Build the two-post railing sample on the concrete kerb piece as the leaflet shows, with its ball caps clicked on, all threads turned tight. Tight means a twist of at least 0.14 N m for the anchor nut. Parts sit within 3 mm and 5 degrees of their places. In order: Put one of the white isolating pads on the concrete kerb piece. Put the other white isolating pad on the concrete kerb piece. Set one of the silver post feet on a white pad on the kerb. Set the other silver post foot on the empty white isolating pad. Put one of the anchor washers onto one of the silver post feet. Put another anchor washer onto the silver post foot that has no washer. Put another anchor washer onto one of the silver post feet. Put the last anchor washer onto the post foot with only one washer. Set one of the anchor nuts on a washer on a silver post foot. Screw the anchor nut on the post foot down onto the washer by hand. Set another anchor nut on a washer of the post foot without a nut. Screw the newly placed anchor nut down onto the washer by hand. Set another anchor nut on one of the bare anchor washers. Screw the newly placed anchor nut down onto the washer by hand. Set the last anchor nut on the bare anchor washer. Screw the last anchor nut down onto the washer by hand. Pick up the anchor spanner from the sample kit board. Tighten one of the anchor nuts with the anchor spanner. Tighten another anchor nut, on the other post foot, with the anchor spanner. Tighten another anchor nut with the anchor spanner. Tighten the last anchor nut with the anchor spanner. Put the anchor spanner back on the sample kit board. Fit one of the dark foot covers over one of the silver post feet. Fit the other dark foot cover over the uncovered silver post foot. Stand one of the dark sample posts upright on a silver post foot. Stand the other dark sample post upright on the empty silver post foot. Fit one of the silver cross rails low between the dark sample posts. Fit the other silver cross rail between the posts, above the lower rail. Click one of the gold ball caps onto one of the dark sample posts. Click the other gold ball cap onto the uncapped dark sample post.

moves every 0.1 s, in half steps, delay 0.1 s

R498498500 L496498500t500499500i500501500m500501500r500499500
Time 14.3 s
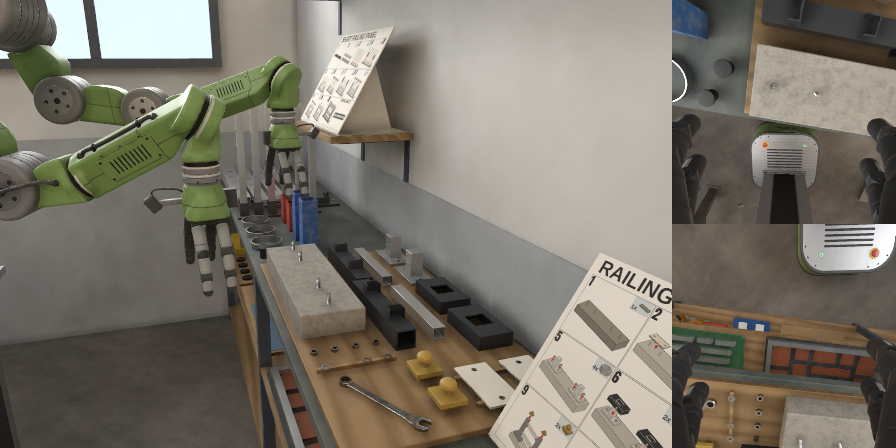C517 R450581449500600500458500591126t518426647i518574647m482574647r482426647e377544447 L473569551500600500543500410126t518574647i518426647m482426647r482574647e398523543

R518506501t500506500i500494500m500494500r500506500 Lt500494500i500506500m500506500r500494500
R548520503t500512500i500489500m500489500r500511500e548506501 Lt500488500i500512500m500512500r500488500
R570532502t500511500i500489500m500489500r500511500e562502502 Lt500489500i500512500m500512500r500488500
R578534503t500509499i500489499m500489499r500511499e566502502 L500500500t500491500i500511500m500511500r500489500
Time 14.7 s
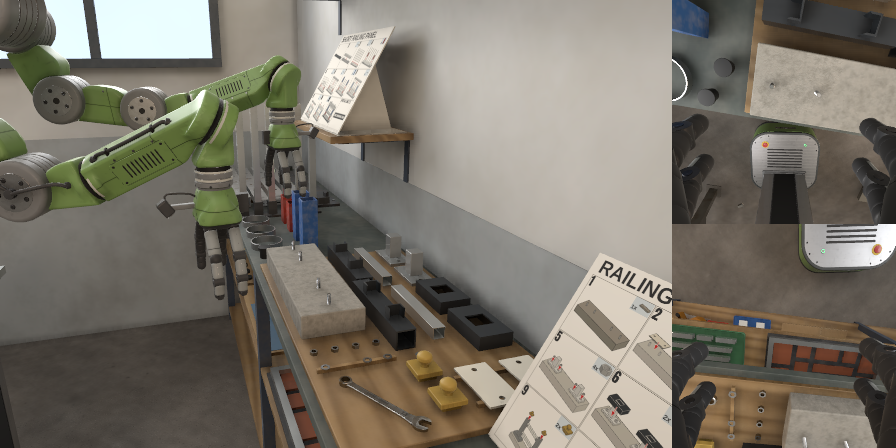C517 R459585449499600500457500590111t518437647i518564647m482564647r482436647e386545447 L473569551500600500543500410111t518563647i518437647m482437647r482563647e398523543

R578534503t500506500i500489500m500489500r500511500e570510502 Lt500494500i500511500m500511500r500489500e502498500
R576532502t500505500i500489500m500489500r500511500 Lt500495500i500511500m500511500r500489500
R556522501t500505500i500488500m500488500r500512500 Lt500495500i500511500m500511500r500489500
R524508501500500496500t500507500i500489500m500489500r500511500 Lt500493500i500511500m500511500r500489500
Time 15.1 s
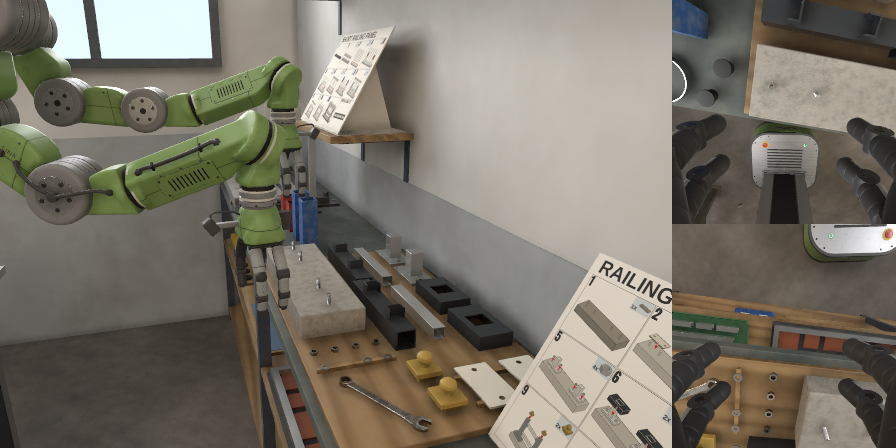C517 R474592449499600500458499591091t518444647i518551647m482551647r482449647e399546447 L473569551500600500543500410091t518556647i518449647m482449647r482551647e398522543

Rt500508500i500489500m500489500r500511500 Lt500492500i500511500m500511500r500489500
Rt500508500i500495500m500495500r500505500 Lt500492500i500511500m500511500r500489500
Rt500509500i500496500m500496500r500504500 L496498502t500491500i500510500m500510500r500490500
Rt500509500i500498500m500498500r500502500 Lt500491500i500505500m500505500r500495500
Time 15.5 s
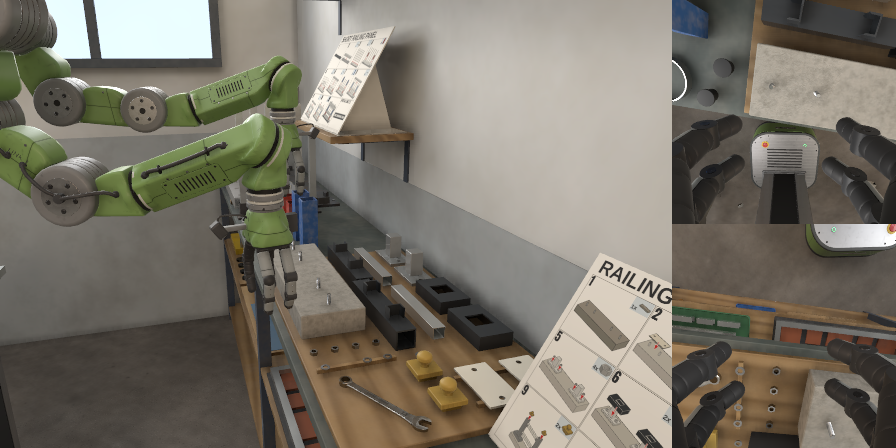C517 R475592449500600500457500590074t518452647i518542647m482542647r482458647e399547447 L473569551500600500543500410072t518548647i518460647m482460647r482540647e398522543

Rt500499500i500494499m500494499r500506499 Lt500491500i500504500m500504500r500496500
Rt500504500i500488499m500488499r500512499 L496500502t500491500
Rt500501500i500499500m500499500r500501500 L496498502t500498499i500508499m500508499r500492499
Rt500508500i500495500m500495500r500505500 Lt500498500i500501500m500501500r500499500
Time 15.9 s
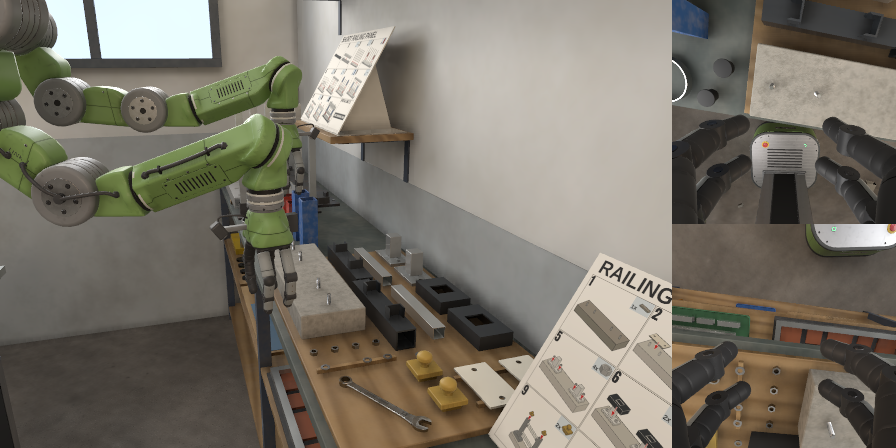C517 R475592449500600500457500590060t518458647i518534646m482534646r482466646e399547447 L473569551500600500543500410054t518536647i518466647m482466647r482534647e398523543

Rt500502500i500506501m500506501r500494501 Lt500497499i500503499m500503499r500497499
Ri500505500m500505500r500495500 Lt500497500i500497500m500497500r500503500
Ri500505500m500505500r500495500 Li500498500m500498500r500502500 B501500500
B506497498
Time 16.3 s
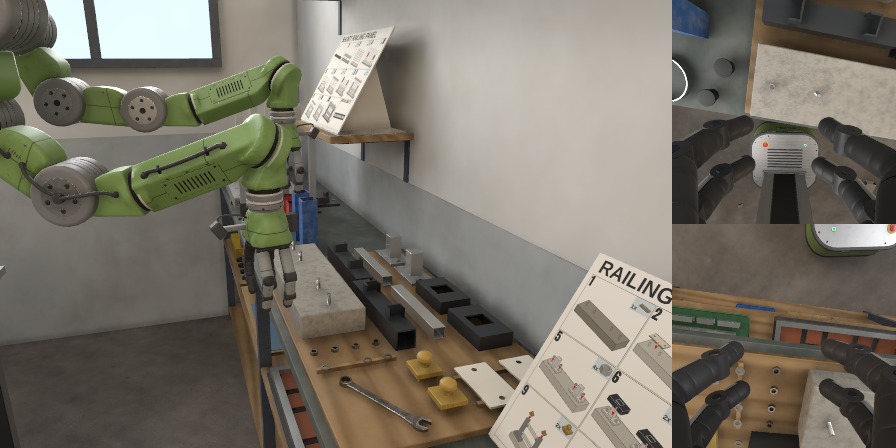C517 R475592449500600500457500591062t518461647i518539647m482539647r482461647e399547447 L473569551500600500543500410051t518534646i518467646m482467646r482533646e398522543

B514492495
B524487491
B533483487
B541478484
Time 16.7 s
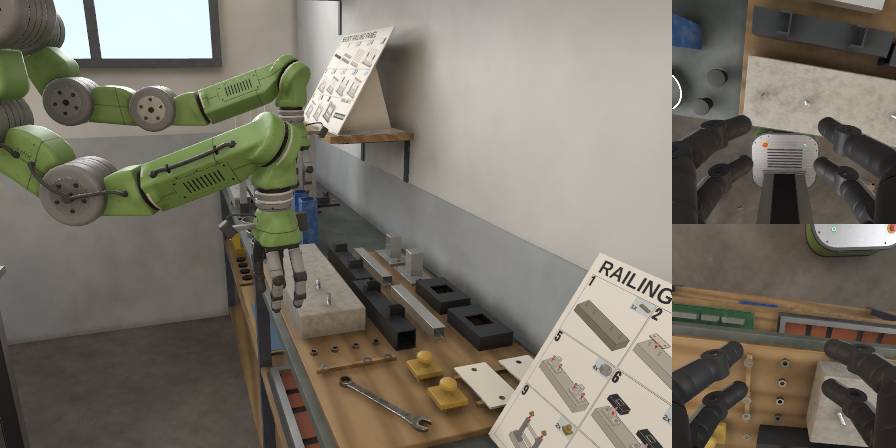C517 R483591446501600500460500591063t518461647i518540647m482540647r482460647e409547446 L484568548501600500541500409052t518534646i518466646m482466646r482534646e410522541

B547475483
B550473482
B551472480
R494496500 B551472480
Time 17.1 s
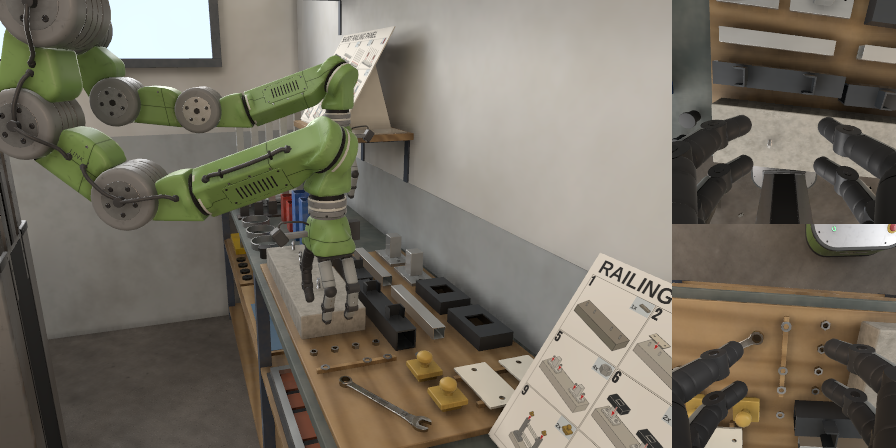C517 R506592436500600500465500594063t518461647i518540647m482540647r482460647e430547440 L512569538500600500536500407052t518534646i518466646m482466646r482534646e436522536

B549474481
B545476483
B539479485
B532483488
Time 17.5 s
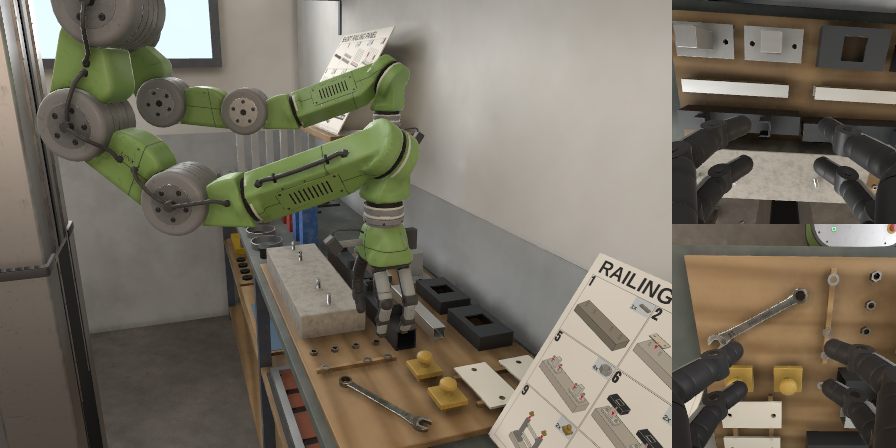C517 R525592426500600500469500595063t518461647i518540647m482540647r482460647e449547435 L536569528500600500531500405052t518534646i518466646m482466646r482534646e460522529

B524488491
B514493495
hold
hold
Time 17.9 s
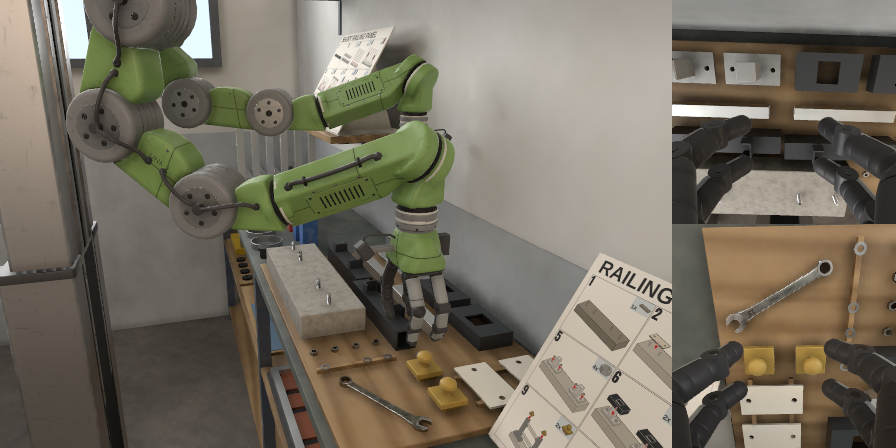C517 R532593423500600500471500596063t518461647i518540647m482540647r482460647e455547433 L545569524500600500529500404052t518534646i518466646m482466646r482534646e468523527

hold
hold
hold
hold
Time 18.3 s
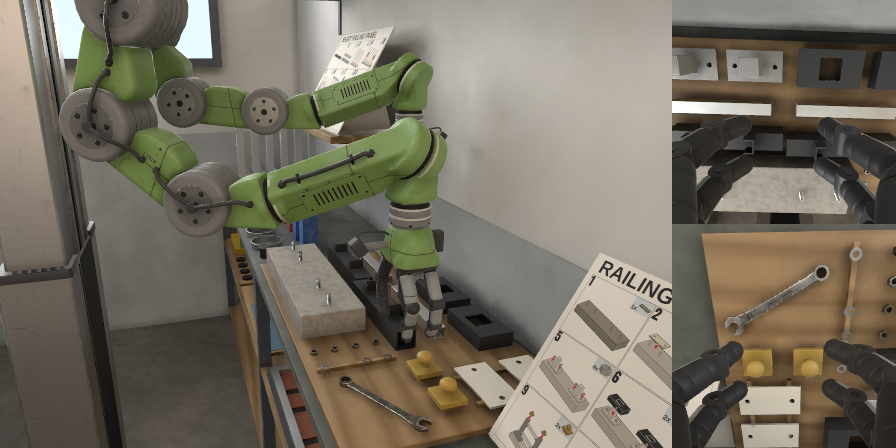C517 R530592423500600500471500596063t518461647i518540647m482540647r482460647e456547433 L543569524500600500529500404052t518534646i518466646m482466646r482534646e468522527

hold
R496498500
hold
hold
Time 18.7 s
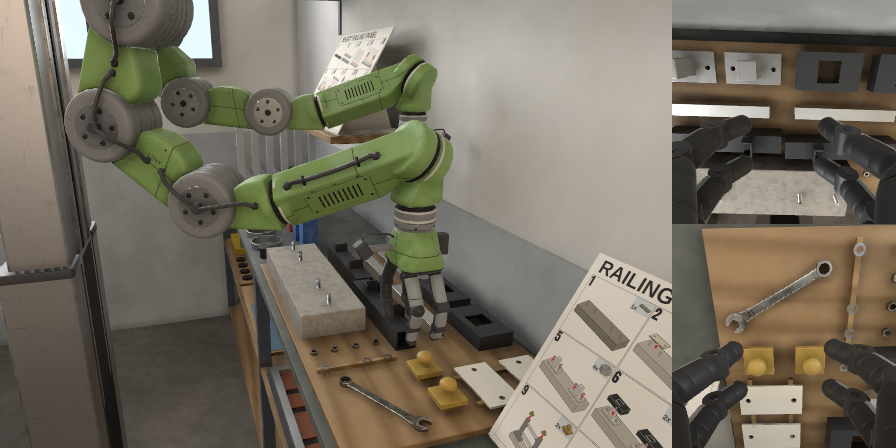C517 R531592423500600500471500596063t518461647i518540647m482540647r482460647e456547432 L544569524500600500529500404052t518534646i518466646m482466646r482534646e468522527

hold
R500506502e504508500 L498506502e504506500
R500522500e504522500 L500522500e504522500
R498540500e502538500 L498540500e502538500
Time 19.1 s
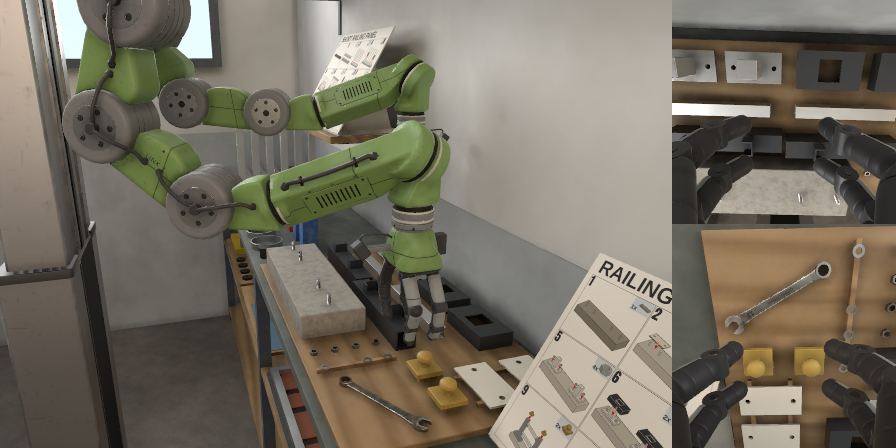C517 R531594423500600500471500596063t518461647i518540647m482540647r482460647e456549433 L544571524500600500529500404052t518534646i518466646m482466646r482534646e468524527

R498548500e500546500 L498548500e502546500
R498550502e502550500 L496552502e502548500
R496546502e502548500 L496546502e502546500
R496532500e504542500 L496534502e504540500
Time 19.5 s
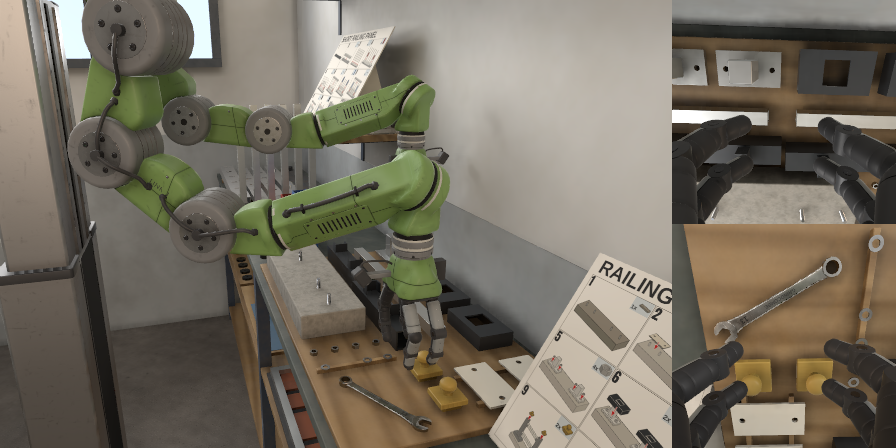C517 R531605423500600500471500596063t518461647i518540647m482540647r482460647e456559433 L544582524500600500529500404052t518534646i518466646m482466646r482534646e468534527

R498514500 L498516500
L498502500
hold
hold
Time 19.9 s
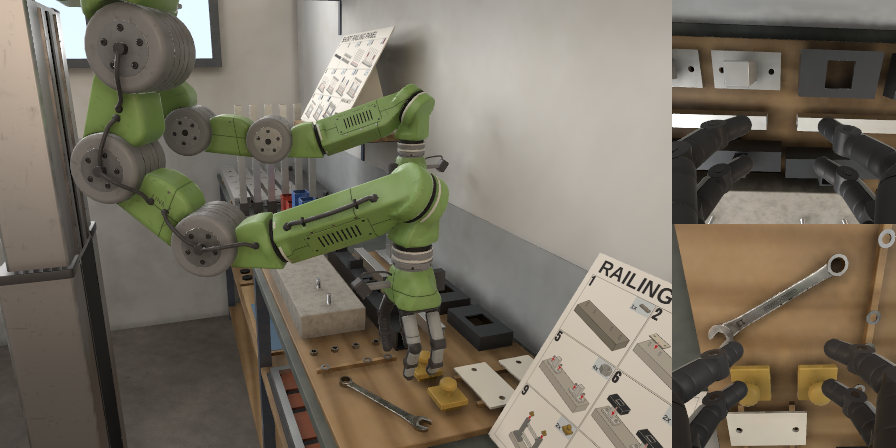C517 R531607423500600500471500596063t518461647i518540647m482540647r482460647e456562433 L544584524500600500529500404052t518534646i518466646m482466646r482534646e468537527

hold
R508500501500514500500
R522500504500528500500
R537500505500546500500
R545500506500558500500
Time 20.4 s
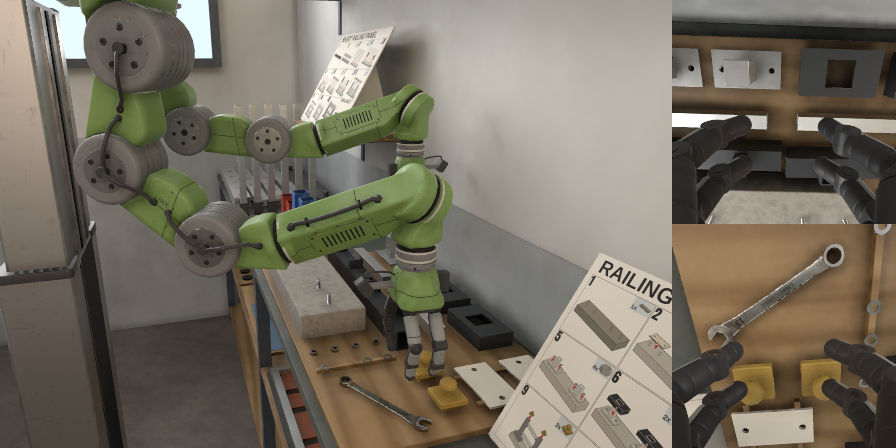C517 R533607423500600500480500598063t518461647i518540647m482540647r482460647e458562432 L544584524500600500529500404052t518534646i518466646m482466646r482534646e468537527

R549498506500564500500
R551498506500566498500
R551498506500566498500
R551498506500566498500
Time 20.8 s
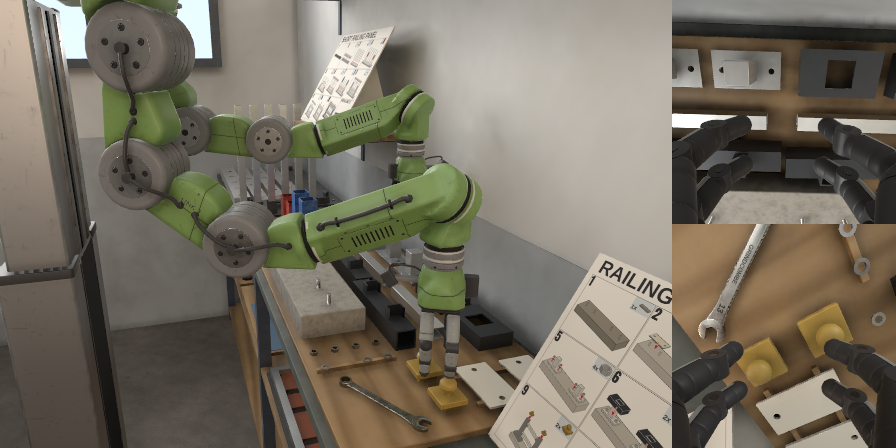C517 R545608424500600500531500595063t518461647i518540647m482540647r482460647e471562432 L544584524500600500529500404052t518534646i518466646m482466646r482534646e468537527

R551498506500566500500
R551498506500566500500
R551498506500566498500
R547500506500566498500
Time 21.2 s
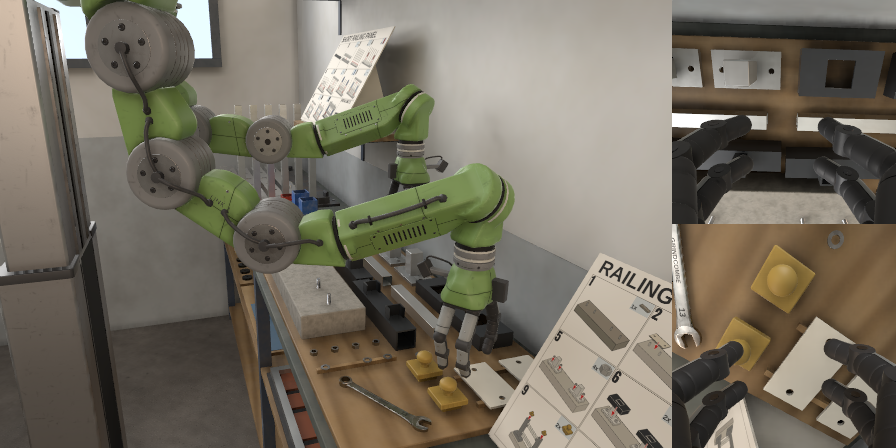C517 R556608425499600500571501570063t518461647i518540647m482540647r482460647e482559431 L544584524500600500529500404052t518534646i518466646m482466646r482534646e468537527

R537510505500566498500
R524522504500562498500
R510528501500540498500
R500522500500518498500
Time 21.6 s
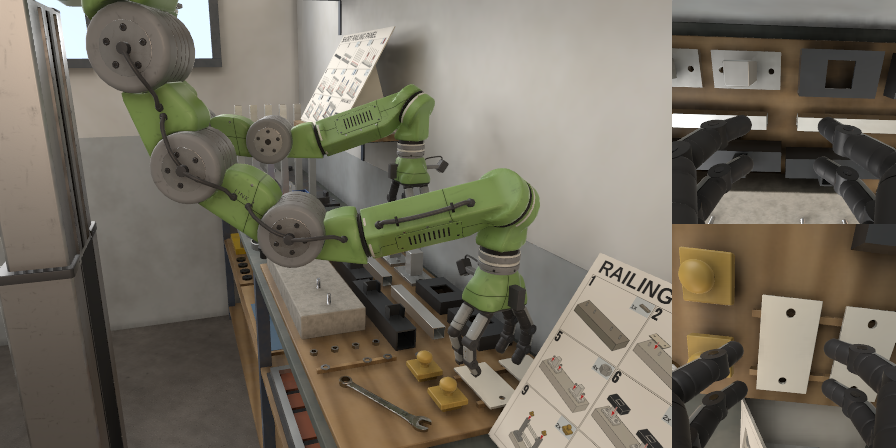C517 R564611426499600500595501532063t518461647i518540647m482540647r482460647e487558431 L544584524500600500529500404052t518534646i518466646m482466646r482534646e468537527

R496512500
hold
hold
hold
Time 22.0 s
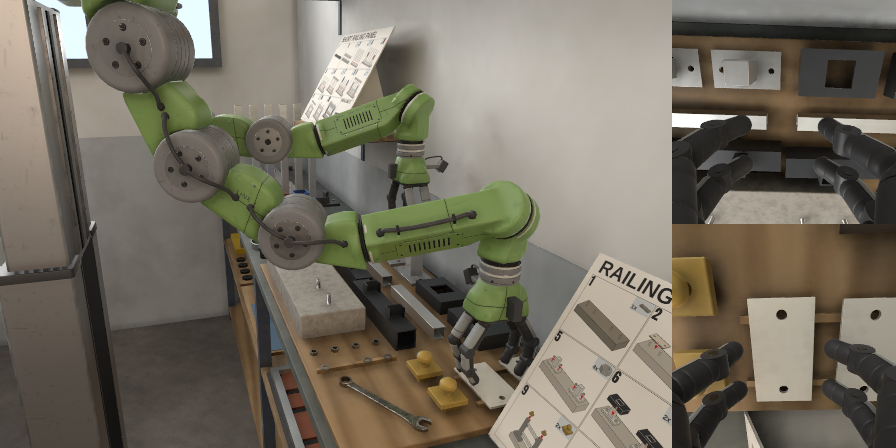C517 R564614426500600500596500528063t518461647i518540647m482540647r482460647e487559431 L544584524500600500529500404052t518534646i518466646m482466646r482534646e468537527

hold
hold
hold
R498496500
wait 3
R494506503
R492514503500502500500
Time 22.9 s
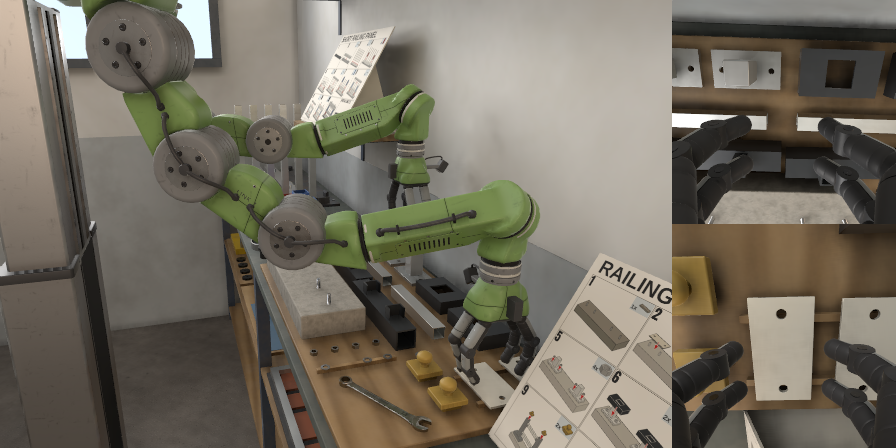C517 R564614426500600500596500529063t518461647i518540647m482540647r482460647e487559431 L544584524500600500529500404052t518534646i518466646m482466646r482534646e468537527

R494520503
R496518502
R496516502
R498510500
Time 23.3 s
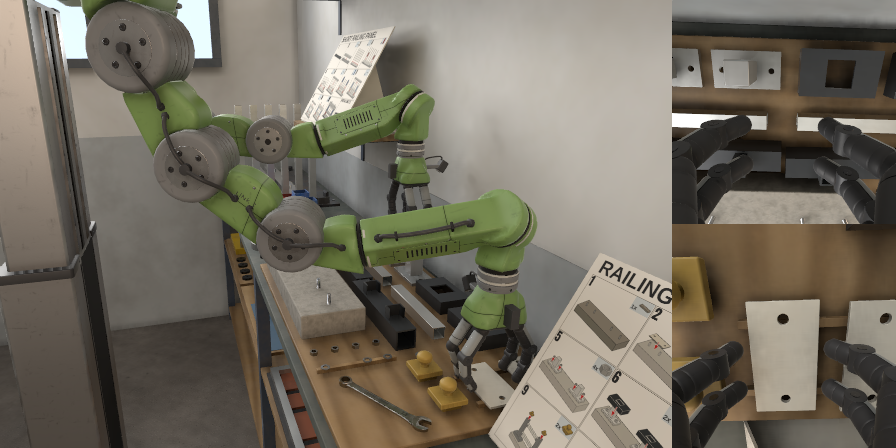C517 R563618426500600500596500528063t518461647i518540647m482540647r482460647e486560432 L544584524500600500529500404052t518534646i518466646m482466646r482534646e468537527

R498504500
hold
hold
hold
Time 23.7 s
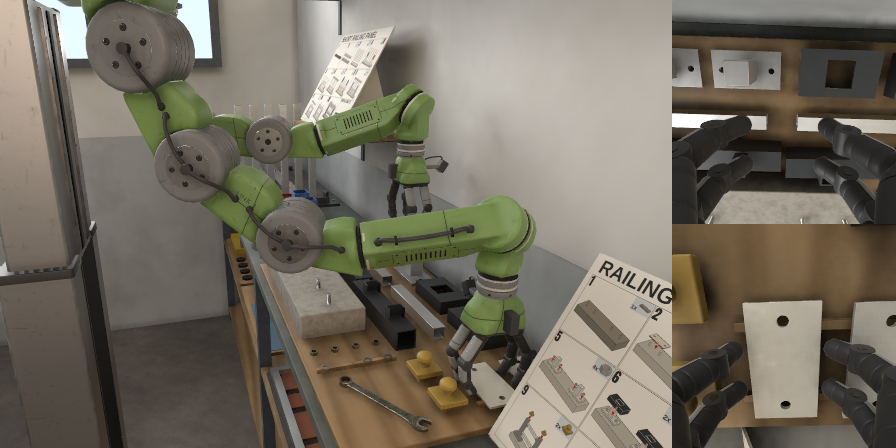C517 R563619426500600500596500528063t518461647i518540647m482540647r482460647e486560431 L544584524500600500529500404052t518534646i518466646m482466646r482534646e468537527

Rt500503500i500497500m500497500r500503500
Rt500505500i500495500m500495500r500505500
Rt500505500
Rt500505500i500495500m500495500r500505500
Rt500505500i500495500m500495500r500505500
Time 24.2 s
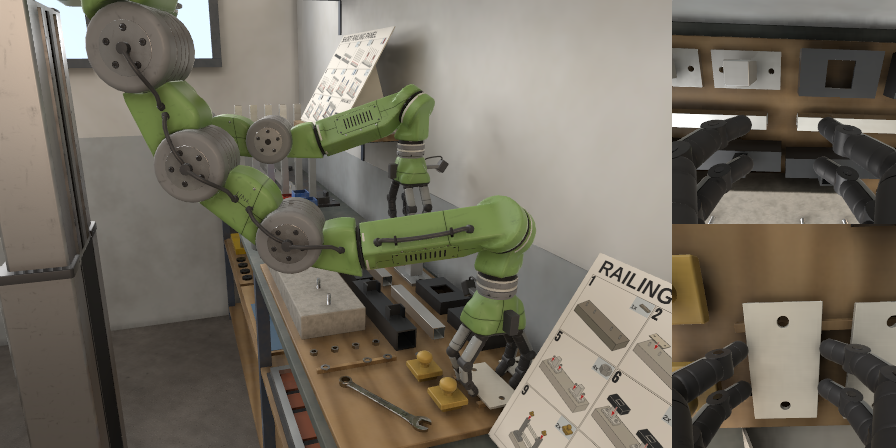C517 R563619426500600500596500528053t518466647i518535647m482535647r482465647e486560431 L544584524500600500529500404052t518534646i518466646m482466646r482534646e468537527

Rt500500499i500499500m500499500r500505500
Rt500503499i500496499m500496499r500503499
Rt500506498i500491498m500491498r500508498
hold
Rt500506499i500491499m500491499r500508499
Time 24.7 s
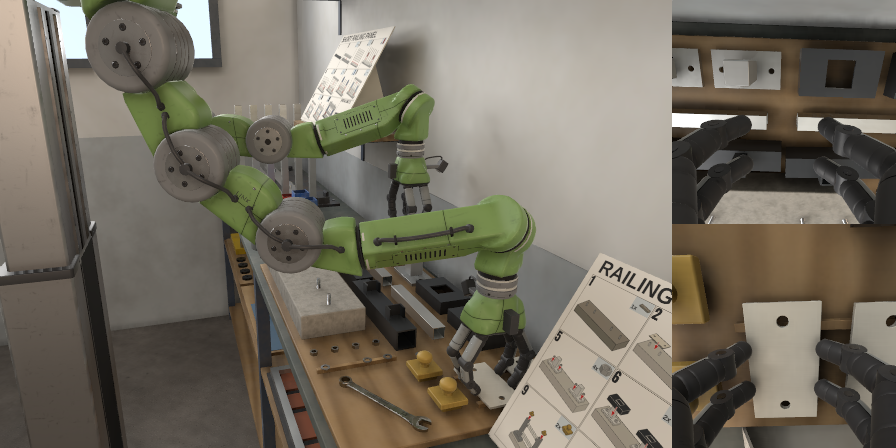C517 R563619426500600500596500528044t518470645i518530645m482530645r482469646e486560431 L544584524500600500529500404052t518534646i518466646m482466646r482534646e468537527

R496498500t500505500i500492499m500492499r500509499
R496496500t500505500i500490499m500490499r500511499
R498494500t500506499i500489498m500489498r500512498
R498490500t500507498i500488497m500488497r500514497
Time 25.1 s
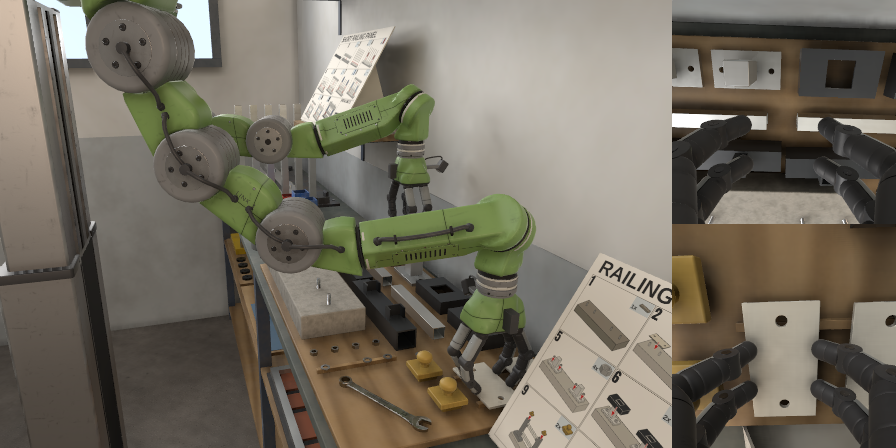C517 R563619426500600500596500528042t518472646i518529646m482530646r482469646e486560431 L544584524500600500529500404052t518534646i518466646m482466646r482534646e468537527

R498480500t500508498i500487497m500486497r500515496
R496450502t500509498i500485496m500485496r500517496
R493422507
R472418525
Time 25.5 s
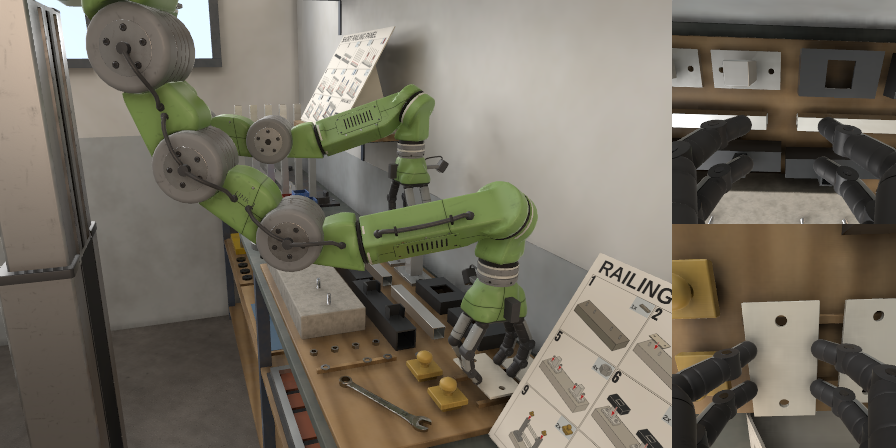C517 R563610426500600500596500528042t518472646i518529646m482530646r482469647e486558432 L544584524500600500529500404052t518534646i518466646m482466646r482534646e468537527

R448434547
R428462567
R418482575
R414494578
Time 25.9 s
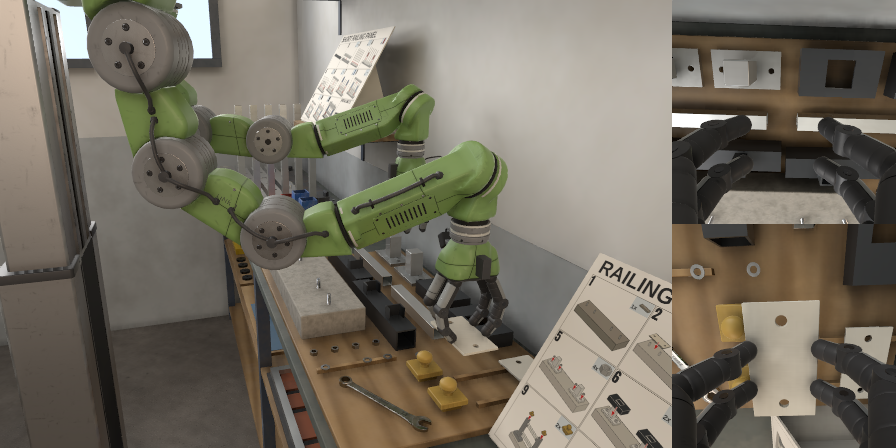C517 R550601438501600500596499528042t518472646i518529646m482530646r482469647e476561436 L544584524500600500529500404052t518534646i518466646m482466646r482534646e468537527

R414496578
R414496578
R414496578
R414496578
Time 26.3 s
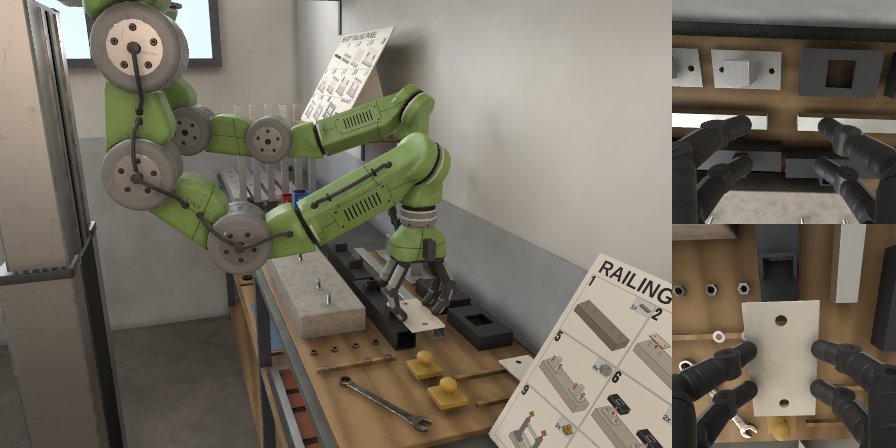C517 R533600454501600500596499528042t518472646i518529646m482530646r482469647e462564440 L544584524500600500529500404052t518534646i518466646m482466646r482534646e468537527

R413496580
R413496578
R413496578
R414496578
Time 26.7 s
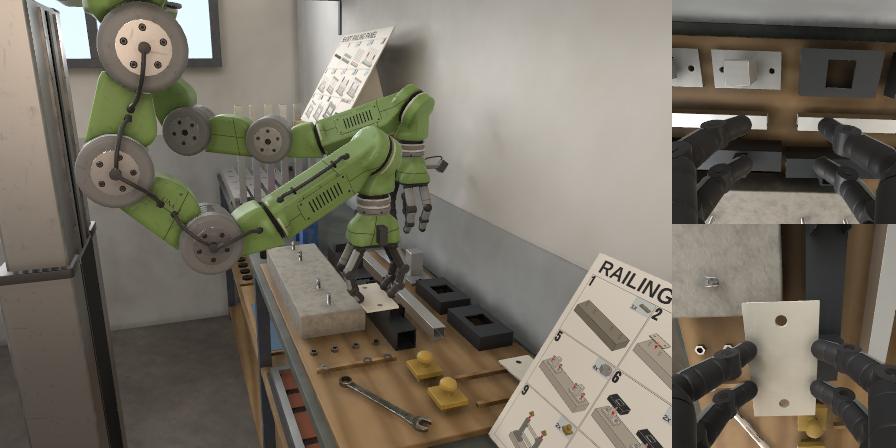C517 R516599470501600499596500528042t518472646i518529646m482530646r482469647e450564441 L544584524500600500529500404052t518534646i518466646m482466646r482534646e468537527

R414496578
R414498578
R420500571
R446510547
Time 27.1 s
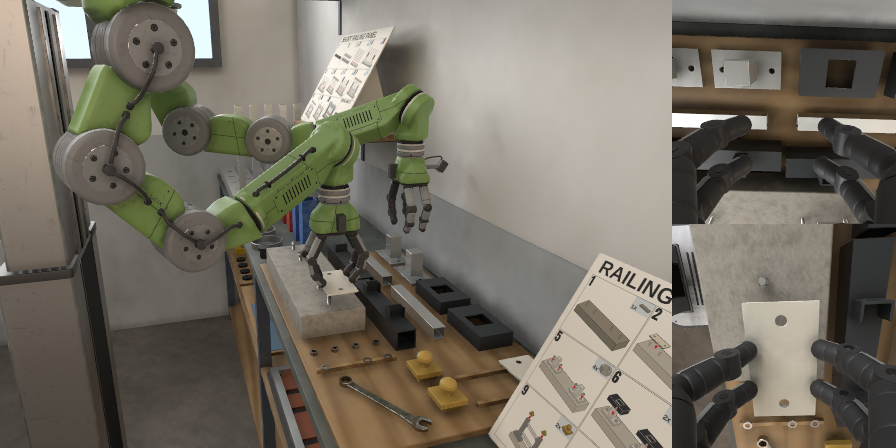C517 R499598486501600499596500528042t518472646i518529646m482530646r482469647e443564441 L544584524500600500529500404052t518534646i518466646m482466646r482534646e468537527

R476518520
R492514505
hold
R498500500
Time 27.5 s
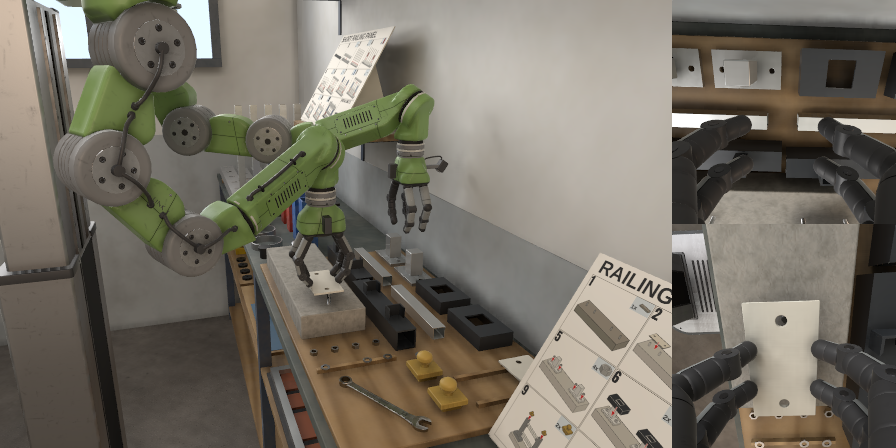C517 R496601489500600500596500528042t518472646i518529646m482530646r482469647e443566440 L544584524500600500529500404052t518534646i518466646m482466646r482534646e468537527

hold
hold
R502500500
R504504500
R502508500502498500500
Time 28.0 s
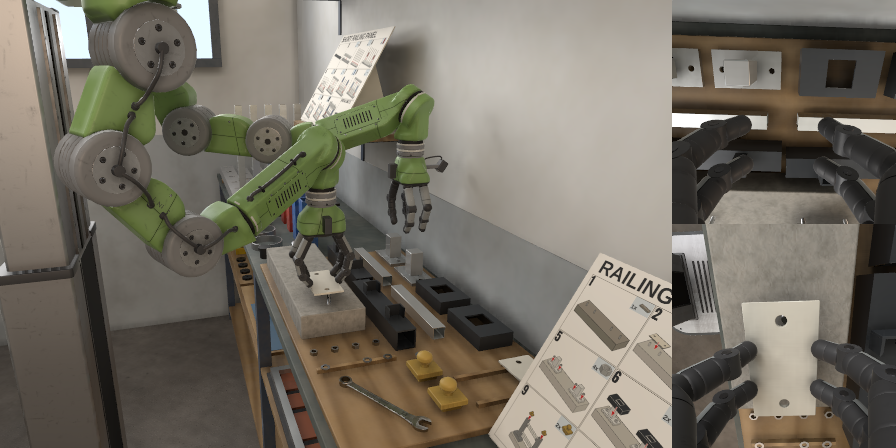C517 R497601489500600500596500528042t518472646i518529646m482530646r482469647e443566441 L544584524500600500529500404052t518534646i518466646m482466646r482534646e468537527

R500510500e498504500
R500514500500500500500e498502498
R498516498e498502498
R498520500e498506496
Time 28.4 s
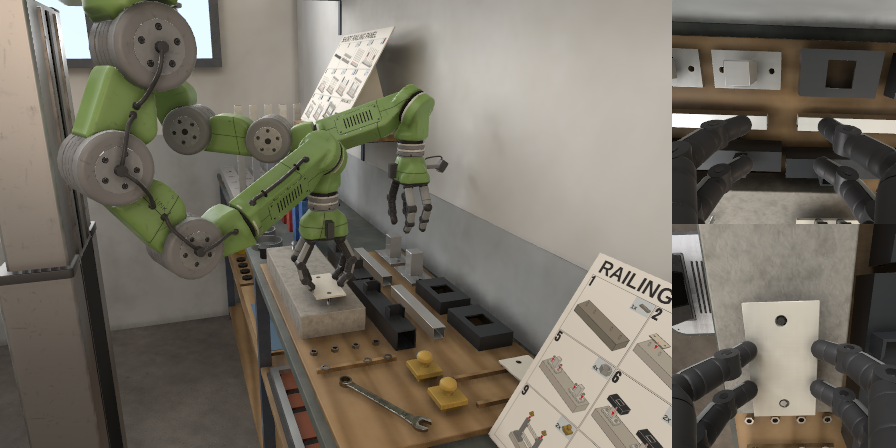C517 R497604489499600500596500528042t518472646i518529646m482530646r482469647e443567440 L544584524500600500529500404052t518534646i518466646m482466646r482534646e468537527

R498520500e496506496
R498516500
R498508500
R498502500
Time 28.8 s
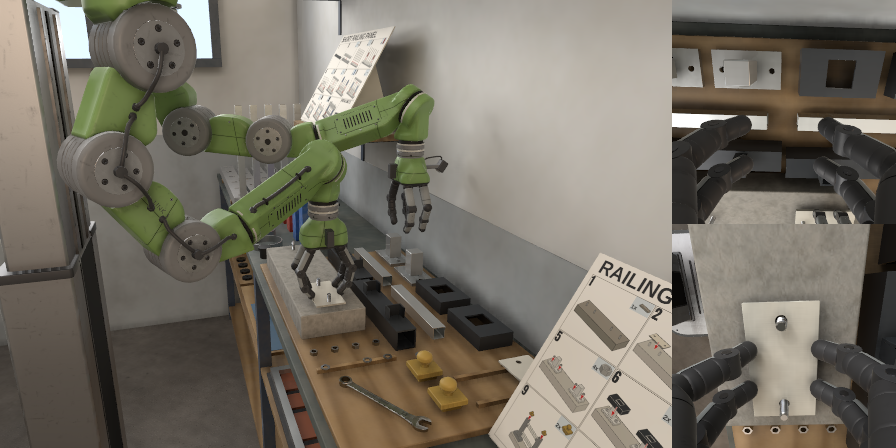C517 R497608489499600500596501528042t518472646i518529646m482530646r482469647e442568440 L544584524500600500529500404052t518534646i518466646m482466646r482534646e468537527

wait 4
R498502498
hold
hold
Ri500486496
Rt500505499i500491498m500490498r500511498
Rt500497500i500500499m500500499r500502500
Rt500492500i500507500m500506500r500495500
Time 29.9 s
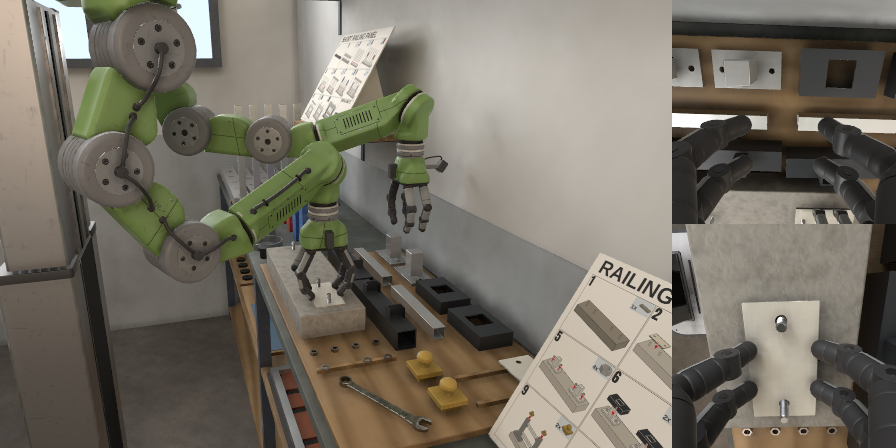C517 R497608489500600500596500528042t518472646i518530646m482530646r482469647e442568440 L544584524500600500529500404052t518534646i518466646m482466646r482534646e468537527

Rt500491500i500508500m500508500r500494500
Rr500492500
Rr500493500
Rm500501500r500497500
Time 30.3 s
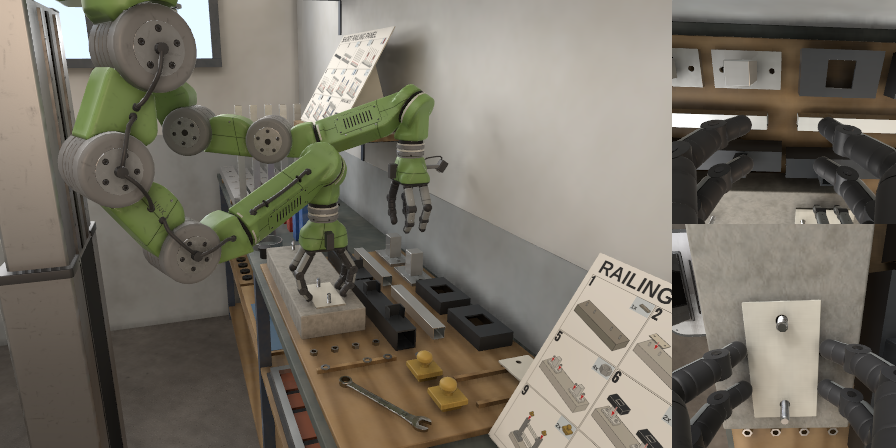C517 R497609488499600500596501528058t518463646i518537646m482537646r482462646e442568440 L544584524500600500529500404052t518534646i518466646m482466646r482534646e468537527

R498496500r500501500
R498486500r500501500
R500470500
R508444495
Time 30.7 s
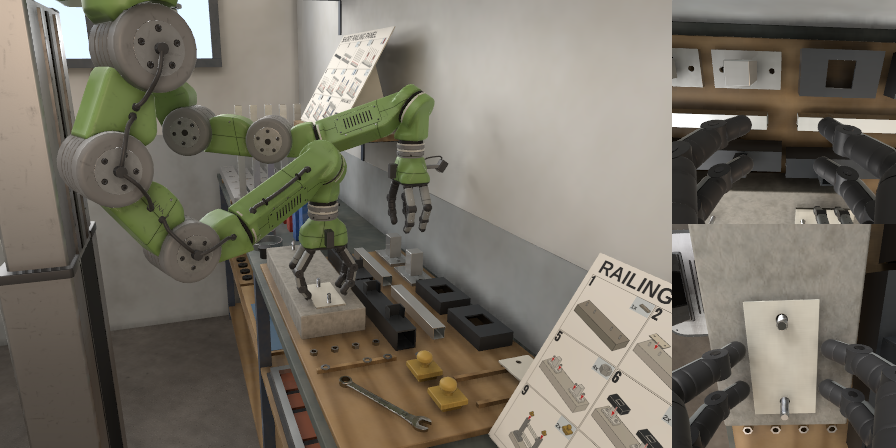C517 R497606489500600501596500528058t518463646i518537646m482537646r482462646e442567440 L544584524500600500529500404052t518534646i518466646m482466646r482534646e468537527

R517430488
R523450484
R526484482
R540504472
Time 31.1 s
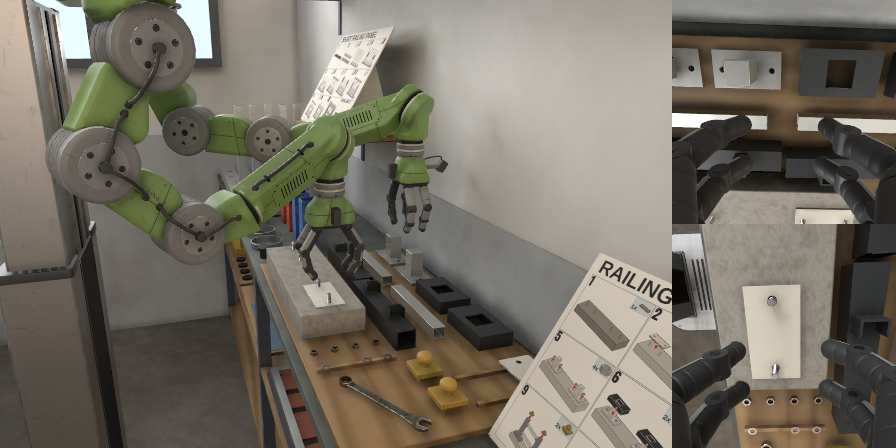C517 R502596485499600501596500528058t518463646i518537646m482537646r482462646e445561441 L544584524500600500529500404052t518534646i518466646m482466646r482534646e468537527

R555508463
R570512454
R582514447
R587514442
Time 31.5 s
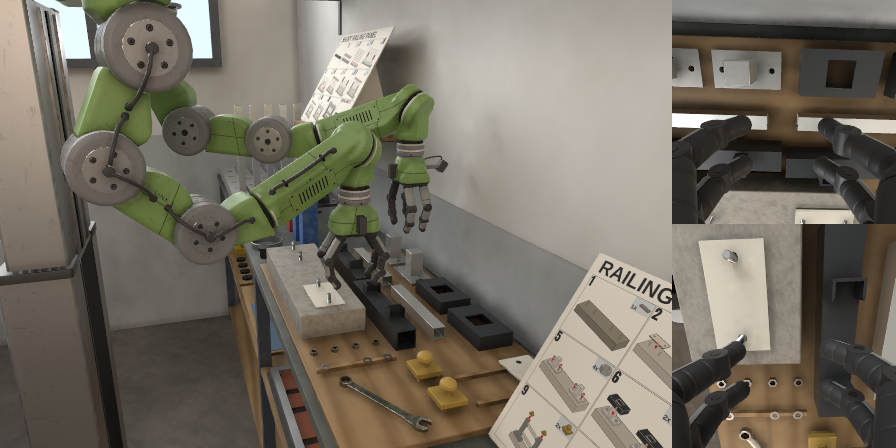C517 R514598478499600501596501528058t518463646i518537646m482537646r482462646e449561442 L544584524500600500529500404052t518534646i518466646m482466646r482534646e468537527

R587514442
R587514442
R587514444
R587514444
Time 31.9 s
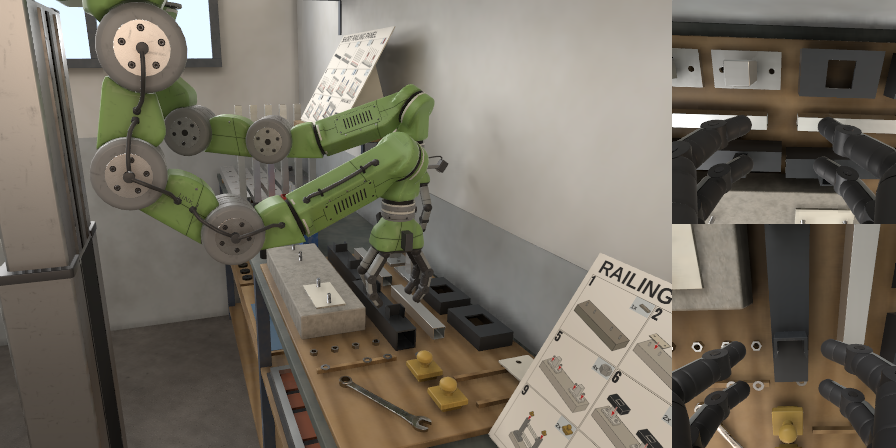C517 R535602464499600501596501528058t518463646i518537646m482537646r482462646e464561443 L544584524500600500529500404052t518534646i518466646m482466646r482534646e468537527

R587514442
R587514442
R587514442
R585514444
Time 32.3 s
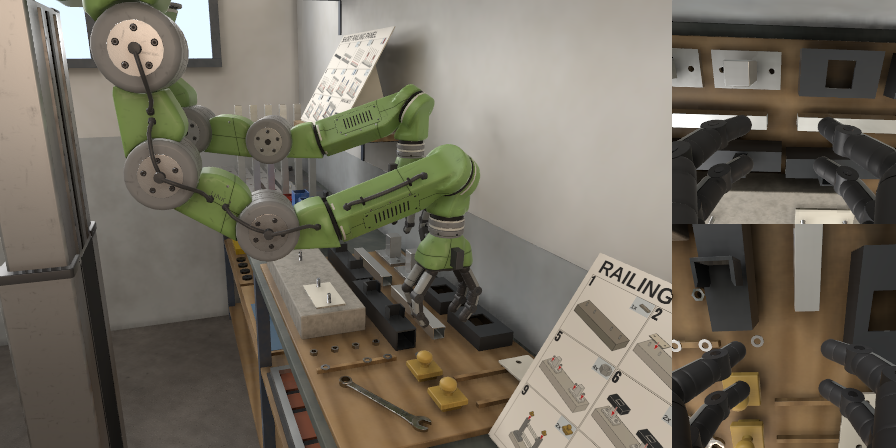C517 R554606452498600501596501528058t518463646i518537646m482537646r482462646e479558441 L544584524500600500529500404052t518534646i518466646m482466646r482534646e468537527

R587514444
R587514444498500496500
R587512444
R586512446
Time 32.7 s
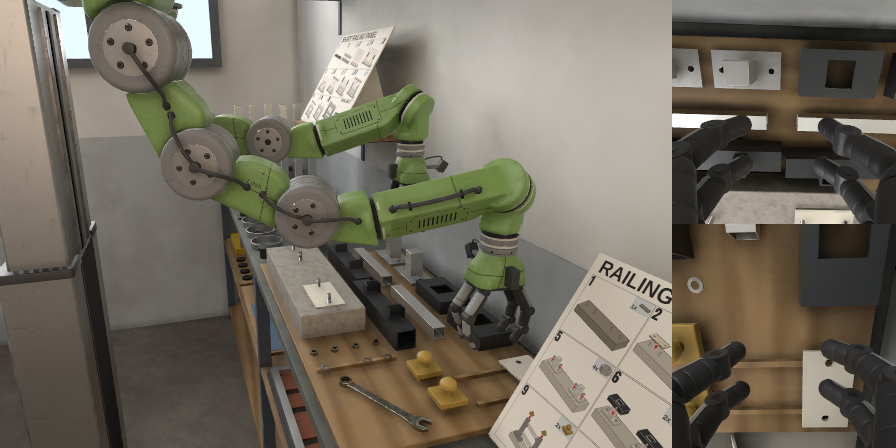C517 R572610439498600500596501528058t518463646i518537646m482537646r482462646e496550437 L544584524500600500529500404052t518534646i518466646m482466646r482534646e468537527

R580512451
R553516467
R523518486
R504512500
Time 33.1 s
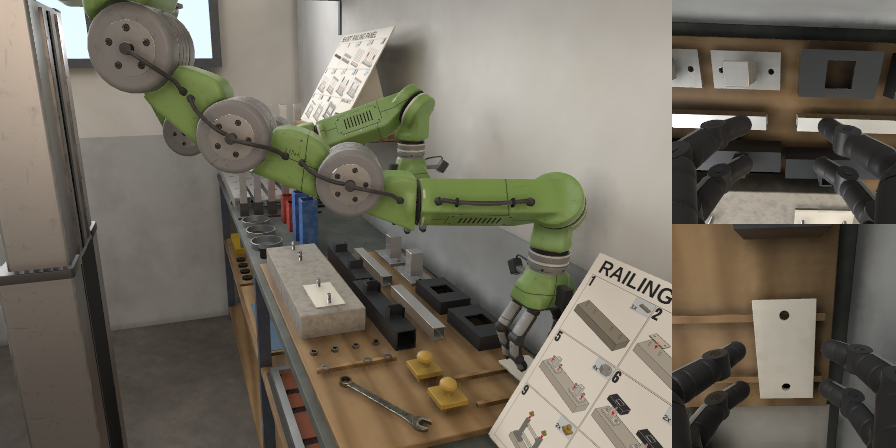C517 R584614431499600500596501528058t518463646i518537646m482537646r482462646e508538433 L544584524500600500529500404052t518534646i518466646m482466646r482534646e468537527

R498502504
hold
hold
hold
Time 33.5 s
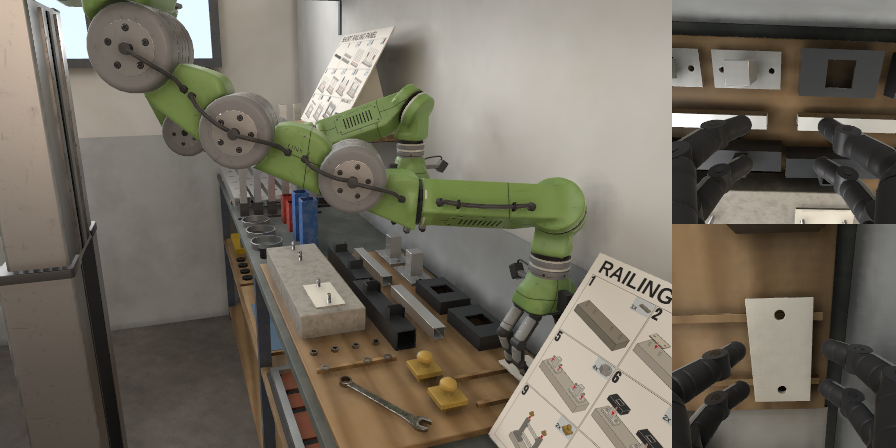C517 R585614432500600500596500528058t518463646i518537646m482537646r482462646e508538433 L544584524500600500529500404052t518534646i518466646m482466646r482534646e468537527

hold
R494496503
R492494503
hold
hold
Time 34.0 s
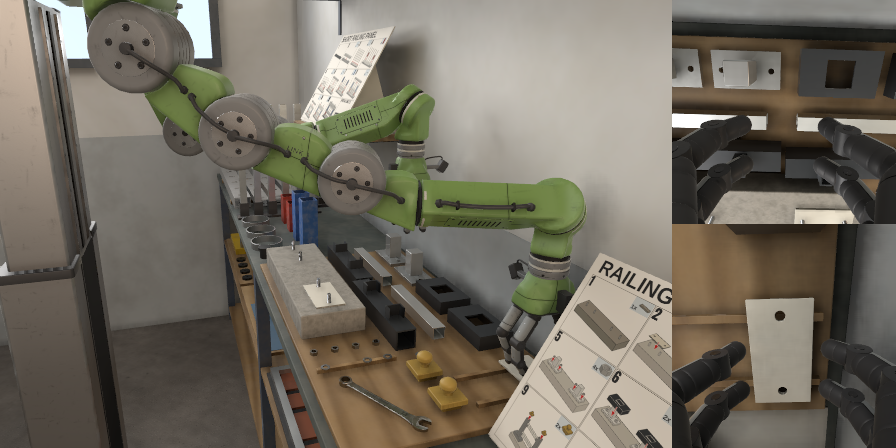C517 R584614432500600500596500528058t518463646i518537646m482537646r482462646e508539434 L544584524500600500529500404052t518534646i518466646m482466646r482534646e468537527

hold
R494504501
R492512499
R492518499
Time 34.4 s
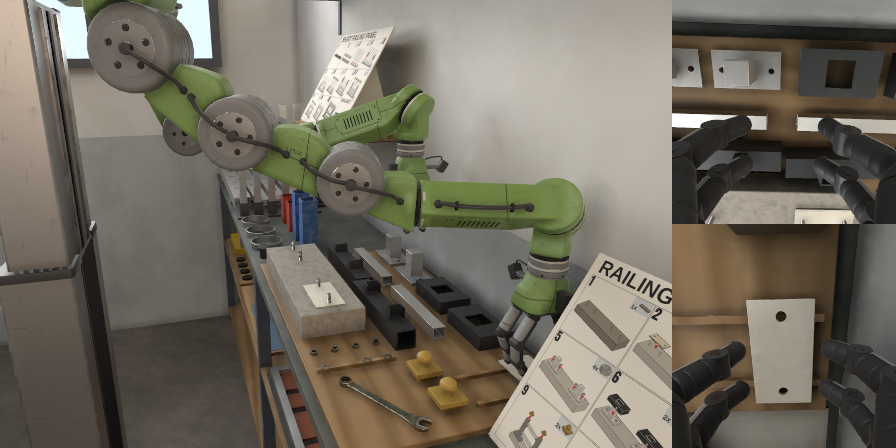C517 R584615432500600500596500528058t518463646i518537646m482537646r482462646e507539433 L544584524500600500529500404052t518534646i518466646m482466646r482534646e468537527

R494520501
R496516502
R496508502
R496502500
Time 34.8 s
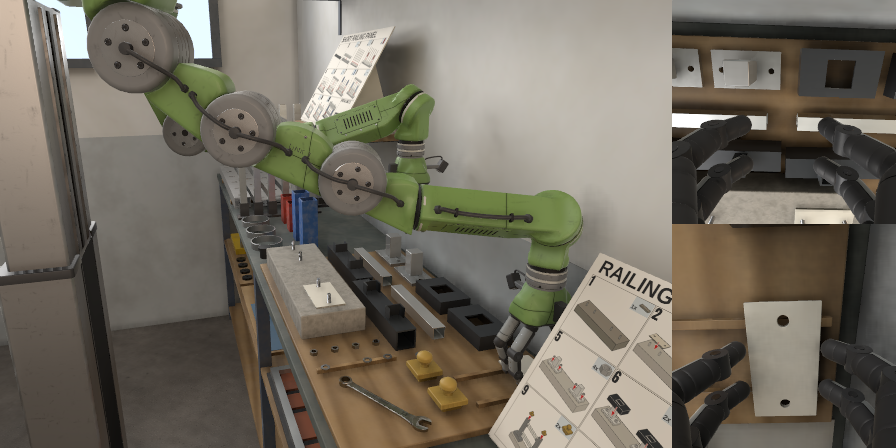C517 R584619432500600500596500528058t518463646i518537646m482537646r482462646e508539433 L544584524500600500529500404052t518534646i518466646m482466646r482534646e468537527

Re510478499 Le504500500
hold
hold
R492500501502498500500t500502500i500498500m500498500r500503500
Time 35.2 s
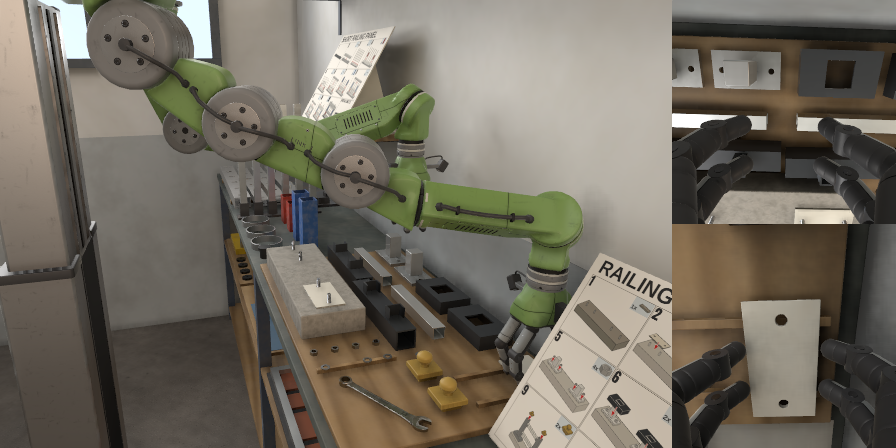C517 R584619431500600500596500528058t518463646i518537646m482537646r482462646e509536433 L544584524500600500529500404052t518534646i518466646m482466646r482534646e468538527

Rt500505500i500495500m500495500r500505500
R494496501500500500500
R496496502t500501500i500500501m500500501r500500501
Rt500503499i500494499m500494499r500506499
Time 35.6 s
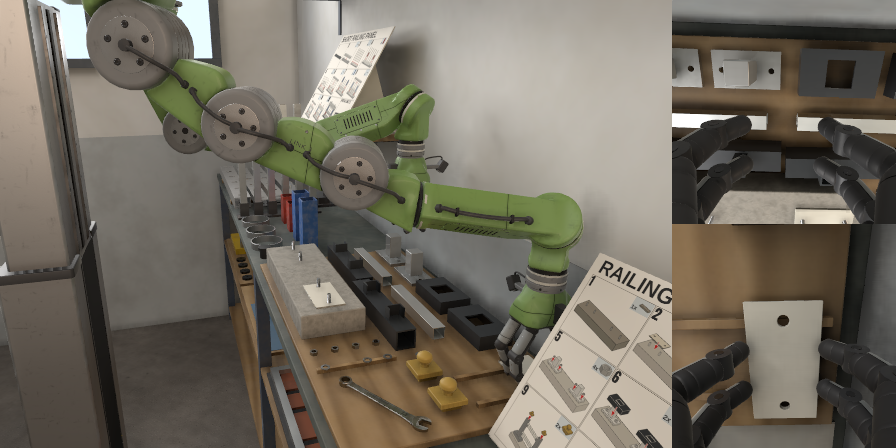C517 R584619431500600500596500529054t518466646i518535646m482535646r482465647e509536433 L544584524500600500529500404052t518534646i518466646m482466646r482534646e468538527

Rt500505500i500491499m500491499r500509499
Rt500506499m500490498r500510498 L494500503500498500500
R494496501m500492499 L487498507498486500500
Rt500507499i500491499m500491499r500510499 L475498512496470500500
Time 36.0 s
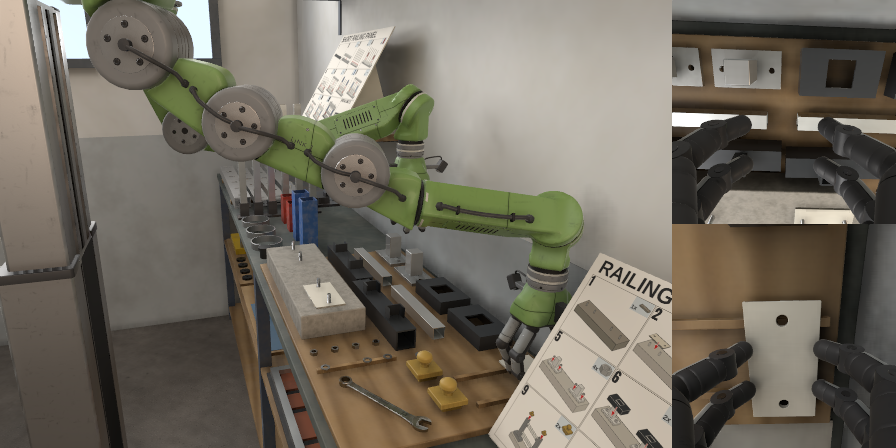C517 R584619432500600500596500529043t518470646i518530646m482530646r482469646e509536433 L543584525500600500533500406052t518534646i518466646m482466646r482534646e467538527

R494496501t500506499i500491498m500491498r500511498 L462498519494450501500
R492492501t500506499i500490498m500489498r500513498 L448500525492434501500
R494488501t500507499i500488498m500488498r500514497 L442500527490428501500
R494478501i500487497m500487497r500515497 L442500527490428503500
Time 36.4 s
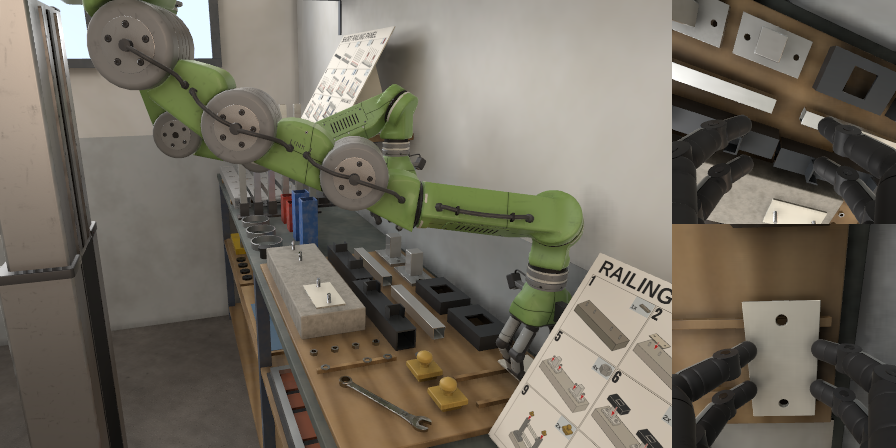C517 R584618431500600500596500529042t518472646i518530646m482529646r482469646e508537433 L534584529501600494569495428052t518534646i518466646m482466646r482534646e459544531

R494444503t500508498i500485496m500485496r500517496 L442500527490428503500
R489414509500494500500t500509498i500484496m500484496r500518496 L442500527490426503500
R469416533500476500500 L442500527490426503500
R443442559500456500500 L442500527490428503500
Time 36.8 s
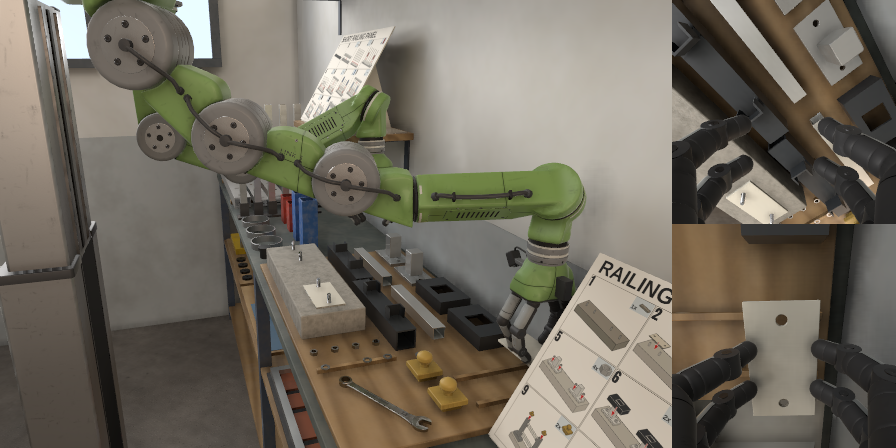C517 R582604434500600501594500535042t518472646i518529646m482529646r482469647e504540434 L523584534505599488596492474052t518534646i518466646m482466646r482534646e448551534

R426470577500442500500 L442500527490428503500
R421486585498434500500 L444500527490428503500
R419496587498432502500 L444502527490428503500
R420498589500432502500 L446502525490428503500
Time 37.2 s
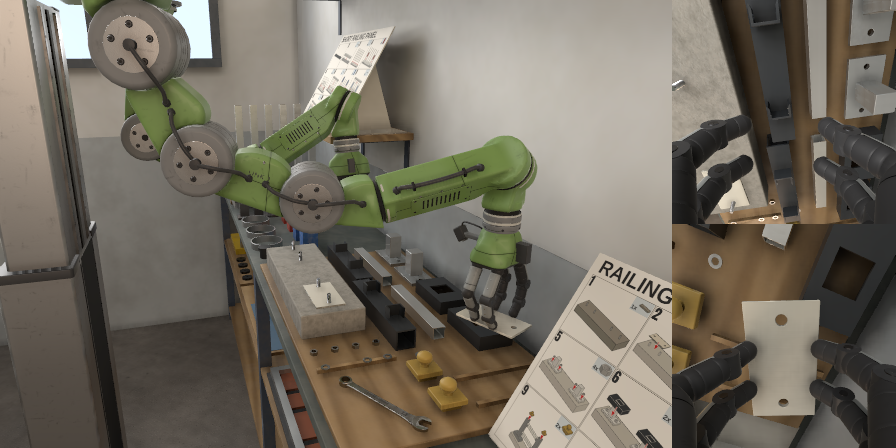C517 R566601451501600500569500572042t518472646i518529646m482529646r482469647e490549442 L511584540511598485596493527052t518534646i518466646m482466646r482534646e436557535

R419498587500432502500 L448502525490428503500
R417498588500432502500 L452500522488428503500
R419496587500432502500 L458500522486428503500
R419496587500432502500 L466500519484430503500
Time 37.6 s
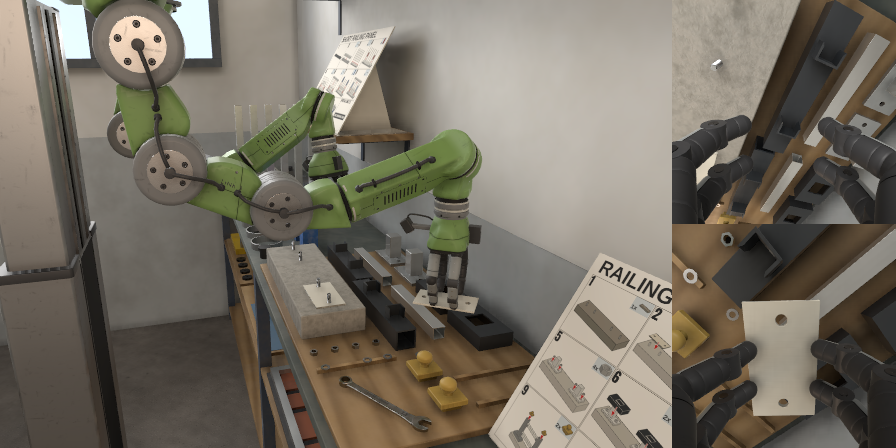C517 R550600469501600500527500596042t518472646i518529646m482529646r482469647e477553447 L501584545518597484569499572052t518534646i518466646m482466646r482534646e426561535

R419498585500432500500 L476500518484430503500
R419498587500432500500 L481502518482428504500
R421498585500434502500 L487500517480430502500
R421498585500434502500 L488500519478430502500
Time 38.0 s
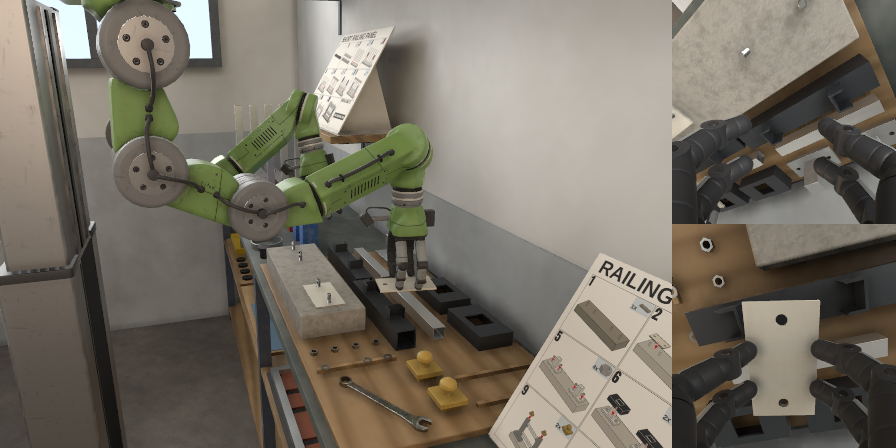C517 R534600488501600500478501598042t518472646i518529646m482529646r482469647e467554452 L498585549525595483525511596052t518534646i518466646m482466646r482534646e422566535

R421498585500434502500 L486500527480430502500
R421496583502434502500 L479500534480430500500
R419496583502434502500 L470498547482428500500
R419496585500434500500 L461498558484428501500
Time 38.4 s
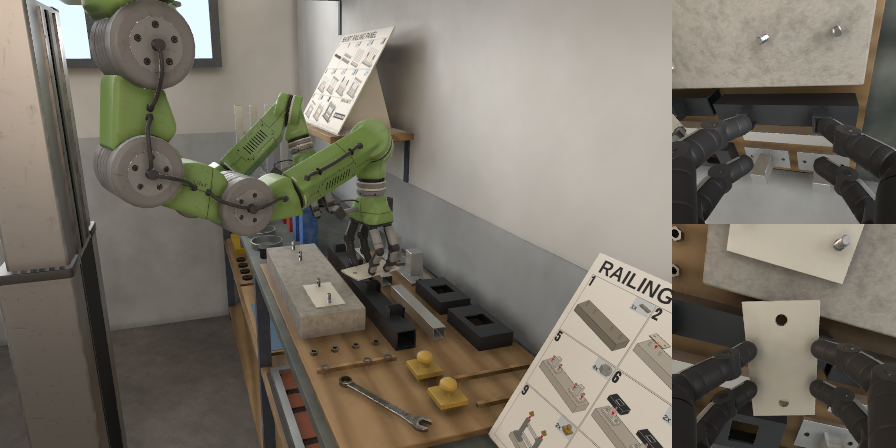C517 R517599506500600500435500576042t518472646i518529646m482529646r482469647e460554456 L494584556534593484474526593052t518534646i518466646m482466646r482534646e418571535

R421498585500434500500 L454500568486428501500
R421498583502434502500 L450500573486428501500
R421496583502434502500 L448500575486428501500
R423494583502434500500 L448500575486428501500
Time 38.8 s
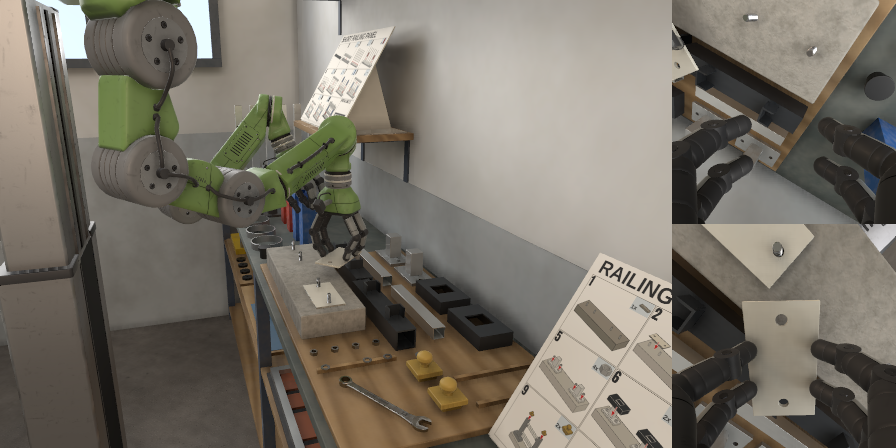C517 R501599524500600500407500537042t518472646i518529646m482529646r482469647e457552463 L484585572539592493432535564052t518534646i518466646m482466646r482534646e414574535

R421496583500434500500 L450498575486430501500
R421496583500434500500 L450498575486428501500
R421496583502434502500 L448500575488428501500
R428500577502438502500 L448500575488428501500
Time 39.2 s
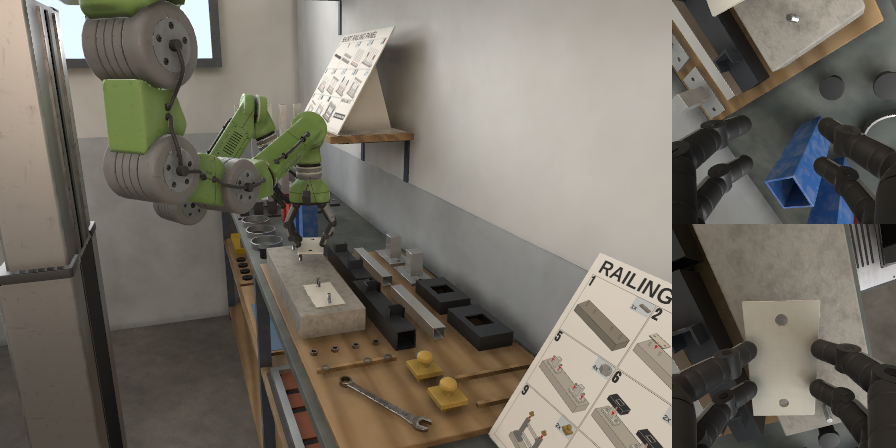C517 R485598542500600499401500489042t518472646i518529646m482529646r482469647e453549473 L474585588540592504410539518052t518534646i518466646m482466646r482534646e413575537

R452510548502460500500 L451498577486428501500
R479516518502484500500 L451496581486430503500
R496514500 L456494588487438509500
L463494600487448515500
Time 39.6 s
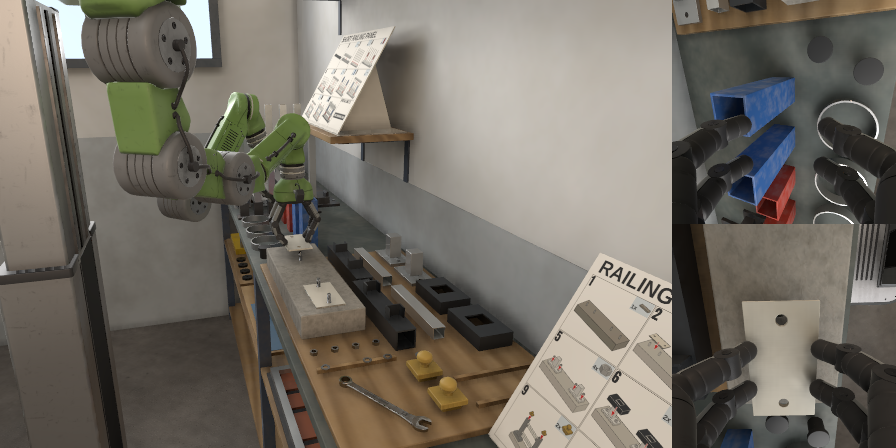C517 R478601549500600500404500471042t518472646i518529646m482529646r482469647e452549477 L464585607533594512412535468052t518534646i518466646m482466646r482534646e415573544

L473492607486466523500
L482490612486482527500
L488488613487492529500
L492488611489496529500
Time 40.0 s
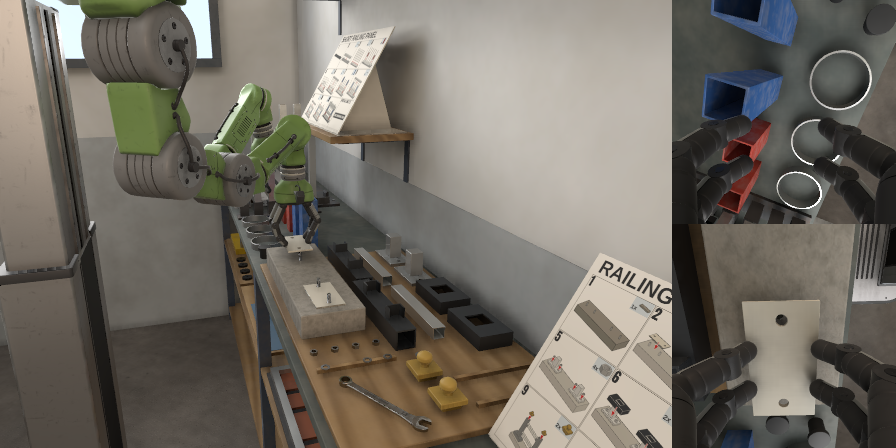C517 R478601549500600500404500471042t518472646i518529646m482529646r482469647e452549477 L459584630514599506415515450052t518534646i518466646m482466646r482534646e423557564

R500498498 L494488589490498525500
L493490563494498519500
L497492530
L499494506
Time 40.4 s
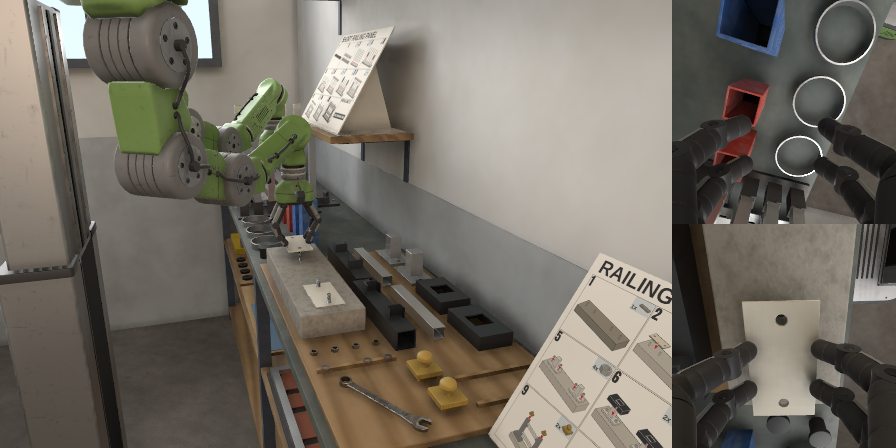C517 R479601549500600500404500471042t518472646i518529646m482529646r482469647e452549477 L457583645500600499415500447052t518534646i518466646m482466646r482534646e429547579

L500494496502502500500
L500496496
hold
hold
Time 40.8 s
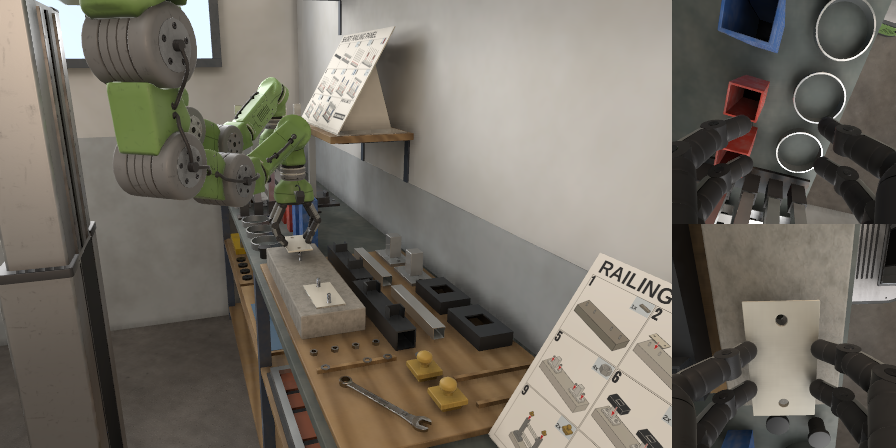C517 R478601549500600500404500471042t518472646i518529646m482529646r482469647e452549477 L457582645500600500415500448052t518534646i518466646m482466646r482534646e429547579

hold
R500500496 L499496494
R501500494 L499496492
hold
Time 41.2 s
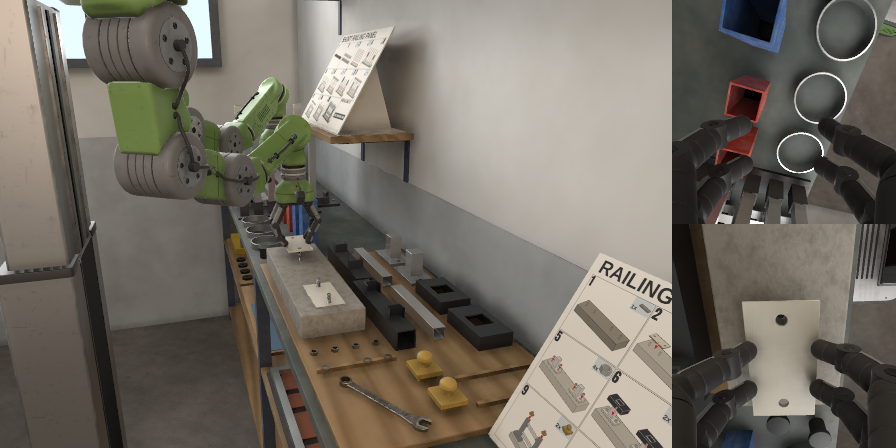C517 R479602549500600500404500471042t518472646i518529646m482529646r482469647e452549477 L458582645500600500415500448052t518534646i518466646m482466646r482534646e429547578

hold
hold
hold
R500500496 L498496496
R500504496 L498496496
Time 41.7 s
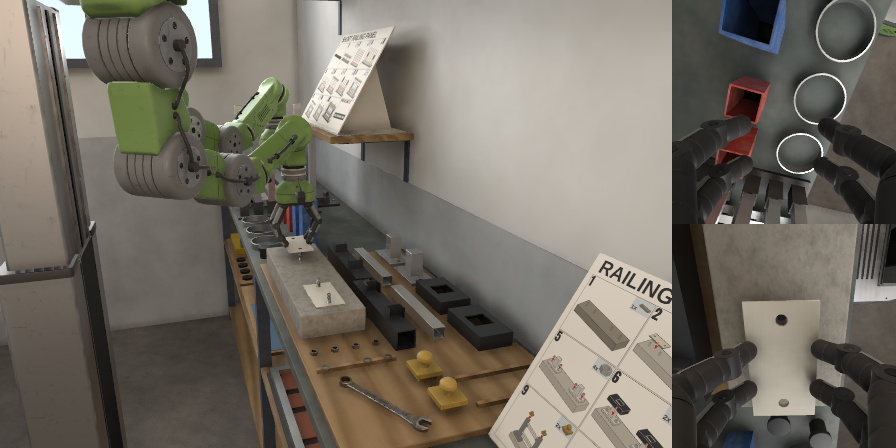C517 R479602549500600500404500471042t518472646i518529646m482529646r482469647e452549477 L458582645500600500415500448052t518534646i518466646m482466646r482534646e429547578

R500510496
R500514496
R500516496
R498518498
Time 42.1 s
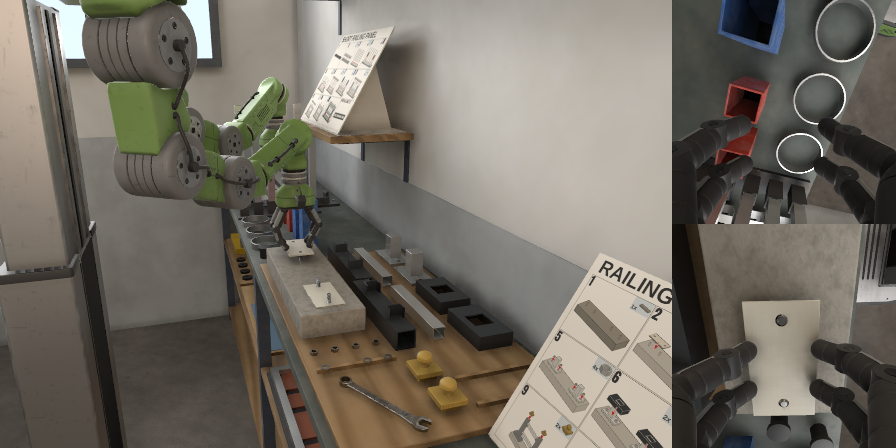C517 R479605548500600500404500471042t518472646i518529646m482529646r482469647e452550476 L458582644500600500415500448052t518534646i518466646m482466646r482534646e429547578

R498520498
R498516498
R500508498
hold
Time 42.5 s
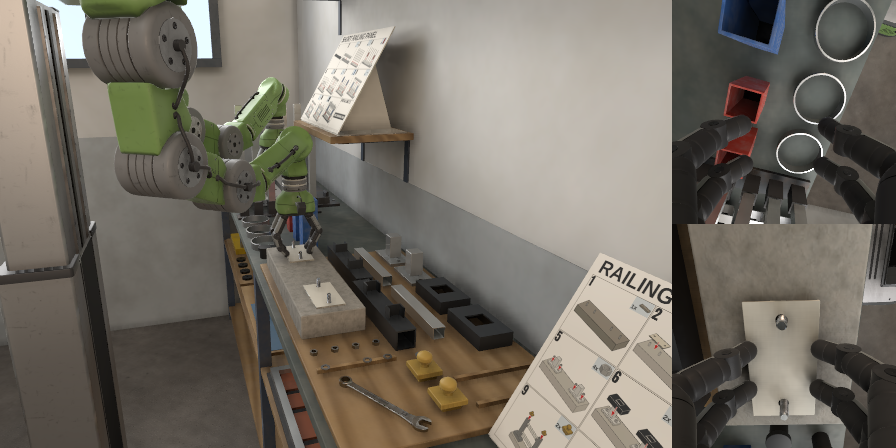C517 R479608549500600500404500471042t518472646i518529646m482529646r482469647e452552476 L458582644500600500415500448052t518534646i518466646m482466646r482534646e429547578

hold
hold
R498500496t500508498i500487497m500487497r500516496 L508494477500496496500t500495500i500505500m500505500r500495500
Rt500501499i500495498m500495498r500507498 L520490454499490490500t500490500
Rt500494500i500504500m500504500r500498499 L534484429500484482500t500495500i500505500m500505500r500495500
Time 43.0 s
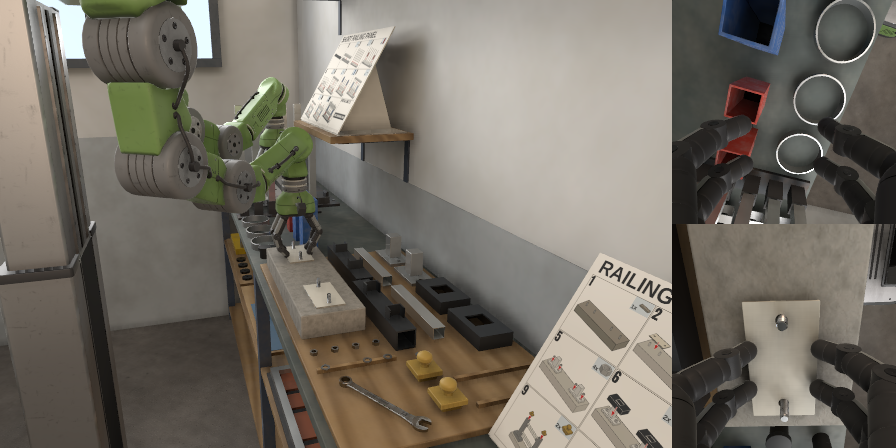C517 R479608549500600500404500471042t518472646i518529646m482529646r482469647e452552476 L459582642502600500416501446048t518532646i518468647m482468647r482532647e428547575

Rt500492500i500508500m500508500r500494500 L544480412500480476500t500495500i500505500m500505500r500495500
Rt500492501i500509501m500509501r500494500 L548480403498478474500t500497500i500505500m500505500r500495500
L548480401496476474500t500499500i500501500m500501500r500499500
Ri500502500m500502500r500498500 L550482401496476474500t500492498i500511497m500511497r500489497e480528431
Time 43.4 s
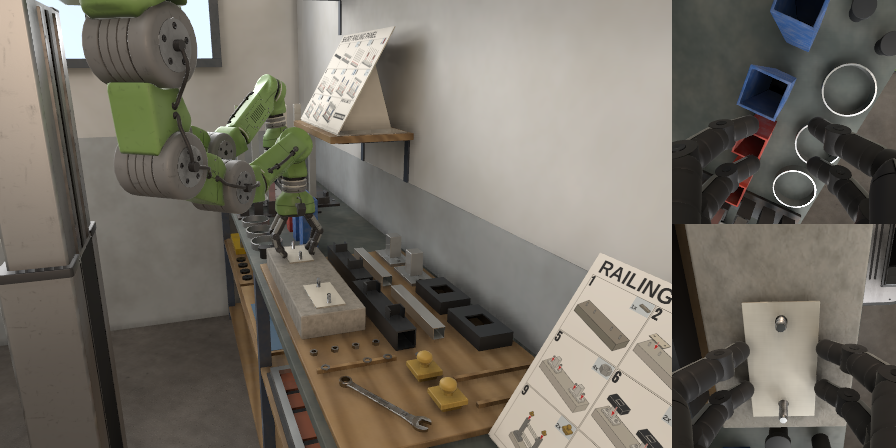C517 R479608548500600500404500471056t518464646i518536647m482536647r482464646e452552476 L468578624518598501426515435035t518525646i518474647m482474647r482526647e425552561

R500496500 L550482401498478474500t500499500i500502500m500502500r500498500e480526430
R500484498 L550482401498480474500t500493499i500510498m500510498r500490498e478526430
R501474494e500494502 L550484401498484476500t500503501i500497501m500497501r500503501e478532438
R507476485 L549494399500496480500r500503501
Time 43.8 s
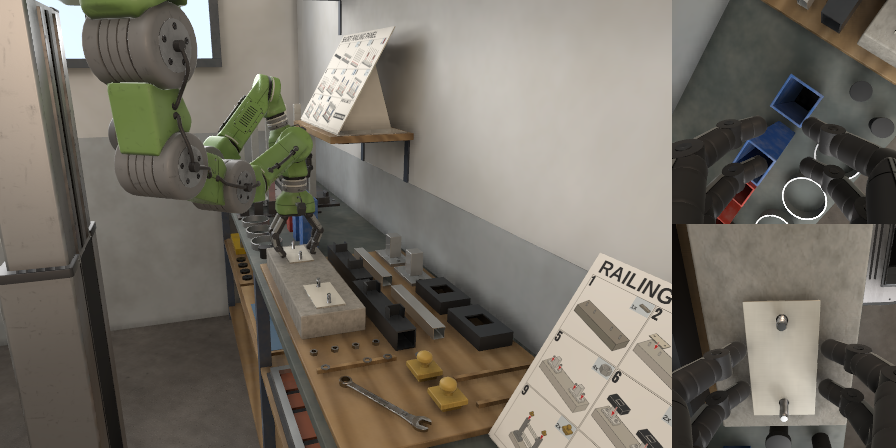C517 R479607548500600500404500471058t518463647i518537647m482537646r482463646e452551476 L478575607533594504439525425027t518521646i518479646m482479646r482521646e421557549

R514486475498500500500 L550506401505510488500
R525488460 L550516403509528493500
R535488443 L550526405512540499500
R548488426 L548530405514546503500
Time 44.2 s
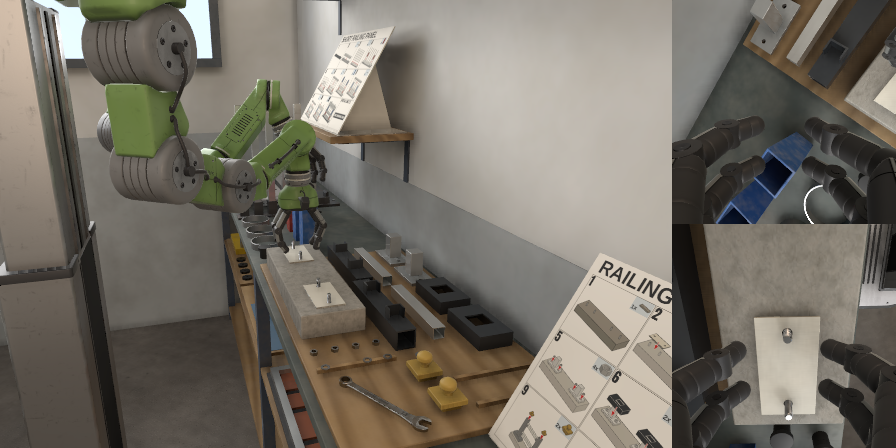C517 R483603542500600500404500471058t518463647i518537646m482537646r482463646e453551471 L490576584543590505435534432031t518524646i518476646m482476646r482524646e417565537

R557488413 L548530403514548503500
R560490408 L546530404514550503500
R560490406 L546530406514550503500
R560490406 L548530407516550503500
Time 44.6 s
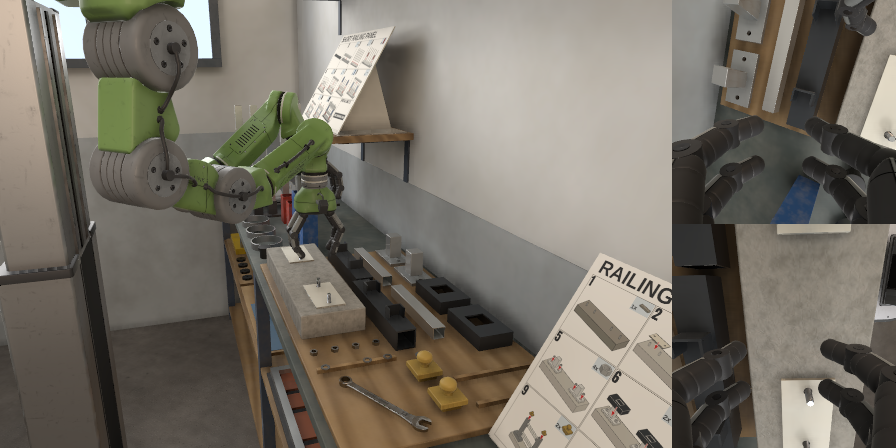C517 R495601524500600500404500471058t518463647i518537646m482537646r482463646e453552459 L500583564541591500415538463032t518524646i518476646m482476646r482524646e417567534

R560488406 L552532409516548505500
R560488406 L565534422513548509500
R560490408 L579530439511548513500
R562490408 L595530464512544519500
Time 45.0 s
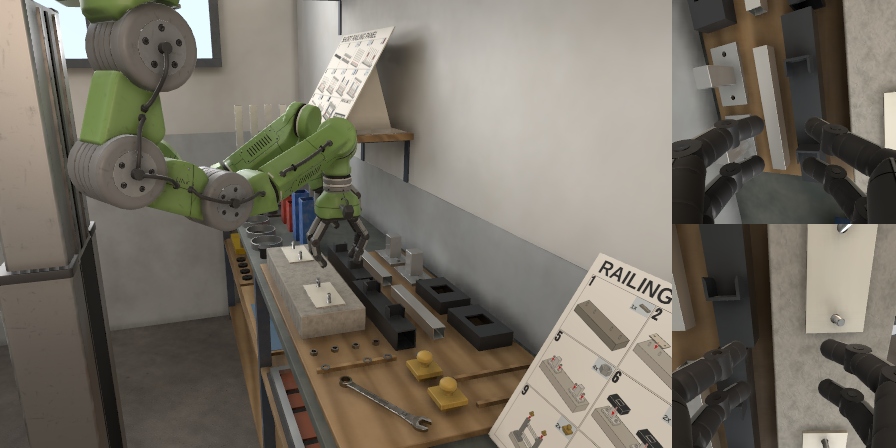C517 R507599505500600500404500471058t518463647i518537646m482537646r482463646e454551451 L513590546535594497406535499032t518524646i518476646m482476646r482524647e426566533

R562490408 L605528483510540525500
R560490408 L608524495508538527500
R558490409e514482479 L608522500508536527500
R554490411 L602520501510534525500
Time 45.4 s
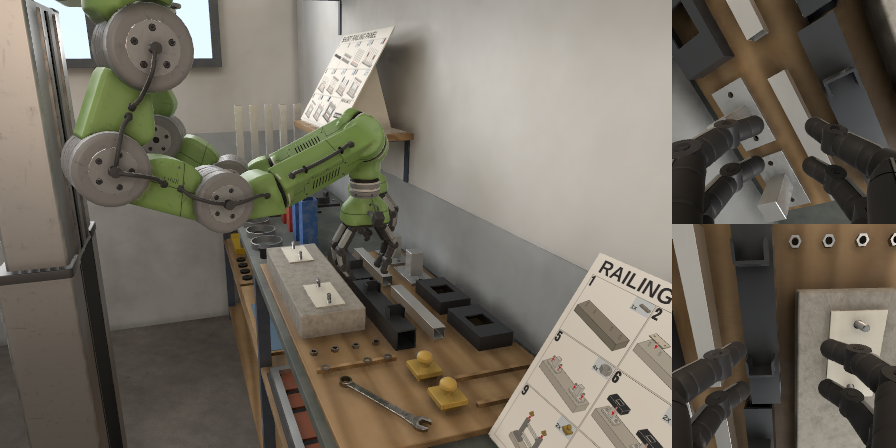C517 R521597486500600500404500471058t518463647i518537646m482537646r482463646e456549446 L534597542516599496406516529032t518524646i518476646m482476646r482524646e454555535

R553488415 L597518502508530523500
R553488417 L566520502505522516500
R557488413 L532518503503512506500
R556488411 L506514503
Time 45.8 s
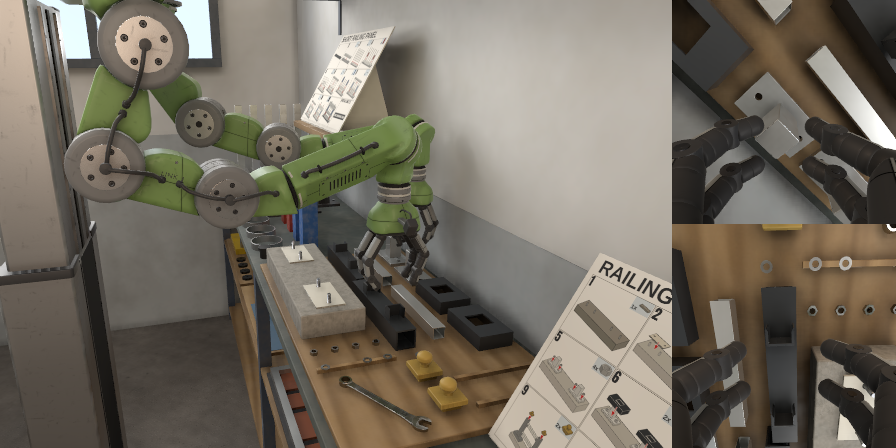C517 R533595468500600500404500471058t518463647i518537646m482537646r482463646e461546443 L551602542499600500412500547032t518524646i518476646m482476646r482524646e474540535

R554488411
R547488424
R539490440 L496500502
R523494466
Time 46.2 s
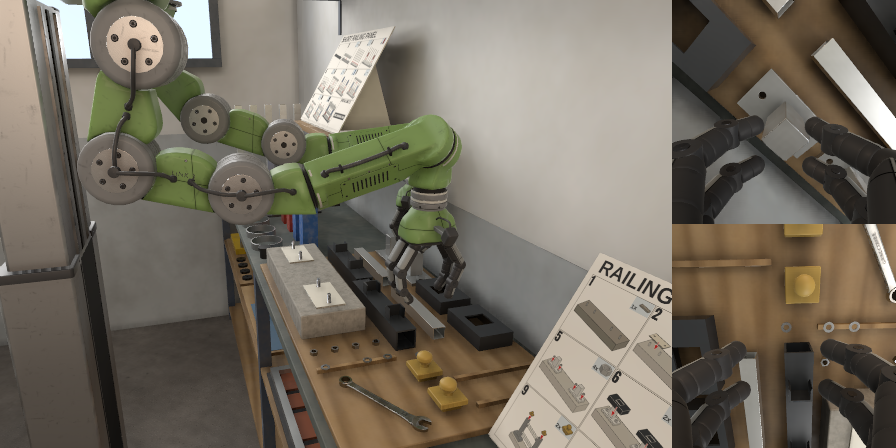C517 R544593450500600500404500471058t518463647i518537646m482537646r482463646e469543439 L551603542500600500412500548032t518524646i518476646m482476646r482524646e474540535

R507498487
hold
hold
hold
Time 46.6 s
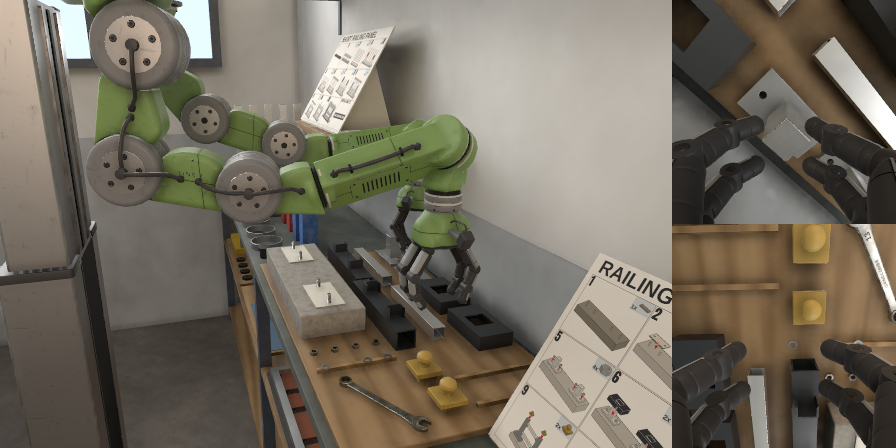C517 R546593447500600500404500471058t518463647i518537646m482537646r482463646e470543439 L552604542500600500412500548032t518524646i518476646m482476646r482524646e474540535

hold
L498498502
R498498502 L496498504
hold
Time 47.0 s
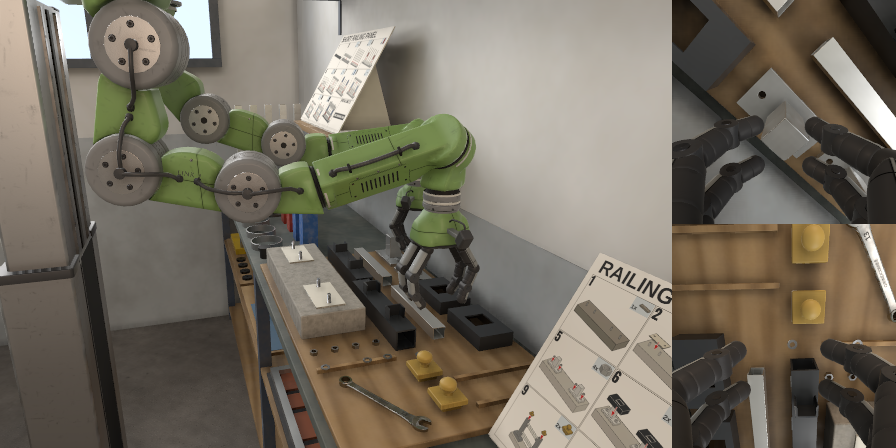C517 R546593447500600500404500471058t518463647i518537646m482537646r482463646e470543439 L552603542500600500412500548032t518524646i518476646m482476646r482524646e474540535

R496498502
hold
hold
L498504500
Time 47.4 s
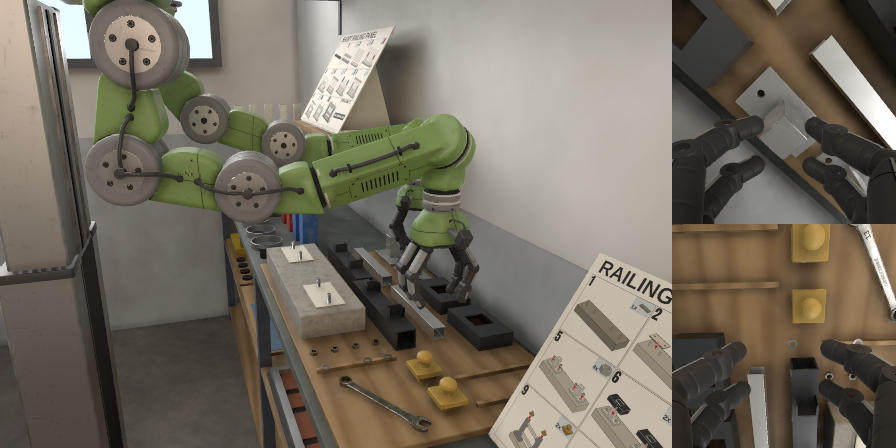C517 R545592447500600500404500471058t518463647i518537646m482537646r482463646e470543439 L551603543500600500412500548032t518524646i518476646m482476646r482524647e474541536

L498512502502500502500
L498518502
L498520500
L496520498
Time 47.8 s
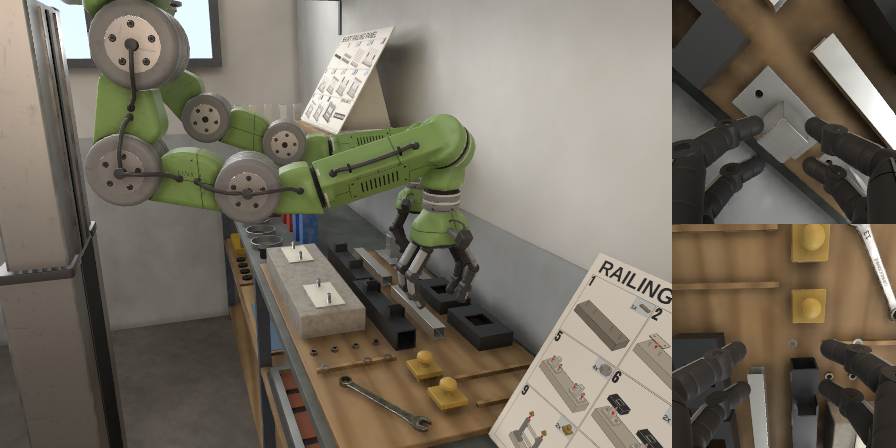C517 R546593447500600500404500471058t518463647i518537646m482537646r482463646e470543439 L551606543499600501412499548032t518524646i518476646m482476646r482524646e475540535

L496520500
L496516500
L498510500
L496504500
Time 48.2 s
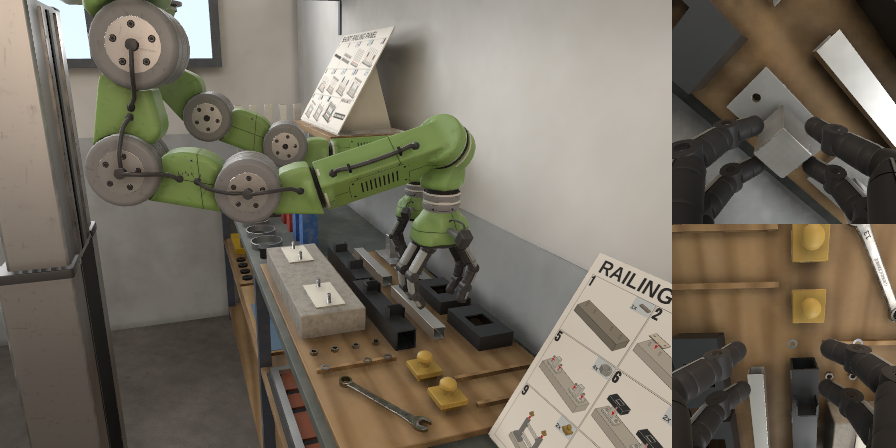C517 R545593447500600500404500471058t518463647i518537646m482537646r482463646e470543439 L551610543499600501412499548032t518524646i518476646m482476646r482524646e475541535

hold
hold
L498498500
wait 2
Lt500498500i500502500m500502500r500497500
Lt500495500i500504500m500504500r500495500
hold
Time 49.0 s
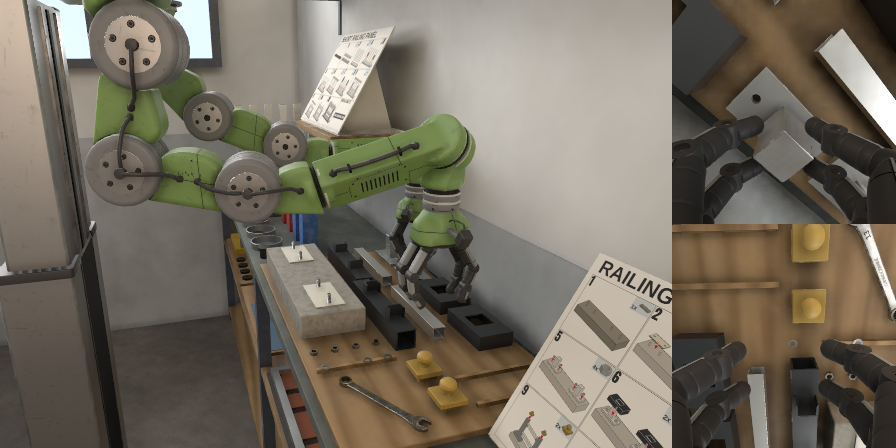C517 R546593447500600500404500471058t518463647i518537646m482537646r482463646e470543439 L551611543499600501412499548030t518523646i518477646m482477646r482523647e475541535

Lt500495500i500504500m500504500r500495500
Lt500495500i500504500m500504500r500495500
Lr500495500
Lt500495500i500504500m500504500r500495500
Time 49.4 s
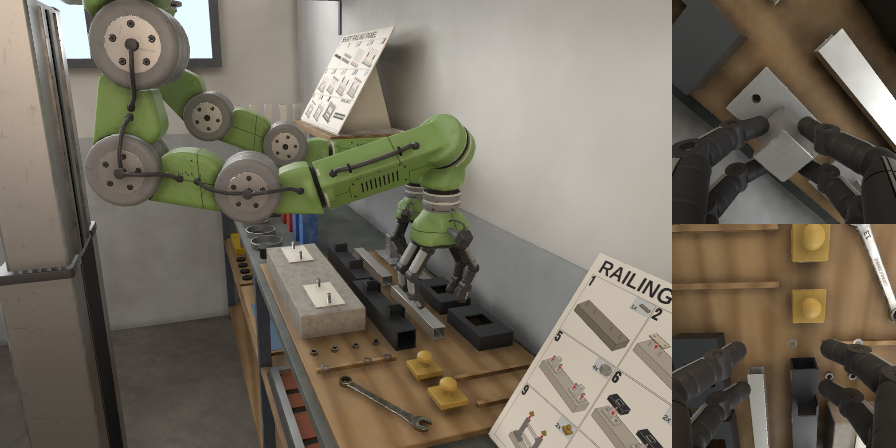C517 R546593447500600500404500471058t518463647i518537646m482537646r482463646e470543439 L551611543499600501412499548019t518516646i518482646m482482646r482517647e475541535

Lt500495500i500504500m500504500r500495500
Lt500501500r500495500
Li500499500m500504500r500495500
Lt500489496i500514495m500513495r500486494
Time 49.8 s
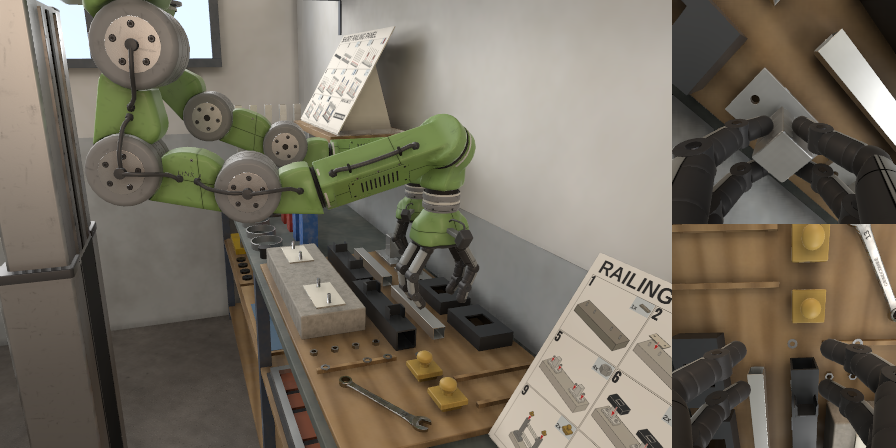C517 R545593447500600500404500471058t518463647i518537646m482537646r482463646e470543439 L551611543499600501412499548015t518515647i518484647m482484646r482513647e475541535

Lt500480491i500525488m500524488r500475486
Lt500479490i500528486m500526486r500473484
L496490500t500482491m500526486
L496476500m500525487r500475486
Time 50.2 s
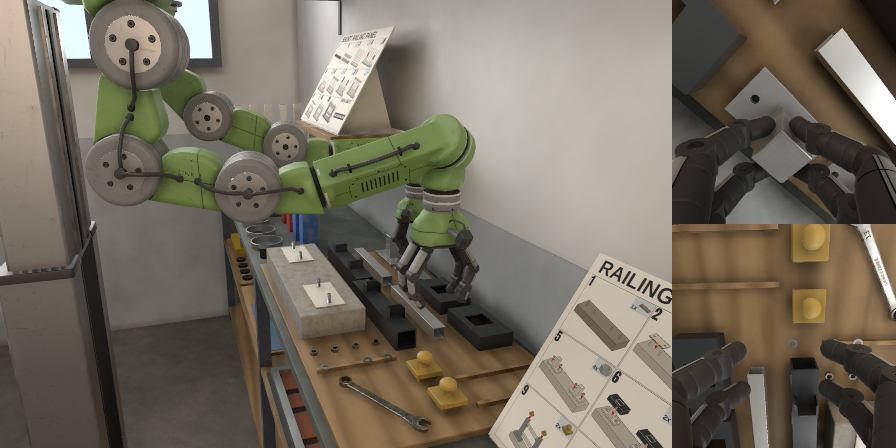C517 R546593447500600500404500471058t518463647i518537646m482537646r482463646e470543439 L551611543499600501412499548009t519511645i518486646m482487645r482510646e475541535

L496444498t499482491i500528485m500526486r500474485
L492414495t499479489i500532482m500530483r500470482
L472412474t499477487i500535479m500533480r500467479
L449434450t499476486i500536478m500534479r500466477
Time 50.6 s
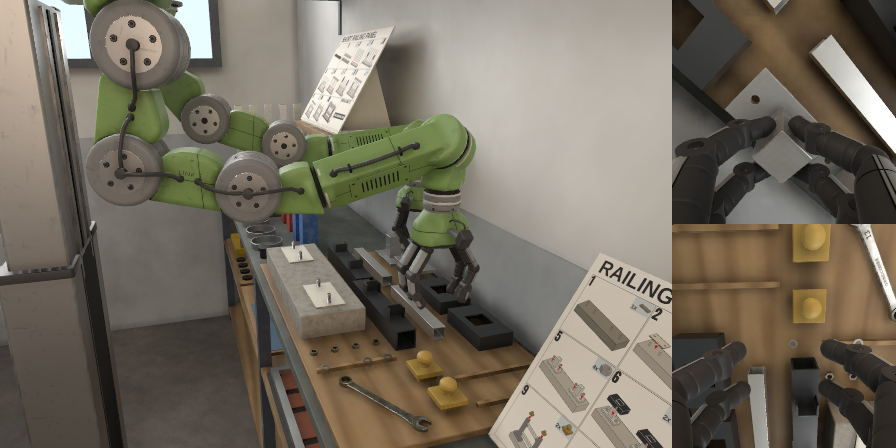C517 R546593448500600500404500471058t518463647i518537646m482537646r482463646e470543439 L550599542500600501412500548008t519510645i518486645m482488645r482510645e472541534

L432462432
L425480426
R498498500 L421490425
L421492423
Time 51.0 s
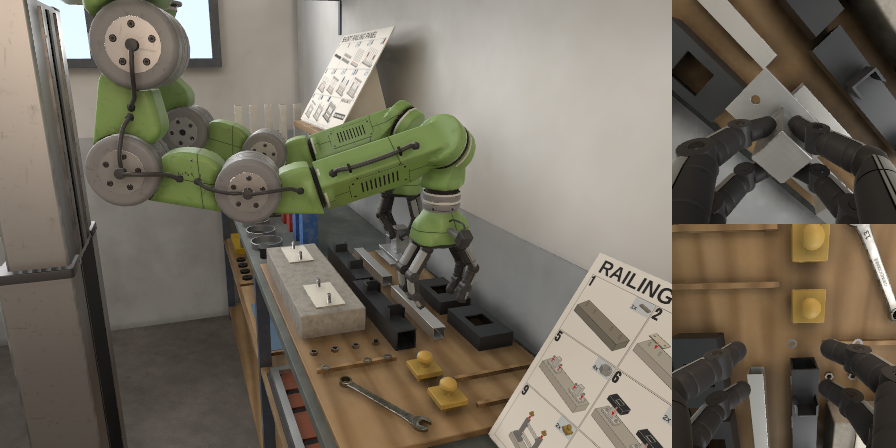C517 R545592447500600500404500471058t518463647i518537646m482537646r482463646e470543439 L537592528500600501412500548008t520510645i518486645m482488645r482510645e459547528

L423492422
L423492424
L421490425
L421490423
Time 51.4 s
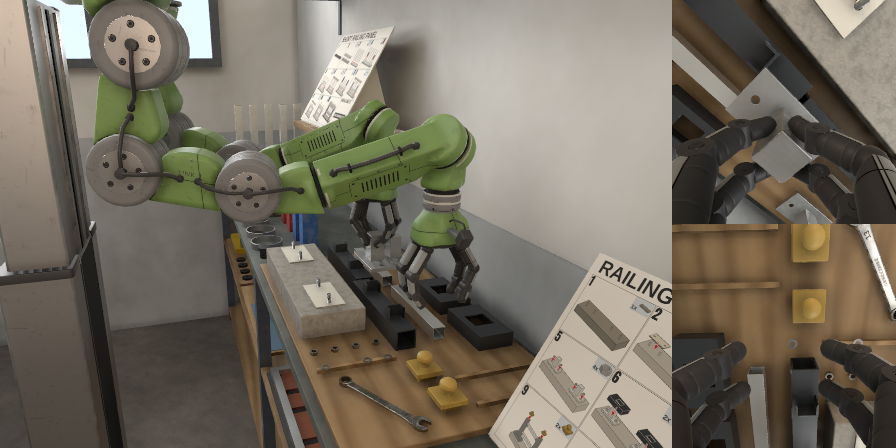C517 R546593447500600500404500471058t518463647i518537646m482537646r482463646e470543439 L521591513500600501412500548008t520510645i518486645m482488645r482510645e446552523

L421492423
L423492422
L423492424
L428496430
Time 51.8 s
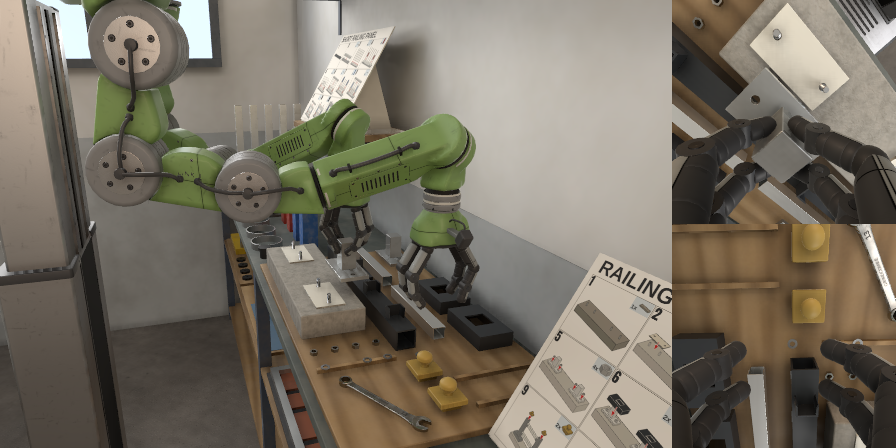C517 R546592447500600500404500471058t518463647i518537646m482537646r482463646e470543439 L507590498500600501412500548008t520510645i518486645m482488645r482510645e437553520

L452506456
L478516482
hold
L498504500t498476486i501536477m501534479r501466478
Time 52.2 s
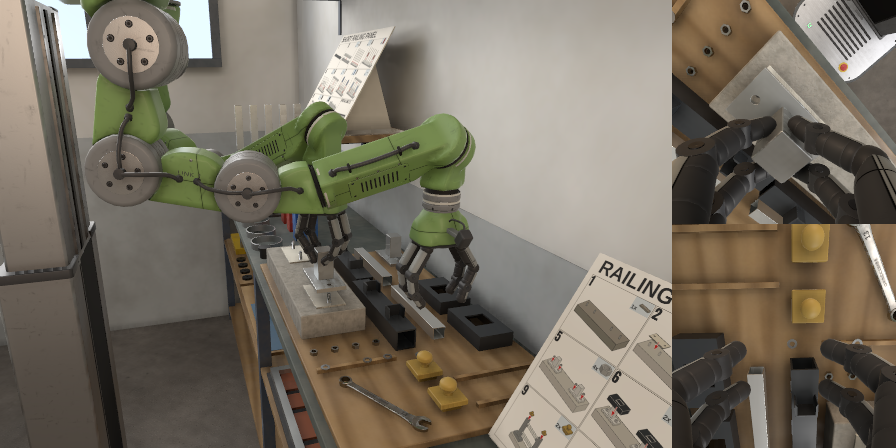C517 R545592447500600500404500471058t518463647i518537646m482537646r482463646e470543439 L497591489500600501412499548008t520510645i518486645m482488645r482510645e431556519

hold
hold
L494498503498500500500
L494498503496502500500
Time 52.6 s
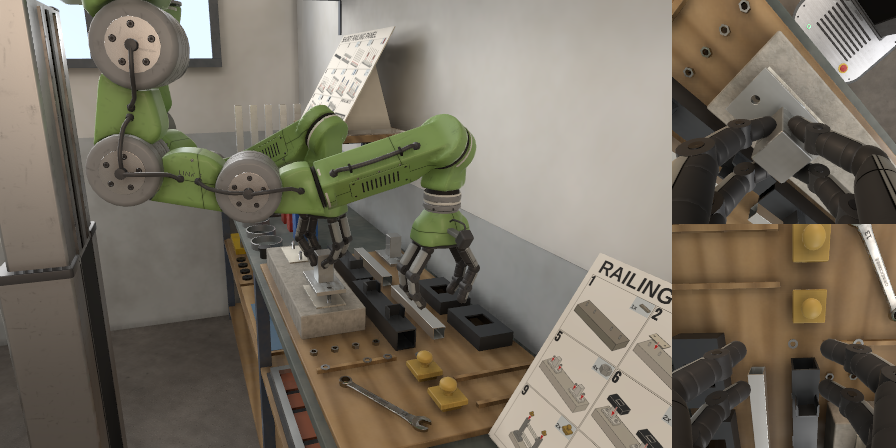C517 R546593447500600500404500471058t518463647i518537646m482537646r482463646e470543439 L497592489499600501412499548008t519510645i518486645m482488645r482510645e431556519

L496504502
L498508502e498504502
L498512502i501536477m501534479r501466478e498502502
L498514500i501536477m501534479r501466478e494504503
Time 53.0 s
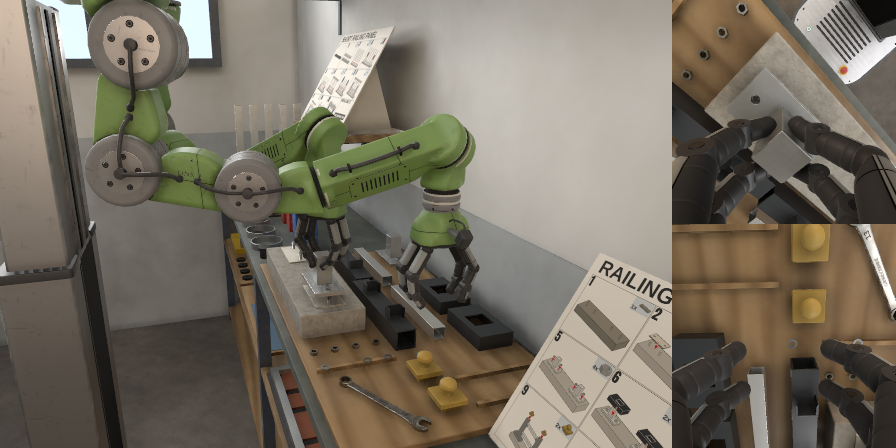C517 R546592447500600500404500471058t518463647i518537646m482537646r482463646e470543439 L497593489499600499413500548008t519510645i518486645m482488645r482510645e431557519

L496514500i501536477m501534479r501466478e494504503
L496512500i501536477m501534479r501466478e496502502
L496510500i501536477m501534479r501466478e498502502
L496506500i501536477m501534479r501466478
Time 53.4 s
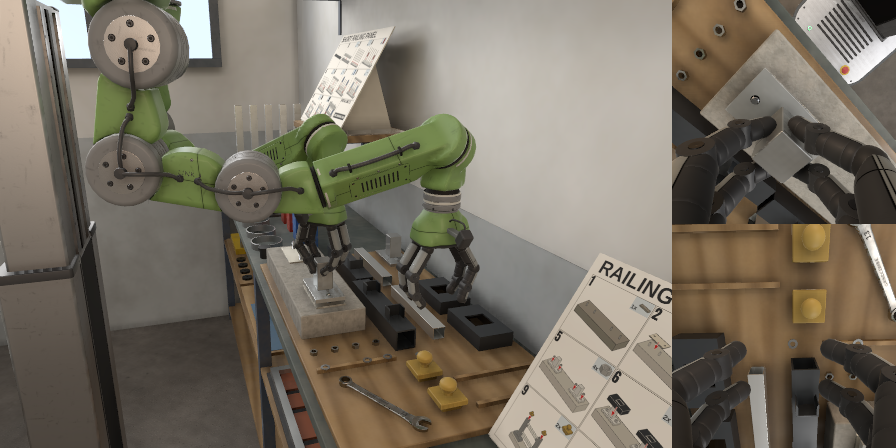C517 R546592447500600500404500471058t518463647i518537646m482537646r482463646e470543439 L497597489499600499413500548008t519510645i518486645m482488645r482510645e430557520

Li501536477m501534479r501467479
L498498500i501536477m501534479r502467479
Li502536477m502534479r502467479
Li502536477m502534479r502467479
L496498502t498482490i501529484m501527485r501474485
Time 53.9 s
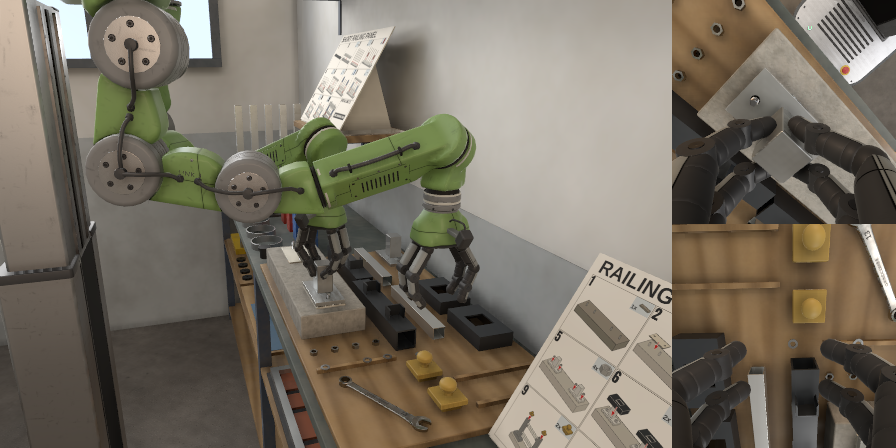C517 R546593447500600500404500471058t518463647i518537646m482537646r482463646e470543439 L497597489499600499413500548008t519510645i518486645m482488645r482510645e430558520

Lt499494497i500511496m500510496r500490496
Lt500501500i500499500m500499500r500501500
L498498500t500501500i500499500m500499500r500501500
Lt500501500i500499500m500498500r500501500
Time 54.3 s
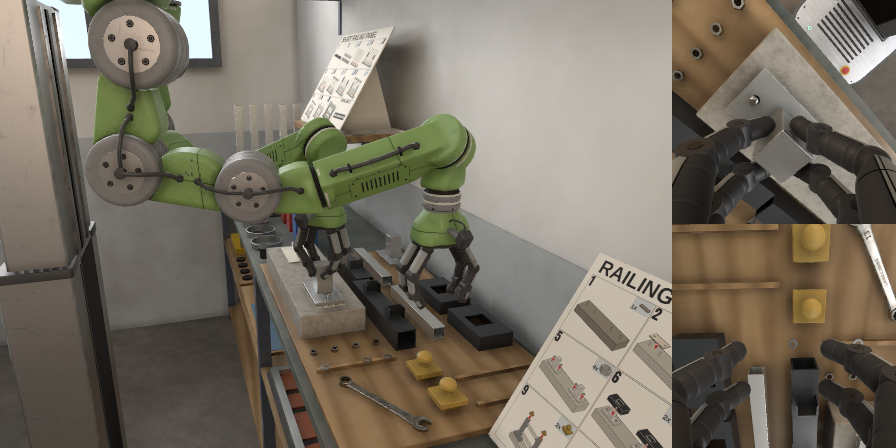C517 R546592447500600500404500471058t518463647i518537646m482537646r482463646e470543439 L496598489499600499412500548013t519512646i518484646m482486646r482512646e430558520

Lt500502500i500499500m500498500r500501500
Lt500506500i500495500m500495500r500507500
Lt499511500i500490500m500490500r500512500
Li500490500m500490501r500513500
Li500495500m500495500r500507500
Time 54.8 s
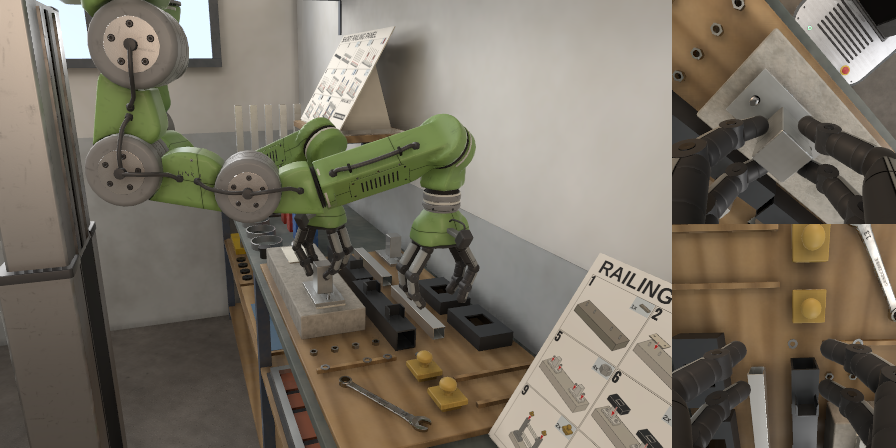C517 R546593447500600500404500471058t518463647i518537646m482537646r482463646e470543439 L496597489499600499413500548030t519522646i518476646m482477646r482522646e430558520

R502498502 L498496500i500500501m500499500
R526498502 L498486500i500502500m500501500
R554498503 L498472502t500500501r500499500
R571498504 L503454508502500500500i500501500
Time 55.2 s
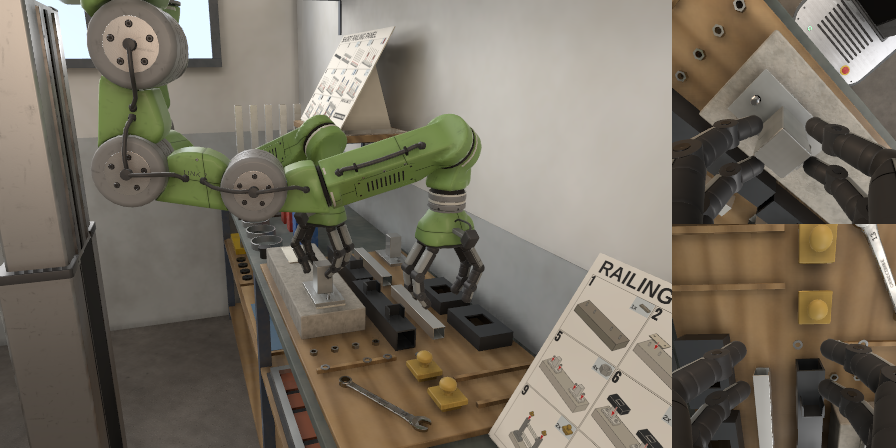C517 R551592448500600500404500471058t518463647i518537646m482537646r482463646e476542439 L496595489499600499413500548033t519524646i518476646m482476646r482525646e430556519

R569498506 L507442515502500498500
R542498502 L508458523502500498500
R512496501 L511486531
L518504545504500500500
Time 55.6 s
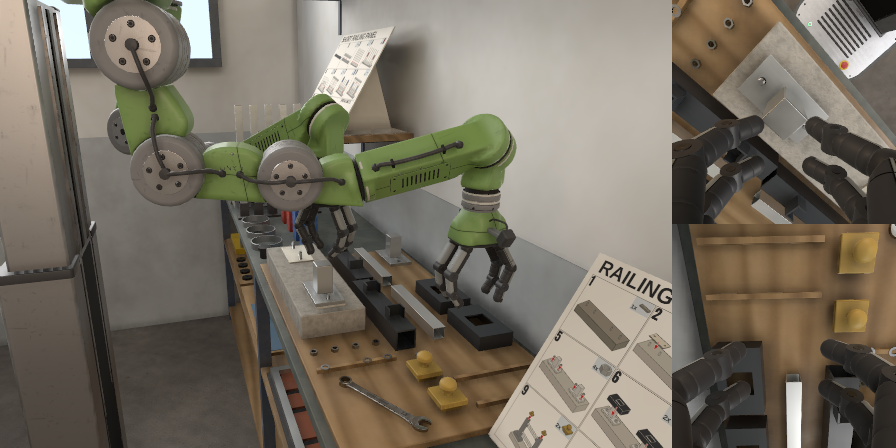C517 R561593448499600500404499471058t518463647i518537646m482537646r482463646e485539440 L499587493500600500413500549032t519524647i518476647m482476646r482524646e431551520

L528510562506500497500
L539512581506500495500
L548516592506498495500
L551516596508498497500
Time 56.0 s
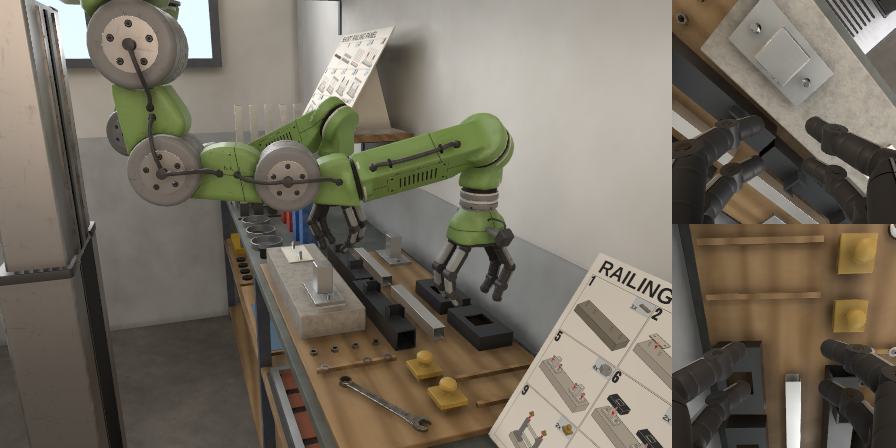C517 R561592448500600500404500471058t518463647i518537646m482537646r482463646e485539440 L507590509502600504412500548032t519524647i518476647m482476646r482524646e435552523

L549516598508500497500
L547514598508500495500
L547514596507500493500
L549514598507500493500
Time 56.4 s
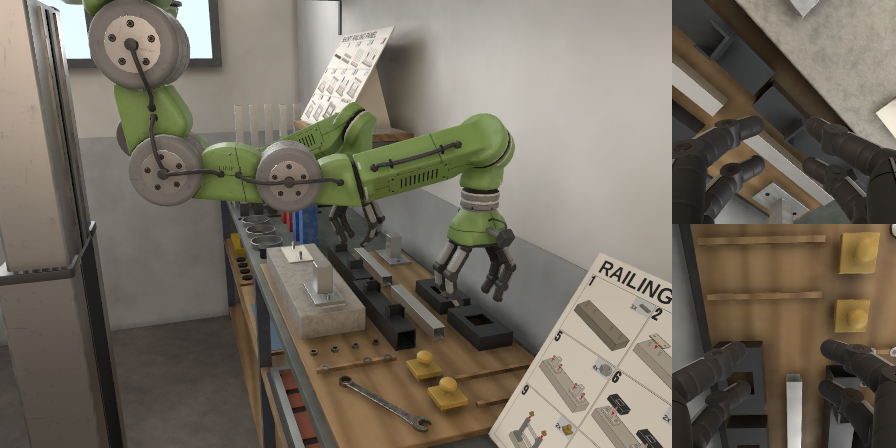C517 R561592448500600500404500471058t518463647i518537646m482537646r482463646e484539440 L518593529504600508412499548032t519524647i518476647m482476646r482524646e441553528

L549516598508500495500
L549516598508500495500
L551516596508500495500
L551516596506500495500
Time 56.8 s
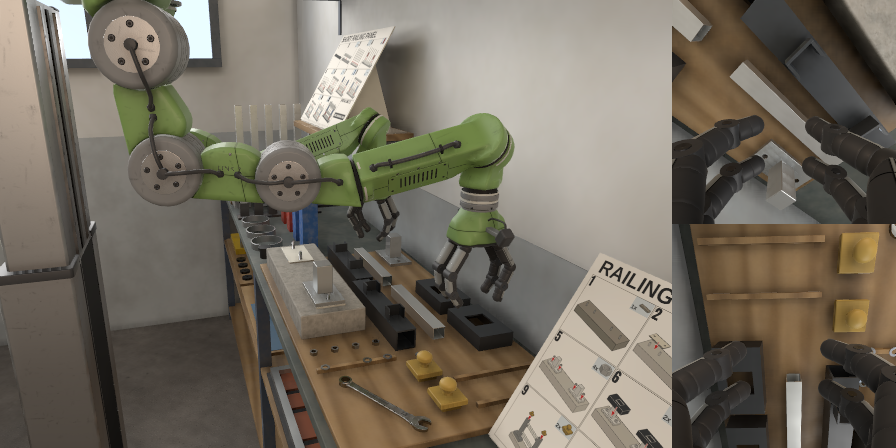C517 R561592448500600500404500471058t518463647i518537646m482537646r482463646e484539440 L529597550506599513412499548032t519524647i518476647m482476646r482524646e450553534

L549514596506500495500
L549514598507500493500
L546514590507500493500
L529518560
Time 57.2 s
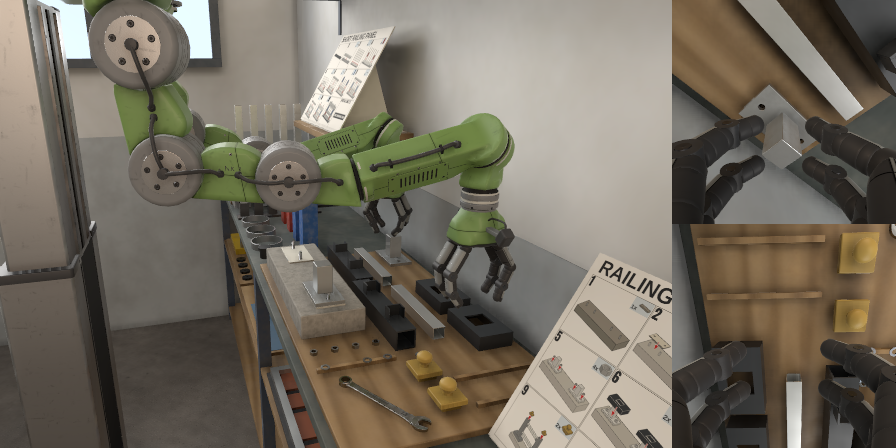C517 R561592448500600500404500471058t518463647i518537646m482537646r482463646e484539440 L540601570509598517412499548032t519524647i518476647m482476646r482524646e460549542

L512520527
L501514506502500498500
hold
hold
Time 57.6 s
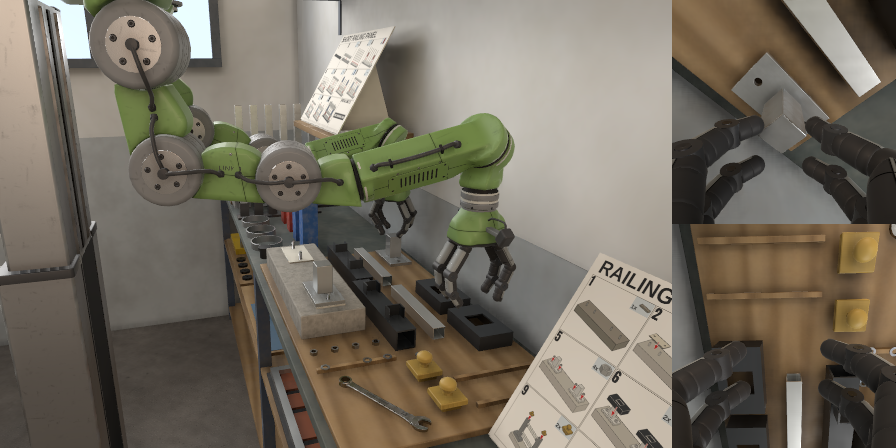C517 R561592448500600500404500471058t518463647i518537646m482537646r482463646e484539440 L542604574509598518412500548032t519524647i518476647m482476646r482524646e461550543

hold
L500504498
L502512498
L502518498
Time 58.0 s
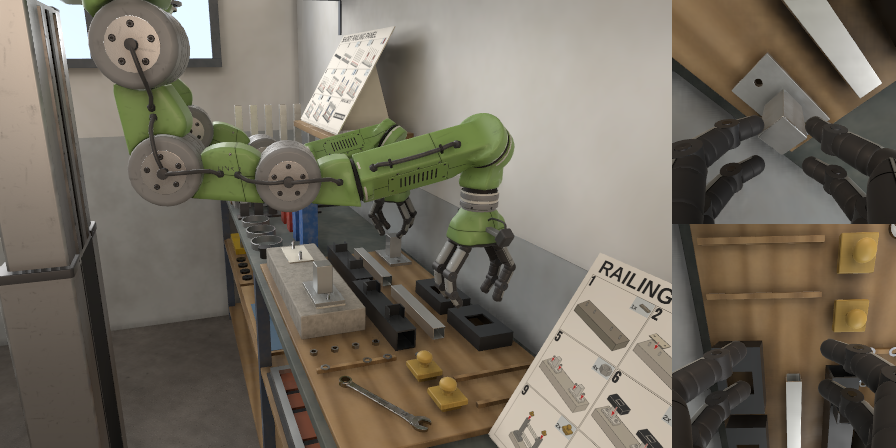C517 R561592448500600500404500471058t518463647i518537646m482537646r482463646e484539440 L542605574510598518412500548032t519524647i518476647m482476646r482524646e461550543

L498522498
L498520500
L496520500
L498514500
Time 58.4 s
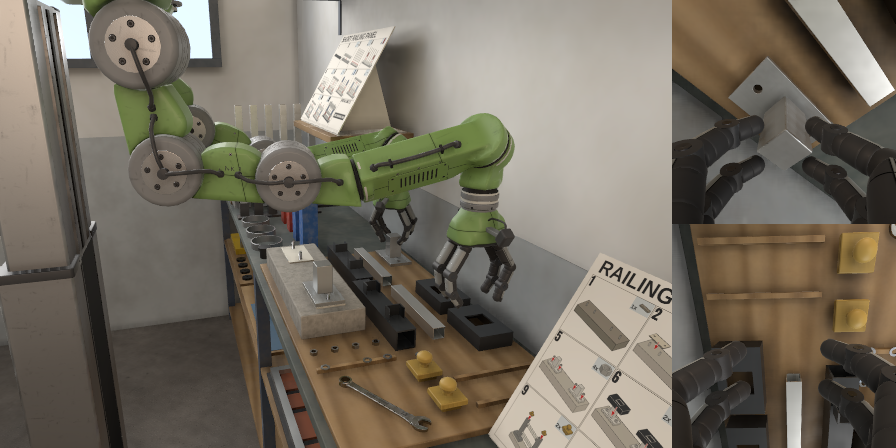C517 R561592448500600500404500471058t518463647i518537646m482537646r482463646e484539440 L542609573510598518412500548032t519524647i518476647m482476646r482524646e461551543

L498510500
hold
hold
hold
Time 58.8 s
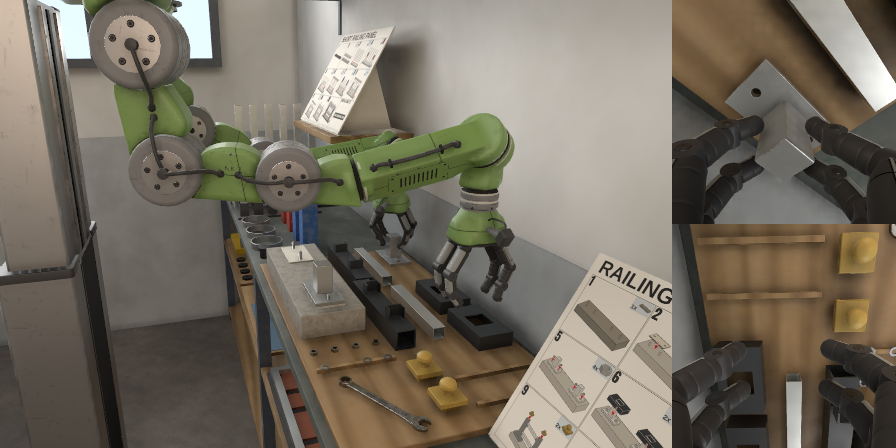C517 R561592448500600500404500471058t518463647i518537646m482537646r482463646e484539440 L542611573510598518412500548032t519524647i518476647m482476646r482524646e461551543

Lt500494500i500505500m500504501r500496501
hold
Li500505500m500504500r500495500
Lt500494500i500505500m500506500r500494500
Lt500495500i500505500m500506500r500494500
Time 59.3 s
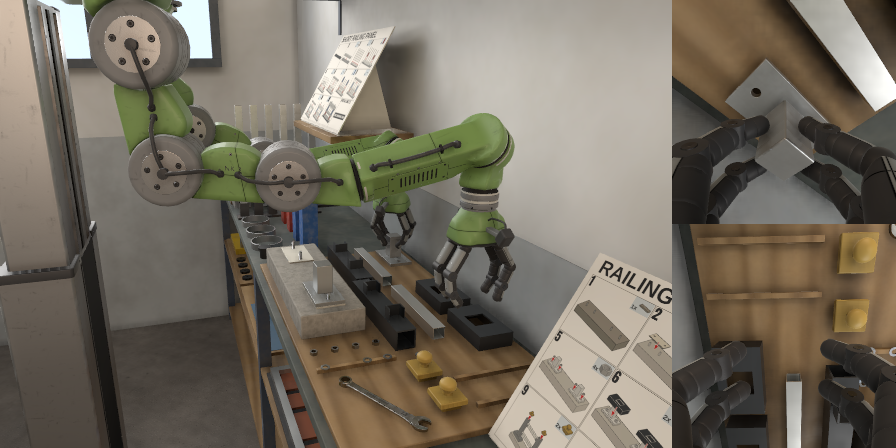C517 R561592448500600500404500471058t518463647i518537646m482537646r482463646e484539440 L542611573510598518412500548021t519518647i518481647m482480647r482520647e461551543

Lt500495500i500505500r500495500
Lt500500499i500505500m500506500r500494500
Li500501500m500503500r500494500
Lt500494498i500508497m500508497r500492497
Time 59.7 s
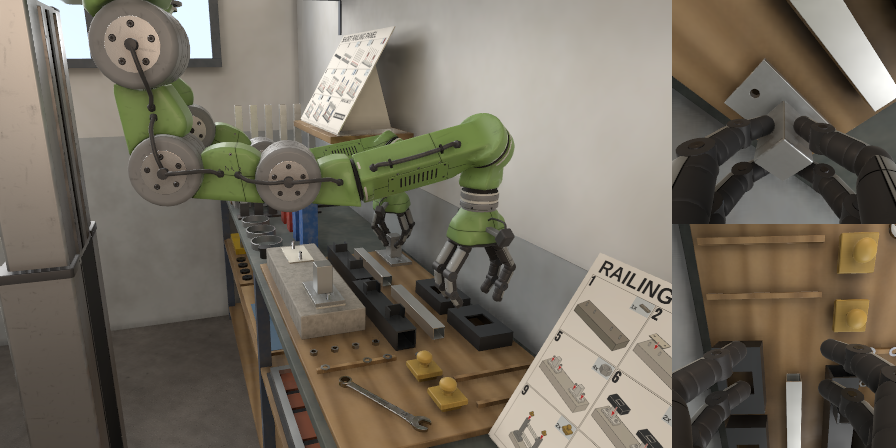C517 R561592448500600500404500471058t518463647i518537646m482537646r482463646e484539440 L542611573510598518412500548015t519516647i518485647m482485648r482514648e461551543

Lt500483493i500521490m500521490r500479489
Lt500478490i500529484m500529484r500472483
Li500528485r500473485
L498494500t499482492r500474486
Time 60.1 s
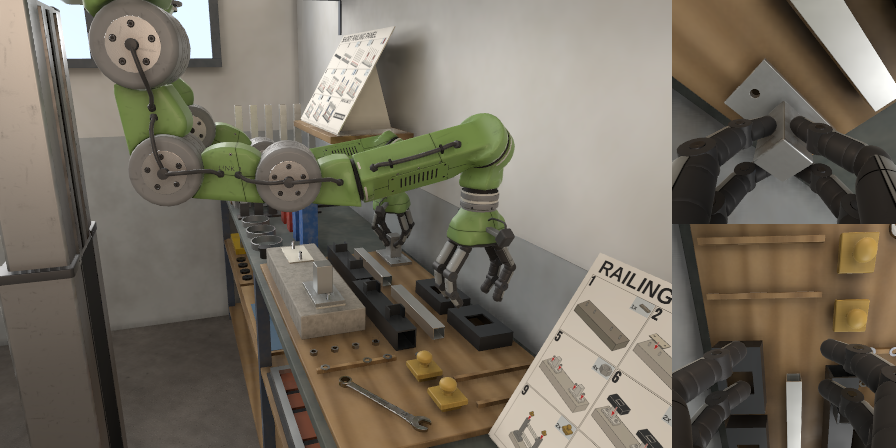C517 R561592448500600500404500471058t518463647i518537646m482537646r482463646e484539440 L542611574510598518412500548010t519511645i518486646m482488646r482512646e461551543

L498488498m500526486
L492464495502500498500i500528485
L481428490t499481491i500530484m500528485r500473485
L460416473t499479489i500533481m500531482r500470482
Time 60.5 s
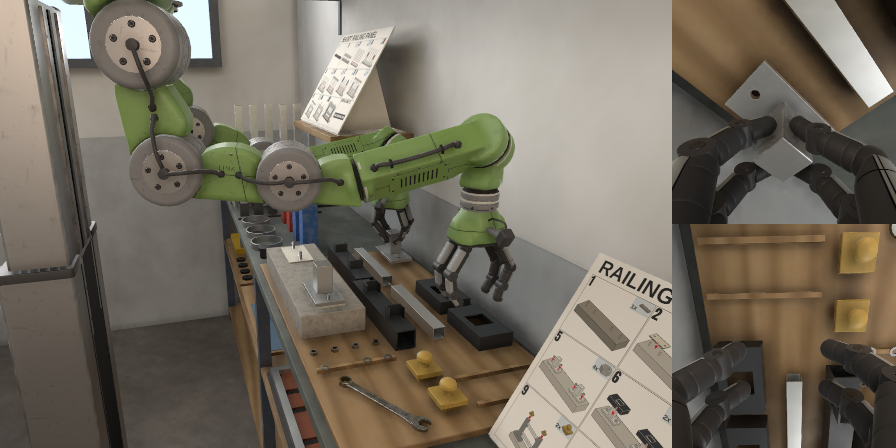C517 R561593448500600500404500471058t518463647i518537646m482537646r482463646e484539440 L541604573511598518412500548009t519511646i518486646m482488646r482511646e459551542

L432430456t499476487i500536478m500534479r500466479
L413452443500500502500t499475486i500538476m500536477r500465478
L408458440
L408460440t499476486
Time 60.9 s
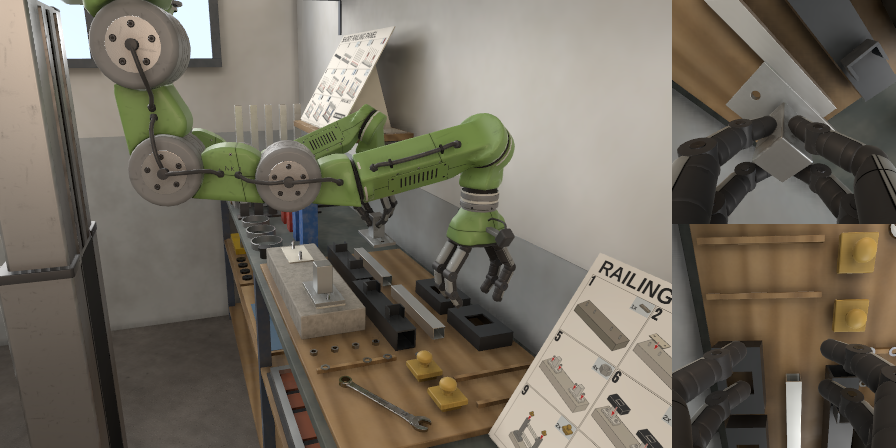C517 R561592448500600500404500471058t518463647i518537646m482537646r482463646e484539440 L525592562511598519412501548008t519510646i518486646m482488646r482511645e445555537

L408460440
L408460440
L408460440
L417464447
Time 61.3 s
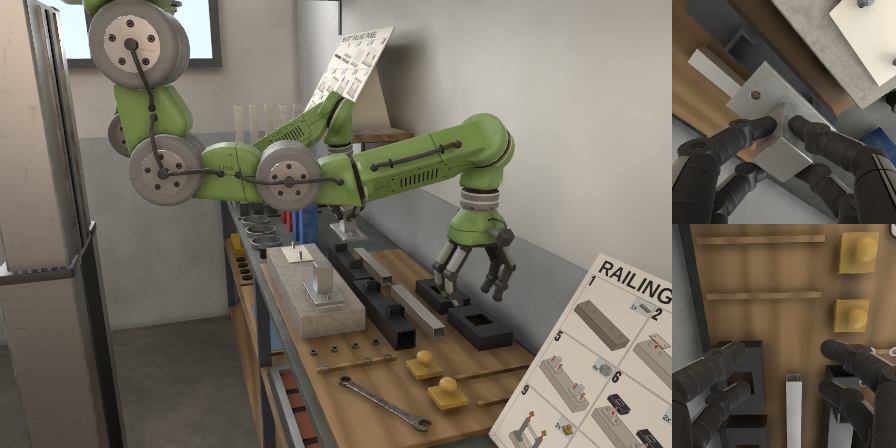C517 R561592448500600500404500471058t518463647i518537646m482537646r482463646e485539440 L508585552511598519412501548008t520510645i518486646m482488646r482511645e433555533

L434472460
L460482473
L483492487
hold
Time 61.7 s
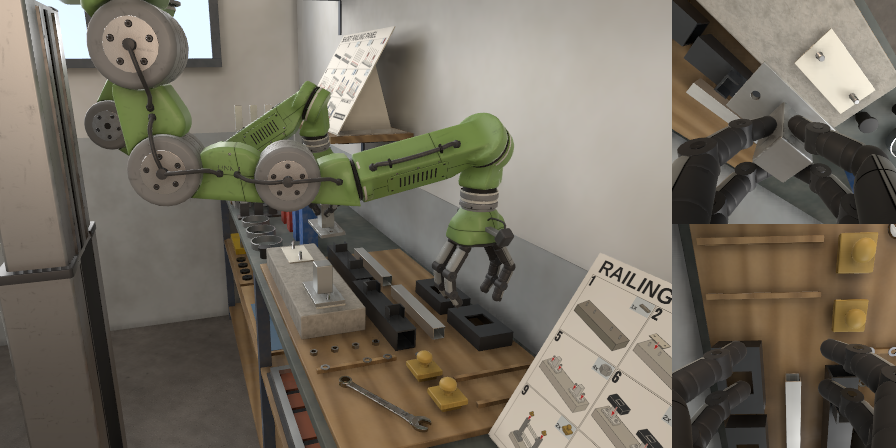C517 R561592448500600500404500471058t518463647i518537646m482537646r482463646e485539440 L497580544511598519412500548008t520510645i518486646m482488646r482511645e421553530

Lt498477487i501538475r501466478
hold
hold
hold
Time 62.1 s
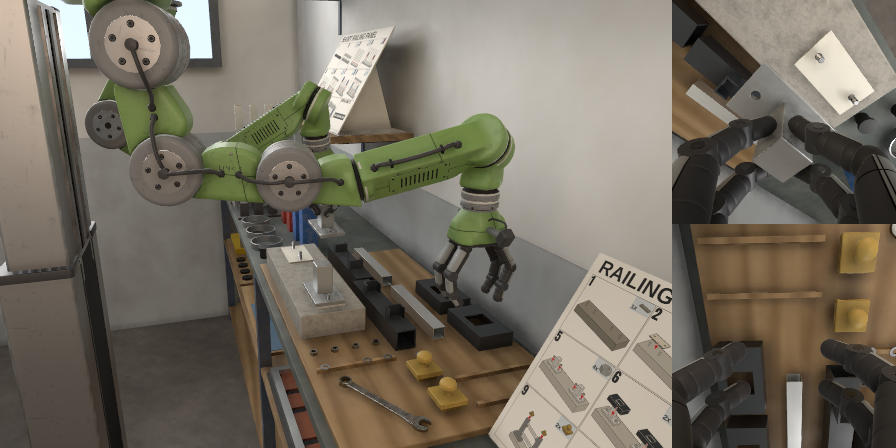C517 R561592448500600500404500471058t518463647i518537646m482537646r482463646e485539440 L497581544510598519412500548008t520510645i518487646m482488646r482511645e421553530

L494498499
hold
hold
hold
B499503500
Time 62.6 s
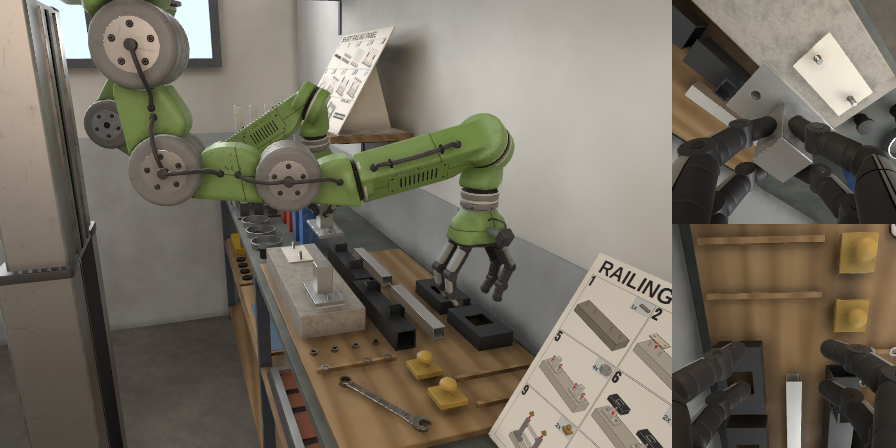C517 R561592448500600500404500471058t518463647i518537646m482537646r482463646e485539440 L497581544510598519412500548008t520510645i518487646m482488646r482511645e421553530

B494511500
Li501539475m501535478r501466479 B487523500
Li501539475m501535478r501466479 B480535500
Li501539475m501535478r501466479 B475545500
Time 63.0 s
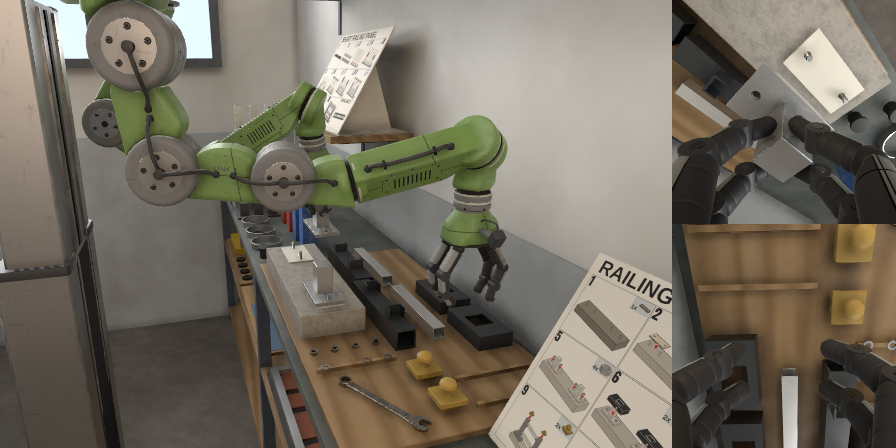C517 R555593454499600500404499471058t518463647i518537646m482537646r482463646e477539447 L491581549509598519412499548008t520510645i518487646m482488646r482511645e413553537

Li501539475m501535478r501466479 B471552499
Li501539475m501535478r501466479 B469556499
Li501539475m501535478r501466479 B469555500
Li501539474m501535477r501466478 B471552500
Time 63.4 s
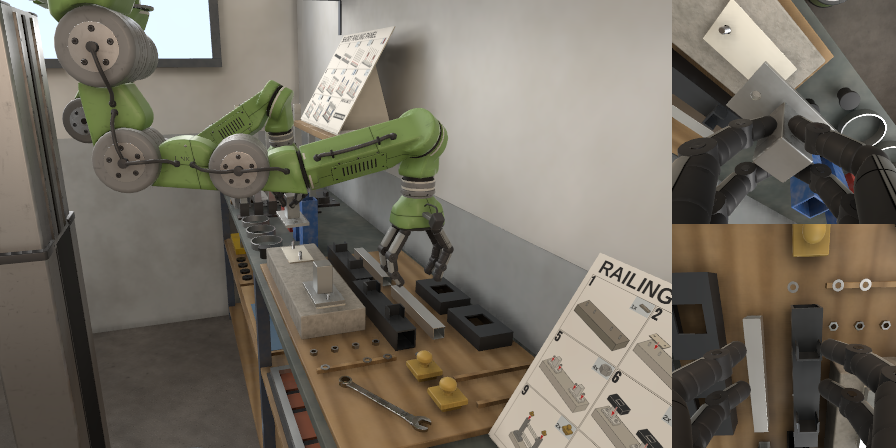C517 R535592473500600499404500471058t518463647i518537646m482537646r482463646e459539465 L471581569510598518412500548008t520510645i518487646m482488646r482511645e395553555

Li501539474m501535478r501466479 B474546500
Li501539474m501535478r501466479 B479538499
Li501539474m502535478r502466479 B485527500
Li501539474m502535478r502466479 B492515500
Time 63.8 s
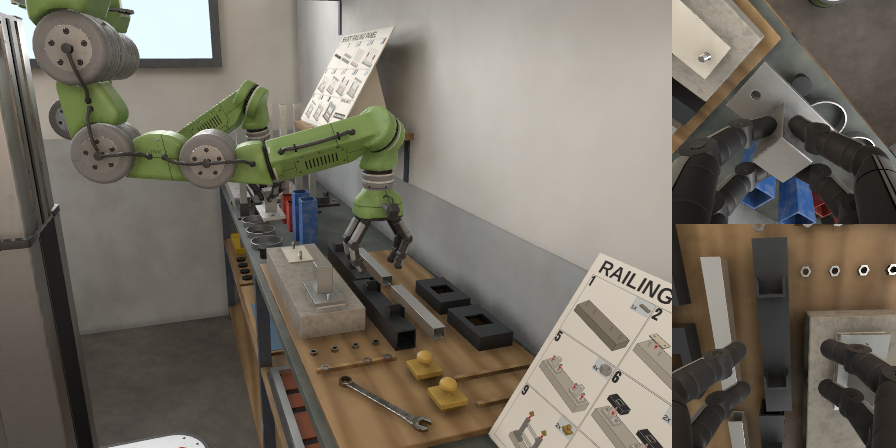C517 R522592485500600499404500472058t518463647i518537646m482537646r482463646e448539476 L458581581510598518412500548008t520510645i518487646m482488646r482511645e384553566

Li502539474m502535478r502466479
Lt498477487i502539474m502535478r502466479
Li502539474m502535478r502466479
Li502539474m502535478r502466479
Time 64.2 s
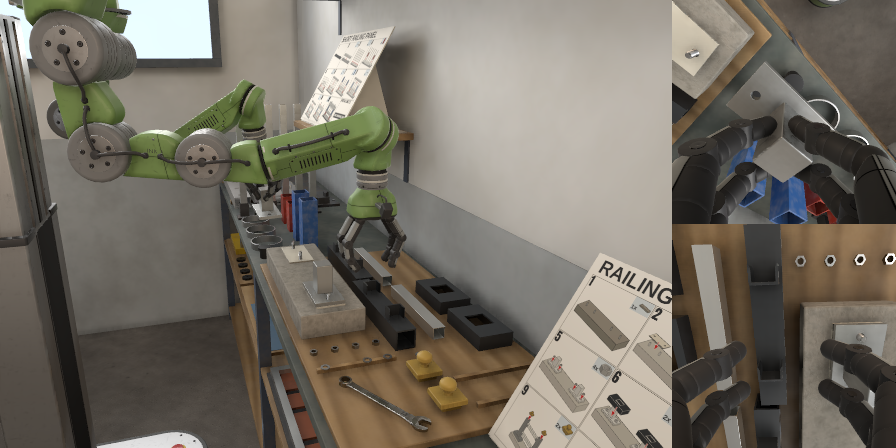C517 R521593486500600500404500472058t518463647i518537646m482537646r482463646e445539479 L458581582510598519412500548008t519510645i518487646m482488646r482511645e381553569

R492494505 Li502539474m502535478r502466479
Li502539474m502535478r502466479
Li502539474m502535478r502466479
Li502539474m502535478r502466479
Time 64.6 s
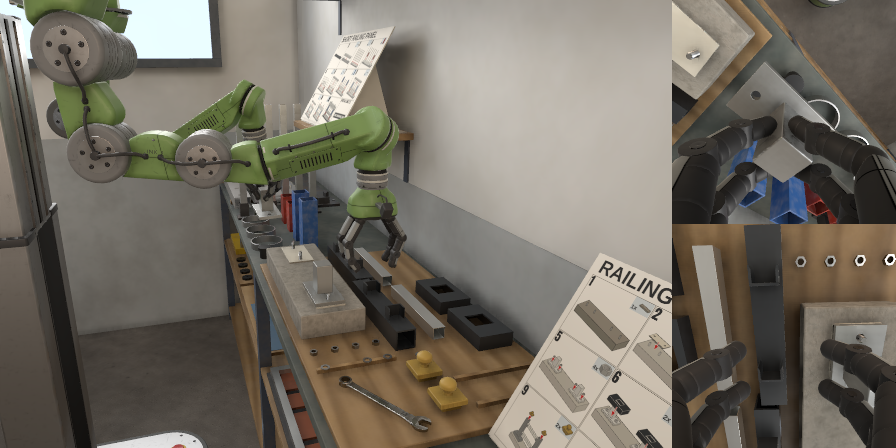C517 R521592487500600500404500472058t518463647i518537646m482537646r482463646e444539479 L456581583510598519412500548008t519510645i518487646m482488646r482511645e381553569

Li502539474m502535478r502466479
Li502539474m502535478r502466479
L500498496i502539474m502535478r502466479
L508500481i502539473m502535477r502466479
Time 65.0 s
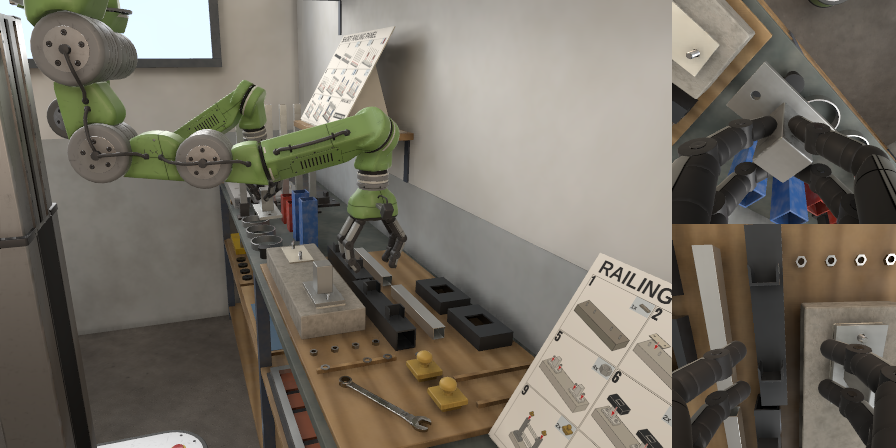C517 R521593487500600500404500472058t518463647i518537646m482537646r482463646e444539479 L457581582510598519412500548008t519510645i518487646m482488646r482511645e381553569

L523506462i502539473m502535477r502466479e524496494
Re502500500 L540512436i502539473m502535477r502466479e535488487
L553516417i502539473m502535478r502466479e549492482
L558518406i502539473m502535478r502466479e556496475
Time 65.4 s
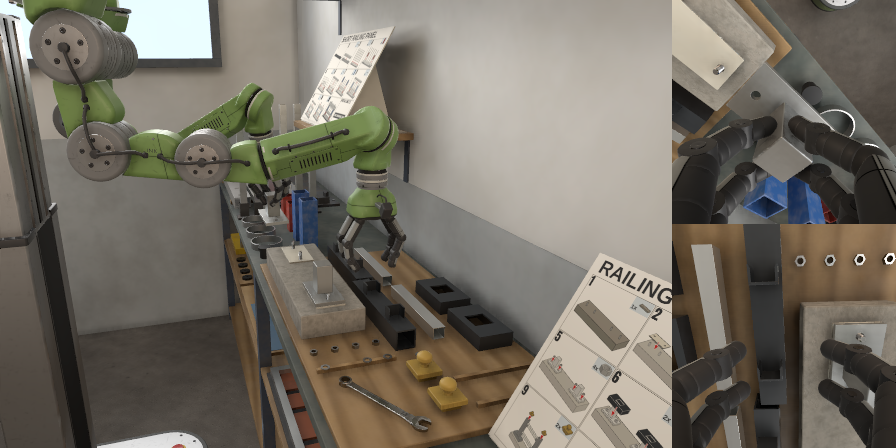C517 R521592487500600499404500472058t518463647i518537646m482537646r482463646e444540479 L465584570510598519412499548008t519510645i518487646m482488646r482511645e388551566

L560518404i502539473m502535478r502466479
L560518406498500498500i502539473m502535478r502466479
L553518415i502539473m502535478r502466479
L533520445i502539473m502535478r502466479
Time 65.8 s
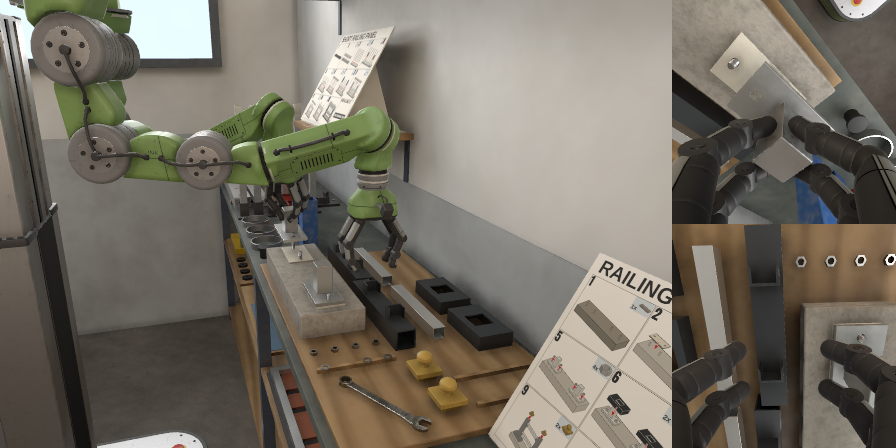C517 R521593487500600500404500472058t518463647i518537646m482537646r482463646e444540479 L477588551509598519412499548008t519510645i518487646m482488646r482511645e401551559

L512520477i502539473m502535478r502466479
L500512496i502539473m502535478r502466479
L496502502t497477487i502539473m502535478r502466479
Li502539473m502535478r502466479
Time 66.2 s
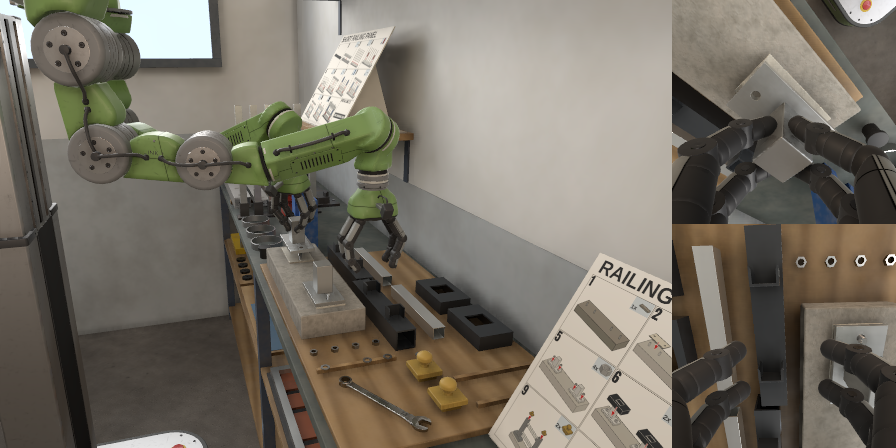C517 R521592487500600500404500472058t518463647i518537646m482537646r482463646e444540479 L479592548510598518412500548008t519510645i518487646m482488646r482511645e402553558

Li502539473m502535478r503466479
Lt498477487i502539473m503535478r503466479
Li502539473m503535478r503466479
Li502539472m503535477r503466479
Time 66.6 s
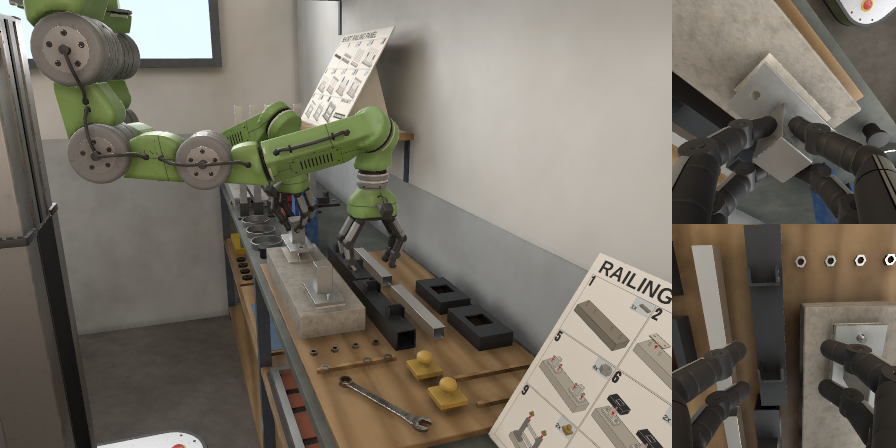C517 R521593487500600500404500472058t518463647i518537646m482537646r482463646e444540479 L479592548510598518412500548008t519510646i518487646m482488646r482511645e402553558

L498496502i502539472m503535477r503466479
Li502539473m503535478r503466480
Li502539473m503535478r503466479
Li502539473m503535478r503466480
Li502539473m503535478r503466480
L496496502494502503500i502539473m503535478r503466480
L494496505486506503500i502539472m503535477r503466479
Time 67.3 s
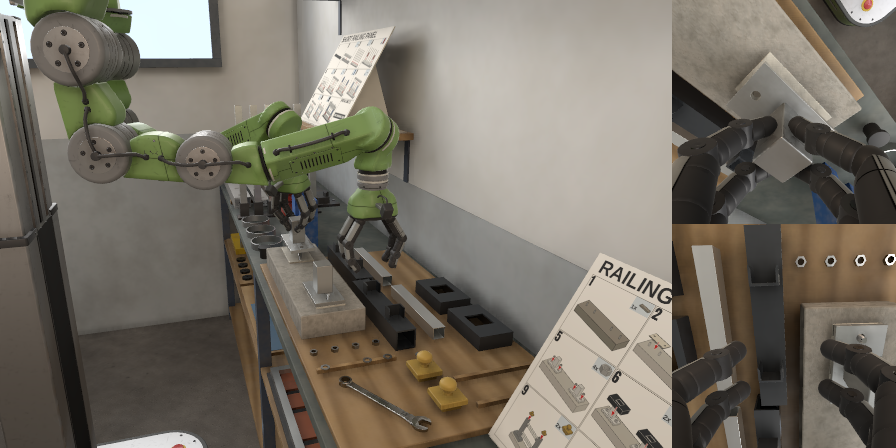C517 R521592487500600500404500472058t518463647i518537646m482537646r482463646e444540479 L479592548509598517412500548008t519510646i518487646m482488646r482511645e402553558

L494500505484506503500i503539472m503535477r503466479
L496506502i503539472m503535477r503466479
L498510502i503539473m503535478r503466480
L498514500i503539473m503535478r503466480
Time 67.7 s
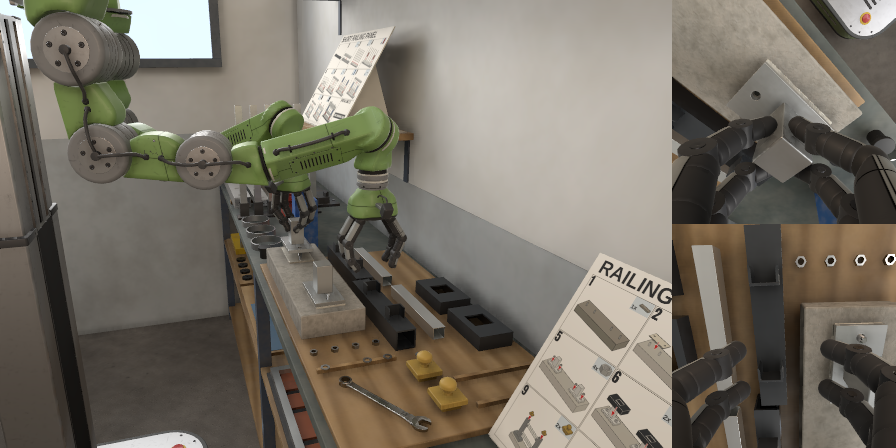C517 R521592487500600500404500472058t518463647i518537646m482537646r482463646e444540479 L479593549508599510414502551008t519510646i518487646m482488646r482511645e402554560

L496514500i503539473m503535478r503466480
L496512500i503539472m503535477r503466479
L498510500i503539472m503535477r503466479
L498506500i503539472m503535478r503466479
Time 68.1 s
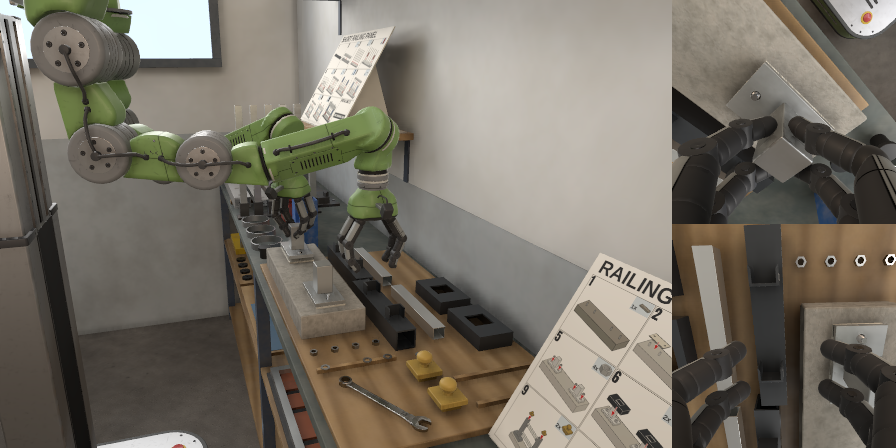C517 R521592487500600500404500472058t518463647i518537646m482537646r482463646e444540479 L479597549508599510414502551008t519510646i518487646m482488646r482511645e402556560

L498504502i503539472m503535478r503466479
Li503539472m503535478r503466479
Li503539472m503535478r503466479
L496496500i503539472m503535478r503467479
Li503539472m503535478r503467479
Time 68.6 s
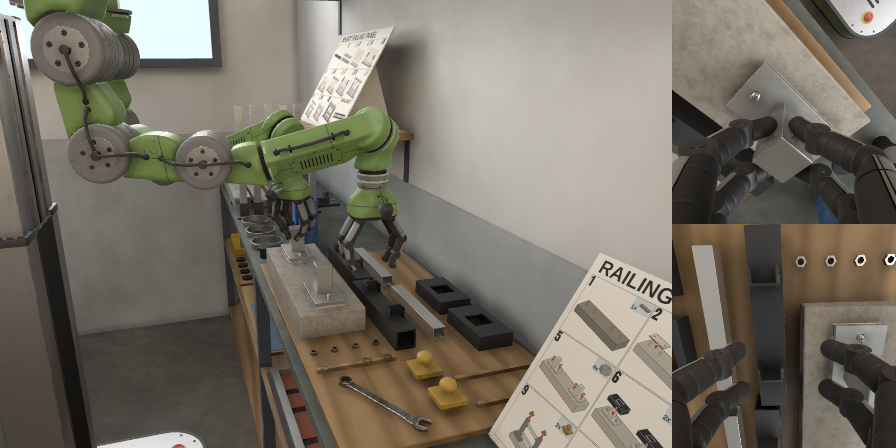C517 R521592487500600500404500472058t518463647i518537646m482537646r482463646e444540479 L479597549508599510414502550008t519510646i518487646m482488646r482511645e402556560

R497502490t500506500i500494500m500495500r500505500 L498498500t499488495i502522489m502519491r502482492
R495508468t500511500i500489500m500489500r500511500 L498498500t500499500i500501500m500501500r500499500
R495518442t500512500i500488500m500488500r500512500 Lt500501500i500499500m500499500r500501500
R492528416t500513500i500488500m500488500r500512500 Lt500501500i500498500m500499500r500501500
R493534400t500513500i500488500m500488500r500512500 Lt499502499i500499499m500499499r500501499
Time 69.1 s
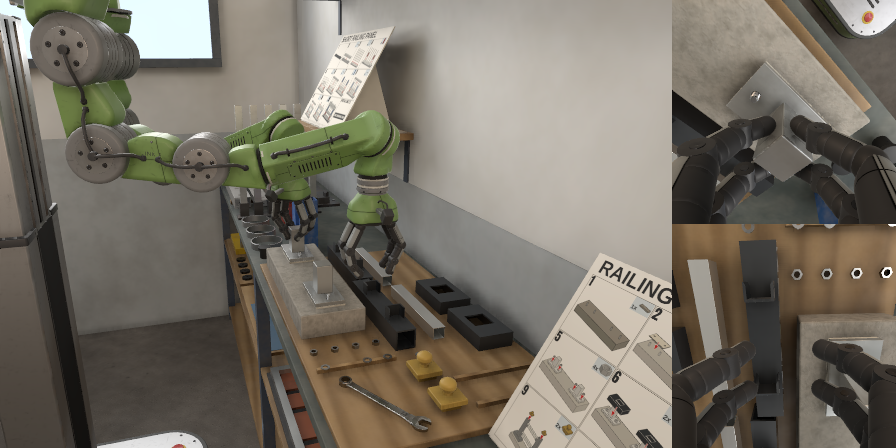C517 R520595478500600500404500471037t518474647i518527647m482527647r482473647e443542474 L479597549508599510414502550012t519513646i518485647m482486646r482513646e402556560

R492536394t500506500i500489500m500489500r500511500 Lt499502499i500498499m500498499r500502499
R492534394t500506500i500495500m500495500r500505500 Lt499507500i500494500m500494500r500507500
R493534398i500496500m500496500r500505500 Lt499508500i500493500m500493500r500508500
R493538402t500505498i500496498m500496498r500504498 L496490502i500496501m500494501r500507501
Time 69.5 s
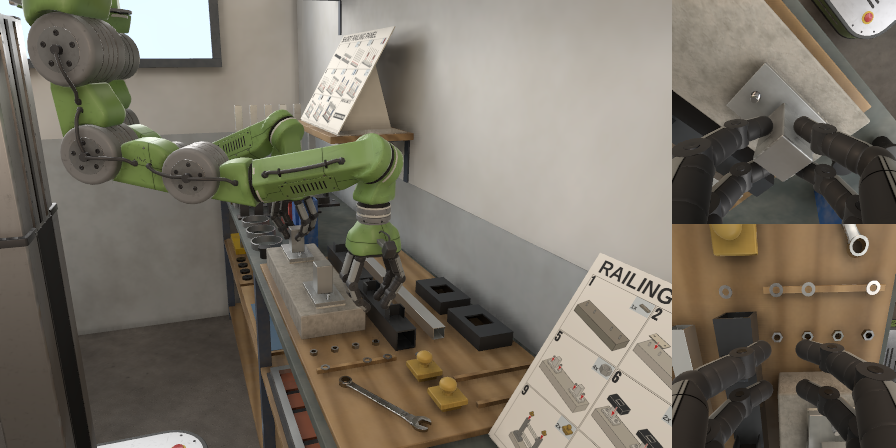C517 R519603456500600500404500472017t518484647i518517647m482517647r482483647e443544466 L479597548508599510414502550021t519517646i518481646m482482646r482517646e402556560

R494548414t500501500i500498500m500498500r500502500 L496478502t500502501m500498501r500503501
R494546438 L498468502r500500501
R495538470 L498464500i500501500
R497522494 L498470502
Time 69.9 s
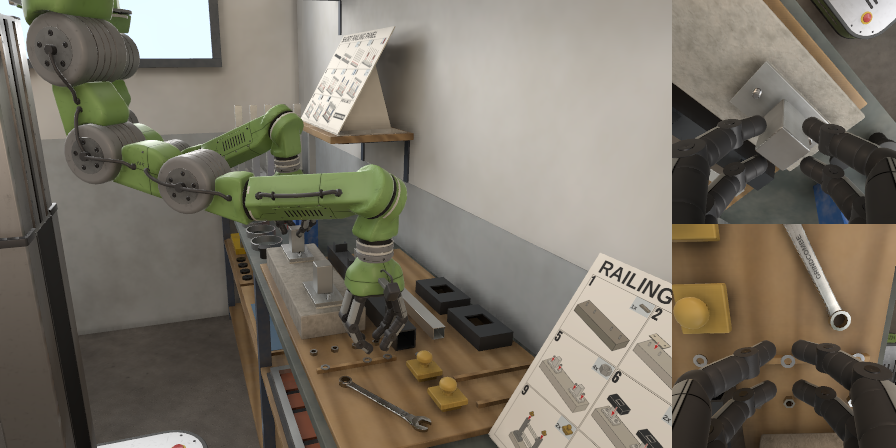C517 R518613440500600500404500471013t518486647i518515646m482515646r482485646e444547460 L479593548508599510414502550027t518521647i518478647m482479647r482522647e402553560

hold
L496496502
hold
hold
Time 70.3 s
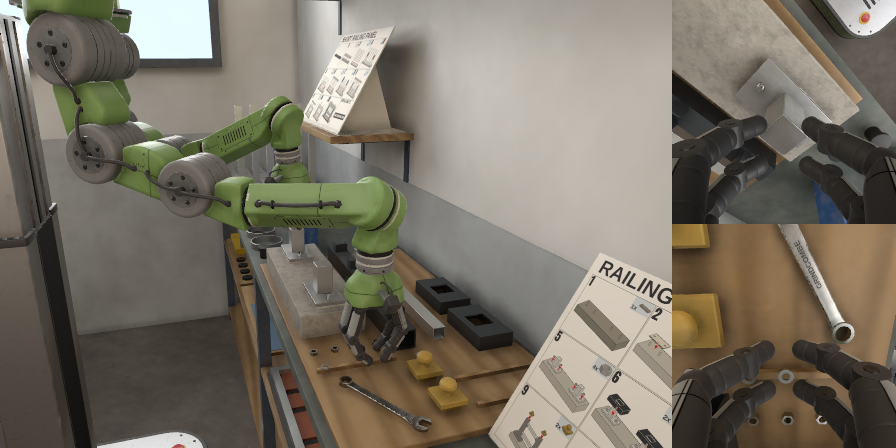C517 R518615440500600500404500472013t518486647i518515647m482515647r482485647e444547461 L479590549508599510414502550027t518521647i518479647m482479647r482521647e403552560

R494504505
R493510507502500500500
R495514507
R496514502
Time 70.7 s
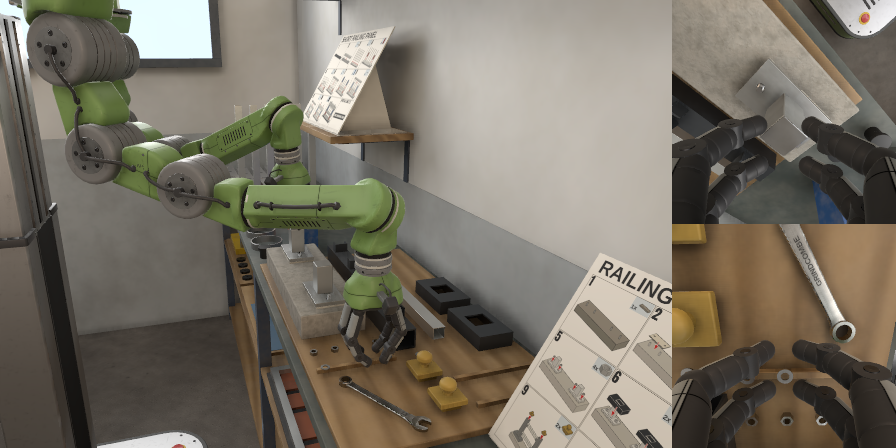C517 R518617441500600501404500471013t518486647i518515647m482515647r482485647e443548461 L479590548508599510414502551027t518521647i518479647m482479647r482521647e403552560

R498512502
R498508500
hold
hold
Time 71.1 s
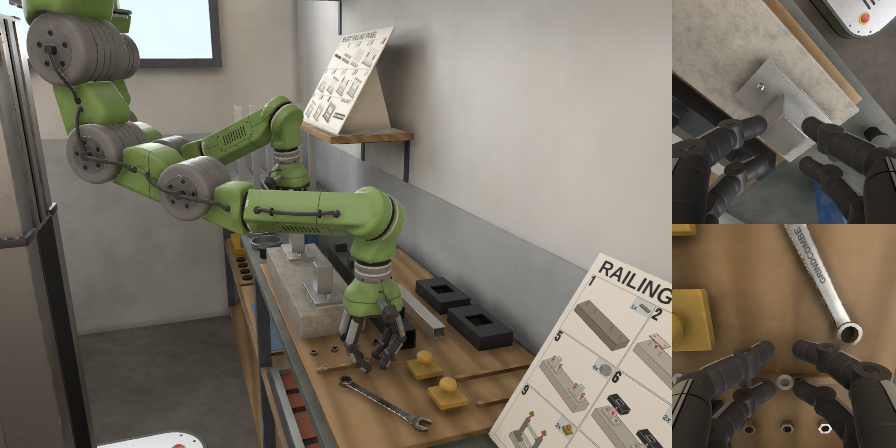C517 R518619441500600501404500472013t518486647i518515647m482515647r482485647e444549461 L479590549508599510414502550027t518521647i518479647m482479647r482521647e403552560

hold
hold
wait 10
Rt500505500i500496500m500496500r500504500
Rt500506500i500495500m500495500r500505500
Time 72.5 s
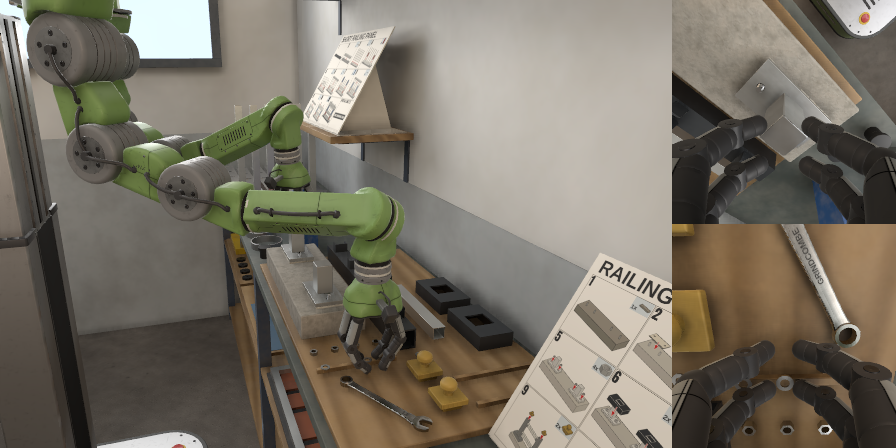C517 R518619441500600501404500472013t518486647i518515647m482515647r482485647e444549461 L479590549508599510414502550027t518521647i518479647m482479647r482521647e403552560

Rt500506500i500495500m500495500r500505500
Rt500506500i500495500m500495500r500505500
Rt500505500i500495500m500495500r500505500
Ri500495500m500495500r500505500
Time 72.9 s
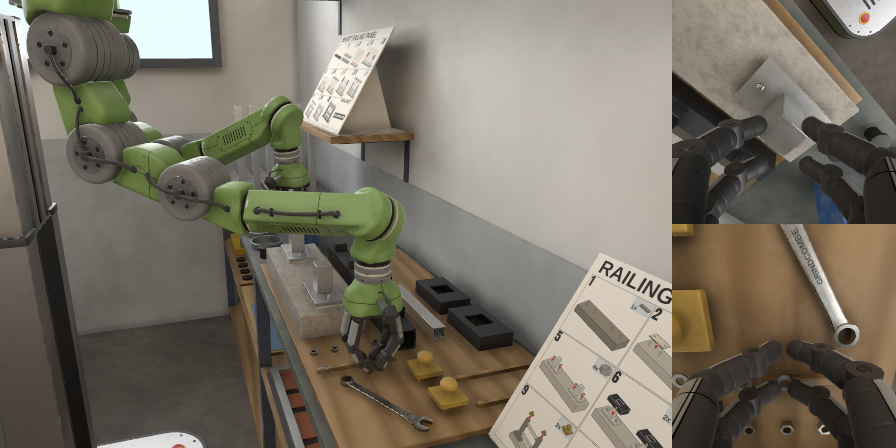C517 R518619441500600501404500472000t518493647i518509647m482509647r482490647e444549461 L479590549508599510414502550027t518521647i518479647m482479647r482521647e403552560

Rt500503498i500497498m500496498r500504498
R496498502t500505497i500493496m500493496r500507496
R498496502t500503498i500495497m500495497r500506497
R498494502i500496498
R498490500
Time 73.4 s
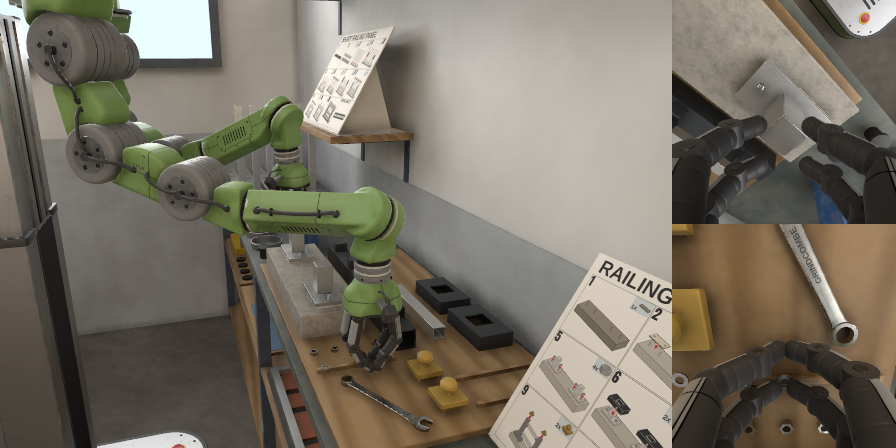C517 R518619441500600501404500472000t518495646i518507646m482509647r482491647e443549461 L479590549508599510414502550027t518521647i518479647m482479647r482521647e403552560

R496488500
R493484509
R481472532e481494516 Le502502500
R469456557
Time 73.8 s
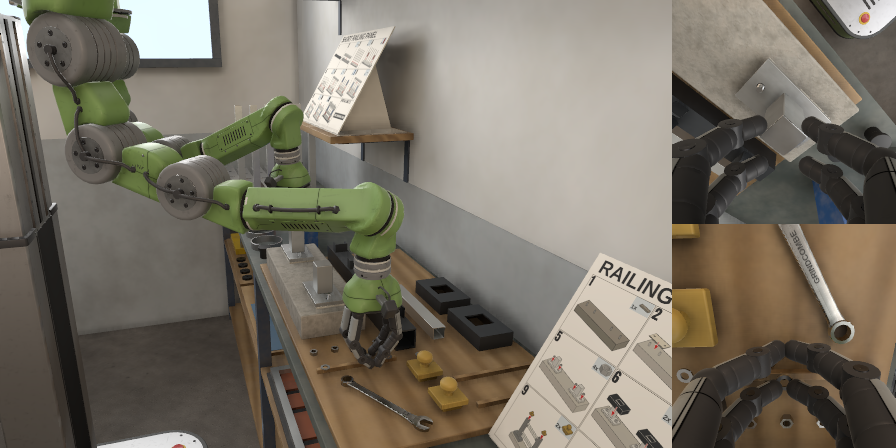C517 R518617441500600501404500471000t518495647i518508646m482509647r482491647e443548461 L479590549508599510414502551027t518521647i518479647m482479647r482521647e403552560

R461446576
R455446584
R454446589
R454448587
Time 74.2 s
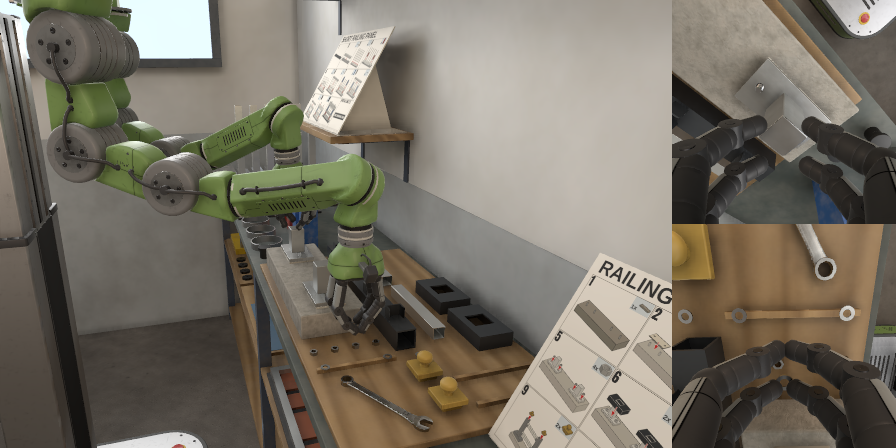C517 R509606457501600500404501472000t518495647i518508646m482509647r482491647e431548469 L479590549508599510414502551027t518521647i518479647m482479647r482521647e403553560

R456448586
R461456578502502502500
R474484549
R488508519
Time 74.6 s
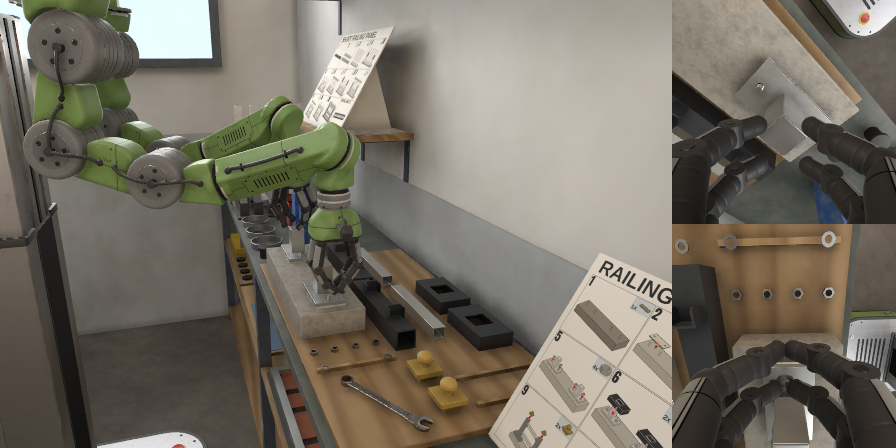C517 R501596474501600501404501472000t518495647i518508646m482509647r482491647e424547474 L479590549508599510414502551027t518521647i518479647m482479647r482521647e403553560

hold
hold
R498500500t500502498i500497498
hold
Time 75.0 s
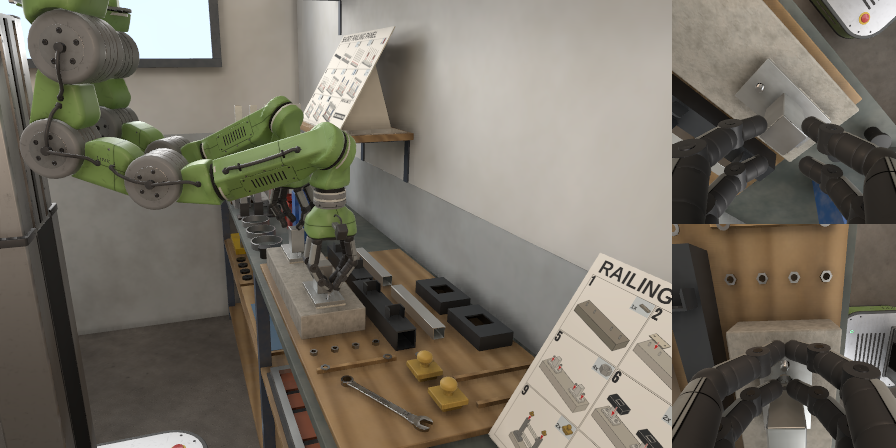C517 R501598475500600501404500472000t518495646i518508646m482509647r482491647e424547474 L479590549508599510414502551027t518521647i518479647m482479647r482521647e403553560

hold
Rt500502499
R498498502
R498498502
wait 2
R498504500e504512500
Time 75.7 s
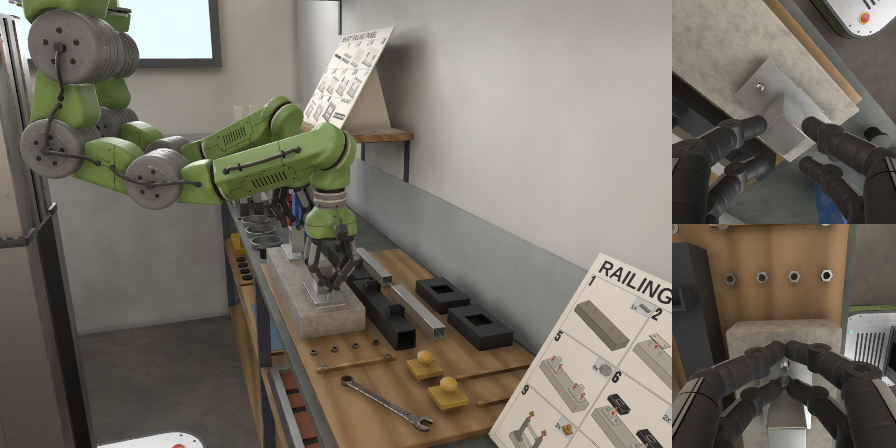C517 R501598475500600501404500472000t518495646i518508646m482509647r482491647e424547474 L479590549508599510414502551027t518521647i518479647m482479647r482521647e403553560

R498512498
R498520498
R498520500
R496516500
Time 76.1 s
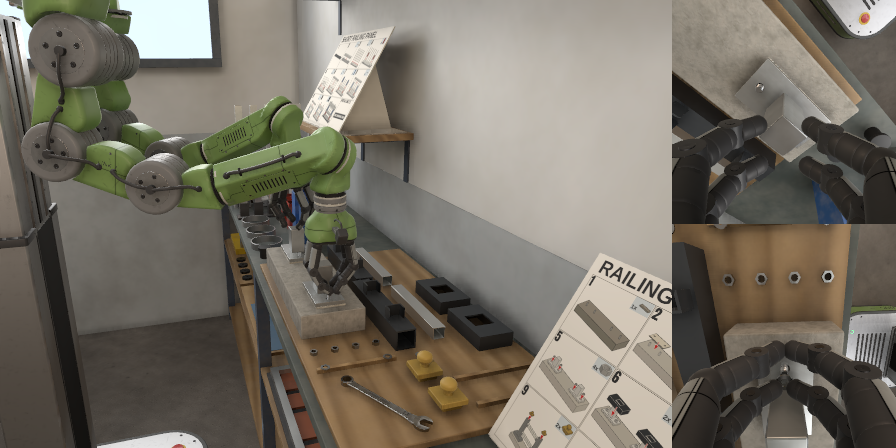C517 R501601475500600501404500472000t518495646i518508646m482509647r482491647e424550474 L479590549508599510414502550027t518521647i518479647m482479647r482521647e403553560

R498508500
R498504500
R498502502
hold
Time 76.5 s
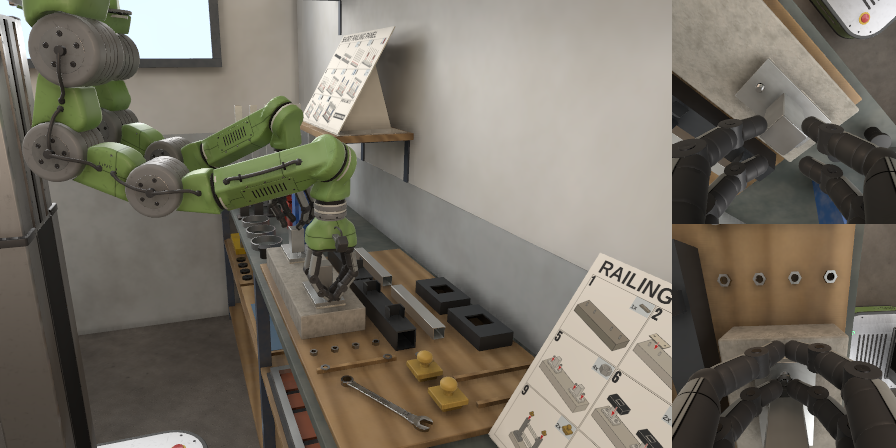C517 R501603475500600501404500472000t518495646i518508646m482509647r482491647e424551474 L479590549508599510414502550027t518521647i518479647m482479647r482521647e403553560

Ri500496499
hold
hold
Rt500501500i500498499m500495498r500504498
Rt500497500i500502500m500500499r500500499
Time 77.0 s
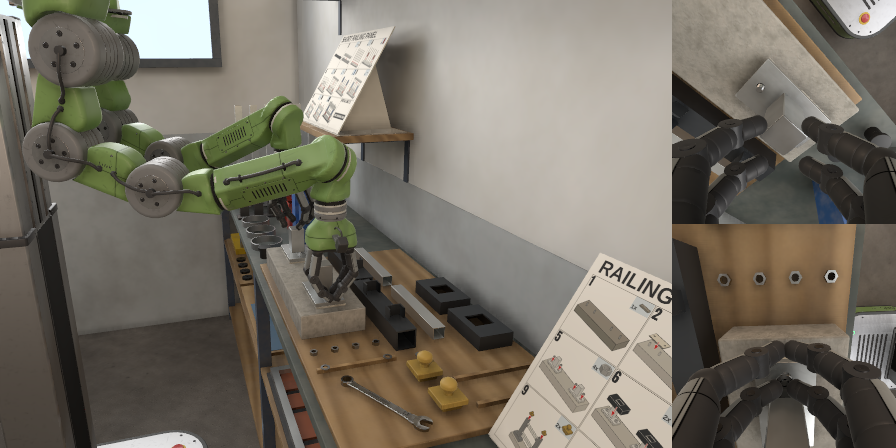C517 R501604475500600501404500472000t518494646i518507646m482509647r482491647e424551474 L479590549508599510414502551027t518521647i518479647m482479647r482521647e403553560

Rt500492501i500507501m500504500r500496500
Rt500491501i500508501m500506500r500494500
Rm500506500r500494500
Rt500497500
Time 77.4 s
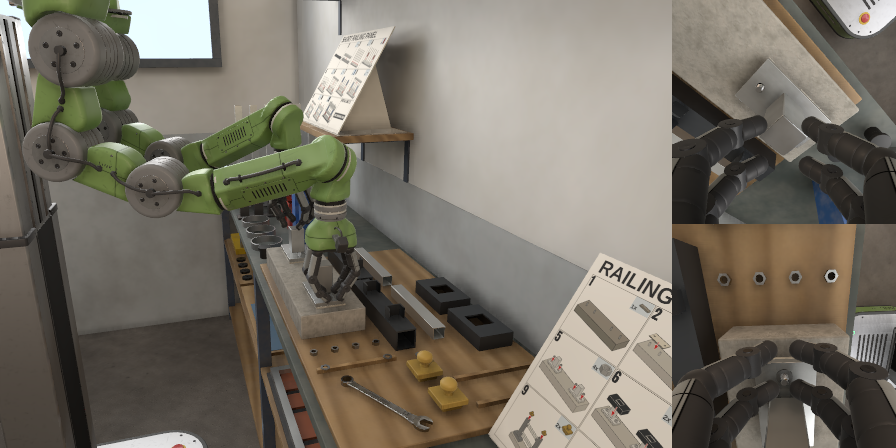C517 R501604475500600501404500472013t518486647i518514647m482514647r482486647e424551474 L479590549508599510414502550027t518521647i518479647m482479647r482521647e403553560

Ri500501500
hold
R498494500 L499488506500502496500
R498484500 L499472514501508492500
R502482496498500500500 L499462538505514484500
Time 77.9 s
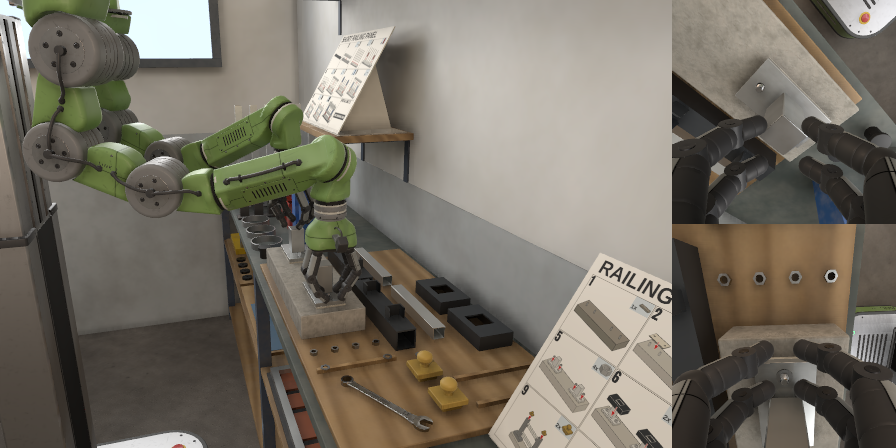C517 R501603475500600501404500472015t518485647i518515647m482516646r482484647e424551474 L479588549510599510414504551027t518521647i518479647m482479647r482521647e402553560

R507492487496500498500 L500462570508518477500
R518502476492500497500 L502466594508520475500
R529506465488500497500 L505466602510520473500
R542512452484500495500 L507468604512520473500
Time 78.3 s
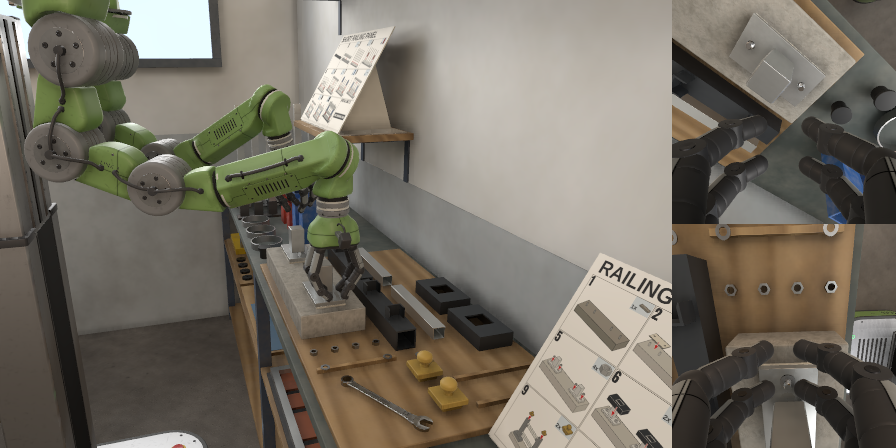C517 R504602471501600497404500472015t518485647i518515647m482516646r482484647e428550473 L481581564527596512424514563027t518521647i518479647m482479647r482521647e394557566

R553520439479498494500 L507468602514520473500
R560522430477498492500 L507466600514520473500
R562522428475500490500 L507466600516520474500
R560524426475500490500 L506470590514518477500
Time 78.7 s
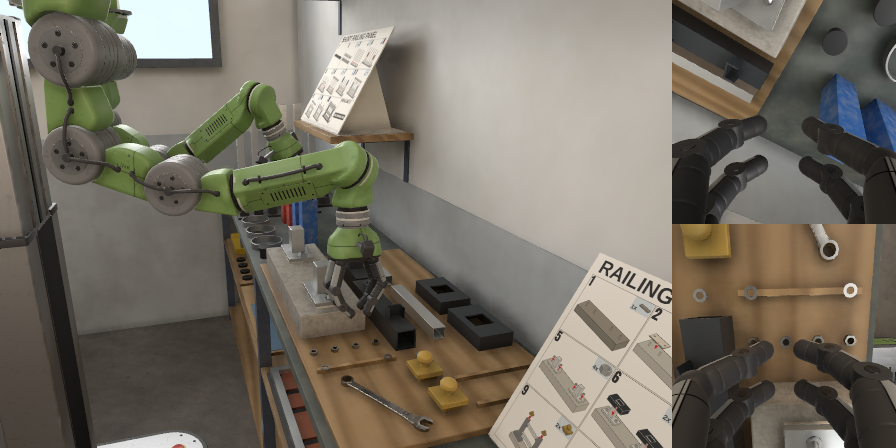C517 R516606457504598483404499472015t518485647i518515647m482516646r482484647e437550472 L483574586547587514438522575027t518521647i518479647m482479647r482521647e388561571

R560526428475500490500 L502478570510512481500
R547524446481500492500 L500486544507508487500
R526522472490498495500 L500492520
R505516490496498496500
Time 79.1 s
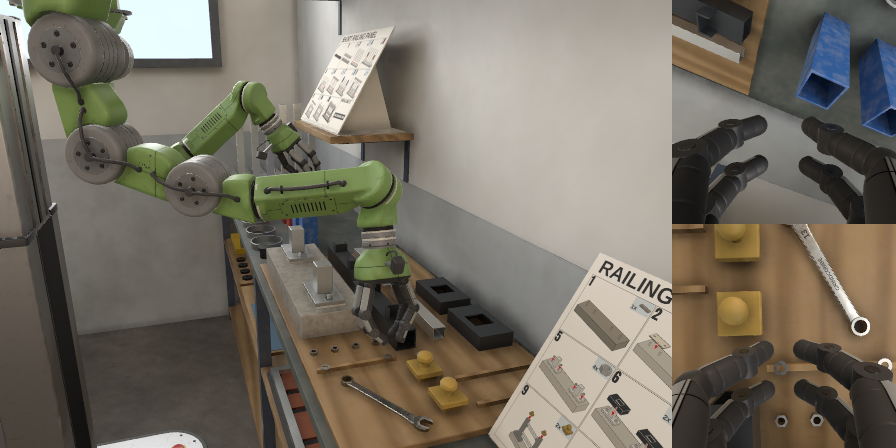C517 R527612444509595469404499472015t518485647i518515647m482516646r482484647e444550470 L485569599558580515447523582027t518521647i518479647m482479647r482521647e386562573

R498508498
hold
hold
hold
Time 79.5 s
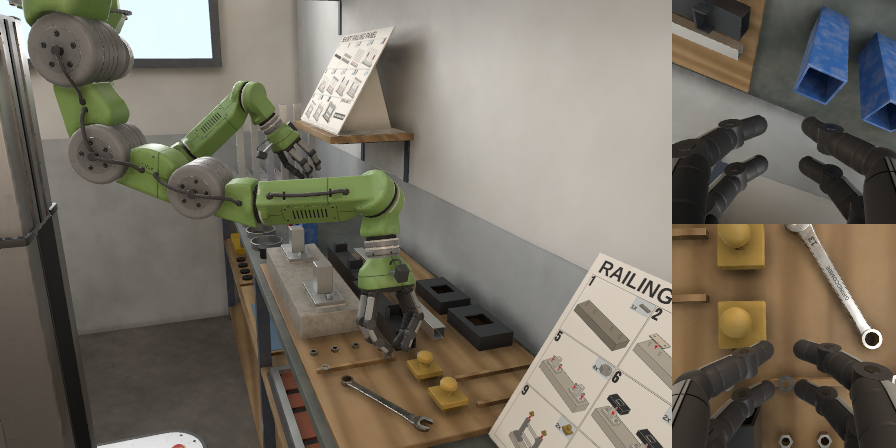C517 R527614443510594468404500471015t518485647i518515647m482516646r482484647e444551470 L485569599558580515447523582027t518521647i518479647m482479647r482521647e386562573

R498504502
R496510504498502500500
R494512503
R496514502
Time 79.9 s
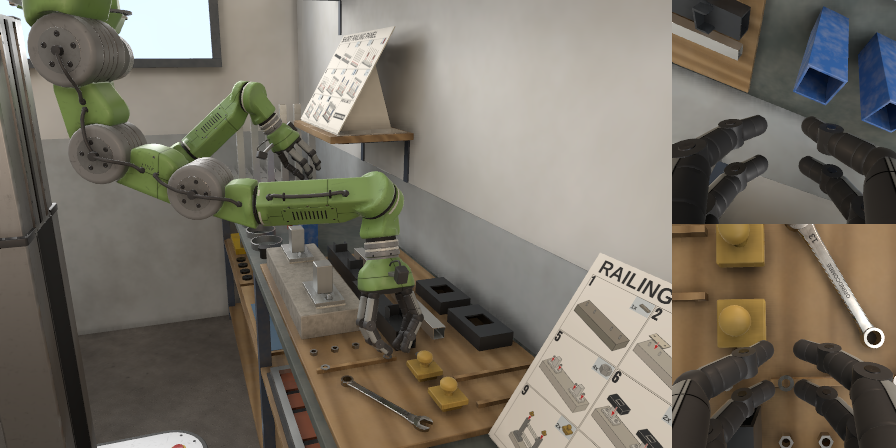C517 R527615444510594467404500472015t518485647i518515647m482516646r482484647e444551470 L485569599558580515447523582027t518521647i518479647m482479647r482521647e386562573

R496512500
R498508500
hold
hold
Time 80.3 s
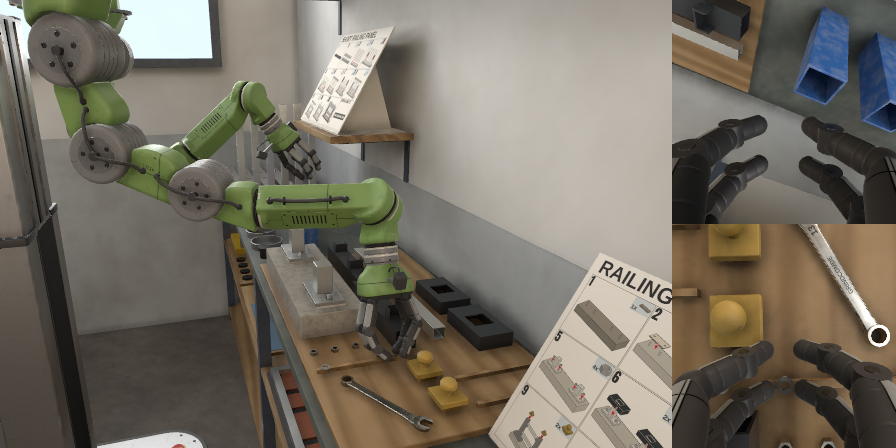C517 R527618444509594467404500472015t518485647i518515647m482516646r482484646e444552470 L485569599558580515447523582027t518521647i518479647m482479647r482521647e386562573

hold
hold
hold
hold
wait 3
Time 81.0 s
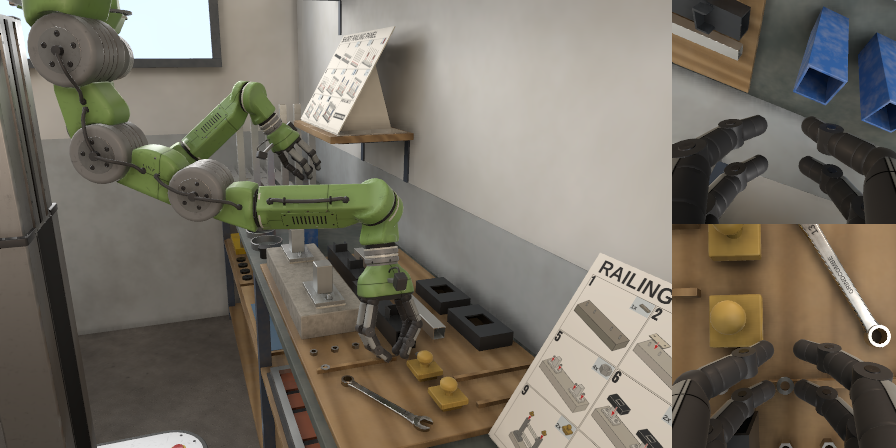C517 R527618444509594467404500472015t518485647i518515647m482516646r482484646e444552470 L485569599558580515447523582027t518521647i518479647m482479647r482521647e386562573

hold
Rr500500501
hold
hold
hold
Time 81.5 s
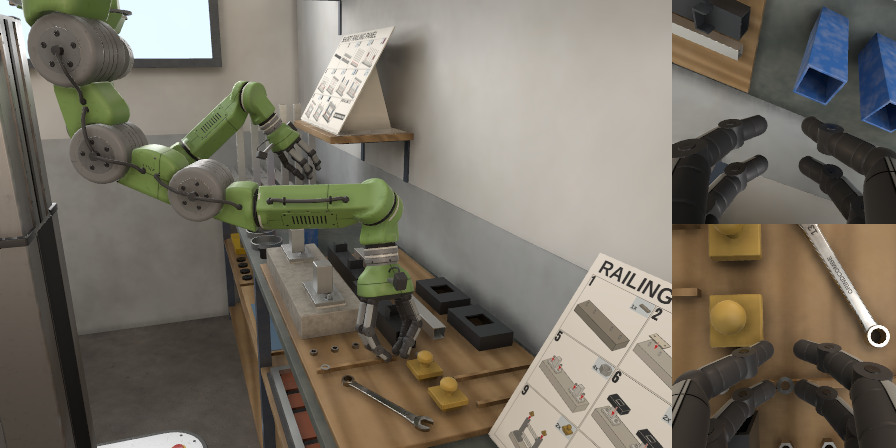C517 R527617444510594467404500472015t518485647i518515647m482516646r482485647e444552470 L485569599558580515447523582027t518521647i518479647m482479647r482521647e386562573

Rt500505500i500495500m500495500r500506500
hold
Rt500505500i500495500r500506499
Rt500505500i500494500m500495500r500507499
Rt500505500i500494500m500495500r500506500
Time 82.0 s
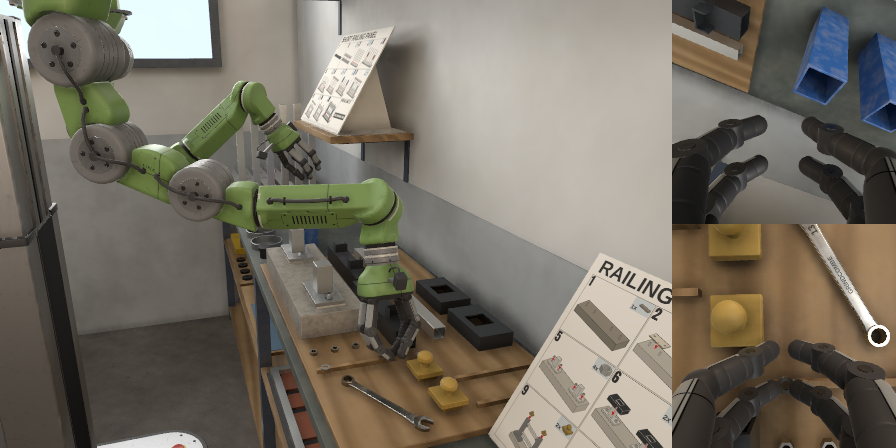C517 R527618444510594467404500472003t518491647i518510647m482511646r482490647e444552470 L485569599558580515447523582027t518521647i518479647m482479647r482521647e386562573

Rt500505500i500494500m500495500r500505500
Rt500502499i500497498m500497498r500503498
Rt500504497i500493496m500492496r500508496
R498498500t500502498i500496497m500495497r500505497
R498494500
R498490500
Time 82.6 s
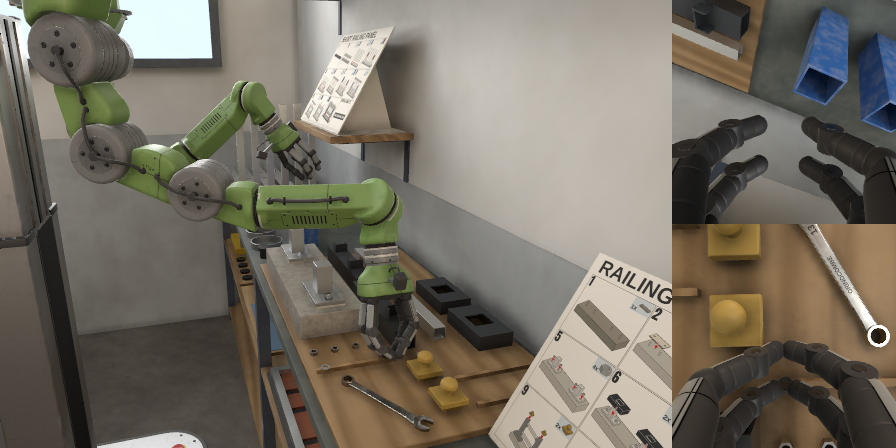C517 R527617444509594467404500472000t518493646i518506646m482510647r482491647e444552470 L485569599558580515447523582027t518521647i518479647m482479647r482521647e386562573

R498488500
R498472500
R498444500
R497424514
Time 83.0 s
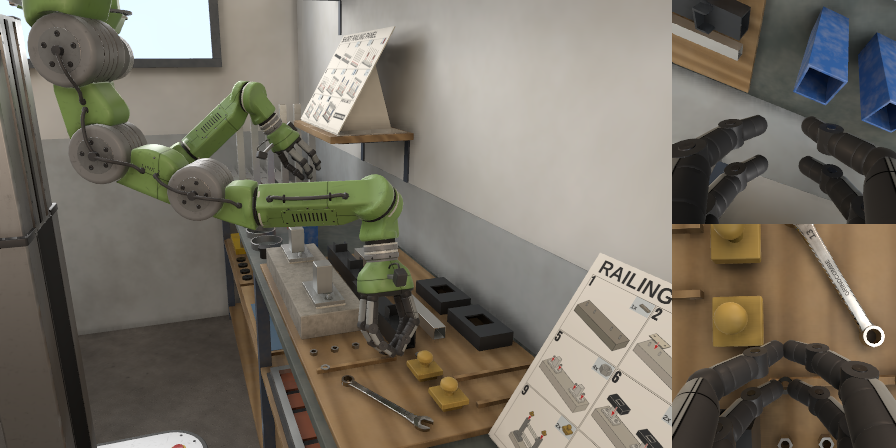C517 R527615444509594467404500472000t518493646i518506646m482510647r482491647e444551470 L485569599558580515447523582027t518521647i518479647m482479647r482521647e386562573

R498422540
R496440569
R494466593
R487486606
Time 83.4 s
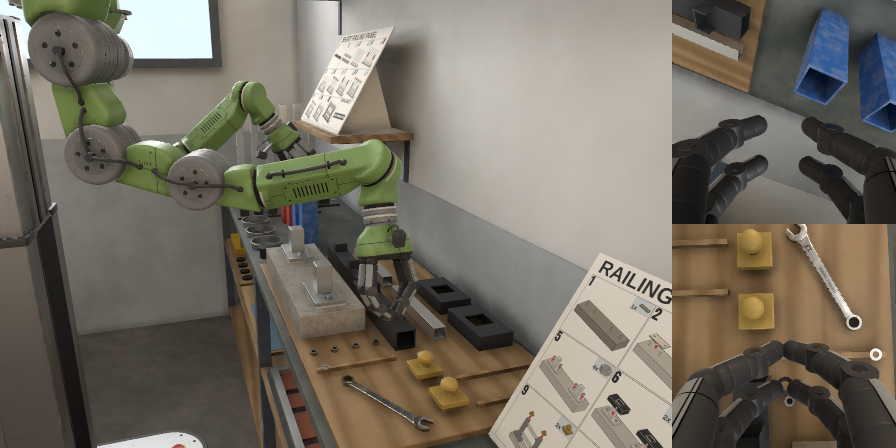C517 R527599454510594467404500472000t518493646i518506646m482510647r482491647e443547475 L485569599558580515447523582027t518521647i518479647m482479647r482521647e386562573

R480494608
R471494605
R465494602
R459494600
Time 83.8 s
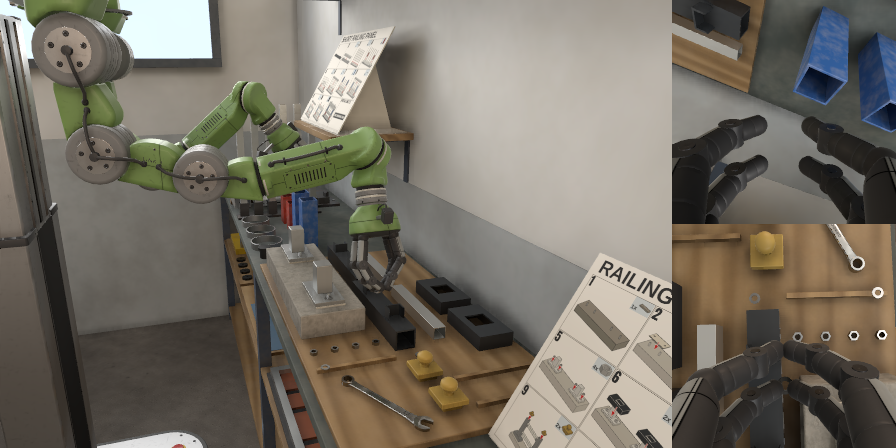C517 R523598474510594466404500472000t518493646i518506646m482510647r482491647e441547482 L485569599558580515447523582027t518521647i518479647m482479647r482521647e386562573

R455494600
R451496597
R446496595
R442496594
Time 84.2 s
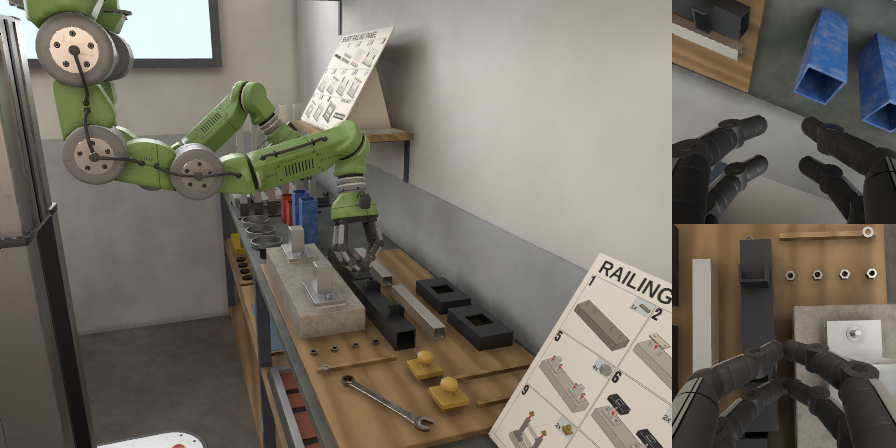C517 R513597497510594466404500472000t518493646i518506646m482510647r482491647e435547491 L485569599558580515447523582027t518521647i518479647m482479647r482521647e386562573

R438494588
R431494583
R423494579
R418496574
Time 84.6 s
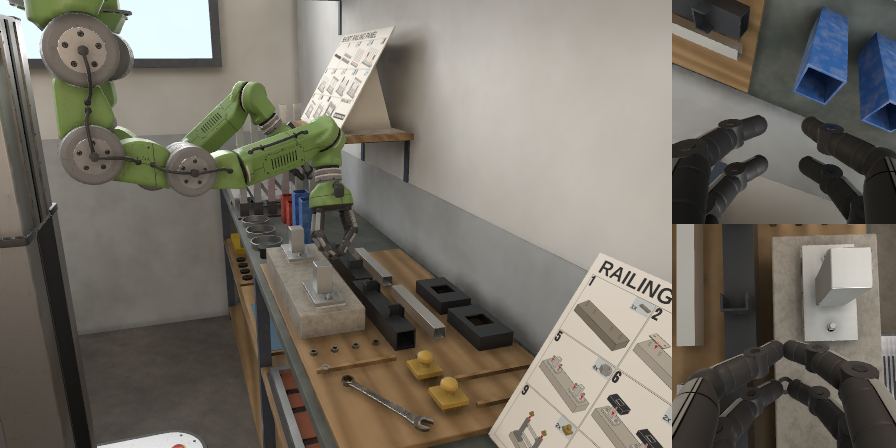C517 R500596516510594466404500472000t518493646i518506646m482510647r482491647e428547496 L485569599558580515447523582027t518521647i518479647m482479647r482521647e386562573

R420496571
R435502556
R462514529e489498507 Le502502500
R489518507
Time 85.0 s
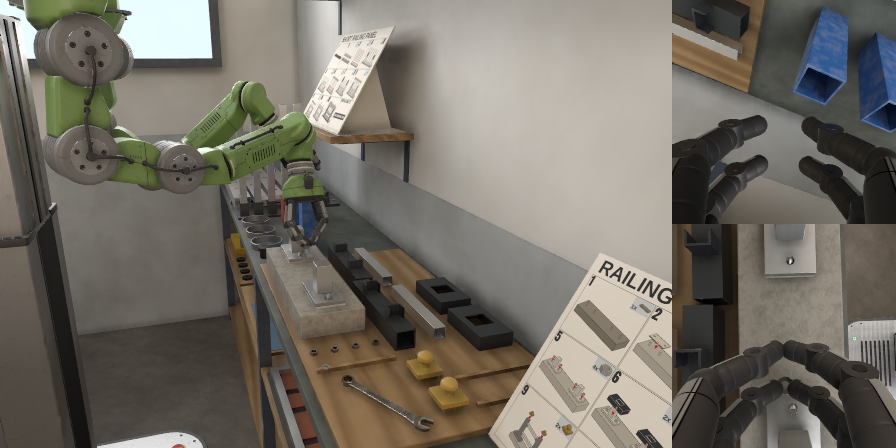C517 R485596530510594466404500472000t518493646i518506646m482510647r482491647e423547498 L485569599558580515447523582027t518521647i518479647m482479647r482521647e386562573

hold
R500502498
hold
hold
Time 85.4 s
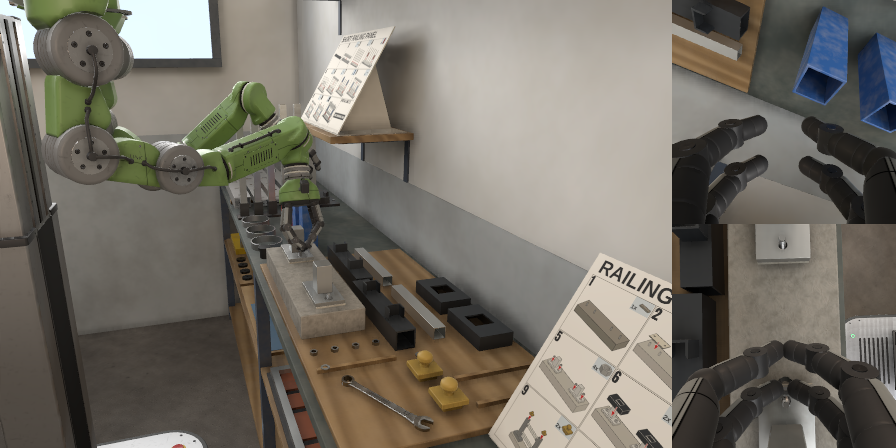C517 R485598530509594467404500472000t518493646i518506646m482510647r482491647e423547498 L485569599558580515447523582027t518521647i518479647m482479647r482521647e387563573

hold
hold
R500500496
hold
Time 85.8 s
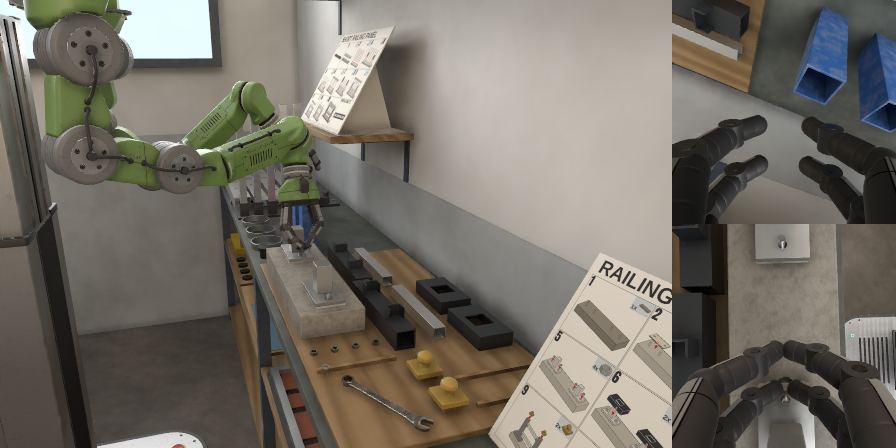C517 R485598530509594467404500472000t518493646i518506646m482510647r482491647e423547498 L485569599558580515447523582027t518521647i518479647m482479647r482521647e387563573

L498498498
hold
hold
R495500510
R492502523
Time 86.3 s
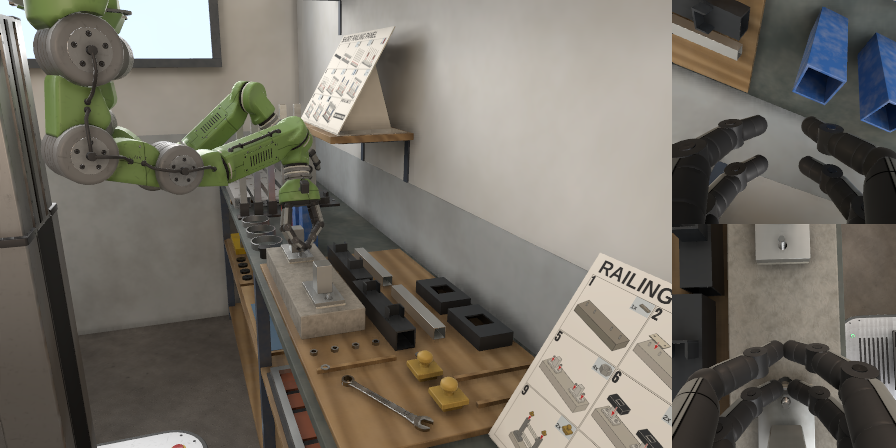C517 R485599531509594467404500472000t518493646i518506646m482510647r482491647e423547499 L485569599558580515447523582027t518521647i518479647m482479647r482521647e386563573

R490504527
R490506521
R493508513
R496508504
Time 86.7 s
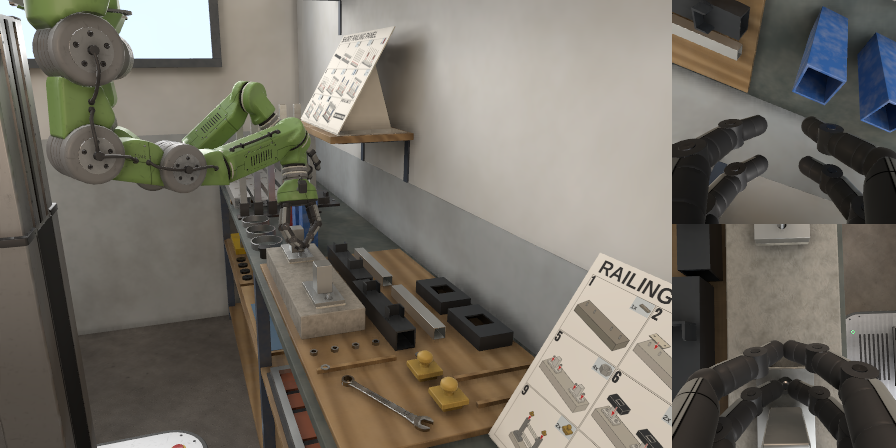C517 R483600535509594466404500472000t518493646i518506646m482510647r482491647e423548501 L485569599558580515447523582027t518521647i518479647m482479647r482521647e386563573

R500508498
R500506496
R498506498
hold
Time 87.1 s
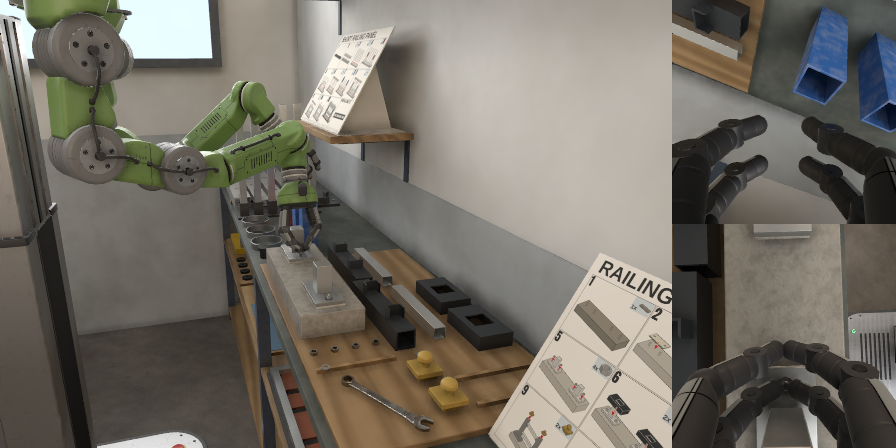C517 R483601535509594467404500472000t518493646i518506646m482510647r482491647e423548501 L485569599558580515447523582027t518521647i518479647m482479647r482521647e386563573

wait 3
Rt500501499i500498499m500496498r500504498
Rt500497500i500502500m500500499r500500499
Rt500493501i500507501m500504500r500495500
Rt500492501i500509501m500505500r500493500
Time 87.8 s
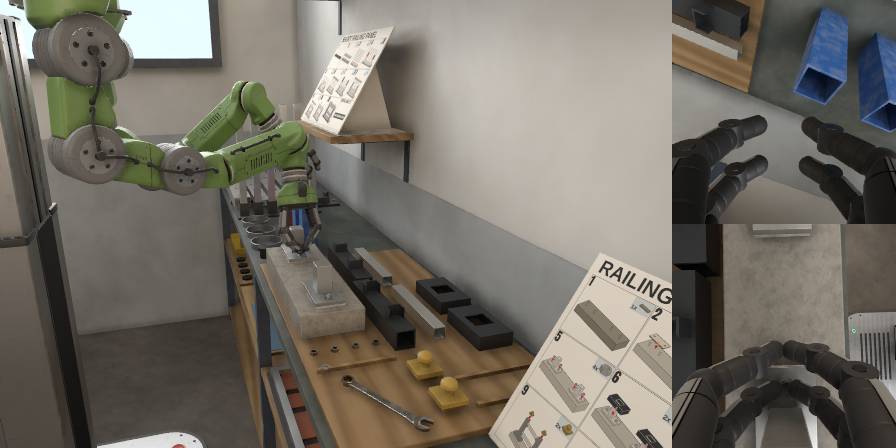C517 R483602535509594467404500472000t518493646i518507646m482510646r482491647e423549501 L485569599558580515447523582027t518521647i518479647m482479647r482521647e386563573

hold
Ri500504500
hold
hold
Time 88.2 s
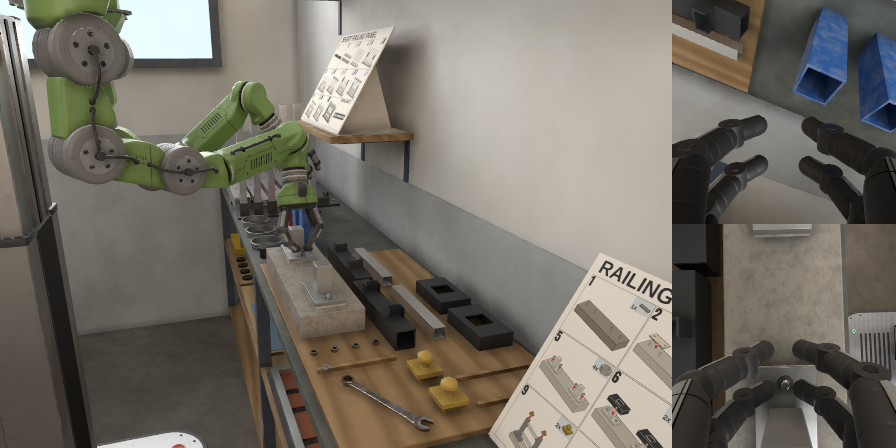C517 R483602535509594467404500472014t518485647i518515647m482515646r482484647e423549501 L485569599558580515447523582027t518521647i518479647m482479647r482521647e386563573

R498494496500502500500
R498482496
R497480490502506498500
R494488482504514496500
R493496468505524493500
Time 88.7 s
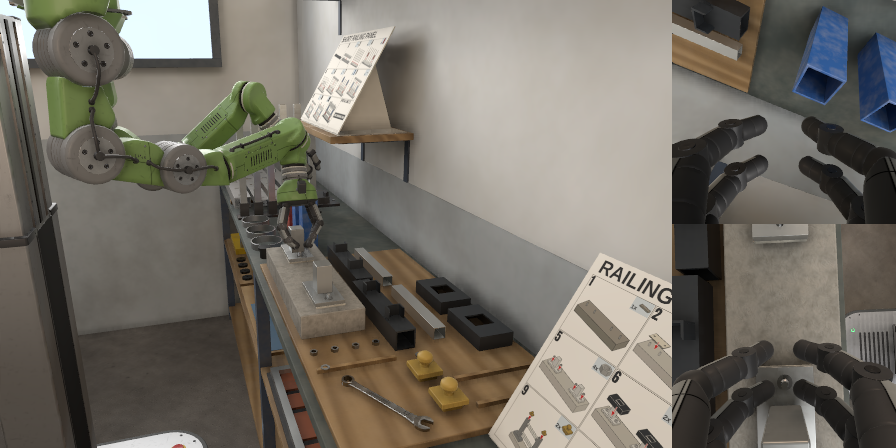C517 R483599534509594467403501475015t518485647i518515647m482515646r482484647e422548500 L485569599558580515447523582027t518521647i518479647m482479647r482521647e386563573

R490498455507536489500
R486498439509548487500
R483502425511560485500
R484502417513566483500
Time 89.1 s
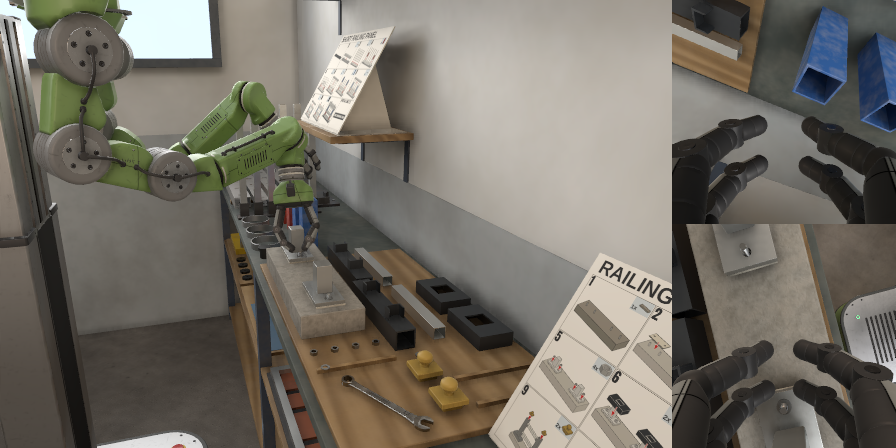C517 R481599524508595470401509504015t518485647i518515647m482515646r482484647e417552491 L485569599558580515447523582027t518521647i518479647m482479647r482521647e386563573

R484504415513568483500
R488504417511568483500
R493504418511568485500
R497504418511568487500
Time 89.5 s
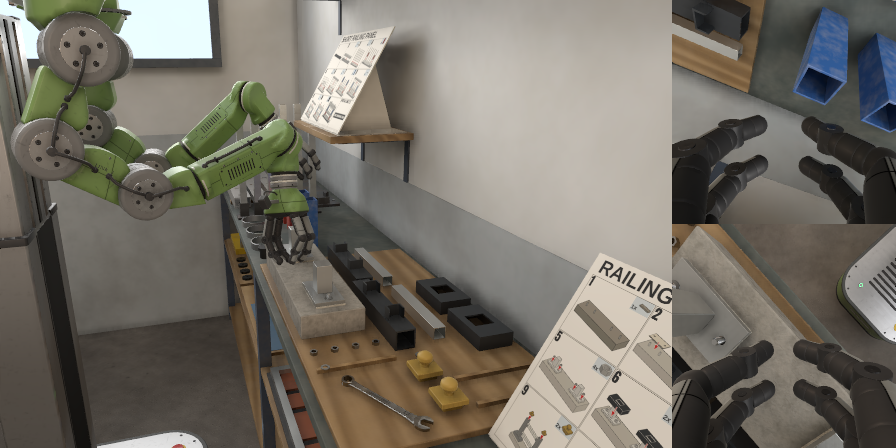C517 R478600507507597476417519552015t518485647i518515647m482515646r482484647e409558481 L485569599558580515447523582027t518521647i518479647m482479647r482521647e387563573

R500504416511570487500
R504506415509570487500
R509504417509570489500
R513504419509568491500
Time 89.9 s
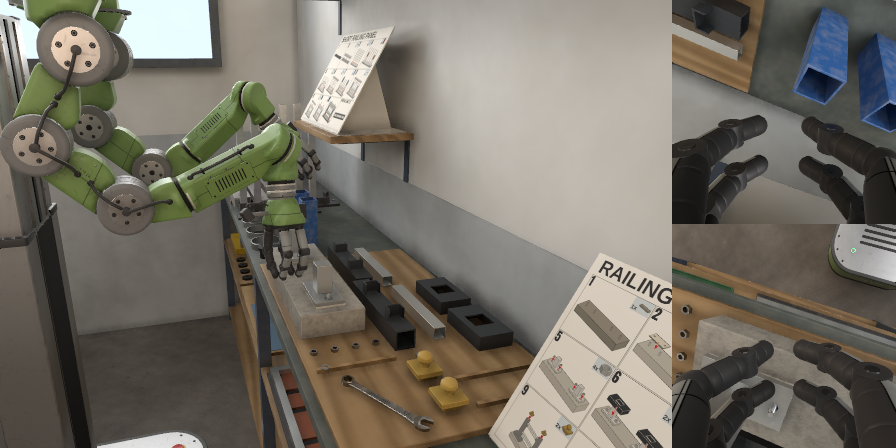C517 R478601489505598481455519587015t518485647i518515647m482515646r482484647e405562477 L485569599558580515447523582027t518521647i518479647m482479647r482521647e387563573

R517504418509568491500
R521504420509570491500
R525504421507570491500
R529504421507570493500
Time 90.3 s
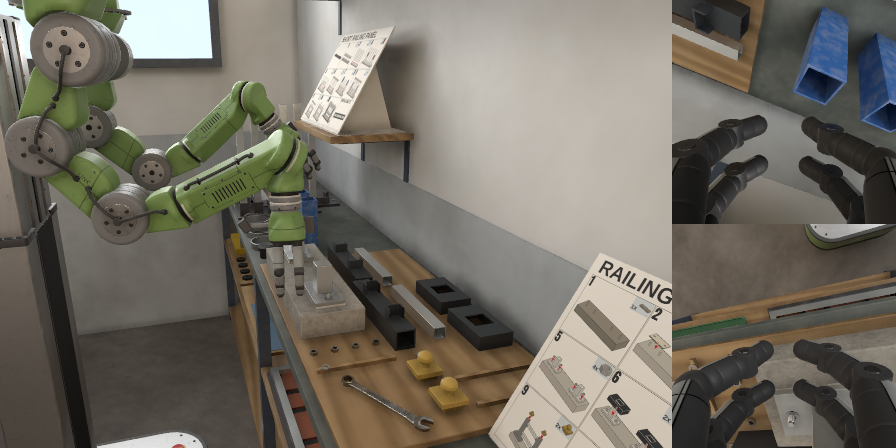C517 R482602472503599487505513599015t518485647i518515647m482515646r482484647e409565474 L485569599558580515447523582027t518521647i518479647m482479647r482521647e387563573

R533502423508570495500
R536502427508570495500
R538502428508570495500
R540504428508570495500
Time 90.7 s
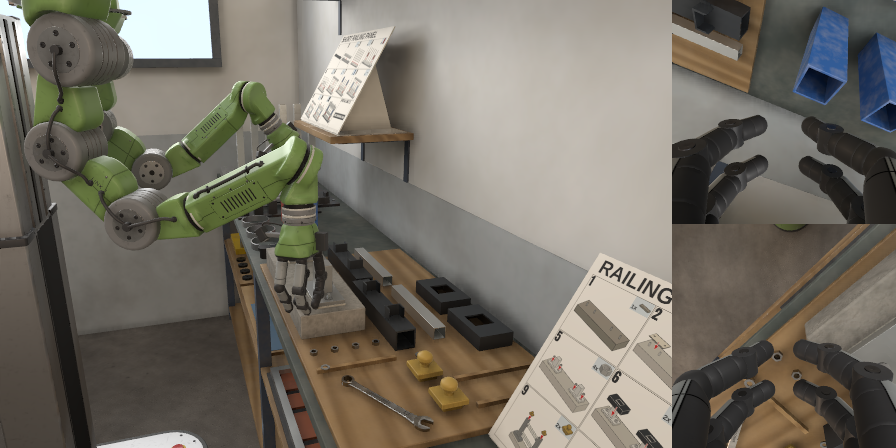C517 R490603457501600493553506584015t518485647i518515647m482515646r482484647e418566470 L485569599558580515447523582027t518521647i518479647m482479647r482521647e387563573

R538506430506570495500
R529522445506570497500
R517544468506570499500
R505552488506556499500
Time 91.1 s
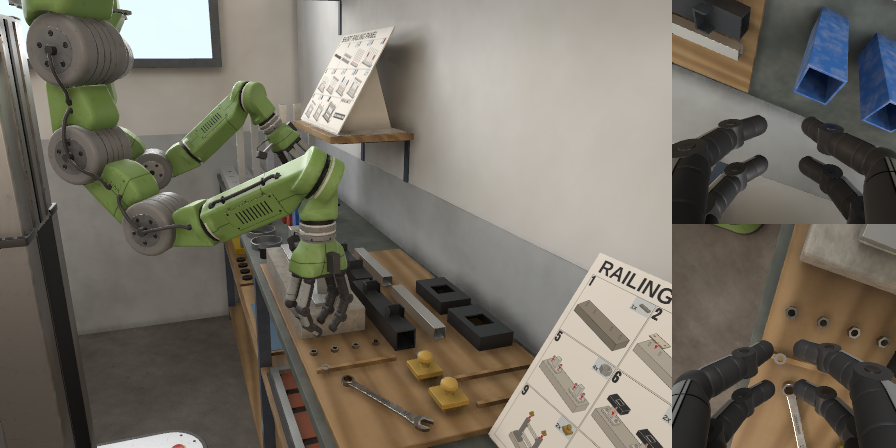C517 R497607444500600498588501547015t518485647i518515647m482515646r482484647e427567465 L485569599558580515447523582027t518521647i518479647m482479647r482521647e386563573

R500542498504530498500
R498524500500512498500
hold
hold
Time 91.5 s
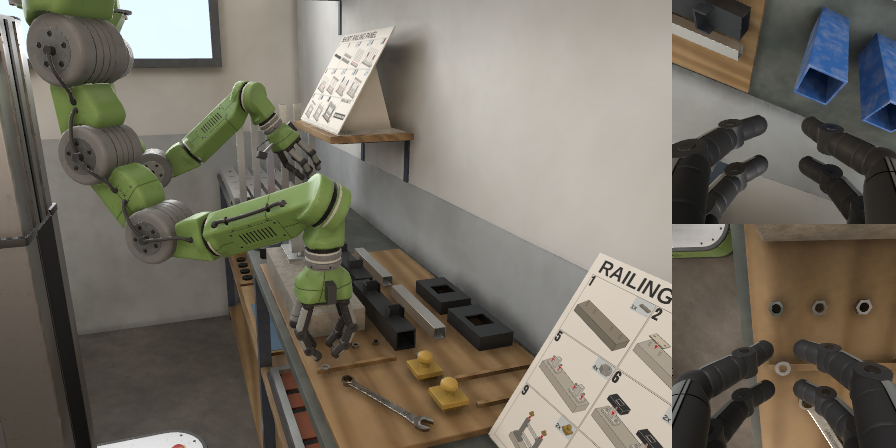C517 R498615443499600500596501528015t518485647i518515647m482515646r482484647e426569465 L485569599558580515447523582027t518521647i518479647m482479647r482521647e386563573

hold
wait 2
R496500502
hold
hold
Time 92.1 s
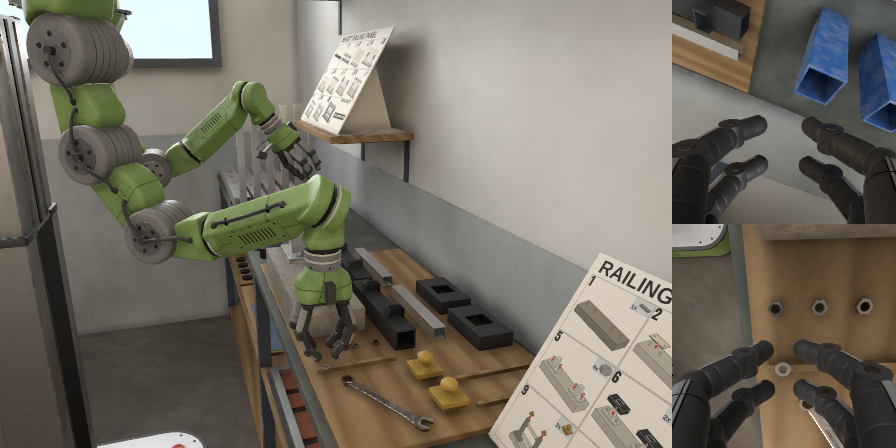C517 R497615443500600500596501528015t518485647i518515647m482515646r482484647e426570465 L485569599558580515447523582027t518521647i518479647m482479647r482521647e387563573

hold
R496502502
R494508505502498498500
R494514505
R496514502
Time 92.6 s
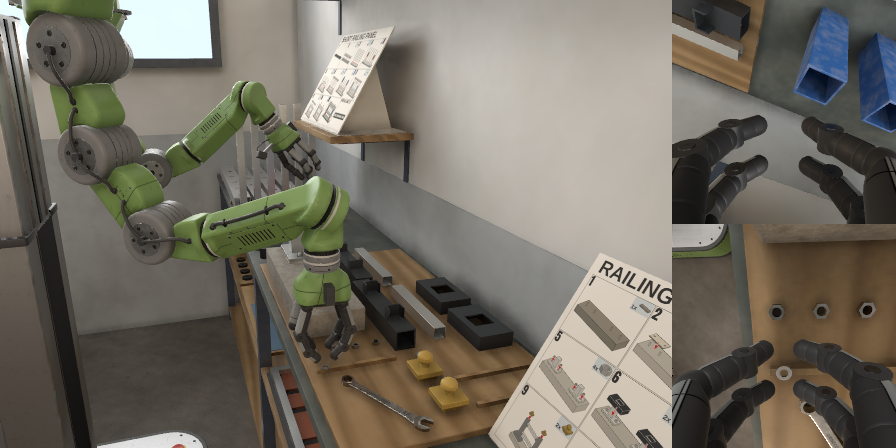C517 R497616444500600500596500529015t518485647i518515647m482515646r482484647e424570465 L485569599558580515447523582027t518521647i518479647m482479647r482521647e387563573

R498512502
R498508500
hold
R498500500
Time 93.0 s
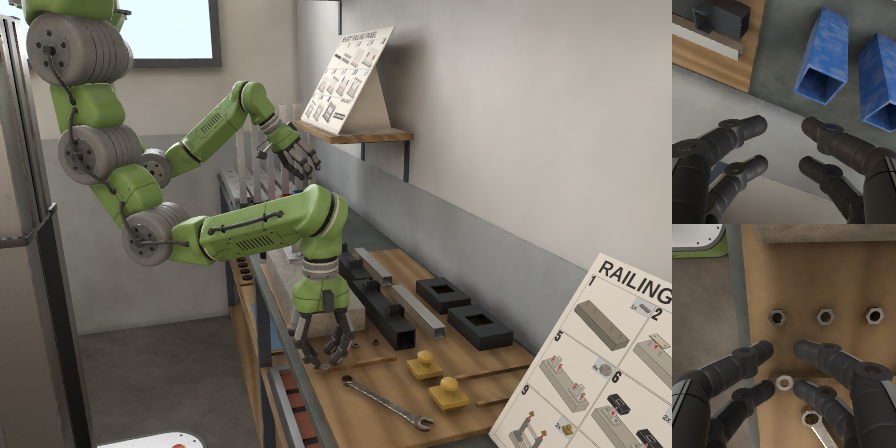C517 R497619444500600501596500529015t518485647i518515647m482515646r482484647e424571465 L485569599558580515447523582027t518521647i518479647m482479647r482521647e387563573

hold
R498498500
Rt500504500i500497500m500498500r500503500
Rt500506500i500495500m500495500r500505500
Ri500495500r500505500
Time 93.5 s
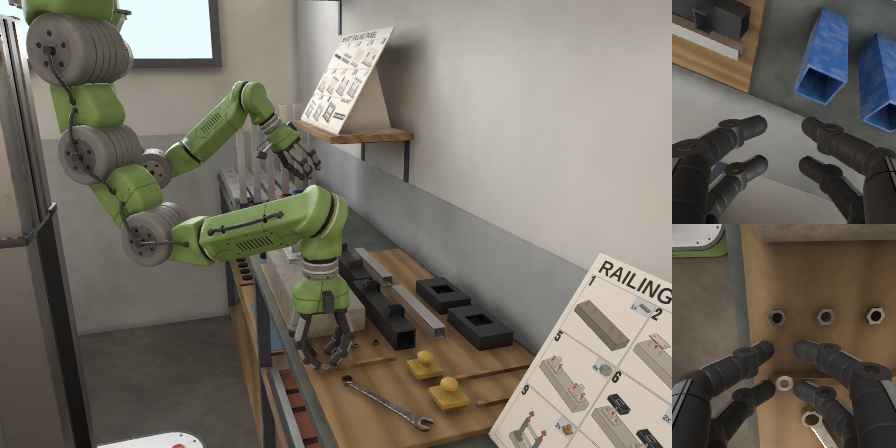C517 R497619444500600501596499529010t518488647i518514647m482514647r482486647e424571465 L485569599558580515447523582027t518521647i518479647m482479647r482521647e387563573

Rt500506500i500495500m500495500r500505500
Rt500506500i500495500m500495500r500505500
Ri500495500m500495500r500505500
Ri500495500m500498500r500503500
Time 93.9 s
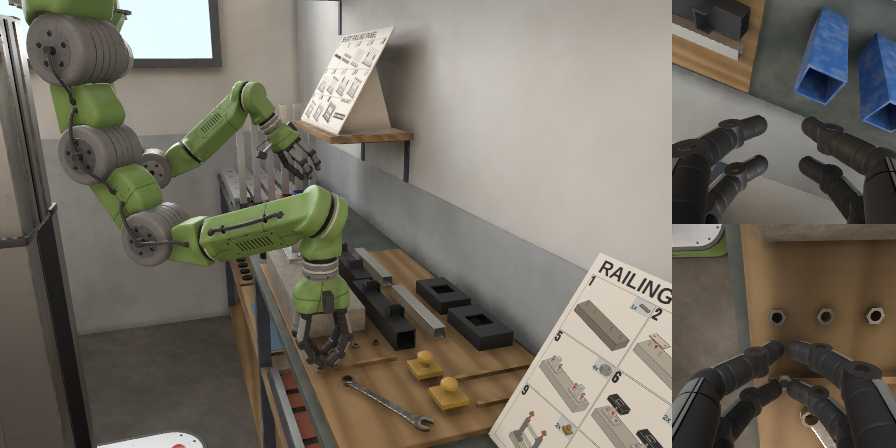C517 R497619444500600501596499529000t518494647i518508647m482509647r482490647e424571465 L485569599558580515447523582027t518521647i518479647m482479647r482521647e387563573

R498498500t500503498i500495497m500495497r500506497
R498496500
R498494500i500496497
R498492500
R498490502m500494498
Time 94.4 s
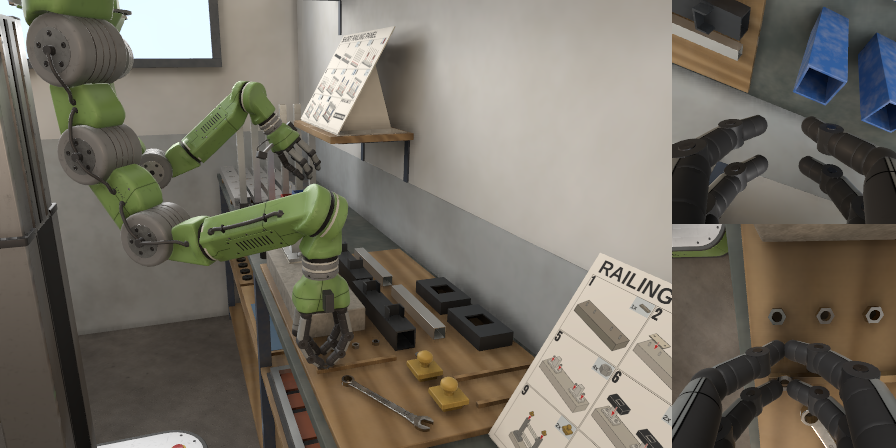C517 R497618444500600500596499529000t518495646i518507646m482510647r482491647e424571465 L485569599558580515447523582027t518521647i518479647m482479647r482521647e387563573

R498482502
R498454500
R498422500
R497400506
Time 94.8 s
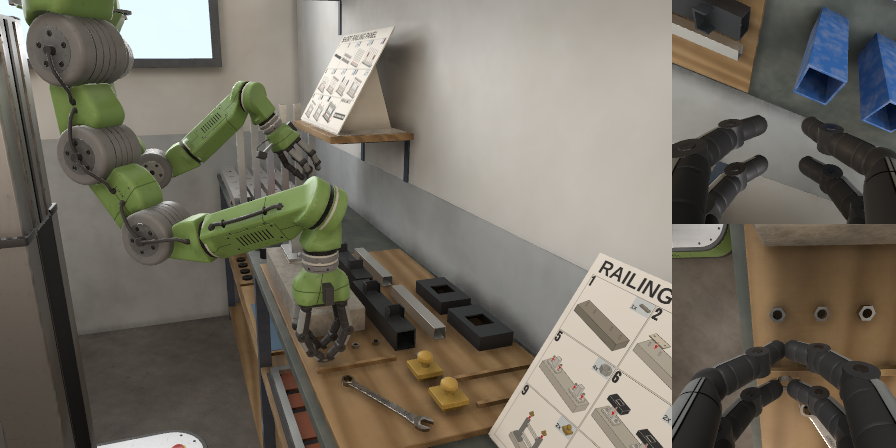C517 R497612444501600500596499529000t518495646i518507646m482510647r482491647e426568465 L485569599558580515447523582027t518521647i518479647m482479647r482521647e387563573

R496396518
R495416551
R491440583
R489460603
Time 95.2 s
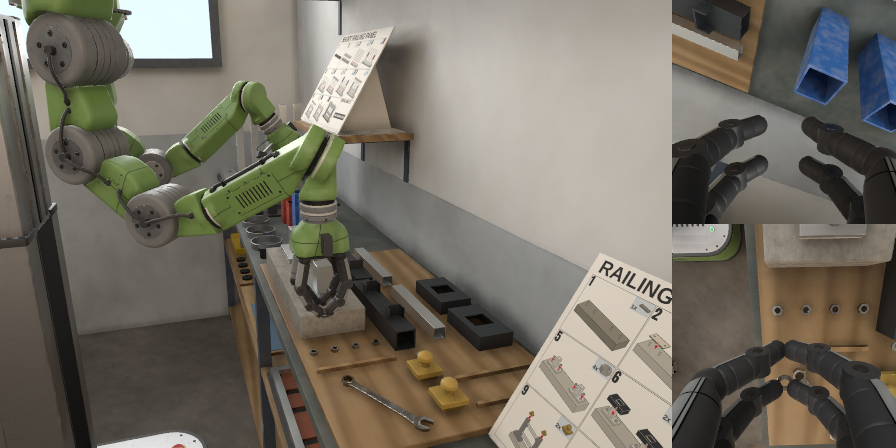C517 R496593451501600500596499529000t518495646i518507646m482510647r482491647e425558468 L485569599558580515447523582027t518521647i518479647m482479647r482521647e386563573

R490468609
R492472609
R492474609
R490474607
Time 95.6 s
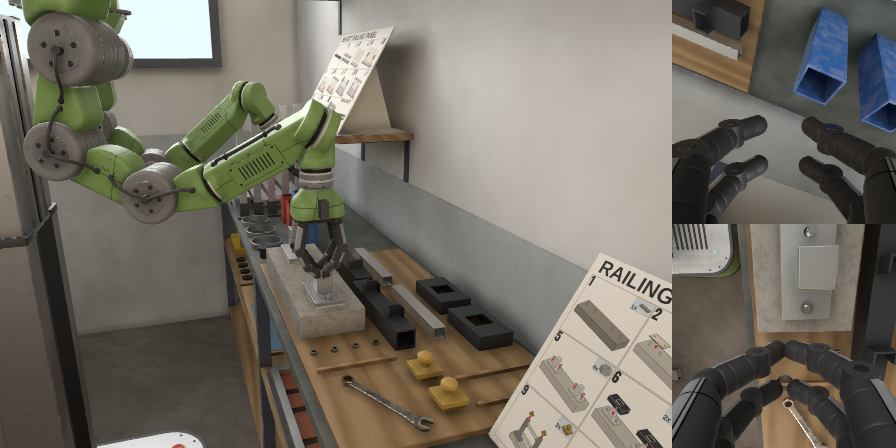C517 R495586473501600500596500529000t518495646i518507646m482510647r482491647e423552474 L485569599558580515447523582027t518521647i518479647m482479647r482521647e387563573

R490476607
R489488605i500497499
R491508595
R493548561
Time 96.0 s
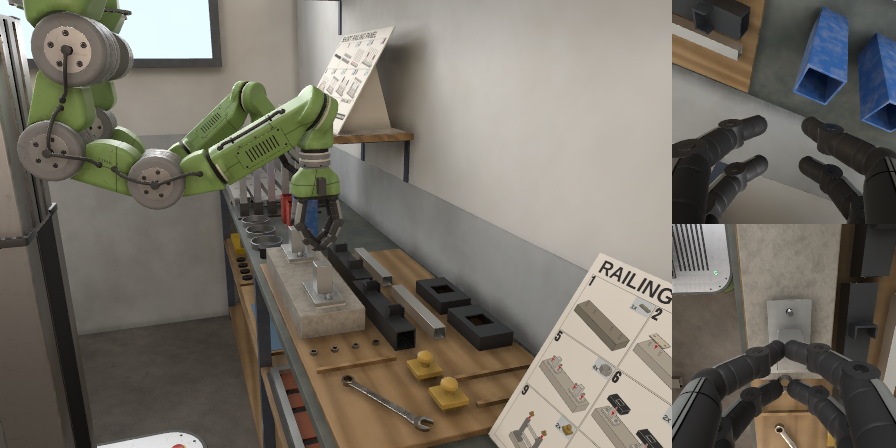C517 R493583496500600500596500529000t518495646i518508646m482510647r482491647e423550481 L485569599558580515447523582027t518521647i518479647m482479647r482521647e387563573

R498580524
R498572504
R498542498
R498516498
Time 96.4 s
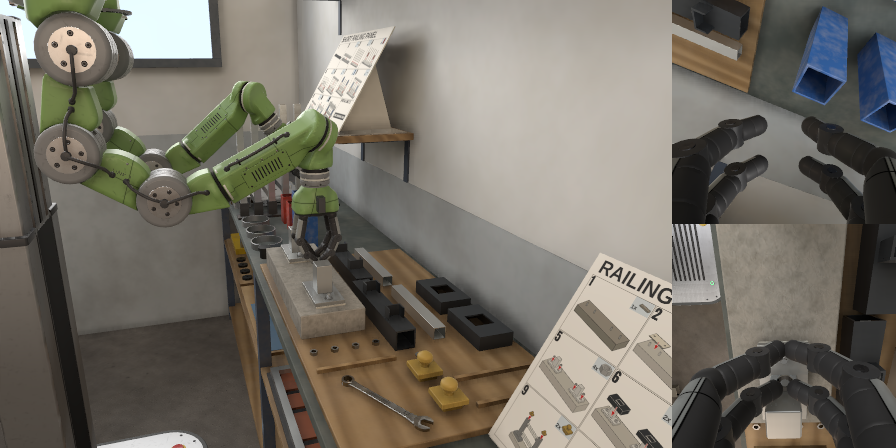C517 R493597502500600500596500529000t518495646i518508646m482510647r482491647e423560481 L485569599558580515447523582027t518521647i518479647m482479647r482521647e387563573

hold
hold
hold
hold
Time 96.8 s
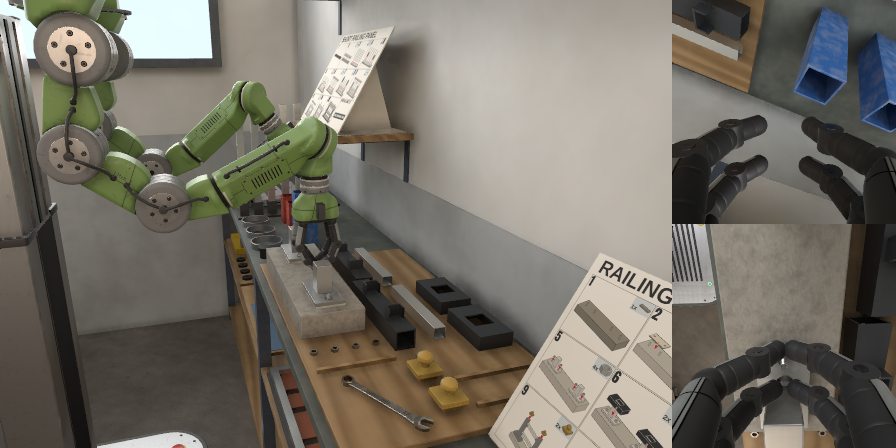C517 R493598502500600500596499529000t518495646i518508646m482510647r482491647e423561481 L485569599558580515447523582027t518521647i518479647m482479647r482521647e386563573

R496506500t500502499
R494514505
R494520505
R498520502e498506498
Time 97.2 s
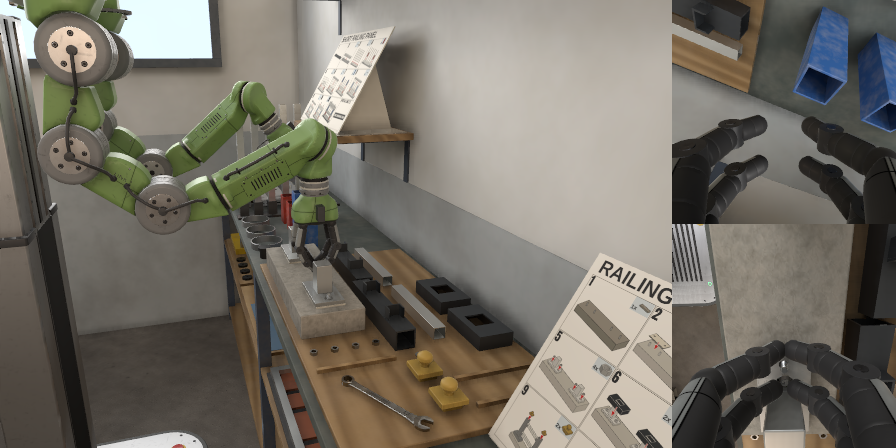C517 R493600502500600500596500529000t518495646i518508646m482510647r482491647e422562481 L485569599558580515447523582027t518521647i518479647m482479647r482521647e387563573

R498518500e498502498
R498510498e500502498
R496506498e502504500
R498502498
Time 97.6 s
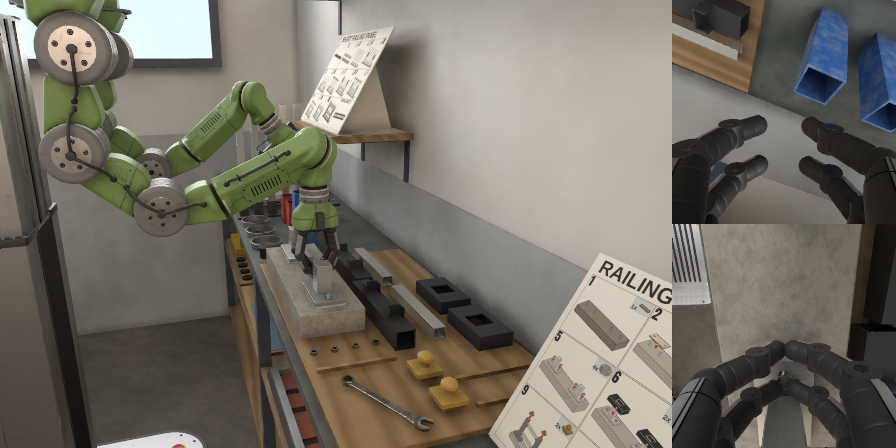C517 R493603502500600500596500529000t518495646i518508646m482510647r482491647e421563481 L485569599558580515447523582027t518521647i518479647m482479647r482521647e386563573

hold
hold
hold
hold
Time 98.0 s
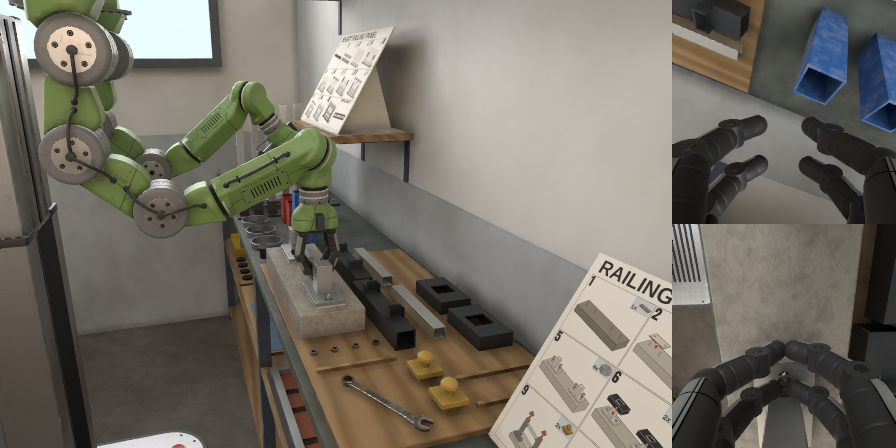C517 R492604502500600500596499529000t518495646i518508646m482510647r482491647e421563481 L485569599558580515447523582027t518521647i518479647m482479647r482521647e386563573

hold
R498500498
hold
hold
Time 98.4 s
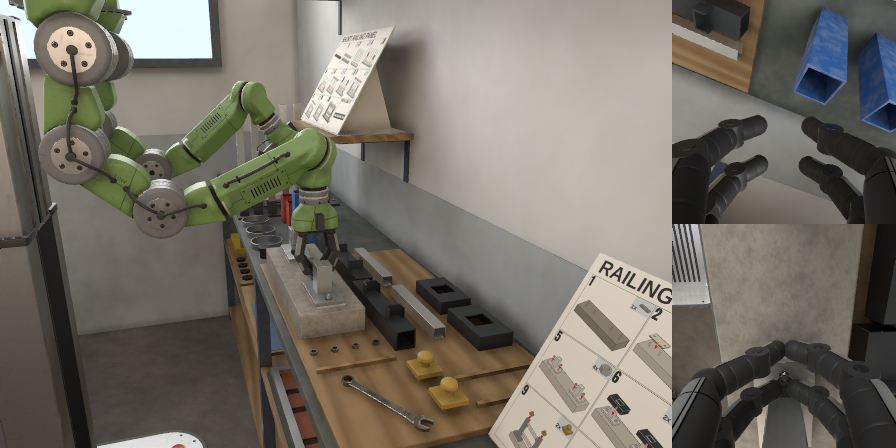C517 R492604502500600500596499529000t518495646i518508646m482510647r482491647e421563481 L485569599558580515447523582027t518521647i518479647m482479647r482521647e386563573

hold
Rt500501499m500495498r500504498
Rt500496500i500502500m500499499r500500499
Rt500491500i500507500m500504499r500495499
Rt500491500i500508500m500506499r500494500
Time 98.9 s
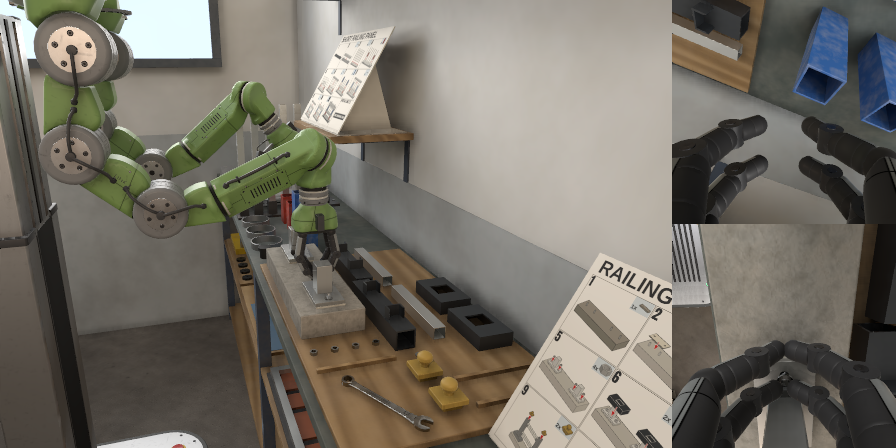C517 R492604502500600500596499529000t518492646i518508646m482510647r482491646e421563481 L485569599558580515447523582027t518521647i518479647m482479647r482521647e386563573

Rm500506500r500494500
Rr500496501
R500492498 L498486500
R500482500 L498462500
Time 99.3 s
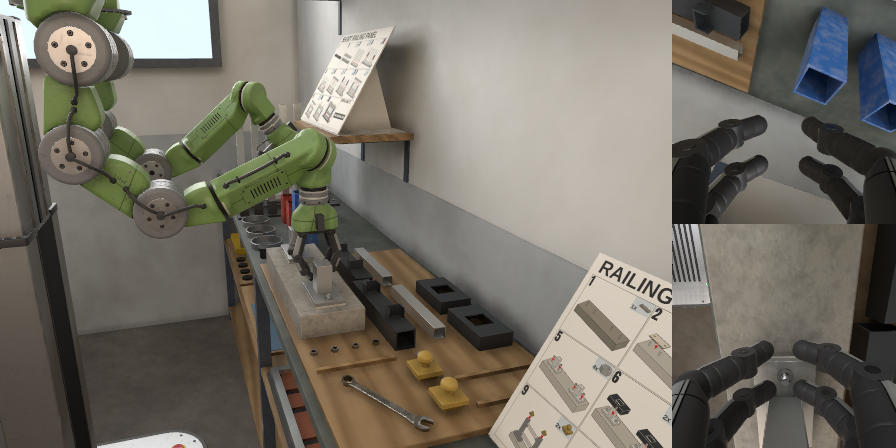C517 R492604502500600500596500529015t518485646i518515646m482515646r482485646e421563481 L485569599558580515447523582027t518521647i518479647m482479647r482521647e387562573

R498464500498486500500 L498458500
R496444500498460498500 L498476498
R500434498496440496500
R503438494494432497500
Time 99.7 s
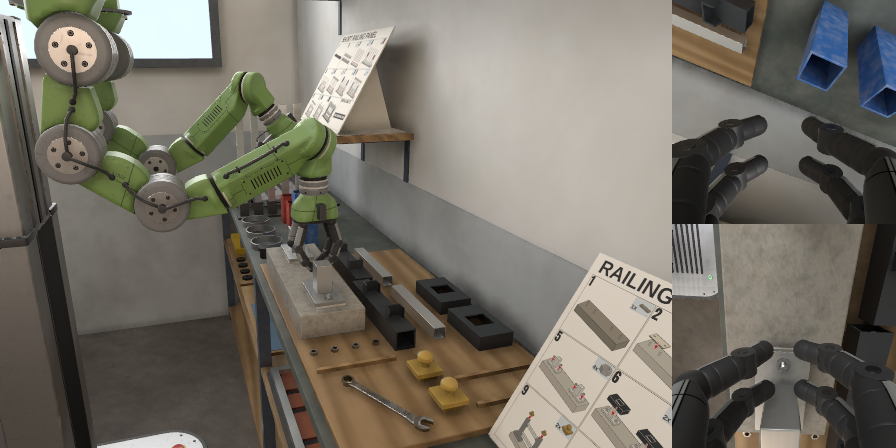C517 R493595502502600500589499546015t518485646i518516646m482516646r482484647e422557481 L485563599558580515447523582027t518521647i518479647m482479647r482521647e389560574

R513450485494430497500
R524468472494430497500
R535484463492430497500
R542496456492430497500
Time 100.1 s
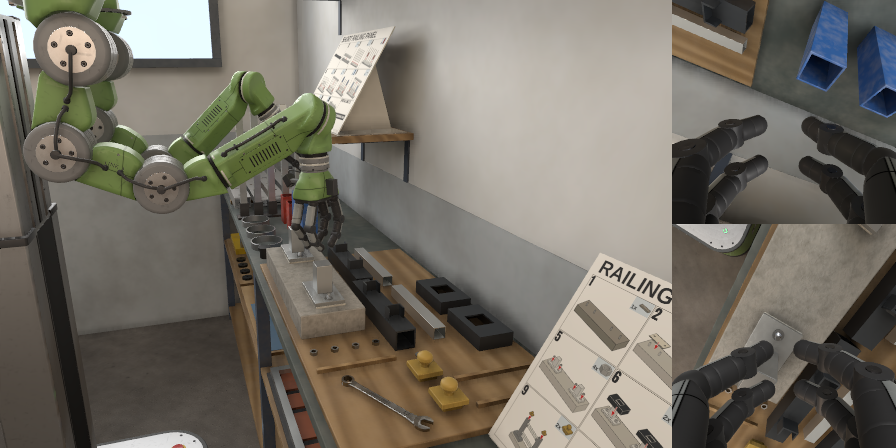C517 R496586498505600496555500583015t518485646i518516646m482516646r482484647e424550481 L485563599558580515447523582027t518521647i518479647m482479647r482521647e389560574

R546502452492430499500
R546504450490430499500
R548502450490430497500
R548504451490430497500
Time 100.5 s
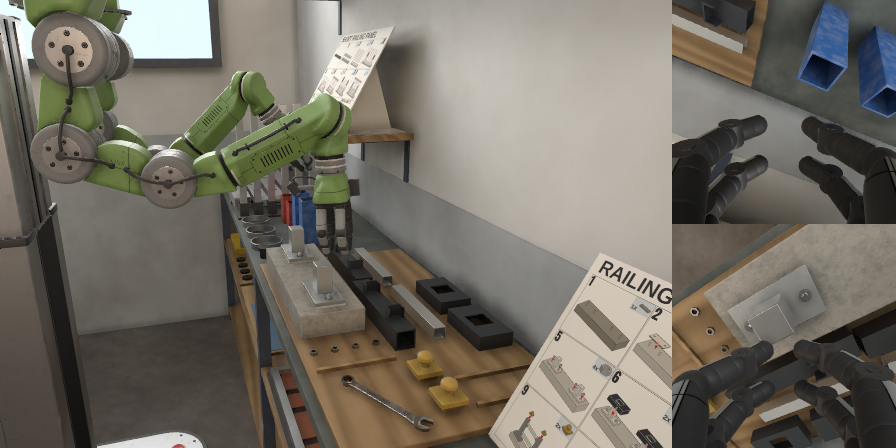C517 R507587488508599494507506600015t518485646i518516646m482516646r482484647e430548479 L485563599558580515447523582027t518521647i518479647m482479647r482521647e389560574

R546504452488432499500
R546504452488432499500 L498498500
R548502450488430499500
R546504450488430499500
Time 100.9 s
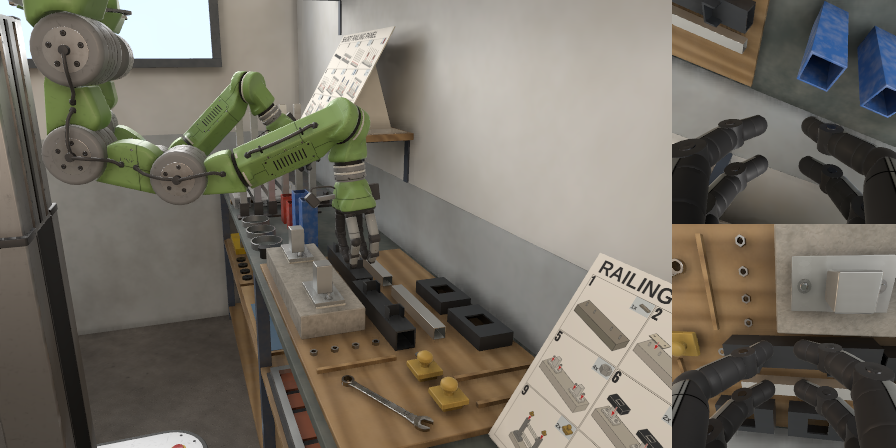C517 R517588477512599491459513590015t518485646i518516646m482516646r482484647e436545476 L485563599558580515447523582027t518521647i518479647m482479647r482521647e389560574

R546504452486430499500
R546502452484432499500
R546502452484432501500
R546504452484432501500
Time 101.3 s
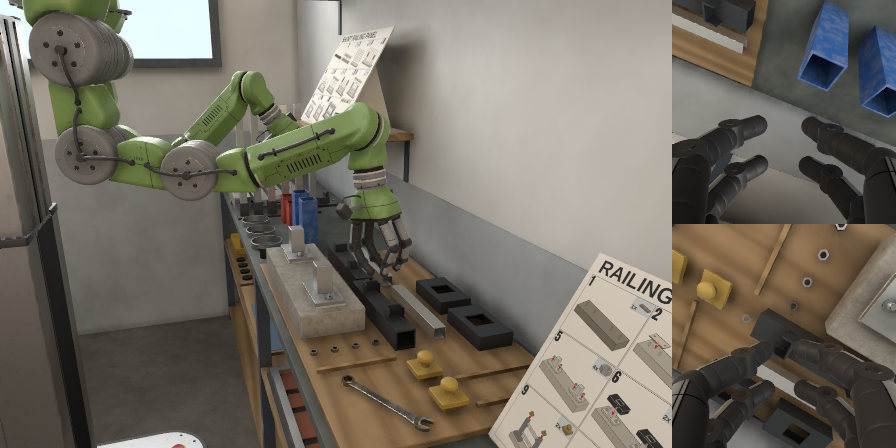C517 R527589467516598489420520557015t518485646i518516646m482516646r482484647e442542473 L485563599558580515447523582027t518521647i518479647m482479647r482521647e389560574

R546504452484432501500
R546504452482432502500
R542506454482432502500
R537514461482432504500
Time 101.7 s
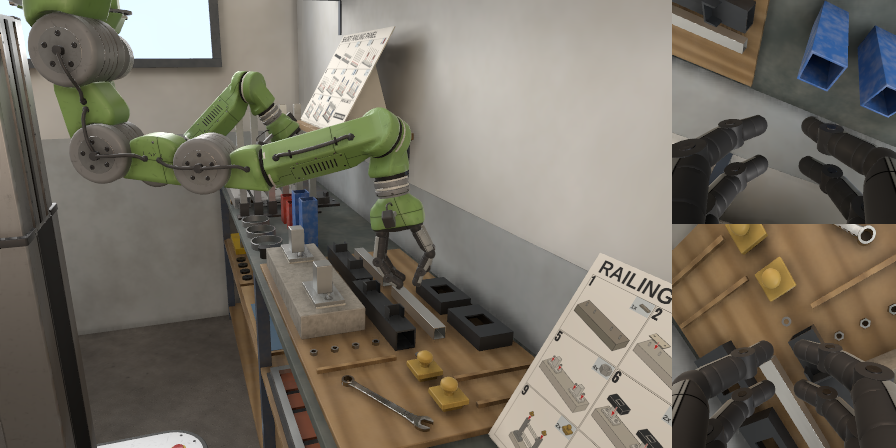C517 R538590456520597486403521510015t518485646i518516646m482516646r482484647e449539470 L485563599558580515447523582027t518521647i518479647m482479647r482521647e389560574

R529526469480432504500
R520538478478434504500
R511550487478434504500
R504560496478432504500
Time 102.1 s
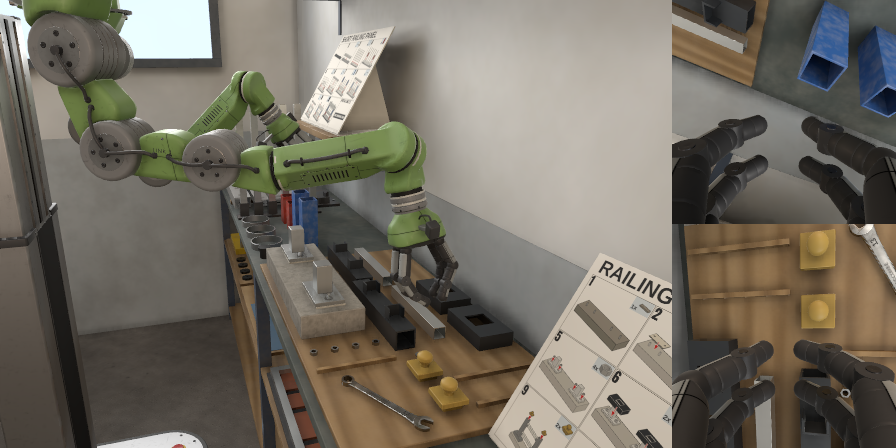C517 R544597450523596483410515460015t518485646i518516646m482516646r482484647e452539468 L485563599558580515447523582027t518521647i518479647m482479647r482521647e389560574

R498566500478434506500
R496568502478434506500
R496560502484446503500
R496546502492470501500
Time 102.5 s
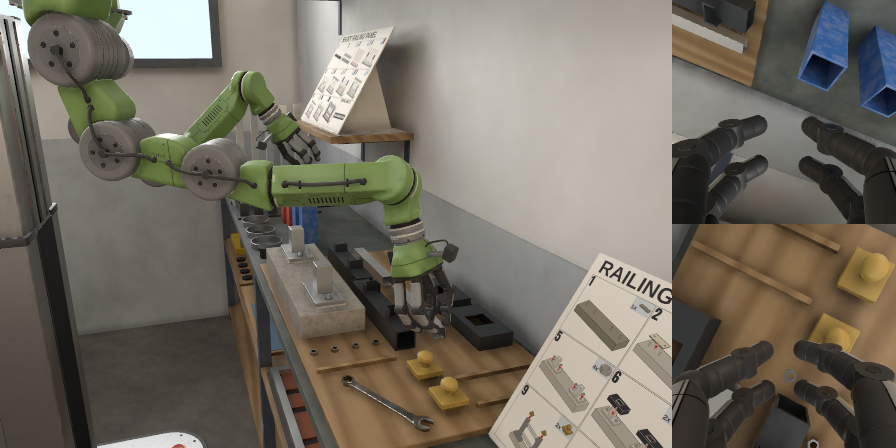C517 R544611449527594481438502421015t518485646i518516646m482516646r482484647e450544468 L485563599558580515447523582027t518521647i518479647m482479647r482521647e389560574

R496524500496490500500
R496508500
hold
hold
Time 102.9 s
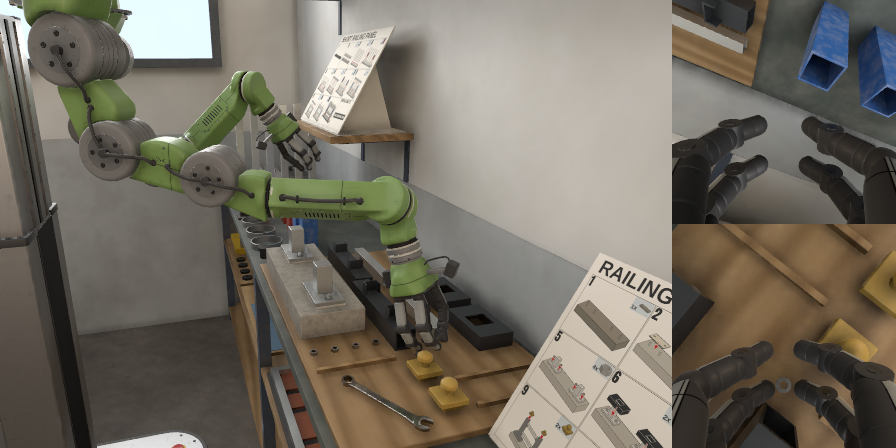C517 R544616449528594481445500417015t518485646i518516646m482516646r482484647e450545469 L485563599558580515447523582027t518521647i518479647m482479647r482521647e389560574

hold
hold
R498496502
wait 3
R496504504500492498500t500501500i500499500m500499500r500502499
R495510507500486498500t500504499i500494498m500494498r500507498
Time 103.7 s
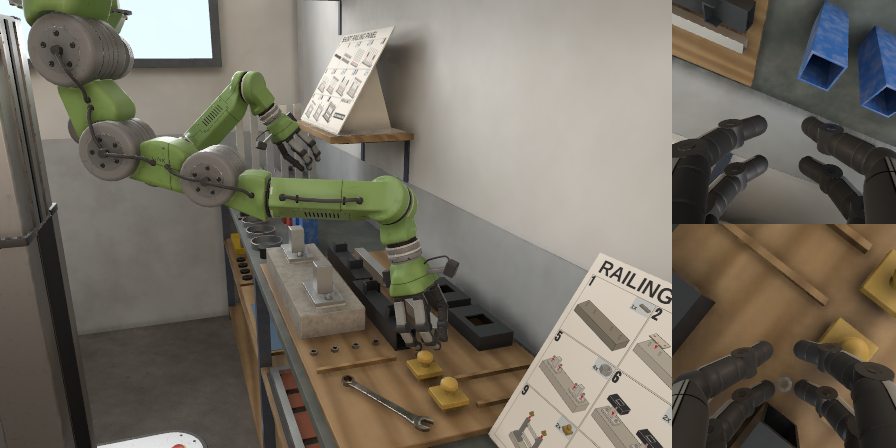C517 R544615450528594481445500416015t518485646i518516646m482516646r482484647e450545469 L485563599558580515447523582027t518521647i518479647m482479647r482521647e389560574

R494514505500488500500t500501500i500499500m500499500r500502500
R496514502t500503499i500495498m500495498r500506498
R498512500t500499501i500501501m500501501r500498501
R498510500i500501501m500501501
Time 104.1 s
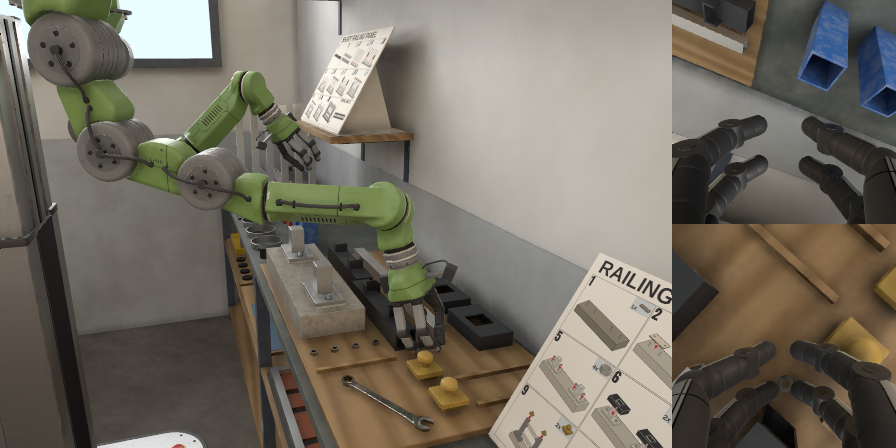C517 R544619451530594483451500413009t518487646i518512645m482512645r482489645e449547469 L485563599558580515447523582027t518521647i518479647m482479647r482521647e389560574

hold
hold
Rt500503500i500498500m500499500r500502500
Rt500505500i500496500m500496500r500504500
Rt500505500
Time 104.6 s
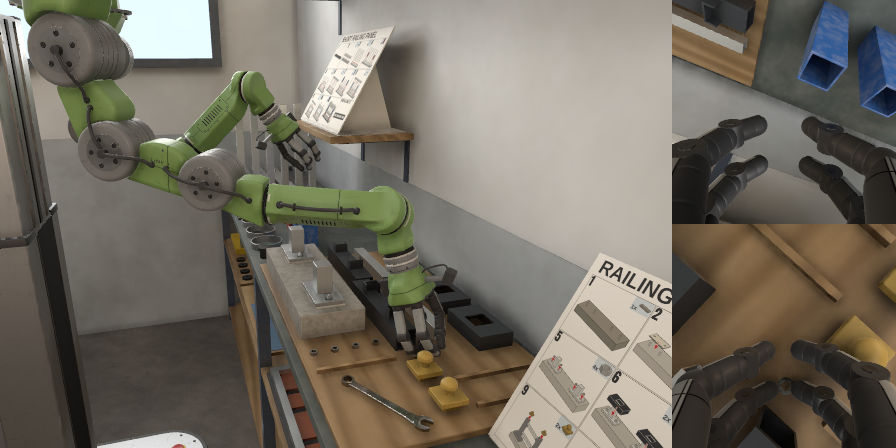C517 R544620451530594483451500413009t518487647i518513646m482513646r482488646e449547468 L485563599558580515447523582027t518521647i518479647m482479647r482521647e389560574

Rt500505500i500496500m500496500r500504500
Rt500505500i500495500m500496500r500504500
Rt500505500m500496500r500504500
Rt500503500i500495500m500498500r500502500 L498498500502500500500
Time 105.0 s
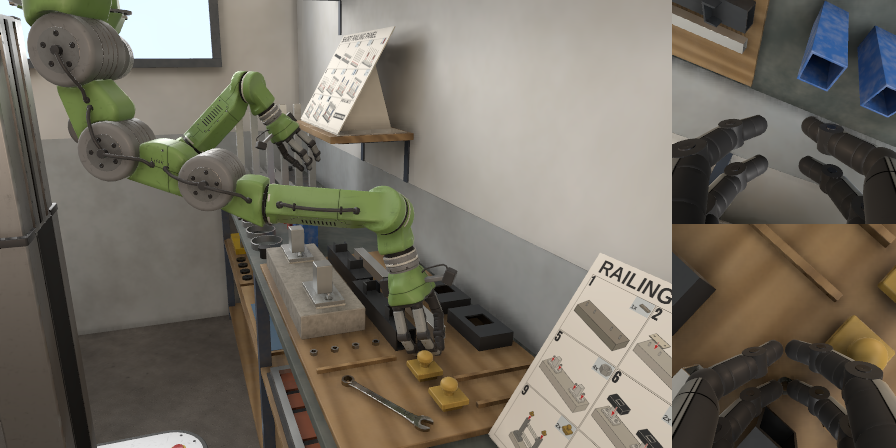C517 R544620451530594483451500413000t518494647i518508647m482509647r482491647e449547468 L485563599558580515447523582027t518521647i518479647m482479647r482521647e389560574

R498498500t500503498i500496498m500495498r500505498 L496496504509500507500
R498498500 L493492511520500518500
R498494500 L489488515531500531500
R498492500i500496498 L484484518538500541500
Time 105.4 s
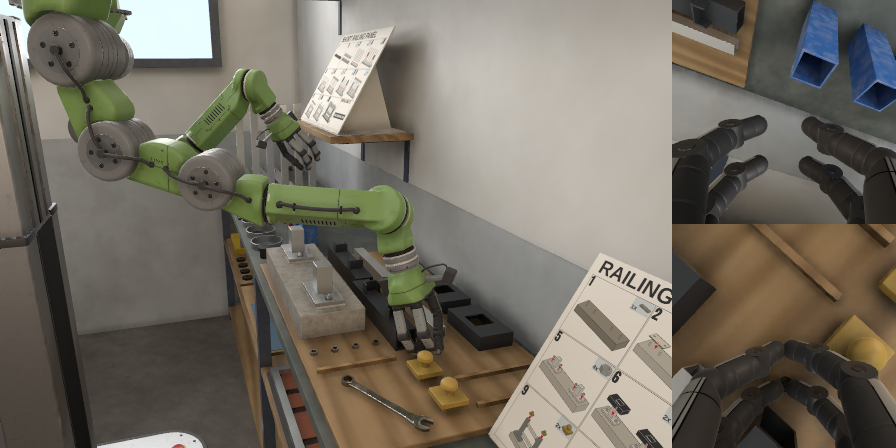C517 R544619451530594483451500413000t518494646i518507646m482509647r482491647e449547469 L484562601551583523446511583027t518521647i518479647m482479647r482521647e393556573

R498488500 L482482522538500547500
R498480500504502498500 L484482522537502551500
R496450500520512494500 L484484524535502553500
R494420505537526491500 L484484524533500551500
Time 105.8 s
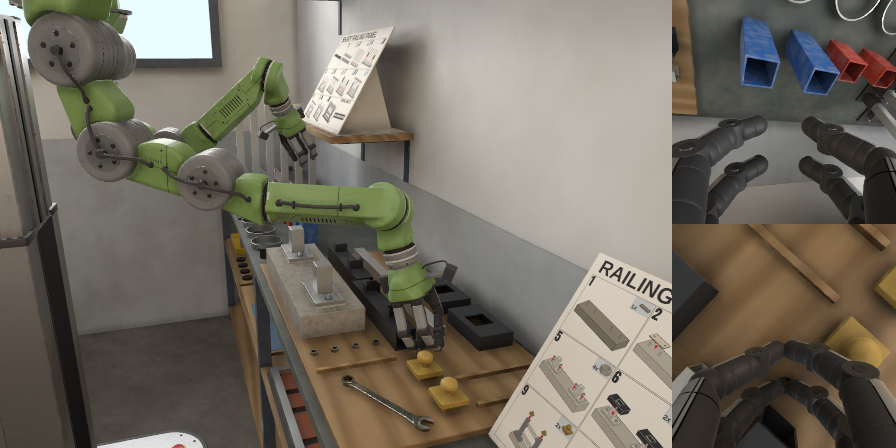C517 R544616451530594485450503414000t518494646i518507646m482509647r482491647e448546468 L480559605522586546451470581027t518521647i518479647m482479647r482521647e402544571

R499414532540544494500 L486486519526500542500
R506428564530556503500 L487490513519500530500
R512448593519562512500 L493496509510500517500
R516462607510566519500
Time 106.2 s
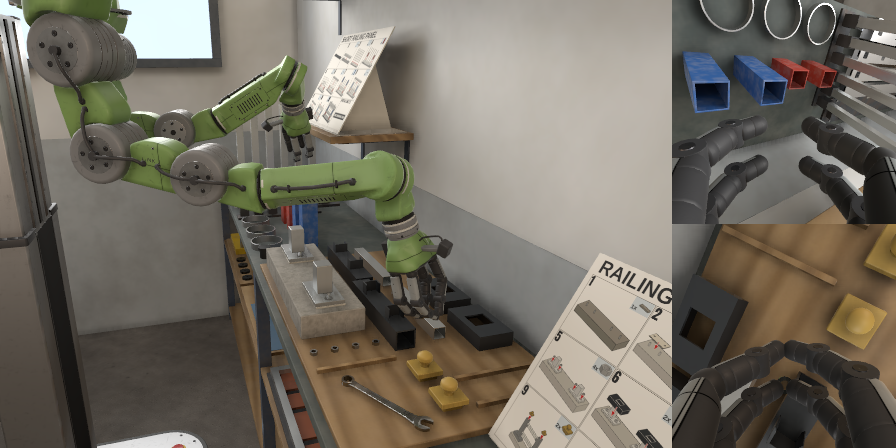C517 R545601459530595498425522438000t518494646i518507646m482509647r482491647e450541470 L477556609499580560463444574027t518521647i518479647m482479647r482521647e407536569

R518470613506566522500
R518470613506566522500
R512472609506566522500
R503472604508568521500
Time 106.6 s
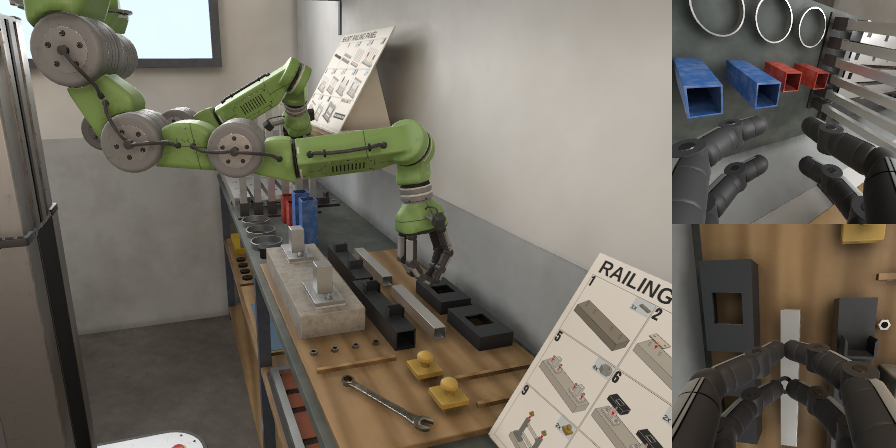C517 R548595483512599492402511481000t518494646i518507646m482509647r482491647e465528482 L478557610498580560463444574027t518521647i518479647m482479647r482521647e407536569

R478474586509570515500e532466541
R454478568511570507500e490514525
R437484558510572505500e465540515 L494498501
R432482552510572503500
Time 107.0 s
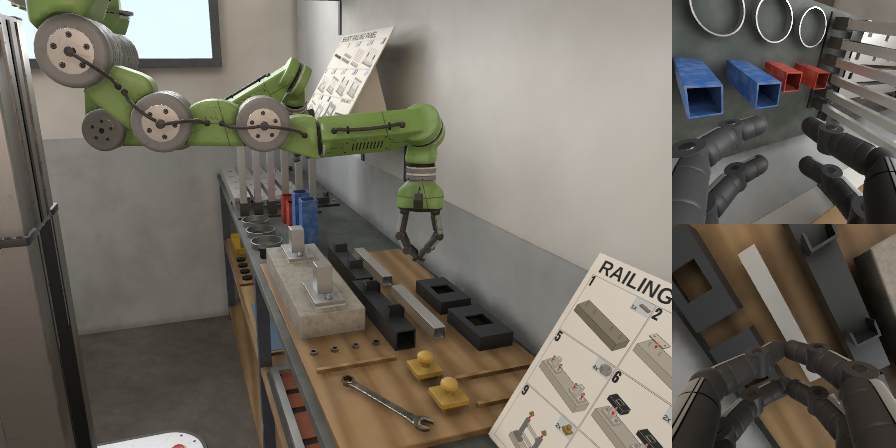C517 R543591500499600496405501531000t518494646i518507646m482509647r482491647e466528488 L478557610498580560463444574027t518521647i518479647m482479647r482521647e407536569

R428486551512572503500
R430486550512572503500
R432486552512572505500e454534504
R430486550510572505500e452532504
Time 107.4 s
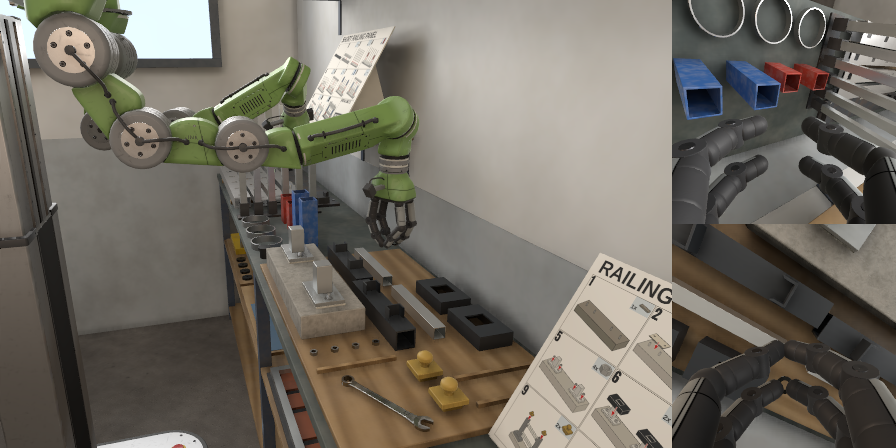C517 R529588512498600505434495575000t518494646i518507646m482509647r482491647e455537489 L477557610499580560463444574027t518521647i518479647m482479647r482521647e407536569

R430486550510572505500e450536504
R428486551512572505500e446540503
R428486553512572505500t500502499i500497499e444536503
R428486553512570505500e446540503 Le504498500
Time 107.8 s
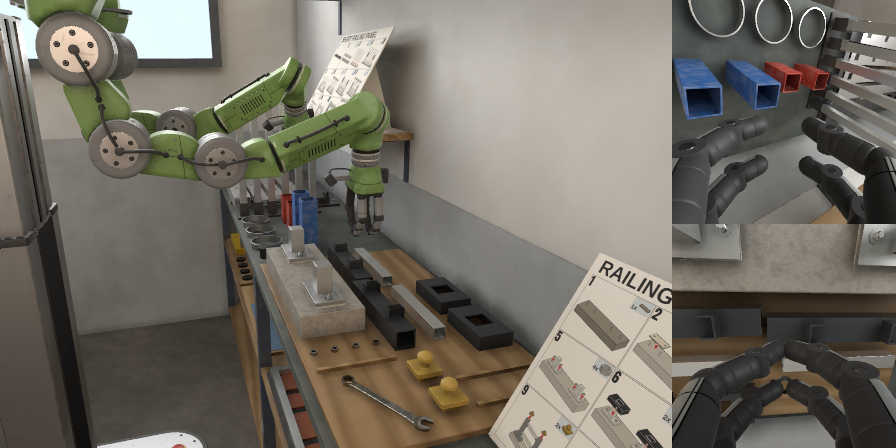C517 R517586522499599512474488596000t518494646i518507646m482509647r482491647e446543490 L477557610498580560463444574027t518521647i518479647m482479647r482521647e407536569

R425490559519570506500
R420494565525568510500
R416498570529566511500
R414500572531564511500t500503499i500496498
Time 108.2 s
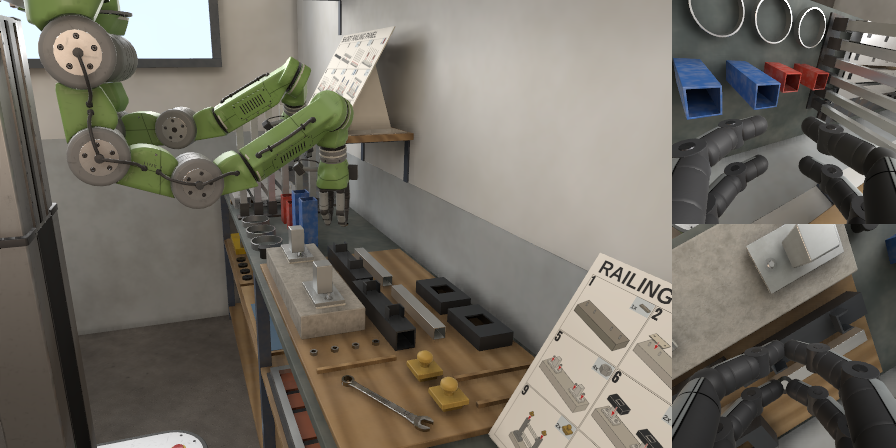C517 R499584537505596526530473592000t518494646i518507646m482509647r482491647e430556490 L477557610498580560463444574027t518521647i518479647m482479647r482521647e407536569

R414500572531564513500
R412500572533566513500
R412500574533566511500
R418502572529564513500t500502499i500497499
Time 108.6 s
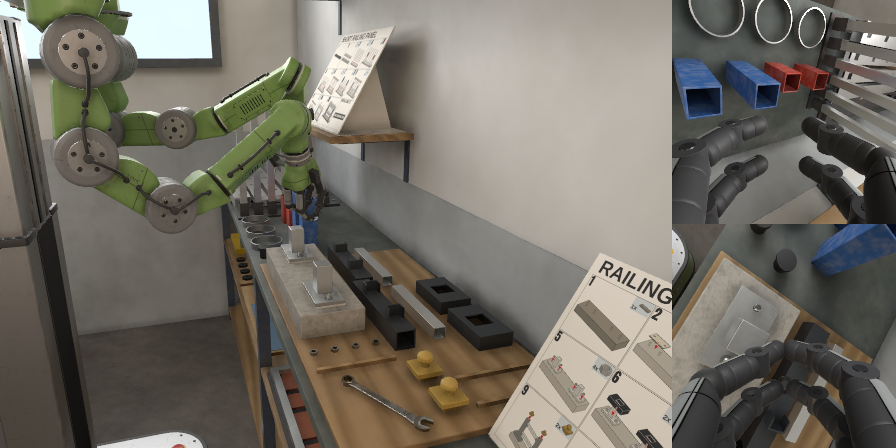C517 R484584551512590541565461566000t518494646i518507646m482509647r482491647e419565489 L477557610498580560463444574027t518521647i518479647m482479647r482521647e407536569

R439516564514554527500
R465534553500542540500
R497550536483526552500
R520556520475510556500
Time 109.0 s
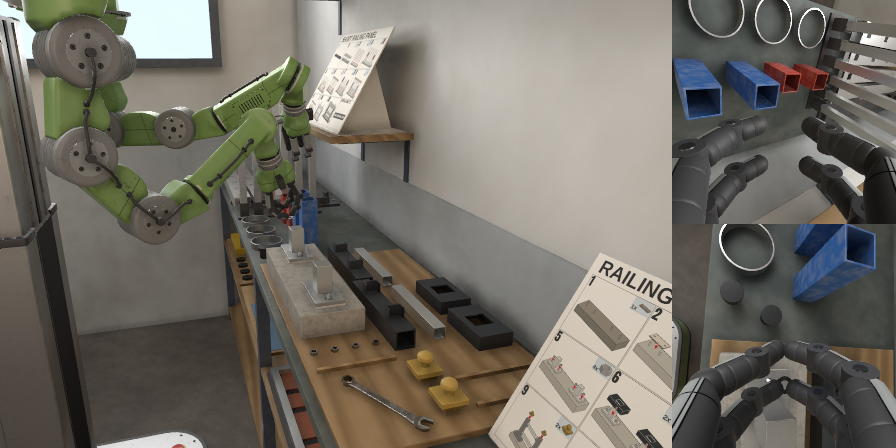C517 R471589565511590543592475529000t518494646i518507646m482509647r482491647e417568493 L477556610499580560463444574027t518521647i518479647m482479647r482521647e407536569

R519544508482502540500
R508528499491500517500
R496514496t500503499
hold
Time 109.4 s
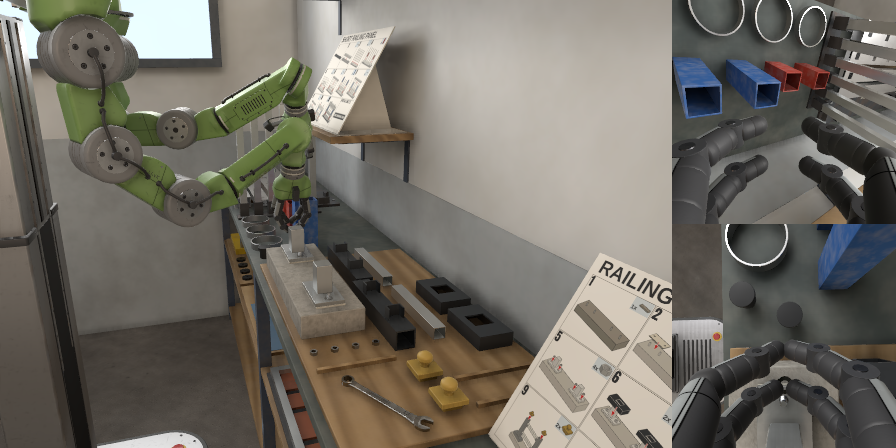C517 R474599567490594532596501528000t518494646i518507646m482509647r482491647e425564498 L478557610498580560463444574027t518521647i518479647m482479647r482521647e406536569

hold
hold
R502500500
hold
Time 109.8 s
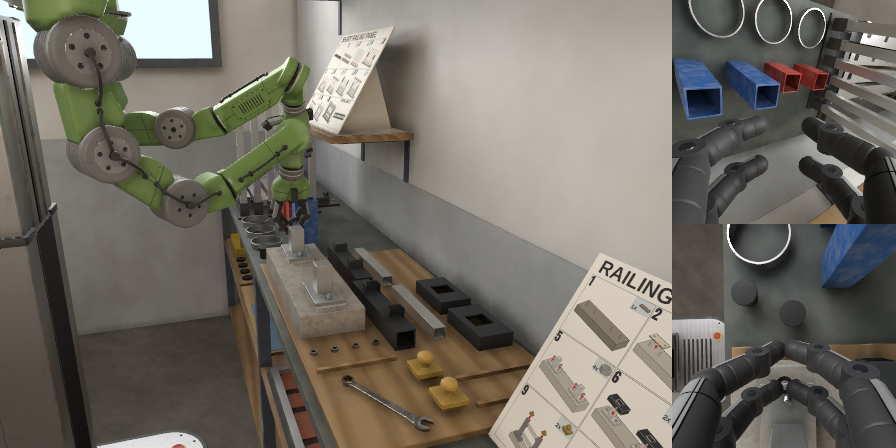C517 R473598567490594532596500528000t518495646i518507646m482509647r482491647e424564498 L477557610499580560463444574027t518521647i518479647m482479647r482521647e407536569

R502500498 L500500498
Rt500502499 L500500498
L498500498
hold
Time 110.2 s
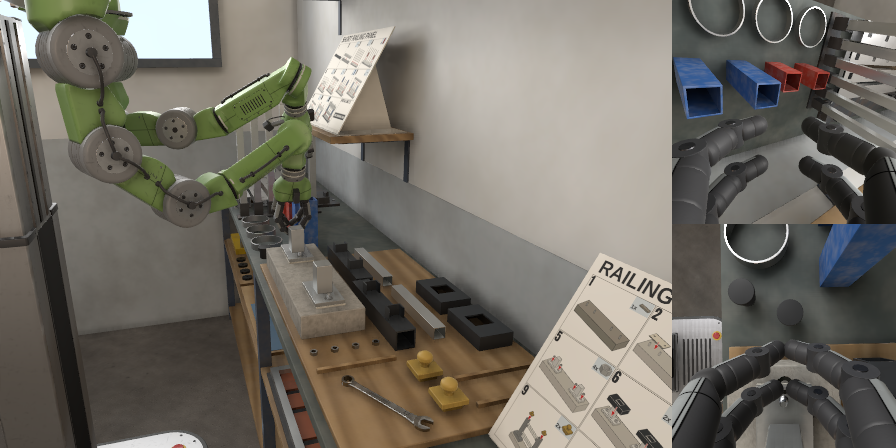C517 R474599567490594532596500528000t518494646i518507646m482509647r482491647e425564498 L478557610499580560463444574027t518521647i518479647m482479647r482521647e407536569

hold
hold
R503500486
R506502475
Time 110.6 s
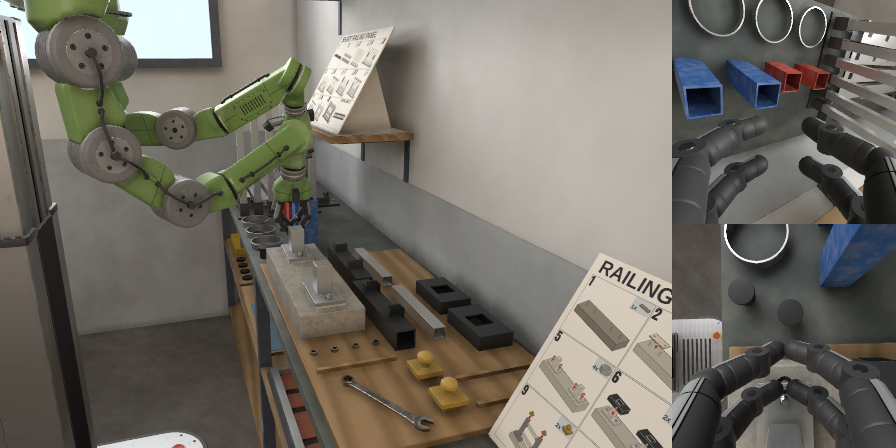C517 R474599566490594532596500528000t518494646i518507646m482509647r482491647e425564498 L478557610499580560463444574027t518521647i518479647m482479647r482521647e407536570

R505504471
R502506476
R501508486
R500510496
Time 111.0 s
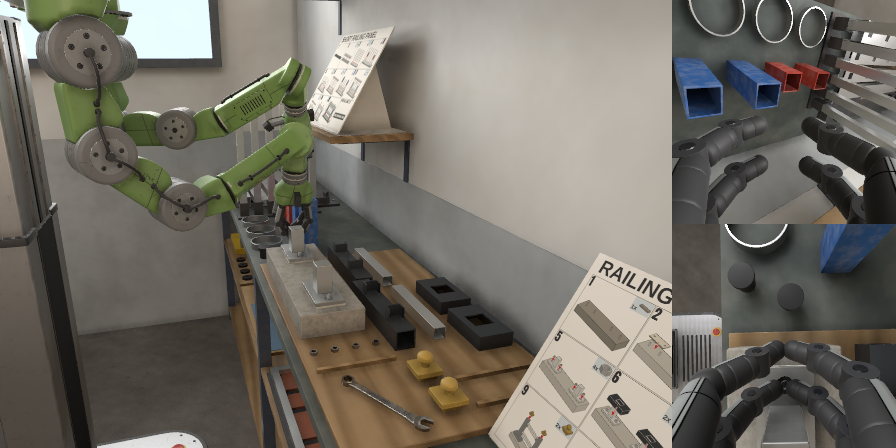C517 R475600561490594533596500528000t518494646i518507646m482509647r482491647e424565495 L478557610499580560463444574027t518521647i518479647m482479647r482521647e407536569

R498510500
R498506500
R498504500
L498498498
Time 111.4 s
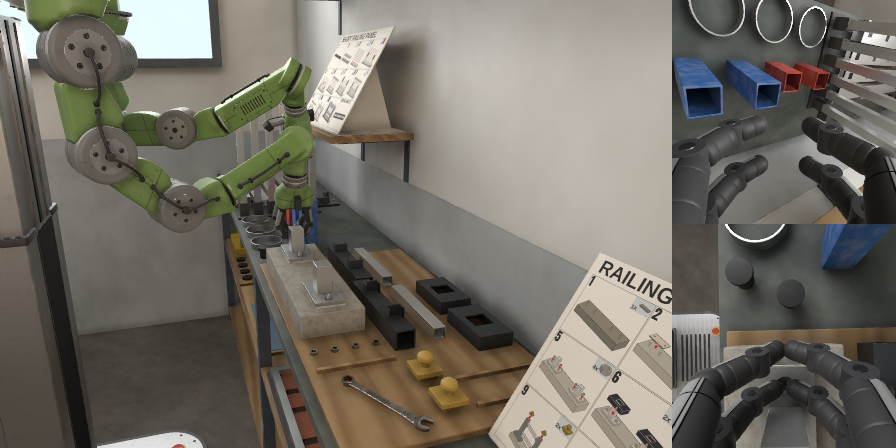C517 R475602561490594532596500528000t518494646i518507646m482509647r482491647e423566495 L478557610499580560463444574027t518521647i518479647m482479647r482521647e407536570

R498500498
hold
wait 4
R496498498
hold
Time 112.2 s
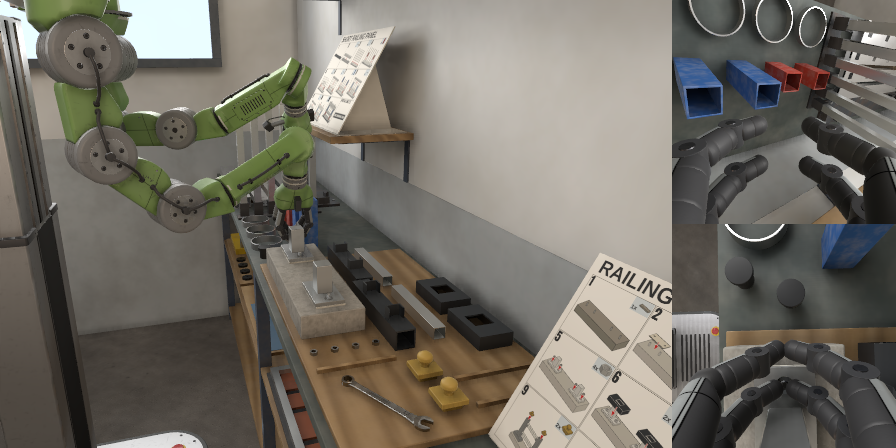C517 R475602561490594532596500528000t518494646i518507646m482509647r482491647e423566495 L478557610499580560463444574027t518521647i518479647m482479647r482521647e407536569

hold
hold
Rt500501499m500496498r500504498
Rt500496500i500502500m500501499r500499499
Rt500491500i500508500m500506499r500494499
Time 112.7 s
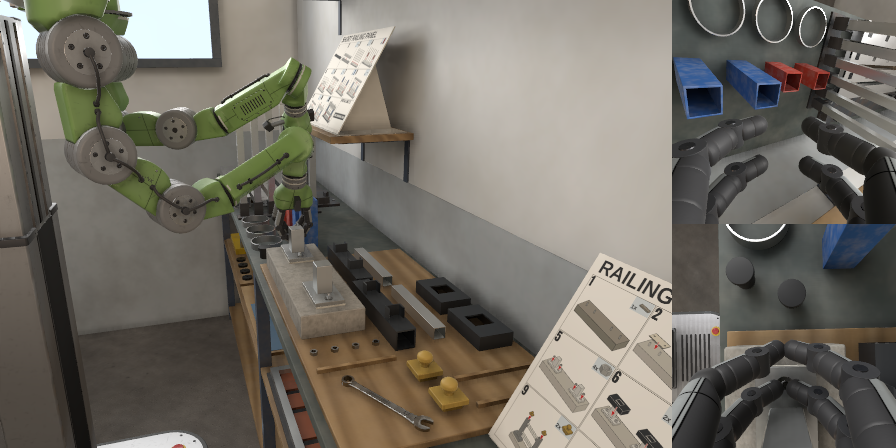C517 R475602561490594532596500528000t518494646i518507646m482509647r482491647e423566495 L478557610499580560463444574027t518521647i518479647m482479647r482521647e407536569

Rt500490500i500510500m500508500r500492500
hold
hold
hold
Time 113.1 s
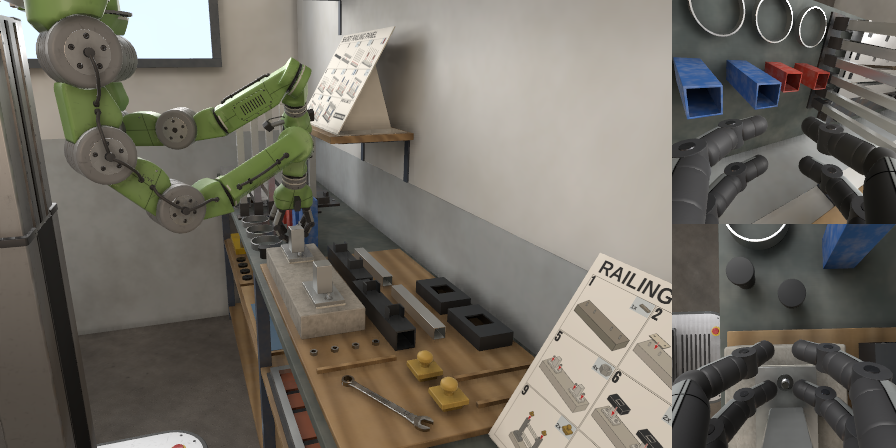C517 R475602561490594532596500528016t518484646i518516646m482516646r482484646e423566495 L478557610499580560463444574027t518521647i518479647m482479647r482521647e407536569

Rr500499500
R498492498 L496498504497502494500
R498482498 L493498515493504485500
R498456500 L490498527485508471500
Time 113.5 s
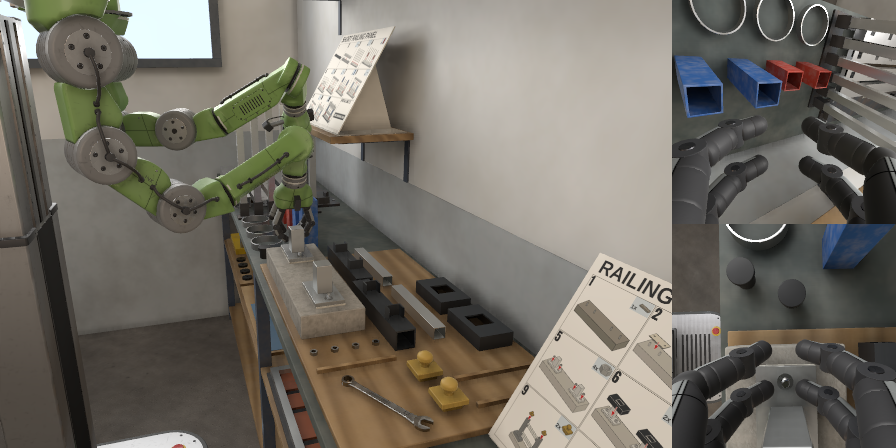C517 R475601561490594533596500528018t518483646i518517646m482517647r482483647e423565495 L478557611503581558461447576027t518521647i518479647m482479647r482521647e405538570

R498420500 L485498539478514458500
R498414496 L484500550473516448500
R499440490 L483498552469516447500
R500456482498502502500 L486496543472514452500
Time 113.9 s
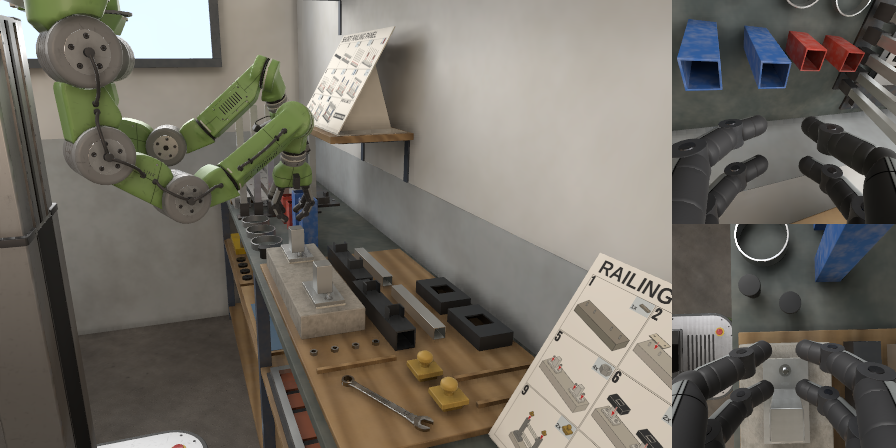C517 R475586560491594533596500528018t518483646i518517646m482517647r482483647e426560497 L476558620537584540457477587027t518521647i518479647m482479647r482521647e394551576

R504448474 L491496531479512464500
R509454449498504500500 L496498518486508477500
R514478414496508500500
R518500392494510501500
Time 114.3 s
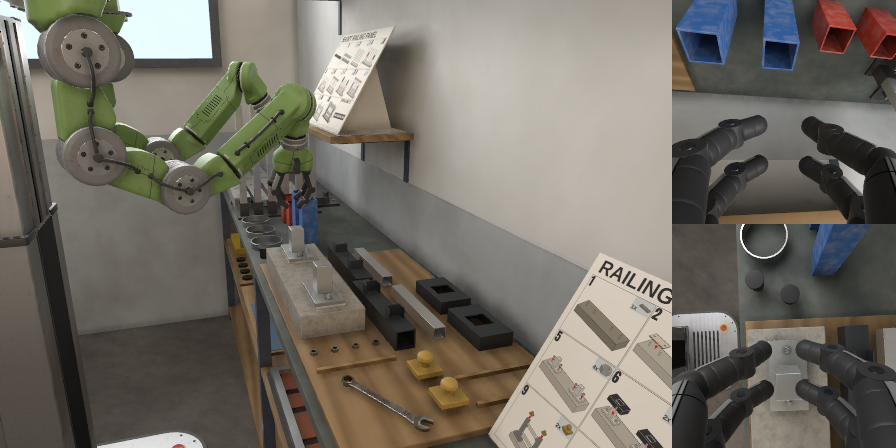C517 R477578550491594532597501524018t518483646i518517646m482517647r482483647e426556493 L475557625553580528460495591027t518521647i518479647m482479647r482521647e389556579

R518512386492510501500
R518516386492510499500 L500498496500500500500
R518516388492510499500
R520516390494510501500
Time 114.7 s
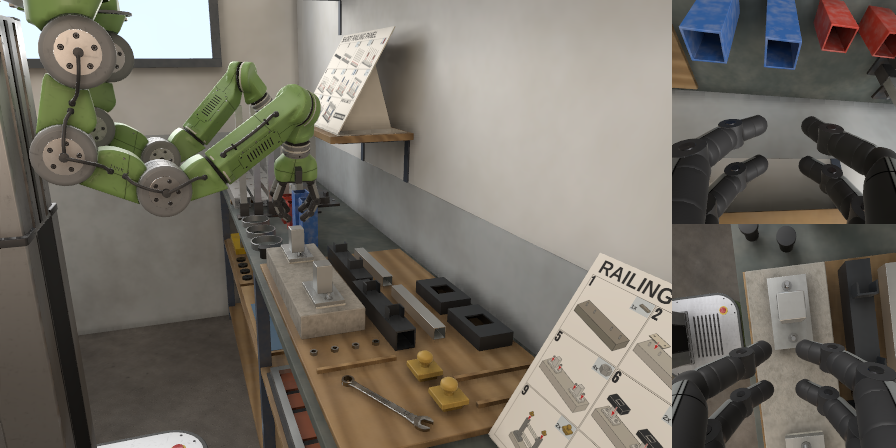C517 R481581527494596528598501517018t518483646i518517646m482517647r482483647e420554483 L475557625553580528460495591027t518521647i518479647m482479647r482521647e389556579

R520518388494510501500
R518518388492510499500
R518516386492510499500 L498498498
R518516386492510499500
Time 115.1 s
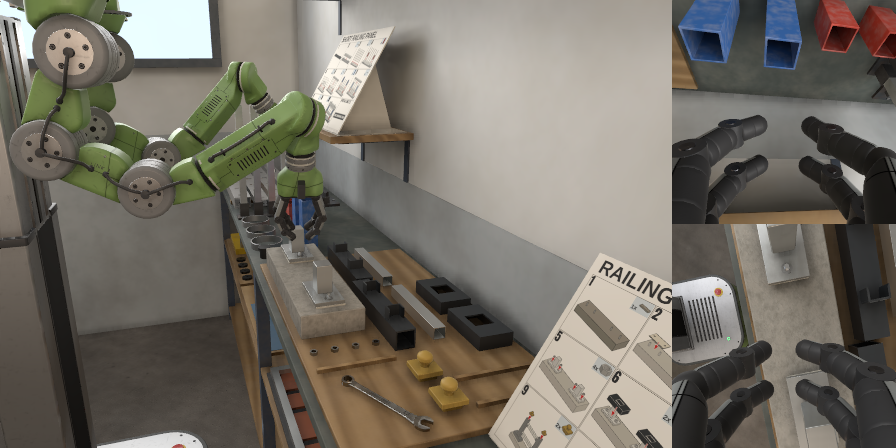C517 R485584503496597525599502510018t518483646i518517646m482517647r482483647e417553477 L475557625553580528460495591027t518521647i518479647m482479647r482521647e389556579

R518516388494512499500
R518516388494512499500
R520516388492510499500
R520518388492510499500
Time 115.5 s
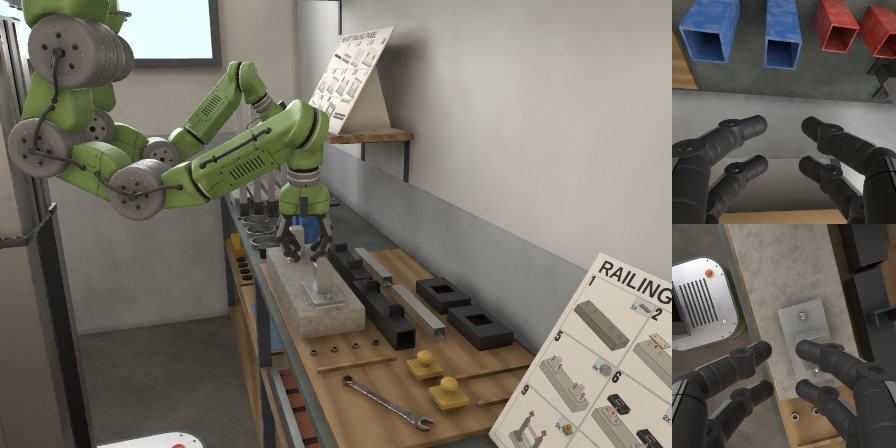C517 R489587480499598522600501502018t518483646i518517646m482517647r482483647e418552472 L475557625553580528460495591027t518521647i518479647m482479647r482521647e389556579

R518520390494510499500
R515538402494510499500
R511566425
R508590453496504498500
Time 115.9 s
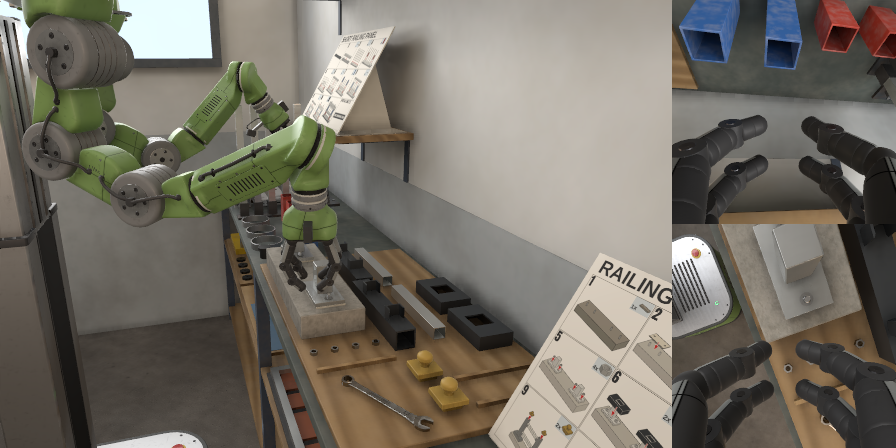C517 R493596460500598519600501496018t518483646i518517646m482517647r482483647e421556467 L475557625553580528460495591027t518521647i518479647m482479647r482521647e389556579

R502604480
R500592496
R498562502
R498530502
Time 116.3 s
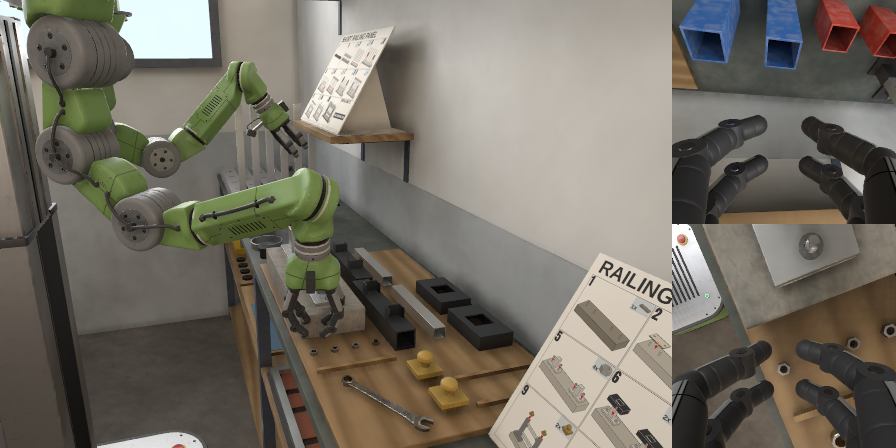C517 R493614457500598518600501495018t518483646i518517646m482517647r482483647e420565467 L475557625553580528460495591027t518521647i518479647m482479647r482521647e389556579

R498512502
hold
hold
R498498500
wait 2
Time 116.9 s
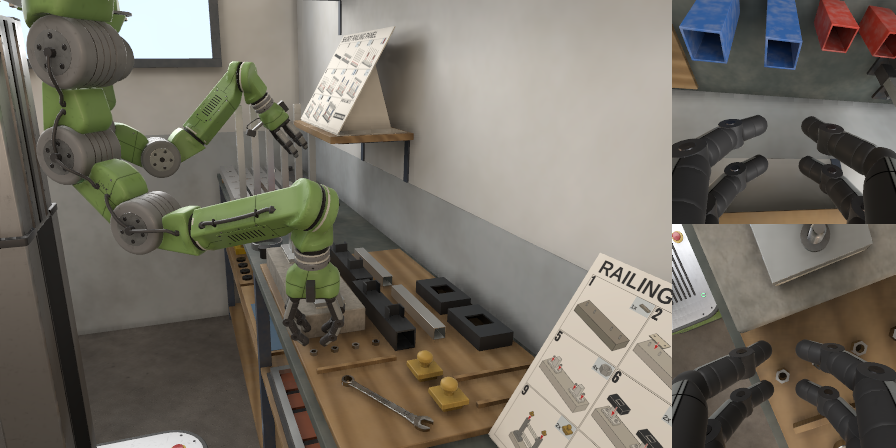C517 R494616457501598517600500495018t518483646i518517646m482517647r482483647e420566467 L475557625553580528460495591027t518521647i518479647m482479647r482521647e389556579

L496498500
L494498501
hold
hold
hold
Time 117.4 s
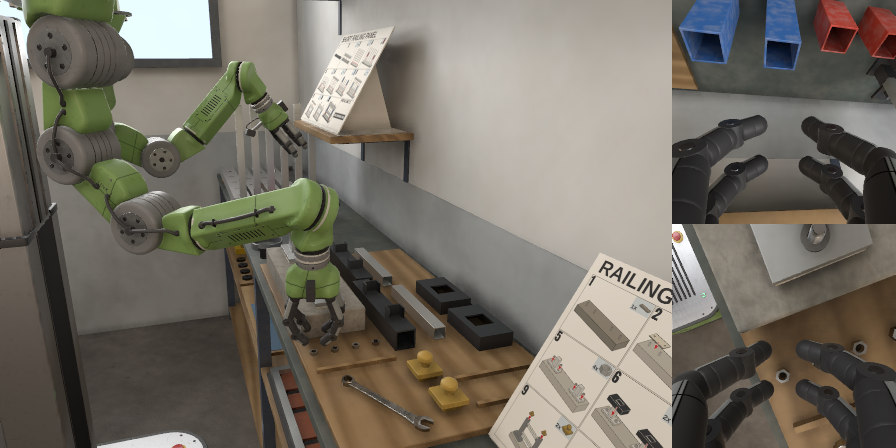C517 R493616457501598517600500495018t518483646i518517646m482517647r482483647e420566467 L475557625553580528460495591027t518521647i518479647m482479647r482521647e389556579

R496506502
R494512505
R494516505
R496516502
R498514500
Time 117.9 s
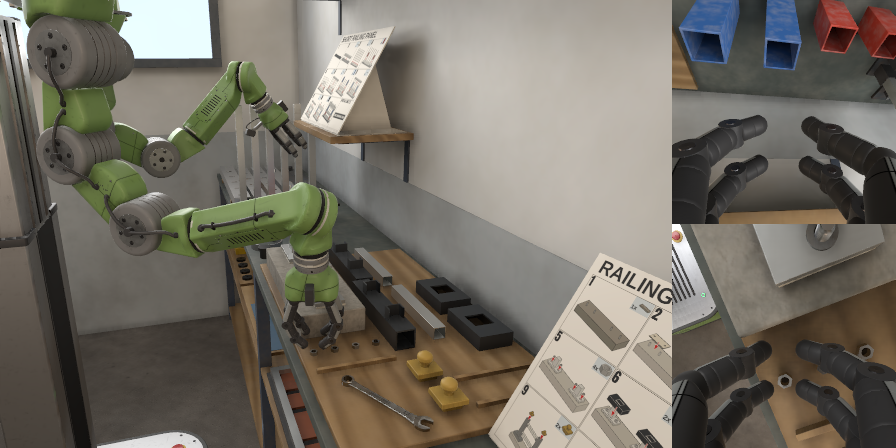C517 R493618458501598517600500495018t518483646i518517646m482517647r482483647e419567467 L475557625553580528460495591027t518521647i518479647m482479647r482521647e389556579

R498510498
hold
hold
R498500500t500502500i500498500m500497500r500503500
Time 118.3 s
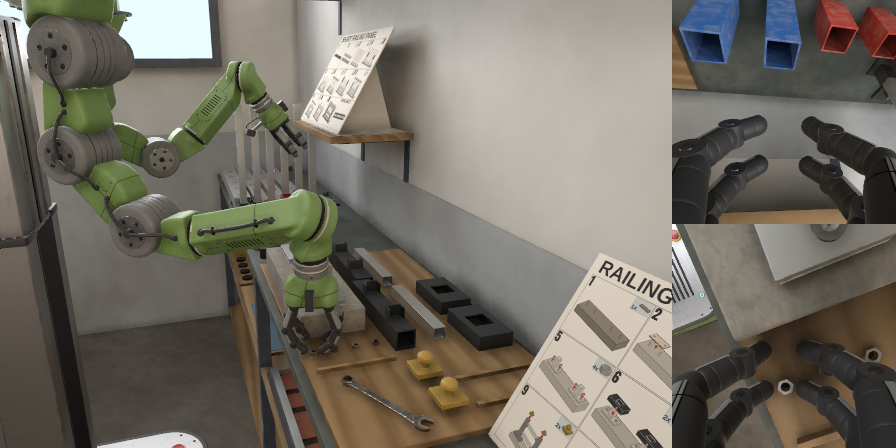C517 R493620458501598517600500495018t518483646i518517646m482517647r482483647e419567467 L475557625553580528460495591027t518521647i518479647m482479647r482521647e389556579

Rt500504500i500496500m500495500r500505500
Rt500504500
Rt500504500i500496500m500495500r500505500
Rt500504500i500496500m500495500r500505500
Rt500504500i500496500m500495500r500505500
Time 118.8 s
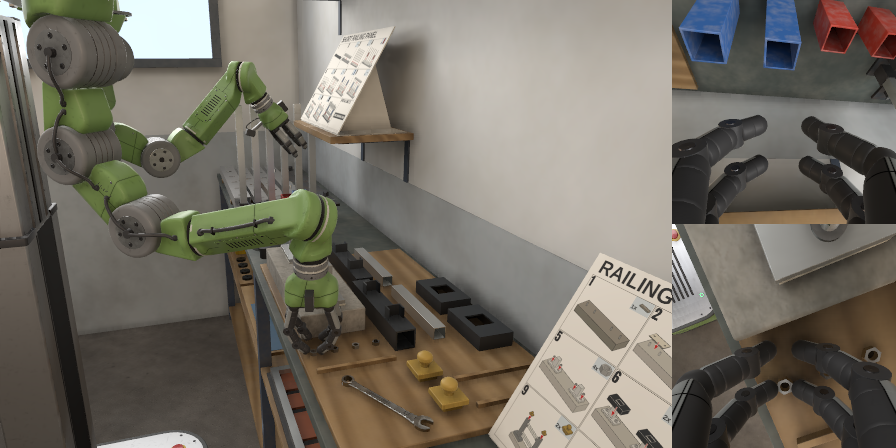C517 R493620458501599517600500495009t518488646i518513646m482513647r482487647e419567467 L475557625553580528460495591027t518521647i518479647m482479647r482521647e389556579

Rt500504500i500496500m500499499r500500499
Rt500504500i500495500m500500499r500500499
Rt500504500
Rt500504500i500495500
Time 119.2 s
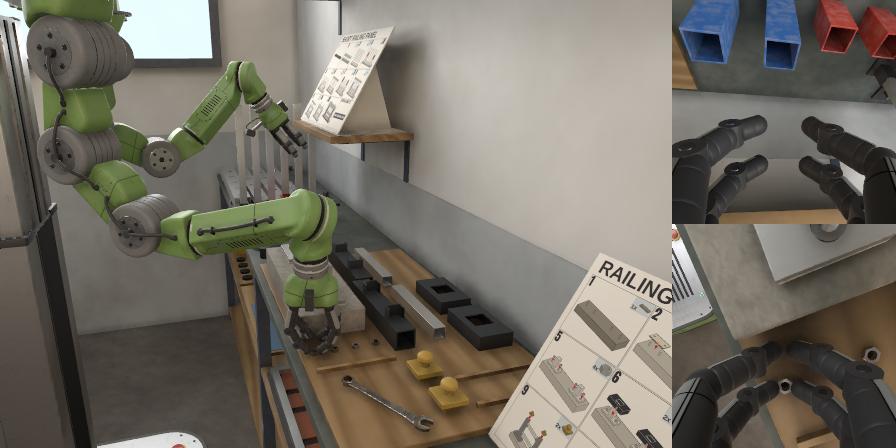C517 R493620458501599517600500495000t518493646i518508647m482513647r482488647e419567468 L475557625553580528460495591027t518521647i518479647m482479647r482521647e389556579

Rt500501499i500497499m500496499r500504499
R498498500t500504497i500493496m500491497r500509497
R498496500t500502498i500496497m500494498r500505498
R500494500t500502499i500497498
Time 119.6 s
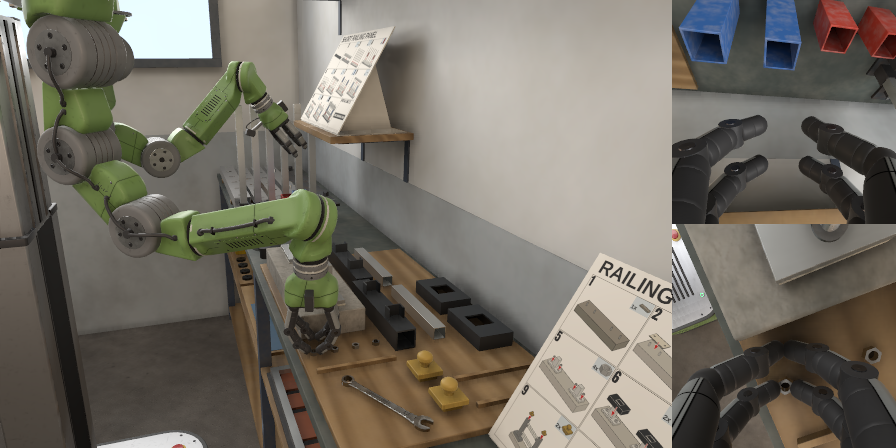C517 R493620458501598517600500495000t518494646i518507646m482511646r482490646e419567467 L475557625553580528460495591027t518521647i518479647m482479647r482521647e389556579

R498494500r500503499
R498490500
R498480500
R500446500500498500500
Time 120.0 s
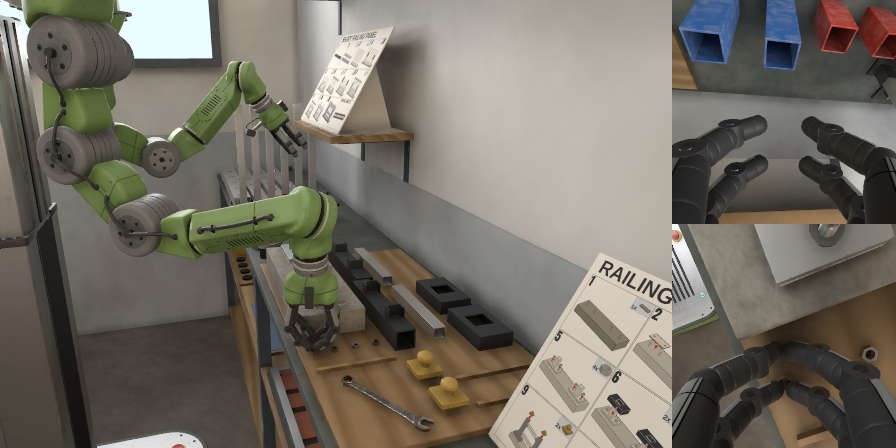C517 R493618458501598517600500495000t518494646i518507646m482509645r482492645e419567467 L475557625553580528460495591027t518521647i518479647m482479647r482521647e389556579

R498412500500496500500
R498388500500494500500
R496386504500492500500 L498498500
R496392526500490500500
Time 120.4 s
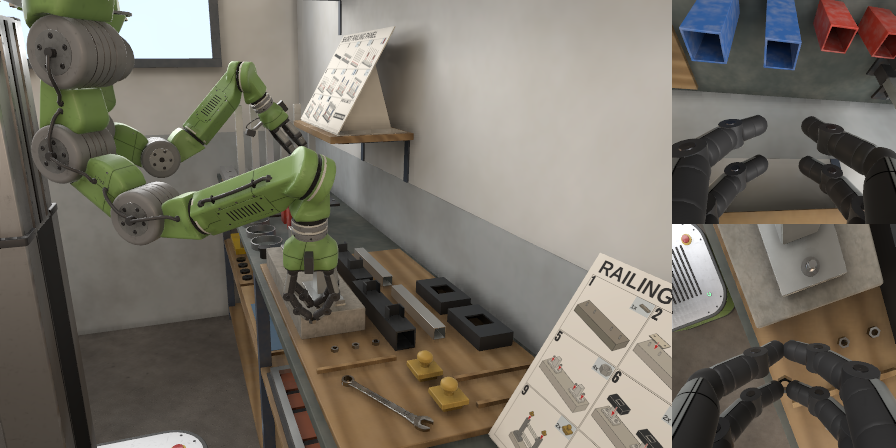C517 R493597458501599517600500498000t518494646i518507646m482509645r482492645e421558467 L475557625553580528460495591027t518521647i518479647m482479647r482521647e389556579

R491408553500490502500
R483438582500490502500
R479468602500492502500
R478486612500492500500e476482528 Le500502500
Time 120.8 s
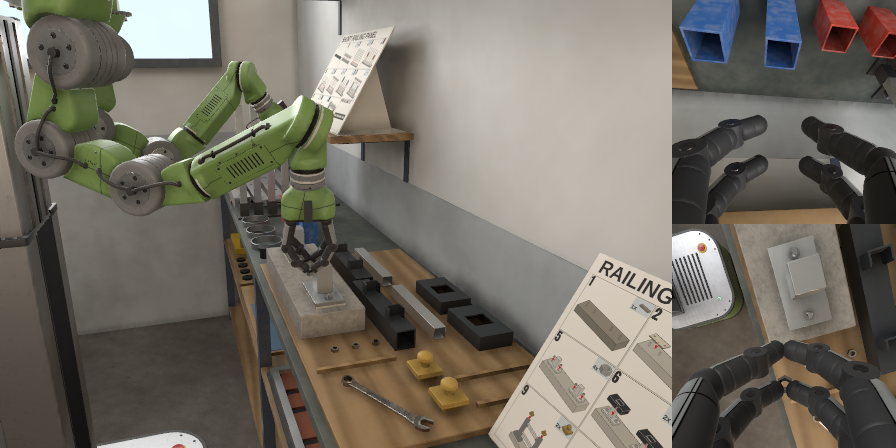C517 R491584471499599517600500505000t518494646i518507646m482509645r482492645e420549470 L475557625553580528460495591027t518521647i518479647m482479647r482521647e389556579

R478490614502492500500e484492526
R478492614502492500500e490496525
R478492614502492500500e498502524
R480490612502492500500e504500526 L498498498
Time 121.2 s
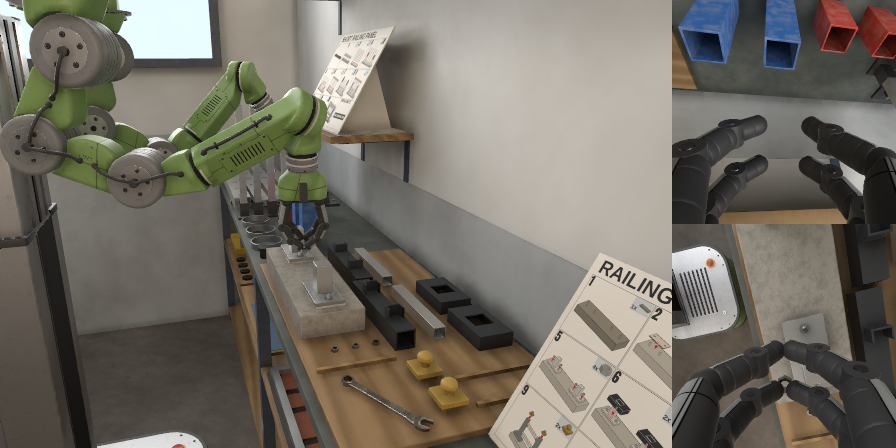C517 R486582498498599516599500511000t518494646i518507646m482509645r482492645e416547477 L475557625553580528460495591027t518521647i518479647m482479647r482521647e389556579

R478492612502492500500e508500525
R478492612502494500500e513498529
R478492612502494500500e517496533
R478492614502492500500e519494536
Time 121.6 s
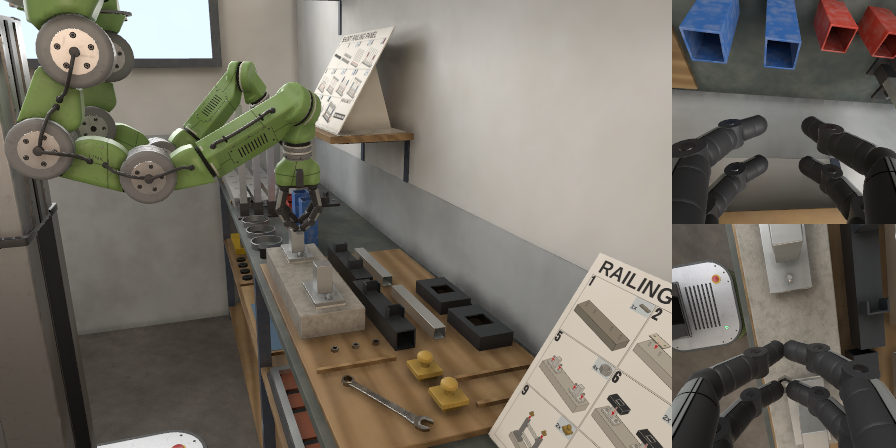C517 R482581522497599516599500516000t518494646i518507646m482509645r482492645e418547483 L475557625553580528460495591027t518521647i518479647m482479647r482521647e389556579

R478490614502492500500e522492542
R478490612502492500500
R480492612502492500500
R482504610504492500500
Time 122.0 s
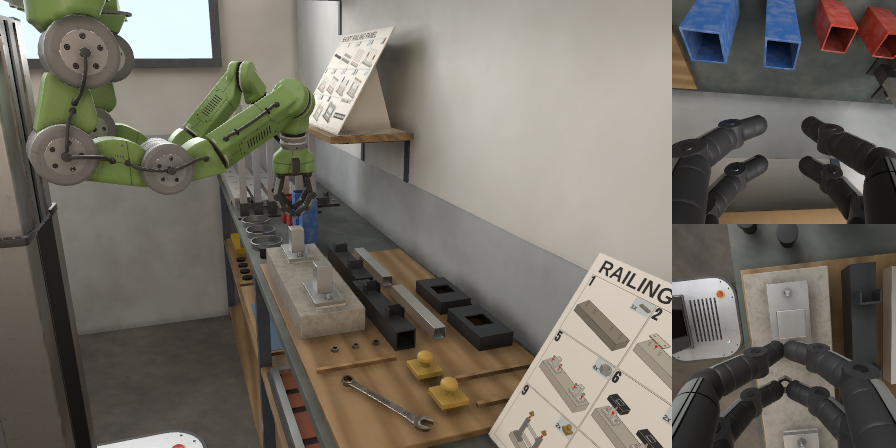C517 R478579546496599515598501522000t518494646i518507646m482509645r482492645e422545493 L475557625553580528460495591027t518521647i518479647m482479647r482521647e389556580

R483522598504492500500
R488558563502492500500
R494584527502492500500
R498574504
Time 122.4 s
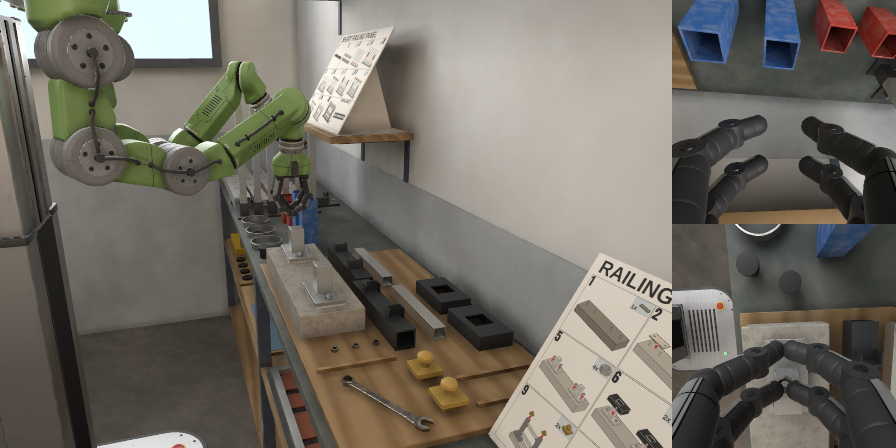C517 R475590560494599515596501528000t518494646i518507646m482509645r482492645e425551500 L475557625553580528460495591027t518521647i518479647m482479647r482521647e389556579

R500544496
R500518496
R500506496
hold
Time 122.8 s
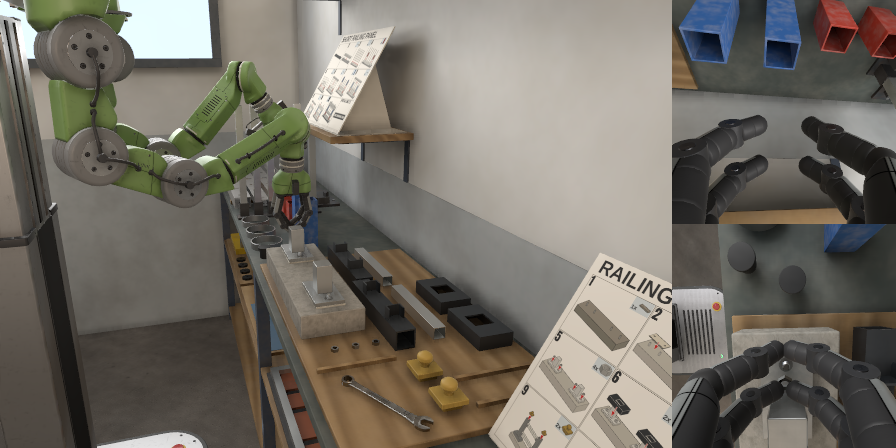C517 R475596560495599516596501528000t518494646i518507646m482509645r482492645e424554499 L475557625553580528460495591027t518521647i518479647m482479647r482521647e389556579

hold
R500498498
hold
R500498496
R502498496
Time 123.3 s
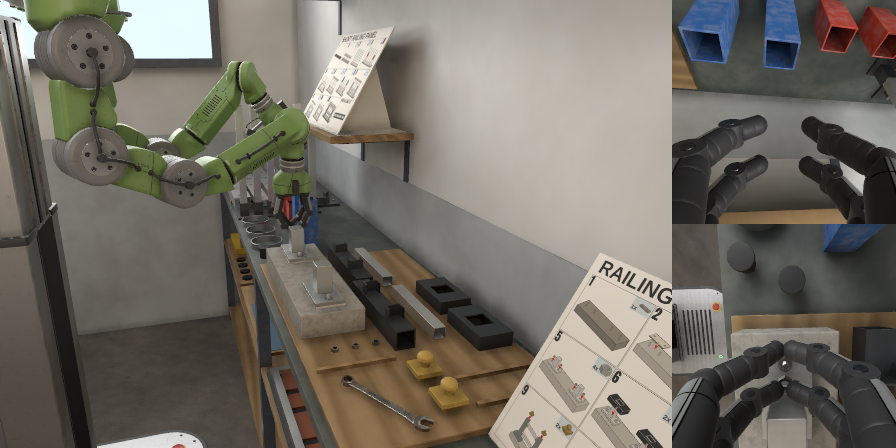C517 R475596560495599516596501528000t518494646i518507646m482509645r482492645e424555499 L475557625553580528460495591027t518521647i518479647m482479647r482521647e389556580

hold
hold
hold
R496500502
R495502507
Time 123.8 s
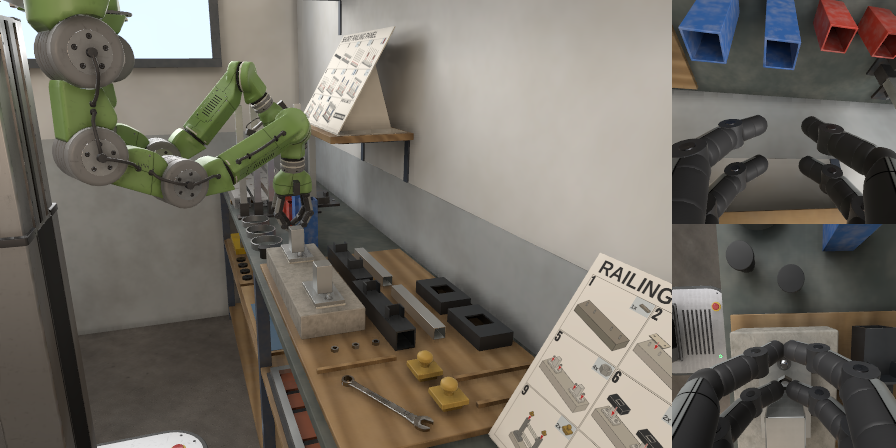C517 R476596560495599516596501528000t518494646i518507646m482509645r482492645e424555499 L475557625553580528460495591027t518521647i518479647m482479647r482521647e389556579

R495506509
R497512506
R496518504
R498522500
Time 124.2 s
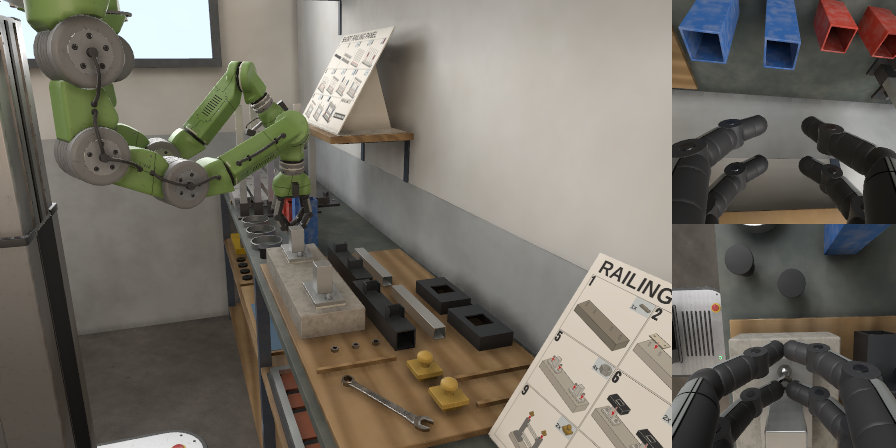C517 R475599562495599516596501528000t518494646i518507646m482509645r482492645e424555500 L475557625553580528460495591027t518521647i518479647m482479647r482521647e389556579

R498518498
R498510496
R498504498
R498504498
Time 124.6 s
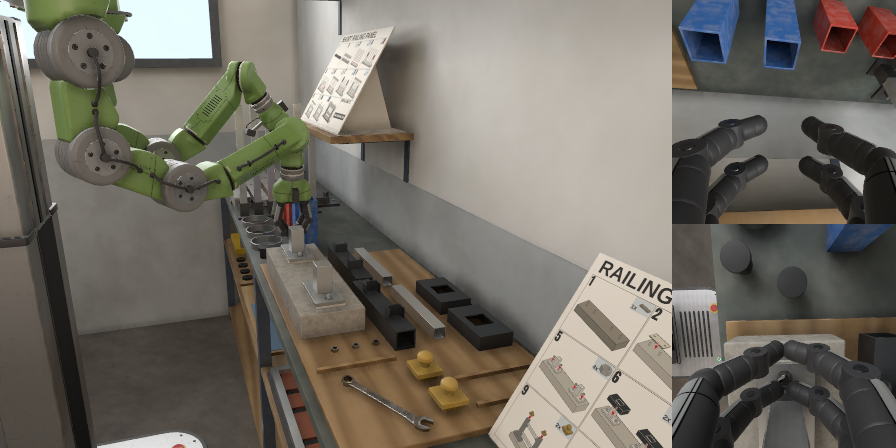C517 R475602562495599516596501528000t518494646i518507646m482509645r482492645e424557500 L475557625553580528460495591027t518521647i518479647m482479647r482521647e389556579

hold
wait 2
Rt500501500i500498499m500499500r500501500
Rt500496500i500503500m500503500r500497500
Rt500491500i500509500m500507501r500492501
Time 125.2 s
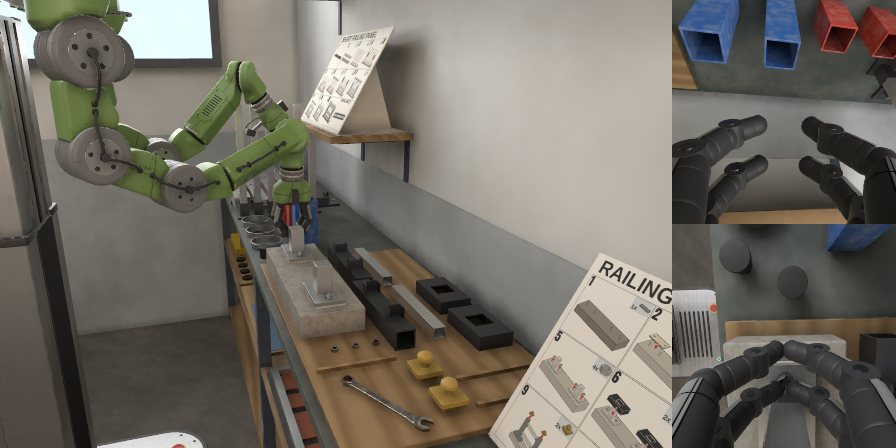C517 R475602562495599516596501528000t518493646i518507646m482509645r482492645e424557500 L475557625553580528460495591027t518521647i518479647m482479647r482521647e389556579

Rt500490500i500510500m500508501r500491501
Ri500508501
hold
hold
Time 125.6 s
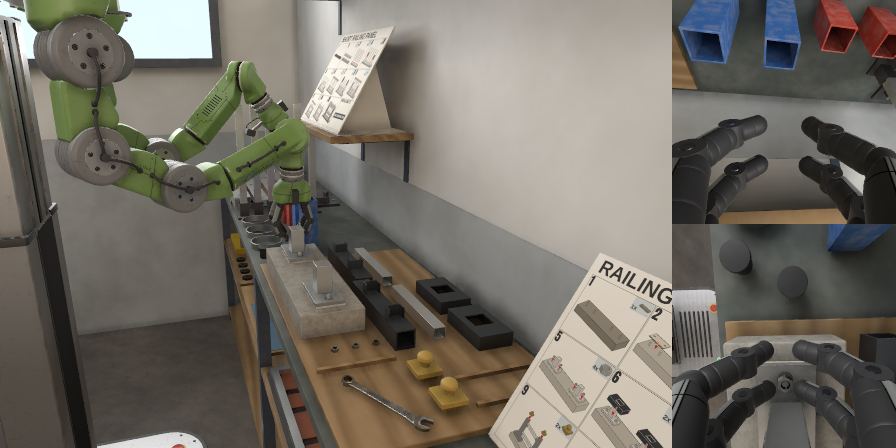C517 R475602562495599516596501528017t518483646i518517646m482517646r482483646e424557500 L475557625553580528460495591027t518521647i518479647m482479647r482521647e389556579

hold
R498502498496500498500
R498504500488500495500
R498510502481500494500
R498514502477500492500
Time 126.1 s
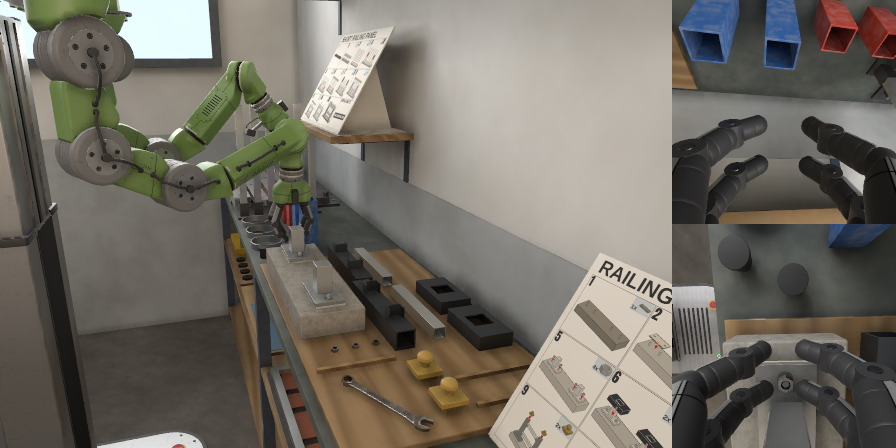C517 R475603562497599511596500528018t518483646i518517647m482517646r482483646e424556502 L475557625553580528460495591027t518521647i518479647m482479647r482521647e389556579

R498514500481500494500
hold
hold
R500498498
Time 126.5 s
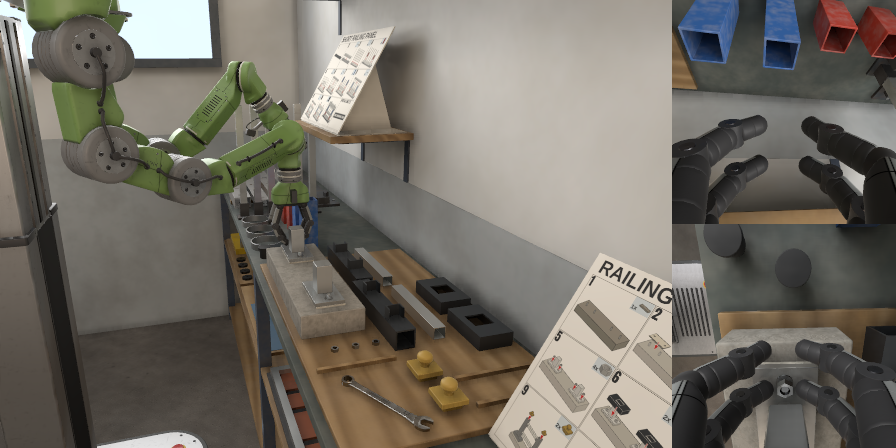C517 R475605562500600500596500528018t518483646i518517647m482517646r482483646e424555505 L475557625553580528460495591027t518521647i518479647m482479647r482521647e389556579

hold
hold
R484500505
R473500508500500498500
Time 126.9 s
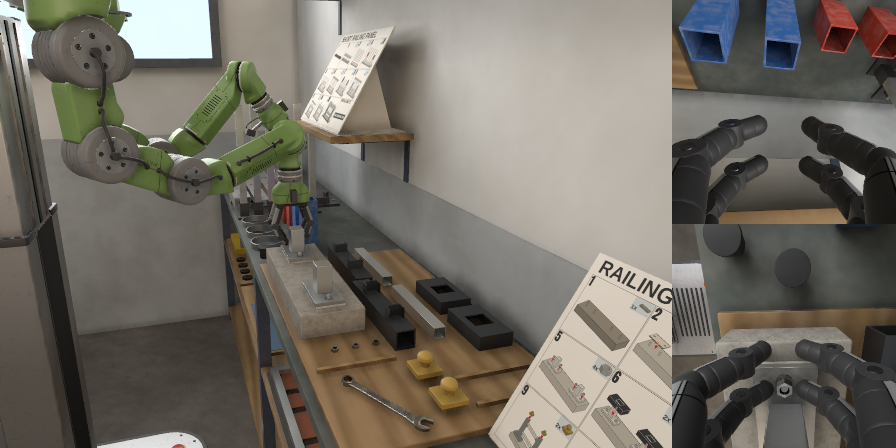C517 R475605562500600500596500528018t518483646i518517647m482517646r482483646e424555505 L475557625553580528460495591027t518521647i518479647m482479647r482521647e389556579

R483500487
R503500468
R528500473
R538498499m500493498
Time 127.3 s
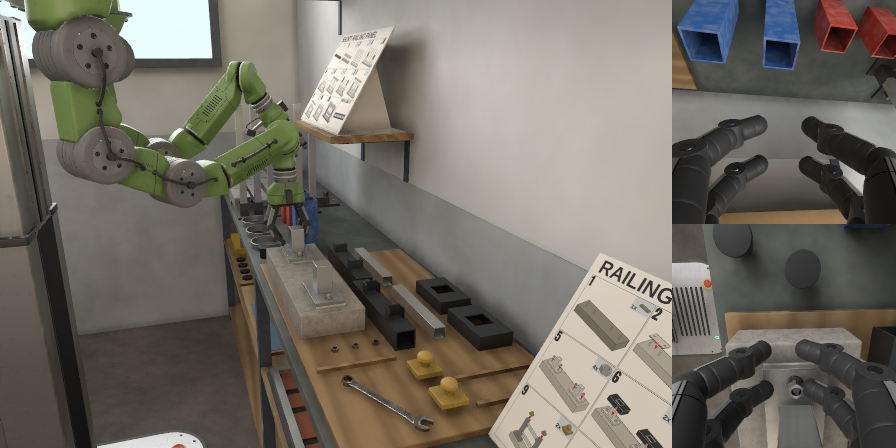C517 R473606560501600500596499529018t518483646i518517647m482521647r482483646e423556503 L475557625553580528460495591027t518521647i518479647m482479647r482521647e389556580

R524498524m500497499
R499498538m500499500
R470498525500500500500m500501501
R458500500r500506499
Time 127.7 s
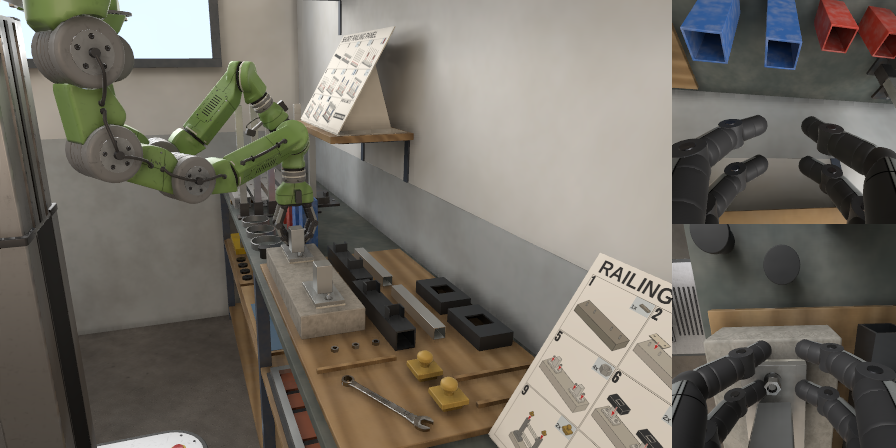C517 R477605565500600500596500528018t518483646i518517647m482517646r482478647e425554507 L475557625553580528460495591027t518521647i518479647m482479647r482521647e389556579

R471498470
R498498458r500501500
R528500471m500497499e511492493
R542500496m500493498e527484514
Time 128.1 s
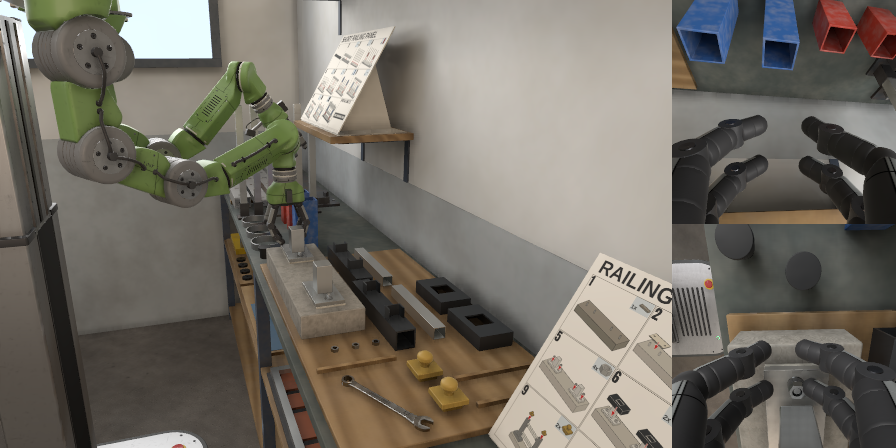C517 R473605560500600500596500529018t518483646i518517647m482522648r482483647e423555503 L475557625553580528460495591027t518521647i518479647m482479647r482521647e389556579

R526500526e525482528
R497500538m500499500
R468496525
R456498500
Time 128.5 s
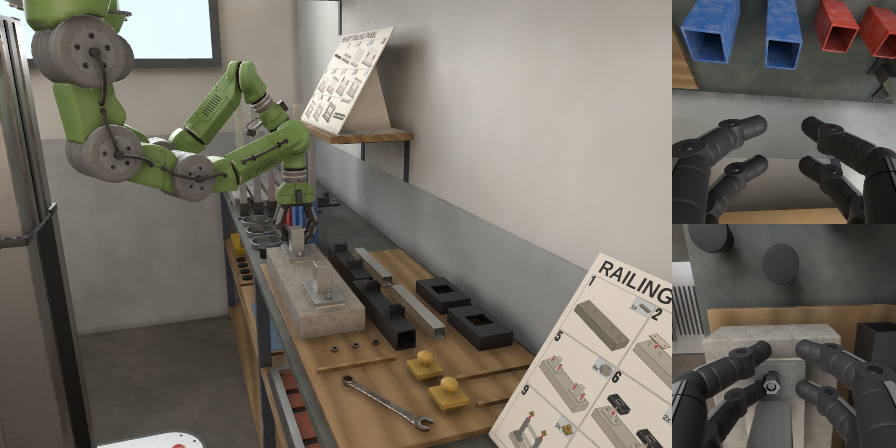C517 R477605564500600500596500528018t518483646i518517647m482517647r482478648e425553507 L475557624553580528460495591027t518521647i518479647m482479647r482521647e389556579

R471500472r500503499
R500500458r500501500
R527500469
R540500496m500494498
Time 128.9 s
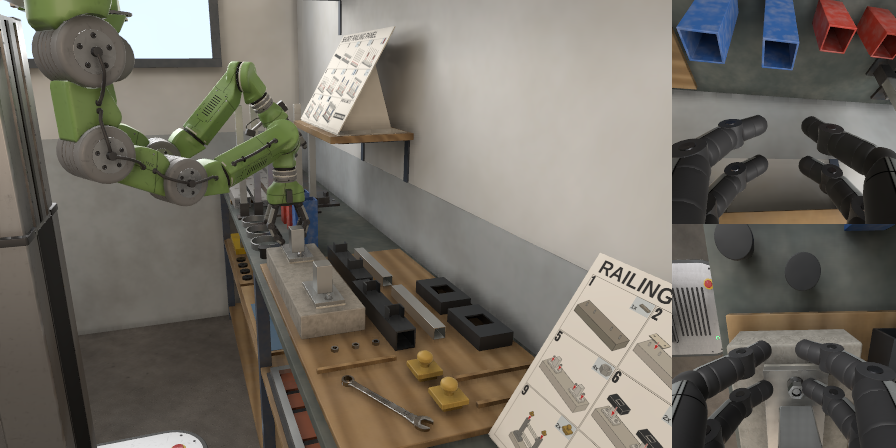C517 R473605560500600500596500529018t518483646i518517647m482521648r482483647e423555503 L475557625553580528460495591027t518521647i518479647m482479647r482521647e389556580

R526498526
R497500538
R468498525
R456500500m500501500r500506498
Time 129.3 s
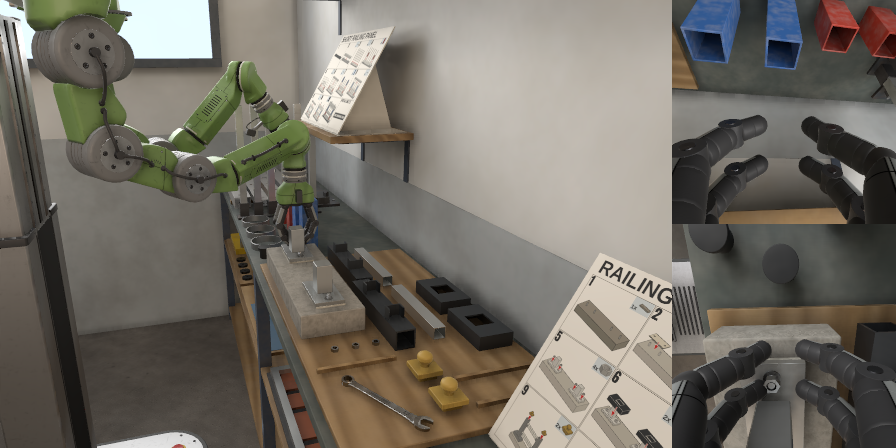C517 R477605563500600500596501528018t518483646i518517647m482517646r482477648e426553507 L475557624553580528460495591027t518521647i518479647m482479647r482521647e389556579

R471498472r500503499
R500498458
R527500469m500496499
R540502496m500493499
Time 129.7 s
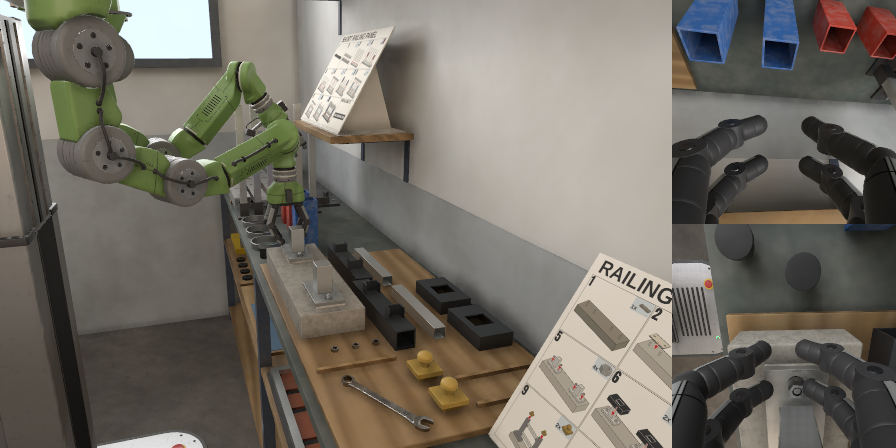C517 R473605561501600500596499529018t518483646i518517647m482523648r482483646e422556503 L475557625553580528460495591027t518521647i518479647m482479647r482521647e389556580

R526498526r500499500
R497498538m500499500
R468496525r500502500
R456498500r500506499
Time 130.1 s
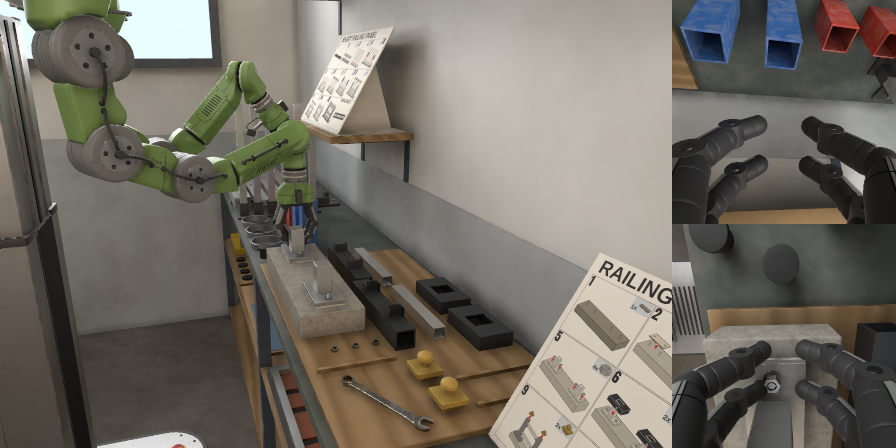C517 R477606564500600500596500528018t518483646i518517647m482517647r482478647e425554507 L475557625553580528460495591027t518521647i518479647m482479647r482521647e389556579

R471500470
R500500458r500501500
R529502469
R540500496m500493498e527484514
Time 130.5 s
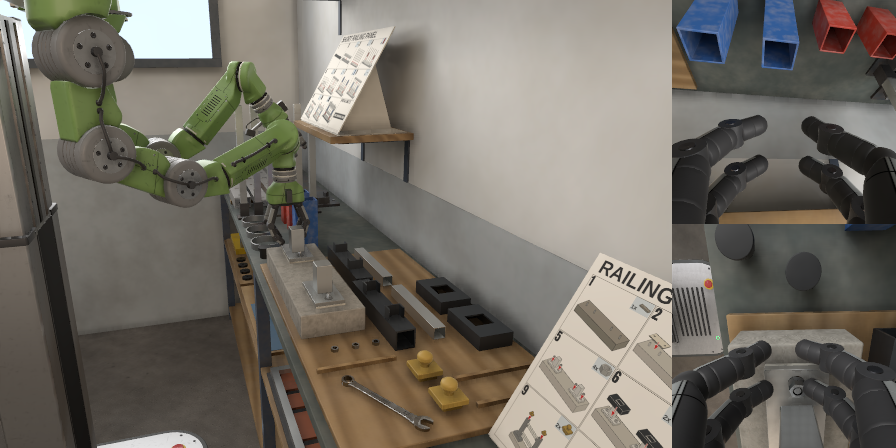C517 R473606560500600500596500529018t518483646i518517647m482522648r482483647e423556503 L475557625553580528460495591027t518521647i518479647m482479647r482521647e389556579

R524498526e525480528
R497498538m500499500e510488527
R468498525e489502507
R456498500e475512486
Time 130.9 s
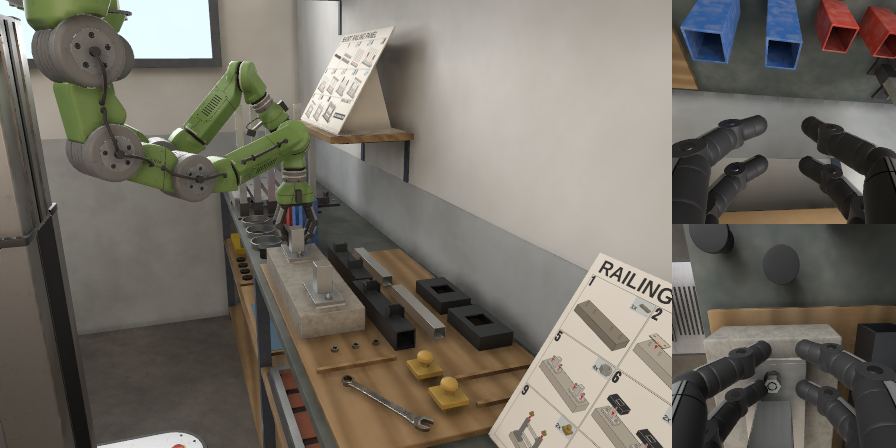C517 R477605564500600500596500528018t518483646i518517647m482517646r482479648e425553507 L475557624553580528460495591027t518521647i518479647m482479647r482521647e389556579

R471498470r500503499e475512472 Le500500500
R500498458
R529502469r500501500
R540502496m500493498r500499500
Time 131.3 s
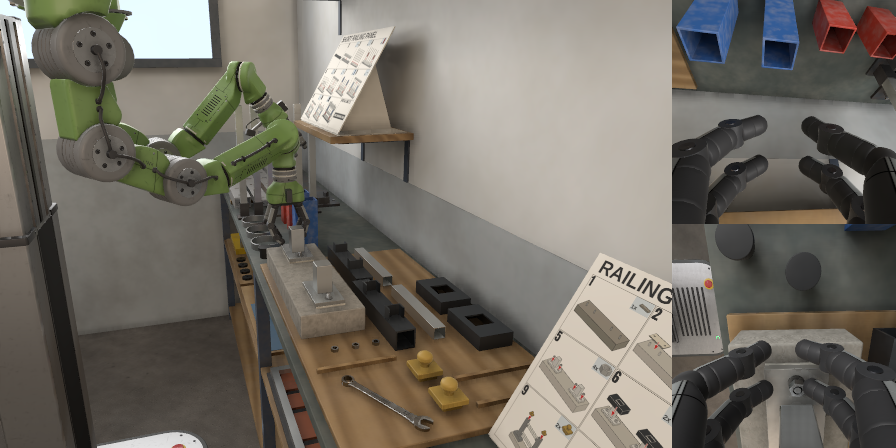C517 R473605560500600500596500529018t518483646i518517647m482522648r482483646e423555503 L475557625553580528460495591027t518521647i518479647m482479647r482521647e389556579

R526498526
R497498538m500499500
R468498525r500502499
R456498500r500506499
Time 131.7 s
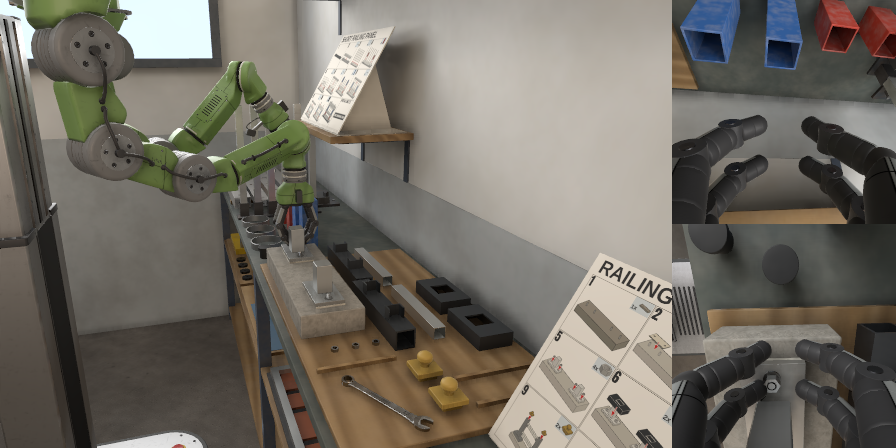C517 R477605565500600500596500528018t518483646i518517647m482517647r482478647e425553507 L475557625553580528460495591027t518521647i518479647m482479647r482521647e389556579

R471500470
R500498458r500501500
R527502469
R540500496m500493498
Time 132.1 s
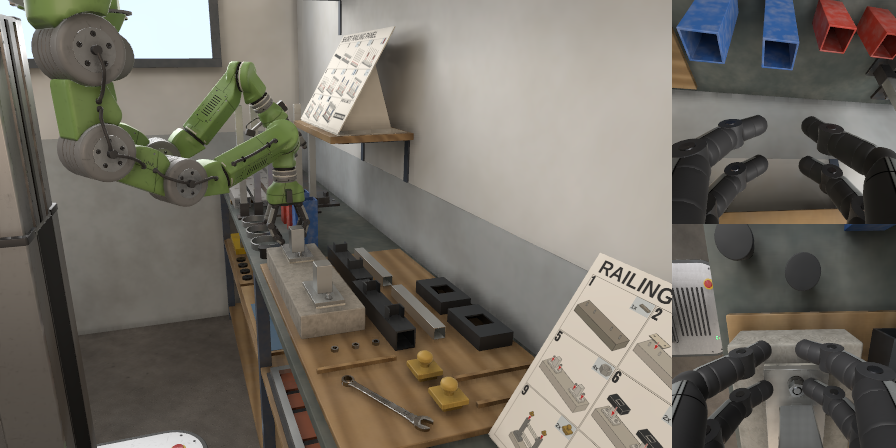C517 R473605560500600500596500529018t518483646i518517647m482521648r482483647e423555503 L475557625553580528460495591027t518521647i518479647m482479647r482521647e389556579

R526498526
R497498538m500499499
R468498523
R458498498m500501500r500506499
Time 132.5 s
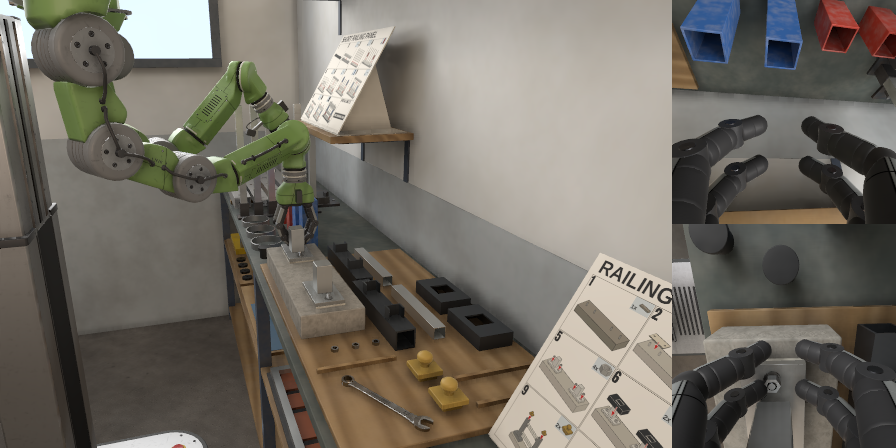C517 R477606564500600500596501528018t518483646i518517647m482517646r482477648e426553507 L475557624553580528460495591027t518521647i518479647m482479647r482521647e389556579

R471500470
R500498458r500501500
R527502469m500496499
R540500496m500493498
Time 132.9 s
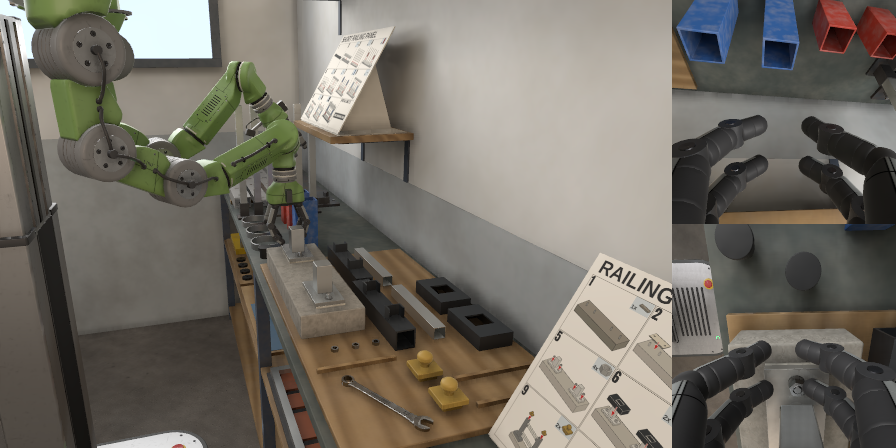C517 R473605560500600500596500529018t518483646i518517647m482522647r482483647e423556503 L475557625553580528460495591027t518521647i518479647m482479647r482521647e389556579

R526498526m500497499
R499498538m500499500
R484498518
R481498492r500506499
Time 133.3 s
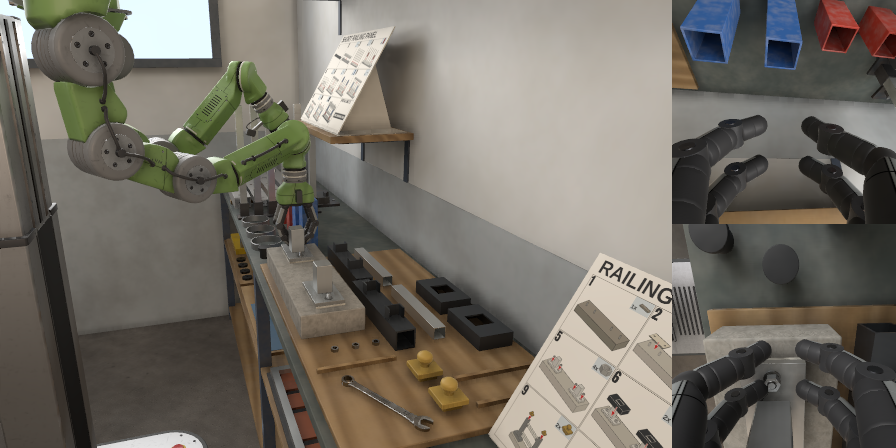C517 R477605564500600500596501528018t518483646i518517647m482517646r482478648e426554507 L475557625553580528460495591027t518521647i518479647m482479647r482521647e389556579

R486500483
R493498489
Rr500500499
hold
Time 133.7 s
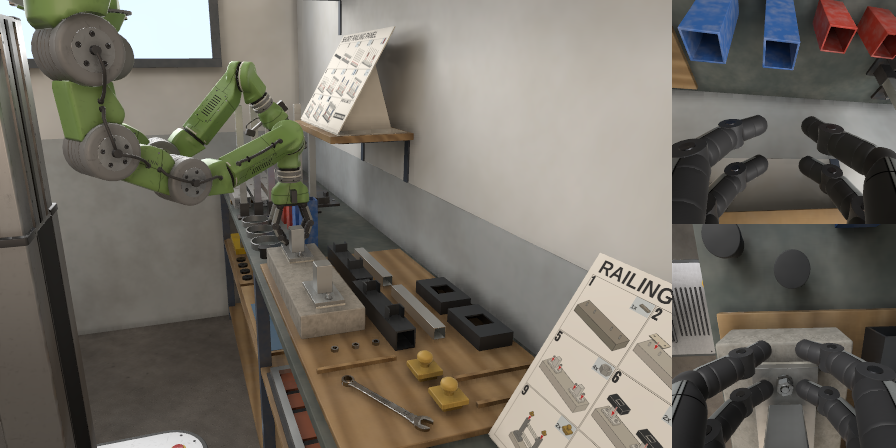C517 R475605562500600500596500528018t518483646i518517647m482517646r482483647e424555505 L475557625553580528460495591027t518521647i518479647m482479647r482521647e389556579

Rr500499500
hold
R498500498
R498500498
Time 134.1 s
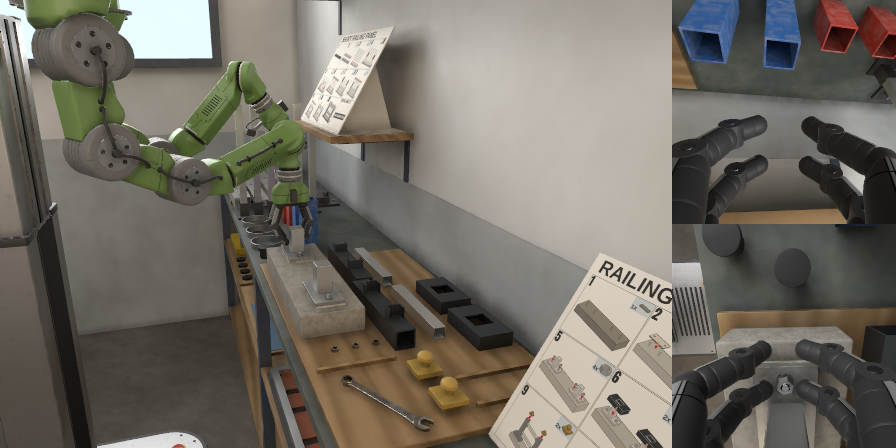C517 R475605562500600500596500528018t518483646i518517647m482517646r482482646e424555505 L475557625553580528460495591027t518521647i518479647m482479647r482521647e389556579

R498500498
hold
hold
R483498508
R471498511
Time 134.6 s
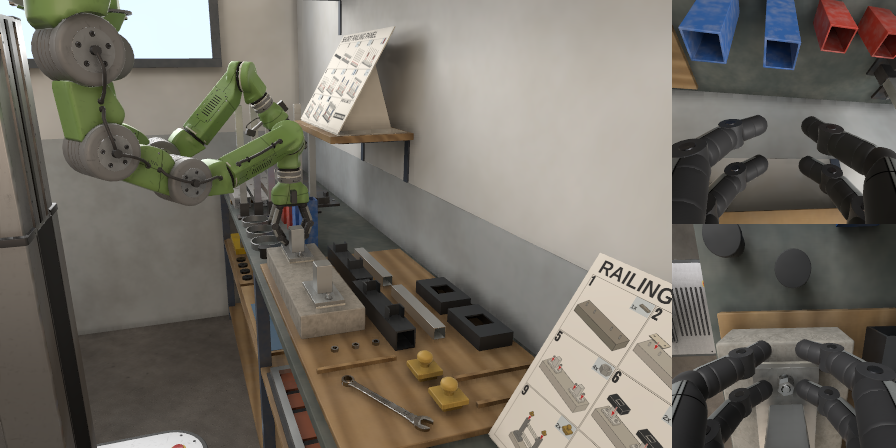C517 R474606563500600500596500528018t518483646i518517647m482518647r482482647e424555506 L475557625553580528460495591027t518521647i518479647m482479647r482521647e389556579

R481500488
R505500463
R532500471
R544500496m500491498
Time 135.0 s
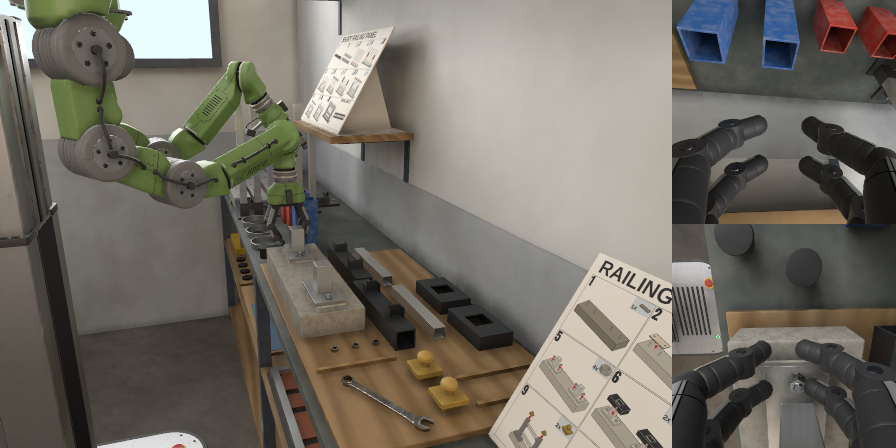C517 R474606560500600500596500529018t518483646i518517647m482520647r482482647e423556503 L475557625553580528460495591027t518521647i518479647m482479647r482521647e389556579

R528500526
R498500540m500499500
R466498527
R454500498r500506499
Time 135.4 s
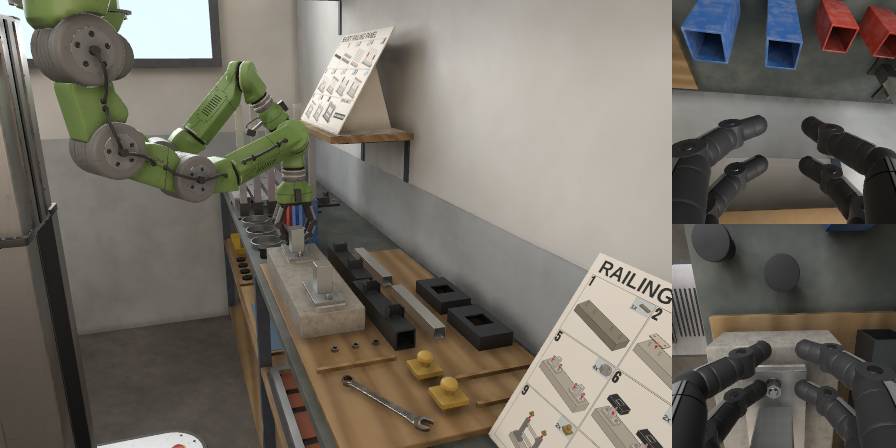C517 R475606566500600500596500528018t518483646i518517647m482516646r482480647e426554508 L475557625553580528460495591027t518521647i518479647m482479647r482521647e389556579

R471498468m500501500
R500498454
R531500467
R544504494m500492498
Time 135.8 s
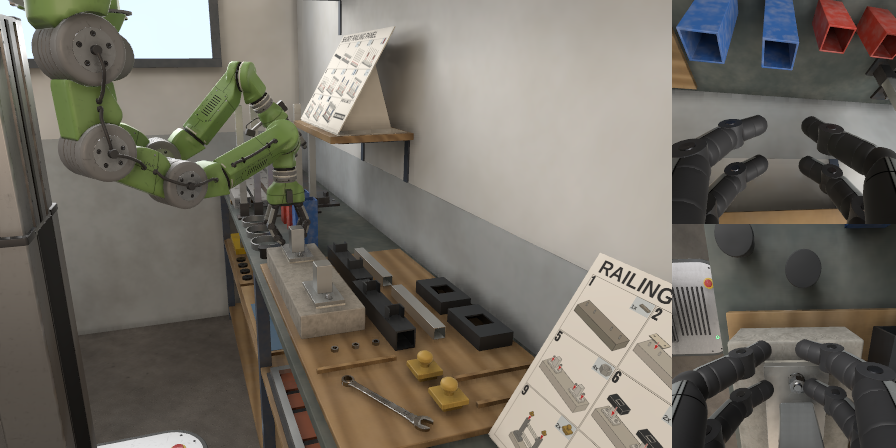C517 R474606560500600500596500529018t518483646i518517647m482520647r482483646e423556503 L475557625553580528460495591027t518521647i518479647m482479647r482521647e389556579

R527500528r500499500
R496498543m500499500
R466498527r500502500
R456500500r500506499
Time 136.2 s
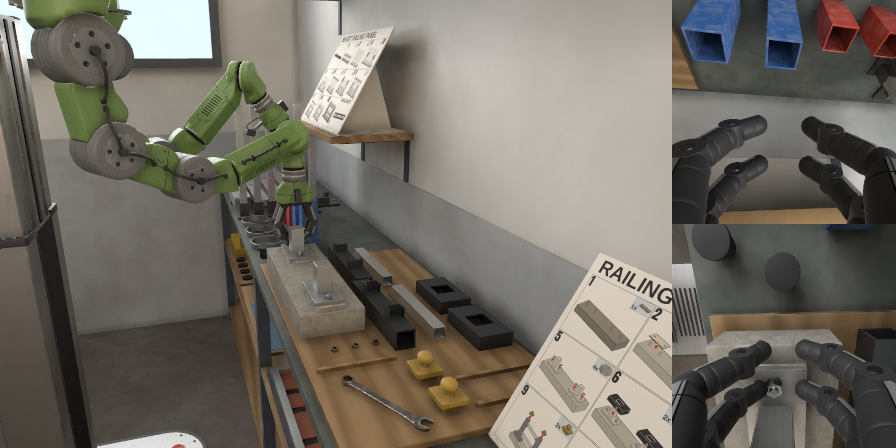C517 R475606565500600500596500528018t518483646i518517647m482517646r482480647e426554508 L475557625553580528460495591027t518521647i518479647m482479647r482521647e389556579

R471500470r500503499
R498498454r500501500
R529500467
R544504494m500493498
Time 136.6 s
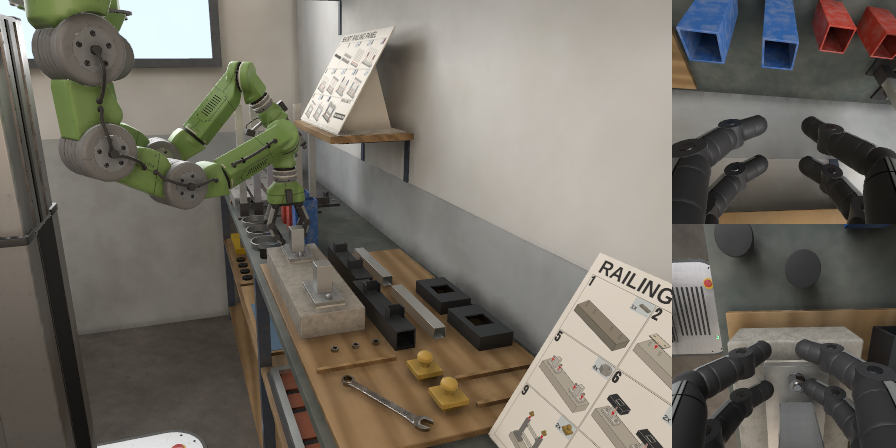C517 R474606560500600500596500529018t518483646i518517647m482520647r482483646e423557503 L475557625553580528460495591027t518521647i518479647m482479647r482521647e389556579

R529500528m500496499
R498498542m500499500
R465498529
R454500500
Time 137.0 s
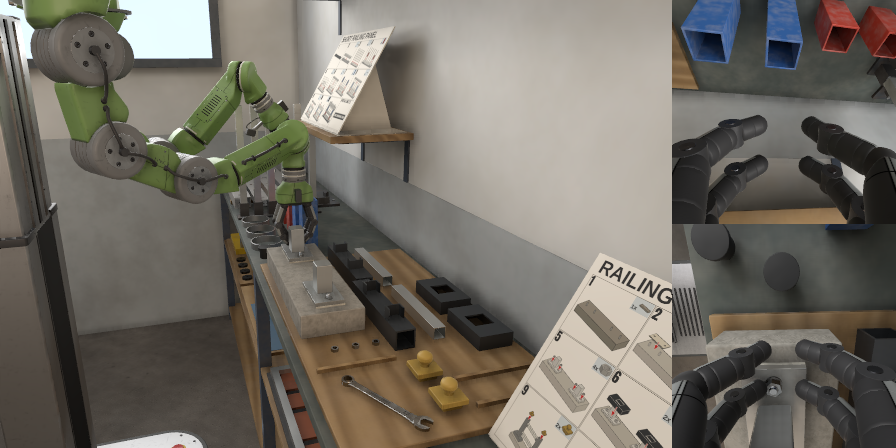C517 R476606566500600500596500528018t518483646i518517647m482517647r482481647e426555508 L475557625553580528460495591027t518521647i518479647m482479647r482521647e389556579

R469500469
R500498454
R529502467
R544504494m500494499
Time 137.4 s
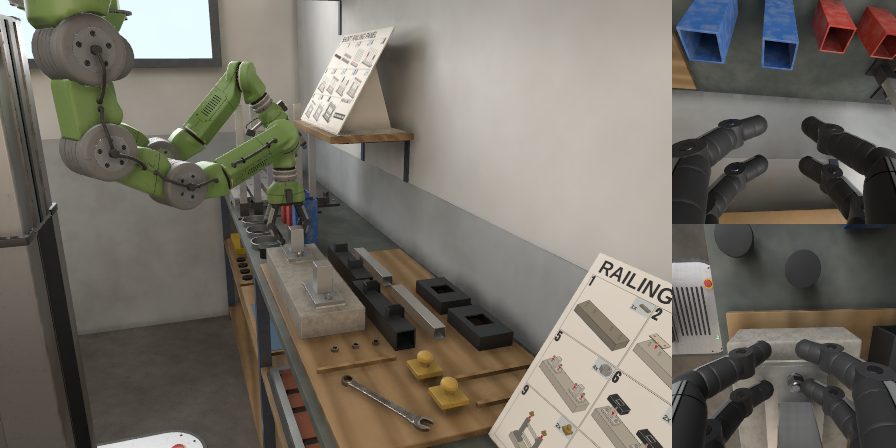C517 R474606560500600500596500529018t518483646i518517647m482519647r482483647e423557504 L475557625553580528460495591027t518521647i518479647m482479647r482521647e389556579

R529498528m500497499
R498498542
R465498529m500501500
R454500500r500507498
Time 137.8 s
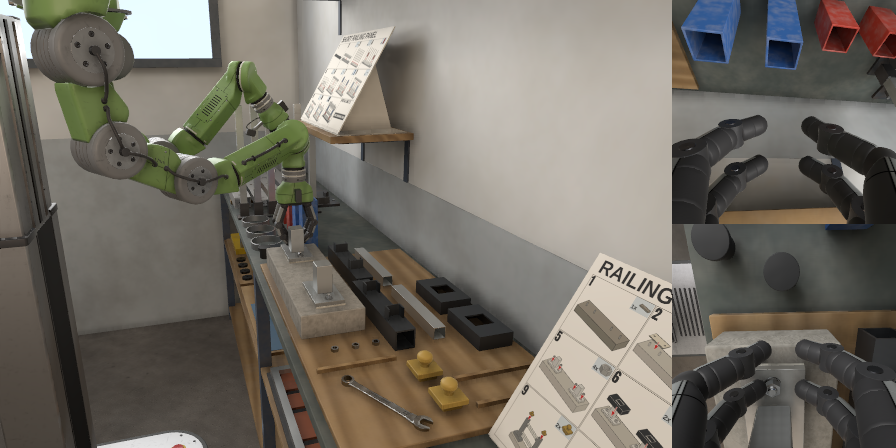C517 R475606566500600500596500528018t518483646i518517647m482517646r482481647e426555508 L475557625553580528460495591027t518521647i518479647m482479647r482521647e389556579

R469500469r500503499
R500498454
R529500469r500499500
R544504494m500494499
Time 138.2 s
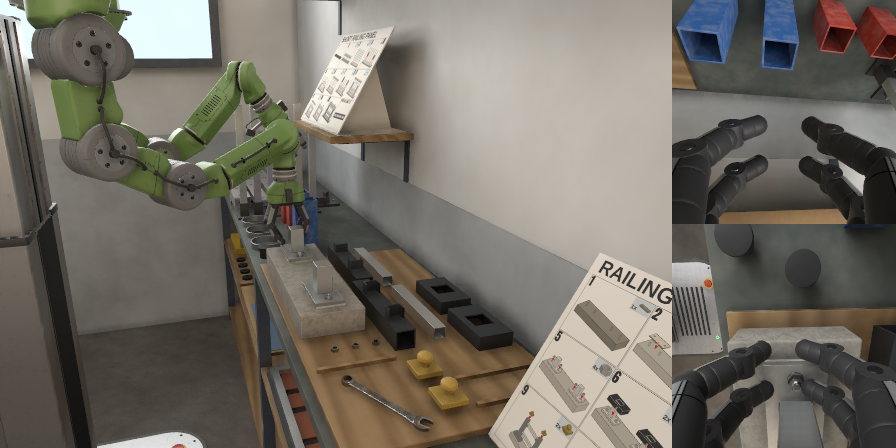C517 R474606560500600500596500529018t518483646i518517647m482520647r482483646e423557504 L475557625553580528460495591027t518521647i518479647m482479647r482521647e389556579

R529500528m500497499
R498500542m500499500
R466498527r500504500
R454498500r500507499
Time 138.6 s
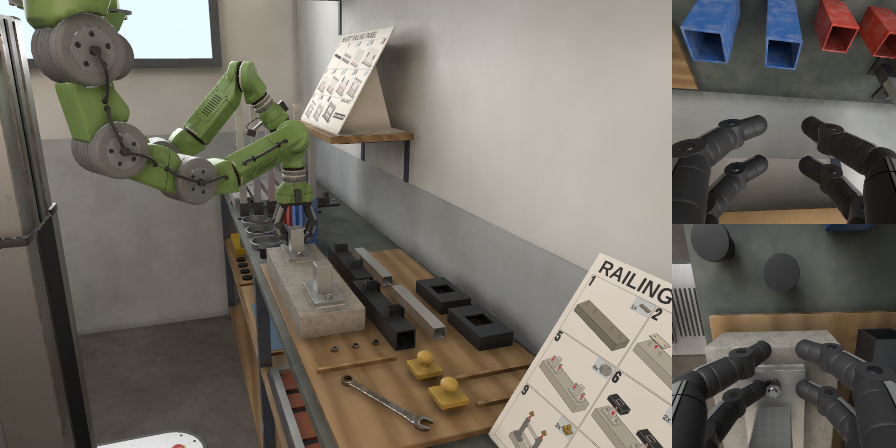C517 R476606566500600500596500528018t518483646i518517647m482517647r482480647e426555508 L475557625553580528460495591027t518521647i518479647m482479647r482521647e389556579

R469500469
R500498454r500501500
R531500467
R544506494m500496499
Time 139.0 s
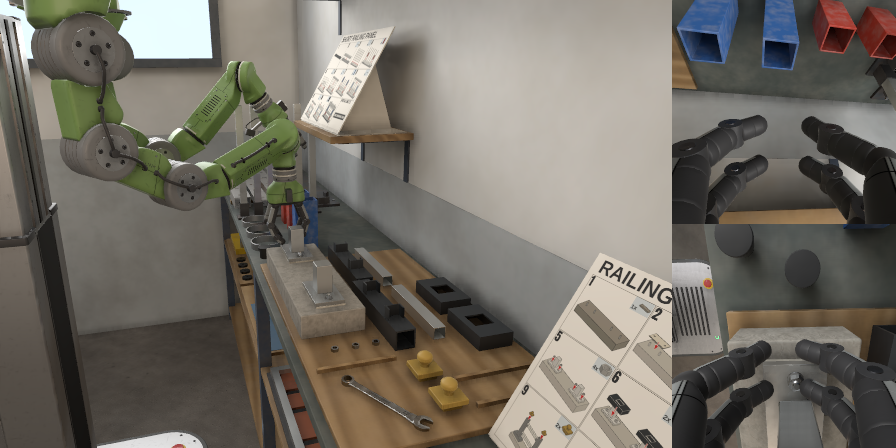C517 R474605560500600500596500529018t518483646i518517647m482519647r482483647e423557504 L475557625553580528460495591027t518521647i518479647m482479647r482521647e389556579

R529500528
R498498542m500499500
R464498527
R454500500r500507498
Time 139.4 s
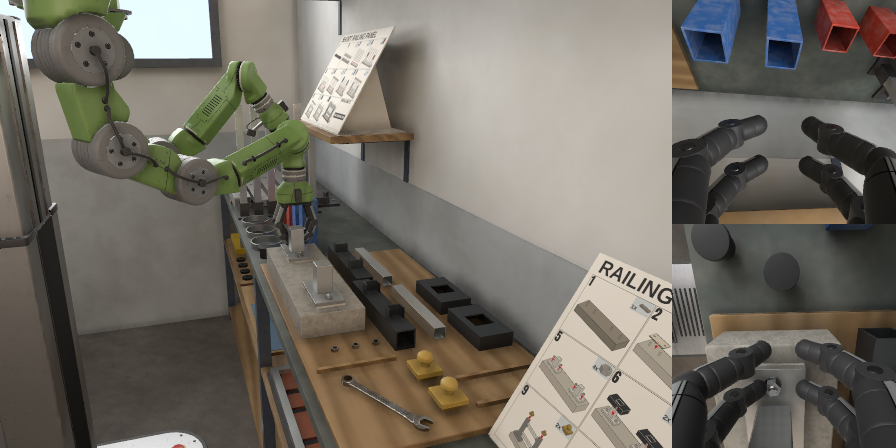C517 R477605565500600500596500528018t518483646i518517647m482517647r482479648e427555508 L475557624553580528460495591027t518521647i518479647m482479647r482521647e389556579

R469500469r500503499
R500498454
R531500469r500499500
R544506494m500494498
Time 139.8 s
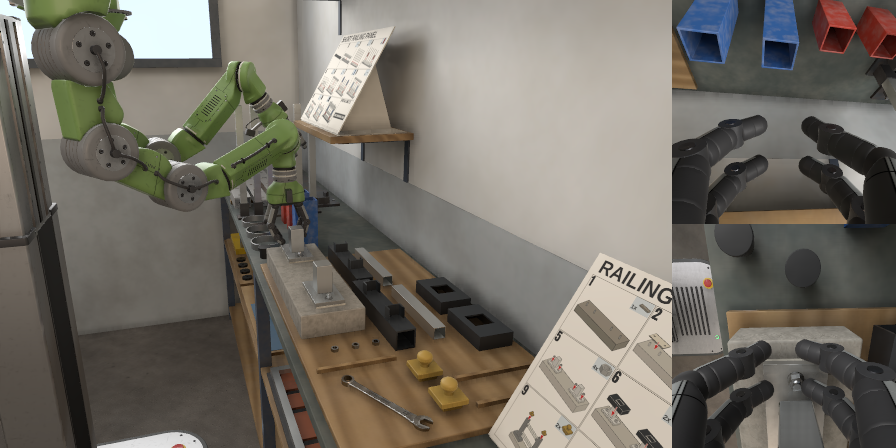C517 R474606560500600500596500529018t518483646i518517647m482520647r482483646e423558504 L475557625553580528460495591027t518521647i518479647m482479647r482521647e389556579

R527500528m500497499
R498498540
R482498520m500501500r500503500
R481500490r500506499
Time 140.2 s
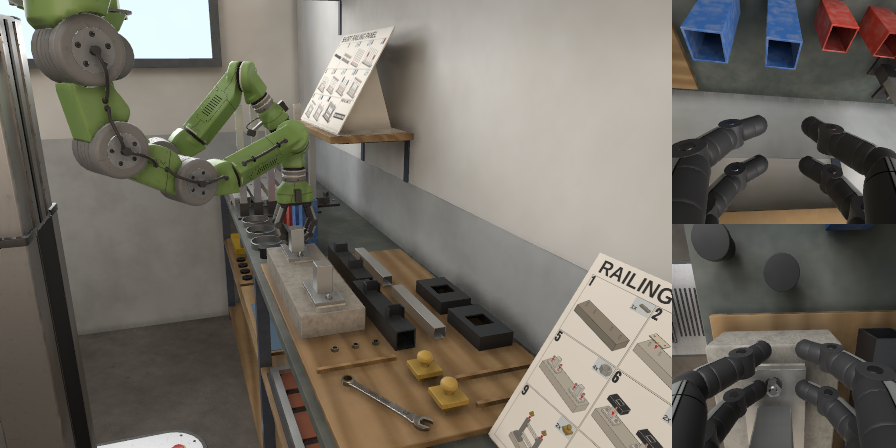C517 R477606565500600500596500528018t518483646i518517647m482517646r482480647e426556508 L475557625553580528460495591027t518521647i518479647m482479647r482521647e389556579

R484498481
Rr500502500
R499498494r500501500
Rr500499500
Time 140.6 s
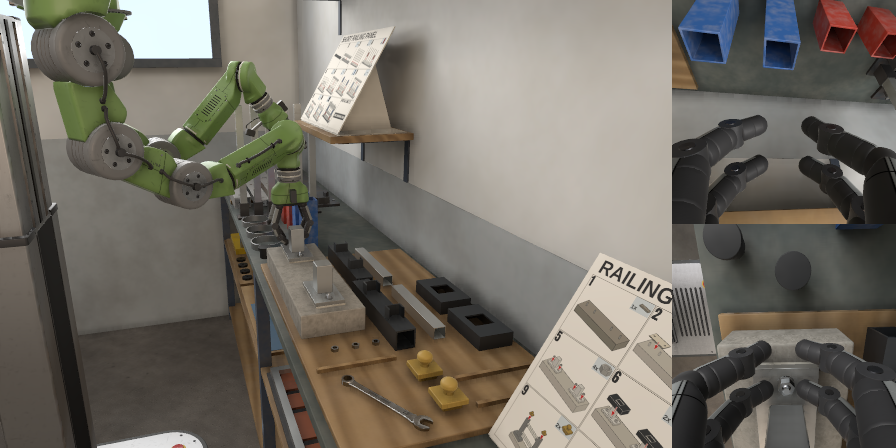C517 R475606563500600500596500528018t518483646i518517647m482518646r482483646e425557506 L475557625553580528460495591027t518521647i518479647m482479647r482521647e389556579

Rr500499500
R498498500
R498490500
R498478498
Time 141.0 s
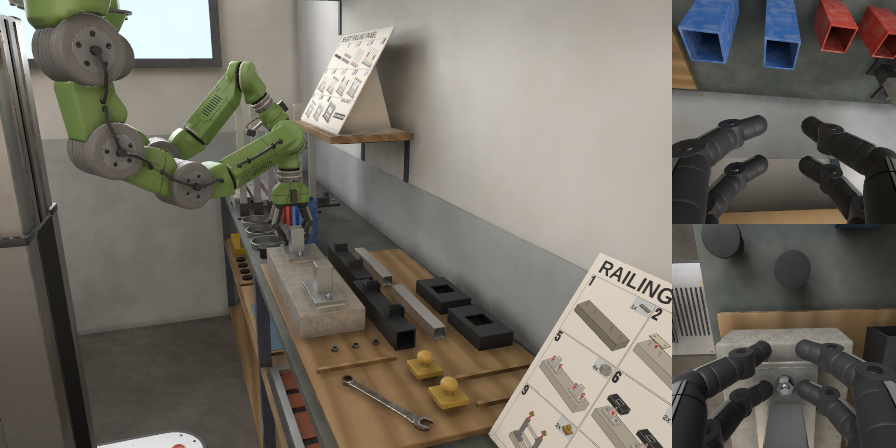C517 R475605563500600500596500528018t518483646i518517647m482518646r482483646e425557506 L475557625553580528460495591027t518521647i518479647m482479647r482521647e389556579

R498454496
R498424496502504500500
R501422492
R503448486502504500500
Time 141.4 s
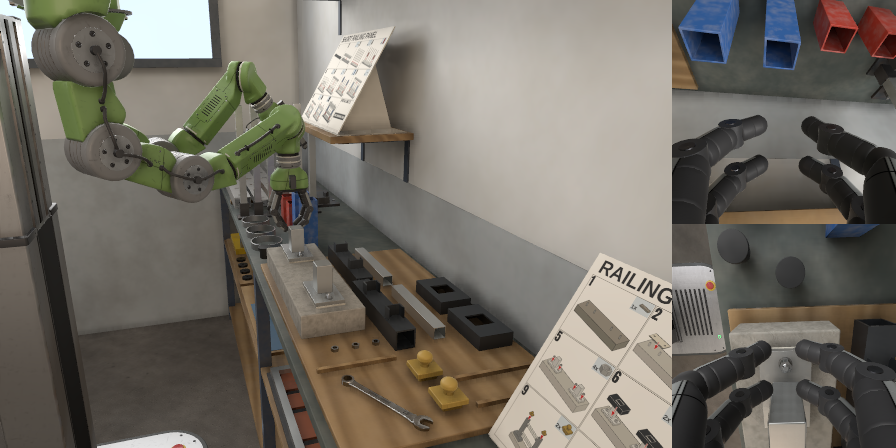C517 R475592562500600501596499527018t518483646i518517647m482518646r482483646e425552506 L475557625553580528460495591027t518521647i518479647m482479647r482521647e389556579

R505468471500504500500
R510464459502506500500
R517466438502506500500
R522480414504506502500
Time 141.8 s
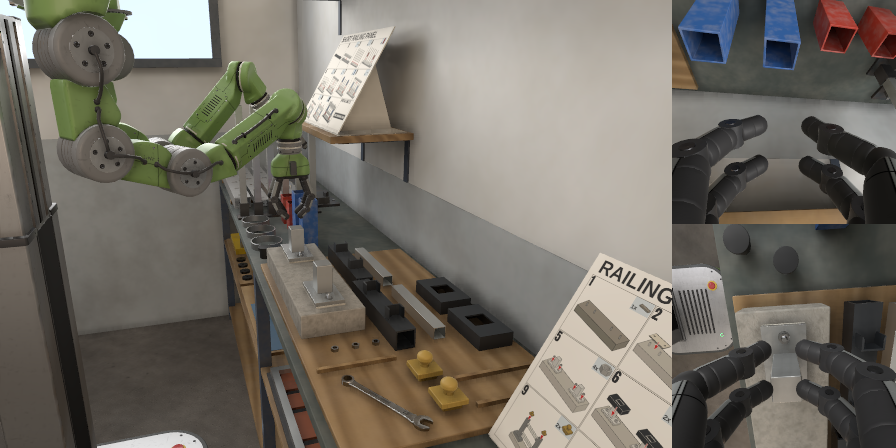C517 R477585554501600503597498523018t518483646i518517647m482518646r482483646e425549502 L475557625553580528460495591027t518521647i518479647m482479647r482521647e389556579

R527492397502506502500
R528494391502508500500
R528494393502508500500
R528496393502508500500
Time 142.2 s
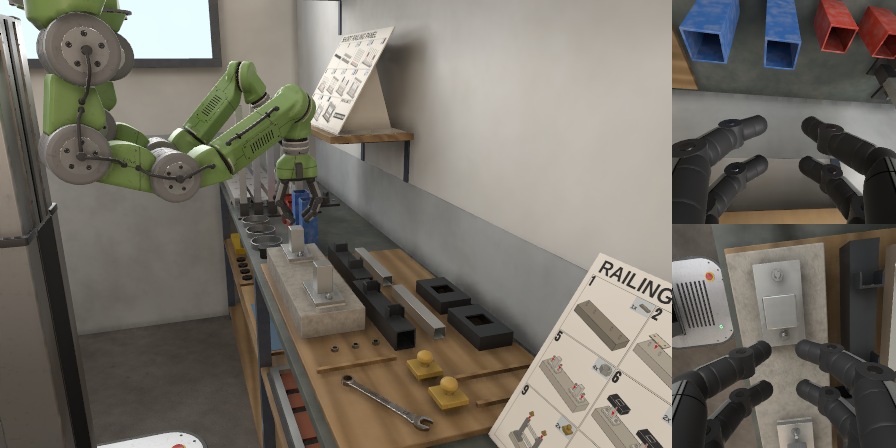C517 R483584533501600506598498518018t518483646i518517647m482518646r482483646e422550490 L475557625553580528460495591027t518521647i518479647m482479647r482521647e389556579

R528496393502506502500
R527496393502506502500
R528496393502508500500
R528496393502508500500
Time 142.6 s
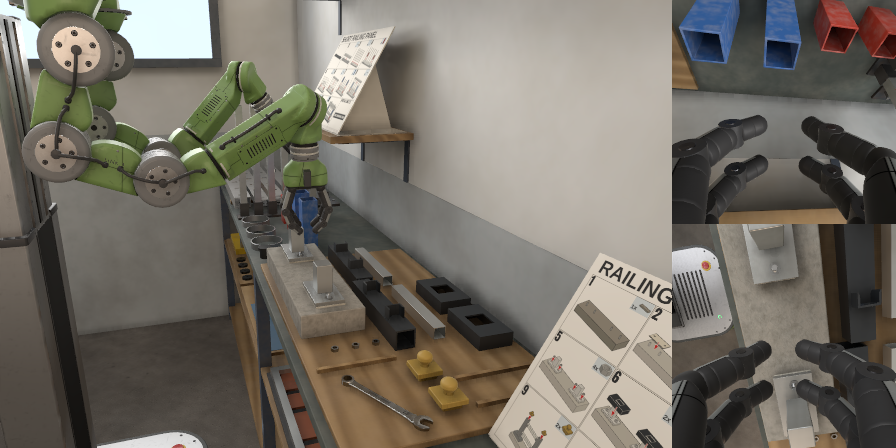C517 R489583511500600509599499513018t518483646i518517647m482518646r482483646e421549482 L475557625553580528460495591027t518521647i518479647m482479647r482521647e389556579

R528496393502506500500
R527496393502506500500
R527494395502508500500
R529494395502508500500
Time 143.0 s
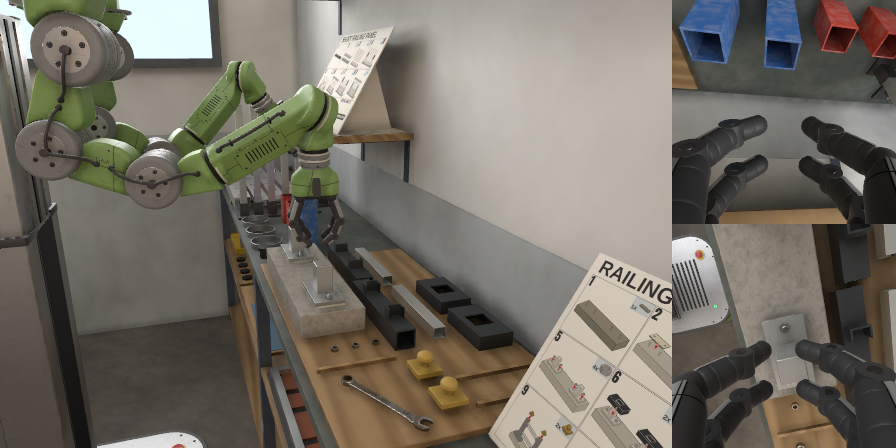C517 R495582489501599511600498508018t518483646i518517647m482518646r482483646e423548476 L475557625553580528460495591027t518521647i518479647m482479647r482521647e389556579

R529496395502506500500
R527498393502506500500
R523518404502508502500
R519548422502510502500
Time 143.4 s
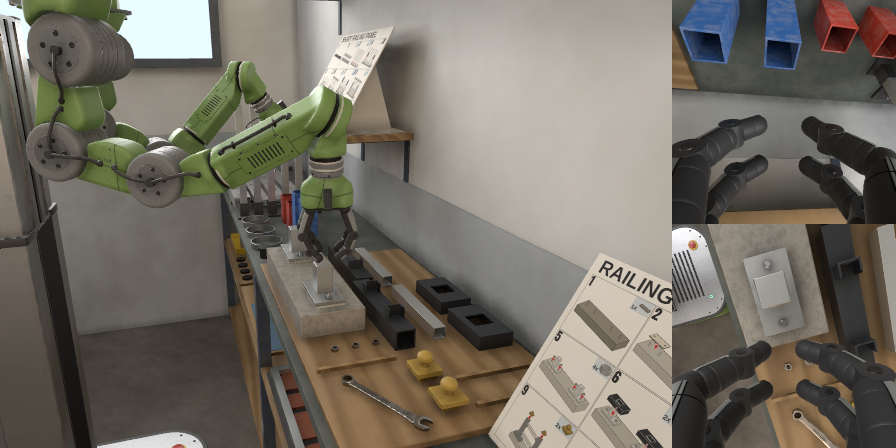C517 R500582469501599514600499504018t518483646i518517647m482518646r482483646e427546471 L475557625553580528460495591027t518521647i518479647m482479647r482521647e389556579

R513578449502510500500
R506596477502508500500
R500606496502506500500
R498606502502506500500
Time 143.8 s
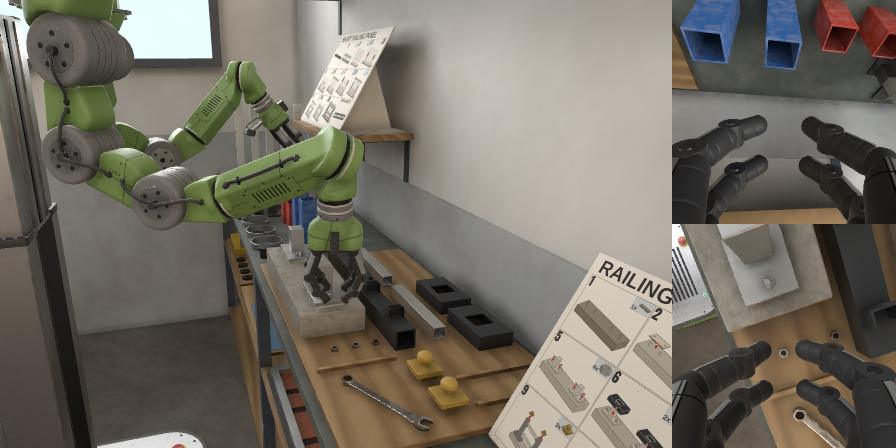C517 R503602460500599516600501497018t518483646i518517647m482518646r482483646e430557466 L475557625553580528460495591027t518521647i518479647m482479647r482521647e389556579

R496590502502506498500
R496558502
R496528504500502498500
R498508502
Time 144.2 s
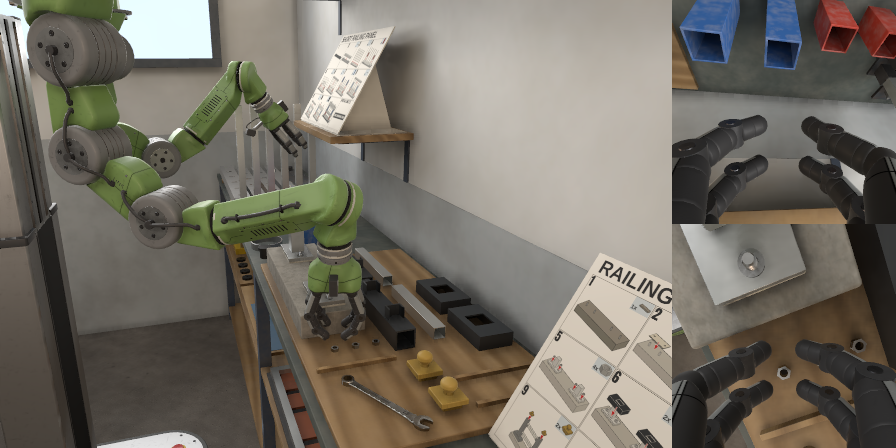C517 R503615460500598517600501494018t518483646i518517647m482518646r482483646e428563466 L475557625553580528460495591027t518521647i518479647m482479647r482521647e389556579

hold
hold
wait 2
R498498502
hold
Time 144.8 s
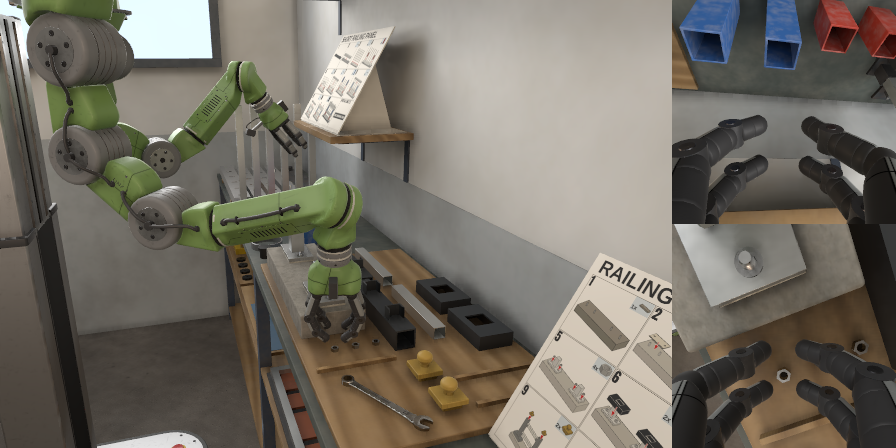C517 R503616460501599517600500494018t518483646i518517647m482518646r482483646e428563466 L475557625553580528460495591027t518521647i518479647m482479647r482521647e389556579

hold
hold
R498506502
R496512504500502498500
R496516502
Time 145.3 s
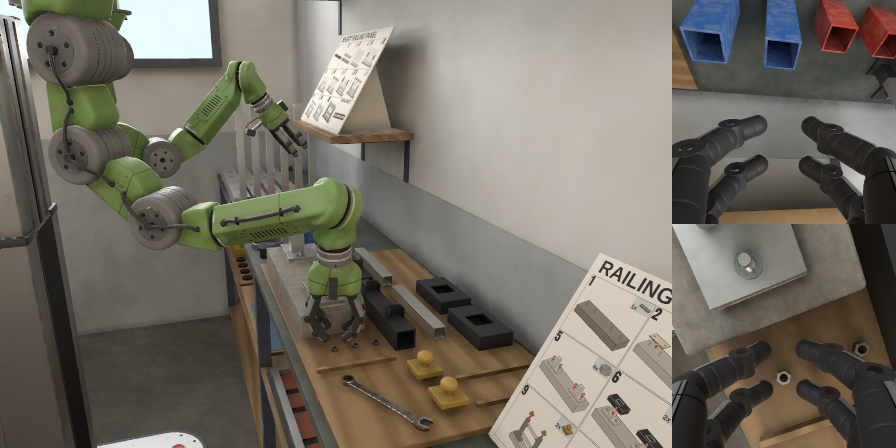C517 R503617461501599517600500494018t518483646i518517647m482518646r482483646e427564467 L475557625553580528460495591027t518521647i518479647m482479647r482521647e389556579

R498518500
R498514500
R498508500
R498504500
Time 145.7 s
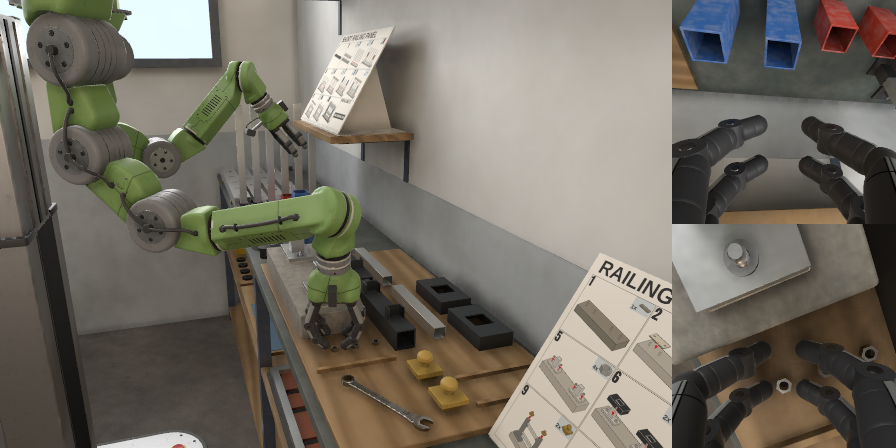C517 R503620461502599517600500493018t518483646i518517647m482518646r482483646e427565467 L475557625553580528460495591027t518521647i518479647m482479647r482521647e389556579

hold
hold
Rt500502500i500497500m500498500r500502500
Rt500504500i500495500m500496500r500504500
Ri500495500
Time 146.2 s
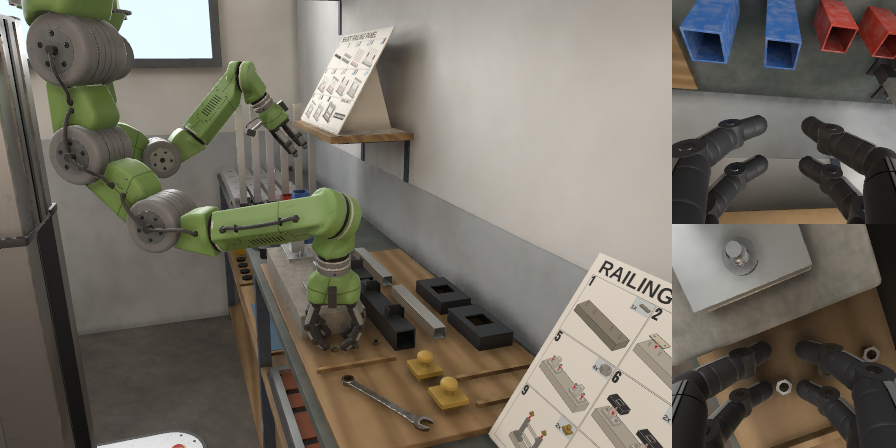C517 R503620461502599517600500493014t518485646i518515647m482516646r482483646e427565467 L475557625553580528460495591027t518521647i518479647m482479647r482521647e389556579

Rt500504500i500495500m500496500r500505500
Rt500504500i500495500m500496500r500505500
Rt500504500i500495500m500496500r500505500
Rt500504500i500495500m500496500r500505500
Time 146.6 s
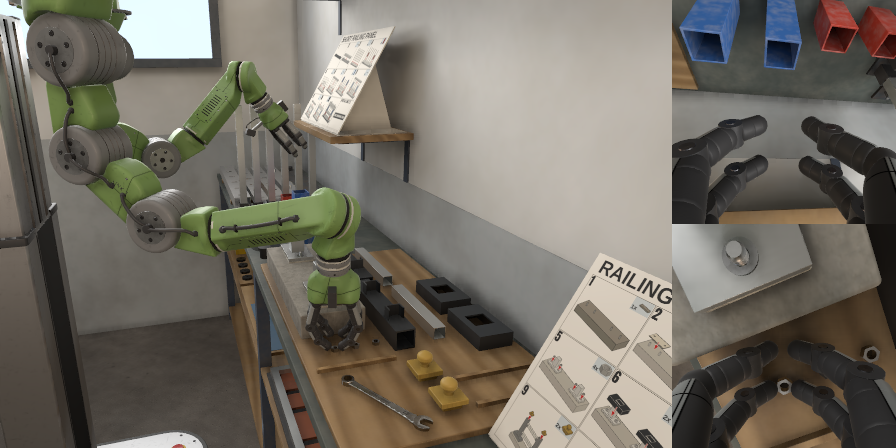C517 R503620461502599517600500493004t518490646i518509647m482513647r482487647e427565467 L475557625553580528460495591027t518521647i518479647m482479647r482521647e389556579

Rt500504501i500495500m500501500r500500499
Rt500504501i500496500m500501500
Rt500501500i500498499m500498499r500503499
Rt500503498i500494497m500492498r500508498
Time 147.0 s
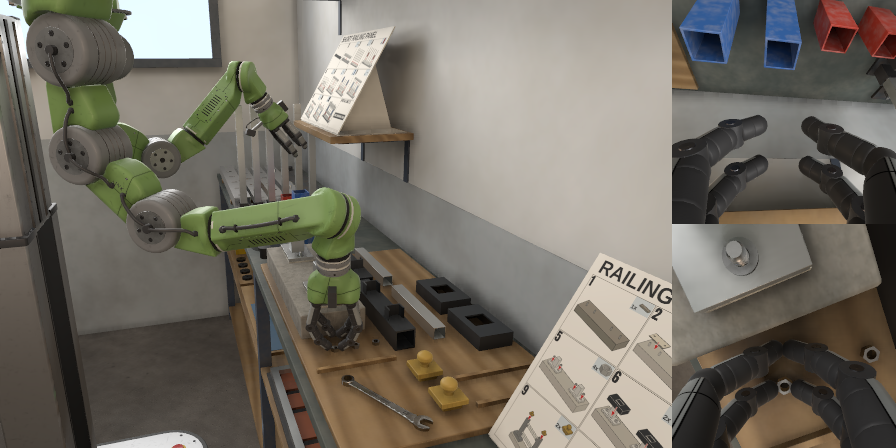C517 R503620461502599517600500493000t518493647i518507647m482513647r482487646e427565467 L475557625553580528460495591027t518521647i518479647m482479647r482521647e389556579

R498498500t500502498m500493498
R498496500r500507498
R498494500
R498494500i500496498
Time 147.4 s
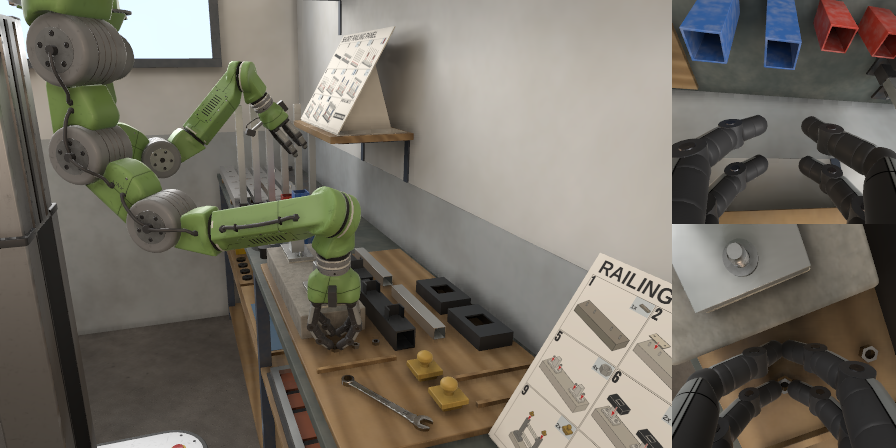C517 R503620461502599517600499493000t518493646i518505646m482509646r482492646e427565467 L475557625553580528460495591027t518521647i518479647m482479647r482521647e389556579

R498494500t500503499i500495498
R498484500
R498454500500496500500
R500424500500494500500
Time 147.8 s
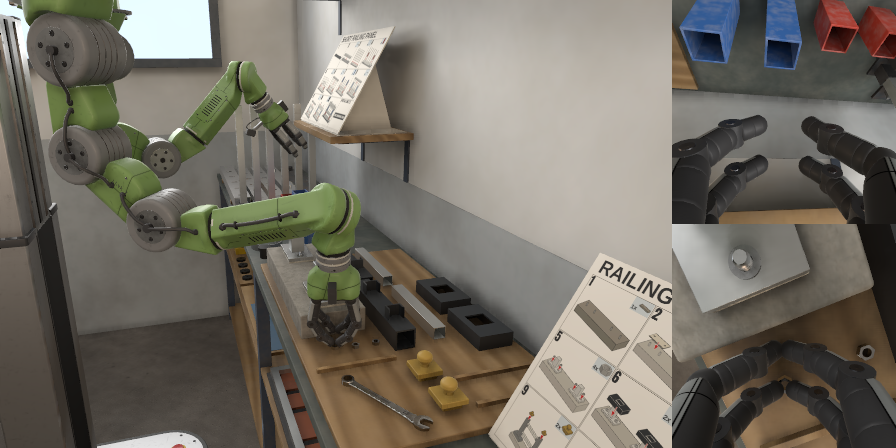C517 R503615461502599517600499494000t518493647i518505646m482509646r482492646e427564467 L475557625553580528460495591027t518521647i518479647m482479647r482521647e389556579

R506404503500492500500
R517400511500490502500
R545414526500488502500
R568438540500488500500
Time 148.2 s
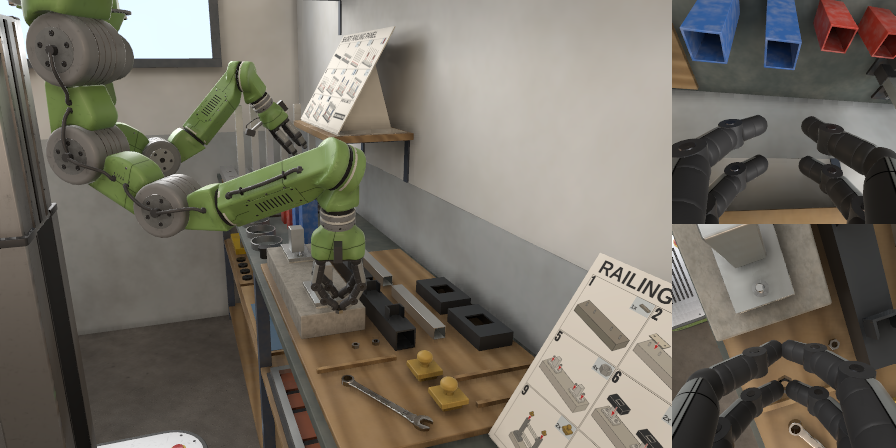C517 R507596463500599517600500501000t518493647i518505646m482509646r482492646e434555466 L475557625553580528460495591027t518521647i518479647m482479647r482521647e389556579

R577460555500488500500i500496498
R571468570500488500500t500502498
R540468587500490500500
R505466596500490498500
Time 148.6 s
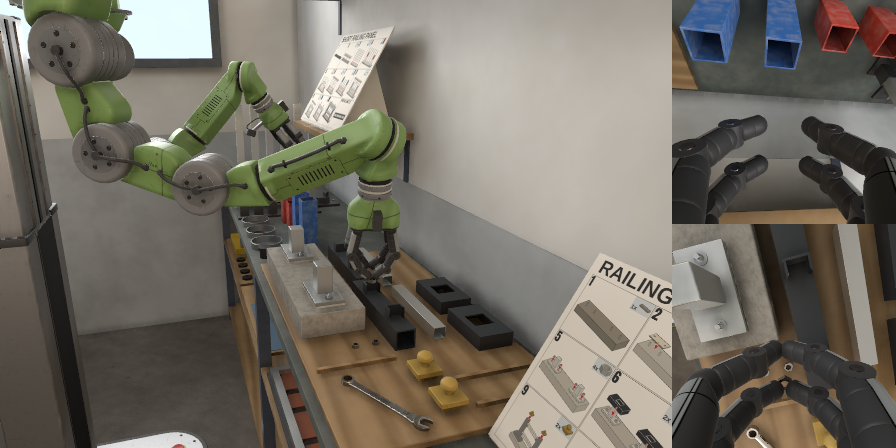C517 R522589477498599517600501510000t518492646i518505646m482509646r482492646e448547471 L475557625553580528460495591027t518521647i518479647m482479647r482521647e389556579

R466466595502490498500
R441466584502490498500
R417472564500490500500
R404480545500488500500
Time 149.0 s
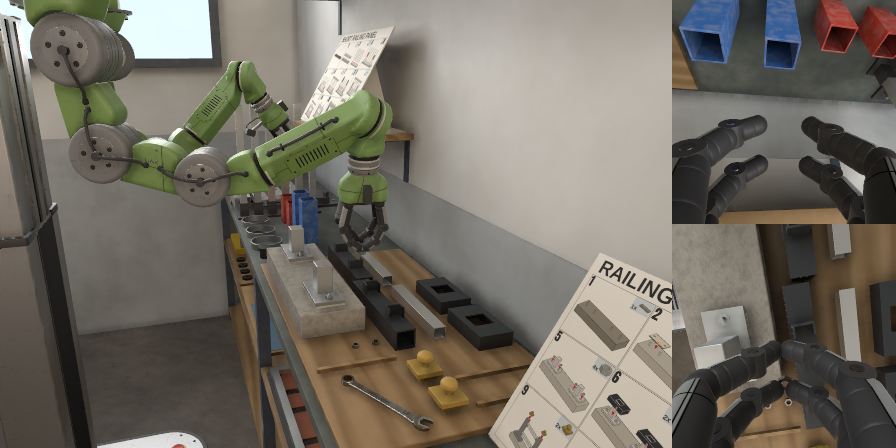C517 R511582495498599516599499517000t518492646i518505646m482509646r482492646e440547478 L475557625553580528460495591027t518521647i518479647m482479647r482521647e389556579

R400498531502488502500
R408520524502488502500
R441556513500488502500
R474584504500490502500
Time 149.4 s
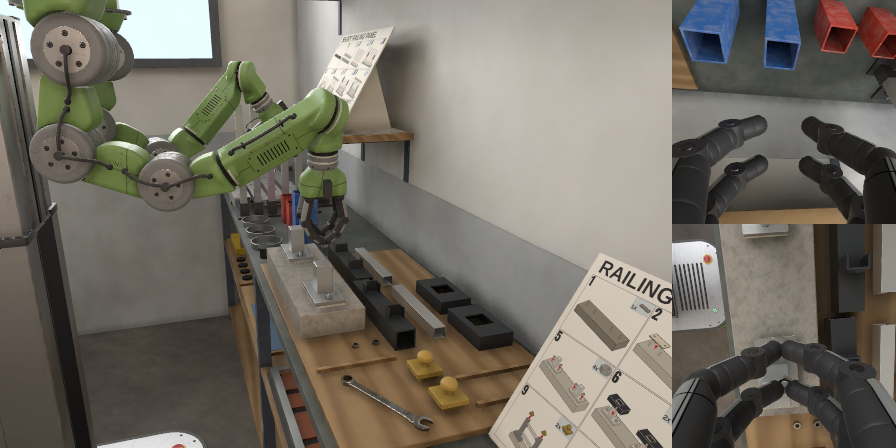C517 R494587501497599516597499525000t518492646i518505646m482509646r482492646e425553478 L475557625553580528460495591027t518521647i518479647m482479647r482521647e389556579

R494574501500494502500
R500544498
R498516498
hold
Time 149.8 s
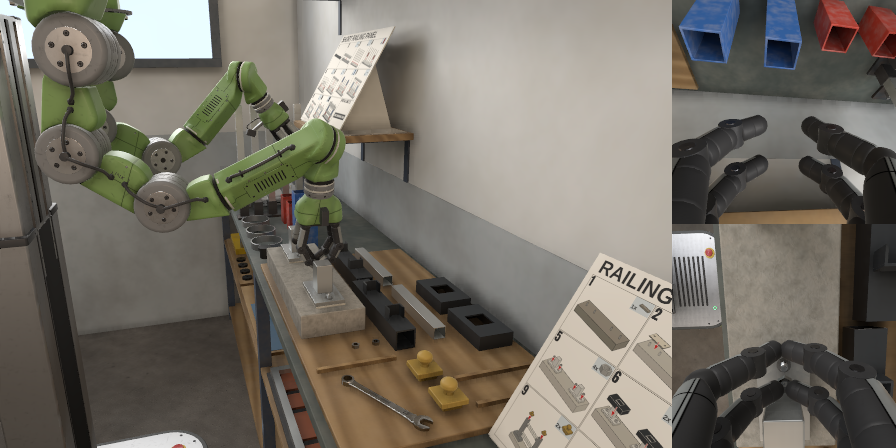C517 R493598501495599516596500528000t518492646i518505646m482509646r482492646e424560478 L475557625553580528460495591027t518521647i518479647m482479647r482521647e389556579

hold
hold
hold
R500500500
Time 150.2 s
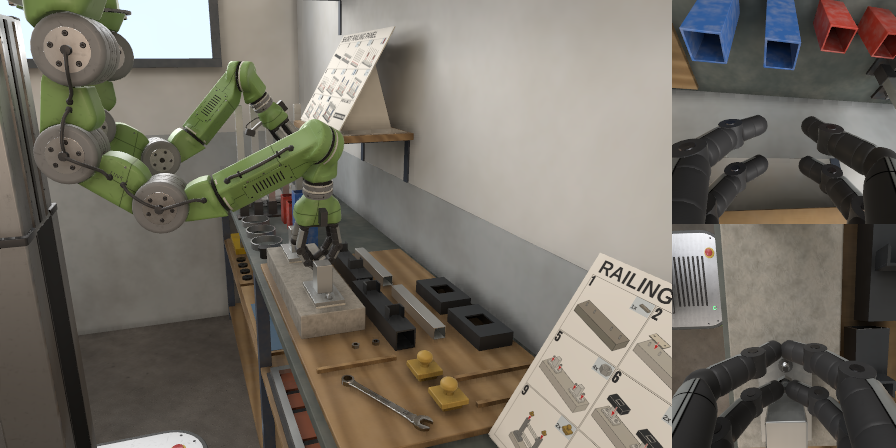C517 R493597501496599516596500528000t518492646i518505646m482509646r482492646e424560478 L475557625553580528460495591027t518521647i518479647m482479647r482521647e389556579

hold
R498500504
R497502506
R497504506
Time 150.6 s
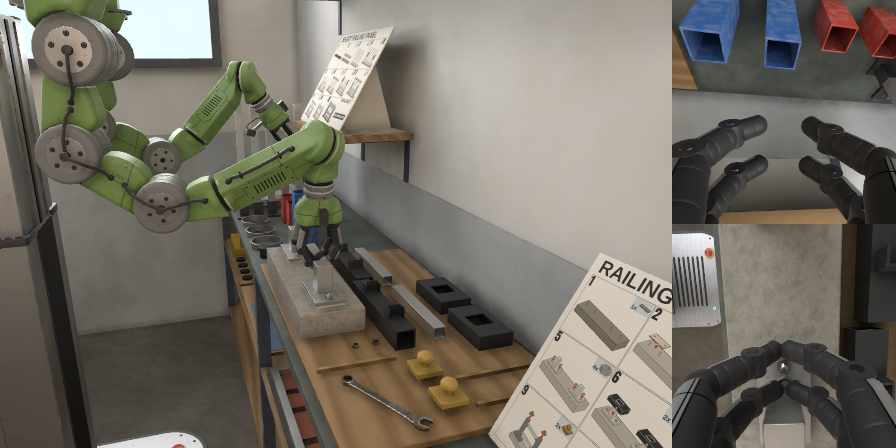C517 R493598502496599516596500528000t518492646i518505646m482509646r482492646e424560479 L475557625553580528460495591027t518521647i518479647m482479647r482521647e389556579

R497508506e498500500
R498512504e498500500
R498516500e498504500
R498514498e498506500
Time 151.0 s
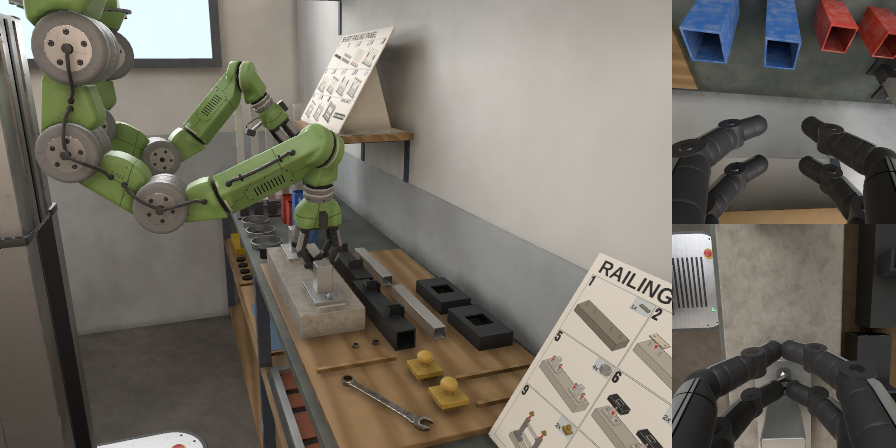C517 R493600503495599516596500528000t518492646i518505646m482509646r482492646e423561479 L475557625553580528460495591027t518521647i518479647m482479647r482521647e389556579

R498508498
R498504498
R498504500t500502499
R498504500
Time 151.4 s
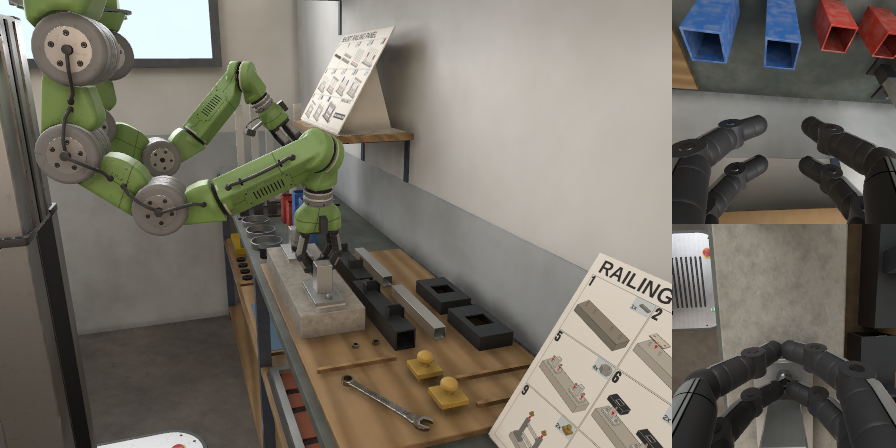C517 R493602502496599516596500528000t518492646i518505646m482509646r482492646e423561479 L475557625553580528460495591027t518521647i518479647m482479647r482521647e389556579

hold
Rm500497499
hold
Ri500497499
Rt500499500i500501500m500500499r500501500
Rt500494500i500508500m500505500r500495500
Rt500490501i500513501m500509501r500492501
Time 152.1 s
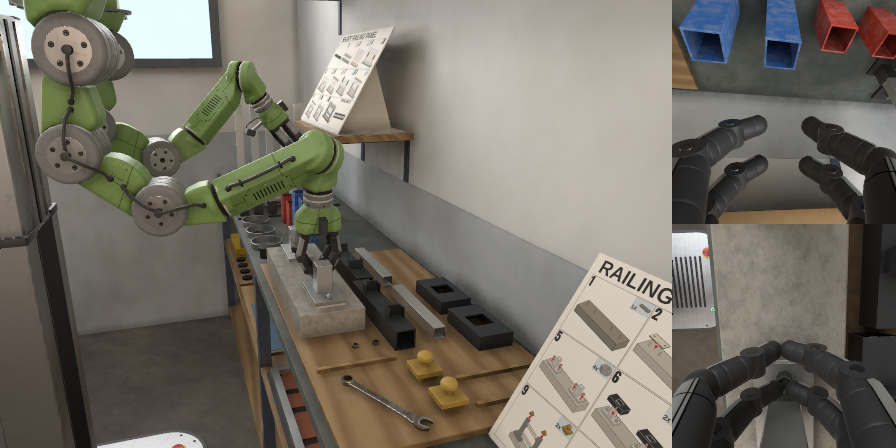C517 R493602503496599516596500528000t518490646i518506646m482509645r482491646e423561479 L475557625553580528460495591027t518521647i518479647m482479647r482521647e389556579

Rr500492501
Rm500506501
Ri500503500r500497500
Rt500501500
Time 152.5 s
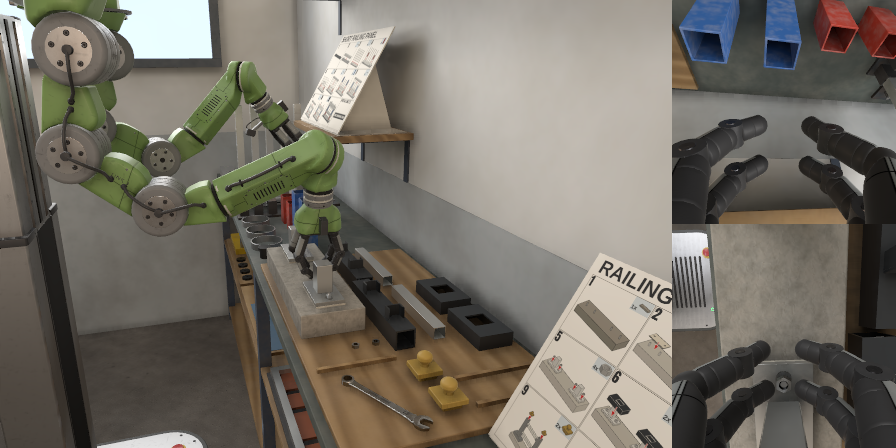C517 R493602503496599516596500528020t518482647i518518647m482517646r482483647e423561479 L475557625553580528460495591027t518521647i518479647m482479647r482521647e389556579

Rt500501500
R498502500492500497500
R498506502481498494500
R496512504477498494500
R496516502479500494500
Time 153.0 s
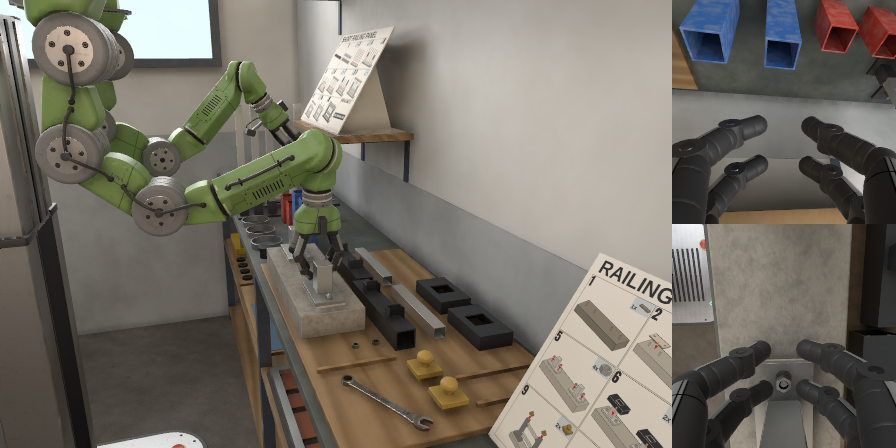C517 R493603503498600508596500529019t518483647i518518647m482517646r482483647e422562480 L475557625553580528460495591027t518521647i518479647m482479647r482521647e389556579

R498512500488500495500
hold
R498498500
R498498500500500500500
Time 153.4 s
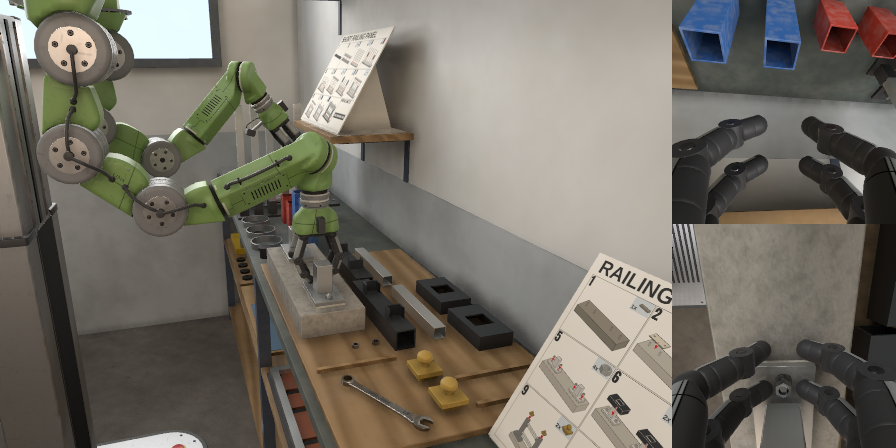C517 R493605503500600500596500529019t518483647i518518647m482517646r482483647e421562481 L475557625553580528460495591027t518521647i518479647m482479647r482521647e389556579

hold
R496498500
R482500506
R472500507498502500500
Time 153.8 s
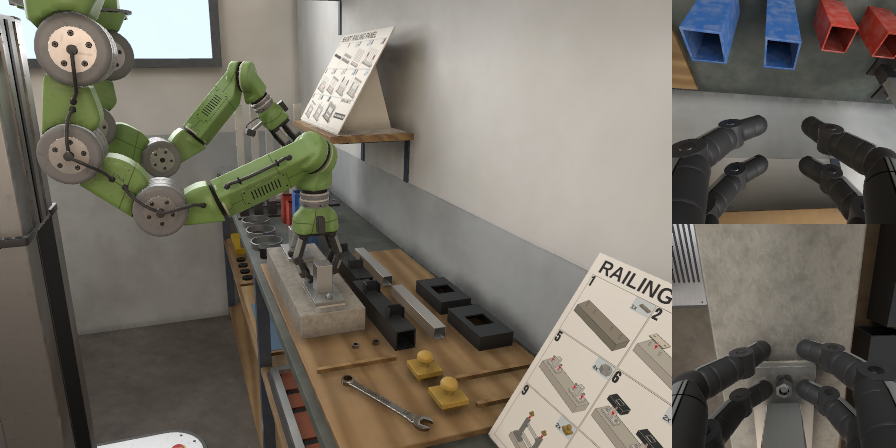C517 R492605503500600500596500529019t518483647i518518647m482517646r482483647e420563481 L475557625553580528460495591027t518521647i518479647m482479647r482521647e389556579

R483500487
R503500468
R526500476m500493499
R538500501m500492498
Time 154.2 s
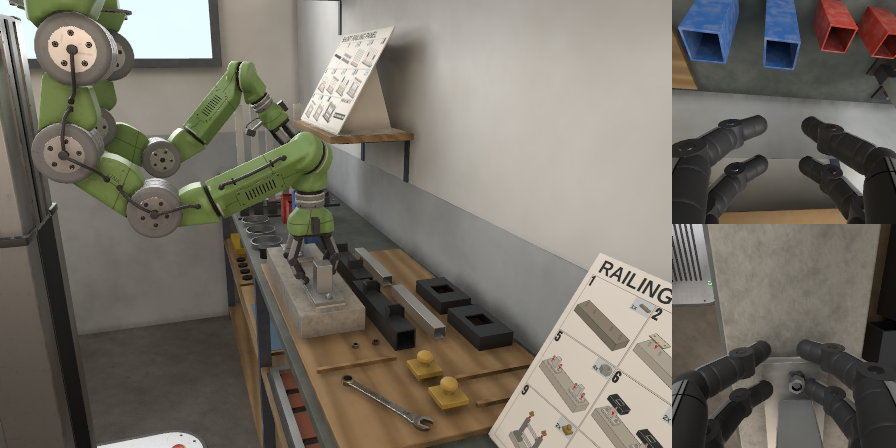C517 R492606500500600500596500528019t518483647i518518647m482520647r482482647e420563480 L475557625553580528460495591027t518521647i518479647m482479647r482521647e389556579

R524498526m500496499
R497498538m500499500
R468498525m500501500
R456498500r500506499
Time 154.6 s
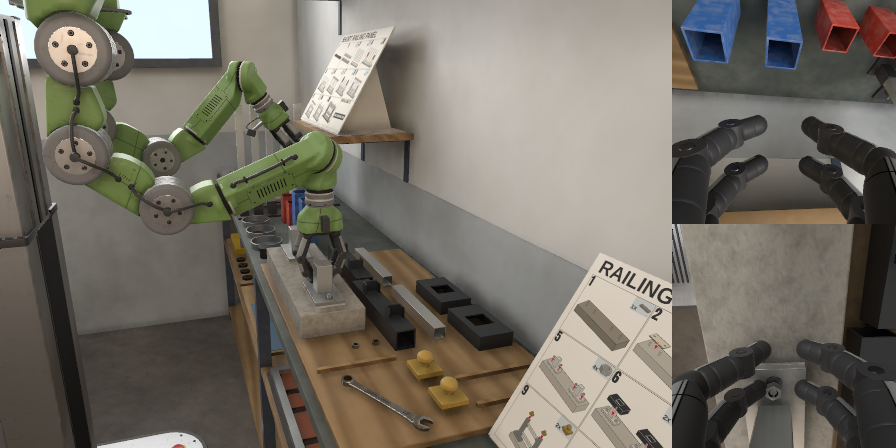C517 R493606505500600499596500528019t518483647i518518647m482517647r482480647e422562482 L475557625553580528460495591027t518521647i518479647m482479647r482521647e389556579

R471498472
R500498460r500501500
R528502471
R540502496500500502500m500492498
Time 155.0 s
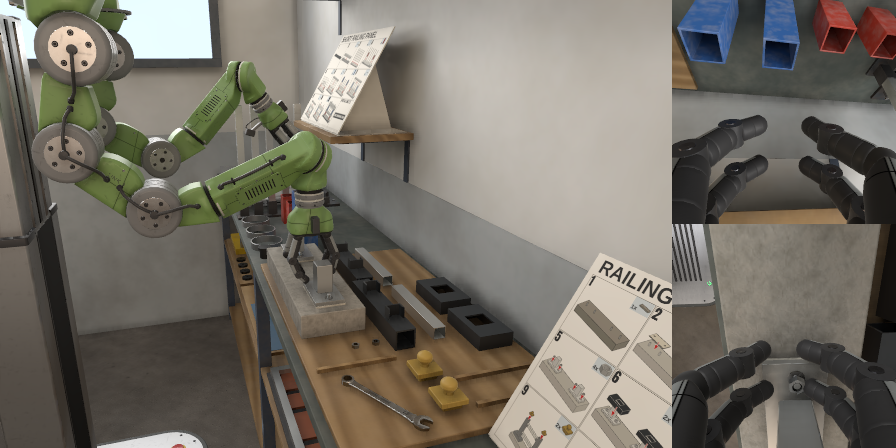C517 R492606500500600500596500528019t518483647i518518647m482520647r482483647e420563480 L475557625553580528460495591027t518521647i518479647m482479647r482521647e389556579

R526498526m500496499
R497498538m500499500
R468498525
R456498502r500506499
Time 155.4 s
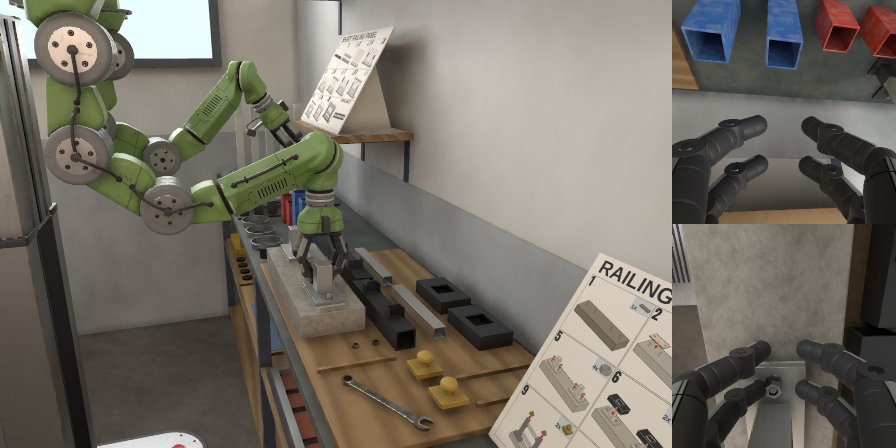C517 R493605505499600499596501528019t518483647i518518647m482517646r482480647e422562482 L475557624553580528460495591027t518521647i518479647m482479647r482521647e389556579

R472498474r500503499
R498498460r500501500
R528502471
R540502496m500493498
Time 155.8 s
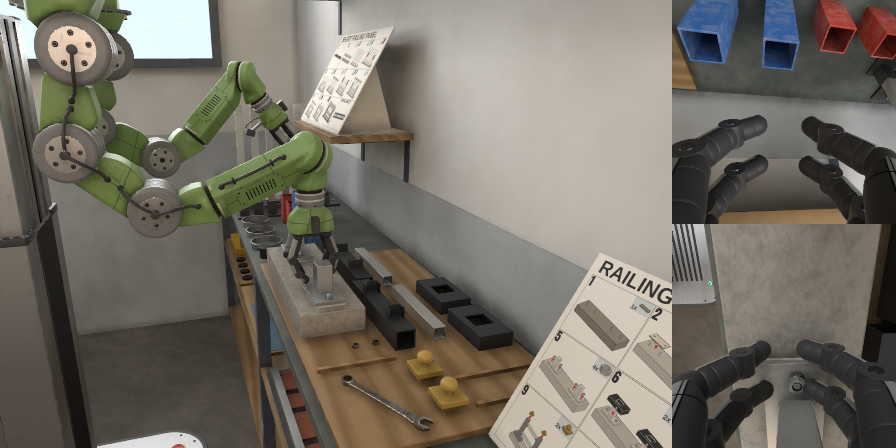C517 R491605501500600500596500529019t518483647i518518647m482522648r482483647e419563480 L475557625553580528460495591027t518521647i518479647m482479647r482521647e389556579

R526498526
R497498538m500499500
R466498527r500502499
R454498502r500506498
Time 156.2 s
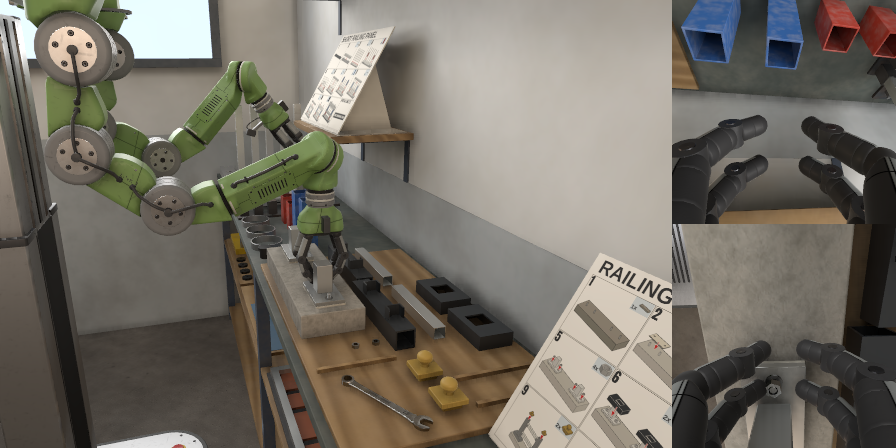C517 R493606505499600499596501528019t518483647i518518647m482517647r482480647e422563482 L475557624553580528460495591027t518521647i518479647m482479647r482521647e389556579

R472498474
R500500460r500501500
R530502471e524490498
R540502496m500493498e539486509
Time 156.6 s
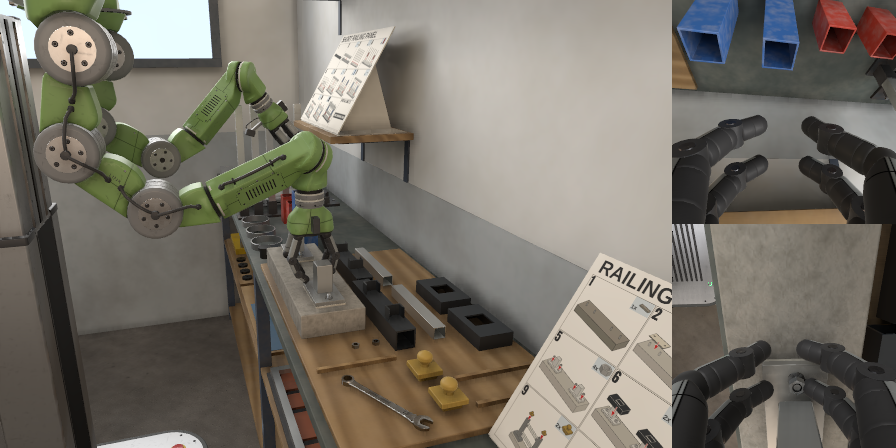C517 R492606501500600500596500529019t518483647i518518647m482520647r482483647e421563481 L475557625553580528460495591027t518521647i518479647m482479647r482521647e389556579

R524498524e529492513
R495498537m500499500e507500511
R468498525e480506502
R456498502e465508491
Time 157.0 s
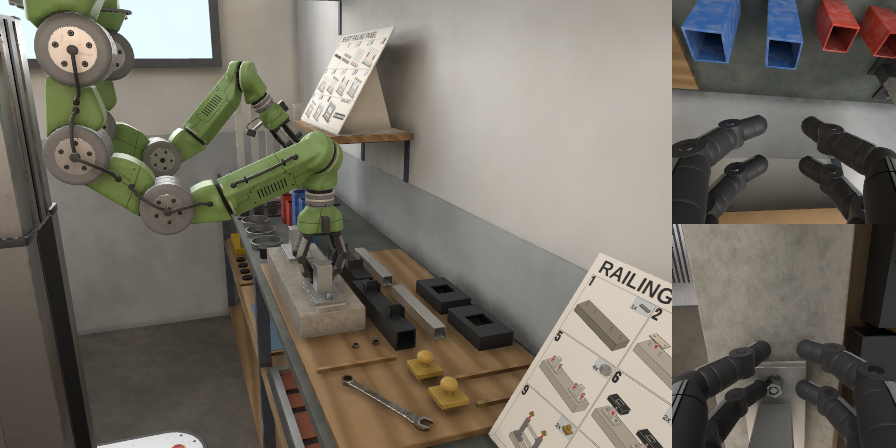C517 R494605505499600500596501528019t518483647i518518647m482517647r482479648e424562482 L475557624553580528460495591027t518521647i518479647m482479647r482521647e389556579

R472498474e473506486
R500498460e495498488 Le500502500
R528502471
R540502496m500492498
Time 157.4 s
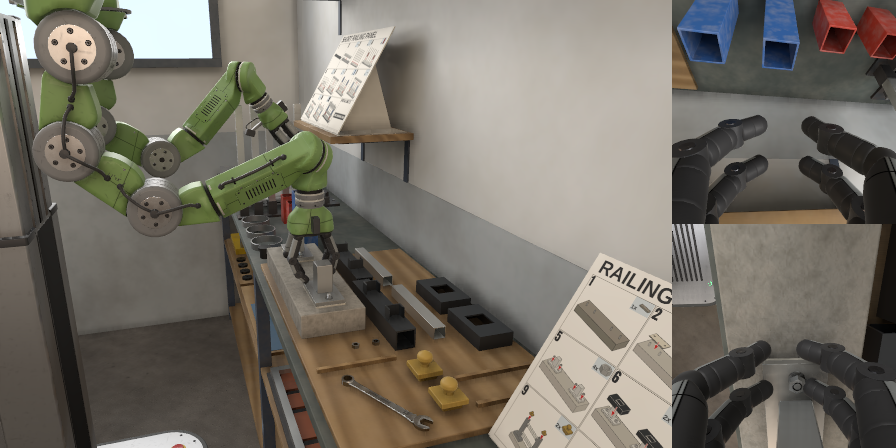C517 R492605500500600500596500529019t518483647i518518647m482520648r482483647e420562480 L475557625553580528460495591027t518521647i518479647m482479647r482521647e389556579

R526498524m500496499
R497498538m500499500
R468498527m500501500
R454498502
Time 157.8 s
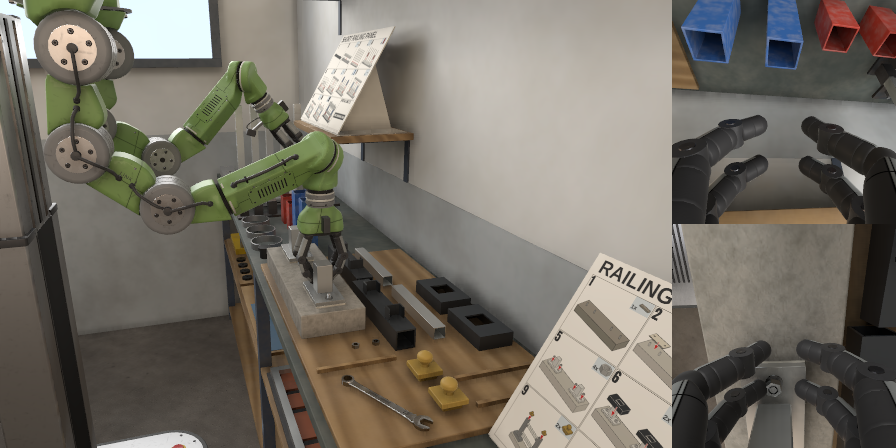C517 R493606505499600499596501528019t518483647i518518647m482517647r482481647e422562482 L475557624553580528460495591027t518521647i518479647m482479647r482521647e389556579

R471498472
R500498460
R528500471m500495499
R540502498m500492498
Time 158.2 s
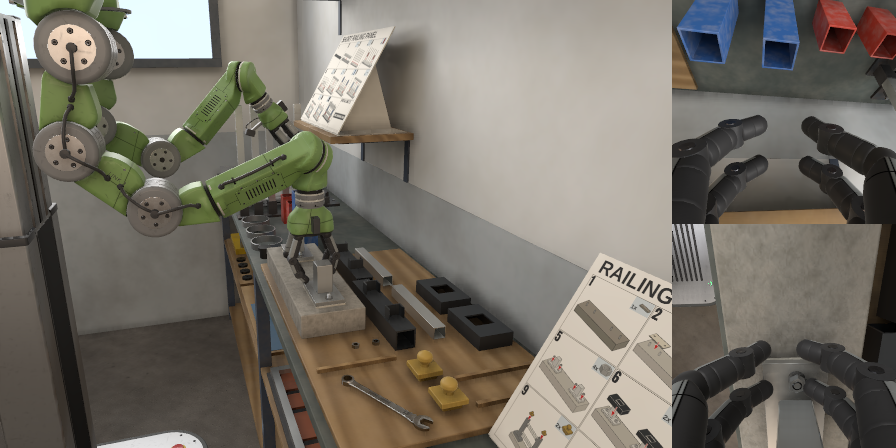C517 R492605500500600500596500529019t518483647i518518647m482520647r482483647e420562480 L475557625553580528460495591027t518521647i518479647m482479647r482521647e389556579

R526500524m500496499
R497498538m500499500
R466496525
R454498502m500501500
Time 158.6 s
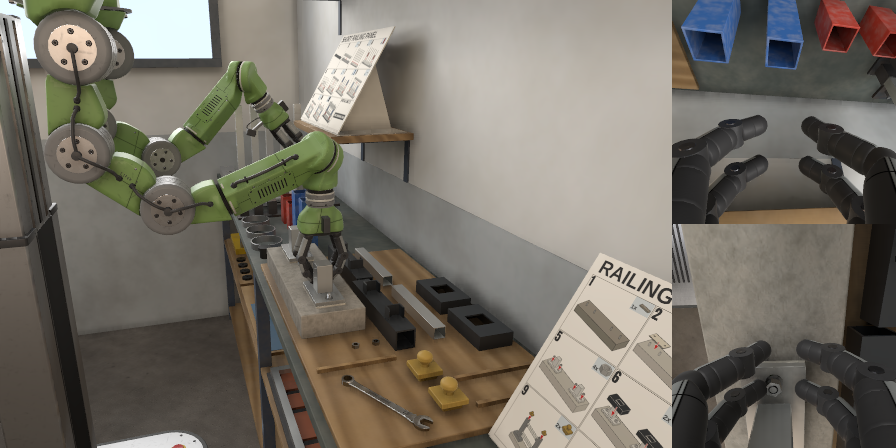C517 R493605505499600499596501528019t518483647i518518647m482517647r482481647e422562482 L475557624553580528460495591027t518521647i518479647m482479647r482521647e389556579

R472500474
R500500460
R528502471
R540500496m500492498
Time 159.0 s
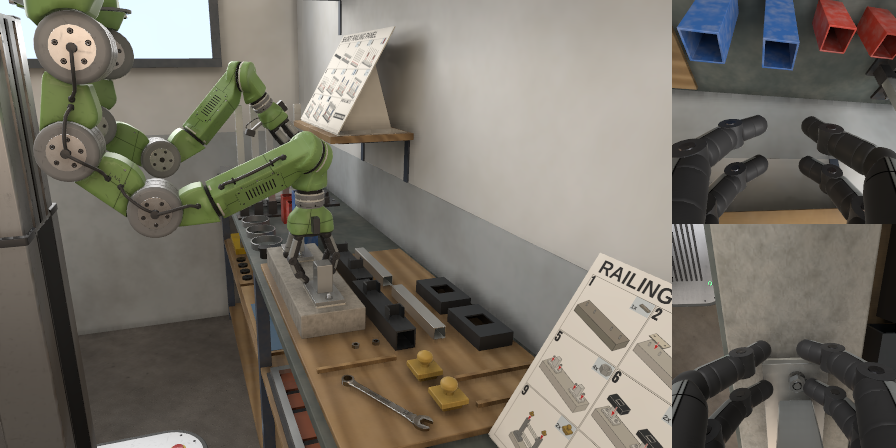C517 R491605501500600500596500529019t518483647i518518647m482522648r482483647e419563480 L475557625553580528460495591027t518521647i518479647m482479647r482521647e389556579

R526498524m500496499
R497498538m500499500
R466498525
R454498502
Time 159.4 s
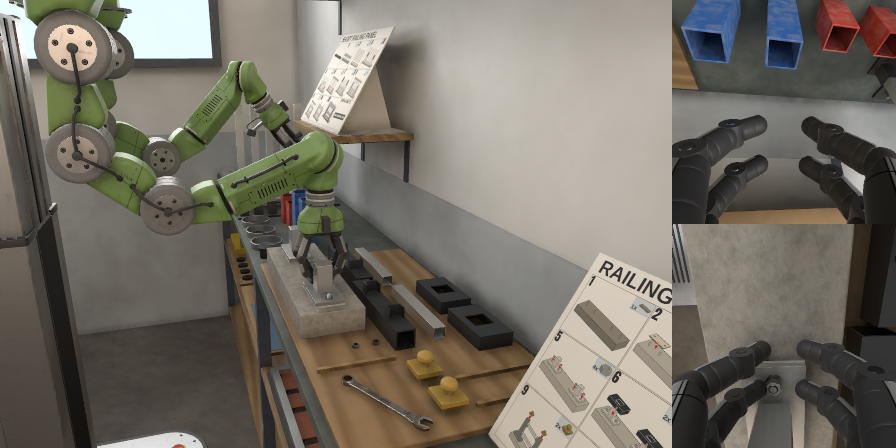C517 R493605505499600499596501528019t518483647i518518647m482517647r482481647e422562482 L475557624553580528460495591027t518521647i518479647m482479647r482521647e389556579

R472498474
R500500460
R528502471
R540502496m500492498
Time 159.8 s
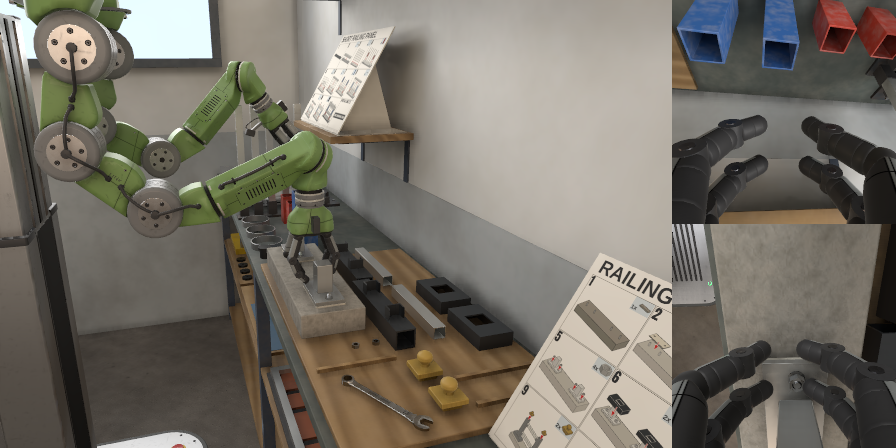C517 R492606500500600500596500529019t518483647i518518647m482520647r482483647e420563480 L475557625553580528460495591027t518521647i518479647m482479647r482521647e389556579

R526498524m500496499
R499498536m500499500
R482498520
R479498494m500501500
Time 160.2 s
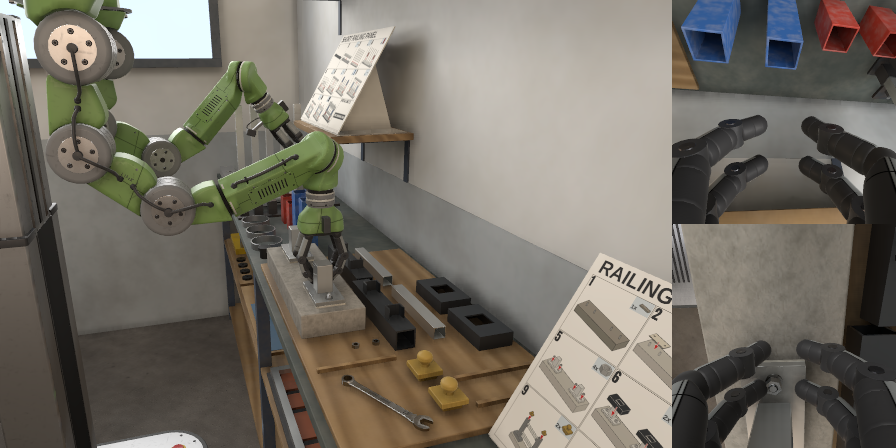C517 R494606504499600499596501528019t518483647i518518647m482517647r482480647e423562482 L475557624553580528460495591027t518521647i518479647m482479647r482521647e389556579

R487498485r500504499
Rr500501500
R498500496
hold
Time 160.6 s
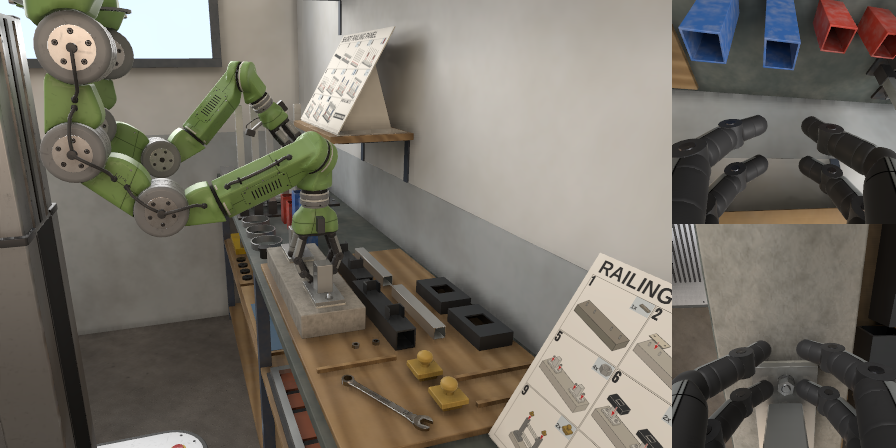C517 R493606503500600500596500528019t518483647i518518647m482517647r482483647e421563481 L475557625553580528460495591027t518521647i518479647m482479647r482521647e389556579

R496498500e502510500 Le508510503
R483498508e494512501
R473498510e486510499
R485498489e490502495
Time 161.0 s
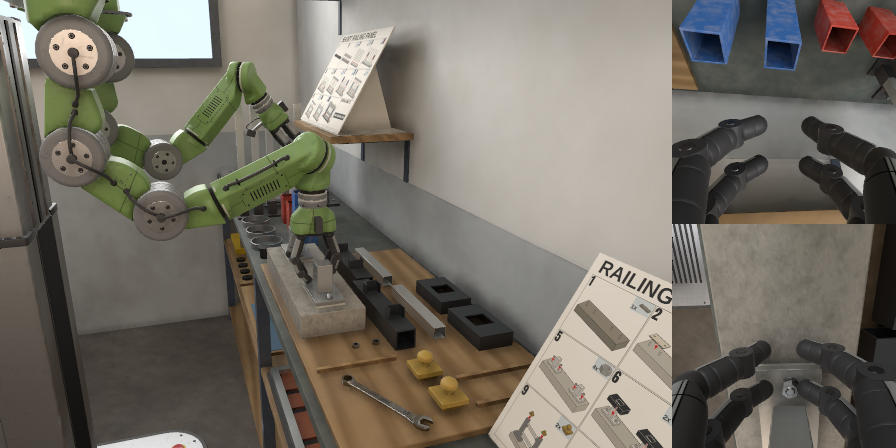C517 R490605504500600500596500528019t518483647i518518647m482521647r482483647e420565481 L475557625553580528460495591027t518521647i518479647m482479647r482521647e390557580

R505500465m500496499e501498492
R530500471e526494498
R542502498m500492498e539490509
R527500528
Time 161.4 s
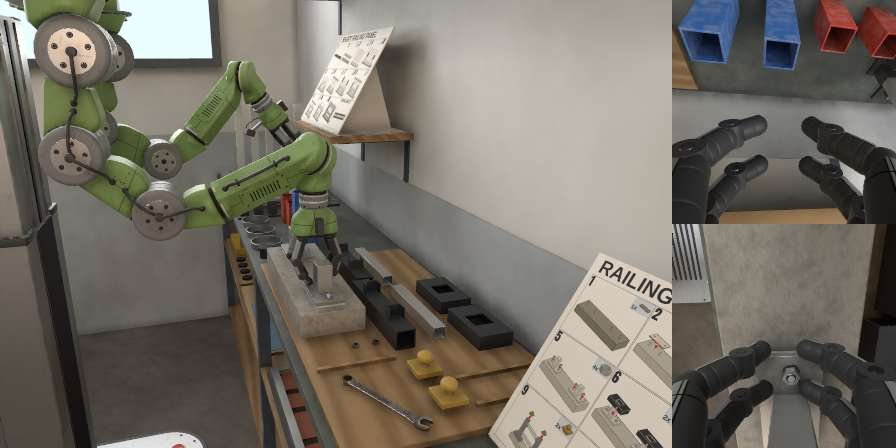C517 R495606501500600500596501528019t518483647i518518647m482518646r482483647e424564481 L475557625553580528460495591027t518521647i518479647m482479647r482521647e390557580

R496498543m500499500
R466498527m500501501r500503499
R452500502r500507498
R469500471m500501500r500503499
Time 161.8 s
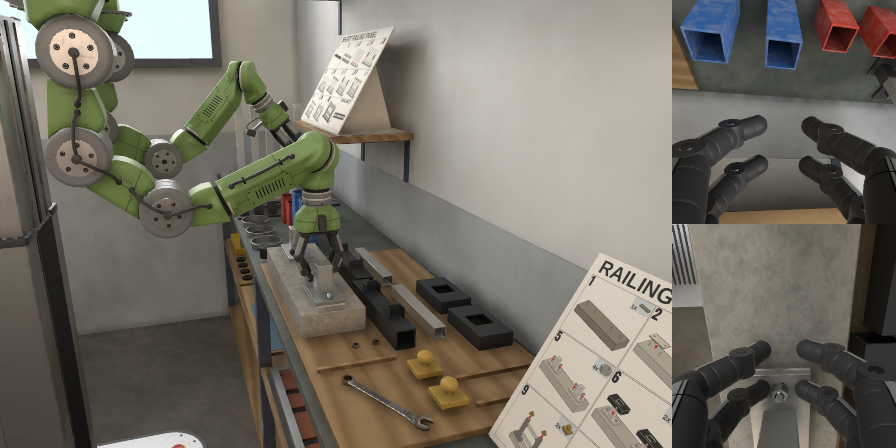C517 R491606505500600499596501528019t518483647i518518647m482517647r482482647e420564482 L475557625553580528460495591027t518521647i518479647m482479647r482521647e390557580

R500498456
R531500469
R544502496m500492498
R527500528m500496499
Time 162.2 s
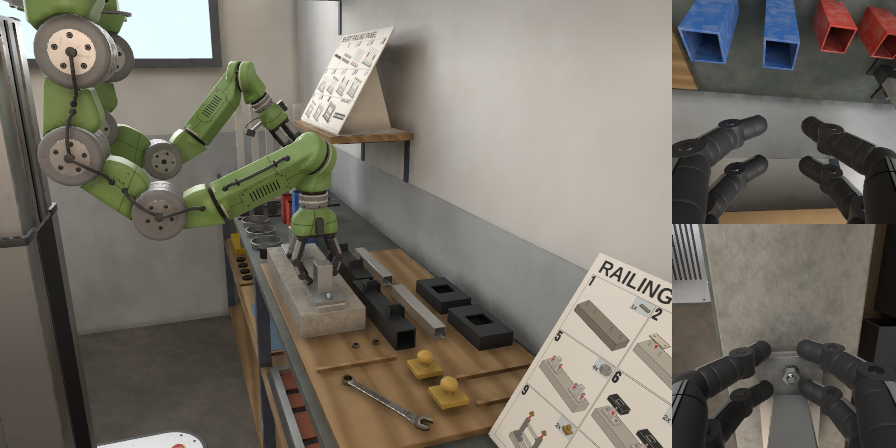C517 R495606501499600500596501528019t518483647i518518647m482518647r482483647e424564481 L475557625553580528460495591027t518521647i518479647m482479647r482521647e390557580

R496498543m500499500
R465496529
R452498502
R469500471
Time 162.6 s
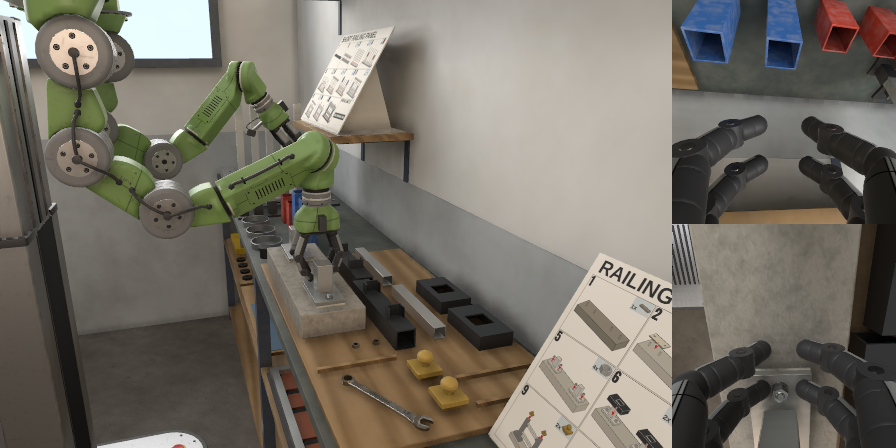C517 R492605506500600499596501528019t518483647i518518647m482517646r482481647e423564483 L475557625553580528460495591027t518521647i518479647m482479647r482521647e390557580

R500500456
R531502469
R544504496m500494499
R528498526
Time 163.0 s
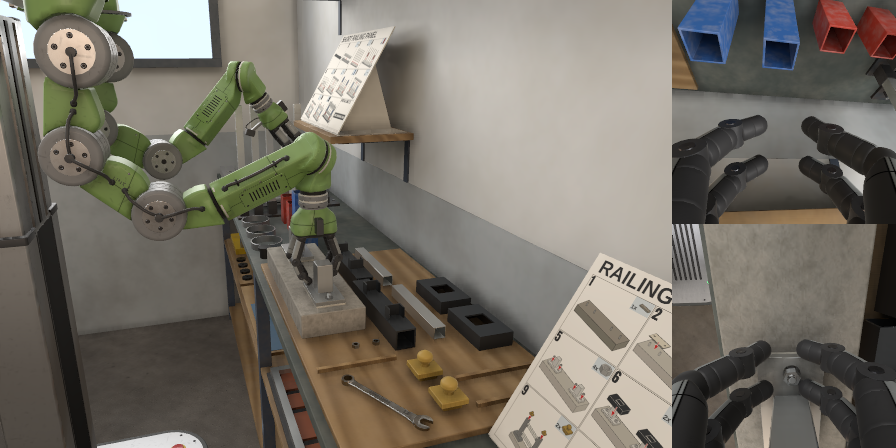C517 R495606501500600500596501528019t518483647i518518647m482518647r482483647e424564481 L475557625553580528460495591027t518521647i518479647m482479647r482521647e390557580

R496498541m500499500
R465498529
R452498504
R469498471
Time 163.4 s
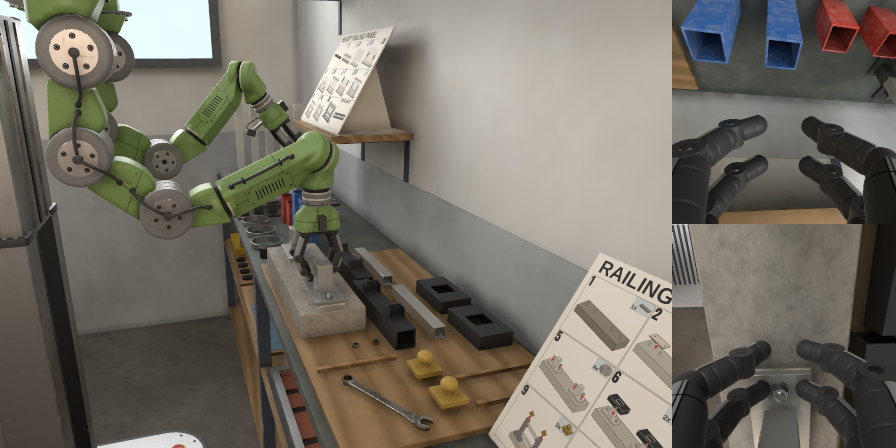C517 R491606505500600499596500528019t518483647i518518647m482517647r482482647e421565482 L475557625553580528460495591027t518521647i518479647m482479647r482521647e390557580

R500498456
R531502469
R544508496m500496499
R528500526
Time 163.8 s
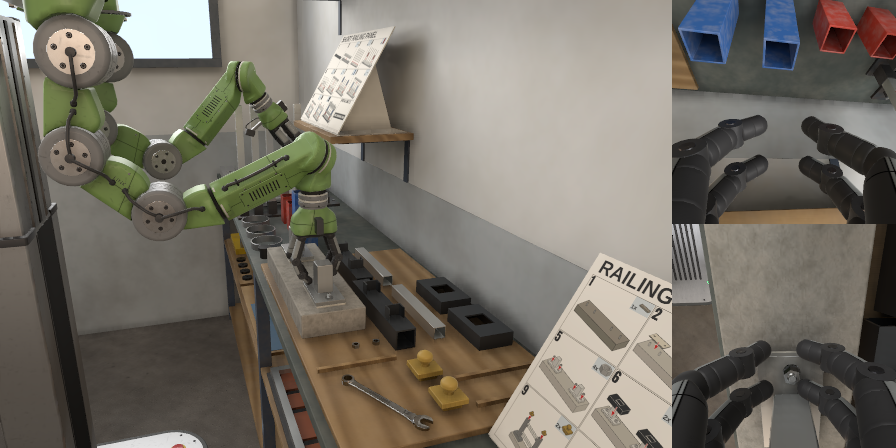C517 R495606501500600500596501528019t518483647i518518647m482518647r482483647e424564481 L475557625553580528460495591027t518521647i518479647m482479647r482521647e390557580

R496498543m500499500
R463498530r500501500
R450498503m500501500r500506499
R469498473
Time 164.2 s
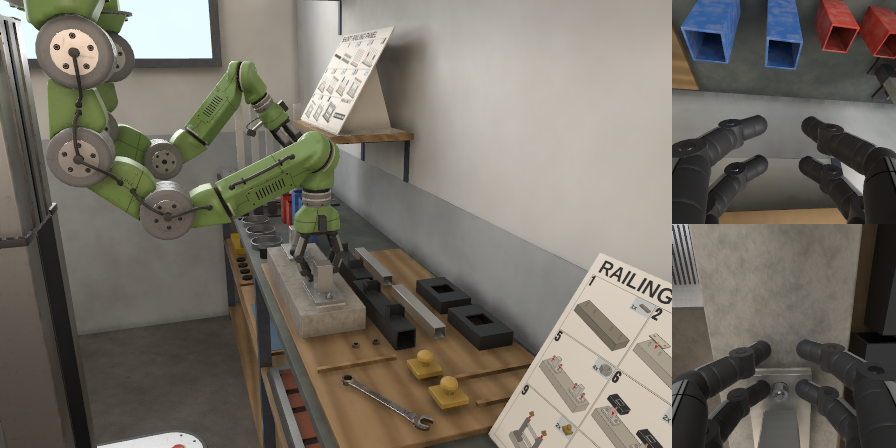C517 R491606505500600499596500528019t518483647i518518647m482517647r482482647e421565482 L475557625553580528460495591027t518521647i518479647m482479647r482521647e390557580

R500498458
R531502469m500496499
R544506496m500495500
R529500528
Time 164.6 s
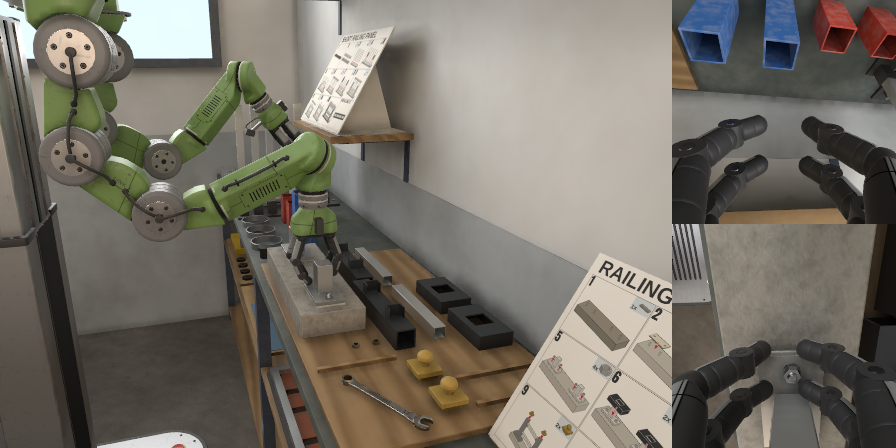C517 R495606501500600500596501528019t518483647i518518647m482518647r482483647e424564481 L475557625553580528460495591027t518521647i518479647m482479647r482521647e390557580

R496498543m500499500e503492514 Le500502500
R465498529
R452498502
R469500471
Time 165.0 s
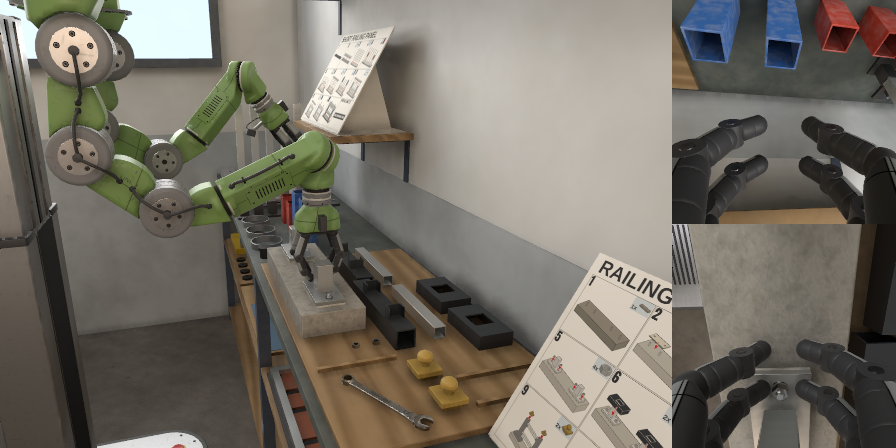C517 R491606505500600499596501528019t518483647i518518647m482517647r482482647e421564482 L475557625553580528460495591027t518521647i518479647m482479647r482521647e390557580

R500498456
R529502469
R542506496m500496499
R529500528
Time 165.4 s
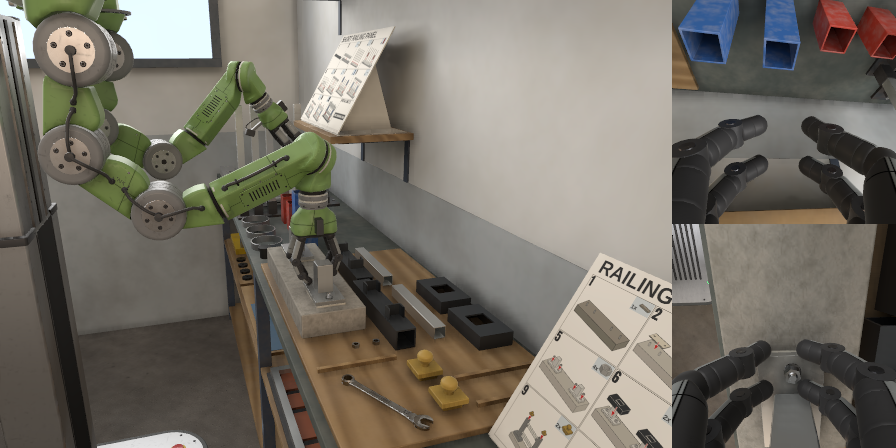C517 R495606501499600500596501528019t518483647i518518647m482518647r482483647e424564481 L475557625553580528460495591027t518521647i518479647m482479647r482521647e390557580

R498498542
R464498529
R452498502
R469498471
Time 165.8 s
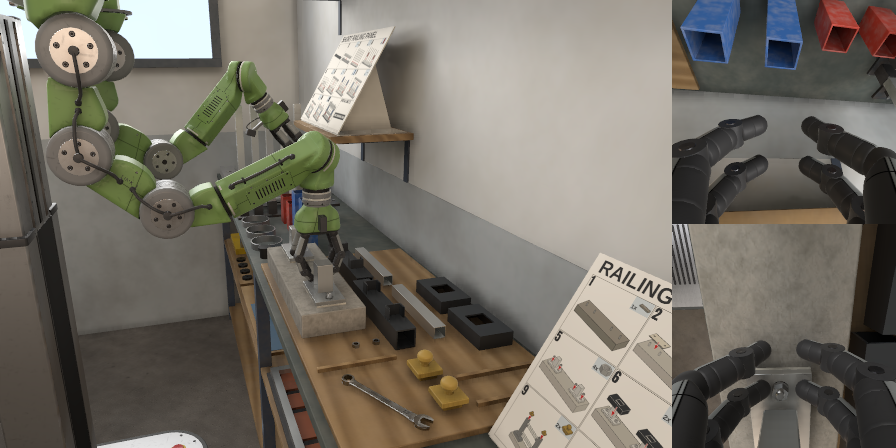C517 R491606505500600499596501528019t518483647i518518647m482517646r482482647e421564482 L475557625553580528460495591027t518521647i518479647m482479647r482521647e390557580

R500498456m500500501
R529502469m500497500
R542506496m500496500
R528502526m500498500
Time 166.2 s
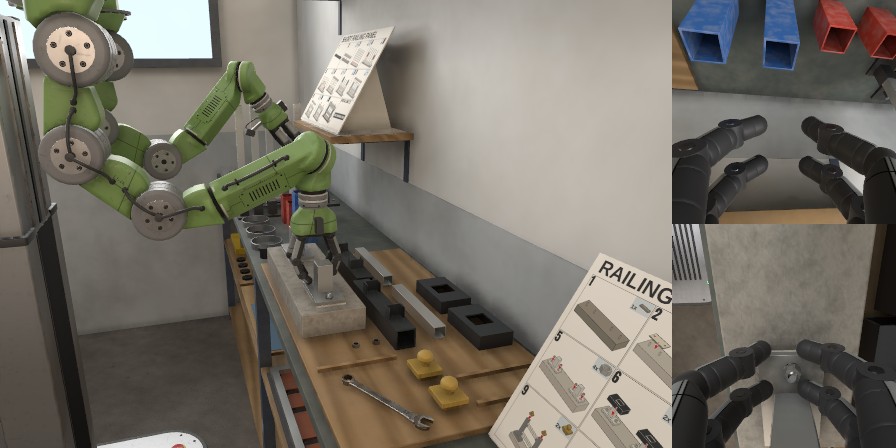C517 R495605501500600500596500528019t518483647i518518647m482518647r482483647e424564481 L475557625553580528460495591027t518521647i518479647m482479647r482521647e390557580

R500500540m500499500
R480496520m500501500r500501500
R475498494r500506499
R486498483r500504499
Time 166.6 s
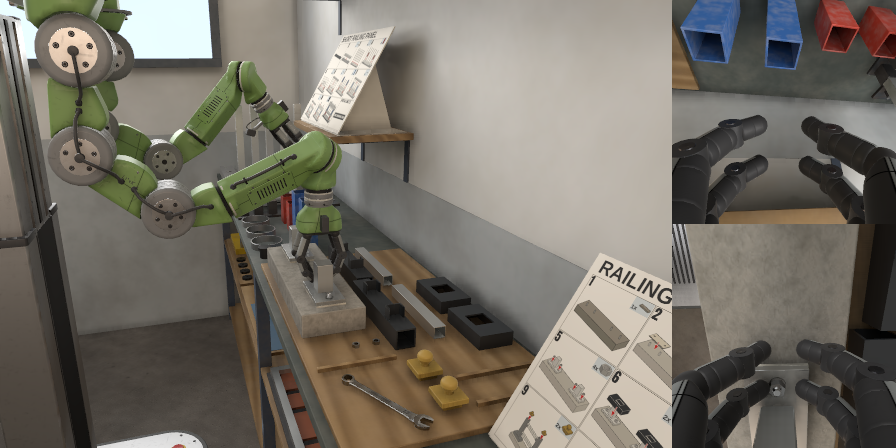C517 R493605504500600499596500528019t518483647i518518647m482517647r482481647e423564482 L475557625553580528460495591027t518521647i518479647m482479647r482521647e390557580

R495500490r500501499
hold
hold
hold
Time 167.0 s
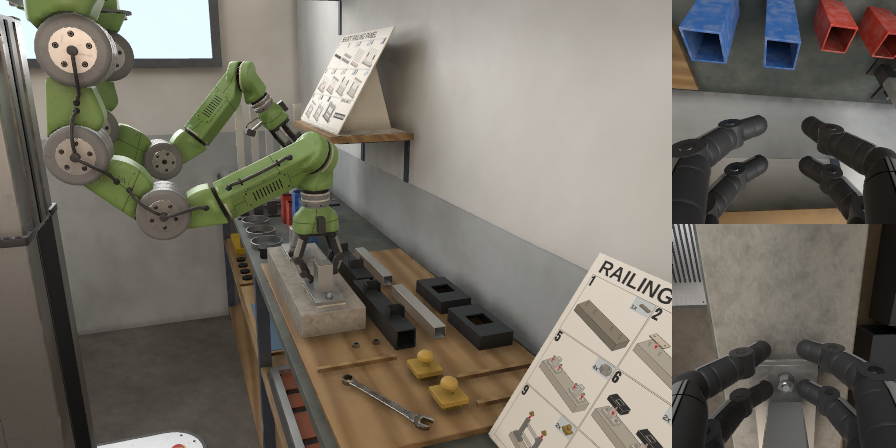C517 R493606503500600500596501528019t518483647i518518647m482518647r482483646e422564482 L475557625553580528460495591027t518521647i518479647m482479647r482521647e390557580

hold
R496498498
hold
hold
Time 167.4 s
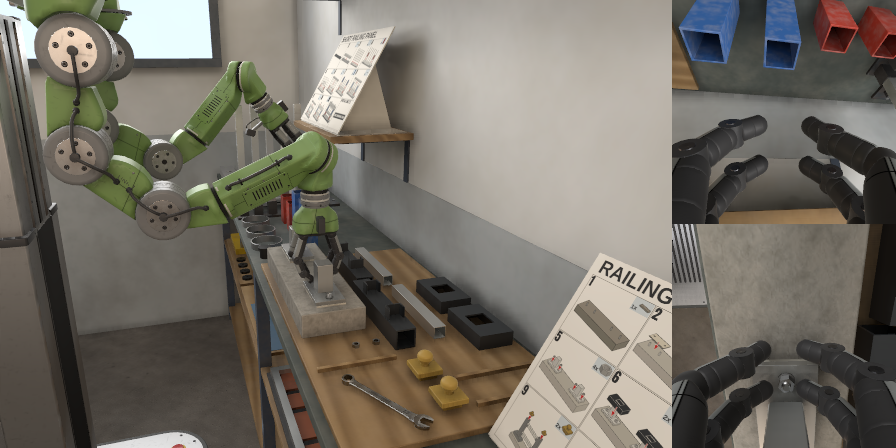C517 R493605503500600500596500528019t518483647i518518647m482518647r482483646e422564482 L475557625553580528460495591027t518521647i518479647m482479647r482521647e390557580

hold
R483500508
R471498513
R483498489m500499500
R503500466
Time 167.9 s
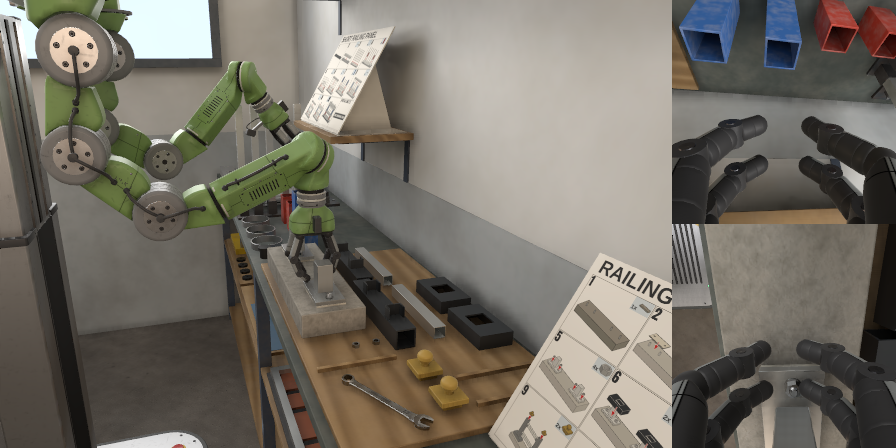C517 R490605504500600500596500528019t518483647i518518647m482522648r482483646e419565481 L475557625553580528460495591027t518521647i518479647m482479647r482521647e390557580

R530502473m500493499
R542502500m500492498
R529498528
R498498540m500499500
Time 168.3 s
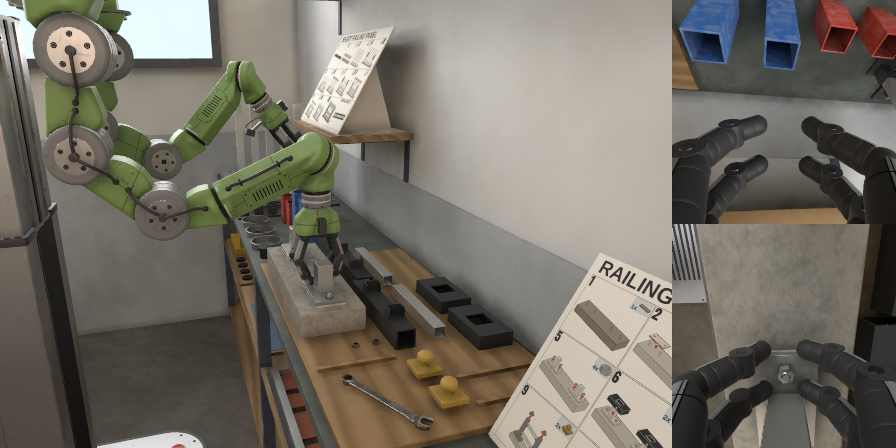C517 R496606502499600500596501528019t518483647i518518647m482517647r482482646e425564482 L475557625553580528460495591027t518521647i518479647m482479647r482521647e390557580

R464498527m500501500r500502500
R452500500r500506499
R471498470
R500498456r500501500
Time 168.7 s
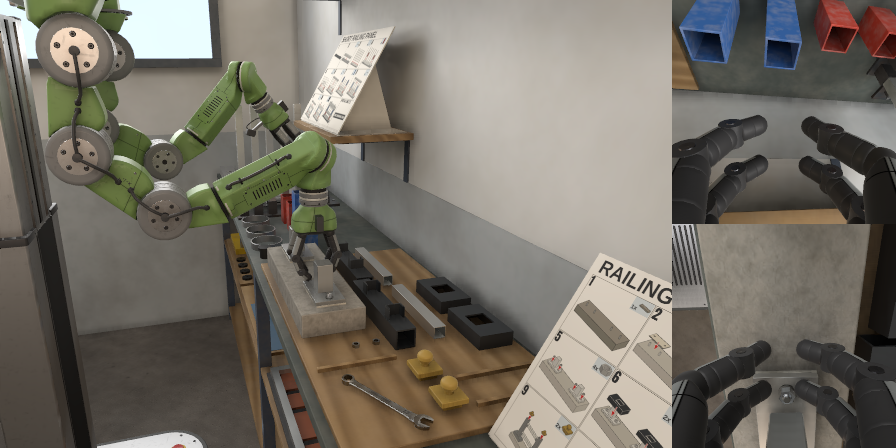C517 R490605505500600499596500528019t518483647i518518647m482518647r482482646e419565481 L475557625553580528460495591027t518521647i518479647m482479647r482521647e390557580

R529502469
R542506498
R529502528
R500498540
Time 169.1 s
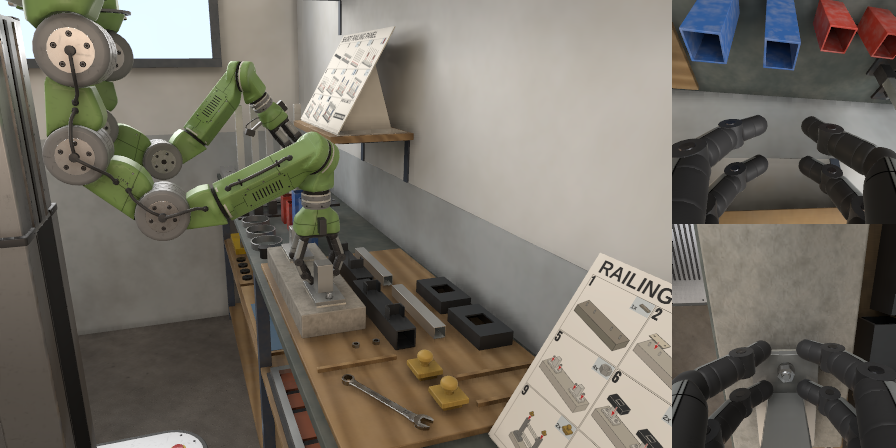C517 R496606502499600500596501528019t518483647i518518647m482518646r482483646e425564482 L475557625553580528460495591027t518521647i518479647m482479647r482521647e390557580

R480496520
R477498492r500507499
R484500483r500504499
Rr500501500
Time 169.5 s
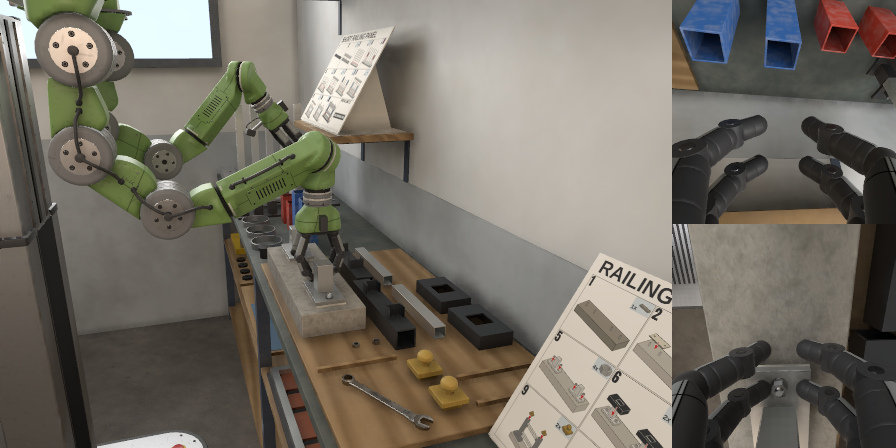C517 R493605504500600499596501528019t518483647i518518647m482517646r482482647e423564482 L475557625553580528460495591027t518521647i518479647m482479647r482521647e390557580

R500498496
hold
R498496498
R498484500
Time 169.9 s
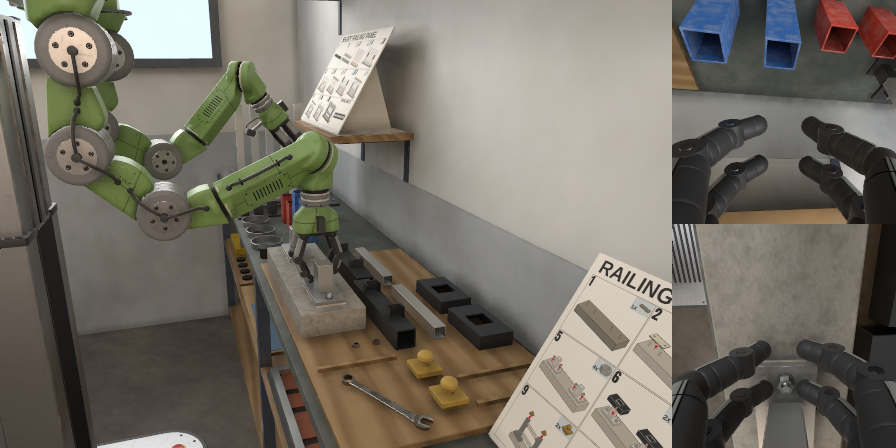C517 R493605503500600500596501528019t518483647i518518647m482517646r482483647e422565482 L475557625553580528460495591027t518521647i518479647m482479647r482521647e390557580

R498466500500496500500
R498440500498476500500
R498418498498452502500
R500406498496436502500
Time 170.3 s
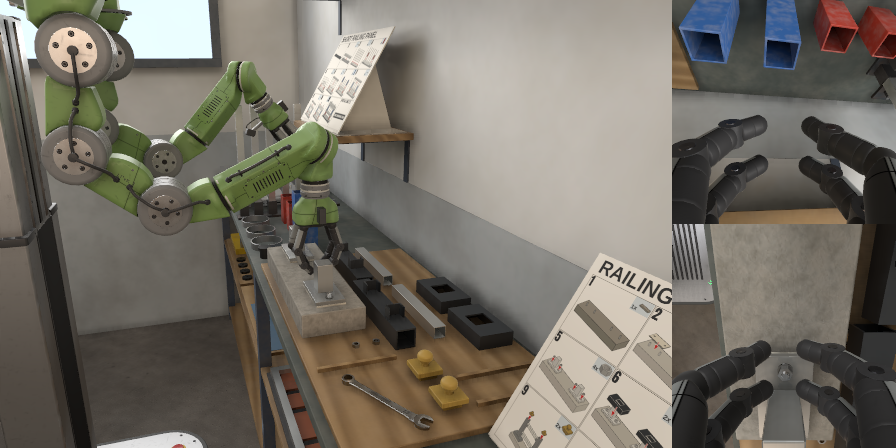C517 R493596503500600499592501539019t518483647i518518647m482517646r482483647e424557482 L475557625553580528460495591027t518521647i518479647m482479647r482521647e390557580

R499410494496430502500
R506432481496428504500
R515458461496428504500
R523488440496428504500
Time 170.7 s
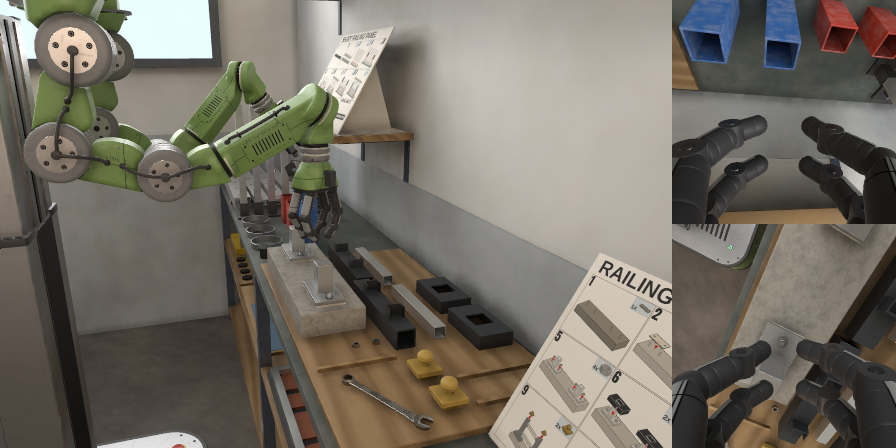C517 R494581501498600496562504579019t518483647i518518647m482517646r482483647e425543482 L475557625553580528460495591027t518521647i518479647m482479647r482521647e390557580

R529510423496426504500
R533520417496426504500
R532522415496428504500
R532522415495428507500
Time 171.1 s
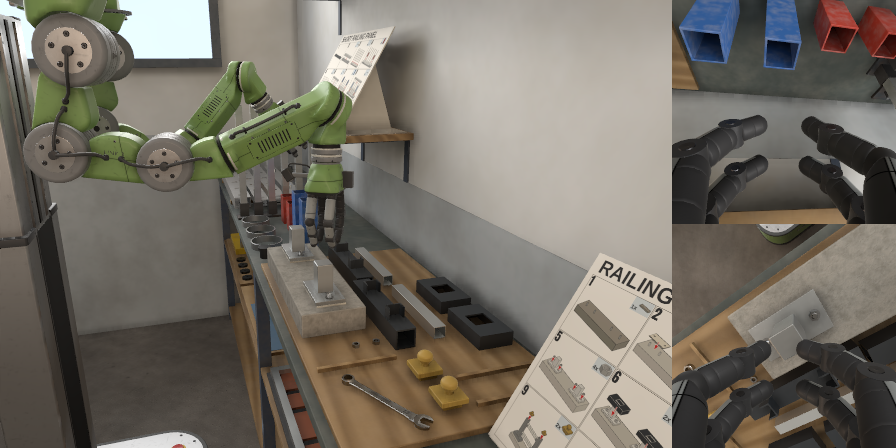C517 R500583485498600493513507599019t518483647i518518647m482517646r482483647e428541478 L475557625553580528460495591027t518521647i518479647m482479647r482521647e390557580

R530522415495428507500
R532520415497428506500
R533522417497428506500
R527530425497428508500
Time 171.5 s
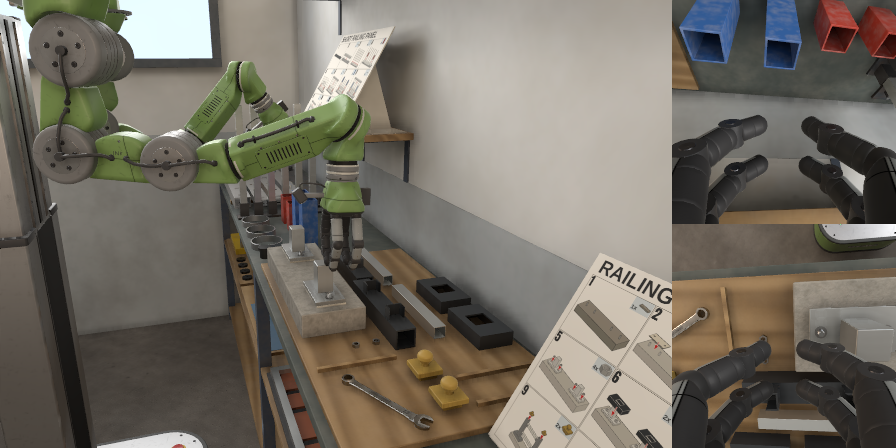C517 R507587467497599490462508592019t518483647i518518647m482517646r482483647e434539473 L475557625553580528460495591027t518521647i518479647m482479647r482521647e390557580

R522542438497428508500
R515560461497428508500
R507576483497428510500
R500588498497428510500
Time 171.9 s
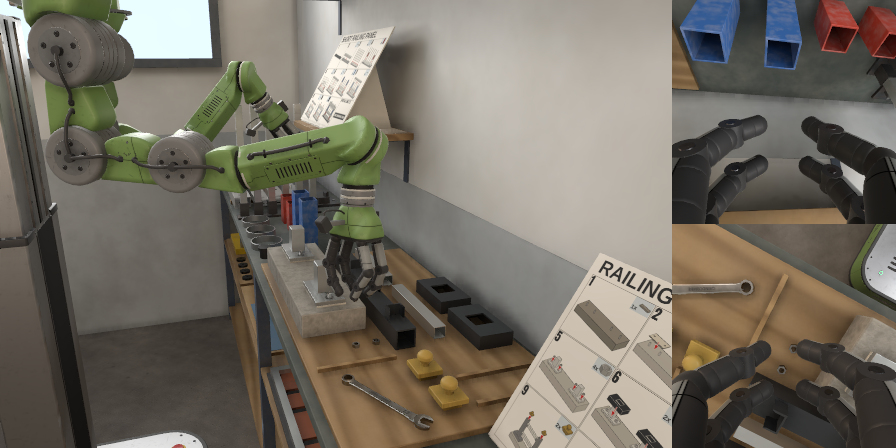C517 R511598455495599486420505560019t518483647i518518647m482517646r482483647e437541470 L475557625553580528460495591027t518521647i518479647m482479647r482521647e390557580

R498588502497432508500
R496568502498454504500
R498540502500480502500
R498518502500494500500
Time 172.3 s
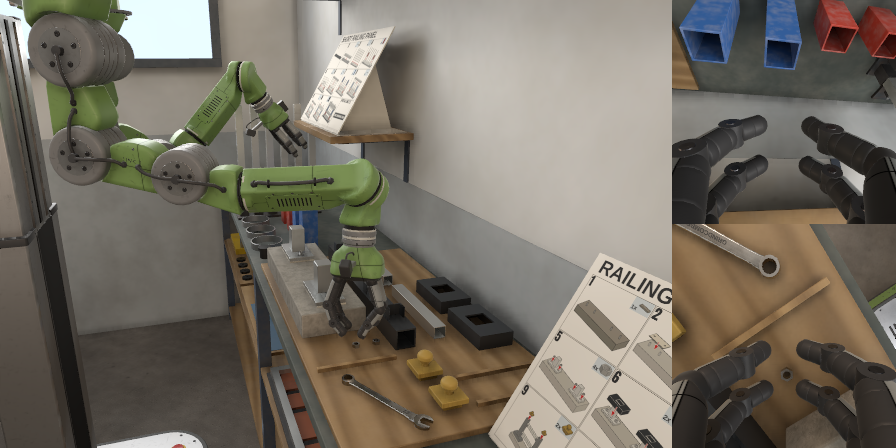C517 R511614455496599483403500524019t518483647i518518647m482517646r482483647e437546471 L475557625553580528460495591027t518521647i518479647m482479647r482521647e390557580

hold
hold
hold
hold
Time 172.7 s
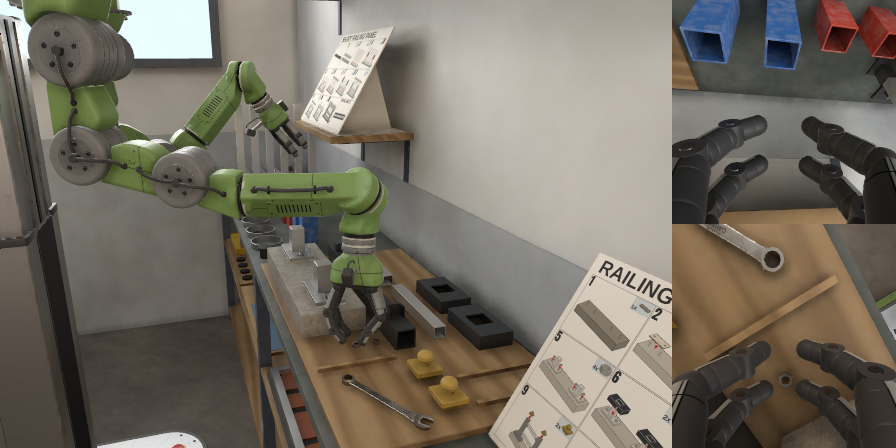C517 R511616455496598483403500523019t518483647i518518647m482517646r482483647e437546471 L475557625553580528460495591027t518521647i518479647m482479647r482521647e390557580

hold
R498506502
R498512504500502498500
R496516502
R496518500
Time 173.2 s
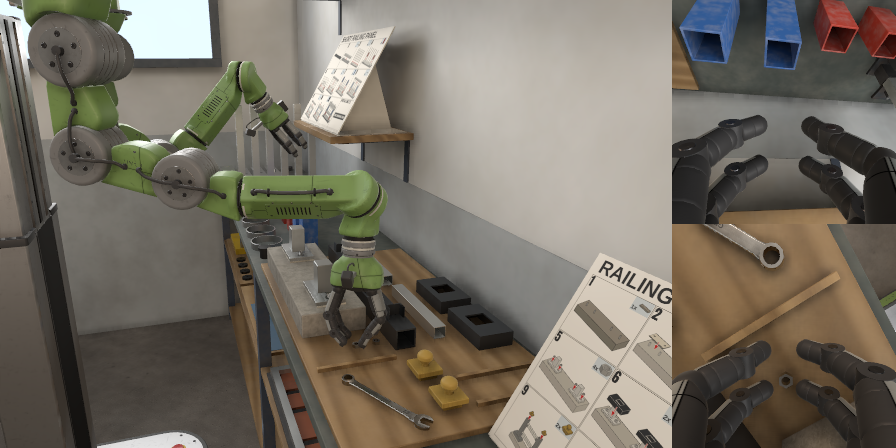C517 R511618456496598483403500524019t518483647i518518647m482517646r482483647e437547471 L475557625553580528460495591027t518521647i518479647m482479647r482521647e390557580

R498516500
R498510500
hold
R498500500
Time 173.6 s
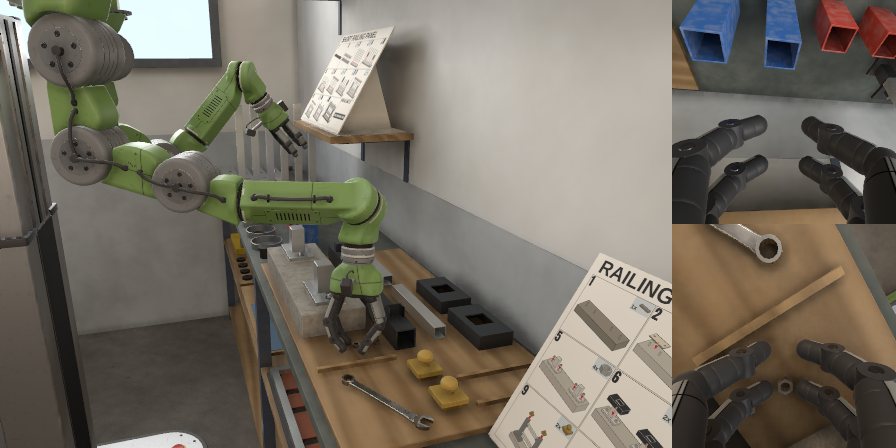C517 R511620456496599483403500524019t518483647i518518647m482517646r482483647e437548471 L475557625553580528460495591027t518521647i518479647m482479647r482521647e390557580

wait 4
Rr500499500
hold
hold
R498500500t500505500i500495500m500496500r500505500
hold
Rt500505500i500495500m500496500
Rt500505500i500494500m500496500r500505500
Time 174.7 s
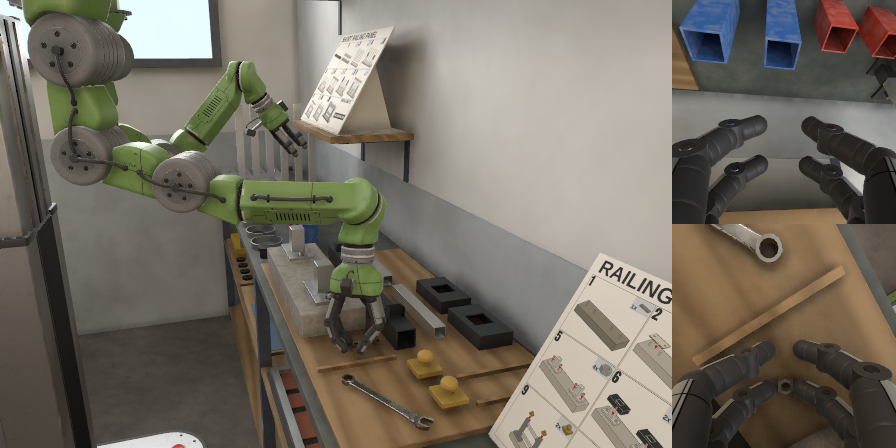C517 R511620456496599483403501524010t518487647i518514647m482514646r482486647e437548471 L475557625553580528460495591027t518521647i518479647m482479647r482521647e390557580

Rt500505500i500495500m500496500r500505500
Rt500505500i500494500m500496500r500505500
Rt500505500i500494500m500501500r500501500
Rt500501499i500498499m500498499r500503498
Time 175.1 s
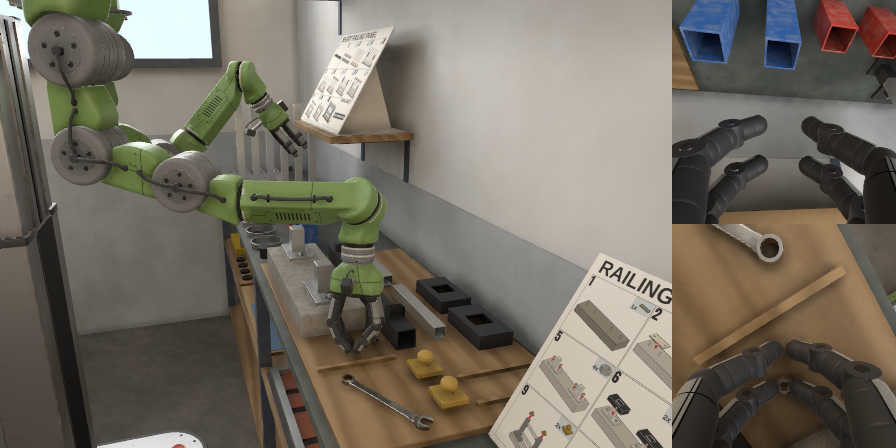C517 R512620456497599483403501524000t518493647i518508647m482512647r482487648e437548471 L475557625553580528460495591027t518521647i518479647m482479647r482521647e390557580

Rt500503498i500494497m500493497r500508497
R498500500t500504497i500493496m500490496r500510496
R498496500t500505498r500510497
R498494500t500502499i500497498m500495498r500506498
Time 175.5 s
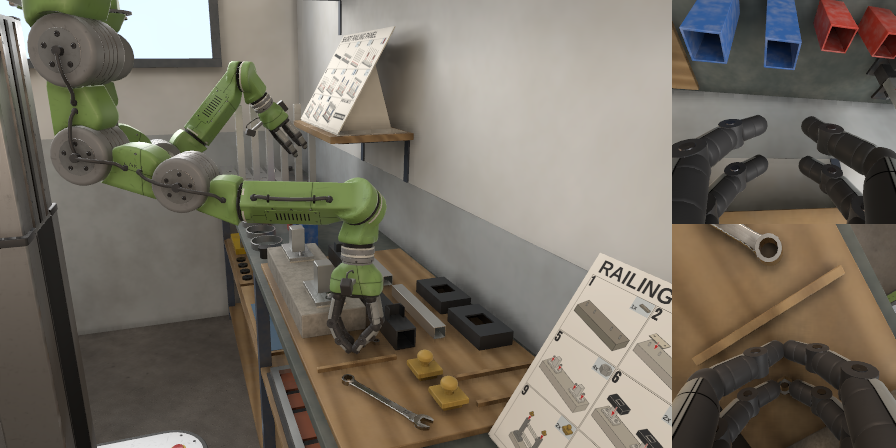C517 R511620456496599483403501524000t518494646i518506646m482509645r482491646e437548471 L475557625553580528460495591027t518521647i518479647m482479647r482521647e390557580

R498494500i500497499
R498490500
R500468500500498500500
R498434500500492500500
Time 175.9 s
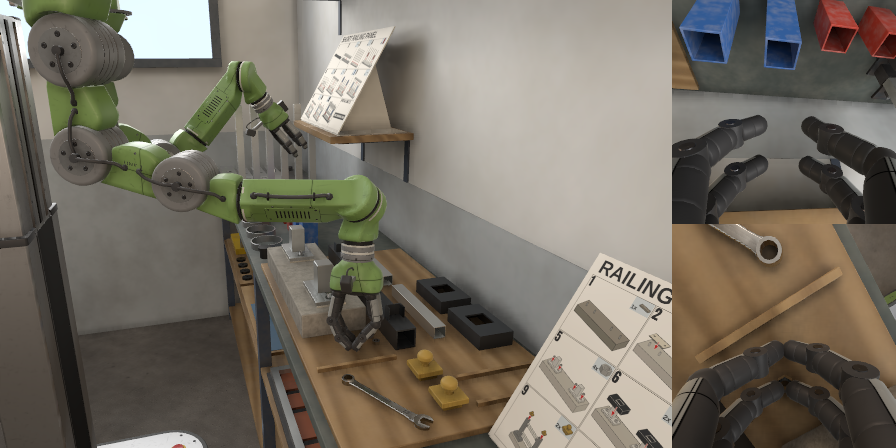C517 R511617456496599483403500524000t518494646i518507646m482509645r482492646e437547471 L475557625553580528460495591027t518521647i518479647m482479647r482521647e390557580

R507416515500488500500
R524424542500486500500
R541444571500484500500
R548470588500484500500
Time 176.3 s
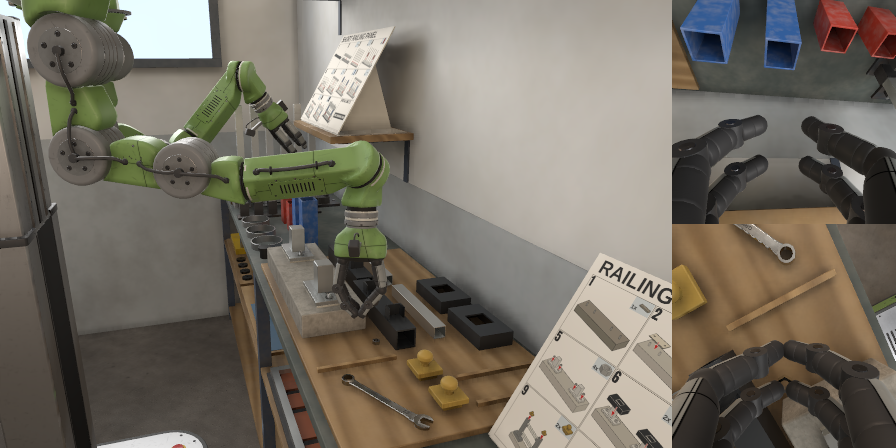C517 R516602464498599483401501514000t518494646i518507646m482509645r482492646e440541474 L475557625553580528460495591027t518521647i518479647m482479647r482521647e390557580

R543486599500484500500
R530488606502484500500
R510488608502486500500
R490488609502486500500
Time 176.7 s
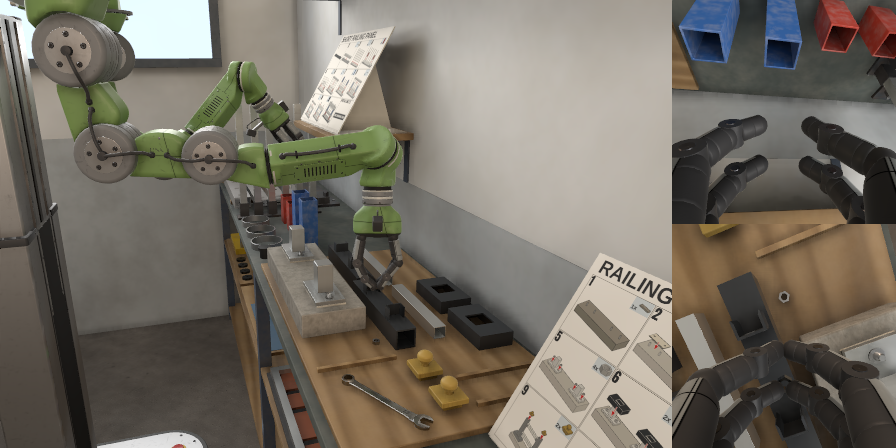C517 R523600486500599483400500503000t518494646i518507646m482509645r482492646e447537483 L475557625553580528460495591027t518521647i518479647m482479647r482521647e390557580

R476488609502486498500
R468490607502486498500
R459492604500486500500
R451490599500486500500
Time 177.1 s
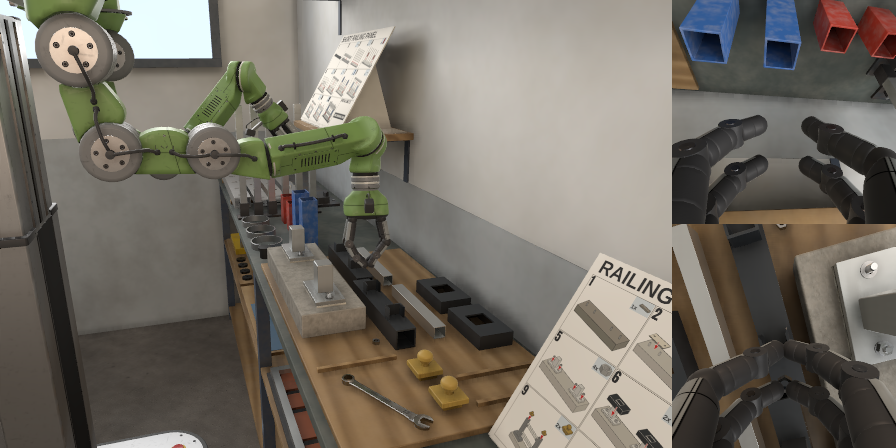C517 R518598508502598483400501492000t518494646i518507646m482509645r482492646e444538492 L475557625553580528460495591027t518521647i518479647m482479647r482521647e390557580

R440490592502486500500
R427490583502486502500
R416490572500486502500
R407490561500484500500
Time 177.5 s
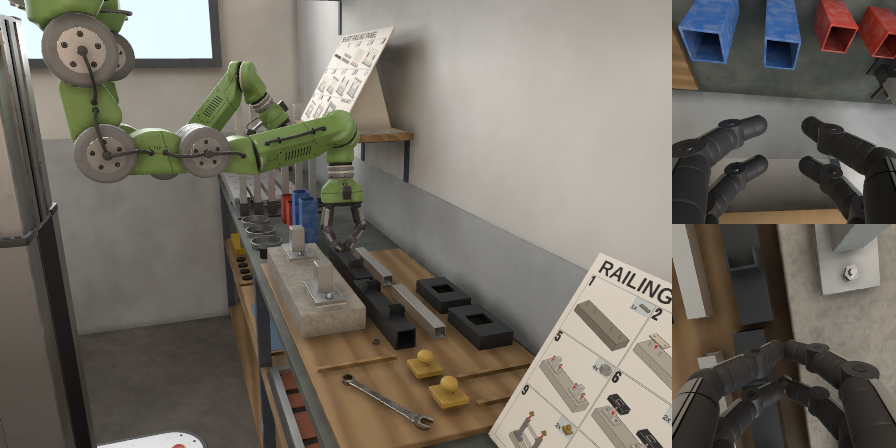C517 R503596527504599483402501482000t518494646i518507646m482509645r482492646e435539497 L475557625553580528460495591027t518521647i518479647m482479647r482521647e390557580

R400492549500486500500
R399494543500486502500
R421502533500490502500
R457514516500494502500
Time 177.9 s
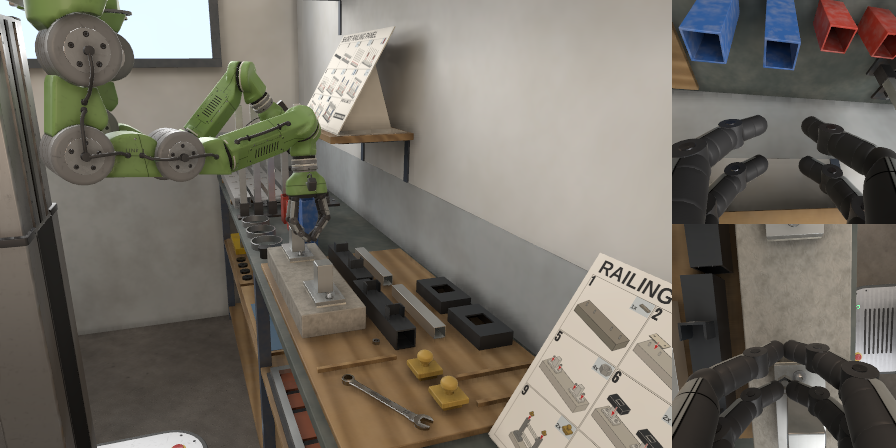C517 R484595536506598484404501472000t518494646i518507646m482509645r482492646e422541496 L475557625553580528460495591027t518521647i518479647m482479647r482521647e390557580

R486518503
hold
hold
hold
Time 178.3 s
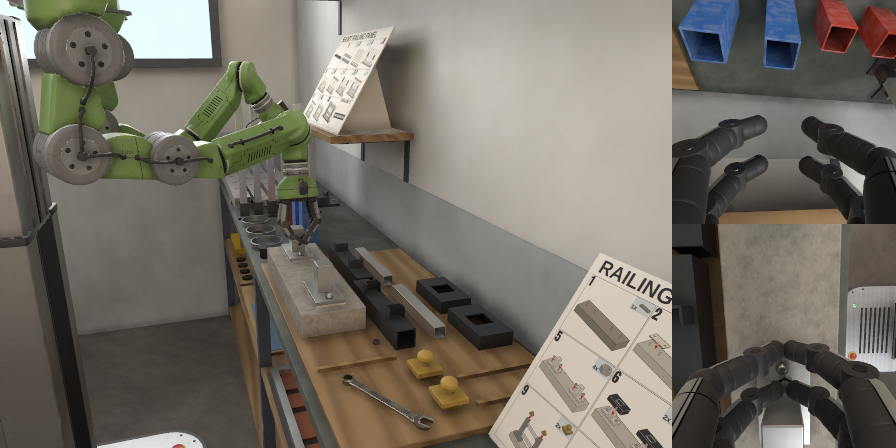C517 R483598537505598483404500472000t518494646i518507646m482509645r482492646e422542496 L475557625553580528460495591027t518521647i518479647m482479647r482521647e390557580

hold
hold
hold
R500498496
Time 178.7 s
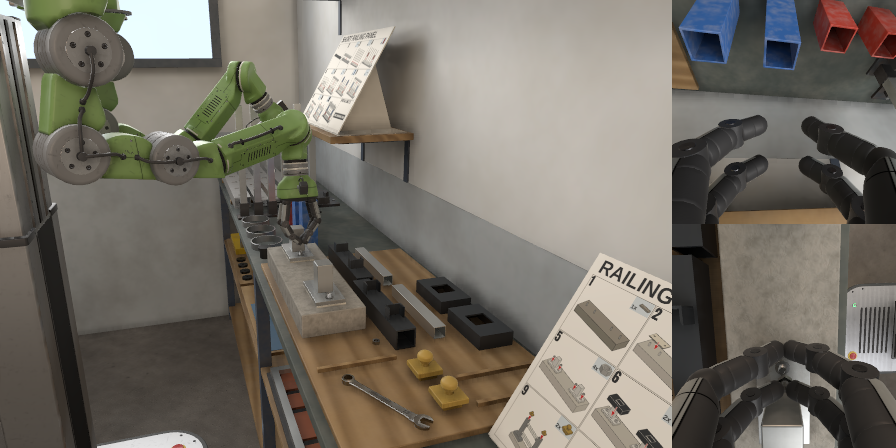C517 R482597537505598484404500472000t518494646i518507646m482509645r482492646e422542496 L475557625553580528460495591027t518521647i518479647m482479647r482521647e390557580

hold
hold
hold
R502504496
R505510493
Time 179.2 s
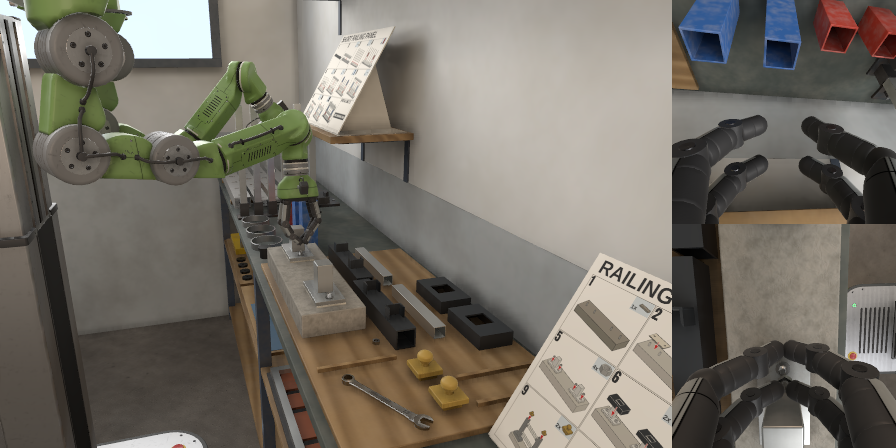C517 R483597537505598484404500472000t518494646i518507646m482509645r482492646e422542496 L475557625553580528460495591027t518521647i518479647m482479647r482521647e390557580

R503516494
R500516496
R498514498
R500508500
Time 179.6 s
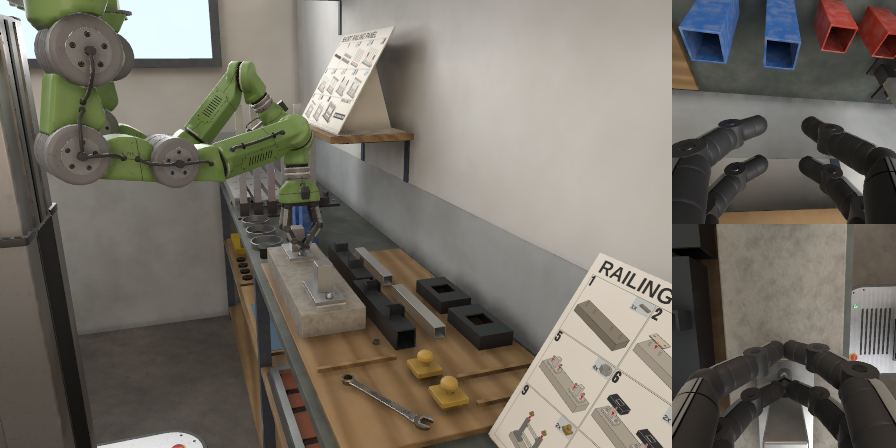C517 R483601536505598483404500472000t518494646i518507646m482509645r482492646e422544496 L475557625553580528460495591027t518521647i518479647m482479647r482521647e390557580

R498506498
R498504498
hold
hold
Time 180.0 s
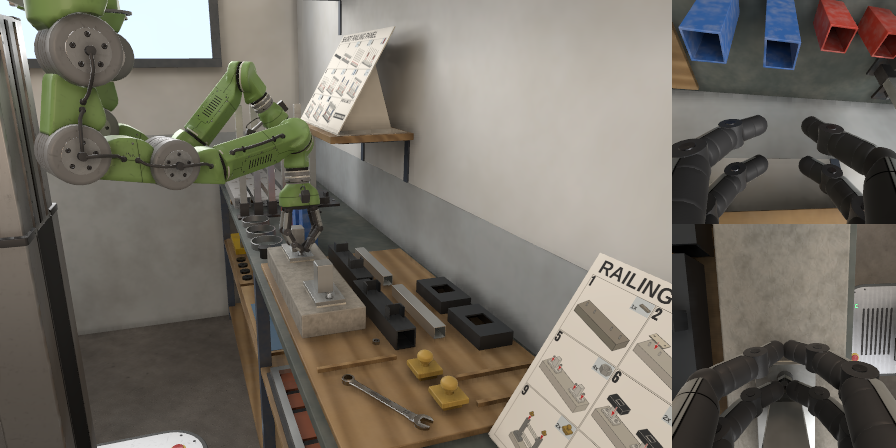C517 R483602536505598484404500472000t518494646i518507646m482509645r482492646e422545496 L475557625553580528460495591027t518521647i518479647m482479647r482521647e390557580

hold
Rt500501500i500498499m500498500r500501500
Rt500496500i500503499m500502500r500497500
Rt500491500i500509500m500507501r500492501
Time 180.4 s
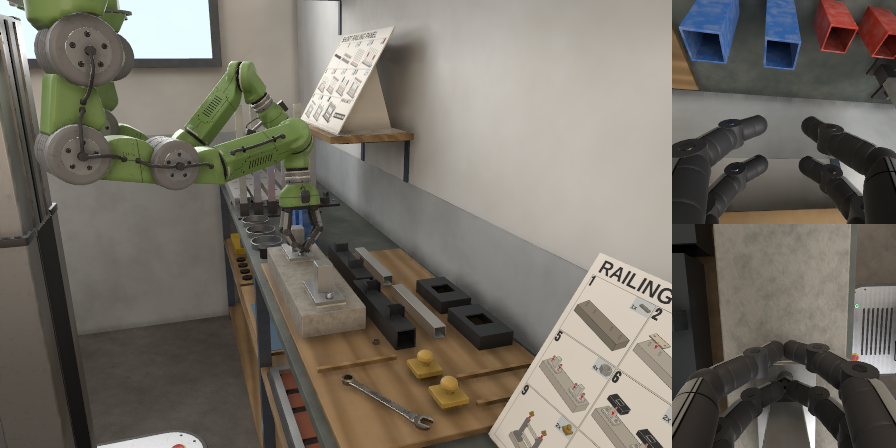C517 R484602536505598484404500472000t518493646i518507646m482509645r482492646e422545496 L475557625553580528460495591027t518521647i518479647m482479647r482521647e390557580

Rt500490500i500510501m500509501r500491501
hold
hold
Ri500502500
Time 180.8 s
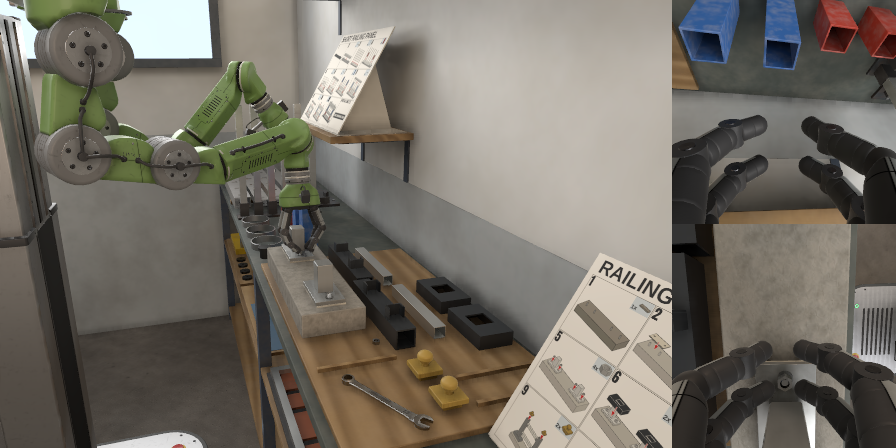C517 R484602536505598484404500472018t518483646i518517647m482517646r482483647e422545496 L475557625553580528460495591027t518521647i518479647m482479647r482521647e390557580

hold
R500500498506500501500
R500504496514500505500
R499510494521500506500
R499516494523498506500
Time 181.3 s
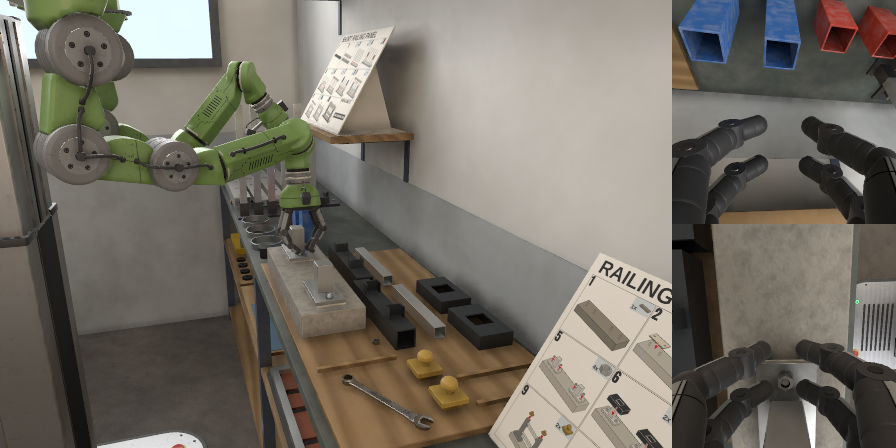C517 R484603536503599490404500472018t518483646i518517647m482518646r482483647e421546493 L475557625553580528460495591027t518521647i518479647m482479647r482521647e390557580

R499514494518498504500
R500506496510500503500
hold
hold
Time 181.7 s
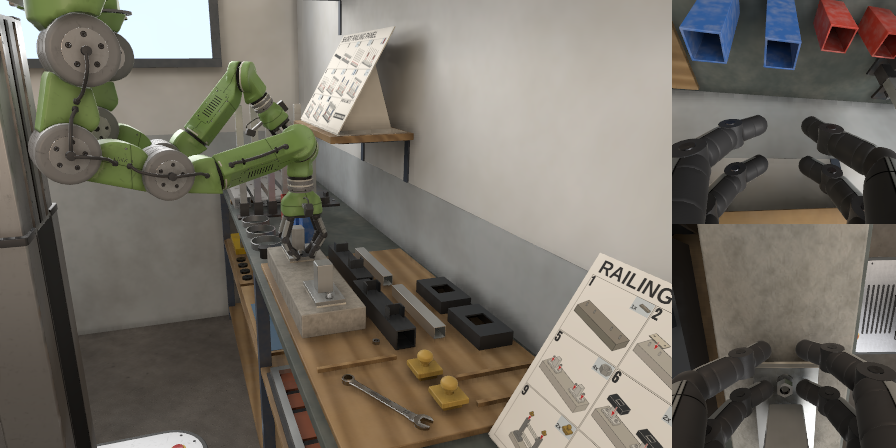C517 R484605536500600501404500471018t518483646i518517647m482518646r482483647e421548491 L475557625553580528460495591027t518521647i518479647m482479647r482521647e390557580

R498500498
R505500493
R519500486498500500500
R518500496
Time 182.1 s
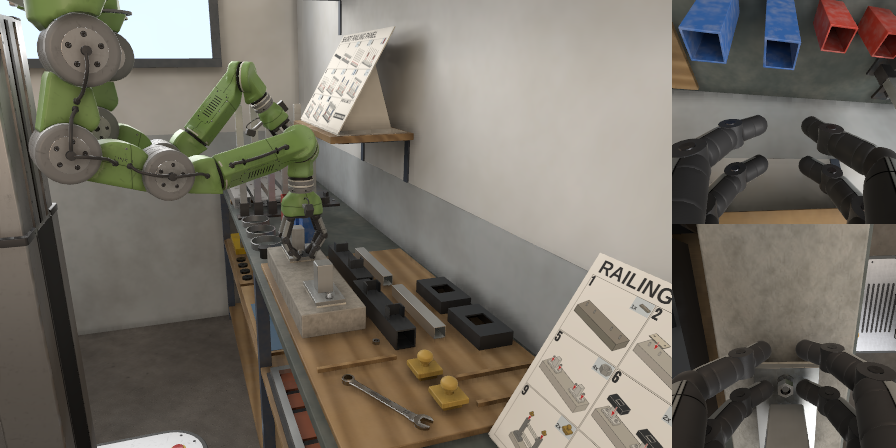C517 R485605535500600500404500471018t518483646i518517647m482518646r482483647e422548491 L475557625553580528460495591027t518521647i518479647m482479647r482521647e390557580

R502500522
R481498530m500496499
R461498512m500493499
R462500483
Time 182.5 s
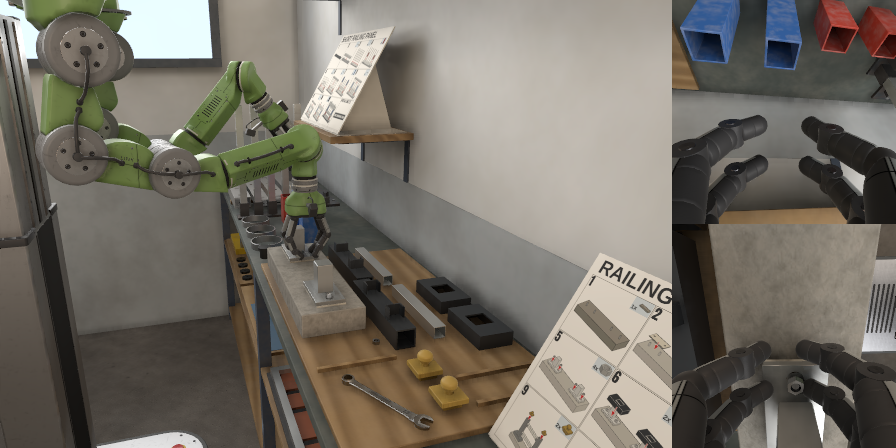C517 R484605538500600500404500471018t518483646i518517647m482519647r482483647e421548492 L475557625553580528460495591027t518521647i518479647m482479647r482521647e390557580

R484500461m500499500
R515498465
R537502485r500506498
R535500513r500505498
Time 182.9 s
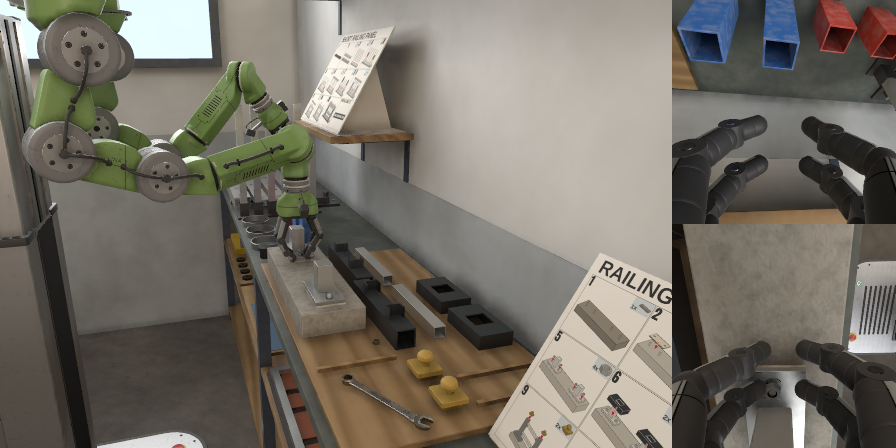C517 R483605533500600500404500471018t518483646i518517647m482517646r482480647e421548490 L475557625553580528460495591027t518521647i518479647m482479647r482521647e390557580

R511498535r500502499
R481498534
R459498514r500500501
R463500485m500495499
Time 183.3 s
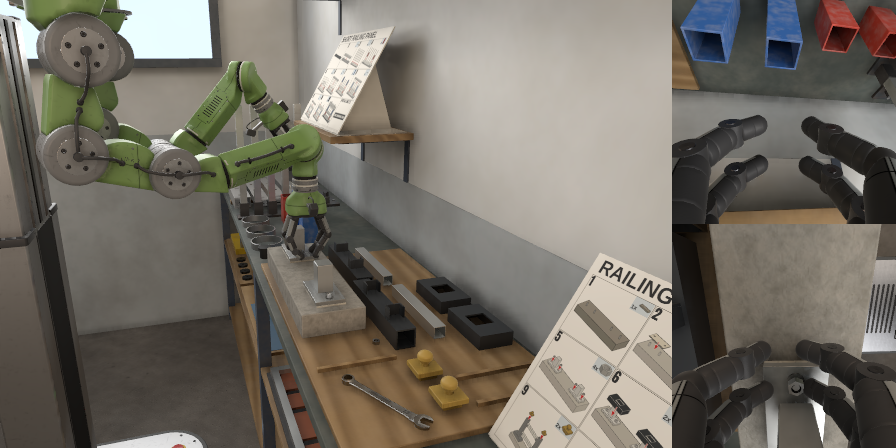C517 R485605538500600500404500471018t518483646i518517647m482521647r482483646e423548493 L475557624553580528460495591027t518521647i518479647m482479647r482521647e390557580

R484498461m500498499
R515500465
R537502483r500506498
R535500513m500501500r500506498
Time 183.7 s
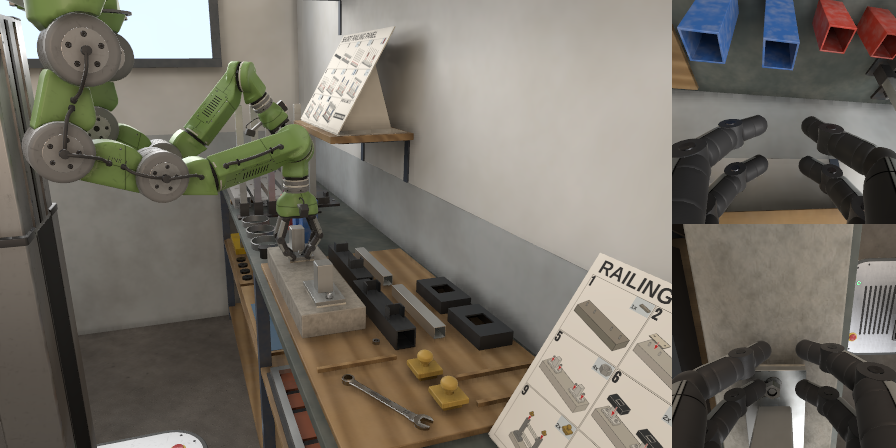C517 R483606533500600500404500471018t518483646i518517647m482517646r482481647e421549490 L475557625553580528460495591027t518521647i518479647m482479647r482521647e390557580

R513498535r500502499
R483498534r500500499
R457498514m500494499r500499500
R460500484m500494499
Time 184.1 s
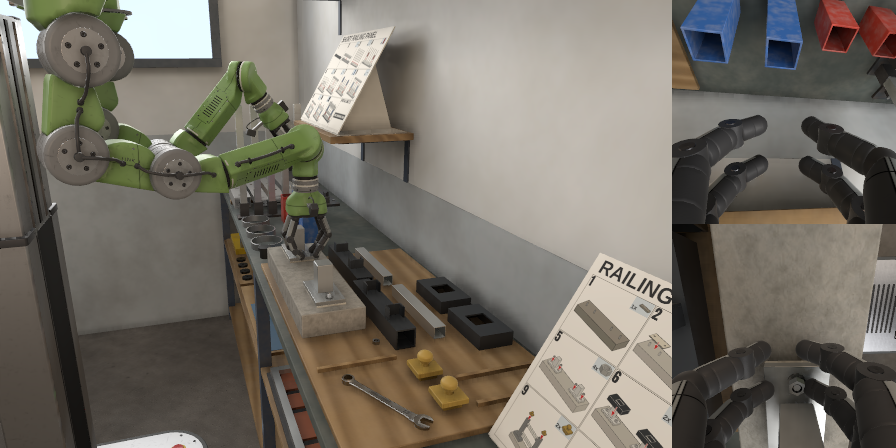C517 R484605538500600500404500471018t518483646i518517647m482520647r482483646e421549492 L475557625553580528460495591027t518521647i518479647m482479647r482521647e390557580

R484498461m500498500
R517498464
R539502482
R535500513r500506499
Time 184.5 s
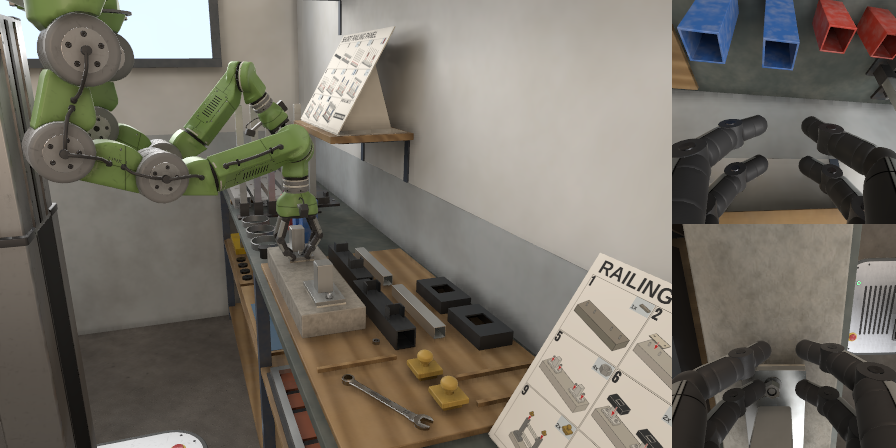C517 R483605533500600500404500471018t518483646i518517647m482517646r482480647e421549490 L475557625553580528460495591027t518521647i518479647m482479647r482521647e390557580

R511498535r500502500
R481498534
R459498514
R463500485m500495499
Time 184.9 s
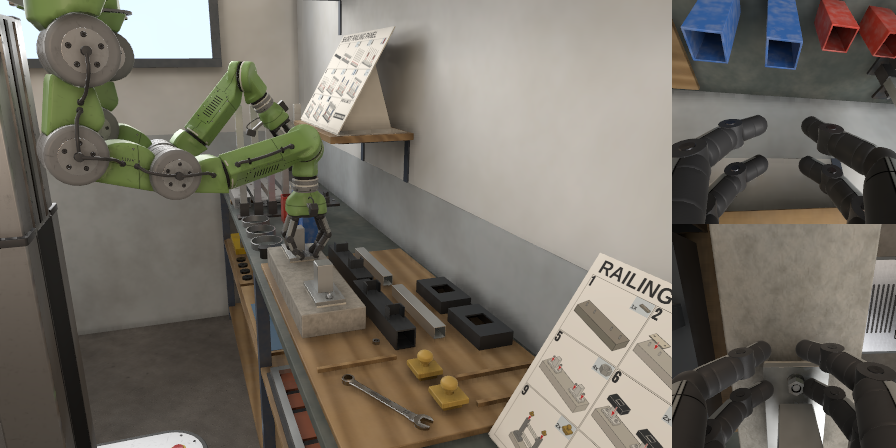C517 R484606538500600500404500471018t518483646i518517647m482519647r482483647e421549492 L475557625553580528460495591027t518521647i518479647m482479647r482521647e390557580

R484500461m500499500
R515498465
R537502483
R535500511r500505498
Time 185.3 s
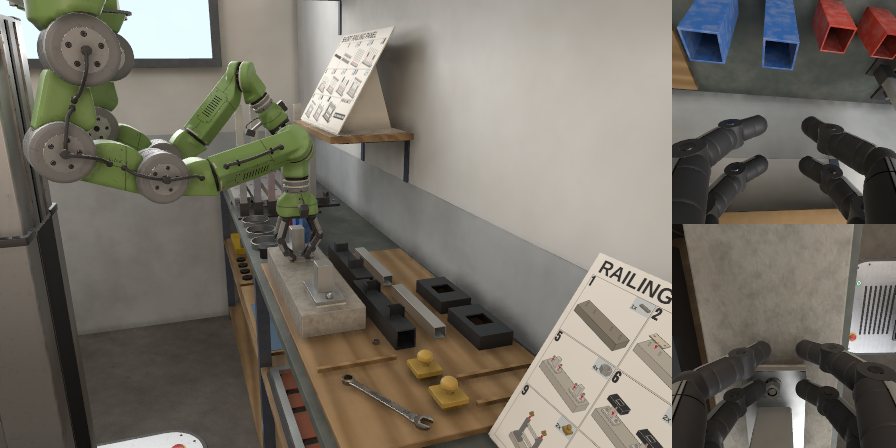C517 R483605533500600500404500471018t518483646i518517647m482517647r482480647e421549490 L475557625553580528460495591027t518521647i518479647m482479647r482521647e390557580

R511500535r500501499
R481498534
R457498514m500495499
R463498485m500495499
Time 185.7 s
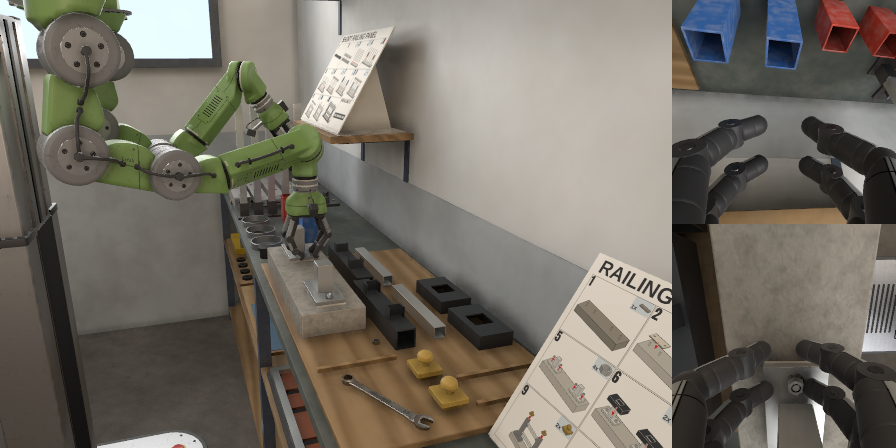C517 R484606538500600500404500471018t518483646i518517647m482520647r482483646e421549492 L475557625553580528460495591027t518521647i518479647m482479647r482521647e390557580

R487500463m500498499
R515500465r500501500
R537502483r500506499
R535500511m500501500r500506499
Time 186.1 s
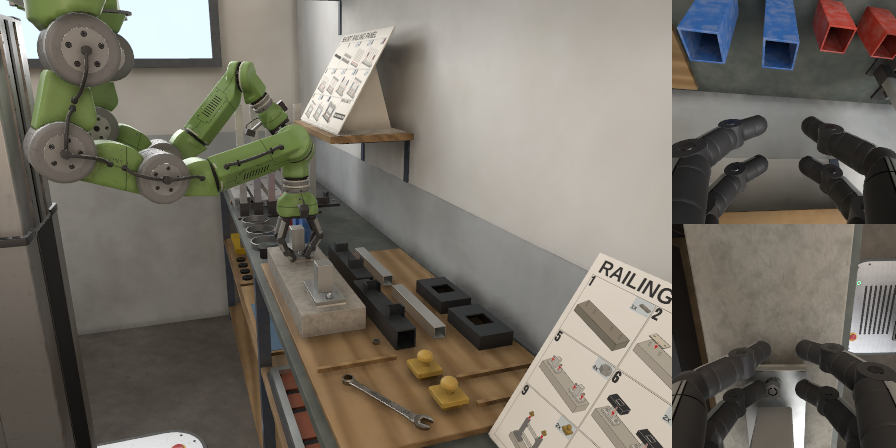C517 R483606533500600500404500471018t518483646i518517647m482517646r482480647e421549490 L475557625553580528460495591027t518521647i518479647m482479647r482521647e390557580

R513498535r500502500
R481498534
R457498514m500495499r500499500
R461500486m500495499
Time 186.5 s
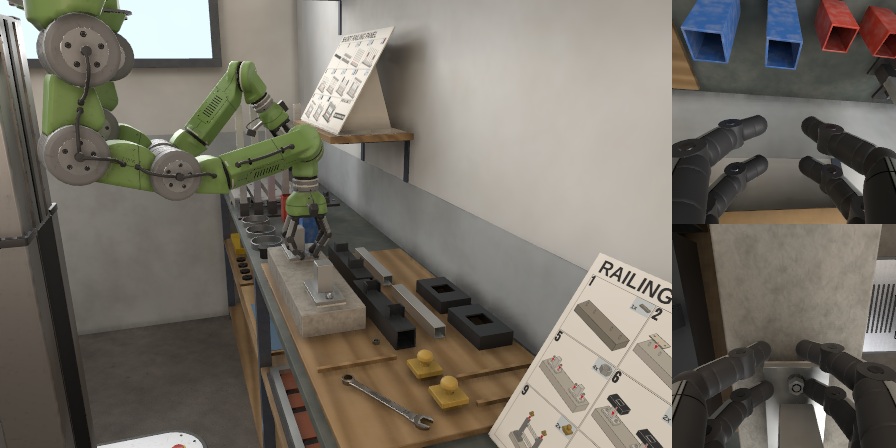C517 R484606538500600500404500471018t518483646i518517647m482520647r482483647e421549492 L475557625553580528460495591027t518521647i518479647m482479647r482521647e390557580

R486498461m500498500
R517498464
R539502482r500507498
R535500511
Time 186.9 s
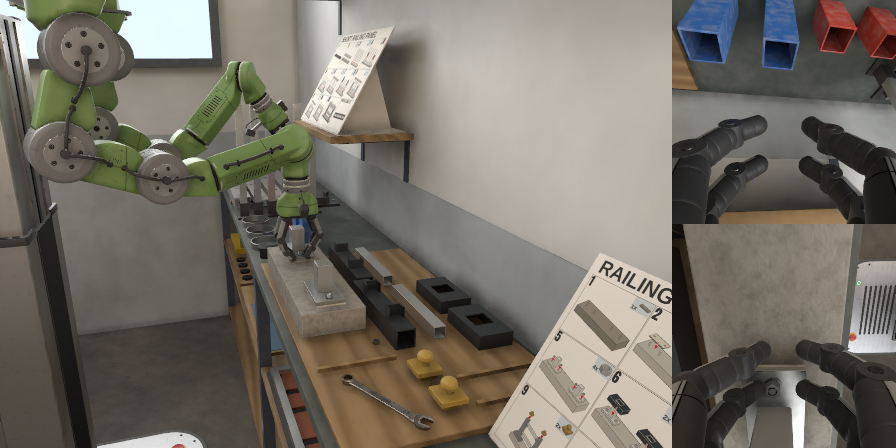C517 R483605533500600500404500471018t518483646i518517647m482517646r482480647e421550490 L475557625553580528460495591027t518521647i518479647m482479647r482521647e390557580

R511498535r500502500
R481498534
R457498514
R461500486m500495499
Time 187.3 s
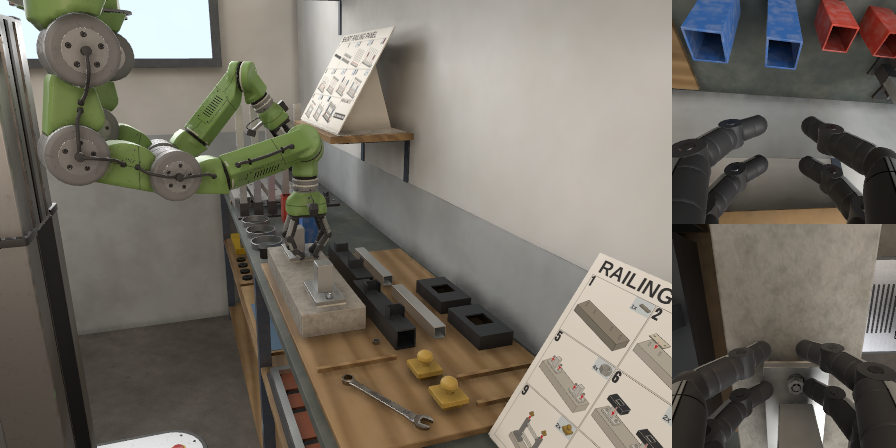C517 R484605538500600500404500471018t518483646i518517647m482520647r482483646e421550492 L475557625553580528460495591027t518521647i518479647m482479647r482521647e390557580

R485498463m500499500
R517500464r500501500
R539502482r500507498
R535500511r500506498
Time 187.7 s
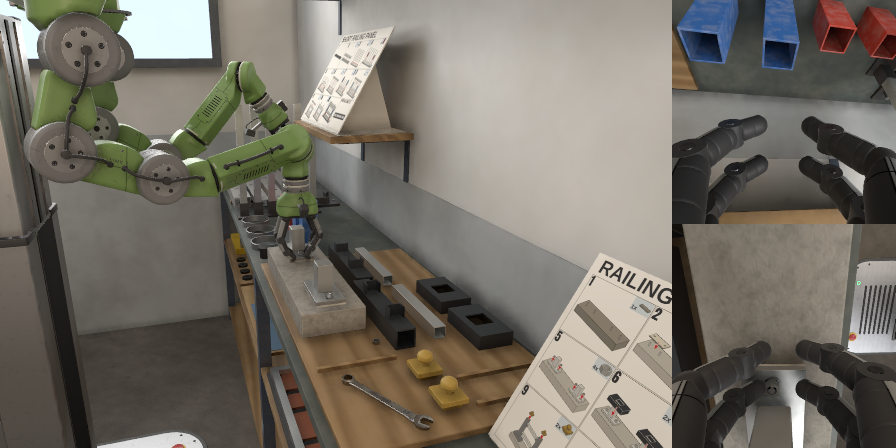C517 R483606533500600500404500471018t518483646i518517647m482517647r482480647e421550490 L475557625553580528460495591027t518521647i518479647m482479647r482521647e390557580

R511498535r500502499
R481498532
R457500514r500499500
R463500485m500495499
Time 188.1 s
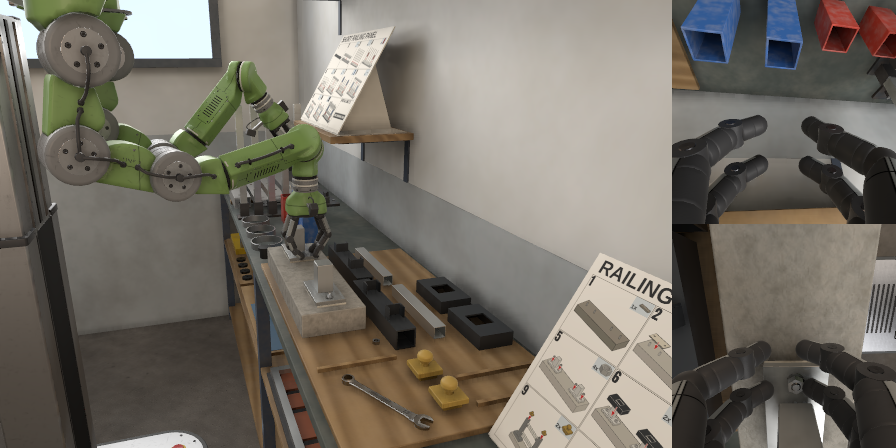C517 R484606538500600500404500471018t518483646i518517647m482520647r482483646e421550492 L475557625553580528460495591027t518521647i518479647m482479647r482521647e390557580

R486498461m500498499
R509498467r500501500
R515502493
R513502513m500501500r500507499
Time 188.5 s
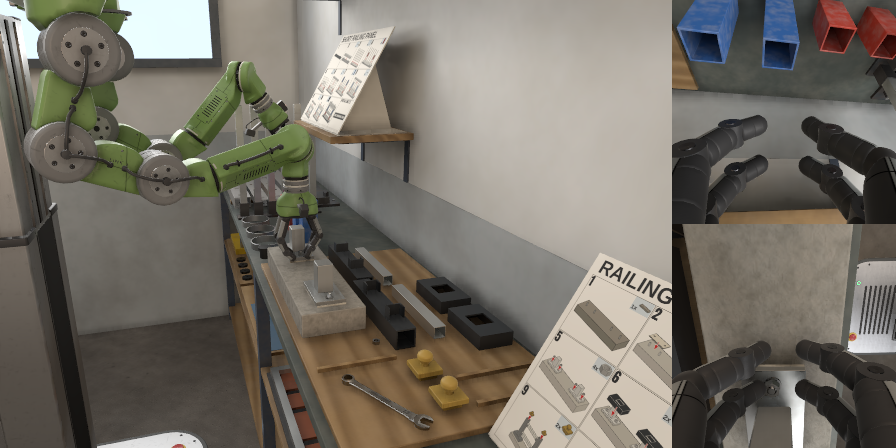C517 R482605534500600500404500471018t518483646i518517647m482517646r482479647e419550490 L475557625553580528460495591027t518521647i518479647m482479647r482521647e390557580

R507498511
R500498504r500501500
hold
Rr500499500
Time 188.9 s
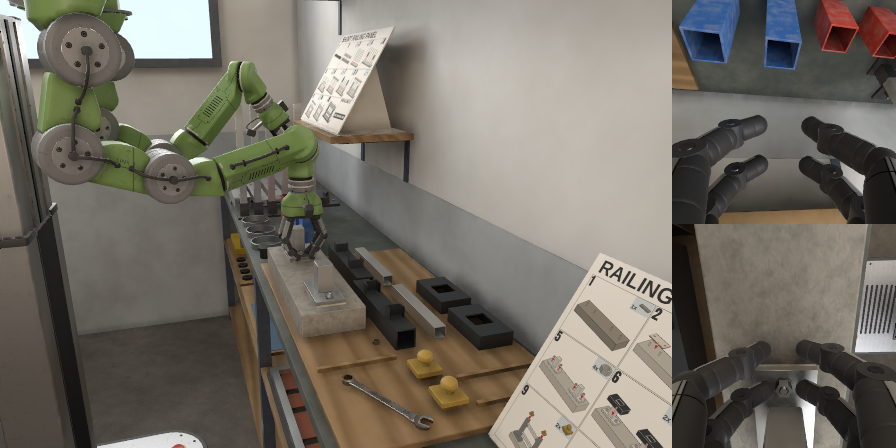C517 R484606536500600500404500471018t518483646i518517647m482517646r482484646e421550491 L475557625553580528460495591027t518521647i518479647m482479647r482521647e390557580

R507498493
R523500488
R522500500
R502500526
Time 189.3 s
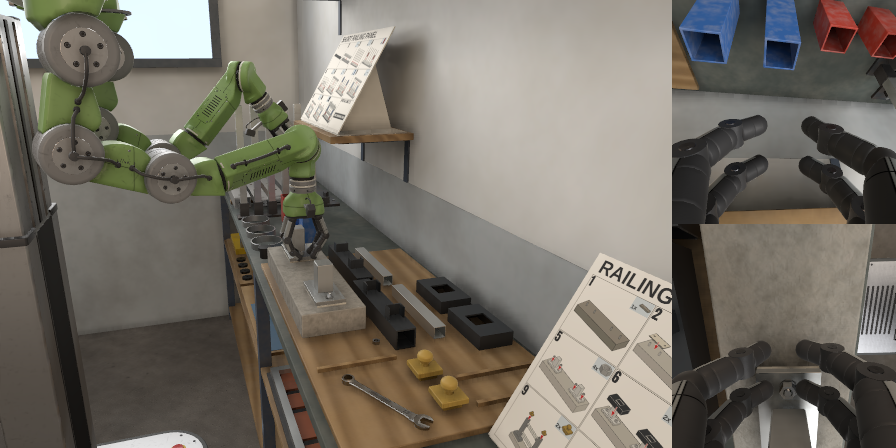C517 R487606534500600500404500471018t518483646i518517647m482519647r482483646e423549492 L475557625553580528460495591027t518521647i518479647m482479647r482521647e390557580

R479498532m500497500
R457498514m500492499
R460500484
R484500459m500498499
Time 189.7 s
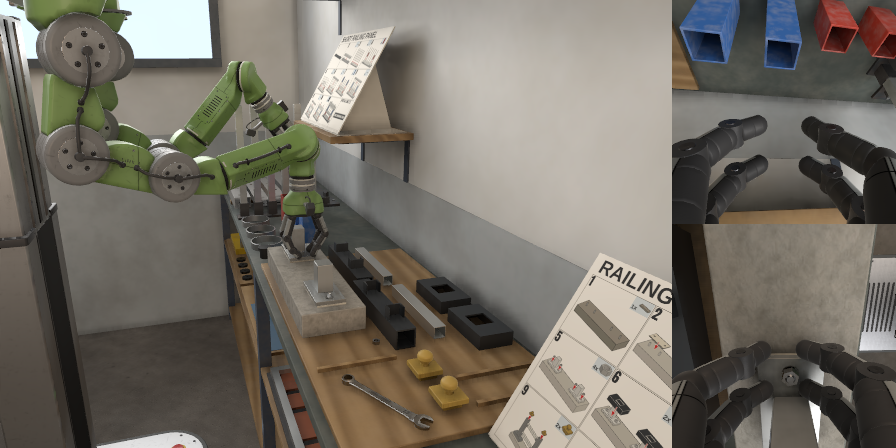C517 R482606538500600500404500471018t518483646i518517647m482518647r482483646e419550491 L475557625553580528460495591027t518521647i518479647m482479647r482521647e390557580

R517498462
R539502482m500501500
R537500513r500505499
R514500539r500502500
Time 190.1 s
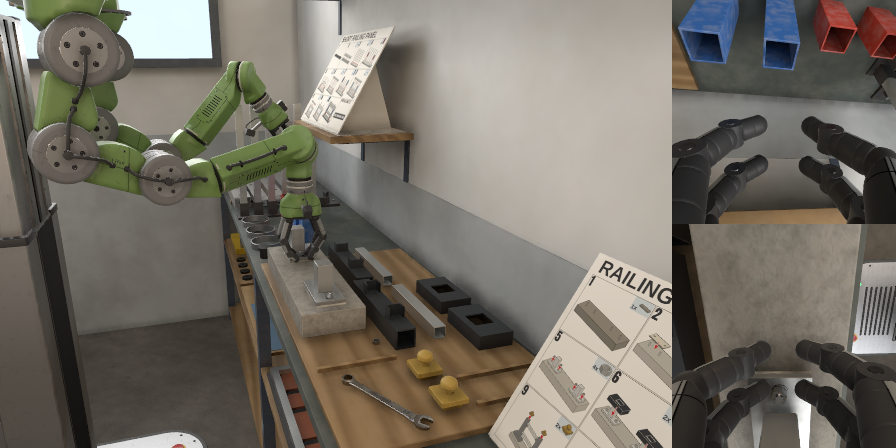C517 R486606533500600500404500471018t518483646i518517647m482517646r482482647e423550492 L475557625553580528460495591027t518521647i518479647m482479647r482521647e390557580

R479498536
R455498516m500493499
R458500484
R484500459m500498500
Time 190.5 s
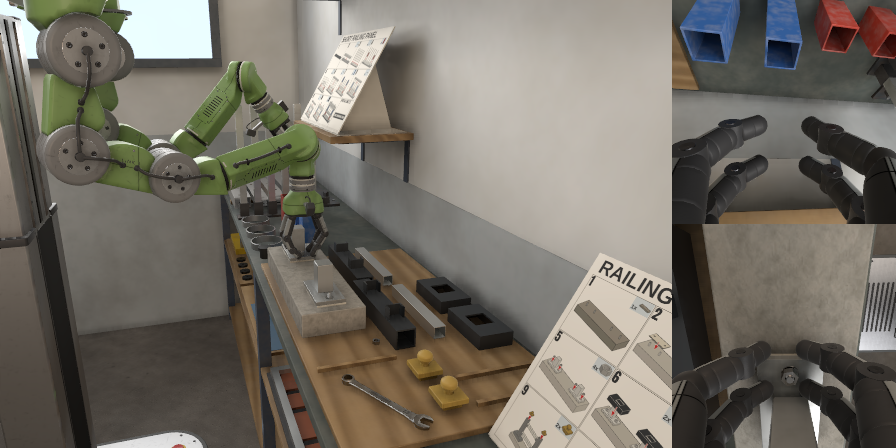C517 R482606538500600499404500471018t518483646i518517647m482518647r482483647e419551491 L475557625553580528460495591027t518521647i518479647m482479647r482521647e390557580

R517500460
R538504480r500506498
R537500513r500506498
R514498539r500502499
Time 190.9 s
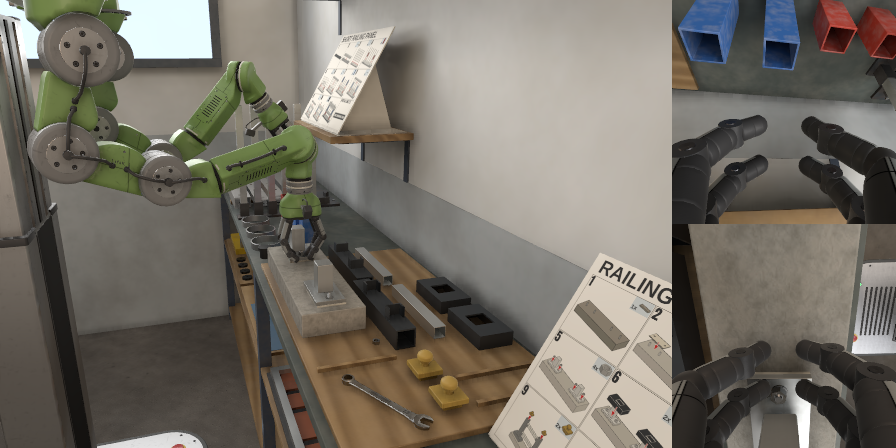C517 R486606533500600500404500471018t518483646i518517647m482517647r482482647e423550492 L475557625553580528460495591027t518521647i518479647m482479647r482521647e390557580

R481498538r500500501
R455500518r500499500
R458500484
R484498457
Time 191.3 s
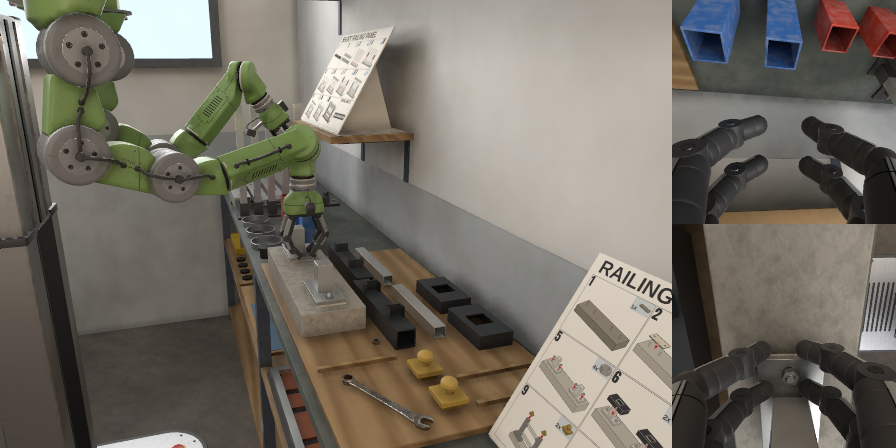C517 R482606538500600499404500471018t518483646i518517647m482517647r482483647e419551491 L475557625553580528460495591027t518521647i518479647m482479647r482521647e390557580

R517498460
R539504482r500505499
R537502515r500505500
R514498539r500502500
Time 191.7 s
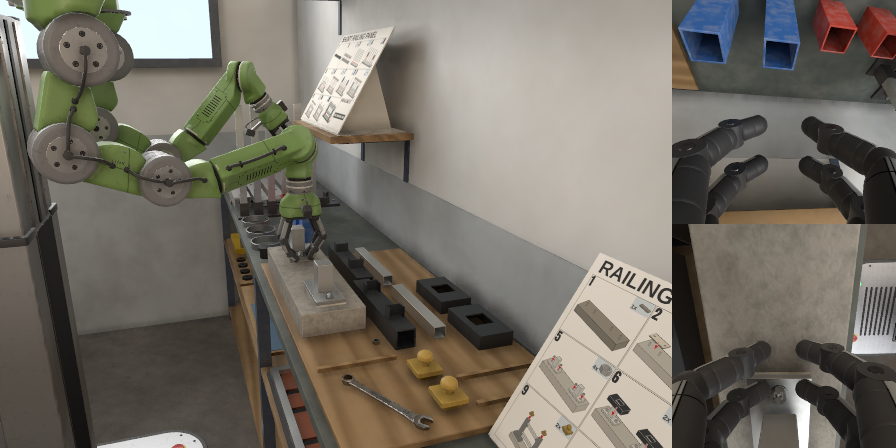C517 R486606533500600500404500471018t518483646i518517647m482517647r482482646e423550492 L475557625553580528460495591027t518521647i518479647m482479647r482521647e390557580

R481498536
R455500514r500499500
R458500484m500494498
R484498459m500498499
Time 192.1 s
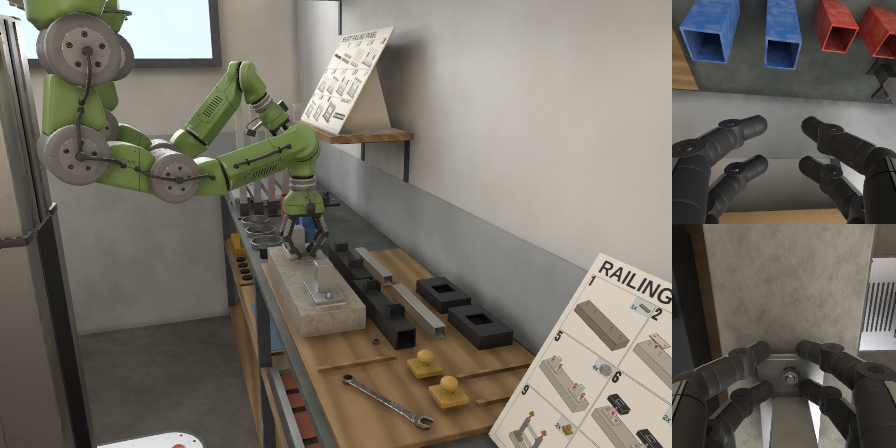C517 R481606538500600499404500471018t518483646i518517647m482518647r482483647e419551491 L475557625553580528460495591027t518521647i518479647m482479647r482521647e390557580

R517498460
R540504480m500501500r500505499
R537502515r500505499
R514498539r500502499e524488526
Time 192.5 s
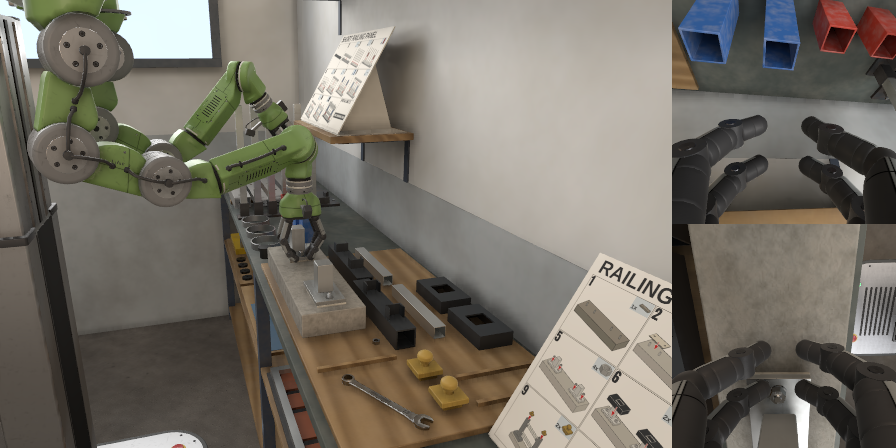C517 R486606533500600500404500471019t518483646i518517647m482517646r482481647e423550492 L475557625553580528460495591027t518521647i518479647m482479647r482521647e390557580

R481498536r500501500e499494514
R455498516m500494499e473504494
R458500484m500495499
R484498457m500498500
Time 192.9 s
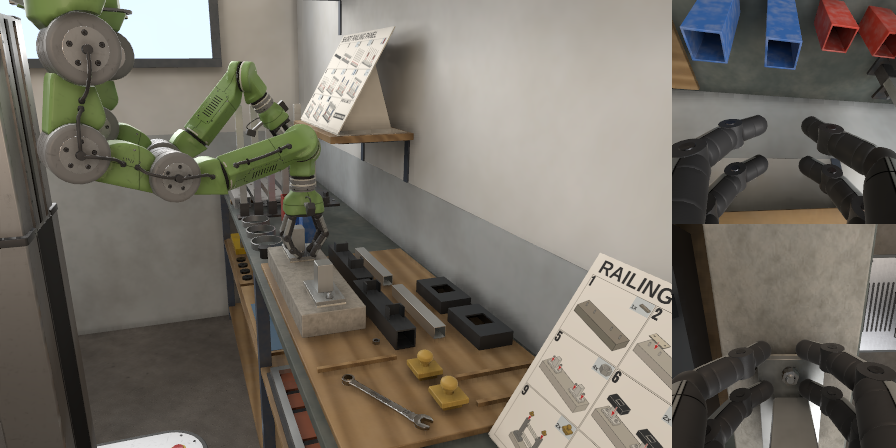C517 R481606538500600499404500471018t518483646i518517647m482518646r482483647e419550491 L475557625553580528460495591027t518521647i518479647m482479647r482521647e390557580

R517498460
R541506482
R539504515r500503499
R514498539
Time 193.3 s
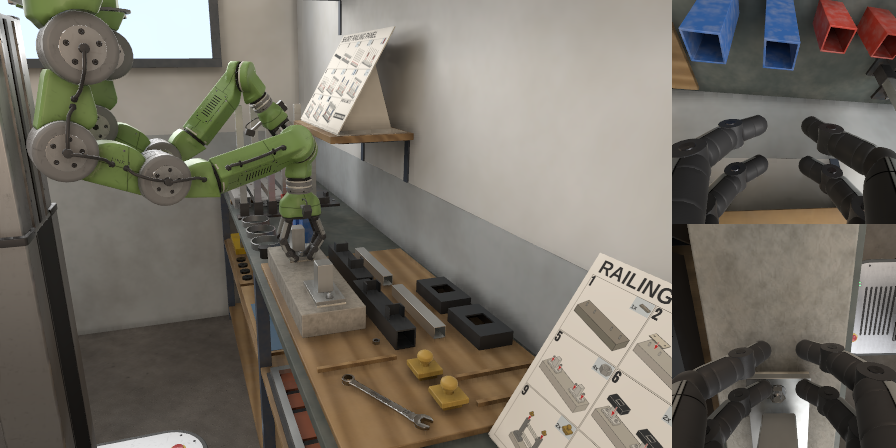C517 R486606533500600500404500471019t518483646i518517647m482517647r482482647e423550492 L475557625553580528460495591027t518521647i518479647m482479647r482521647e390557580

R479498536
R455500514r500499500
R458500484m500494498
R484498459m500498499
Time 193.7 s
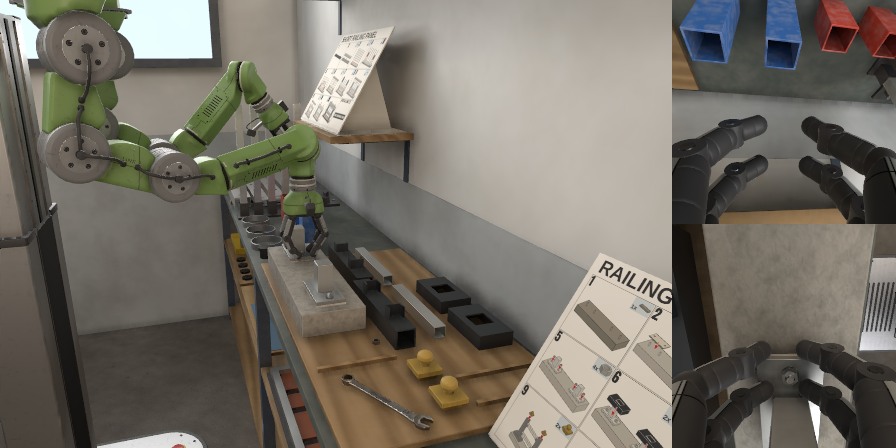C517 R482606538500600499404500471019t518483646i518517647m482518647r482483646e419551491 L475557625553580528460495591027t518521647i518479647m482479647r482521647e390557580

R509498465
R517504492m500501500r500504499
R515504515m500501501r500505500
hold
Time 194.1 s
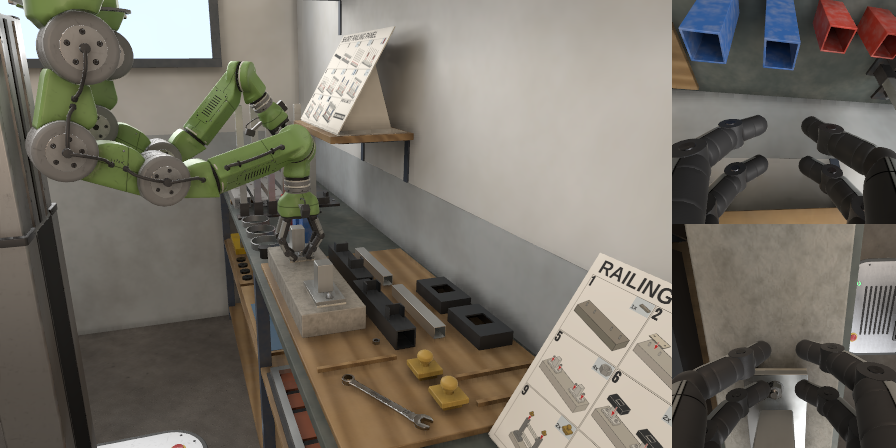C517 R483606535500600500404500471019t518483646i518517647m482517646r482481646e421550491 L475557625553580528460495591027t518521647i518479647m482479647r482521647e390557580

Rr500501500
hold
Rr500499500
hold
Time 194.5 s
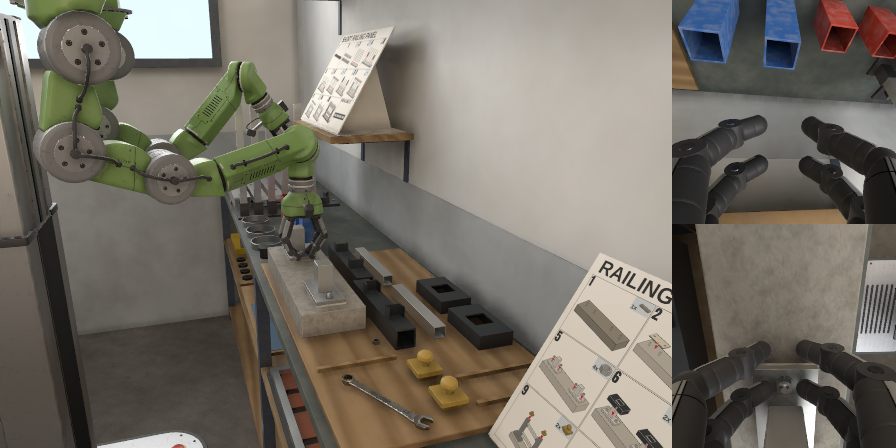C517 R484606536500600500404500471019t518483646i518517647m482518647r482483646e421550491 L475557625553580528460495591027t518521647i518479647m482479647r482521647e390557580

R502500498 Le508510503
R515500493
R525498490
R513498511
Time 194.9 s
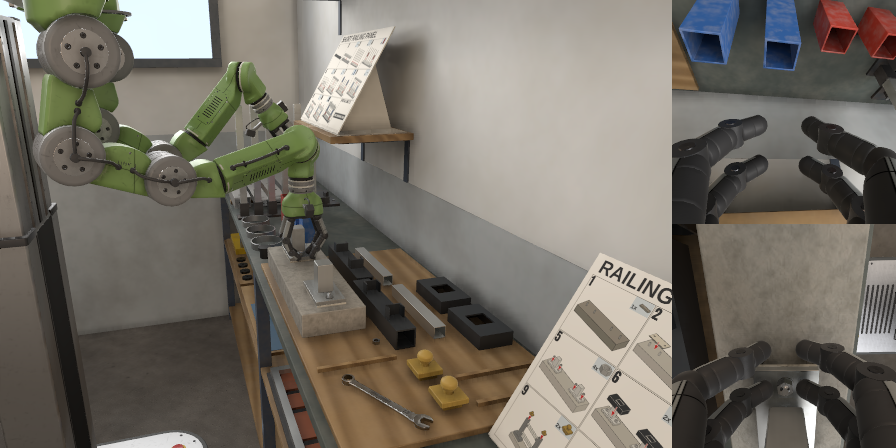C517 R486606535500600500404500471019t518483646i518517647m482518647r482483647e423551492 L475557625553580528460495591027t518521647i518479647m482479647r482521647e391558580

R491498533
R466500523m500494498
R456500498m500492498
R471500470m500497499
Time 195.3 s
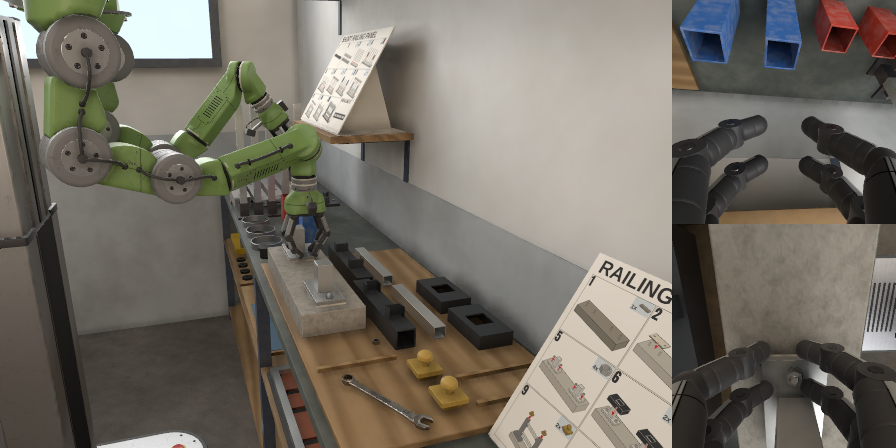C517 R483606538500600500404500471019t518483646i518517647m482518647r482483647e420551492 L475557625553580528460495591027t518521647i518479647m482479647r482521647e391558580

R500498456
R529502469m500501500
R542506498r500503499
R529500528
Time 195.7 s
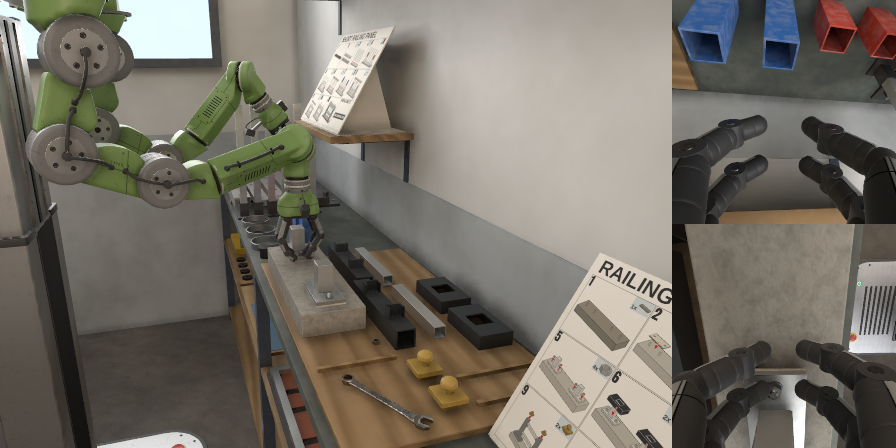C517 R484606533500600500404500471019t518483646i518517647m482517646r482481647e422551491 L475557625553580528460495591027t518521647i518479647m482479647r482521647e391558580

R498498540r500501500
R464498527
R452500502m500492499
R469498471m500497499
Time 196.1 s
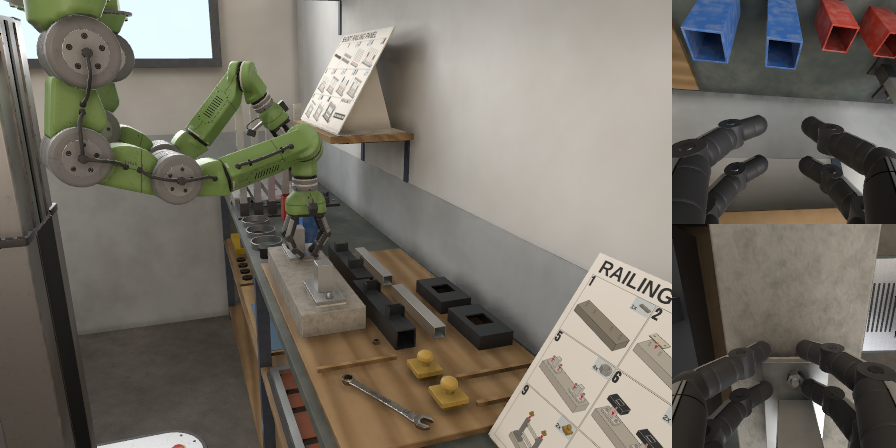C517 R483606538500600500404500471019t518483646i518517647m482519647r482483647e420552492 L475557625553580528460495591027t518521647i518479647m482479647r482521647e391558580

R498498456m500499500
R516502476
R517508507
R512504517r500503499
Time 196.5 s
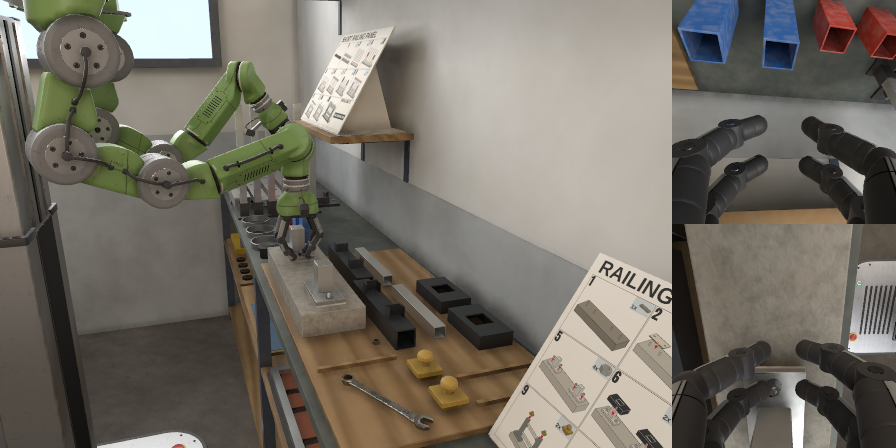C517 R483605534500600500404500471019t518483646i518517647m482517646r482482647e420552491 L475557625553580528460495591027t518521647i518479647m482479647r482521647e391558580

Rr500501500
hold
hold
hold
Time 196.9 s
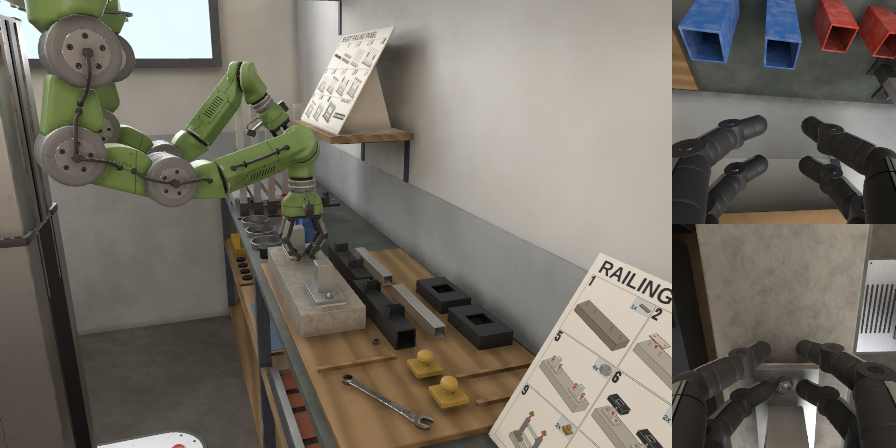C517 R484606536500600500404500471019t518483646i518517647m482517646r482483647e421552491 L475557625553580528460495591027t518521647i518479647m482479647r482521647e390558580

hold
R502484498
R502472498
R507474491500506500500
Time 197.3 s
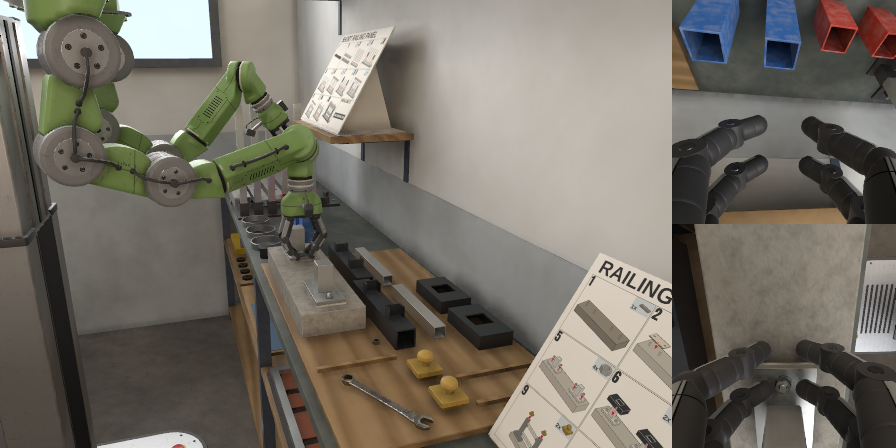C517 R484604536500600500404500471019t518483646i518517647m482517646r482483647e421550492 L475557625553580528460495591027t518521647i518479647m482479647r482521647e391558580

R516486482500514500500
R534484471500524500500
R546482458500532500500
R565484442500544500500
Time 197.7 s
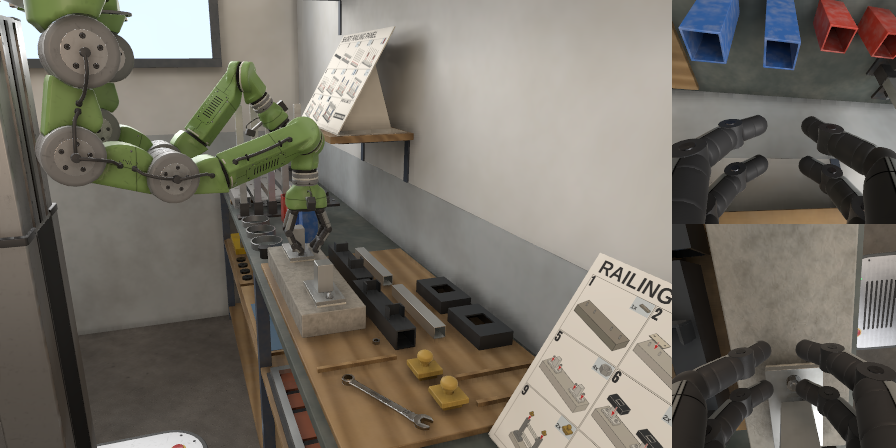C517 R488601533500600500402500480019t518483646i518517647m482517646r482483647e424549491 L475557625553580528460495591027t518521647i518479647m482479647r482521647e391558580

R574488429500554500500
R573488417500558498500
R566488410500558498500
R558488404500558498500
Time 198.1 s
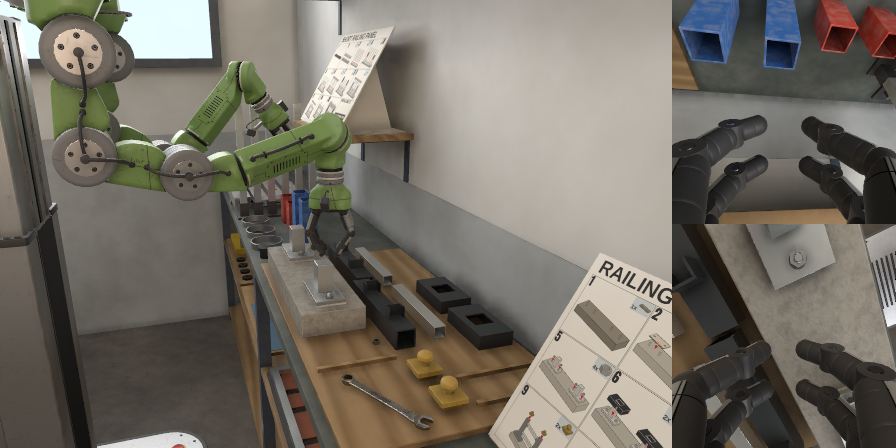C517 R504598516500600500402500522019t518483646i518517647m482517646r482483647e434548488 L475557625553580528460495591027t518521647i518479647m482479647r482521647e390558580

R549486401500558498500
R543488398498558500500
R539488394498558500500
R530488393500558498500
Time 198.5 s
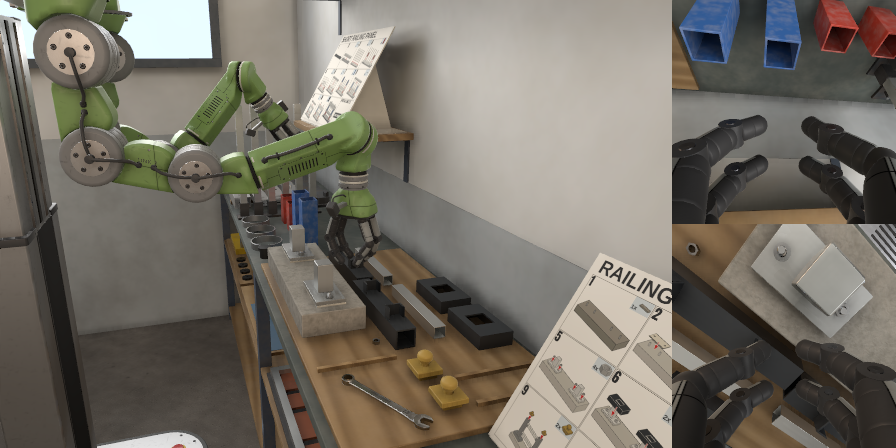C517 R514595495499600500420500560019t518483646i518517647m482517646r482483647e441546481 L475557625553580528460495591027t518521647i518479647m482479647r482521647e390558580

R522488392500558498500e518492460
R510488391500558500500e513492461
R498496392498556500500e507500461
R494528412498546500500e495516468
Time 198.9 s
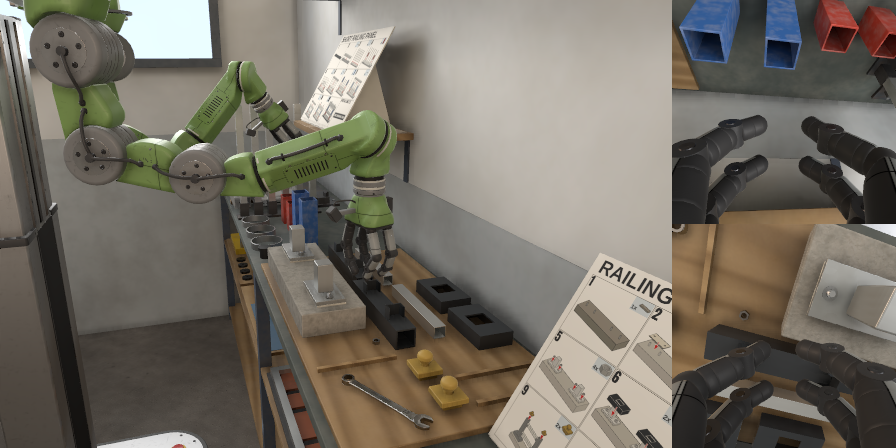C517 R519593472500600501452499588019t518483646i518517647m482517646r482483647e443546472 L475557625553580528460495591027t518521647i518479647m482479647r482521647e390558580

R494564438498534500500
R495592468500518500500
R497598490
R498578500
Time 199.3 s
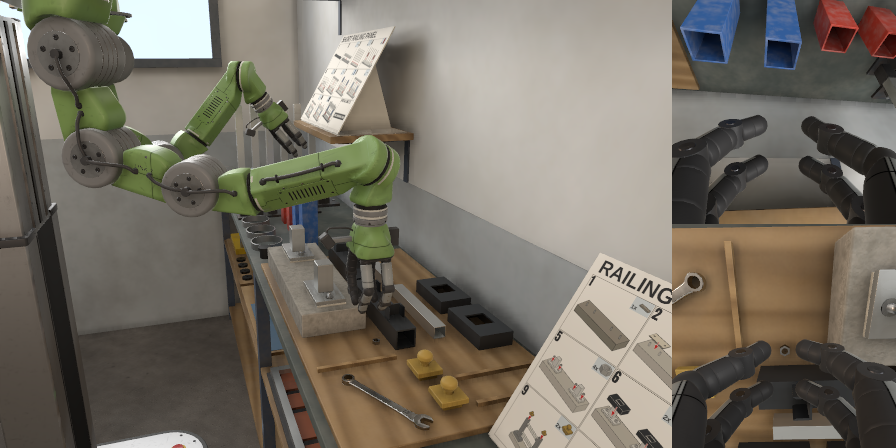C517 R518608461499600501472499596019t518483646i518517647m482517646r482483647e442553469 L475557625553580528460495591027t518521647i518479647m482479647r482521647e391558580

R498544502
R498516502
hold
hold
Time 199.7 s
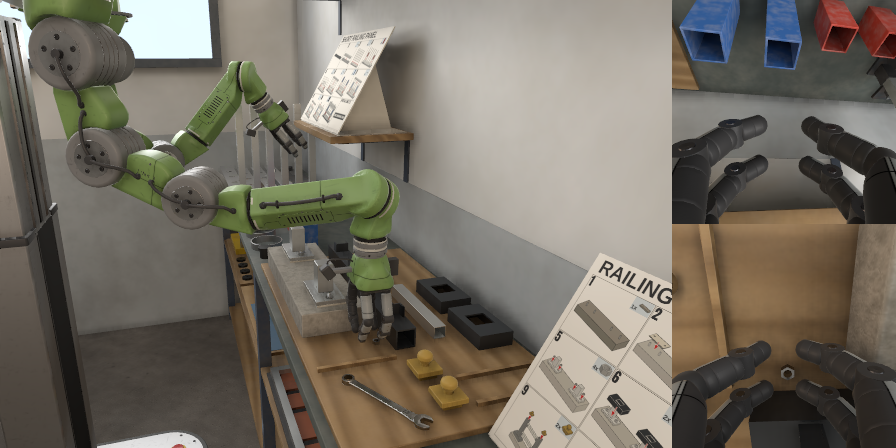C517 R518616461499600500472499596019t518483646i518517647m482517646r482483647e441555469 L475557625553580528460495591027t518521647i518479647m482479647r482521647e391558580

hold
hold
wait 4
R496506504498502498500
R494512505
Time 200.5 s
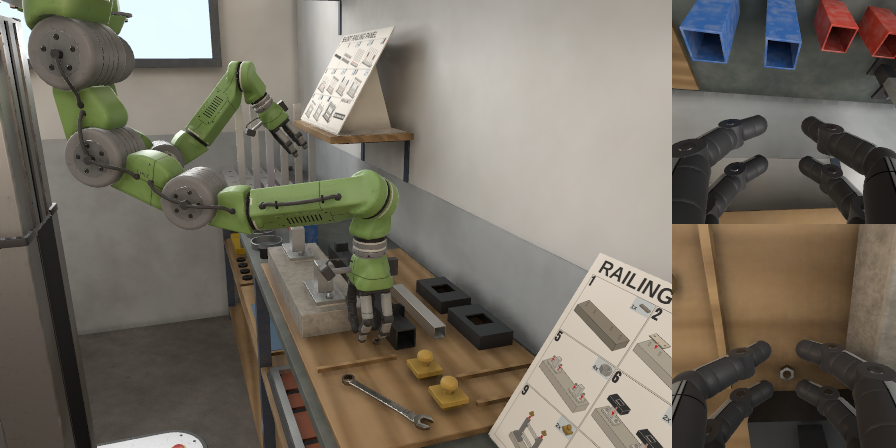C517 R518616461500600500472500596019t518483646i518517647m482517646r482483647e441555469 L475557625553580528460495591027t518521647i518479647m482479647r482521647e391558580

R494516505500502500500
R496516502
R498514500
R500510498
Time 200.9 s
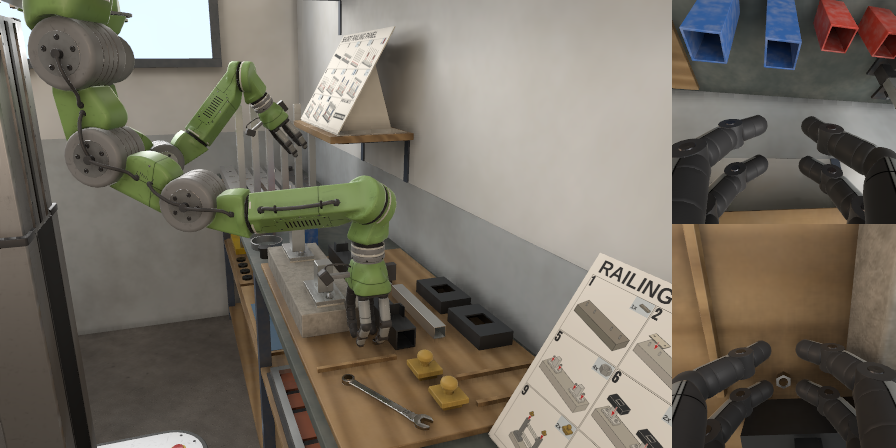C517 R517620462500600500473500596019t518483646i518517647m482517646r482483647e440557469 L475557625553580528460495591027t518521647i518479647m482479647r482521647e391558580

hold
hold
hold
hold
Rt500504500i500495500m500495500r500505500
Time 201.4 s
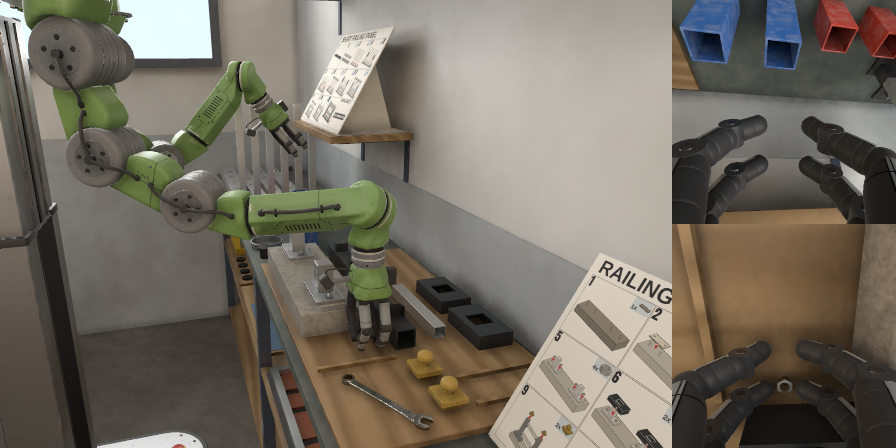C517 R517621462500600500473500596019t518483646i518517647m482517646r482483647e440557469 L475557625553580528460495591027t518521647i518479647m482479647r482521647e391558580

hold
Rt500504500i500495500m500495500r500505500
Rt500504500i500495500m500495500r500505500
Rt500504501i500495500m500495500r500505500
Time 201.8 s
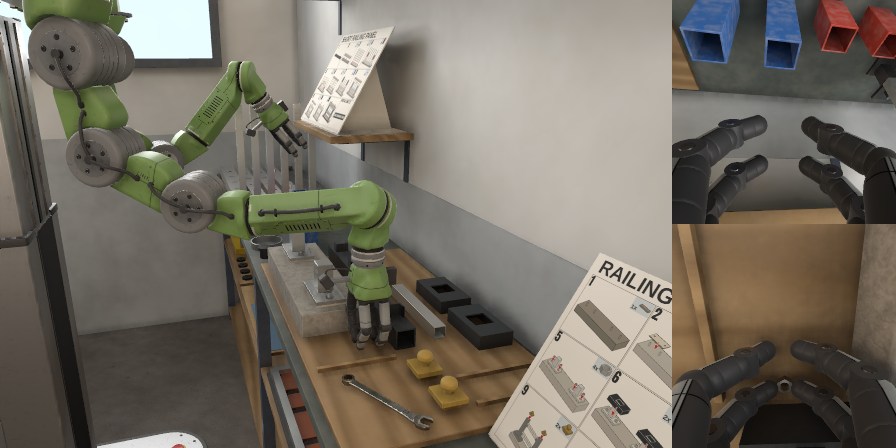C517 R518621462500600500473500596009t518487646i518512647m482513647r482487647e440557469 L475557625553580528460495591027t518521647i518479647m482479647r482521647e391558580

Rt500504501i500495500m500500499r500501500
Rt500504500i500495500m500500499r500500499
Rt500506500i500495500
Rt500503498i500496498m500493498r500508497
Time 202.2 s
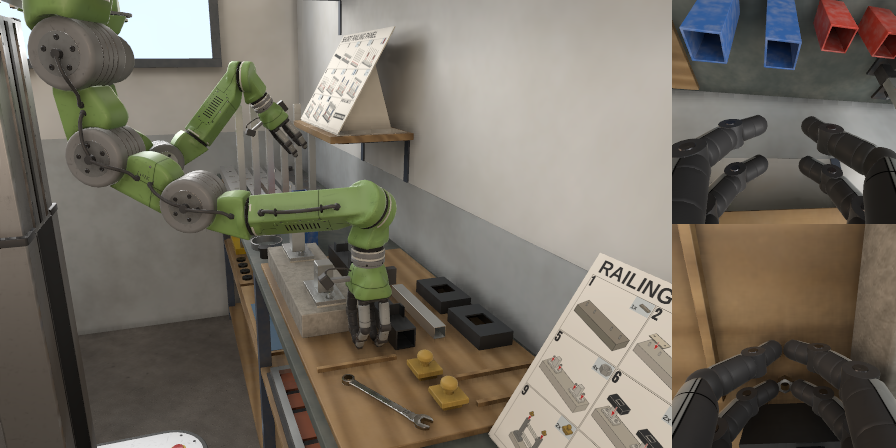C517 R517621462500600500473500596000t518492647i518507647m482513647r482487647e440557469 L475557625553580528460495591027t518521647i518479647m482479647r482521647e391558580

R498496500t500505497i500493496m500489496r500512496
Rt500504497
R496494500
R496494500
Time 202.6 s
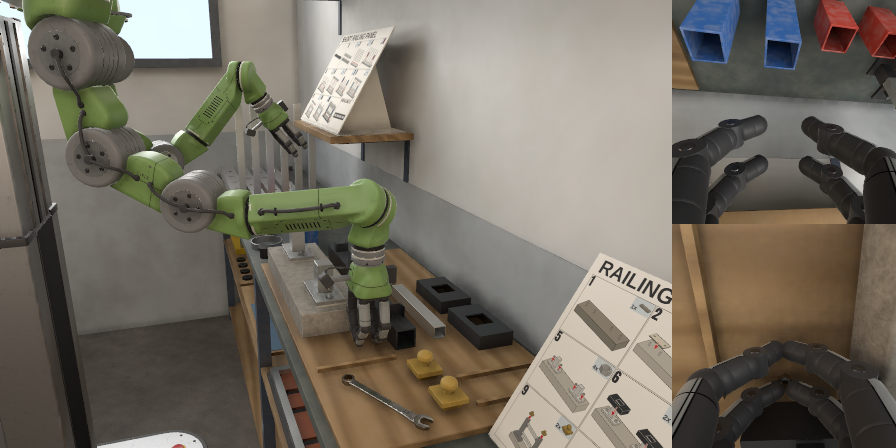C517 R517620462500600500473500596000t518493646i518506646m482509645r482492646e440557469 L475557625553580528460495591027t518521647i518479647m482479647r482521647e391558580

R498488500
R500476500500486500500m500493498
R498460500500462500500
R496448502500442500500t500501499i500498499m500496499r500504499
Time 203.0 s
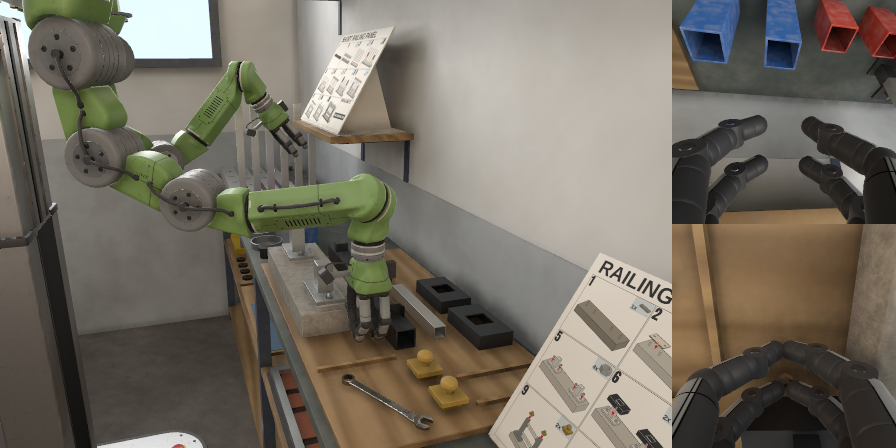C517 R517617462500600500466500594000t518493646i518506646m482509646r482492646e440556469 L475557625553580528460495591027t518521647i518479647m482479647r482521647e391558580

R491448507500432500500
R481454516500428500500
R472460523500426500500i500497499
R466464529500426500500
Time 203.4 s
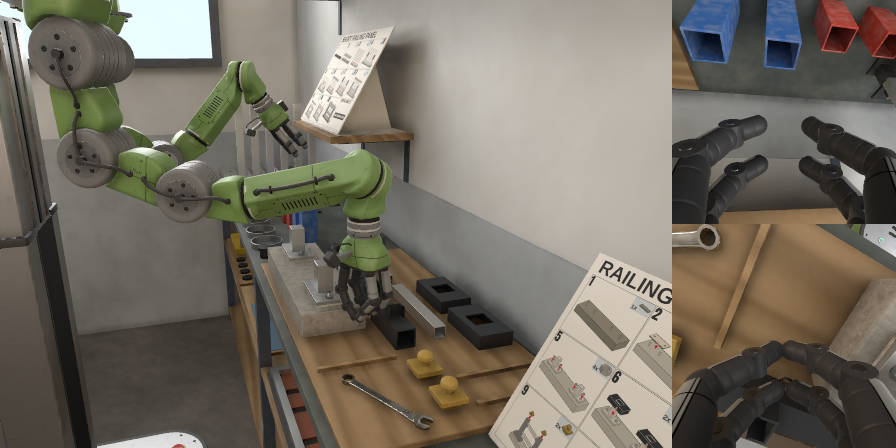C517 R514606465501600500421500561000t518493646i518506646m482509646r482492646e437552471 L475557625553580528460495591027t518521647i518479647m482479647r482521647e391558580

R464466529498428500500
R466466529498428502500
R466466529500426502500
R466468529500426502500
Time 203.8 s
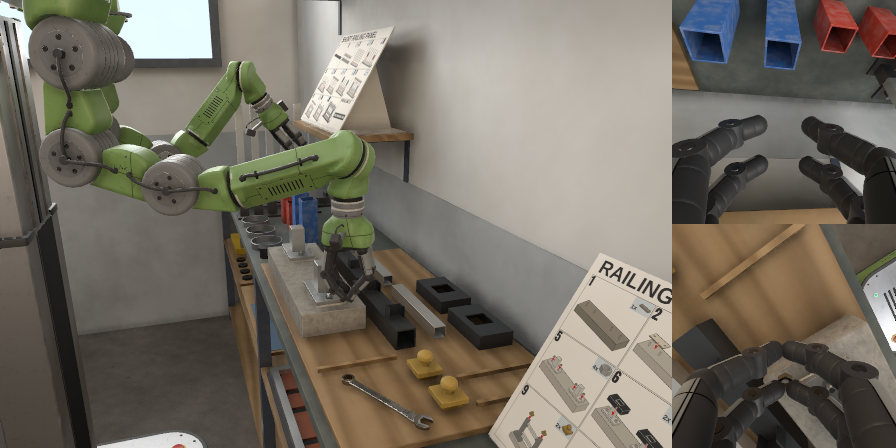C517 R507599471501600500401501513000t518493646i518506646m482509646r482493646e431549473 L475557625553580528460495591027t518521647i518479647m482479647r482521647e391558580

R465468531500428500500
R470480525500442500500
R483500514500466502500
R492512505500486502500
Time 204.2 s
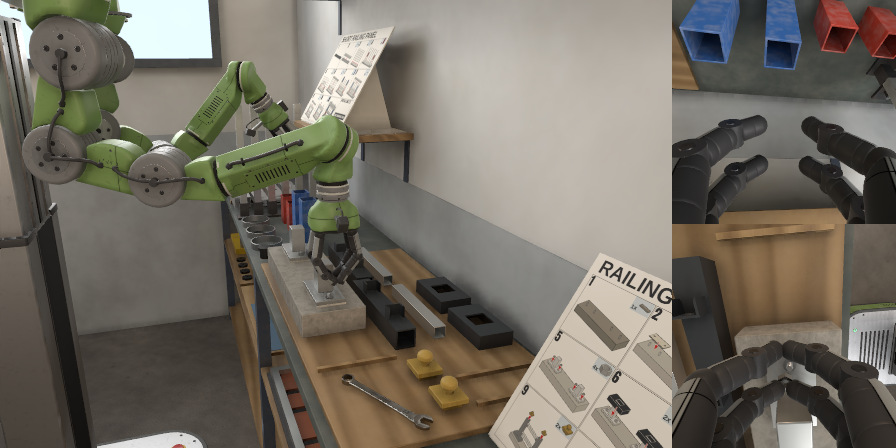C517 R502596476501600500404500473000t518493646i518506646m482509646r482492646e426547474 L475557625553580528460495591027t518521647i518479647m482479647r482521647e391558580

hold
R500504498
hold
hold
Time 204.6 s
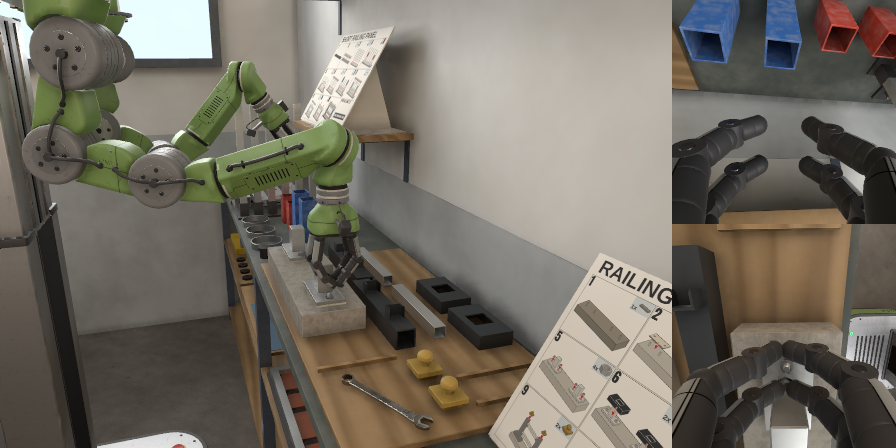C517 R502597476500600500404500471000t518493646i518506646m482509646r482492646e426547474 L475557625553580528460495591027t518521647i518479647m482479647r482521647e391558580

hold
R494506503
R492514505
R494520503e494504501
R496520500
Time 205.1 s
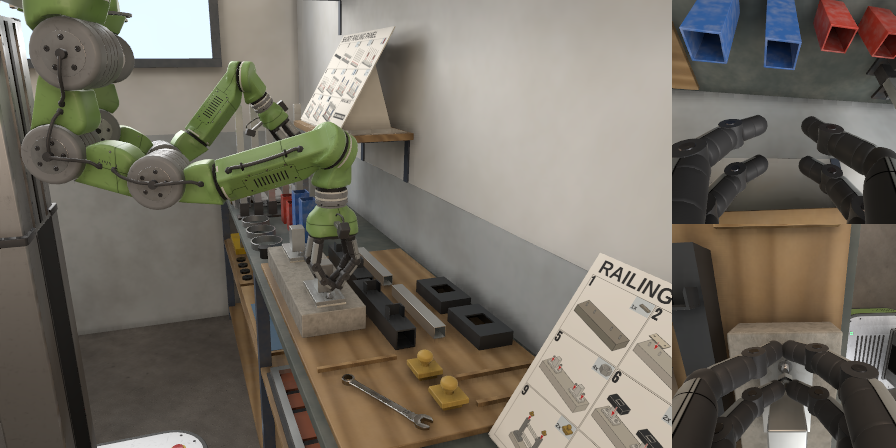C517 R501599476500600500404500471000t518493646i518506646m482509646r482492646e425548475 L475557625553580528460495591027t518521647i518479647m482479647r482521647e391558580

R498516500
R498510500
R498506500
hold
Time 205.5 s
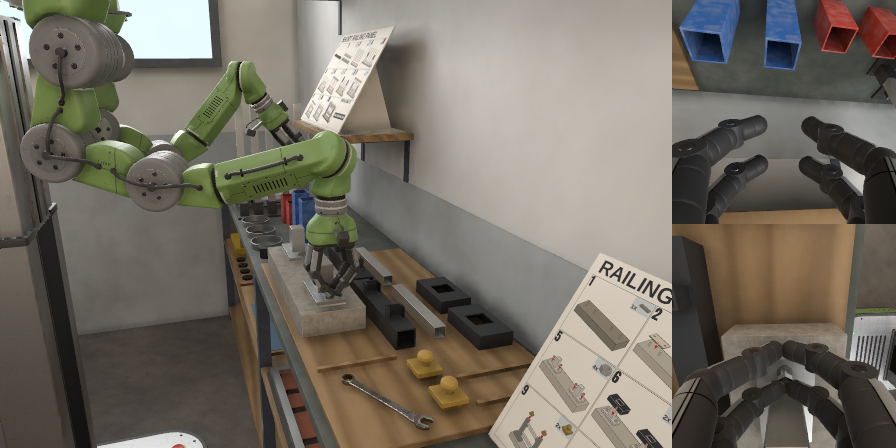C517 R501602477500600500404500471000t518493646i518506646m482509646r482492646e424549475 L475557625553580528460495591027t518521647i518479647m482479647r482521647e391558580

R498502500
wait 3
R498500498t500499500i500501499m500501500r500500499
Rt500494501i500507501m500507501r500494500
Rt500491501i500511501m500510502r500491501
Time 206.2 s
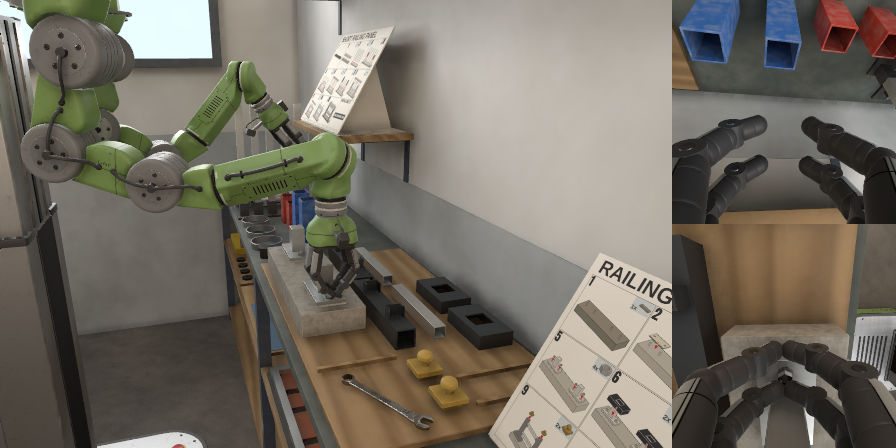C517 R501603477500600500404500471000t518492646i518507646m482507645r482492646e424549474 L475557625553580528460495591027t518521647i518479647m482479647r482521647e391558580

Rt500492501i500510501m500511502r500491501
Rt500495500
Rm500503500
hold
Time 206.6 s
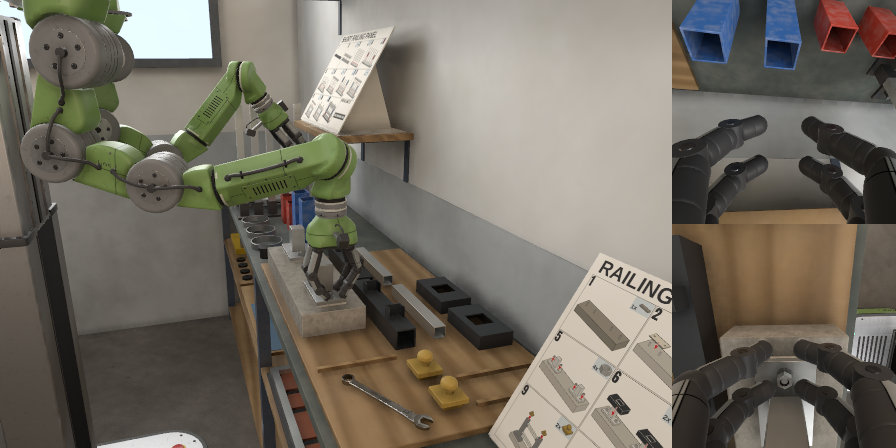C517 R501603476500600500404500471018t518483647i518517647m482518647r482483647e424549474 L475557625553580528460495591027t518521647i518479647m482479647r482521647e391558580

hold
R498502500
R498504498
R498510498
R498514498502500500500
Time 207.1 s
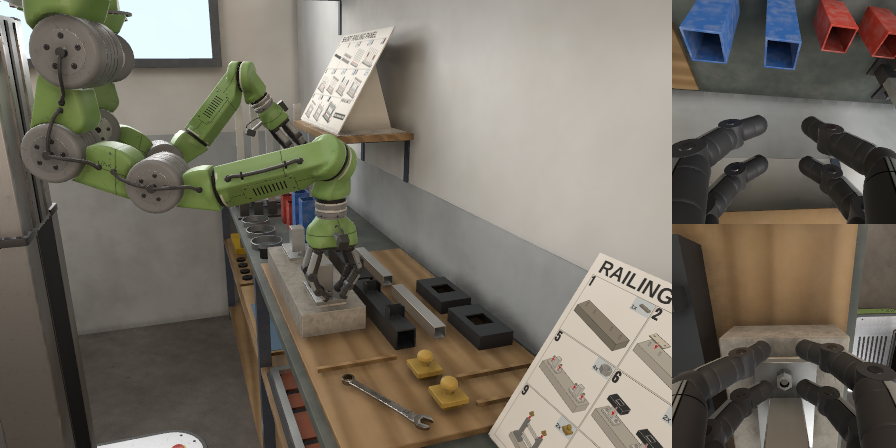C517 R501604476500600500404500471018t518483646i518517647m482518647r482483647e424550474 L475557625553580528460495591027t518521647i518479647m482479647r482521647e391558580

R498510498
hold
hold
hold
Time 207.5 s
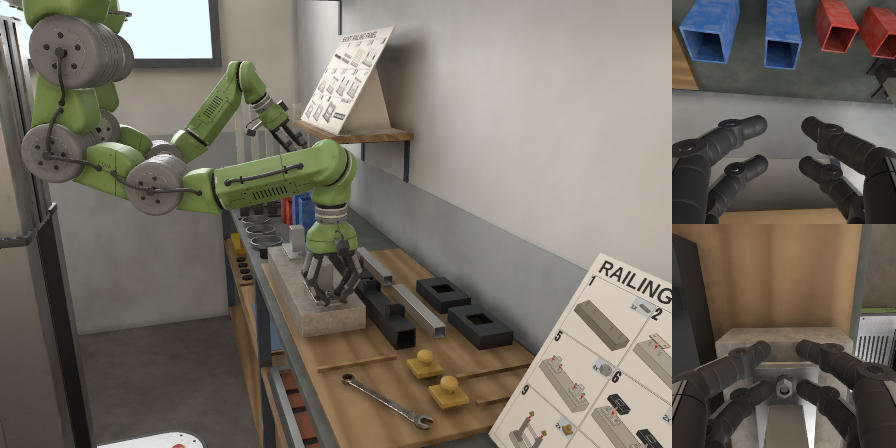C517 R501606476500600500404500471018t518483646i518517647m482518647r482483647e424550474 L475557625553580528460495591027t518521647i518479647m482479647r482521647e391558580

R511498493
R523498490
R515498509
R493498531
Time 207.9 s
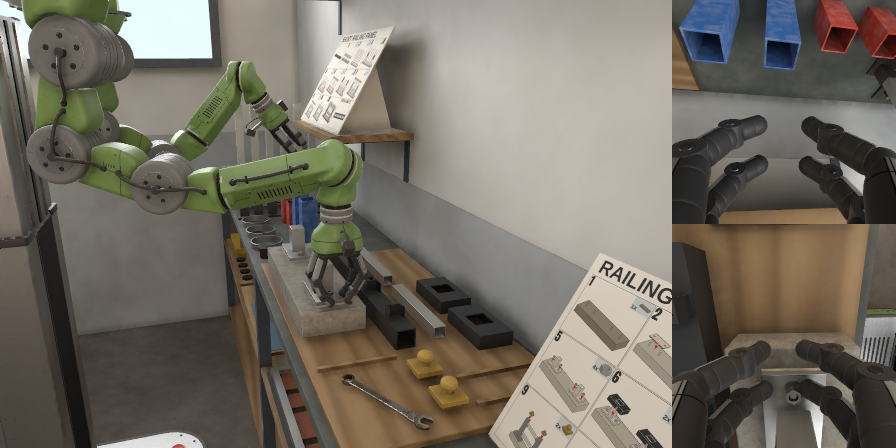C517 R504605475500600500404500471018t518483646i518517647m482523648r482483647e427550474 L475557625553580528460495591027t518521647i518479647m482479647r482521647e391558580

R468498525m500494499
R456498500m500492498
R471498472m500497499
R498498460
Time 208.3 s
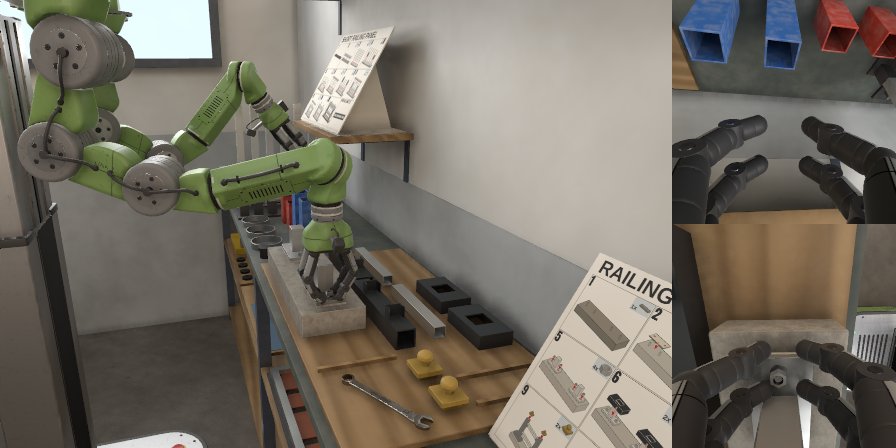C517 R498605477500600501404501471019t518483646i518517647m482517646r482479648e421551474 L475557625553580528460495591027t518521647i518479647m482479647r482521647e391558580

R528500471m500501500
R540502498r500507498
R526500526498500500500
R497498538r500501499
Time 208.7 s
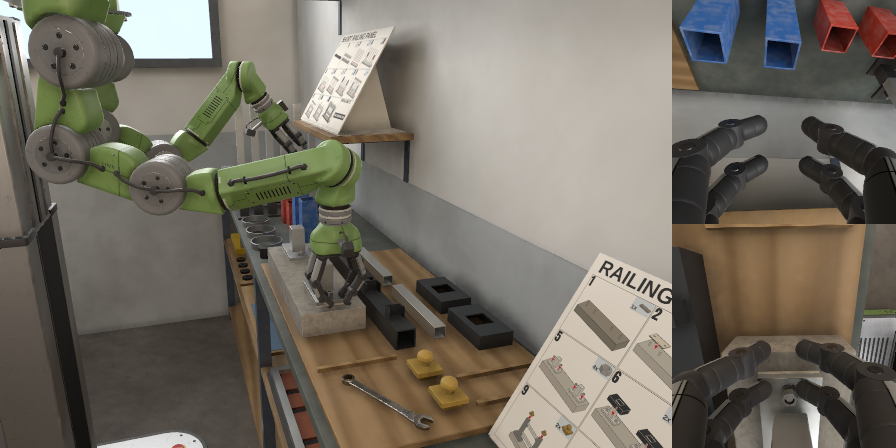C517 R504606475500600500404500471019t518483646i518517647m482521647r482483647e427550474 L475557624553580528460495591027t518521647i518479647m482479647r482521647e391558580

R466496527
R454496502m500494499r500499500
R472498474
R500500460m500499500
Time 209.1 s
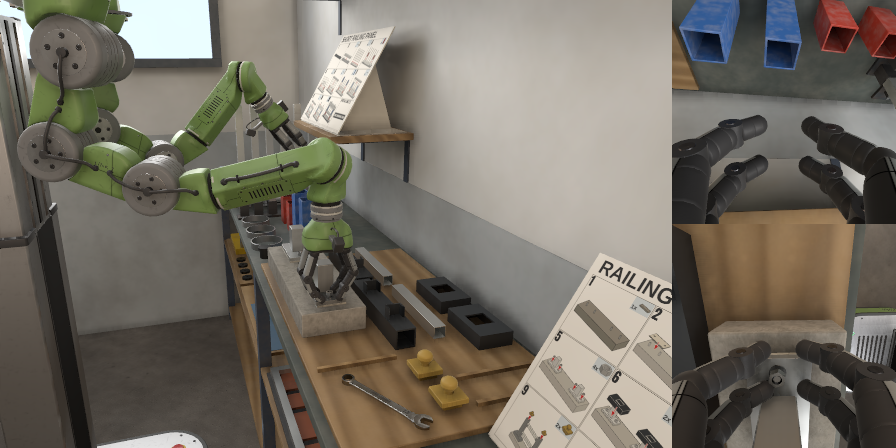C517 R498605477500600500404500471019t518483646i518517647m482517646r482479647e421551474 L475557625553580528460495591027t518521647i518479647m482479647r482521647e390558580

R530502471
R540502496r500508499
R524498526r500504499
R497498538r500501500
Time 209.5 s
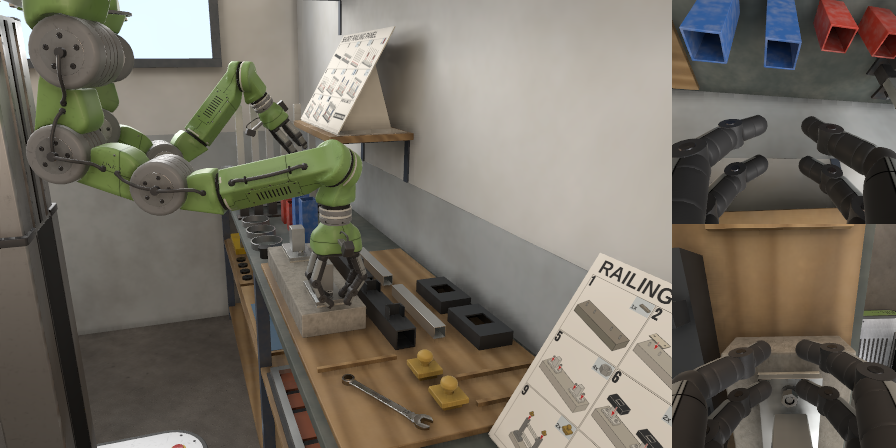C517 R504605474500600500404500471019t518483646i518517647m482518646r482482647e426550474 L475557624553580528460495591027t518521647i518479647m482479647r482521647e391558580

R466498527
R454498502m500494499
R472498474
R501500462m500499500
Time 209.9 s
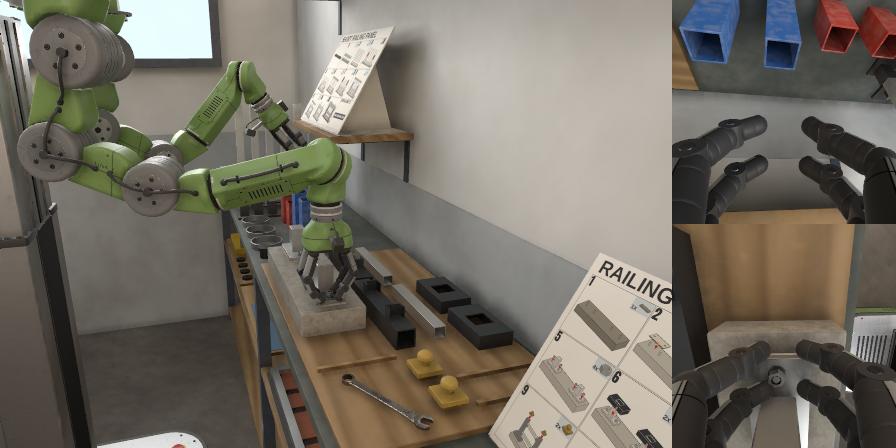C517 R498605477500600500404500471019t518483646i518517647m482517647r482479648e421551474 L475557625553580528460495591027t518521647i518479647m482479647r482521647e390558580

R530500473
R542502496r500508498
R524498524r500504499
R495498539r500501500
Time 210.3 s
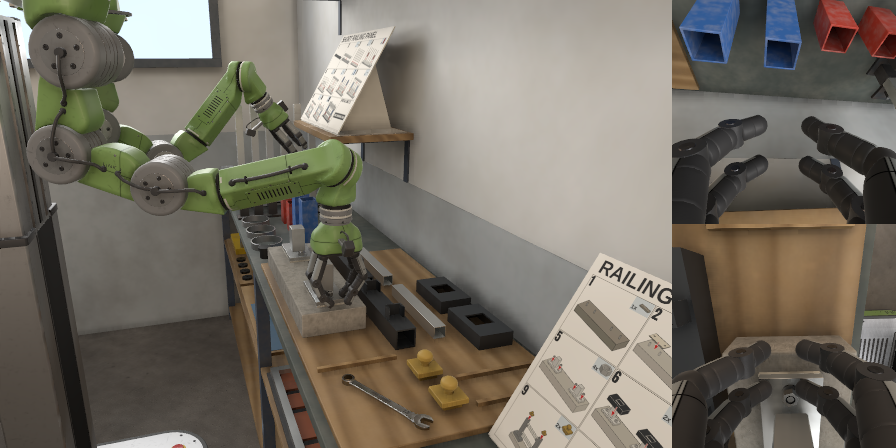C517 R504606474500600500404500471019t518483646i518517647m482518647r482482647e426550474 L475557625553580528460495591027t518521647i518479647m482479647r482521647e391558580

R466498527
R454498502
R472498474
R501498462e503492490
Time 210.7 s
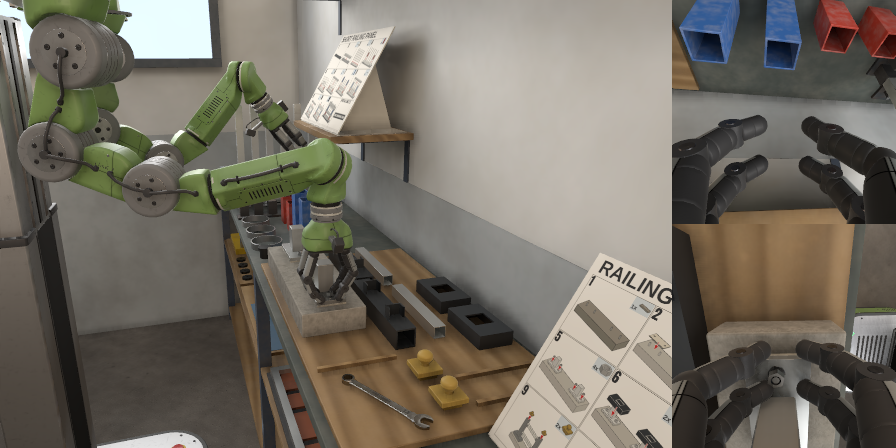C517 R498605478500600500404500471019t518483646i518517647m482518647r482481647e422551475 L475557625553580528460495591027t518521647i518479647m482479647r482521647e391558580

R530502471e532488493
R540502496r500508498e542490500
R524500524r500504499e527498508
R497496538r500501500e501502510
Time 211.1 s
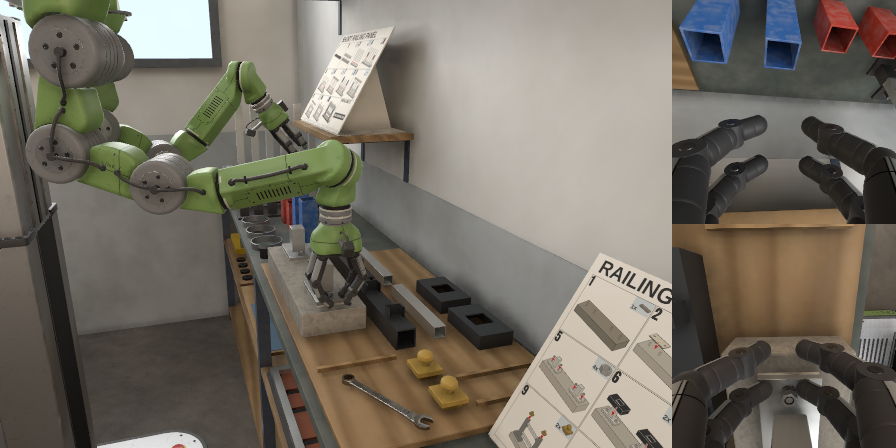C517 R504606475500600500404500471019t518483646i518517647m482519647r482483647e427550474 L475557624553580528460495591027t518521647i518479647m482479647r482521647e391558580

R468496527e472506507
R456498502r500499500e460506498
R472500474
R498500460
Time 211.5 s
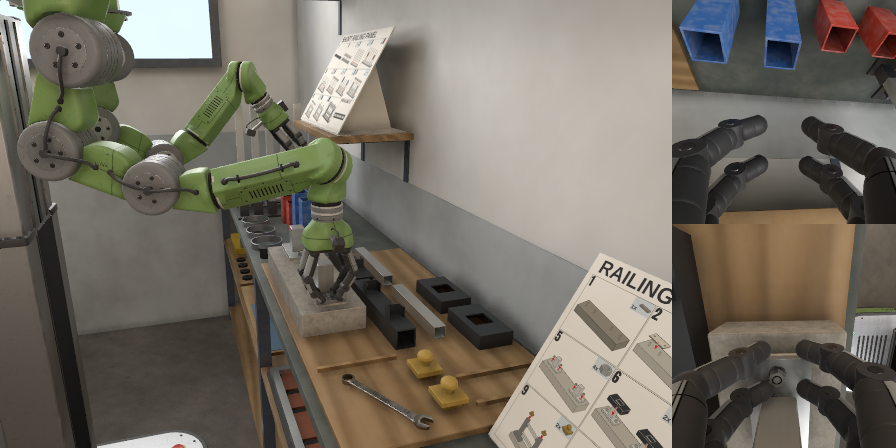C517 R498605477500600500404500471019t518483646i518517647m482518647r482479648e421550474 L475557625553580528460495591027t518521647i518479647m482479647r482521647e390558580

R528500471r500504499
R540500496r500508498
R526498524r500504499
R497498538r500501500
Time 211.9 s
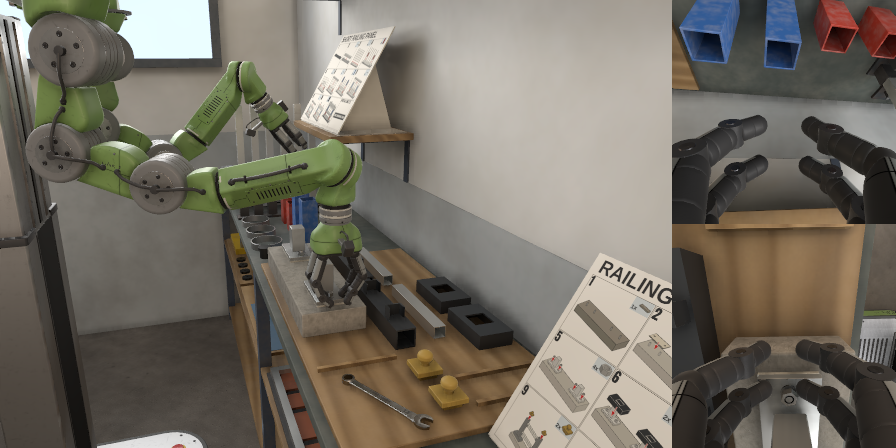C517 R504606475500600500404500471019t518483646i518517647m482519647r482483646e427549474 L475557624553580528460495591027t518521647i518479647m482479647r482521647e390558580

R466498527
R454498502
R472498474
R500498460
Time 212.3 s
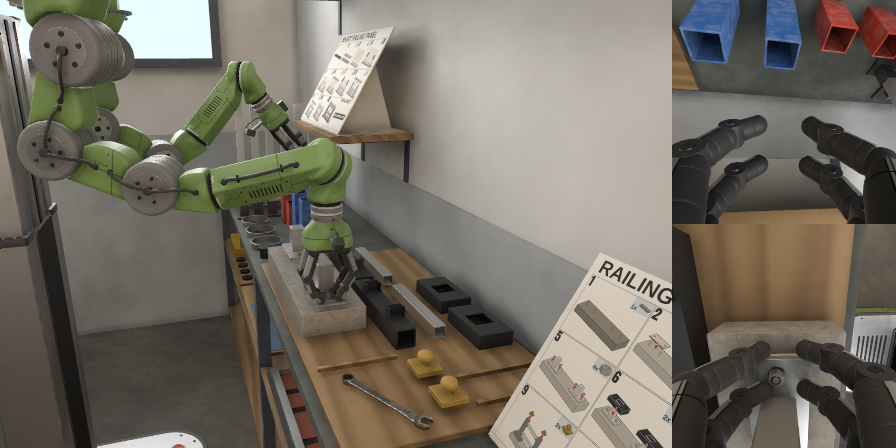C517 R498605477500600500404500471019t518483646i518517647m482518647r482478648e421551474 L475557625553580528460495591027t518521647i518479647m482479647r482521647e390558580

R528502471
R540502496r500508498
R526498526r500504499
R497498538r500501500
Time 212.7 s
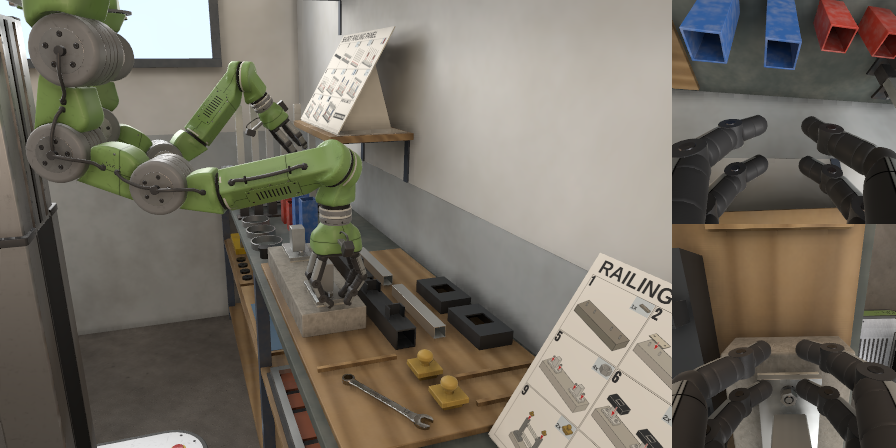C517 R504606475500600500404500471019t518483646i518517647m482520647r482483647e427550474 L475557624553580528460495591027t518521647i518479647m482479647r482521647e390558580

R466498525
R454498502
R472498474
R501498462
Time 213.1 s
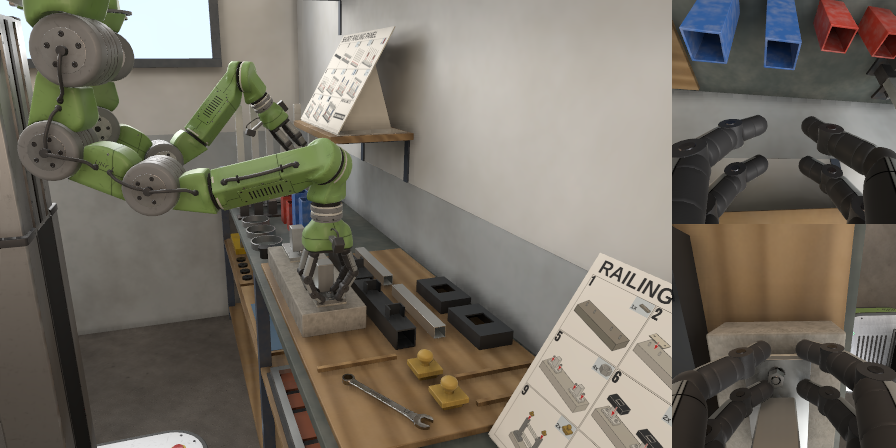C517 R498605477500600500404500471019t518483646i518517647m482518647r482478648e421551474 L475557625553580528460495591027t518521647i518479647m482479647r482521647e390558580

R528502471r500505498
R540502496r500508497
R524500524r500504499
R495498539r500501500
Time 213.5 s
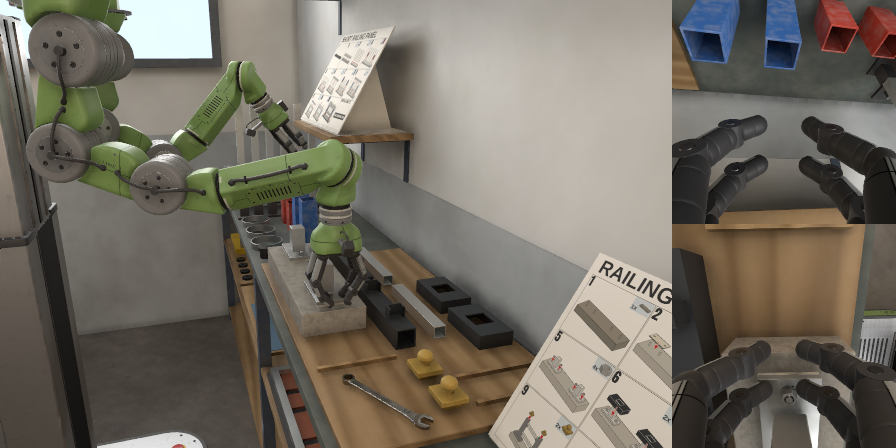C517 R504606475500600500404500471019t518483646i518517647m482519647r482483646e427550474 L475557624553580528460495591027t518521647i518479647m482479647r482521647e390558580

R466496527
R456498502r500499500
R471500472
R499500462
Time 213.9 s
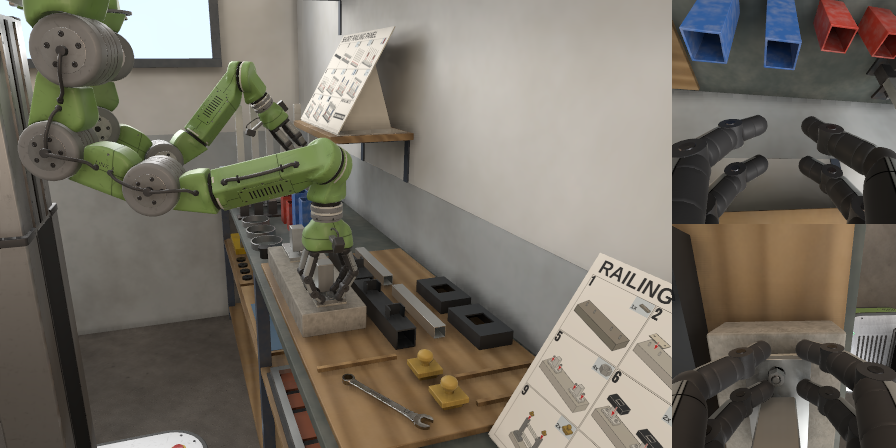C517 R498605477500600500404500471019t518483646i518517647m482518647r482478647e421551474 L475557625553580528460495591027t518521647i518479647m482479647r482521647e390558580

R514502479r500505499
R514502505r500508498
R509500513r500507499
R503498508r500502500
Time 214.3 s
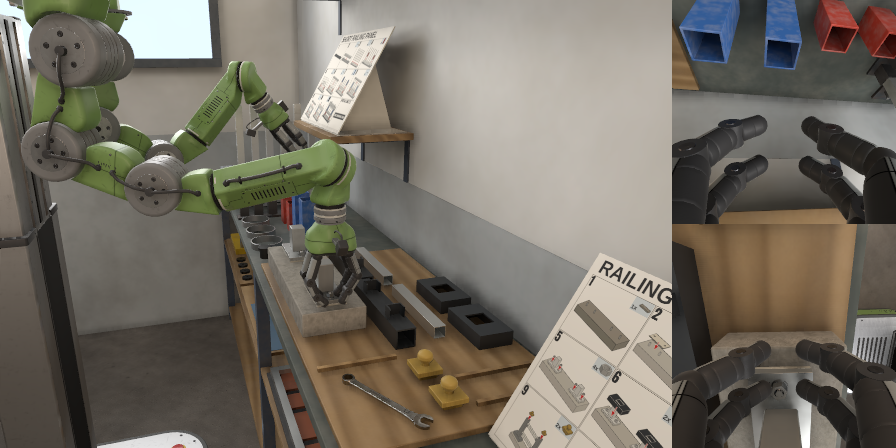C517 R501606476500600500404500471019t518483646i518517647m482517647r482483646e424551474 L475557624553580528460495591027t518521647i518479647m482479647r482521647e390558580

hold
Rr500499500
R500498498r500499500
R513500493
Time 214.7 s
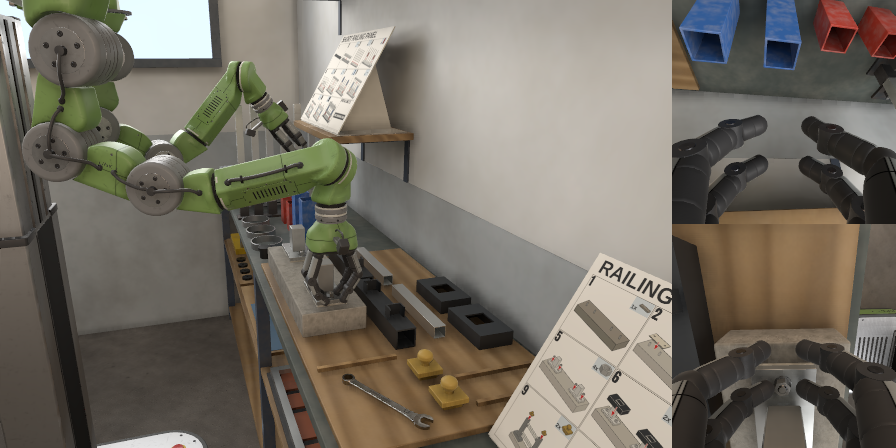C517 R501605476500600500404500471019t518483646i518517647m482517647r482483647e424551474 L475557625553580528460495591027t518521647i518479647m482479647r482521647e390558580

R525500492
R515498513
R493498535
R466498527
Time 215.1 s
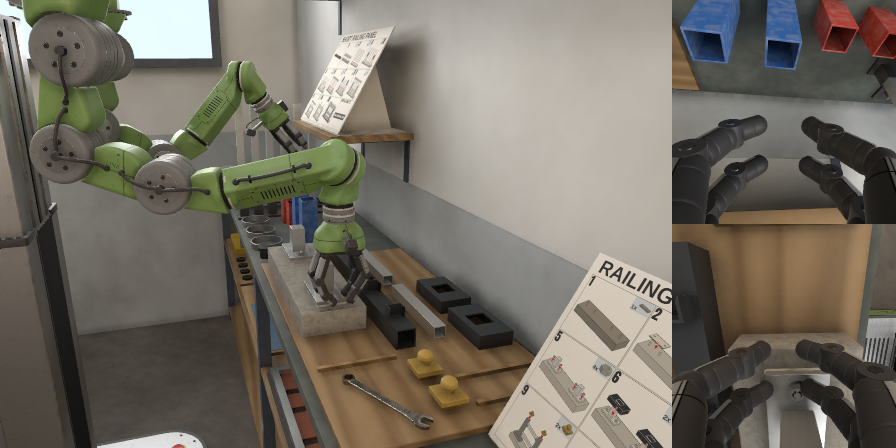C517 R504605478500600500404500471019t518483646i518517647m482523648r482483647e427550475 L475557624553580528460495591027t518521647i518479647m482479647r482521647e390558580

R452498502m500493498
R469498473m500497499
R500498458m500499500
R530502471
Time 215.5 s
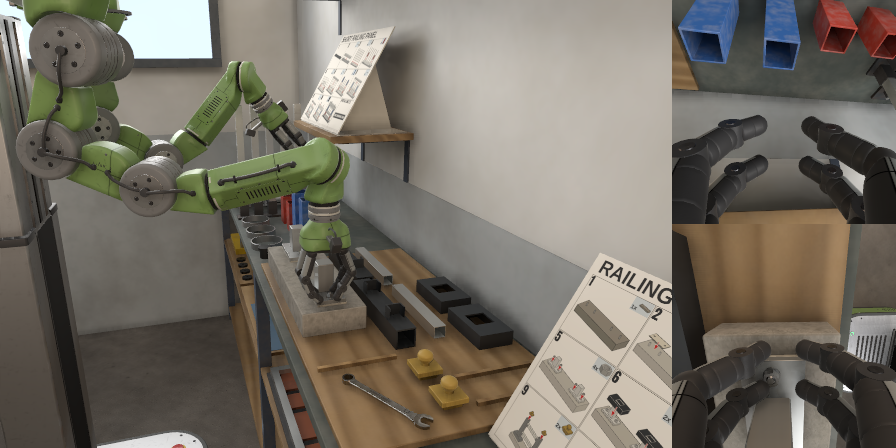C517 R499605475501600500404501471019t518483646i518517647m482517646r482478648e422551474 L475557625553580528460495591027t518521647i518479647m482479647r482521647e390558580

R542506496r500506499
R527500528
R498496542r500501500
R465496529
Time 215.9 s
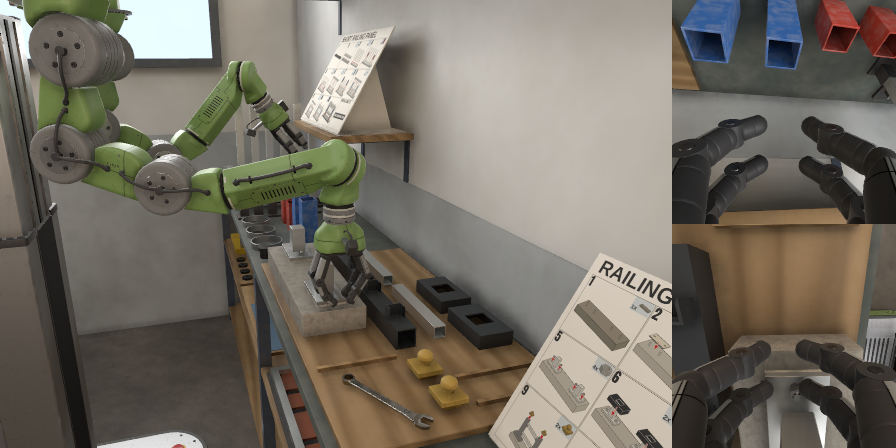C517 R504605477500600500404499471019t518483646i518517647m482523648r482483647e427550475 L475557624553580528460495591027t518521647i518479647m482479647r482521647e390558580

R452498504m500493498
R469500473m500497499
R500500458m500499500
R531502469
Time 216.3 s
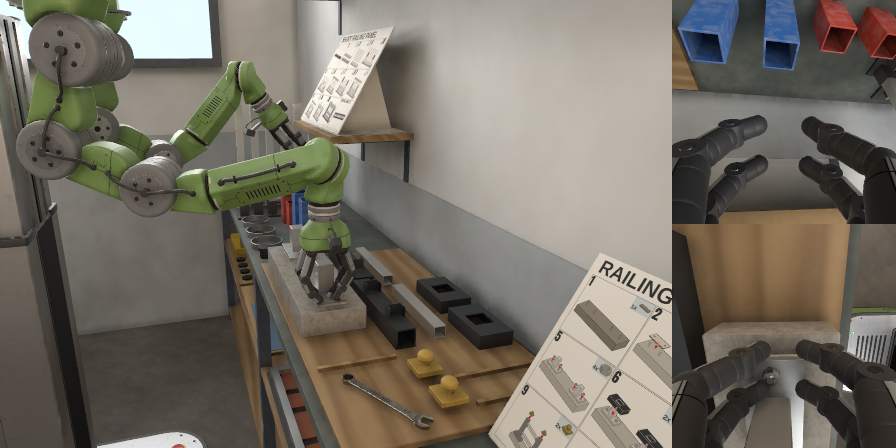C517 R499605476501600500404501471019t518483646i518517647m482517647r482478648e422551474 L474557625553580528460495591027t518521647i518479647m482479647r482521647e390558580

R544504496m500501500
R527500528r500503499
R496498543
R465496529m500497499
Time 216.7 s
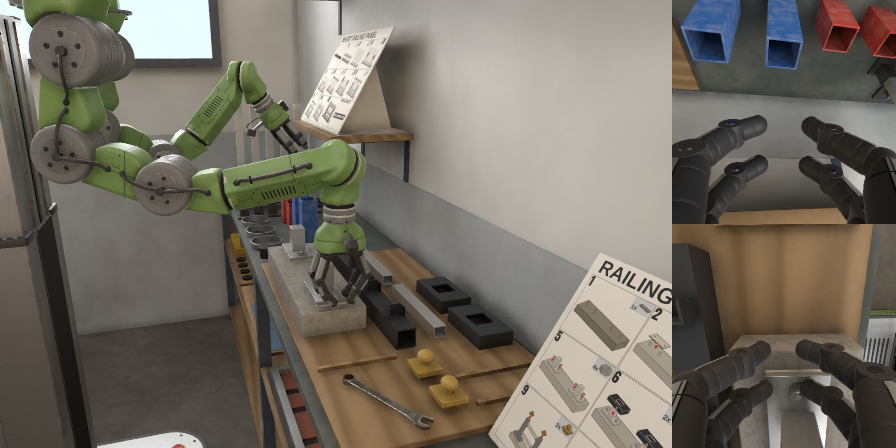C517 R504606477500600500404499471019t518483646i518517647m482523648r482483647e427550475 L475557624553580528460494591027t518521647i518479647m482479647r482521647e390558580

R452498502m500493499
R469498473
R500500458m500499500
R531502469r500502500
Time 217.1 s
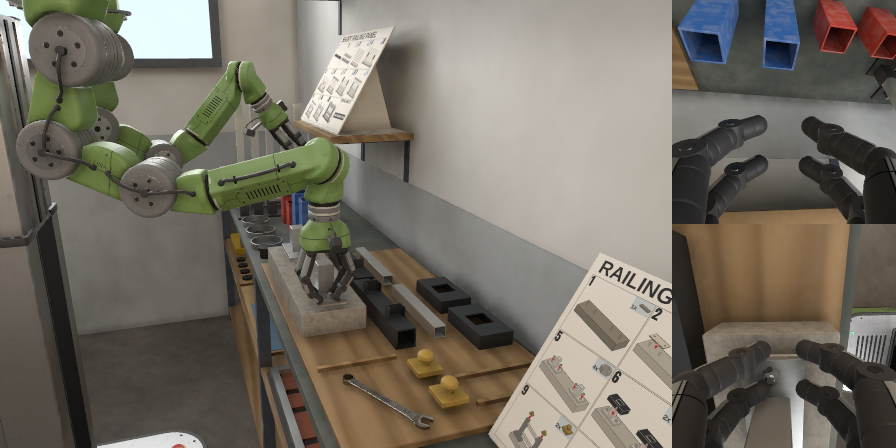C517 R499604475501600500404501471019t518483646i518517647m482517647r482480647e422551474 L474557625553580528460495591027t518521647i518479647m482479647r482521647e390558580

R542506496r500503500
R527500528r500501500
R496498543
R465498529m500496499
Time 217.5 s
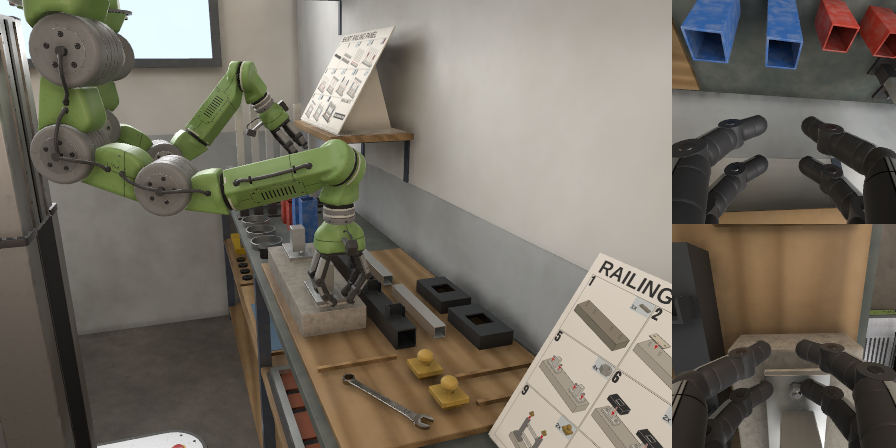C517 R504606478500600500404499471019t518483646i518517647m482523648r482483647e427551475 L476557624553580528460495591027t518521647i518479647m482479647r482521647e390558580

R452498502m500493498
R469498471m500497499
R502498456m500499500
R531502469
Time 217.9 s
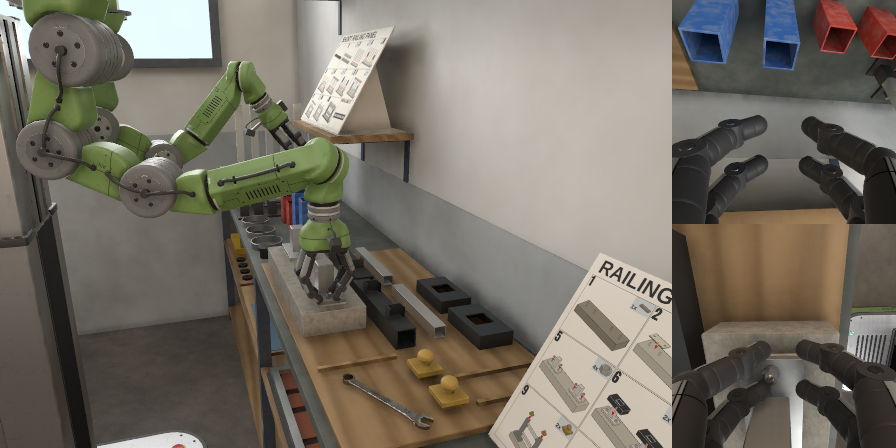C517 R499604475501600500404501471019t518483646i518517647m482517646r482479647e422551474 L474557625553580528460495591027t518521647i518479647m482479647r482521647e390558580

R544506496
R529502528r500502500
R496498543
R463498532r500500501
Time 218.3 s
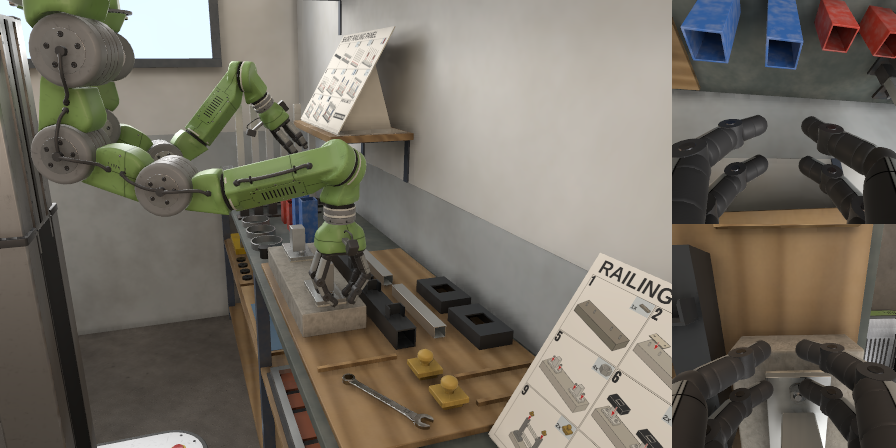C517 R504606477500600500404499471019t518483646i518517647m482523648r482483647e427551475 L476557624553580528460494591027t518521647i518479647m482479647r482521647e390558580

R450498505m500494499r500499500
R469498471
R502498456m500499500
R531502469r500503499
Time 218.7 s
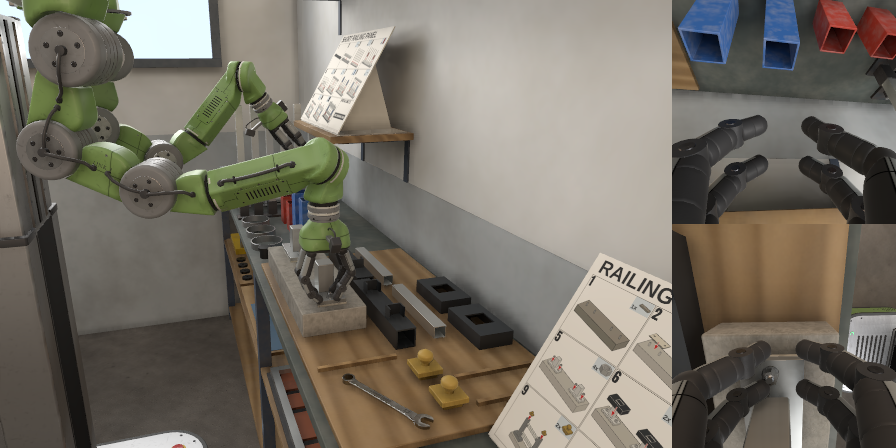C517 R499604475501600500404501471019t518483646i518517647m482517647r482480647e422552474 L474557625553580528460495591027t518521647i518479647m482479647r482521647e390558580

R544506498r500504500
R529500528
R496498543r500501500
R463498530
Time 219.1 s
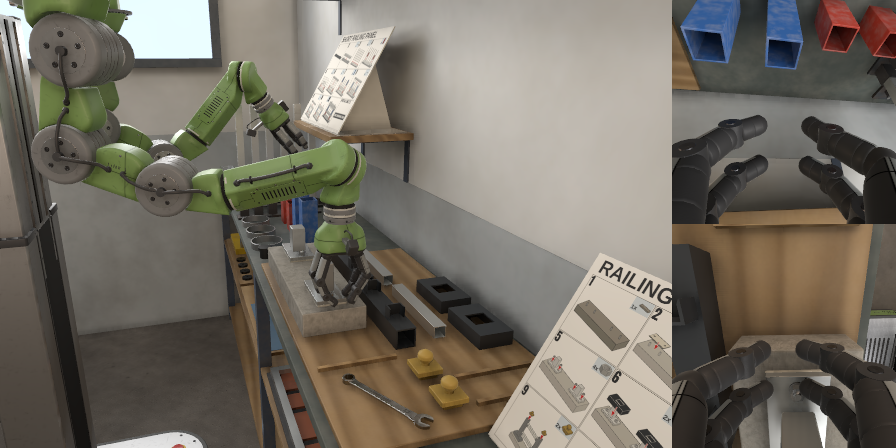C517 R505605476500600499404499471019t518483646i518517647m482522648r482483647e428551474 L476557624553580528460495591027t518521647i518479647m482479647r482521647e390558580

R450498505m500493498
R469498471m500497499
R500500456m500499500
R533502467
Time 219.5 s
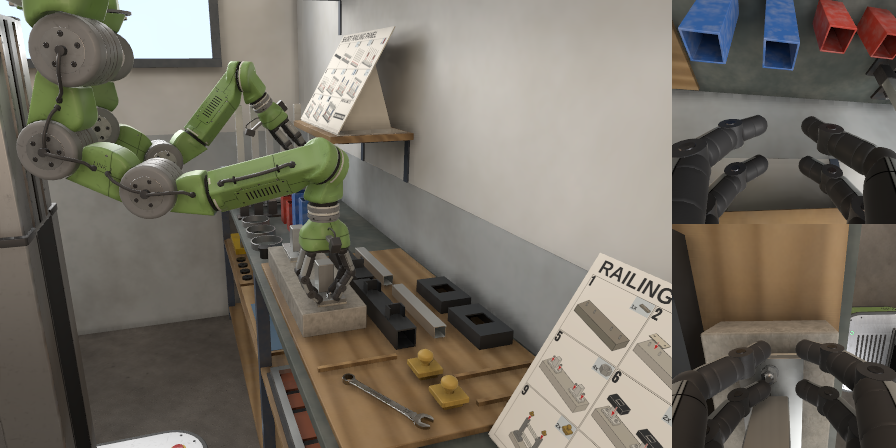C517 R499604476501600500404501471019t518483646i518517647m482517646r482480647e422552474 L474557626553580528460495591027t518521647i518479647m482479647r482521647e390558580

R544506496
R529500528
R496498543
R464496527
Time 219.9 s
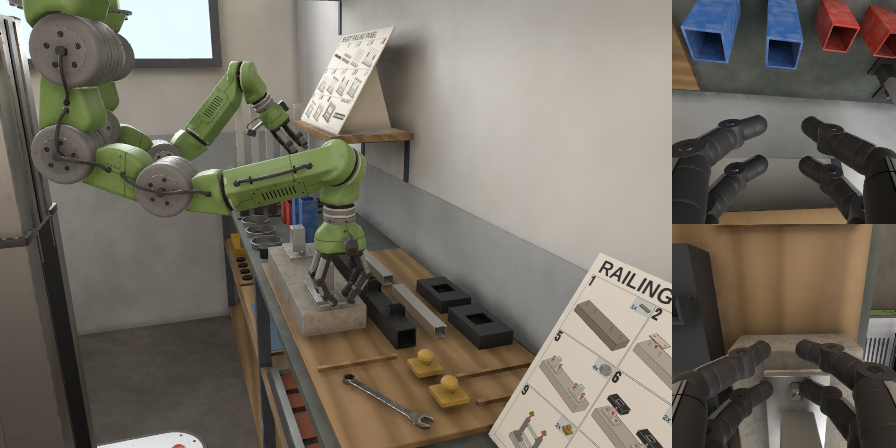C517 R504605477499600500404499471019t518483646i518517647m482523648r482483647e427551475 L476557624553580528460495591027t518521647i518479647m482479647r482521647e390558580

R452498502m500494498
R469498473
R496500458
R516502476
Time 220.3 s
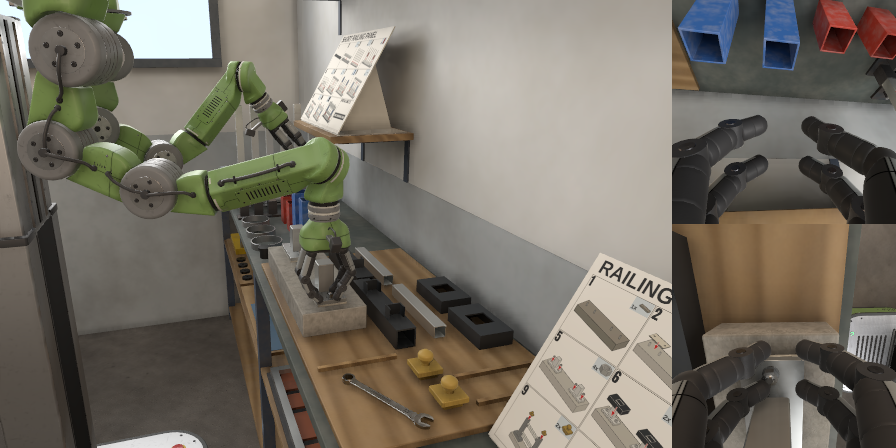C517 R499604475501600500404501471019t518483646i518517647m482517646r482479647e422552474 L474557625553580528460495591027t518521647i518479647m482479647r482521647e390558580

R517508507
R512502517r500503499
Rm500501501
Rr500501500
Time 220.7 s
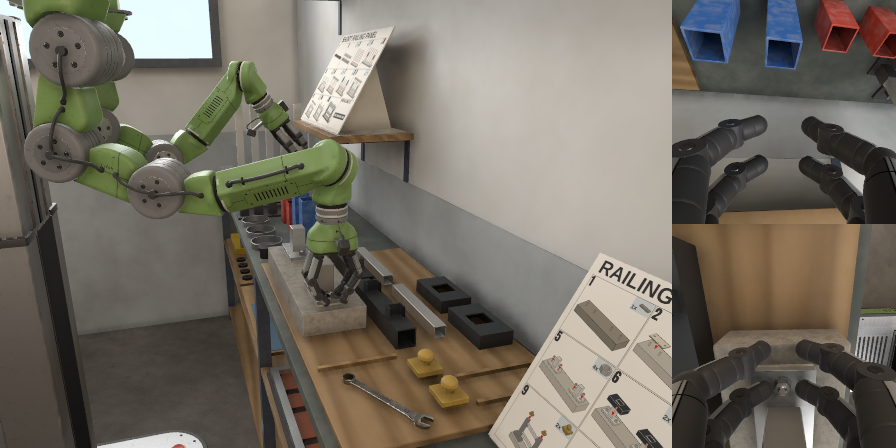C517 R501606476500600500404500471019t518483646i518517647m482517646r482483646e425552474 L475557624553580528460495591027t518521647i518479647m482479647r482521647e390558580

Rr500499500
hold
hold
R500500498
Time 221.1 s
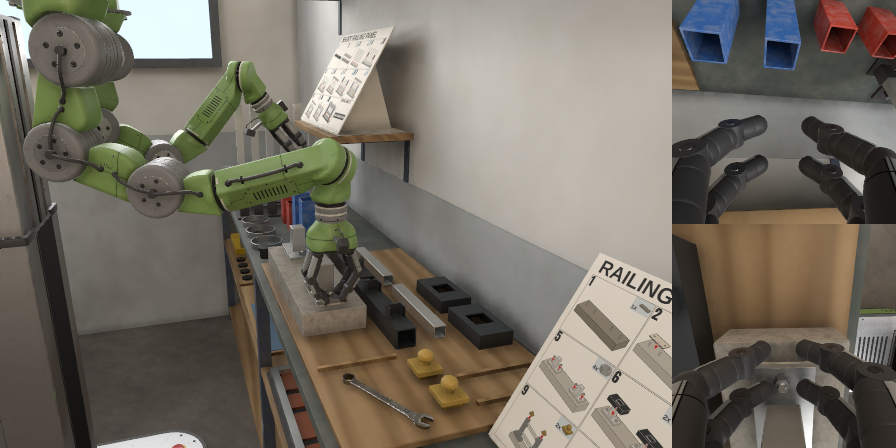C517 R501605476500600500404500471019t518483646i518517647m482518647r482482646e425552475 L475557625553580528460495591027t518521647i518479647m482479647r482521647e390558580

R500500498
hold
hold
R513498493
R527500492
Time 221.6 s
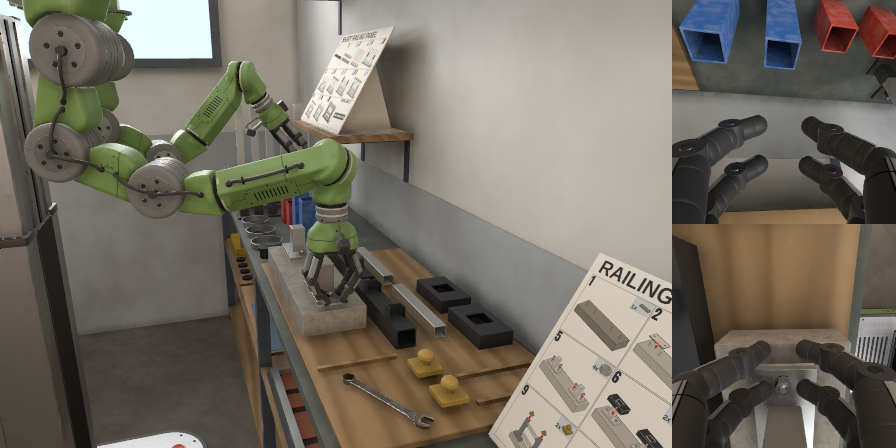C517 R502605476500600500404500471019t518483646i518517647m482518647r482482646e426552474 L475557625553580528460495591027t518521647i518479647m482479647r482521647e390558580

R517500513
R491500533
R464498525m500495498
R452500502m500492498
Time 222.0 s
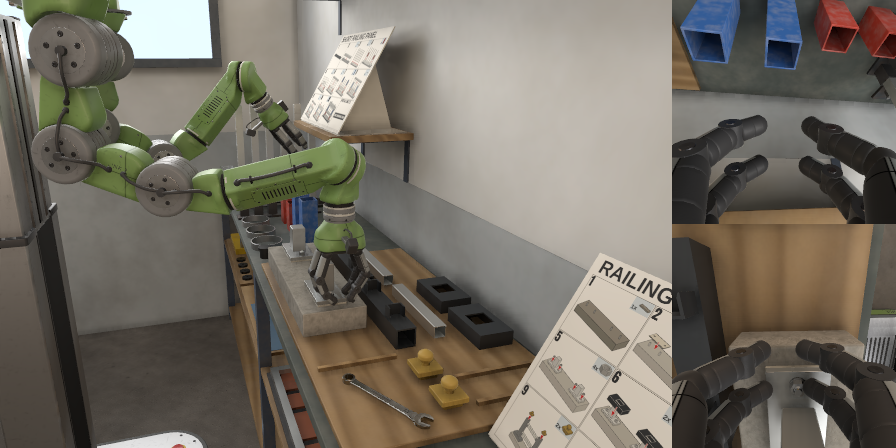C517 R503605479500600500404500471019t518483646i518517647m482522648r482482646e425552475 L475557624553580528460495591027t518521647i518479647m482479647r482521647e390558580

R469500473m500497499
R500498458
R530500471r500503500
R542506498m500501500r500504500
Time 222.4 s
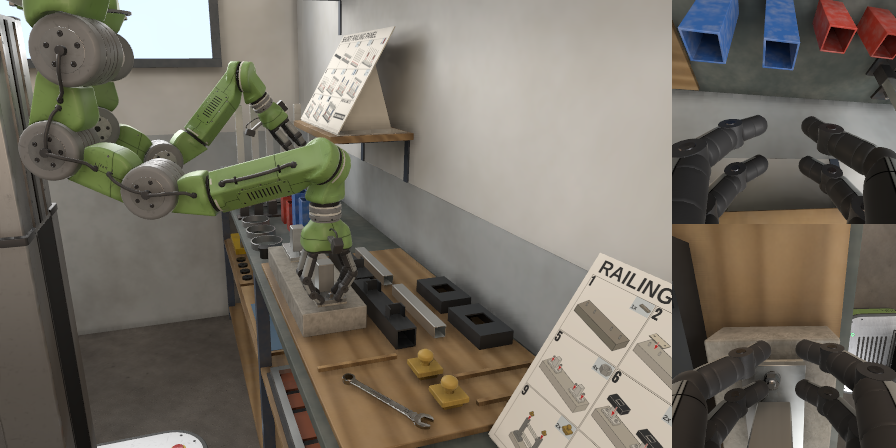C517 R500605474500600500404500471019t518483646i518517647m482517646r482480646e424552474 L475557625553580528460495591027t518521647i518479647m482479647r482521647e390558580

R529500528
R496498543r500501500
R463498530m500497500
R452498502m500493499
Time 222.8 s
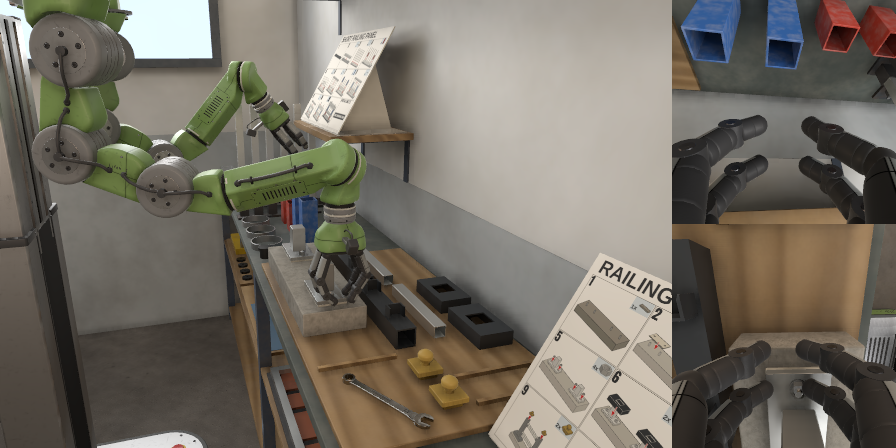C517 R503606479500600500404500471019t518483646i518517647m482522647r482483647e425552475 L475557624553580528460495591027t518521647i518479647m482479647r482521647e390558580

R469498473
R498498458m500499500
R514502479
R517506507r500504499
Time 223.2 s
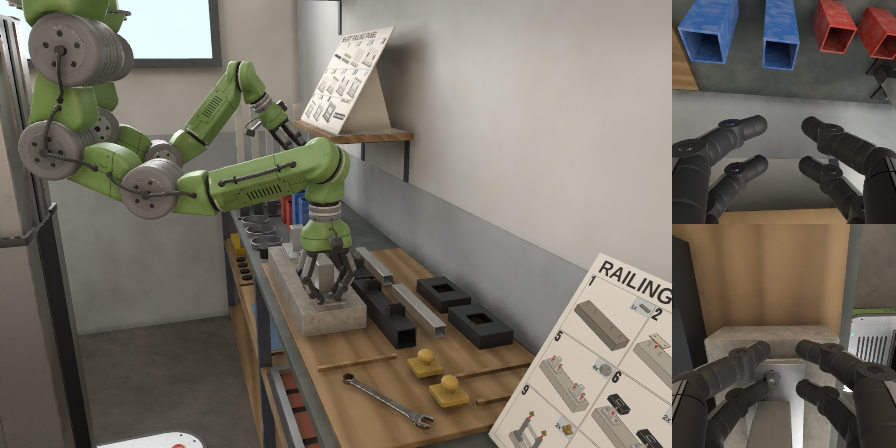C517 R499605474501600500404501471019t518483646i518517647m482517647r482480647e423552474 L475557625553580528460495591027t518521647i518479647m482479647r482521647e390558580

R512502517
hold
Rr500500501
Rr500499500
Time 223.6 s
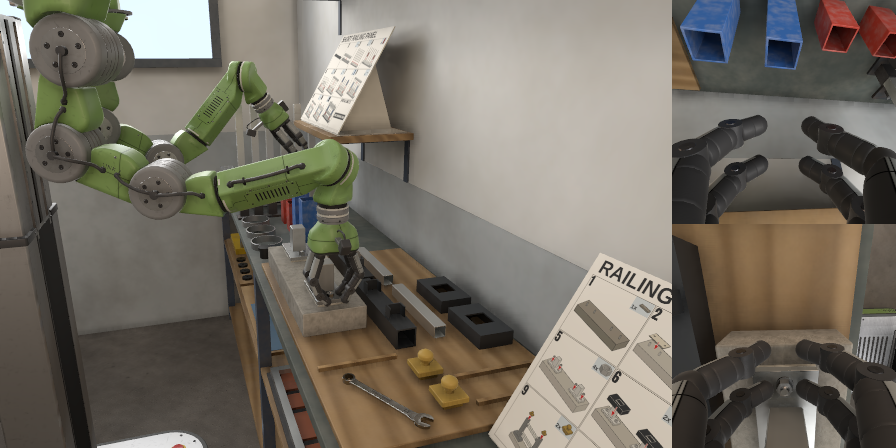C517 R502606476500600500404500471019t518483646i518517647m482517647r482483646e425552474 L475557625553580528460495591027t518521647i518479647m482479647r482521647e390558580

hold
hold
hold
hold
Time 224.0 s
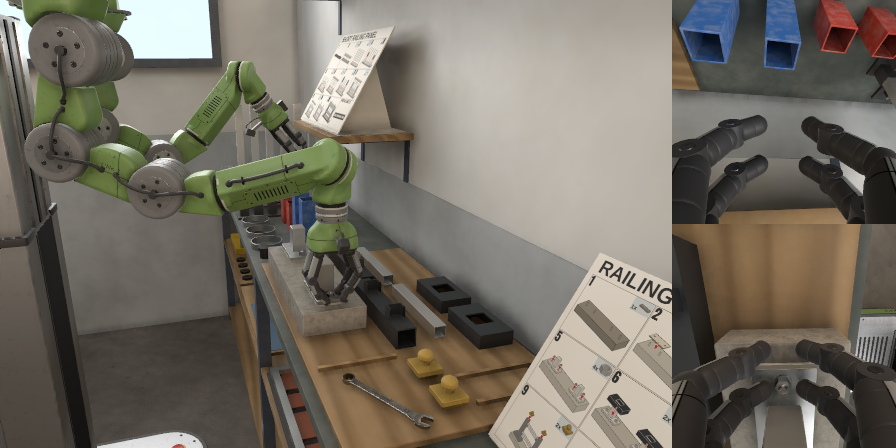C517 R502605476500600500404500471019t518483646i518517647m482517647r482482646e425552475 L475557625553580528460495591027t518521647i518479647m482479647r482521647e390558580

hold
hold
hold
R498496500
R498478500
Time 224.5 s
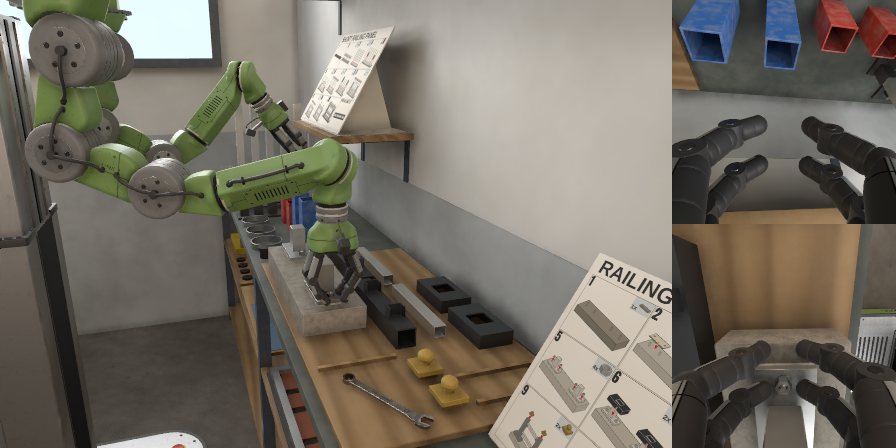C517 R502605477500600500404500471019t518483646i518517647m482517647r482482646e425552475 L475557625553580528460495591027t518521647i518479647m482479647r482521647e390558580

R498462500
R500468500
hold
hold
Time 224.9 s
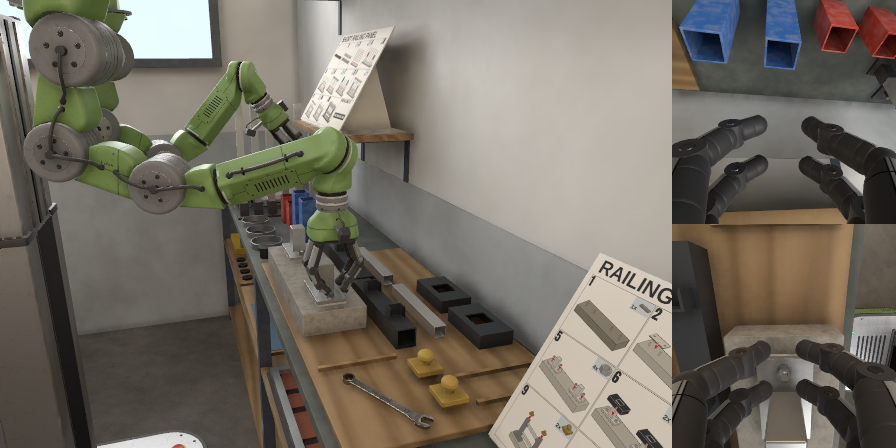C517 R502600477500600500404500471019t518483646i518517647m482517647r482482646e425550475 L475557625553580528460495591027t518521647i518479647m482479647r482521647e390558580

hold
Rt500497501i500503501m500503501r500497501
Rt500484504i500516504m500516504r500484504
Rt500464505i500537504m500536504r500464505
Rt500454501i500549500m500549500r500452500
Rt500460496i500542496m500542496r500458496
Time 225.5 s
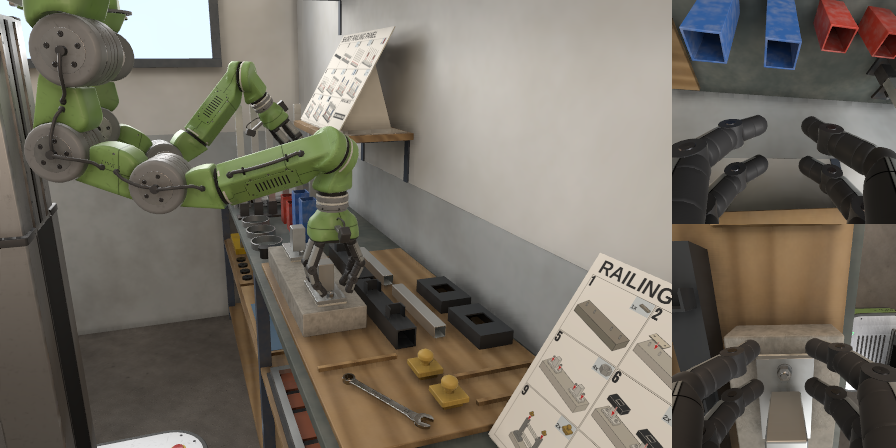C517 R502600477500600500404500471049t518467651i518532651m482532651r482468650e426550475 L475557625553580528460495591027t518521647i518479647m482479647r482521647e390558580

Rt500475495m500526495
hold
hold
Rt500499499
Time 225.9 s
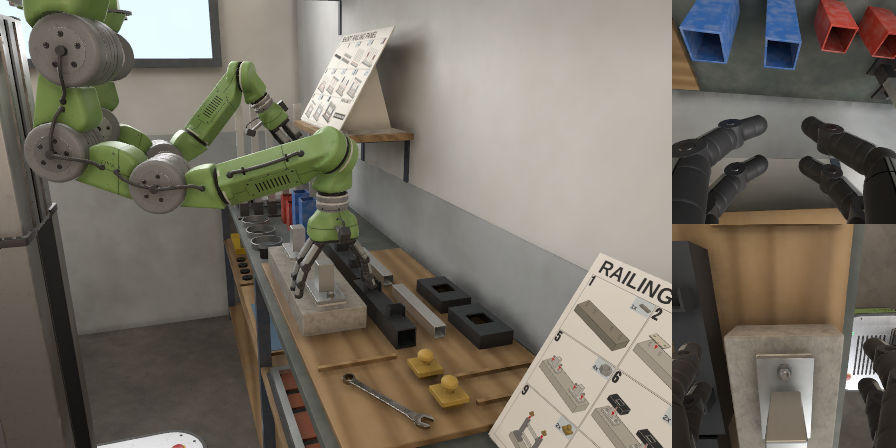C517 R502600477500600500404500471126t518425647i518573647m482573647r482427647e426550475 L475557625553580528460495591027t518521647i518479647m482479647r482521647e390558580

R499500494500508500500t500511500i500495500m500495500r500506500
R503502484500522500500t500513500i500489500m500489500r500512500
R509506469500538500500t500512500i500488500m500489500r500512500
R516512454500554500500t500508499i500489499m500490499r500511499
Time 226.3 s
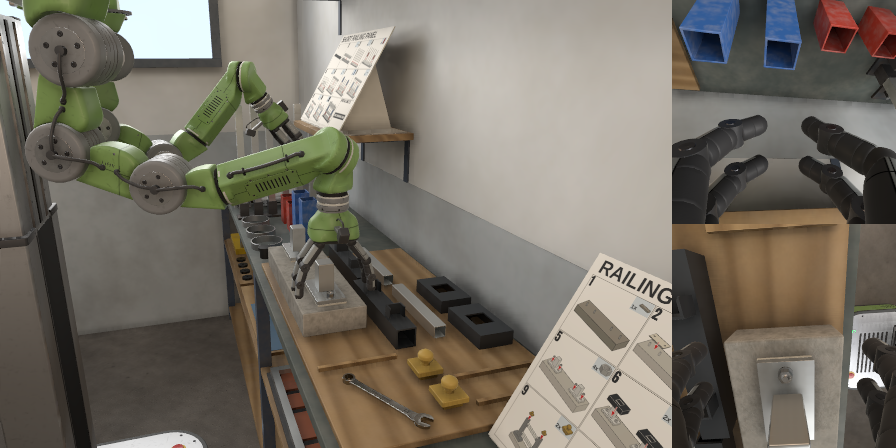C517 R502601474500600500402500481113t518436647i518565647m482566647r482435647e427550474 L475557625553580528460495591027t518521647i518479647m482479647r482521647e390558580

R519514446500564500500t500506500i500489500m500490500r500511500
R519514444500568498500t500505500i500489500m500490500r500512500
R519512446500566498500t500505500i500488500m500489500r500513500
R519512446500566498500t500506500i500488498m500489500r500512497
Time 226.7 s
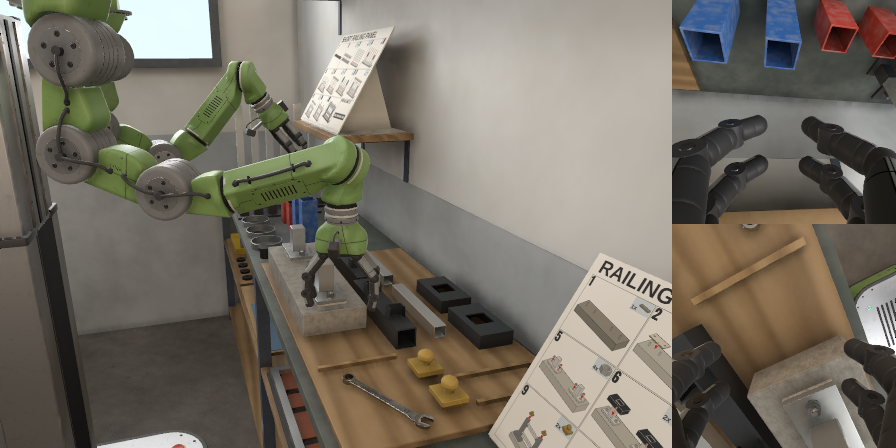C517 R507604463500600500404500527092t518444647i518552647m482554647r482448647e431553470 L475557625553580528460495591027t518521647i518479647m482479647r482521647e390558580

R517512446500568500500t500507499i500488493m500489496r500512491
R517512446500568500500t500508500i500488487m500489491r500513486
R519512446498568500500t500509498i500488486m500488486r500512487
R519514446498568498500t500509495i500489490m500489487r500511492
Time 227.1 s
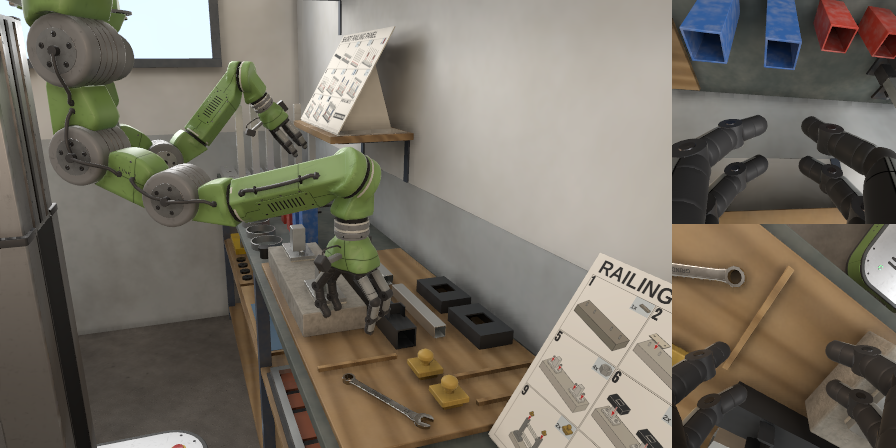C517 R511607452500600501428499570067t518453646i518536638m482539641r482465636e437554466 L475557625553580528460495591027t518521647i518479647m482479647r482521647e390558580

R519514446498568498500t500509491i500489496m500489492r500510497
R519512446500566498500t500509488i500490499m500489497r500506499
R519512446500568500500t500511489i500494500m500491499r500506500
R517512446500568500500t500510493i500496500
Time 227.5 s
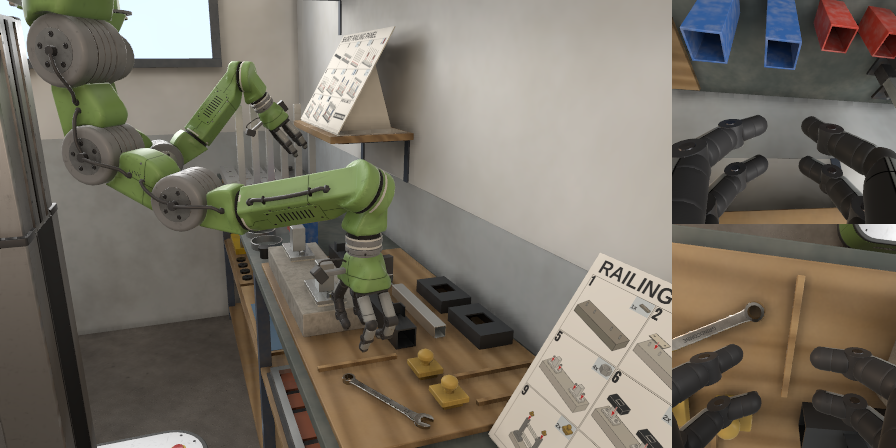C517 R515610440500600500470500595042t518465636i518523631m482526631r482476631e442553460 L475557625553580528460495591027t518521647i518479647m482479647r482521647e390558580

R517512448500568498500t500508497r500503500
R519512446498568498500t500508499
R519512446498568500500t500503499i500498499m500498499r500502499
R519512446500568500500t500504498i500494497m500494497r500506497
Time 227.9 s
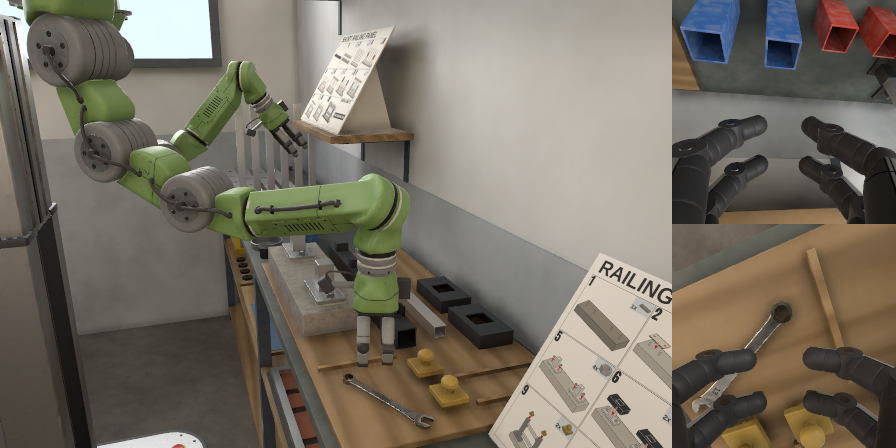C517 R520613429499600500519500598029t518476631i518521631m482522631r482479631e448551454 L475557625553580528460495591027t518521647i518479647m482479647r482521647e390558580

R517512446500566498500t500502500i500500499m500499500r500500499
R517512446498566498500t500503500i500497499m500496499r500503499
R514514459498556498500t500501501i500503502m500503502r500497502
R508518477500532498500m500502501r500498501
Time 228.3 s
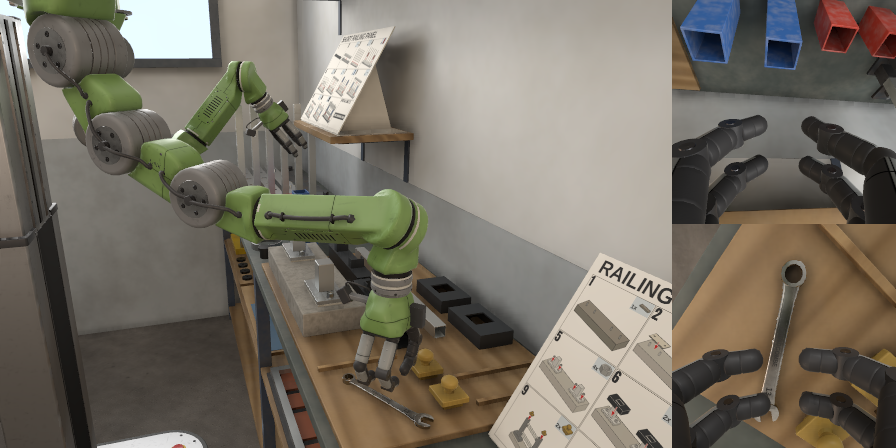C517 R524616418499600500562500578023t518479630i518518629m482518630r482482629e454547448 L475557624553580528460495591027t518521647i518479647m482479647r482521647e390558580

R501516492500512498500i500503501
hold
hold
hold
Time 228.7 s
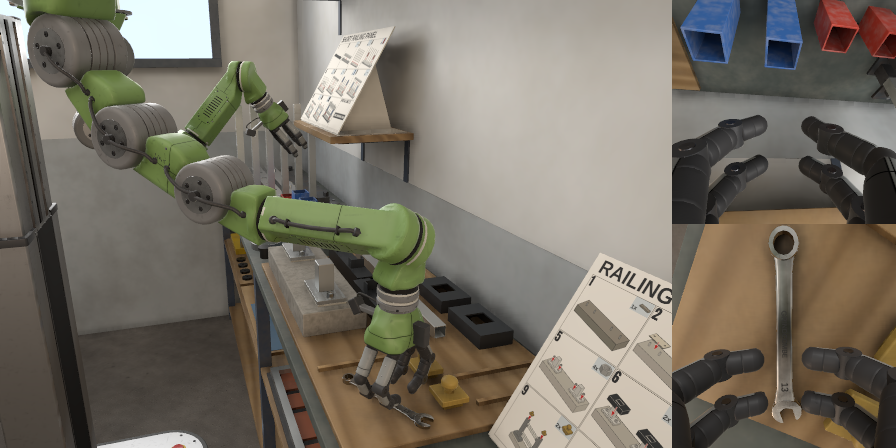C517 R525619416500600500570500572026t518479631i518521631m482521631r482480630e455546447 L475557624553580528460495591027t518521647i518479647m482479647r482521647e390558580

hold
hold
R496496502
hold
hold
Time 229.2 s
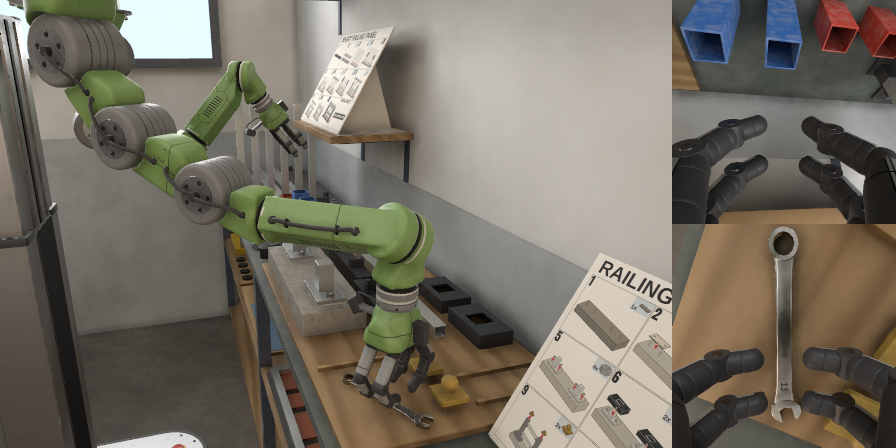C517 R525619416500600500569500572026t518479631i518521631m482521631r482479630e454547447 L475557624553580528460495591027t518521647i518479647m482479647r482521647e390558580

hold
R494508505
R491516507500502500500
R493524507
R496522502
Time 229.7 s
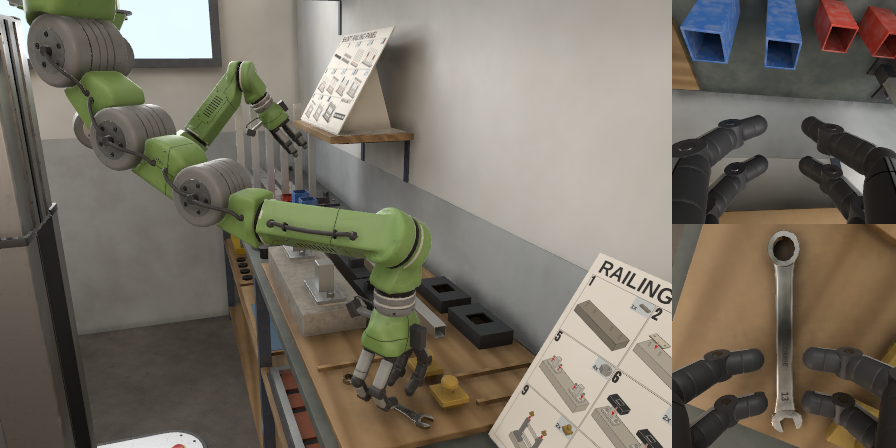C517 R524622417500600500570500571026t518479631i518521631m482521631r482479630e454548448 L475557624553580528460495591027t518521647i518479647m482479647r482521647e390558580

R498520500
R496514500
hold
hold
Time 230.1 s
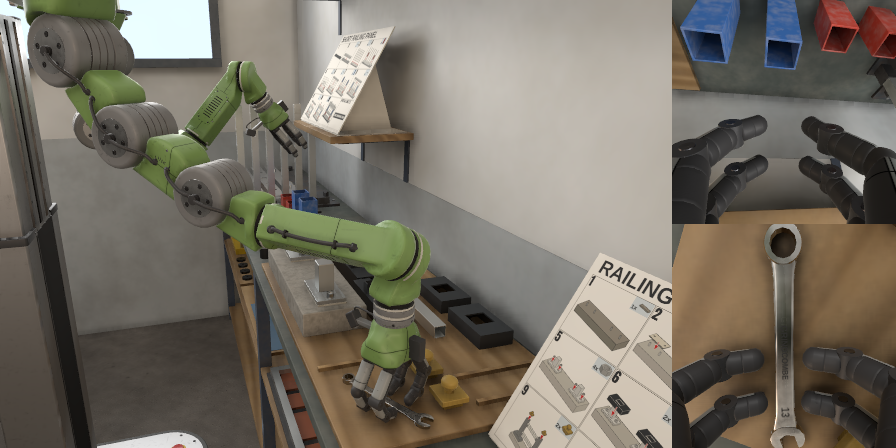C517 R524626417500600500570500571026t518479631i518521631m482521631r482479630e454548448 L475557624553580528460495591027t518521647i518479647m482479647r482521647e390558580

hold
Rt500506500i500495500m500495500r500505500
hold
Ri500495500m500495500
Rt500503500i500495500m500495500r500505500
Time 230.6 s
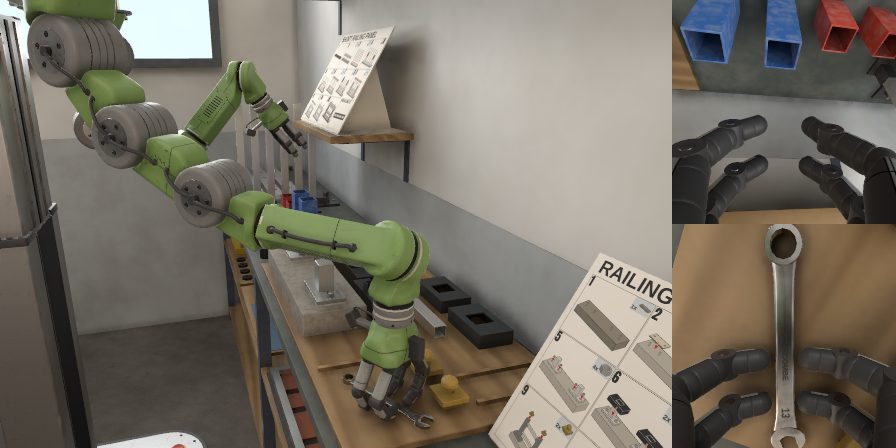C517 R524626417500600500570500571016t518484631i518517631m482516631r482484630e454548448 L475557624553580528460495591027t518521647i518479647m482479647r482521647e390558580

Rt500502500i500495500m500495500r500505500
Rt500502500i500495500m500495500r500505500
Rt500503500i500495500m500498500r500500501
Rt500504500i500501500m500501500r500499500
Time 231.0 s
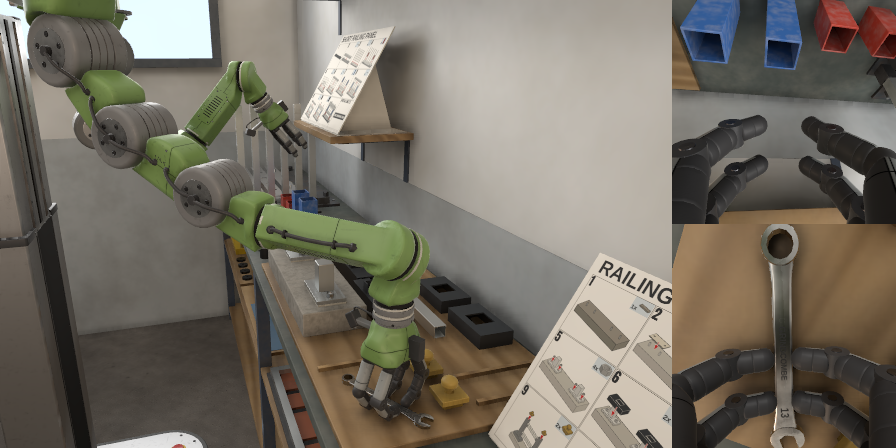C517 R524625417500600500570500571009t518487631i518513631m482513631r482486631e454548448 L475557625553580528460495591027t518521647i518479647m482479647r482521647e390558580

Rt500500499i500498498m500497498r500503498
Rt500502497i500494496m500493496r500507496
R498498502t500501498r500507497
R498494500t500502499i500494498
R498488500m500494498
R498480500
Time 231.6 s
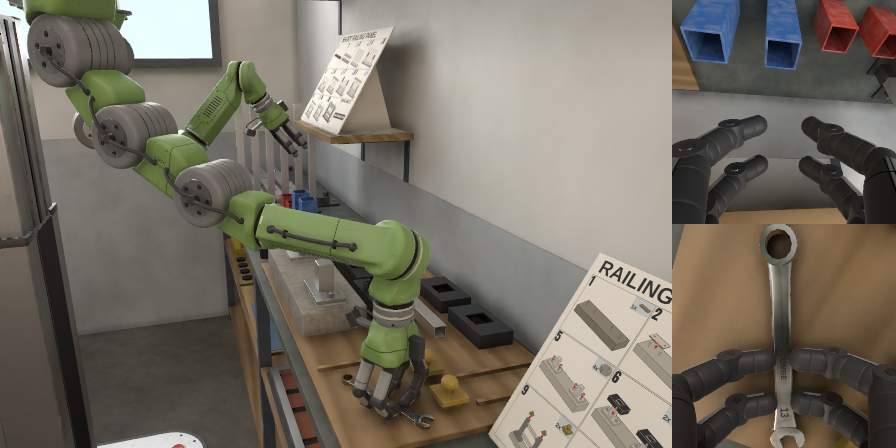C517 R524625417500600500570500571008t518487630i518511630m482512630r482487630e454548448 L475557624553580528460495591027t518521647i518479647m482479647r482521647e390558580

R498458502498502500500
R498424504498506500500
R500408524500510500500
R503418554500512500500
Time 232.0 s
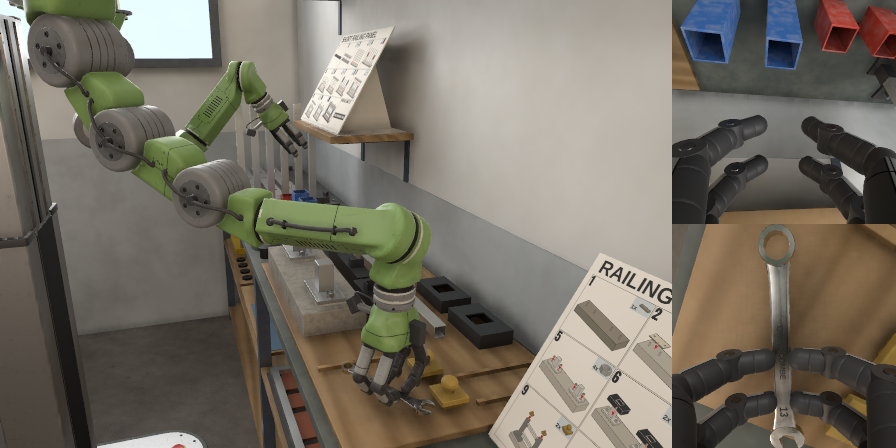C517 R524617417500600499571500570008t518487630i518511630m482512630r482487631e453548448 L475557624553580528460495591027t518521647i518479647m482479647r482521647e390558580

R506440584500512502500
R507460602500512502500
R502472608502512500500
R496478609502512500500
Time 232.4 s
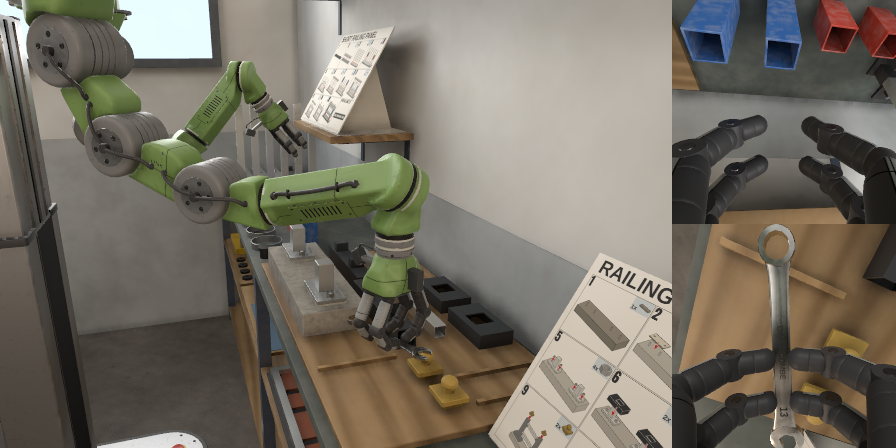C517 R525603435500600499578501563008t518487630i518511630m482512630r482487631e451549458 L475557625553580528460495591027t518521647i518479647m482479647r482521647e390558580

R488478608500512500500
R482478608500512502500
R477478606502512502500
R475478605502510500500
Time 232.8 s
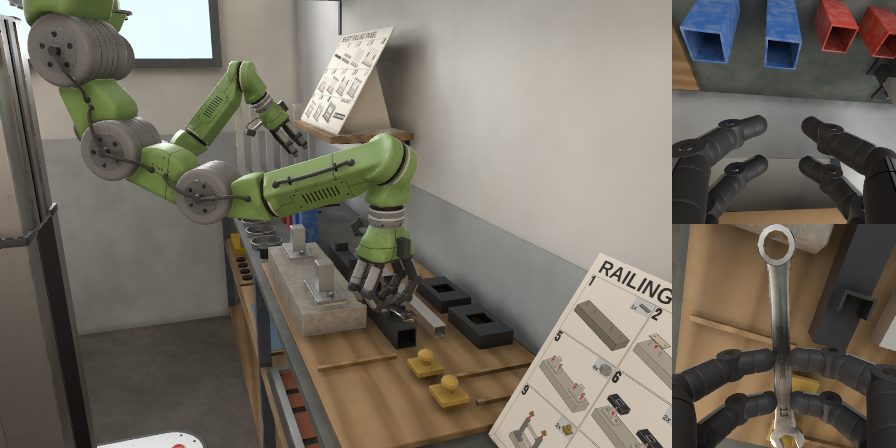C517 R523599457500600499583501556008t518487630i518511630m482512630r482487631e448552468 L475557625553580528460495591027t518521647i518479647m482479647r482521647e390558580

R471480605502510500500
R467482603500512500500
R463482602500512502500
R459480600502510502500
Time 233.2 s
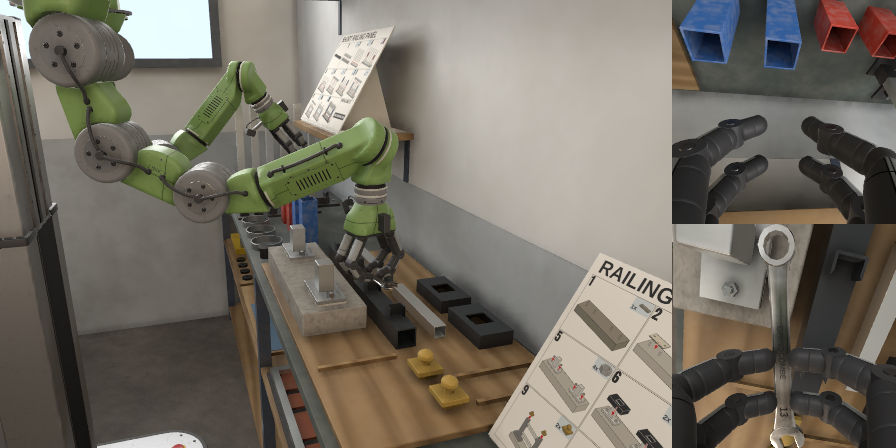C517 R517595479500600499587500549008t518487630i518511630m482512630r482487631e442554477 L475557625553580528460495591027t518521647i518479647m482479647r482521647e390558580

R457480598502510500500
R450480595502512500500
R442480592500512502500m500495498r500508496
R438480588500510502500
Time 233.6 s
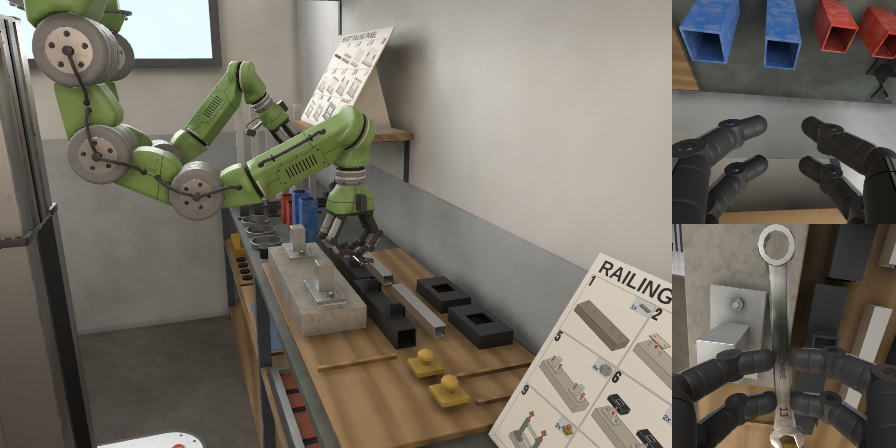C517 R508591500500600500591500541008t518487630i518511630m482512630r482487631e436555484 L475557625553580528460495591027t518521647i518479647m482479647r482521647e390558580

R437494582502512500500
R443514575502514500500
R457544556500512502500
R478574528500510502500
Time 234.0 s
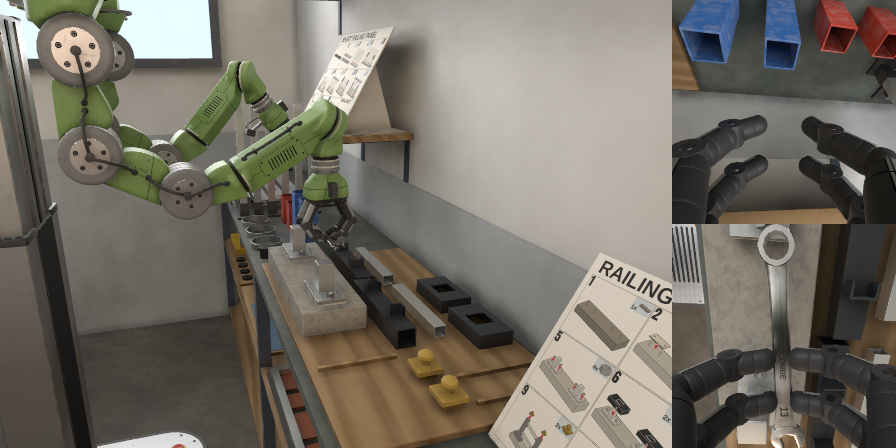C517 R496592517501600500594500533008t518487630i518511631m482512631r482487631e429559489 L475557625553580528460495591027t518521647i518479647m482479647r482521647e390558580

R495578507502508500500
R500552498502504500500
R500524496t500503498i500495497m500494497r500508495
Rt500504498i500494497m500493497r500509495
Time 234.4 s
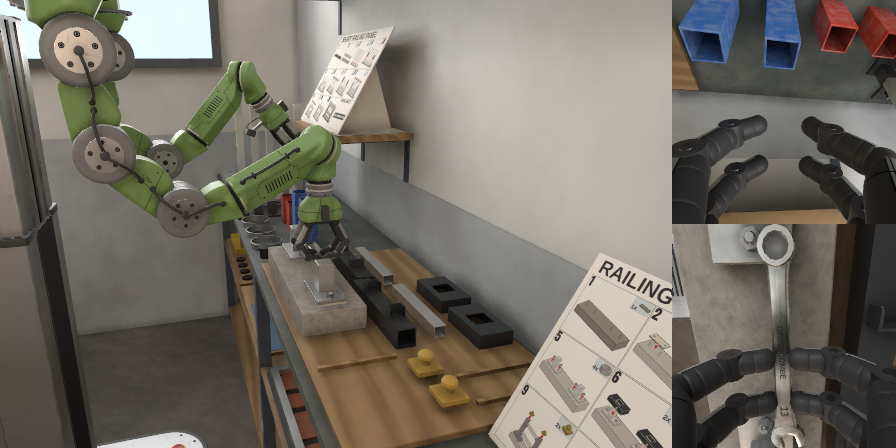C517 R495605519500600500596500529008t518487630i518511631m482512631r482487631e428566488 L475557625553580528460495591027t518521647i518479647m482479647r482521647e390558580

Ri500493496m500492496r500510494
Rm500491496r500511494
Rt500505497i500492495m500490495r500512493
Rt500506497i500491495
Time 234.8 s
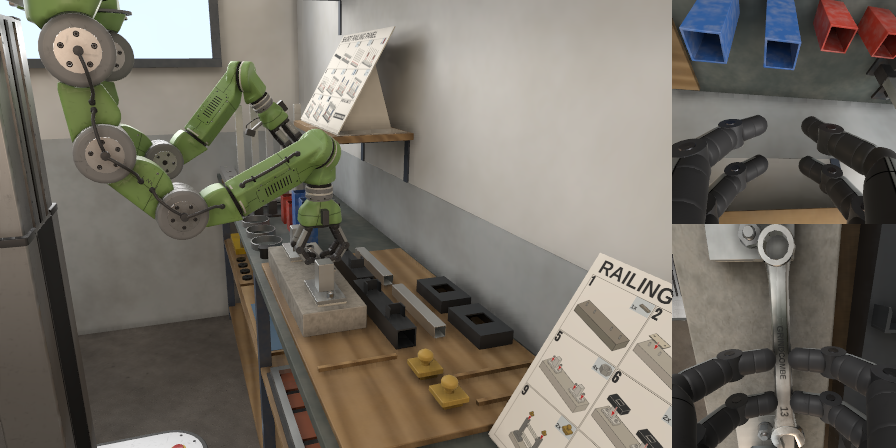C517 R495606519500600500596500529008t518487630i518511631m482512631r482487631e428566488 L475557625553580528460495591027t518521647i518479647m482479647r482521647e390558580

Rt500506496i500490494m500489494r500513492
R500500496t500507496i500489493m500488493r500514491
hold
hold
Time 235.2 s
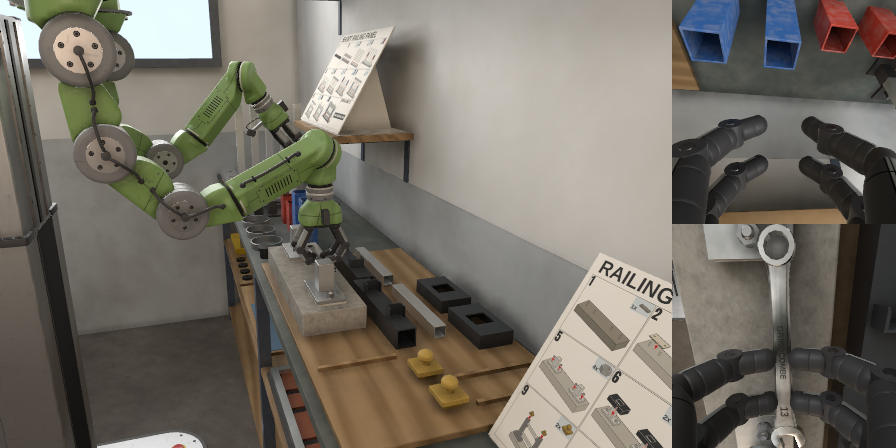C517 R495606518500600500596500529007t518487630i518511630m482512630r482487631e428567488 L475557625553580528460495591027t518521647i518479647m482479647r482521647e390558580

hold
R498504500
R500510502500502500500
R500514502
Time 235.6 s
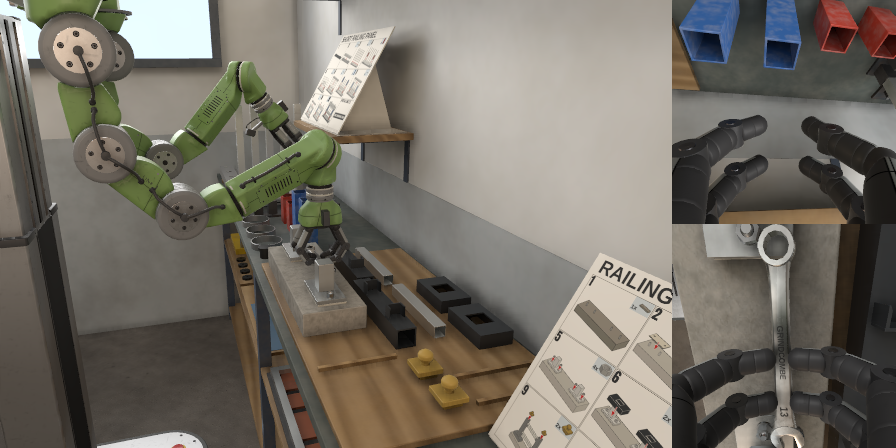C517 R495607518500600500596500529007t518487630i518511630m482512630r482487631e428567488 L475557625553580528460495591027t518521647i518479647m482479647r482521647e390558580

R498514500
R498510498
R498504500
hold
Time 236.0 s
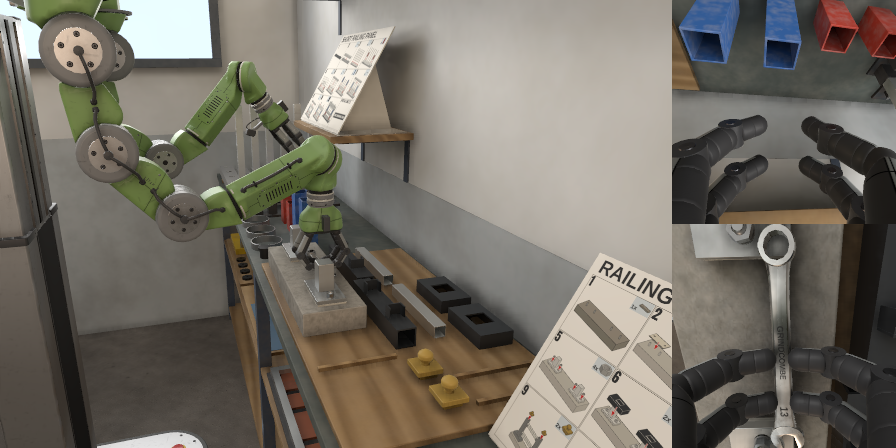C517 R495609519500600500596500528007t518487630i518511630m482512630r482487631e428568488 L475557625553580528460495591027t518521647i518479647m482479647r482521647e390558580

hold
hold
R498504498t500504498i500494497m500494497r500508496
Rt500500501i500499500m500499500r500501500
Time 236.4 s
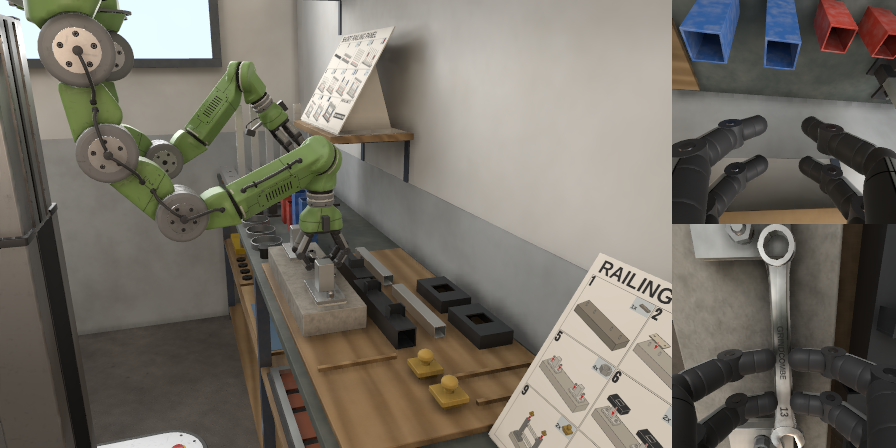C517 R495609519500600500596500528007t518487630i518511630m482512630r482487631e428568488 L475557625553580528460495591027t518521647i518479647m482479647r482521647e390558580

R498502498500500500500t500499500i500501500m500501500r500499500
R498502498t500498500i500502500m500501500r500498500
Rt500497500i500502499m500502499r500497500
Rt500496500i500503500m500503500r500496500
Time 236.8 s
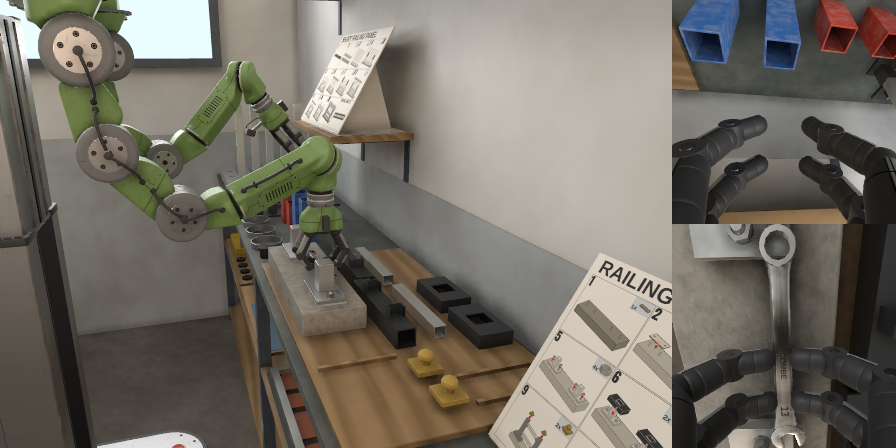C517 R495610519500600500596500528010t518486630i518512630m482513631r482486631e428568488 L475557625553580528460495591027t518521647i518479647m482479647r482521647e390558580

Rt500496500i500506500m500506500r500495500
Rr500497500
Rm500503500
hold
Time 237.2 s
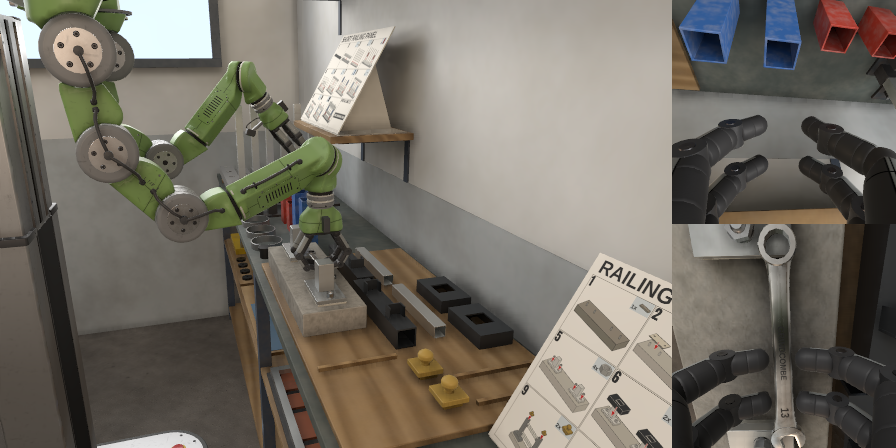C517 R495610519500600500596500528019t518482630i518517630m482518630r482482631e427568488 L475557625553580528460495591027t518521647i518479647m482479647r482521647e390558580

R498502498
R498508498500498500500
R498508498500496500500
R498504498
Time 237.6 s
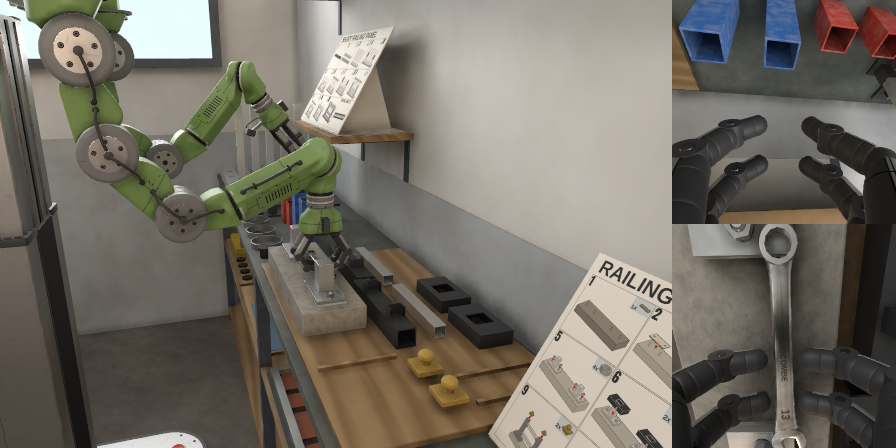C517 R495611519499600500596500529021t518482630i518518630m482518631r482482631e427568488 L475557625553580528460495591027t518521647i518479647m482479647r482521647e390558580

hold
hold
R498498500
hold
hold
R498498500
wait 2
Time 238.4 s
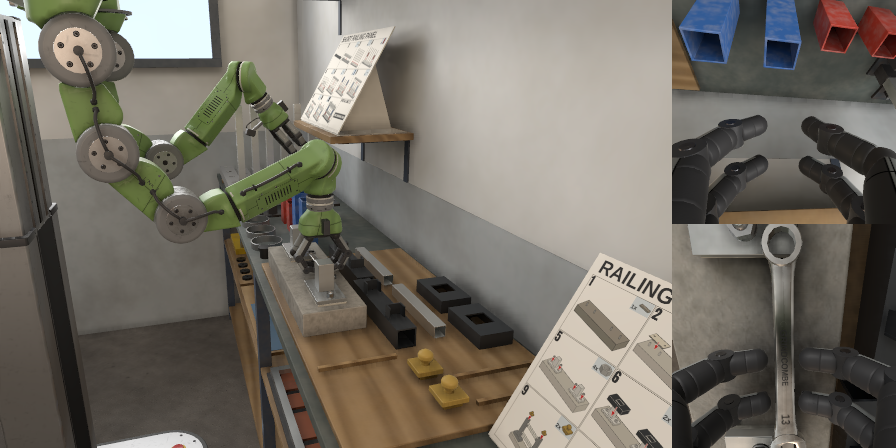C517 R495611519500600500596500530021t518482630i518518630m482518631r482482631e427568488 L475557625553580528460495591027t518521647i518479647m482479647r482521647e390558580

hold
R500496498
R500496496500498498500
hold
R498498498
hold
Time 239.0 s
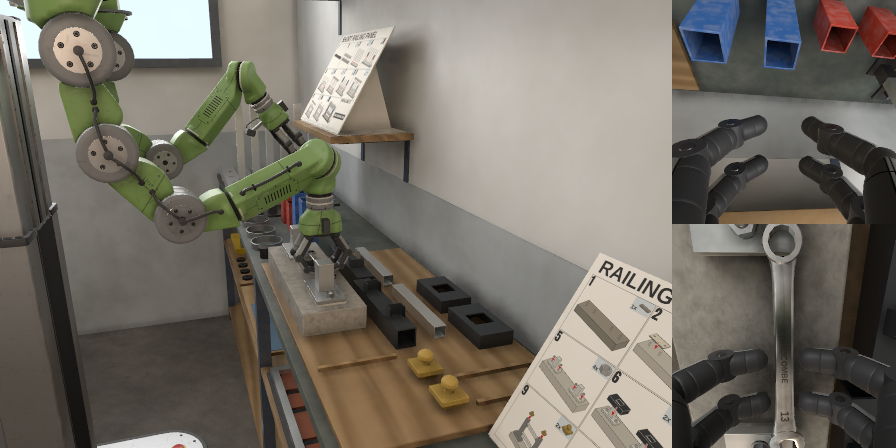C517 R495611519500600500595500530021t518482630i518518630m482518631r482482631e427568488 L475557625553580528460495591027t518521647i518479647m482479647r482521647e390558580

hold
Rt500504500i500497500m500497500r500503500
Rt500506500i500495500m500495500r500505500
Rr500505500
Ri500495500m500495500r500505500
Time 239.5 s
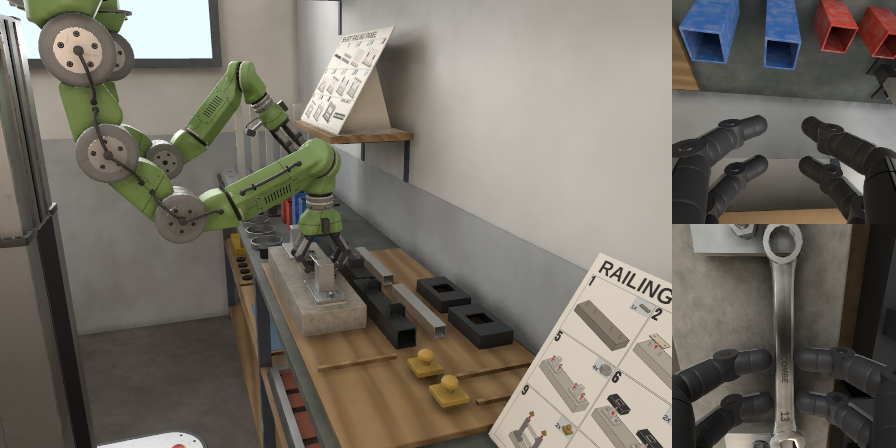C517 R495611519500600500595500530012t518487630i518515630m482515631r482485631e427568488 L475557625553580528460495591027t518521647i518479647m482479647r482521647e390558580

Rt500500501i500495500m500498500r500505500
Rt500501498i500495497m500495497r500506497
Rt500505496i500490493m500489493r500511493
Rt500509494i500485490m500484490r500516489
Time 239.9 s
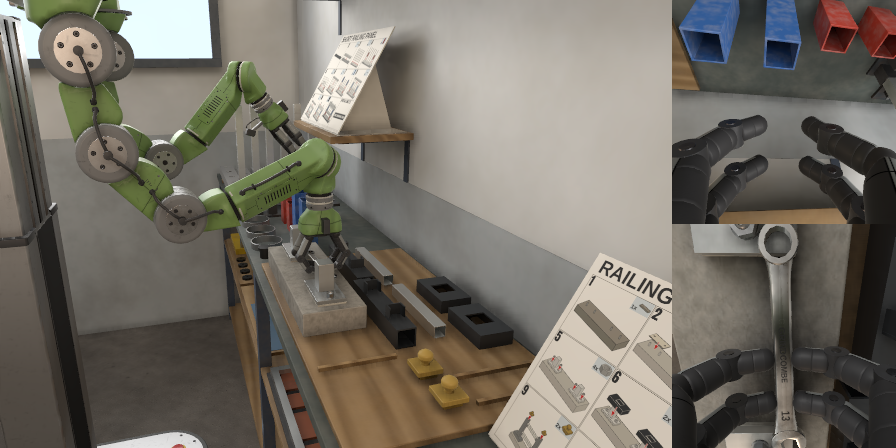C517 R495611519500600500595500530009t518487630i518512630m482513630r482487631e427568488 L475557625553580528460495591027t518521647i518479647m482479647r482521647e390558580

R498496498i500487492r500515490
R498486498m500486492r500514491
R498476498i500488494
R498470500
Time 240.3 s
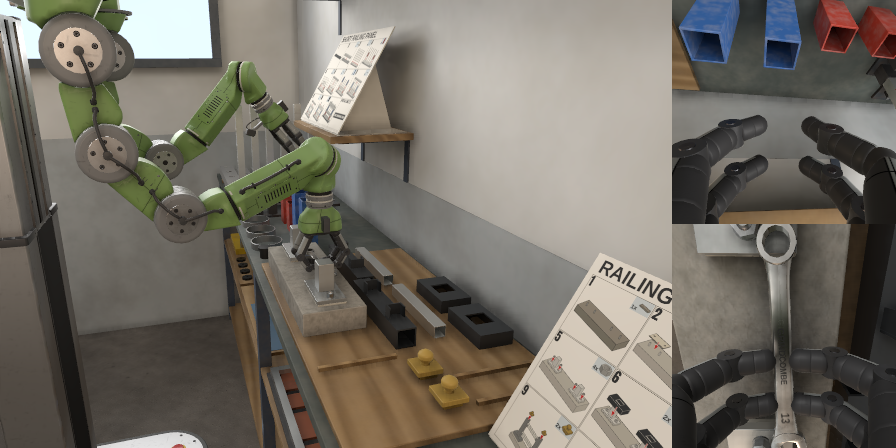C517 R495609519500600500595500530008t518488629i518511629m482512629r482488630e427568488 L475557625553580528460495591027t518521647i518479647m482479647r482521647e390558580

R500472500
R500482500
hold
R498496498
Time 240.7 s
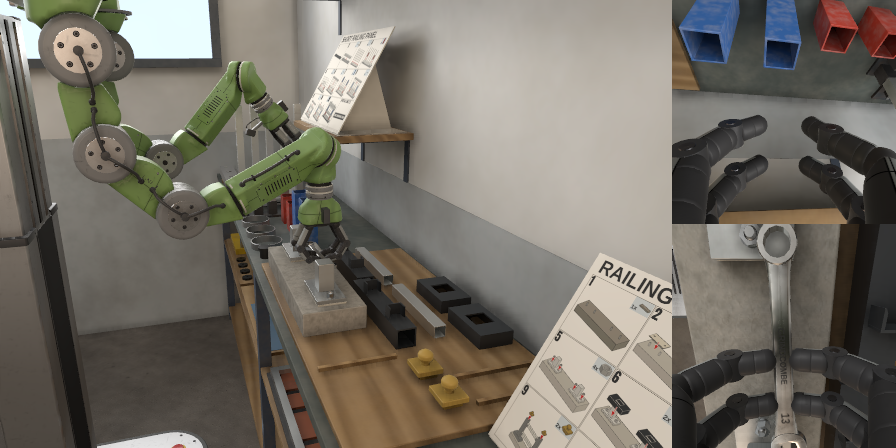C517 R495605519500600500595500530008t518488629i518512629m482512629r482488629e428566488 L475557625553580528460495591027t518521647i518479647m482479647r482521647e390558580

hold
hold
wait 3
R498500498
hold
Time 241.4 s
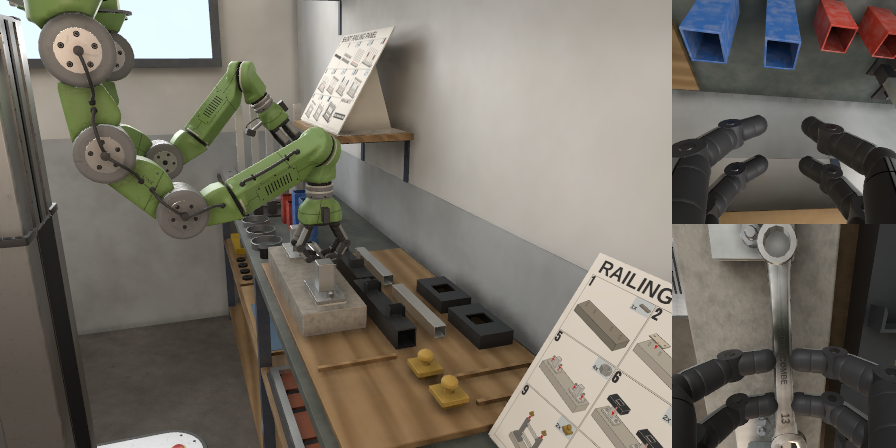C517 R495605519500600500595500530008t518488629i518512629m482512629r482488629e428566488 L475557625553580528460495591027t518521647i518479647m482479647r482521647e390558580

hold
hold
R498474498
R492452501500494500500
R460446506500472500500
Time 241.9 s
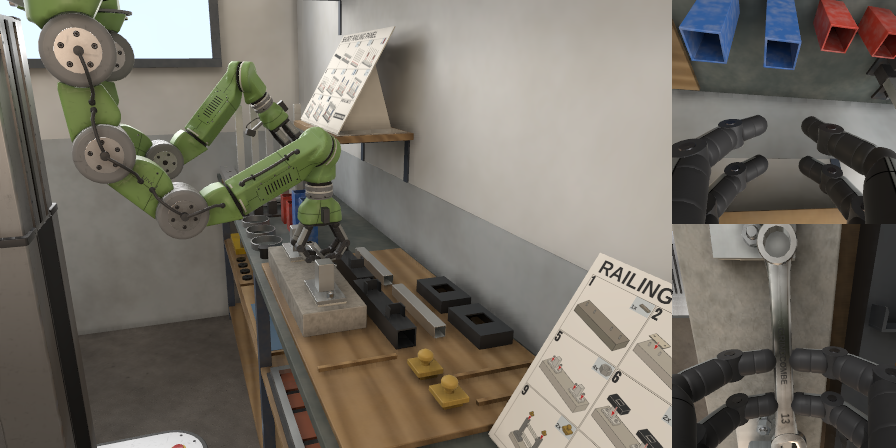C517 R495602519501600500595499531008t518488629i518512629m482512629r482488629e428564488 L475557625553580528460495591027t518521647i518479647m482479647r482521647e390558580

R423454513500450500500
R401464521500434500500
R398472527498428502500
R403474541498426502500
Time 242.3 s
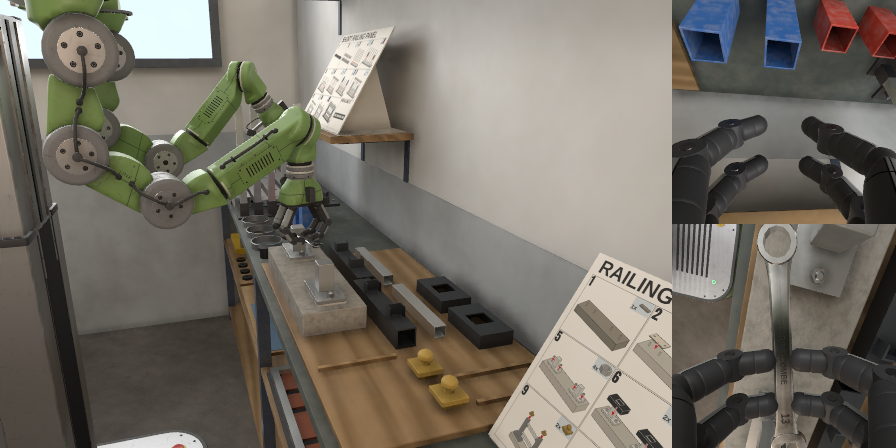C517 R479593522501600500577499563008t518488629i518512629m482512629r482488629e415558485 L475557625553580528460495591027t518521647i518479647m482479647r482521647e390558580

R413474554498426502500
R424474569500426502500
R437474580500426502500
R454476592500426502500
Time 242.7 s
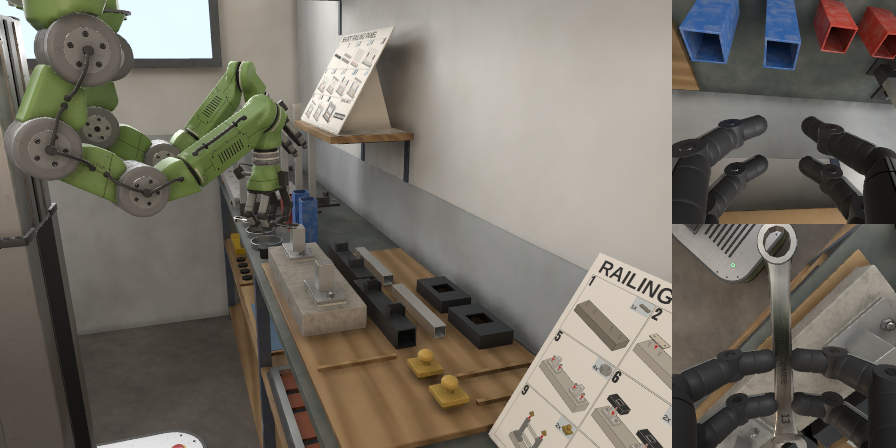C517 R464588532501600500541500591008t518488629i518512629m482512629r482488629e409554485 L475557625553580528460495591027t518521647i518479647m482479647r482521647e390558580

R468486595500430502500
R481524578500444502500
R489568553502462502500
R494596527502480500500
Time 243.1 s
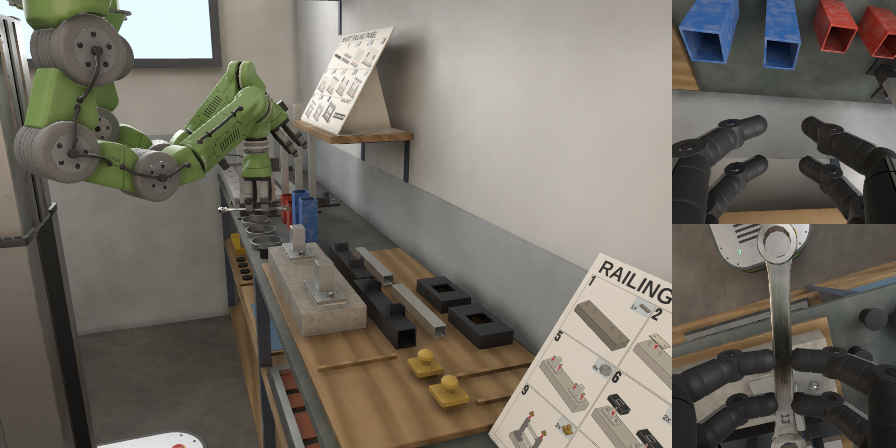C517 R457589552500600499490501599008t518488629i518512629m482512629r482488629e413554495 L475557625553580528460495591027t518521647i518479647m482479647r482521647e390558580

R499600506
R500584498
R502558498
R504530500
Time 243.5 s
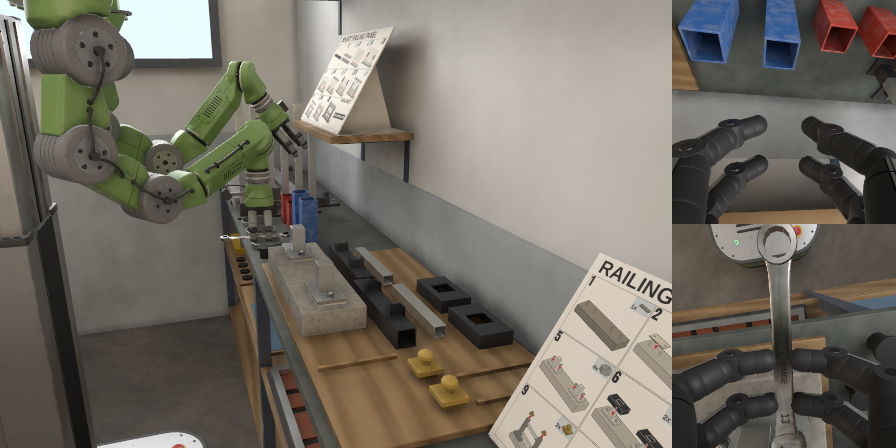C517 R457608554500600499484501599008t518488629i518512629m482512629r482488629e412564495 L475557625553580528460495591027t518521647i518479647m482479647r482521647e390558580

R506510499502500500500
hold
R502498500
hold
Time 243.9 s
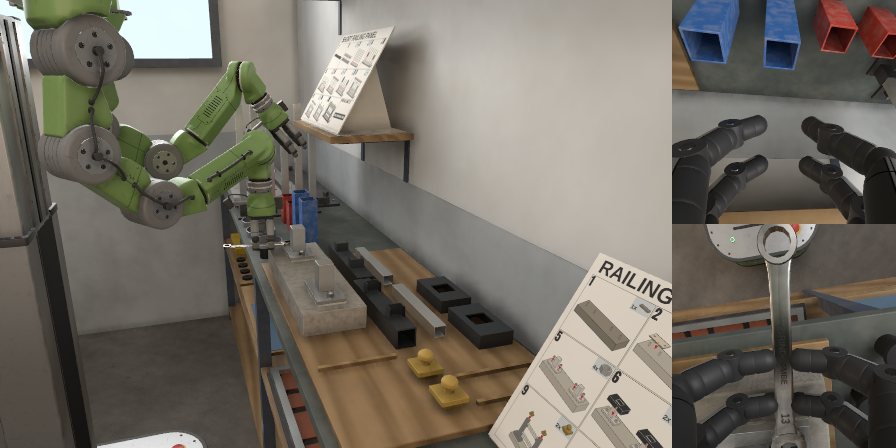C517 R458610555500600500484500599008t518488629i518512629m482512629r482488629e412564495 L475557625553580528460495591027t518521647i518479647m482479647r482521647e390558580

hold
R502498500500502500500
R506498503
R510498505500502500500
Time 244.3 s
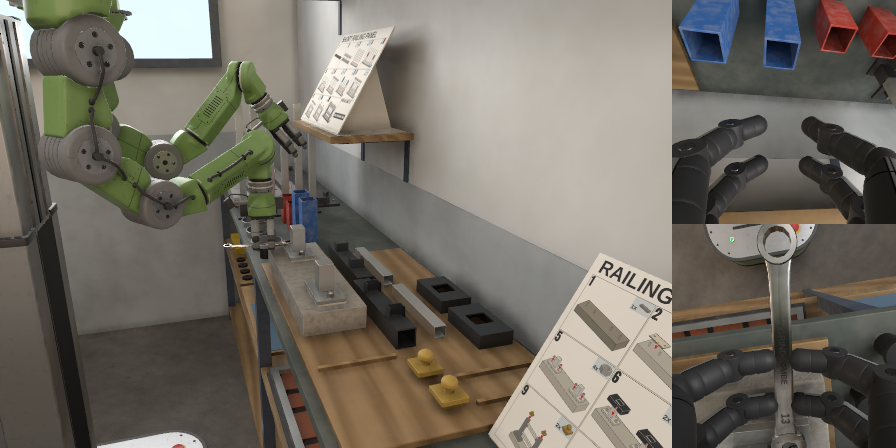C517 R458610555500600500485500599008t518488629i518512629m482512629r482488629e413564496 L475557625553580528460495591027t518521647i518479647m482479647r482521647e390558580

R510498505
R512498505
R513500507500502500500
R509498511500516500500
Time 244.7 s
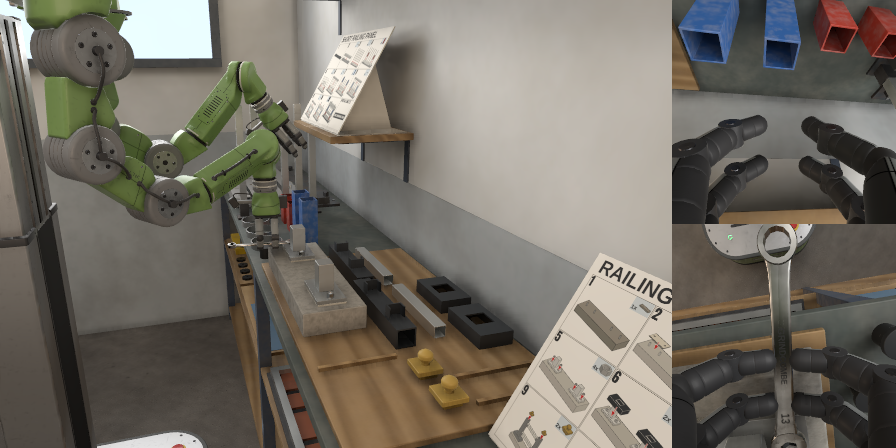C517 R461610557500600500486500599008t518488629i518512629m482513629r482488629e415563498 L475557625553580528460495591027t518521647i518479647m482479647r482521647e390558580

R501498516500530498500
R500498518500536498500
R500498518500536500500t500508494i500488493m500487493r500514492
R502498518500536500500
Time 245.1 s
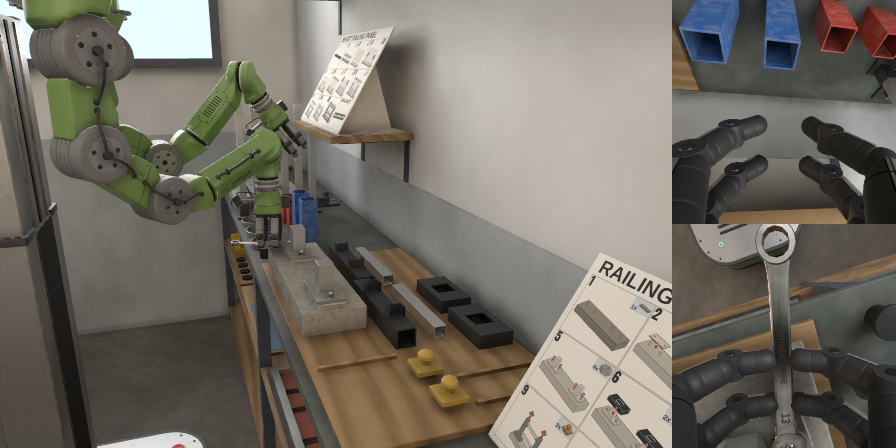C517 R462611560500600499506501600008t518488629i518511629m482513629r482488629e416563501 L475557625553580528460495591027t518521647i518479647m482479647r482521647e390558580

R504498518500536500500
R504498518502538500500
R506496520502538500500
R508498517500536500500
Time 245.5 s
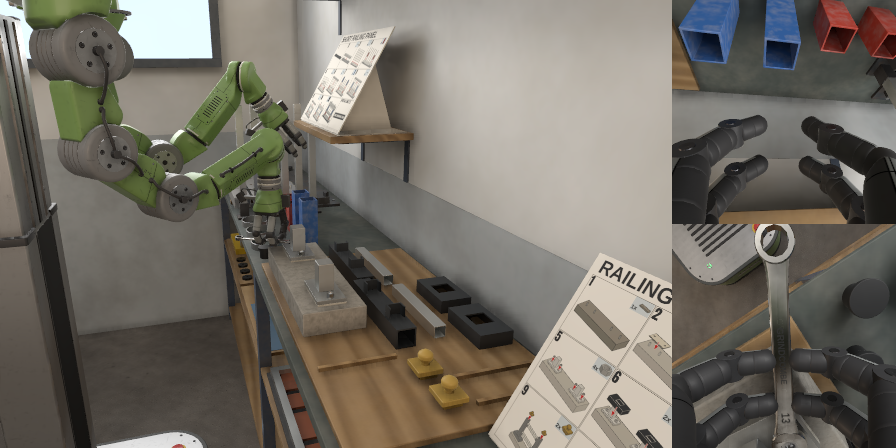C517 R462611564500600499532501595008t518487629i518511629m482513629r482488629e418563504 L475557625553580528460495591027t518521647i518479647m482479647r482521647e390558580

R508498517500536500500
R510498517500538500500
R512498517500538500500
R513498515502538500500
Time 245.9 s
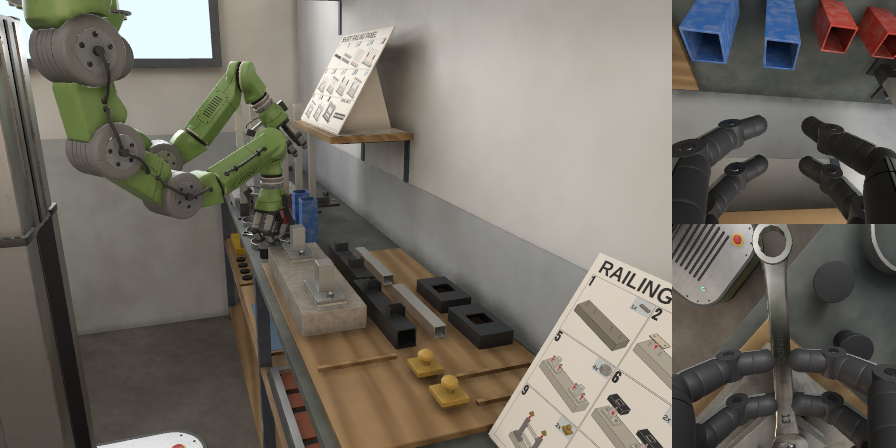C517 R464611568499600499556501583008t518487629i518511629m482513629r482488629e420562507 L475557625553580528460495591027t518521647i518479647m482479647r482521647e390558580

R513496515502534498500
R509496509500522498500
R504498504500510500500
hold
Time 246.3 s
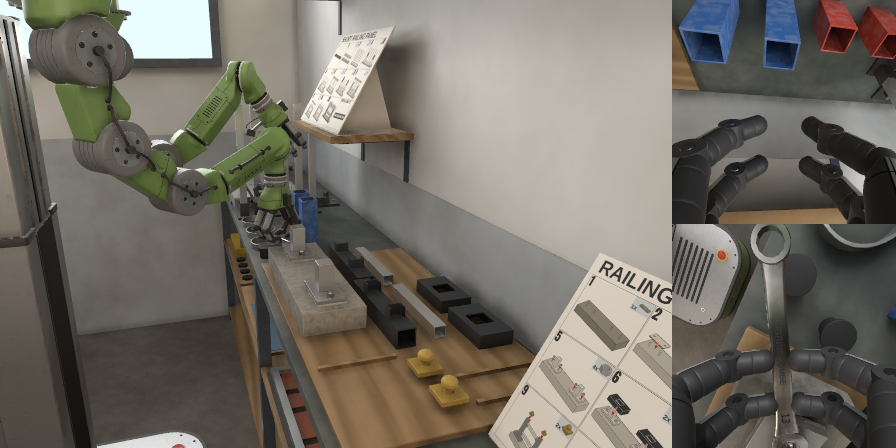C517 R465611570500600499571501571008t518486629i518510629m482513629r482488629e422561509 L475557625553580528460495591027t518521647i518479647m482479647r482521647e390558580

hold
R497496492500484500500
R493496489500472500500
R493498489500478500500
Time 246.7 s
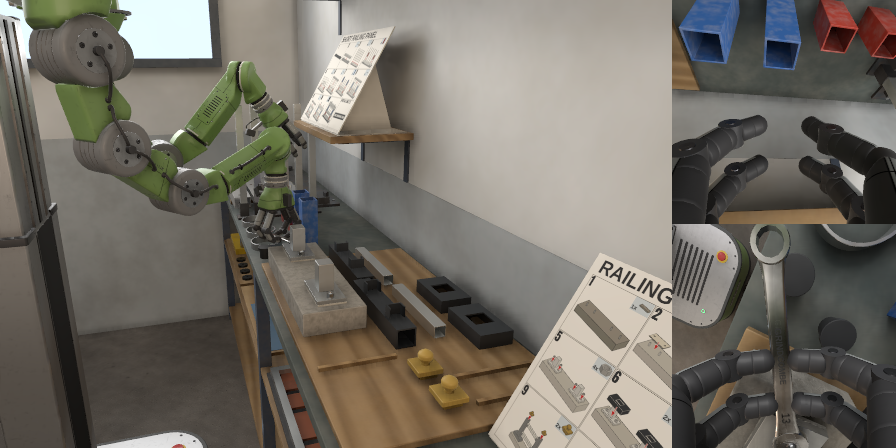C517 R465610570499600499566501575008t518487628i518511629m482512629r482488629e421562508 L475557625553580528460495591027t518521647i518479647m482479647r482521647e390558580

hold
R500498496
hold
hold
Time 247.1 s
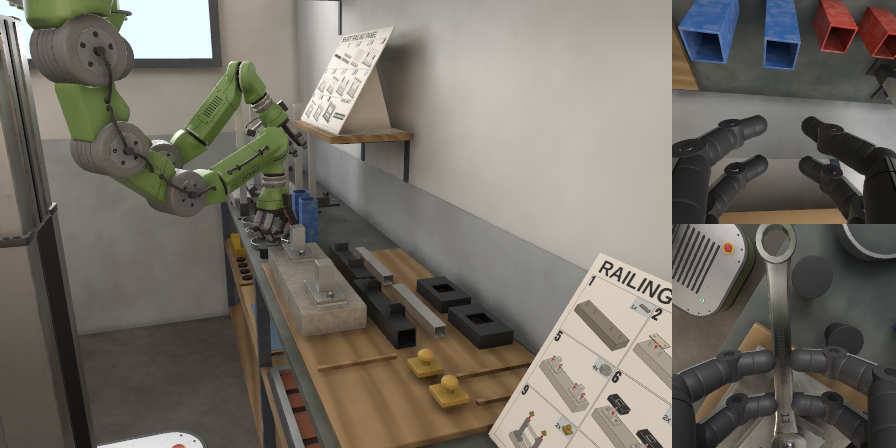C517 R464610569499600499561501579008t518487628i518511629m482512629r482488629e421562508 L475557625553580528460495591027t518521647i518479647m482479647r482521647e390558580

R496498498
R490498501
R482498504
R476498506
R474490506
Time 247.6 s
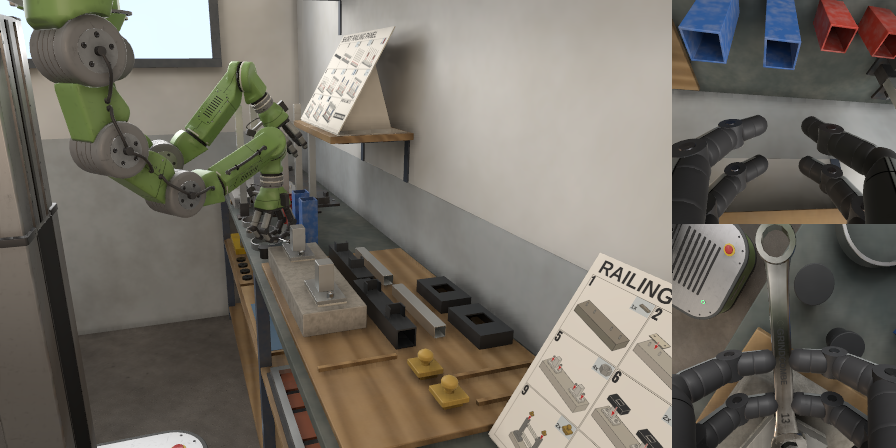C517 R462610570499600499561501579008t518487628i518511629m482512629r482488629e419562508 L475557625553580528460495591027t518521647i518479647m482479647r482521647e390558580

R478480506
R486454503500502500500
R495432494500504500500
R497422472500508500500
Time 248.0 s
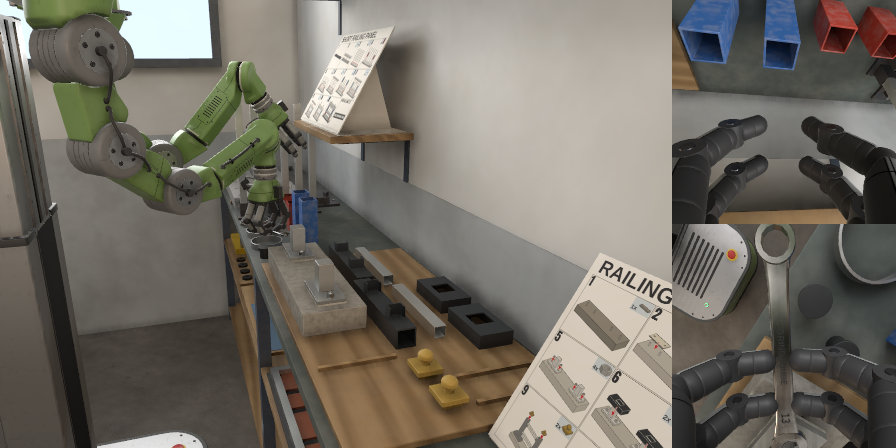C517 R459604571500600499562501579008t518487628i518511629m482513629r482488629e418561508 L475557625553580528460495591027t518521647i518479647m482479647r482521647e390558580

R497430446500512500500
R496462416500512500500
R498496394500512502500
R504518383498512502500
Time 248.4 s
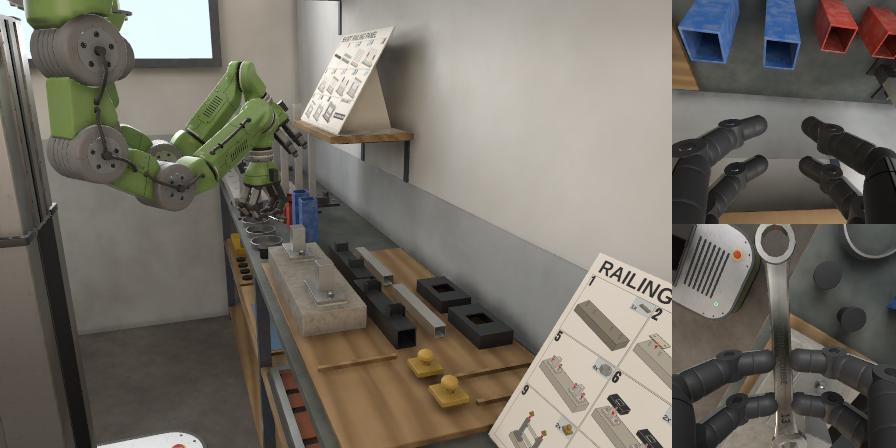C517 R458593556500600500568500573008t518487628i518511629m482513629r482488629e415558498 L475557625553580528460495591027t518521647i518479647m482479647r482521647e390558580

R512524384498512500500
R522528390498510500500
R535528394498510500500
R551530399498510500500
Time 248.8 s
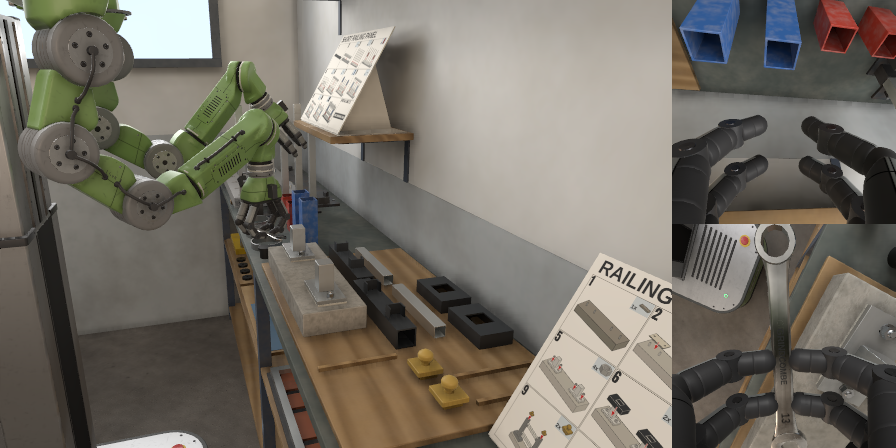C517 R463599533500600501574500567008t518487628i518511629m482513629r482488629e409563485 L475557625553580528460495591027t518521647i518479647m482479647r482521647e390558580

R564530410498512500500
R578530425498512500500
R581530440498510498500
R559534461498506498500
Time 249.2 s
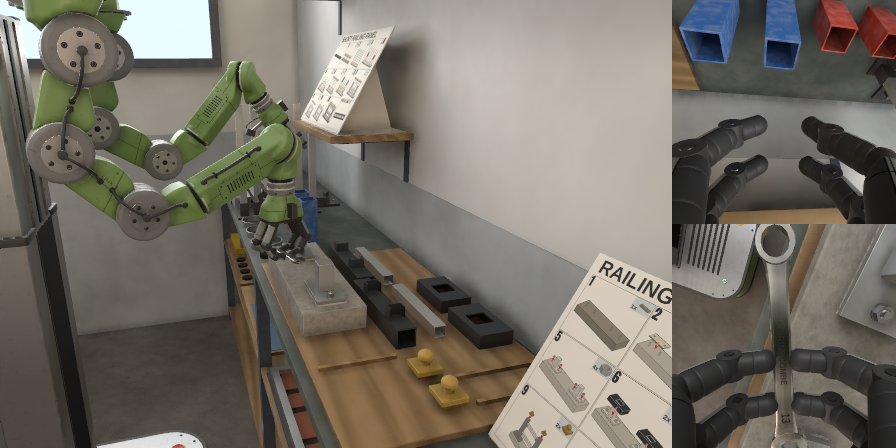C517 R478605517499600500579501561008t518487628i518511629m482513629r482488629e413566483 L475557625553580528460495591027t518521647i518479647m482479647r482521647e390558580

R528536481
R509526491
R503508494
R502500496
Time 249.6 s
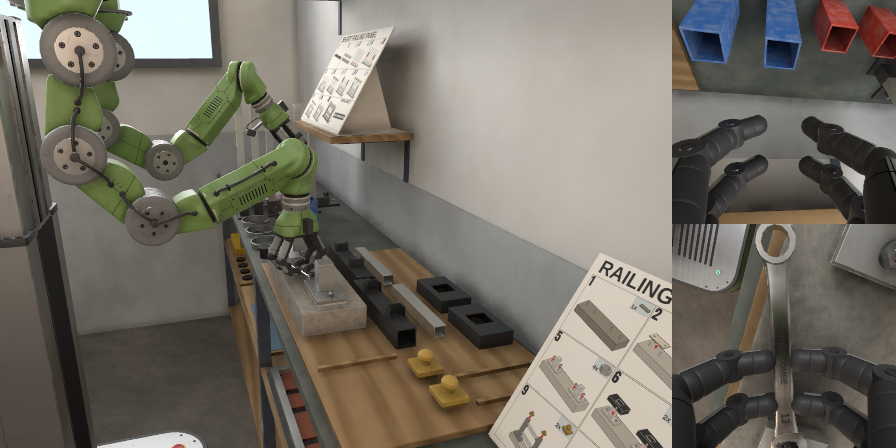C517 R482610514499600499580501560008t518487628i518511629m482512629r482488629e415568483 L475557625553580528460495591027t518521647i518479647m482479647r482521647e390558580

R502498498
hold
hold
Rt500508496m500486493
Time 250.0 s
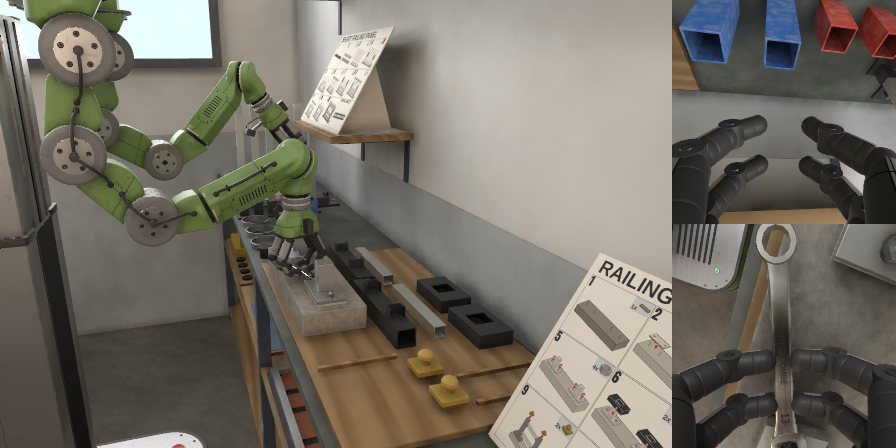C517 R482610514500600499580501560008t518488628i518511629m482512629r482488629e415568483 L475557625553580528460495591027t518521647i518479647m482479647r482521647e390558580

hold
hold
R498498500
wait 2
R496498500500498500500
hold
R500498496500498498500
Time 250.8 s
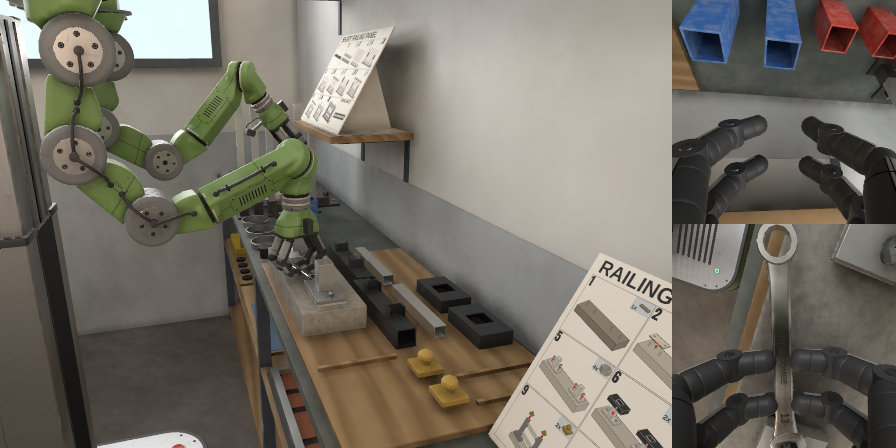C517 R482610514500600499579501561008t518488629i518511629m482512629r482488630e415568483 L475557625553580528460495591027t518521647i518479647m482479647r482521647e390558580

R507498493
R511498491
R515498491500502500500
R516500497500516500500
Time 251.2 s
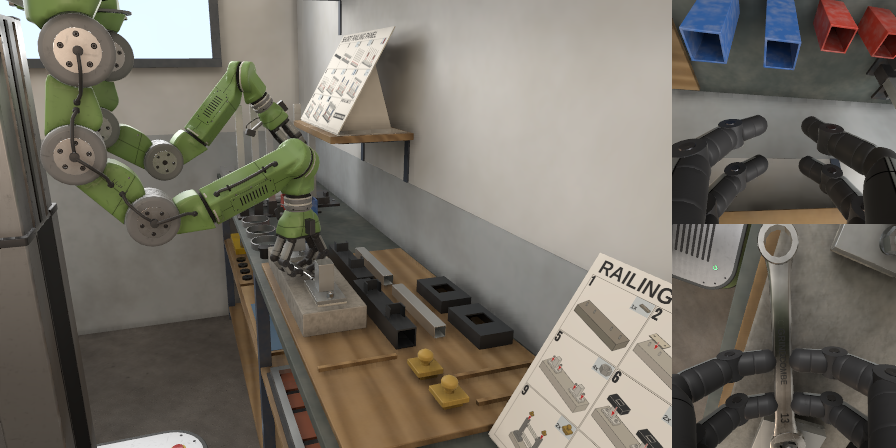C517 R484610513500600499579500561008t518488629i518511629m482512629r482487630e416568483 L475557625553580528460495591027t518521647i518479647m482479647r482521647e390558580

R516500505500530500500
R517498511500536500500
R517498511500538500500
R519500508500540500500
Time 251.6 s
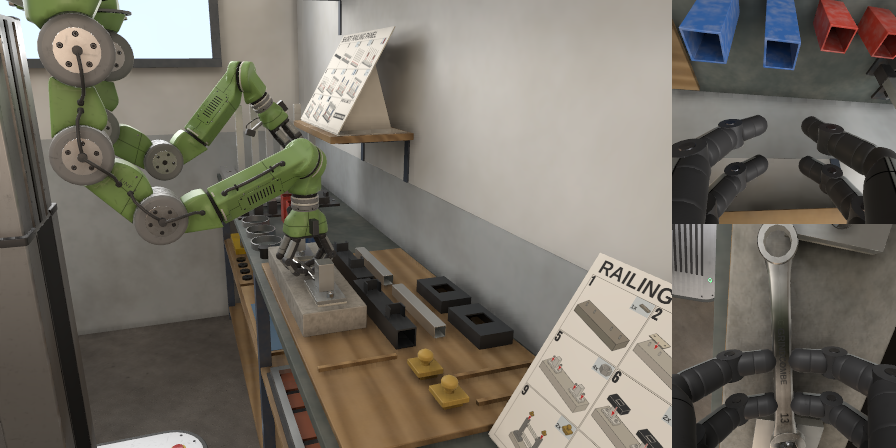C517 R488610514500600499592501540008t518487629i518511629m482512629r482487630e420568484 L475557625553580528460495591027t518521647i518479647m482479647r482521647e390558580

R521498506500540500500
R520498504500540500500
R520498502502540500500
R520498502502540500500
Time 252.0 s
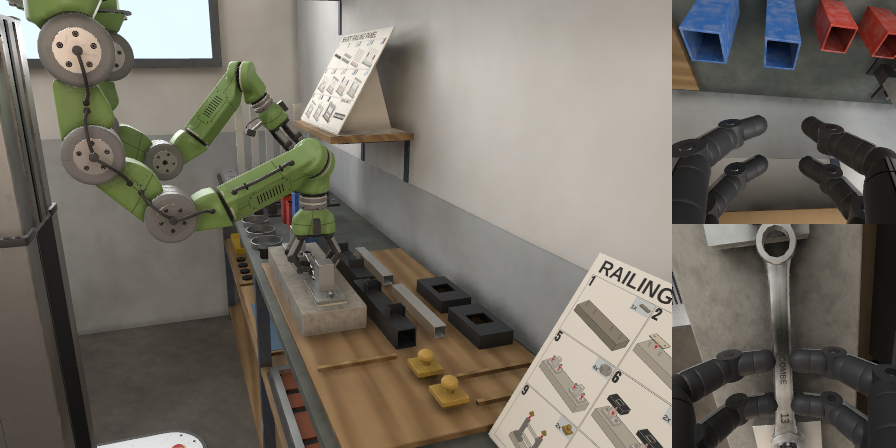C517 R492610516499600499599501512008t518487629i518511629m482512629r482487630e424567486 L475557625553580528460495591027t518521647i518479647m482479647r482521647e390558580

R520498500500540498500
R522498498500540498500
R522498496500540500500i500489494r500515491
R522498496500540500500
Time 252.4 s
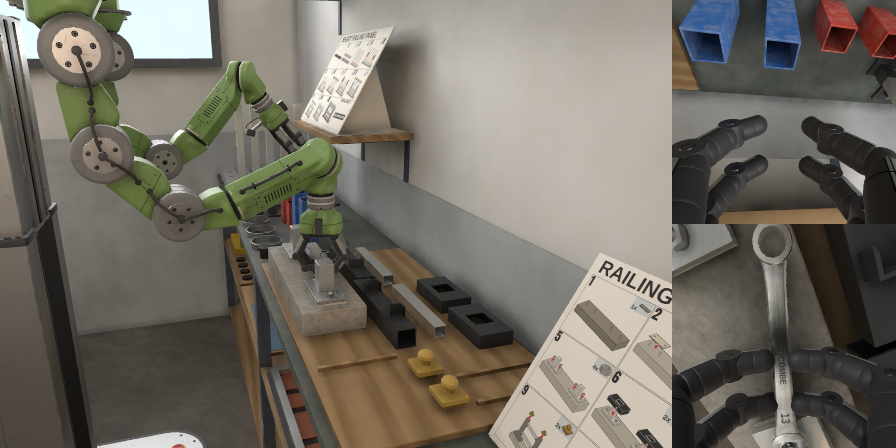C517 R496610516499600500599501483008t518487629i518511629m482512630r482487630e428567487 L475557625553580528460495591027t518521647i518479647m482479647r482521647e390558580

R520498494500538500500
R514498495500524500500
R508498495500510500500
Ri500491495
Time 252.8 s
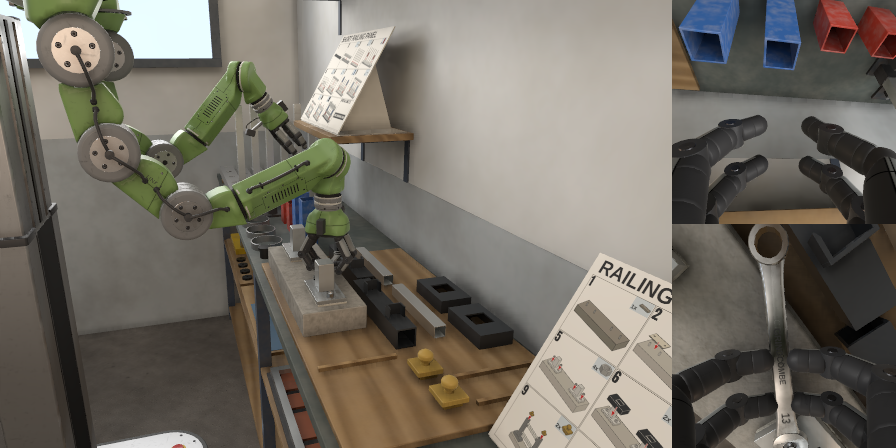C517 R499610515499600499594501466008t518486629i518510629m482512630r482487629e430566488 L475557625553580528460495591027t518521647i518479647m482479647r482521647e390558580

hold
R500498498500500498500
R494498499500488498500
R488498501500476500500
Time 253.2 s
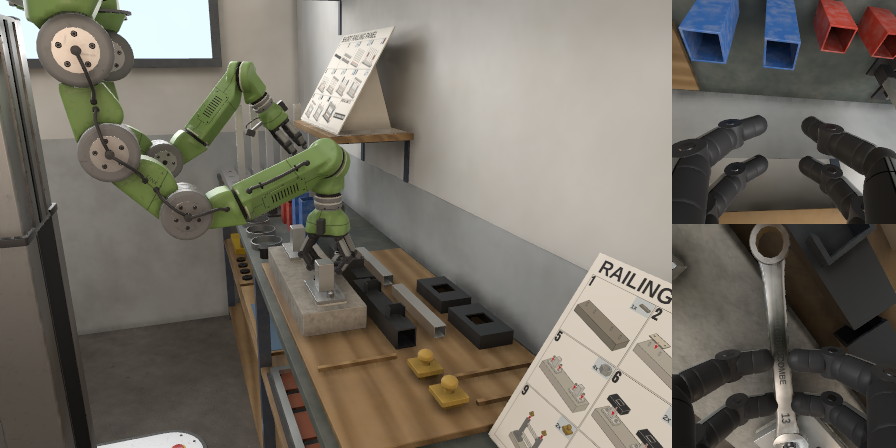C517 R499610515500600499595500469008t518487629i518511629m482512630r482487629e430567487 L475557625553580528460495591027t518521647i518479647m482479647r482521647e390558580

R488498501500480500500
hold
hold
hold
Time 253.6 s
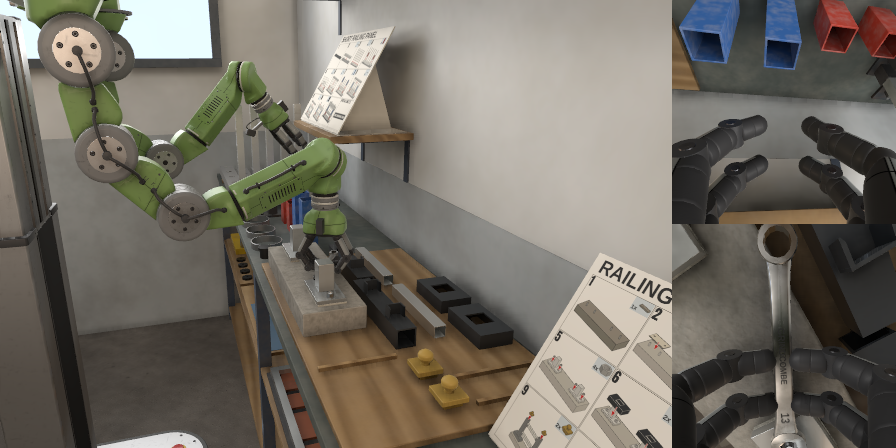C517 R497610516500600499597500478008t518488629i518511629m482512630r482488629e429567487 L475557625553580528460495591027t518521647i518479647m482479647r482521647e390558580

R498500502
R497500508
R495498516i500488494m500486492
R496496522
R496490524
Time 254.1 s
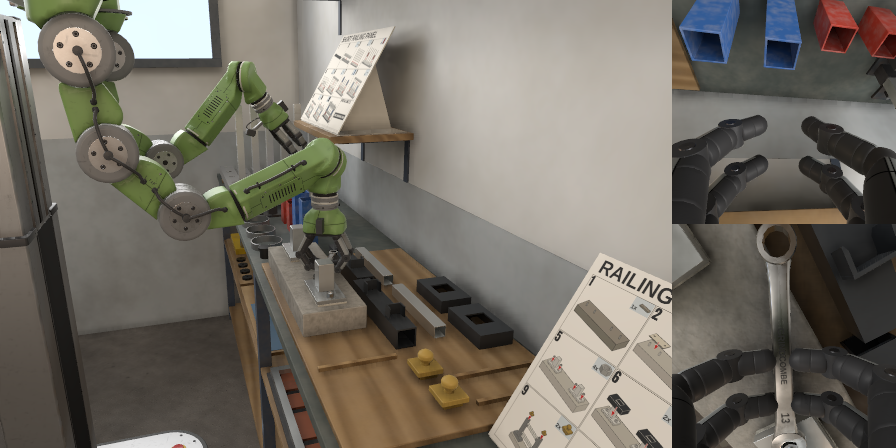C517 R497610518500600499597500478008t518488629i518511629m482512630r482488629e429567488 L475557625553580528460495591027t518521647i518479647m482479647r482521647e390558580

R496484520502498500500
R497474510502486500500
R498468504500470500500
R498470500500450500500
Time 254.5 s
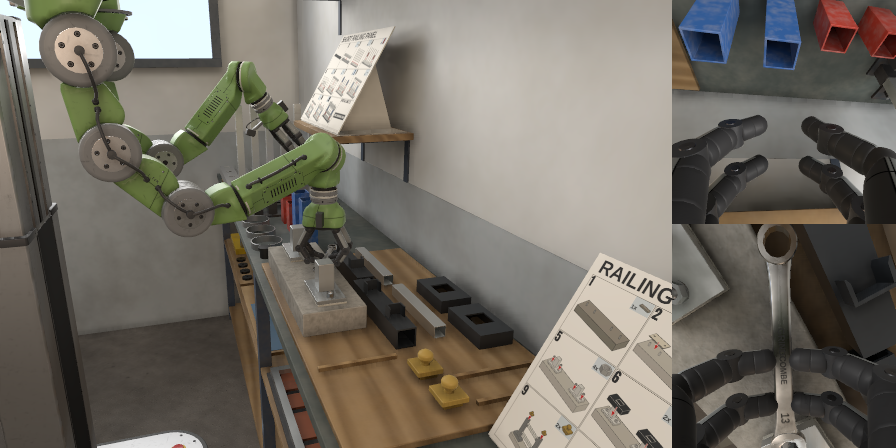C517 R497607522500600500599500484008t518488629i518511630m482512630r482488629e430565490 L475557625553580528460495591027t518521647i518479647m482479647r482521647e390558580

R496478498500436502500
R492486499500430502500
R488492497500430500500
R486494497502430500500
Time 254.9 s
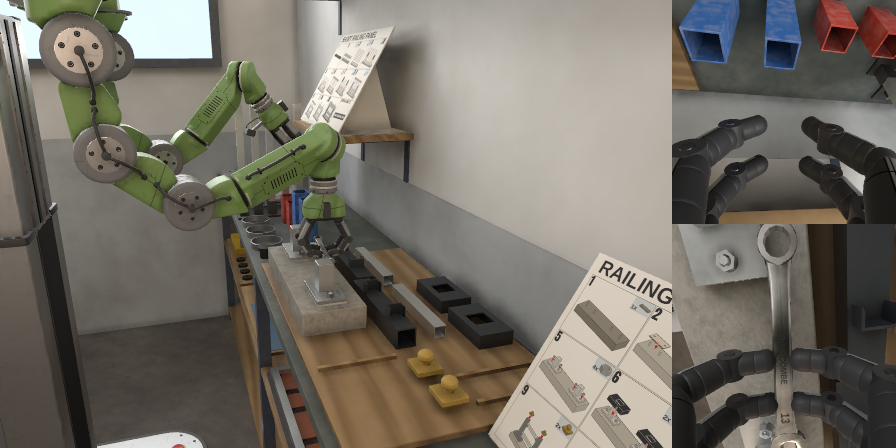C517 R496603522499600500595501530008t518488629i518511630m482512630r482488629e430562490 L475557625553580528460495591027t518521647i518479647m482479647r482521647e390558580

R482498498500428500500
R480500498500428500500
R480502498500430500500
R480502496500430500500
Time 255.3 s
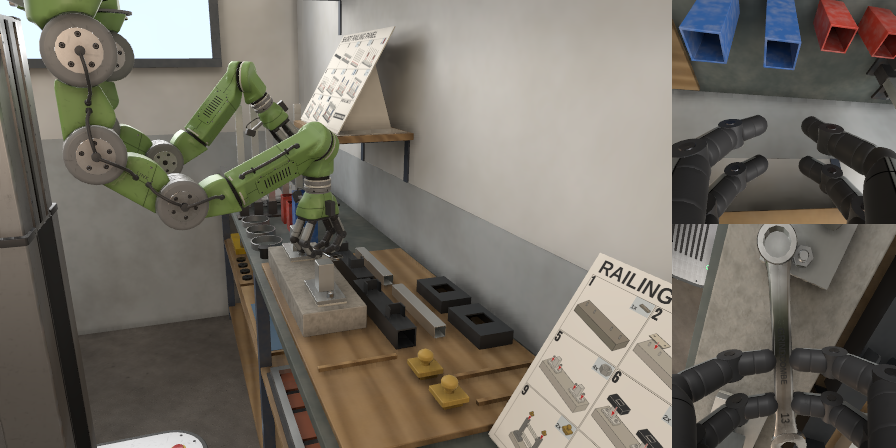C517 R493603522500600500568500573008t518488629i518511630m482512630r482488629e426562489 L475557625553580528460495591027t518521647i518479647m482479647r482521647e390558580

R480502496500430500500
R478502498500430500500
R478502498500428500500
R480502498500428500500e481488494 Le502502500
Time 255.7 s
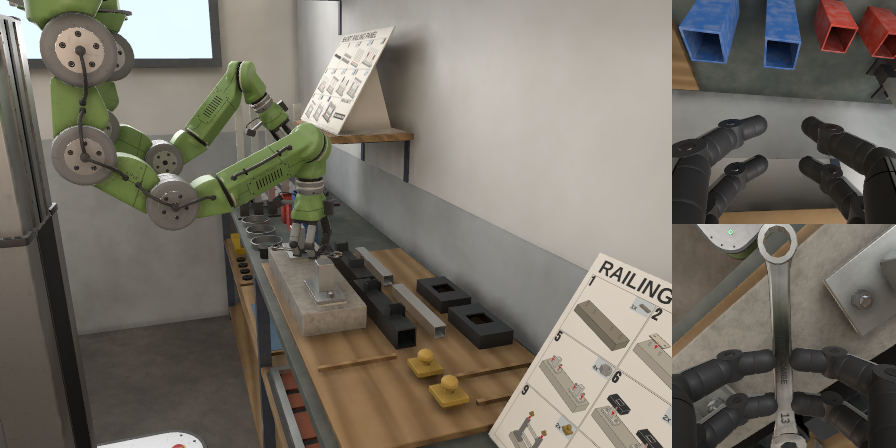C517 R488603521500600500523500597008t518488629i518511630m482512630r482488629e422561487 L475557625553580528460495591027t518521647i518479647m482479647r482521647e390558580

R480500498500430500500
R480500498500430500500
R480502498500430500500
R480502498500430500500
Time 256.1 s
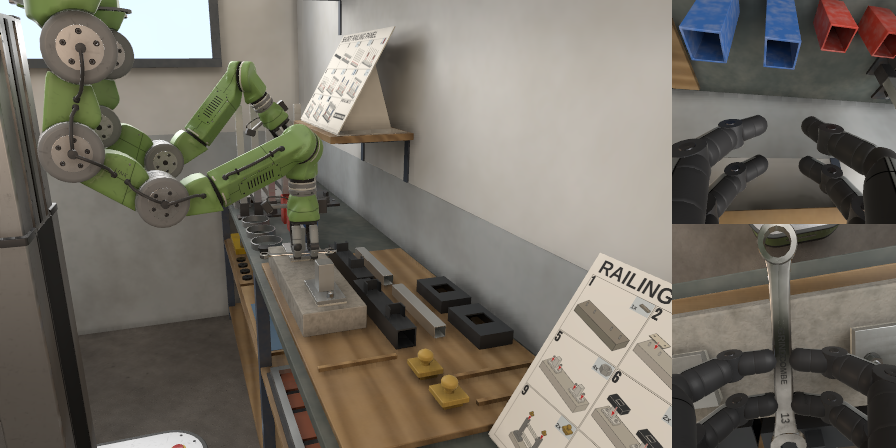C517 R484604521500600500472500596008t518488629i518511630m482512630r482488629e418560485 L475557625553580528460495591027t518521647i518479647m482479647r482521647e390558580

R480502496500430500500
R480502496500428500500
R480502498500428500500
R480502498500428500500
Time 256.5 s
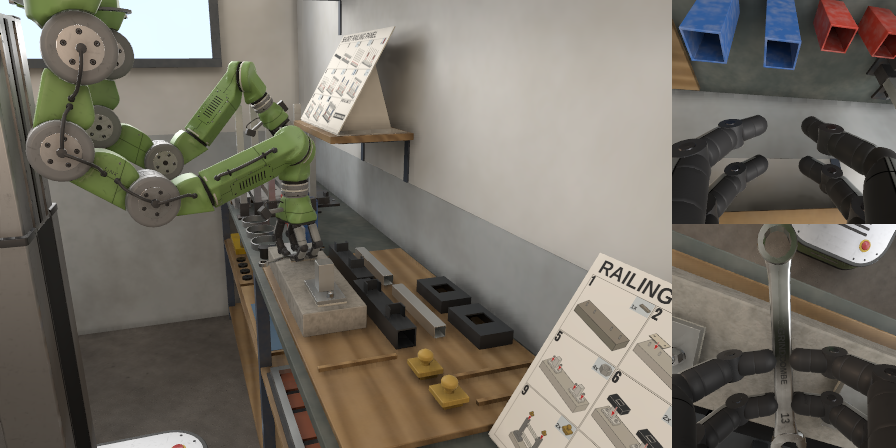C517 R481605521500600500428500569008t518488629i518511630m482512630r482488629e414559484 L475557625553580528460495591027t518521647i518479647m482479647r482521647e390558580

R480506498500434500500
R486520501500454500500
R492532503500478500500
R498524504
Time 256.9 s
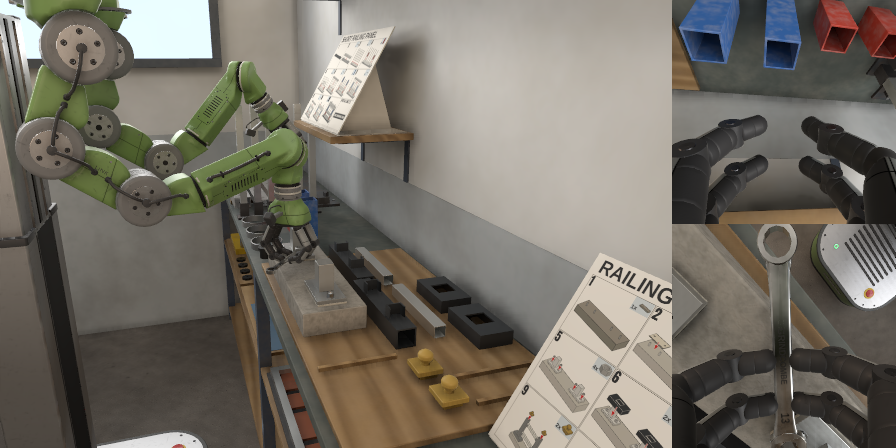C517 R477608521500600500407500536008t518488629i518511630m482512630r482488629e412559483 L475557625553580528460495591027t518521647i518479647m482479647r482521647e390558580

R498508504
R498500504i500488492m500486491r500514492
hold
hold
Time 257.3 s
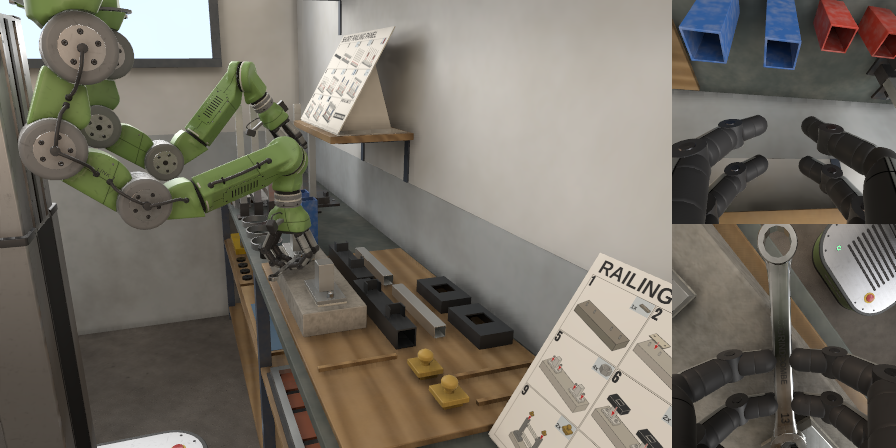C517 R477610522500600500406500535008t518488629i518511629m482512629r482487629e412560483 L475557625553580528460495591027t518521647i518479647m482479647r482521647e390558580

hold
R502498500500496500500
R504498500500494500500
R504498500
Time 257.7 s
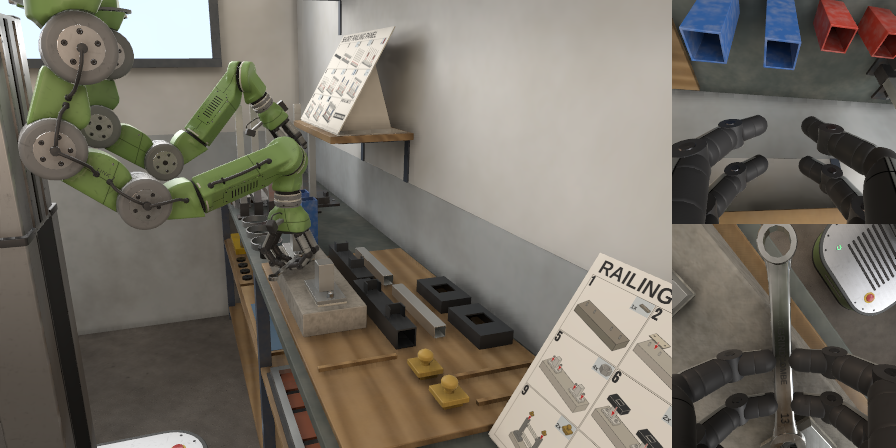C517 R478610522500600500406500533008t518488629i518511629m482512629r482487629e412560483 L475557625553580528460495591027t518521647i518479647m482479647r482521647e390558580

hold
R498498498
hold
hold
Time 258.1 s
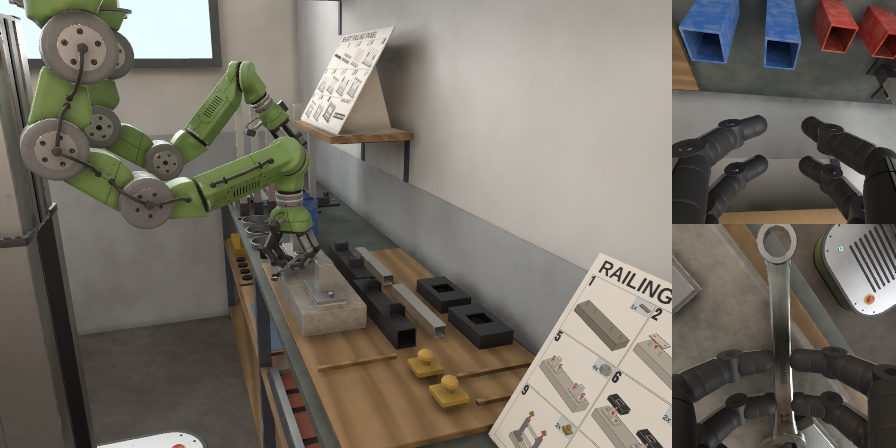C517 R478610522500600500405500532008t518488629i518511629m482512629r482487629e412560483 L475557625553580528460495591027t518521647i518479647m482479647r482521647e390558580

hold
R500500502
R500500504
R499500508
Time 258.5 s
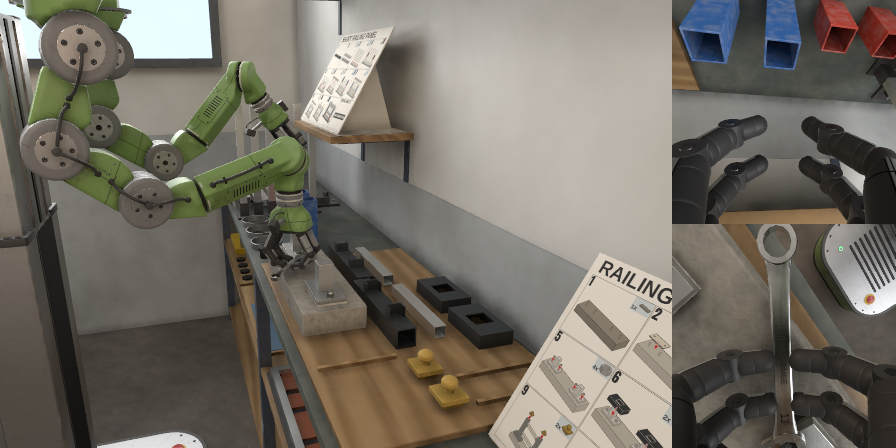C517 R478610522500600500405500532008t518488629i518511629m482512629r482487629e413560483 L475557625553580528460495591027t518521647i518479647m482479647r482521647e390558580

R497498510
R497498514
R497498516502502500500
R491498515502514500500
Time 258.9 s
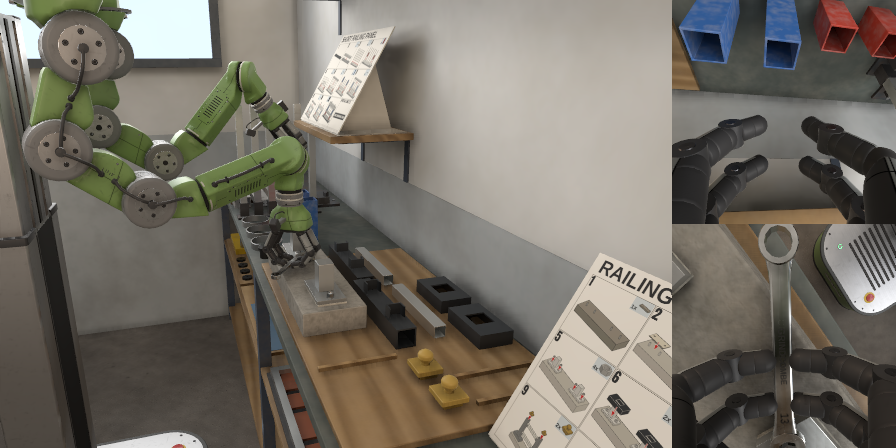C517 R478610525500600500406500533008t518488629i518511629m482512629r482487629e414560485 L475557625553580528460495591027t518521647i518479647m482479647r482521647e390558580

R483498510500530500500
R479498508500538500500
R479498510500540500500
R481500512500540500500
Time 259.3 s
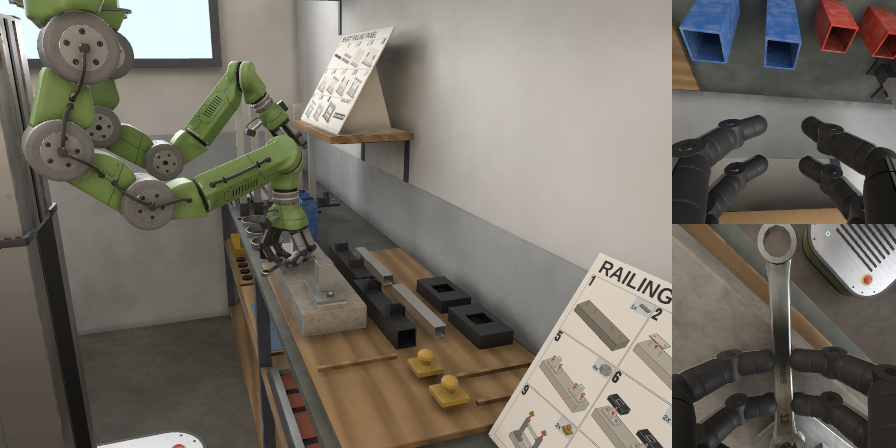C517 R475610528500600500416500555008t518487629i518511629m482512629r482487629e412561484 L475557625553580528460495591027t518521647i518479647m482479647r482521647e390558580

R481500514500540500500
R481498514500540500500
R483498516500540500500
R484498518500540502500i500489494m500486492
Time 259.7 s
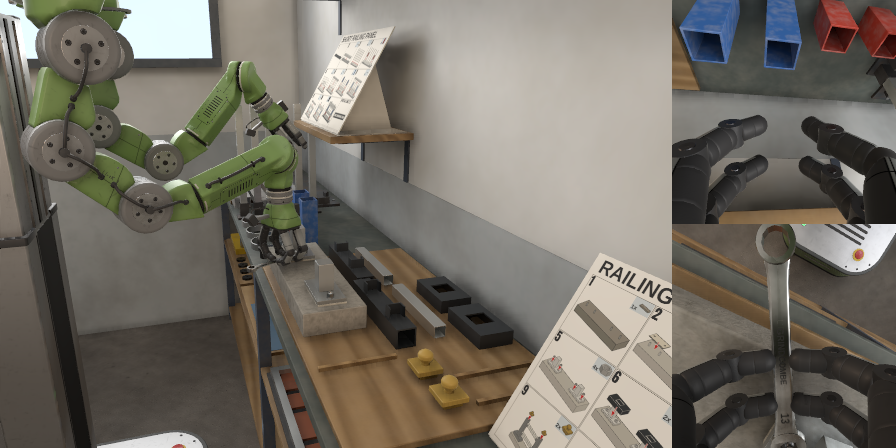C517 R471610530500600500436500577008t518487629i518511629m482512629r482487629e411562485 L475557625553580528460495591027t518521647i518479647m482479647r482521647e390558580

R486498517500540500500
R486498519500540500500
R488498519500540500500
R490498521502540500500
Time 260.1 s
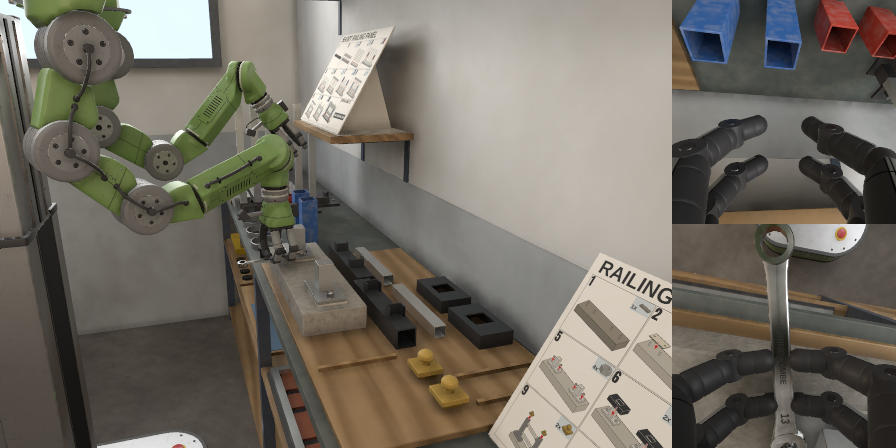C517 R469610534500600500460500592008t518487629i518511629m482512629r482487629e411564486 L475557625553580528460495591027t518521647i518479647m482479647r482521647e390558580

R490498521502536500500
R493498515500524500500
hold
hold
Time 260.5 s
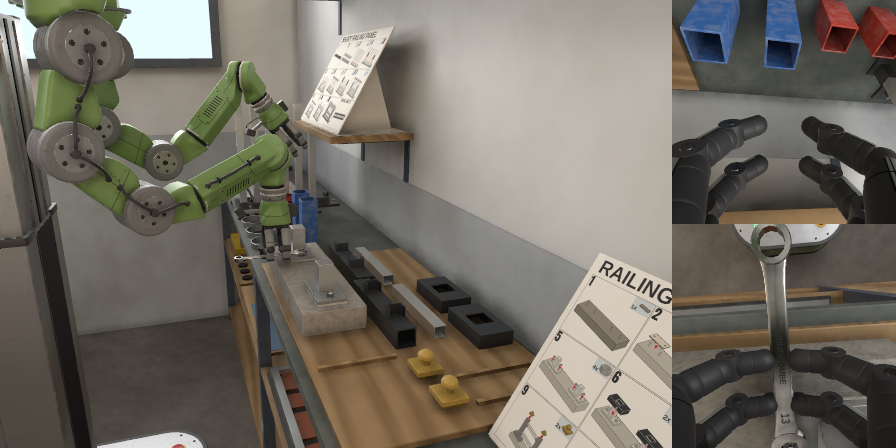C517 R468610536501600500477500597008t518487629i518510629m482512629r482487629e411564487 L475557625553580528460495591027t518521647i518479647m482479647r482521647e390558580

hold
R502498496500486500500e504508500 Le508510503
R503498490500476500500
R501498492500480500500
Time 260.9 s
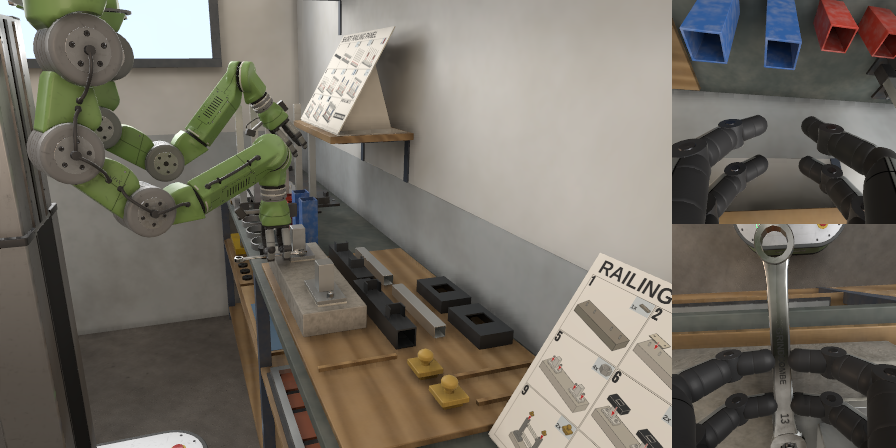C517 R468611536501600500469500595008t518487629i518511629m482512629r482487629e411566486 L475557625553580528460495591027t518521647i518479647m482479647r482521647e391559581

hold
R500498498
hold
hold
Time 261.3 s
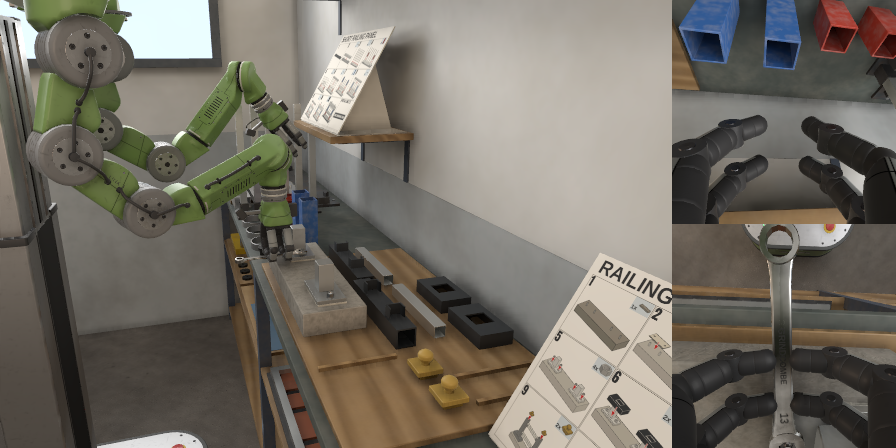C517 R468610535500600500466500594008t518488629i518511629m482512629r482487630e411565486 L475557625553580528460495591027t518521647i518479647m482479647r482521647e391559581

R496498496
R491498493
R485500489
R481498486
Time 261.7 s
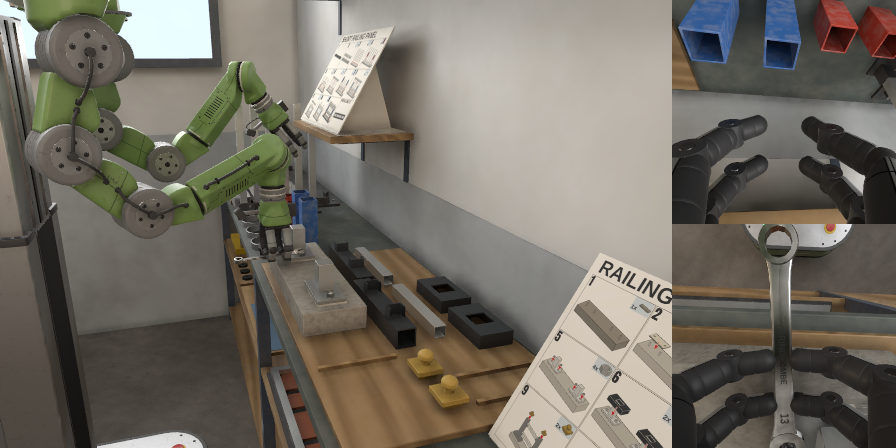C517 R467610534500600500465500594008t518488629i518511629m482512629r482487630e409566485 L475557625553580528460495591027t518521647i518479647m482479647r482521647e391559581

R478492484
R481482486
R487462491500492500500
R495440494500482500500
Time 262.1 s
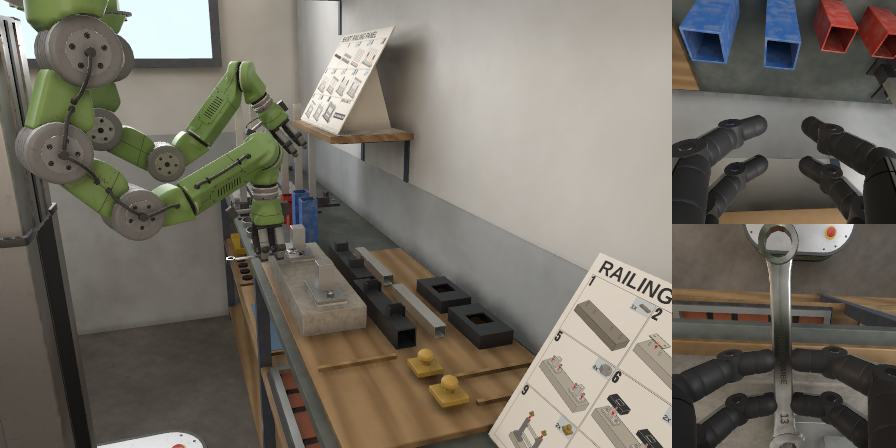C517 R463606532501600501463500593008t518488629i518511629m482512629r482487630e407564483 L475557625553580528460495591027t518521647i518479647m482479647r482521647e391559581

R509422485498464500500
R521416470498450502500
R539440444498444502500
R555472423500446500500
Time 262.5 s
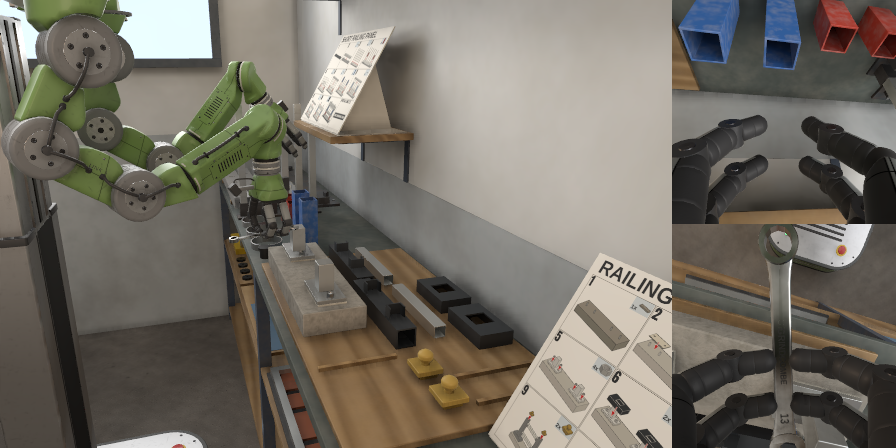C517 R468591526500600500436500577008t518488629i518511629m482512629r482487630e409554483 L475557625553580528460495591027t518521647i518479647m482479647r482521647e391559581

R564494412500448500500m500487493r500515492
R566498410498450498500
R566498410498450498500
R564498410498450498500
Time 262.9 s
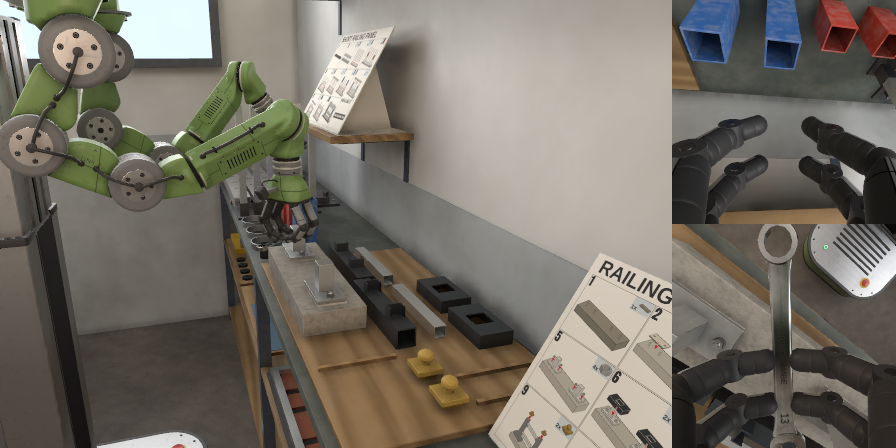C517 R482590507500600501413499549008t518488629i518511629m482512629r482487630e413549480 L475557625553580528460495591027t518521647i518479647m482479647r482521647e391559581

R564498410498450498500
R564498410498450498500e539474486 Le500502500
R566496410500450498500
R566496410500450498500
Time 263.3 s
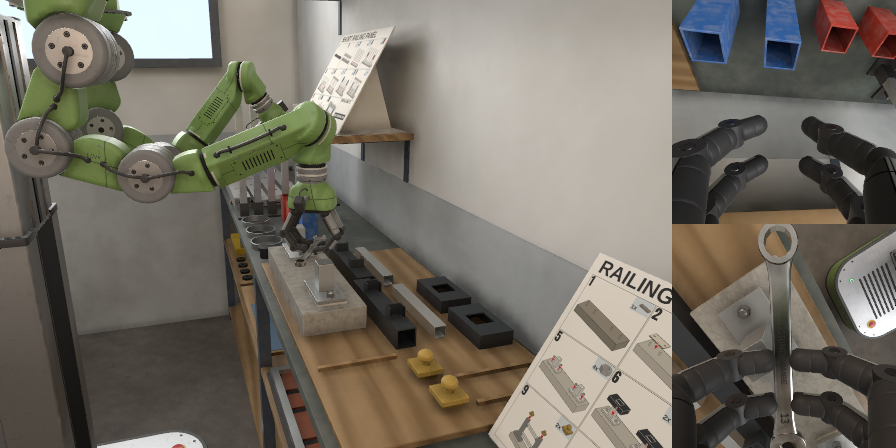C517 R495590488499600501401499515008t518488629i518511629m482512629r482487630e421544477 L475557625553580528460495591027t518521647i518479647m482479647r482521647e391559581

R566498412498450498500
R567502414498448498500
R561516418500444496500
R552536427500442496500
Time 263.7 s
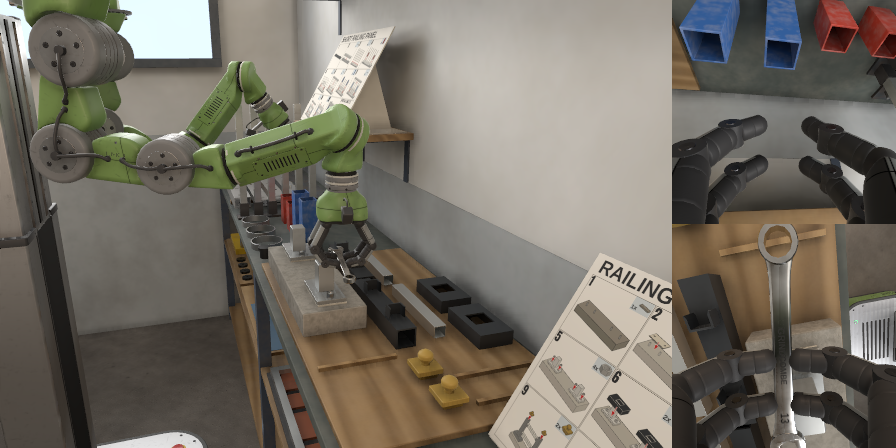C517 R509591470499600501403499477008t518488629i518511629m482512629r482487630e433540472 L475557625553580528460495591027t518521647i518479647m482479647r482521647e391559581

R532564455498446498500
R513584483498456498500
R500576500500472498500
R497552506500488496500
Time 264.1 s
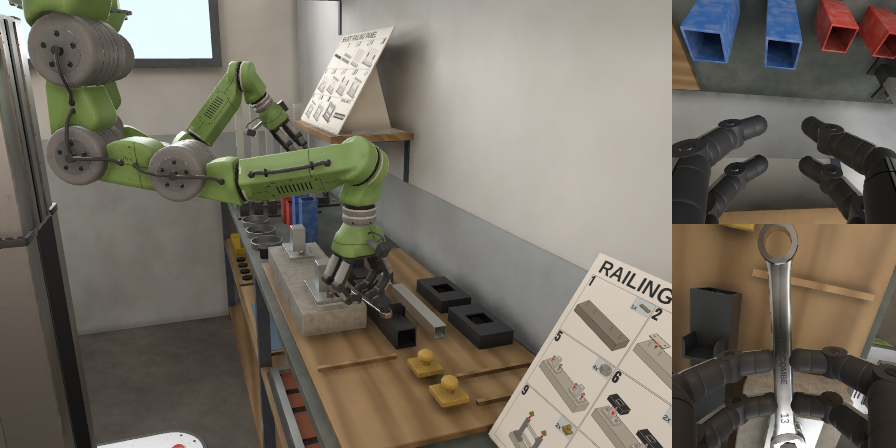C517 R513607464499600500415499448008t518488629i518511629m482512629r482487630e436544470 L475557625553580528460495591027t518521647i518479647m482479647r482521647e391559581

R495526509
R491510507
hold
hold
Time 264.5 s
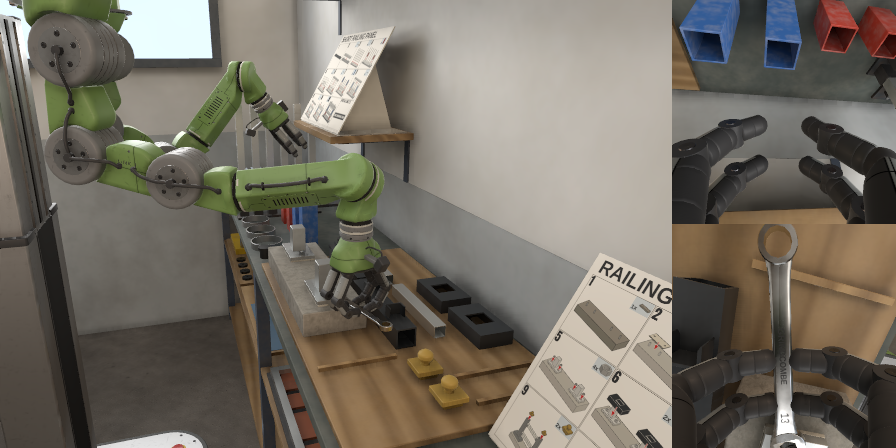C517 R512610465500600500415500447008t518488629i518511629m482512629r482487630e435547471 L475557625553580528460495591027t518521647i518479647m482479647r482521647e391559581

hold
R498498502500502500500
R498500504
hold
hold
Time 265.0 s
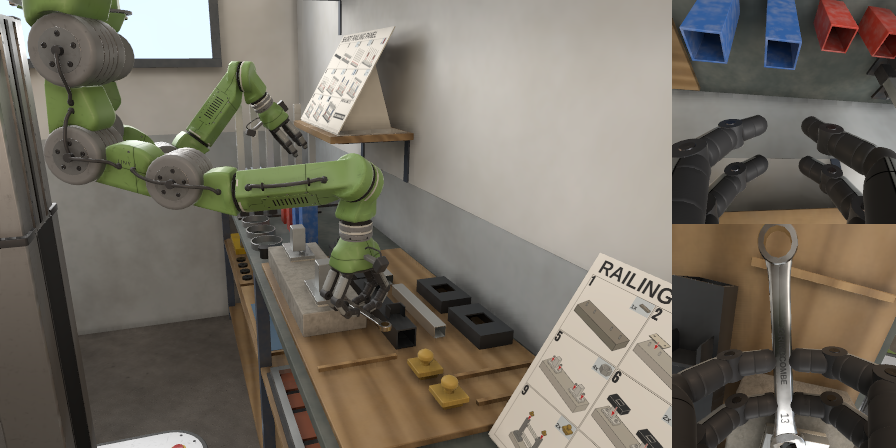C517 R512610465500600500415500448008t518488629i518511629m482512629r482487630e435547471 L475557625553580528460495591027t518521647i518479647m482479647r482521647e391559581

hold
R496498502498500500500
R492496505
R491496507
R489498507
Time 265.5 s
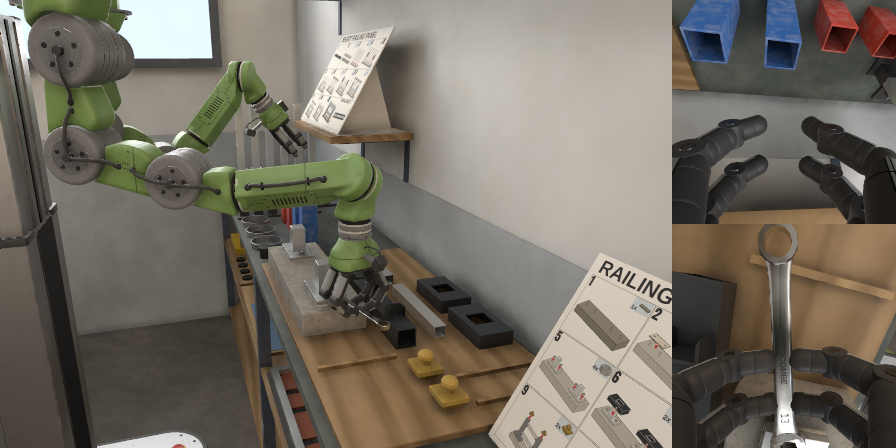C517 R511610466500600499415500448008t518488629i518511629m482512629r482487630e434547471 L475557625553580528460495591027t518521647i518479647m482479647r482521647e391559581

R485498511
R483498512500504500500
R482498504500516498500
R479500494500530500500
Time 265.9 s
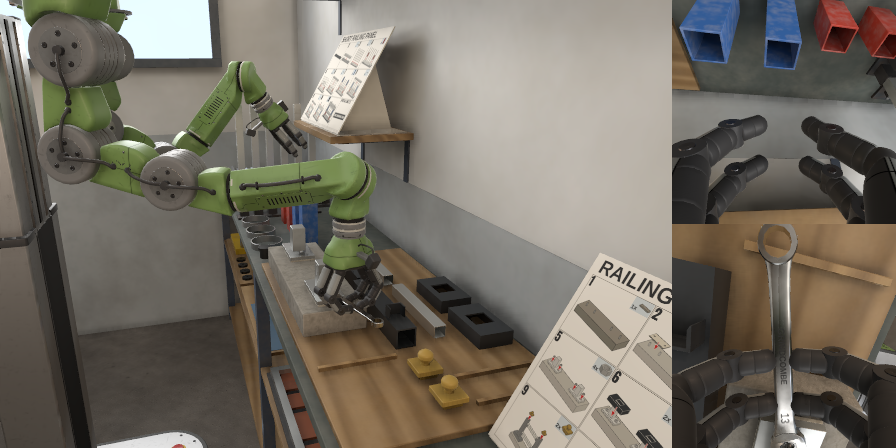C517 R509610468501600499412500452008t518488629i518511629m482512629r482487630e431548472 L475557625553580528460495591027t518521647i518479647m482479647r482521647e391559581

R477500492500538500500
R477500494500540500500
R475500494500542500500
R476498496500542500500
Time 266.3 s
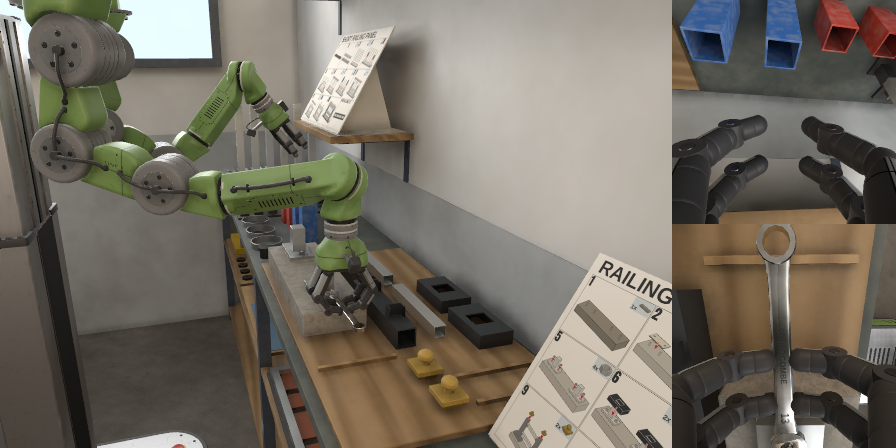C517 R505610466501600499402500478008t518487629i518511629m482512629r482488629e427550472 L475557625553580528460495591027t518521647i518479647m482479647r482521647e391559581

R474498498500540500500
R474500498500540500500
R474500500500540500500
R474500502500542500500
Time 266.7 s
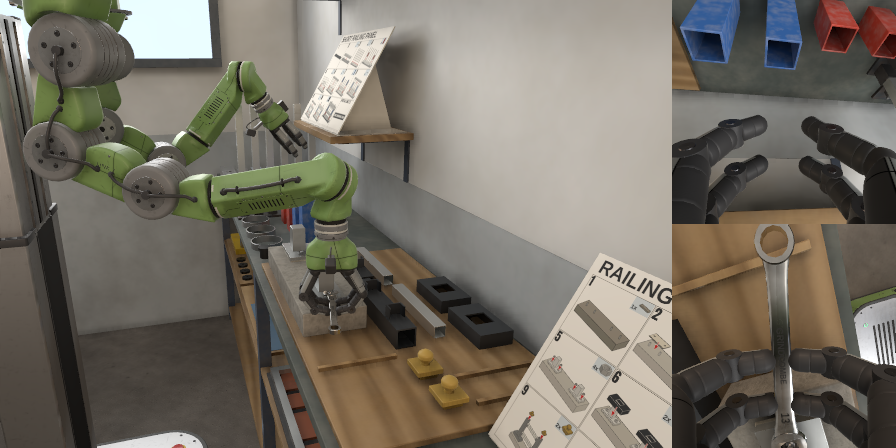C517 R500610465501600499400501506008t518487629i518511629m482512629r482487630e423552472 L475557625553580528460495591027t518521647i518479647m482479647r482521647e391559581

R474498504500542500500
R472500507500540502500
R473500508500540500500
R475500508500540500500
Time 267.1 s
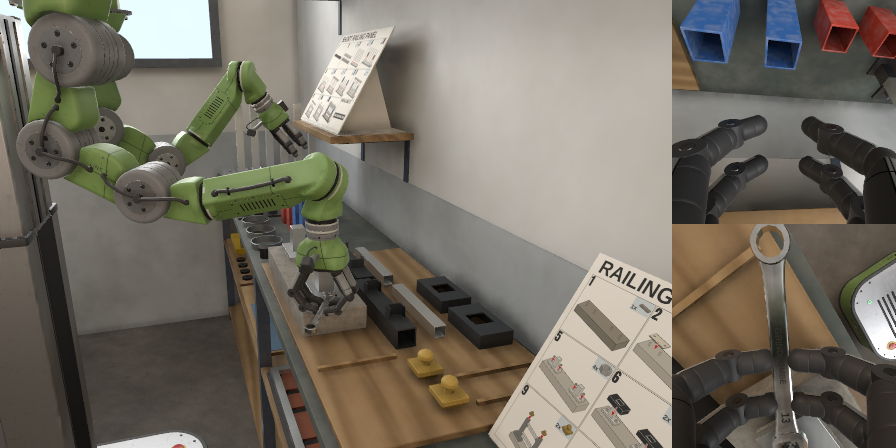C517 R496610466500600498406501534008t518486629i518510629m482512629r482487630e419554472 L475557624553580528460495591027t518521647i518479647m482479647r482521647e391559581

R483500508500526500500t500510494i500490495
R488500505
hold
hold
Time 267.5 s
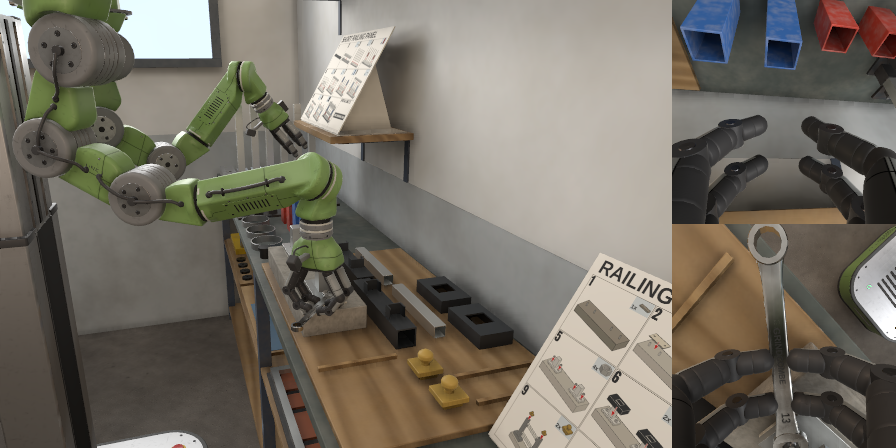C517 R495610467500600498410501544008t518486629i518510629m482512629r482487630e417554472 L475557624553580528460495591027t518521647i518479647m482479647r482521647e391559581

R498500502500492502500
R504500500500482500500
R506498499500478500500
R506498499500480500500
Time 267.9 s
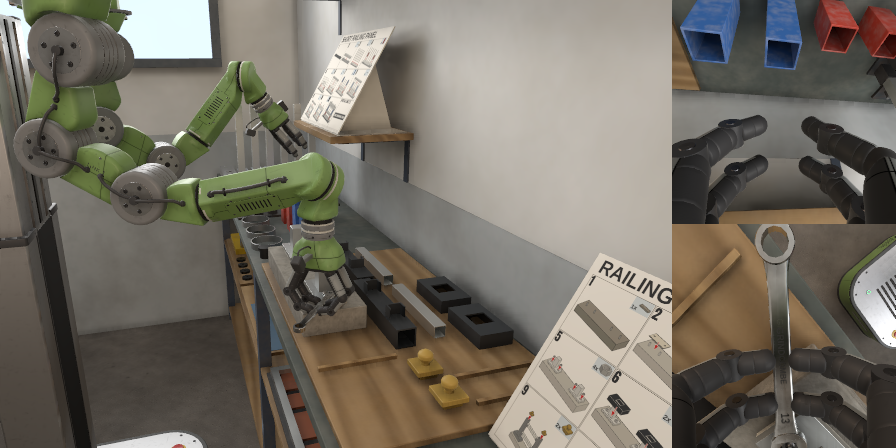C517 R495610466500600499406500535008t518488629i518512630m482512629r482487630e419554472 L475557625553580528460495591027t518521647i518479647m482479647r482521647e391559581

Ri500488493
hold
hold
hold
R500498498 L481508490509500509500
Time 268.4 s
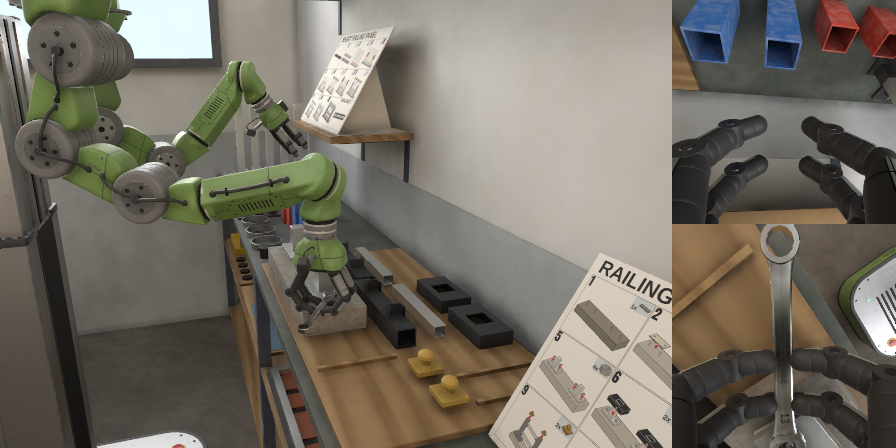C517 R496610466500600499405500531008t518488629i518512630m482512629r482487630e419553472 L475557625553580528460495591027t518521647i518479647m482479647r482521647e391559581

R499498492 L464516477518498524500
R499498484 L446526461528498540500
R498498478 L431534450533498551500
R498496474 L423538445533498559500
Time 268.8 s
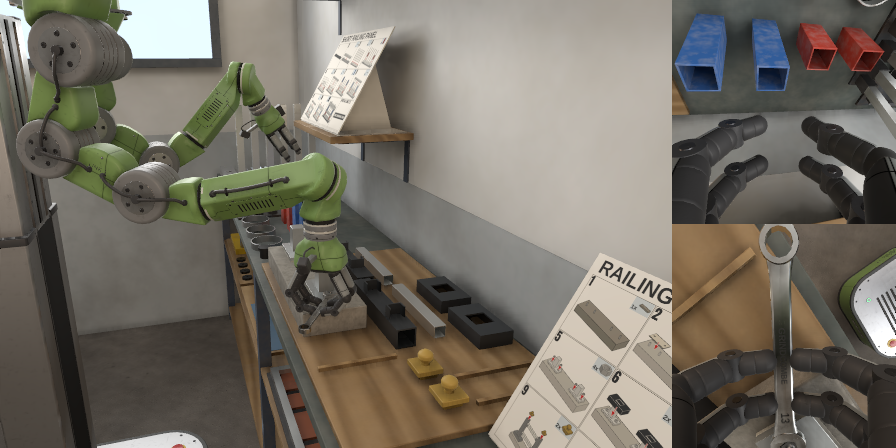C517 R496610464500600499405500530008t518488629i518512630m482512630r482488630e420553472 L466561619536584541462473589027t518521647i518479647m482479647r482521647e386557574

R498490476 L425536447532496561500
R497476484 L440530457525498552500
R497462494 L455524470518498539500
R498452500 L474514484508498521500
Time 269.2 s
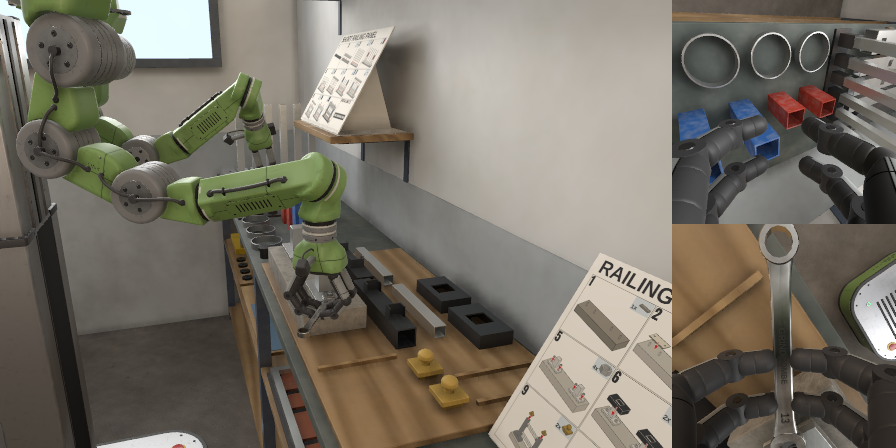C517 R496607460500600499405500530008t518488629i518512630m482512630r482488630e420552471 L452568610504581558477444580027t518521647i518479647m482479647r482521647e381552569

R498452502
R498468502 L496500500
L496498502500500500500
hold
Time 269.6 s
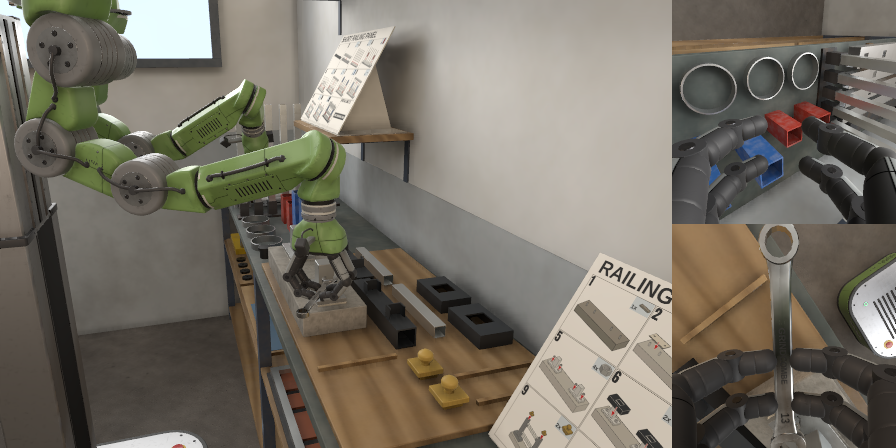C517 R496599460500600498405501530008t518488629i518512630m482512630r482488630e420549471 L450569609498580560480441578027t518521647i518479647m482479647r482521647e380551569

R498498500
hold
L498500500 B505493500
B513480500
B521467500
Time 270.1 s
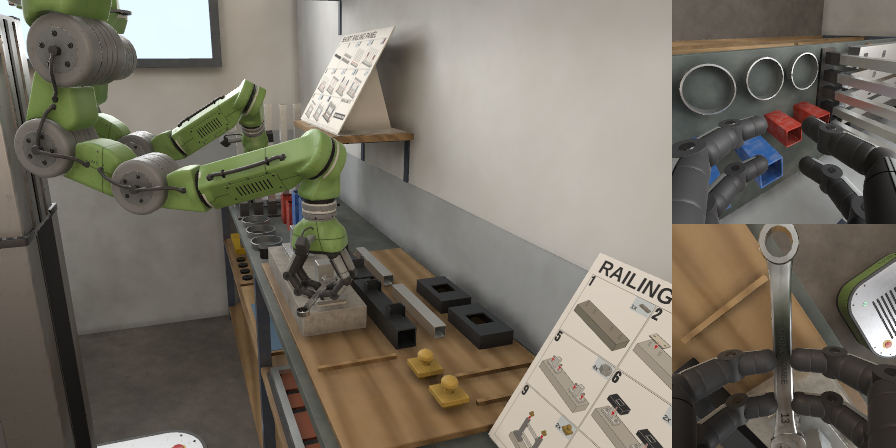C517 R497599459500600498405501530008t518488629i518512630m482512630r482488630e424549468 L450569608499580560480441578027t518521647i518479647m482479647r482521647e384551566

B527458499
B531453499
Rt500508495i500487492 B530454499
B526460499
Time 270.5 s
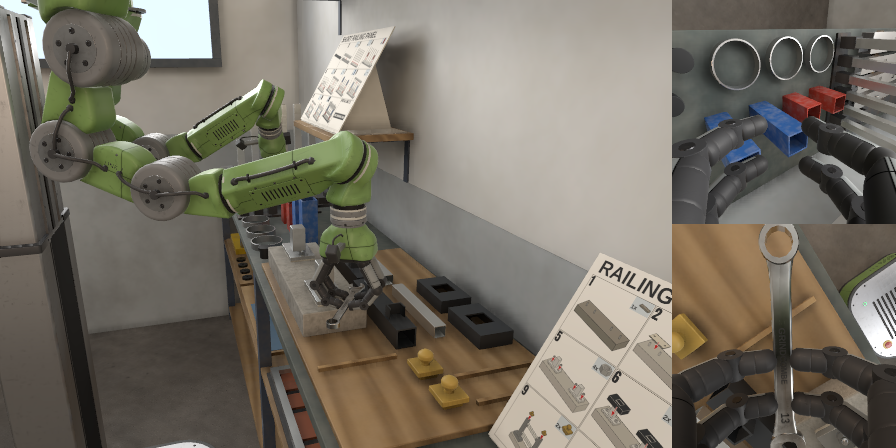C517 R514600444500600499405500530008t518488629i518512630m482512630r482488630e440549454 L468569593498580560481440578027t518521647i518479647m482479647r482521647e400551552

B518472499
B509486500
hold
hold
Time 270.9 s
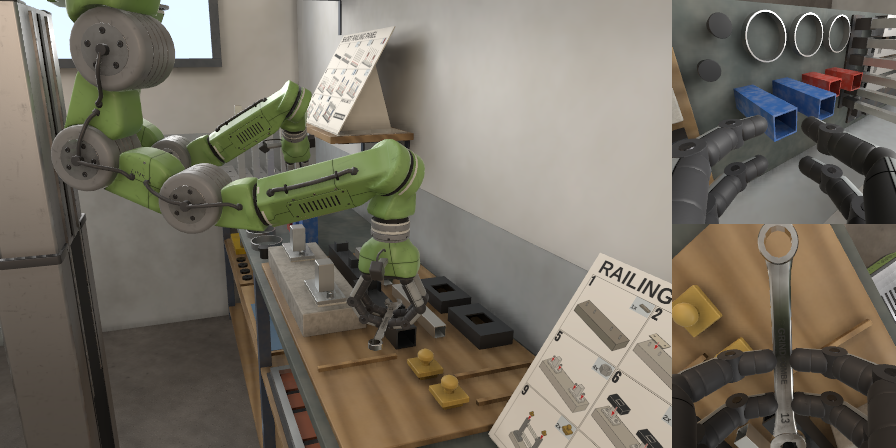C517 R524600436499600499405500531008t518488629i518512629m482512630r482488630e447549448 L478569585498579561481440578027t518521647i518479647m482479647r482521647e407551546

hold
hold
hold
hold
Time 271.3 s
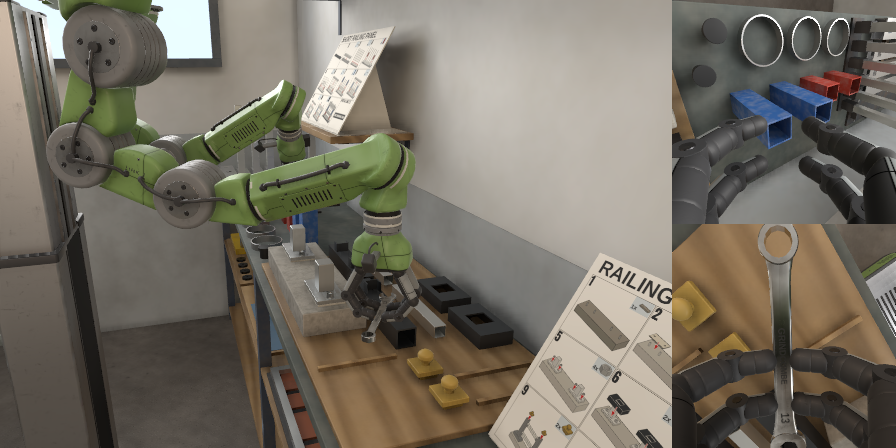C517 R522599437500600498405501531008t518488629i518512629m482512630r482488630e447549448 L476569586499580560481441578027t518521647i518479647m482479647r482521647e407551546

hold
hold
hold
hold
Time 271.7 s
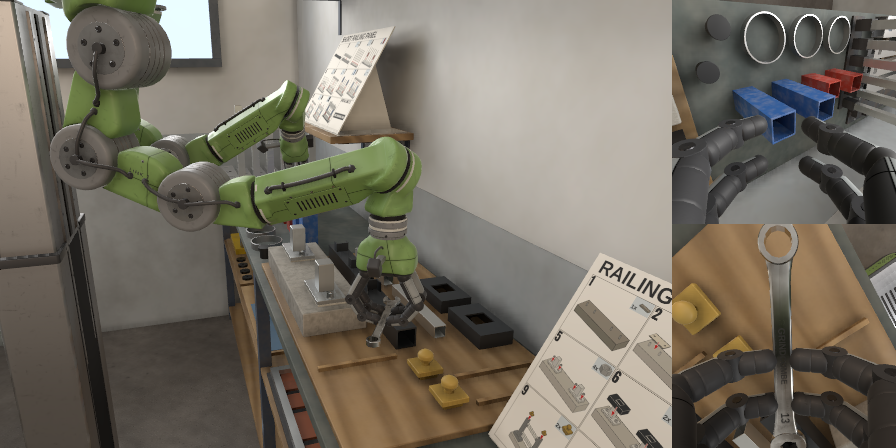C517 R523600437500600499405500531008t518488629i518512629m482512630r482488630e447549448 L477569585498580560481440578027t518521647i518479647m482479647r482521647e407551546

R500504496500514500500
R501510488500532500500
R500516480500552500500
R500518474500566498500
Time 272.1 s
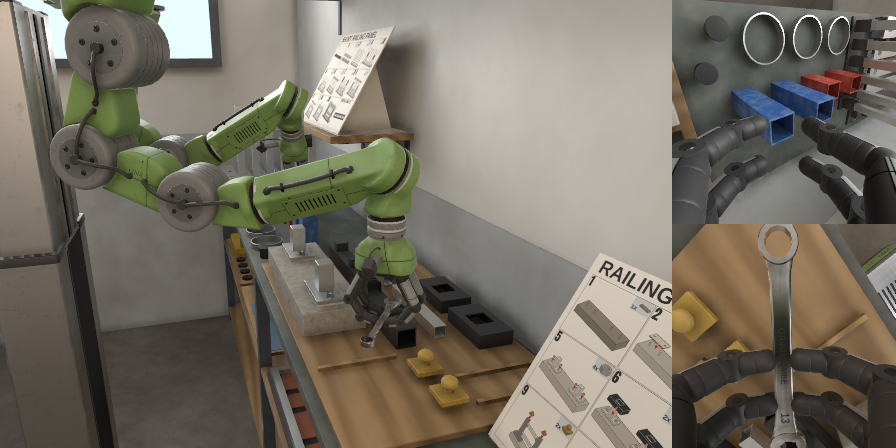C517 R523601435500600499411500545008t518488629i518512629m482512630r482488630e448551447 L477569586498580560481441578027t518521647i518479647m482479647r482521647e407551546

R497522472500572498500
R497522472500572498500
R500522474500574498500
R500522474500574498500
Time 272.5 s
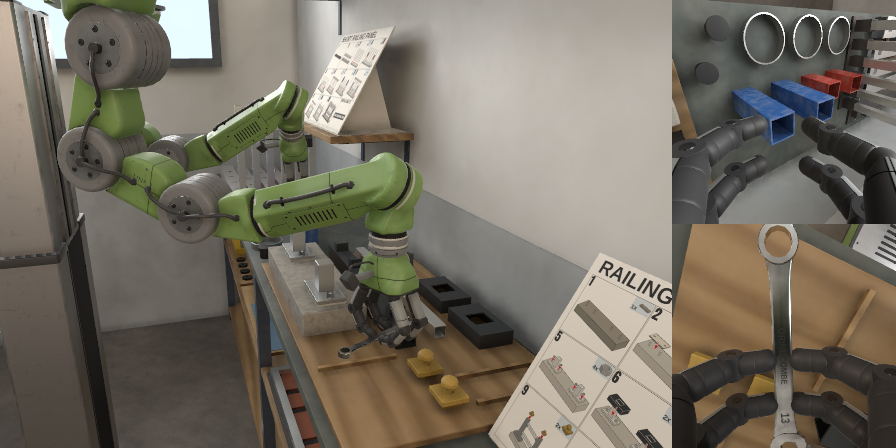C517 R523606429500600499445501583008t518488629i518512629m482512630r482488630e448555445 L477569586498580560481441578027t518521647i518479647m482479647r482521647e407551546

R499522472500574500500
R499522472500572500500
R500522474500572498500
R498524474500574498500
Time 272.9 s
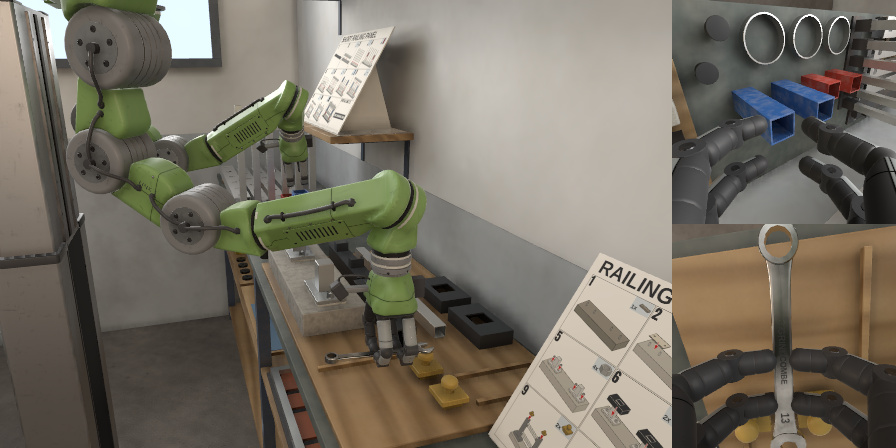C517 R523611424499600499495501600008t518488629i518512629m482512630r482488630e449559444 L477569586498580560481441578027t518521647i518479647m482479647r482521647e407551546

R498522474500574498500
R498522476500574500500
R498526482500574500500
R499530490500568500500
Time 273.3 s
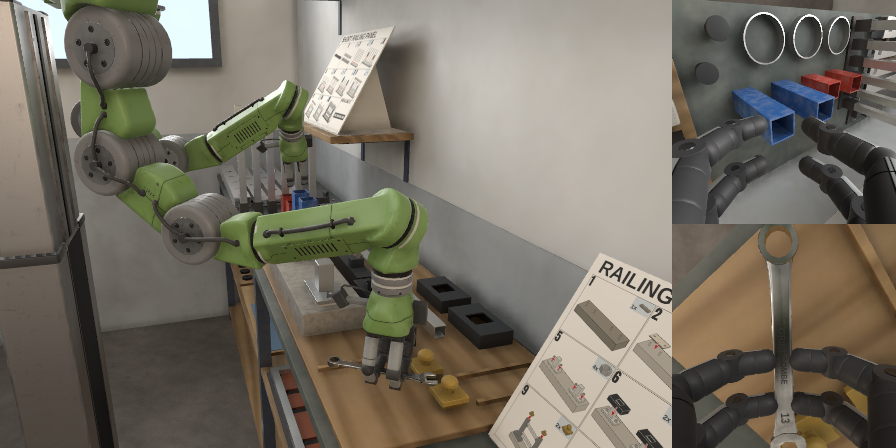C517 R523616418499600500547501588008t518488629i518512629m482512630r482488630e451562442 L477569586498580560481441578027t518521647i518479647m482479647r482521647e407551546

R498530498500548498500
R498524500500524498500
R498514500500508500500
R498504500500502500500
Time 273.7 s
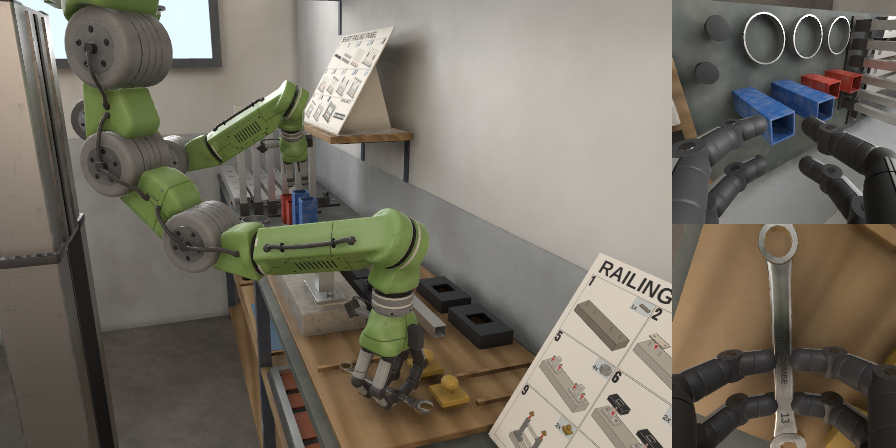C517 R523623418500600500571500571008t518488629i518512629m482512630r482488630e450564442 L477569586498580560481441578027t518521647i518479647m482479647r482521647e407551546

hold
hold
R498502500500500498500
R500506498502502498500
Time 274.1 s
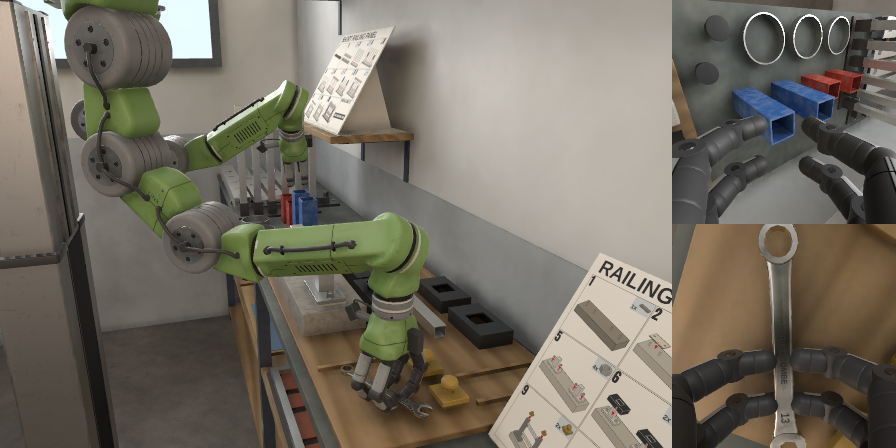C517 R523623417500600500571500570008t518488629i518512629m482512630r482488630e450564442 L477569586498580560481441578027t518521647i518479647m482479647r482521647e407551546

R500508498
R500506498
R496504500
hold
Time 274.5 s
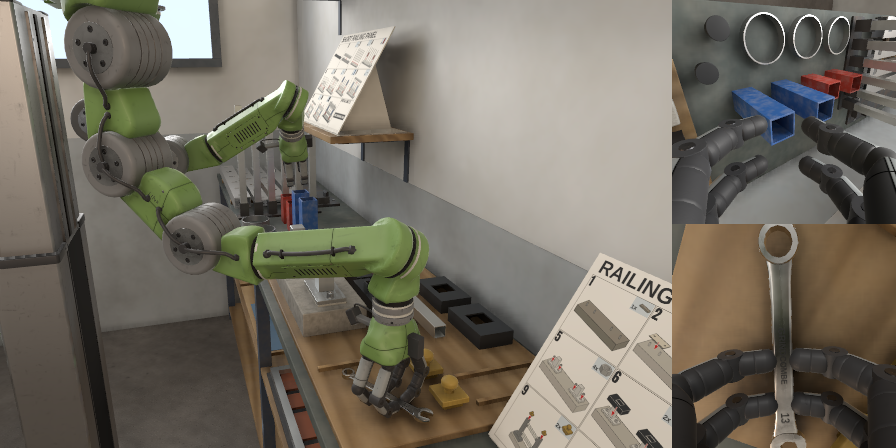C517 R524625417500600501572499570008t518488629i518512629m482512630r482488630e450565442 L477569586498580560481441578027t518521647i518479647m482479647r482521647e407551546

R498498502
hold
Rt500506497i500490494m500489494r500511495
R498498500t500502499i500496498m500496498r500504498
Rt500499500i500500501m500500501r500500501
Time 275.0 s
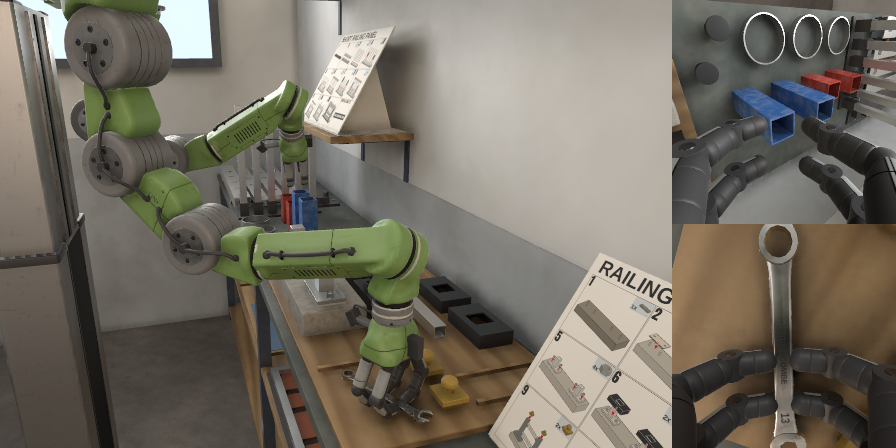C517 R524625417500600501572499570008t518488629i518512630m482512630r482487630e450565442 L477569586498580560481441578027t518521647i518479647m482479647r482521647e407551546

Ri500501500m500501500r500499500
Rt500498499i500502499m500501499r500499499
Rt500498499i500502499m500502499r500498499
Rt500496499i500504499m500504499r500496499
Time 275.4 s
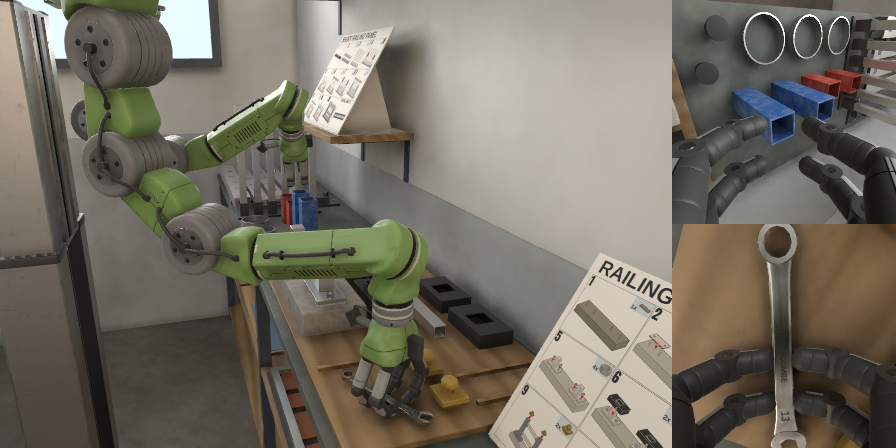C517 R524625417500600501572499570012t518485629i518514630m482515630r482485630e450565442 L477569586498580560481441578027t518521647i518479647m482479647r482521647e407551546

Rt500497500i500504500m500504500
Rt500498501r500497500
Rt500499502i500502501m500502501r500498501
hold
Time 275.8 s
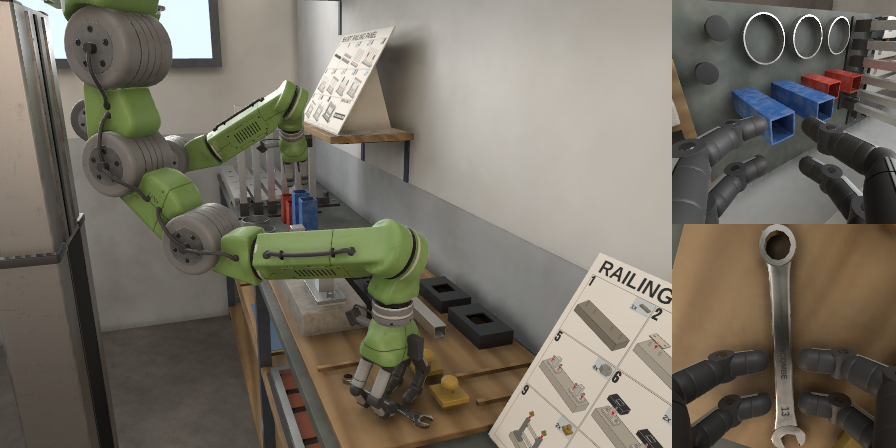C517 R524625417500600501572499570020t518482630i518518630m482519630r482481630e450565442 L477569586498580560481441578027t518521647i518479647m482479647r482521647e407551546

Rt500499501i500501501
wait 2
R498496500
R498480500
R494464501
R484450496
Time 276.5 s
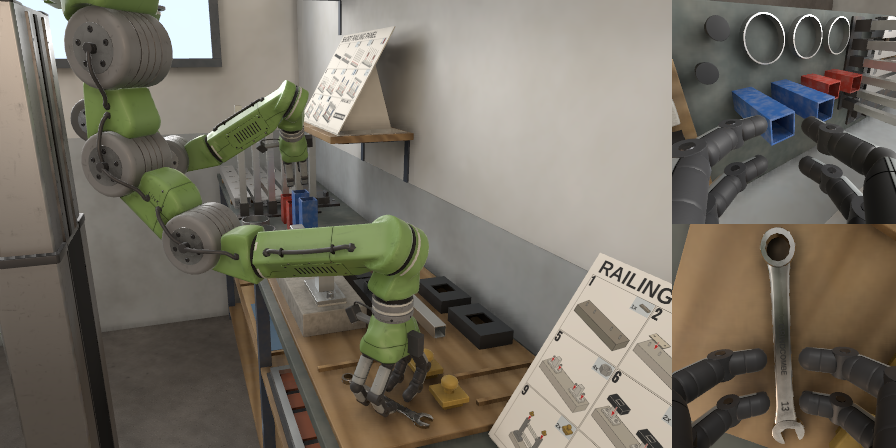C517 R523622417500600501572499570021t518481631i518518630m482519630r482481630e450564442 L477569586498580560481440578027t518521647i518479647m482479647r482521647e407551546

R473444492
R480462496
R490486501
R498498500
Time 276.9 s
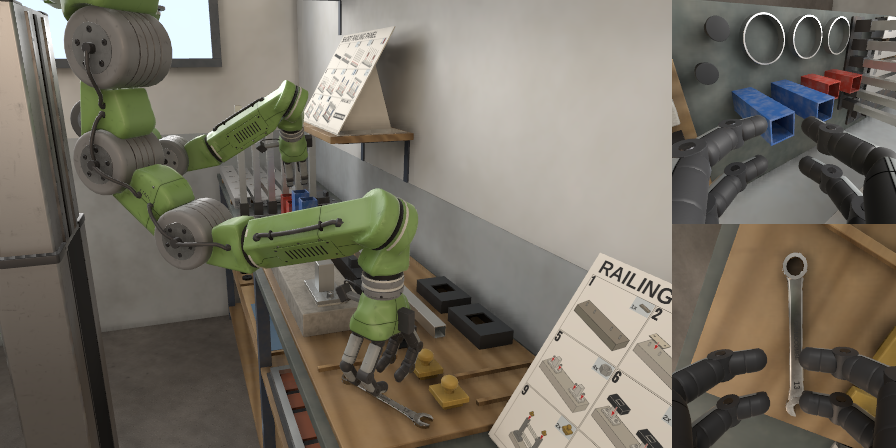C517 R520614416501600501572499570021t518481631i518518630m482519630r482481630e448563442 L476569586498580560481441578027t518521647i518479647m482479647r482521647e407551546

hold
hold
hold
Rt500498502i500503502m500502502r500498502
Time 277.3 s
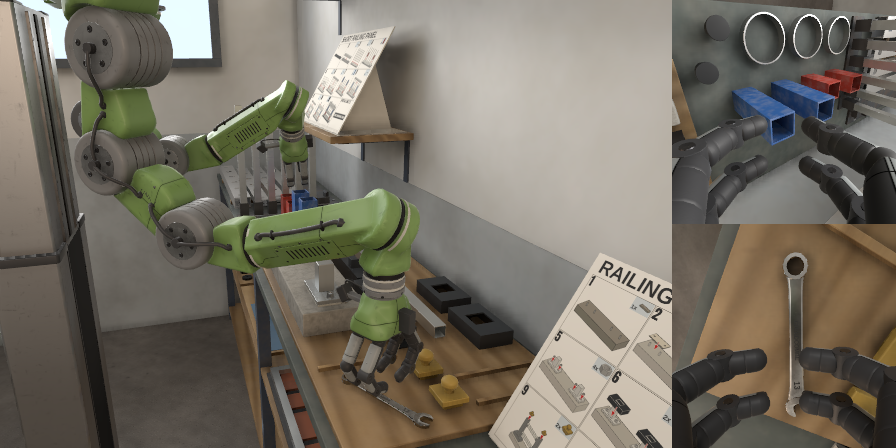C517 R520614416500600501572499570021t518481631i518518630m482519630r482481630e448563442 L477569586498580560481440578027t518521647i518479647m482479647r482521647e407551546

Rt500487511i500514511m500514511r500486511
Rt500472516i500534517m500534517r500466517
Rt500454514i500543515m500543515r500457515
Rt500462506i500538506m500538506r500462506
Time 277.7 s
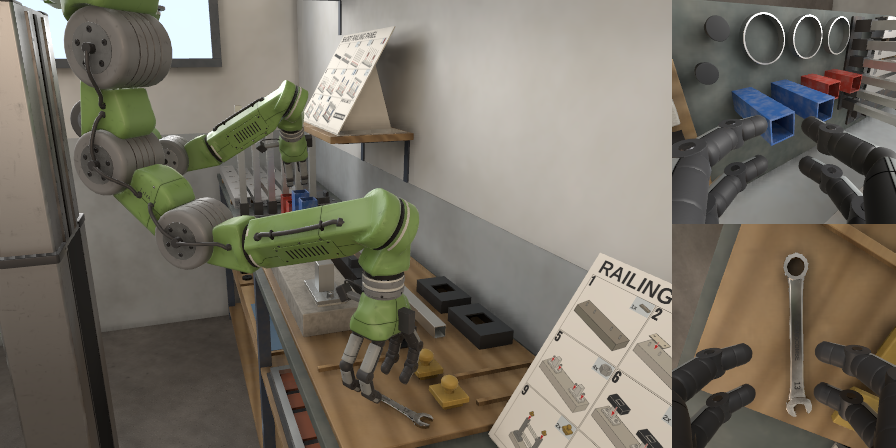C517 R520614416500600501572499570062t518462644i518540645m482540645r482460645e448563442 L477569586498580560481441578027t518521647i518479647m482479647r482521647e407551546

Rt500472499i500526499m500526499r500474499
Rt500488498
hold
hold
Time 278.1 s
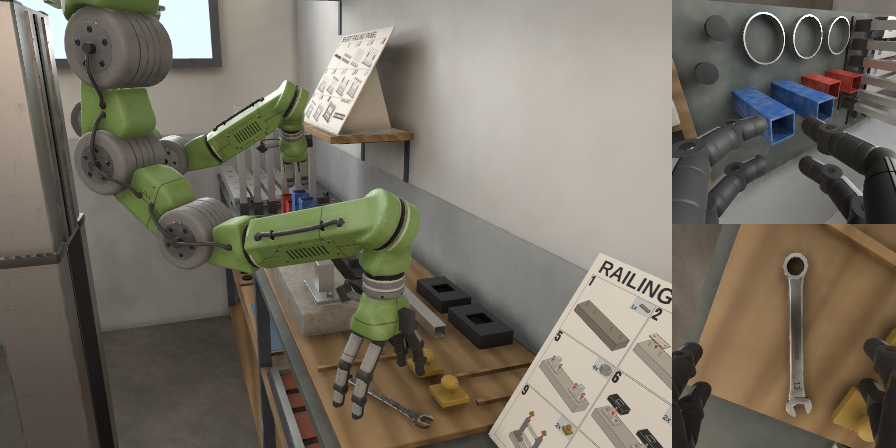C517 R520614416500600501572499570126t518426647i518573647m482573647r482427647e448563442 L477569586498580560481441578027t518521647i518479647m482479647r482521647e407551546

Ri500501500
R498486500t500501500i500499500m500499500r500501500 L493500511500498502500
R498464500i500499500 L486500527498496504500
R503442512500496500500 L479498550497492506500
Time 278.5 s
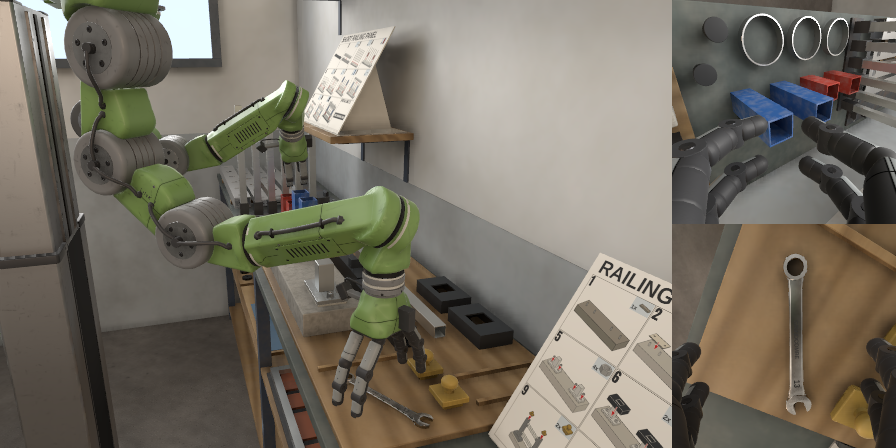C517 R520611416500600501572499570126t518427647i518573647m482573647r482427647e448562442 L476569588496580560481440578027t518521647i518479647m482479647r482521647e407551546

R511428533500490500500 L471498573497490508500
R522440560500482500500 L464498588497488512500
R532472583500472500500e522476520 L460500592497488514500
R539498599500466500500 L462500592497488512500
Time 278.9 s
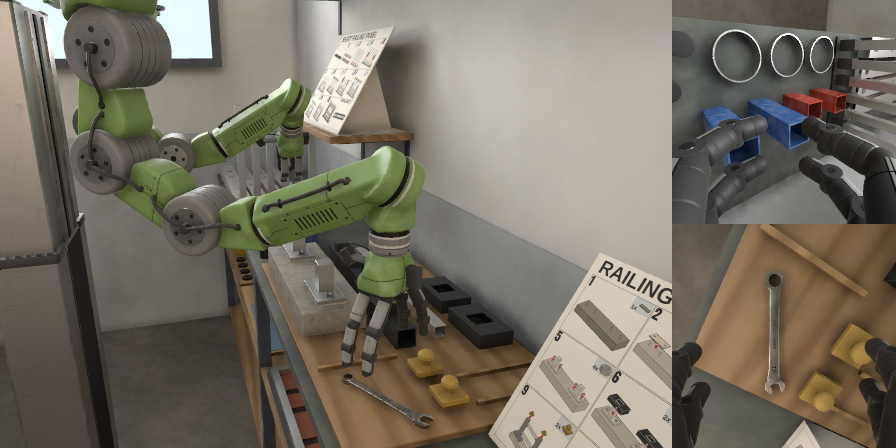C517 R525600427500600501562499578126t518427647i518572647m482572647r482428647e452556444 L469569605485581557479441578027t518521647i518479647m482479647r482521647e410549550

R544508604500466500500 L464500590497488512500
R542510605500466500500 L467500579499488512500
R542508603500466500500 L472498563499490510500
R542508601500466498500 L481498538501494506500
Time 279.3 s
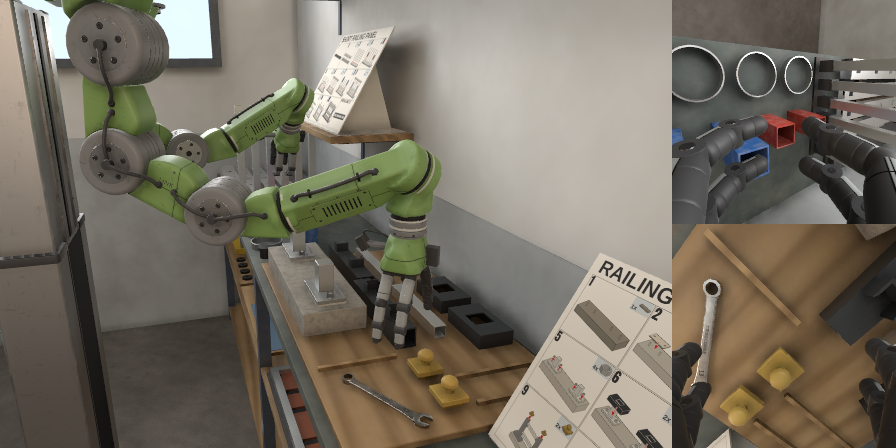C517 R534602449499600500541501591126t518427647i518572647m482572647r482428647e459555450 L462570621473580553478441577027t518521647i518479647m482479647r482521647e415548556

R542506603502466498500 L489498515
R540506603502464498500
R542508603502464500500
R542508601502466500500
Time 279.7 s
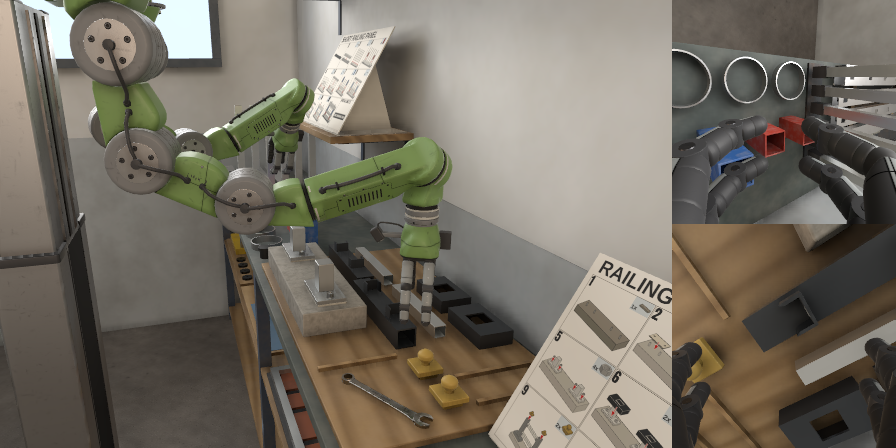C517 R543604470499600500516500599126t518427647i518572647m482572647r482428647e468552458 L461569623472580554477440577027t518521647i518479647m482479647r482521647e415548556

R544506600502466498500
R542508603502466498500
R542508603502466498500 L498498500
R542506603502466498500
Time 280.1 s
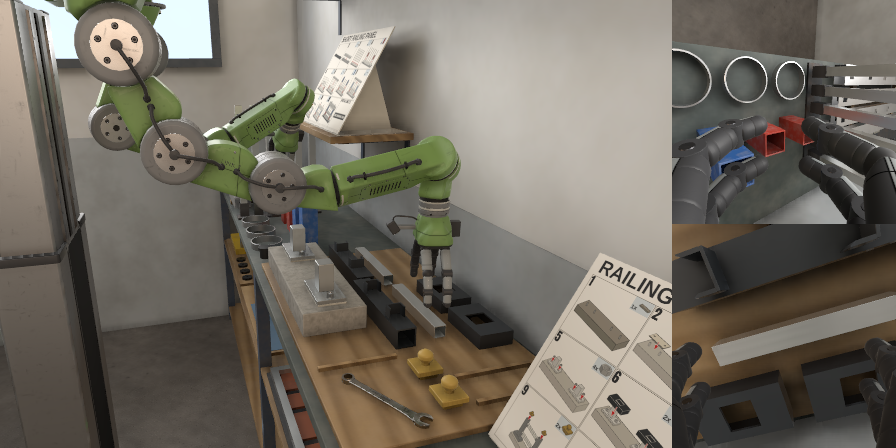C517 R552606492499600500491500600126t518427647i518572647m482572647r482428647e479545469 L461569623472580554478440577027t518521647i518479647m482479647r482521647e415548556

R544506600502466498500
R536510579502472498500
R520516544502484498500
R505516514
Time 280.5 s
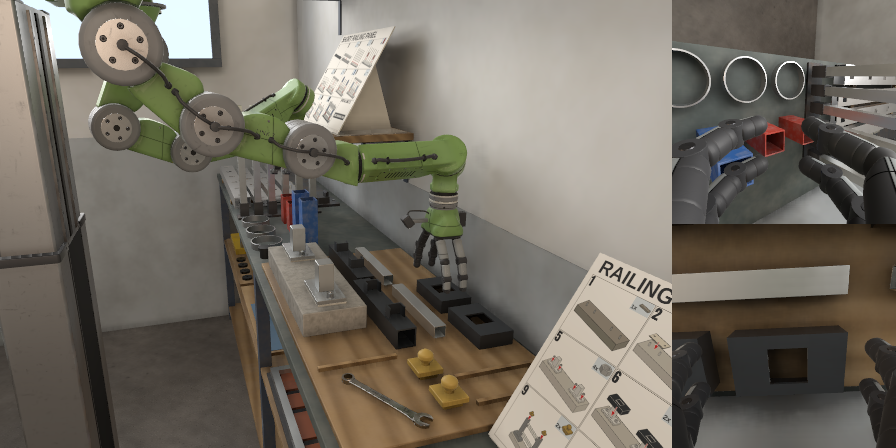C517 R560609509499600499472500596126t518427647i518572647m482572647r482428647e490533479 L461570624472580554478440577027t518521647i518479647m482479647r482521647e415548556

hold
R498500496
hold
hold
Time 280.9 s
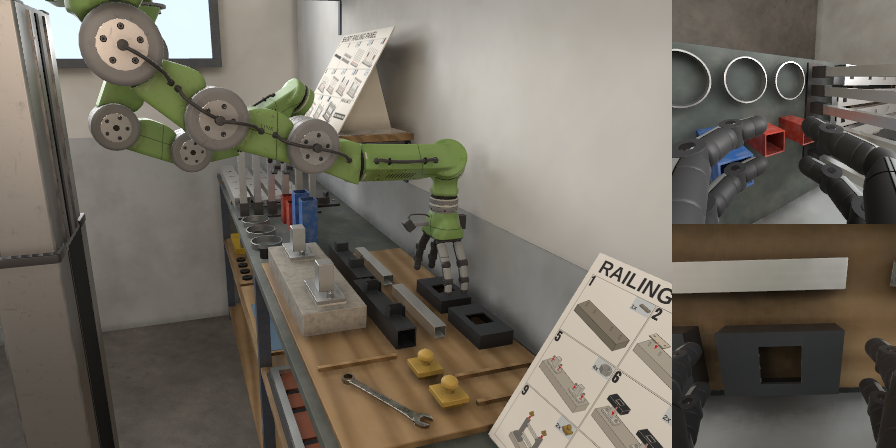C517 R560610509500600500472500596126t518427647i518572647m482572647r482428647e490533479 L461569623472580554477440577027t518521647i518479647m482479647r482521647e415548556

hold
hold
R497498494 L500500498
L500500496
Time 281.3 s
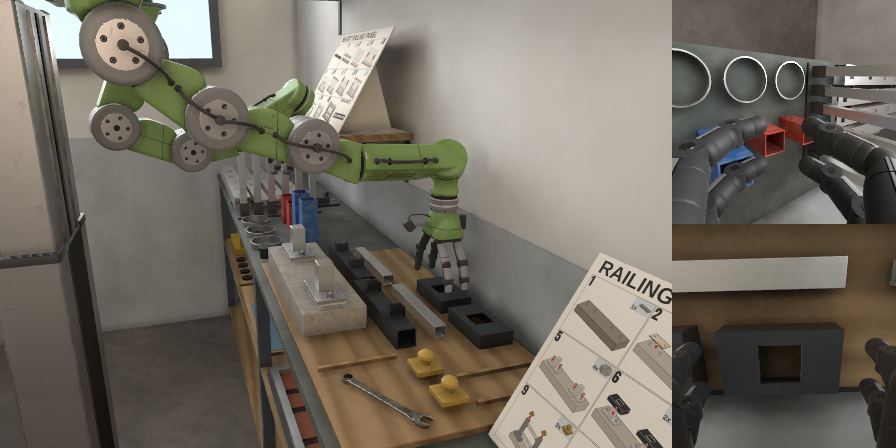C517 R560610509500600500472500596126t518427647i518572647m482572647r482428647e490534479 L461570624472580554477440577027t518521647i518479647m482479647r482521647e415548556

hold
hold
R498498498
Re502514500
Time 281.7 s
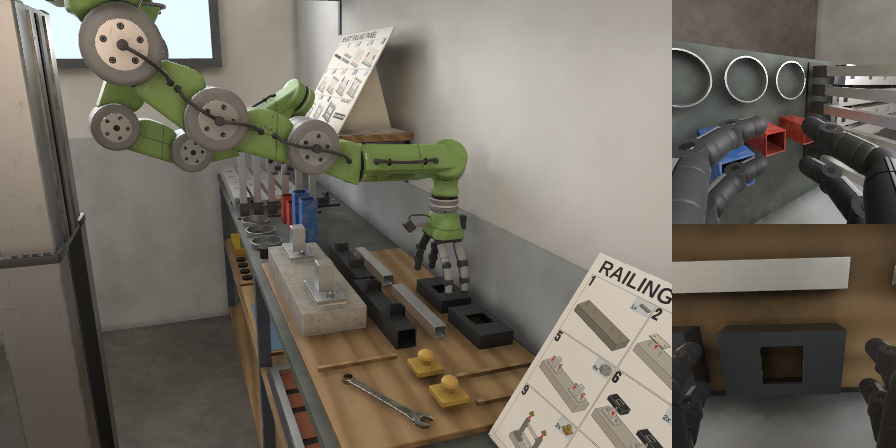C517 R560610509500600500472500596126t518427647i518572647m482572647r482428647e490534479 L461570623472580554477440577027t518521647i518479647m482479647r482521647e415548556

R498504496
R495512492
R497516494500500498500
R496522496
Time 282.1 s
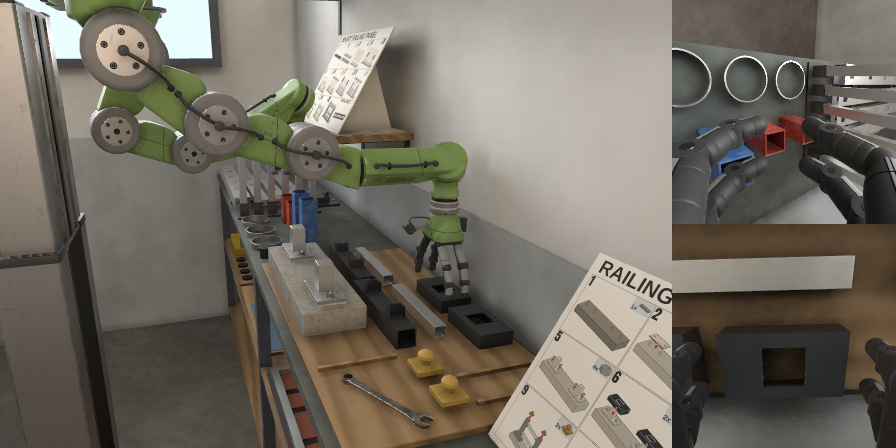C517 R560612508500600500472500596126t518427647i518572647m482572647r482428647e490536479 L461570623472580554478440577027t518521647i518479647m482479647r482521647e415548556

R496522498
R496522498
R496518498
R498510498
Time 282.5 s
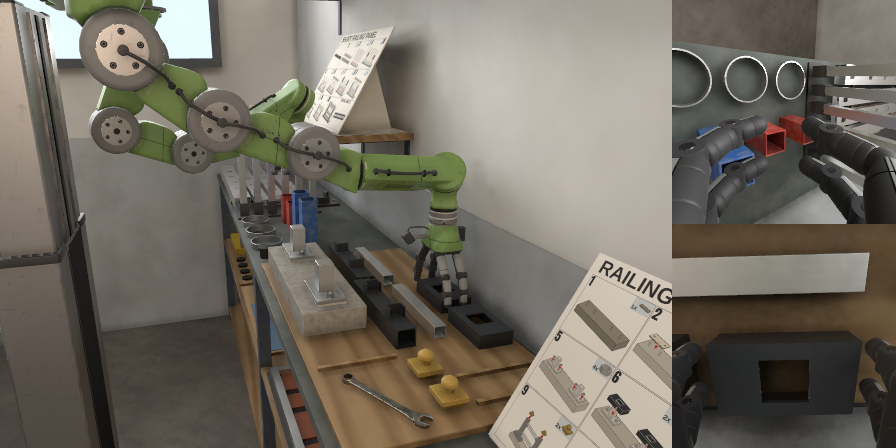C517 R560618508500600500472500596126t518427647i518572647m482572647r482428647e490536479 L461570623472580554477440577027t518521647i518479647m482479647r482521647e415548556

R498504498
hold
hold
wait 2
Rt500503500i500497500m500497500r500503500
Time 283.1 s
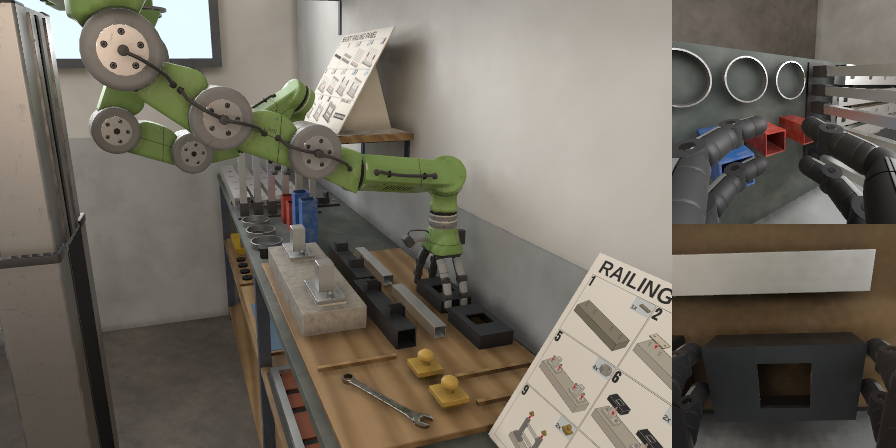C517 R560618508500600500472500596122t518431647i518569647m482569647r482431647e491536479 L461570623472580554477440577027t518521647i518479647m482479647r482521647e415548556

Rt500505500i500495500m500495500r500505500
Rt500505500
Rt500504500i500496500m500496500r500504500
Rt500503500i500495500m500496500r500504500
Rt500503500m500498500r500501500
Rt500502501i500495501m500495501r500505501
Rt500508502i500486503m500486503r500515503
Rt500514504i500477504m500477504r500524504
Rt500515504i500477504m500477504r500524504
Rt500514503
R496490498
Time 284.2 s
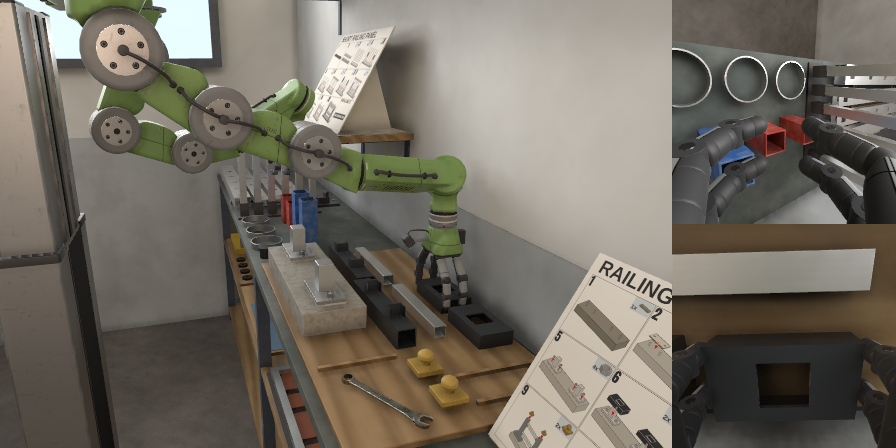C517 R560618508500600500472500596115t518434648i518565647m482565647r482435647e491536479 L461570623472580554477440577027t518521647i518479647m482479647r482521647e415548556

R492480503
R473466531i500477503m500477503
R449454559
R433448575
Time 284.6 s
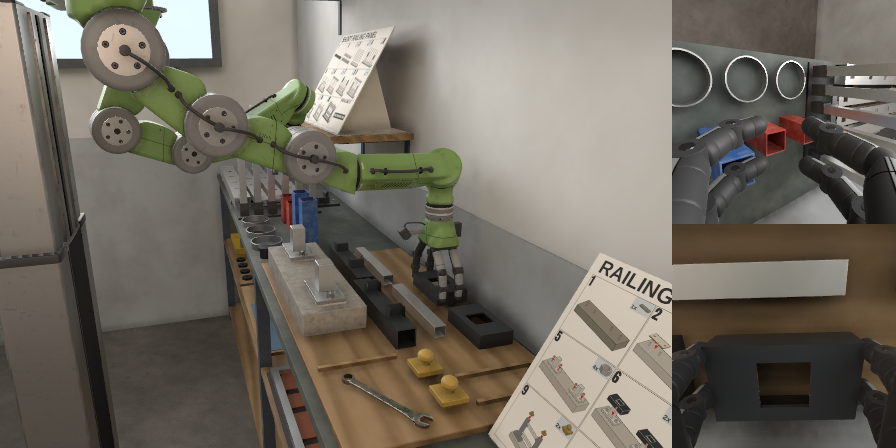C517 R555613514501600500472500596115t518434648i518565647m482565647r482435647e485540481 L462570623472580554478440577027t518521647i518479647m482479647r482521647e415548556

R427448575
R420452570
R416456564
R411458559
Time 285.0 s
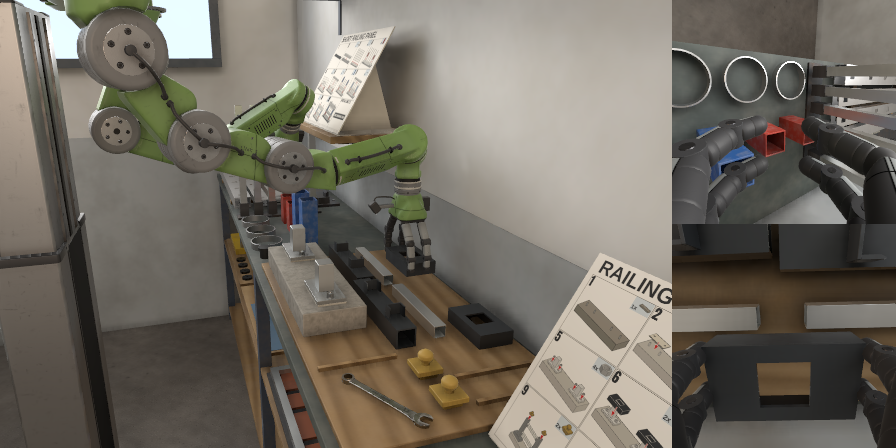C517 R542604528501600500472500596115t518434648i518565647m482565647r482435647e477544485 L461570624472580554477440577027t518521647i518479647m482479647r482521647e415548556

R409458553
R406458549
R404460547
R402460543
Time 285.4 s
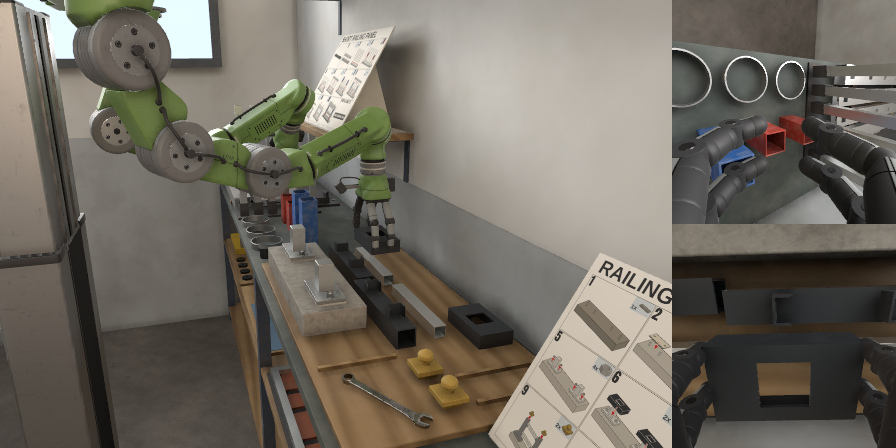C517 R520594541501600500472500596115t518434648i518565647m482565647r482435647e464547489 L461570623472580554477440577027t518521647i518479647m482479647r482521647e415548556

R399460538
R398460530
R396462524
R393462516
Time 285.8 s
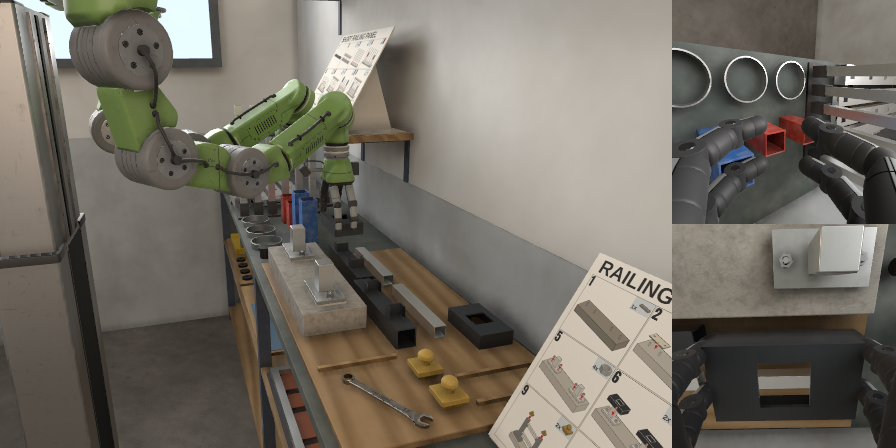C517 R499586548501600500472500596115t518434648i518565647m482565647r482435647e453547490 L461570624472580554477440577027t518521647i518479647m482479647r482521647e415548556

R394466510
R404482507
R420500505
R452516502 L500498498
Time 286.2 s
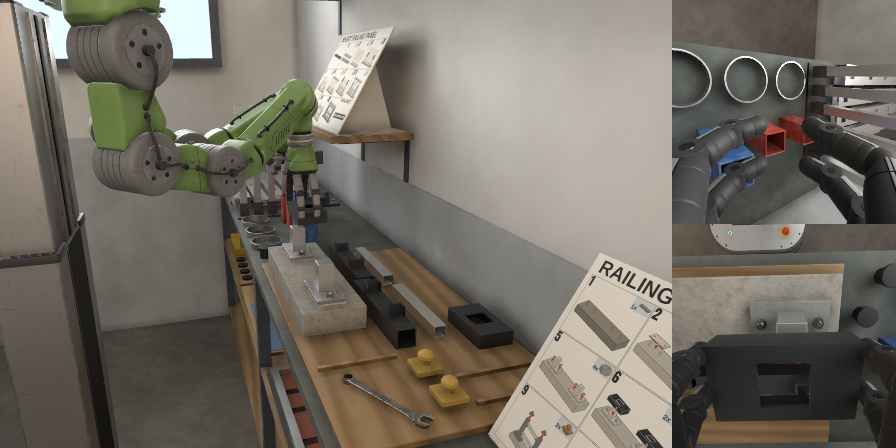C517 R480582550501600500472500596115t518434648i518565647m482565647r482435647e443547487 L461570623472580554477440577027t518521647i518479647m482479647r482521647e415548556

R482522500
R498516498
hold
hold
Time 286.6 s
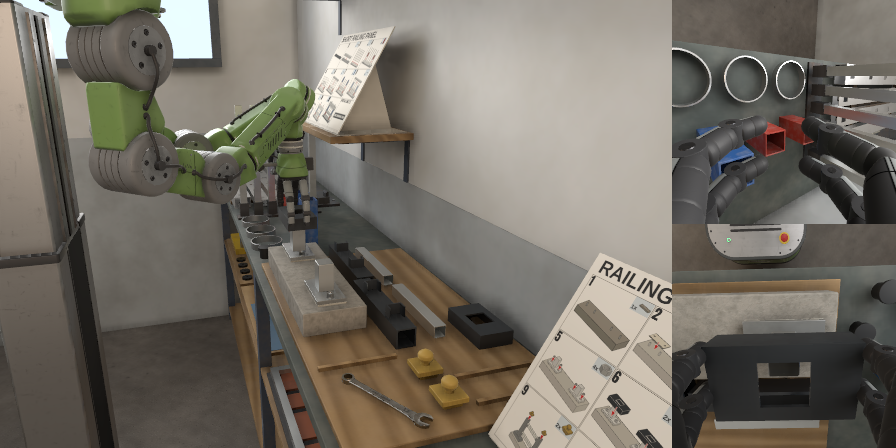C517 R478586550500600500472500596115t518434648i518565647m482565647r482435647e442550487 L462570624472580554478440577027t518521647i518479647m482479647r482521647e416548556

hold
R498504496
R498512496498500502500
R500528496e500508498
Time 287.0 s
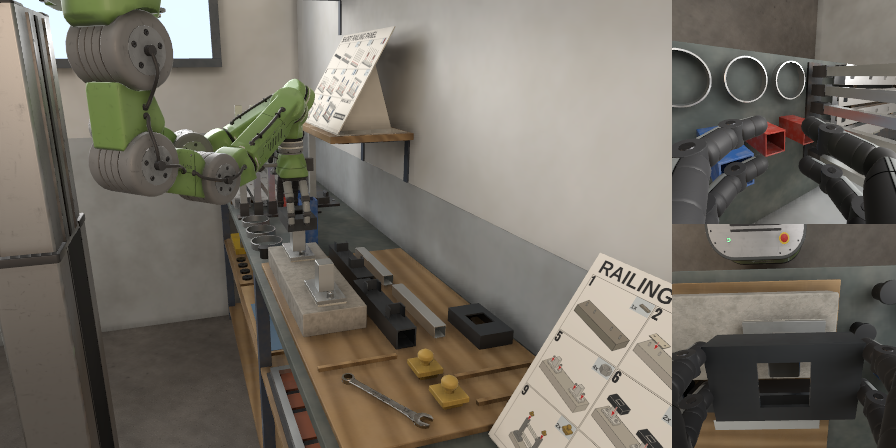C517 R477587550500600499472501596115t518434648i518565647m482565647r482435647e443550487 L461570624472580554477440577027t518521647i518479647m482479647r482521647e415548556

R500542498e497512492
R500550498e495520488
R498552498
R498546496
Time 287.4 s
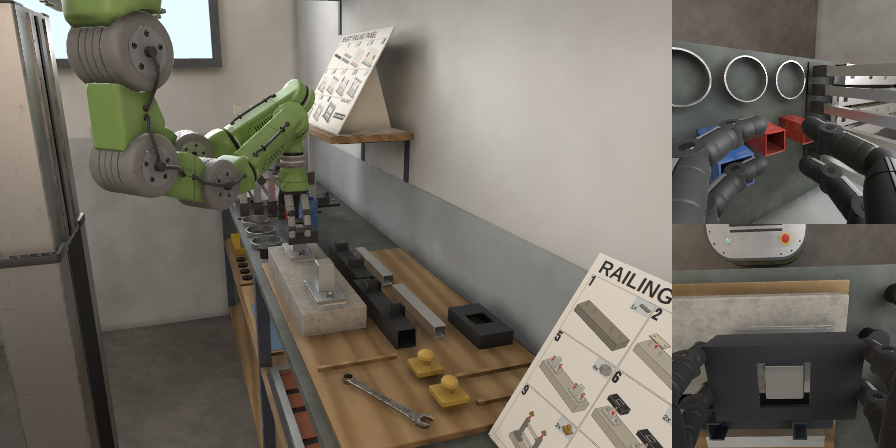C517 R478597550499600499472501596115t518434648i518565647m482565647r482435647e442554486 L461570624472580554477440577027t518521647i518479647m482479647r482521647e416549556

R498538498
R500528498
R500522498
R500514498
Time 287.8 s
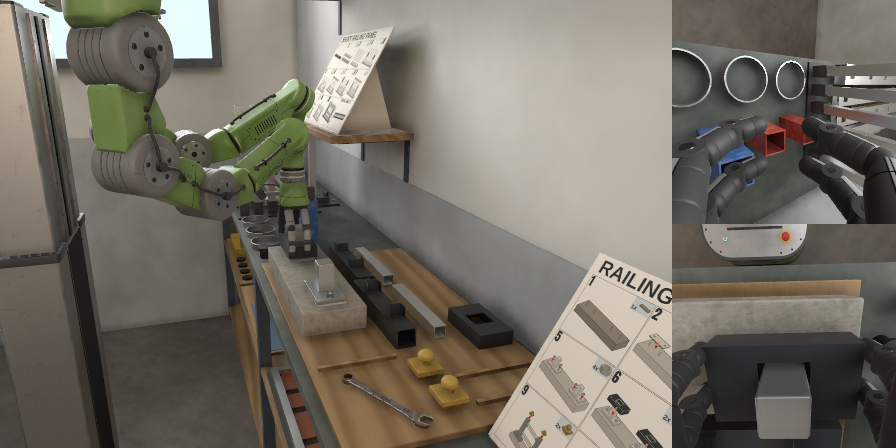C517 R478604550499600499472501596115t518434648i518565647m482565647r482435647e442558485 L461570624472580554477440577027t518521647i518479647m482479647r482521647e416549556

R498510496
hold
hold
hold
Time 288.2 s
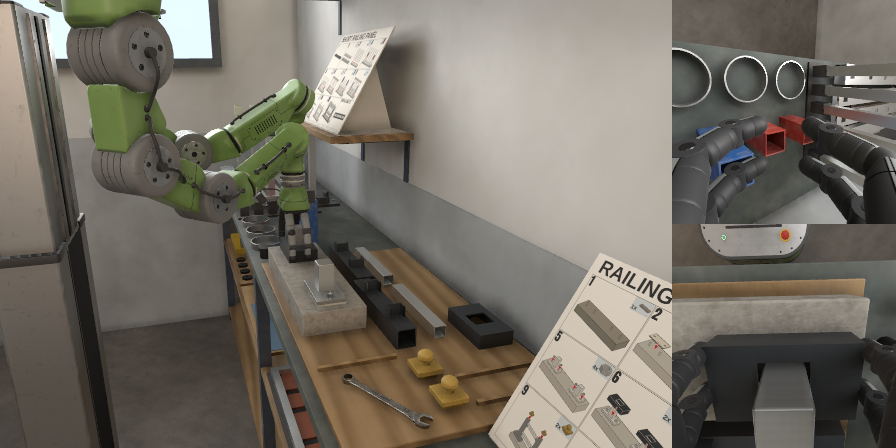C517 R478606550499600499472501596115t518434648i518565647m482565647r482435647e441559484 L461570624472580554477440577027t518521647i518479647m482479647r482521647e416549556

R498496498
hold
R496496498
hold
R498498498
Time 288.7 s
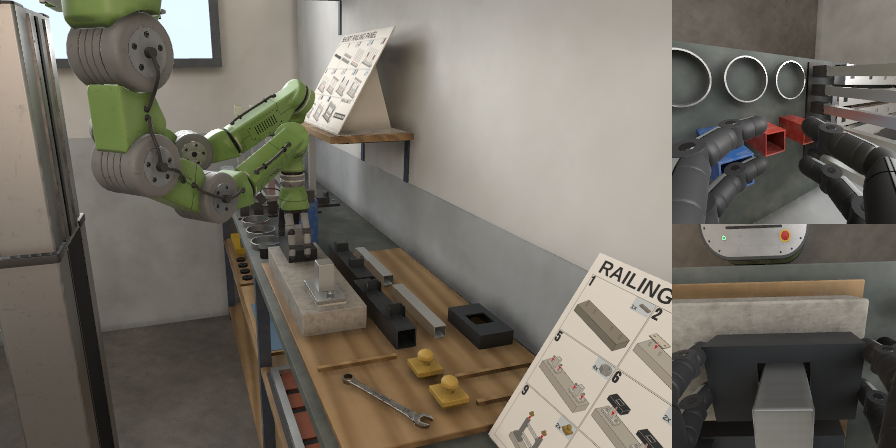C517 R477606550499600499472501596115t518434648i518565647m482565647r482435647e441558484 L461570624472580554477440577027t518521647i518479647m482479647r482521647e416549556

R498500498
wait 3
R498500496t500506501i500488502m500488502r500512502
Rt500499500i500500501m500500501r500500501
Ri500501500m500501500r500499500
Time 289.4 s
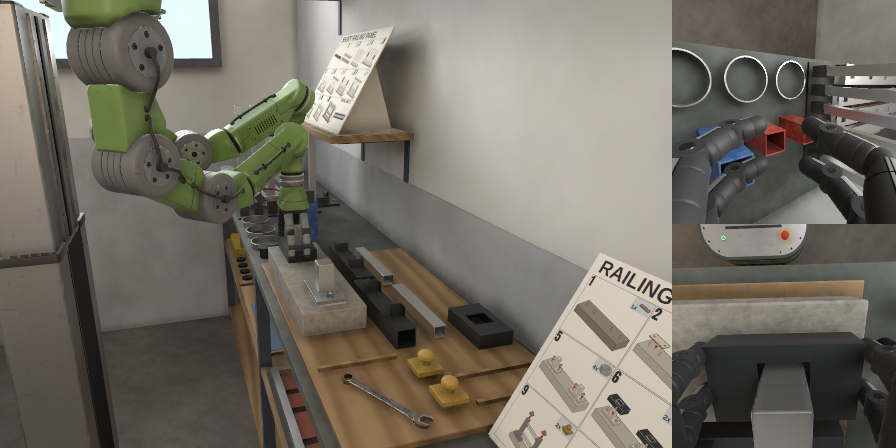C517 R477606550499600499472501596119t518433647i518567647m482567647r482433647e441559484 L461570624472580554477440577027t518521647i518479647m482479647r482521647e416549556

Rt500499500i500502500m500502500r500499500
Rt500498500i500501500m500501500r500499500
Rt500497500i500502500m500502500r500498500
R500498498t500495500i500504500m500504500r500495500
Ri500504500
Rm500503500
Ri500501500
R498492498
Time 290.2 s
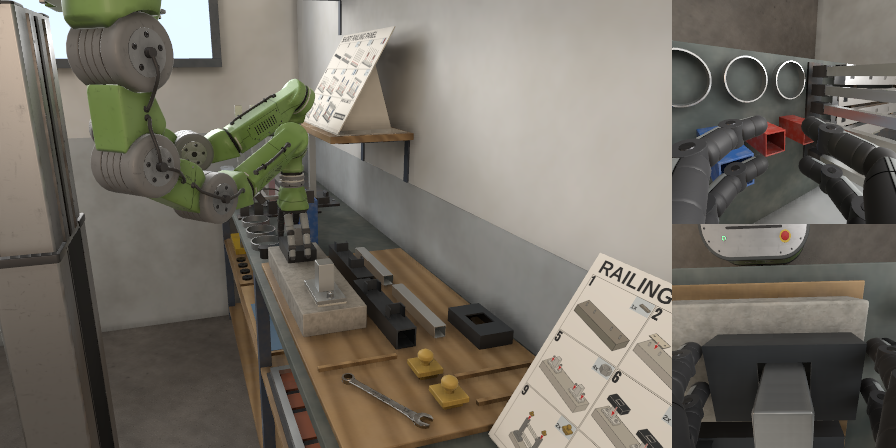C517 R477606550499600499472501596126t518427647i518573647m482573647r482427647e441559484 L461570624472580554477440577027t518521647i518479647m482479647r482521647e416549556

R498480498
R500456498
R500426498
R502424496
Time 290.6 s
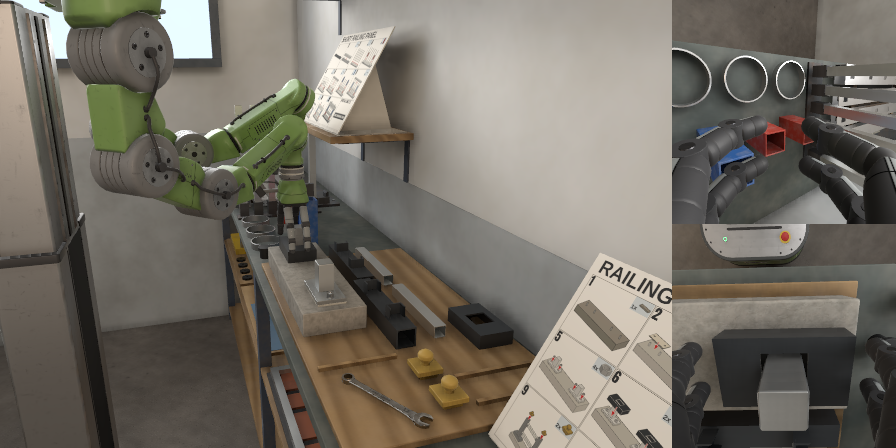C517 R477597550500600499472501596126t518427647i518573647m482573647r482427647e442555485 L461570624472580554477440577027t518521647i518479647m482479647r482521647e416549556

R507450489
R516466480e505468493 Le502502500
R528462473
R545466462
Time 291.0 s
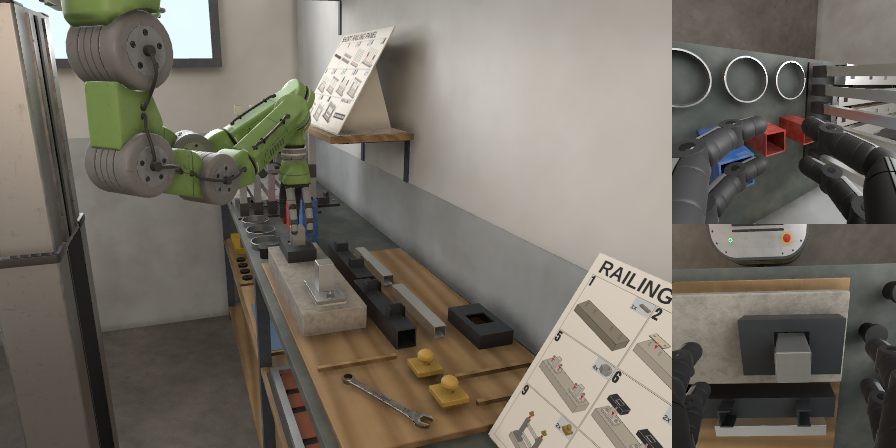C517 R481587547499600499472501596126t518427647i518573647m482573647r482427647e443548484 L461569624472580554477440577027t518521647i518479647m482479647r482521647e416549557

R565486444
R580500432
R584506428500500498500
R584508428
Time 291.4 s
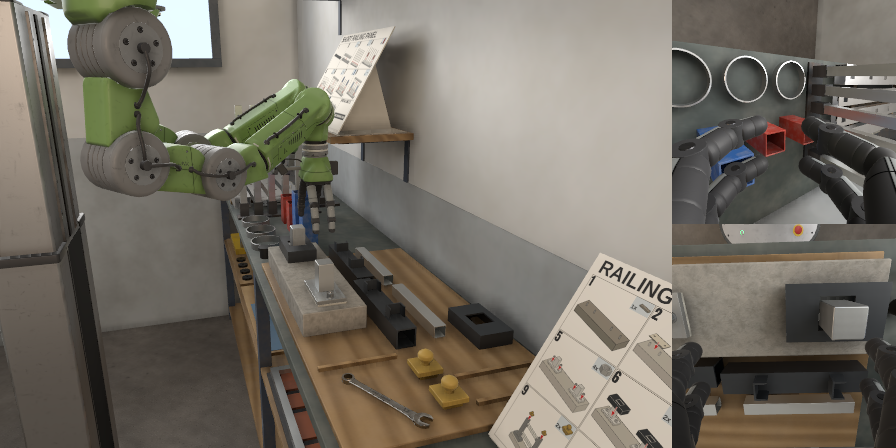C517 R496586534499600499472500596126t518427647i518573647m482573647r482427647e448546479 L461570623472580554477440577027t518521647i518479647m482479647r482521647e416549556

R582506428
R582506430
R582504430
R584506430
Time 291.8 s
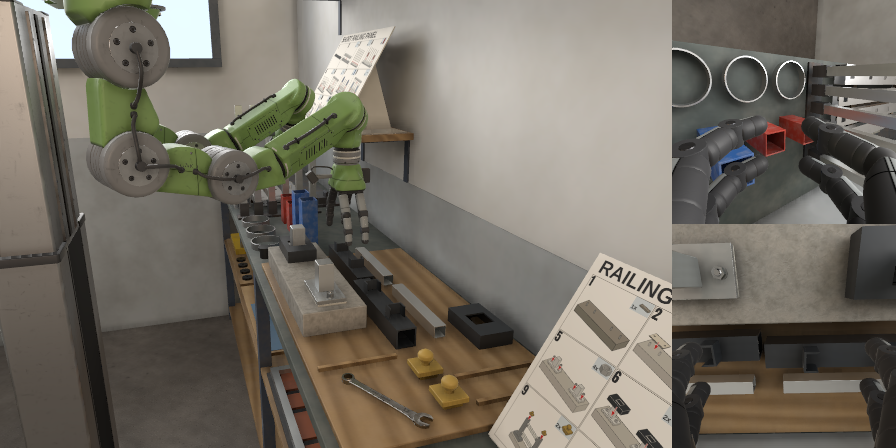C517 R514588520500600499472500596126t518427647i518573647m482573647r482427647e455546475 L461570623472580554477440577027t518521647i518479647m482479647r482521647e416549556

R582506430
R584506430
R582506430
R582504428
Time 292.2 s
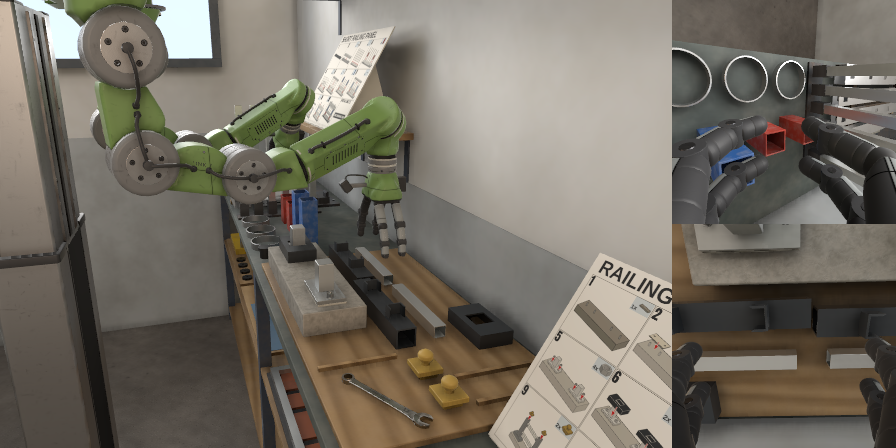C517 R532590505499600499472500596126t518427647i518573647m482573647r482427647e465545472 L461570623472580554477440577027t518521647i518479647m482479647r482521647e416549556

R582504430
R582504430
R582506430
R582506430
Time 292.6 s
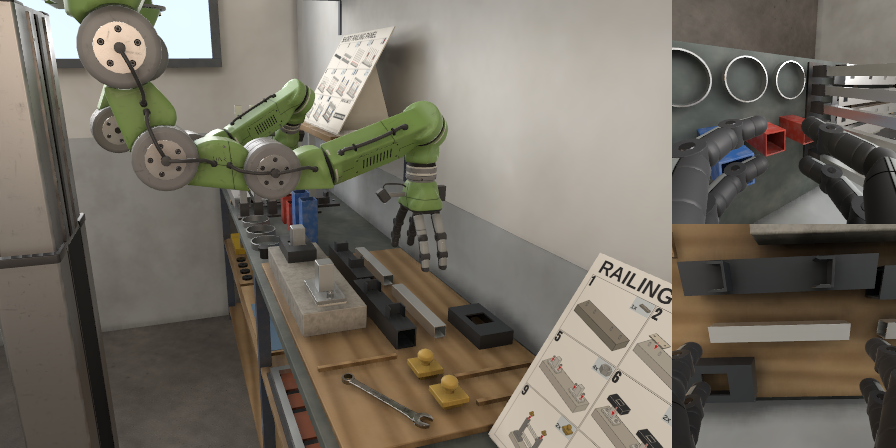C517 R549591490499600499472500596126t518427647i518573647m482573647r482427647e477541468 L461570623472580554477440577027t518521647i518479647m482479647r482521647e416549556

R582504430502500498500
R580510432e564454476 Le502502502
R576524437
R558548452
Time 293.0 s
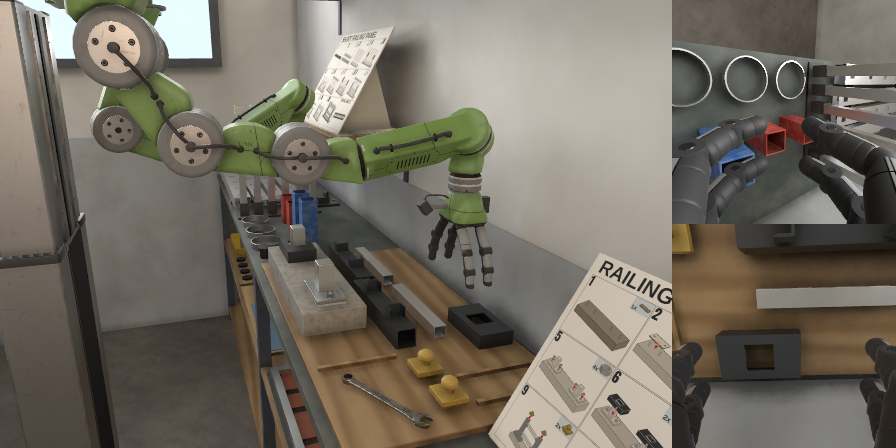C517 R566594476499600500472500596126t518427647i518573647m482573647r482427647e491532463 L462569623472580554477440577027t518521647i518479647m482479647r482521647e416549556

R530578475
R507582493
R498558500
R498528502
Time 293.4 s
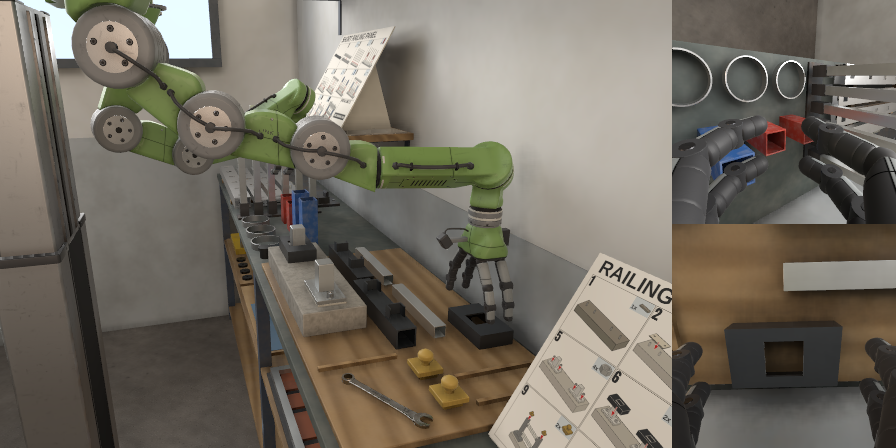C517 R571608472499600500472500596126t518427647i518573647m482573647r482427647e495532461 L462570623472580554478440577027t518521647i518479647m482479647r482521647e416549556

hold
hold
hold
R496498500
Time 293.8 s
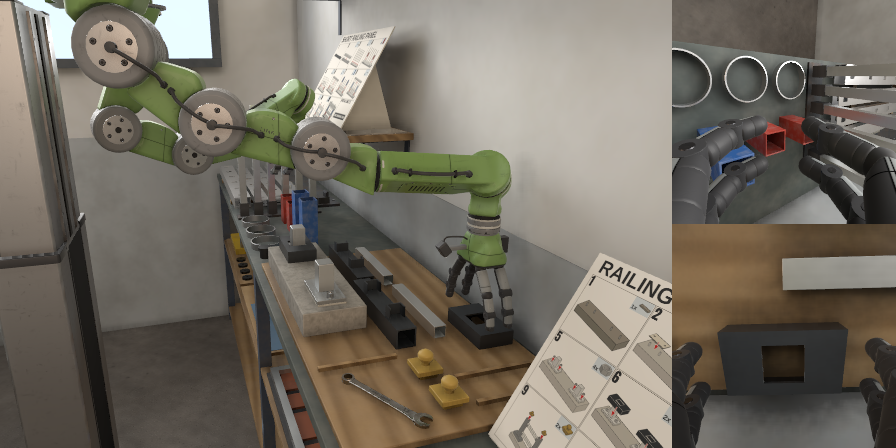C517 R571610473500600500472500596126t518427647i518573647m482573647r482427647e495532462 L461569623472580554477440577027t518521647i518479647m482479647r482521647e416549556

hold
R496502498
R494506497
R494514497
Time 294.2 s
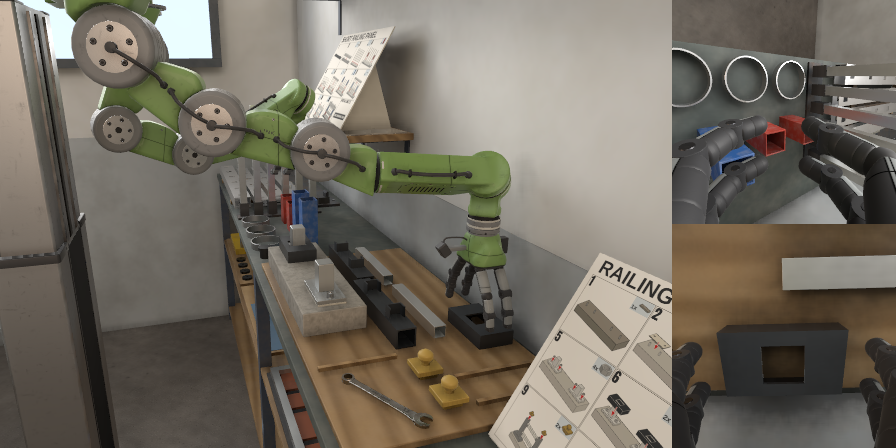C517 R571611472500600500472500596126t518427647i518573647m482573647r482427647e495533461 L462570623472580554477440577027t518521647i518479647m482479647r482521647e416549556

R496520496
R496524498
R496522498
R496518500
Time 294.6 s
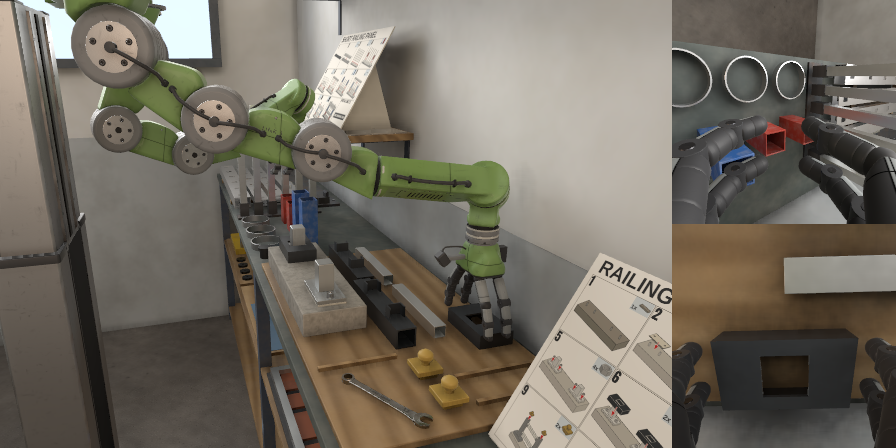C517 R570616472500600500472500596126t518427647i518573647m482573647r482427647e496533461 L462570623472580554478440577027t518521647i518479647m482479647r482521647e416549556

R496514500e510500501
R498506500e508500501 Le502494500
R496502498e506500501
Re504496500
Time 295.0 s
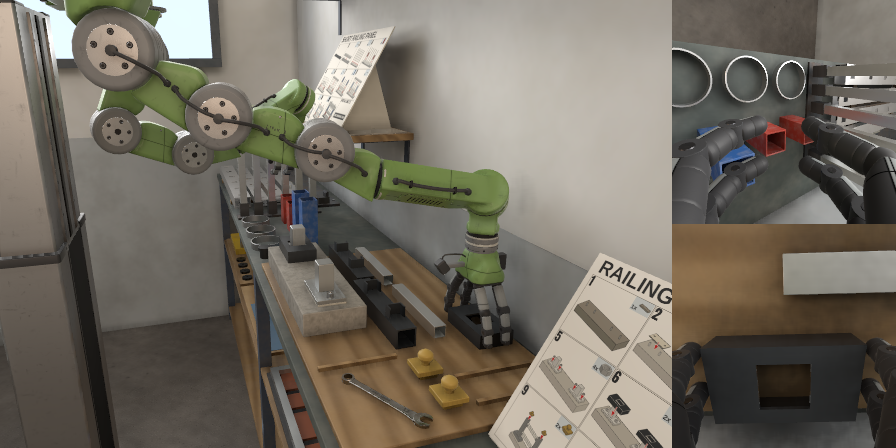C517 R571618472500600500472500596126t518427647i518573647m482573647r482427647e497533462 L462569623472579554477440577027t518521647i518479647m482479647r482521647e415548556

hold
hold
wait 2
R494496501
hold
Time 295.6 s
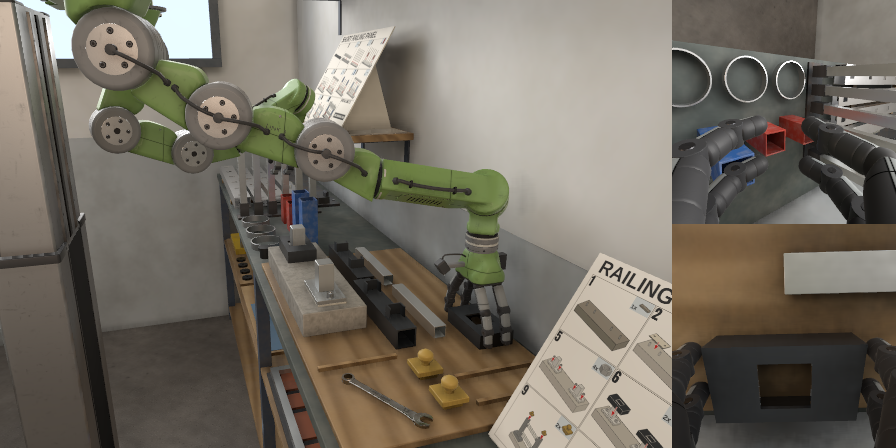C517 R570619472500600500472500596126t518427647i518573647m482573647r482427647e497533462 L462570623472580554478440577027t518521647i518479647m482479647r482521647e415548556

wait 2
Rt500504500i500495500m500496500r500504500
hold
Rt500503499m500496499r500504499
Rt500503499i500496499m500497499r500503499
Rt500503499i500496499m500496499r500504499
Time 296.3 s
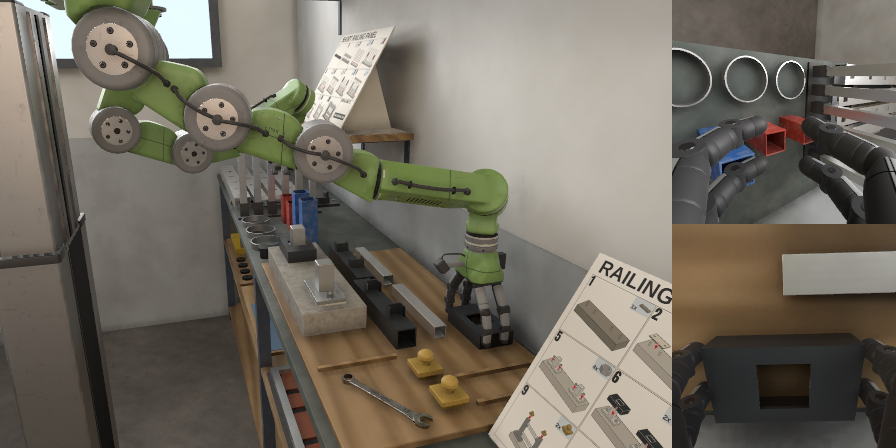C517 R570618472500600500472500596120t518431647i518567647m482568647r482432647e497533462 L462570623472580554477440577027t518521647i518479647m482479647r482521647e415548556

Rt500504500i500499500m500495500r500502500
Rt500500501i500498501m500498501r500503501
Rt500506502i500488503m500490503r500511503
Rt500512503i500479504m500480504r500520504
Rt500516503i500474503m500475503r500525503
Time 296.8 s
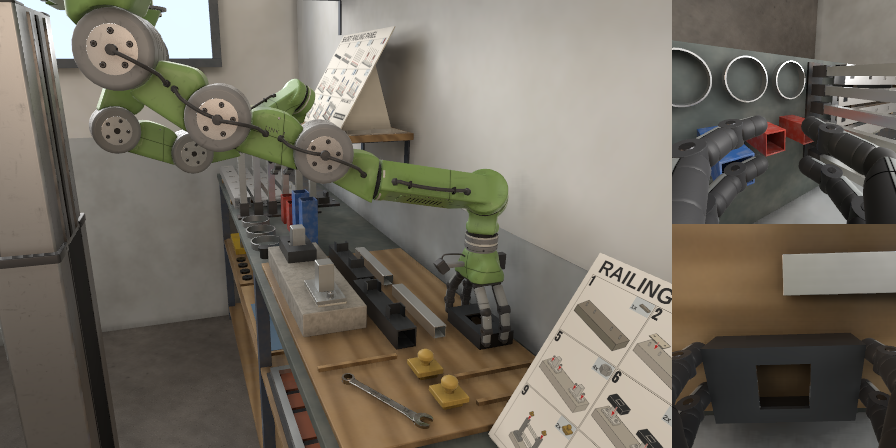C517 R570618472500600500472500596115t518434647i518565647m482565647r482434647e497533462 L461569623472580554477440577027t518521647i518479647m482479647r482521647e415548556

R496494498r500525503
R496488498
R489466495
R478434484m500477503
R470410475
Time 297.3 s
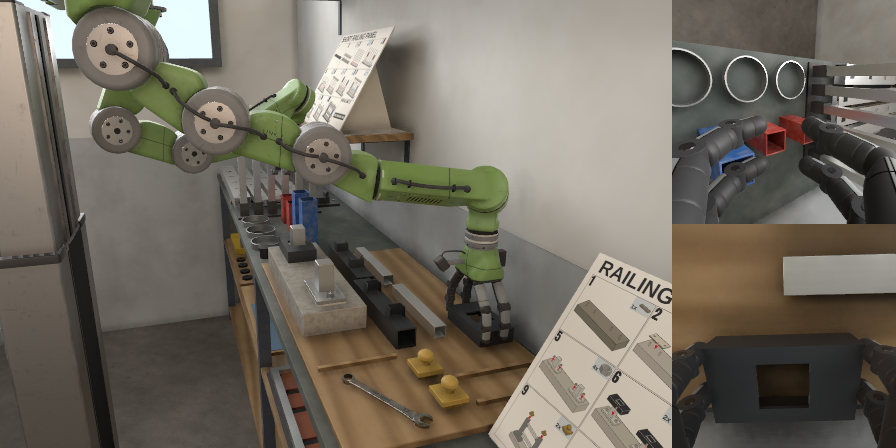C517 R569614472500600500472500596115t518434647i518564647m482565647r482434647e492538460 L462570623472580554478440577027t518521647i518479647m482479647r482521647e415548556

R465400471
R468410475
R476430480
R485458487
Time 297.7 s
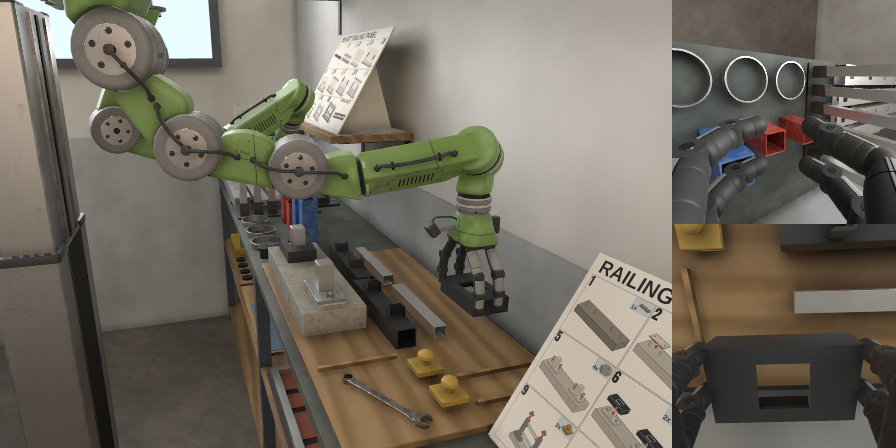C517 R563595466501600500472500596115t518434647i518564647m482565647r482434647e486539458 L461569623472580554477440577027t518521647i518479647m482479647r482521647e415548556

R493480495
hold
hold
hold
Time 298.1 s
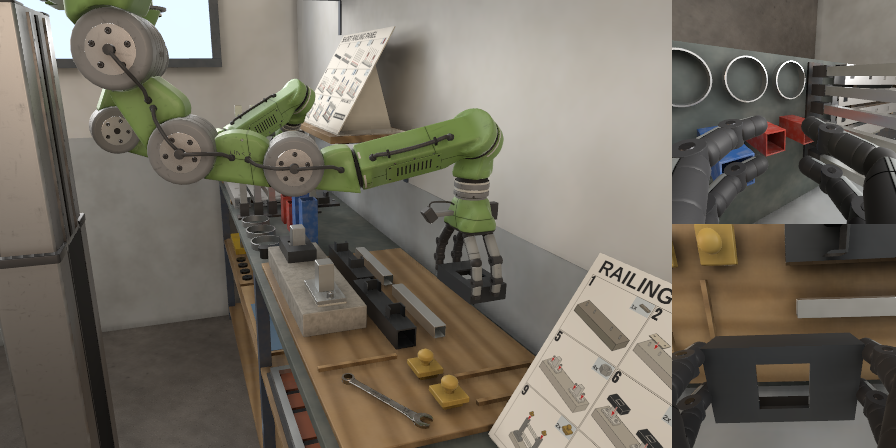C517 R562592465500600500472500596115t518434647i518564647m482565647r482434647e485538457 L462570623472580554478440577027t518521647i518479647m482479647r482521647e415548556

B498502500
B492510500
B483522500
B475533500
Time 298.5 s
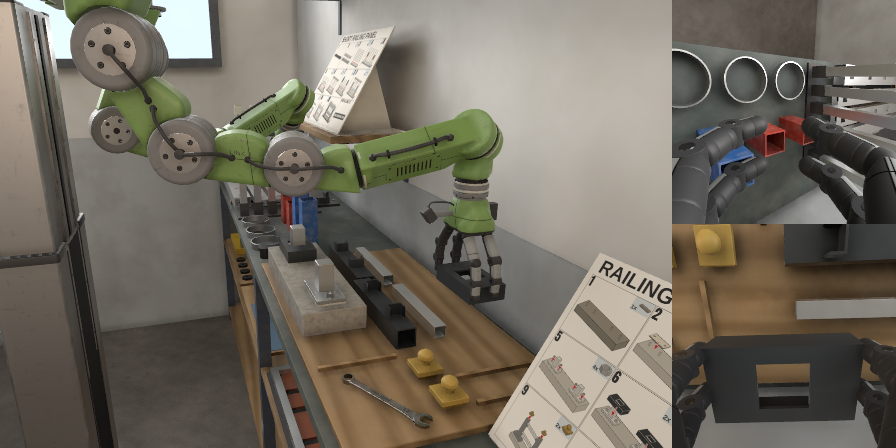C517 R561593466499600500472499596115t518434647i518564647m482565647r482434647e481538460 L460569624472579554478440577027t518521647i518479647m482479647r482521647e411548559

B468542500
B464547500
B462550500
B463548500
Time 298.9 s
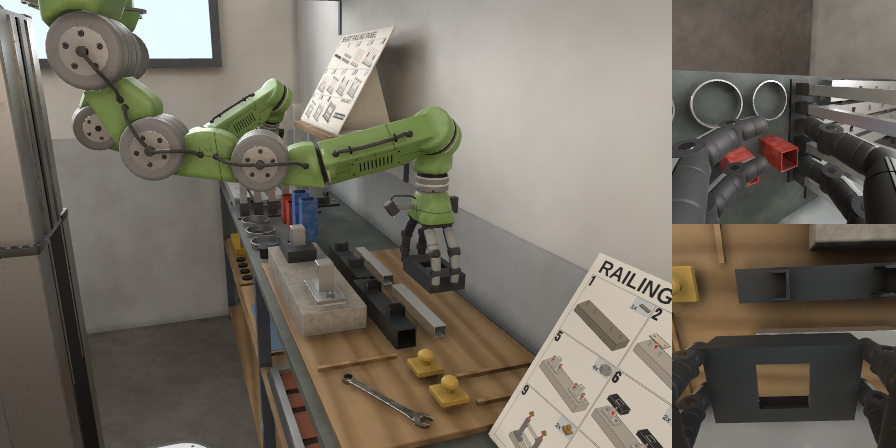C517 R544592478500600500472500596115t518434647i518564647m482565647r482434647e467538471 L443569636472580554477440577027t518521647i518479647m482479647r482521647e397548569

R503504494 B466543500
B472535500
B480526501
B489515500
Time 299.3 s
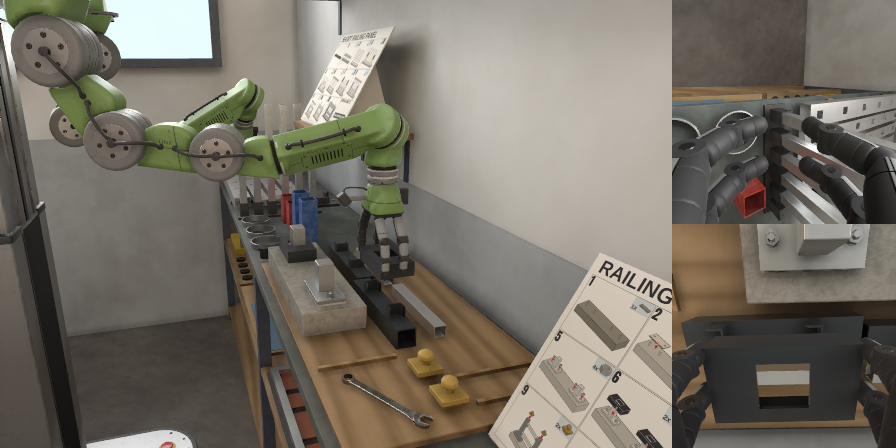C517 R523592493500600500472500596115t518434647i518564647m482565647r482434647e446538486 L422570652472580554477440577027t518521647i518479647m482479647r482521647e376548585

hold
hold
hold
hold
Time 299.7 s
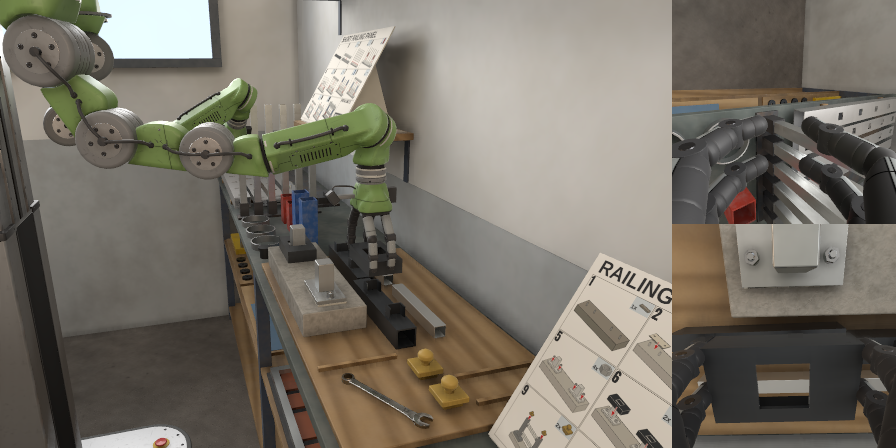C517 R522592494500600500472500596115t518434647i518564647m482565647r482434647e445538487 L421570653472580554478440577027t518521647i518479647m482479647r482521647e375548586

hold
hold
hold
hold
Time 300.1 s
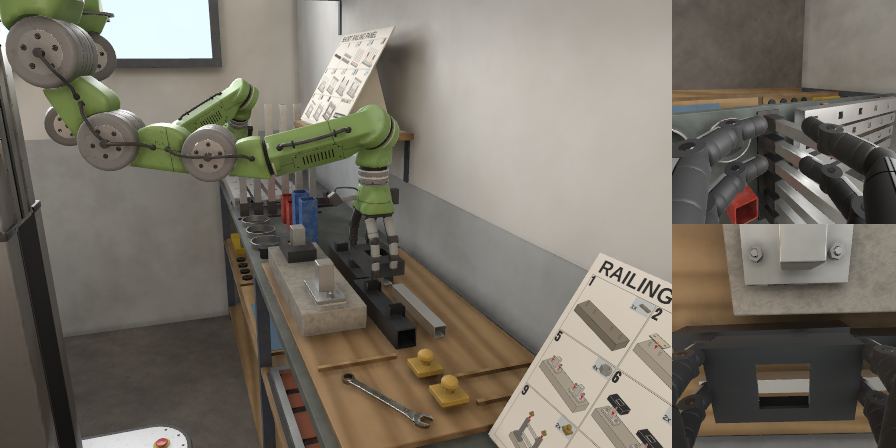C517 R521592494500600500472500596115t518434647i518564647m482565647r482434647e445538487 L421569653472580554477440577027t518521647i518479647m482479647r482521647e374548586

hold
hold
R488482497
R469464495
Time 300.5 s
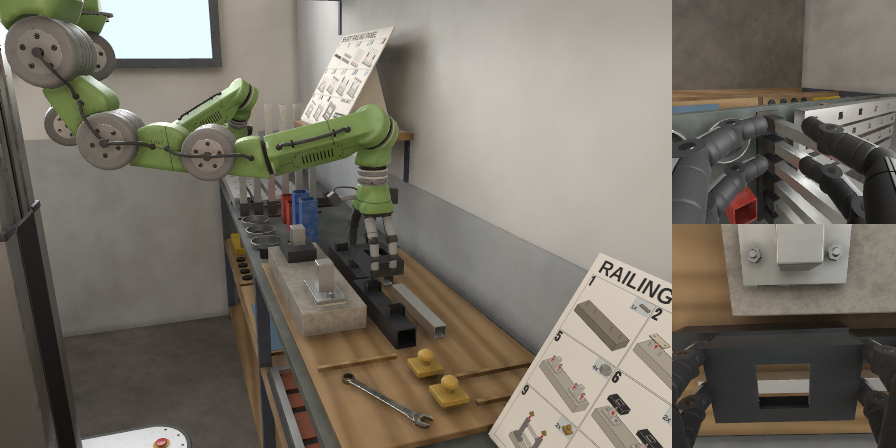C517 R521592494500600500472500596115t518434647i518564647m482565647r482434647e444538487 L421570653472580554478440577027t518521647i518479647m482479647r482521647e375548586

R437462488
R406472483
R390478480
R394480480
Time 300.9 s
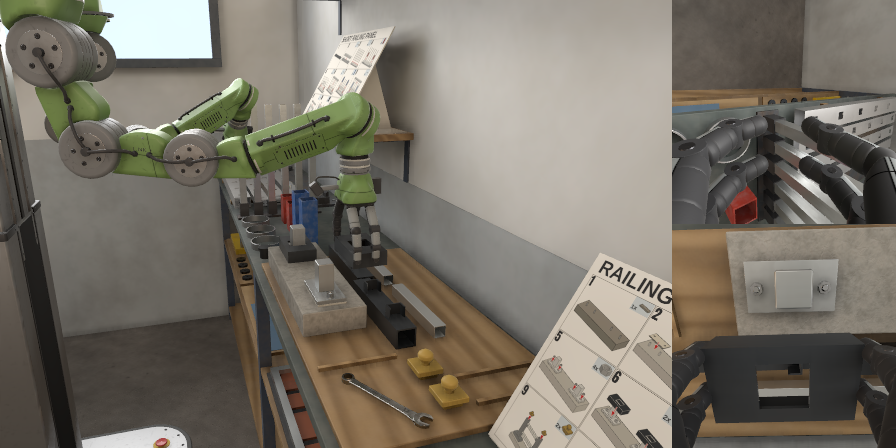C517 R507585492501600500472500596115t518434647i518564647m482565647r482434647e429542485 L421570653472580554477440577027t518521647i518479647m482479647r482521647e375548586

R430498486
R471514495
R494516499
hold
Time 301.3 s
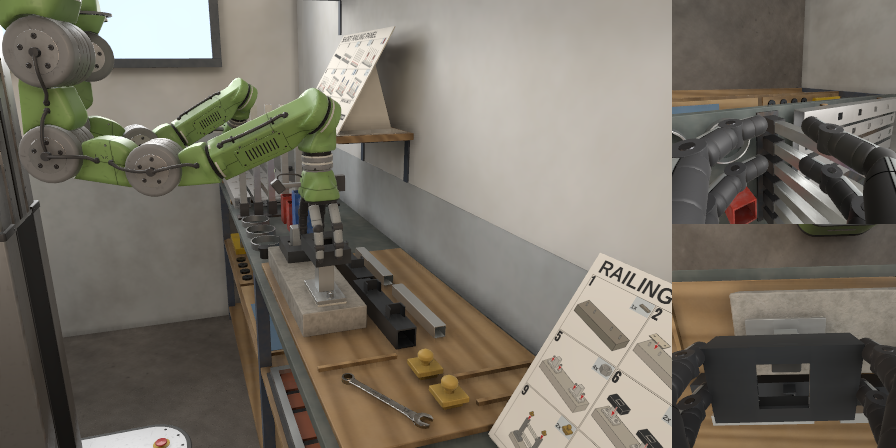C517 R495586490501600500472500596115t518434647i518564647m482565647r482434647e421545484 L420569653472580554477440577027t518521647i518479647m482479647r482521647e375548586

hold
Rt500514502i500477502r500526503
hold
hold
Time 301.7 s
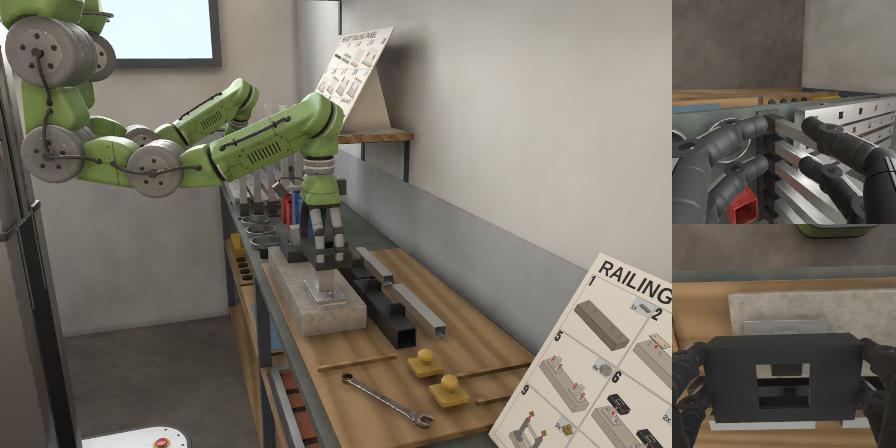C517 R495586490500600500472500596115t518434647i518564647m482565647r482434647e421545484 L421570653472580554478440577027t518521647i518479647m482479647r482521647e375548586

R498504502
R498512504500500502500
R498526502
R496540500
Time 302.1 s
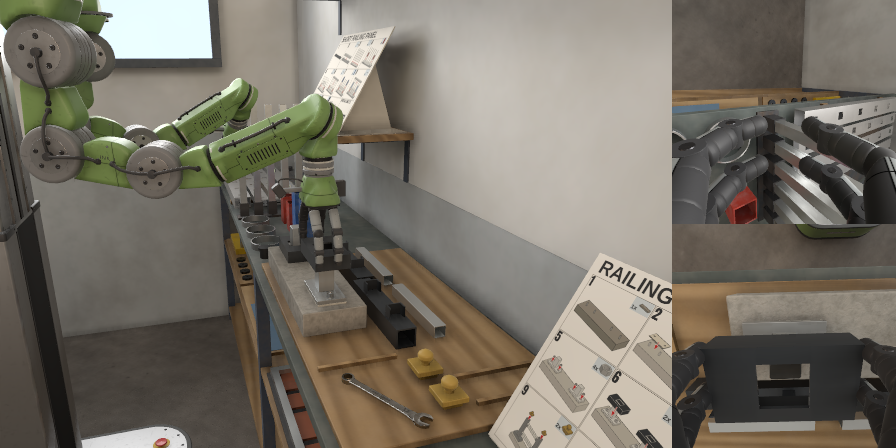C517 R495588490499600500472500596115t518434647i518564647m482565647r482434647e421546484 L421570653472580554478440577027t518521647i518479647m482479647r482521647e375548586

R496550498
R496552498
R498546500
R498538500
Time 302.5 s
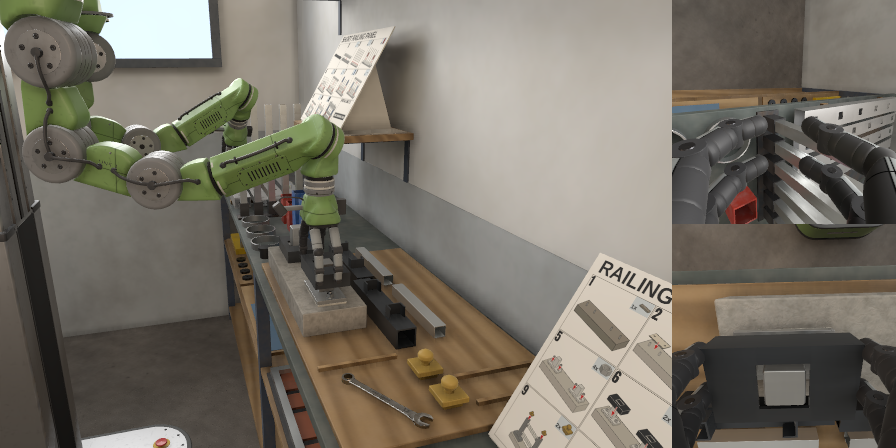C517 R495599490499600500472500596115t518434647i518564647m482565647r482434647e420552484 L421569653472580554477440577027t518521647i518479647m482479647r482521647e375548586

R498528500
R498522500
R498514500
R498508498
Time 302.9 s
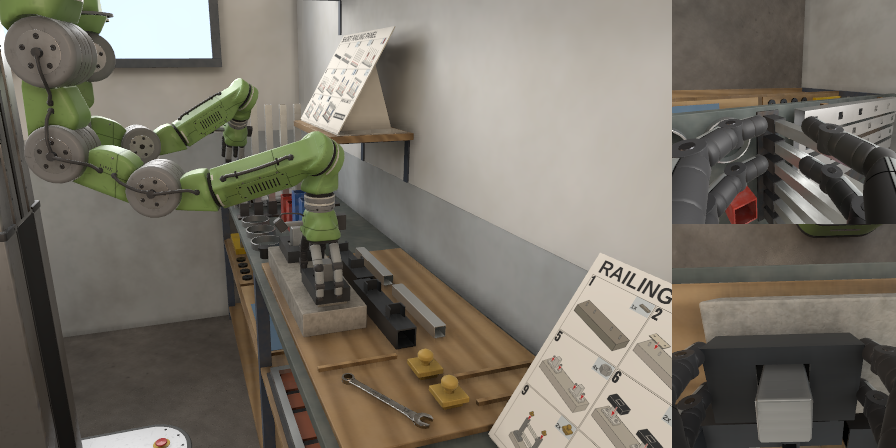C517 R495604490499600500472500596115t518434647i518564647m482565647r482434647e420554484 L421570653472580554478440577027t518521647i518479647m482479647r482521647e375548586

R498502498
hold
hold
hold
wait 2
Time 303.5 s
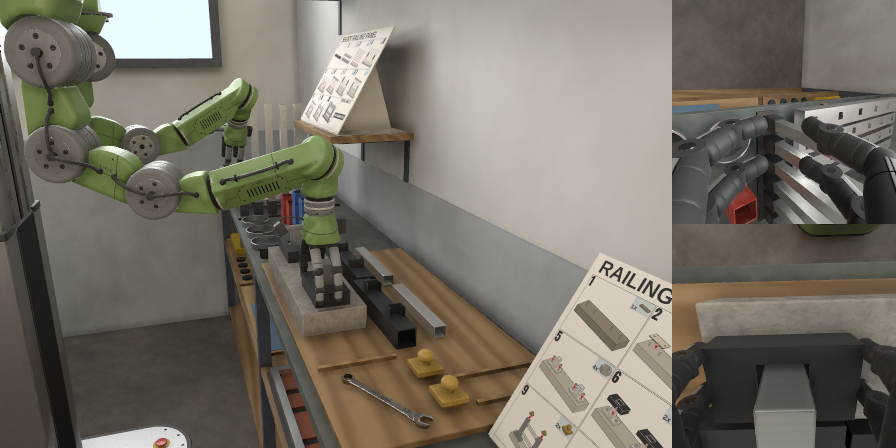C517 R495606490499600500472500596114t518434647i518564647m482565647r482434647e419555483 L421570653472580554478440577027t518521647i518479647m482479647r482521647e375548586

R500500500
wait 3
R496498500
R494496501
R492496501
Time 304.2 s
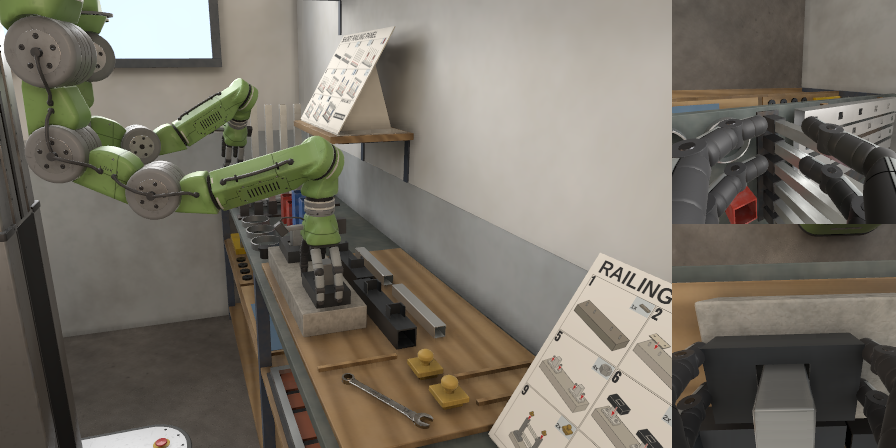C517 R495606490499600500472500596114t518434647i518564647m482565647r482434647e419555484 L421570653472580554478440577027t518521647i518479647m482479647r482521647e375548586

hold
R496498500
R496500498
hold
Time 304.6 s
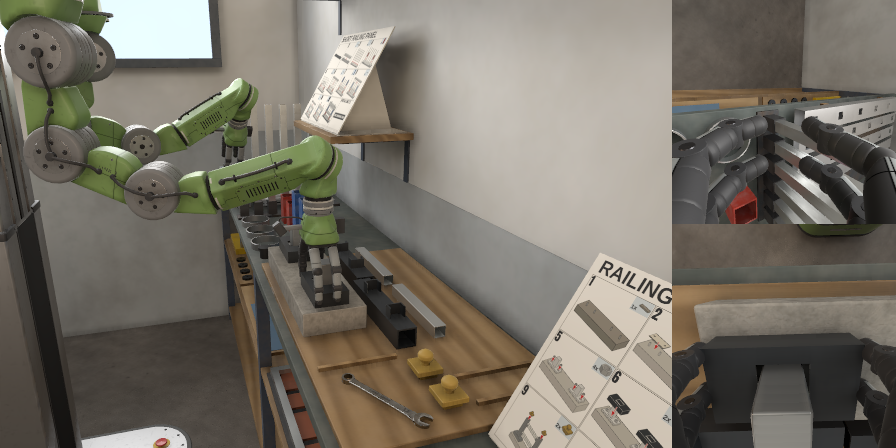C517 R494606490499600500472500596114t518434647i518564647m482565647r482434647e419555484 L421570653472580554478440577027t518521647i518479647m482479647r482521647e375548586

hold
Rt500507501i500488502m500489502r500513502
Rt501500500i500500501m500500501r500500501
Rt500499500i500501500m500501500r500499500
Rt500498500i500501500m500501500r500498500
R498500500t500498500i500501500m500501500r500498500
Rt500498500i500502500m500502500r500498500
Rt500496500i500506500m500506500r500495500
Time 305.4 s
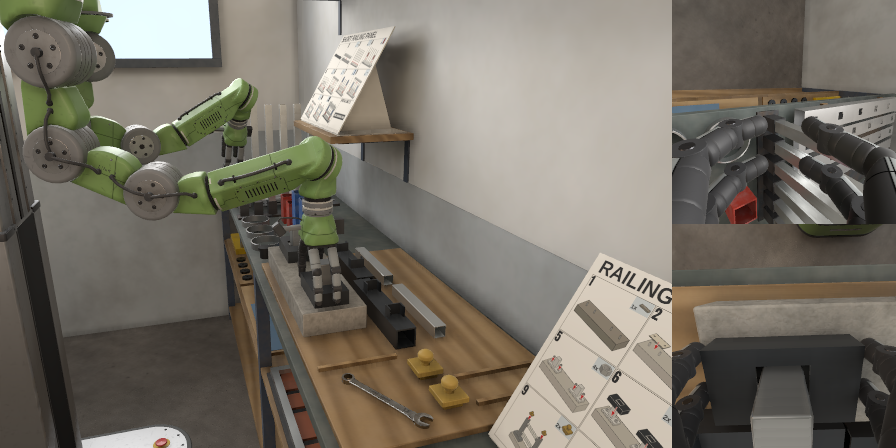C517 R494606490499600500472500596124t519429647i518569647m482570647r482429646e419555484 L421570653472580554478440577027t518521647i518479647m482479647r482521647e375548586

Rm500505500r500496500
hold
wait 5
R498486500
R498464500
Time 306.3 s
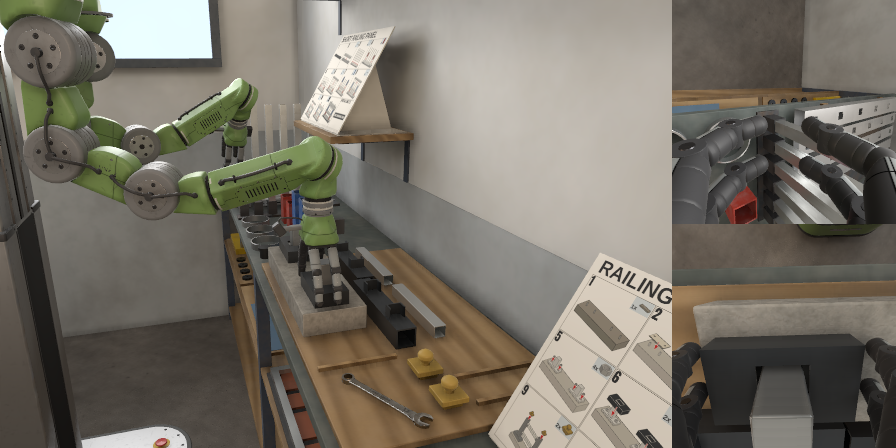C517 R494606490499600500472500596126t519427647i518573647m482573647r482427646e419555484 L421570653472580554478440577027t518521647i518479647m482479647r482521647e375548586

R498458498
R498476498
hold
hold
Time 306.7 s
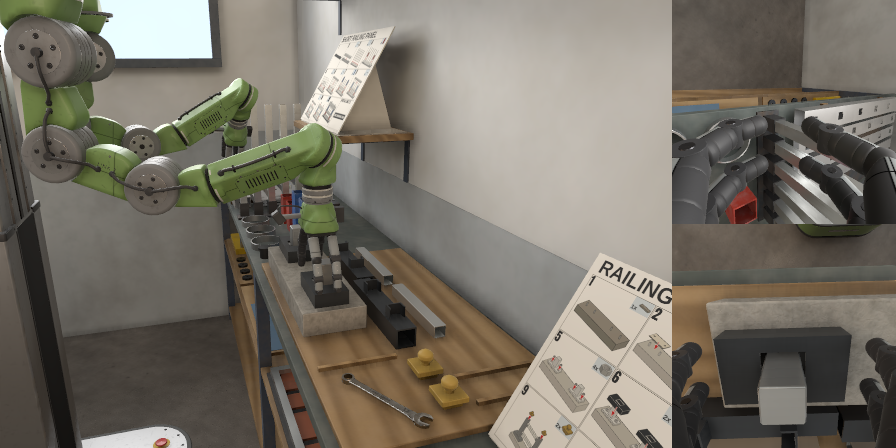C517 R494600490499600500472500596126t519427647i518573647m482573647r482427646e419553484 L421570653472580554477440577027t518521647i518479647m482479647r482521647e375548586

R503486508500486500500t500503500i500497500m500498500r500503500
R512474519500470500500t500509500i500492500m500492500r500509500
R533480547500454500500t500512500i500488500m500489500r500512500
R551496574500442500500t500511500i500489500m500489500r500512500
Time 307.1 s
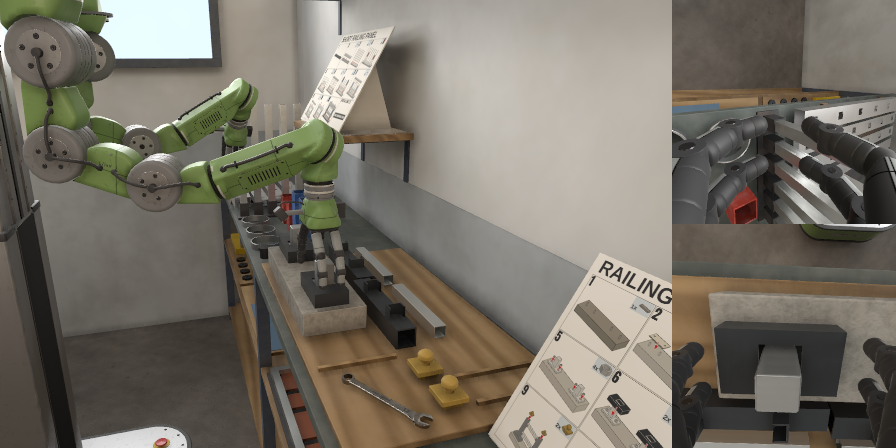C517 R496597493499600500459500591119t519433647i518567647m482568647r482433647e423549486 L421569653472580554478440577027t518521647i518479647m482479647r482521647e375548586

R557506591500436498500t500507500i500489500m500489500r500512500
R555506597502434498500t500505500i500489500m500489500r500512500
R546506600502434498500t500504500i500489500m500489500r500512500
R536506603502434498500t500506500i500489500m500489500r500512500
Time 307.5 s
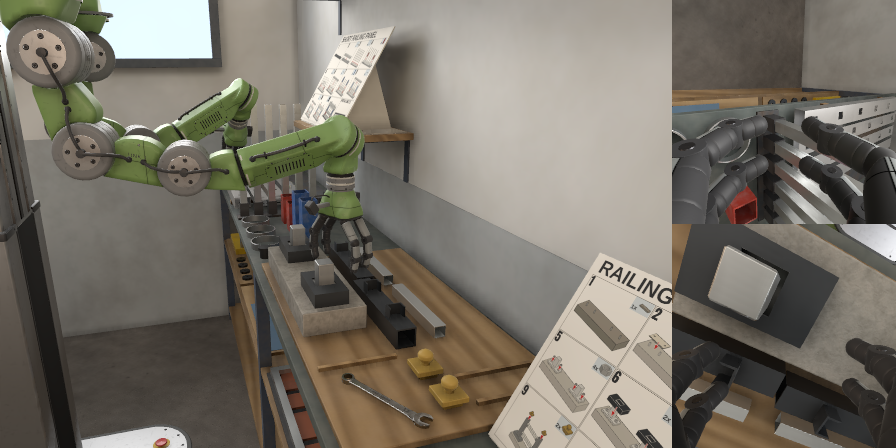C517 R508598512499600500422499563095t518443647i518554647m482554647r482447647e436543495 L421570653472580554478440577027t518521647i518479647m482479647r482521647e375548586

R524508606502436498500t500507500i500489500m500489500r500512500
R516506609502436498500t500508500i500489500m500489500r500512500e536460559
R508508610502434498500t500509500i500489500m500489500r500512500e530456559
R498508611502434498500t500509500i500488500m500488500r500510500
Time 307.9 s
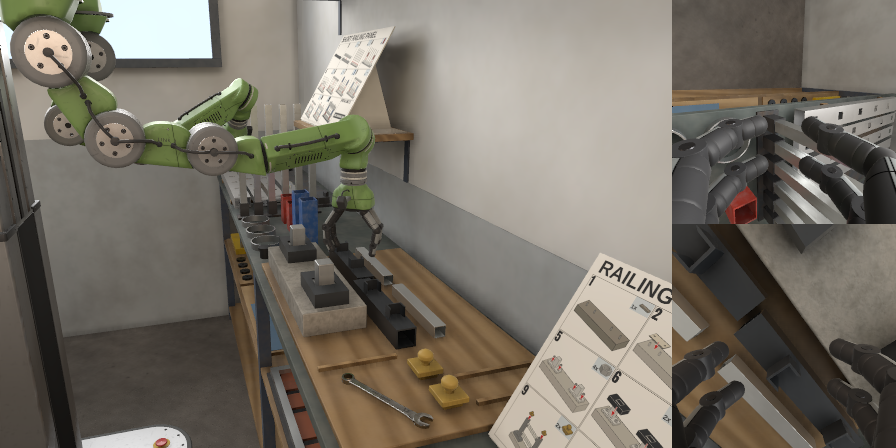C517 R514600534499600499402499521074t518451647i518541647m482541647r482461647e443535507 L421569653472580554478440577027t518521647i518479647m482479647r482521647e375548586

R482510606502434498500t500509500i500495500m500495500r500505500
R469512597502438498500t500509500i500495500m500495500r500504500
R472518563502458498500t500511500i500497500m500497500r500502500
R485518528502482500500t500508499i500484497m500484497r500515497
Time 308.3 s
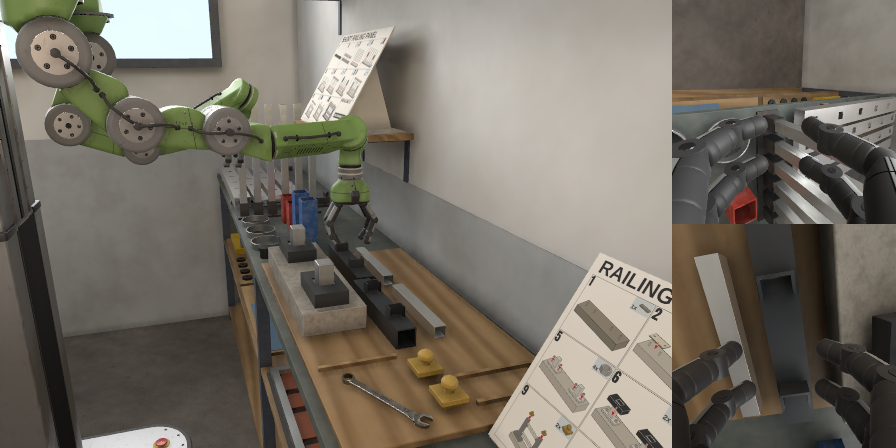C517 R510603555499600499403499476054t518463647i518533647m482533647r482468647e444531517 L421570653472580554478440577027t518521647i518479647m482479647r482521647e375548586

R494512505502494500500t500501500i500498500m500498500r500501500
Rt500504499i500497499m500497499r500502499
Rt500501500i500506501m500506501r500493501
Rt500502500
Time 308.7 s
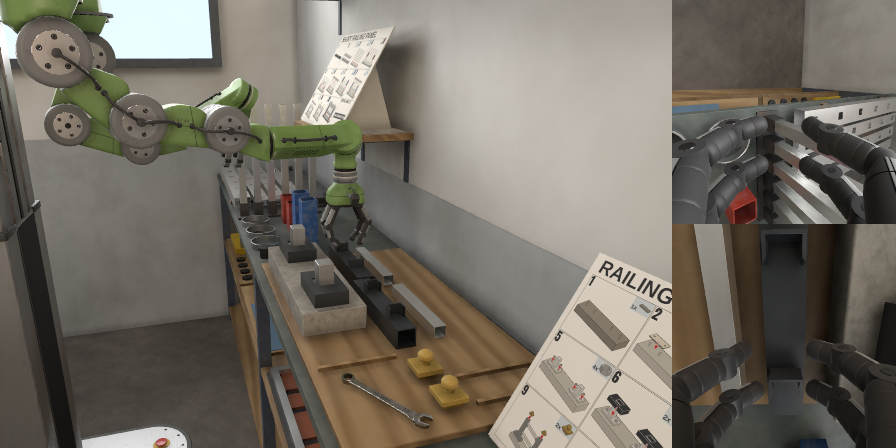C517 R509605557500600500404500471042t518469646i518527646m482527646r482473646e444531518 L421570653472580554477440577027t518521647i518479647m482479647r482521647e375548586

hold
hold
hold
R498498496
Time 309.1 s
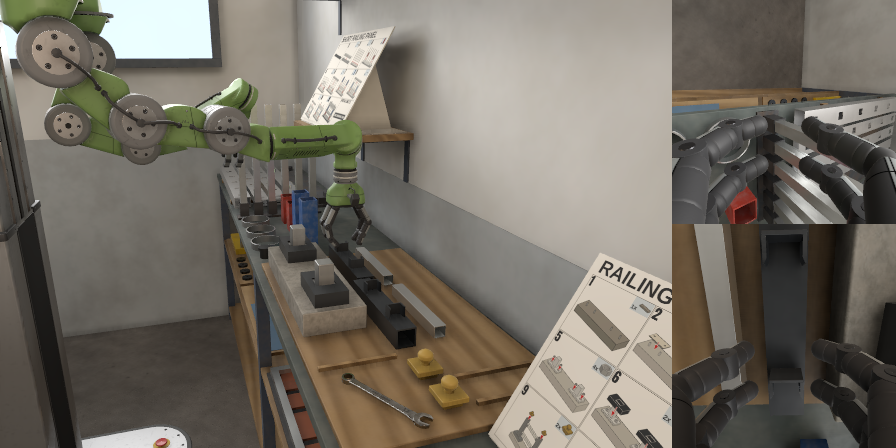C517 R509605557500600500404500471044t518469647i518530647m482530647r482469646e444531518 L421570653472580554477440577027t518521647i518479647m482479647r482521647e375548586

hold
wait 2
R496506498500502500500
R494514497
R494522497
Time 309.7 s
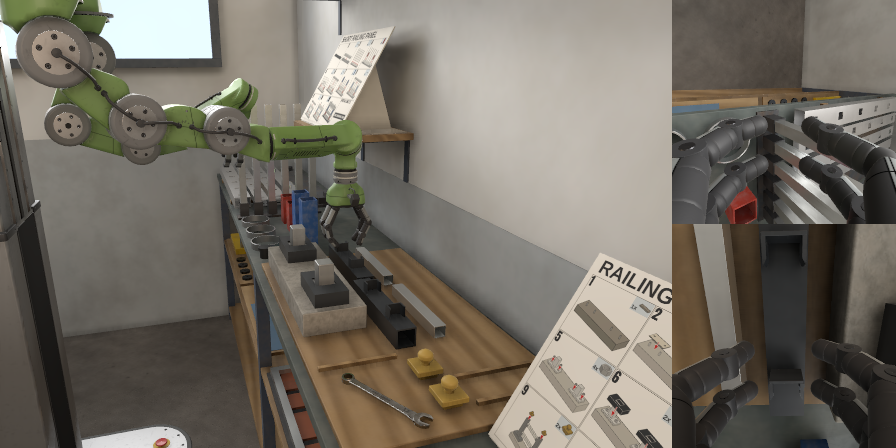C517 R509606557500600500404499472044t518469647i518530647m482530647r482469646e444532518 L421570653472580554477440577027t518521647i518479647m482479647r482521647e375548586

R496528496502500498500
R498528498
R498526498
R498518498
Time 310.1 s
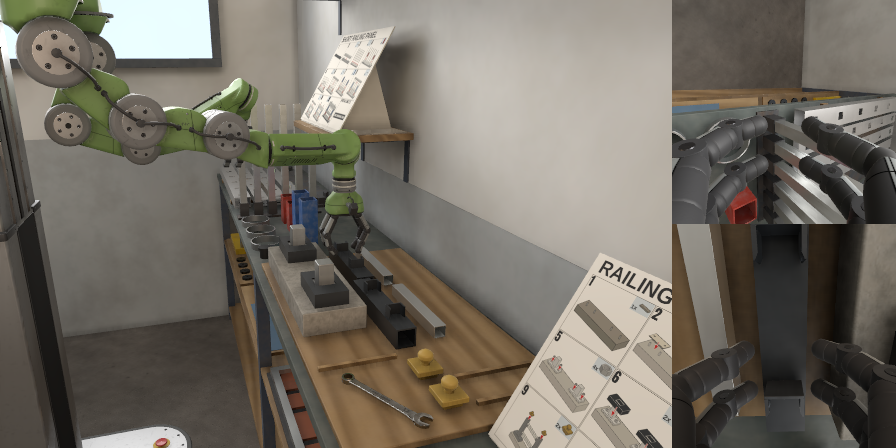C517 R509612557500600500404500472044t518469647i518530647m482530647r482469646e444534518 L421570653472580554477440577027t518521647i518479647m482479647r482521647e375548586

R498514498
hold
hold
hold
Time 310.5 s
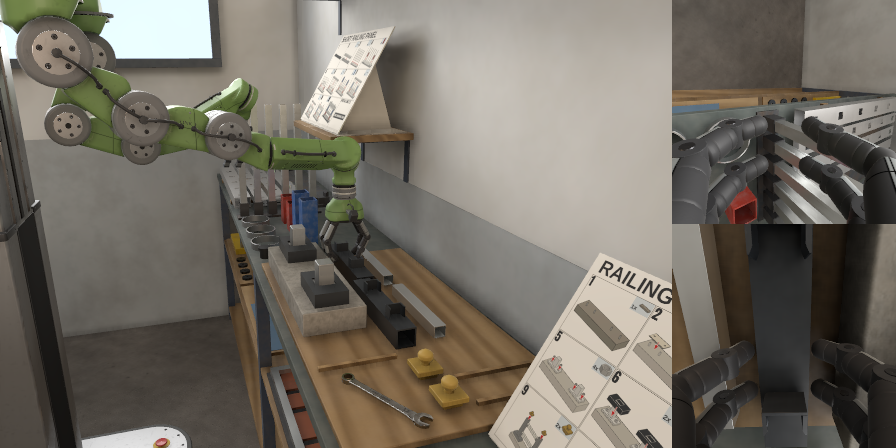C517 R509615557500600500404500472044t518469647i518530647m482530647r482469646e444534518 L421570653472580554477440577027t518521647i518479647m482479647r482521647e375548586

R498498496t500505500i500495500m500495500r500505500
hold
Rt500505500i500495500m500495500
Rt500501500i500499500m500495500r500505500
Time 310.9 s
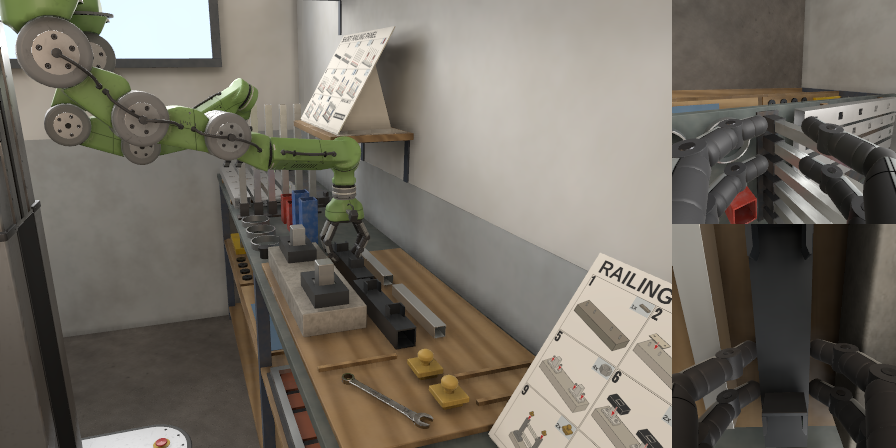C517 R509615557500600500404501472038t518473647i518527647m482527647r482473647e444534518 L421570653472580554477440577027t518521647i518479647m482479647r482521647e375548586

Rt500507498i500489497m500489497r500510497
Rt500521492i500469487m500470487r500529488
Rt500534484i500454474m500454474r500545475
Rt500536481i500452470m500452470r500548471
R498492498t500535482i500452471m500452471
R498484498r500547472
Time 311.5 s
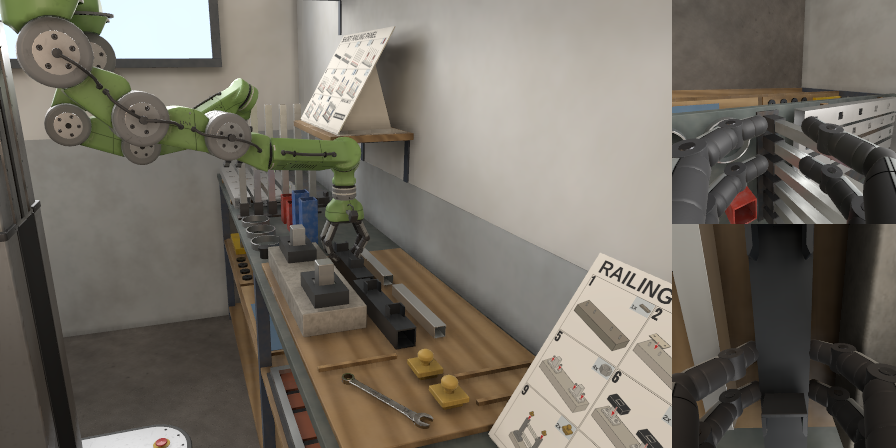C517 R509615557500600500404500472033t518476646i518525646m482525646r482476646e444534518 L421570653472580554478440577027t518521647i518479647m482479647r482521647e375548586

R498458498
R498422496
R493394491496508496500
R486388483491522493500
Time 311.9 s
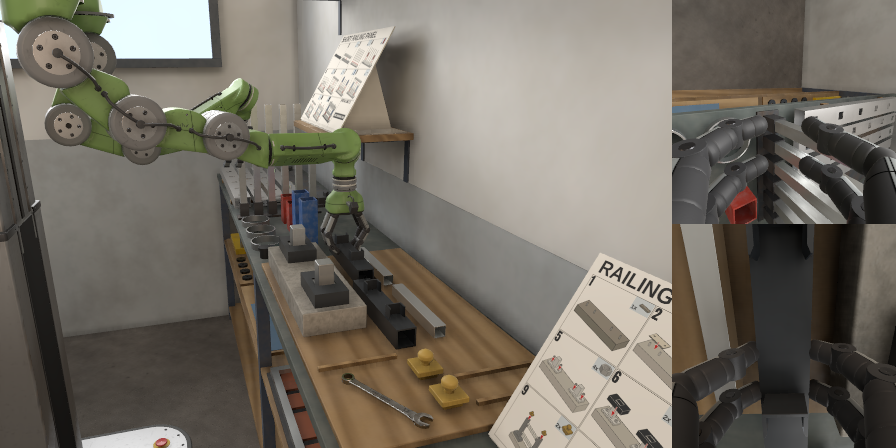C517 R509605557501600501404501473033t519476645i518525646m482525646r482476645e442533516 L421570653472580554478440577027t518521647i518479647m482479647r482521647e375548586

R477402474485540487500
R472426462478554482500
R468450459476562478500
R470464457476564476500
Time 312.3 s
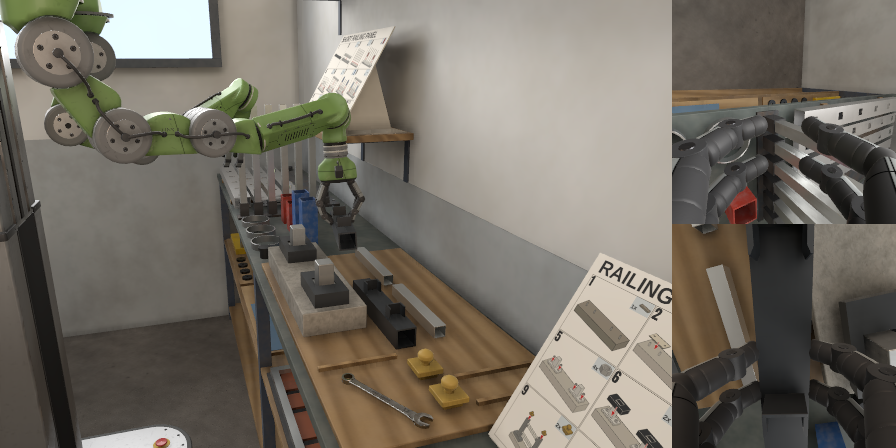C517 R505587551510599488401510502033t519476645i518525646m482525646r482476645e433533515 L421570653472580554477440577027t518521647i518479647m482479647r482521647e375548586

R470472457476564476500e472494507 Le502502502
R472472456476564476500
R472470456475562472500
R474470454477562468500
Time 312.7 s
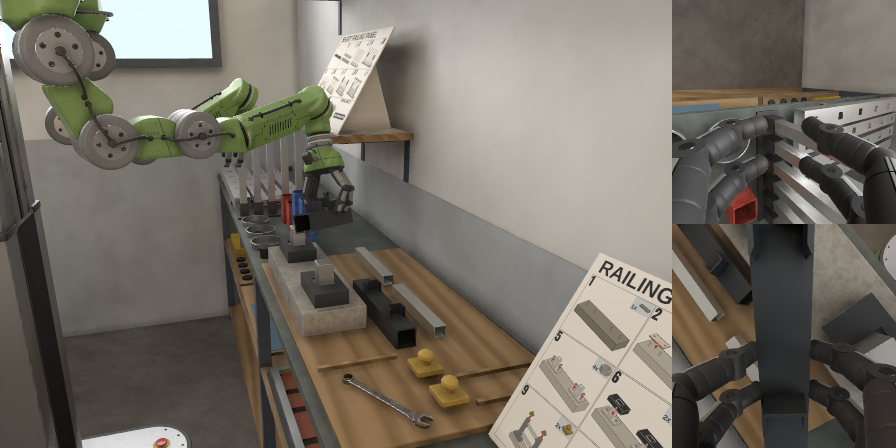C517 R499581541517593466415531542033t519476645i518525646m482525646r482476645e427533516 L421570653472580554477440577027t518521647i518479647m482479647r482521647e375549586

R474470454479560464500
R476470454478558462500
R478468456480556458500
R482466456482552454500
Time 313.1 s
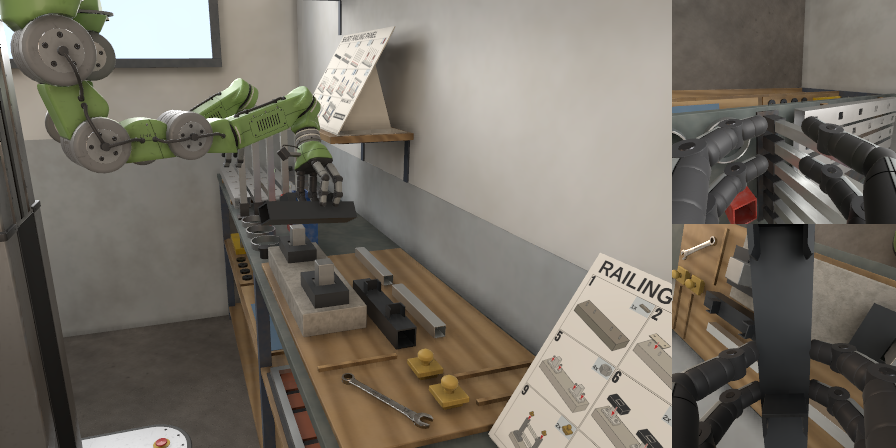C517 R495576533521583448444554564033t519476645i518525646m482525646r482476645e424533516 L421570653472580554477440577027t518521647i518479647m482479647r482521647e375549586

R484466455481550452500
R484466455481548450500
R486466453483544445500
R488464453485542443500
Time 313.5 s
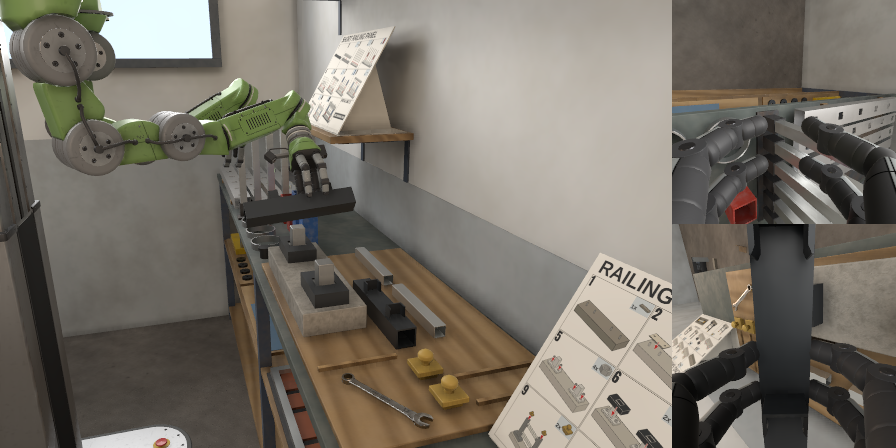C517 R492568522525565428498574567033t519476645i518525646m482525646r482476645e419535514 L421570653472580554478440577027t518521647i518479647m482479647r482521647e375549586

R490464455486538441500
R494464456486534439500
R498464456486530437500
R502464456486528435500
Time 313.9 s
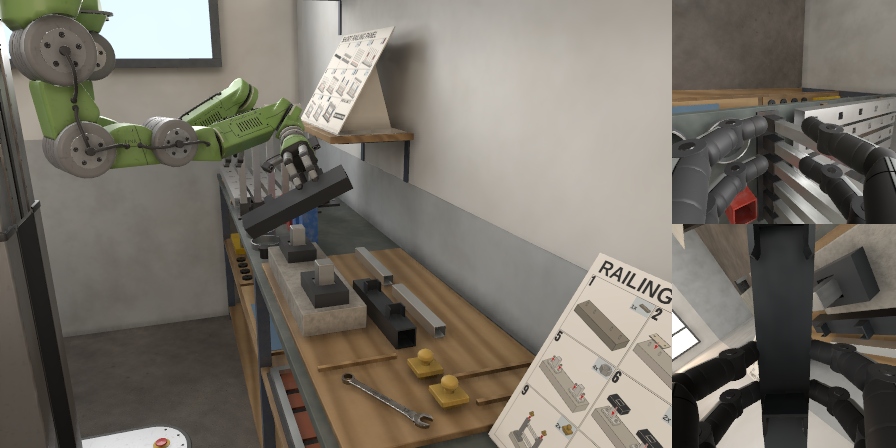C517 R490560513529546416547570554033t519476645i518525646m482525646r482476645e416538512 L421570653472580554477440577027t518521647i518479647m482479647r482521647e375549586

R506464455488524435500e497526490
R510466457488520435500e501524490
R514466457488516433500
R516466456487514431500
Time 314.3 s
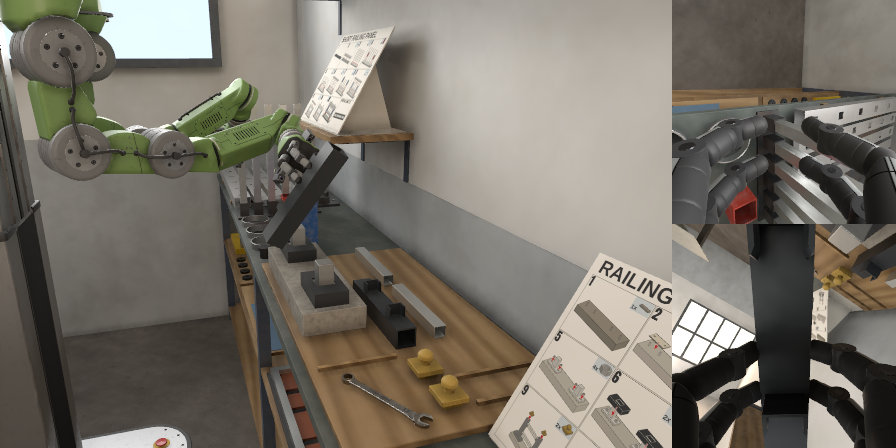C517 R492552504531523408582543538033t519476645i518525646m482525646r482476645e416544510 L421570653472580554478440577027t518521647i518479647m482479647r482521647e375549586

R516474460490510435500
R517494466490508441500
R512510475492506457500
R505520487
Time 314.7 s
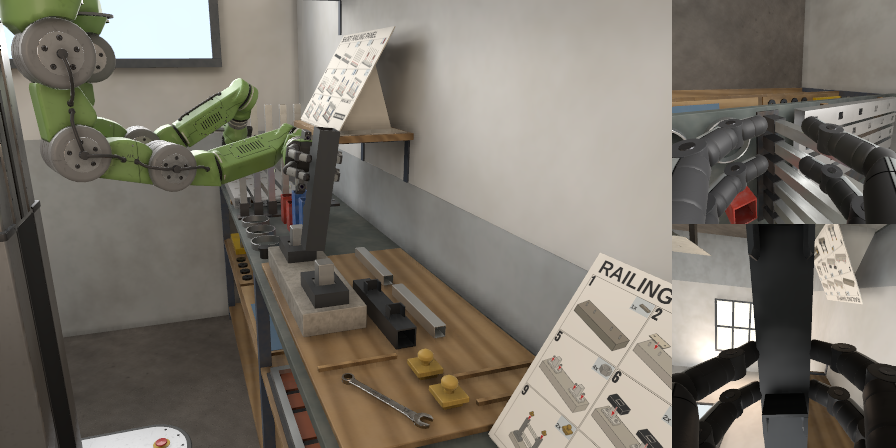C517 R496549496529502404596504529033t519476645i518525646m482525646r482476645e418550508 L421570653472580554477440577027t518521647i518479647m482479647r482521647e375549586

R498518496
R496508500500500500500
R496500498
hold
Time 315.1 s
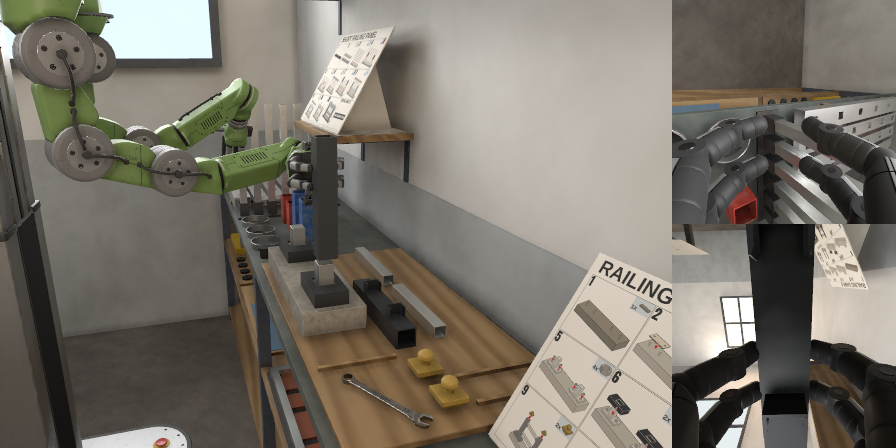C517 R497552495528500404596500528033t519476645i518525646m482525646r482476645e418551508 L421570653472580554478440577027t518521647i518479647m482479647r482521647e375549586

R498498498
R496500498t500529487i500458478m500458478r500540479
R494506499t500524491i500464484m500464484r500534485
R492510499t500521493i500468487m500468487r500530488
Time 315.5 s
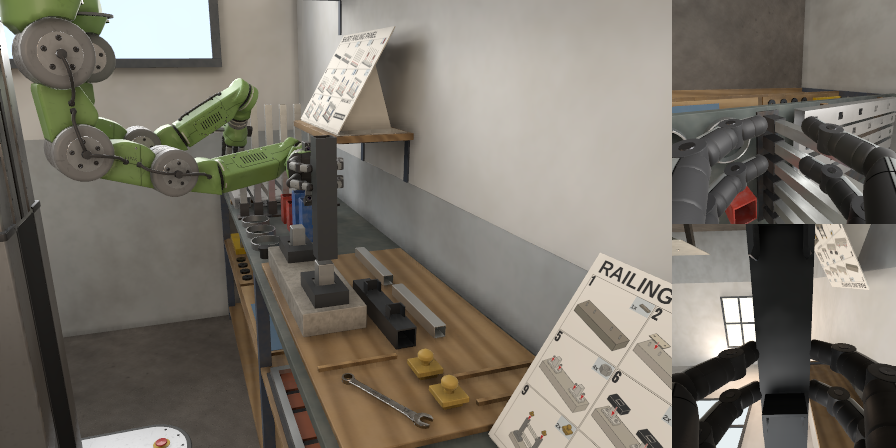C517 R496552495528500404596500528033t519476645i518525646m482525646r482476646e417551508 L421570653472580554478440577027t518521647i518479647m482479647r482521647e375549586

R494514499t500518494i500472489m500472489r500527490
R496514498t500517494i500474490m500474490r500525491
R498514498t500516495i500476492m500476492r500523492
R498510498t500515495i500477492m500477492r500522492
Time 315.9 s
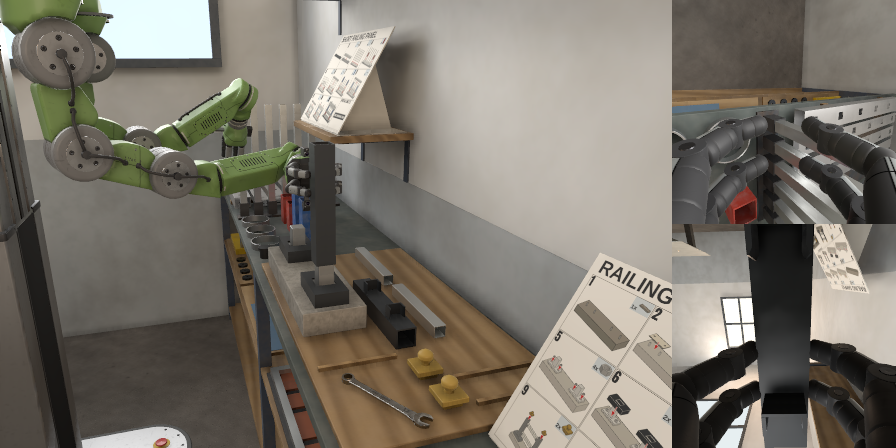C517 R496556495528500404596500528034t519475646i518525646m482525646r482475646e417552508 L421570653472580554477440577027t518521647i518479647m482479647r482521647e375549586

R498506498i500478493m500478493r500522493
Rt500514496m500479493r500521493
Ri500479493r500520493
R498496498
R498504498500498502500t500513496i500480493m500480493
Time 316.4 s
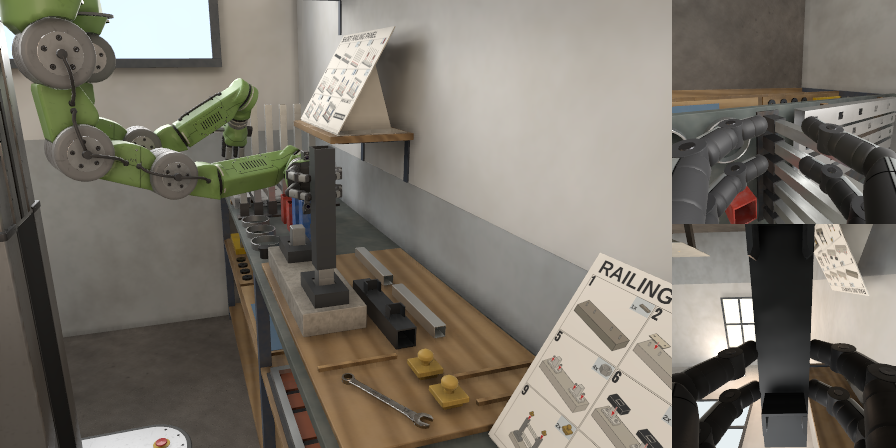C517 R496557495528500404596500528034t519475646i518525646m482525646r482475646e417552508 L421570653472580554477440577027t518521647i518479647m482479647r482521647e375549586

R498518498
R498532498
R498538498e507500505
R498538498
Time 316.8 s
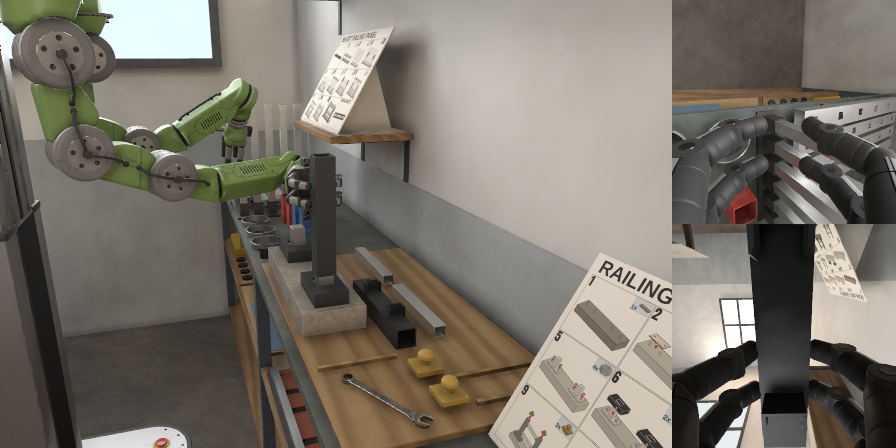C517 R496563495529500404596501529034t519475646i518525646m482525646r482475646e417553508 L421570653472580554478440577027t518521647i518479647m482479647r482521647e375549586

R498534498
R498526498
R498516498
R496510498
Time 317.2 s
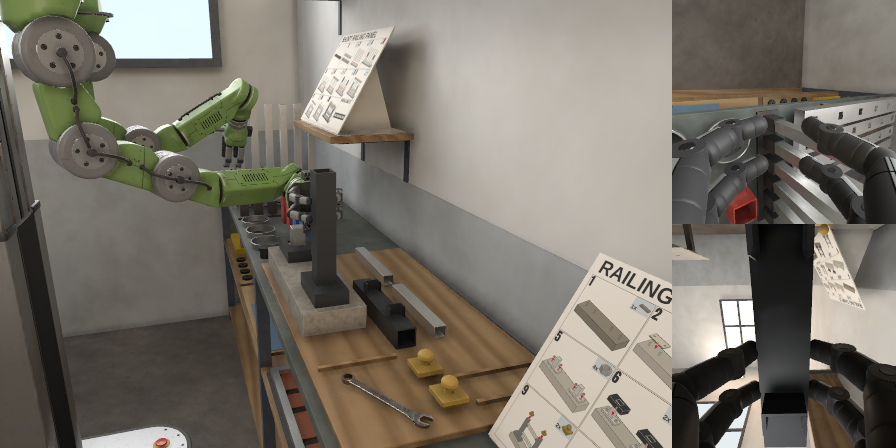C517 R496569495529500404596501529034t519475646i518525646m482525646r482475646e418554508 L421570653472580554477440577027t518521647i518479647m482479647r482521647e375549586

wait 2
R498498498
hold
Rt500507498i500490497m500490497r500510497 Lt500505500i500496500m500495500r500505500
Rt500501500i500499500m500499500r500501500 Lt500510500i500490500m500490500r500510500
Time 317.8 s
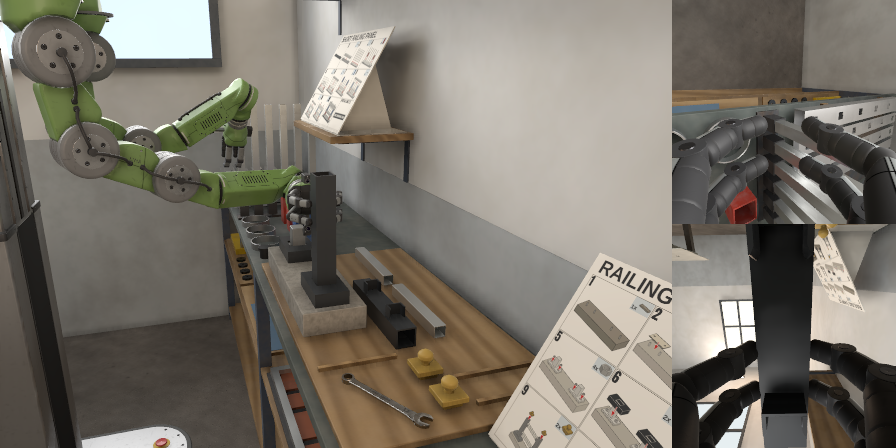C517 R496570495529500404596501529035t519475646i518525646m482525646r482475646e418554508 L421570653472580554477440577028t518522647i518478647m482479647r482521647e375549586

Rt500499500i500501500m500501500r500499500 Lt500512500i500488500m500487500r500513500
Rt500498500i500501500m500501500r500499500
Rt500498500i500501500m500502500r500498500 Lr500505500
Rt500497500i500502500m500502500r500497500
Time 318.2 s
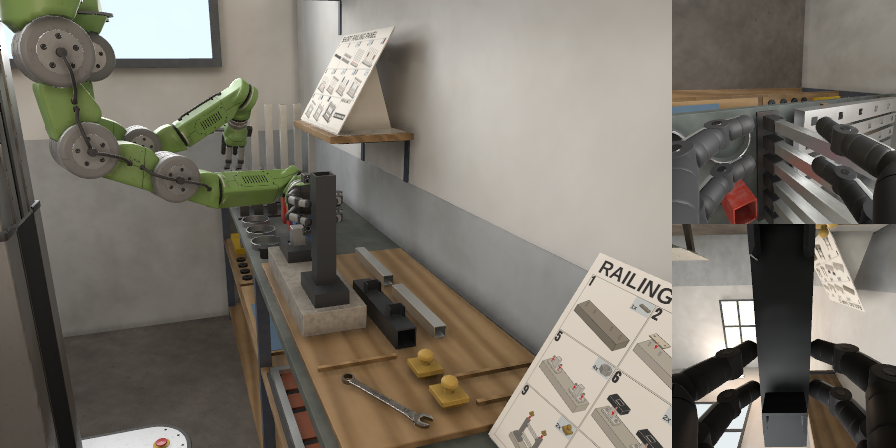C517 R496569495529500404596501529039t519472646i518528646m482528647r482472646e418554508 L421570653472580554477440577051t518533647i518467647m482466647r482533647e375549586

Rt500492500i500509500m500509500r500492500
Ri500508500m500508500
hold
Rr500497500
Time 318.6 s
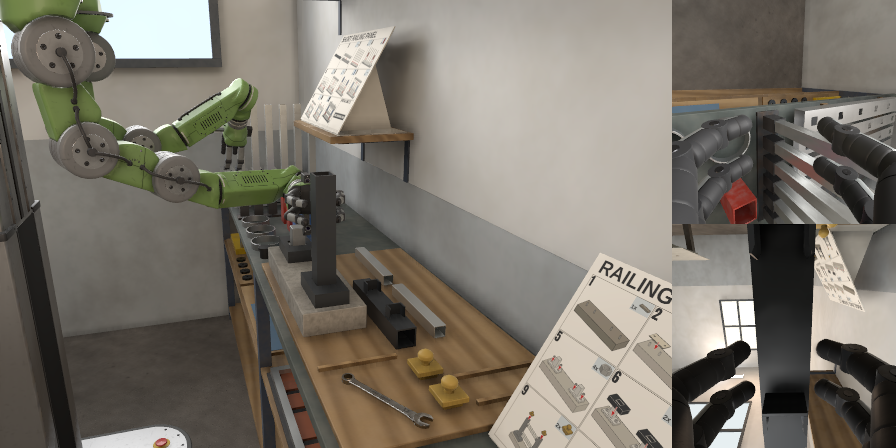C517 R496569495529500404596501529054t519465646i518535646m482535647r482466646e418554508 L421570653472580554477440577051t518534647i518466647m482466647r482533647e375549586

hold
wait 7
R496500504
R492500517
R485500532500500504500
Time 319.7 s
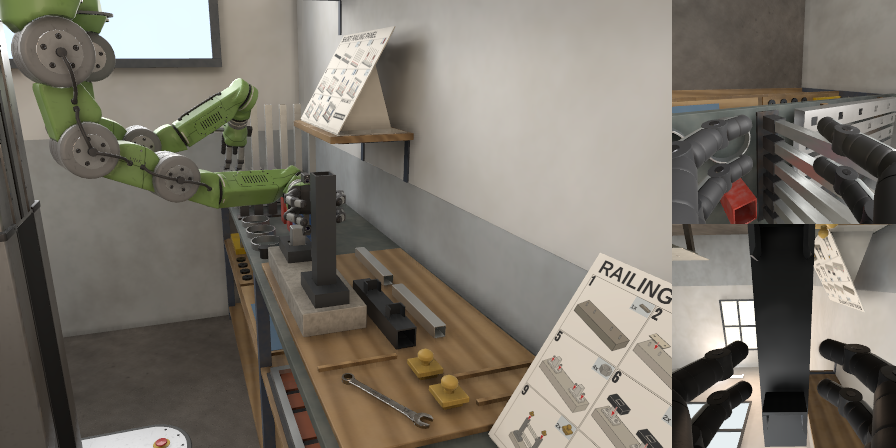C517 R495570497529500404596501529055t519465646i518536646m482536647r482464646e418554509 L421570653472580554477440577051t518534647i518466647m482466647r482533647e375549586

R478500546503498514500
R471502537507494529500
R469506509511490551500
R468508485514484565500
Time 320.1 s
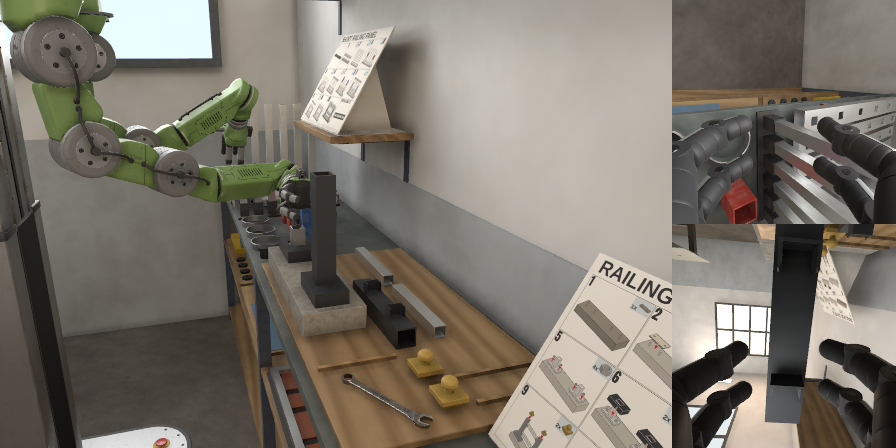C517 R490571504532511406592520533055t519465646i518536646m482536647r482464646e414552510 L421570653472580554478440577052t518534647i518466647m482466647r482533647e375549586

R470508477515480569500
R470508475514478567500
R472510477512474565500
R472510477512470563500
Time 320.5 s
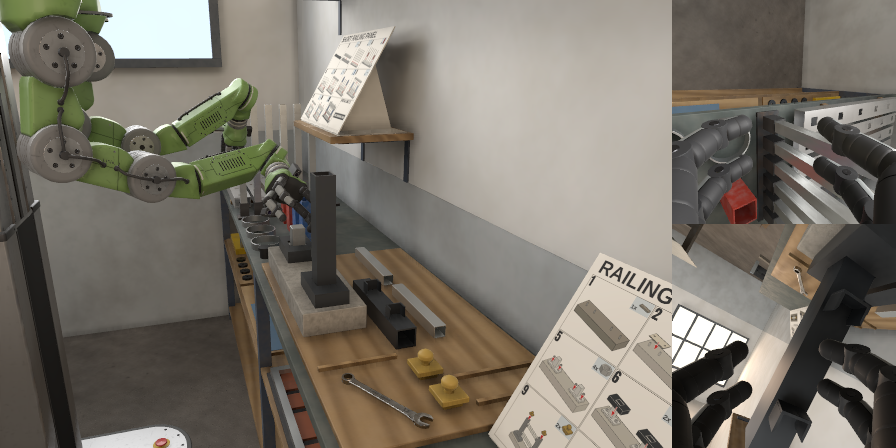C517 R484574500535538414566555551055t519465646i518536646m482536647r482464646e405553501 L421569653472580554477440577052t518534647i518466647m482466647r482533647e375549586

R472510477512466563500
R472508477514462561500
R472510477513458557500
R471510475513456553500
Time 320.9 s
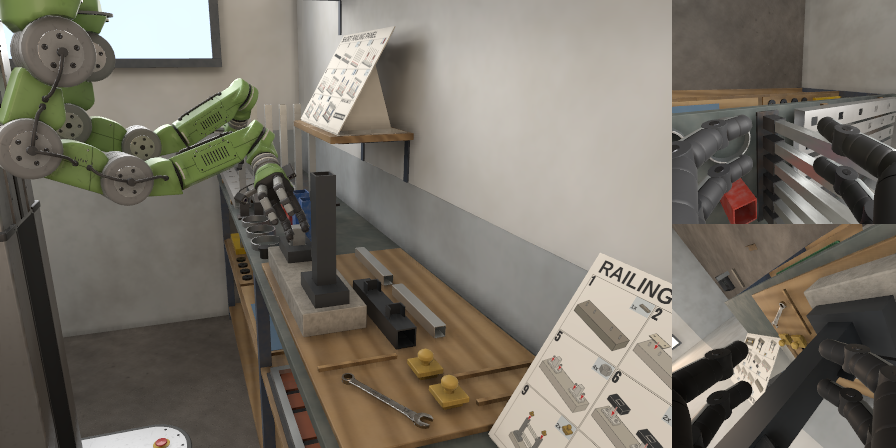C517 R479577496536561430520569570055t519465646i518536646m482536647r482464646e397551492 L421570653472580554477440577052t518534647i518466647m482466647r482533647e375549586

R470510477511452551500
R474508480510456545500
R480508484509464535500
R487504489506478522500
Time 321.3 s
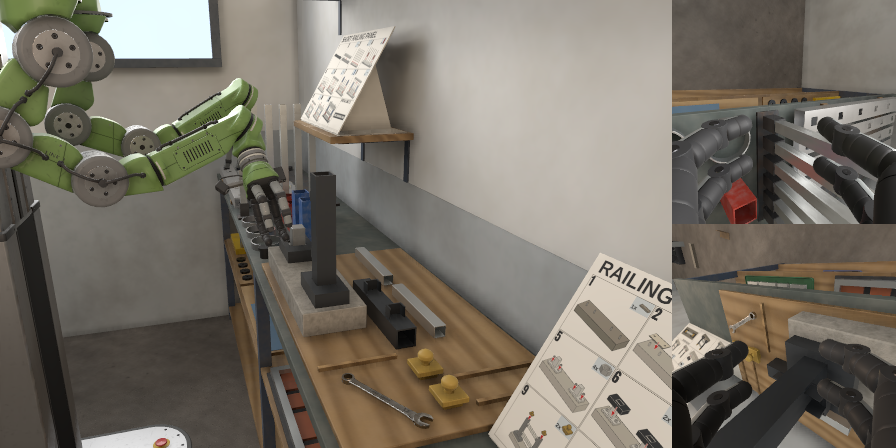C517 R473579492533578446476562575055t519465646i518536646m482536647r482464646e390550485 L421569653472580554477440577052t518534647i518466647m482466647r482533647e375549586

R493502495503490510500
hold
hold
hold
hold
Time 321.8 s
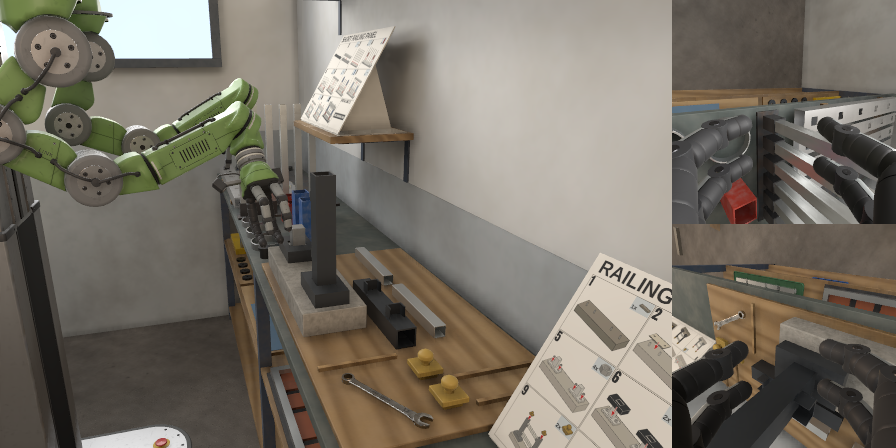C517 R473579492532580449470560574055t519465646i518536646m482536647r482464646e389549485 L421570653472580554477440577052t518534647i518466647m482466647r482533647e375549586

hold
R498500498 L496498498
hold
L496498498
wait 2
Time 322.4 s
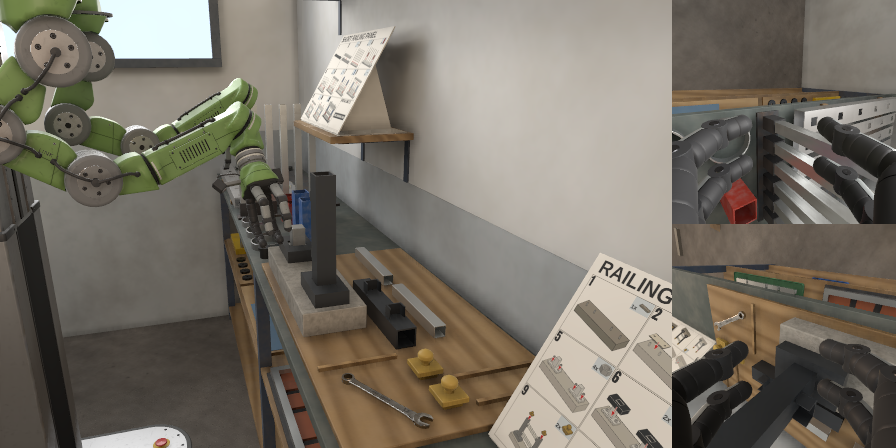C517 R473580491532580449470560574055t519465646i518536646m482536647r482464646e389549485 L420569653472580554477440577052t518534647i518466647m482466647r482533647e375549586

hold
B500496500
B502490500
B503482500
B505474500
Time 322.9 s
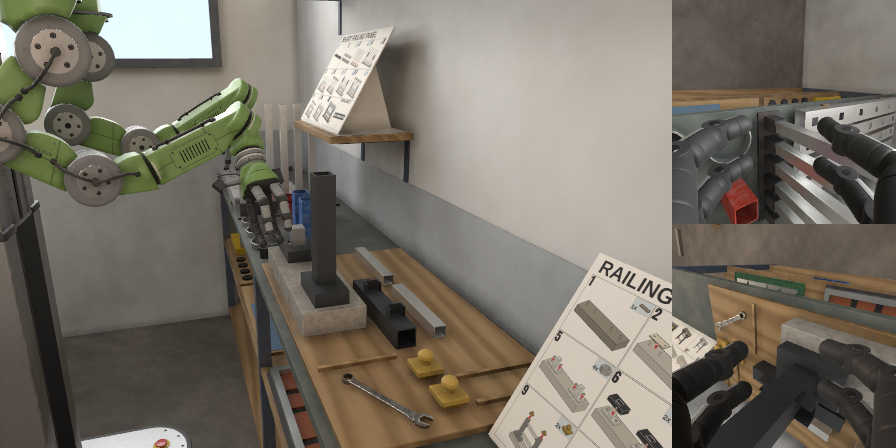C517 R473579490532579448470560574055t519465646i518536646m482536647r482464646e391549481 L421570651472580553477441577052t518534647i518466647m482466647r482533647e376549582

B505466500
B507459500
B508453500
B509448500
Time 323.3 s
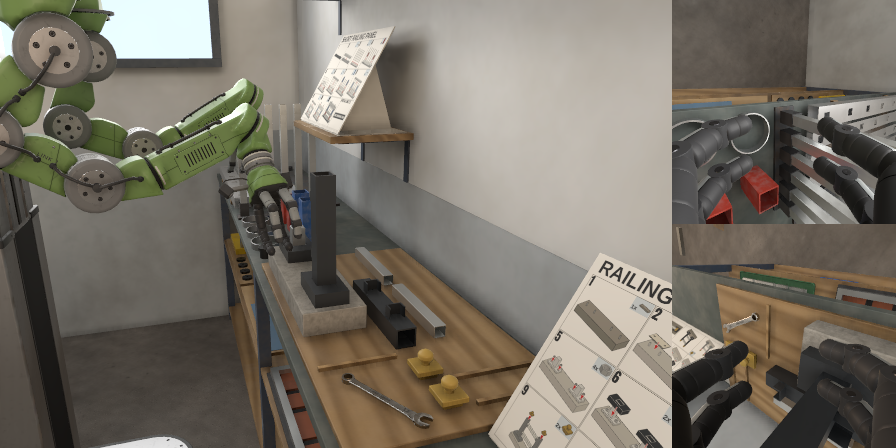C517 R479580478532580449470560574055t519465646i518536646m482536647r482464646e396549471 L427570639472580554478440577052t518534647i518466647m482466647r482533647e381549572

B509444500
B510439500
B511435500
B511433499
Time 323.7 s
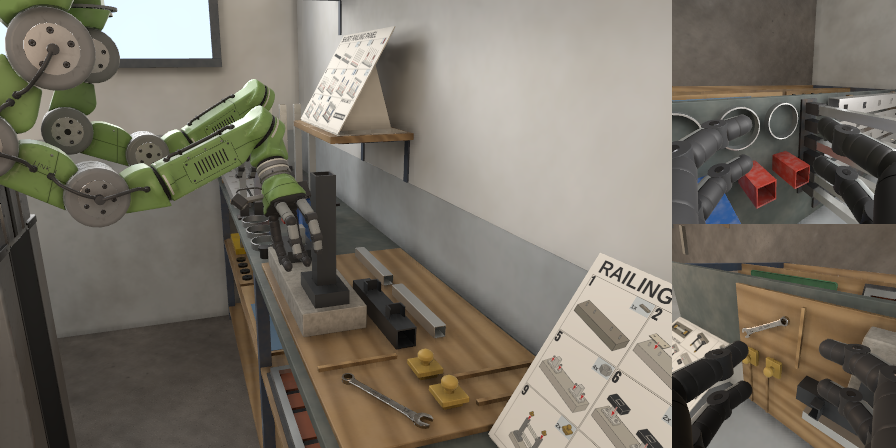C517 R491579454532580448470560574055t519465646i518536646m482536647r482464646e409549443 L439570615472580554477440577052t518534647i518466647m482466647r482533647e395549544

B512431499
B512430500
B512430500
B511431500
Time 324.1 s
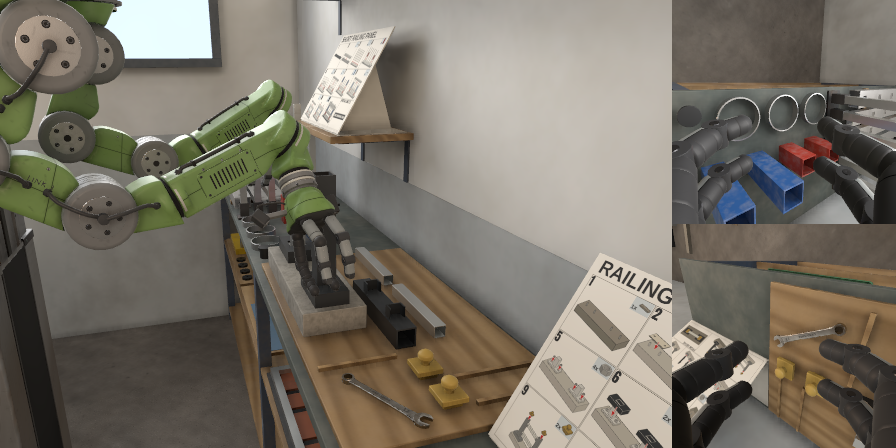C517 R504580427532580449470560574055t519465646i518536646m482536647r482464646e422549416 L452569588472580554478440577052t518534647i518466647m482466647r482533647e408549518

B511434500
B511436500
B510439499
L498500502 B509443500
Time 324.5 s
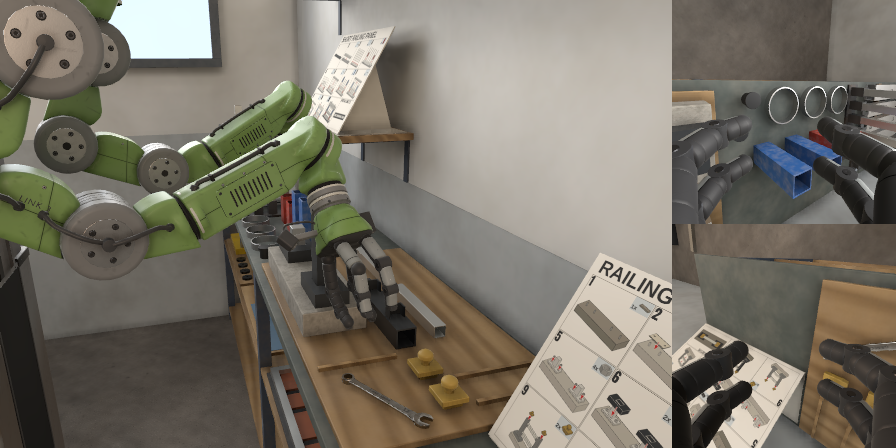C517 R517580401532580449470560574055t519465646i518536646m482536647r482464646e434549392 L465569562472579554478440577052t518534647i518466647m482466647r482533647e420549493

B509449500
B508454500
R496498504 B507460500
B505467500
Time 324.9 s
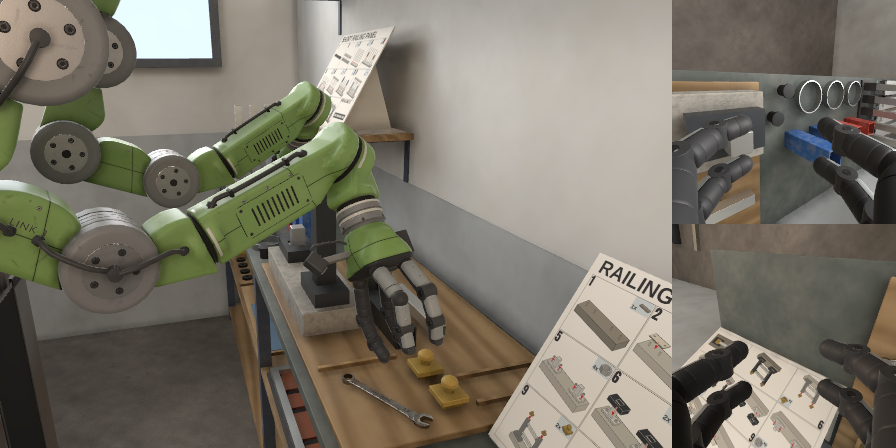C517 R526580381532580449470560574055t519465646i518536646m482536647r482464646e443549373 L474569543472579554478440577052t518534647i518466647m482466647r482533647e429549475

B504475500
B503482500
B502489500
hold
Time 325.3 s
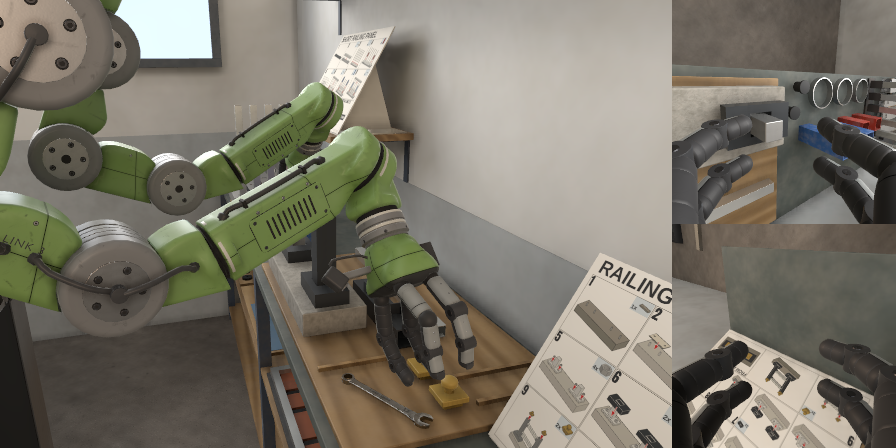C517 R530580372532580449470560574055t519465646i518536646m482536647r482464646e447549366 L478569534472579554478440577052t518534647i518466647m482466647r482533647e433549467

hold
hold
hold
hold
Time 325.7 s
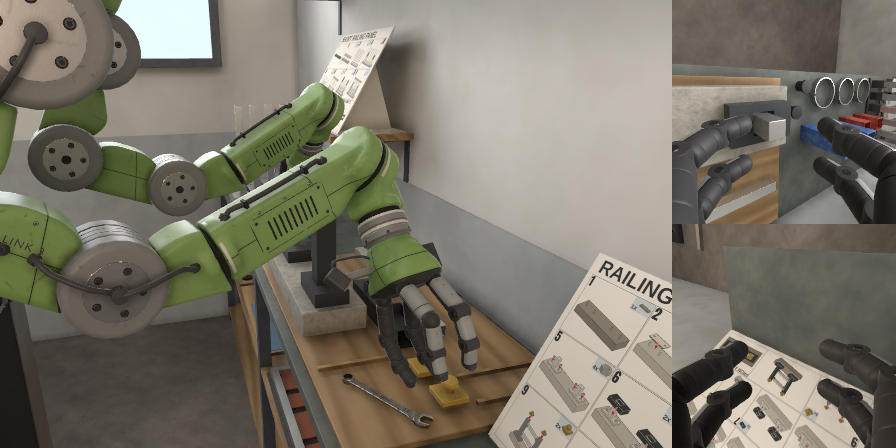C517 R530580373532580449470560574055t519465646i518536646m482536647r482464646e447549366 L478569534472580554478440577052t518534647i518466647m482466647r482533647e433549467

hold
hold
hold
hold
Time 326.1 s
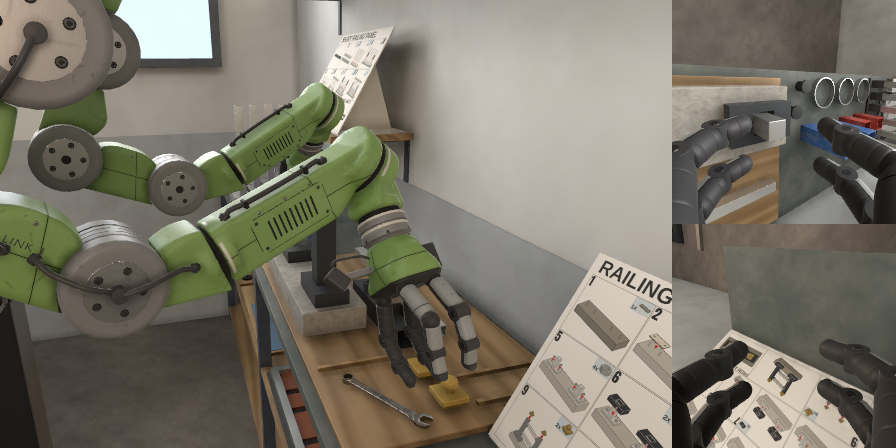C517 R531580372532580449470560574055t519465646i518536646m482536647r482464646e447549366 L479569534472580554478440577052t518534647i518466647m482466647r482533647e433549467

L498476500498506504500
L502452498497514508500
L524438496494528517500
L551444491492536523500
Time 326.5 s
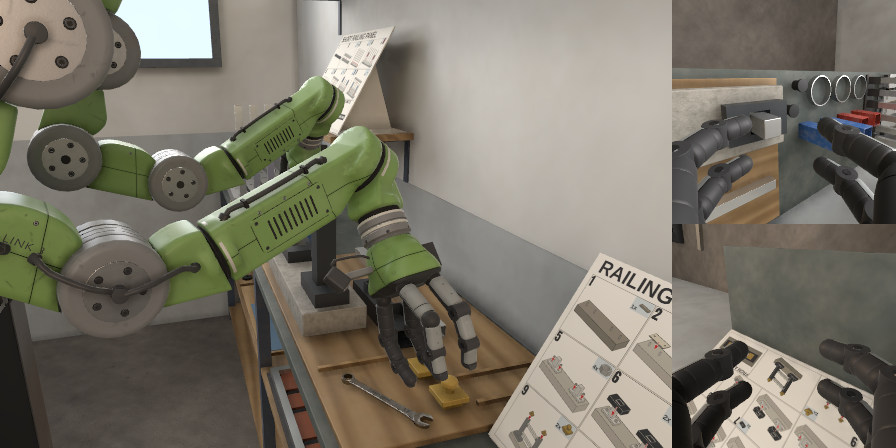C517 R530580373532580449470560574055t519465646i518536646m482536647r482464646e447549366 L479563534473579554486441579052t518534647i518466647m482466647r482533647e435543468

L581478488490536523500
L599516486492534521500
L605536482492534521500
L604540472492534519500
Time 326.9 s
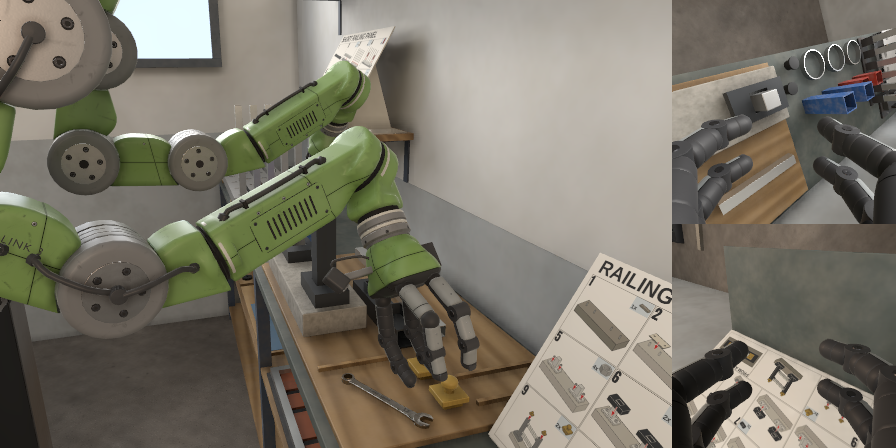C517 R531580372532580449470560574055t519465646i518536646m482536647r482464646e447549366 L497561531473578556517446583052t518534647i518466647m482466647r482533647e448538470

L594542457494534519500
L587542443494534519500
L582544432494532519500
L577544426494532519500
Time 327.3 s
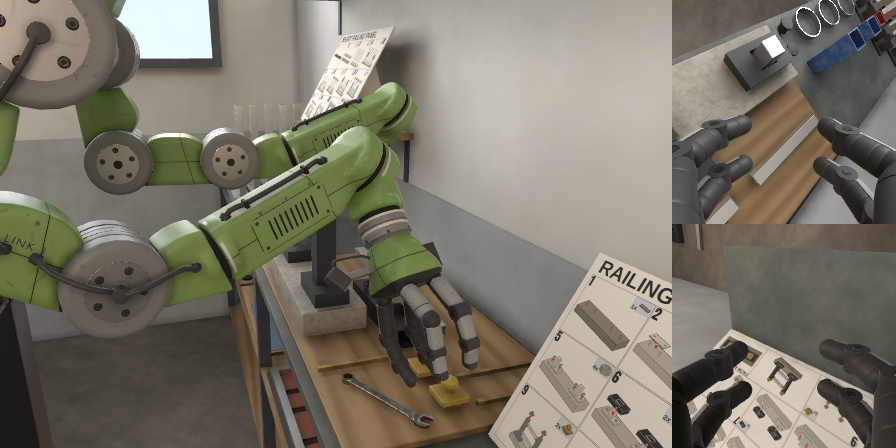C517 R531580373532580449470560574055t519465646i518536646m482536647r482464646e447549366 L517570522474577558544455578052t518534647i518466647m482466647r482533647e461537467

L570546417492532519500
L562546412492532519500
L551548409492532519500
L541550404492532521500
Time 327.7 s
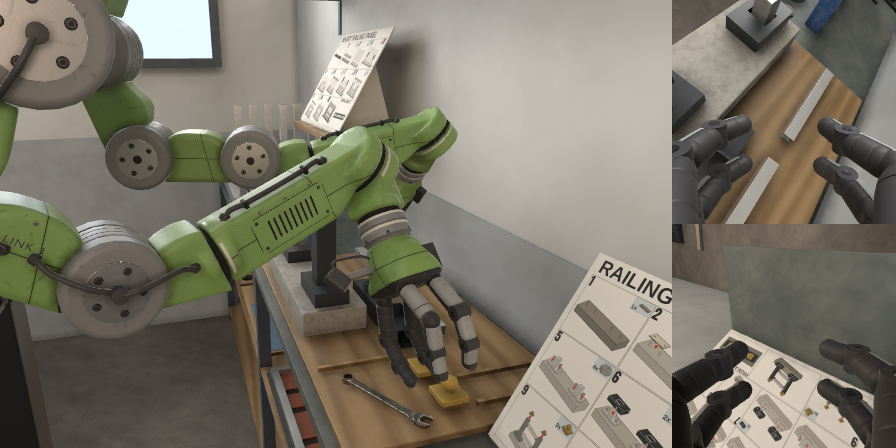C517 R531580372532580449470560574055t519465646i518536646m482536647r482464646e447549366 L531579505476576560566467568052t518534647i518466647m482466647r482533647e470536460

L524550399494534521500
L508550397494534521500
L488550399492532521500
L477552404492530523500
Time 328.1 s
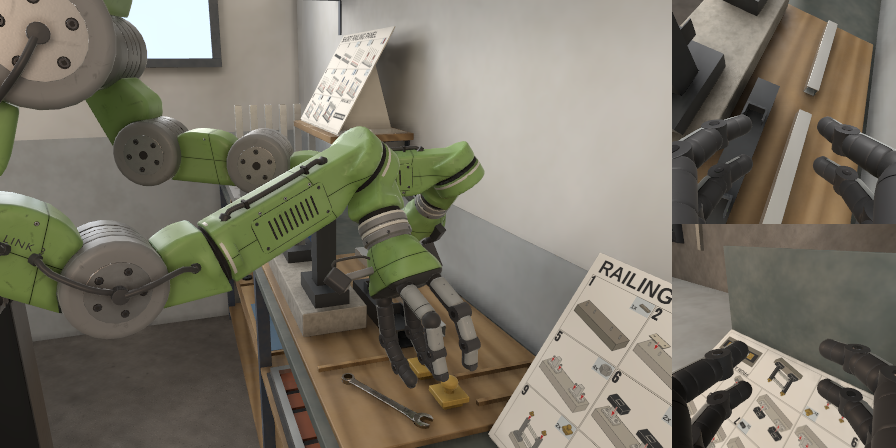C517 R531580372532580449470560574055t519465646i518536646m482536647r482464646e447549366 L536590484478575563585482550052t518534647i518466647m482466647r482533647e472537450

L477568424494530523500
L483580449494530521500
L490568477495520515500
L495544494497508506500
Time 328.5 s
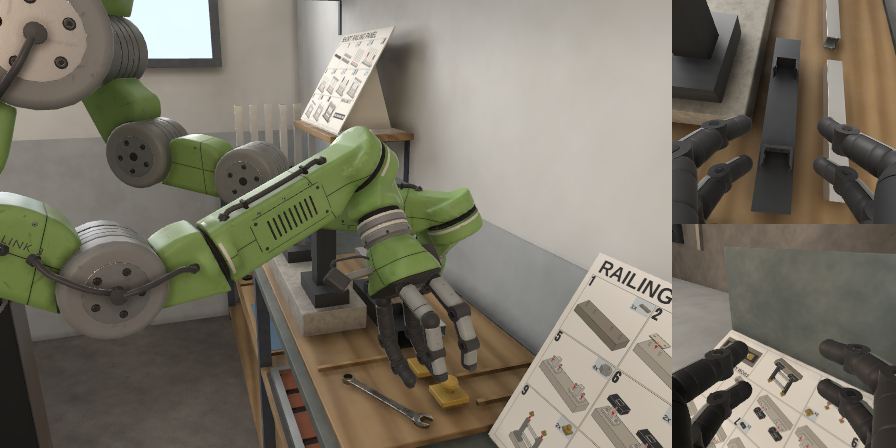C517 R530580372532580449470560574055t519465646i518536646m482536647r482464646e447549366 L532604469480574564595499531052t518534647i518466647m482466647r482533647e471542444

L498518500
L498504500
hold
hold
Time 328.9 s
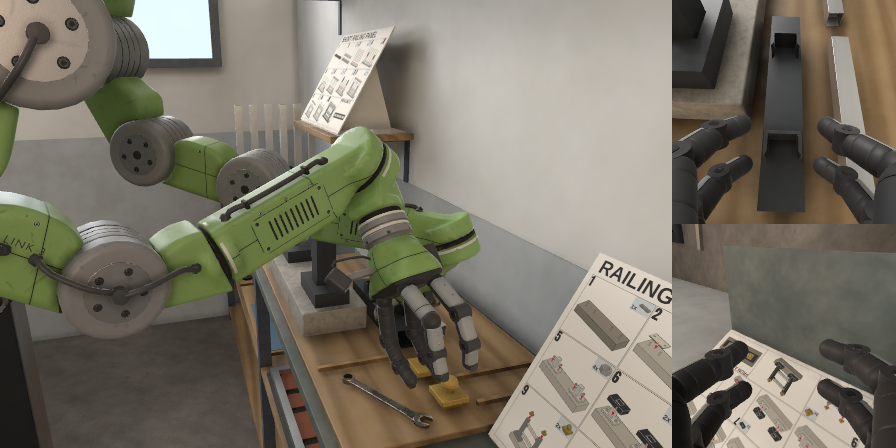C517 R531580372532580449470560574055t519465646i518536646m482536647r482464646e447549366 L532608469479574564595500530052t518534647i518466647m482466647r482533647e471543444

hold
hold
L498498502
L498498504
hold
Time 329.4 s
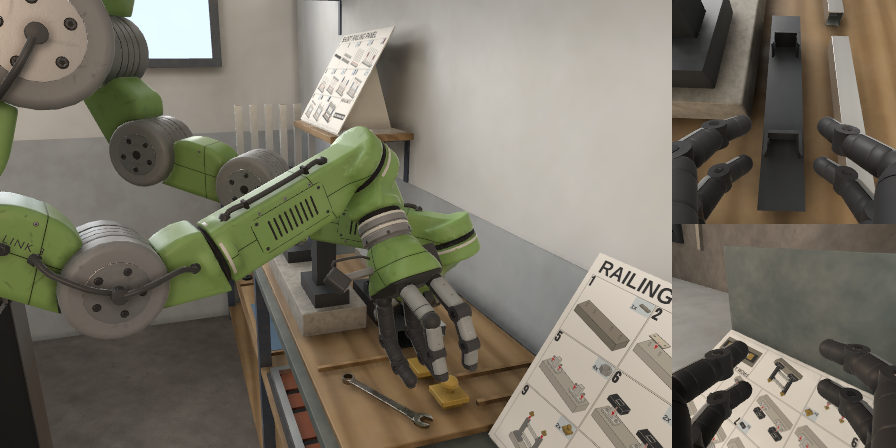C517 R531580372532580449470560574055t519465646i518536646m482536647r482464646e447549366 L532608469480574564595500530052t518534647i518466647m482466647r482533647e471543444

hold
hold
L496506500500502498500
L496516498
L496524498
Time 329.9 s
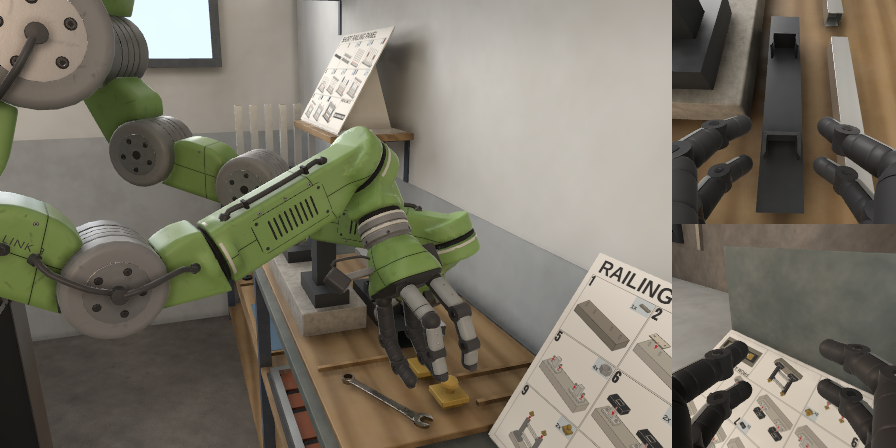C517 R531580372532580449470560574055t519465646i518536646m482536647r482464646e447549366 L532610470481574564596500529052t518534647i518466647m482466647r482533647e471545444

L498526500
L496530500
L498528500
L498522500
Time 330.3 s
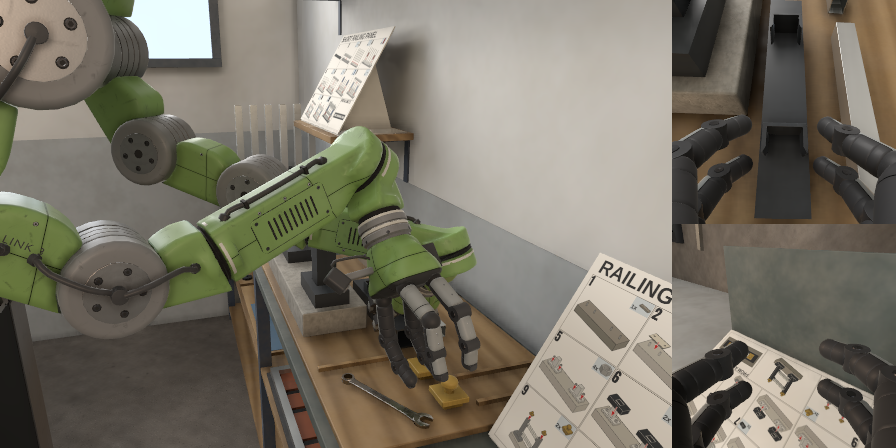C517 R531580372532580449470560574055t519465646i518536646m482536647r482464646e447549366 L532615469481574564596500529052t518534647i518466647m482466647r482533647e472546444

L498514500
hold
hold
hold
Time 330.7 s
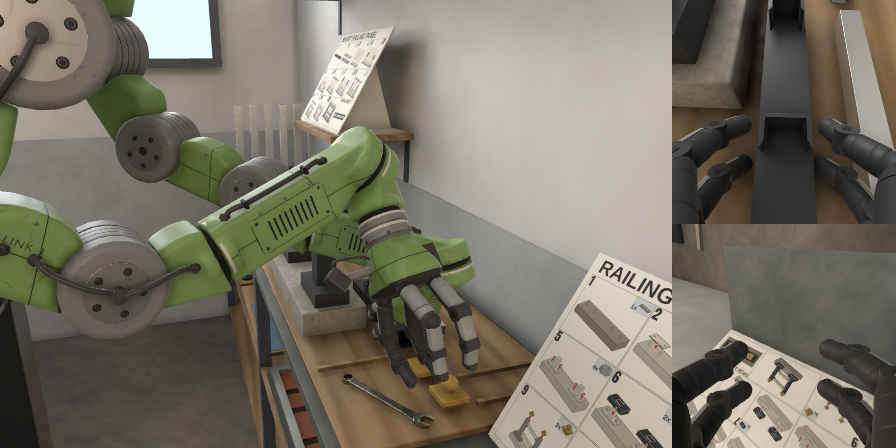C517 R530580372532580449470560574055t519465646i518536646m482536647r482464646e447549366 L532618469481574564596500529052t518534647i518466647m482466647r482533647e472546444

Lt500496500i500503500m500503500r500497500
L498500500t500494500i500505500m500505500r500495500
Li500505500r500495500
Lt500494500i500506500m500506500r500494500
Lt500494500i500506500r500494500
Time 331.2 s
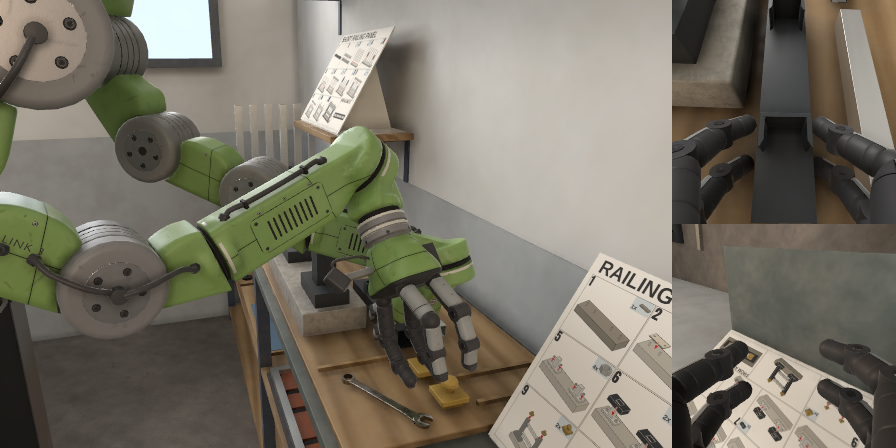C517 R530580372532580449470560574055t519465646i518536646m482536647r482464646e447549366 L532618469481574564596500529041t518528647i518471647m482468647r482529647e472546444

Lt500494500i500506500m500506500r500494500
Lt500499500i500501500m500506500r500494500
Lt500500499i500501499m500506499r500499499
Lm500506499
Lt500483495i500522493m500520494r500480493
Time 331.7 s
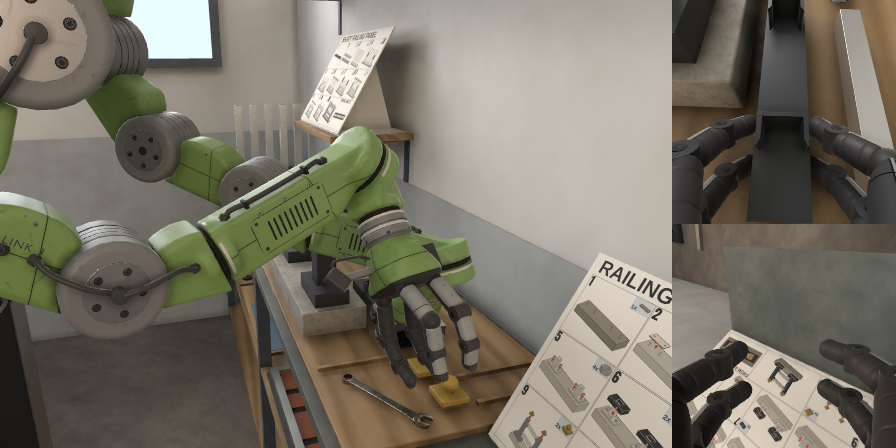C517 R530580372532580449470560574055t519465646i518536646m482536647r482464646e447549366 L532618469481574564596500529038t518526647i518472647m482471647r482526647e473546444

Lt500470487i500540482m500538483r500461481
Lt500461479i500551469m500550471r500449468
L498498502i500551469r500451469
L498492502t500464480m500550470r500453470
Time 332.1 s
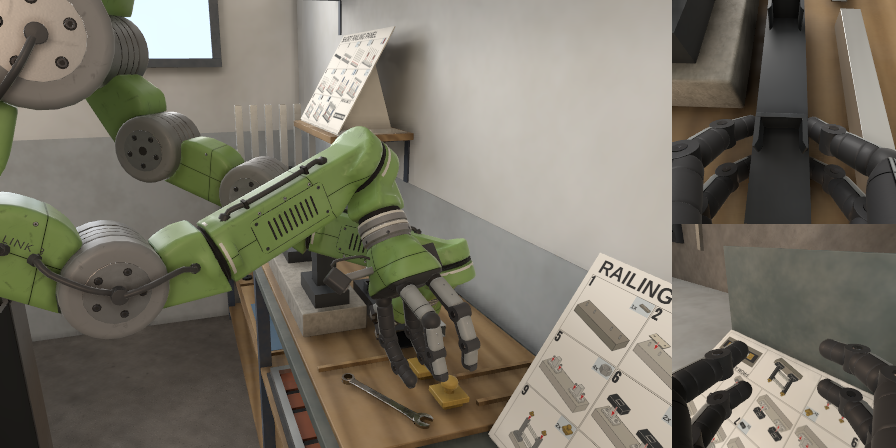C517 R531580372532580449470560574055t519465646i518536646m482536647r482464646e447549366 L532618469480574564596500529033t518522646i518473646m482473646r482522646e473546444

L498478500t500465481i500552469r500453471
L498442500t500470486i500546476m500544478r500459478
L498408500t500471486i500544477m500542479r500461479
L496388500t500467484i500548473m500546475r500457475
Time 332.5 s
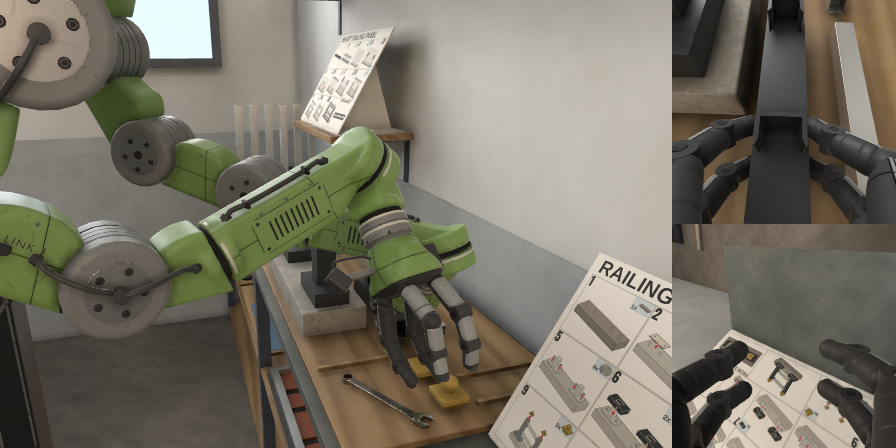C517 R531580372532580449470560574055t519465646i518536646m482536647r482464646e447549366 L532608469481575563596499529033t518522646i518473646m482473646r482522646e470544445

L496384502502498500500t500464481i500552469m500550471r500453471
L496388517505488491500
L495396535510476483500
L489416555513462471500
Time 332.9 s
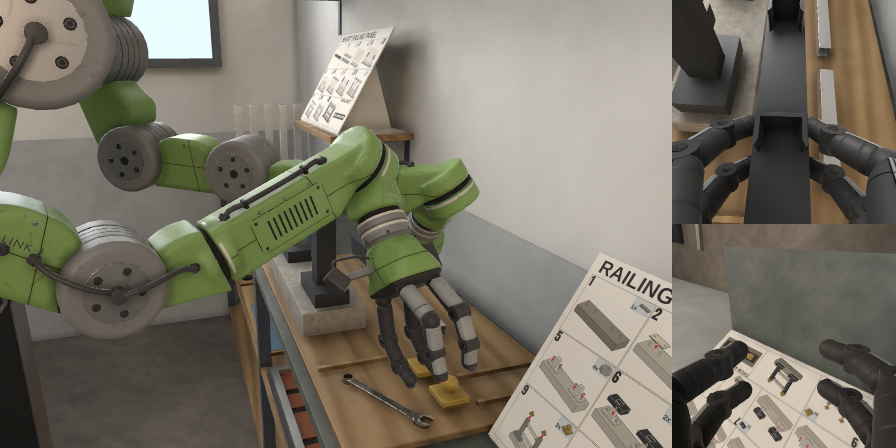C517 R531580372532580449470560574055t519465646i518536646m482536647r482464646e447549366 L532586473482575563593492536033t518522646i518473646m482473646r482522646e467536446

L489434569516452462500
L485448576518448458500
L483454576520448456500
L477460575520448456500
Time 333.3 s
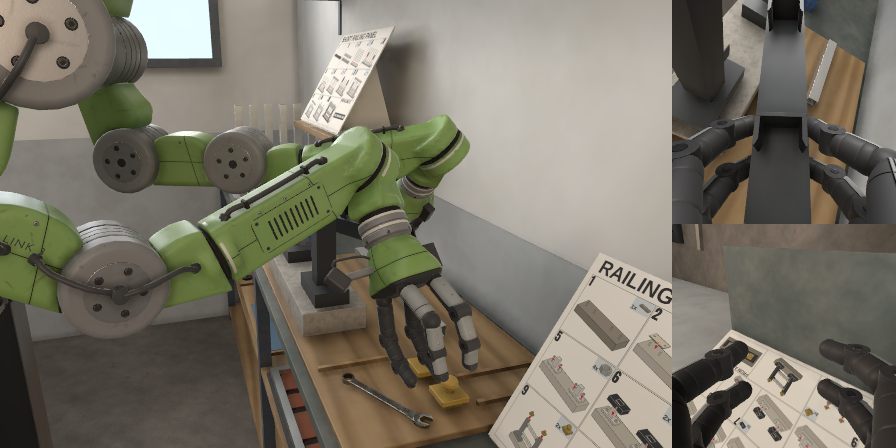C517 R531580372532580449470560574055t519465646i518536646m482536647r482464646e447549366 L529574488481574565568462563033t518522646i518473646m482473646r482522646e464536452

L475460573518448456500
L470462569518450456500
L466462568518450456500
L462462568518450456500e482508524
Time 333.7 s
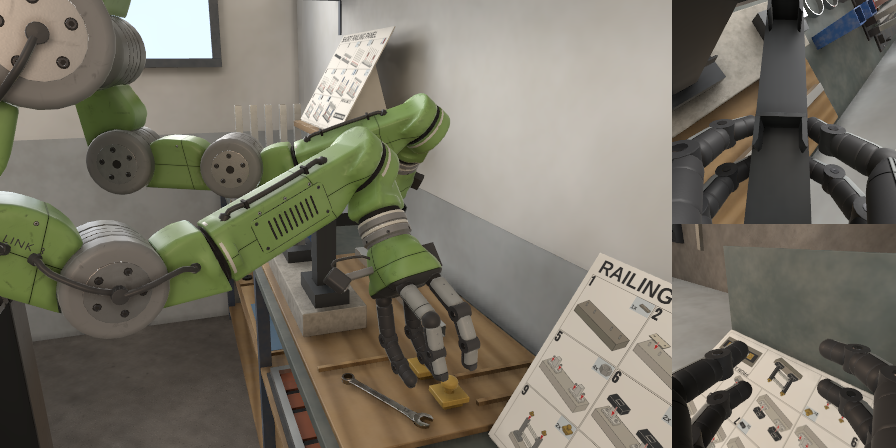C517 R531580372532580449470560574055t519465646i518536646m482536647r482464646e447549366 L524567503481573566524438575033t518522646i518473646m482473646r482522646e460539458

L460462568518450456500
L458462566518448456500
L456462565518450456500
L454462563518450456500
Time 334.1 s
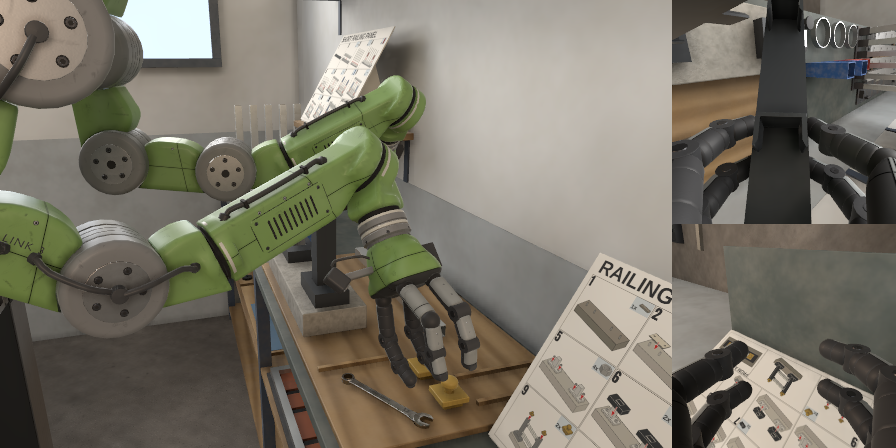C517 R530580372532580449470560574055t519465646i518536646m482536647r482464646e447549366 L516559517481571567474430567033t518522646i518473646m482473646r482522646e456542463

L452464561518450454500
L451464559518452454500
L449464557518452456500
L447460555518452456500
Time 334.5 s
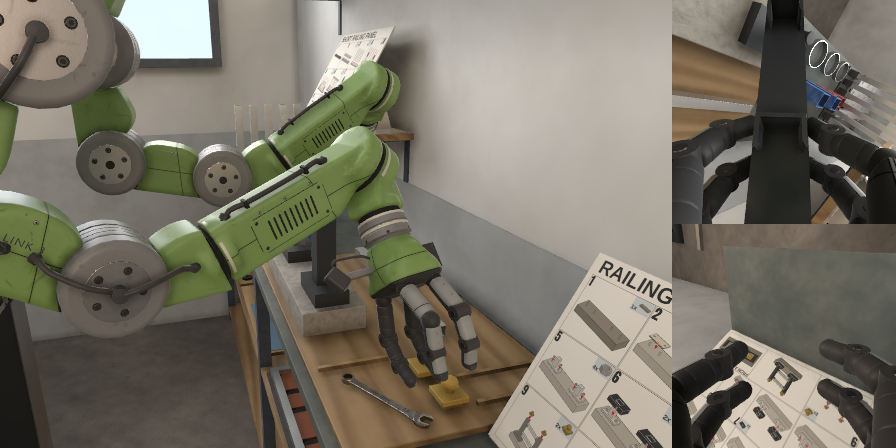C517 R531580373532580449470560574055t519465646i518536646m482536647r482464646e447549366 L507553529481570569436438545033t518522646i518473646m482473646r482522646e454545467

L443460552518450454500
L440460548517452452500
L438462544518452454500
L436462540518452454500
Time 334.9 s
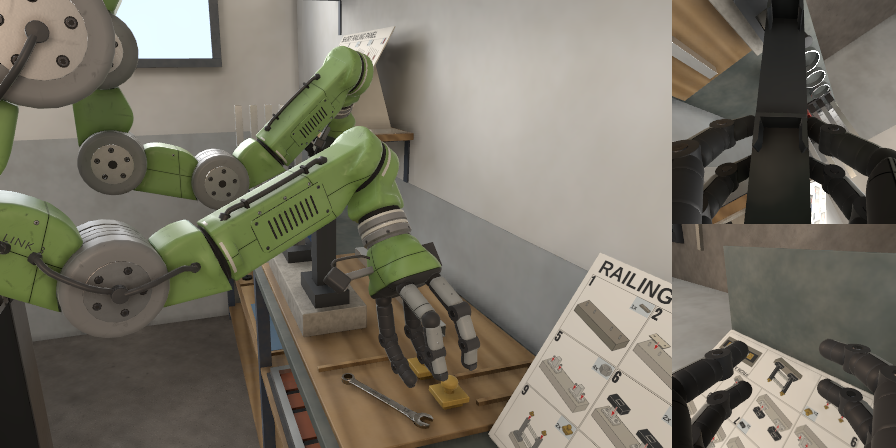C517 R531580373532580449470560574055t519465646i518536646m482536647r482464646e447549366 L494544541480568570406466506033t518522646i518473646m482473646r482522646e450548473

L435464538518452454500
L441480534516458458500
L450498527513466467500
L469512515508480481500
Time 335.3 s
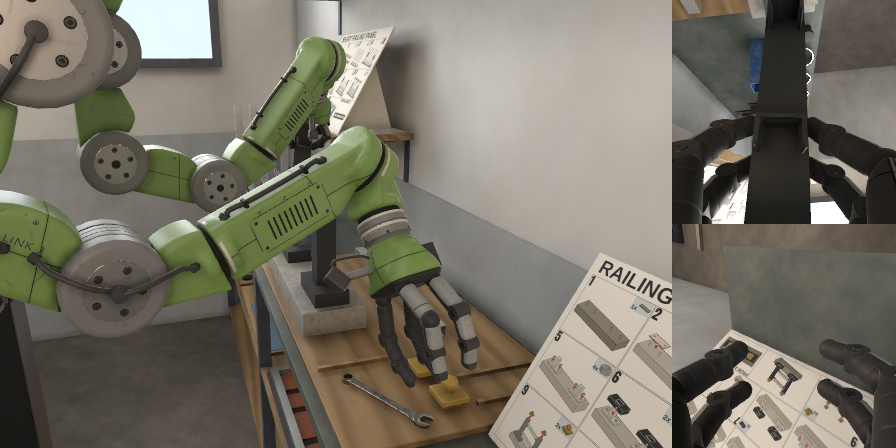C517 R530580373532580449470560574055t519465646i518536646m482536647r482464646e447549366 L482540549479567571403497475033t518522646i518473646m482473646r482522646e446552476

L488518503
L498512496500498500500
hold
L500498496
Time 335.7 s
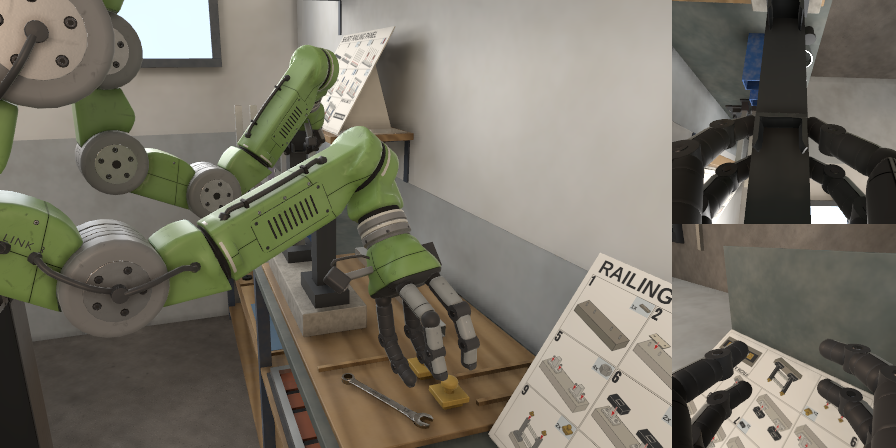C517 R531580373532580449470560574055t519465646i518536646m482536647r482464646e447549366 L480543550479567571404500471033t518522646i518473646m482473646r482522646e445554476

hold
Lt500467483i500549472m500547473r500456474
L495500494502502498500t500473488i500542480m500540481r500463482
L493506491504504498500t500476491i500537484m500536485r500467486
L495512490t500479492i500533487m500532487r500471488
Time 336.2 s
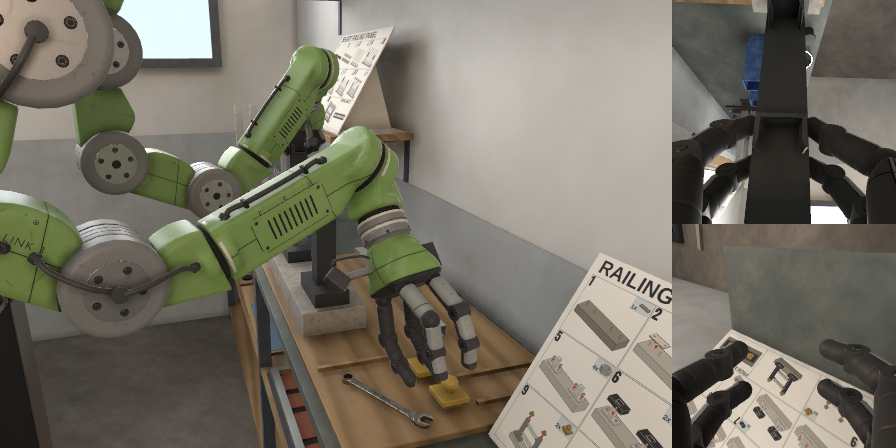C517 R530580373532580449470560574055t519465646i518536646m482536647r482464646e447549366 L480544549479567572404501472033t518522646i518473646m482473646r482522646e445554476

L497512494t500481493i500531488m500529489r500473489
L498514498t500482493i500528489m500527490r500475490
L498512498t500483494i500527491m500525491r500476491
L498508498i500526491m500524491r500478491
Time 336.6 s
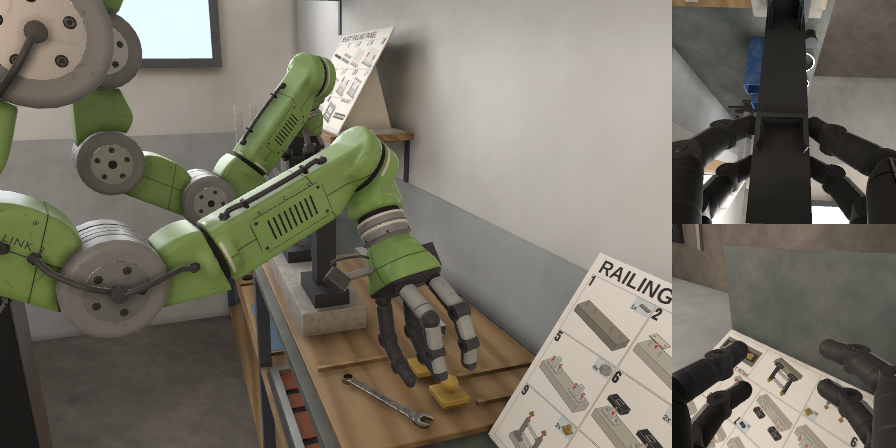C517 R530580373532580449470560574055t519465646i518536646m482536647r482464646e447549366 L480547549480566573404501473034t518523646i518473646m482473646r482523646e443558474

Lt500484495i500525492m500524492r500478492
Lm500523492r500479492
Li500524492r500479493
hold
Lt500484495m500522493
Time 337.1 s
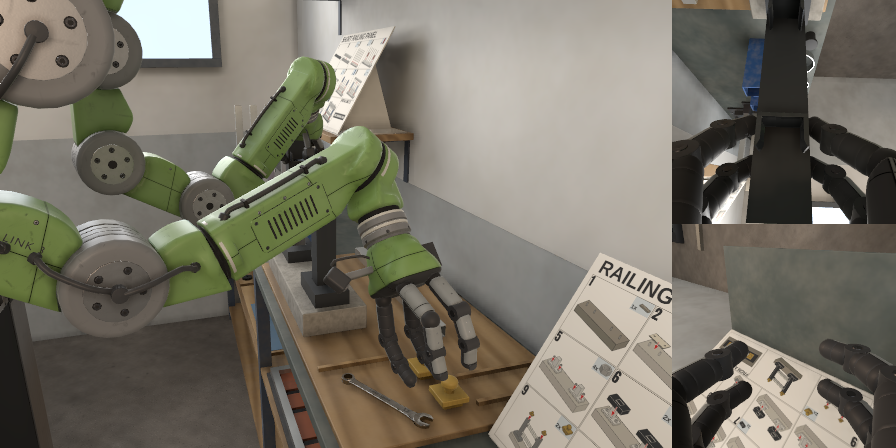C517 R530580373532580449470560574055t519465646i518536646m482536647r482464646e447549366 L480548549480566572404501473034t518523647i518473647m482473646r482523646e442558474

L500496496
L499496494t500485495i500523493r500479493
Lm500521493
L498496496500500498500
hold
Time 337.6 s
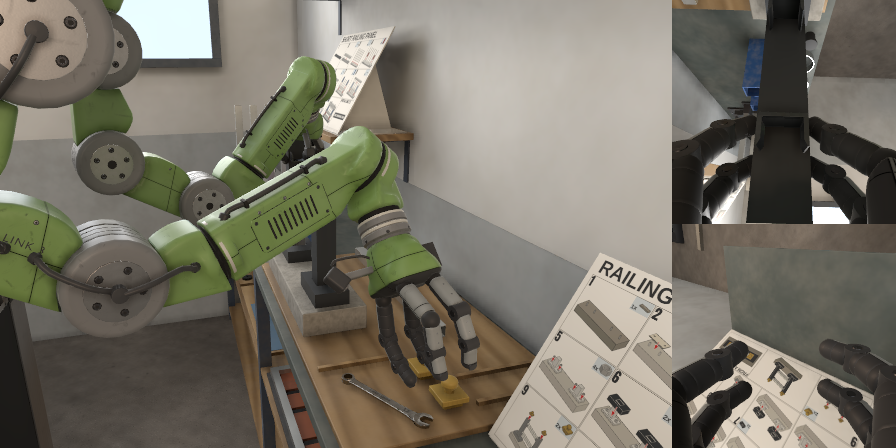C517 R530580373532580449470560574055t519465646i518536646m482536647r482464646e447549366 L480548548481566572404502473035t518523647i518473647m482473646r482523646e442558474

hold
L498512498
L498528500500498500500
L498538500
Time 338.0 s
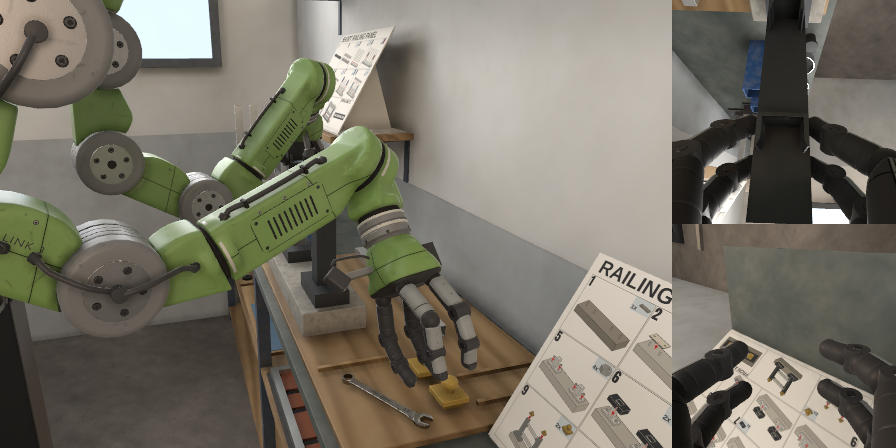C517 R530580373532580449470560574055t519465646i518536646m482536647r482464646e447549366 L480551548480566572404502472035t518523647i518473647m482473646r482523647e441559473

L498538498
L498536498
L498530496
L500526496
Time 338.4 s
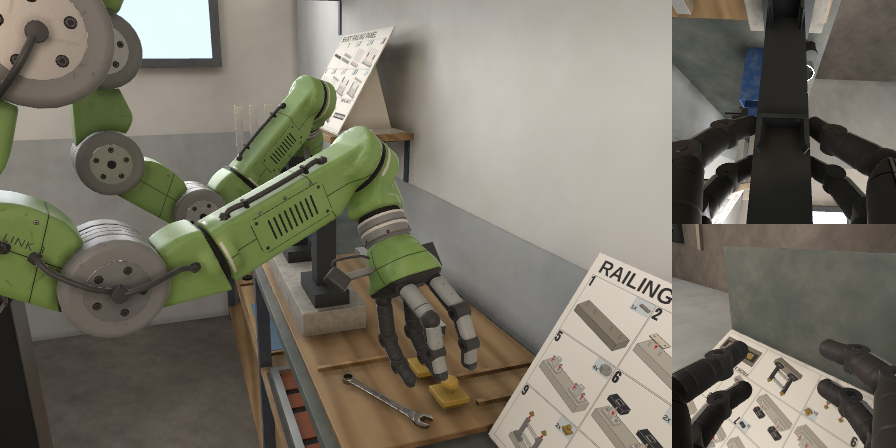C517 R530580372532580449470560574055t519465646i518536646m482536647r482464646e447549366 L479557549480565573404502472034t518524647i518473647m482473646r482523646e439563472

L500530498
hold
hold
hold
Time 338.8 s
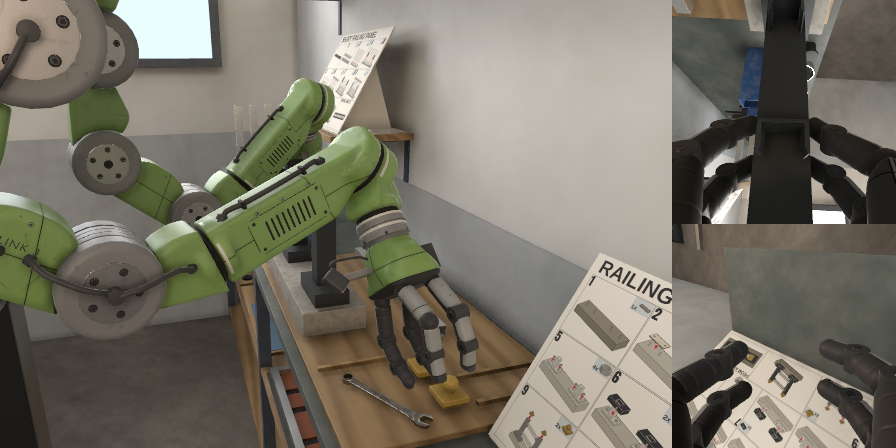C517 R530580372532580449470560574055t519465646i518536646m482536647r482464646e447549366 L479558548480565573404503471034t518524647i518474646m482473646r482523646e439563472

hold
L502514502t501480493i500527490m500525491r500474490
L502502502t501470487i500541481m500539482r500461480
L500498502t501466482i500547474m500545476r500455473
L498496500t500465482m500546475r500455473
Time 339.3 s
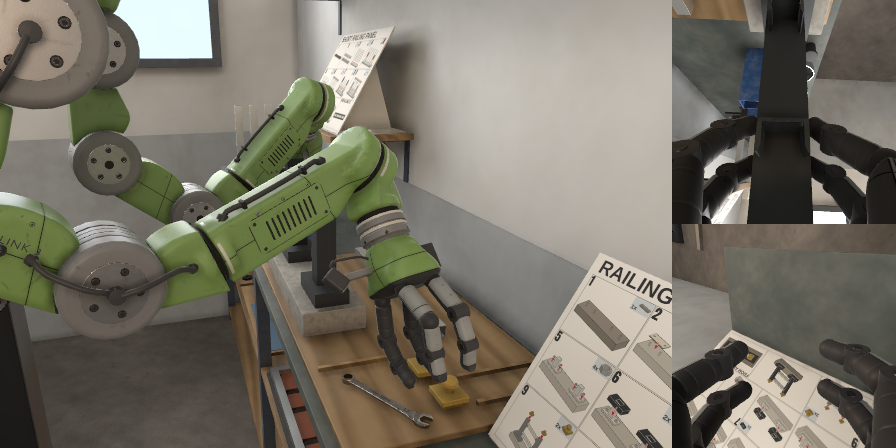C517 R530580372532580449470560574055t519465646i518536646m482536647r482464646e447549366 L479557548480566573404502472034t518523647i518474646m482473646r482523646e439563472

L496496498i500548473
Lt500466483
hold
hold
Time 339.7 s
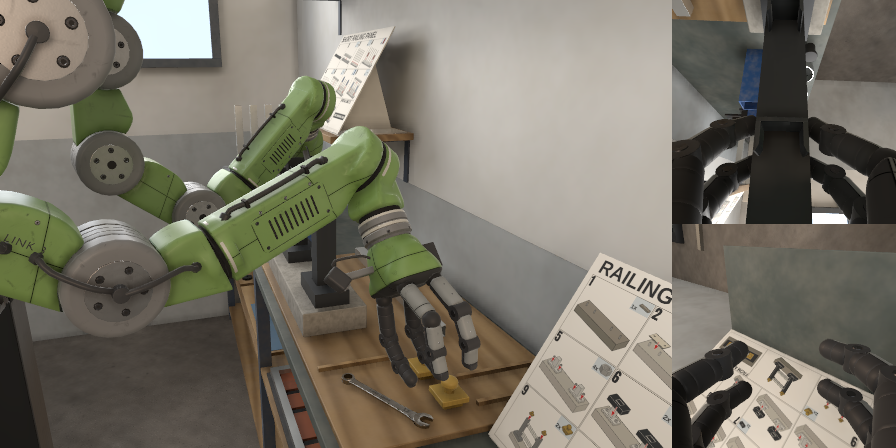C517 R531580373532580449470560574055t519465646i518536646m482536647r482464646e447549366 L479557549480566572404502472033t518522646i518473646m482473646r482522646e439563472

L494494497
L490490497
hold
L494494497
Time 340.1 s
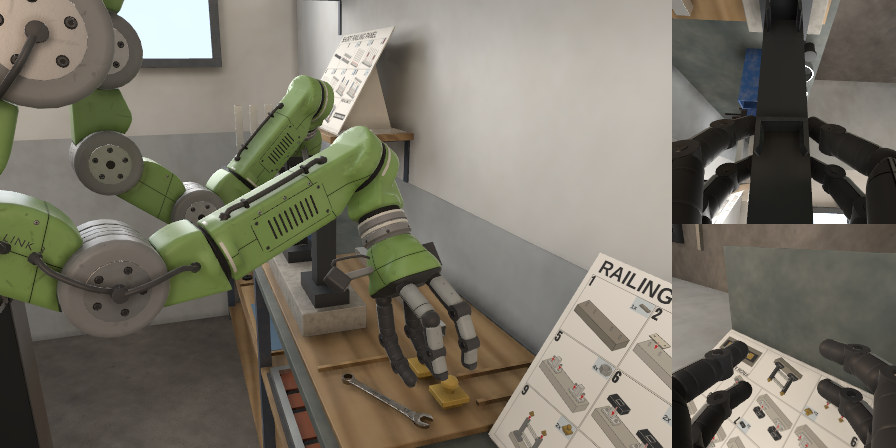C517 R531580373532580449470560574055t519465646i518536646m482536647r482464646e447549366 L479557549480566572404502472033t519522646i518473646m482473646r482522646e439563472

hold
hold
L502494496500500504500
L508494497501500508500
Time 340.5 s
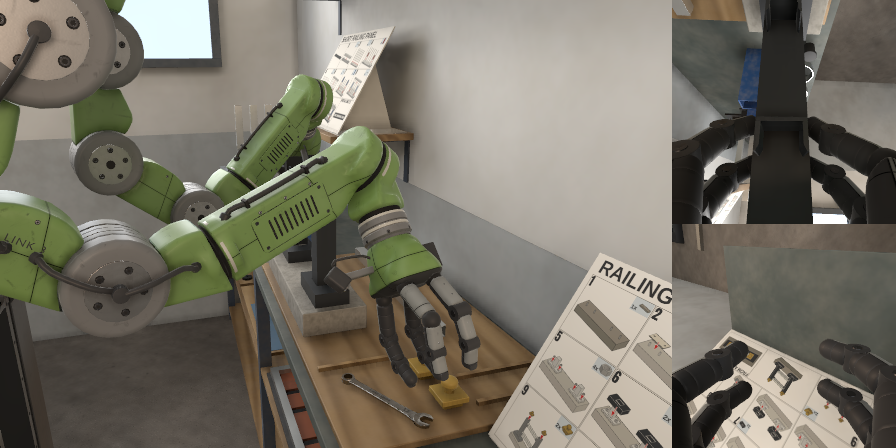C517 R531580373532580449470560574055t519465646i518536646m482536647r482464646e447549366 L479557549480566572404502472033t519522646i518473646m482473646r482522646e439563472

L510494497501500508500
L508498499501500508500
L504500500
L502504498
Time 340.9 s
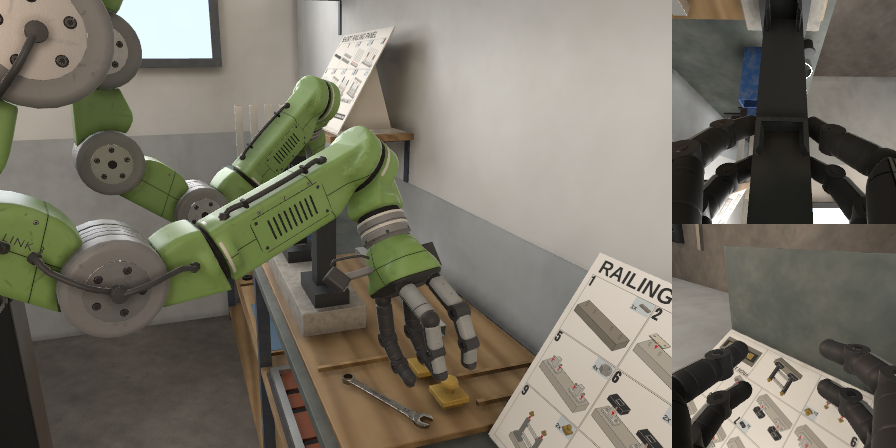C517 R531580373532580449470560574055t519465646i518536646m482536647r482464646e447549366 L481557549477565573404498472033t519522646i518473646m482473646r482522646e441562472

L498506496
L498506496
hold
L498500498
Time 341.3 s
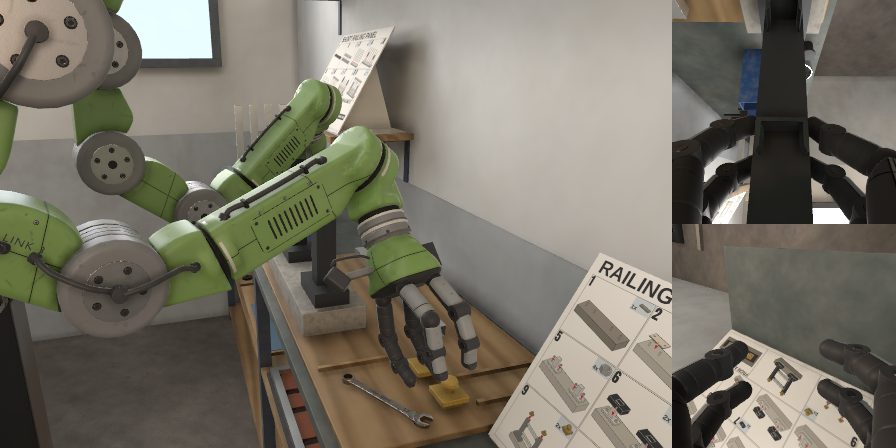C517 R530580373532580449470560574055t519465646i518536646m482536647r482464646e447549366 L481558548477565573404498472033t518522646i518473646m482473646r482522646e440562472

hold
hold
L496502498500500500500t500469485i501545476m501543478r501458477
L494508499500500498500t500474489i501539482m501537484r501464483
L494512499500500496500t500477490i501535485m501533487r501468486
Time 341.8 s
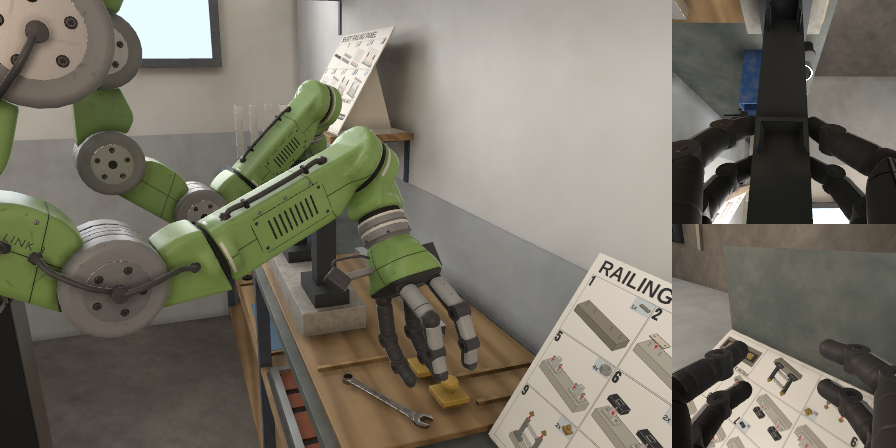C517 R531580373532580449470560574055t519465646i518536646m482536647r482464646e447549366 L481559549478565573404498472033t518522646i518473646m482473646r482522646e440563472

L494512499500500496500t500479492i501532488m501530489r501471488
L496508498500500496500t500481493i501529489m501527490r501474490
L498504498t500482493i501528490m501526491r501475490
Lt500482494i501526491m501524492r501476492
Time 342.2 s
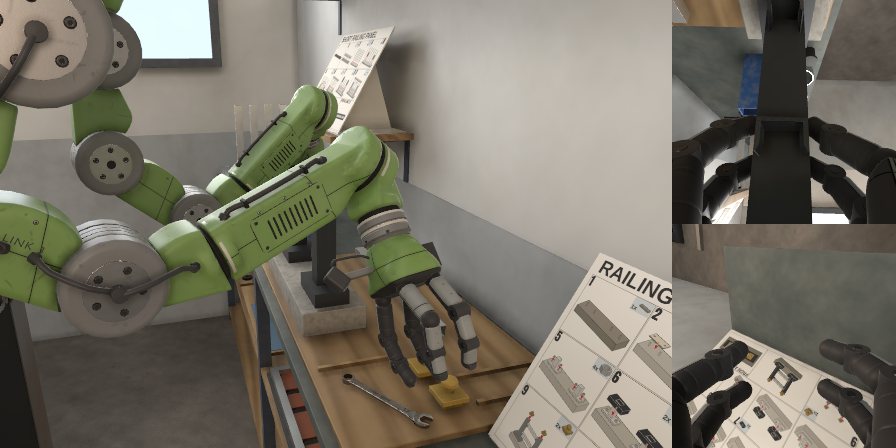C517 R530580373532580449470560574055t519465646i518536646m482536647r482464646e447549366 L480562549480566572404501472034t518523647i518473647m482473646r482523646e438564471

Lt500483494i501525491m501523492r501477492
L498500498i501525491m501523492r501478492
Lt500484494i501524492m501522493r501478492
Li501524492m501522493r501479492
Li501524492m501522493r501479492
L498502498t500489497i501516496m501514496r501486496
Lt500497499i500504499m500503499r500496499
Lt500501500i500499500m500499500r500501500
Lt500502500i500499500m500499500r500501500
Lt500502500i500499500m500499500r500502500
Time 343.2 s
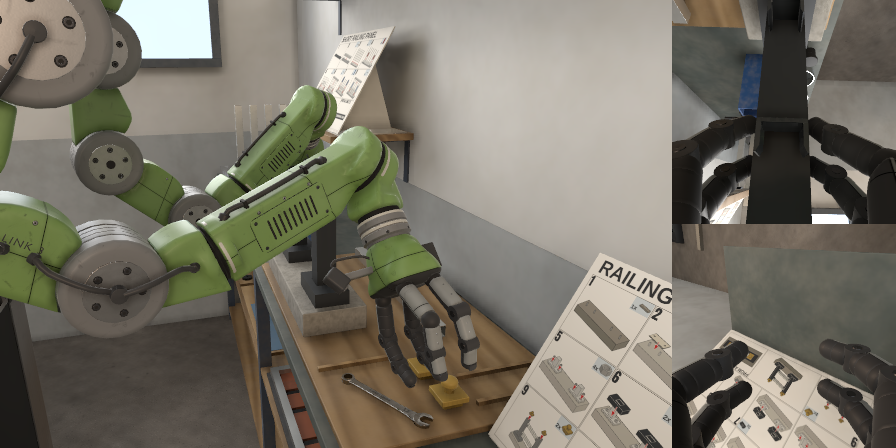C517 R530580372532580449470560574055t519465646i518536646m482536647r482464646e447549366 L480562549480566572404501472038t518525647i518471647m482471646r482525647e438564471

Lt500502500i500498500m500498500r500502500
Lt500508500i500494500m500493500r500508500
Lt500510500i500491500m500491500r500510500
Li500494500m500494500
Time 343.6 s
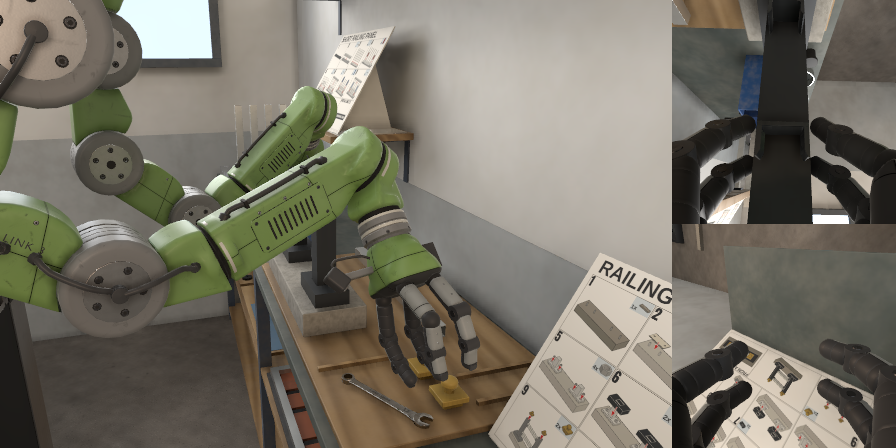C517 R530580373532580449470560574055t519465646i518536646m482536647r482464646e447549366 L480562549480566572404501472050t518532647i518467647m482466646r482531647e438564471

Li500497500m500498500
hold
hold
L500496496
L501486490
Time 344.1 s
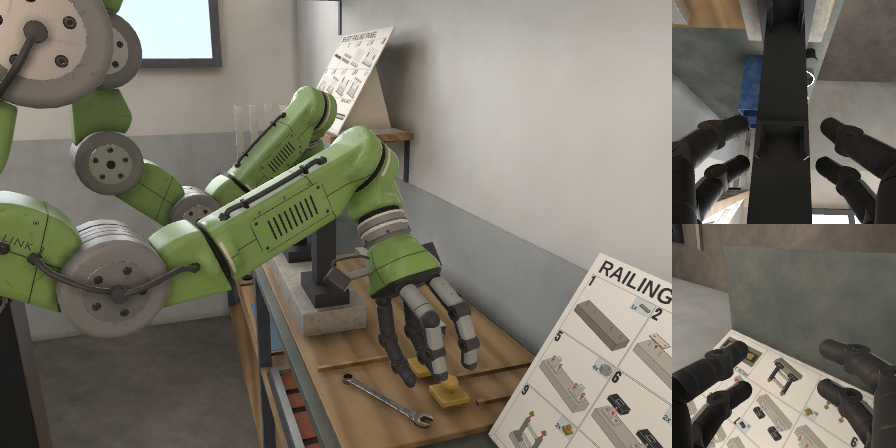C517 R530580373532580449470560574055t519465646i518536646m482536647r482464646e447549366 L480562549480566572404501472057t518536647i518464647m482463646r482536647e438564471

L502472482
L505458469500500498500
L509450463
L510444461498500502500
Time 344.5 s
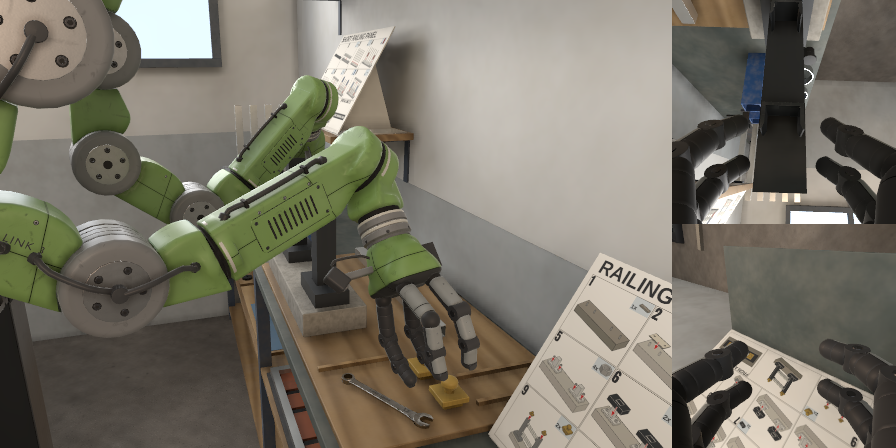C517 R530580373532580449470560574055t519465646i518536646m482536647r482464646e447549366 L481554543480566572404501472057t518536647i518464647m482464646r482536647e440561470

L511440465495508509500
L508434477484524522500
L511442493475540533500
L527476505470548539500
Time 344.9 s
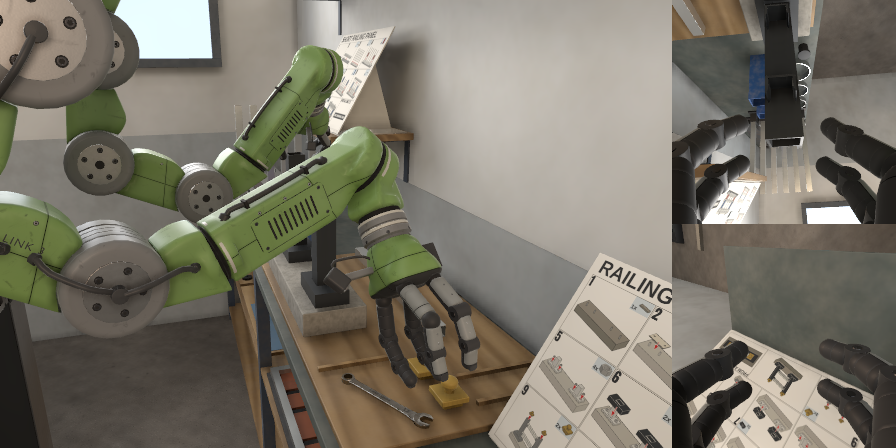C517 R531580372532580449470560574055t519465646i518536646m482536647r482464646e447549366 L484542538482571568402486489057t518536647i518464647m482464646r482536647e444549471

L541514510470552541500
L553536513470554539500
L558542515469556537500
L560546516471558535500
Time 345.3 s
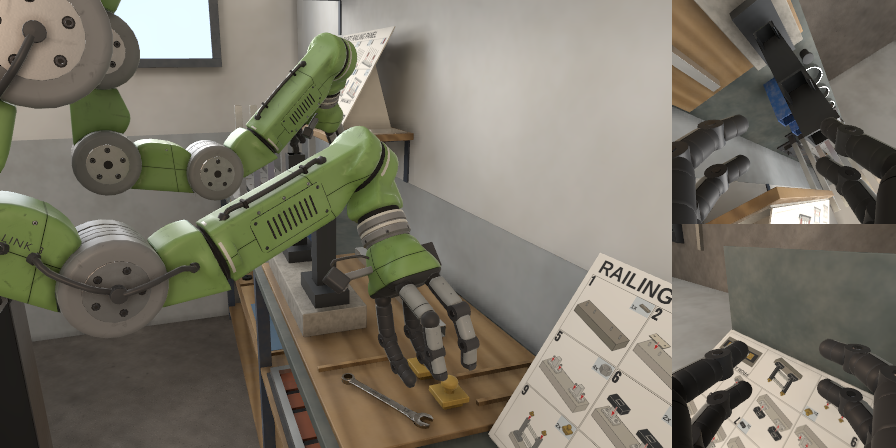C517 R531580373532580449470560574055t519465646i518536646m482536647r482464646e447549366 L495548541484580558414460531057t518536647i518464647m482464646r482536647e449543476

L560548514471560531500
L558546515473562529500
L558546515472564527500
L558546517472564527500
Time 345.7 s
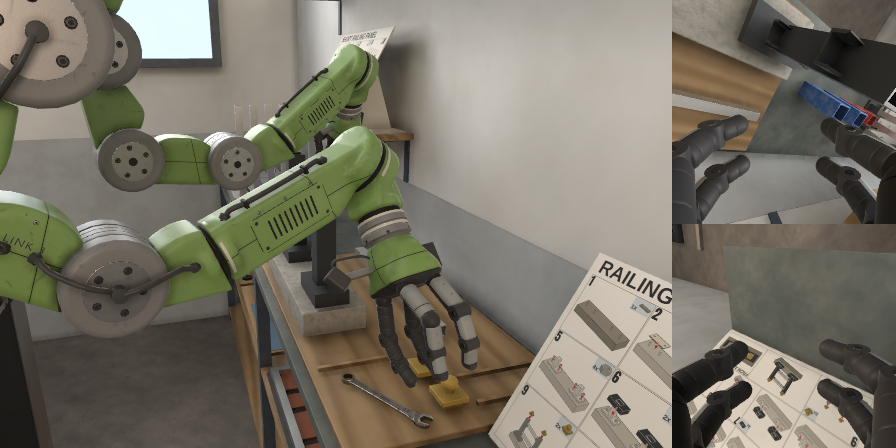C517 R530580373532580449470560574055t519465646i518536646m482536647r482464646e447549366 L507558544487588546447454571057t518536647i518464647m482464646r482536647e456540481

L560548516474564525500
L560548514476566520500
L558548515476568518500
L556548515475568516500
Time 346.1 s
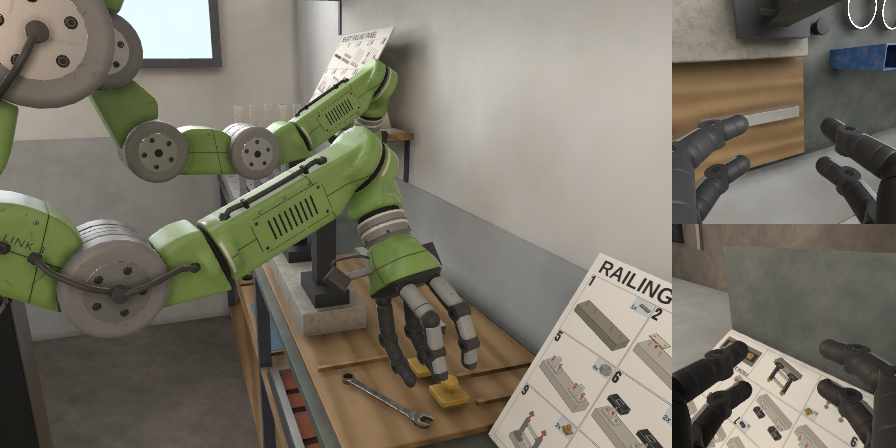C517 R531580373532580449470560574055t519465646i518536646m482536647r482464646e447549366 L520569547490593534494465593057t518536647i518464647m482464646r482536647e464536488

L550552513477570512500
L535558509479570508500
L521566506480570506500
L510572503480572504500
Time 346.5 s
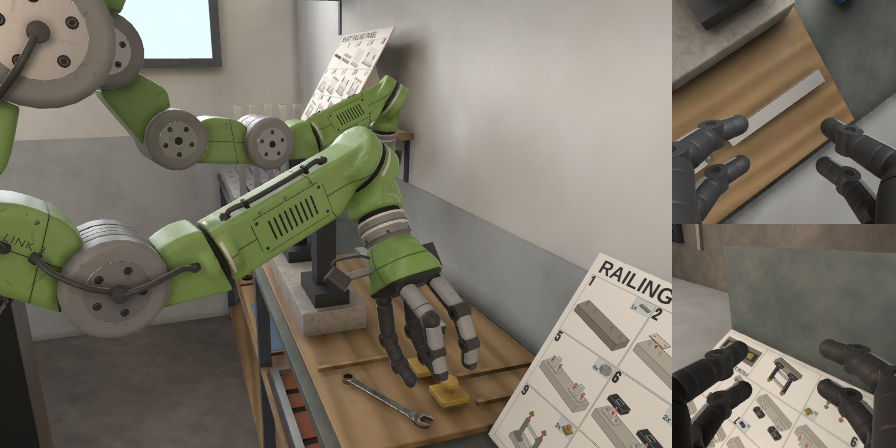C517 R531580373532580449470560574055t519465646i518536646m482536647r482464646e447549366 L528581549495597522543482588057t518536647i518464647m482464646r482536647e468534493

L502578502480572502500
L498578502480570502500
L498580500482570502500
L500578500482572502500
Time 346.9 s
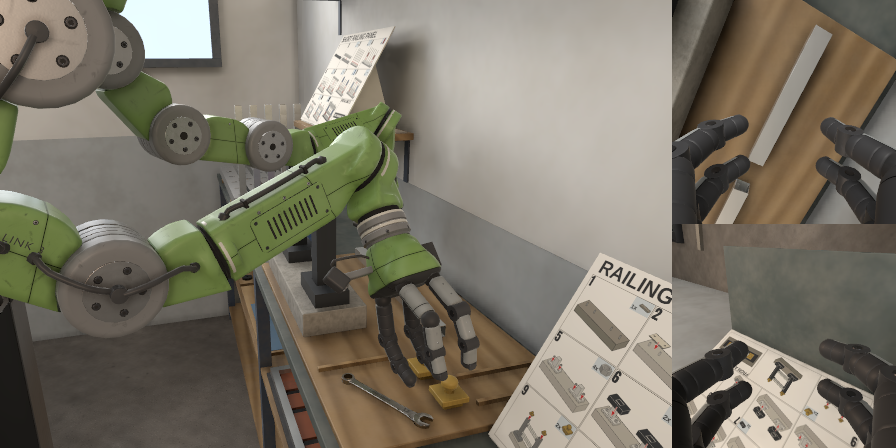C517 R530580373532580449470560574055t519465646i518536646m482536647r482464646e447549366 L529598549499600508582496557057t518536647i518464647m482464646r482536647e467536497

L498574500484564502500
L498554500490540499500
L498534498496516498500
L500514498
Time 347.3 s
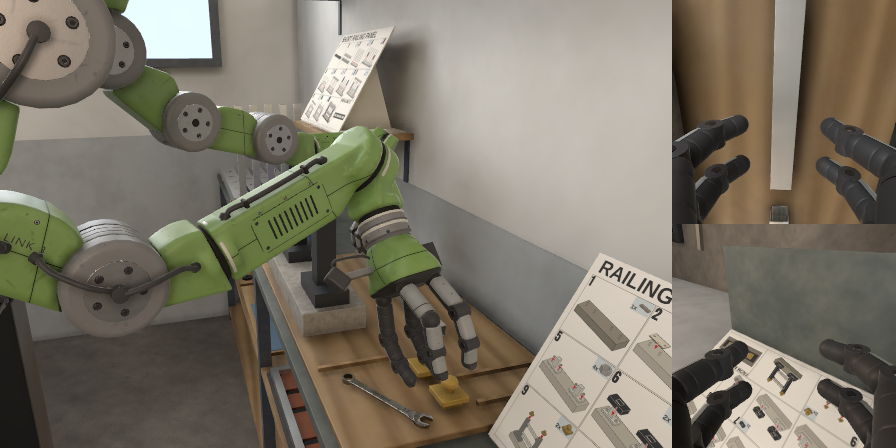C517 R531580373532580449470560574055t519465646i518536646m482536647r482464646e447549366 L529610549499600500596501529057t518536647i518464647m482464646r482536647e469533502

hold
hold
hold
L498498496500502500500t500496500i500504500m500504500r500496500
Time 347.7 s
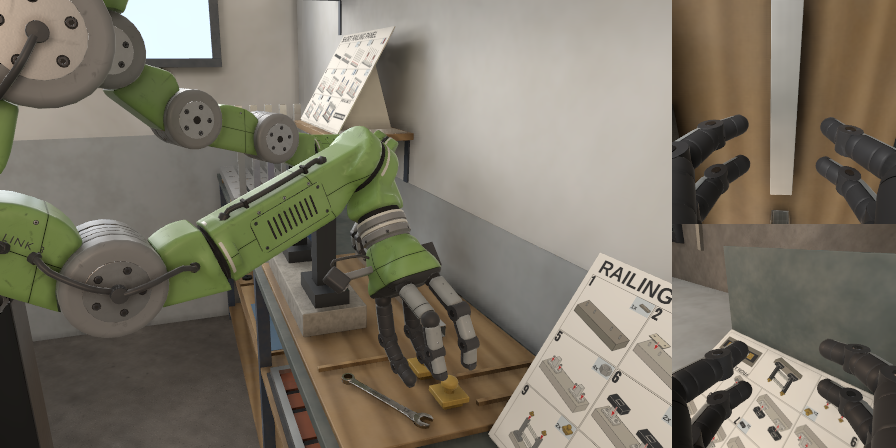C517 R530580373532580449470560574055t519465646i518536646m482536647r482464646e447549366 L529611549500600500596500529057t518536647i518464647m482464646r482536647e469533502

Lt500495500i500505500m500505500r500495500e502484500
L498504496t500495500i500505500r500495500e504486502
L498510496t500495500i500506500m500505500r500495500e502492502
L496518496t500495500i500505500m500505500r500495500e502496502
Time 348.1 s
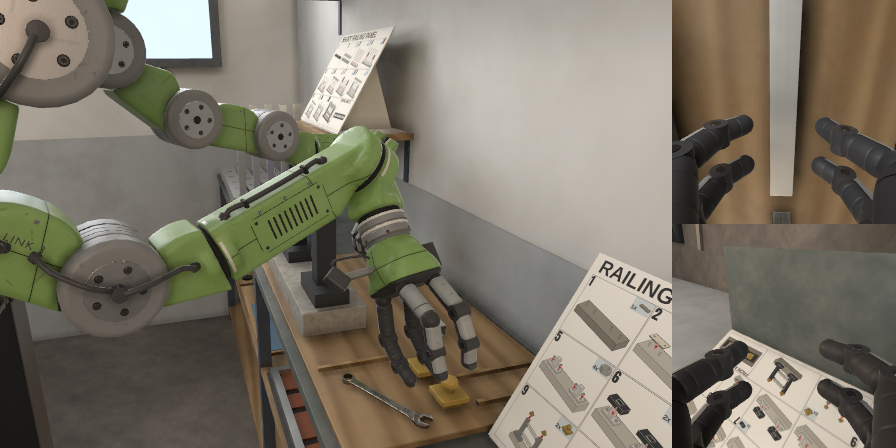C517 R530580373532580449470560574055t519465646i518536646m482536647r482464646e447549366 L529612549500600500596500528046t518531647i518469647m482468646r482531647e470532502

L498520496m500505500e504496502
L498520498502500498500t500493498i500510497m500509498r500490497e504496504
L498520496t500499500i500501500m500502500r500499500e504498504
L498516498e504494504
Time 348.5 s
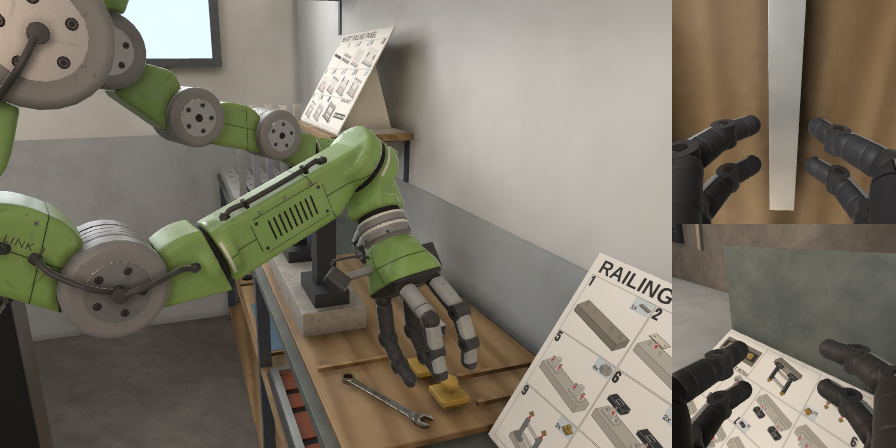C517 R530580373532580449470560574055t519465646i518536646m482536647r482464646e447549366 L529617549500600500596500528032t518524646i518476646m482476645r482523645e470531502

Re502500502 L498510498500500500500e507496505
hold
hold
L498496496
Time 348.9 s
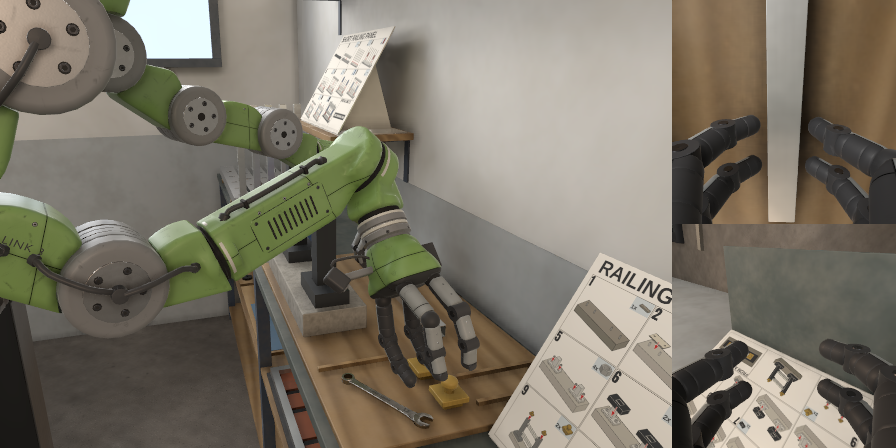C517 R530580373532580449470560574055t519465646i518536646m482536647r482464646e447549366 L529618549500600500596500528038t518526647i518473647m482474646r482527647e471531503

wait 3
Lt500495500i500506500m500504500r500495500
hold
Lt500495500m500504500r500495500
Lt500495500i500506500m500504500r500495500
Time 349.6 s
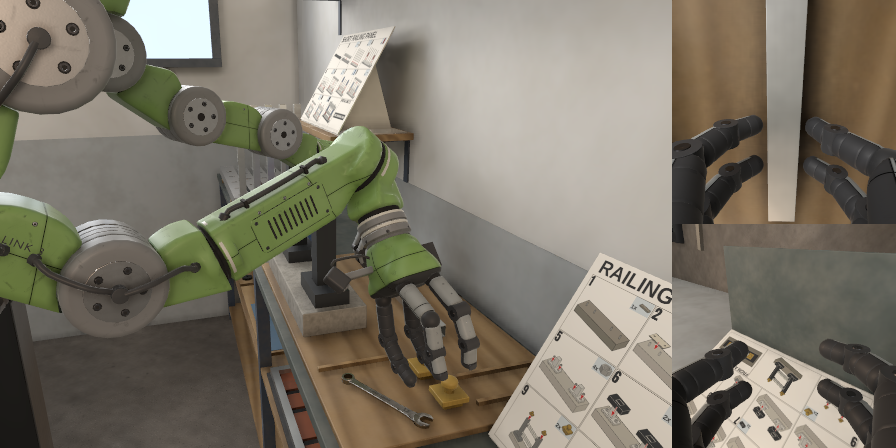C517 R530580373532580449470560574055t519465646i518536646m482536647r482464646e447549366 L529618549500600500596500528029t518522647i518478647m482477646r482523647e471531503

Lt500495500i500506500m500504500r500495500
Lt500495500i500506500m500504500r500495500
Lt500499500i500501500m500504501r500495500
Lt500498499i500504499m500501500r500498499
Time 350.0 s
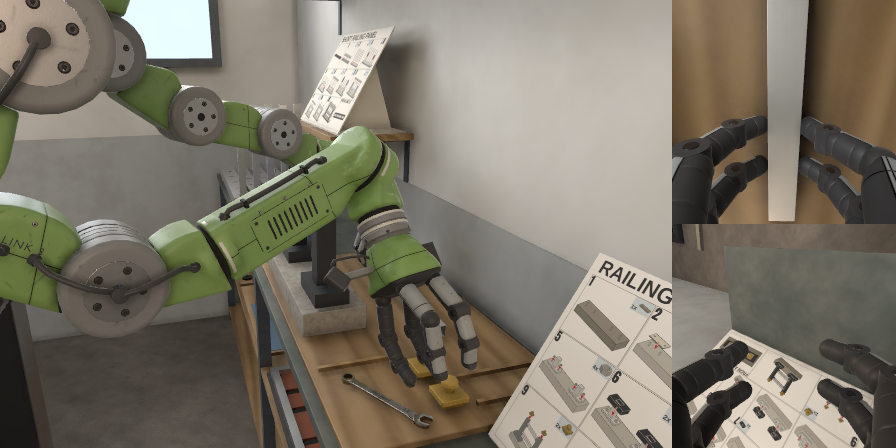C517 R530580373532580449470560574055t519465646i518536646m482536647r482464646e447549366 L529618549500600500596500528022t518519647i518481648m482480646r482519647e471531503

Lt500487495i500519492m500516494r500484493
Lt500477489i500533483m500530485r500470484
Lt500471485i500541476m500538478r500462478
hold
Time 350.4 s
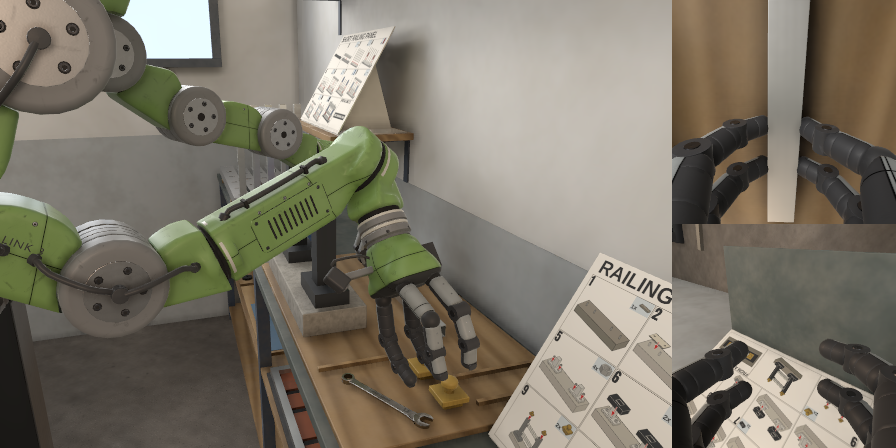C517 R530580373532580449470560574055t519465646i518536646m482536647r482464646e447549366 L529619549500600500596500528019t518517646i518482647m482482646r482517646e471531503

L498492496
L498484496
L498470498
L496452498
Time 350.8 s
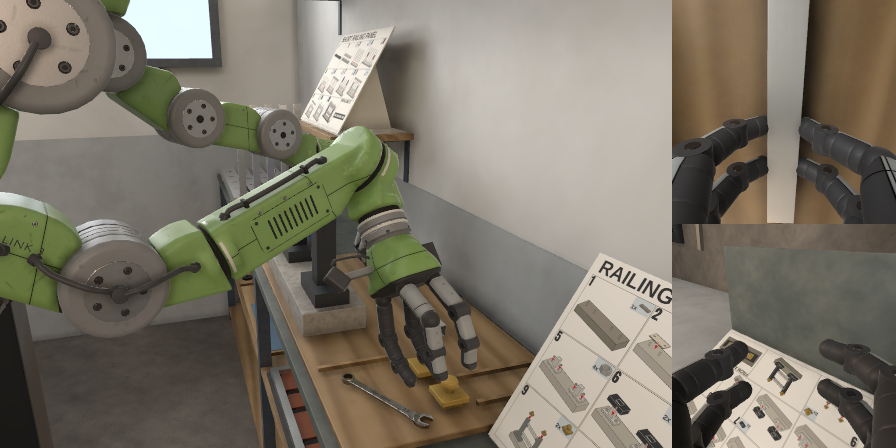C517 R530580373532580449470560574055t519465646i518536646m482536647r482464646e447549366 L529617549500600500596500528018t518517646i518482647m482482646r482516646e471531503

L496452496
L496472496
L498492496
hold
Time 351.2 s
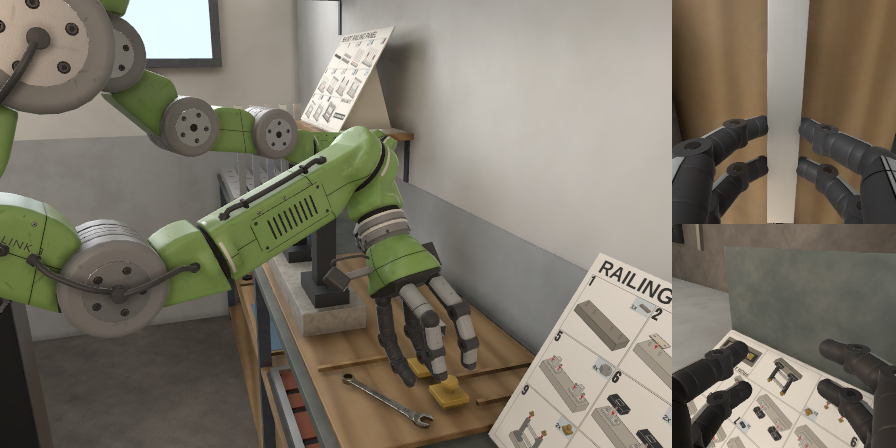C517 R530580373532580449470560574055t519465646i518536646m482536647r482464646e447549366 L529610549500600500596500528018t518517646i518482647m482482646r482516646e469530502

hold
R498496498e502496500 L498494498e500500498
R498482498e502486500 L498480496e500492498
R498466496e504476504 L496464496e500478498
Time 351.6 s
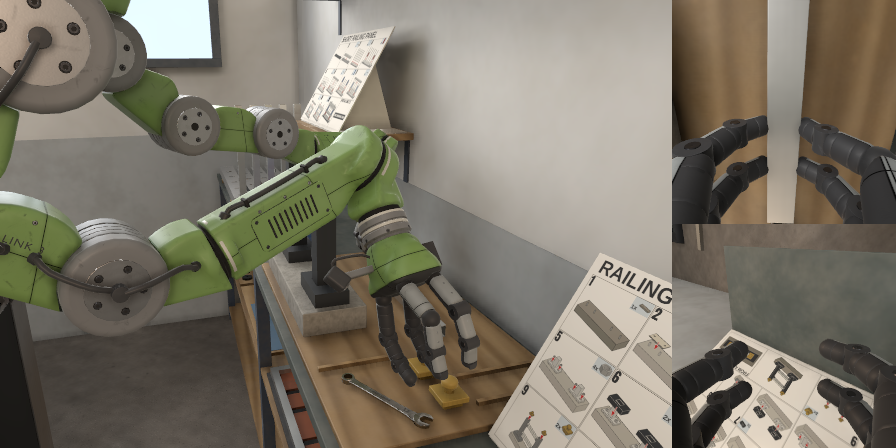C517 R531578373532580449470560574055t519465646i518536646m482536647r482464646e447548366 L529609549500600500596500528018t518517646i518482647m482482646r482516646e469530501

R498462496e504470504 L498458496e502468500
R498468498e502468502 L498464498e502468500
R498472498e502472502 L498472496e502468500
R500472498e502472502 L498472498e502468500
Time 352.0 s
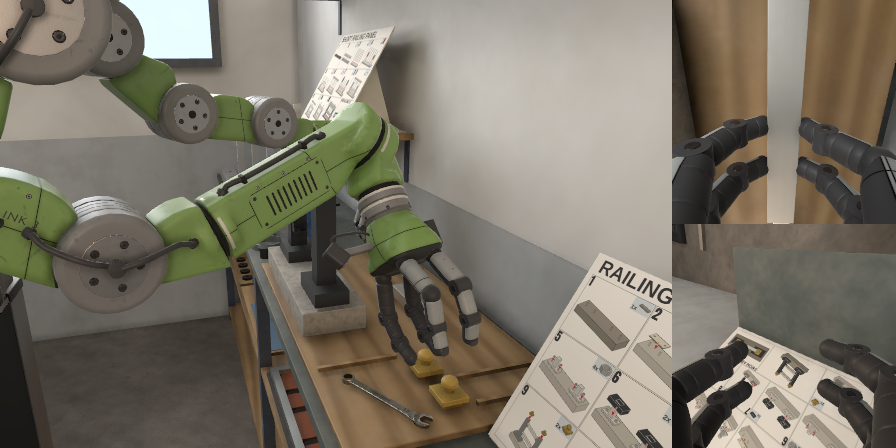C517 R530571373532580449470560574055t519465646i518536646m482536647r482464646e447542366 L529601549500600500596500528018t518517646i518482647m482482646r482516646e469524501

R500470498e502470502 L498468498e502470500
R498470498e502470500 L498466498e502470500
R498470496e502472500 L498468496e502468500
R498470496e502472502 L498468496e502468500
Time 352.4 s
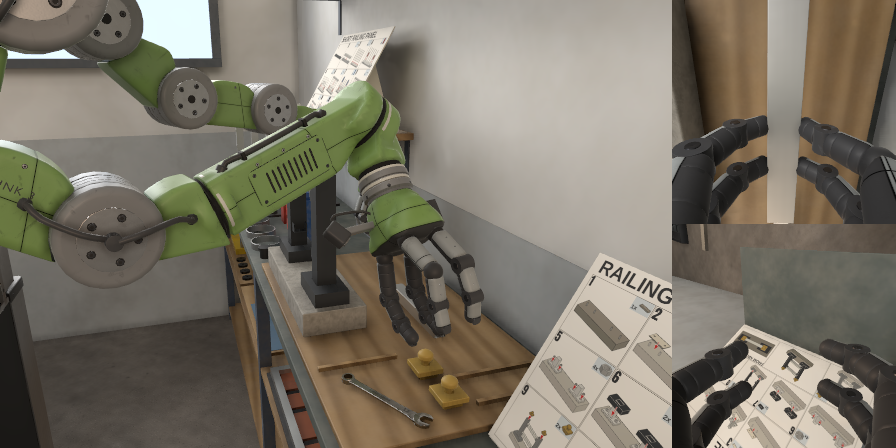C517 R530565373532580449470560574055t519465646i518536646m482536647r482464646e447535366 L529595549500600500596500528018t518517646i518482647m482482646r482516646e469518501

R498472498e504472502 L498468496e502468500
R498472498e502472502 L498468498e502468500
R500478498e502474500 L498476496e502470502
Re500484500 L498488498e504478502
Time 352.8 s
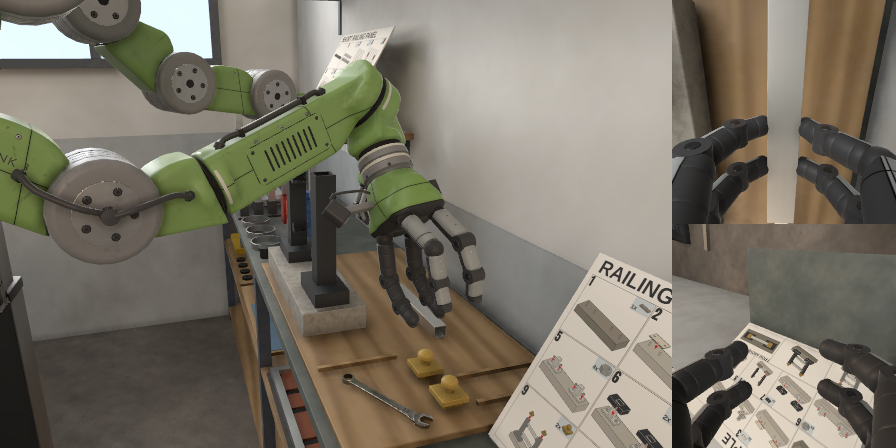C517 R531559373532580449470560574055t519465646i518536646m482536647r482464646e447530366 L529590549500600500596500528018t518517646i518482647m482482646r482516646e469512501

hold
hold
hold
Lr500464480
B498497500
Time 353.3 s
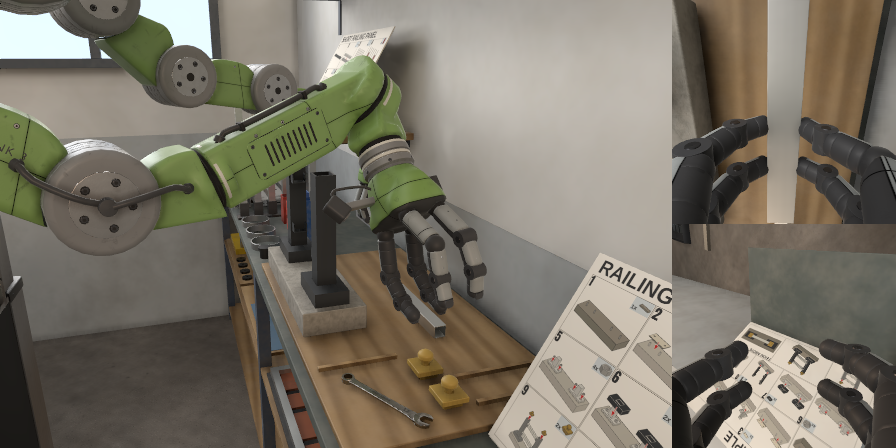C517 R531559373532580449470560574055t519465646i518536646m482536647r482464646e447529366 L529590549500600500596500528018t518517646i518482647m482482646r482516646e469511502

L498496496 B490489500
B480479500
B474472500
B476474500
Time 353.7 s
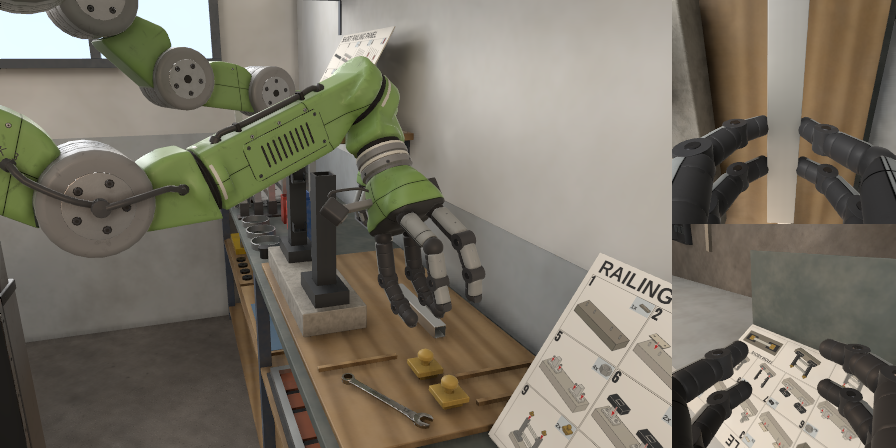C517 R528559367531579448470560574055t519465646i518536646m482536647r482464646e442529356 L526591543500600499596500528018t518517646i518482647m482482646r482516646e464511492

B485484500
hold
hold
hold
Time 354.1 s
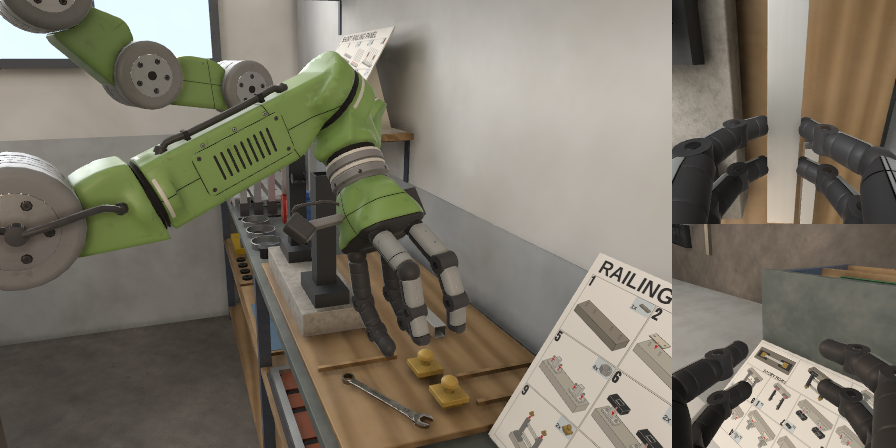C517 R522559355532580449470559575055t519465646i518536646m482536647r482464646e440529352 L521587531501600501596499528018t518517646i518482647m482482646r482516646e463510488

hold
hold
hold
hold
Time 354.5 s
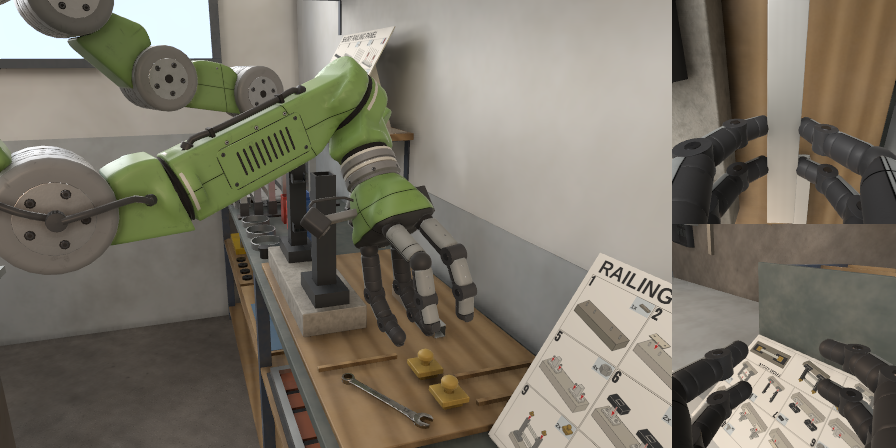C517 R525559361532579448470560574055t519465646i518536646m482536647r482464646e440529352 L523591537500600499596500528018t518517646i518482647m482482646r482516646e462511488

hold
hold
hold
L495494494500488500500
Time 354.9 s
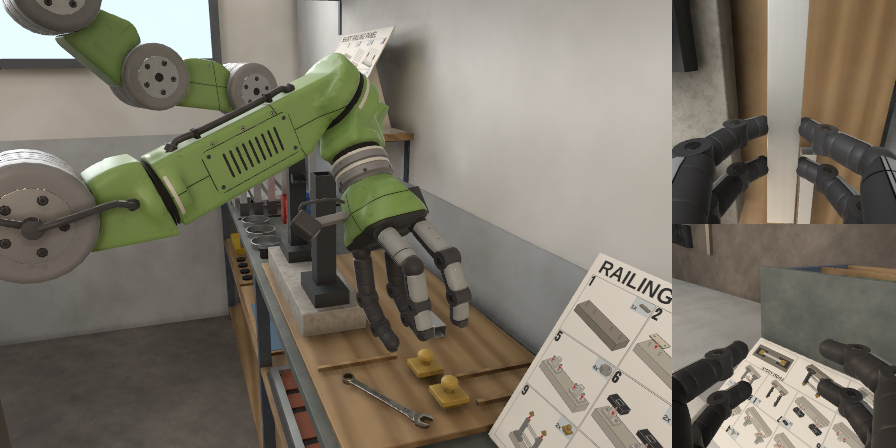C517 R523559358532580449470560574055t519465646i518536646m482536647r482464646e440529352 L522589534500600500596500528018t518517646i518482647m482482646r482516646e463510488

L488482479500472500500
L481468466500456500500
L476458456500444500500
L472458455500440500500
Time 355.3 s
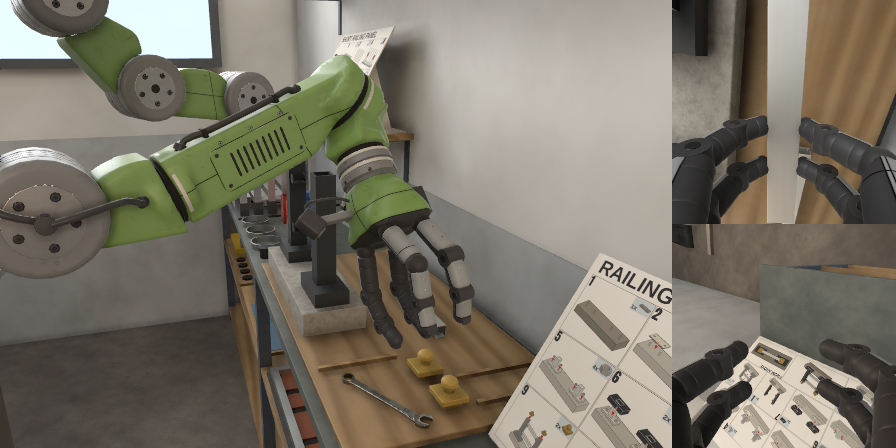C517 R524559359532580448470560574055t519465646i518536646m482536647r482464646e440529352 L520586531500600500587500550018t518517646i518482647m482482646r482516646e457516482

L468466457498444500500
L459482468498464502500m500537478r500465481
L448498477
L440504482
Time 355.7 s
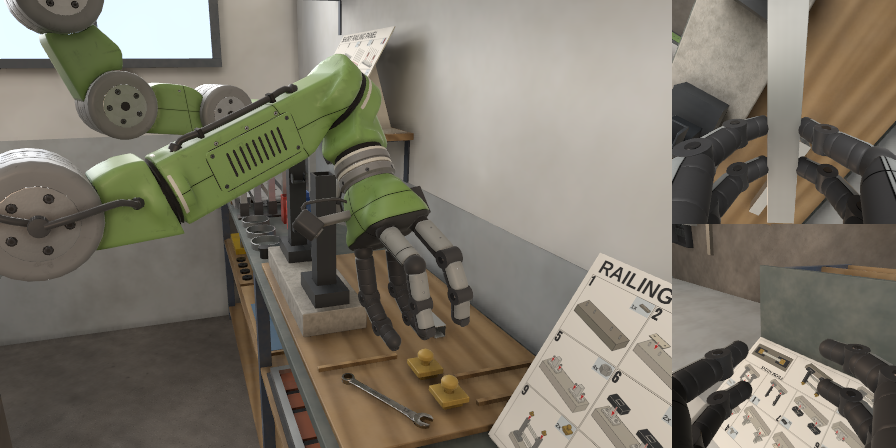C517 R524559359532580449470560574055t519465646i518536646m482536647r482464646e440529352 L512580523501600500566500575018t518517646i518482646m482482646r482516646e449521476

L438504482
R496498496 L438502480500500500500
L442504479
L452504482
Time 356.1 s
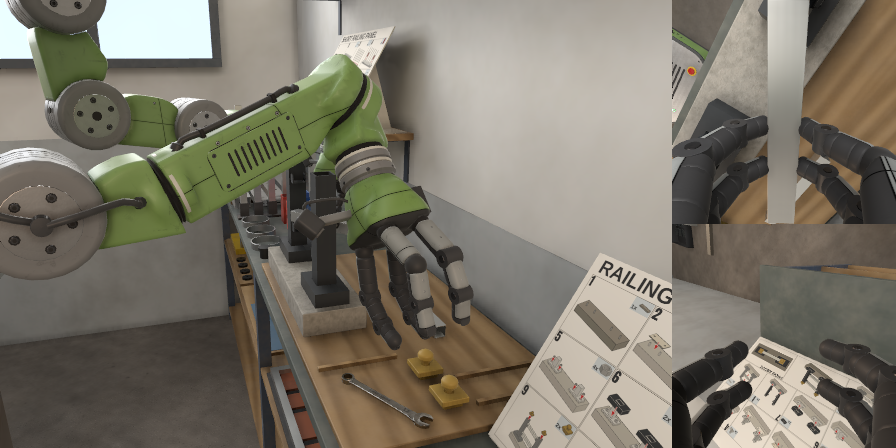C517 R524559359532580449470560574055t519465646i518536646m482536647r482464646e440529352 L501581520501600500566500575018t518517646i518482646m482482646r482516646e441525471

L467502489
L481500494
hold
hold
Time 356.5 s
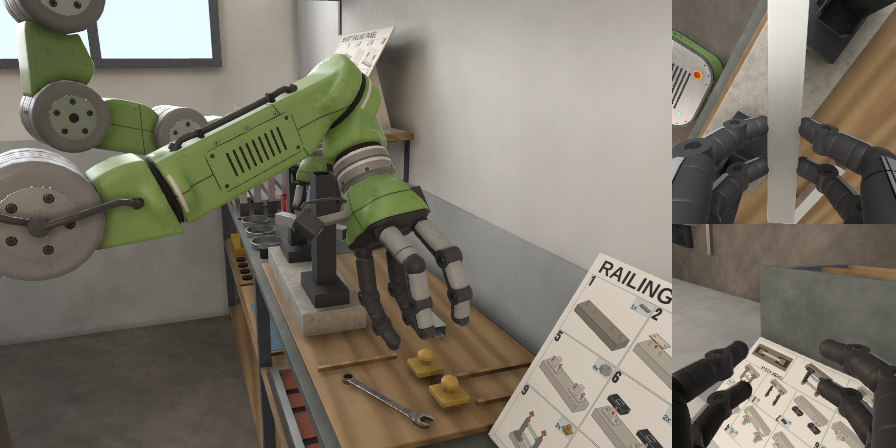C517 R524559359532580449470560574055t519465646i518536646m482536647r482464646e440529352 L494582517501600500566500575018t518517646i518482646m482482646r482516646e435528468

hold
L497496494502514504500t501475487i500537479m500535480r500467483
L495494488505528506500t501478490i500533483m500531484r500471487
L493496489502534504500t500480491i500530485m500528486r500475489
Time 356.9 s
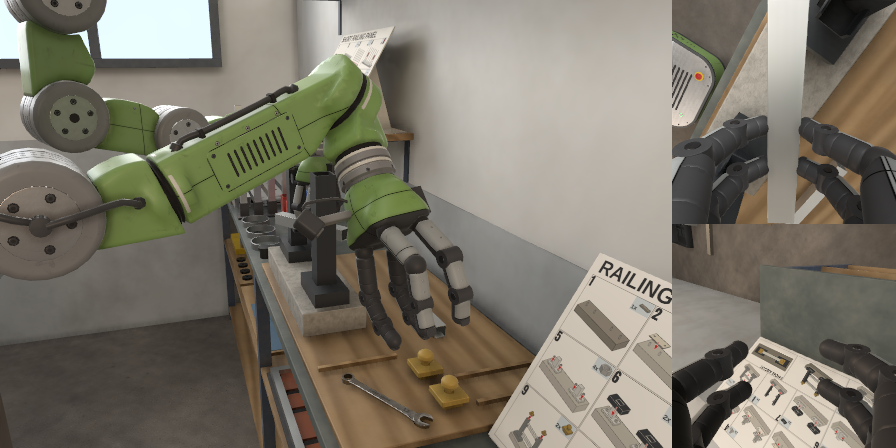C517 R524559359532580449470560574055t519465646i518536646m482536647r482464646e440529352 L494582517499600501571500570019t518517646i518482646m482482646r482517646e435527467

L491498493500534502500t500482492i500528487m500525488r500477490
L491500495500534500500t500483493i500526488m500524489r500478491
L491500495500534500500t500484494i500525489m500522490r500479492
L491498495500532500500i500524490r500480493
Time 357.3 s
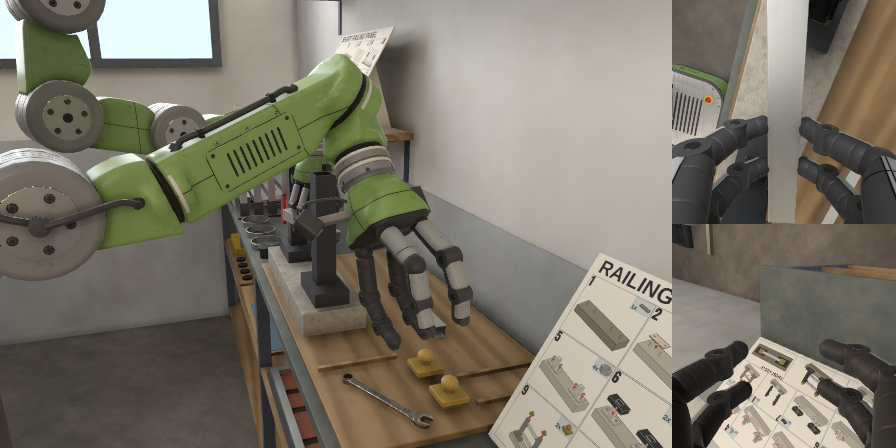C517 R524559359532580449470560574055t519465646i518536646m482536647r482464646e440529352 L492582515498600502586501551019t518517646i518482647m482482646r482517646e434527466

L492498497500528500500t500485494i500523490m500521491r500481492
L494502497500524500500m500520491r500481492
L496502496500520500500i500522491
L496508496500512500500m500519492r500481493
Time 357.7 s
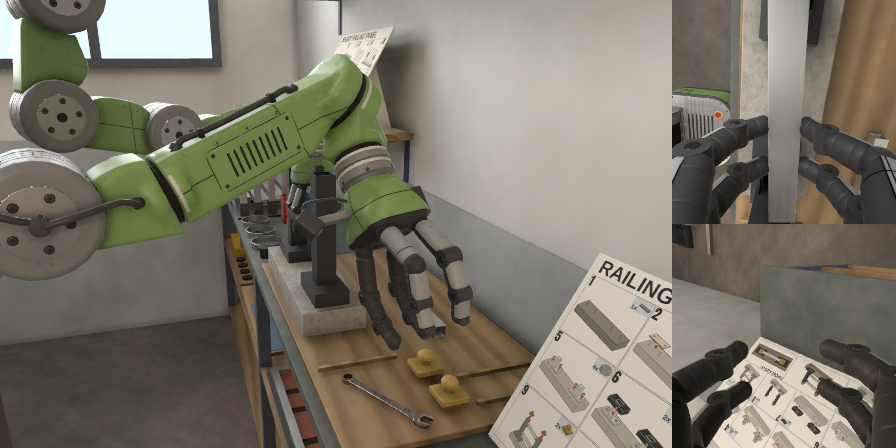C517 R524559359532580449470560574055t519465646i518536646m482536647r482464646e440529352 L491582515498600502595501533019t518518647i518482647m482482646r482517646e433526465

L496514498
L498518498
L498518498
L498522496
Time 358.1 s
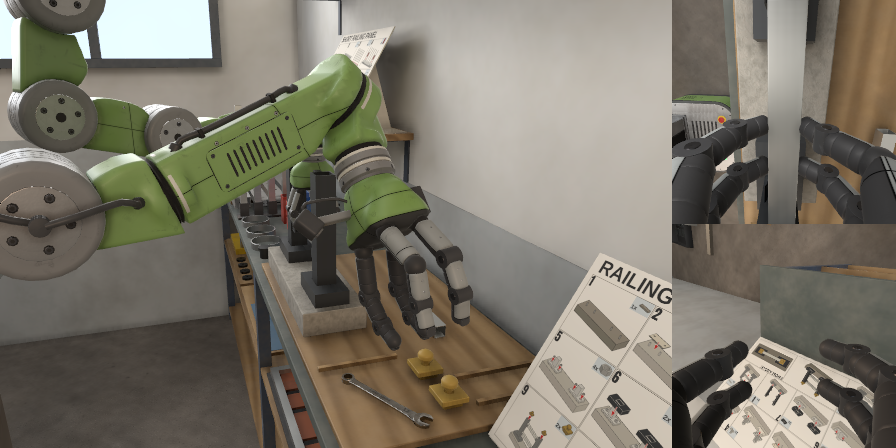C517 R524559359532580449470560574055t519465646i518536646m482536647r482464646e440529352 L491585515499600502596501529020t518517647i518482647m482482645r482517646e432528465

L500524498
hold
Li500522491m500518494r500481492
L498518496
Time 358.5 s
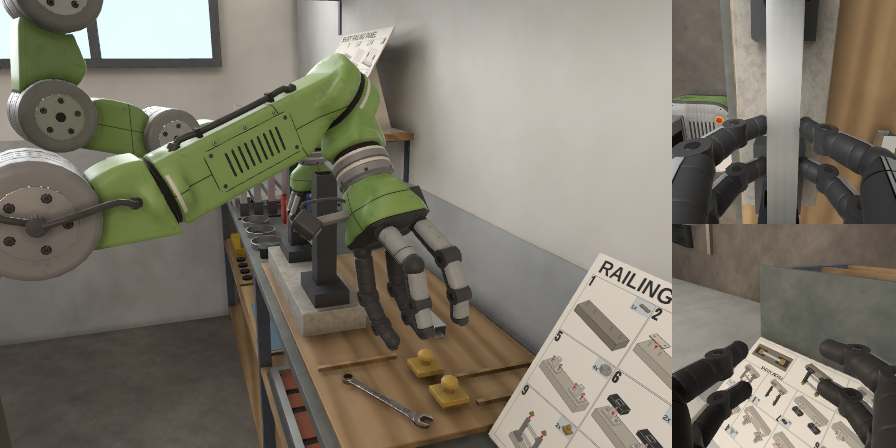C517 R523559358532580449470560574055t519465646i518536646m482536647r482464646e440529352 L491586515500600502596500529019t518517646i518482647m482482645r482517646e433528465

hold
hold
L498510496
L498504496
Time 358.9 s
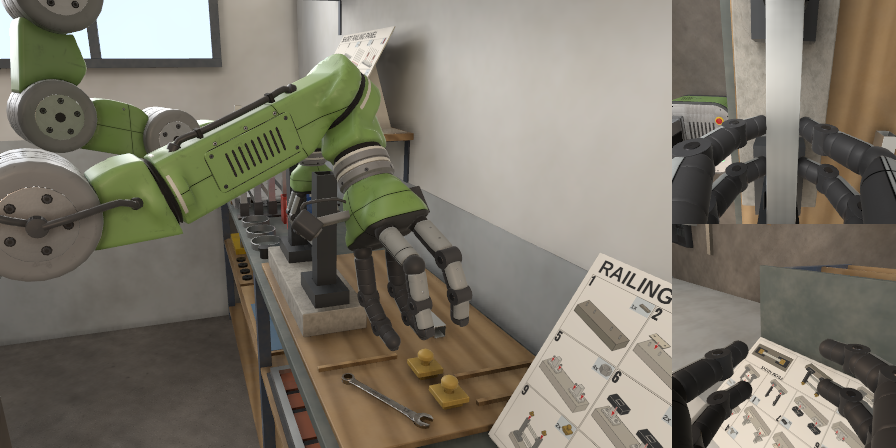C517 R523559358532580449470560574055t519465646i518536646m482536647r482464646e440529352 L491586515499600502596500529019t518516646i518481647m482482645r482517645e432528465

L496500496
L496498496
L496498496
L496498496502500500500t500486495
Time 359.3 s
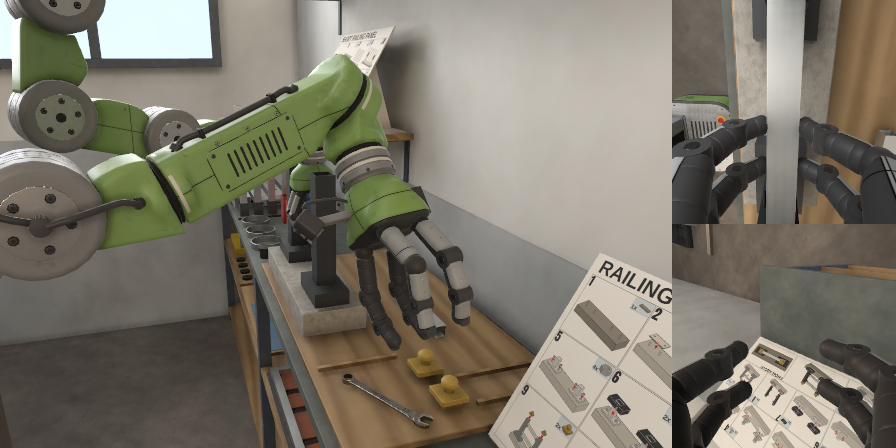C517 R524559359532580449470560574055t519465646i518536646m482536647r482464646e440529352 L491586515499600502596501529019t518517646i518481647m482481645r482517646e432528465

hold
hold
hold
L498504498
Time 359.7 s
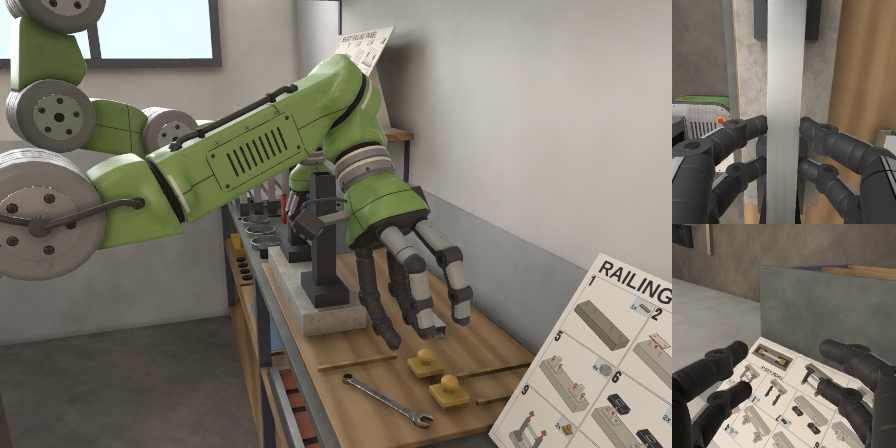C517 R524559359532580449470560574055t519465646i518536646m482536647r482464646e440529352 L490586515499600502596500529020t518517646i518482647m482481646r482517646e432528464

L498508498
L498510498
L500510498
L498510498
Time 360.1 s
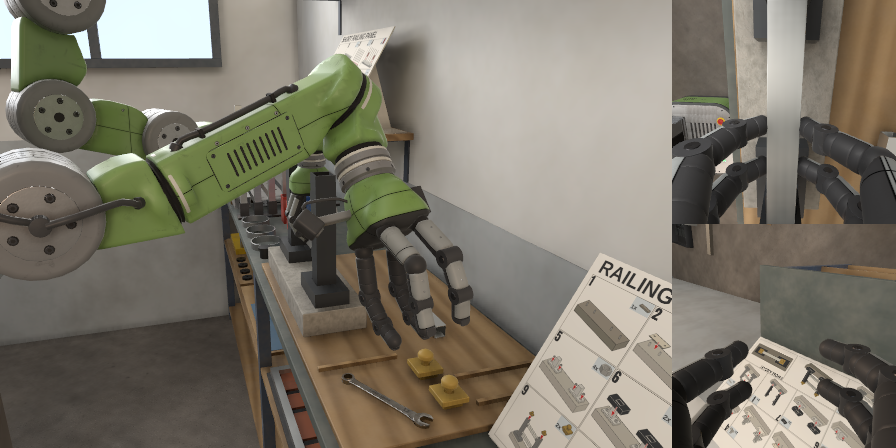C517 R524559359532580449470560574055t519465646i518536646m482536647r482464646e440529352 L490587515499600503596501529019t518517646i518482647m482481646r482517646e432529464

L498508498
hold
hold
L498504498
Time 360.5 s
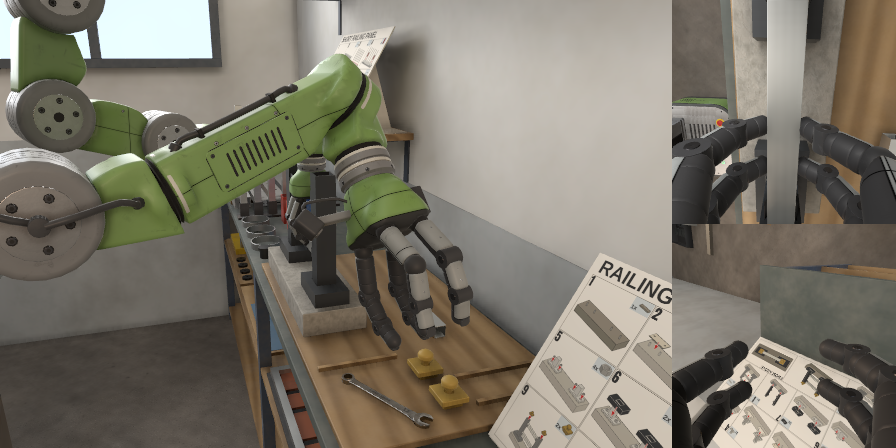C517 R524559359532580449470560574055t519465646i518536646m482536647r482464646e440529352 L490589515499600503596500529019t518517646i518482647m482481646r482517646e432530464

L498506498
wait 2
L498508500t500493498i500511497m500510497r500490497
Lt500499500i500501500m500501500r500499500
Lt500501500i500499500m500499500r500501500
Lt500502500i500499500m500498500r500502500
Lt500502500i500499500m500498500r500502500
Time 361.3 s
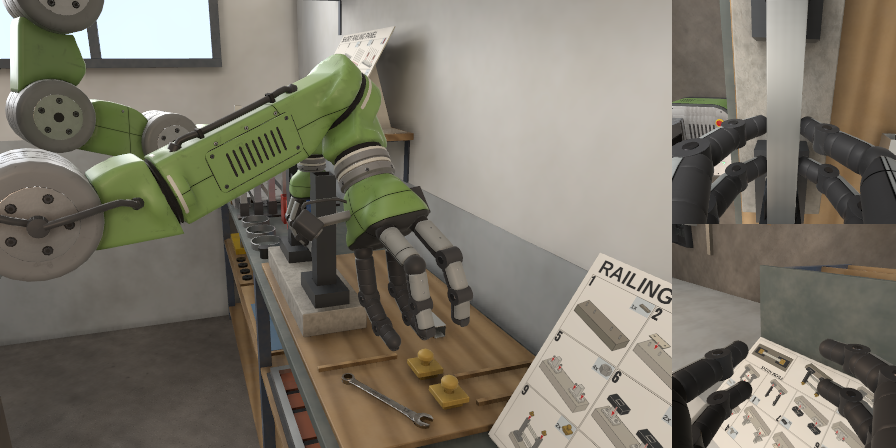C517 R524559359532580449470560574055t519465646i518536646m482536647r482464646e440529352 L491589515499600503596500529023t518519647i518480647m482480646r482519647e432530464

Lt500503500i500498500m500498500r500503500
Lt500507500i500492500m500493500r500507500
L498496496i500493500m500494500
Li500495500m500496500r500505500
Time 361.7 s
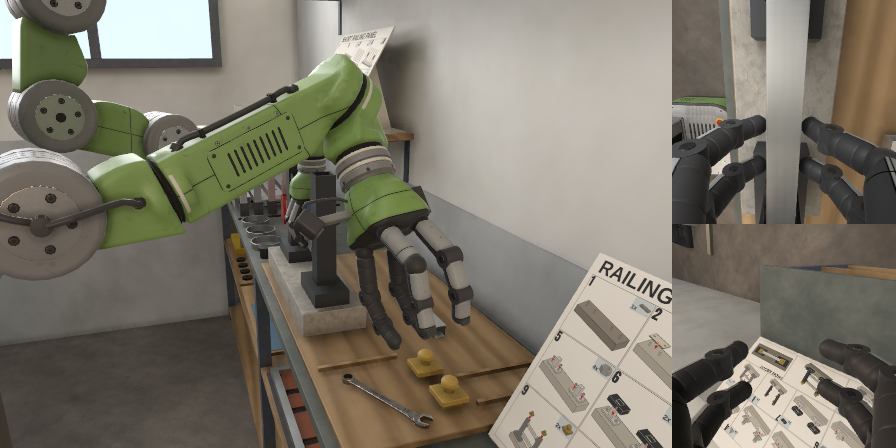C517 R524559359532580449470560574055t519465646i518536646m482536647r482464646e440529352 L490590515499600502596501529032t518524647i518476647m482476646r482523647e432530464

Lt500502500
hold
hold
L498494500i500500499
L498486498
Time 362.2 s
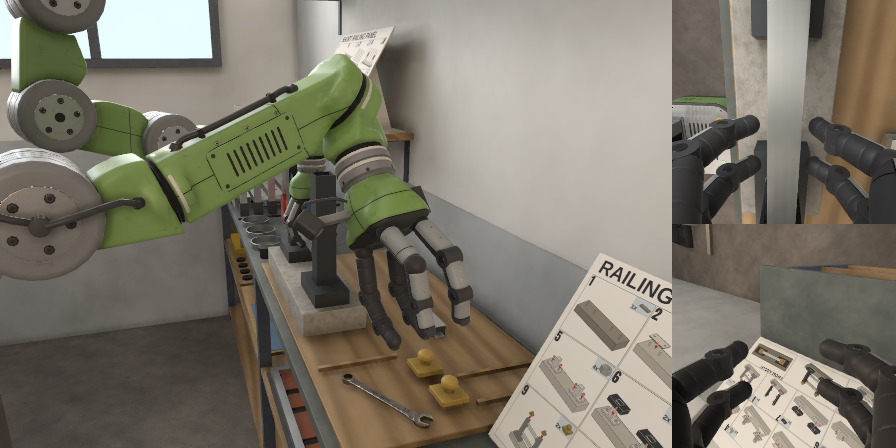C517 R524559359532580449470560574055t519465646i518536646m482536647r482464646e440529352 L490590515499600502596501529038t518527647i518473647m482473646r482527647e432530464

L498478498
L498470498
L498458498
Re502502500 L500444500e504468504
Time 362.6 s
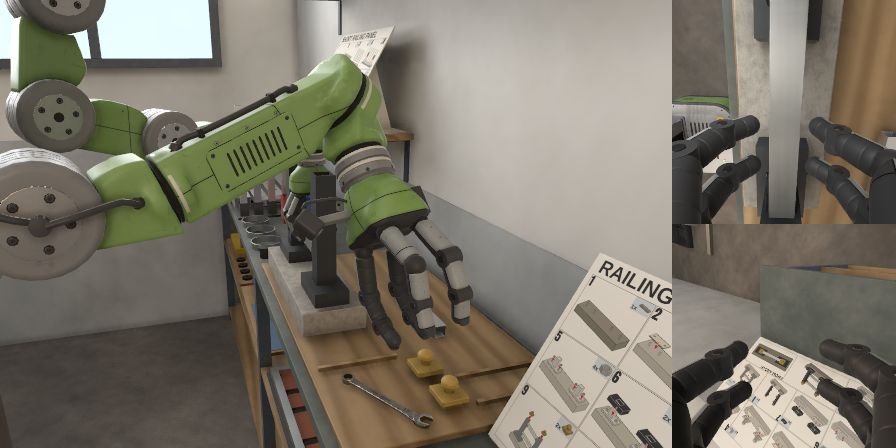C517 R524559359532580449470560574055t519465646i518536646m482536647r482464646e440529352 L490585515499600503596500529038t518527647i518473646m482473646r482527647e432527464

L513440513498502500500
L536446537496502498500
L547460548496500498500
L544470544
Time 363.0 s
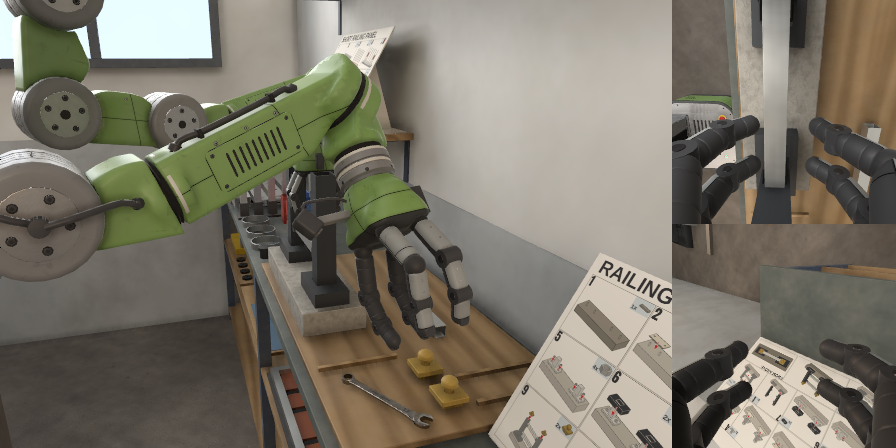C517 R523559359532580449470560574055t519465646i518536646m482536647r482464646e440529352 L495573519500600501596500528038t518527647i518473646m482473646r482527647e439519471

L529480527
L509490509500500498500
L498496498
hold
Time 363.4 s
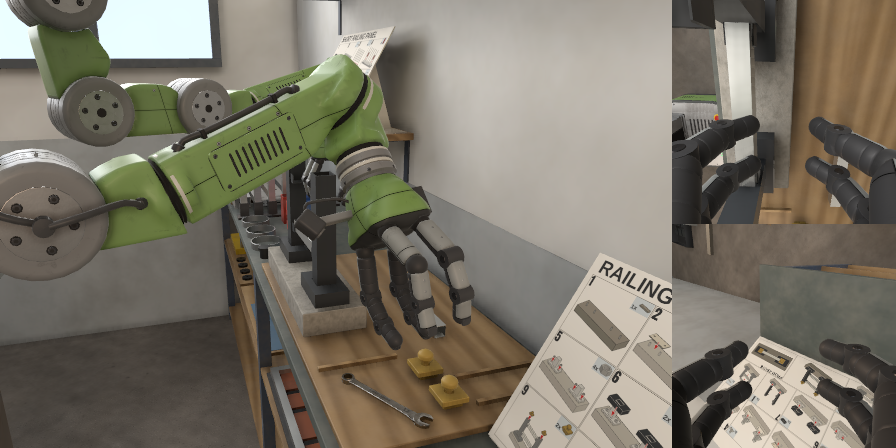C517 R524559359532580449470560574055t519465646i518536646m482536647r482464646e440529352 L501571525499600500596501529038t518527647i518473646m482473646r482527647e442516475

hold
hold
hold
L502500500
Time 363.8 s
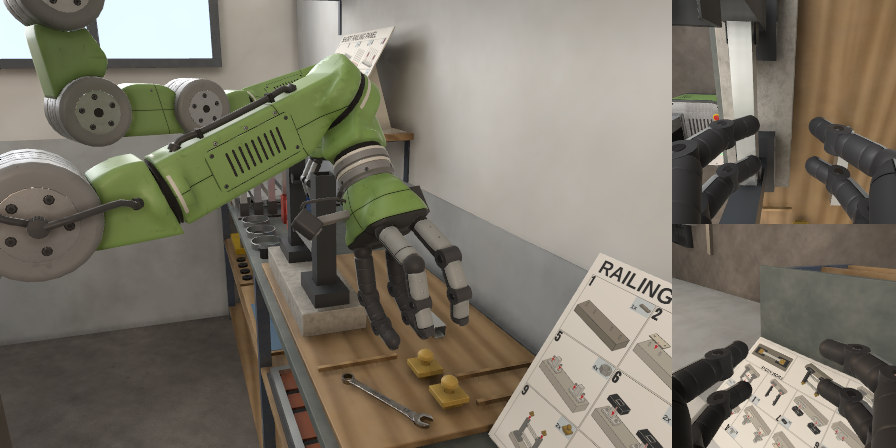C517 R524559359532580449470560574055t519465646i518536646m482536647r482464646e440529352 L500570524500600500596500529038t518527647i518473646m482473646r482527647e442517474

L500500498
hold
hold
L498498498
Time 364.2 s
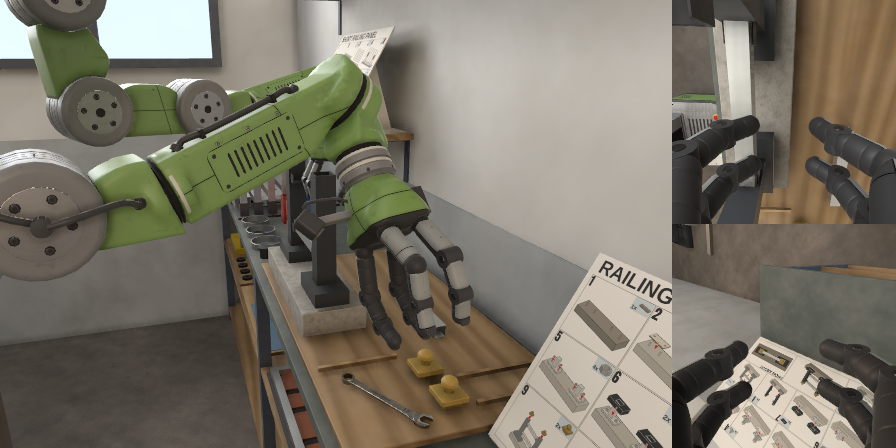C517 R524559359532580449470560574055t519465646i518536646m482536647r482464646e440529352 L501571524500600500596500529038t518527647i518473646m482473646r482527647e442517474

B500499500
B507493500
B518483500
B529472501
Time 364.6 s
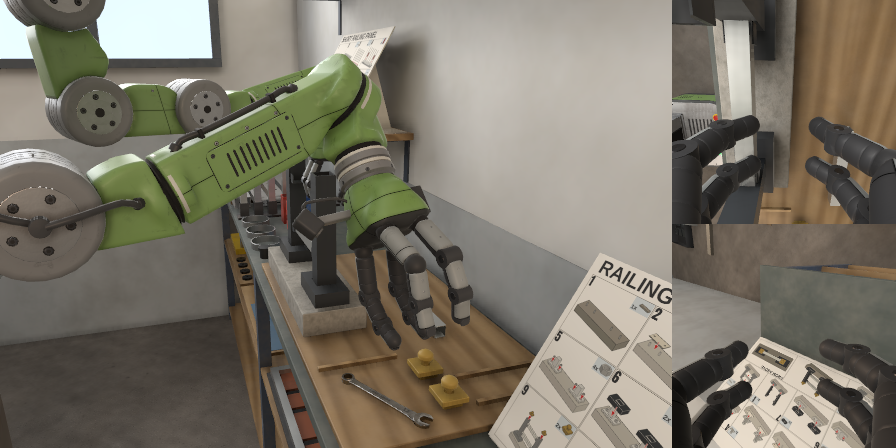C517 R525559358532579448470560574055t519465646i518536646m482536647r482464646e444529350 L502571524501600499596500529038t518527647i518473646m482473646r482527647e446517473

B535466501
B536466501
B530472500
B519482500
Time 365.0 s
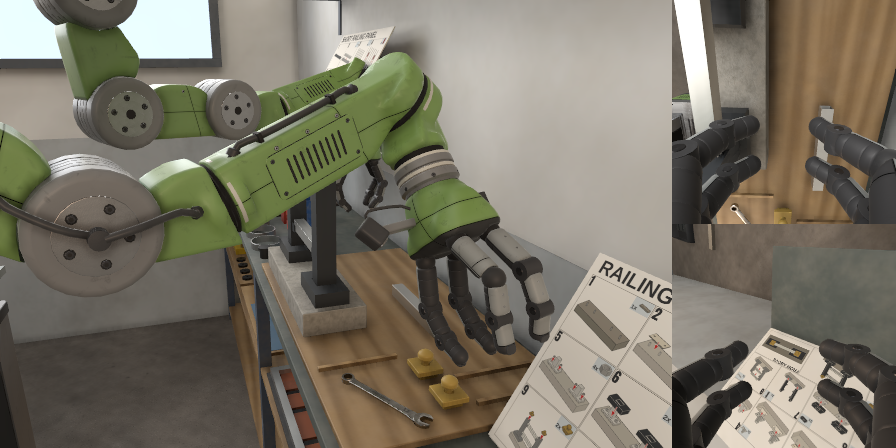C517 R545560348531580449469559574055t519465646i518536646m482536647r482464646e461529341 L521571514500600500596500529038t518527647i518473646m482473646r482527647e464517464

hold
hold
hold
hold
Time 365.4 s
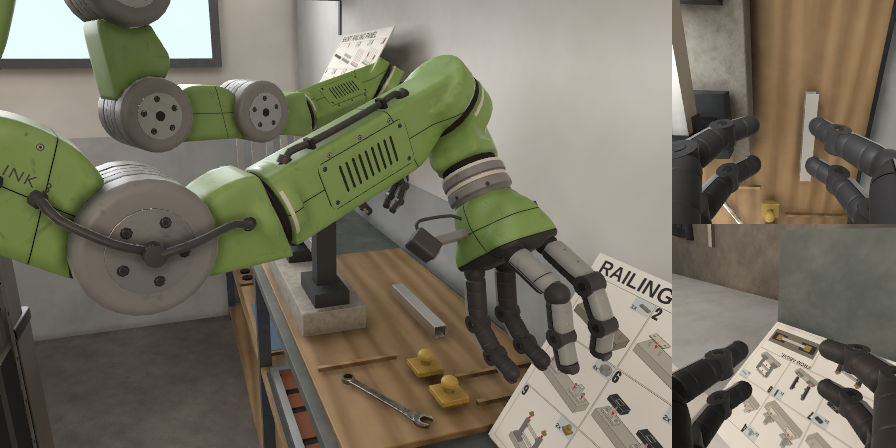C517 R546559347532580449470560574055t519465646i518536646m482536647r482464646e463529340 L523571513500600500596500529038t518527647i518473646m482473646r482527647e465517462

hold
hold
hold
hold
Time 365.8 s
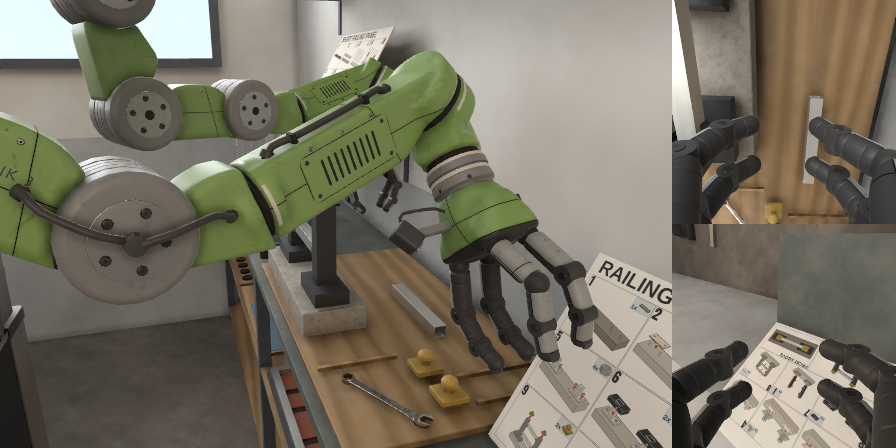C517 R547559347532580449470560574055t519465646i518536646m482536647r482464646e464529340 L524571513500600500596500529038t518527647i518473646m482473646r482527647e466517463

hold
hold
L503514494502500500500
L519536484506500501500
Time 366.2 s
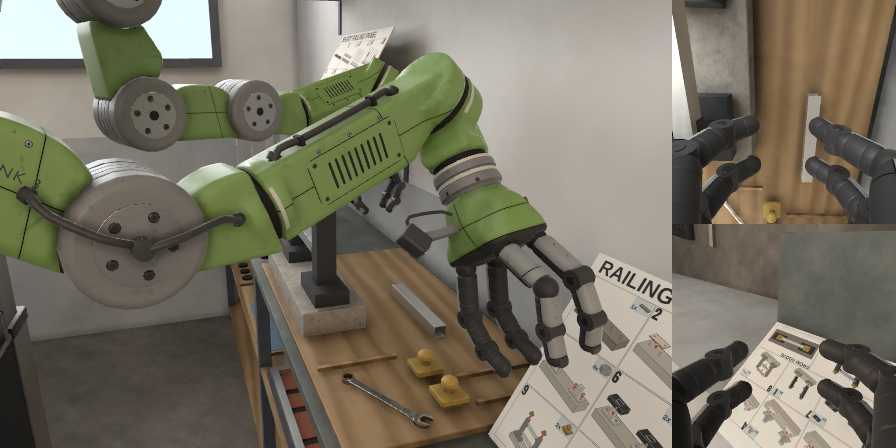C517 R546559347532580449470560574055t519465646i518536646m482536647r482464646e463529340 L523571513500600500596500529038t518527647i518473646m482473646r482527647e466517462

L534558473512500503500
L541572468514500505500
L541580466516500504500
L539580466516500504500
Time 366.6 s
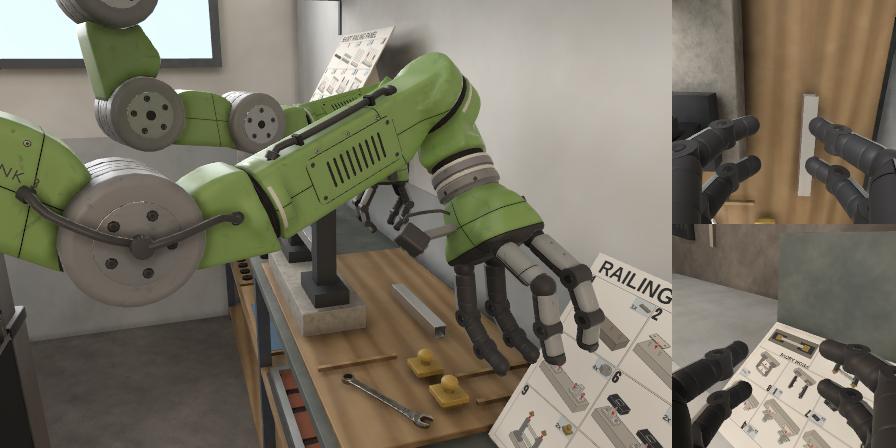C517 R547559347532580449470560574055t519465646i518536646m482536647r482464646e463529340 L531584508497600508596501529038t518527647i518473646m482473646r482527647e469524458

L539580466516500502500
L539580466516500502500
L539580466516500502500
L537576468514500503500
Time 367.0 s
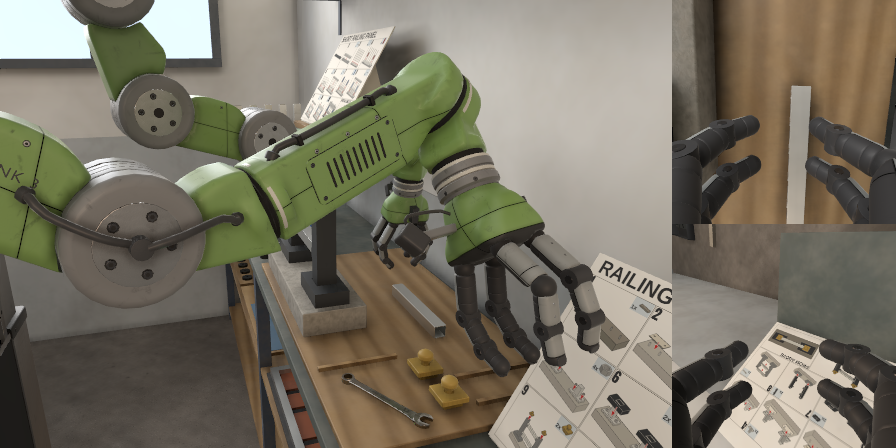C517 R547559347532580449470560574055t519465646i518536646m482536647r482464646e463529340 L539601502494598519596501529038t518527647i518473646m482473646r482527647e476529454

L522558478
L507534491504502498500
L500512498
hold
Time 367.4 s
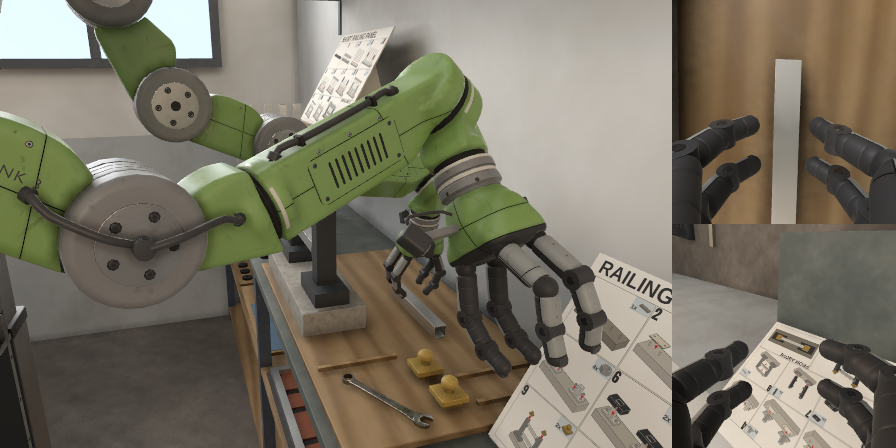C517 R547559347532580449470560574055t519465646i518536646m482536647r482464646e463529340 L543612498493597524596500528038t518527647i518473646m482473646r482527647e479530453

hold
hold
hold
hold
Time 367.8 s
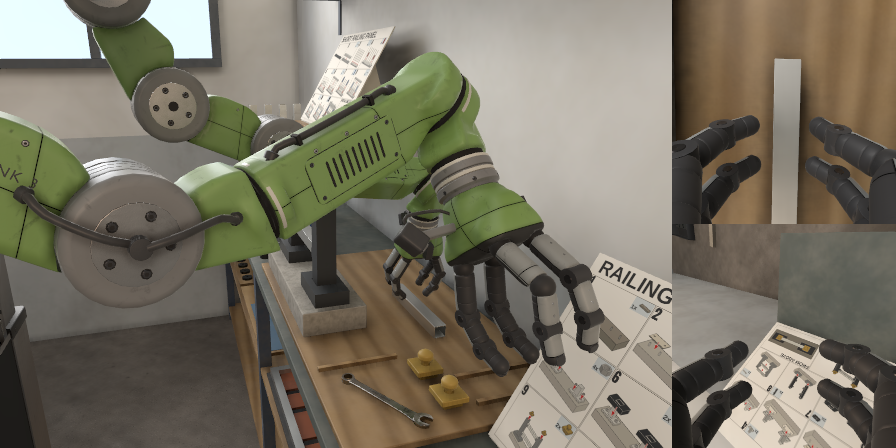C517 R547559347532580449470560574055t519465646i518536646m482536647r482464646e463529340 L543612498493597525596499528038t518527647i518473646m482473646r482527647e479531453

hold
hold
hold
L500504498500500502500
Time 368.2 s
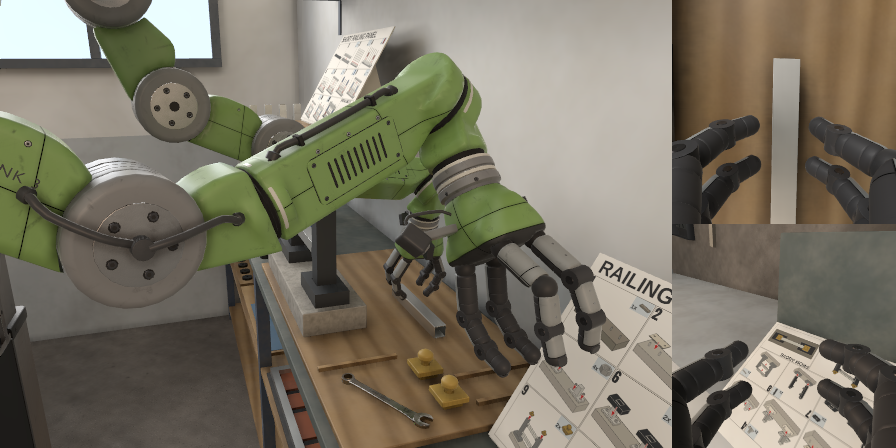C517 R547559347532580449470560574055t519465646i518536646m482536647r482464646e463529340 L543612498493597524596499528038t518527647i518473646m482473646r482527647e479531453

L502510498
L502518498
L500522498
L498524498
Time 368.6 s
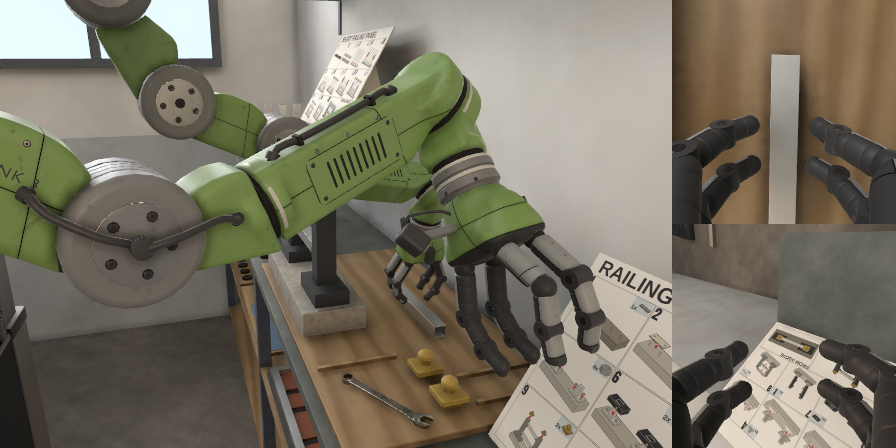C517 R547559347532580449470560574055t519465646i518536646m482536647r482464646e463529340 L544616498492597524596501528038t518527647i518473646m482473646r482527647e481530453

L498520498
L496516498
L498510498
L498506498
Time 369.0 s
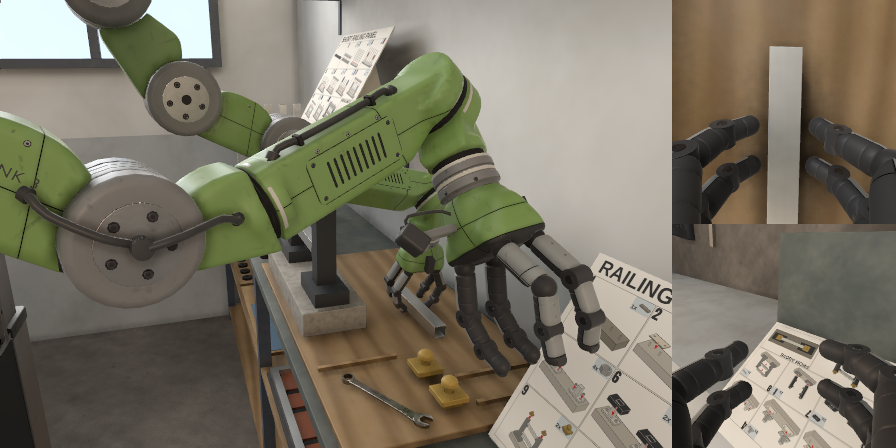C517 R547559347532580449470560574055t519465646i518536646m482536647r482464646e463529340 L544620498492597525596500528038t518527647i518473646m482473646r482527647e483530454

hold
Lr500501500
hold
Lt500497499i500502500m500502500r500498500
Lt500494499i500504500m500504500r500496500
Lt500495500
Lt500496500i500504500m500504500r500496500
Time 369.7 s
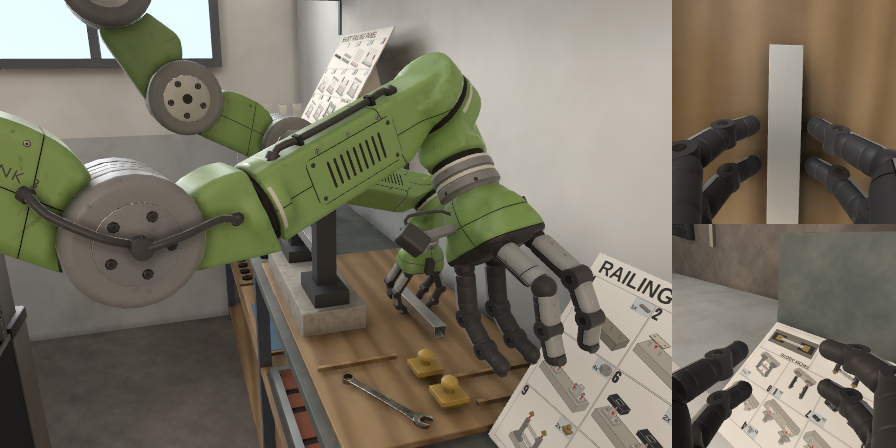C517 R547559347532580449470560574055t519465646i518536646m482536647r482464646e463529340 L544620498493597524596500528032t518523646i518475646m482475646r482525646e483530454

Lt500496500i500504500m500504500r500496500
Lt500496500i500504500m500504500r500496500
Lt500496500i500504500m500504500r500496500
Lt500496500i500504500m500504500r500496500
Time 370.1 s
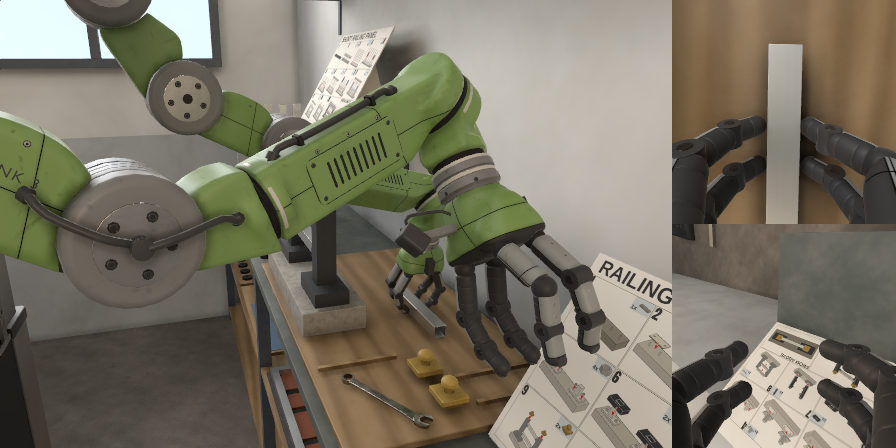C517 R547559347532580449470560574055t519465646i518536646m482536647r482464646e463529340 L544620498493597524596500528024t518519646i518479646m482479646r482522646e483530454

Lt500501500i500499500m500505500r500496500
Li500499500m500500501r500496500
Lt500499500i500501500m500501500r500499500
L498500500t500487496i500517494m500516494r500485494
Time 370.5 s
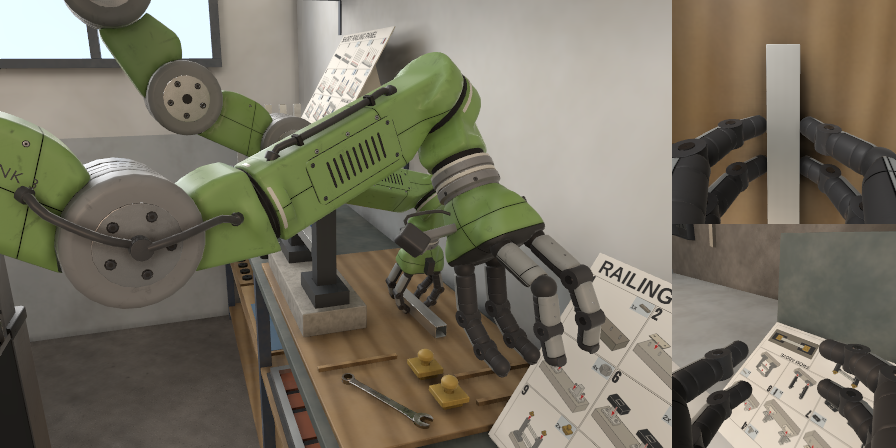C517 R547559347532580449470560574055t519465646i518536646m482536647r482464646e463529340 L544620498492597524596500528025t518519647i518479647m482480647r482519647e483530454

Lt500477490i500531486m500530485r500471486
Lt500472485i500539478m500539477r500462478
Lm500538478
L498490500t500479490i500531485m500530485r500471486
L496478502t500482492i500528487m500528487r500475488
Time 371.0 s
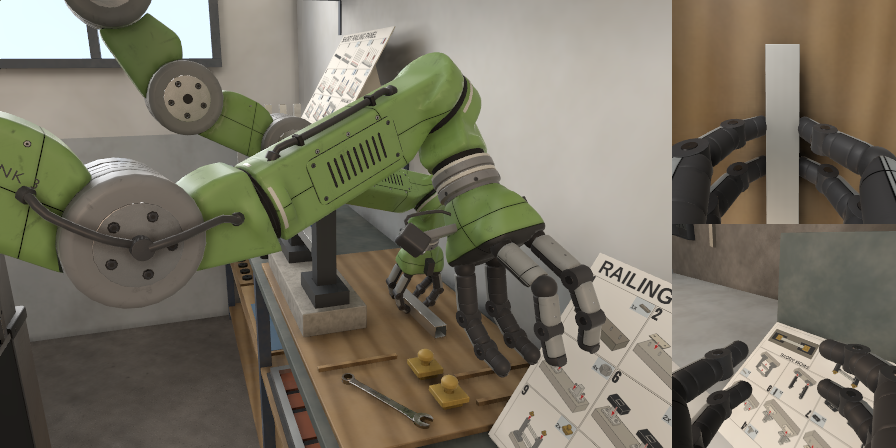C517 R547559347532580449470560574055t519465646i518536646m482536647r482464646e463529340 L544620498492597524596501528019t518516646i518481646m482482646r482517645e482530454

L484452518500506500500
L467428531500512500500
L458412542500516500500t500479489i500532484m500531484r500471485
L454408544500518500500t500476488i500535482m500535482r500467483
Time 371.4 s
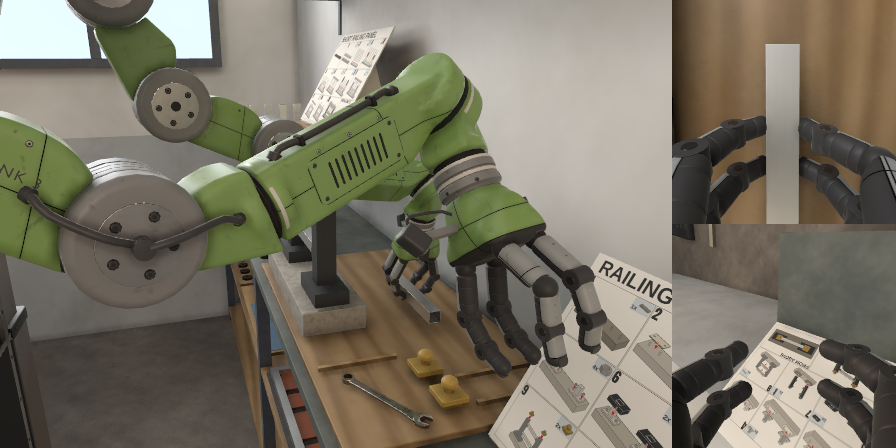C517 R547559347532580449470560574055t519465646i518536646m482536647r482464646e463529340 L540609503494597525597500523019t518516646i518481646m482482646r482517646e474531454

L454408546500518500500t500474486i500538479m500538479r500464480
L456410546500518502500
L458412546498518502500
L456412546500518502500
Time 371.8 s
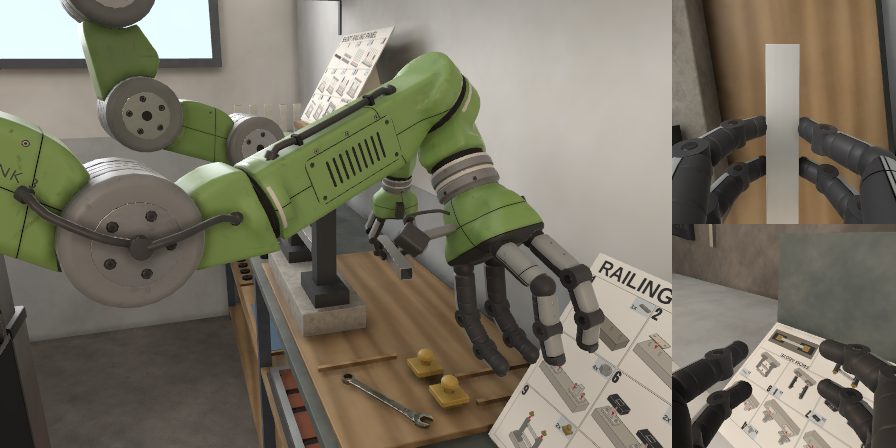C517 R547559347532580449470560574055t519465646i518536646m482536647r482464646e463529340 L531590512498597525600500509019t518516646i518481646m482482646r482517646e466528455

L456410546500516500500
L456410544500516500500
L454410544500518502500
L454410544500518502500
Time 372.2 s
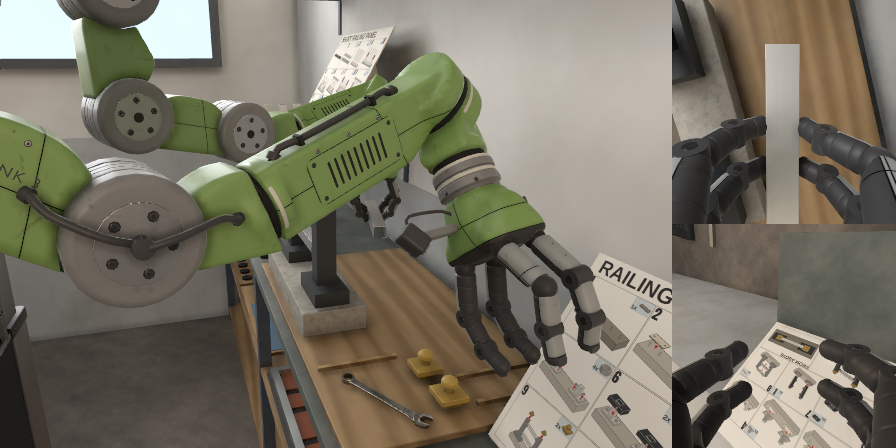C517 R547559347532580449470560574055t519465646i518536646m482536647r482464646e463529340 L522572522501597525600499497018t518516646i518481646m482482646r482517646e462522458

L454414542500516502500
L451418539500516500500
L442436524500512500500
Re502502500 L434456508500508502500e465478491
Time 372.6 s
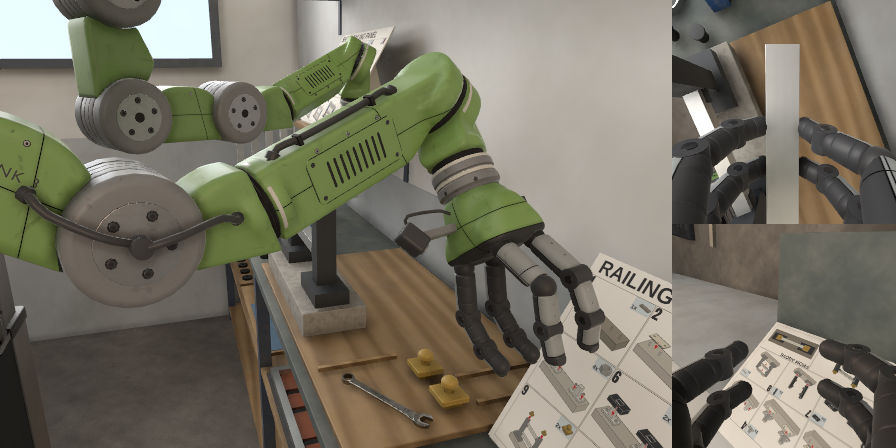C517 R547559347532580449470560574055t519465646i518536646m482536647r482464646e463529340 L514557530504597525599500486018t518516646i518481646m482482646r482517646e459517462

L431478494500504502500e462498481
L432492484e464518477
Re502496502 L434504480e466534477
L440502480
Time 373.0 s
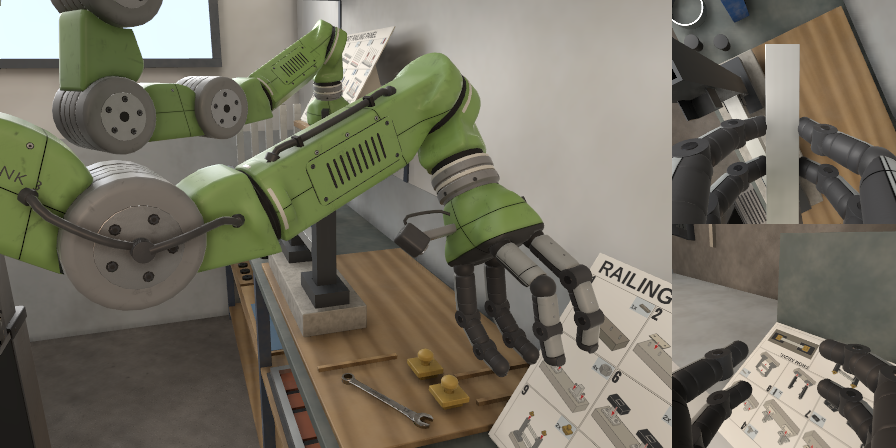C517 R547559347532580449470560574055t519465646i518536646m482536647r482464646e464529340 L498551530505597525598500482018t518516646i518481646m482482646r482517646e449518457

L450504483
L463504487
L479500492
hold
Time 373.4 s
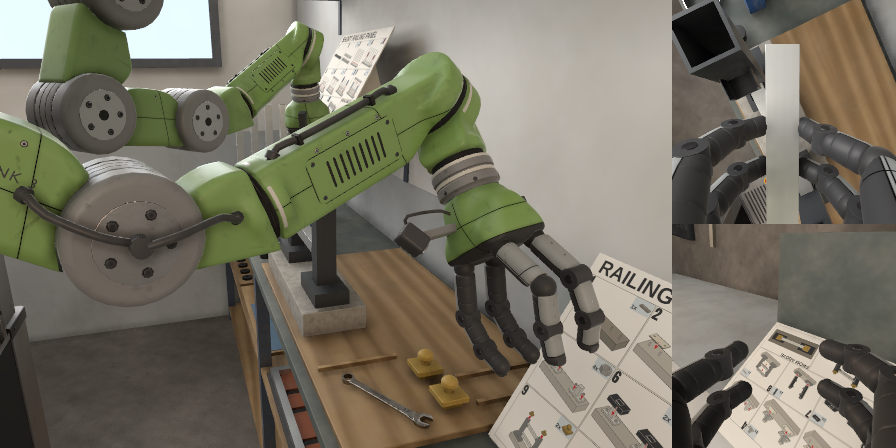C517 R547559347532580449470560574055t519465646i518536646m482536647r482464646e463529340 L489552527505597525598500482018t518516646i518481646m482482646r482517646e444520453

Le502514504
hold
hold
L501502494500498500500
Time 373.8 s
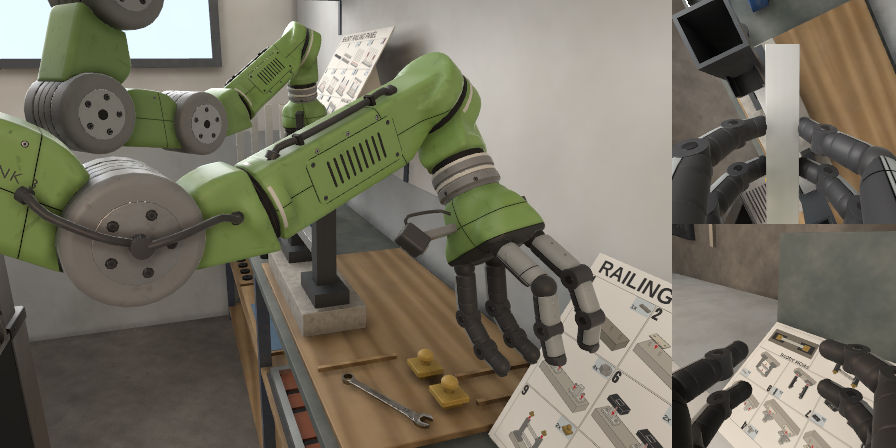C517 R547559347532580449470560574055t519465646i518536646m482536647r482464646e463529340 L489552527504597525598500482018t518516646i518481646m482482646r482517646e445521453

L503504492500494500500
L499502494500482500500
L496500496500472500500
L494500497500468500500
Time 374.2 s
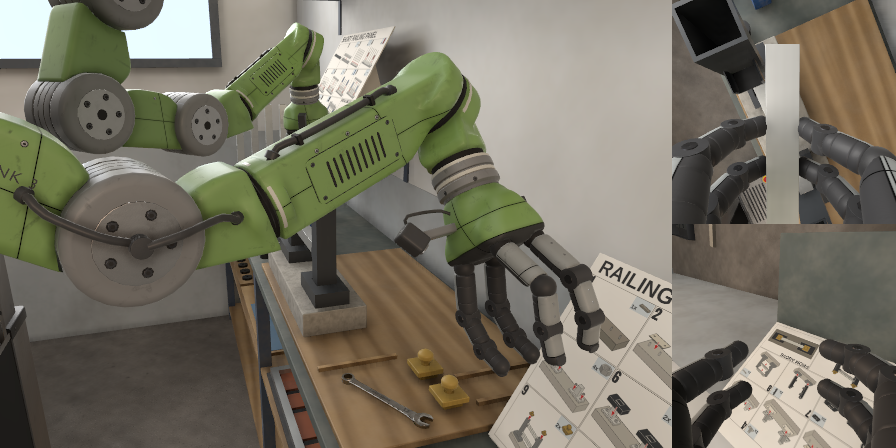C517 R547559347532580449470560574055t519465646i518536646m482536647r482464646e463529340 L489553526502597525600500491018t518516646i518481646m482482646r482517646e445522453

L492500499500468500500
L492498499500468500500
L494498497502470500500
L494500497500474500500
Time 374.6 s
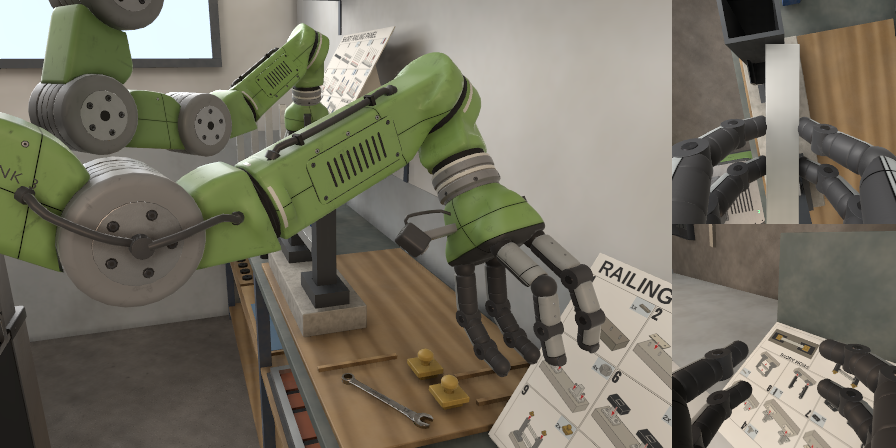C517 R547559347532580449470560574055t519465646i518536646m482536647r482464646e463529340 L488553527496597525599500514018t518516646i518481646m482482646r482517646e447522454

L494502497500480500500
hold
hold
L498498498500500500500
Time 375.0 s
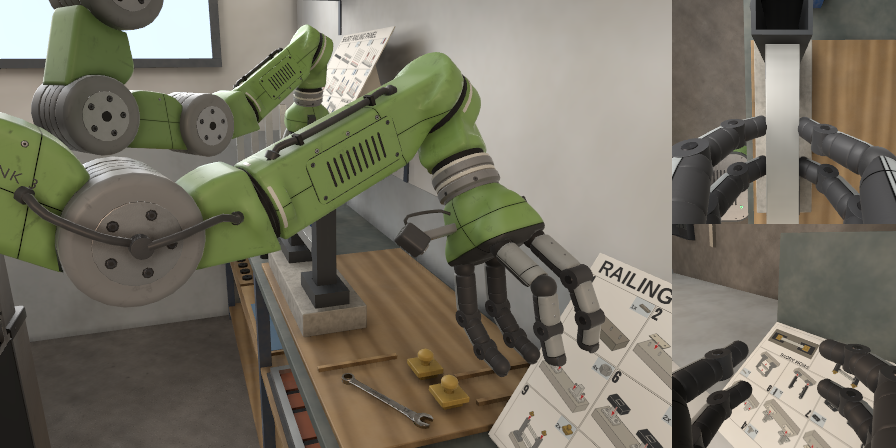C517 R547559347532580449470560574055t519465646i518536646m482536647r482464646e463529340 L487554526493597525597500526018t518516646i518481646m482482646r482517646e447522454

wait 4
L498496496i500538478m500537479r500465480
hold
hold
hold
L500500498502500500500t500477489i500534483m500532484r500470485
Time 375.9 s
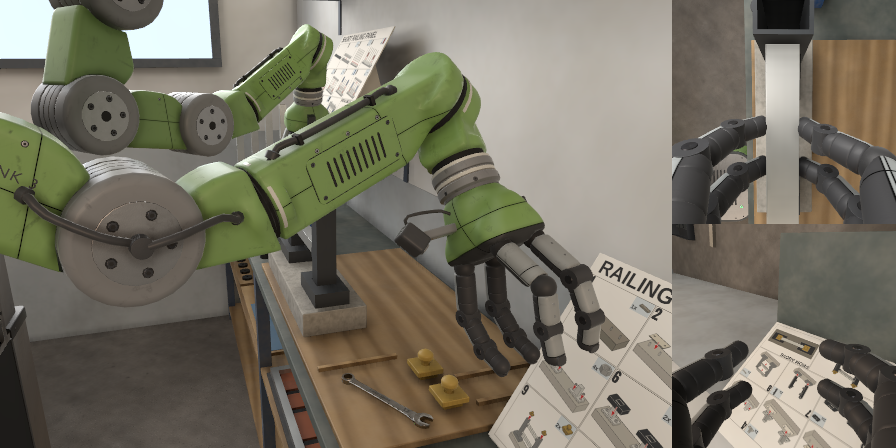C517 R547559347532580449470560574055t519465646i518536646m482536647r482464646e463529340 L487554526493597525597500526018t518516646i518481646m482482646r482517645e447522454

L500502498t500480491i500530486m500528487r500473488
L500506498t500482492i500527487m500526488r500476489
L500510498t500483493i500526489m500524490r500478491
L500516498t500484493i500524489m500522490r500479491
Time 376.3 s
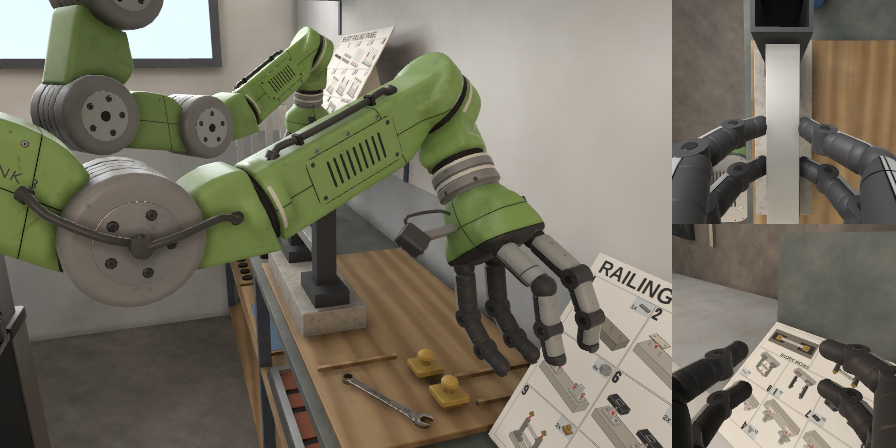C517 R547559347532580449470560574055t519465646i518536646m482536647r482464646e463529340 L487555526493596526597500526019t518516646i518481646m482482646r482517646e447523454

L498518498t500485493i500523490m500521491r500480492
L498518498t500485494i500522491m500520492r500481493
L498516498t500486494
Li500521491r500482492
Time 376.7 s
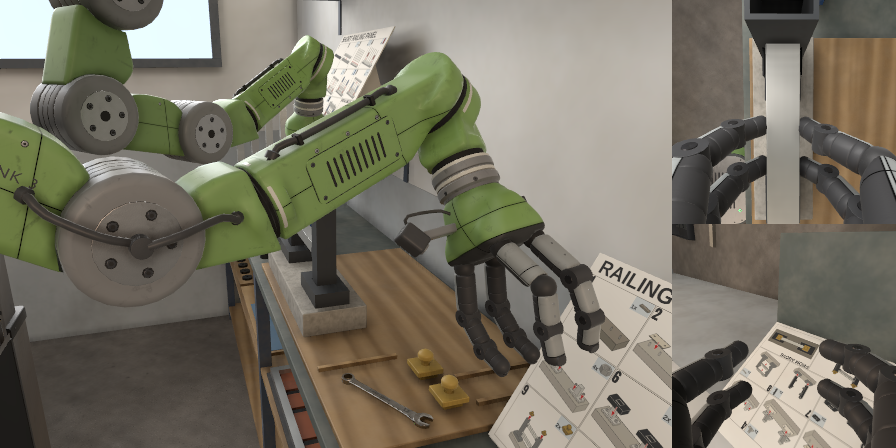C517 R547559347532580449470560574055t519465646i518536646m482536647r482464646e463529340 L487559526493596526597500526019t518516646i518481646m482482646r482517646e446525453

L500502498
Lm500519493r500482493
hold
Lt500489496i500516494m500514495r500487495
Lt500496499i500506499m500505499r500495499
Lt500501500i500499500m500499500r500501500
Lt500501500i500499500m500499500r500501500
Lt500502500i500499500m500499500r500502500
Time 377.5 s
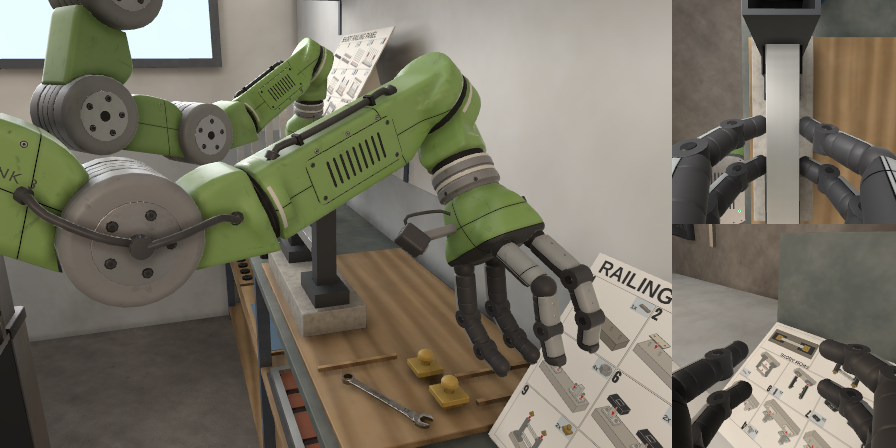C517 R547559347532580449470560574055t519465646i518536646m482536647r482464646e463529340 L487560526493596526597500526023t518518647i518479646m482480646r482519646e447525453

L498500498t500502500i500498500m500498500r500502500
Lt500507500i500495500m500495500r500506500
Lt500512500i500487500m500488500r500511500
Lt500516500i500484500m500484500r500516500
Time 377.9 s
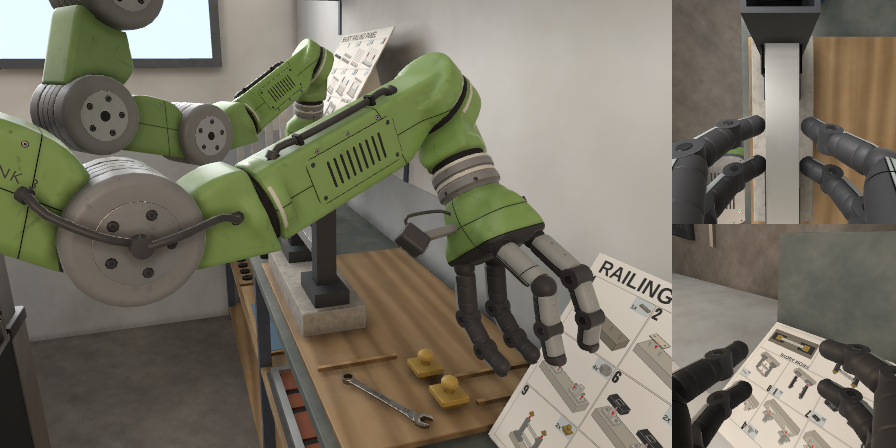C517 R547559347532580449470560574055t519465646i518536646m482536647r482464646e463529340 L487560526493596526597500526035t518525647i518474647m482475647r482524646e446525453

Li500489500m500488500
hold
hold
Lt500501500
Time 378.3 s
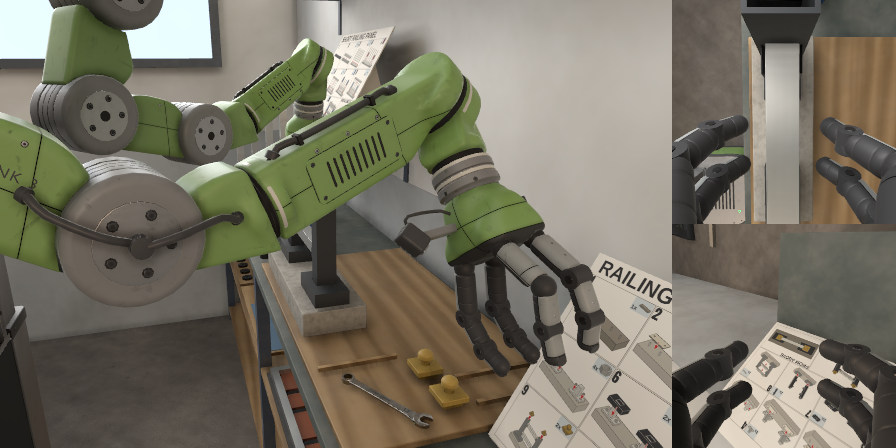C517 R547559347532580449470560574055t519465646i518536646m482536647r482464646e463529340 L487560526493596526597500526057t518537647i518463647m482464647r482537646e446525453

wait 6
L498490498
L498480498
L498468498
L500456498
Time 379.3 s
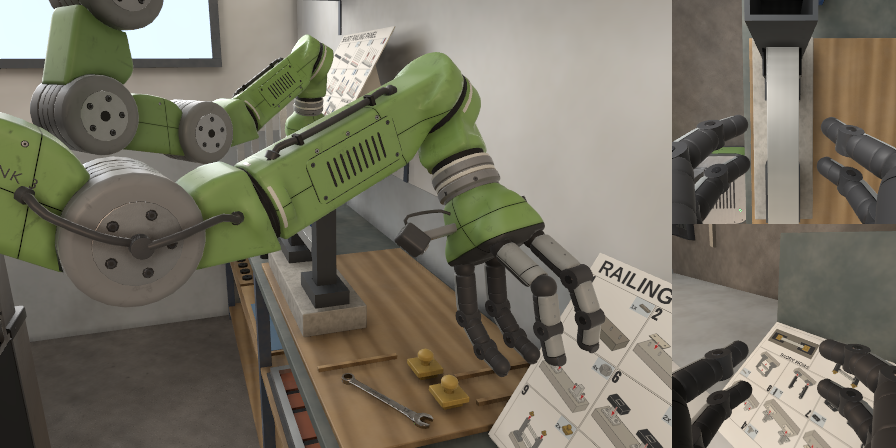C517 R547559347532580449470560574055t519465646i518536646m482536647r482464646e463529340 L487556526493596526597500525057t518537647i518463647m482464647r482537646e447524454

L498440498500502502500e509472511
L506432495498506502500e515472515
L537464489496518504500e526480518
L572508479492530505500e535490513
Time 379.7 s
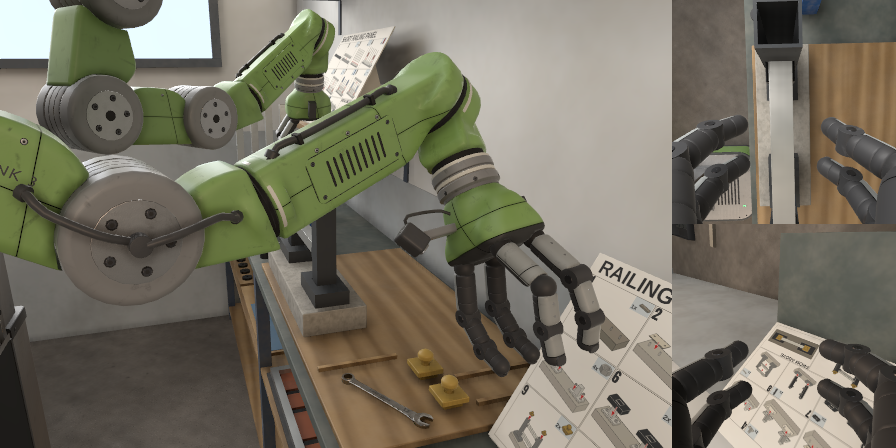C517 R547559347532580449470560574055t519465646i518536646m482536647r482464646e463529340 L490546525493597525598502520058t518537647i518463647m482463647r482537646e450518456

L590538474491534507500e541498510
L594544471492534505500e543502506
L591546463492534505500
L586546454492534503500
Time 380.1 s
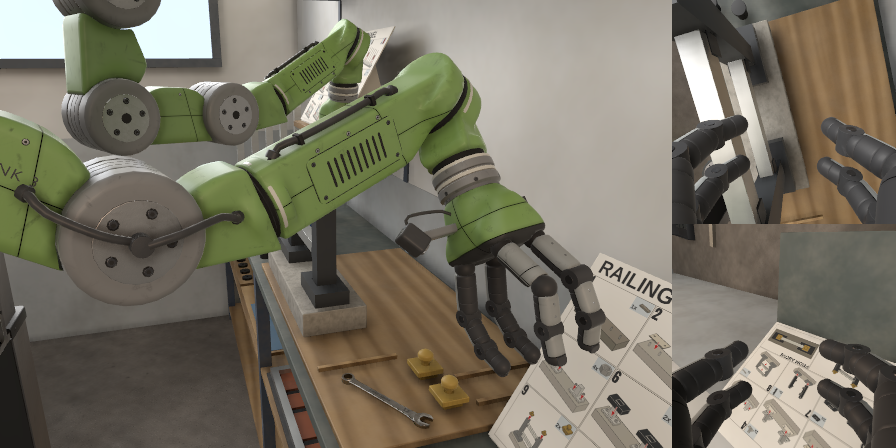C517 R547559347532580449470560574055t519465646i518536646m482536647r482464646e463529340 L510555519494598520600508495058t518537647i518463647m482464647r482537646e459518458

L577546443494534503500
L570546431494534503500
L567544423492534503500
L563542422492534501500
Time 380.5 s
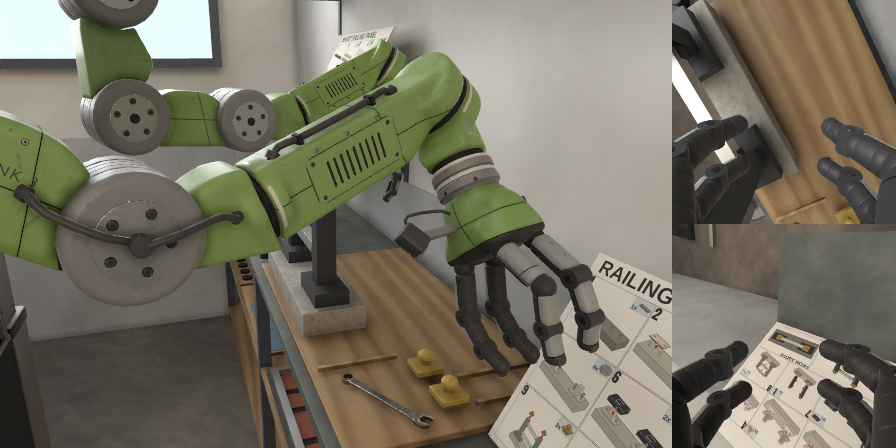C517 R547559347532580449470560574055t519465646i518536646m482536647r482464646e463529340 L523563508495598517596510474058t518537647i518463647m482464647r482537646e464520456

L559544420492534501500
L554544417492532501500
L548544411492532501500
L540542410494534501500
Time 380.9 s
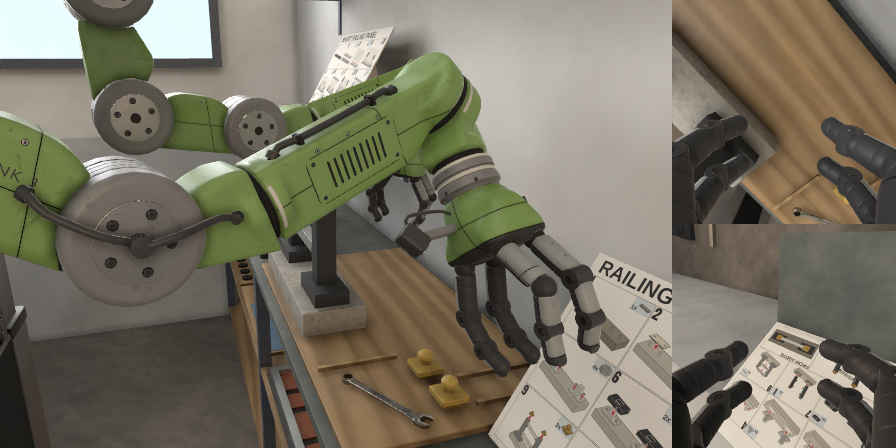C517 R547559347532580449470560574055t519465646i518536646m482536647r482464646e463529340 L537574489496599512585509448058t518537647i518463647m482464647r482537646e470524449

L536542408494534501500
L531544405492534501500
L523544403492534501500
L511544403492534501500
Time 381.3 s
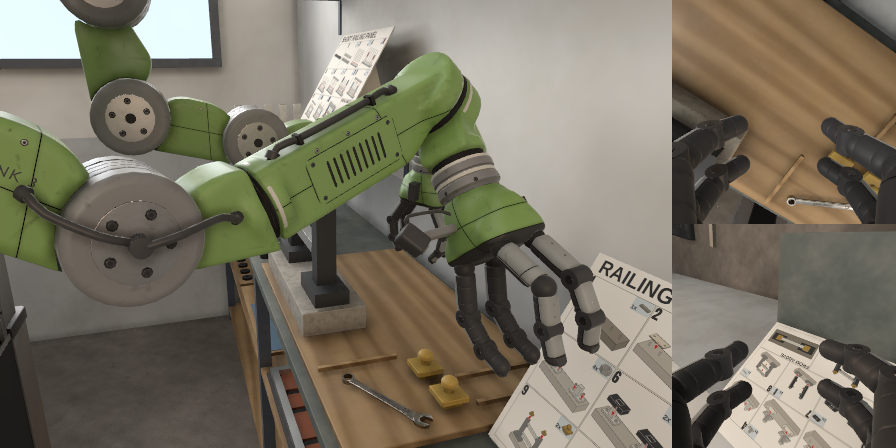C517 R547559347532580449470560574055t519465646i518536646m482536647r482464646e463529340 L544583469497600508569508428058t518537647i518463647m482464647r482537646e472527443

L497546404492534499500
L485548405492534499500
L477548406494534499500
L477550408494534499500
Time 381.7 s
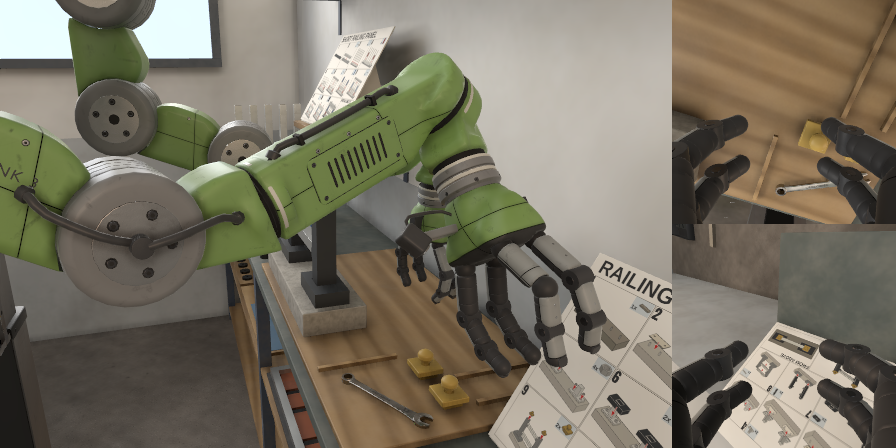C517 R547559347532580449470560574055t519465646i518536646m482536647r482464646e463529340 L543592451499600504552504415058t518537647i518463647m482464647r482537646e468531437

L481566429492534499500
L488578455492532499500
L492566481494520499500
L498540496498508498500
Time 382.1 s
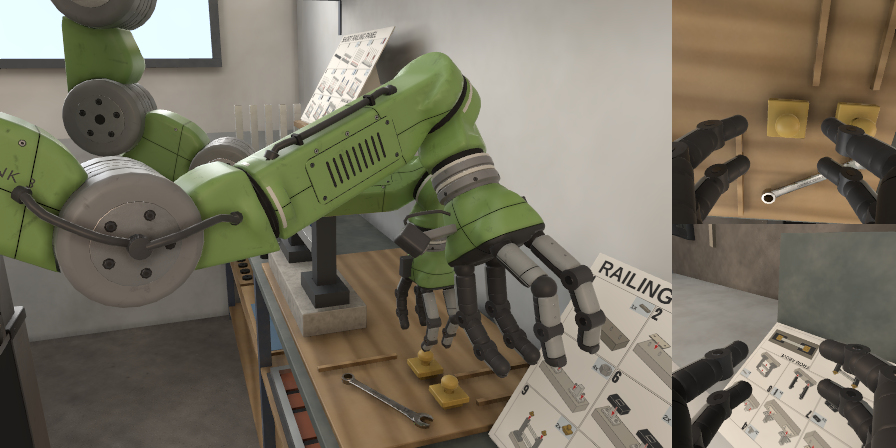C517 R547559347532580449470560574055t519465646i518536646m482536647r482464646e463529340 L540607438499600500530500405058t518537647i518463647m482464647r482537646e463537433

L498518502
L498504500
hold
hold
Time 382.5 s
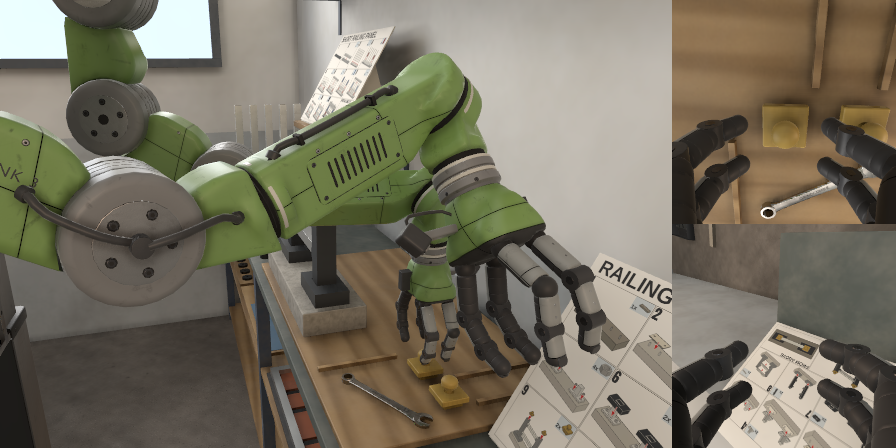C517 R547559347532580449470560574055t519465646i518536646m482536647r482464646e463529340 L540610438500600500529500404058t518537647i518463647m482463647r482537646e463539433

hold
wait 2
L498500502
hold
L498498502
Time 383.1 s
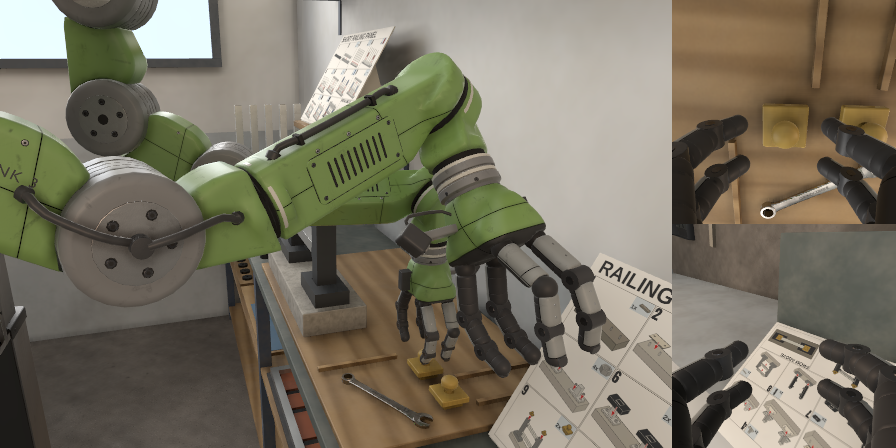C517 R547559347532580449470560574055t519465646i518536646m482536647r482464646e463529340 L540610438500600500529500404058t518537647i518463647m482463647r482537646e463539433

hold
hold
L502506496500502500500
L503514494
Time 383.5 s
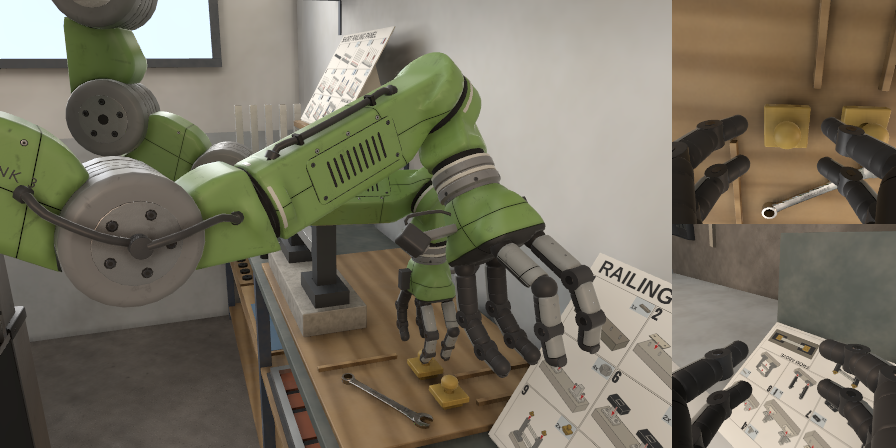C517 R547559347532580449470560574055t519465646i518536646m482536647r482464646e463529340 L540611438500600500529500404058t518537647i518463647m482463647r482537646e464539433

L502522496500502500500
L500526500
L498528500
L496526500
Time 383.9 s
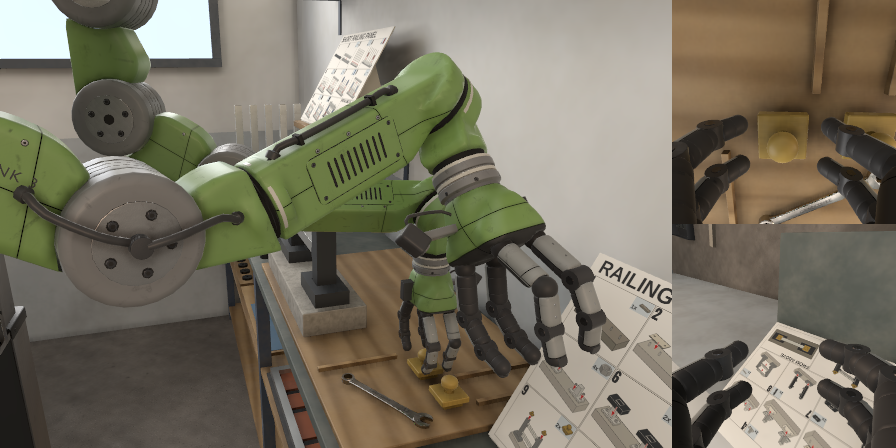C517 R547559347532580449470560574055t519465646i518536646m482536647r482464646e463529340 L541616437500600500528500404058t518537647i518463647m482463647r482537646e465540433

L498520500
L498512500
L498504500
hold
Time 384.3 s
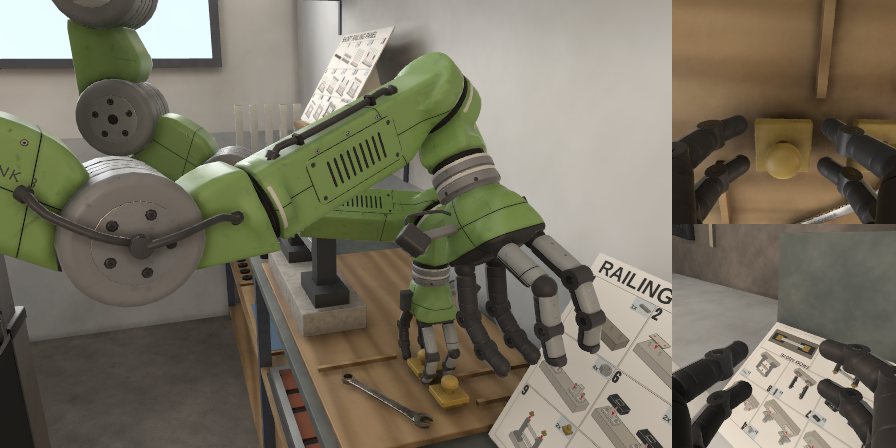C517 R547559347532580449470560574055t519465646i518536646m482536647r482464646e463529340 L541619437500600500528500404058t518537647i518463647m482463647r482537646e465541433

L498500500
hold
Lt500497500i500503500m500503500r500497500
Lt500495500i500505500m500505500r500495500
Lt500495500
Lt500495500i500505500m500505500r500495500
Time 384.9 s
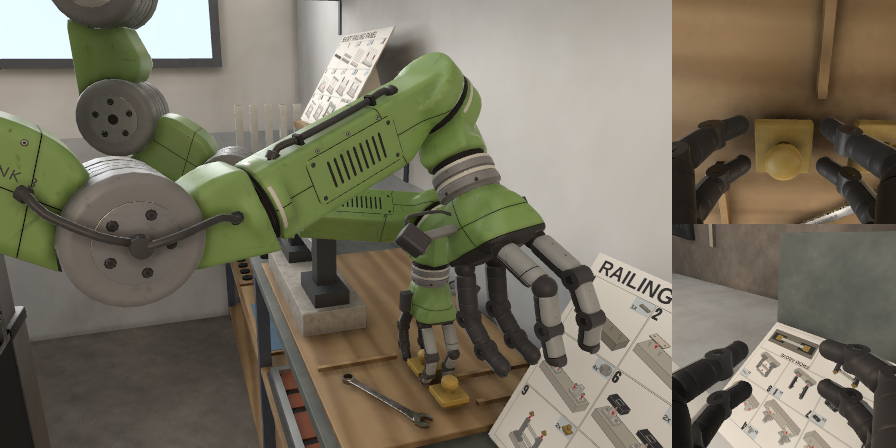C517 R547559347532580449470560574055t519465646i518536646m482536647r482464646e463529340 L541620437500600500528500404053t518534647i518465647m482465647r482535646e465541433

Lt500495500i500505500m500505500r500495500
Lt500495500i500505500m500505500
Lt500498500i500505500m500505500r500496500
Lt500493498i500510498m500510498r500491498
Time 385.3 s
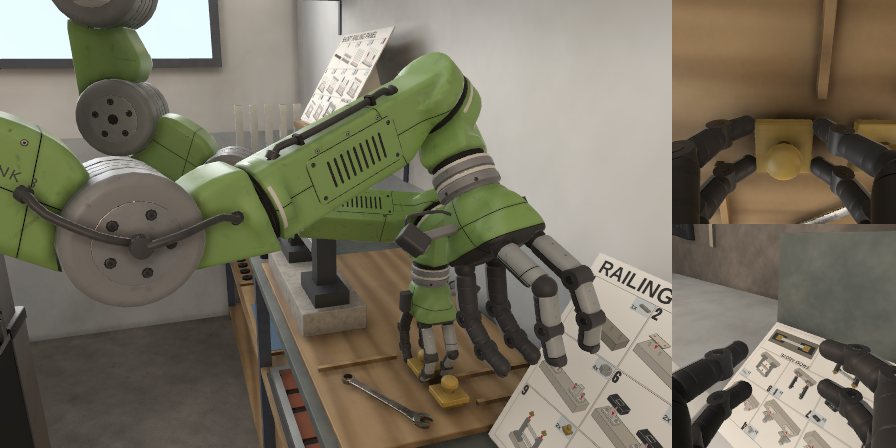C517 R547559347532580449470560574055t519465646i518536646m482536647r482464646e463529340 L541619437500600500528500404043t518529647i518471647m482471647r482530647e465541433

Lt500479493i500530489m500530489r500471490
Lt500466485i500546476m500545476r500454477
Lt500463482i500550472m500549472r500451473
L498490498i500549472
L498476500500498500500
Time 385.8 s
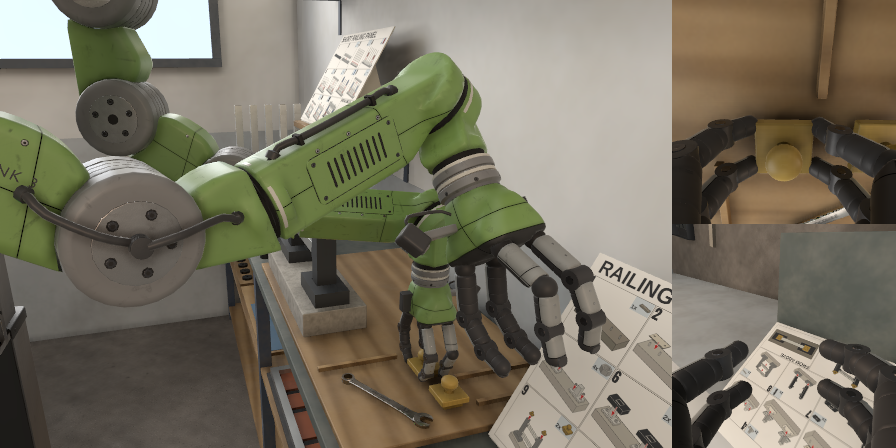C517 R547559347532580449470560574055t519465646i518536646m482536647r482464646e463529340 L540619437500600500528500404039t518527646i518472646m482473646r482527646e465541433

L498440502500488500500
L497406510500476500500
L491400535500470500500
L486412564500468500500
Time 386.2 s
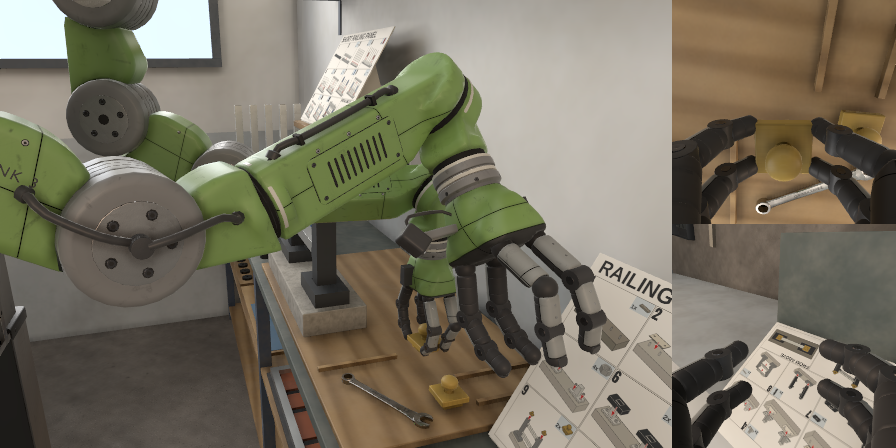C517 R547559347532580449470560574055t519465646i518536646m482536647r482464646e463529340 L540603440501600500541499409039t518527646i518472646m482473646r482527646e463538434

L482426586500468502500
L481438596500468502500
L479442602500470502500
L475442601500470502500
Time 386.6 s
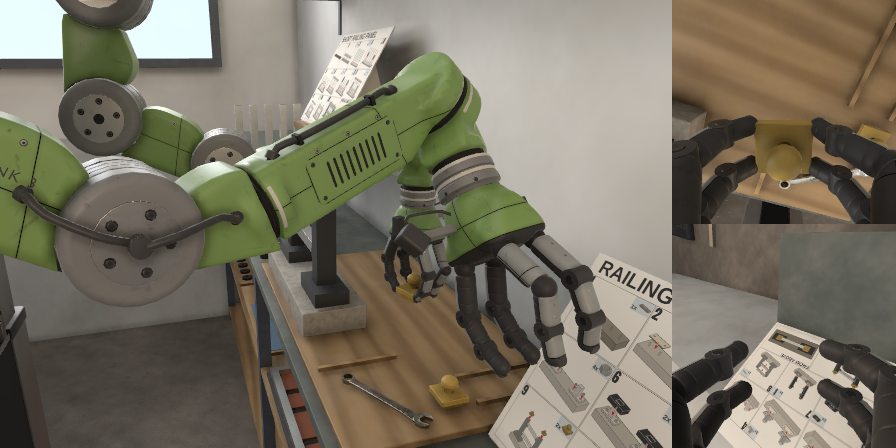C517 R547559347532580449470560574055t519465646i518536646m482536647r482464646e463529340 L536590460500600499560499420039t518527646i518472646m482473646r482527646e462533440

L471442599502470500500
L465442598502470500500
L459444596500470502500
L454446593500470502500
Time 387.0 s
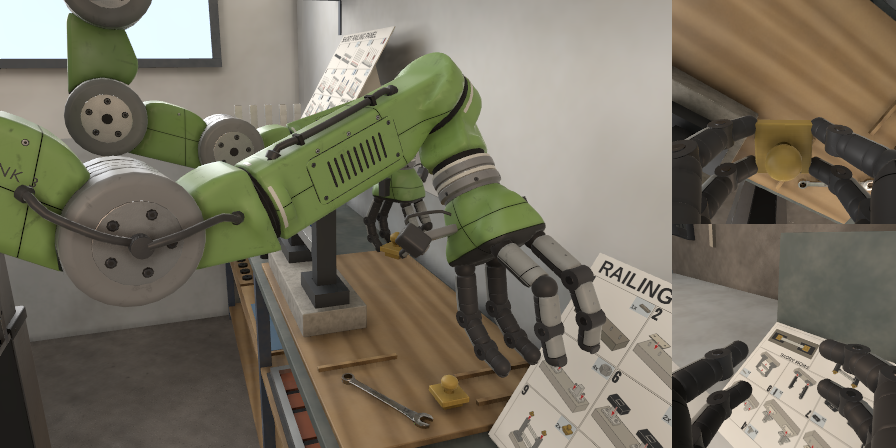C517 R547559347532580449470560574055t519465646i518536646m482536647r482464646e463529340 L530578480501600499576499435039t518527646i518472646m482473646r482527646e461528447

L454446593502470500500
L452446593502470500500
L450444591500470502500
L448446587500470502500
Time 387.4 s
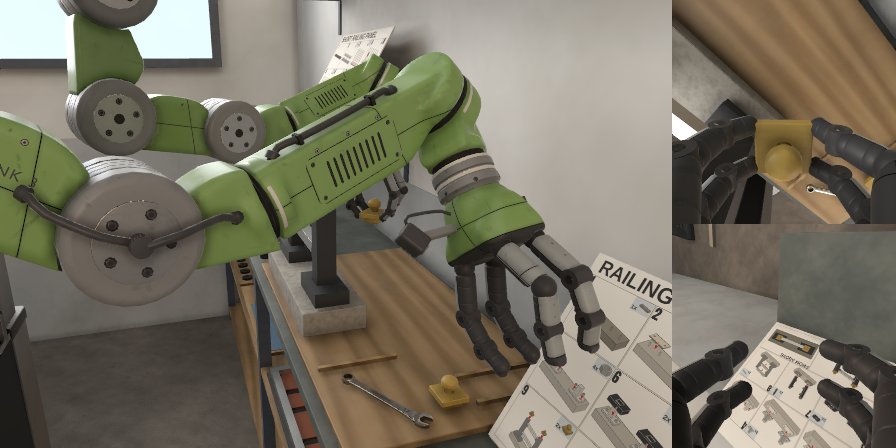C517 R547559347532580449470560574055t519465646i518536646m482536647r482464646e463529340 L520567500501600499589499454039t518527646i518472646m482473646r482527646e460522455

L446444587500470500500
L444444586500470500500
L442444584500470502500
L439444582502470502500
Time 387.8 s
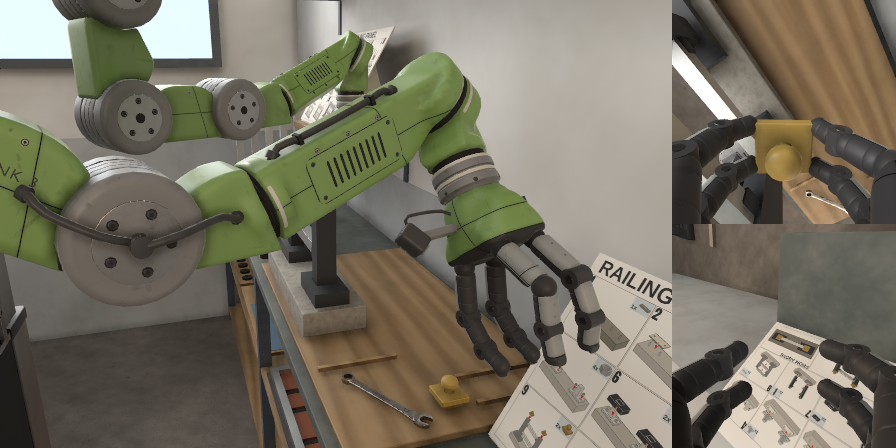C517 R547559347532580449470560574055t519465646i518536646m482536647r482464646e463529340 L509555519501600499597499474039t518527646i518472646m482473646r482527646e459514464

Re502502502 L439444580502470500500e488450543
L437440576502470500500
L432438573500470500500
L428440567500470502500
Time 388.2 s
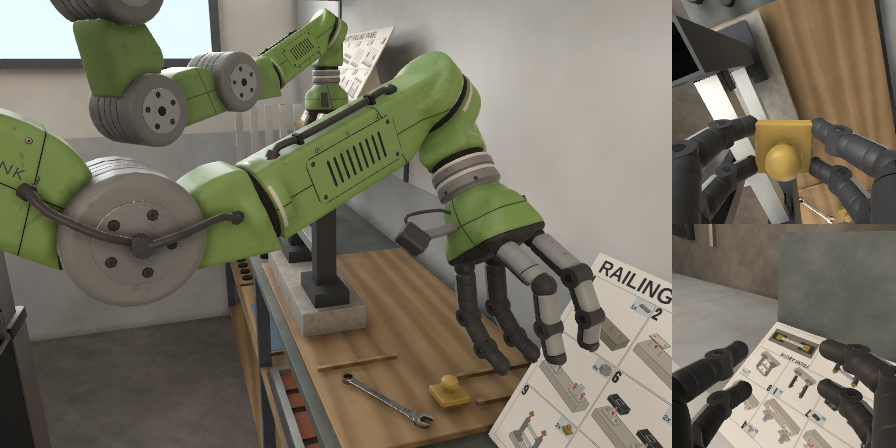C517 R547559347532580449470560574055t519465646i518536646m482536647r482464646e463529340 L496544535501600499600499496039t518527646i518472646m482473646r482527646e455504474

L426436565502470502500
L429444561502470500500
L442484550500468500500e481482534
L457526534500468500500e486512523
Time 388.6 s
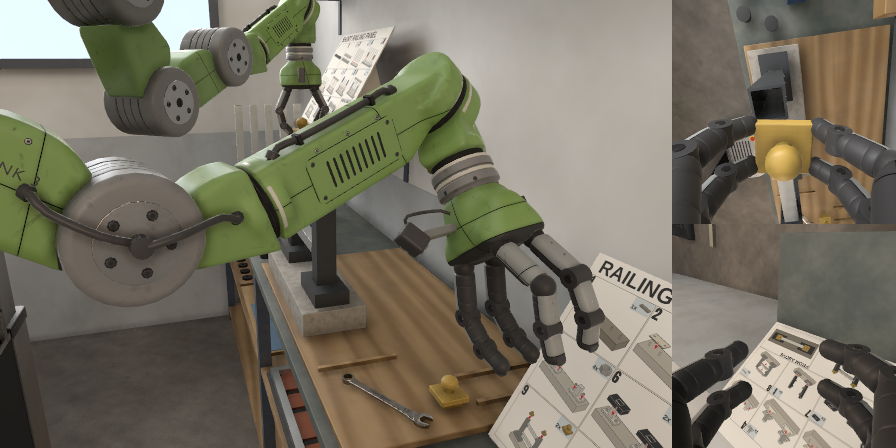C517 R547559347532580449470560574055t519465646i518536646m482536647r482464646e463529340 L482534549501600499598499519039t518527646i518472646m482473646r482527646e451495482

Re502502502 L477540516500480500500e493530509
L492530503
L500514496
L499504494502500502500
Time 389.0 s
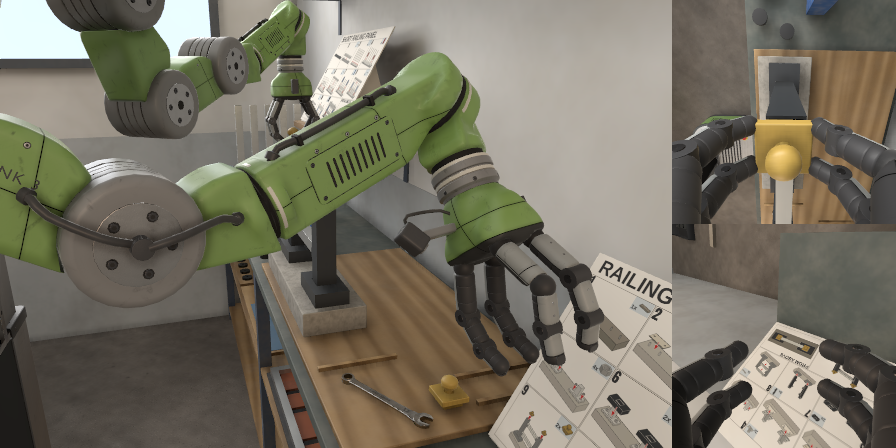C517 R547559347532580449470560574055t519465646i518536646m482536647r482464646e463529340 L479541551501600499596499527039t518527646i518472646m482473646r482527646e450500483

L500496496
hold
L500498498
L502504496502500498500
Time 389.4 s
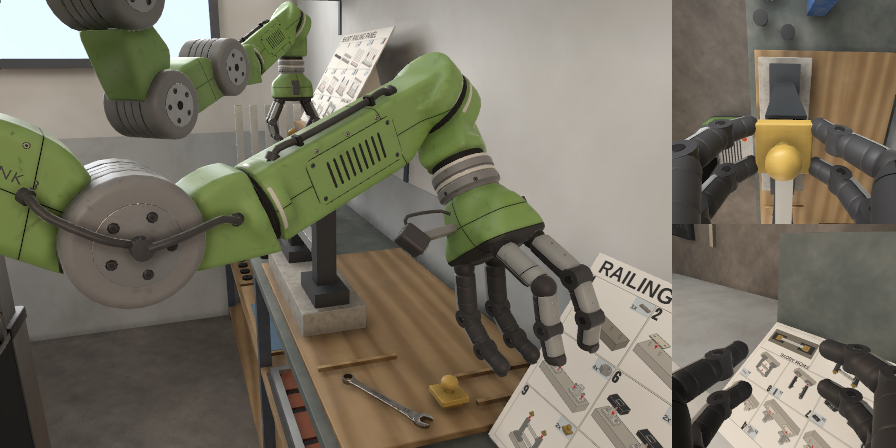C517 R547559347532580449470560574055t519465646i518536646m482536647r482464646e463529340 L479541551500600500596500528039t518527646i518472646m482473646r482527646e450500483

L503510494506500497500
L503512494
L501510494
L498508496
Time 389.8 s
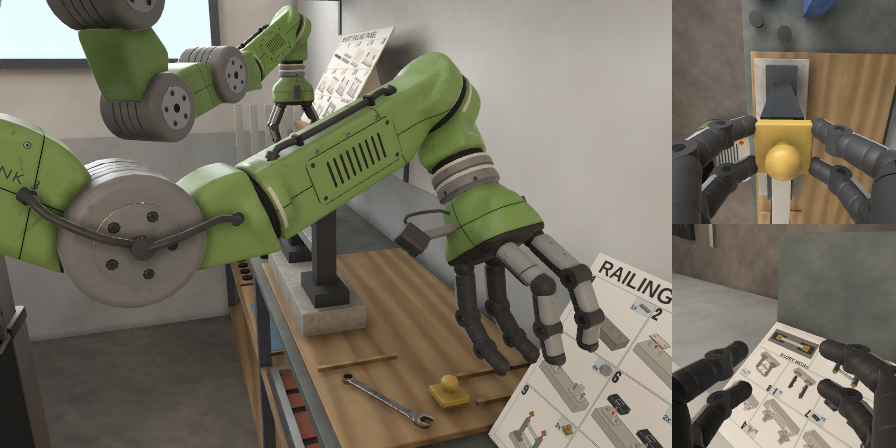C517 R547559347532580449470560574055t519465646i518536646m482536647r482464646e463529340 L480544551501600502596498528039t518527646i518472646m482473646r482527646e450504481

L498508498
L498512498
L498514498
L498514496
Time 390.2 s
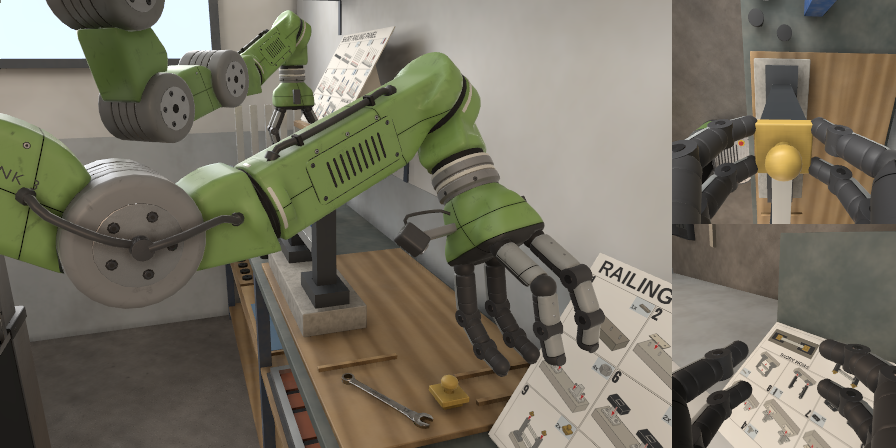C517 R547559347532580449470560574055t519465646i518536646m482536647r482464646e463529340 L480546551501600502596498528039t518527646i518472646m482472646r482527646e450505481

L498516496
L500522496
L500528498
L500534498
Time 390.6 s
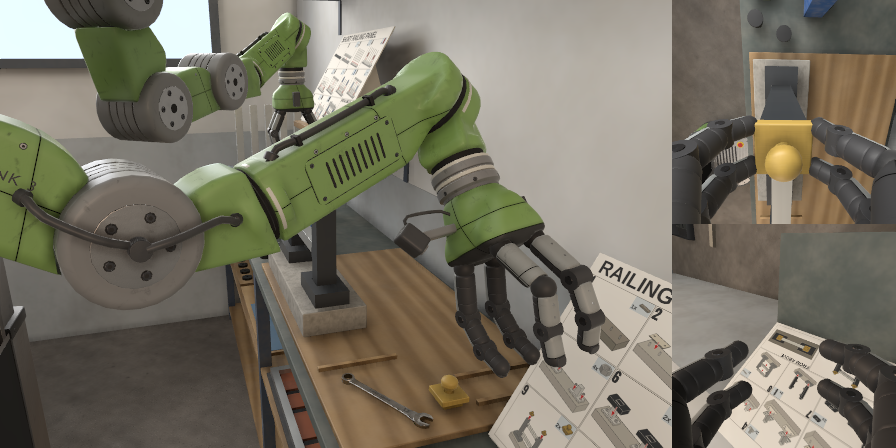C517 R547559347532580449470560574055t519465646i518536646m482536647r482464646e464529340 L480547551502600503596498528039t518527646i518472646m482473645r482527645e450507482

L498538498
L500538498
L500536498
L500524498
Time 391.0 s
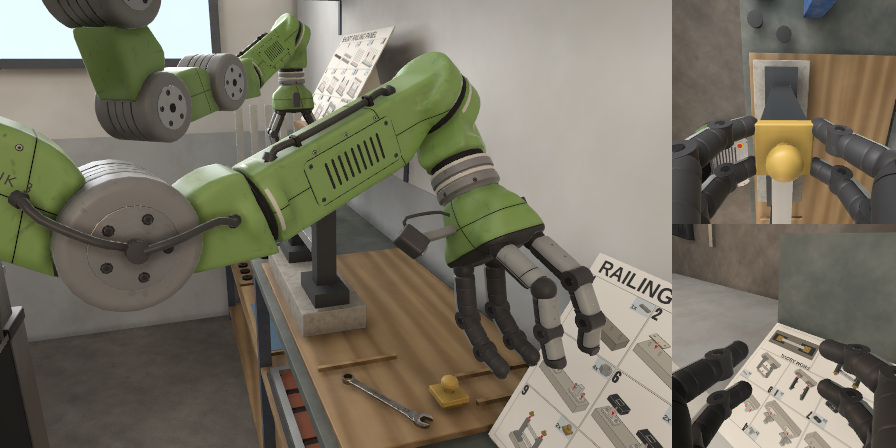C517 R547559346532580449470560574055t519465646i518536646m482536647r482464646e464529340 L480547551502600504596497528039t518527646i518472645m482473645r482527645e450507482

L500512500
L500502500
L498494498
L498492496
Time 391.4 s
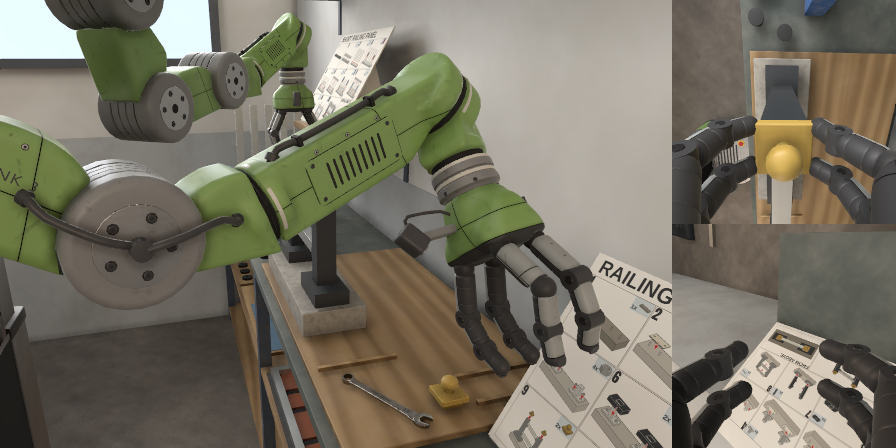C517 R547559347532580449470560574055t519465646i518536646m482536647r482464646e464529340 L480547551501600502596498528039t518527646i518472646m482473645r482527645e450506482

hold
hold
L498490496
L498488498
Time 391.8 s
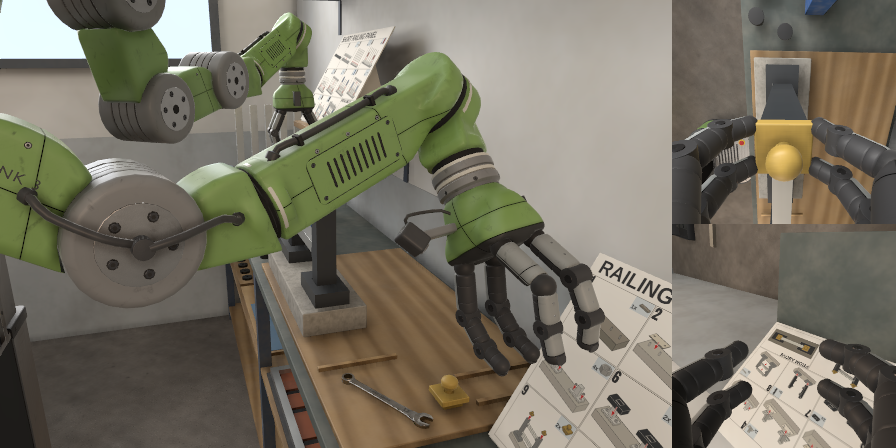C517 R547559347532580449470560574055t519465646i518536646m482536647r482464646e463529340 L480547551501600502596498528039t518527646i518472646m482473645r482527645e450506481

L498488498
L500488498
hold
hold
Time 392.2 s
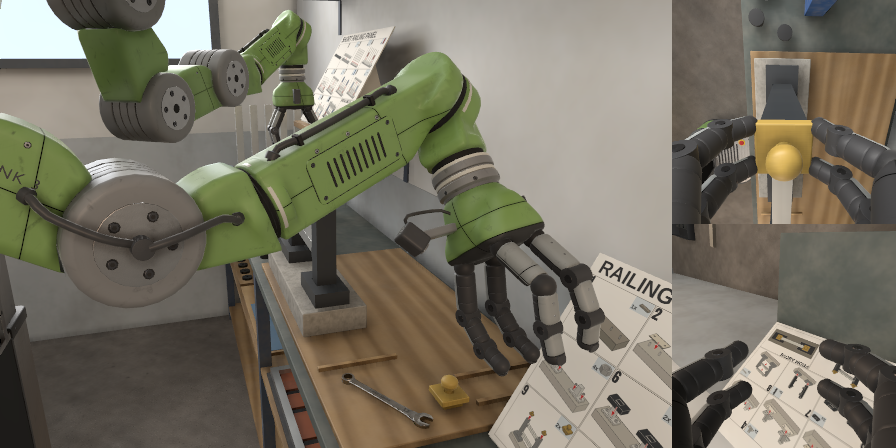C517 R547559347532580449470560574055t519465646i518536646m482536647r482464646e463529340 L480545551501600502596498528039t518527646i518472646m482473645r482527645e450505482

L498494496
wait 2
L498500496
L498504496
L500506496
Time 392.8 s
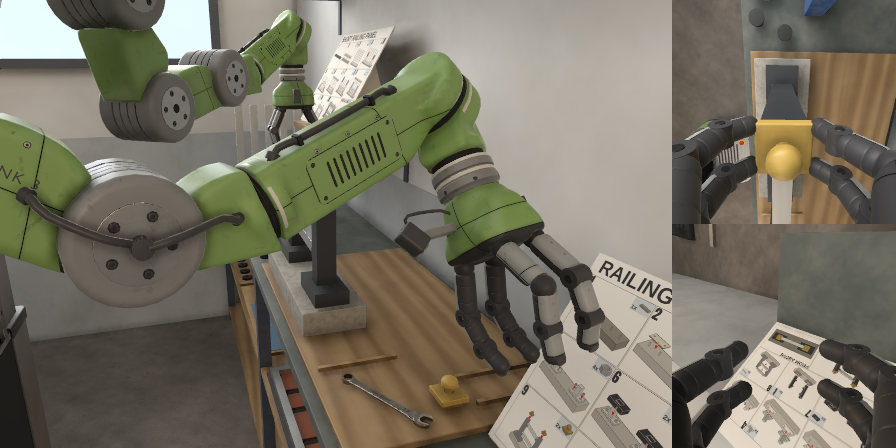C517 R547559347532580449470560574055t519465646i518536646m482536647r482464646e463529340 L480546551501600502596498528039t518527646i518472646m482473645r482527645e450505481

L500504496
L498502496
hold
hold
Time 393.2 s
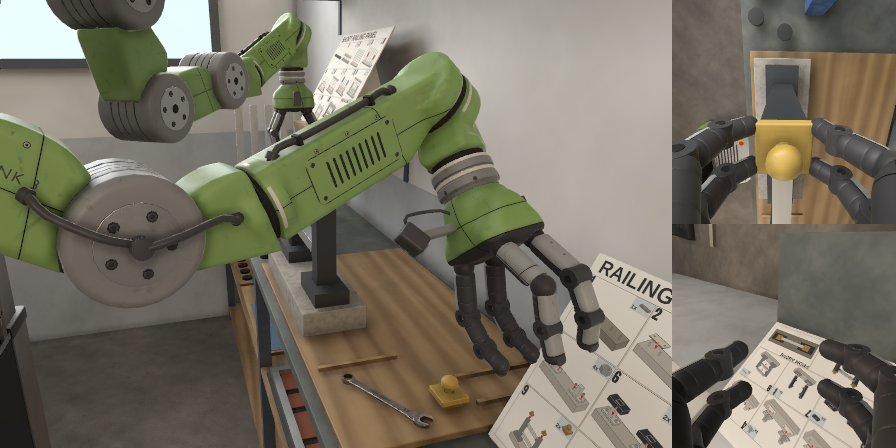C517 R547559347532580449470560574055t519465646i518536646m482536647r482464646e463529340 L480547551501600502596498528039t518527646i518472646m482473645r482527645e450506481

hold
hold
R499512516504500502500 Lt500472489i500539483m500539483r500462483
R497526536511502505500 Lt500490498i500515497m500515497r500486497
R498542560515504507500 L500500498t500501500i500500501m500500501r500500501
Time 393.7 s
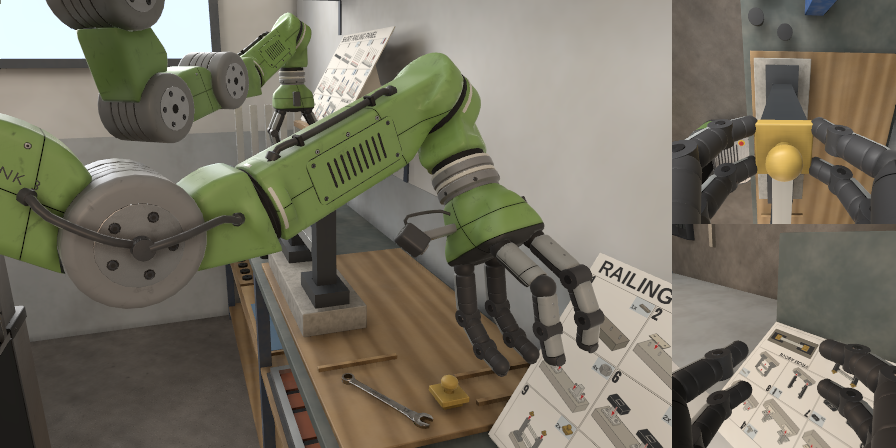C517 R547561350531581450469558575055t519465646i518536646m482536647r482464646e465530341 L480547551501600502596498528039t518527646i518472646m482472646r482528646e450506481

R499552576519504508500 Lt500501500i500499500m500499500r500501500
R498558587521504510500 Lt500501499i500499499m500499499r500501499
R498558587523504512500 L500502498500500500500t500501499i500499499m500499499r500501499
R498560587523502512500 Lt500505500i500495500m500495500r500505500
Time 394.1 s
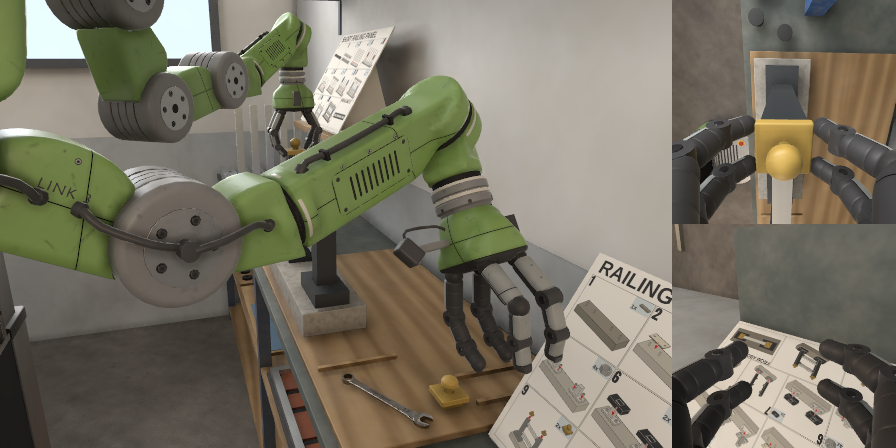C517 R547572366524588460469546583055t519465646i518536646m482536647r482464646e472533347 L480547551501600502596498528045t518530646i518470646m482470646r482530646e450506481

R496560585523502510500 L498496496t500508501i500493501m500493501r500507501
R496560585523504510500 L498484496t500506501i500493501m500493501r500506501
R498558587525504510500 L496468496i500497500m500496500
R498558587525504512500e531510531 L496450496i500499500m500499500
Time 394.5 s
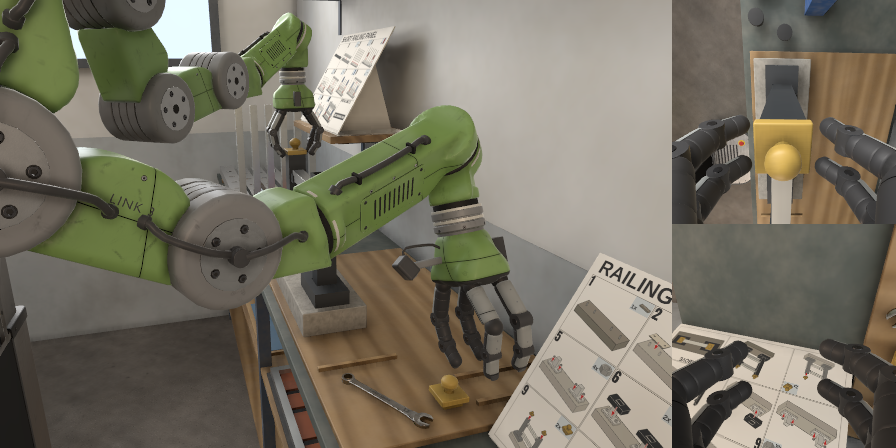C517 R546585385516595473468531590055t519465646i518536646m482536647r482464646e478537354 L480545551501600502596498528058t518537647i518463647m482463646r482536647e450504481

R496560587523504512500 L492440497
R498560585523504510500 L482454500
R498560585523504510500 L470476501
R496558587523504512500 L452486502
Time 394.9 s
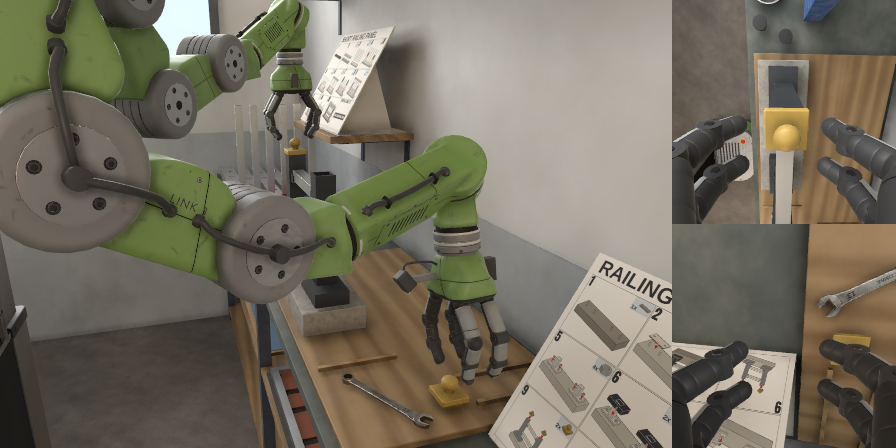C517 R546597402508599485469516594055t519465646i518536646m482536647r482464646e483538359 L478536551501600502596498528058t518537647i518463647m482463646r482537647e449498482

R497556581523504512500 L432486504
R499544552517504506500 L412484506498500500500
R498530520 L402488507
R496516502 L406508507498500502500
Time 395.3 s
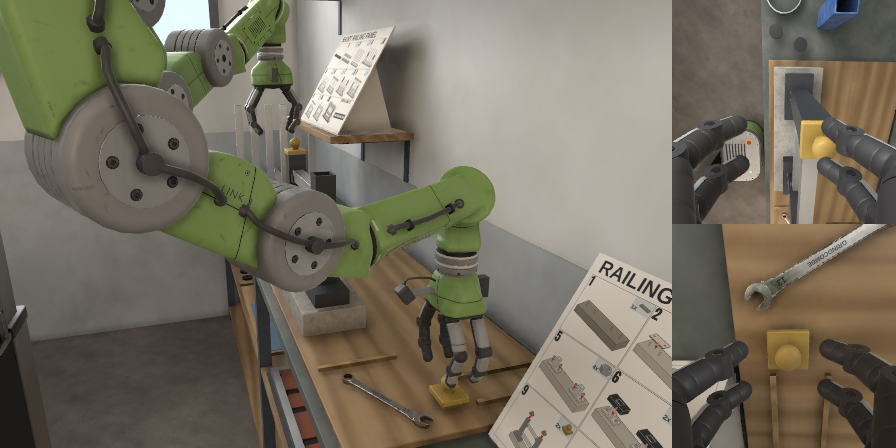C517 R546609418500600498472501596055t519465646i518536646m482536647r482464646e489539367 L463533553501600501596498528058t518537647i518463647m482463646r482537647e441495481

L422534505498500502500
L456566502
R502500498502500500500 L486588499
L500586498
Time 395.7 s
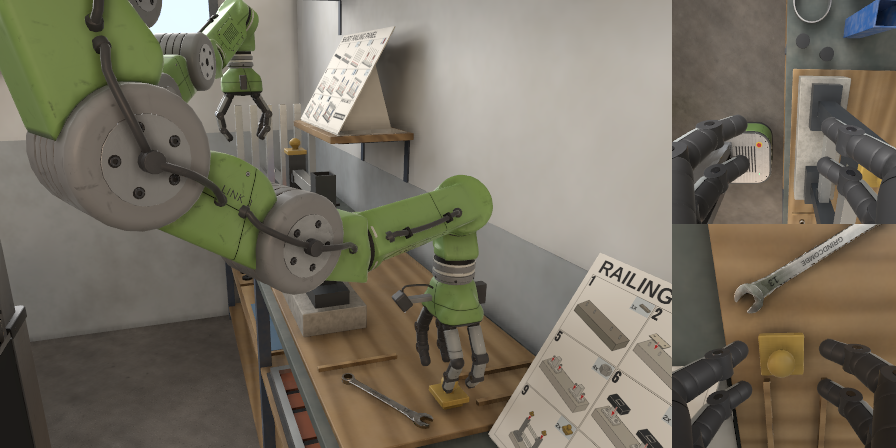C517 R545610419500600500472501596055t519465646i518536646m482536647r482464646e489539366 L450543555501600500596499528058t518537647i518463647m482463646r482537647e437503481

L502562496
L500530496500500500500
L498508496
hold
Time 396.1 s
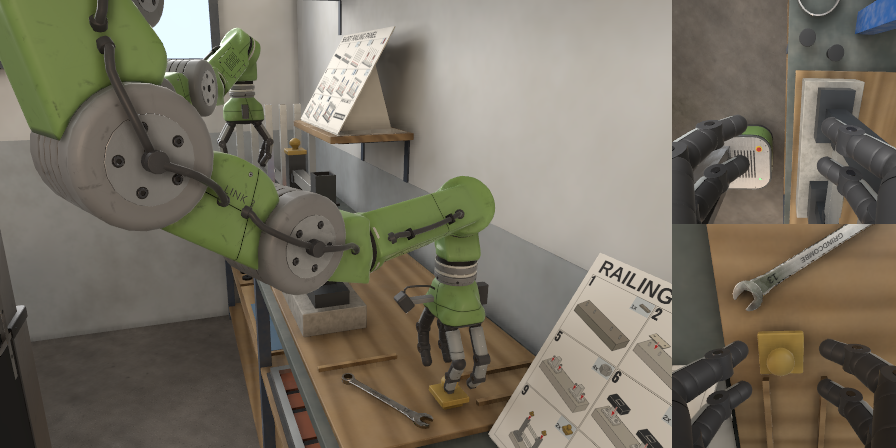C517 R546610419500600500472500596055t519465646i518536646m482536647r482464646e489539366 L450554555500600500596500528058t518537647i518463647m482463646r482537647e437509480

hold
hold
hold
R502498498 L500496496
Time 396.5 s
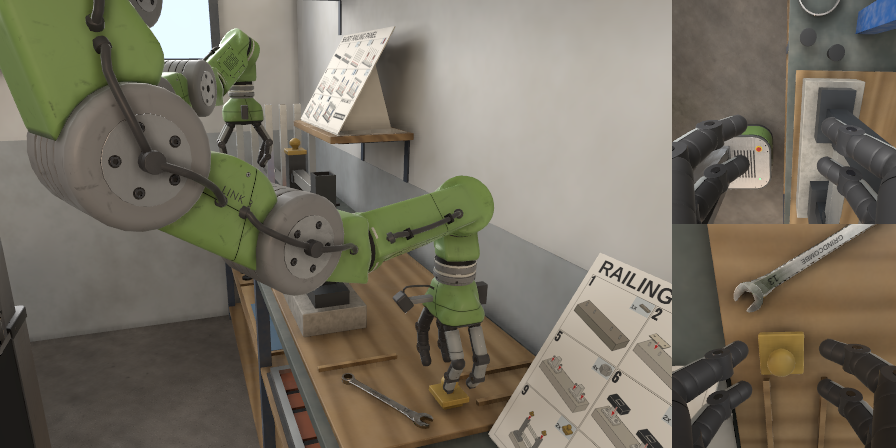C517 R546610419500600500472500596055t519465646i518536646m482536647r482464646e489539366 L450555555501600500596499528058t518537647i518463647m482463646r482537647e437509480

L499496494
hold
R500498496
hold
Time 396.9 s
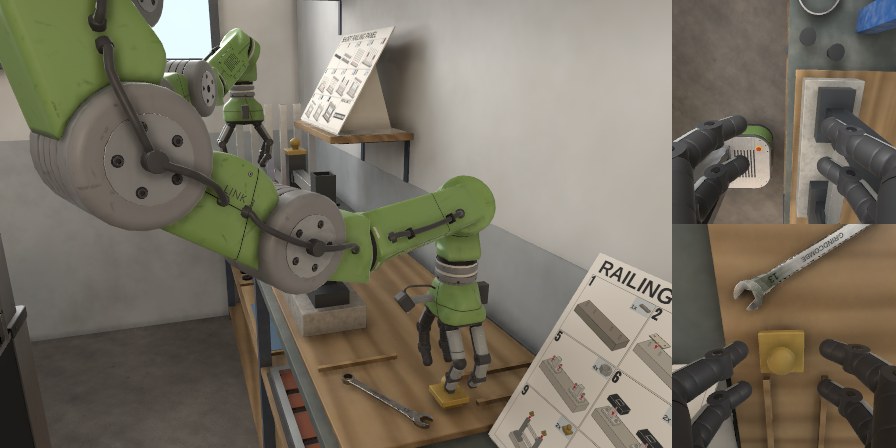C517 R546610419500600500472500596055t519465646i518536646m482536647r482464646e489539366 L450554554501600500596499528058t518537647i518463647m482463646r482537647e437509480

hold
R500506496
R501514494
R499522494
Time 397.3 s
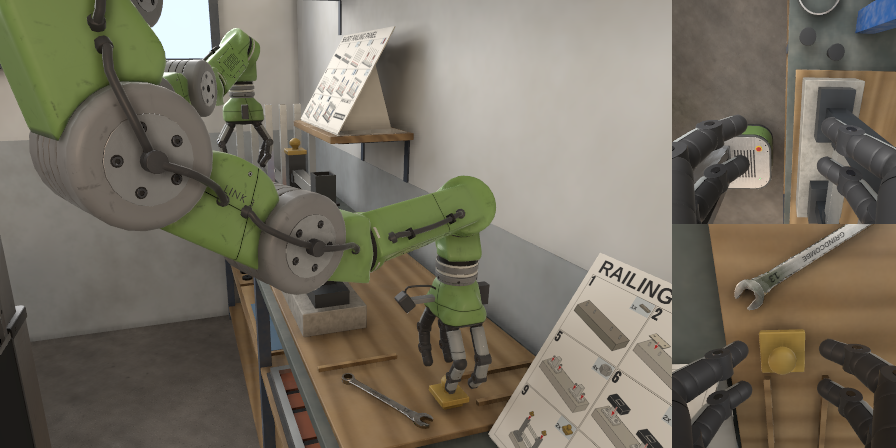C517 R546611418500600500472500596055t519465646i518536646m482536647r482464646e490539366 L450554554501600500596499528058t518537647i518463647m482463646r482537647e437509480

R500526496
R498528498500500500500
R498526498
R500520498
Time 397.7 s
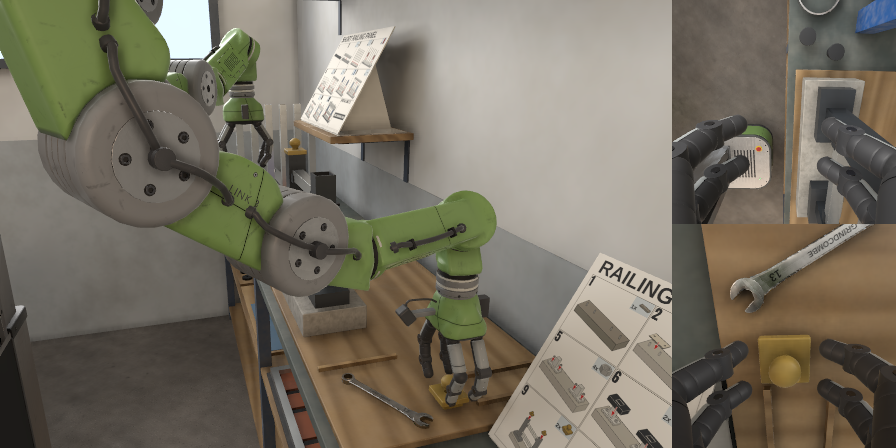C517 R546617418500600500472500596055t519465646i518536646m482536647r482464646e490540367 L450554554501600500596499528058t518537647i518463647m482463646r482537647e437509480

R500514498
R498506496
hold
hold
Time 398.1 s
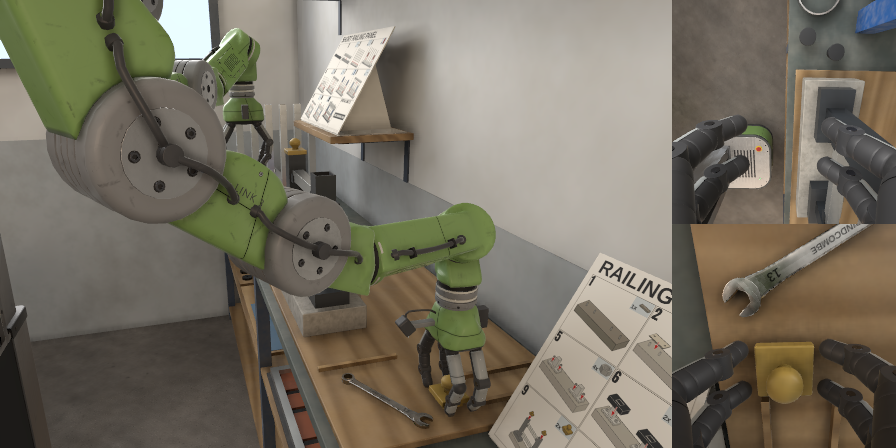C517 R546620418500600500472500596055t519465646i518536646m482536647r482464646e491540367 L450554554501600500596499528058t518537647i518463647m482463646r482537647e437509480

hold
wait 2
Rt500505500i500495500m500495500r500505500
hold
Rm500495500
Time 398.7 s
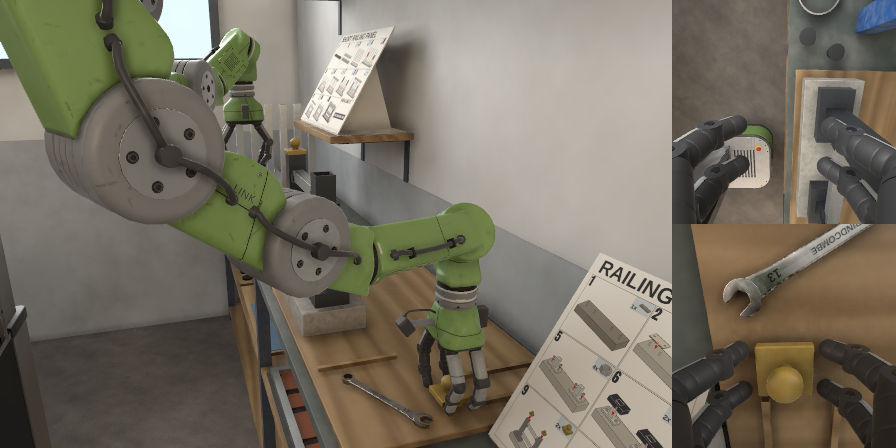C517 R546620418500600500472500596049t519468646i518533646m482533647r482467646e490540367 L450554554501600500596499528058t518537647i518463647m482463646r482537647e437509480

Rt500505500i500495500m500495500r500505500
Ri500495500m500495500r500505500
Rt500504500i500495500m500495500
Rt500506499i500491498m500490498r500509498
Rt500520493i500471490m500470489r500529490
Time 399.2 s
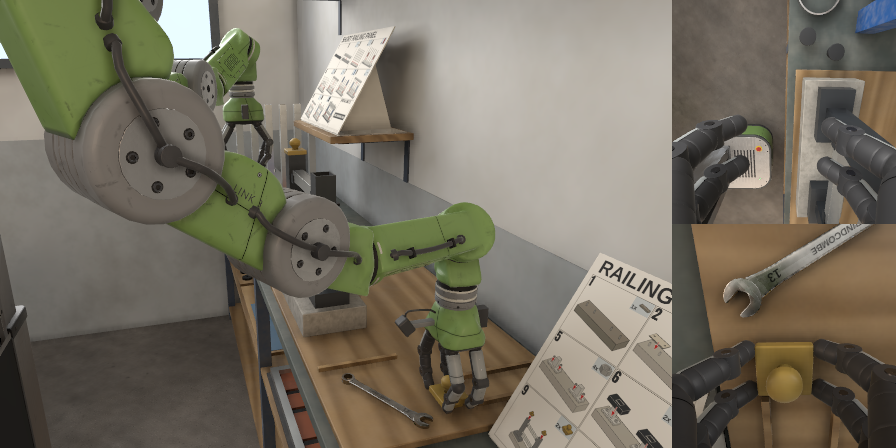C517 R546620418500600500472500596041t519472646i518529646m482528647r482471646e490540367 L450554554501600500596499528058t518537647i518463647m482463646r482537647e437509480

Rt500533485i500454477m500454476r500545477
Rt500537482i500451472m500451472r500549472
R500494498t499535483
R500486498r500548473
R498472498r500547474
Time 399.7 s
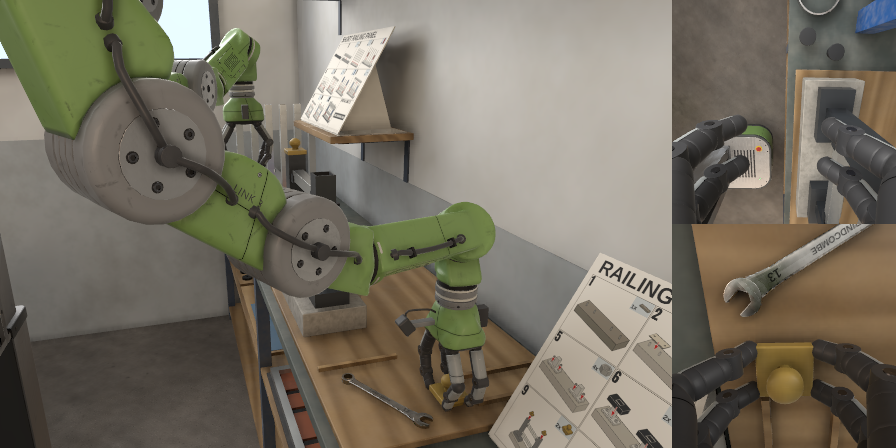C517 R547618418500600500472500596039t518473646i518528646m482528646r482473645e490540367 L450554554501600500596499528058t518537647i518463647m482463646r482537647e437509480

R498454498m500451472
R498454498
R498474496
hold
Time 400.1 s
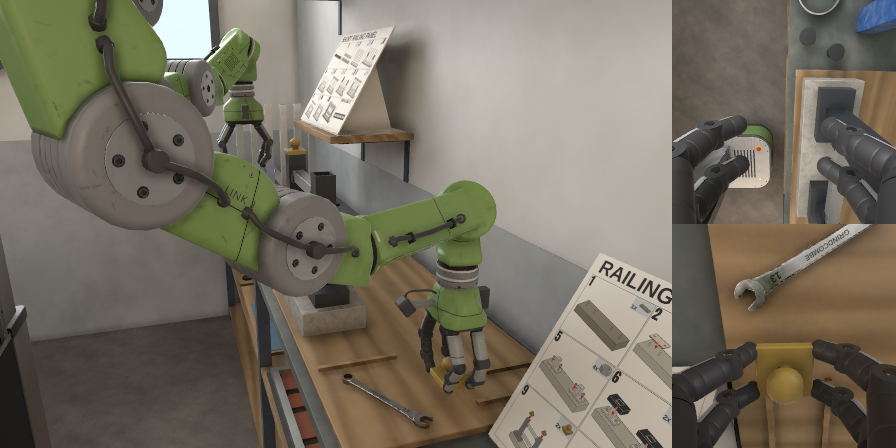C517 R546611418500600500472500596039t518473646i518528646m482528646r482473645e489540366 L450554554501600500596499528058t518537647i518463647m482463646r482537647e437509480

R500498498
hold
B498503500
B492512500
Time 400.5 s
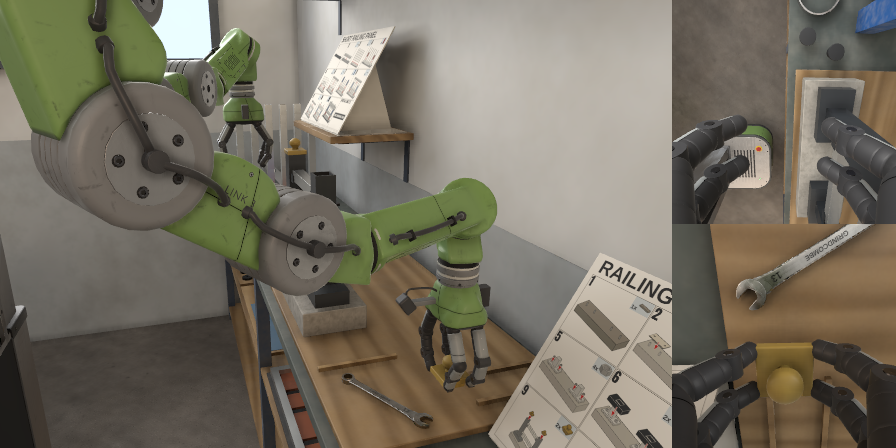C517 R546611418500600500472500596039t518473646i518528646m482528646r482473645e489539366 L450554554500600500596500528058t518537647i518463647m482463646r482537647e436509480

B484525500
B476537499
B471544500
B469546500
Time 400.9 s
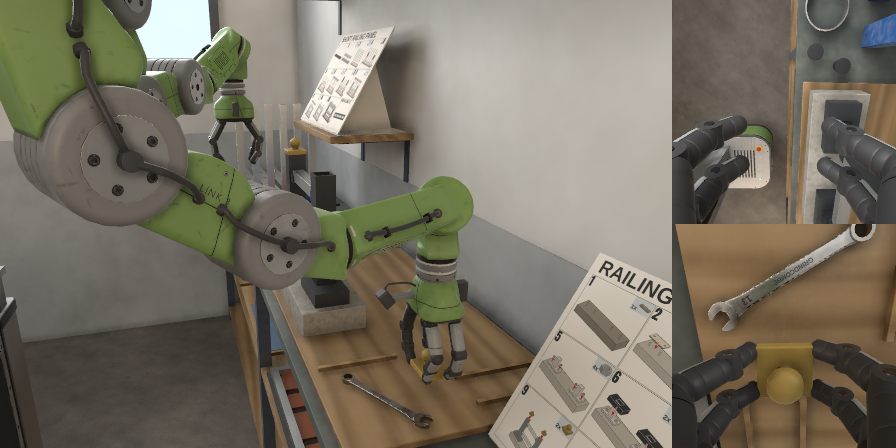C517 R534611428500600500472500596039t518473646i518528646m482528646r482473645e477540376 L438554564500600500596500527058t518537647i518463647m482463646r482537647e424509491

B472542500
B478534500
B486522500
hold
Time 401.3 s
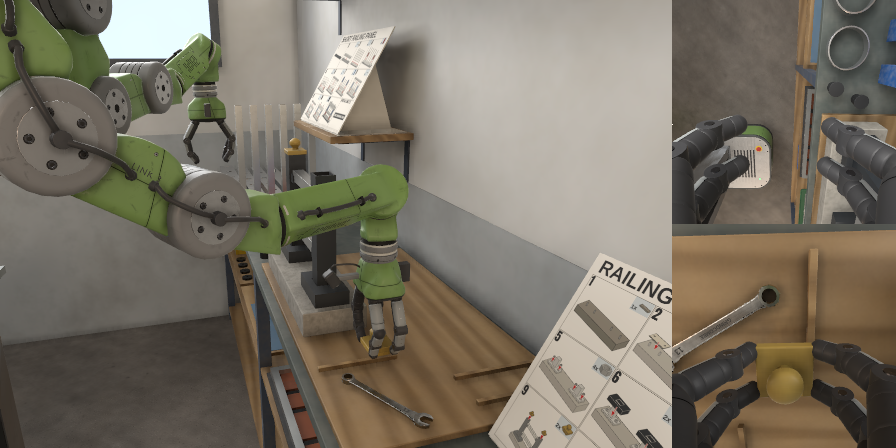C517 R519610441501600499472501596039t518473646i518528646m482528646r482473645e464540388 L422555578501600499596499528058t518537647i518463647m482463646r482537647e411509502

hold
R505502493
hold
hold
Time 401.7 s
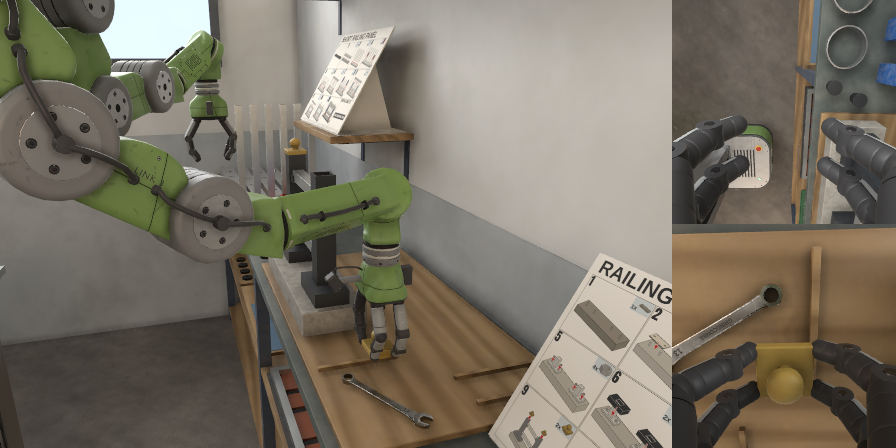C517 R521612439499600500472500596039t518473646i518528646m482528646r482473645e464540388 L426554575500600500596500527058t518537647i518463647m482463646r482537647e411509502

hold
hold
hold
hold
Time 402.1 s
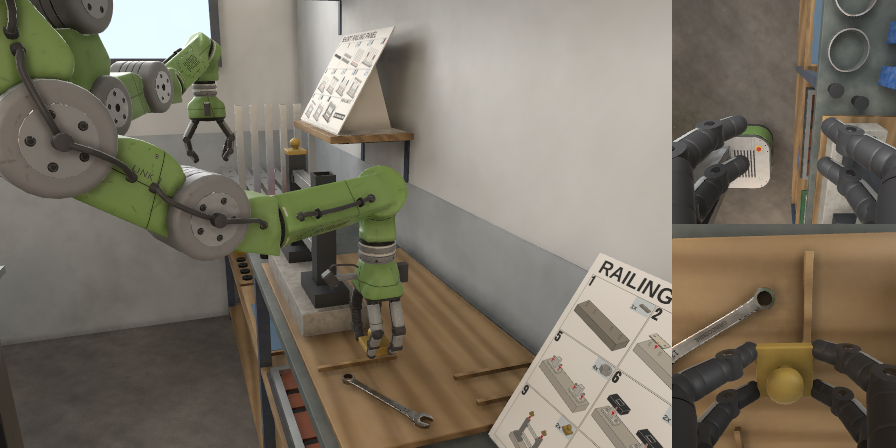C517 R520611441500600500472501596039t518473646i518528646m482528646r482473645e463540388 L423555577501600500596499528058t518537647i518463647m482463646r482537647e410509502

hold
R500496496
R496476498
R492452503
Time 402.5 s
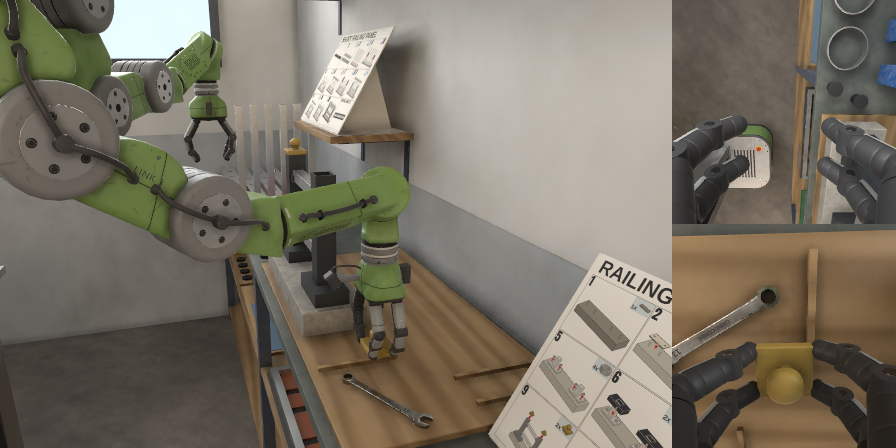C517 R520610440500600500472500596039t518473646i518528646m482528646r482473645e463539388 L424554576500600500596500527058t518537647i518463647m482463646r482537647e411509502

R479426508
R463410514
R450406519
R444408523
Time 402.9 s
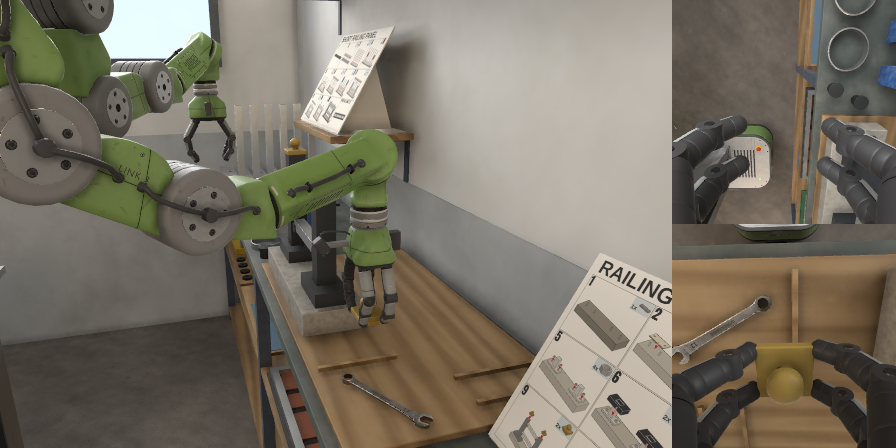C517 R514593443501600500472500596039t518473646i518528646m482528646r482473645e459537388 L424554577501600500596499528058t518537647i518463647m482463646r482537647e411509502

R447408531
R453406539
R462408546
R469408551
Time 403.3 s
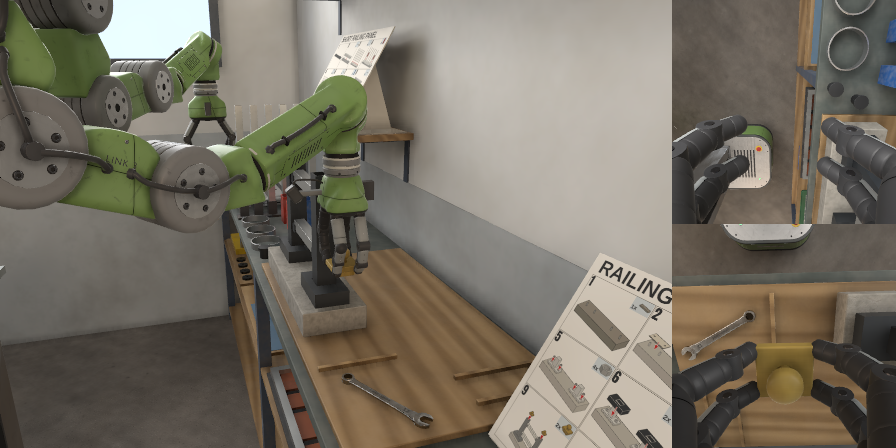C517 R504574451501600500472500596039t518473646i518528646m482528646r482473645e457530392 L424554576501600500596499528058t518537647i518463647m482463646r482537647e411509502

R473408557
R476410561t501534483i499451472m499451472r499547474
R480412562
R484414564
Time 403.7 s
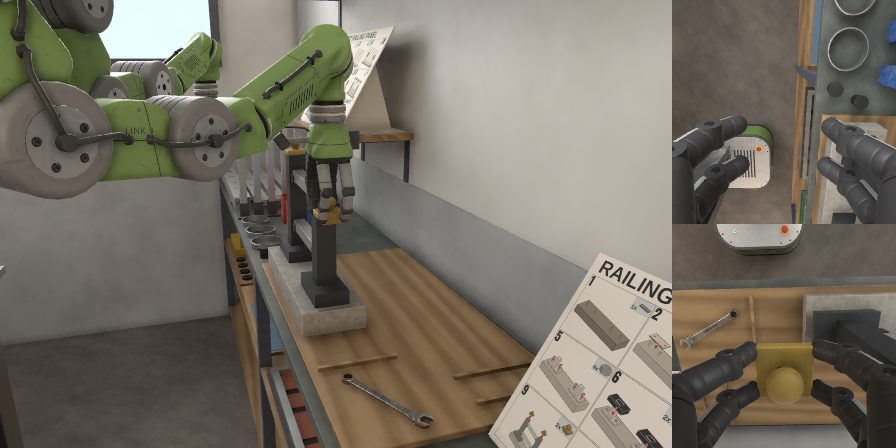C517 R499555464500600500472500596039t519474645i518528646m482528646r482473645e459516403 L424554577501600500596499528058t518537647i518463647m482463646r482537647e411509502

R488418569
R491422575
R495424577
R495434577
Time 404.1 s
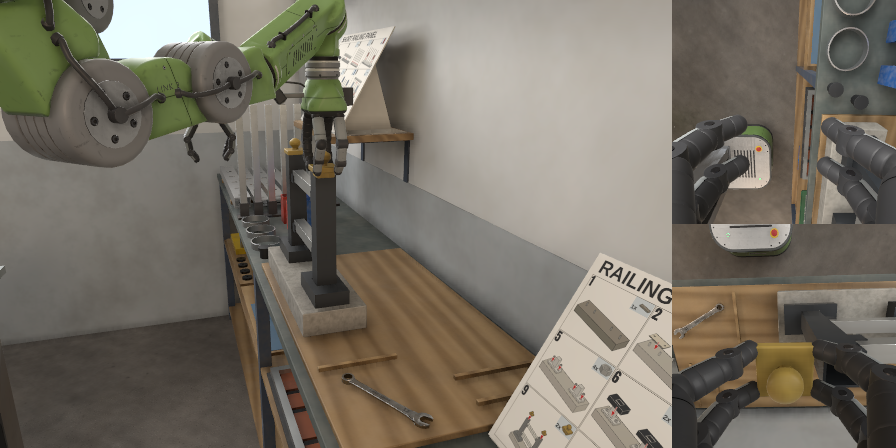C517 R498539480500600499472501596039t519474645i518528646m482528646r482473645e463501416 L424554577501600500596499528058t518537647i518463647m482463646r482537647e411509502

R498476560
R498522540
R498540516
R498532502
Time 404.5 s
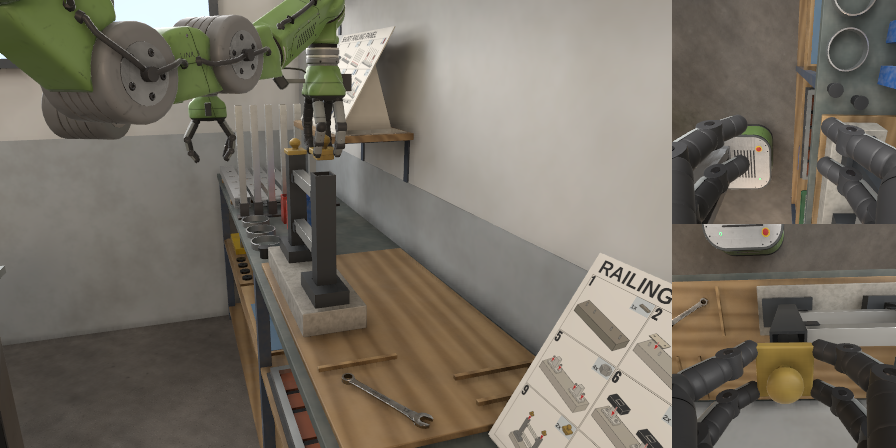C517 R498539491500600499472501596039t519474645i518528646m482528646r482473645e464498424 L424554577501600500596499528058t518537647i518463647m482463646r482537647e411509502

R497518494
hold
R498500496
hold
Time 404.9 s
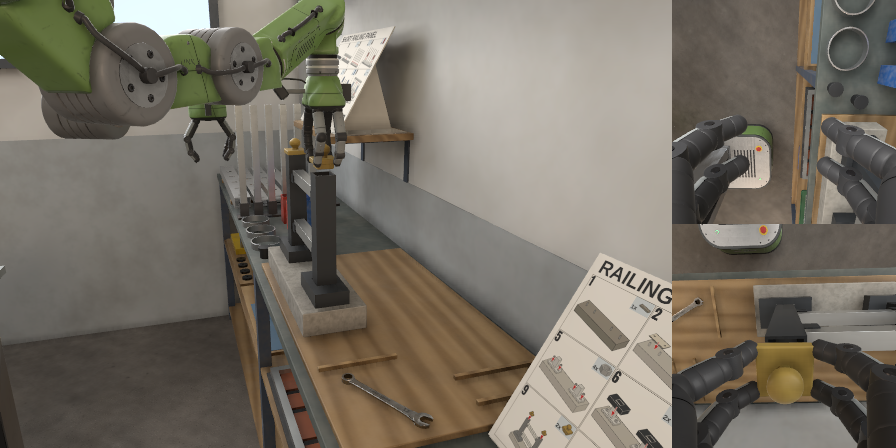C517 R498542490500600500472500596039t519474645i518528646m482528646r482473645e464500424 L424554576501600500596499528058t518537647i518463647m482463646r482537647e411509502

hold
hold
hold
R497498494e495472492
R495496494
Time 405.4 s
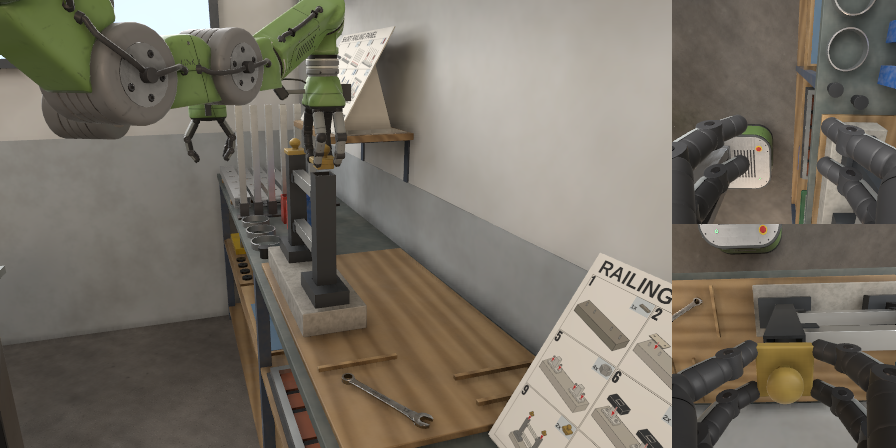C517 R498542491500600500472500596039t519474645i518528646m482528646r482473645e464500424 L424554577501600500596499528058t518537647i518463647m482463646r482537647e411509502

Re495472492
R495498494
hold
hold
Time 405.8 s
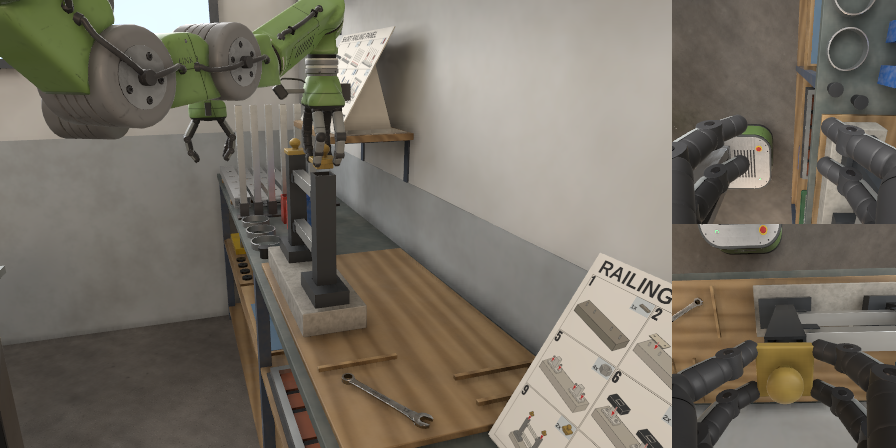C517 R498541490500600500472500596039t519474645i518528646m482528646r482473645e463499423 L424554577501600500596499528058t518537647i518463647m482463646r482537647e411509502

R498504498502498500500
R498510498
R498512496502498500500
R498510496
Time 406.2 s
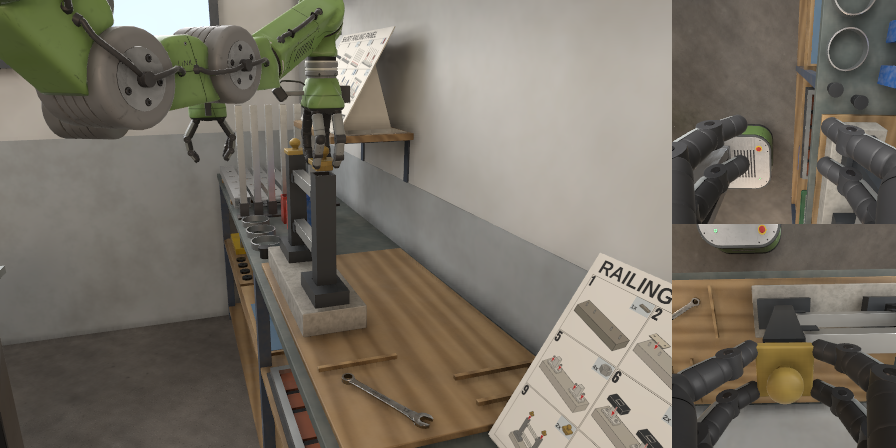C517 R497543491500600501471499596039t519474645i518528646m482528646r482473645e463501423 L424554577501600500596499528058t518537647i518463647m482463646r482537647e411509502

R498510496
R498510496
R498512496
R498512496
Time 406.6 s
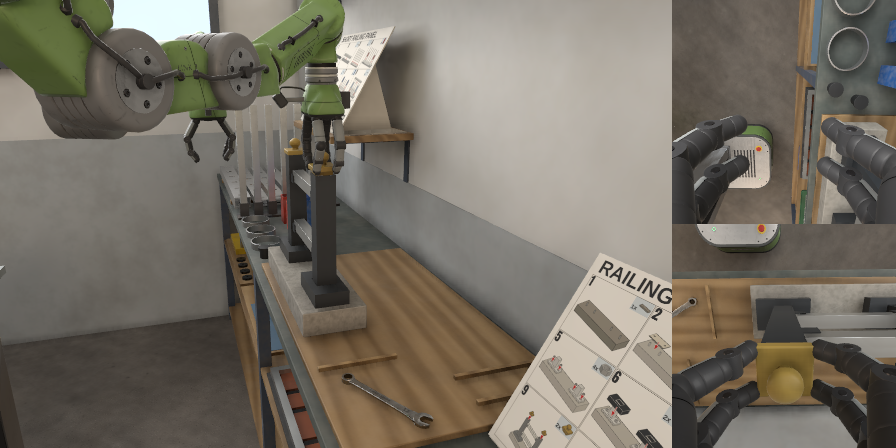C517 R497546491500600501471499596039t519474645i518528646m482528646r482473645e463503423 L424554577501600500596499528058t518537647i518463647m482463646r482537647e411509502

R498514496
R497518494t499534485m499451472
R497524494
R498530496
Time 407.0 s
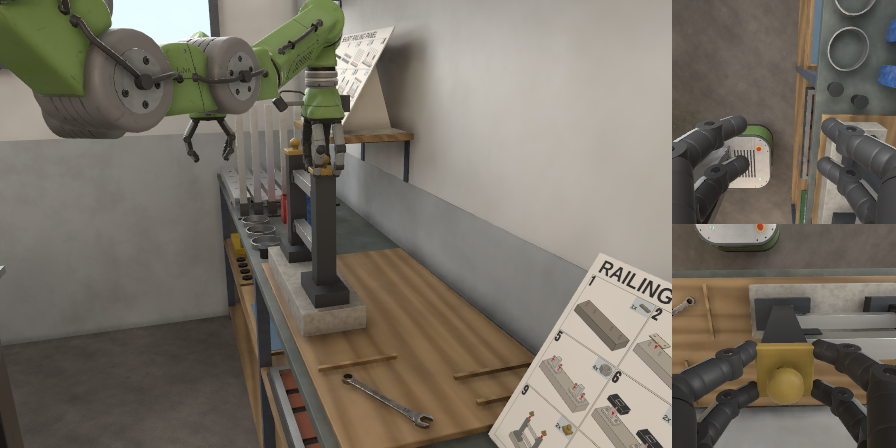C517 R497547491500600502471498596039t519474645i518528646m482528646r482473645e463503423 L424554576501600500596499528058t518537647i518463647m482463646r482537647e411509502

R500536496
R497540494
R497540494
hold
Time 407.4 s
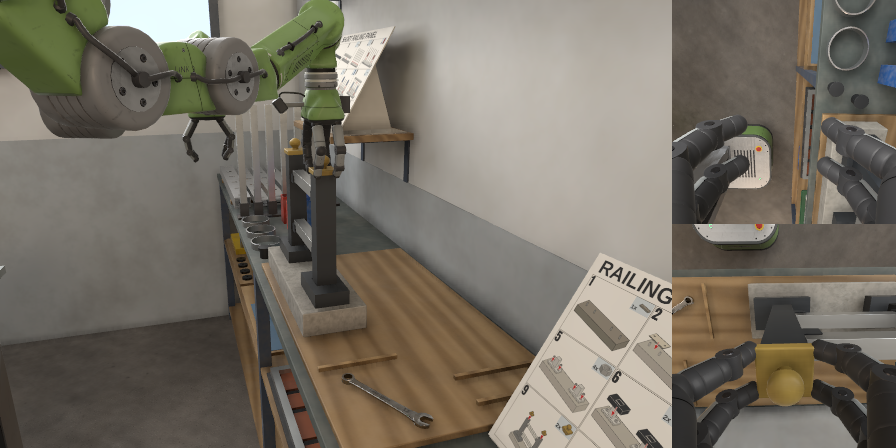C517 R497547491501600502471498596039t519474645i518528645m482528646r482473645e463504423 L423554576501600500596499527058t518537647i518463647m482463646r482537647e411509502

R498528496
R497514494
R498504496
R498496496
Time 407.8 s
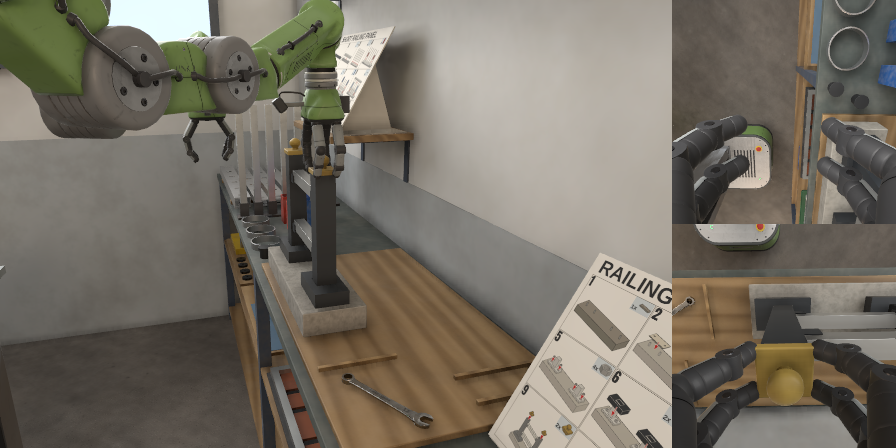C517 R497547491500600501471499596039t519473645i518528646m482528646r482473645e463503423 L424554576501600500596499528058t518537647i518463647m482463646r482537647e411509502

R497496494
hold
hold
Rt500535484i500452474
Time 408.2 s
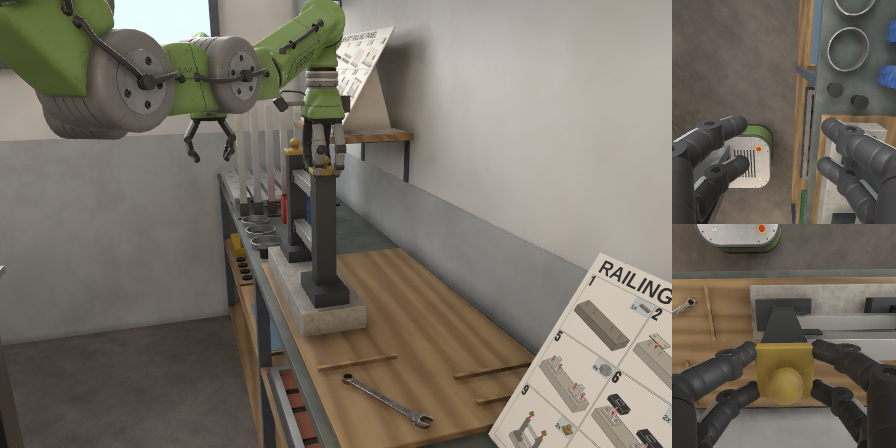C517 R497547491500600501471499596039t519473645i518528646m482528646r482473645e463503423 L424554577501600500596500528058t518537647i518463647m482463646r482537647e411509502

R498496496
R498494496
R498490496
R500488496
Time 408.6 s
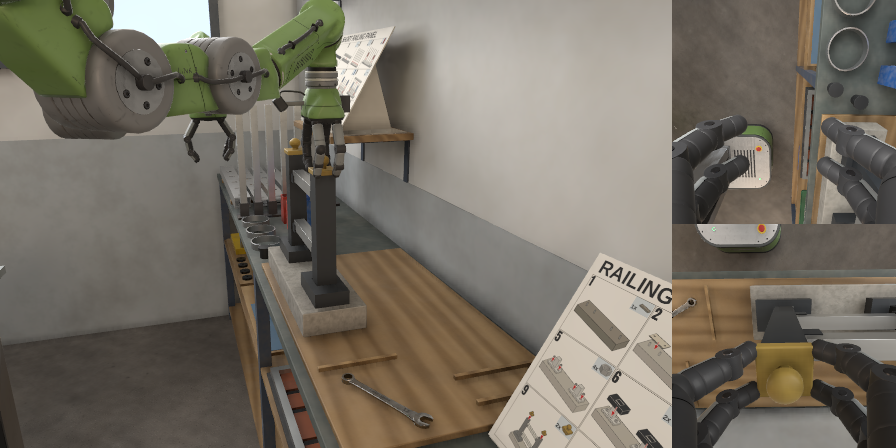C517 R497547490500600501471499596039t519473645i518528646m482528646r482473645e463503423 L424554577501600500596500528058t518537647i518463647m482463646r482537647e411509502

R500488496
R498490496
hold
hold
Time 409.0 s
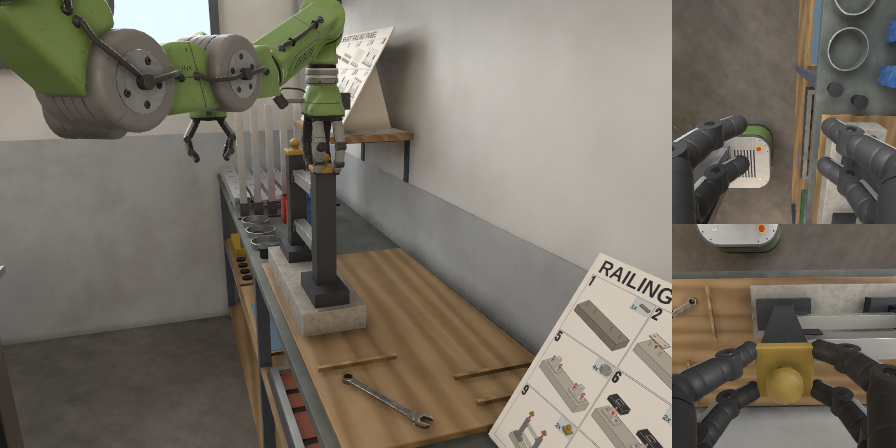C517 R497545491500600501471499596039t519473645i518528646m482528646r482473645e463502423 L424554577501600500596499528058t518537647i518463647m482463646r482537647e411509502

hold
R498500496
R498504496
R498506496 L498498496
R498506496
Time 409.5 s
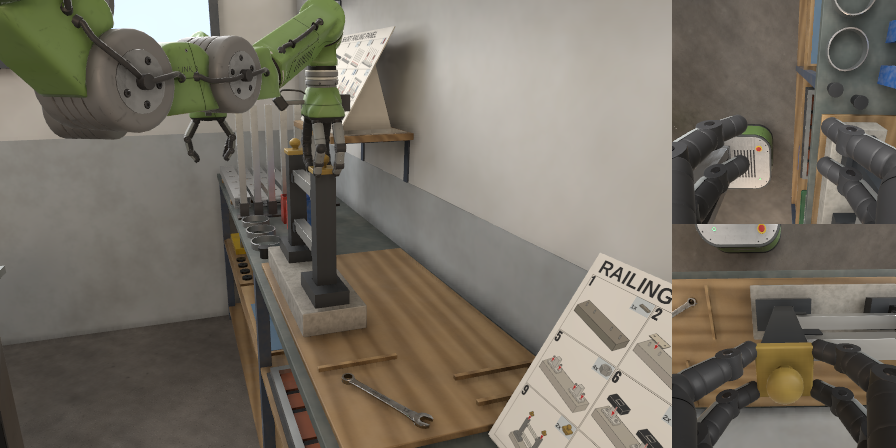C517 R497547491500600501471499596039t519473645i518528646m482528646r482473645e463503423 L424554577501600500596499528058t518537647i518463647m482463646r482537647e411509502

hold
R497502494
hold
hold
Rt500527489i500461482m500461482r500538483
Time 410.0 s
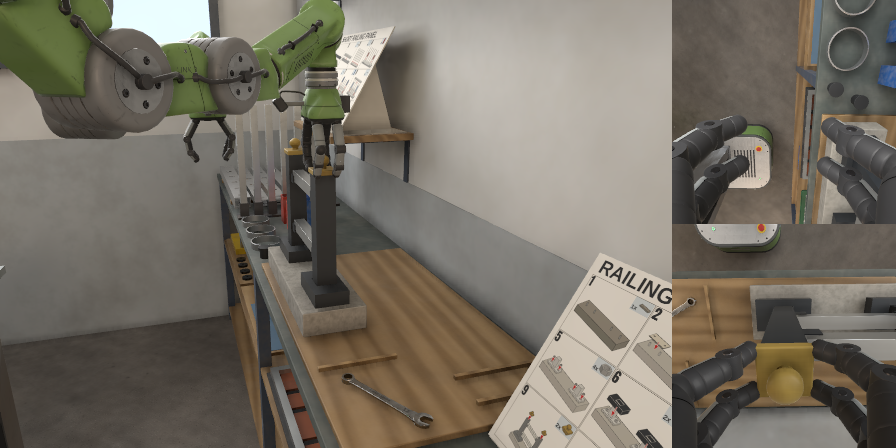C517 R497547491500600501471499596039t519473645i518528646m482528646r482473645e463503423 L424554577501600500596499528058t518537647i518463647m482463646r482537647e411509502

Rt500510497i500485496m500485496r500514496
Rt500499500i500500501m500500501r500500501
Rt500499500i500501500m500501500r500499500
Rt500498500i500501500m500501500r500499500
Rt500498500i500501500m500501500r500499500
Rt500495500i500505500m500505500r500495500
Rt500493501i500507500m500507500r500492500
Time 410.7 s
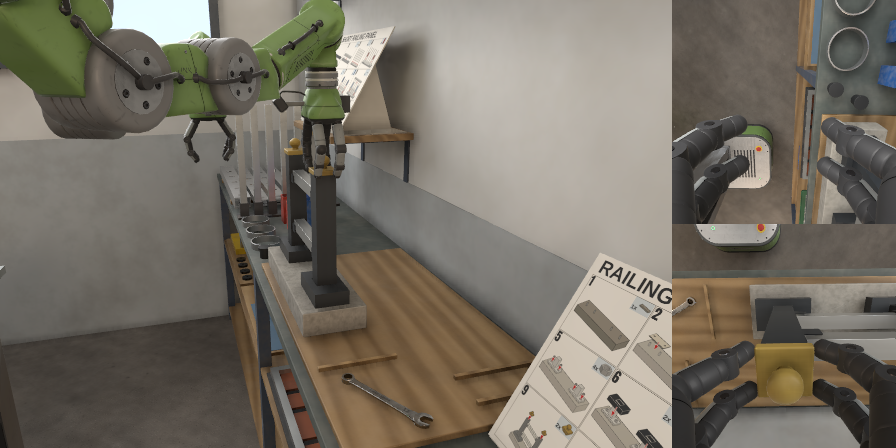C517 R497547491500600501471499596045t519470646i518531646m482531647r482470646e463504423 L424554577501600500596499528058t518537647i518463647m482463646r482537647e411509502

Ri500506500
R498498496i500503500m500503500r500496501
R498496496
R498484496
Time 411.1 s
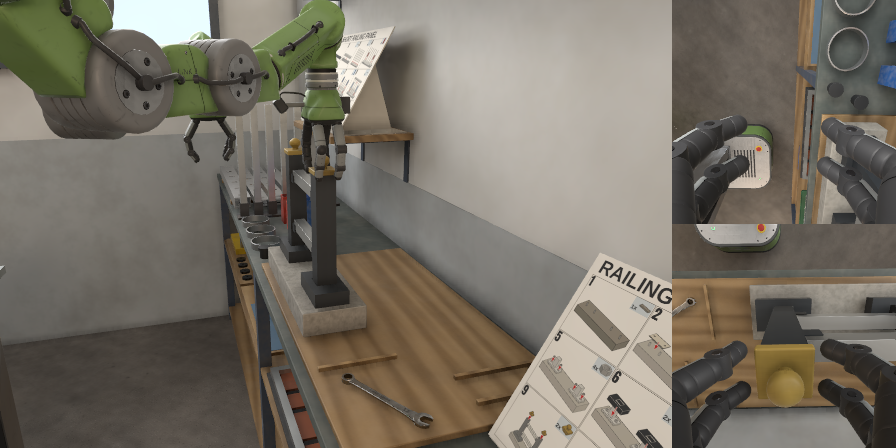C517 R497547491500600501471499596057t519463647i518537646m482537646r482463646e463504423 L424554577501600500596499528058t518537647i518463647m482463646r482537647e411509502

R498470496
R496452496
R487442493
R458450484
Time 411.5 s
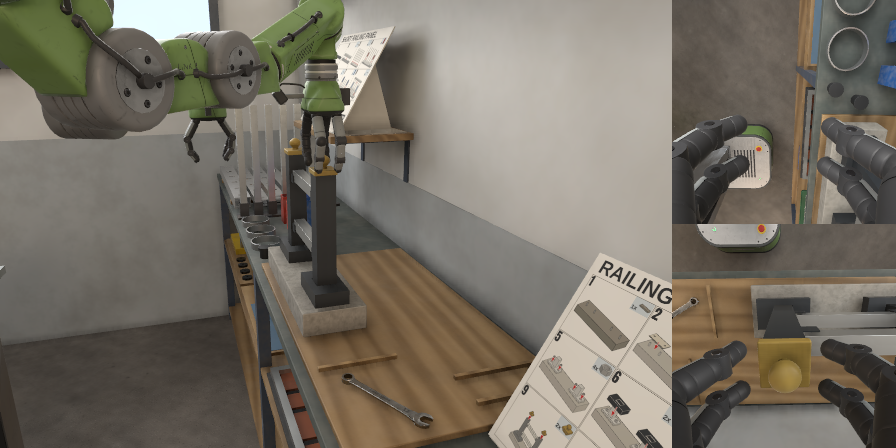C517 R497540491500600501471499596058t519463647i518537646m482537646r482463647e463498423 L424554577501600500596499528058t518537647i518463647m482463646r482537647e411509502

R423468473
R402482465
R398486465
R415492472
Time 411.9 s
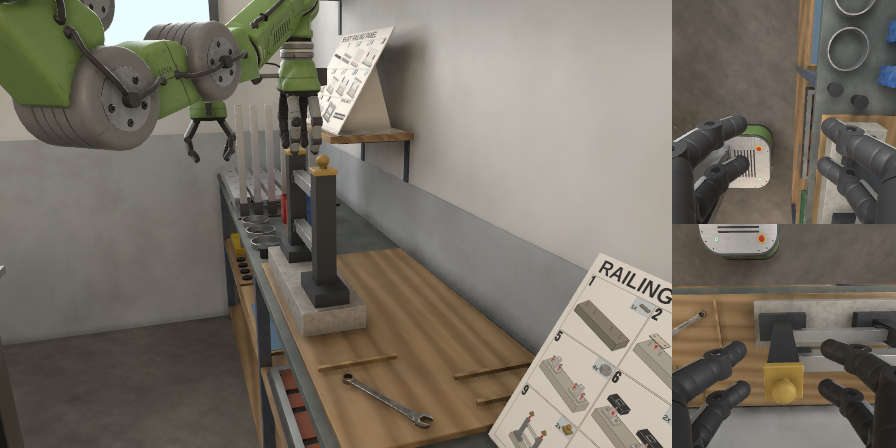C517 R482534486500600502471498596058t519463647i518537646m482537646r482463647e453499416 L424554577501600500596500528058t518537647i518463647m482463646r482537647e411509502

R440496480
R469498487
hold
hold
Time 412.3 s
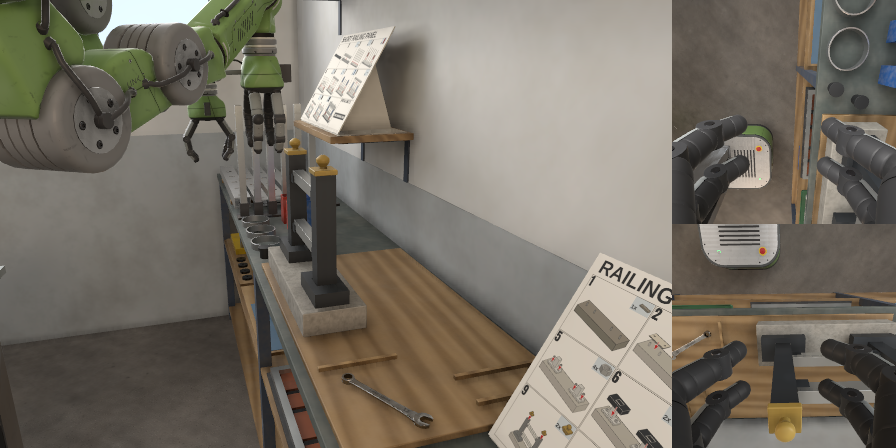C517 R471533483500600501471499596058t519463647i518537646m482537646r482463647e448499413 L424554577501600500596499528058t518537647i518463647m482463646r482537647e411509502

hold
hold
hold
hold
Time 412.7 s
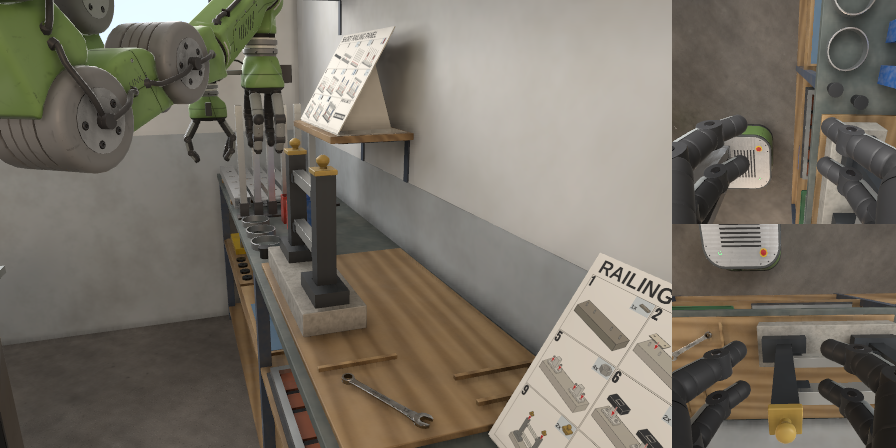C517 R471533483500600501471499596058t519463647i518537646m482537646r482463647e448499413 L424554577501600500596500527058t518537647i518463647m482463646r482537647e411509502

hold
hold
hold
hold
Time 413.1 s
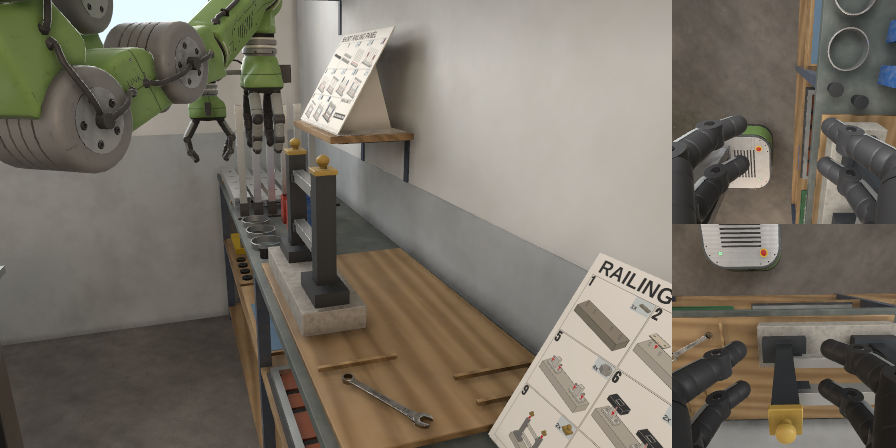C517 R471533483500600501471499596058t519463647i518537646m482537646r482463647e449499414 L424554577501600500596499528058t518537647i518463647m482463646r482537647e411509502

hold
hold
hold
hold
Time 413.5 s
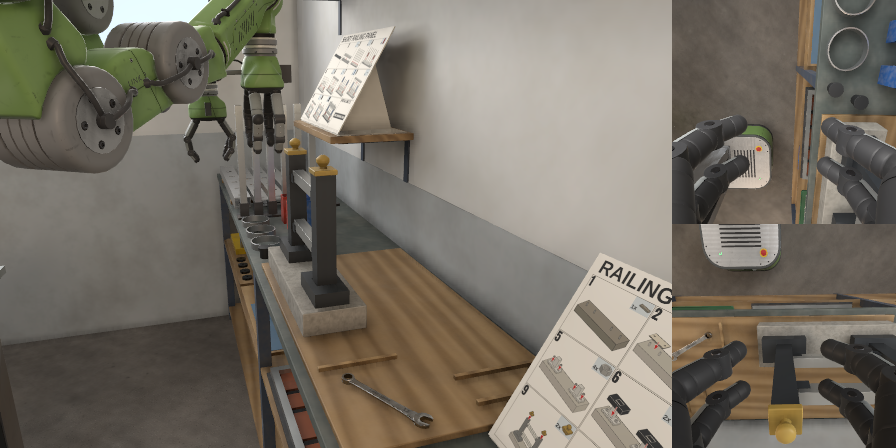C517 R471533483500600501471499596058t519463647i518537646m482537646r482463647e448499414 L424554577501600500596499528058t518537647i518463647m482463646r482537647e411509502

hold
hold
hold
hold
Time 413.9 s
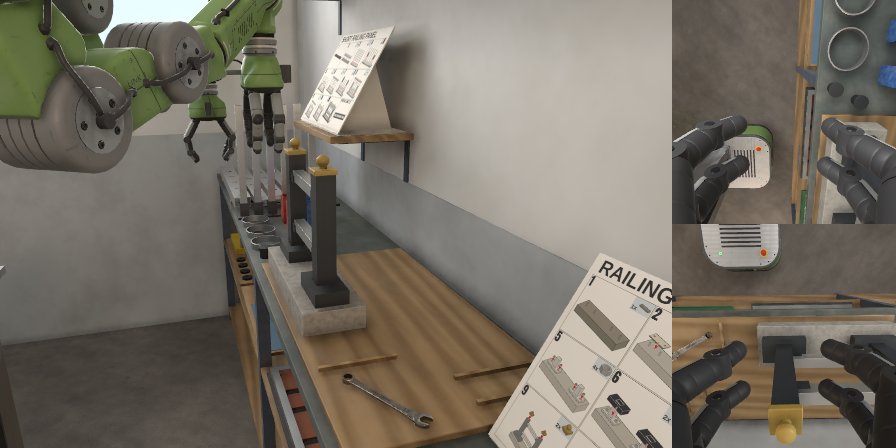C517 R471533483500600501471499596058t519463647i518537646m482537646r482463647e448499414 L424554577501600500596499528058t518537647i518463647m482463646r482537647e411509502

done
